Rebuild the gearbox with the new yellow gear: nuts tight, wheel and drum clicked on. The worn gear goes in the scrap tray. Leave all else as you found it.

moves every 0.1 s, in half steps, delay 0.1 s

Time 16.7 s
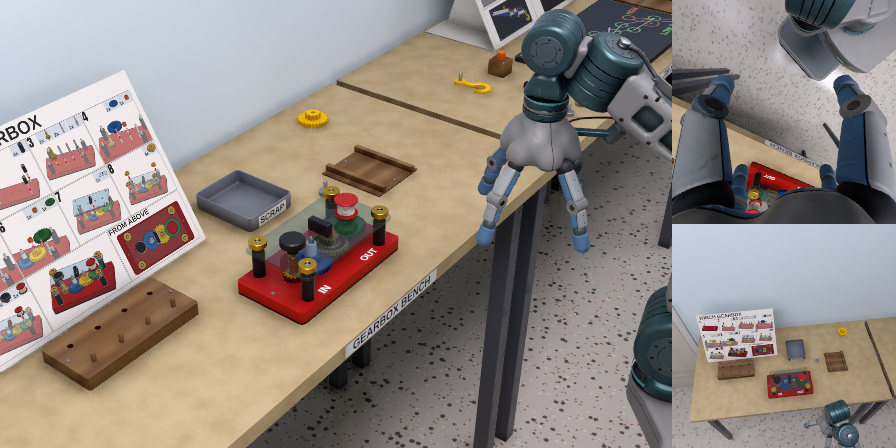C534 R574691539500600500420500440160t500407658i593500658m500593658r407500658e631662513

hold
R500498500
R500490500e500492500
R500482500e500480500
R500472500e501470499
R500464500e501464499
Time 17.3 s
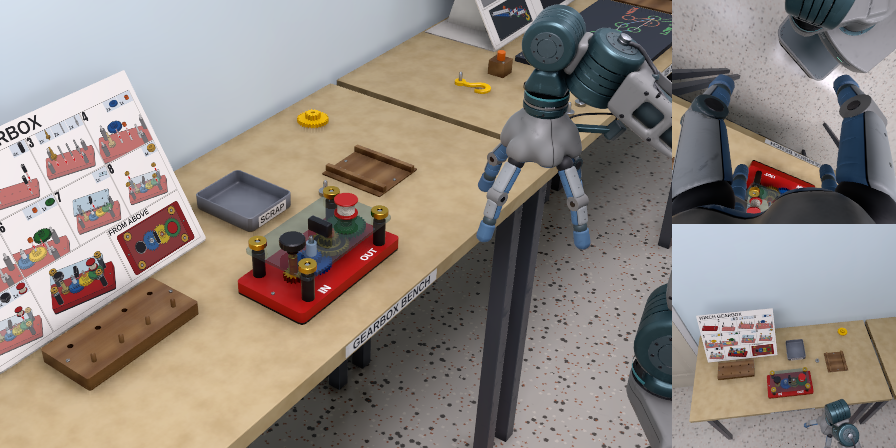C534 R574689539500600500420500440160t500407658i593500658m500593658r407500658e630659513

R500456500e499458501
R500450500e496456502
R500446500e493456502
R500452500e497458500
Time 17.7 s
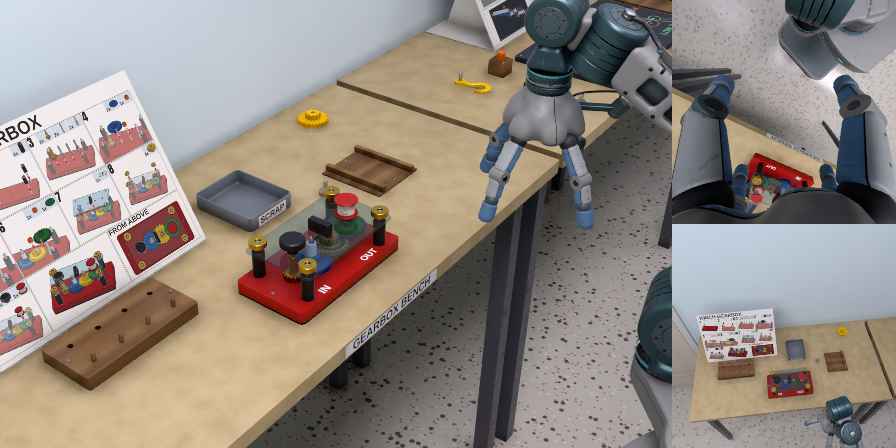C534 R574679539500600500420500440160t500407658i593500658m500593658r407500658e630650513

R500456500e500458500
R500458500e500458500
R500460500e503458500
R500460500e500458500
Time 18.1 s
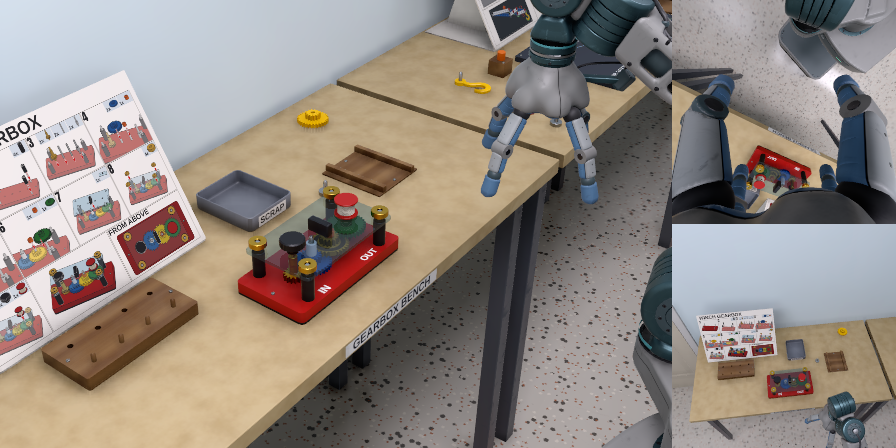C534 R574669539500600500420500440160t500407658i593500658m500593658r407500658e630641513

R500460500e500458500
R500456500e500458500
R500458500e500458500
R500460500e500458500
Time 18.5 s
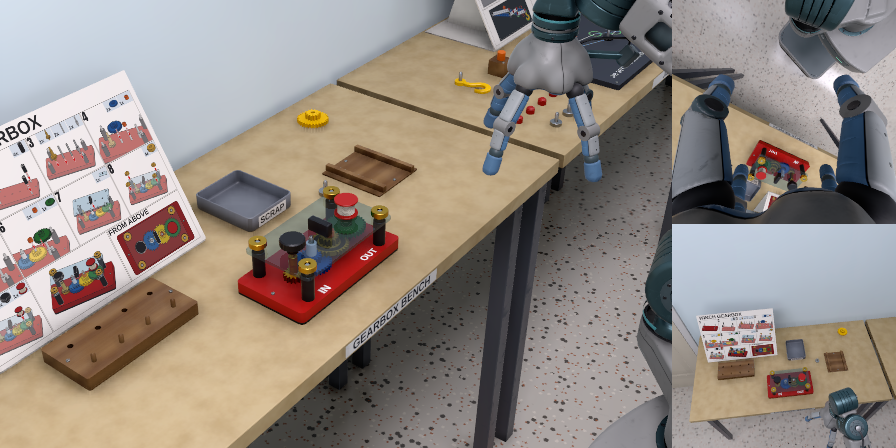C534 R574661539500600500420500440160t500407658i593500658m500593658r407500658e629632513

R500460500e501458499
R500456500e500456500
R500454500e500456500
R500458500e501456501
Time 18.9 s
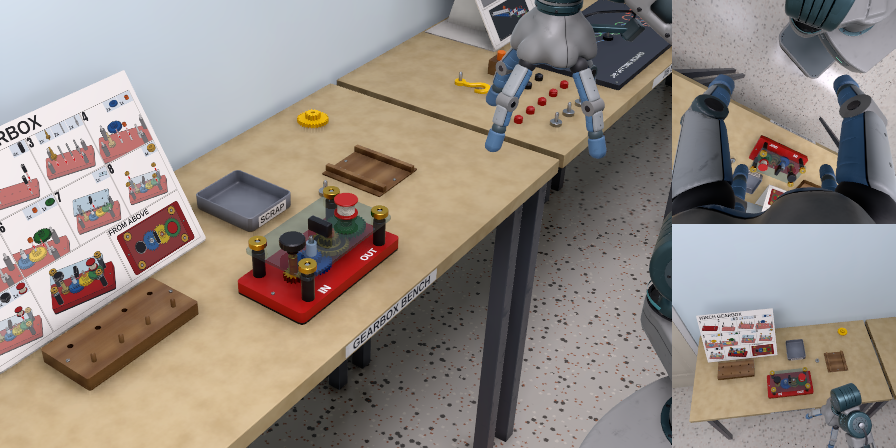C534 R574652539500600500420500440160t500407658i593500658m500593658r407500658e629623513

R500458500e500458500
R500458500e500458500
R500456500e500458500
R500458500e500458500
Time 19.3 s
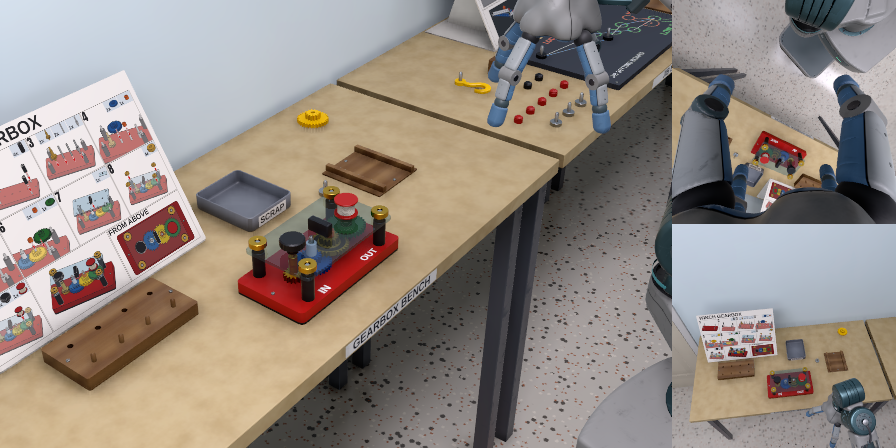C534 R574643539500600500420500440160t500407658i593500658m500593658r407500658e630614513

R500460500e501458499
R500458500e500458500
R500458500e500458500
R500458500e500458500
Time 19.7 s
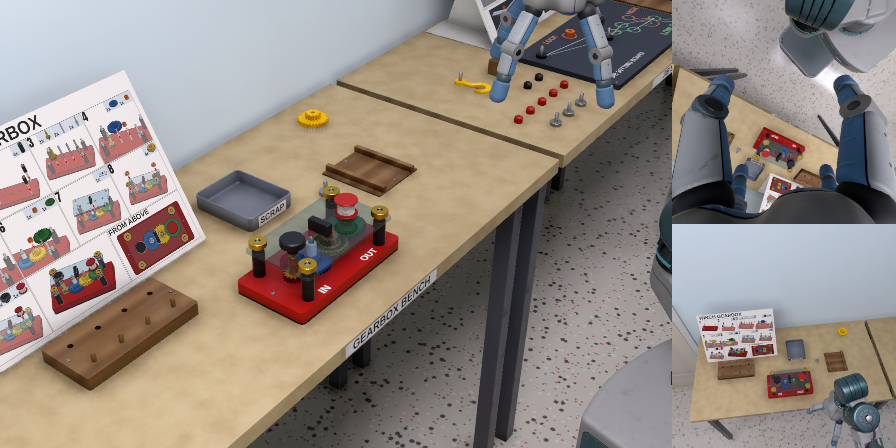C534 R574634539500600500420500440160t500407658i593500658m500593658r407500658e629605513

R500458500e500458500
R500460500e503458500
R500468500e507458498
R500478500e507466498
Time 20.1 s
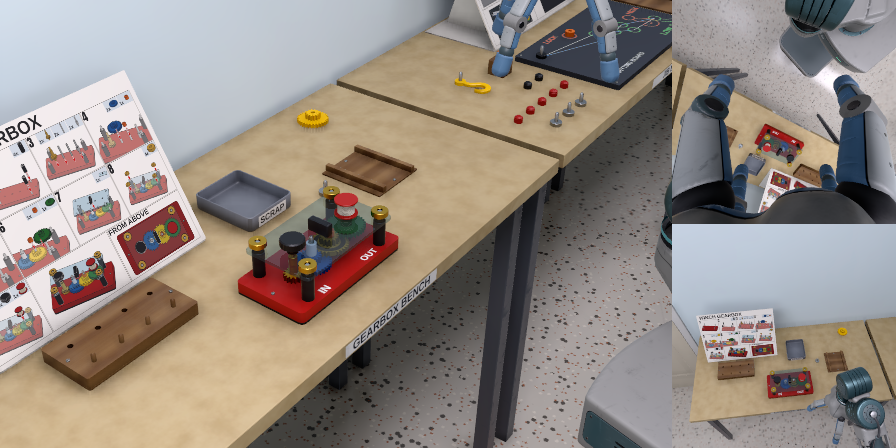C534 R574626539500600500420500440160t500407658i593500658m500593658r407500658e630596513

R500486500e504480498
hold
R500498500
hold
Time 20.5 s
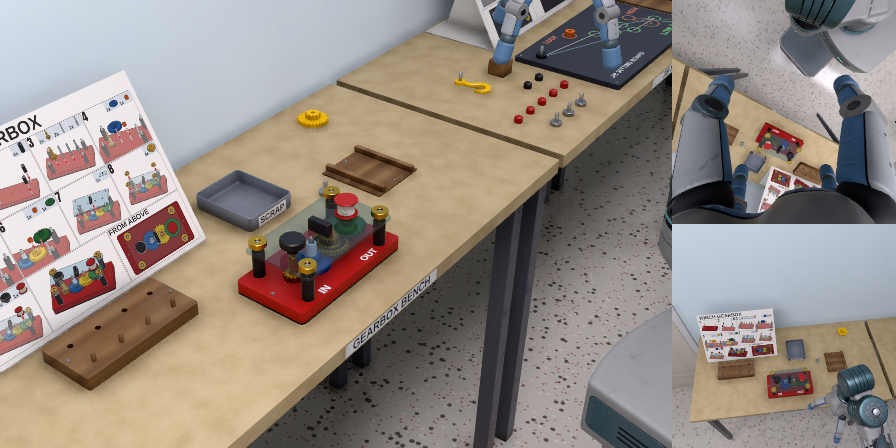C534 R574623539500600500420500440160t500407658i593500658m500593658r407500658e631594513

hold
B501500498
B503500490
B506500477
B510500462
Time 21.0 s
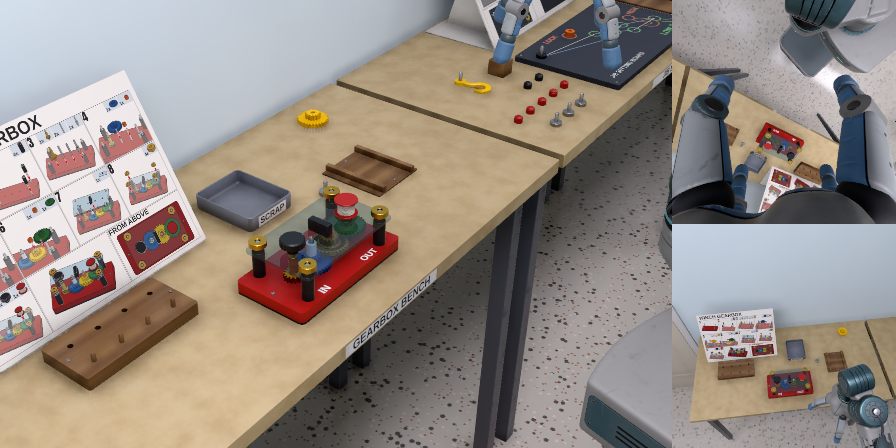C534 R575623541500600500419500442160t500407658i593500658m500593658r407500658e631594514

R503500503 B514499450
B517499440
B519499434
B520499430
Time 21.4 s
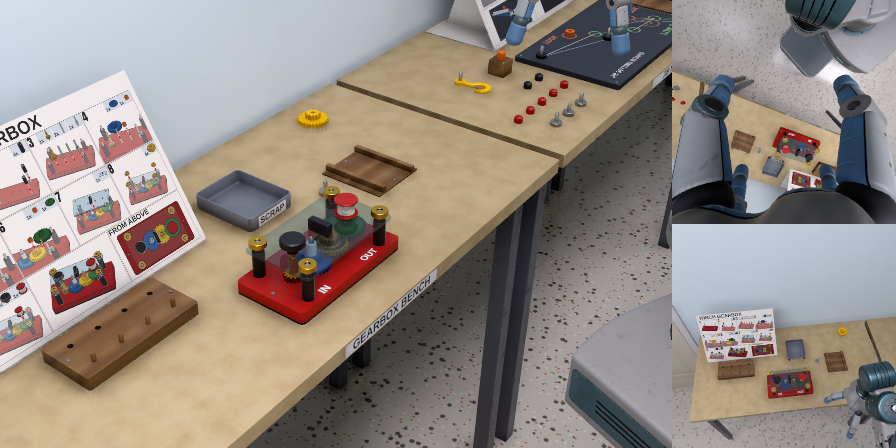C534 R585623556500600500410500456160t500407658i593500658m500593658r407500658e637594520

B521499427
B521498426
B520498428
B518499435
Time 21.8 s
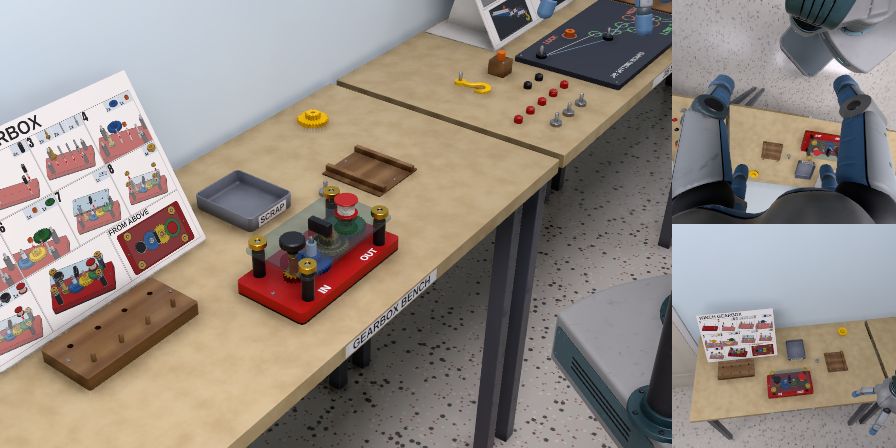C534 R603623573500600500403500477160t500407658i593500658m500593658r407500658e646594527

B516499445
B514499454
B510499464
B506499478
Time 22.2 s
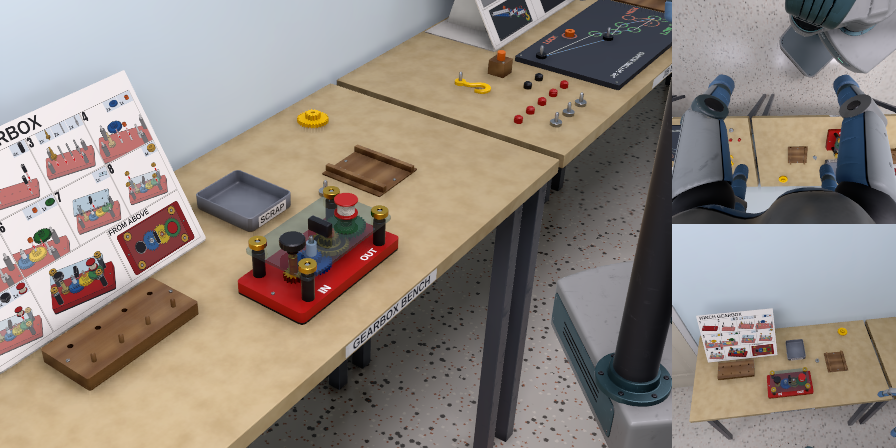C534 R618623583500600500400500493160t500407658i593500658m500593658r407500658e652594530

R497498497 B503500492
B505500506
B511500519
B519500533
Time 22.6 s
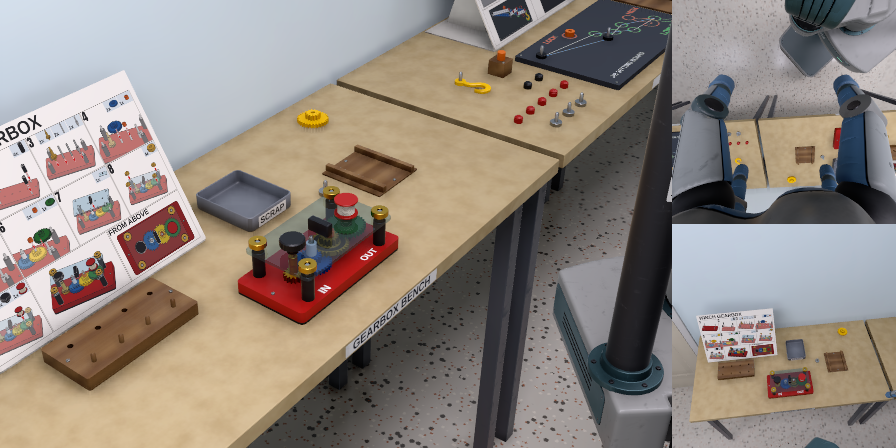C534 R620623585500600500400500494160t500407658i593500658m500593658r407500658e652594533

R497502503 B527501546
B534501557
B539502564
R499500501 B543503571
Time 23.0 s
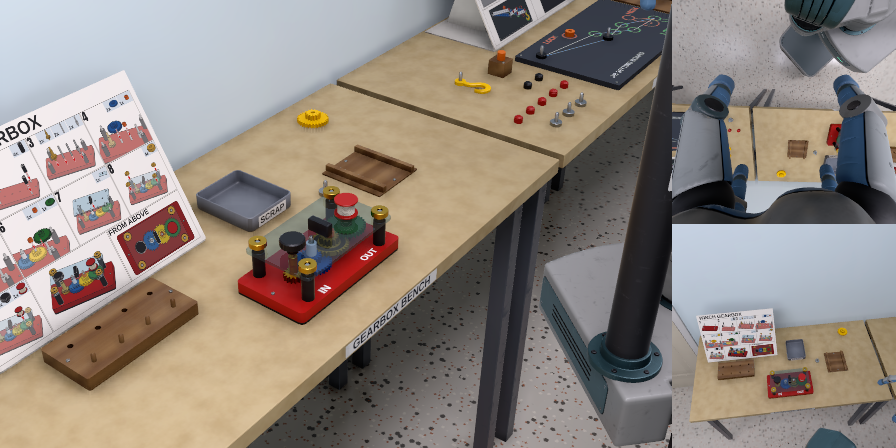C534 R604623596500600500402500480160t500407658i593500658m500593658r407500658e642594550

B546503576
B548503576
B548503576
B545503574
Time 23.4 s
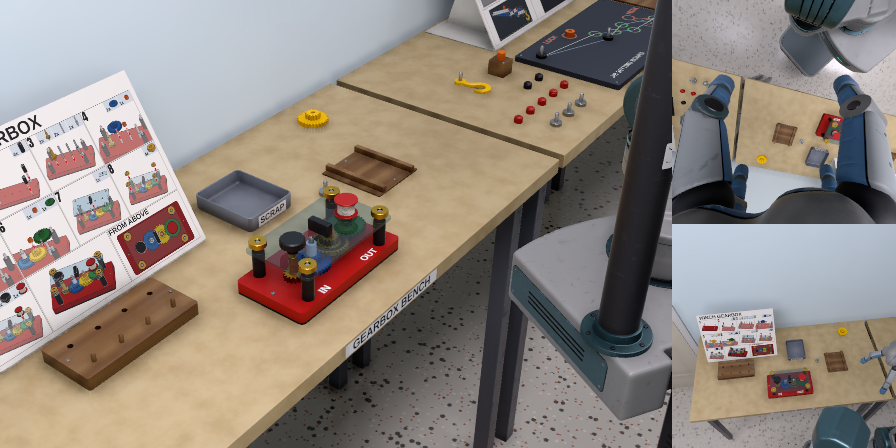C534 R576623607500600500409500459160t500407658i593500658m500593658r407500658e623594571

B542503568
B538503560
B532502550
B524502538
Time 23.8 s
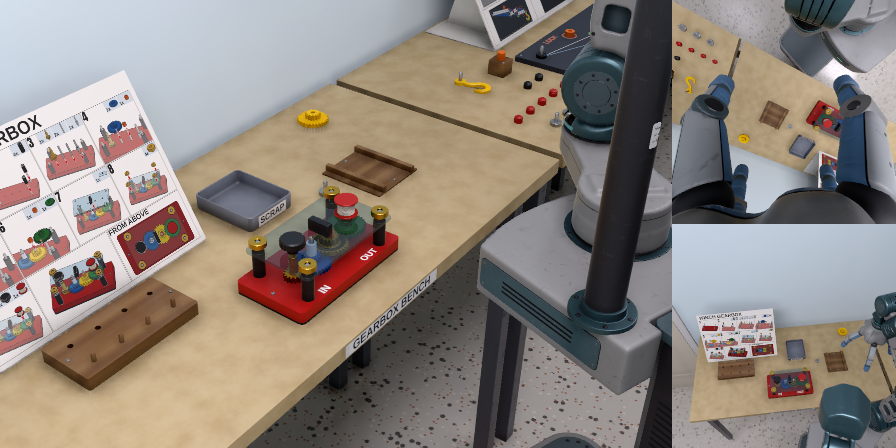C534 R550623611500600500419500441160t500407658i593500658m500593658r407500658e605594585

B517501525
B509501512
R503500503
hold
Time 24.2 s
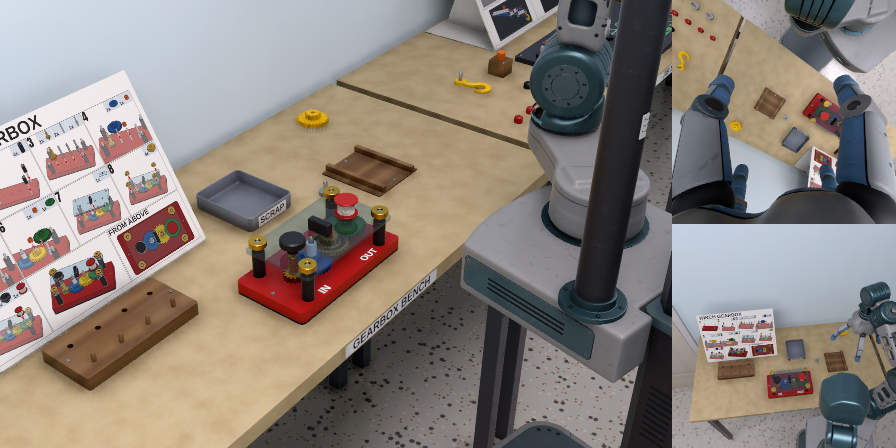C534 R541623612500600500423500436160t500407658i593500658m500593658r407500658e599594588

hold
hold
R485508481500498500500t500507500i493500500m500493500r507500500 B500500500
R469518460500496500500t500512500i488500500m500488500r512500500
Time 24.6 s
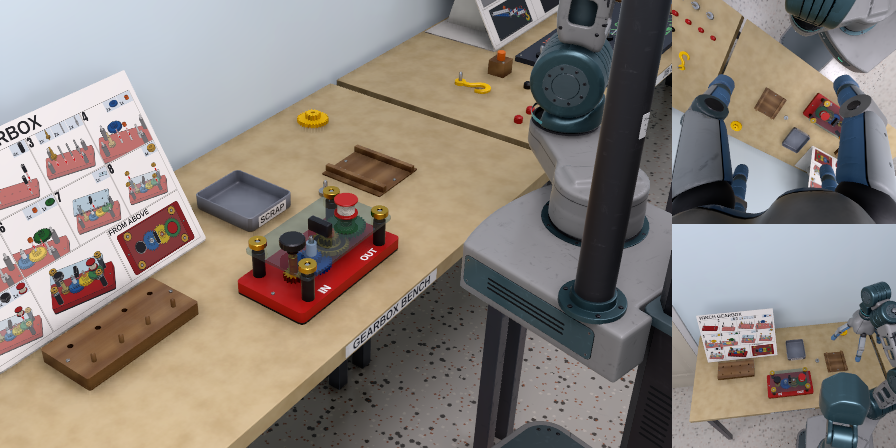C534 R541623612500600500423500436160t500407658i593500658m500593658r407500658e599594588

R451528438500494500500t500512500
R441534426500492500500t500511499i489500499m500489499r511500499
R436538419500492500500t500511500i489500500m500489500r511500500
R435538417499492501500t500511500i489500500m500489500r511500500
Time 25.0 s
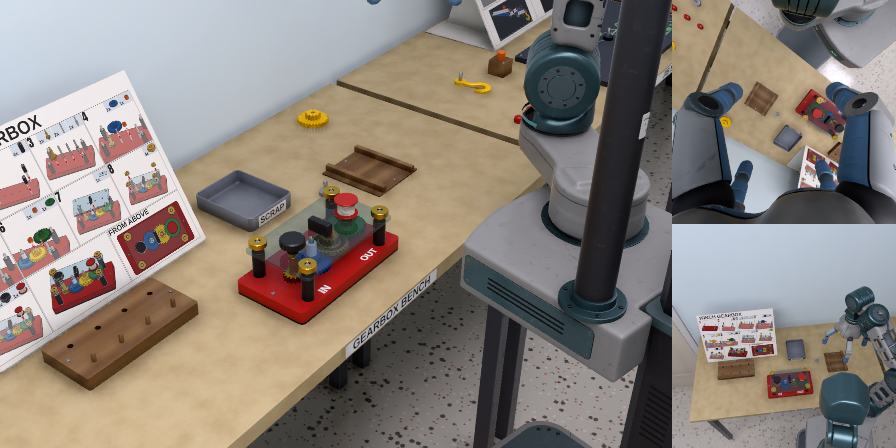C534 R531630599500600501426501433138t500422657i579500658m500579658r421500658e595594588

R435538417499492501500t500512500i488500500m500488500r512500500
R435538417499492501500t500512500i489500500m500489500r511500500
R433538416499492501500t500511500i489500500m500489500r511500500
R433538416499492501500t500512500i489500500m500489500r511500500
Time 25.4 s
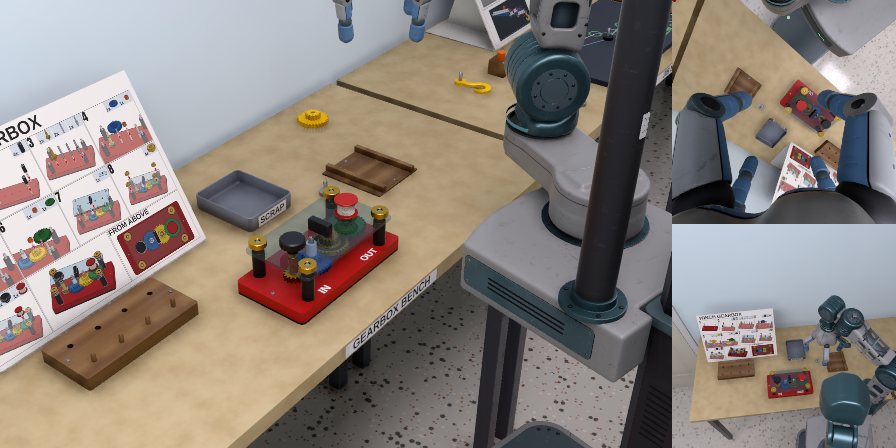C534 R517638581500600501430501429111t500437658i566500658m500566658r434500658e584594586

R433540416499492501500t500512500i489500500m500489500r511500500
R435540417499492501500t500512500i488500500m500488500r512500500
R436542419499492501500t500512500i488500500m500488500r512500500
R436546422499492501500t500512500i488500500m500488500r512500500
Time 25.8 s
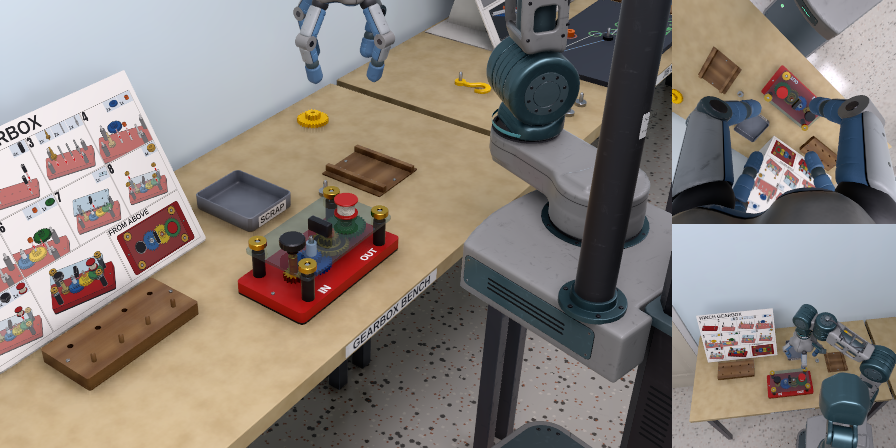C534 R503646564500600500434501425084t500451658i553500658m500553658r447500658e570594581

R439556424499492501500t500505500i488500500m500488500r512500500
R444566431t500506500i489500500m500489500r511500500
R457580446i494500500m500494500r506500500
R470594464t500505499i494500498m500494498r506500498
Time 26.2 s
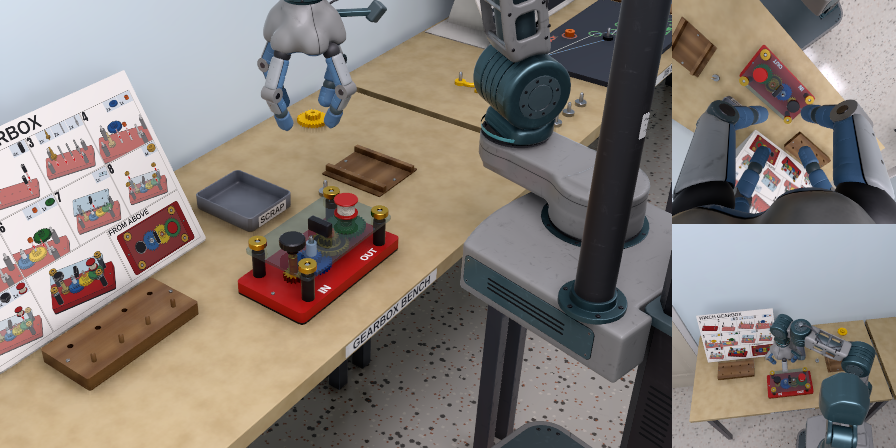C534 R491659549500600500437500422061t500460658i540500658m500540658r460500658e557596574

R485602484t500513496i482500494m500482494r518500494
R496602496t500501500i499500500m500499500r501500500
R500586503t500497501
R502564504
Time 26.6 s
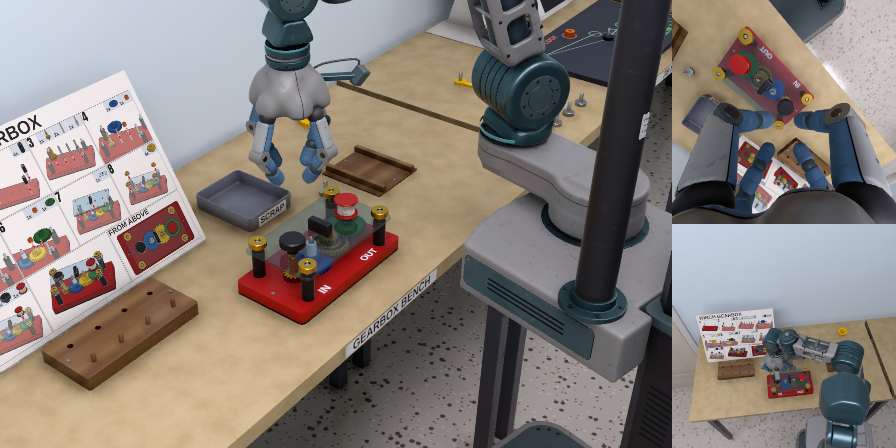C534 R488680545500600500437500422044t500468656i531500655m500531655r469500655e553598572

R500534503
R501512501500498500500
hold
hold
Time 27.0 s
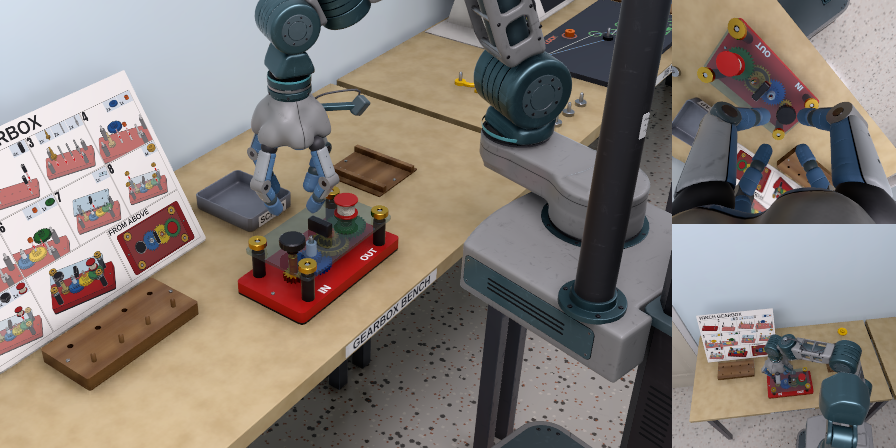C534 R489686545500600500438500422056t500462657i537500658m500537658r463500658e552599572

hold
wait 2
R497520497
R496542496
R494554495
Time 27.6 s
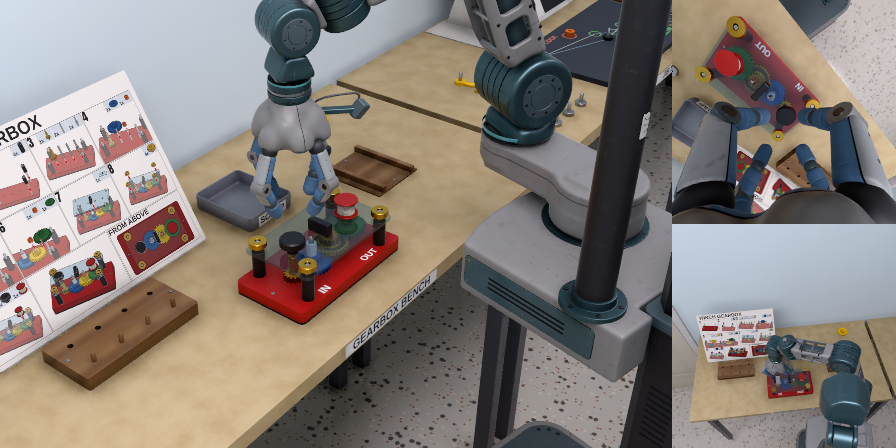C534 R488690545500600500438500422056t500462657i537500658m500537658r463500658e550599571

R496556496
R497550497
R499542499
R500536500
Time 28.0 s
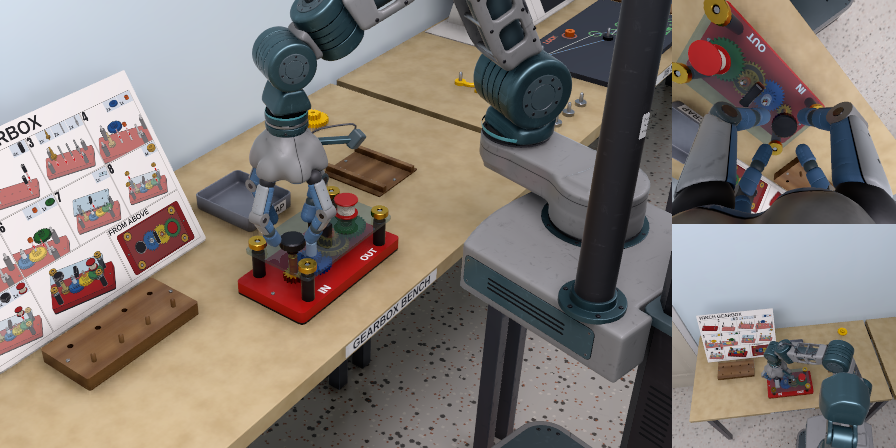C534 R487701544500600500438500422056t500462657i537500658m500537658r463500658e546602569

R501532501
R499520501
hold
hold
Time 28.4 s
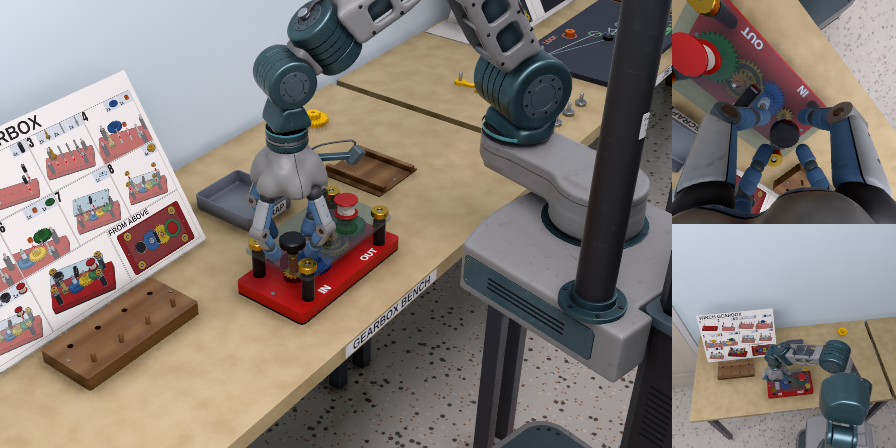C534 R487705544500600500438500422056t500462657i537500658m500537658r463500658e544603568

Rt500506500i494500500m500494500r506500500
Rt500512500i488500500m500488500r512500500
Rt500512500i488500500m500488500r512500500
Rt500512500i488500500m500488500r512500500
Rt500502499i495500498m500496498r504500498
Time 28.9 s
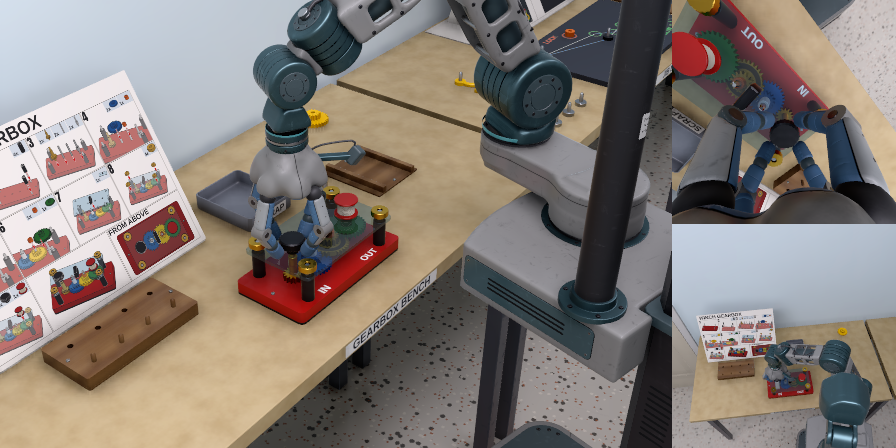C534 R487705544500600500438500422036t500472658i529500658m500528658r473500658e544603568

R500500500t500507495i487500493m500489494r510500494
Rt500512492i478500488m500480489r518500489
Ri479500489m500481490
Rt500512495r517500492
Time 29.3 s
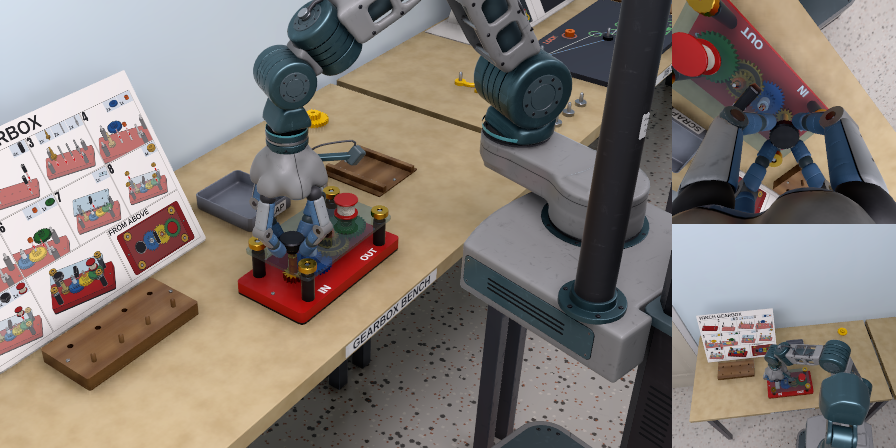C534 R487705544500600500438500422033t500473656i527500657m500526656r475500656e544603568

hold
Rm500483492r516500493
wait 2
R500488500
R500478500
R500470500t500513495i479500490m501481491r518500492
R498474496t500512495i480500490m501483491r516500492
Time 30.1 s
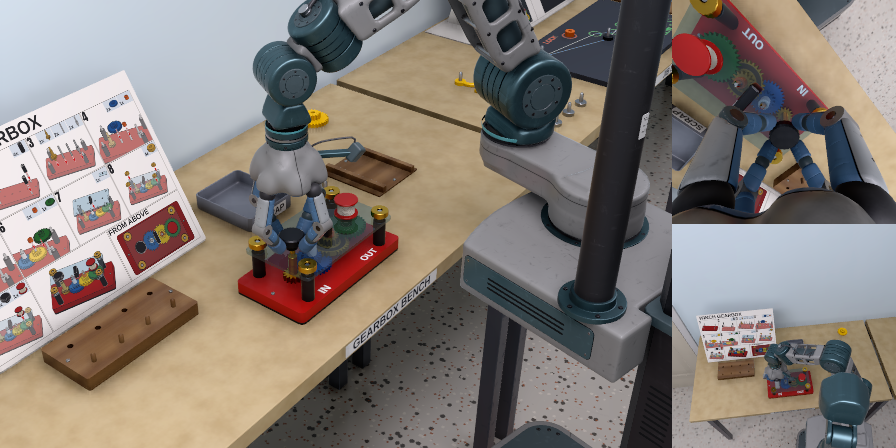C534 R487702544500600500438500422033t500473656i527500657m500526656r475500656e546602569

R484476479
R468480462
R450490440
R440504430
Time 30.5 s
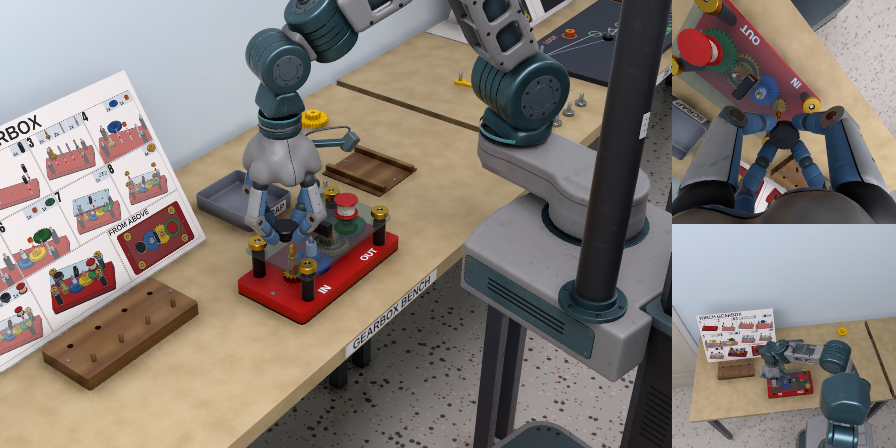C534 R483698539500600500438500422033t500473656i527500657m500526656r475500656e541603565

R438524426
R441544431i478499490m501482492r517499492
R453566445t500514494i476499488m501479490r520499491
R466580460t500516493i473499486m501476488r523499489
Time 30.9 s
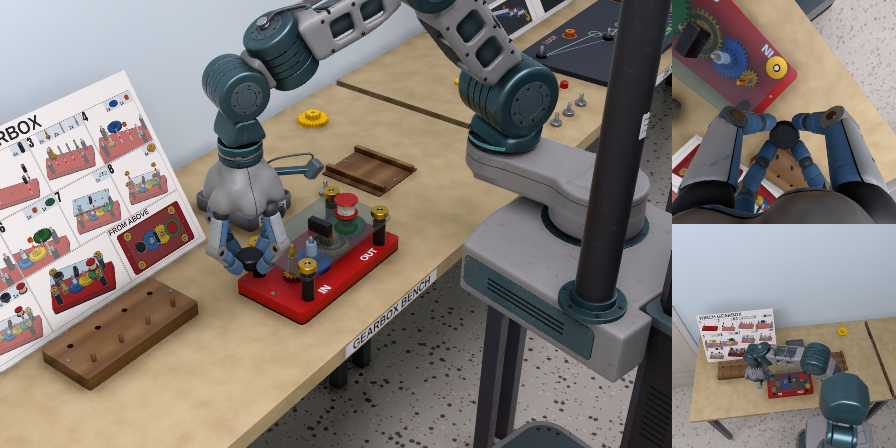C534 R470704524501600500438501422033t500473656i527500657m500526656r475500656e527611553

R481580477t500517492i471499485m501475487r524499488e467544477
R491570489i471499485m501475487r524499488
R499554499i471499485m501475487r524499488
R500538500
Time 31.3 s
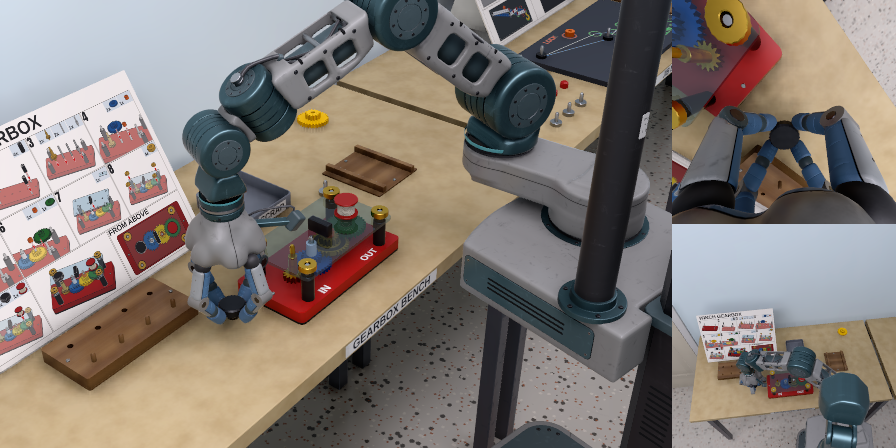C534 R466719520501600500438501422033t500474656i527500657m500525656r475500656e521619549

R500520500
Rt500512495i479499490m501483492r516499493
Rt500511495i480499490m501484492r515499493
Ri479499490m501483492r515499493
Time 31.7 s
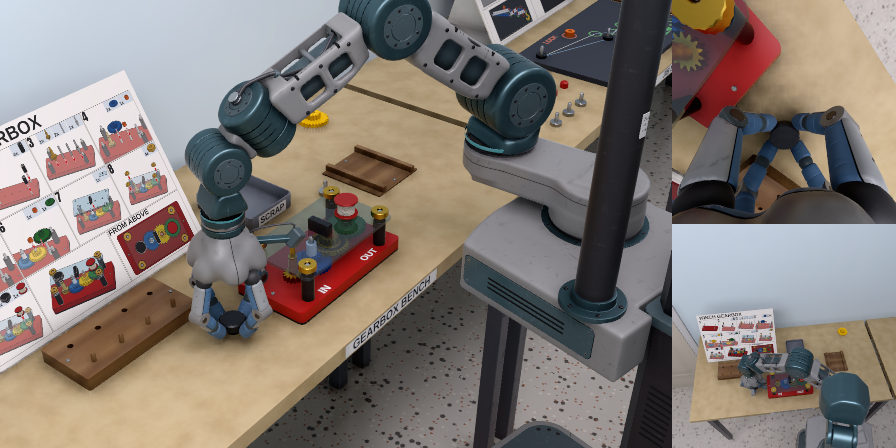C534 R466723520500600500438500422033t500473656i527500657m500526656r475500656e520620548

Ri479499490m501483492r515499493
Rt500506498i489499496m501491497r508499497
Rt500501500i501500500m500499500r501500500
Rt500498500i502500500m500502500r498500500
Rt500497500i503500500m500503500r497500500
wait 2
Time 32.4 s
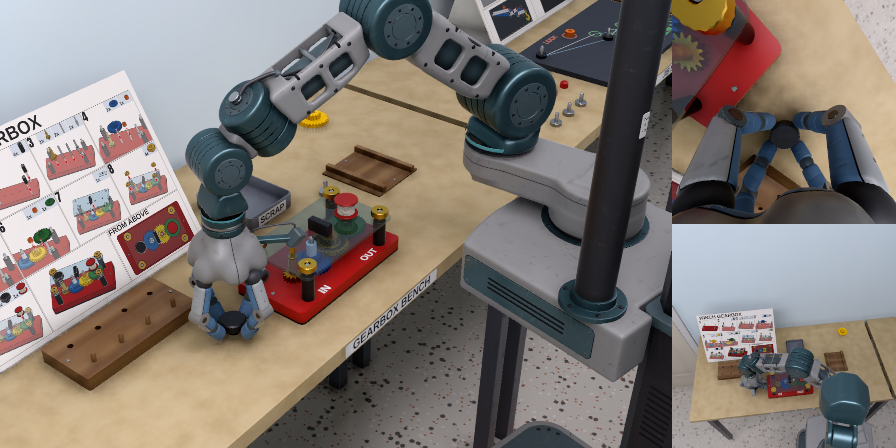C534 R466723520500600500438500422039t500471656i530500657m500528657r472500656e520620549

Rt500499500i501500500m500502500r497500500
Rt500498500i501500500m500502500r497500500
R501488501t500494501i505500500m500506501r493500501
R501466501m500506501r494500501
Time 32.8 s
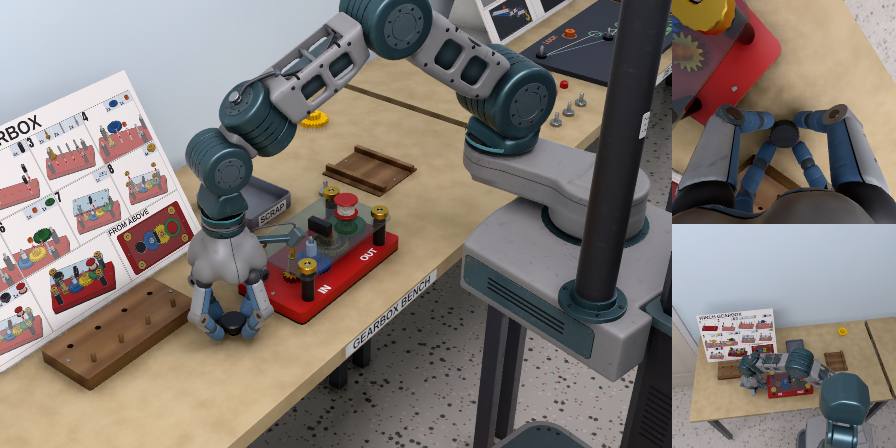C534 R466722520500600500438500422044t500468657i532500657m500531657r469500657e521620549

R503442503r495500501
R504426504
R513418518
R528416534
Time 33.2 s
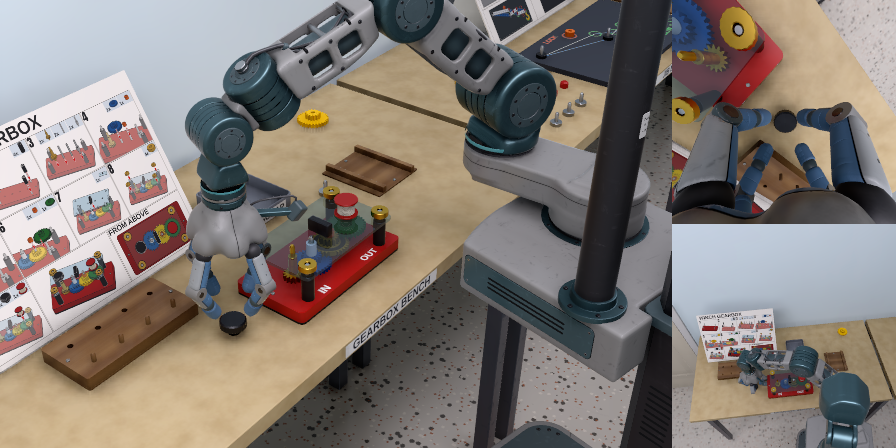C534 R467708521500600500438500422053t500464657i536500657m500536657r464500657e526613552

R543426554
R555446567
R562470577
R567488581501498499500
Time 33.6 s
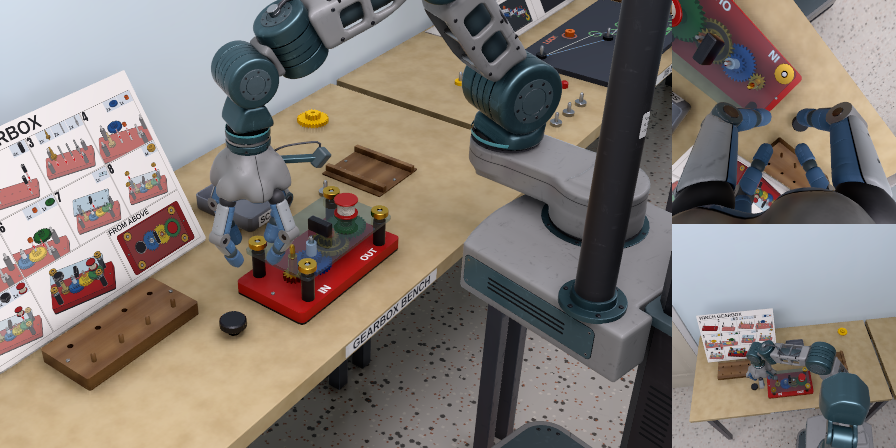C534 R478696534499600500438499422053t500464657i536500657m500536657r464500657e539604563

R568496583
R568498583
R568500583
R569500584
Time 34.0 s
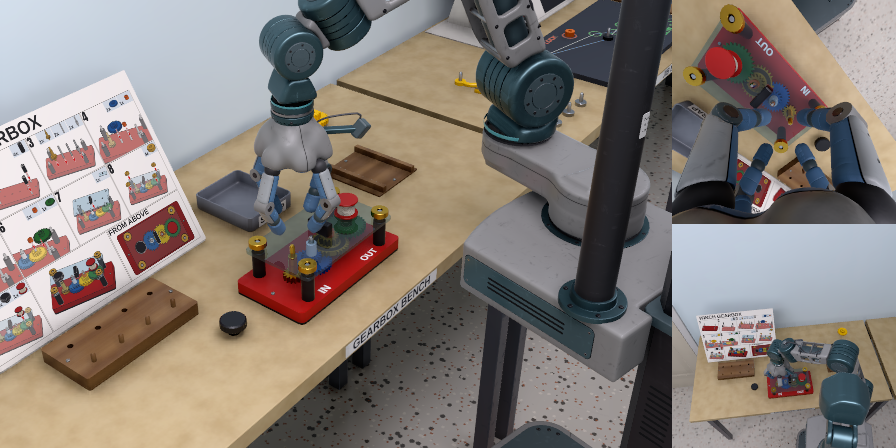C534 R492696552499600500438500421053t500464657i536500657m500536657r464500657e553599574

R568502583
R567504581
R553516566
R534534543
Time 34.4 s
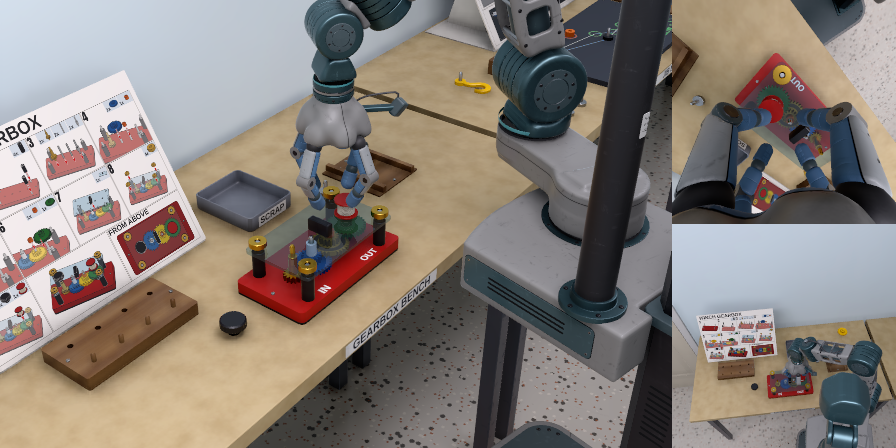C534 R506697568499600500438500421053t500464657i536500657m500536657r464500657e567596582

R516546521
R504544507
R501532501500500500500
hold
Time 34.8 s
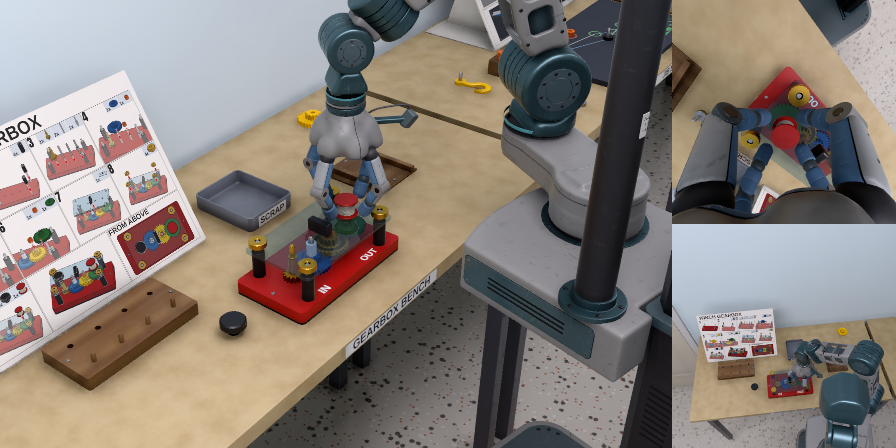C534 R508706570500600500438500421053t500464657i536500657m500536657r464500657e564597582

R500504500
hold
Rt500512500i489500500m500488500r512500500
hold
Rt500512500i489500500m500488500r512500500
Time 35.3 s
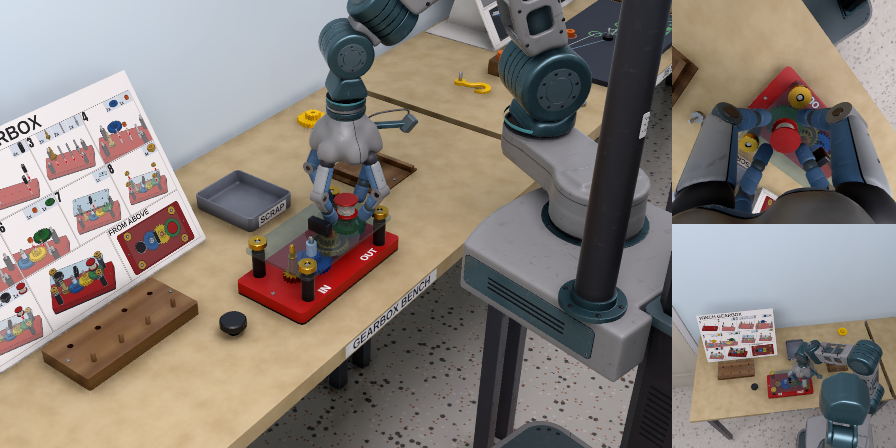C534 R508706570500600500438500421043t500469658i532500657m500532658r468500658e564597582

Ri490500500m500494500r506500500
Rt500505500i495500500m500495500r505500500
Ri495500500m500496500r504500500
Rt500503499i497500498m500495498r505500498
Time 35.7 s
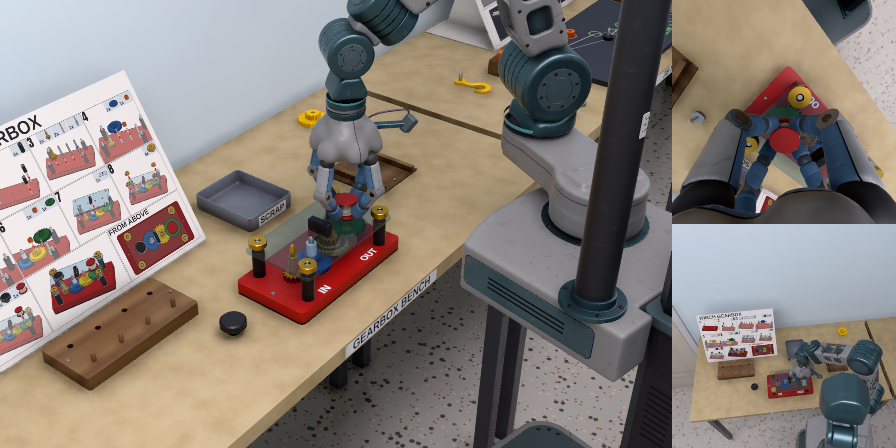C534 R508706570500600500438500421025t500479658i522500658m500522658r478500658e564597582

Rt500507496i488500494m500487494r512500494
Rt500511494i483500491m500482490r517500491
Rt500510495i484500492m500484492r514500493
Rt500511494i482500490m500482490r516500491
Rm500481490r517500491
Ri481500490
hold
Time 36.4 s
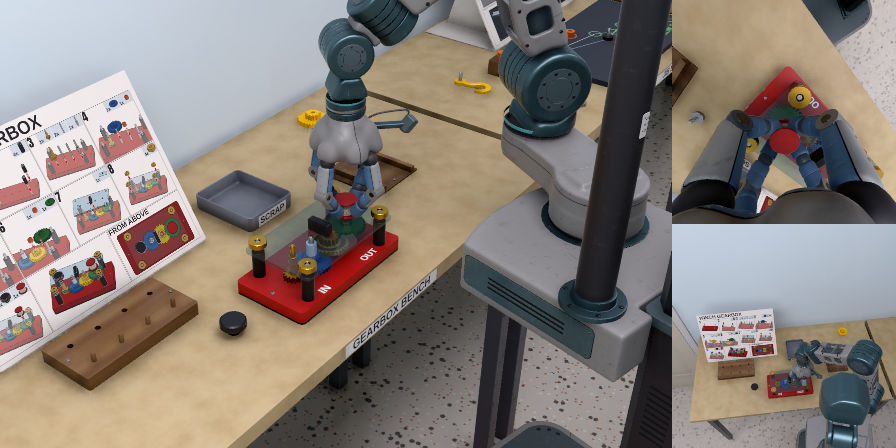C534 R508707570500600500438500421020t500481656i521500656m500520657r481500656e564597582

hold
R500488500
R500476500
R500470500t500512494i480500489m500480489r518500490
R503472503t500511495i482500491m500481490r517500491
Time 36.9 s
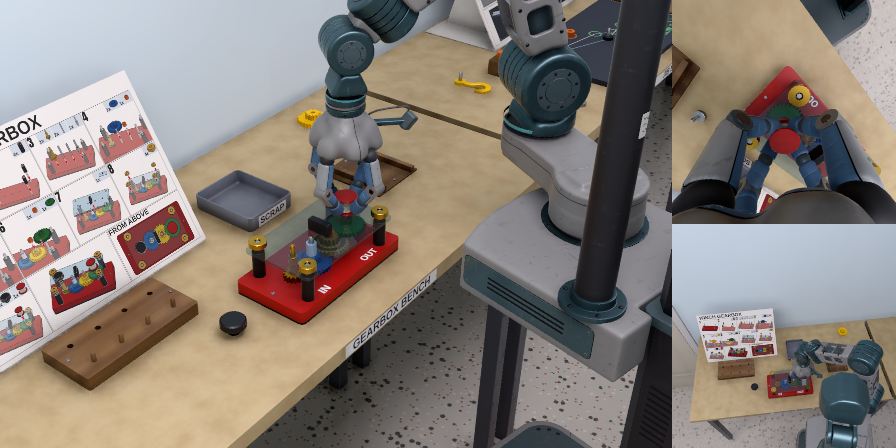C534 R508703570500600500438500421020t500481656i521500656m500520657r481500656e566596583

R507474510500506500500
R519476521500520500500
R529482533500556500500
R537490543500590500500
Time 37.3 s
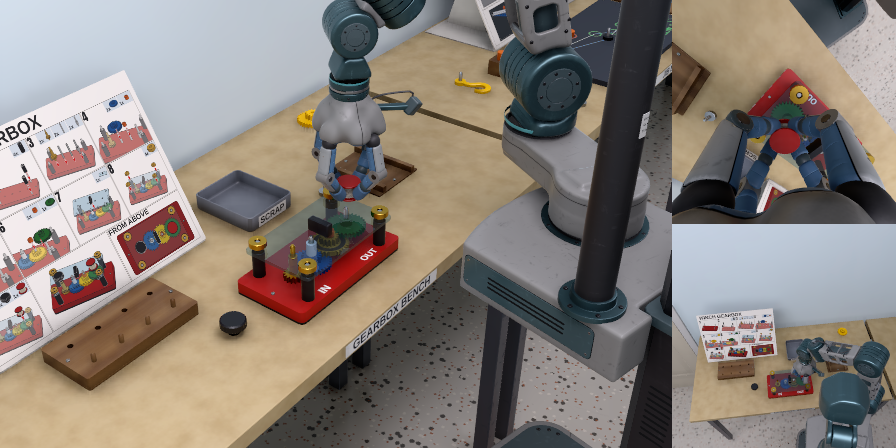C534 R511698573499600500430500428020t500481656i521500656m500520657r481500656e572595585

R538498547500606500500t500513493i479500488m501478487r519500489
R540504545499610499500t500514492i476500486m501476485r522500487
R540512545499610499500t500516491i473500484m501473483r525500485
R538518544500610500500m501473484
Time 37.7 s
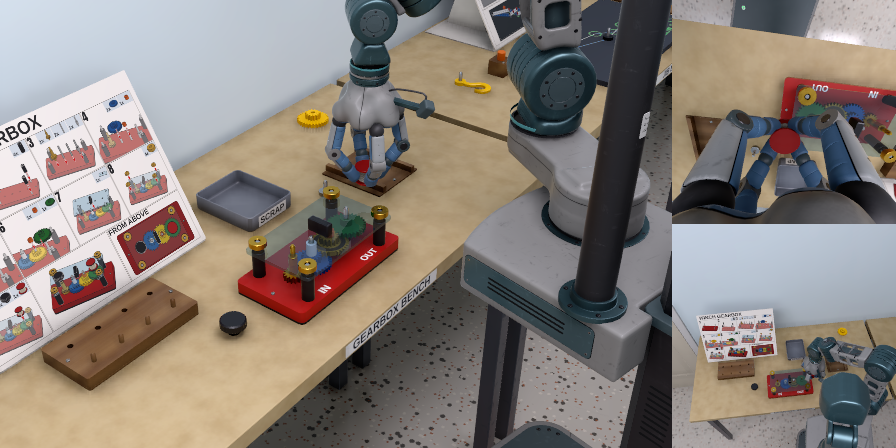C534 R519698583499600500400499497020t500481656i520500656m500520656r481500656e580594588

R535526541500606500500t500516492m501473484
R532536536500596500500m501473484e506504511
R529558533499560499500e488508513
R527574530500522500500e471514514
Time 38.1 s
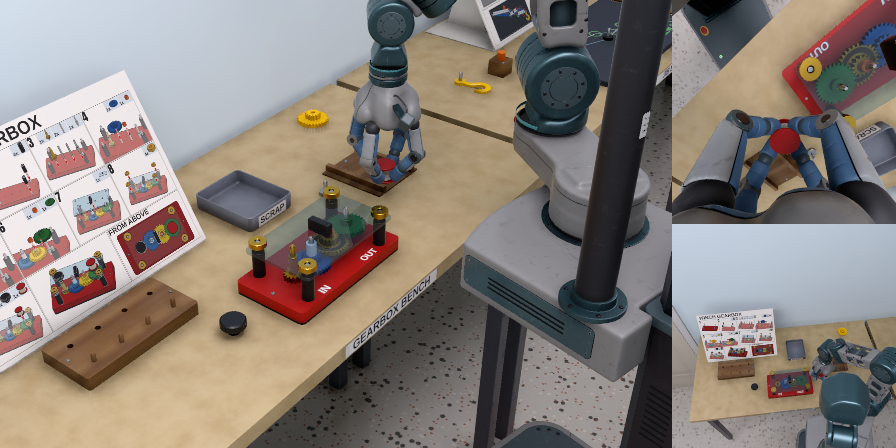C534 R526705591500600500423500563020t500481656i520500656m500520656r482500656e581595590

R516578521e459518511
R510572510e452520507
R504558504e462520506
R501540501
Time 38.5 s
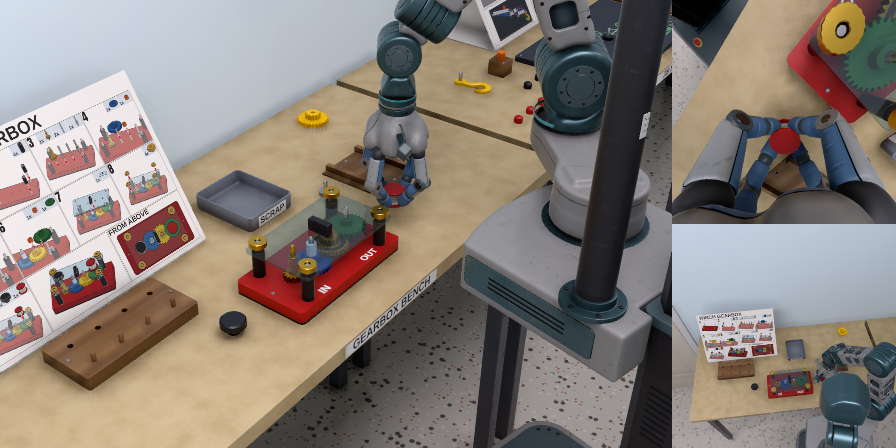C534 R529721595500600500425500566020t500481656i520500656m500520656r482500656e572599592

R500518500
Rt500512494i479500489m501479488r518500490
R500500500t500504498i493500497m500493497r506500497
Rt500499500i501500500m500501500r499500500
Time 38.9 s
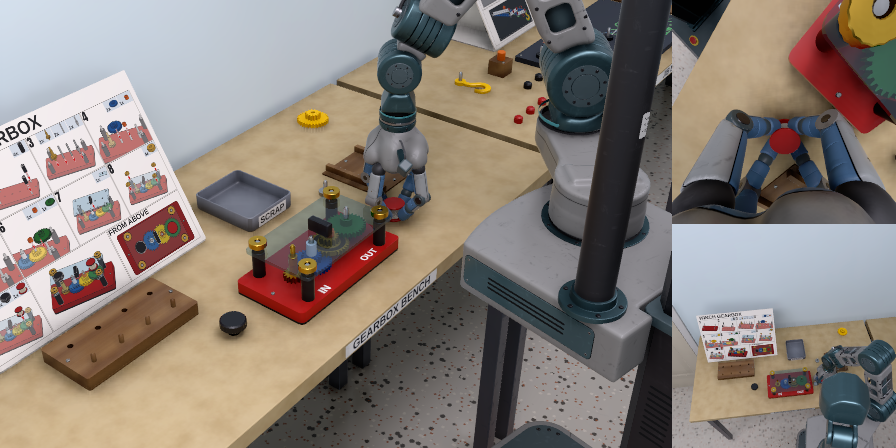C534 R529724595500600500425500566020t500481656i521500656m500520656r481500656e570600592

Rt500497500i503500500m500503500r497500500
Rt500495500i505500500m500505500r495500500
Rt500488500i512500500m500512500r487500500
Rt500489501r488500501
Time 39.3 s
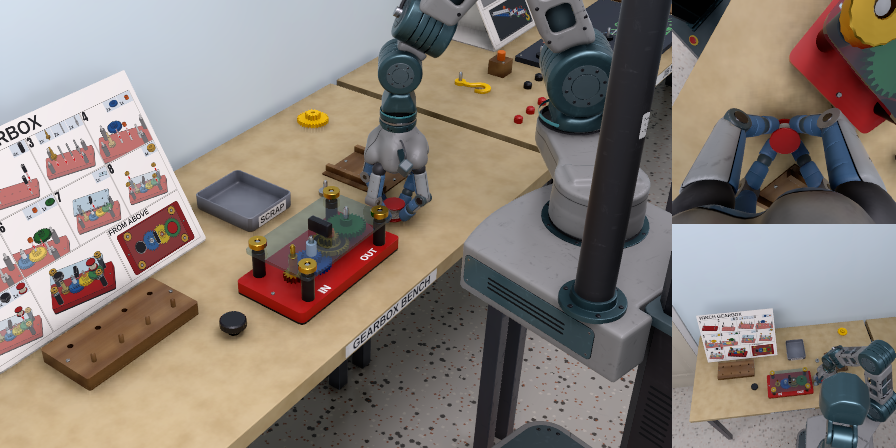C534 R529724595500600500425500566028t500477656i524500657m500524657r477500656e570600592

Ri507500500
Rt500497501i503500501
hold
hold
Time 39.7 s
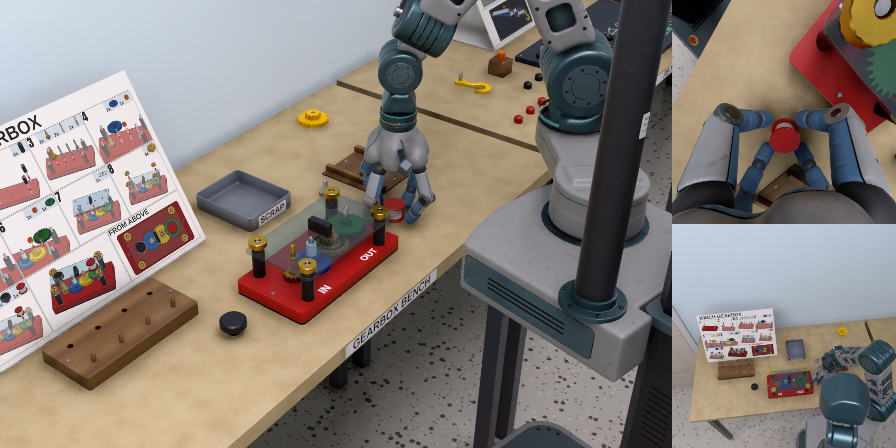C534 R529724595500600500425500566048t500467657i534500658m500534657r467500657e570600592

R500502500
R500506500
hold
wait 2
R500478500t500496500i504500500m500503500r496500500
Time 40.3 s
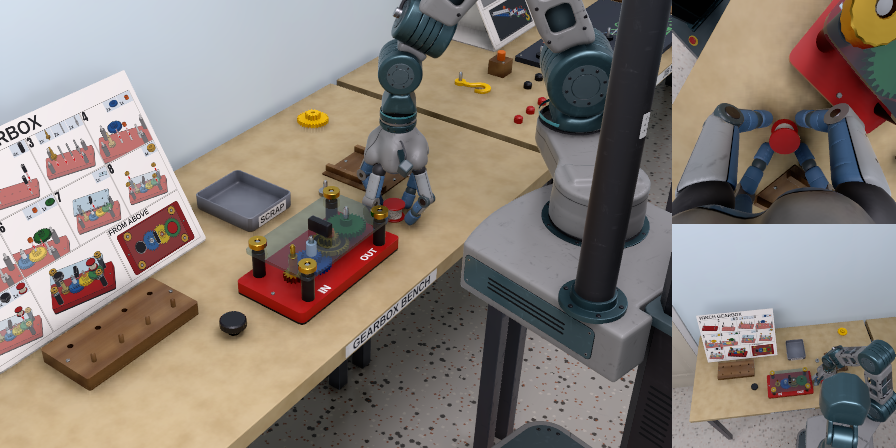C534 R529725595500600500425500566048t500467657i534500657m500534657r467500657e570600592

R500452500
R500432497i503500500
R498424490500502500500t500504500i496500500m500496500r504500500
R494426478500508500500t500503499i494500498m500495499r505500499
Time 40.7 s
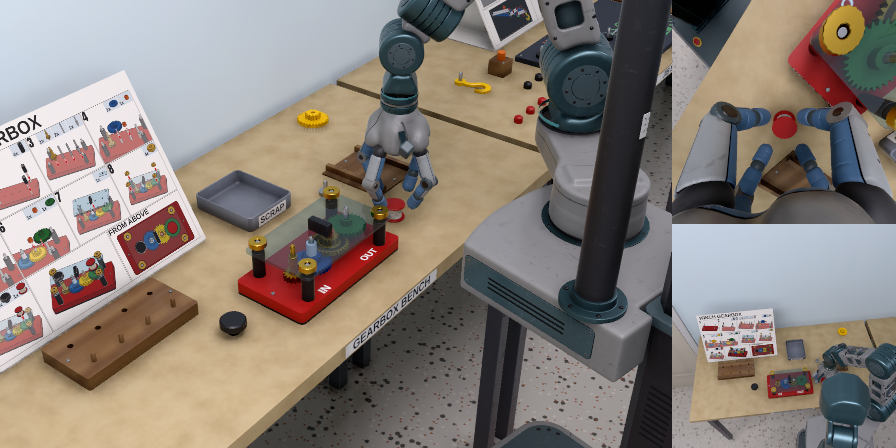C534 R529712594499600500425499567054t500464657i536500657m500536657r464500657e581596591

R489432465500520497500t500503500i496500500m500497500r503500500
R484448455500556497500t500502499i496500499m500497499r503500499
R484466450499594499500t500506498i491500497m500491497r509500497
R484480447500612500500t500500501i499500500m500499500r501500500
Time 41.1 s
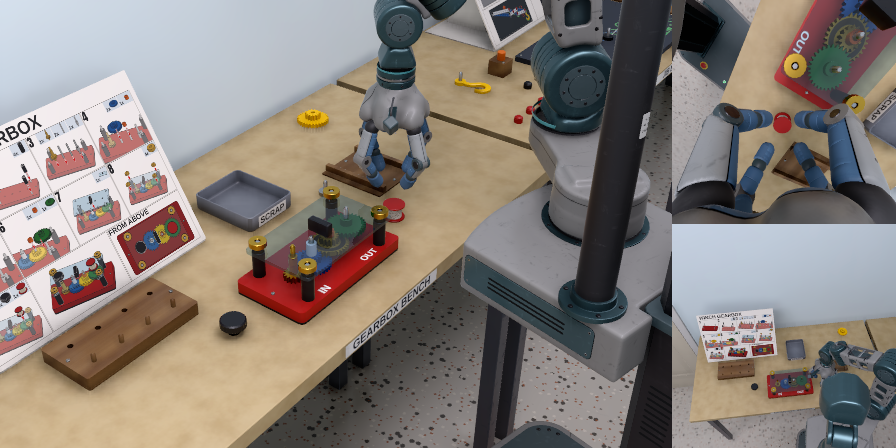C534 R526701585500600500456500590044t500468656i530500656m500531656r469500656e586594589

R484488447500616500500t500503499i493500498m500494498r507500498
R483494445500618500500t500498501i501500501m500502501r499500501
R483500445499614501500t500505498i493500498m500494498r507500498
R484510447499596501500t500500501i501500501m500501501r499500501
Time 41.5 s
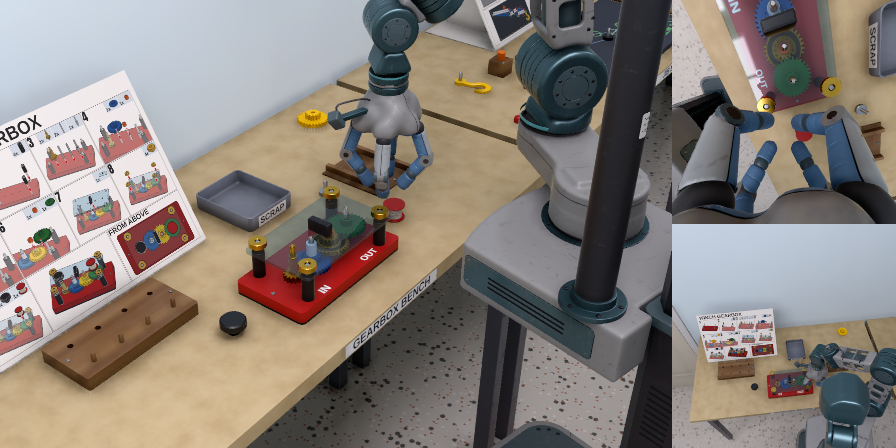C534 R523700574500600501537499593039t500469656i526500655m500528655r473500655e582594587

R487520452499572501500t500505499i494500498m500494498r506500498
R492532471499540499500t500497502i507500503m500506503r494500503
R497538489t500503501i499500502m500499502r501500502
R500526500t500508502m500494503r505500503
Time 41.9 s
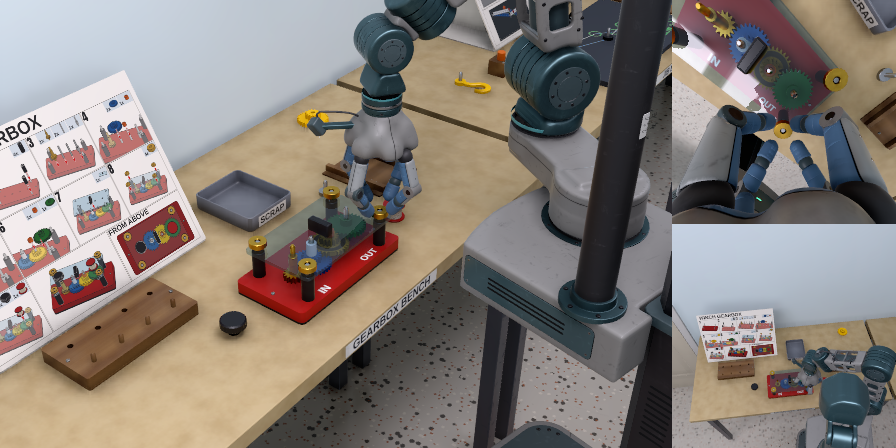C534 R521706567501600500566499575038t500471657i527500657m500528656r473500657e574595584

Rr505500501
Rt500505500i496500500m500496500r505500500
R500500500i495500500r500500499
Rt500503499i499500500m500497499r503500499
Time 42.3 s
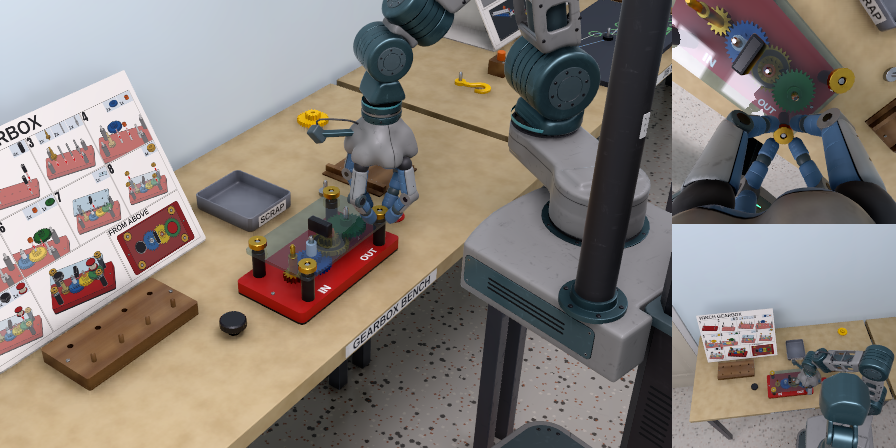C534 R521707567500600500566500575026t500478658i522500657m500523658r477500658e574595584

Rt500507497i494500497m500489496r510500496
Rt500511495i488500494m500483493r516500493
Ri489500494m500485493
Rt500509496i490500495r513500494
hold
Ri491500496
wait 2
R500498500501454501500t500511495i488500494m500482491r517500492
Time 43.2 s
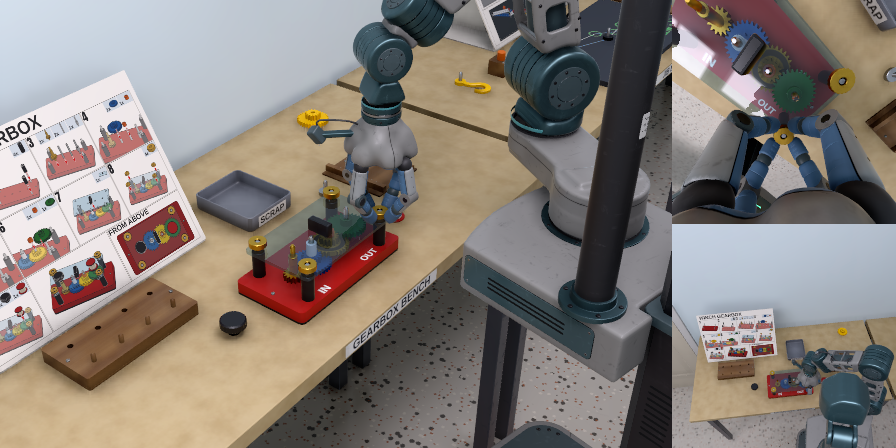C534 R521707567500600500566500575023t500480657i520500656m500521658r478500657e574595584

R500498500501406501500i487500494m500481491
R500498500500386500500t500512494i486500493m500480490r519500491
R500498500500384500500t500514493i484500491m500478488r521500489
R500498500500384500500t500516493i481500490m500476487r523500488
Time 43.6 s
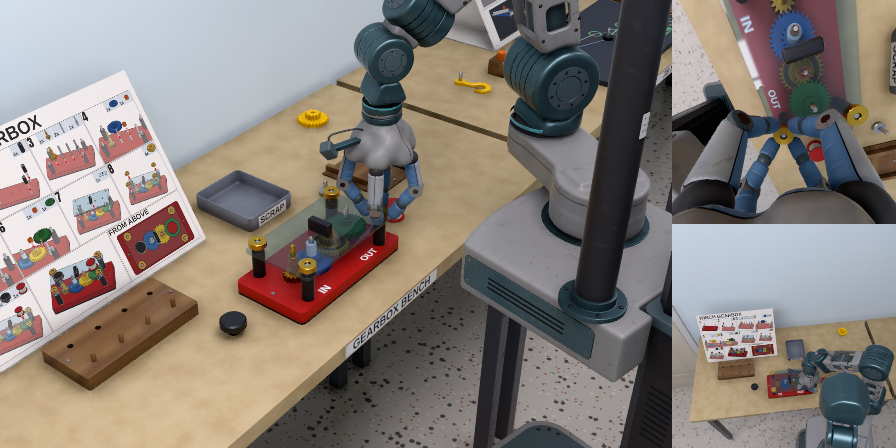C534 R521707567500600500498500600022t500480657i520500656m500521658r479500657e574595584

R500498500500384500500t500516492i480500489m500475486r524500487
R499498501500384500500
R499498501500384500500
R499498501500384500500
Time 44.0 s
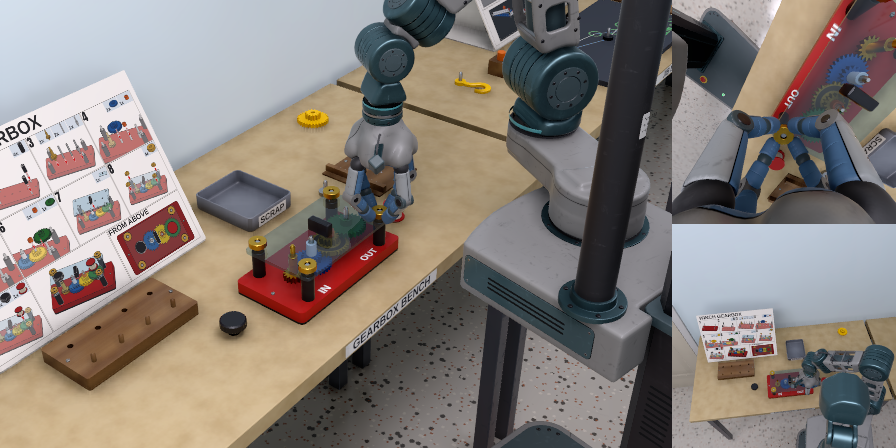C534 R521707567500600500424500565022t500480657i520500656m500521657r479500657e574595584

R499498501500384500500
R499498501500384500500
R499498501500384500500
R499498501500384500500
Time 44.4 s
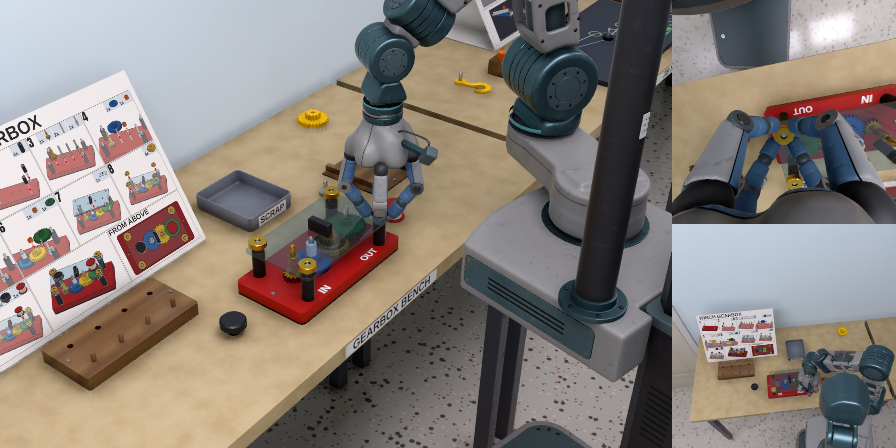C534 R521707567500600500401500486022t500480657i520500656m500521657r479500657e574595584

R499498501500384500500
R497498500501384501500
R497498500501384501500
R497498500500384500500
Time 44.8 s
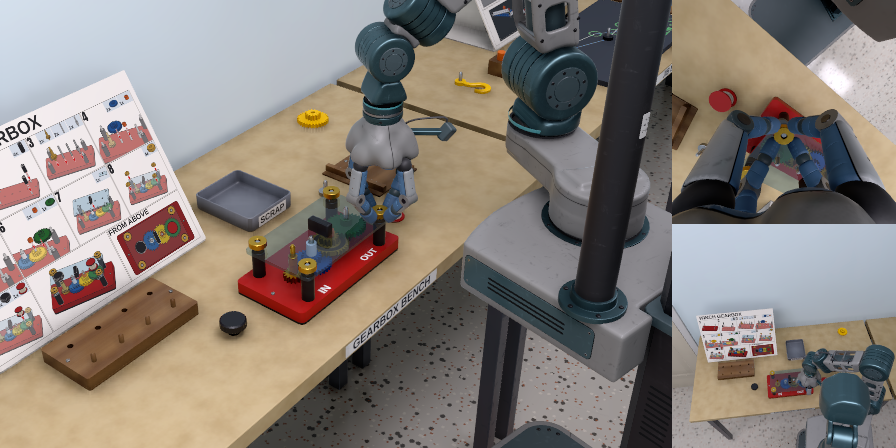C534 R521707567500600500444500417022t500480657i520500656m500521657r479500657e574595584

R497498500500384500500
R497498500500384500500
R497498500501384501500
R497498500501384501500
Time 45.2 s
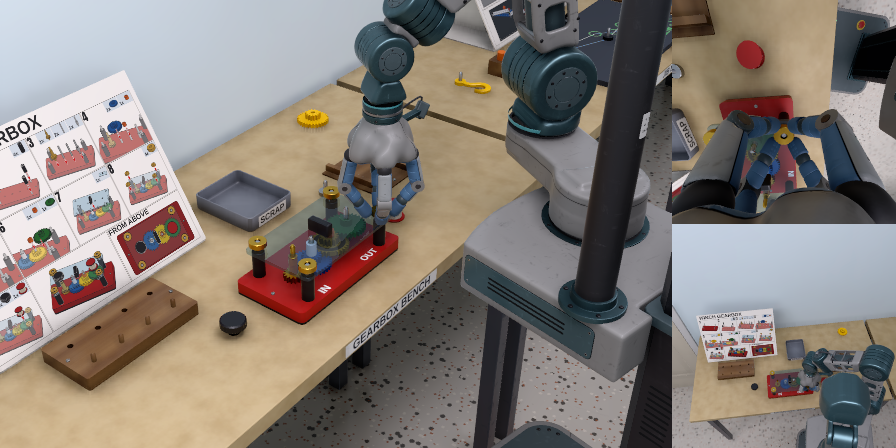C534 R521707567500600500525500403022t500480657i520500656m500521658r479500657e574595584

R497498500500384500500
R499498499500384500500
R499498499501384501500t500512494i485500492m500480490r518500491
R499498499501384501500t500504498i495500498m500493497r506500497
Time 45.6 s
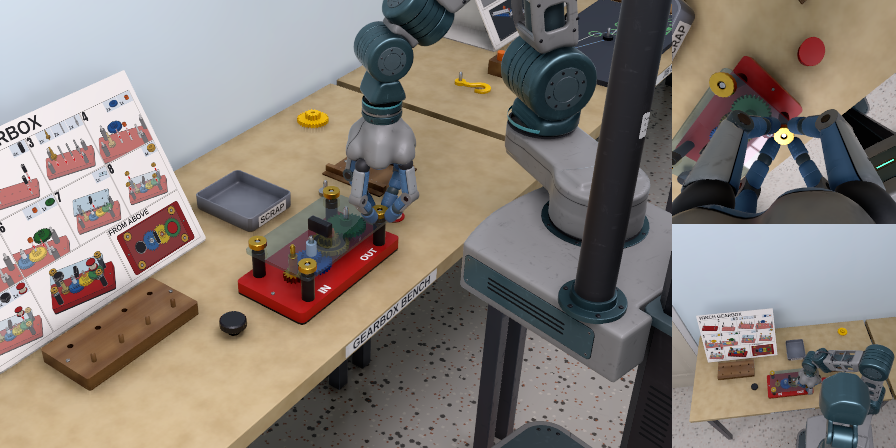C534 R521707567500600500589500454022t500480657i520500656m500521658r479500657e574595584

R499498499500390500500t500499500i501500500m500501500r499500500
R499498499500430500500t500497500i503500500m500503500r497500500
R500500500500474500500t500495500i505500500m500505500r495500500
R500500500500496500500t500489500i511500500m500510499r490500500
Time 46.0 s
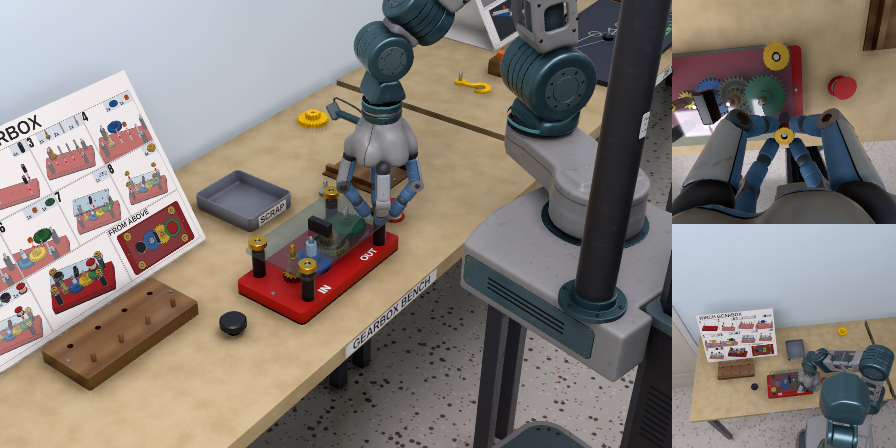C534 R521706567500600500600500505028t500477657i523500656m500524658r476500657e574595584

Rt500491500r492500500
Ri506500501m500505500
Rt500499500
R500500500500526500500
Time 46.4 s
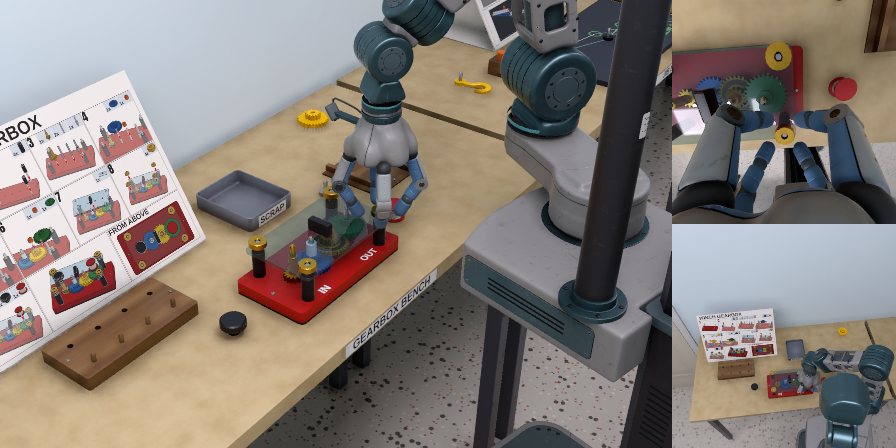C534 R521706567500600500600500505045t500468657i532500657m500532658r468500657e574595584

R500500500500574500500
R500500500500610500500
R501500501500620500500e503504503
R501500501500622500500
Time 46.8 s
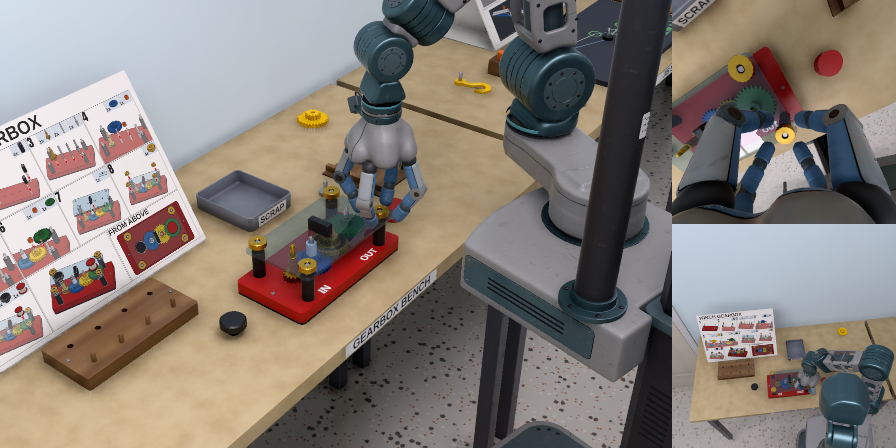C534 R521706567500600500581500441044t500469657i532500657m500532658r468500657e574595584

R503500500500622500500
R499500499500622500500
R499500499500622500500
R501500501500622500500
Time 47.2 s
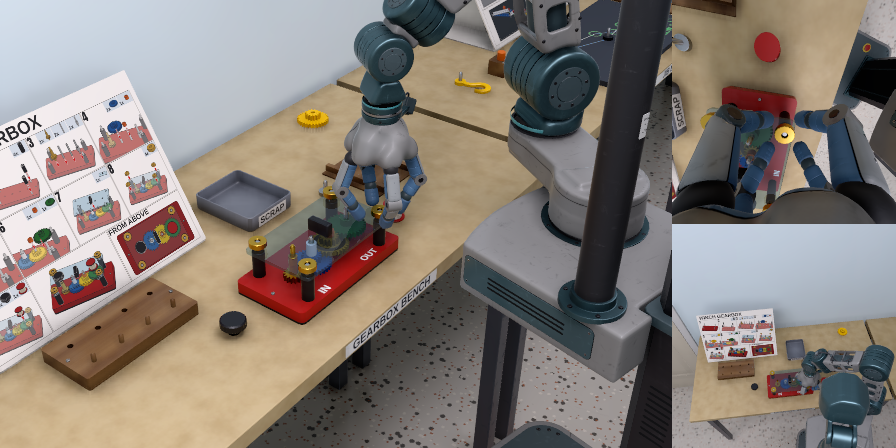C534 R521706567500600501506501400044t500469657i532500657m500532658r468500657e574595584

R500500500500622500500
R500500500499622501500
R500500500499622501500
R501500501499622499500
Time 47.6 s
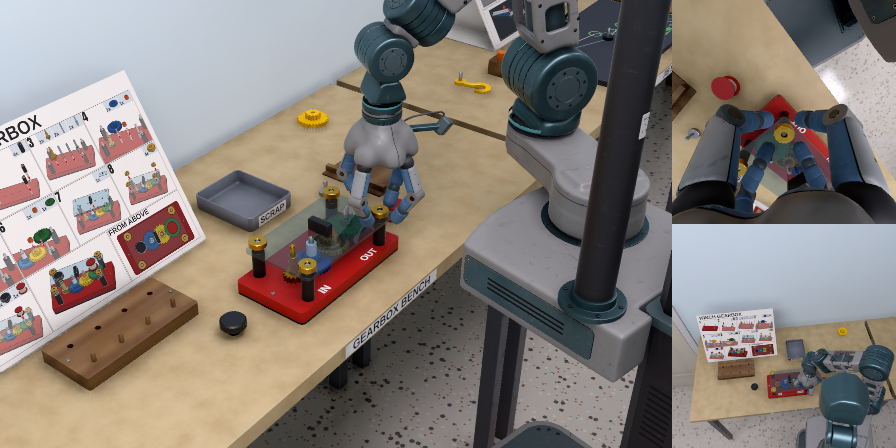C534 R521706567499600500426500433044t500469657i532500657m500532658r468500657e574595584

R500500500499622499500
R499500499500622500500
R500500500500624500500e503504503
R500500500500624500500
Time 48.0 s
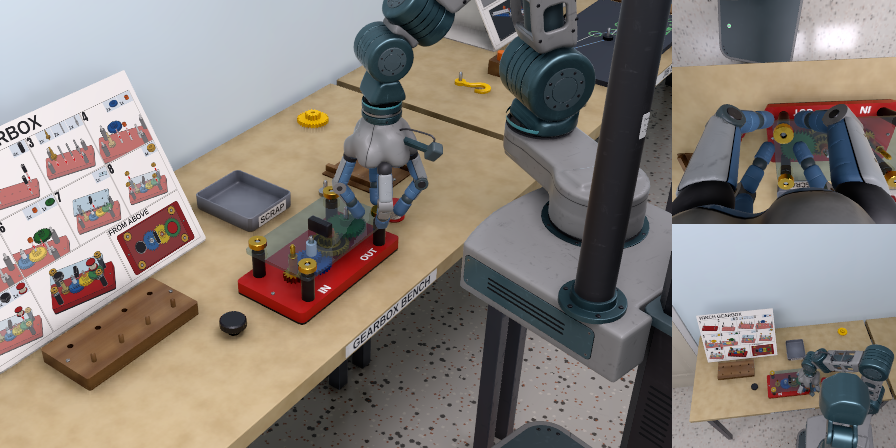C534 R521707567500600500401500515044t500469657i532500657m500532658r468500657e574595584

R501500501499622501500
R500500500499622501500
R500500500500622500500
R500498500500622500500
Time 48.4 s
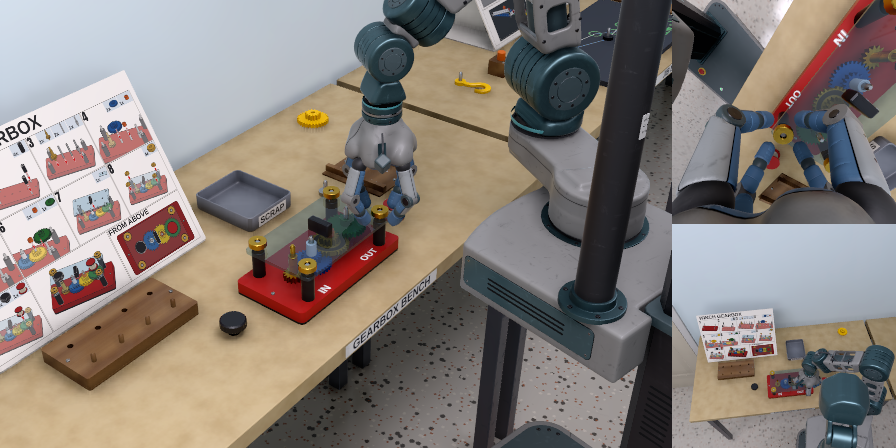C534 R521707567500600500450500586044t500469657i532500657m500532658r468500657e574595584

R500500500500622500500
R500500500500622500500
R500500500500622500500
R500500500499622501500t500512500i488500500m500488500r512500500
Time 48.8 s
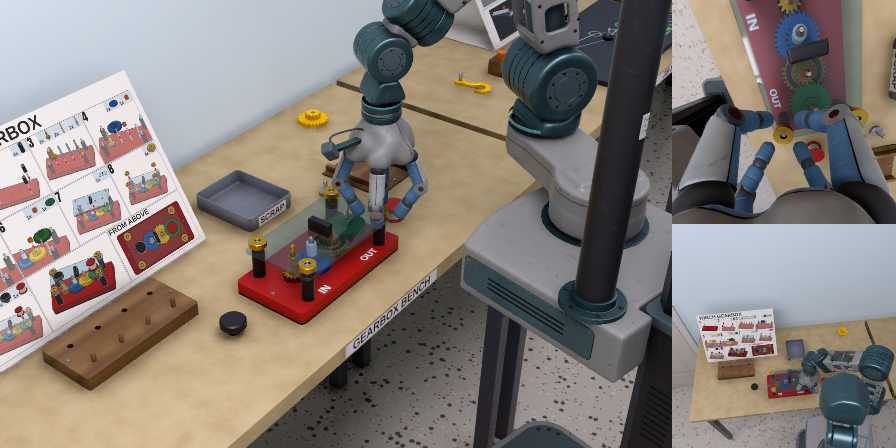C534 R521707567500600500535500594044t500469657i532500657m500532658r468500657e574595584

R500500500499622501500
R500500500500596500500t500503500i497500500m500497499r503500500
R500500500501548499500t500504498i492500497m500491497r508500497
R500500500500486500500t500508496i487500494m500486493r513500494
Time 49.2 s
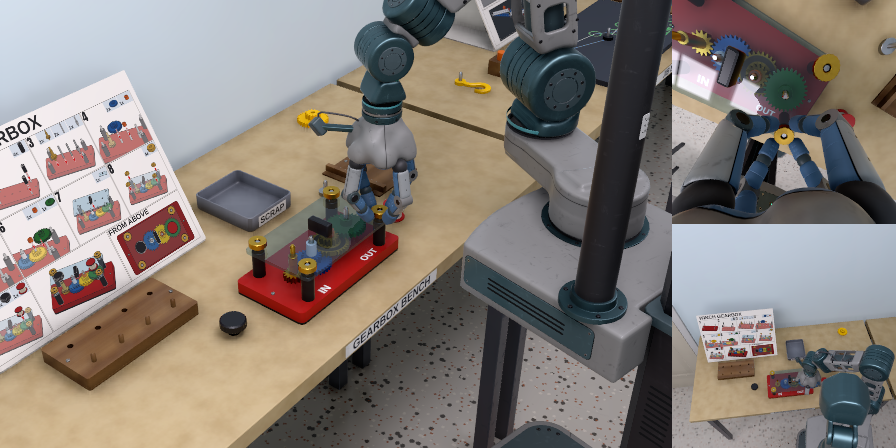C534 R521707567500600500585500553028t500477657i524500657m500524657r476500657e574595584

R500498500500426500500t500513494i481500491m500480491r520500491
R500498500500390500500
R500498500500378500500r517500492
R500498500500378500500t500509496
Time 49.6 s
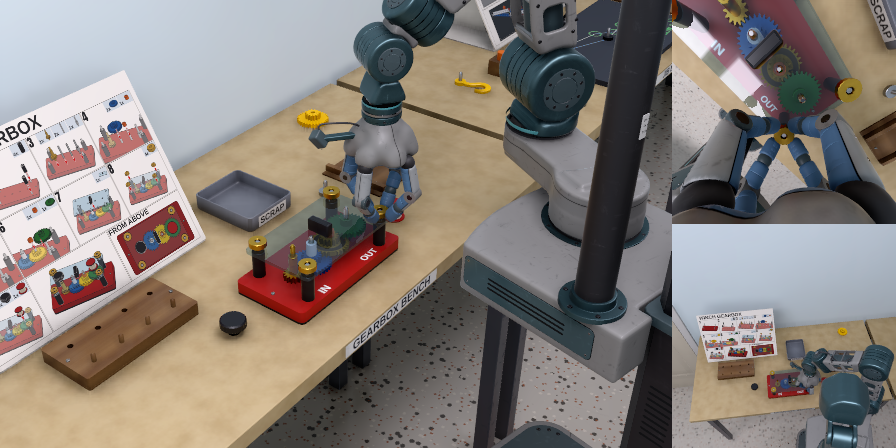C534 R521707567500600500534500594022t500480656i520500656m500521657r479500657e574595584

R500498500500378500500
R499498501500378500500
R499498501500378500500
R499498501500378500500
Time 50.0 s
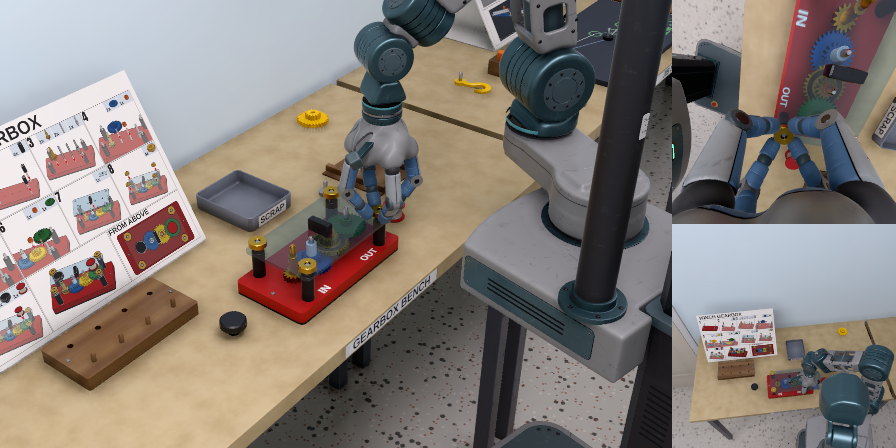C534 R521707567500600500448500586022t500480656i520500656m500521657r479500657e574595584

R499498501500378500500
R499498501500378500500
R499498501500378500500
R499498501500378500500
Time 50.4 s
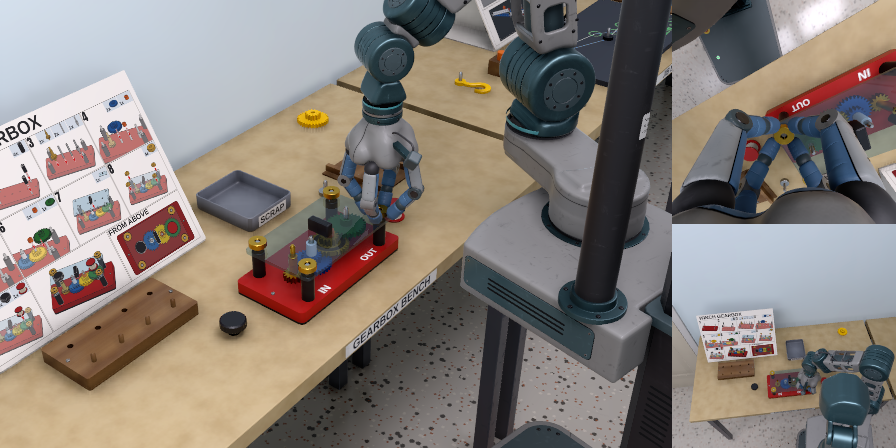C534 R521707567500600500401500514022t500480656i520500656m500521657r479500657e574595584

R499498501500378500500
R499498501500378500500
R497498500500376500500
R497498500500376500500
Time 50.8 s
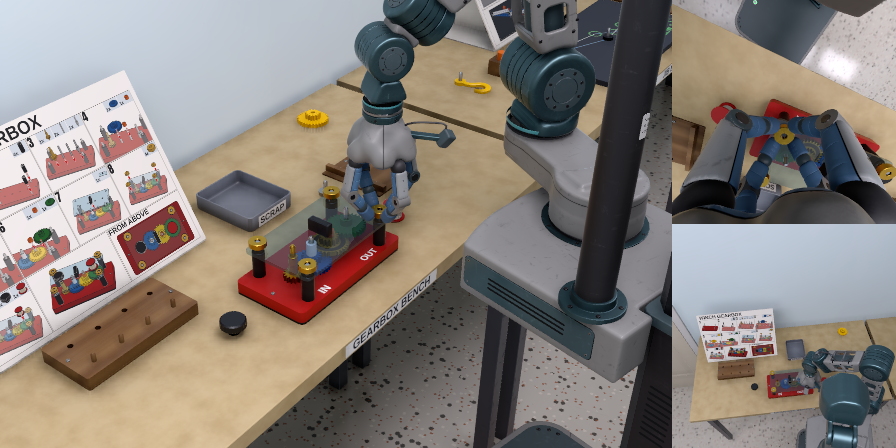C534 R521707567500600500427500432022t500480656i520500656m500521657r479500657e574595584

R497498500501378501500
R497498500501378501500
R499498499500378500500
R499498499500378500500
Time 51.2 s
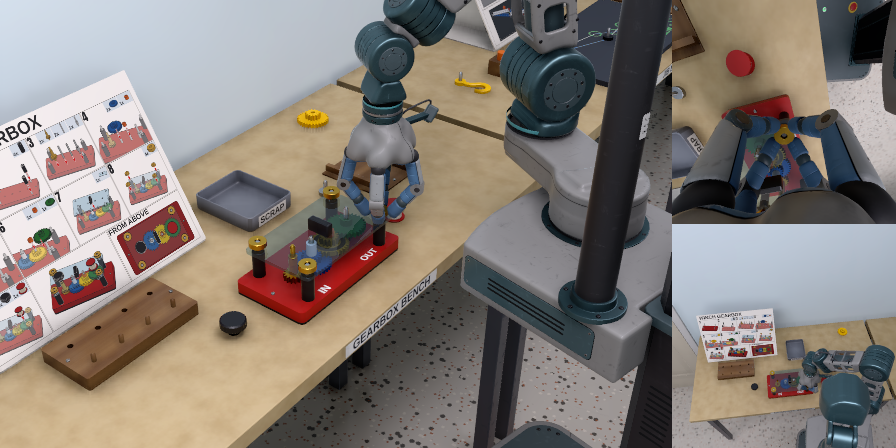C534 R521706567500600500507500400022t500480656i520500656m500521657r479500657e574595584

R499498499500378500500
R500498500501376501500
R500498500500376500500
R500498500500378500500t500505498i492500496m500491496r508500496
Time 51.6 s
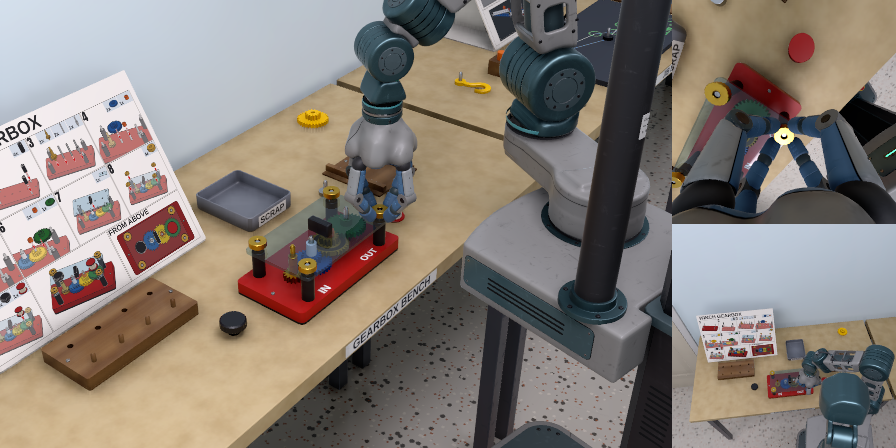C534 R521706567500600500582500443022t500480656i520500656m500521657r479500657e574595584

R500498500500378500500t500499500i501500500m500499500r501500500
R500498500500404500500t500498500i502500500m500502500r498500500
R500498500500452500500t500496500i504500500m500504500r496500500
Rt500492500i508500500m500509500r491500500
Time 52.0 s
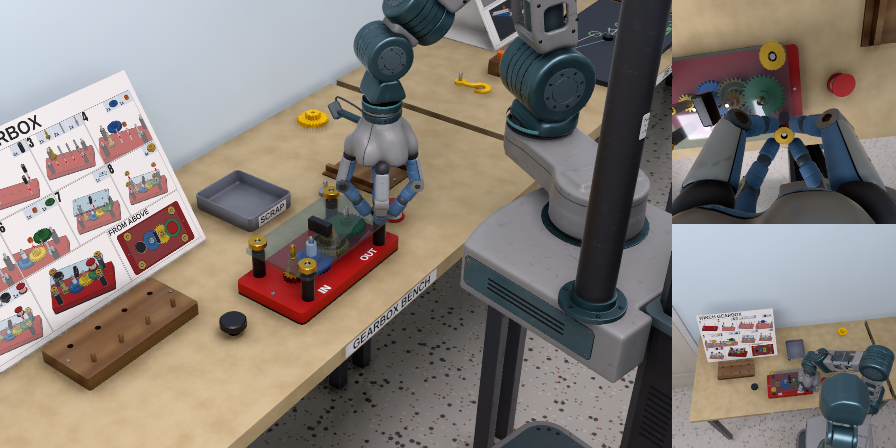C534 R521706567500600500600500504027t500477656i523500657m500523657r477500657e574595584

R500500500t500491501i509500501m500509500r491500500
R500500500500500500500t500494501i507500501m500506500
Rt500497501r497500500
hold
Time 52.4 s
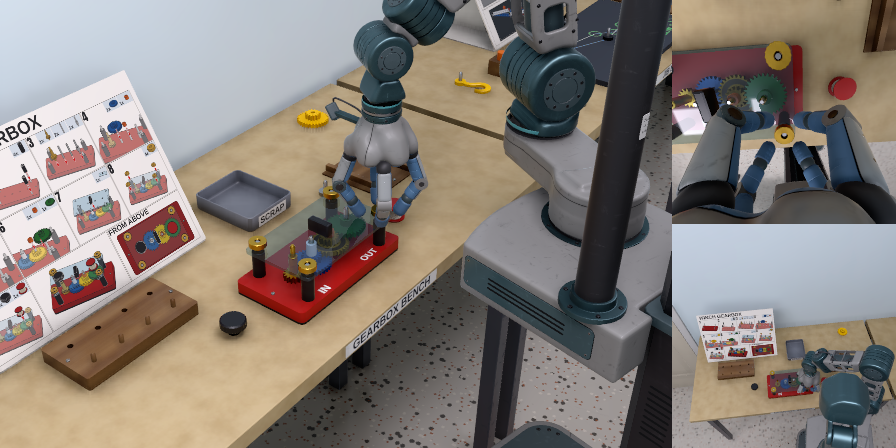C534 R521706567500600500600500505043t500469657i531500657m500531657r469500657e574595584

R500500500500508500500
R500500500500550500500
R500500500500594500500
R500500500500618500500
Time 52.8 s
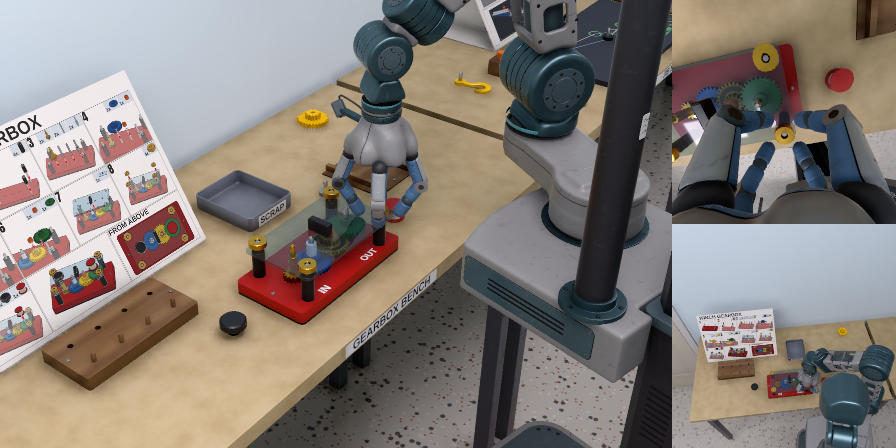C534 R521706567500600500596500471043t500469658i531500657m500531657r469500657e574595584

R500500500500622500500
R500500500500622500500
R500500500500622500500e504504504
R500500500500622500500
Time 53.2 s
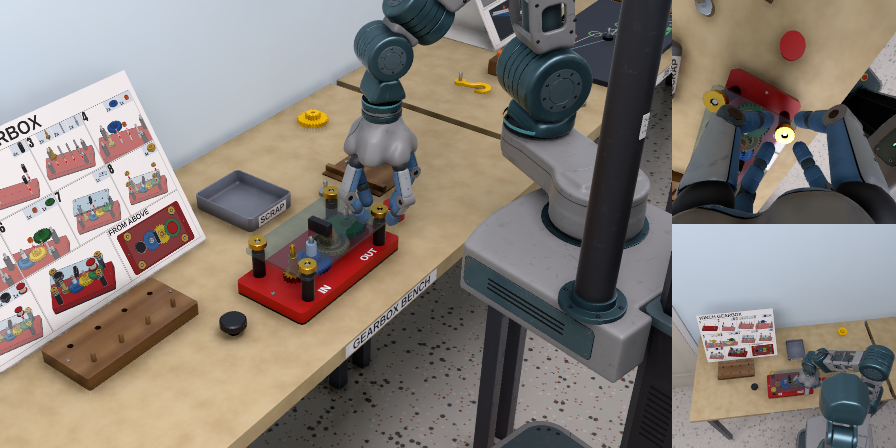C534 R521706567500600500538500407043t500469658i531500657m500531657r469500657e574595584

R503500500500622500500
R499500499500622500500
R499500501500622500500
R501500501500622500500
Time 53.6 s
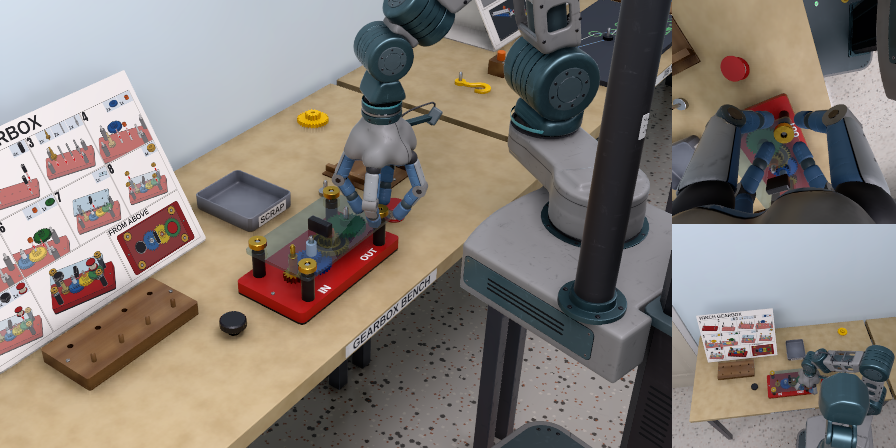C534 R521706567500600500452500412043t500469658i531500657m500531657r469500657e574595584

R500500500499622501500
R499500499499622501500
R500500500500622500500
R501500501499622499500
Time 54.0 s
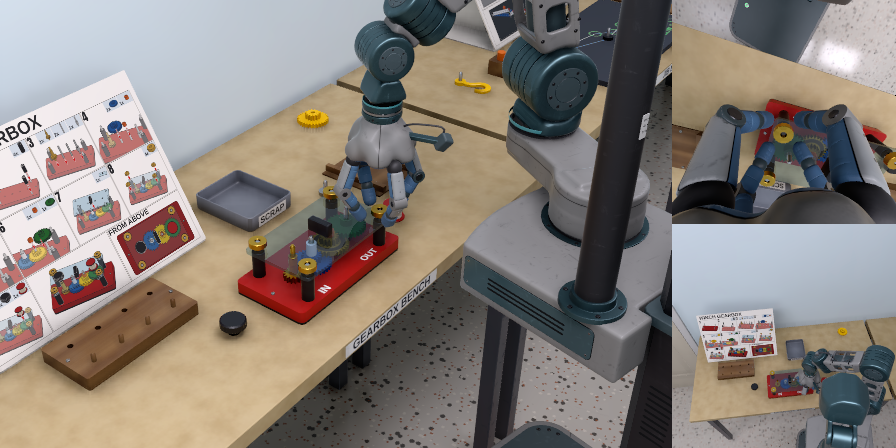C534 R521706567500600501402500482043t500469658i531500657m500531657r469500657e574595584

R500500500499622499500
R500500500499622501500
R500500500500622500500
R500500500500622500500
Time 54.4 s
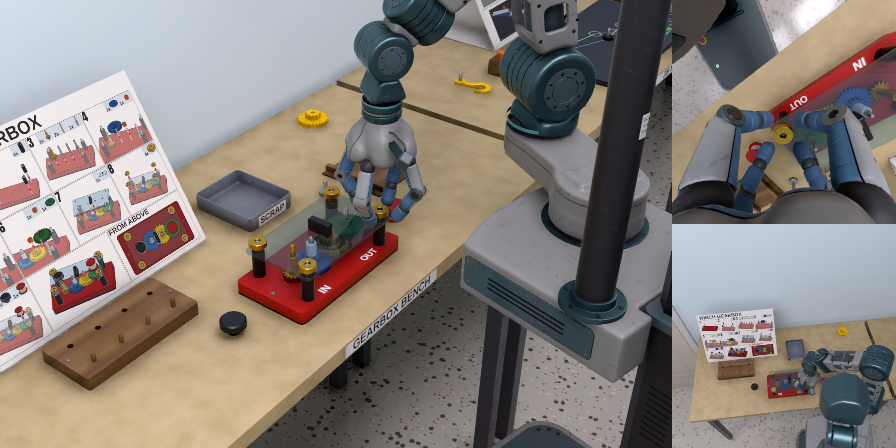C534 R521706567500600500424500565043t500469658i531500657m500531657r469500657e574595584

R500500500500622500500
R501500501500622500500e504502504
R501500501500622500500
R501500501499624501500
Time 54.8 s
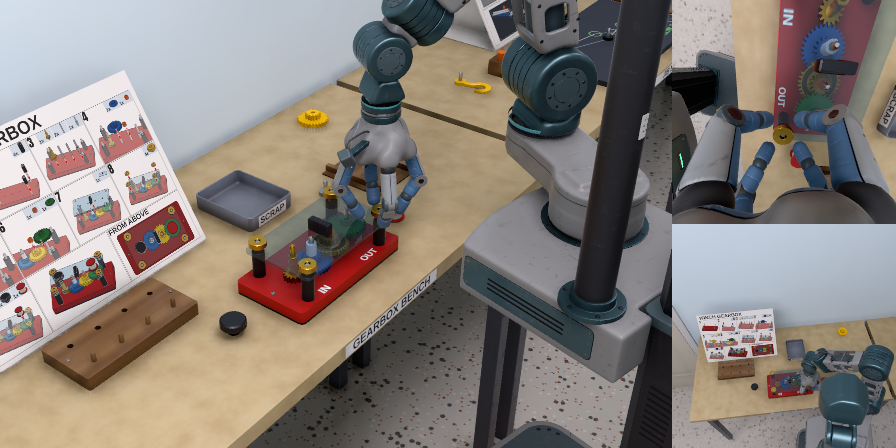C534 R521706568500600500502500600043t500469658i531500657m500531657r469500657e574595584

R499500499499624501500t500506500i494500500m500495500r505500500
R499500499500622500500t500512500i488500500m500489500r511500500
R500498500500614500500m500489500r511500500
R500500500500572500500t500503499i496500499m500496499r504500499
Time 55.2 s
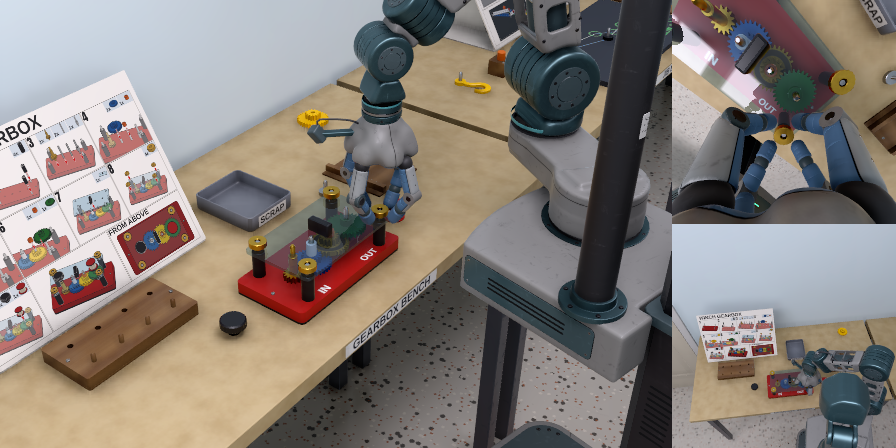C534 R521706567500600500578500562026t500478658i523500658m500523657r476500657e574595584

R500500500500520500500t500506497i491500496m500491496r509500496
R500500500500456500500t500510494i485500492m500484492r515500492
R500500500500406500500t500512495i483500492m500482492r518500492
R500498500500380500500m500483492
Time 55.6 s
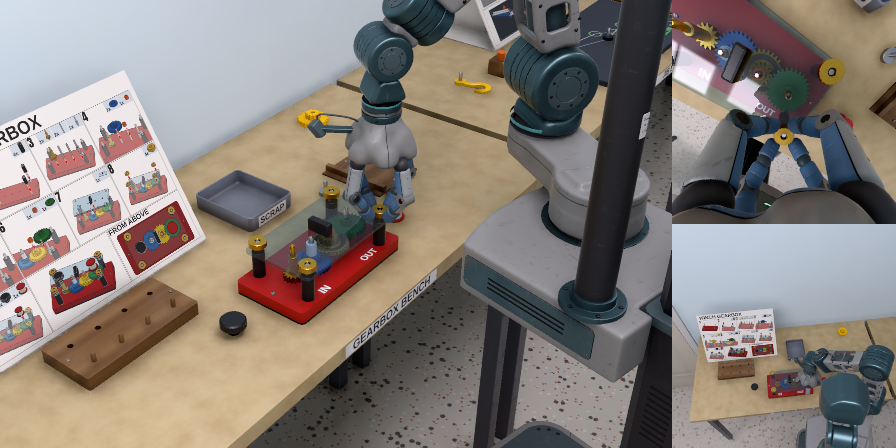C534 R521706567500600500563500578022t500480656i520500656m500521656r478500656e574595584

R500498500500376500500
R500498500500378500500r516500492
R501498501500378500500
R501498501500378500500
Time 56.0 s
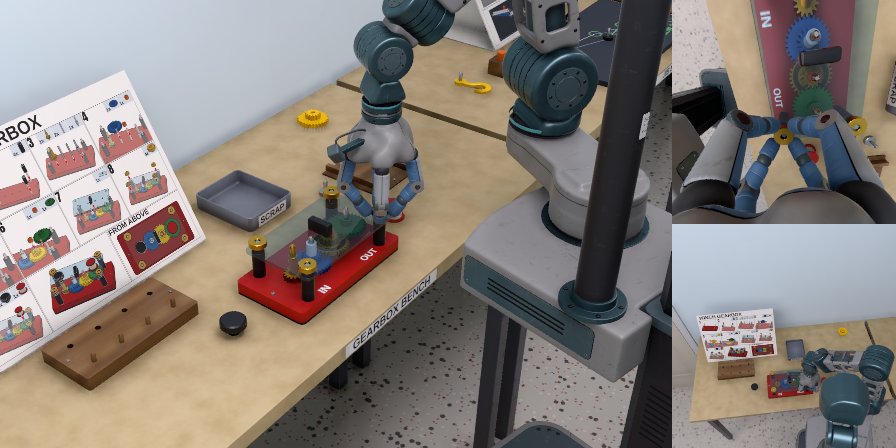C534 R521706567500600500479500598022t500480657i520500656m500521657r479500656e574595584

R499498501500378500500
R499498501500378500500
R499498501500378500500
R499498501500378500500
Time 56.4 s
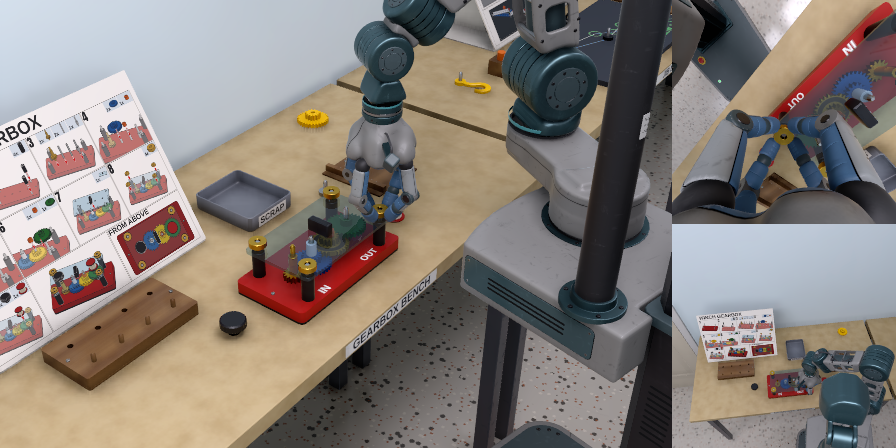C534 R521706567500600500411500546022t500480657i520500656m500521656r479500656e574595584

R499498501500378500500
R499498501501376501500
R499498501501376501500
R497498500500378500500
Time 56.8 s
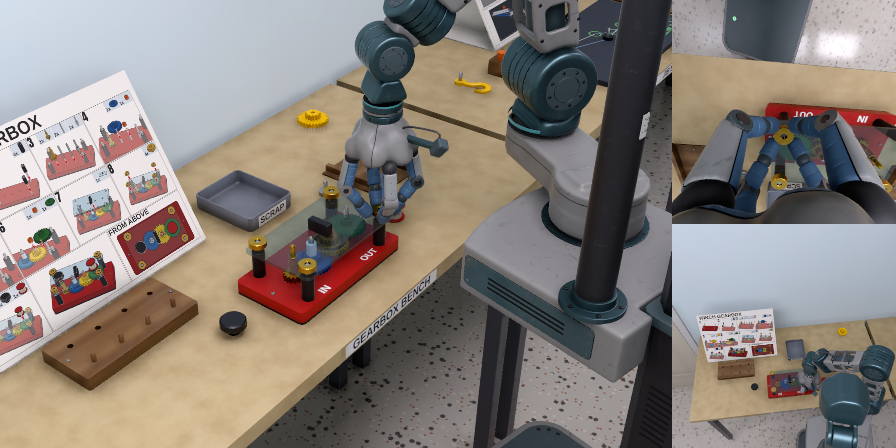C534 R521706567500600500409500459022t500480657i520500656m500521657r479500656e574595584

R497498500500378500500
R497498500500378500500
R497498500501378501500
R497498500501378501500
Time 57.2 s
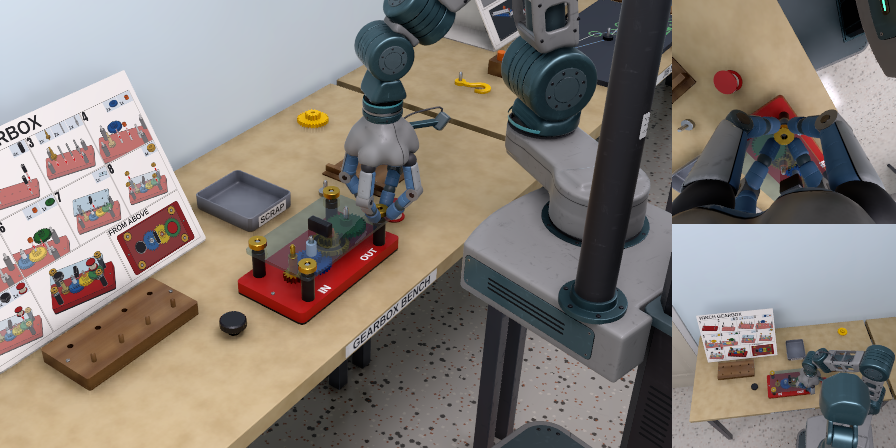C534 R521706567500600500474500404022t500480657i520500656m500521657r479500656e574595584

R497498500500376500500
R497498500500376500500
R499498499500378500500
R499498499501378501500
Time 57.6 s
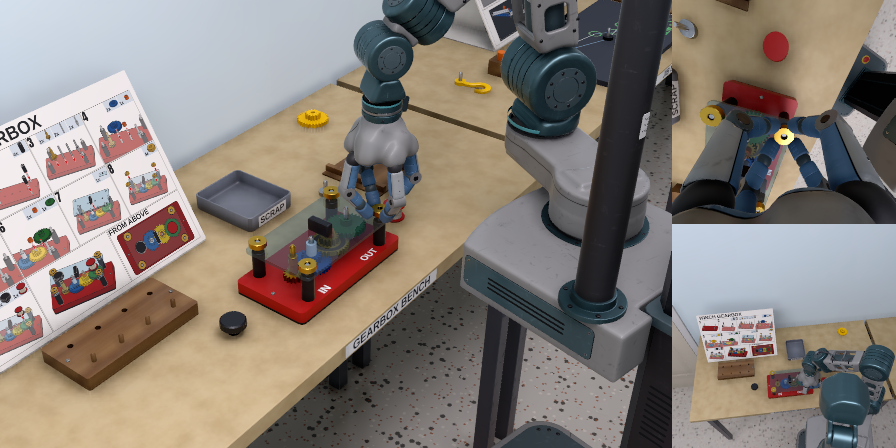C534 R521706567500600500558500419022t500480657i520500656m500521657r479500656e574595584

R499498499500378500500t500507497i488500495m500487494r512500495
R499498499500378500500t500503499i496500498m500496498r504500498
R500498500500386500500t500499500i501500500m500501500r499500500
R500498500499426501500t500497500i503500500m500503500r497500500
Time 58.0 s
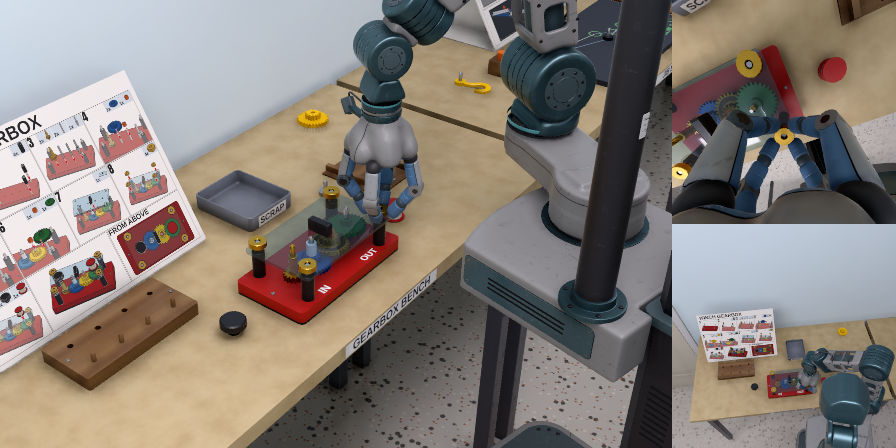C534 R521706567500600500600500492024t500479657i521500657m500523657r478500657e574595584

R500500500499470501500t500495500i505500500m500505500r495500500
Rt500490500i510500500m500509500r490500500
Rr493500500
Ri506500500m500505500
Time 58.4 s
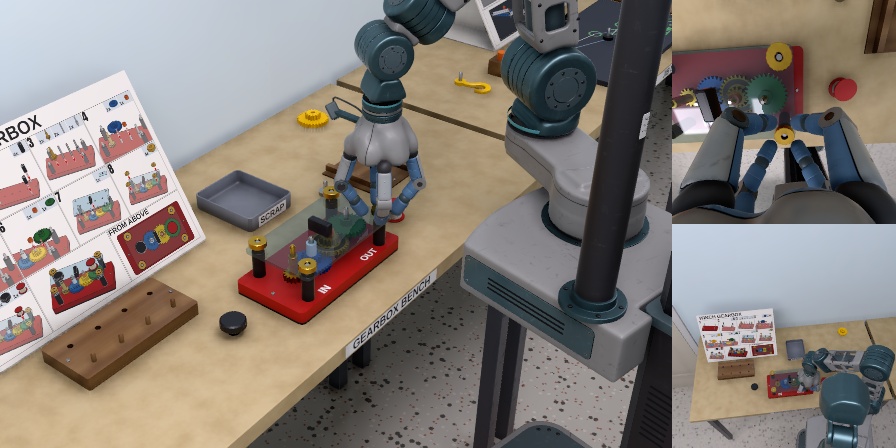C534 R521706567499600500600501505040t500470657i529500657m500530657r470500657e574595584

Rr499500500
R500500500501528499500
R501500499501574499500r499500501
R501500499500608500500
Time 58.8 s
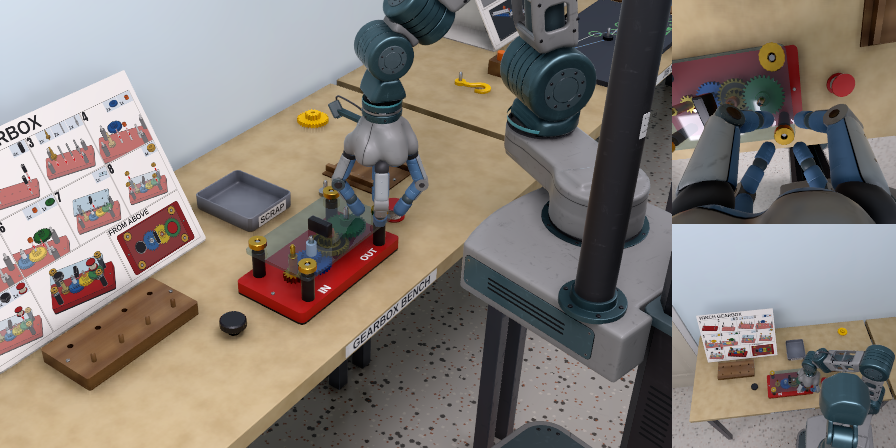C534 R521706567500600500598500481044t500468657i531500657m500532657r469500657e574595584

R500500500499622501500
R501500501500624500500
R500500500500622500500e500506503
R500500500500622500500
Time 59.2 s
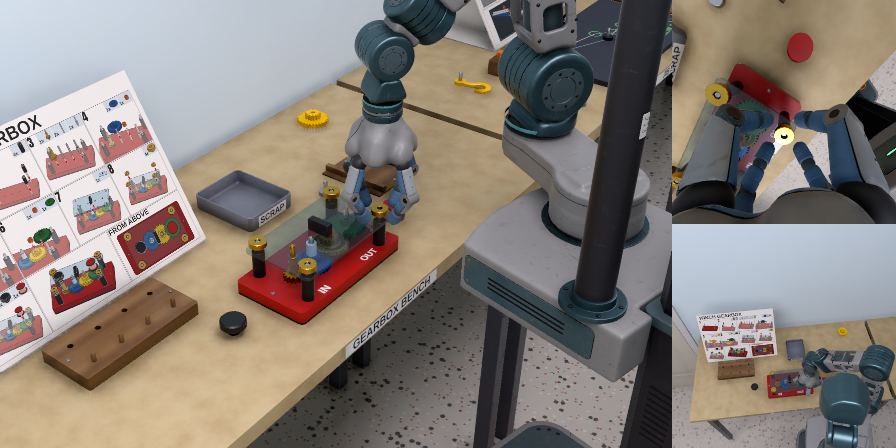C534 R521706567500600500548500412044t500468657i531500657m500532657r468500658e574595584

R501498501500622500500
R499500499500622500500
R499500499500622500500
R501500501499622501500
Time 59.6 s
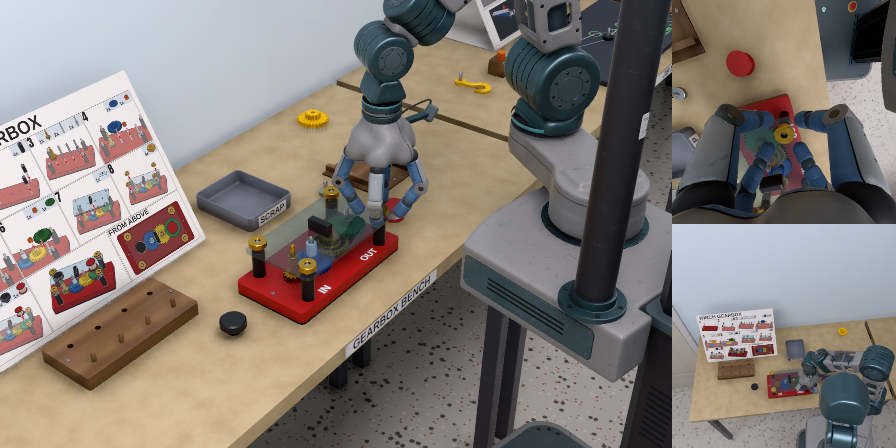C534 R521706567500600501462501408044t500468657i531500657m500532657r468500658e574595584

R501500501499622501500
R500500500499622501500
R499500499499622499500
R500500500499622499500
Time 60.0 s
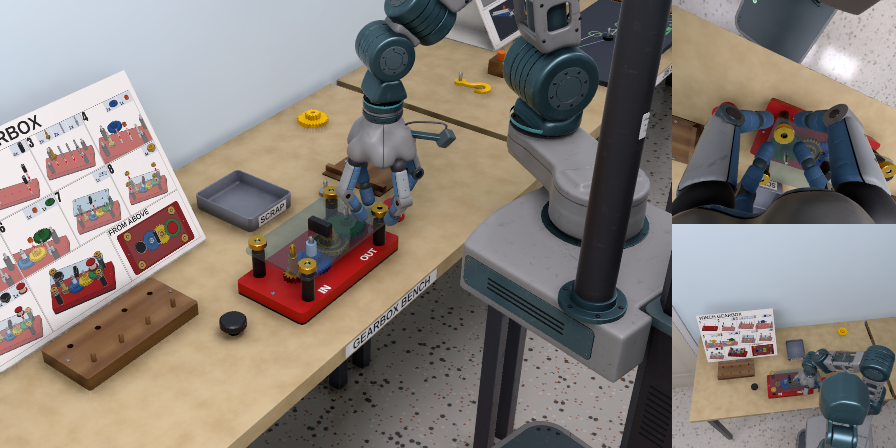C534 R521706567500600500404500471044t500468657i531500657m500532657r468500658e574595584

R500500500500624500500
R500500500500624500500
R500500500500622500500
R500500500499622501500
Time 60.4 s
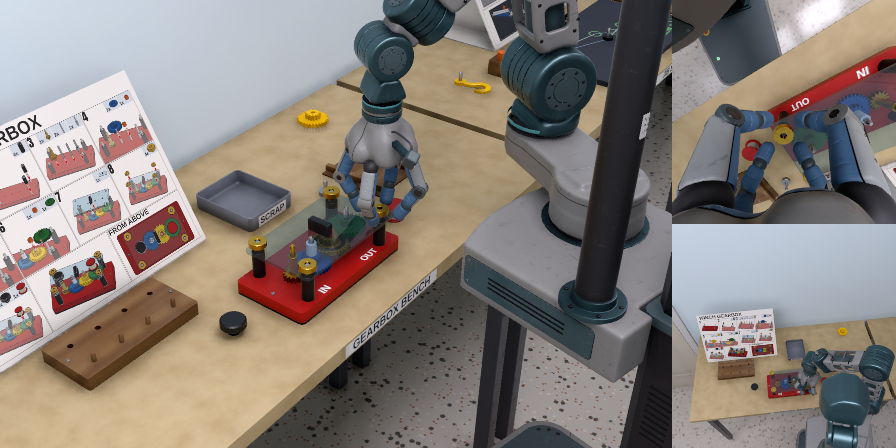C534 R521706567500600500418500557044t500468657i531500657m500532657r468500658e574595584

R500498500499622501500
R501498501500622500500e504504504
R501500501500622500500
R501500501500622500500
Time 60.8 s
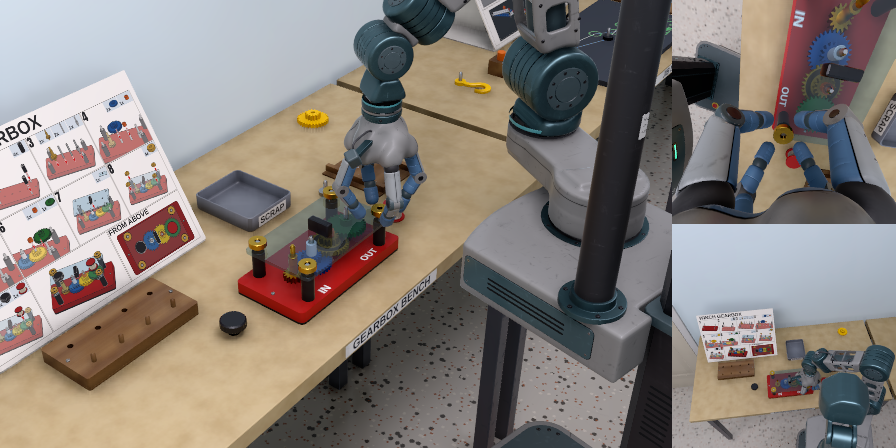C534 R521706567500600500492500600044t500468657i531500657m500532657r468500658e575595584

R499500499499622501500
R499500499500622500500t500511501i489500501m500489501r512500500
R500500500500622500500
R500500500500596500500t500510500i489500500m500489500r511500500
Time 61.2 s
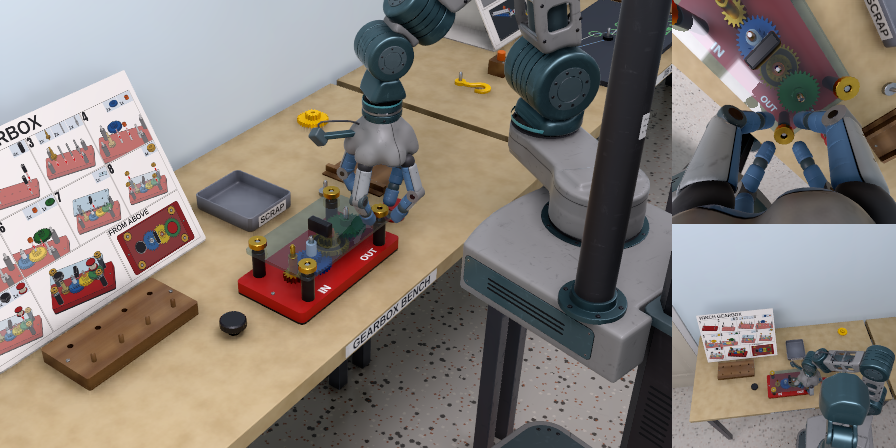C534 R521706567500600500572500569030t500476658i525500658m500525658r475500658e574595584

R500500500500548500500t500504498i494500497m500493497r507500497
R500500500500488500500t500507496i489500494m500488494r513500494
R500500500500428500500t500510495i485500492m500484492r517500491
R500498500500390500500t500508497i487500495m500487494r514500494
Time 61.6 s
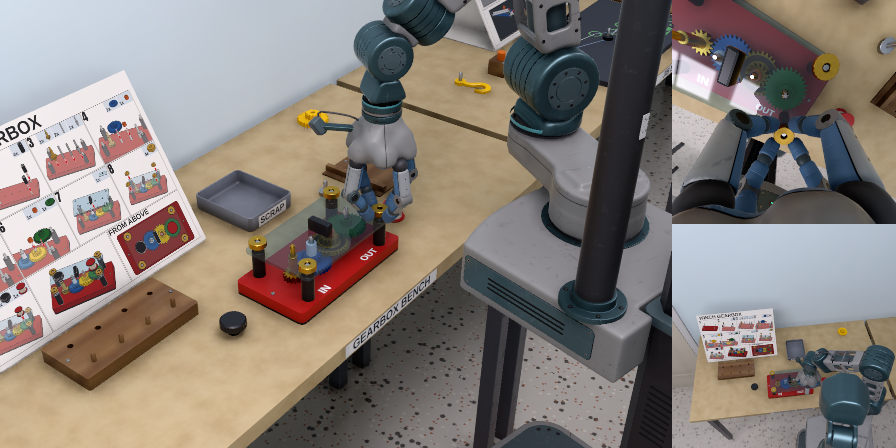C534 R521706567500600500571500570023t500479657i521500657m500521657r479500657e574595584

R500498500500378500500t500509496i486500494m500485493r516500493
R500498500500378500500t500510496i485500493m500484492r517500492
R500498500500378500500t500511495i484500492m500483492r518500491
R500498500500376500500
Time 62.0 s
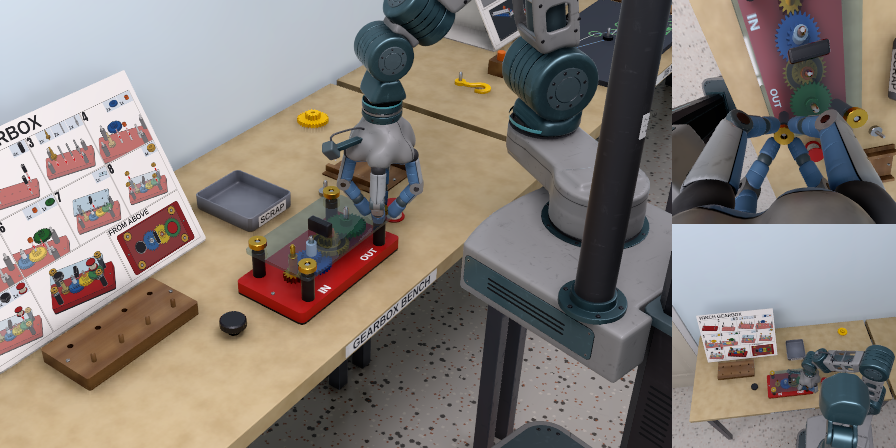C534 R521706567500600500491500600022t500480657i521500657m500521657r479500657e574595584

R499498501500376500500
R499498501500378500500
R499498501500378500500
R499498501500378500500
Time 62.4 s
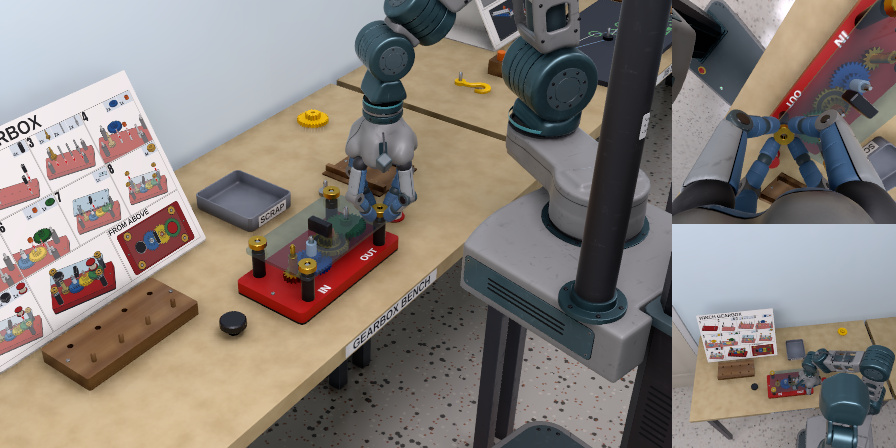C534 R521706567500600500417500556022t500480657i521500657m500521657r479500657e575595584

R499498501500378500500
R499498501500378500500
R500498500501378499500
R500498500501378499500
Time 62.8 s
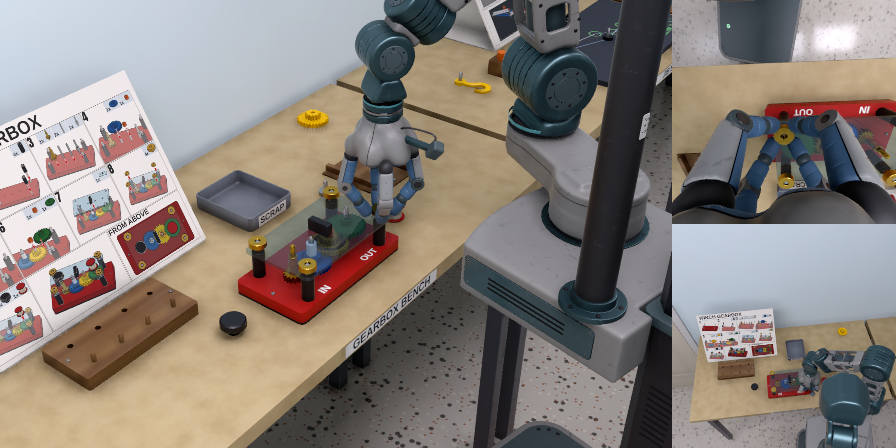C534 R521706567500600500404500471022t500480657i521500657m500521657r479500657e575595584

R499498499500378500500
R500498500500378500500
R500498500500376500500
R499498499500376500500
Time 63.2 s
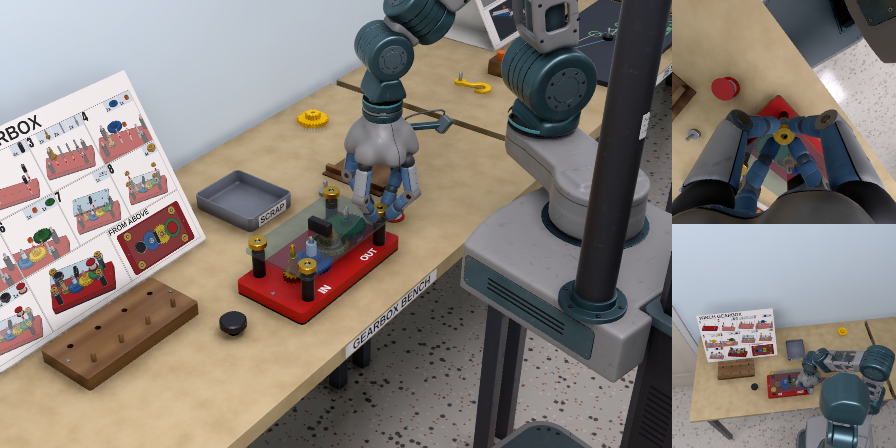C534 R521706567500600500463500407022t500480657i521500657m500521657r479500657e574595584

R500498500500378500500
R500498500501378501500
R500498500501378501500
R500498500500378500500
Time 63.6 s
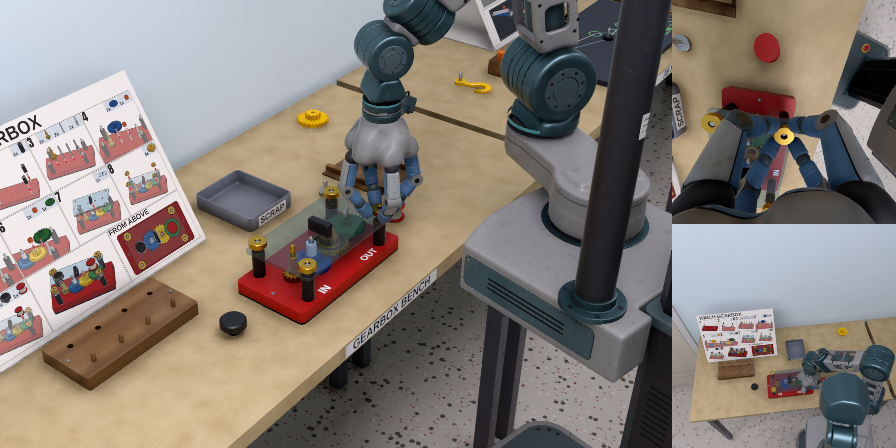C534 R521706567500600500548500412022t500480657i521500657m500521657r479500657e575595584

R500498500500378500500
R500498500500376500500t500505498i492500496m500491496r510500496
R500498500500376500500t500499500i501500500m500499500r499500500
R500498500500404500500t500498500i502500500m500502500r498500500
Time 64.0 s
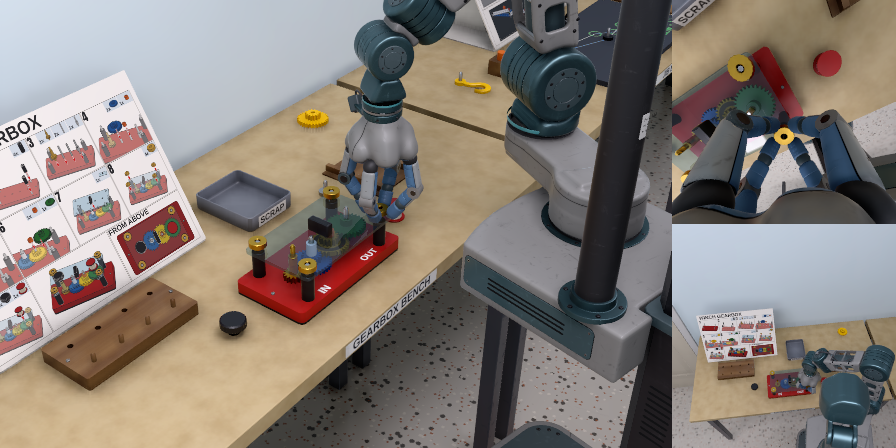C534 R521706567500600500599500483024t500479657i521500657m500522657r479500658e574595584

R500498500500452500500t500496500i504500500m500504500r496500500
Rt500491500i509500500m500509500r491500500
Rt500491500i509500500m500509500r491500500
Rt500494500i506500500m500506500r493500500
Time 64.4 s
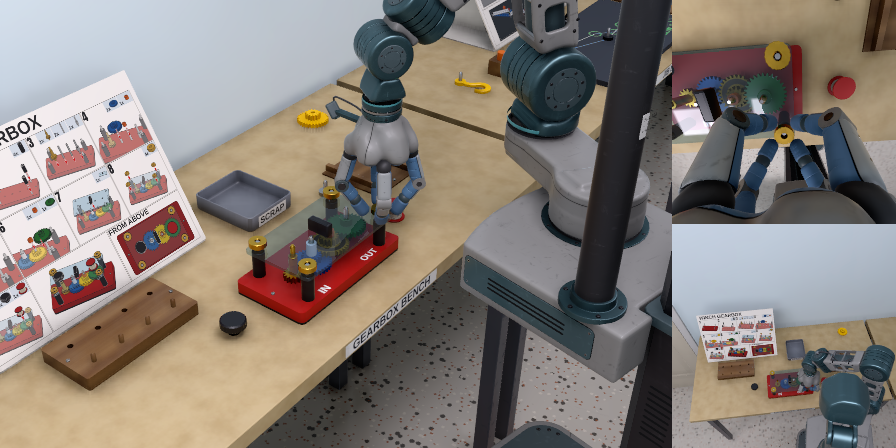C534 R521706567500600500600500504039t500471657i529500657m500529658r471500658e574595584

Rr497500500
R500500500500508500500
R500500500500550500500
R500500500500594500500
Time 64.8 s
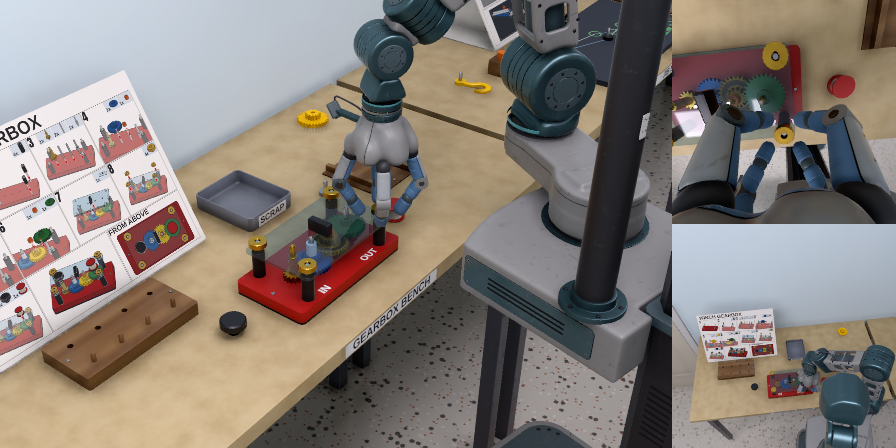C534 R521706567500600500599500490043t500469657i531500657m500531658r468500658e574595584

R500500500500618500500
R500500500500624500500
R500500500500624500500
R500500500500622500500
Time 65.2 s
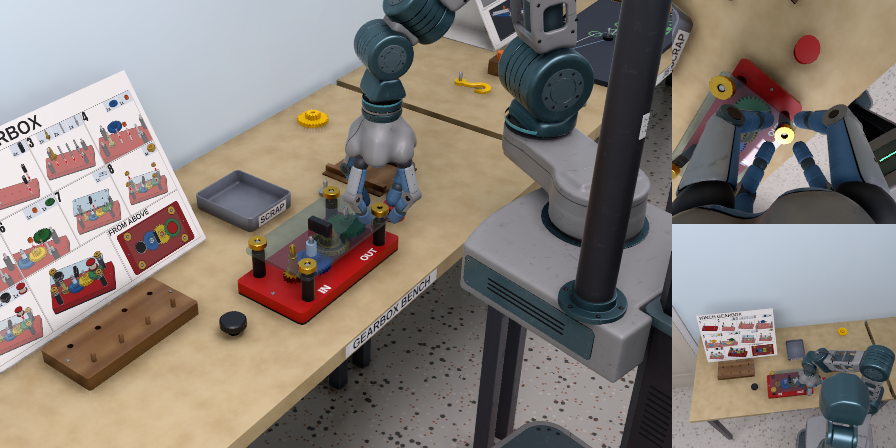C534 R521706567500600500556500417043t500469657i531500657m500531658r468500658e574595584

R500500500500622500500e500506503
R500500500500624500500
R501500501500624500500
R500500500500622500500
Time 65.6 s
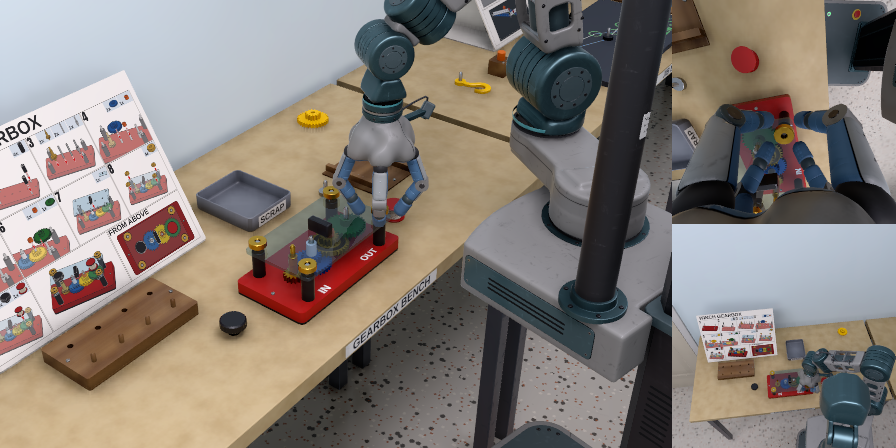C534 R521706567500600500470500405043t500469657i531500657m500531658r468500658e575595584

R500500500500622500500
R501500501499624501500
R500500500499624501500
R499500499499622499500
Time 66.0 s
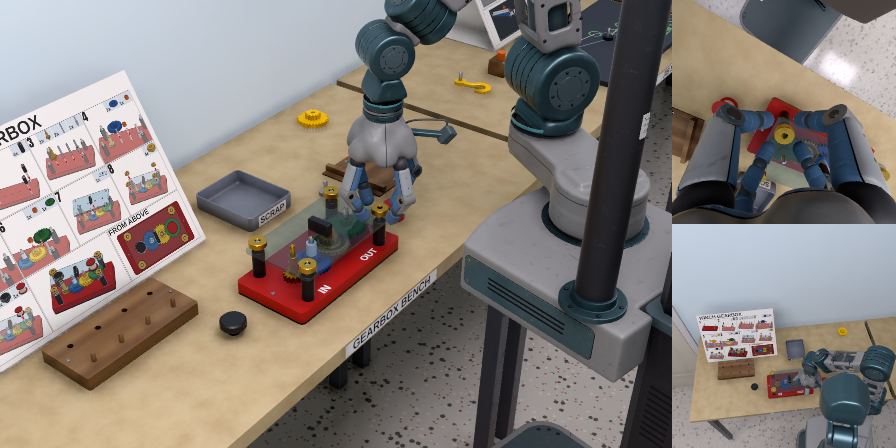C534 R521706567499600500407499463043t500469657i531500657m500531658r468500658e575595584

R500500500499622499500
R500500500500624500500
R500500500500624500500
R500500500500624500500t500505500i495500500m500494500r506500500
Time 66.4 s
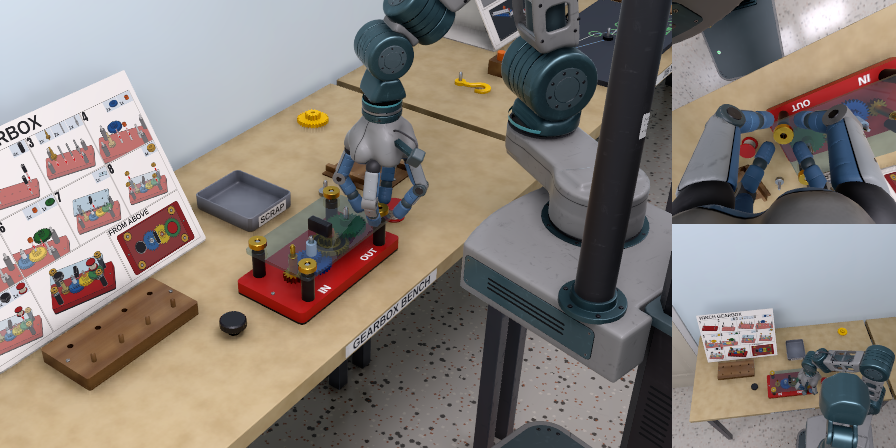C534 R521706567500600500413500550043t500469657i531500657m500531658r468500658e574595584

R500500500500622500500t500511500i489500500m500488500r512500500
R500498500499614501500m500489500
R500498500499574501500t500503499i495500498m500494498r506500498
R501500501500520500500t500506497i489500495m500489494r512500494
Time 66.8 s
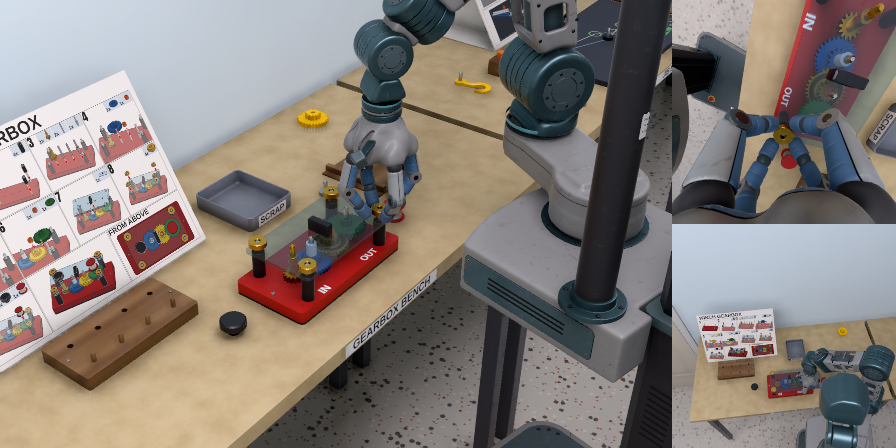C534 R521706567500600500471500596025t500478657i522500657m500522658r477500658e575595584

R500500500500454500500t500510495i484500492m500483491r518500491
R500498500500404500500t500507497i490500496m500489495r512500495
R500498500500380500500i490500496m500489495r512500495
R500498500500376500500t500507497i488500495m500487494r514500494
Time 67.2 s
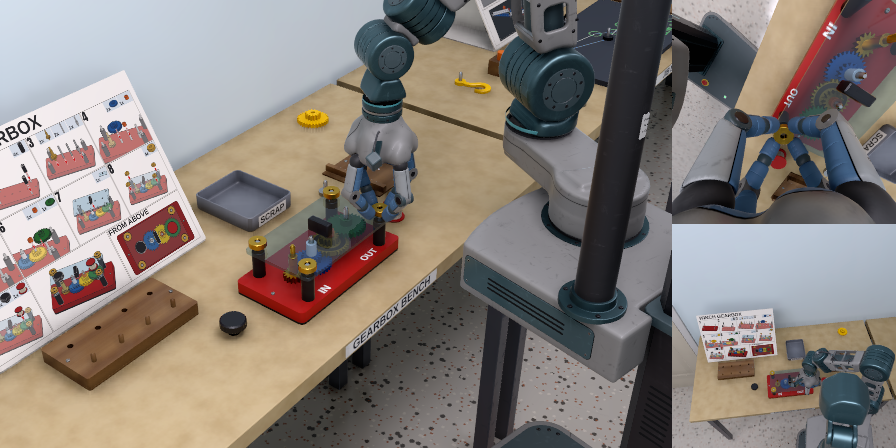C534 R521706567500600500425500566023t500479656i521500656m500521656r479500657e574595584

R500498500500376500500t500509496i486500493m500485493r515500492
R500498500500376500500i485500493m500484493r516500492
R500498500500376500500
R500496500501378501500
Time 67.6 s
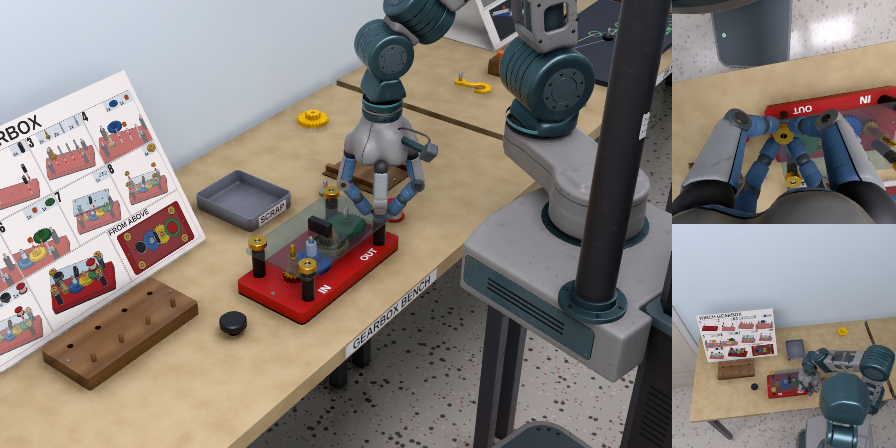C534 R521706567500600500401500483022t500479656i520500656m500520657r479500657e574595584

R500496500501378501500
R500496500501376499500
R499496501501376499500
R499496501500376500500
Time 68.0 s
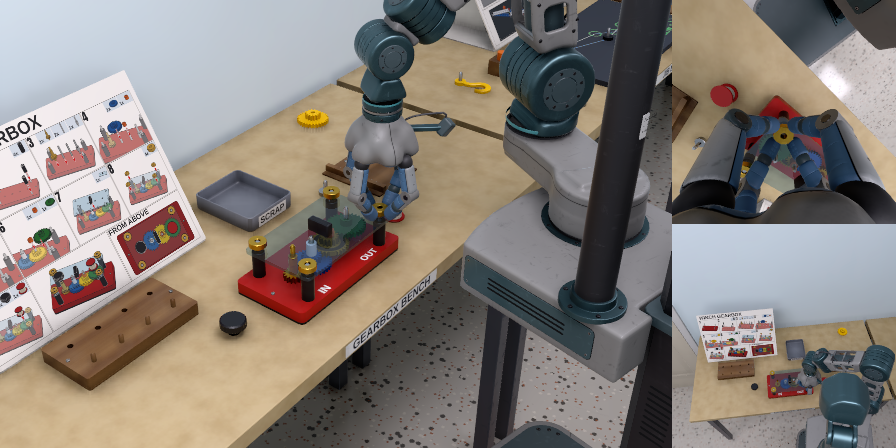C534 R521706567500600500452500412022t500479656i521500656m500520657r479500657e574595584

R500496500500376500500
R499496501501376501500
R499496501501376501500
R500496500500378500500
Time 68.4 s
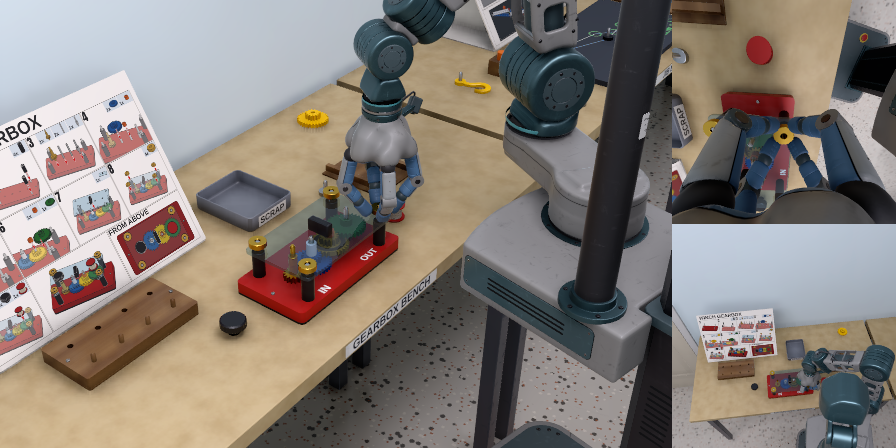C534 R521705567500600500539500408022t500479656i520500656m500520657r479500657e575595584

R500500500500378500500
R500500500500376500500
R500498500500376500500
R500498500500384500500
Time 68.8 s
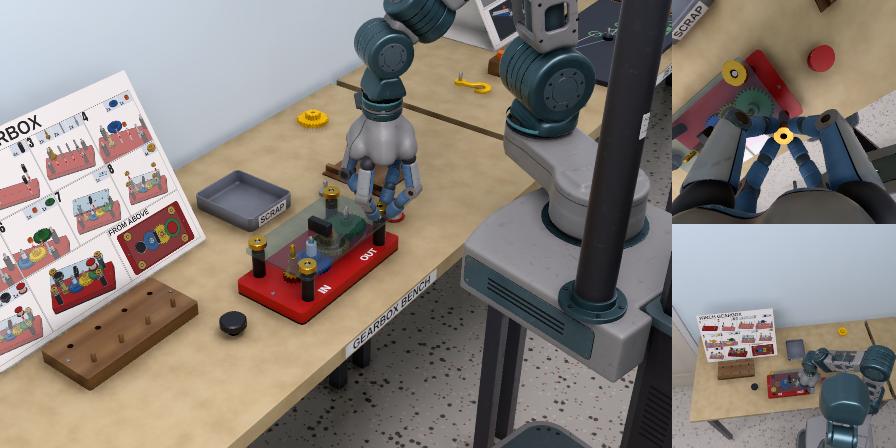C534 R521705567500600500596500472022t500479656i520500656m500520657r479500657e575595584

R500500500500426500500
hold
R500500500500496500500
Rt500507497i488499494m500487493r513499494
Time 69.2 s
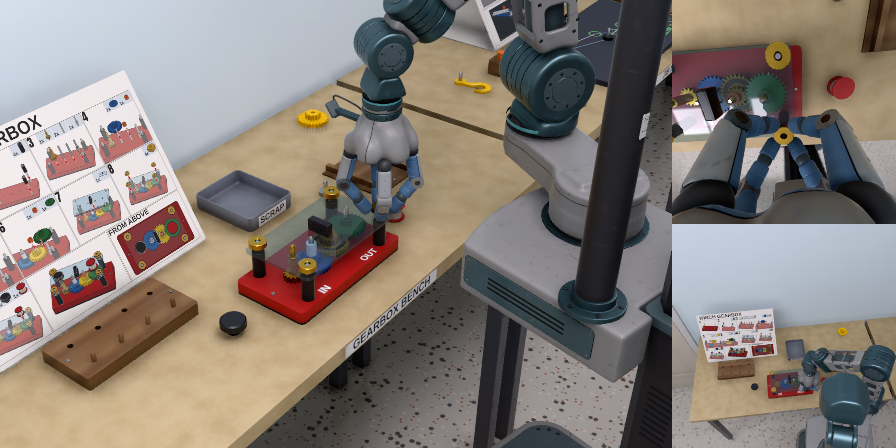C534 R521705567500600500600500505022t500479656i520500656m500520657r479500657e575595584

Rt500505498i491499496m500490495r510499495
R500492500i491499496r510499495
R500478500i490499496r510499495
R505470510500510500500i490499496r511499495
R515472525500528500500i490499495r511499495
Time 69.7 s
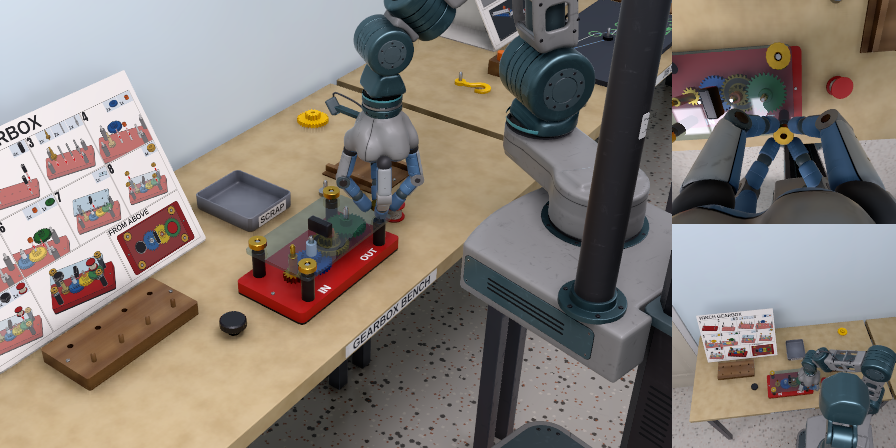C534 R521702567500600500600500504023t500479656i521500656m500520657r479500657e578594585

R521482539500554500500i490499495r511499495
R526490543500582500500t500506498i489499495m500489495r512499495
R523496543500600500500t500508497i488499494m500487494r513499494
R524498544500608500500t500509496i486499493m500485493r515499493
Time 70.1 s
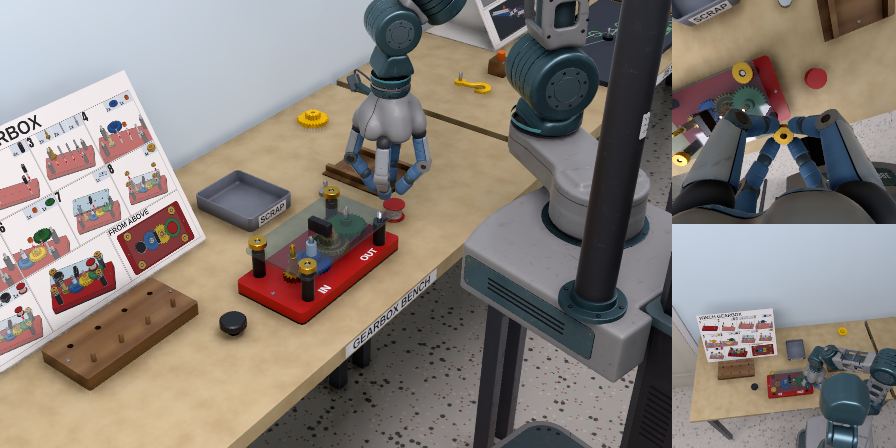C534 R526699575500600500591500459023t500479656i520500656m500520657r479500657e586594588

R524500544500608500500i485498492m500484492r516498492
R526500546500608500500i485498493r516498492
R524500544500608500500i485498493r516498492
R524500544501606499500i485498493r516498492
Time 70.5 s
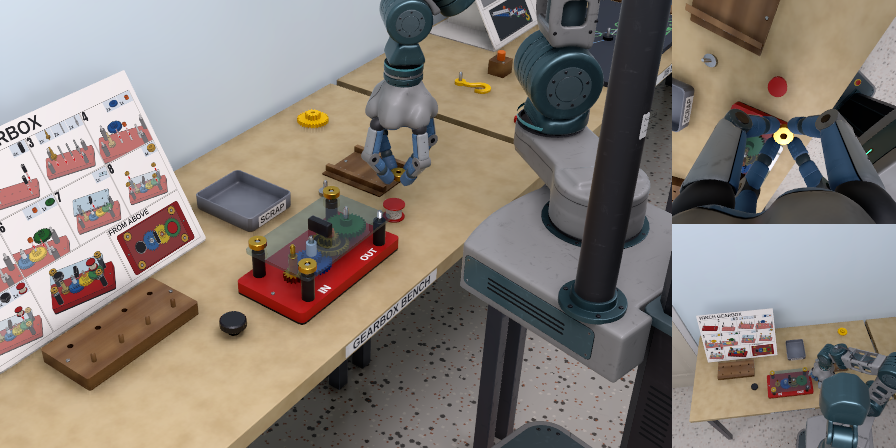C534 R531699585499600500536500407022t500479656i520500656m500520657r479500657e592594589

R524502544500606500500i485498493r516498492
R524506544500608500500i485498493r516498492e519500509
R526512543499608499500i485498493r516498492e513500512
R525516540499606499500i485498493r516498492
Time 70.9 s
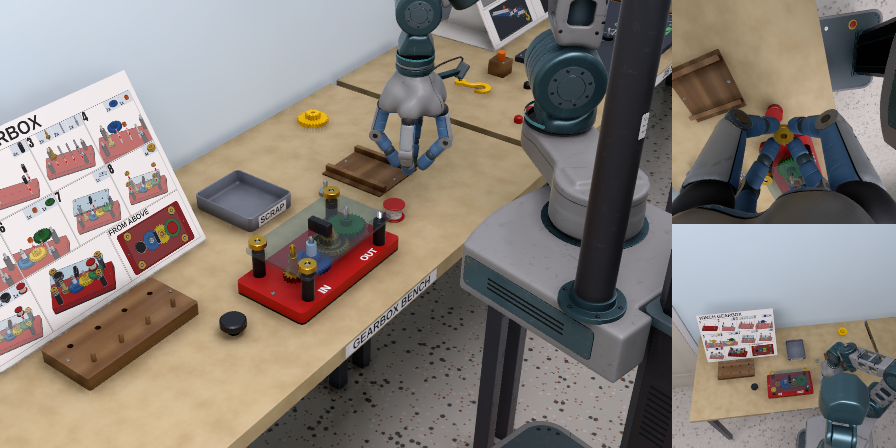C534 R536700594500600500459500409022t500479656i520500656m500520657r479500657e596594590

R521520539500602500500i485498493r516498493
R518528536500594500500i485498493r516498493
R520542535500570500500i485498493r516498493
R520560535500534500500i485498493r516498492e472512515
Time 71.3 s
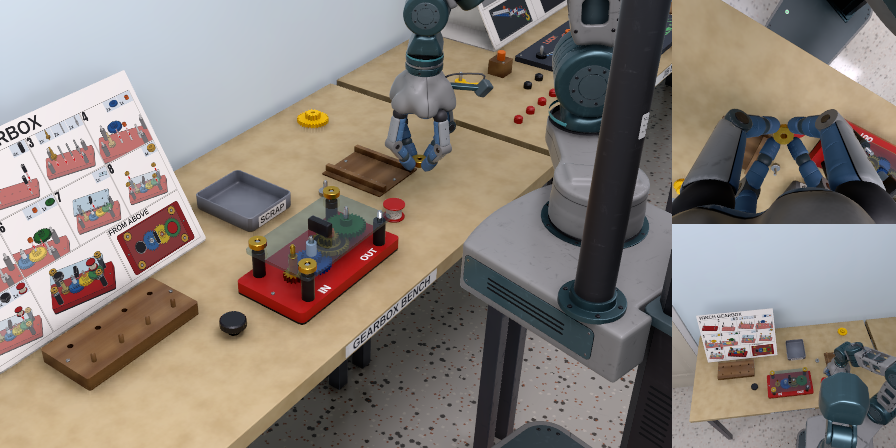C534 R540705602500600500410500457022t500479656i520500656m500520657r479500657e595594592

R515572528i485498493r516498492e460522520
R512574517i485498493r516498492
R504562507i485498493r516498492
R499546501i485498493r516498492
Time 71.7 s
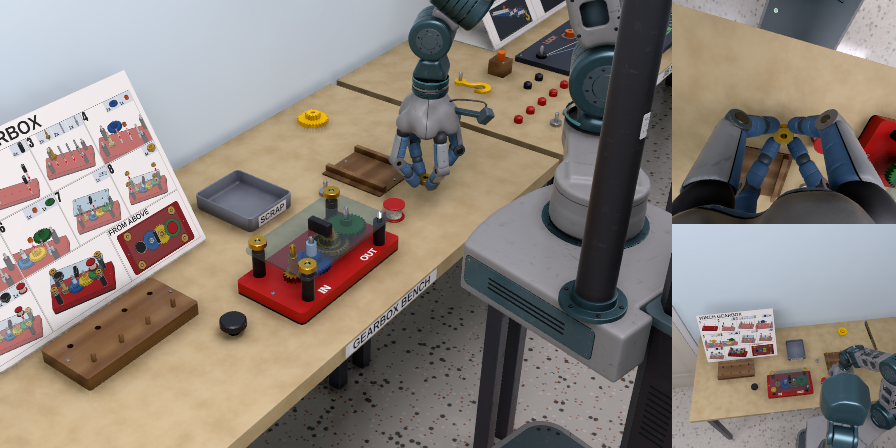C534 R544720607500600500406500465022t500479656i520500656m500520657r479500657e585598596

R500526500i485498493r516498492
Ri485498493r516498492
R500502500t500507497i488498494m500487494r513498494
Rt500506497i490498495m500490495r510498495
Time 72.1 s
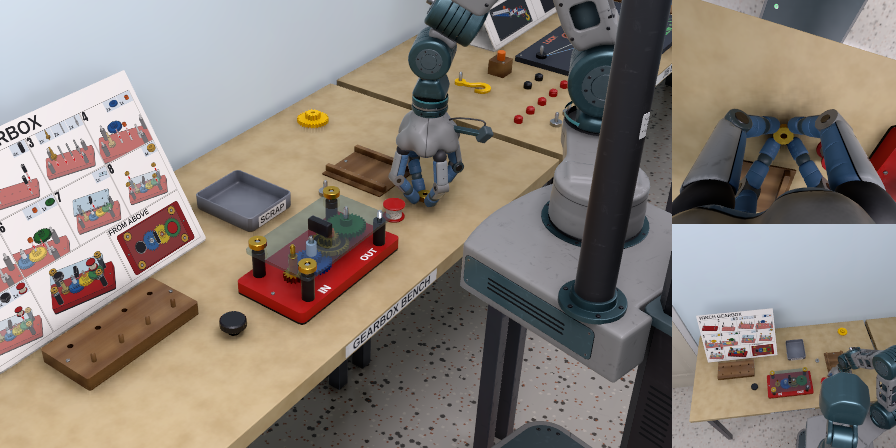C534 R543725607500600500407500464022t500479656i520500656m500520657r479500657e582600596

Ri490498495r510498495
Rt500505498i493498496m500492496r508498496
Rt500502500i497499499m500497499r503499499
Rt500499500i501500500m500501500r499500500
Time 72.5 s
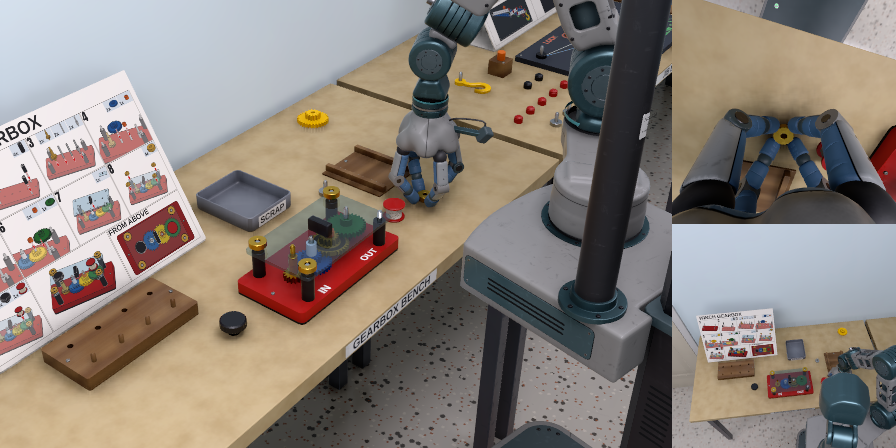C534 R543725607500600500407500464023t500478656i521500656m500521657r479500657e582600596

Rt500497500i503500500m500503500r497500500
Rt500496500i503500500m500503500r497500500
hold
Rt500499500i502500500m500503500r497500500
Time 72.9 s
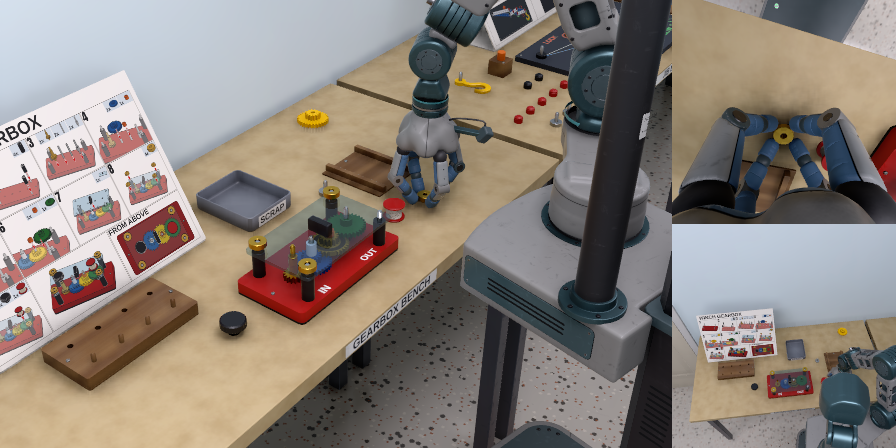C534 R543725607500600500407500464031t500474657i524500656m500524657r475500657e582600596

Rt500499500i503500500m500503500
R500496500t500495500i507500501m500507500r494500500
R500476500t500494501
R499452499
R491428495
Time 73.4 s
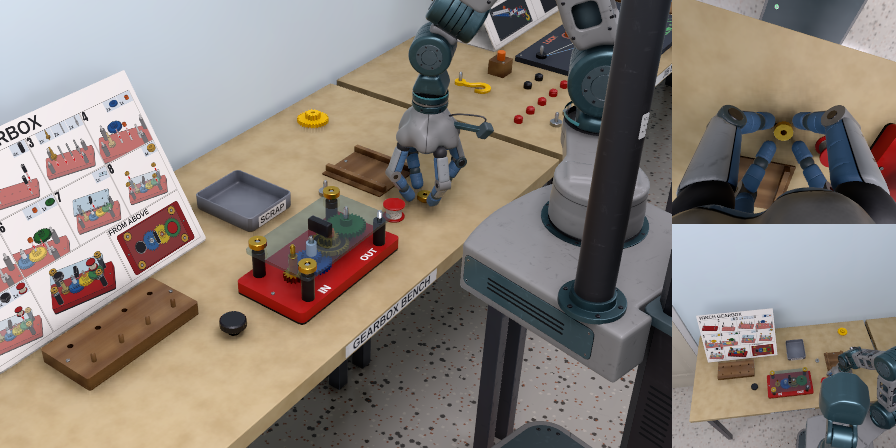C534 R543720607500600500407500464042t500469657i530500657m500530657r470500657e587598595

R483416489500504500500r499500500
R471424481500518500500i501500500
R464442477500538500500
R457460476499568499500
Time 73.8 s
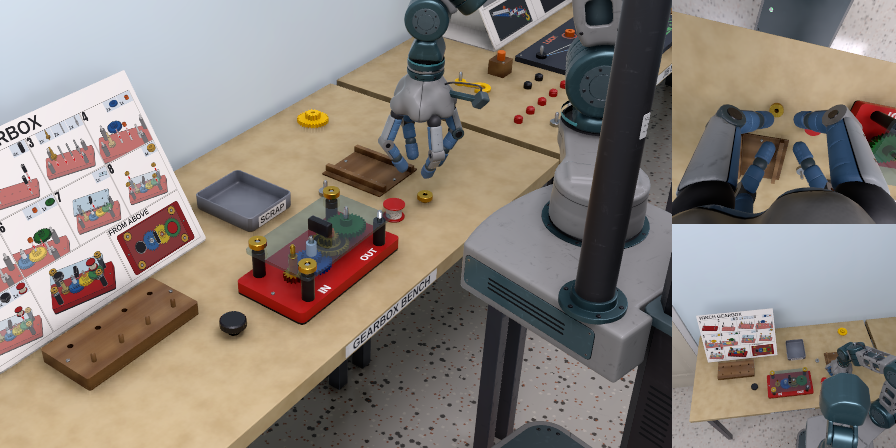C534 R538704604499600500403499477044t500469658i531500657m500531657r469500657e594595592

R455472475499596499500
R454482473499608499500
R452488472500612500500
R451494471500612500500
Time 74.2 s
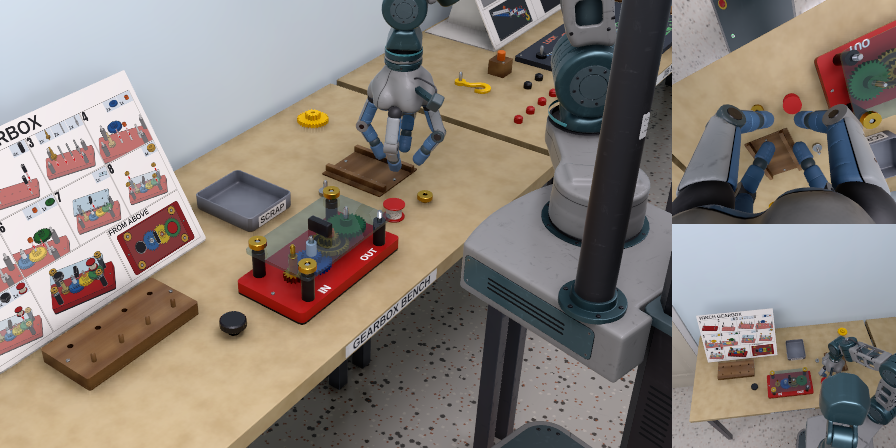C534 R528700598500600500413500549044t500469658i531500657m500531657r469500657e588595591

R452496469500612500500
R452498469499612501500
R451500471500612503500
R451500471500612500500e462510494
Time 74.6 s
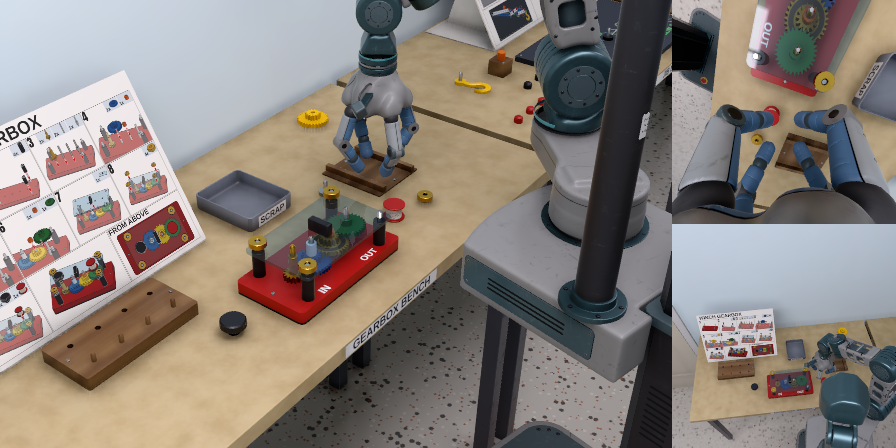C534 R518699592500600500476500597044t500469658i531500657m500531657r469500657e579596590

R451500471500612500500
R452502472499612501500
R451504471500606503500
R452510472501586501500
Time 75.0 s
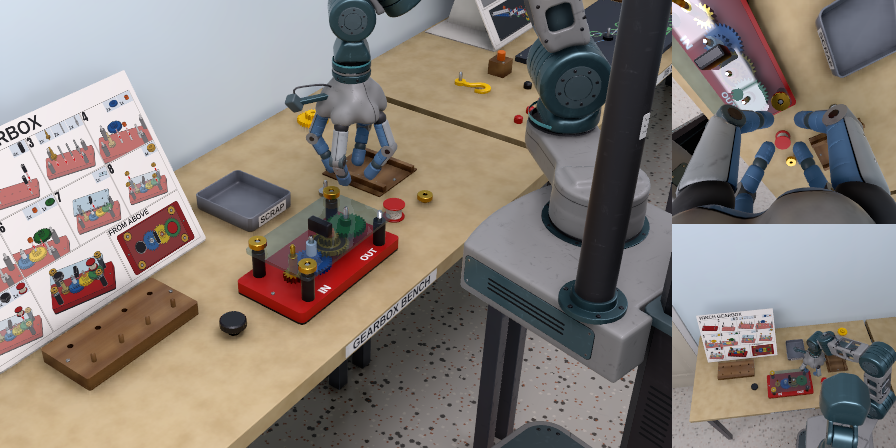C534 R508700586500600500553500585044t500469658i531500657m500531657r469500657e570598588

R460520476500562500500
R475530485499532501500
R491536495t500506500i494500500m500495500r506500500
R501524499t500512500i488500500m500489500r512500500
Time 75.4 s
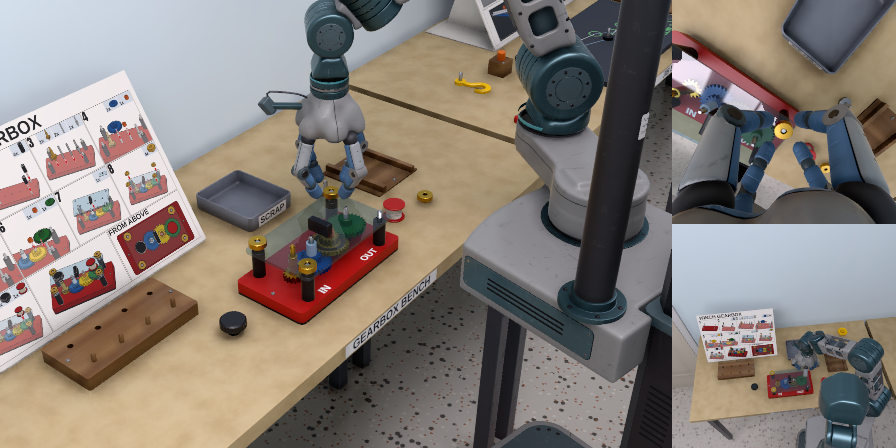C534 R502706582500600500575500567042t500469658i531500657m500531657r469500657e562600587

R503510500500500500500m500489500r511500500
Rt500504498i495500498m500495498r505500498
Rt500507496i489500495m500489495r511500495
Rt500511494i484500491m500484492r517500491
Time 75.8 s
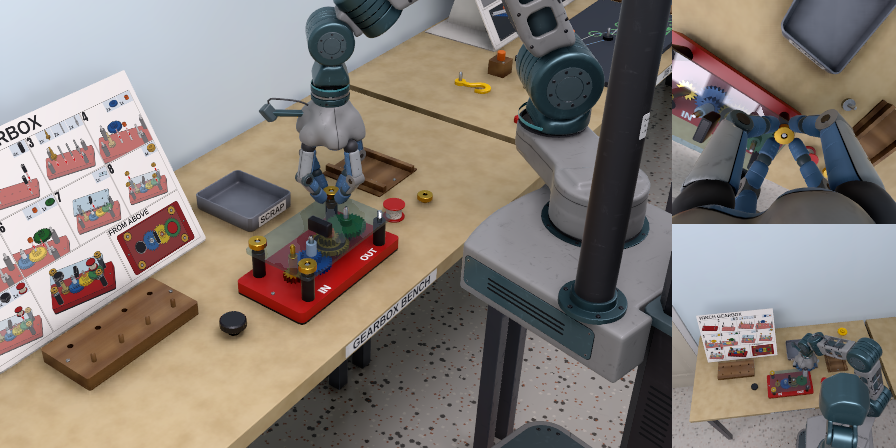C534 R502707582500600500575500567025t500479657i522500657m500522656r478500657e561601587

R500498500t500512495i483500492m500483493r518500492
hold
Rt500510496
Rr516500492
Rm500484492
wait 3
R499496501
hold
hold
R500496500501450501500t500513494i480500490m500480489r521500489
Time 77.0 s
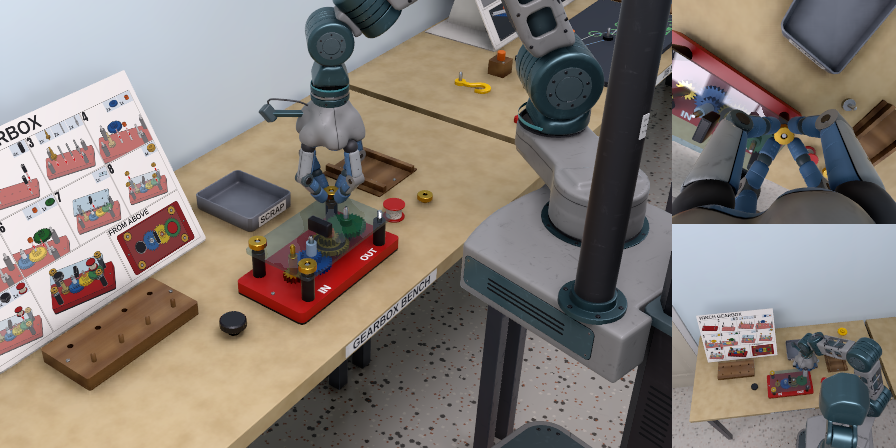C534 R502707582500600500575500567022t500480657i520500656m500521657r479500657e561601587

R500496500501400501500t500514493i479500489m500479488r522500488
R500496500500378500500
R499496501500378500500
R499496501500376500500
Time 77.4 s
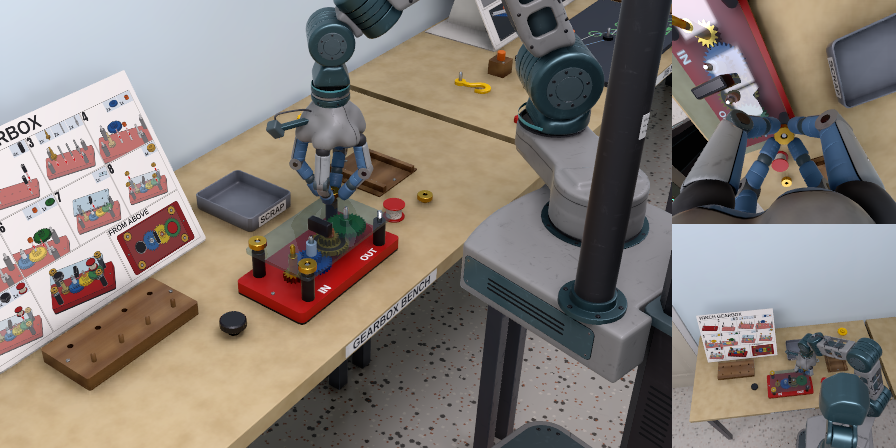C534 R502707582500600500505500600022t500480656i520500656m500521656r479500657e562600587

R499496501500376500500e506504503
R499496501500376500500
R499496501500376500500
R499496501500376500500
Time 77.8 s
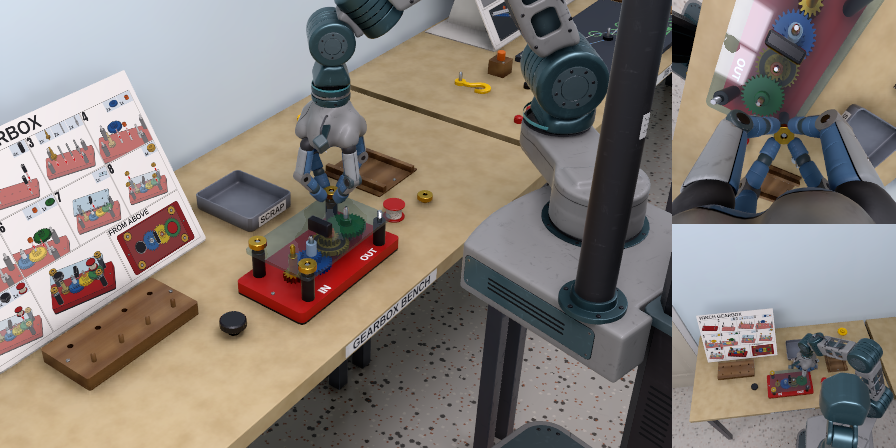C534 R502707582500600500425500566022t500480656i520500656m500521656r480500657e562601587

R499496501500378500500
R499496501500378500500
R499496501500376500500
R499496501500376500500
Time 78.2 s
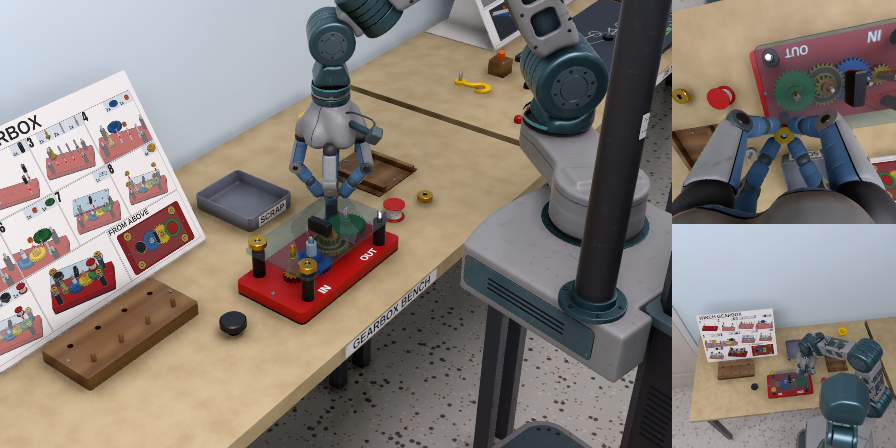C534 R502707582500600500401500483022t500480656i520500656m500521656r480500657e562601587

R497496500500376500500
R497496500501376501500
R499496499501376501500e506506500
R500496500500378500500
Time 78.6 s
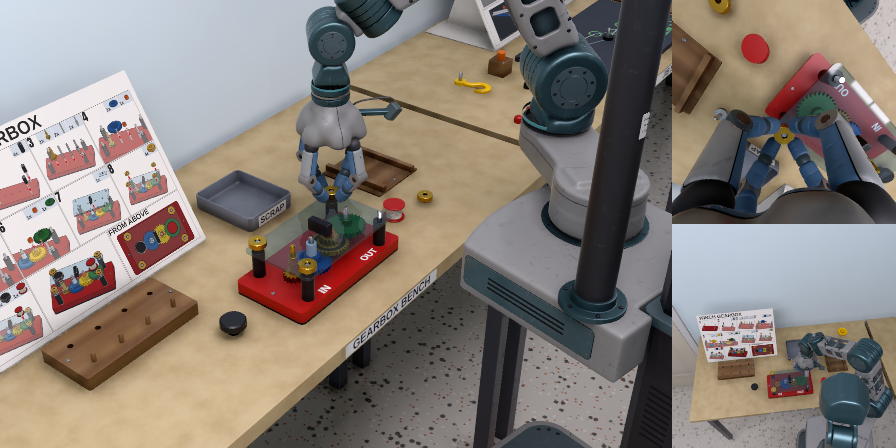C534 R502707582500600500452500412022t500480656i520500657m500521656r480500657e562601587

R500496500500378500500
R500496500500376500500i479499488m500479488r522499487
R500496500501376501500i479499488r522499487
R500496500500376500500i479499488r522499487
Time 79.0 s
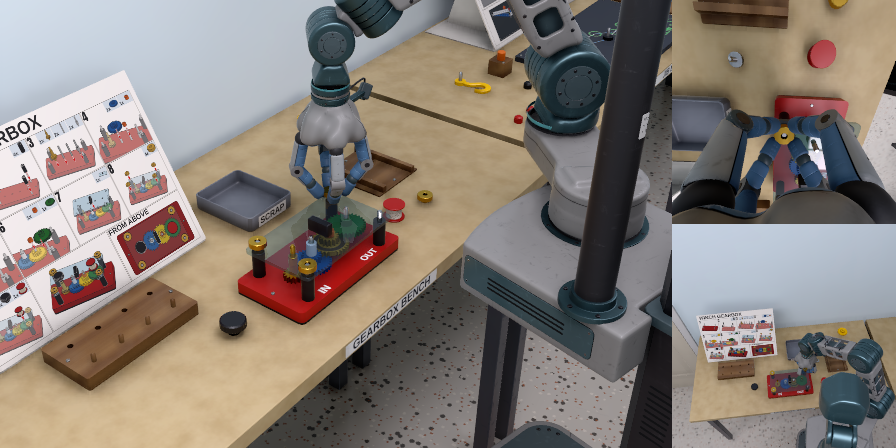C534 R502707582500600500538500408022t500480656i520500656m500521656r480500657e562602587

R500496500500376500500t500510496i484499492m500484492r517499492
R500496500500376500500t500503499i494500498m500494498r506500498
R500496500501386501500t500499500i501500500m500501500r499500500
R500498500500426500500t500497500i503500500m500503500r497500500
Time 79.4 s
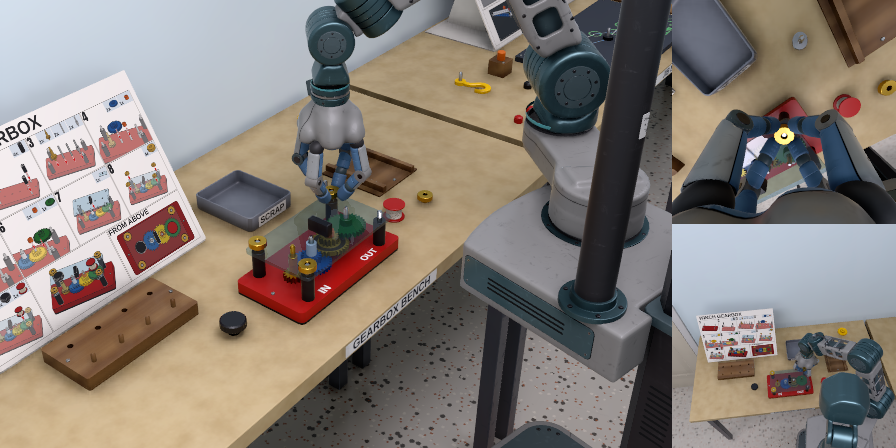C534 R502706582500600500595500470024t500479657i521500657m500522657r479500657e562601587

R500498500t500495499i505500499m500505499r495500499
Rt500490500i509500500m500509500r491500500
hold
R500500500500500500500m500505501
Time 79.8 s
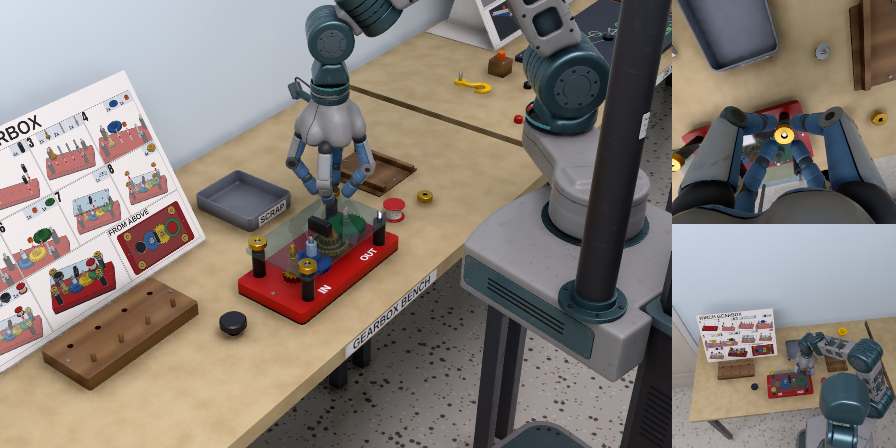C534 R502706582500600500598500482040t500470657i529500657m500529657r471500657e562601587

hold
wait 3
R501502499
hold
hold
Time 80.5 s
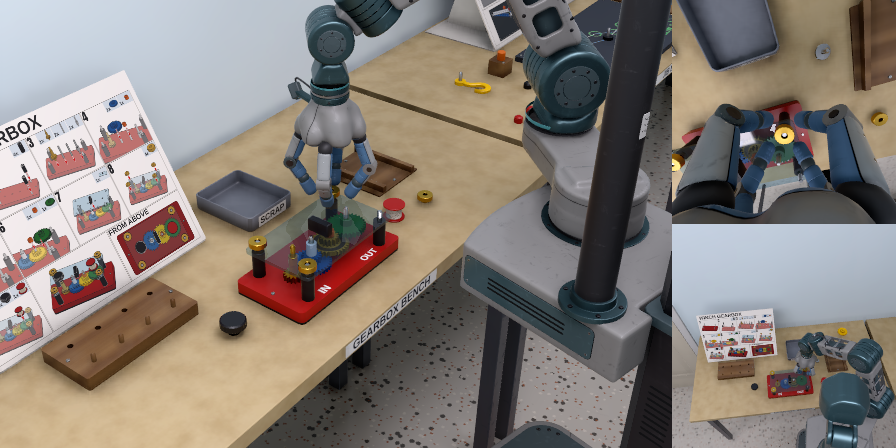C534 R502706582500600500598500482044t500468657i531500657m500531657r469500657e562601587

hold
R500500500500550500500
R500500500500598500500
R500500500500620500500e504504501
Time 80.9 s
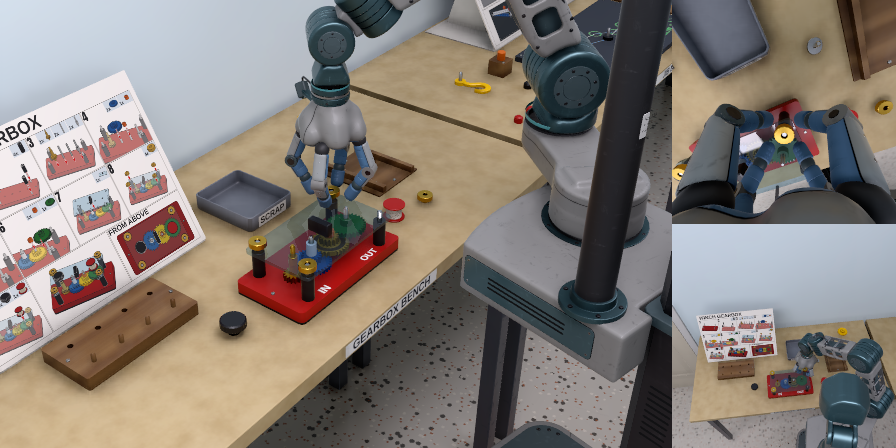C534 R502707582500600500587500451044t500468657i531500657m500531657r469500657e562601587

R500500503500622500500
R501498501500624500500
R500500500500622500500
R500500500500622500500
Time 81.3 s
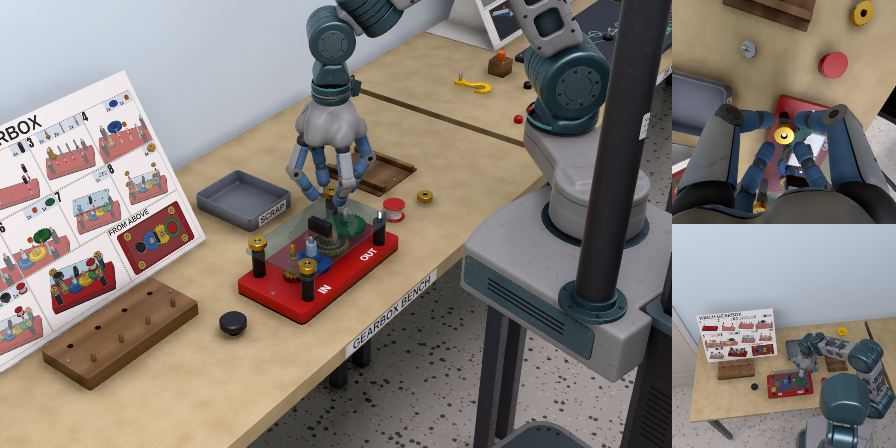C534 R502707582500600500516500401044t500468657i531500657m500531657r469500657e563601587

R500500500500622500500
R500500500500622500500
R500500500500622500500
R500500500500622500500
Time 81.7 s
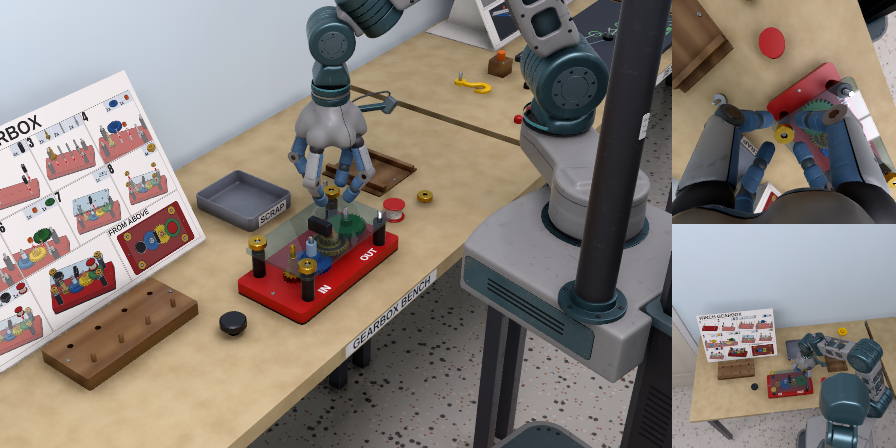C534 R502707582500600500434500425044t500468657i531500657m500531657r469500657e562601587

R500500500500622500500e504502501
R500500500499622501500
R501500501499622501500
R499500499499622501500
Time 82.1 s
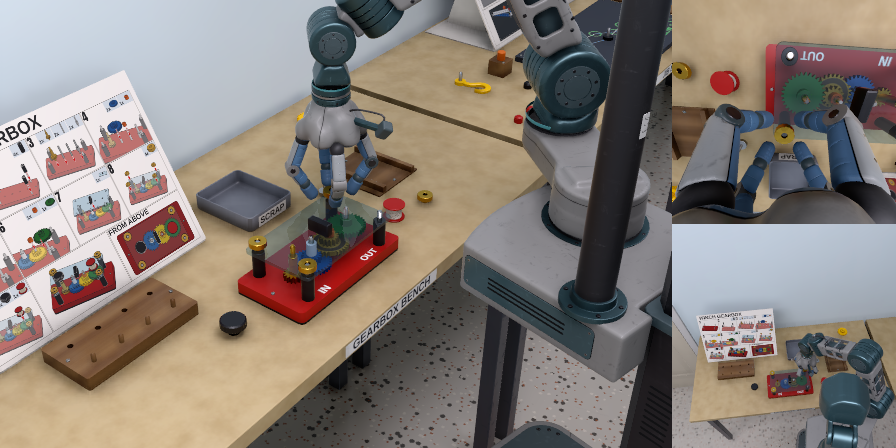C534 R503707582499600501400499504044t500468657i531500657m500531657r469500657e562601587

R499500499499622499500
R501498501499622499500
R501500501500622500500
R500500500500622500500
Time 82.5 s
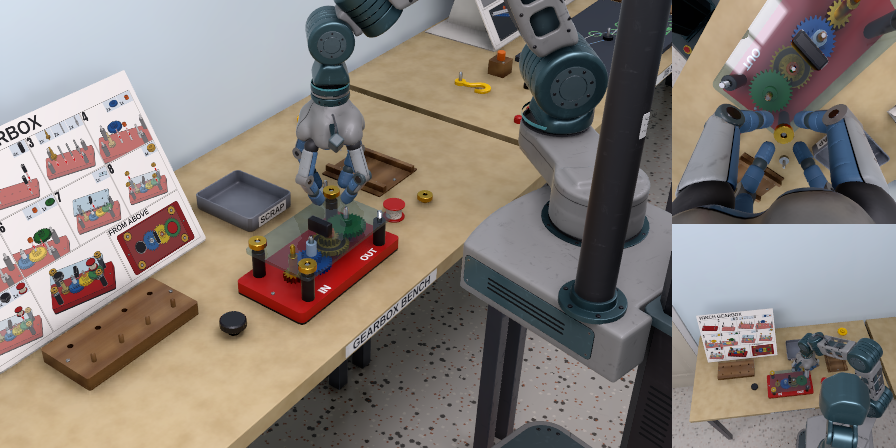C534 R502706582500600500440500580044t500468657i531500657m500531657r469500657e562601587

R500500500499622501500e503504503
R500500500499622501500
R501500501500622500500
R500500500500622500500
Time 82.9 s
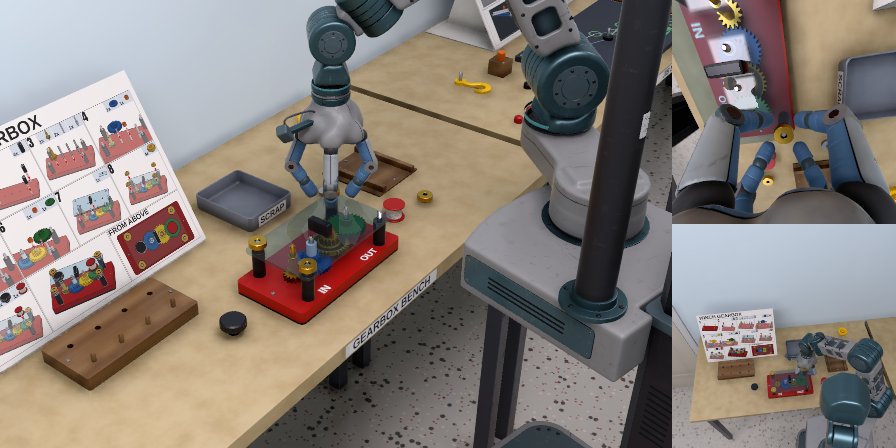C534 R502707582500600500524500597044t500468657i531500657m500531657r469500657e562601587

R500500500500622500500t500505500i495500500m500494500r506500500
R500498500500622500500t500511500i489500500m500488500r512500500
R500500500500614500500i489500500
R500500500500574500500t500501500i497500499m500497499r503500499
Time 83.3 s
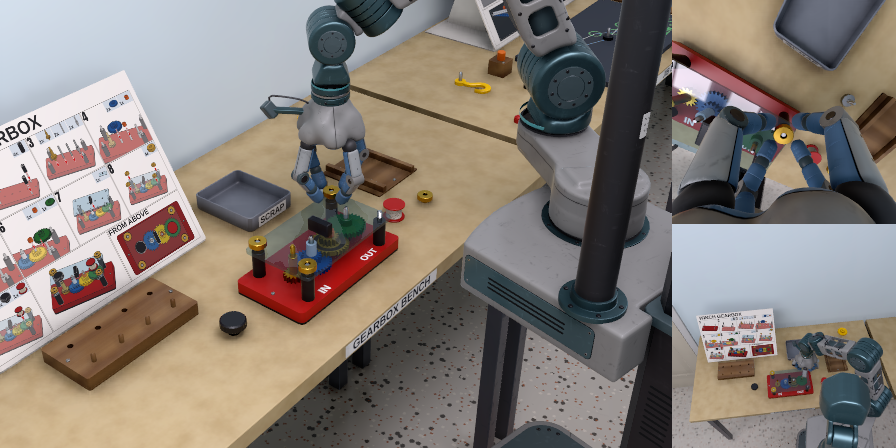C534 R502707582500600500590500544027t500477657i524500657m500523658r477500658e562600587

R500500500500520500500t500504498i492500496m500492496r508500496
R500500500500454500500t500508496i487500494m500486493r514500493
R499498499500406500500t500510495i485500493m500484492r516500492
R500498500500382500500t500506497i488500495m500487494r513500494e509506503
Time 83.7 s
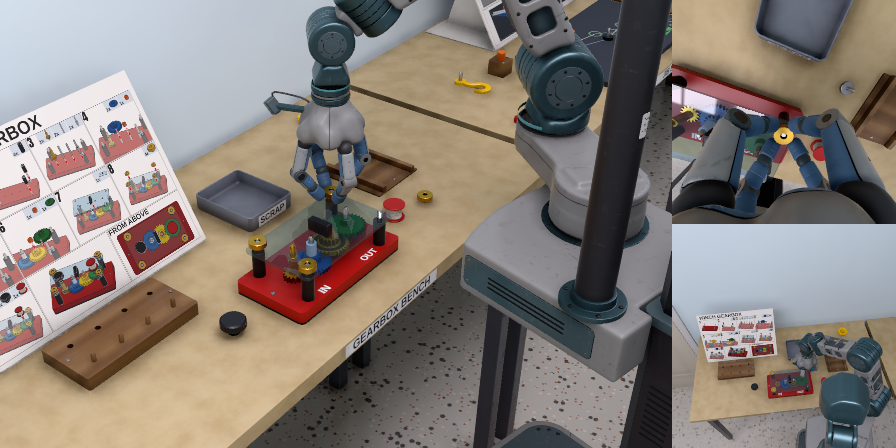C534 R502707582500600500578500562023t500479656i521500656m500521656r479500656e561600587

R500498500500378500500t500507497i487500494m500486493r515500493
R500498500500376500500t500508497i485500493m500484492r516500492
R499498499500376500500
R500498500500378500500
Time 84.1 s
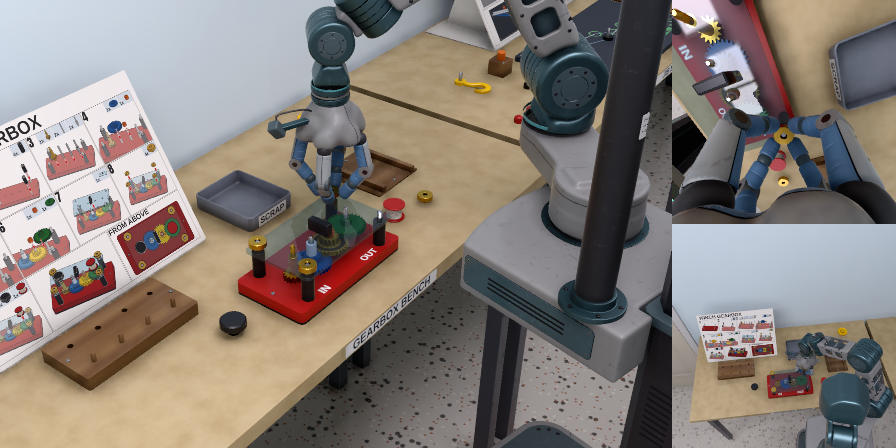C534 R502707582500600500501500600022t500479656i520500656m500520656r479500656e562601587

R500498500500378500500
R500498500500378500500
R500498500500378500500
R500498500500378500500
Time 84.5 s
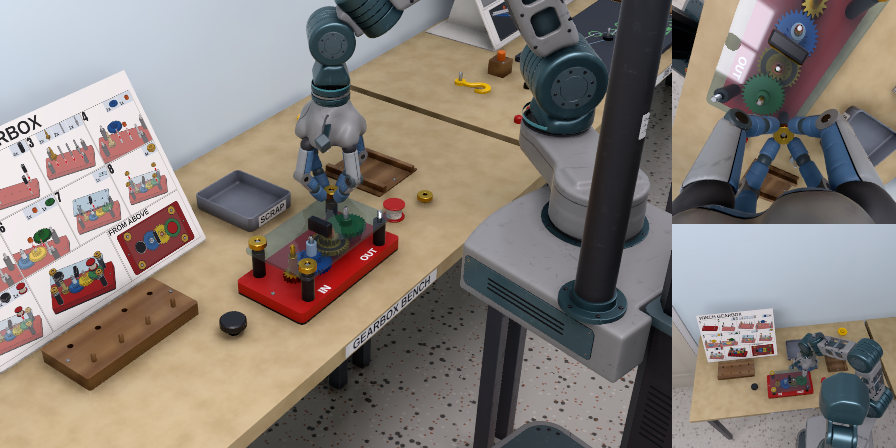C534 R502707582499600500423500564022t500479656i520500656m500520656r479500656e562601587

R500498500500376500500
R500498500501376499500
R500498500501378499500
R500498500500378500500
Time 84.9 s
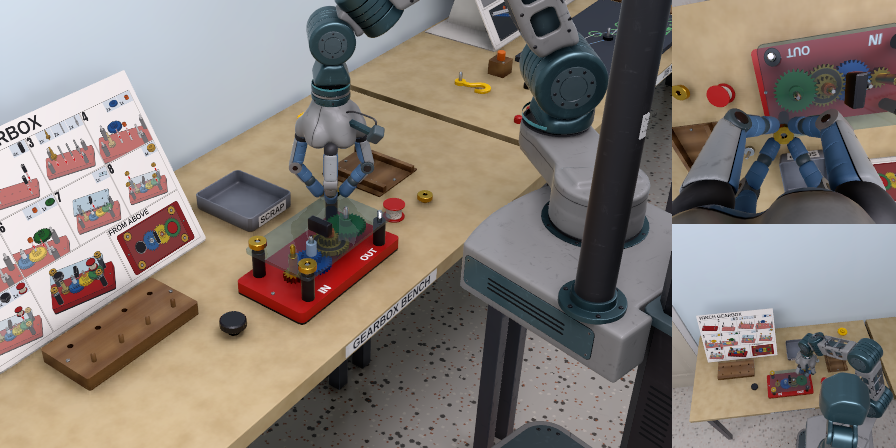C534 R502707582500600500402500480022t500479656i521500656m500520656r479500656e562601587

R500498500500378500500
R500498500501378501500e503504500
R500498500501378501500
R500498500500378500500
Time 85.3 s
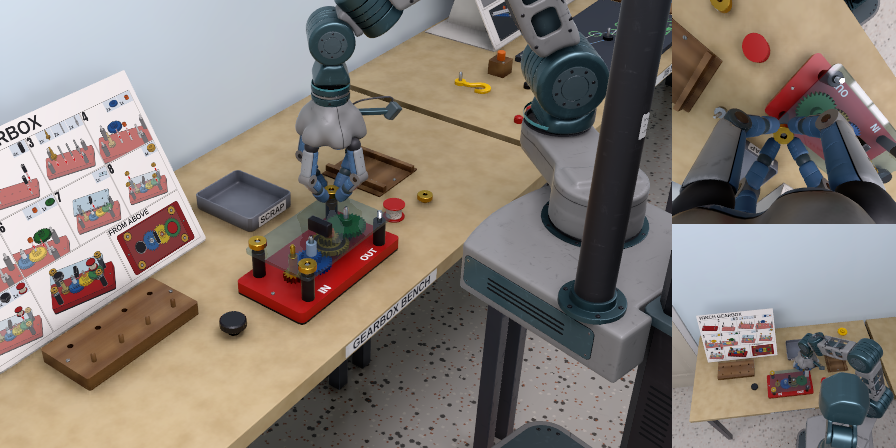C534 R502706582499600500453500412022t500479656i521500656m500520656r479500656e563601587

R499498501501378499500
R499498501500378500500
R500498500501378501500
R499498501501378501500
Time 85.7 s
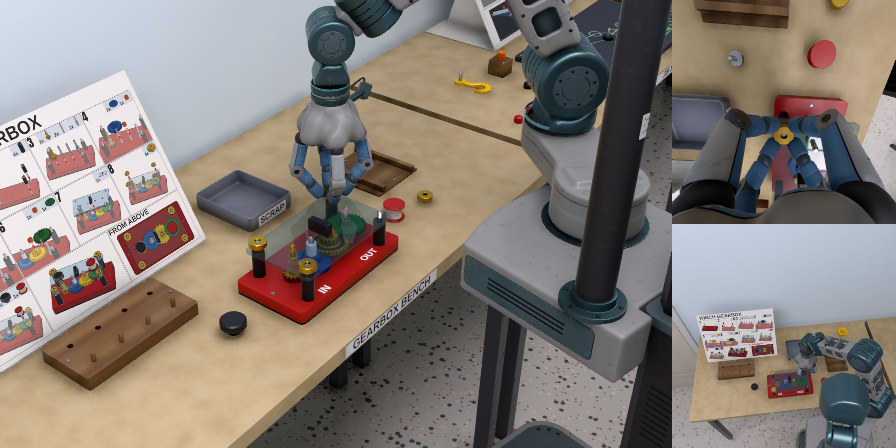C534 R502706582500600500539500408022t500479656i521500656m500520656r479500656e562601587

R499498501500376500500t500506497i488500494m500488494r512500494
R499498501500376500500t500502499i496500498m500496498r504500498e506506503
R500498500500386500500t500499500i501500500m500501500r499500500
R500498500500428500500t500496500i503500500m500503500r497500500
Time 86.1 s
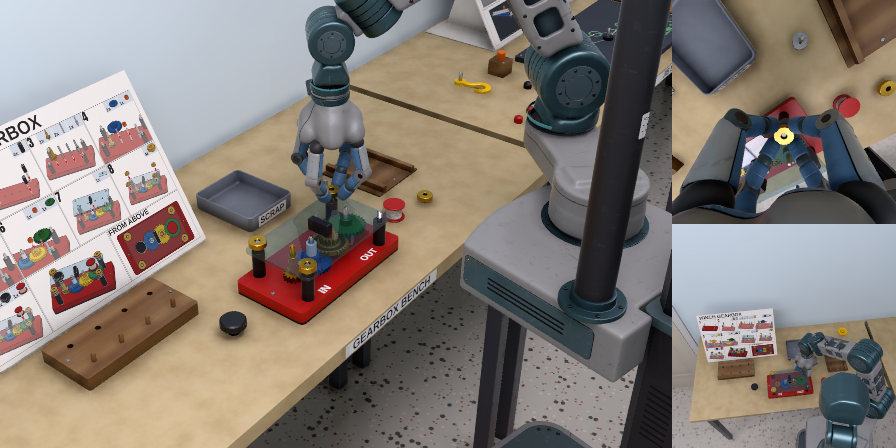C534 R503706582500600500596500470024t500478656i521500656m500521657r478500657e563602587

R500498500500472500500t500495500i505500500m500505500r495500500
R500500500t500492500i509500500m500509500r491500500
Rt500494501m500508500
Rt500496501i506500501m500506501r495500501
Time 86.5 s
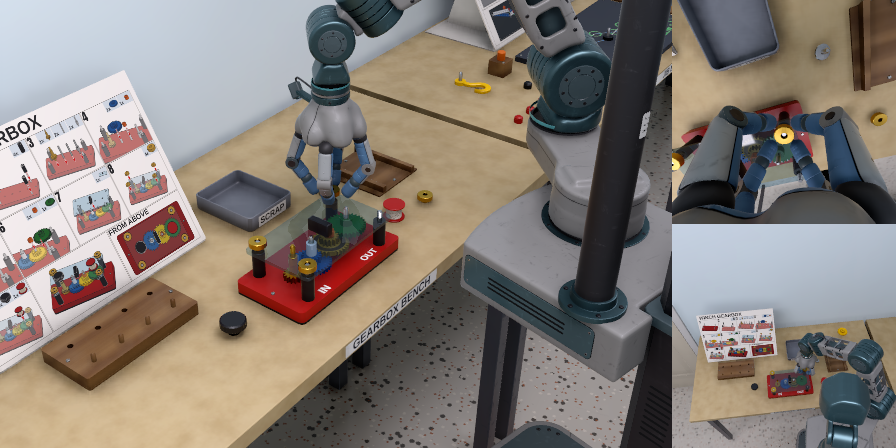C534 R502706582500600500598500483039t500471656i529500656m500529657r471500657e563602587

R500500500500526500500t500498501m500502501
R500500500500574500500
R500500500500610500500
R500500500500620500500
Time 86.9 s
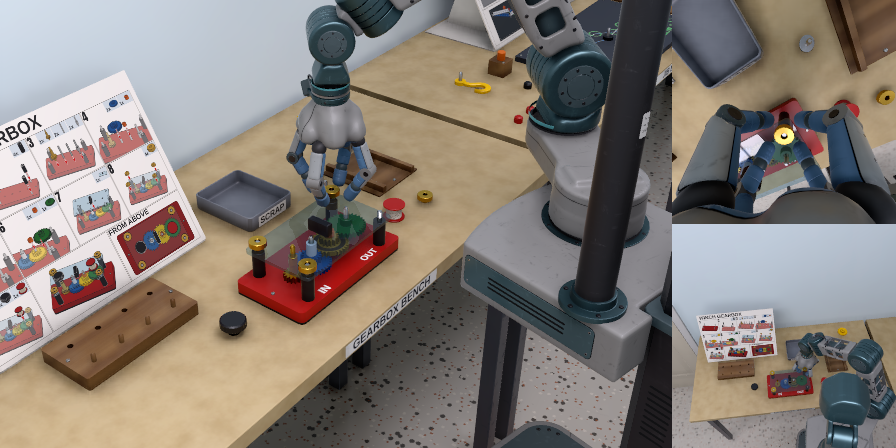C534 R502706582500600500581500441043t500469657i532500657m500531658r469500658e563602587

R500500500500622500500
R500500500500622500500
R500500500500622500500
R500500500500622500500
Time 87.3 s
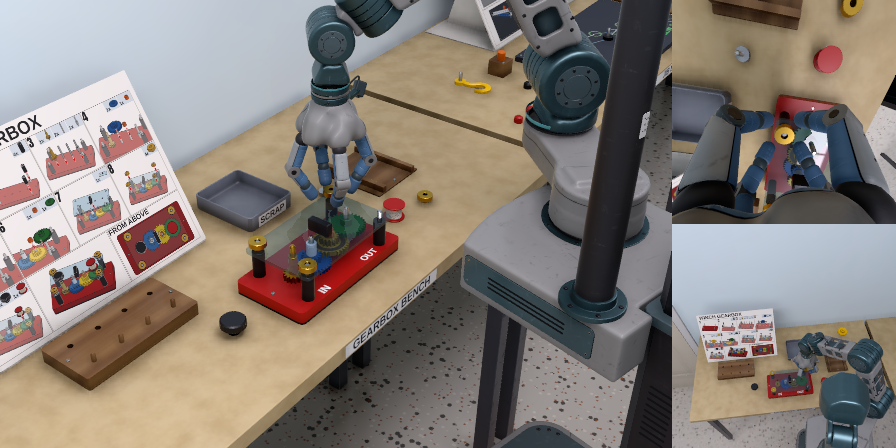C534 R502706582500600500506500400043t500469657i532500657m500531658r469500658e562601587

R500500500500622500500e504504501
R500500500499622501500
R501498501499622501500
R500500500500622500500
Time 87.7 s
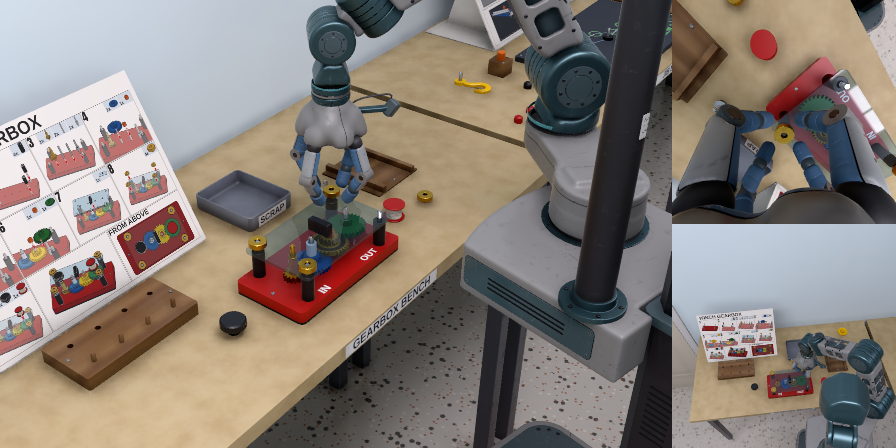C534 R502706582499600500426500433043t500469657i532500657m500531658r469500658e563601587

R500500500499622499500
R500500500500622500500
R500498500500622500500
R500500500499622501500
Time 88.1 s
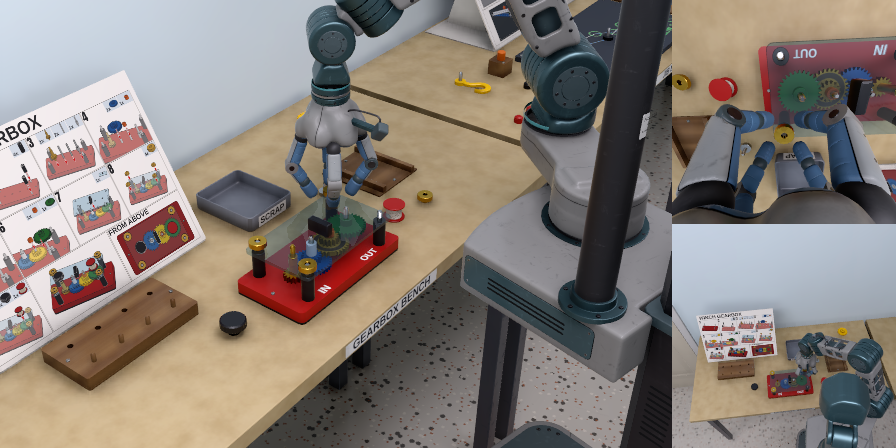C534 R502706582500600501401500515043t500469657i532500657m500531658r469500658e562601587

R500500500499622501500
R500500500500624500500
R500500500500624500500e500502500
R500500500500622500500
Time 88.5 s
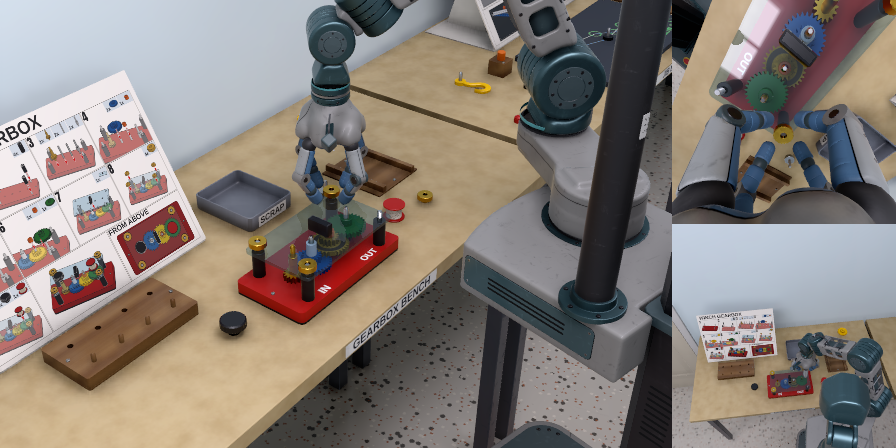C534 R502706582500600501450499587043t500469657i532500657m500531658r469500658e562601587

R501500501499622501500
R500500500499622501500
R500500500500622500500
R501498499500622500500
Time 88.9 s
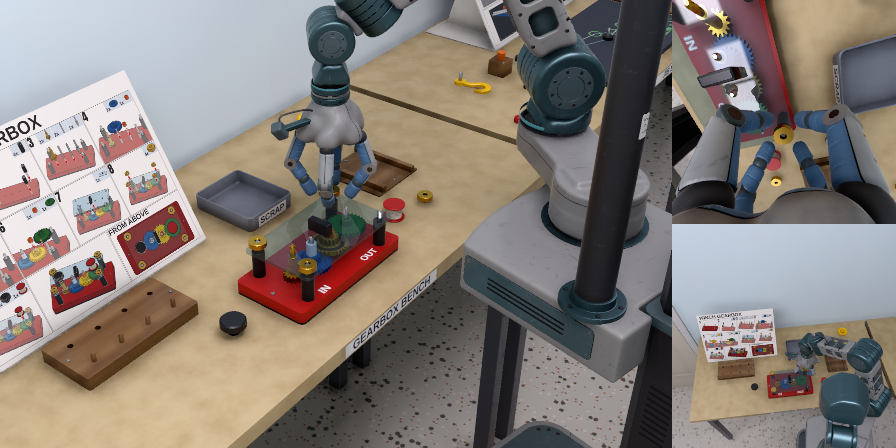C534 R502706582500600500535500594043t500469657i532500657m500531658r469500658e562600587

R500500500500622500500t500511500i489500500m500488500r512500500e501504501
R500500500499622501500
R501500501499596501500t500506500i494500500m500495500r505500500
R500500500500548500500t500504498i493500497m500493497r507500497
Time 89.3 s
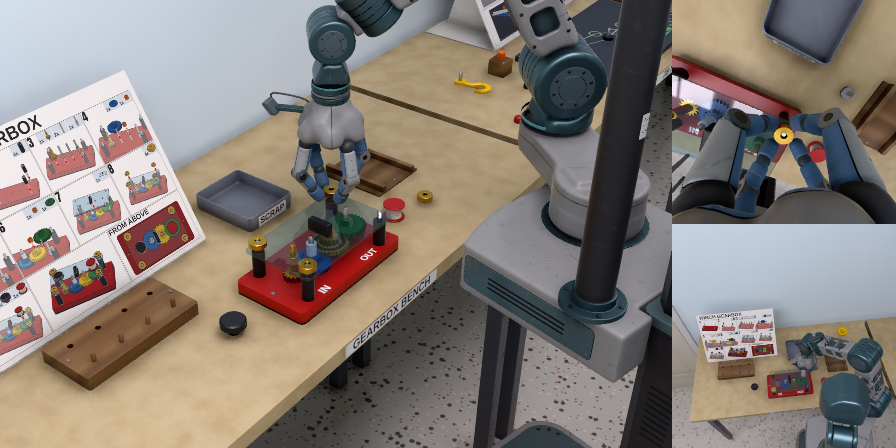C534 R502706582499600500593501538026t500478658i523500658m500523658r477500658e562600587

R500500500501486499500t500507497i488500495m500487494r513500494
R500500500500428500500t500511494i482500491m500481490r519500490
R500498500500390500500i484500492m500482491r518500491
R500498500500378500500t500510495
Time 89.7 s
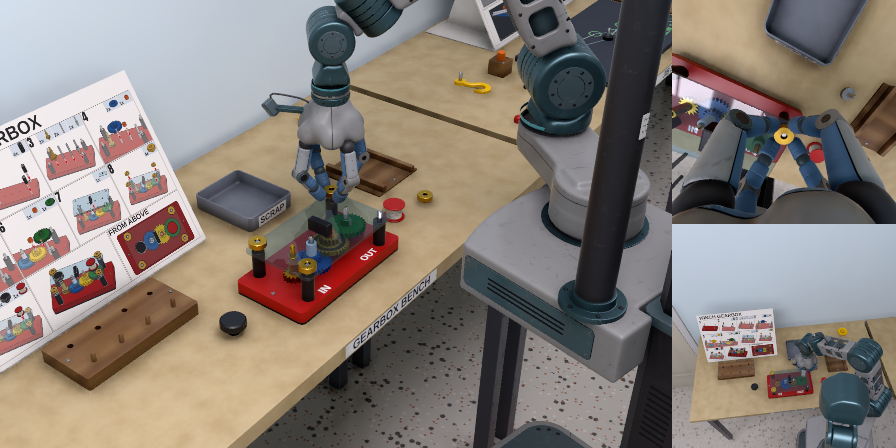C534 R502706582500600500571500570022t500479656i521500656m500521657r479500657e562601587

R500498500500378500500
R500498500500378500500t500509496
R500498500500376500500
R500498500500376500500
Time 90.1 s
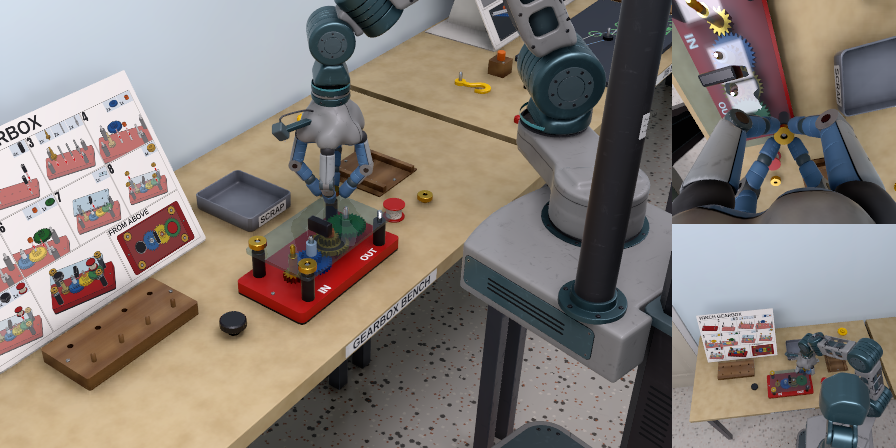C534 R502706582500600500490500600022t500479656i521500656m500521657r479500657e562600587

R500498500500378500500
R500498500500378500500
R500498500500378500500e506506503
R500498500500378500500
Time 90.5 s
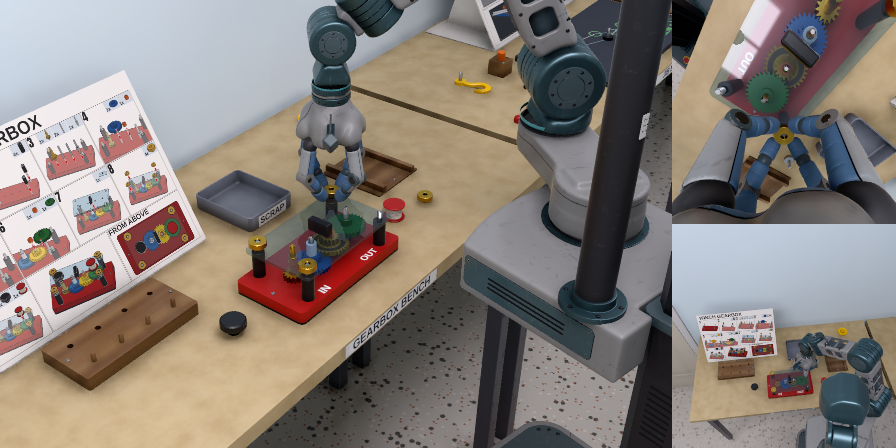C534 R502706582500600500417500555022t500479656i521500656m500521657r479500657e563601587

R500498500500378500500
R500498500501376499500
R500498500501376499500
R500498500500378500500
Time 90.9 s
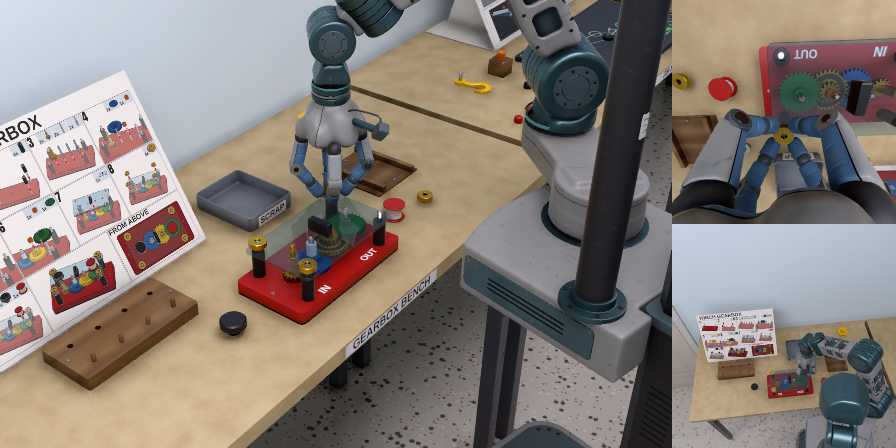C534 R502706582500600500405500470022t500479656i521500656m500521657r479500657e562601587

R500498500500378500500
R500498500500378500500
R500498500500378500500
R500498500500378500500
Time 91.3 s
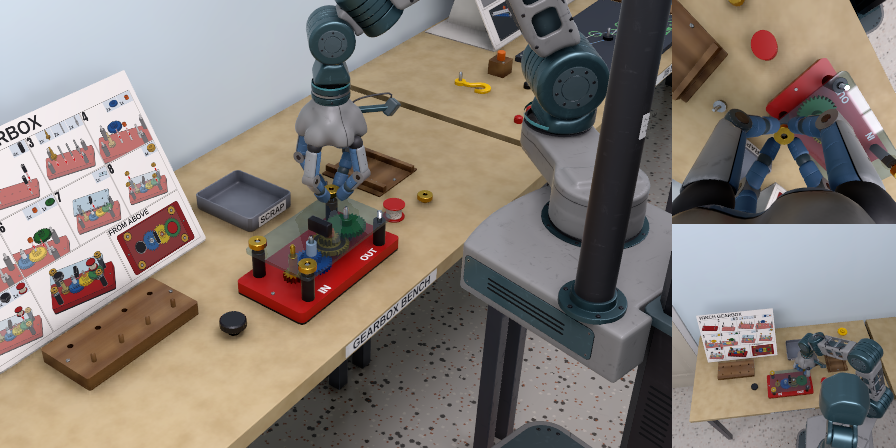C534 R502706582500600500463500407022t500479656i521500656m500521657r479500657e562601587

R500498500501378501500
R500498500501378501500
R500498500501376501500
R500498500500376500500e506508503
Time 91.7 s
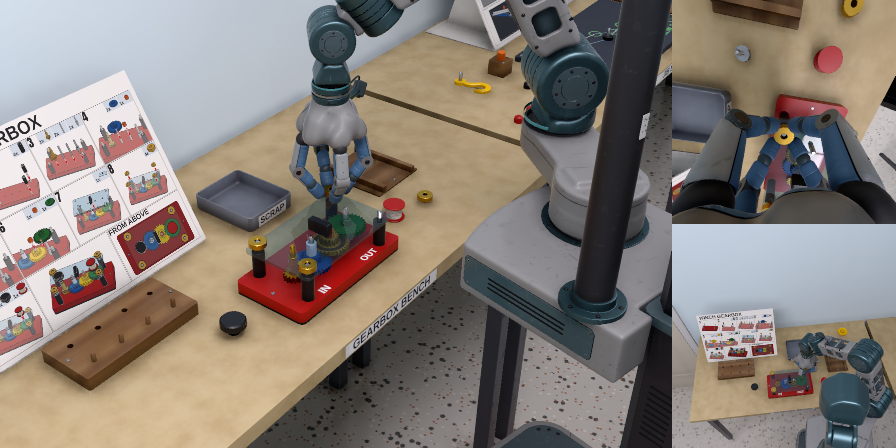C534 R502706582500600500549500413022t500479656i521500656m500521657r479500657e563601587

R500498500500378500500t500505498i492500496m500491496r509500496
R500498500500378500500t500499500i499500500m500499500r499500500
R500498500501404501500t500498500i502500500m500502500r498500500
R500498500501452501500t500496500i504500500m500504500r496500500
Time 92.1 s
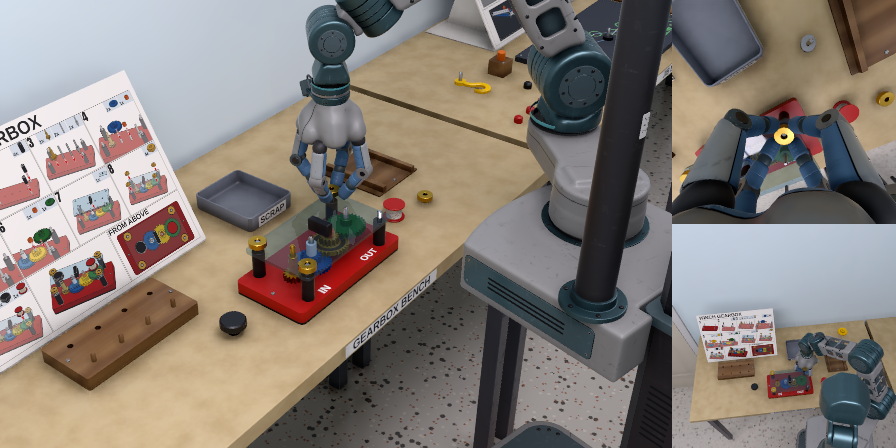C534 R502706582500600500597500477026t500478656i522500657m500522657r478500657e563602587

R500498500500486500500t500492500i508500500m500509500r492500500
Rt500491501i508500500m500509500r491500500
Rt500494501i506500501m500506500r493500500
R500500500500510500500r497500500
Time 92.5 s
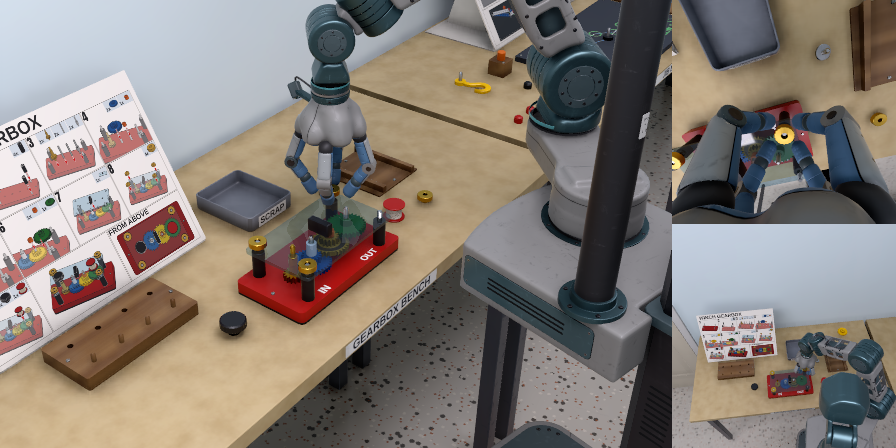C534 R502706582500600500599500483043t500469657i530500657m500531657r469500657e563602587

R500500500500550500500
R500502500500594500500i501500500
R500500500500618500500
R500500500500622500500
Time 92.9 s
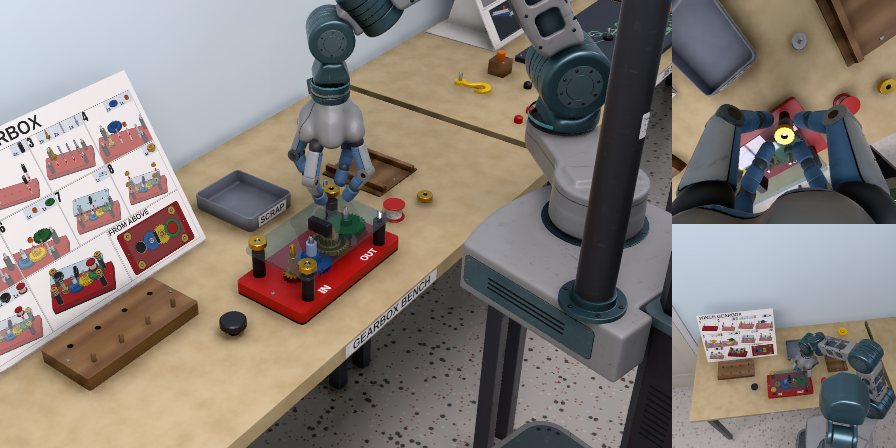C534 R502706582500600500574500433043t500469657i531500657m500531657r469500657e563602587

R500500500500622500500
R501500501500622500500
R500500500500624500500
R500500500500624500500
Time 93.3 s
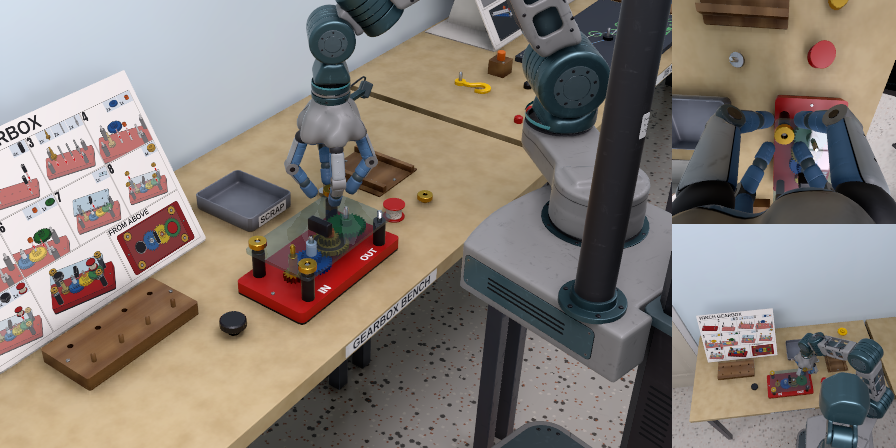C534 R502706582500600500494500400043t500469657i531500657m500531657r469500657e563601587

R500500500500622500500e504504501
R500500500500622500500
R500500500499622501500
R500500500499622501500
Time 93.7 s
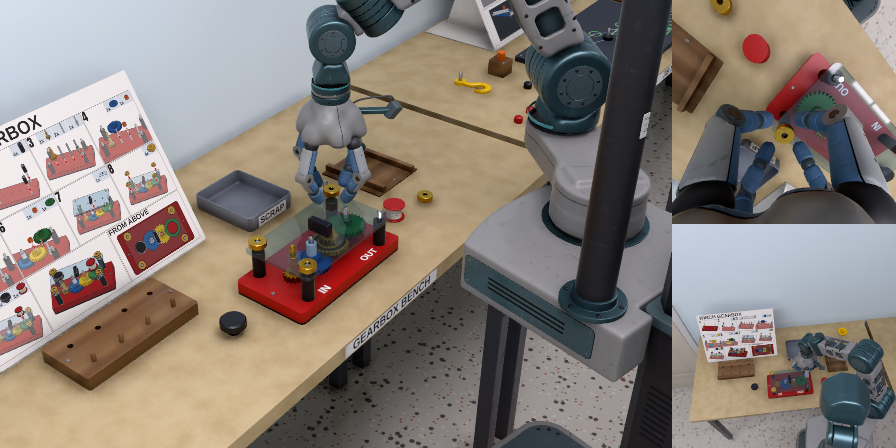C534 R502706582500600501419500442043t500469657i531500657m500531657r469500657e563601587

R500500500499622499500
R500498500499622499500
R500500500500622500500
R500500500500622500500
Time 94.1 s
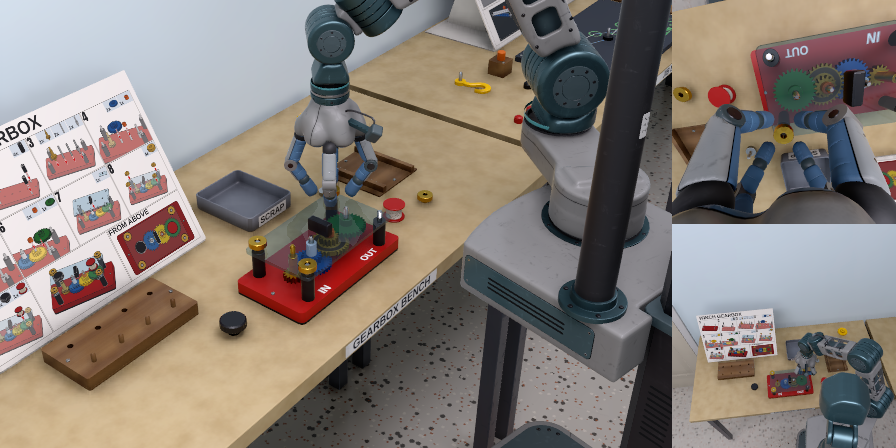C534 R502706582500600500404500526043t500469657i531500657m500531657r469500657e562601587

R501500501499622501500
R500500500499622501500e506504503
R500500500500622500500
R500500500500622500500
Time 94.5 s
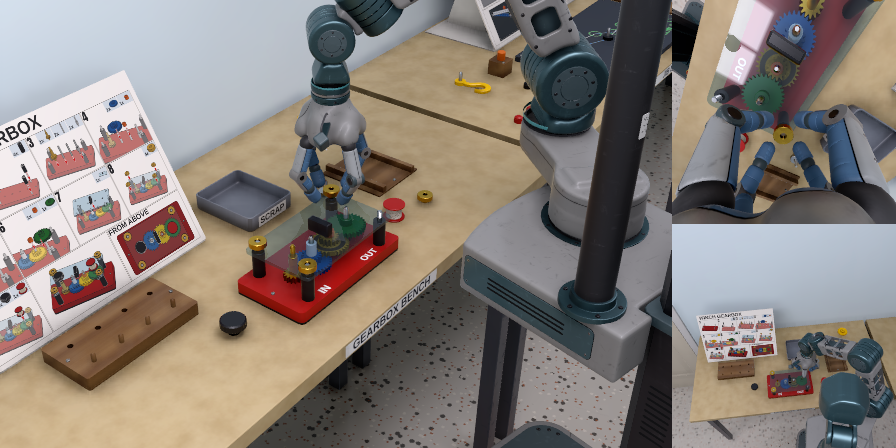C534 R502706582500600500460500591043t500469657i531500657m500531657r469500657e563601587

R500500500500622500500
R500500500500622500500
R500498500500622500500
R500500500500622500500t500505500i495500500m500495500r505500500
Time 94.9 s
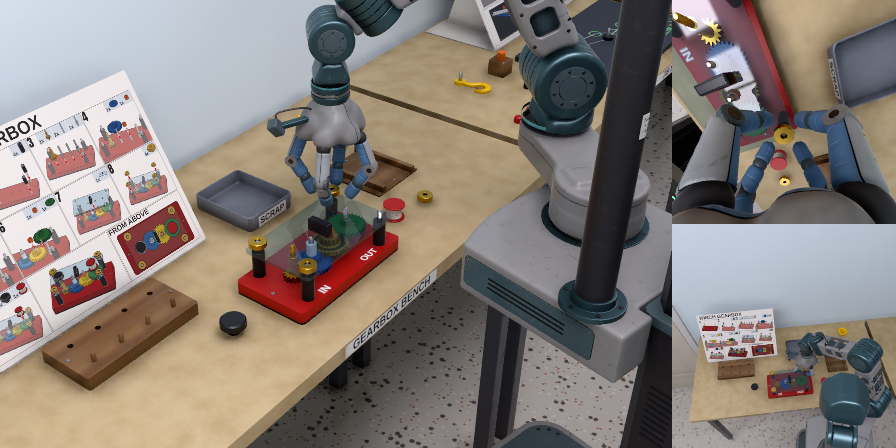C534 R502706582500600500545500589043t500469657i531500657m500531657r469500657e562601587

R500500500500622500500t500511500i489500500m500489500r511500500
R500500500500614500500t500511500i489500500m500489500
R500500500500574500500t500502499i496500499m500496499r503500499
R500500500500520500500t500505497i491500496m500491496r509500496
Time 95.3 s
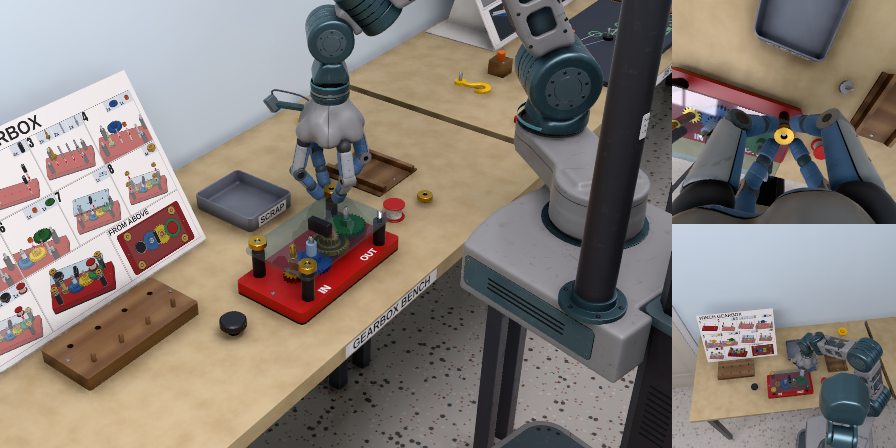C534 R502706582500600500594500534025t500478657i522500657m500523658r477500657e562600587

R500500500501456501500t500509495i486500493m500485492r515500493
R500498500501406501500t500511495i483500492m500482491r518500492
R500498500500382500500m500483492e506506503
R500498500500376500500t500509496
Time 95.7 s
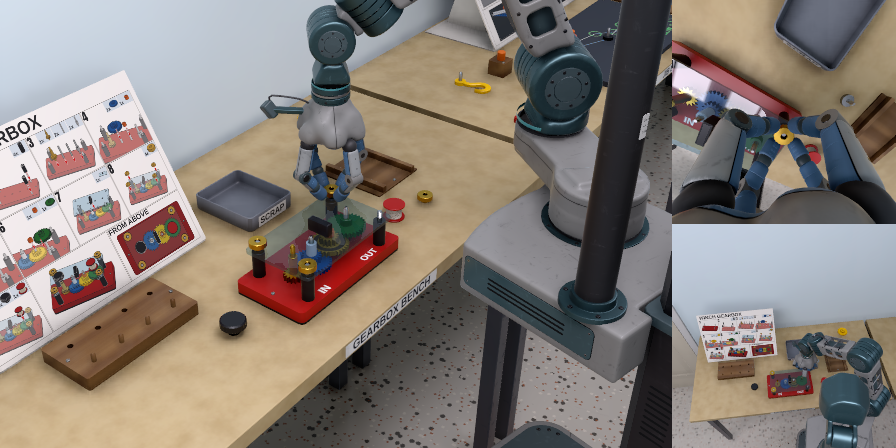C534 R502706582500600500563500577022t500480656i520500656m500521656r479500656e562600587

R500498500500376500500
R500498500500378500500
R500498500500378500500
R500498500500378500500
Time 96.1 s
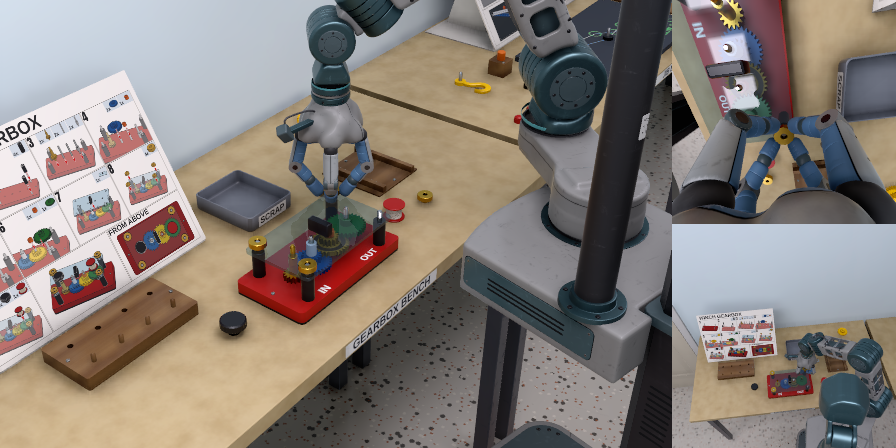C534 R502706582500600500480500598022t500480656i520500656m500521656r479500656e562601587

R500498500500378500500
R500498500500378500500
R500498500500378500500
R500498500501378499500
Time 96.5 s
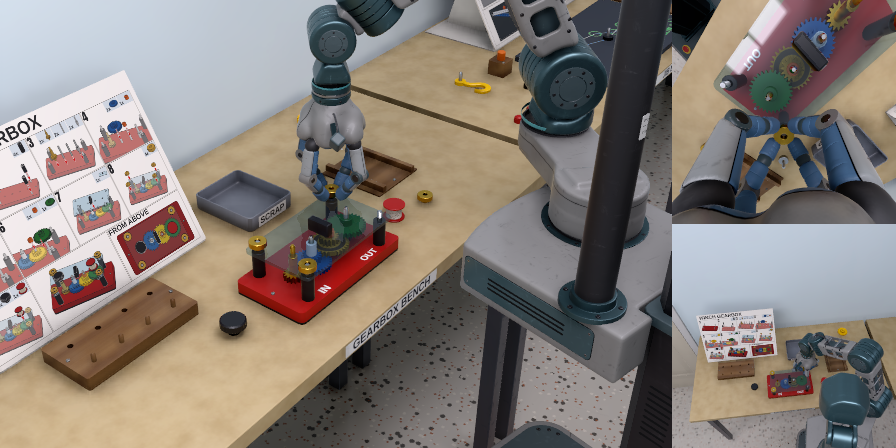C534 R502706582500600500411500546022t500480656i520500656m500521656r479500656e563601587

R499498501501376499500
R499498501500376500500
R500498500500378500500
R500498500500378500500e509506503
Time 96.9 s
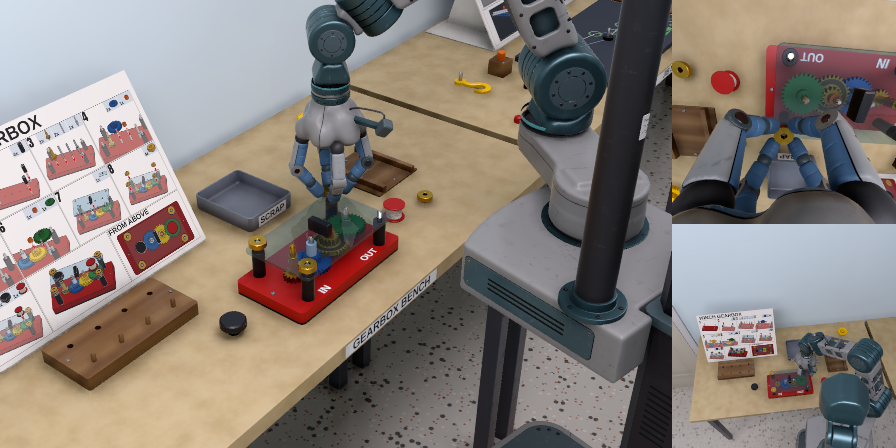C534 R502706582500600500408500460022t500479656i520500656m500521656r479500656e562601587

R500498500500378500500
R500498500500378500500
R500498500500378500500
R500498500501378501500
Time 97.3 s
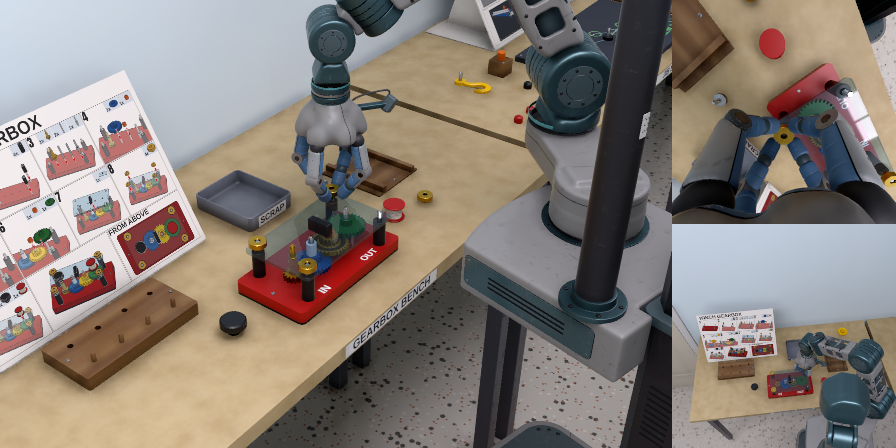C534 R502706582500600500473500404022t500480656i520500656m500521656r479500656e563602587

R500498500501376501500
R500498500500376500500
R500498500500378500500
R500498500500378500500t500507497i488500494m500488494r512500494
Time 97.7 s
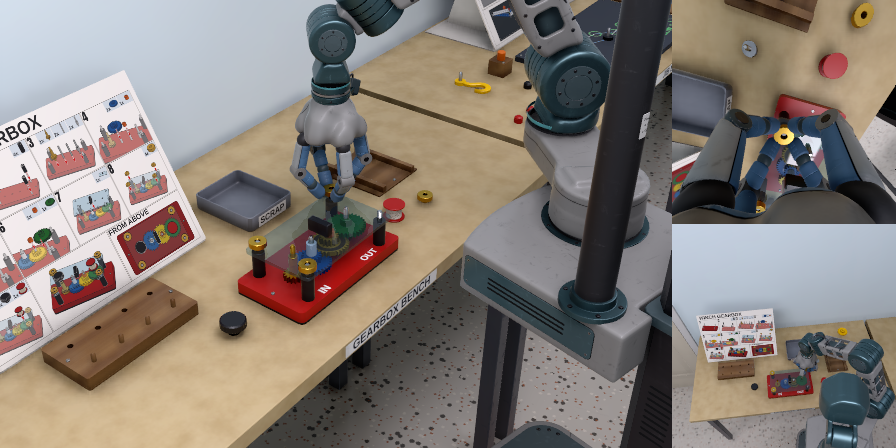C534 R502706582500600500558500419022t500480656i520500656m500521656r479500656e563601587

R500498500501378501500t500502499i496500498m500496498r504500498
R500498500501386501500t500499500i501500500m500501500r499500500
R500498500500426500500t500497500i503500500m500503500r497500500
Rt500495500i505500500m500505500r495500500
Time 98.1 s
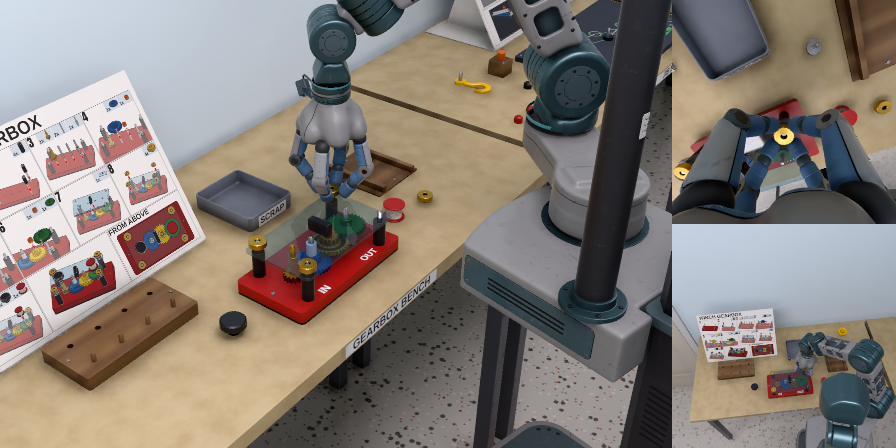C534 R502706582500600500598500480026t500478656i522500657m500523657r477500657e563601587

R500500500500496500500t500491500i509500500m500509500r491500500
Rt500493502i508500501
Rr495500501
R500500500500526500500t500498501
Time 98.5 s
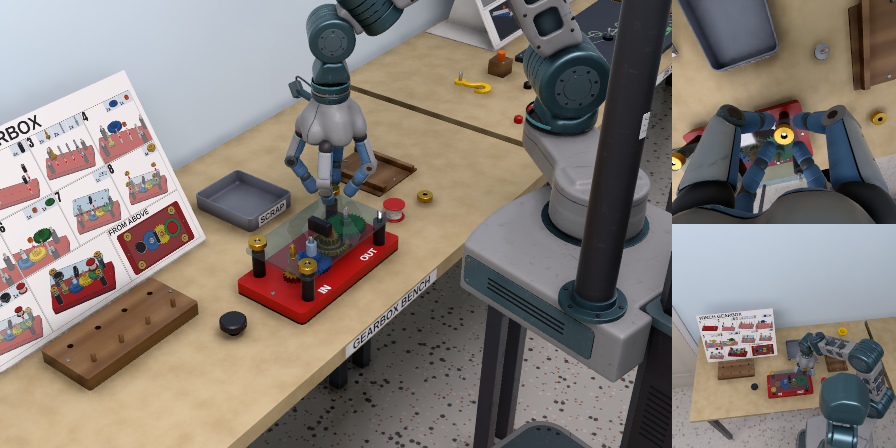C534 R502706582500600500598500482042t500470657i530500657m500531657r469500657e563601587

R500500500500570500500
R500500500500602500500e504506501
R500500500500612500500
R501500501500614500500
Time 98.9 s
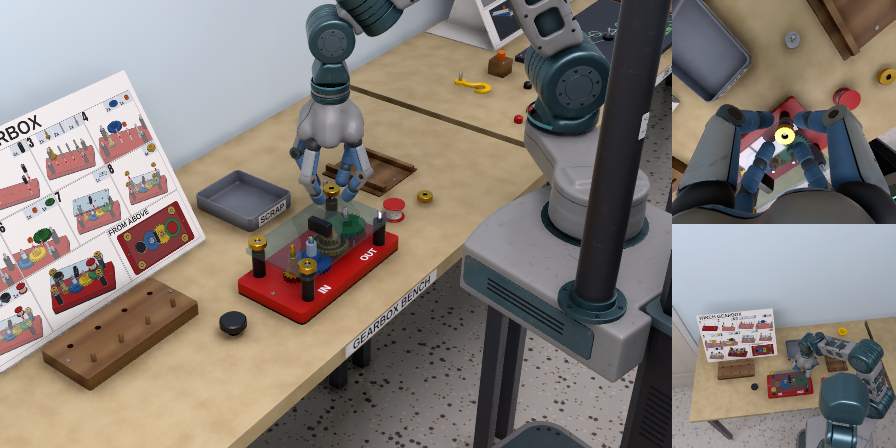C534 R502706582500600500569500427044t500469657i531500657m500532657r469500657e563602587

R500500500500614500500
R499500499500614500500
R501500499500614500500
R500500500500616500500
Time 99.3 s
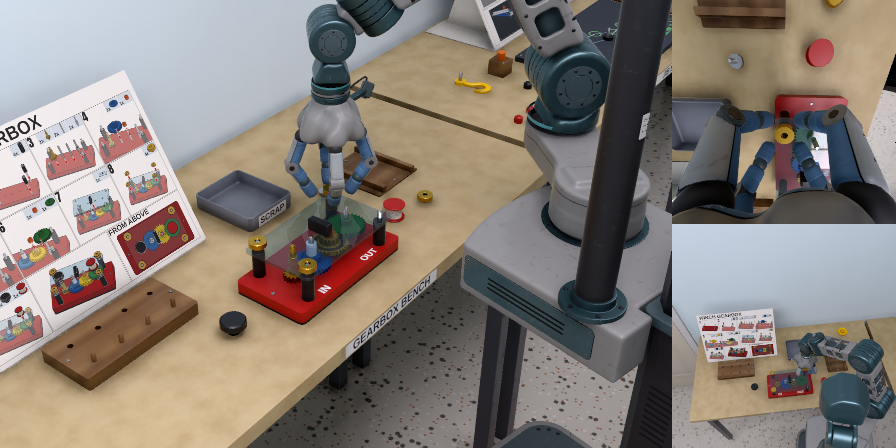C534 R502706582500600501493501400044t500469657i531500657m500532657r469500657e563601587

R500500500500616500500
R500498500499614501500
R500500500499614501500
R500500500497614500500
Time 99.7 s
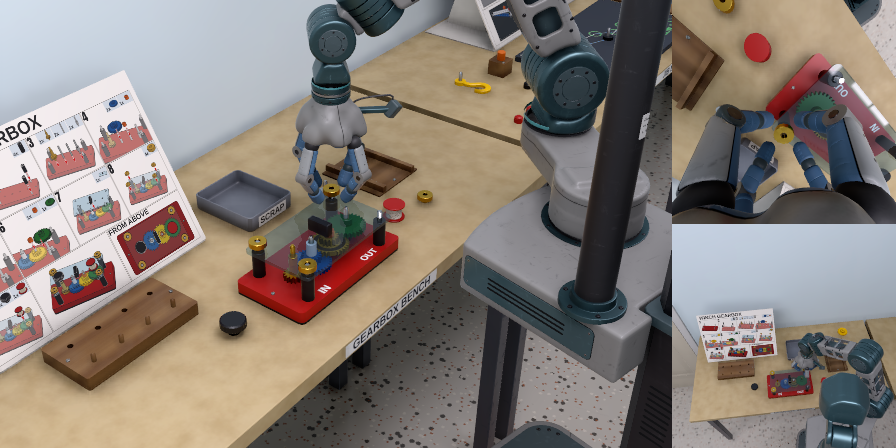C534 R502706582499600501421500439044t500469657i531500657m500532657r469500657e563601587

R500500500499614499500
R500500500500614500500e500502500
R500500500500614500500
R501500501500614500500
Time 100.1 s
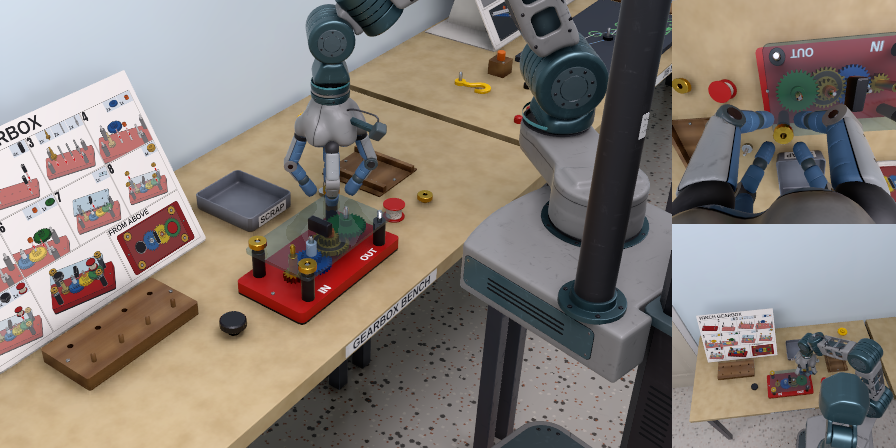C534 R502706582500600500401500517044t500469657i531500657m500532657r469500657e563601587

R499500501500616500500
R500500500499616501500
R501500499499614501500
R500500500500614500500t500511500i489500500m500490500r512500500e504504501
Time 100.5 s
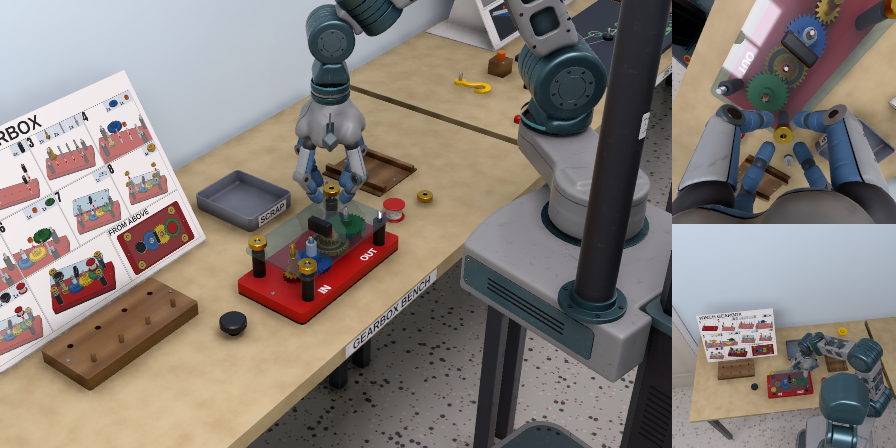C534 R502706582500600500447500585044t500469657i531500657m500532657r469500657e562600587

R499500501500614500500t500512500
R501498501500590500500i490500500m500489501r507500500
R500498500499546501500m500496501r505500500
R500500500500488500500t500502499i499500499m500501500r502500499
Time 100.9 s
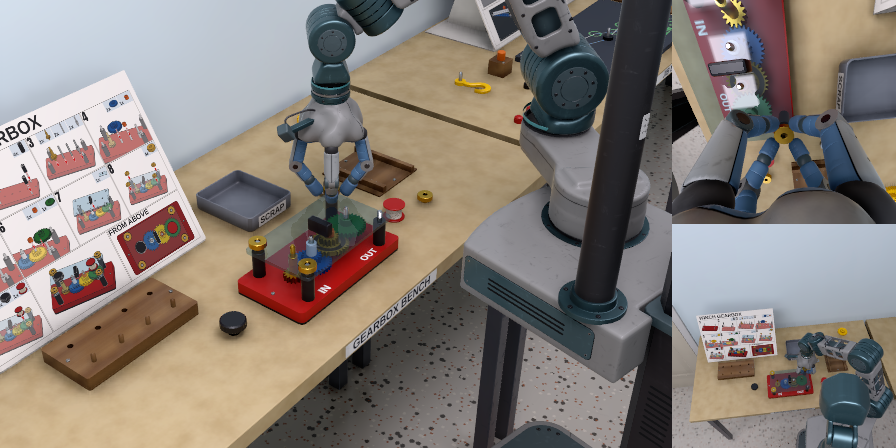C534 R502706582500600500505500600025t500478658i522500658m500523658r477500658e563601587

R500500500500432500500t500506497i492500496m500494496r510500496
R500500500500396500500t500510495i486500493m500486493r516500492
R499500501500386500500t500512494i482500491m500483491r519500490
R499498501500384500500r519500490
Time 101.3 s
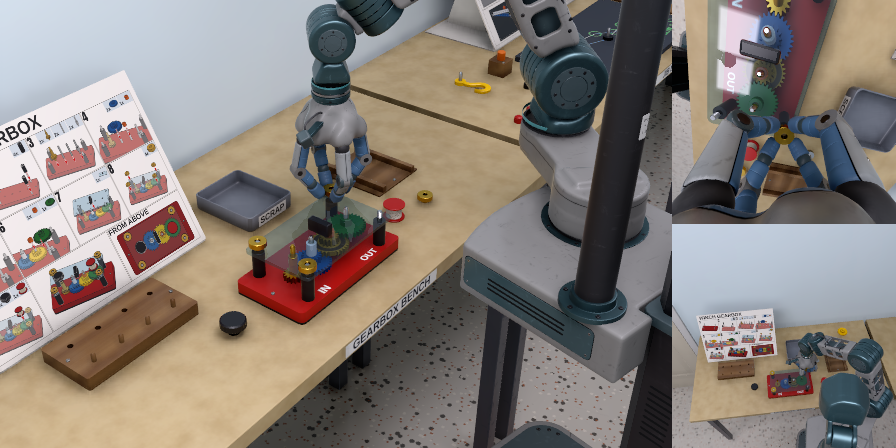C534 R502706582500600500445500584022t500480657i520500657m500521657r479500657e563601587

R499498501500384500500
R499498501500386500500m500485493
R499496501500386500500
R499496501500384500500
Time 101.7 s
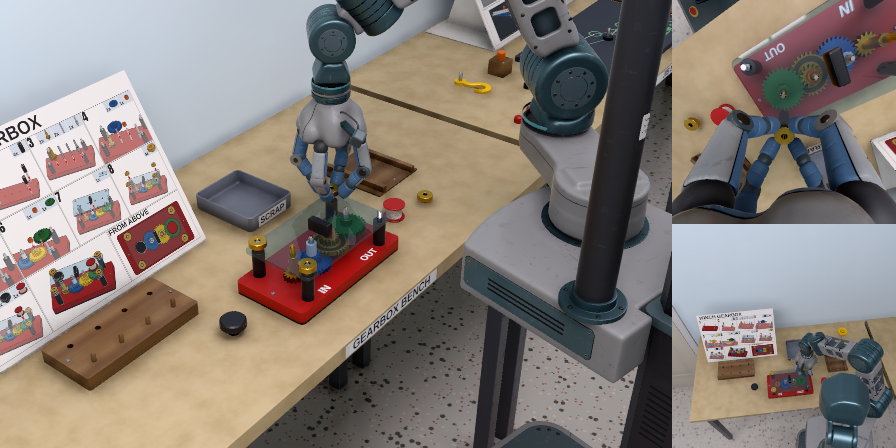C534 R503706582500600500401500516022t500480657i520500657m500521657r479500657e563601587

R499496501501384501500
R497496500501386501500
R497496500500386500500
R499496499500386500500
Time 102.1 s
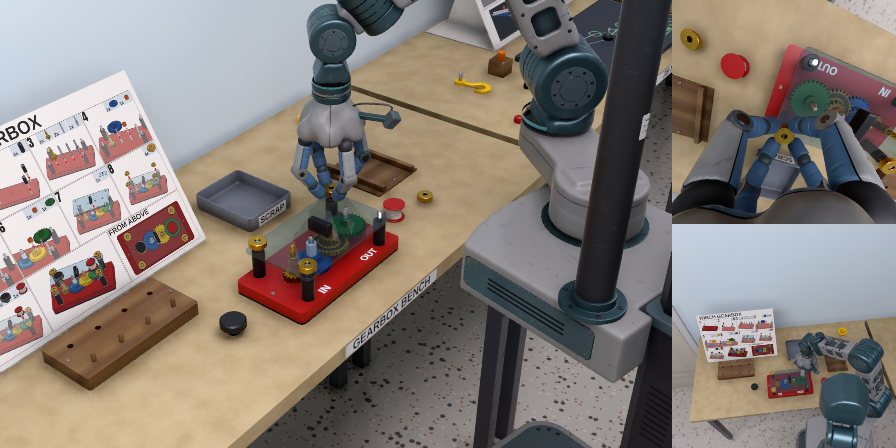C534 R503706582500600500422500437022t500480657i520500657m500521657r479500657e563601587

R499496499500384500500
R499496499501384501500e503506500
R499496499501384501500
R500496500500386500500
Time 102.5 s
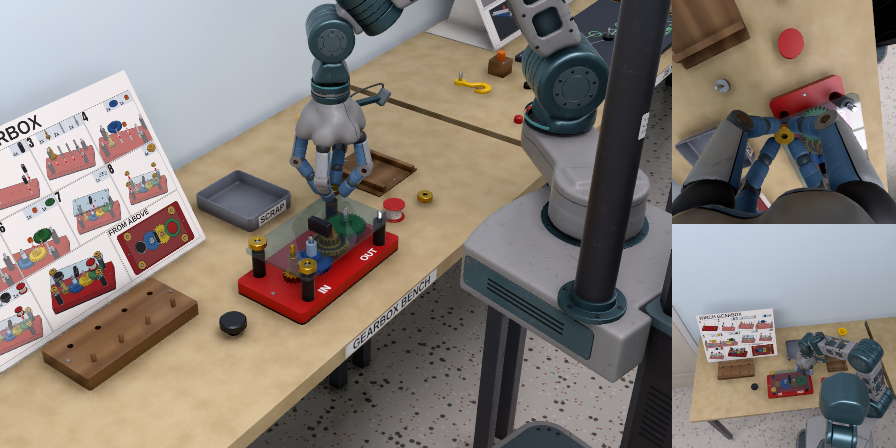C534 R502706582500600500494500400022t500480657i520500657m500521657r479500657e563601587

R499496499500386500500
R500496500500386500500
R500498500500384500500
R500500500500384500500
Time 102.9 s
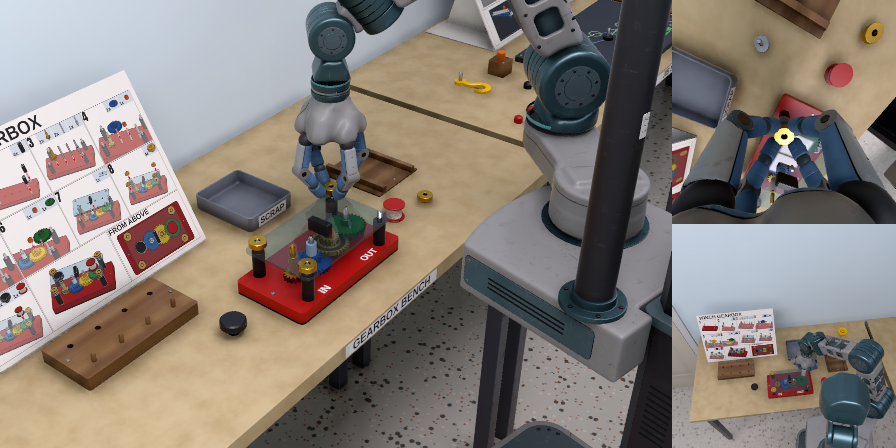C534 R502705582500600500570500429022t500480657i520500657m500521657r479500657e563601587

R501500499500386500500
R501500499501410501500
R500500500500454500500
R500500500500488500500
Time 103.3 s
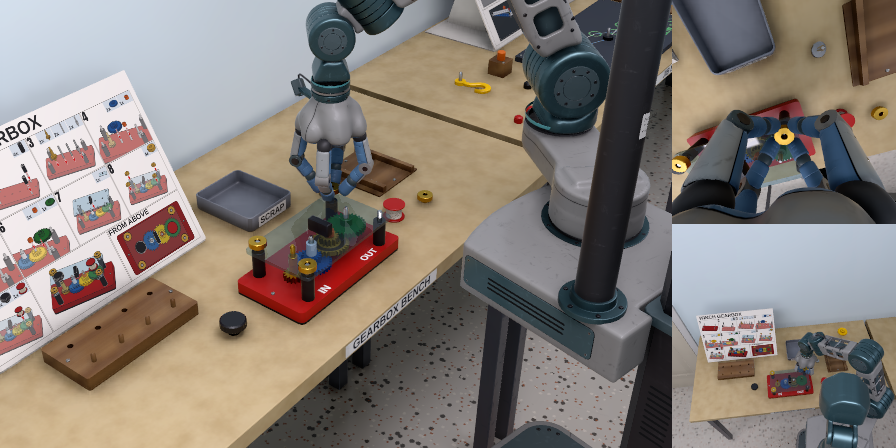C534 R502705582500600500598500482022t500480657i520500657m500521657r479500657e563601587

hold
hold
R501484501
R499470504500504500500
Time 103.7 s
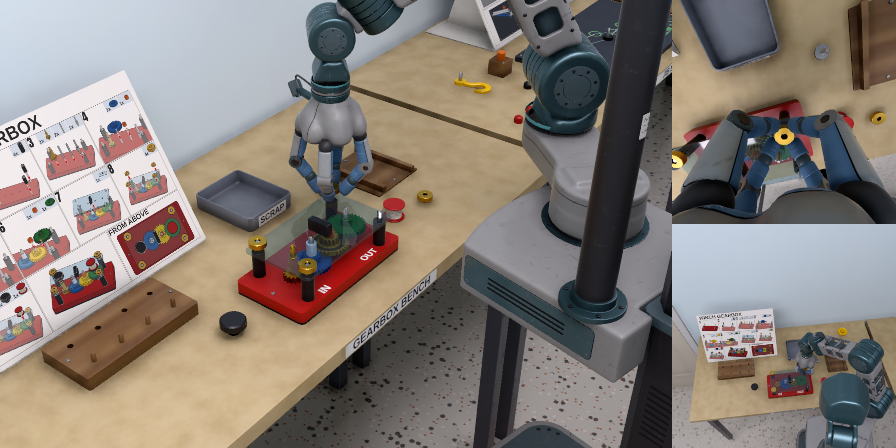C534 R502704582500600500598500482022t500480657i520500657m500521657r479500657e564601587

R492468520500522500500
R484476537500544500500
R479486549500574500500
R481494553500598500500e486512517
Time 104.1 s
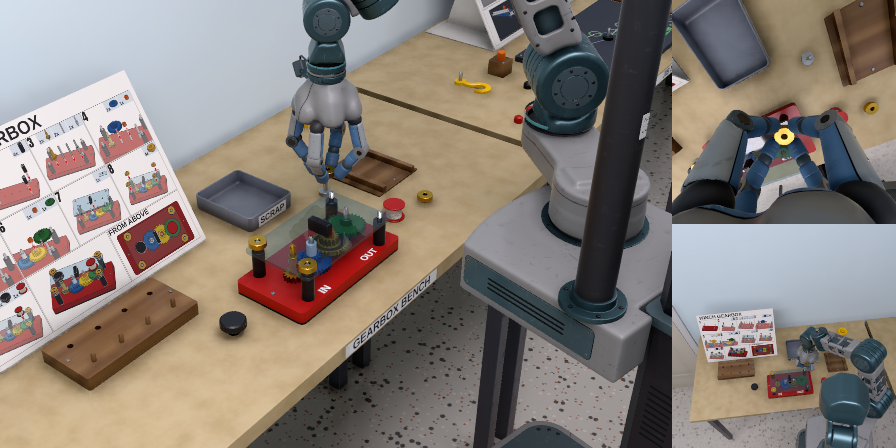C534 R500699589500600500588500453022t500480657i520500657m500521657r479500657e564600589

R481498553500608500500e485514519
R481500553500610500500
R478500553500610500500
R478500553500610500500
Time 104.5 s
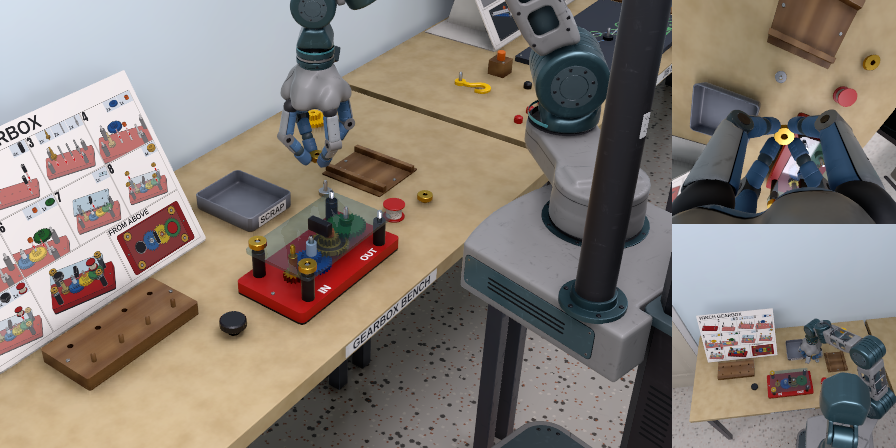C534 R495699600500600500529500404022t500480657i520500657m500521657r479500657e560603593

R479502555501610501500
R479506552501610501500
R478510550500610500500
R481516550500610500500
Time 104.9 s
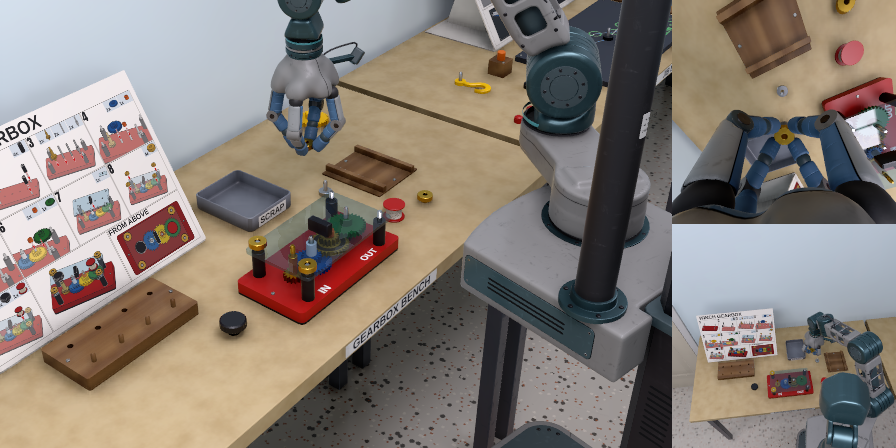C534 R491700611500600500451500413022t500480657i520500657m500521657r479500657e555605597

R482524549501606501500i482500491r519500490
R482534543501596501500
R484552540499562501500e468530525
R486568536e468540528
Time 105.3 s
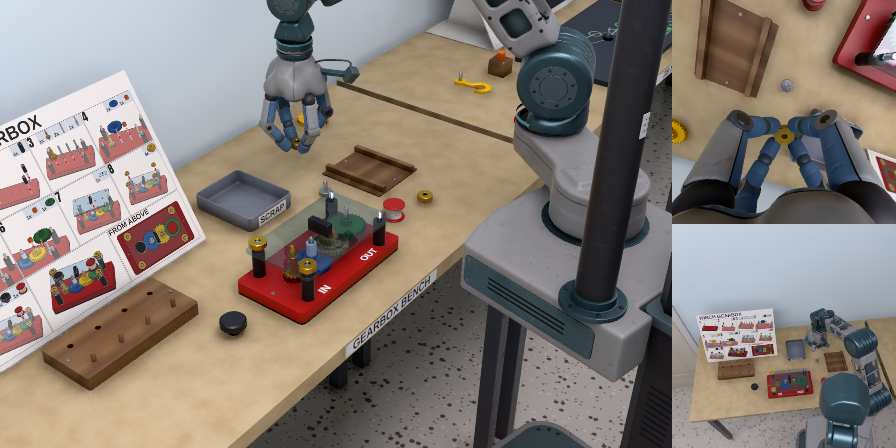C534 R487707620500600500408500460022t500480657i520500657m500521657r479500657e548609601

R491576527501504501500
R495574514
R497558506
R500538503
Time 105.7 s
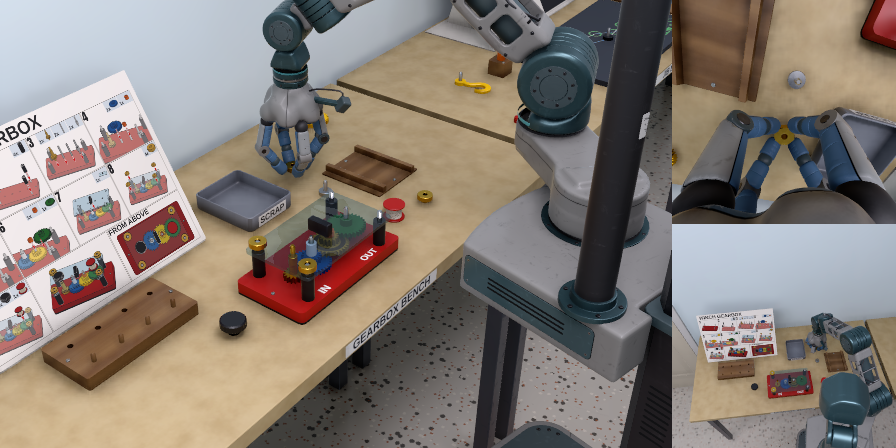C534 R486722624500600500407500462022t500480657i520500657m500521657r479500657e542617605

R500518500
R501506499
hold
hold
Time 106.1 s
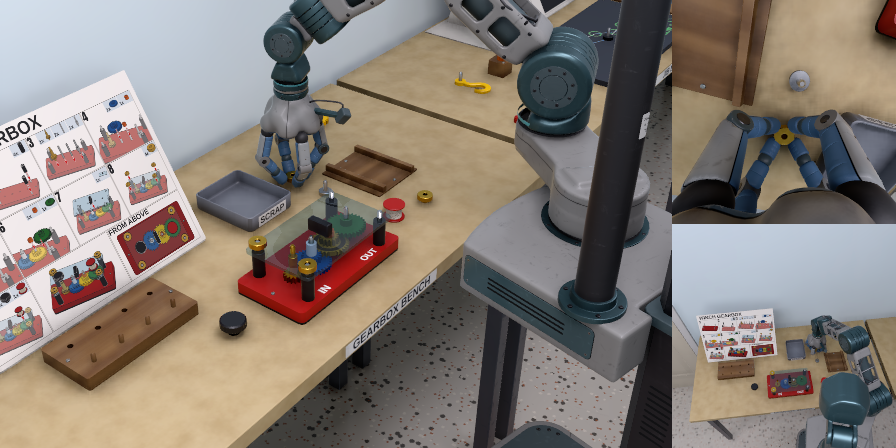C534 R486725624500600501407500462022t500480657i520500657m500521657r479500657e542618605

Rm499486494
Rt500505498i491500496m500493497r510500496
Rt500499500i499500500m500499500r501500500
Rt500498500i502500500m500502500r498500500
Rt500496500i504500500m500504500r496500500
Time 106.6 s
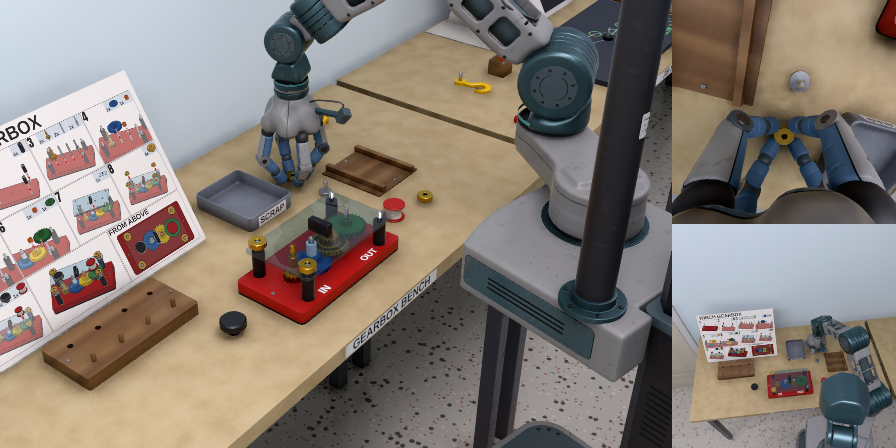C534 R486725624500600501408500462025t500478657i522500657m500523657r478500658e542617605

Rt500496499i504500499m500504499r496500499
Rt500497500
Rt500497500i503500500m500501500r497500500
Rt500498501m500501501
R500488500t500494501i506500501m500505501r495500500
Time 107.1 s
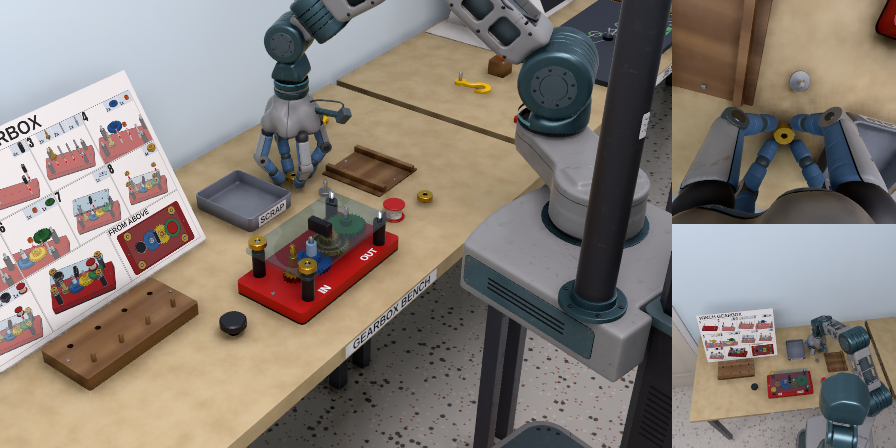C534 R486724624500600501408500462033t500474657i526500657m500526657r474500657e542617605

R500464500499500499500
R498436493r496500500
R498412482
R494410459500518500500
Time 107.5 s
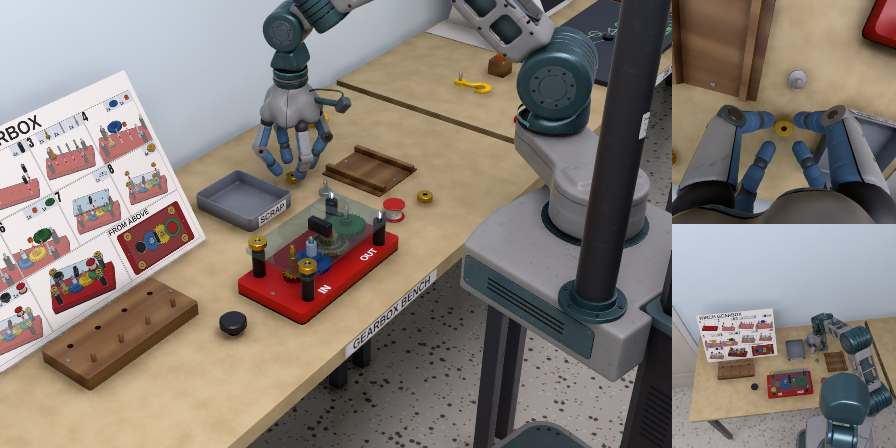C534 R486715623500600500407500462043t500469658i531500658m500531658r469500657e546612603

R491422434500548500500
R487446411500578500500
R485468399499600499500
R485486393499612499500
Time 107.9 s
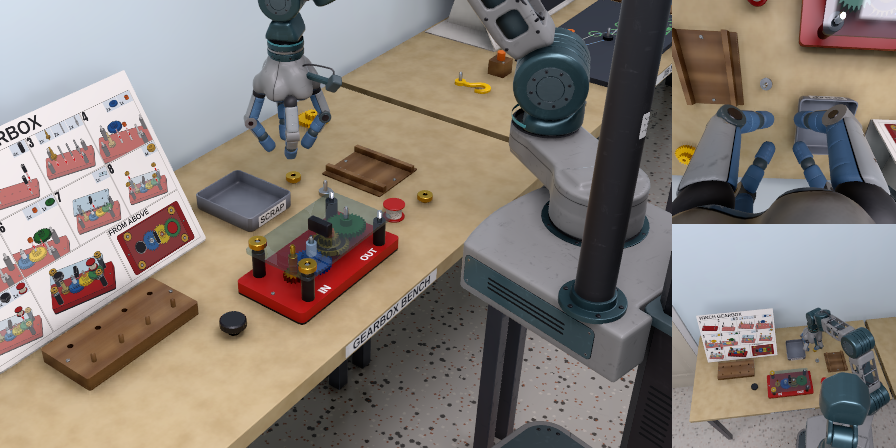C534 R483701609499600501400499502043t500469658i531500658m500531658r469500657e548605594

R485496393499616499500e489494457
R485498393500616500500
R483498392499616501500
R483500392499616501500
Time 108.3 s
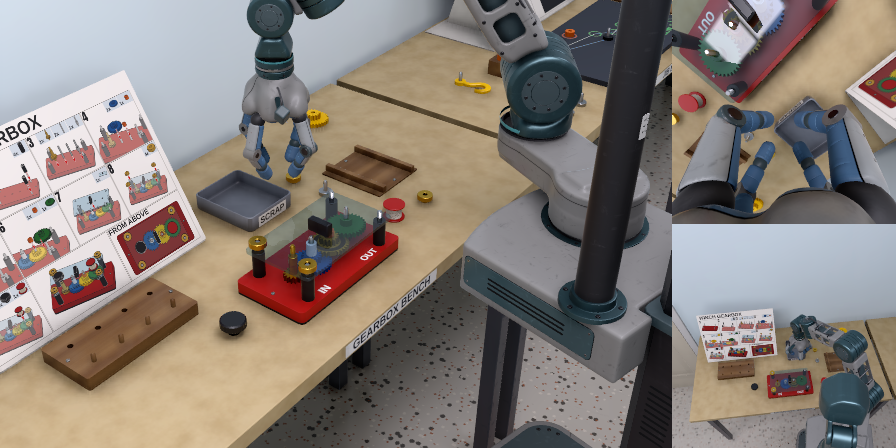C534 R480699586500600501434499575043t500469658i531500658m500531658r469500657e545604584

R485502390497616500500
R486500392497616500500
R486500392500616500500
R485506399500604500500
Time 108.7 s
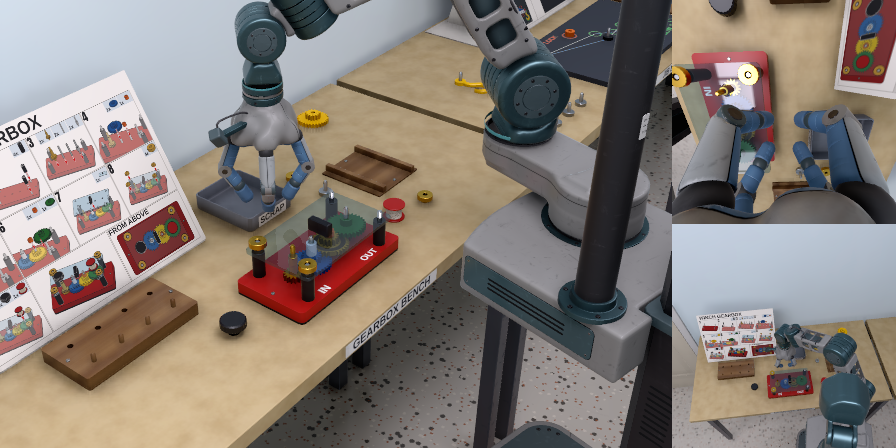C534 R477699563500600500512500599043t500469658i531500658m500531658r469500657e540603573

R487514411500580500500
R491526439499550501500
R496536472499522501500
R500532494t500512500i488500500m500488500r512500500
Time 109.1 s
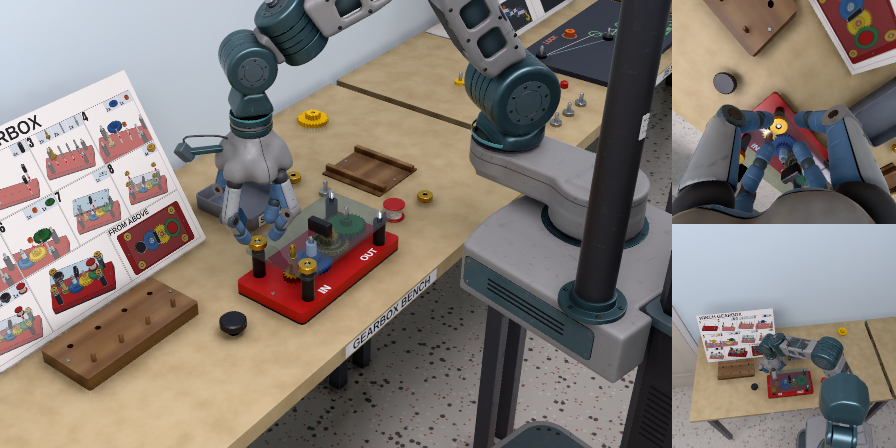C534 R474704547500600501559500581043t500469658i531500658m500531658r469500657e535605566

R500516500t500504499i495500499m500495499r504500499
R500504500500500500500t500504500i496500500m500496500r504500500
Rt500505500i494500500m500495500r505500500
Rt500504500i496500500m500496500r504500500
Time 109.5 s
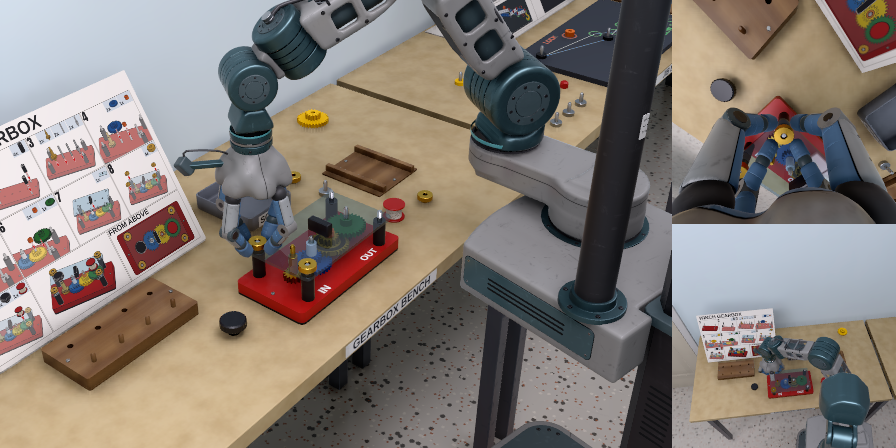C534 R474707547500600500560500580032t500474657i525500657m500525657r474500657e534605565

Rt500505500i495500500m500495500r504500500
Rt500502498i497500498m500496498r503500498
Rt500506497i491500496m500491496r509500496
Rt500510495i486500493m500485492r515500493
Ri486500493r515500493
Rt500507497i489500495m500488495r512500495
Rm500489495
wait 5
R500496500
hold
hold
R500496500500454500500t500508496i488500494m500486493r514500493e506506508
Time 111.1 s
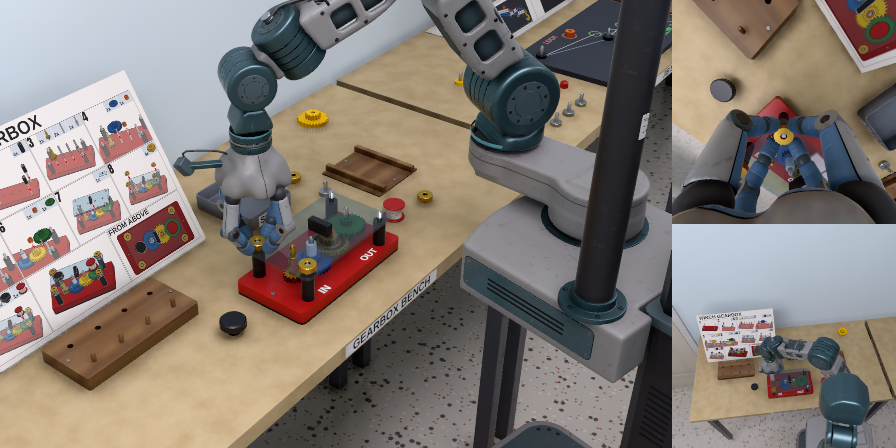C534 R474707547500600500560500580023t500479657i520500657m500521657r478500657e534606565

R500496500500408500500t500509496i486500493m500484492r516500492
R501496501499388501500t500510495i485500492m500483491r517500491
R500496500500386500500t500512494i482500491m500481490r519500490
R500496500500386500500t500513493i480500489m500479488r521500488
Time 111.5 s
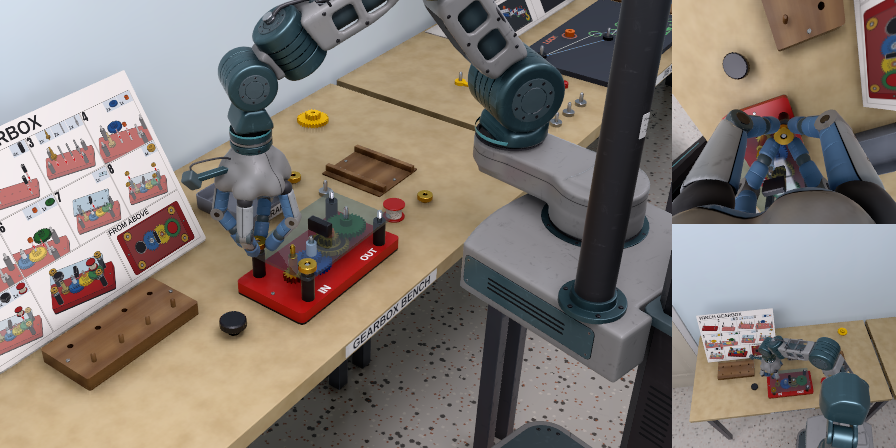C534 R474707547500600500501500600023t500479657i520500657m500521657r479500657e535607567

R500496500500386500500t500514493i479500489m499478488r522500488
R500496500500386500500
R499496501500386500500
R499496501500386500500
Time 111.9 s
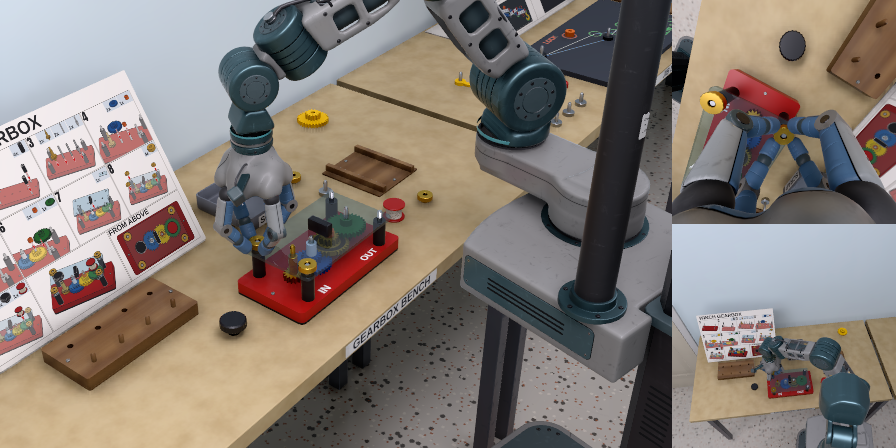C534 R474707547500600500427500568022t500480656i520500657m500521657r479500657e535607567

R499496501500386500500
R499496501500386500500
R499496501500386500500
R499496501500386500500
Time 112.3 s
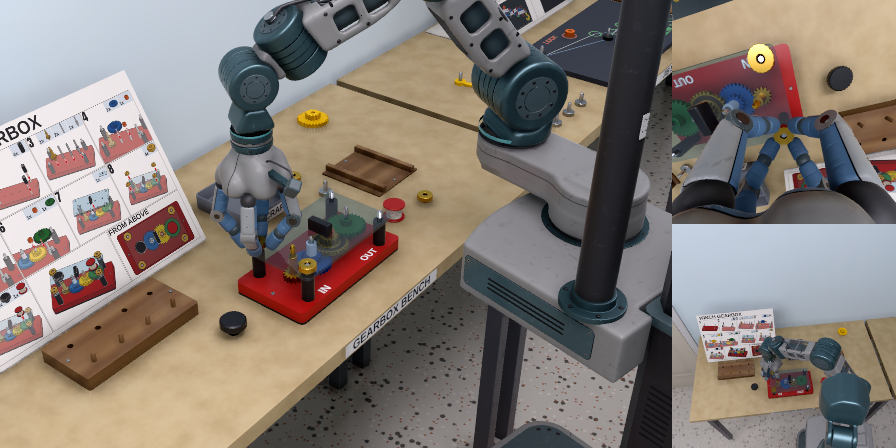C534 R475707547500600500400500492022t500480656i520500657m500521657r479500656e535608567

R499496501500384500500
R499496501501384501500e504510504
R499496501501386501500
R499496501500386500500
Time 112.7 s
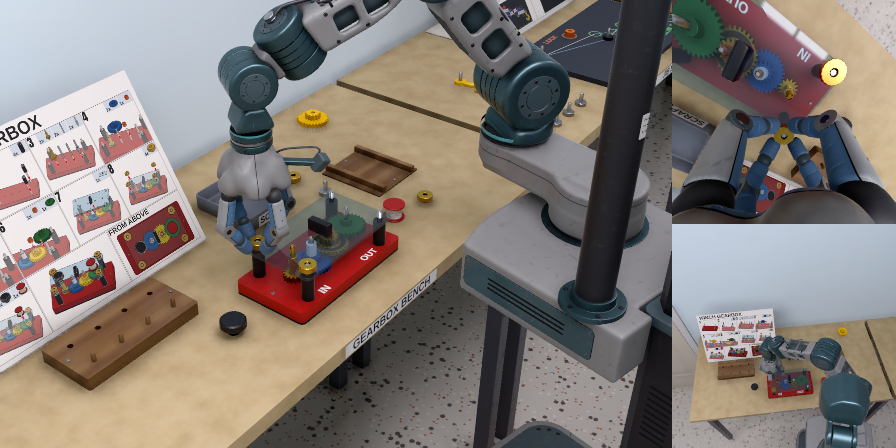C534 R475707547500600500439500421022t500480656i520500657m500521657r479500656e536609568

R497496500500386500500
R497496500500386500500
R499496499500386503500
R499496499500386503500
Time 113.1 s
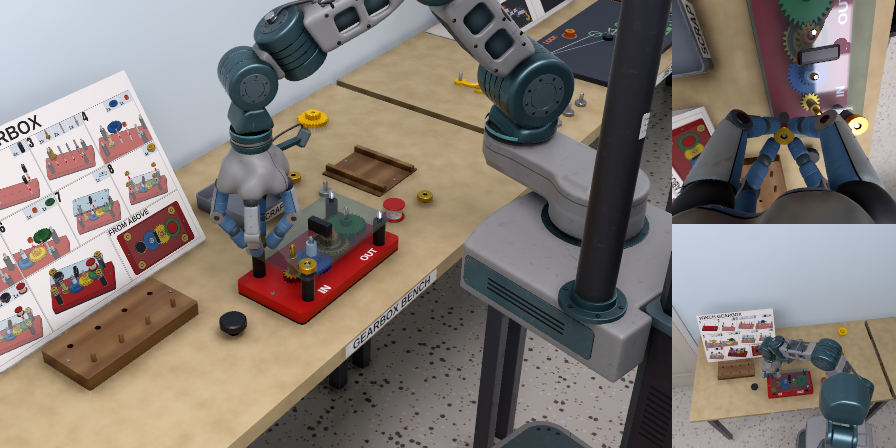C534 R475707547501600500517500401022t500480656i520500657m500521657r479500656e536609568

R499496499500386500500
R499496499500386500500
R499496499500386500500t500510495i484500491m499483491r517500491
R500496500500386503500t500503499i494500498m500494498r506500498
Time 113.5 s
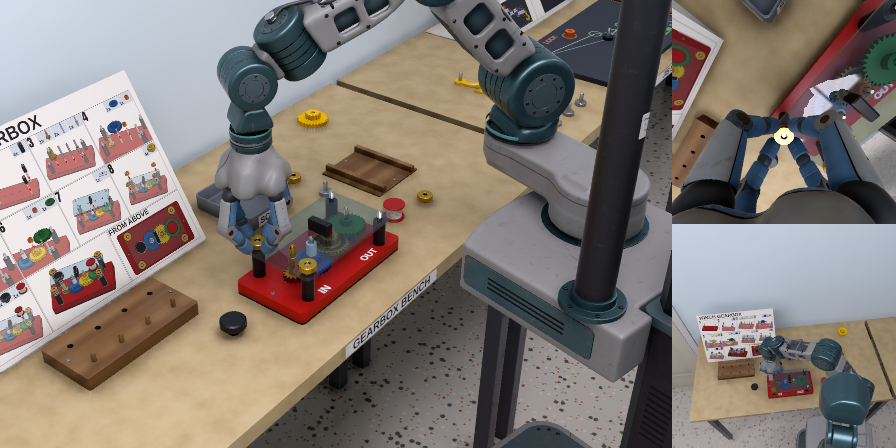C534 R474707547500600500584500446022t500480656i520500657m500521657r479500656e536610568

R500496500500392500500t500499500i501500500m500501500r499500500
R500496500500430500500t500497500i503500500m500503500r497500500
Rt500495500i505500500m500505500r495500500
Rt500491501i510500500m500509500r491500500
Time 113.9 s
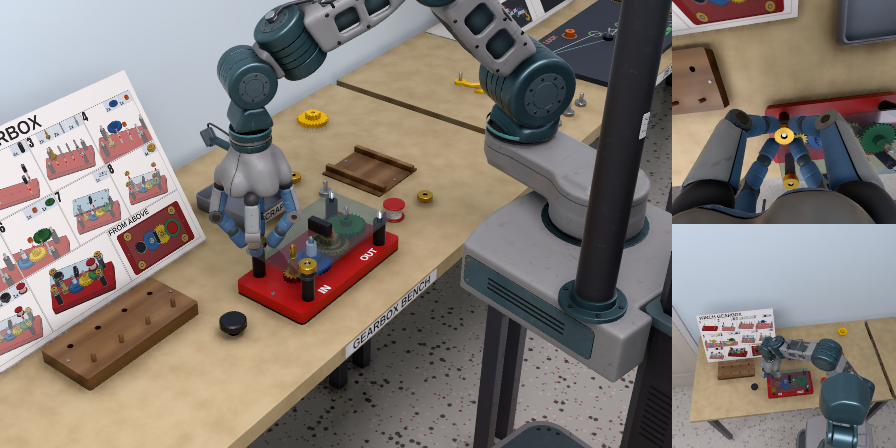C534 R474706547500600500600500505027t500478657i523500657m500524657r477500657e536610568

Rm500508500
Ri506500500m500505500r495500500
Rt500498500
hold
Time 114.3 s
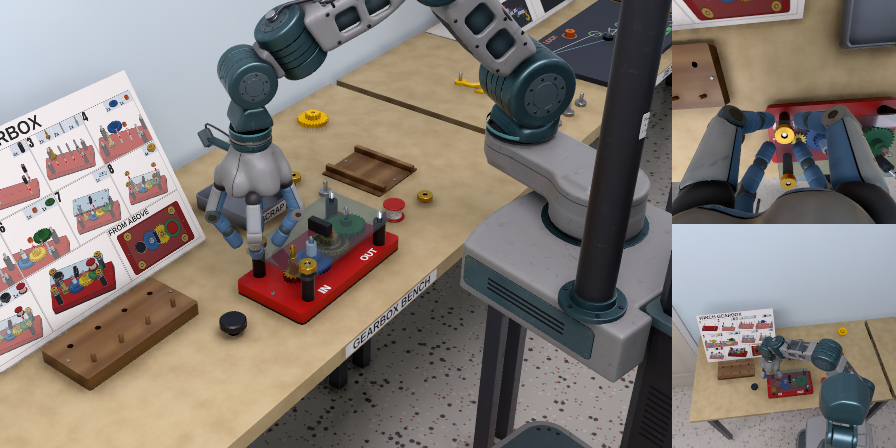C534 R474706547500600500600500504043t500469658i531500657m500531657r469500657e536610568

R501502501t500499500
hold
hold
hold
R501500499500548500500
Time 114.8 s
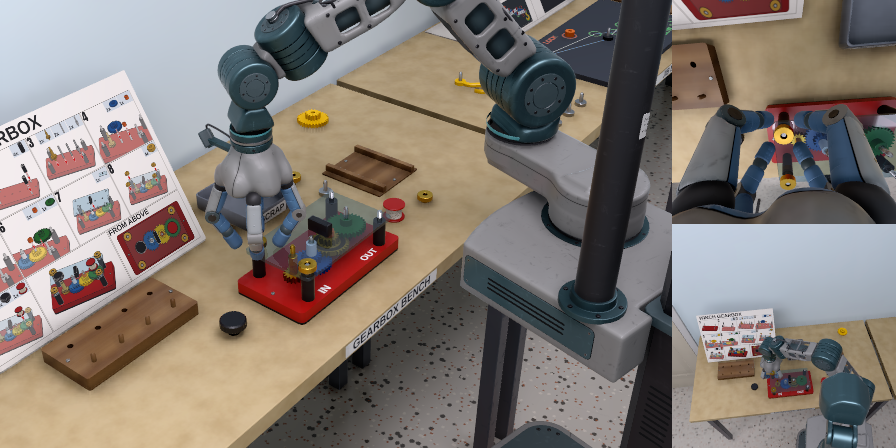C534 R474706547500600500600500504044t500469658i531500657m500531657r469500657e536610568

R501500499500598500500e501504501
R500500500500620500500
R501500501500622500500
R499500499500622500500
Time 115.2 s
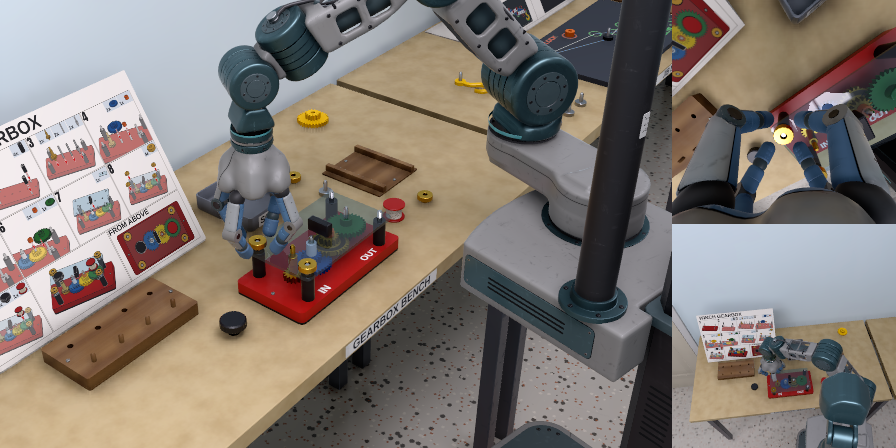C534 R475707547500600500574500433044t500469658i531500657m500531657r469500657e536610569

R499500499500622500500
R500500500500622500500
R500500500500622500500
R500498500500622500500
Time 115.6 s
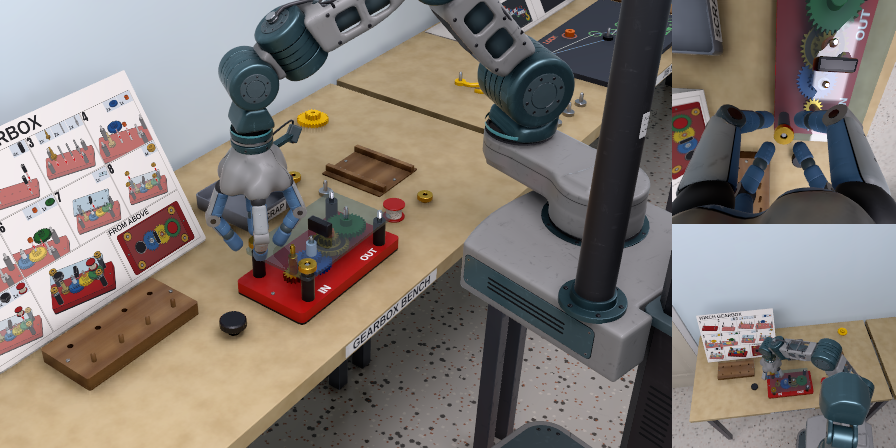C534 R474707547500600500495500400044t500469658i531500657m500531657r469500657e535609568

R501498501500622500500
R500500500500622500500
R500500500500622500500e500502500
R500500500500622500500
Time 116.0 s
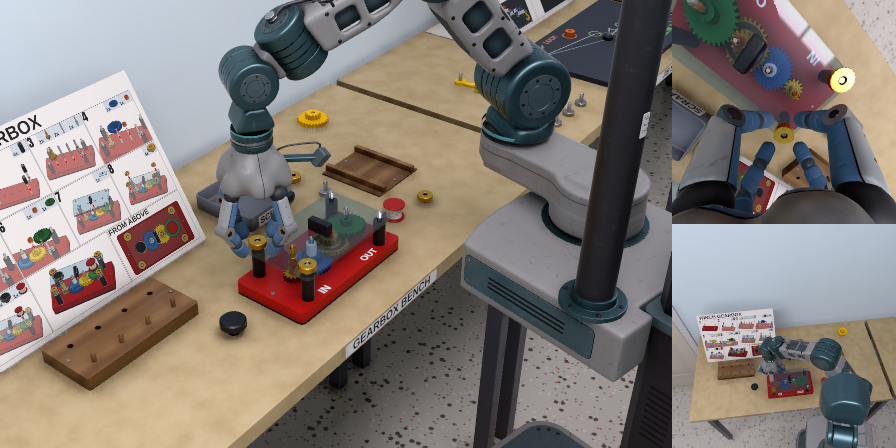C534 R474707547500600501419500441044t500469658i531500657m500531657r469500657e535608567

R501500501499622501500
R500500500499622501500
R500500500499620499500
R500498500499620499500
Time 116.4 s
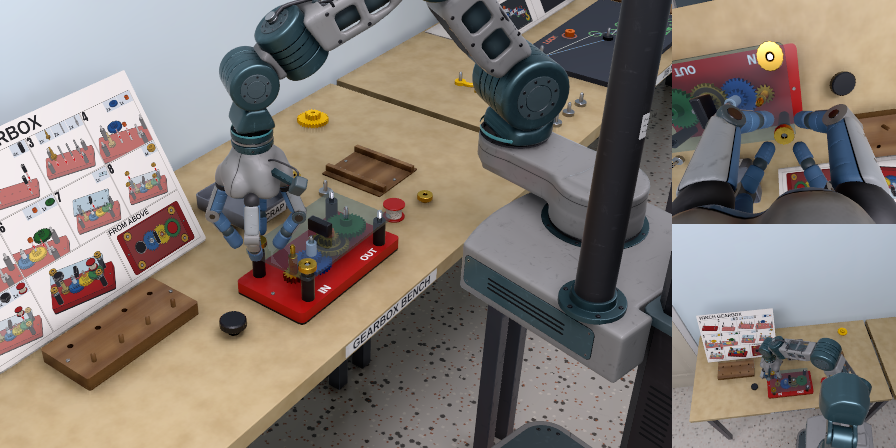C534 R475707547500600500403500525044t500469658i531500657m500531657r469500657e535608567

R500500500500622500500
R500500500500622500500
R500500500500622500500
R500500500500622500500e501500501
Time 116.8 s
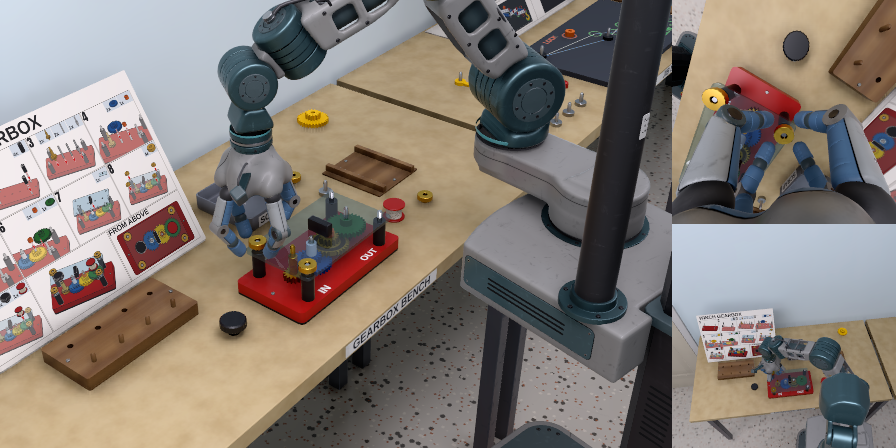C534 R474707547500600500458500591044t500469658i531500657m500531657r469500657e534606566

R501500501500622500500
R501498501500622500500
R500498500501622501500t500506500i495500500m500494500r505500500
R500500500501622501500t500512500i488500500m500488500r511500500
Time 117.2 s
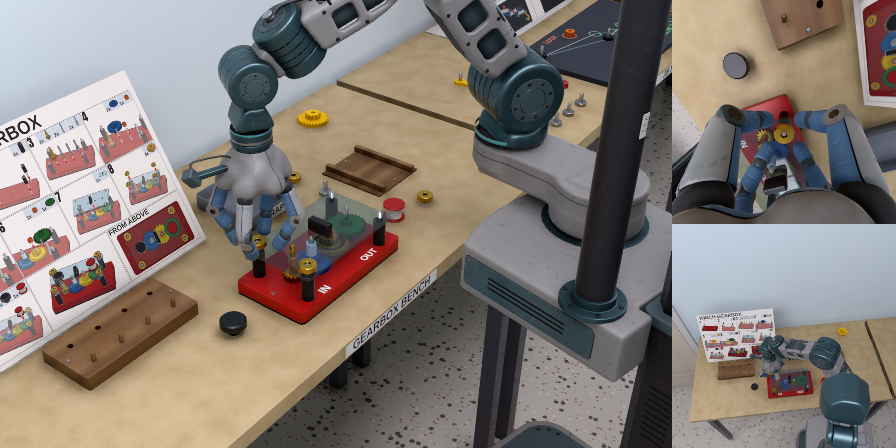C534 R475706547500600500544500590042t500469658i531500657m500531657r469500657e534606566

R500500500500614500500r511500500
R500500500500572500500t500503498i495500498m500495498r505500498
R500500500500520500500t500506496i491500495m500491495r509500495
R500500500500456500500t500510494i485500492m500484491r515500492
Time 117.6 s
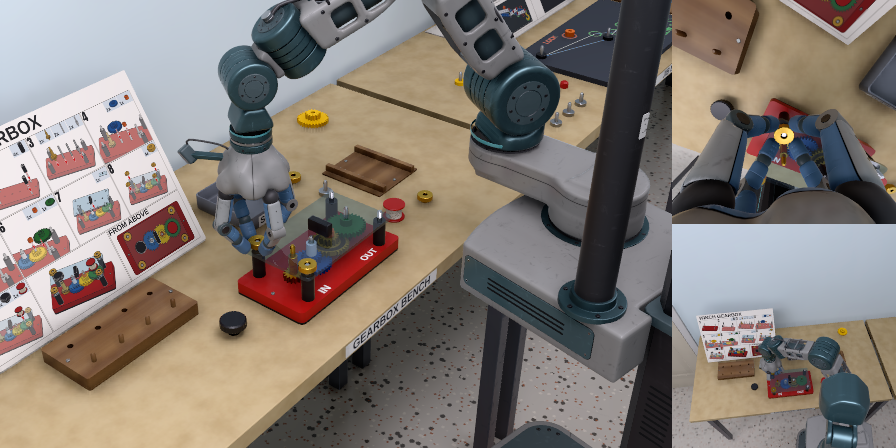C534 R475707547500600500583500555025t500478656i522500656m500522657r478500656e534605565

R500498500500404500500t500507497i490500495m500489495r510500496
R500498500500380500500t500507498i490500496r510500496
R500498500500378500500t500508497i488500495m500488495r511500495e506508508
R500498500500378500500t500509496i486500494m500486493r514500494
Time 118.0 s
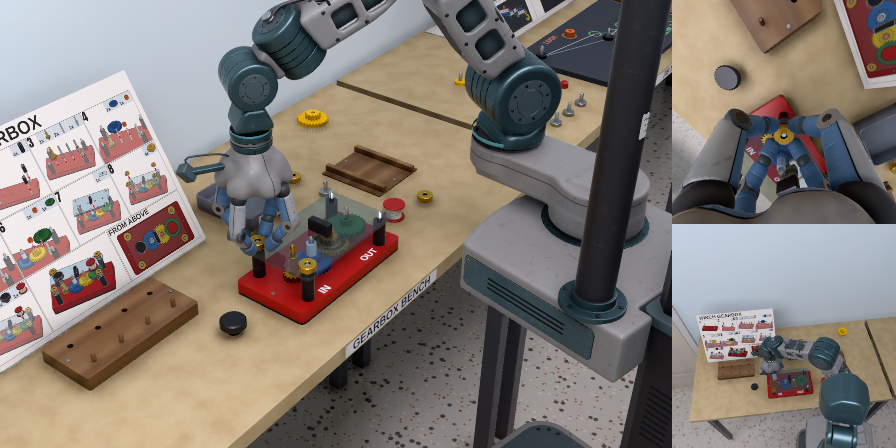C534 R474707547500600500522500598023t500479656i521500656m500521656r479500656e534606566

R501498501500378500500t500509496i486500493m500484493r515500493
R500498500500378500500
R500498500500376500500r514500493
R500498500500376500500
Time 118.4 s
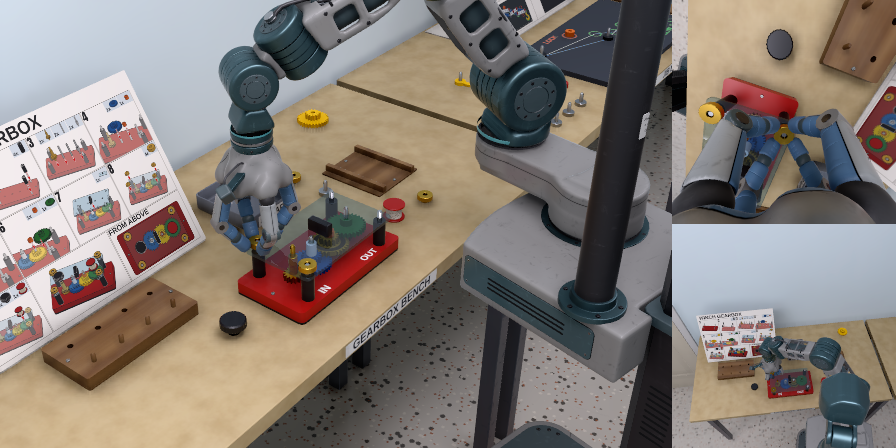C534 R475707547500600500438500578023t500479656i521500656m500521656r479500656e535607567

R500498500500378500500
R500498500500378500500
R500498500500378500500
R500498500501378499500
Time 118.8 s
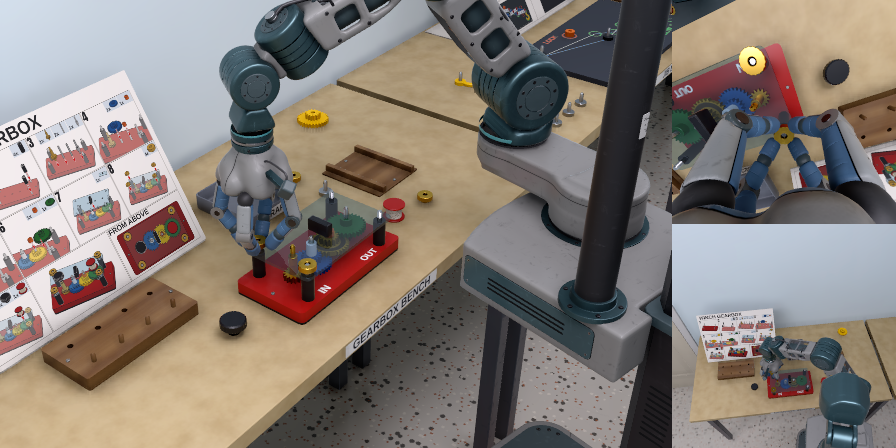C534 R475707547499600500400499501022t500479656i521500656m500521656r479500656e535607567

R500498500501378499500
R500498500500378500500e503508506
R500498500500376500500
R500498500500376500500
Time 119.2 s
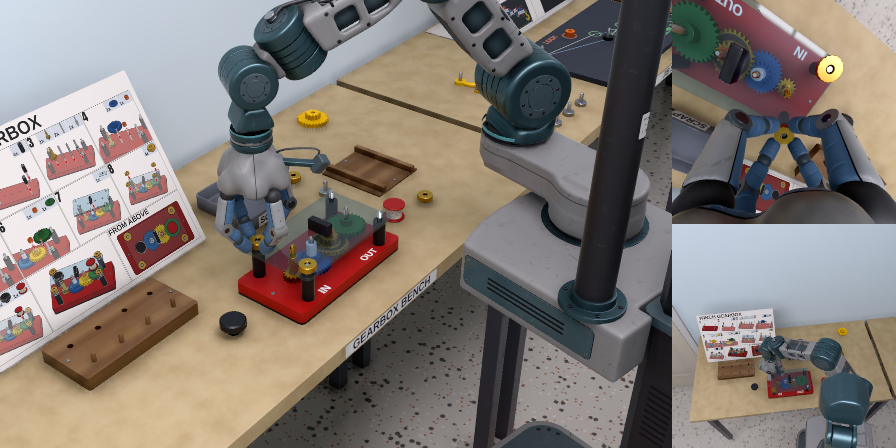C534 R475706547500600500436500423023t500479656i521500656m500521656r479500656e536609568

R500498500500378500500
R500498500500378500500
R500498500501378501500
R500498500501378501500
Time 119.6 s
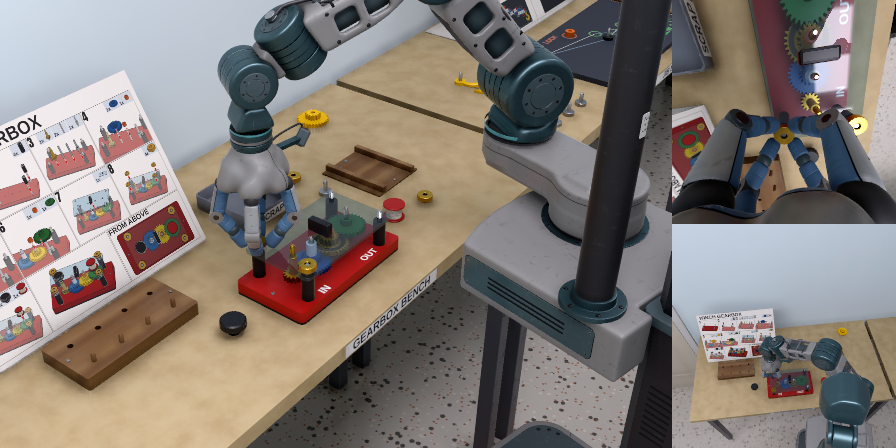C534 R474706547500600500520500402022t500479656i521500656m500521656r479500656e536609568

R500498500500378500500
R500498500500378500500
R500498500500378500500t500507497i489500495m500488494r511500495
R500498500500378500500t500502499i496500498m500496498r504500498e504510504
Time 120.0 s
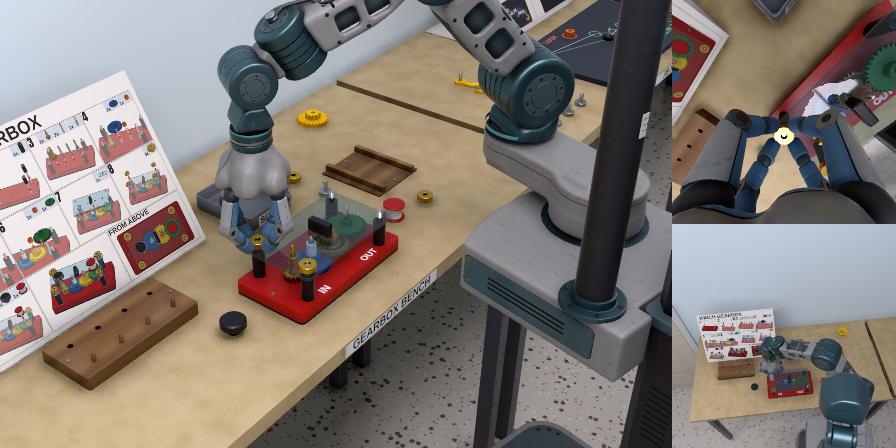C534 R474706547500600500588500453023t500479656i521500656m500521656r479500656e536609568

R500498500500384500500t500499500i501500500m500501500r499500500
R501498501500426500500t500497500i503500500m500503500r497500500
R500500500500472500500t500495500i505500500m500505500r495500500
Rt500491500i509500500m500509500r491500500
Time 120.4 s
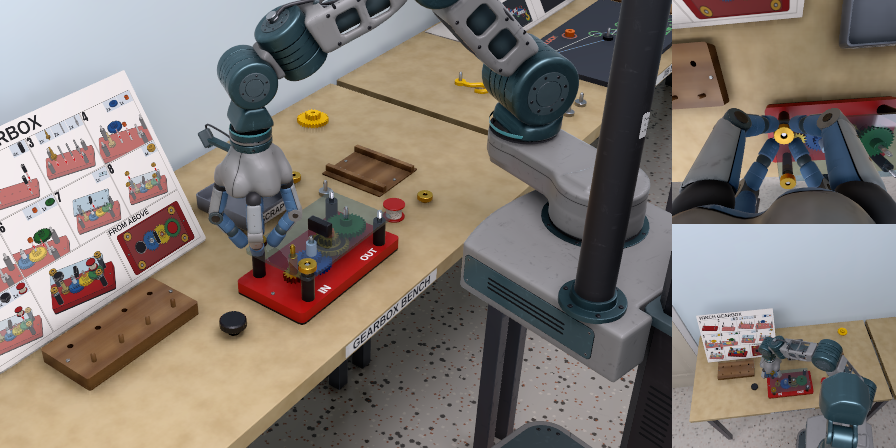C534 R474706547500600500600500507029t500476656i524500656m500524657r476500656e536611569

Ri507500501r493500501
Rt500495501r495500501
R500500500500526500500
R501500501500574500500
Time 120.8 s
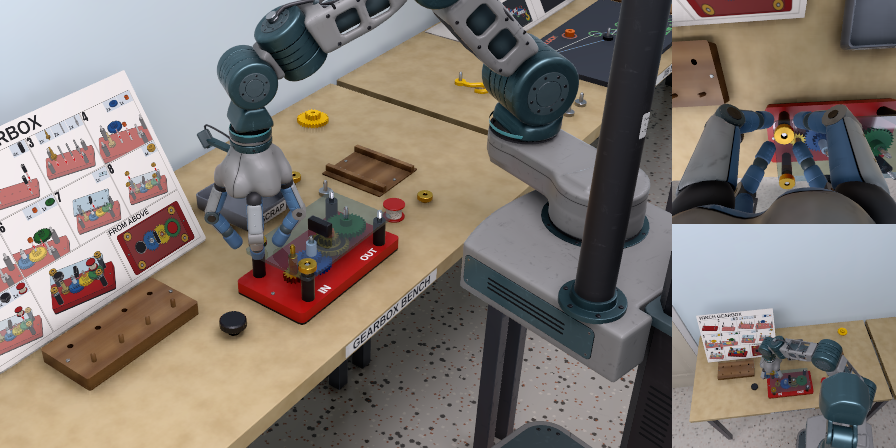C534 R474706547500600500600500500044t500468657i531500657m500531657r470500657e536611569

R500500500500610500500i501500500
R500498500500620500500
R500498500500622500500
R501500501500622500500
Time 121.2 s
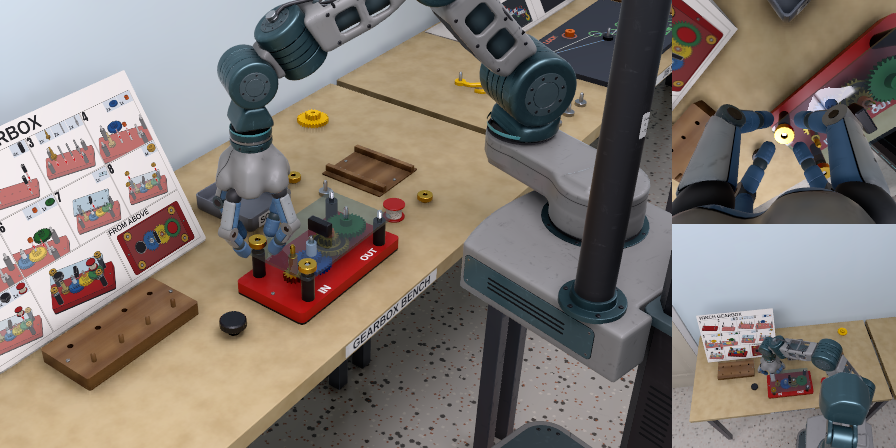C534 R474706547500600500567500426044t500468658i531500657m500532657r469500657e536610568

R500502500500622500500
R500500500500622500500
R500498500500622500500
R500500500500622500500e500502500
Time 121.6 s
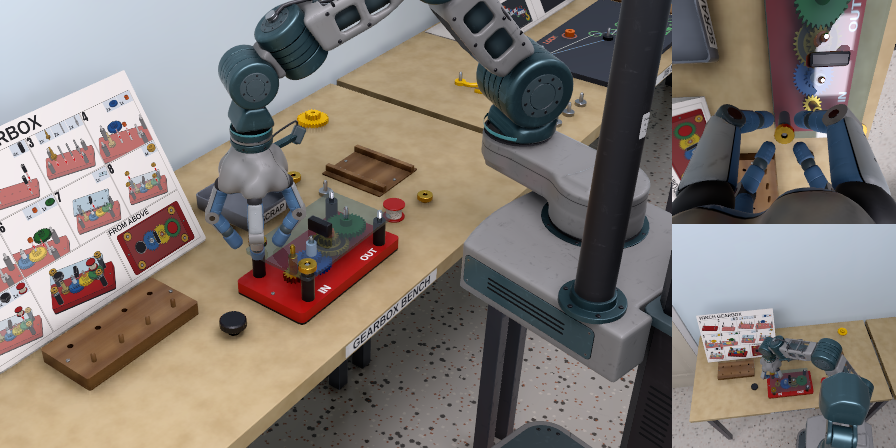C534 R474706547500600500485500401044t500468658i531500657m500532657r469500657e536608568

R500500500500622500500
R500500500500622500500
R500500500499622499500
R501500499499622499500
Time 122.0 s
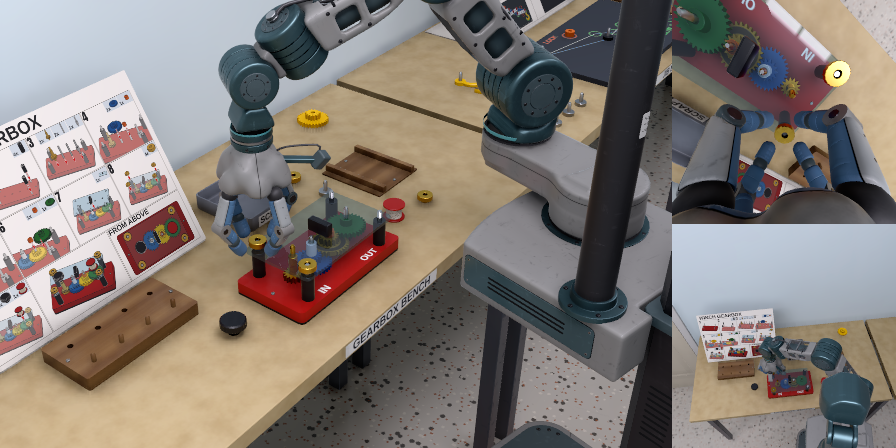C534 R474706547500600500414500449044t500468658i531500657m500532657r469500657e535608568

R501500501500624500500
R500500500500622500500
R500500500500622500500
R500498500499622501500
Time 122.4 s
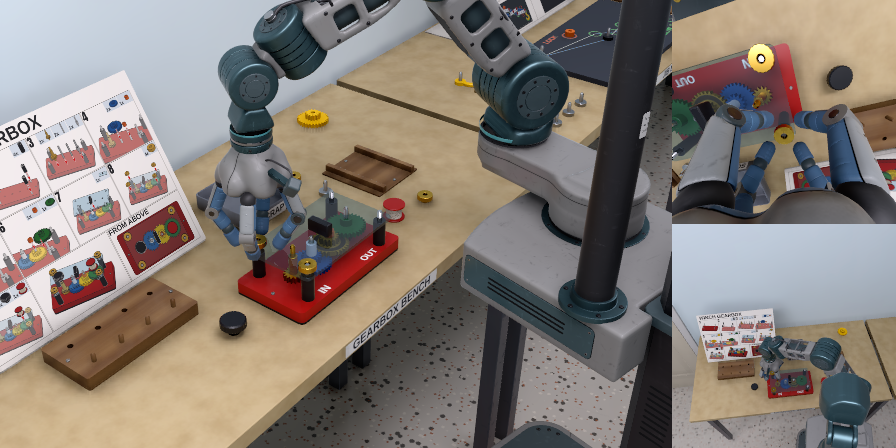C534 R474706547500600500406500535044t500468658i531500657m500532657r469500657e535607567

R500498500499622501500e503500503
R500500500500622500500
R501500501500622500500
R500500500500622500500
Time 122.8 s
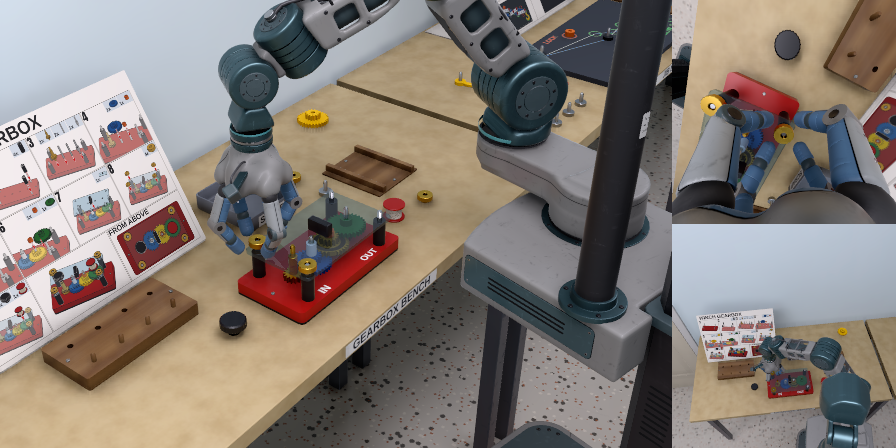C534 R474706547500600500468500595044t500468658i531500657m500532657r469500657e535607567

R500500500500622500500
R500500500500622500500
R500500500500622500500t500512500i489500500m500489500r511500500
R500500500500622500500
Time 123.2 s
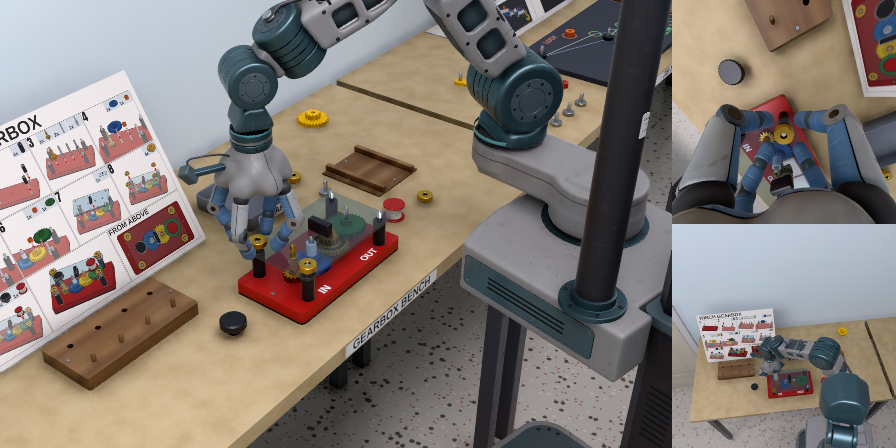C534 R474706547500600500553500585041t500470658i530500657m500530657r471500657e534606566

R501500501500596500500t500508500i489500500m500489500
R500500500500548500500t500504500i495500500m500496500
R501498501500488500500t500503499i497500499m500498499r502500499
R500500500500428500500t500508496i491500495m500492495r509500495e504508507
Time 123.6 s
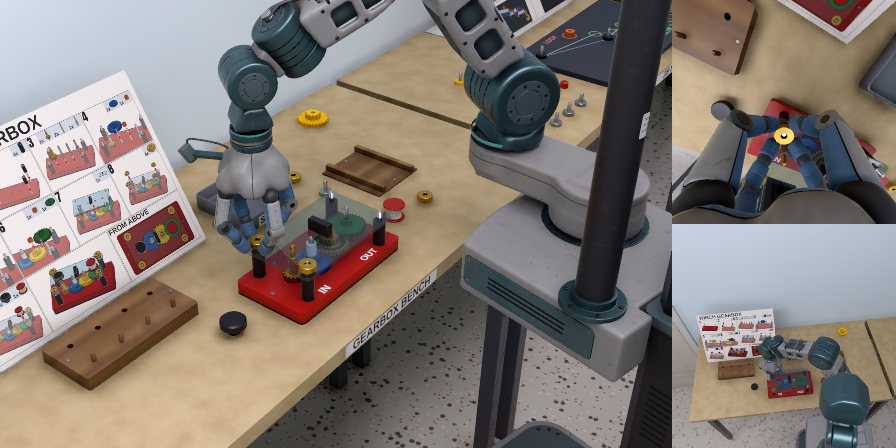C534 R474706547500600500581500559025t500478658i522500658m500522658r478500658e534605566

R500500500500390500500t500512494i484500492m500485492r516500492
R501498501500378500500t500512494i483500491m500483492r518500491
R501498501500378500500
R501498501500378500500
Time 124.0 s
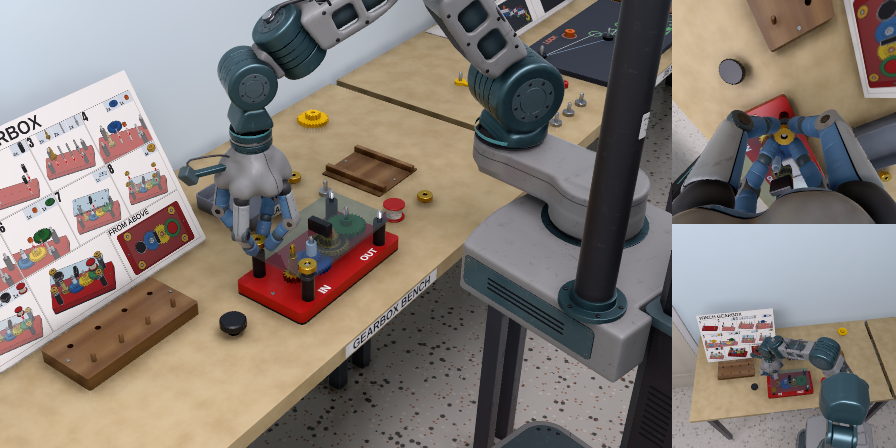C534 R475706547500600500511500599022t500480657i521500657m500521656r479500657e535607567

R500498500500376500500
R500498500500376500500
R500498500500378500500
R499498501500378500500
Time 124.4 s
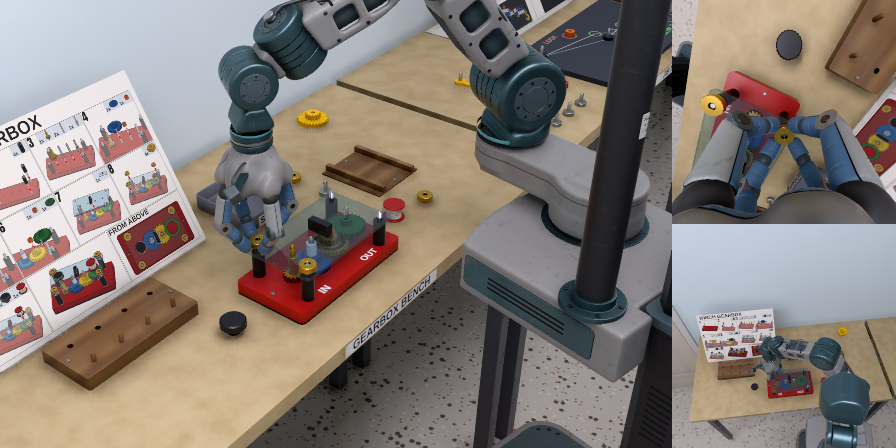C534 R475706547500600500430500571022t500480657i521500657m500521657r480500657e535607567

R499498501500378500500
R500498500500378500500
R500498500500378500500
R500498500500376500500e503510506
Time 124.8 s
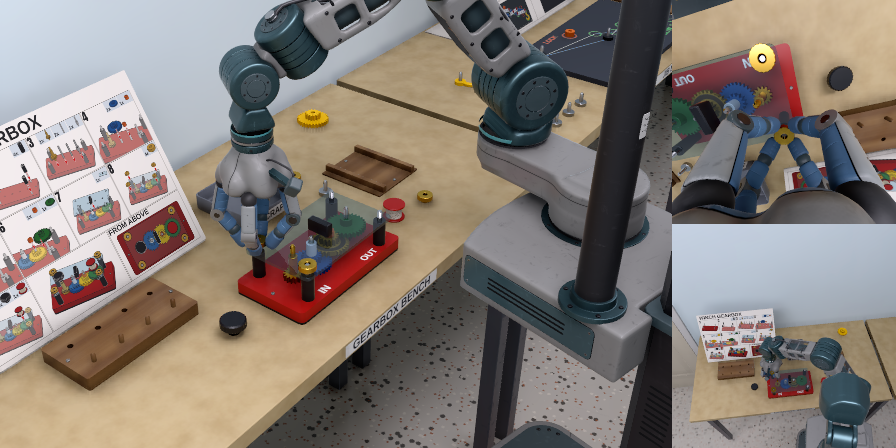C534 R475706547500600500400500490022t500480657i521500657m500521657r480500657e535607567

R500498500500376500500
R500498500500378500500
R500498500501378499500
R500498500500378500500
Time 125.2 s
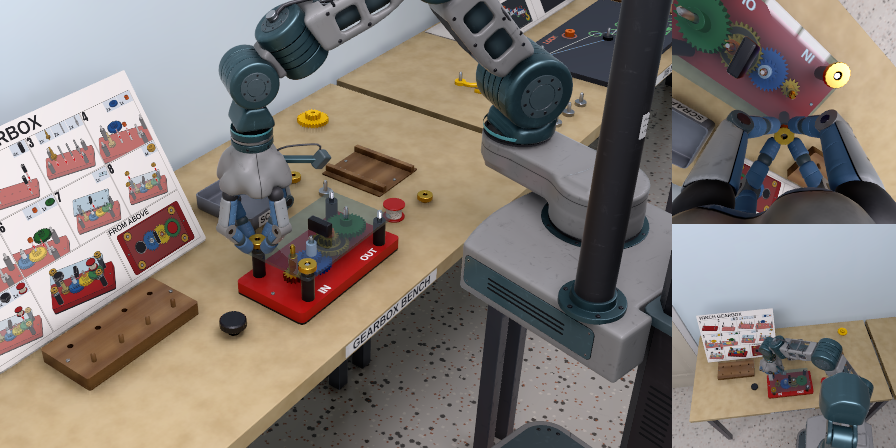C534 R475706547500600500445500416022t500480657i521500657m500521657r480500657e536609568

R500498500500378500500
R500498500501378501500
R500498500501378501500
R500498500500378500500
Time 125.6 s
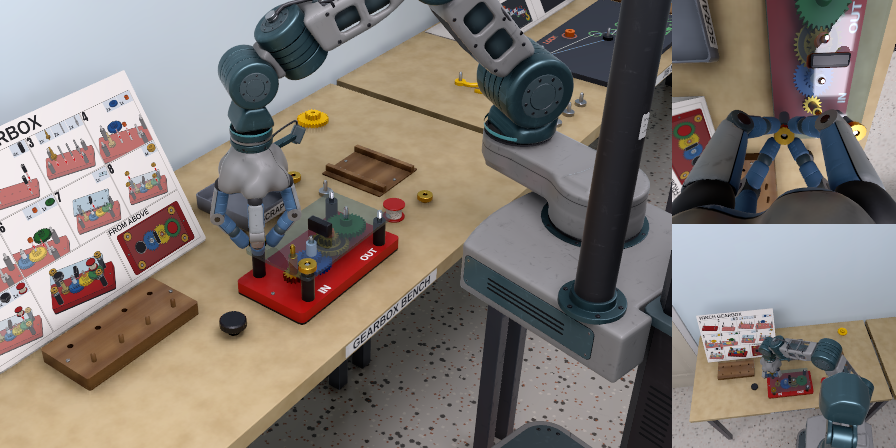C534 R474706547500600500530500405022t500480657i521500657m500521657r479500657e536609568

R500498500500376500500
R500498500500376500500
R500498500500378500500t500506497i492500496m500492496r508500496
R500498500500378500500t500499500i500500499m500499500r501500500e504508504
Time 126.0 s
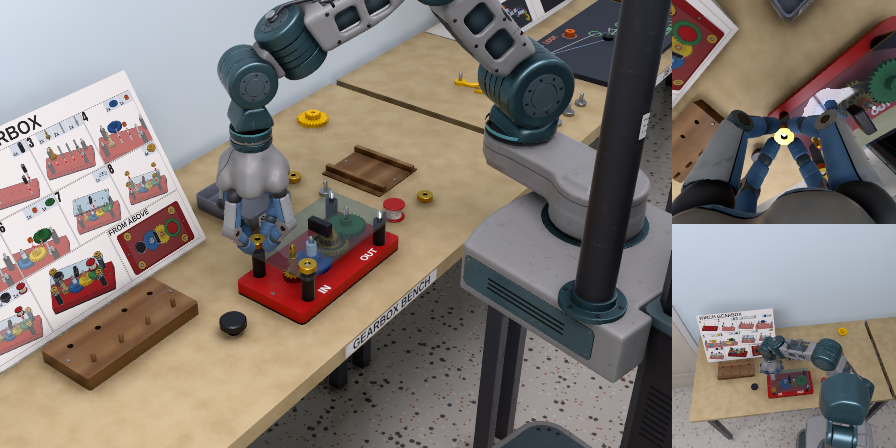C534 R474706547500600500593500464022t500480657i521500657m500521657r479500657e536610568

R500498500501404501500t500498500i502500500m500502500r498500500
R501498501500452503500t500496500i504500500m500504500r496500500
R500500500500486500500t500490500i509500500m500510500r491500500
Rt500490500i509500500m500510500r490500500
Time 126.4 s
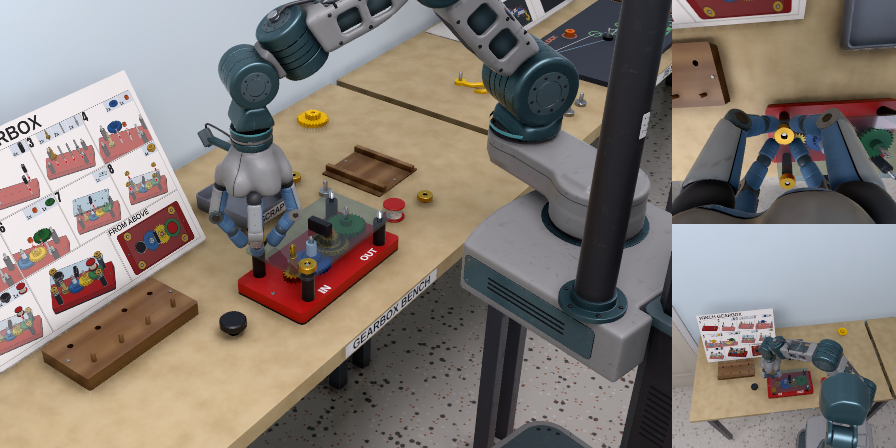C534 R474706547500600500600500507031t500475657i525500657m500525657r475500657e536610569

R500500500t500493500m500506500r493500500
Rt500498500i503500500r497500500
R501498501500510500500
R500500500500550500500
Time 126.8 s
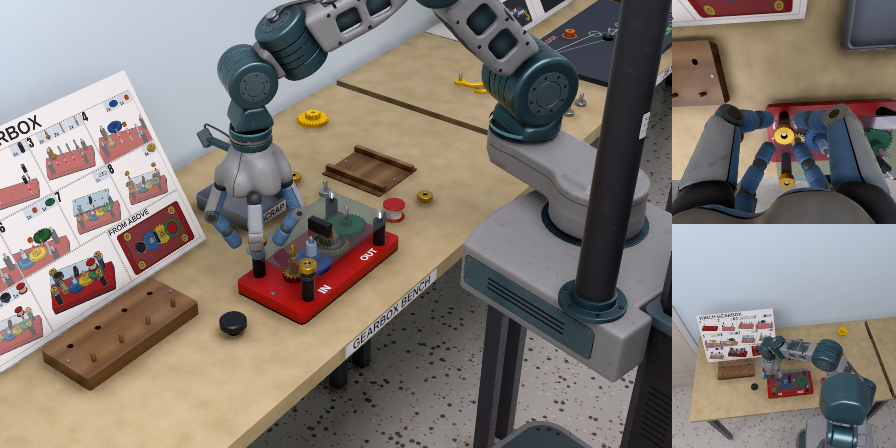C534 R474706547500600500600500504044t500468657i532500657m500532657r469500657e536610569

R500500500500594500500
R500500500500618500500
R501500499500622500500
R500500500500622500500
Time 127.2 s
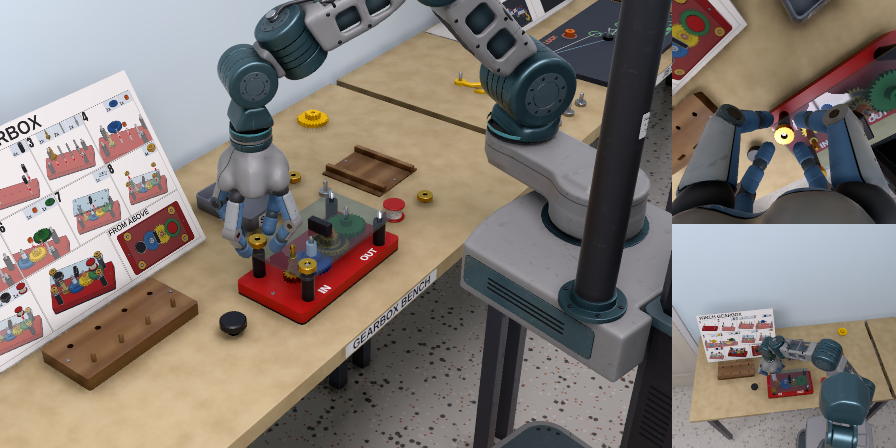C534 R474706547500600500575500434044t500468657i532500657m500532657r469500657e536610568

R500500500500622500500
R500500500500622500500
R500500500500622500500
R500500500500622500500e501502501
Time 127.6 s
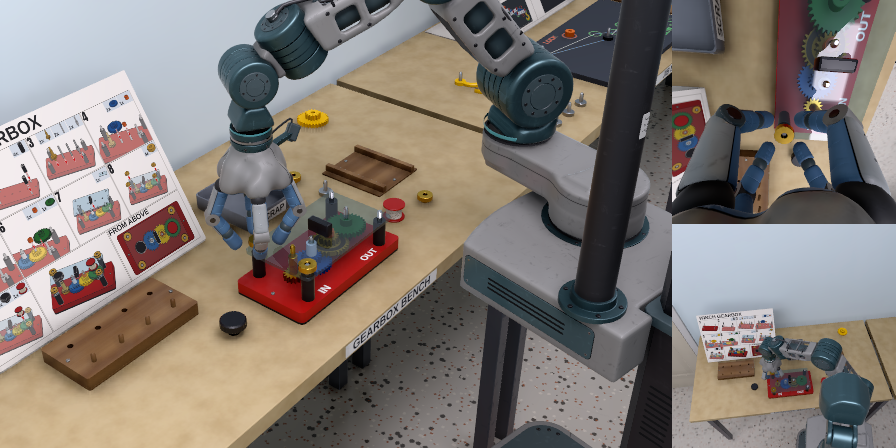C534 R474706547500600500496500400044t500468657i532500657m500532657r469500657e536608568

R500500500500622500500
R501500501500624500500
R500498500499624501500
R500500500499622501500
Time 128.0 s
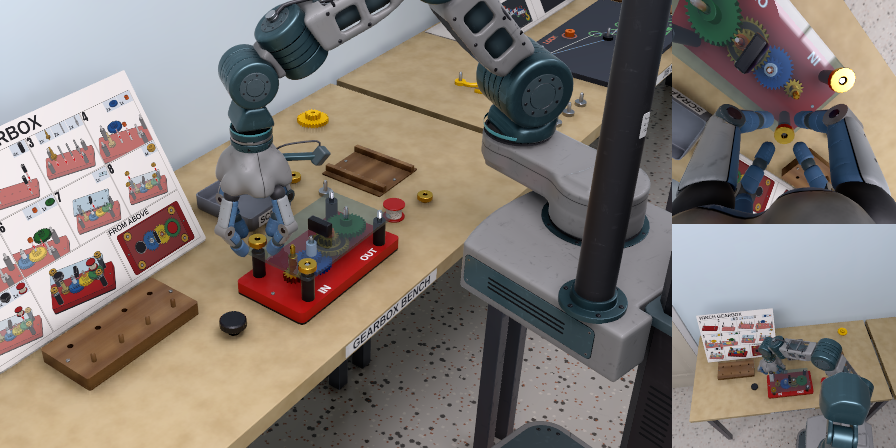C534 R474706547499600500419500441044t500468657i532500657m500532657r469500657e536608568

R500500500499622499500
R500500500499622499500
R500500500500622500500
R501498501500622500500
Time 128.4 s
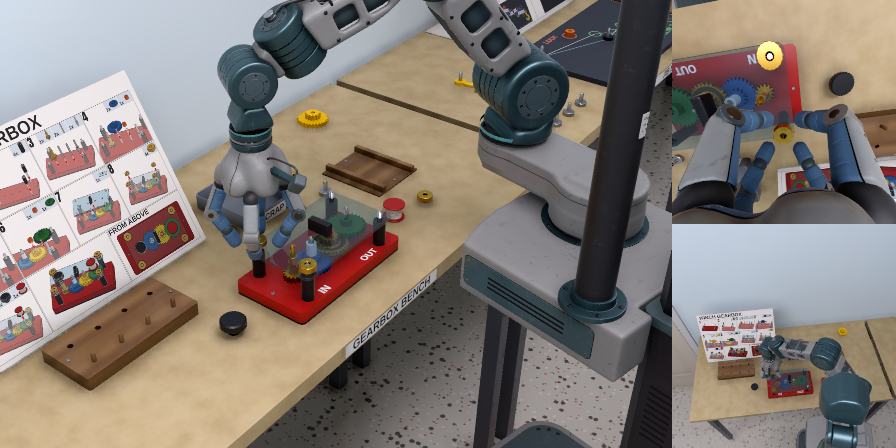C534 R474706547500600500403500525044t500468657i532500657m500532657r469500657e535607567

R501498501500622500500
R500500500500622500500e501502501
R500500500499622501500
R501500501499622501500
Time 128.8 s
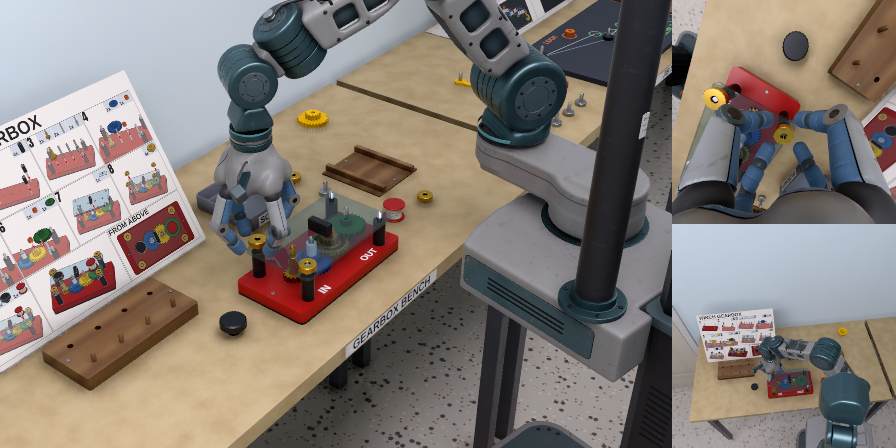C534 R474706547500600500458500591044t500468657i532500657m500532657r469500657e535607567

R500500500500622500500
R499500499500622500500
R500500500500622500500t500505500i495500500m500495500r505500500
R501500501500622500500t500512500i489500500m500489500r511500500
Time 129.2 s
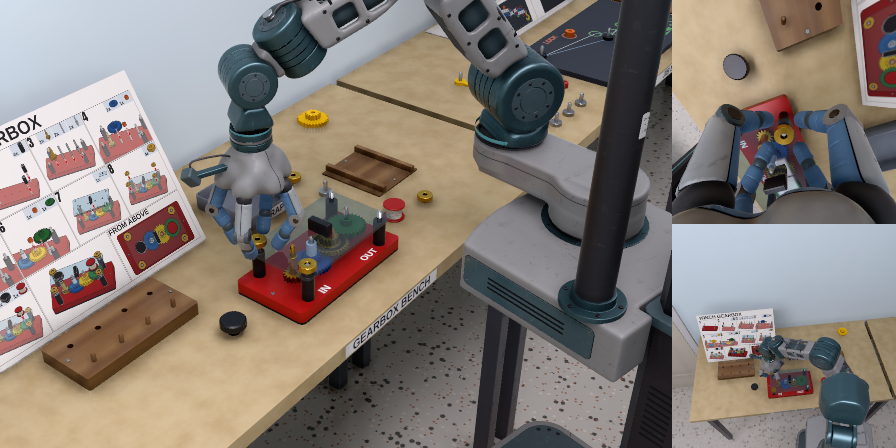C534 R474706547500600500544500590043t500469657i531500657m500531657r469500657e535606566

R500500500500614500500r511500500
R500500500500574500500t500502499i497500499m500497499r503500499
R500498500500520500500t500505498i492500497m500492497r509500497
R501498501500456500500t500509495i486500493m500486493r514500493
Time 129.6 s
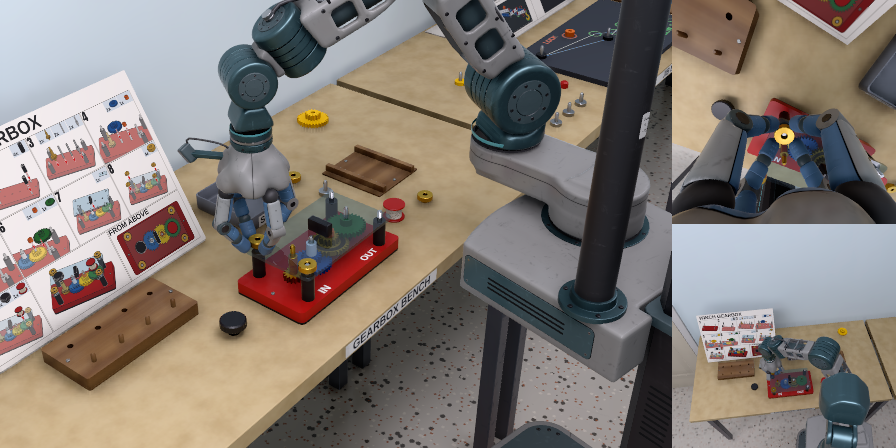C534 R474706547500600500584500555027t500477657i523500657m500523657r477500657e534605566

R500500500500406500500t500512495i483500492m500483492r517500492
R500498500500382500500t500509496i486500494m500486494r514500493
R500498500500378500500t500510496i485500493m500485493r516500492e504508507
R500498500500376500500
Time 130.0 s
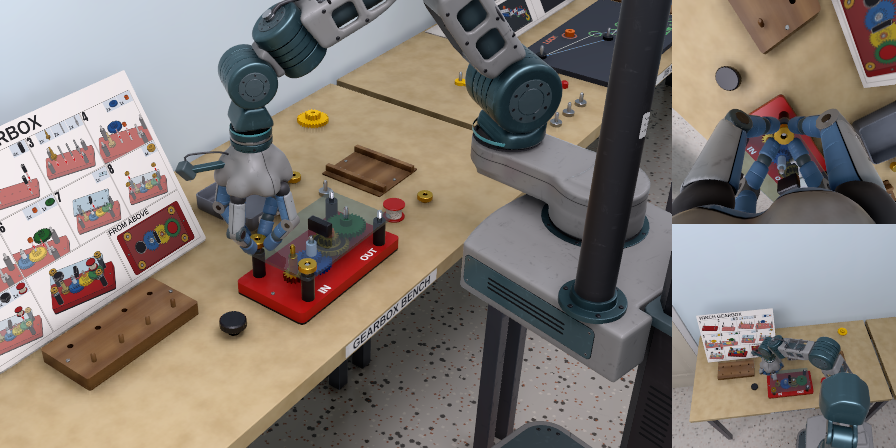C534 R474706547500600500523500597023t500479656i521500656m500521656r479500656e535606566

R500498500500376500500
R500498500500378500500
R500498500500378500500
R500498500500378500500
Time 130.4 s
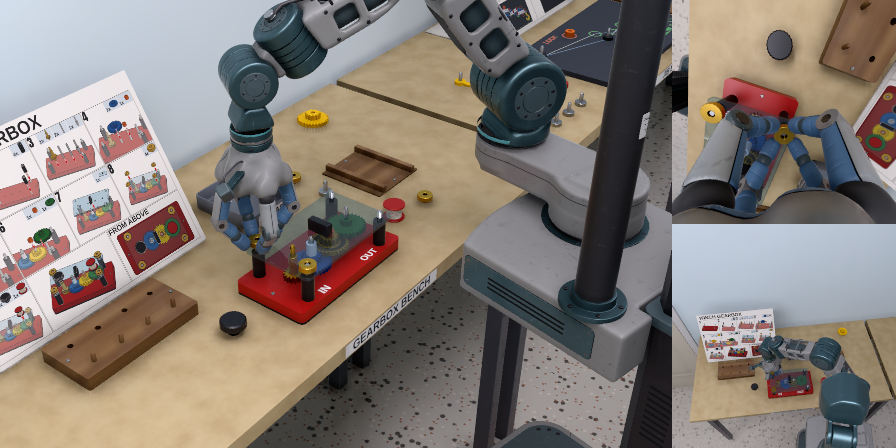C534 R475706547500600500438500579022t500479656i521500656m500521656r479500656e535607567

R500498500500378500500
R500498500500378500500
R500498500500378500500
R500498500500376500500
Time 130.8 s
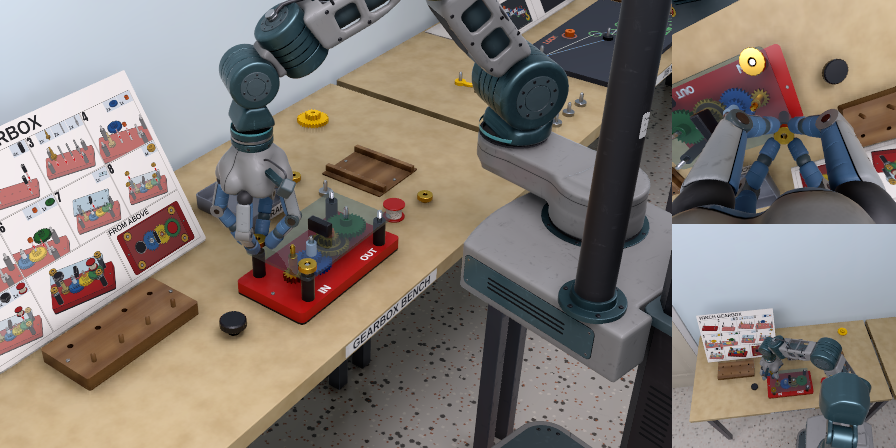C534 R475706547500600500400500502022t500479656i521500656m500521656r479500656e535607567

R500498500500376500500e503510506
R500498500500378500500
R500498500500378500500
R500500500501378501500
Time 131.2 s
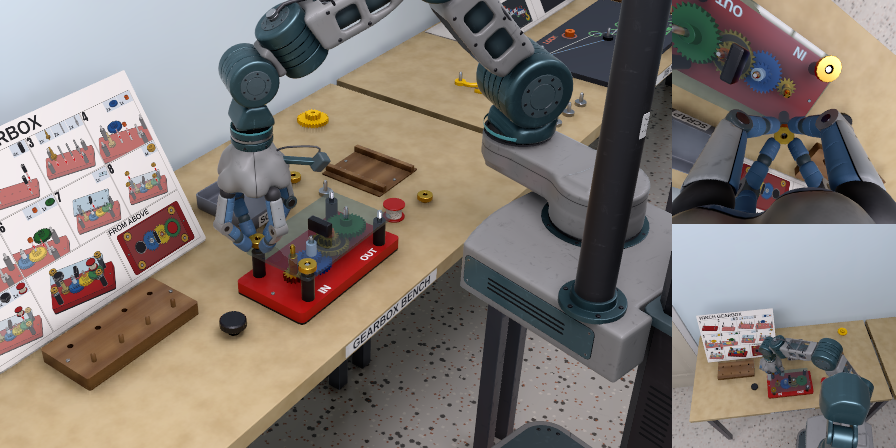C534 R475706547500600499436500424022t500480656i521500656m500521656r479500656e536609568

R500498500501378501500
R500498500500378500500
R500498500501378499500
R500498500501378501500
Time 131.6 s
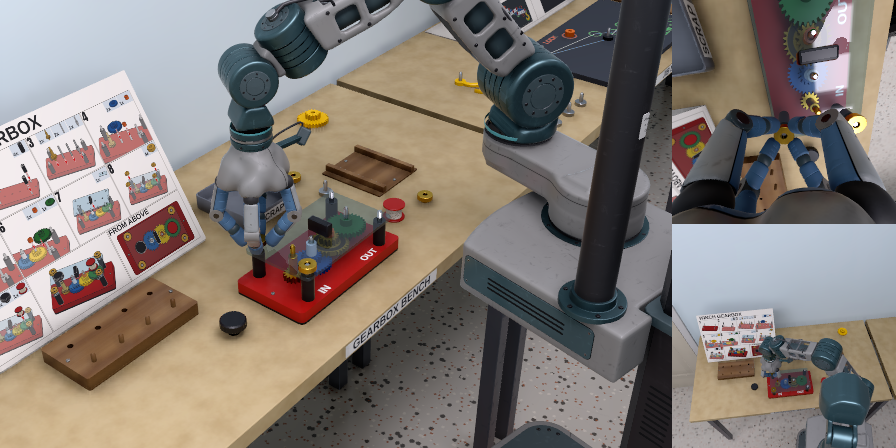C534 R475706547500600500519500402022t500480656i521500656m500521656r479500656e536609568

R500498500501376501500
R500498500500376500500
R500498500500378500500t500507497i489500495m500489495r512500495
R500498500500378500500t500502499i496500498m500496498r504500498
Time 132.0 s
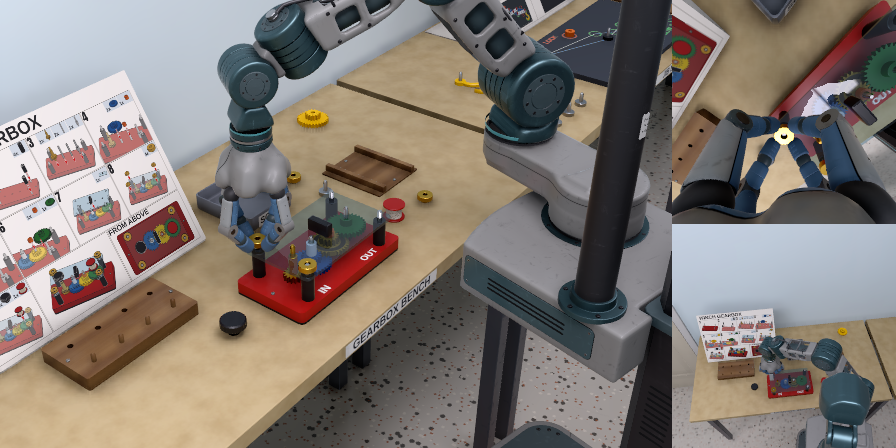C534 R474706547500600500588500453023t500480656i521500656m500521656r479500656e536609568

R500498500500386500500t500499500i501500500m500501500r499500500e504508504
R500500500500426500500t500497500i503500500m500503500r497500500
Rt500495500i505500500m500505500r495500500
R500500500t500490500i509500500m500509500r491500500
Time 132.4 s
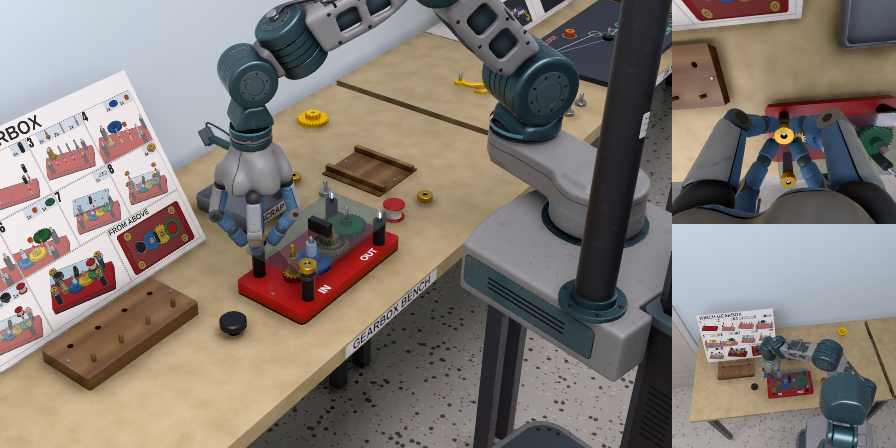C534 R474706547500600500600500506028t500476657i524500656m500524656r476500657e536610569

Rt500492501i508500501m500507501
Ri505500501r495500501
R500500500500524500500
R500500500500568500500
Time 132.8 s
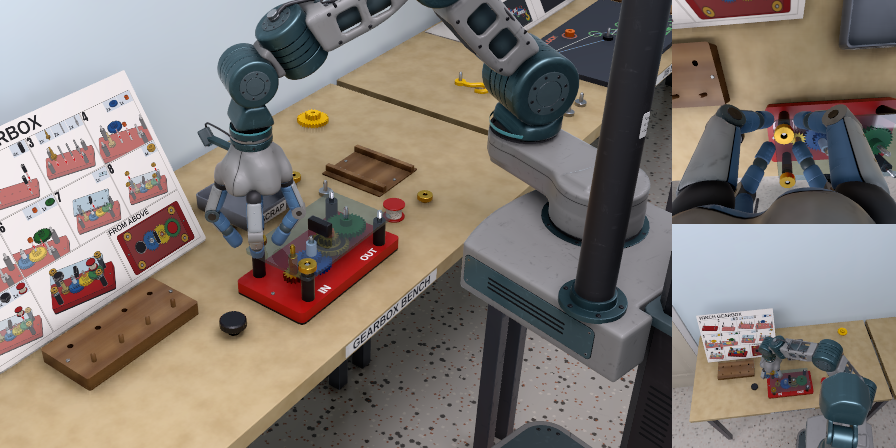C534 R474706547500600500600500500043t500469658i531500657m500530657r469500657e536610569

R500500500500602500500i501500500m500501500
R501500501500614500500
R500500500500614500500
R500500500500614500500
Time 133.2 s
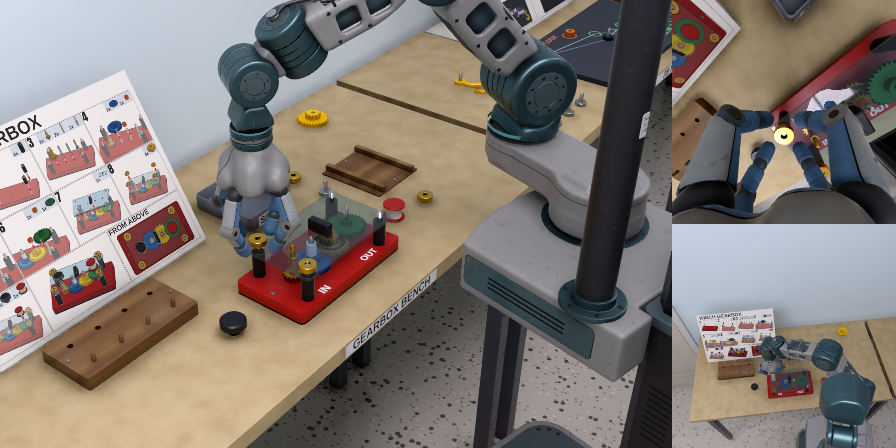C534 R474706547500600500571500430044t500469658i532500657m500531657r469500658e536609568

R500500500500614500500
R501500499500614500500
R500498500500614500500
R500500500500614500500
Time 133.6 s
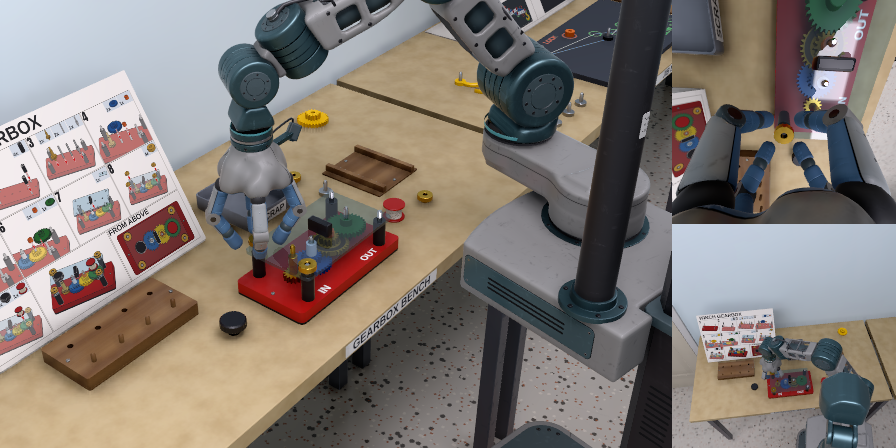C534 R474706547500600500496500400044t500469658i532500657m500531657r469500658e536608568

R500500500500614500500e501506501
R500500500500614500500
R501500501497614500500
R500500500497614500500
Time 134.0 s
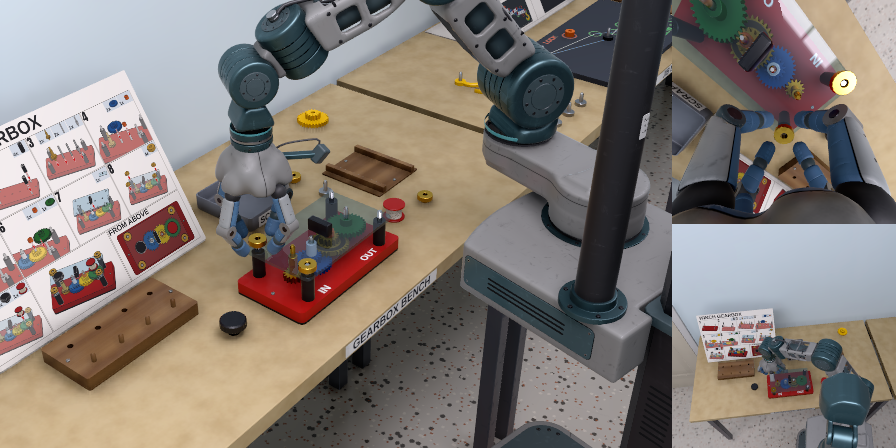C534 R474706547500600500423500436044t500469658i532500657m500531657r469500658e536609568

R500500500500614500500
R500500500500612500500
R500500500500614500500
R501498501500614500500
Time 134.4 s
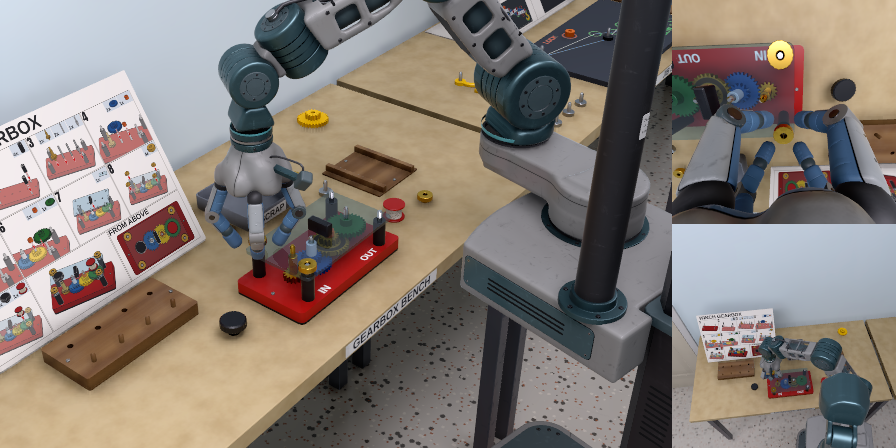C534 R474706547500600500401500513044t500469658i532500657m500531657r469500658e536608567

R500498500500614500500
R500500500499614501500
R500500500499614501500t500512500i489500500m500489500r512500500
R501500501499614499500
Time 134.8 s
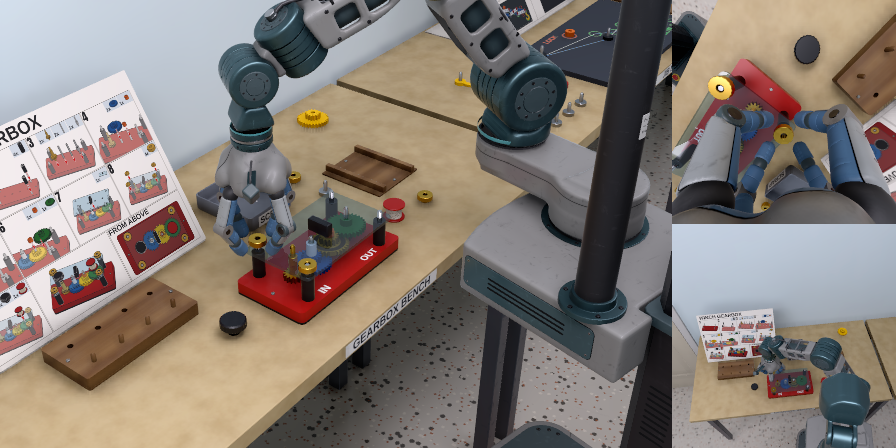C534 R474706547499600500443500582041t500470658i530500657m500530657r470500658e535607567

R500500500499588499500t500508500i492500500m500492500r508500500
R500500500500544500500t500504498i494500498m500494498r507500497
R499500501501488501500t500507496i489500495m500489495r512500494
R500500500500432500500t500512494i483500491m500483491r518500490
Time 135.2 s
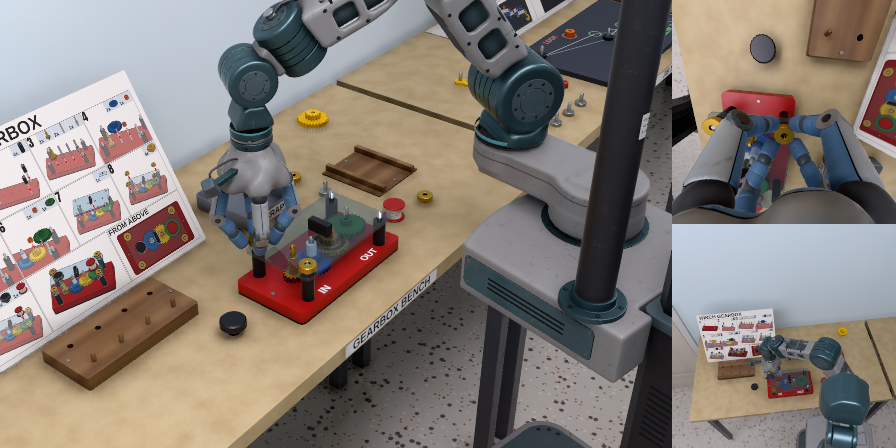C534 R475706547500600500474500596024t500479657i522500657m500522657r479500657e535606566

R500498500500398500500i484500492
R500496500500386500500e504508507
R500496500500386500500t500510495r516500492
R500496500500386500500
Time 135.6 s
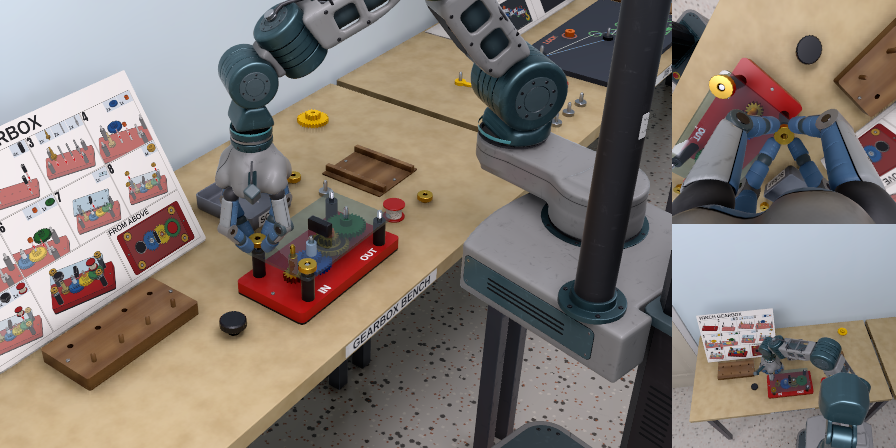C534 R475706547500600500414500550023t500479657i521500656m500521656r480500657e535608567

R500496500500386500500
R500496500500384500500
R500496500500384500500
R500496500500386500500
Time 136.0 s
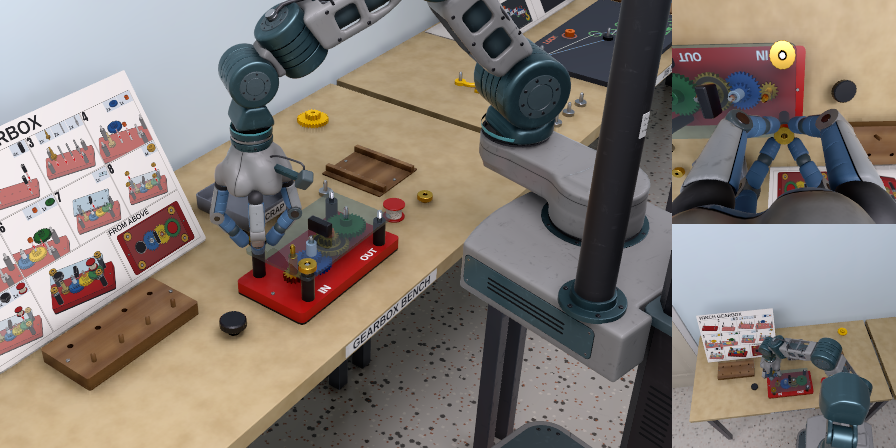C534 R475706547500600500405500470023t500479657i521500656m500521656r479500657e536608568

R500496500500386500500
R500496500500386500500
R500496500500386500500
R500494500501386501500
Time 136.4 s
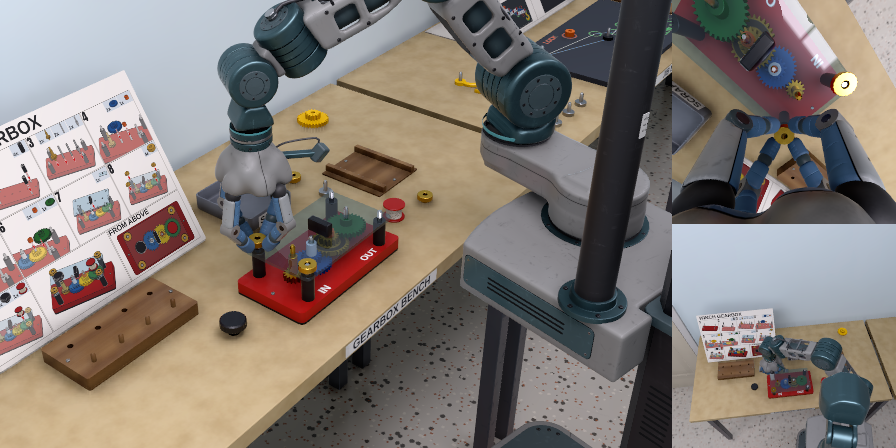C534 R474706547500600500458500409023t500479657i521500656m500521656r480500657e536608568

R500494500501386501500
R500494500500386500500e504508504
R500494500500384500500
R500494500500384500500
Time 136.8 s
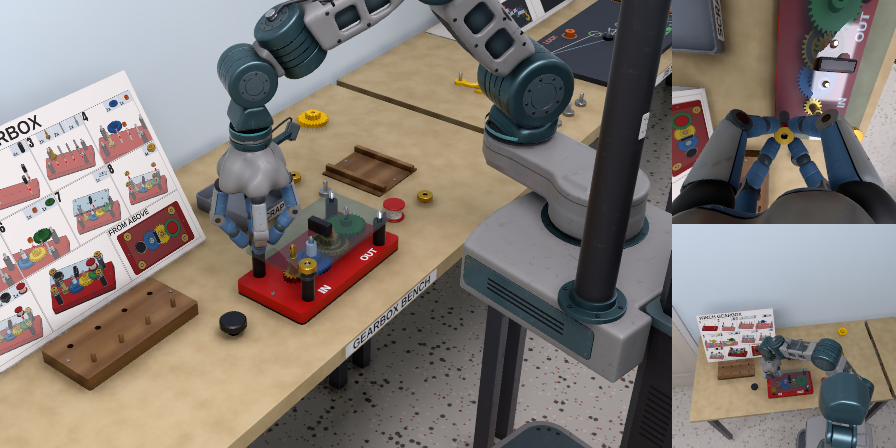C534 R474705547500600500539500408022t500480656i521500656m500521656r480500657e536609569

R501500499500386500500
R500502500500386500500
R501500501500386500500
R501498501500386500500
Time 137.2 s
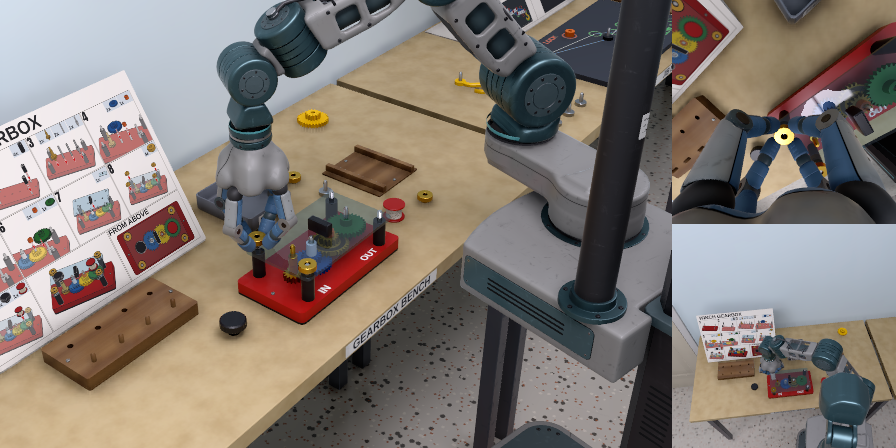C534 R474705547500600500594500466022t500480656i521500656m500521656r480500657e536610569

R500498500500410500500
R500500500500454500500
hold
Rt500508497i488499494m499487494r514499494
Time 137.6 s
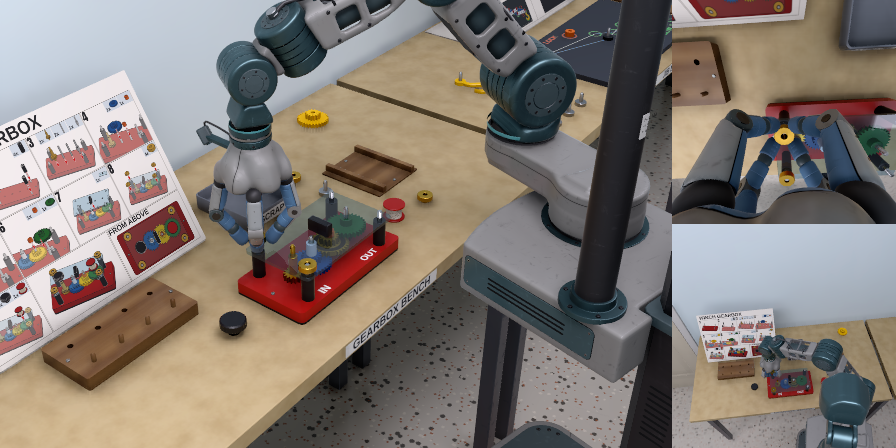C534 R474705547500600500600500507022t500480656i521500656m500521656r480500657e536610569

Rt500506497i490499495m499490495r511499495
R501496501i490499495m499490495r511499495
R500484500t500506497i490499495m499490495r511499494
R498472496499504501500i490499496r511499495
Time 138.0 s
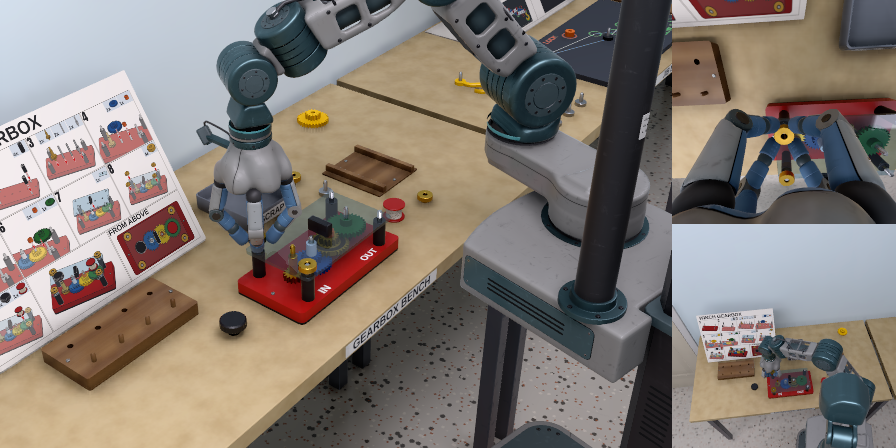C534 R474704547500600500600500507023t500479656i521500656m500521656r479500657e537609569

R491470481499524501500
R482476464500548500500
R476486450501576499500t500507497i489499495m499489495r512499495
R473494447501598499500t500508497i487499494m499487494r514499494
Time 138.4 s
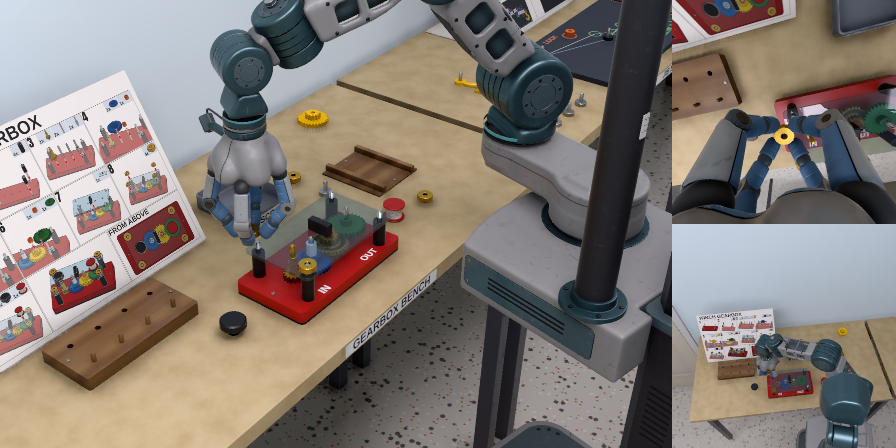C534 R471699540500600500597500474023t500479656i521500657m500521656r479500657e534609565

R474498446500610500500t500509496i485499493m499485493r516499493e471520467
R473500447500612500500i484499492m499485492r516499491e472520468
R475500447500612500500t500510495i484499492m499485492r516499491
R474500446500612500500t500510496i485499493m499485493r516499492
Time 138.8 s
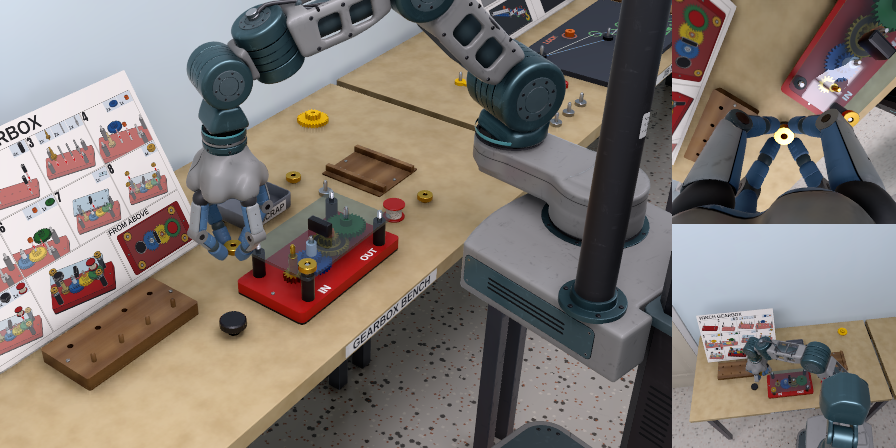C534 R465699529500600500549500413022t500479656i521500656m500521656r480500656e528613558

R474502446500612500500i485499492m499485493r516499492
R474504449499612501500i485499492m499485493r516499492
R474508449499612501500i485498492m499485492r516498492
R476514450500612500500i485498492m499485492r516498492
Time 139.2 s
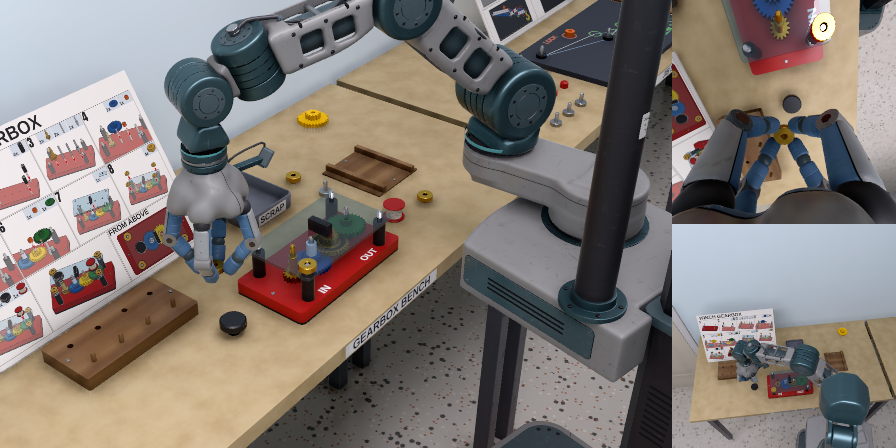C534 R460700518500600500470500405022t500479657i521500656m500521656r480500656e522615550

R476524453500612500500i485498492m499485492r516498492
R477534457500604500500i485498492m499485493r516498492
R480552460499566501500i485498492m499485493r516498492
R480568462499526501500i485498493m499485493r516498492
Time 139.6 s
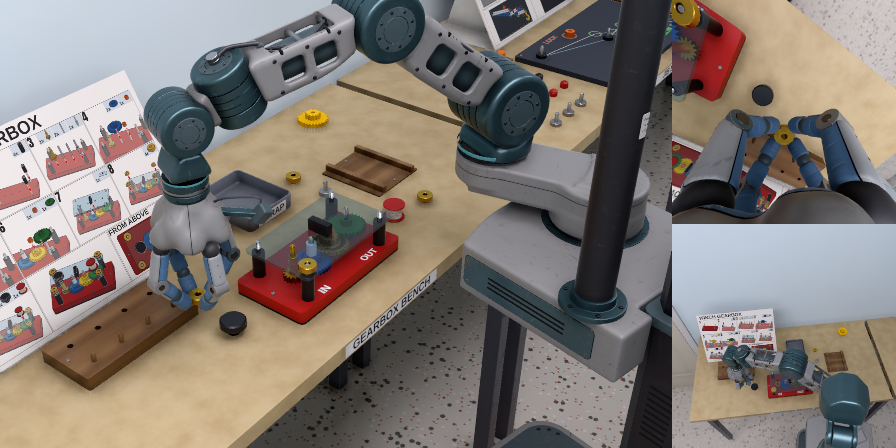C534 R455707509500600500416500445022t500479657i521500656m500521656r480500656e516621541

R488578475i485498493m499485493r516498492e475544477
R494574486i485498493m499485493r516498492e483540486
R498558496i485498492m499485492r516498492e487532493
R500540497i485498492m499485492r516498492
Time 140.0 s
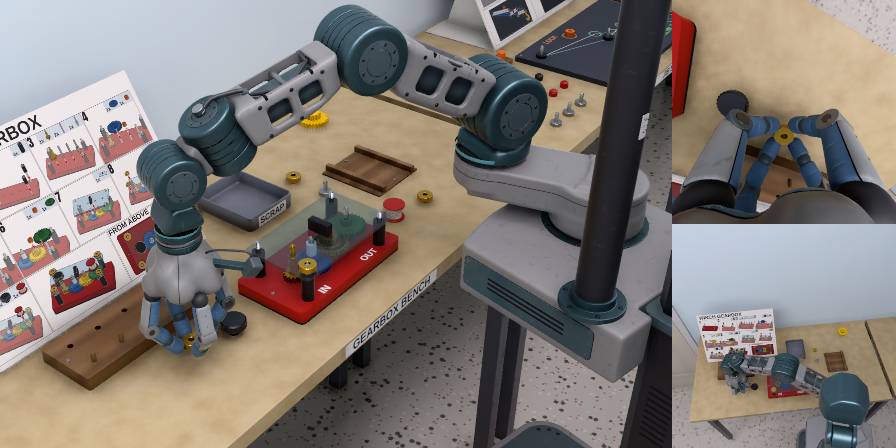C534 R453722505500600500415500447022t500479657i521500656m500521656r480500656e511629537

R500520500i485498492m499485492r516498492
Rt500506497i490498496m499491496r511498495
Ri490498496m499491496r511498495
Ri490498496m499491496r511498495
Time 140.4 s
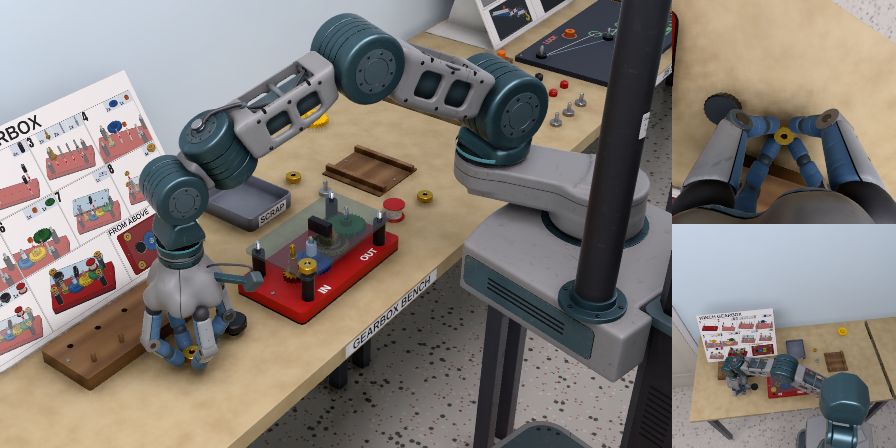C534 R453725505500600500415500447023t500479657i521500656m500521656r479500657e511630537

Ri490498495m499490496r511498495
Rt500503499i495499498m499495498r506499498
Rt500500501i499500500m500500499r499500500
Rt500498500i502500500m500502500r498500500
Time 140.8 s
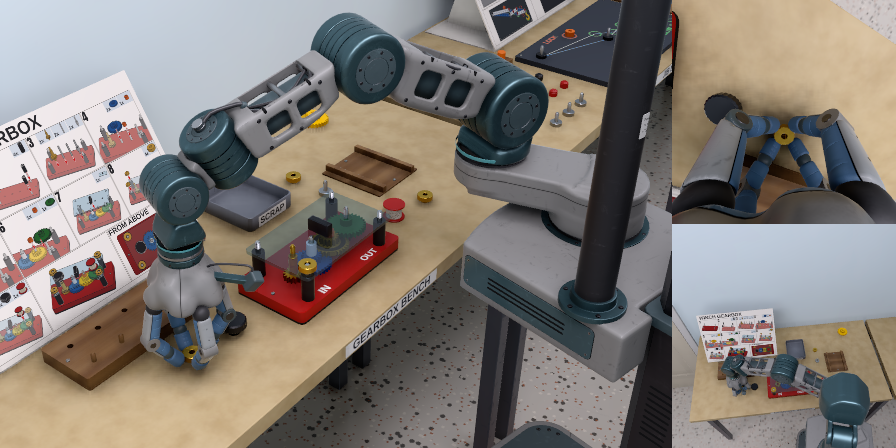C534 R453725505500600500415500447024t500478657i522500657m500522656r479500657e511630537

R500500500t500496500i504500500m500504500r496500500
Rt500497499m500503500
Rm500501500
Rt500498500m500501500r498500500
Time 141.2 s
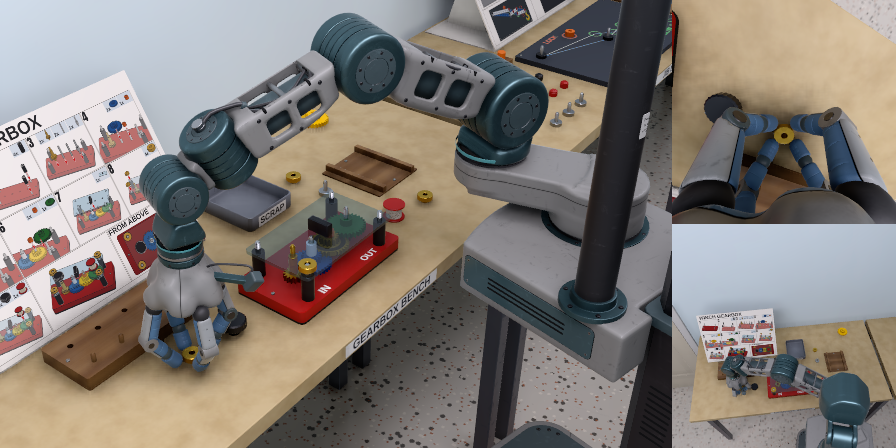C534 R453725505500600500415500447031t500475657i526500657m500525656r475500657e511630537

Ri501500501m500502501r498500500
R501488501t500494501i505500501m500506501r494500500
R501466501i505500501
R504440504i505500500
R510422507
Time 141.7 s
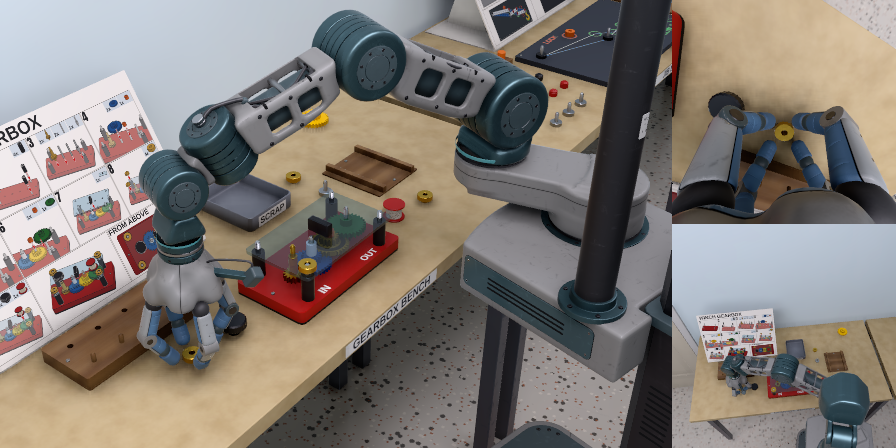C534 R453720505500600499415500447041t500470658i530500658m500530657r470500657e513627538

R520420513501508499500m500501500
R532432522501522499500
R539448526500546500500
R542462528500578500500
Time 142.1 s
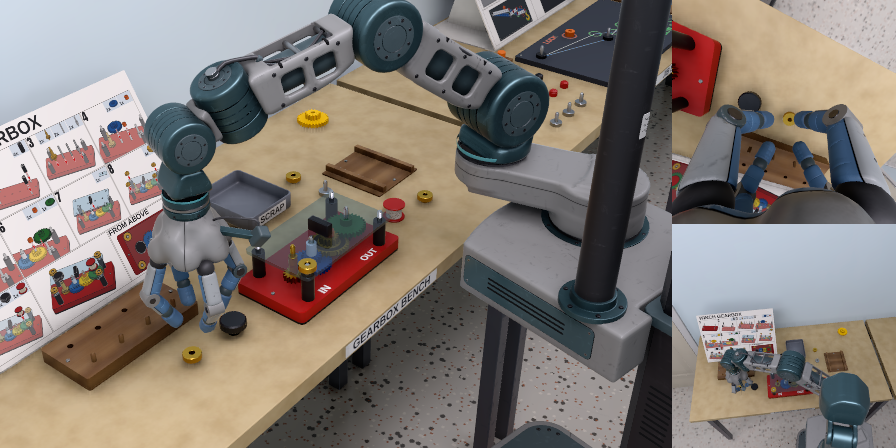C534 R458705508500600500410500457043t500469658i532500657m500531657r469500657e520617543

R543474530501598499500
R545484531500606497500
R548490534499608499500
R549494535500608500500
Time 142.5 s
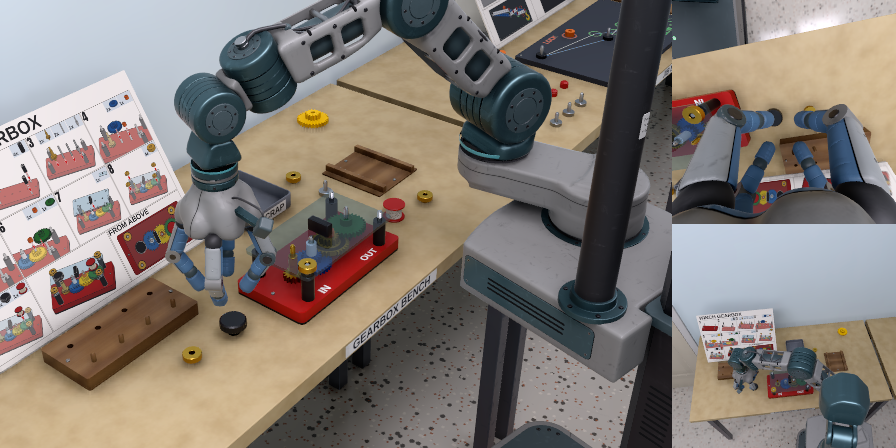C534 R467700514499600500403499525043t500469658i532500657m500531657r469500657e528609549

R549498532500608500500
R548500531499608499500e536480531
R548500534499606499500e535484533
R549500535499606499500
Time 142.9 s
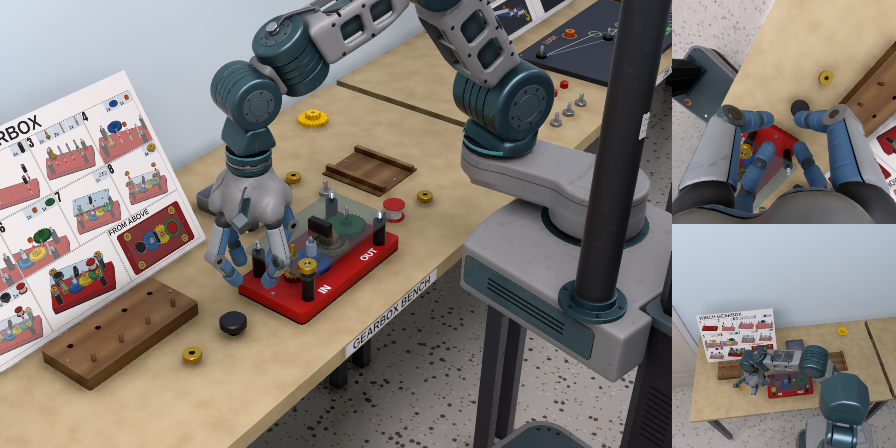C534 R478700521499600500449500586043t500469658i532500657m500531657r469500657e536604556

R548500534499608499500
R549502532500608497500
R546506532501594499500
R543516530500568500500
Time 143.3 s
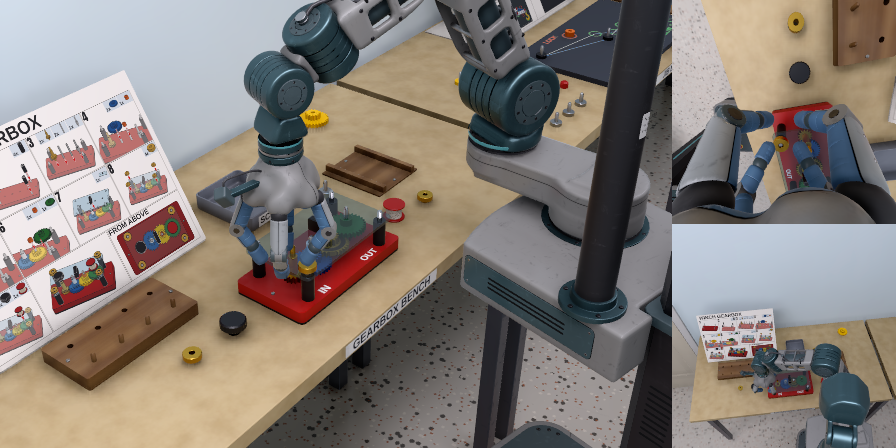C534 R488700528500600500524500597043t500469658i532500657m500531657r469500657e544600561

R532526522500540500500
R516534512
R503530503501504499500t500512500i489500500m500488500r511500500
R500516500
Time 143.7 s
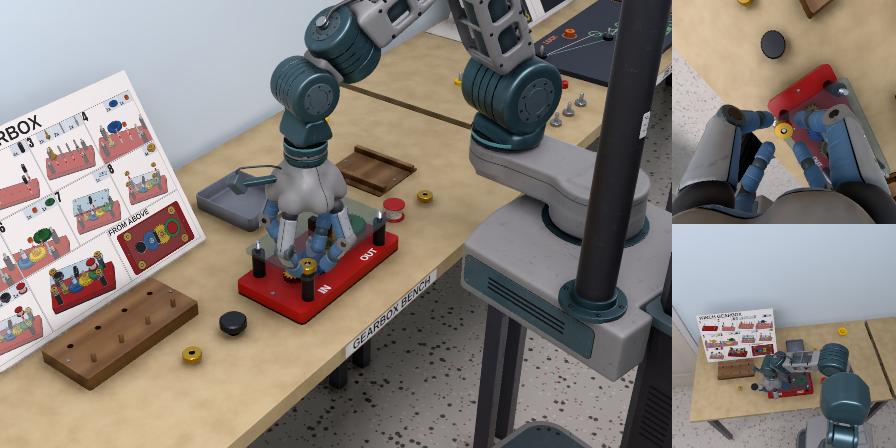C534 R493706532499600500547500588043t500469658i531500657m500531657r469500657e545600562

R500504500t500506500i494500500m500495500r505500500
Rt500505498i493500498m500493498r507500498
Rt500508496i489500495m500489495r511500495
Rt500512494i482500491m500482491r518500491
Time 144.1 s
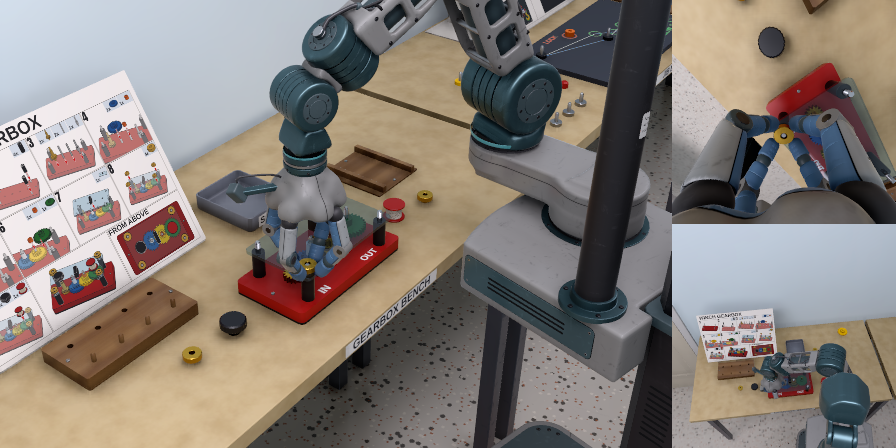C534 R493707532500600500548500588023t500479657i521500657m500521657r479500657e545600562

Ri484500492
Rt500507496i490500495m500489494r510500495
Rt500507497m500489495
hold
Rt500507497
hold
hold
R500496500
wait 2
R500496500500454500500t500508496i488500494m500487493r513500494
R500496500500406500500t500509496i487500494m500485493r514500493
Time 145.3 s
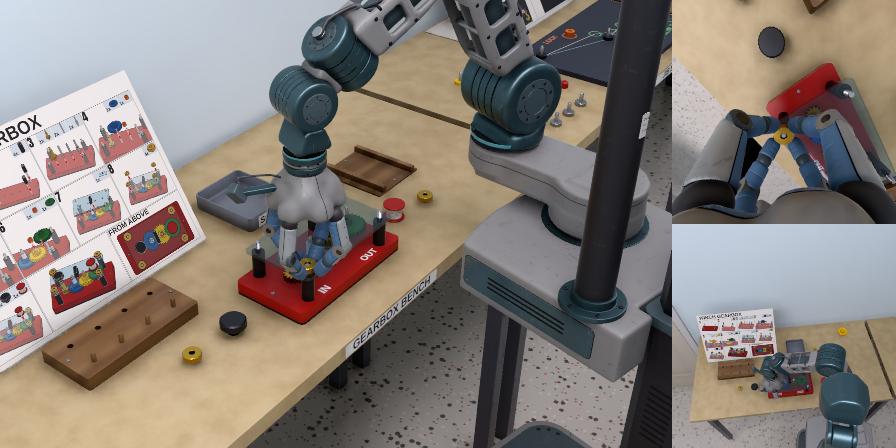C534 R493707532500600501537500593023t500479657i521500656m500521657r479500656e545600562

R500496500500384500500t500510495i485500493m500484492r516500492
R500496500499384499500t500512494i483500491m500482490r518500490
R500496500499384499500t500513494i481500490m500479489r520500489
R500496500500384500500t500514493i480500489m500478488r521500488
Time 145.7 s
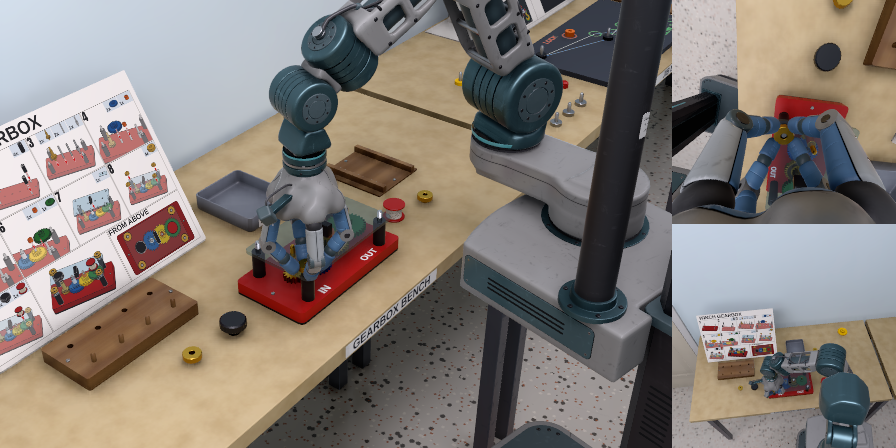C534 R493707532500600500456500590022t500480656i520500656m500520656r479500656e544601562

R500496500500384500500r521500489
R500496500500384500500
R500496500500384500500
R500496500500384500500
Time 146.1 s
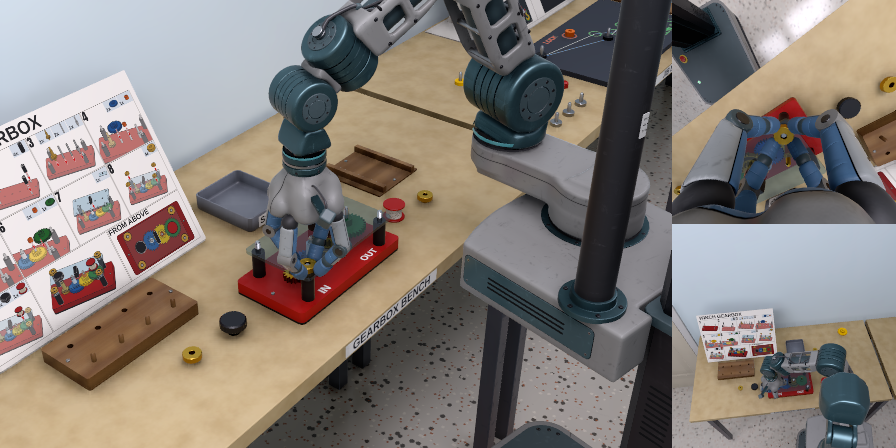C534 R493707532500600500404500527022t500480656i520500656m500520656r479500656e545601562

R500496500500384500500
R500496500500384500500
R500496500500384500500
R500496500500384500500e503510506
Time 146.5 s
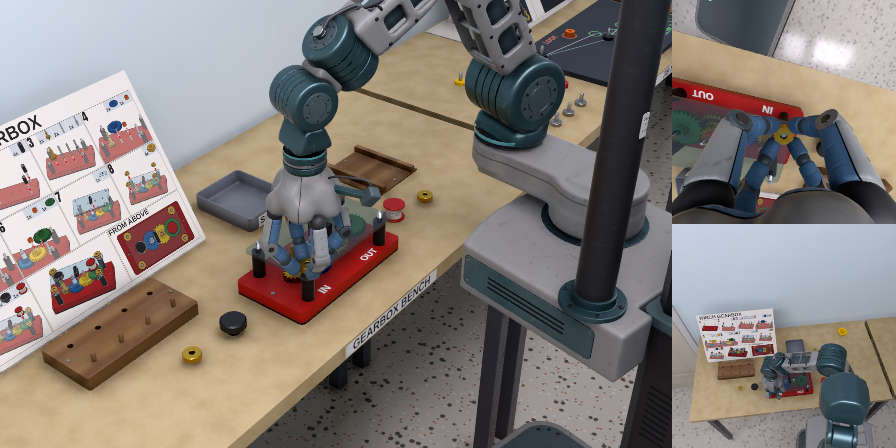C534 R493707532500600500416500446022t500480656i520500656m500520656r479500656e545601563

R500496500500384500500
R500496500500384500500
R499496499501384501500
R499496499501384501500
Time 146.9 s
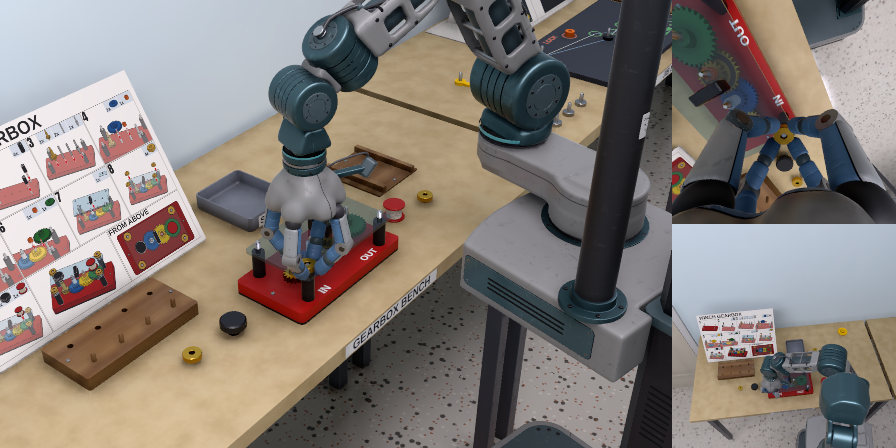C534 R493707532500600500484500401022t500480656i520500656m500520656r480500656e545602563

R500496500500384500500
R499496499500382500500
R499496499500382500500
R499496499499384501500
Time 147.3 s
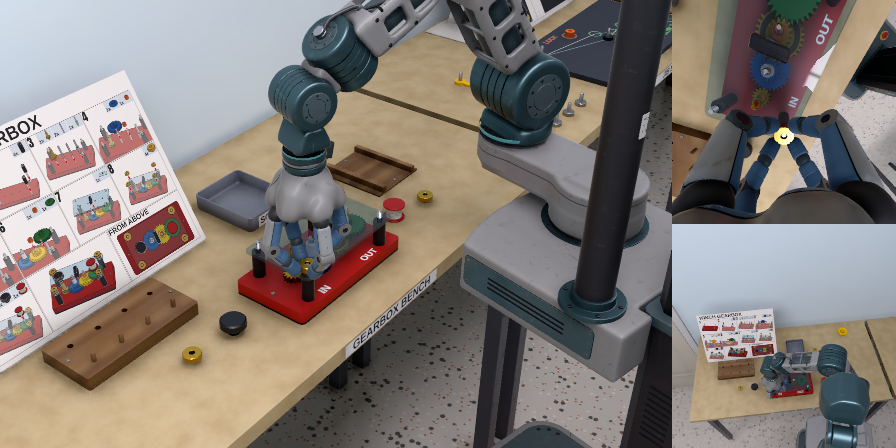C534 R493707532500600500564500423022t500480656i520500656m500520656r480500656e545603563

R499496499499384501500
R499496499499384501500t500510496i484500492m500484492r516500492
R499496499501384501500t500503499i495500498m500494498r506500498
R499496499501392501500t500499500i501500500m500501500r499500500
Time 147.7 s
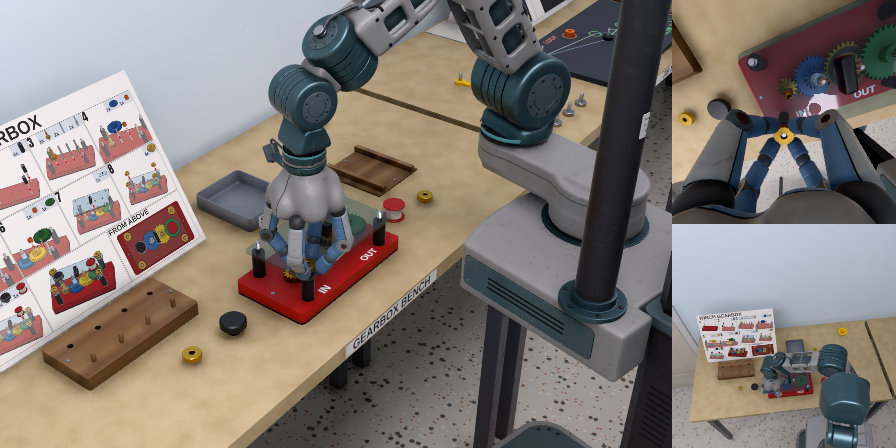C534 R493707532500600500600500496022t500479657i520500656m500521657r479500656e545603563

R499496499500430500500t500497500i503500500m500503500r497500500
Rt500495500i505500500m500505500r495500500
R500500500500496500500t500491500i509500500m500508499r490500500
Rm500509500r492500501
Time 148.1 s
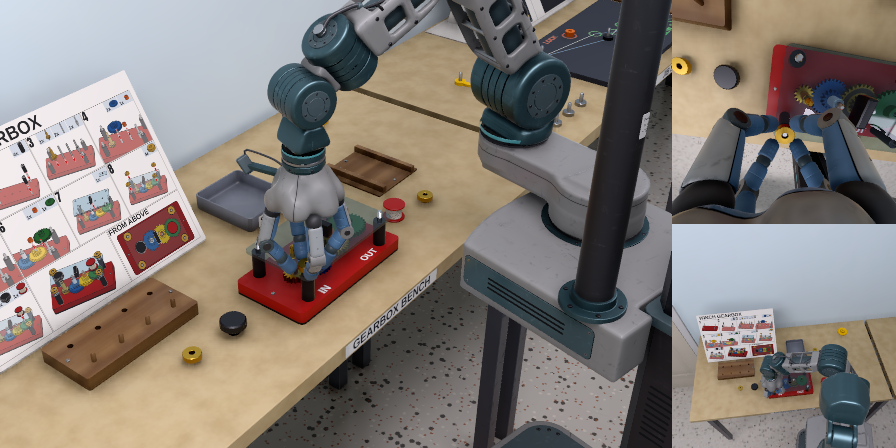C534 R493706532500600500596500527033t500474657i526500657m500526657r474500657e545603563

Rm500506500
R501500501t500498501
hold
R501500501
R501502501
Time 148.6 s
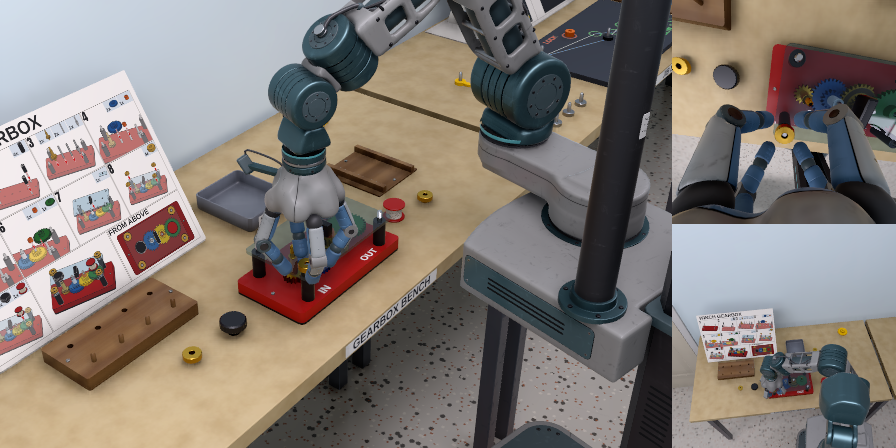C534 R493706532500600500596500527044t500469658i532500657m500532657r469500657e545603563

hold
hold
hold
R500498500500548500500
R500498500500598500500
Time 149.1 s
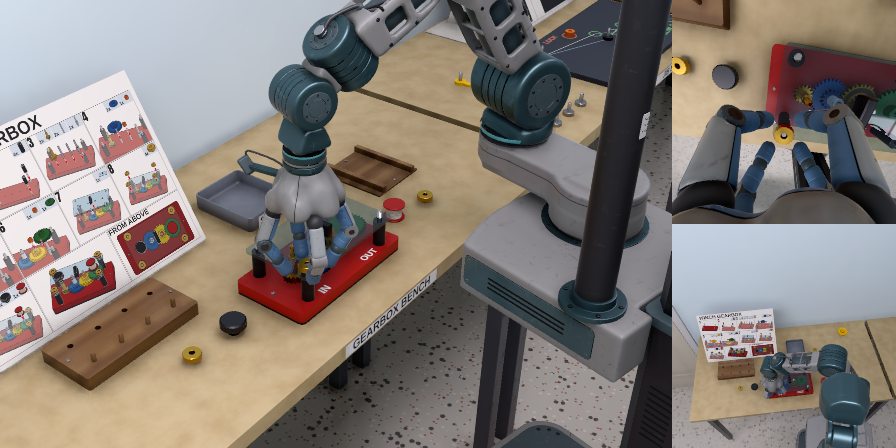C534 R493707532500600500597500524044t500469658i532500657m500532657r469500657e545603563

R500500500500620500500
R501500501500622500500
R501500501500624500500
R500500500500622500500e503502503
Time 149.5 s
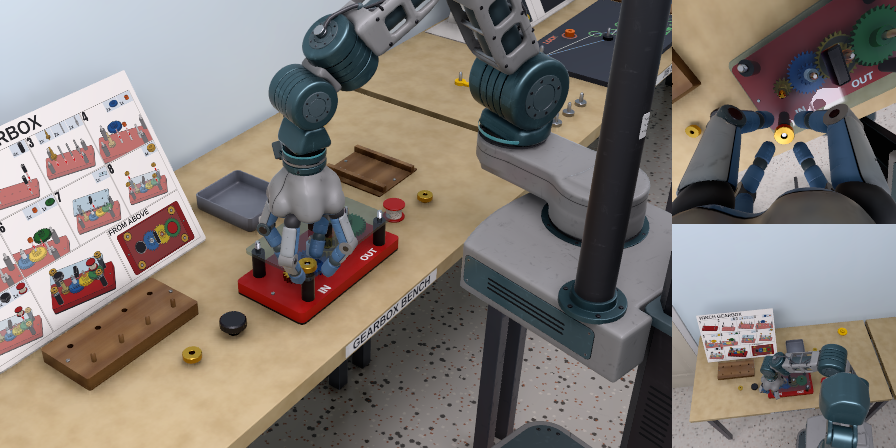C534 R493706532500600500581500442044t500469658i532500657m500532657r469500657e545602563

R500500500500622500500
R500500500500622500500
R500500500500622500500
R500500500500622500500
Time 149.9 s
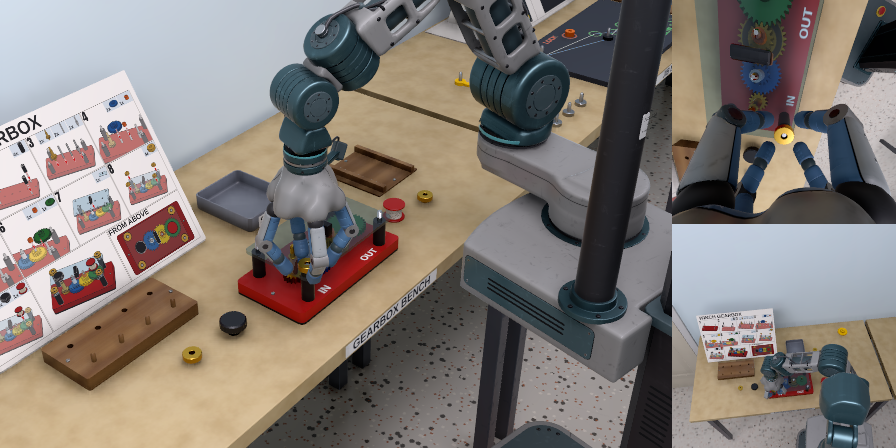C534 R493707532500600500506500400044t500469658i532500657m500532657r469500657e545602563

R500498500500622500500
R500500500500622500500
R500500500499622499500
R500500500497622500500
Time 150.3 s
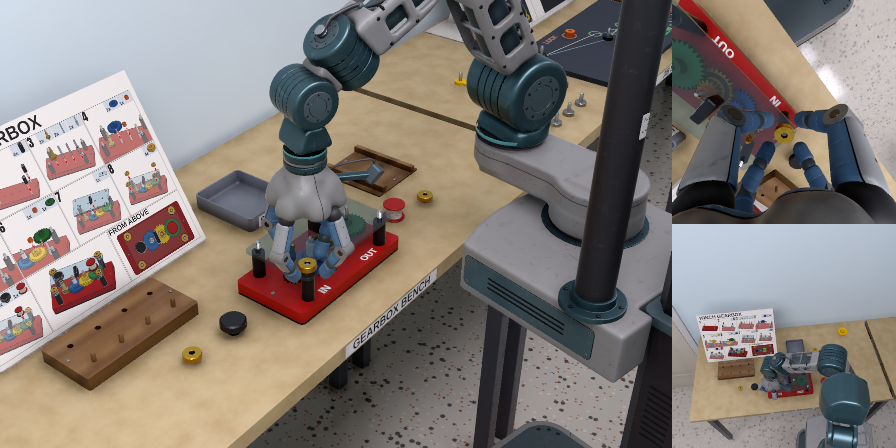C534 R493707532500600501426500432044t500469658i532500657m500532657r469500657e545601563

R500500500499622501500
R500500500500622500500
R500500500500622500500e501502501
R500500503500622500500
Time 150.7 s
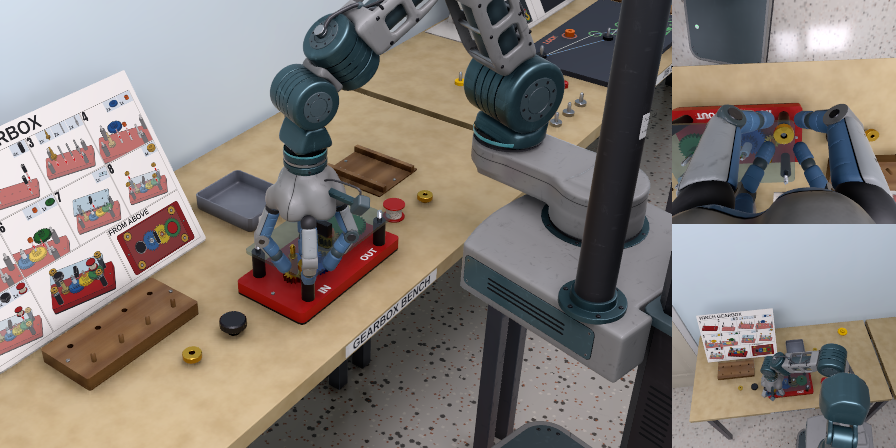C534 R493707532500600500401500514044t500469658i532500657m500532657r469500657e545601563

R501498501500622500500
R499498499500622500500
R500500500500622500500
R501500501499622501500
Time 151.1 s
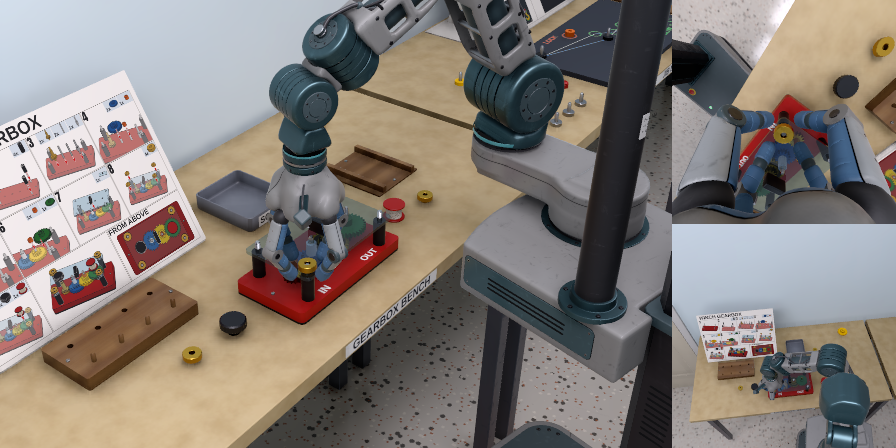C534 R493706532500600501449499586044t500469658i532500657m500532657r469500657e545601562

R501500499499622501500
R500500500500622500500t500507500i495500501m500495500r506500500
R500500500500622500500t500512500i489500501m500489500r512500500
R500500500500614500500t500508500i489500500m500489500r511500500
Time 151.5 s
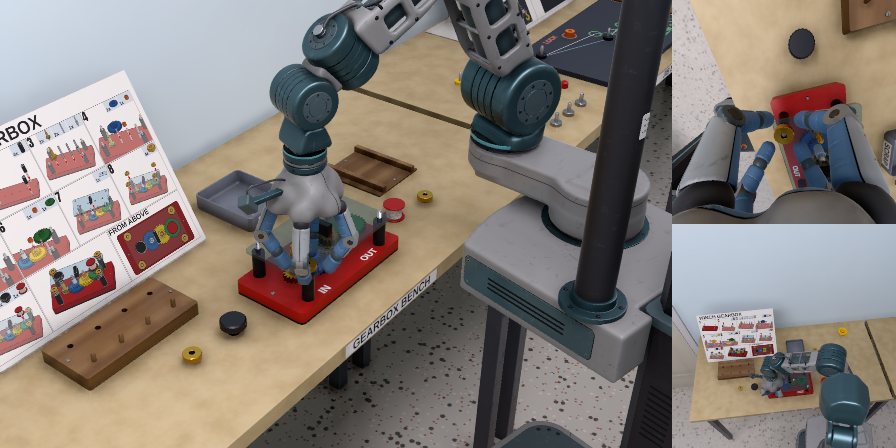C534 R493707532500600500534500594039t500472658i530500657m500530657r471500658e545600562

R500500500500572500500t500506500i494500500m500495500r505500500
R501500501500520500500t500501500i496500500m500495500
R500500503500456500500t500506498i494500498m500495498r507500497
R501500501500406500500t500510495i487500494m500488494r514500493e503508508
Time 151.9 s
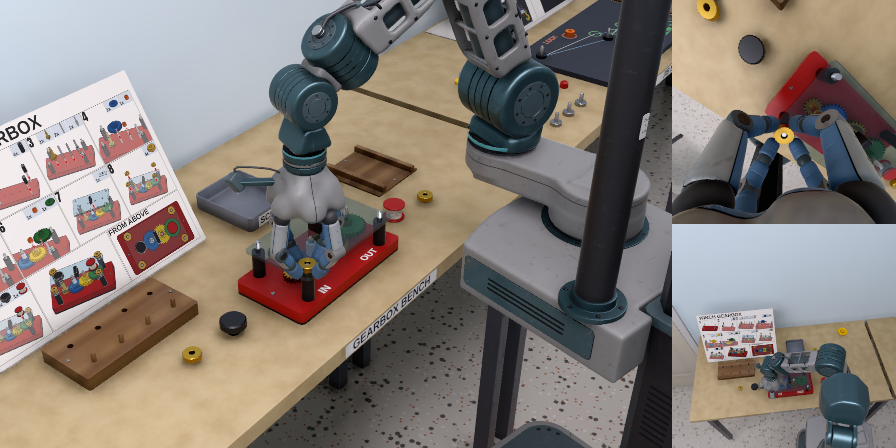C534 R493706532500600500566500575025t500478658i522500658m500522658r477500658e545600561

R500500500500382500500t500513493i483500491m500484491r520500490
R501498501500376500500t500512494i485500492m500486492r518500491
R500498500500376500500t500512494i484500492m500485493r518500491
R501498501500378500500
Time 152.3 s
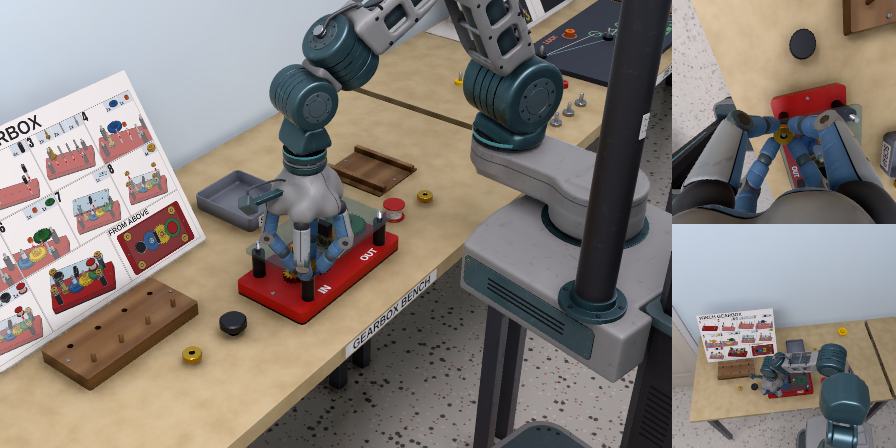C534 R493707532500600500489500599022t500480657i520500657m500521656r479500657e545601562

R501498501500378500500
R500498500500378500500
R499498501500378500500
R499498501500378500500
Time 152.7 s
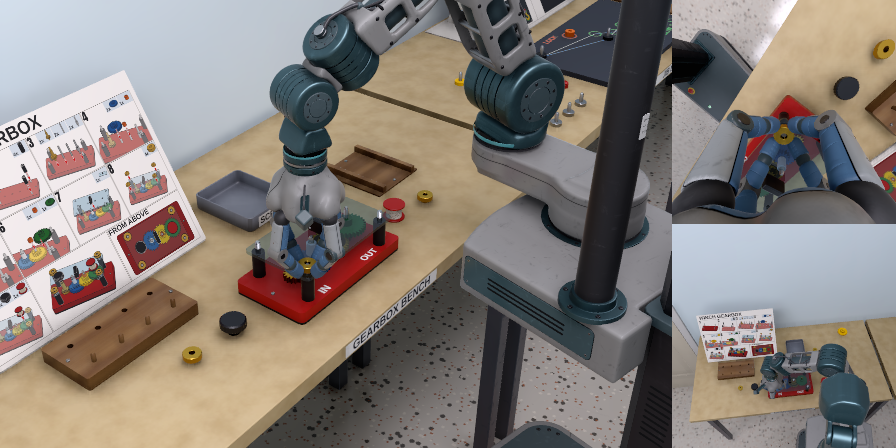C534 R493707532500600500416500554022t500480657i520500657m500521657r479500657e545601563

R500498500500378500500
R499498501500376500500
R499498501500376500500
R499498501501378501500
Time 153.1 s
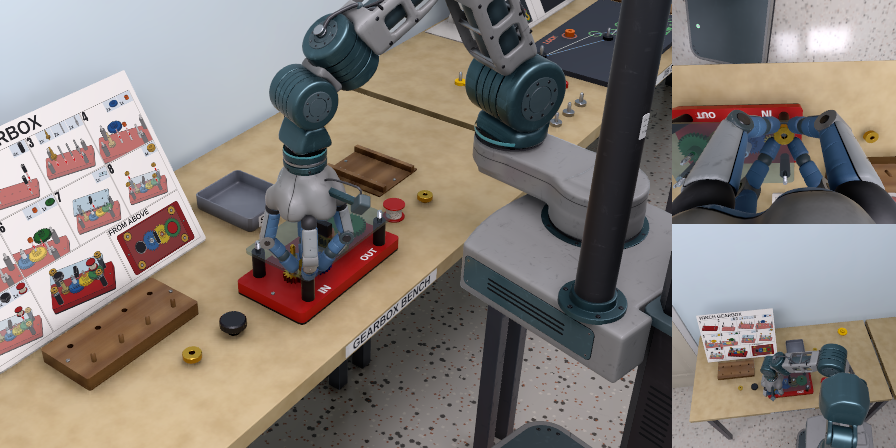C534 R493707532500600500405500468022t500480657i520500657m500521657r479500657e545602563

R499498501501378501500
R500498500500378500500
R500498500500378500500
R500498500500378500500
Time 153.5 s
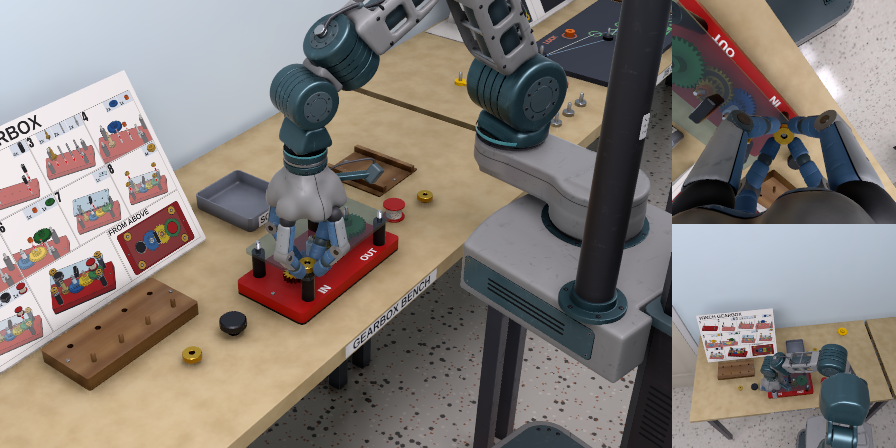C534 R493706532500600500464500407022t500480657i520500657m500521657r479500657e545602563

R500498500501378501500i484499491m499485492r518499491
R500498500501378501500
R500498500500378500500
R500498500500376500500
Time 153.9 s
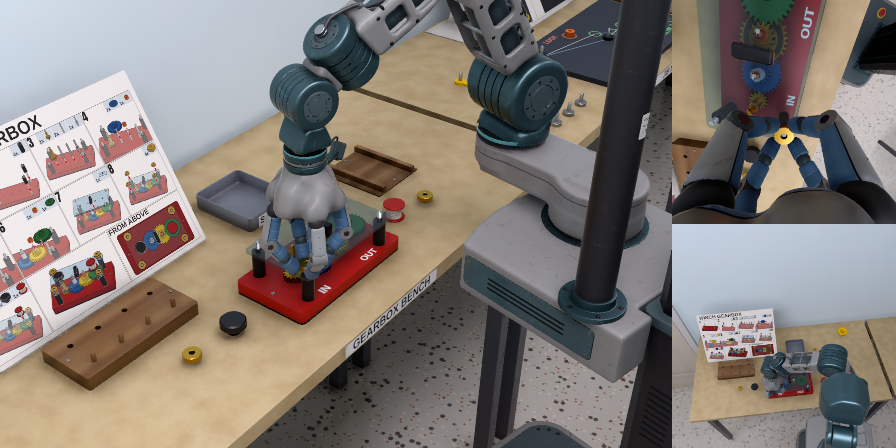C534 R493706532500600500550500413022t500480657i520500657m500521657r479500657e545602563

R500498500500376500500
R500498500501378501500t500509496i488499494m499488494r514499493
R500498500500378500500t500503499i496500498m500496498r505500498
R500498500500386500500t500499500i501500500m500501500r499500500
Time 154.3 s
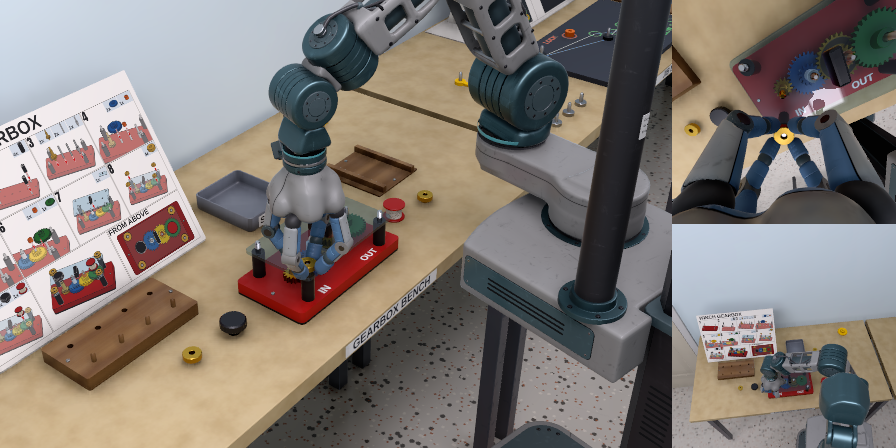C534 R493706532500600500599500484022t500480657i520500657m500521657r479500657e545602563

R500498500500426500500t500497500i503500500m500503500r497500500
Rt500495500i505500500m500505500r495500500
Rt500489500i510500500m500510500r490500500
R501500501500500500500t500491500i508500500m500508500r492500500
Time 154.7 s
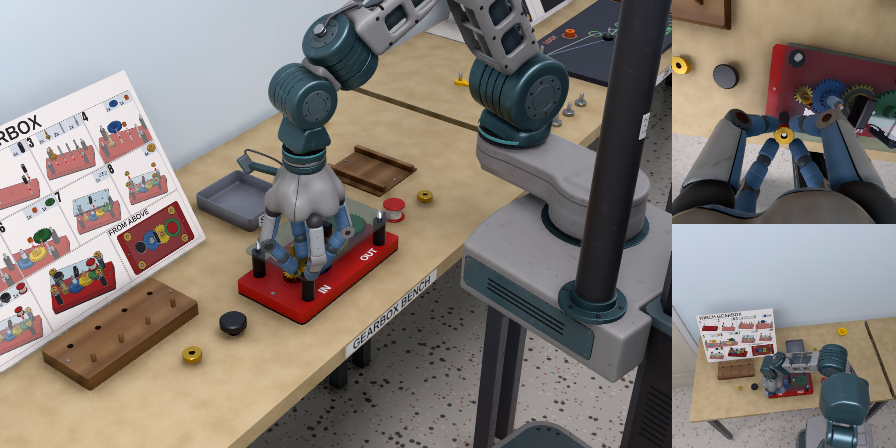C534 R493706532500600500596500528030t500476657i524500657m500525657r475500657e545602563

Rt500495500
Rt500499500
R500500500500526500500e504504504
R500500500500574500500
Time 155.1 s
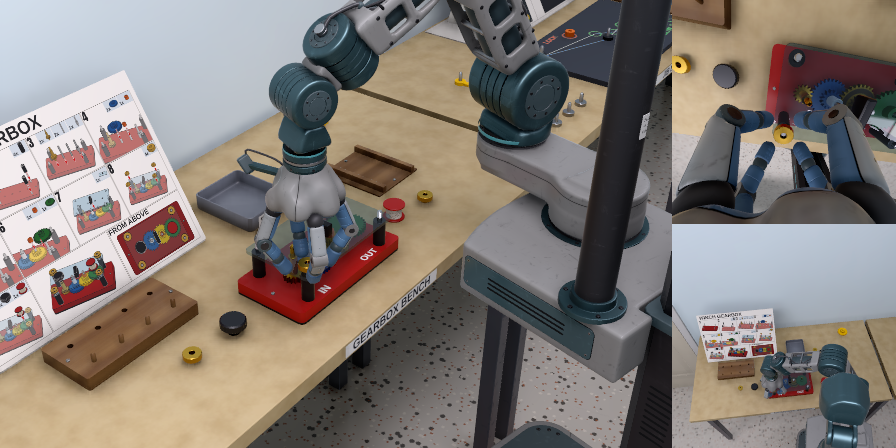C534 R493706532500600500596500526044t500469657i531500657m500532657r469500657e546603564

R500500500500610500500
R499500499500622500500
R500500500500622500500
R501500501500622500500
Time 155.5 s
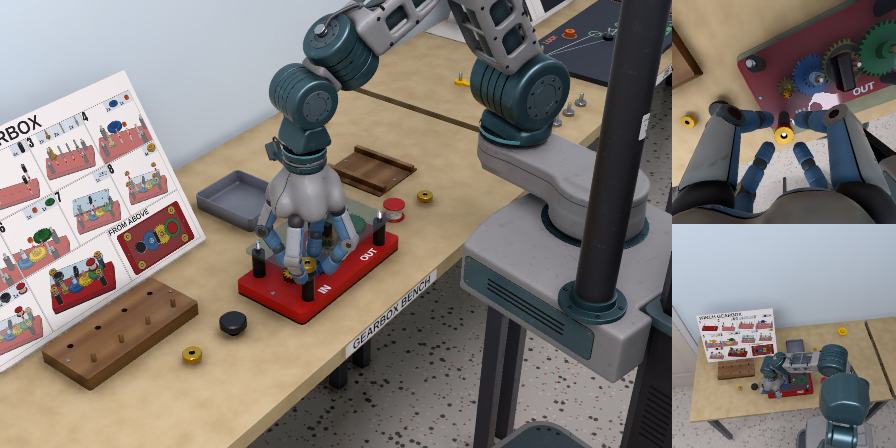C534 R493706532500600500588500452044t500469657i531500657m500532657r468500657e546602563

R500500500500622500500
R500500500500622500500
R500500500500622500500
R500500500500622500500
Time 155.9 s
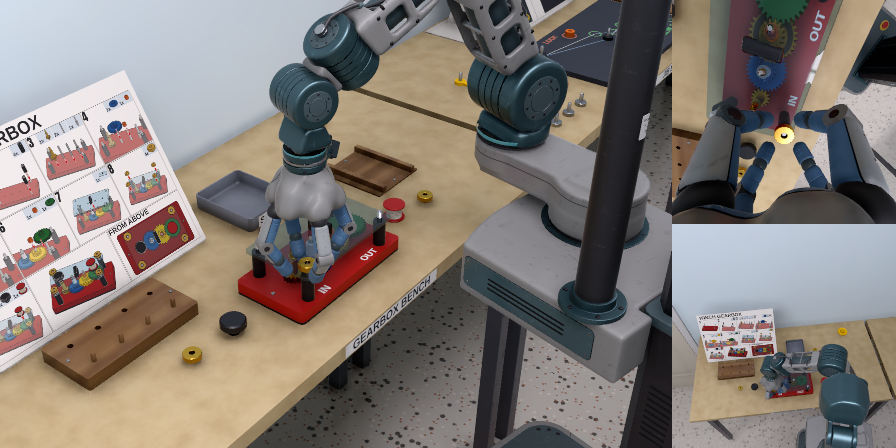C534 R493706532500600500518500402044t500469657i531500657m500532657r468500657e546602563

R500500500500622500500e499506501
R500500500499622499500
R501500501497622500500
R500500500500622500500
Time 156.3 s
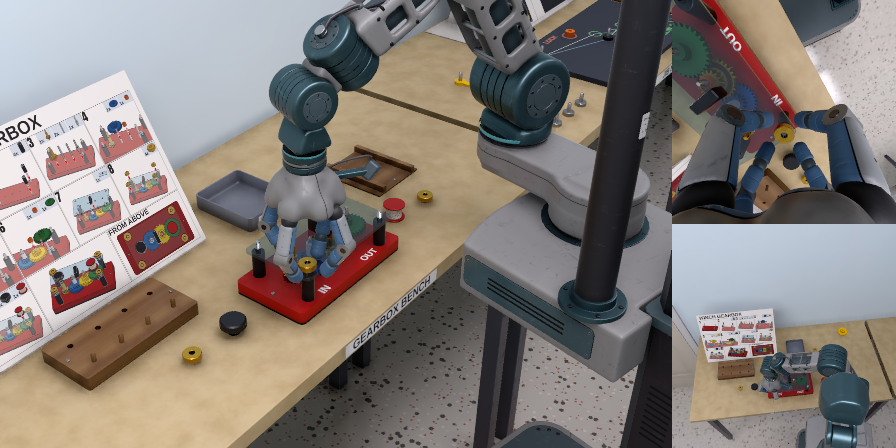C534 R493706532500600500435500424044t500469657i531500657m500532657r468500657e545602563

R500500500500622500500
R501498501500622500500
R500498500499622501500
R500500500500624500500
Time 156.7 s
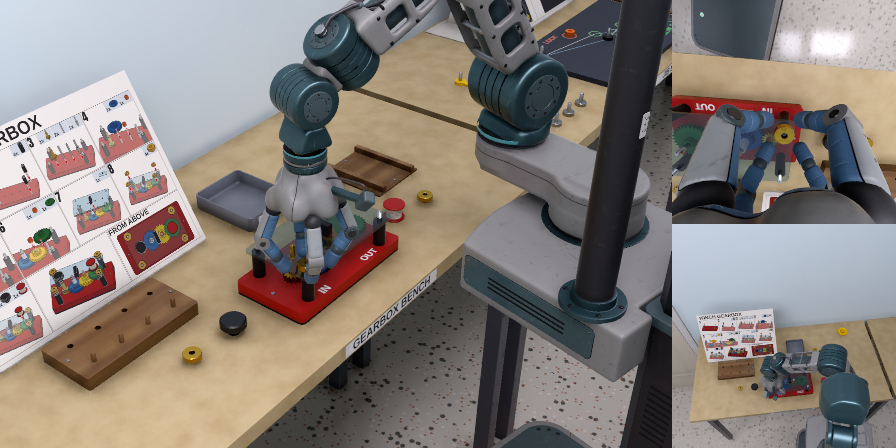C534 R493706532500600500400500503044t500469657i531500657m500532657r468500657e545601563

R500500500499624499500
R500500500499622499500
R500500500499622501500
R500500500500622500500
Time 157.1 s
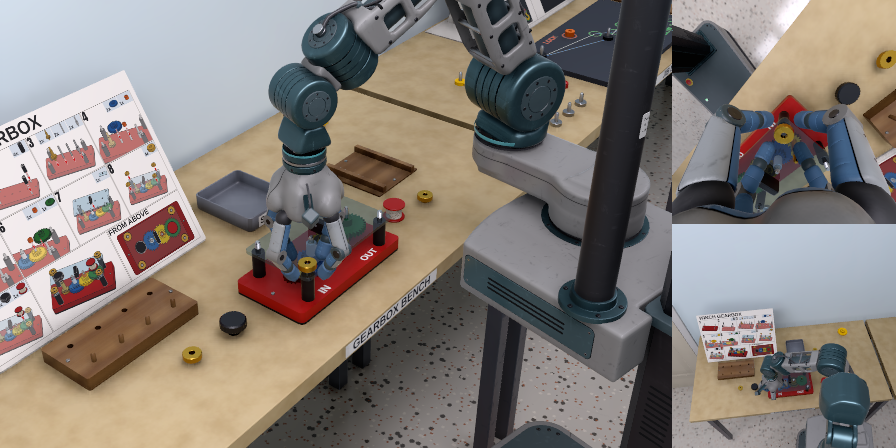C534 R493706532500600500440500580044t500469657i531500657m500532657r468500657e545601562

R500500500500622500500
R500500500500622500500
R500500500500622500500t500512500i489500500m500490500r512500500
R501500501500622500500e503502503
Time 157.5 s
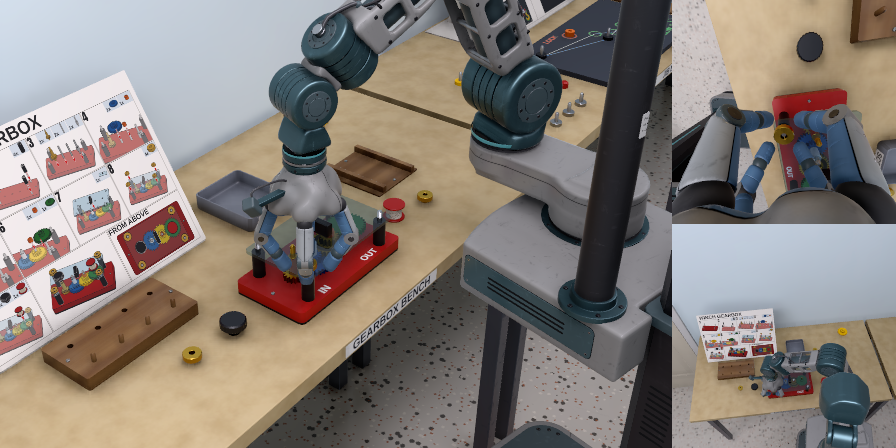C534 R493706532500600500524500597044t500469657i531500657m500532657r469500657e545600562

R500500500500596500500t500508500i490500501m500489501
R501498501500548500500t500504500m500496501
R501498501500486500500t500501499i499500499m500499500r501500499
R500500500500428500500t500506497i493500496m500494497r508500496
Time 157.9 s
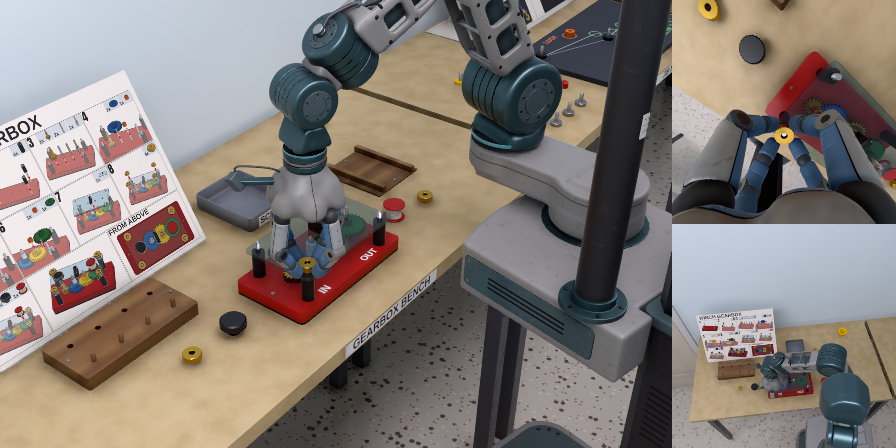C534 R493706532500600500570500572026t500478658i522500659m500523658r478500658e545600562

R500500500500390500500t500510495i486500493m500488493r515500493
R500500500500378500500t500513494i482500491m500484491r519500491
R501498501500378500500
R500498500500378500500m500484492r518500491
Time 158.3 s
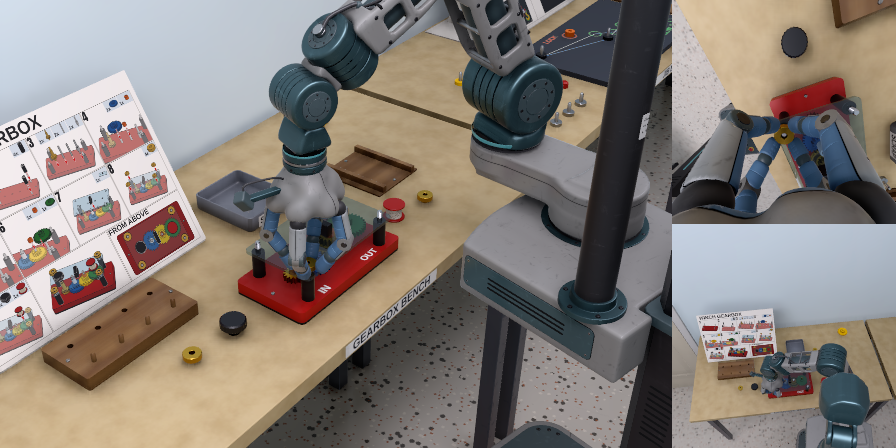C534 R493706532500600500500500600022t500480657i521500657m500521656r480500657e545601562

R499498501500376500500
R499498501500376500500
R499498501500378500500
R499498501500378500500
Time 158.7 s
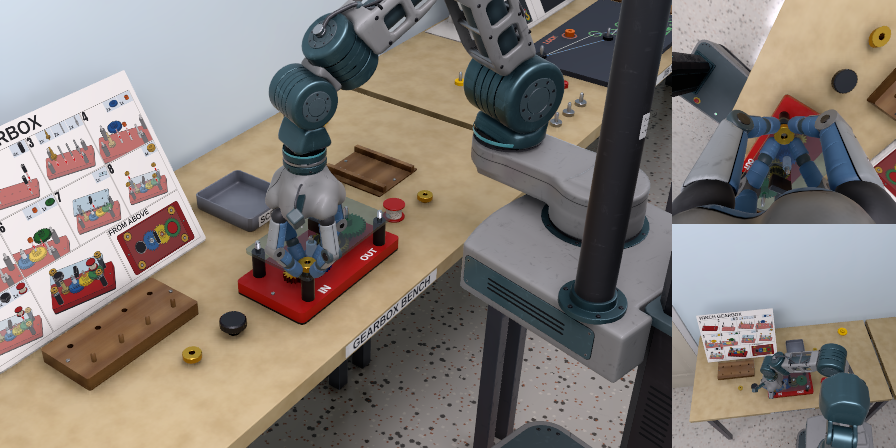C534 R493706532500600500422500563022t500480657i521500657m500521656r480500657e545601563

R500498500499378501500
R500498500499378501500
R500498500501378501500
R500498500501378501500
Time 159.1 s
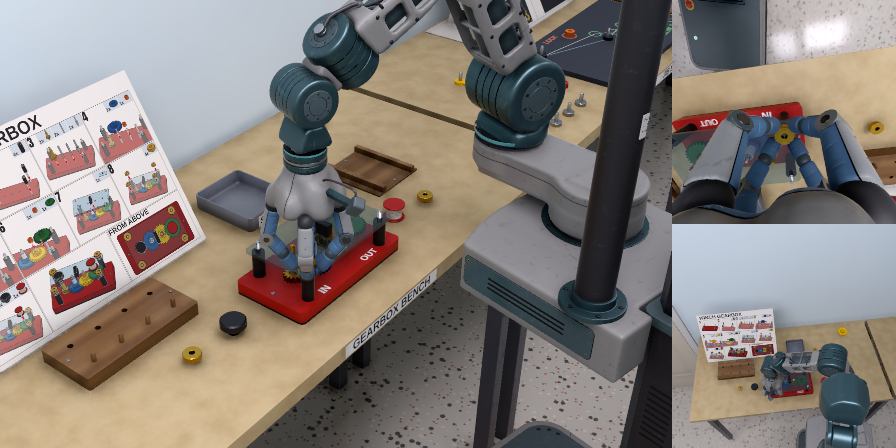C534 R493706532500600499402500480022t500480657i521500657m500521656r480500657e545601563

R500498500500378500500
R500498500500378500500
R500498500500376500500
R500498500501376501500
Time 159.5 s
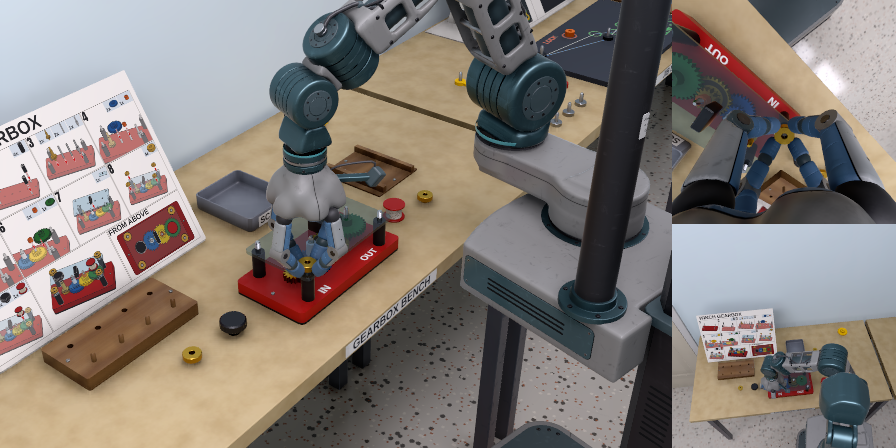C534 R493706532500600500454500411022t500480657i521500657m500521656r480500657e545601563

R500498500501378501500
R500498500500378500500
R500498500500378500500
R500498500500378500500e503510506
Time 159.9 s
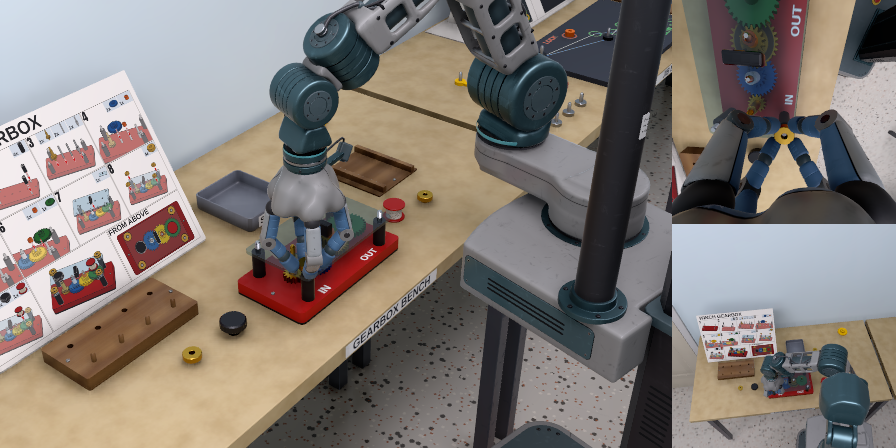C534 R493706532500600500540500408022t500480657i521500657m500521656r480500657e545602563

R500498500501378501500
R501498501500378500500
R500498500500378500500t500506498i491500496m500492497r509500496
R500498500500376500500t500501500i501500500m500501500r501500500
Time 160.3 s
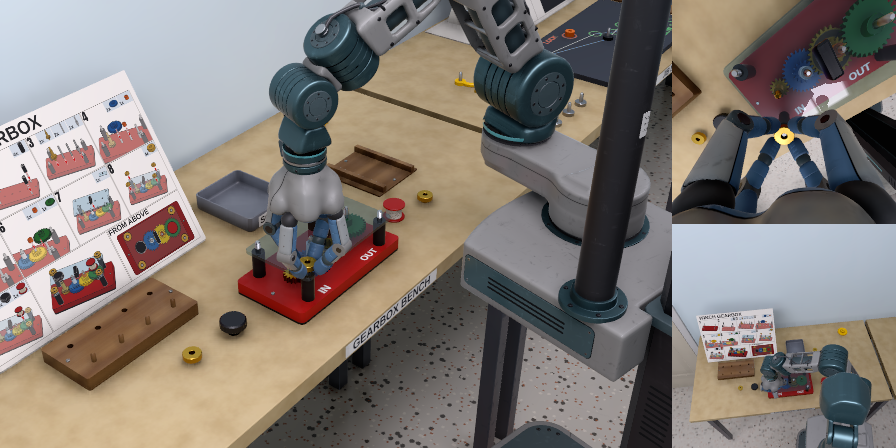C534 R493706532500600500596500473022t500480657i521500657m500521656r480500657e546603564

R501498501499404501500t500498500i502500500m500502500r498500500
R501500501500452500500t500496500i504500500m500504500r496500500
R501500501500486500500t500490500i509500500m500509500r490500500
Rt500489499m500509500r490500499
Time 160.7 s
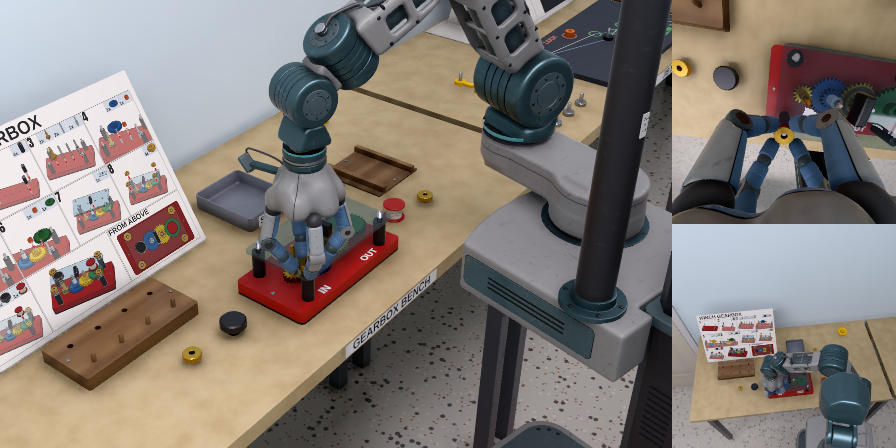C534 R493706532500600500596500527029t500477657i524500657m500524657r476500658e546603564

Rt500493500m500506500r493500500
hold
hold
R499500499
hold
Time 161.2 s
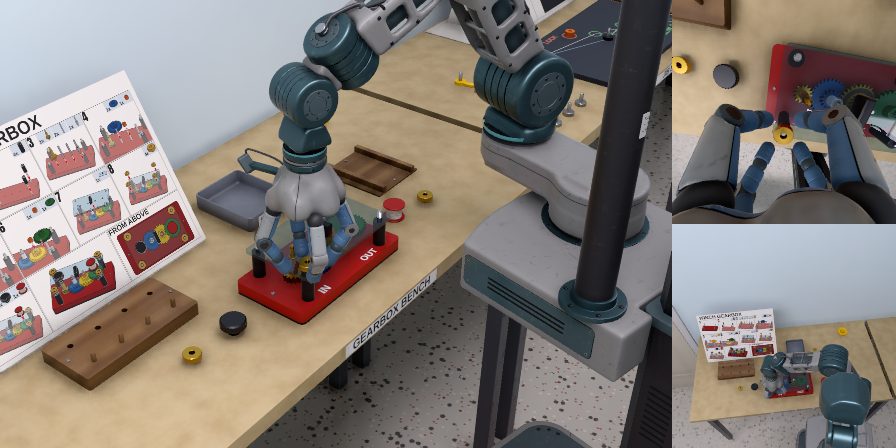C534 R493706532500600500596500528044t500468657i531500657m500531657r468500657e546603564

hold
hold
R500498500500550500500
R500498500500598500500
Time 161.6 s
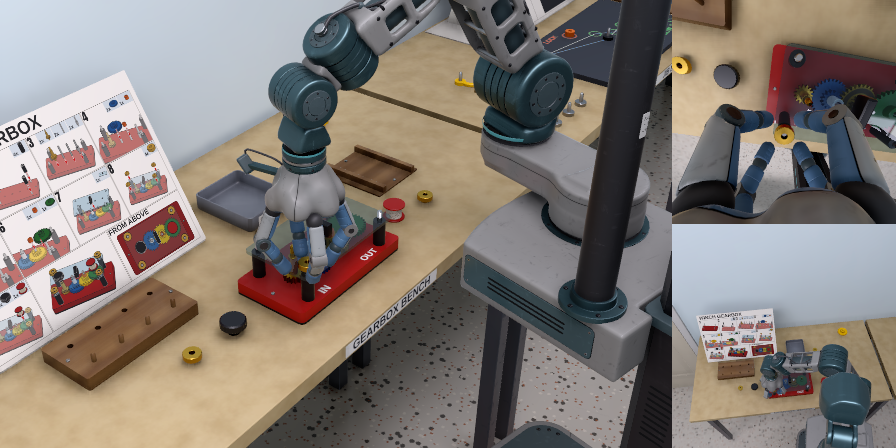C534 R493706532500600500597500524044t500468657i531500657m500531657r468500658e546603564

R500500500500620500500
R500502500500622500500
R500500500500622500500
R500500500500622500500
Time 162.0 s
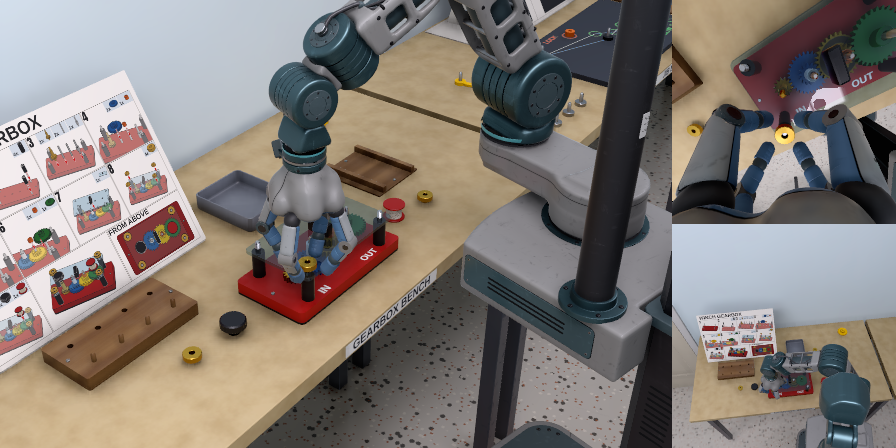C534 R493706532500600500582500442044t500468657i531500657m500531657r468500658e546602564

R501500501500622500500
R501500501500622500500
R500500500499622499500
R500500500499622499500
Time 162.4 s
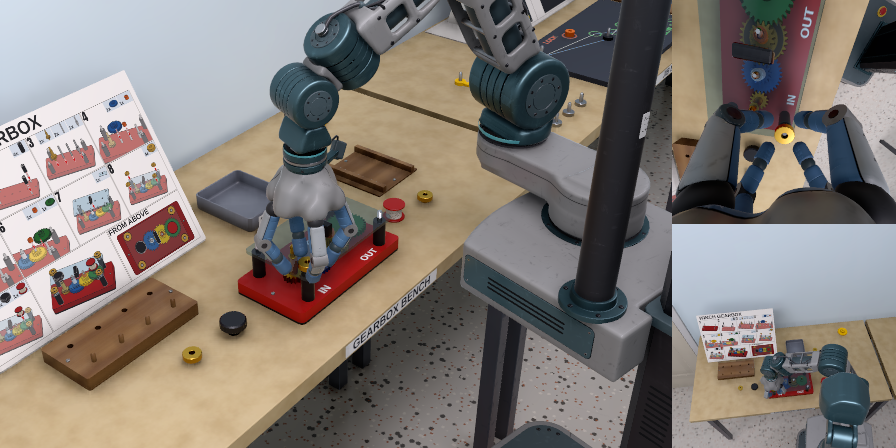C534 R493706532499600500507500400044t500468657i531500657m500531657r468500658e545602563

R500500500500622500500
R500498500500622500500e501504501
R500500500500622500500
R501500501499622499500
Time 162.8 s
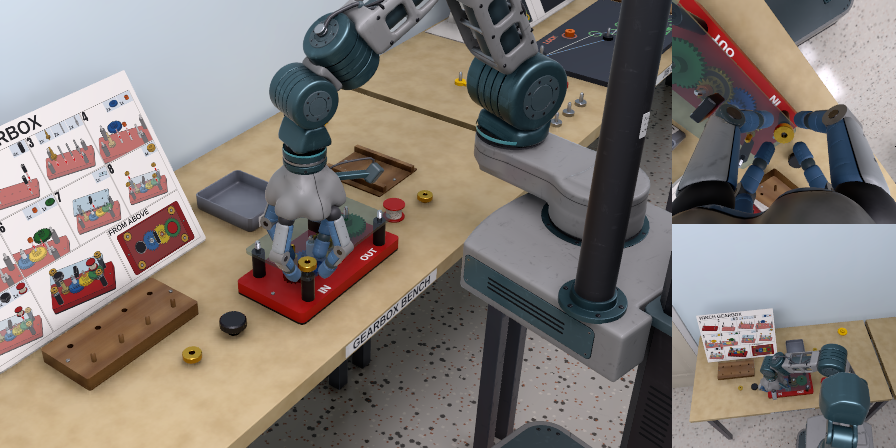C534 R493706532500600500427500432044t500468657i531500657m500531657r468500658e545602563

R500500500499622499500
R500500500500622500500
R500500500500622500500
R500500500500622500500
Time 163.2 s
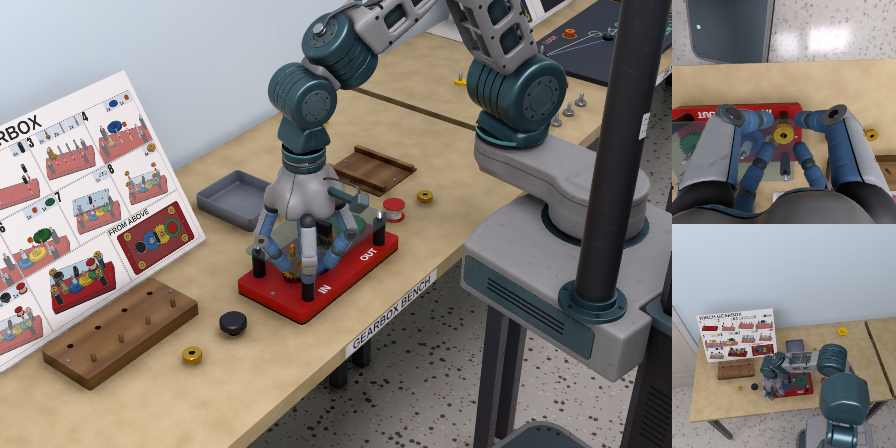C534 R493706532500600500401500514044t500468657i531500657m500531657r468500658e545601563

R500500500499622501500
R500498500499622501500
R500498500500622500500
R500500500500622500500
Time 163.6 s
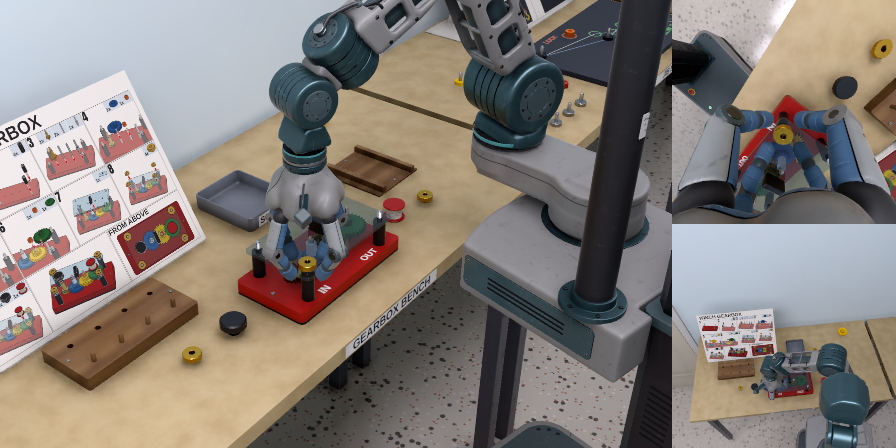C534 R493706532500600500448500586044t500468657i531500657m500531657r468500658e545601562

R500500500500622500500
R501500501500624500500t500506500i494500500m500495500r506500500
R501500501500622500500t500512500i488500500m500489500r512500500e501500501
R500500500500614500500r512500500
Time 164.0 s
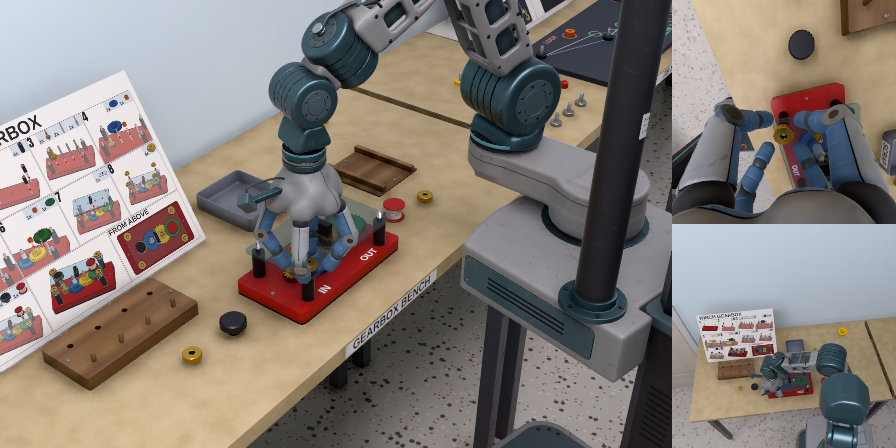C534 R493706532500600500534500594040t500471657i529500657m500530657r470500658e545600562

R500500500500572500500t500502499i496500499m500497499r504500499
R501500499500520500500t500505498i491500496m500492497r509500496
R500500500500456500500t500509495i485500492m500486493r515500492
R500498500500406500500t500508497i487500494m500488495r513500494
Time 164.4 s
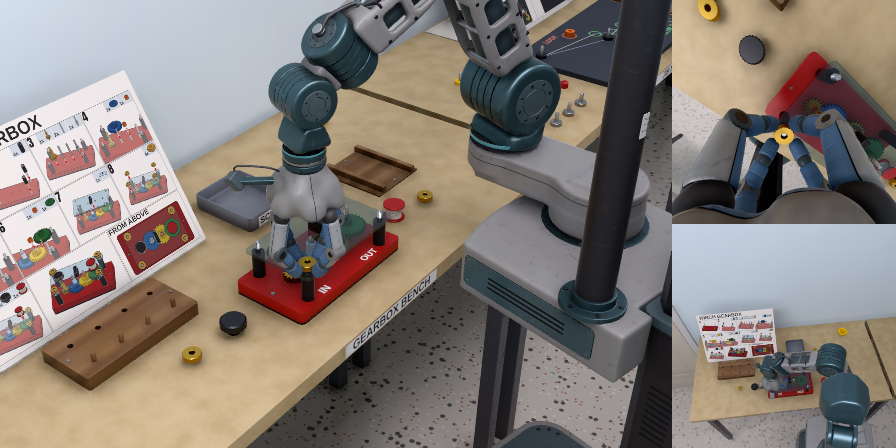C534 R493706532500600500566500575025t500478656i521500657m500522656r478500657e545600562

R500498500500382500500t500507497m500488495r513500494
R500498500500376500500t500508496i486500493m500487494r514500493
R500498500500376500500t500509496i484500492m500485493r516500492
R500498500500378500500r517500492
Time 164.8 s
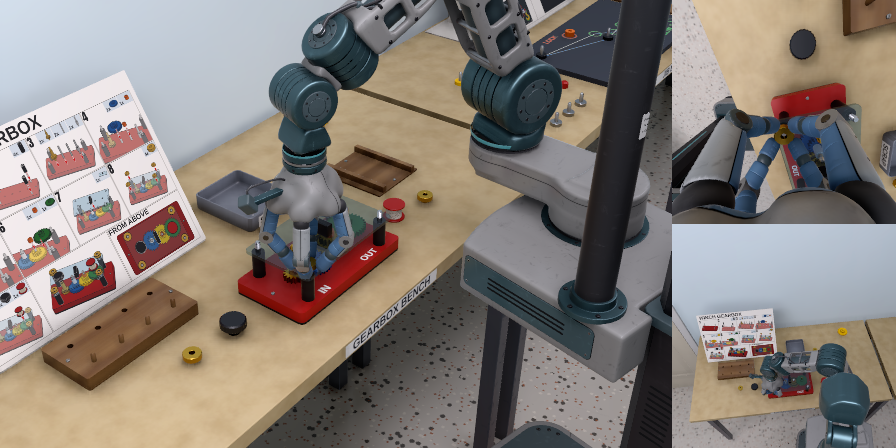C534 R493706532500600500489500599023t500480656i521500656m500521656r479500657e545600562

R500498500500378500500t500509496m500484493
R500498500500378500500
R500498500500378500500
R500498500500378500500
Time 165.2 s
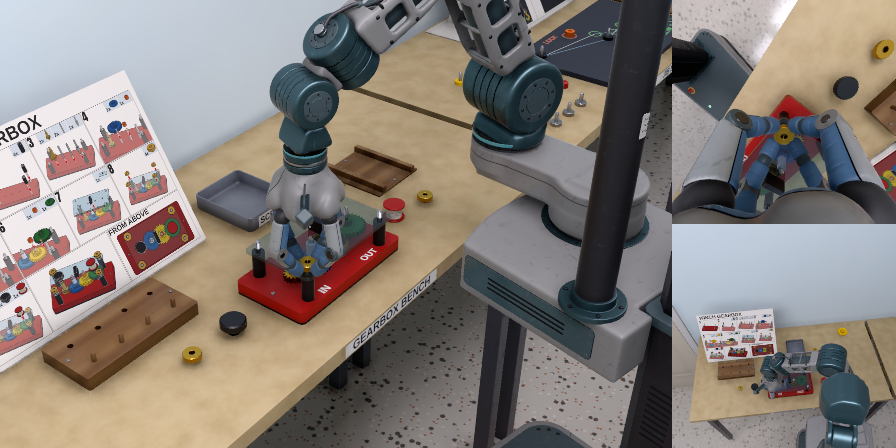C534 R493706532500600500416499554022t500480656i520500656m500521656r479500657e545601562

R500498500500376500500
R500498500500376500500
R499498499500378500500e503506506
R499498499501378499500
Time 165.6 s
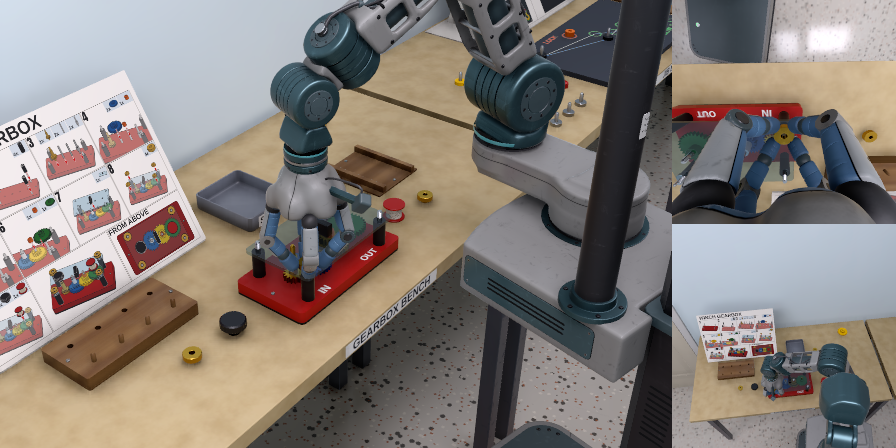C534 R493706532499600500405499468022t500479656i520500656m500521656r479500657e546601563

R499498499500378500500
R499498499500378500500
R500498500500378500500
R499498499501376501500
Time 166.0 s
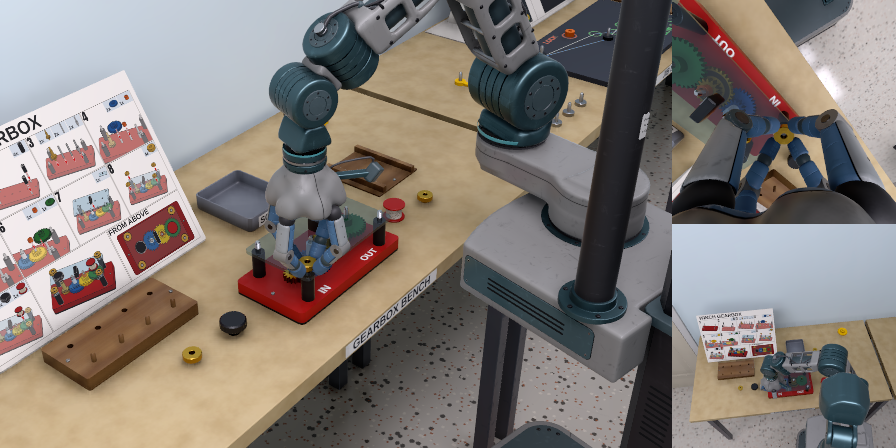C534 R493706532500600500464500407022t500479656i520500656m500521657r479500657e546602563

R499498499501376501500
R500498500500378500500
R499498499500378500500
R499498499500378500500
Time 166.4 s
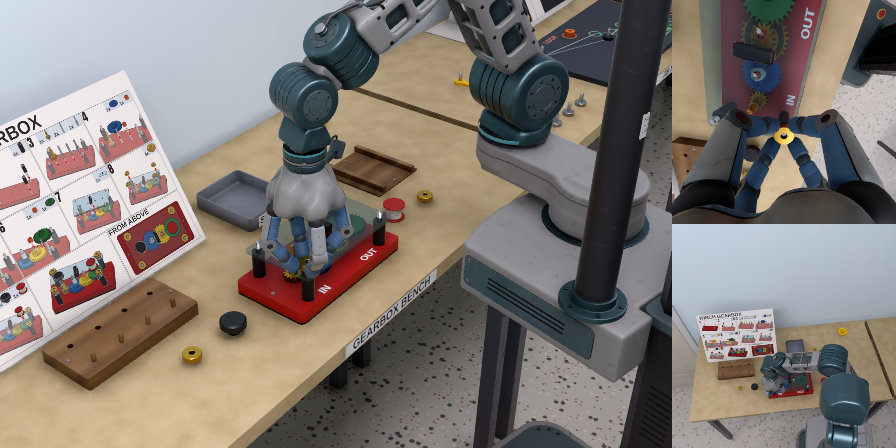C534 R493706532500600500550500414022t500479656i521500656m500521657r479500657e545602563

R500498500501378501500
R500498500501378501500t500507497i488500494m500488494r512500494
R500498500500378500500t500502499i496500498m500496498r504500498
R500498500500386500500t500499500i501500500m500501500r499500500
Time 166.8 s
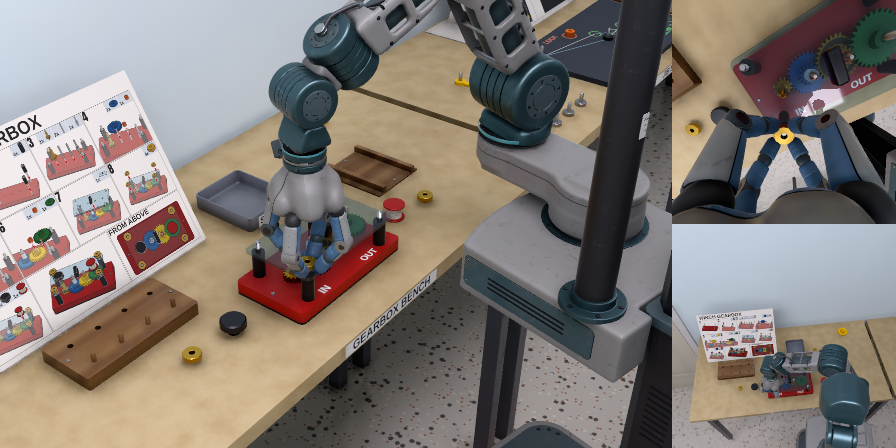C534 R493706532500600500599500484023t500479656i521500657m500521657r479500657e546602563

R500498500499426501500t500497500i503500500m500503500r497500500
R500498500499470501500t500495500i505500500m500505500r495500500
R500500500t500491500i509500500m500509500r491500500
Rt500493501
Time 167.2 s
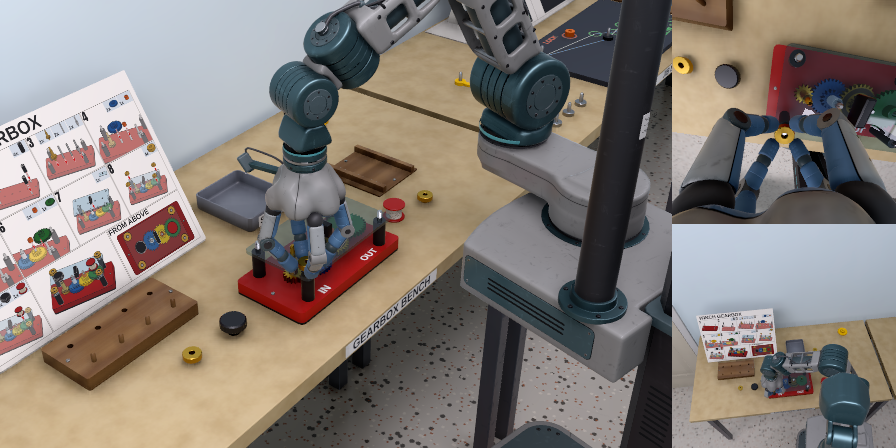C534 R493706532500600500596501529031t500475656i525500657m500525657r475500657e546602564

Rt500495501
hold
R501500501500526500500
R500500500500568500500
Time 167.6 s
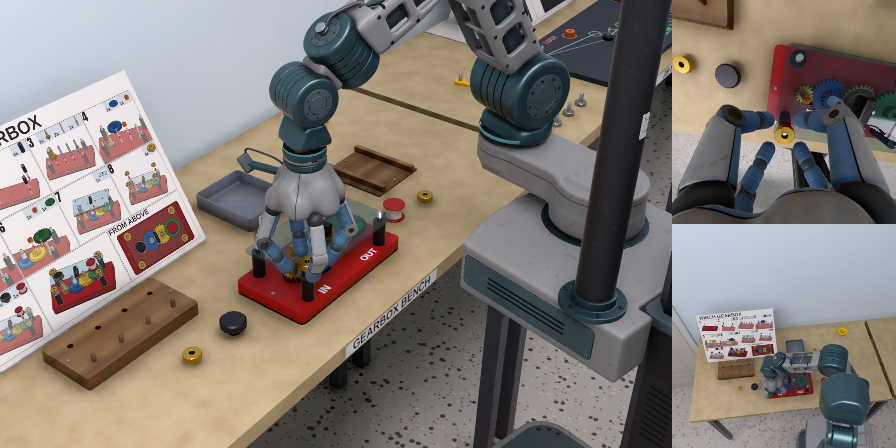C534 R493706532500600500596501527043t500469657i531500657m500532657r469500657e546602564

R500500500500600500500e501506501
R500500500500612500500
R501500501500612500500
R500500500499612499500
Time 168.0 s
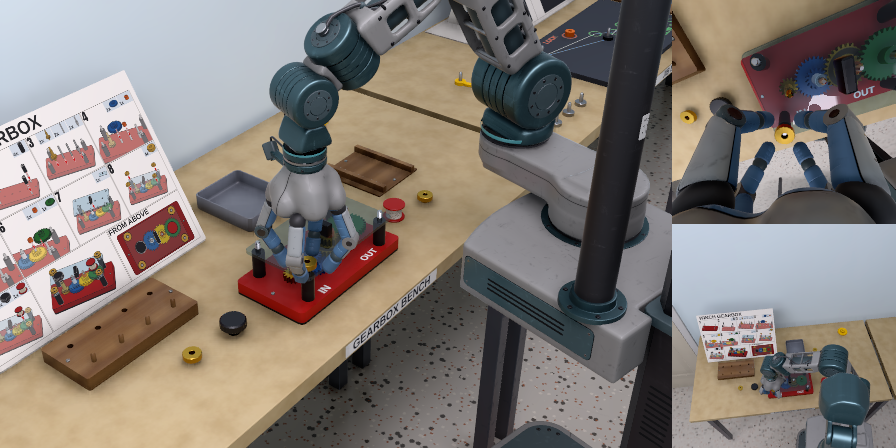C534 R493706532499600500590501457044t500469657i532500657m500532657r469500657e546603564

R499500499499612499500
R500498500500612500500
R500500500500612500500
R500500500500612500500
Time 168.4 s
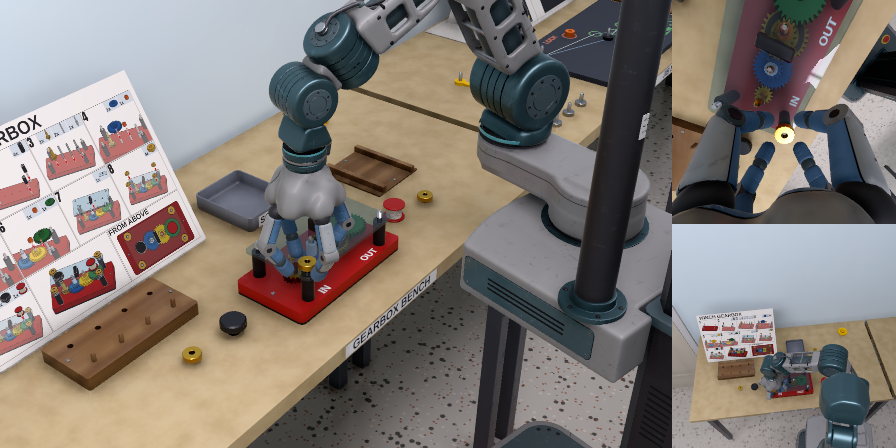C534 R493706532499600500531500405044t500469657i532500657m500532657r469500657e546602563

R501500501499612499500
R501500501499612499500
R500500500500612500500
R500500500500612500500
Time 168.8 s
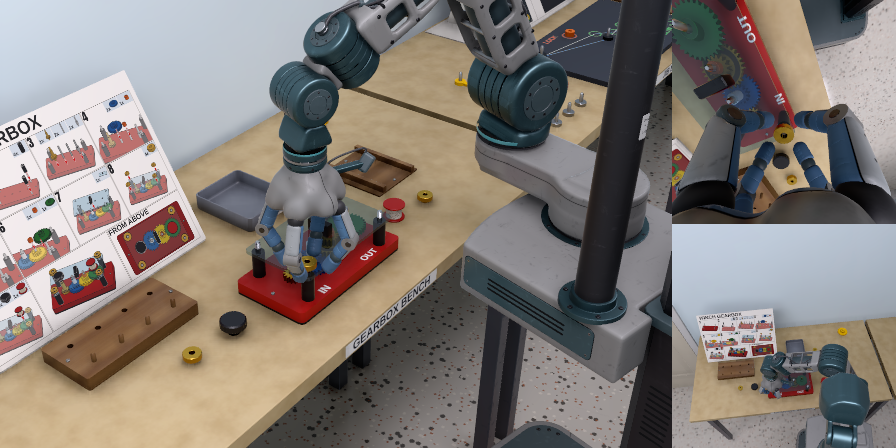C534 R493706532500600500452500412044t500469657i532500657m500532657r469500657e546602563

R500500500500612500500
R500500500500612500500
R500500500500612500500
R500500500499612499500e499504504
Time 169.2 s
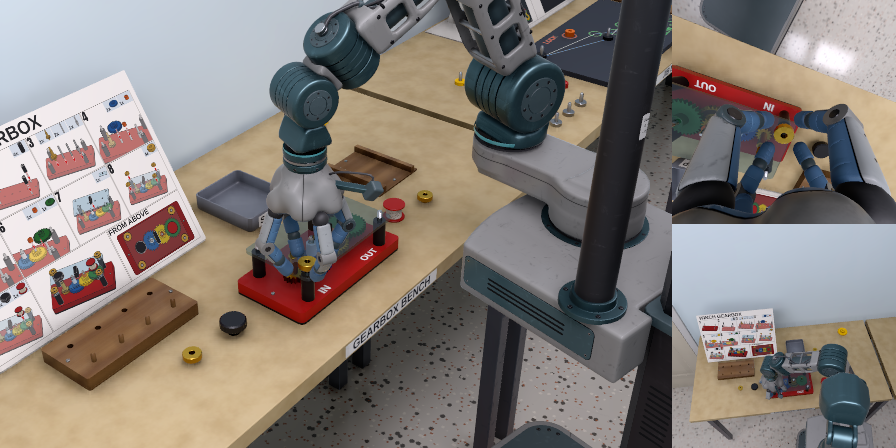C534 R493706532500600501403500475044t500469657i532500657m500532657r469500657e545601562

R501500501497612500500
R501498501499612501500
R500500500500612500500t500511500i489500500m500489500r511500500
R499500499500612500500
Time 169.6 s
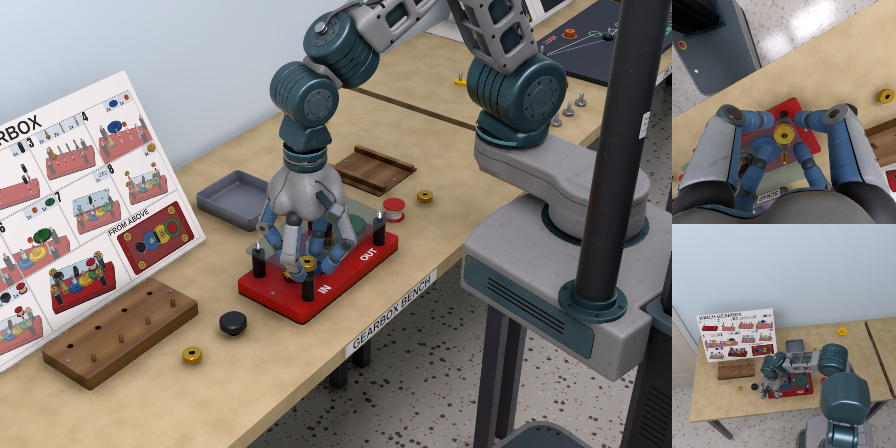C534 R493706532500600500415500553044t500469657i531500657m500532657r469500657e545601563

R500500500500588500500t500507500i489500500m500489500r511500500
R500498500500546500500t500504500i496500500m500495500r504500500
R500500500500486500500t500503499i498500499m500498499r502500499
R500500500500426500500t500507497i492500496m500492496r509500496
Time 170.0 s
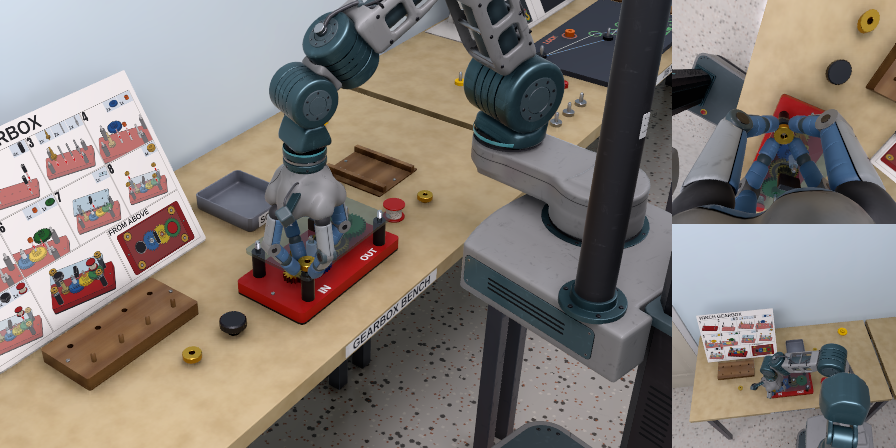C534 R493706532500600500451500587025t500478658i522500658m500522658r477500658e545601563

R500500500500390500500t500509495i488500494m500487493r514500493
R500498500500378500500t500510495i487500493m500486493r515500492
R499498501500376500500t500510495i486500493m500485492r516500492
R499496501500376500500t500511495i485500493m500484492r516500492
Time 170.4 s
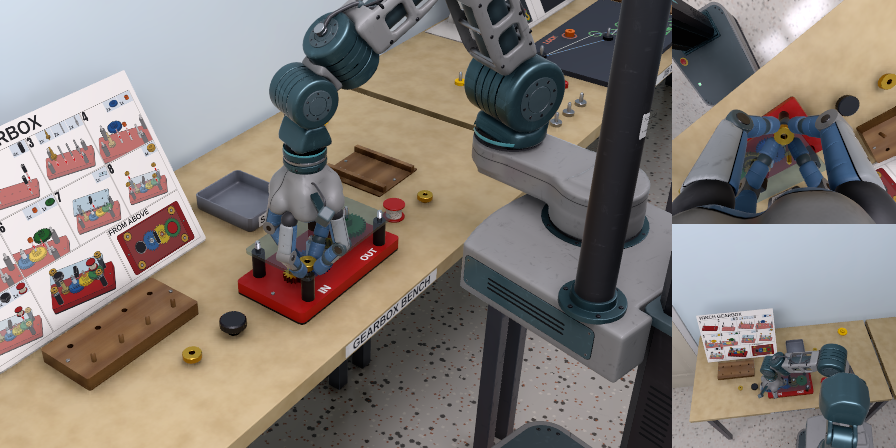C534 R493706532500600500404500528022t500480657i520500656m500521657r479500657e545601563

R500496500500376500500
R500496500500376500500
R499496499500376500500
R499496499500376500500
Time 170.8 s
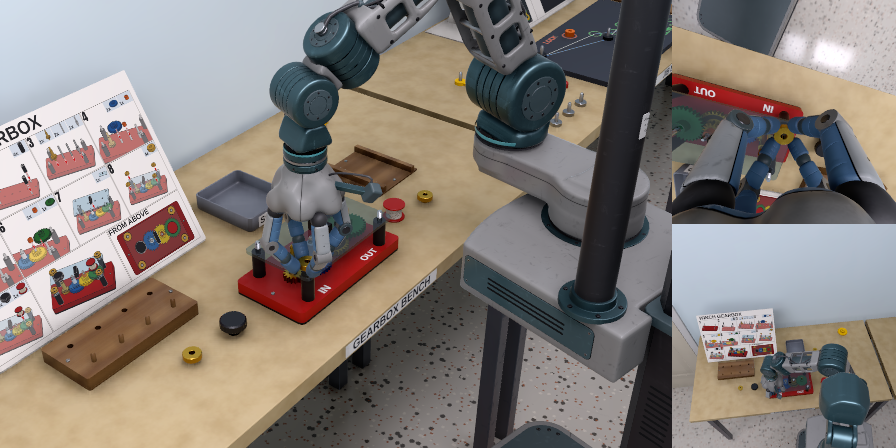C534 R493706532500600500419500442022t500480657i520500656m500521656r479500657e545601563

R499496499500376500500
R499496499501376501500
R499496499501376501500
R499496499500376500500
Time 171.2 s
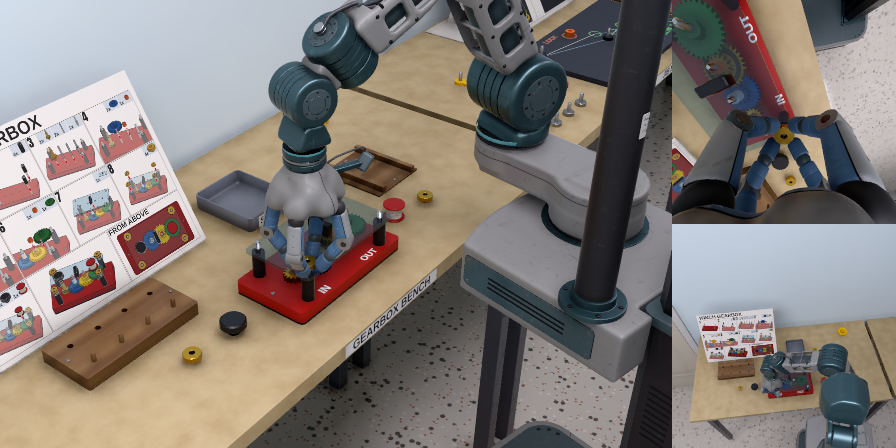C534 R493706532500600500495500400022t500480657i520500657m500521656r479500657e546602563

R499496499500376500500e504504504
R499496499500378500500
R500494500499378501500
R499494499499376501500
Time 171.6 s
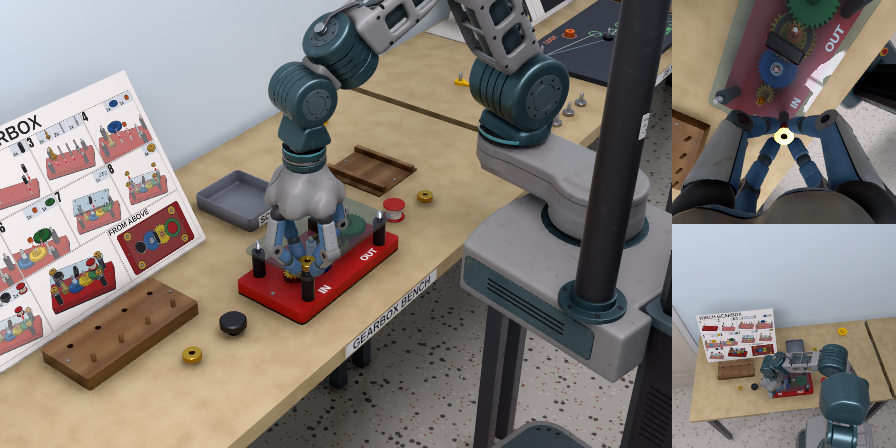C534 R493706532500600500574500433022t500480657i520500656m500521657r479500657e546602564

R500498500500376500500
R500500500501376501500
R500500500500404500500
R501498501500450500500
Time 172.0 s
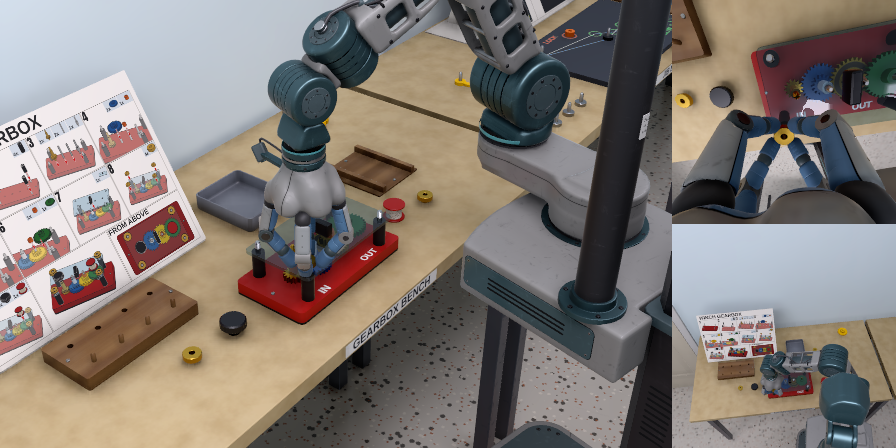C534 R493705532500600500599500515022t500480657i520500656m500521657r479500657e546602564

R500500500
Rt500508496i488500494m500487494r513500493
Rt500507497i491500495m500490495r511500495
R500496500
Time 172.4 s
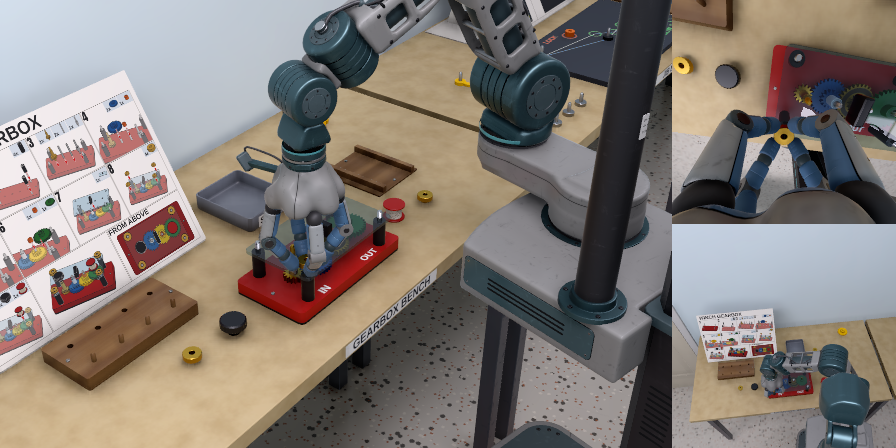C534 R493705532500600500596500527022t500480657i520500656m500521657r479500657e546602564

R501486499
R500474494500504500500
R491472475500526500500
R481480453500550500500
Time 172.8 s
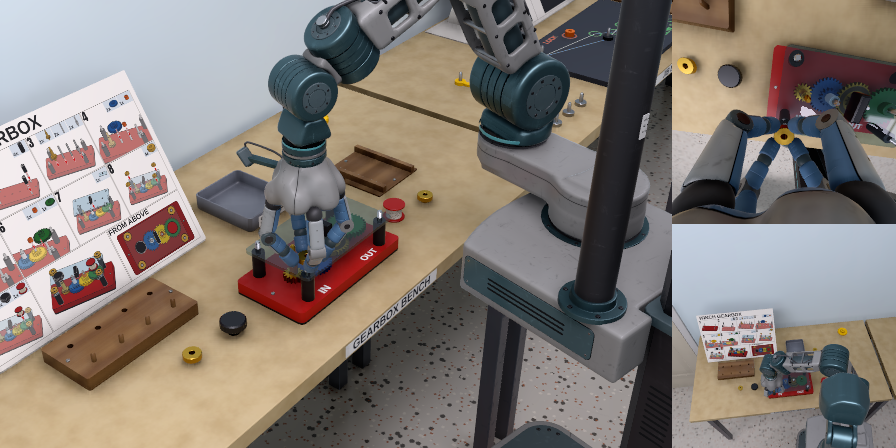C534 R493701531500600500597500524023t500480657i521500656m500521656r479500657e547602563

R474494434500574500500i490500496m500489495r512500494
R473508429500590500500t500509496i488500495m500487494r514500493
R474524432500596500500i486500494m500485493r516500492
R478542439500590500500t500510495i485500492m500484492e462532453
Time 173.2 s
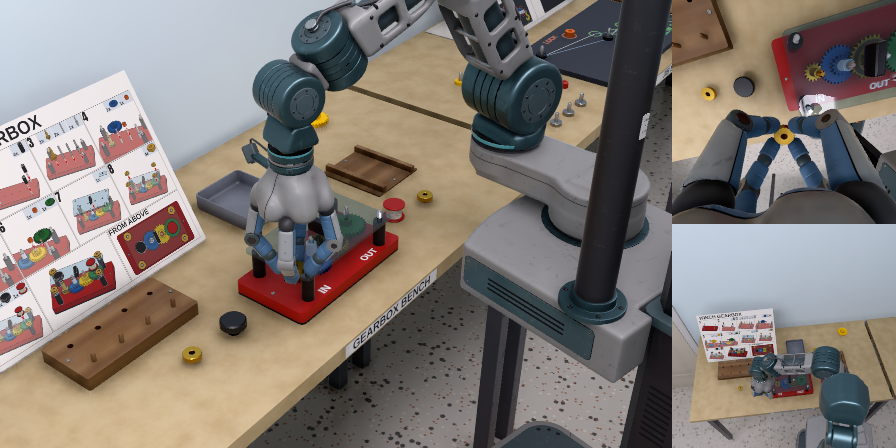C534 R488701518500600500595500469022t500480657i521500656m500521656r480500656e539605554

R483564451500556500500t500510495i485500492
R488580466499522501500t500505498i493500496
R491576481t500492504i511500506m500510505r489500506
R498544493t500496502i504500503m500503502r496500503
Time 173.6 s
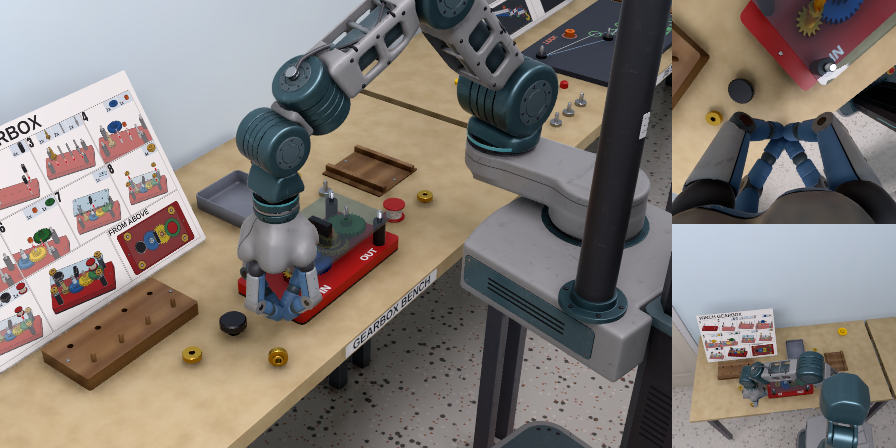C534 R484715508500600500579500439005t500488653i511500652m500511652r490500651e531612545

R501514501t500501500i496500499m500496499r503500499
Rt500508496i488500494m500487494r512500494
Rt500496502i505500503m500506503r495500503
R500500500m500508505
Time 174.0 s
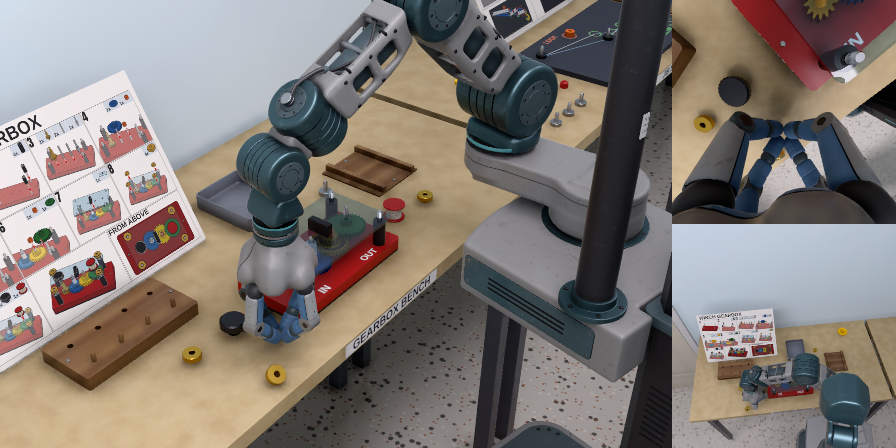C534 R484719508500600500579500439005t500487654i511500653m500511653r490500653e531613545

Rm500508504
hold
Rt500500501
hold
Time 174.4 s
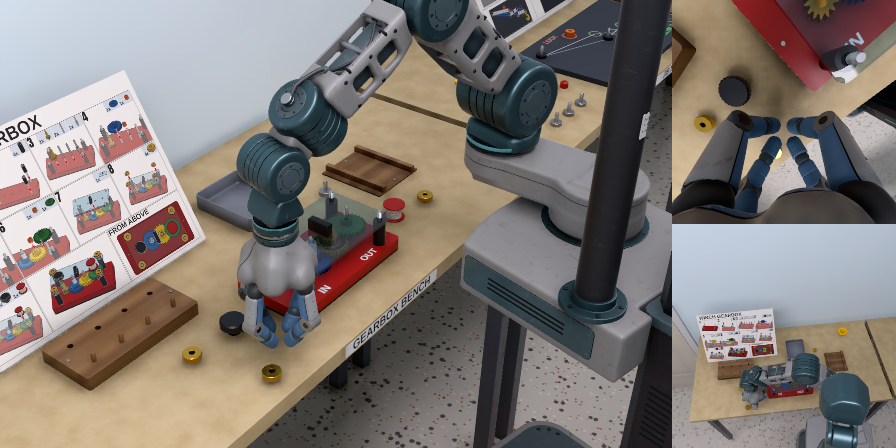C534 R484719508500600500579500439020t500480657i519500657m500519657r481500657e531613545

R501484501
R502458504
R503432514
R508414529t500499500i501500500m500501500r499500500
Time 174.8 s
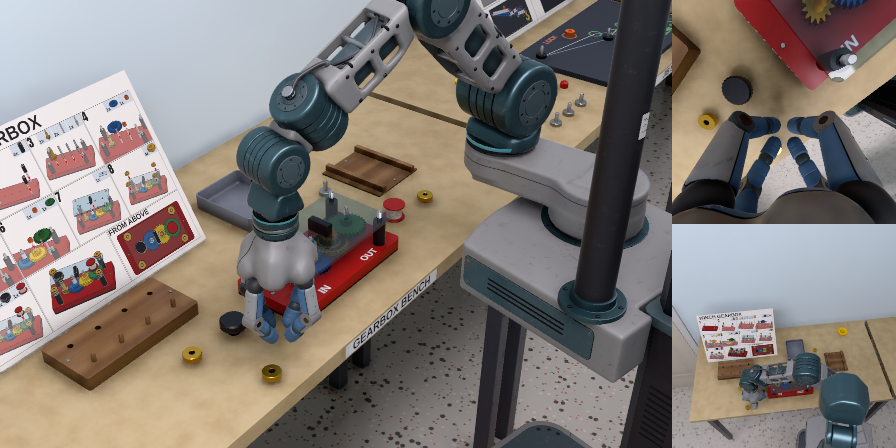C534 R484713508500600500579500439020t500481658i519500657m500520657r481500657e534610548

R513416550501526499500t500487500i513500500m500513500r487500500
R521430571501566499500t500483500i517500500m500516500r483500500
R524454588501596499500
R526476598500608500500i508500500
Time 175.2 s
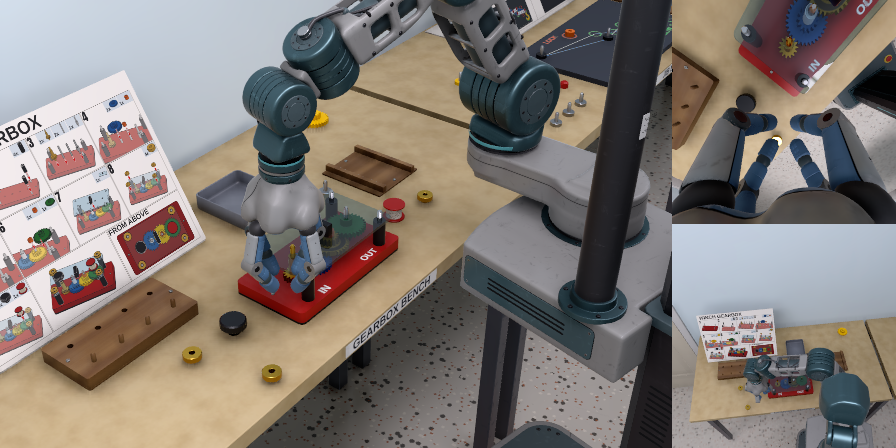C534 R487697520499600500557500418044t500468658i531500657m500531657r469500657e544602559

R529490604499610499500
R529496604499610499500
R529502604500610497500
R528506602501608499500
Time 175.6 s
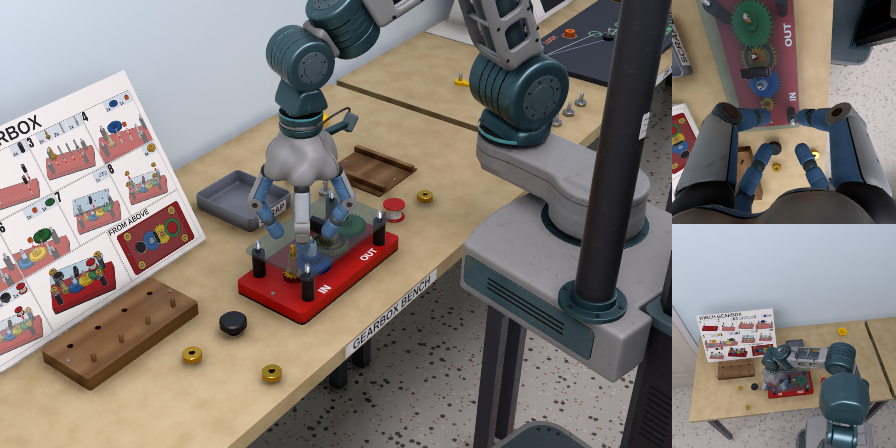C534 R493695542499600499481499402053t500464658i536500657m500536657r464500657e553598572

R523518584501582499500
R516534553501540499500
R507544525
R500546508500500500500t500502500i499500500m500499500r501500500
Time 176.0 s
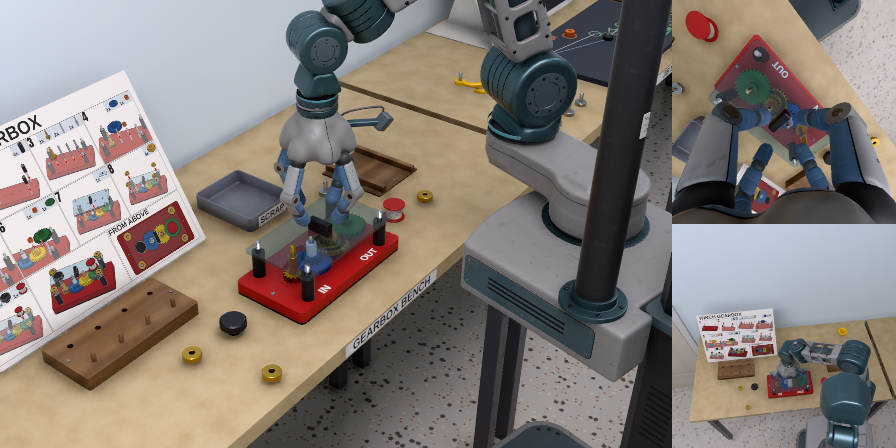C534 R498700557500600500438500421053t500464658i536500657m500536657r464500657e556598576

R500532503500500500500t500506500i495500500m500495500r505500500
hold
Rt500506500i495500500m500495500r505500500
Rt500506500i495500500m500495500r505500500
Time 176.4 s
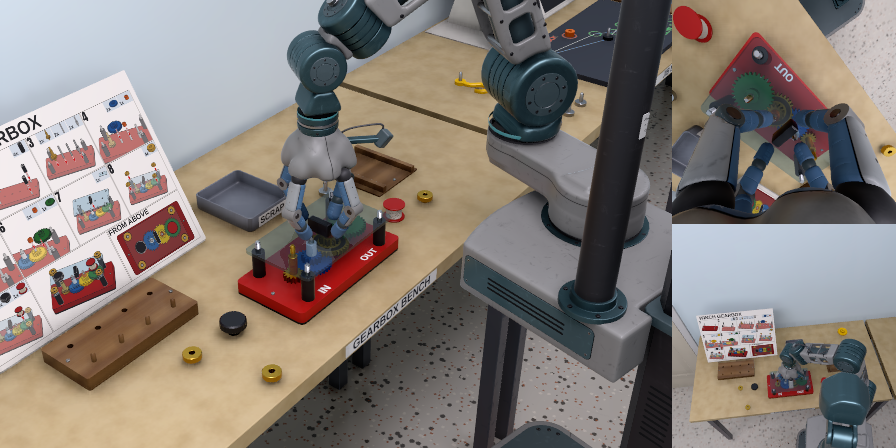C534 R498706557500600500438500422044t500469658i532500657m500532657r468500657e554599575

Rt500506500i495500500m500495500r505500500
Rt500506500i495500500m500495500r505500500
Rt500506500i500500499m500495500r505500500
Rt500506500i501500500m500495500r499500500
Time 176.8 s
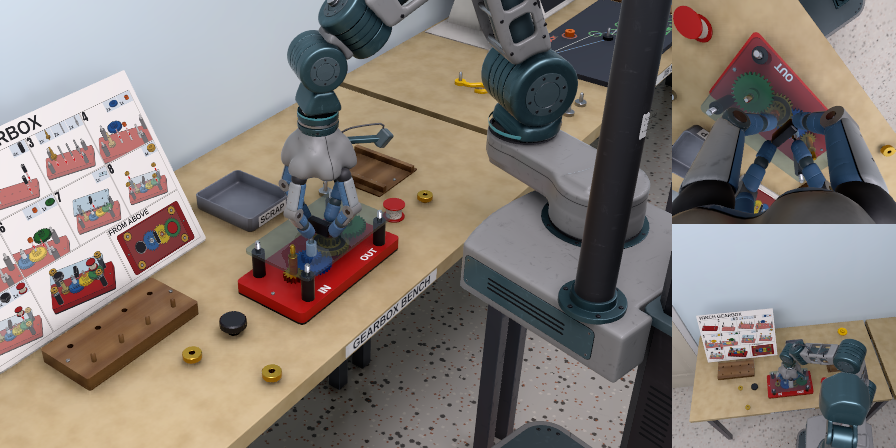C534 R498705557500600500438500421032t500476658i528500658m500526657r472500658e554599575

Rt500506499m500495500r499500499
Rt500506500m500495500
Rt500506500m500495500
Rt500505500m500495500
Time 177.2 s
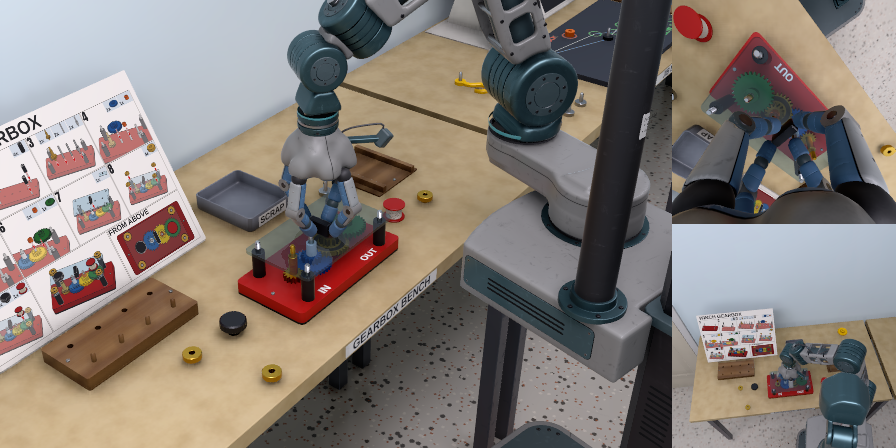C534 R498705557500600500438500421019t500483658i530500658m500521657r471500657e554599575

Rt500506499m500495500r499500500
Rt500500499m500495500
Rm500495500
Rt500505497i492500497m500494497r506500498
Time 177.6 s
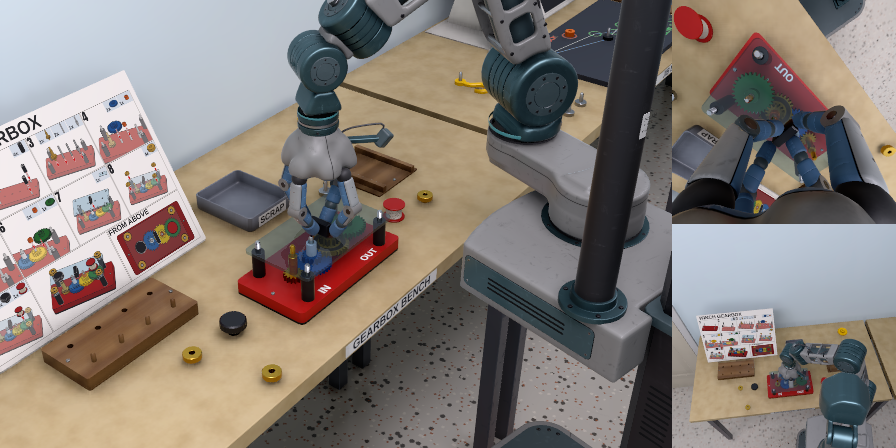C534 R498705557500600500438500421012t500486658i530500658m500516658r471500657e554599576

Rt500513494i482500493m500485491r516500494
R500500500t500519490i474500487m500477485r525500488
Rt500519490i474500487m500476484r524500488
hold
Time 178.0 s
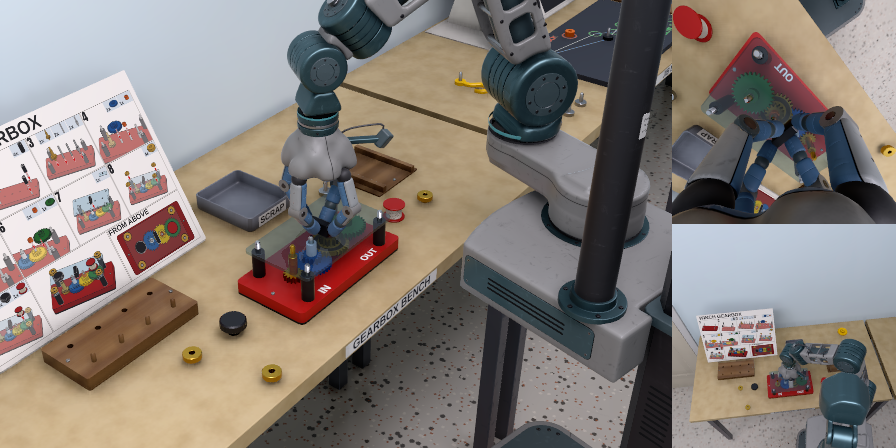C534 R498706557500600500438500421008t500487657i527500657m500514657r474500656e554599575

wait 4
R499498499
hold
hold
R499486499
R499472499
R500464500
R502464504
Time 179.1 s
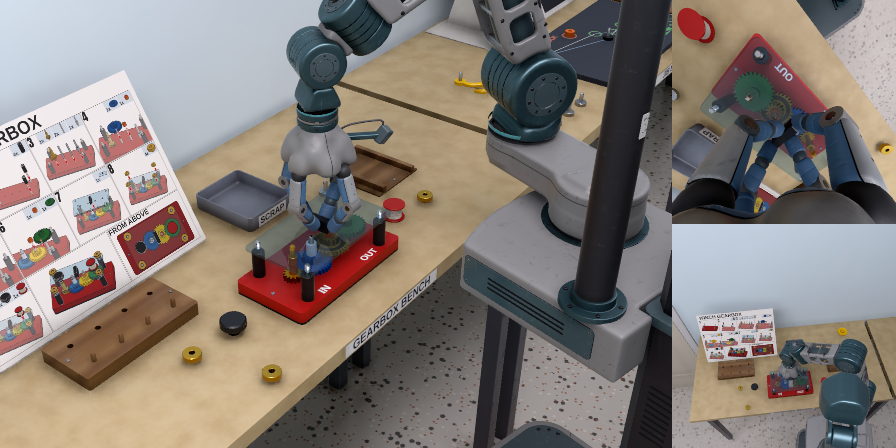C534 R498702557500600500438500422008t500487657i527500657m500514657r474500656e556598576

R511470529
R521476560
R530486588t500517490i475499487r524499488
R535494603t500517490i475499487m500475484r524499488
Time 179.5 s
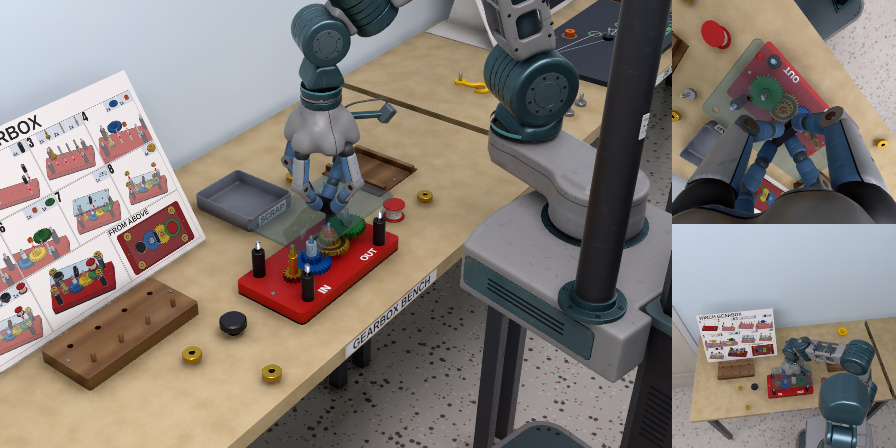C534 R500696565500600500438500421008t500488657i527500657m500515657r474500656e563596581

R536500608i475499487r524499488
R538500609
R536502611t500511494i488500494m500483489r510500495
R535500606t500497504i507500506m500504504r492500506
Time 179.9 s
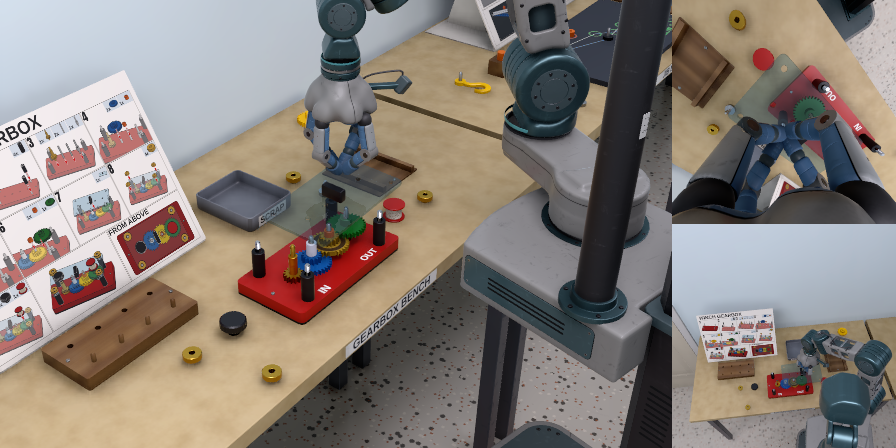C534 R508696588500600500438500421000t500494654i514500651m500508653r487500651e572595588

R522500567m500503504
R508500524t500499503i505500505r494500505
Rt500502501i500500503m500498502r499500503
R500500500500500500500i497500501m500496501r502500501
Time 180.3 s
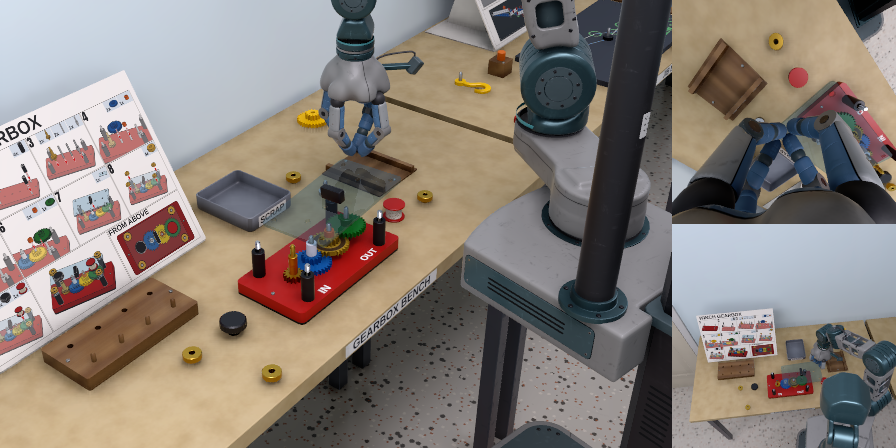C534 R512696600500600500438500421000t500492657i519500657m500511657r480500657e574596591

Ri495500500m500495500r504500501
R497498492t500484499i505500499m500513499r497500500
R489496471501500496500t500475500i518500500m500525499r484500500
R478494450504500493500t500473499i521500500m500528499r481500500
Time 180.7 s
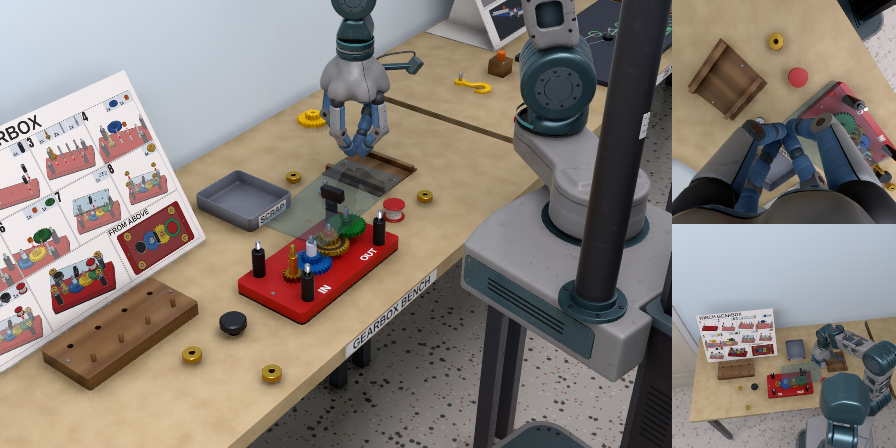C534 R512696598500600500438500421008t500486658i518500657m500513658r481500658e573596590

R471492432504500493500t500482500
R467490420503500494500r492500500
R466490419501500493500
R471492429501500493500m500501500
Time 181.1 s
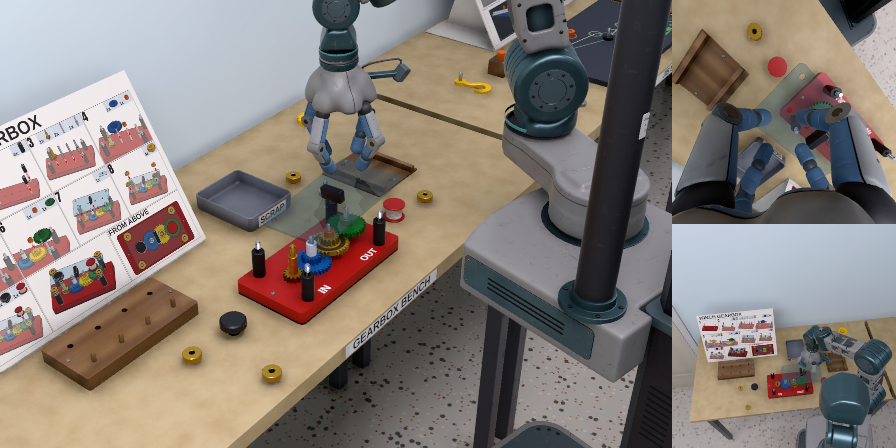C534 R506694584505600502438505422055t500463658i537500658m500537657r464500658e565596585

R477494443501500493500
R486496462503500494500
R494498483
R498500496
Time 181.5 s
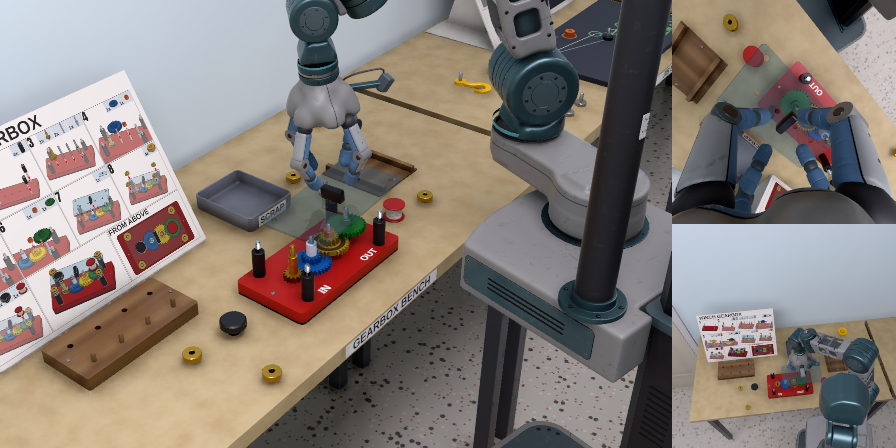C534 R501693574510599504438509422056t500463658i538500658m500538657r463500658e559597581

hold
hold
hold
hold
hold
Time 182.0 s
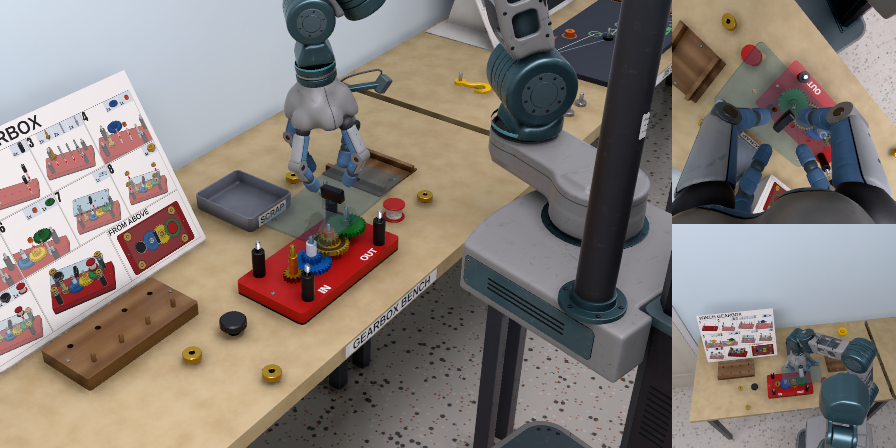C534 R501693573510599504439509422056t500463658i538500658m500538657r463500658e559597581

hold
hold
R501500501
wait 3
R501518501
R503534503
R504542501
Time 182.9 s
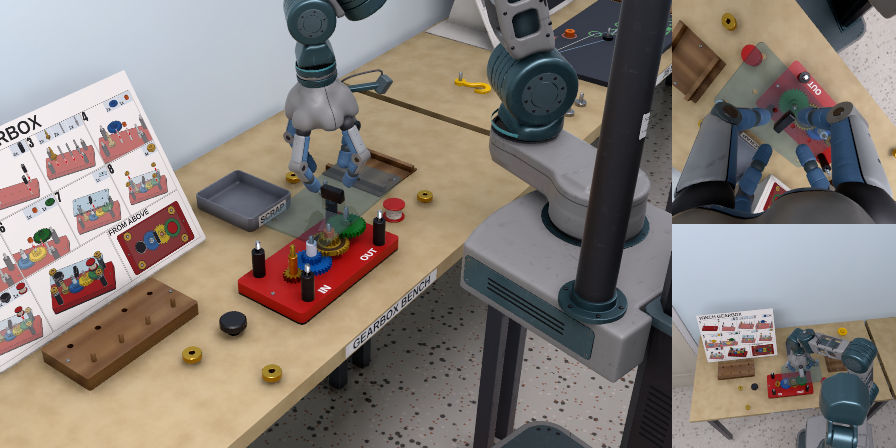C534 R502696574510599504439509422056t500463658i538500658m500538657r463500658e558597581

R503536500
R503524500
hold
hold
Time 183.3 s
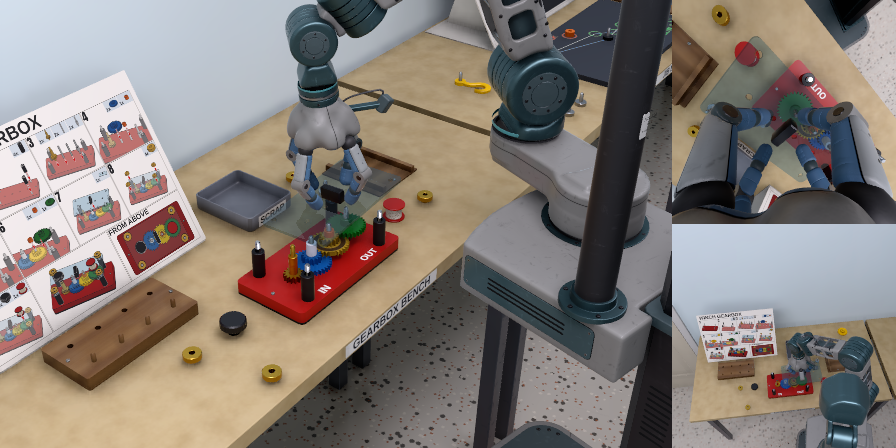C534 R502702574510599504439509422056t500463658i538500658m500538657r463500658e556598580

Rt500505500i495500500m500495500r506500500
hold
Rt500506500i495500500
Rt500506500i495500500m500495500r506500500
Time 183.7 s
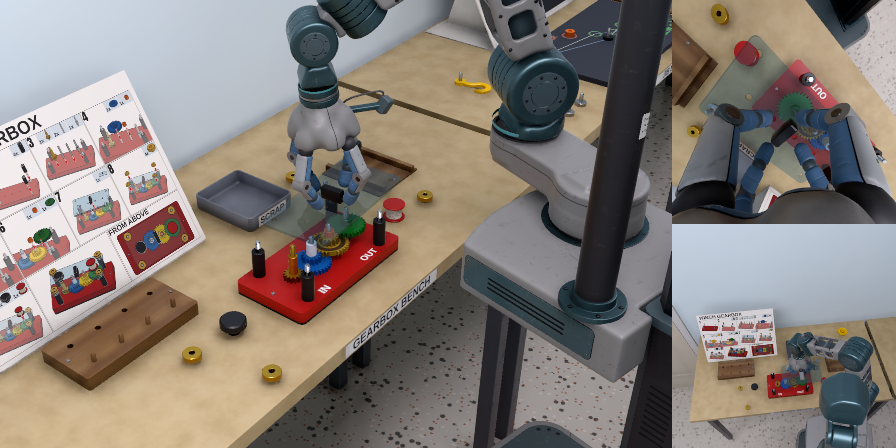C534 R502702574510599504439509422047t500468658i533500658m500533657r468500658e556598580

Rt500505500i495500500m500496500r506500500
Rt500506500i495500500m500496500
Rt500506500i495500500m500496500r506500500
Rt500506500i499500500m500496500r501500500
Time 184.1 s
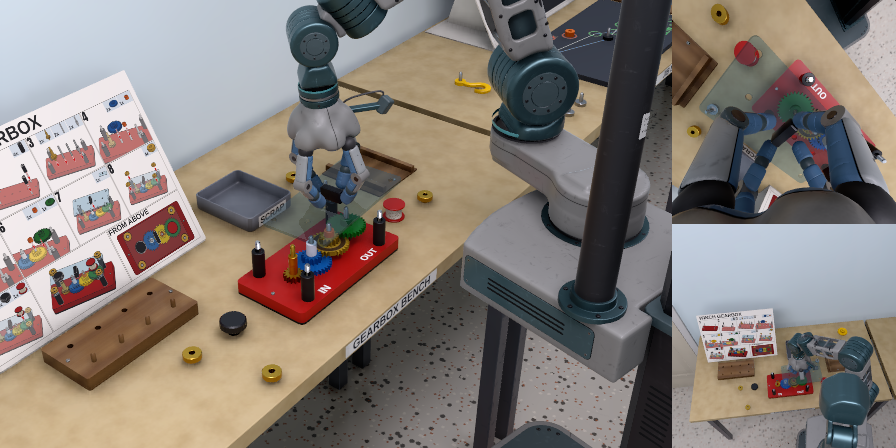C534 R502702574510599504439509422035t500475658i529500658m500529657r473500658e556598580

Rt500506499m500496500
Rt500506500i500500499m500496500
Rt500505500m500496500
Rt500504500m500496500
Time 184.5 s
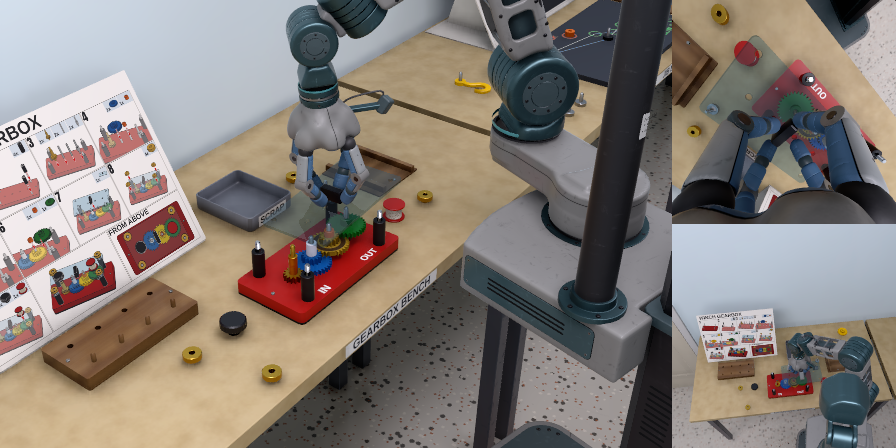C534 R502702574510599504439509422024t500482658i530500658m500524657r472500658e556598580

Rt500505500m500496500
Rt500505500m500496500
Rt500500499m500496500
Rt500501499m500499500r503500499
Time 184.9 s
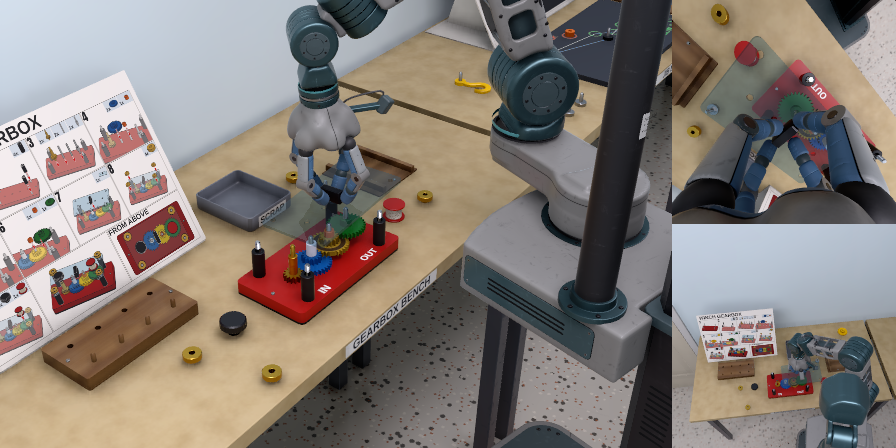C534 R502702574510599504439509422015t500486658i530500657m500520657r472500658e556598581

Rt500508496i487500495m500490495r514500494
Rt500516492i477500489m500480488r525500488
Rt500519489i470500484m500474483r531500483
Rm500477485
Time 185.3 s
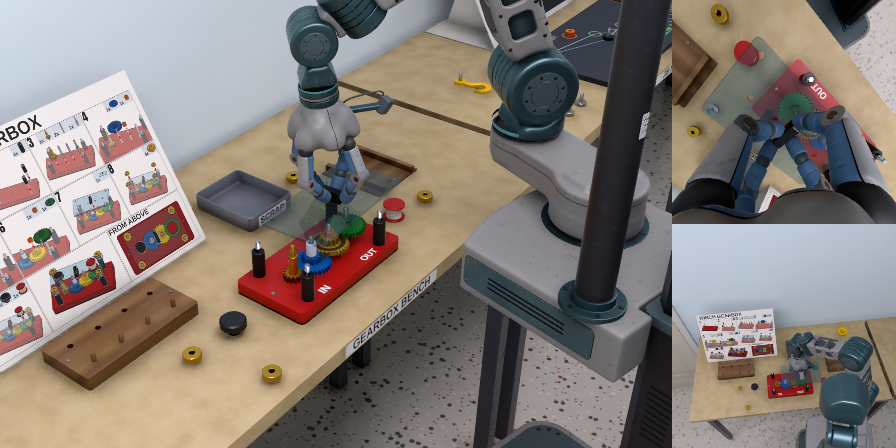C534 R502702574510599504439509422008t500488656i528500657m500515655r475500657e556598580

Ri471500485m500478487
hold
hold
R501486501497500503500
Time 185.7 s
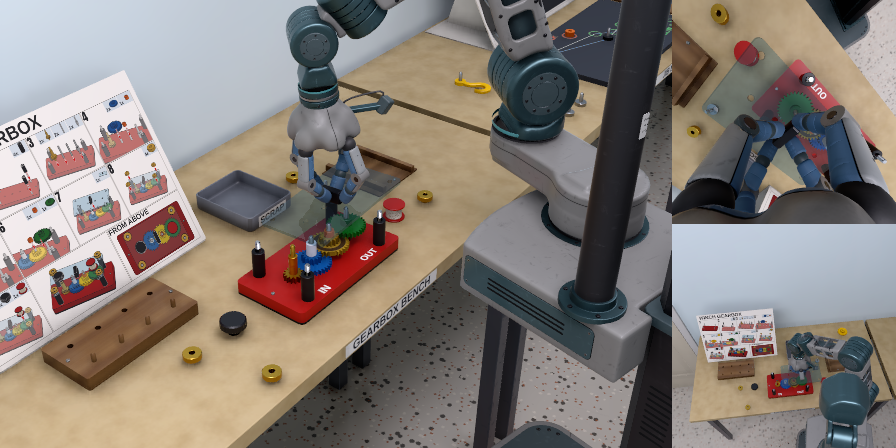C534 R502702574510599504439509422008t500488656i528500657m500515655r475500657e556598580

R503472506496500507500
R511468527496500510500
R517474549496500510500
R527484577497500509500
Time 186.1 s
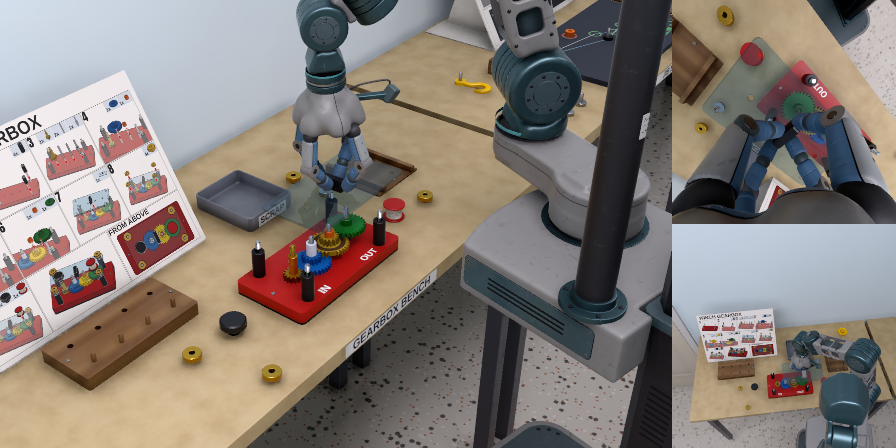C534 R504697579504600501438503421008t500488656i528500657m500515655r475500657e564596584

R536494596497500506500
R538498606499500504500
R536498608
R535498606
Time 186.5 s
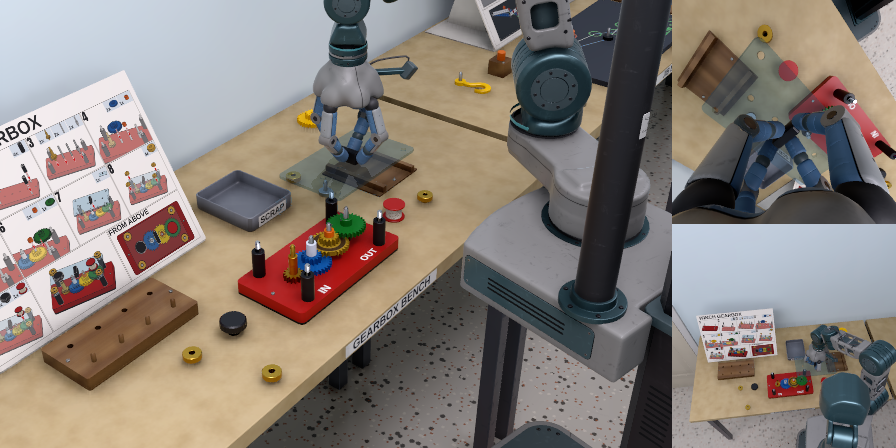C534 R511696600500600500438500421008t500488656i528500657m500515655r475500657e574595591

R536500605
R536504605
R536508605
R535524601
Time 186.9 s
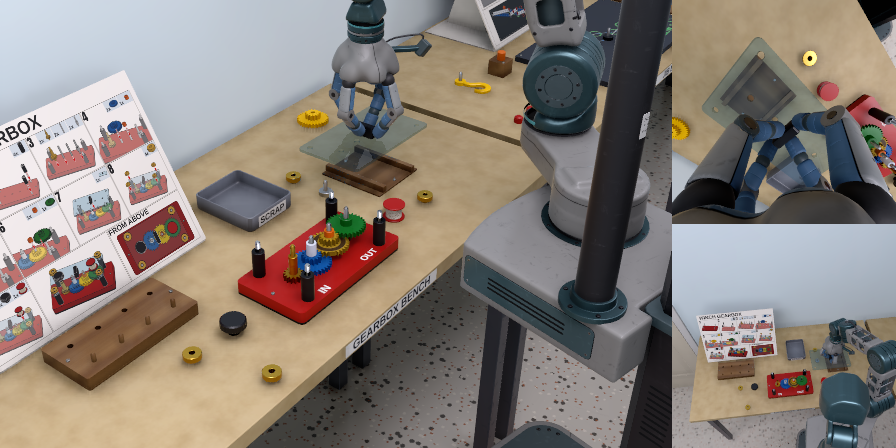C534 R519697622500600499438500421008t500488656i528500657m500515655r475500657e576596597

R531542589
R522564564
R513574539
R506566517
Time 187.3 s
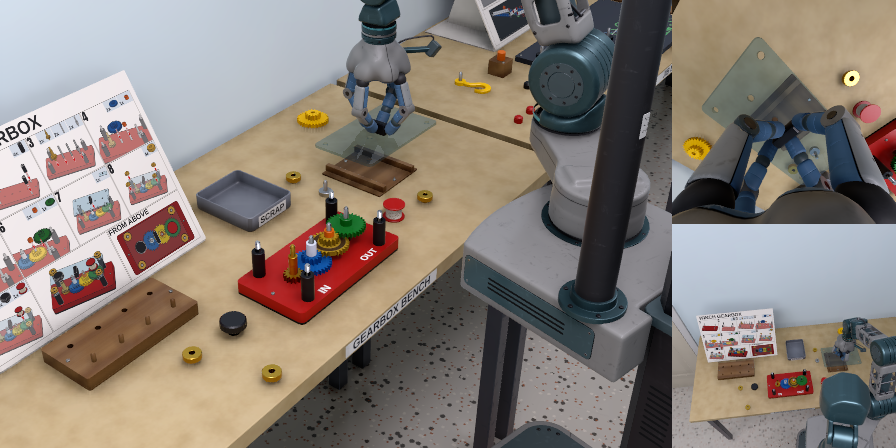C534 R524709637501600499438500421008t500488656i528500657m500515655r475500657e572600606

R503548503
R500536497
R498530496
R499518499
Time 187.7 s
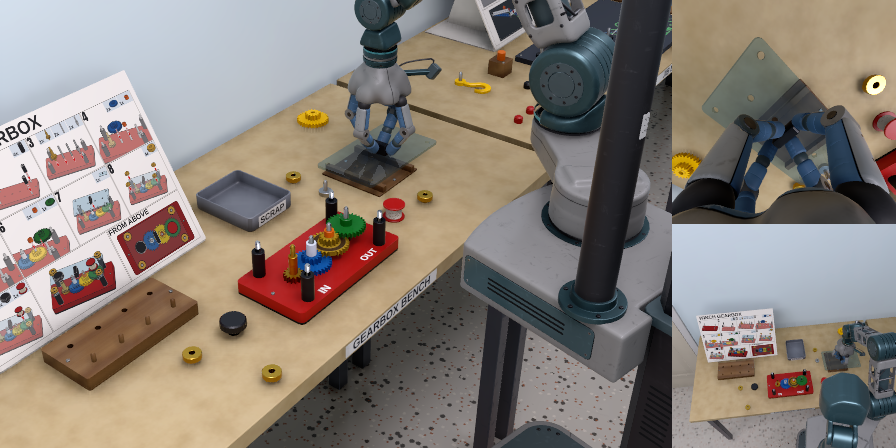C534 R524718637500600500438500421008t500488656i528500657m500515655r475500657e568603609

hold
hold
R501500499t500513492i477499489m500484491r523499488
Rt500504498i492500497m500494497r508500497
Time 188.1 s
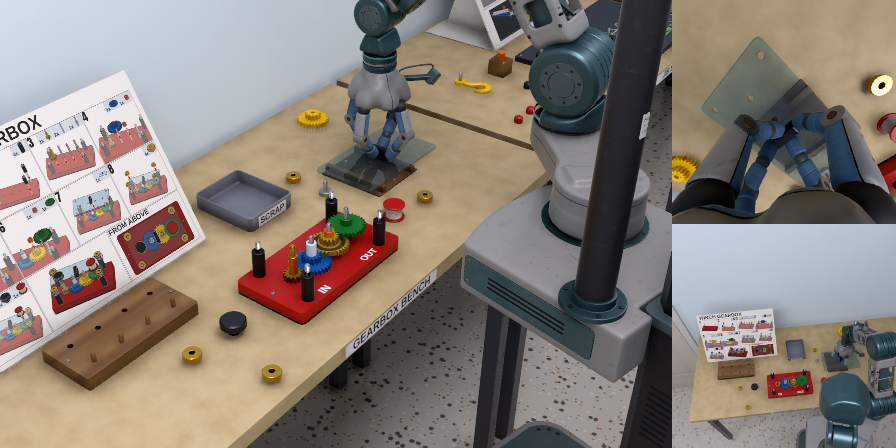C534 R524719637500600500438500421008t500488656i528500657m500515655r475500657e568603609

Rt500499500i501500500m500501500r499500500
R500500500t500497500i503500500m500503500r497500500
Rt500495500i505500500m500505500r495500500
Rt500479500i514500500m500516501r487500500
Rt500480501
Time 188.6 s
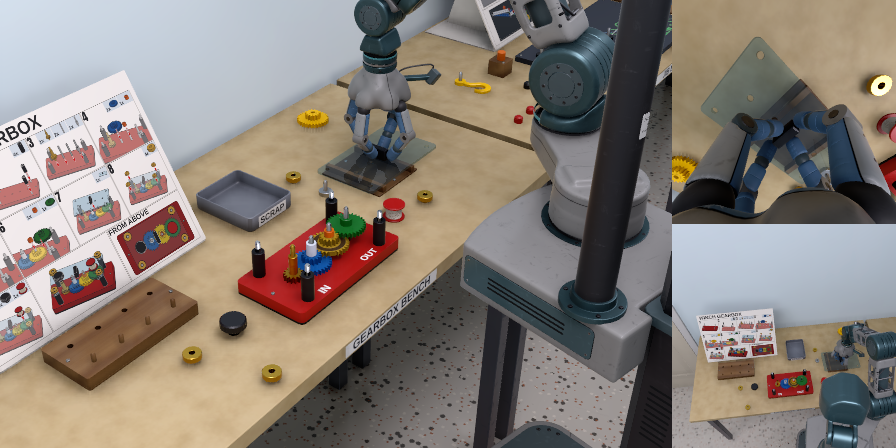C534 R524719637500600500438500421016t500484656i532500657m500519655r471500657e568603609

Rt500486501i506500501m500512502r495500500
Ri497500500r502500500
Ri492500500
Ri493500500r503500500
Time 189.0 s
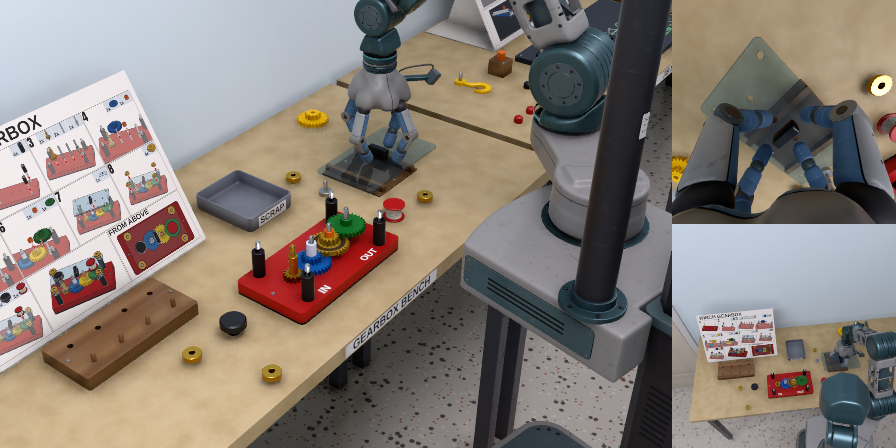C534 R524719637500600500438500421047t500466657i539500657m500533657r464500658e568603609

hold
R500496500t500498500i501500500m500503500r498500500
R500478500i502500500r498500500
R500456497t500498500
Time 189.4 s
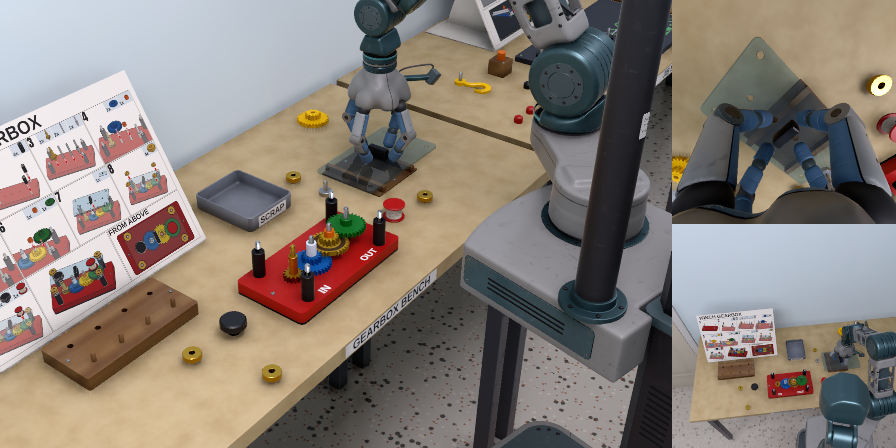C534 R524718637500600500438500421050t500466657i535500657m500534658r465500658e568603608

R497436489
R493430475500498500500t500505500i495500500m500495500r505500500
R487438447500488500500i495500500
R482452420499478499500t500505500m500495500r505500500
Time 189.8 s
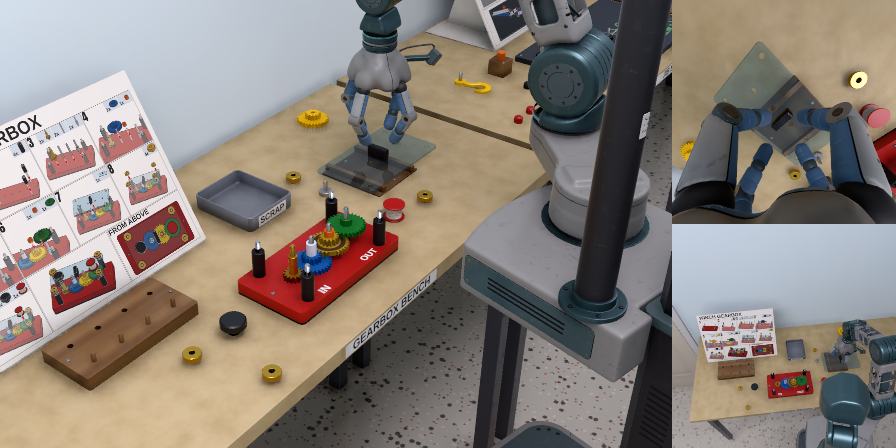C534 R523705633500600500439500421048t500467657i534500657m500534657r466500658e575598601

R477472405499468499500t500505500i495500500m500495500r505500500
R477488399499464499500t500501499i498500499m500498499r502500499
R475496398499462499500t500505498i492500497m500492497r508500497
R475498398499460501500t500502499i497500499m500497499r504500499
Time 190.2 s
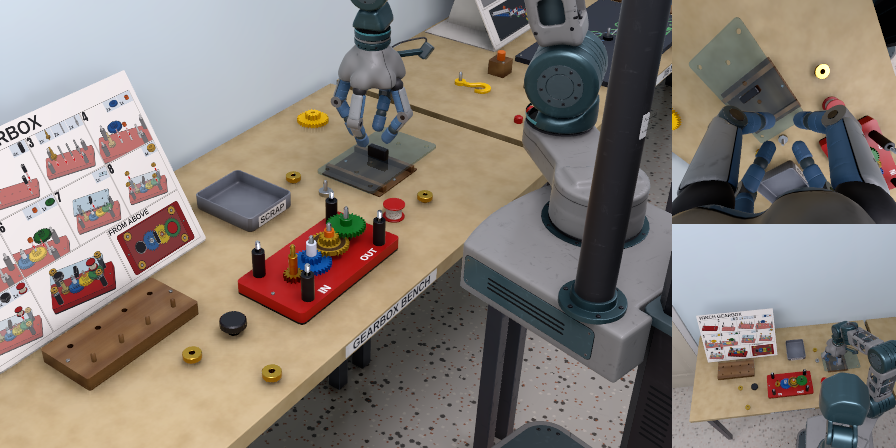C534 R519700613500600500459500409039t500471657i530500657m500529657r471500657e576596594

R475500398499460501500t500506498i491500497m500491497r509500497
R477500396499462499500t500509497i487500495m500487495r513500495
R475500398499462499500t500510496i486500494m500486494r514500494
R475502398499462499500t500497502i503500502m500503502r498500502
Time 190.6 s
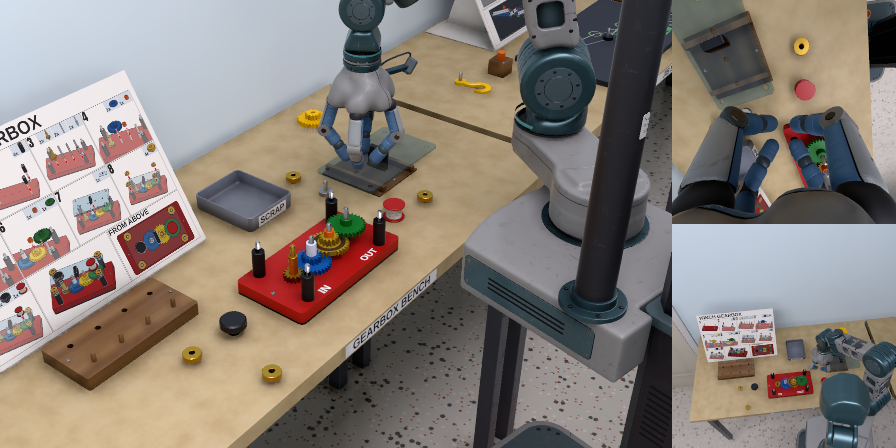C534 R513700592500600500486500401020t500479654i519500653m500518653r482500653e573595588

R478504400499464501500t500492504i511500505m500512505r488500505
R480512407499470501500t500491504m500513506
R487530438500482500500i507500503r492500503
R492546471
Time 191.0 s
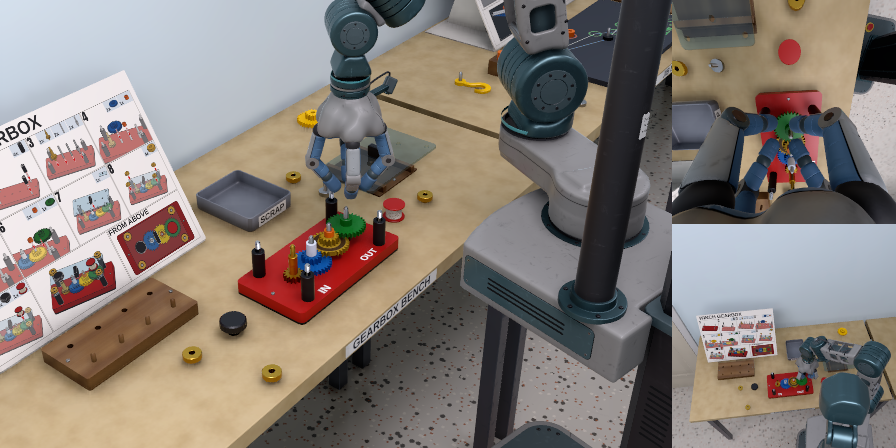C534 R509702572500600500510500401033t500474657i526500656m500526657r474500657e566596582

R497548492e473514497
R500540500
R503522503499500501500
R500508500
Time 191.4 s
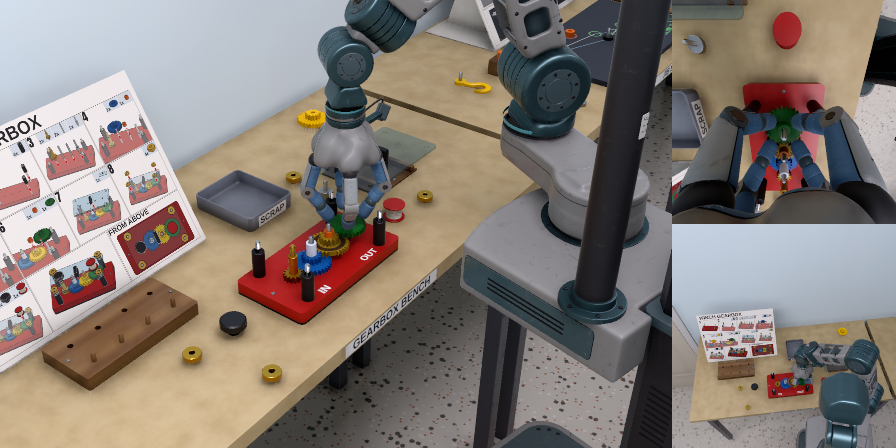C534 R508711570500600500511500401035t500473657i527500657m500527658r473500657e561598582

hold
Rt500505500i495500500m500494500r506500500
Rt500512500i489500500m500488500r512500500
Ri488500500m500488500r512500500
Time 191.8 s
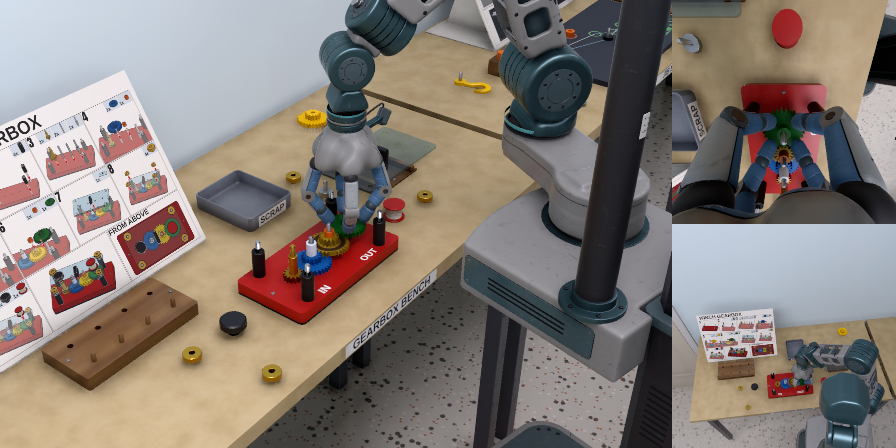C534 R508711570500600500511500401031t500475657i525500657m500525658r475500658e561598582

Rt500502499i496500499m500496498r504500498
Rt500505497i491500496m500490495r509500495
Rt500509495i485500492m500484491r515500492
Rt500512495i482500491m500482491r518500491
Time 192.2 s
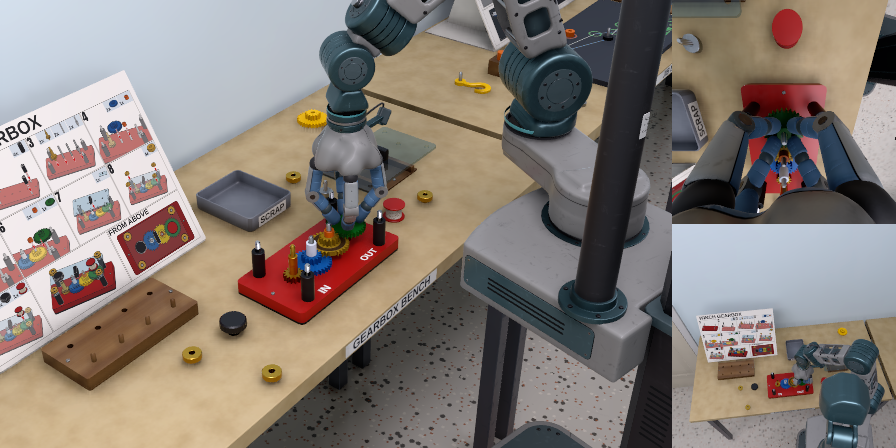C534 R508711570500600500511500401016t500482656i518500657m500517657r483500656e561598582

Rt500510495
hold
Rr516500492
hold
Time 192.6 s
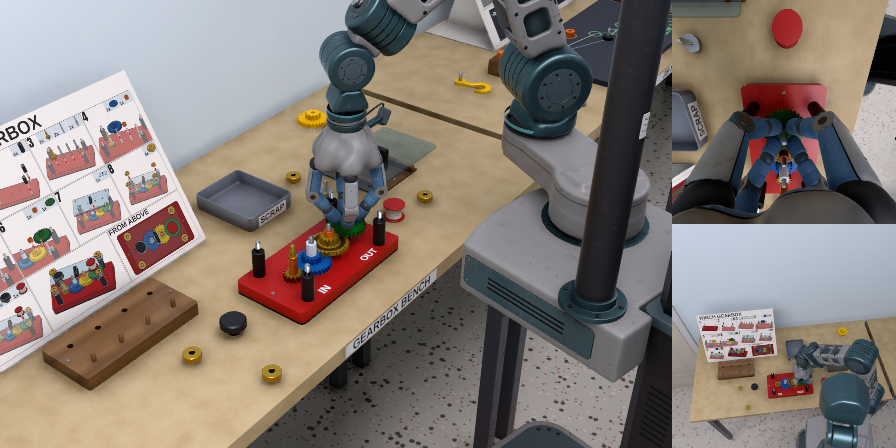C534 R508711570500600500511500401015t500483656i517500657m500517657r484500656e561598582

hold
hold
R500480500
R500460500
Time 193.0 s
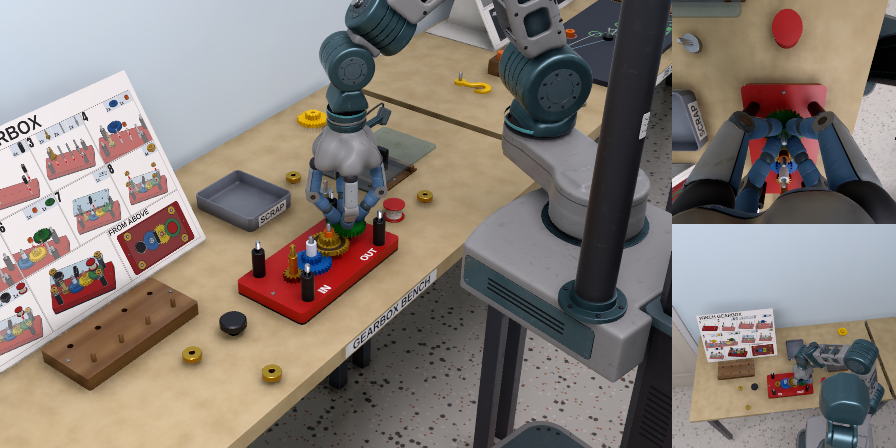C534 R508711570500600500511500401015t500483656i517500657m500517657r484500656e562598582

R499448501
R500448500
R500448500
R506450503
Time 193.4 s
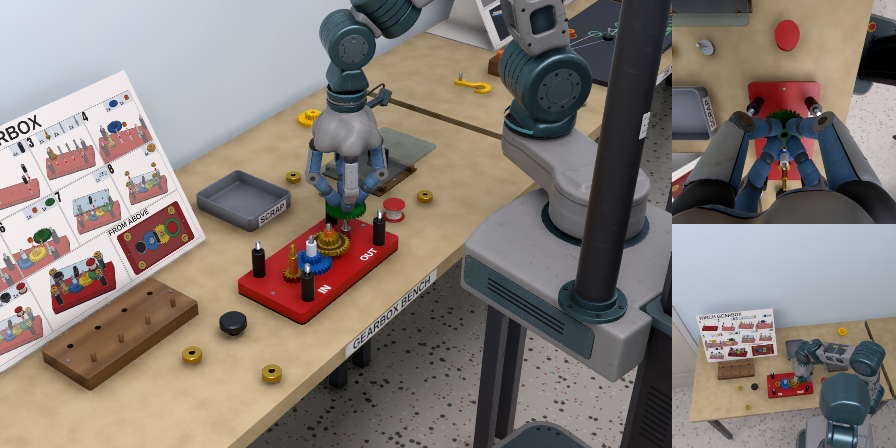C534 R508700570500600500511500401015t500483656i517500657m500517657r484500656e568596583

R527460517500504500500
R554474533500508500500
R577486547499512499500
R588494552499516499500
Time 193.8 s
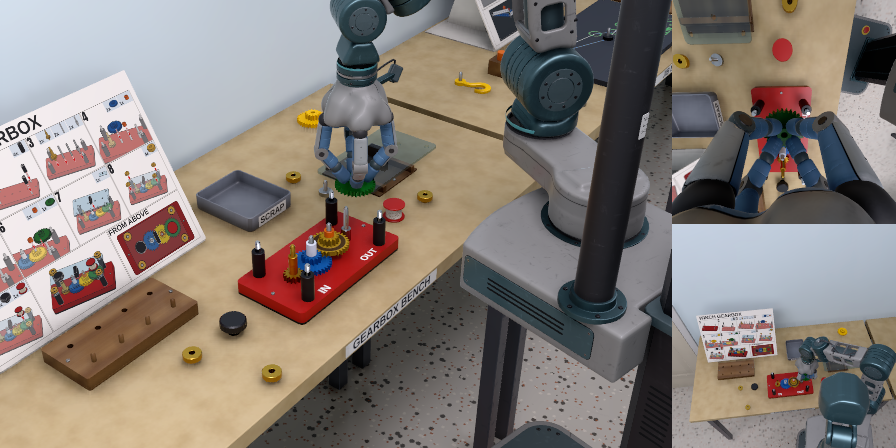C534 R516693575499600500508500400015t500483656i517500657m500517657r484500656e581594587

R592500553500520497500
R592502553501520499500
R590506553501518499500
R588514552500518500500
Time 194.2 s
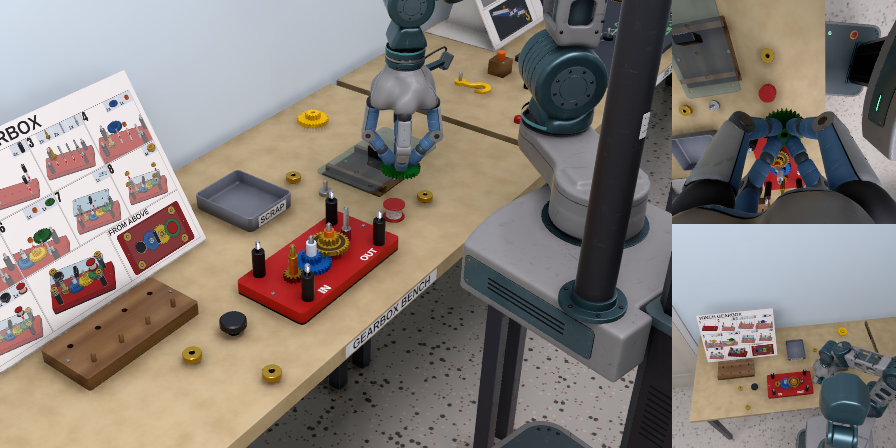C534 R535693586499600500494500400015t500483656i517500657m500517657r484500656e601594590

R581536548499518499500
R572558543500514497500
R552578532501508499500
R538588521e462502500
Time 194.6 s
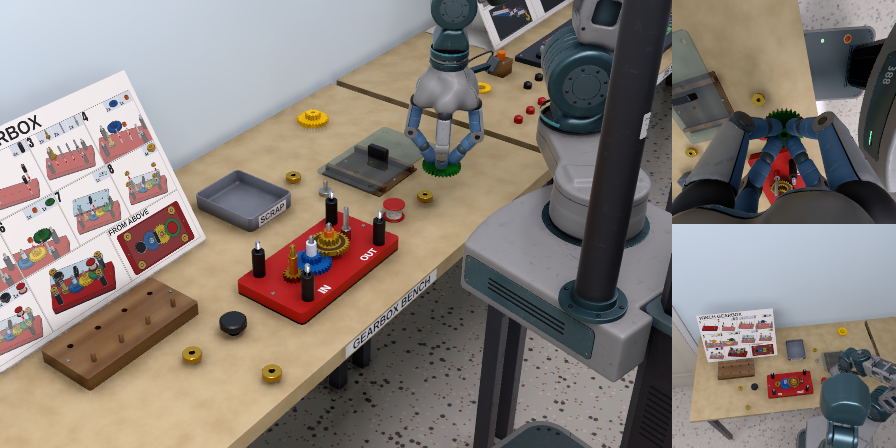C534 R551702595500600499483499401015t500483656i517500657m500517657r484500656e608594589

R522584512e452514499
R511576502500500500500e449524499
R499556501e462522500
R499536501
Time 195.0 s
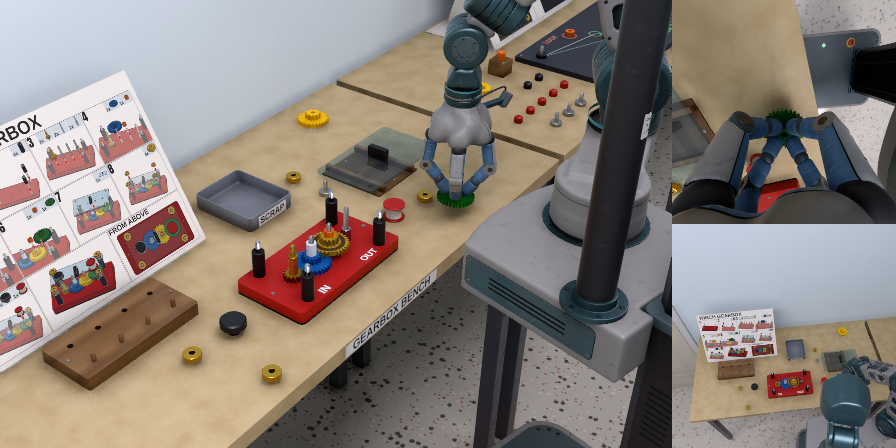C534 R555719597501600500482500402015t500483656i517500657m500517657r484500656e598598590

R503518500
R500506500
hold
hold
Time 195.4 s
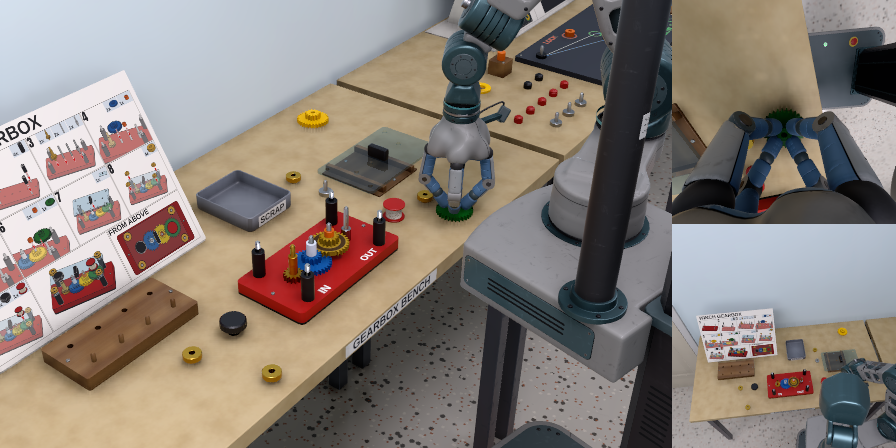C534 R555722598500600500482500402015t500483656i517500657m500517657r484500656e596599590

hold
Rt500505498i491500496m500491496r508500496
Rt500499500i499500500m500500499r499500500
Rt500498500i502500500m500502500r498500500
Rt500496500i504500500m500504500r496500500
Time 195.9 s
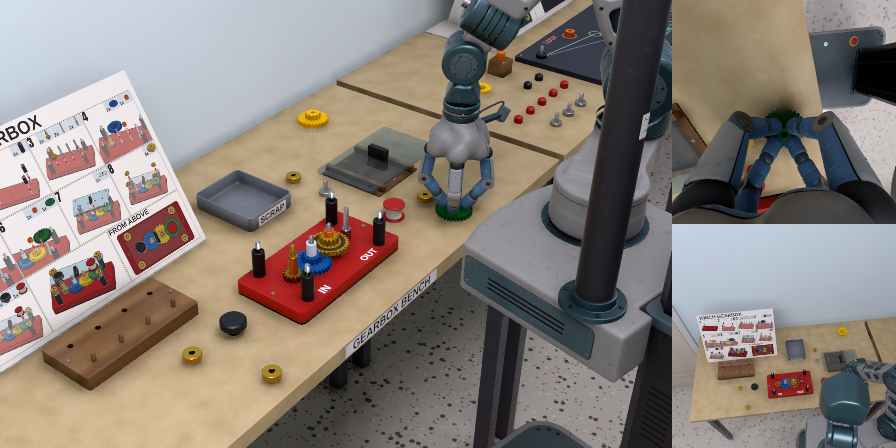C534 R555722598500600500482500402018t500481657i518500657m500518657r482500657e596598590

hold
Rt500498500r498500500
Ri502500500m500502500r498500500
Rt500499500m500502500r498500500
R500486500t500495501i504500501m500505501r495500501
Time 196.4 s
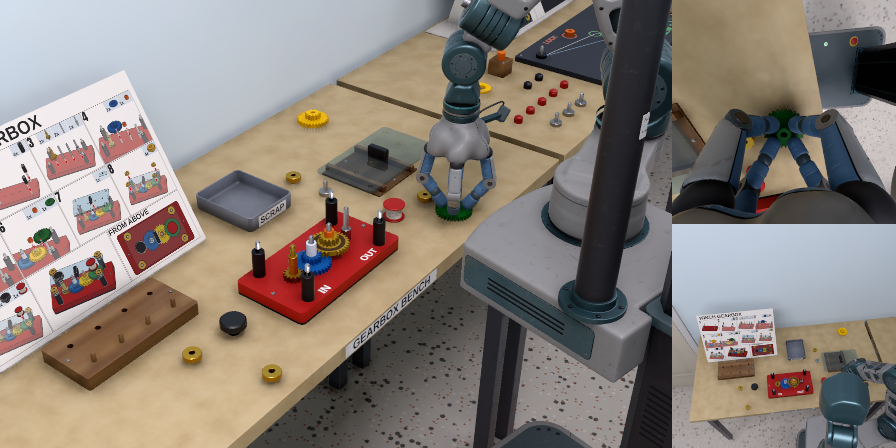C534 R555722598500600500482500402024t500479656i522500657m500521657r479500657e596598590

R500462500
R491436495i504500500
R480418487m500502500r498500500
R458418472500496500500
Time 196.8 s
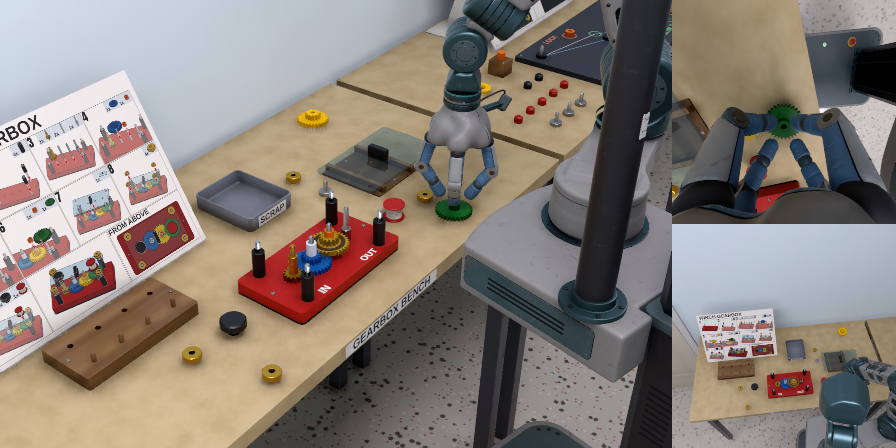C534 R554713597500600500482500402032t500474657i526500658m500526658r475500658e605595588

R435432456500492500500r499500500
R417456445499486499500
R407478438499484499500
R404492435500482500500
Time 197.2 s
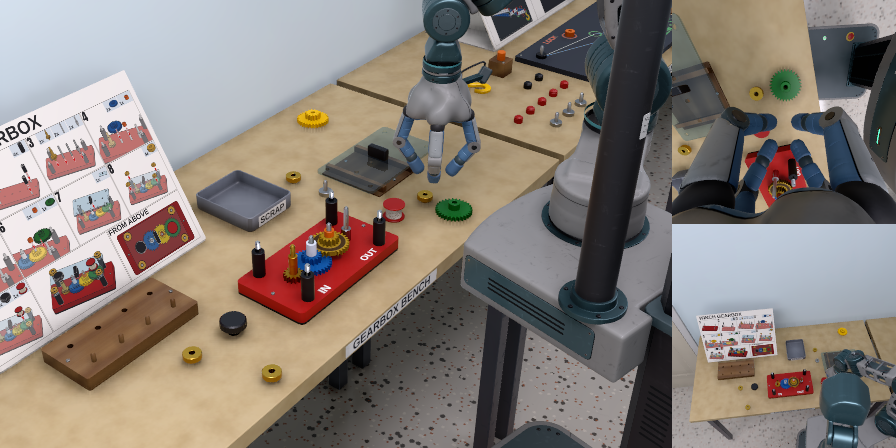C534 R540700588500600500489500401033t500474657i527500657m500526657r474500657e598595588

R406498434500482500500
R406500434500484500500e413520482
R404500435500484500500
R407502435499484501500
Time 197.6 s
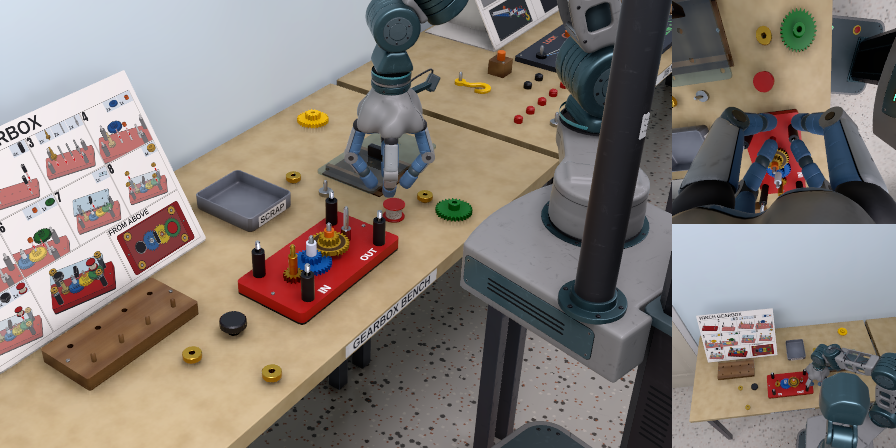C534 R520700574501600500501500400033t500474657i527500657m500526657r474500657e579599585

R406506437499482501500
R425518449500486503500
R454538468
R480550487
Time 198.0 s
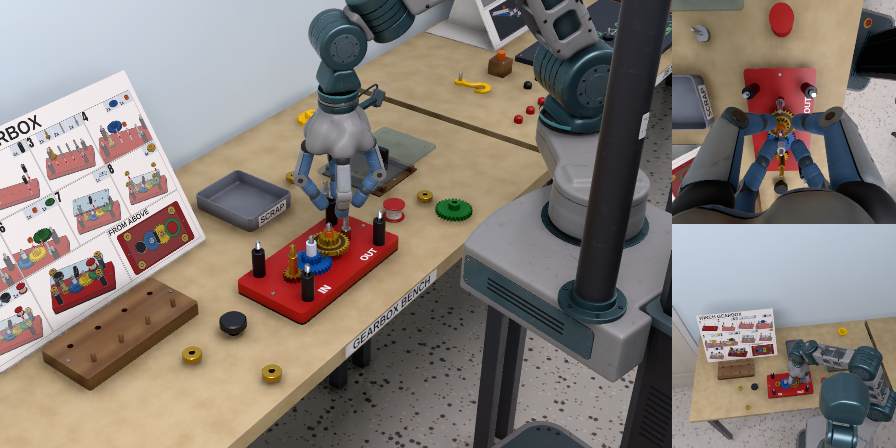C534 R503702562501600500512500401033t500474657i527500657m500526657r474500657e563604580

R494550497
R500536500
hold
hold
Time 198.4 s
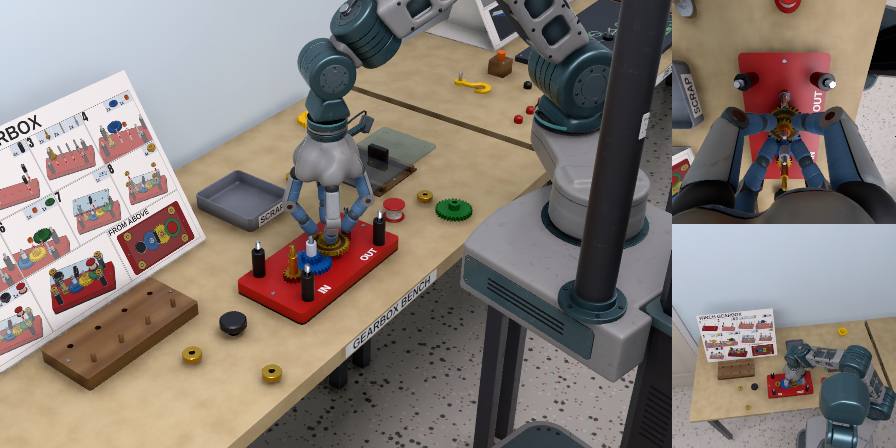C534 R501711561500600500512500401033t500474657i527500657m500526657r474500657e559607579

hold
R500500500t500512500i489500500m500488500r512500500
hold
Rt500512500i488500500m500488500r512500500
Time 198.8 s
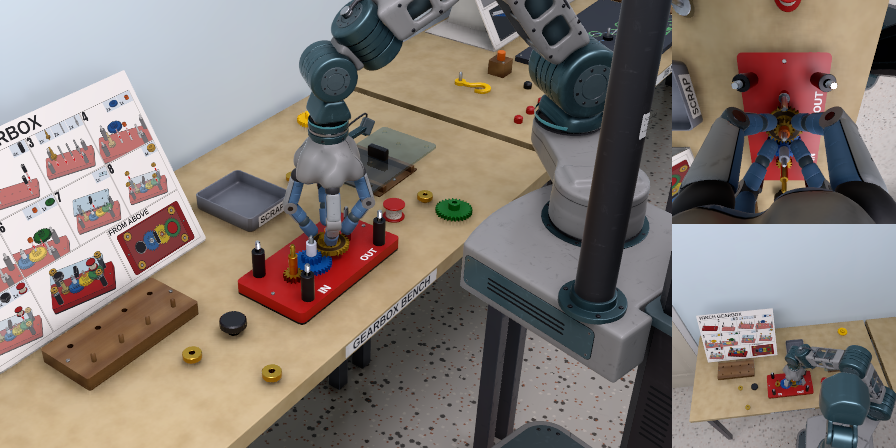C534 R501711561500600500512500401024t500479658i523500657m500522658r478500658e559607579

Rt500503499i496500499m500496498r504500498
Rt500505497i493500497m500492496r507500496
Rt500506496i491500495m500489494r510500494
Rt500505497i493500496m500491496r508500496
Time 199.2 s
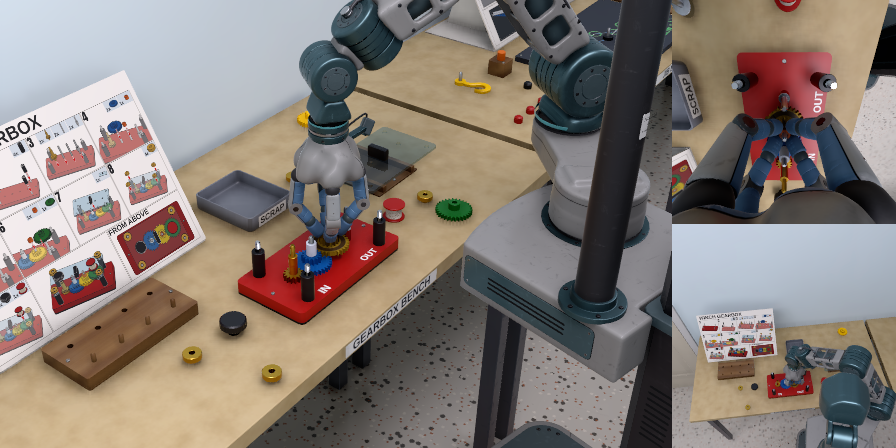C534 R501711561500600500512500401012t500485657i516500657m500516657r485500657e559607579

Rr507500497
hold
hold
R500480500
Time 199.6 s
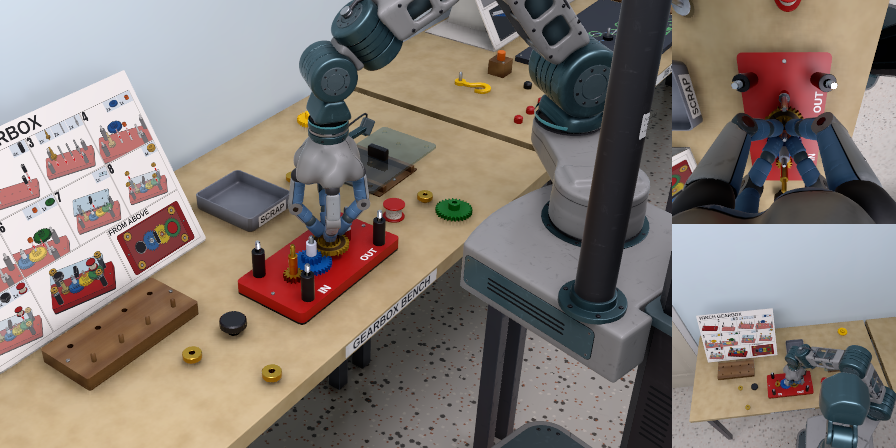C534 R501711561500600500512500401012t500485657i516500657m500516657r485500657e559607579

R500460500
R501448501
R507450504
R530462515
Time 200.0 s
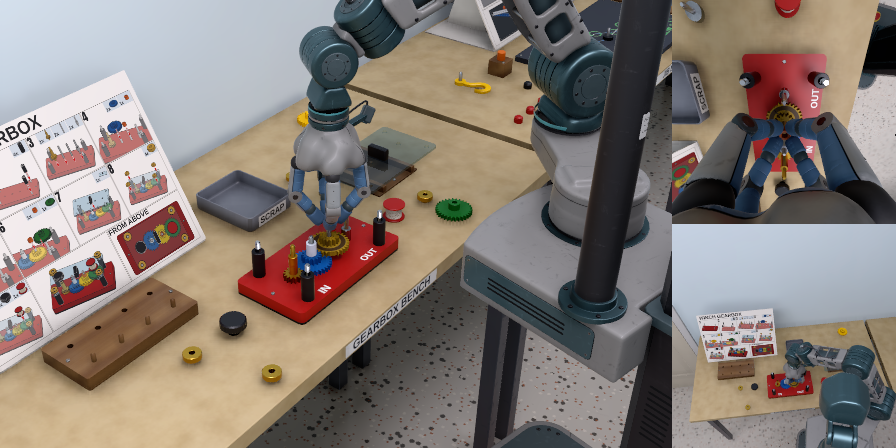C534 R501703562499600500512500401012t500485657i516500657m500516657r485500657e564603580

R559476530
R582486541
R591494546e586482520
R594502546e587486515
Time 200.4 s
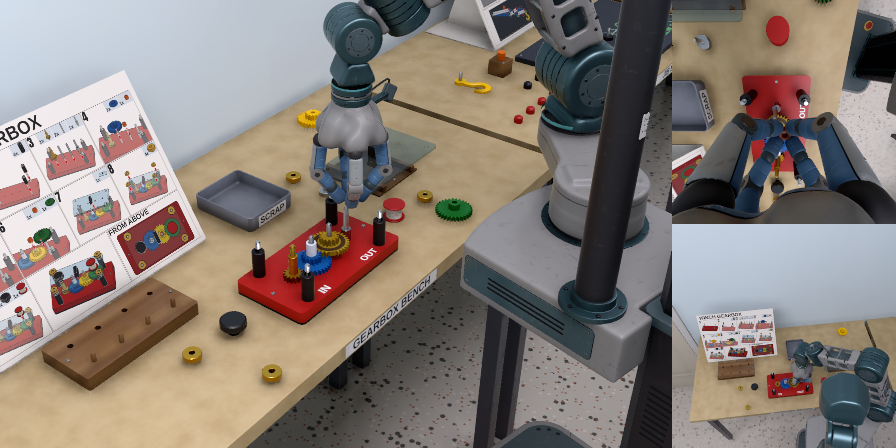C534 R514698568499600500511500401012t500486657i516500657m500516657r485500657e579599584

R595508548
R589524545
R582544541500502497500
R565566533
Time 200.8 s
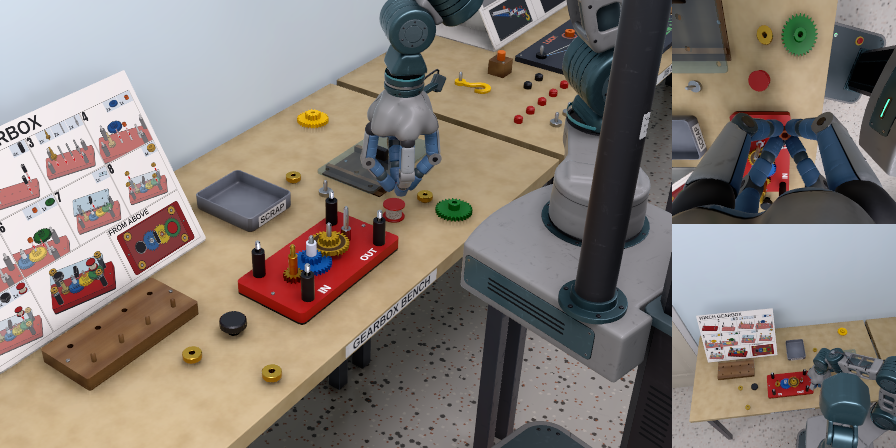C534 R534702578499600500511500401012t500486656i516500657m500516657r485500657e594596586

R546582524i493500496m500490495r508500496
R527582515t500505498i491500496m500489494r509500496
R514572508t500506497i490500495m500488493r510500495
R506552503
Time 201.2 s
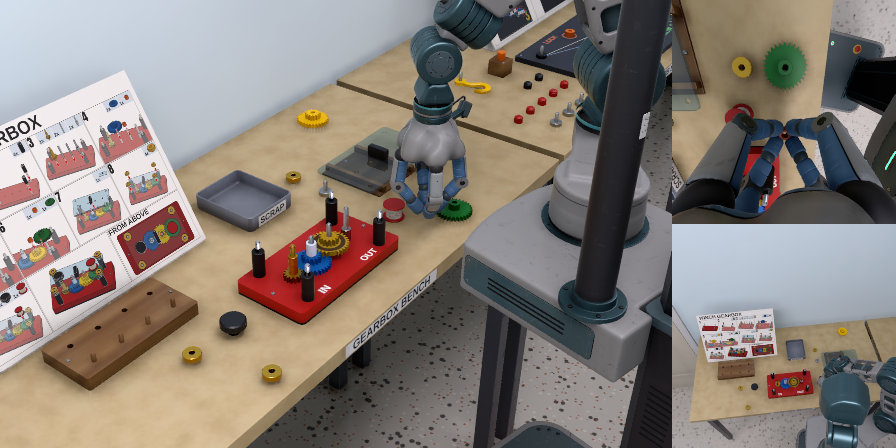C534 R542718582500600500511500401011t500485657i516500656m500516657r485500657e588599586

R503536500
R500518500m500489494
Rt500504498i494500497m500492496r506500497
hold
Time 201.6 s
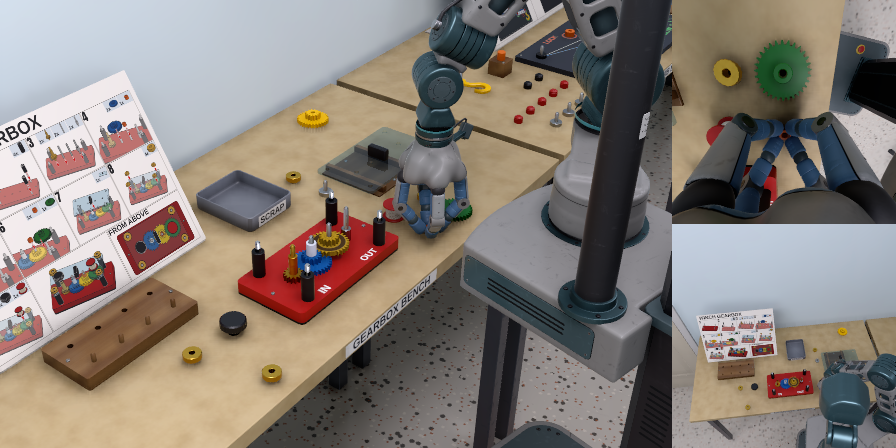C534 R543725582500600500511500401011t500486656i516500656m500516657r486500657e584600586

hold
Rt500503499i495500498m500494497r505500498
Rt500501499i498500499m500498499r502500499
Rt500499500i501500500m500501500r499500500
Rt500497500i503500500m500503500r497500500
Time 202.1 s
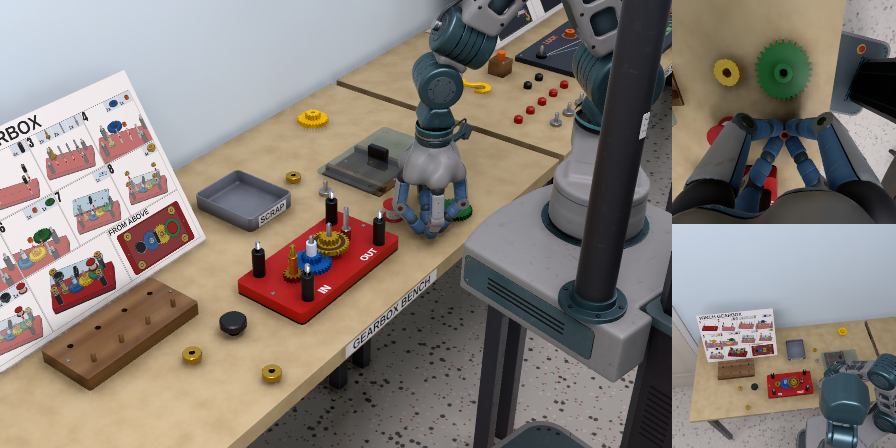C534 R543725582500600500511500401013t500485657i516500657m500516657r485500657e584600586

Rt500496500i504500500m500504500r496500500
hold
Rt500497500i502500500r496500500
Rt500497500i501500500
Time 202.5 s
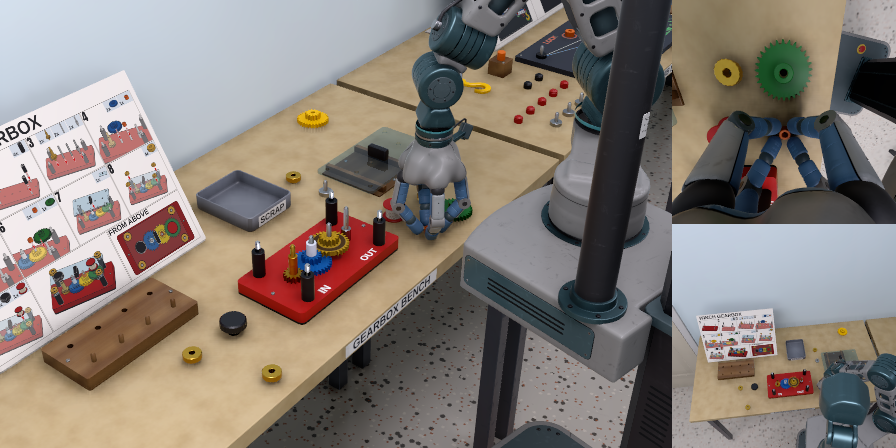C534 R543725582500600500511500401021t500481657i520500657m500520657r481500657e584600586

R500496500t500494501i505500501m500506501r493500501
R500476500t500494501i506500501
R497450497r495500500
R487422493m500502500
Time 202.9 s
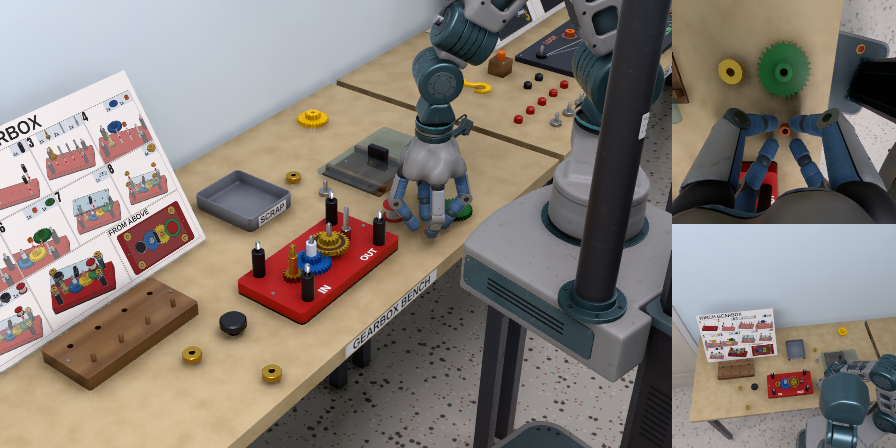C534 R543720582500600500511500401032t500474658i525500658m500525658r475500658e588598586

R474408487
R451416476e518494498
R429434464
R411458455
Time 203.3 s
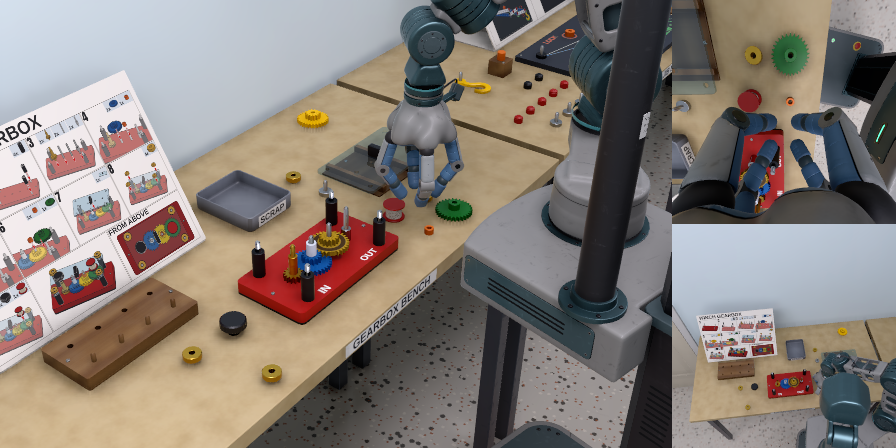C534 R533702577500600500510500401033t500474658i526500658m500526658r474500657e592597586

R399478450
R396494447500498500500
R399502447
R408512452
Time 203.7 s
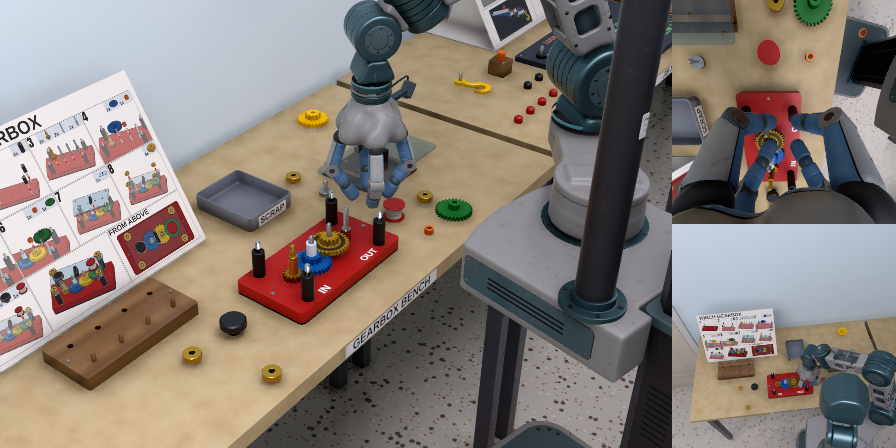C534 R512700567500600500511500401033t500474658i526500658m500526658r474500657e573600583

R419526460
R451544476
R483556492
R500556500
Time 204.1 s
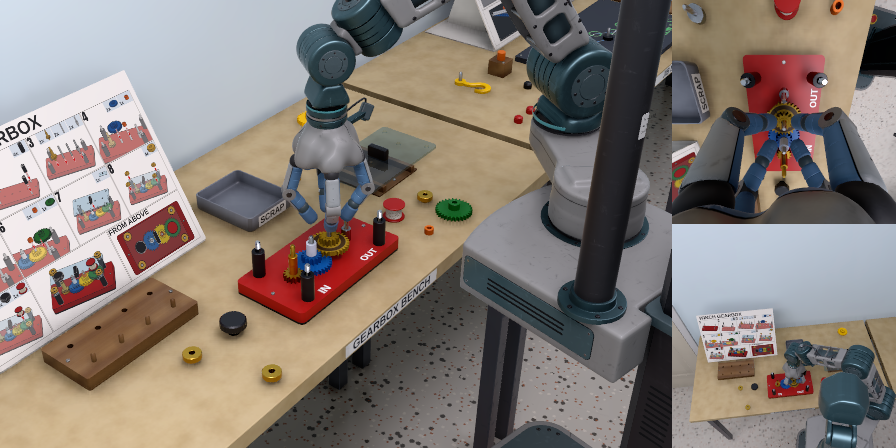C534 R501708561501600500512500401033t500474658i526500658m500526658r474500657e560606579

R501546501e488520495
R501528501
hold
hold
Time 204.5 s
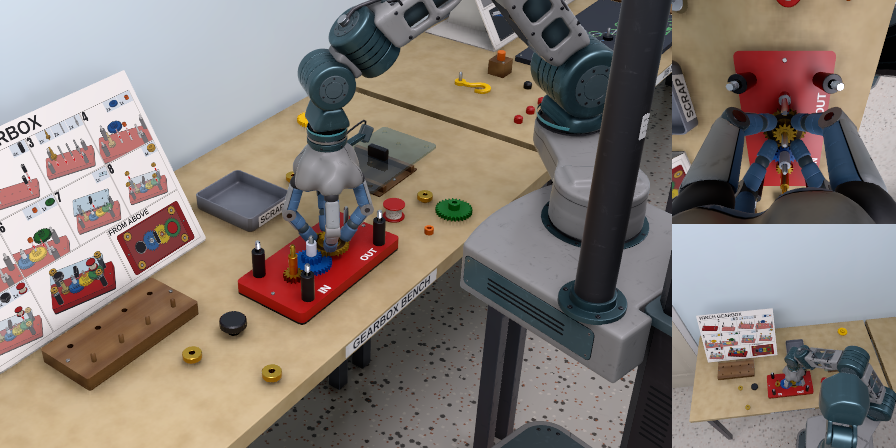C534 R501714561500600500511500401033t500474658i526500658m500526658r474500657e558608578

Rt500505500i495500500m500495500r504500500
hold
Rt500505500i494500500m500495500r504500500
Rt500500499i500500499m500500499r505500500
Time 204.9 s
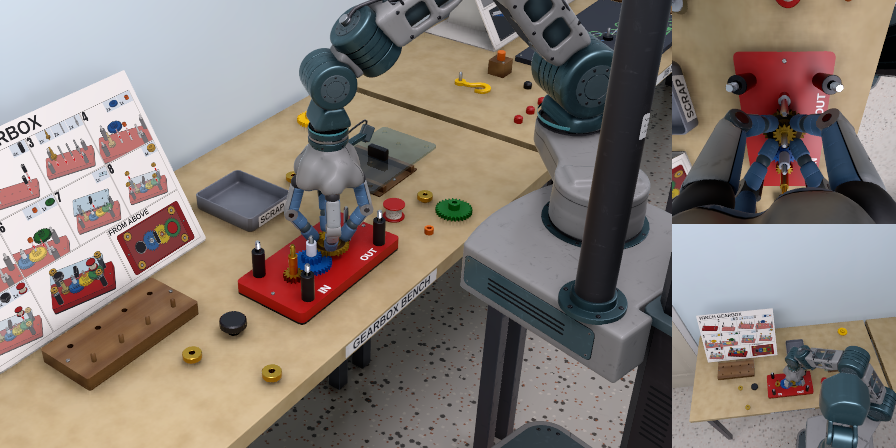C534 R501714561500600500511500401028t500477658i524500658m500524658r477500658e559608578

Rt500505497i492500496m500492496r506500497
Rt500514494i480500490m500479490r518500491
Rt500521489i469500482m500469482r528500483
Rt500516493i474500487m500474487r523500488
R501504499i477500488m500477488r519500490
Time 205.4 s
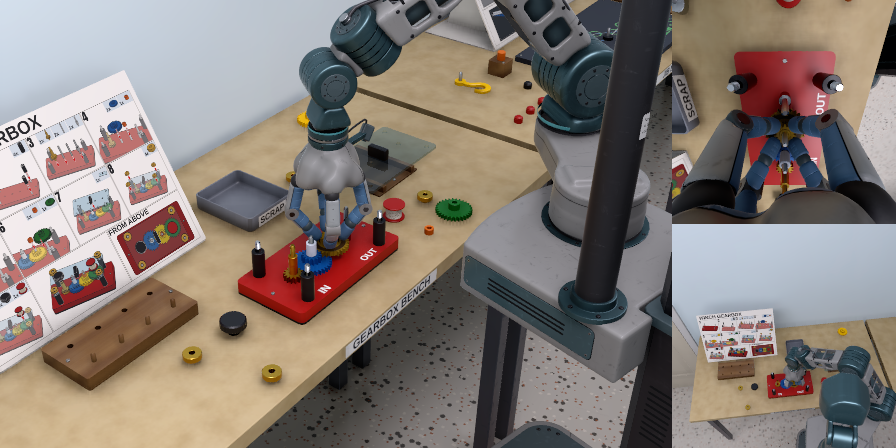C534 R501713562499600500511500401012t500485654i517500655m500516655r485500654e559608579

Rt500508496i483500491m500483491r513500493
Rt500509496i482500490m500482490r514500492
Rt500510495i481500489m500481489r516500491
Ri480500488m500480488r517500490
Rt500511494i479500487m500479487r518500489
Rt500512494i477500487m500478487r519500489
Rt500513493i476500486m500477486r520500488
Rt500513492i475500485m500476485r521500487
Rt500514492i474500484m500475484r522500486
R501502499
R501486499
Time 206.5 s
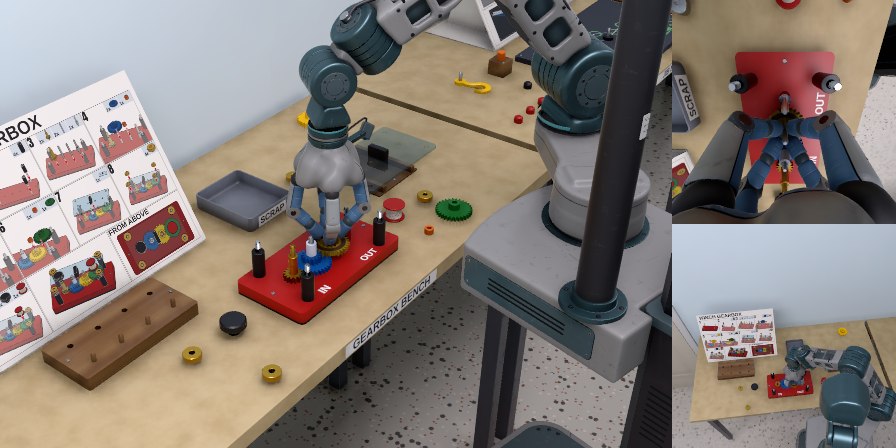C534 R501713561500600500511500401013t500485654i517500655m500516655r485500654e559608579

R500470500
R500460500
R500460500
R500460500
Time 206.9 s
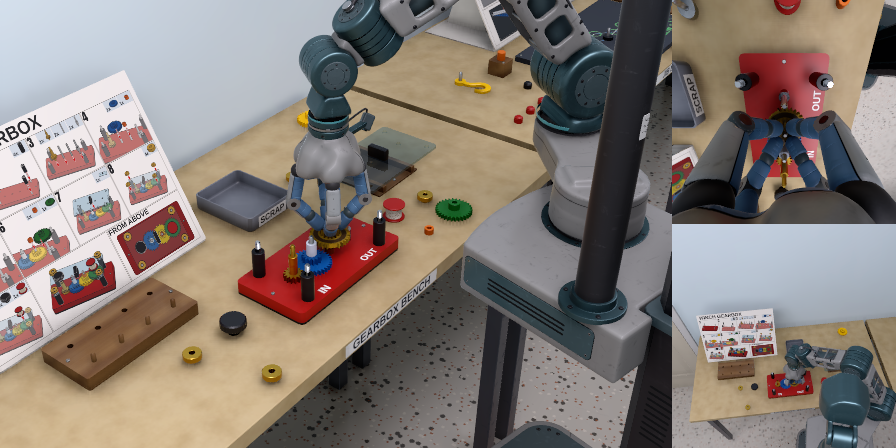C534 R501707561500600500511500401013t500485654i517500655m500517655r485500654e562605579

R500460500
R500462500
R493464507
R484466518
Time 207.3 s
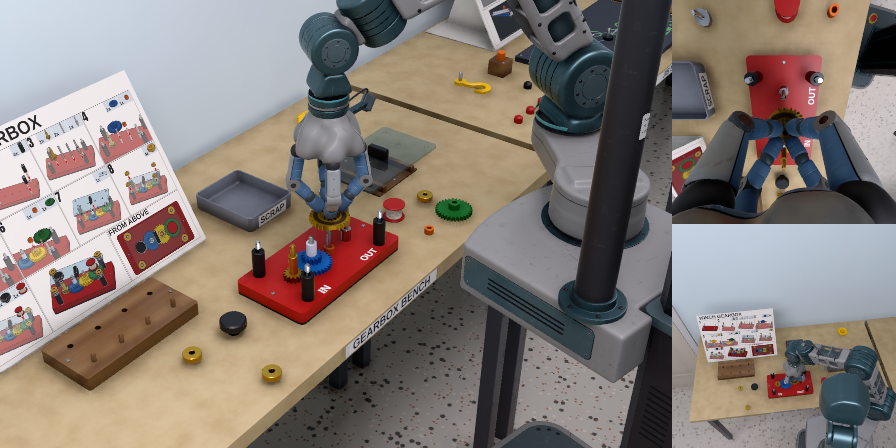C534 R501699561499600500511500401013t500485654i517500655m500517655r485500654e564603580

R467474538
R448486558
R435494573
R431498577
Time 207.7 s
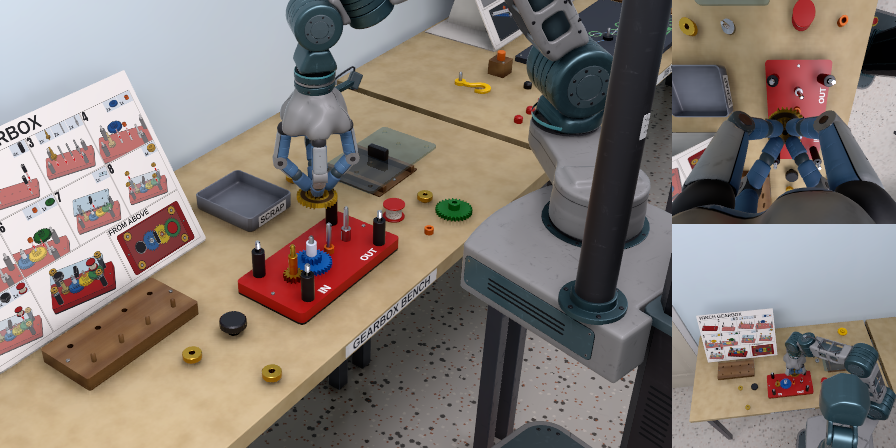C534 R493694571500600500511500401013t500485654i517500655m500517655r485500654e558605584

R431500580
R431502580e443534526
R431510580e442540528
R433522577
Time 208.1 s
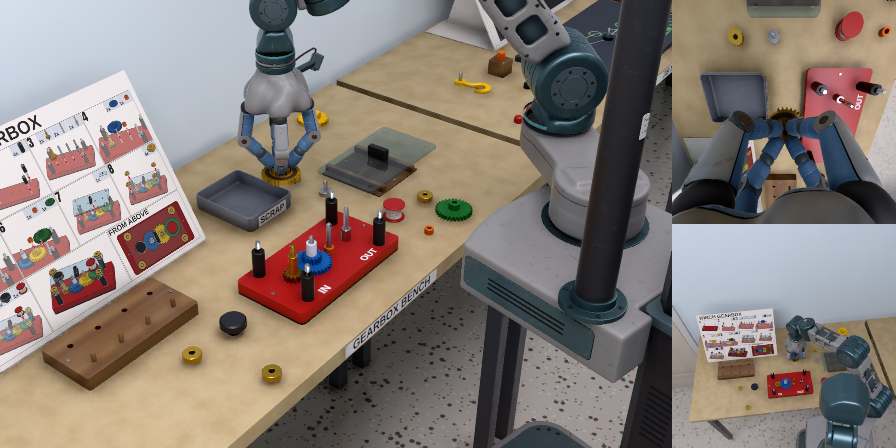C534 R478694588500600500512500401013t500485654i517500655m500517655r485500654e546612590

R439540569
R451560555
R467568538
R482562519
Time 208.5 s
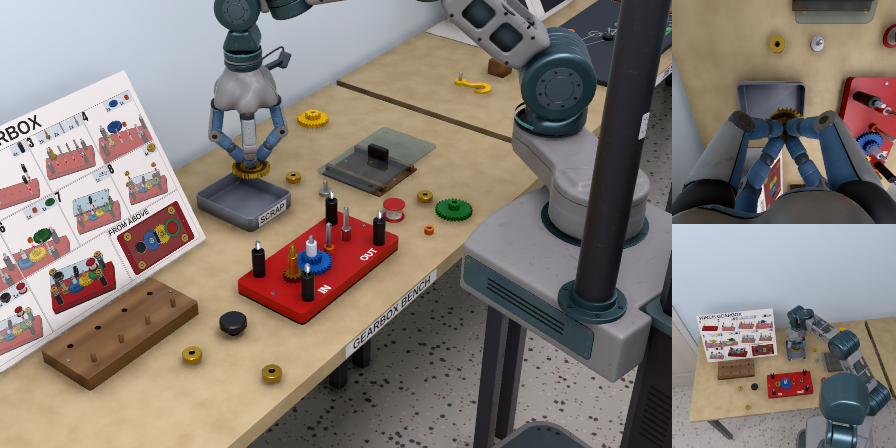C534 R467704601501600499511499401013t500485654i517500655m500517655r485500654e535621594

R492544506
hold
R501504499
hold
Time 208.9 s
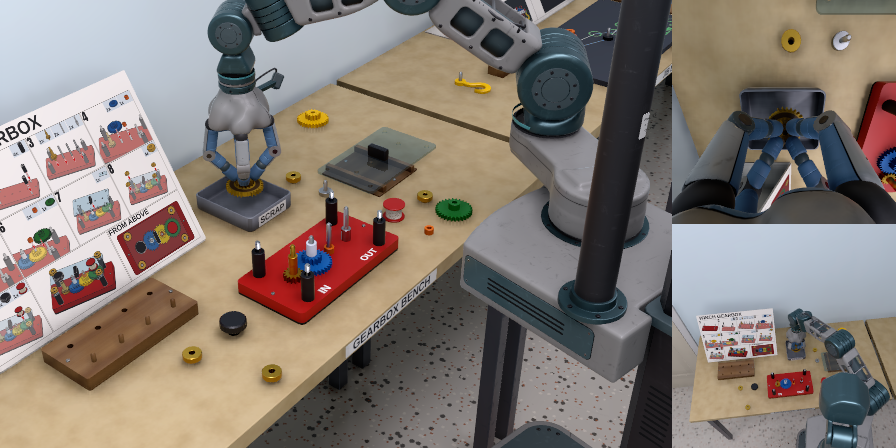C534 R465711603500600500512500401013t500485654i517500655m500517655r485500654e533623595

hold
hold
R500522500
R500542500
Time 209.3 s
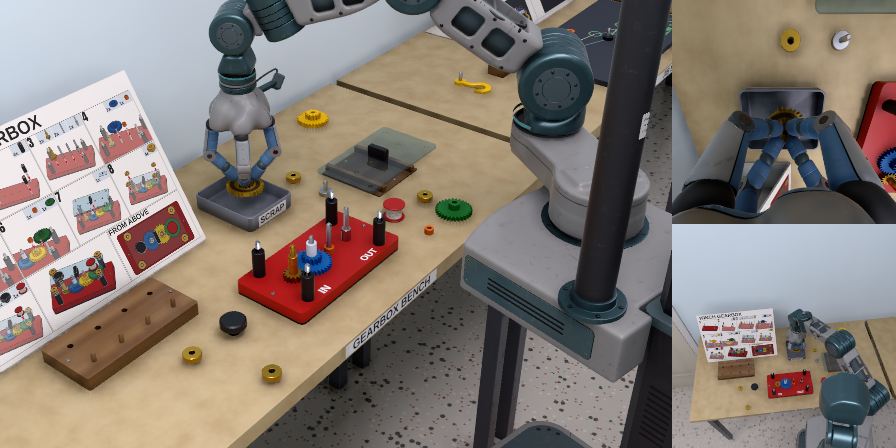C534 R465712603500600500511500401013t500485654i517500655m500517655r485500654e533623595

R500546500
R500534500
R500518500
hold
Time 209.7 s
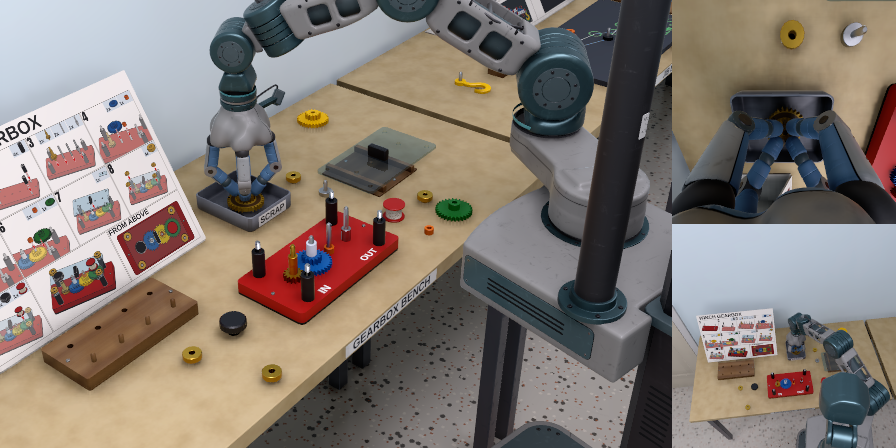C534 R465720603500600500511500401013t500485654i517500655m500517655r485500654e531626595

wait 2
Rt500512493i476500485m500477486r519500488
Rt500503498i489500494m500489494r508500496
Rt500493502i503500500m500504500r494500502
Rt500489503i509500502m500509502r489500503
Rt500488504i511500503m500511503r487500504
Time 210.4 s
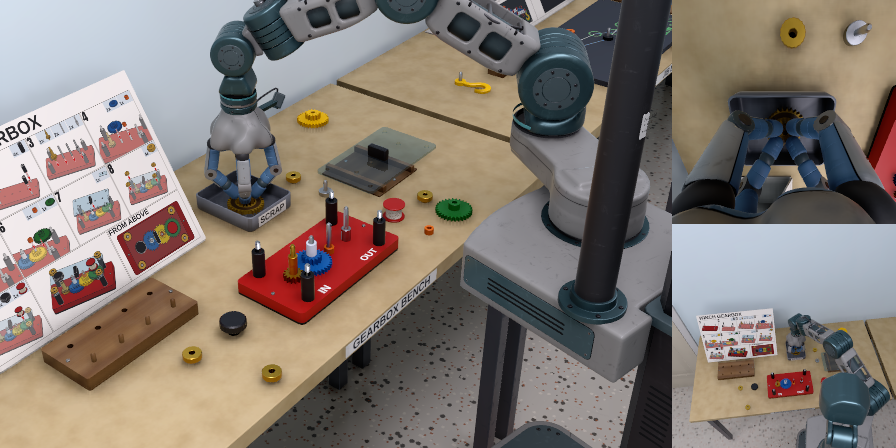C534 R465720603500600500511500401016t500483655i517500655m500517655r484500654e531626595

Rt500493502i511500503r491500503
Rt500498500i505500501m500504501
Ri501500500r499500500
R501488501i498500500
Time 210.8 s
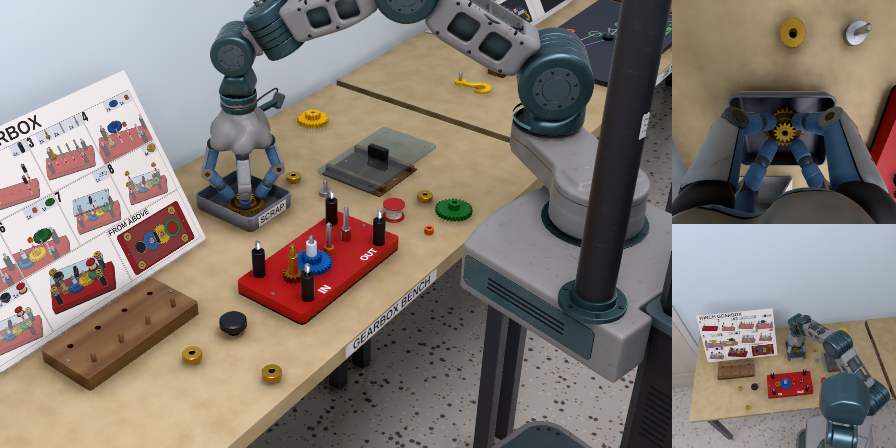C534 R465720603500600500511500401034t500473657i528500658m500527658r474500658e531626595

R503464506
R511452529500502500500
R522458561500508500500e528488529
R531474589499514499500e530500544
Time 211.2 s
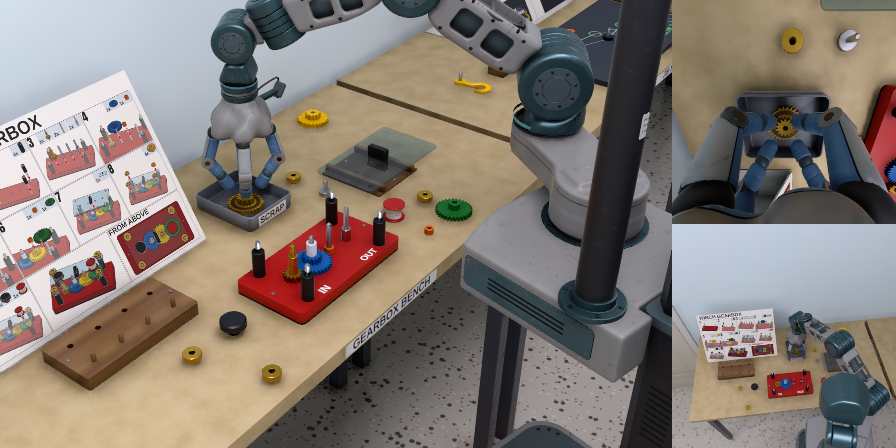C534 R467713607500600500510500401034t500474657i526500658m500527657r473500657e535623598

R536488599499516499500
R537498601500518500500
R536502602500518500500
R536500602500518500500
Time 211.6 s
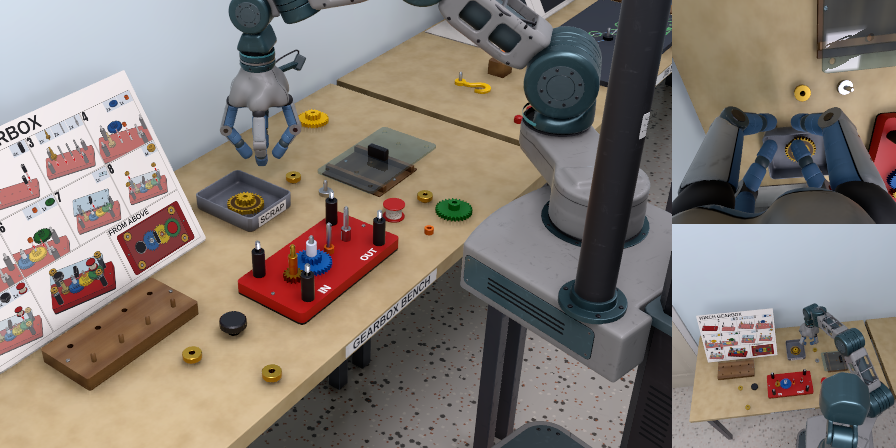C534 R474711627500600500498500400034t500474657i526500658m500527657r473500657e540624608

R536500602500518500500
R537500601501518499500
R537500601501518499500
R536500602500520500500
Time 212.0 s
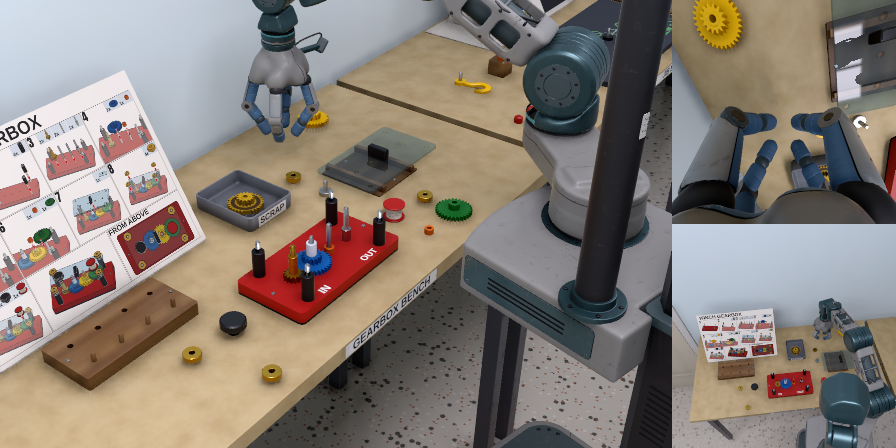C534 R482711648500600499485499401034t500474657i526500658m500527657r473500657e543626617

R536500602501520501500
R536500599501518501500
R535502598501518499500
R530510585501514499500
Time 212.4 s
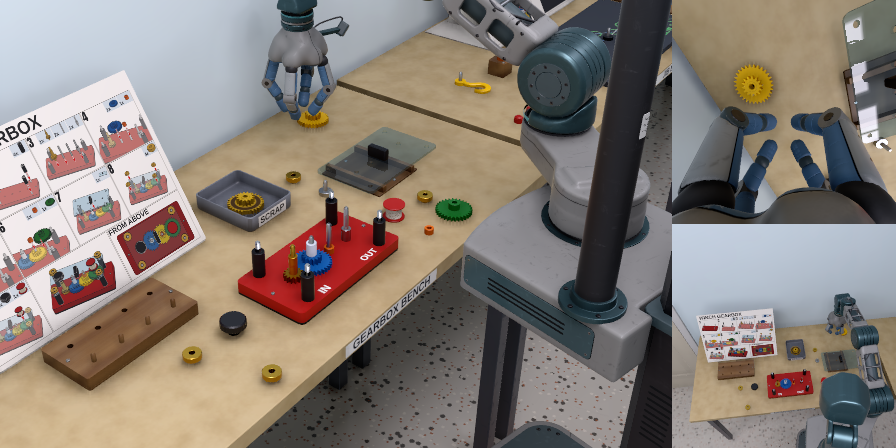C534 R490711670500600499472499404034t500474657i526500658m500527657r473500657e545632627

R522518561500508500500
R514518538501504501500
hold
R500502503
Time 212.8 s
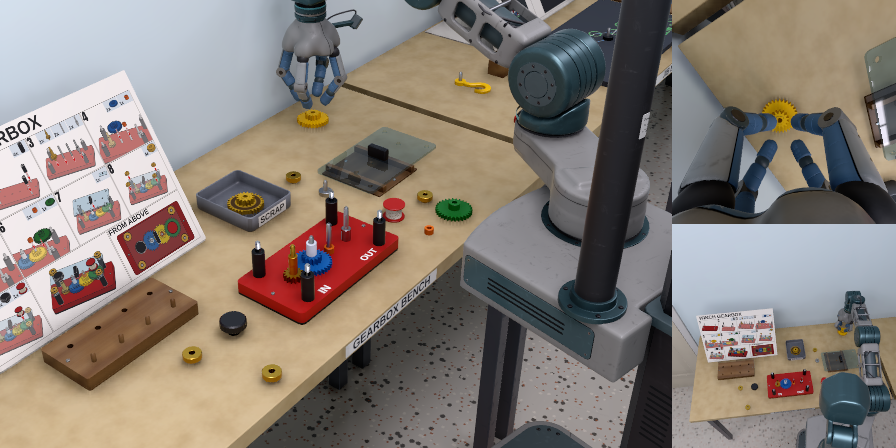C534 R494714681500600499466499406034t500474657i526500658m500527657r473500657e545637632

hold
hold
hold
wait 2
R499516504
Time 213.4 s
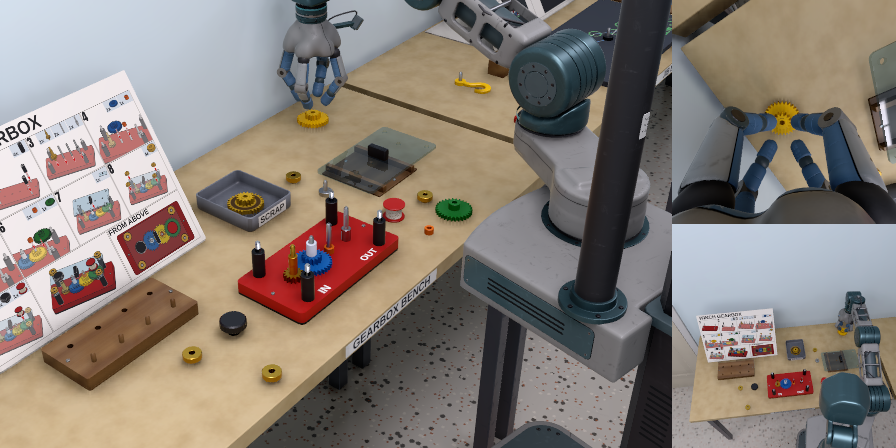C534 R494714681500600500466500406034t500474657i526500658m500527657r473500657e545636632

R497534506e496526507
R497544506
R500538503
R500522500
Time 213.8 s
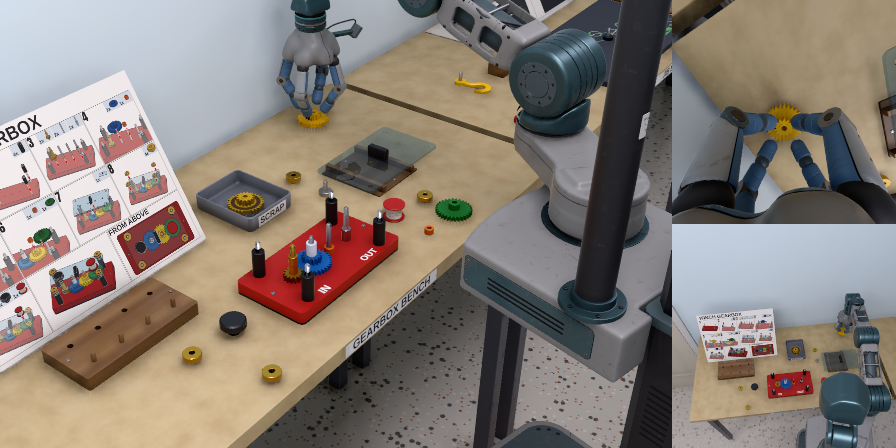C534 R494721682500600500466500406034t500474657i526500658m500527657r473500657e544641633

hold
hold
Rt500504500i494500499m500495500r504500500
hold
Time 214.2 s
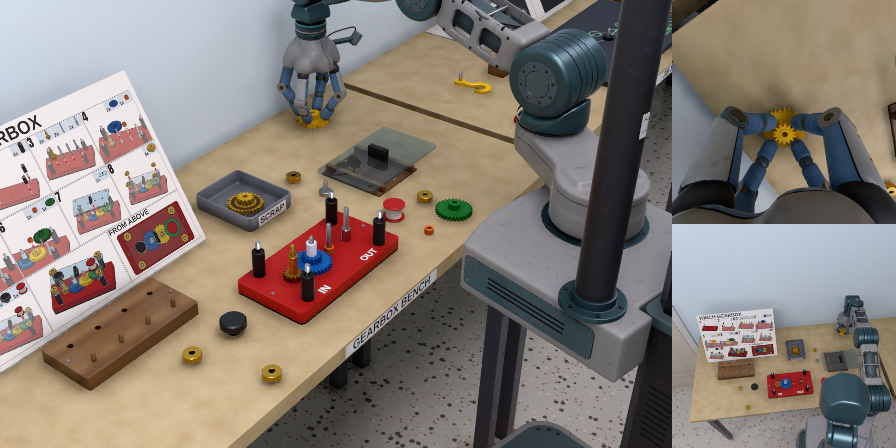C534 R494722682500600500466500406033t500474657i525500658m500526657r474500657e544642633

Rr504500500
Rt500499500i499500500m500499500r501500500
Rt500507497i488500494m500487494r513500494
Rt500515492i476500487m500476487r524500487
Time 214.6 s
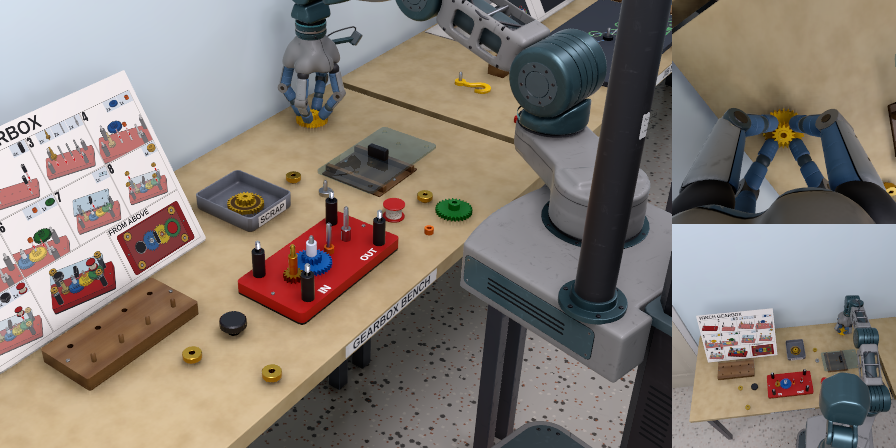C534 R494722682500600500466500406028t500476657i522500657m500523658r476500657e544642633

Rt500521489i468500481m500468481r532500481
Ri470500482m500470482r530500482
Rt500511494i479500487m500480487r521500487
Rt500512493i478500486m500479486r522500486
Rt500513493i477500485m500478485r523500485
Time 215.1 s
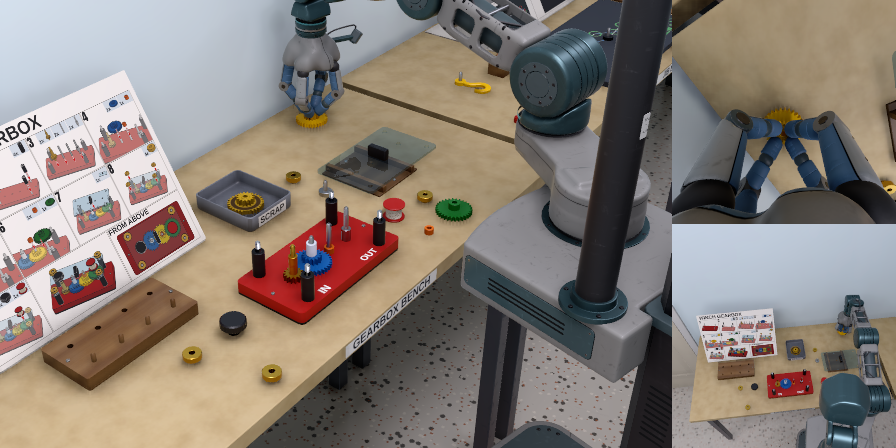C534 R494721682499600500466500406013t500483654i515500654m500515654r483500654e544641633

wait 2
R501490499
R501468499
R501434493t500511495i480500488m500480488r520500488
R501412482t500507497i486500492m500486492r515500492
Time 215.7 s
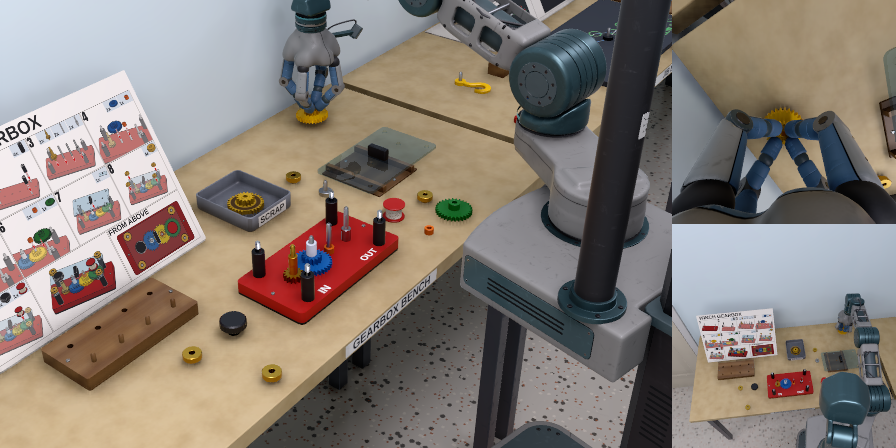C534 R494715682500600500466500406013t500483654i515500654m500516654r483500654e545637632

R501406460500498500500t500508496i484500491m500484491r516500491
R505414439499496499500t500510495i481500489m500481489r519500489
R507436413499492499500t500512493i478500486m500478486r522500486
R508460398499490499500t500513493i477500485m500477485r524500485e538442448
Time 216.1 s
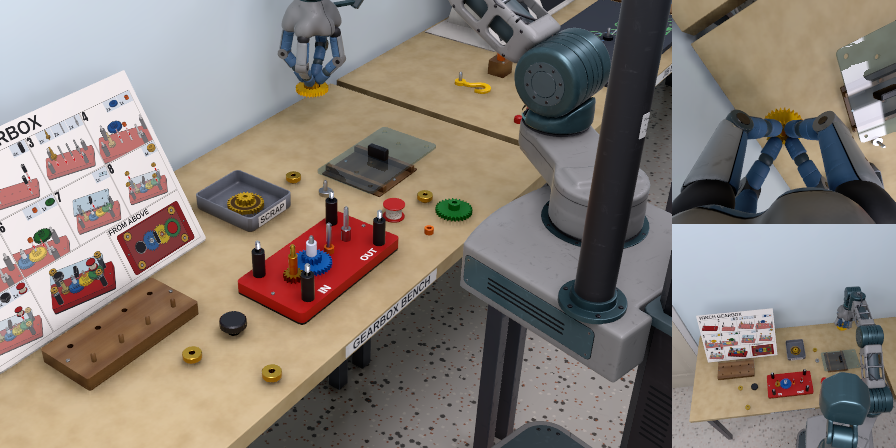C534 R494698670500600500469500405013t500483654i515500654m500516654r483500654e550623624

R507482389499490499500
R507494387499490499500
R507498384499488499500
R509500385499488499500
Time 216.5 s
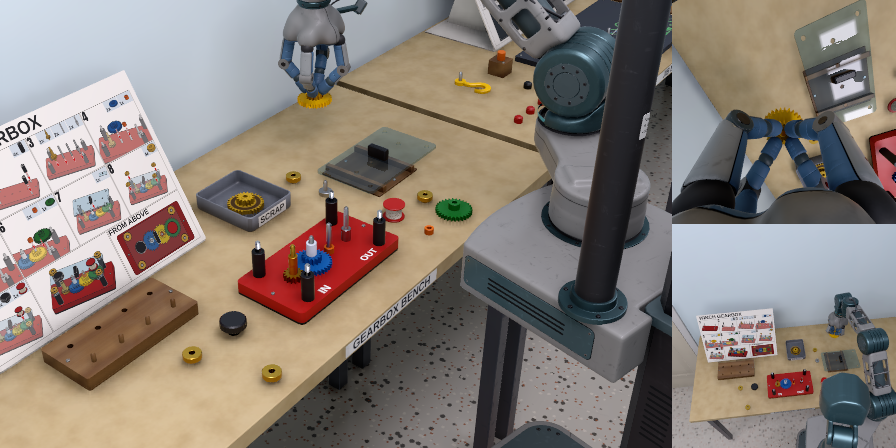C534 R496695646500600501476501403013t500483654i515500654m500516654r483500654e558613612

R510500386497490500500
R507500387497490500500
R507500387499488499500
R507500387500488500500
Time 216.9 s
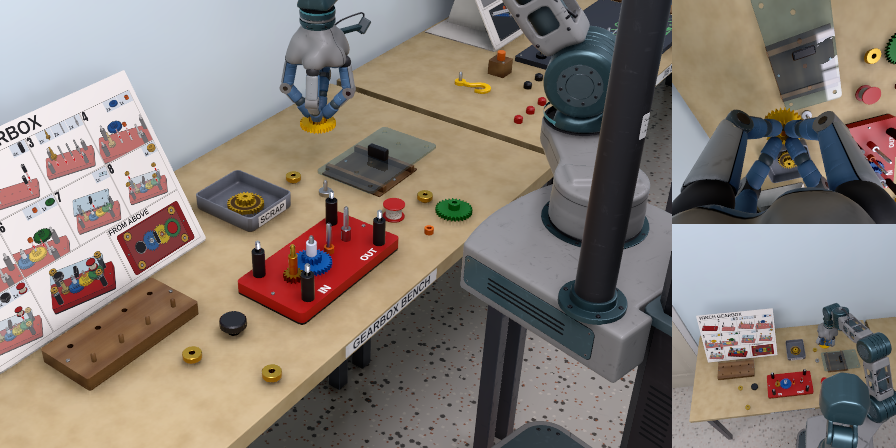C534 R498695622500600500484500401013t500483654i515500654m500516654r483500654e563607602

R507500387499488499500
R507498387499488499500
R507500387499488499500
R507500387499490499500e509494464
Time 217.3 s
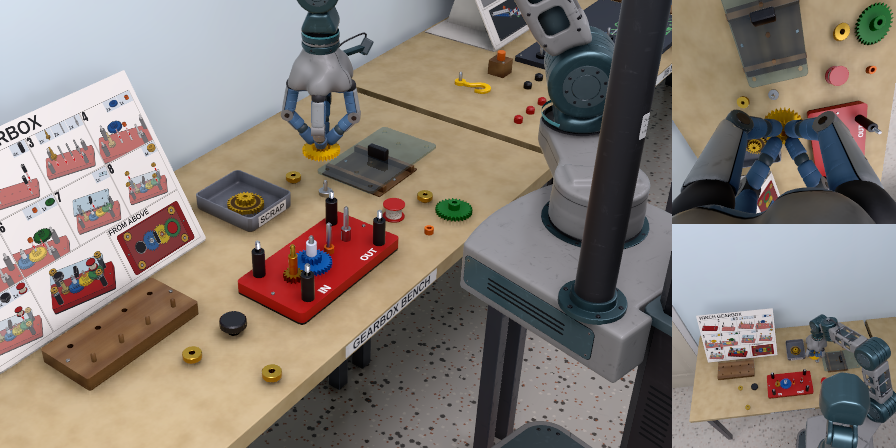C534 R499695599500600501492501400013t500483654i515500654m500516654r483500654e566603593

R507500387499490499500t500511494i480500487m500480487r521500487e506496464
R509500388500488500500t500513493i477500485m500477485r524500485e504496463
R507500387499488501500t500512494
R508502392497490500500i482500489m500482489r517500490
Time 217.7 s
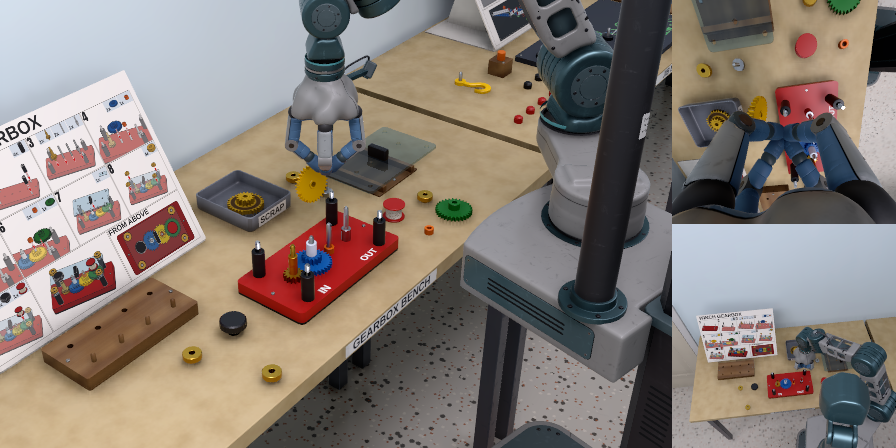C534 R501695575500600501500501400002t500489651i509500651m500510651r490500651e567602585

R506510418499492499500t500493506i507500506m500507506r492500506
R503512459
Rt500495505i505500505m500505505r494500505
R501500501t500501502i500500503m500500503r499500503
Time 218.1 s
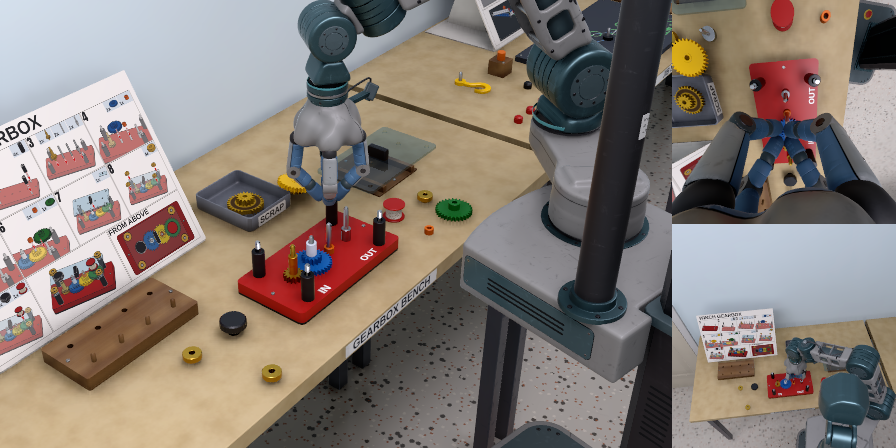C534 R501697564500600501504500400014t500483657i514500656m500515656r484500656e565602581

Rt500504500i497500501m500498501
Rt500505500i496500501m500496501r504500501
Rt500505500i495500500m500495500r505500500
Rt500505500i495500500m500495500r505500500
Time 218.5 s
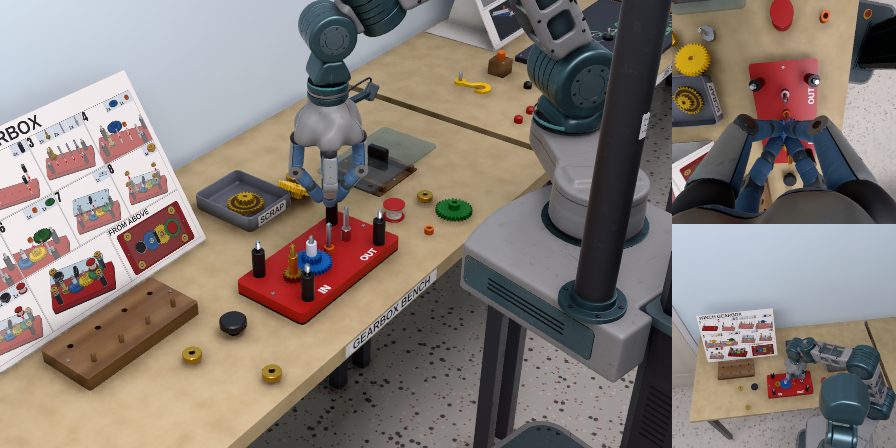C534 R501697564500600500504500400007t500487658i512500658m500513658r487500658e565602581

Rt500503500r503500500
R495500514500510500500t500487499i514500499m500513499r487500499
R489502536500524500500t500480499i526500498m500525499r475500499
R481504562500542500500t500468499i536500498m500535499r465500499
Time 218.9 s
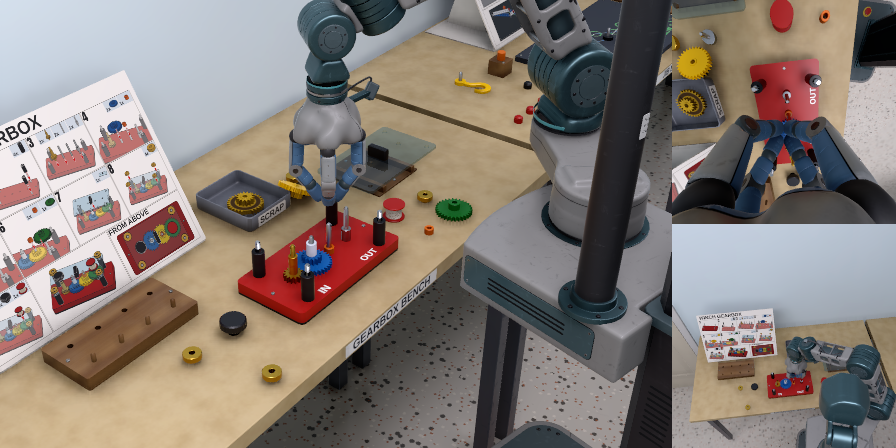C534 R500697567500600500496500400023t500479657i520500658m500521658r479500658e564603582

R475506583500556500500t500473500i528500499
R471506593500564500500
R469508597500568500500
R468514596501564501500
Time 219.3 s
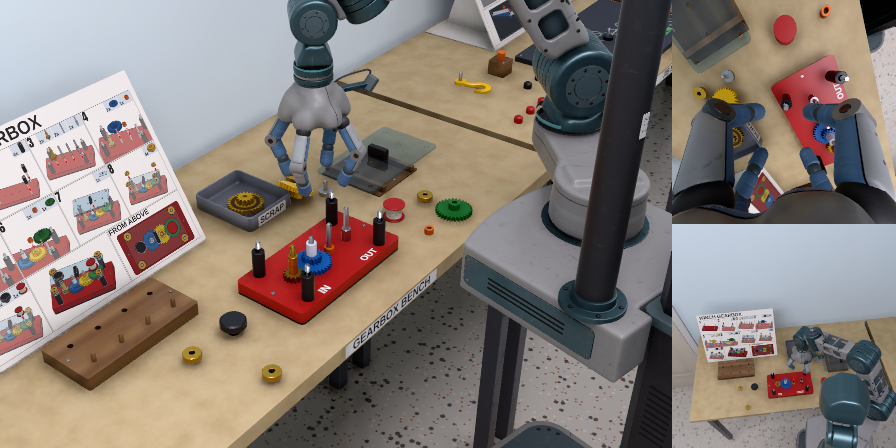C534 R495698585501600500453500412076t500452658i548500657m500547658r452500657e561605589

R469524594501556501500
R472538586501538501500
R474552577
R479554560
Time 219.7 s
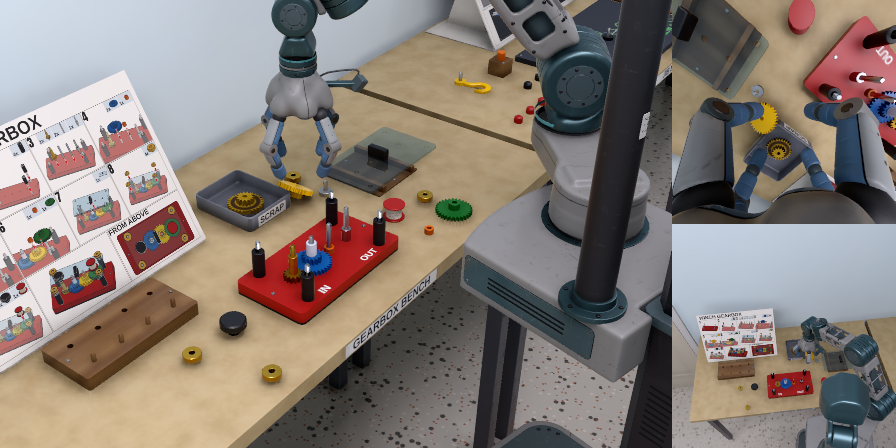C534 R489706604501600500430500429077t500452658i548500657m500548658r452500657e553610596

R486546544
R492530526e489522512
hold
hold
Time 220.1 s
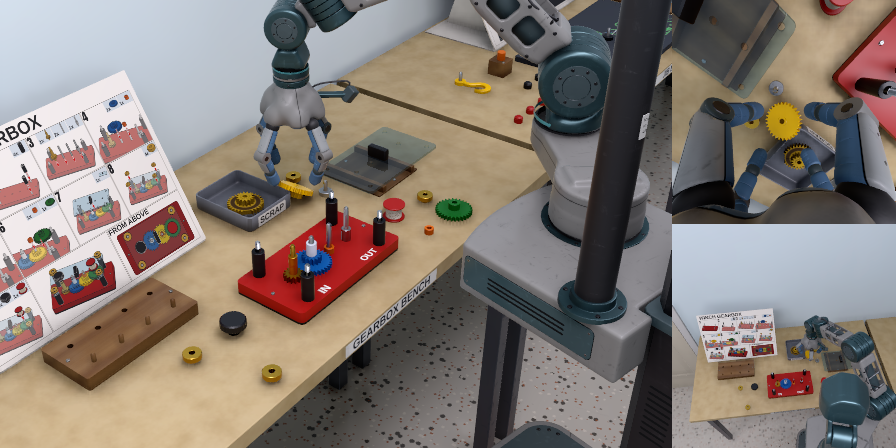C534 R487713610500600500430500428077t500452658i548500657m500548658r451500657e550615599

hold
hold
hold
hold
R500512500
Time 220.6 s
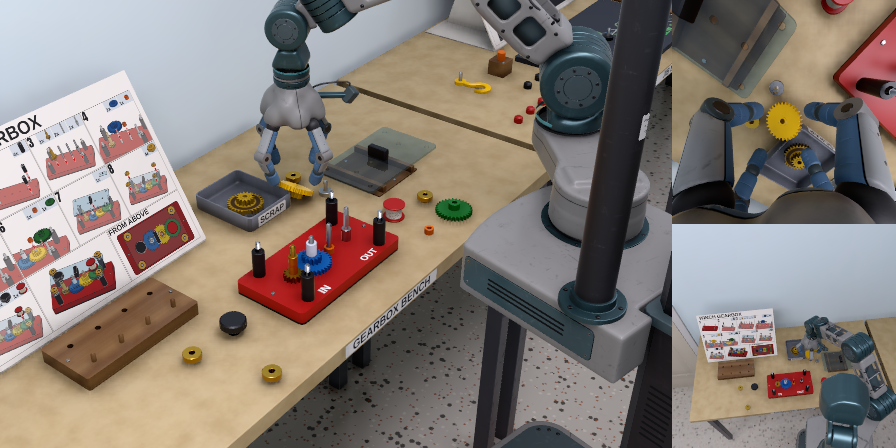C534 R487713610500600500430500428077t500452658i548500657m500548658r451500657e550615598

R500524503497502500500
R500528503
R499524501500500500500
R501522499
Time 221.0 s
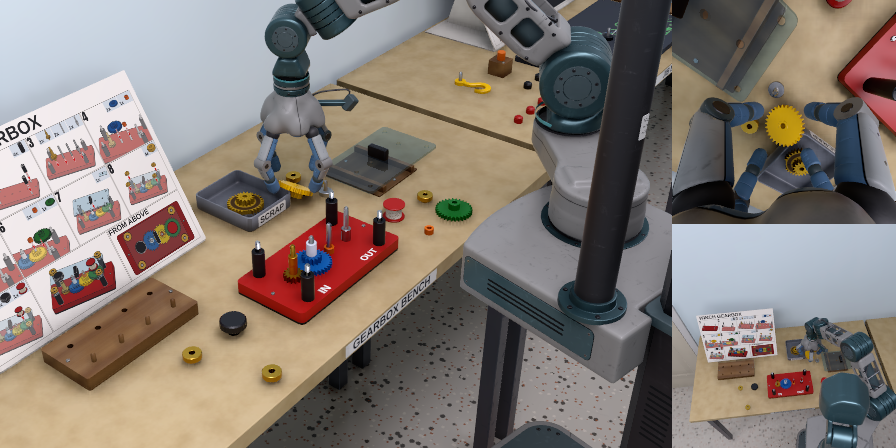C534 R487718611500600499430500429077t500452658i548500657m500548658r451500657e548617599

R501520499
R500520500
R500520500
R500514500
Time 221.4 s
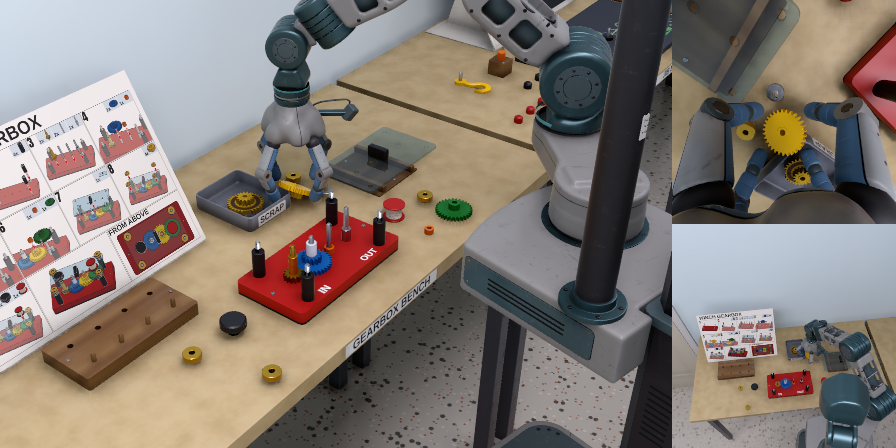C534 R487722610500600500430500428077t500452658i548500657m500548658r451500657e547618599

hold
hold
Rt500506500i494500500m500494500r506500500
Rt500502500i498500500m500498500r502500500
Rt500506499i491500498m500490498r509500498
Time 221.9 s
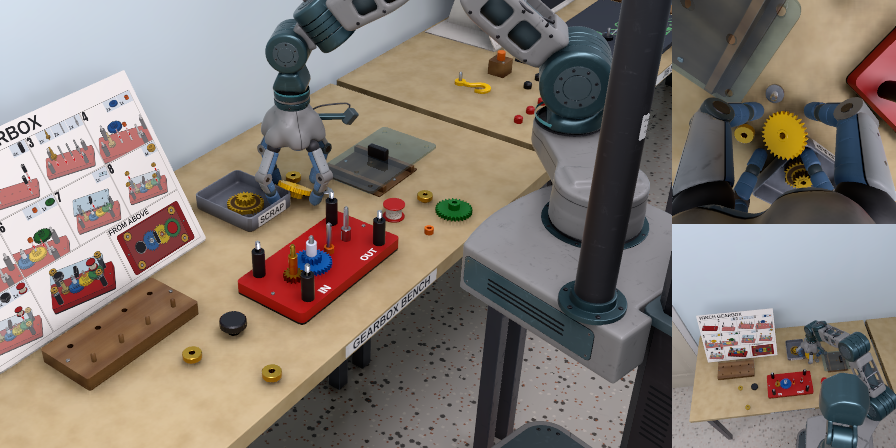C534 R487723610500600500430500428073t500454658i546500657m500546658r453500657e546619599

Rt500505500i495500500m500495500r505500500
Rm500495500
Rt500504501i497500501m500497501r503500501
Rt500501500i499500500m500499500r501500500
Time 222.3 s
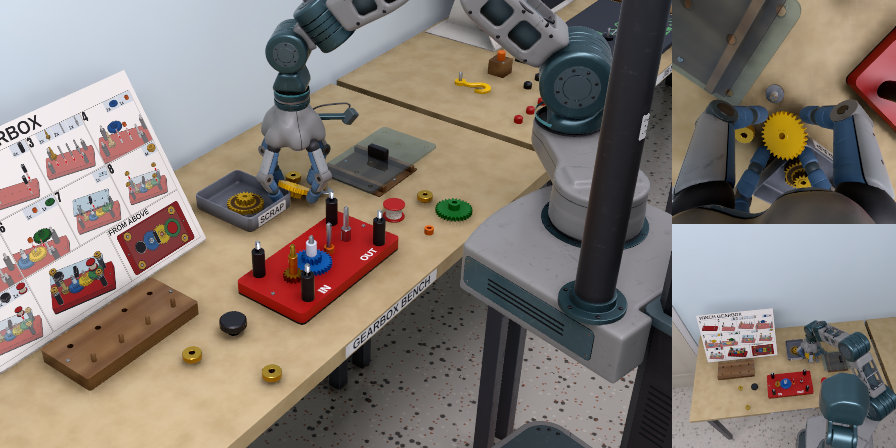C534 R487723610500600500430500428062t500460657i541500657m500540657r459500657e546619599

Rt500505498i492500498m500492498r508500498
Rt500510496i484500495m500484495r516500495
Rt500513495i479500492m500479492r522500492
Ri480500493m500484494r520500493
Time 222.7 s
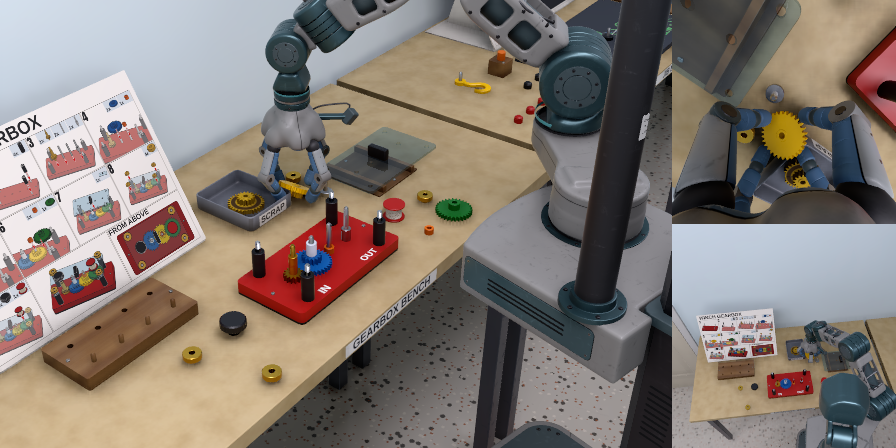C534 R487723610500600500430500428039t500469654i533500655m500527654r467500655e546619599

Rt500493503i505500502m500510503r495500502
Rt500489505i515500506m500516506r486500506
Rt500487505i517500506r484500506
Rt500496501i507500502r493500502
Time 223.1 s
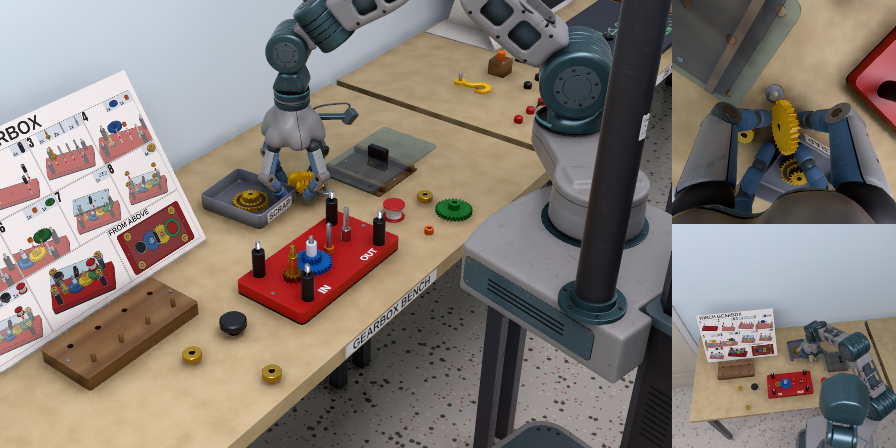C534 R487723610500600500430500428054t500462658i537500657m500535657r464500657e546619599

Rt500501500i501500500r498500500
hold
Ri498500500
hold
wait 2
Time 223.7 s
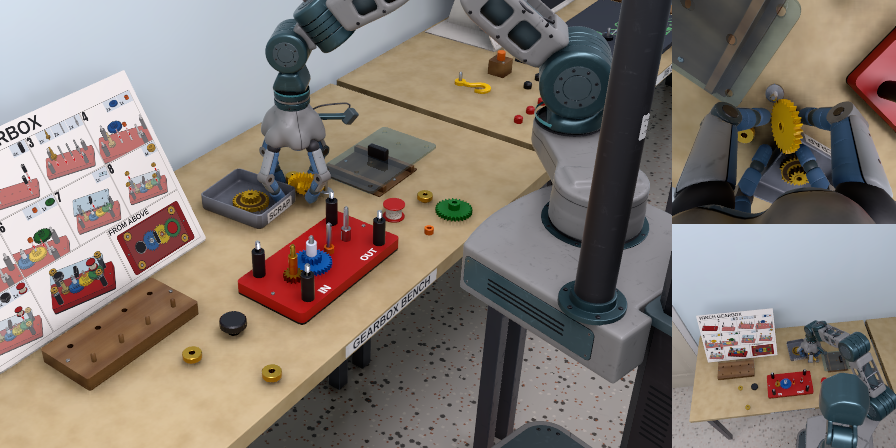C534 R487723610500600500430500428055t500463658i538500658m500537657r462500657e546619599

R499496501
R499492504
R499490504
R499490504
R499488504
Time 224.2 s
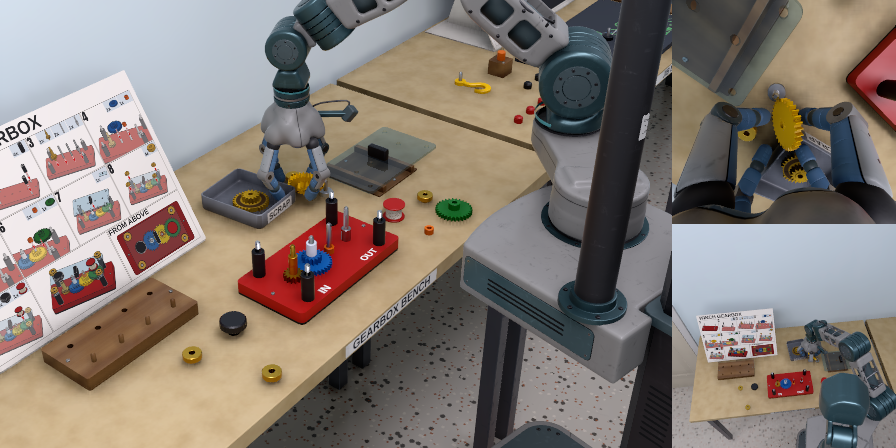C534 R487721611500600500430500428055t500463658i538500658m500537657r462500657e547618600

R499488504
R499488504
R499488501
R499488501
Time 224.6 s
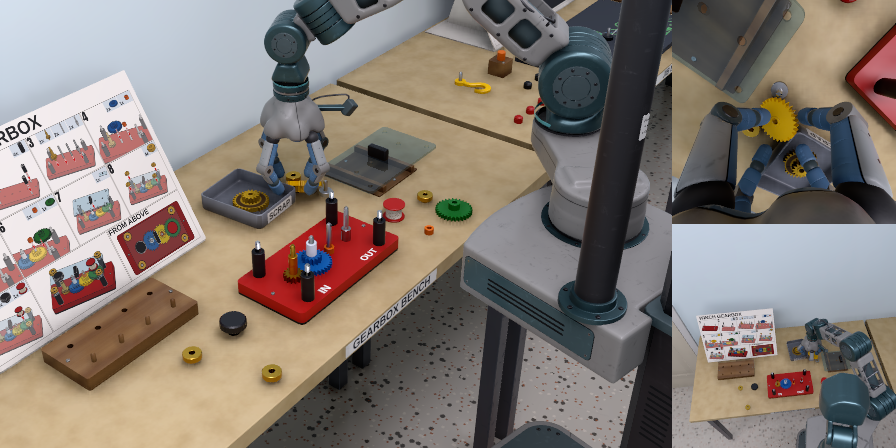C534 R486719612500600500430500428055t500463658i538500658m500537657r462500657e547617600

R499488501
R500492503
R501496501
hold
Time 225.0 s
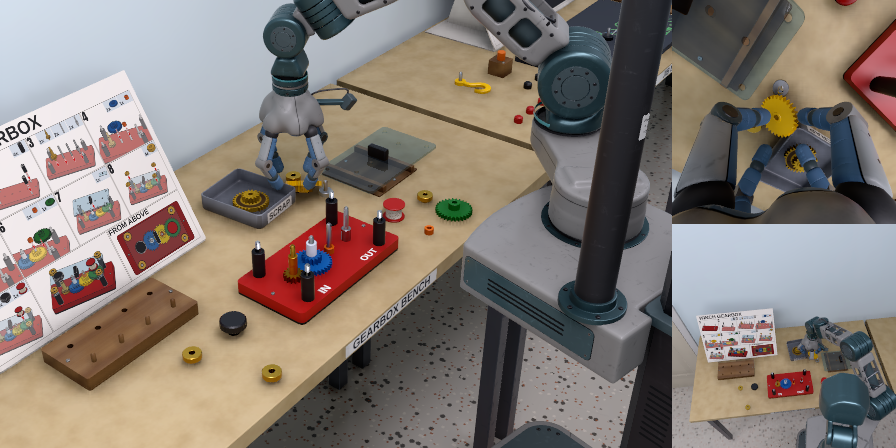C534 R486717612500600500430500428055t500463658i538500658m500537657r462500657e548617600

hold
hold
R500488500
R503478503t500506500i493500500m500494500r505500500
R509480508t500512500i487500500m500488500r511500500
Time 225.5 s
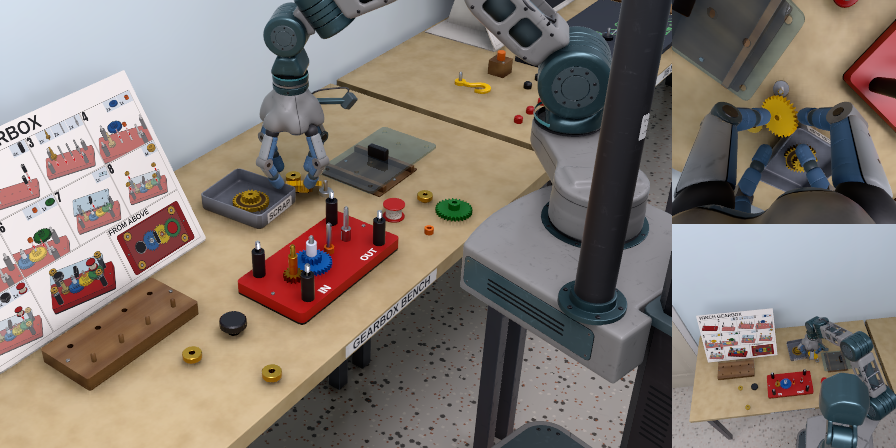C534 R486715612500600500430500428055t500463658i537500658m500537657r462500657e549616600

R516492512t500513500i487500500r511500500
R517498514t500513500i487500500m500488500r511500500
R517500514t500506500i494500500m500489500r512500500
R510500510t500506500i494500500m500495500
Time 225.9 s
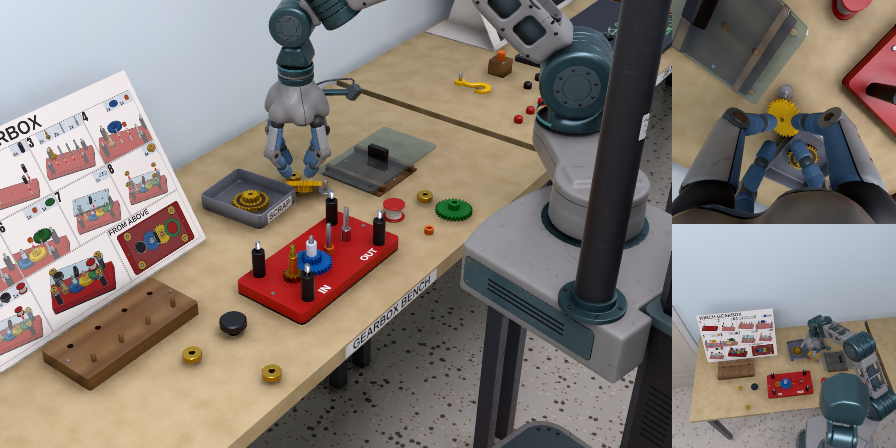C534 R489713615500600500430500428027t500478658i523500658m500524658r474500657e552614601

R504500504i495500500m500495500r505500500
Rt500502499i497500499m500498499r501500499
Rt500506497i490500495m500490496r508500496
Rt500501500i499500500m500499500r502500500
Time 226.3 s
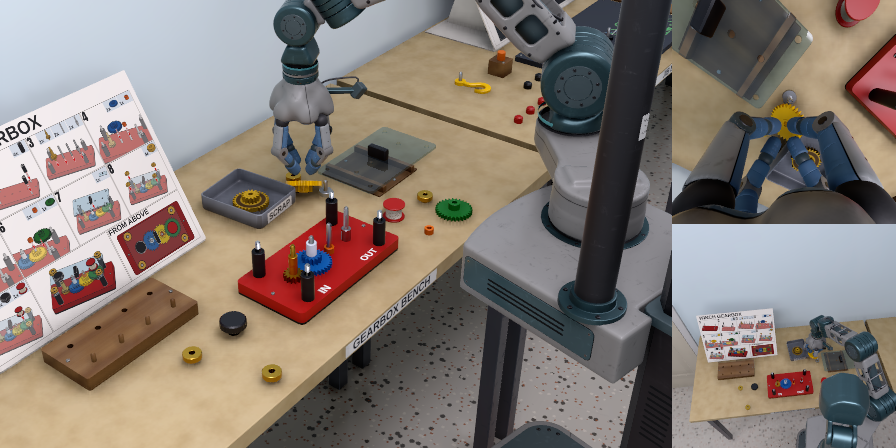C534 R490713616500600500430500428018t500482657i518500657m500518657r481500657e552614601

Rm500500501r501500501
hold
hold
hold
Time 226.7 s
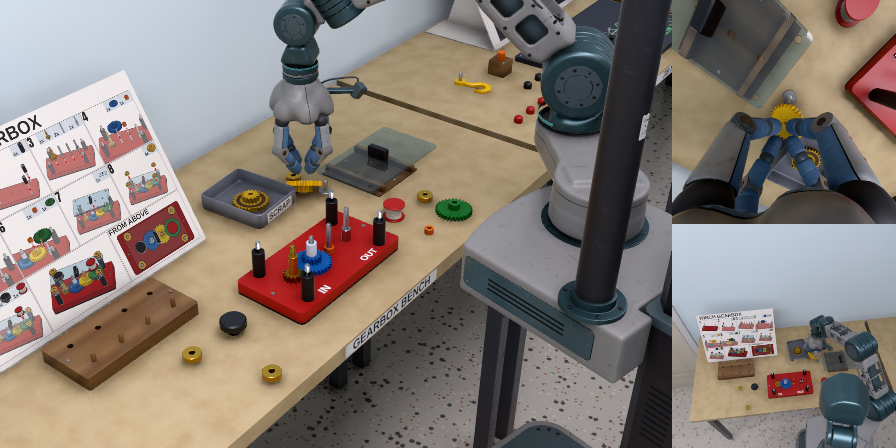C534 R490713616500600500430500428015t500483658i517500658m500517657r483500657e552614601

R500512500
R500522500
R499520499
R498514496
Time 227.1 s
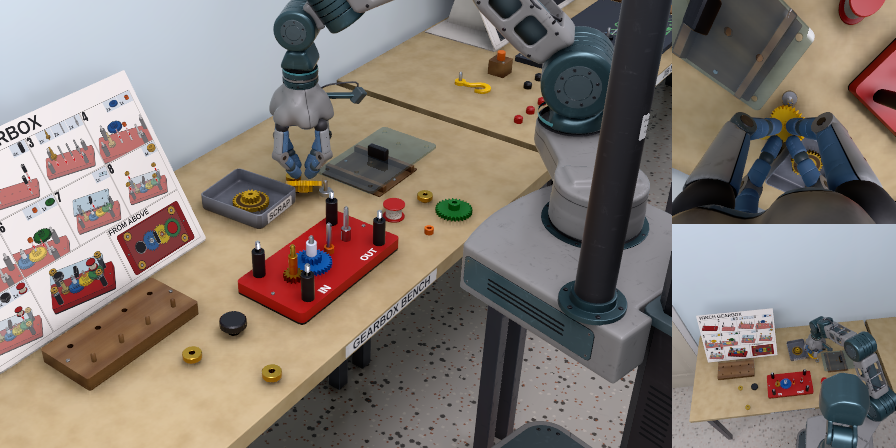C534 R490717615500600500430500428015t500483658i517500658m500517658r483500657e551615601

R500510494501500501500
R500512494
R500512494m500504502
R500514492m500506502
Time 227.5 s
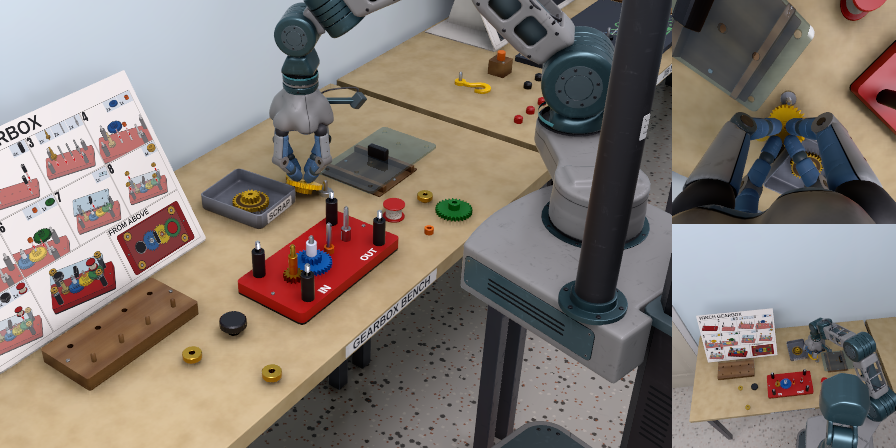C534 R490718615499600500430500429011t500483658i516500657m500513655r483500657e551616601

R500518492m500507503
R498510496m500502501
R501506499
hold
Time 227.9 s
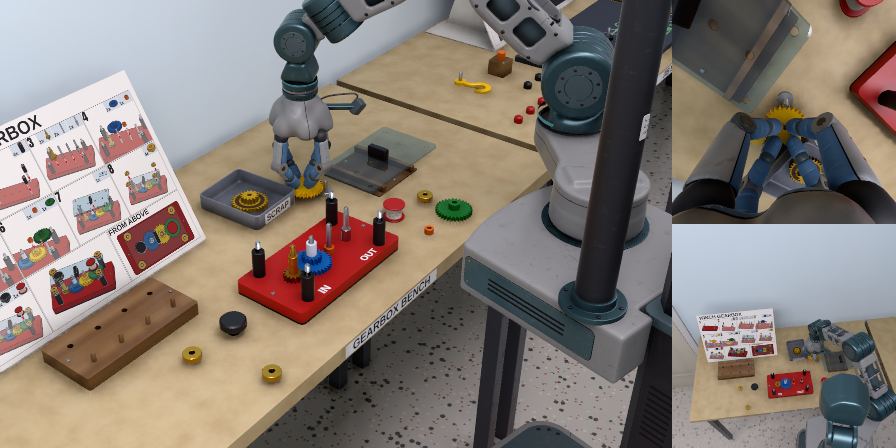C534 R490720614500600500430500428016t500483657i517500657m500518658r483500657e550616600

Rt500499500i501500500
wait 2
R499504504
R495504509
R491504513
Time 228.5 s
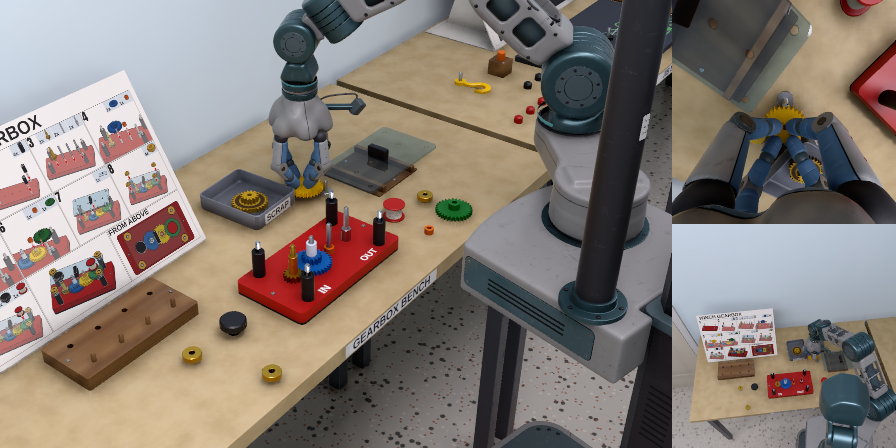C534 R489720614500600500430500428015t500483657i517500657m500517657r483500657e549617601

R489504517
R488504519
R487504520i501500500
R488504519
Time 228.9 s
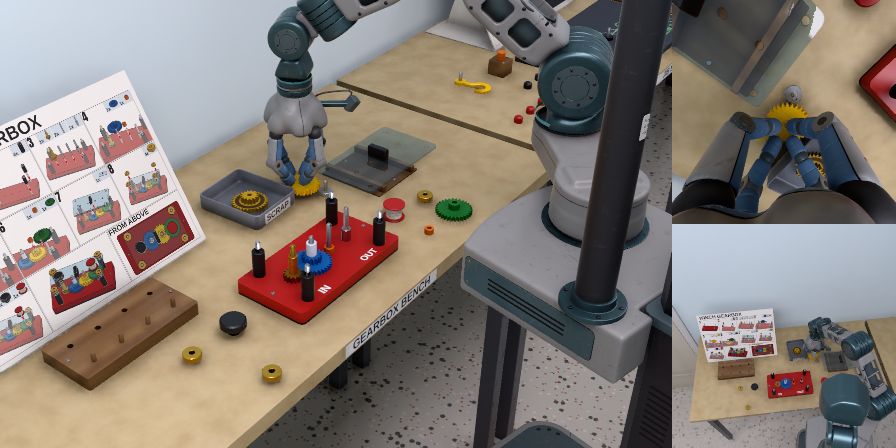C534 R487720617500600500430500428015t500483657i518500657m500517657r483500657e547618602

R487504520t500499501i501500501
R487504520e493518510
R488504522
R488504522
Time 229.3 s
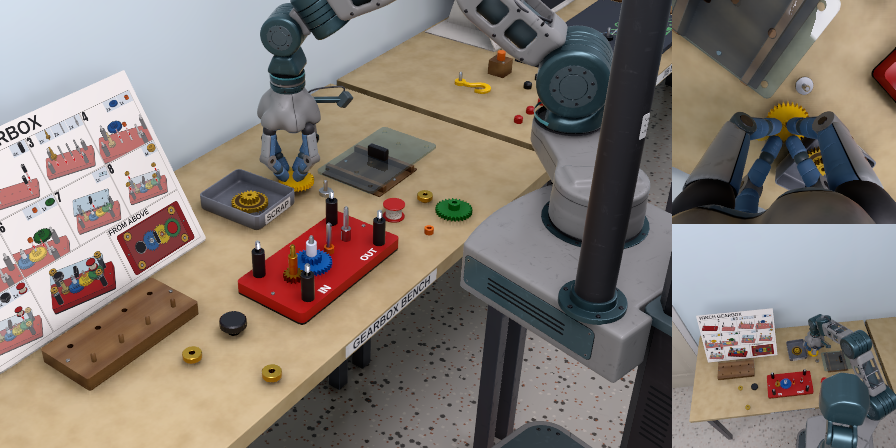C534 R484720621500600500430500428016t500482658i519500658m500517658r483500657e546621604

R487504520
R487504520i499500500
R488504519t500499500
R492504514
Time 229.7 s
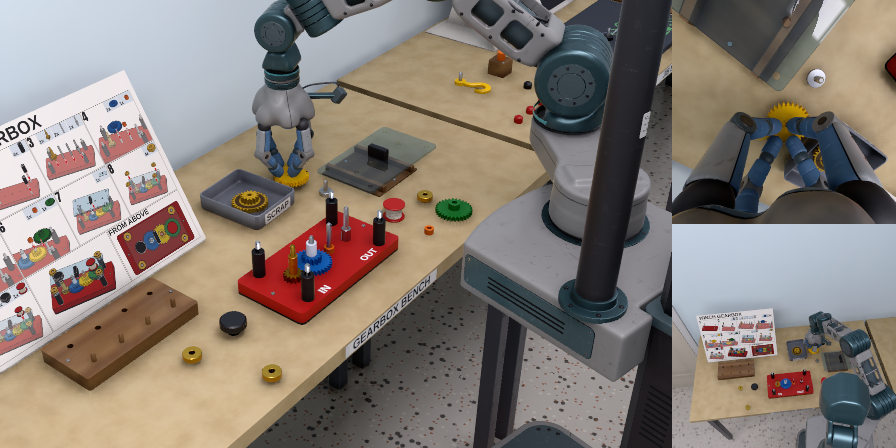C534 R482720625500600500430500428016t500482658i519500658m500518658r483500657e543623606

hold
Ri498500500
hold
hold
R503504508
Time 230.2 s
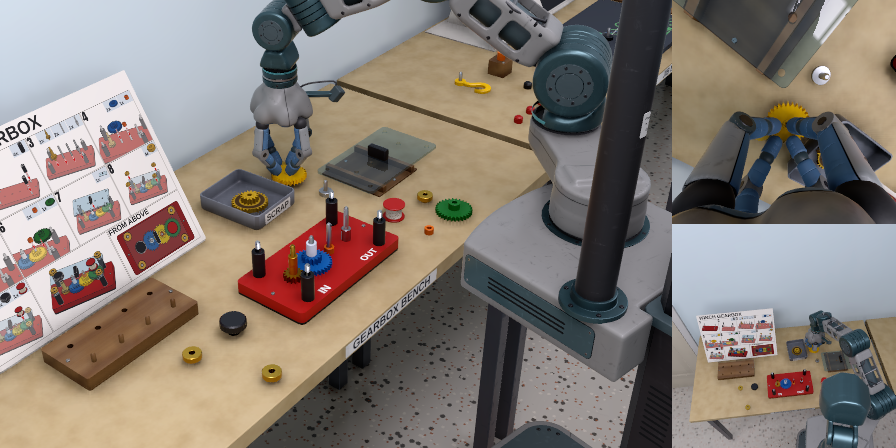C534 R481720625500600500430500428017t500482658i518500658m500518658r483500657e543623606

R506504517
R514504526
R520504532t500501500m500500499
R522504535
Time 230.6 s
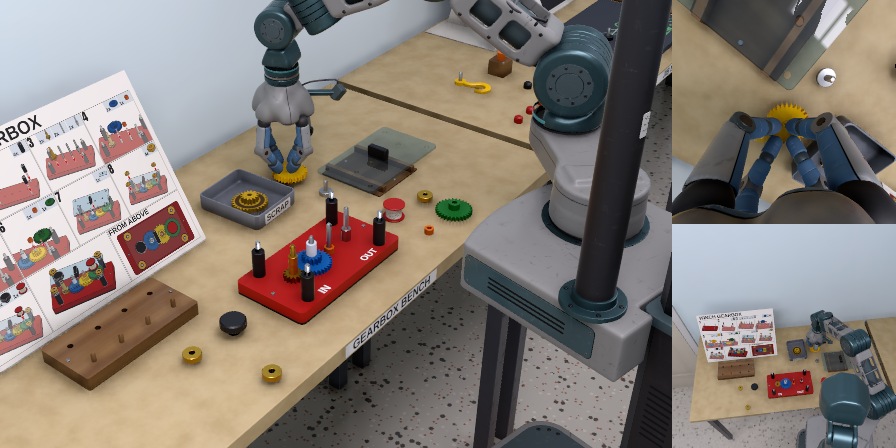C534 R483720628500600500430500428017t500482658i517500658m500518658r483500657e545623608

R524504536
R524504536
R524504536i501500500m500500501
R523504537t500499500
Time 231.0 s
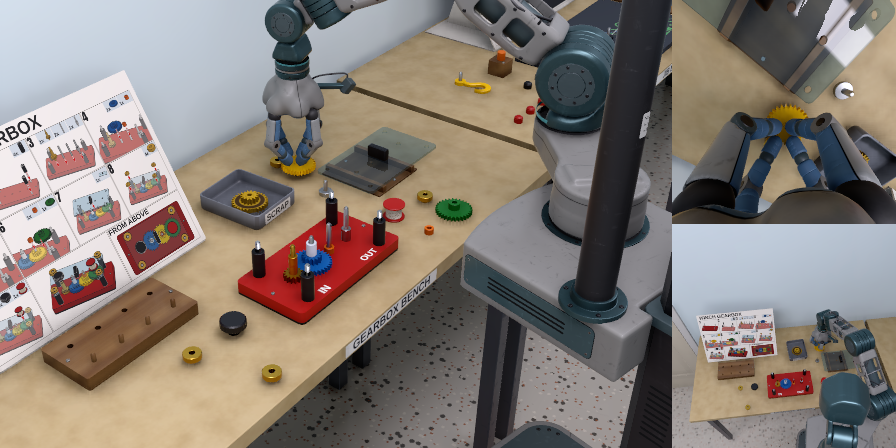C534 R487720635500600500430500428015t500483657i516500657m500517657r483500657e547622611

R521504539i502500500
R517504538
R513504539
R510504539i502500500
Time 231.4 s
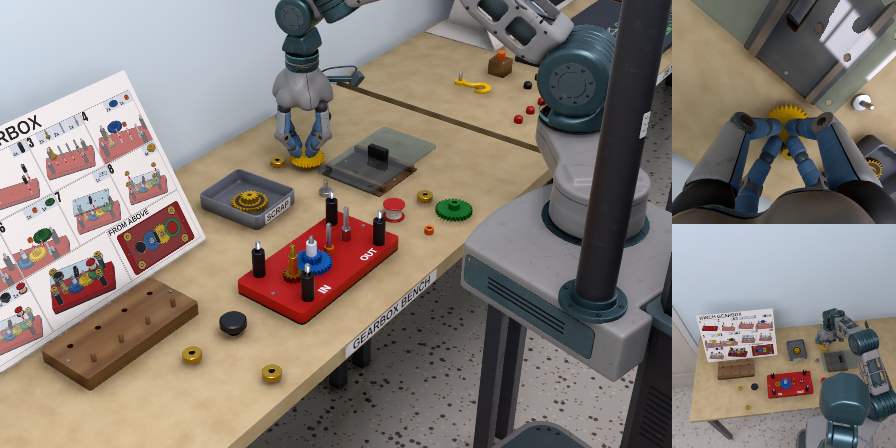C534 R491720642500600500430500428015t500483657i517500657m500517657r483500657e549623615

R506504538t500499501i502500501
R504504537
R501504537
R500504538t500498500m500501500
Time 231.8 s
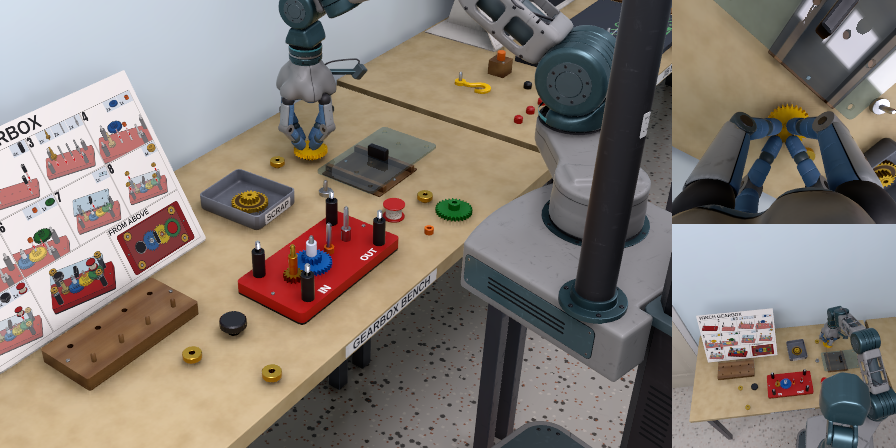C534 R492720650500600500430500428015t500483657i518500657m500517657r483500657e549625618

R498504537
R498504537
R498504534
R499504524t500501500
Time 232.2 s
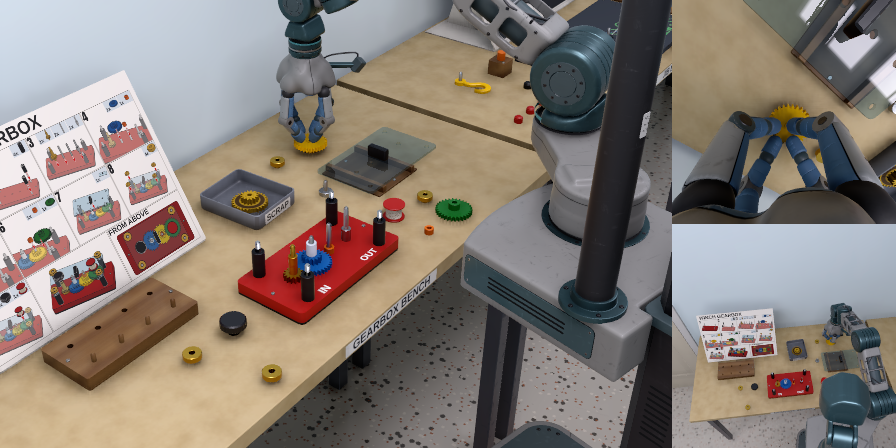C534 R491720657500600500430500428017t500481657i518500657m500517657r483500657e547628621

Ri500500501
hold
hold
hold
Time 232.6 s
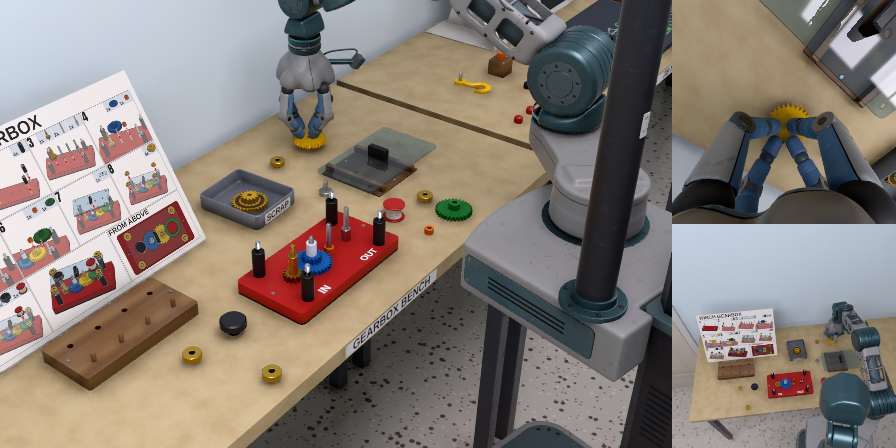C534 R491720659500600500430500428016t500482657i517500657m500518657r483500657e547628622

R501496501t500496500i505500500m500504500r496500500
R500488503t500484500i519500500m500516500r484500500
R496480504t500473500i530500499m500527500r472500500
R492478506t500476500i525500500m500525500r475500500
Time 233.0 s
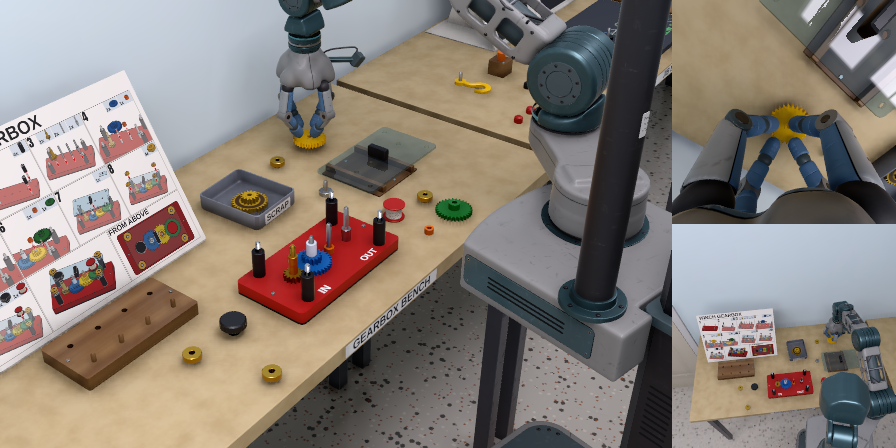C534 R491718659500600500430500428042t500469658i531500658m500530658r471500658e547627622

R486488509i515500500
R483496509m500507500
R489500506
hold
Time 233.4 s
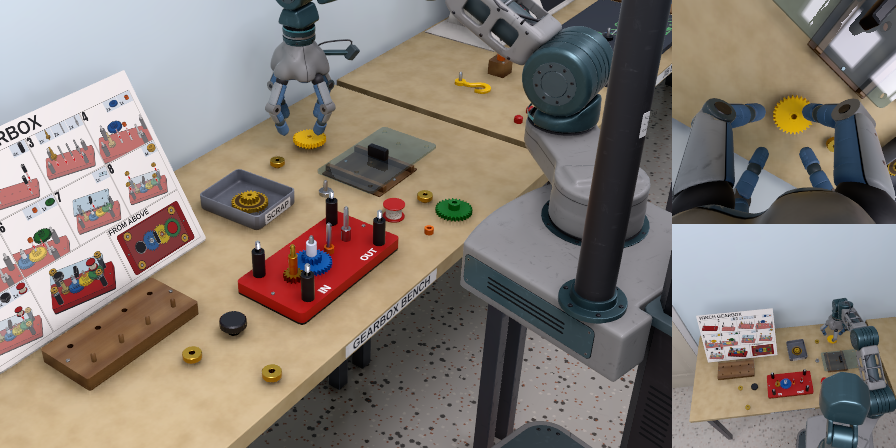C534 R488716661500600500430500428073t500454657i546500658m500546658r454500657e545629622

hold
hold
hold
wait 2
R503512500
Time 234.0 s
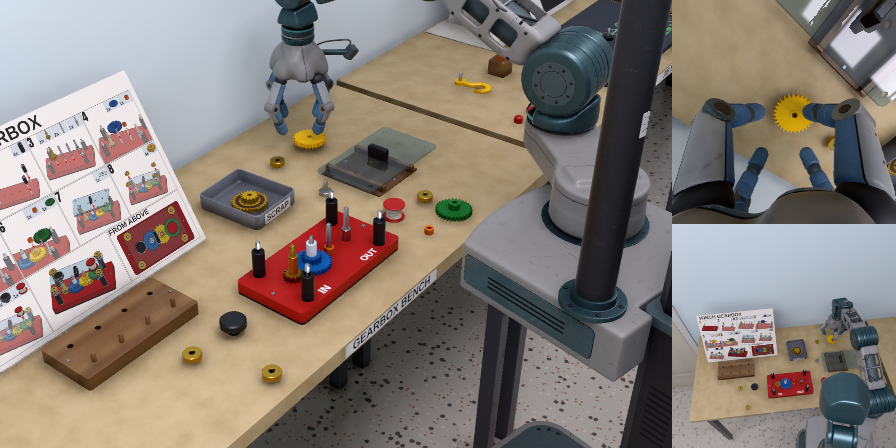C534 R488716661500600500430500428073t500454657i546500658m500546658r454500657e545629622

R504524498
R504524498
R501518499
R501514499
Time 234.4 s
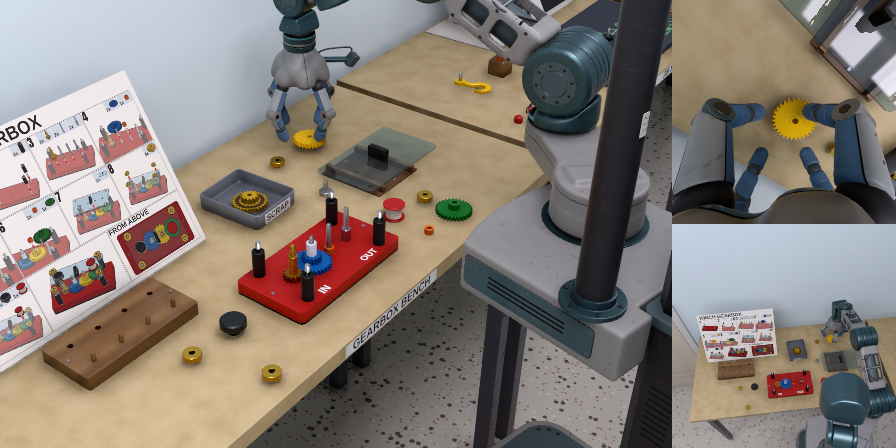C534 R489720661500600500430500428073t500454657i546500658m500546658r454500657e545630623

R500514500e501512501
R500514500
R500512500
R500508500
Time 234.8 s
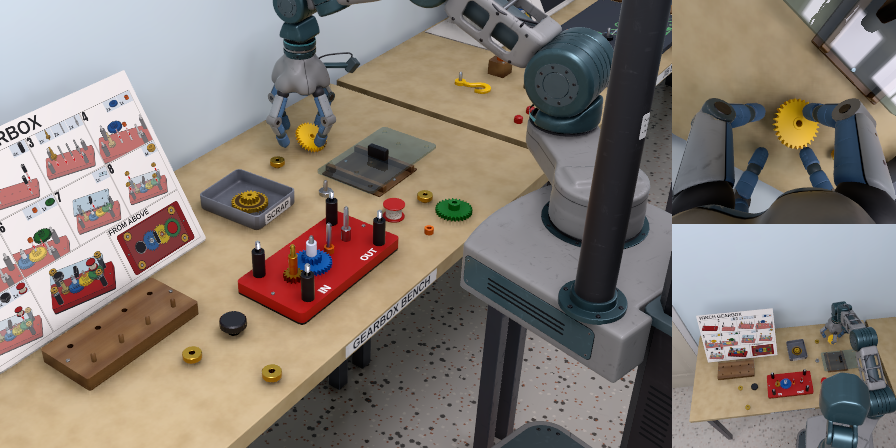C534 R489723661500600500430500428073t500454657i546500657m500546658r454500657e545632623

hold
hold
Rt500506500m500495500r505500500
Rt500510500
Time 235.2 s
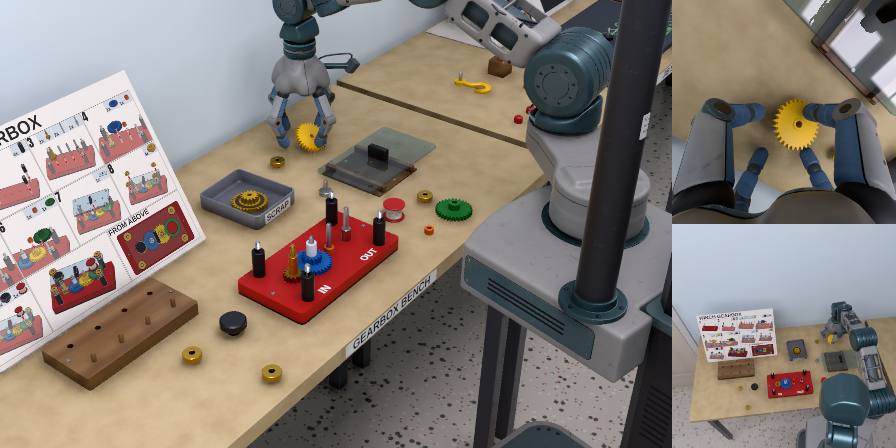C534 R489723661500600500430500428071t500455657i546500657m500545658r455500657e545632623

Rt500505500m500495500r505500500
Rt500505500m500495500r505500500
Rm500495500r505500500
Rt500501500i499500500m500499500r501500500
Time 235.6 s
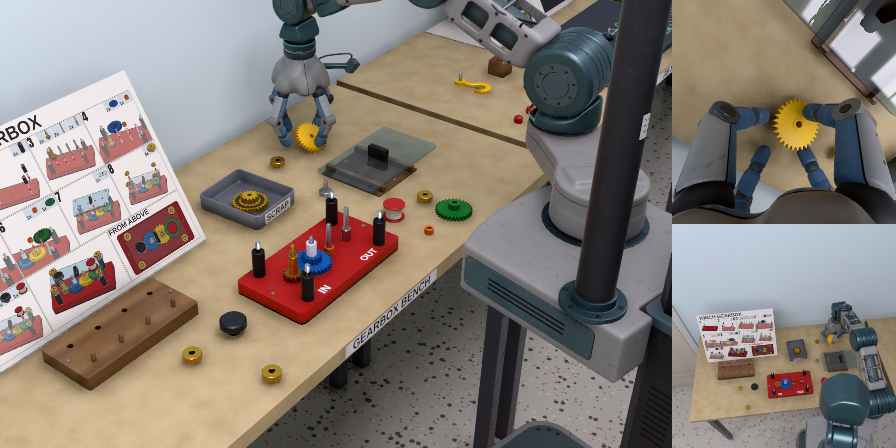C534 R489723661500600500430500428057t500463657i546500657m500539658r461500657e545632623

Rt500502499i494500499m500496499r504500499
Rt500502499m500496498r504500498
Ri494500499
R499504501
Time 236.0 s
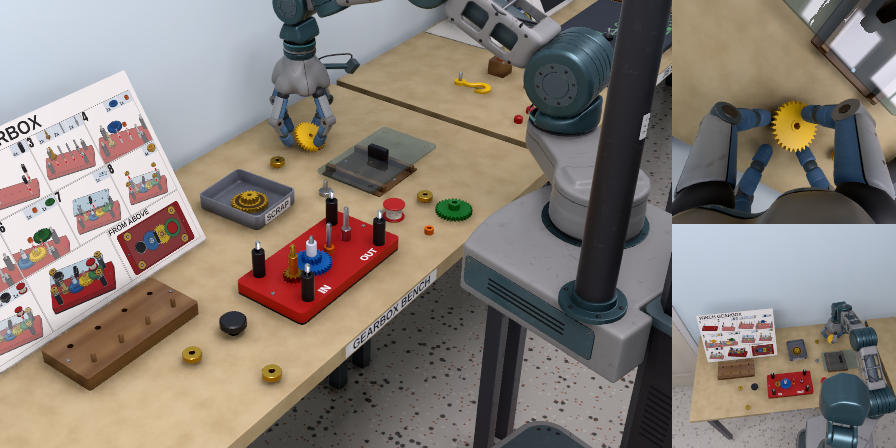C534 R489723661500600500430500428051t500465657i542500656m500535656r465500656e545632623

Rt500501500r501500500
hold
hold
hold
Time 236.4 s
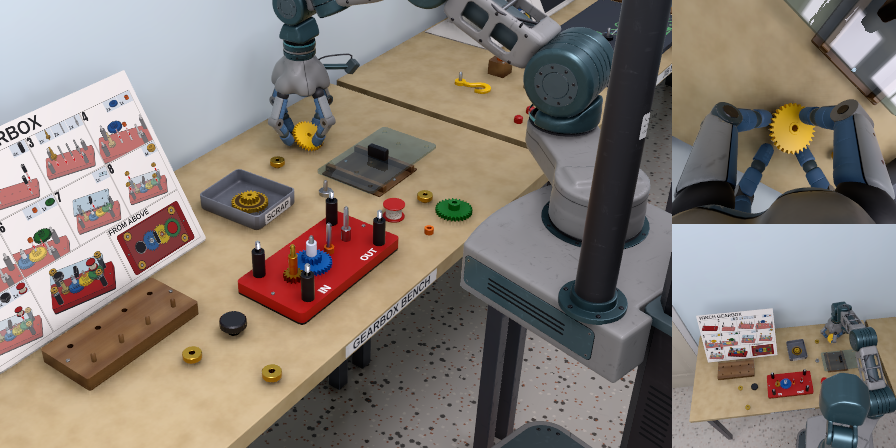C534 R489723661500600500430500428050t500465657i540500656m500534656r466500656e545632623

hold
hold
hold
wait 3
Rt500501499i498500500m500498499r502500499
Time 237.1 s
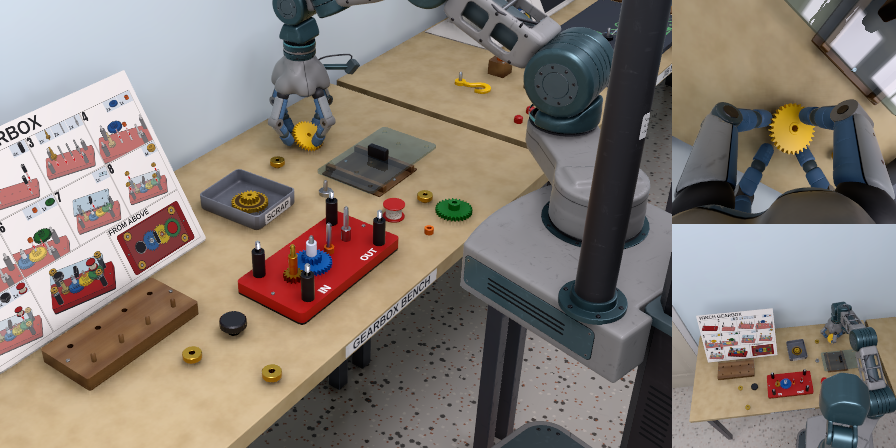C534 R489723661500600500430500428049t500466656i539500656m500534656r466500656e545632623

Rt500503499i496500500m500495499r504500499
hold
Ri496500500
R499502501t500502500m500498500
hold
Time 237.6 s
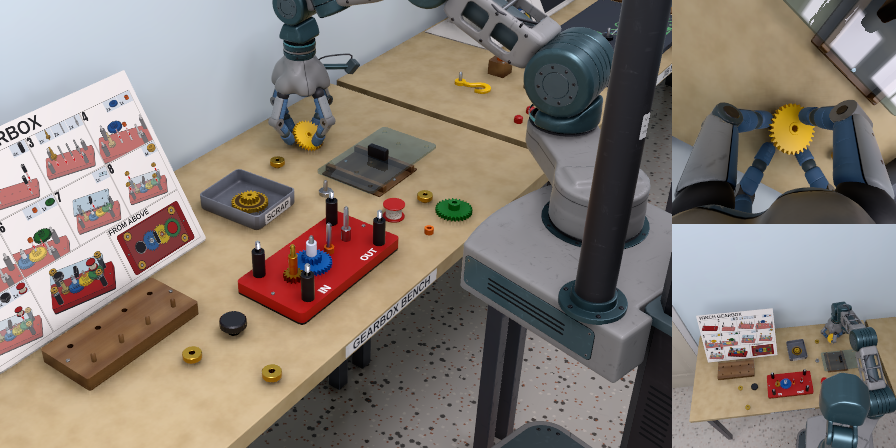C534 R489723661500600500430500428045t500467656i539500656m500532655r469500655e545632623

hold
hold
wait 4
R500500500
R500498500
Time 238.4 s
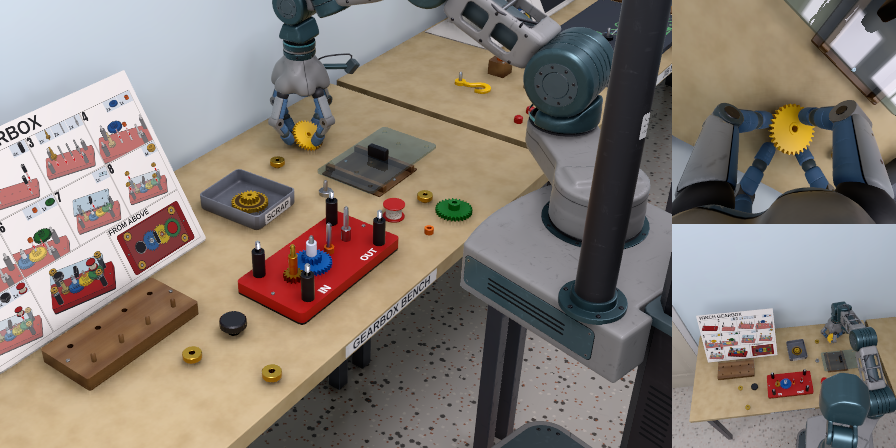C534 R489723661500600500430500428045t500468656i538500656m500532656r469500655e545632623

Rt500503499i495500499m500496499r502500500
R500496503
hold
R500496500t500502500m500497500
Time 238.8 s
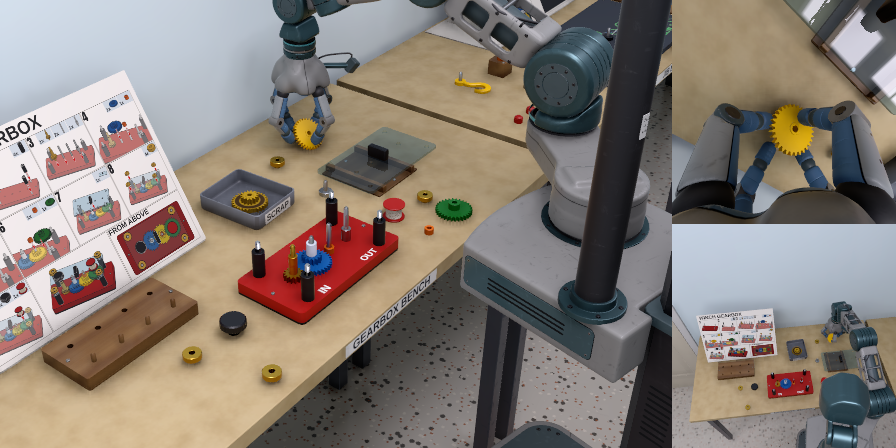C534 R489722661500600500430500428041t500470655i536500656m500529655r471500655e545632623

Ri497500500r501500500
R500496500i497500500m500498500
Rt500502500i497500500m500498500r502500500
R500496500m500498500r502500500
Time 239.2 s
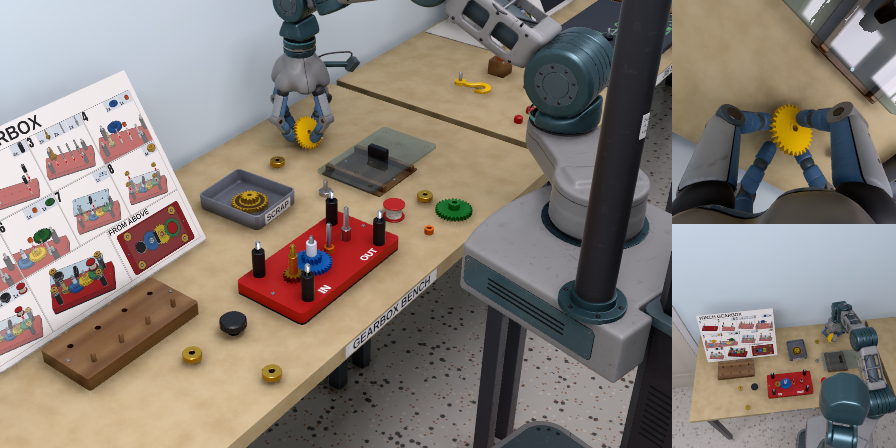C534 R489722661500600500430500428037t500471656i534500656m500528655r472500655e545631623

Rt500503500i496500499m500496499r503500500
Rt500503500i495500499m500496499r504500500
Ri495500499m500496499
Rt500503499i495500499m500496499r503500499
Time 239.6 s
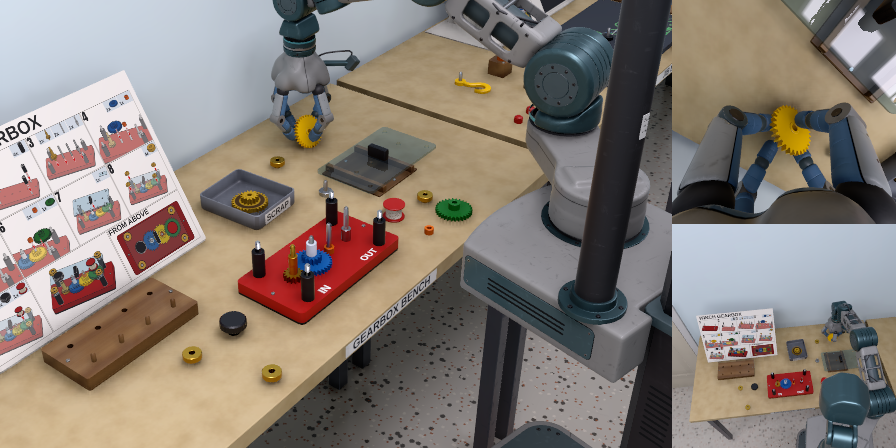C534 R489721661500600500430500428031t500474656i531500655m500525655r476500655e545631623

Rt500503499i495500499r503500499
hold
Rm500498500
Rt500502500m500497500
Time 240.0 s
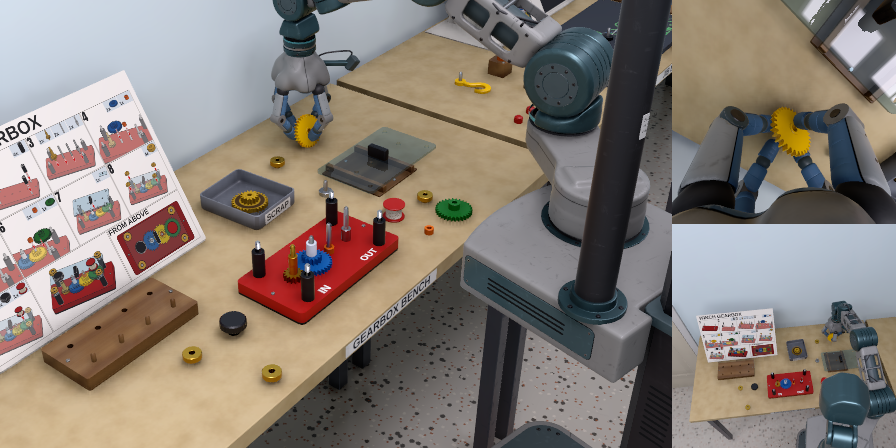C534 R489721661500600500430500428029t500476655i530500656m500523655r478500654e545631623

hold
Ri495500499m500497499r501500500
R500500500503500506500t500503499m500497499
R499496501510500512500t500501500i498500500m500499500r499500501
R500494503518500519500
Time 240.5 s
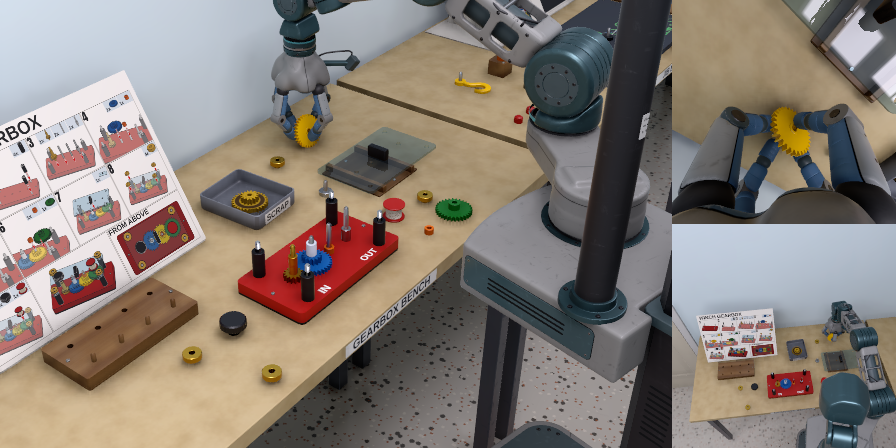C534 R489721661497600502430500428028t500476656i530500656m500523655r479500654e547629622

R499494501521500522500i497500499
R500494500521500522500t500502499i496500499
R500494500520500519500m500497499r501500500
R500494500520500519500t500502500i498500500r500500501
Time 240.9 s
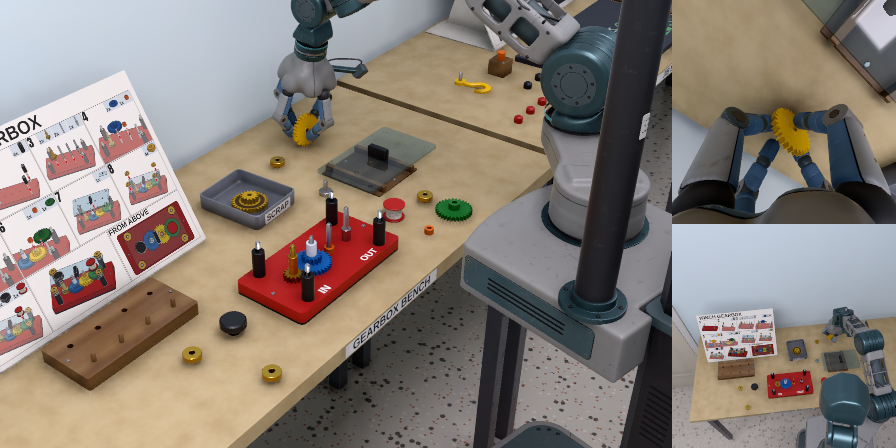C534 R488720661483597516430499428029t500476656i529500656m500523656r478500655e555623617

R499496499521500522500
R500498500521500522500i499500500
R500500500519500521500m500498499
R499502501519502521500i501500500m500499500r499500500
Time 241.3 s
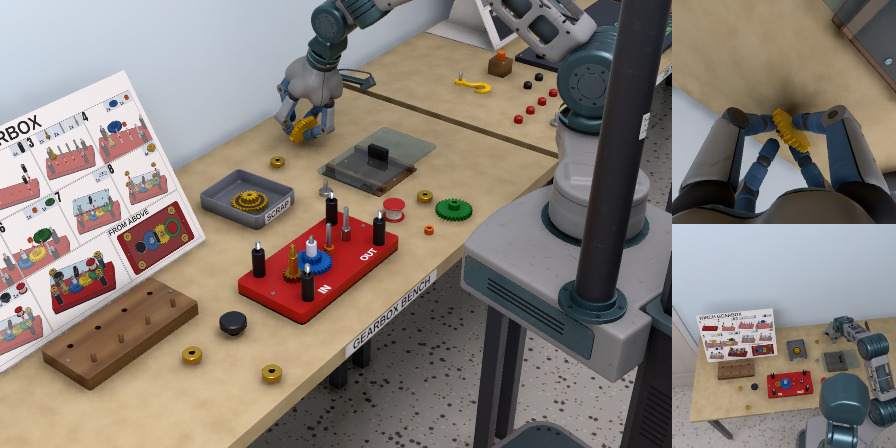C534 R488719662469590530430500428028t500476657i528500656m500523656r478500656e561620613

R500502500519502521500i500500501m500498500
R500500500516500515500e518506484
R500500500509498508500
R500500500503500503500i499500500m500497499r501500500
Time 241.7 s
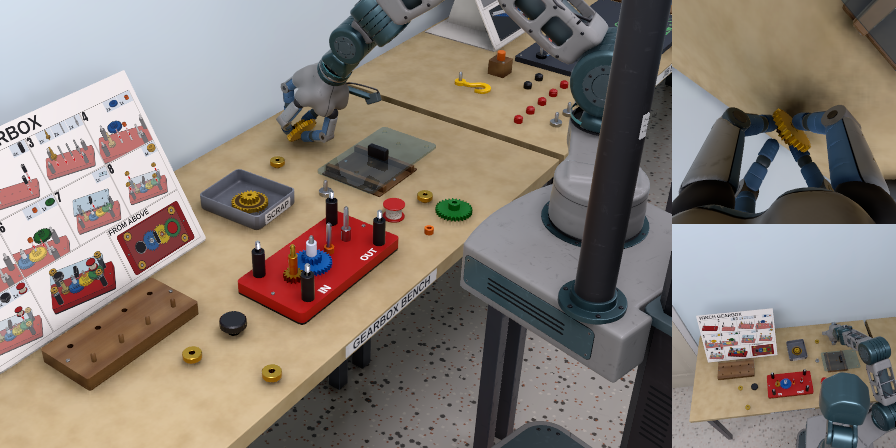C534 R487719662458581541430500429029t500476657i528500657m500524656r477500656e564621610

Rt500502500i499500499
hold
hold
Rt500503499m500496499r501500500
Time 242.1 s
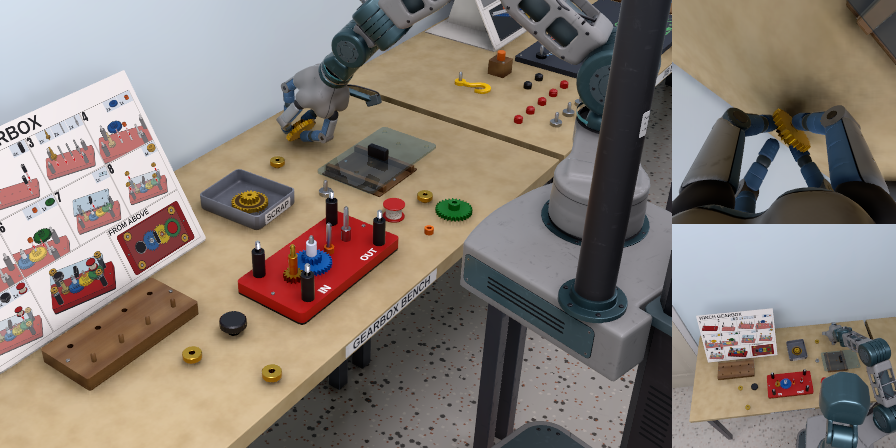C534 R487719662458581541430500429028t500476657i528500656m500523656r478500656e564621610

hold
R500504500
R500506500t500502499m500497499
R500504500497500497500t500501500m500499500
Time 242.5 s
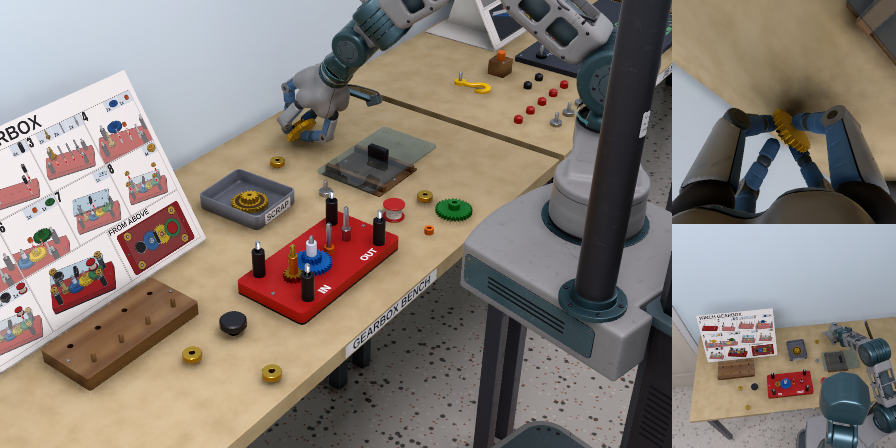C534 R487720662458581541430500429028t500476657i528500656m500523657r479500656e563621610

R500500500494500495500t500499500i501500500m500501500r498500500
R500496503490500490500t500496500i504500500m500504500r496500500
R499496501487500488500t500499500i501500500m500501500r499500500
R499496501488500486500t500498500i502500500m500502500r498500500
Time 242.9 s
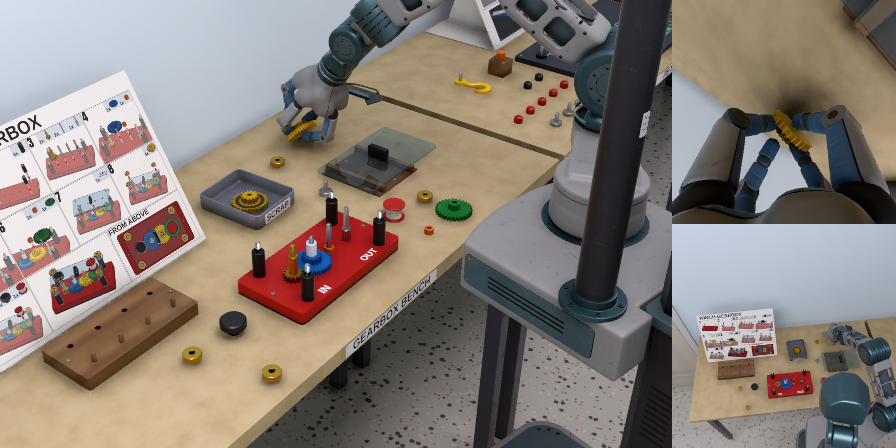C534 R487719662462585537430499429032t500474657i530500656m500525657r477500656e562621612

R499498501488500486500t500493500i506500500m500507500r493500500
R500500500485500486500t500480500i519500501m500519500r480500501
R503502497485500486500i519500501m500519500r480500501
R507504493488498486500i515500501r484500501
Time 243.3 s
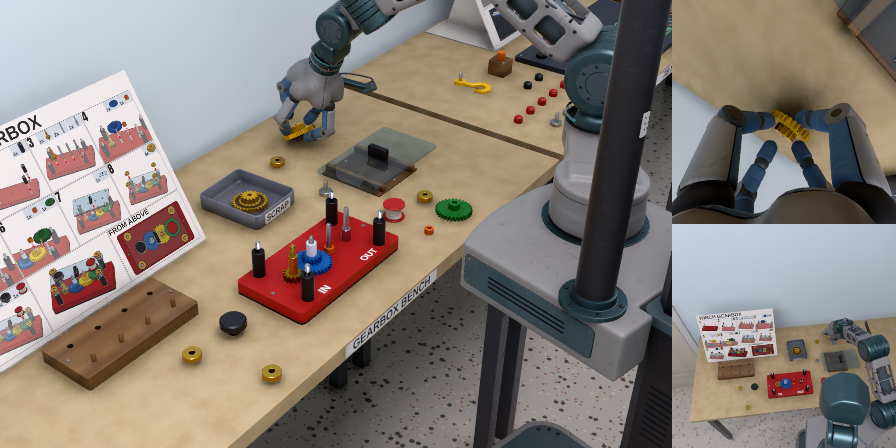C534 R487719662471591528430500429054t500462657i540500657m500535657r466500656e559622614

R510504490490498488500m500507500
R510506490490500490500
R511506491490502490500i499500500
R510506490490500490500i496500500
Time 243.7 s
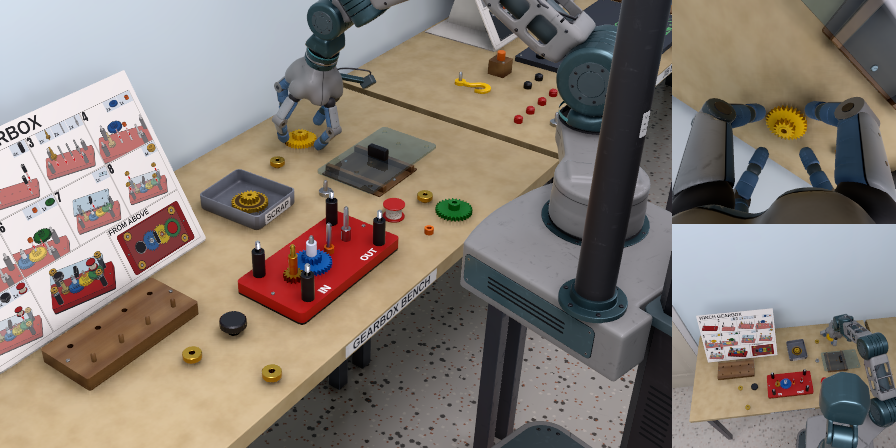C534 R490721660478595521430500429072t500454657i550500657m500545657r455500657e558622616

R510504490490500490500
R510504493490500490500
R507504496490500488500
R501500496488500486500
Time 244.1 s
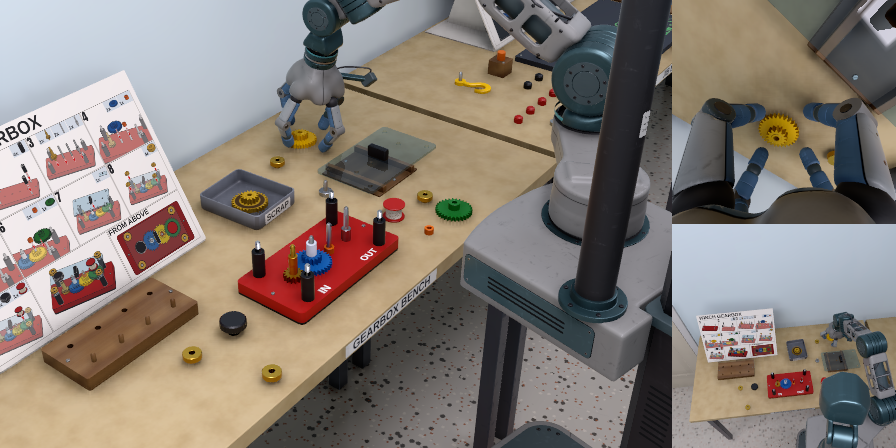C534 R492722658485598514430500429072t500454657i547500657m500545657r455500657e555623617

R499492499487500488500
R497478503487500488500
R497468506488500486500
R496468504490500488500
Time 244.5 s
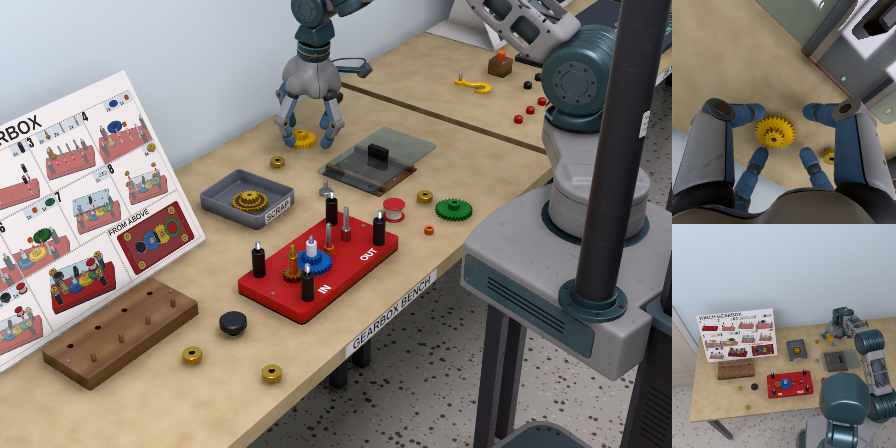C534 R492719658494600505430500429072t500454657i546500657m500545657r455500657e551625620

R494472503491500492500
R497482503
R500492503499500499500
hold
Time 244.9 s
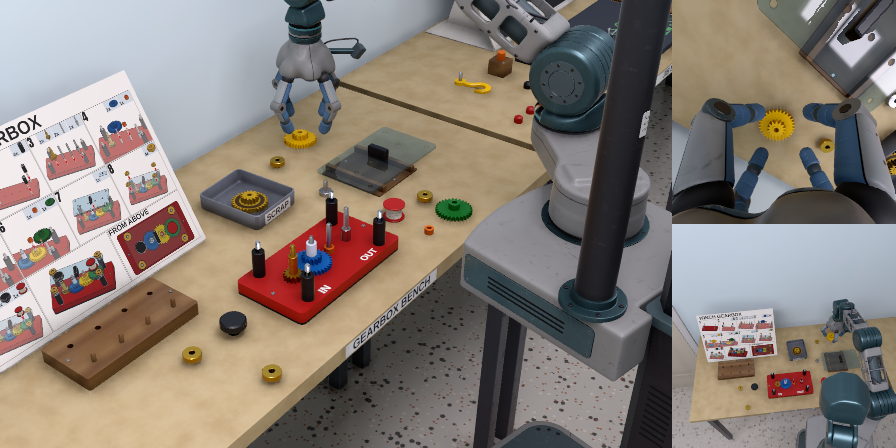C534 R491714658499600500430500429072t500454657i546500657m500545657r455500657e549625621

Rt500505500i494500500m500495500r505500500
Rt500511500i488500500m500489500r511500500
Rt500511500i488500500
Rt500511500i488500500m500489500r511500500
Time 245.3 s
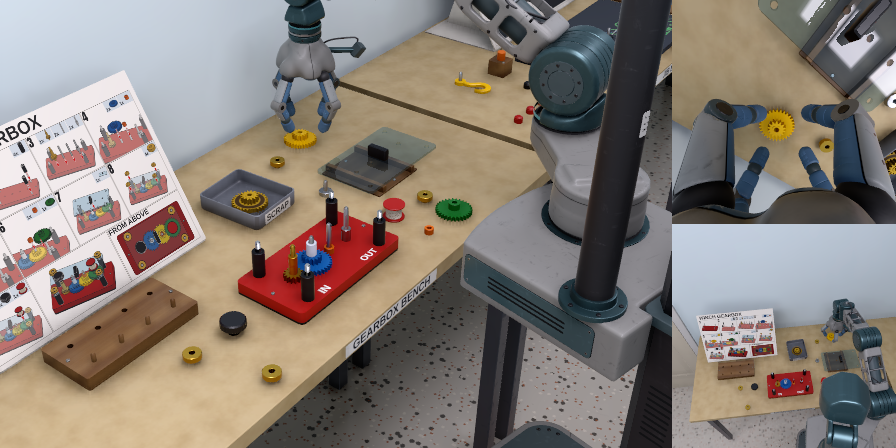C534 R491714658500600500430500429059t500461657i539500658m500539657r461500657e549626621

Rt500511500i489500500m500489500r511500500
Rt500502500i496500499m500497500r503500500
Rt500505498i491500497m500492498r508500498
Rt500501500i499500500m500500501r500500501
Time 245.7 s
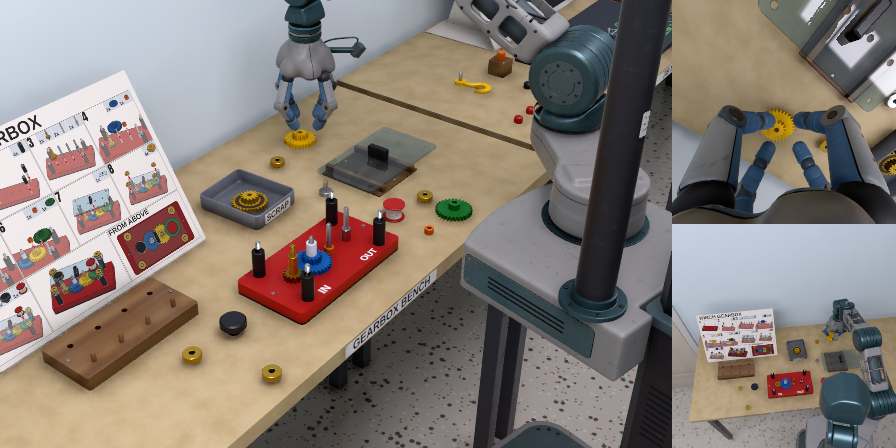C534 R491714658500600500430500429040t500471657i529500657m500530657r470500657e549626621

Rt500504499i495500499m500495499r505500499
Rt500505499i493500498m500493498r507500498
Rt500499500i501500500m500499500r501500500
Rt500501500i497500499m500496499r504500499
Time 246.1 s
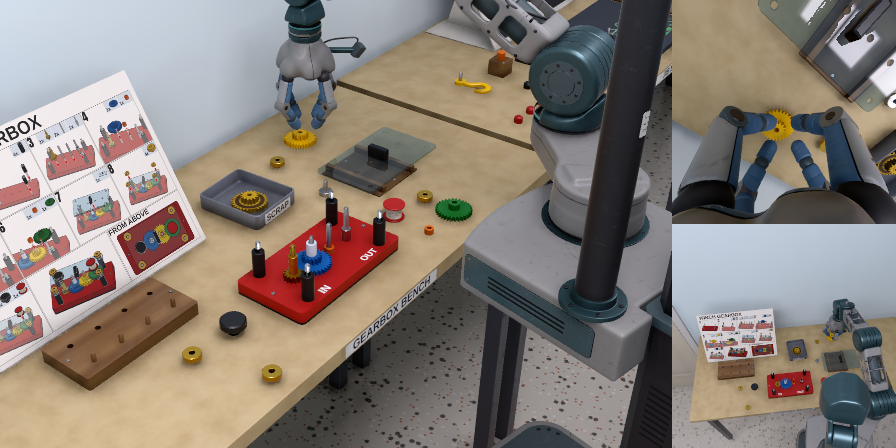C534 R491714658500600500430500429030t500475656i523500655m500524656r476500656e549626621

Rt500498501i502500501m500502501r498500501
Rt500503499i496500499m500496499r504500499
Rt500504499i494500498m500494498r506500498
Rt500498501i504500502m500503501r497500501
Rt500500501i500500501m500499500r500500501
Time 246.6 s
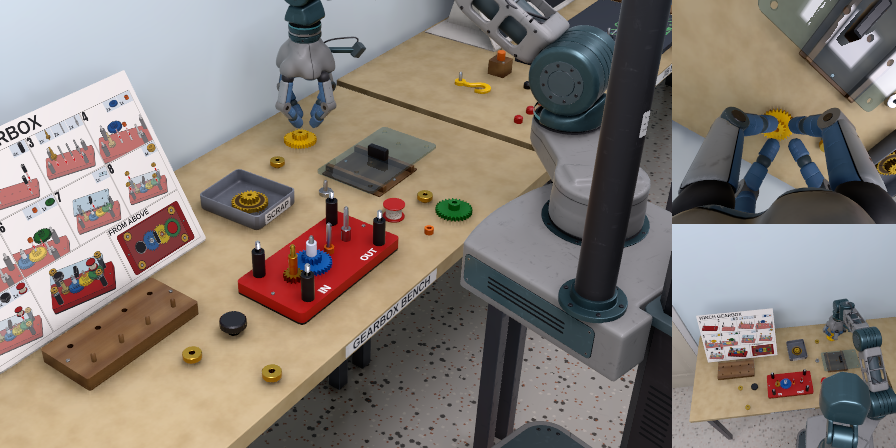C534 R491714658500600500430500429025t500476656i520500655m500521655r479500655e549626621

Rt500497502i506500503m500505503r495500503
Rm500503502
Rr497500501
R493500507
R482500516m500501500
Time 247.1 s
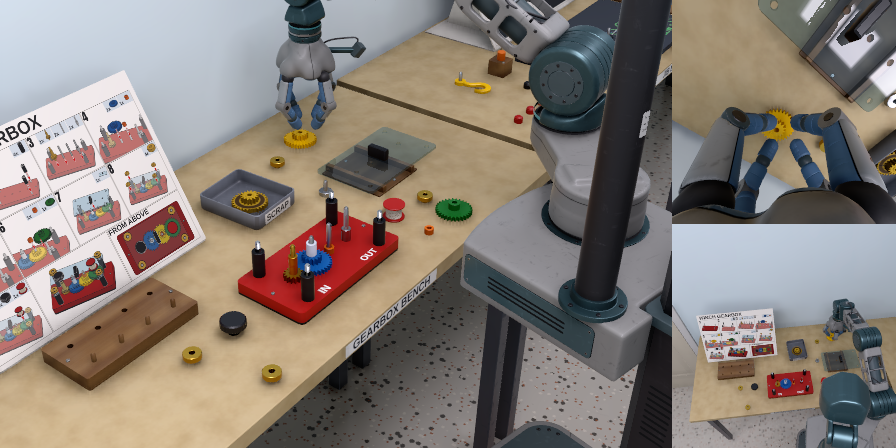C534 R491714659500600500430500429033t500474658i526500658m500525658r474500658e548626621

R479510519
R486530512
R495542506
R499542501
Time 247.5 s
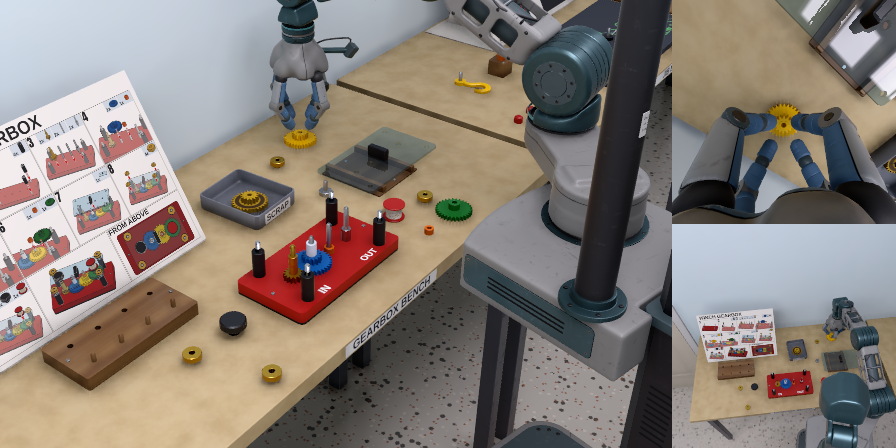C534 R488718662500600500430500429033t500474658i526500658m500526658r474500658e545631623

R500528500
R501512501500500500500
hold
R500502500
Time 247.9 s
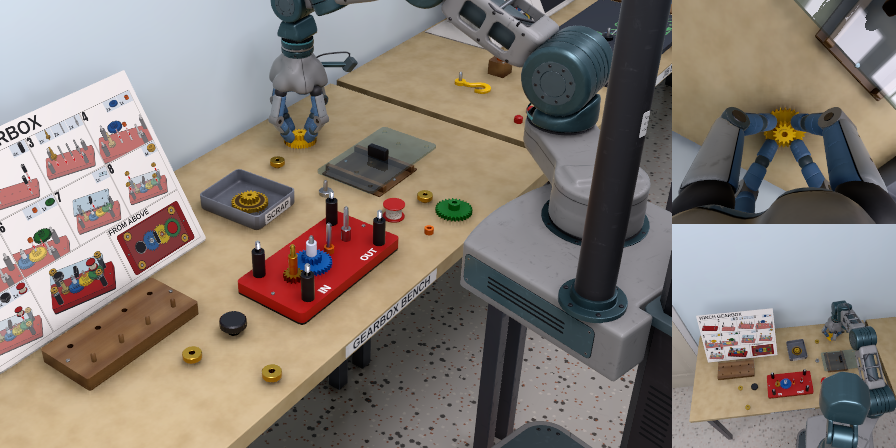C534 R488722662500600500430500429033t500474658i526500658m500526658r474500658e544632624

Rt500506500i495500500m500495500r505500500
hold
Rt500501500i495500500m500495500r505500500
Ri500500499m500499500r505500500
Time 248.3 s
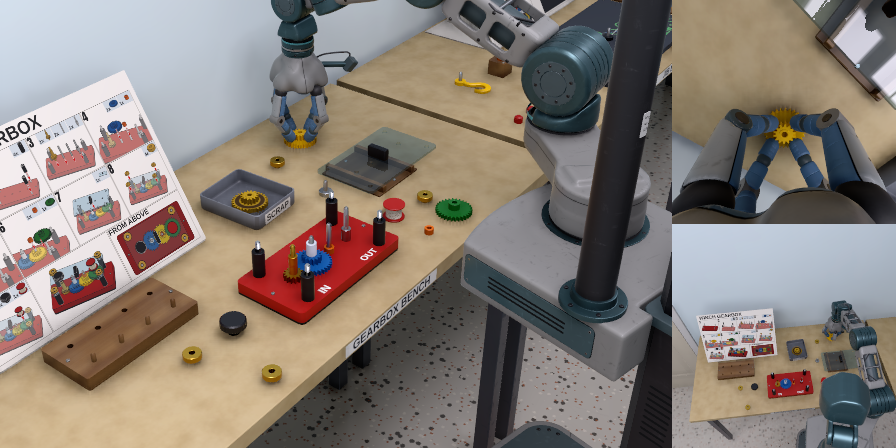C534 R488722662500600500430500429028t500477658i524500658m500524658r477500658e544632624

Rt500509496i487500494m500487494r512500495
Rt500519491i475500487m500476487r523500487
Rt500524487i466500479m500467479r532500479
Rt500522488i467500480m500468480
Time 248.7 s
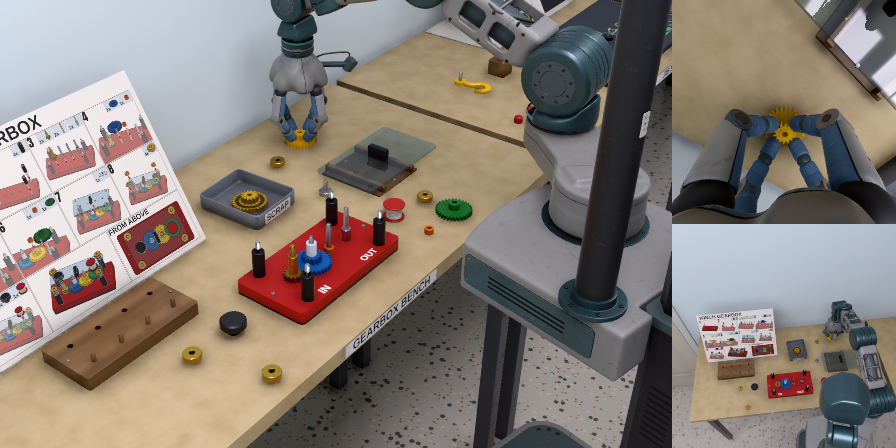C534 R488721662499600500430500429013t500484655i518500656m500516654r487500654e544632624

Rt500514493i475500485m500478487r520500488
Rt500514493i475500485m500477486r520500487
Rt500515492i474500484m500476485r521500486
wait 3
R501494499
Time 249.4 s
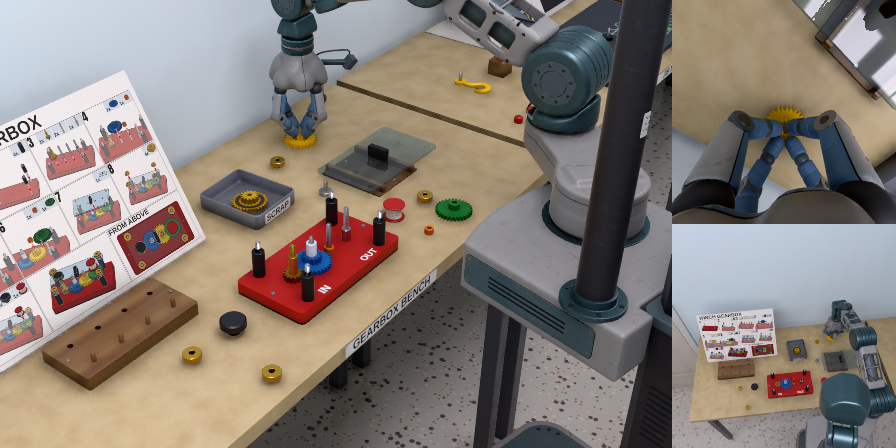C534 R488721662500600500430500429012t500484654i518500655m500516654r487500654e544632624

R501472499
R501440496e514476491
R502420486e519470485
R505412469500502500500e522458477
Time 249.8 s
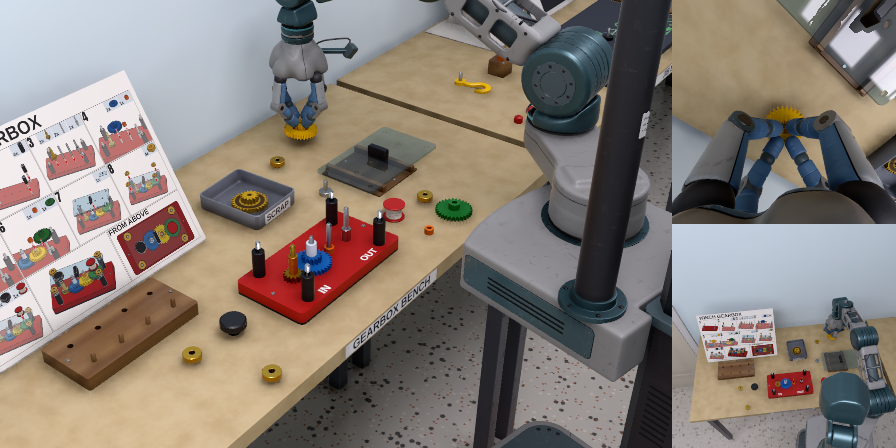C534 R488711661500600500430500429012t500485654i517500656m500516655r487500654e546628622

R505414450500506500500
R510432427500514500500
R512452410499520499500
R513474398499524499500
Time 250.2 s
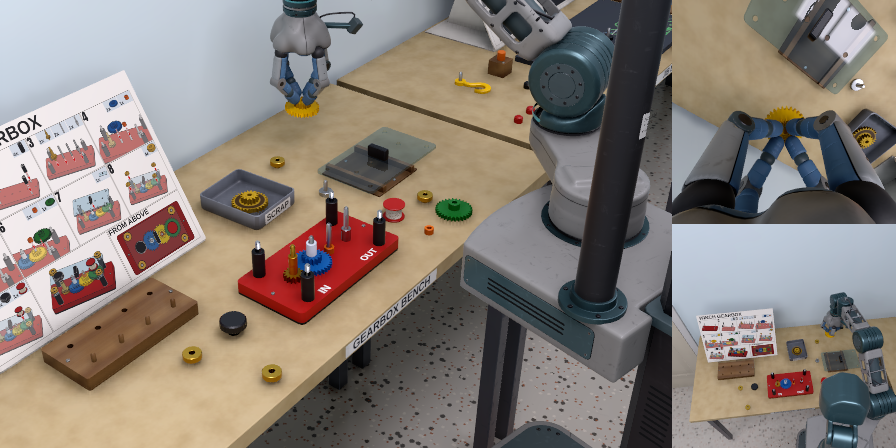C534 R490697647499600500424500435012t500485654i517500655m500516655r487500654e553616613

R513490395499526499500
R515498393499524499500t500511494i481500488r518500489
R513500398499524499500t500494505i506500505m500506505r493500506
R508500433t500495505
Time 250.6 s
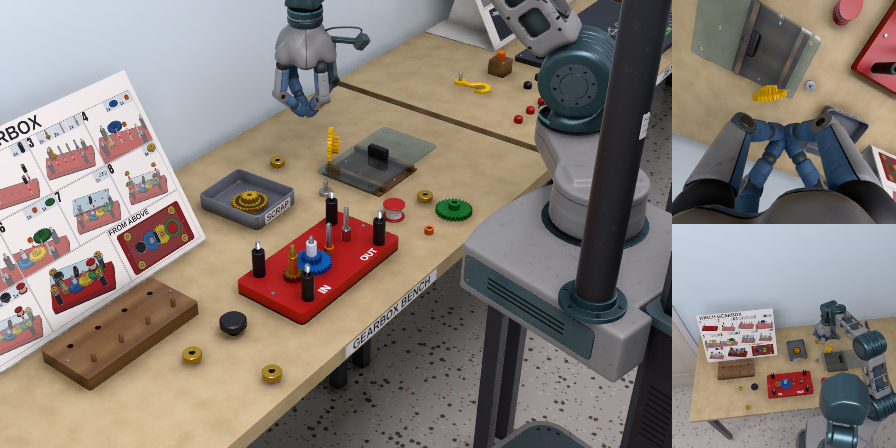C534 R493695625500600501413500450003t500489653i510500653m500511653r491500652e559609603

R502500474t500497505i504500505m500504505r495500506
Rt500501502i500500503m500500503r500500503
R500500500500500500500t500504500i498500501m500497501r503500501
Rt500506500i495500500m500495500r505500500
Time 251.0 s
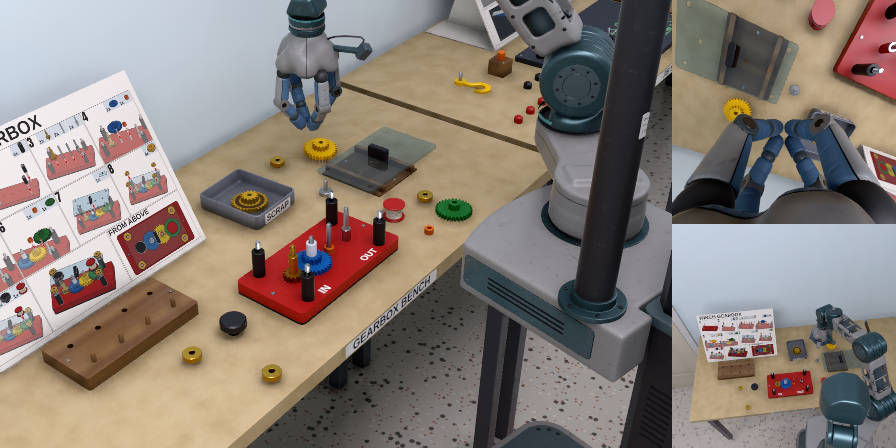C534 R493695621500600501412500452009t500487658i514500658m500514658r487500658e559608602

R500500500t500506500i494500500m500494500r506500500
Rt500503500i497500500m500497500r503500500
R502494513t500486499i513500499m500513499r487500499
R504482531499500499500t500485499i514500499m500514499r485500499
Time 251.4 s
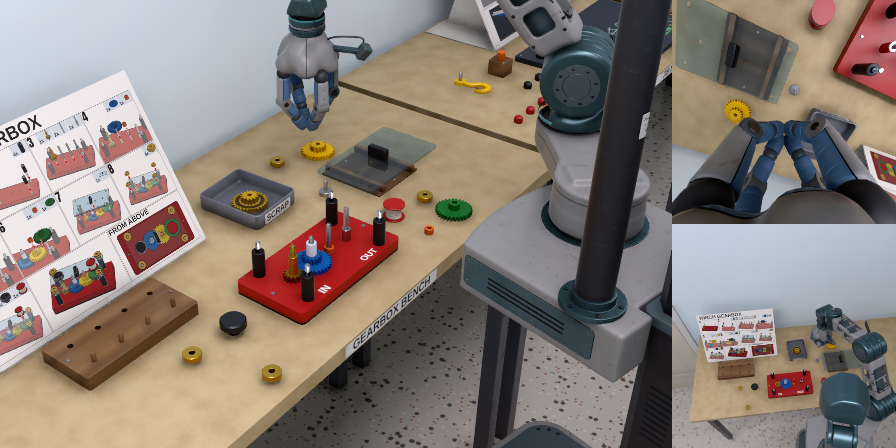C534 R493695622500600501412500452008t500487659i513500659m500514659r487500659e559608602

R509482558t500487499i513500499r487500499
R513494583
R515518593
R513542589
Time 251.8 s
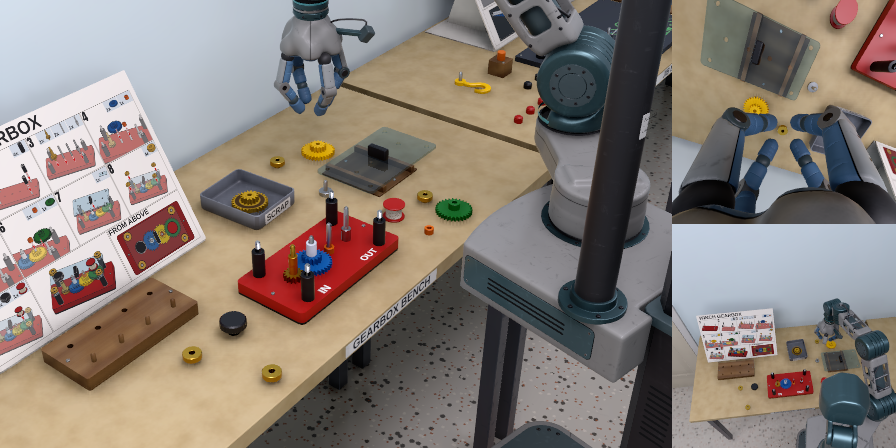C534 R496694637500600500412500452033t500474658i526500658m500526658r475500658e559610608

R511564570
R507578548
R504578528
R502564513
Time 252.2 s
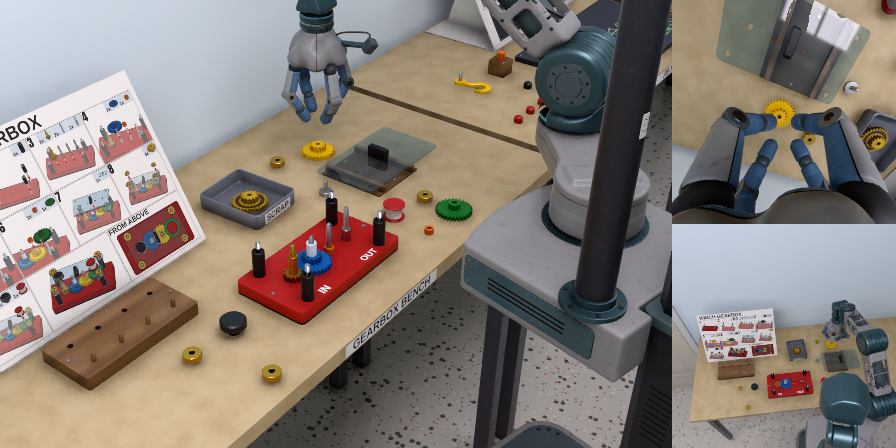C534 R497709649501600499412500452033t500474658i526500658m500526658r474500658e555617615

R500540503
R501516499
R501504499
hold
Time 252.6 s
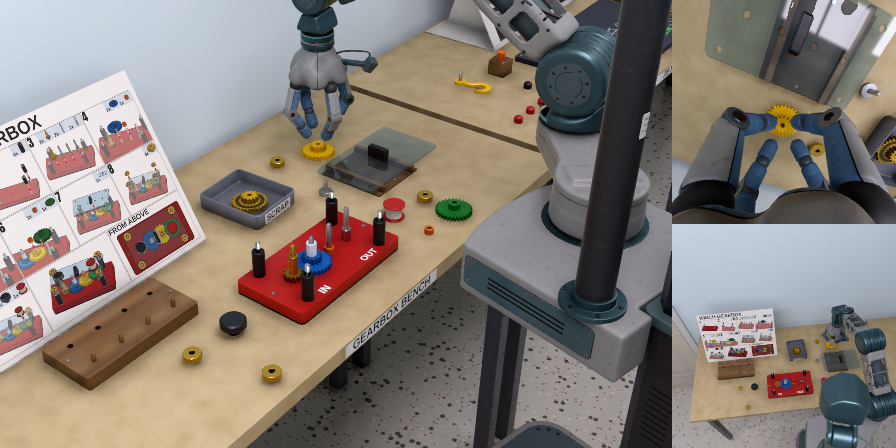C534 R497714649500600500412500452033t500474658i526500658m500526658r474500658e554619616

hold
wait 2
R496516504
R493534507
R495542506
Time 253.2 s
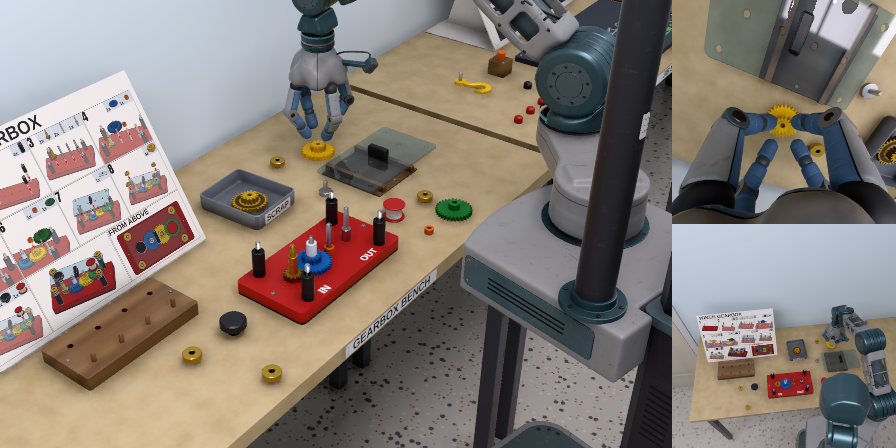C534 R497716649500600500412500452033t500474658i526500658m500526658r474500658e552621617

R497538503
R500522500
hold
hold
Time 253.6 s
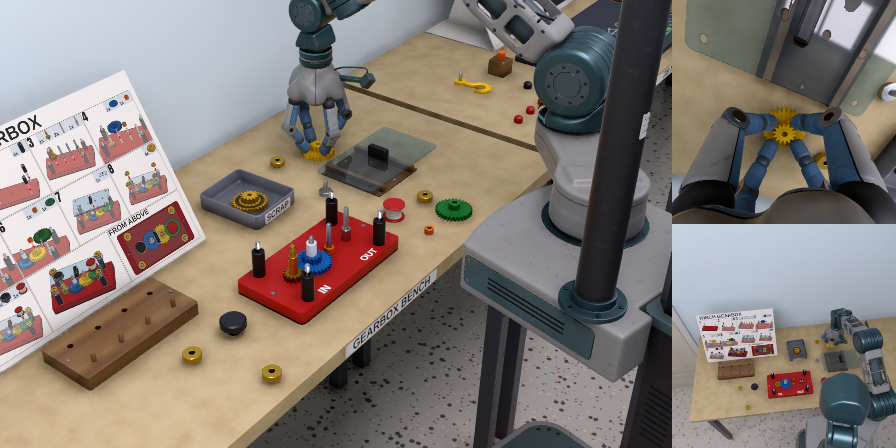C534 R496722650500600500412500452033t500474658i526500658m500526658r474500658e551623618

Rt500505500i495500500m500494500r506500500
hold
Rt500505500i495500500r501500500
Rt500504498i493500497m500494497r508500496
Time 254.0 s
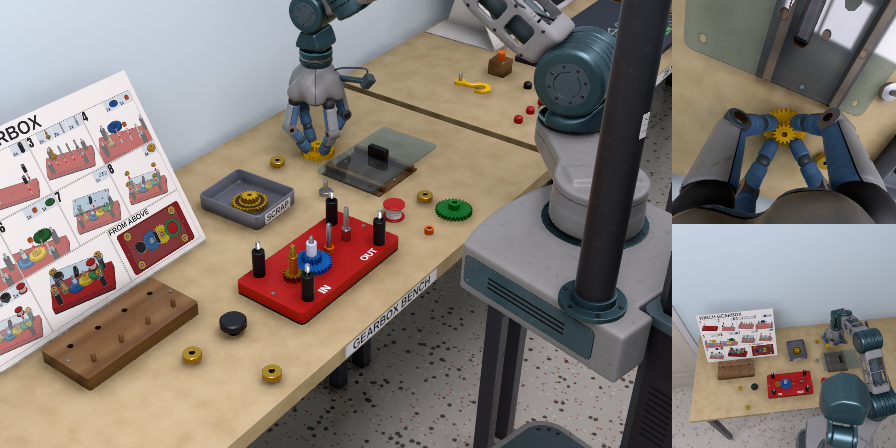C534 R496722650500600500412500452028t500476658i525500658m500523658r475500659e551623618

Rt500512493i481500490m500482490r521500489
Rt500520489i470500483m500471483r532500482
Ri471500483m500471482
Rt500514493i475500486m500475486r524500487
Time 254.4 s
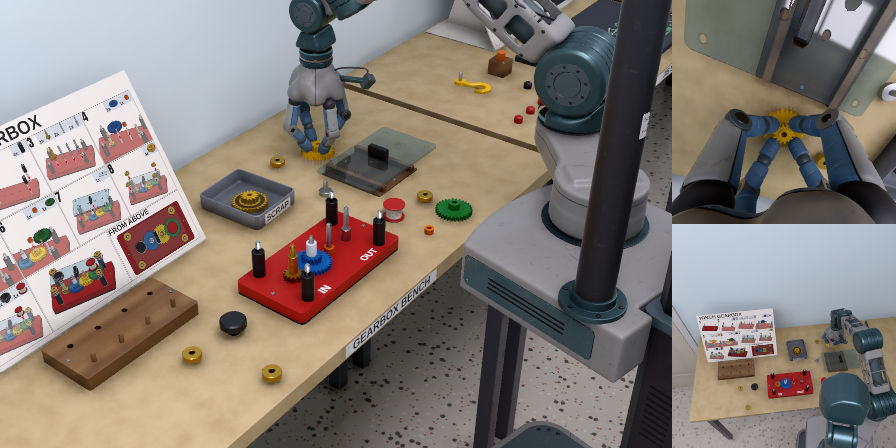C534 R496721650500600500412500452012t500484654i516500654m500515654r485500654e551622618

R500510500i481500489m500481488
Rt500512494i480500488m500480488r520500488
Rm500479487r521500487
Rt500513493i478500487m500478486r522500486
Rt500514492i477500486m500477485r523500485
Ri476500485m500476484r524500484
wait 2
R500500500
R500492500e507500498
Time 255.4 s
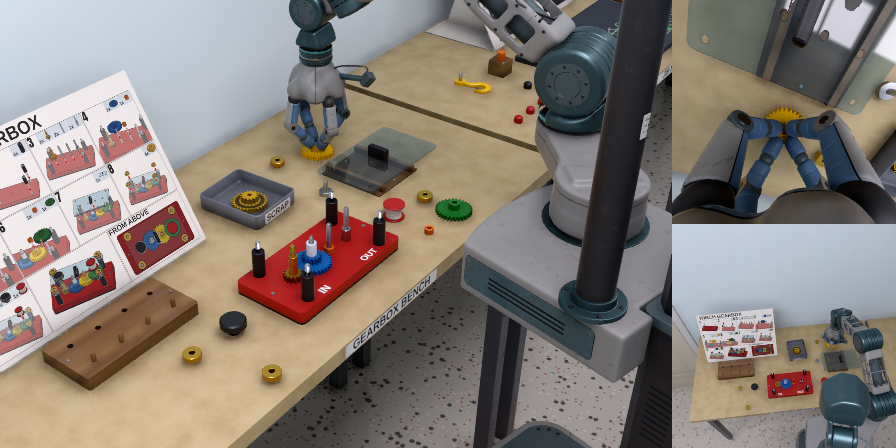C534 R496721650500600500412500452012t500484654i516500654m500515655r484500654e551622618

R500482500e511498497
R503476500
R500484500
hold
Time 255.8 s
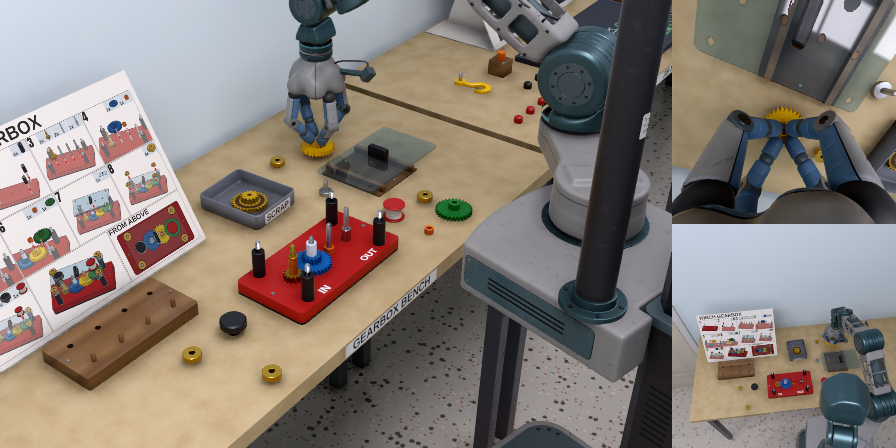C534 R496718650500600500412500452013t500484654i516500654m500515655r484500654e553622617

hold
hold
R500480500
R501458499499500501500
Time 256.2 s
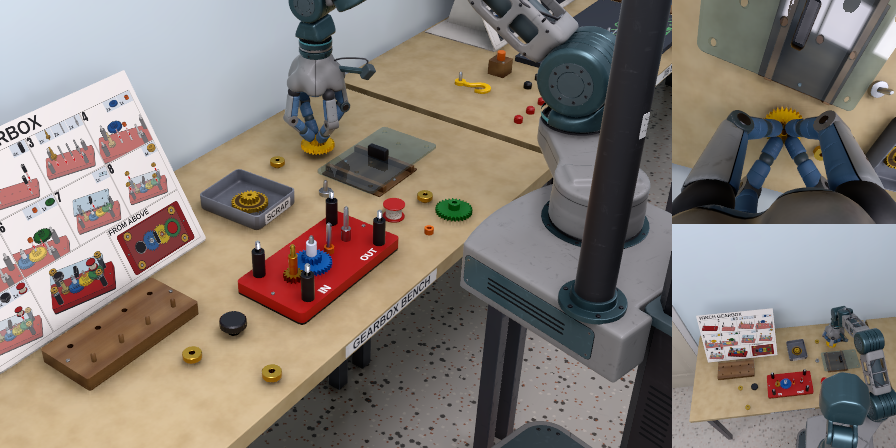C534 R496716650500600500412500452013t500484654i516500655m500515655r484500654e553621617

R501432487
R503420473
R502422445500504500500
R503434421500510500500
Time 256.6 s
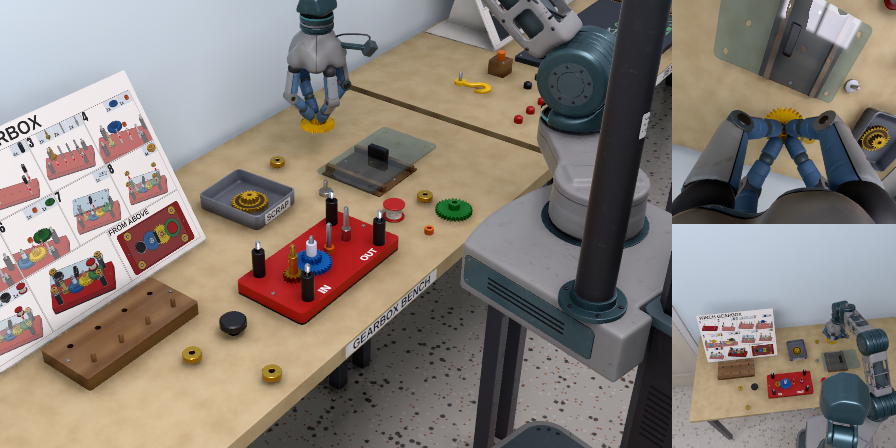C534 R497701644499600500412499453013t500484654i516500655m500515655r484500654e558613612

R506456402500516500500
R508478392499518499500
R506492388499518499500
R505498387499518499500
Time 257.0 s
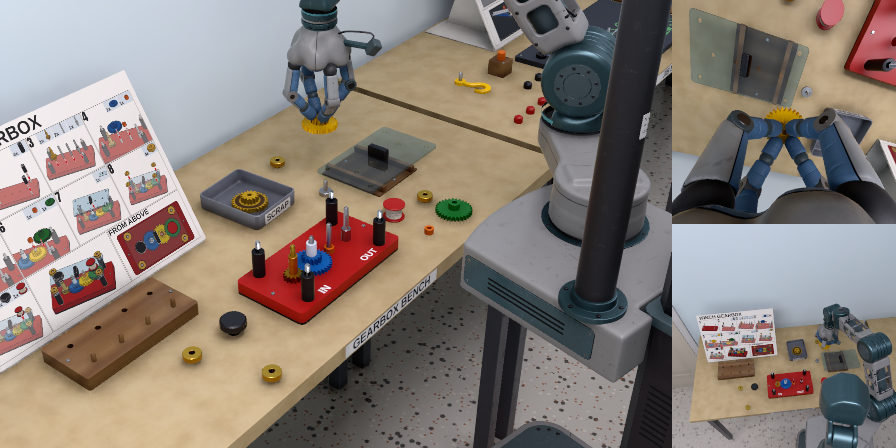C534 R498695622499600500407499464013t500484654i516500655m500515655r484500654e563606602

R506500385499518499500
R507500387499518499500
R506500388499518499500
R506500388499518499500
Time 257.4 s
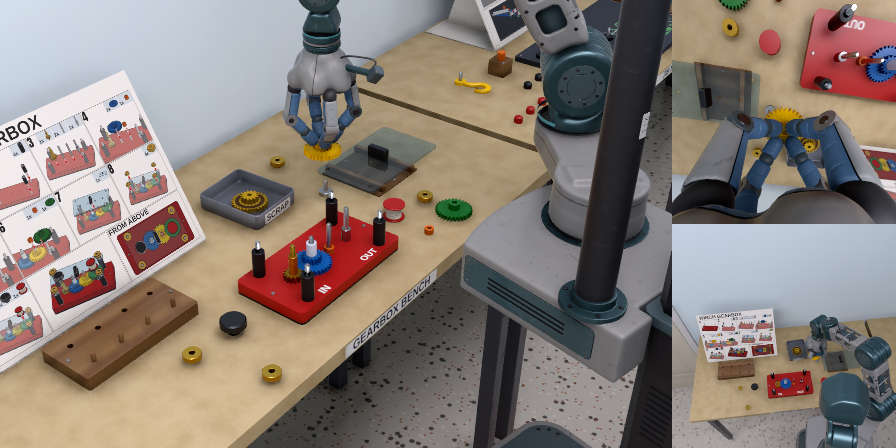C534 R499695599499600500403499477013t500484654i516500655m500515655r484500654e566602593

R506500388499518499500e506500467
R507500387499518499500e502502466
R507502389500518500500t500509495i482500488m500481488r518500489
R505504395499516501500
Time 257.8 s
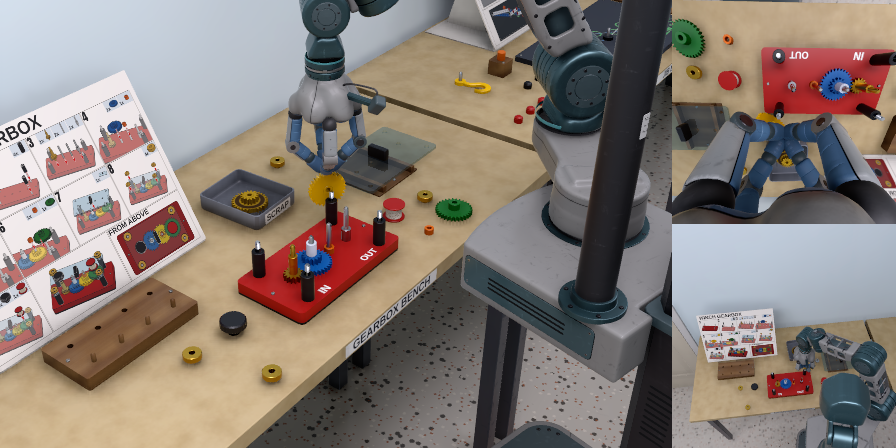C534 R500695575500600501400500490001t500489651i510500652m500509652r491500651e566601585

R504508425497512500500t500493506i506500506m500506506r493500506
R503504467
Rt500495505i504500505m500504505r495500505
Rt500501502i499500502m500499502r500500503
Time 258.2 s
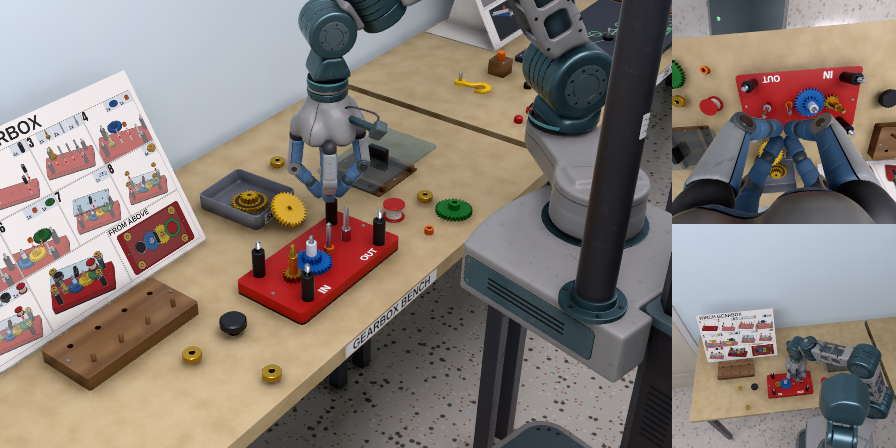C534 R501696565500600500400500495012t500483657i515500657m500514657r485500656e565601582

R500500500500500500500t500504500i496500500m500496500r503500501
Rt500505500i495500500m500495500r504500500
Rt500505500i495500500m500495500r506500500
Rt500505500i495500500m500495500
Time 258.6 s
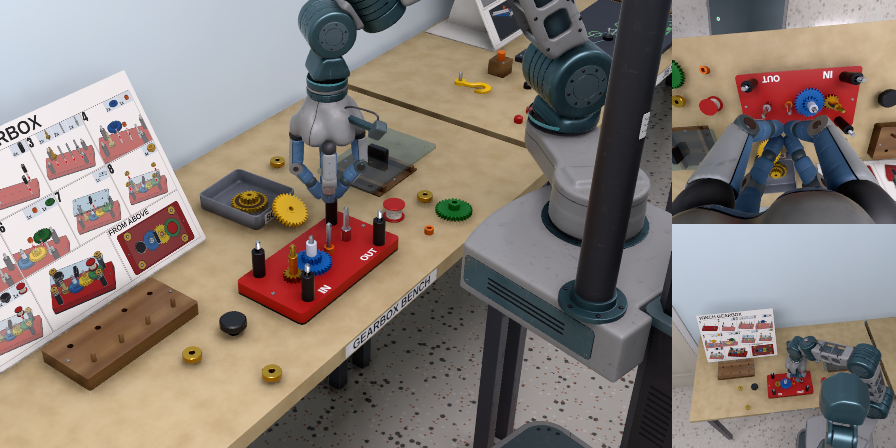C534 R501696565500600500400500495005t500487658i512500658m500512658r487500658e565601582

R497500506t500496499i505500499m500505499r496500499
R484502523500498500500t500495499r495500499
R466506545
R449508567500496500500
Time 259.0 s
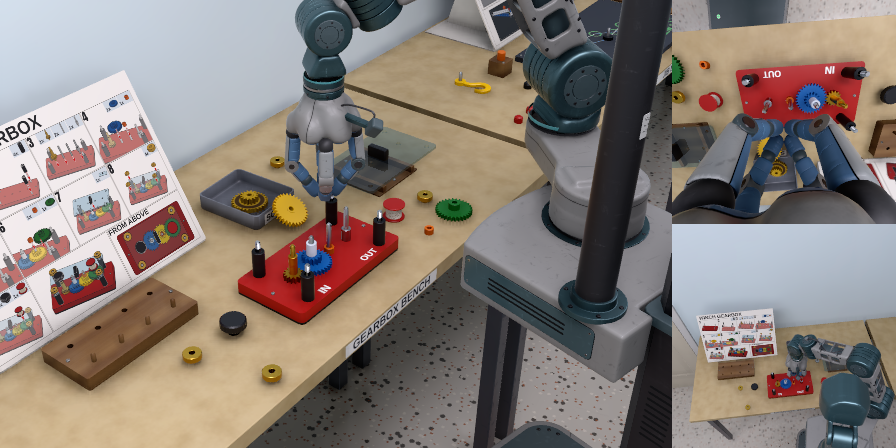C534 R498697570500600500400500495013t500484657i516500657m500515657r484500658e562602583

R438510581500494500500
R434512589500494500500
R434514589500494500500
R437520586
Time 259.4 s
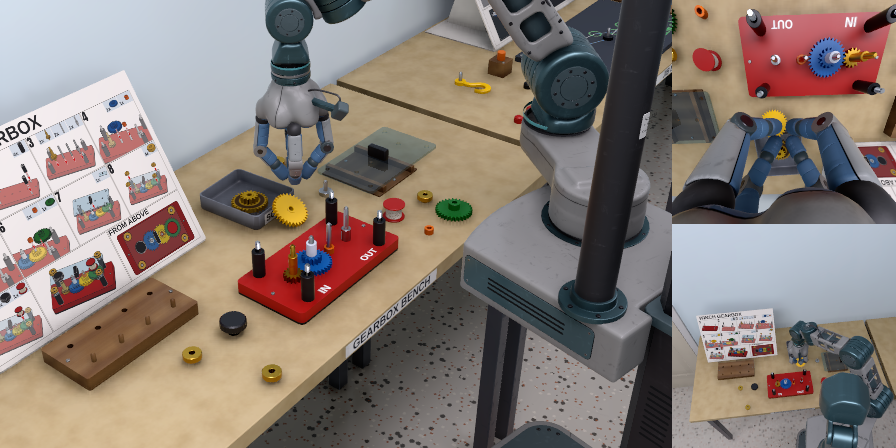C534 R484699588501600499400501490014t500483657i517500657m500516657r483500658e551607589

R442532577501496501500
R458552557
R476566532
R489560512e480532506
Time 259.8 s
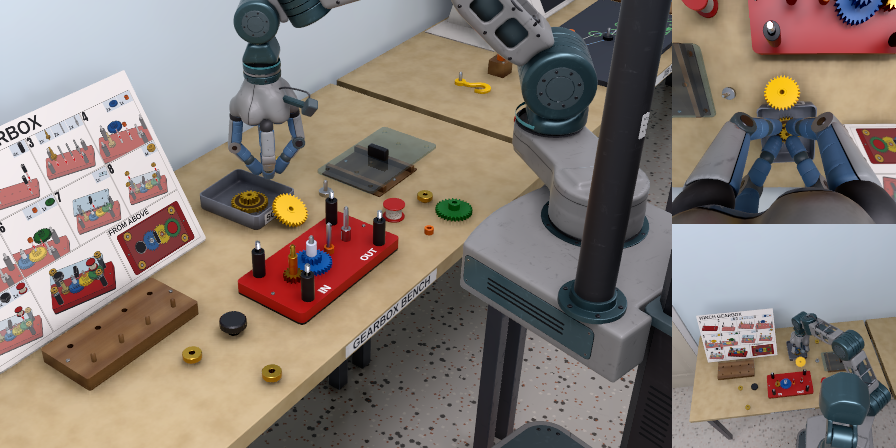C534 R475709600501600499401501489014t500483657i517500657m500517657r483500658e540615594

R497546503
R504532498
R507522496
R510510493
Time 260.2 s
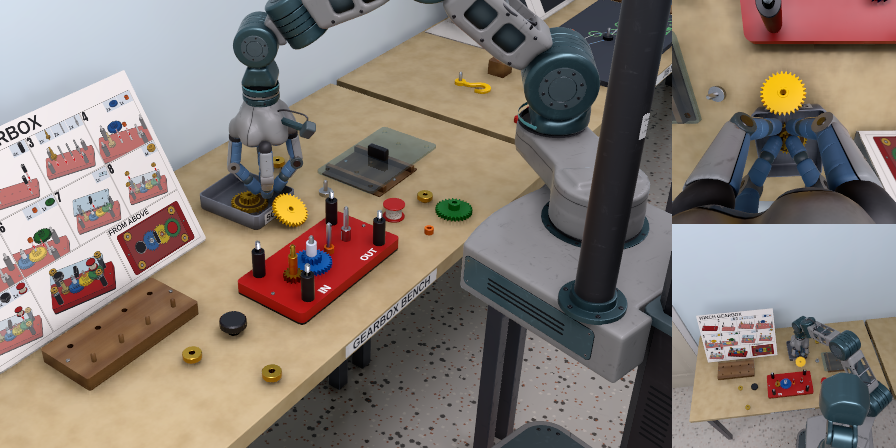C534 R475717600500600500401500489014t500483657i517500657m500517657r483500658e539618594

R512502490
R512500490
R512500490
R514500491
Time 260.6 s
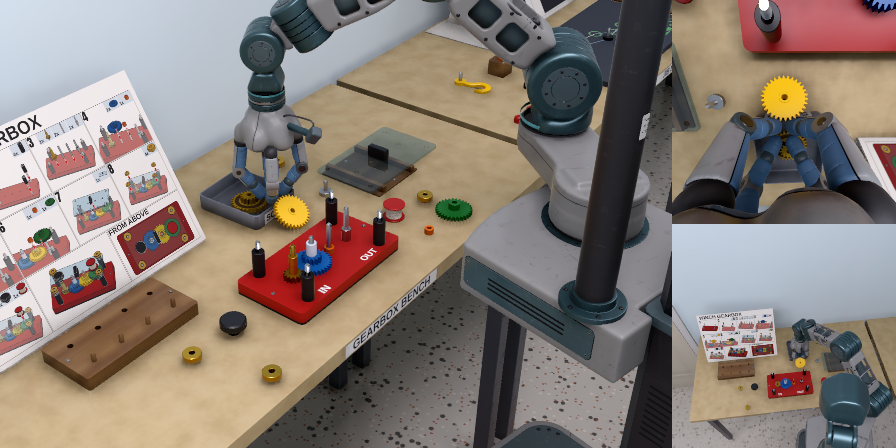C534 R478717598500600500401500489014t500483657i517500657m500517657r483500658e541617593

R514498491
R514500491
R511500491
R505500494
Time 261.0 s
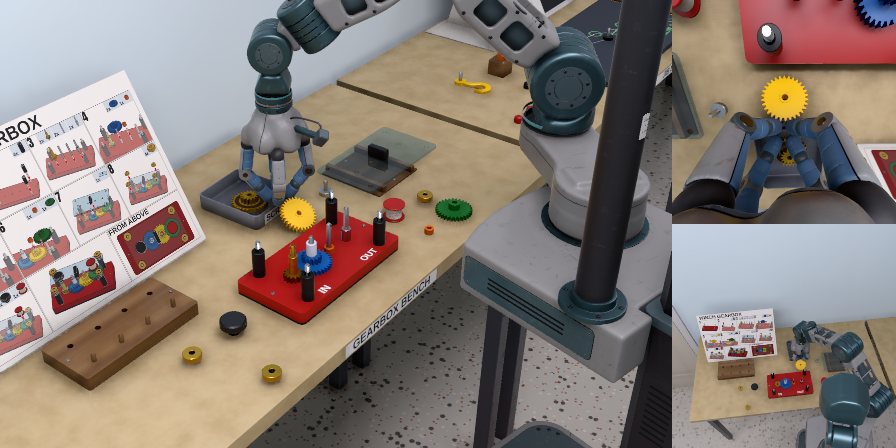C534 R480717596500600500401500489014t500483657i517500657m500517657r483500658e543616592

hold
hold
R506486497
R512476490
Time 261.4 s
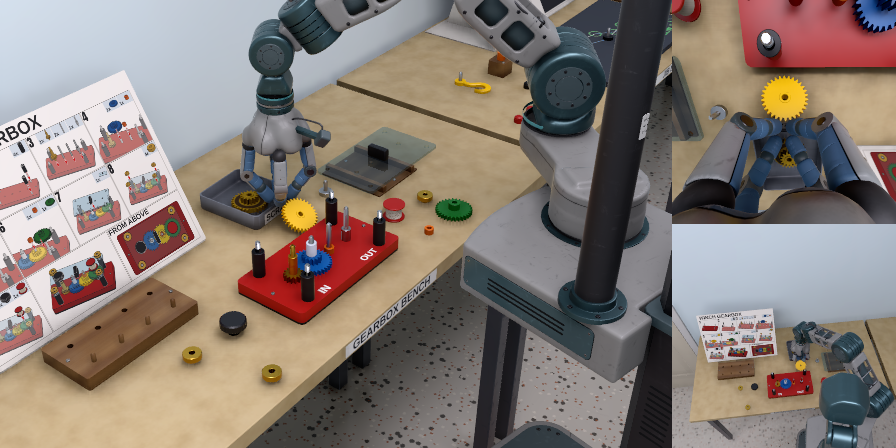C534 R481716596500600500401500489014t500483657i517500657m500517657r483500658e544615592

R528482479
R539496470
R534506472
R525510479
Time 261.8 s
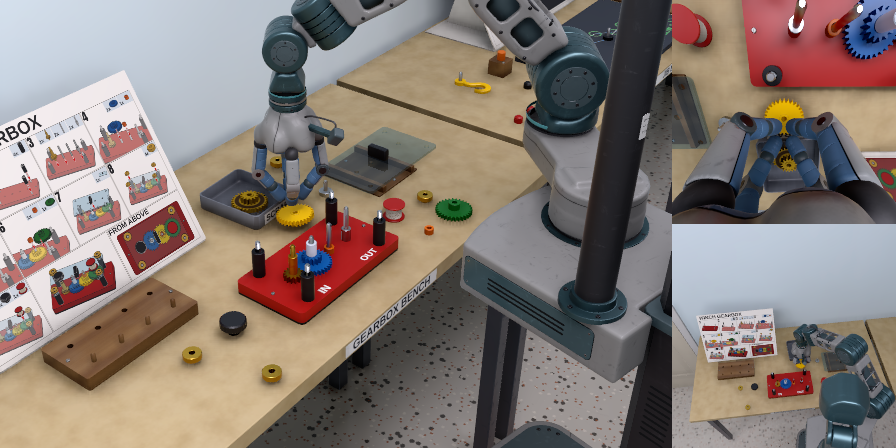C534 R487714590500600500401500489014t500483657i517500657m500517657r483500658e549611590

R511514491
R501514499
R499514501
R497514503
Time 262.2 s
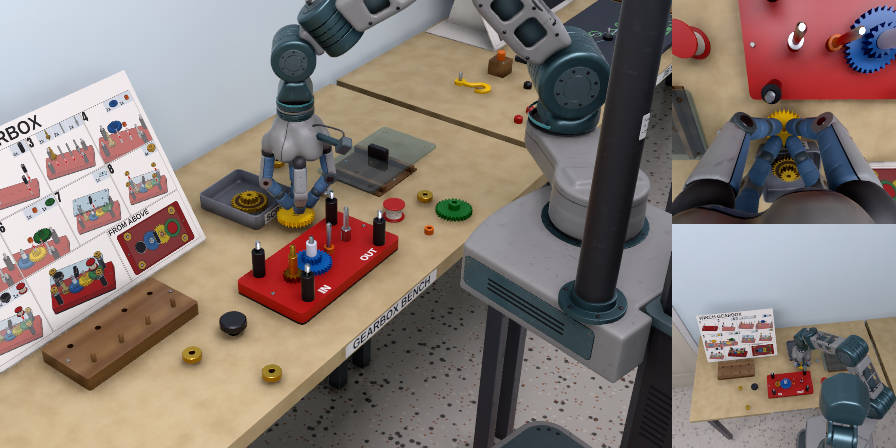C534 R489717589500600500401500489014t500483657i517500657m500517657r483500658e549612590

R497512503
R496512502
R496510499
R497508497
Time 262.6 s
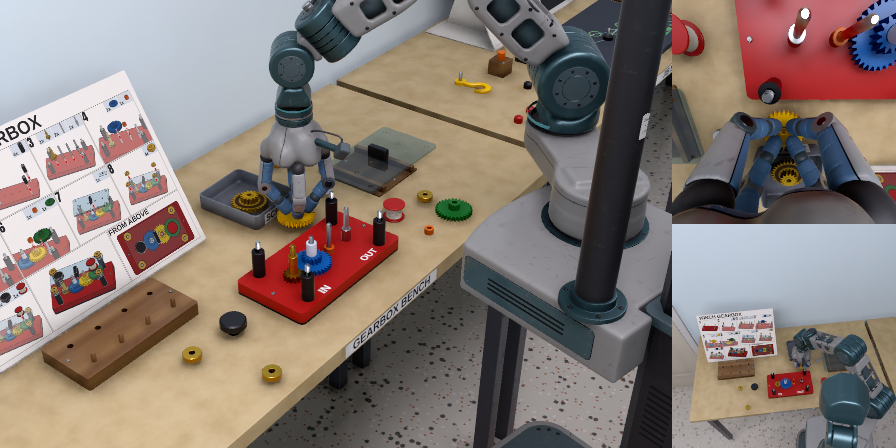C534 R488720590500600500401500489014t500483657i517500657m500516657r483500658e547613590

R500504497
hold
Rr499500500
hold
Rm500501501
Rr498500501
R500504500t500499501i501500501
R496504496m500502501
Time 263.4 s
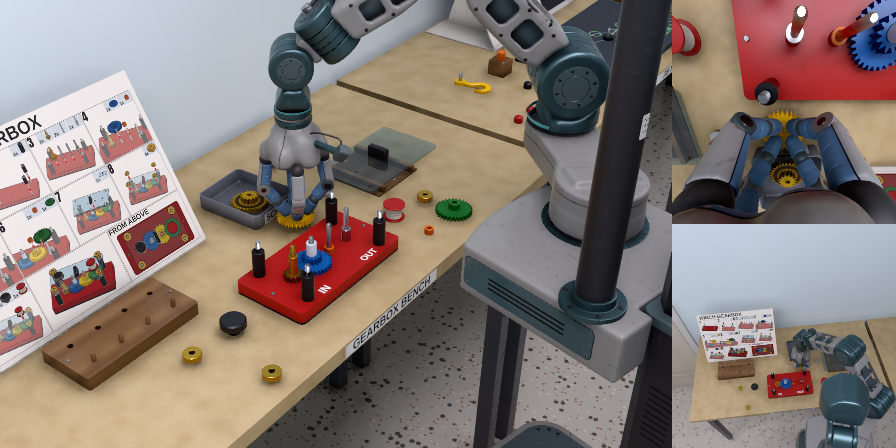C534 R488720589500600500401500489014t500483657i517500657m500516657r484500657e547613589

R490504490
R484504482
R481504477
R479504472
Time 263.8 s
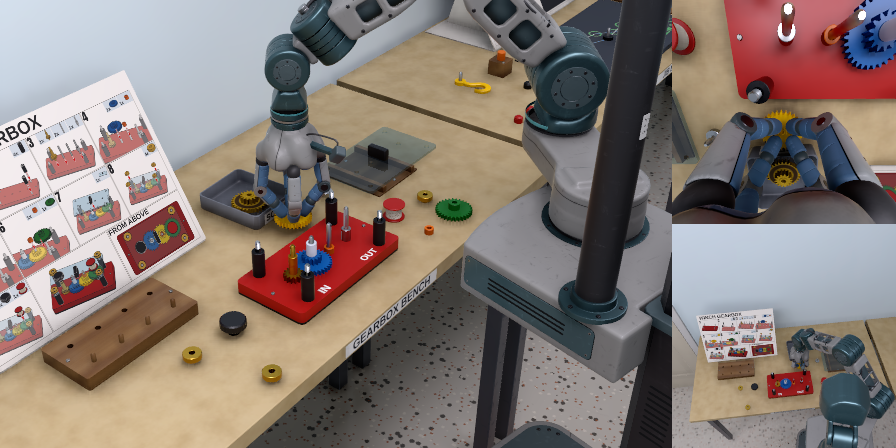C534 R485720587500600500401500489015t500483658i517500658m500517658r483500658e544614588

R476504470
R476504467
R478504468
R476504470
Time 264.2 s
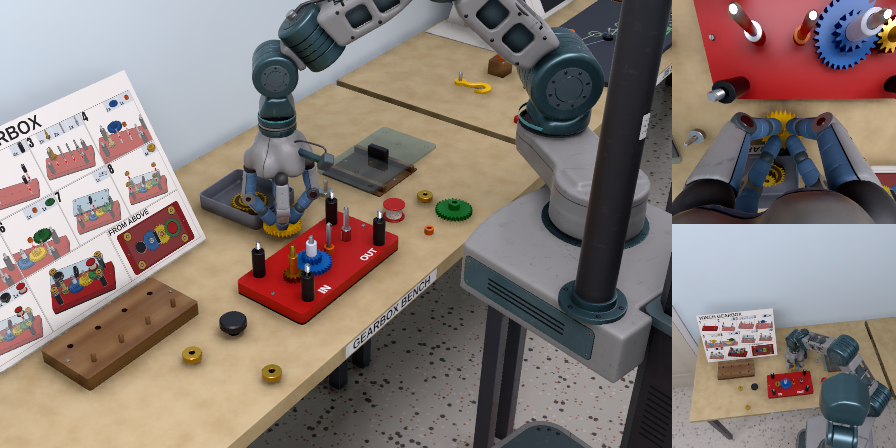C534 R481720581500600500401500489015t500483658i517500658m500517658r483500658e540615585

R475504471
R474504473m500502500
R472504474e481520488
R471504476e481518488
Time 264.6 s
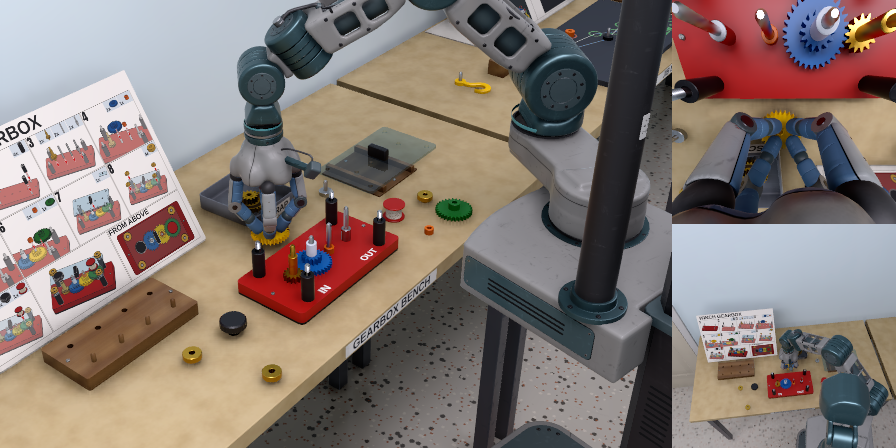C534 R475720575500600500401500489016t500483658i517500658m500517658r483500658e536618582

R474504478i500500499m500500501
R472504480m500499500
R473504483
R471504484t500500499i500500501
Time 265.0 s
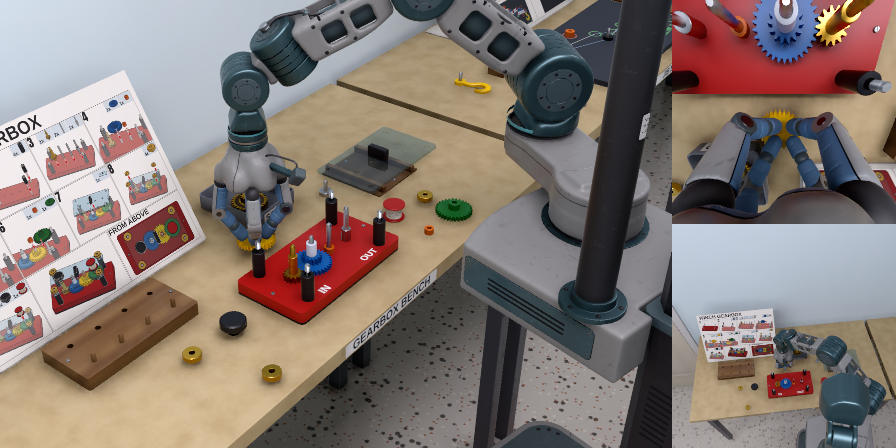C534 R470720571500600500401500489015t500483658i517500657m500517658r483500658e532620579

R473504485i500500501r500500501
R481504491r500500501
R493504496r499500500
Rr499500500
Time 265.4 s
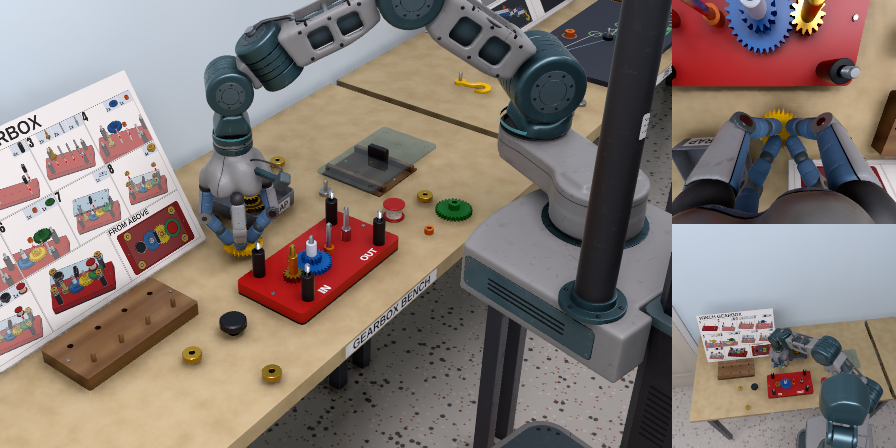C534 R465720568500600500401500489015t500483657i516500657m500517657r484500658e529622578

Rt500500501
Ri501500500
R501502501
R500498500
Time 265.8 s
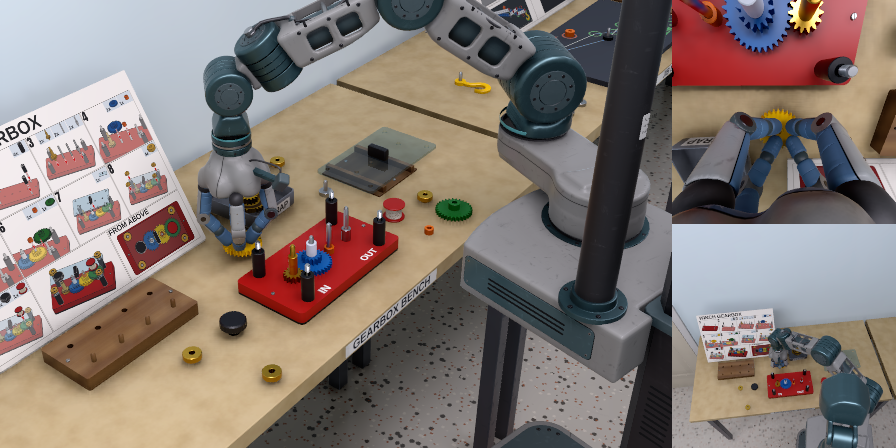C534 R465720568500600500401500489015t500483657i517500657m500517657r483500657e529622578

R500494500
R500492500t500499500i501500500m500501500r499500500
R503492506t500487500i513500500m500513500r487500500
R505496513t500475500i524500500m500525500r475500500
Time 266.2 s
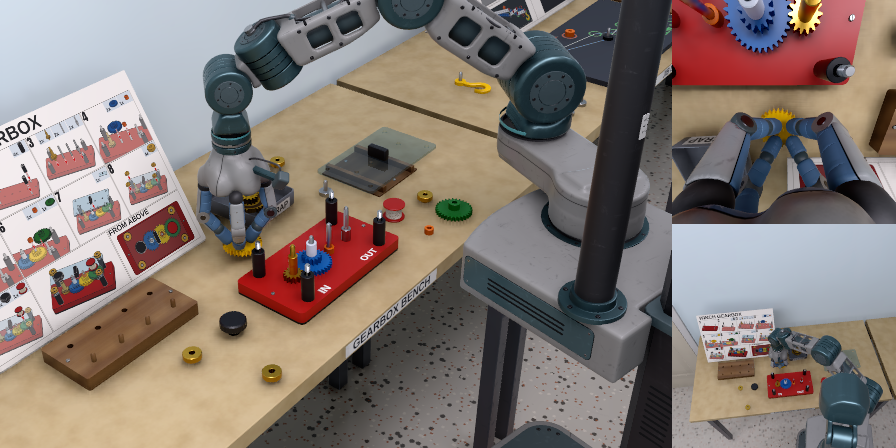C534 R465719568500600500401500489016t500482658i518500657m500517657r482500657e529621578

R505498513t500473500i527500500m500527500r473500500
Rm500520500
R501500501
hold
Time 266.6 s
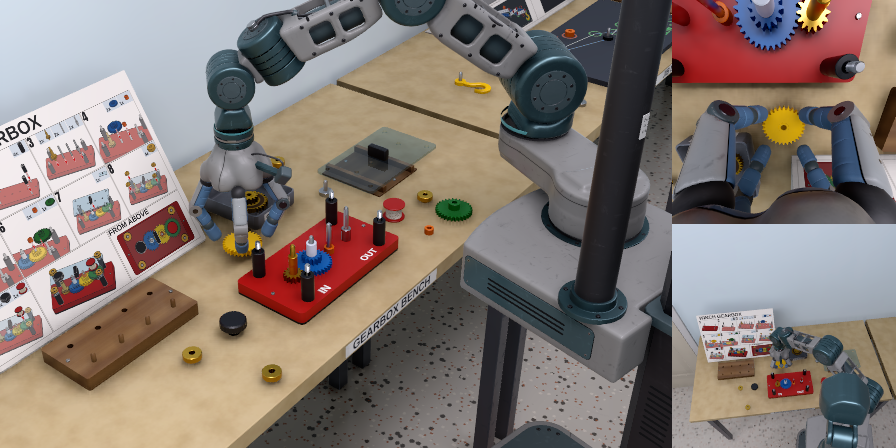C534 R466718570500600500401500489070t500455658i544500658m500544658r456500658e530621579

hold
Rr499500500
hold
R500502500
R501512499
R503520500
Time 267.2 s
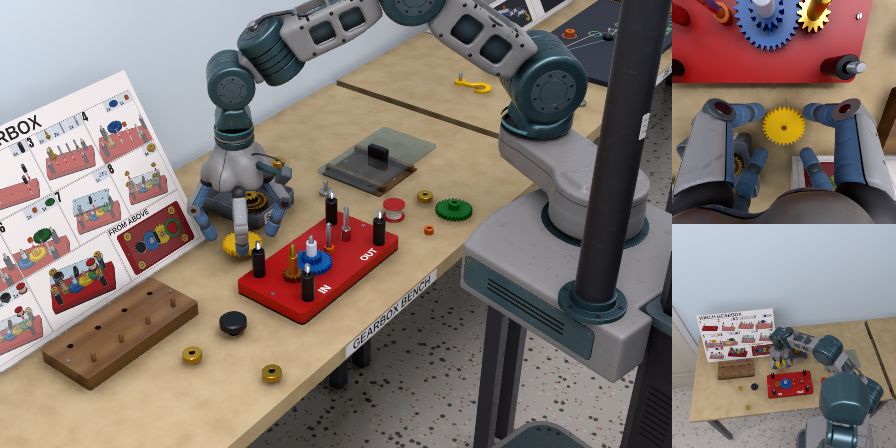C534 R466719570500600500401500489074t500454658i546500658m500546658r454500658e530621579

R503526500500498500500
R501522501
R500514500
hold
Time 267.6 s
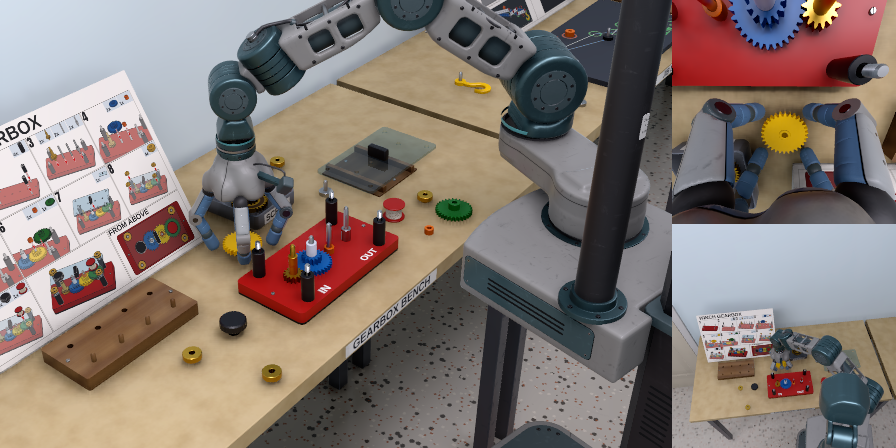C534 R466723570500600500401500488074t500454658i546500658m500546658r454500658e529623579

hold
Rt500508500i493500500m500492500r507500500
Rt500503499i497500499m500496499r503500499
Rt500508498i489500497m500489497r511500497
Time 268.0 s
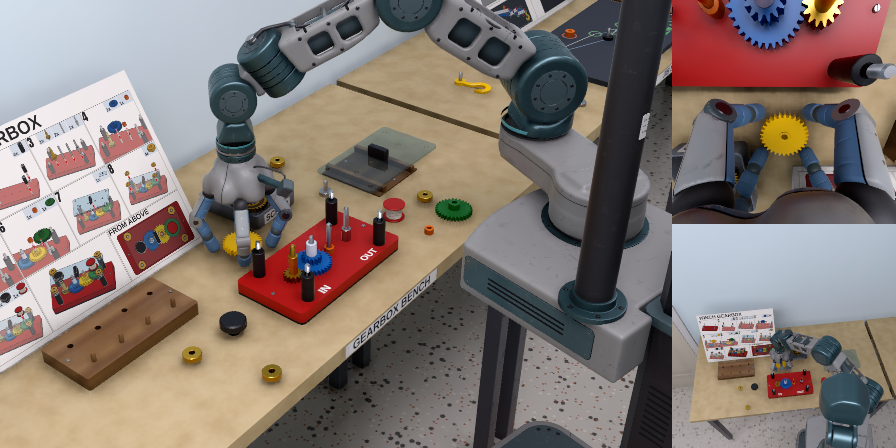C534 R466724570500600500401500488065t500458658i543500657m500542658r457500658e529623579

Rt500506500i495500500m500495500r505500500
Rt500504501
Rt500501500i498500500m500497500r502500500
Rt500506497i489500496m500488496r511500496
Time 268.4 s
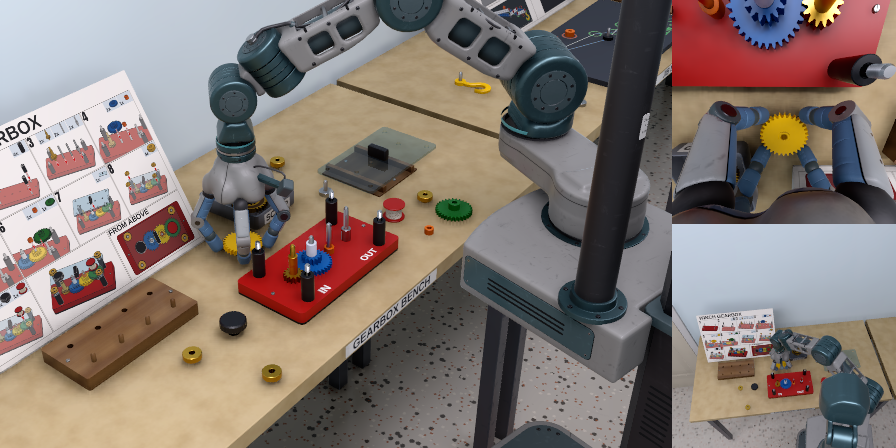C534 R466723570500600500401500488061t500460658i540500658m500540658r460500657e529623579

Rt500512495i480500493m500480492r519500493
Rt500513495i480500493m500479492r520500493
Rt500512496m500480493
hold
Rr518500494
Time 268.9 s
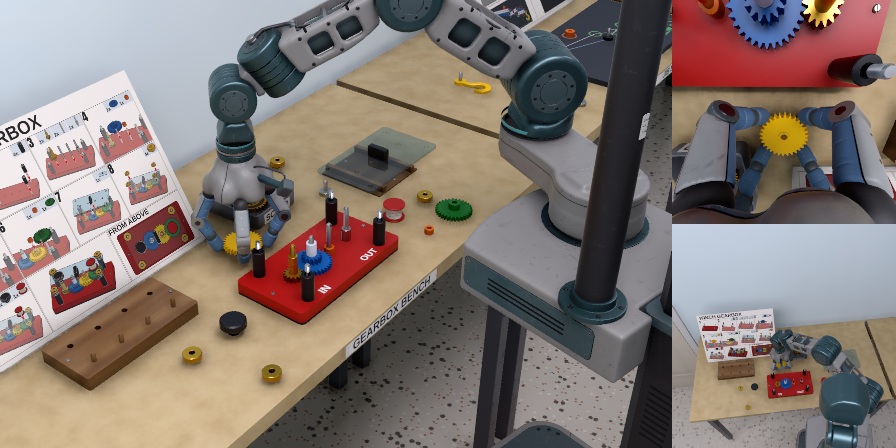C534 R466724570500600500401500488058t500461656i538500657m500538657r462500656e529623579

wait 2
R500486500
R500466500
R502452507
R503448517
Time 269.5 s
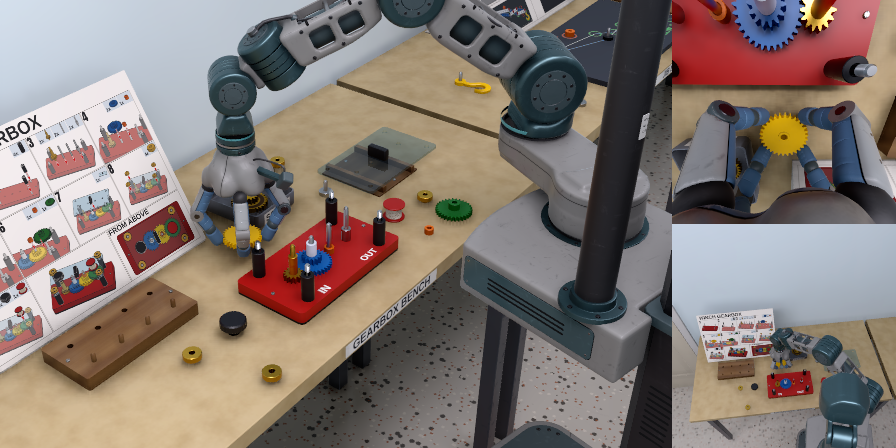C534 R466718571500600500401500488058t500461656i538500657m500538657r462500656e531620579

R510458545500494500500
R517476576500484500500
R522492600500476500500
R524500607500474500500
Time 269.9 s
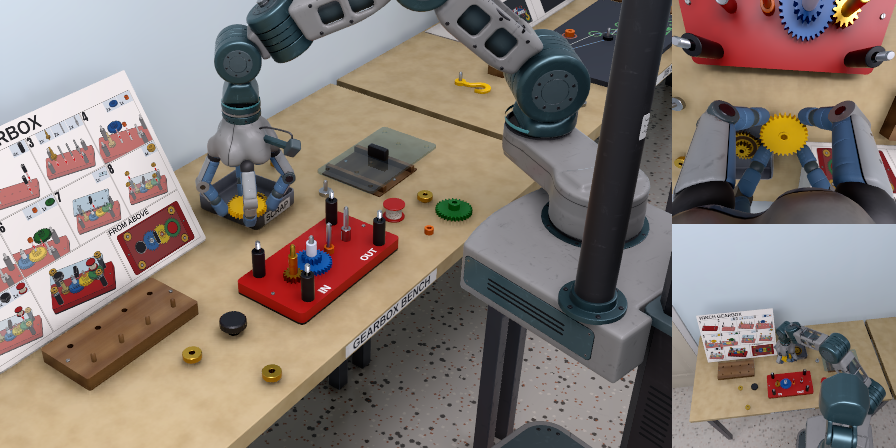C534 R470712585500600500402500478058t500461656i538500657m500538657r462500656e535617586

R524500607500474500500e523504552
R524500607501474499500e522512550
R525500608501474499500
R525502608500474500500
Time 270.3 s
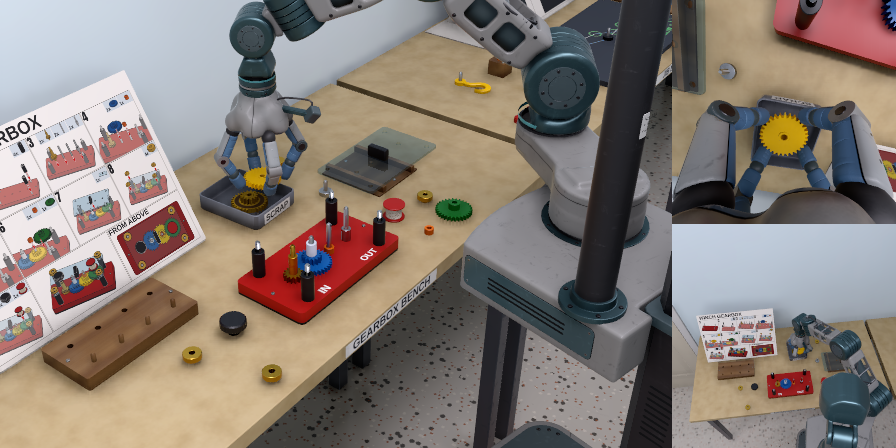C534 R475712607500600500409500459058t500461656i538500657m500538657r462500656e540618597

R524502607500474500500
R524502607500474500500
R524502607501474501500
R524502607501474501500
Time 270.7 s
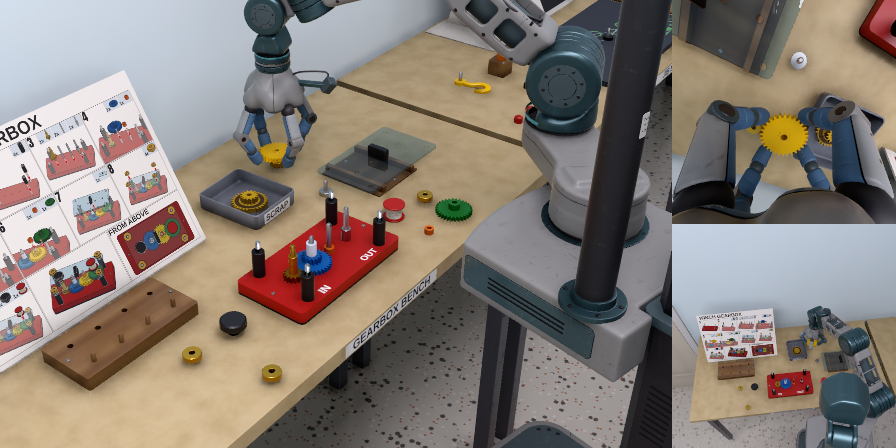C534 R480713630500600499418500443058t500461656i538500657m500538657r462500656e543621608

R524506607501474499500
R522512605501474499500
R519526588501482501500
R515540566501492501500
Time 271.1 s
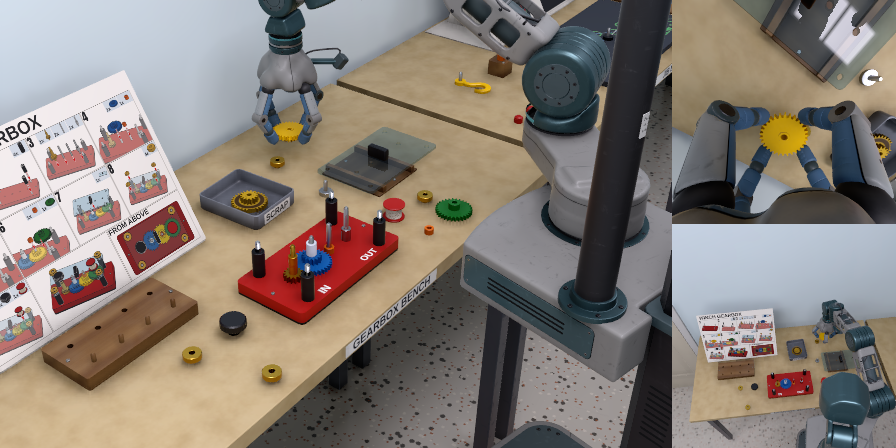C534 R484715651500600499429500429058t500461656i538500657m500538657r462500656e544626618

R508546538
R502540515
R501526501
R501510499
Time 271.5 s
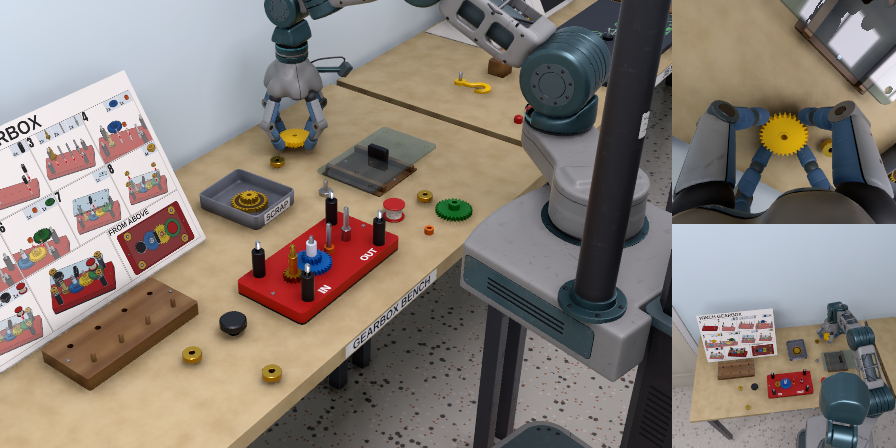C534 R486723656500600500430500429058t500461656i538500657m500538657r462500656e542631621

hold
hold
R499500499500498500500t500508498i486501496m500486496r513501496
Rt500502500i496500499m500496499r504500499
R500500500t500499500i501500500m500501500r499500500
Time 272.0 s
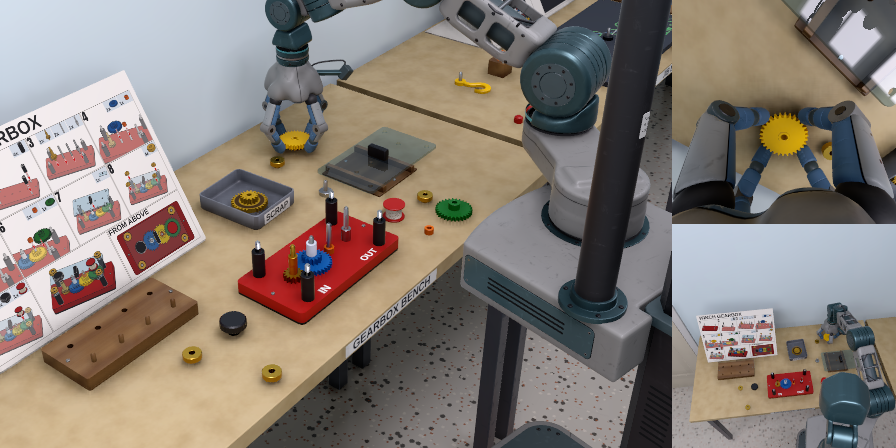C534 R486724656500600500430500428058t500461656i538500657m500539657r462500656e542631621

Rt500497500i503500500m500503500r497500500
Rt500496500i504500500m500504500r496500500
hold
Ri503500500m500503500r497500500
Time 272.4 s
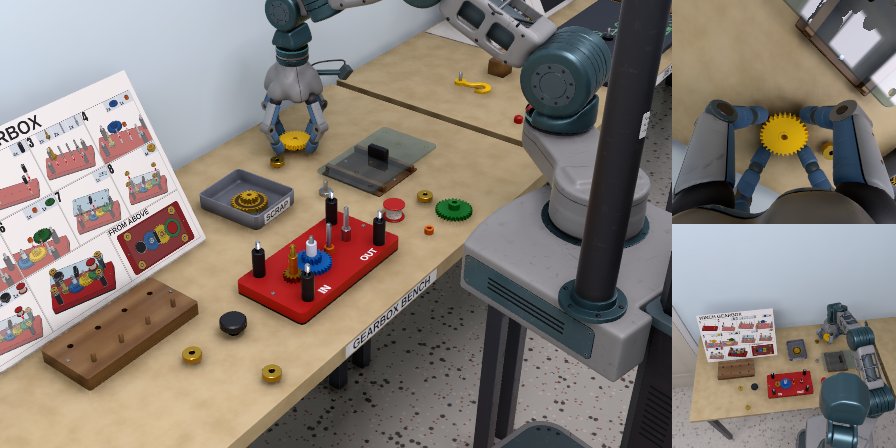C534 R486724656500600500430500428065t500458657i542500657m500542657r459500657e542631621

Rt500498500i503500500m500503500r497500500
R500496500
R500486500t500498501r498500501
R500474500
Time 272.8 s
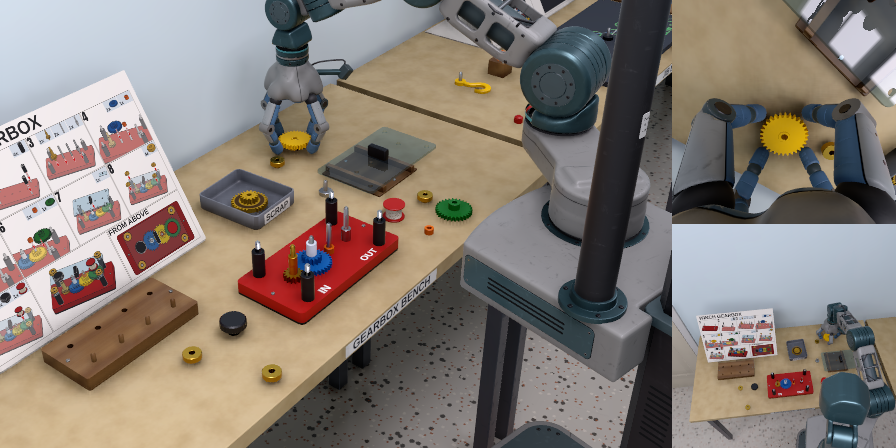C534 R486723656500600500430500428071t500455657i545500657m500545657r455500657e542630621

R500472500r499500501
R497478503
R492488509
R486496512i501500501
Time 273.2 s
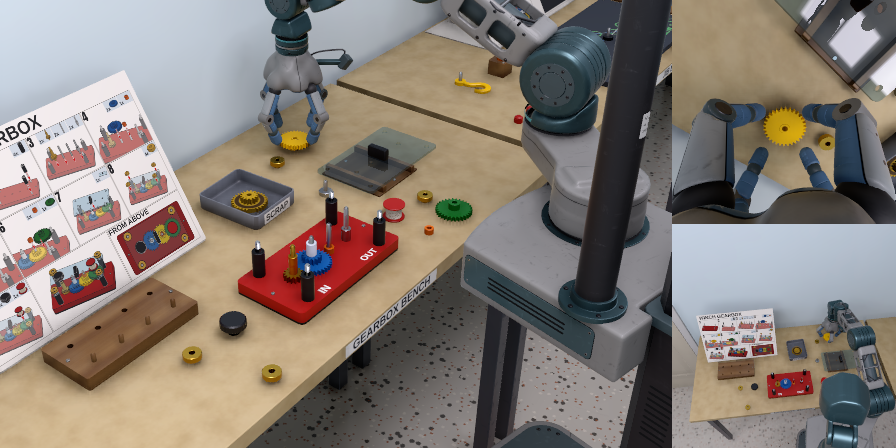C534 R485718657500600500430500428072t500454658i545500657m500545657r454500658e543629620

R484502515e488524508
R485504516
R490502510
hold
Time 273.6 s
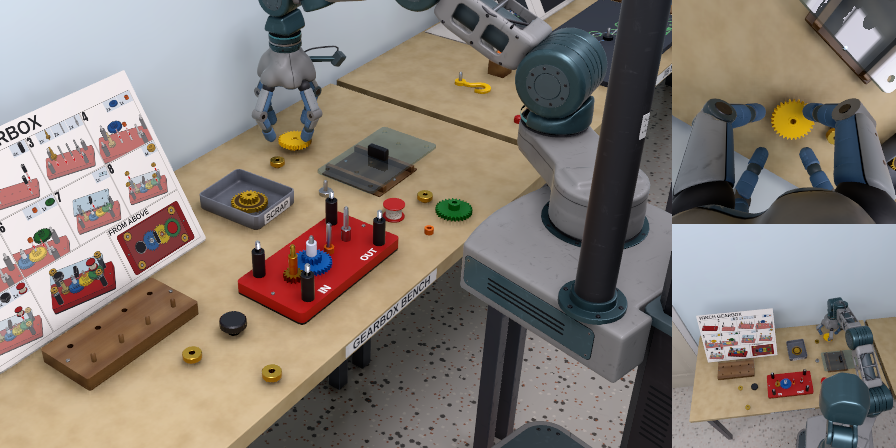C534 R482719659500600500430500428072t500454658i546500658m500545657r454500658e540633622

hold
R500500500
R497504503
R494508503
R496512502
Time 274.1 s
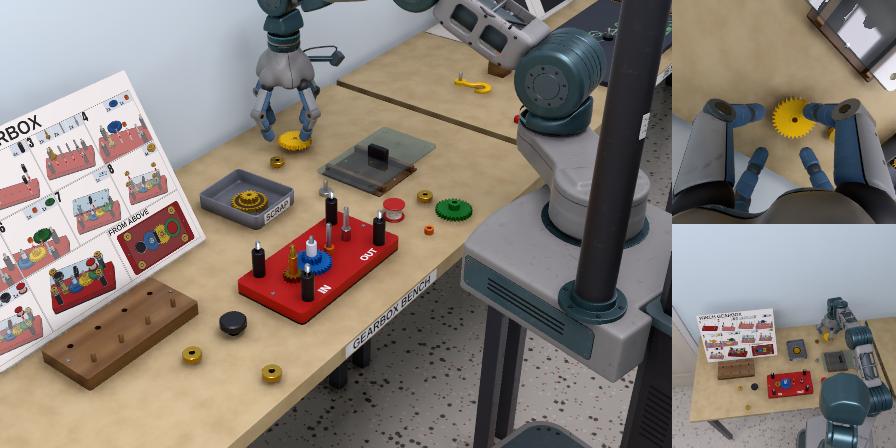C534 R482719660500600500430500428072t500454658i546500658m500545657r454500658e539634622

R497512500
R500510500
R500512500
R500512500
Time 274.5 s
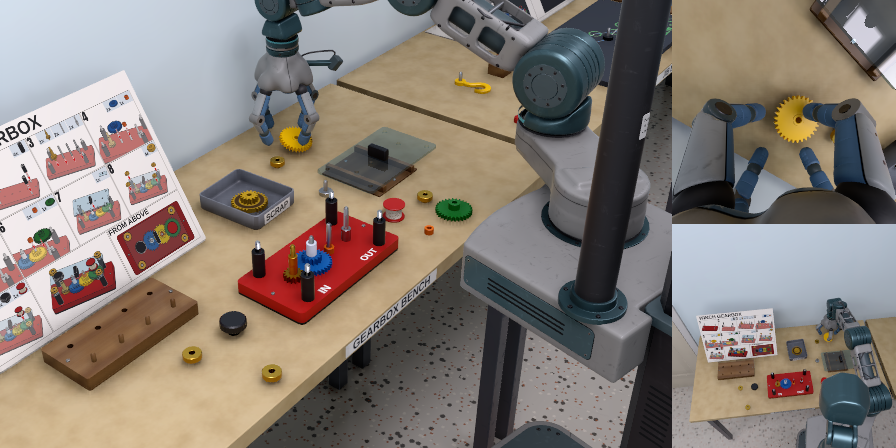C534 R481721660500600500430500428072t500454658i546500658m500545657r454500658e539635622

R500512500
hold
R499508501i500500499
Rt500506500i500500501m500491500r506500500
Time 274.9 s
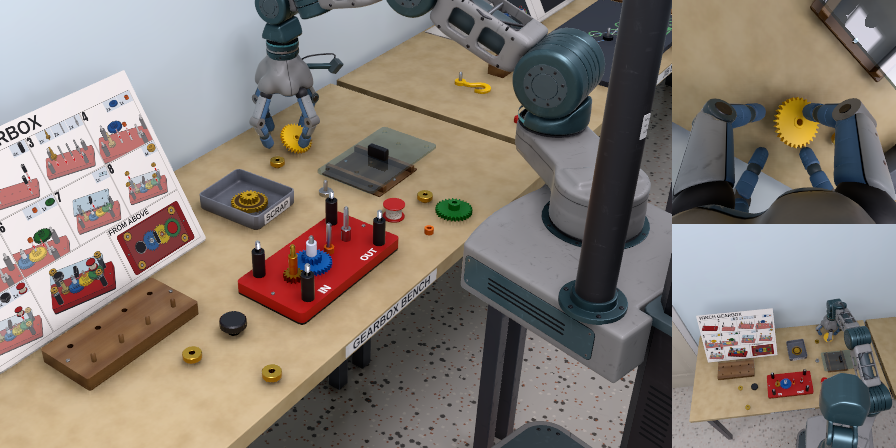C534 R481722660501600500430500428072t500454658i546500657m500545657r454500658e538635622

Ri500500501
Rt500506500i501500501m500496501
Rt500506500m500496501r506500500
Rt500502499i497500499m500498499r503500499
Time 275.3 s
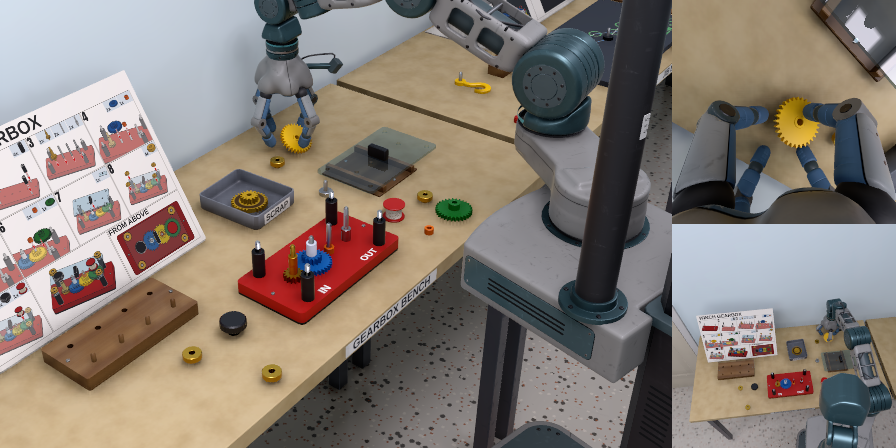C534 R481722660501600500430500428059t500460658i547500657m500539658r460500658e538636622

Rt500504499i492500499m500492498r507500498
Ri491500499r506500498
Rt500502499
Rt500501499i496500500m500498499
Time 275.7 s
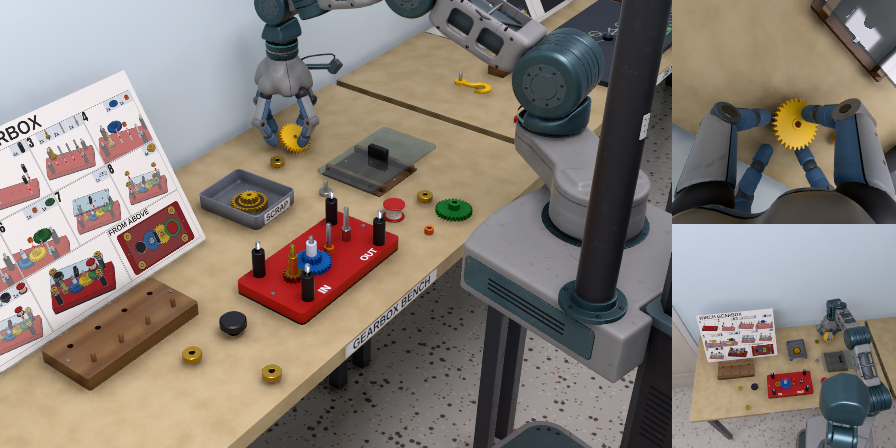C534 R481723660501600500430500428049t500465657i541500656m500532656r466500656e538636622

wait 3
R500502503
hold
R500500503
R500498500
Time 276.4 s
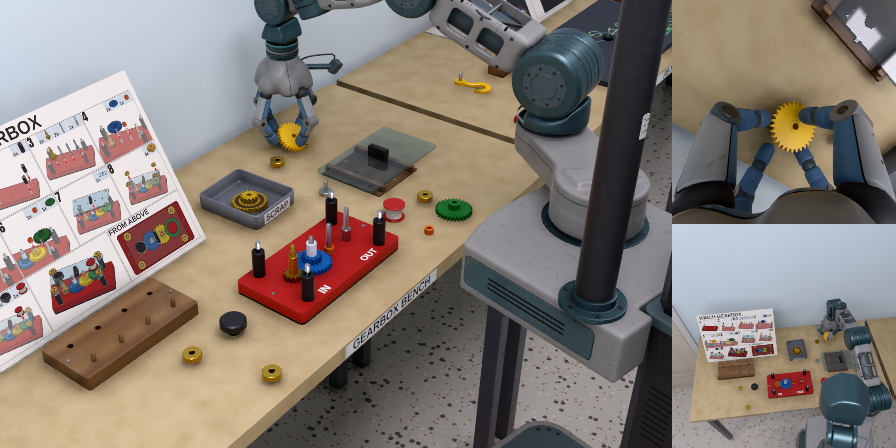C534 R481723660501600500430500428047t500465656i539500656m500532656r468500656e538636622

R500498500t500503500i496500500m500497500r503500500
R500498500
R500496500i495500499m500496499r503500499
R500496500t500504500i494500499m500495499r504500499
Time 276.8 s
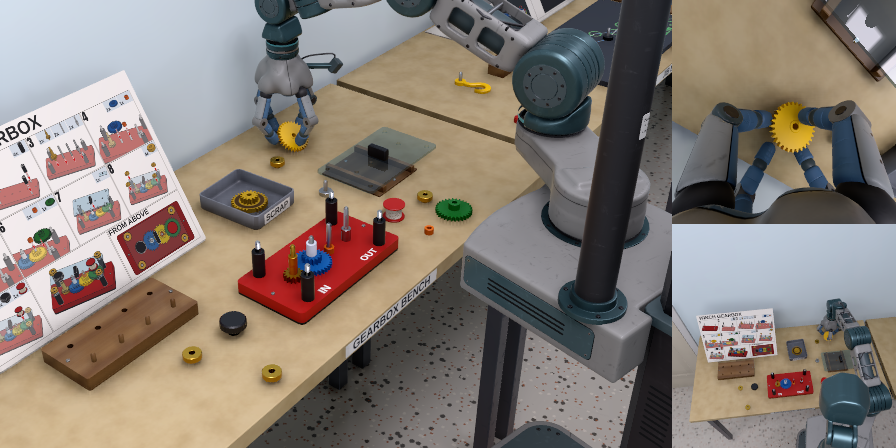C534 R481722660500600500430500428044t500467656i538500656m500530656r470500656e539635622

R500496500i493500499m500494499r504500499
Rt500504499
R500498500t500504499i495500499m500496499r504500499
R500498500t500504499i495500499
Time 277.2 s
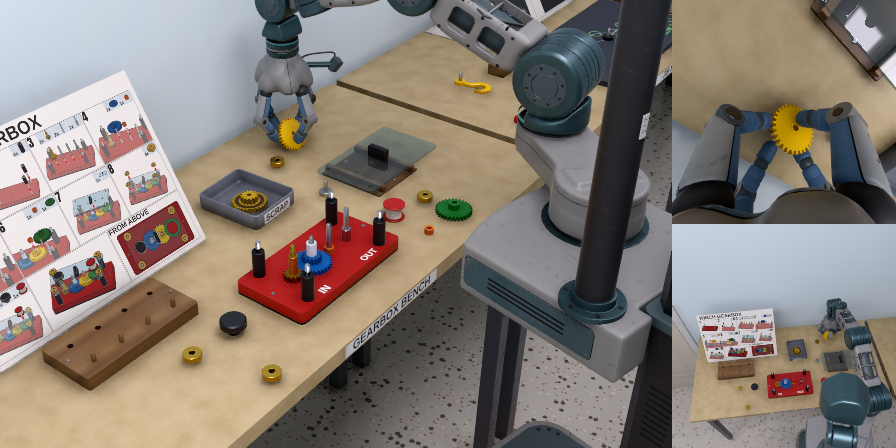C534 R481721660500600500430500428036t500471656i534500656m500525655r474500655e539635622

R500498500
Rt500503500i495500499m500497500r502500500
Rm500497500r502500500
Ri495500499m500497500
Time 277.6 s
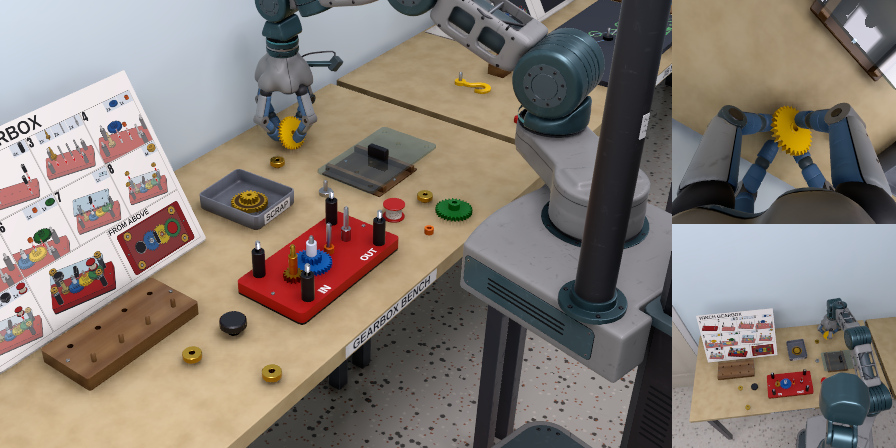C534 R481721660500600500430500428031t500474656i532500656m500524655r477500654e539635622

Rt500502500i495500499m500496499r502500500
Rt500502500i494500499r502500500
Rt500503499m500496499r502500500
Ri494500498r502500500
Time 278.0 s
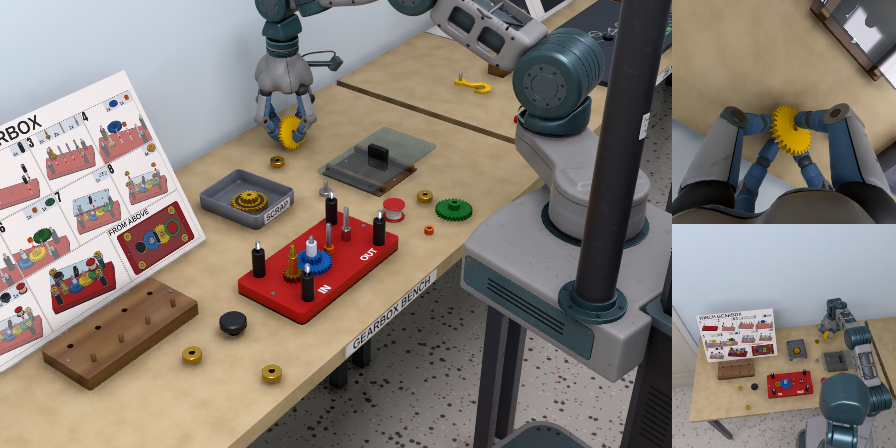C534 R481721660500600500430500428028t500475656i531500656m500522655r479500654e539635622

Rt500502500i495500499m500497500r500500501
R500500500501500501500t500500501i497500499m500499500r498500501
R501496499509500511500r498500501
R504494496519500521500i496500499
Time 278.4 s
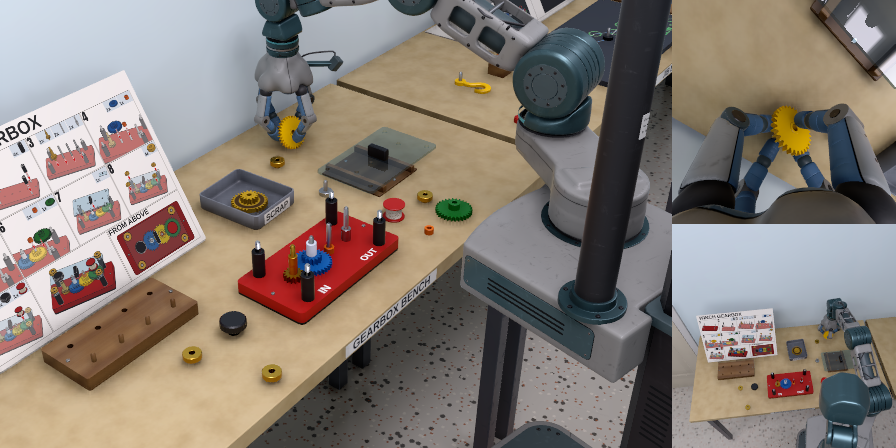C534 R481721660497600502430500428029t500475656i532500657m500523656r478500655e541633621

R510492493524500525500t500501499
R510492493524500525500
R507494493524500525500m500498499
R507496493525500526500
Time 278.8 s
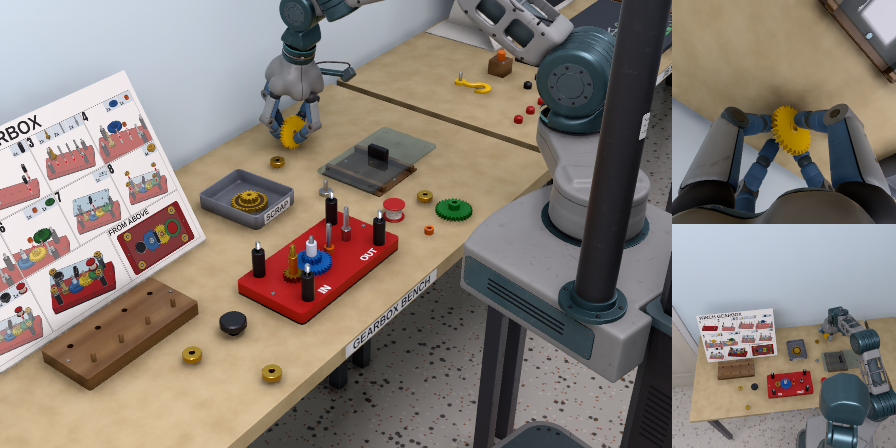C534 R482719659480596519430500428028t500475656i531500657m500523656r478500655e551624615

R508496491525500526500t500502500i495500499m500496499r501500500
R510498493524500525500t500501500i496500499m500497499
R508500494524502525500
R507502493522500523500
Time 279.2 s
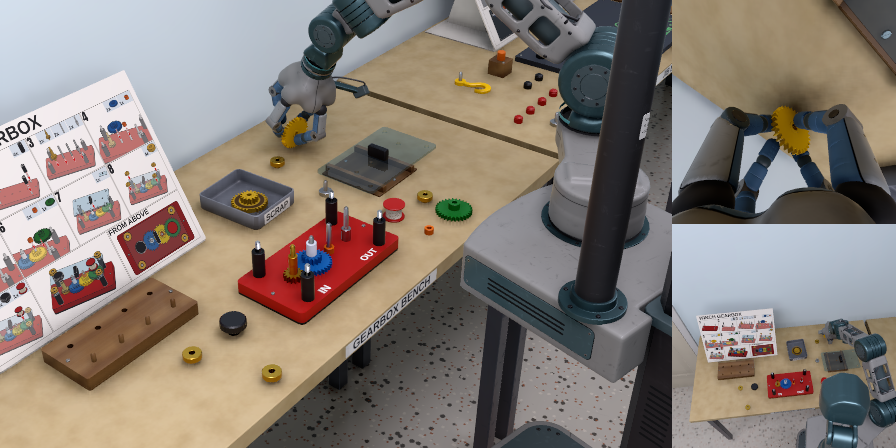C534 R483719658463586536430500428028t500476656i530500657m500522655r478500655e559620609

R505502494515500514500t500502500i496501499m500497499r501500500
R501502499506500505500t500503499i495501498m500496498r502500499
Rt500502499i496501498m500497499r501500499
Ri497501499m500498499r499500500
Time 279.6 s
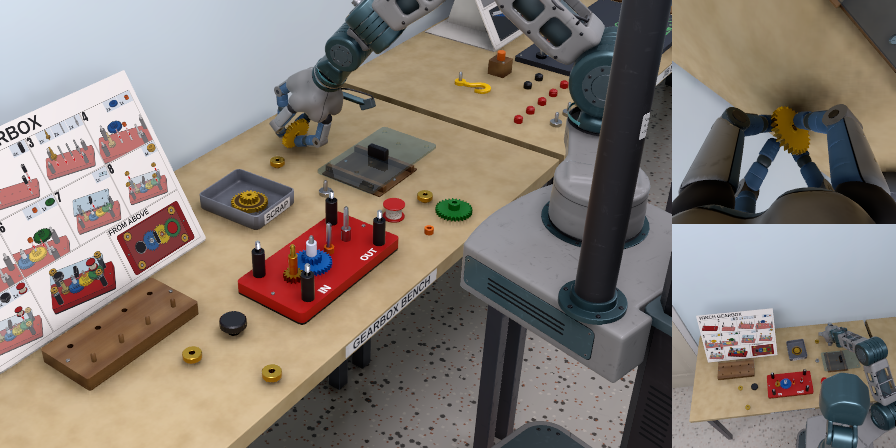C534 R484719657458581541430500428027t500476656i530500656m500522655r480500655e561619607

Rt500501500
R500502500i497501499r499500501
R501506499501500501500i497501499e506506497
R503506497t500501500i498500500m500499500
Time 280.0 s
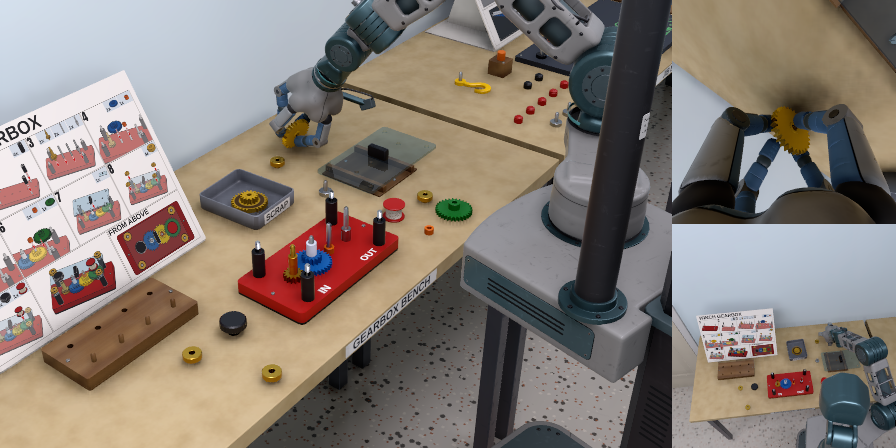C534 R484719657457580541430500428027t500476656i530500656m500522655r478500655e561620607

R503504497497500497500t500500499i501500500m500501500r500500499
R497502500491500492500t500498499i502500500m500502500r499500499
R494498503488500486500t500496500i505500500m500504500r496500500
R496498504487500485500t500499500i502500500m500501500r499500500
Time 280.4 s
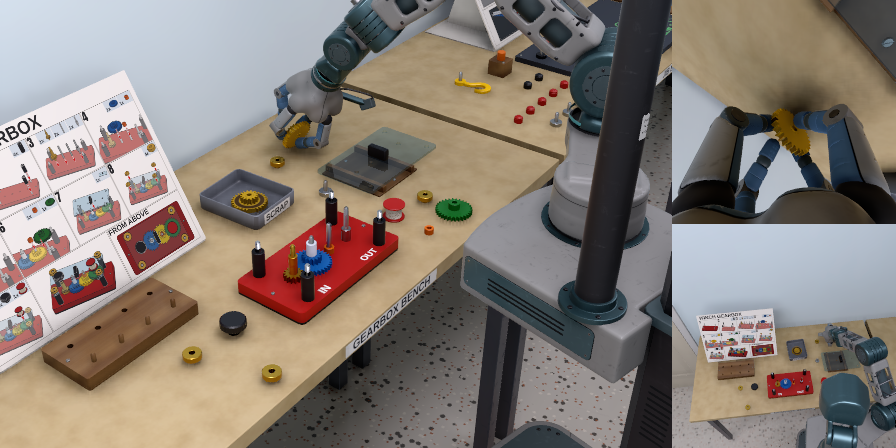C534 R484719657462585537430500428031t500474656i532500656m500524655r478500654e560620608

R497496503485500486500t500496501i504500501m500505501r495500501
R499498501485500486500t500487501i512500501m500514501r485500502
R503500500487500485500t500482501i516500501m500519502r480500502
R504504496488500486500i514500500m500517501r482500501
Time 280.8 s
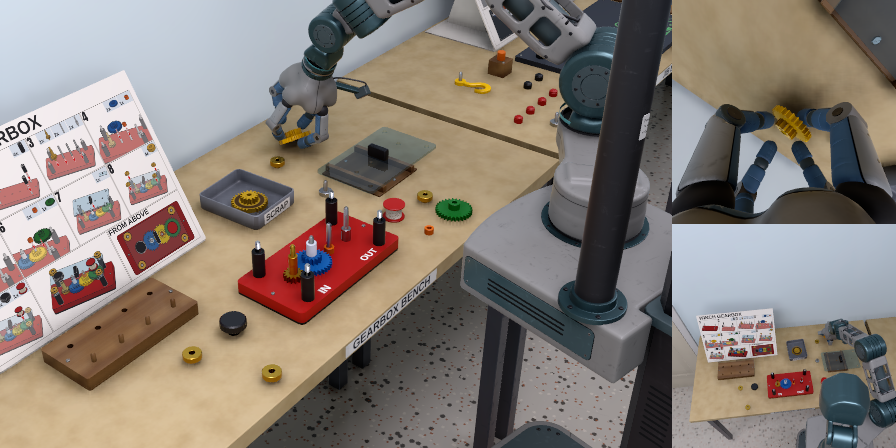C534 R484719657471591528430500428054t500462657i542500657m500535657r466500656e557621611

R508506491488500489500t500492500i509500500r489500501
R511506491488500489500
R512506490488500489500m500502500r497500501
R510504490490500490500i499500500
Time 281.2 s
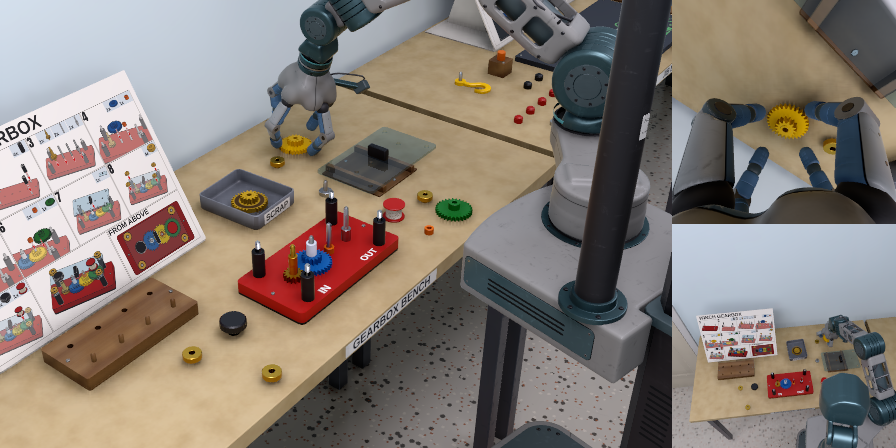C534 R486721655479595521430500428072t500455657i550500657m500545657r455500657e555621613

R508504491490500490500i496500500r499500500
R508504491491500489500
R505506494491500489500
R503500497488500489500
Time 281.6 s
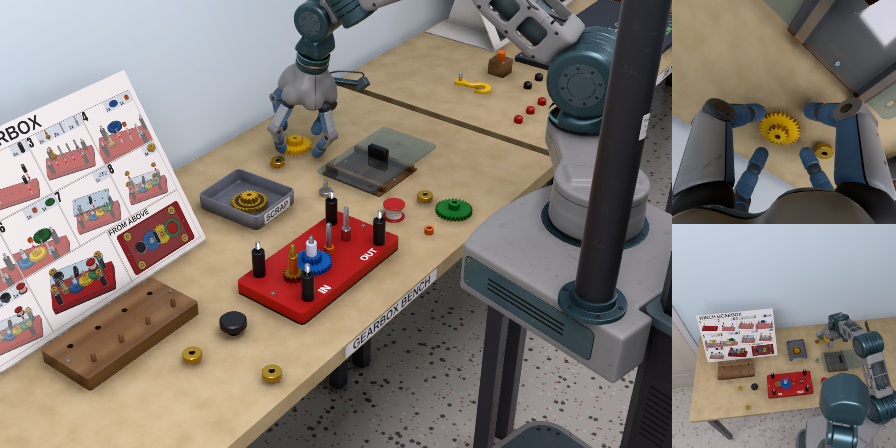C534 R488722653486598514430500428072t500454657i547500657m500545657r454500657e553622614

R501494501487500488500
R496484504488500486500
R490474507488500486500
R490468507487500488500
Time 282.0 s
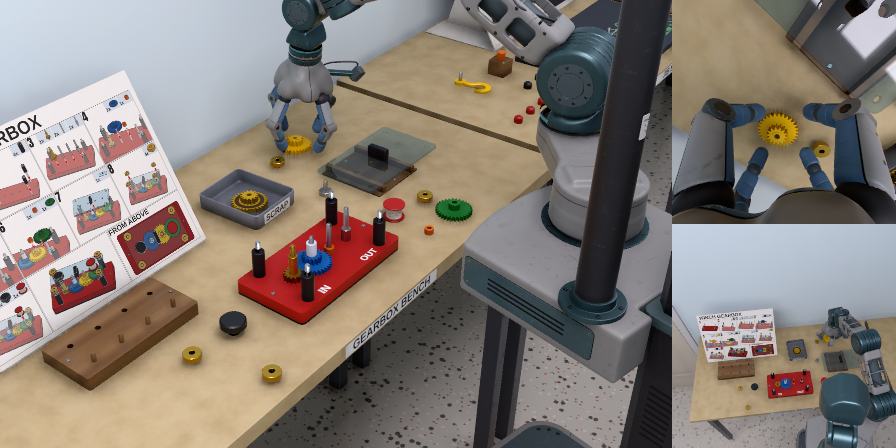C534 R488718653495600505430500428072t500454657i546500657m500545657r454500657e549625617

R493470507490500490500
R495476506494500495500
hold
hold
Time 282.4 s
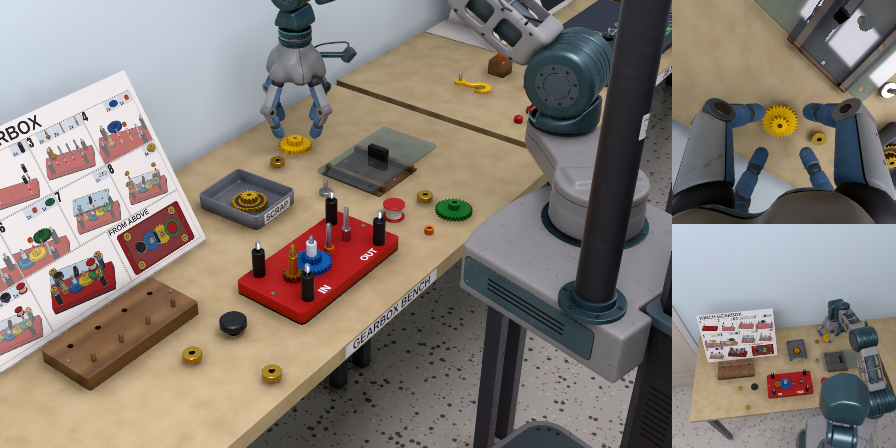C534 R487714654499600500430500429072t500454657i546500657m500545657r454500657e546626619

hold
Rt500511500i488500500m500489500r512500500
hold
Rt500511500i488500500m500489500r512500500
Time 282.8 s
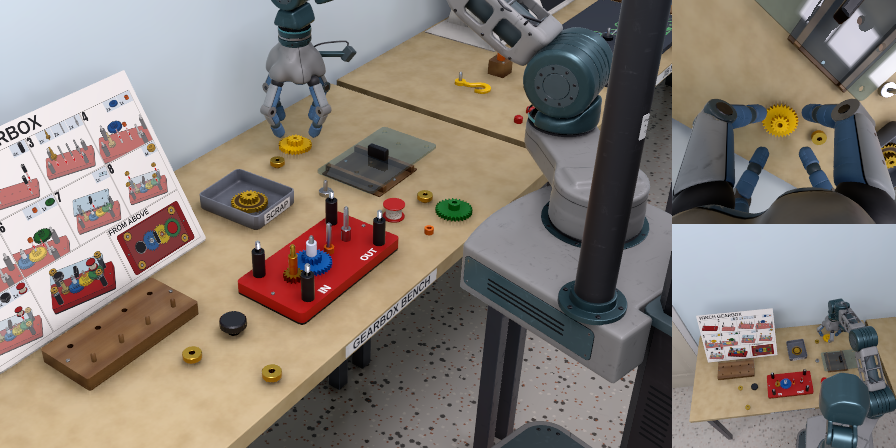C534 R487714654500600500430500428058t500462657i539500658m500539657r461500658e546626619

Rt500512500i488500500m500488500r512500500
Rt500502499i497500499m500497499r503500499
Rt500505498i492500497m500492497r508500497
Rt500501500i499500500m500499500r501500500
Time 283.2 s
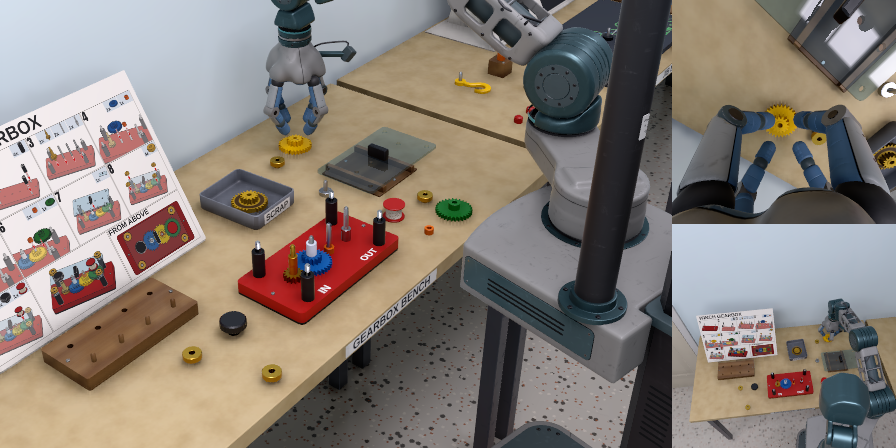C534 R487714654499600500430500429042t500469656i530500657m500530656r470500657e546626619

Rt500504500i494500499m500495499r505500499
Rt500505499i492500498m500493498r508500498
Rt500502501i498500501m500498501r502500501
Rt500500501i500500501m500500501r500500501
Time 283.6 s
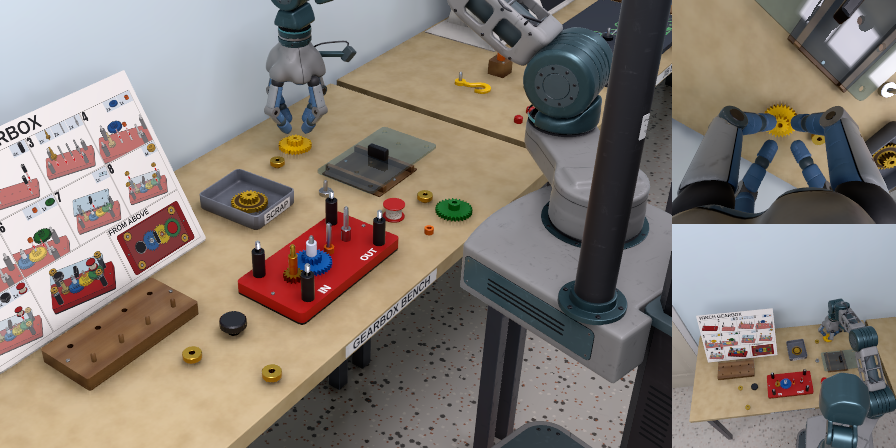C534 R487714654499600500430500428031t500475656i523500655m500524655r477500655e546626619

Rt500502499i497500499m500497499r503500499
Rt500501500i500500501m500501500r500500501
Rt500503499i495500499m500496499r505500499
Rt500499501i501500501m500502501r499500501
Rt500498501i503500501m500502502r497500501
Rt500498501
hold
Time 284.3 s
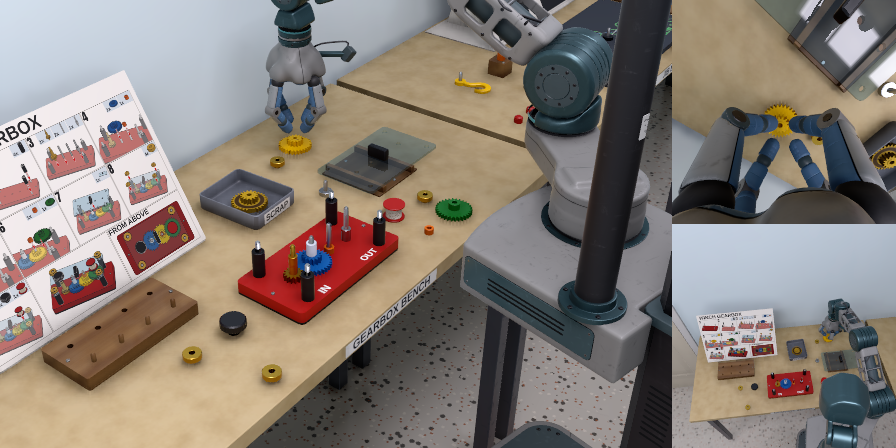C534 R487714654499600500430500428032t500474657i524500657m500525657r476500657e546626619

hold
R496508507
R491518513
R492528512
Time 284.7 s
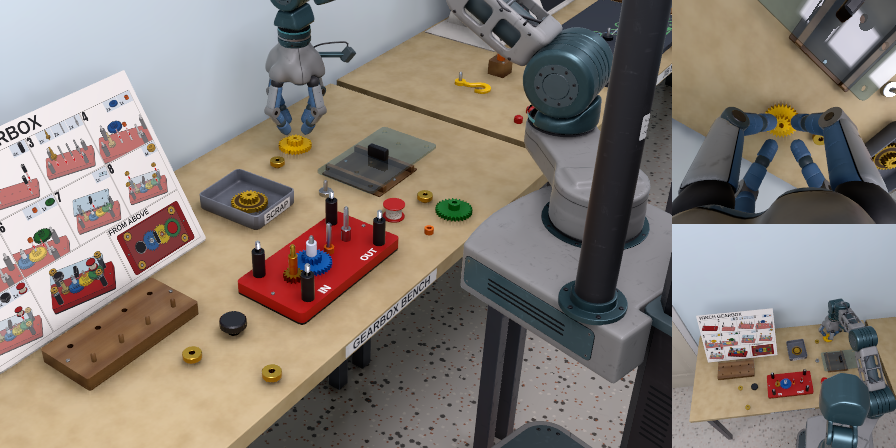C534 R486716655500600500430500429034t500474657i526500657m500526658r474500657e544627620

R496530504
R500530500500500500500
R500526500
R500518500
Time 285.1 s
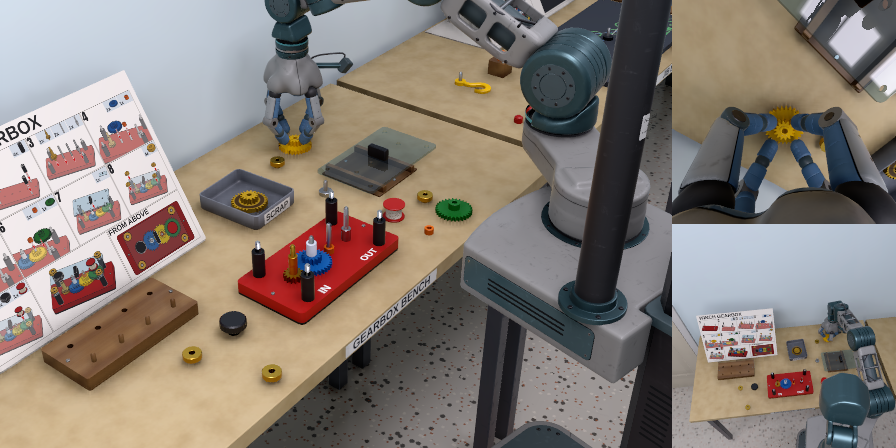C534 R485722656500600500430500428034t500474657i526500657m500526658r474500657e543631621

hold
hold
Rt500505500i495500500m500495500r504500500
hold
Rm500499500r505500500
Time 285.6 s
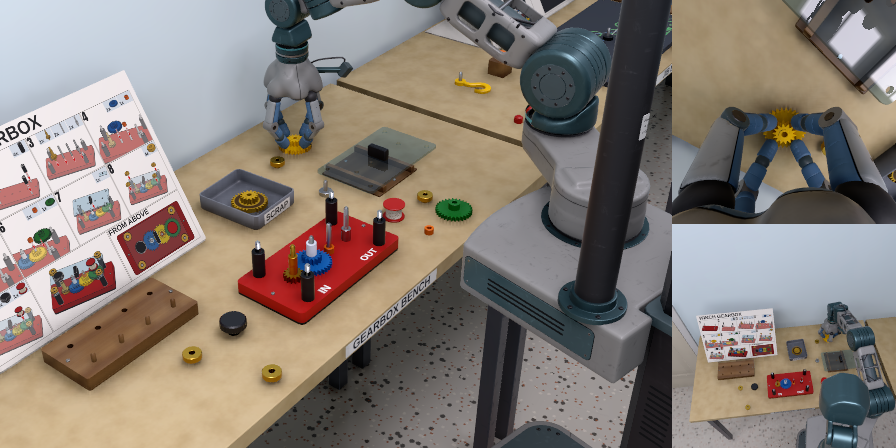C534 R485722656500600500430500428030t500476657i525500657m500525658r475500657e543631621

Rt500501499i498500499m500499499r501500499
Rt500508496i486500494m500487494r513500494
Rt500516491i475500486m500474486r524500486
Rt500521489i468500480m500468481r532500481
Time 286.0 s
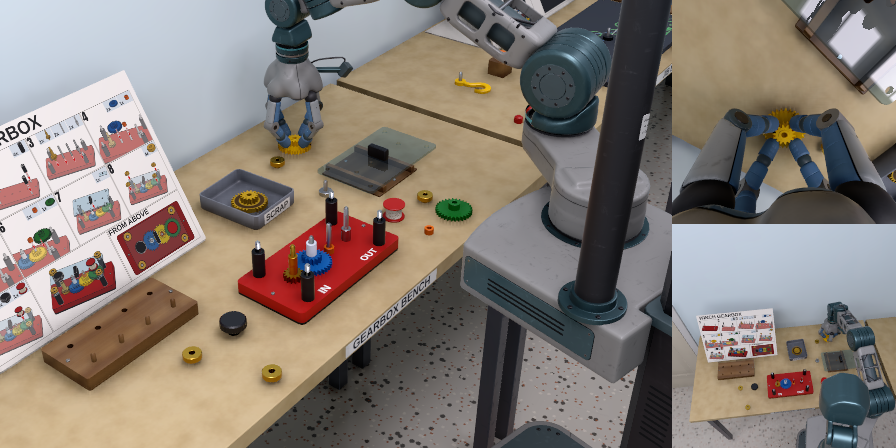C534 R485722656500600500430500428024t500479656i522500657m500522657r478500657e543631621

Rm500470482
Rt500511494i479500487m500481488r520500488
Rt500512493i479500487m500479487r521500487
Rt500513493i478500486m500478486r522500486
Rt500514493i477500486m500477486r523500486
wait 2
R501492501
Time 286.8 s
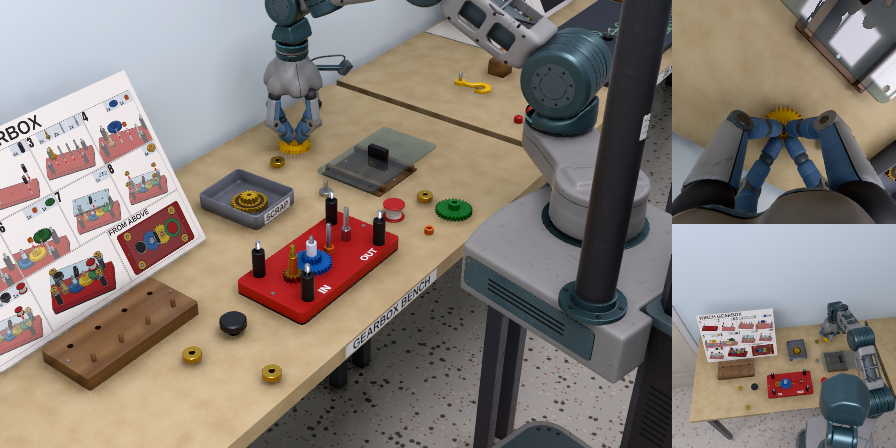C534 R485721656500600500430500428012t500484654i516500654m500515654r484500654e543630621

R498476496
R489468476t500512493i479500487m500480487r520500487
R480474451t500508496i485500492m500486492r515500492e496490477
R471488435
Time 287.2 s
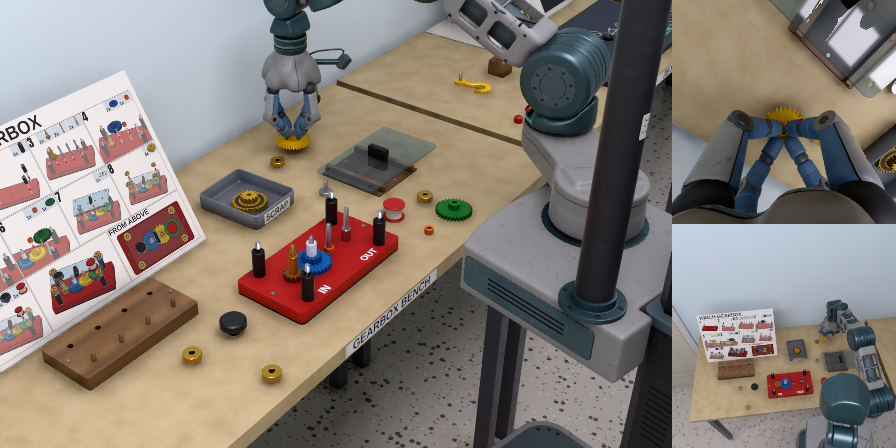C534 R483716651500600500430500428013t500484654i516500654m500515654r484500654e543628618

R471496432
R475502444
R482502461
R491506481
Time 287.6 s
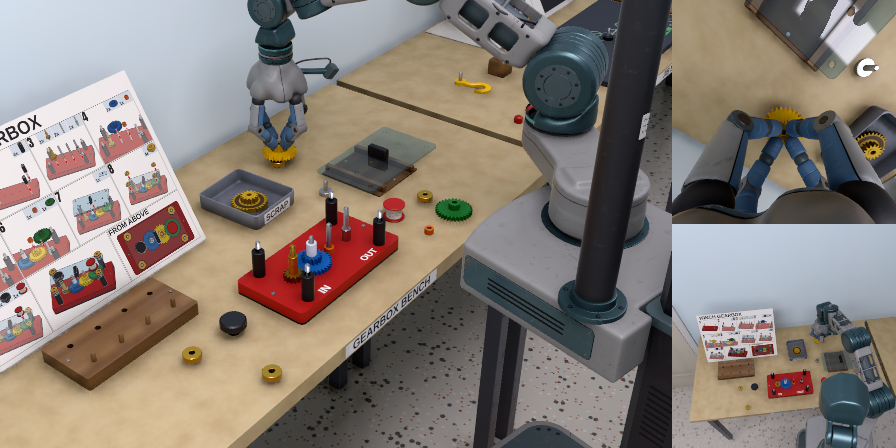C534 R478716640500600500430500429013t500484654i516500655m500515654r484500654e540626612

R495508490
R498506496
hold
hold
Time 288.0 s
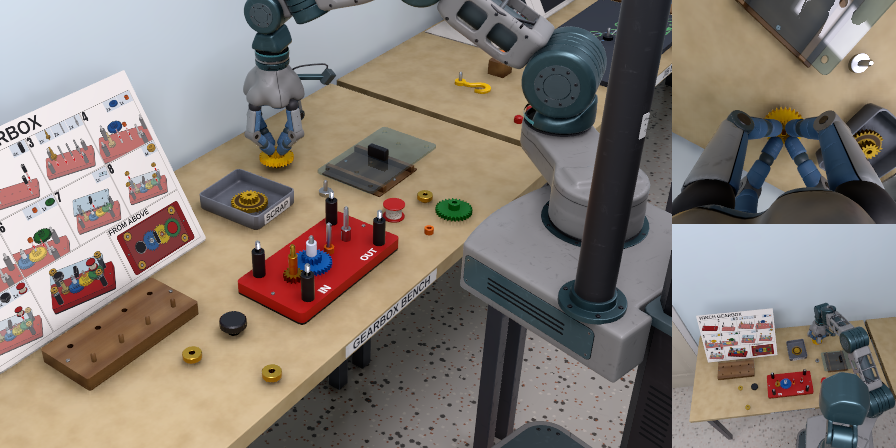C534 R477718638500600500430500428013t500484654i516500655m500515654r484500655e540627612

hold
Rt500507497i487500493m500487493r513500493
Rt500500499i496500497m500496497r504500497
Rt500493502i506500502m500507502r494500502
Rt500490503i510500503m500511503r490500503
Ri512500504m500512504r488500504
Ri508500502m500507502r492500502
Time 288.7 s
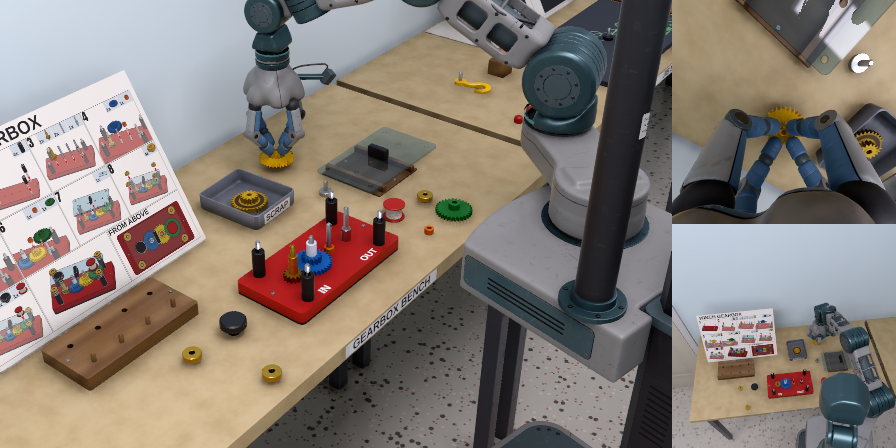C534 R477717638500600500430500428026t500476657i521500656m500522656r479500656e540627612

Rt500488501i513500501m500513501r487500501
R499498501t500479500i520500500m500521500r480500500
hold
R501498501
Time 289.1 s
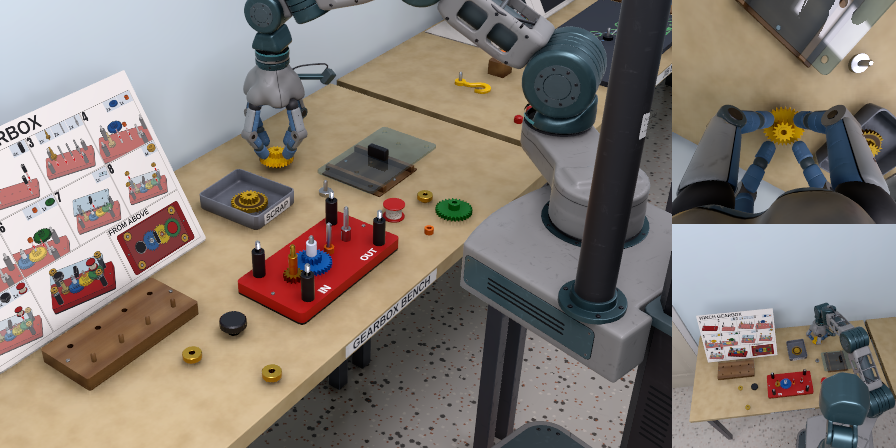C534 R477717638500600500430500428059t500460658i538500658m500538658r462500658e540627612

hold
hold
hold
hold
R500510500
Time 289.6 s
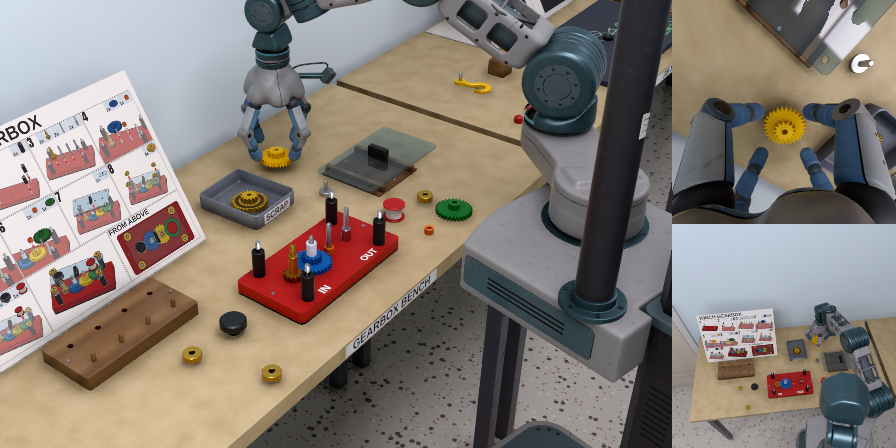C534 R478717639500600500430500428074t500453657i546500658m500546657r454500658e540627612

R500522500
R500528500
R500526500
R500516500
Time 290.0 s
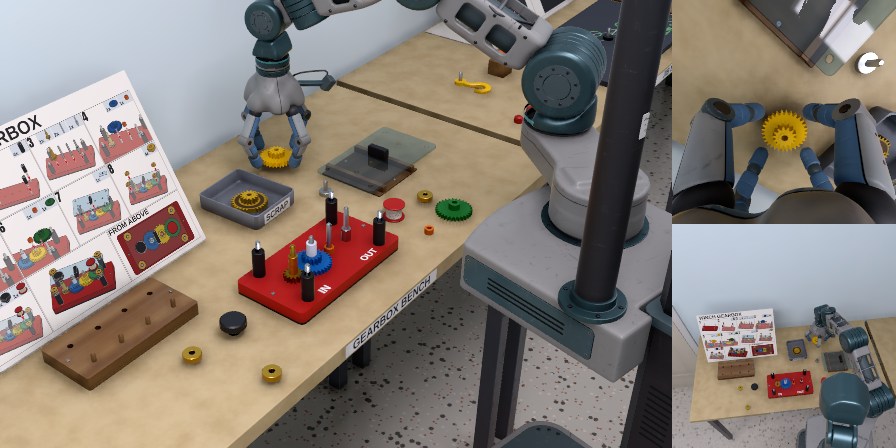C534 R478722638500600500430500428074t500453657i546500658m500546657r454500658e539629612

hold
hold
Rt500506500i494500500m500494500r506500500
Rt500511500i490500500m500489500
Ri495500500
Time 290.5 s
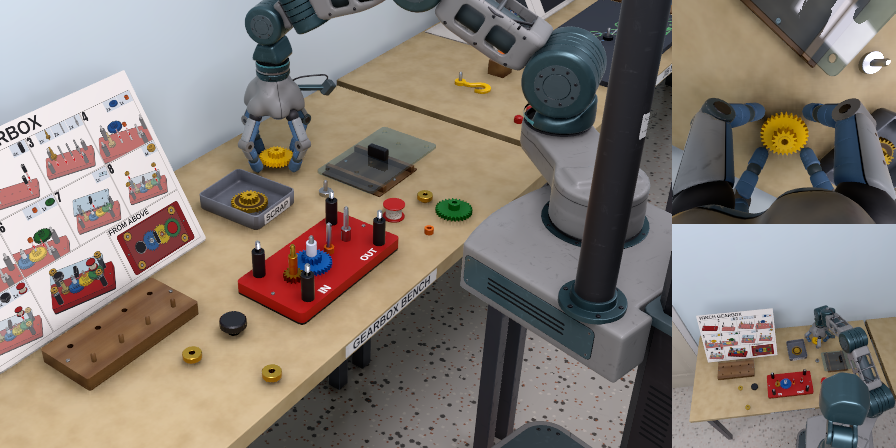C534 R477723639500600500430500428069t500456657i544500658m500544657r456500658e539629612

Rt500505500i495500500m500495500r506500500
Rt500501499i498500499m500498499r502500499
Rt500507498i489500497m500490497r509500497
Rt500512496i481500494m500481494r517500495
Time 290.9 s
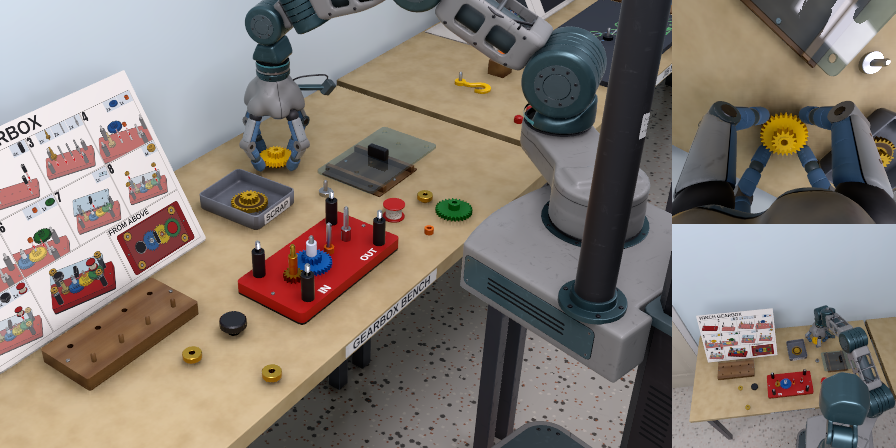C534 R477723639500600500430500428060t500461657i539500658m500540658r461500657e539629612

Rt500516495i476500492m500476492r522500493
Ri478500492r521500493
hold
hold
R500482500
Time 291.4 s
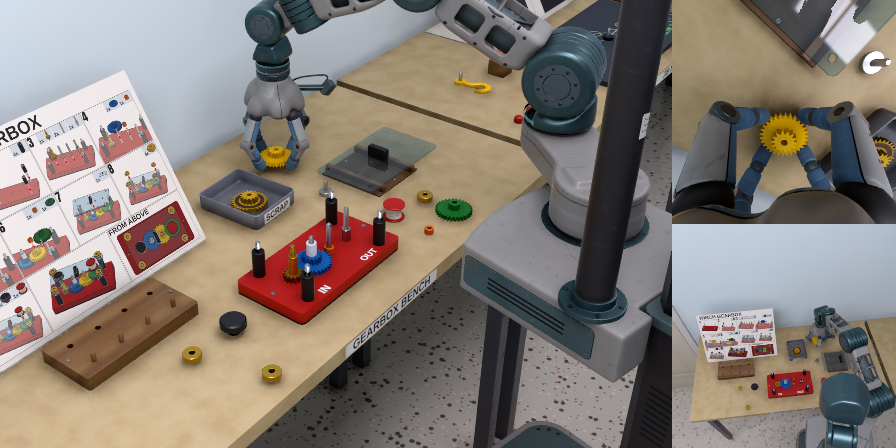C534 R477723639500600500430500428058t500462657i538500657m500539657r462500657e539629612

R501462499
R503438491
R506424481
R511420461500506500500
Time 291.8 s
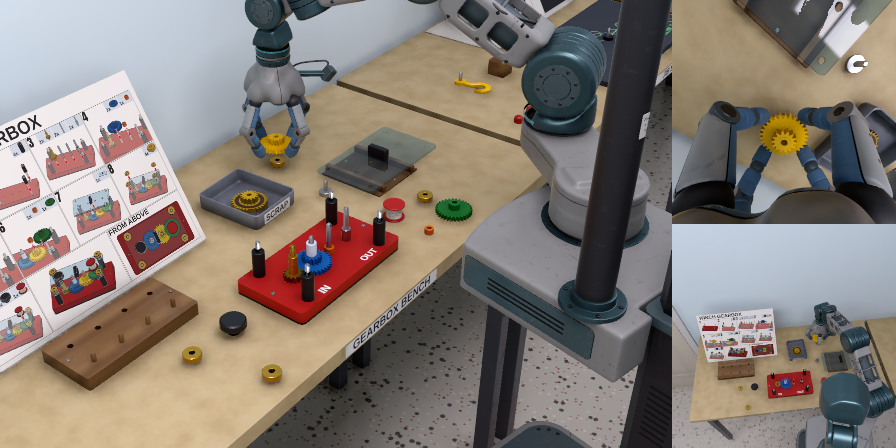C534 R478711637499600500430500429058t500462657i538500657m500539657r462500657e542623610

R519426438500512500500
R527446418499520499500
R529468407499528499500
R530486400499532499500e538472459
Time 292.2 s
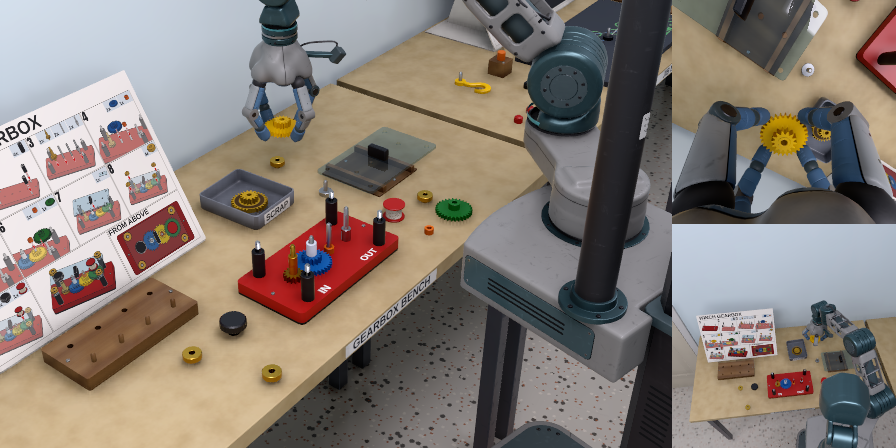C534 R483700621499600500421499439058t500462657i538500657m500539657r462500657e550613602

R530494397499532499500
R532500398499532499500
R532502398499532499500
R532500398499530499500
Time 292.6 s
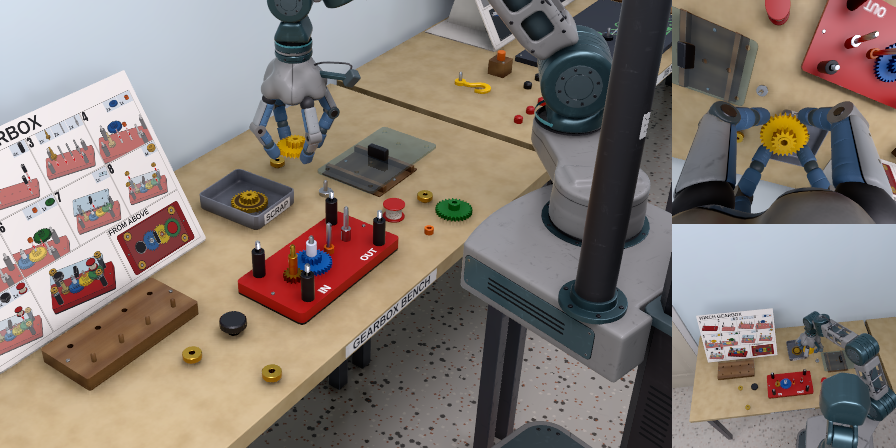C534 R489699600499600500409500459058t500462657i538500657m500539657r462500657e557607593

R533498397499530499500
R530500397499530499500
R532500398499530499500
R532502401499530499500
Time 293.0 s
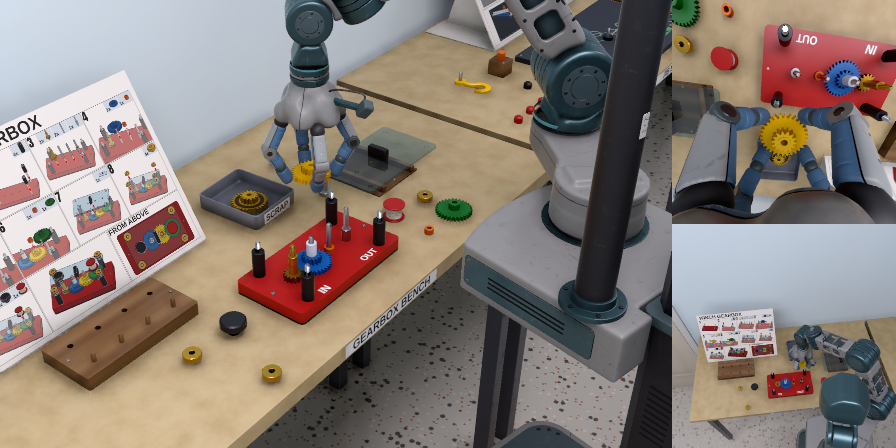C534 R496699578500600501402500481058t500462657i538500657m500539657r462500657e561604586

R529504407499528499500
R523512426499520499500
R517518450499512499500
R508514474
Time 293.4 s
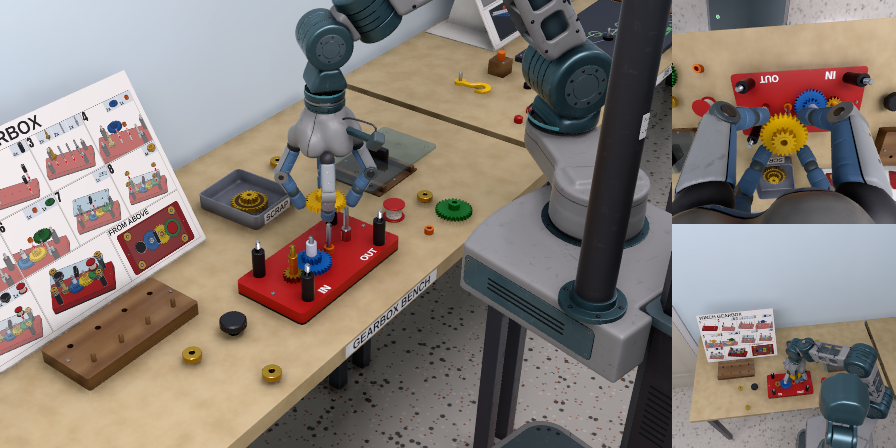C534 R501701562500600500400500496058t500462657i538500657m500539657r462500657e562603580

hold
R500500500
hold
hold
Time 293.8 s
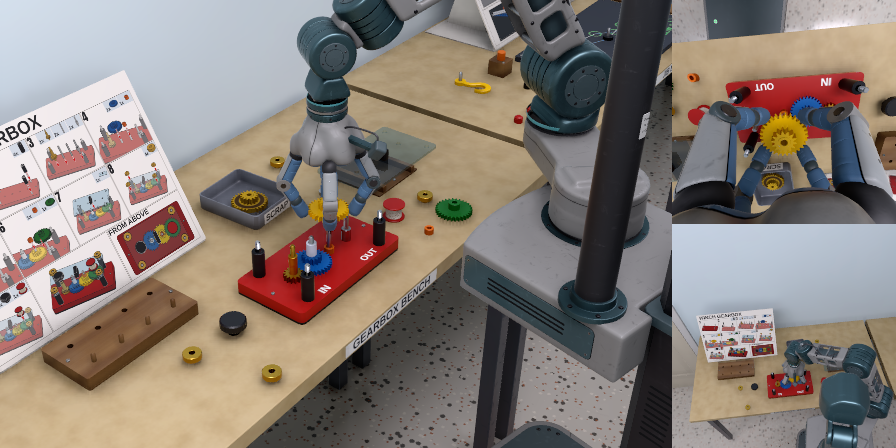C534 R501702561500600500400500496058t500462657i538500657m500539657r462500657e562603580

R500510500
R500522500
R500524500
R500520500
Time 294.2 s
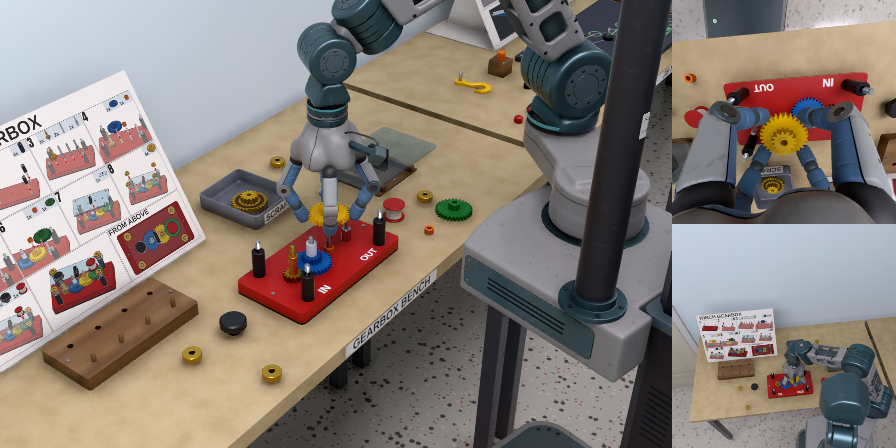C534 R501706561501600500400501496058t500462657i538500657m500539657r462500657e560604580

R500518500
R501520501
R500526500e497514497
R500530500
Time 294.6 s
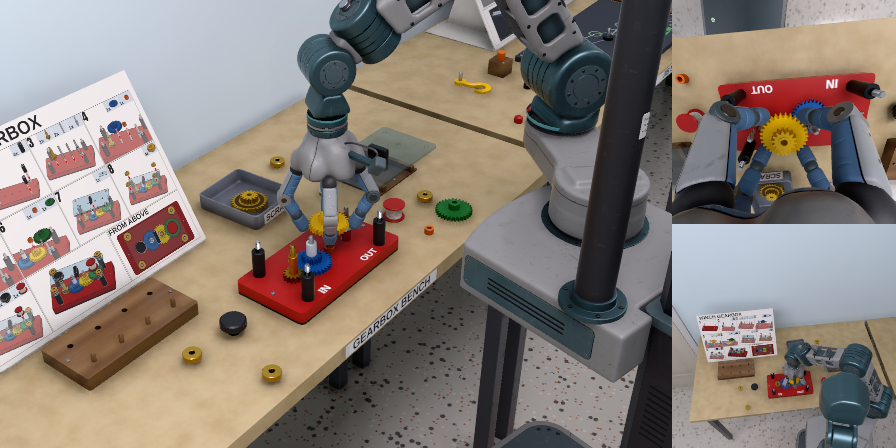C534 R501710561501600500400501496058t500462657i538500657m500539657r462500657e559605579

R500530500
R499526501500496503500
R500518500500490503500
R501510501500484500500
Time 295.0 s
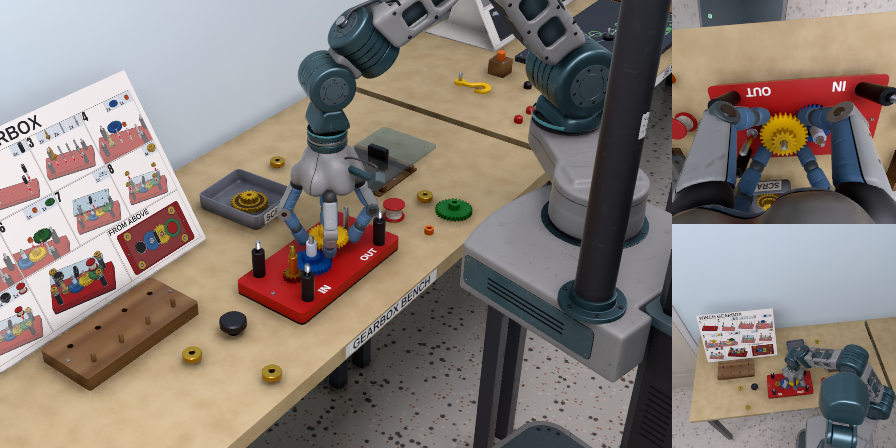C534 R501716561500600500400500493058t500462657i538500657m500539657r462500657e557608578

R500506500500480500500
R500506500500480500500
R500504500500488500500
Rm501477491
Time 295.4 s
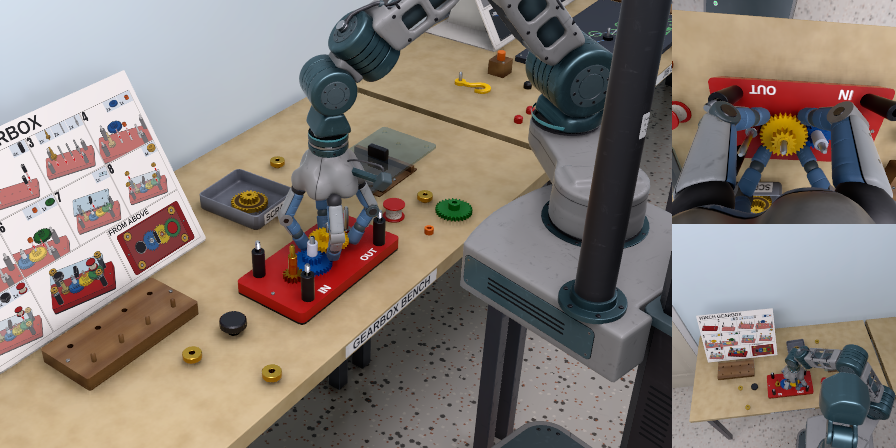C534 R501717562500600500402500481058t500462657i538500657m500539657r462500657e556608578

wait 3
R500500500t500507498i489500497m500488497r510500497
R500498500t500501500i501500500m500501500r499500500
Rt500498500i502500500m500502500r498500500
Rt500496500i504500500m500504500r496500500
Rt500496500i504500500m500504500r496500500
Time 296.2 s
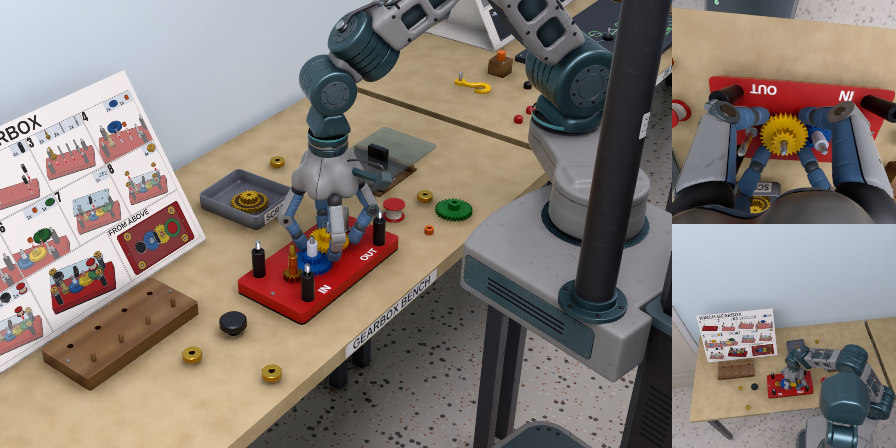C534 R501717562500600500402500481062t500460657i540500657m500541658r460500657e556608578

Rt500497500m500503500
hold
Rt500499500i502500500
Rt500499500
R500488500
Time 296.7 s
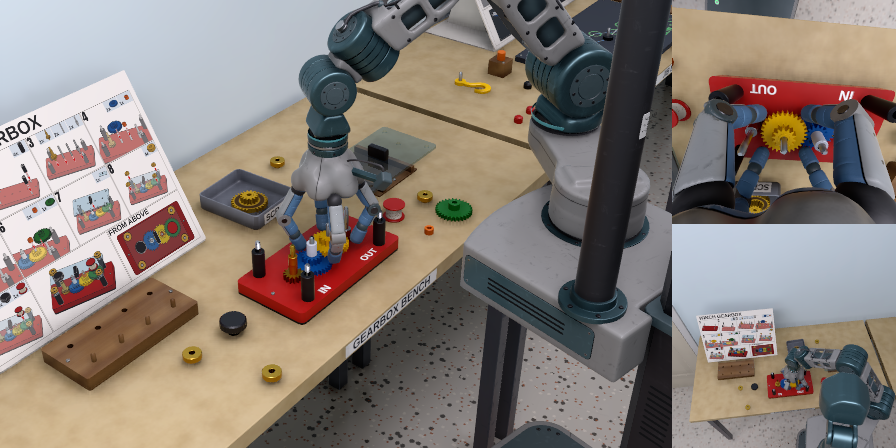C534 R501717562500600500402500481069t500456657i544500658m500544658r456500657e556608578

R501466499r499500500
R501448499
R500442500
R510444507t500512500i488500500m500488500r512500500
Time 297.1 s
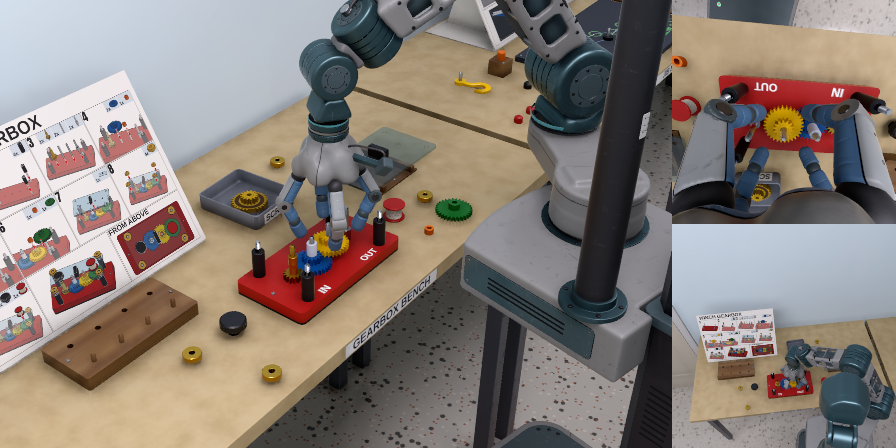C534 R501707561500600500402500481069t500456657i545500658m500544658r456500657e560604579

R527452515r512500500
R555466526t500512500i488500500m500488500r512500500
R579482538t500505500i495500500m500495500r505500500
R592494545t500505499i493500498m500493498r507500498
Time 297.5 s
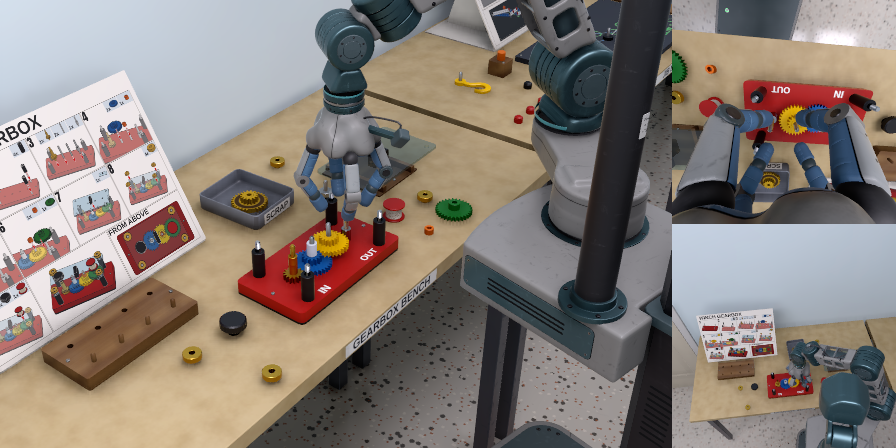C534 R511700566499600500402499481044t500469658i532500658m500532658r468500657e573599583

R597500549t500505500i495500500m500495500r504500500
R595506548i495500500m500495500r505500500
R595516548t500500501i500500501m500500501r500500501
R586534542t500505498i492500497m500492497r508500497
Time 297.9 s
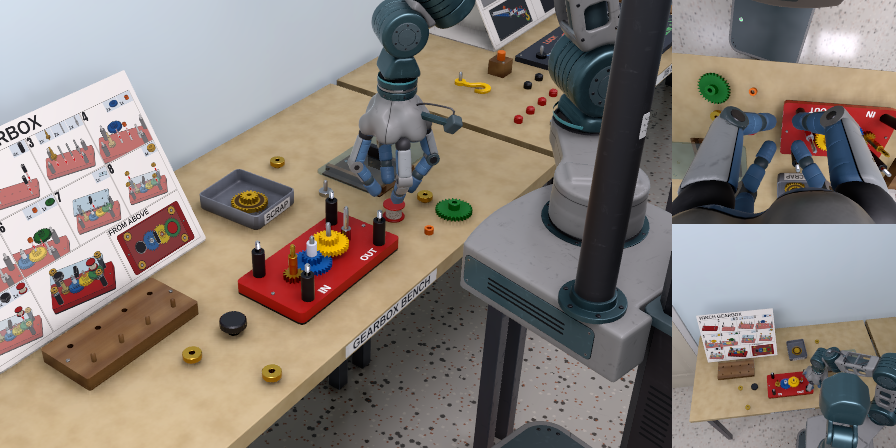C534 R532701576499600500402499481035t500473658i528500657m500527657r472500657e591595587

R572556537t500501500i499500500m500499500r501500500
R550564525
R527560512t500498501
R510542504r499500501
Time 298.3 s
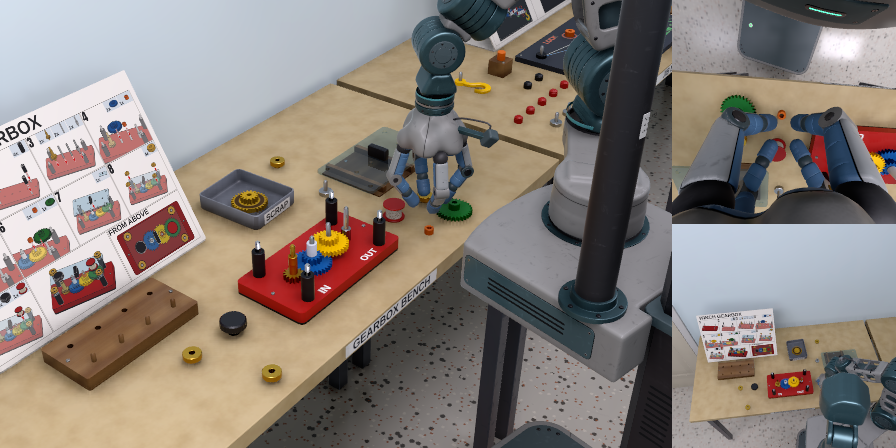C534 R543713582500600500402500481032t500474657i526500657m500525657r474500657e592596587

R501520501
R501504501
hold
hold
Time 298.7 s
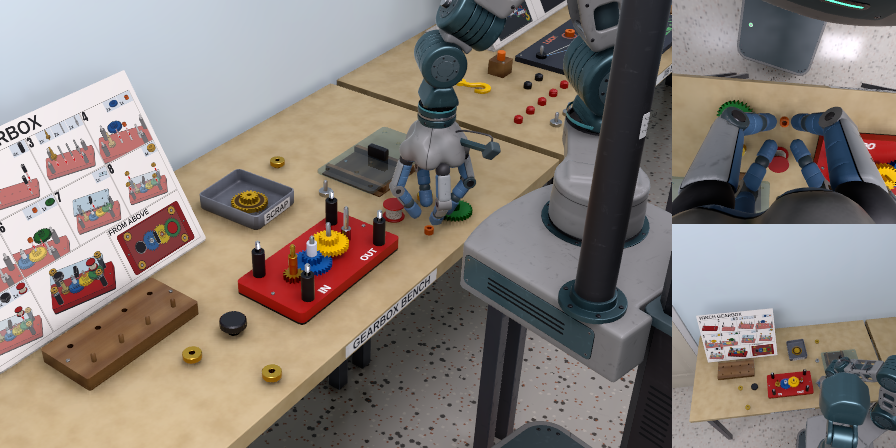C534 R543716582500600500402500481033t500473658i526500657m500526657r473500657e591596587

hold
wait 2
R497518500e488510495
R496536502
R499542501
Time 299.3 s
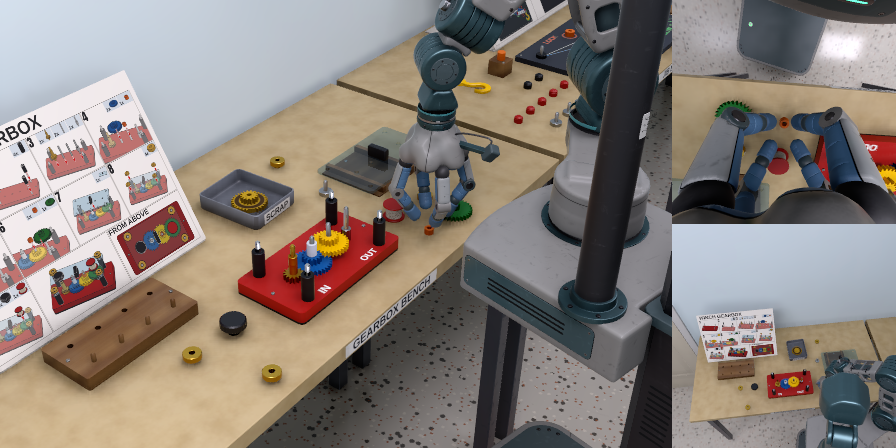C534 R543720582500600500402500481033t500473658i526500657m500526657r473500657e588598586

R499536501
R500522500
hold
hold
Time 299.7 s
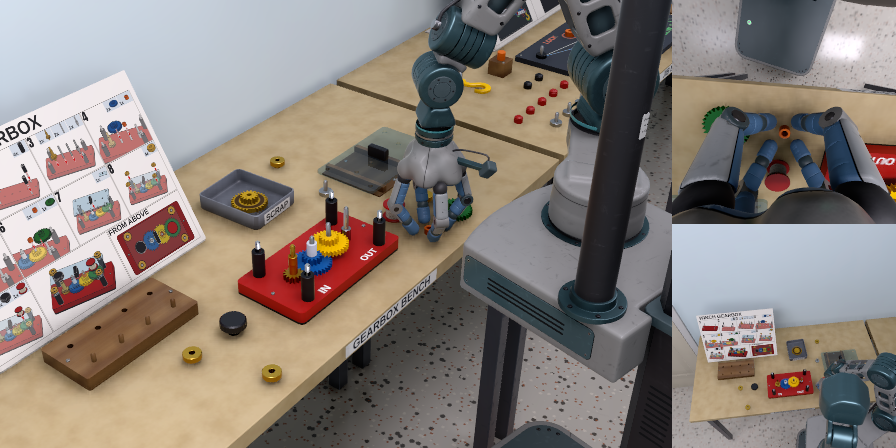C534 R543725582500600500402500481033t500473658i526500657m500526657r473500657e583600586

R500500500t500506500i495500500m500494500r506500500
Rt500512500i489500500m500488500r512500500
Rt500512500i488500500m500488500r512500500
Rt500503499i496500499m500497499r503500499
Rt500504498i493500497m500493497r507500497
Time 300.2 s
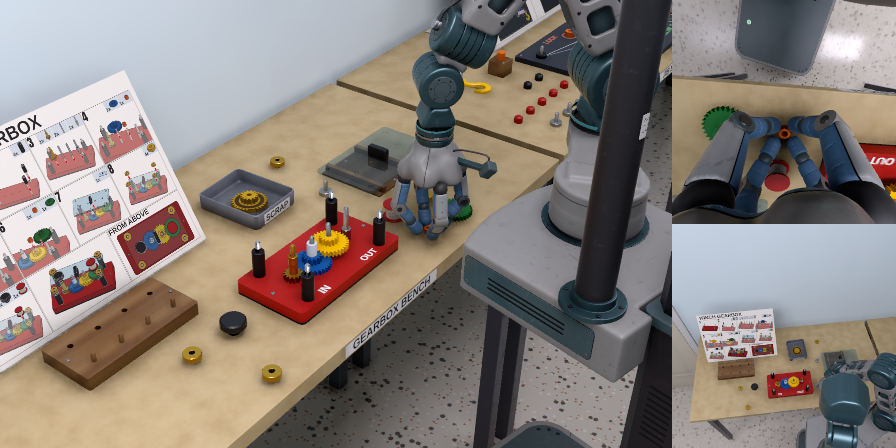C534 R543725582500600500402500481014t500484658i517500658m500516658r483500658e583600586

Rt500507496i490500495m500490494r510500495
Rt500509496i488500494m500487494r512500494
Rt500507497m500489495
Rt500504498i494500497m500493497r506500497
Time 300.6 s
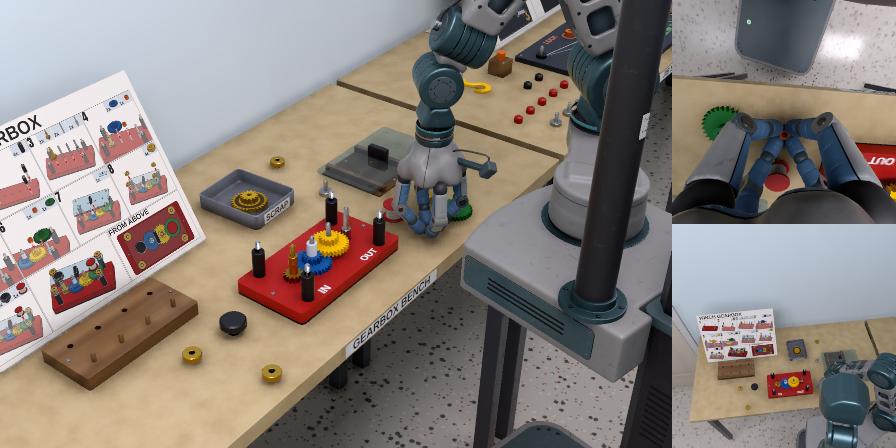C534 R543725582500600500402500481011t500485656i515500656m500515656r485500656e583600586

hold
hold
R500484500
R500470500
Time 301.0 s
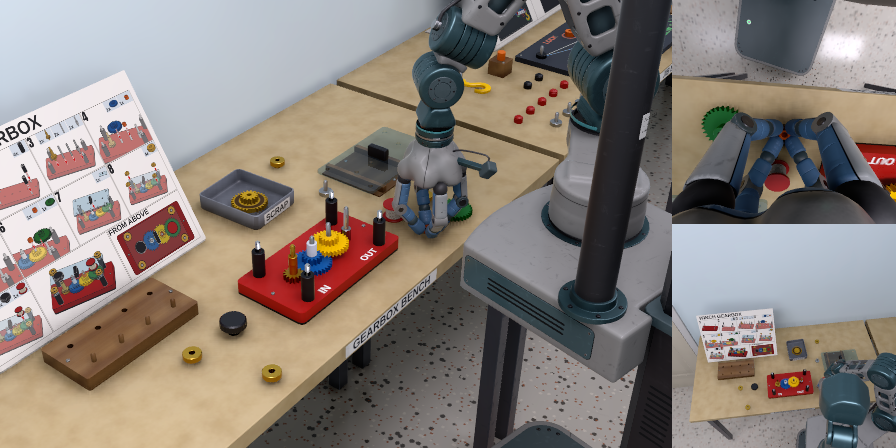C534 R543724582500600500402500481011t500485657i516500656m500515657r485500656e584599586

R500460500
R499456499
R491442495
R480428489t500506497i492500496m500491495r508500496
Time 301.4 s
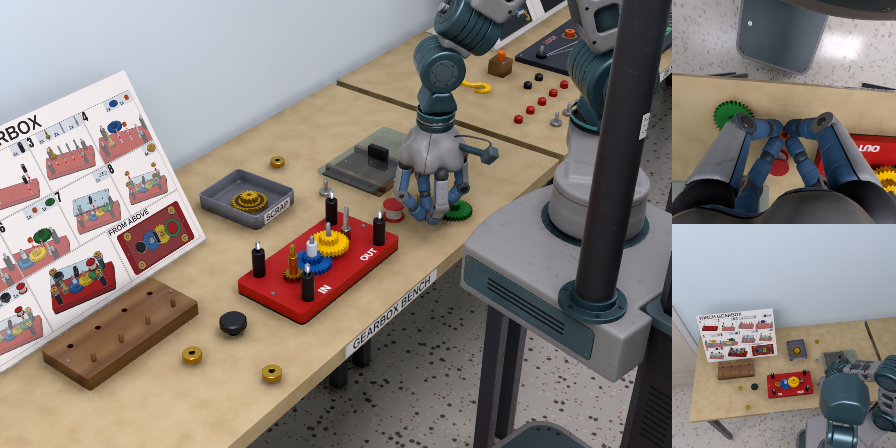C534 R543716582500600500402500481011t500485656i516500656m500515657r485500656e592596587

R460426482i490500495m500489494r509500495
R440434471500502500500t500507497r510500495
R422454460501504499500m500489495
R412474456500506497500
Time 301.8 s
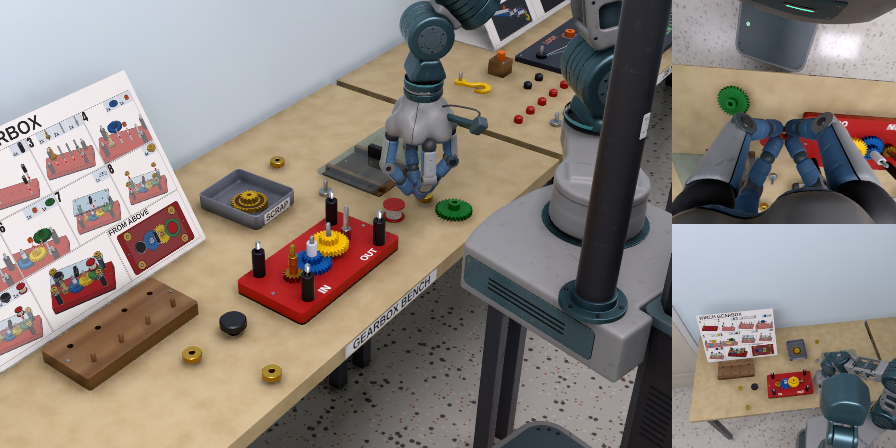C534 R533701577499600500402499482011t500485656i516500656m500515656r485500656e591596587

R406490454499506499500
R406498454500506500500t500506497i491500496m500490495r508500496
R409502454501506501500i490500495m500489494r510500495
R415506456500506503500
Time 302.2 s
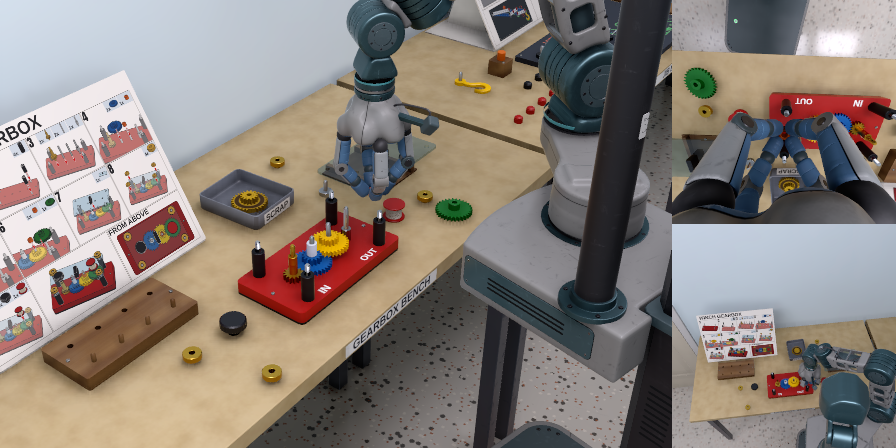C534 R514699568501600500401501486011t500485657i516500656m500515657r485500656e572599583

R434512466t500507497
R458518477
R480514489
Rt500504498i494500497m500493497r506500498
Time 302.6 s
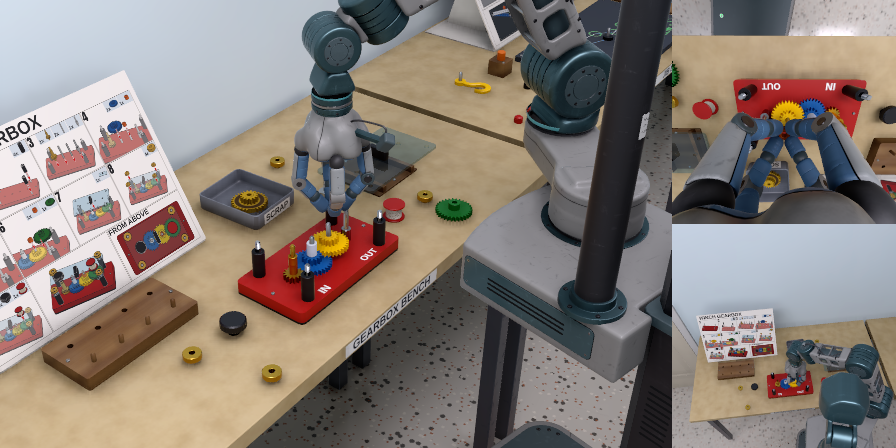C534 R502702562500600500401500488011t500485657i515500656m500515657r485500656e562602580

hold
R500500500
hold
R500504500
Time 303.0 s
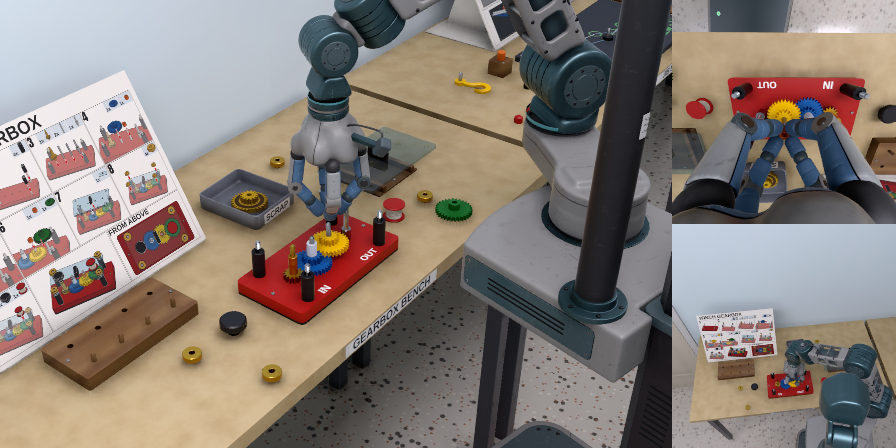C534 R501702561500600500401500488011t500485657i516500656m500515657r485500657e562602580

R500512500e497512497
R500520500
R501522501
R501522501
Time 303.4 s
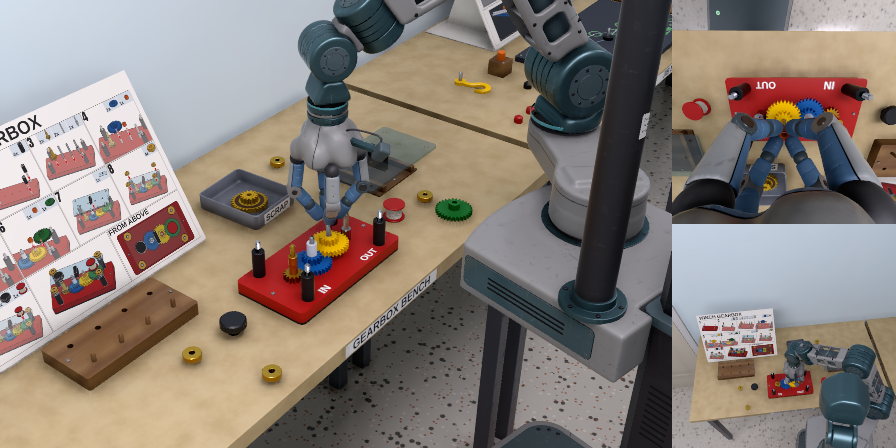C534 R501705561500600500401500488011t500485657i516500656m500515657r485500657e561604580

R500522500
R500522500
R500524500
R500518500
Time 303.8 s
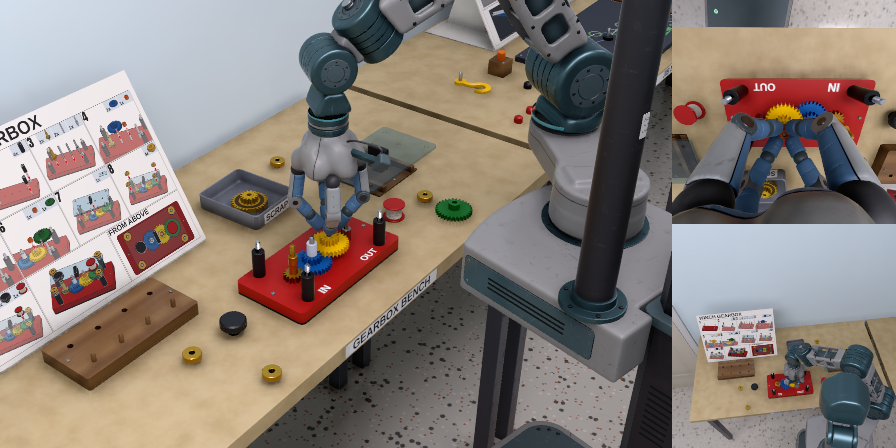C534 R501710561500600500401500488011t500485657i516500656m500515657r485500657e559606579

R500508500
R500502500
hold
hold
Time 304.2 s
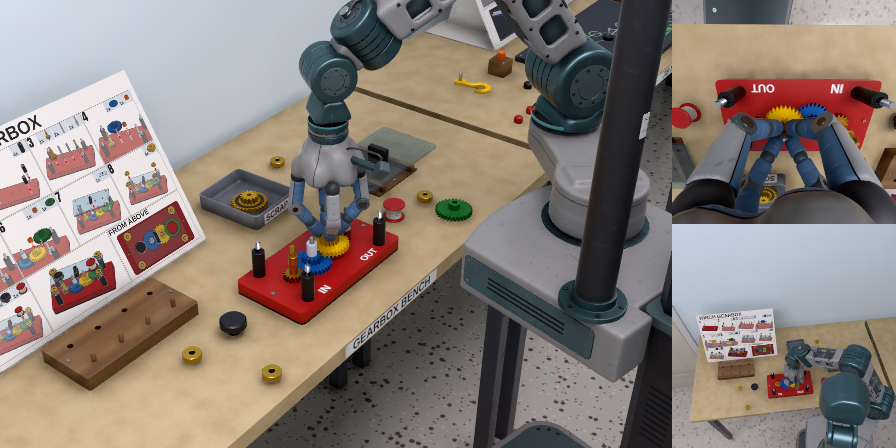C534 R501711561500600500401500488011t500485657i516500656m500515657r485500657e559606579

hold
Rt500502499i497500499m500496498r504500498
Rt500499500i501500500m500499500r501500500
Rt500498500i502500500m500502500r498500500
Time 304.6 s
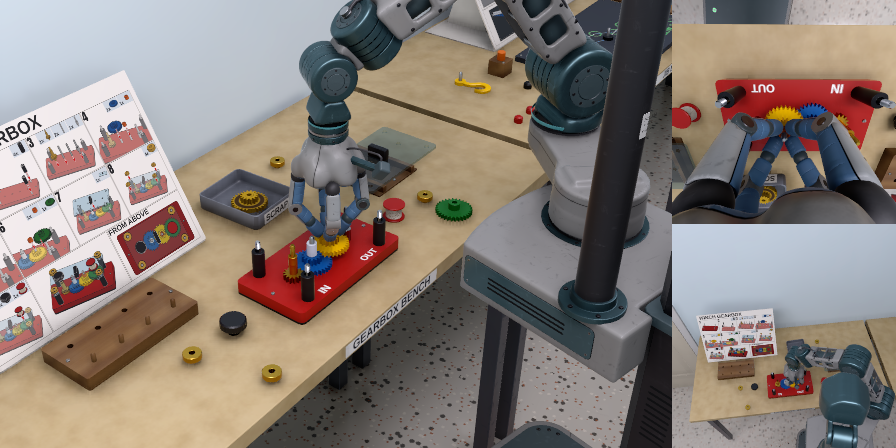C534 R501711561500600500401500488012t500484657i516500657m500516657r485500657e559606579

Rt500496500i504500500m500504500r495500500
Rm500504500
Rt500497500m500504500r496500500
Rt500498500r497500500
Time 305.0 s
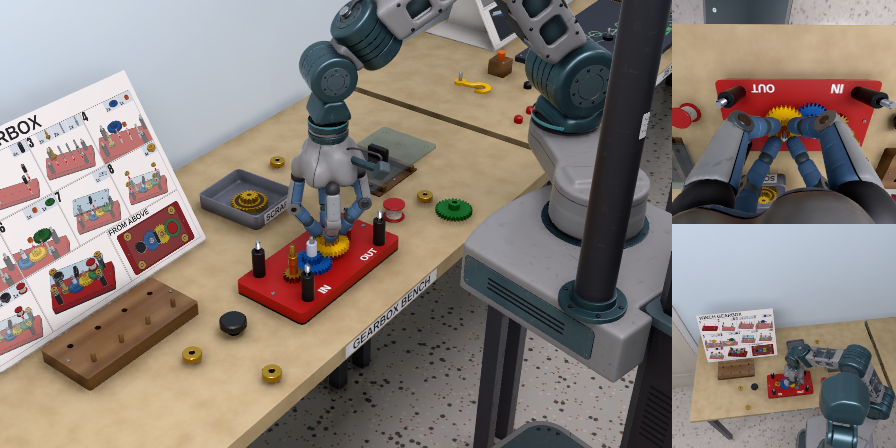C534 R501711561500600500401500488021t500480657i520500657m500520657r480500657e559606579

Rt500498500i501500500m500502500
R500488500t500493500i507500500m500507500r493500500
R500468500
R504452501
R512446508
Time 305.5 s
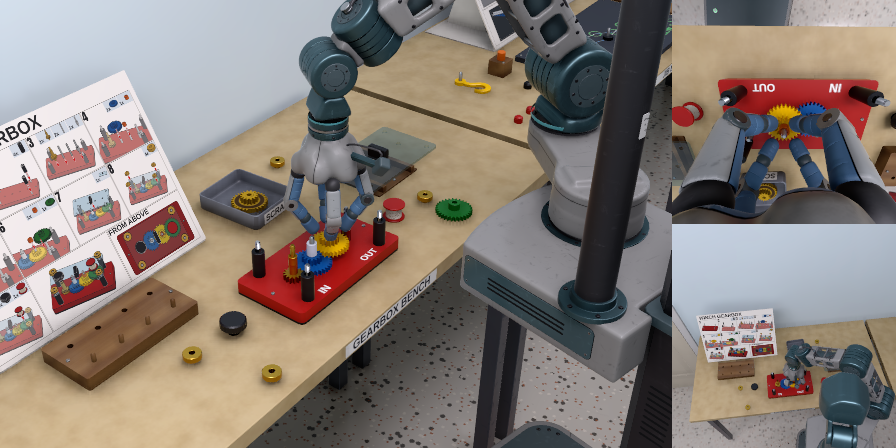C534 R501707561499600500401499488033t500474657i525500657m500526657r474500657e561604580

R532456522
R558474540
R578490554
R587496556
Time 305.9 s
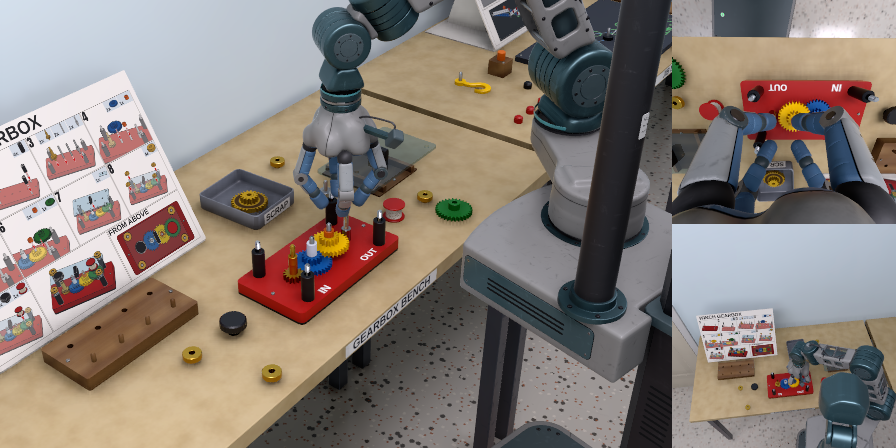C534 R510700567499600500401499488035t500473657i527500657m500527657r473500657e574599584

R587500556
R586500558
R587500559
R587500559
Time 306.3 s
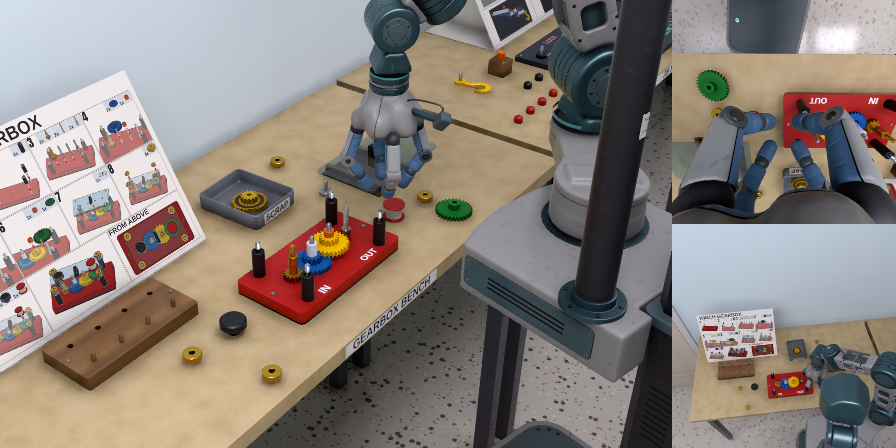C534 R528699579499600500401499488035t500473657i527500657m500527657r473500657e592595588

R587504556
R586512558
R578528554
R567546546
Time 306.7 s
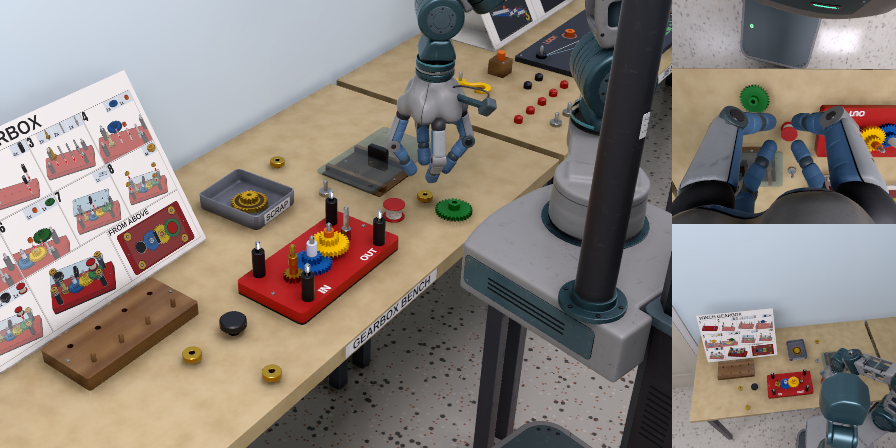C534 R546701592499600500401499488035t500473657i527500657m500527657r473500657e607594589

R549556532e500506494
R527554517e481512494
R513540507e479512497
hold
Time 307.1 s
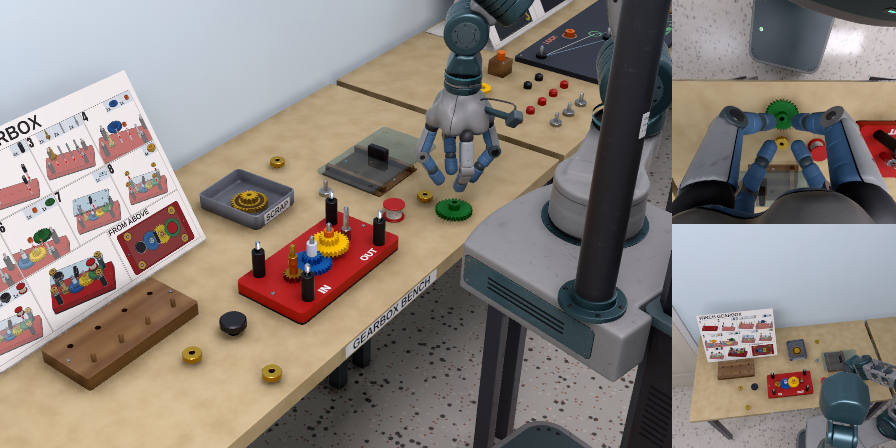C534 R555712597500600500401500488036t500473657i527500657m500527657r473500657e605596588

R499504501
hold
hold
hold
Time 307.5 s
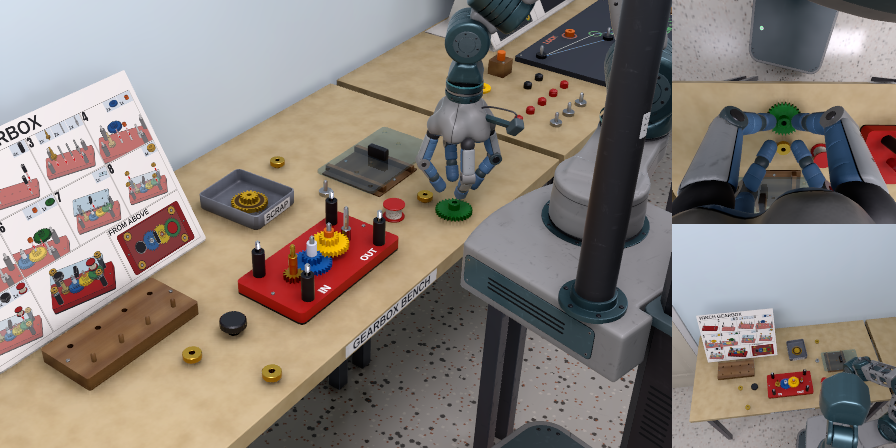C534 R555713597500600500401500488036t500473657i527500657m500527657r473500657e604596588

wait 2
R499518501
R497534503
R499542501
R500538500
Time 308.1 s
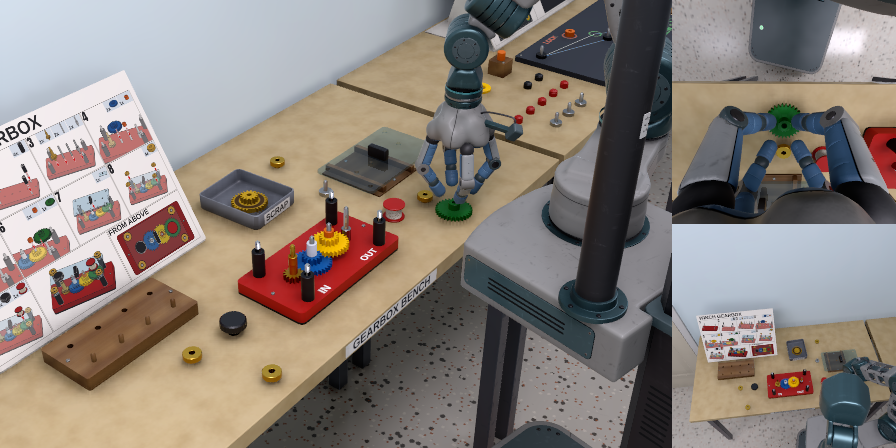C534 R555718598500600500401500488036t500473657i527500657m500527657r473500657e599597589

R501524499
hold
hold
Rt500505500i496500500m500495500r505500500
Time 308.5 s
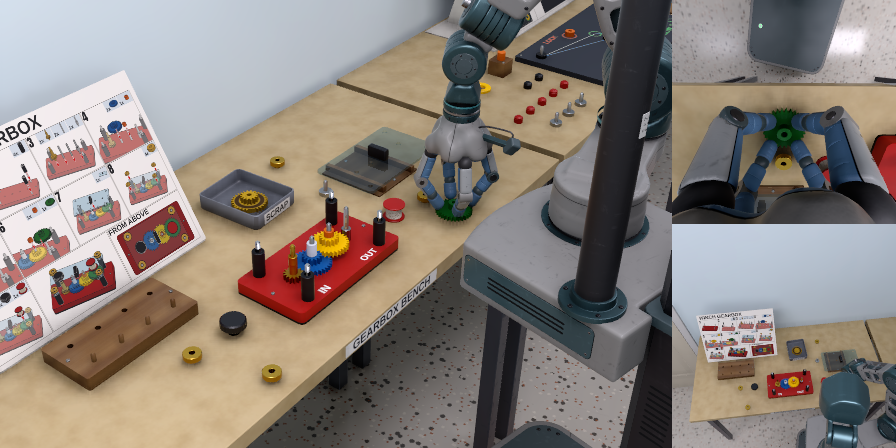C534 R555722598500600500401500488036t500473657i527500657m500527657r473500657e596598590

Rt500511500i490500500m500489500r511500500
Ri490500500m500489500r511500500
Rt500504500i495500500m500496500r504500500
Rt500503499i495500498m500494498r506500498
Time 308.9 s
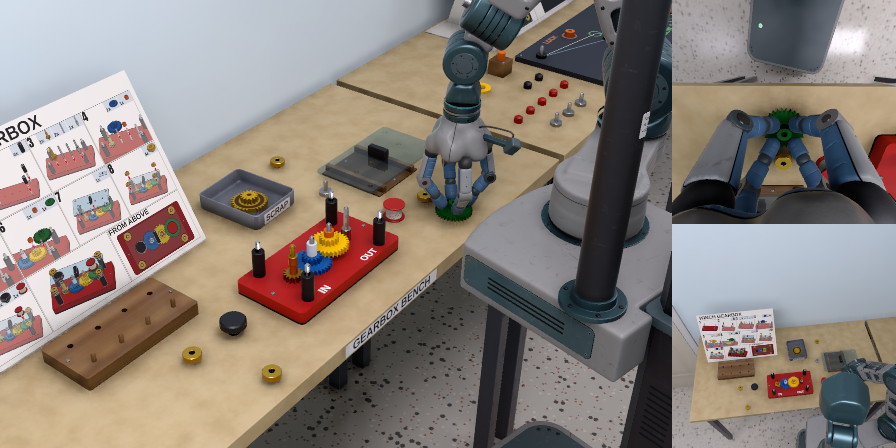C534 R555722598500600500401500488018t500482657i519500657m500519658r482500657e597598590

Rt500507496i489500494m500488493r511500494
Rt500511494i483500491m500482490r517500490
Ri485500492
Rm500484492r515500492
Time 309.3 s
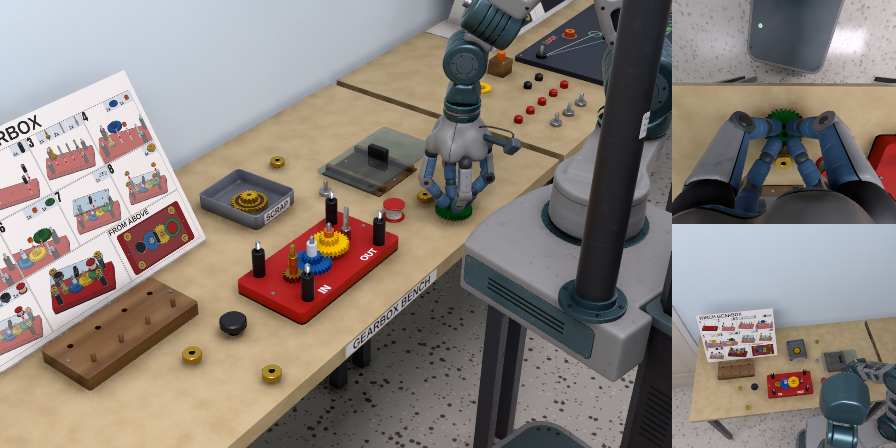C534 R555722598500600500401500488014t500483656i517500656m500517656r484500656e597598590

hold
Rr514500493
hold
hold
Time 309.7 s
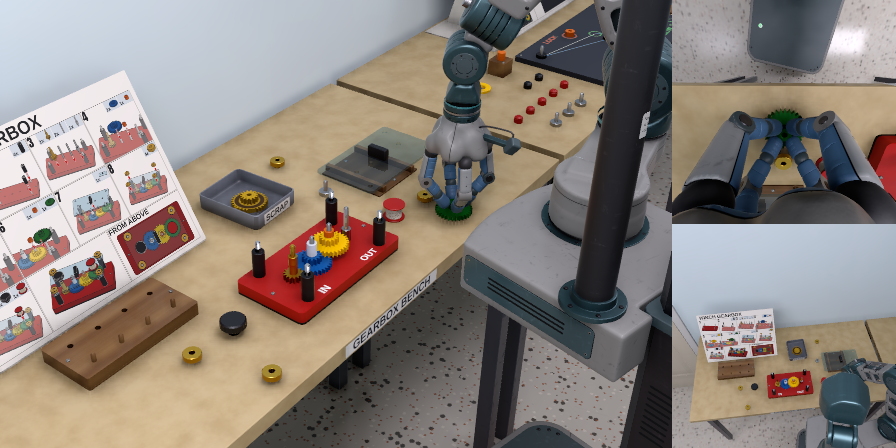C534 R555722598500600500401500488014t500484656i517500656m500517656r484500656e597598590

R500482500
R497462500
R494440497
R487426493
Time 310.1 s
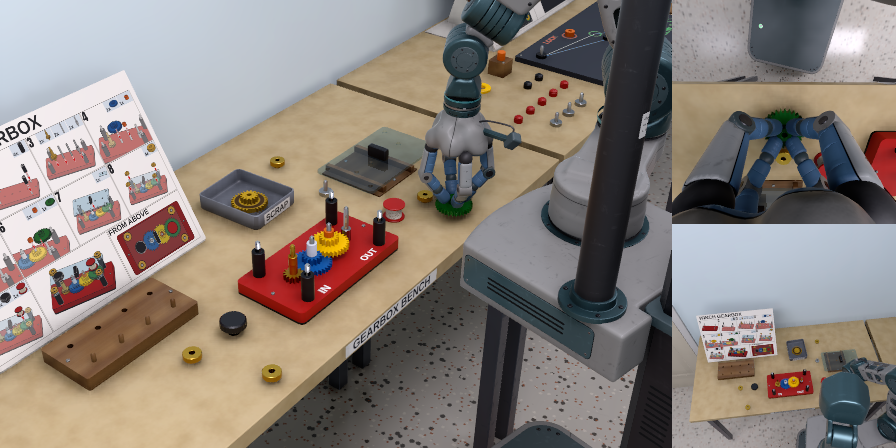C534 R555717598499600500401499488014t500484656i517500656m500517656r484500656e602596588

R473420483
R454422473500502497500
R435438461500504497500
R421456453499504499500
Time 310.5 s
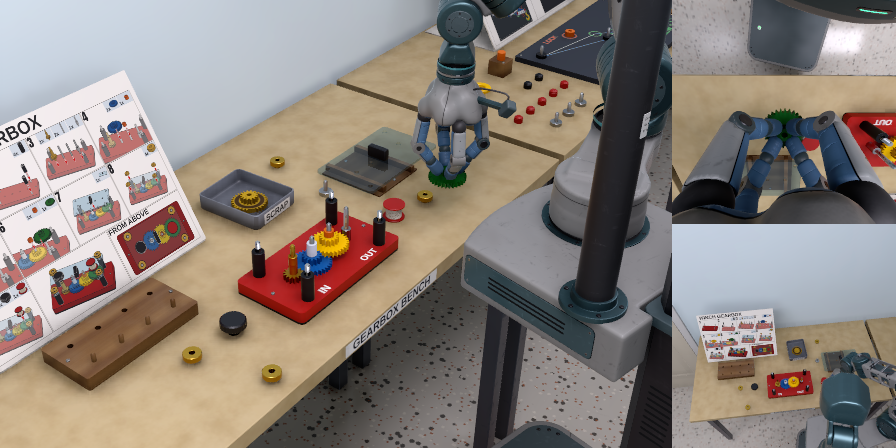C534 R548701594500600500401500489014t500484656i517500656m500517656r484500656e606595588

R413478449500504500500
R412492448500506500500
R410498447500506500500
R410500447
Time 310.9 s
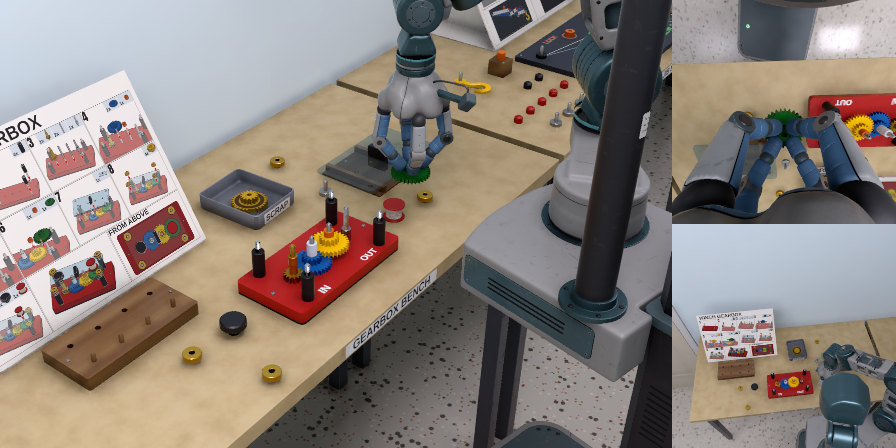C534 R530696583501600500400501493014t500484656i517500656m500517656r484500656e590596587

R412502448499504501500e422524484
R418504451499506501500
R438512461
R457520473
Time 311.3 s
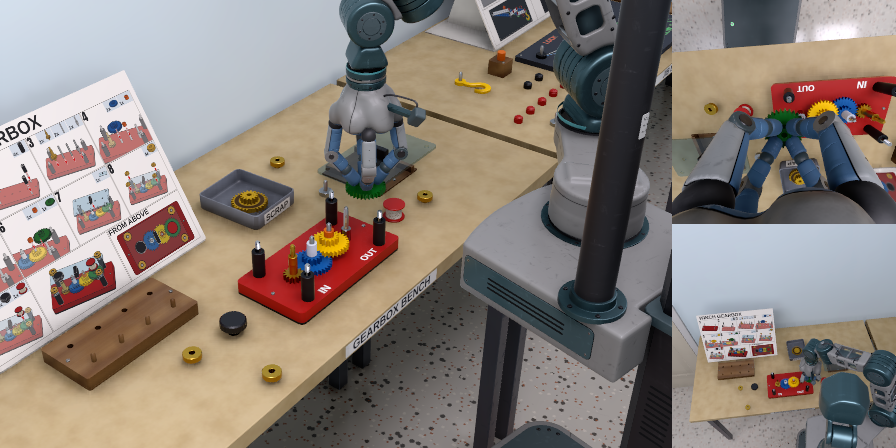C534 R512697573501600500400501496014t500484656i517500656m500517656r484500656e574601584

R478514488
R493504496
hold
hold
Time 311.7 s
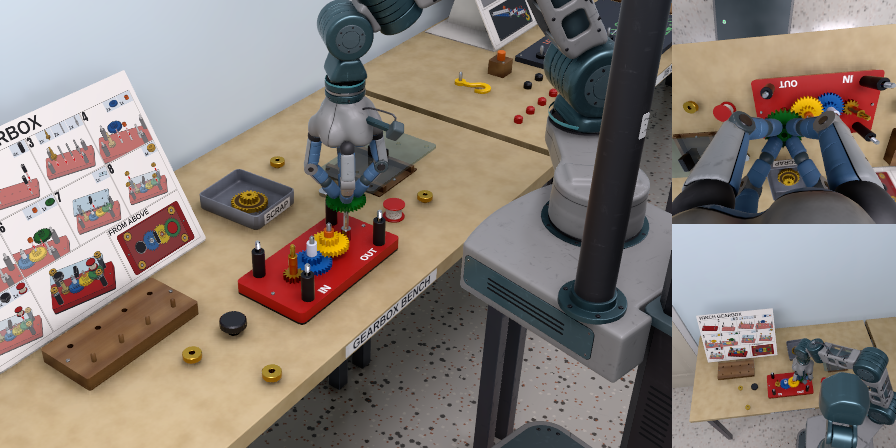C534 R508699570500600500400500496014t500484656i517500656m500517656r484500656e571602584

R501510501
R503518500
R500522500
R500522500
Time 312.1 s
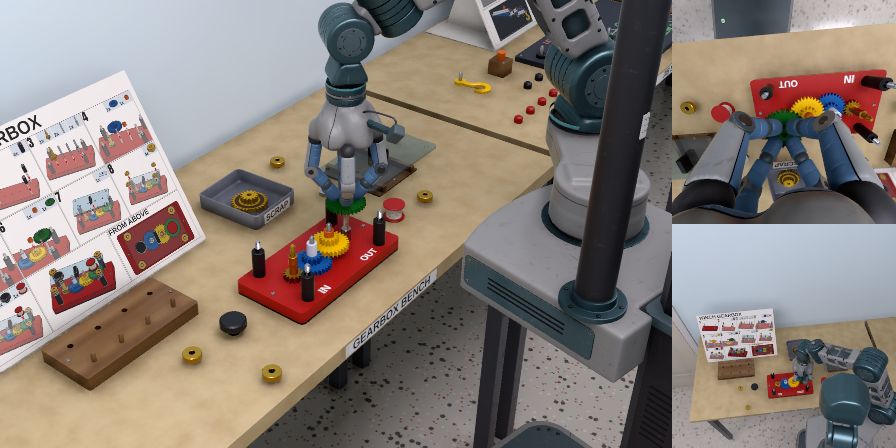C534 R508702570500600500400500496014t500484656i517500656m500517656r484500656e570603583

R500526500
R501526501
R500524500501498501500
R500520500501494501500
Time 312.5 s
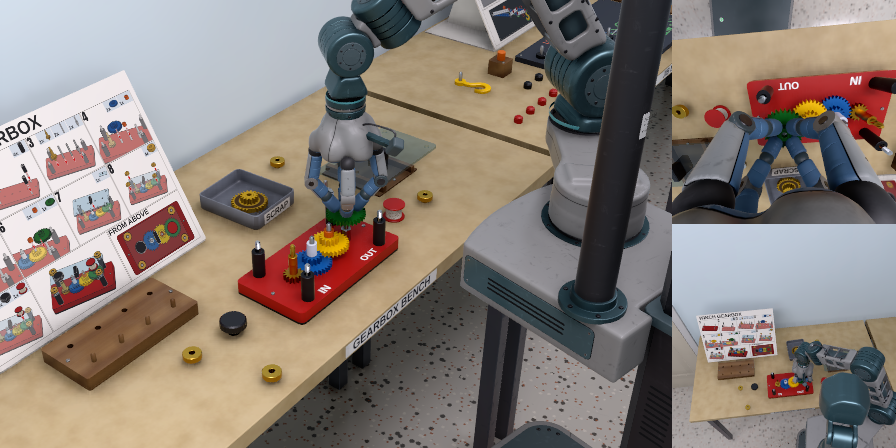C534 R508707570500600500400500496014t500484656i517500656m500517656r484500656e568604583

R500516500500488500500
R501512501500484500500
R500510500500482500500
R501508499500484500500
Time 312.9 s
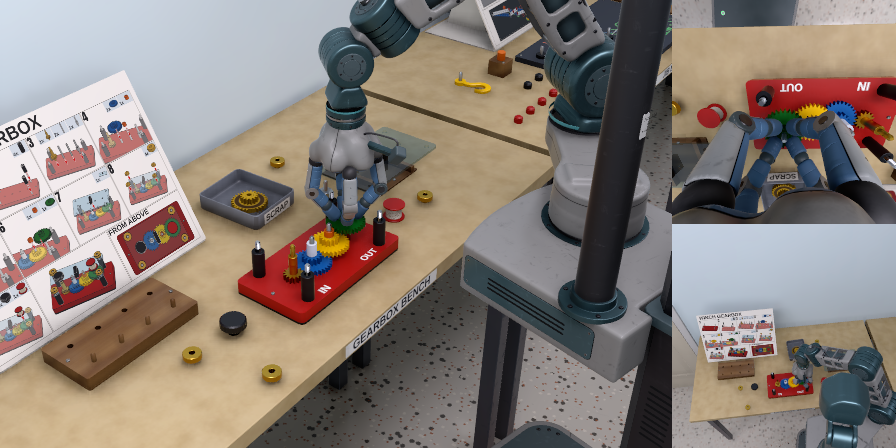C534 R508710570500600500401500487014t500484656i517500656m500517656r484500656e566605582

R500506500500490500500
R500502500
hold
hold
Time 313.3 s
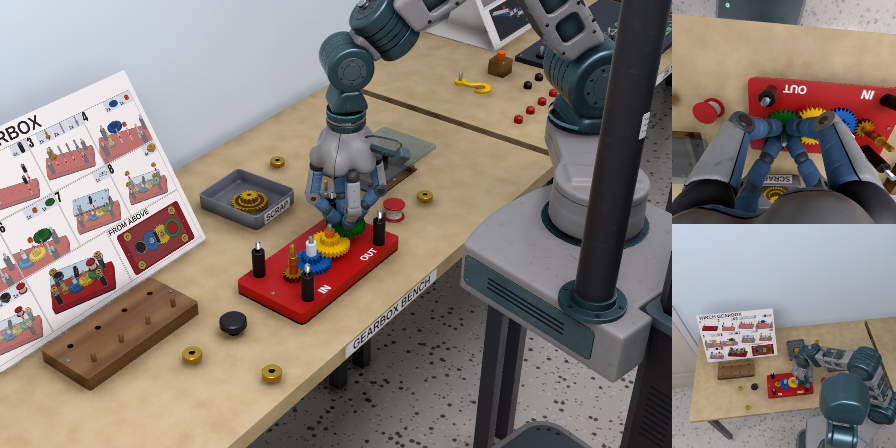C534 R508711570500600500402500481014t500484656i517500656m500517656r484500656e566605582

Rt500504498i492500497m500492496r507500497
Rt500499500i501500500m500499500r501500500
Rt500498500i502500500m500502500r498500500
Rt500497500i503500500m500503500r497500500
hold
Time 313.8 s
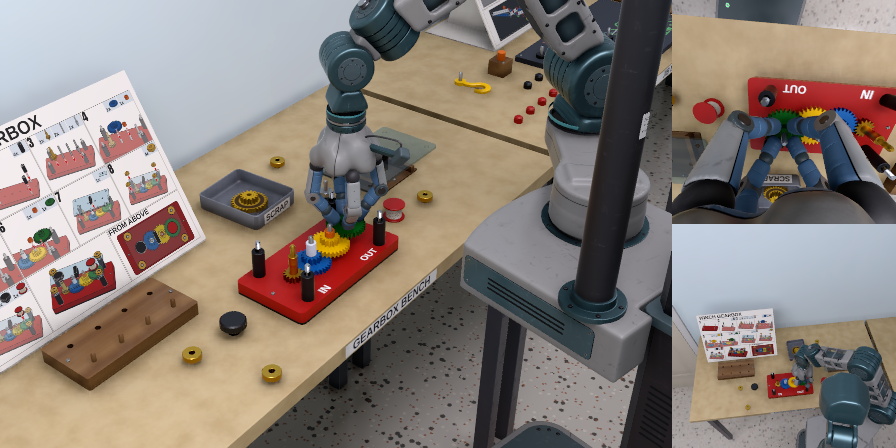C534 R508711570500600500402500481019t500481656i519500656m500519657r481500657e566605582

hold
Rt500499500i501500500m500502500r498500500
Rt500498501i502500501m500503501r497500501
R500488500t500494501i506500501m500507501r493500501
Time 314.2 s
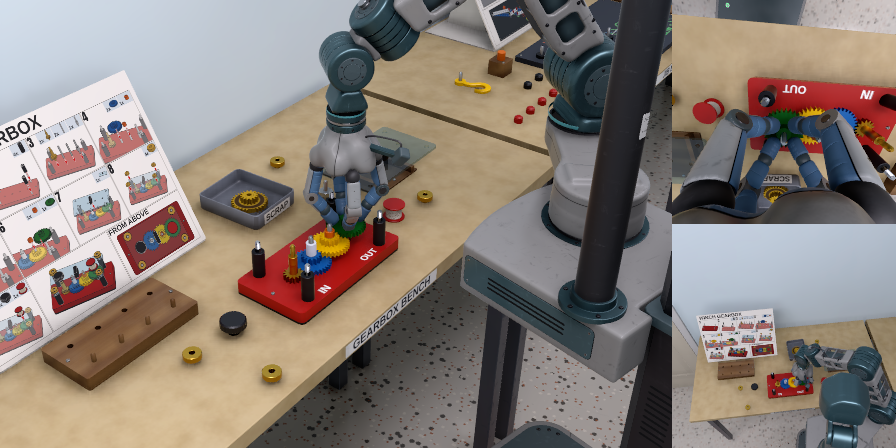C534 R508711570500600500402500481023t500479656i521500656m500521657r479500657e566605582

R500468500t500494501i506500501
R502452504
R503446514t500498500i503500500
R508456538500492500500t500490500i510500500m500509500r490500500
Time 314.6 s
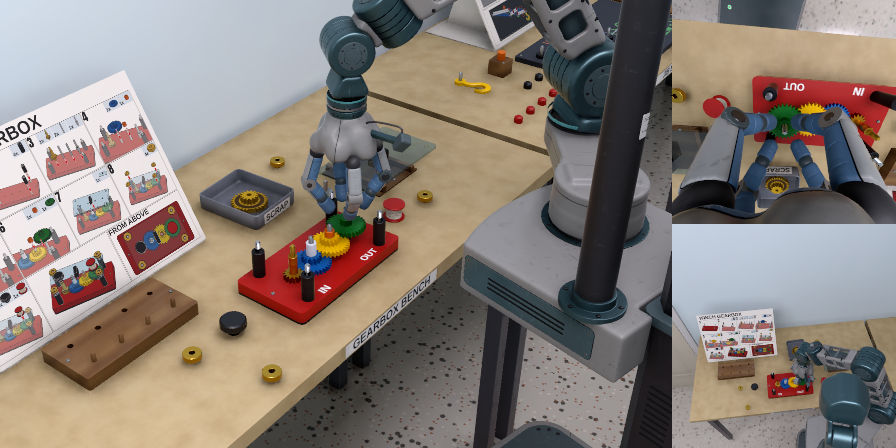C534 R508703571500600500402500481035t500473657i527500657m500527658r473500658e570602584

R517476570500478500500m500509500
R523492595499470499500
R523496604500466500500
R525500602501466499500
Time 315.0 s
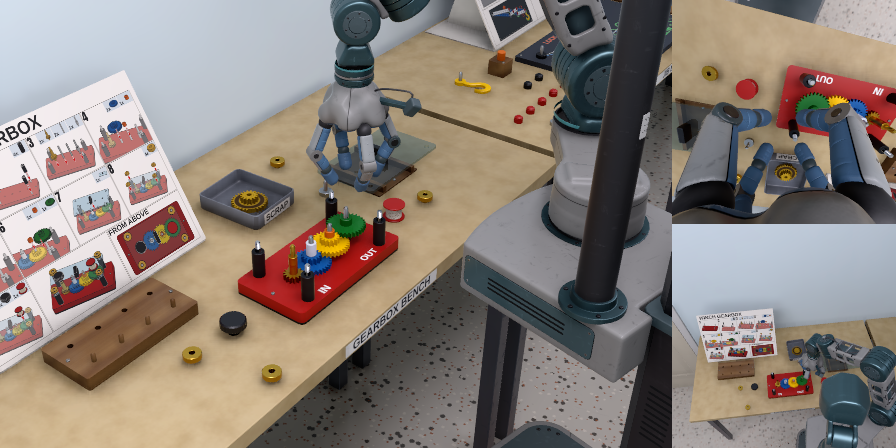C534 R512699589500600499407499462052t500464657i535500657m500535658r464500658e577600590

R526500601501466499500
R525500602500466500500
R523500604501466501500
R525500602503466500500
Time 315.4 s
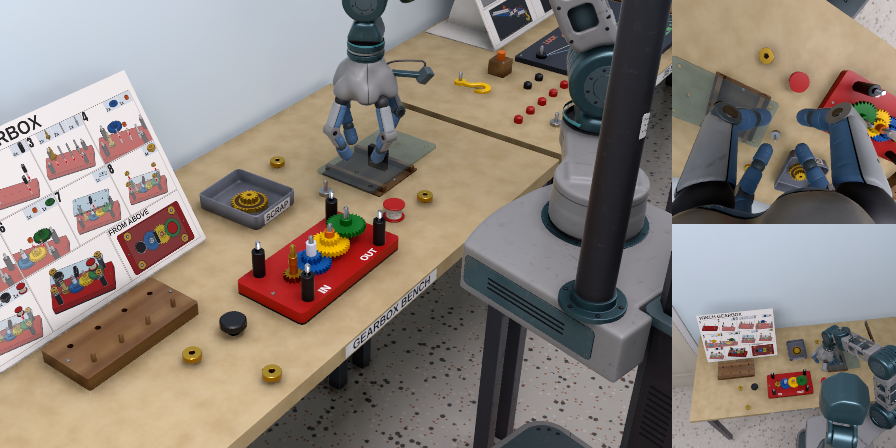C534 R518699610500600499420499441053t500464657i536500657m500536658r464500658e580601596

R523502601501466499500e508514532
R523512598500468500500e505518535
R523528593501472501500e496520537
R517540570501482501500e493520531
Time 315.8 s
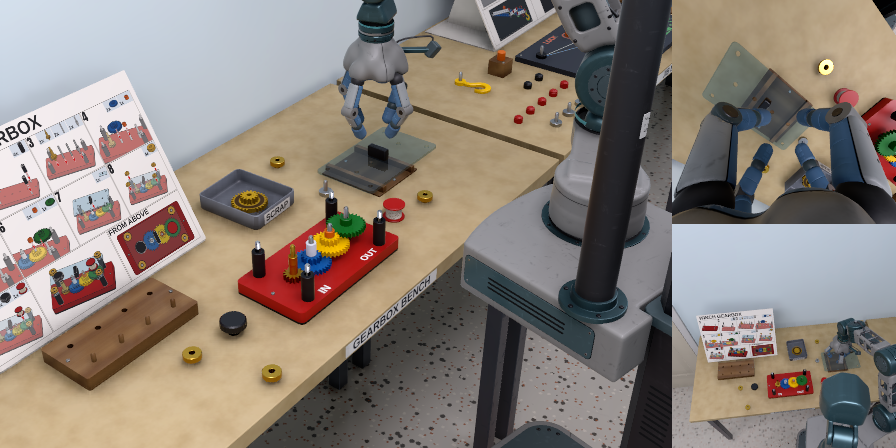C534 R523702631500600499435499424053t500464657i536500657m500536658r464500658e581604604

R509546541
R505538518
hold
R500504500
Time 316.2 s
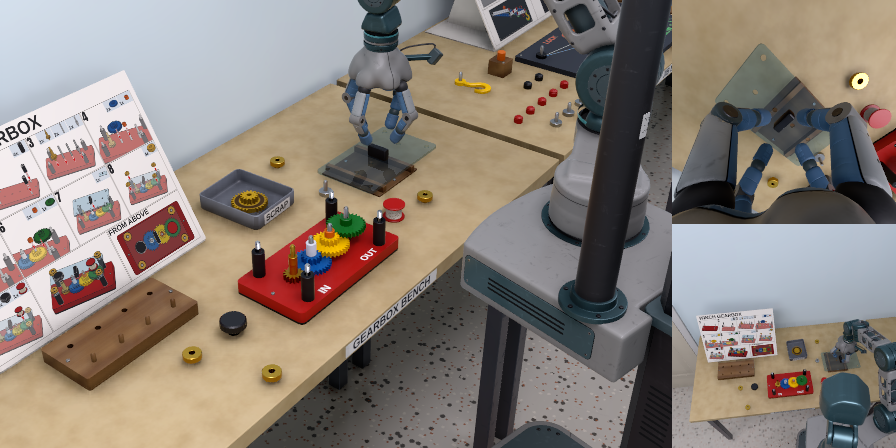C534 R524709637500600499438499422053t500464657i536500657m500536658r464500658e579607607

hold
hold
hold
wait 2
R500518500
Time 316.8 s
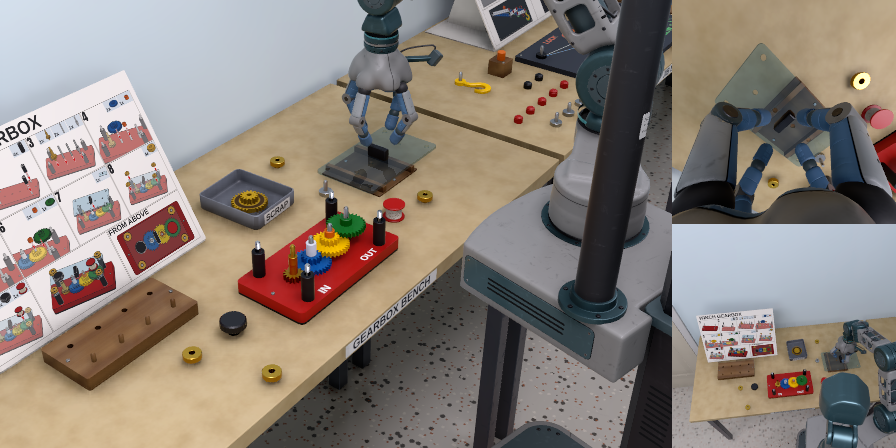C534 R524709637500600500438500422053t500464657i536500657m500536658r464500658e579607607

R500534500
R499542501
R499538501
R500524500
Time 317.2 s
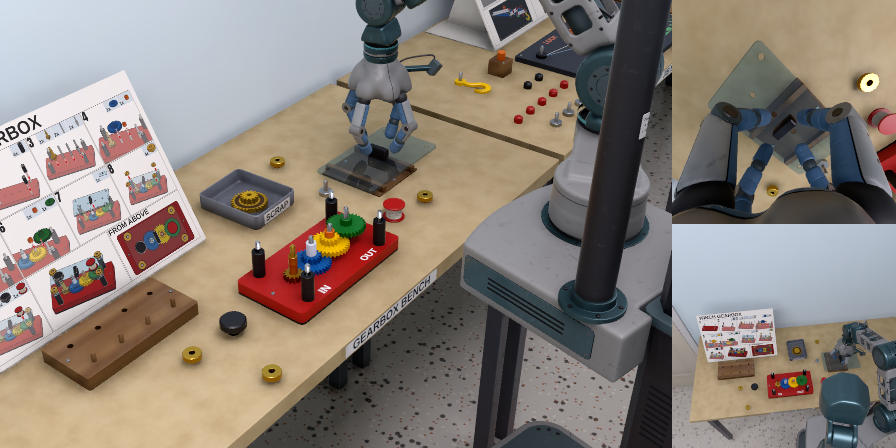C534 R524716637500600500438500422053t500464657i536500657m500536658r464500658e576610609

hold
hold
Rt500504500i495500500m500494500r505500500
hold
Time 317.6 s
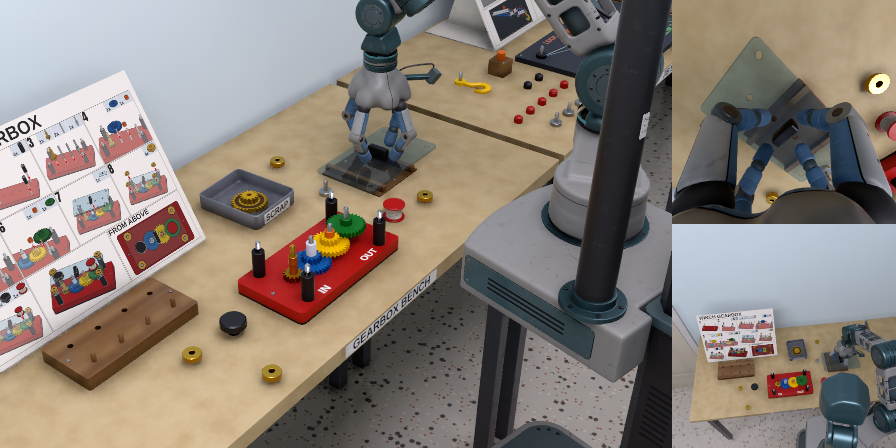C534 R524718637500600500438500422053t500464657i536500657m500536658r464500658e575610609

Rt500504500i495500500m500494500r505500500
Rt500504500i495500500m500494500r505500500
Rt500504500i495500500m500494500r505500500
Rt500504500i495500500m500494500r505500500
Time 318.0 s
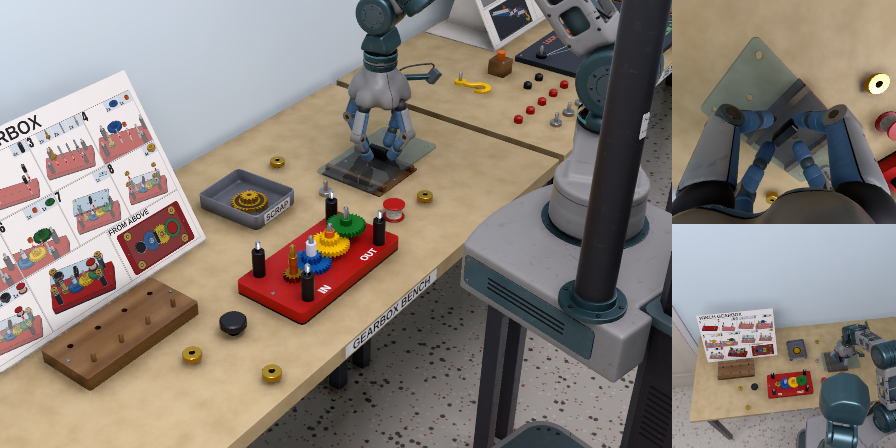C534 R524718637500600500438500422040t500469657i530500657m500529658r470500658e575610609

Rt500504500i500500499m500494500r505500500
Rt500504501i501500500m500494500r501500500
Rt500504500m500494499
Rt500505500m500494500
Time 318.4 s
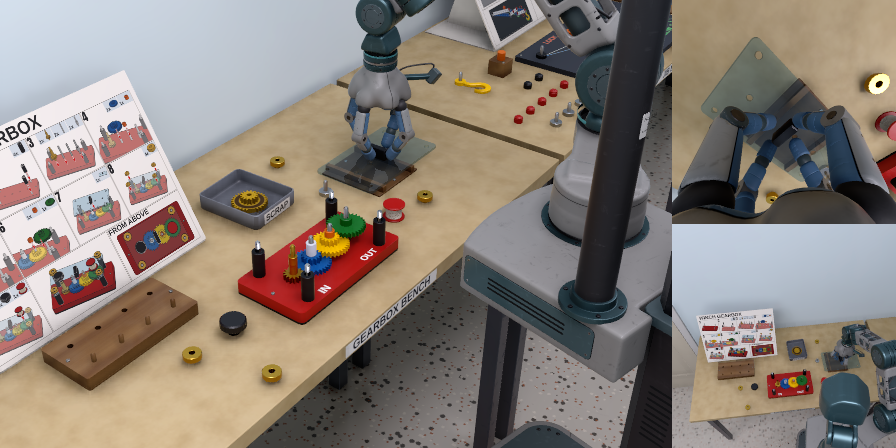C534 R524718637500600500438500422029t500474658i530500658m500522658r473500658e575610609

Rt500506500m500494500
Rt500505500m500495500
Rt500505500m500495500
Rt500506500m500499500
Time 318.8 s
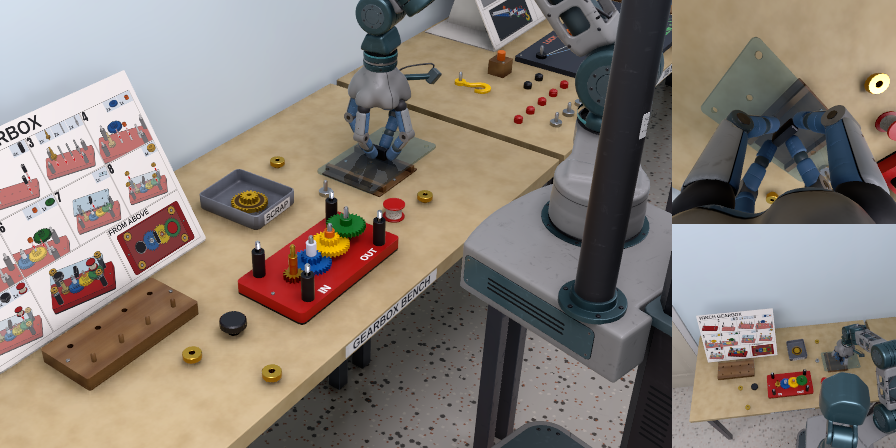C534 R524718637500600500438500422017t500480658i530500658m500516658r472500658e575610609

Rt500505500
Rt500505500
Rt500501499i498500499m500497498r503500499
Rt500507496i488500495m500486493r513500495
Rt500513492i478500490m500477487r523500489
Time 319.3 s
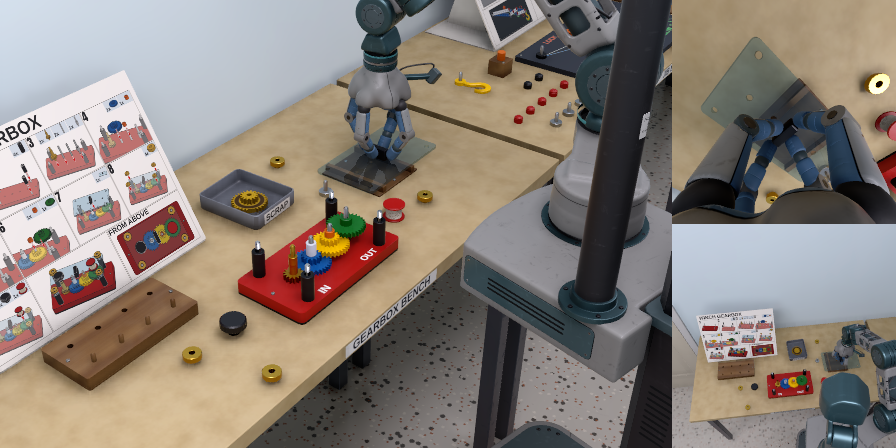C534 R524718637500600500438500422011t500485657i529500657m500515658r473500658e575610609

Rt500517489i472500486m500472482r528500485
Rt500514492i477500489m500476486r524500488
Rt500511494i482500492m500481489r519500491
hold
R500498500501498499500
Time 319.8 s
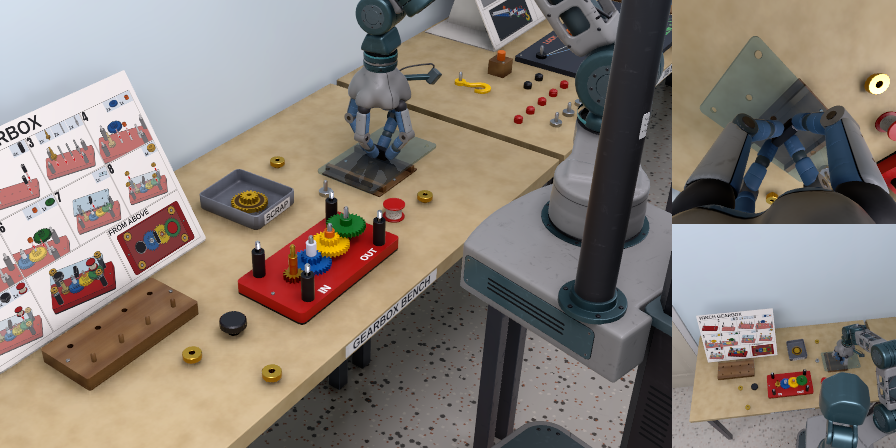C534 R524718637500600500438500422008t500486656i528500657m500514657r474500657e575610609

hold
R499500499500500500500
R500490500
R500474500
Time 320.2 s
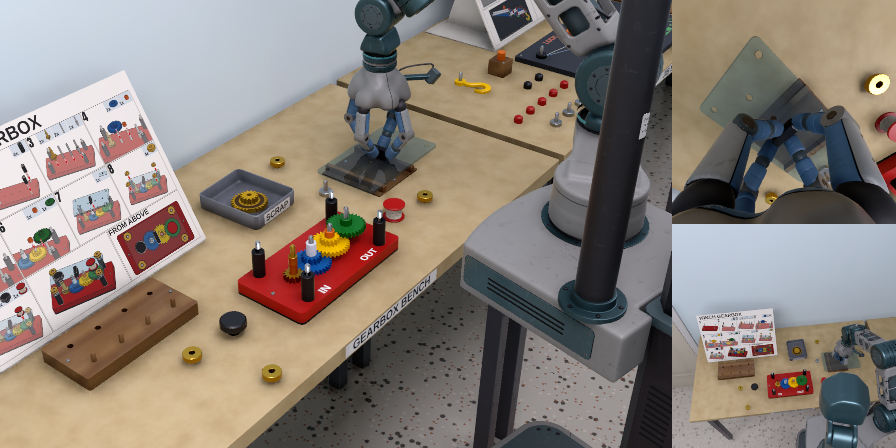C534 R524718637500600500438500422008t500486656i528500657m500514657r474500657e575610609

R500458500
R499450499
R495442487t500512493i479500490m500478487r522500489
R490430466t500514492i476500489m500476485r524501488
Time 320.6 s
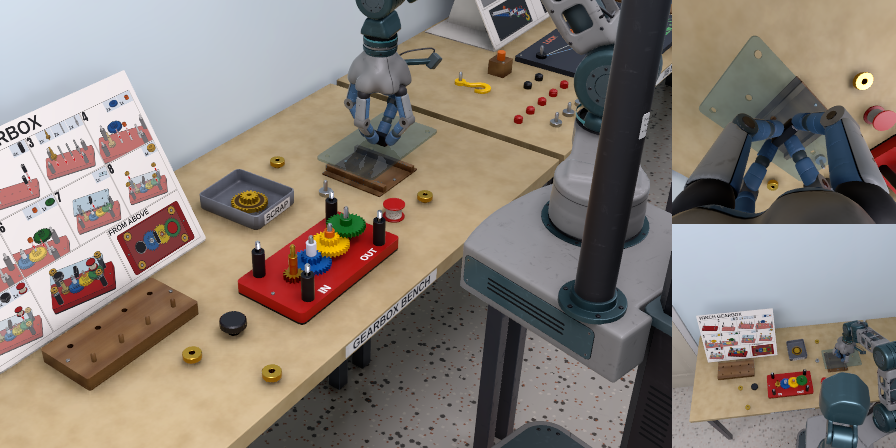C534 R524708636500600500438500422008t500486656i528500657m500514657r474500657e579606606

R481432438t500516491i474500487m500473483r527501486
R471448413
R465470399
R464486392
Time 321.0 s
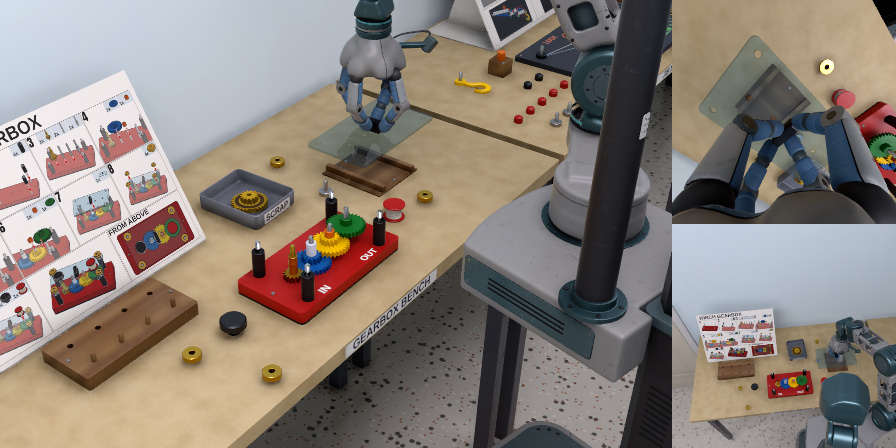C534 R518697620500600500438500422008t500487656i528500657m500513657r475500657e581601599

R464496389
R464500389
R464500389e475504468
R464498389e473512467
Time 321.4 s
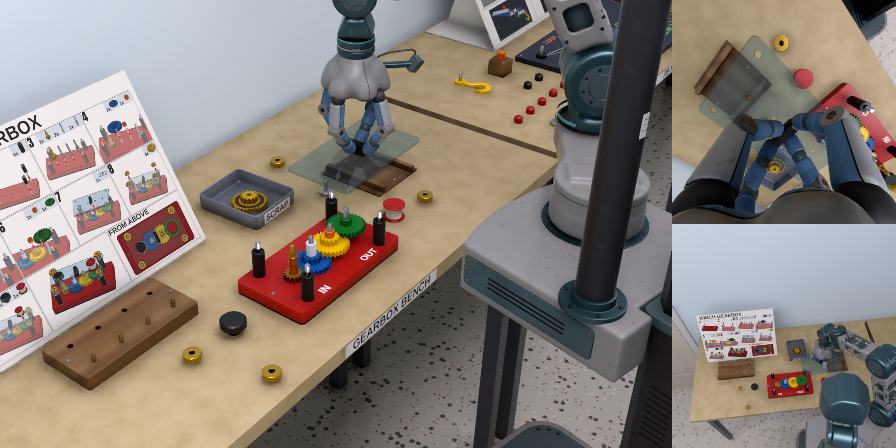C534 R510696596500600501438500422008t500487656i528500657m500513657r475500657e576601592

R465498391e468510467
R464500389
R464500389
R465500391
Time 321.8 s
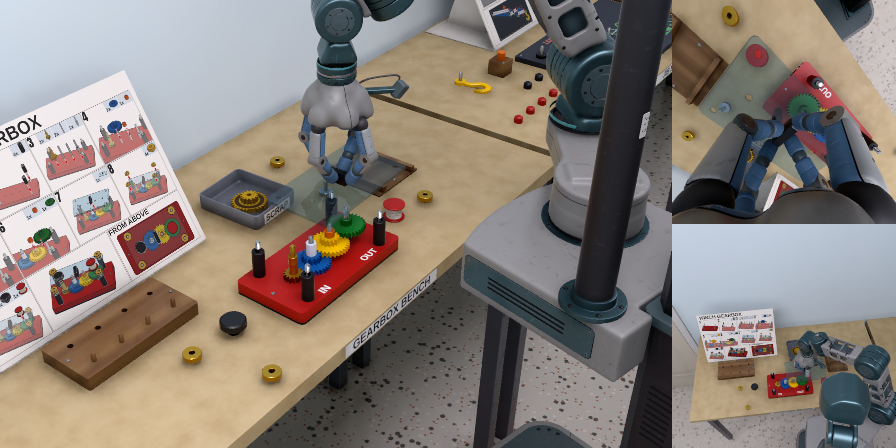C534 R503696573500600500438500422008t500487656i528500657m500513657r475500657e568602584

R470506406
R476516429
R486518457
hold
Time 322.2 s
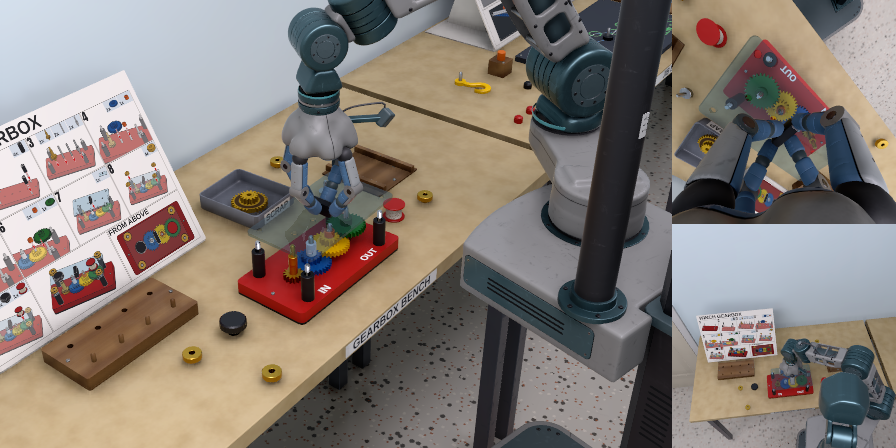C534 R498699557500600500438501422008t500487656i528500657m500513657r475500657e560605578

hold
hold
hold
R500506500
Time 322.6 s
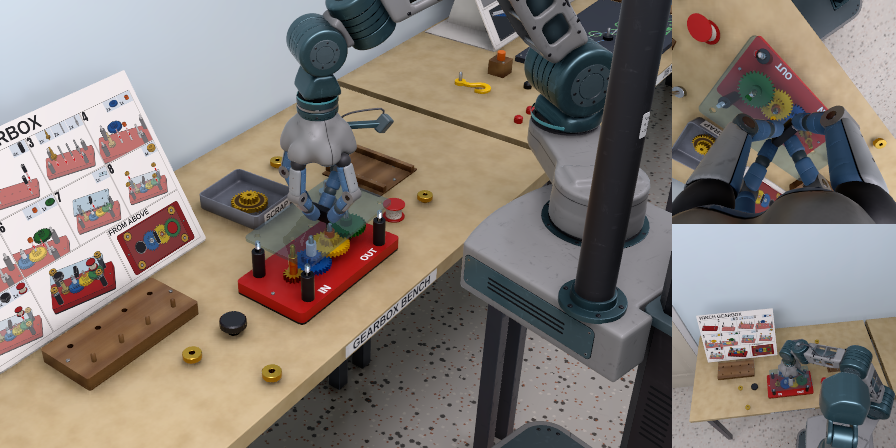C534 R498699557500600500438500422008t500487656i528500657m500513657r475500657e560605578

R500516500
R499520501
R499518501
R501518501
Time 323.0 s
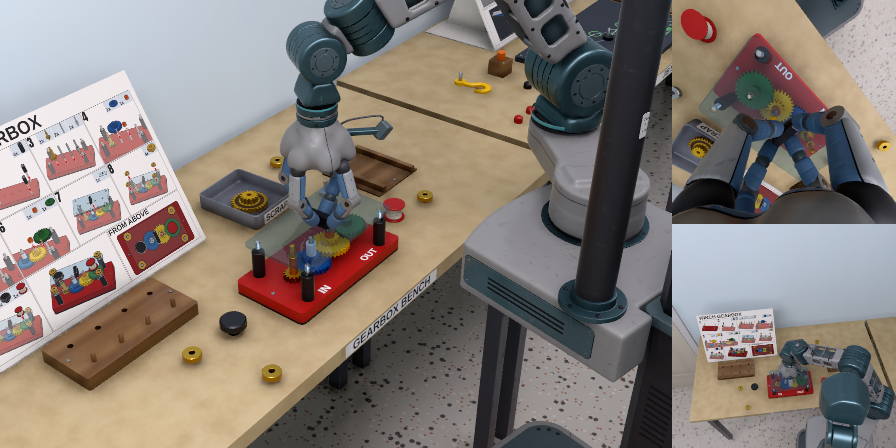C534 R497703557500600500438500422008t500487656i528500657m500513657r475500657e559606578

R501518501
R500512500
hold
hold
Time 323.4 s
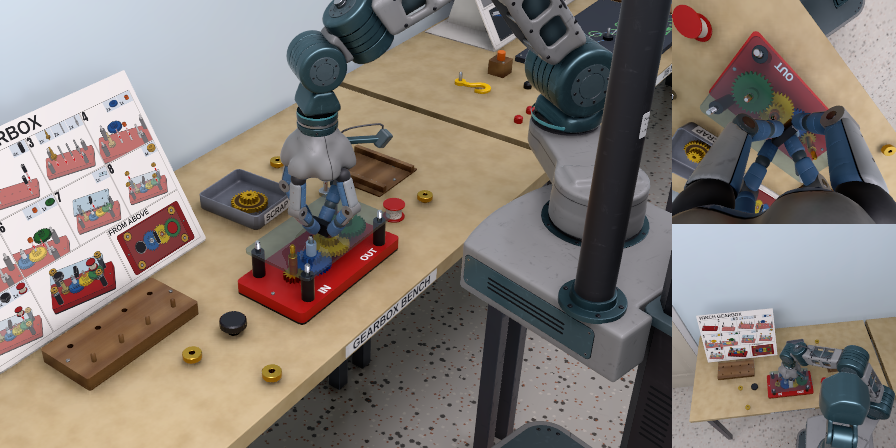C534 R498706557500600500438500422008t500486656i528500657m500513657r475500657e558607577

hold
R500500500t500508497i486500495m500486493r514501494
Rt500501500i499500500m500501500r499500500
Rt500498500i502500500m500502500r498500500
Rt500496500i504500500m500504500r496500500
Rt500485500i511500500m500516500r490500500
Rt500480500i515500500m500521499r486500500
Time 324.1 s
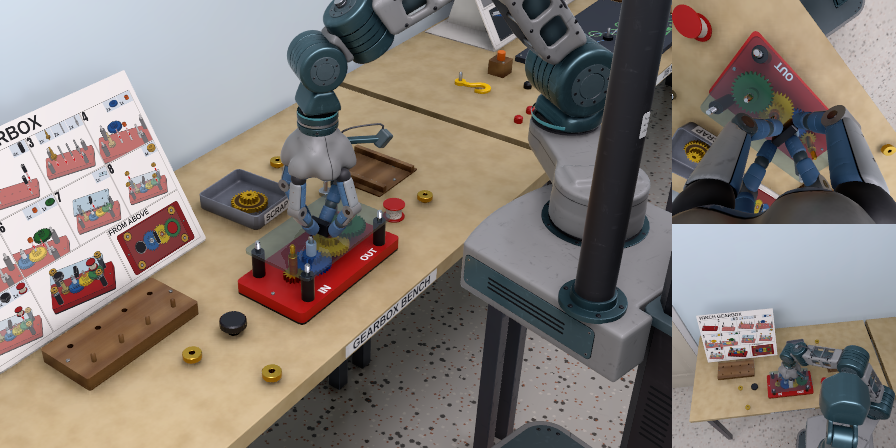C534 R498706557500600500438500422015t500483657i531500657m500517658r471500657e558607577

Rt500485500i509500500m500516500r492500500
Rt500493500i501500500m500510500r499500500
Rt500499500i494500500m500502500r505500500
Ri492500500
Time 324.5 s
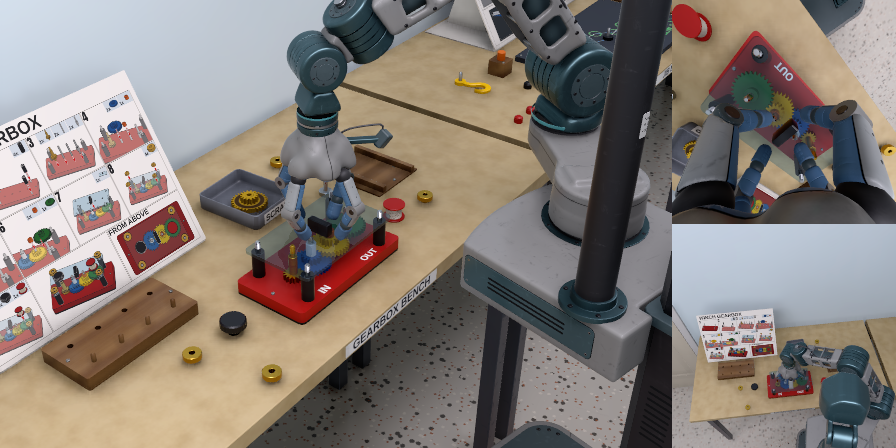C534 R497706557500600500438500422049t500466657i540500657m500534657r462500657e558607577

Rm500499500
hold
R500488500t500498500i501500500m500502500r498500500
R500468500m500502500
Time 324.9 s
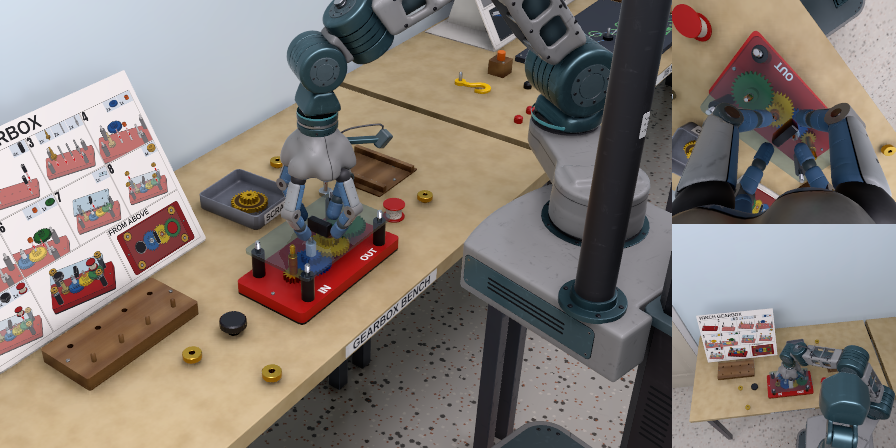C534 R498706557500600500438500422049t500466657i534500657m500534657r466500657e558606577

R497454489500496500500t500502500i497500499m500497499r504500499
R492456468500488500500t500509498i487500496m500487496r514500496
R485470440500474500500t500502500i496500499m500496499r504500499
R479486414501456499500t500508497i487500496m500487496r513500496
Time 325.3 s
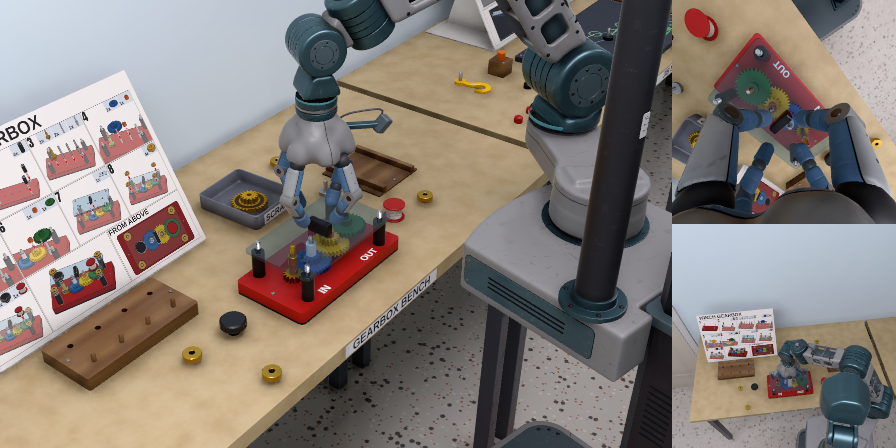C534 R496697553500600500443500418040t500470656i529500656m500529656r472500656e558605576

R477496402501446499500t500498501i504500502m500504502r495500502
R474500399500442500500
R474500399500440500500
R475500398499440501500e458530445
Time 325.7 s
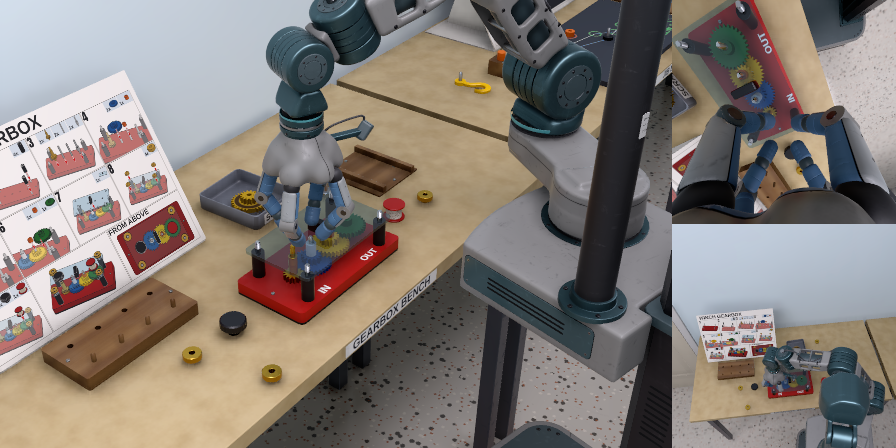C534 R491696533500600500478500402041t500469657i529500656m500529656r471500657e549608565

R475502398499440501500e460530443
R477504399499440501500
R474514402500442500500
R475532406500444500500
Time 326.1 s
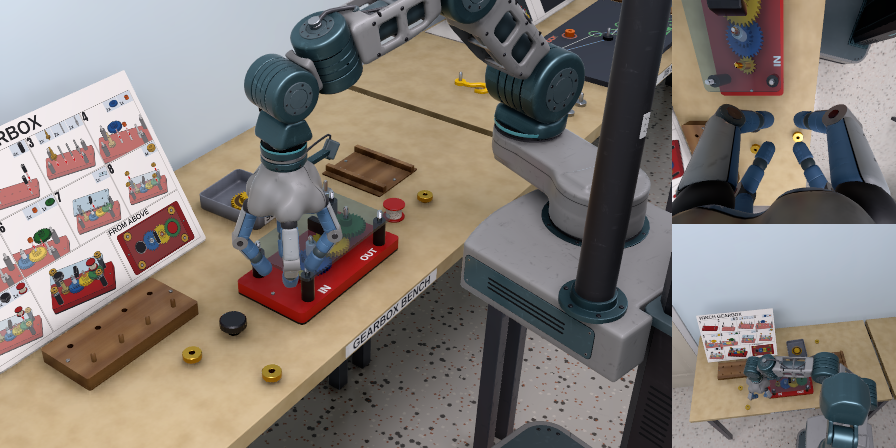C534 R486696511500600500522500403044t500469657i531500657m500531657r469500657e539614552

R479552420499458501500
R485570440499480501500
R490574464
R495564482
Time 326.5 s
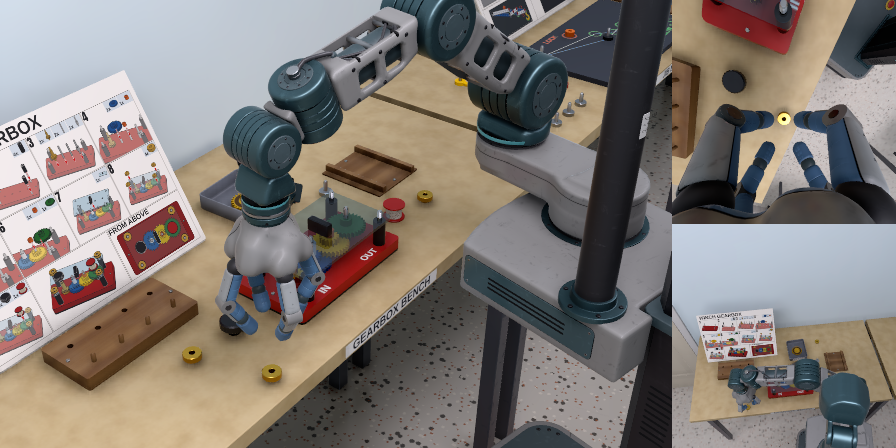C534 R482708496501600501546500411044t500469657i531500657m500531657r469500657e531622541

R498542496
R500520500
R501504501499500501500
hold
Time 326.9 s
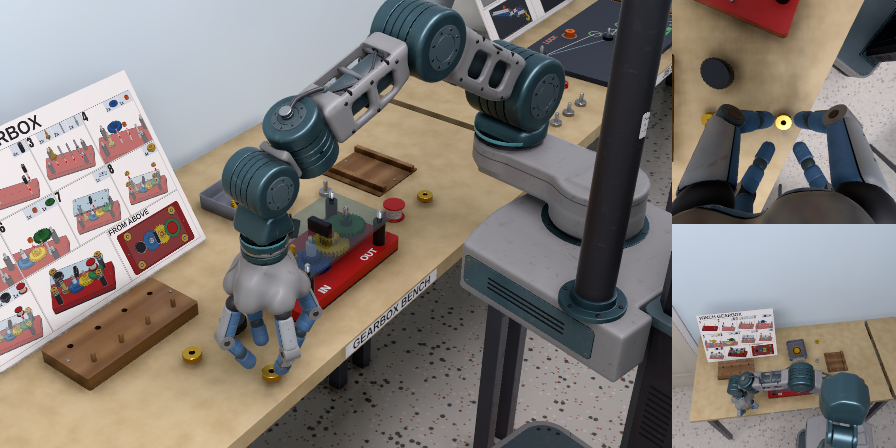C534 R481716494500600500545500411044t500469657i531500657m500531657r469500657e531625540

hold
hold
hold
hold
R499518501
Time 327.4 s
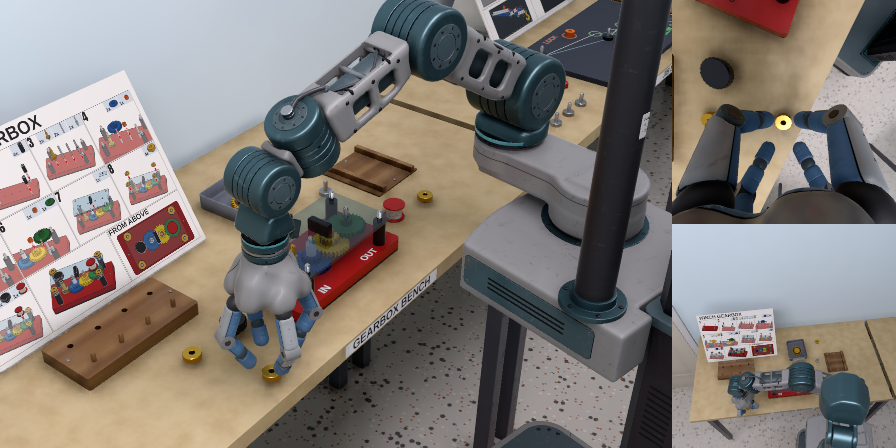C534 R481716495500600500545500411044t500469657i531500657m500531657r469500657e531624541

R496536502
R496544502
R500538500
R503522500
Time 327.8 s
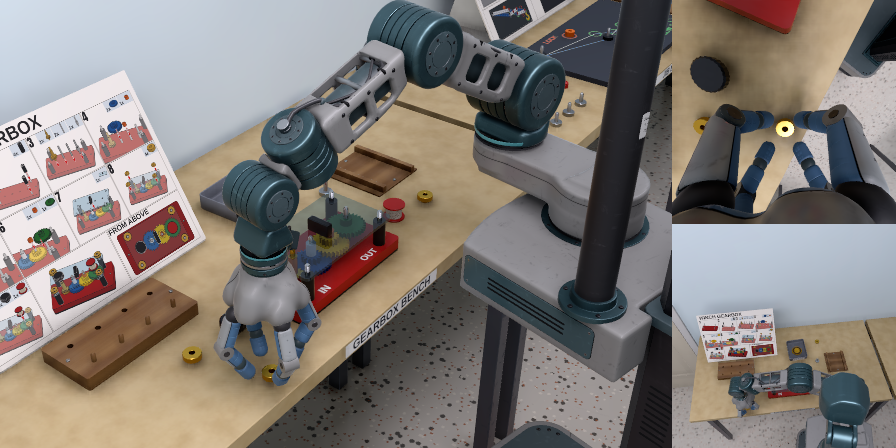C534 R481723495500600500545500411044t500469657i531500657m500531657r469500657e529628539

hold
hold
Rt500505500i495500500m500495500r506500500
R500500500t500511500i489500500m500489500r512500500
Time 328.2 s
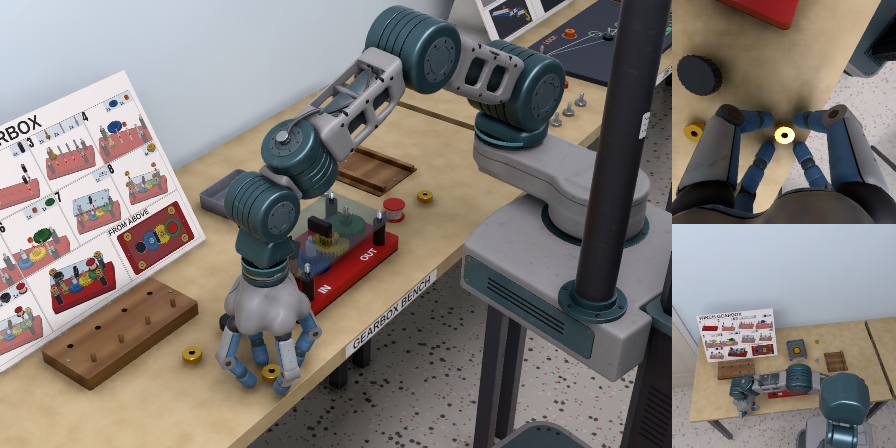C534 R481725495500600500545500411042t500469657i530500657m500531657r469500657e529628539

Rt500511500m500489500
Rt500502499i496500498m500496498r505500498
Rt500506497i489500495m500489495r511500495
Rt500510495i483500492m500484492r516500492
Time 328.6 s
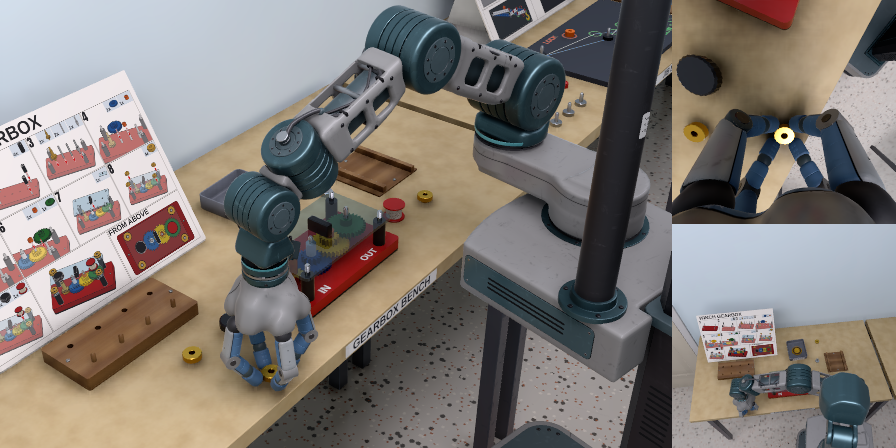C534 R481725495500600500545500411026t500477656i522500656m500522656r478500657e529628539

Rt500511495i482500492m500483492r517500492
Rt500510496m500484493
hold
hold
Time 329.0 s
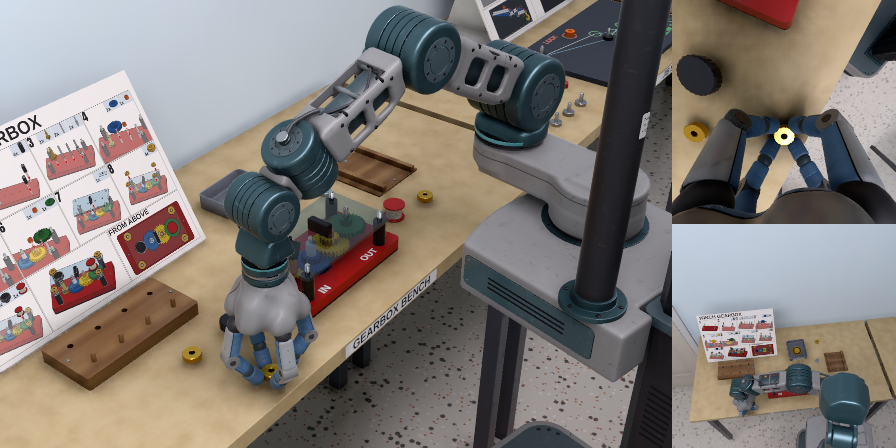C534 R481725495500600500545500411023t500479656i521500656m500521656r480500656e529628539

R499474501e506494508
R502446504e513482512
R505420515
R509408528500496500500
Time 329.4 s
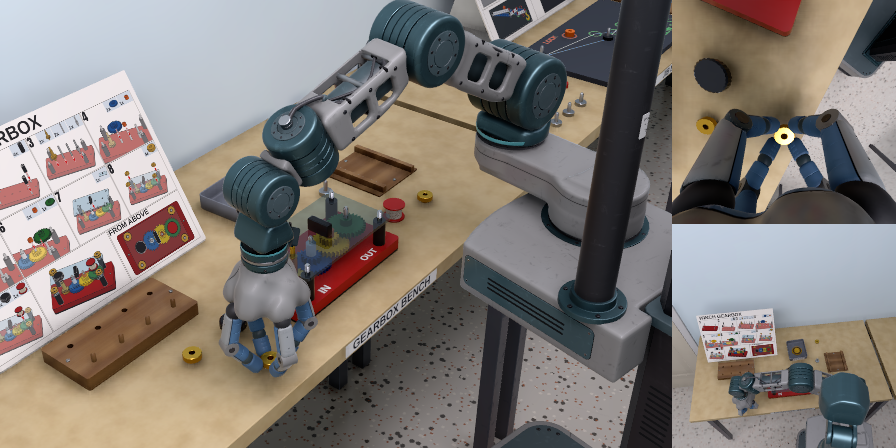C534 R481715496500600500545500411023t500479656i521500656m500521656r480500656e531624542

R516414550500470500500
R524430571501440499500
R530456588501416499500
R530476597501404499500
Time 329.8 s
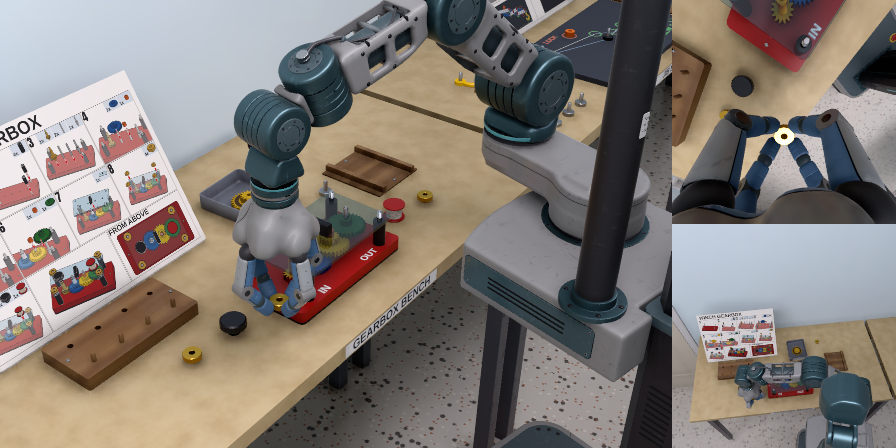C534 R486700510500600500575500434023t500479656i521500656m500521656r480500656e540614553

R532492601501400499500
R532500595501404499500
R525512576500432500500e537492543
R517518552500464500500e524498527
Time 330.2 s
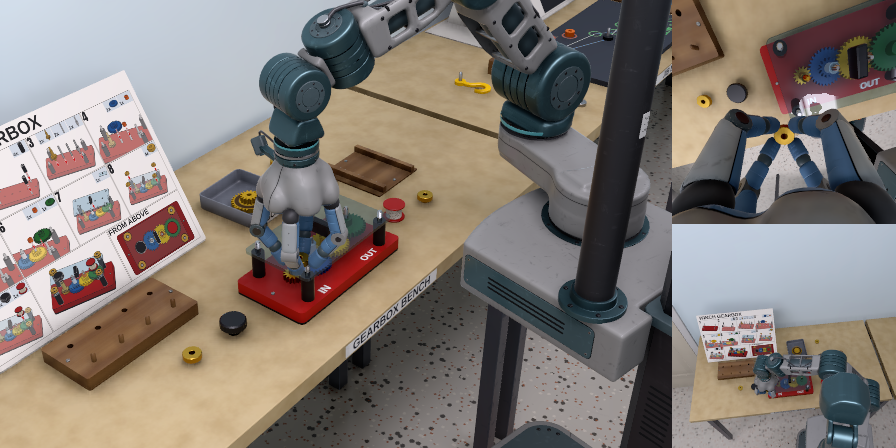C534 R492700529500600500600500491023t500479656i521500656m500521656r480500656e549609565

R511514527501486499500
hold
hold
hold
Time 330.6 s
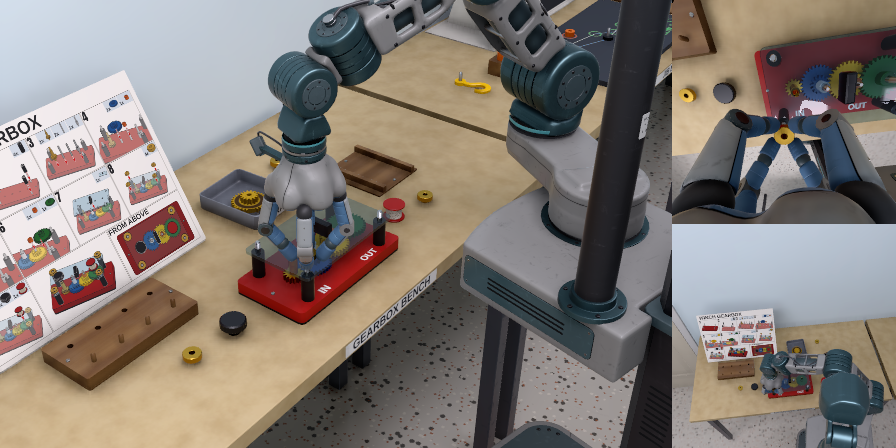C534 R493702532500600500600500498023t500479656i521500656m500521656r480500656e550609566

hold
R499504499500466500500
R500510497500438500500
R500516497500450500500
R500518500500488500500
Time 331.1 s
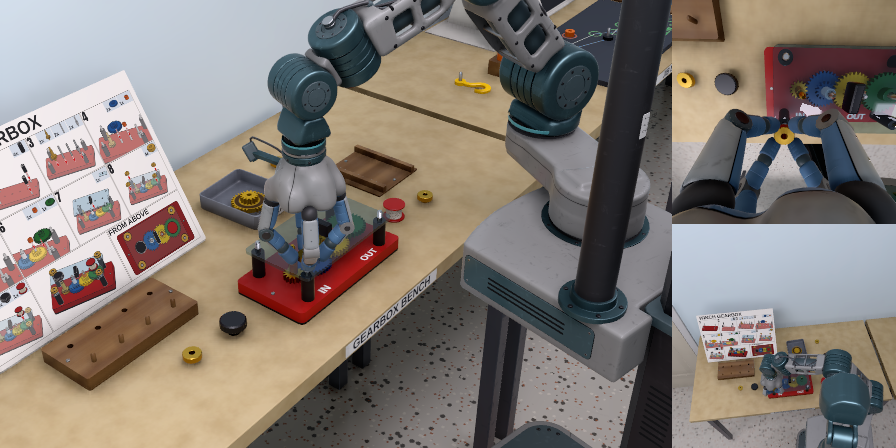C534 R493704532500600500597500524023t500479656i521500656m500521656r480500656e549609565

R500512500499546501500
R499506499499596501500
R499500499500618500500e504508501
R497498500500622500500
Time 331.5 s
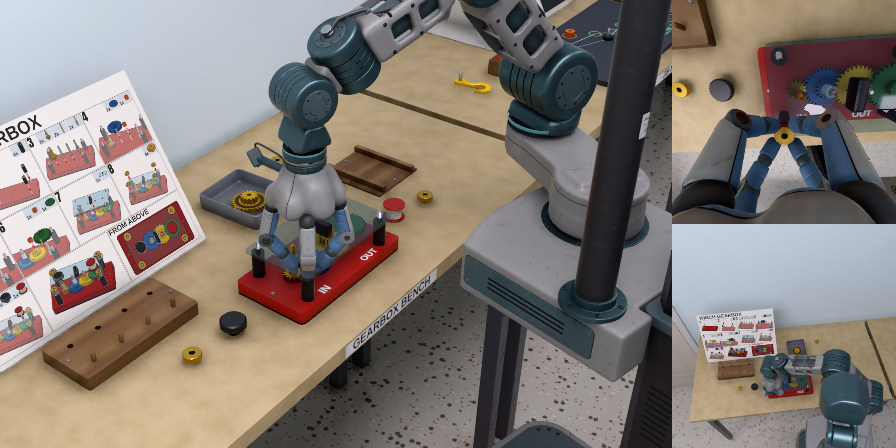C534 R493706532500600500599500484023t500479656i521500656m500521656r480500656e549610565

R497498500500624500500
R497498500500624500500
R497498500500622500500
R497498500500622500500t500509496i482501491m500483492r515501493
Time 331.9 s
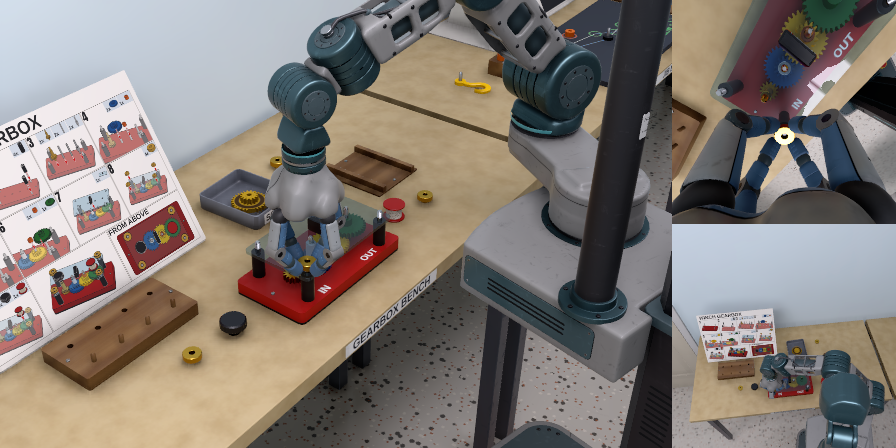C534 R493706532500600500549500413023t500479656i522500657m500521656r480500656e549610565

R499498501500624500500
R499498501500624500500e506508503
R499498501500622500500
R499498501500622500500
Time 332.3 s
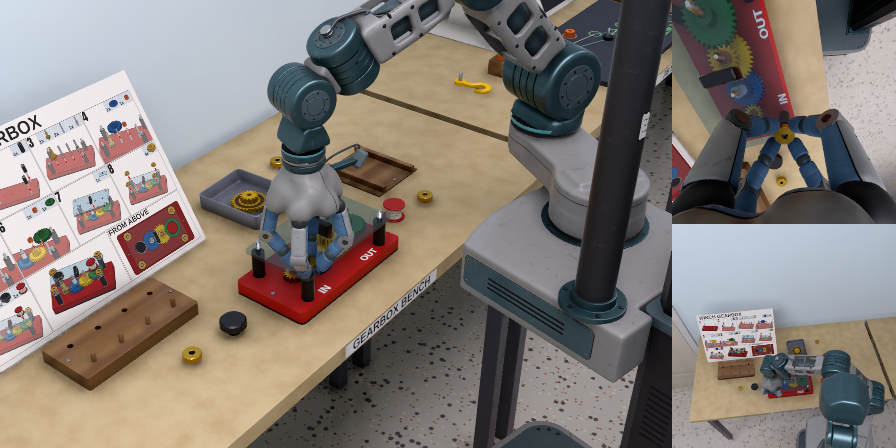C534 R493706532500600500463500407023t500479656i522500657m500521656r480500656e550611566

R499498501500622500500
R500498503500622500500
R501498501500624500500
R501498501500624500500e504506501
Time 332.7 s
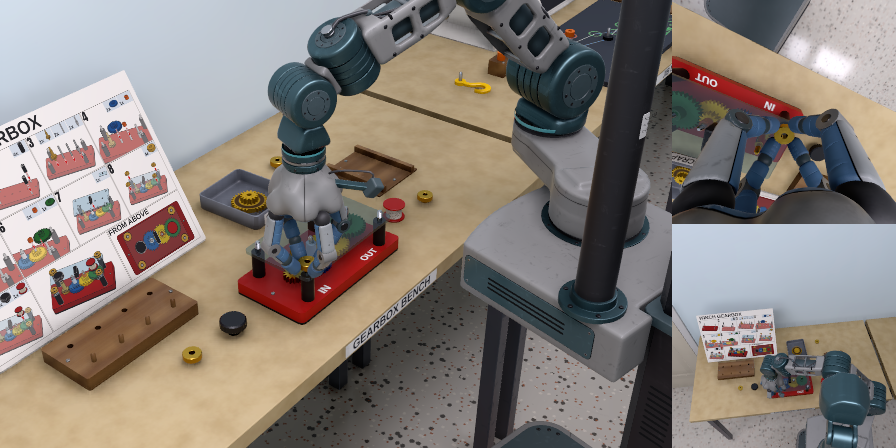C534 R493706532500600500405500469023t500479656i521500656m500521656r480500656e550611566

R501498501500622500500
R501498501500622500500
R500498500500622500500
R501498499500622500500e507506501
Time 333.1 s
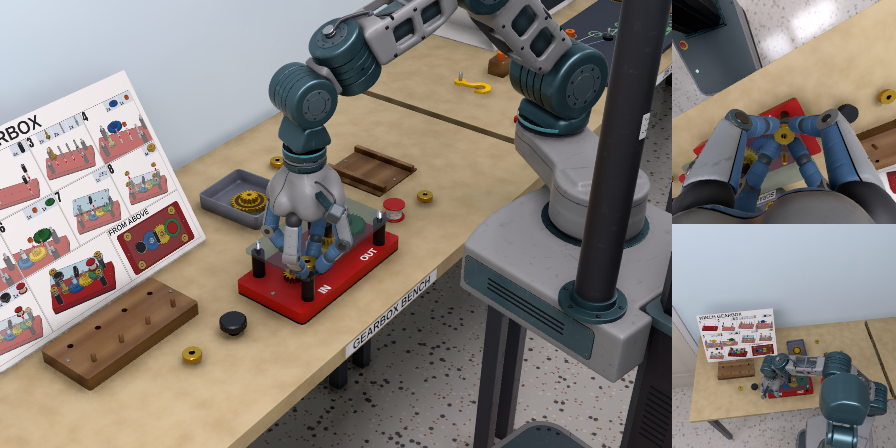C534 R493706532500600500416500555023t500479656i521500656m500521656r480500656e550612566

R501498499500622500500
R501498499500622500500
R501498499500622500500
R501498499501622501500t500507497i487501494m500487494r512501495
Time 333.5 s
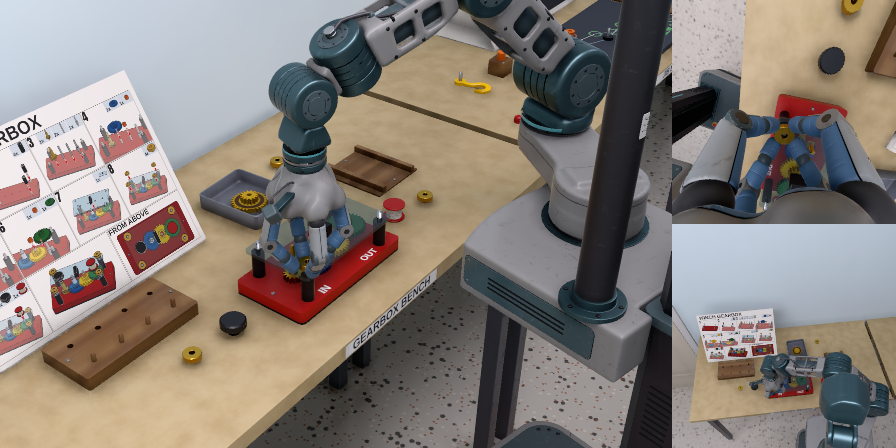C534 R493706532501600500490500599023t500479656i521500656m500521656r480500657e551613566

R500498497501624501500t500502499i495500498m500496498r504500498e506508497
R500498497500616500500t500499500i501500500m500501500r499500500
R500498500499572501500t500497500i503500500m500503500r497500500
R500500500500528500500t500495500i505500500m500505500r495500500
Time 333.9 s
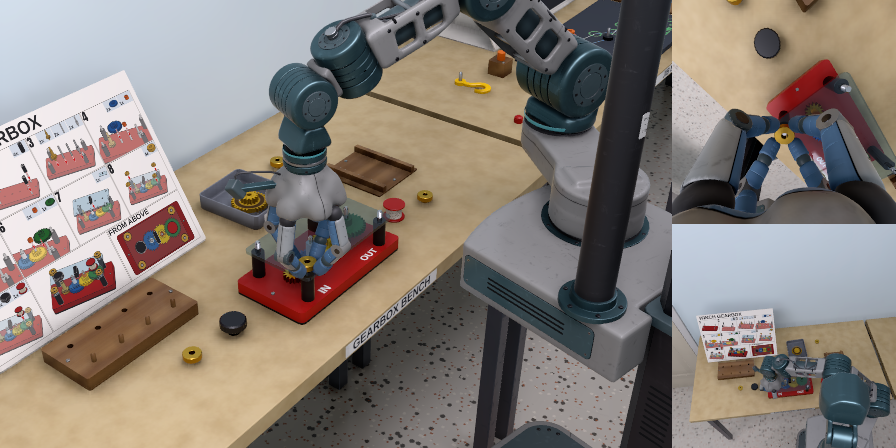C534 R493706532500600500567500575026t500478657i523500657m500522657r478500657e551614565

Rt500491500i509500500m500509500r490500500
Ri507500500
R500500500t500495501
Rr498500501
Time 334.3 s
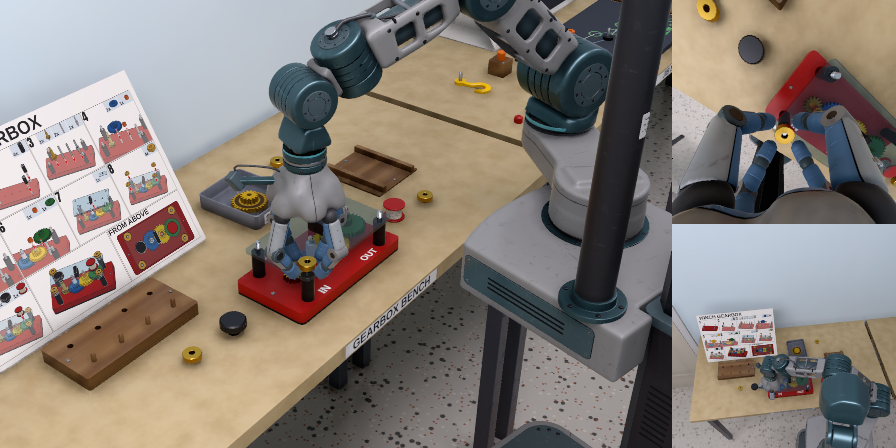C534 R493706532500600500571500571042t500469657i530500657m500530657r470500657e551614565

R500500500500472500500i501500501
R499500501500426500500
R499500501500392500500
R499500501500380500500
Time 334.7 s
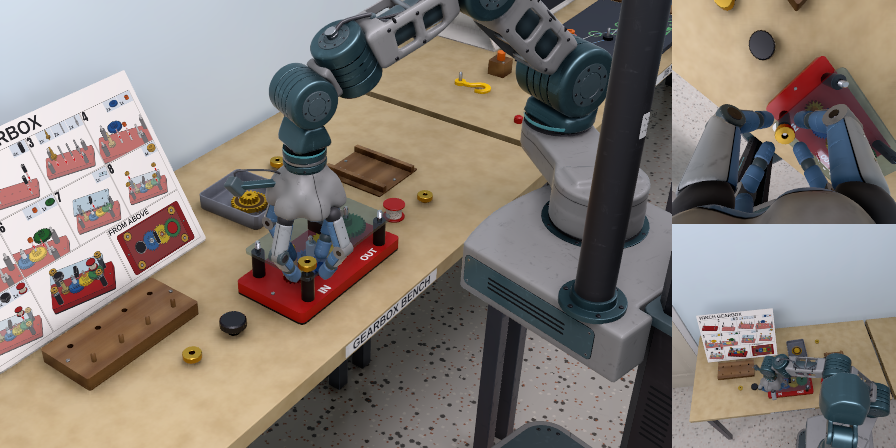C534 R493706532500600500543500590044t500468657i532500658m500532657r468500658e551613565

R500498500500376500500e501496501
R500498500500378500500
R501500501500378500500
R499500501500378500500
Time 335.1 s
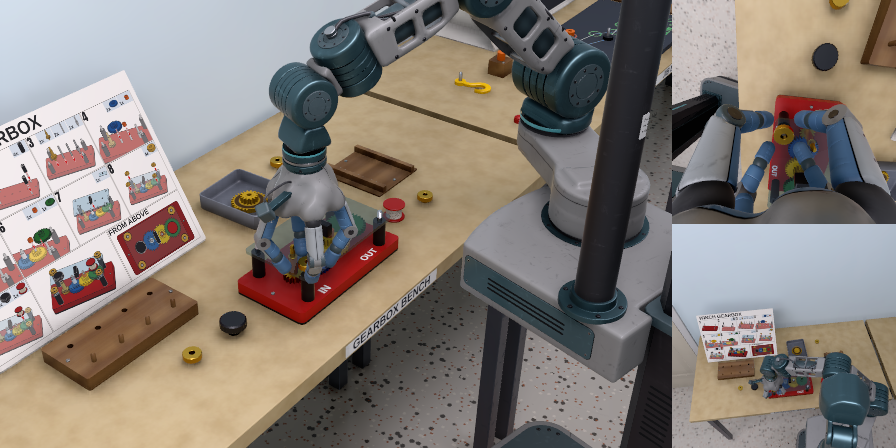C534 R493706532500600500457500590044t500468657i532500658m500532657r469500658e551612566

R500500500500378500500e500500500
R500500500500378500500
R501500501500378500500
R500500500501378499500
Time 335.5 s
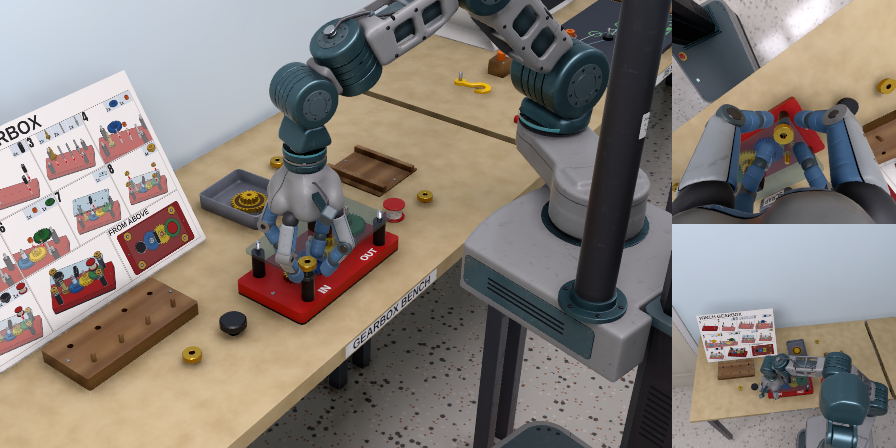C534 R493706532499600500403500523044t500468657i532500658m500532657r469500658e550612566

R500500500501378499500
R500500500500378500500e500502500
R500500500500378500500
R501500501500378500500
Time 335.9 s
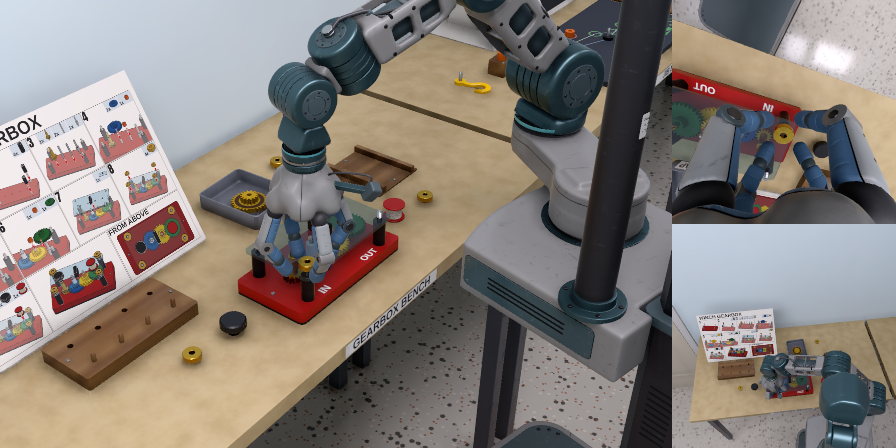C534 R493706532500600500421500439044t500468657i532500658m500532657r469500658e550611566

R500500497500378500500
R500500500500378500500
R500498500501378501500
R500498500501378501500e504502498
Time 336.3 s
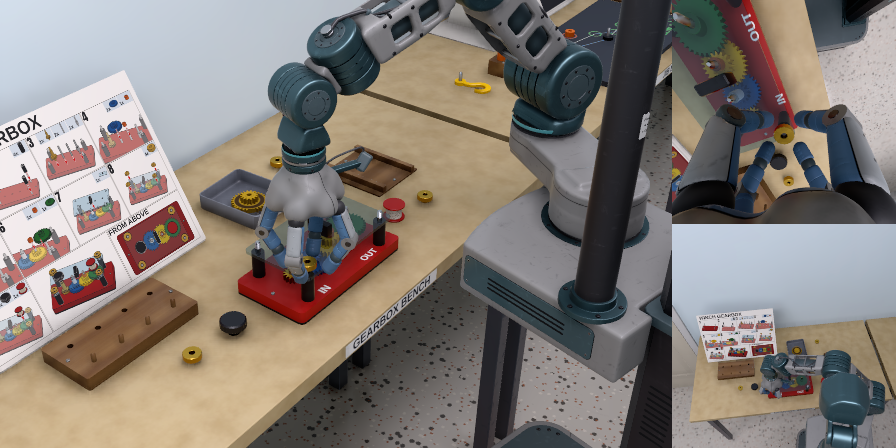C534 R493706532500600500497500400044t500468657i532500658m500532657r469500658e549610566

R500500500500378500500
R501500501500378500500
R500500500500378500500
R500500500500378500500
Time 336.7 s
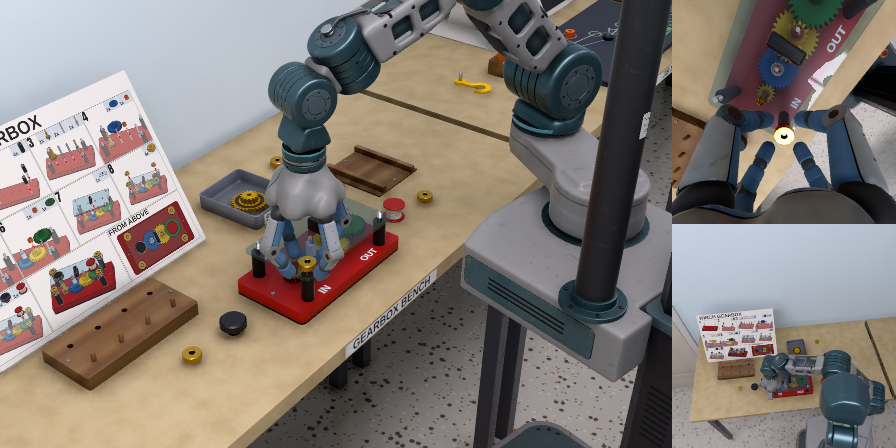C534 R493706532500600500576500435044t500468657i532500658m500532657r469500658e549610566

R500500500500378500500t500512500i488500499m500489500r512500499
R500500500500378500500
R500500500500404500500t500508500i492500500m500489501r506500500
R500500500500450500500t500504500i495500500m500495500r505500500e504504501
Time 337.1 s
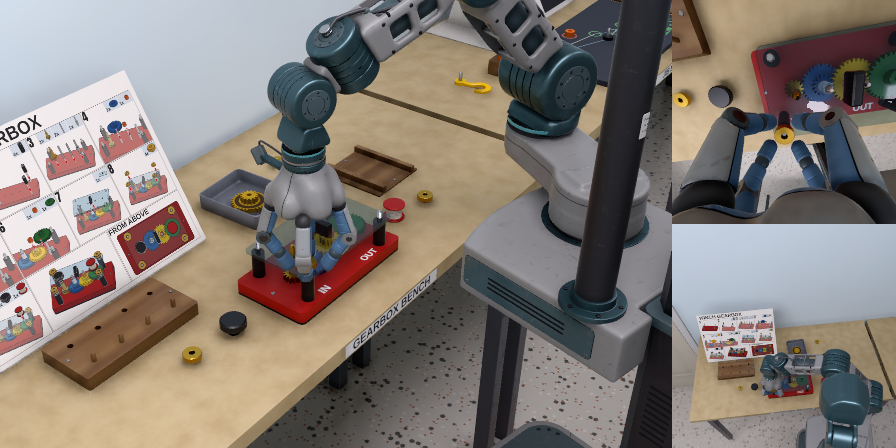C534 R493706532501600500599499516027t500478658i523500657m500524657r477500657e548609565

R500498500499514501500t500503499i497500499m500497499r504500499
R500500500500574503500t500507496i490500495m500491494r511500495
R500500500500610500500t500511494i484500491m500484491r517500491
R500500500500622500500
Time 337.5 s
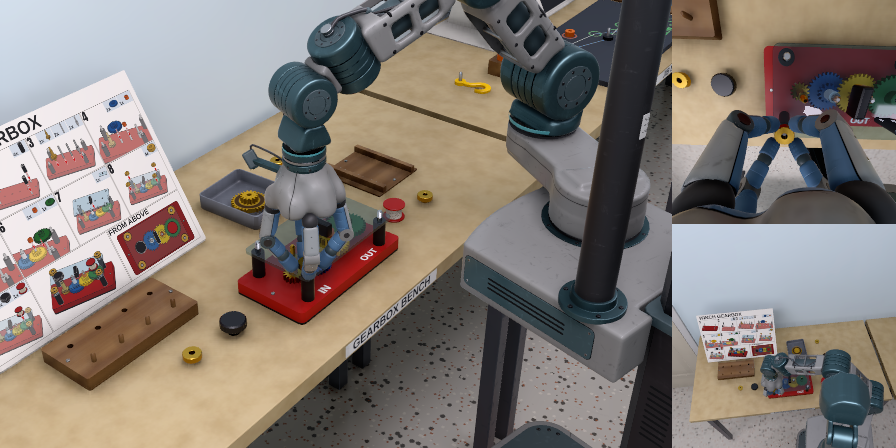C534 R493706532500600500600500494023t500480657i521500657m500522657r479500657e549610566

R500498500500622500500t500511495i484500492m500484492
R501498499500622500500i484500492r516500492e501506499
R500498500500622500500m500484492
R501498499500622500500
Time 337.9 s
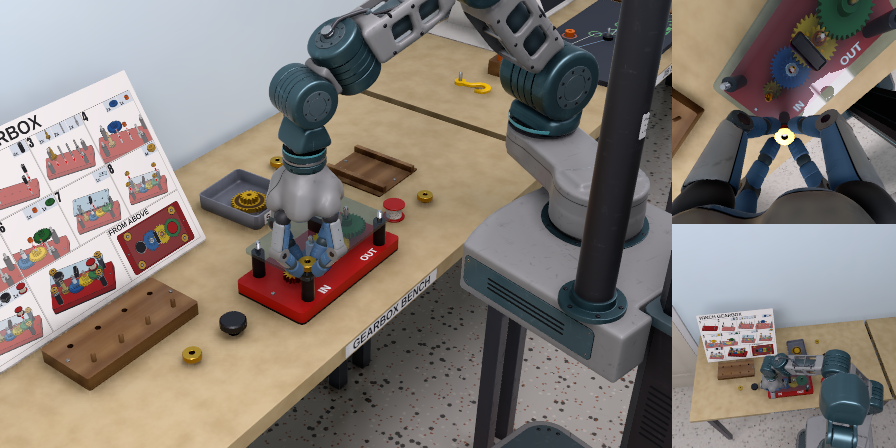C534 R493706532500600500559500419022t500480657i521500657m500522657r480500657e550610565

R501498499500622500500
R500498500499622499500e499506501
R499498499499622499500
R499498499500624500500
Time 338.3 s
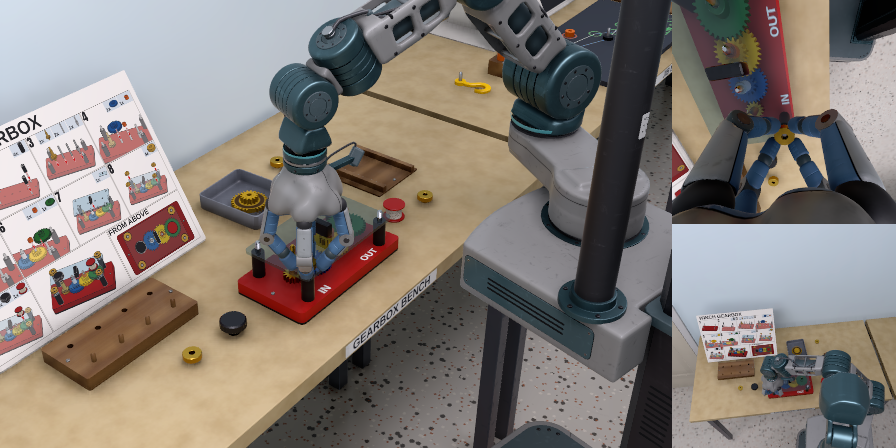C534 R493706532500600500474500403022t500480657i521500657m500521657r480500657e550611566

R499498499500624500500
R499498499499622501500e504506501
R499498499499622501500
R499498499500622500500
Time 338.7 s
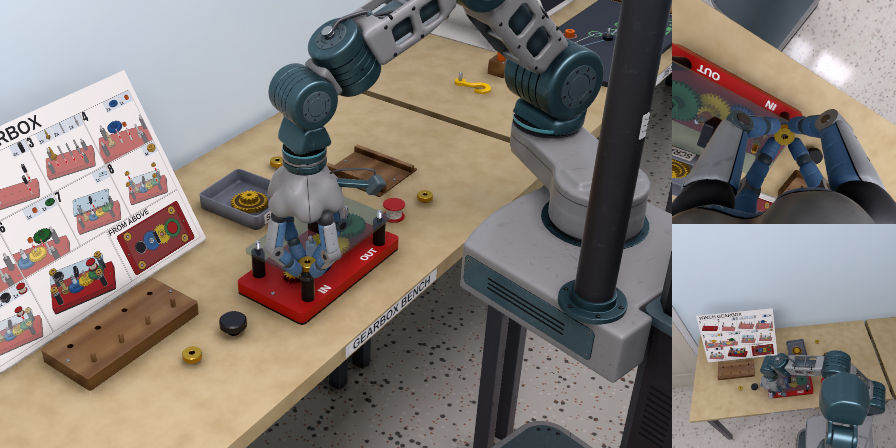C534 R493706532500600500409500459022t500480657i521500657m500521657r480500657e550612566

R499498499500622500500
R497498500500622500500e506506503
R497498500499624501500
R497498500499624501500
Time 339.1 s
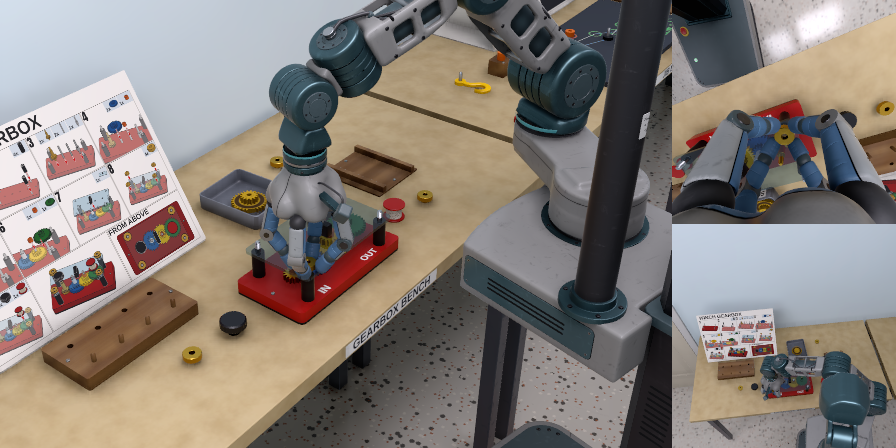C534 R493706532500600500411500545022t500480657i521500657m500521657r480500657e550613565

R497498500500622500500
R497498500500622500500
R499498501500624500500e506506503
R499498501500624503500
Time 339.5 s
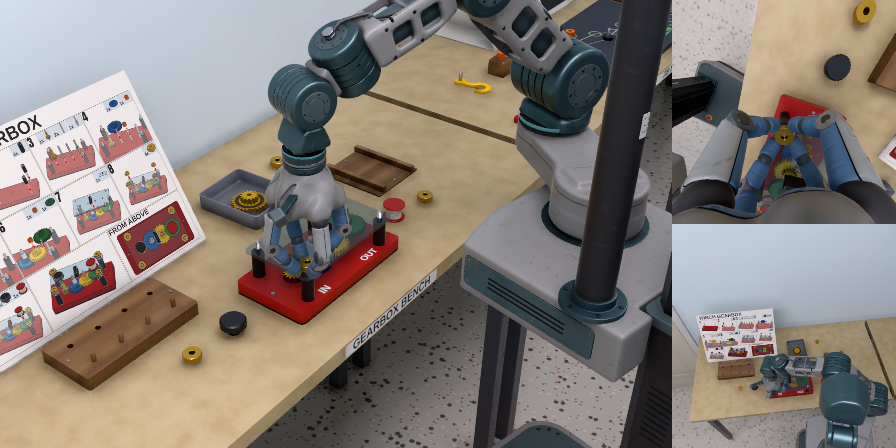C534 R493706532501600500479500598022t500480657i521500657m500521657r479500657e550613565

R499498501501622501500t500505498i492500496m500492496r508500496
R499498501500622500500t500499500i499500500m500499500r499500500
R499498501500596500500t500498500i502500500m500502500r498500500
R501498501500550500500t500496500i504500500m500504500r496500500
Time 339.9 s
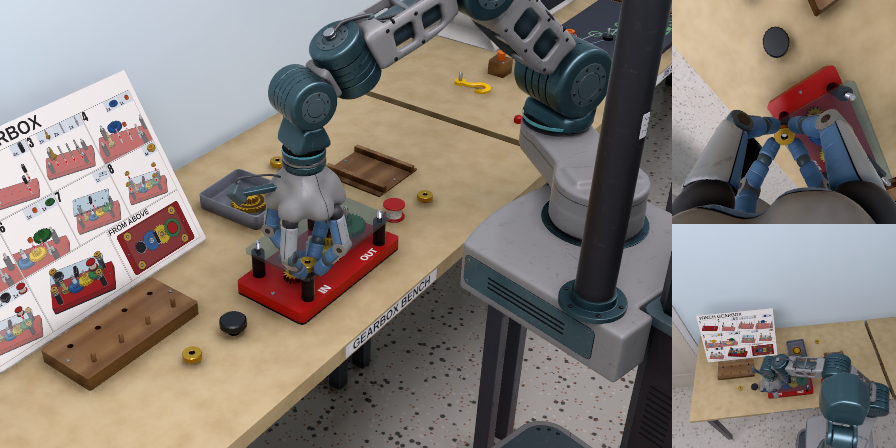C534 R493706532500600500561500579024t500479657i521500657m500523657r478500657e551614565

Rt500491500i510500500m500509500r491500500
Rt500490500m500510500r491500500
Rt500493500m500506500r494500500
R500500500m500502500
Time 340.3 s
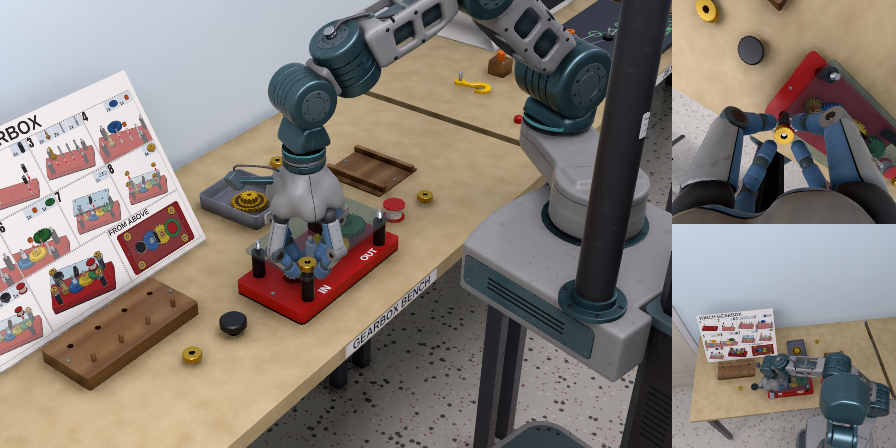C534 R493706532500600500571500571042t500470657i530500657m500531657r470500657e551614566

R500500500500492500500
R500500500500450500500
R500500500500406500500e504502501
R500500500500382500500
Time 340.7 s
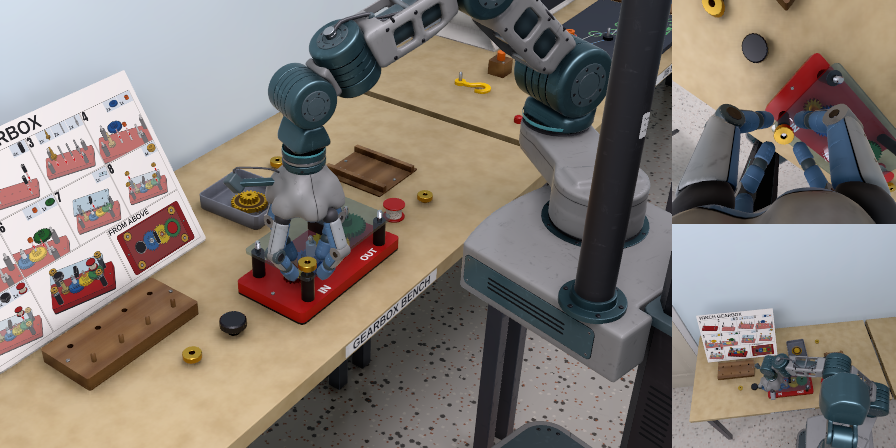C534 R493706532500600500552500585044t500469657i531500657m500532657r469500657e551614566

R500500500500378500500
R500500500500378500500
R500498500500378500500
R500498500500378500500
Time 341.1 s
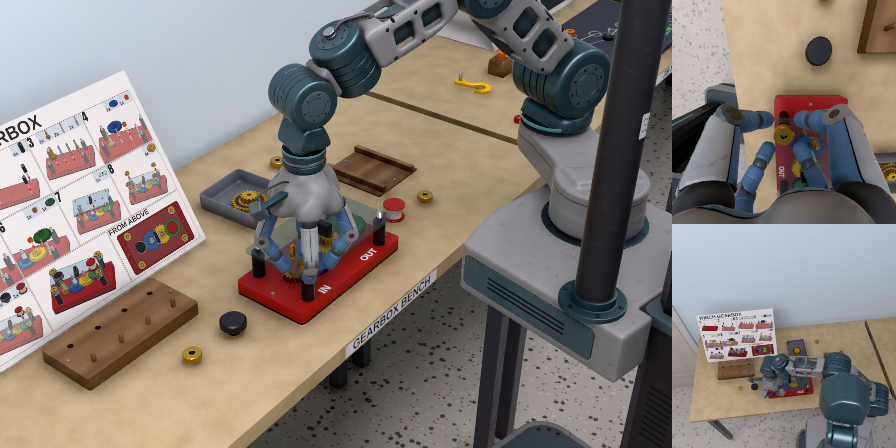C534 R493706532500600500467500594044t500469657i532500657m500532657r469500657e551613565

R500500500500378500500e499502499
R500500500500378500500
R501500501500378500500
R500500500500376500500
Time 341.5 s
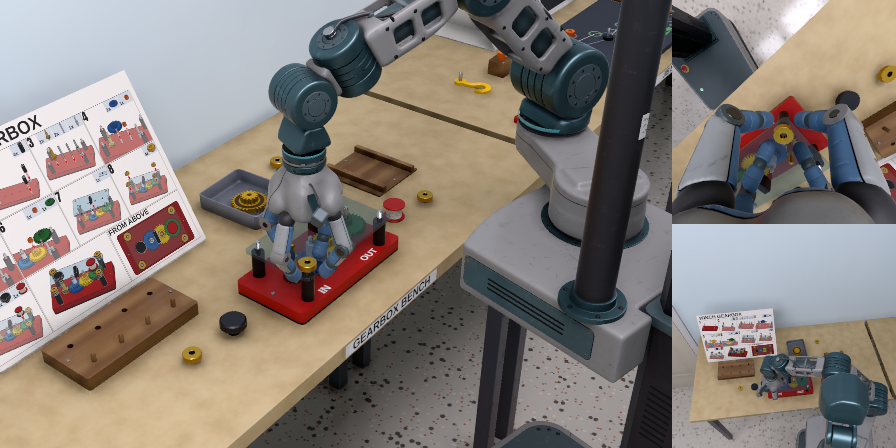C534 R493706532500600500406500534044t500469657i532500657m500532657r469500657e550612566

R500500500500378500500
R500500500500378500500
R500500500500378500500e500504500
R500500500500378500500
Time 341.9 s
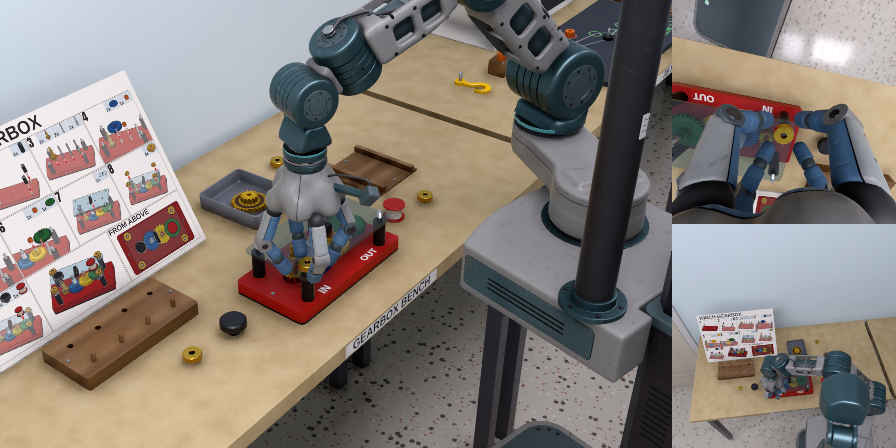C534 R493706532500600500414500448044t500469657i532500657m500532657r469500657e550611566

R500500500500378500500
R500500500501378501500
R500500500501378501500
R501498499500378500500
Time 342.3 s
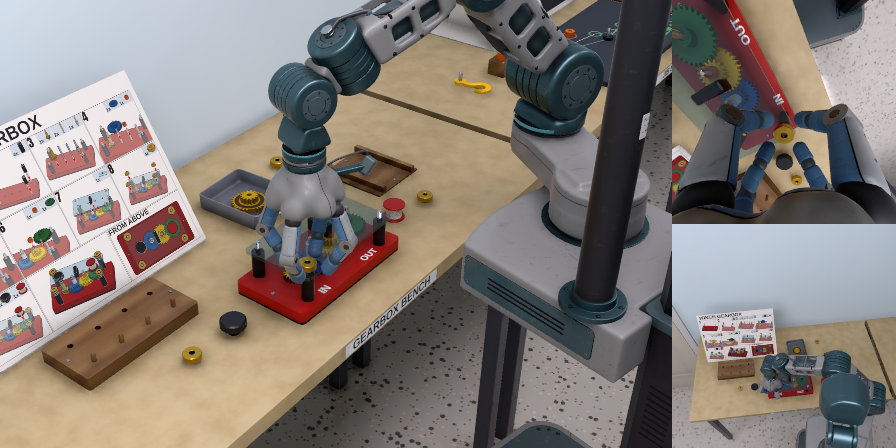C534 R493706532500600500486500401044t500469657i532500657m500532657r469500657e550610566

R500500500500378500500
R500500500501378501500e500500497
R501500499501378501500
R503500500500378500500
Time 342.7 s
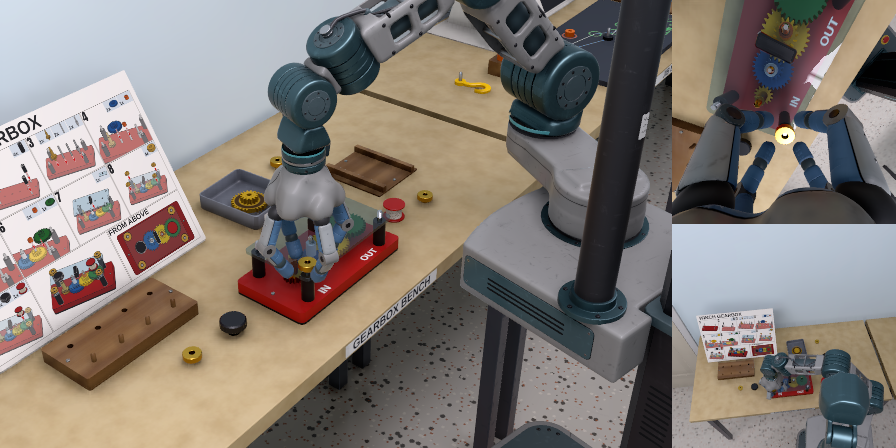C534 R493706532500600500568500427044t500469657i532500657m500532657r469500657e549610565

R499500501500378500500t500505500i495500500m500495500r506500500
R499500501500378500500t500511500i489500500m500489500r512500500e500502500
R500498500501386501500m500489500r511500500
R501500501500426500500t500501500i497500499m500497499r503500499
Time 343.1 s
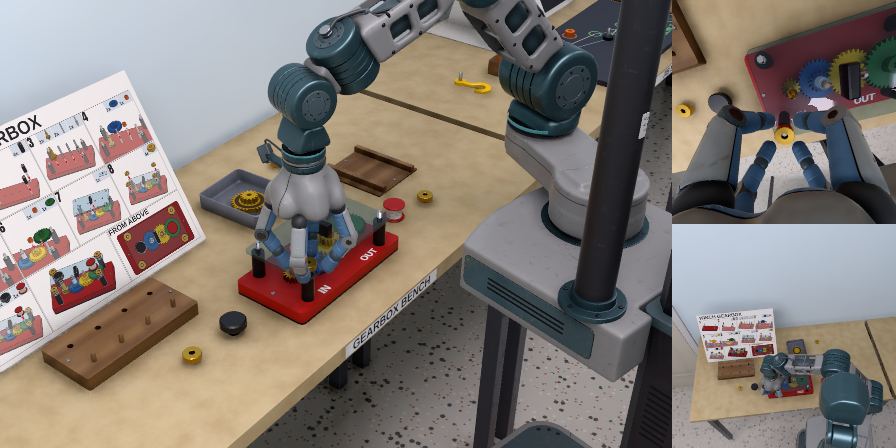C534 R493706532500600500600500506031t500475657i526500657m500526657r475500658e549610565

R500500500500480500500t500504498i492500497m500492497r509500496
R500500500500546500500t500508496i486500493m500486493r515500493
R500500500500594500500t500510496i485500493m500484493r516500493
R500498500500618500500t500509496i484500493m500484493r516500492
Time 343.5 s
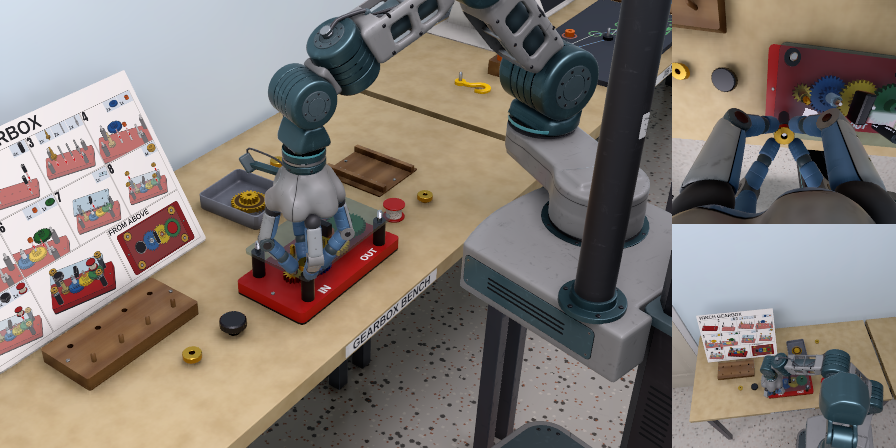C534 R493706532500600500600500505023t500479656i521500656m500521656r479500657e549610565

R500498500500622500500r516500492e504506501
R500498500500624500500
R500498500500624500500m500485492
R500500500500622500500i485500492
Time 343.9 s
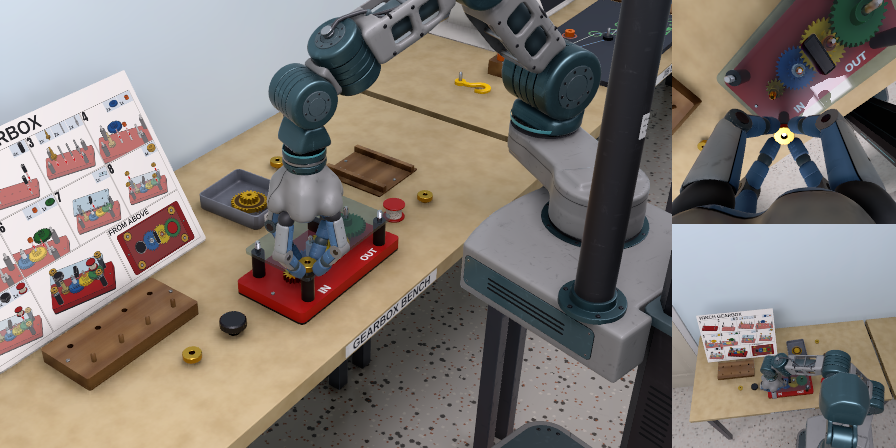C534 R493706532500600500567500426022t500479656i521500656m500521656r480500657e549610566

R500498500500622500500
R500498500500622500500e503506500
R500498500500622500500
R500498500500622500500
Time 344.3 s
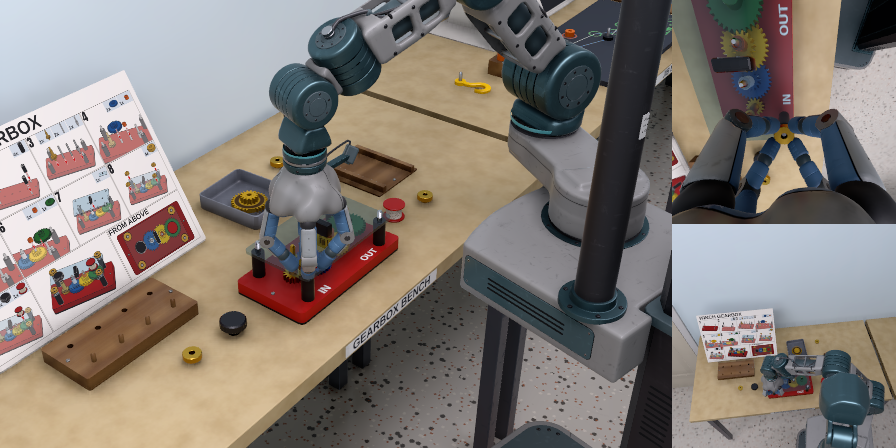C534 R493706532500600500485500401022t500479656i521500656m500521656r480500657e550611566

R499500499500622500500
R500498500500624500500
R500498500500624500500e504508501
R500498500500622500500
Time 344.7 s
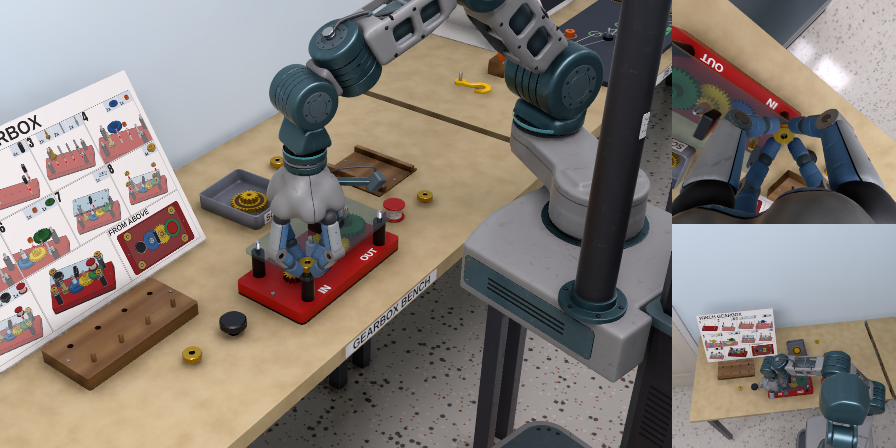C534 R493706532500600501414500450022t500479656i521500656m500521656r480500657e550612565

R500498500499622501500
R499500499499622501500
R500498500499622501500
R500498500500622500500
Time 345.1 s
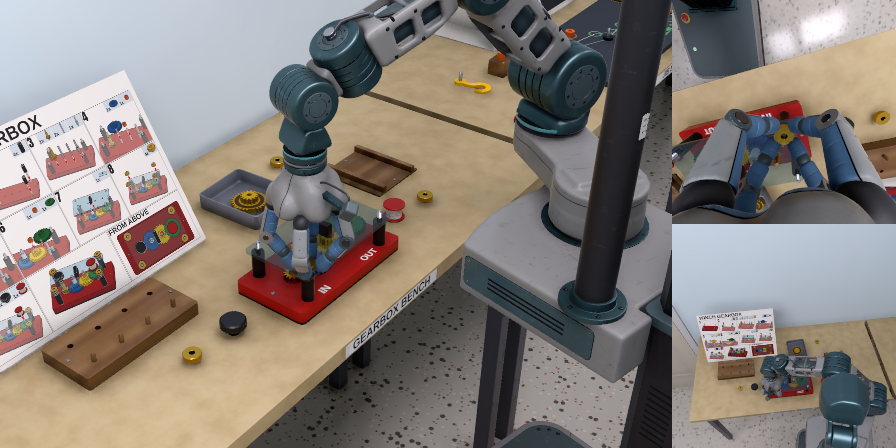C534 R493706532500600500406500535022t500479656i521500656m500521656r480500657e550612565

R500498500499622499500e501510501
R500498500500622500500
R500498500499622501500
R500498500499624501500
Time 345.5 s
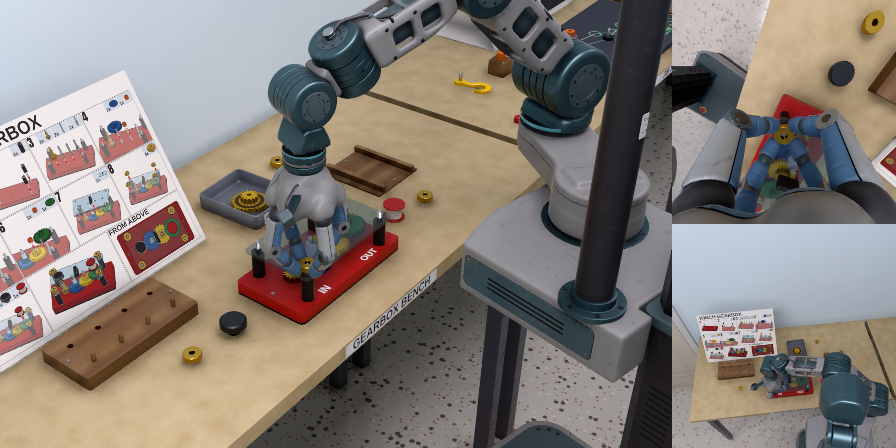C534 R493706532500600500468500595022t500479656i521500656m500521656r480500657e551613565

R500498500500624500500t500506498i489500495m500489495r513500494
R500498500500622500500t500502499i496500498m500496498r504500498
R500498500500614500500t500499500i501500500m500501500r499500500e503506500
R500498500500574500500t500497500i503500500m500503500r497500500
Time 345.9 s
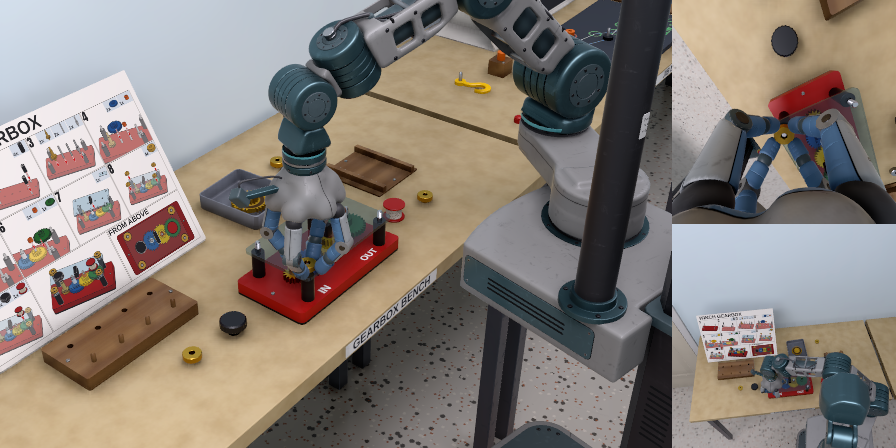C534 R493706532500600500553500585024t500479656i521500656m500522656r479500657e551614566

Rt500495500i505500500m500505500r495500500
R500502500500504500500t500491500i509500500m500508500r491500500
Rt500493501i507500501
R501500501t500495501i505500501m500505501
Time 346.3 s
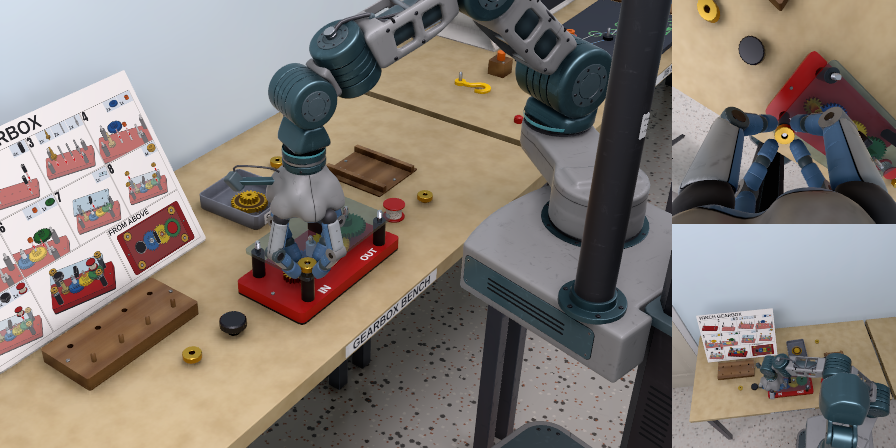C534 R493706532500600500571500571037t500472656i528500656m500528657r472500657e551614566

hold
R500500500500492500500
R500500500500450500500
R500500500500406500500i501500500
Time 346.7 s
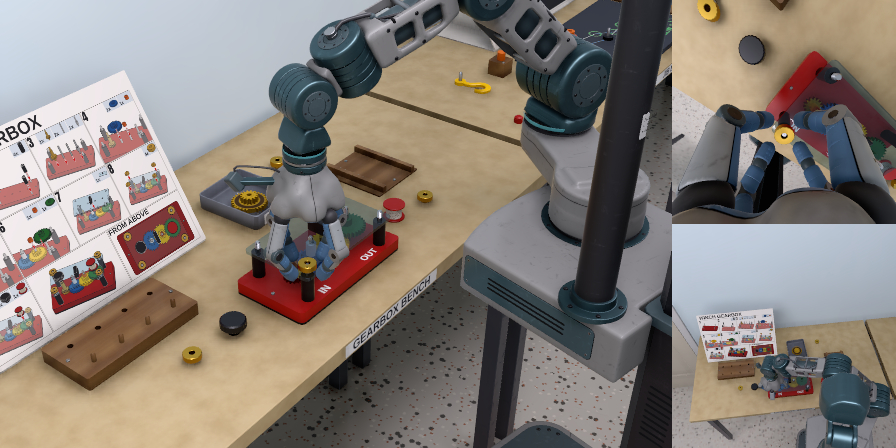C534 R493706532500600500566500575043t500469657i531500657m500531657r469500657e551614566

R500500500500382500500
R500500500500378500500e500498500
R499500501500378500500
R501500501500378500500
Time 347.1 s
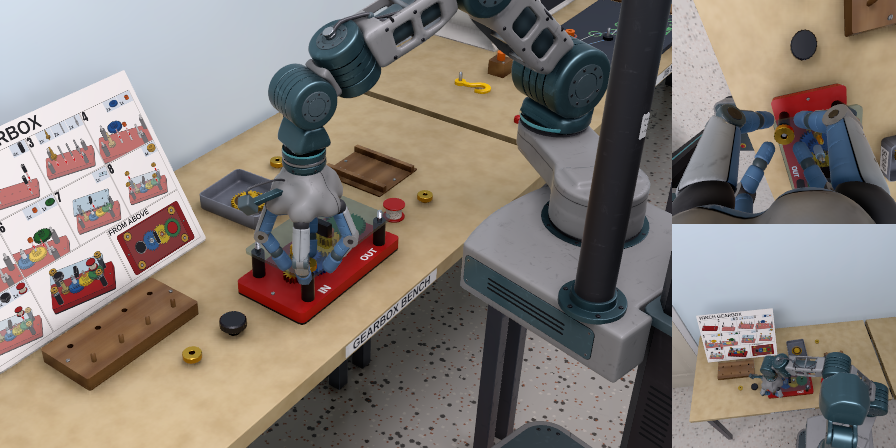C534 R493706532500600500489500599043t500469657i531500657m500531657r469500657e550613566

R500500500500378500500
R500500500500378500500e500500500
R500498500500378500500
R500498500500378500500
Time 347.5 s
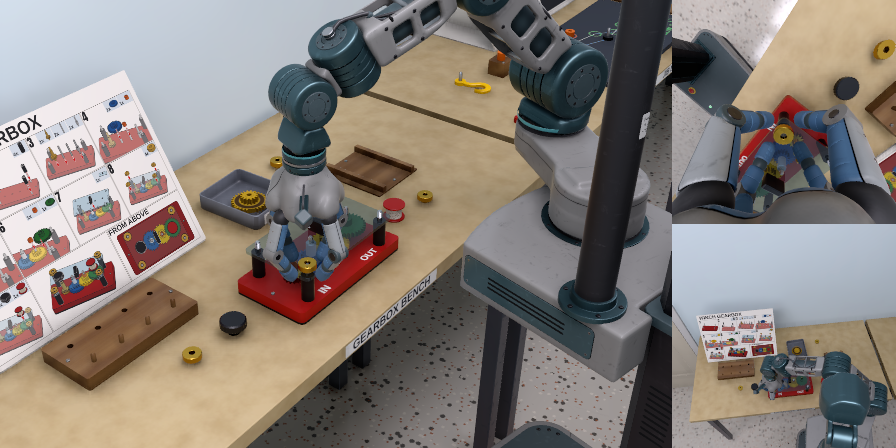C534 R493706532500600500416500554043t500469657i531500657m500531657r469500657e550612566

R500500500500378500500
R500502500500378500500
R500500500500378500500e499502499
R500500500500378500500
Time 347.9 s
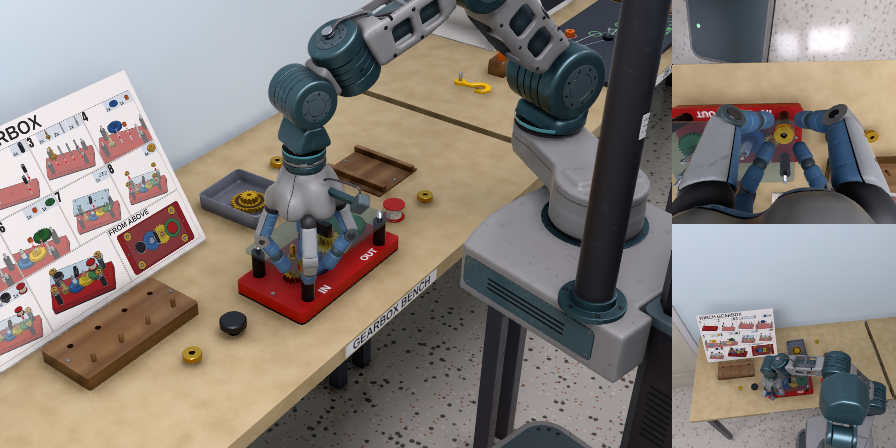C534 R493706532500600500405500469043t500469657i531500657m500531657r469500657e550612566

R500500500500378500500
R501498499500378500500
R500500500501378501500
R500500500501378501500
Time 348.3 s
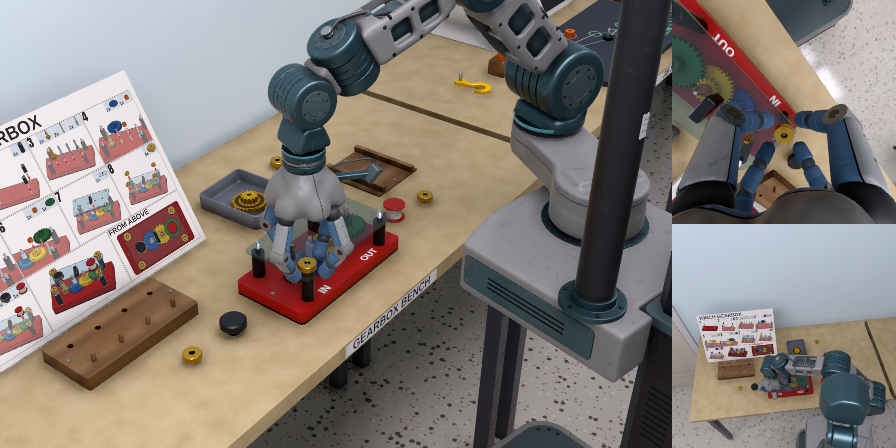C534 R493706532500600500464500407043t500469657i531500657m500531657r469500657e549611566

R500500500500378500500e500500500
R500500500500378500500
R501500501500378500500
R500500500500378500500
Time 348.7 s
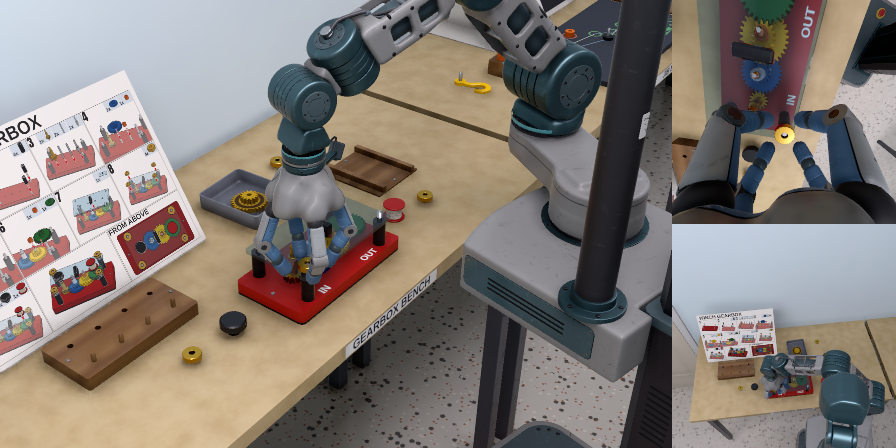C534 R493706532500600500550500413043t500469657i531500657m500531657r469500657e549610566

R500498500500378500500e499502499
R500498500501378501500t500505500i495500500m500494500r505500500
R501500501501378501500t500511500i489500500m500488500r511500500
R500500500500386500500t500511500i489500500
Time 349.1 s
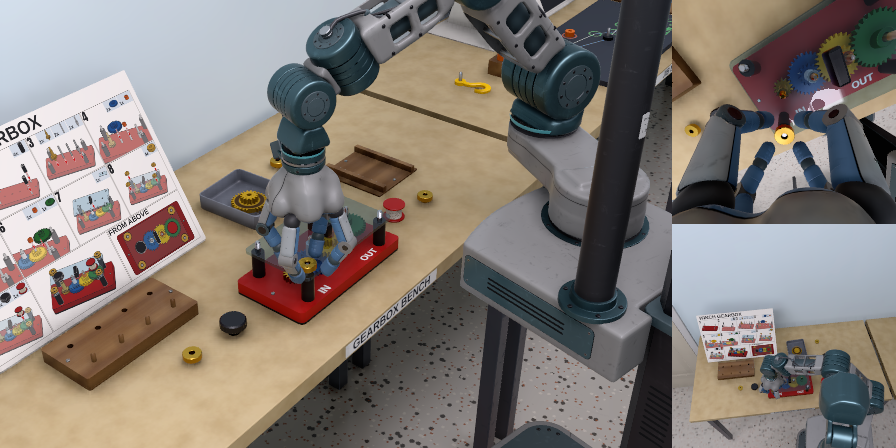C534 R493706532500600500599500484039t500471657i530500657m500529657r470500657e549610565

R500500500500426500500t500502499i496500499m500496499r503500499
R500500500500480500500t500504497i492500496m500491495r508500496
R500500500500544500500t500508495i487500493m500484492r514500493
R500500500500594500500t500511495i484500492m500483491r517500492e504508501
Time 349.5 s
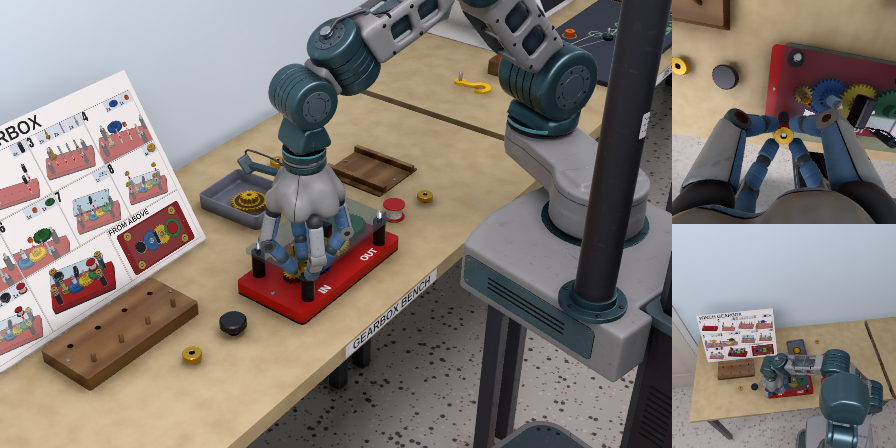C534 R493707532500600500598500522025t500478656i522500656m500522657r478500656e549609565

R500498500499618501500t500509496r515500493
R500498500499624501500
R499498499500624500500
R499498499500624500500
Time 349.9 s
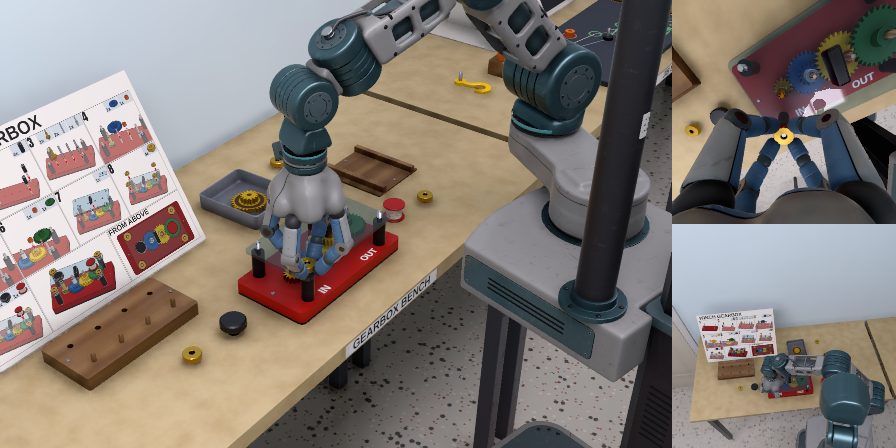C534 R493707532500600500582500442023t500479655i521500656m500521656r479500656e549610565

R499498499500622500500
R500498500500622500500e503506500
R500498500500622500500
R500498500500622500500
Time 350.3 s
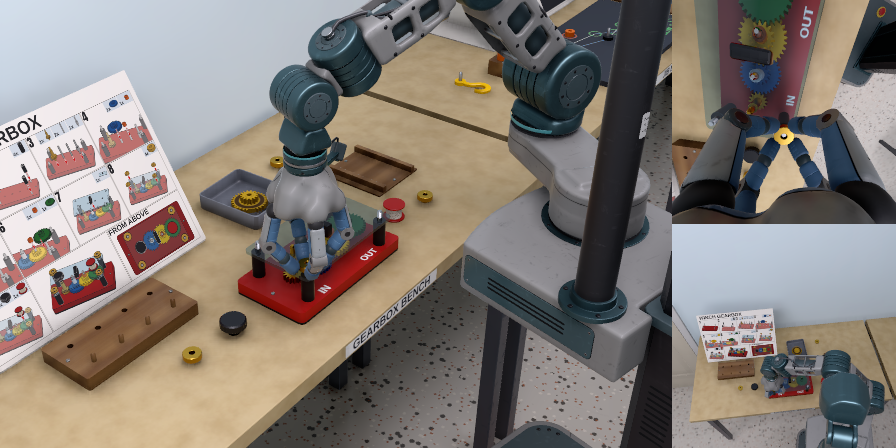C534 R493707532500600500507500400023t500479656i521500656m500521656r479500656e550611565

R497498500500622500500
R499498501500624500500
R499498501499624501500e506508503
R499498501499622501500
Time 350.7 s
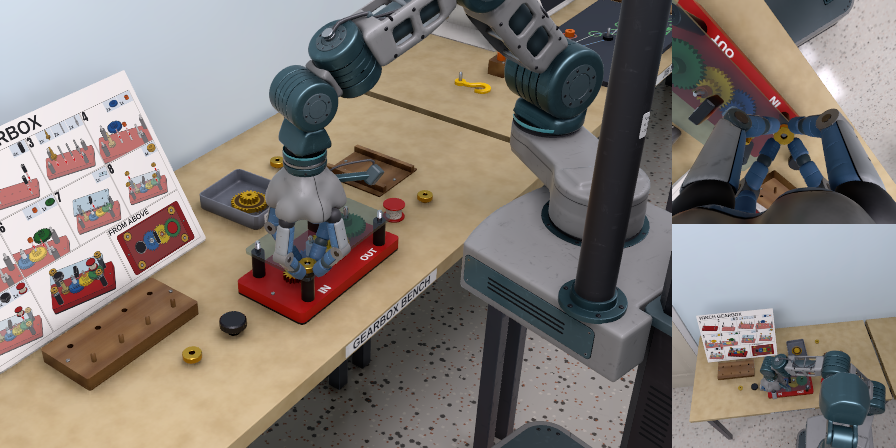C534 R493707532500600501427500432023t500479656i521500656m500521656r479500656e550611565

R500498500500622500500
R499498501499622499500
R499498501499622501500
R500498500499624501500
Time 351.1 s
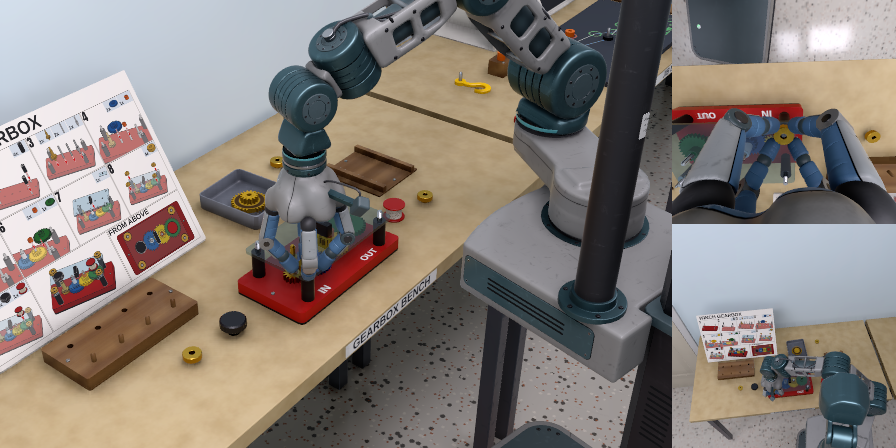C534 R493707532500600500401500513023t500479656i521500656m500521656r479500656e550612565

R500498500500624500500e504504501
R500498500500622500500
R500498500500622500500
R500498500500622500500
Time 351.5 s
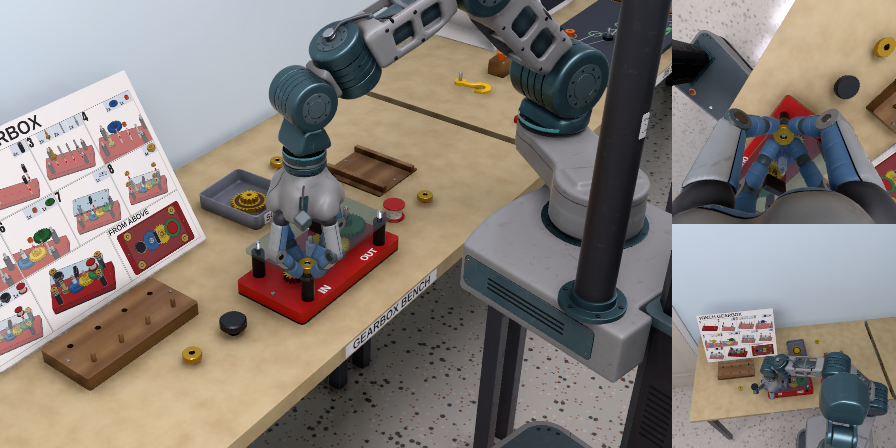C534 R493707532500600500448500586023t500479656i521500656m500521656r479500656e550613565

R500498500500622500500e503508500
R500498500499622501500t500506498i489500495m500488495r511500495
R500498500499622501500t500502499i496500498m500496498r504500498
R500498500500614500500t500499500i501500500m500501500r499500500
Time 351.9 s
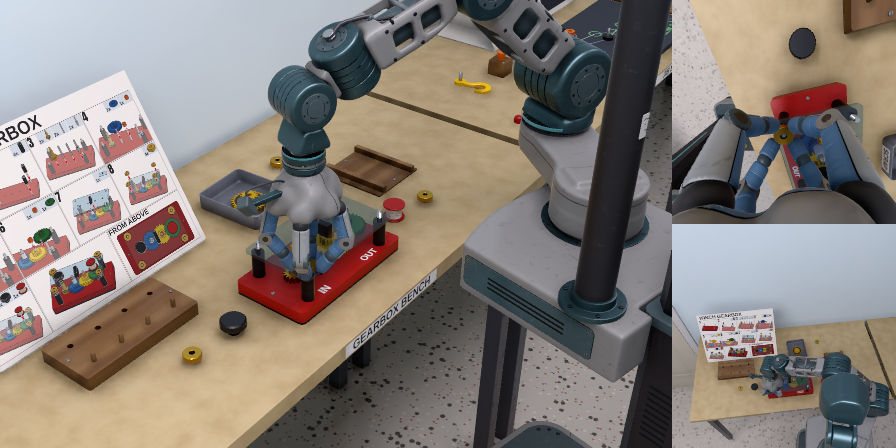C534 R493707532500600500534500594023t500479656i521500656m500521656r479500656e551614566

R500498500500574500500t500497500i503500500m500503500r497500500
Rt500495500i505500500m500505500r495500500
R500500500500504500500t500492501i508500501m500508500r492500501
hold
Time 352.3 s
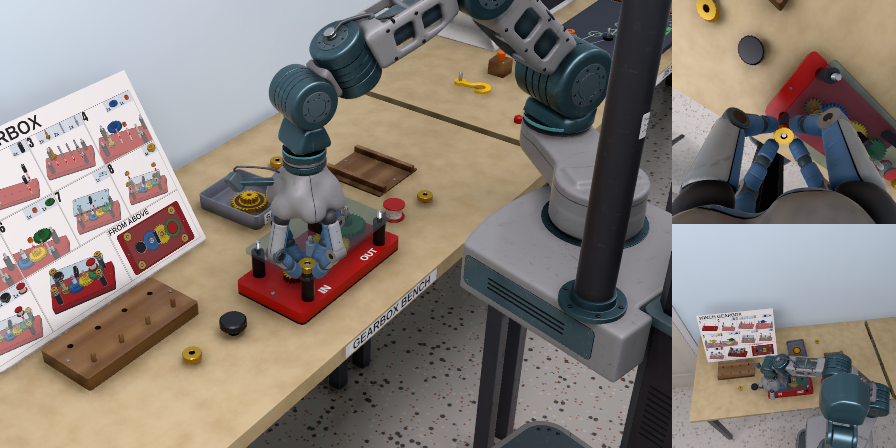C534 R493707532500600500571500571031t500475656i524500656m500525657r475500656e551614566

Rt500495501i505500501m500505501
R501500501500474500500i503500501
R501500501500426500500
R500500500500392500500e500500500
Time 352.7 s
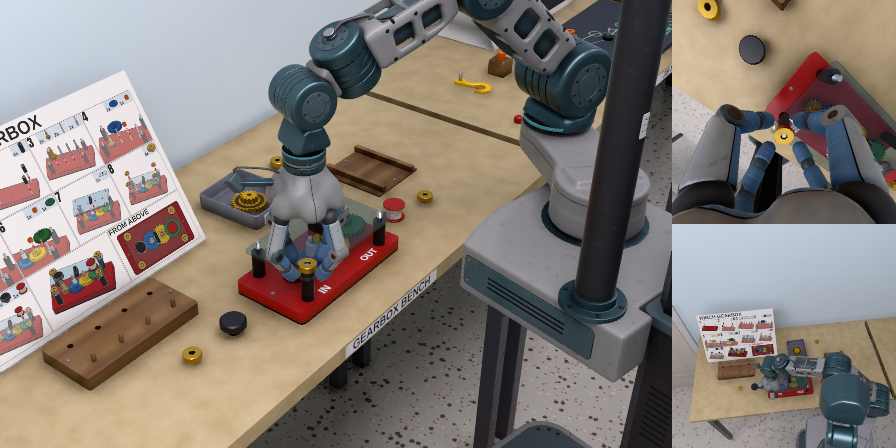C534 R493707532500600500560500580043t500469657i530500657m500531657r469500657e551613566

R500498500500380500500i501500500
R500498500500378500500
R500500500500376500500
R500502500500378500500e500500500
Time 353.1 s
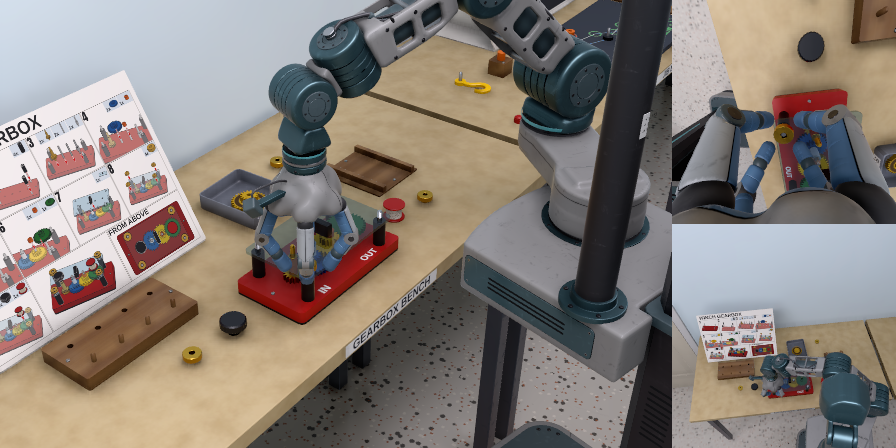C534 R493706532500600500478500598043t500469657i531500657m500531658r469500657e550613566

R500500500500378500500
R500498500500378500500
R500500500500378500500
R500500500500378500500
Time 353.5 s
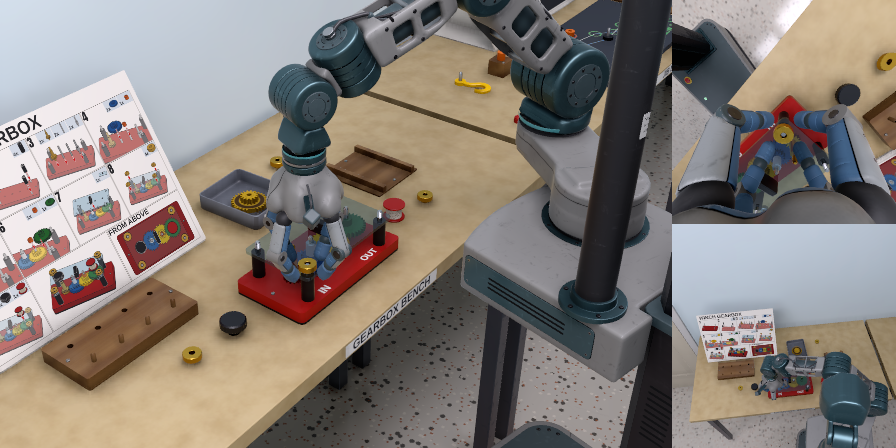C534 R493707532500600500410500544043t500469657i531500657m500531658r469500657e550612566

R501500501500378500500e500500500
R500500500500378500500
R501500499500378500500
R500498500500378500500
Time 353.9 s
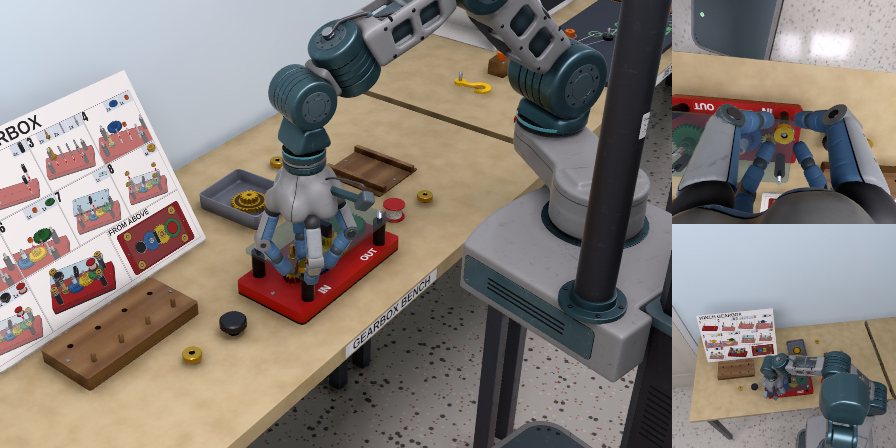C534 R493707532500600500409500459043t500469657i531500657m500531658r469500657e550611566

R500500500501378501500
R500500500501378501500e500500497
R501500499500378500500
R500500500500378500500
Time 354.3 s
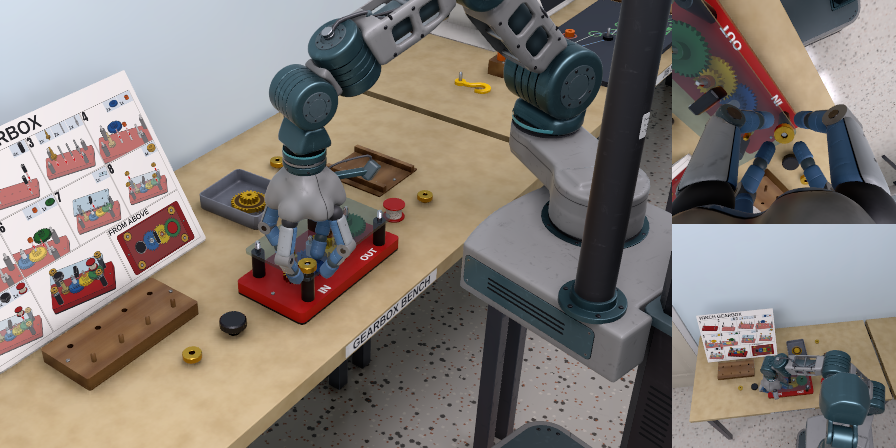C534 R493707532500600500475500403043t500469657i531500657m500531658r469500657e549611566

R500500500500378500500
R500500500501378501500
R500498500501378501500e500500497
R501500501500378500500
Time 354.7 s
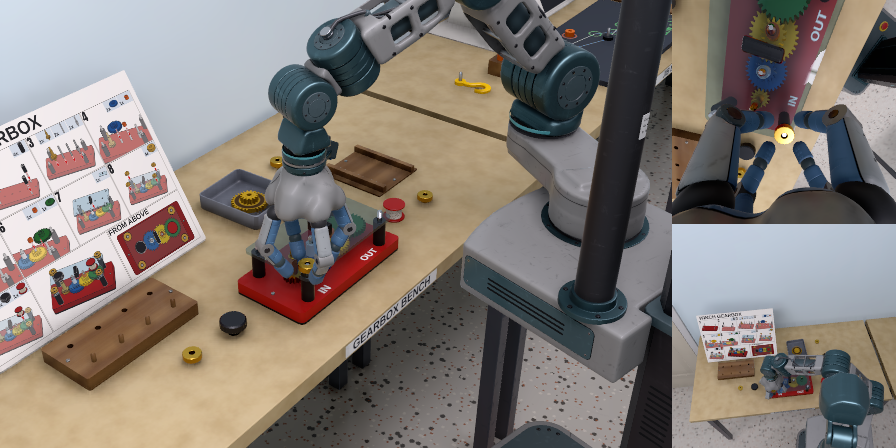C534 R493707532500600500559500419043t500469657i531500657m500531658r469500657e549610565

R501500501500378500500
R500500500500378500500t500511500i488500500m500488500r511500500
R500500500500378500500e500500500
R500500500500404500500t500506501i495500500m500495500r505500500
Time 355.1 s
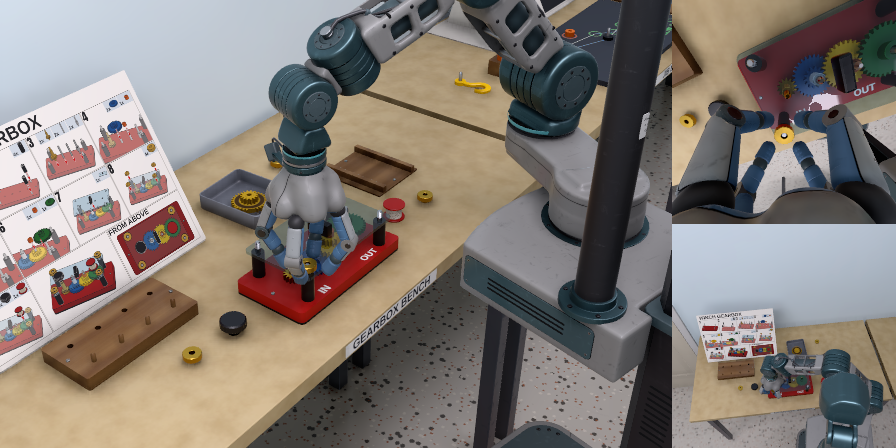C534 R493707532500600500600500495034t500474657i527500658m500527658r473500657e549610565

R500500500500452500500t500504498i492500497m500492497r508500497
R500500500t500509496i485500493m500484492r515500493
Rt500514492i477500488m500476487r523500488
Rt500513493i478500488m500477487r522500488
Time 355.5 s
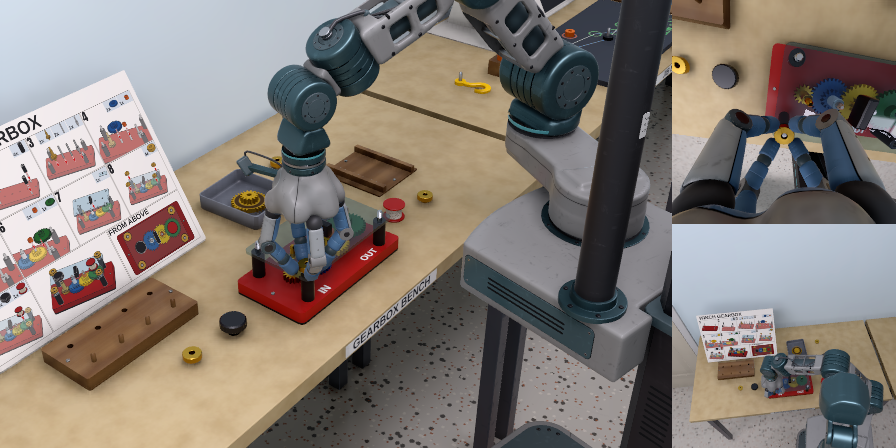C534 R493707532501600500596499527023t500479656i521500657m500521657r479500657e549610565

hold
hold
R500496500m500478488
Rt500512494
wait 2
R500496500501544501500
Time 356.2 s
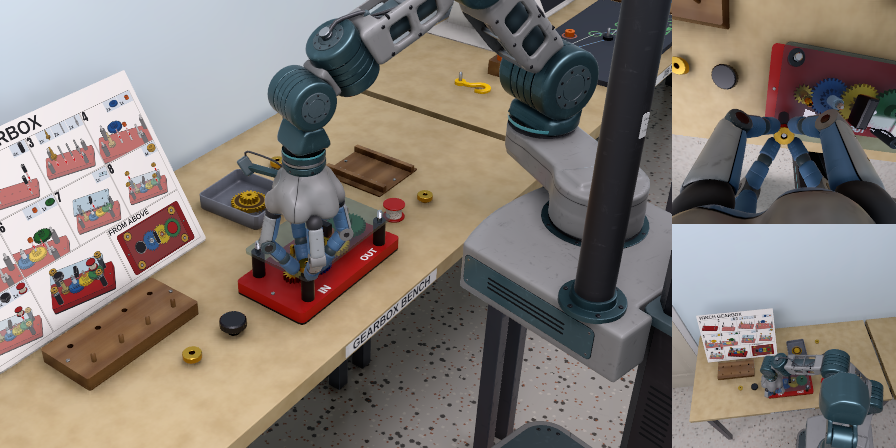C534 R493707532501600500596499527022t500480656i520500657m500521657r480500656e549610565

R500496500501590501500
R500496500499612501500
R500496500499614501500e506506503
R500496500500614500500
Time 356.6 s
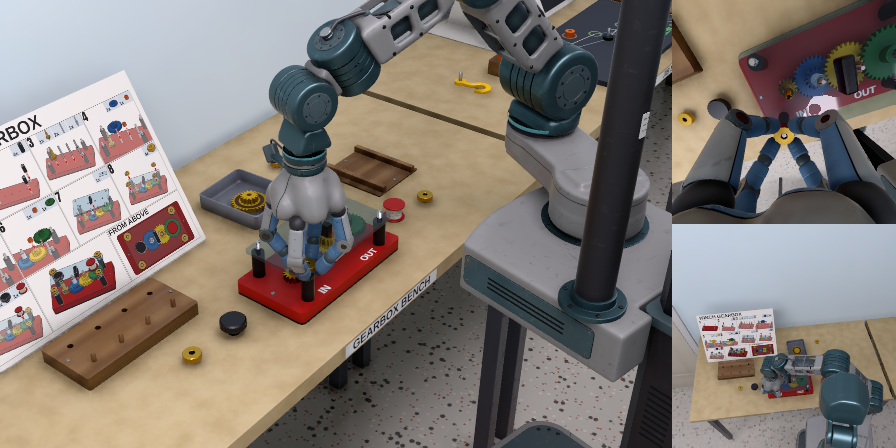C534 R493707532500600500590500457022t500480656i520500657m500521657r480500656e549610565

R500496500500612500500
R500496500500612500500
R500494500500614500500
R500496500500614500500
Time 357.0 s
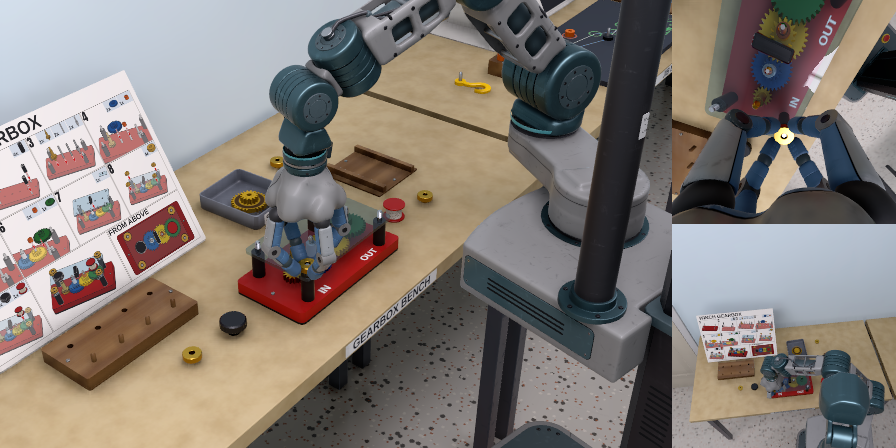C534 R493707532500600500530500405022t500480656i520500657m500521657r480500656e549610565

R500496500500612500500e503506500
R500494500500612500500
R500496500500614500500
R500496500500614500500
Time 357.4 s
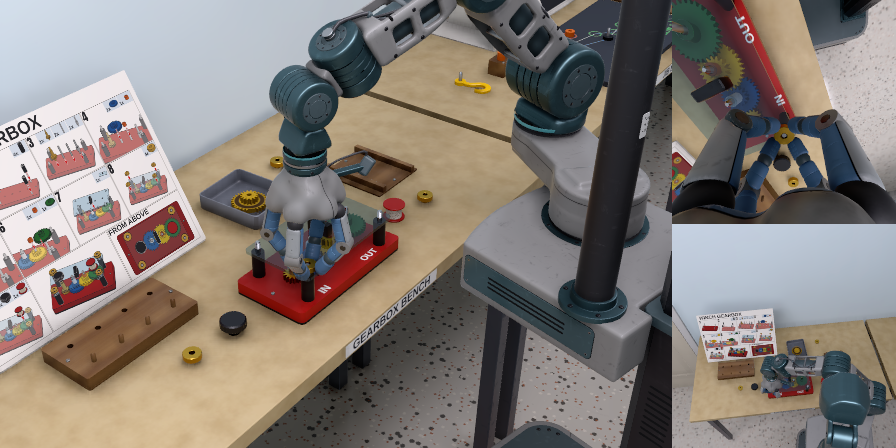C534 R493707532500600500450500413022t500480656i520500657m500520657r480500656e550611565

R500494500500612500500
R500496500500612500500e504506501
R500496500500610500500
R500494500499592501500
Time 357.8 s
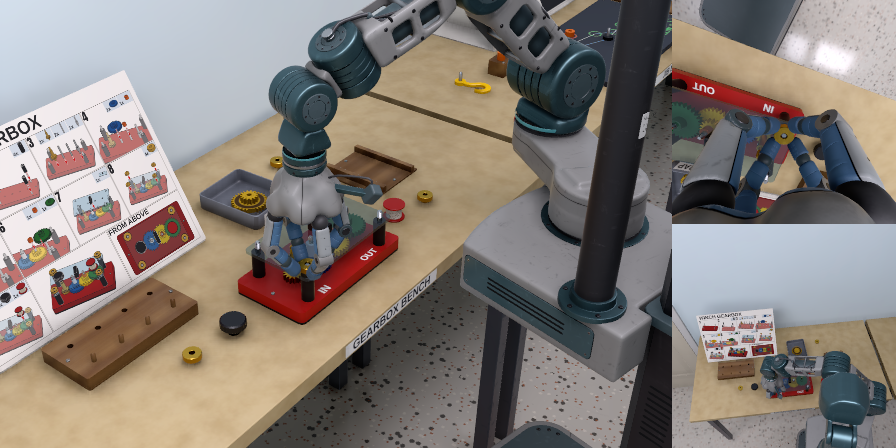C534 R493707532500600500403500476022t500480656i520500657m500521657r480500656e550612565

R499496501500572500500
R499494501500562500500
R499494501500560500500
R500494500499560501500
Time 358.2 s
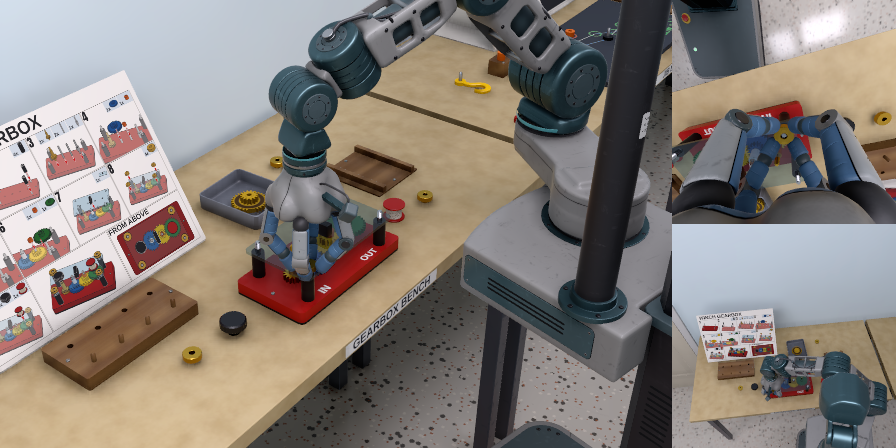C534 R493707532500600500403500524022t500480656i520500657m500520657r480500656e550612565

R500494500499560501500
R499494501500560500500
R499494501500560500500
R500494500500562500500e504506501
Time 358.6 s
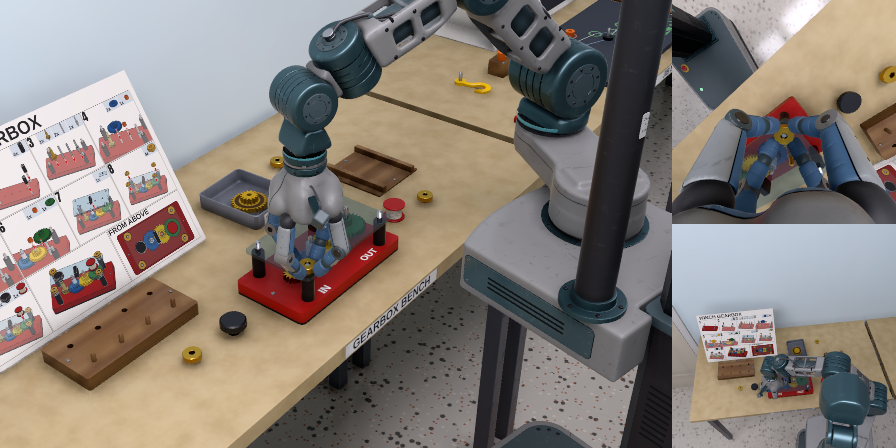C534 R493707532500600500422500562022t500480656i520500657m500520657r480500656e550612565

R500494500500558500500
R499494501500544500500
R500496500500530500500
R500496500499524501500
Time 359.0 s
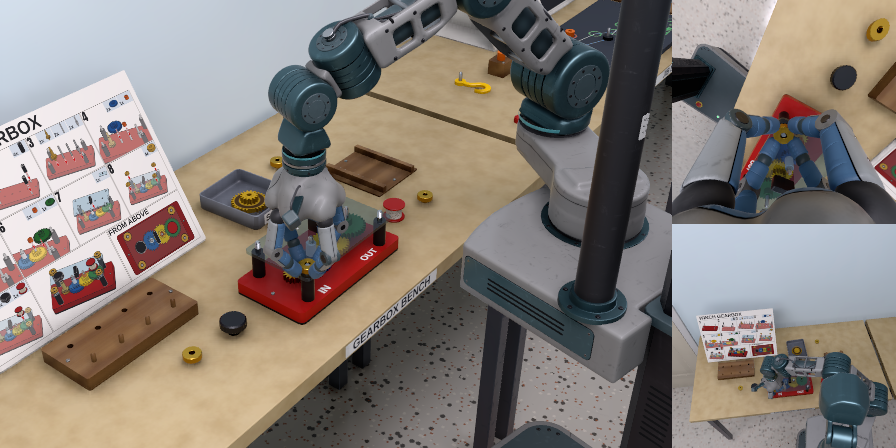C534 R493707532500600500446500584022t500479656i520500656m500520656r480500656e550613565

R500496500500522500500
R500500500500500500500
Rt500512495i478499488r522499488
hold
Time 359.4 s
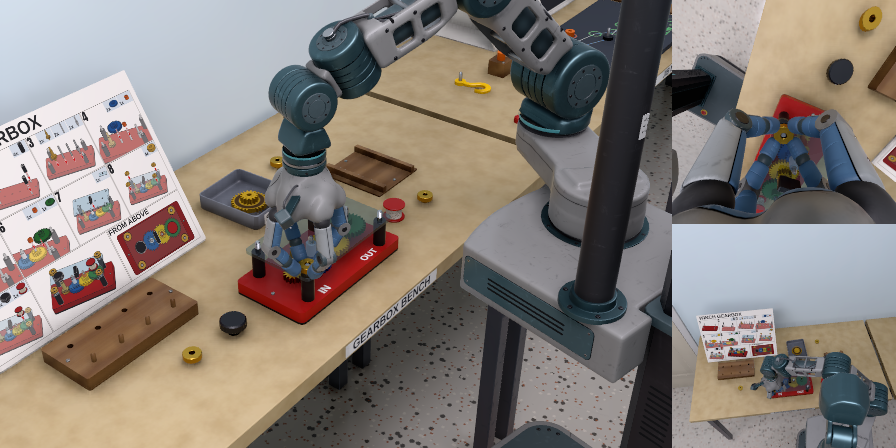C534 R493707532500600500449500586022t500479656i520500656m500520656r480500656e550613566

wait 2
R500500500500504500500
R500498500500514500500
R500498500500526500500
R500498500500528500500
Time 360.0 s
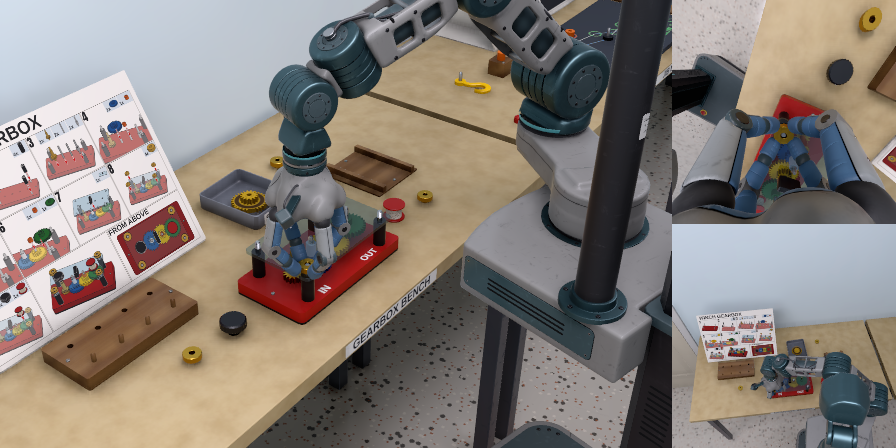C534 R493707532500600500454500589022t500479656i520500656m500520656r480500656e550613566

R500498500500522500500
R501498499500514500500
hold
Ri478499488r522499488
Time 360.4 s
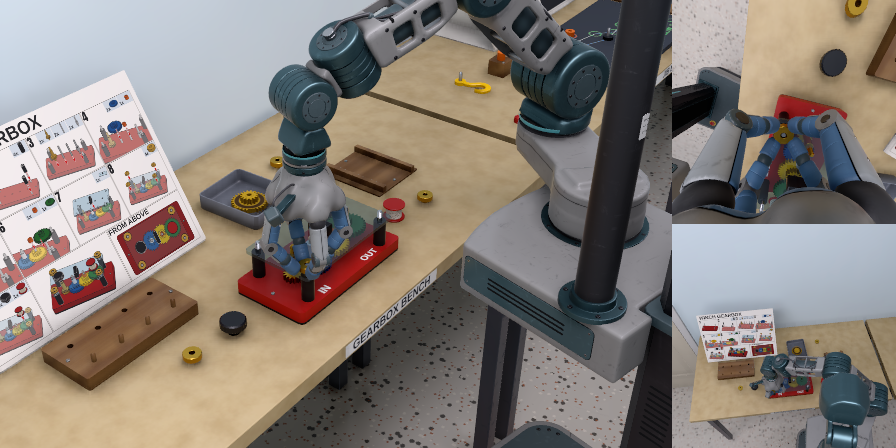C534 R493707532500600500465500594022t500479656i520500656m500520657r480500656e550613566

Ri478499487r522499487
Ri478499487r522499487
Rt500506498i489499495m500489495r512499495
R500498500t500499500i500500501m500501500r500500501
Rt500498500i502500500m500502500r498500500
Rt500496500i504500500m500504500r496500500
Ri503500499r497500499
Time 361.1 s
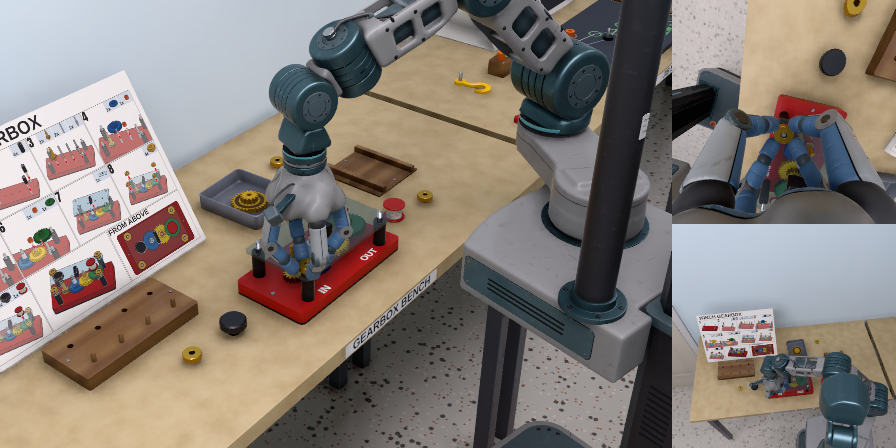C534 R493707532500600500466500594026t500477657i522500657m500522657r477500657e550613566

hold
Ri502500500m500502500
Rt500499500i502500500m500502500r498500500
R501488501t500494501i506500501m500506501r494500501
R500466503i506500501
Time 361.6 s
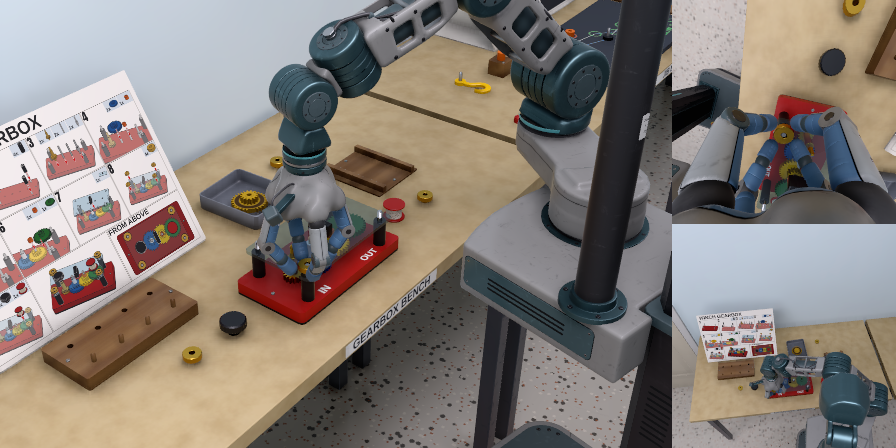C534 R493706532500600500466500594032t500474657i526500657m500526657r474500657e551612566

R497458524500490500500
R491468560500474500500m500503500
R488484590500458500500
R485494604500448500500r499500500
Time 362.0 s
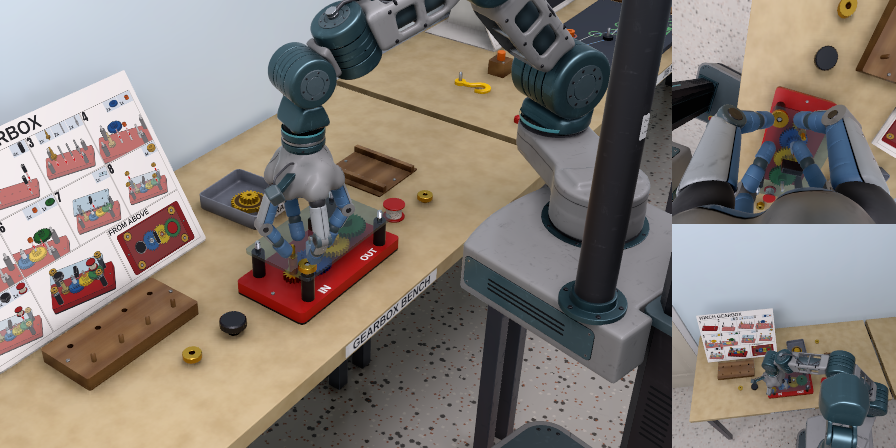C534 R492699540500600500455500589043t500469658i531500657m500531658r470500657e553609571

R485498607500442500500
R484500605501438499500
R485500607501438499500
R484500605501440501500e500508538
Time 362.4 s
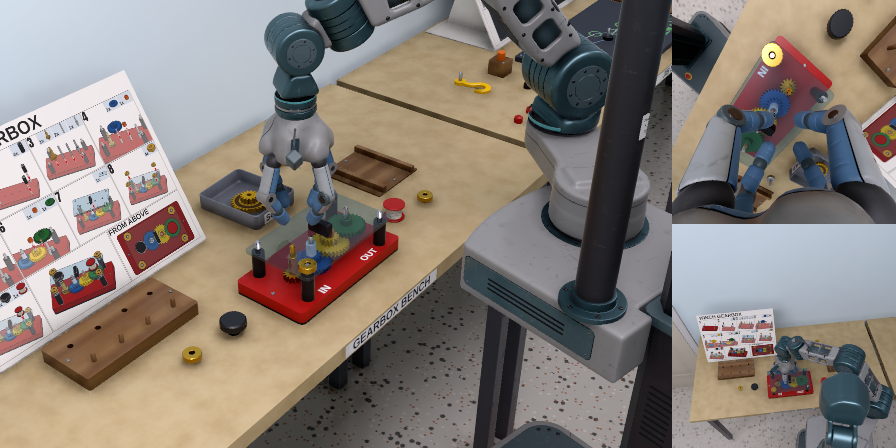C534 R489699562500600500422500562044t500469658i531500658m500532658r469500657e554609581

R485500607501440501500e500514538
R485500607500438500500
R484500605500438500500
R484500605501438501500
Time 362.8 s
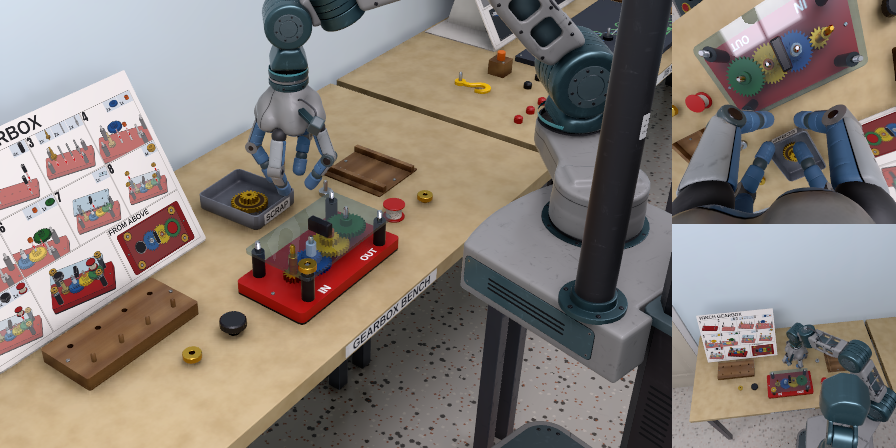C534 R486699585500600499403500523044t500469658i531500658m500532658r469500657e554611589

R485500607501440501500
R485500607501440501500
R484500605503438500500
R484500605503438500500
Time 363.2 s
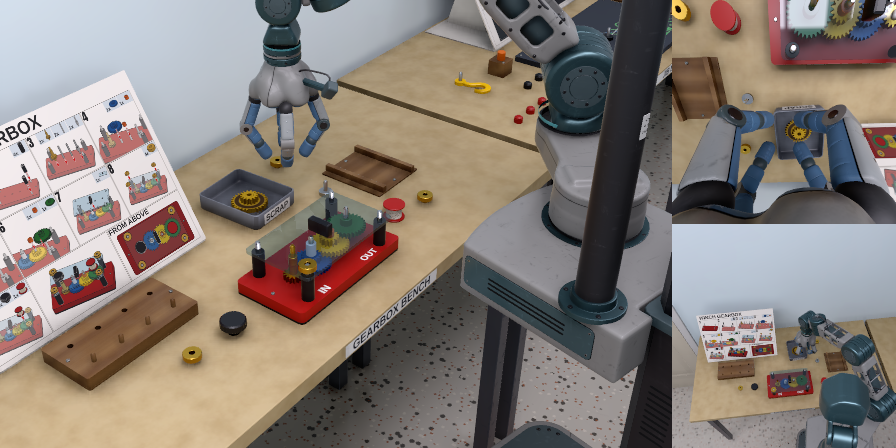C534 R483699607500600499402500479044t500469658i531500658m500532657r469500657e551614598

R484508602500438500500
R485518604500440500500
R485536593501450501500
R489556577501470501500e476546538
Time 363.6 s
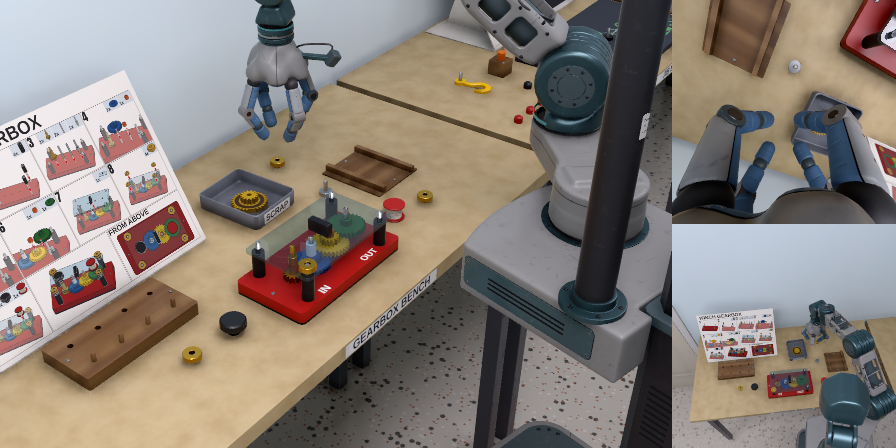C534 R480701629500600499420500439044t500469658i531500658m500532657r469500657e545621608

R492568553501486501500e481550529
R495564528e488536516
R497544509
R499520499
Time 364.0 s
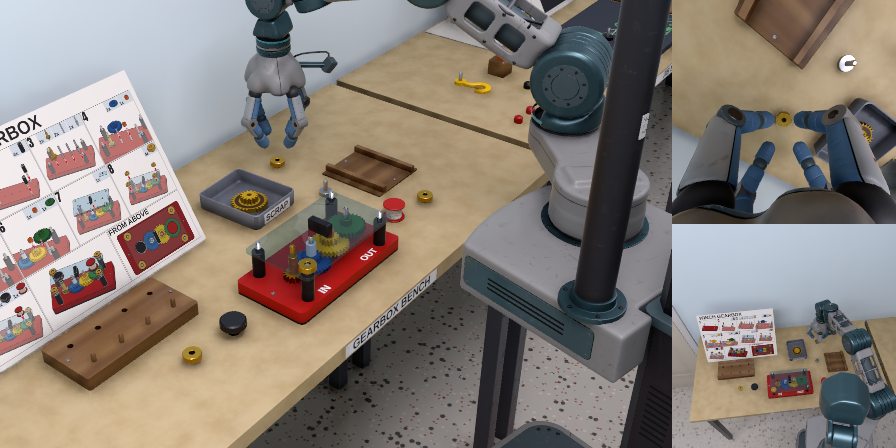C534 R478714639500600499427500432044t500469658i531500658m500532657r469500657e542629613

hold
hold
hold
R500500500
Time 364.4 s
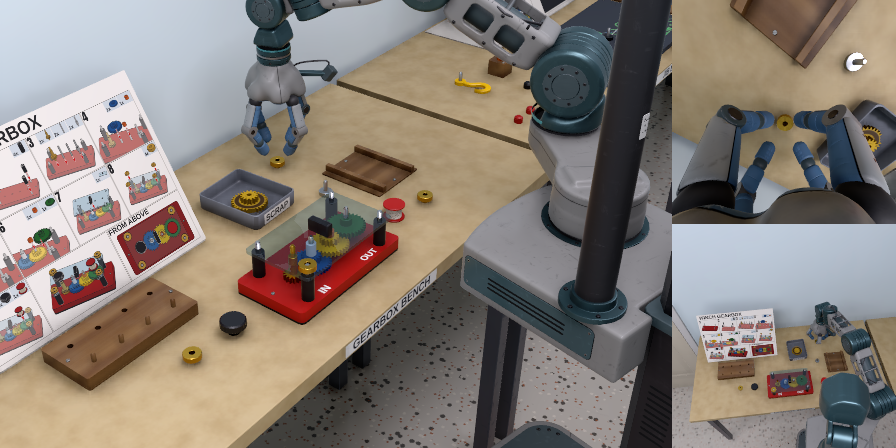C534 R478716639500600500427500432044t500469658i531500658m500532657r469500657e542629612

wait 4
R500502500
hold
hold
hold
R500516497
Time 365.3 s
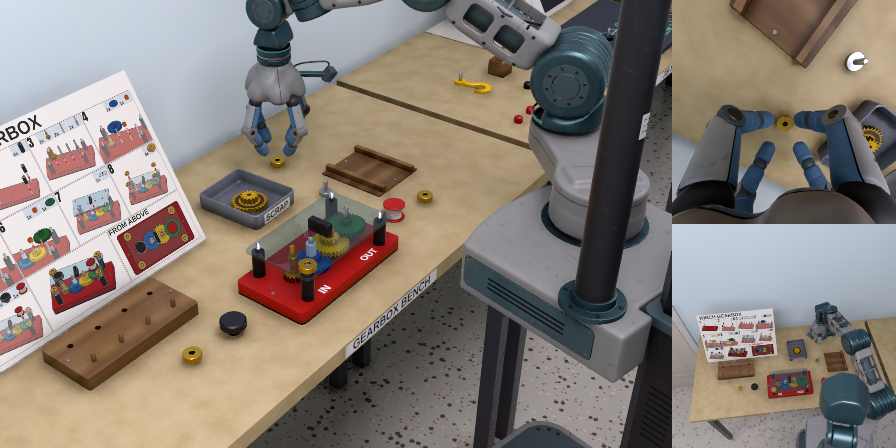C534 R478716639500600500427500432044t500469658i531500658m500532657r469500657e542629612

R498534496501500499500
R500542497
R499538499
R501522501
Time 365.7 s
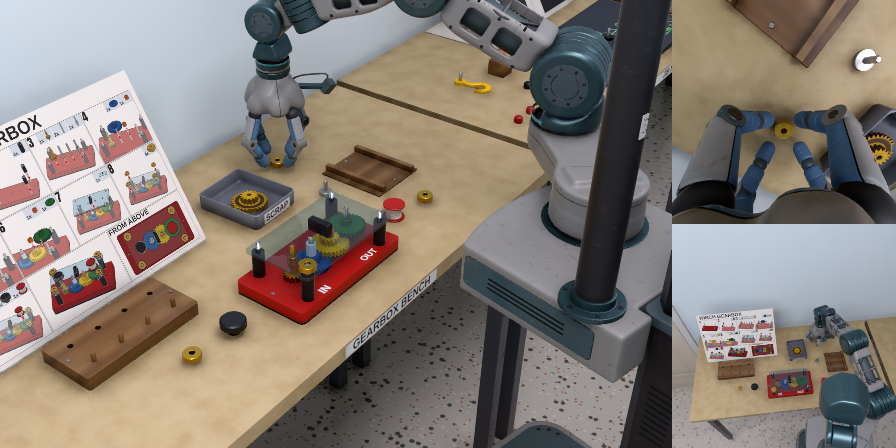C534 R478723638501600500427501432044t500469658i531500658m500532657r469500657e540632612

R500508500
R500500500
Rt500506500i494500500m500494500r506500500
Rt500503499i498500499m500498499r502500499
Rt500506498i492500497m500492497r508500497
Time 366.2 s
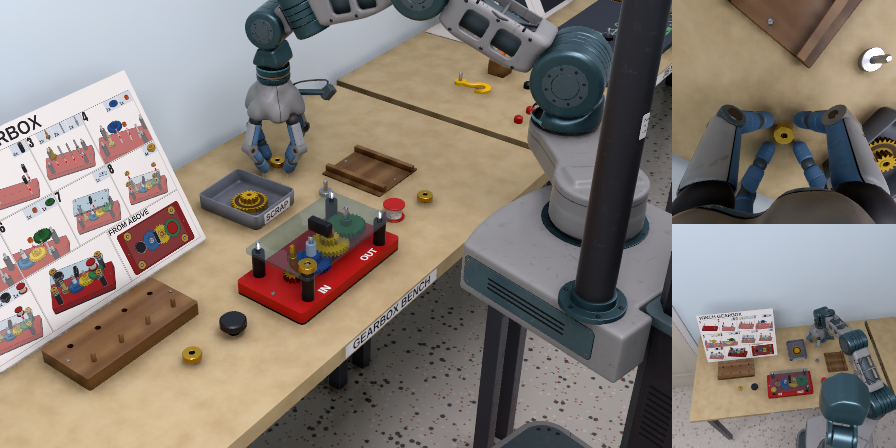C534 R478725638500600500427501432039t500471658i529500658m500529658r471500657e540632613

Rt500505500i495500500m500495500r505500500
Rt500503501i497500501m500492501r507500501
Rt500503501i499500502m500499502r501500502
Rt500504500i496500501m500497501r503500501
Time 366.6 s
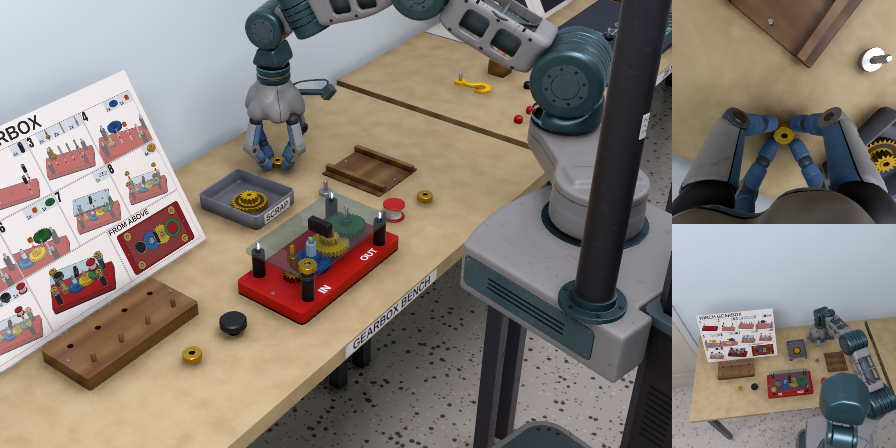C534 R478725638500600500427500432028t500476658i524500657m500523657r477500657e540632613

Rt500502499i498500499m500498499r502500499
Rt500506497i491500496m500490496r509500496
Rt500509495i486500492m500484492r515500492
Rt500511494i483500491m500481490r518500491
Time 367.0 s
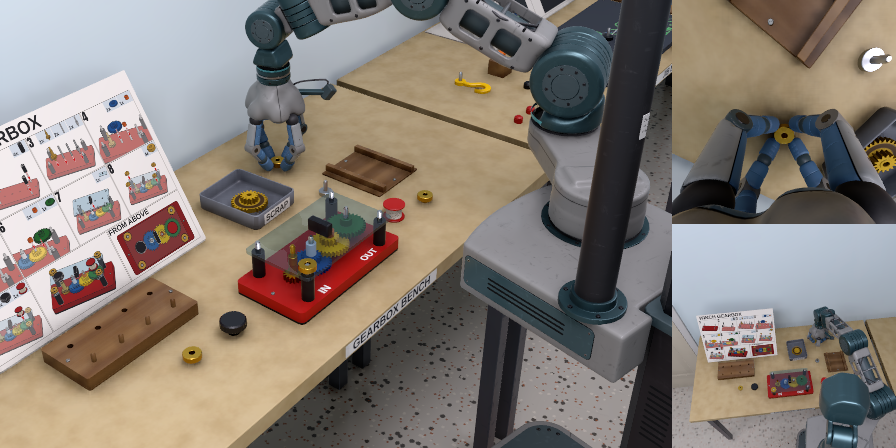C534 R478725638500600500427501432024t500479657i522500657m500521657r479500657e540632613

Rt500510495i484500492m500482491r517500492
hold
hold
R500474500r516500492
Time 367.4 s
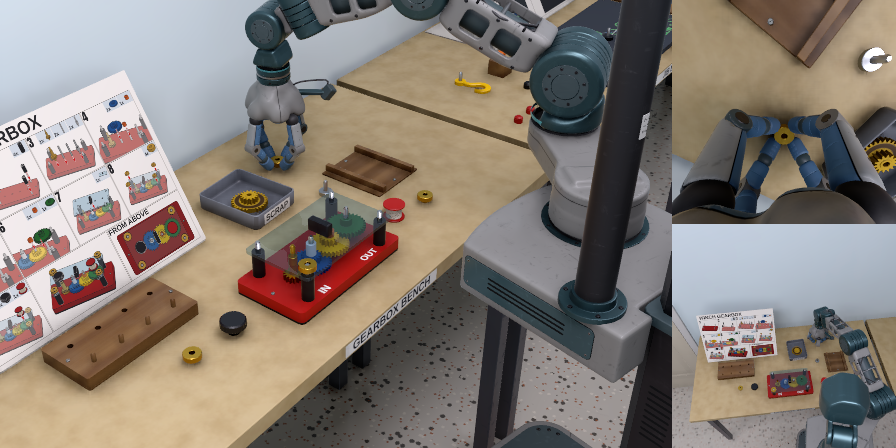C534 R478725638500600500427500432022t500480656i521500656m500521657r480500657e540632613

R503446497
R507420487
R512410473500494500500
R520416453500470500500
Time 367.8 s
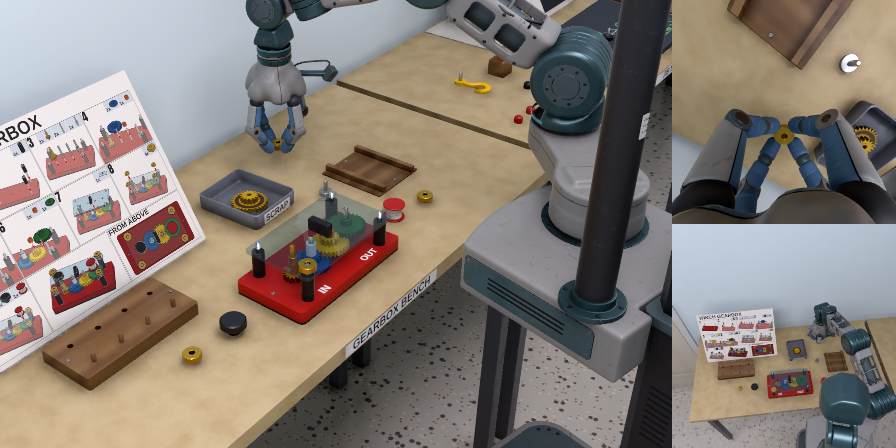C534 R479710635500600501428500431022t500480656i521500656m500521657r480500656e544624610

R530432432499442499500e548454466
R537454417499416499500e552462461
R542474408499402499500e548466460
R543490404499396499500e549466459
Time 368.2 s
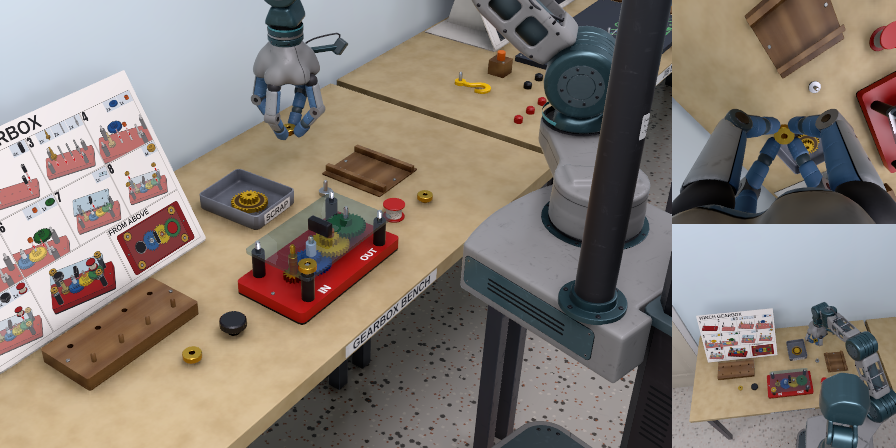C534 R486700619500600500474500403022t500480656i521500656m500521657r480500656e554615602

R543496401500396500500e545470457
R543500401500396500500
R543500401500396497500
R542500405500396497500
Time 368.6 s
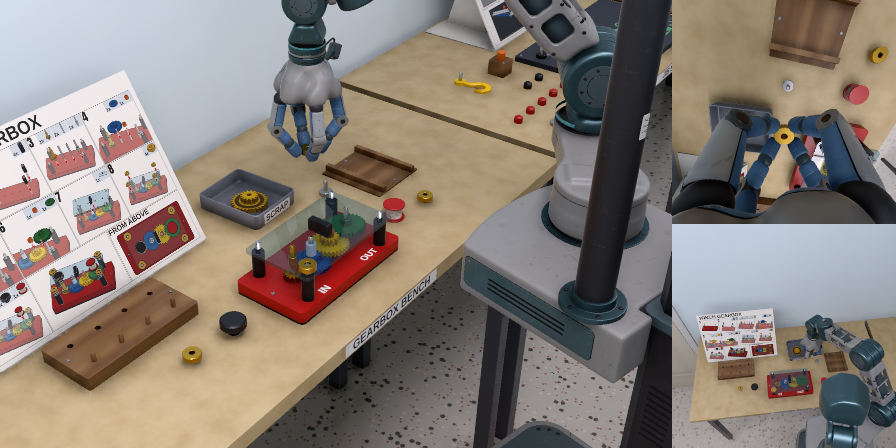C534 R495699598499600501548501412022t500480656i521500656m500521657r480500656e563609593

R539504411499404499500
R533512430499432499500
R524518451499464499500
R510514474
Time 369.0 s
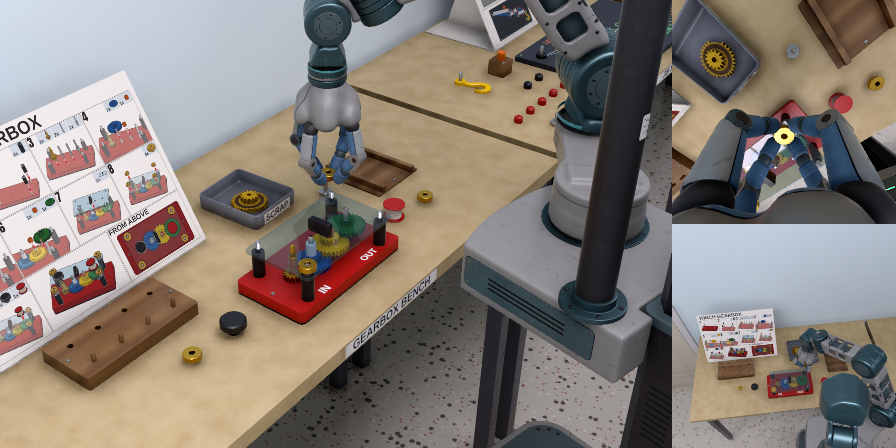C534 R502702583500600500585500447022t500480656i521500656m500521657r480500656e568606587

R503506491500498500500
R500500500500500500500
hold
hold
R500500503500468500500
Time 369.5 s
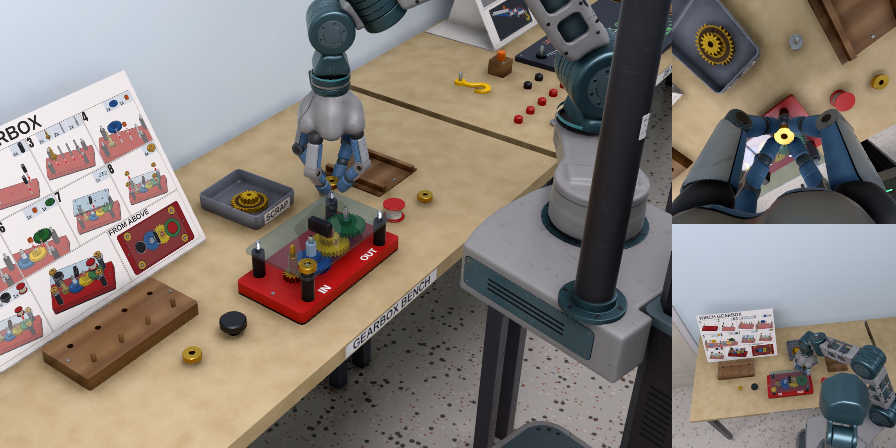C534 R502702582500600500586500448022t500480656i521500656m500521657r480500656e568606587

R499504501500438500500
R500508500500444500500e499506499
R500510500500468500500e501508499
R503512500
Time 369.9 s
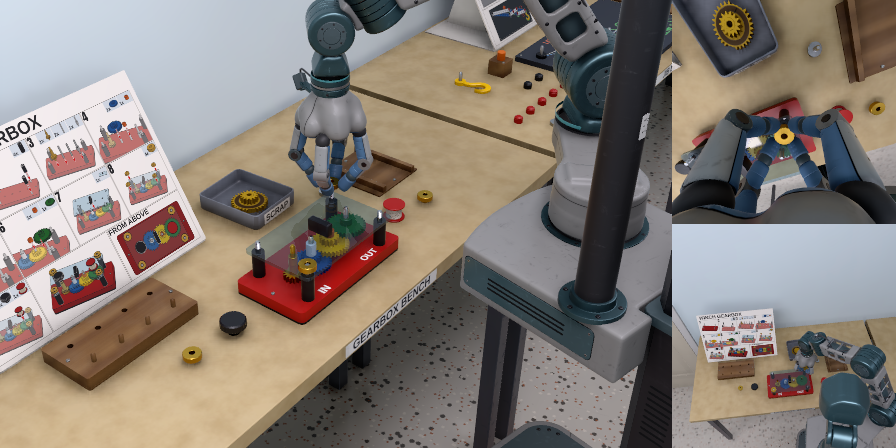C534 R502703582500600500598500479022t500480656i521500656m500521657r480500656e567607587

R500514500500506500500
R500510500500550500500
R500504500499594501500
R500498500499618501500
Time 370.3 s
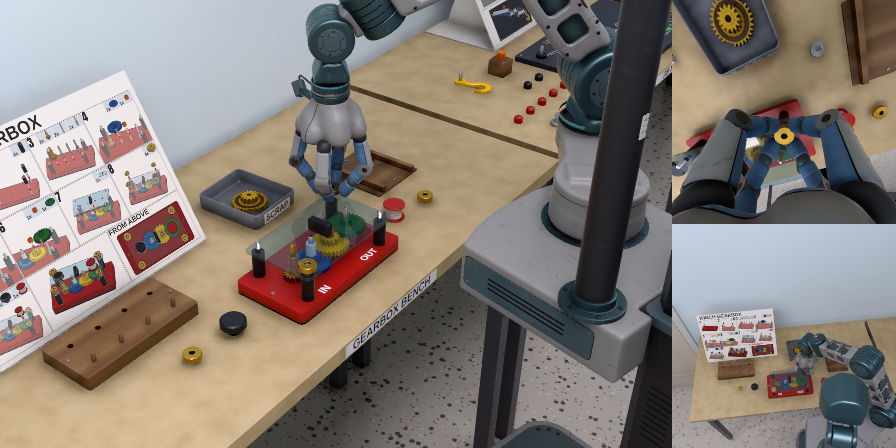C534 R502706582500600500591500459022t500480656i521500656m500521657r480500656e567607587

R500498500500622500500
R500498500501622499500t500509496i485500493m500482491e500506497
R500498500500622500500
R500498500500624500500
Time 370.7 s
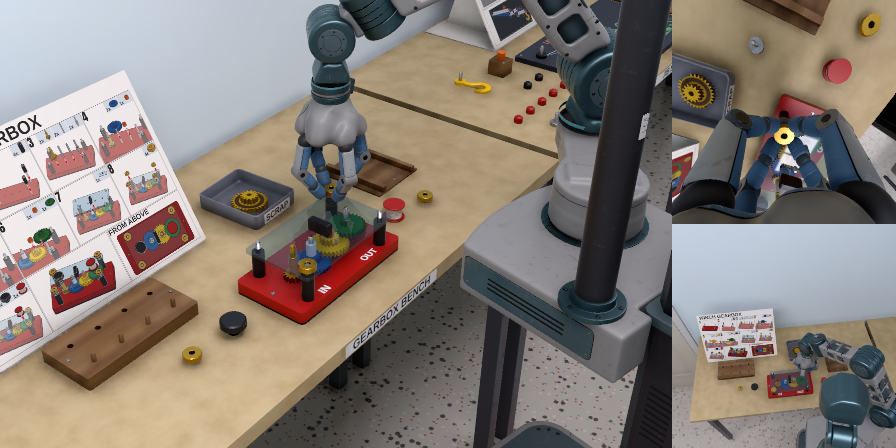C534 R502706582500600500527500404022t500479656i521500656m500520657r480500657e567608587

R500498500500624500500
R500498500500622500500e503510497
R500498500500622500500
R500498500500622500500
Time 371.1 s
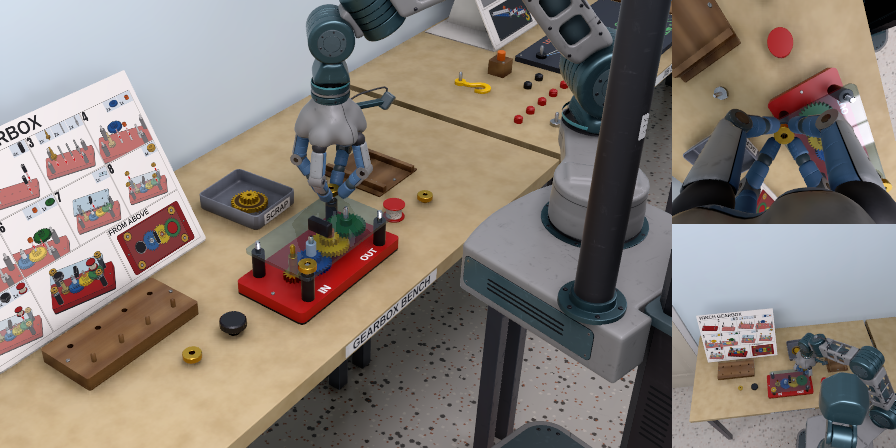C534 R502706582500600500442500418022t500479656i521500656m500520657r480500656e567609586

R500498500500622500500
R500498500499622501500
R500498500499622501500
R500498500500622500500e501506499
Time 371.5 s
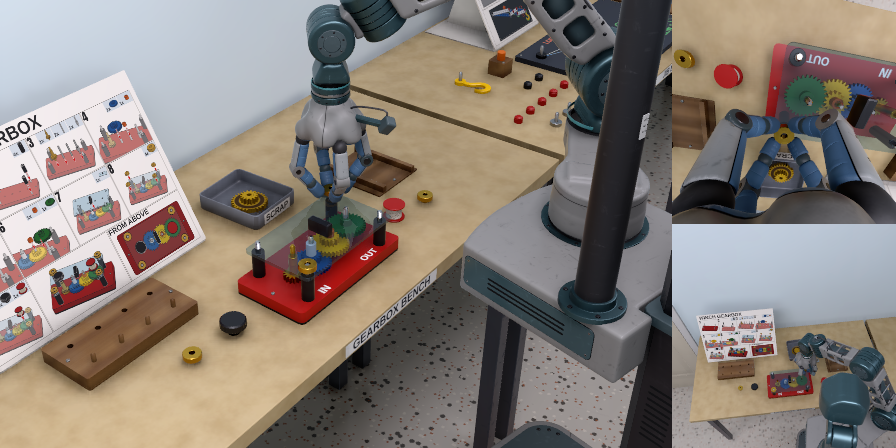C534 R502706582500600500400500493022t500479656i521500656m500520657r480500657e568609586

R500498500499622499500
R500498500499624501500
R499498501500624500500e504506498
R500498500500622500500
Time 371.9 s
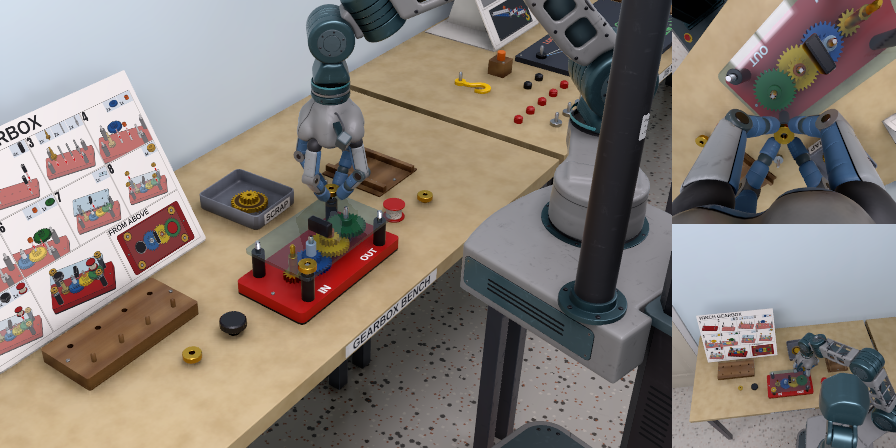C534 R502706582500600500432500574022t500479656i521500656m500520657r480500657e568611586

R500498500500622500500
R500498500499622501500
R499498501499622501500
R500498500500622500500i486499493m501482490r516499491e504506498
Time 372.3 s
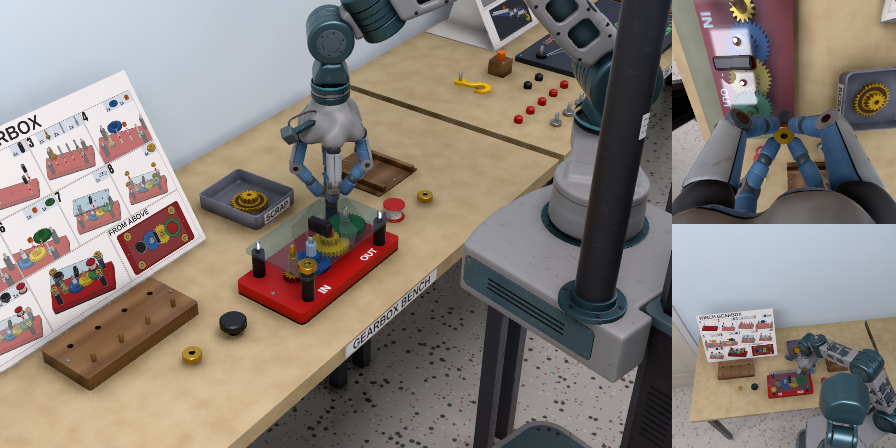C534 R503706582500600500514500599022t500479656i521500656m500520657r480500657e568611586

R499498501500624500500t500507497i489499495m501486493r512499494
R500498500500624500500t500502499i496500498m500495498r504500498
R500498500500614500500t500499500i501500500m500501500r499500500e506508497
R500498500500572500500t500497500i503500500m500503500r497500500
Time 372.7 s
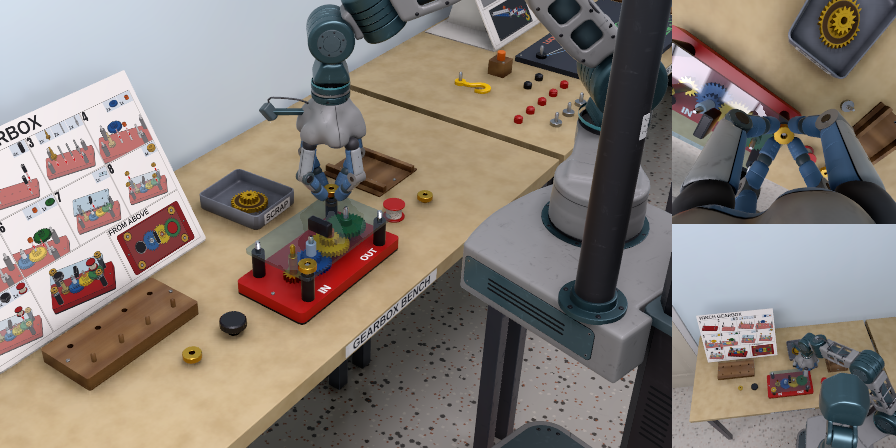C534 R502706582500600500586500552023t500479656i521500657m500521657r479500657e569613585

R500498500500528500500t500495500i505500500m500505500r495500500
Rt500491500i509500500m500510500r491500500
Rm500508500
Rt500495501i505500501
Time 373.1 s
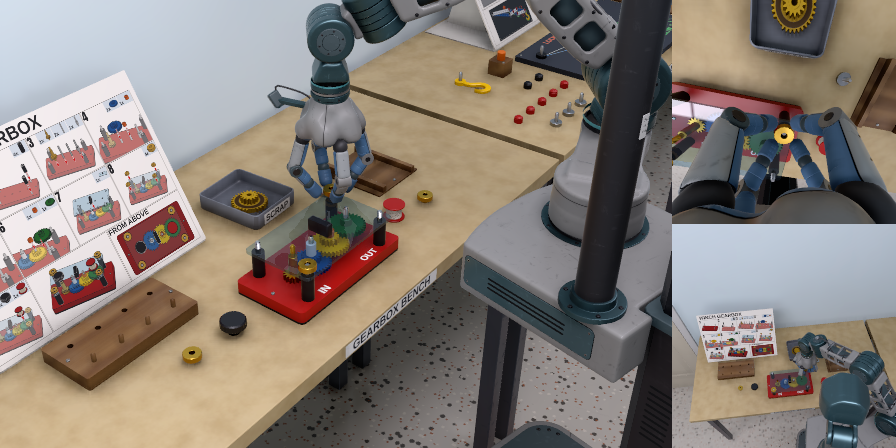C534 R502706582500600500595500532037t500472657i528500657m500528657r472500657e569613585

hold
R500502500500492500500
R500500500500452500500
R500500500500406500500
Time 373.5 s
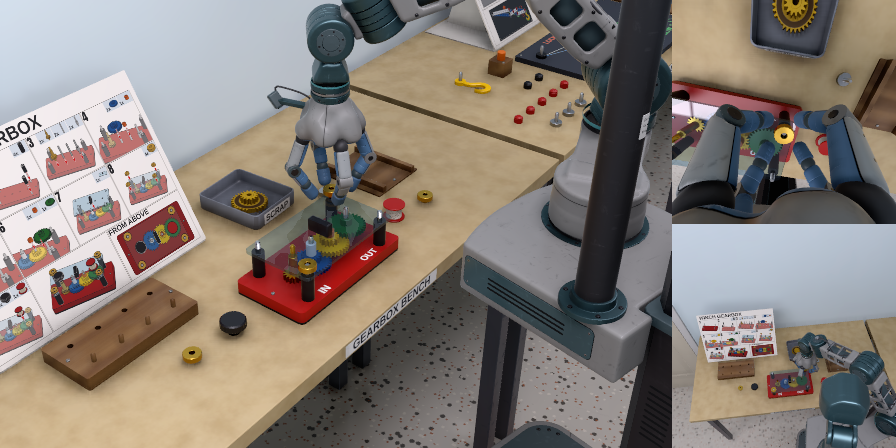C534 R502706582500600500593500537044t500469657i531500658m500531657r469500657e569613585

R500500500500382500500
R500500500501378501500
R500500500500378500500e500498500
R500500500500378500500
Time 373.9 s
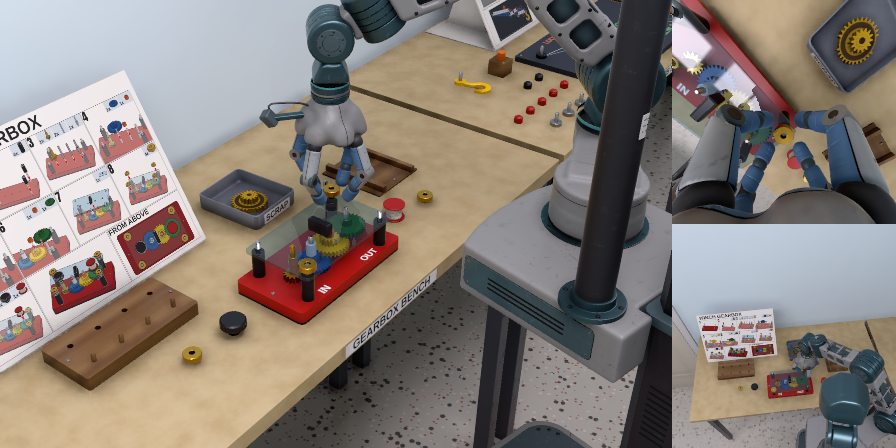C534 R502706582500600500534500594044t500469657i531500658m500531657r469500657e568611586

R501500501500378500500
R500500500500378500500
R500500500500378500500
R500500500500378500500e500500500
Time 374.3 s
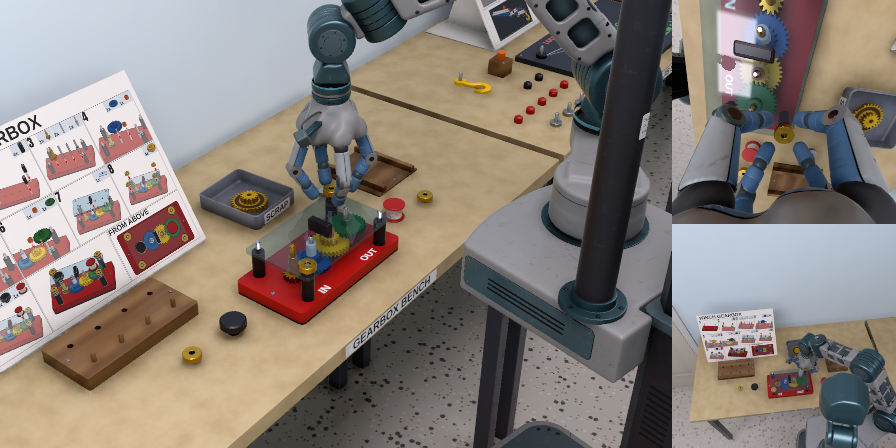C534 R502706582500600500449500586044t500469657i531500658m500531657r469500657e568610586

R500500500500378500500
R500500500500378500500
R499500501501378499500
R500500500501378499500
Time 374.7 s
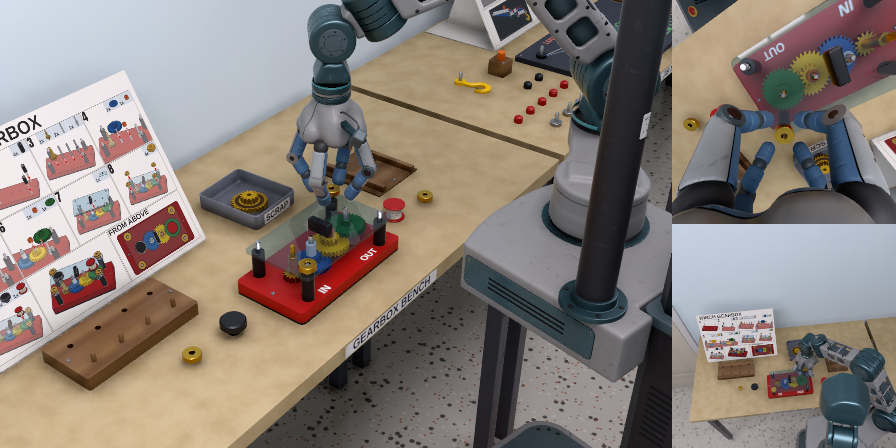C534 R502706582500600500401500515044t500469657i531500658m500531657r469500657e567609586

R500498500500378500500e500502500
R500498500500378500500
R500500500500378500500
R499500499500378500500
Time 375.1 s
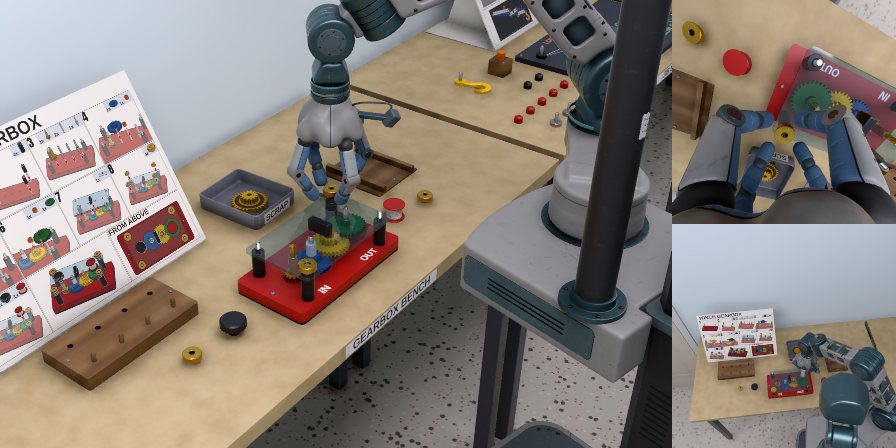C534 R503706582500600500426500432044t500469657i531500658m500531657r469500657e567609587

R500500500500378500500
R503500500501378501500
R500500500501380501500e503504497
R500500500500380500500
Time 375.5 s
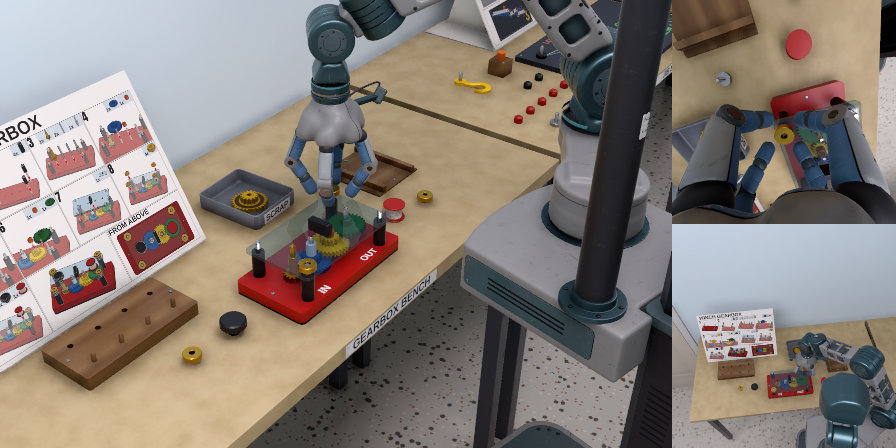C534 R502706582500600500506500400044t500469657i531500658m500531657r469500657e567608587

R500500500500378500500
R499500499500378500500t500506500i494500500m500495500r505500500
R500500500501378501500t500512500i488500500m500489500r511500500
R503500500500386500500i489500500
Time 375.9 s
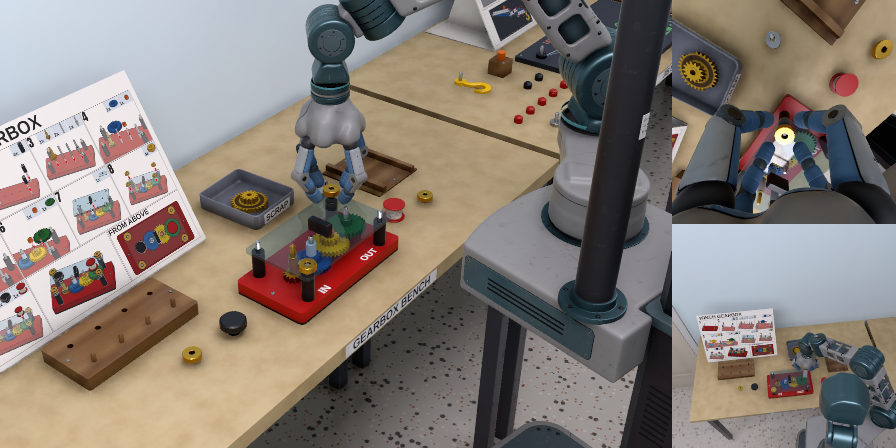C534 R502706582500600500581500441039t500471658i529500658m500530657r470500657e566607587

R501500501500428500500t500505500i494500500m500496501r504500501
R500500500500480500500i497500499m500496500r504500500
R500500500500544500500t500505498i493500497m500494498r505500498
R500500500500594500500t500510496i487500494m500487494r513500494e504508498
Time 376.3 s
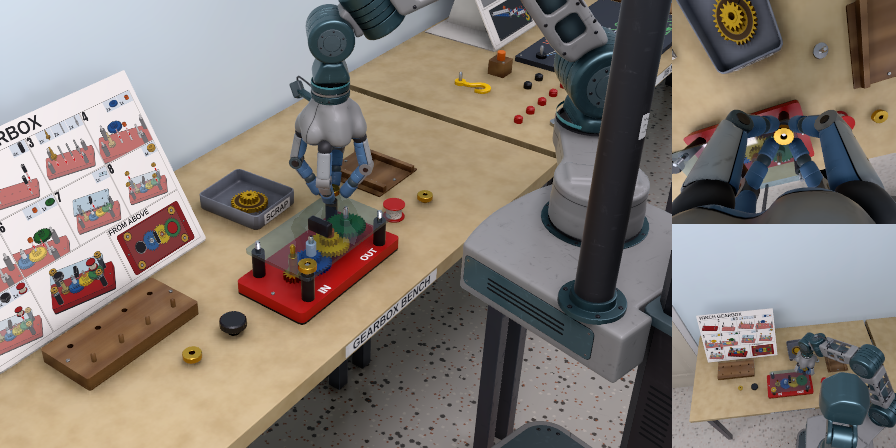C534 R502706582500600500597500475026t500478658i522500658m500523658r477500658e566607587

R500500500500618500500t500513493i481500490m500483490r517500490
R500498500500622500500t500512494r517500491
R499498499500624500500m500484491
R499498499500624500500i483500491r516500492
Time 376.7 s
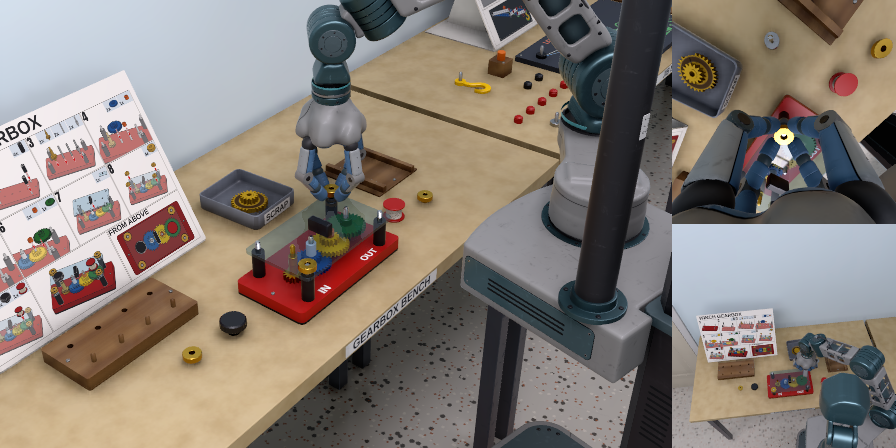C534 R502706582500600500547500412022t500480657i520500657m500521657r479500656e567608587

R499498499500622500500e501506499
R499498499500622500500
R500498500500622500500
R497498500500622500500
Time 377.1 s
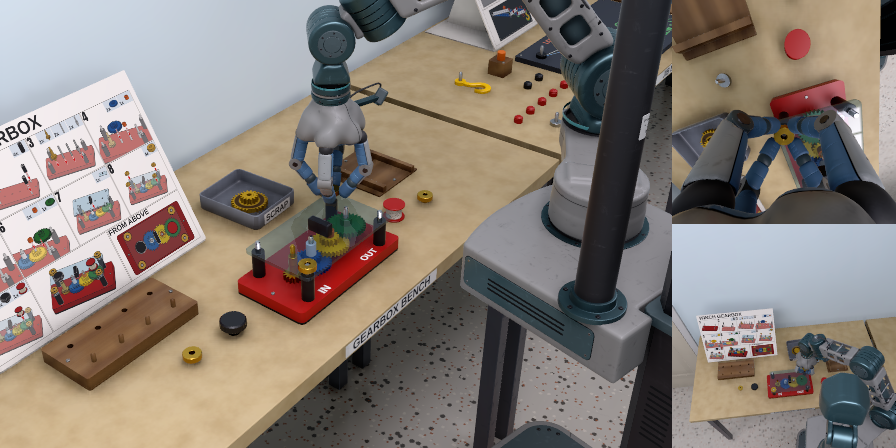C534 R503706582500600500460500408022t500480657i520500657m500521656r479500657e567609587

R499498501500622500500e504508498
R499498501499624501500
R499498501499624501500
R499498501500622500500
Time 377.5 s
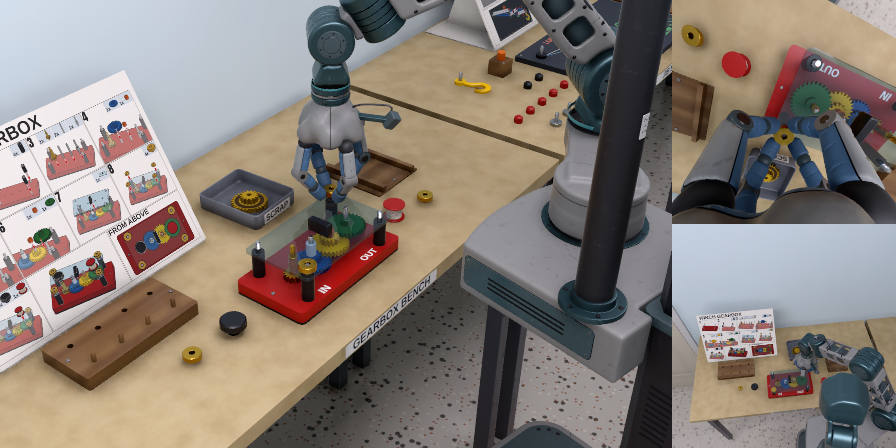C534 R503706582500600500404500473022t500480657i520500657m500521656r479500657e567610586

R499498501500622500500
R499498501500624500500e504510498
R499498501500624500500
R499498501500622500500
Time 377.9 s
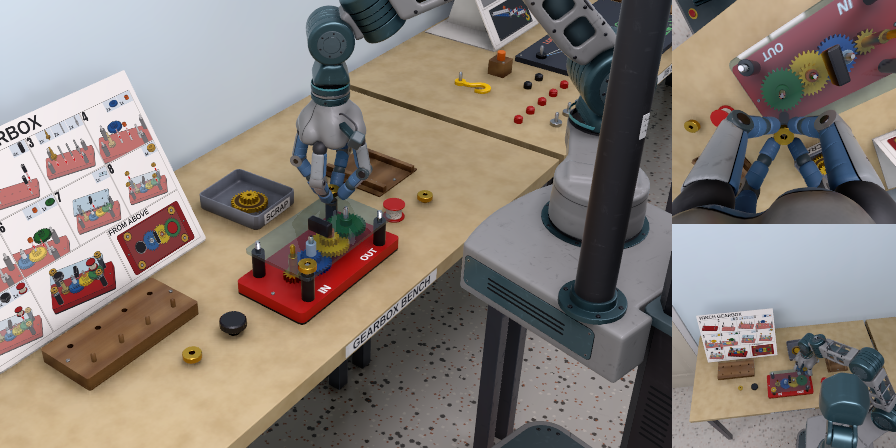C534 R502706582501600500418500558022t500480657i520500657m500521656r479500657e567611586

R499498501501622501500
R501498501501622501500
R501498501499624501500
R501498501499624501500e507510498
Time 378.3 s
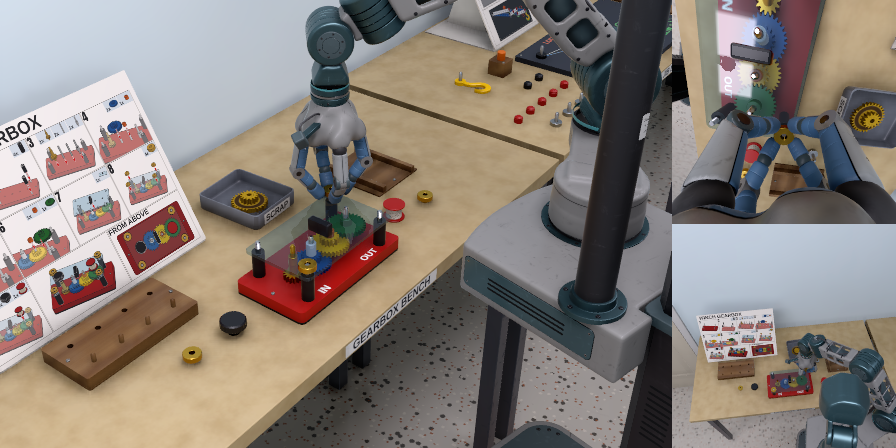C534 R502706582500600500493500600022t500480657i520500657m500521656r479500657e568611586

R501498501500622500500
R500498500500622500500t500508496i487500494m500488494r512500494
R500498500500622500500t500503499i495500498m500496498r504500498
R500498500500614500500t500499500i501500500m500501500r499500500
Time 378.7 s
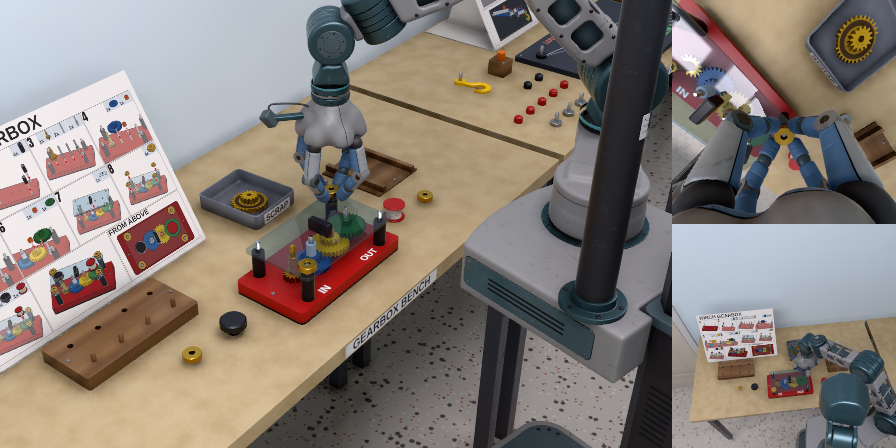C534 R502706582500600500573500568022t500480657i520500657m500521656r479500657e568612586

R500498500500574500500t500497500i503500500m500503500r497500500
Rt500495500i505500500m500505500r495500500
Rt500489500i511500500m500510500r490500500
Rt500491500i509500500m500508500r492500500
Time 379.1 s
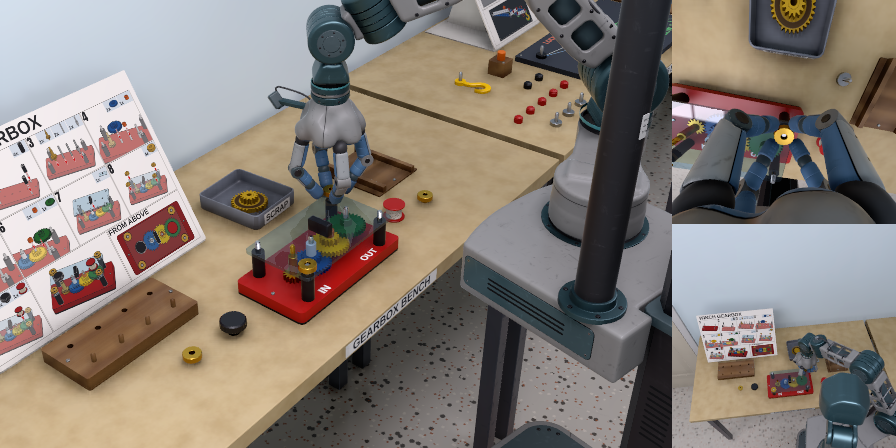C534 R502706582500600500595500531030t500476657i524500657m500525657r475500657e569612586

Ri506500500m500505500r495500500
Rt500499500
R503500500500474500500
R503500500500428500500e501504499
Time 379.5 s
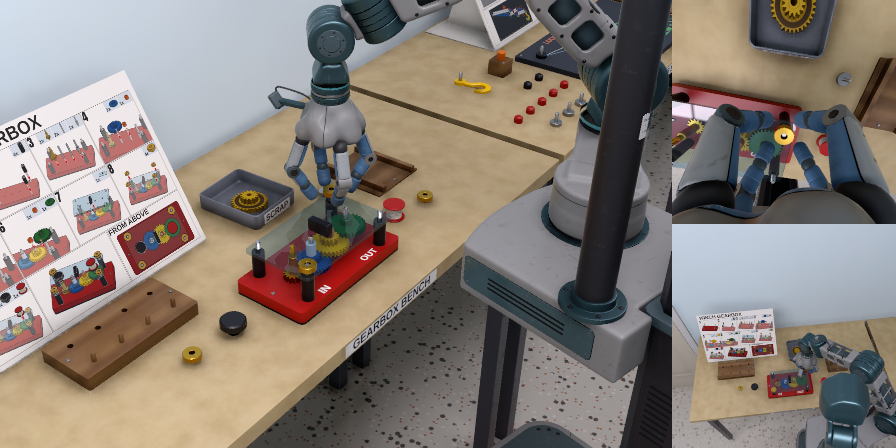C534 R502706582500600500594500533044t500468657i531500657m500532657r469500657e569612586

R500500500500392500500
R500500500500378500500
R499500499500376500500
R500500500500378500500
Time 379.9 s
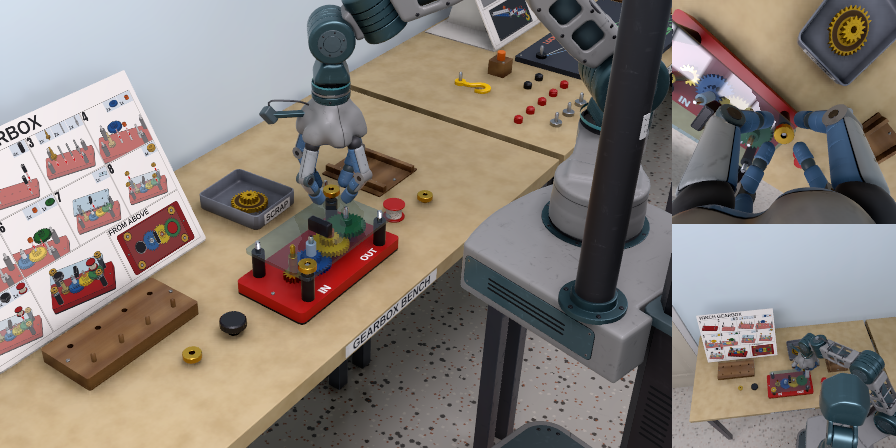C534 R502706582500600500545500589044t500469657i531500657m500532657r469500657e568611586

R500500500500378500500
R500500500500378500500e500500500
R500500500500378500500
R501500501500378500500
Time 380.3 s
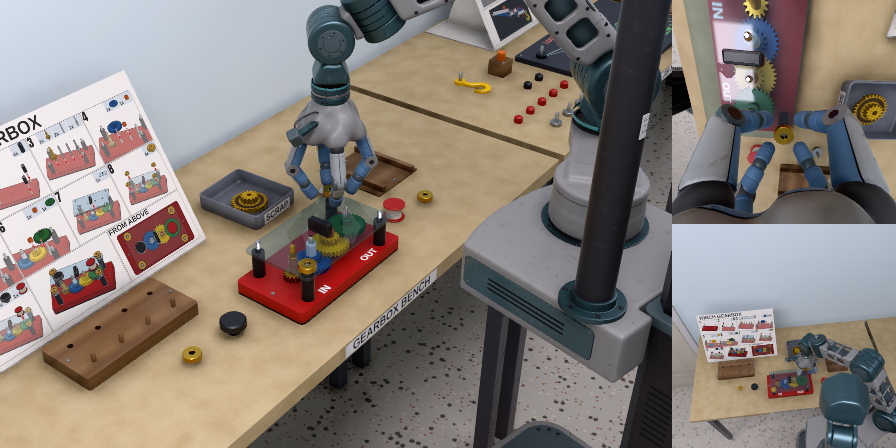C534 R502706582500600500460500591044t500469657i531500657m500532657r469500657e568611586

R499500501500378500500
R500500500500378500500
R501498499500378500500e501502499
R500500500500378500500
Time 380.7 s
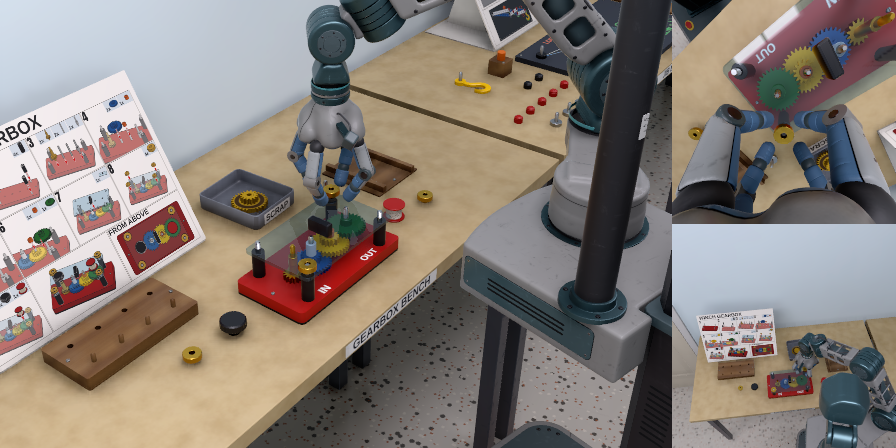C534 R503706582500600500404500526044t500469657i531500657m500532657r468500657e568610586

R500500500500378500500
R499500499501378501500
R500500500501378501500
R500498500500378500500
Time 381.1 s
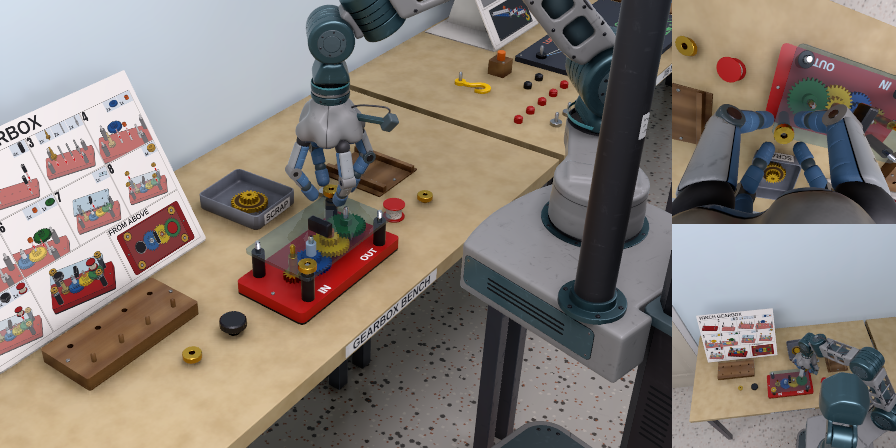C534 R502706582500600500419500442044t500469657i531500657m500532657r469500657e567609587

R500500500501378499500e496502499
R500500500501378499500
R501500499501378501500
R500500500500378500500
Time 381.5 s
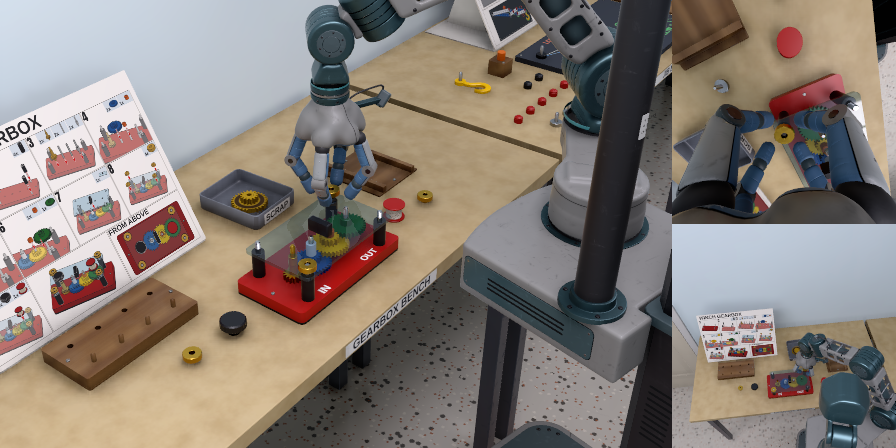C534 R503706582500600500494500400044t500469657i531500657m500532657r469500657e567608587

R499500501500378500500
R500500500500376500500e500500500
R500500500500376500500t500511500i488500500m500490500r510500500
R503500500500378500500
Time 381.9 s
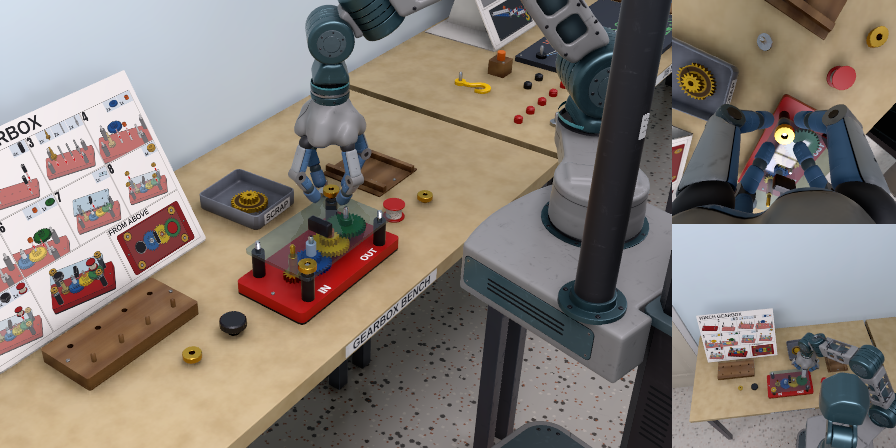C534 R502706582500600500574500433044t500469657i531500657m500531657r469500657e566608587

R500500500500406500500t500510500m500489501r511500501
R500500500500452500500m500496500r504500500
R500500500501512501500t500501500i498500499m500501500r500500499
R500500500501572501500t500505497i491500496m500494496r506500496e506504497
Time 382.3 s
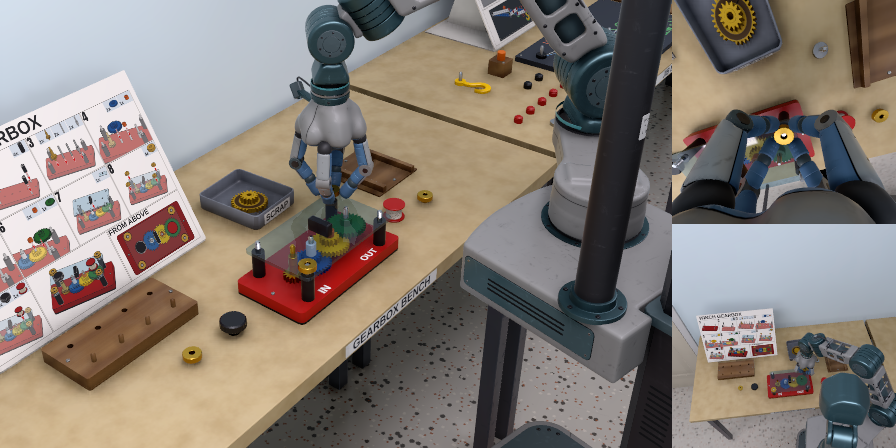C534 R502706582500600500598500480025t500478658i522500658m500523658r477500658e566607587

R500500500500610500500t500509495i485500492m500486493r514500493
R501500499500622500500t500512494i481500490m500482491r518500492
R501498499500622500500t500511495r517500492
R501498499500622500500e504506498
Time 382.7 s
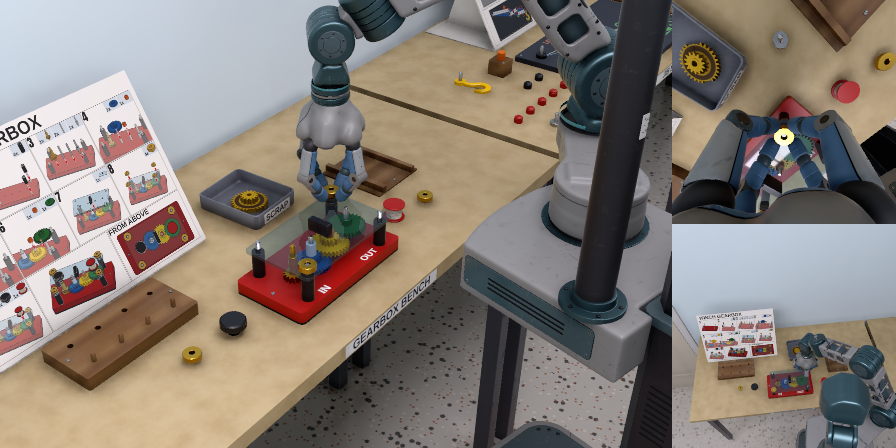C534 R502706582500600500556500417022t500480656i520500657m500521656r479500656e566608587

R499498499499624501500
R499498499500624500500
R499498499500622500500
R499498499500622500500
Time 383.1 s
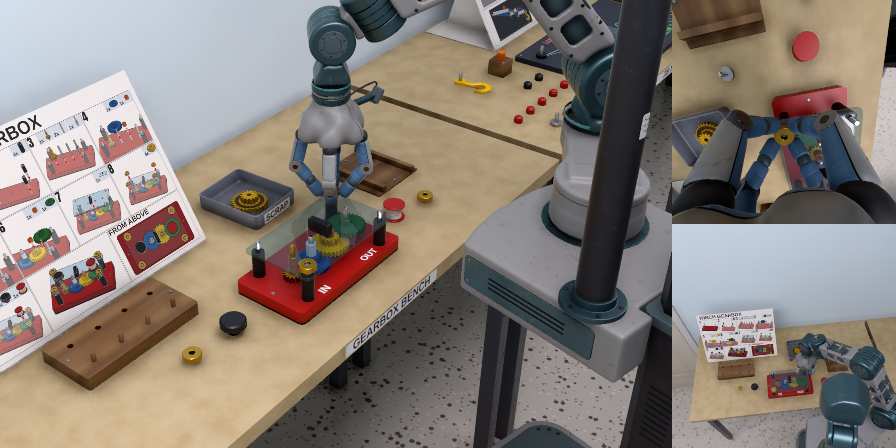C534 R503706582500600500471500404022t500480656i520500657m500521656r479500656e567608586

R499498499499622501500e506506500
R497498500500622500500
R497498500500622500500
R497498500500624500500
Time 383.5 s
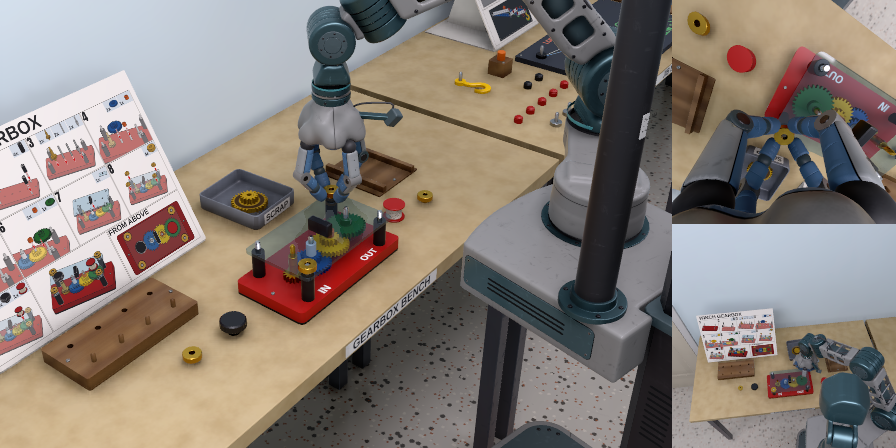C534 R503707582500600500408501462022t500480657i520500657m500521656r479500656e567609586

R499498501499624501500e504506501
R499498501500622503500
R499498501501622501500
R499498501500622500500
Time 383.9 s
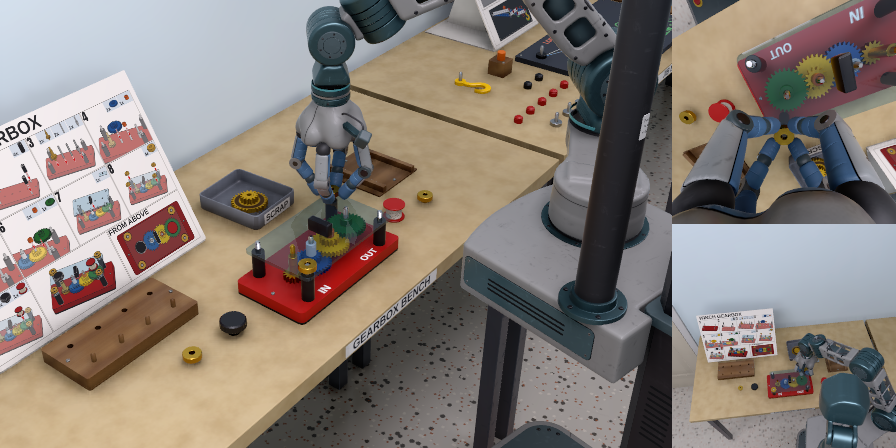C534 R503707582500600500412500548022t500480657i520500657m500521656r479500656e567610586

R499498501499624501500e504510498
R500498503499624501500
R500498503500622500500
R500498503500622500500
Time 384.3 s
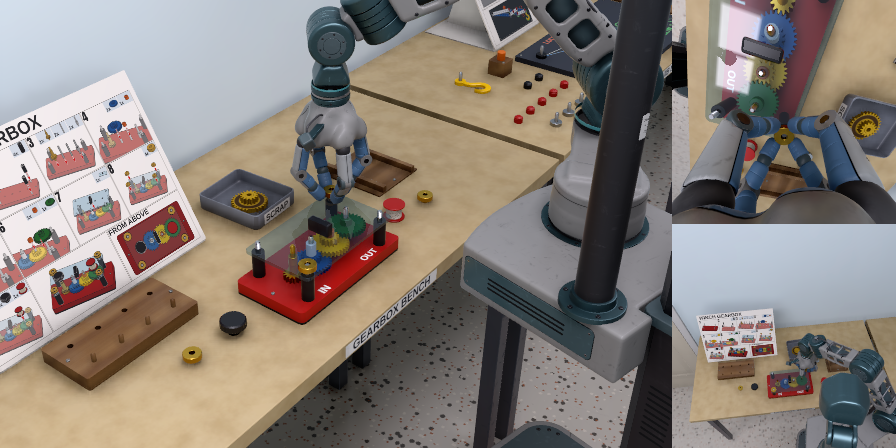C534 R502707582500600500482500598022t500480657i520500657m500521656r479500656e568611586

R501498501500624500500
R501498501500624500500e504508498
R501498501500622500500t500505498i491500496m500492497r508500497
R501498501501622501500t500499500i500500501m500500501r499500500
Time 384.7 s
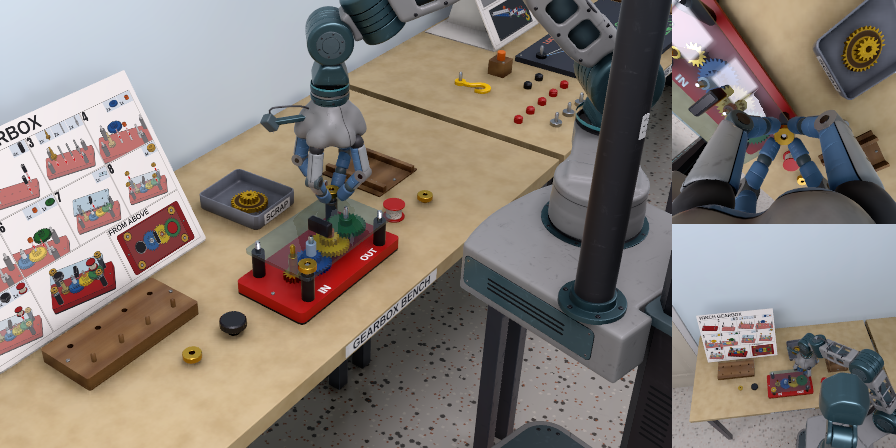C534 R502707582500600500565500576022t500480657i520500657m500521656r479500656e568613586

R501498501500596500500t500498500i502500500m500502500r498500500
R501498501500548500500t500496500i504500500m500504500r496500500
R500500500500514500500t500491500i510500499m500509499r491500500
Rt500490500m500509500r490500500
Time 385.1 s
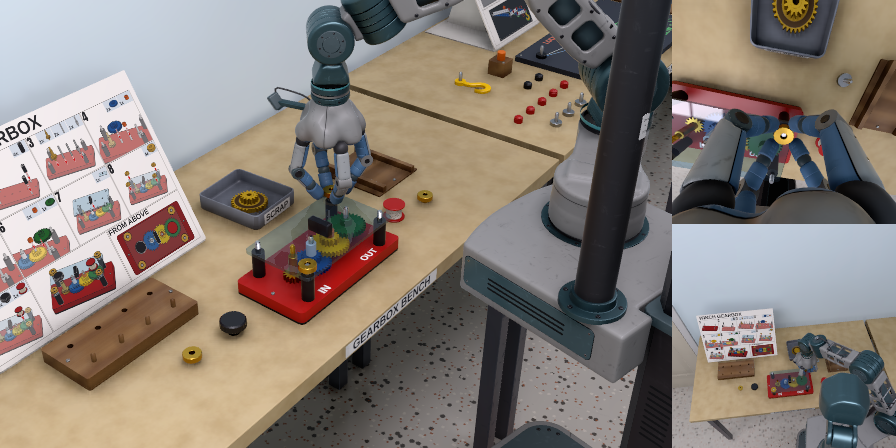C534 R502706582500600500595500531029t500477657i523500657m500524657r476500657e569612586

Rt500493500i507500500m500506500r494500500
R500500500500490500500
R501500499500450500500
R500500500500406500500e500500500
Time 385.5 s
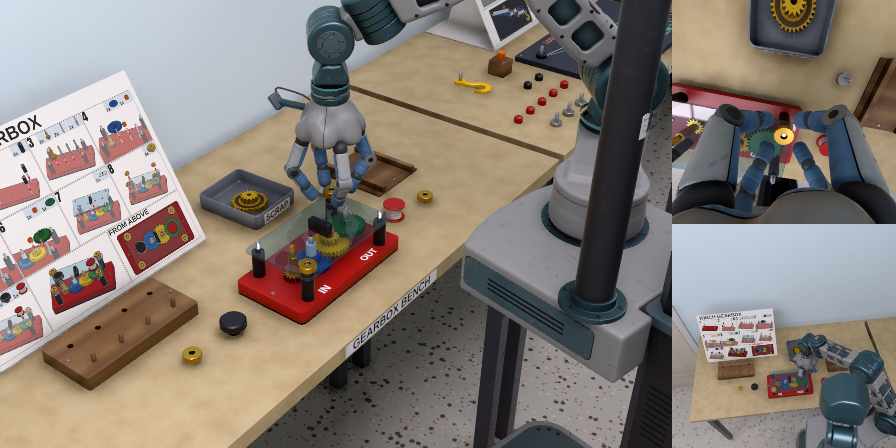C534 R502706582500600500593500537044t500468657i531500657m500531657r468500657e568612586

R500500500500382500500
R500500500500378500500
R500500500500378500500
R500500500500378500500
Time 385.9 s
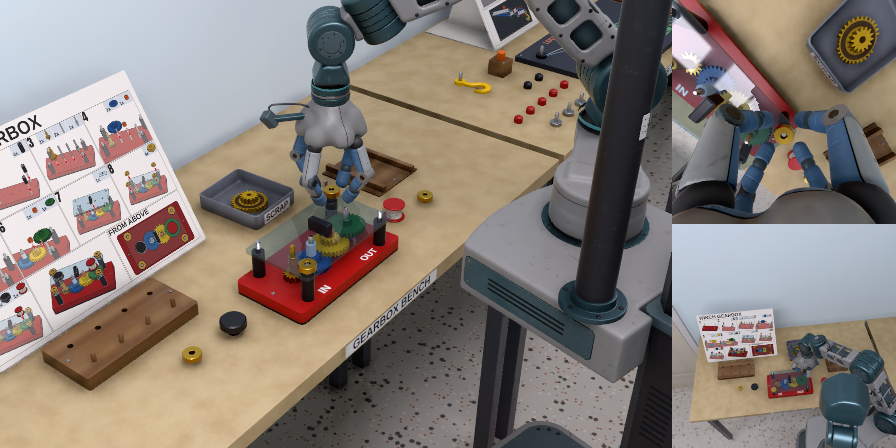C534 R502706582500600500535500594044t500468657i531500657m500531657r468500657e568611586

R501500501500378500500e500502500
R500498500500376500500
R500498500500376500500
R500500500500378500500
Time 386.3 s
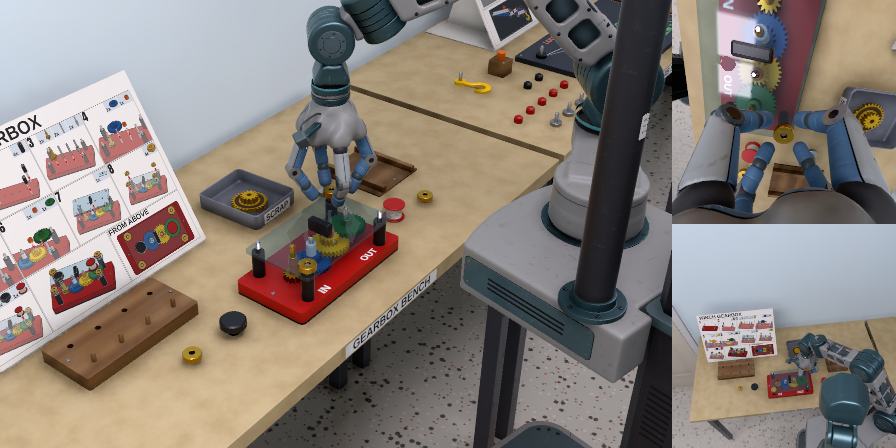C534 R503706582500600500449500586044t500468657i531500657m500531657r468500657e568611586

R500500500500378500500
R501500499500378500500
R500500500501378499500e499500499
R500500500501378499500
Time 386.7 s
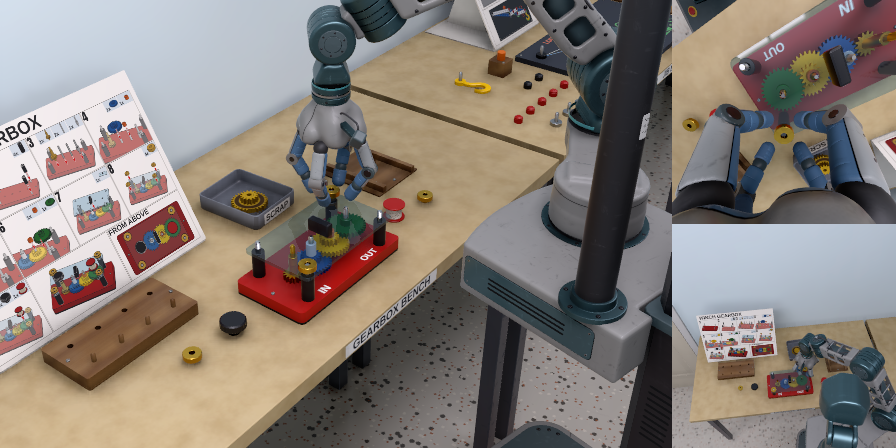C534 R503706582500600500401500515044t500468657i531500657m500531657r468500657e567610586

R500500500500378500500
R500500500500378500500
R500500500500378500500
R500500500500378500500e500500500
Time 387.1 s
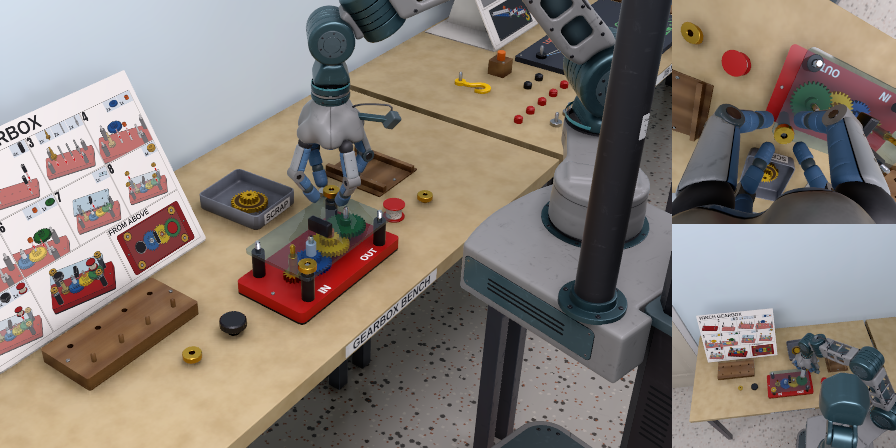C534 R502706582500600500426500433044t500468657i531500657m500531657r468500657e567608587

R500500500500378500500
R500500500500378500500
R499500499501378501500
R500500500501378501500e501498499
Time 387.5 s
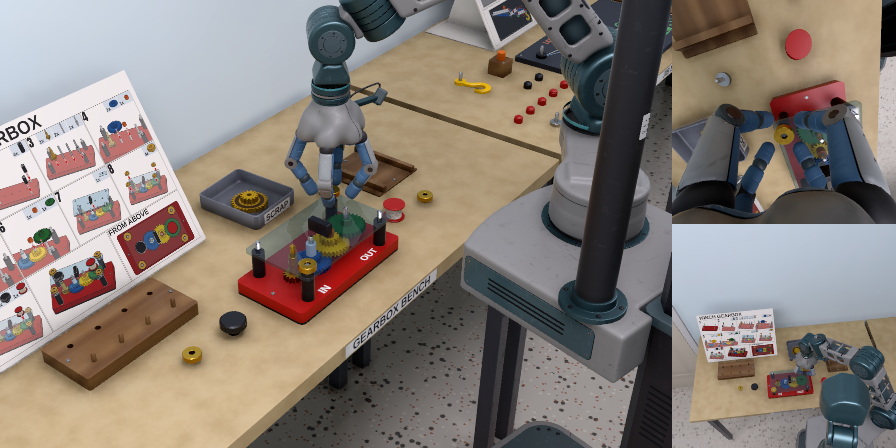C534 R502706582500600500506500400044t500468657i531500657m500531657r468500657e566608587

R501498499500378500500
R500498500500378500500t500505500i495500500m500495500r504500500
R500500500500378500500t500511500i488500500m500489500r511500500
R501502501500386500500i489500500e500502500
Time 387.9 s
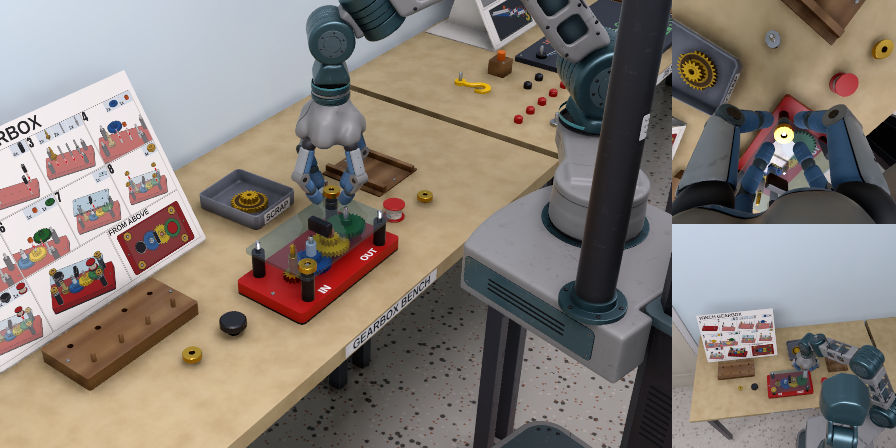C534 R502706582500600500581500441040t500471657i529500657m500530657r470500657e566607587

R500500500500426500500t500501500i498500499m500499500r501500500
R500500500501480501500t500504498i493500496m500493497r507500497
R500500500501544501500t500508496i487500493m500487494r512500494
R500500500500594500500t500512495i481500492m500482492r518500492
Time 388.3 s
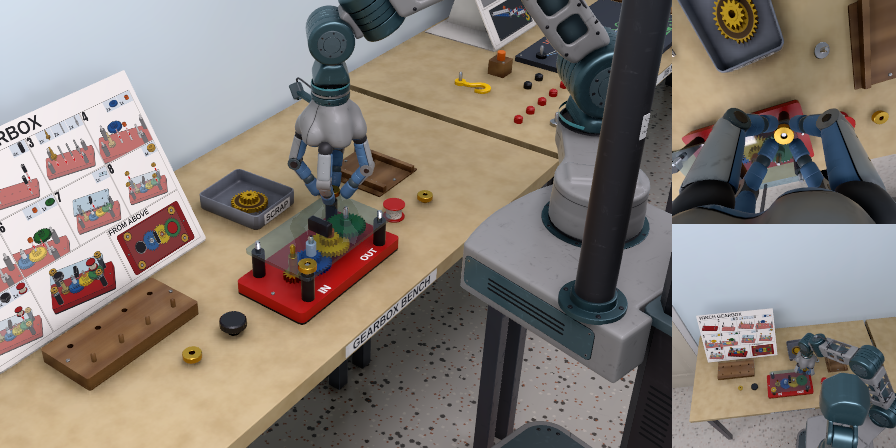C534 R502707582500600500597500476026t500478656i522500656m500522656r477500656e566608587

R500498500500618500500i483500493r515500493
R500498500500624500500
R500498500500624500500i484500492e504508498
R500498500500622500500
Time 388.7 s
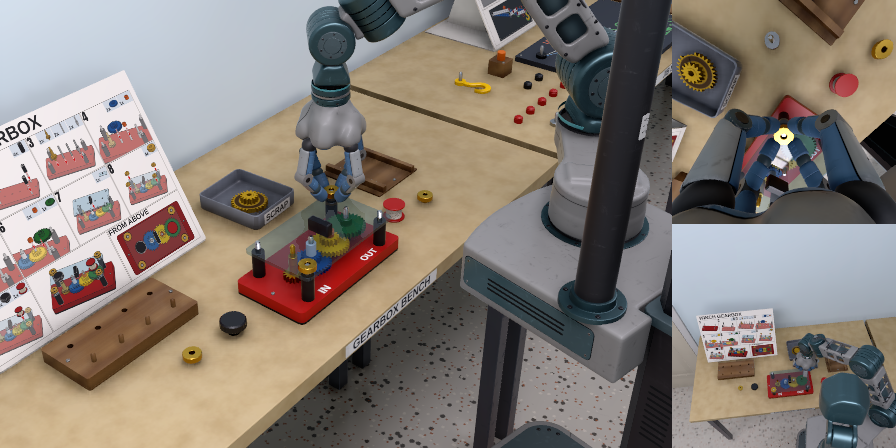C534 R503707582500600500547500412022t500479656i520500656m500521656r479500656e566608587

R500498500500622500500
R499500499500622500500
R500498500500624500500
R500498500500624500500e504508498
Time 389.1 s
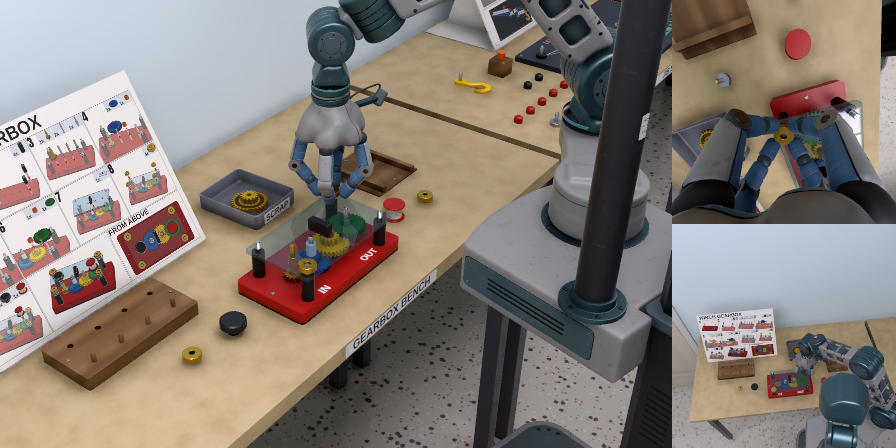C534 R503707582500600500461500408022t500479656i520500656m500521656r479500656e566609586

R499498501500622500500
R500498500499622501500
R499500501500622500500
R500498500500622500500
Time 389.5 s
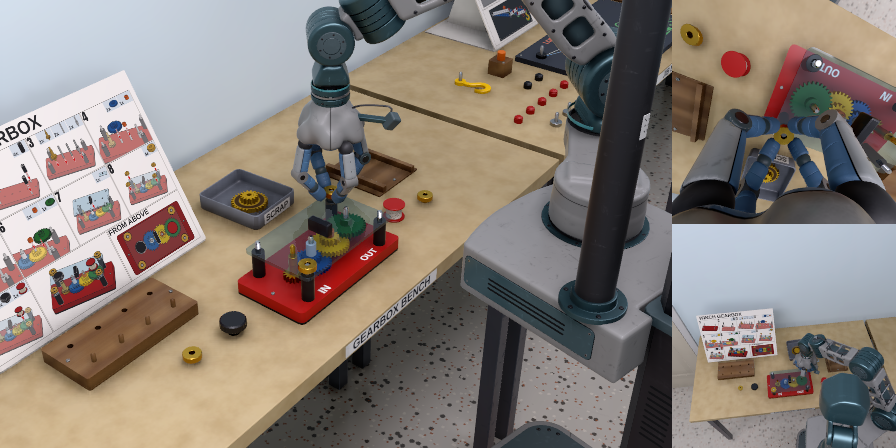C534 R502707582500600500404500472022t500479656i520500656m500521656r479500656e567610586

R500498500500622500500e504506498
R500498500500622500500
R500498500500624500500
R500500500500624500500
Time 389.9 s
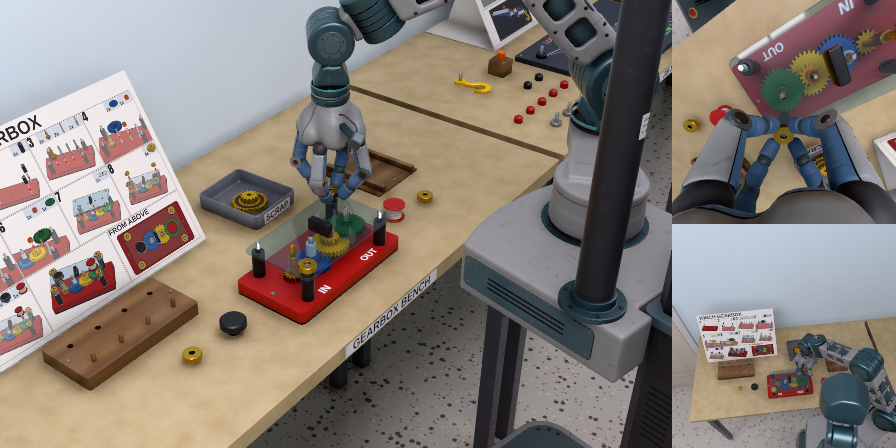C534 R502707582500600500418500557022t500479656i520500656m500521656r479500656e567611586

R501498501501622501500e506506497
R501498501500622500500
R501498501500622500500
R500500500500622500500
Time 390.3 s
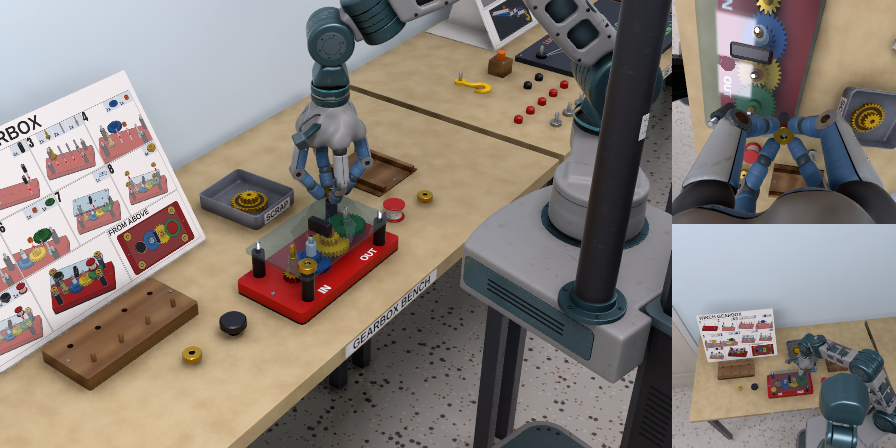C534 R502707582500600500493500600022t500479656i520500656m500521656r479500656e568611586

R500498500500622500500
R500498500500622500500t500506497i488500494m500489494r511500495e506508497
R500498500500622500500t500502499i496500498m500496498r504500498
R501498499501614501500t500499500i501500500m500501500r499500500
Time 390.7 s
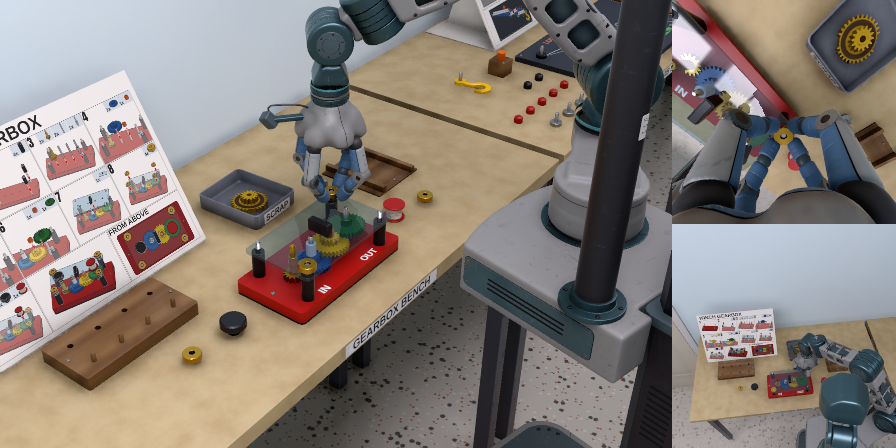C534 R502707582500600500573500569023t500479656i520500656m500521656r479500656e568613585

R500500500500574500500t500497500i503500500m500503500r497500500
Rt500495500i505500500m500505500r495500500
R500500500500504500500t500491500i509500500m500508500r491500500
Rt500493501m500507501r493500501
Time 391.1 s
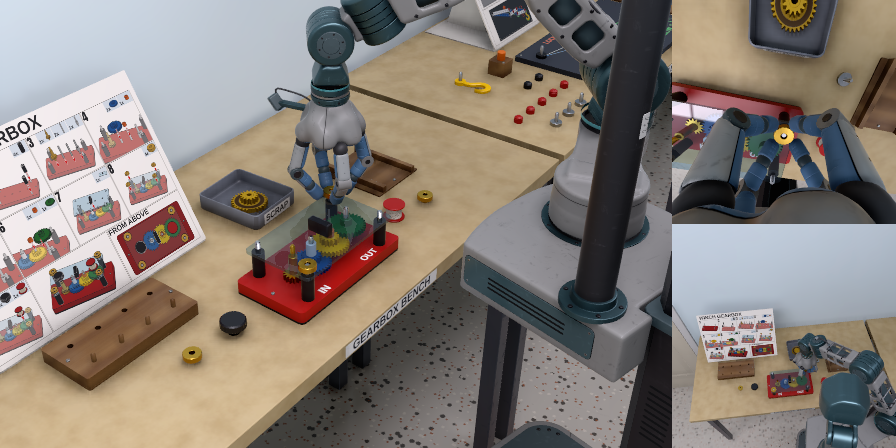C534 R502707582500600500595500531031t500475656i524500657m500525656r475500656e568613585

Ri506500501m500505501
R501500501500474500500t500498501
R501500501500426500500
R500500500500392500500m500501500e500500500
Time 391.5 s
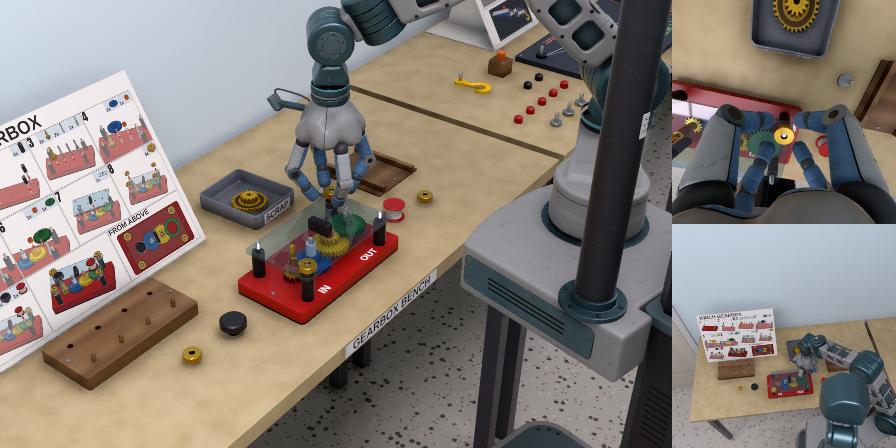C534 R502707582500600500590500544042t500469657i531500657m500530657r469500657e568612586

R500500500500380500500
R501498499500378500500
R500498500500378500500
R499500499500378500500
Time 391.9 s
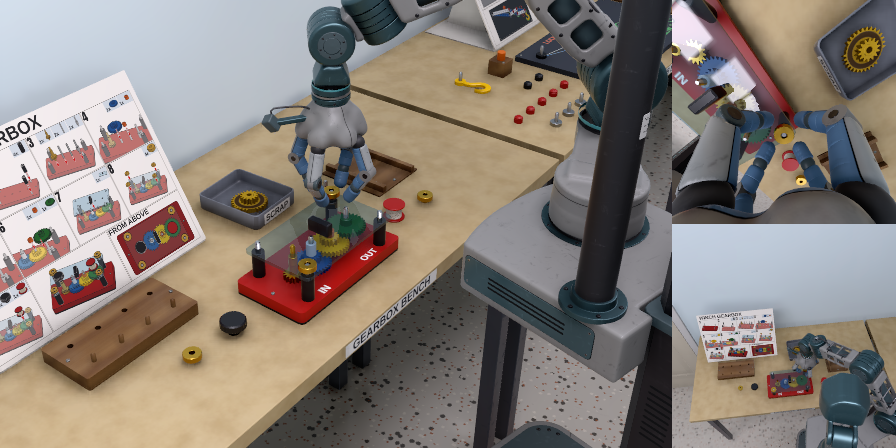C534 R502707582500600500524500597043t500469657i531500658m500531657r469500657e568611586

R500500500500378500500e499500501
R500500500500378500500
R501500501500378500500
R500500500500378500500
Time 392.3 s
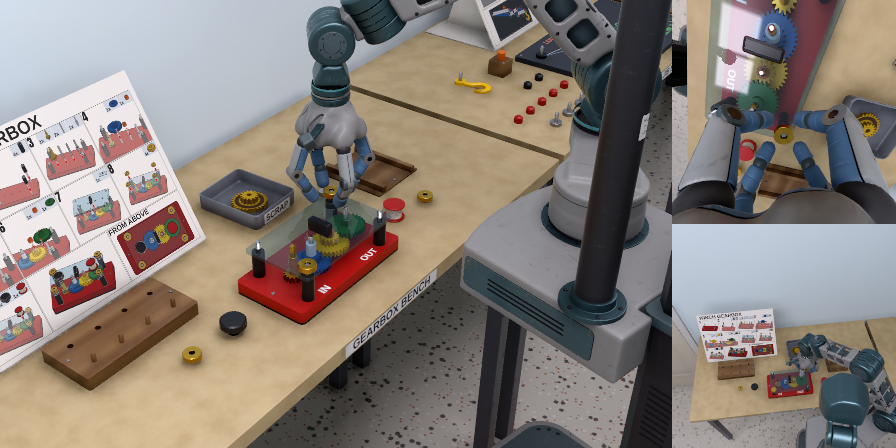C534 R502707582500600500440500580044t500469657i531500658m500531657r469500657e568610586

R500500500501378499500
R500500500501378499500e499500499
R500500500500378500500
R500500500500378500500
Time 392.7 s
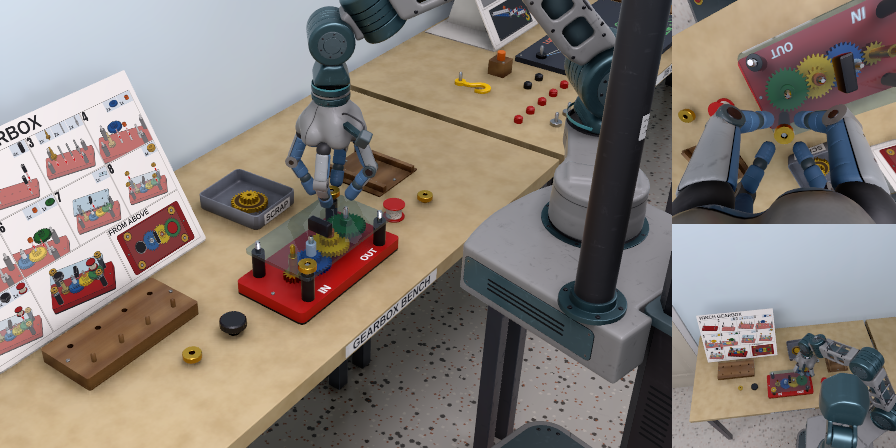C534 R502707582500600500400500504044t500469657i531500658m500531657r469500657e567610586

R500500500500378500500
R499500499500378500500
R500500500500378500500e500500500
R500500500500378500500
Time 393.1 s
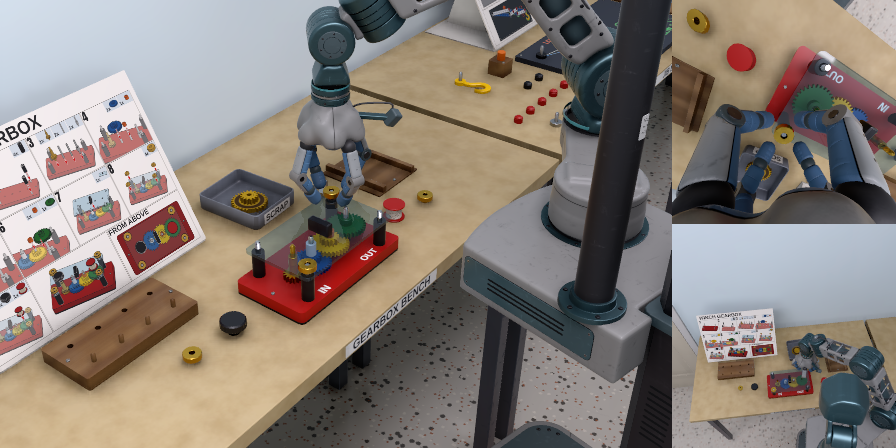C534 R502707582500600500434500425044t500469657i531500658m500531657r469500657e567609587

R500500500501378501500
R500500500501378501500
R500498500501378499500
R500498500500378500500e500502500
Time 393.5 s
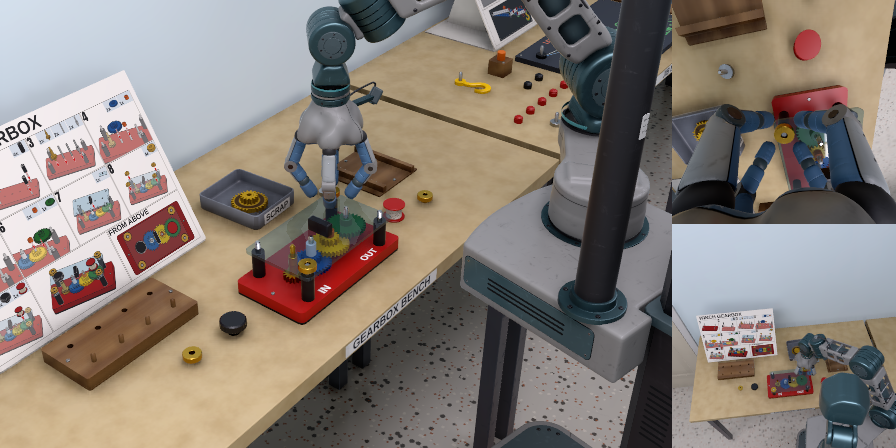C534 R502707582500600500516500401044t500469657i531500658m500531657r469500657e566608587

R500500500500378500500
R503500500501378501500t500511500i488500500m500489500r511500500
R500500500501378501500
R500500500500404500500t500506500i495500500m500495500r505500500
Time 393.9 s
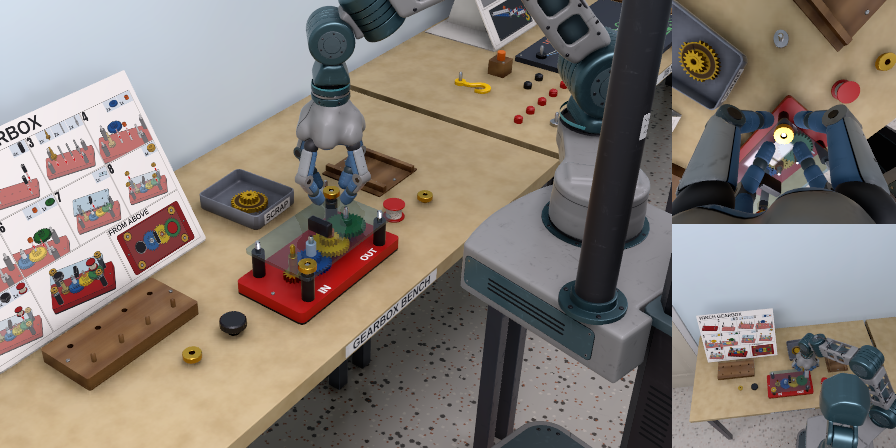C534 R502707582500600500587500450035t500473657i527500658m500527657r473500657e566607587

R500500500500452500500t500504498i492500496m500492497r507500497
R500500500500486500500t500509495i484500492m500485493r515500493
Rt500515493i476500487m500476488r523500488
Rt500514493
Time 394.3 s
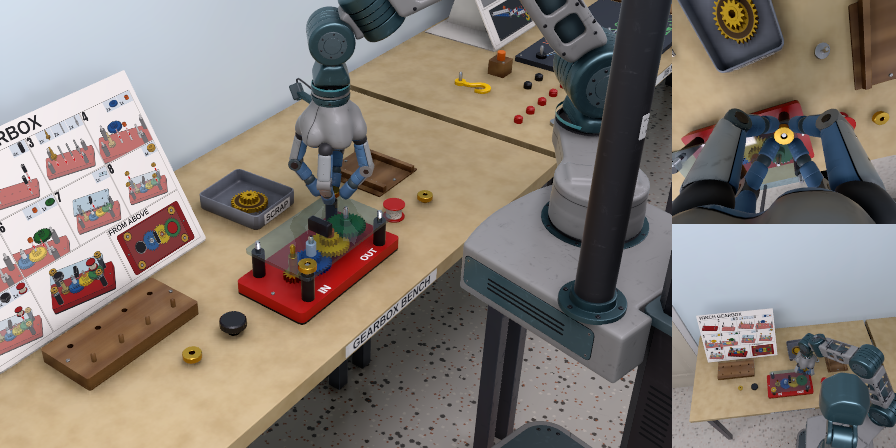C534 R502707582500600500598500482023t500479656i521500656m500521656r479500656e566607587

R500498500500508500500
R500498500500546500500
R500498500500588500500t500513494e504506498
R500498500500610500500
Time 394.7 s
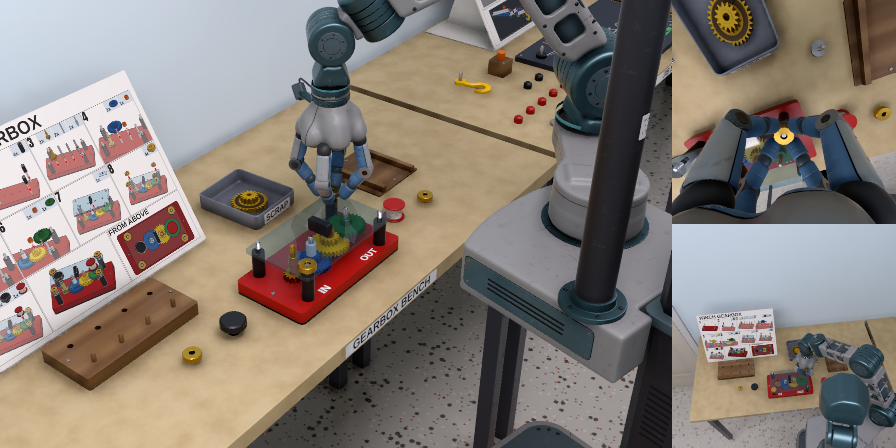C534 R502707582500600500592500461022t500480656i520500656m500520656r479500656e566608587

R500498500500614500500
R500498500500614500500
R500498500500612500500
R500498500500612500500e504508498
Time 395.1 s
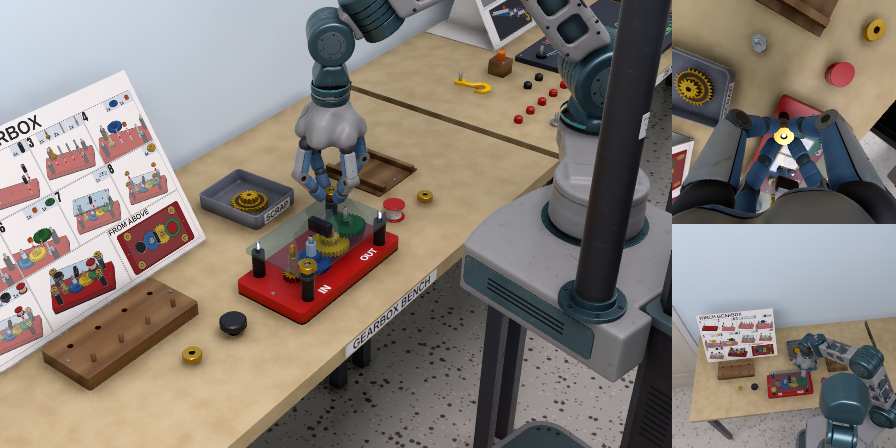C534 R502707582500600500534500406022t500480656i520500656m500520656r479500656e566608587

R500498500500614500500
R500498500500614500500
R500498500500612500500
R500498500500612500500
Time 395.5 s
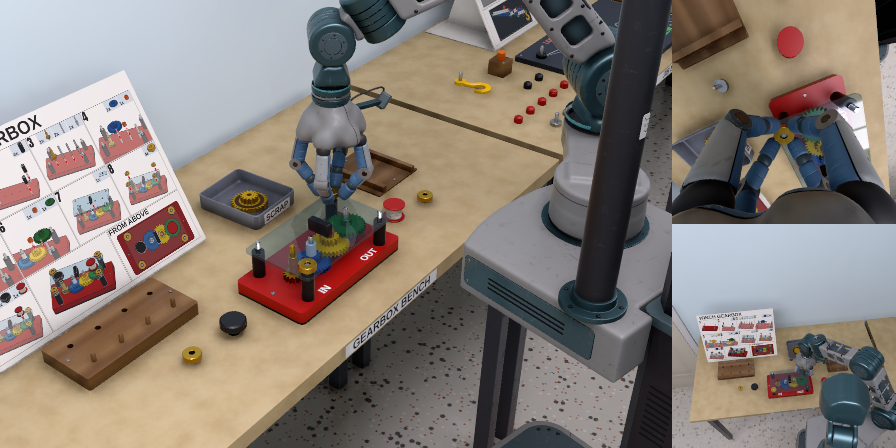C534 R502707582500600500454500411022t500480656i520500656m500520656r480500656e567609586

R500498500500614500500e501506499
R500498500500614500500
R500496500500612500500
R500498500500612500500
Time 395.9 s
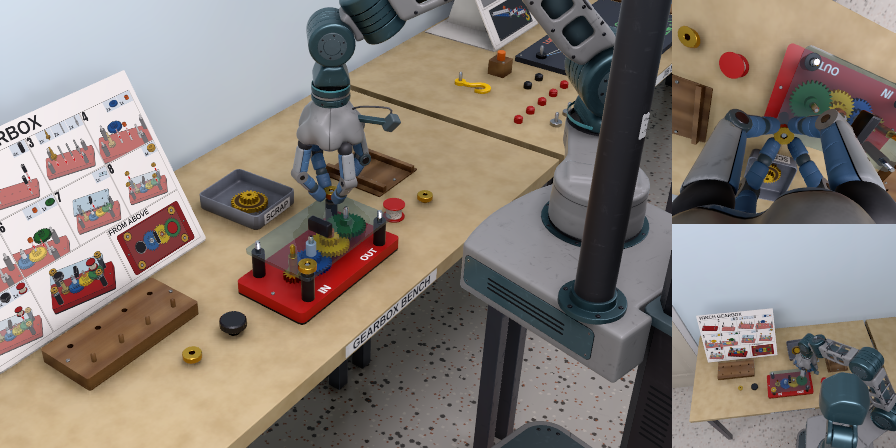C534 R502707582500600500404500473022t500480656i520500656m500520656r479500656e567609586

R500498500500610500500e504506498
R500496500499592501500
R500498500499572501500
R500498500500562500500
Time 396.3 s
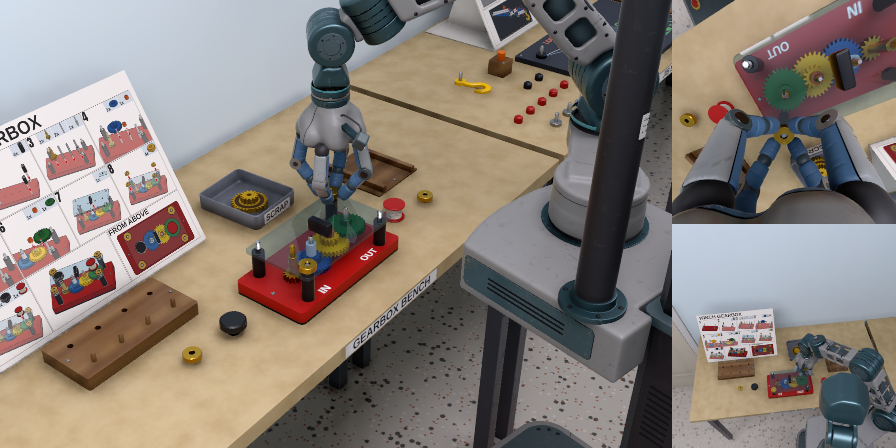C534 R502707582500600500410500543022t500479656i520500656m500520656r479500656e567610586

R500496500500560500500
R500496500500560500500
R500498500500560500500
R500498500500560500500
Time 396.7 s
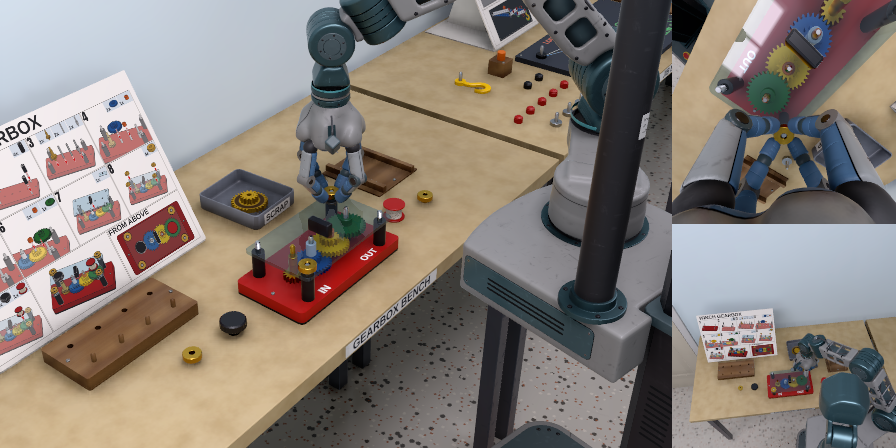C534 R502707582500600500436500577022t500479656i520500656m500520657r479500656e567610586

R500496500500558500500
R500498500500546500500e504506498
R500498500499530501500
R500498500499522501500i479499489m500479488r522499488
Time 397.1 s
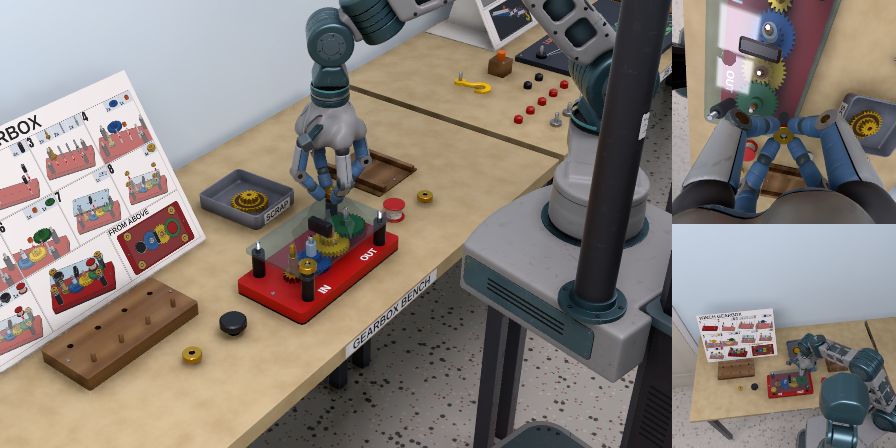C534 R502707582500600500467500594022t500479656i520500656m500520656r479500656e568611586

R500498500500522500500
R500500500500496500500
hold
hold
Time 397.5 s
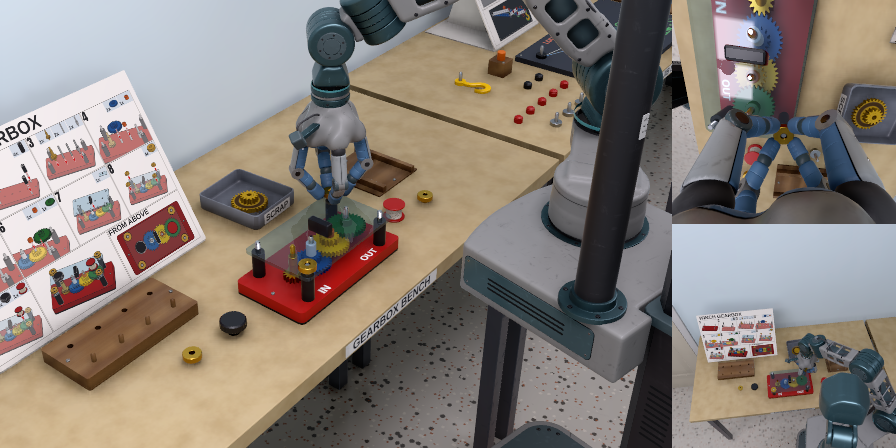C534 R502707582500600500470500596022t500479656i520500656m500520656r479500656e568611586

hold
hold
R500498500500514500500
R500496500500526500500
R500496500500528500500
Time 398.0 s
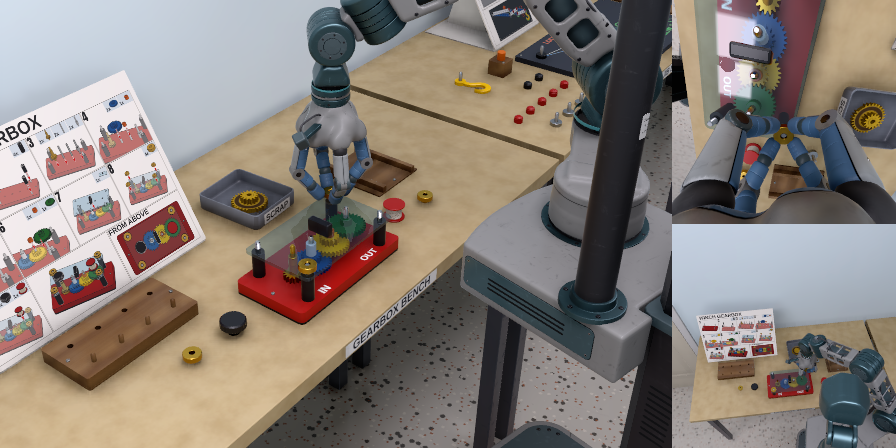C534 R502707582500600500476500597022t500479656i520500656m500520656r479500656e568611586

R500496500500522500500
R500496500500514500500
hold
hold
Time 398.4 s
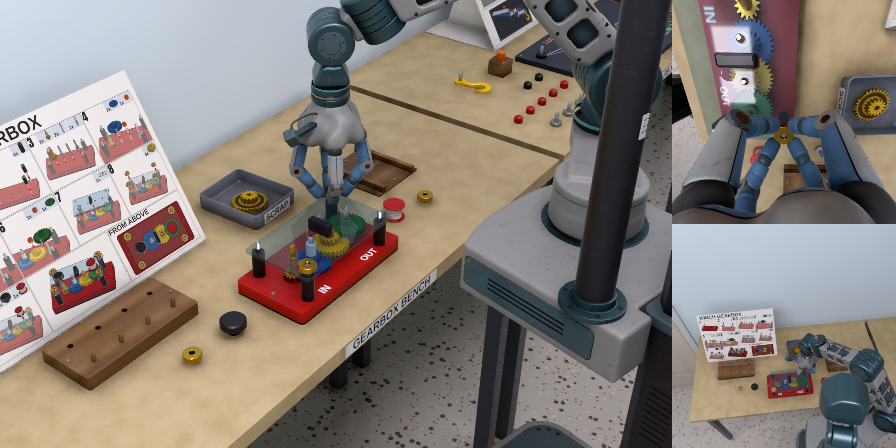C534 R502707582500600500488500599022t500479656i520500656m500520656r479500656e568611586

Ri479499489r522499488
hold
Ri479499489r522499488
R500494500i479499489r522499488
Ri479499489m499479488r522499488
Ri479499489m499479488r522499488
Ri479499489m499479488r522499488
Ri479499489m499479488r522499488
Rt500510495i484499492m499484491r517499491
Rt500503499i495500498m500494498r506500498
Rt500499500i501500500m500501500r499500500
Rt500497500i503500500m500503500r497500500
Rt500497500i503500500m500503500r497500500
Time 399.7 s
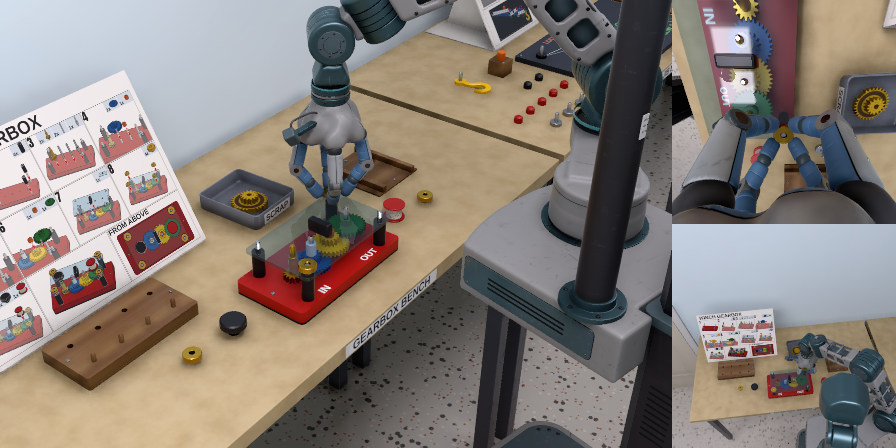C534 R502706582500600500488500599026t500477657i522500657m500522657r477500657e568611586

Rr498500499
Rt500499500
Rt500499500i503500500m500503500r498500500
R501496499t500494501i507500500m500507500r494500501
R504476501r494500501
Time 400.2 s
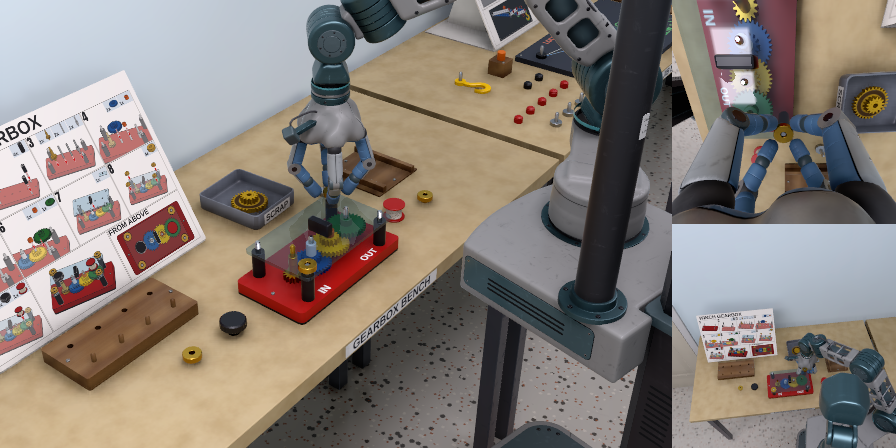C534 R502706582500600500489500599033t500474657i526500657m500526657r474500656e568611586

R510458507500494500500t500495501
R533462520500462500500
R554478533501426499500i501500500
R565490539501400499500t500499500m500501500r499500500
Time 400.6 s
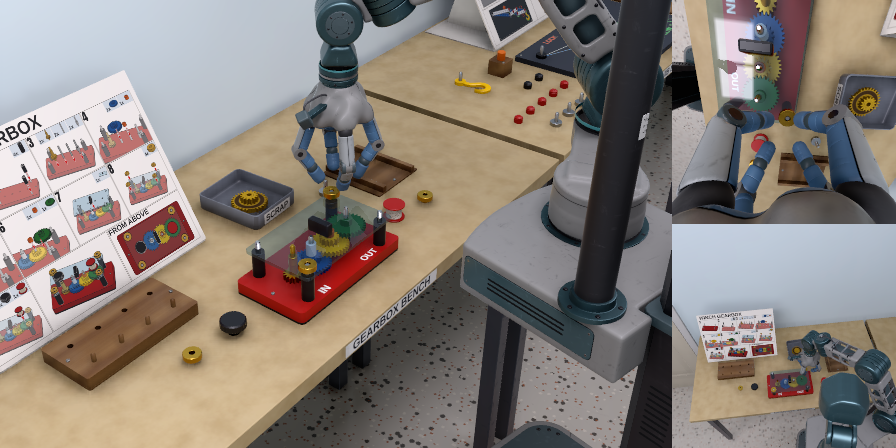C534 R509699586500600500463500593042t500469658i531500657m500531657r469500657e575606587

R567496540500388500500e557482506
R567500540499384499500e557484506
R567500540500382497500e551484507
R564502540501382499500
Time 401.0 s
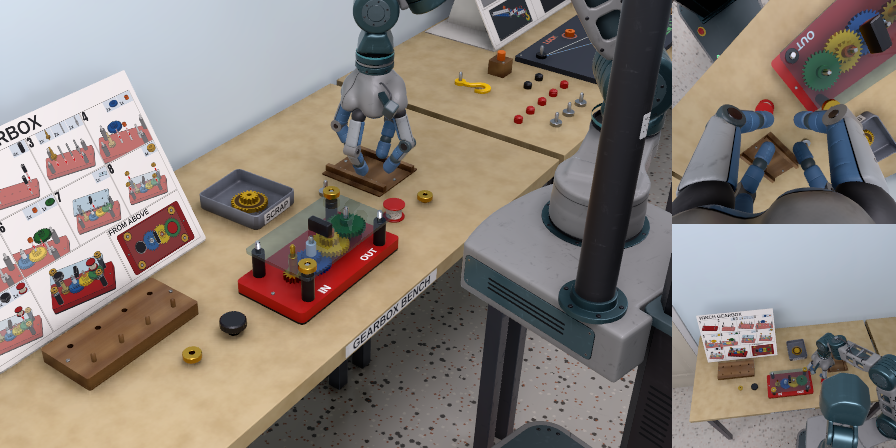C534 R523699594500600500406500535044t500469658i531500657m500531657r469500657e587602589

R565506539501382499500
R565512539501384499500
R562524539501390499500
R556542536501420499500
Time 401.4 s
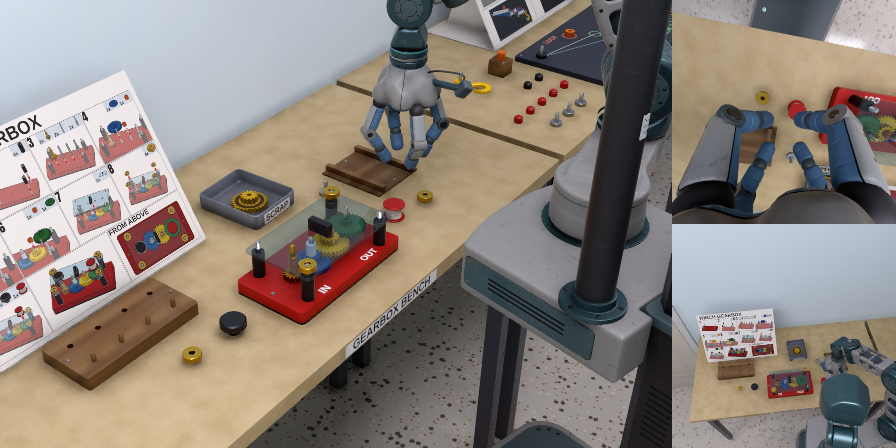C534 R536701602500600500411500454044t500469658i531500657m500531657r469500657e597599590

R549558529500454500500
R533562520500480500500
R516556509
R506534503501500499500
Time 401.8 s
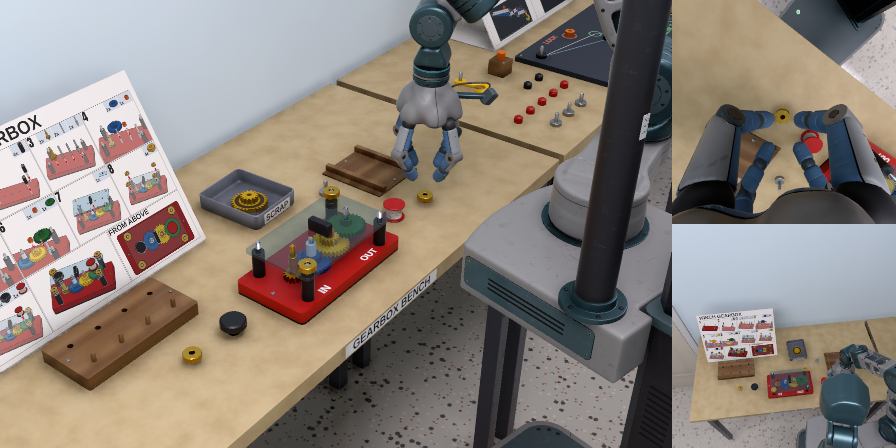C534 R543714607500600500423499436044t500469658i531500657m500531657r469500657e595600592

hold
R500500500
hold
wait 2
R500500500
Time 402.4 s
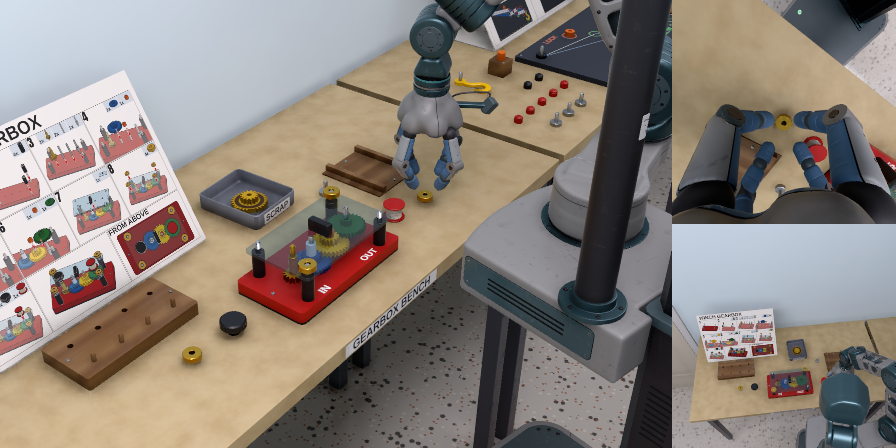C534 R544715607500600500423500437044t500469658i531500657m500531657r469500657e594601592

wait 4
R500502500
R500504500
hold
hold
hold
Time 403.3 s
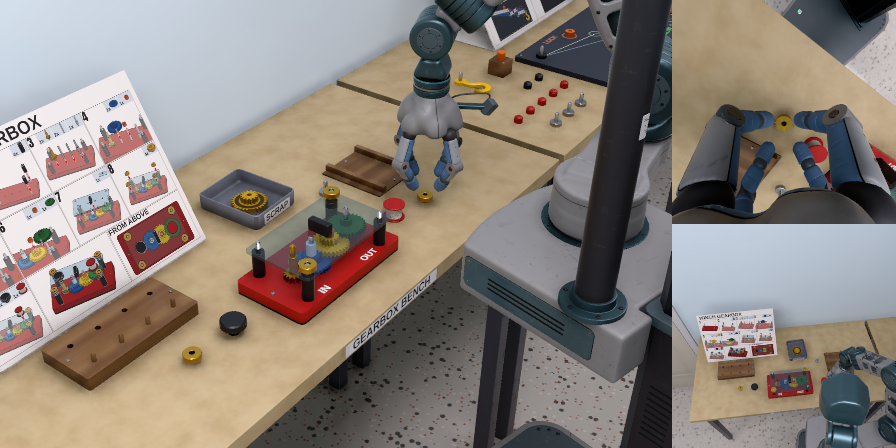C534 R544716607500600500423500437044t500469658i531500657m500531657r469500657e594601592

R500516500e493512499
R499534501
R500542500
R499538501
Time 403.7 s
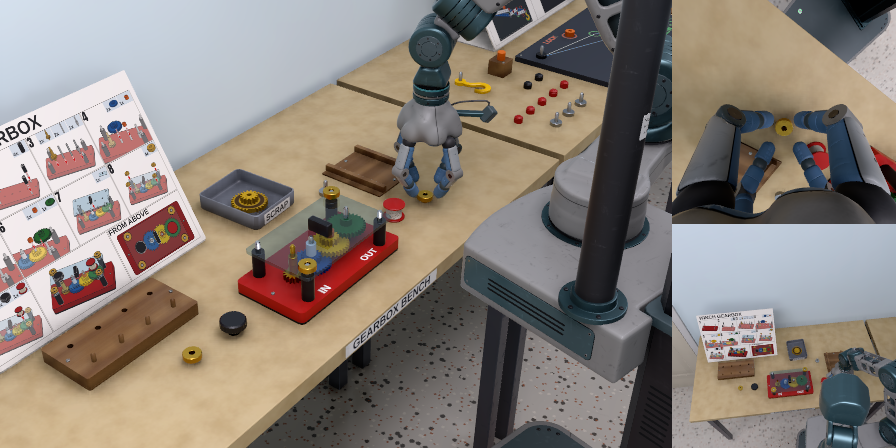C534 R544721607501600500423500437044t500469658i531500657m500531657r469500657e591604593

R500524500
hold
hold
Rt500506500i495500500m500495500r505500500
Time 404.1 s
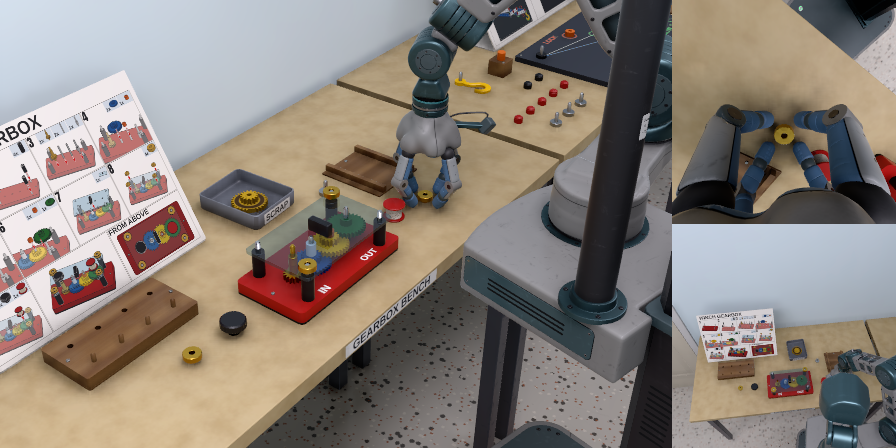C534 R544725607500600500423500437044t500469658i531500657m500531657r469500657e589605593

Rt500512500i489500500m500489500r511500500
Rr511500500
Rt500503499i497500499m500497499r503500499
Rt500506497i491500496m500491496r509500496
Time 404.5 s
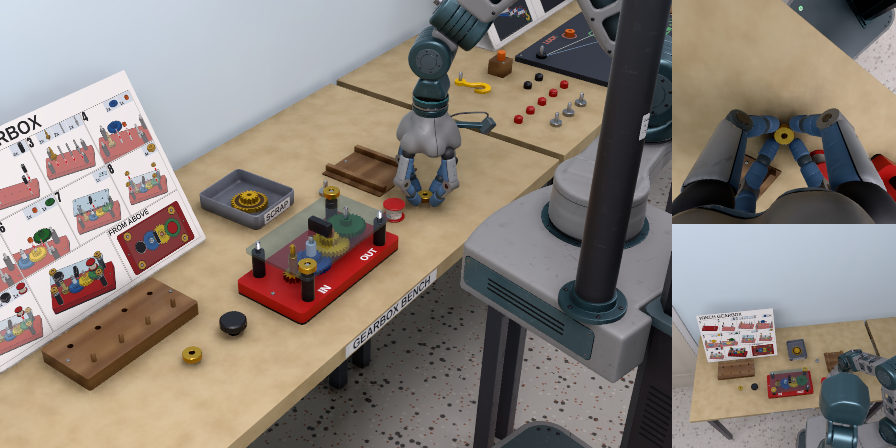C534 R544724607500600500423500437026t500478658i522500657m500523657r477500657e589605593

Rt500510495i486500493m500485493r515500493
Rt500512495i483500492m500482492r518500492
hold
hold
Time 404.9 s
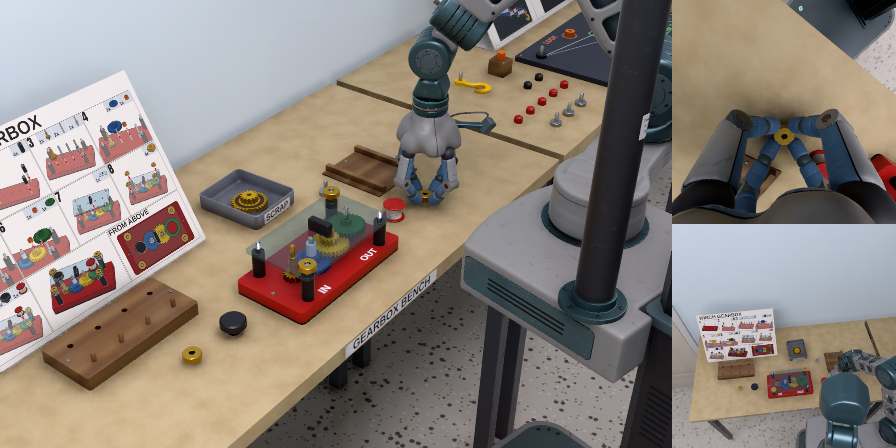C534 R544725607500600500423500437022t500480656i520500656m500521656r479500656e589605593

R499472499
R497440497499500501500
R491416486
R486408474500494500500
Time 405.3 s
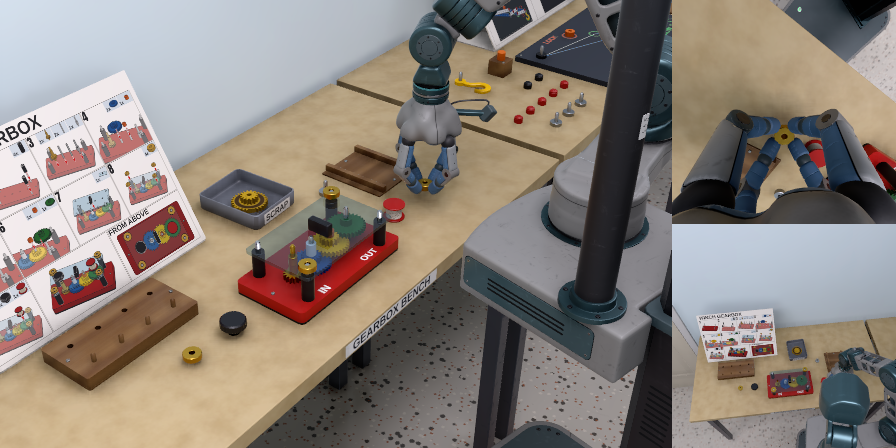C534 R543714606499600500423499437022t500480656i520500656m500521656r479500656e595601591

R477422460501464499500
R471442451500430500500
R467464445499404499500
R465476440499390499500
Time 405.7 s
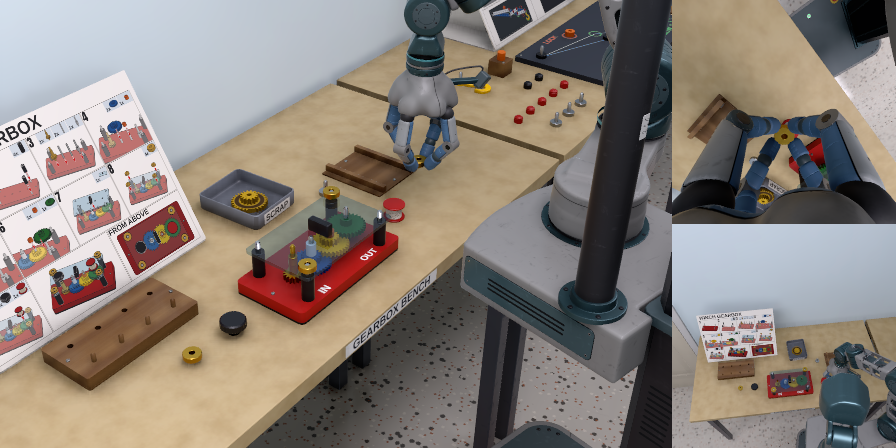C534 R537701596499600500457500410022t500480656i520500656m500521656r479500656e598597588

R465486438501384499500e477502489
R465494438500384500500e473504488
R467498436500384500500
R464500436500384500500
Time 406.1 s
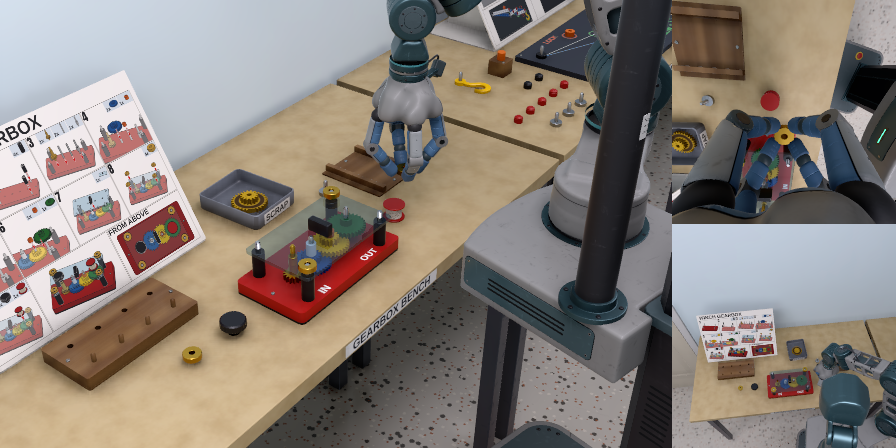C534 R530699583500600500539500408022t500480656i520500656m500521656r479500656e592598587

R464502436500384500500
R465504438499390501500
R470510444499416501500
R476518456499448501500
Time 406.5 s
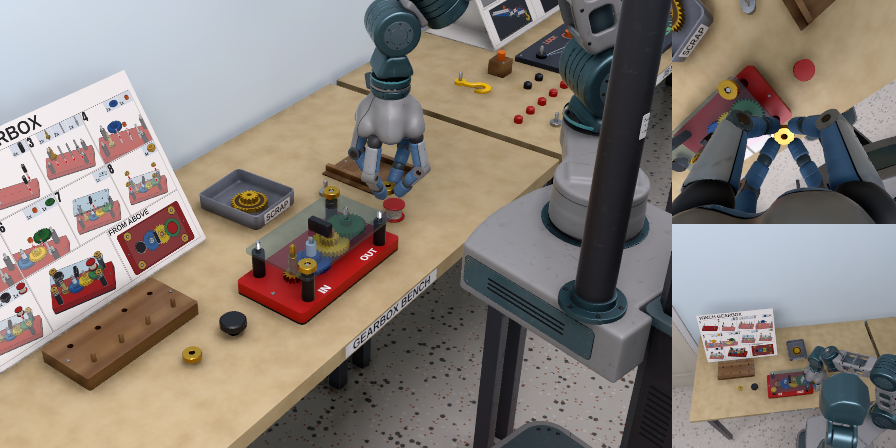C534 R523700570500600500591500460022t500480656i520500656m500521656r479500656e584598584

R486514474500476500500
hold
hold
hold
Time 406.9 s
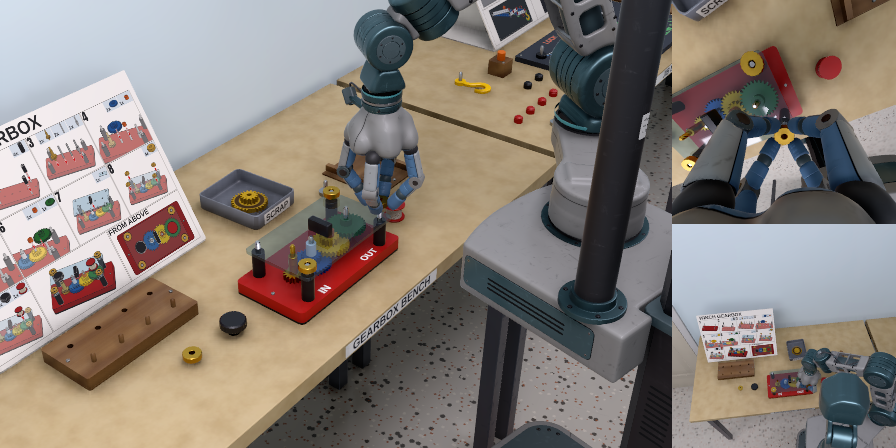C534 R521702567500600500595500470022t500480656i520500656m500521656r479500656e580599583

hold
R499504501499464501500
R499510501500434500500
R499516501500448500500e496508496
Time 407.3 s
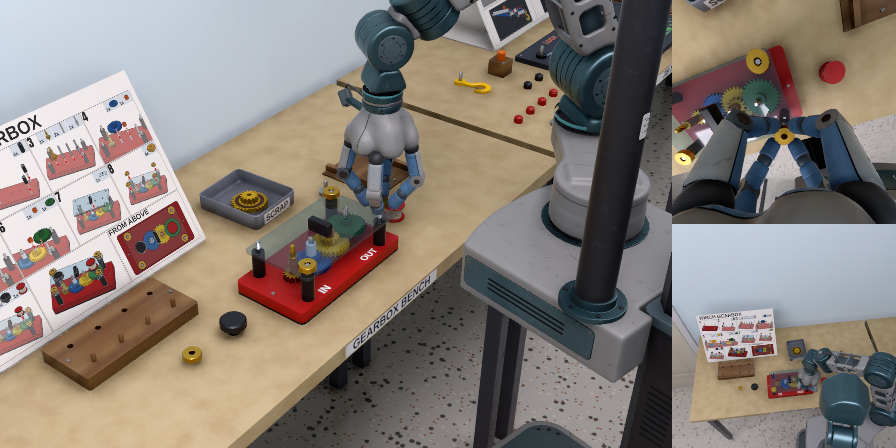C534 R521703567500600500600500493022t500480656i520500656m500521656r479500656e580599583

R500518500500488500500e497510494
R503512500501548501500
R500506500500596500500
R499502501500618500500
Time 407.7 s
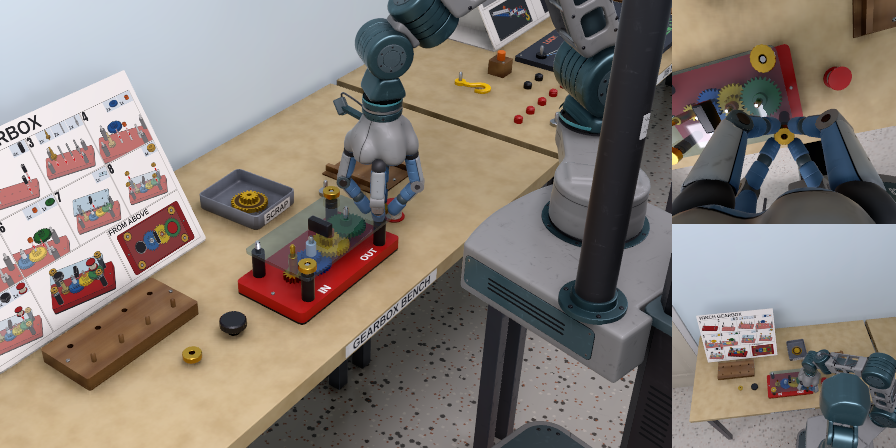C534 R521706567500600500595500467022t500480656i520500656m500521656r479500656e579600583

R499498501500622500500
R500498500500622500500
R500500500500622500500e508508494
R500500500500622500500
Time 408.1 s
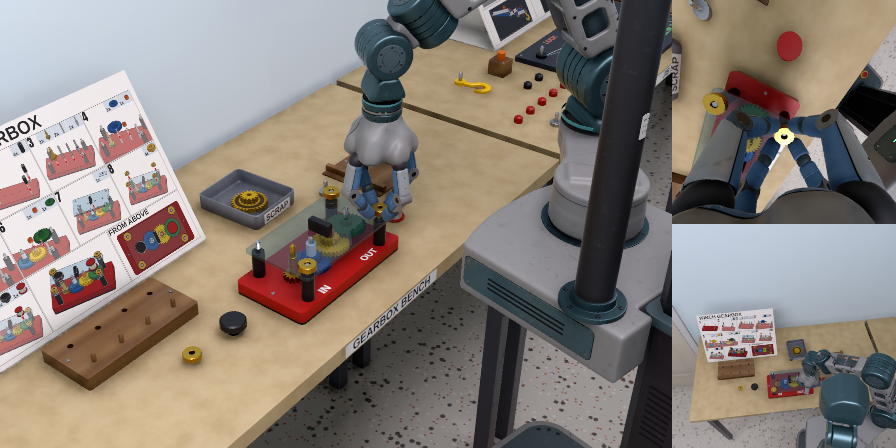C534 R521706567500600500535500406022t500480656i521500656m500521656r480500656e580601582

R500498500500624500500
R500500500500622500500
R500498500500622500500
R500498500500622500500
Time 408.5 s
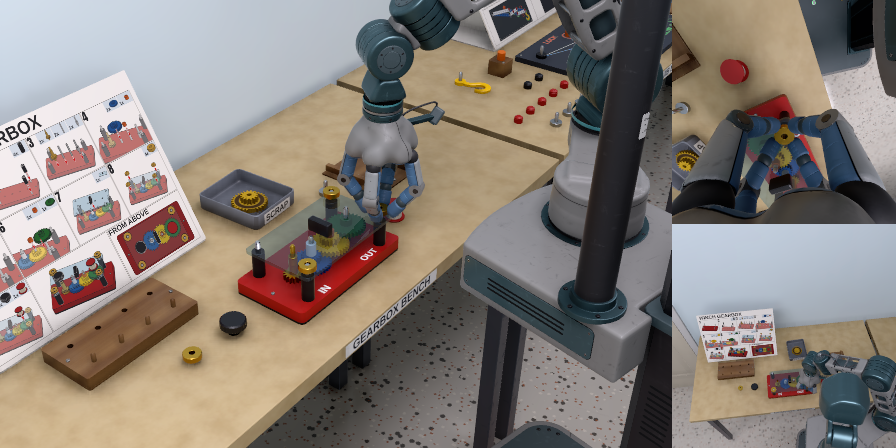C534 R521706567500600500449500414022t500480657i521500656m500521656r479500656e581602581

R500500500499624501500
R500498500499624501500e496496504
R500498500499622499500
R499500499499622499500
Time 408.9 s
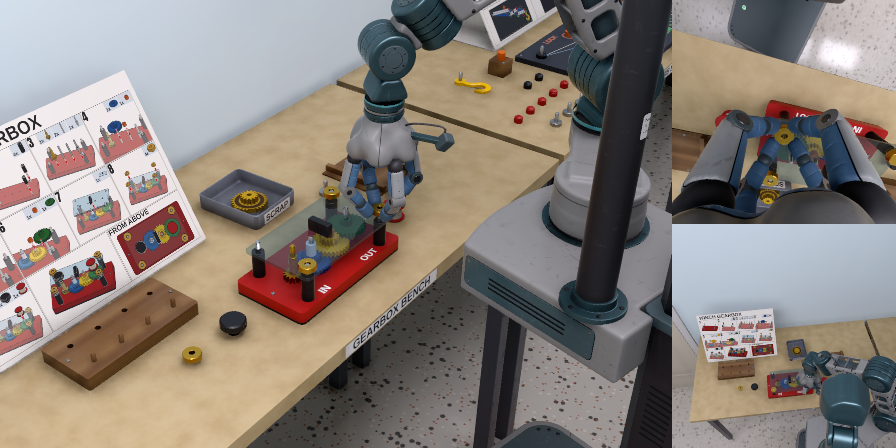C534 R521706567500600500401500485022t500480657i521500656m500521656r479500656e581602582

R500498500500622500500
R500498500499622501500
R499500499499622501500
R500498500500622500500e496498502
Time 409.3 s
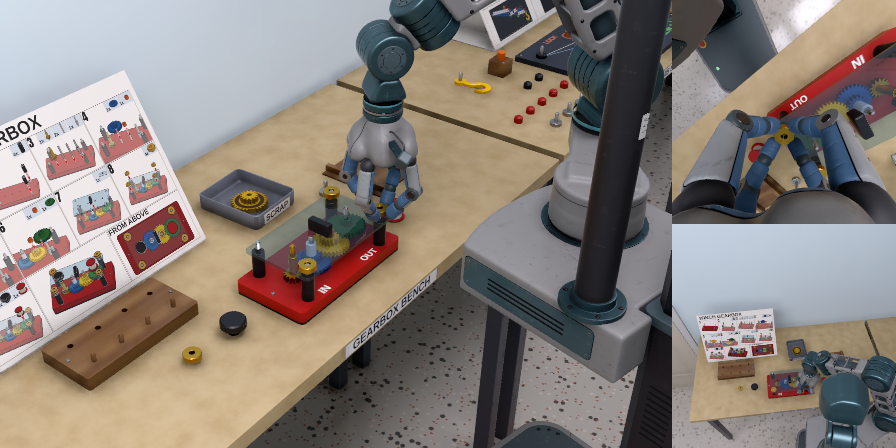C534 R521706567499600500426499567022t500480657i520500656m500521656r479500656e581602581

R497498500499622499500
R497500500499624499500
R500498500499624501500
R499498501500622503500e501496501
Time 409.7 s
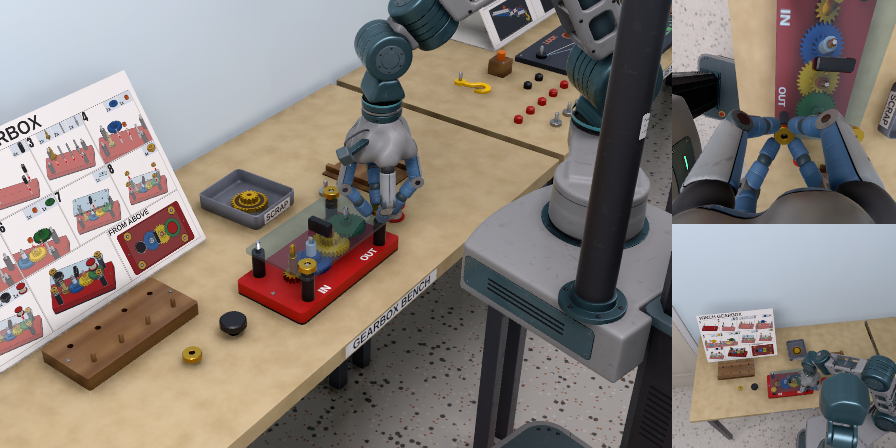C534 R521706567500600500506500600022t500480657i520500656m500521656r479500657e581602581

R499498501500622500500t500508496i489500495m500488494r512500494
R499500501500622500500t500503499i496500498m500496498r504500498
R499498501500614500500t500499500i501500500m500501500r499500500
R500498500500574500500t500497500i503500500m500503500r497500500
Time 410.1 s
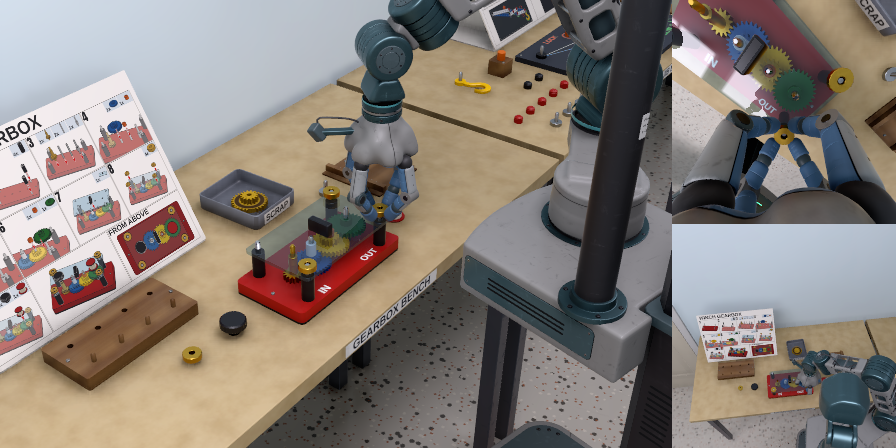C534 R521706567500600500580500560024t500479657i521500656m500522657r478500657e580602581

Rt500495500i505500500m500505500r495500500
R500500500500504500500t500490500i510500500m500509500r491500500
Ri508500501
Rm500505501
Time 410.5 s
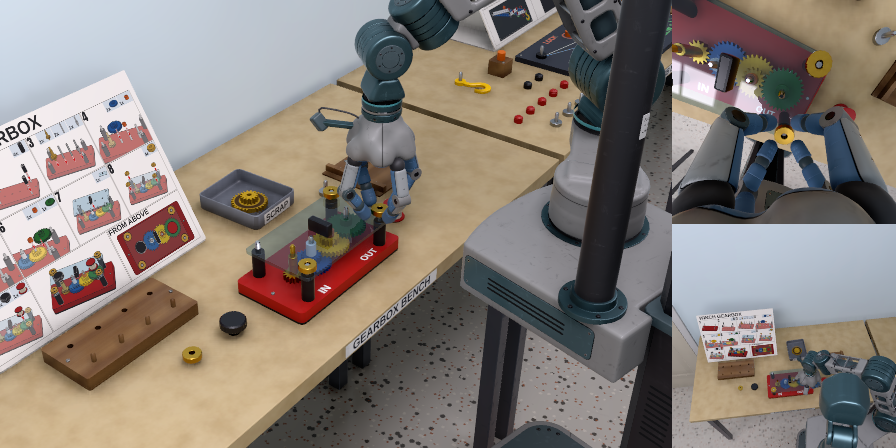C534 R521706567500600500587500550040t500470657i529500656m500530657r470500657e581602581

hold
R500500500500474500500
R500500500500426500500
R501500501500392500500
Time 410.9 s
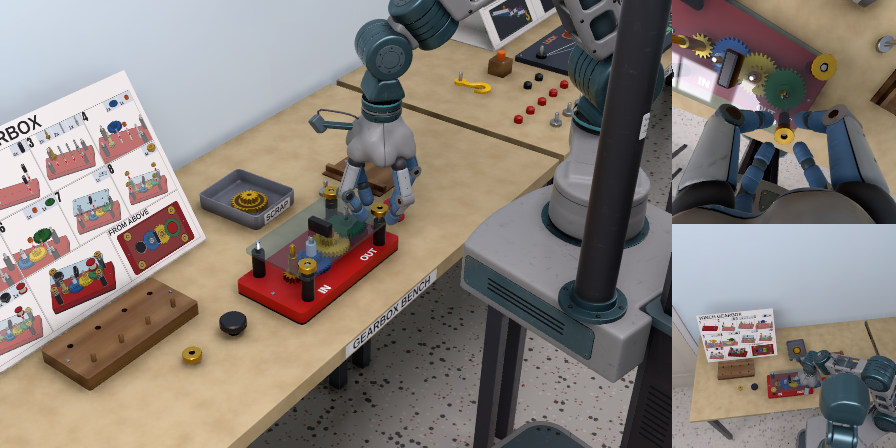C534 R521706567500600500573500569044t500468657i531500657m500532658r468500657e580602582

R501500501500380500500
R501500499500378500500
R500500500500378500500
R500500500500378500500e500500500
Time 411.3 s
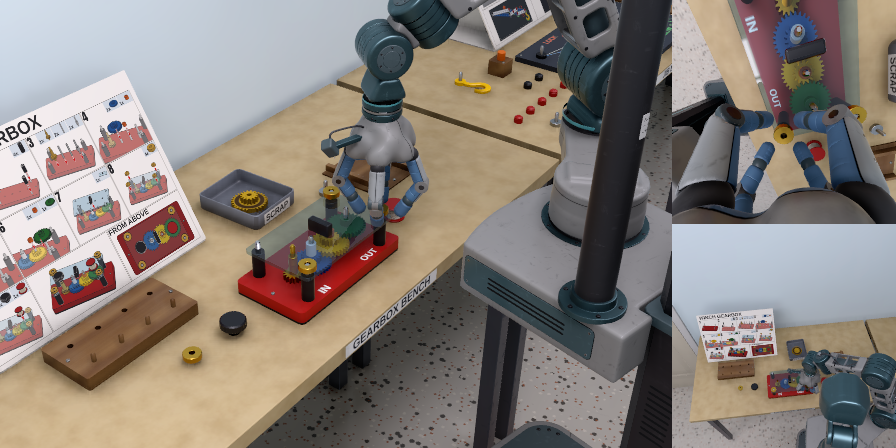C534 R521706567500600500494500600044t500468657i531500657m500532658r468500657e579600583

R500500500500378500500
R501500499501378501500
R499500501501378501500
R499500501500378500500
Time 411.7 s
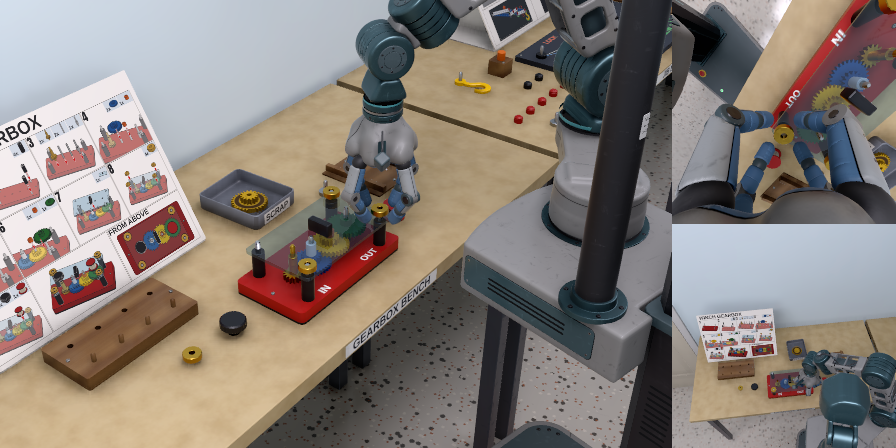C534 R521706567499600500419499558044t500468657i531500657m500532658r468500657e579600583

R500500500501378499500
R500500500501378499500
R500500500500380500500
R500500500500380500500
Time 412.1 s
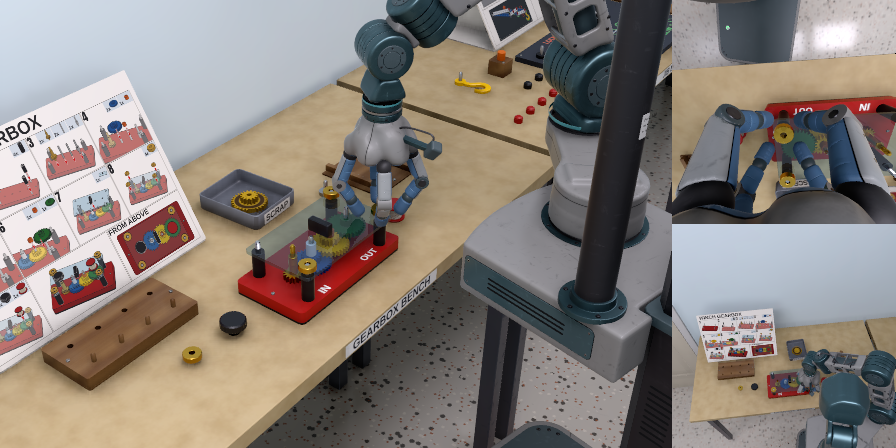C534 R521706567500600500403500474044t500468657i531500657m500532658r468500657e578599583

R500500500500378500500e501502499
R501500499501378499500
R503500500501378501500
R500500500501378501500
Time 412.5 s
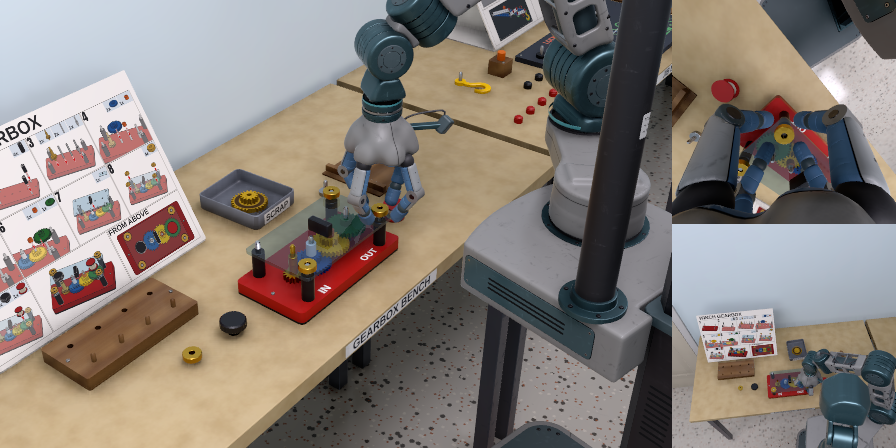C534 R521706567500600500459500409044t500468657i531500657m500532658r468500657e578598583

R499500501500378500500
R500500500500378500500
R500500500500378500500
R501498499501378501500
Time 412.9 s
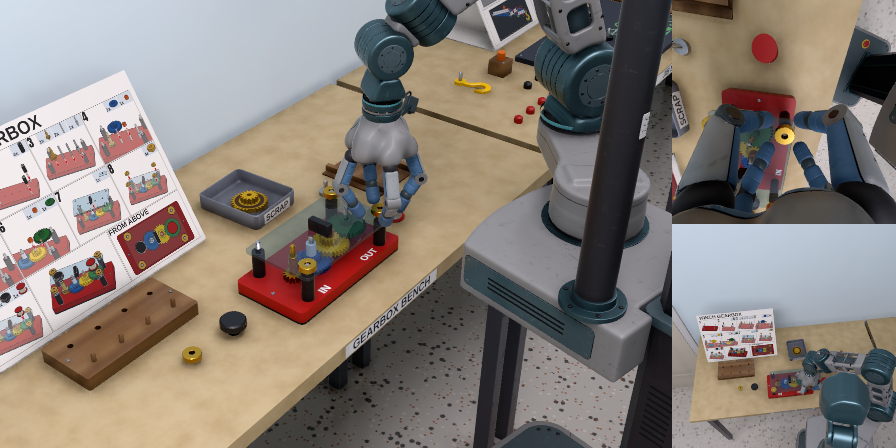C534 R521706567500600499545499411044t500468657i531500657m500532658r468500657e577598584

R500498500501378501500
R500500500501378501500t500511501i489500501m500488500r511500501
R499500501500380500500
R500500500500406500500t500511500i490500500m500492500r511500500
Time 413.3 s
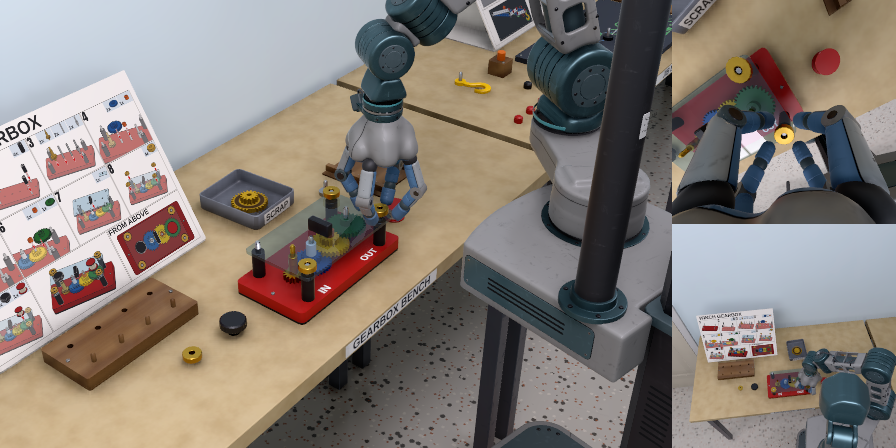C534 R521706567500600500598500478030t500476658i524500658m500525658r474500658e576597584

R500500500500452500500t500504498i493500497m500493497r507500497
R500500500500512500500t500507496i488500494m500487494r511500494e504506498
R500500500500572500500t500510494i482500490m500481490r517500491
R500498500501610501500t500510495m500481491
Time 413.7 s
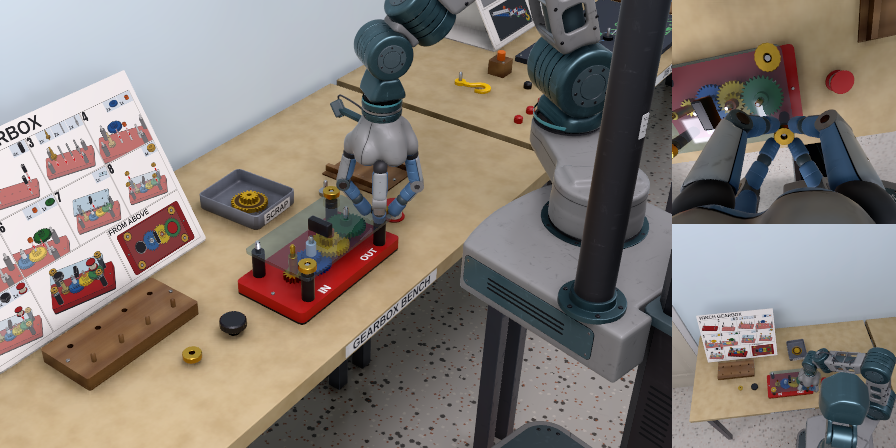C534 R521706567500600500597500477023t500479657i520500657m500521657r479500657e577598584

R500498500500622500500
R499498499500624500500
R499498499500624500500
R499498499500622500500r516500492
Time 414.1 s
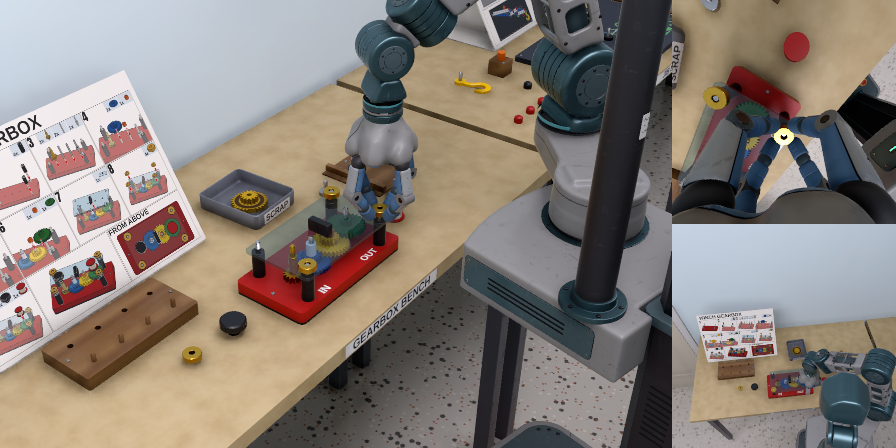C534 R521706567500600500543500410022t500480656i520500657m500521657r479500657e577598584

R499498499500622500500
R499498499500622500500e508508497
R497498500500622500500
R499498501499622501500
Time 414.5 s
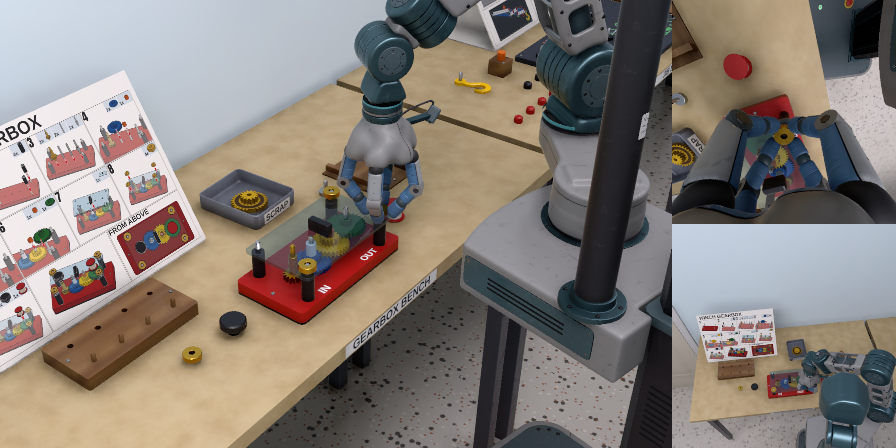C534 R521706567500600500458500409022t500480656i520500657m500521657r479500657e578599583

R499498501499622501500
R499498501500624500500
R499498501500624500500
R499498501500622500500
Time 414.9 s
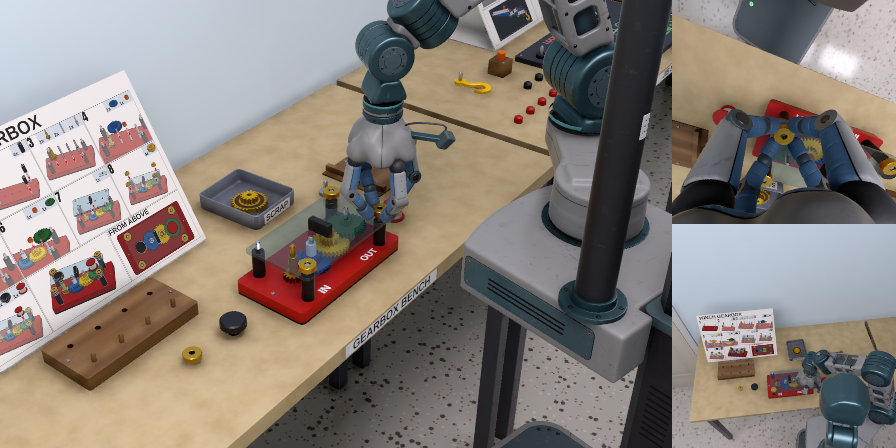C534 R521706567500600500403500476022t500480656i520500657m500521657r479500657e578599583

R499498501499622501500
R499498501499624501500
R499498501500624500500
R499498501500622500500e507508496
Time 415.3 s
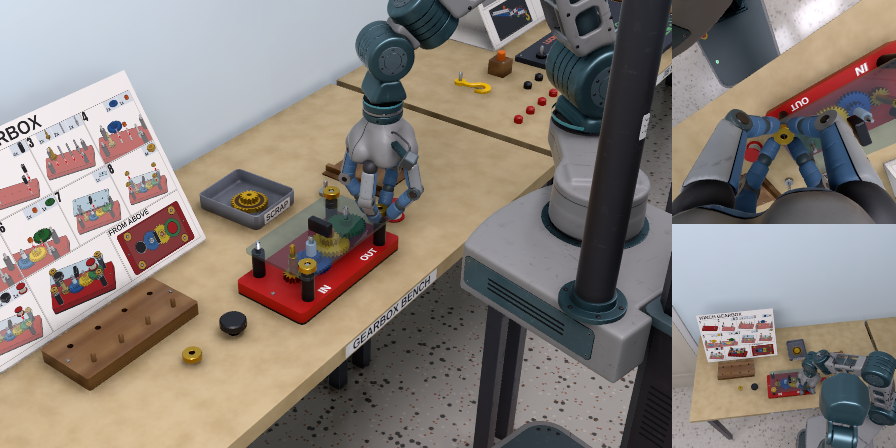C534 R521706567500600500420500560022t500480656i520500657m500521657r479500657e578600583

R499498501500622500500
R500498500499622501500
R500498500499622501500
R500498500499622501500
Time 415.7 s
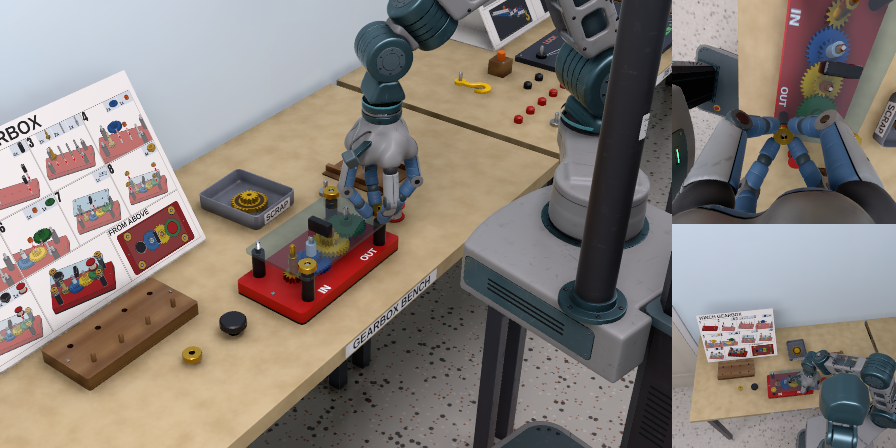C534 R521706567500600500496500600022t500480656i520500657m500521657r479500657e579601582

R500498500500624500500
R500498500500624500500t500505498i492500496m500491496r508500496e508508494
R500498500500622500500t500499500i501500500m500500499r500500501
R500498500499596501500t500498500i502500500m500502500r498500500
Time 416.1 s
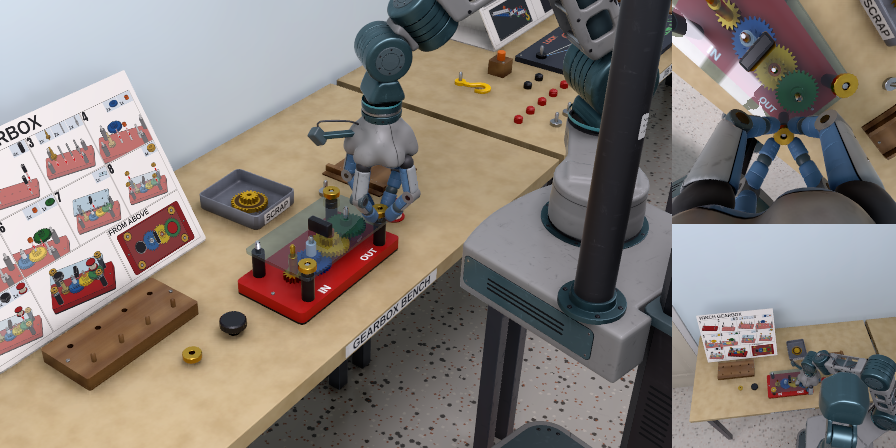C534 R521706567500600500575500566024t500479657i521500657m500521657r478500657e580602581

R500498500500548500500t500496500i504500500m500504500r496500500
Rt500491500i509500500m500509500r491500499
R500500500500500500500m500509500r491500500
Rm500506500r494500500
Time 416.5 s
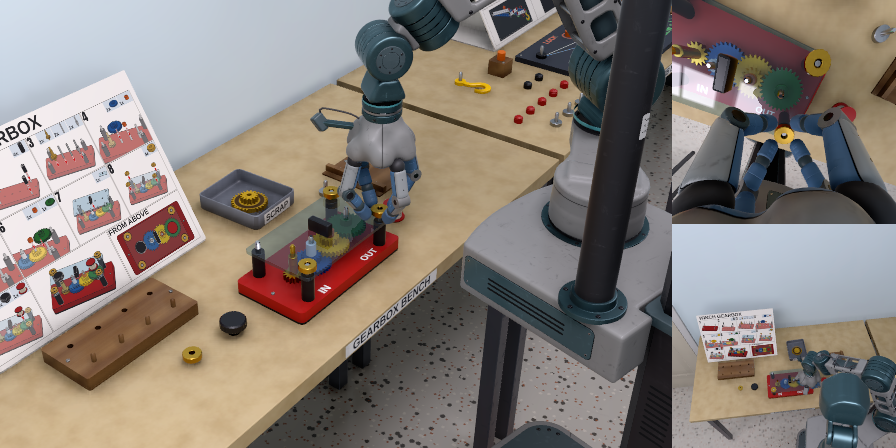C534 R521706567500600500588500548039t500471657i528500657m500529657r471500657e581602581

R501500501500492500500
R501500501500450500500t500499501
R500500500500406500500i501500500
R500502500500382500500
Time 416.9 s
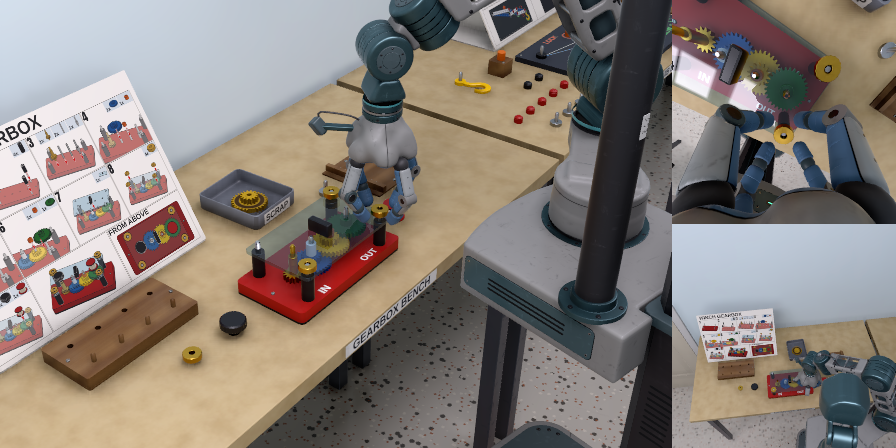C534 R521706567500600500566500575043t500469657i531500657m500531657r469500657e580602582

R500500500500378500500
R500500500500378500500
R500500500500378500500
R500500500500378500500e500500500
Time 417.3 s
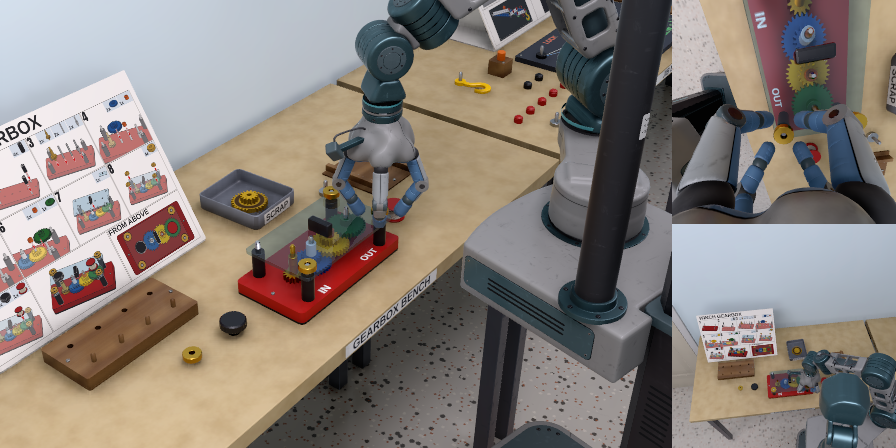C534 R521706567500600500484500599044t500469658i531500657m500531657r469500657e579600583

R500500500500378500500
R503500500500378500500
R500500500500378500500
R500500500501378501500
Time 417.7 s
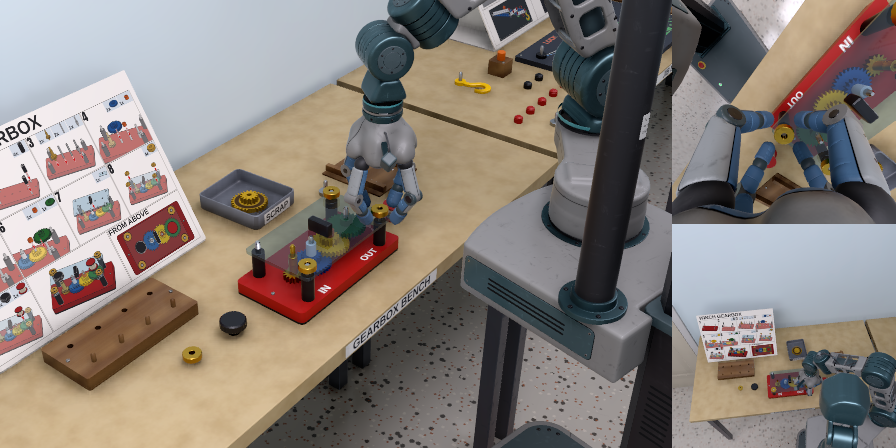C534 R521706567500600499413500550044t500469658i531500657m500531657r469500657e579600583

R500500500501378501500
R499498499500378500500
R500500500501378499500
R500500500501378499500
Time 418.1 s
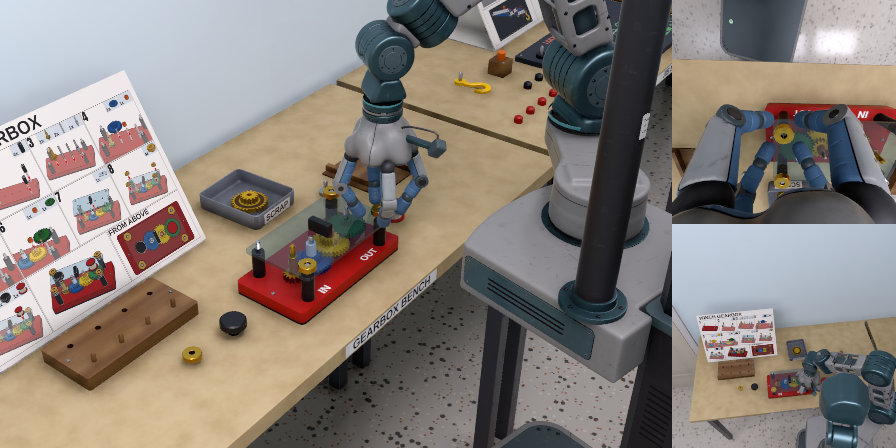C534 R521706567500600500407500464044t500469658i531500657m500531657r469500657e578599584

R500500500501378501500
R500500500500378500500e501502499
R500500500500378500500
R500500500500378500500
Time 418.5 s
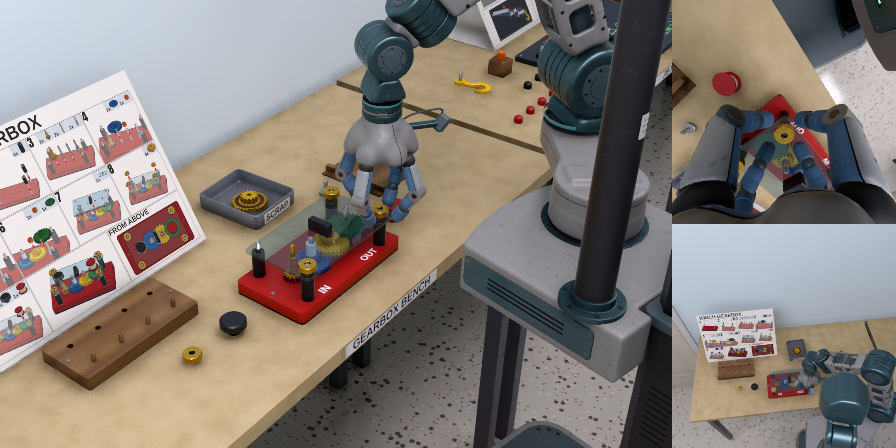C534 R521706567500600499469499405044t500469658i531500657m500531657r469500657e577599584

R500500500501378501500
R500500500501378501500
R501500499501378501500
R500500500500378500500
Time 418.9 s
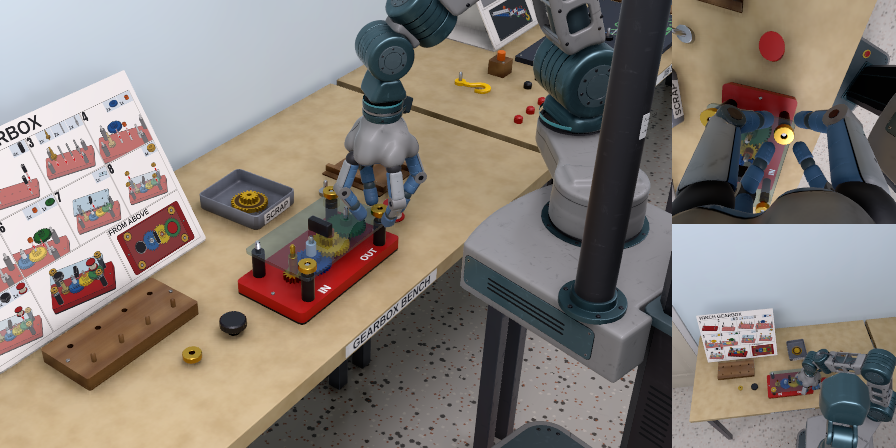C534 R521706567500600500554500416044t500469658i531500657m500531657r469500657e577598584

R500500500501378499500t500506500i495500500m500494500r505500500
R500500500500378500500t500512500i489500500m500488500r511500500
R500498500501386501500i489500500m500489500
R500498500501426501500t500503499i496500499m500496499r503500499
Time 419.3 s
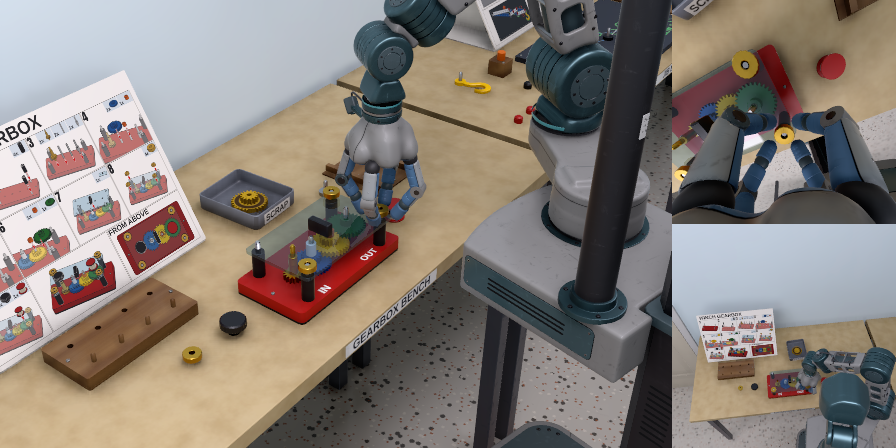C534 R521706567500600500599500487026t500478658i524500657m500523658r476500657e576597584

R500500500500480500500t500506497i491500496m500491496r509500496
R500500500500546500500t500510494i486500493m500484492r514500493
R499500501500594500500m500485493e507506498
R500498500500618500500m500485493r513500494
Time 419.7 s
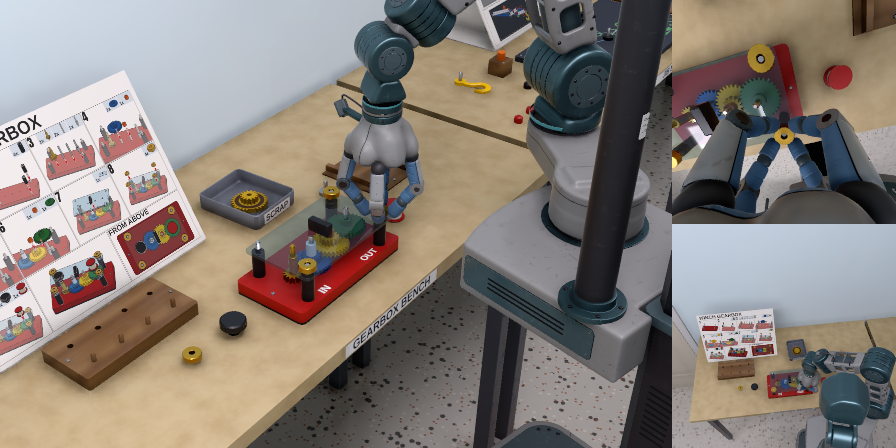C534 R521706567500600500594500467023t500480656i521500656m500521657r479500656e576597584

R500498500500624500500t500510496i485500493m500483492r515500493
R500498500500624500500
R500498500500622500500
R500498500500622500500r514500493
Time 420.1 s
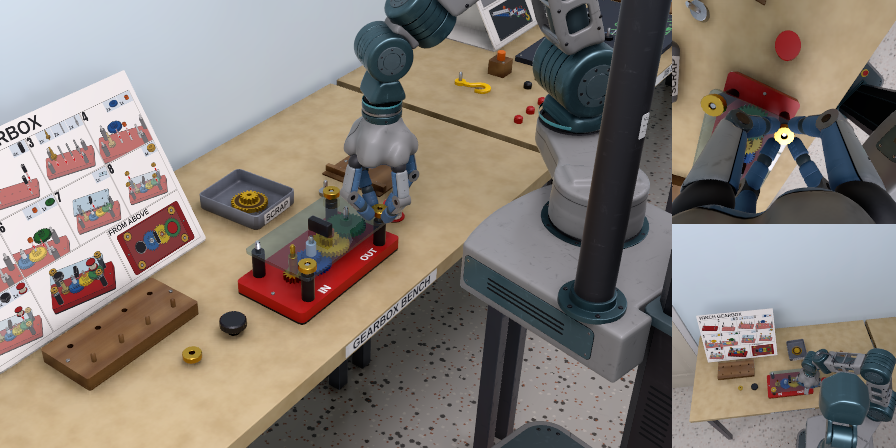C534 R521706567500600500533500406022t500480657i521500656m500521657r479500656e577598584

R500498500500622500500
R500498500500622500500
R500498500500622500500
R500498500500624500500e507508498
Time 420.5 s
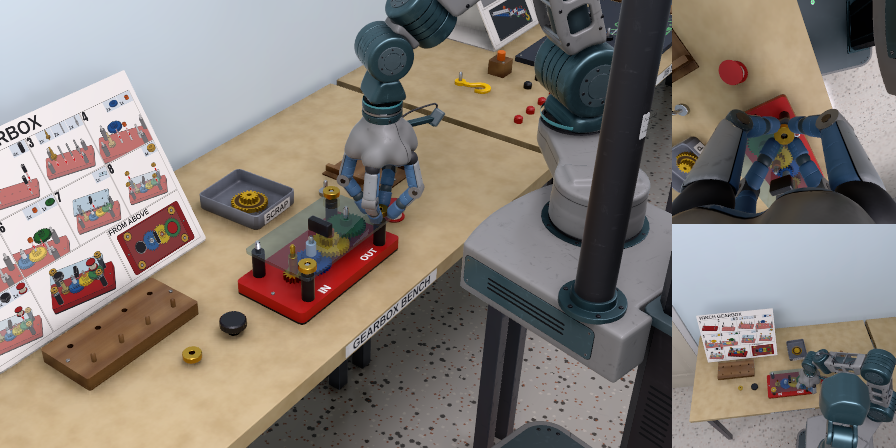C534 R521706567500600500448500415022t500480657i521500656m500521657r479500656e577598583

R500498500500624500500
R500498500499622501500
R500500500499622501500
R500498500500622500500
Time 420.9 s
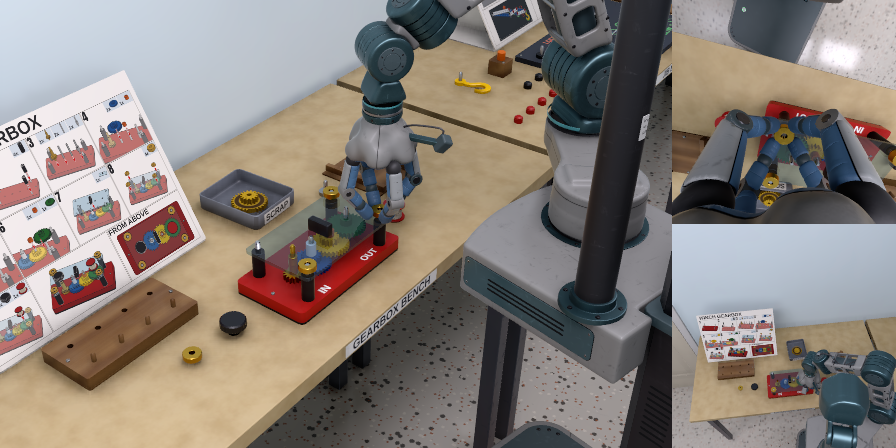C534 R521706567500600500401500487022t500480657i521500656m500521657r479500656e578599583

R500498500500622500500
R499500501500622500500
R499498501499622501500e507508496
R499498501499622501500
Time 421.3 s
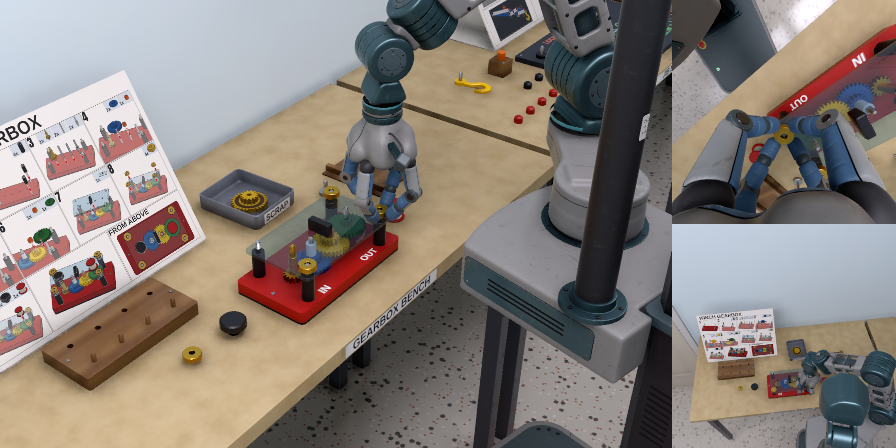C534 R521707567500600500427500568022t500479657i521500656m500521657r479500656e578600583

R500498500499624501500
R499500501500624500500
R500498500500622500500
R500498500500622500500
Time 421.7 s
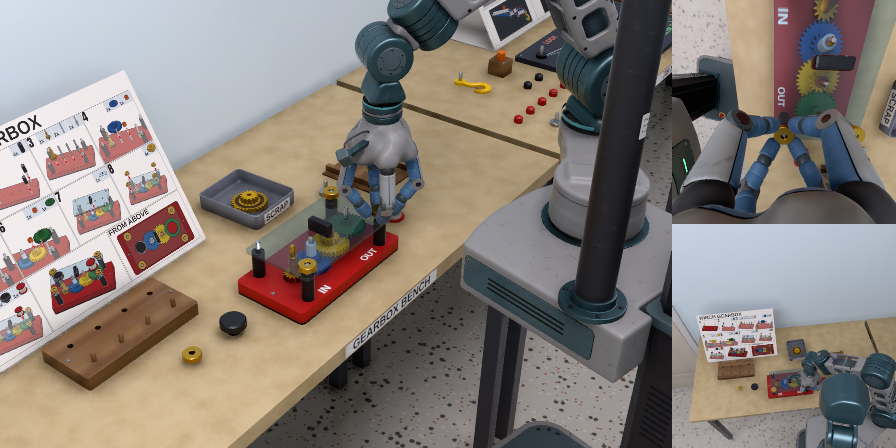C534 R521707567500600500507500600022t500479657i521500656m500521657r479500656e579601582

R499498501500622500500t500508497i489500495m500488494r511500495
R499498501500622500500t500503499i496500498m500496498r504500498e510508495
R500498500500616500500t500499500i501500500m500501500r499500500
R500500500500574500500t500497500i503500500m500503500r497500500
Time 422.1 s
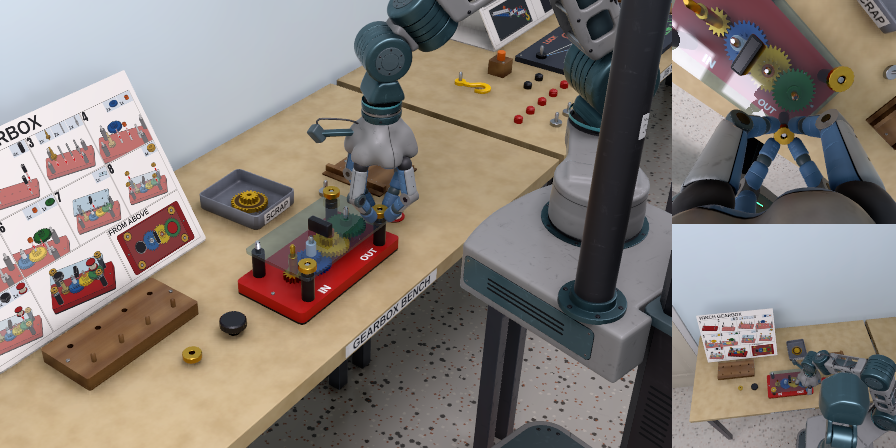C534 R521706567500600500581500558024t500479657i522500656m500522657r478500656e580602581

R500500500500528500500t500495500i505500500m500505500r495500500
Rt500490500i509500500m500509500r490500500
Rt500492500i508500501r492500501
Rr495500501
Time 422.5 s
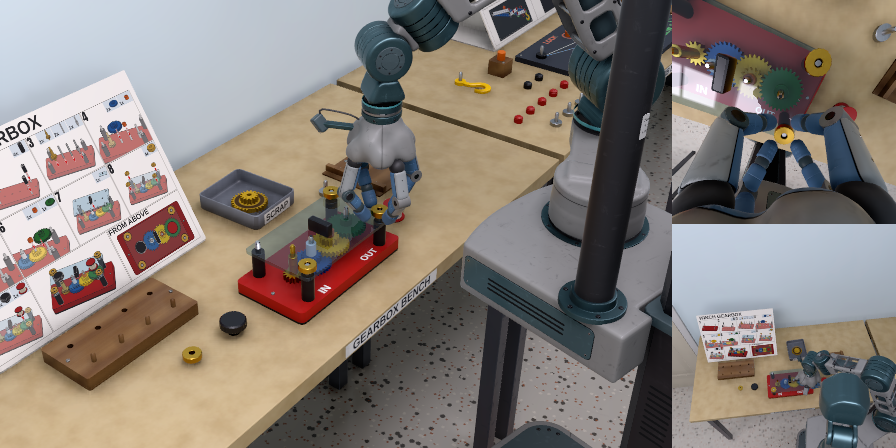C534 R521706567500600500588500548040t500470657i529500657m500529657r470500656e580602581

Rm500502500
R500500500500474500500
R500500500500426500500
R500500500500390500500
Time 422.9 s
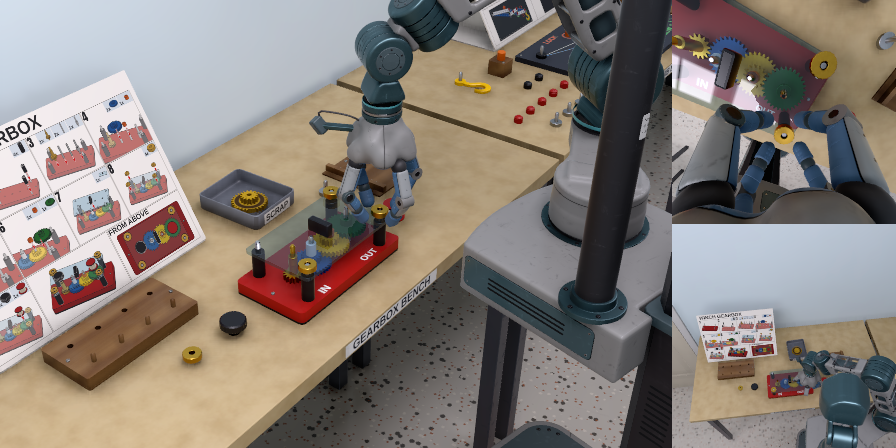C534 R521706567500600500574500567044t500469657i531500657m500531657r469500657e580602581

R500500500500378500500
R500500500500378500500
R499500501500378500500
R500500500500378500500
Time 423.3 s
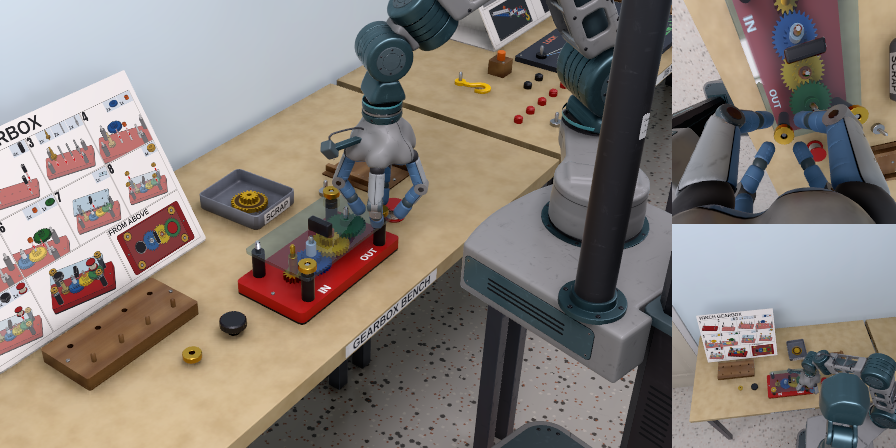C534 R521706567500600500495500600044t500469657i531500657m500531657r469500657e579601582

R500500500500378500500e500500500
R500500500500378500500
R501500501500378500500
R500500500500378500500
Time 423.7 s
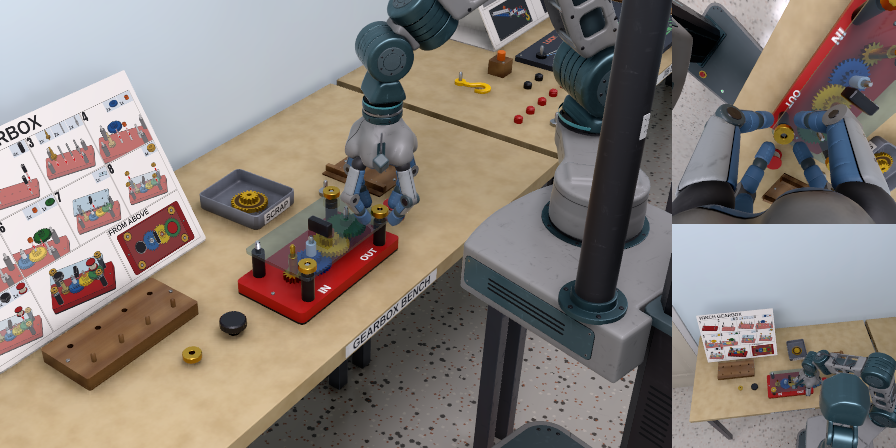C534 R521706567500600500419500559044t500469657i531500657m500531657r469500657e579600583

R500500500500378500500
R500498500500378500500
R500500500500378500500
R500500500501378501500
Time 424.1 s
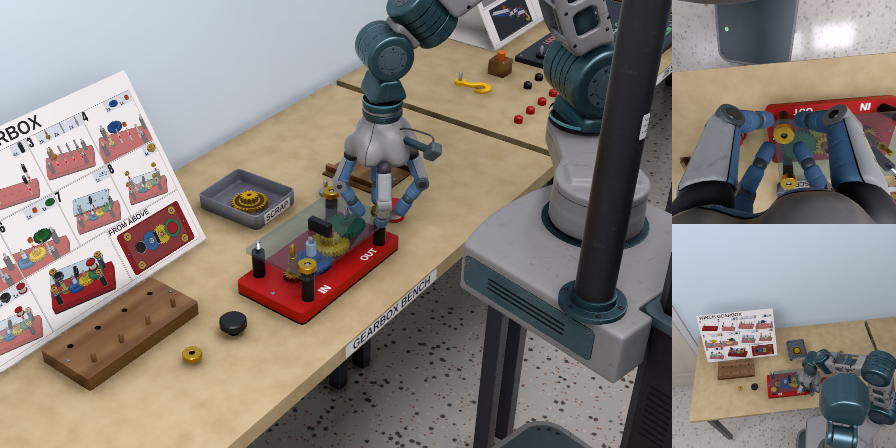C534 R521706567500600499403500475044t500469657i531500657m500531657r469500657e578599583

R500500500501378501500
R500500500501378499500
R500500500501378499500e499502499
R500500500500378500500
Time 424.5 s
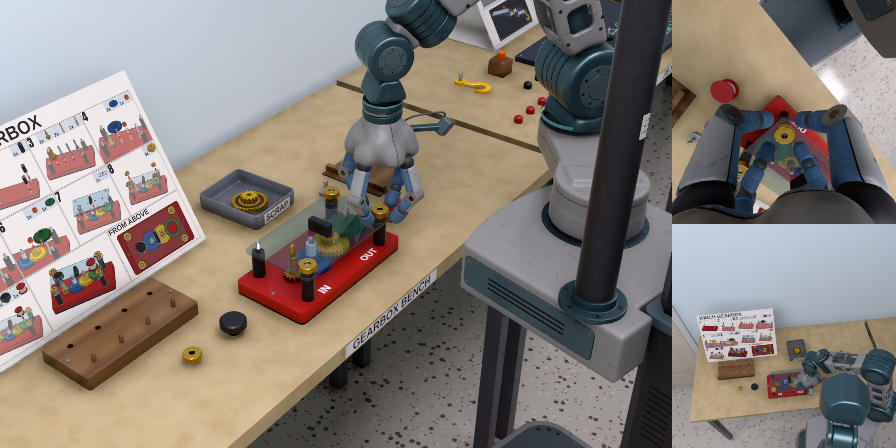C534 R521707567500600500459500409044t500469657i531500657m500531657r469500657e577598584

R503500500501378501500
R500500500501378501500
R499500499500376500500
R500498500500378500500
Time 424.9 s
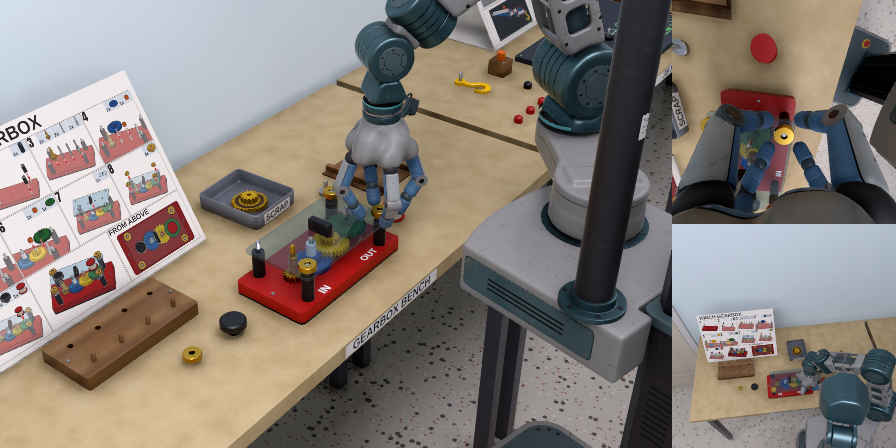C534 R521706567500600500545500411044t500469657i531500657m500531657r469500657e577598584

R500500500500378500500
R500500500501378501500t500511500i489500500m500489500r511500500
R500500500501378501500
R500500500500404500500t500508500i492500500m500492500r508500500
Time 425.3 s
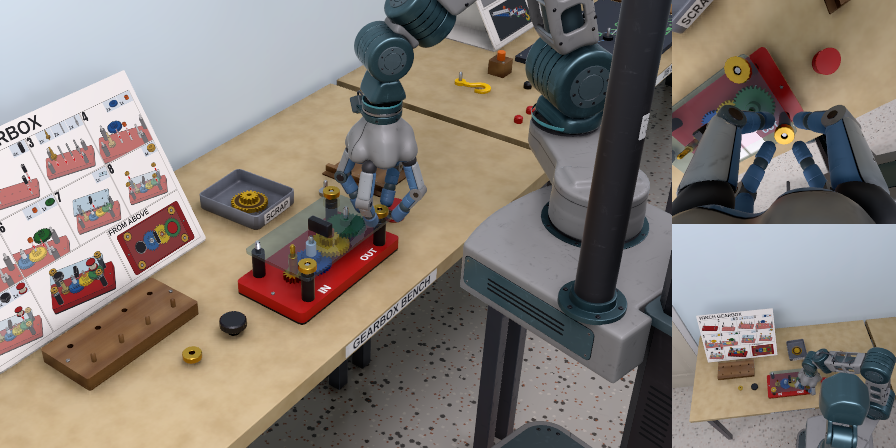C534 R521706567500600500598500478030t500476657i525500658m500525658r475500657e576597584

R500500500500452500500t500503499i494500498m500494498r506500498
R500500500500514500500t500506497i489500495m500489495r511500495
R500500500500572500500t500510495i483500491m500482491r517500491
R500500500500608500500t500510495e506506497
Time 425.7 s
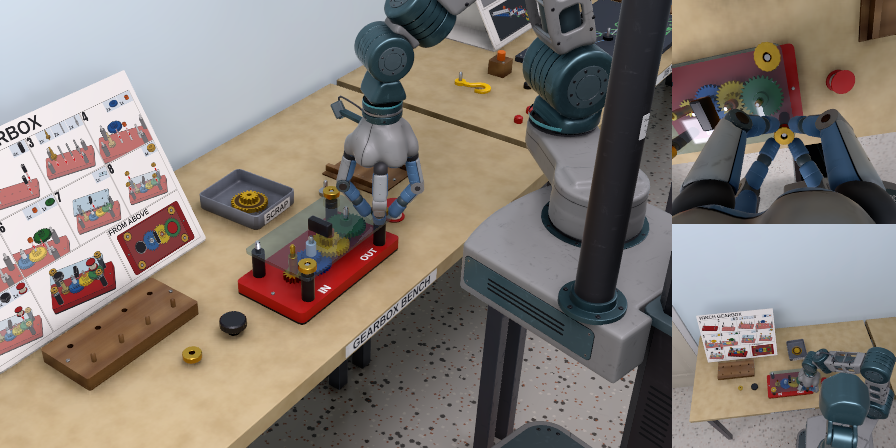C534 R521707567500600500597500477023t500479656i521500657m500521657r479500657e576597584

R500498500500622500500i484500492r516500492
R500498500500624500500
R500498500500622500500
R500498500500622500500
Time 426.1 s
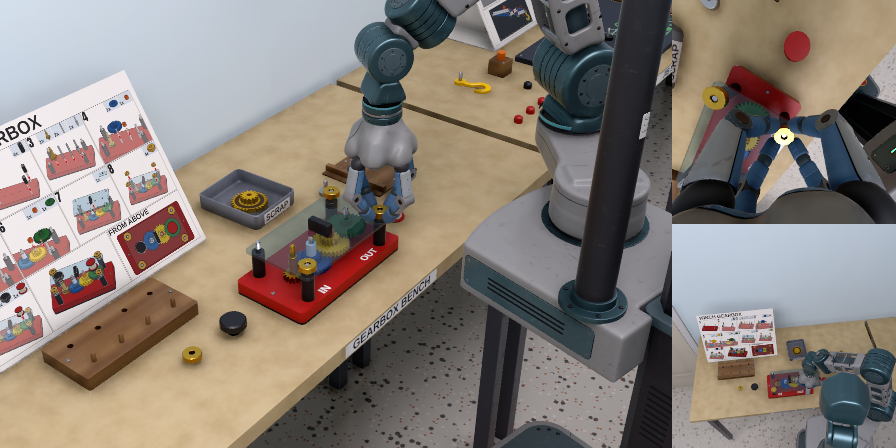C534 R521707567500600500544500410022t500480656i521500656m500521657r479500656e577598584

R500498500500624500500
R500498500500624500500
R500498500500622500500
R500498500500622500500e507508498
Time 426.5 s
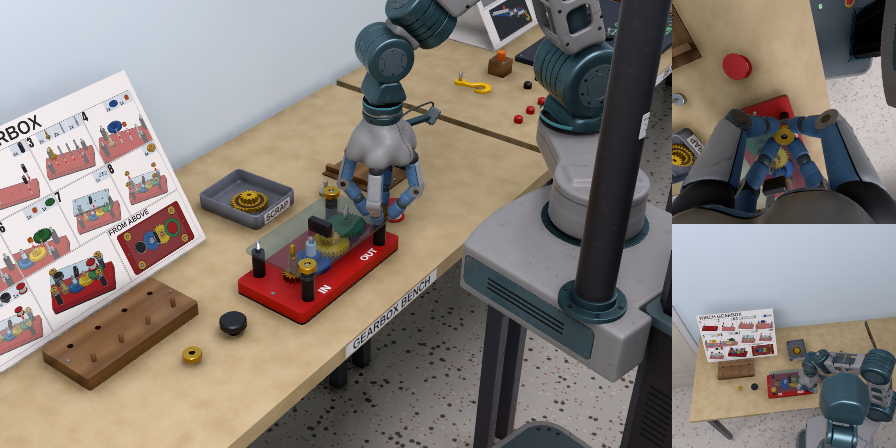C534 R521707567500600500458500409022t500480656i521500656m500521657r479500656e577598584

R500498500500622500500
R500498500499622501500
R499498501499622501500
R500498500500622500500
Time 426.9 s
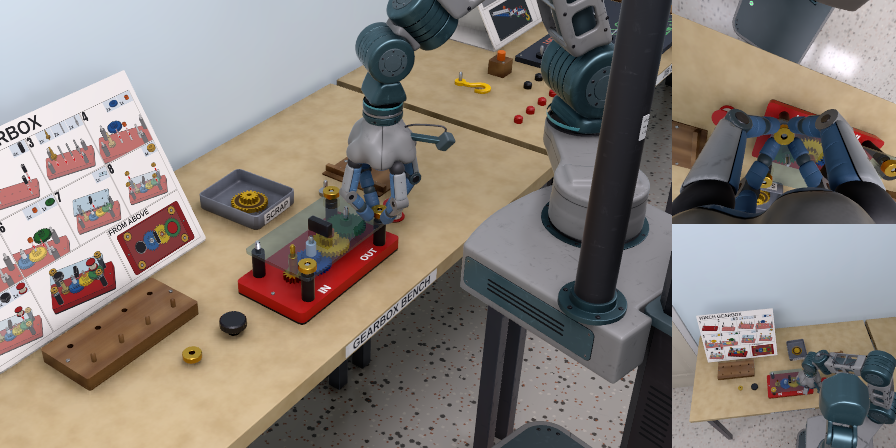C534 R521707567499600500403499475022t500480656i521500656m500521657r479500656e578599583

R500498500499622499500
R499498501499624499500
R499498501499624501500e508506497
R500498500500622500500
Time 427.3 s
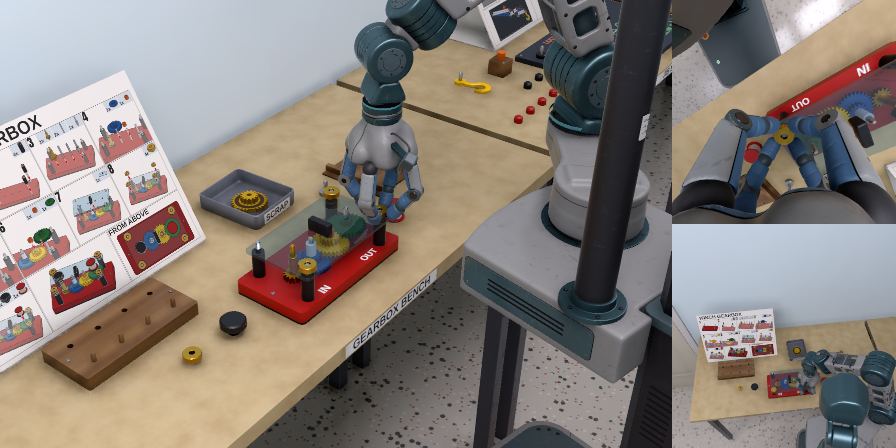C534 R521707567500600500420500560022t500479656i521500656m500521657r479500656e578600583

R500498500500622500500
R499498501500622500500
R500498500500622503500
R500498500499622501500
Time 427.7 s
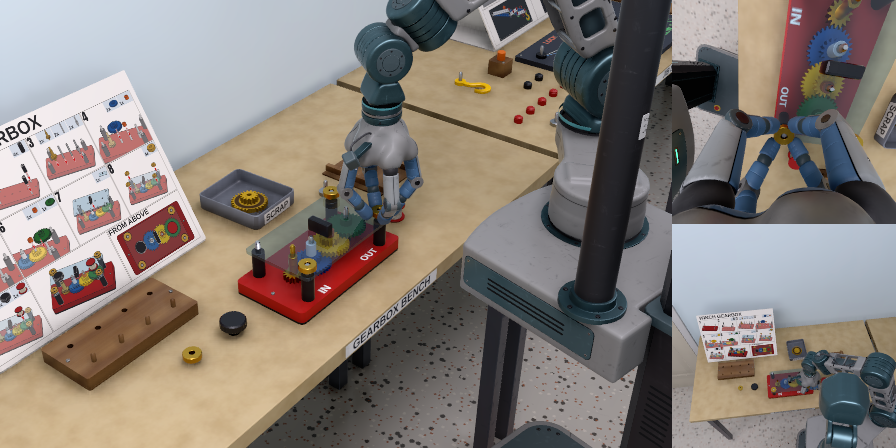C534 R521707567500600500496500600022t500479656i521500656m500521657r479500656e579601582

R499498501500624500500e507508496
R499498501500624500500t500504498i492500496m500492496r508500496
R500498500500622500500t500501500i501500500m500501500r501500500
R500498500500596500500t500498500i502500500m500502500r498500500
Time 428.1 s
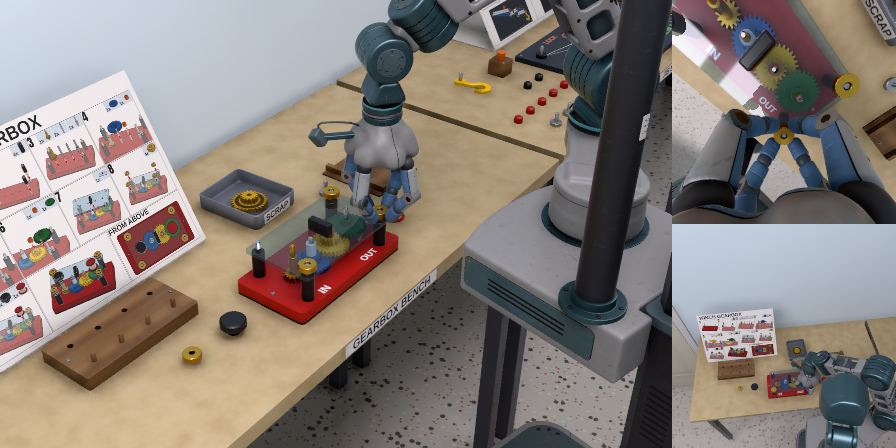C534 R521707567500600500575500566024t500479656i521500657m500522657r479500657e580602581

R500498500500548500500t500496500i504500500m500504500r496500500
Rt500491500i508500500m500508500r492500500
R500500500500500500500t500491500i508500500m500508500r491500500
R500500500500500500500t500494501r494500501
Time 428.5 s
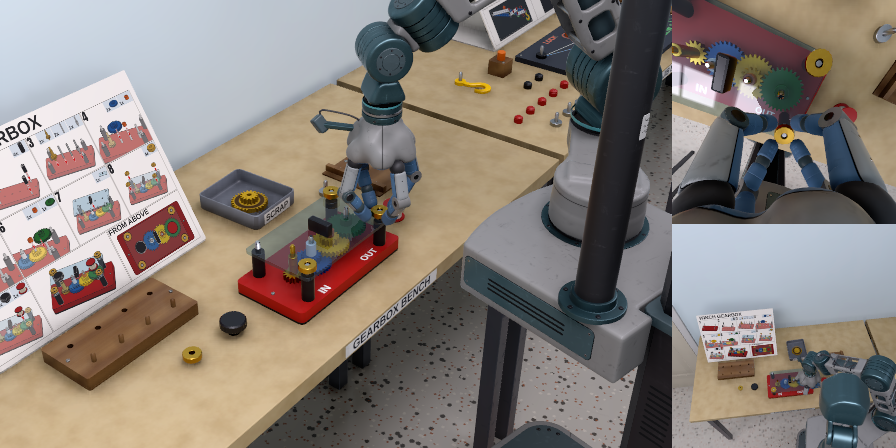C534 R521707567500600500588500548038t500471656i528500657m500528657r472500657e580602581

Ri503500501
R501500501500492500500
R501500501500450500500
R500500500500406500500
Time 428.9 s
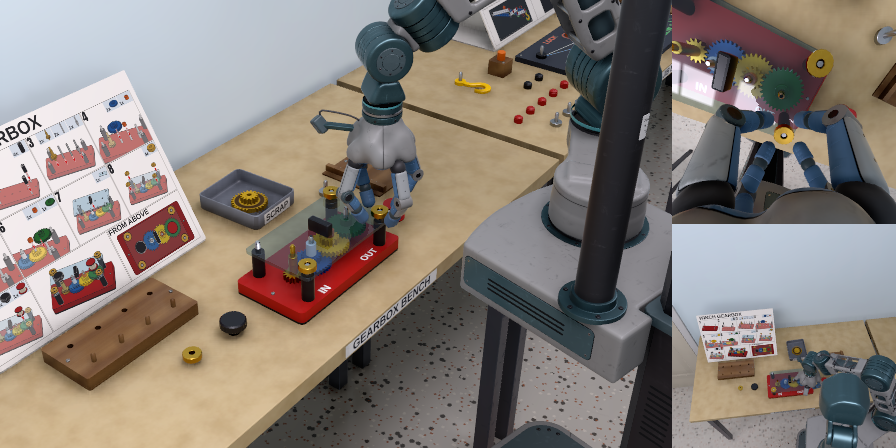C534 R521707567500600500580500560044t500469657i531500658m500531657r469500658e580602582

R500500500500382500500
R500500500500378500500
R500500500500378500500e500500500
R500500500500378500500
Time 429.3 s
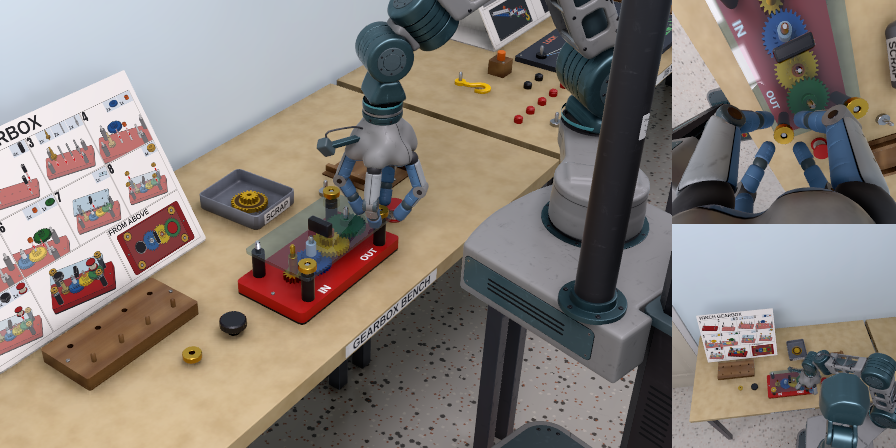C534 R521707567500600500506500600044t500469657i531500658m500531657r469500658e579601582

R500498500500378500500
R500500500500378500500
R500500500500378500500
R500500500500378500500
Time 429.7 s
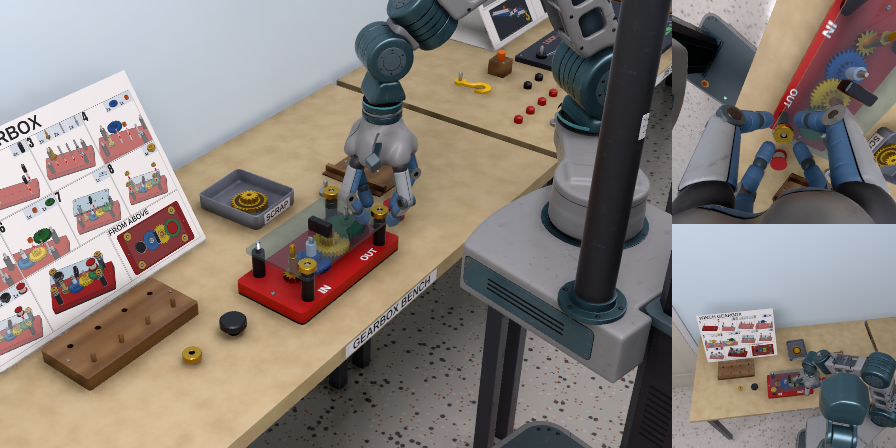C534 R521707567500600500426500568044t500469657i531500658m500531657r469500658e579600583

R500500500500378500500
R499500499501378501500
R500500500501378501500
R500500500501378499500
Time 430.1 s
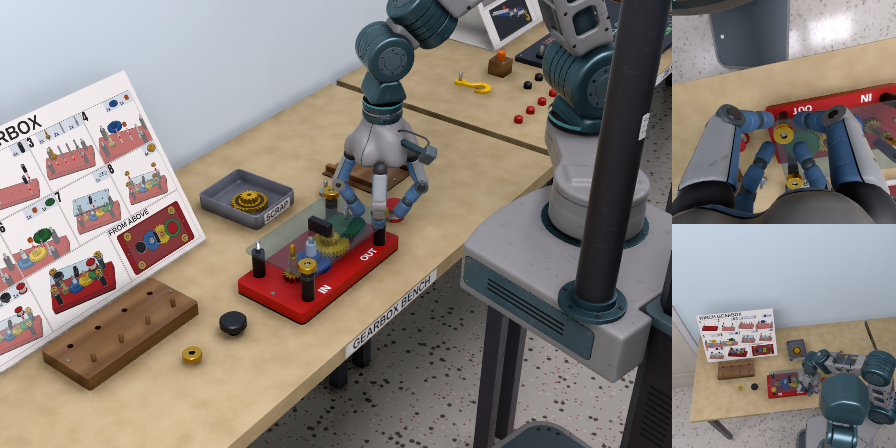C534 R521707567499600500401499485044t500469657i531500658m500531657r469500658e578599583

R500500500501378499500
R500500500500376500500e501502499
R501500501500378500500
R501500501501378501500
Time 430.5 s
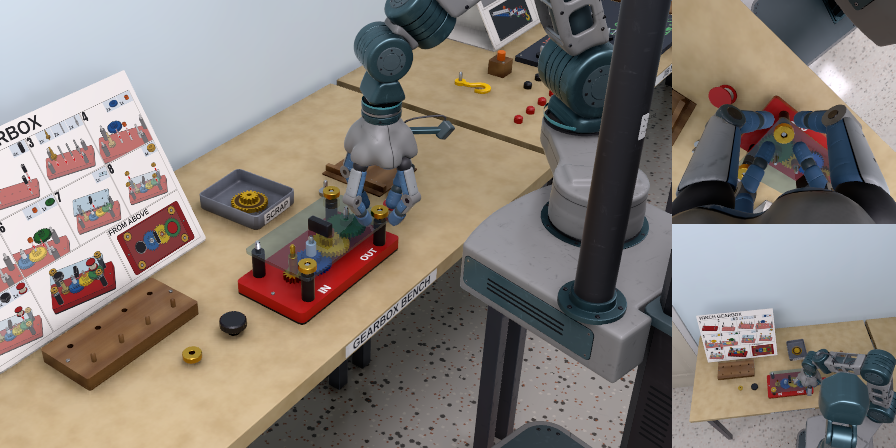C534 R521707567500600499449500414044t500469657i531500658m500531657r469500658e577599583

R499500499501378501500
R499500499500378500500
R501500501500378500500
R500500500501378501500
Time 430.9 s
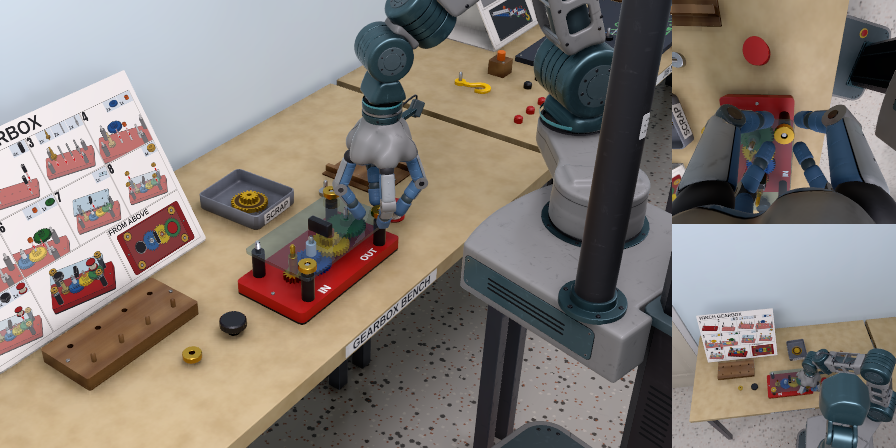C534 R521707567500600499535499406044t500469657i531500658m500531657r469500658e576598584

R500498500501378501500
R500498500501378499500t500505501i493500500m500495501r506500500
R500500500500378500500t500511501i488500500m500489501r512500500
R500500500500386500500t500511500i492500500m500489500r511500500
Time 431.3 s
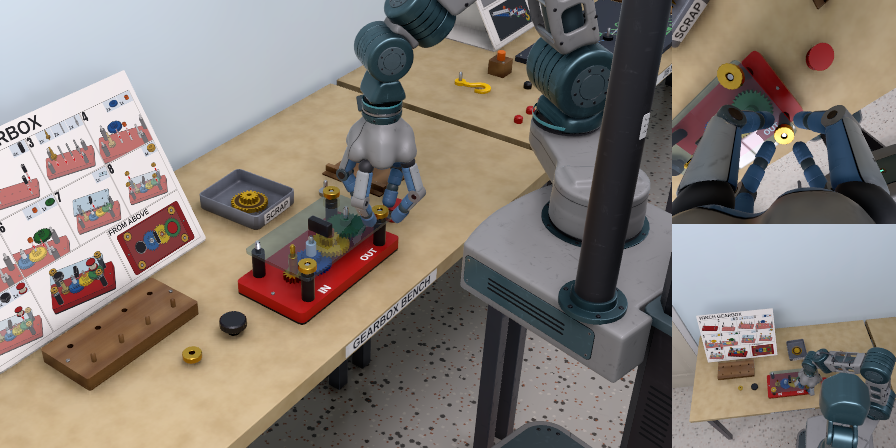C534 R521707567500600500595500468036t500473658i526500658m500528658r473500658e576597584

R500500500501426501500t500507500i494500500m500494500r506500500
R500500500t500503499i497500499m500497499r503500499
R501500501500496500500t500506497i489500495m500490495r510500495
Rt500510495i484500492m500484492r516500492
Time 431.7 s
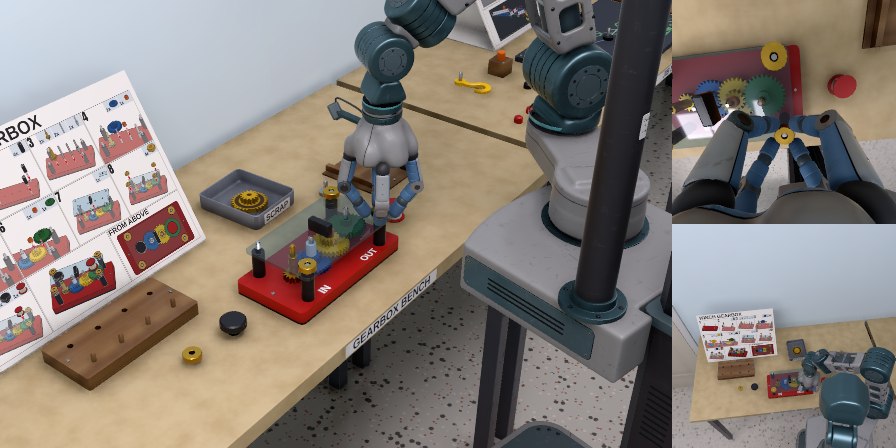C534 R521707567500600500600500500024t500479658i522500658m500522658r478500658e576597584

Rt500507497i489500495m500489495r511500495
R500500500500524500500t500507497i488500495m500489495r512500494
R500500500500568500500t500508496i487500494m500487494r514500493e507506498
R500500500500600500500t500509495i485500493m500485493r515500492
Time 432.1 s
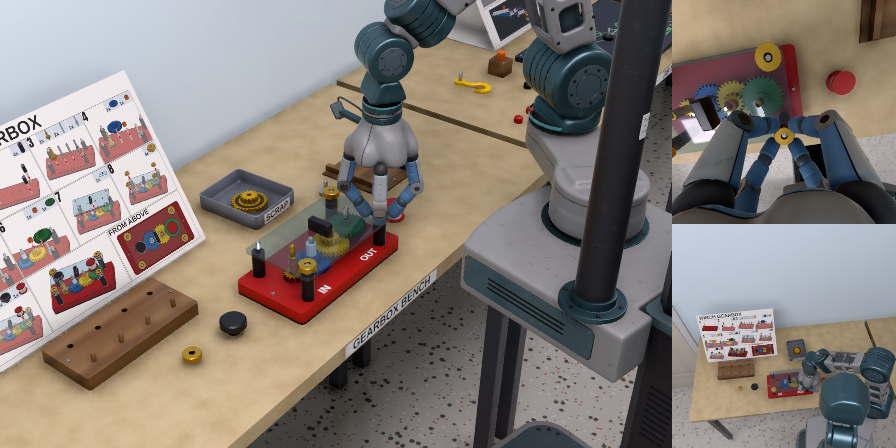C534 R521707567500600500598500479023t500480657i521500657m500522657r479500657e576597584

R501498501500612500500t500511494i483500491m500483491r517500491
R500500500500614500500t500513493i479500488m500480489r521500488
R500498500500614500500t500514493i477500487m500478488r523500487
R500498500500614500500m500477488
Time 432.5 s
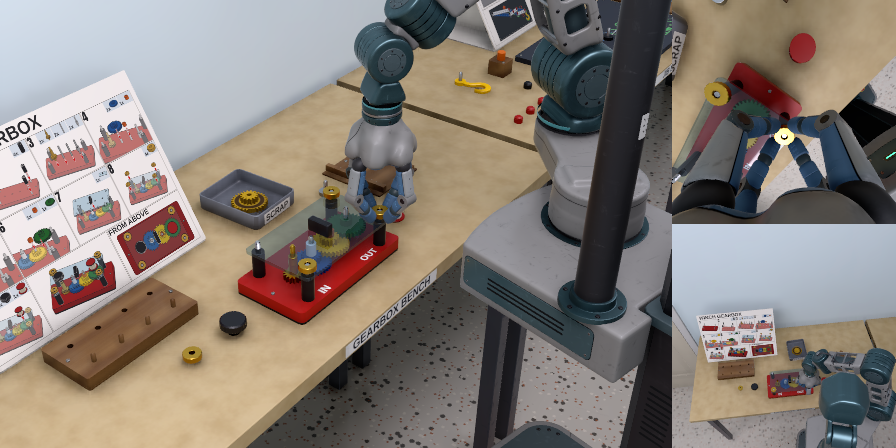C534 R521707567500600500551500414022t500480657i520500657m500521657r480500657e576598584

R500498500500612500500
R500498500500612500500
R500498500500614500500
R499498499500614500500e507506498
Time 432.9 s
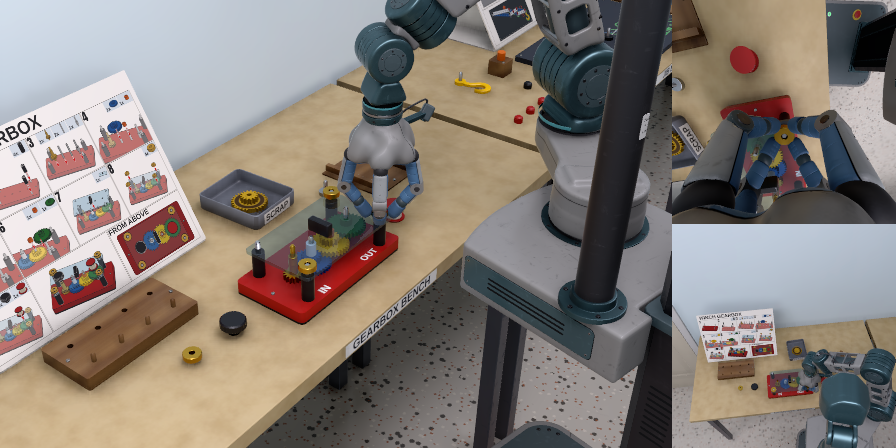C534 R521707567500600500472500404022t500480657i520500657m500521657r480500657e576598584

R499498499500612500500
R500498500499612501500
R499498499499612501500
R500498500500614500500
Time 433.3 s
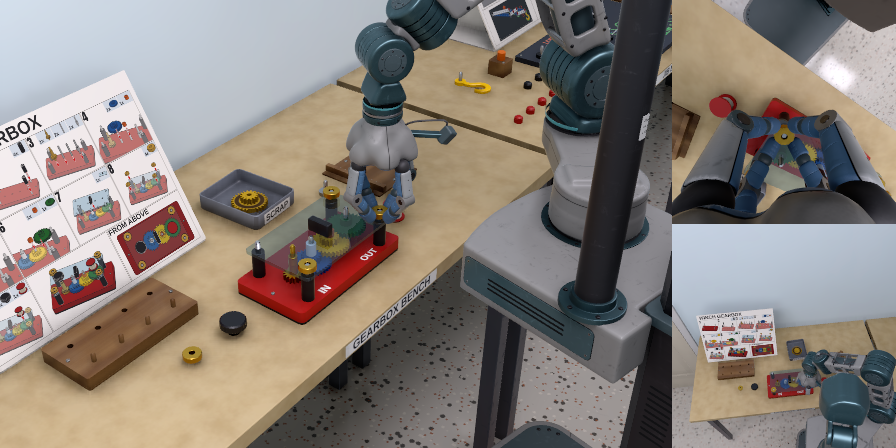C534 R521707567500600500411500454022t500480657i520500657m500521657r480500657e578599583

R499498501500614500500
R499498501500602500500
R499498501500580500500
R499498501500566500500
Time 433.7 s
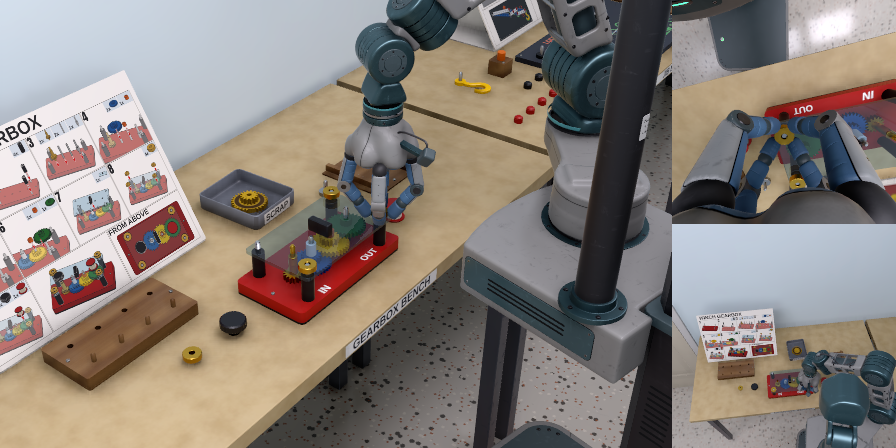C534 R521707567500600500403500524022t500480657i520500657m500521657r480500657e577599583

R499498501500560500500
R499498501499560501500e508506497
R499498501499560501500
R499498501500560500500
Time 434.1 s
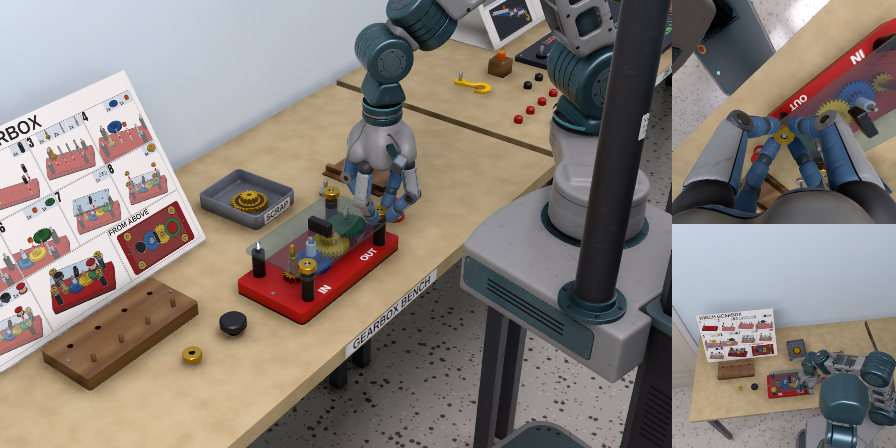C534 R521707567500600500423500563022t500480657i520500657m500521657r480500657e578600583

R499498501500560500500
R499498501500560500500t500512494i479500489m500480489r521500489
R499498501500560500500t500514493i477500487m500478488r523500487
R499498501500552500500
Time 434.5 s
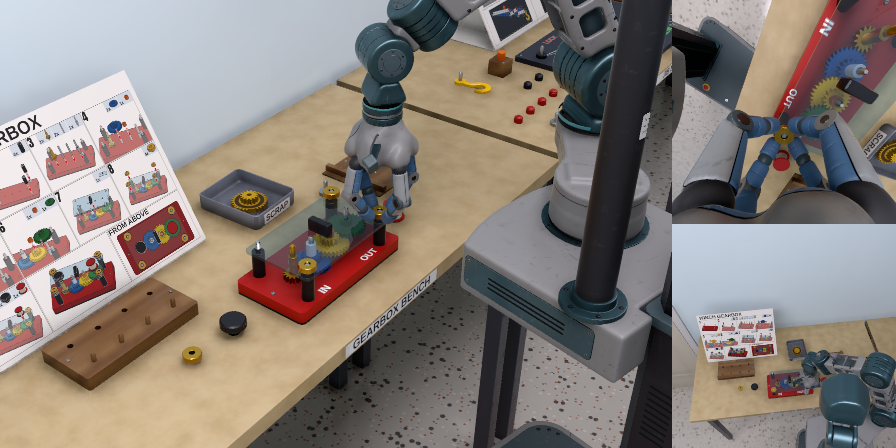C534 R521707567500600500456500590022t500480657i520500657m500521657r479500657e578600582

R499498501500538500500
R500500500500488500500
hold
hold
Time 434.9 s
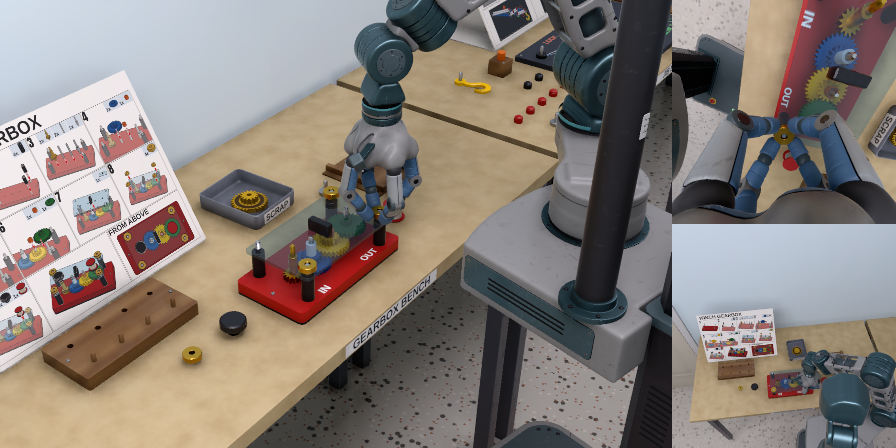C534 R521707567500600500459500591022t500480657i520500657m500521657r480500657e578600582

hold
hold
R500498500500512500500
R499496501500524500500
R499496501500526500500
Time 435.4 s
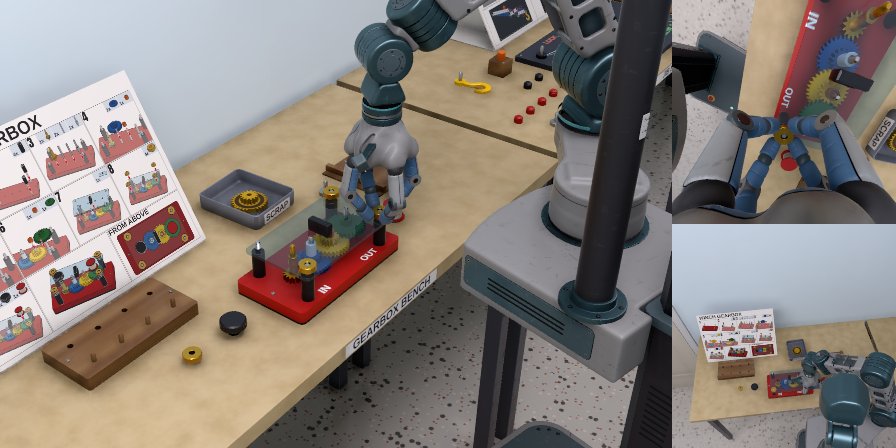C534 R521707567500600500464500593022t500480657i520500657m500521657r480500657e578600582

R499496501500522500500
R499496501500514500500
hold
hold
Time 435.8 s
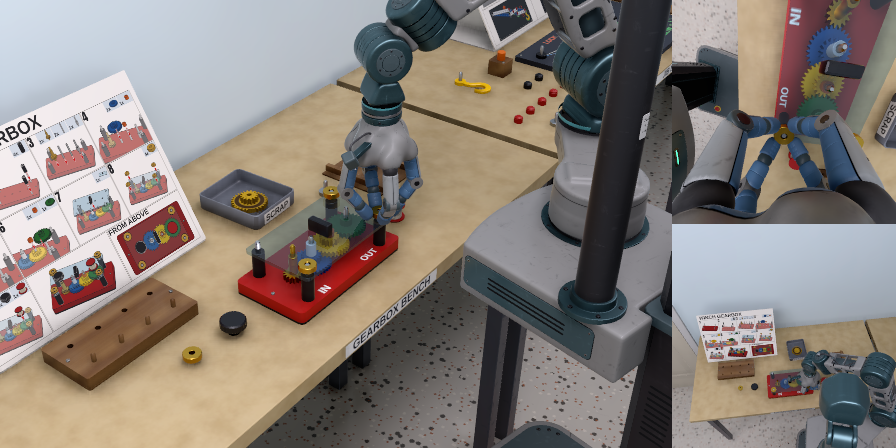C534 R521707567501600500475500597022t500480657i520500657m500521657r479500657e578601582

Rt500510495i482500491m499483491r518500491
Rt500504498i494500497m500494497r506500497
Rt500499500i501500500m500501500r499500500
Rt500497500i503500500m500503500r497500500
R500498500t500496500i505500500m500505500r496500500
hold
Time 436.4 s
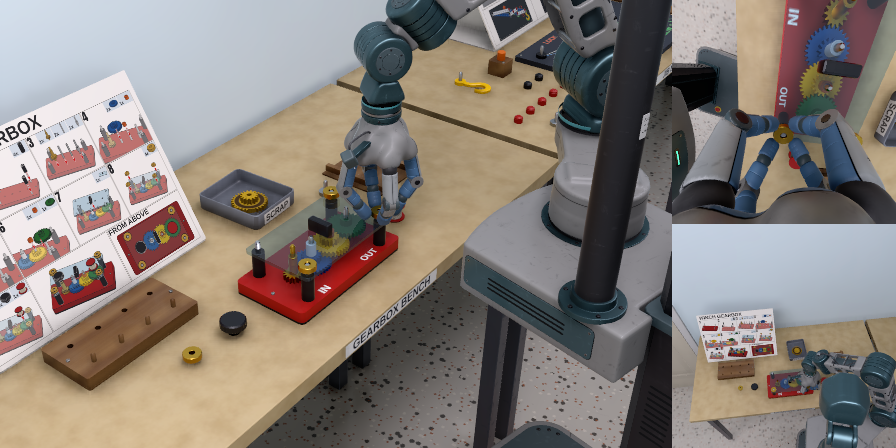C534 R521707567500600500476500597028t500476657i523500657m500523657r476500658e578600582

Rm500502500
Rt500498500i502500500m500501500r498500500
R500496500t500494500i506500500m500505500r494500500
R499476499
R491458492500496500500
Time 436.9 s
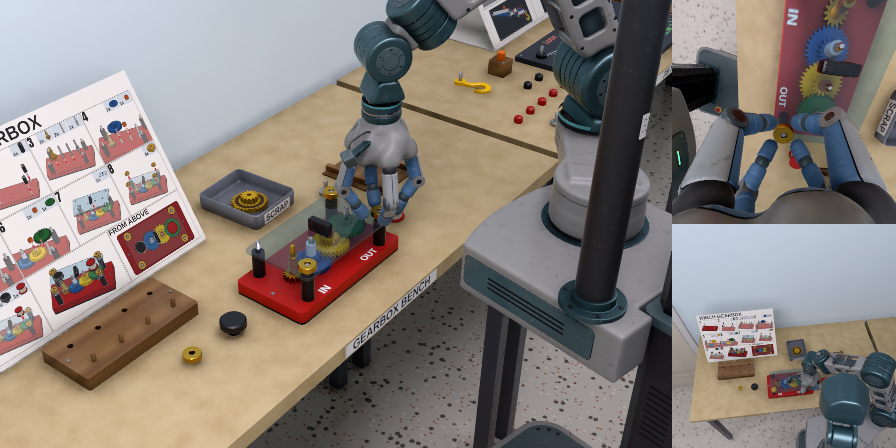C534 R521706567500600500476500597037t500472657i528500657m500528657r472500657e579600583

R465462467500474500500m500503500
R437478441500446500500
R420492425500426500500
R417498422500418500500
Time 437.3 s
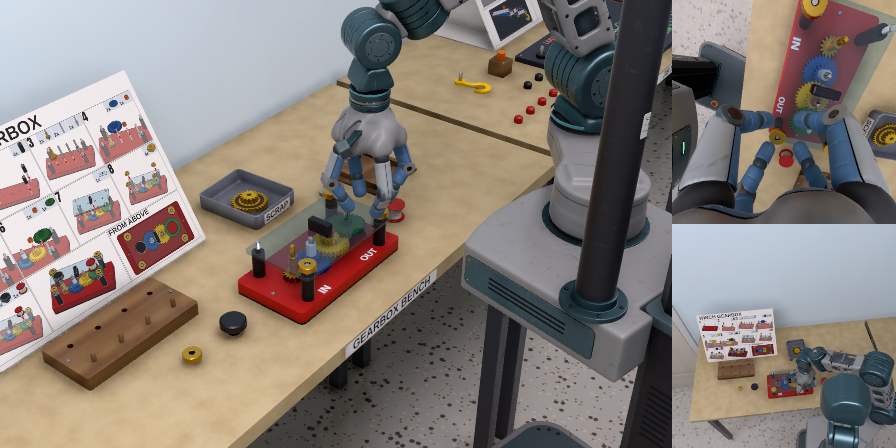C534 R512699559500600500452500588043t500469657i531500657m500531657r469500657e570601580

R417500422500414500500
R417502422500414500500
R418502421500414503500e422534452
R418500421500414503500e425540449
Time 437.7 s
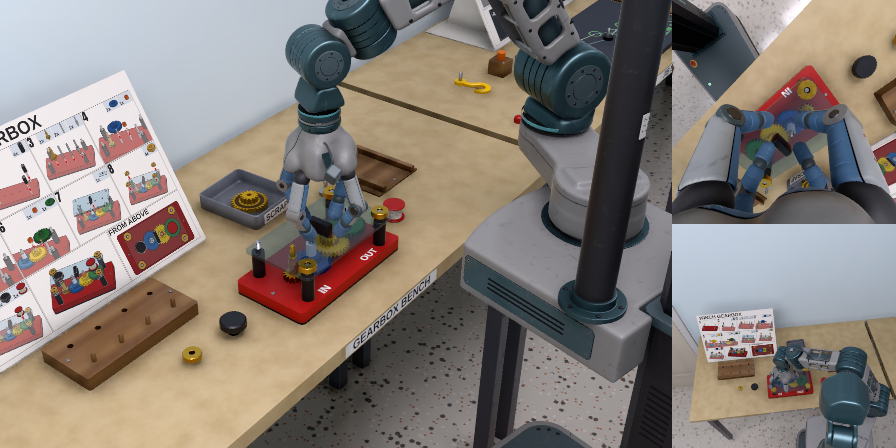C534 R494699543501600500410501543044t500469657i531500657m500532657r469500657e552607570

R417500422499414501500
R415500424499414501500
R417502422499414501500
R418502421500414503500
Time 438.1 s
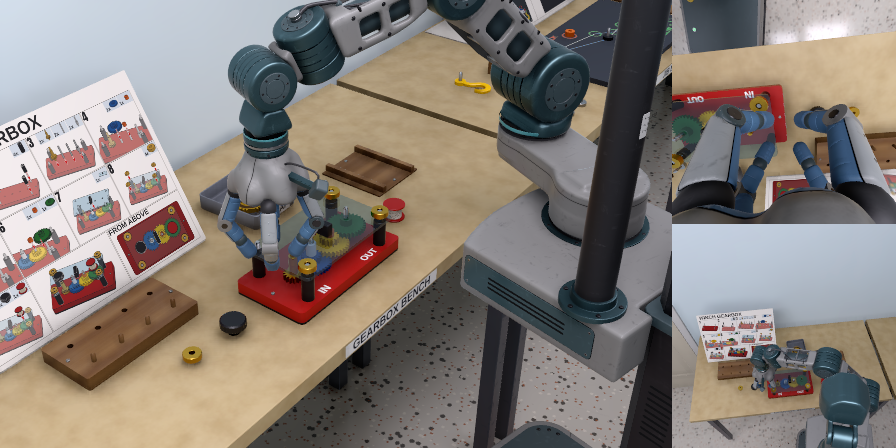C534 R477699526501600500402501482044t500469657i531500657m500532657r469500657e535616559

R418510421500414503500
R420522425499418501500
R431544436499438501500
R444564448500462503500
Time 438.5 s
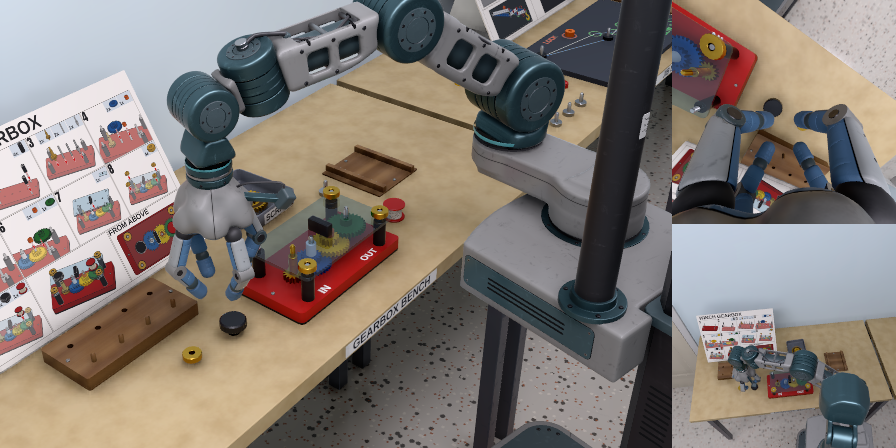C534 R460702510501600500429501429044t500469657i531500657m500532657r469500657e519627546

R465570467500484503500
R483560486e485538486
R496534499
R500512503
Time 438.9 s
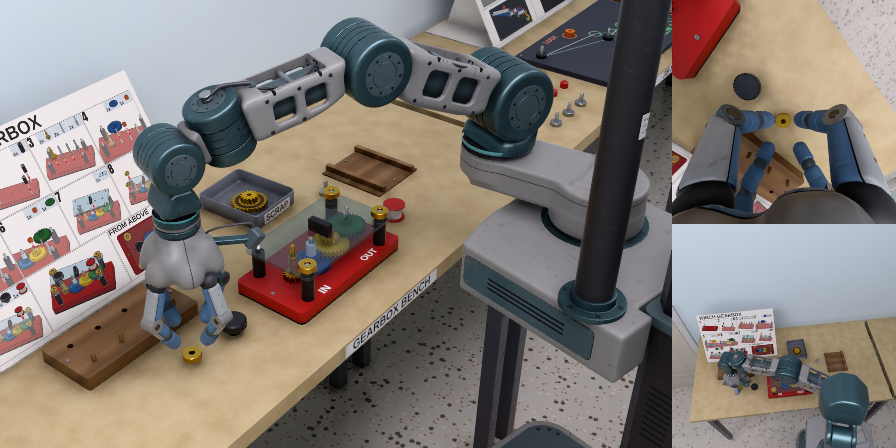C534 R453715504501600500438501422044t500469657i531500657m500532657r469500657e513635541

hold
hold
hold
hold
hold
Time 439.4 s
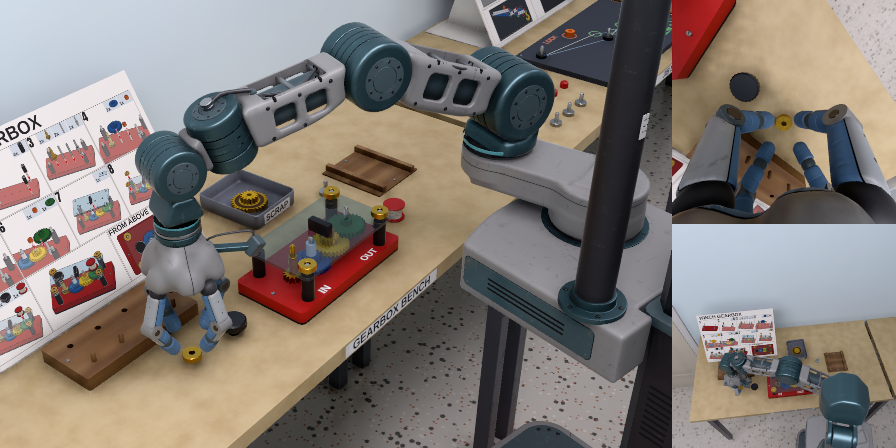C534 R453716505500600500437500422044t500469657i531500657m500532657r469500657e514635541

R499516501
R497534503
R500544503
R500538500
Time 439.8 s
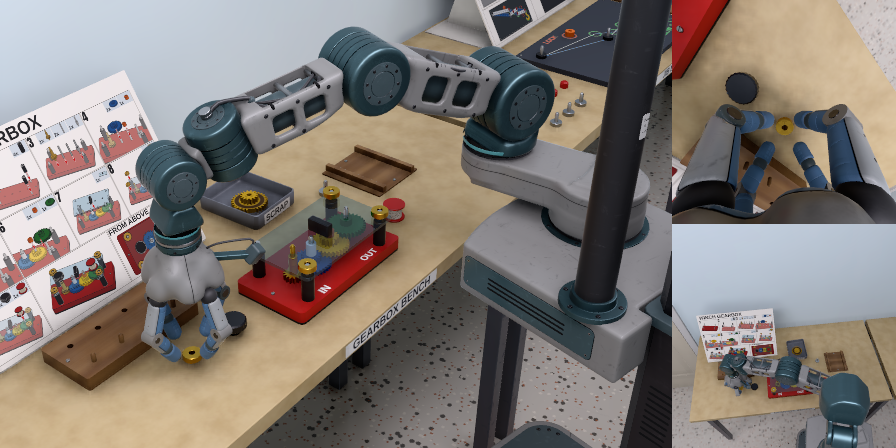C534 R453722505500600500437500422044t500469657i531500657m500532657r469500657e513637540

R501522501
hold
R500500500
Rt500505500i495500500m500495500r506500500
Rt500511500i489500500m500489500r512500500
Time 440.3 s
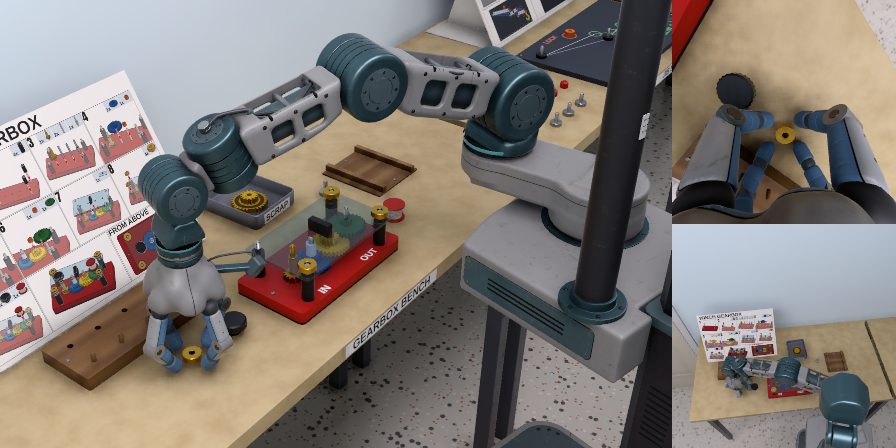C534 R453725505500600500437500422044t500469657i531500657m500532657r469500657e512638540

Ri489500500m500489500
Rt500501500i497500499m500498499r503500499
Rt500504498i492500497m500492497r508500496
Rt500508496i486500493m500486493r514500493
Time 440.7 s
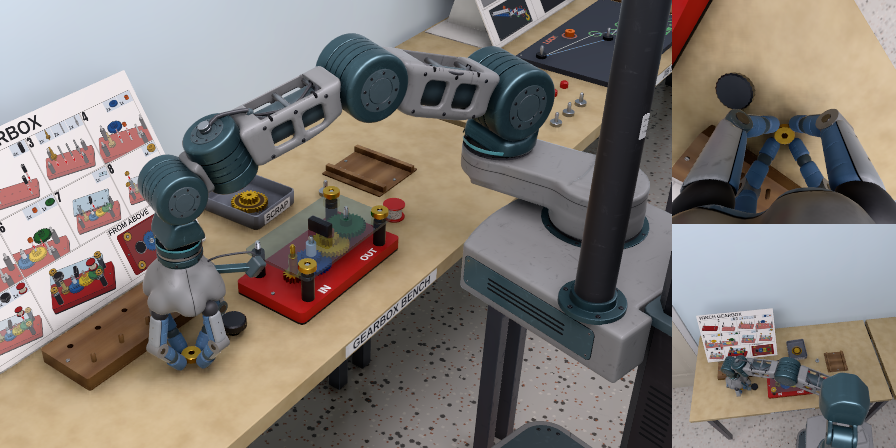C534 R453725505500600500437500422028t500477657i523500657m500524657r478500657e512638540

Rt500512495i482500492m500483492r518500491
hold
Rt500509496r516500492
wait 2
R501472501
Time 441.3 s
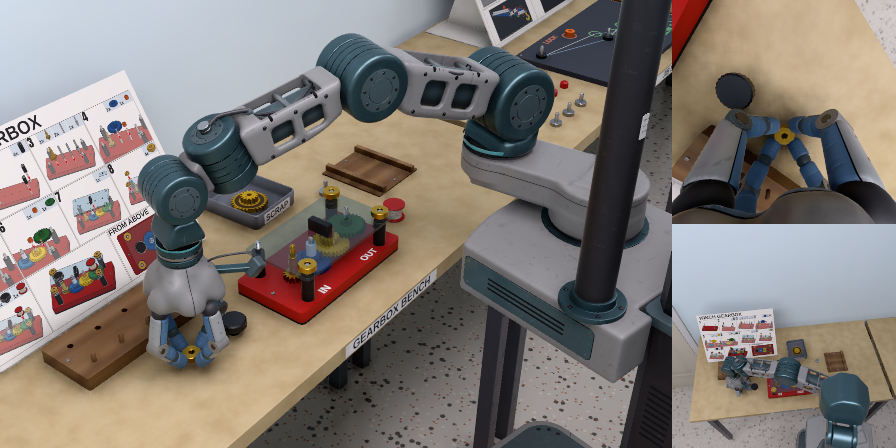C534 R453725505500600500437500422022t500480656i521500656m500521656r480500656e512638540

R502442504
R508416515
R515408528500494500500
R521420542500466500500e532458538
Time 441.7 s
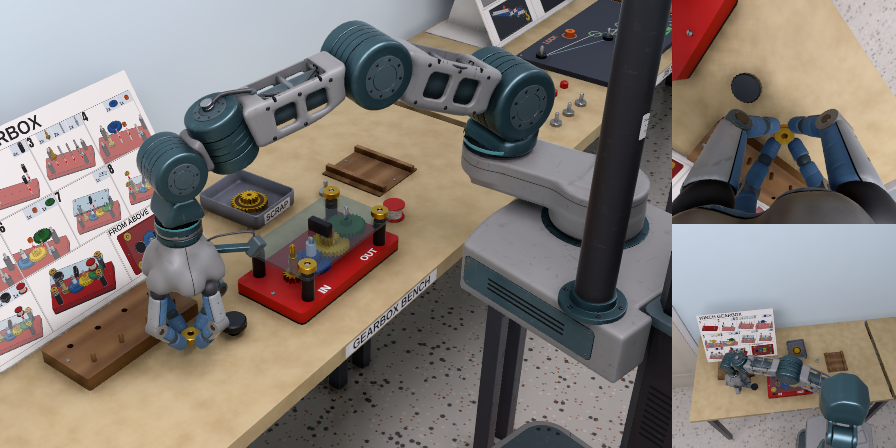C534 R454712507500600500438500422022t500480656i521500656m500521656r480500656e516630544

R526440551500434500500e533470544
R528460558501408499500
R532474563501394499500
R535488565501388499500
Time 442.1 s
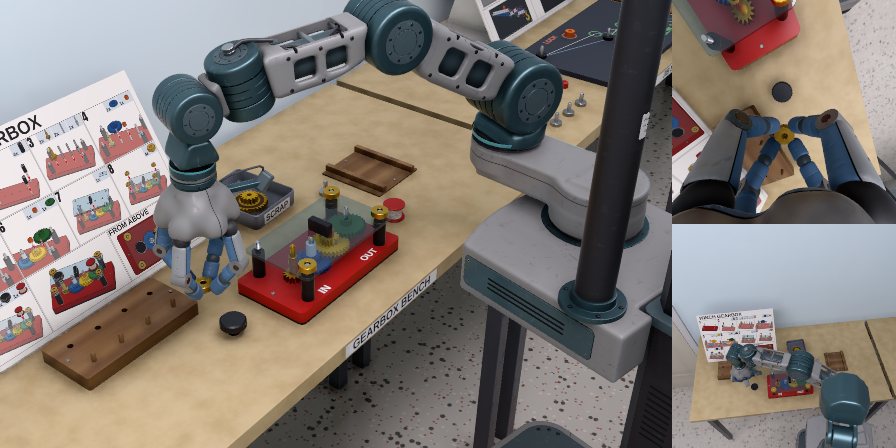C534 R459700518500600500484500401022t500480656i521500656m500521656r480500656e524624553

R535494568500386500500
R534498570500386500500
R535498568501386499500
R535500568501386499500e540486542
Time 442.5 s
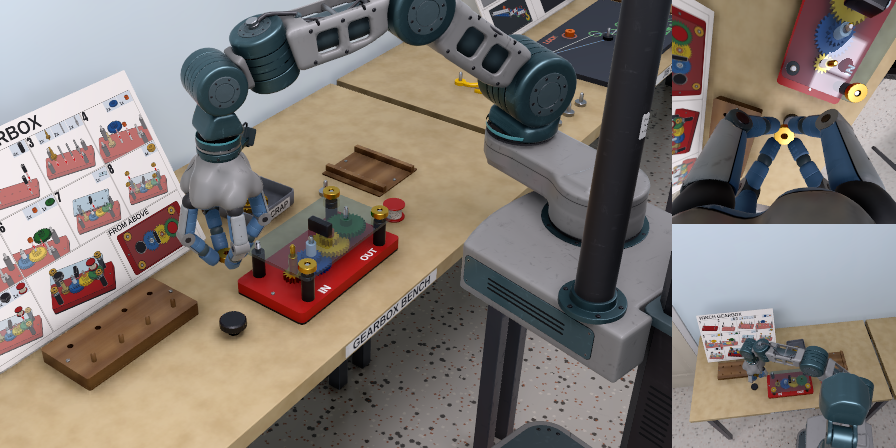C534 R467699532499600500562500421022t500480656i521500656m500521656r480500656e532618563

R533502567500392500500
R530512558500420500500
R524518544500452500500
R512514525501478499500
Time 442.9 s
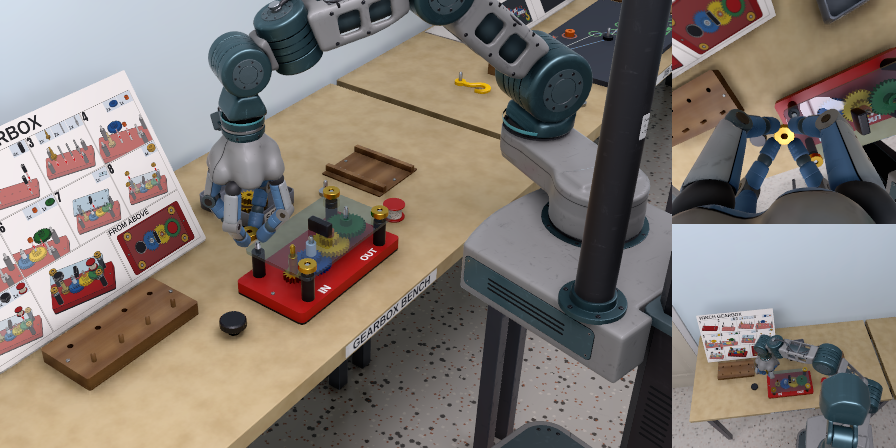C534 R474701545500600500597500476022t500480656i521500656m500521656r480500656e539616570

hold
hold
hold
R500500500500500500500
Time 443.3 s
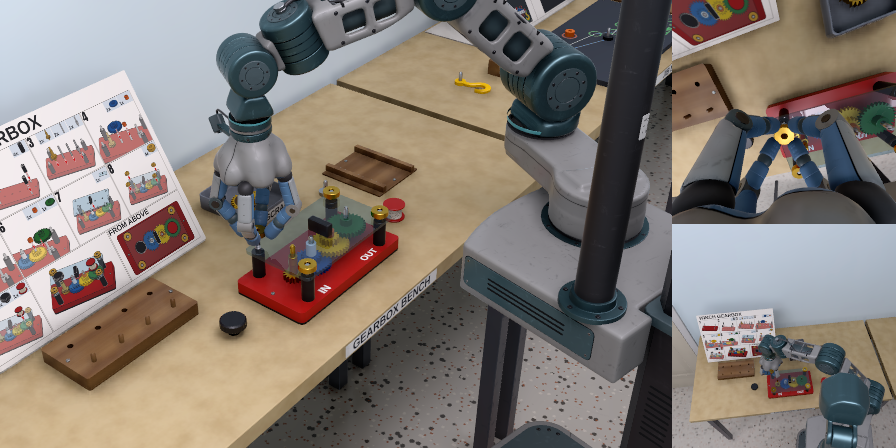C534 R474702547500600500598500482022t500480656i521500656m500521656r480500656e539616571

R500502500500484500500
R499508499500454500500
R500514497500450500500
R501518499500472500500
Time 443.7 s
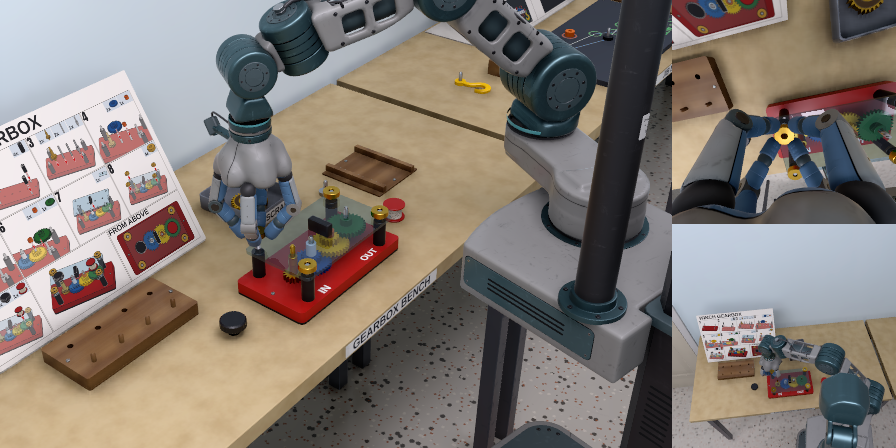C534 R474703547500600500600500502022t500480656i521500656m500521656r480500656e539616570

R500514500499518501500
R500508500499572501500
R499500501500610500500
R499500501500622500500
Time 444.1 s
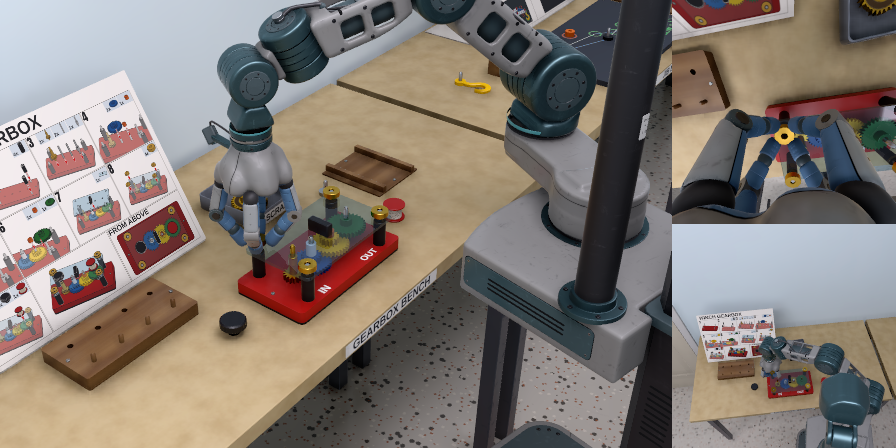C534 R474706547500600500597500476022t500480656i521500656m500521656r480500656e538616570

R499500501500622500500e503506503
R499500501500622500500
R499500501500624500500
R499500501500624500500
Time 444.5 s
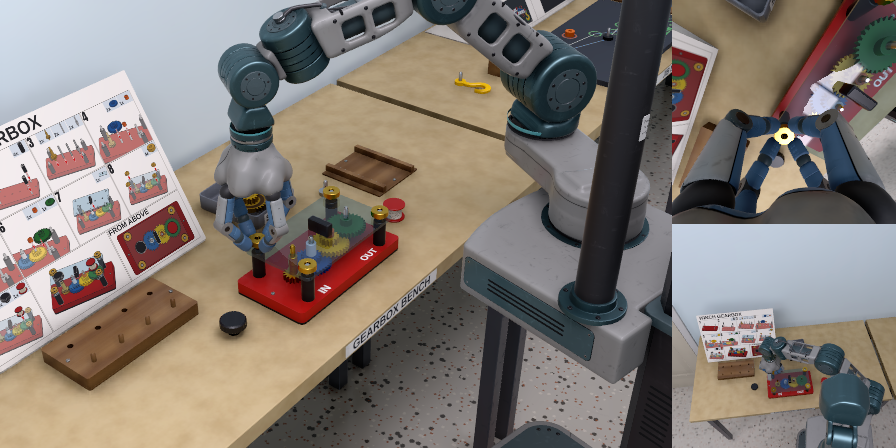C534 R474706547500600500543500410022t500480656i521500656m500521656r480500656e539617570

R500500500500622500500e503502503
R500500500500622500500
R501500501499622501500
R501500501499622501500
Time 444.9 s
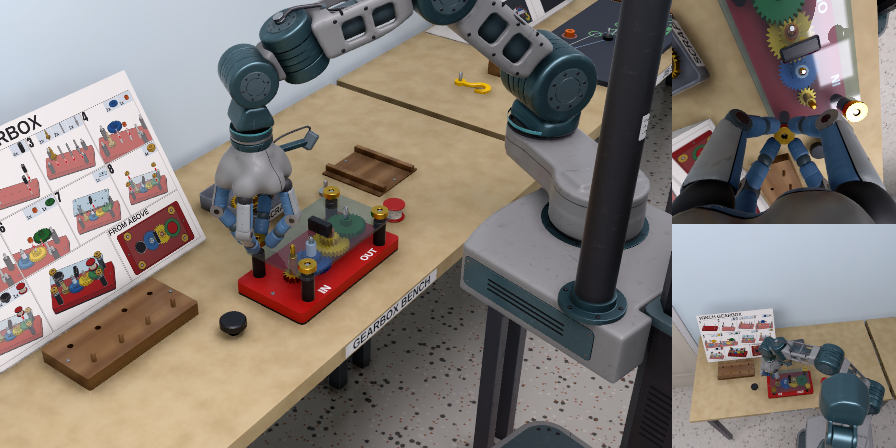C534 R474706547500600501457500410022t500480656i521500656m500521656r480500656e539617570

R501498501499622499500
R500500500499622499500
R500500500500624500500t500508496i484501491r516501492e503506503
R501498501500624500500
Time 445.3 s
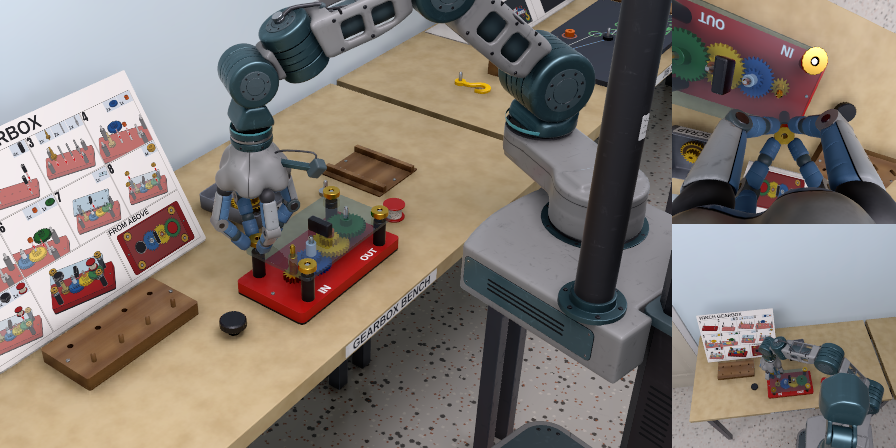C534 R475706547500600500403500477022t500480656i521500656m500521656r480500656e539617570

R500500500499622501500
R500500500499622501500
R501498499500622500500e501502501
R501498499499622499500
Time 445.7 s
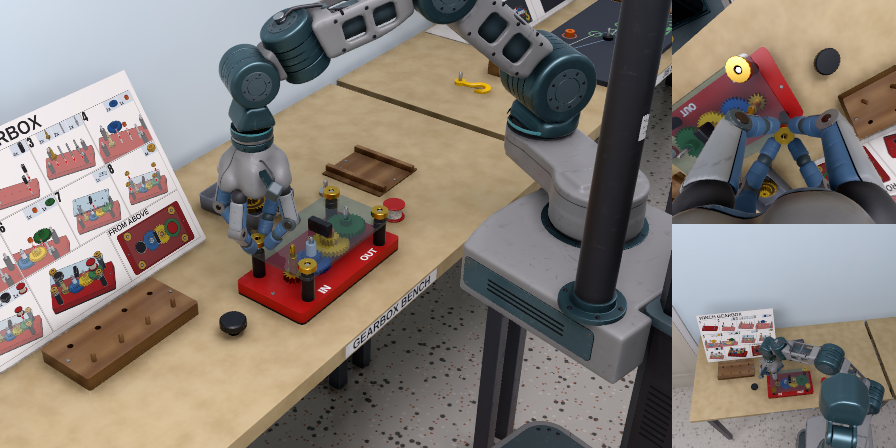C534 R475706547499600500421500561022t500480656i521500656m500521656r480500656e539617570

R500498500500622500500
R500498500500622500500
R500498500499624501500
R500498500499624501500
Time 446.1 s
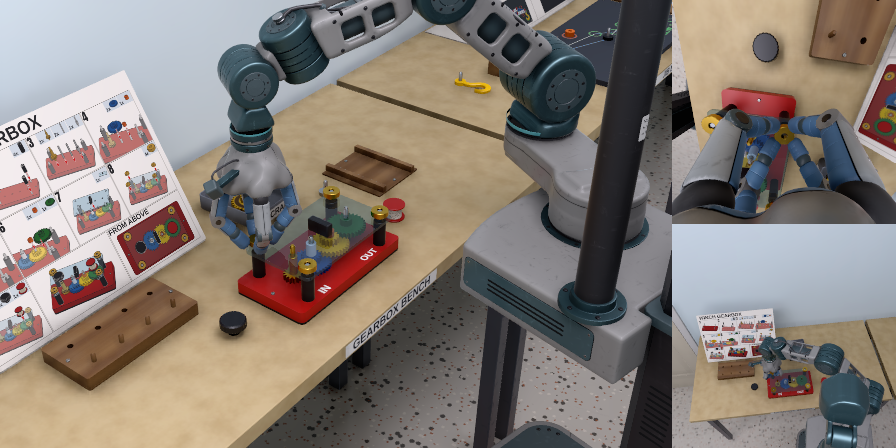C534 R475706547500600500497500600022t500480656i521500656m500521656r480500656e539616570

R499498499500622500500t500504499i492501497m500492497r508501497e501506501
R499498499500622500500t500501500i499500500m500501500r499500500
R500498500500596500500t500498500i502500500m500502500r498500500
R500500500500548500500t500496500i504500500m500504500r496500500
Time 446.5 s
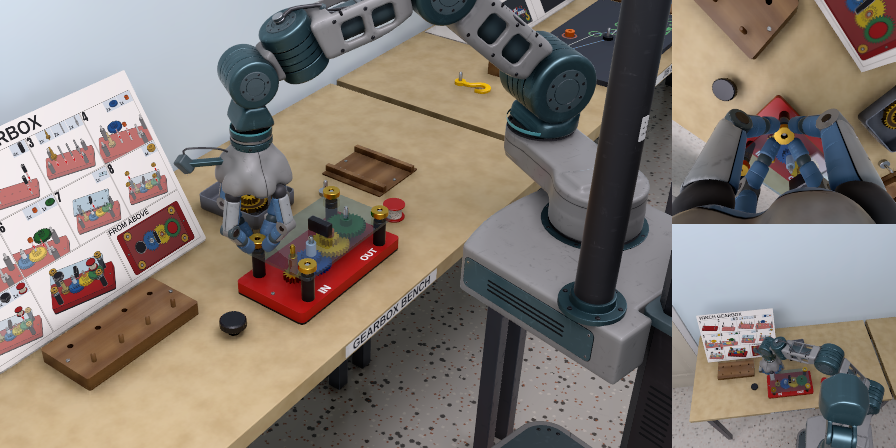C534 R474706547500600500575500566024t500479657i522500657m500522656r478500657e539617570

Rt500492500i508500500m500507500r492500500
Rt500491500i508500500m500508500r491500500
R500500500500500500500t500494501i506500501m500506501r493500501
Rt500497501
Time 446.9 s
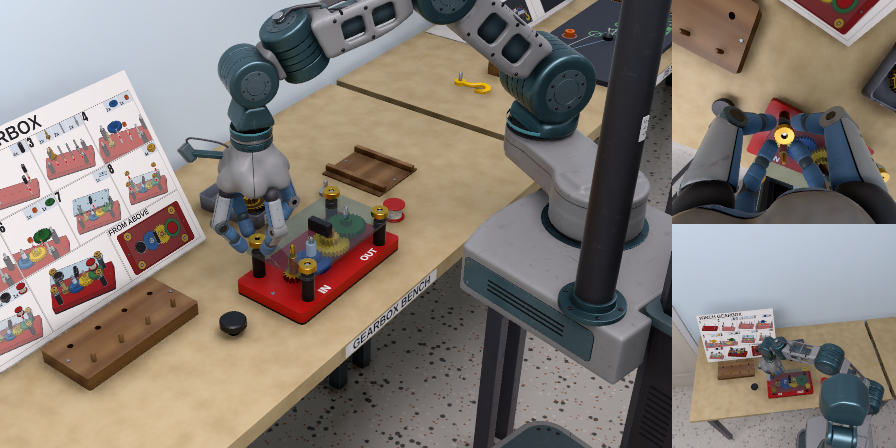C534 R474706547500600500582500557040t500471656i529500657m500529656r471500657e539617570

hold
R500500500500492500500
R500500500500450500500
R501500501500406500500
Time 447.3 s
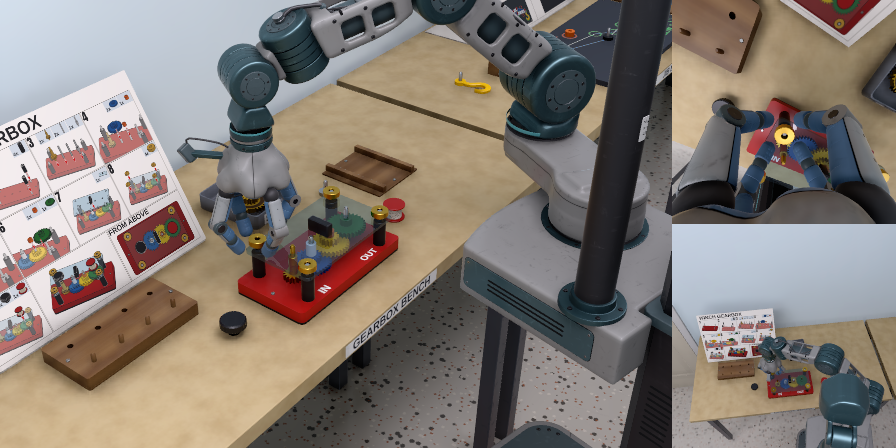C534 R474706547500600500579500562043t500469657i531500657m500531657r469500658e538617570

R501500501500382500500
R500500500500378500500
R500500500500378500500
R500500500501378501500e504508501
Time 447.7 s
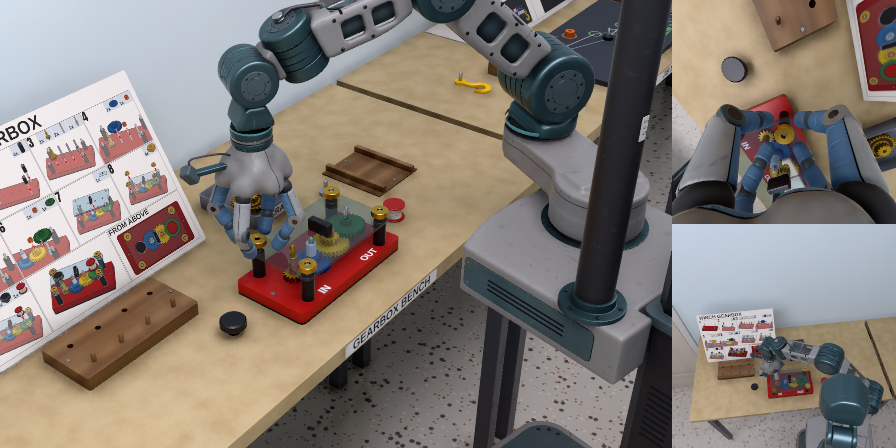C534 R474706547500600500507500600043t500469657i531500657m500531657r469500658e538616570

R500498500501378501500
R501498501500378500500
R500500500500376500500
R500502500501378499500
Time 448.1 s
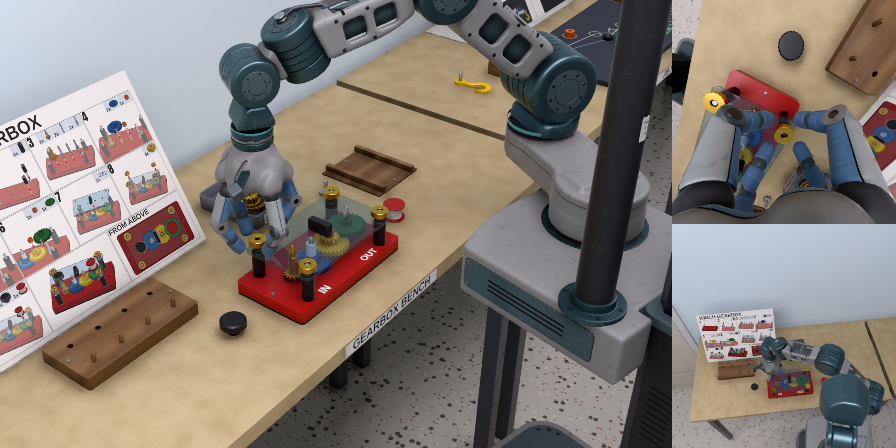C534 R474706547500600500427500568043t500469657i531500657m500531657r469500658e539617570

R500500500501378499500e499504501
R500500500500378500500
R501500501500378500500
R500500500500378500500
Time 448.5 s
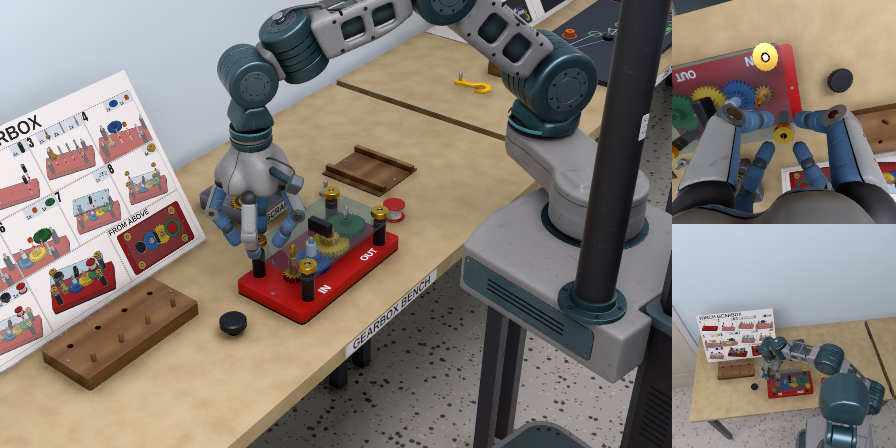C534 R475706547500600500401500486043t500469657i531500657m500531657r469500658e539617570

R499500499500378500500
R500500500500378500500e501504501
R500498500501378501500
R500498500501378501500
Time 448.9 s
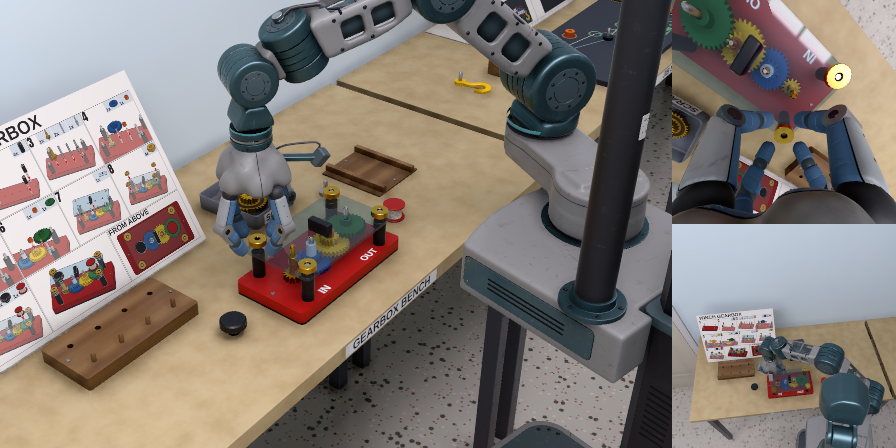C534 R474706547500600500448500414043t500469657i531500657m500531657r469500658e539617570

R500498500501378501500
R500502500501378499500
R501502499501378499500e500504500
R500500500500378500500
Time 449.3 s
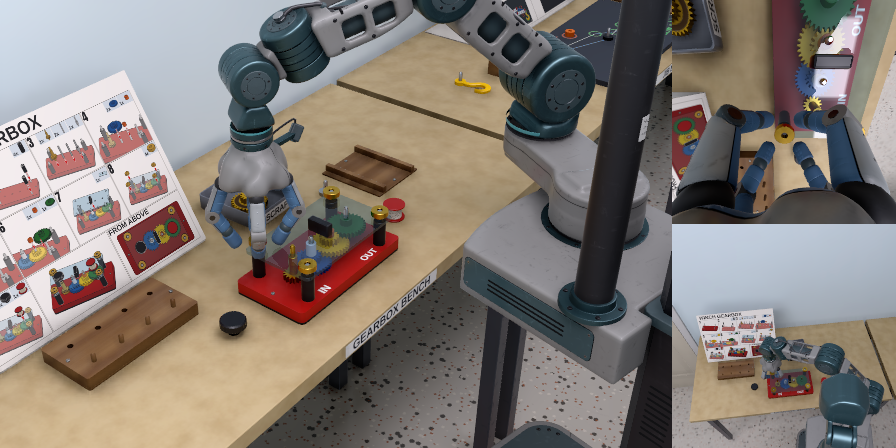C534 R474706547500600500534500406043t500469657i531500657m500531657r469500658e538617570

R501498501500378500500
R500498500500378500500t500506500i494500500m500495500r506500500
R499500499501378501500t500512500i488500500m500489500r512500500
R500500500501386501500t500506500i494500500m500494500r506500500e504504501
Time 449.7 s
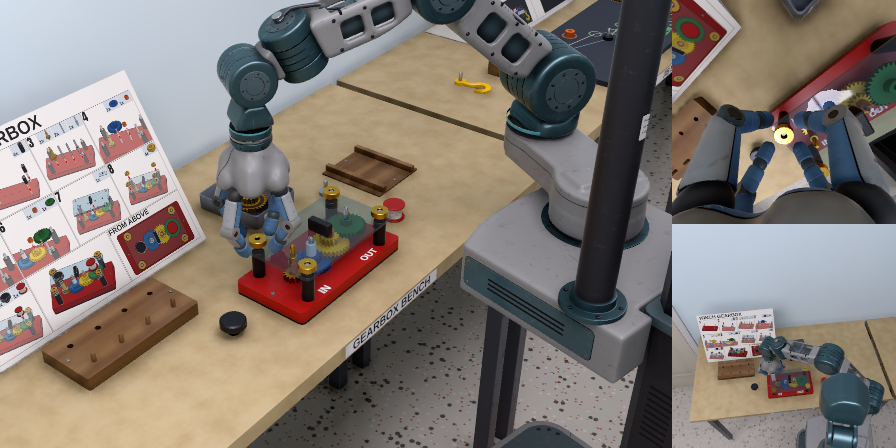C534 R474706547500600500594500467039t500472657i529500657m500529657r471500658e538616570

R501500501500426500500t500504499i493500498m500493498r507500498
R501500501500480500500t500503500i496500500m500496500r504500500
R500500500500544500500t500504499i494500498m500495498r506500498
R500500500500594500500t500508497i488500495m500489496r512500495
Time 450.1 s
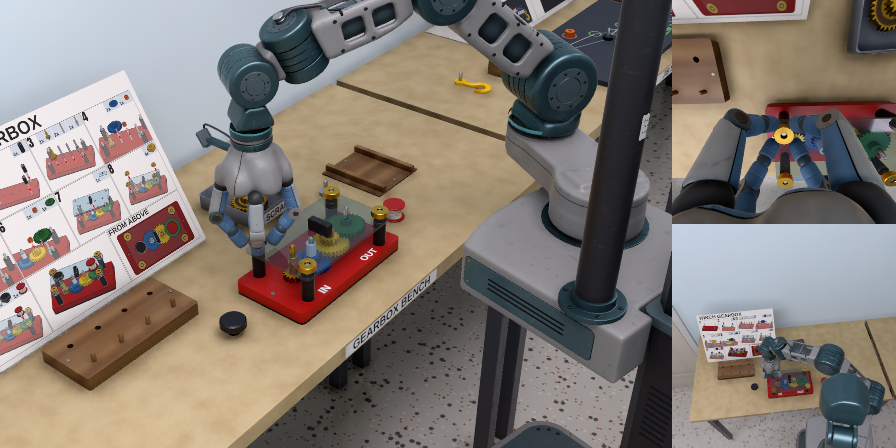C534 R474706547500600500600500504026t500478657i522500657m500523657r478500658e539617570

R500500500500618500500t500512494i482500490m500483491r518500490
R500500500499624501500
R500500500499624501500i483500491r517500491
R500498500500622500500t500510495e501506501
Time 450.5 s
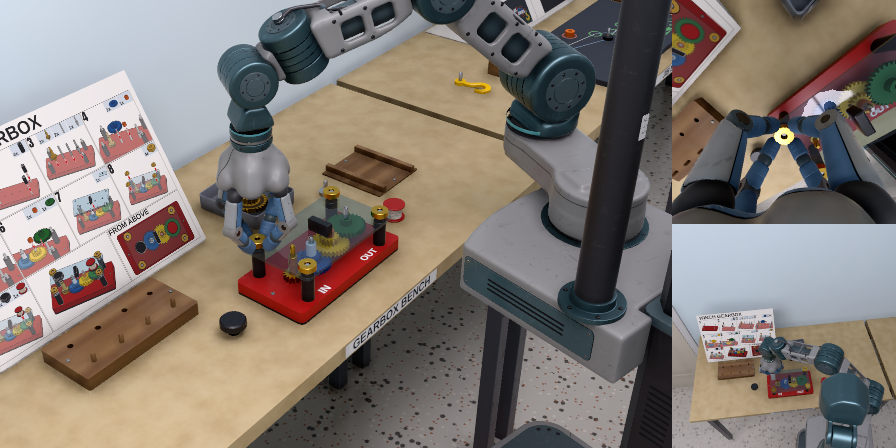C534 R474706547499600500570500429022t500480657i521500657m500521656r479500657e539616570

R500498500500622500500
R500498500500622500500
R500498500500622500500
R500498500499622499500
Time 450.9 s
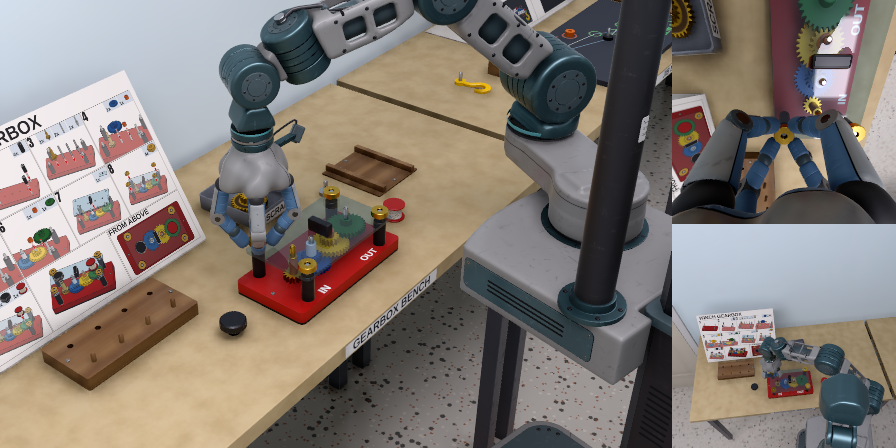C534 R475706547500600500489500401022t500480657i521500657m500521656r479500657e539617570

R500498500499624501500e500504503
R500498500500624500500
R500498500500622500500
R499500499500622500500
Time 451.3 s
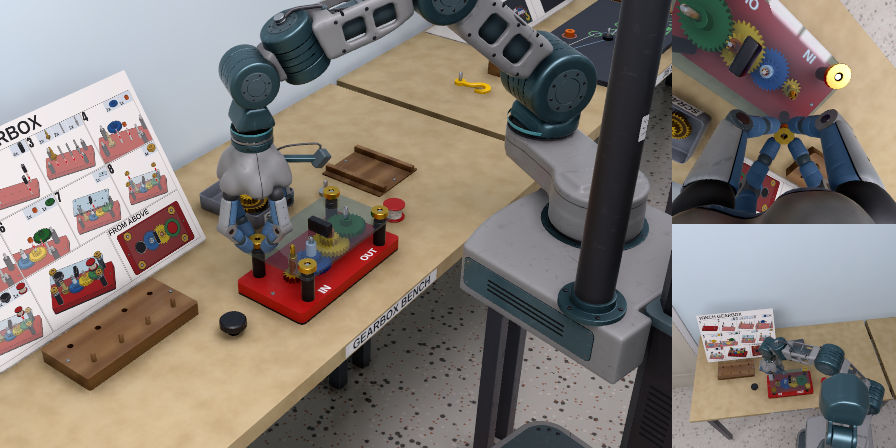C534 R475706547500600500416500446022t500480657i521500657m500521656r479500657e539617570

R500498500499622501500
R500498500499622501500e502504504
R500498500499622501500
R500498500500622500500
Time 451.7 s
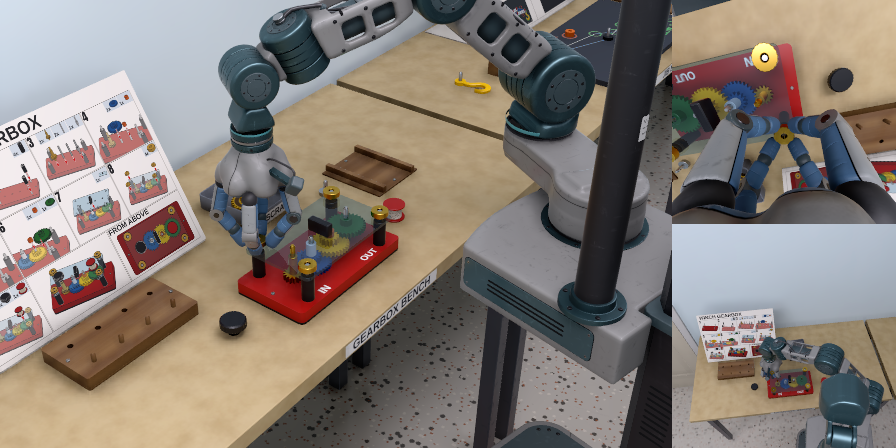C534 R475706547500600500405500531022t500480657i521500657m500521656r479500657e539617570

R500498500500622500500
R500498500500624500500
R500498500499624501500e502504504
R500498500499622501500
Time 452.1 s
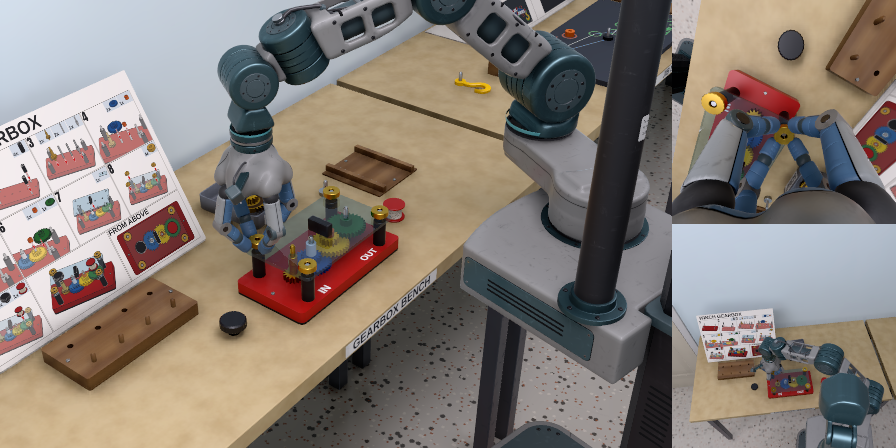C534 R475706547500600500465500594022t500480656i521500657m500521656r479500657e539617570

R500498500499622501500
R500498500500622500500t500508496i487500494m500488494r513500494
R500498500500622500500t500503499i496500498m500496498r504500498
R500498500500614500500t500499500i501500500m500501500r499500500e501504501
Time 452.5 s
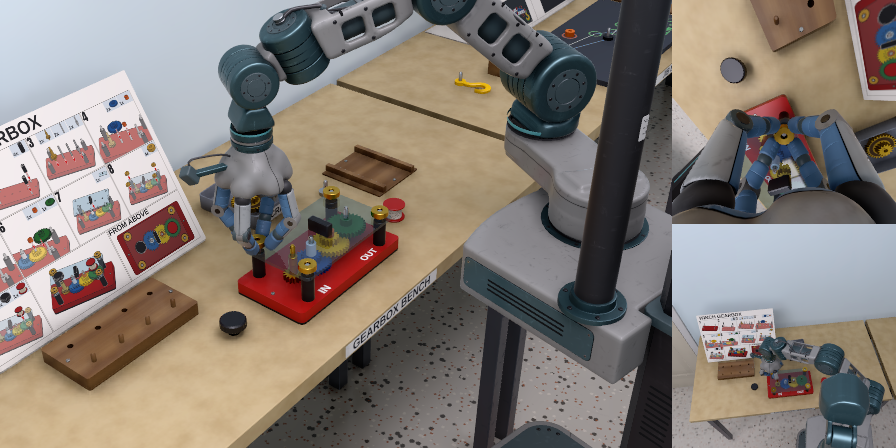C534 R474706547500600500550500587023t500480656i521500657m500521656r479500657e538617570

R500498500500574500500t500497500i503500500m500503500r497500500
Rt500495500i505500500m500505500r495500500
R500500500500504500500t500490500i509500500m500509500r491500500
R500502500500500500500m500507500
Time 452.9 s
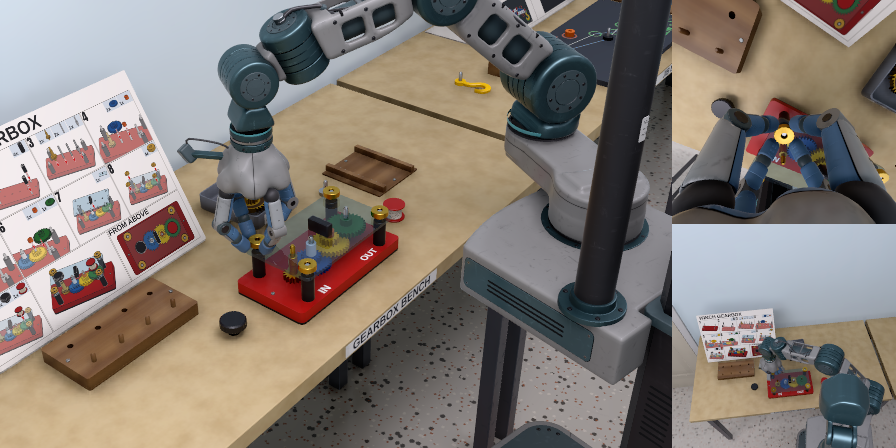C534 R474706547500600500582500557031t500476657i525500657m500525657r475500657e539617570

Rt500495501m500505501
hold
R501498501500474500500
R501498501500426500500
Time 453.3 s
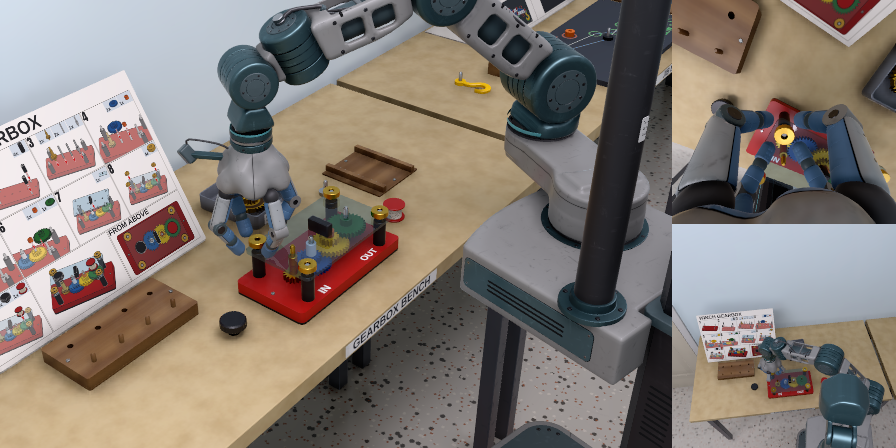C534 R474706547500600500581500559044t500469658i531500657m500531657r469500657e539617570

R500500500500392500500
R500502500500380500500
R500500500500378500500
R501500501500376500500
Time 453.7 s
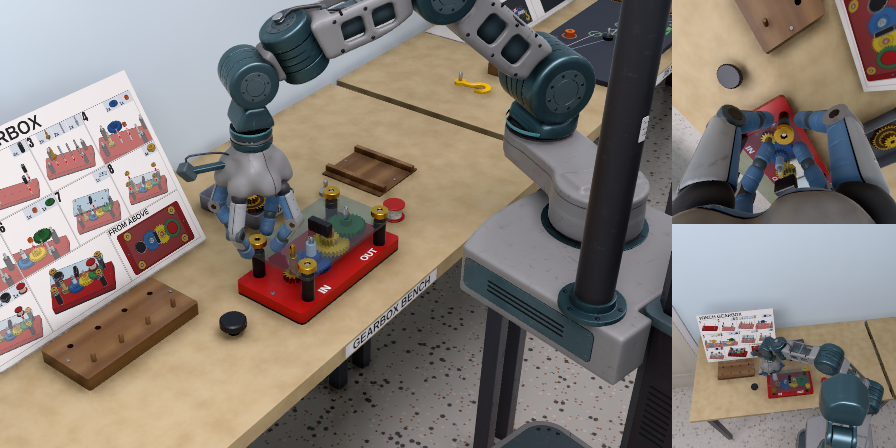C534 R474706547500600500518500598044t500469658i531500657m500532658r469500657e539617570

R500500500500378500500
R500500500500378500500
R500500500500378500500
R500500500500378500500
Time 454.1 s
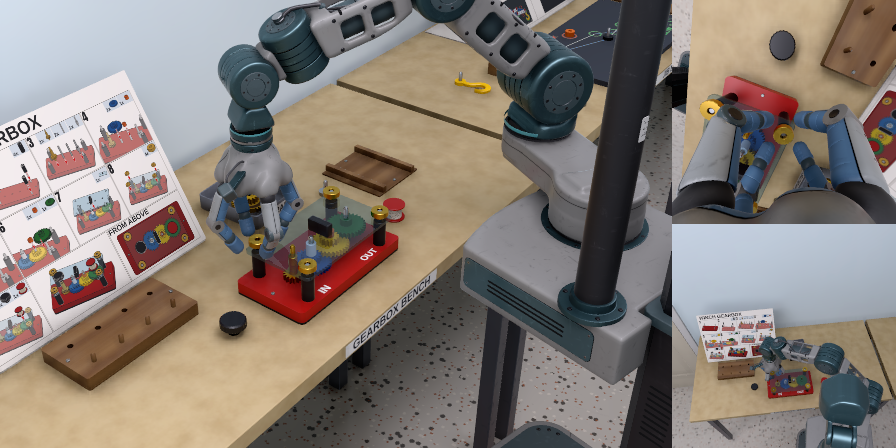C534 R474706547500600500435500576044t500469658i531500657m500532658r468500657e538616570

R500500500501378501500
R501498499501378501500
R501498499501378499500
R500500500501378499500
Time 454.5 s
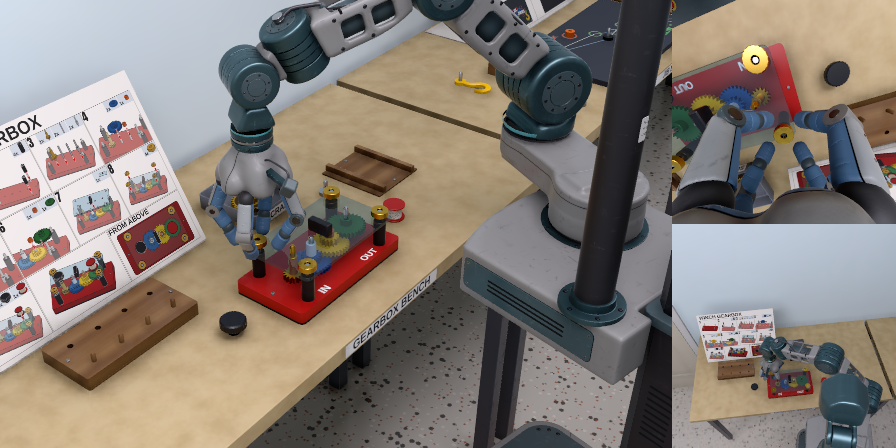C534 R475706547499600500400499498044t500469658i531500657m500532658r468500657e538615570

R499502501500378500500
R500500500500378500500
R500500500500378500500
R501500499501378501500e507518504
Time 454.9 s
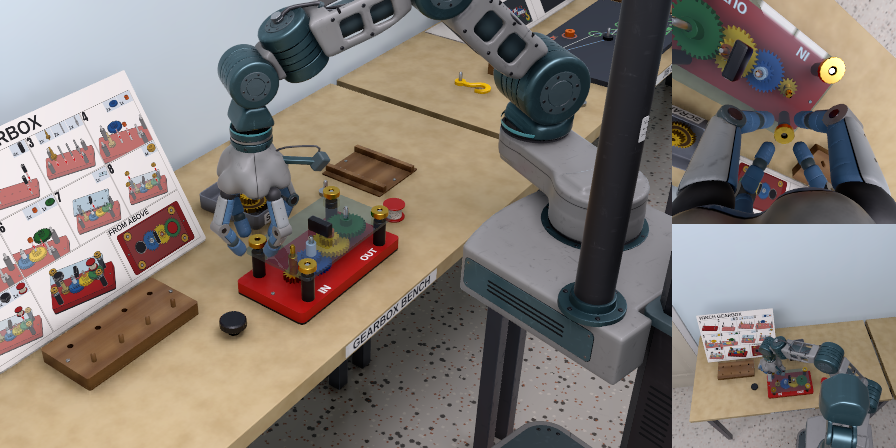C534 R474706547500600500439500421044t500469658i531500657m500532658r468500657e538615570

R500500500501378501500
R501498501500378500500
R499500499500378500500
R500500500500378500500
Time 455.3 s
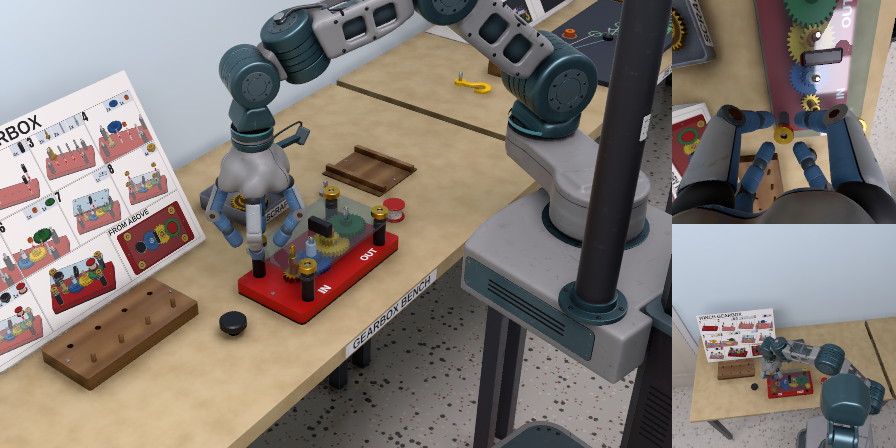C534 R474706547500600500523500403044t500469658i531500657m500532658r468500657e538617570

R503498500501378501500
R500500500501378501500e503504500
R500500500500378500500t500512500i489500501m500488500r511500501
R501500501500378500500
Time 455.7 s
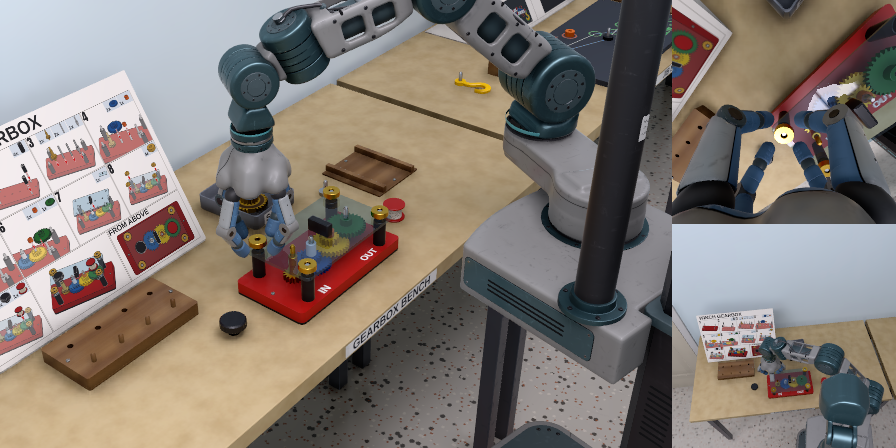C534 R474706547500600500590500456043t500469658i531500657m500531658r469500657e539617570

R500500500500404500500t500506500i489500500r511500500
R500500500500452500500t500502499
R500500500500514500500t500505497i495500497m500495497r504500497
R500500500500574500500t500510496i490500494m500490494r509500495
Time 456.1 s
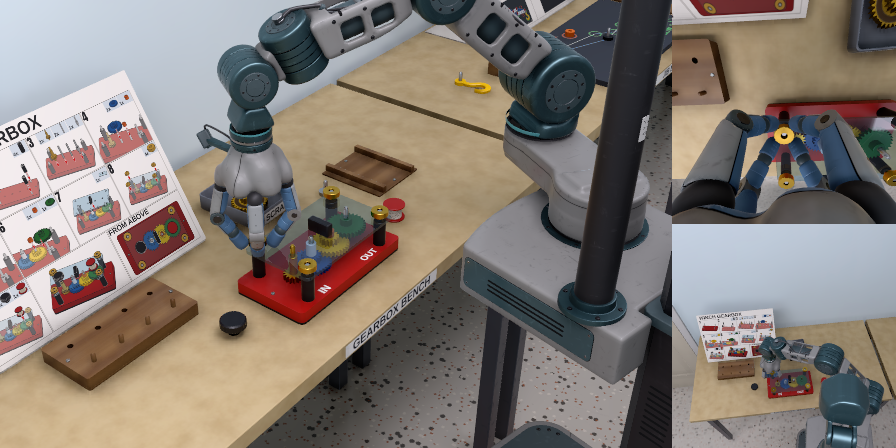C534 R475706547500600500600500508025t500478658i522500658m500522658r478500658e538617570

R500500500500610500500t500512495i484500492m500484492r515500492
R500498500500620500500t500512494i483500491m500483491r516500491e503504503
R500498500500622500500r516500492
R500498500500624500500
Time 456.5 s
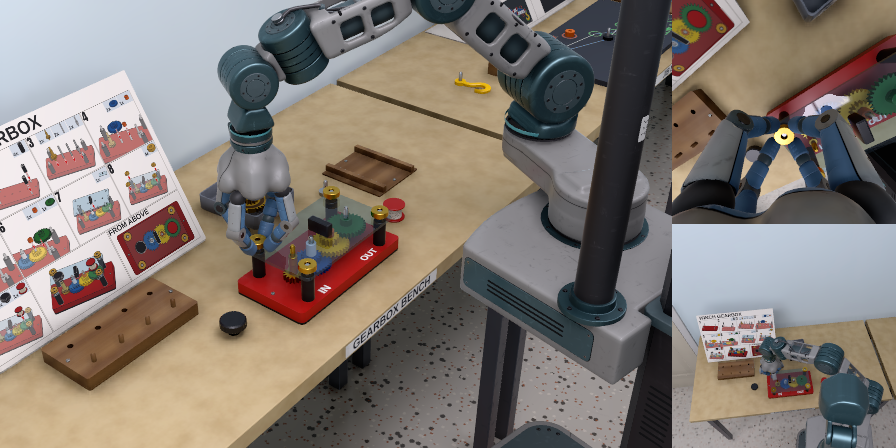C534 R474706547500600500577500437022t500480657i521500657m500521657r479500657e539617570

R500498500500624500500
R500498500500622500500e501502501
R500498500500622500500
R500498500500622500500
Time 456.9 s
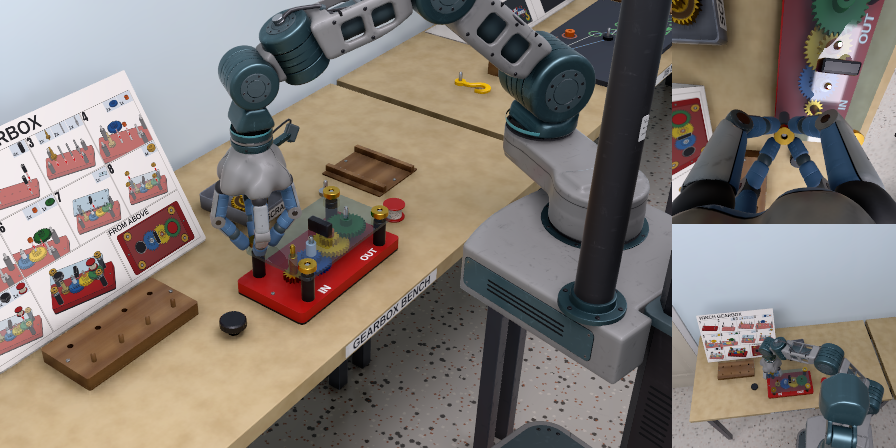C534 R474707547500600500499500400022t500480657i521500657m500521657r480500657e539617570

R500498500500622500500
R500498500500622500500
R500498500500622500500e502504504
R500498500499622501500
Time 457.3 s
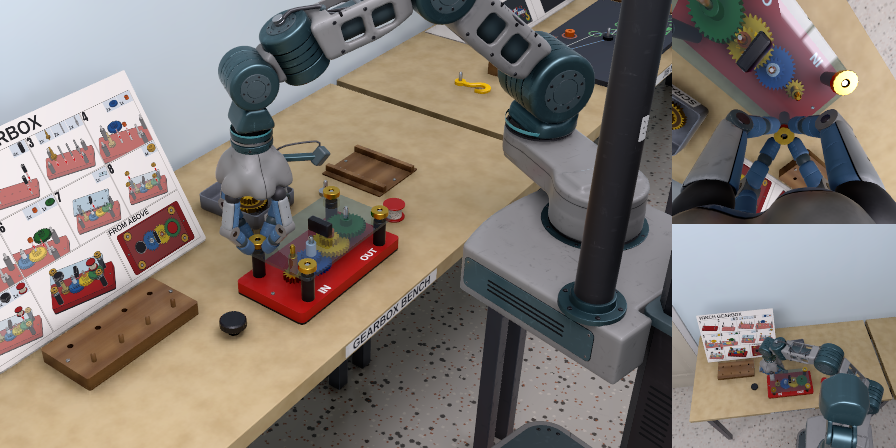C534 R474707547500600501422500437022t500480657i521500657m500521657r480500657e538617570

R500498500499624501500
R500498500499624499500
R500498500499622499500
R500498500500622500500e503504503
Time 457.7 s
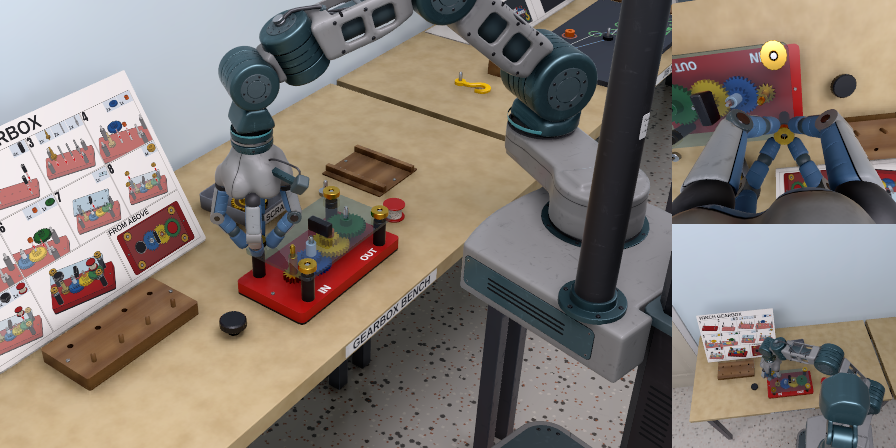C534 R475707547500600500402500522022t500480657i521500657m500521657r479500657e538617570

R500498500500622500500
R500498500500622500500
R500498500500622500500
R500498500500622503500
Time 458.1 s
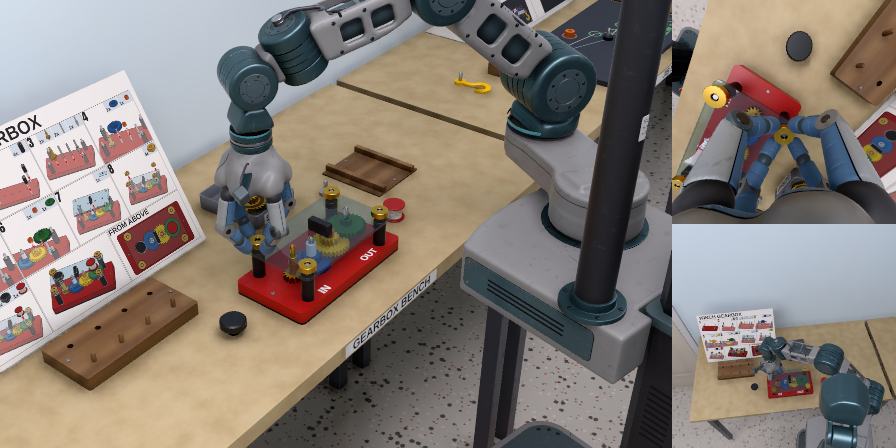C534 R475707547501600500455500589022t500480657i521500657m500521657r479500657e538617570

R500498500500622503500
R500496500500624500500
R500498500499624499500t500506498i492500496m500491496r508500497
R500498500500622500500t500499500i499500500m500499500r499500500e504510504
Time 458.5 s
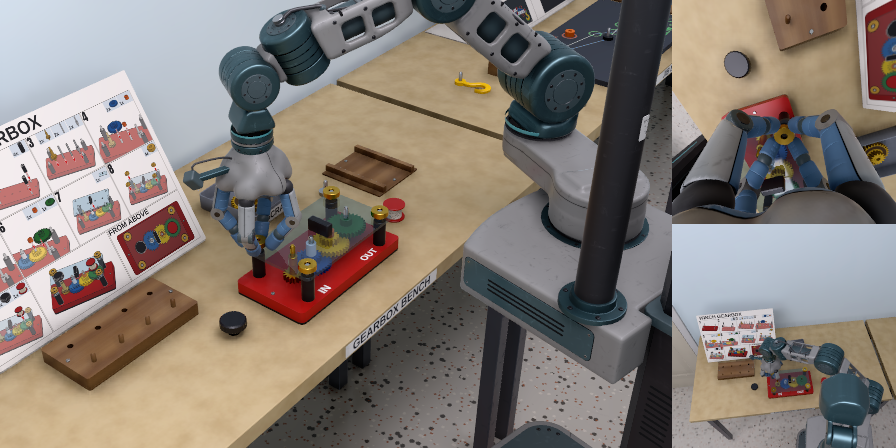C534 R475707547500600500541500591022t500480657i521500657m500521657r479500657e538616570

R500498500500596500500t500498500i502500500m500502500r498500500
R500498500500550500500t500496500i504500500m500504500r496500500
Rt500492500i509500500m500509500r491500500
Rt500491500i509500500m500510500r491500500
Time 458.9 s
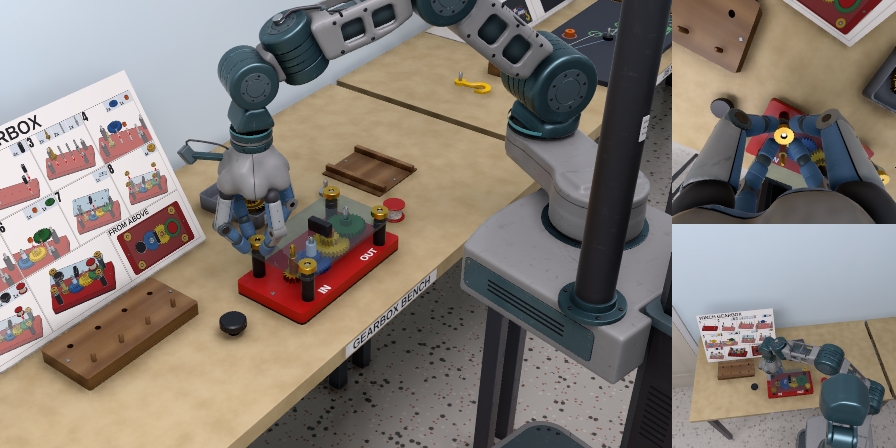C534 R474706547500600500583500556029t500476657i524500657m500524657r476500657e539618570

Ri506500500m500507500r494500500
Rt500497500m500503500
R500500500500490500500
R501500501500450500500
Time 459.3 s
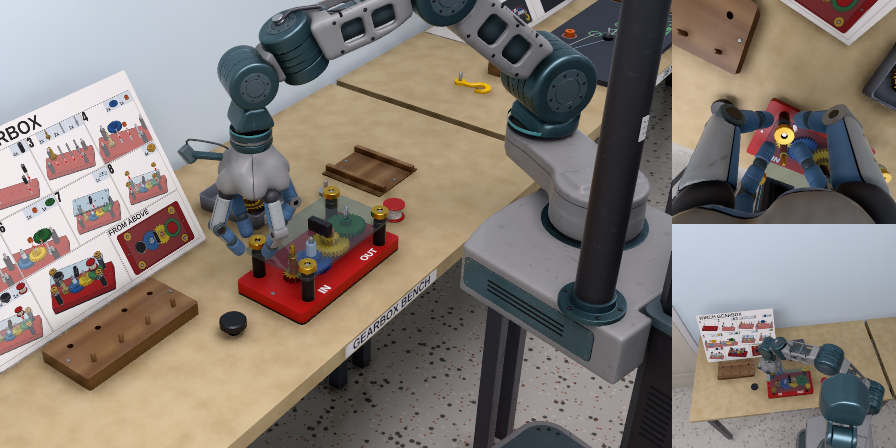C534 R474706547500600500582500557044t500468657i531500657m500532657r469500657e539618570

R501500501500406500500
R500500500500382500500
R500500500500378500500
R500500500500378500500
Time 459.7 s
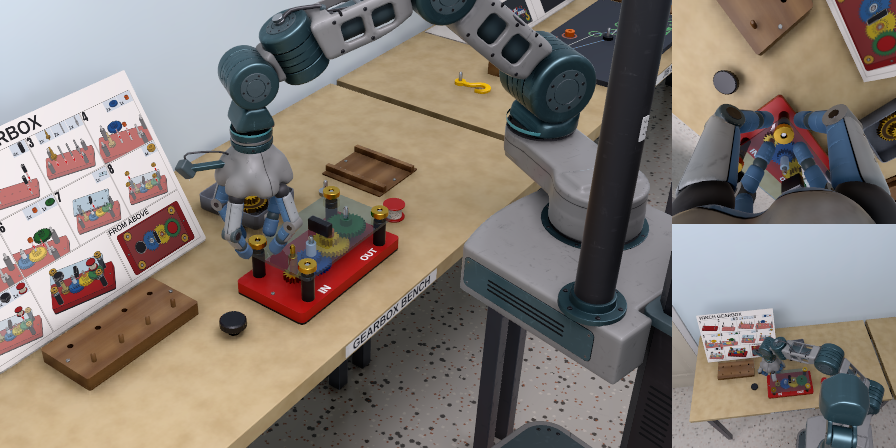C534 R474706547500600500529500596045t500468657i531500657m500532657r469500657e538617570

R500500500500378500500e503504503
R500500500500378500500
R501500501500378500500
R500498500500376500500
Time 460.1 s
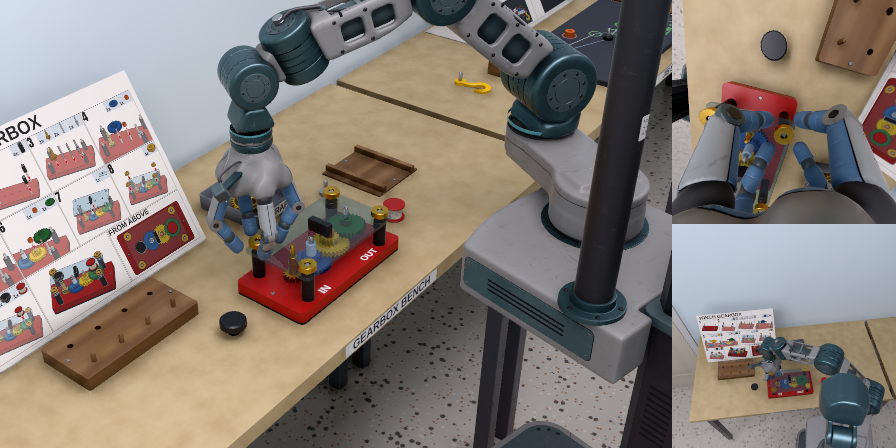C534 R475706547500600500444500583045t500468657i531500657m500532657r469500657e538617570

R500498500500376500500
R500500500500378500500
R500500500500378500500
R500500500500378500500
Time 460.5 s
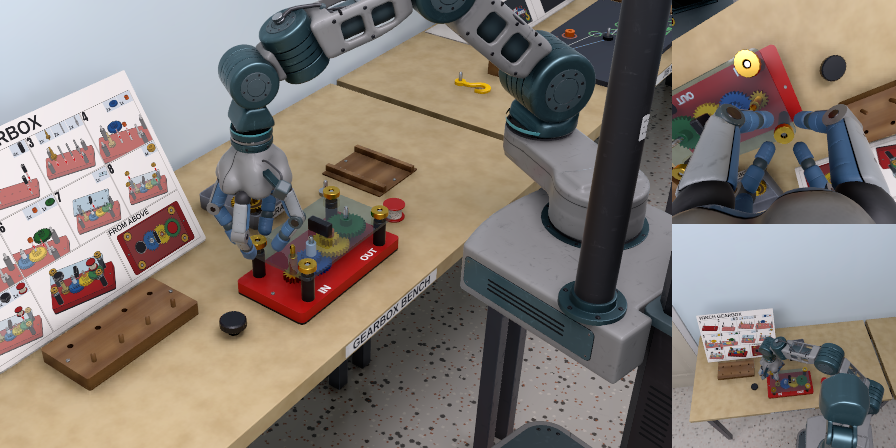C534 R474706547500600500400500508045t500468657i531500657m500532657r469500657e538616570

R500500500501378501500
R500500500501378501500
R501500499501378499500
R500500500501378499500e503512503
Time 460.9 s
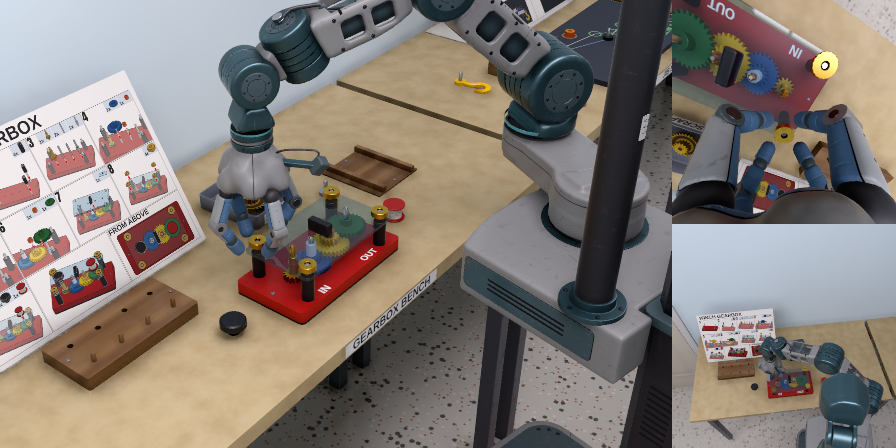C534 R474706547500600500431500428045t500468657i531500657m500532657r469500657e538616570

R500500500500378500500
R501500501500378500500
R500500500501376501500
R499500499501376501500e503502500
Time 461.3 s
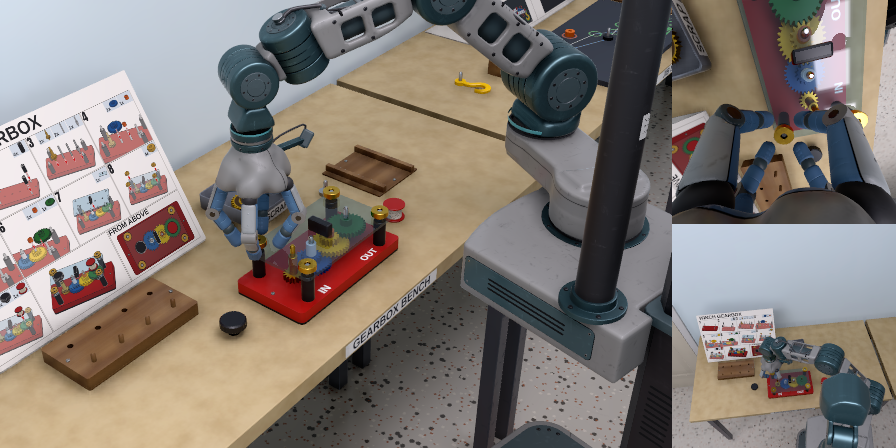C534 R474706547500600500512500401045t500468657i531500657m500532657r469500657e538617570

R501498499500378500500
R501500501500378500500
R500500500500378500500t500505500i495500500m500495500r505500500
R500500500500378500500t500511500i489500500m500488500r511500500
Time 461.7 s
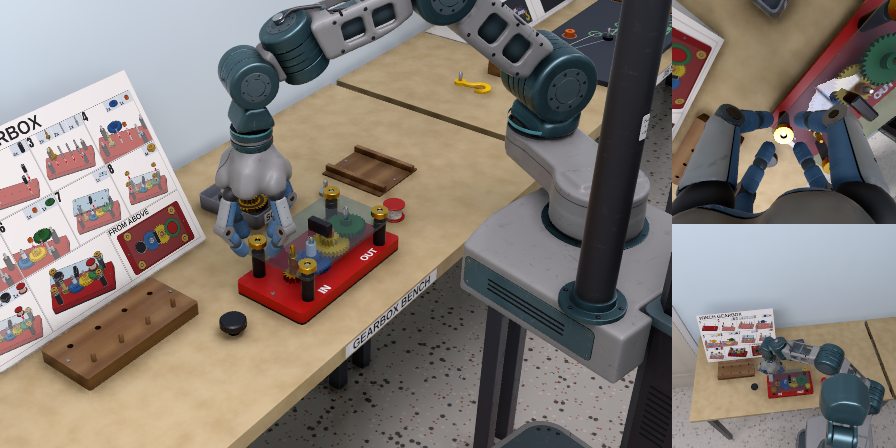C534 R474707547500600500585500448044t500468657i531500657m500532657r469500657e538617570

R500500500500386500500t500511500
R500500500500426500500t500502500i497500499m500496499r503500499
R500498500500480500500t500505498i490500496m500491496r510500496
R500498500500546500500t500509495i484500492m500485492r515500492
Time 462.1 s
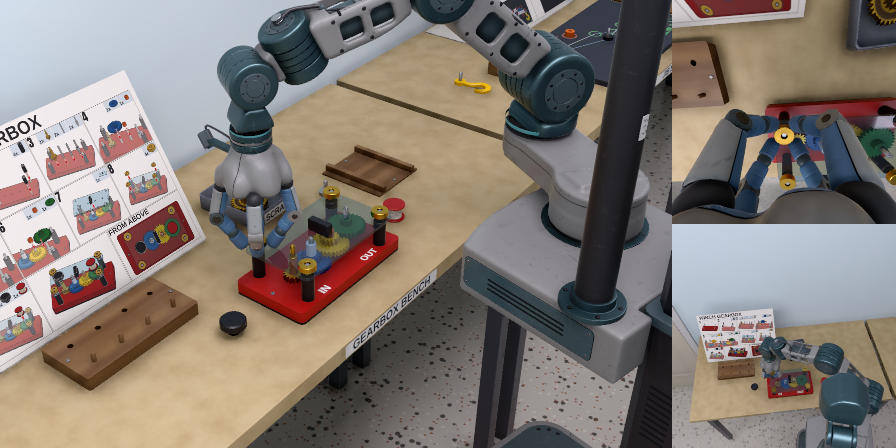C534 R474706547500600500599500510027t500477657i523500657m500523657r477500657e538616570

R500500500501596501500t500512495i482500492m500482492r518500492e506506503
R500500500501618501500m500484492
R500498500500622500500t500509496
R500500500500622500500
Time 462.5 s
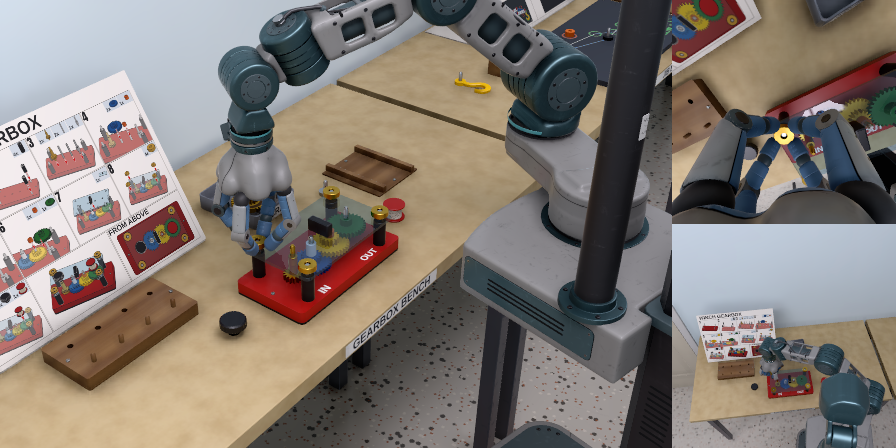C534 R475707547500600500584500446022t500479656i521500656m500520656r480500656e538617570

R500498500500622500500e503502503
R500498500499622501500
R500500500500624500500
R500500500500624500500
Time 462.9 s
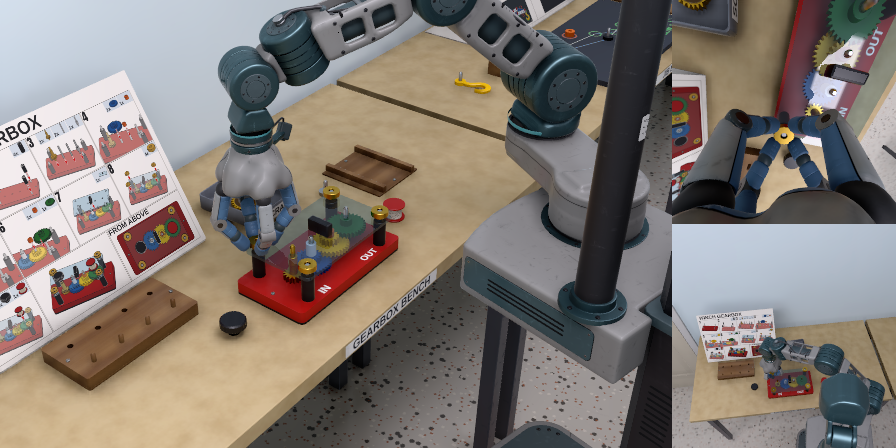C534 R474707547499600500512500401022t500479656i521500656m500520656r480500656e539617570

R500500500500622500500
R500498500500622500500e500504503
R500498500499622499500
R500500500499622501500
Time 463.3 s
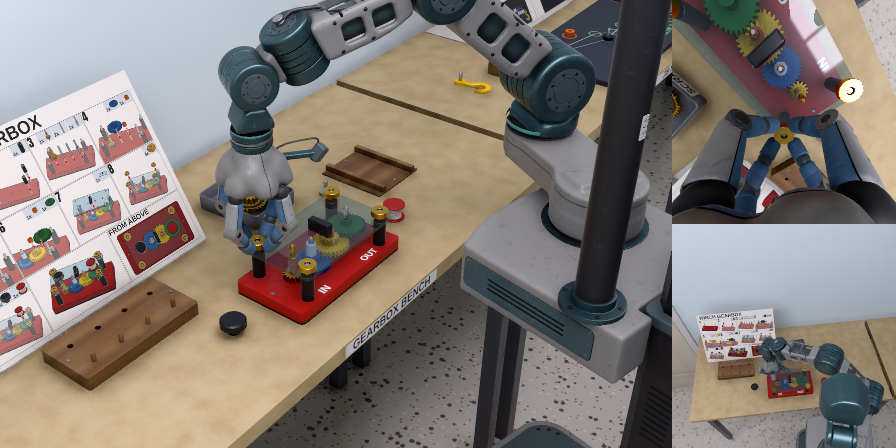C534 R474707547500600501430500429022t500479656i521500656m500520656r480500656e538617570

R500500500499622501500
R500498500500622500500e500502503
R500498500499622499500
R500500500500624500500
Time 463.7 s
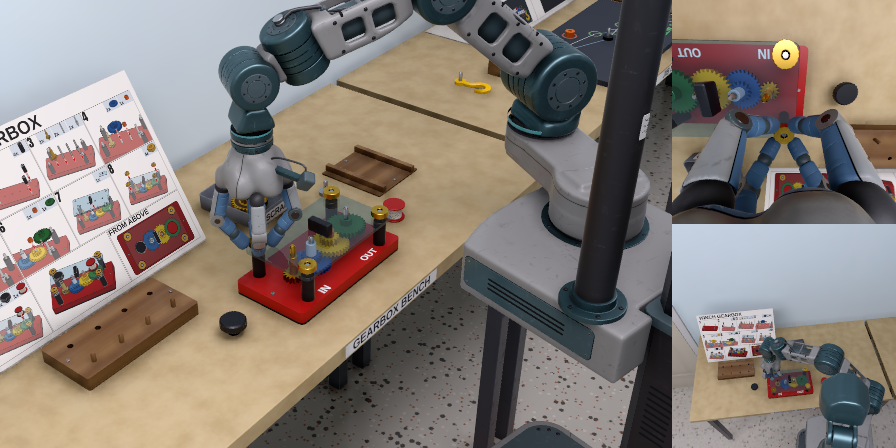C534 R474707547500600500400500509022t500479656i521500656m500520656r480500656e538617570

R500500500500624500500
R500498500499622501500
R500498500499622501500
R500498500500622500500e503506503
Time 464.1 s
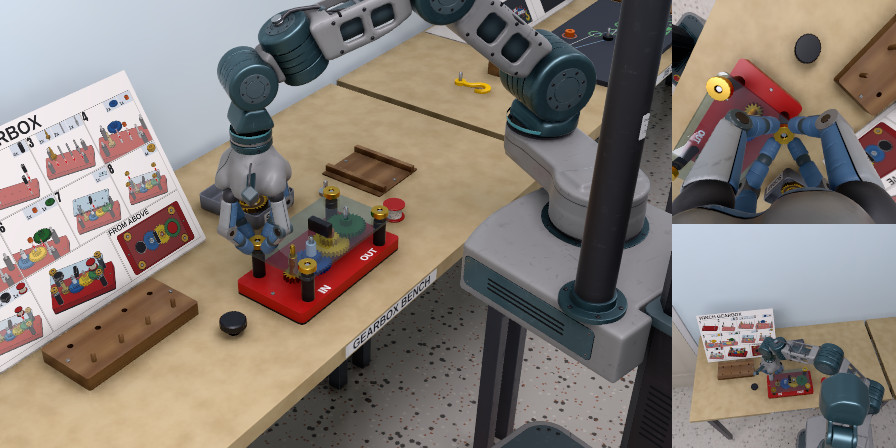C534 R475707547500600500444500583022t500479656i521500656m500520656r480500656e538616570

R500500500500622500500
R500498500500622500500
R500500500500624500500t500507497i487500494m500488495r513500494
R500500500500624500500t500502499i496500498m500496498r504500498e503502503
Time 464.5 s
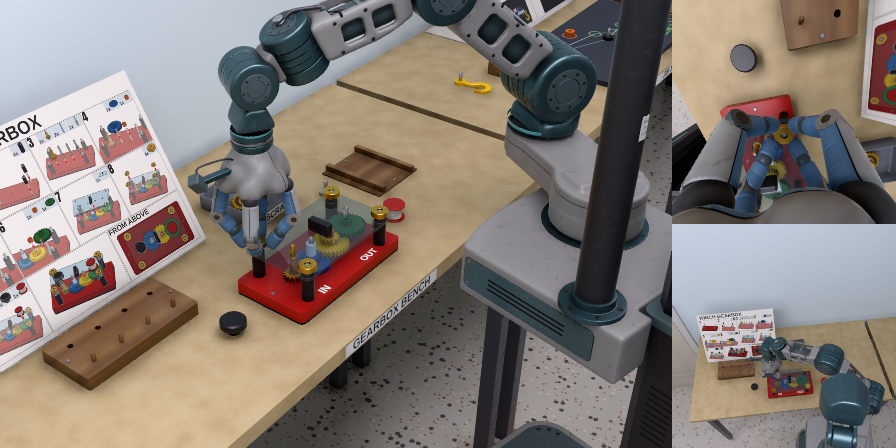C534 R475707547500600500529500596022t500479656i521500656m500520656r480500656e538617570

R500498500500614500500t500499500i501500500m500501500r499500500
R500500500500572500500t500497500i503500500m500503500r497500500
R500500500500528500500t500495500i505500500m500505500r495500500
Rt500491500i509500500m500509500r491500500
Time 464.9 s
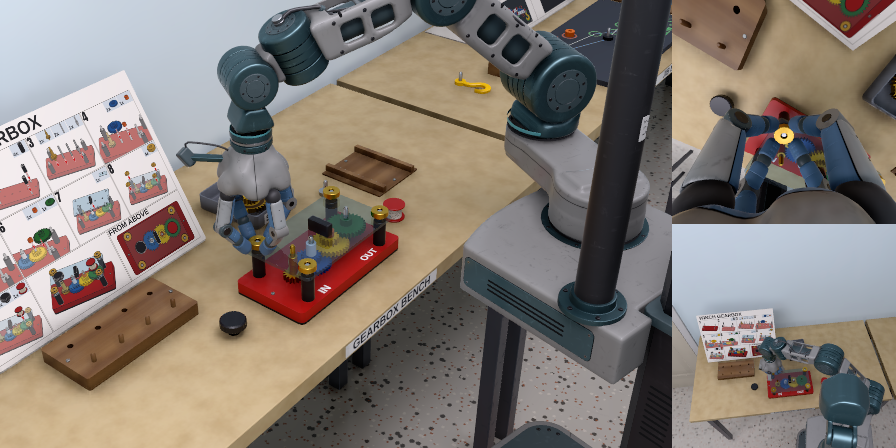C534 R474707547500600500582500558027t500477656i523500657m500523657r477500657e538617570

Rt500493501
Rt500495501i505500501m500505501
R500500500501474501500m500502501
R500500500501426501500r499500501
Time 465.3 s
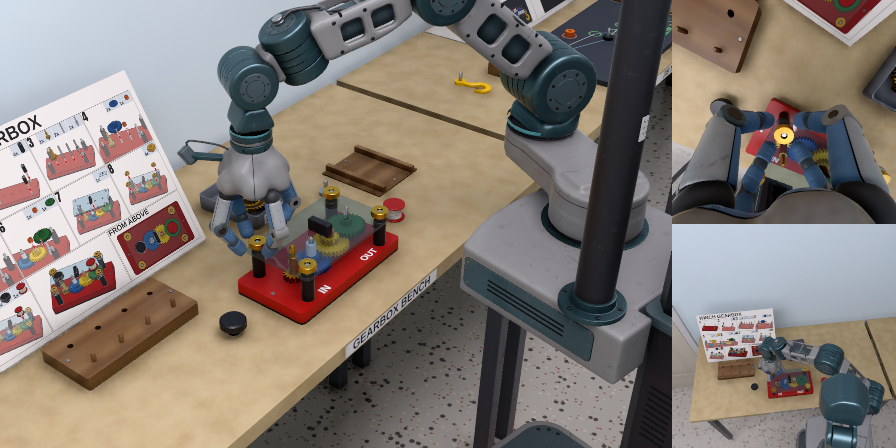C534 R475707547500600500581500559043t500469657i531500657m500531657r469500657e539617570

R500498500500390500500
R500500500500380500500
R500500500500378500500
R500500500500378500500
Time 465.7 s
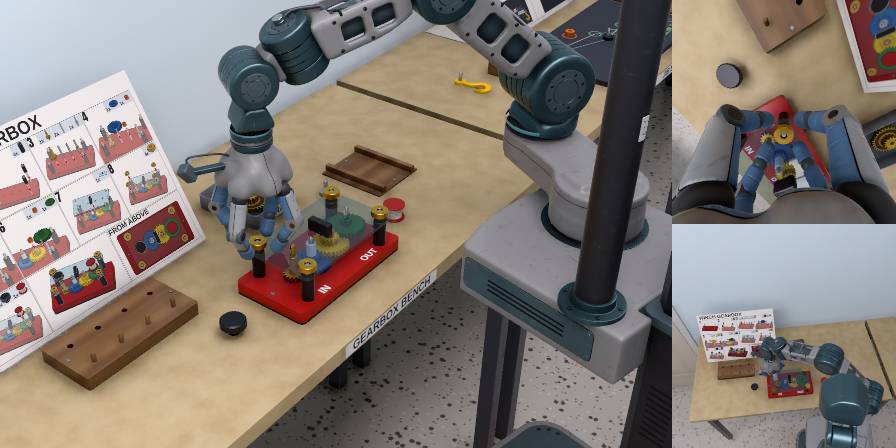C534 R474707547499600500518500598043t500469657i531500658m500531658r468500658e538617570

R501500501501378499500
R501500501501378499500e503510503
R500500500500378500500
R500500500500378500500
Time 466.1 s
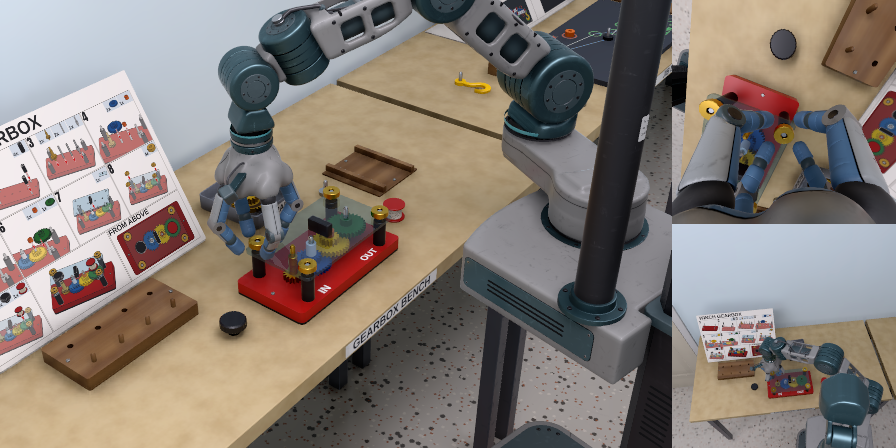C534 R475707547500600500435500576043t500469657i531500658m500531658r468500658e539618570

R500500500500378500500
R500500500500378500500
R500498500500378500500
R500500500500378500500
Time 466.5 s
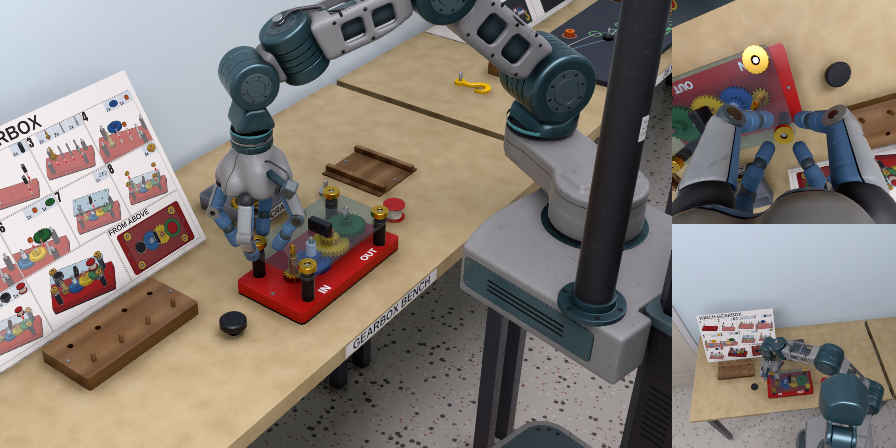C534 R475707547500600500400500497043t500469657i531500658m500531658r468500658e538617570

R500500500501378499500e501506501
R500500500503378500500
R500500500501378501500
R499500499500378500500
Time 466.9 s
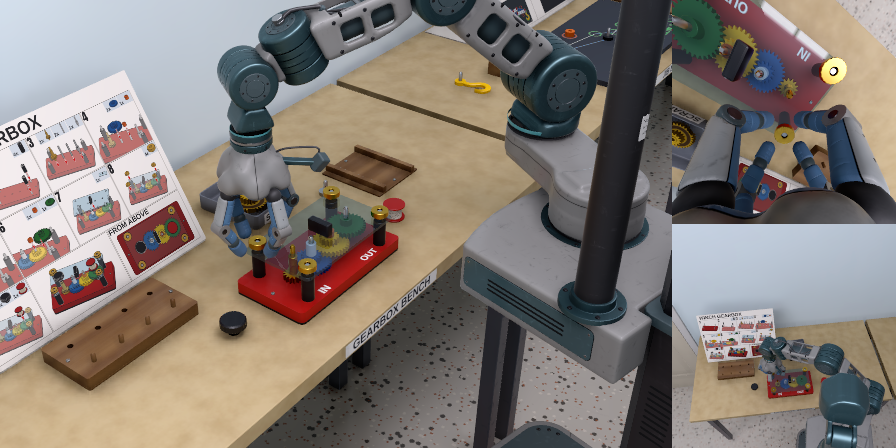C534 R475707547500600500439500421043t500469657i531500658m500531658r468500658e538617570

R500500500500378500500
R503500500500378500500e503502503
R503498500500378500500
R500498500501378501500
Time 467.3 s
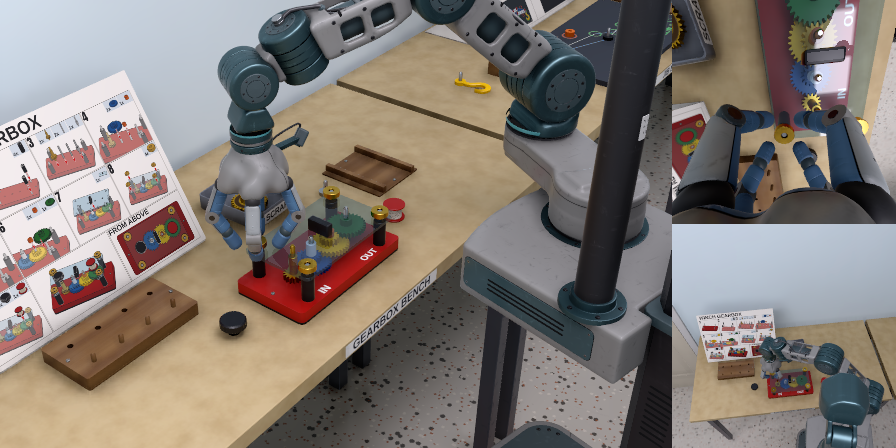C534 R475707547500600500523500403043t500469657i531500658m500531658r468500658e539617570

R497500500501378501500
R500500500500378500500
R501500501500378500500t500512500i488500500m500488500r512500500
R501500501500378500500t500504499i494500498m500494498r507500498
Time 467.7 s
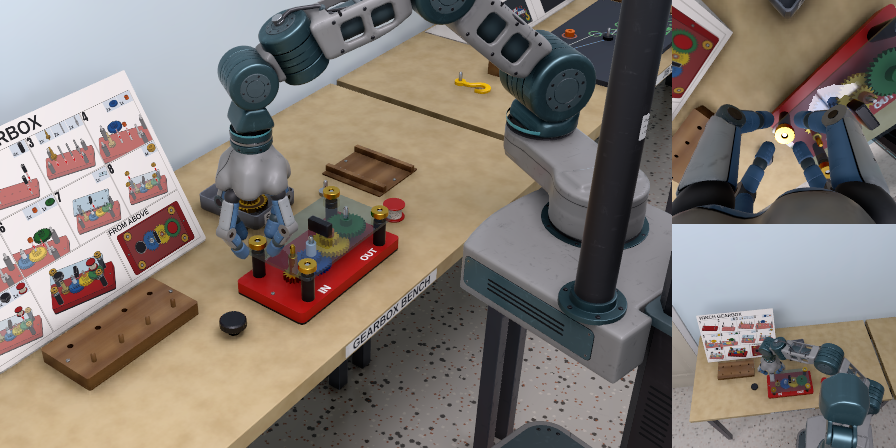C534 R474707547500600500590500457043t500469657i531500658m500531658r469500658e538616570

R500500500501404501500t500504500i496500500m500496500r505500500e503508500
R500500500501452501500t500505500i495500500m500495500r506500500
R500500500500486500500t500507498i491500497m500491497r509500497
Rt500504500i496500500m500496500r504500500
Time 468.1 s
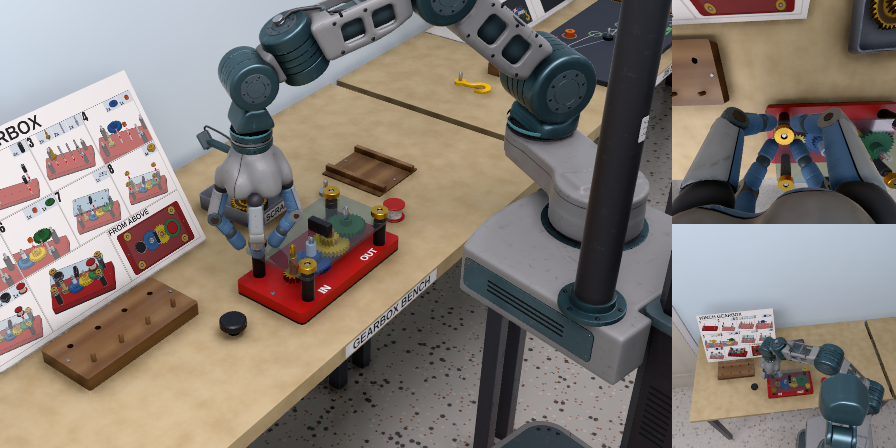C534 R475707547500600500599500510027t500477658i523500658m500523657r477500658e539617570

R500500500t500503498i495500497m500495497r506500497
R500498500500510500500t500508496i487500494m500487494r514500493
R500500500500546500500t500510495i484500492m500484492r517500491
R500498500500588500500
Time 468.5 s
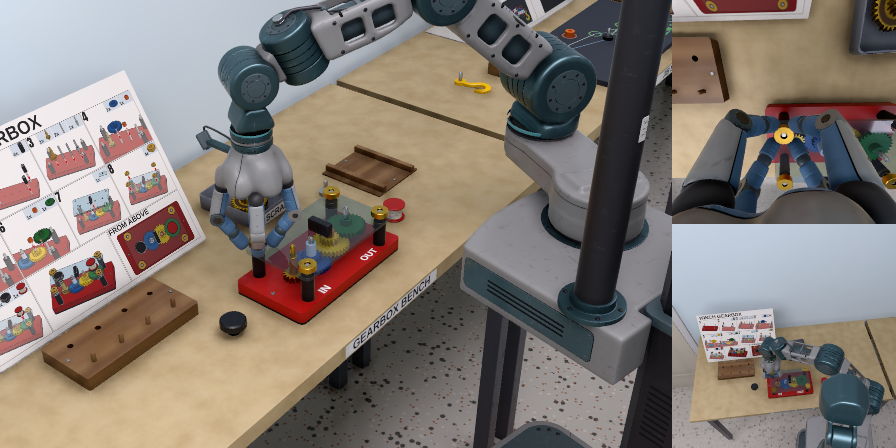C534 R474707547500600500600500505023t500479656i521500657m500521657r479500657e538617570

R500498500500608500500t500510496i484500492m500484492r517500492
R500498500500612500500t500511495i482500491m500482491r519500490
R500498500500614500500t500513494i479500489m500479489r522500489
R500498500500614500500t500513493i478500488m500478488r522500488
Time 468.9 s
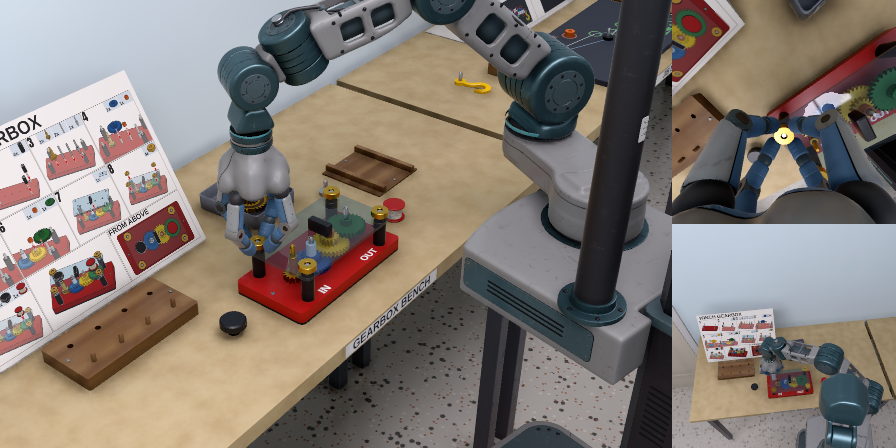C534 R474707547500600500575500434022t500479656i521500657m500521657r479500657e538617570

R500498500500614500500e503506503
R500498500500612500500
R500498500500612500500
R500498500500614500500
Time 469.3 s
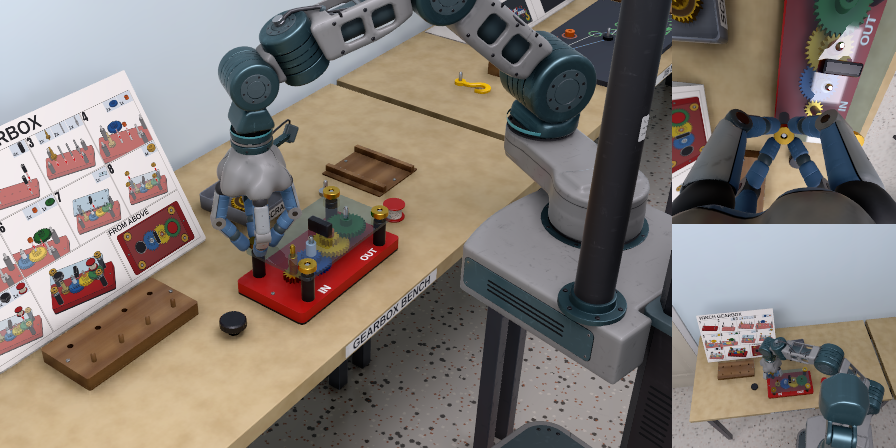C534 R475707547500600500503500400022t500480656i520500657m500521656r480500657e538617570

R500498500500614500500
R500498500500612500500
R500498500500612500500e503506503
R500498500500614500500
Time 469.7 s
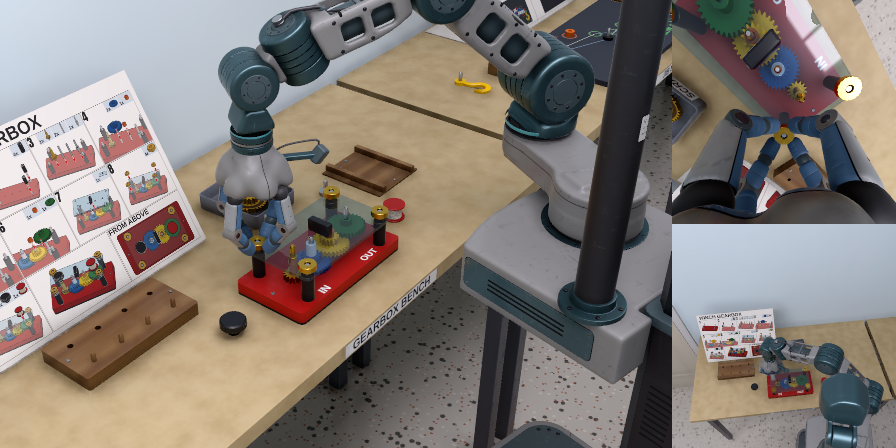C534 R475707547500600500429500430022t500480656i520500657m500520656r480500657e538617570

R500498500500614500500
R500498500500610500500
R500498500499590501500
R500498500499572501500
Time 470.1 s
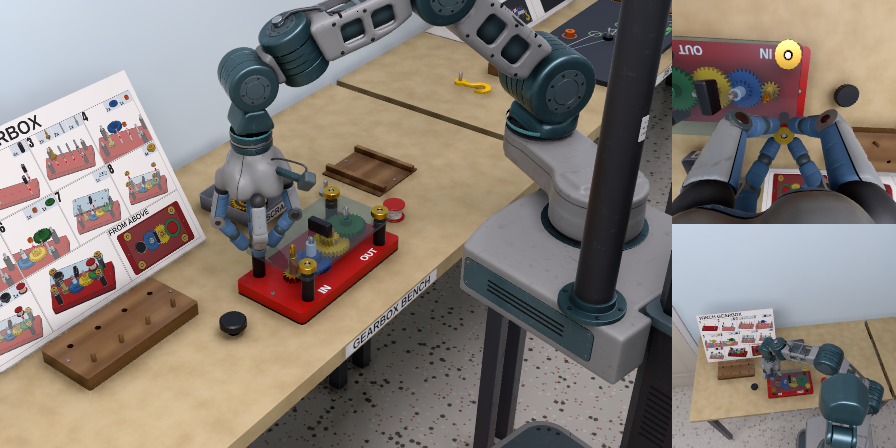C534 R475707547500600501400500502022t500480656i520500657m500520656r480500657e538617570

R500498500500562500500e500504503
R500498500500560500500t500508497i485500493m500486493r516500492
R500498500500560500500
R500498500500560500500t500510495i483500491m500483491r518500490
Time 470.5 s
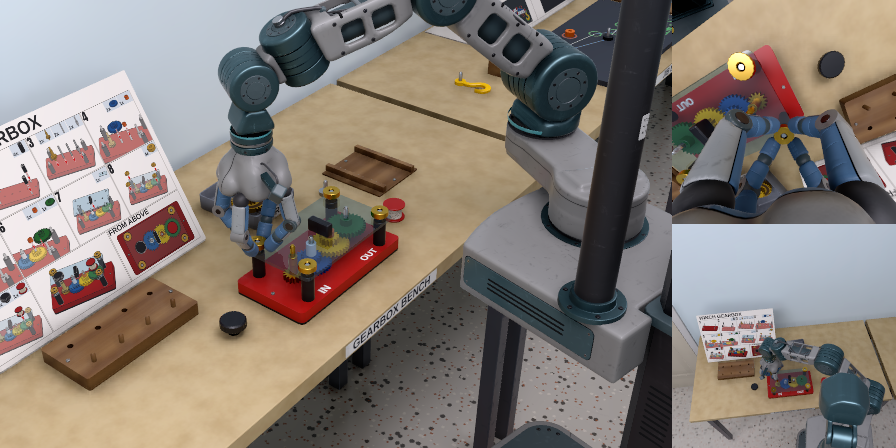C534 R474707547500600500411499546023t500479656i521500657m500521657r479500657e538617570

R500498500500560500500t500512494i480500489m500481490r520500489
R500498500499558501500t500513494i478500488m500479489r523500488
R500498500499544501500t500513494
R500498500500530500500
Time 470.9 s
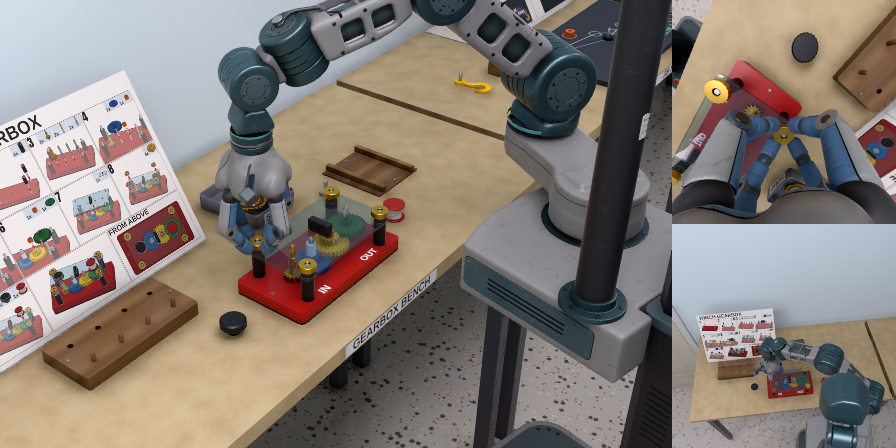C534 R474707547500600500437500578022t500479656i520500656m500520656r480500657e538617570

R500500500500494500500
hold
hold
hold
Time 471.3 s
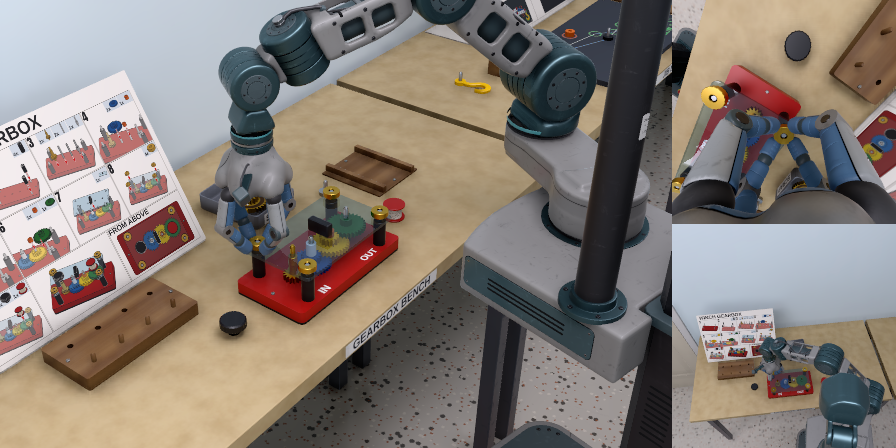C534 R474707547500600500437500577022t500479656i520500656m500520656r480500657e538617570

hold
R500498500500514500500
R500496500500526500500
R500496500500528500500
R500496500500524500500
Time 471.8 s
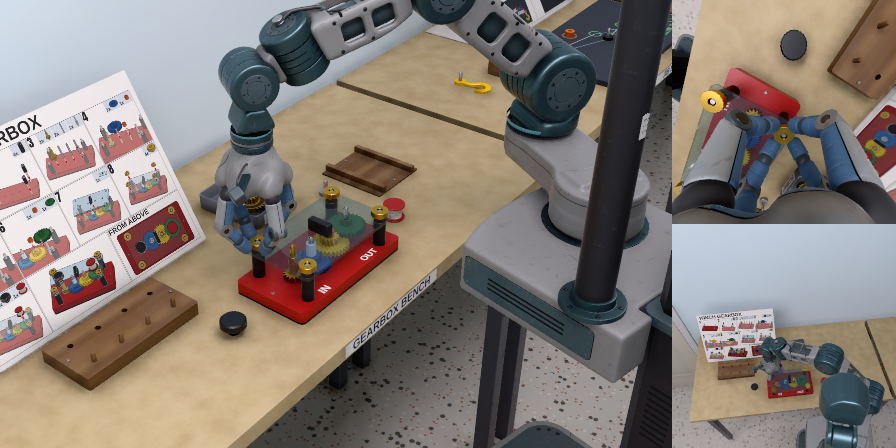C534 R474707547500600500445500584022t500479656i520500656m500520656r480500657e538617570

hold
R500496500500506500500
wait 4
R500494500
hold
hold
Rt500506497i489500495m500489495r512500494
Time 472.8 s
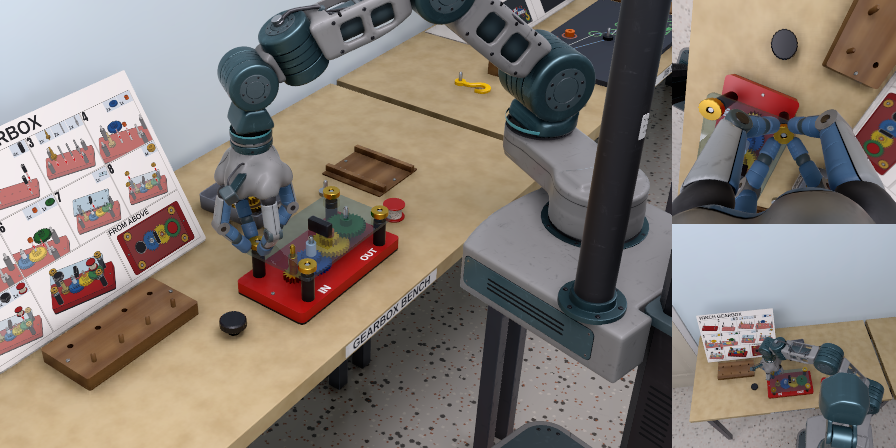C534 R474707547500600500452500587022t500479656i520500657m500520656r479500657e538617570

Rt500501500i501500500m500501500r500500499
Rt500498500i502500500m500502500r498500500
Rt500496500i504500500m500504500r496500500
hold
hold
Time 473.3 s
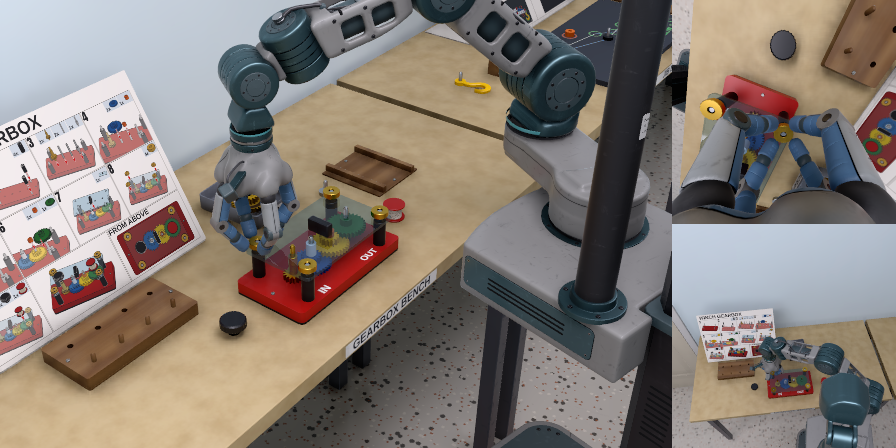C534 R474706547500600500453500588029t500476657i524500657m500524657r476500657e538616570

Ri502500500m500502500r498500500
Rt500499500i502500500m500502500r498500500
R501488499t500494500i506500500m500506500r494500500
R500466497t500494501i506500501m500506501
R494458478t500489501i511500501m500511501r490500500
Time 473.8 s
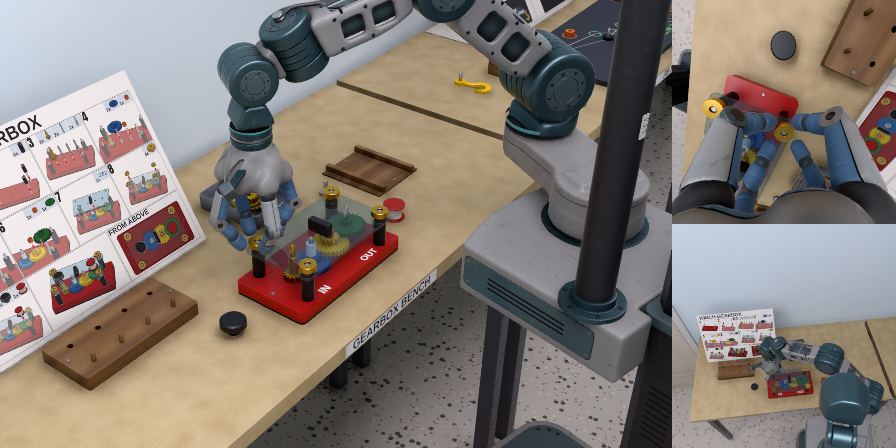C534 R474703547500600500453500588040t500470657i529500657m500529657r471500657e539615570

R485470445r492500500
R474488416
R470506403
R474528410
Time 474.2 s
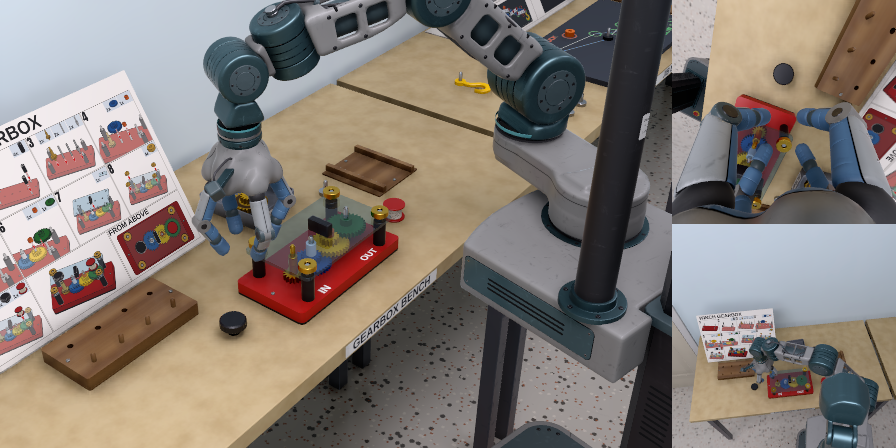C534 R470700532500600500453500588056t500463658i537500658m500537658r463500657e533617562

R478552424e461544450
R484564447
R491562472
R498542490
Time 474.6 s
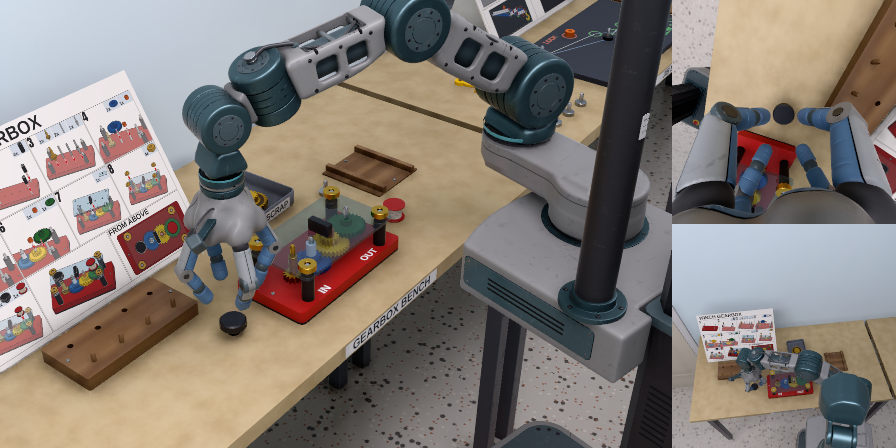C534 R466711520500600501453500588056t500462658i537500658m500537658r463500657e526625553

R501520499
hold
hold
hold
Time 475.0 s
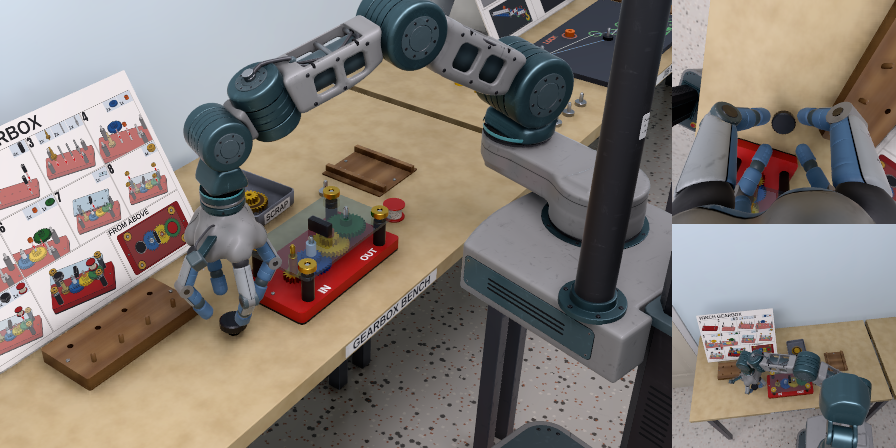C534 R466714519500600500453500588056t500462658i537500658m500537658r463500657e526626553

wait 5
R500502500
hold
hold
hold
R500518500
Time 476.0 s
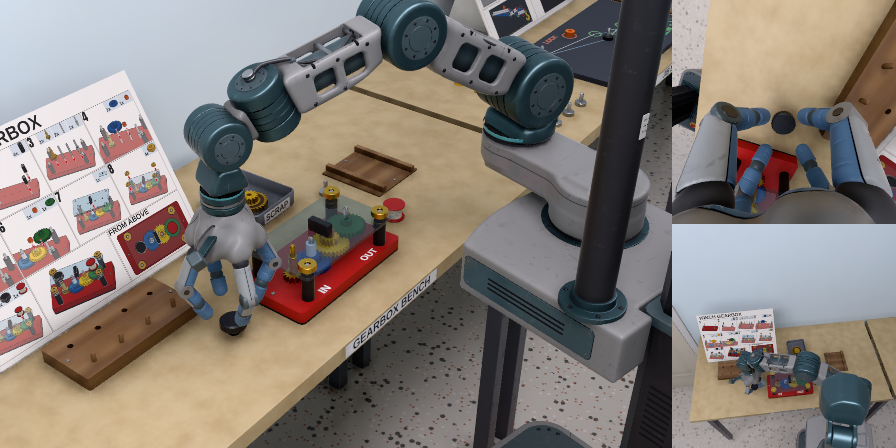C534 R466714519500600500453500588056t500462658i537500658m500537658r463500657e526626553

R501536499
R501544499499500499500
R501538499
R499522501
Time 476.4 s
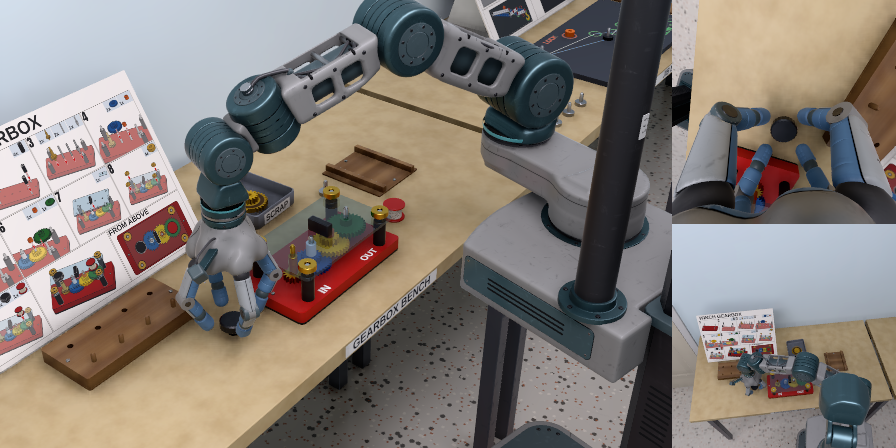C534 R466721519501600500453500588056t500462658i537500658m500537658r463500657e524629552

R500508500
hold
Rt500506500i493500500m500493500r506500500
Rt500512500i487500500m500487500r512500500
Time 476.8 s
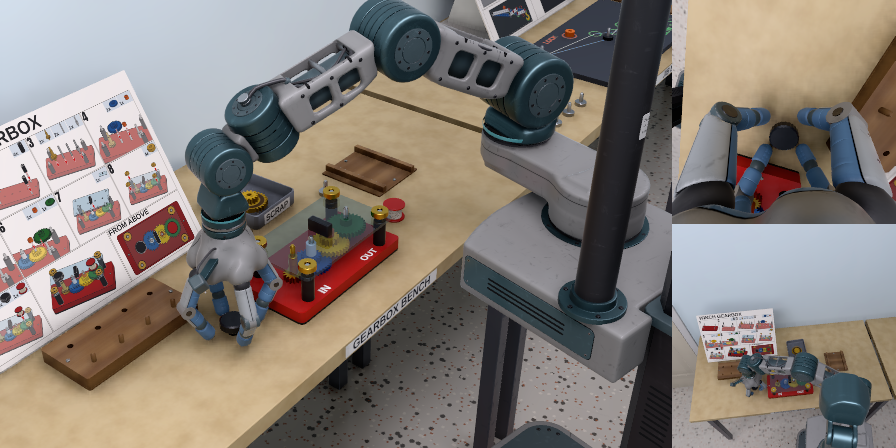C534 R466723519501600500453501588054t500463658i537500658m500537658r463500657e524630552

Rt500512500i487500500m500487500
Rt500512500i487500500m500487500r512500500
Rt500502499i496500498m500496498r503500499
Rt500508495i486500492m500485492r513500493
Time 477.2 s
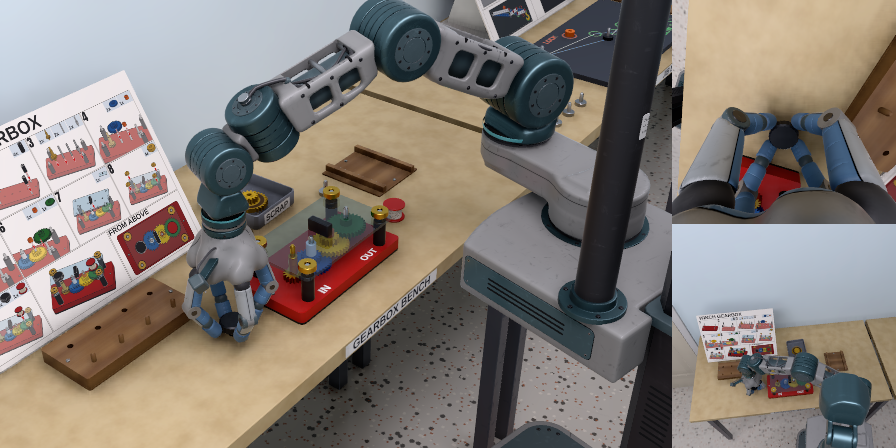C534 R466723519500600500453501588035t500473659i527500659m500527659r472500659e524630552

Rt500516491i475500485m500474485r524500486
Rt500519490i471500483m500470483r529500484
Rm500471484r528500485
Ri472500485
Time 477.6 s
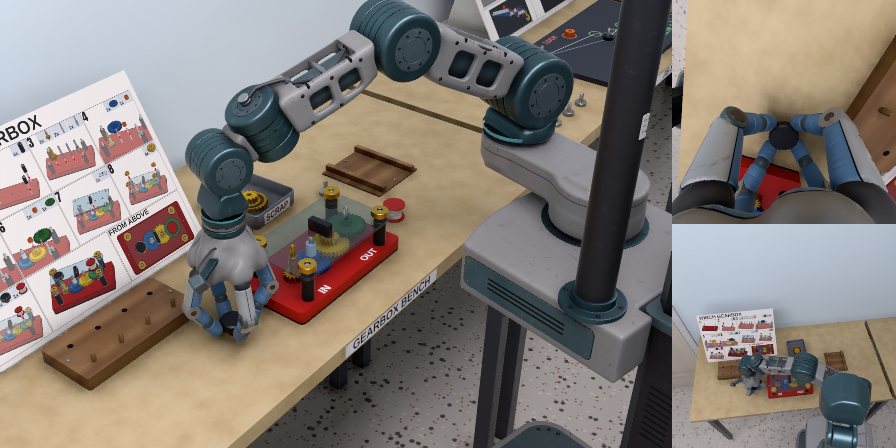C534 R466723519500600500453501588032t500474656i525500657m500526657r474500657e524630552

hold
hold
R500482500
R501462501
R506440505
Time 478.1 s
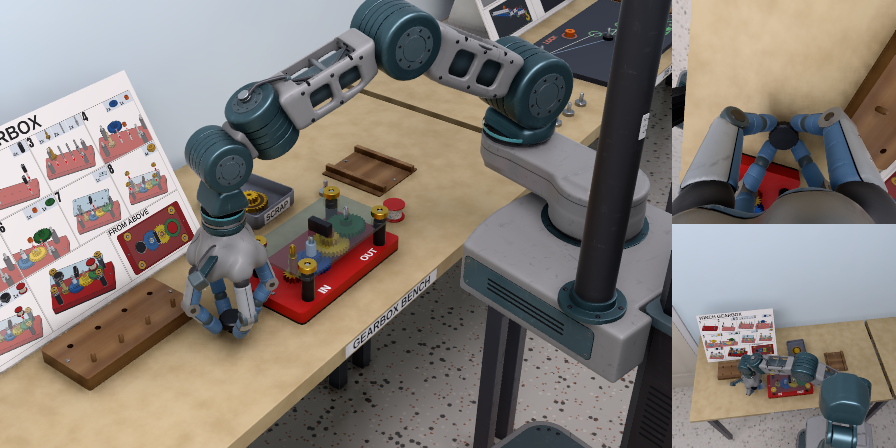C534 R466719519500600500453501588032t500474656i525500657m500526657r474500657e525628553

R510426512501500501500
R521416525501496501500
R534418540500488500500
R547436558499474499500
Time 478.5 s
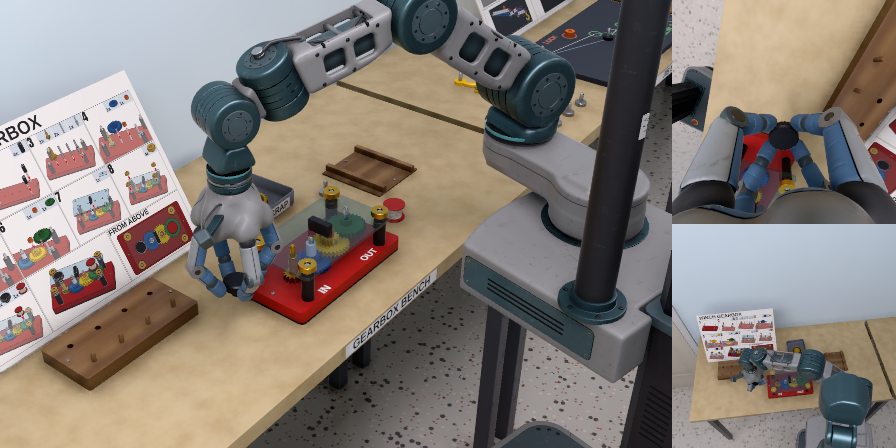C534 R471703524499600500449500586032t500474656i525500657m500526657r474500657e532619558

R558458570501460499500
R562478574501454499500e568472550
R562494571501458499500
R552510559501470499500
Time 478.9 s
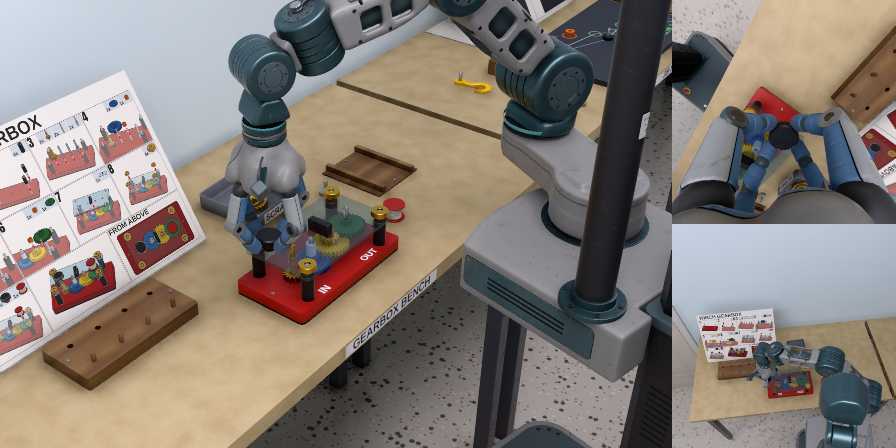C534 R483697539499600500426499568032t500474656i525500657m500526657r474500657e546611568

R535520538500484497500
R516516518
hold
hold
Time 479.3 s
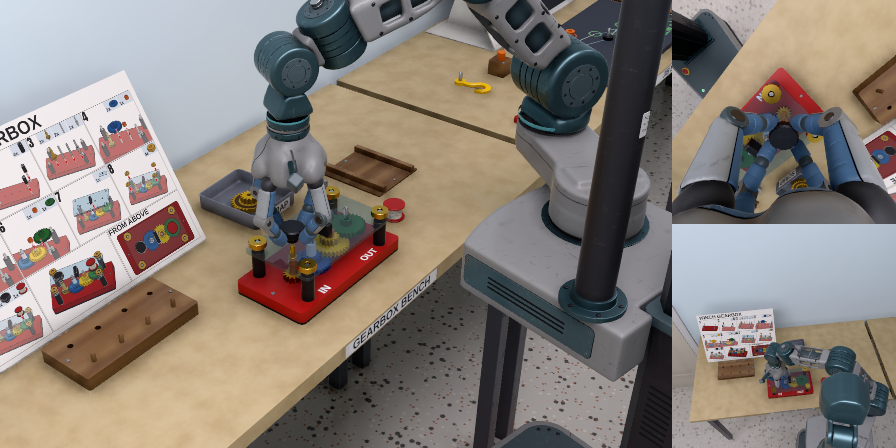C534 R488700544500600500422500562032t500474656i525500657m500526657r474500657e550610571

hold
hold
R501508501
R501516501
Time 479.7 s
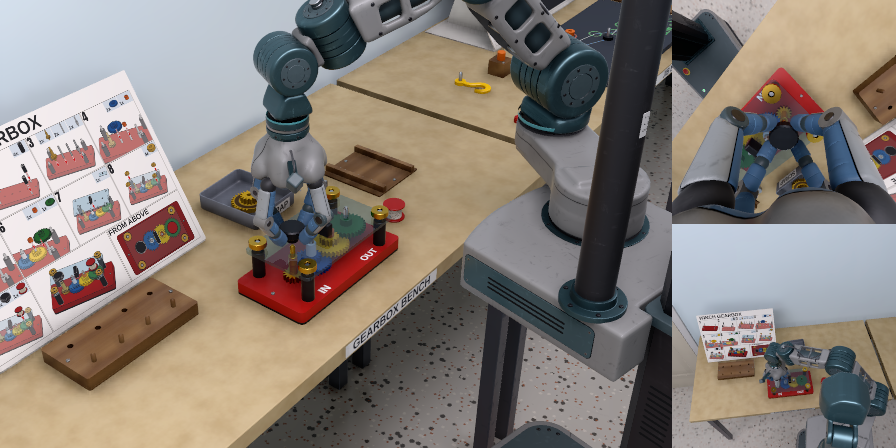C534 R488701544500600500422500562032t500474656i525500657m500526657r474500657e549610571

R500518500
R497518500
R500518500
R501518501
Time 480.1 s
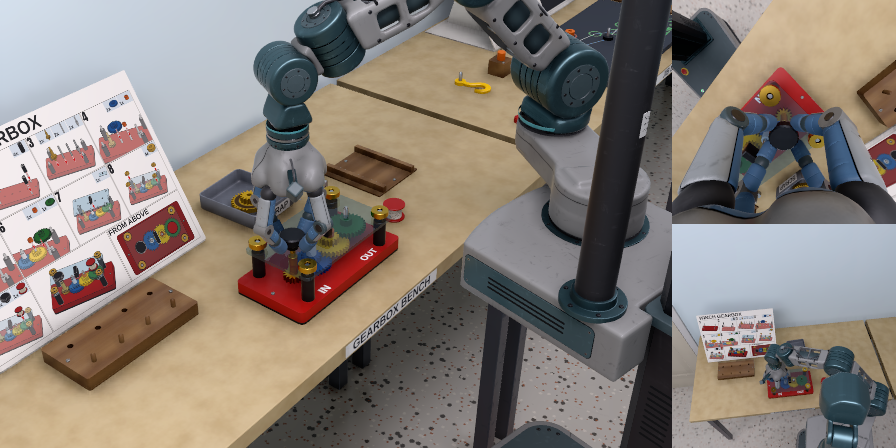C534 R488705544501600500422501562032t500474656i525500657m500526657r474500657e548612571

R500516500
R500520500
hold
R501518501
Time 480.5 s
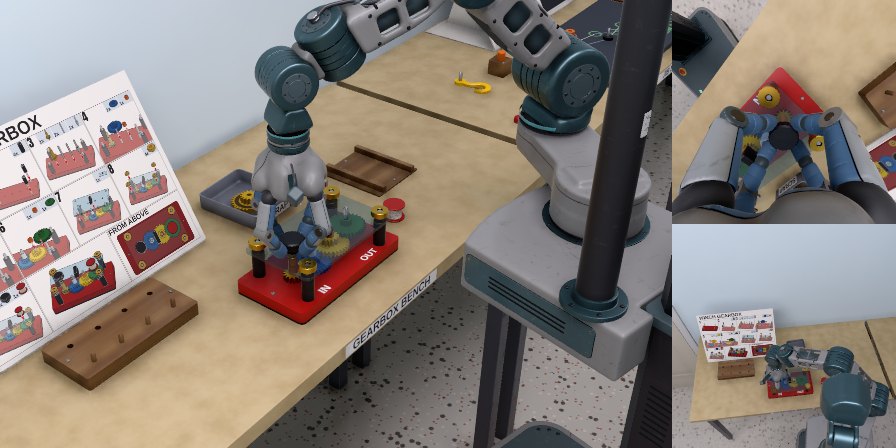C534 R487706544500600500422500562032t500474656i525500657m500525657r474500656e548612571

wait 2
R501510501
R501502501
R501498501500500500500
R501496499
hold
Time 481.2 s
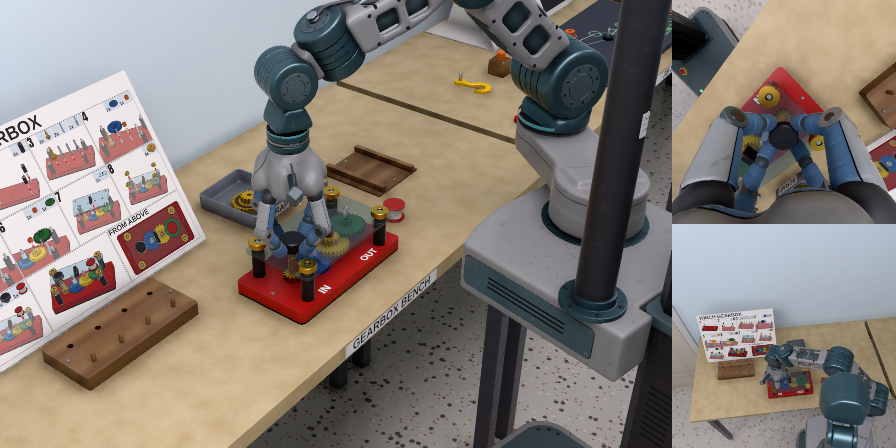C534 R488705544500600500422500562032t500474656i525500657m500526657r474500656e548612571

hold
R500498500
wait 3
R500502500
Rt500513494i478500489m500478489r521500490
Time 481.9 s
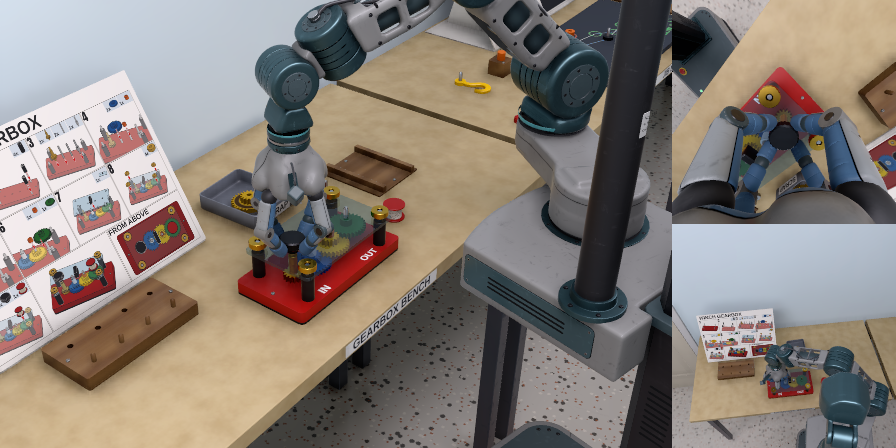C534 R487705544500600500422500562032t500474656i525500657m500526657r474500656e548611571

R500502500t500505498i492500497m500492497r507500497
Rt500499500i501500500m500501500r499500500
Rt500497500i503500500m500503500r497500500
Rt500496500i504500500m500504500r496500500
hold
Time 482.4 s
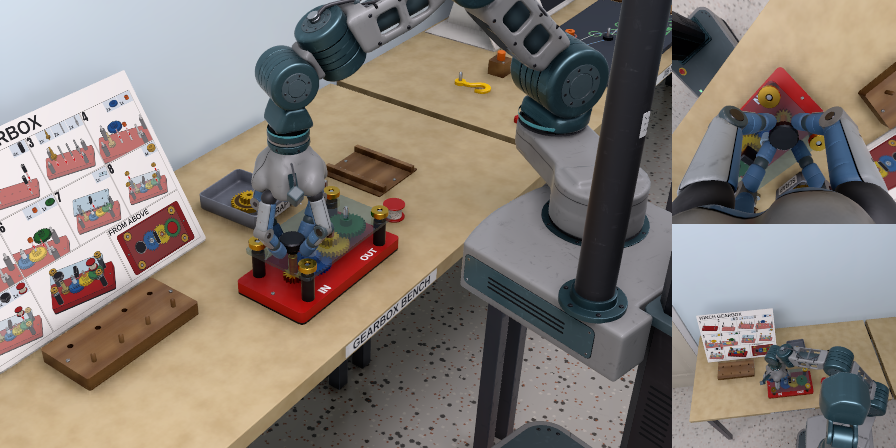C534 R487705544500600500422500562038t500472656i528500657m500528657r471500657e548612571

Ri503500500m500503500
Rt500499500i503500500m500503500
R501496501t500495501i506500500m500506500r495500501
R501478501t500495501
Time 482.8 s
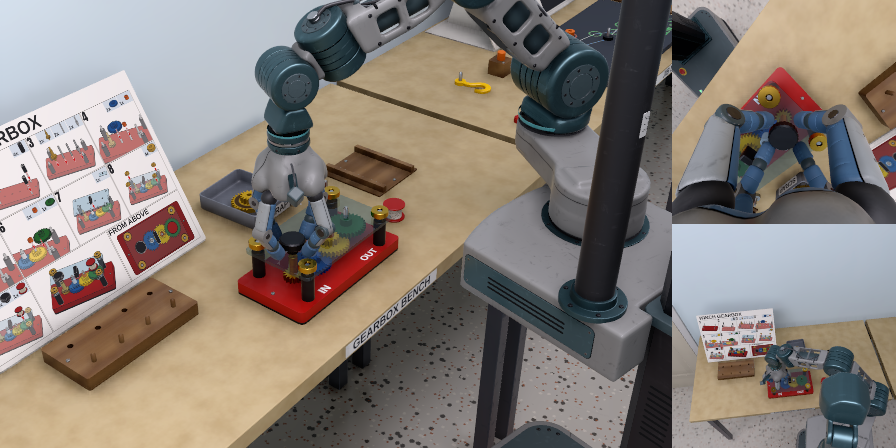C534 R488705544500600500422500562045t500468657i532500657m500533657r468500657e548611571

R503458503t500495501
R513454515i502500500
R530460536
R549476559r499500500
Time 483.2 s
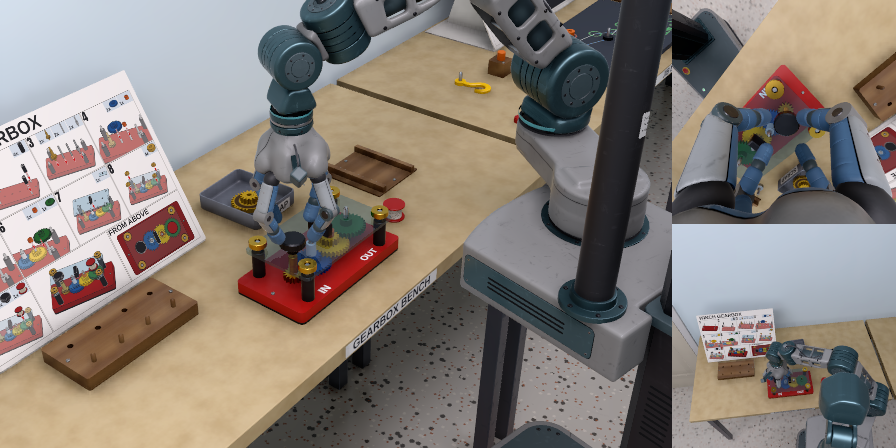C534 R490697548500600500422500562054t500464657i536500657m500536657r465500658e554607574

R561490576
R567498581
R567498581
R567500581
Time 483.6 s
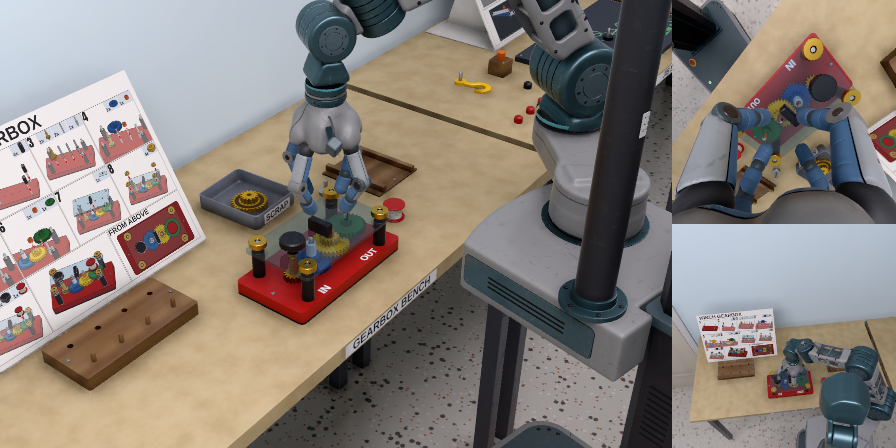C534 R504696564499600500422500562054t500464657i536500657m500536657r464500658e568602582

R567500584e569490529
R565502583
R567506581501500499500
R565522577
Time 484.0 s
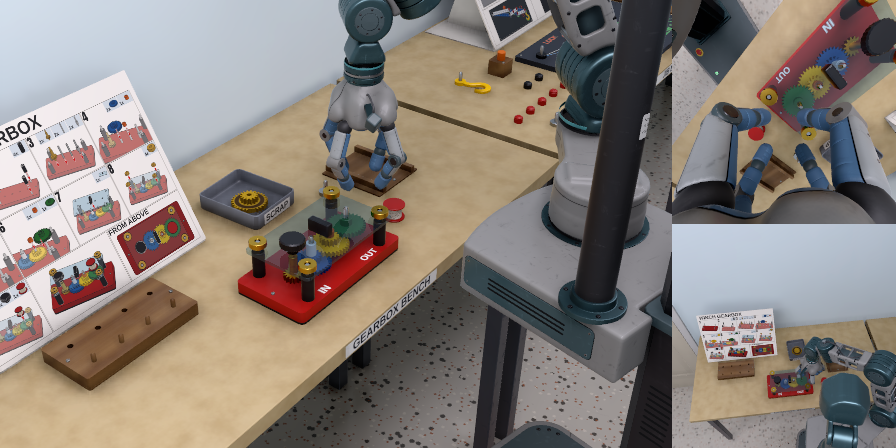C534 R518696581499600500422500562054t500464657i536500657m500536657r464500658e583599587

R559540572
R547562558
R533576541
R518570522
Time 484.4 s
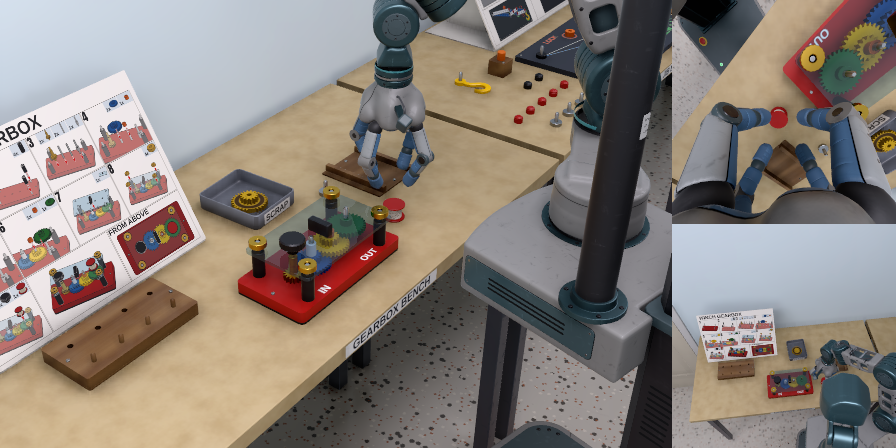C534 R528708593500600500422500562054t500464657i536500657m500536657r464500658e586600590

R507554510
R503530503
hold
R500500500
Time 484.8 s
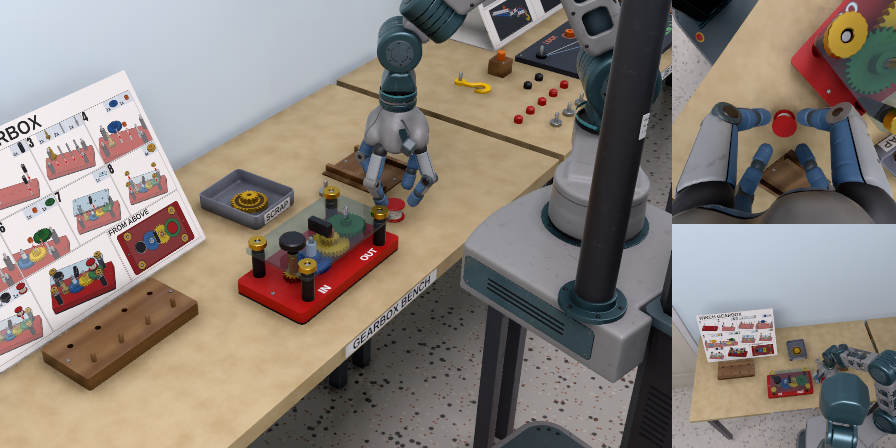C534 R529716595500600500422500562054t500464658i536500657m500536657r464500658e582601591

hold
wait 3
R499518501
R499536501
R500544500
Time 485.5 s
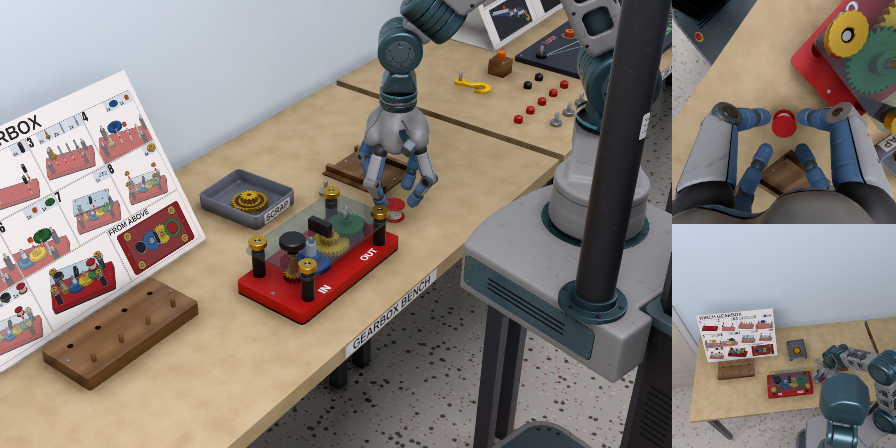C534 R529718595500600500422500562054t500464657i536500657m500536657r464500658e580603591

R500538500
R500522500
hold
hold
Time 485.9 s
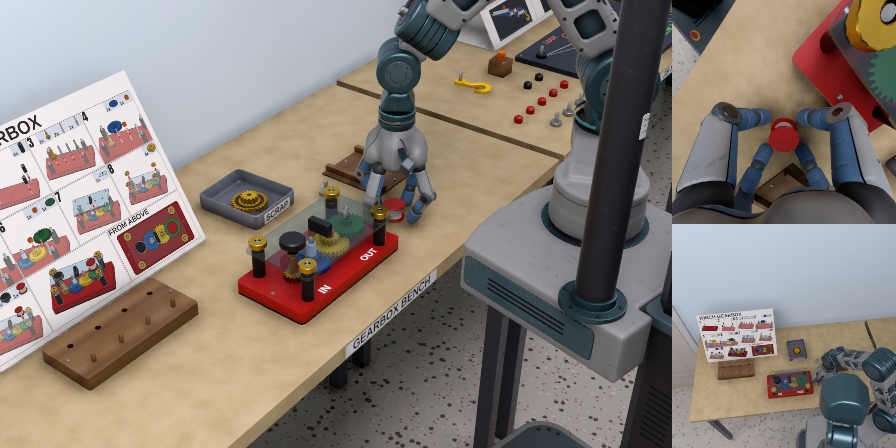C534 R529724595500600500422500562054t500464658i536500657m500536657r464500658e576605591

Rt500506500i494500500m500494500r506500500
Rt500512500i488500500m500488500r512500500
Rt500512500m500488500r512500500
Rt500512500i488500500m500488500r512500500
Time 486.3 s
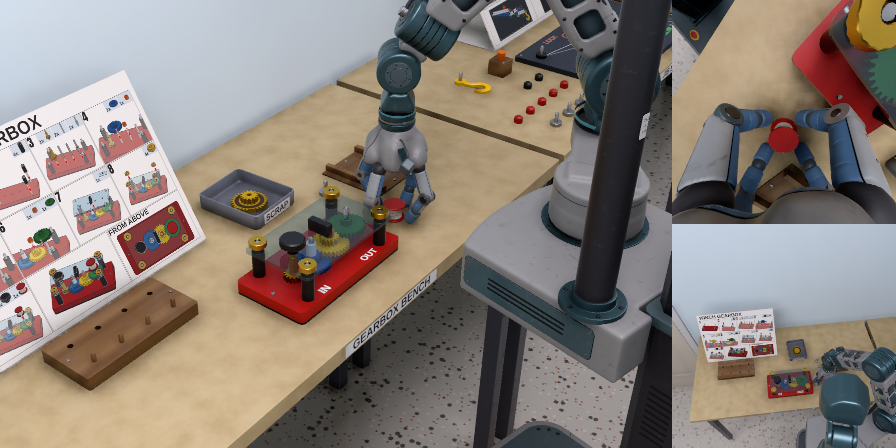C534 R529724595500600500422500562039t500471658i529500657m500530658r470500658e576605591

Rt500503498i495500498m500495498r505500498
Rt500509496i486500494m500486494r515500494
Rt500503499i496500498m500495498r505500498
Rt500509497i487500495m500487495r513500495
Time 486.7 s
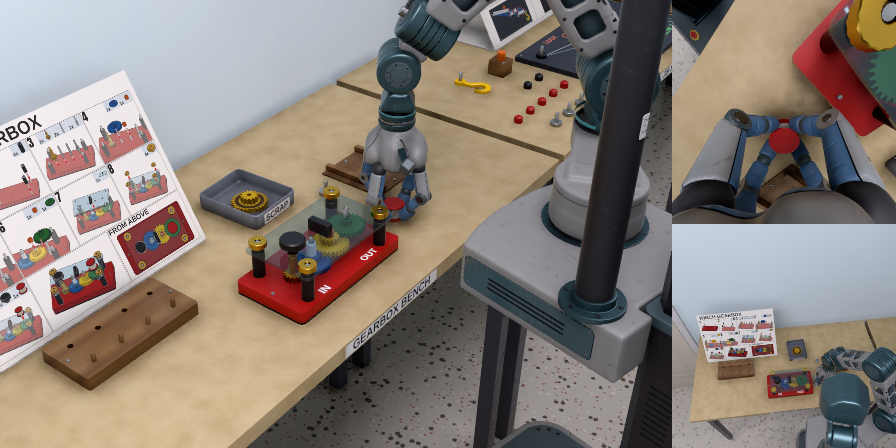C534 R529724595500600500422500562022t500479656i521500656m500521656r480500656e576605591

Rt500514494i479500490m500479490r521500490
Rr521500489
Ri481500490m500481490r519500490
hold
Rt500512494
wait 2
R500482500
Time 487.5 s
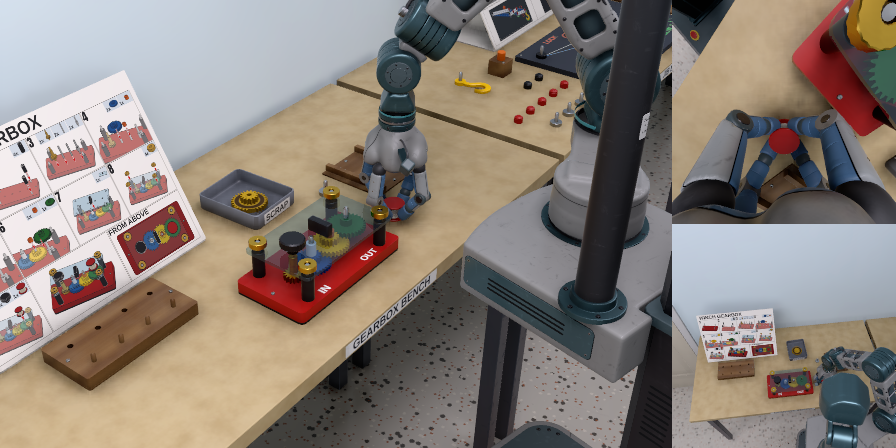C534 R529724595500600500422500562020t500481656i520500656m500520656r481500656e576605591

R499462499
R497438494
R491422489
R479412475t500514493i479500488m500478488r522500488
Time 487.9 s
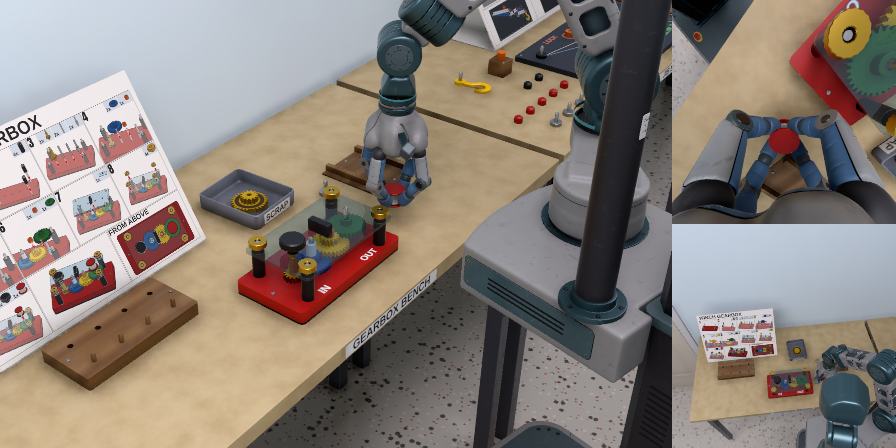C534 R528713594499600500422499562020t500481656i520500656m500520656r481500656e583600590

R466416460t500516492i476500486m500476486r524500486
R450434442t500518490i474500484m500473484r527500483
R440456430r527500484
R435480423e447516478
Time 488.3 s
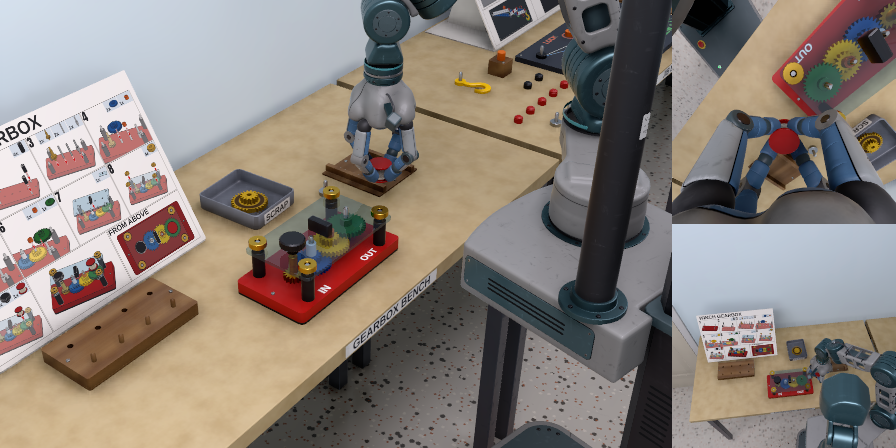C534 R519698583500600500422499562020t500481656i520500656m500519656r481500656e582598588

R438498423t500517491
R456516442
R470526464
R485520486
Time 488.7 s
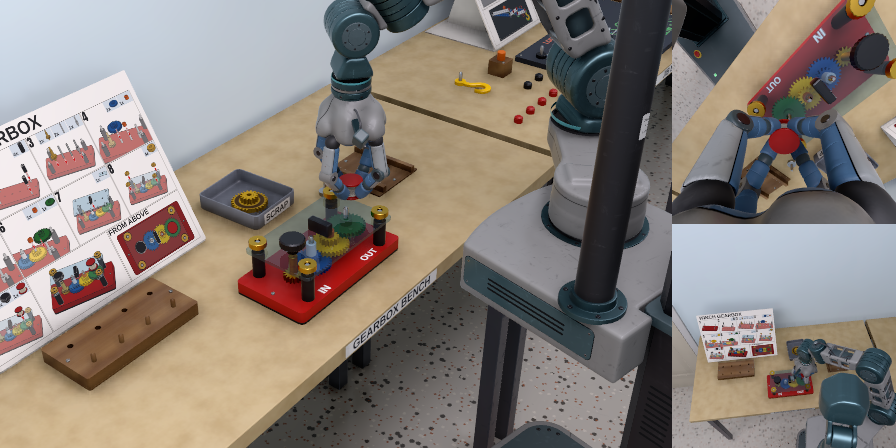C534 R509701570500600501422500562020t500481656i520500656m500519656r481500656e571602583

hold
R500500500
hold
hold
R500508500
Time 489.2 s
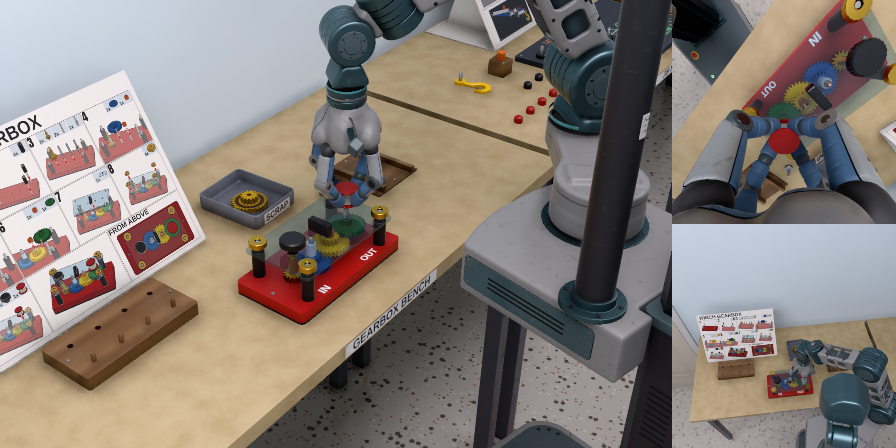C534 R508702570500600500422500562020t500481656i520500656m500519656r481500656e571602583

R500516500
R500518500
R500518500
R500518500
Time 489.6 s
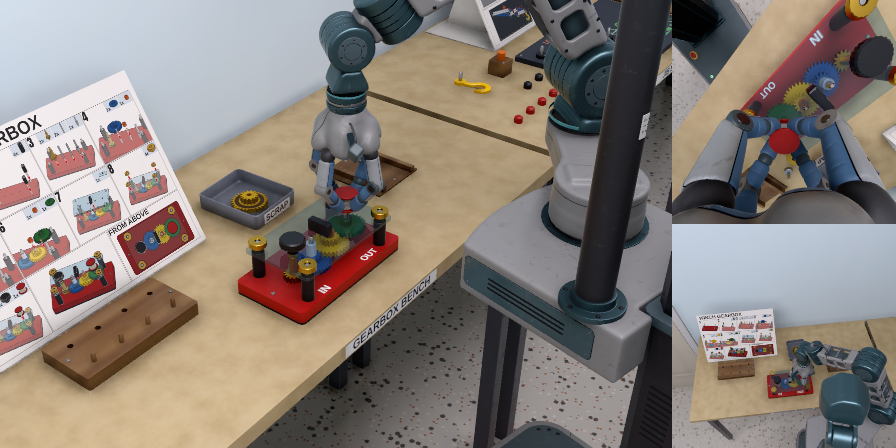C534 R508705570500600500422500562020t500481656i520500656m500519656r481500656e569603583

R500518500
R501518501
R501520501
hold
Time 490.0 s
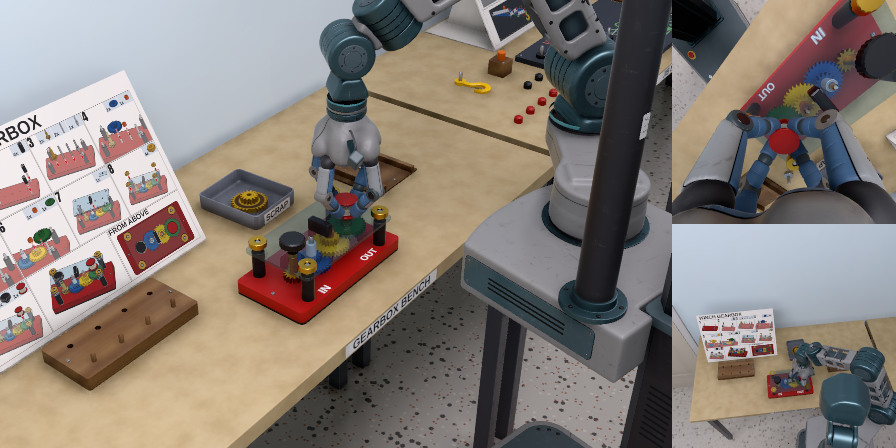C534 R508707570499600500422499562019t500481656i519500656m500519656r481500656e568604583

R500518500
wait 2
R500508500
R500500500
R500496500
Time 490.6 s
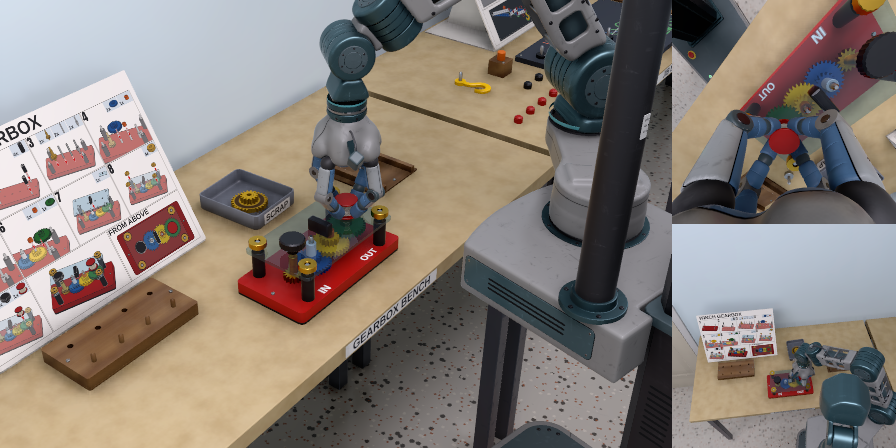C534 R508707570500600500422500562019t500481656i519500656m500519656r481500656e568604583

R500494500
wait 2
R500498500
R500500500t500513494i480500490m500480489r520500489
Rt500505498i493500497m500493497r507500497
Rt500499500i501500500m500501500r499500500
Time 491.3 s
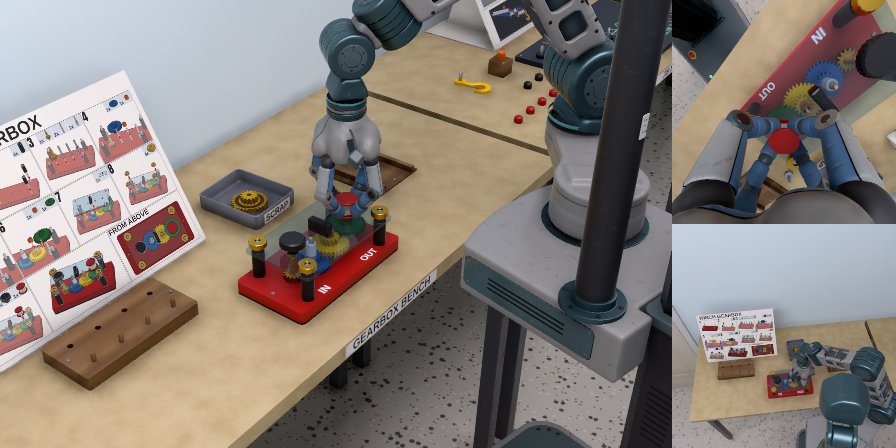C534 R508706570500600500422500562020t500481656i520500656m500520656r481500656e568604583

Rt500497500i503500500m500503500r497500500
Rt500495500i505500500m500505500r495500500
Rt500488500i512500500m500512500r487500500
Rt500488501
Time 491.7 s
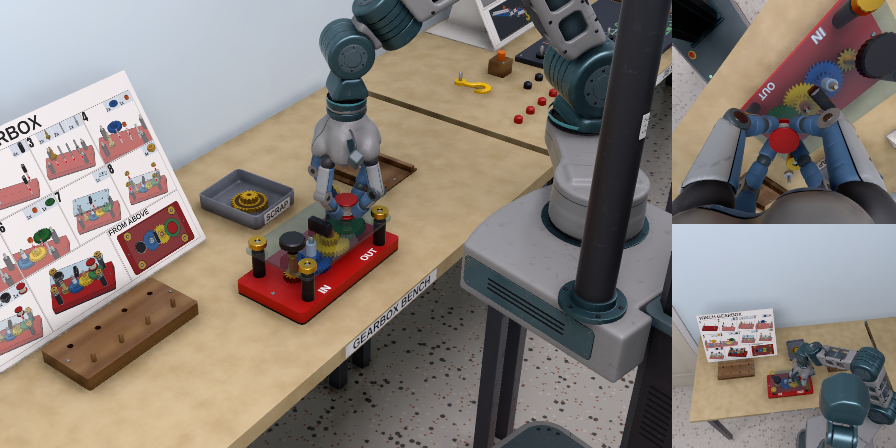C534 R508706570500600500422500562032t500475656i525500656m500525657r475500657e568604583

Rt500492501i508500501m500508501r492500501
hold
hold
R500498500t500497500i503500500m500503500r497500500
R500480500i503500500m500503500
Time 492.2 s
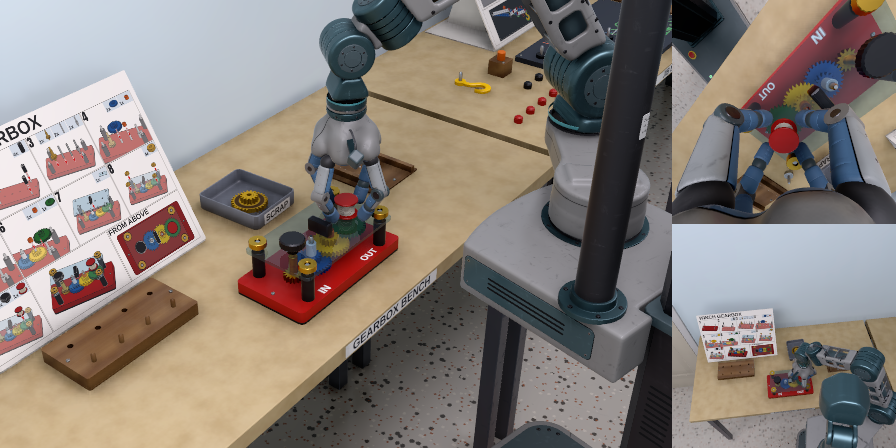C534 R508706570500600500422500562049t500466657i534500657m500534658r467500658e569604583

R501460499r497500500
R503446500
R506440500
R514428497
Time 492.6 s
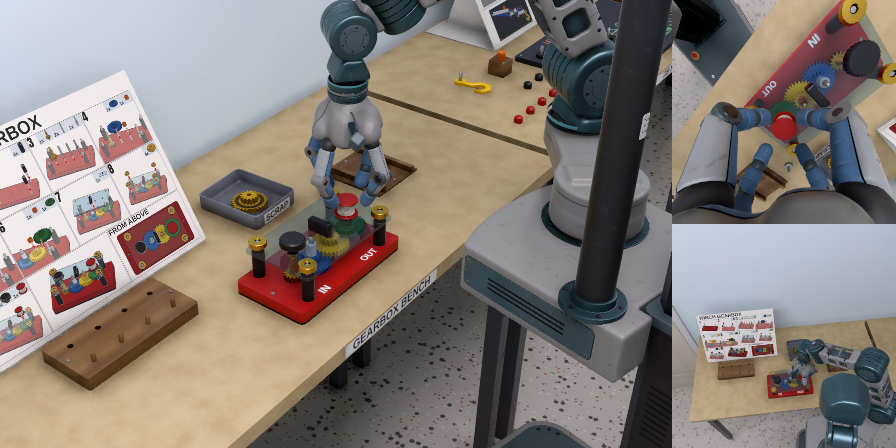C534 R509696570500600500422500562054t500464657i536500657m500536658r464500657e573601584

R528420493
R541420491
R548428490
R542444490
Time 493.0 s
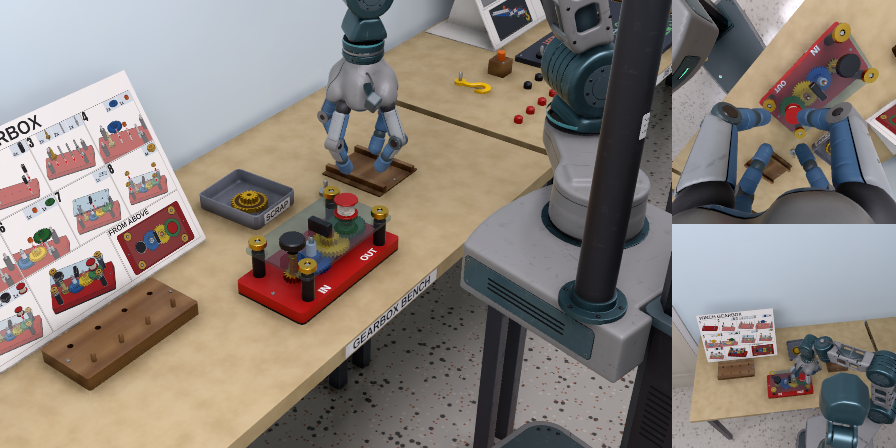C534 R516680568499600500422499562054t500464657i536500657m500536658r464500657e584596586

R531458493
R517478497
hold
hold
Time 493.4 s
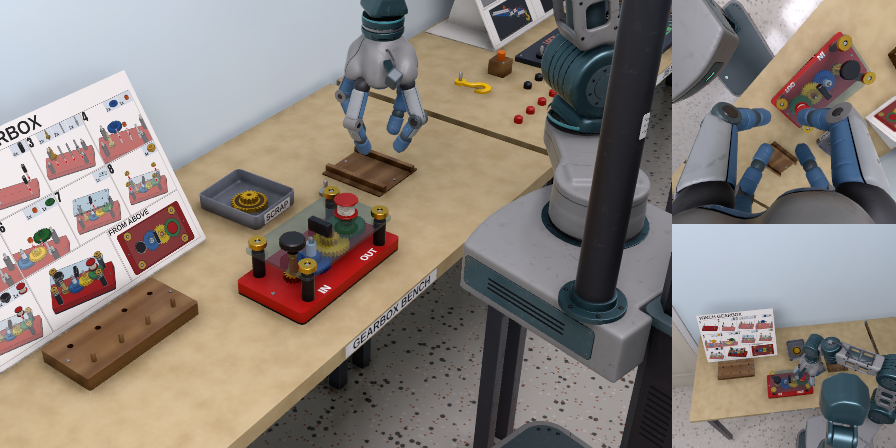C534 R521674567499600500422499562054t500464657i536500657m500536658r464500657e589595586

hold
hold
hold
hold
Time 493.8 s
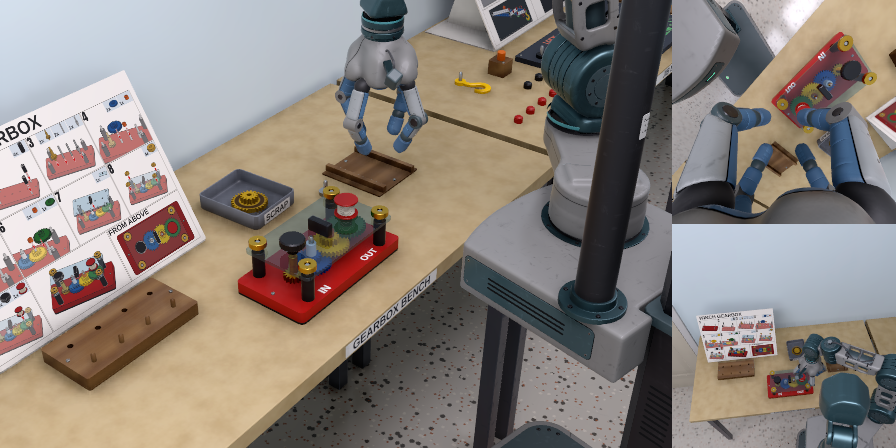C534 R520674567500600500422500562054t500464657i536500657m500536658r464500657e589595586

hold
hold
hold
hold
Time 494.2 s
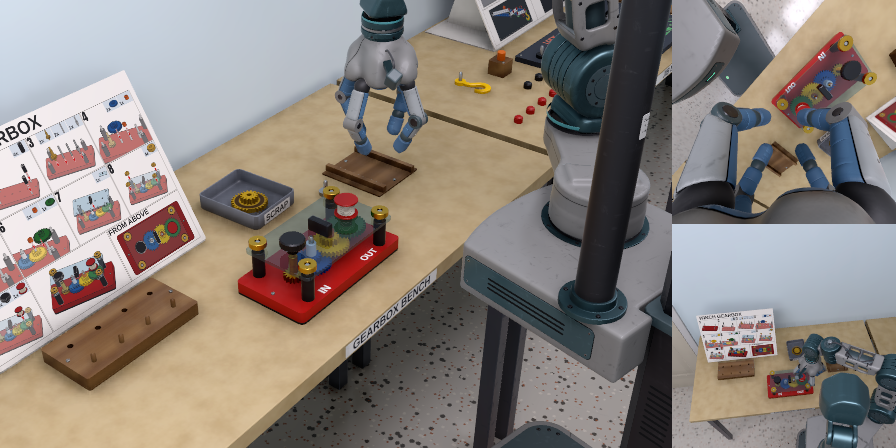C534 R520674567500600500422500562054t500464657i536500657m500536658r464500657e589595586

done
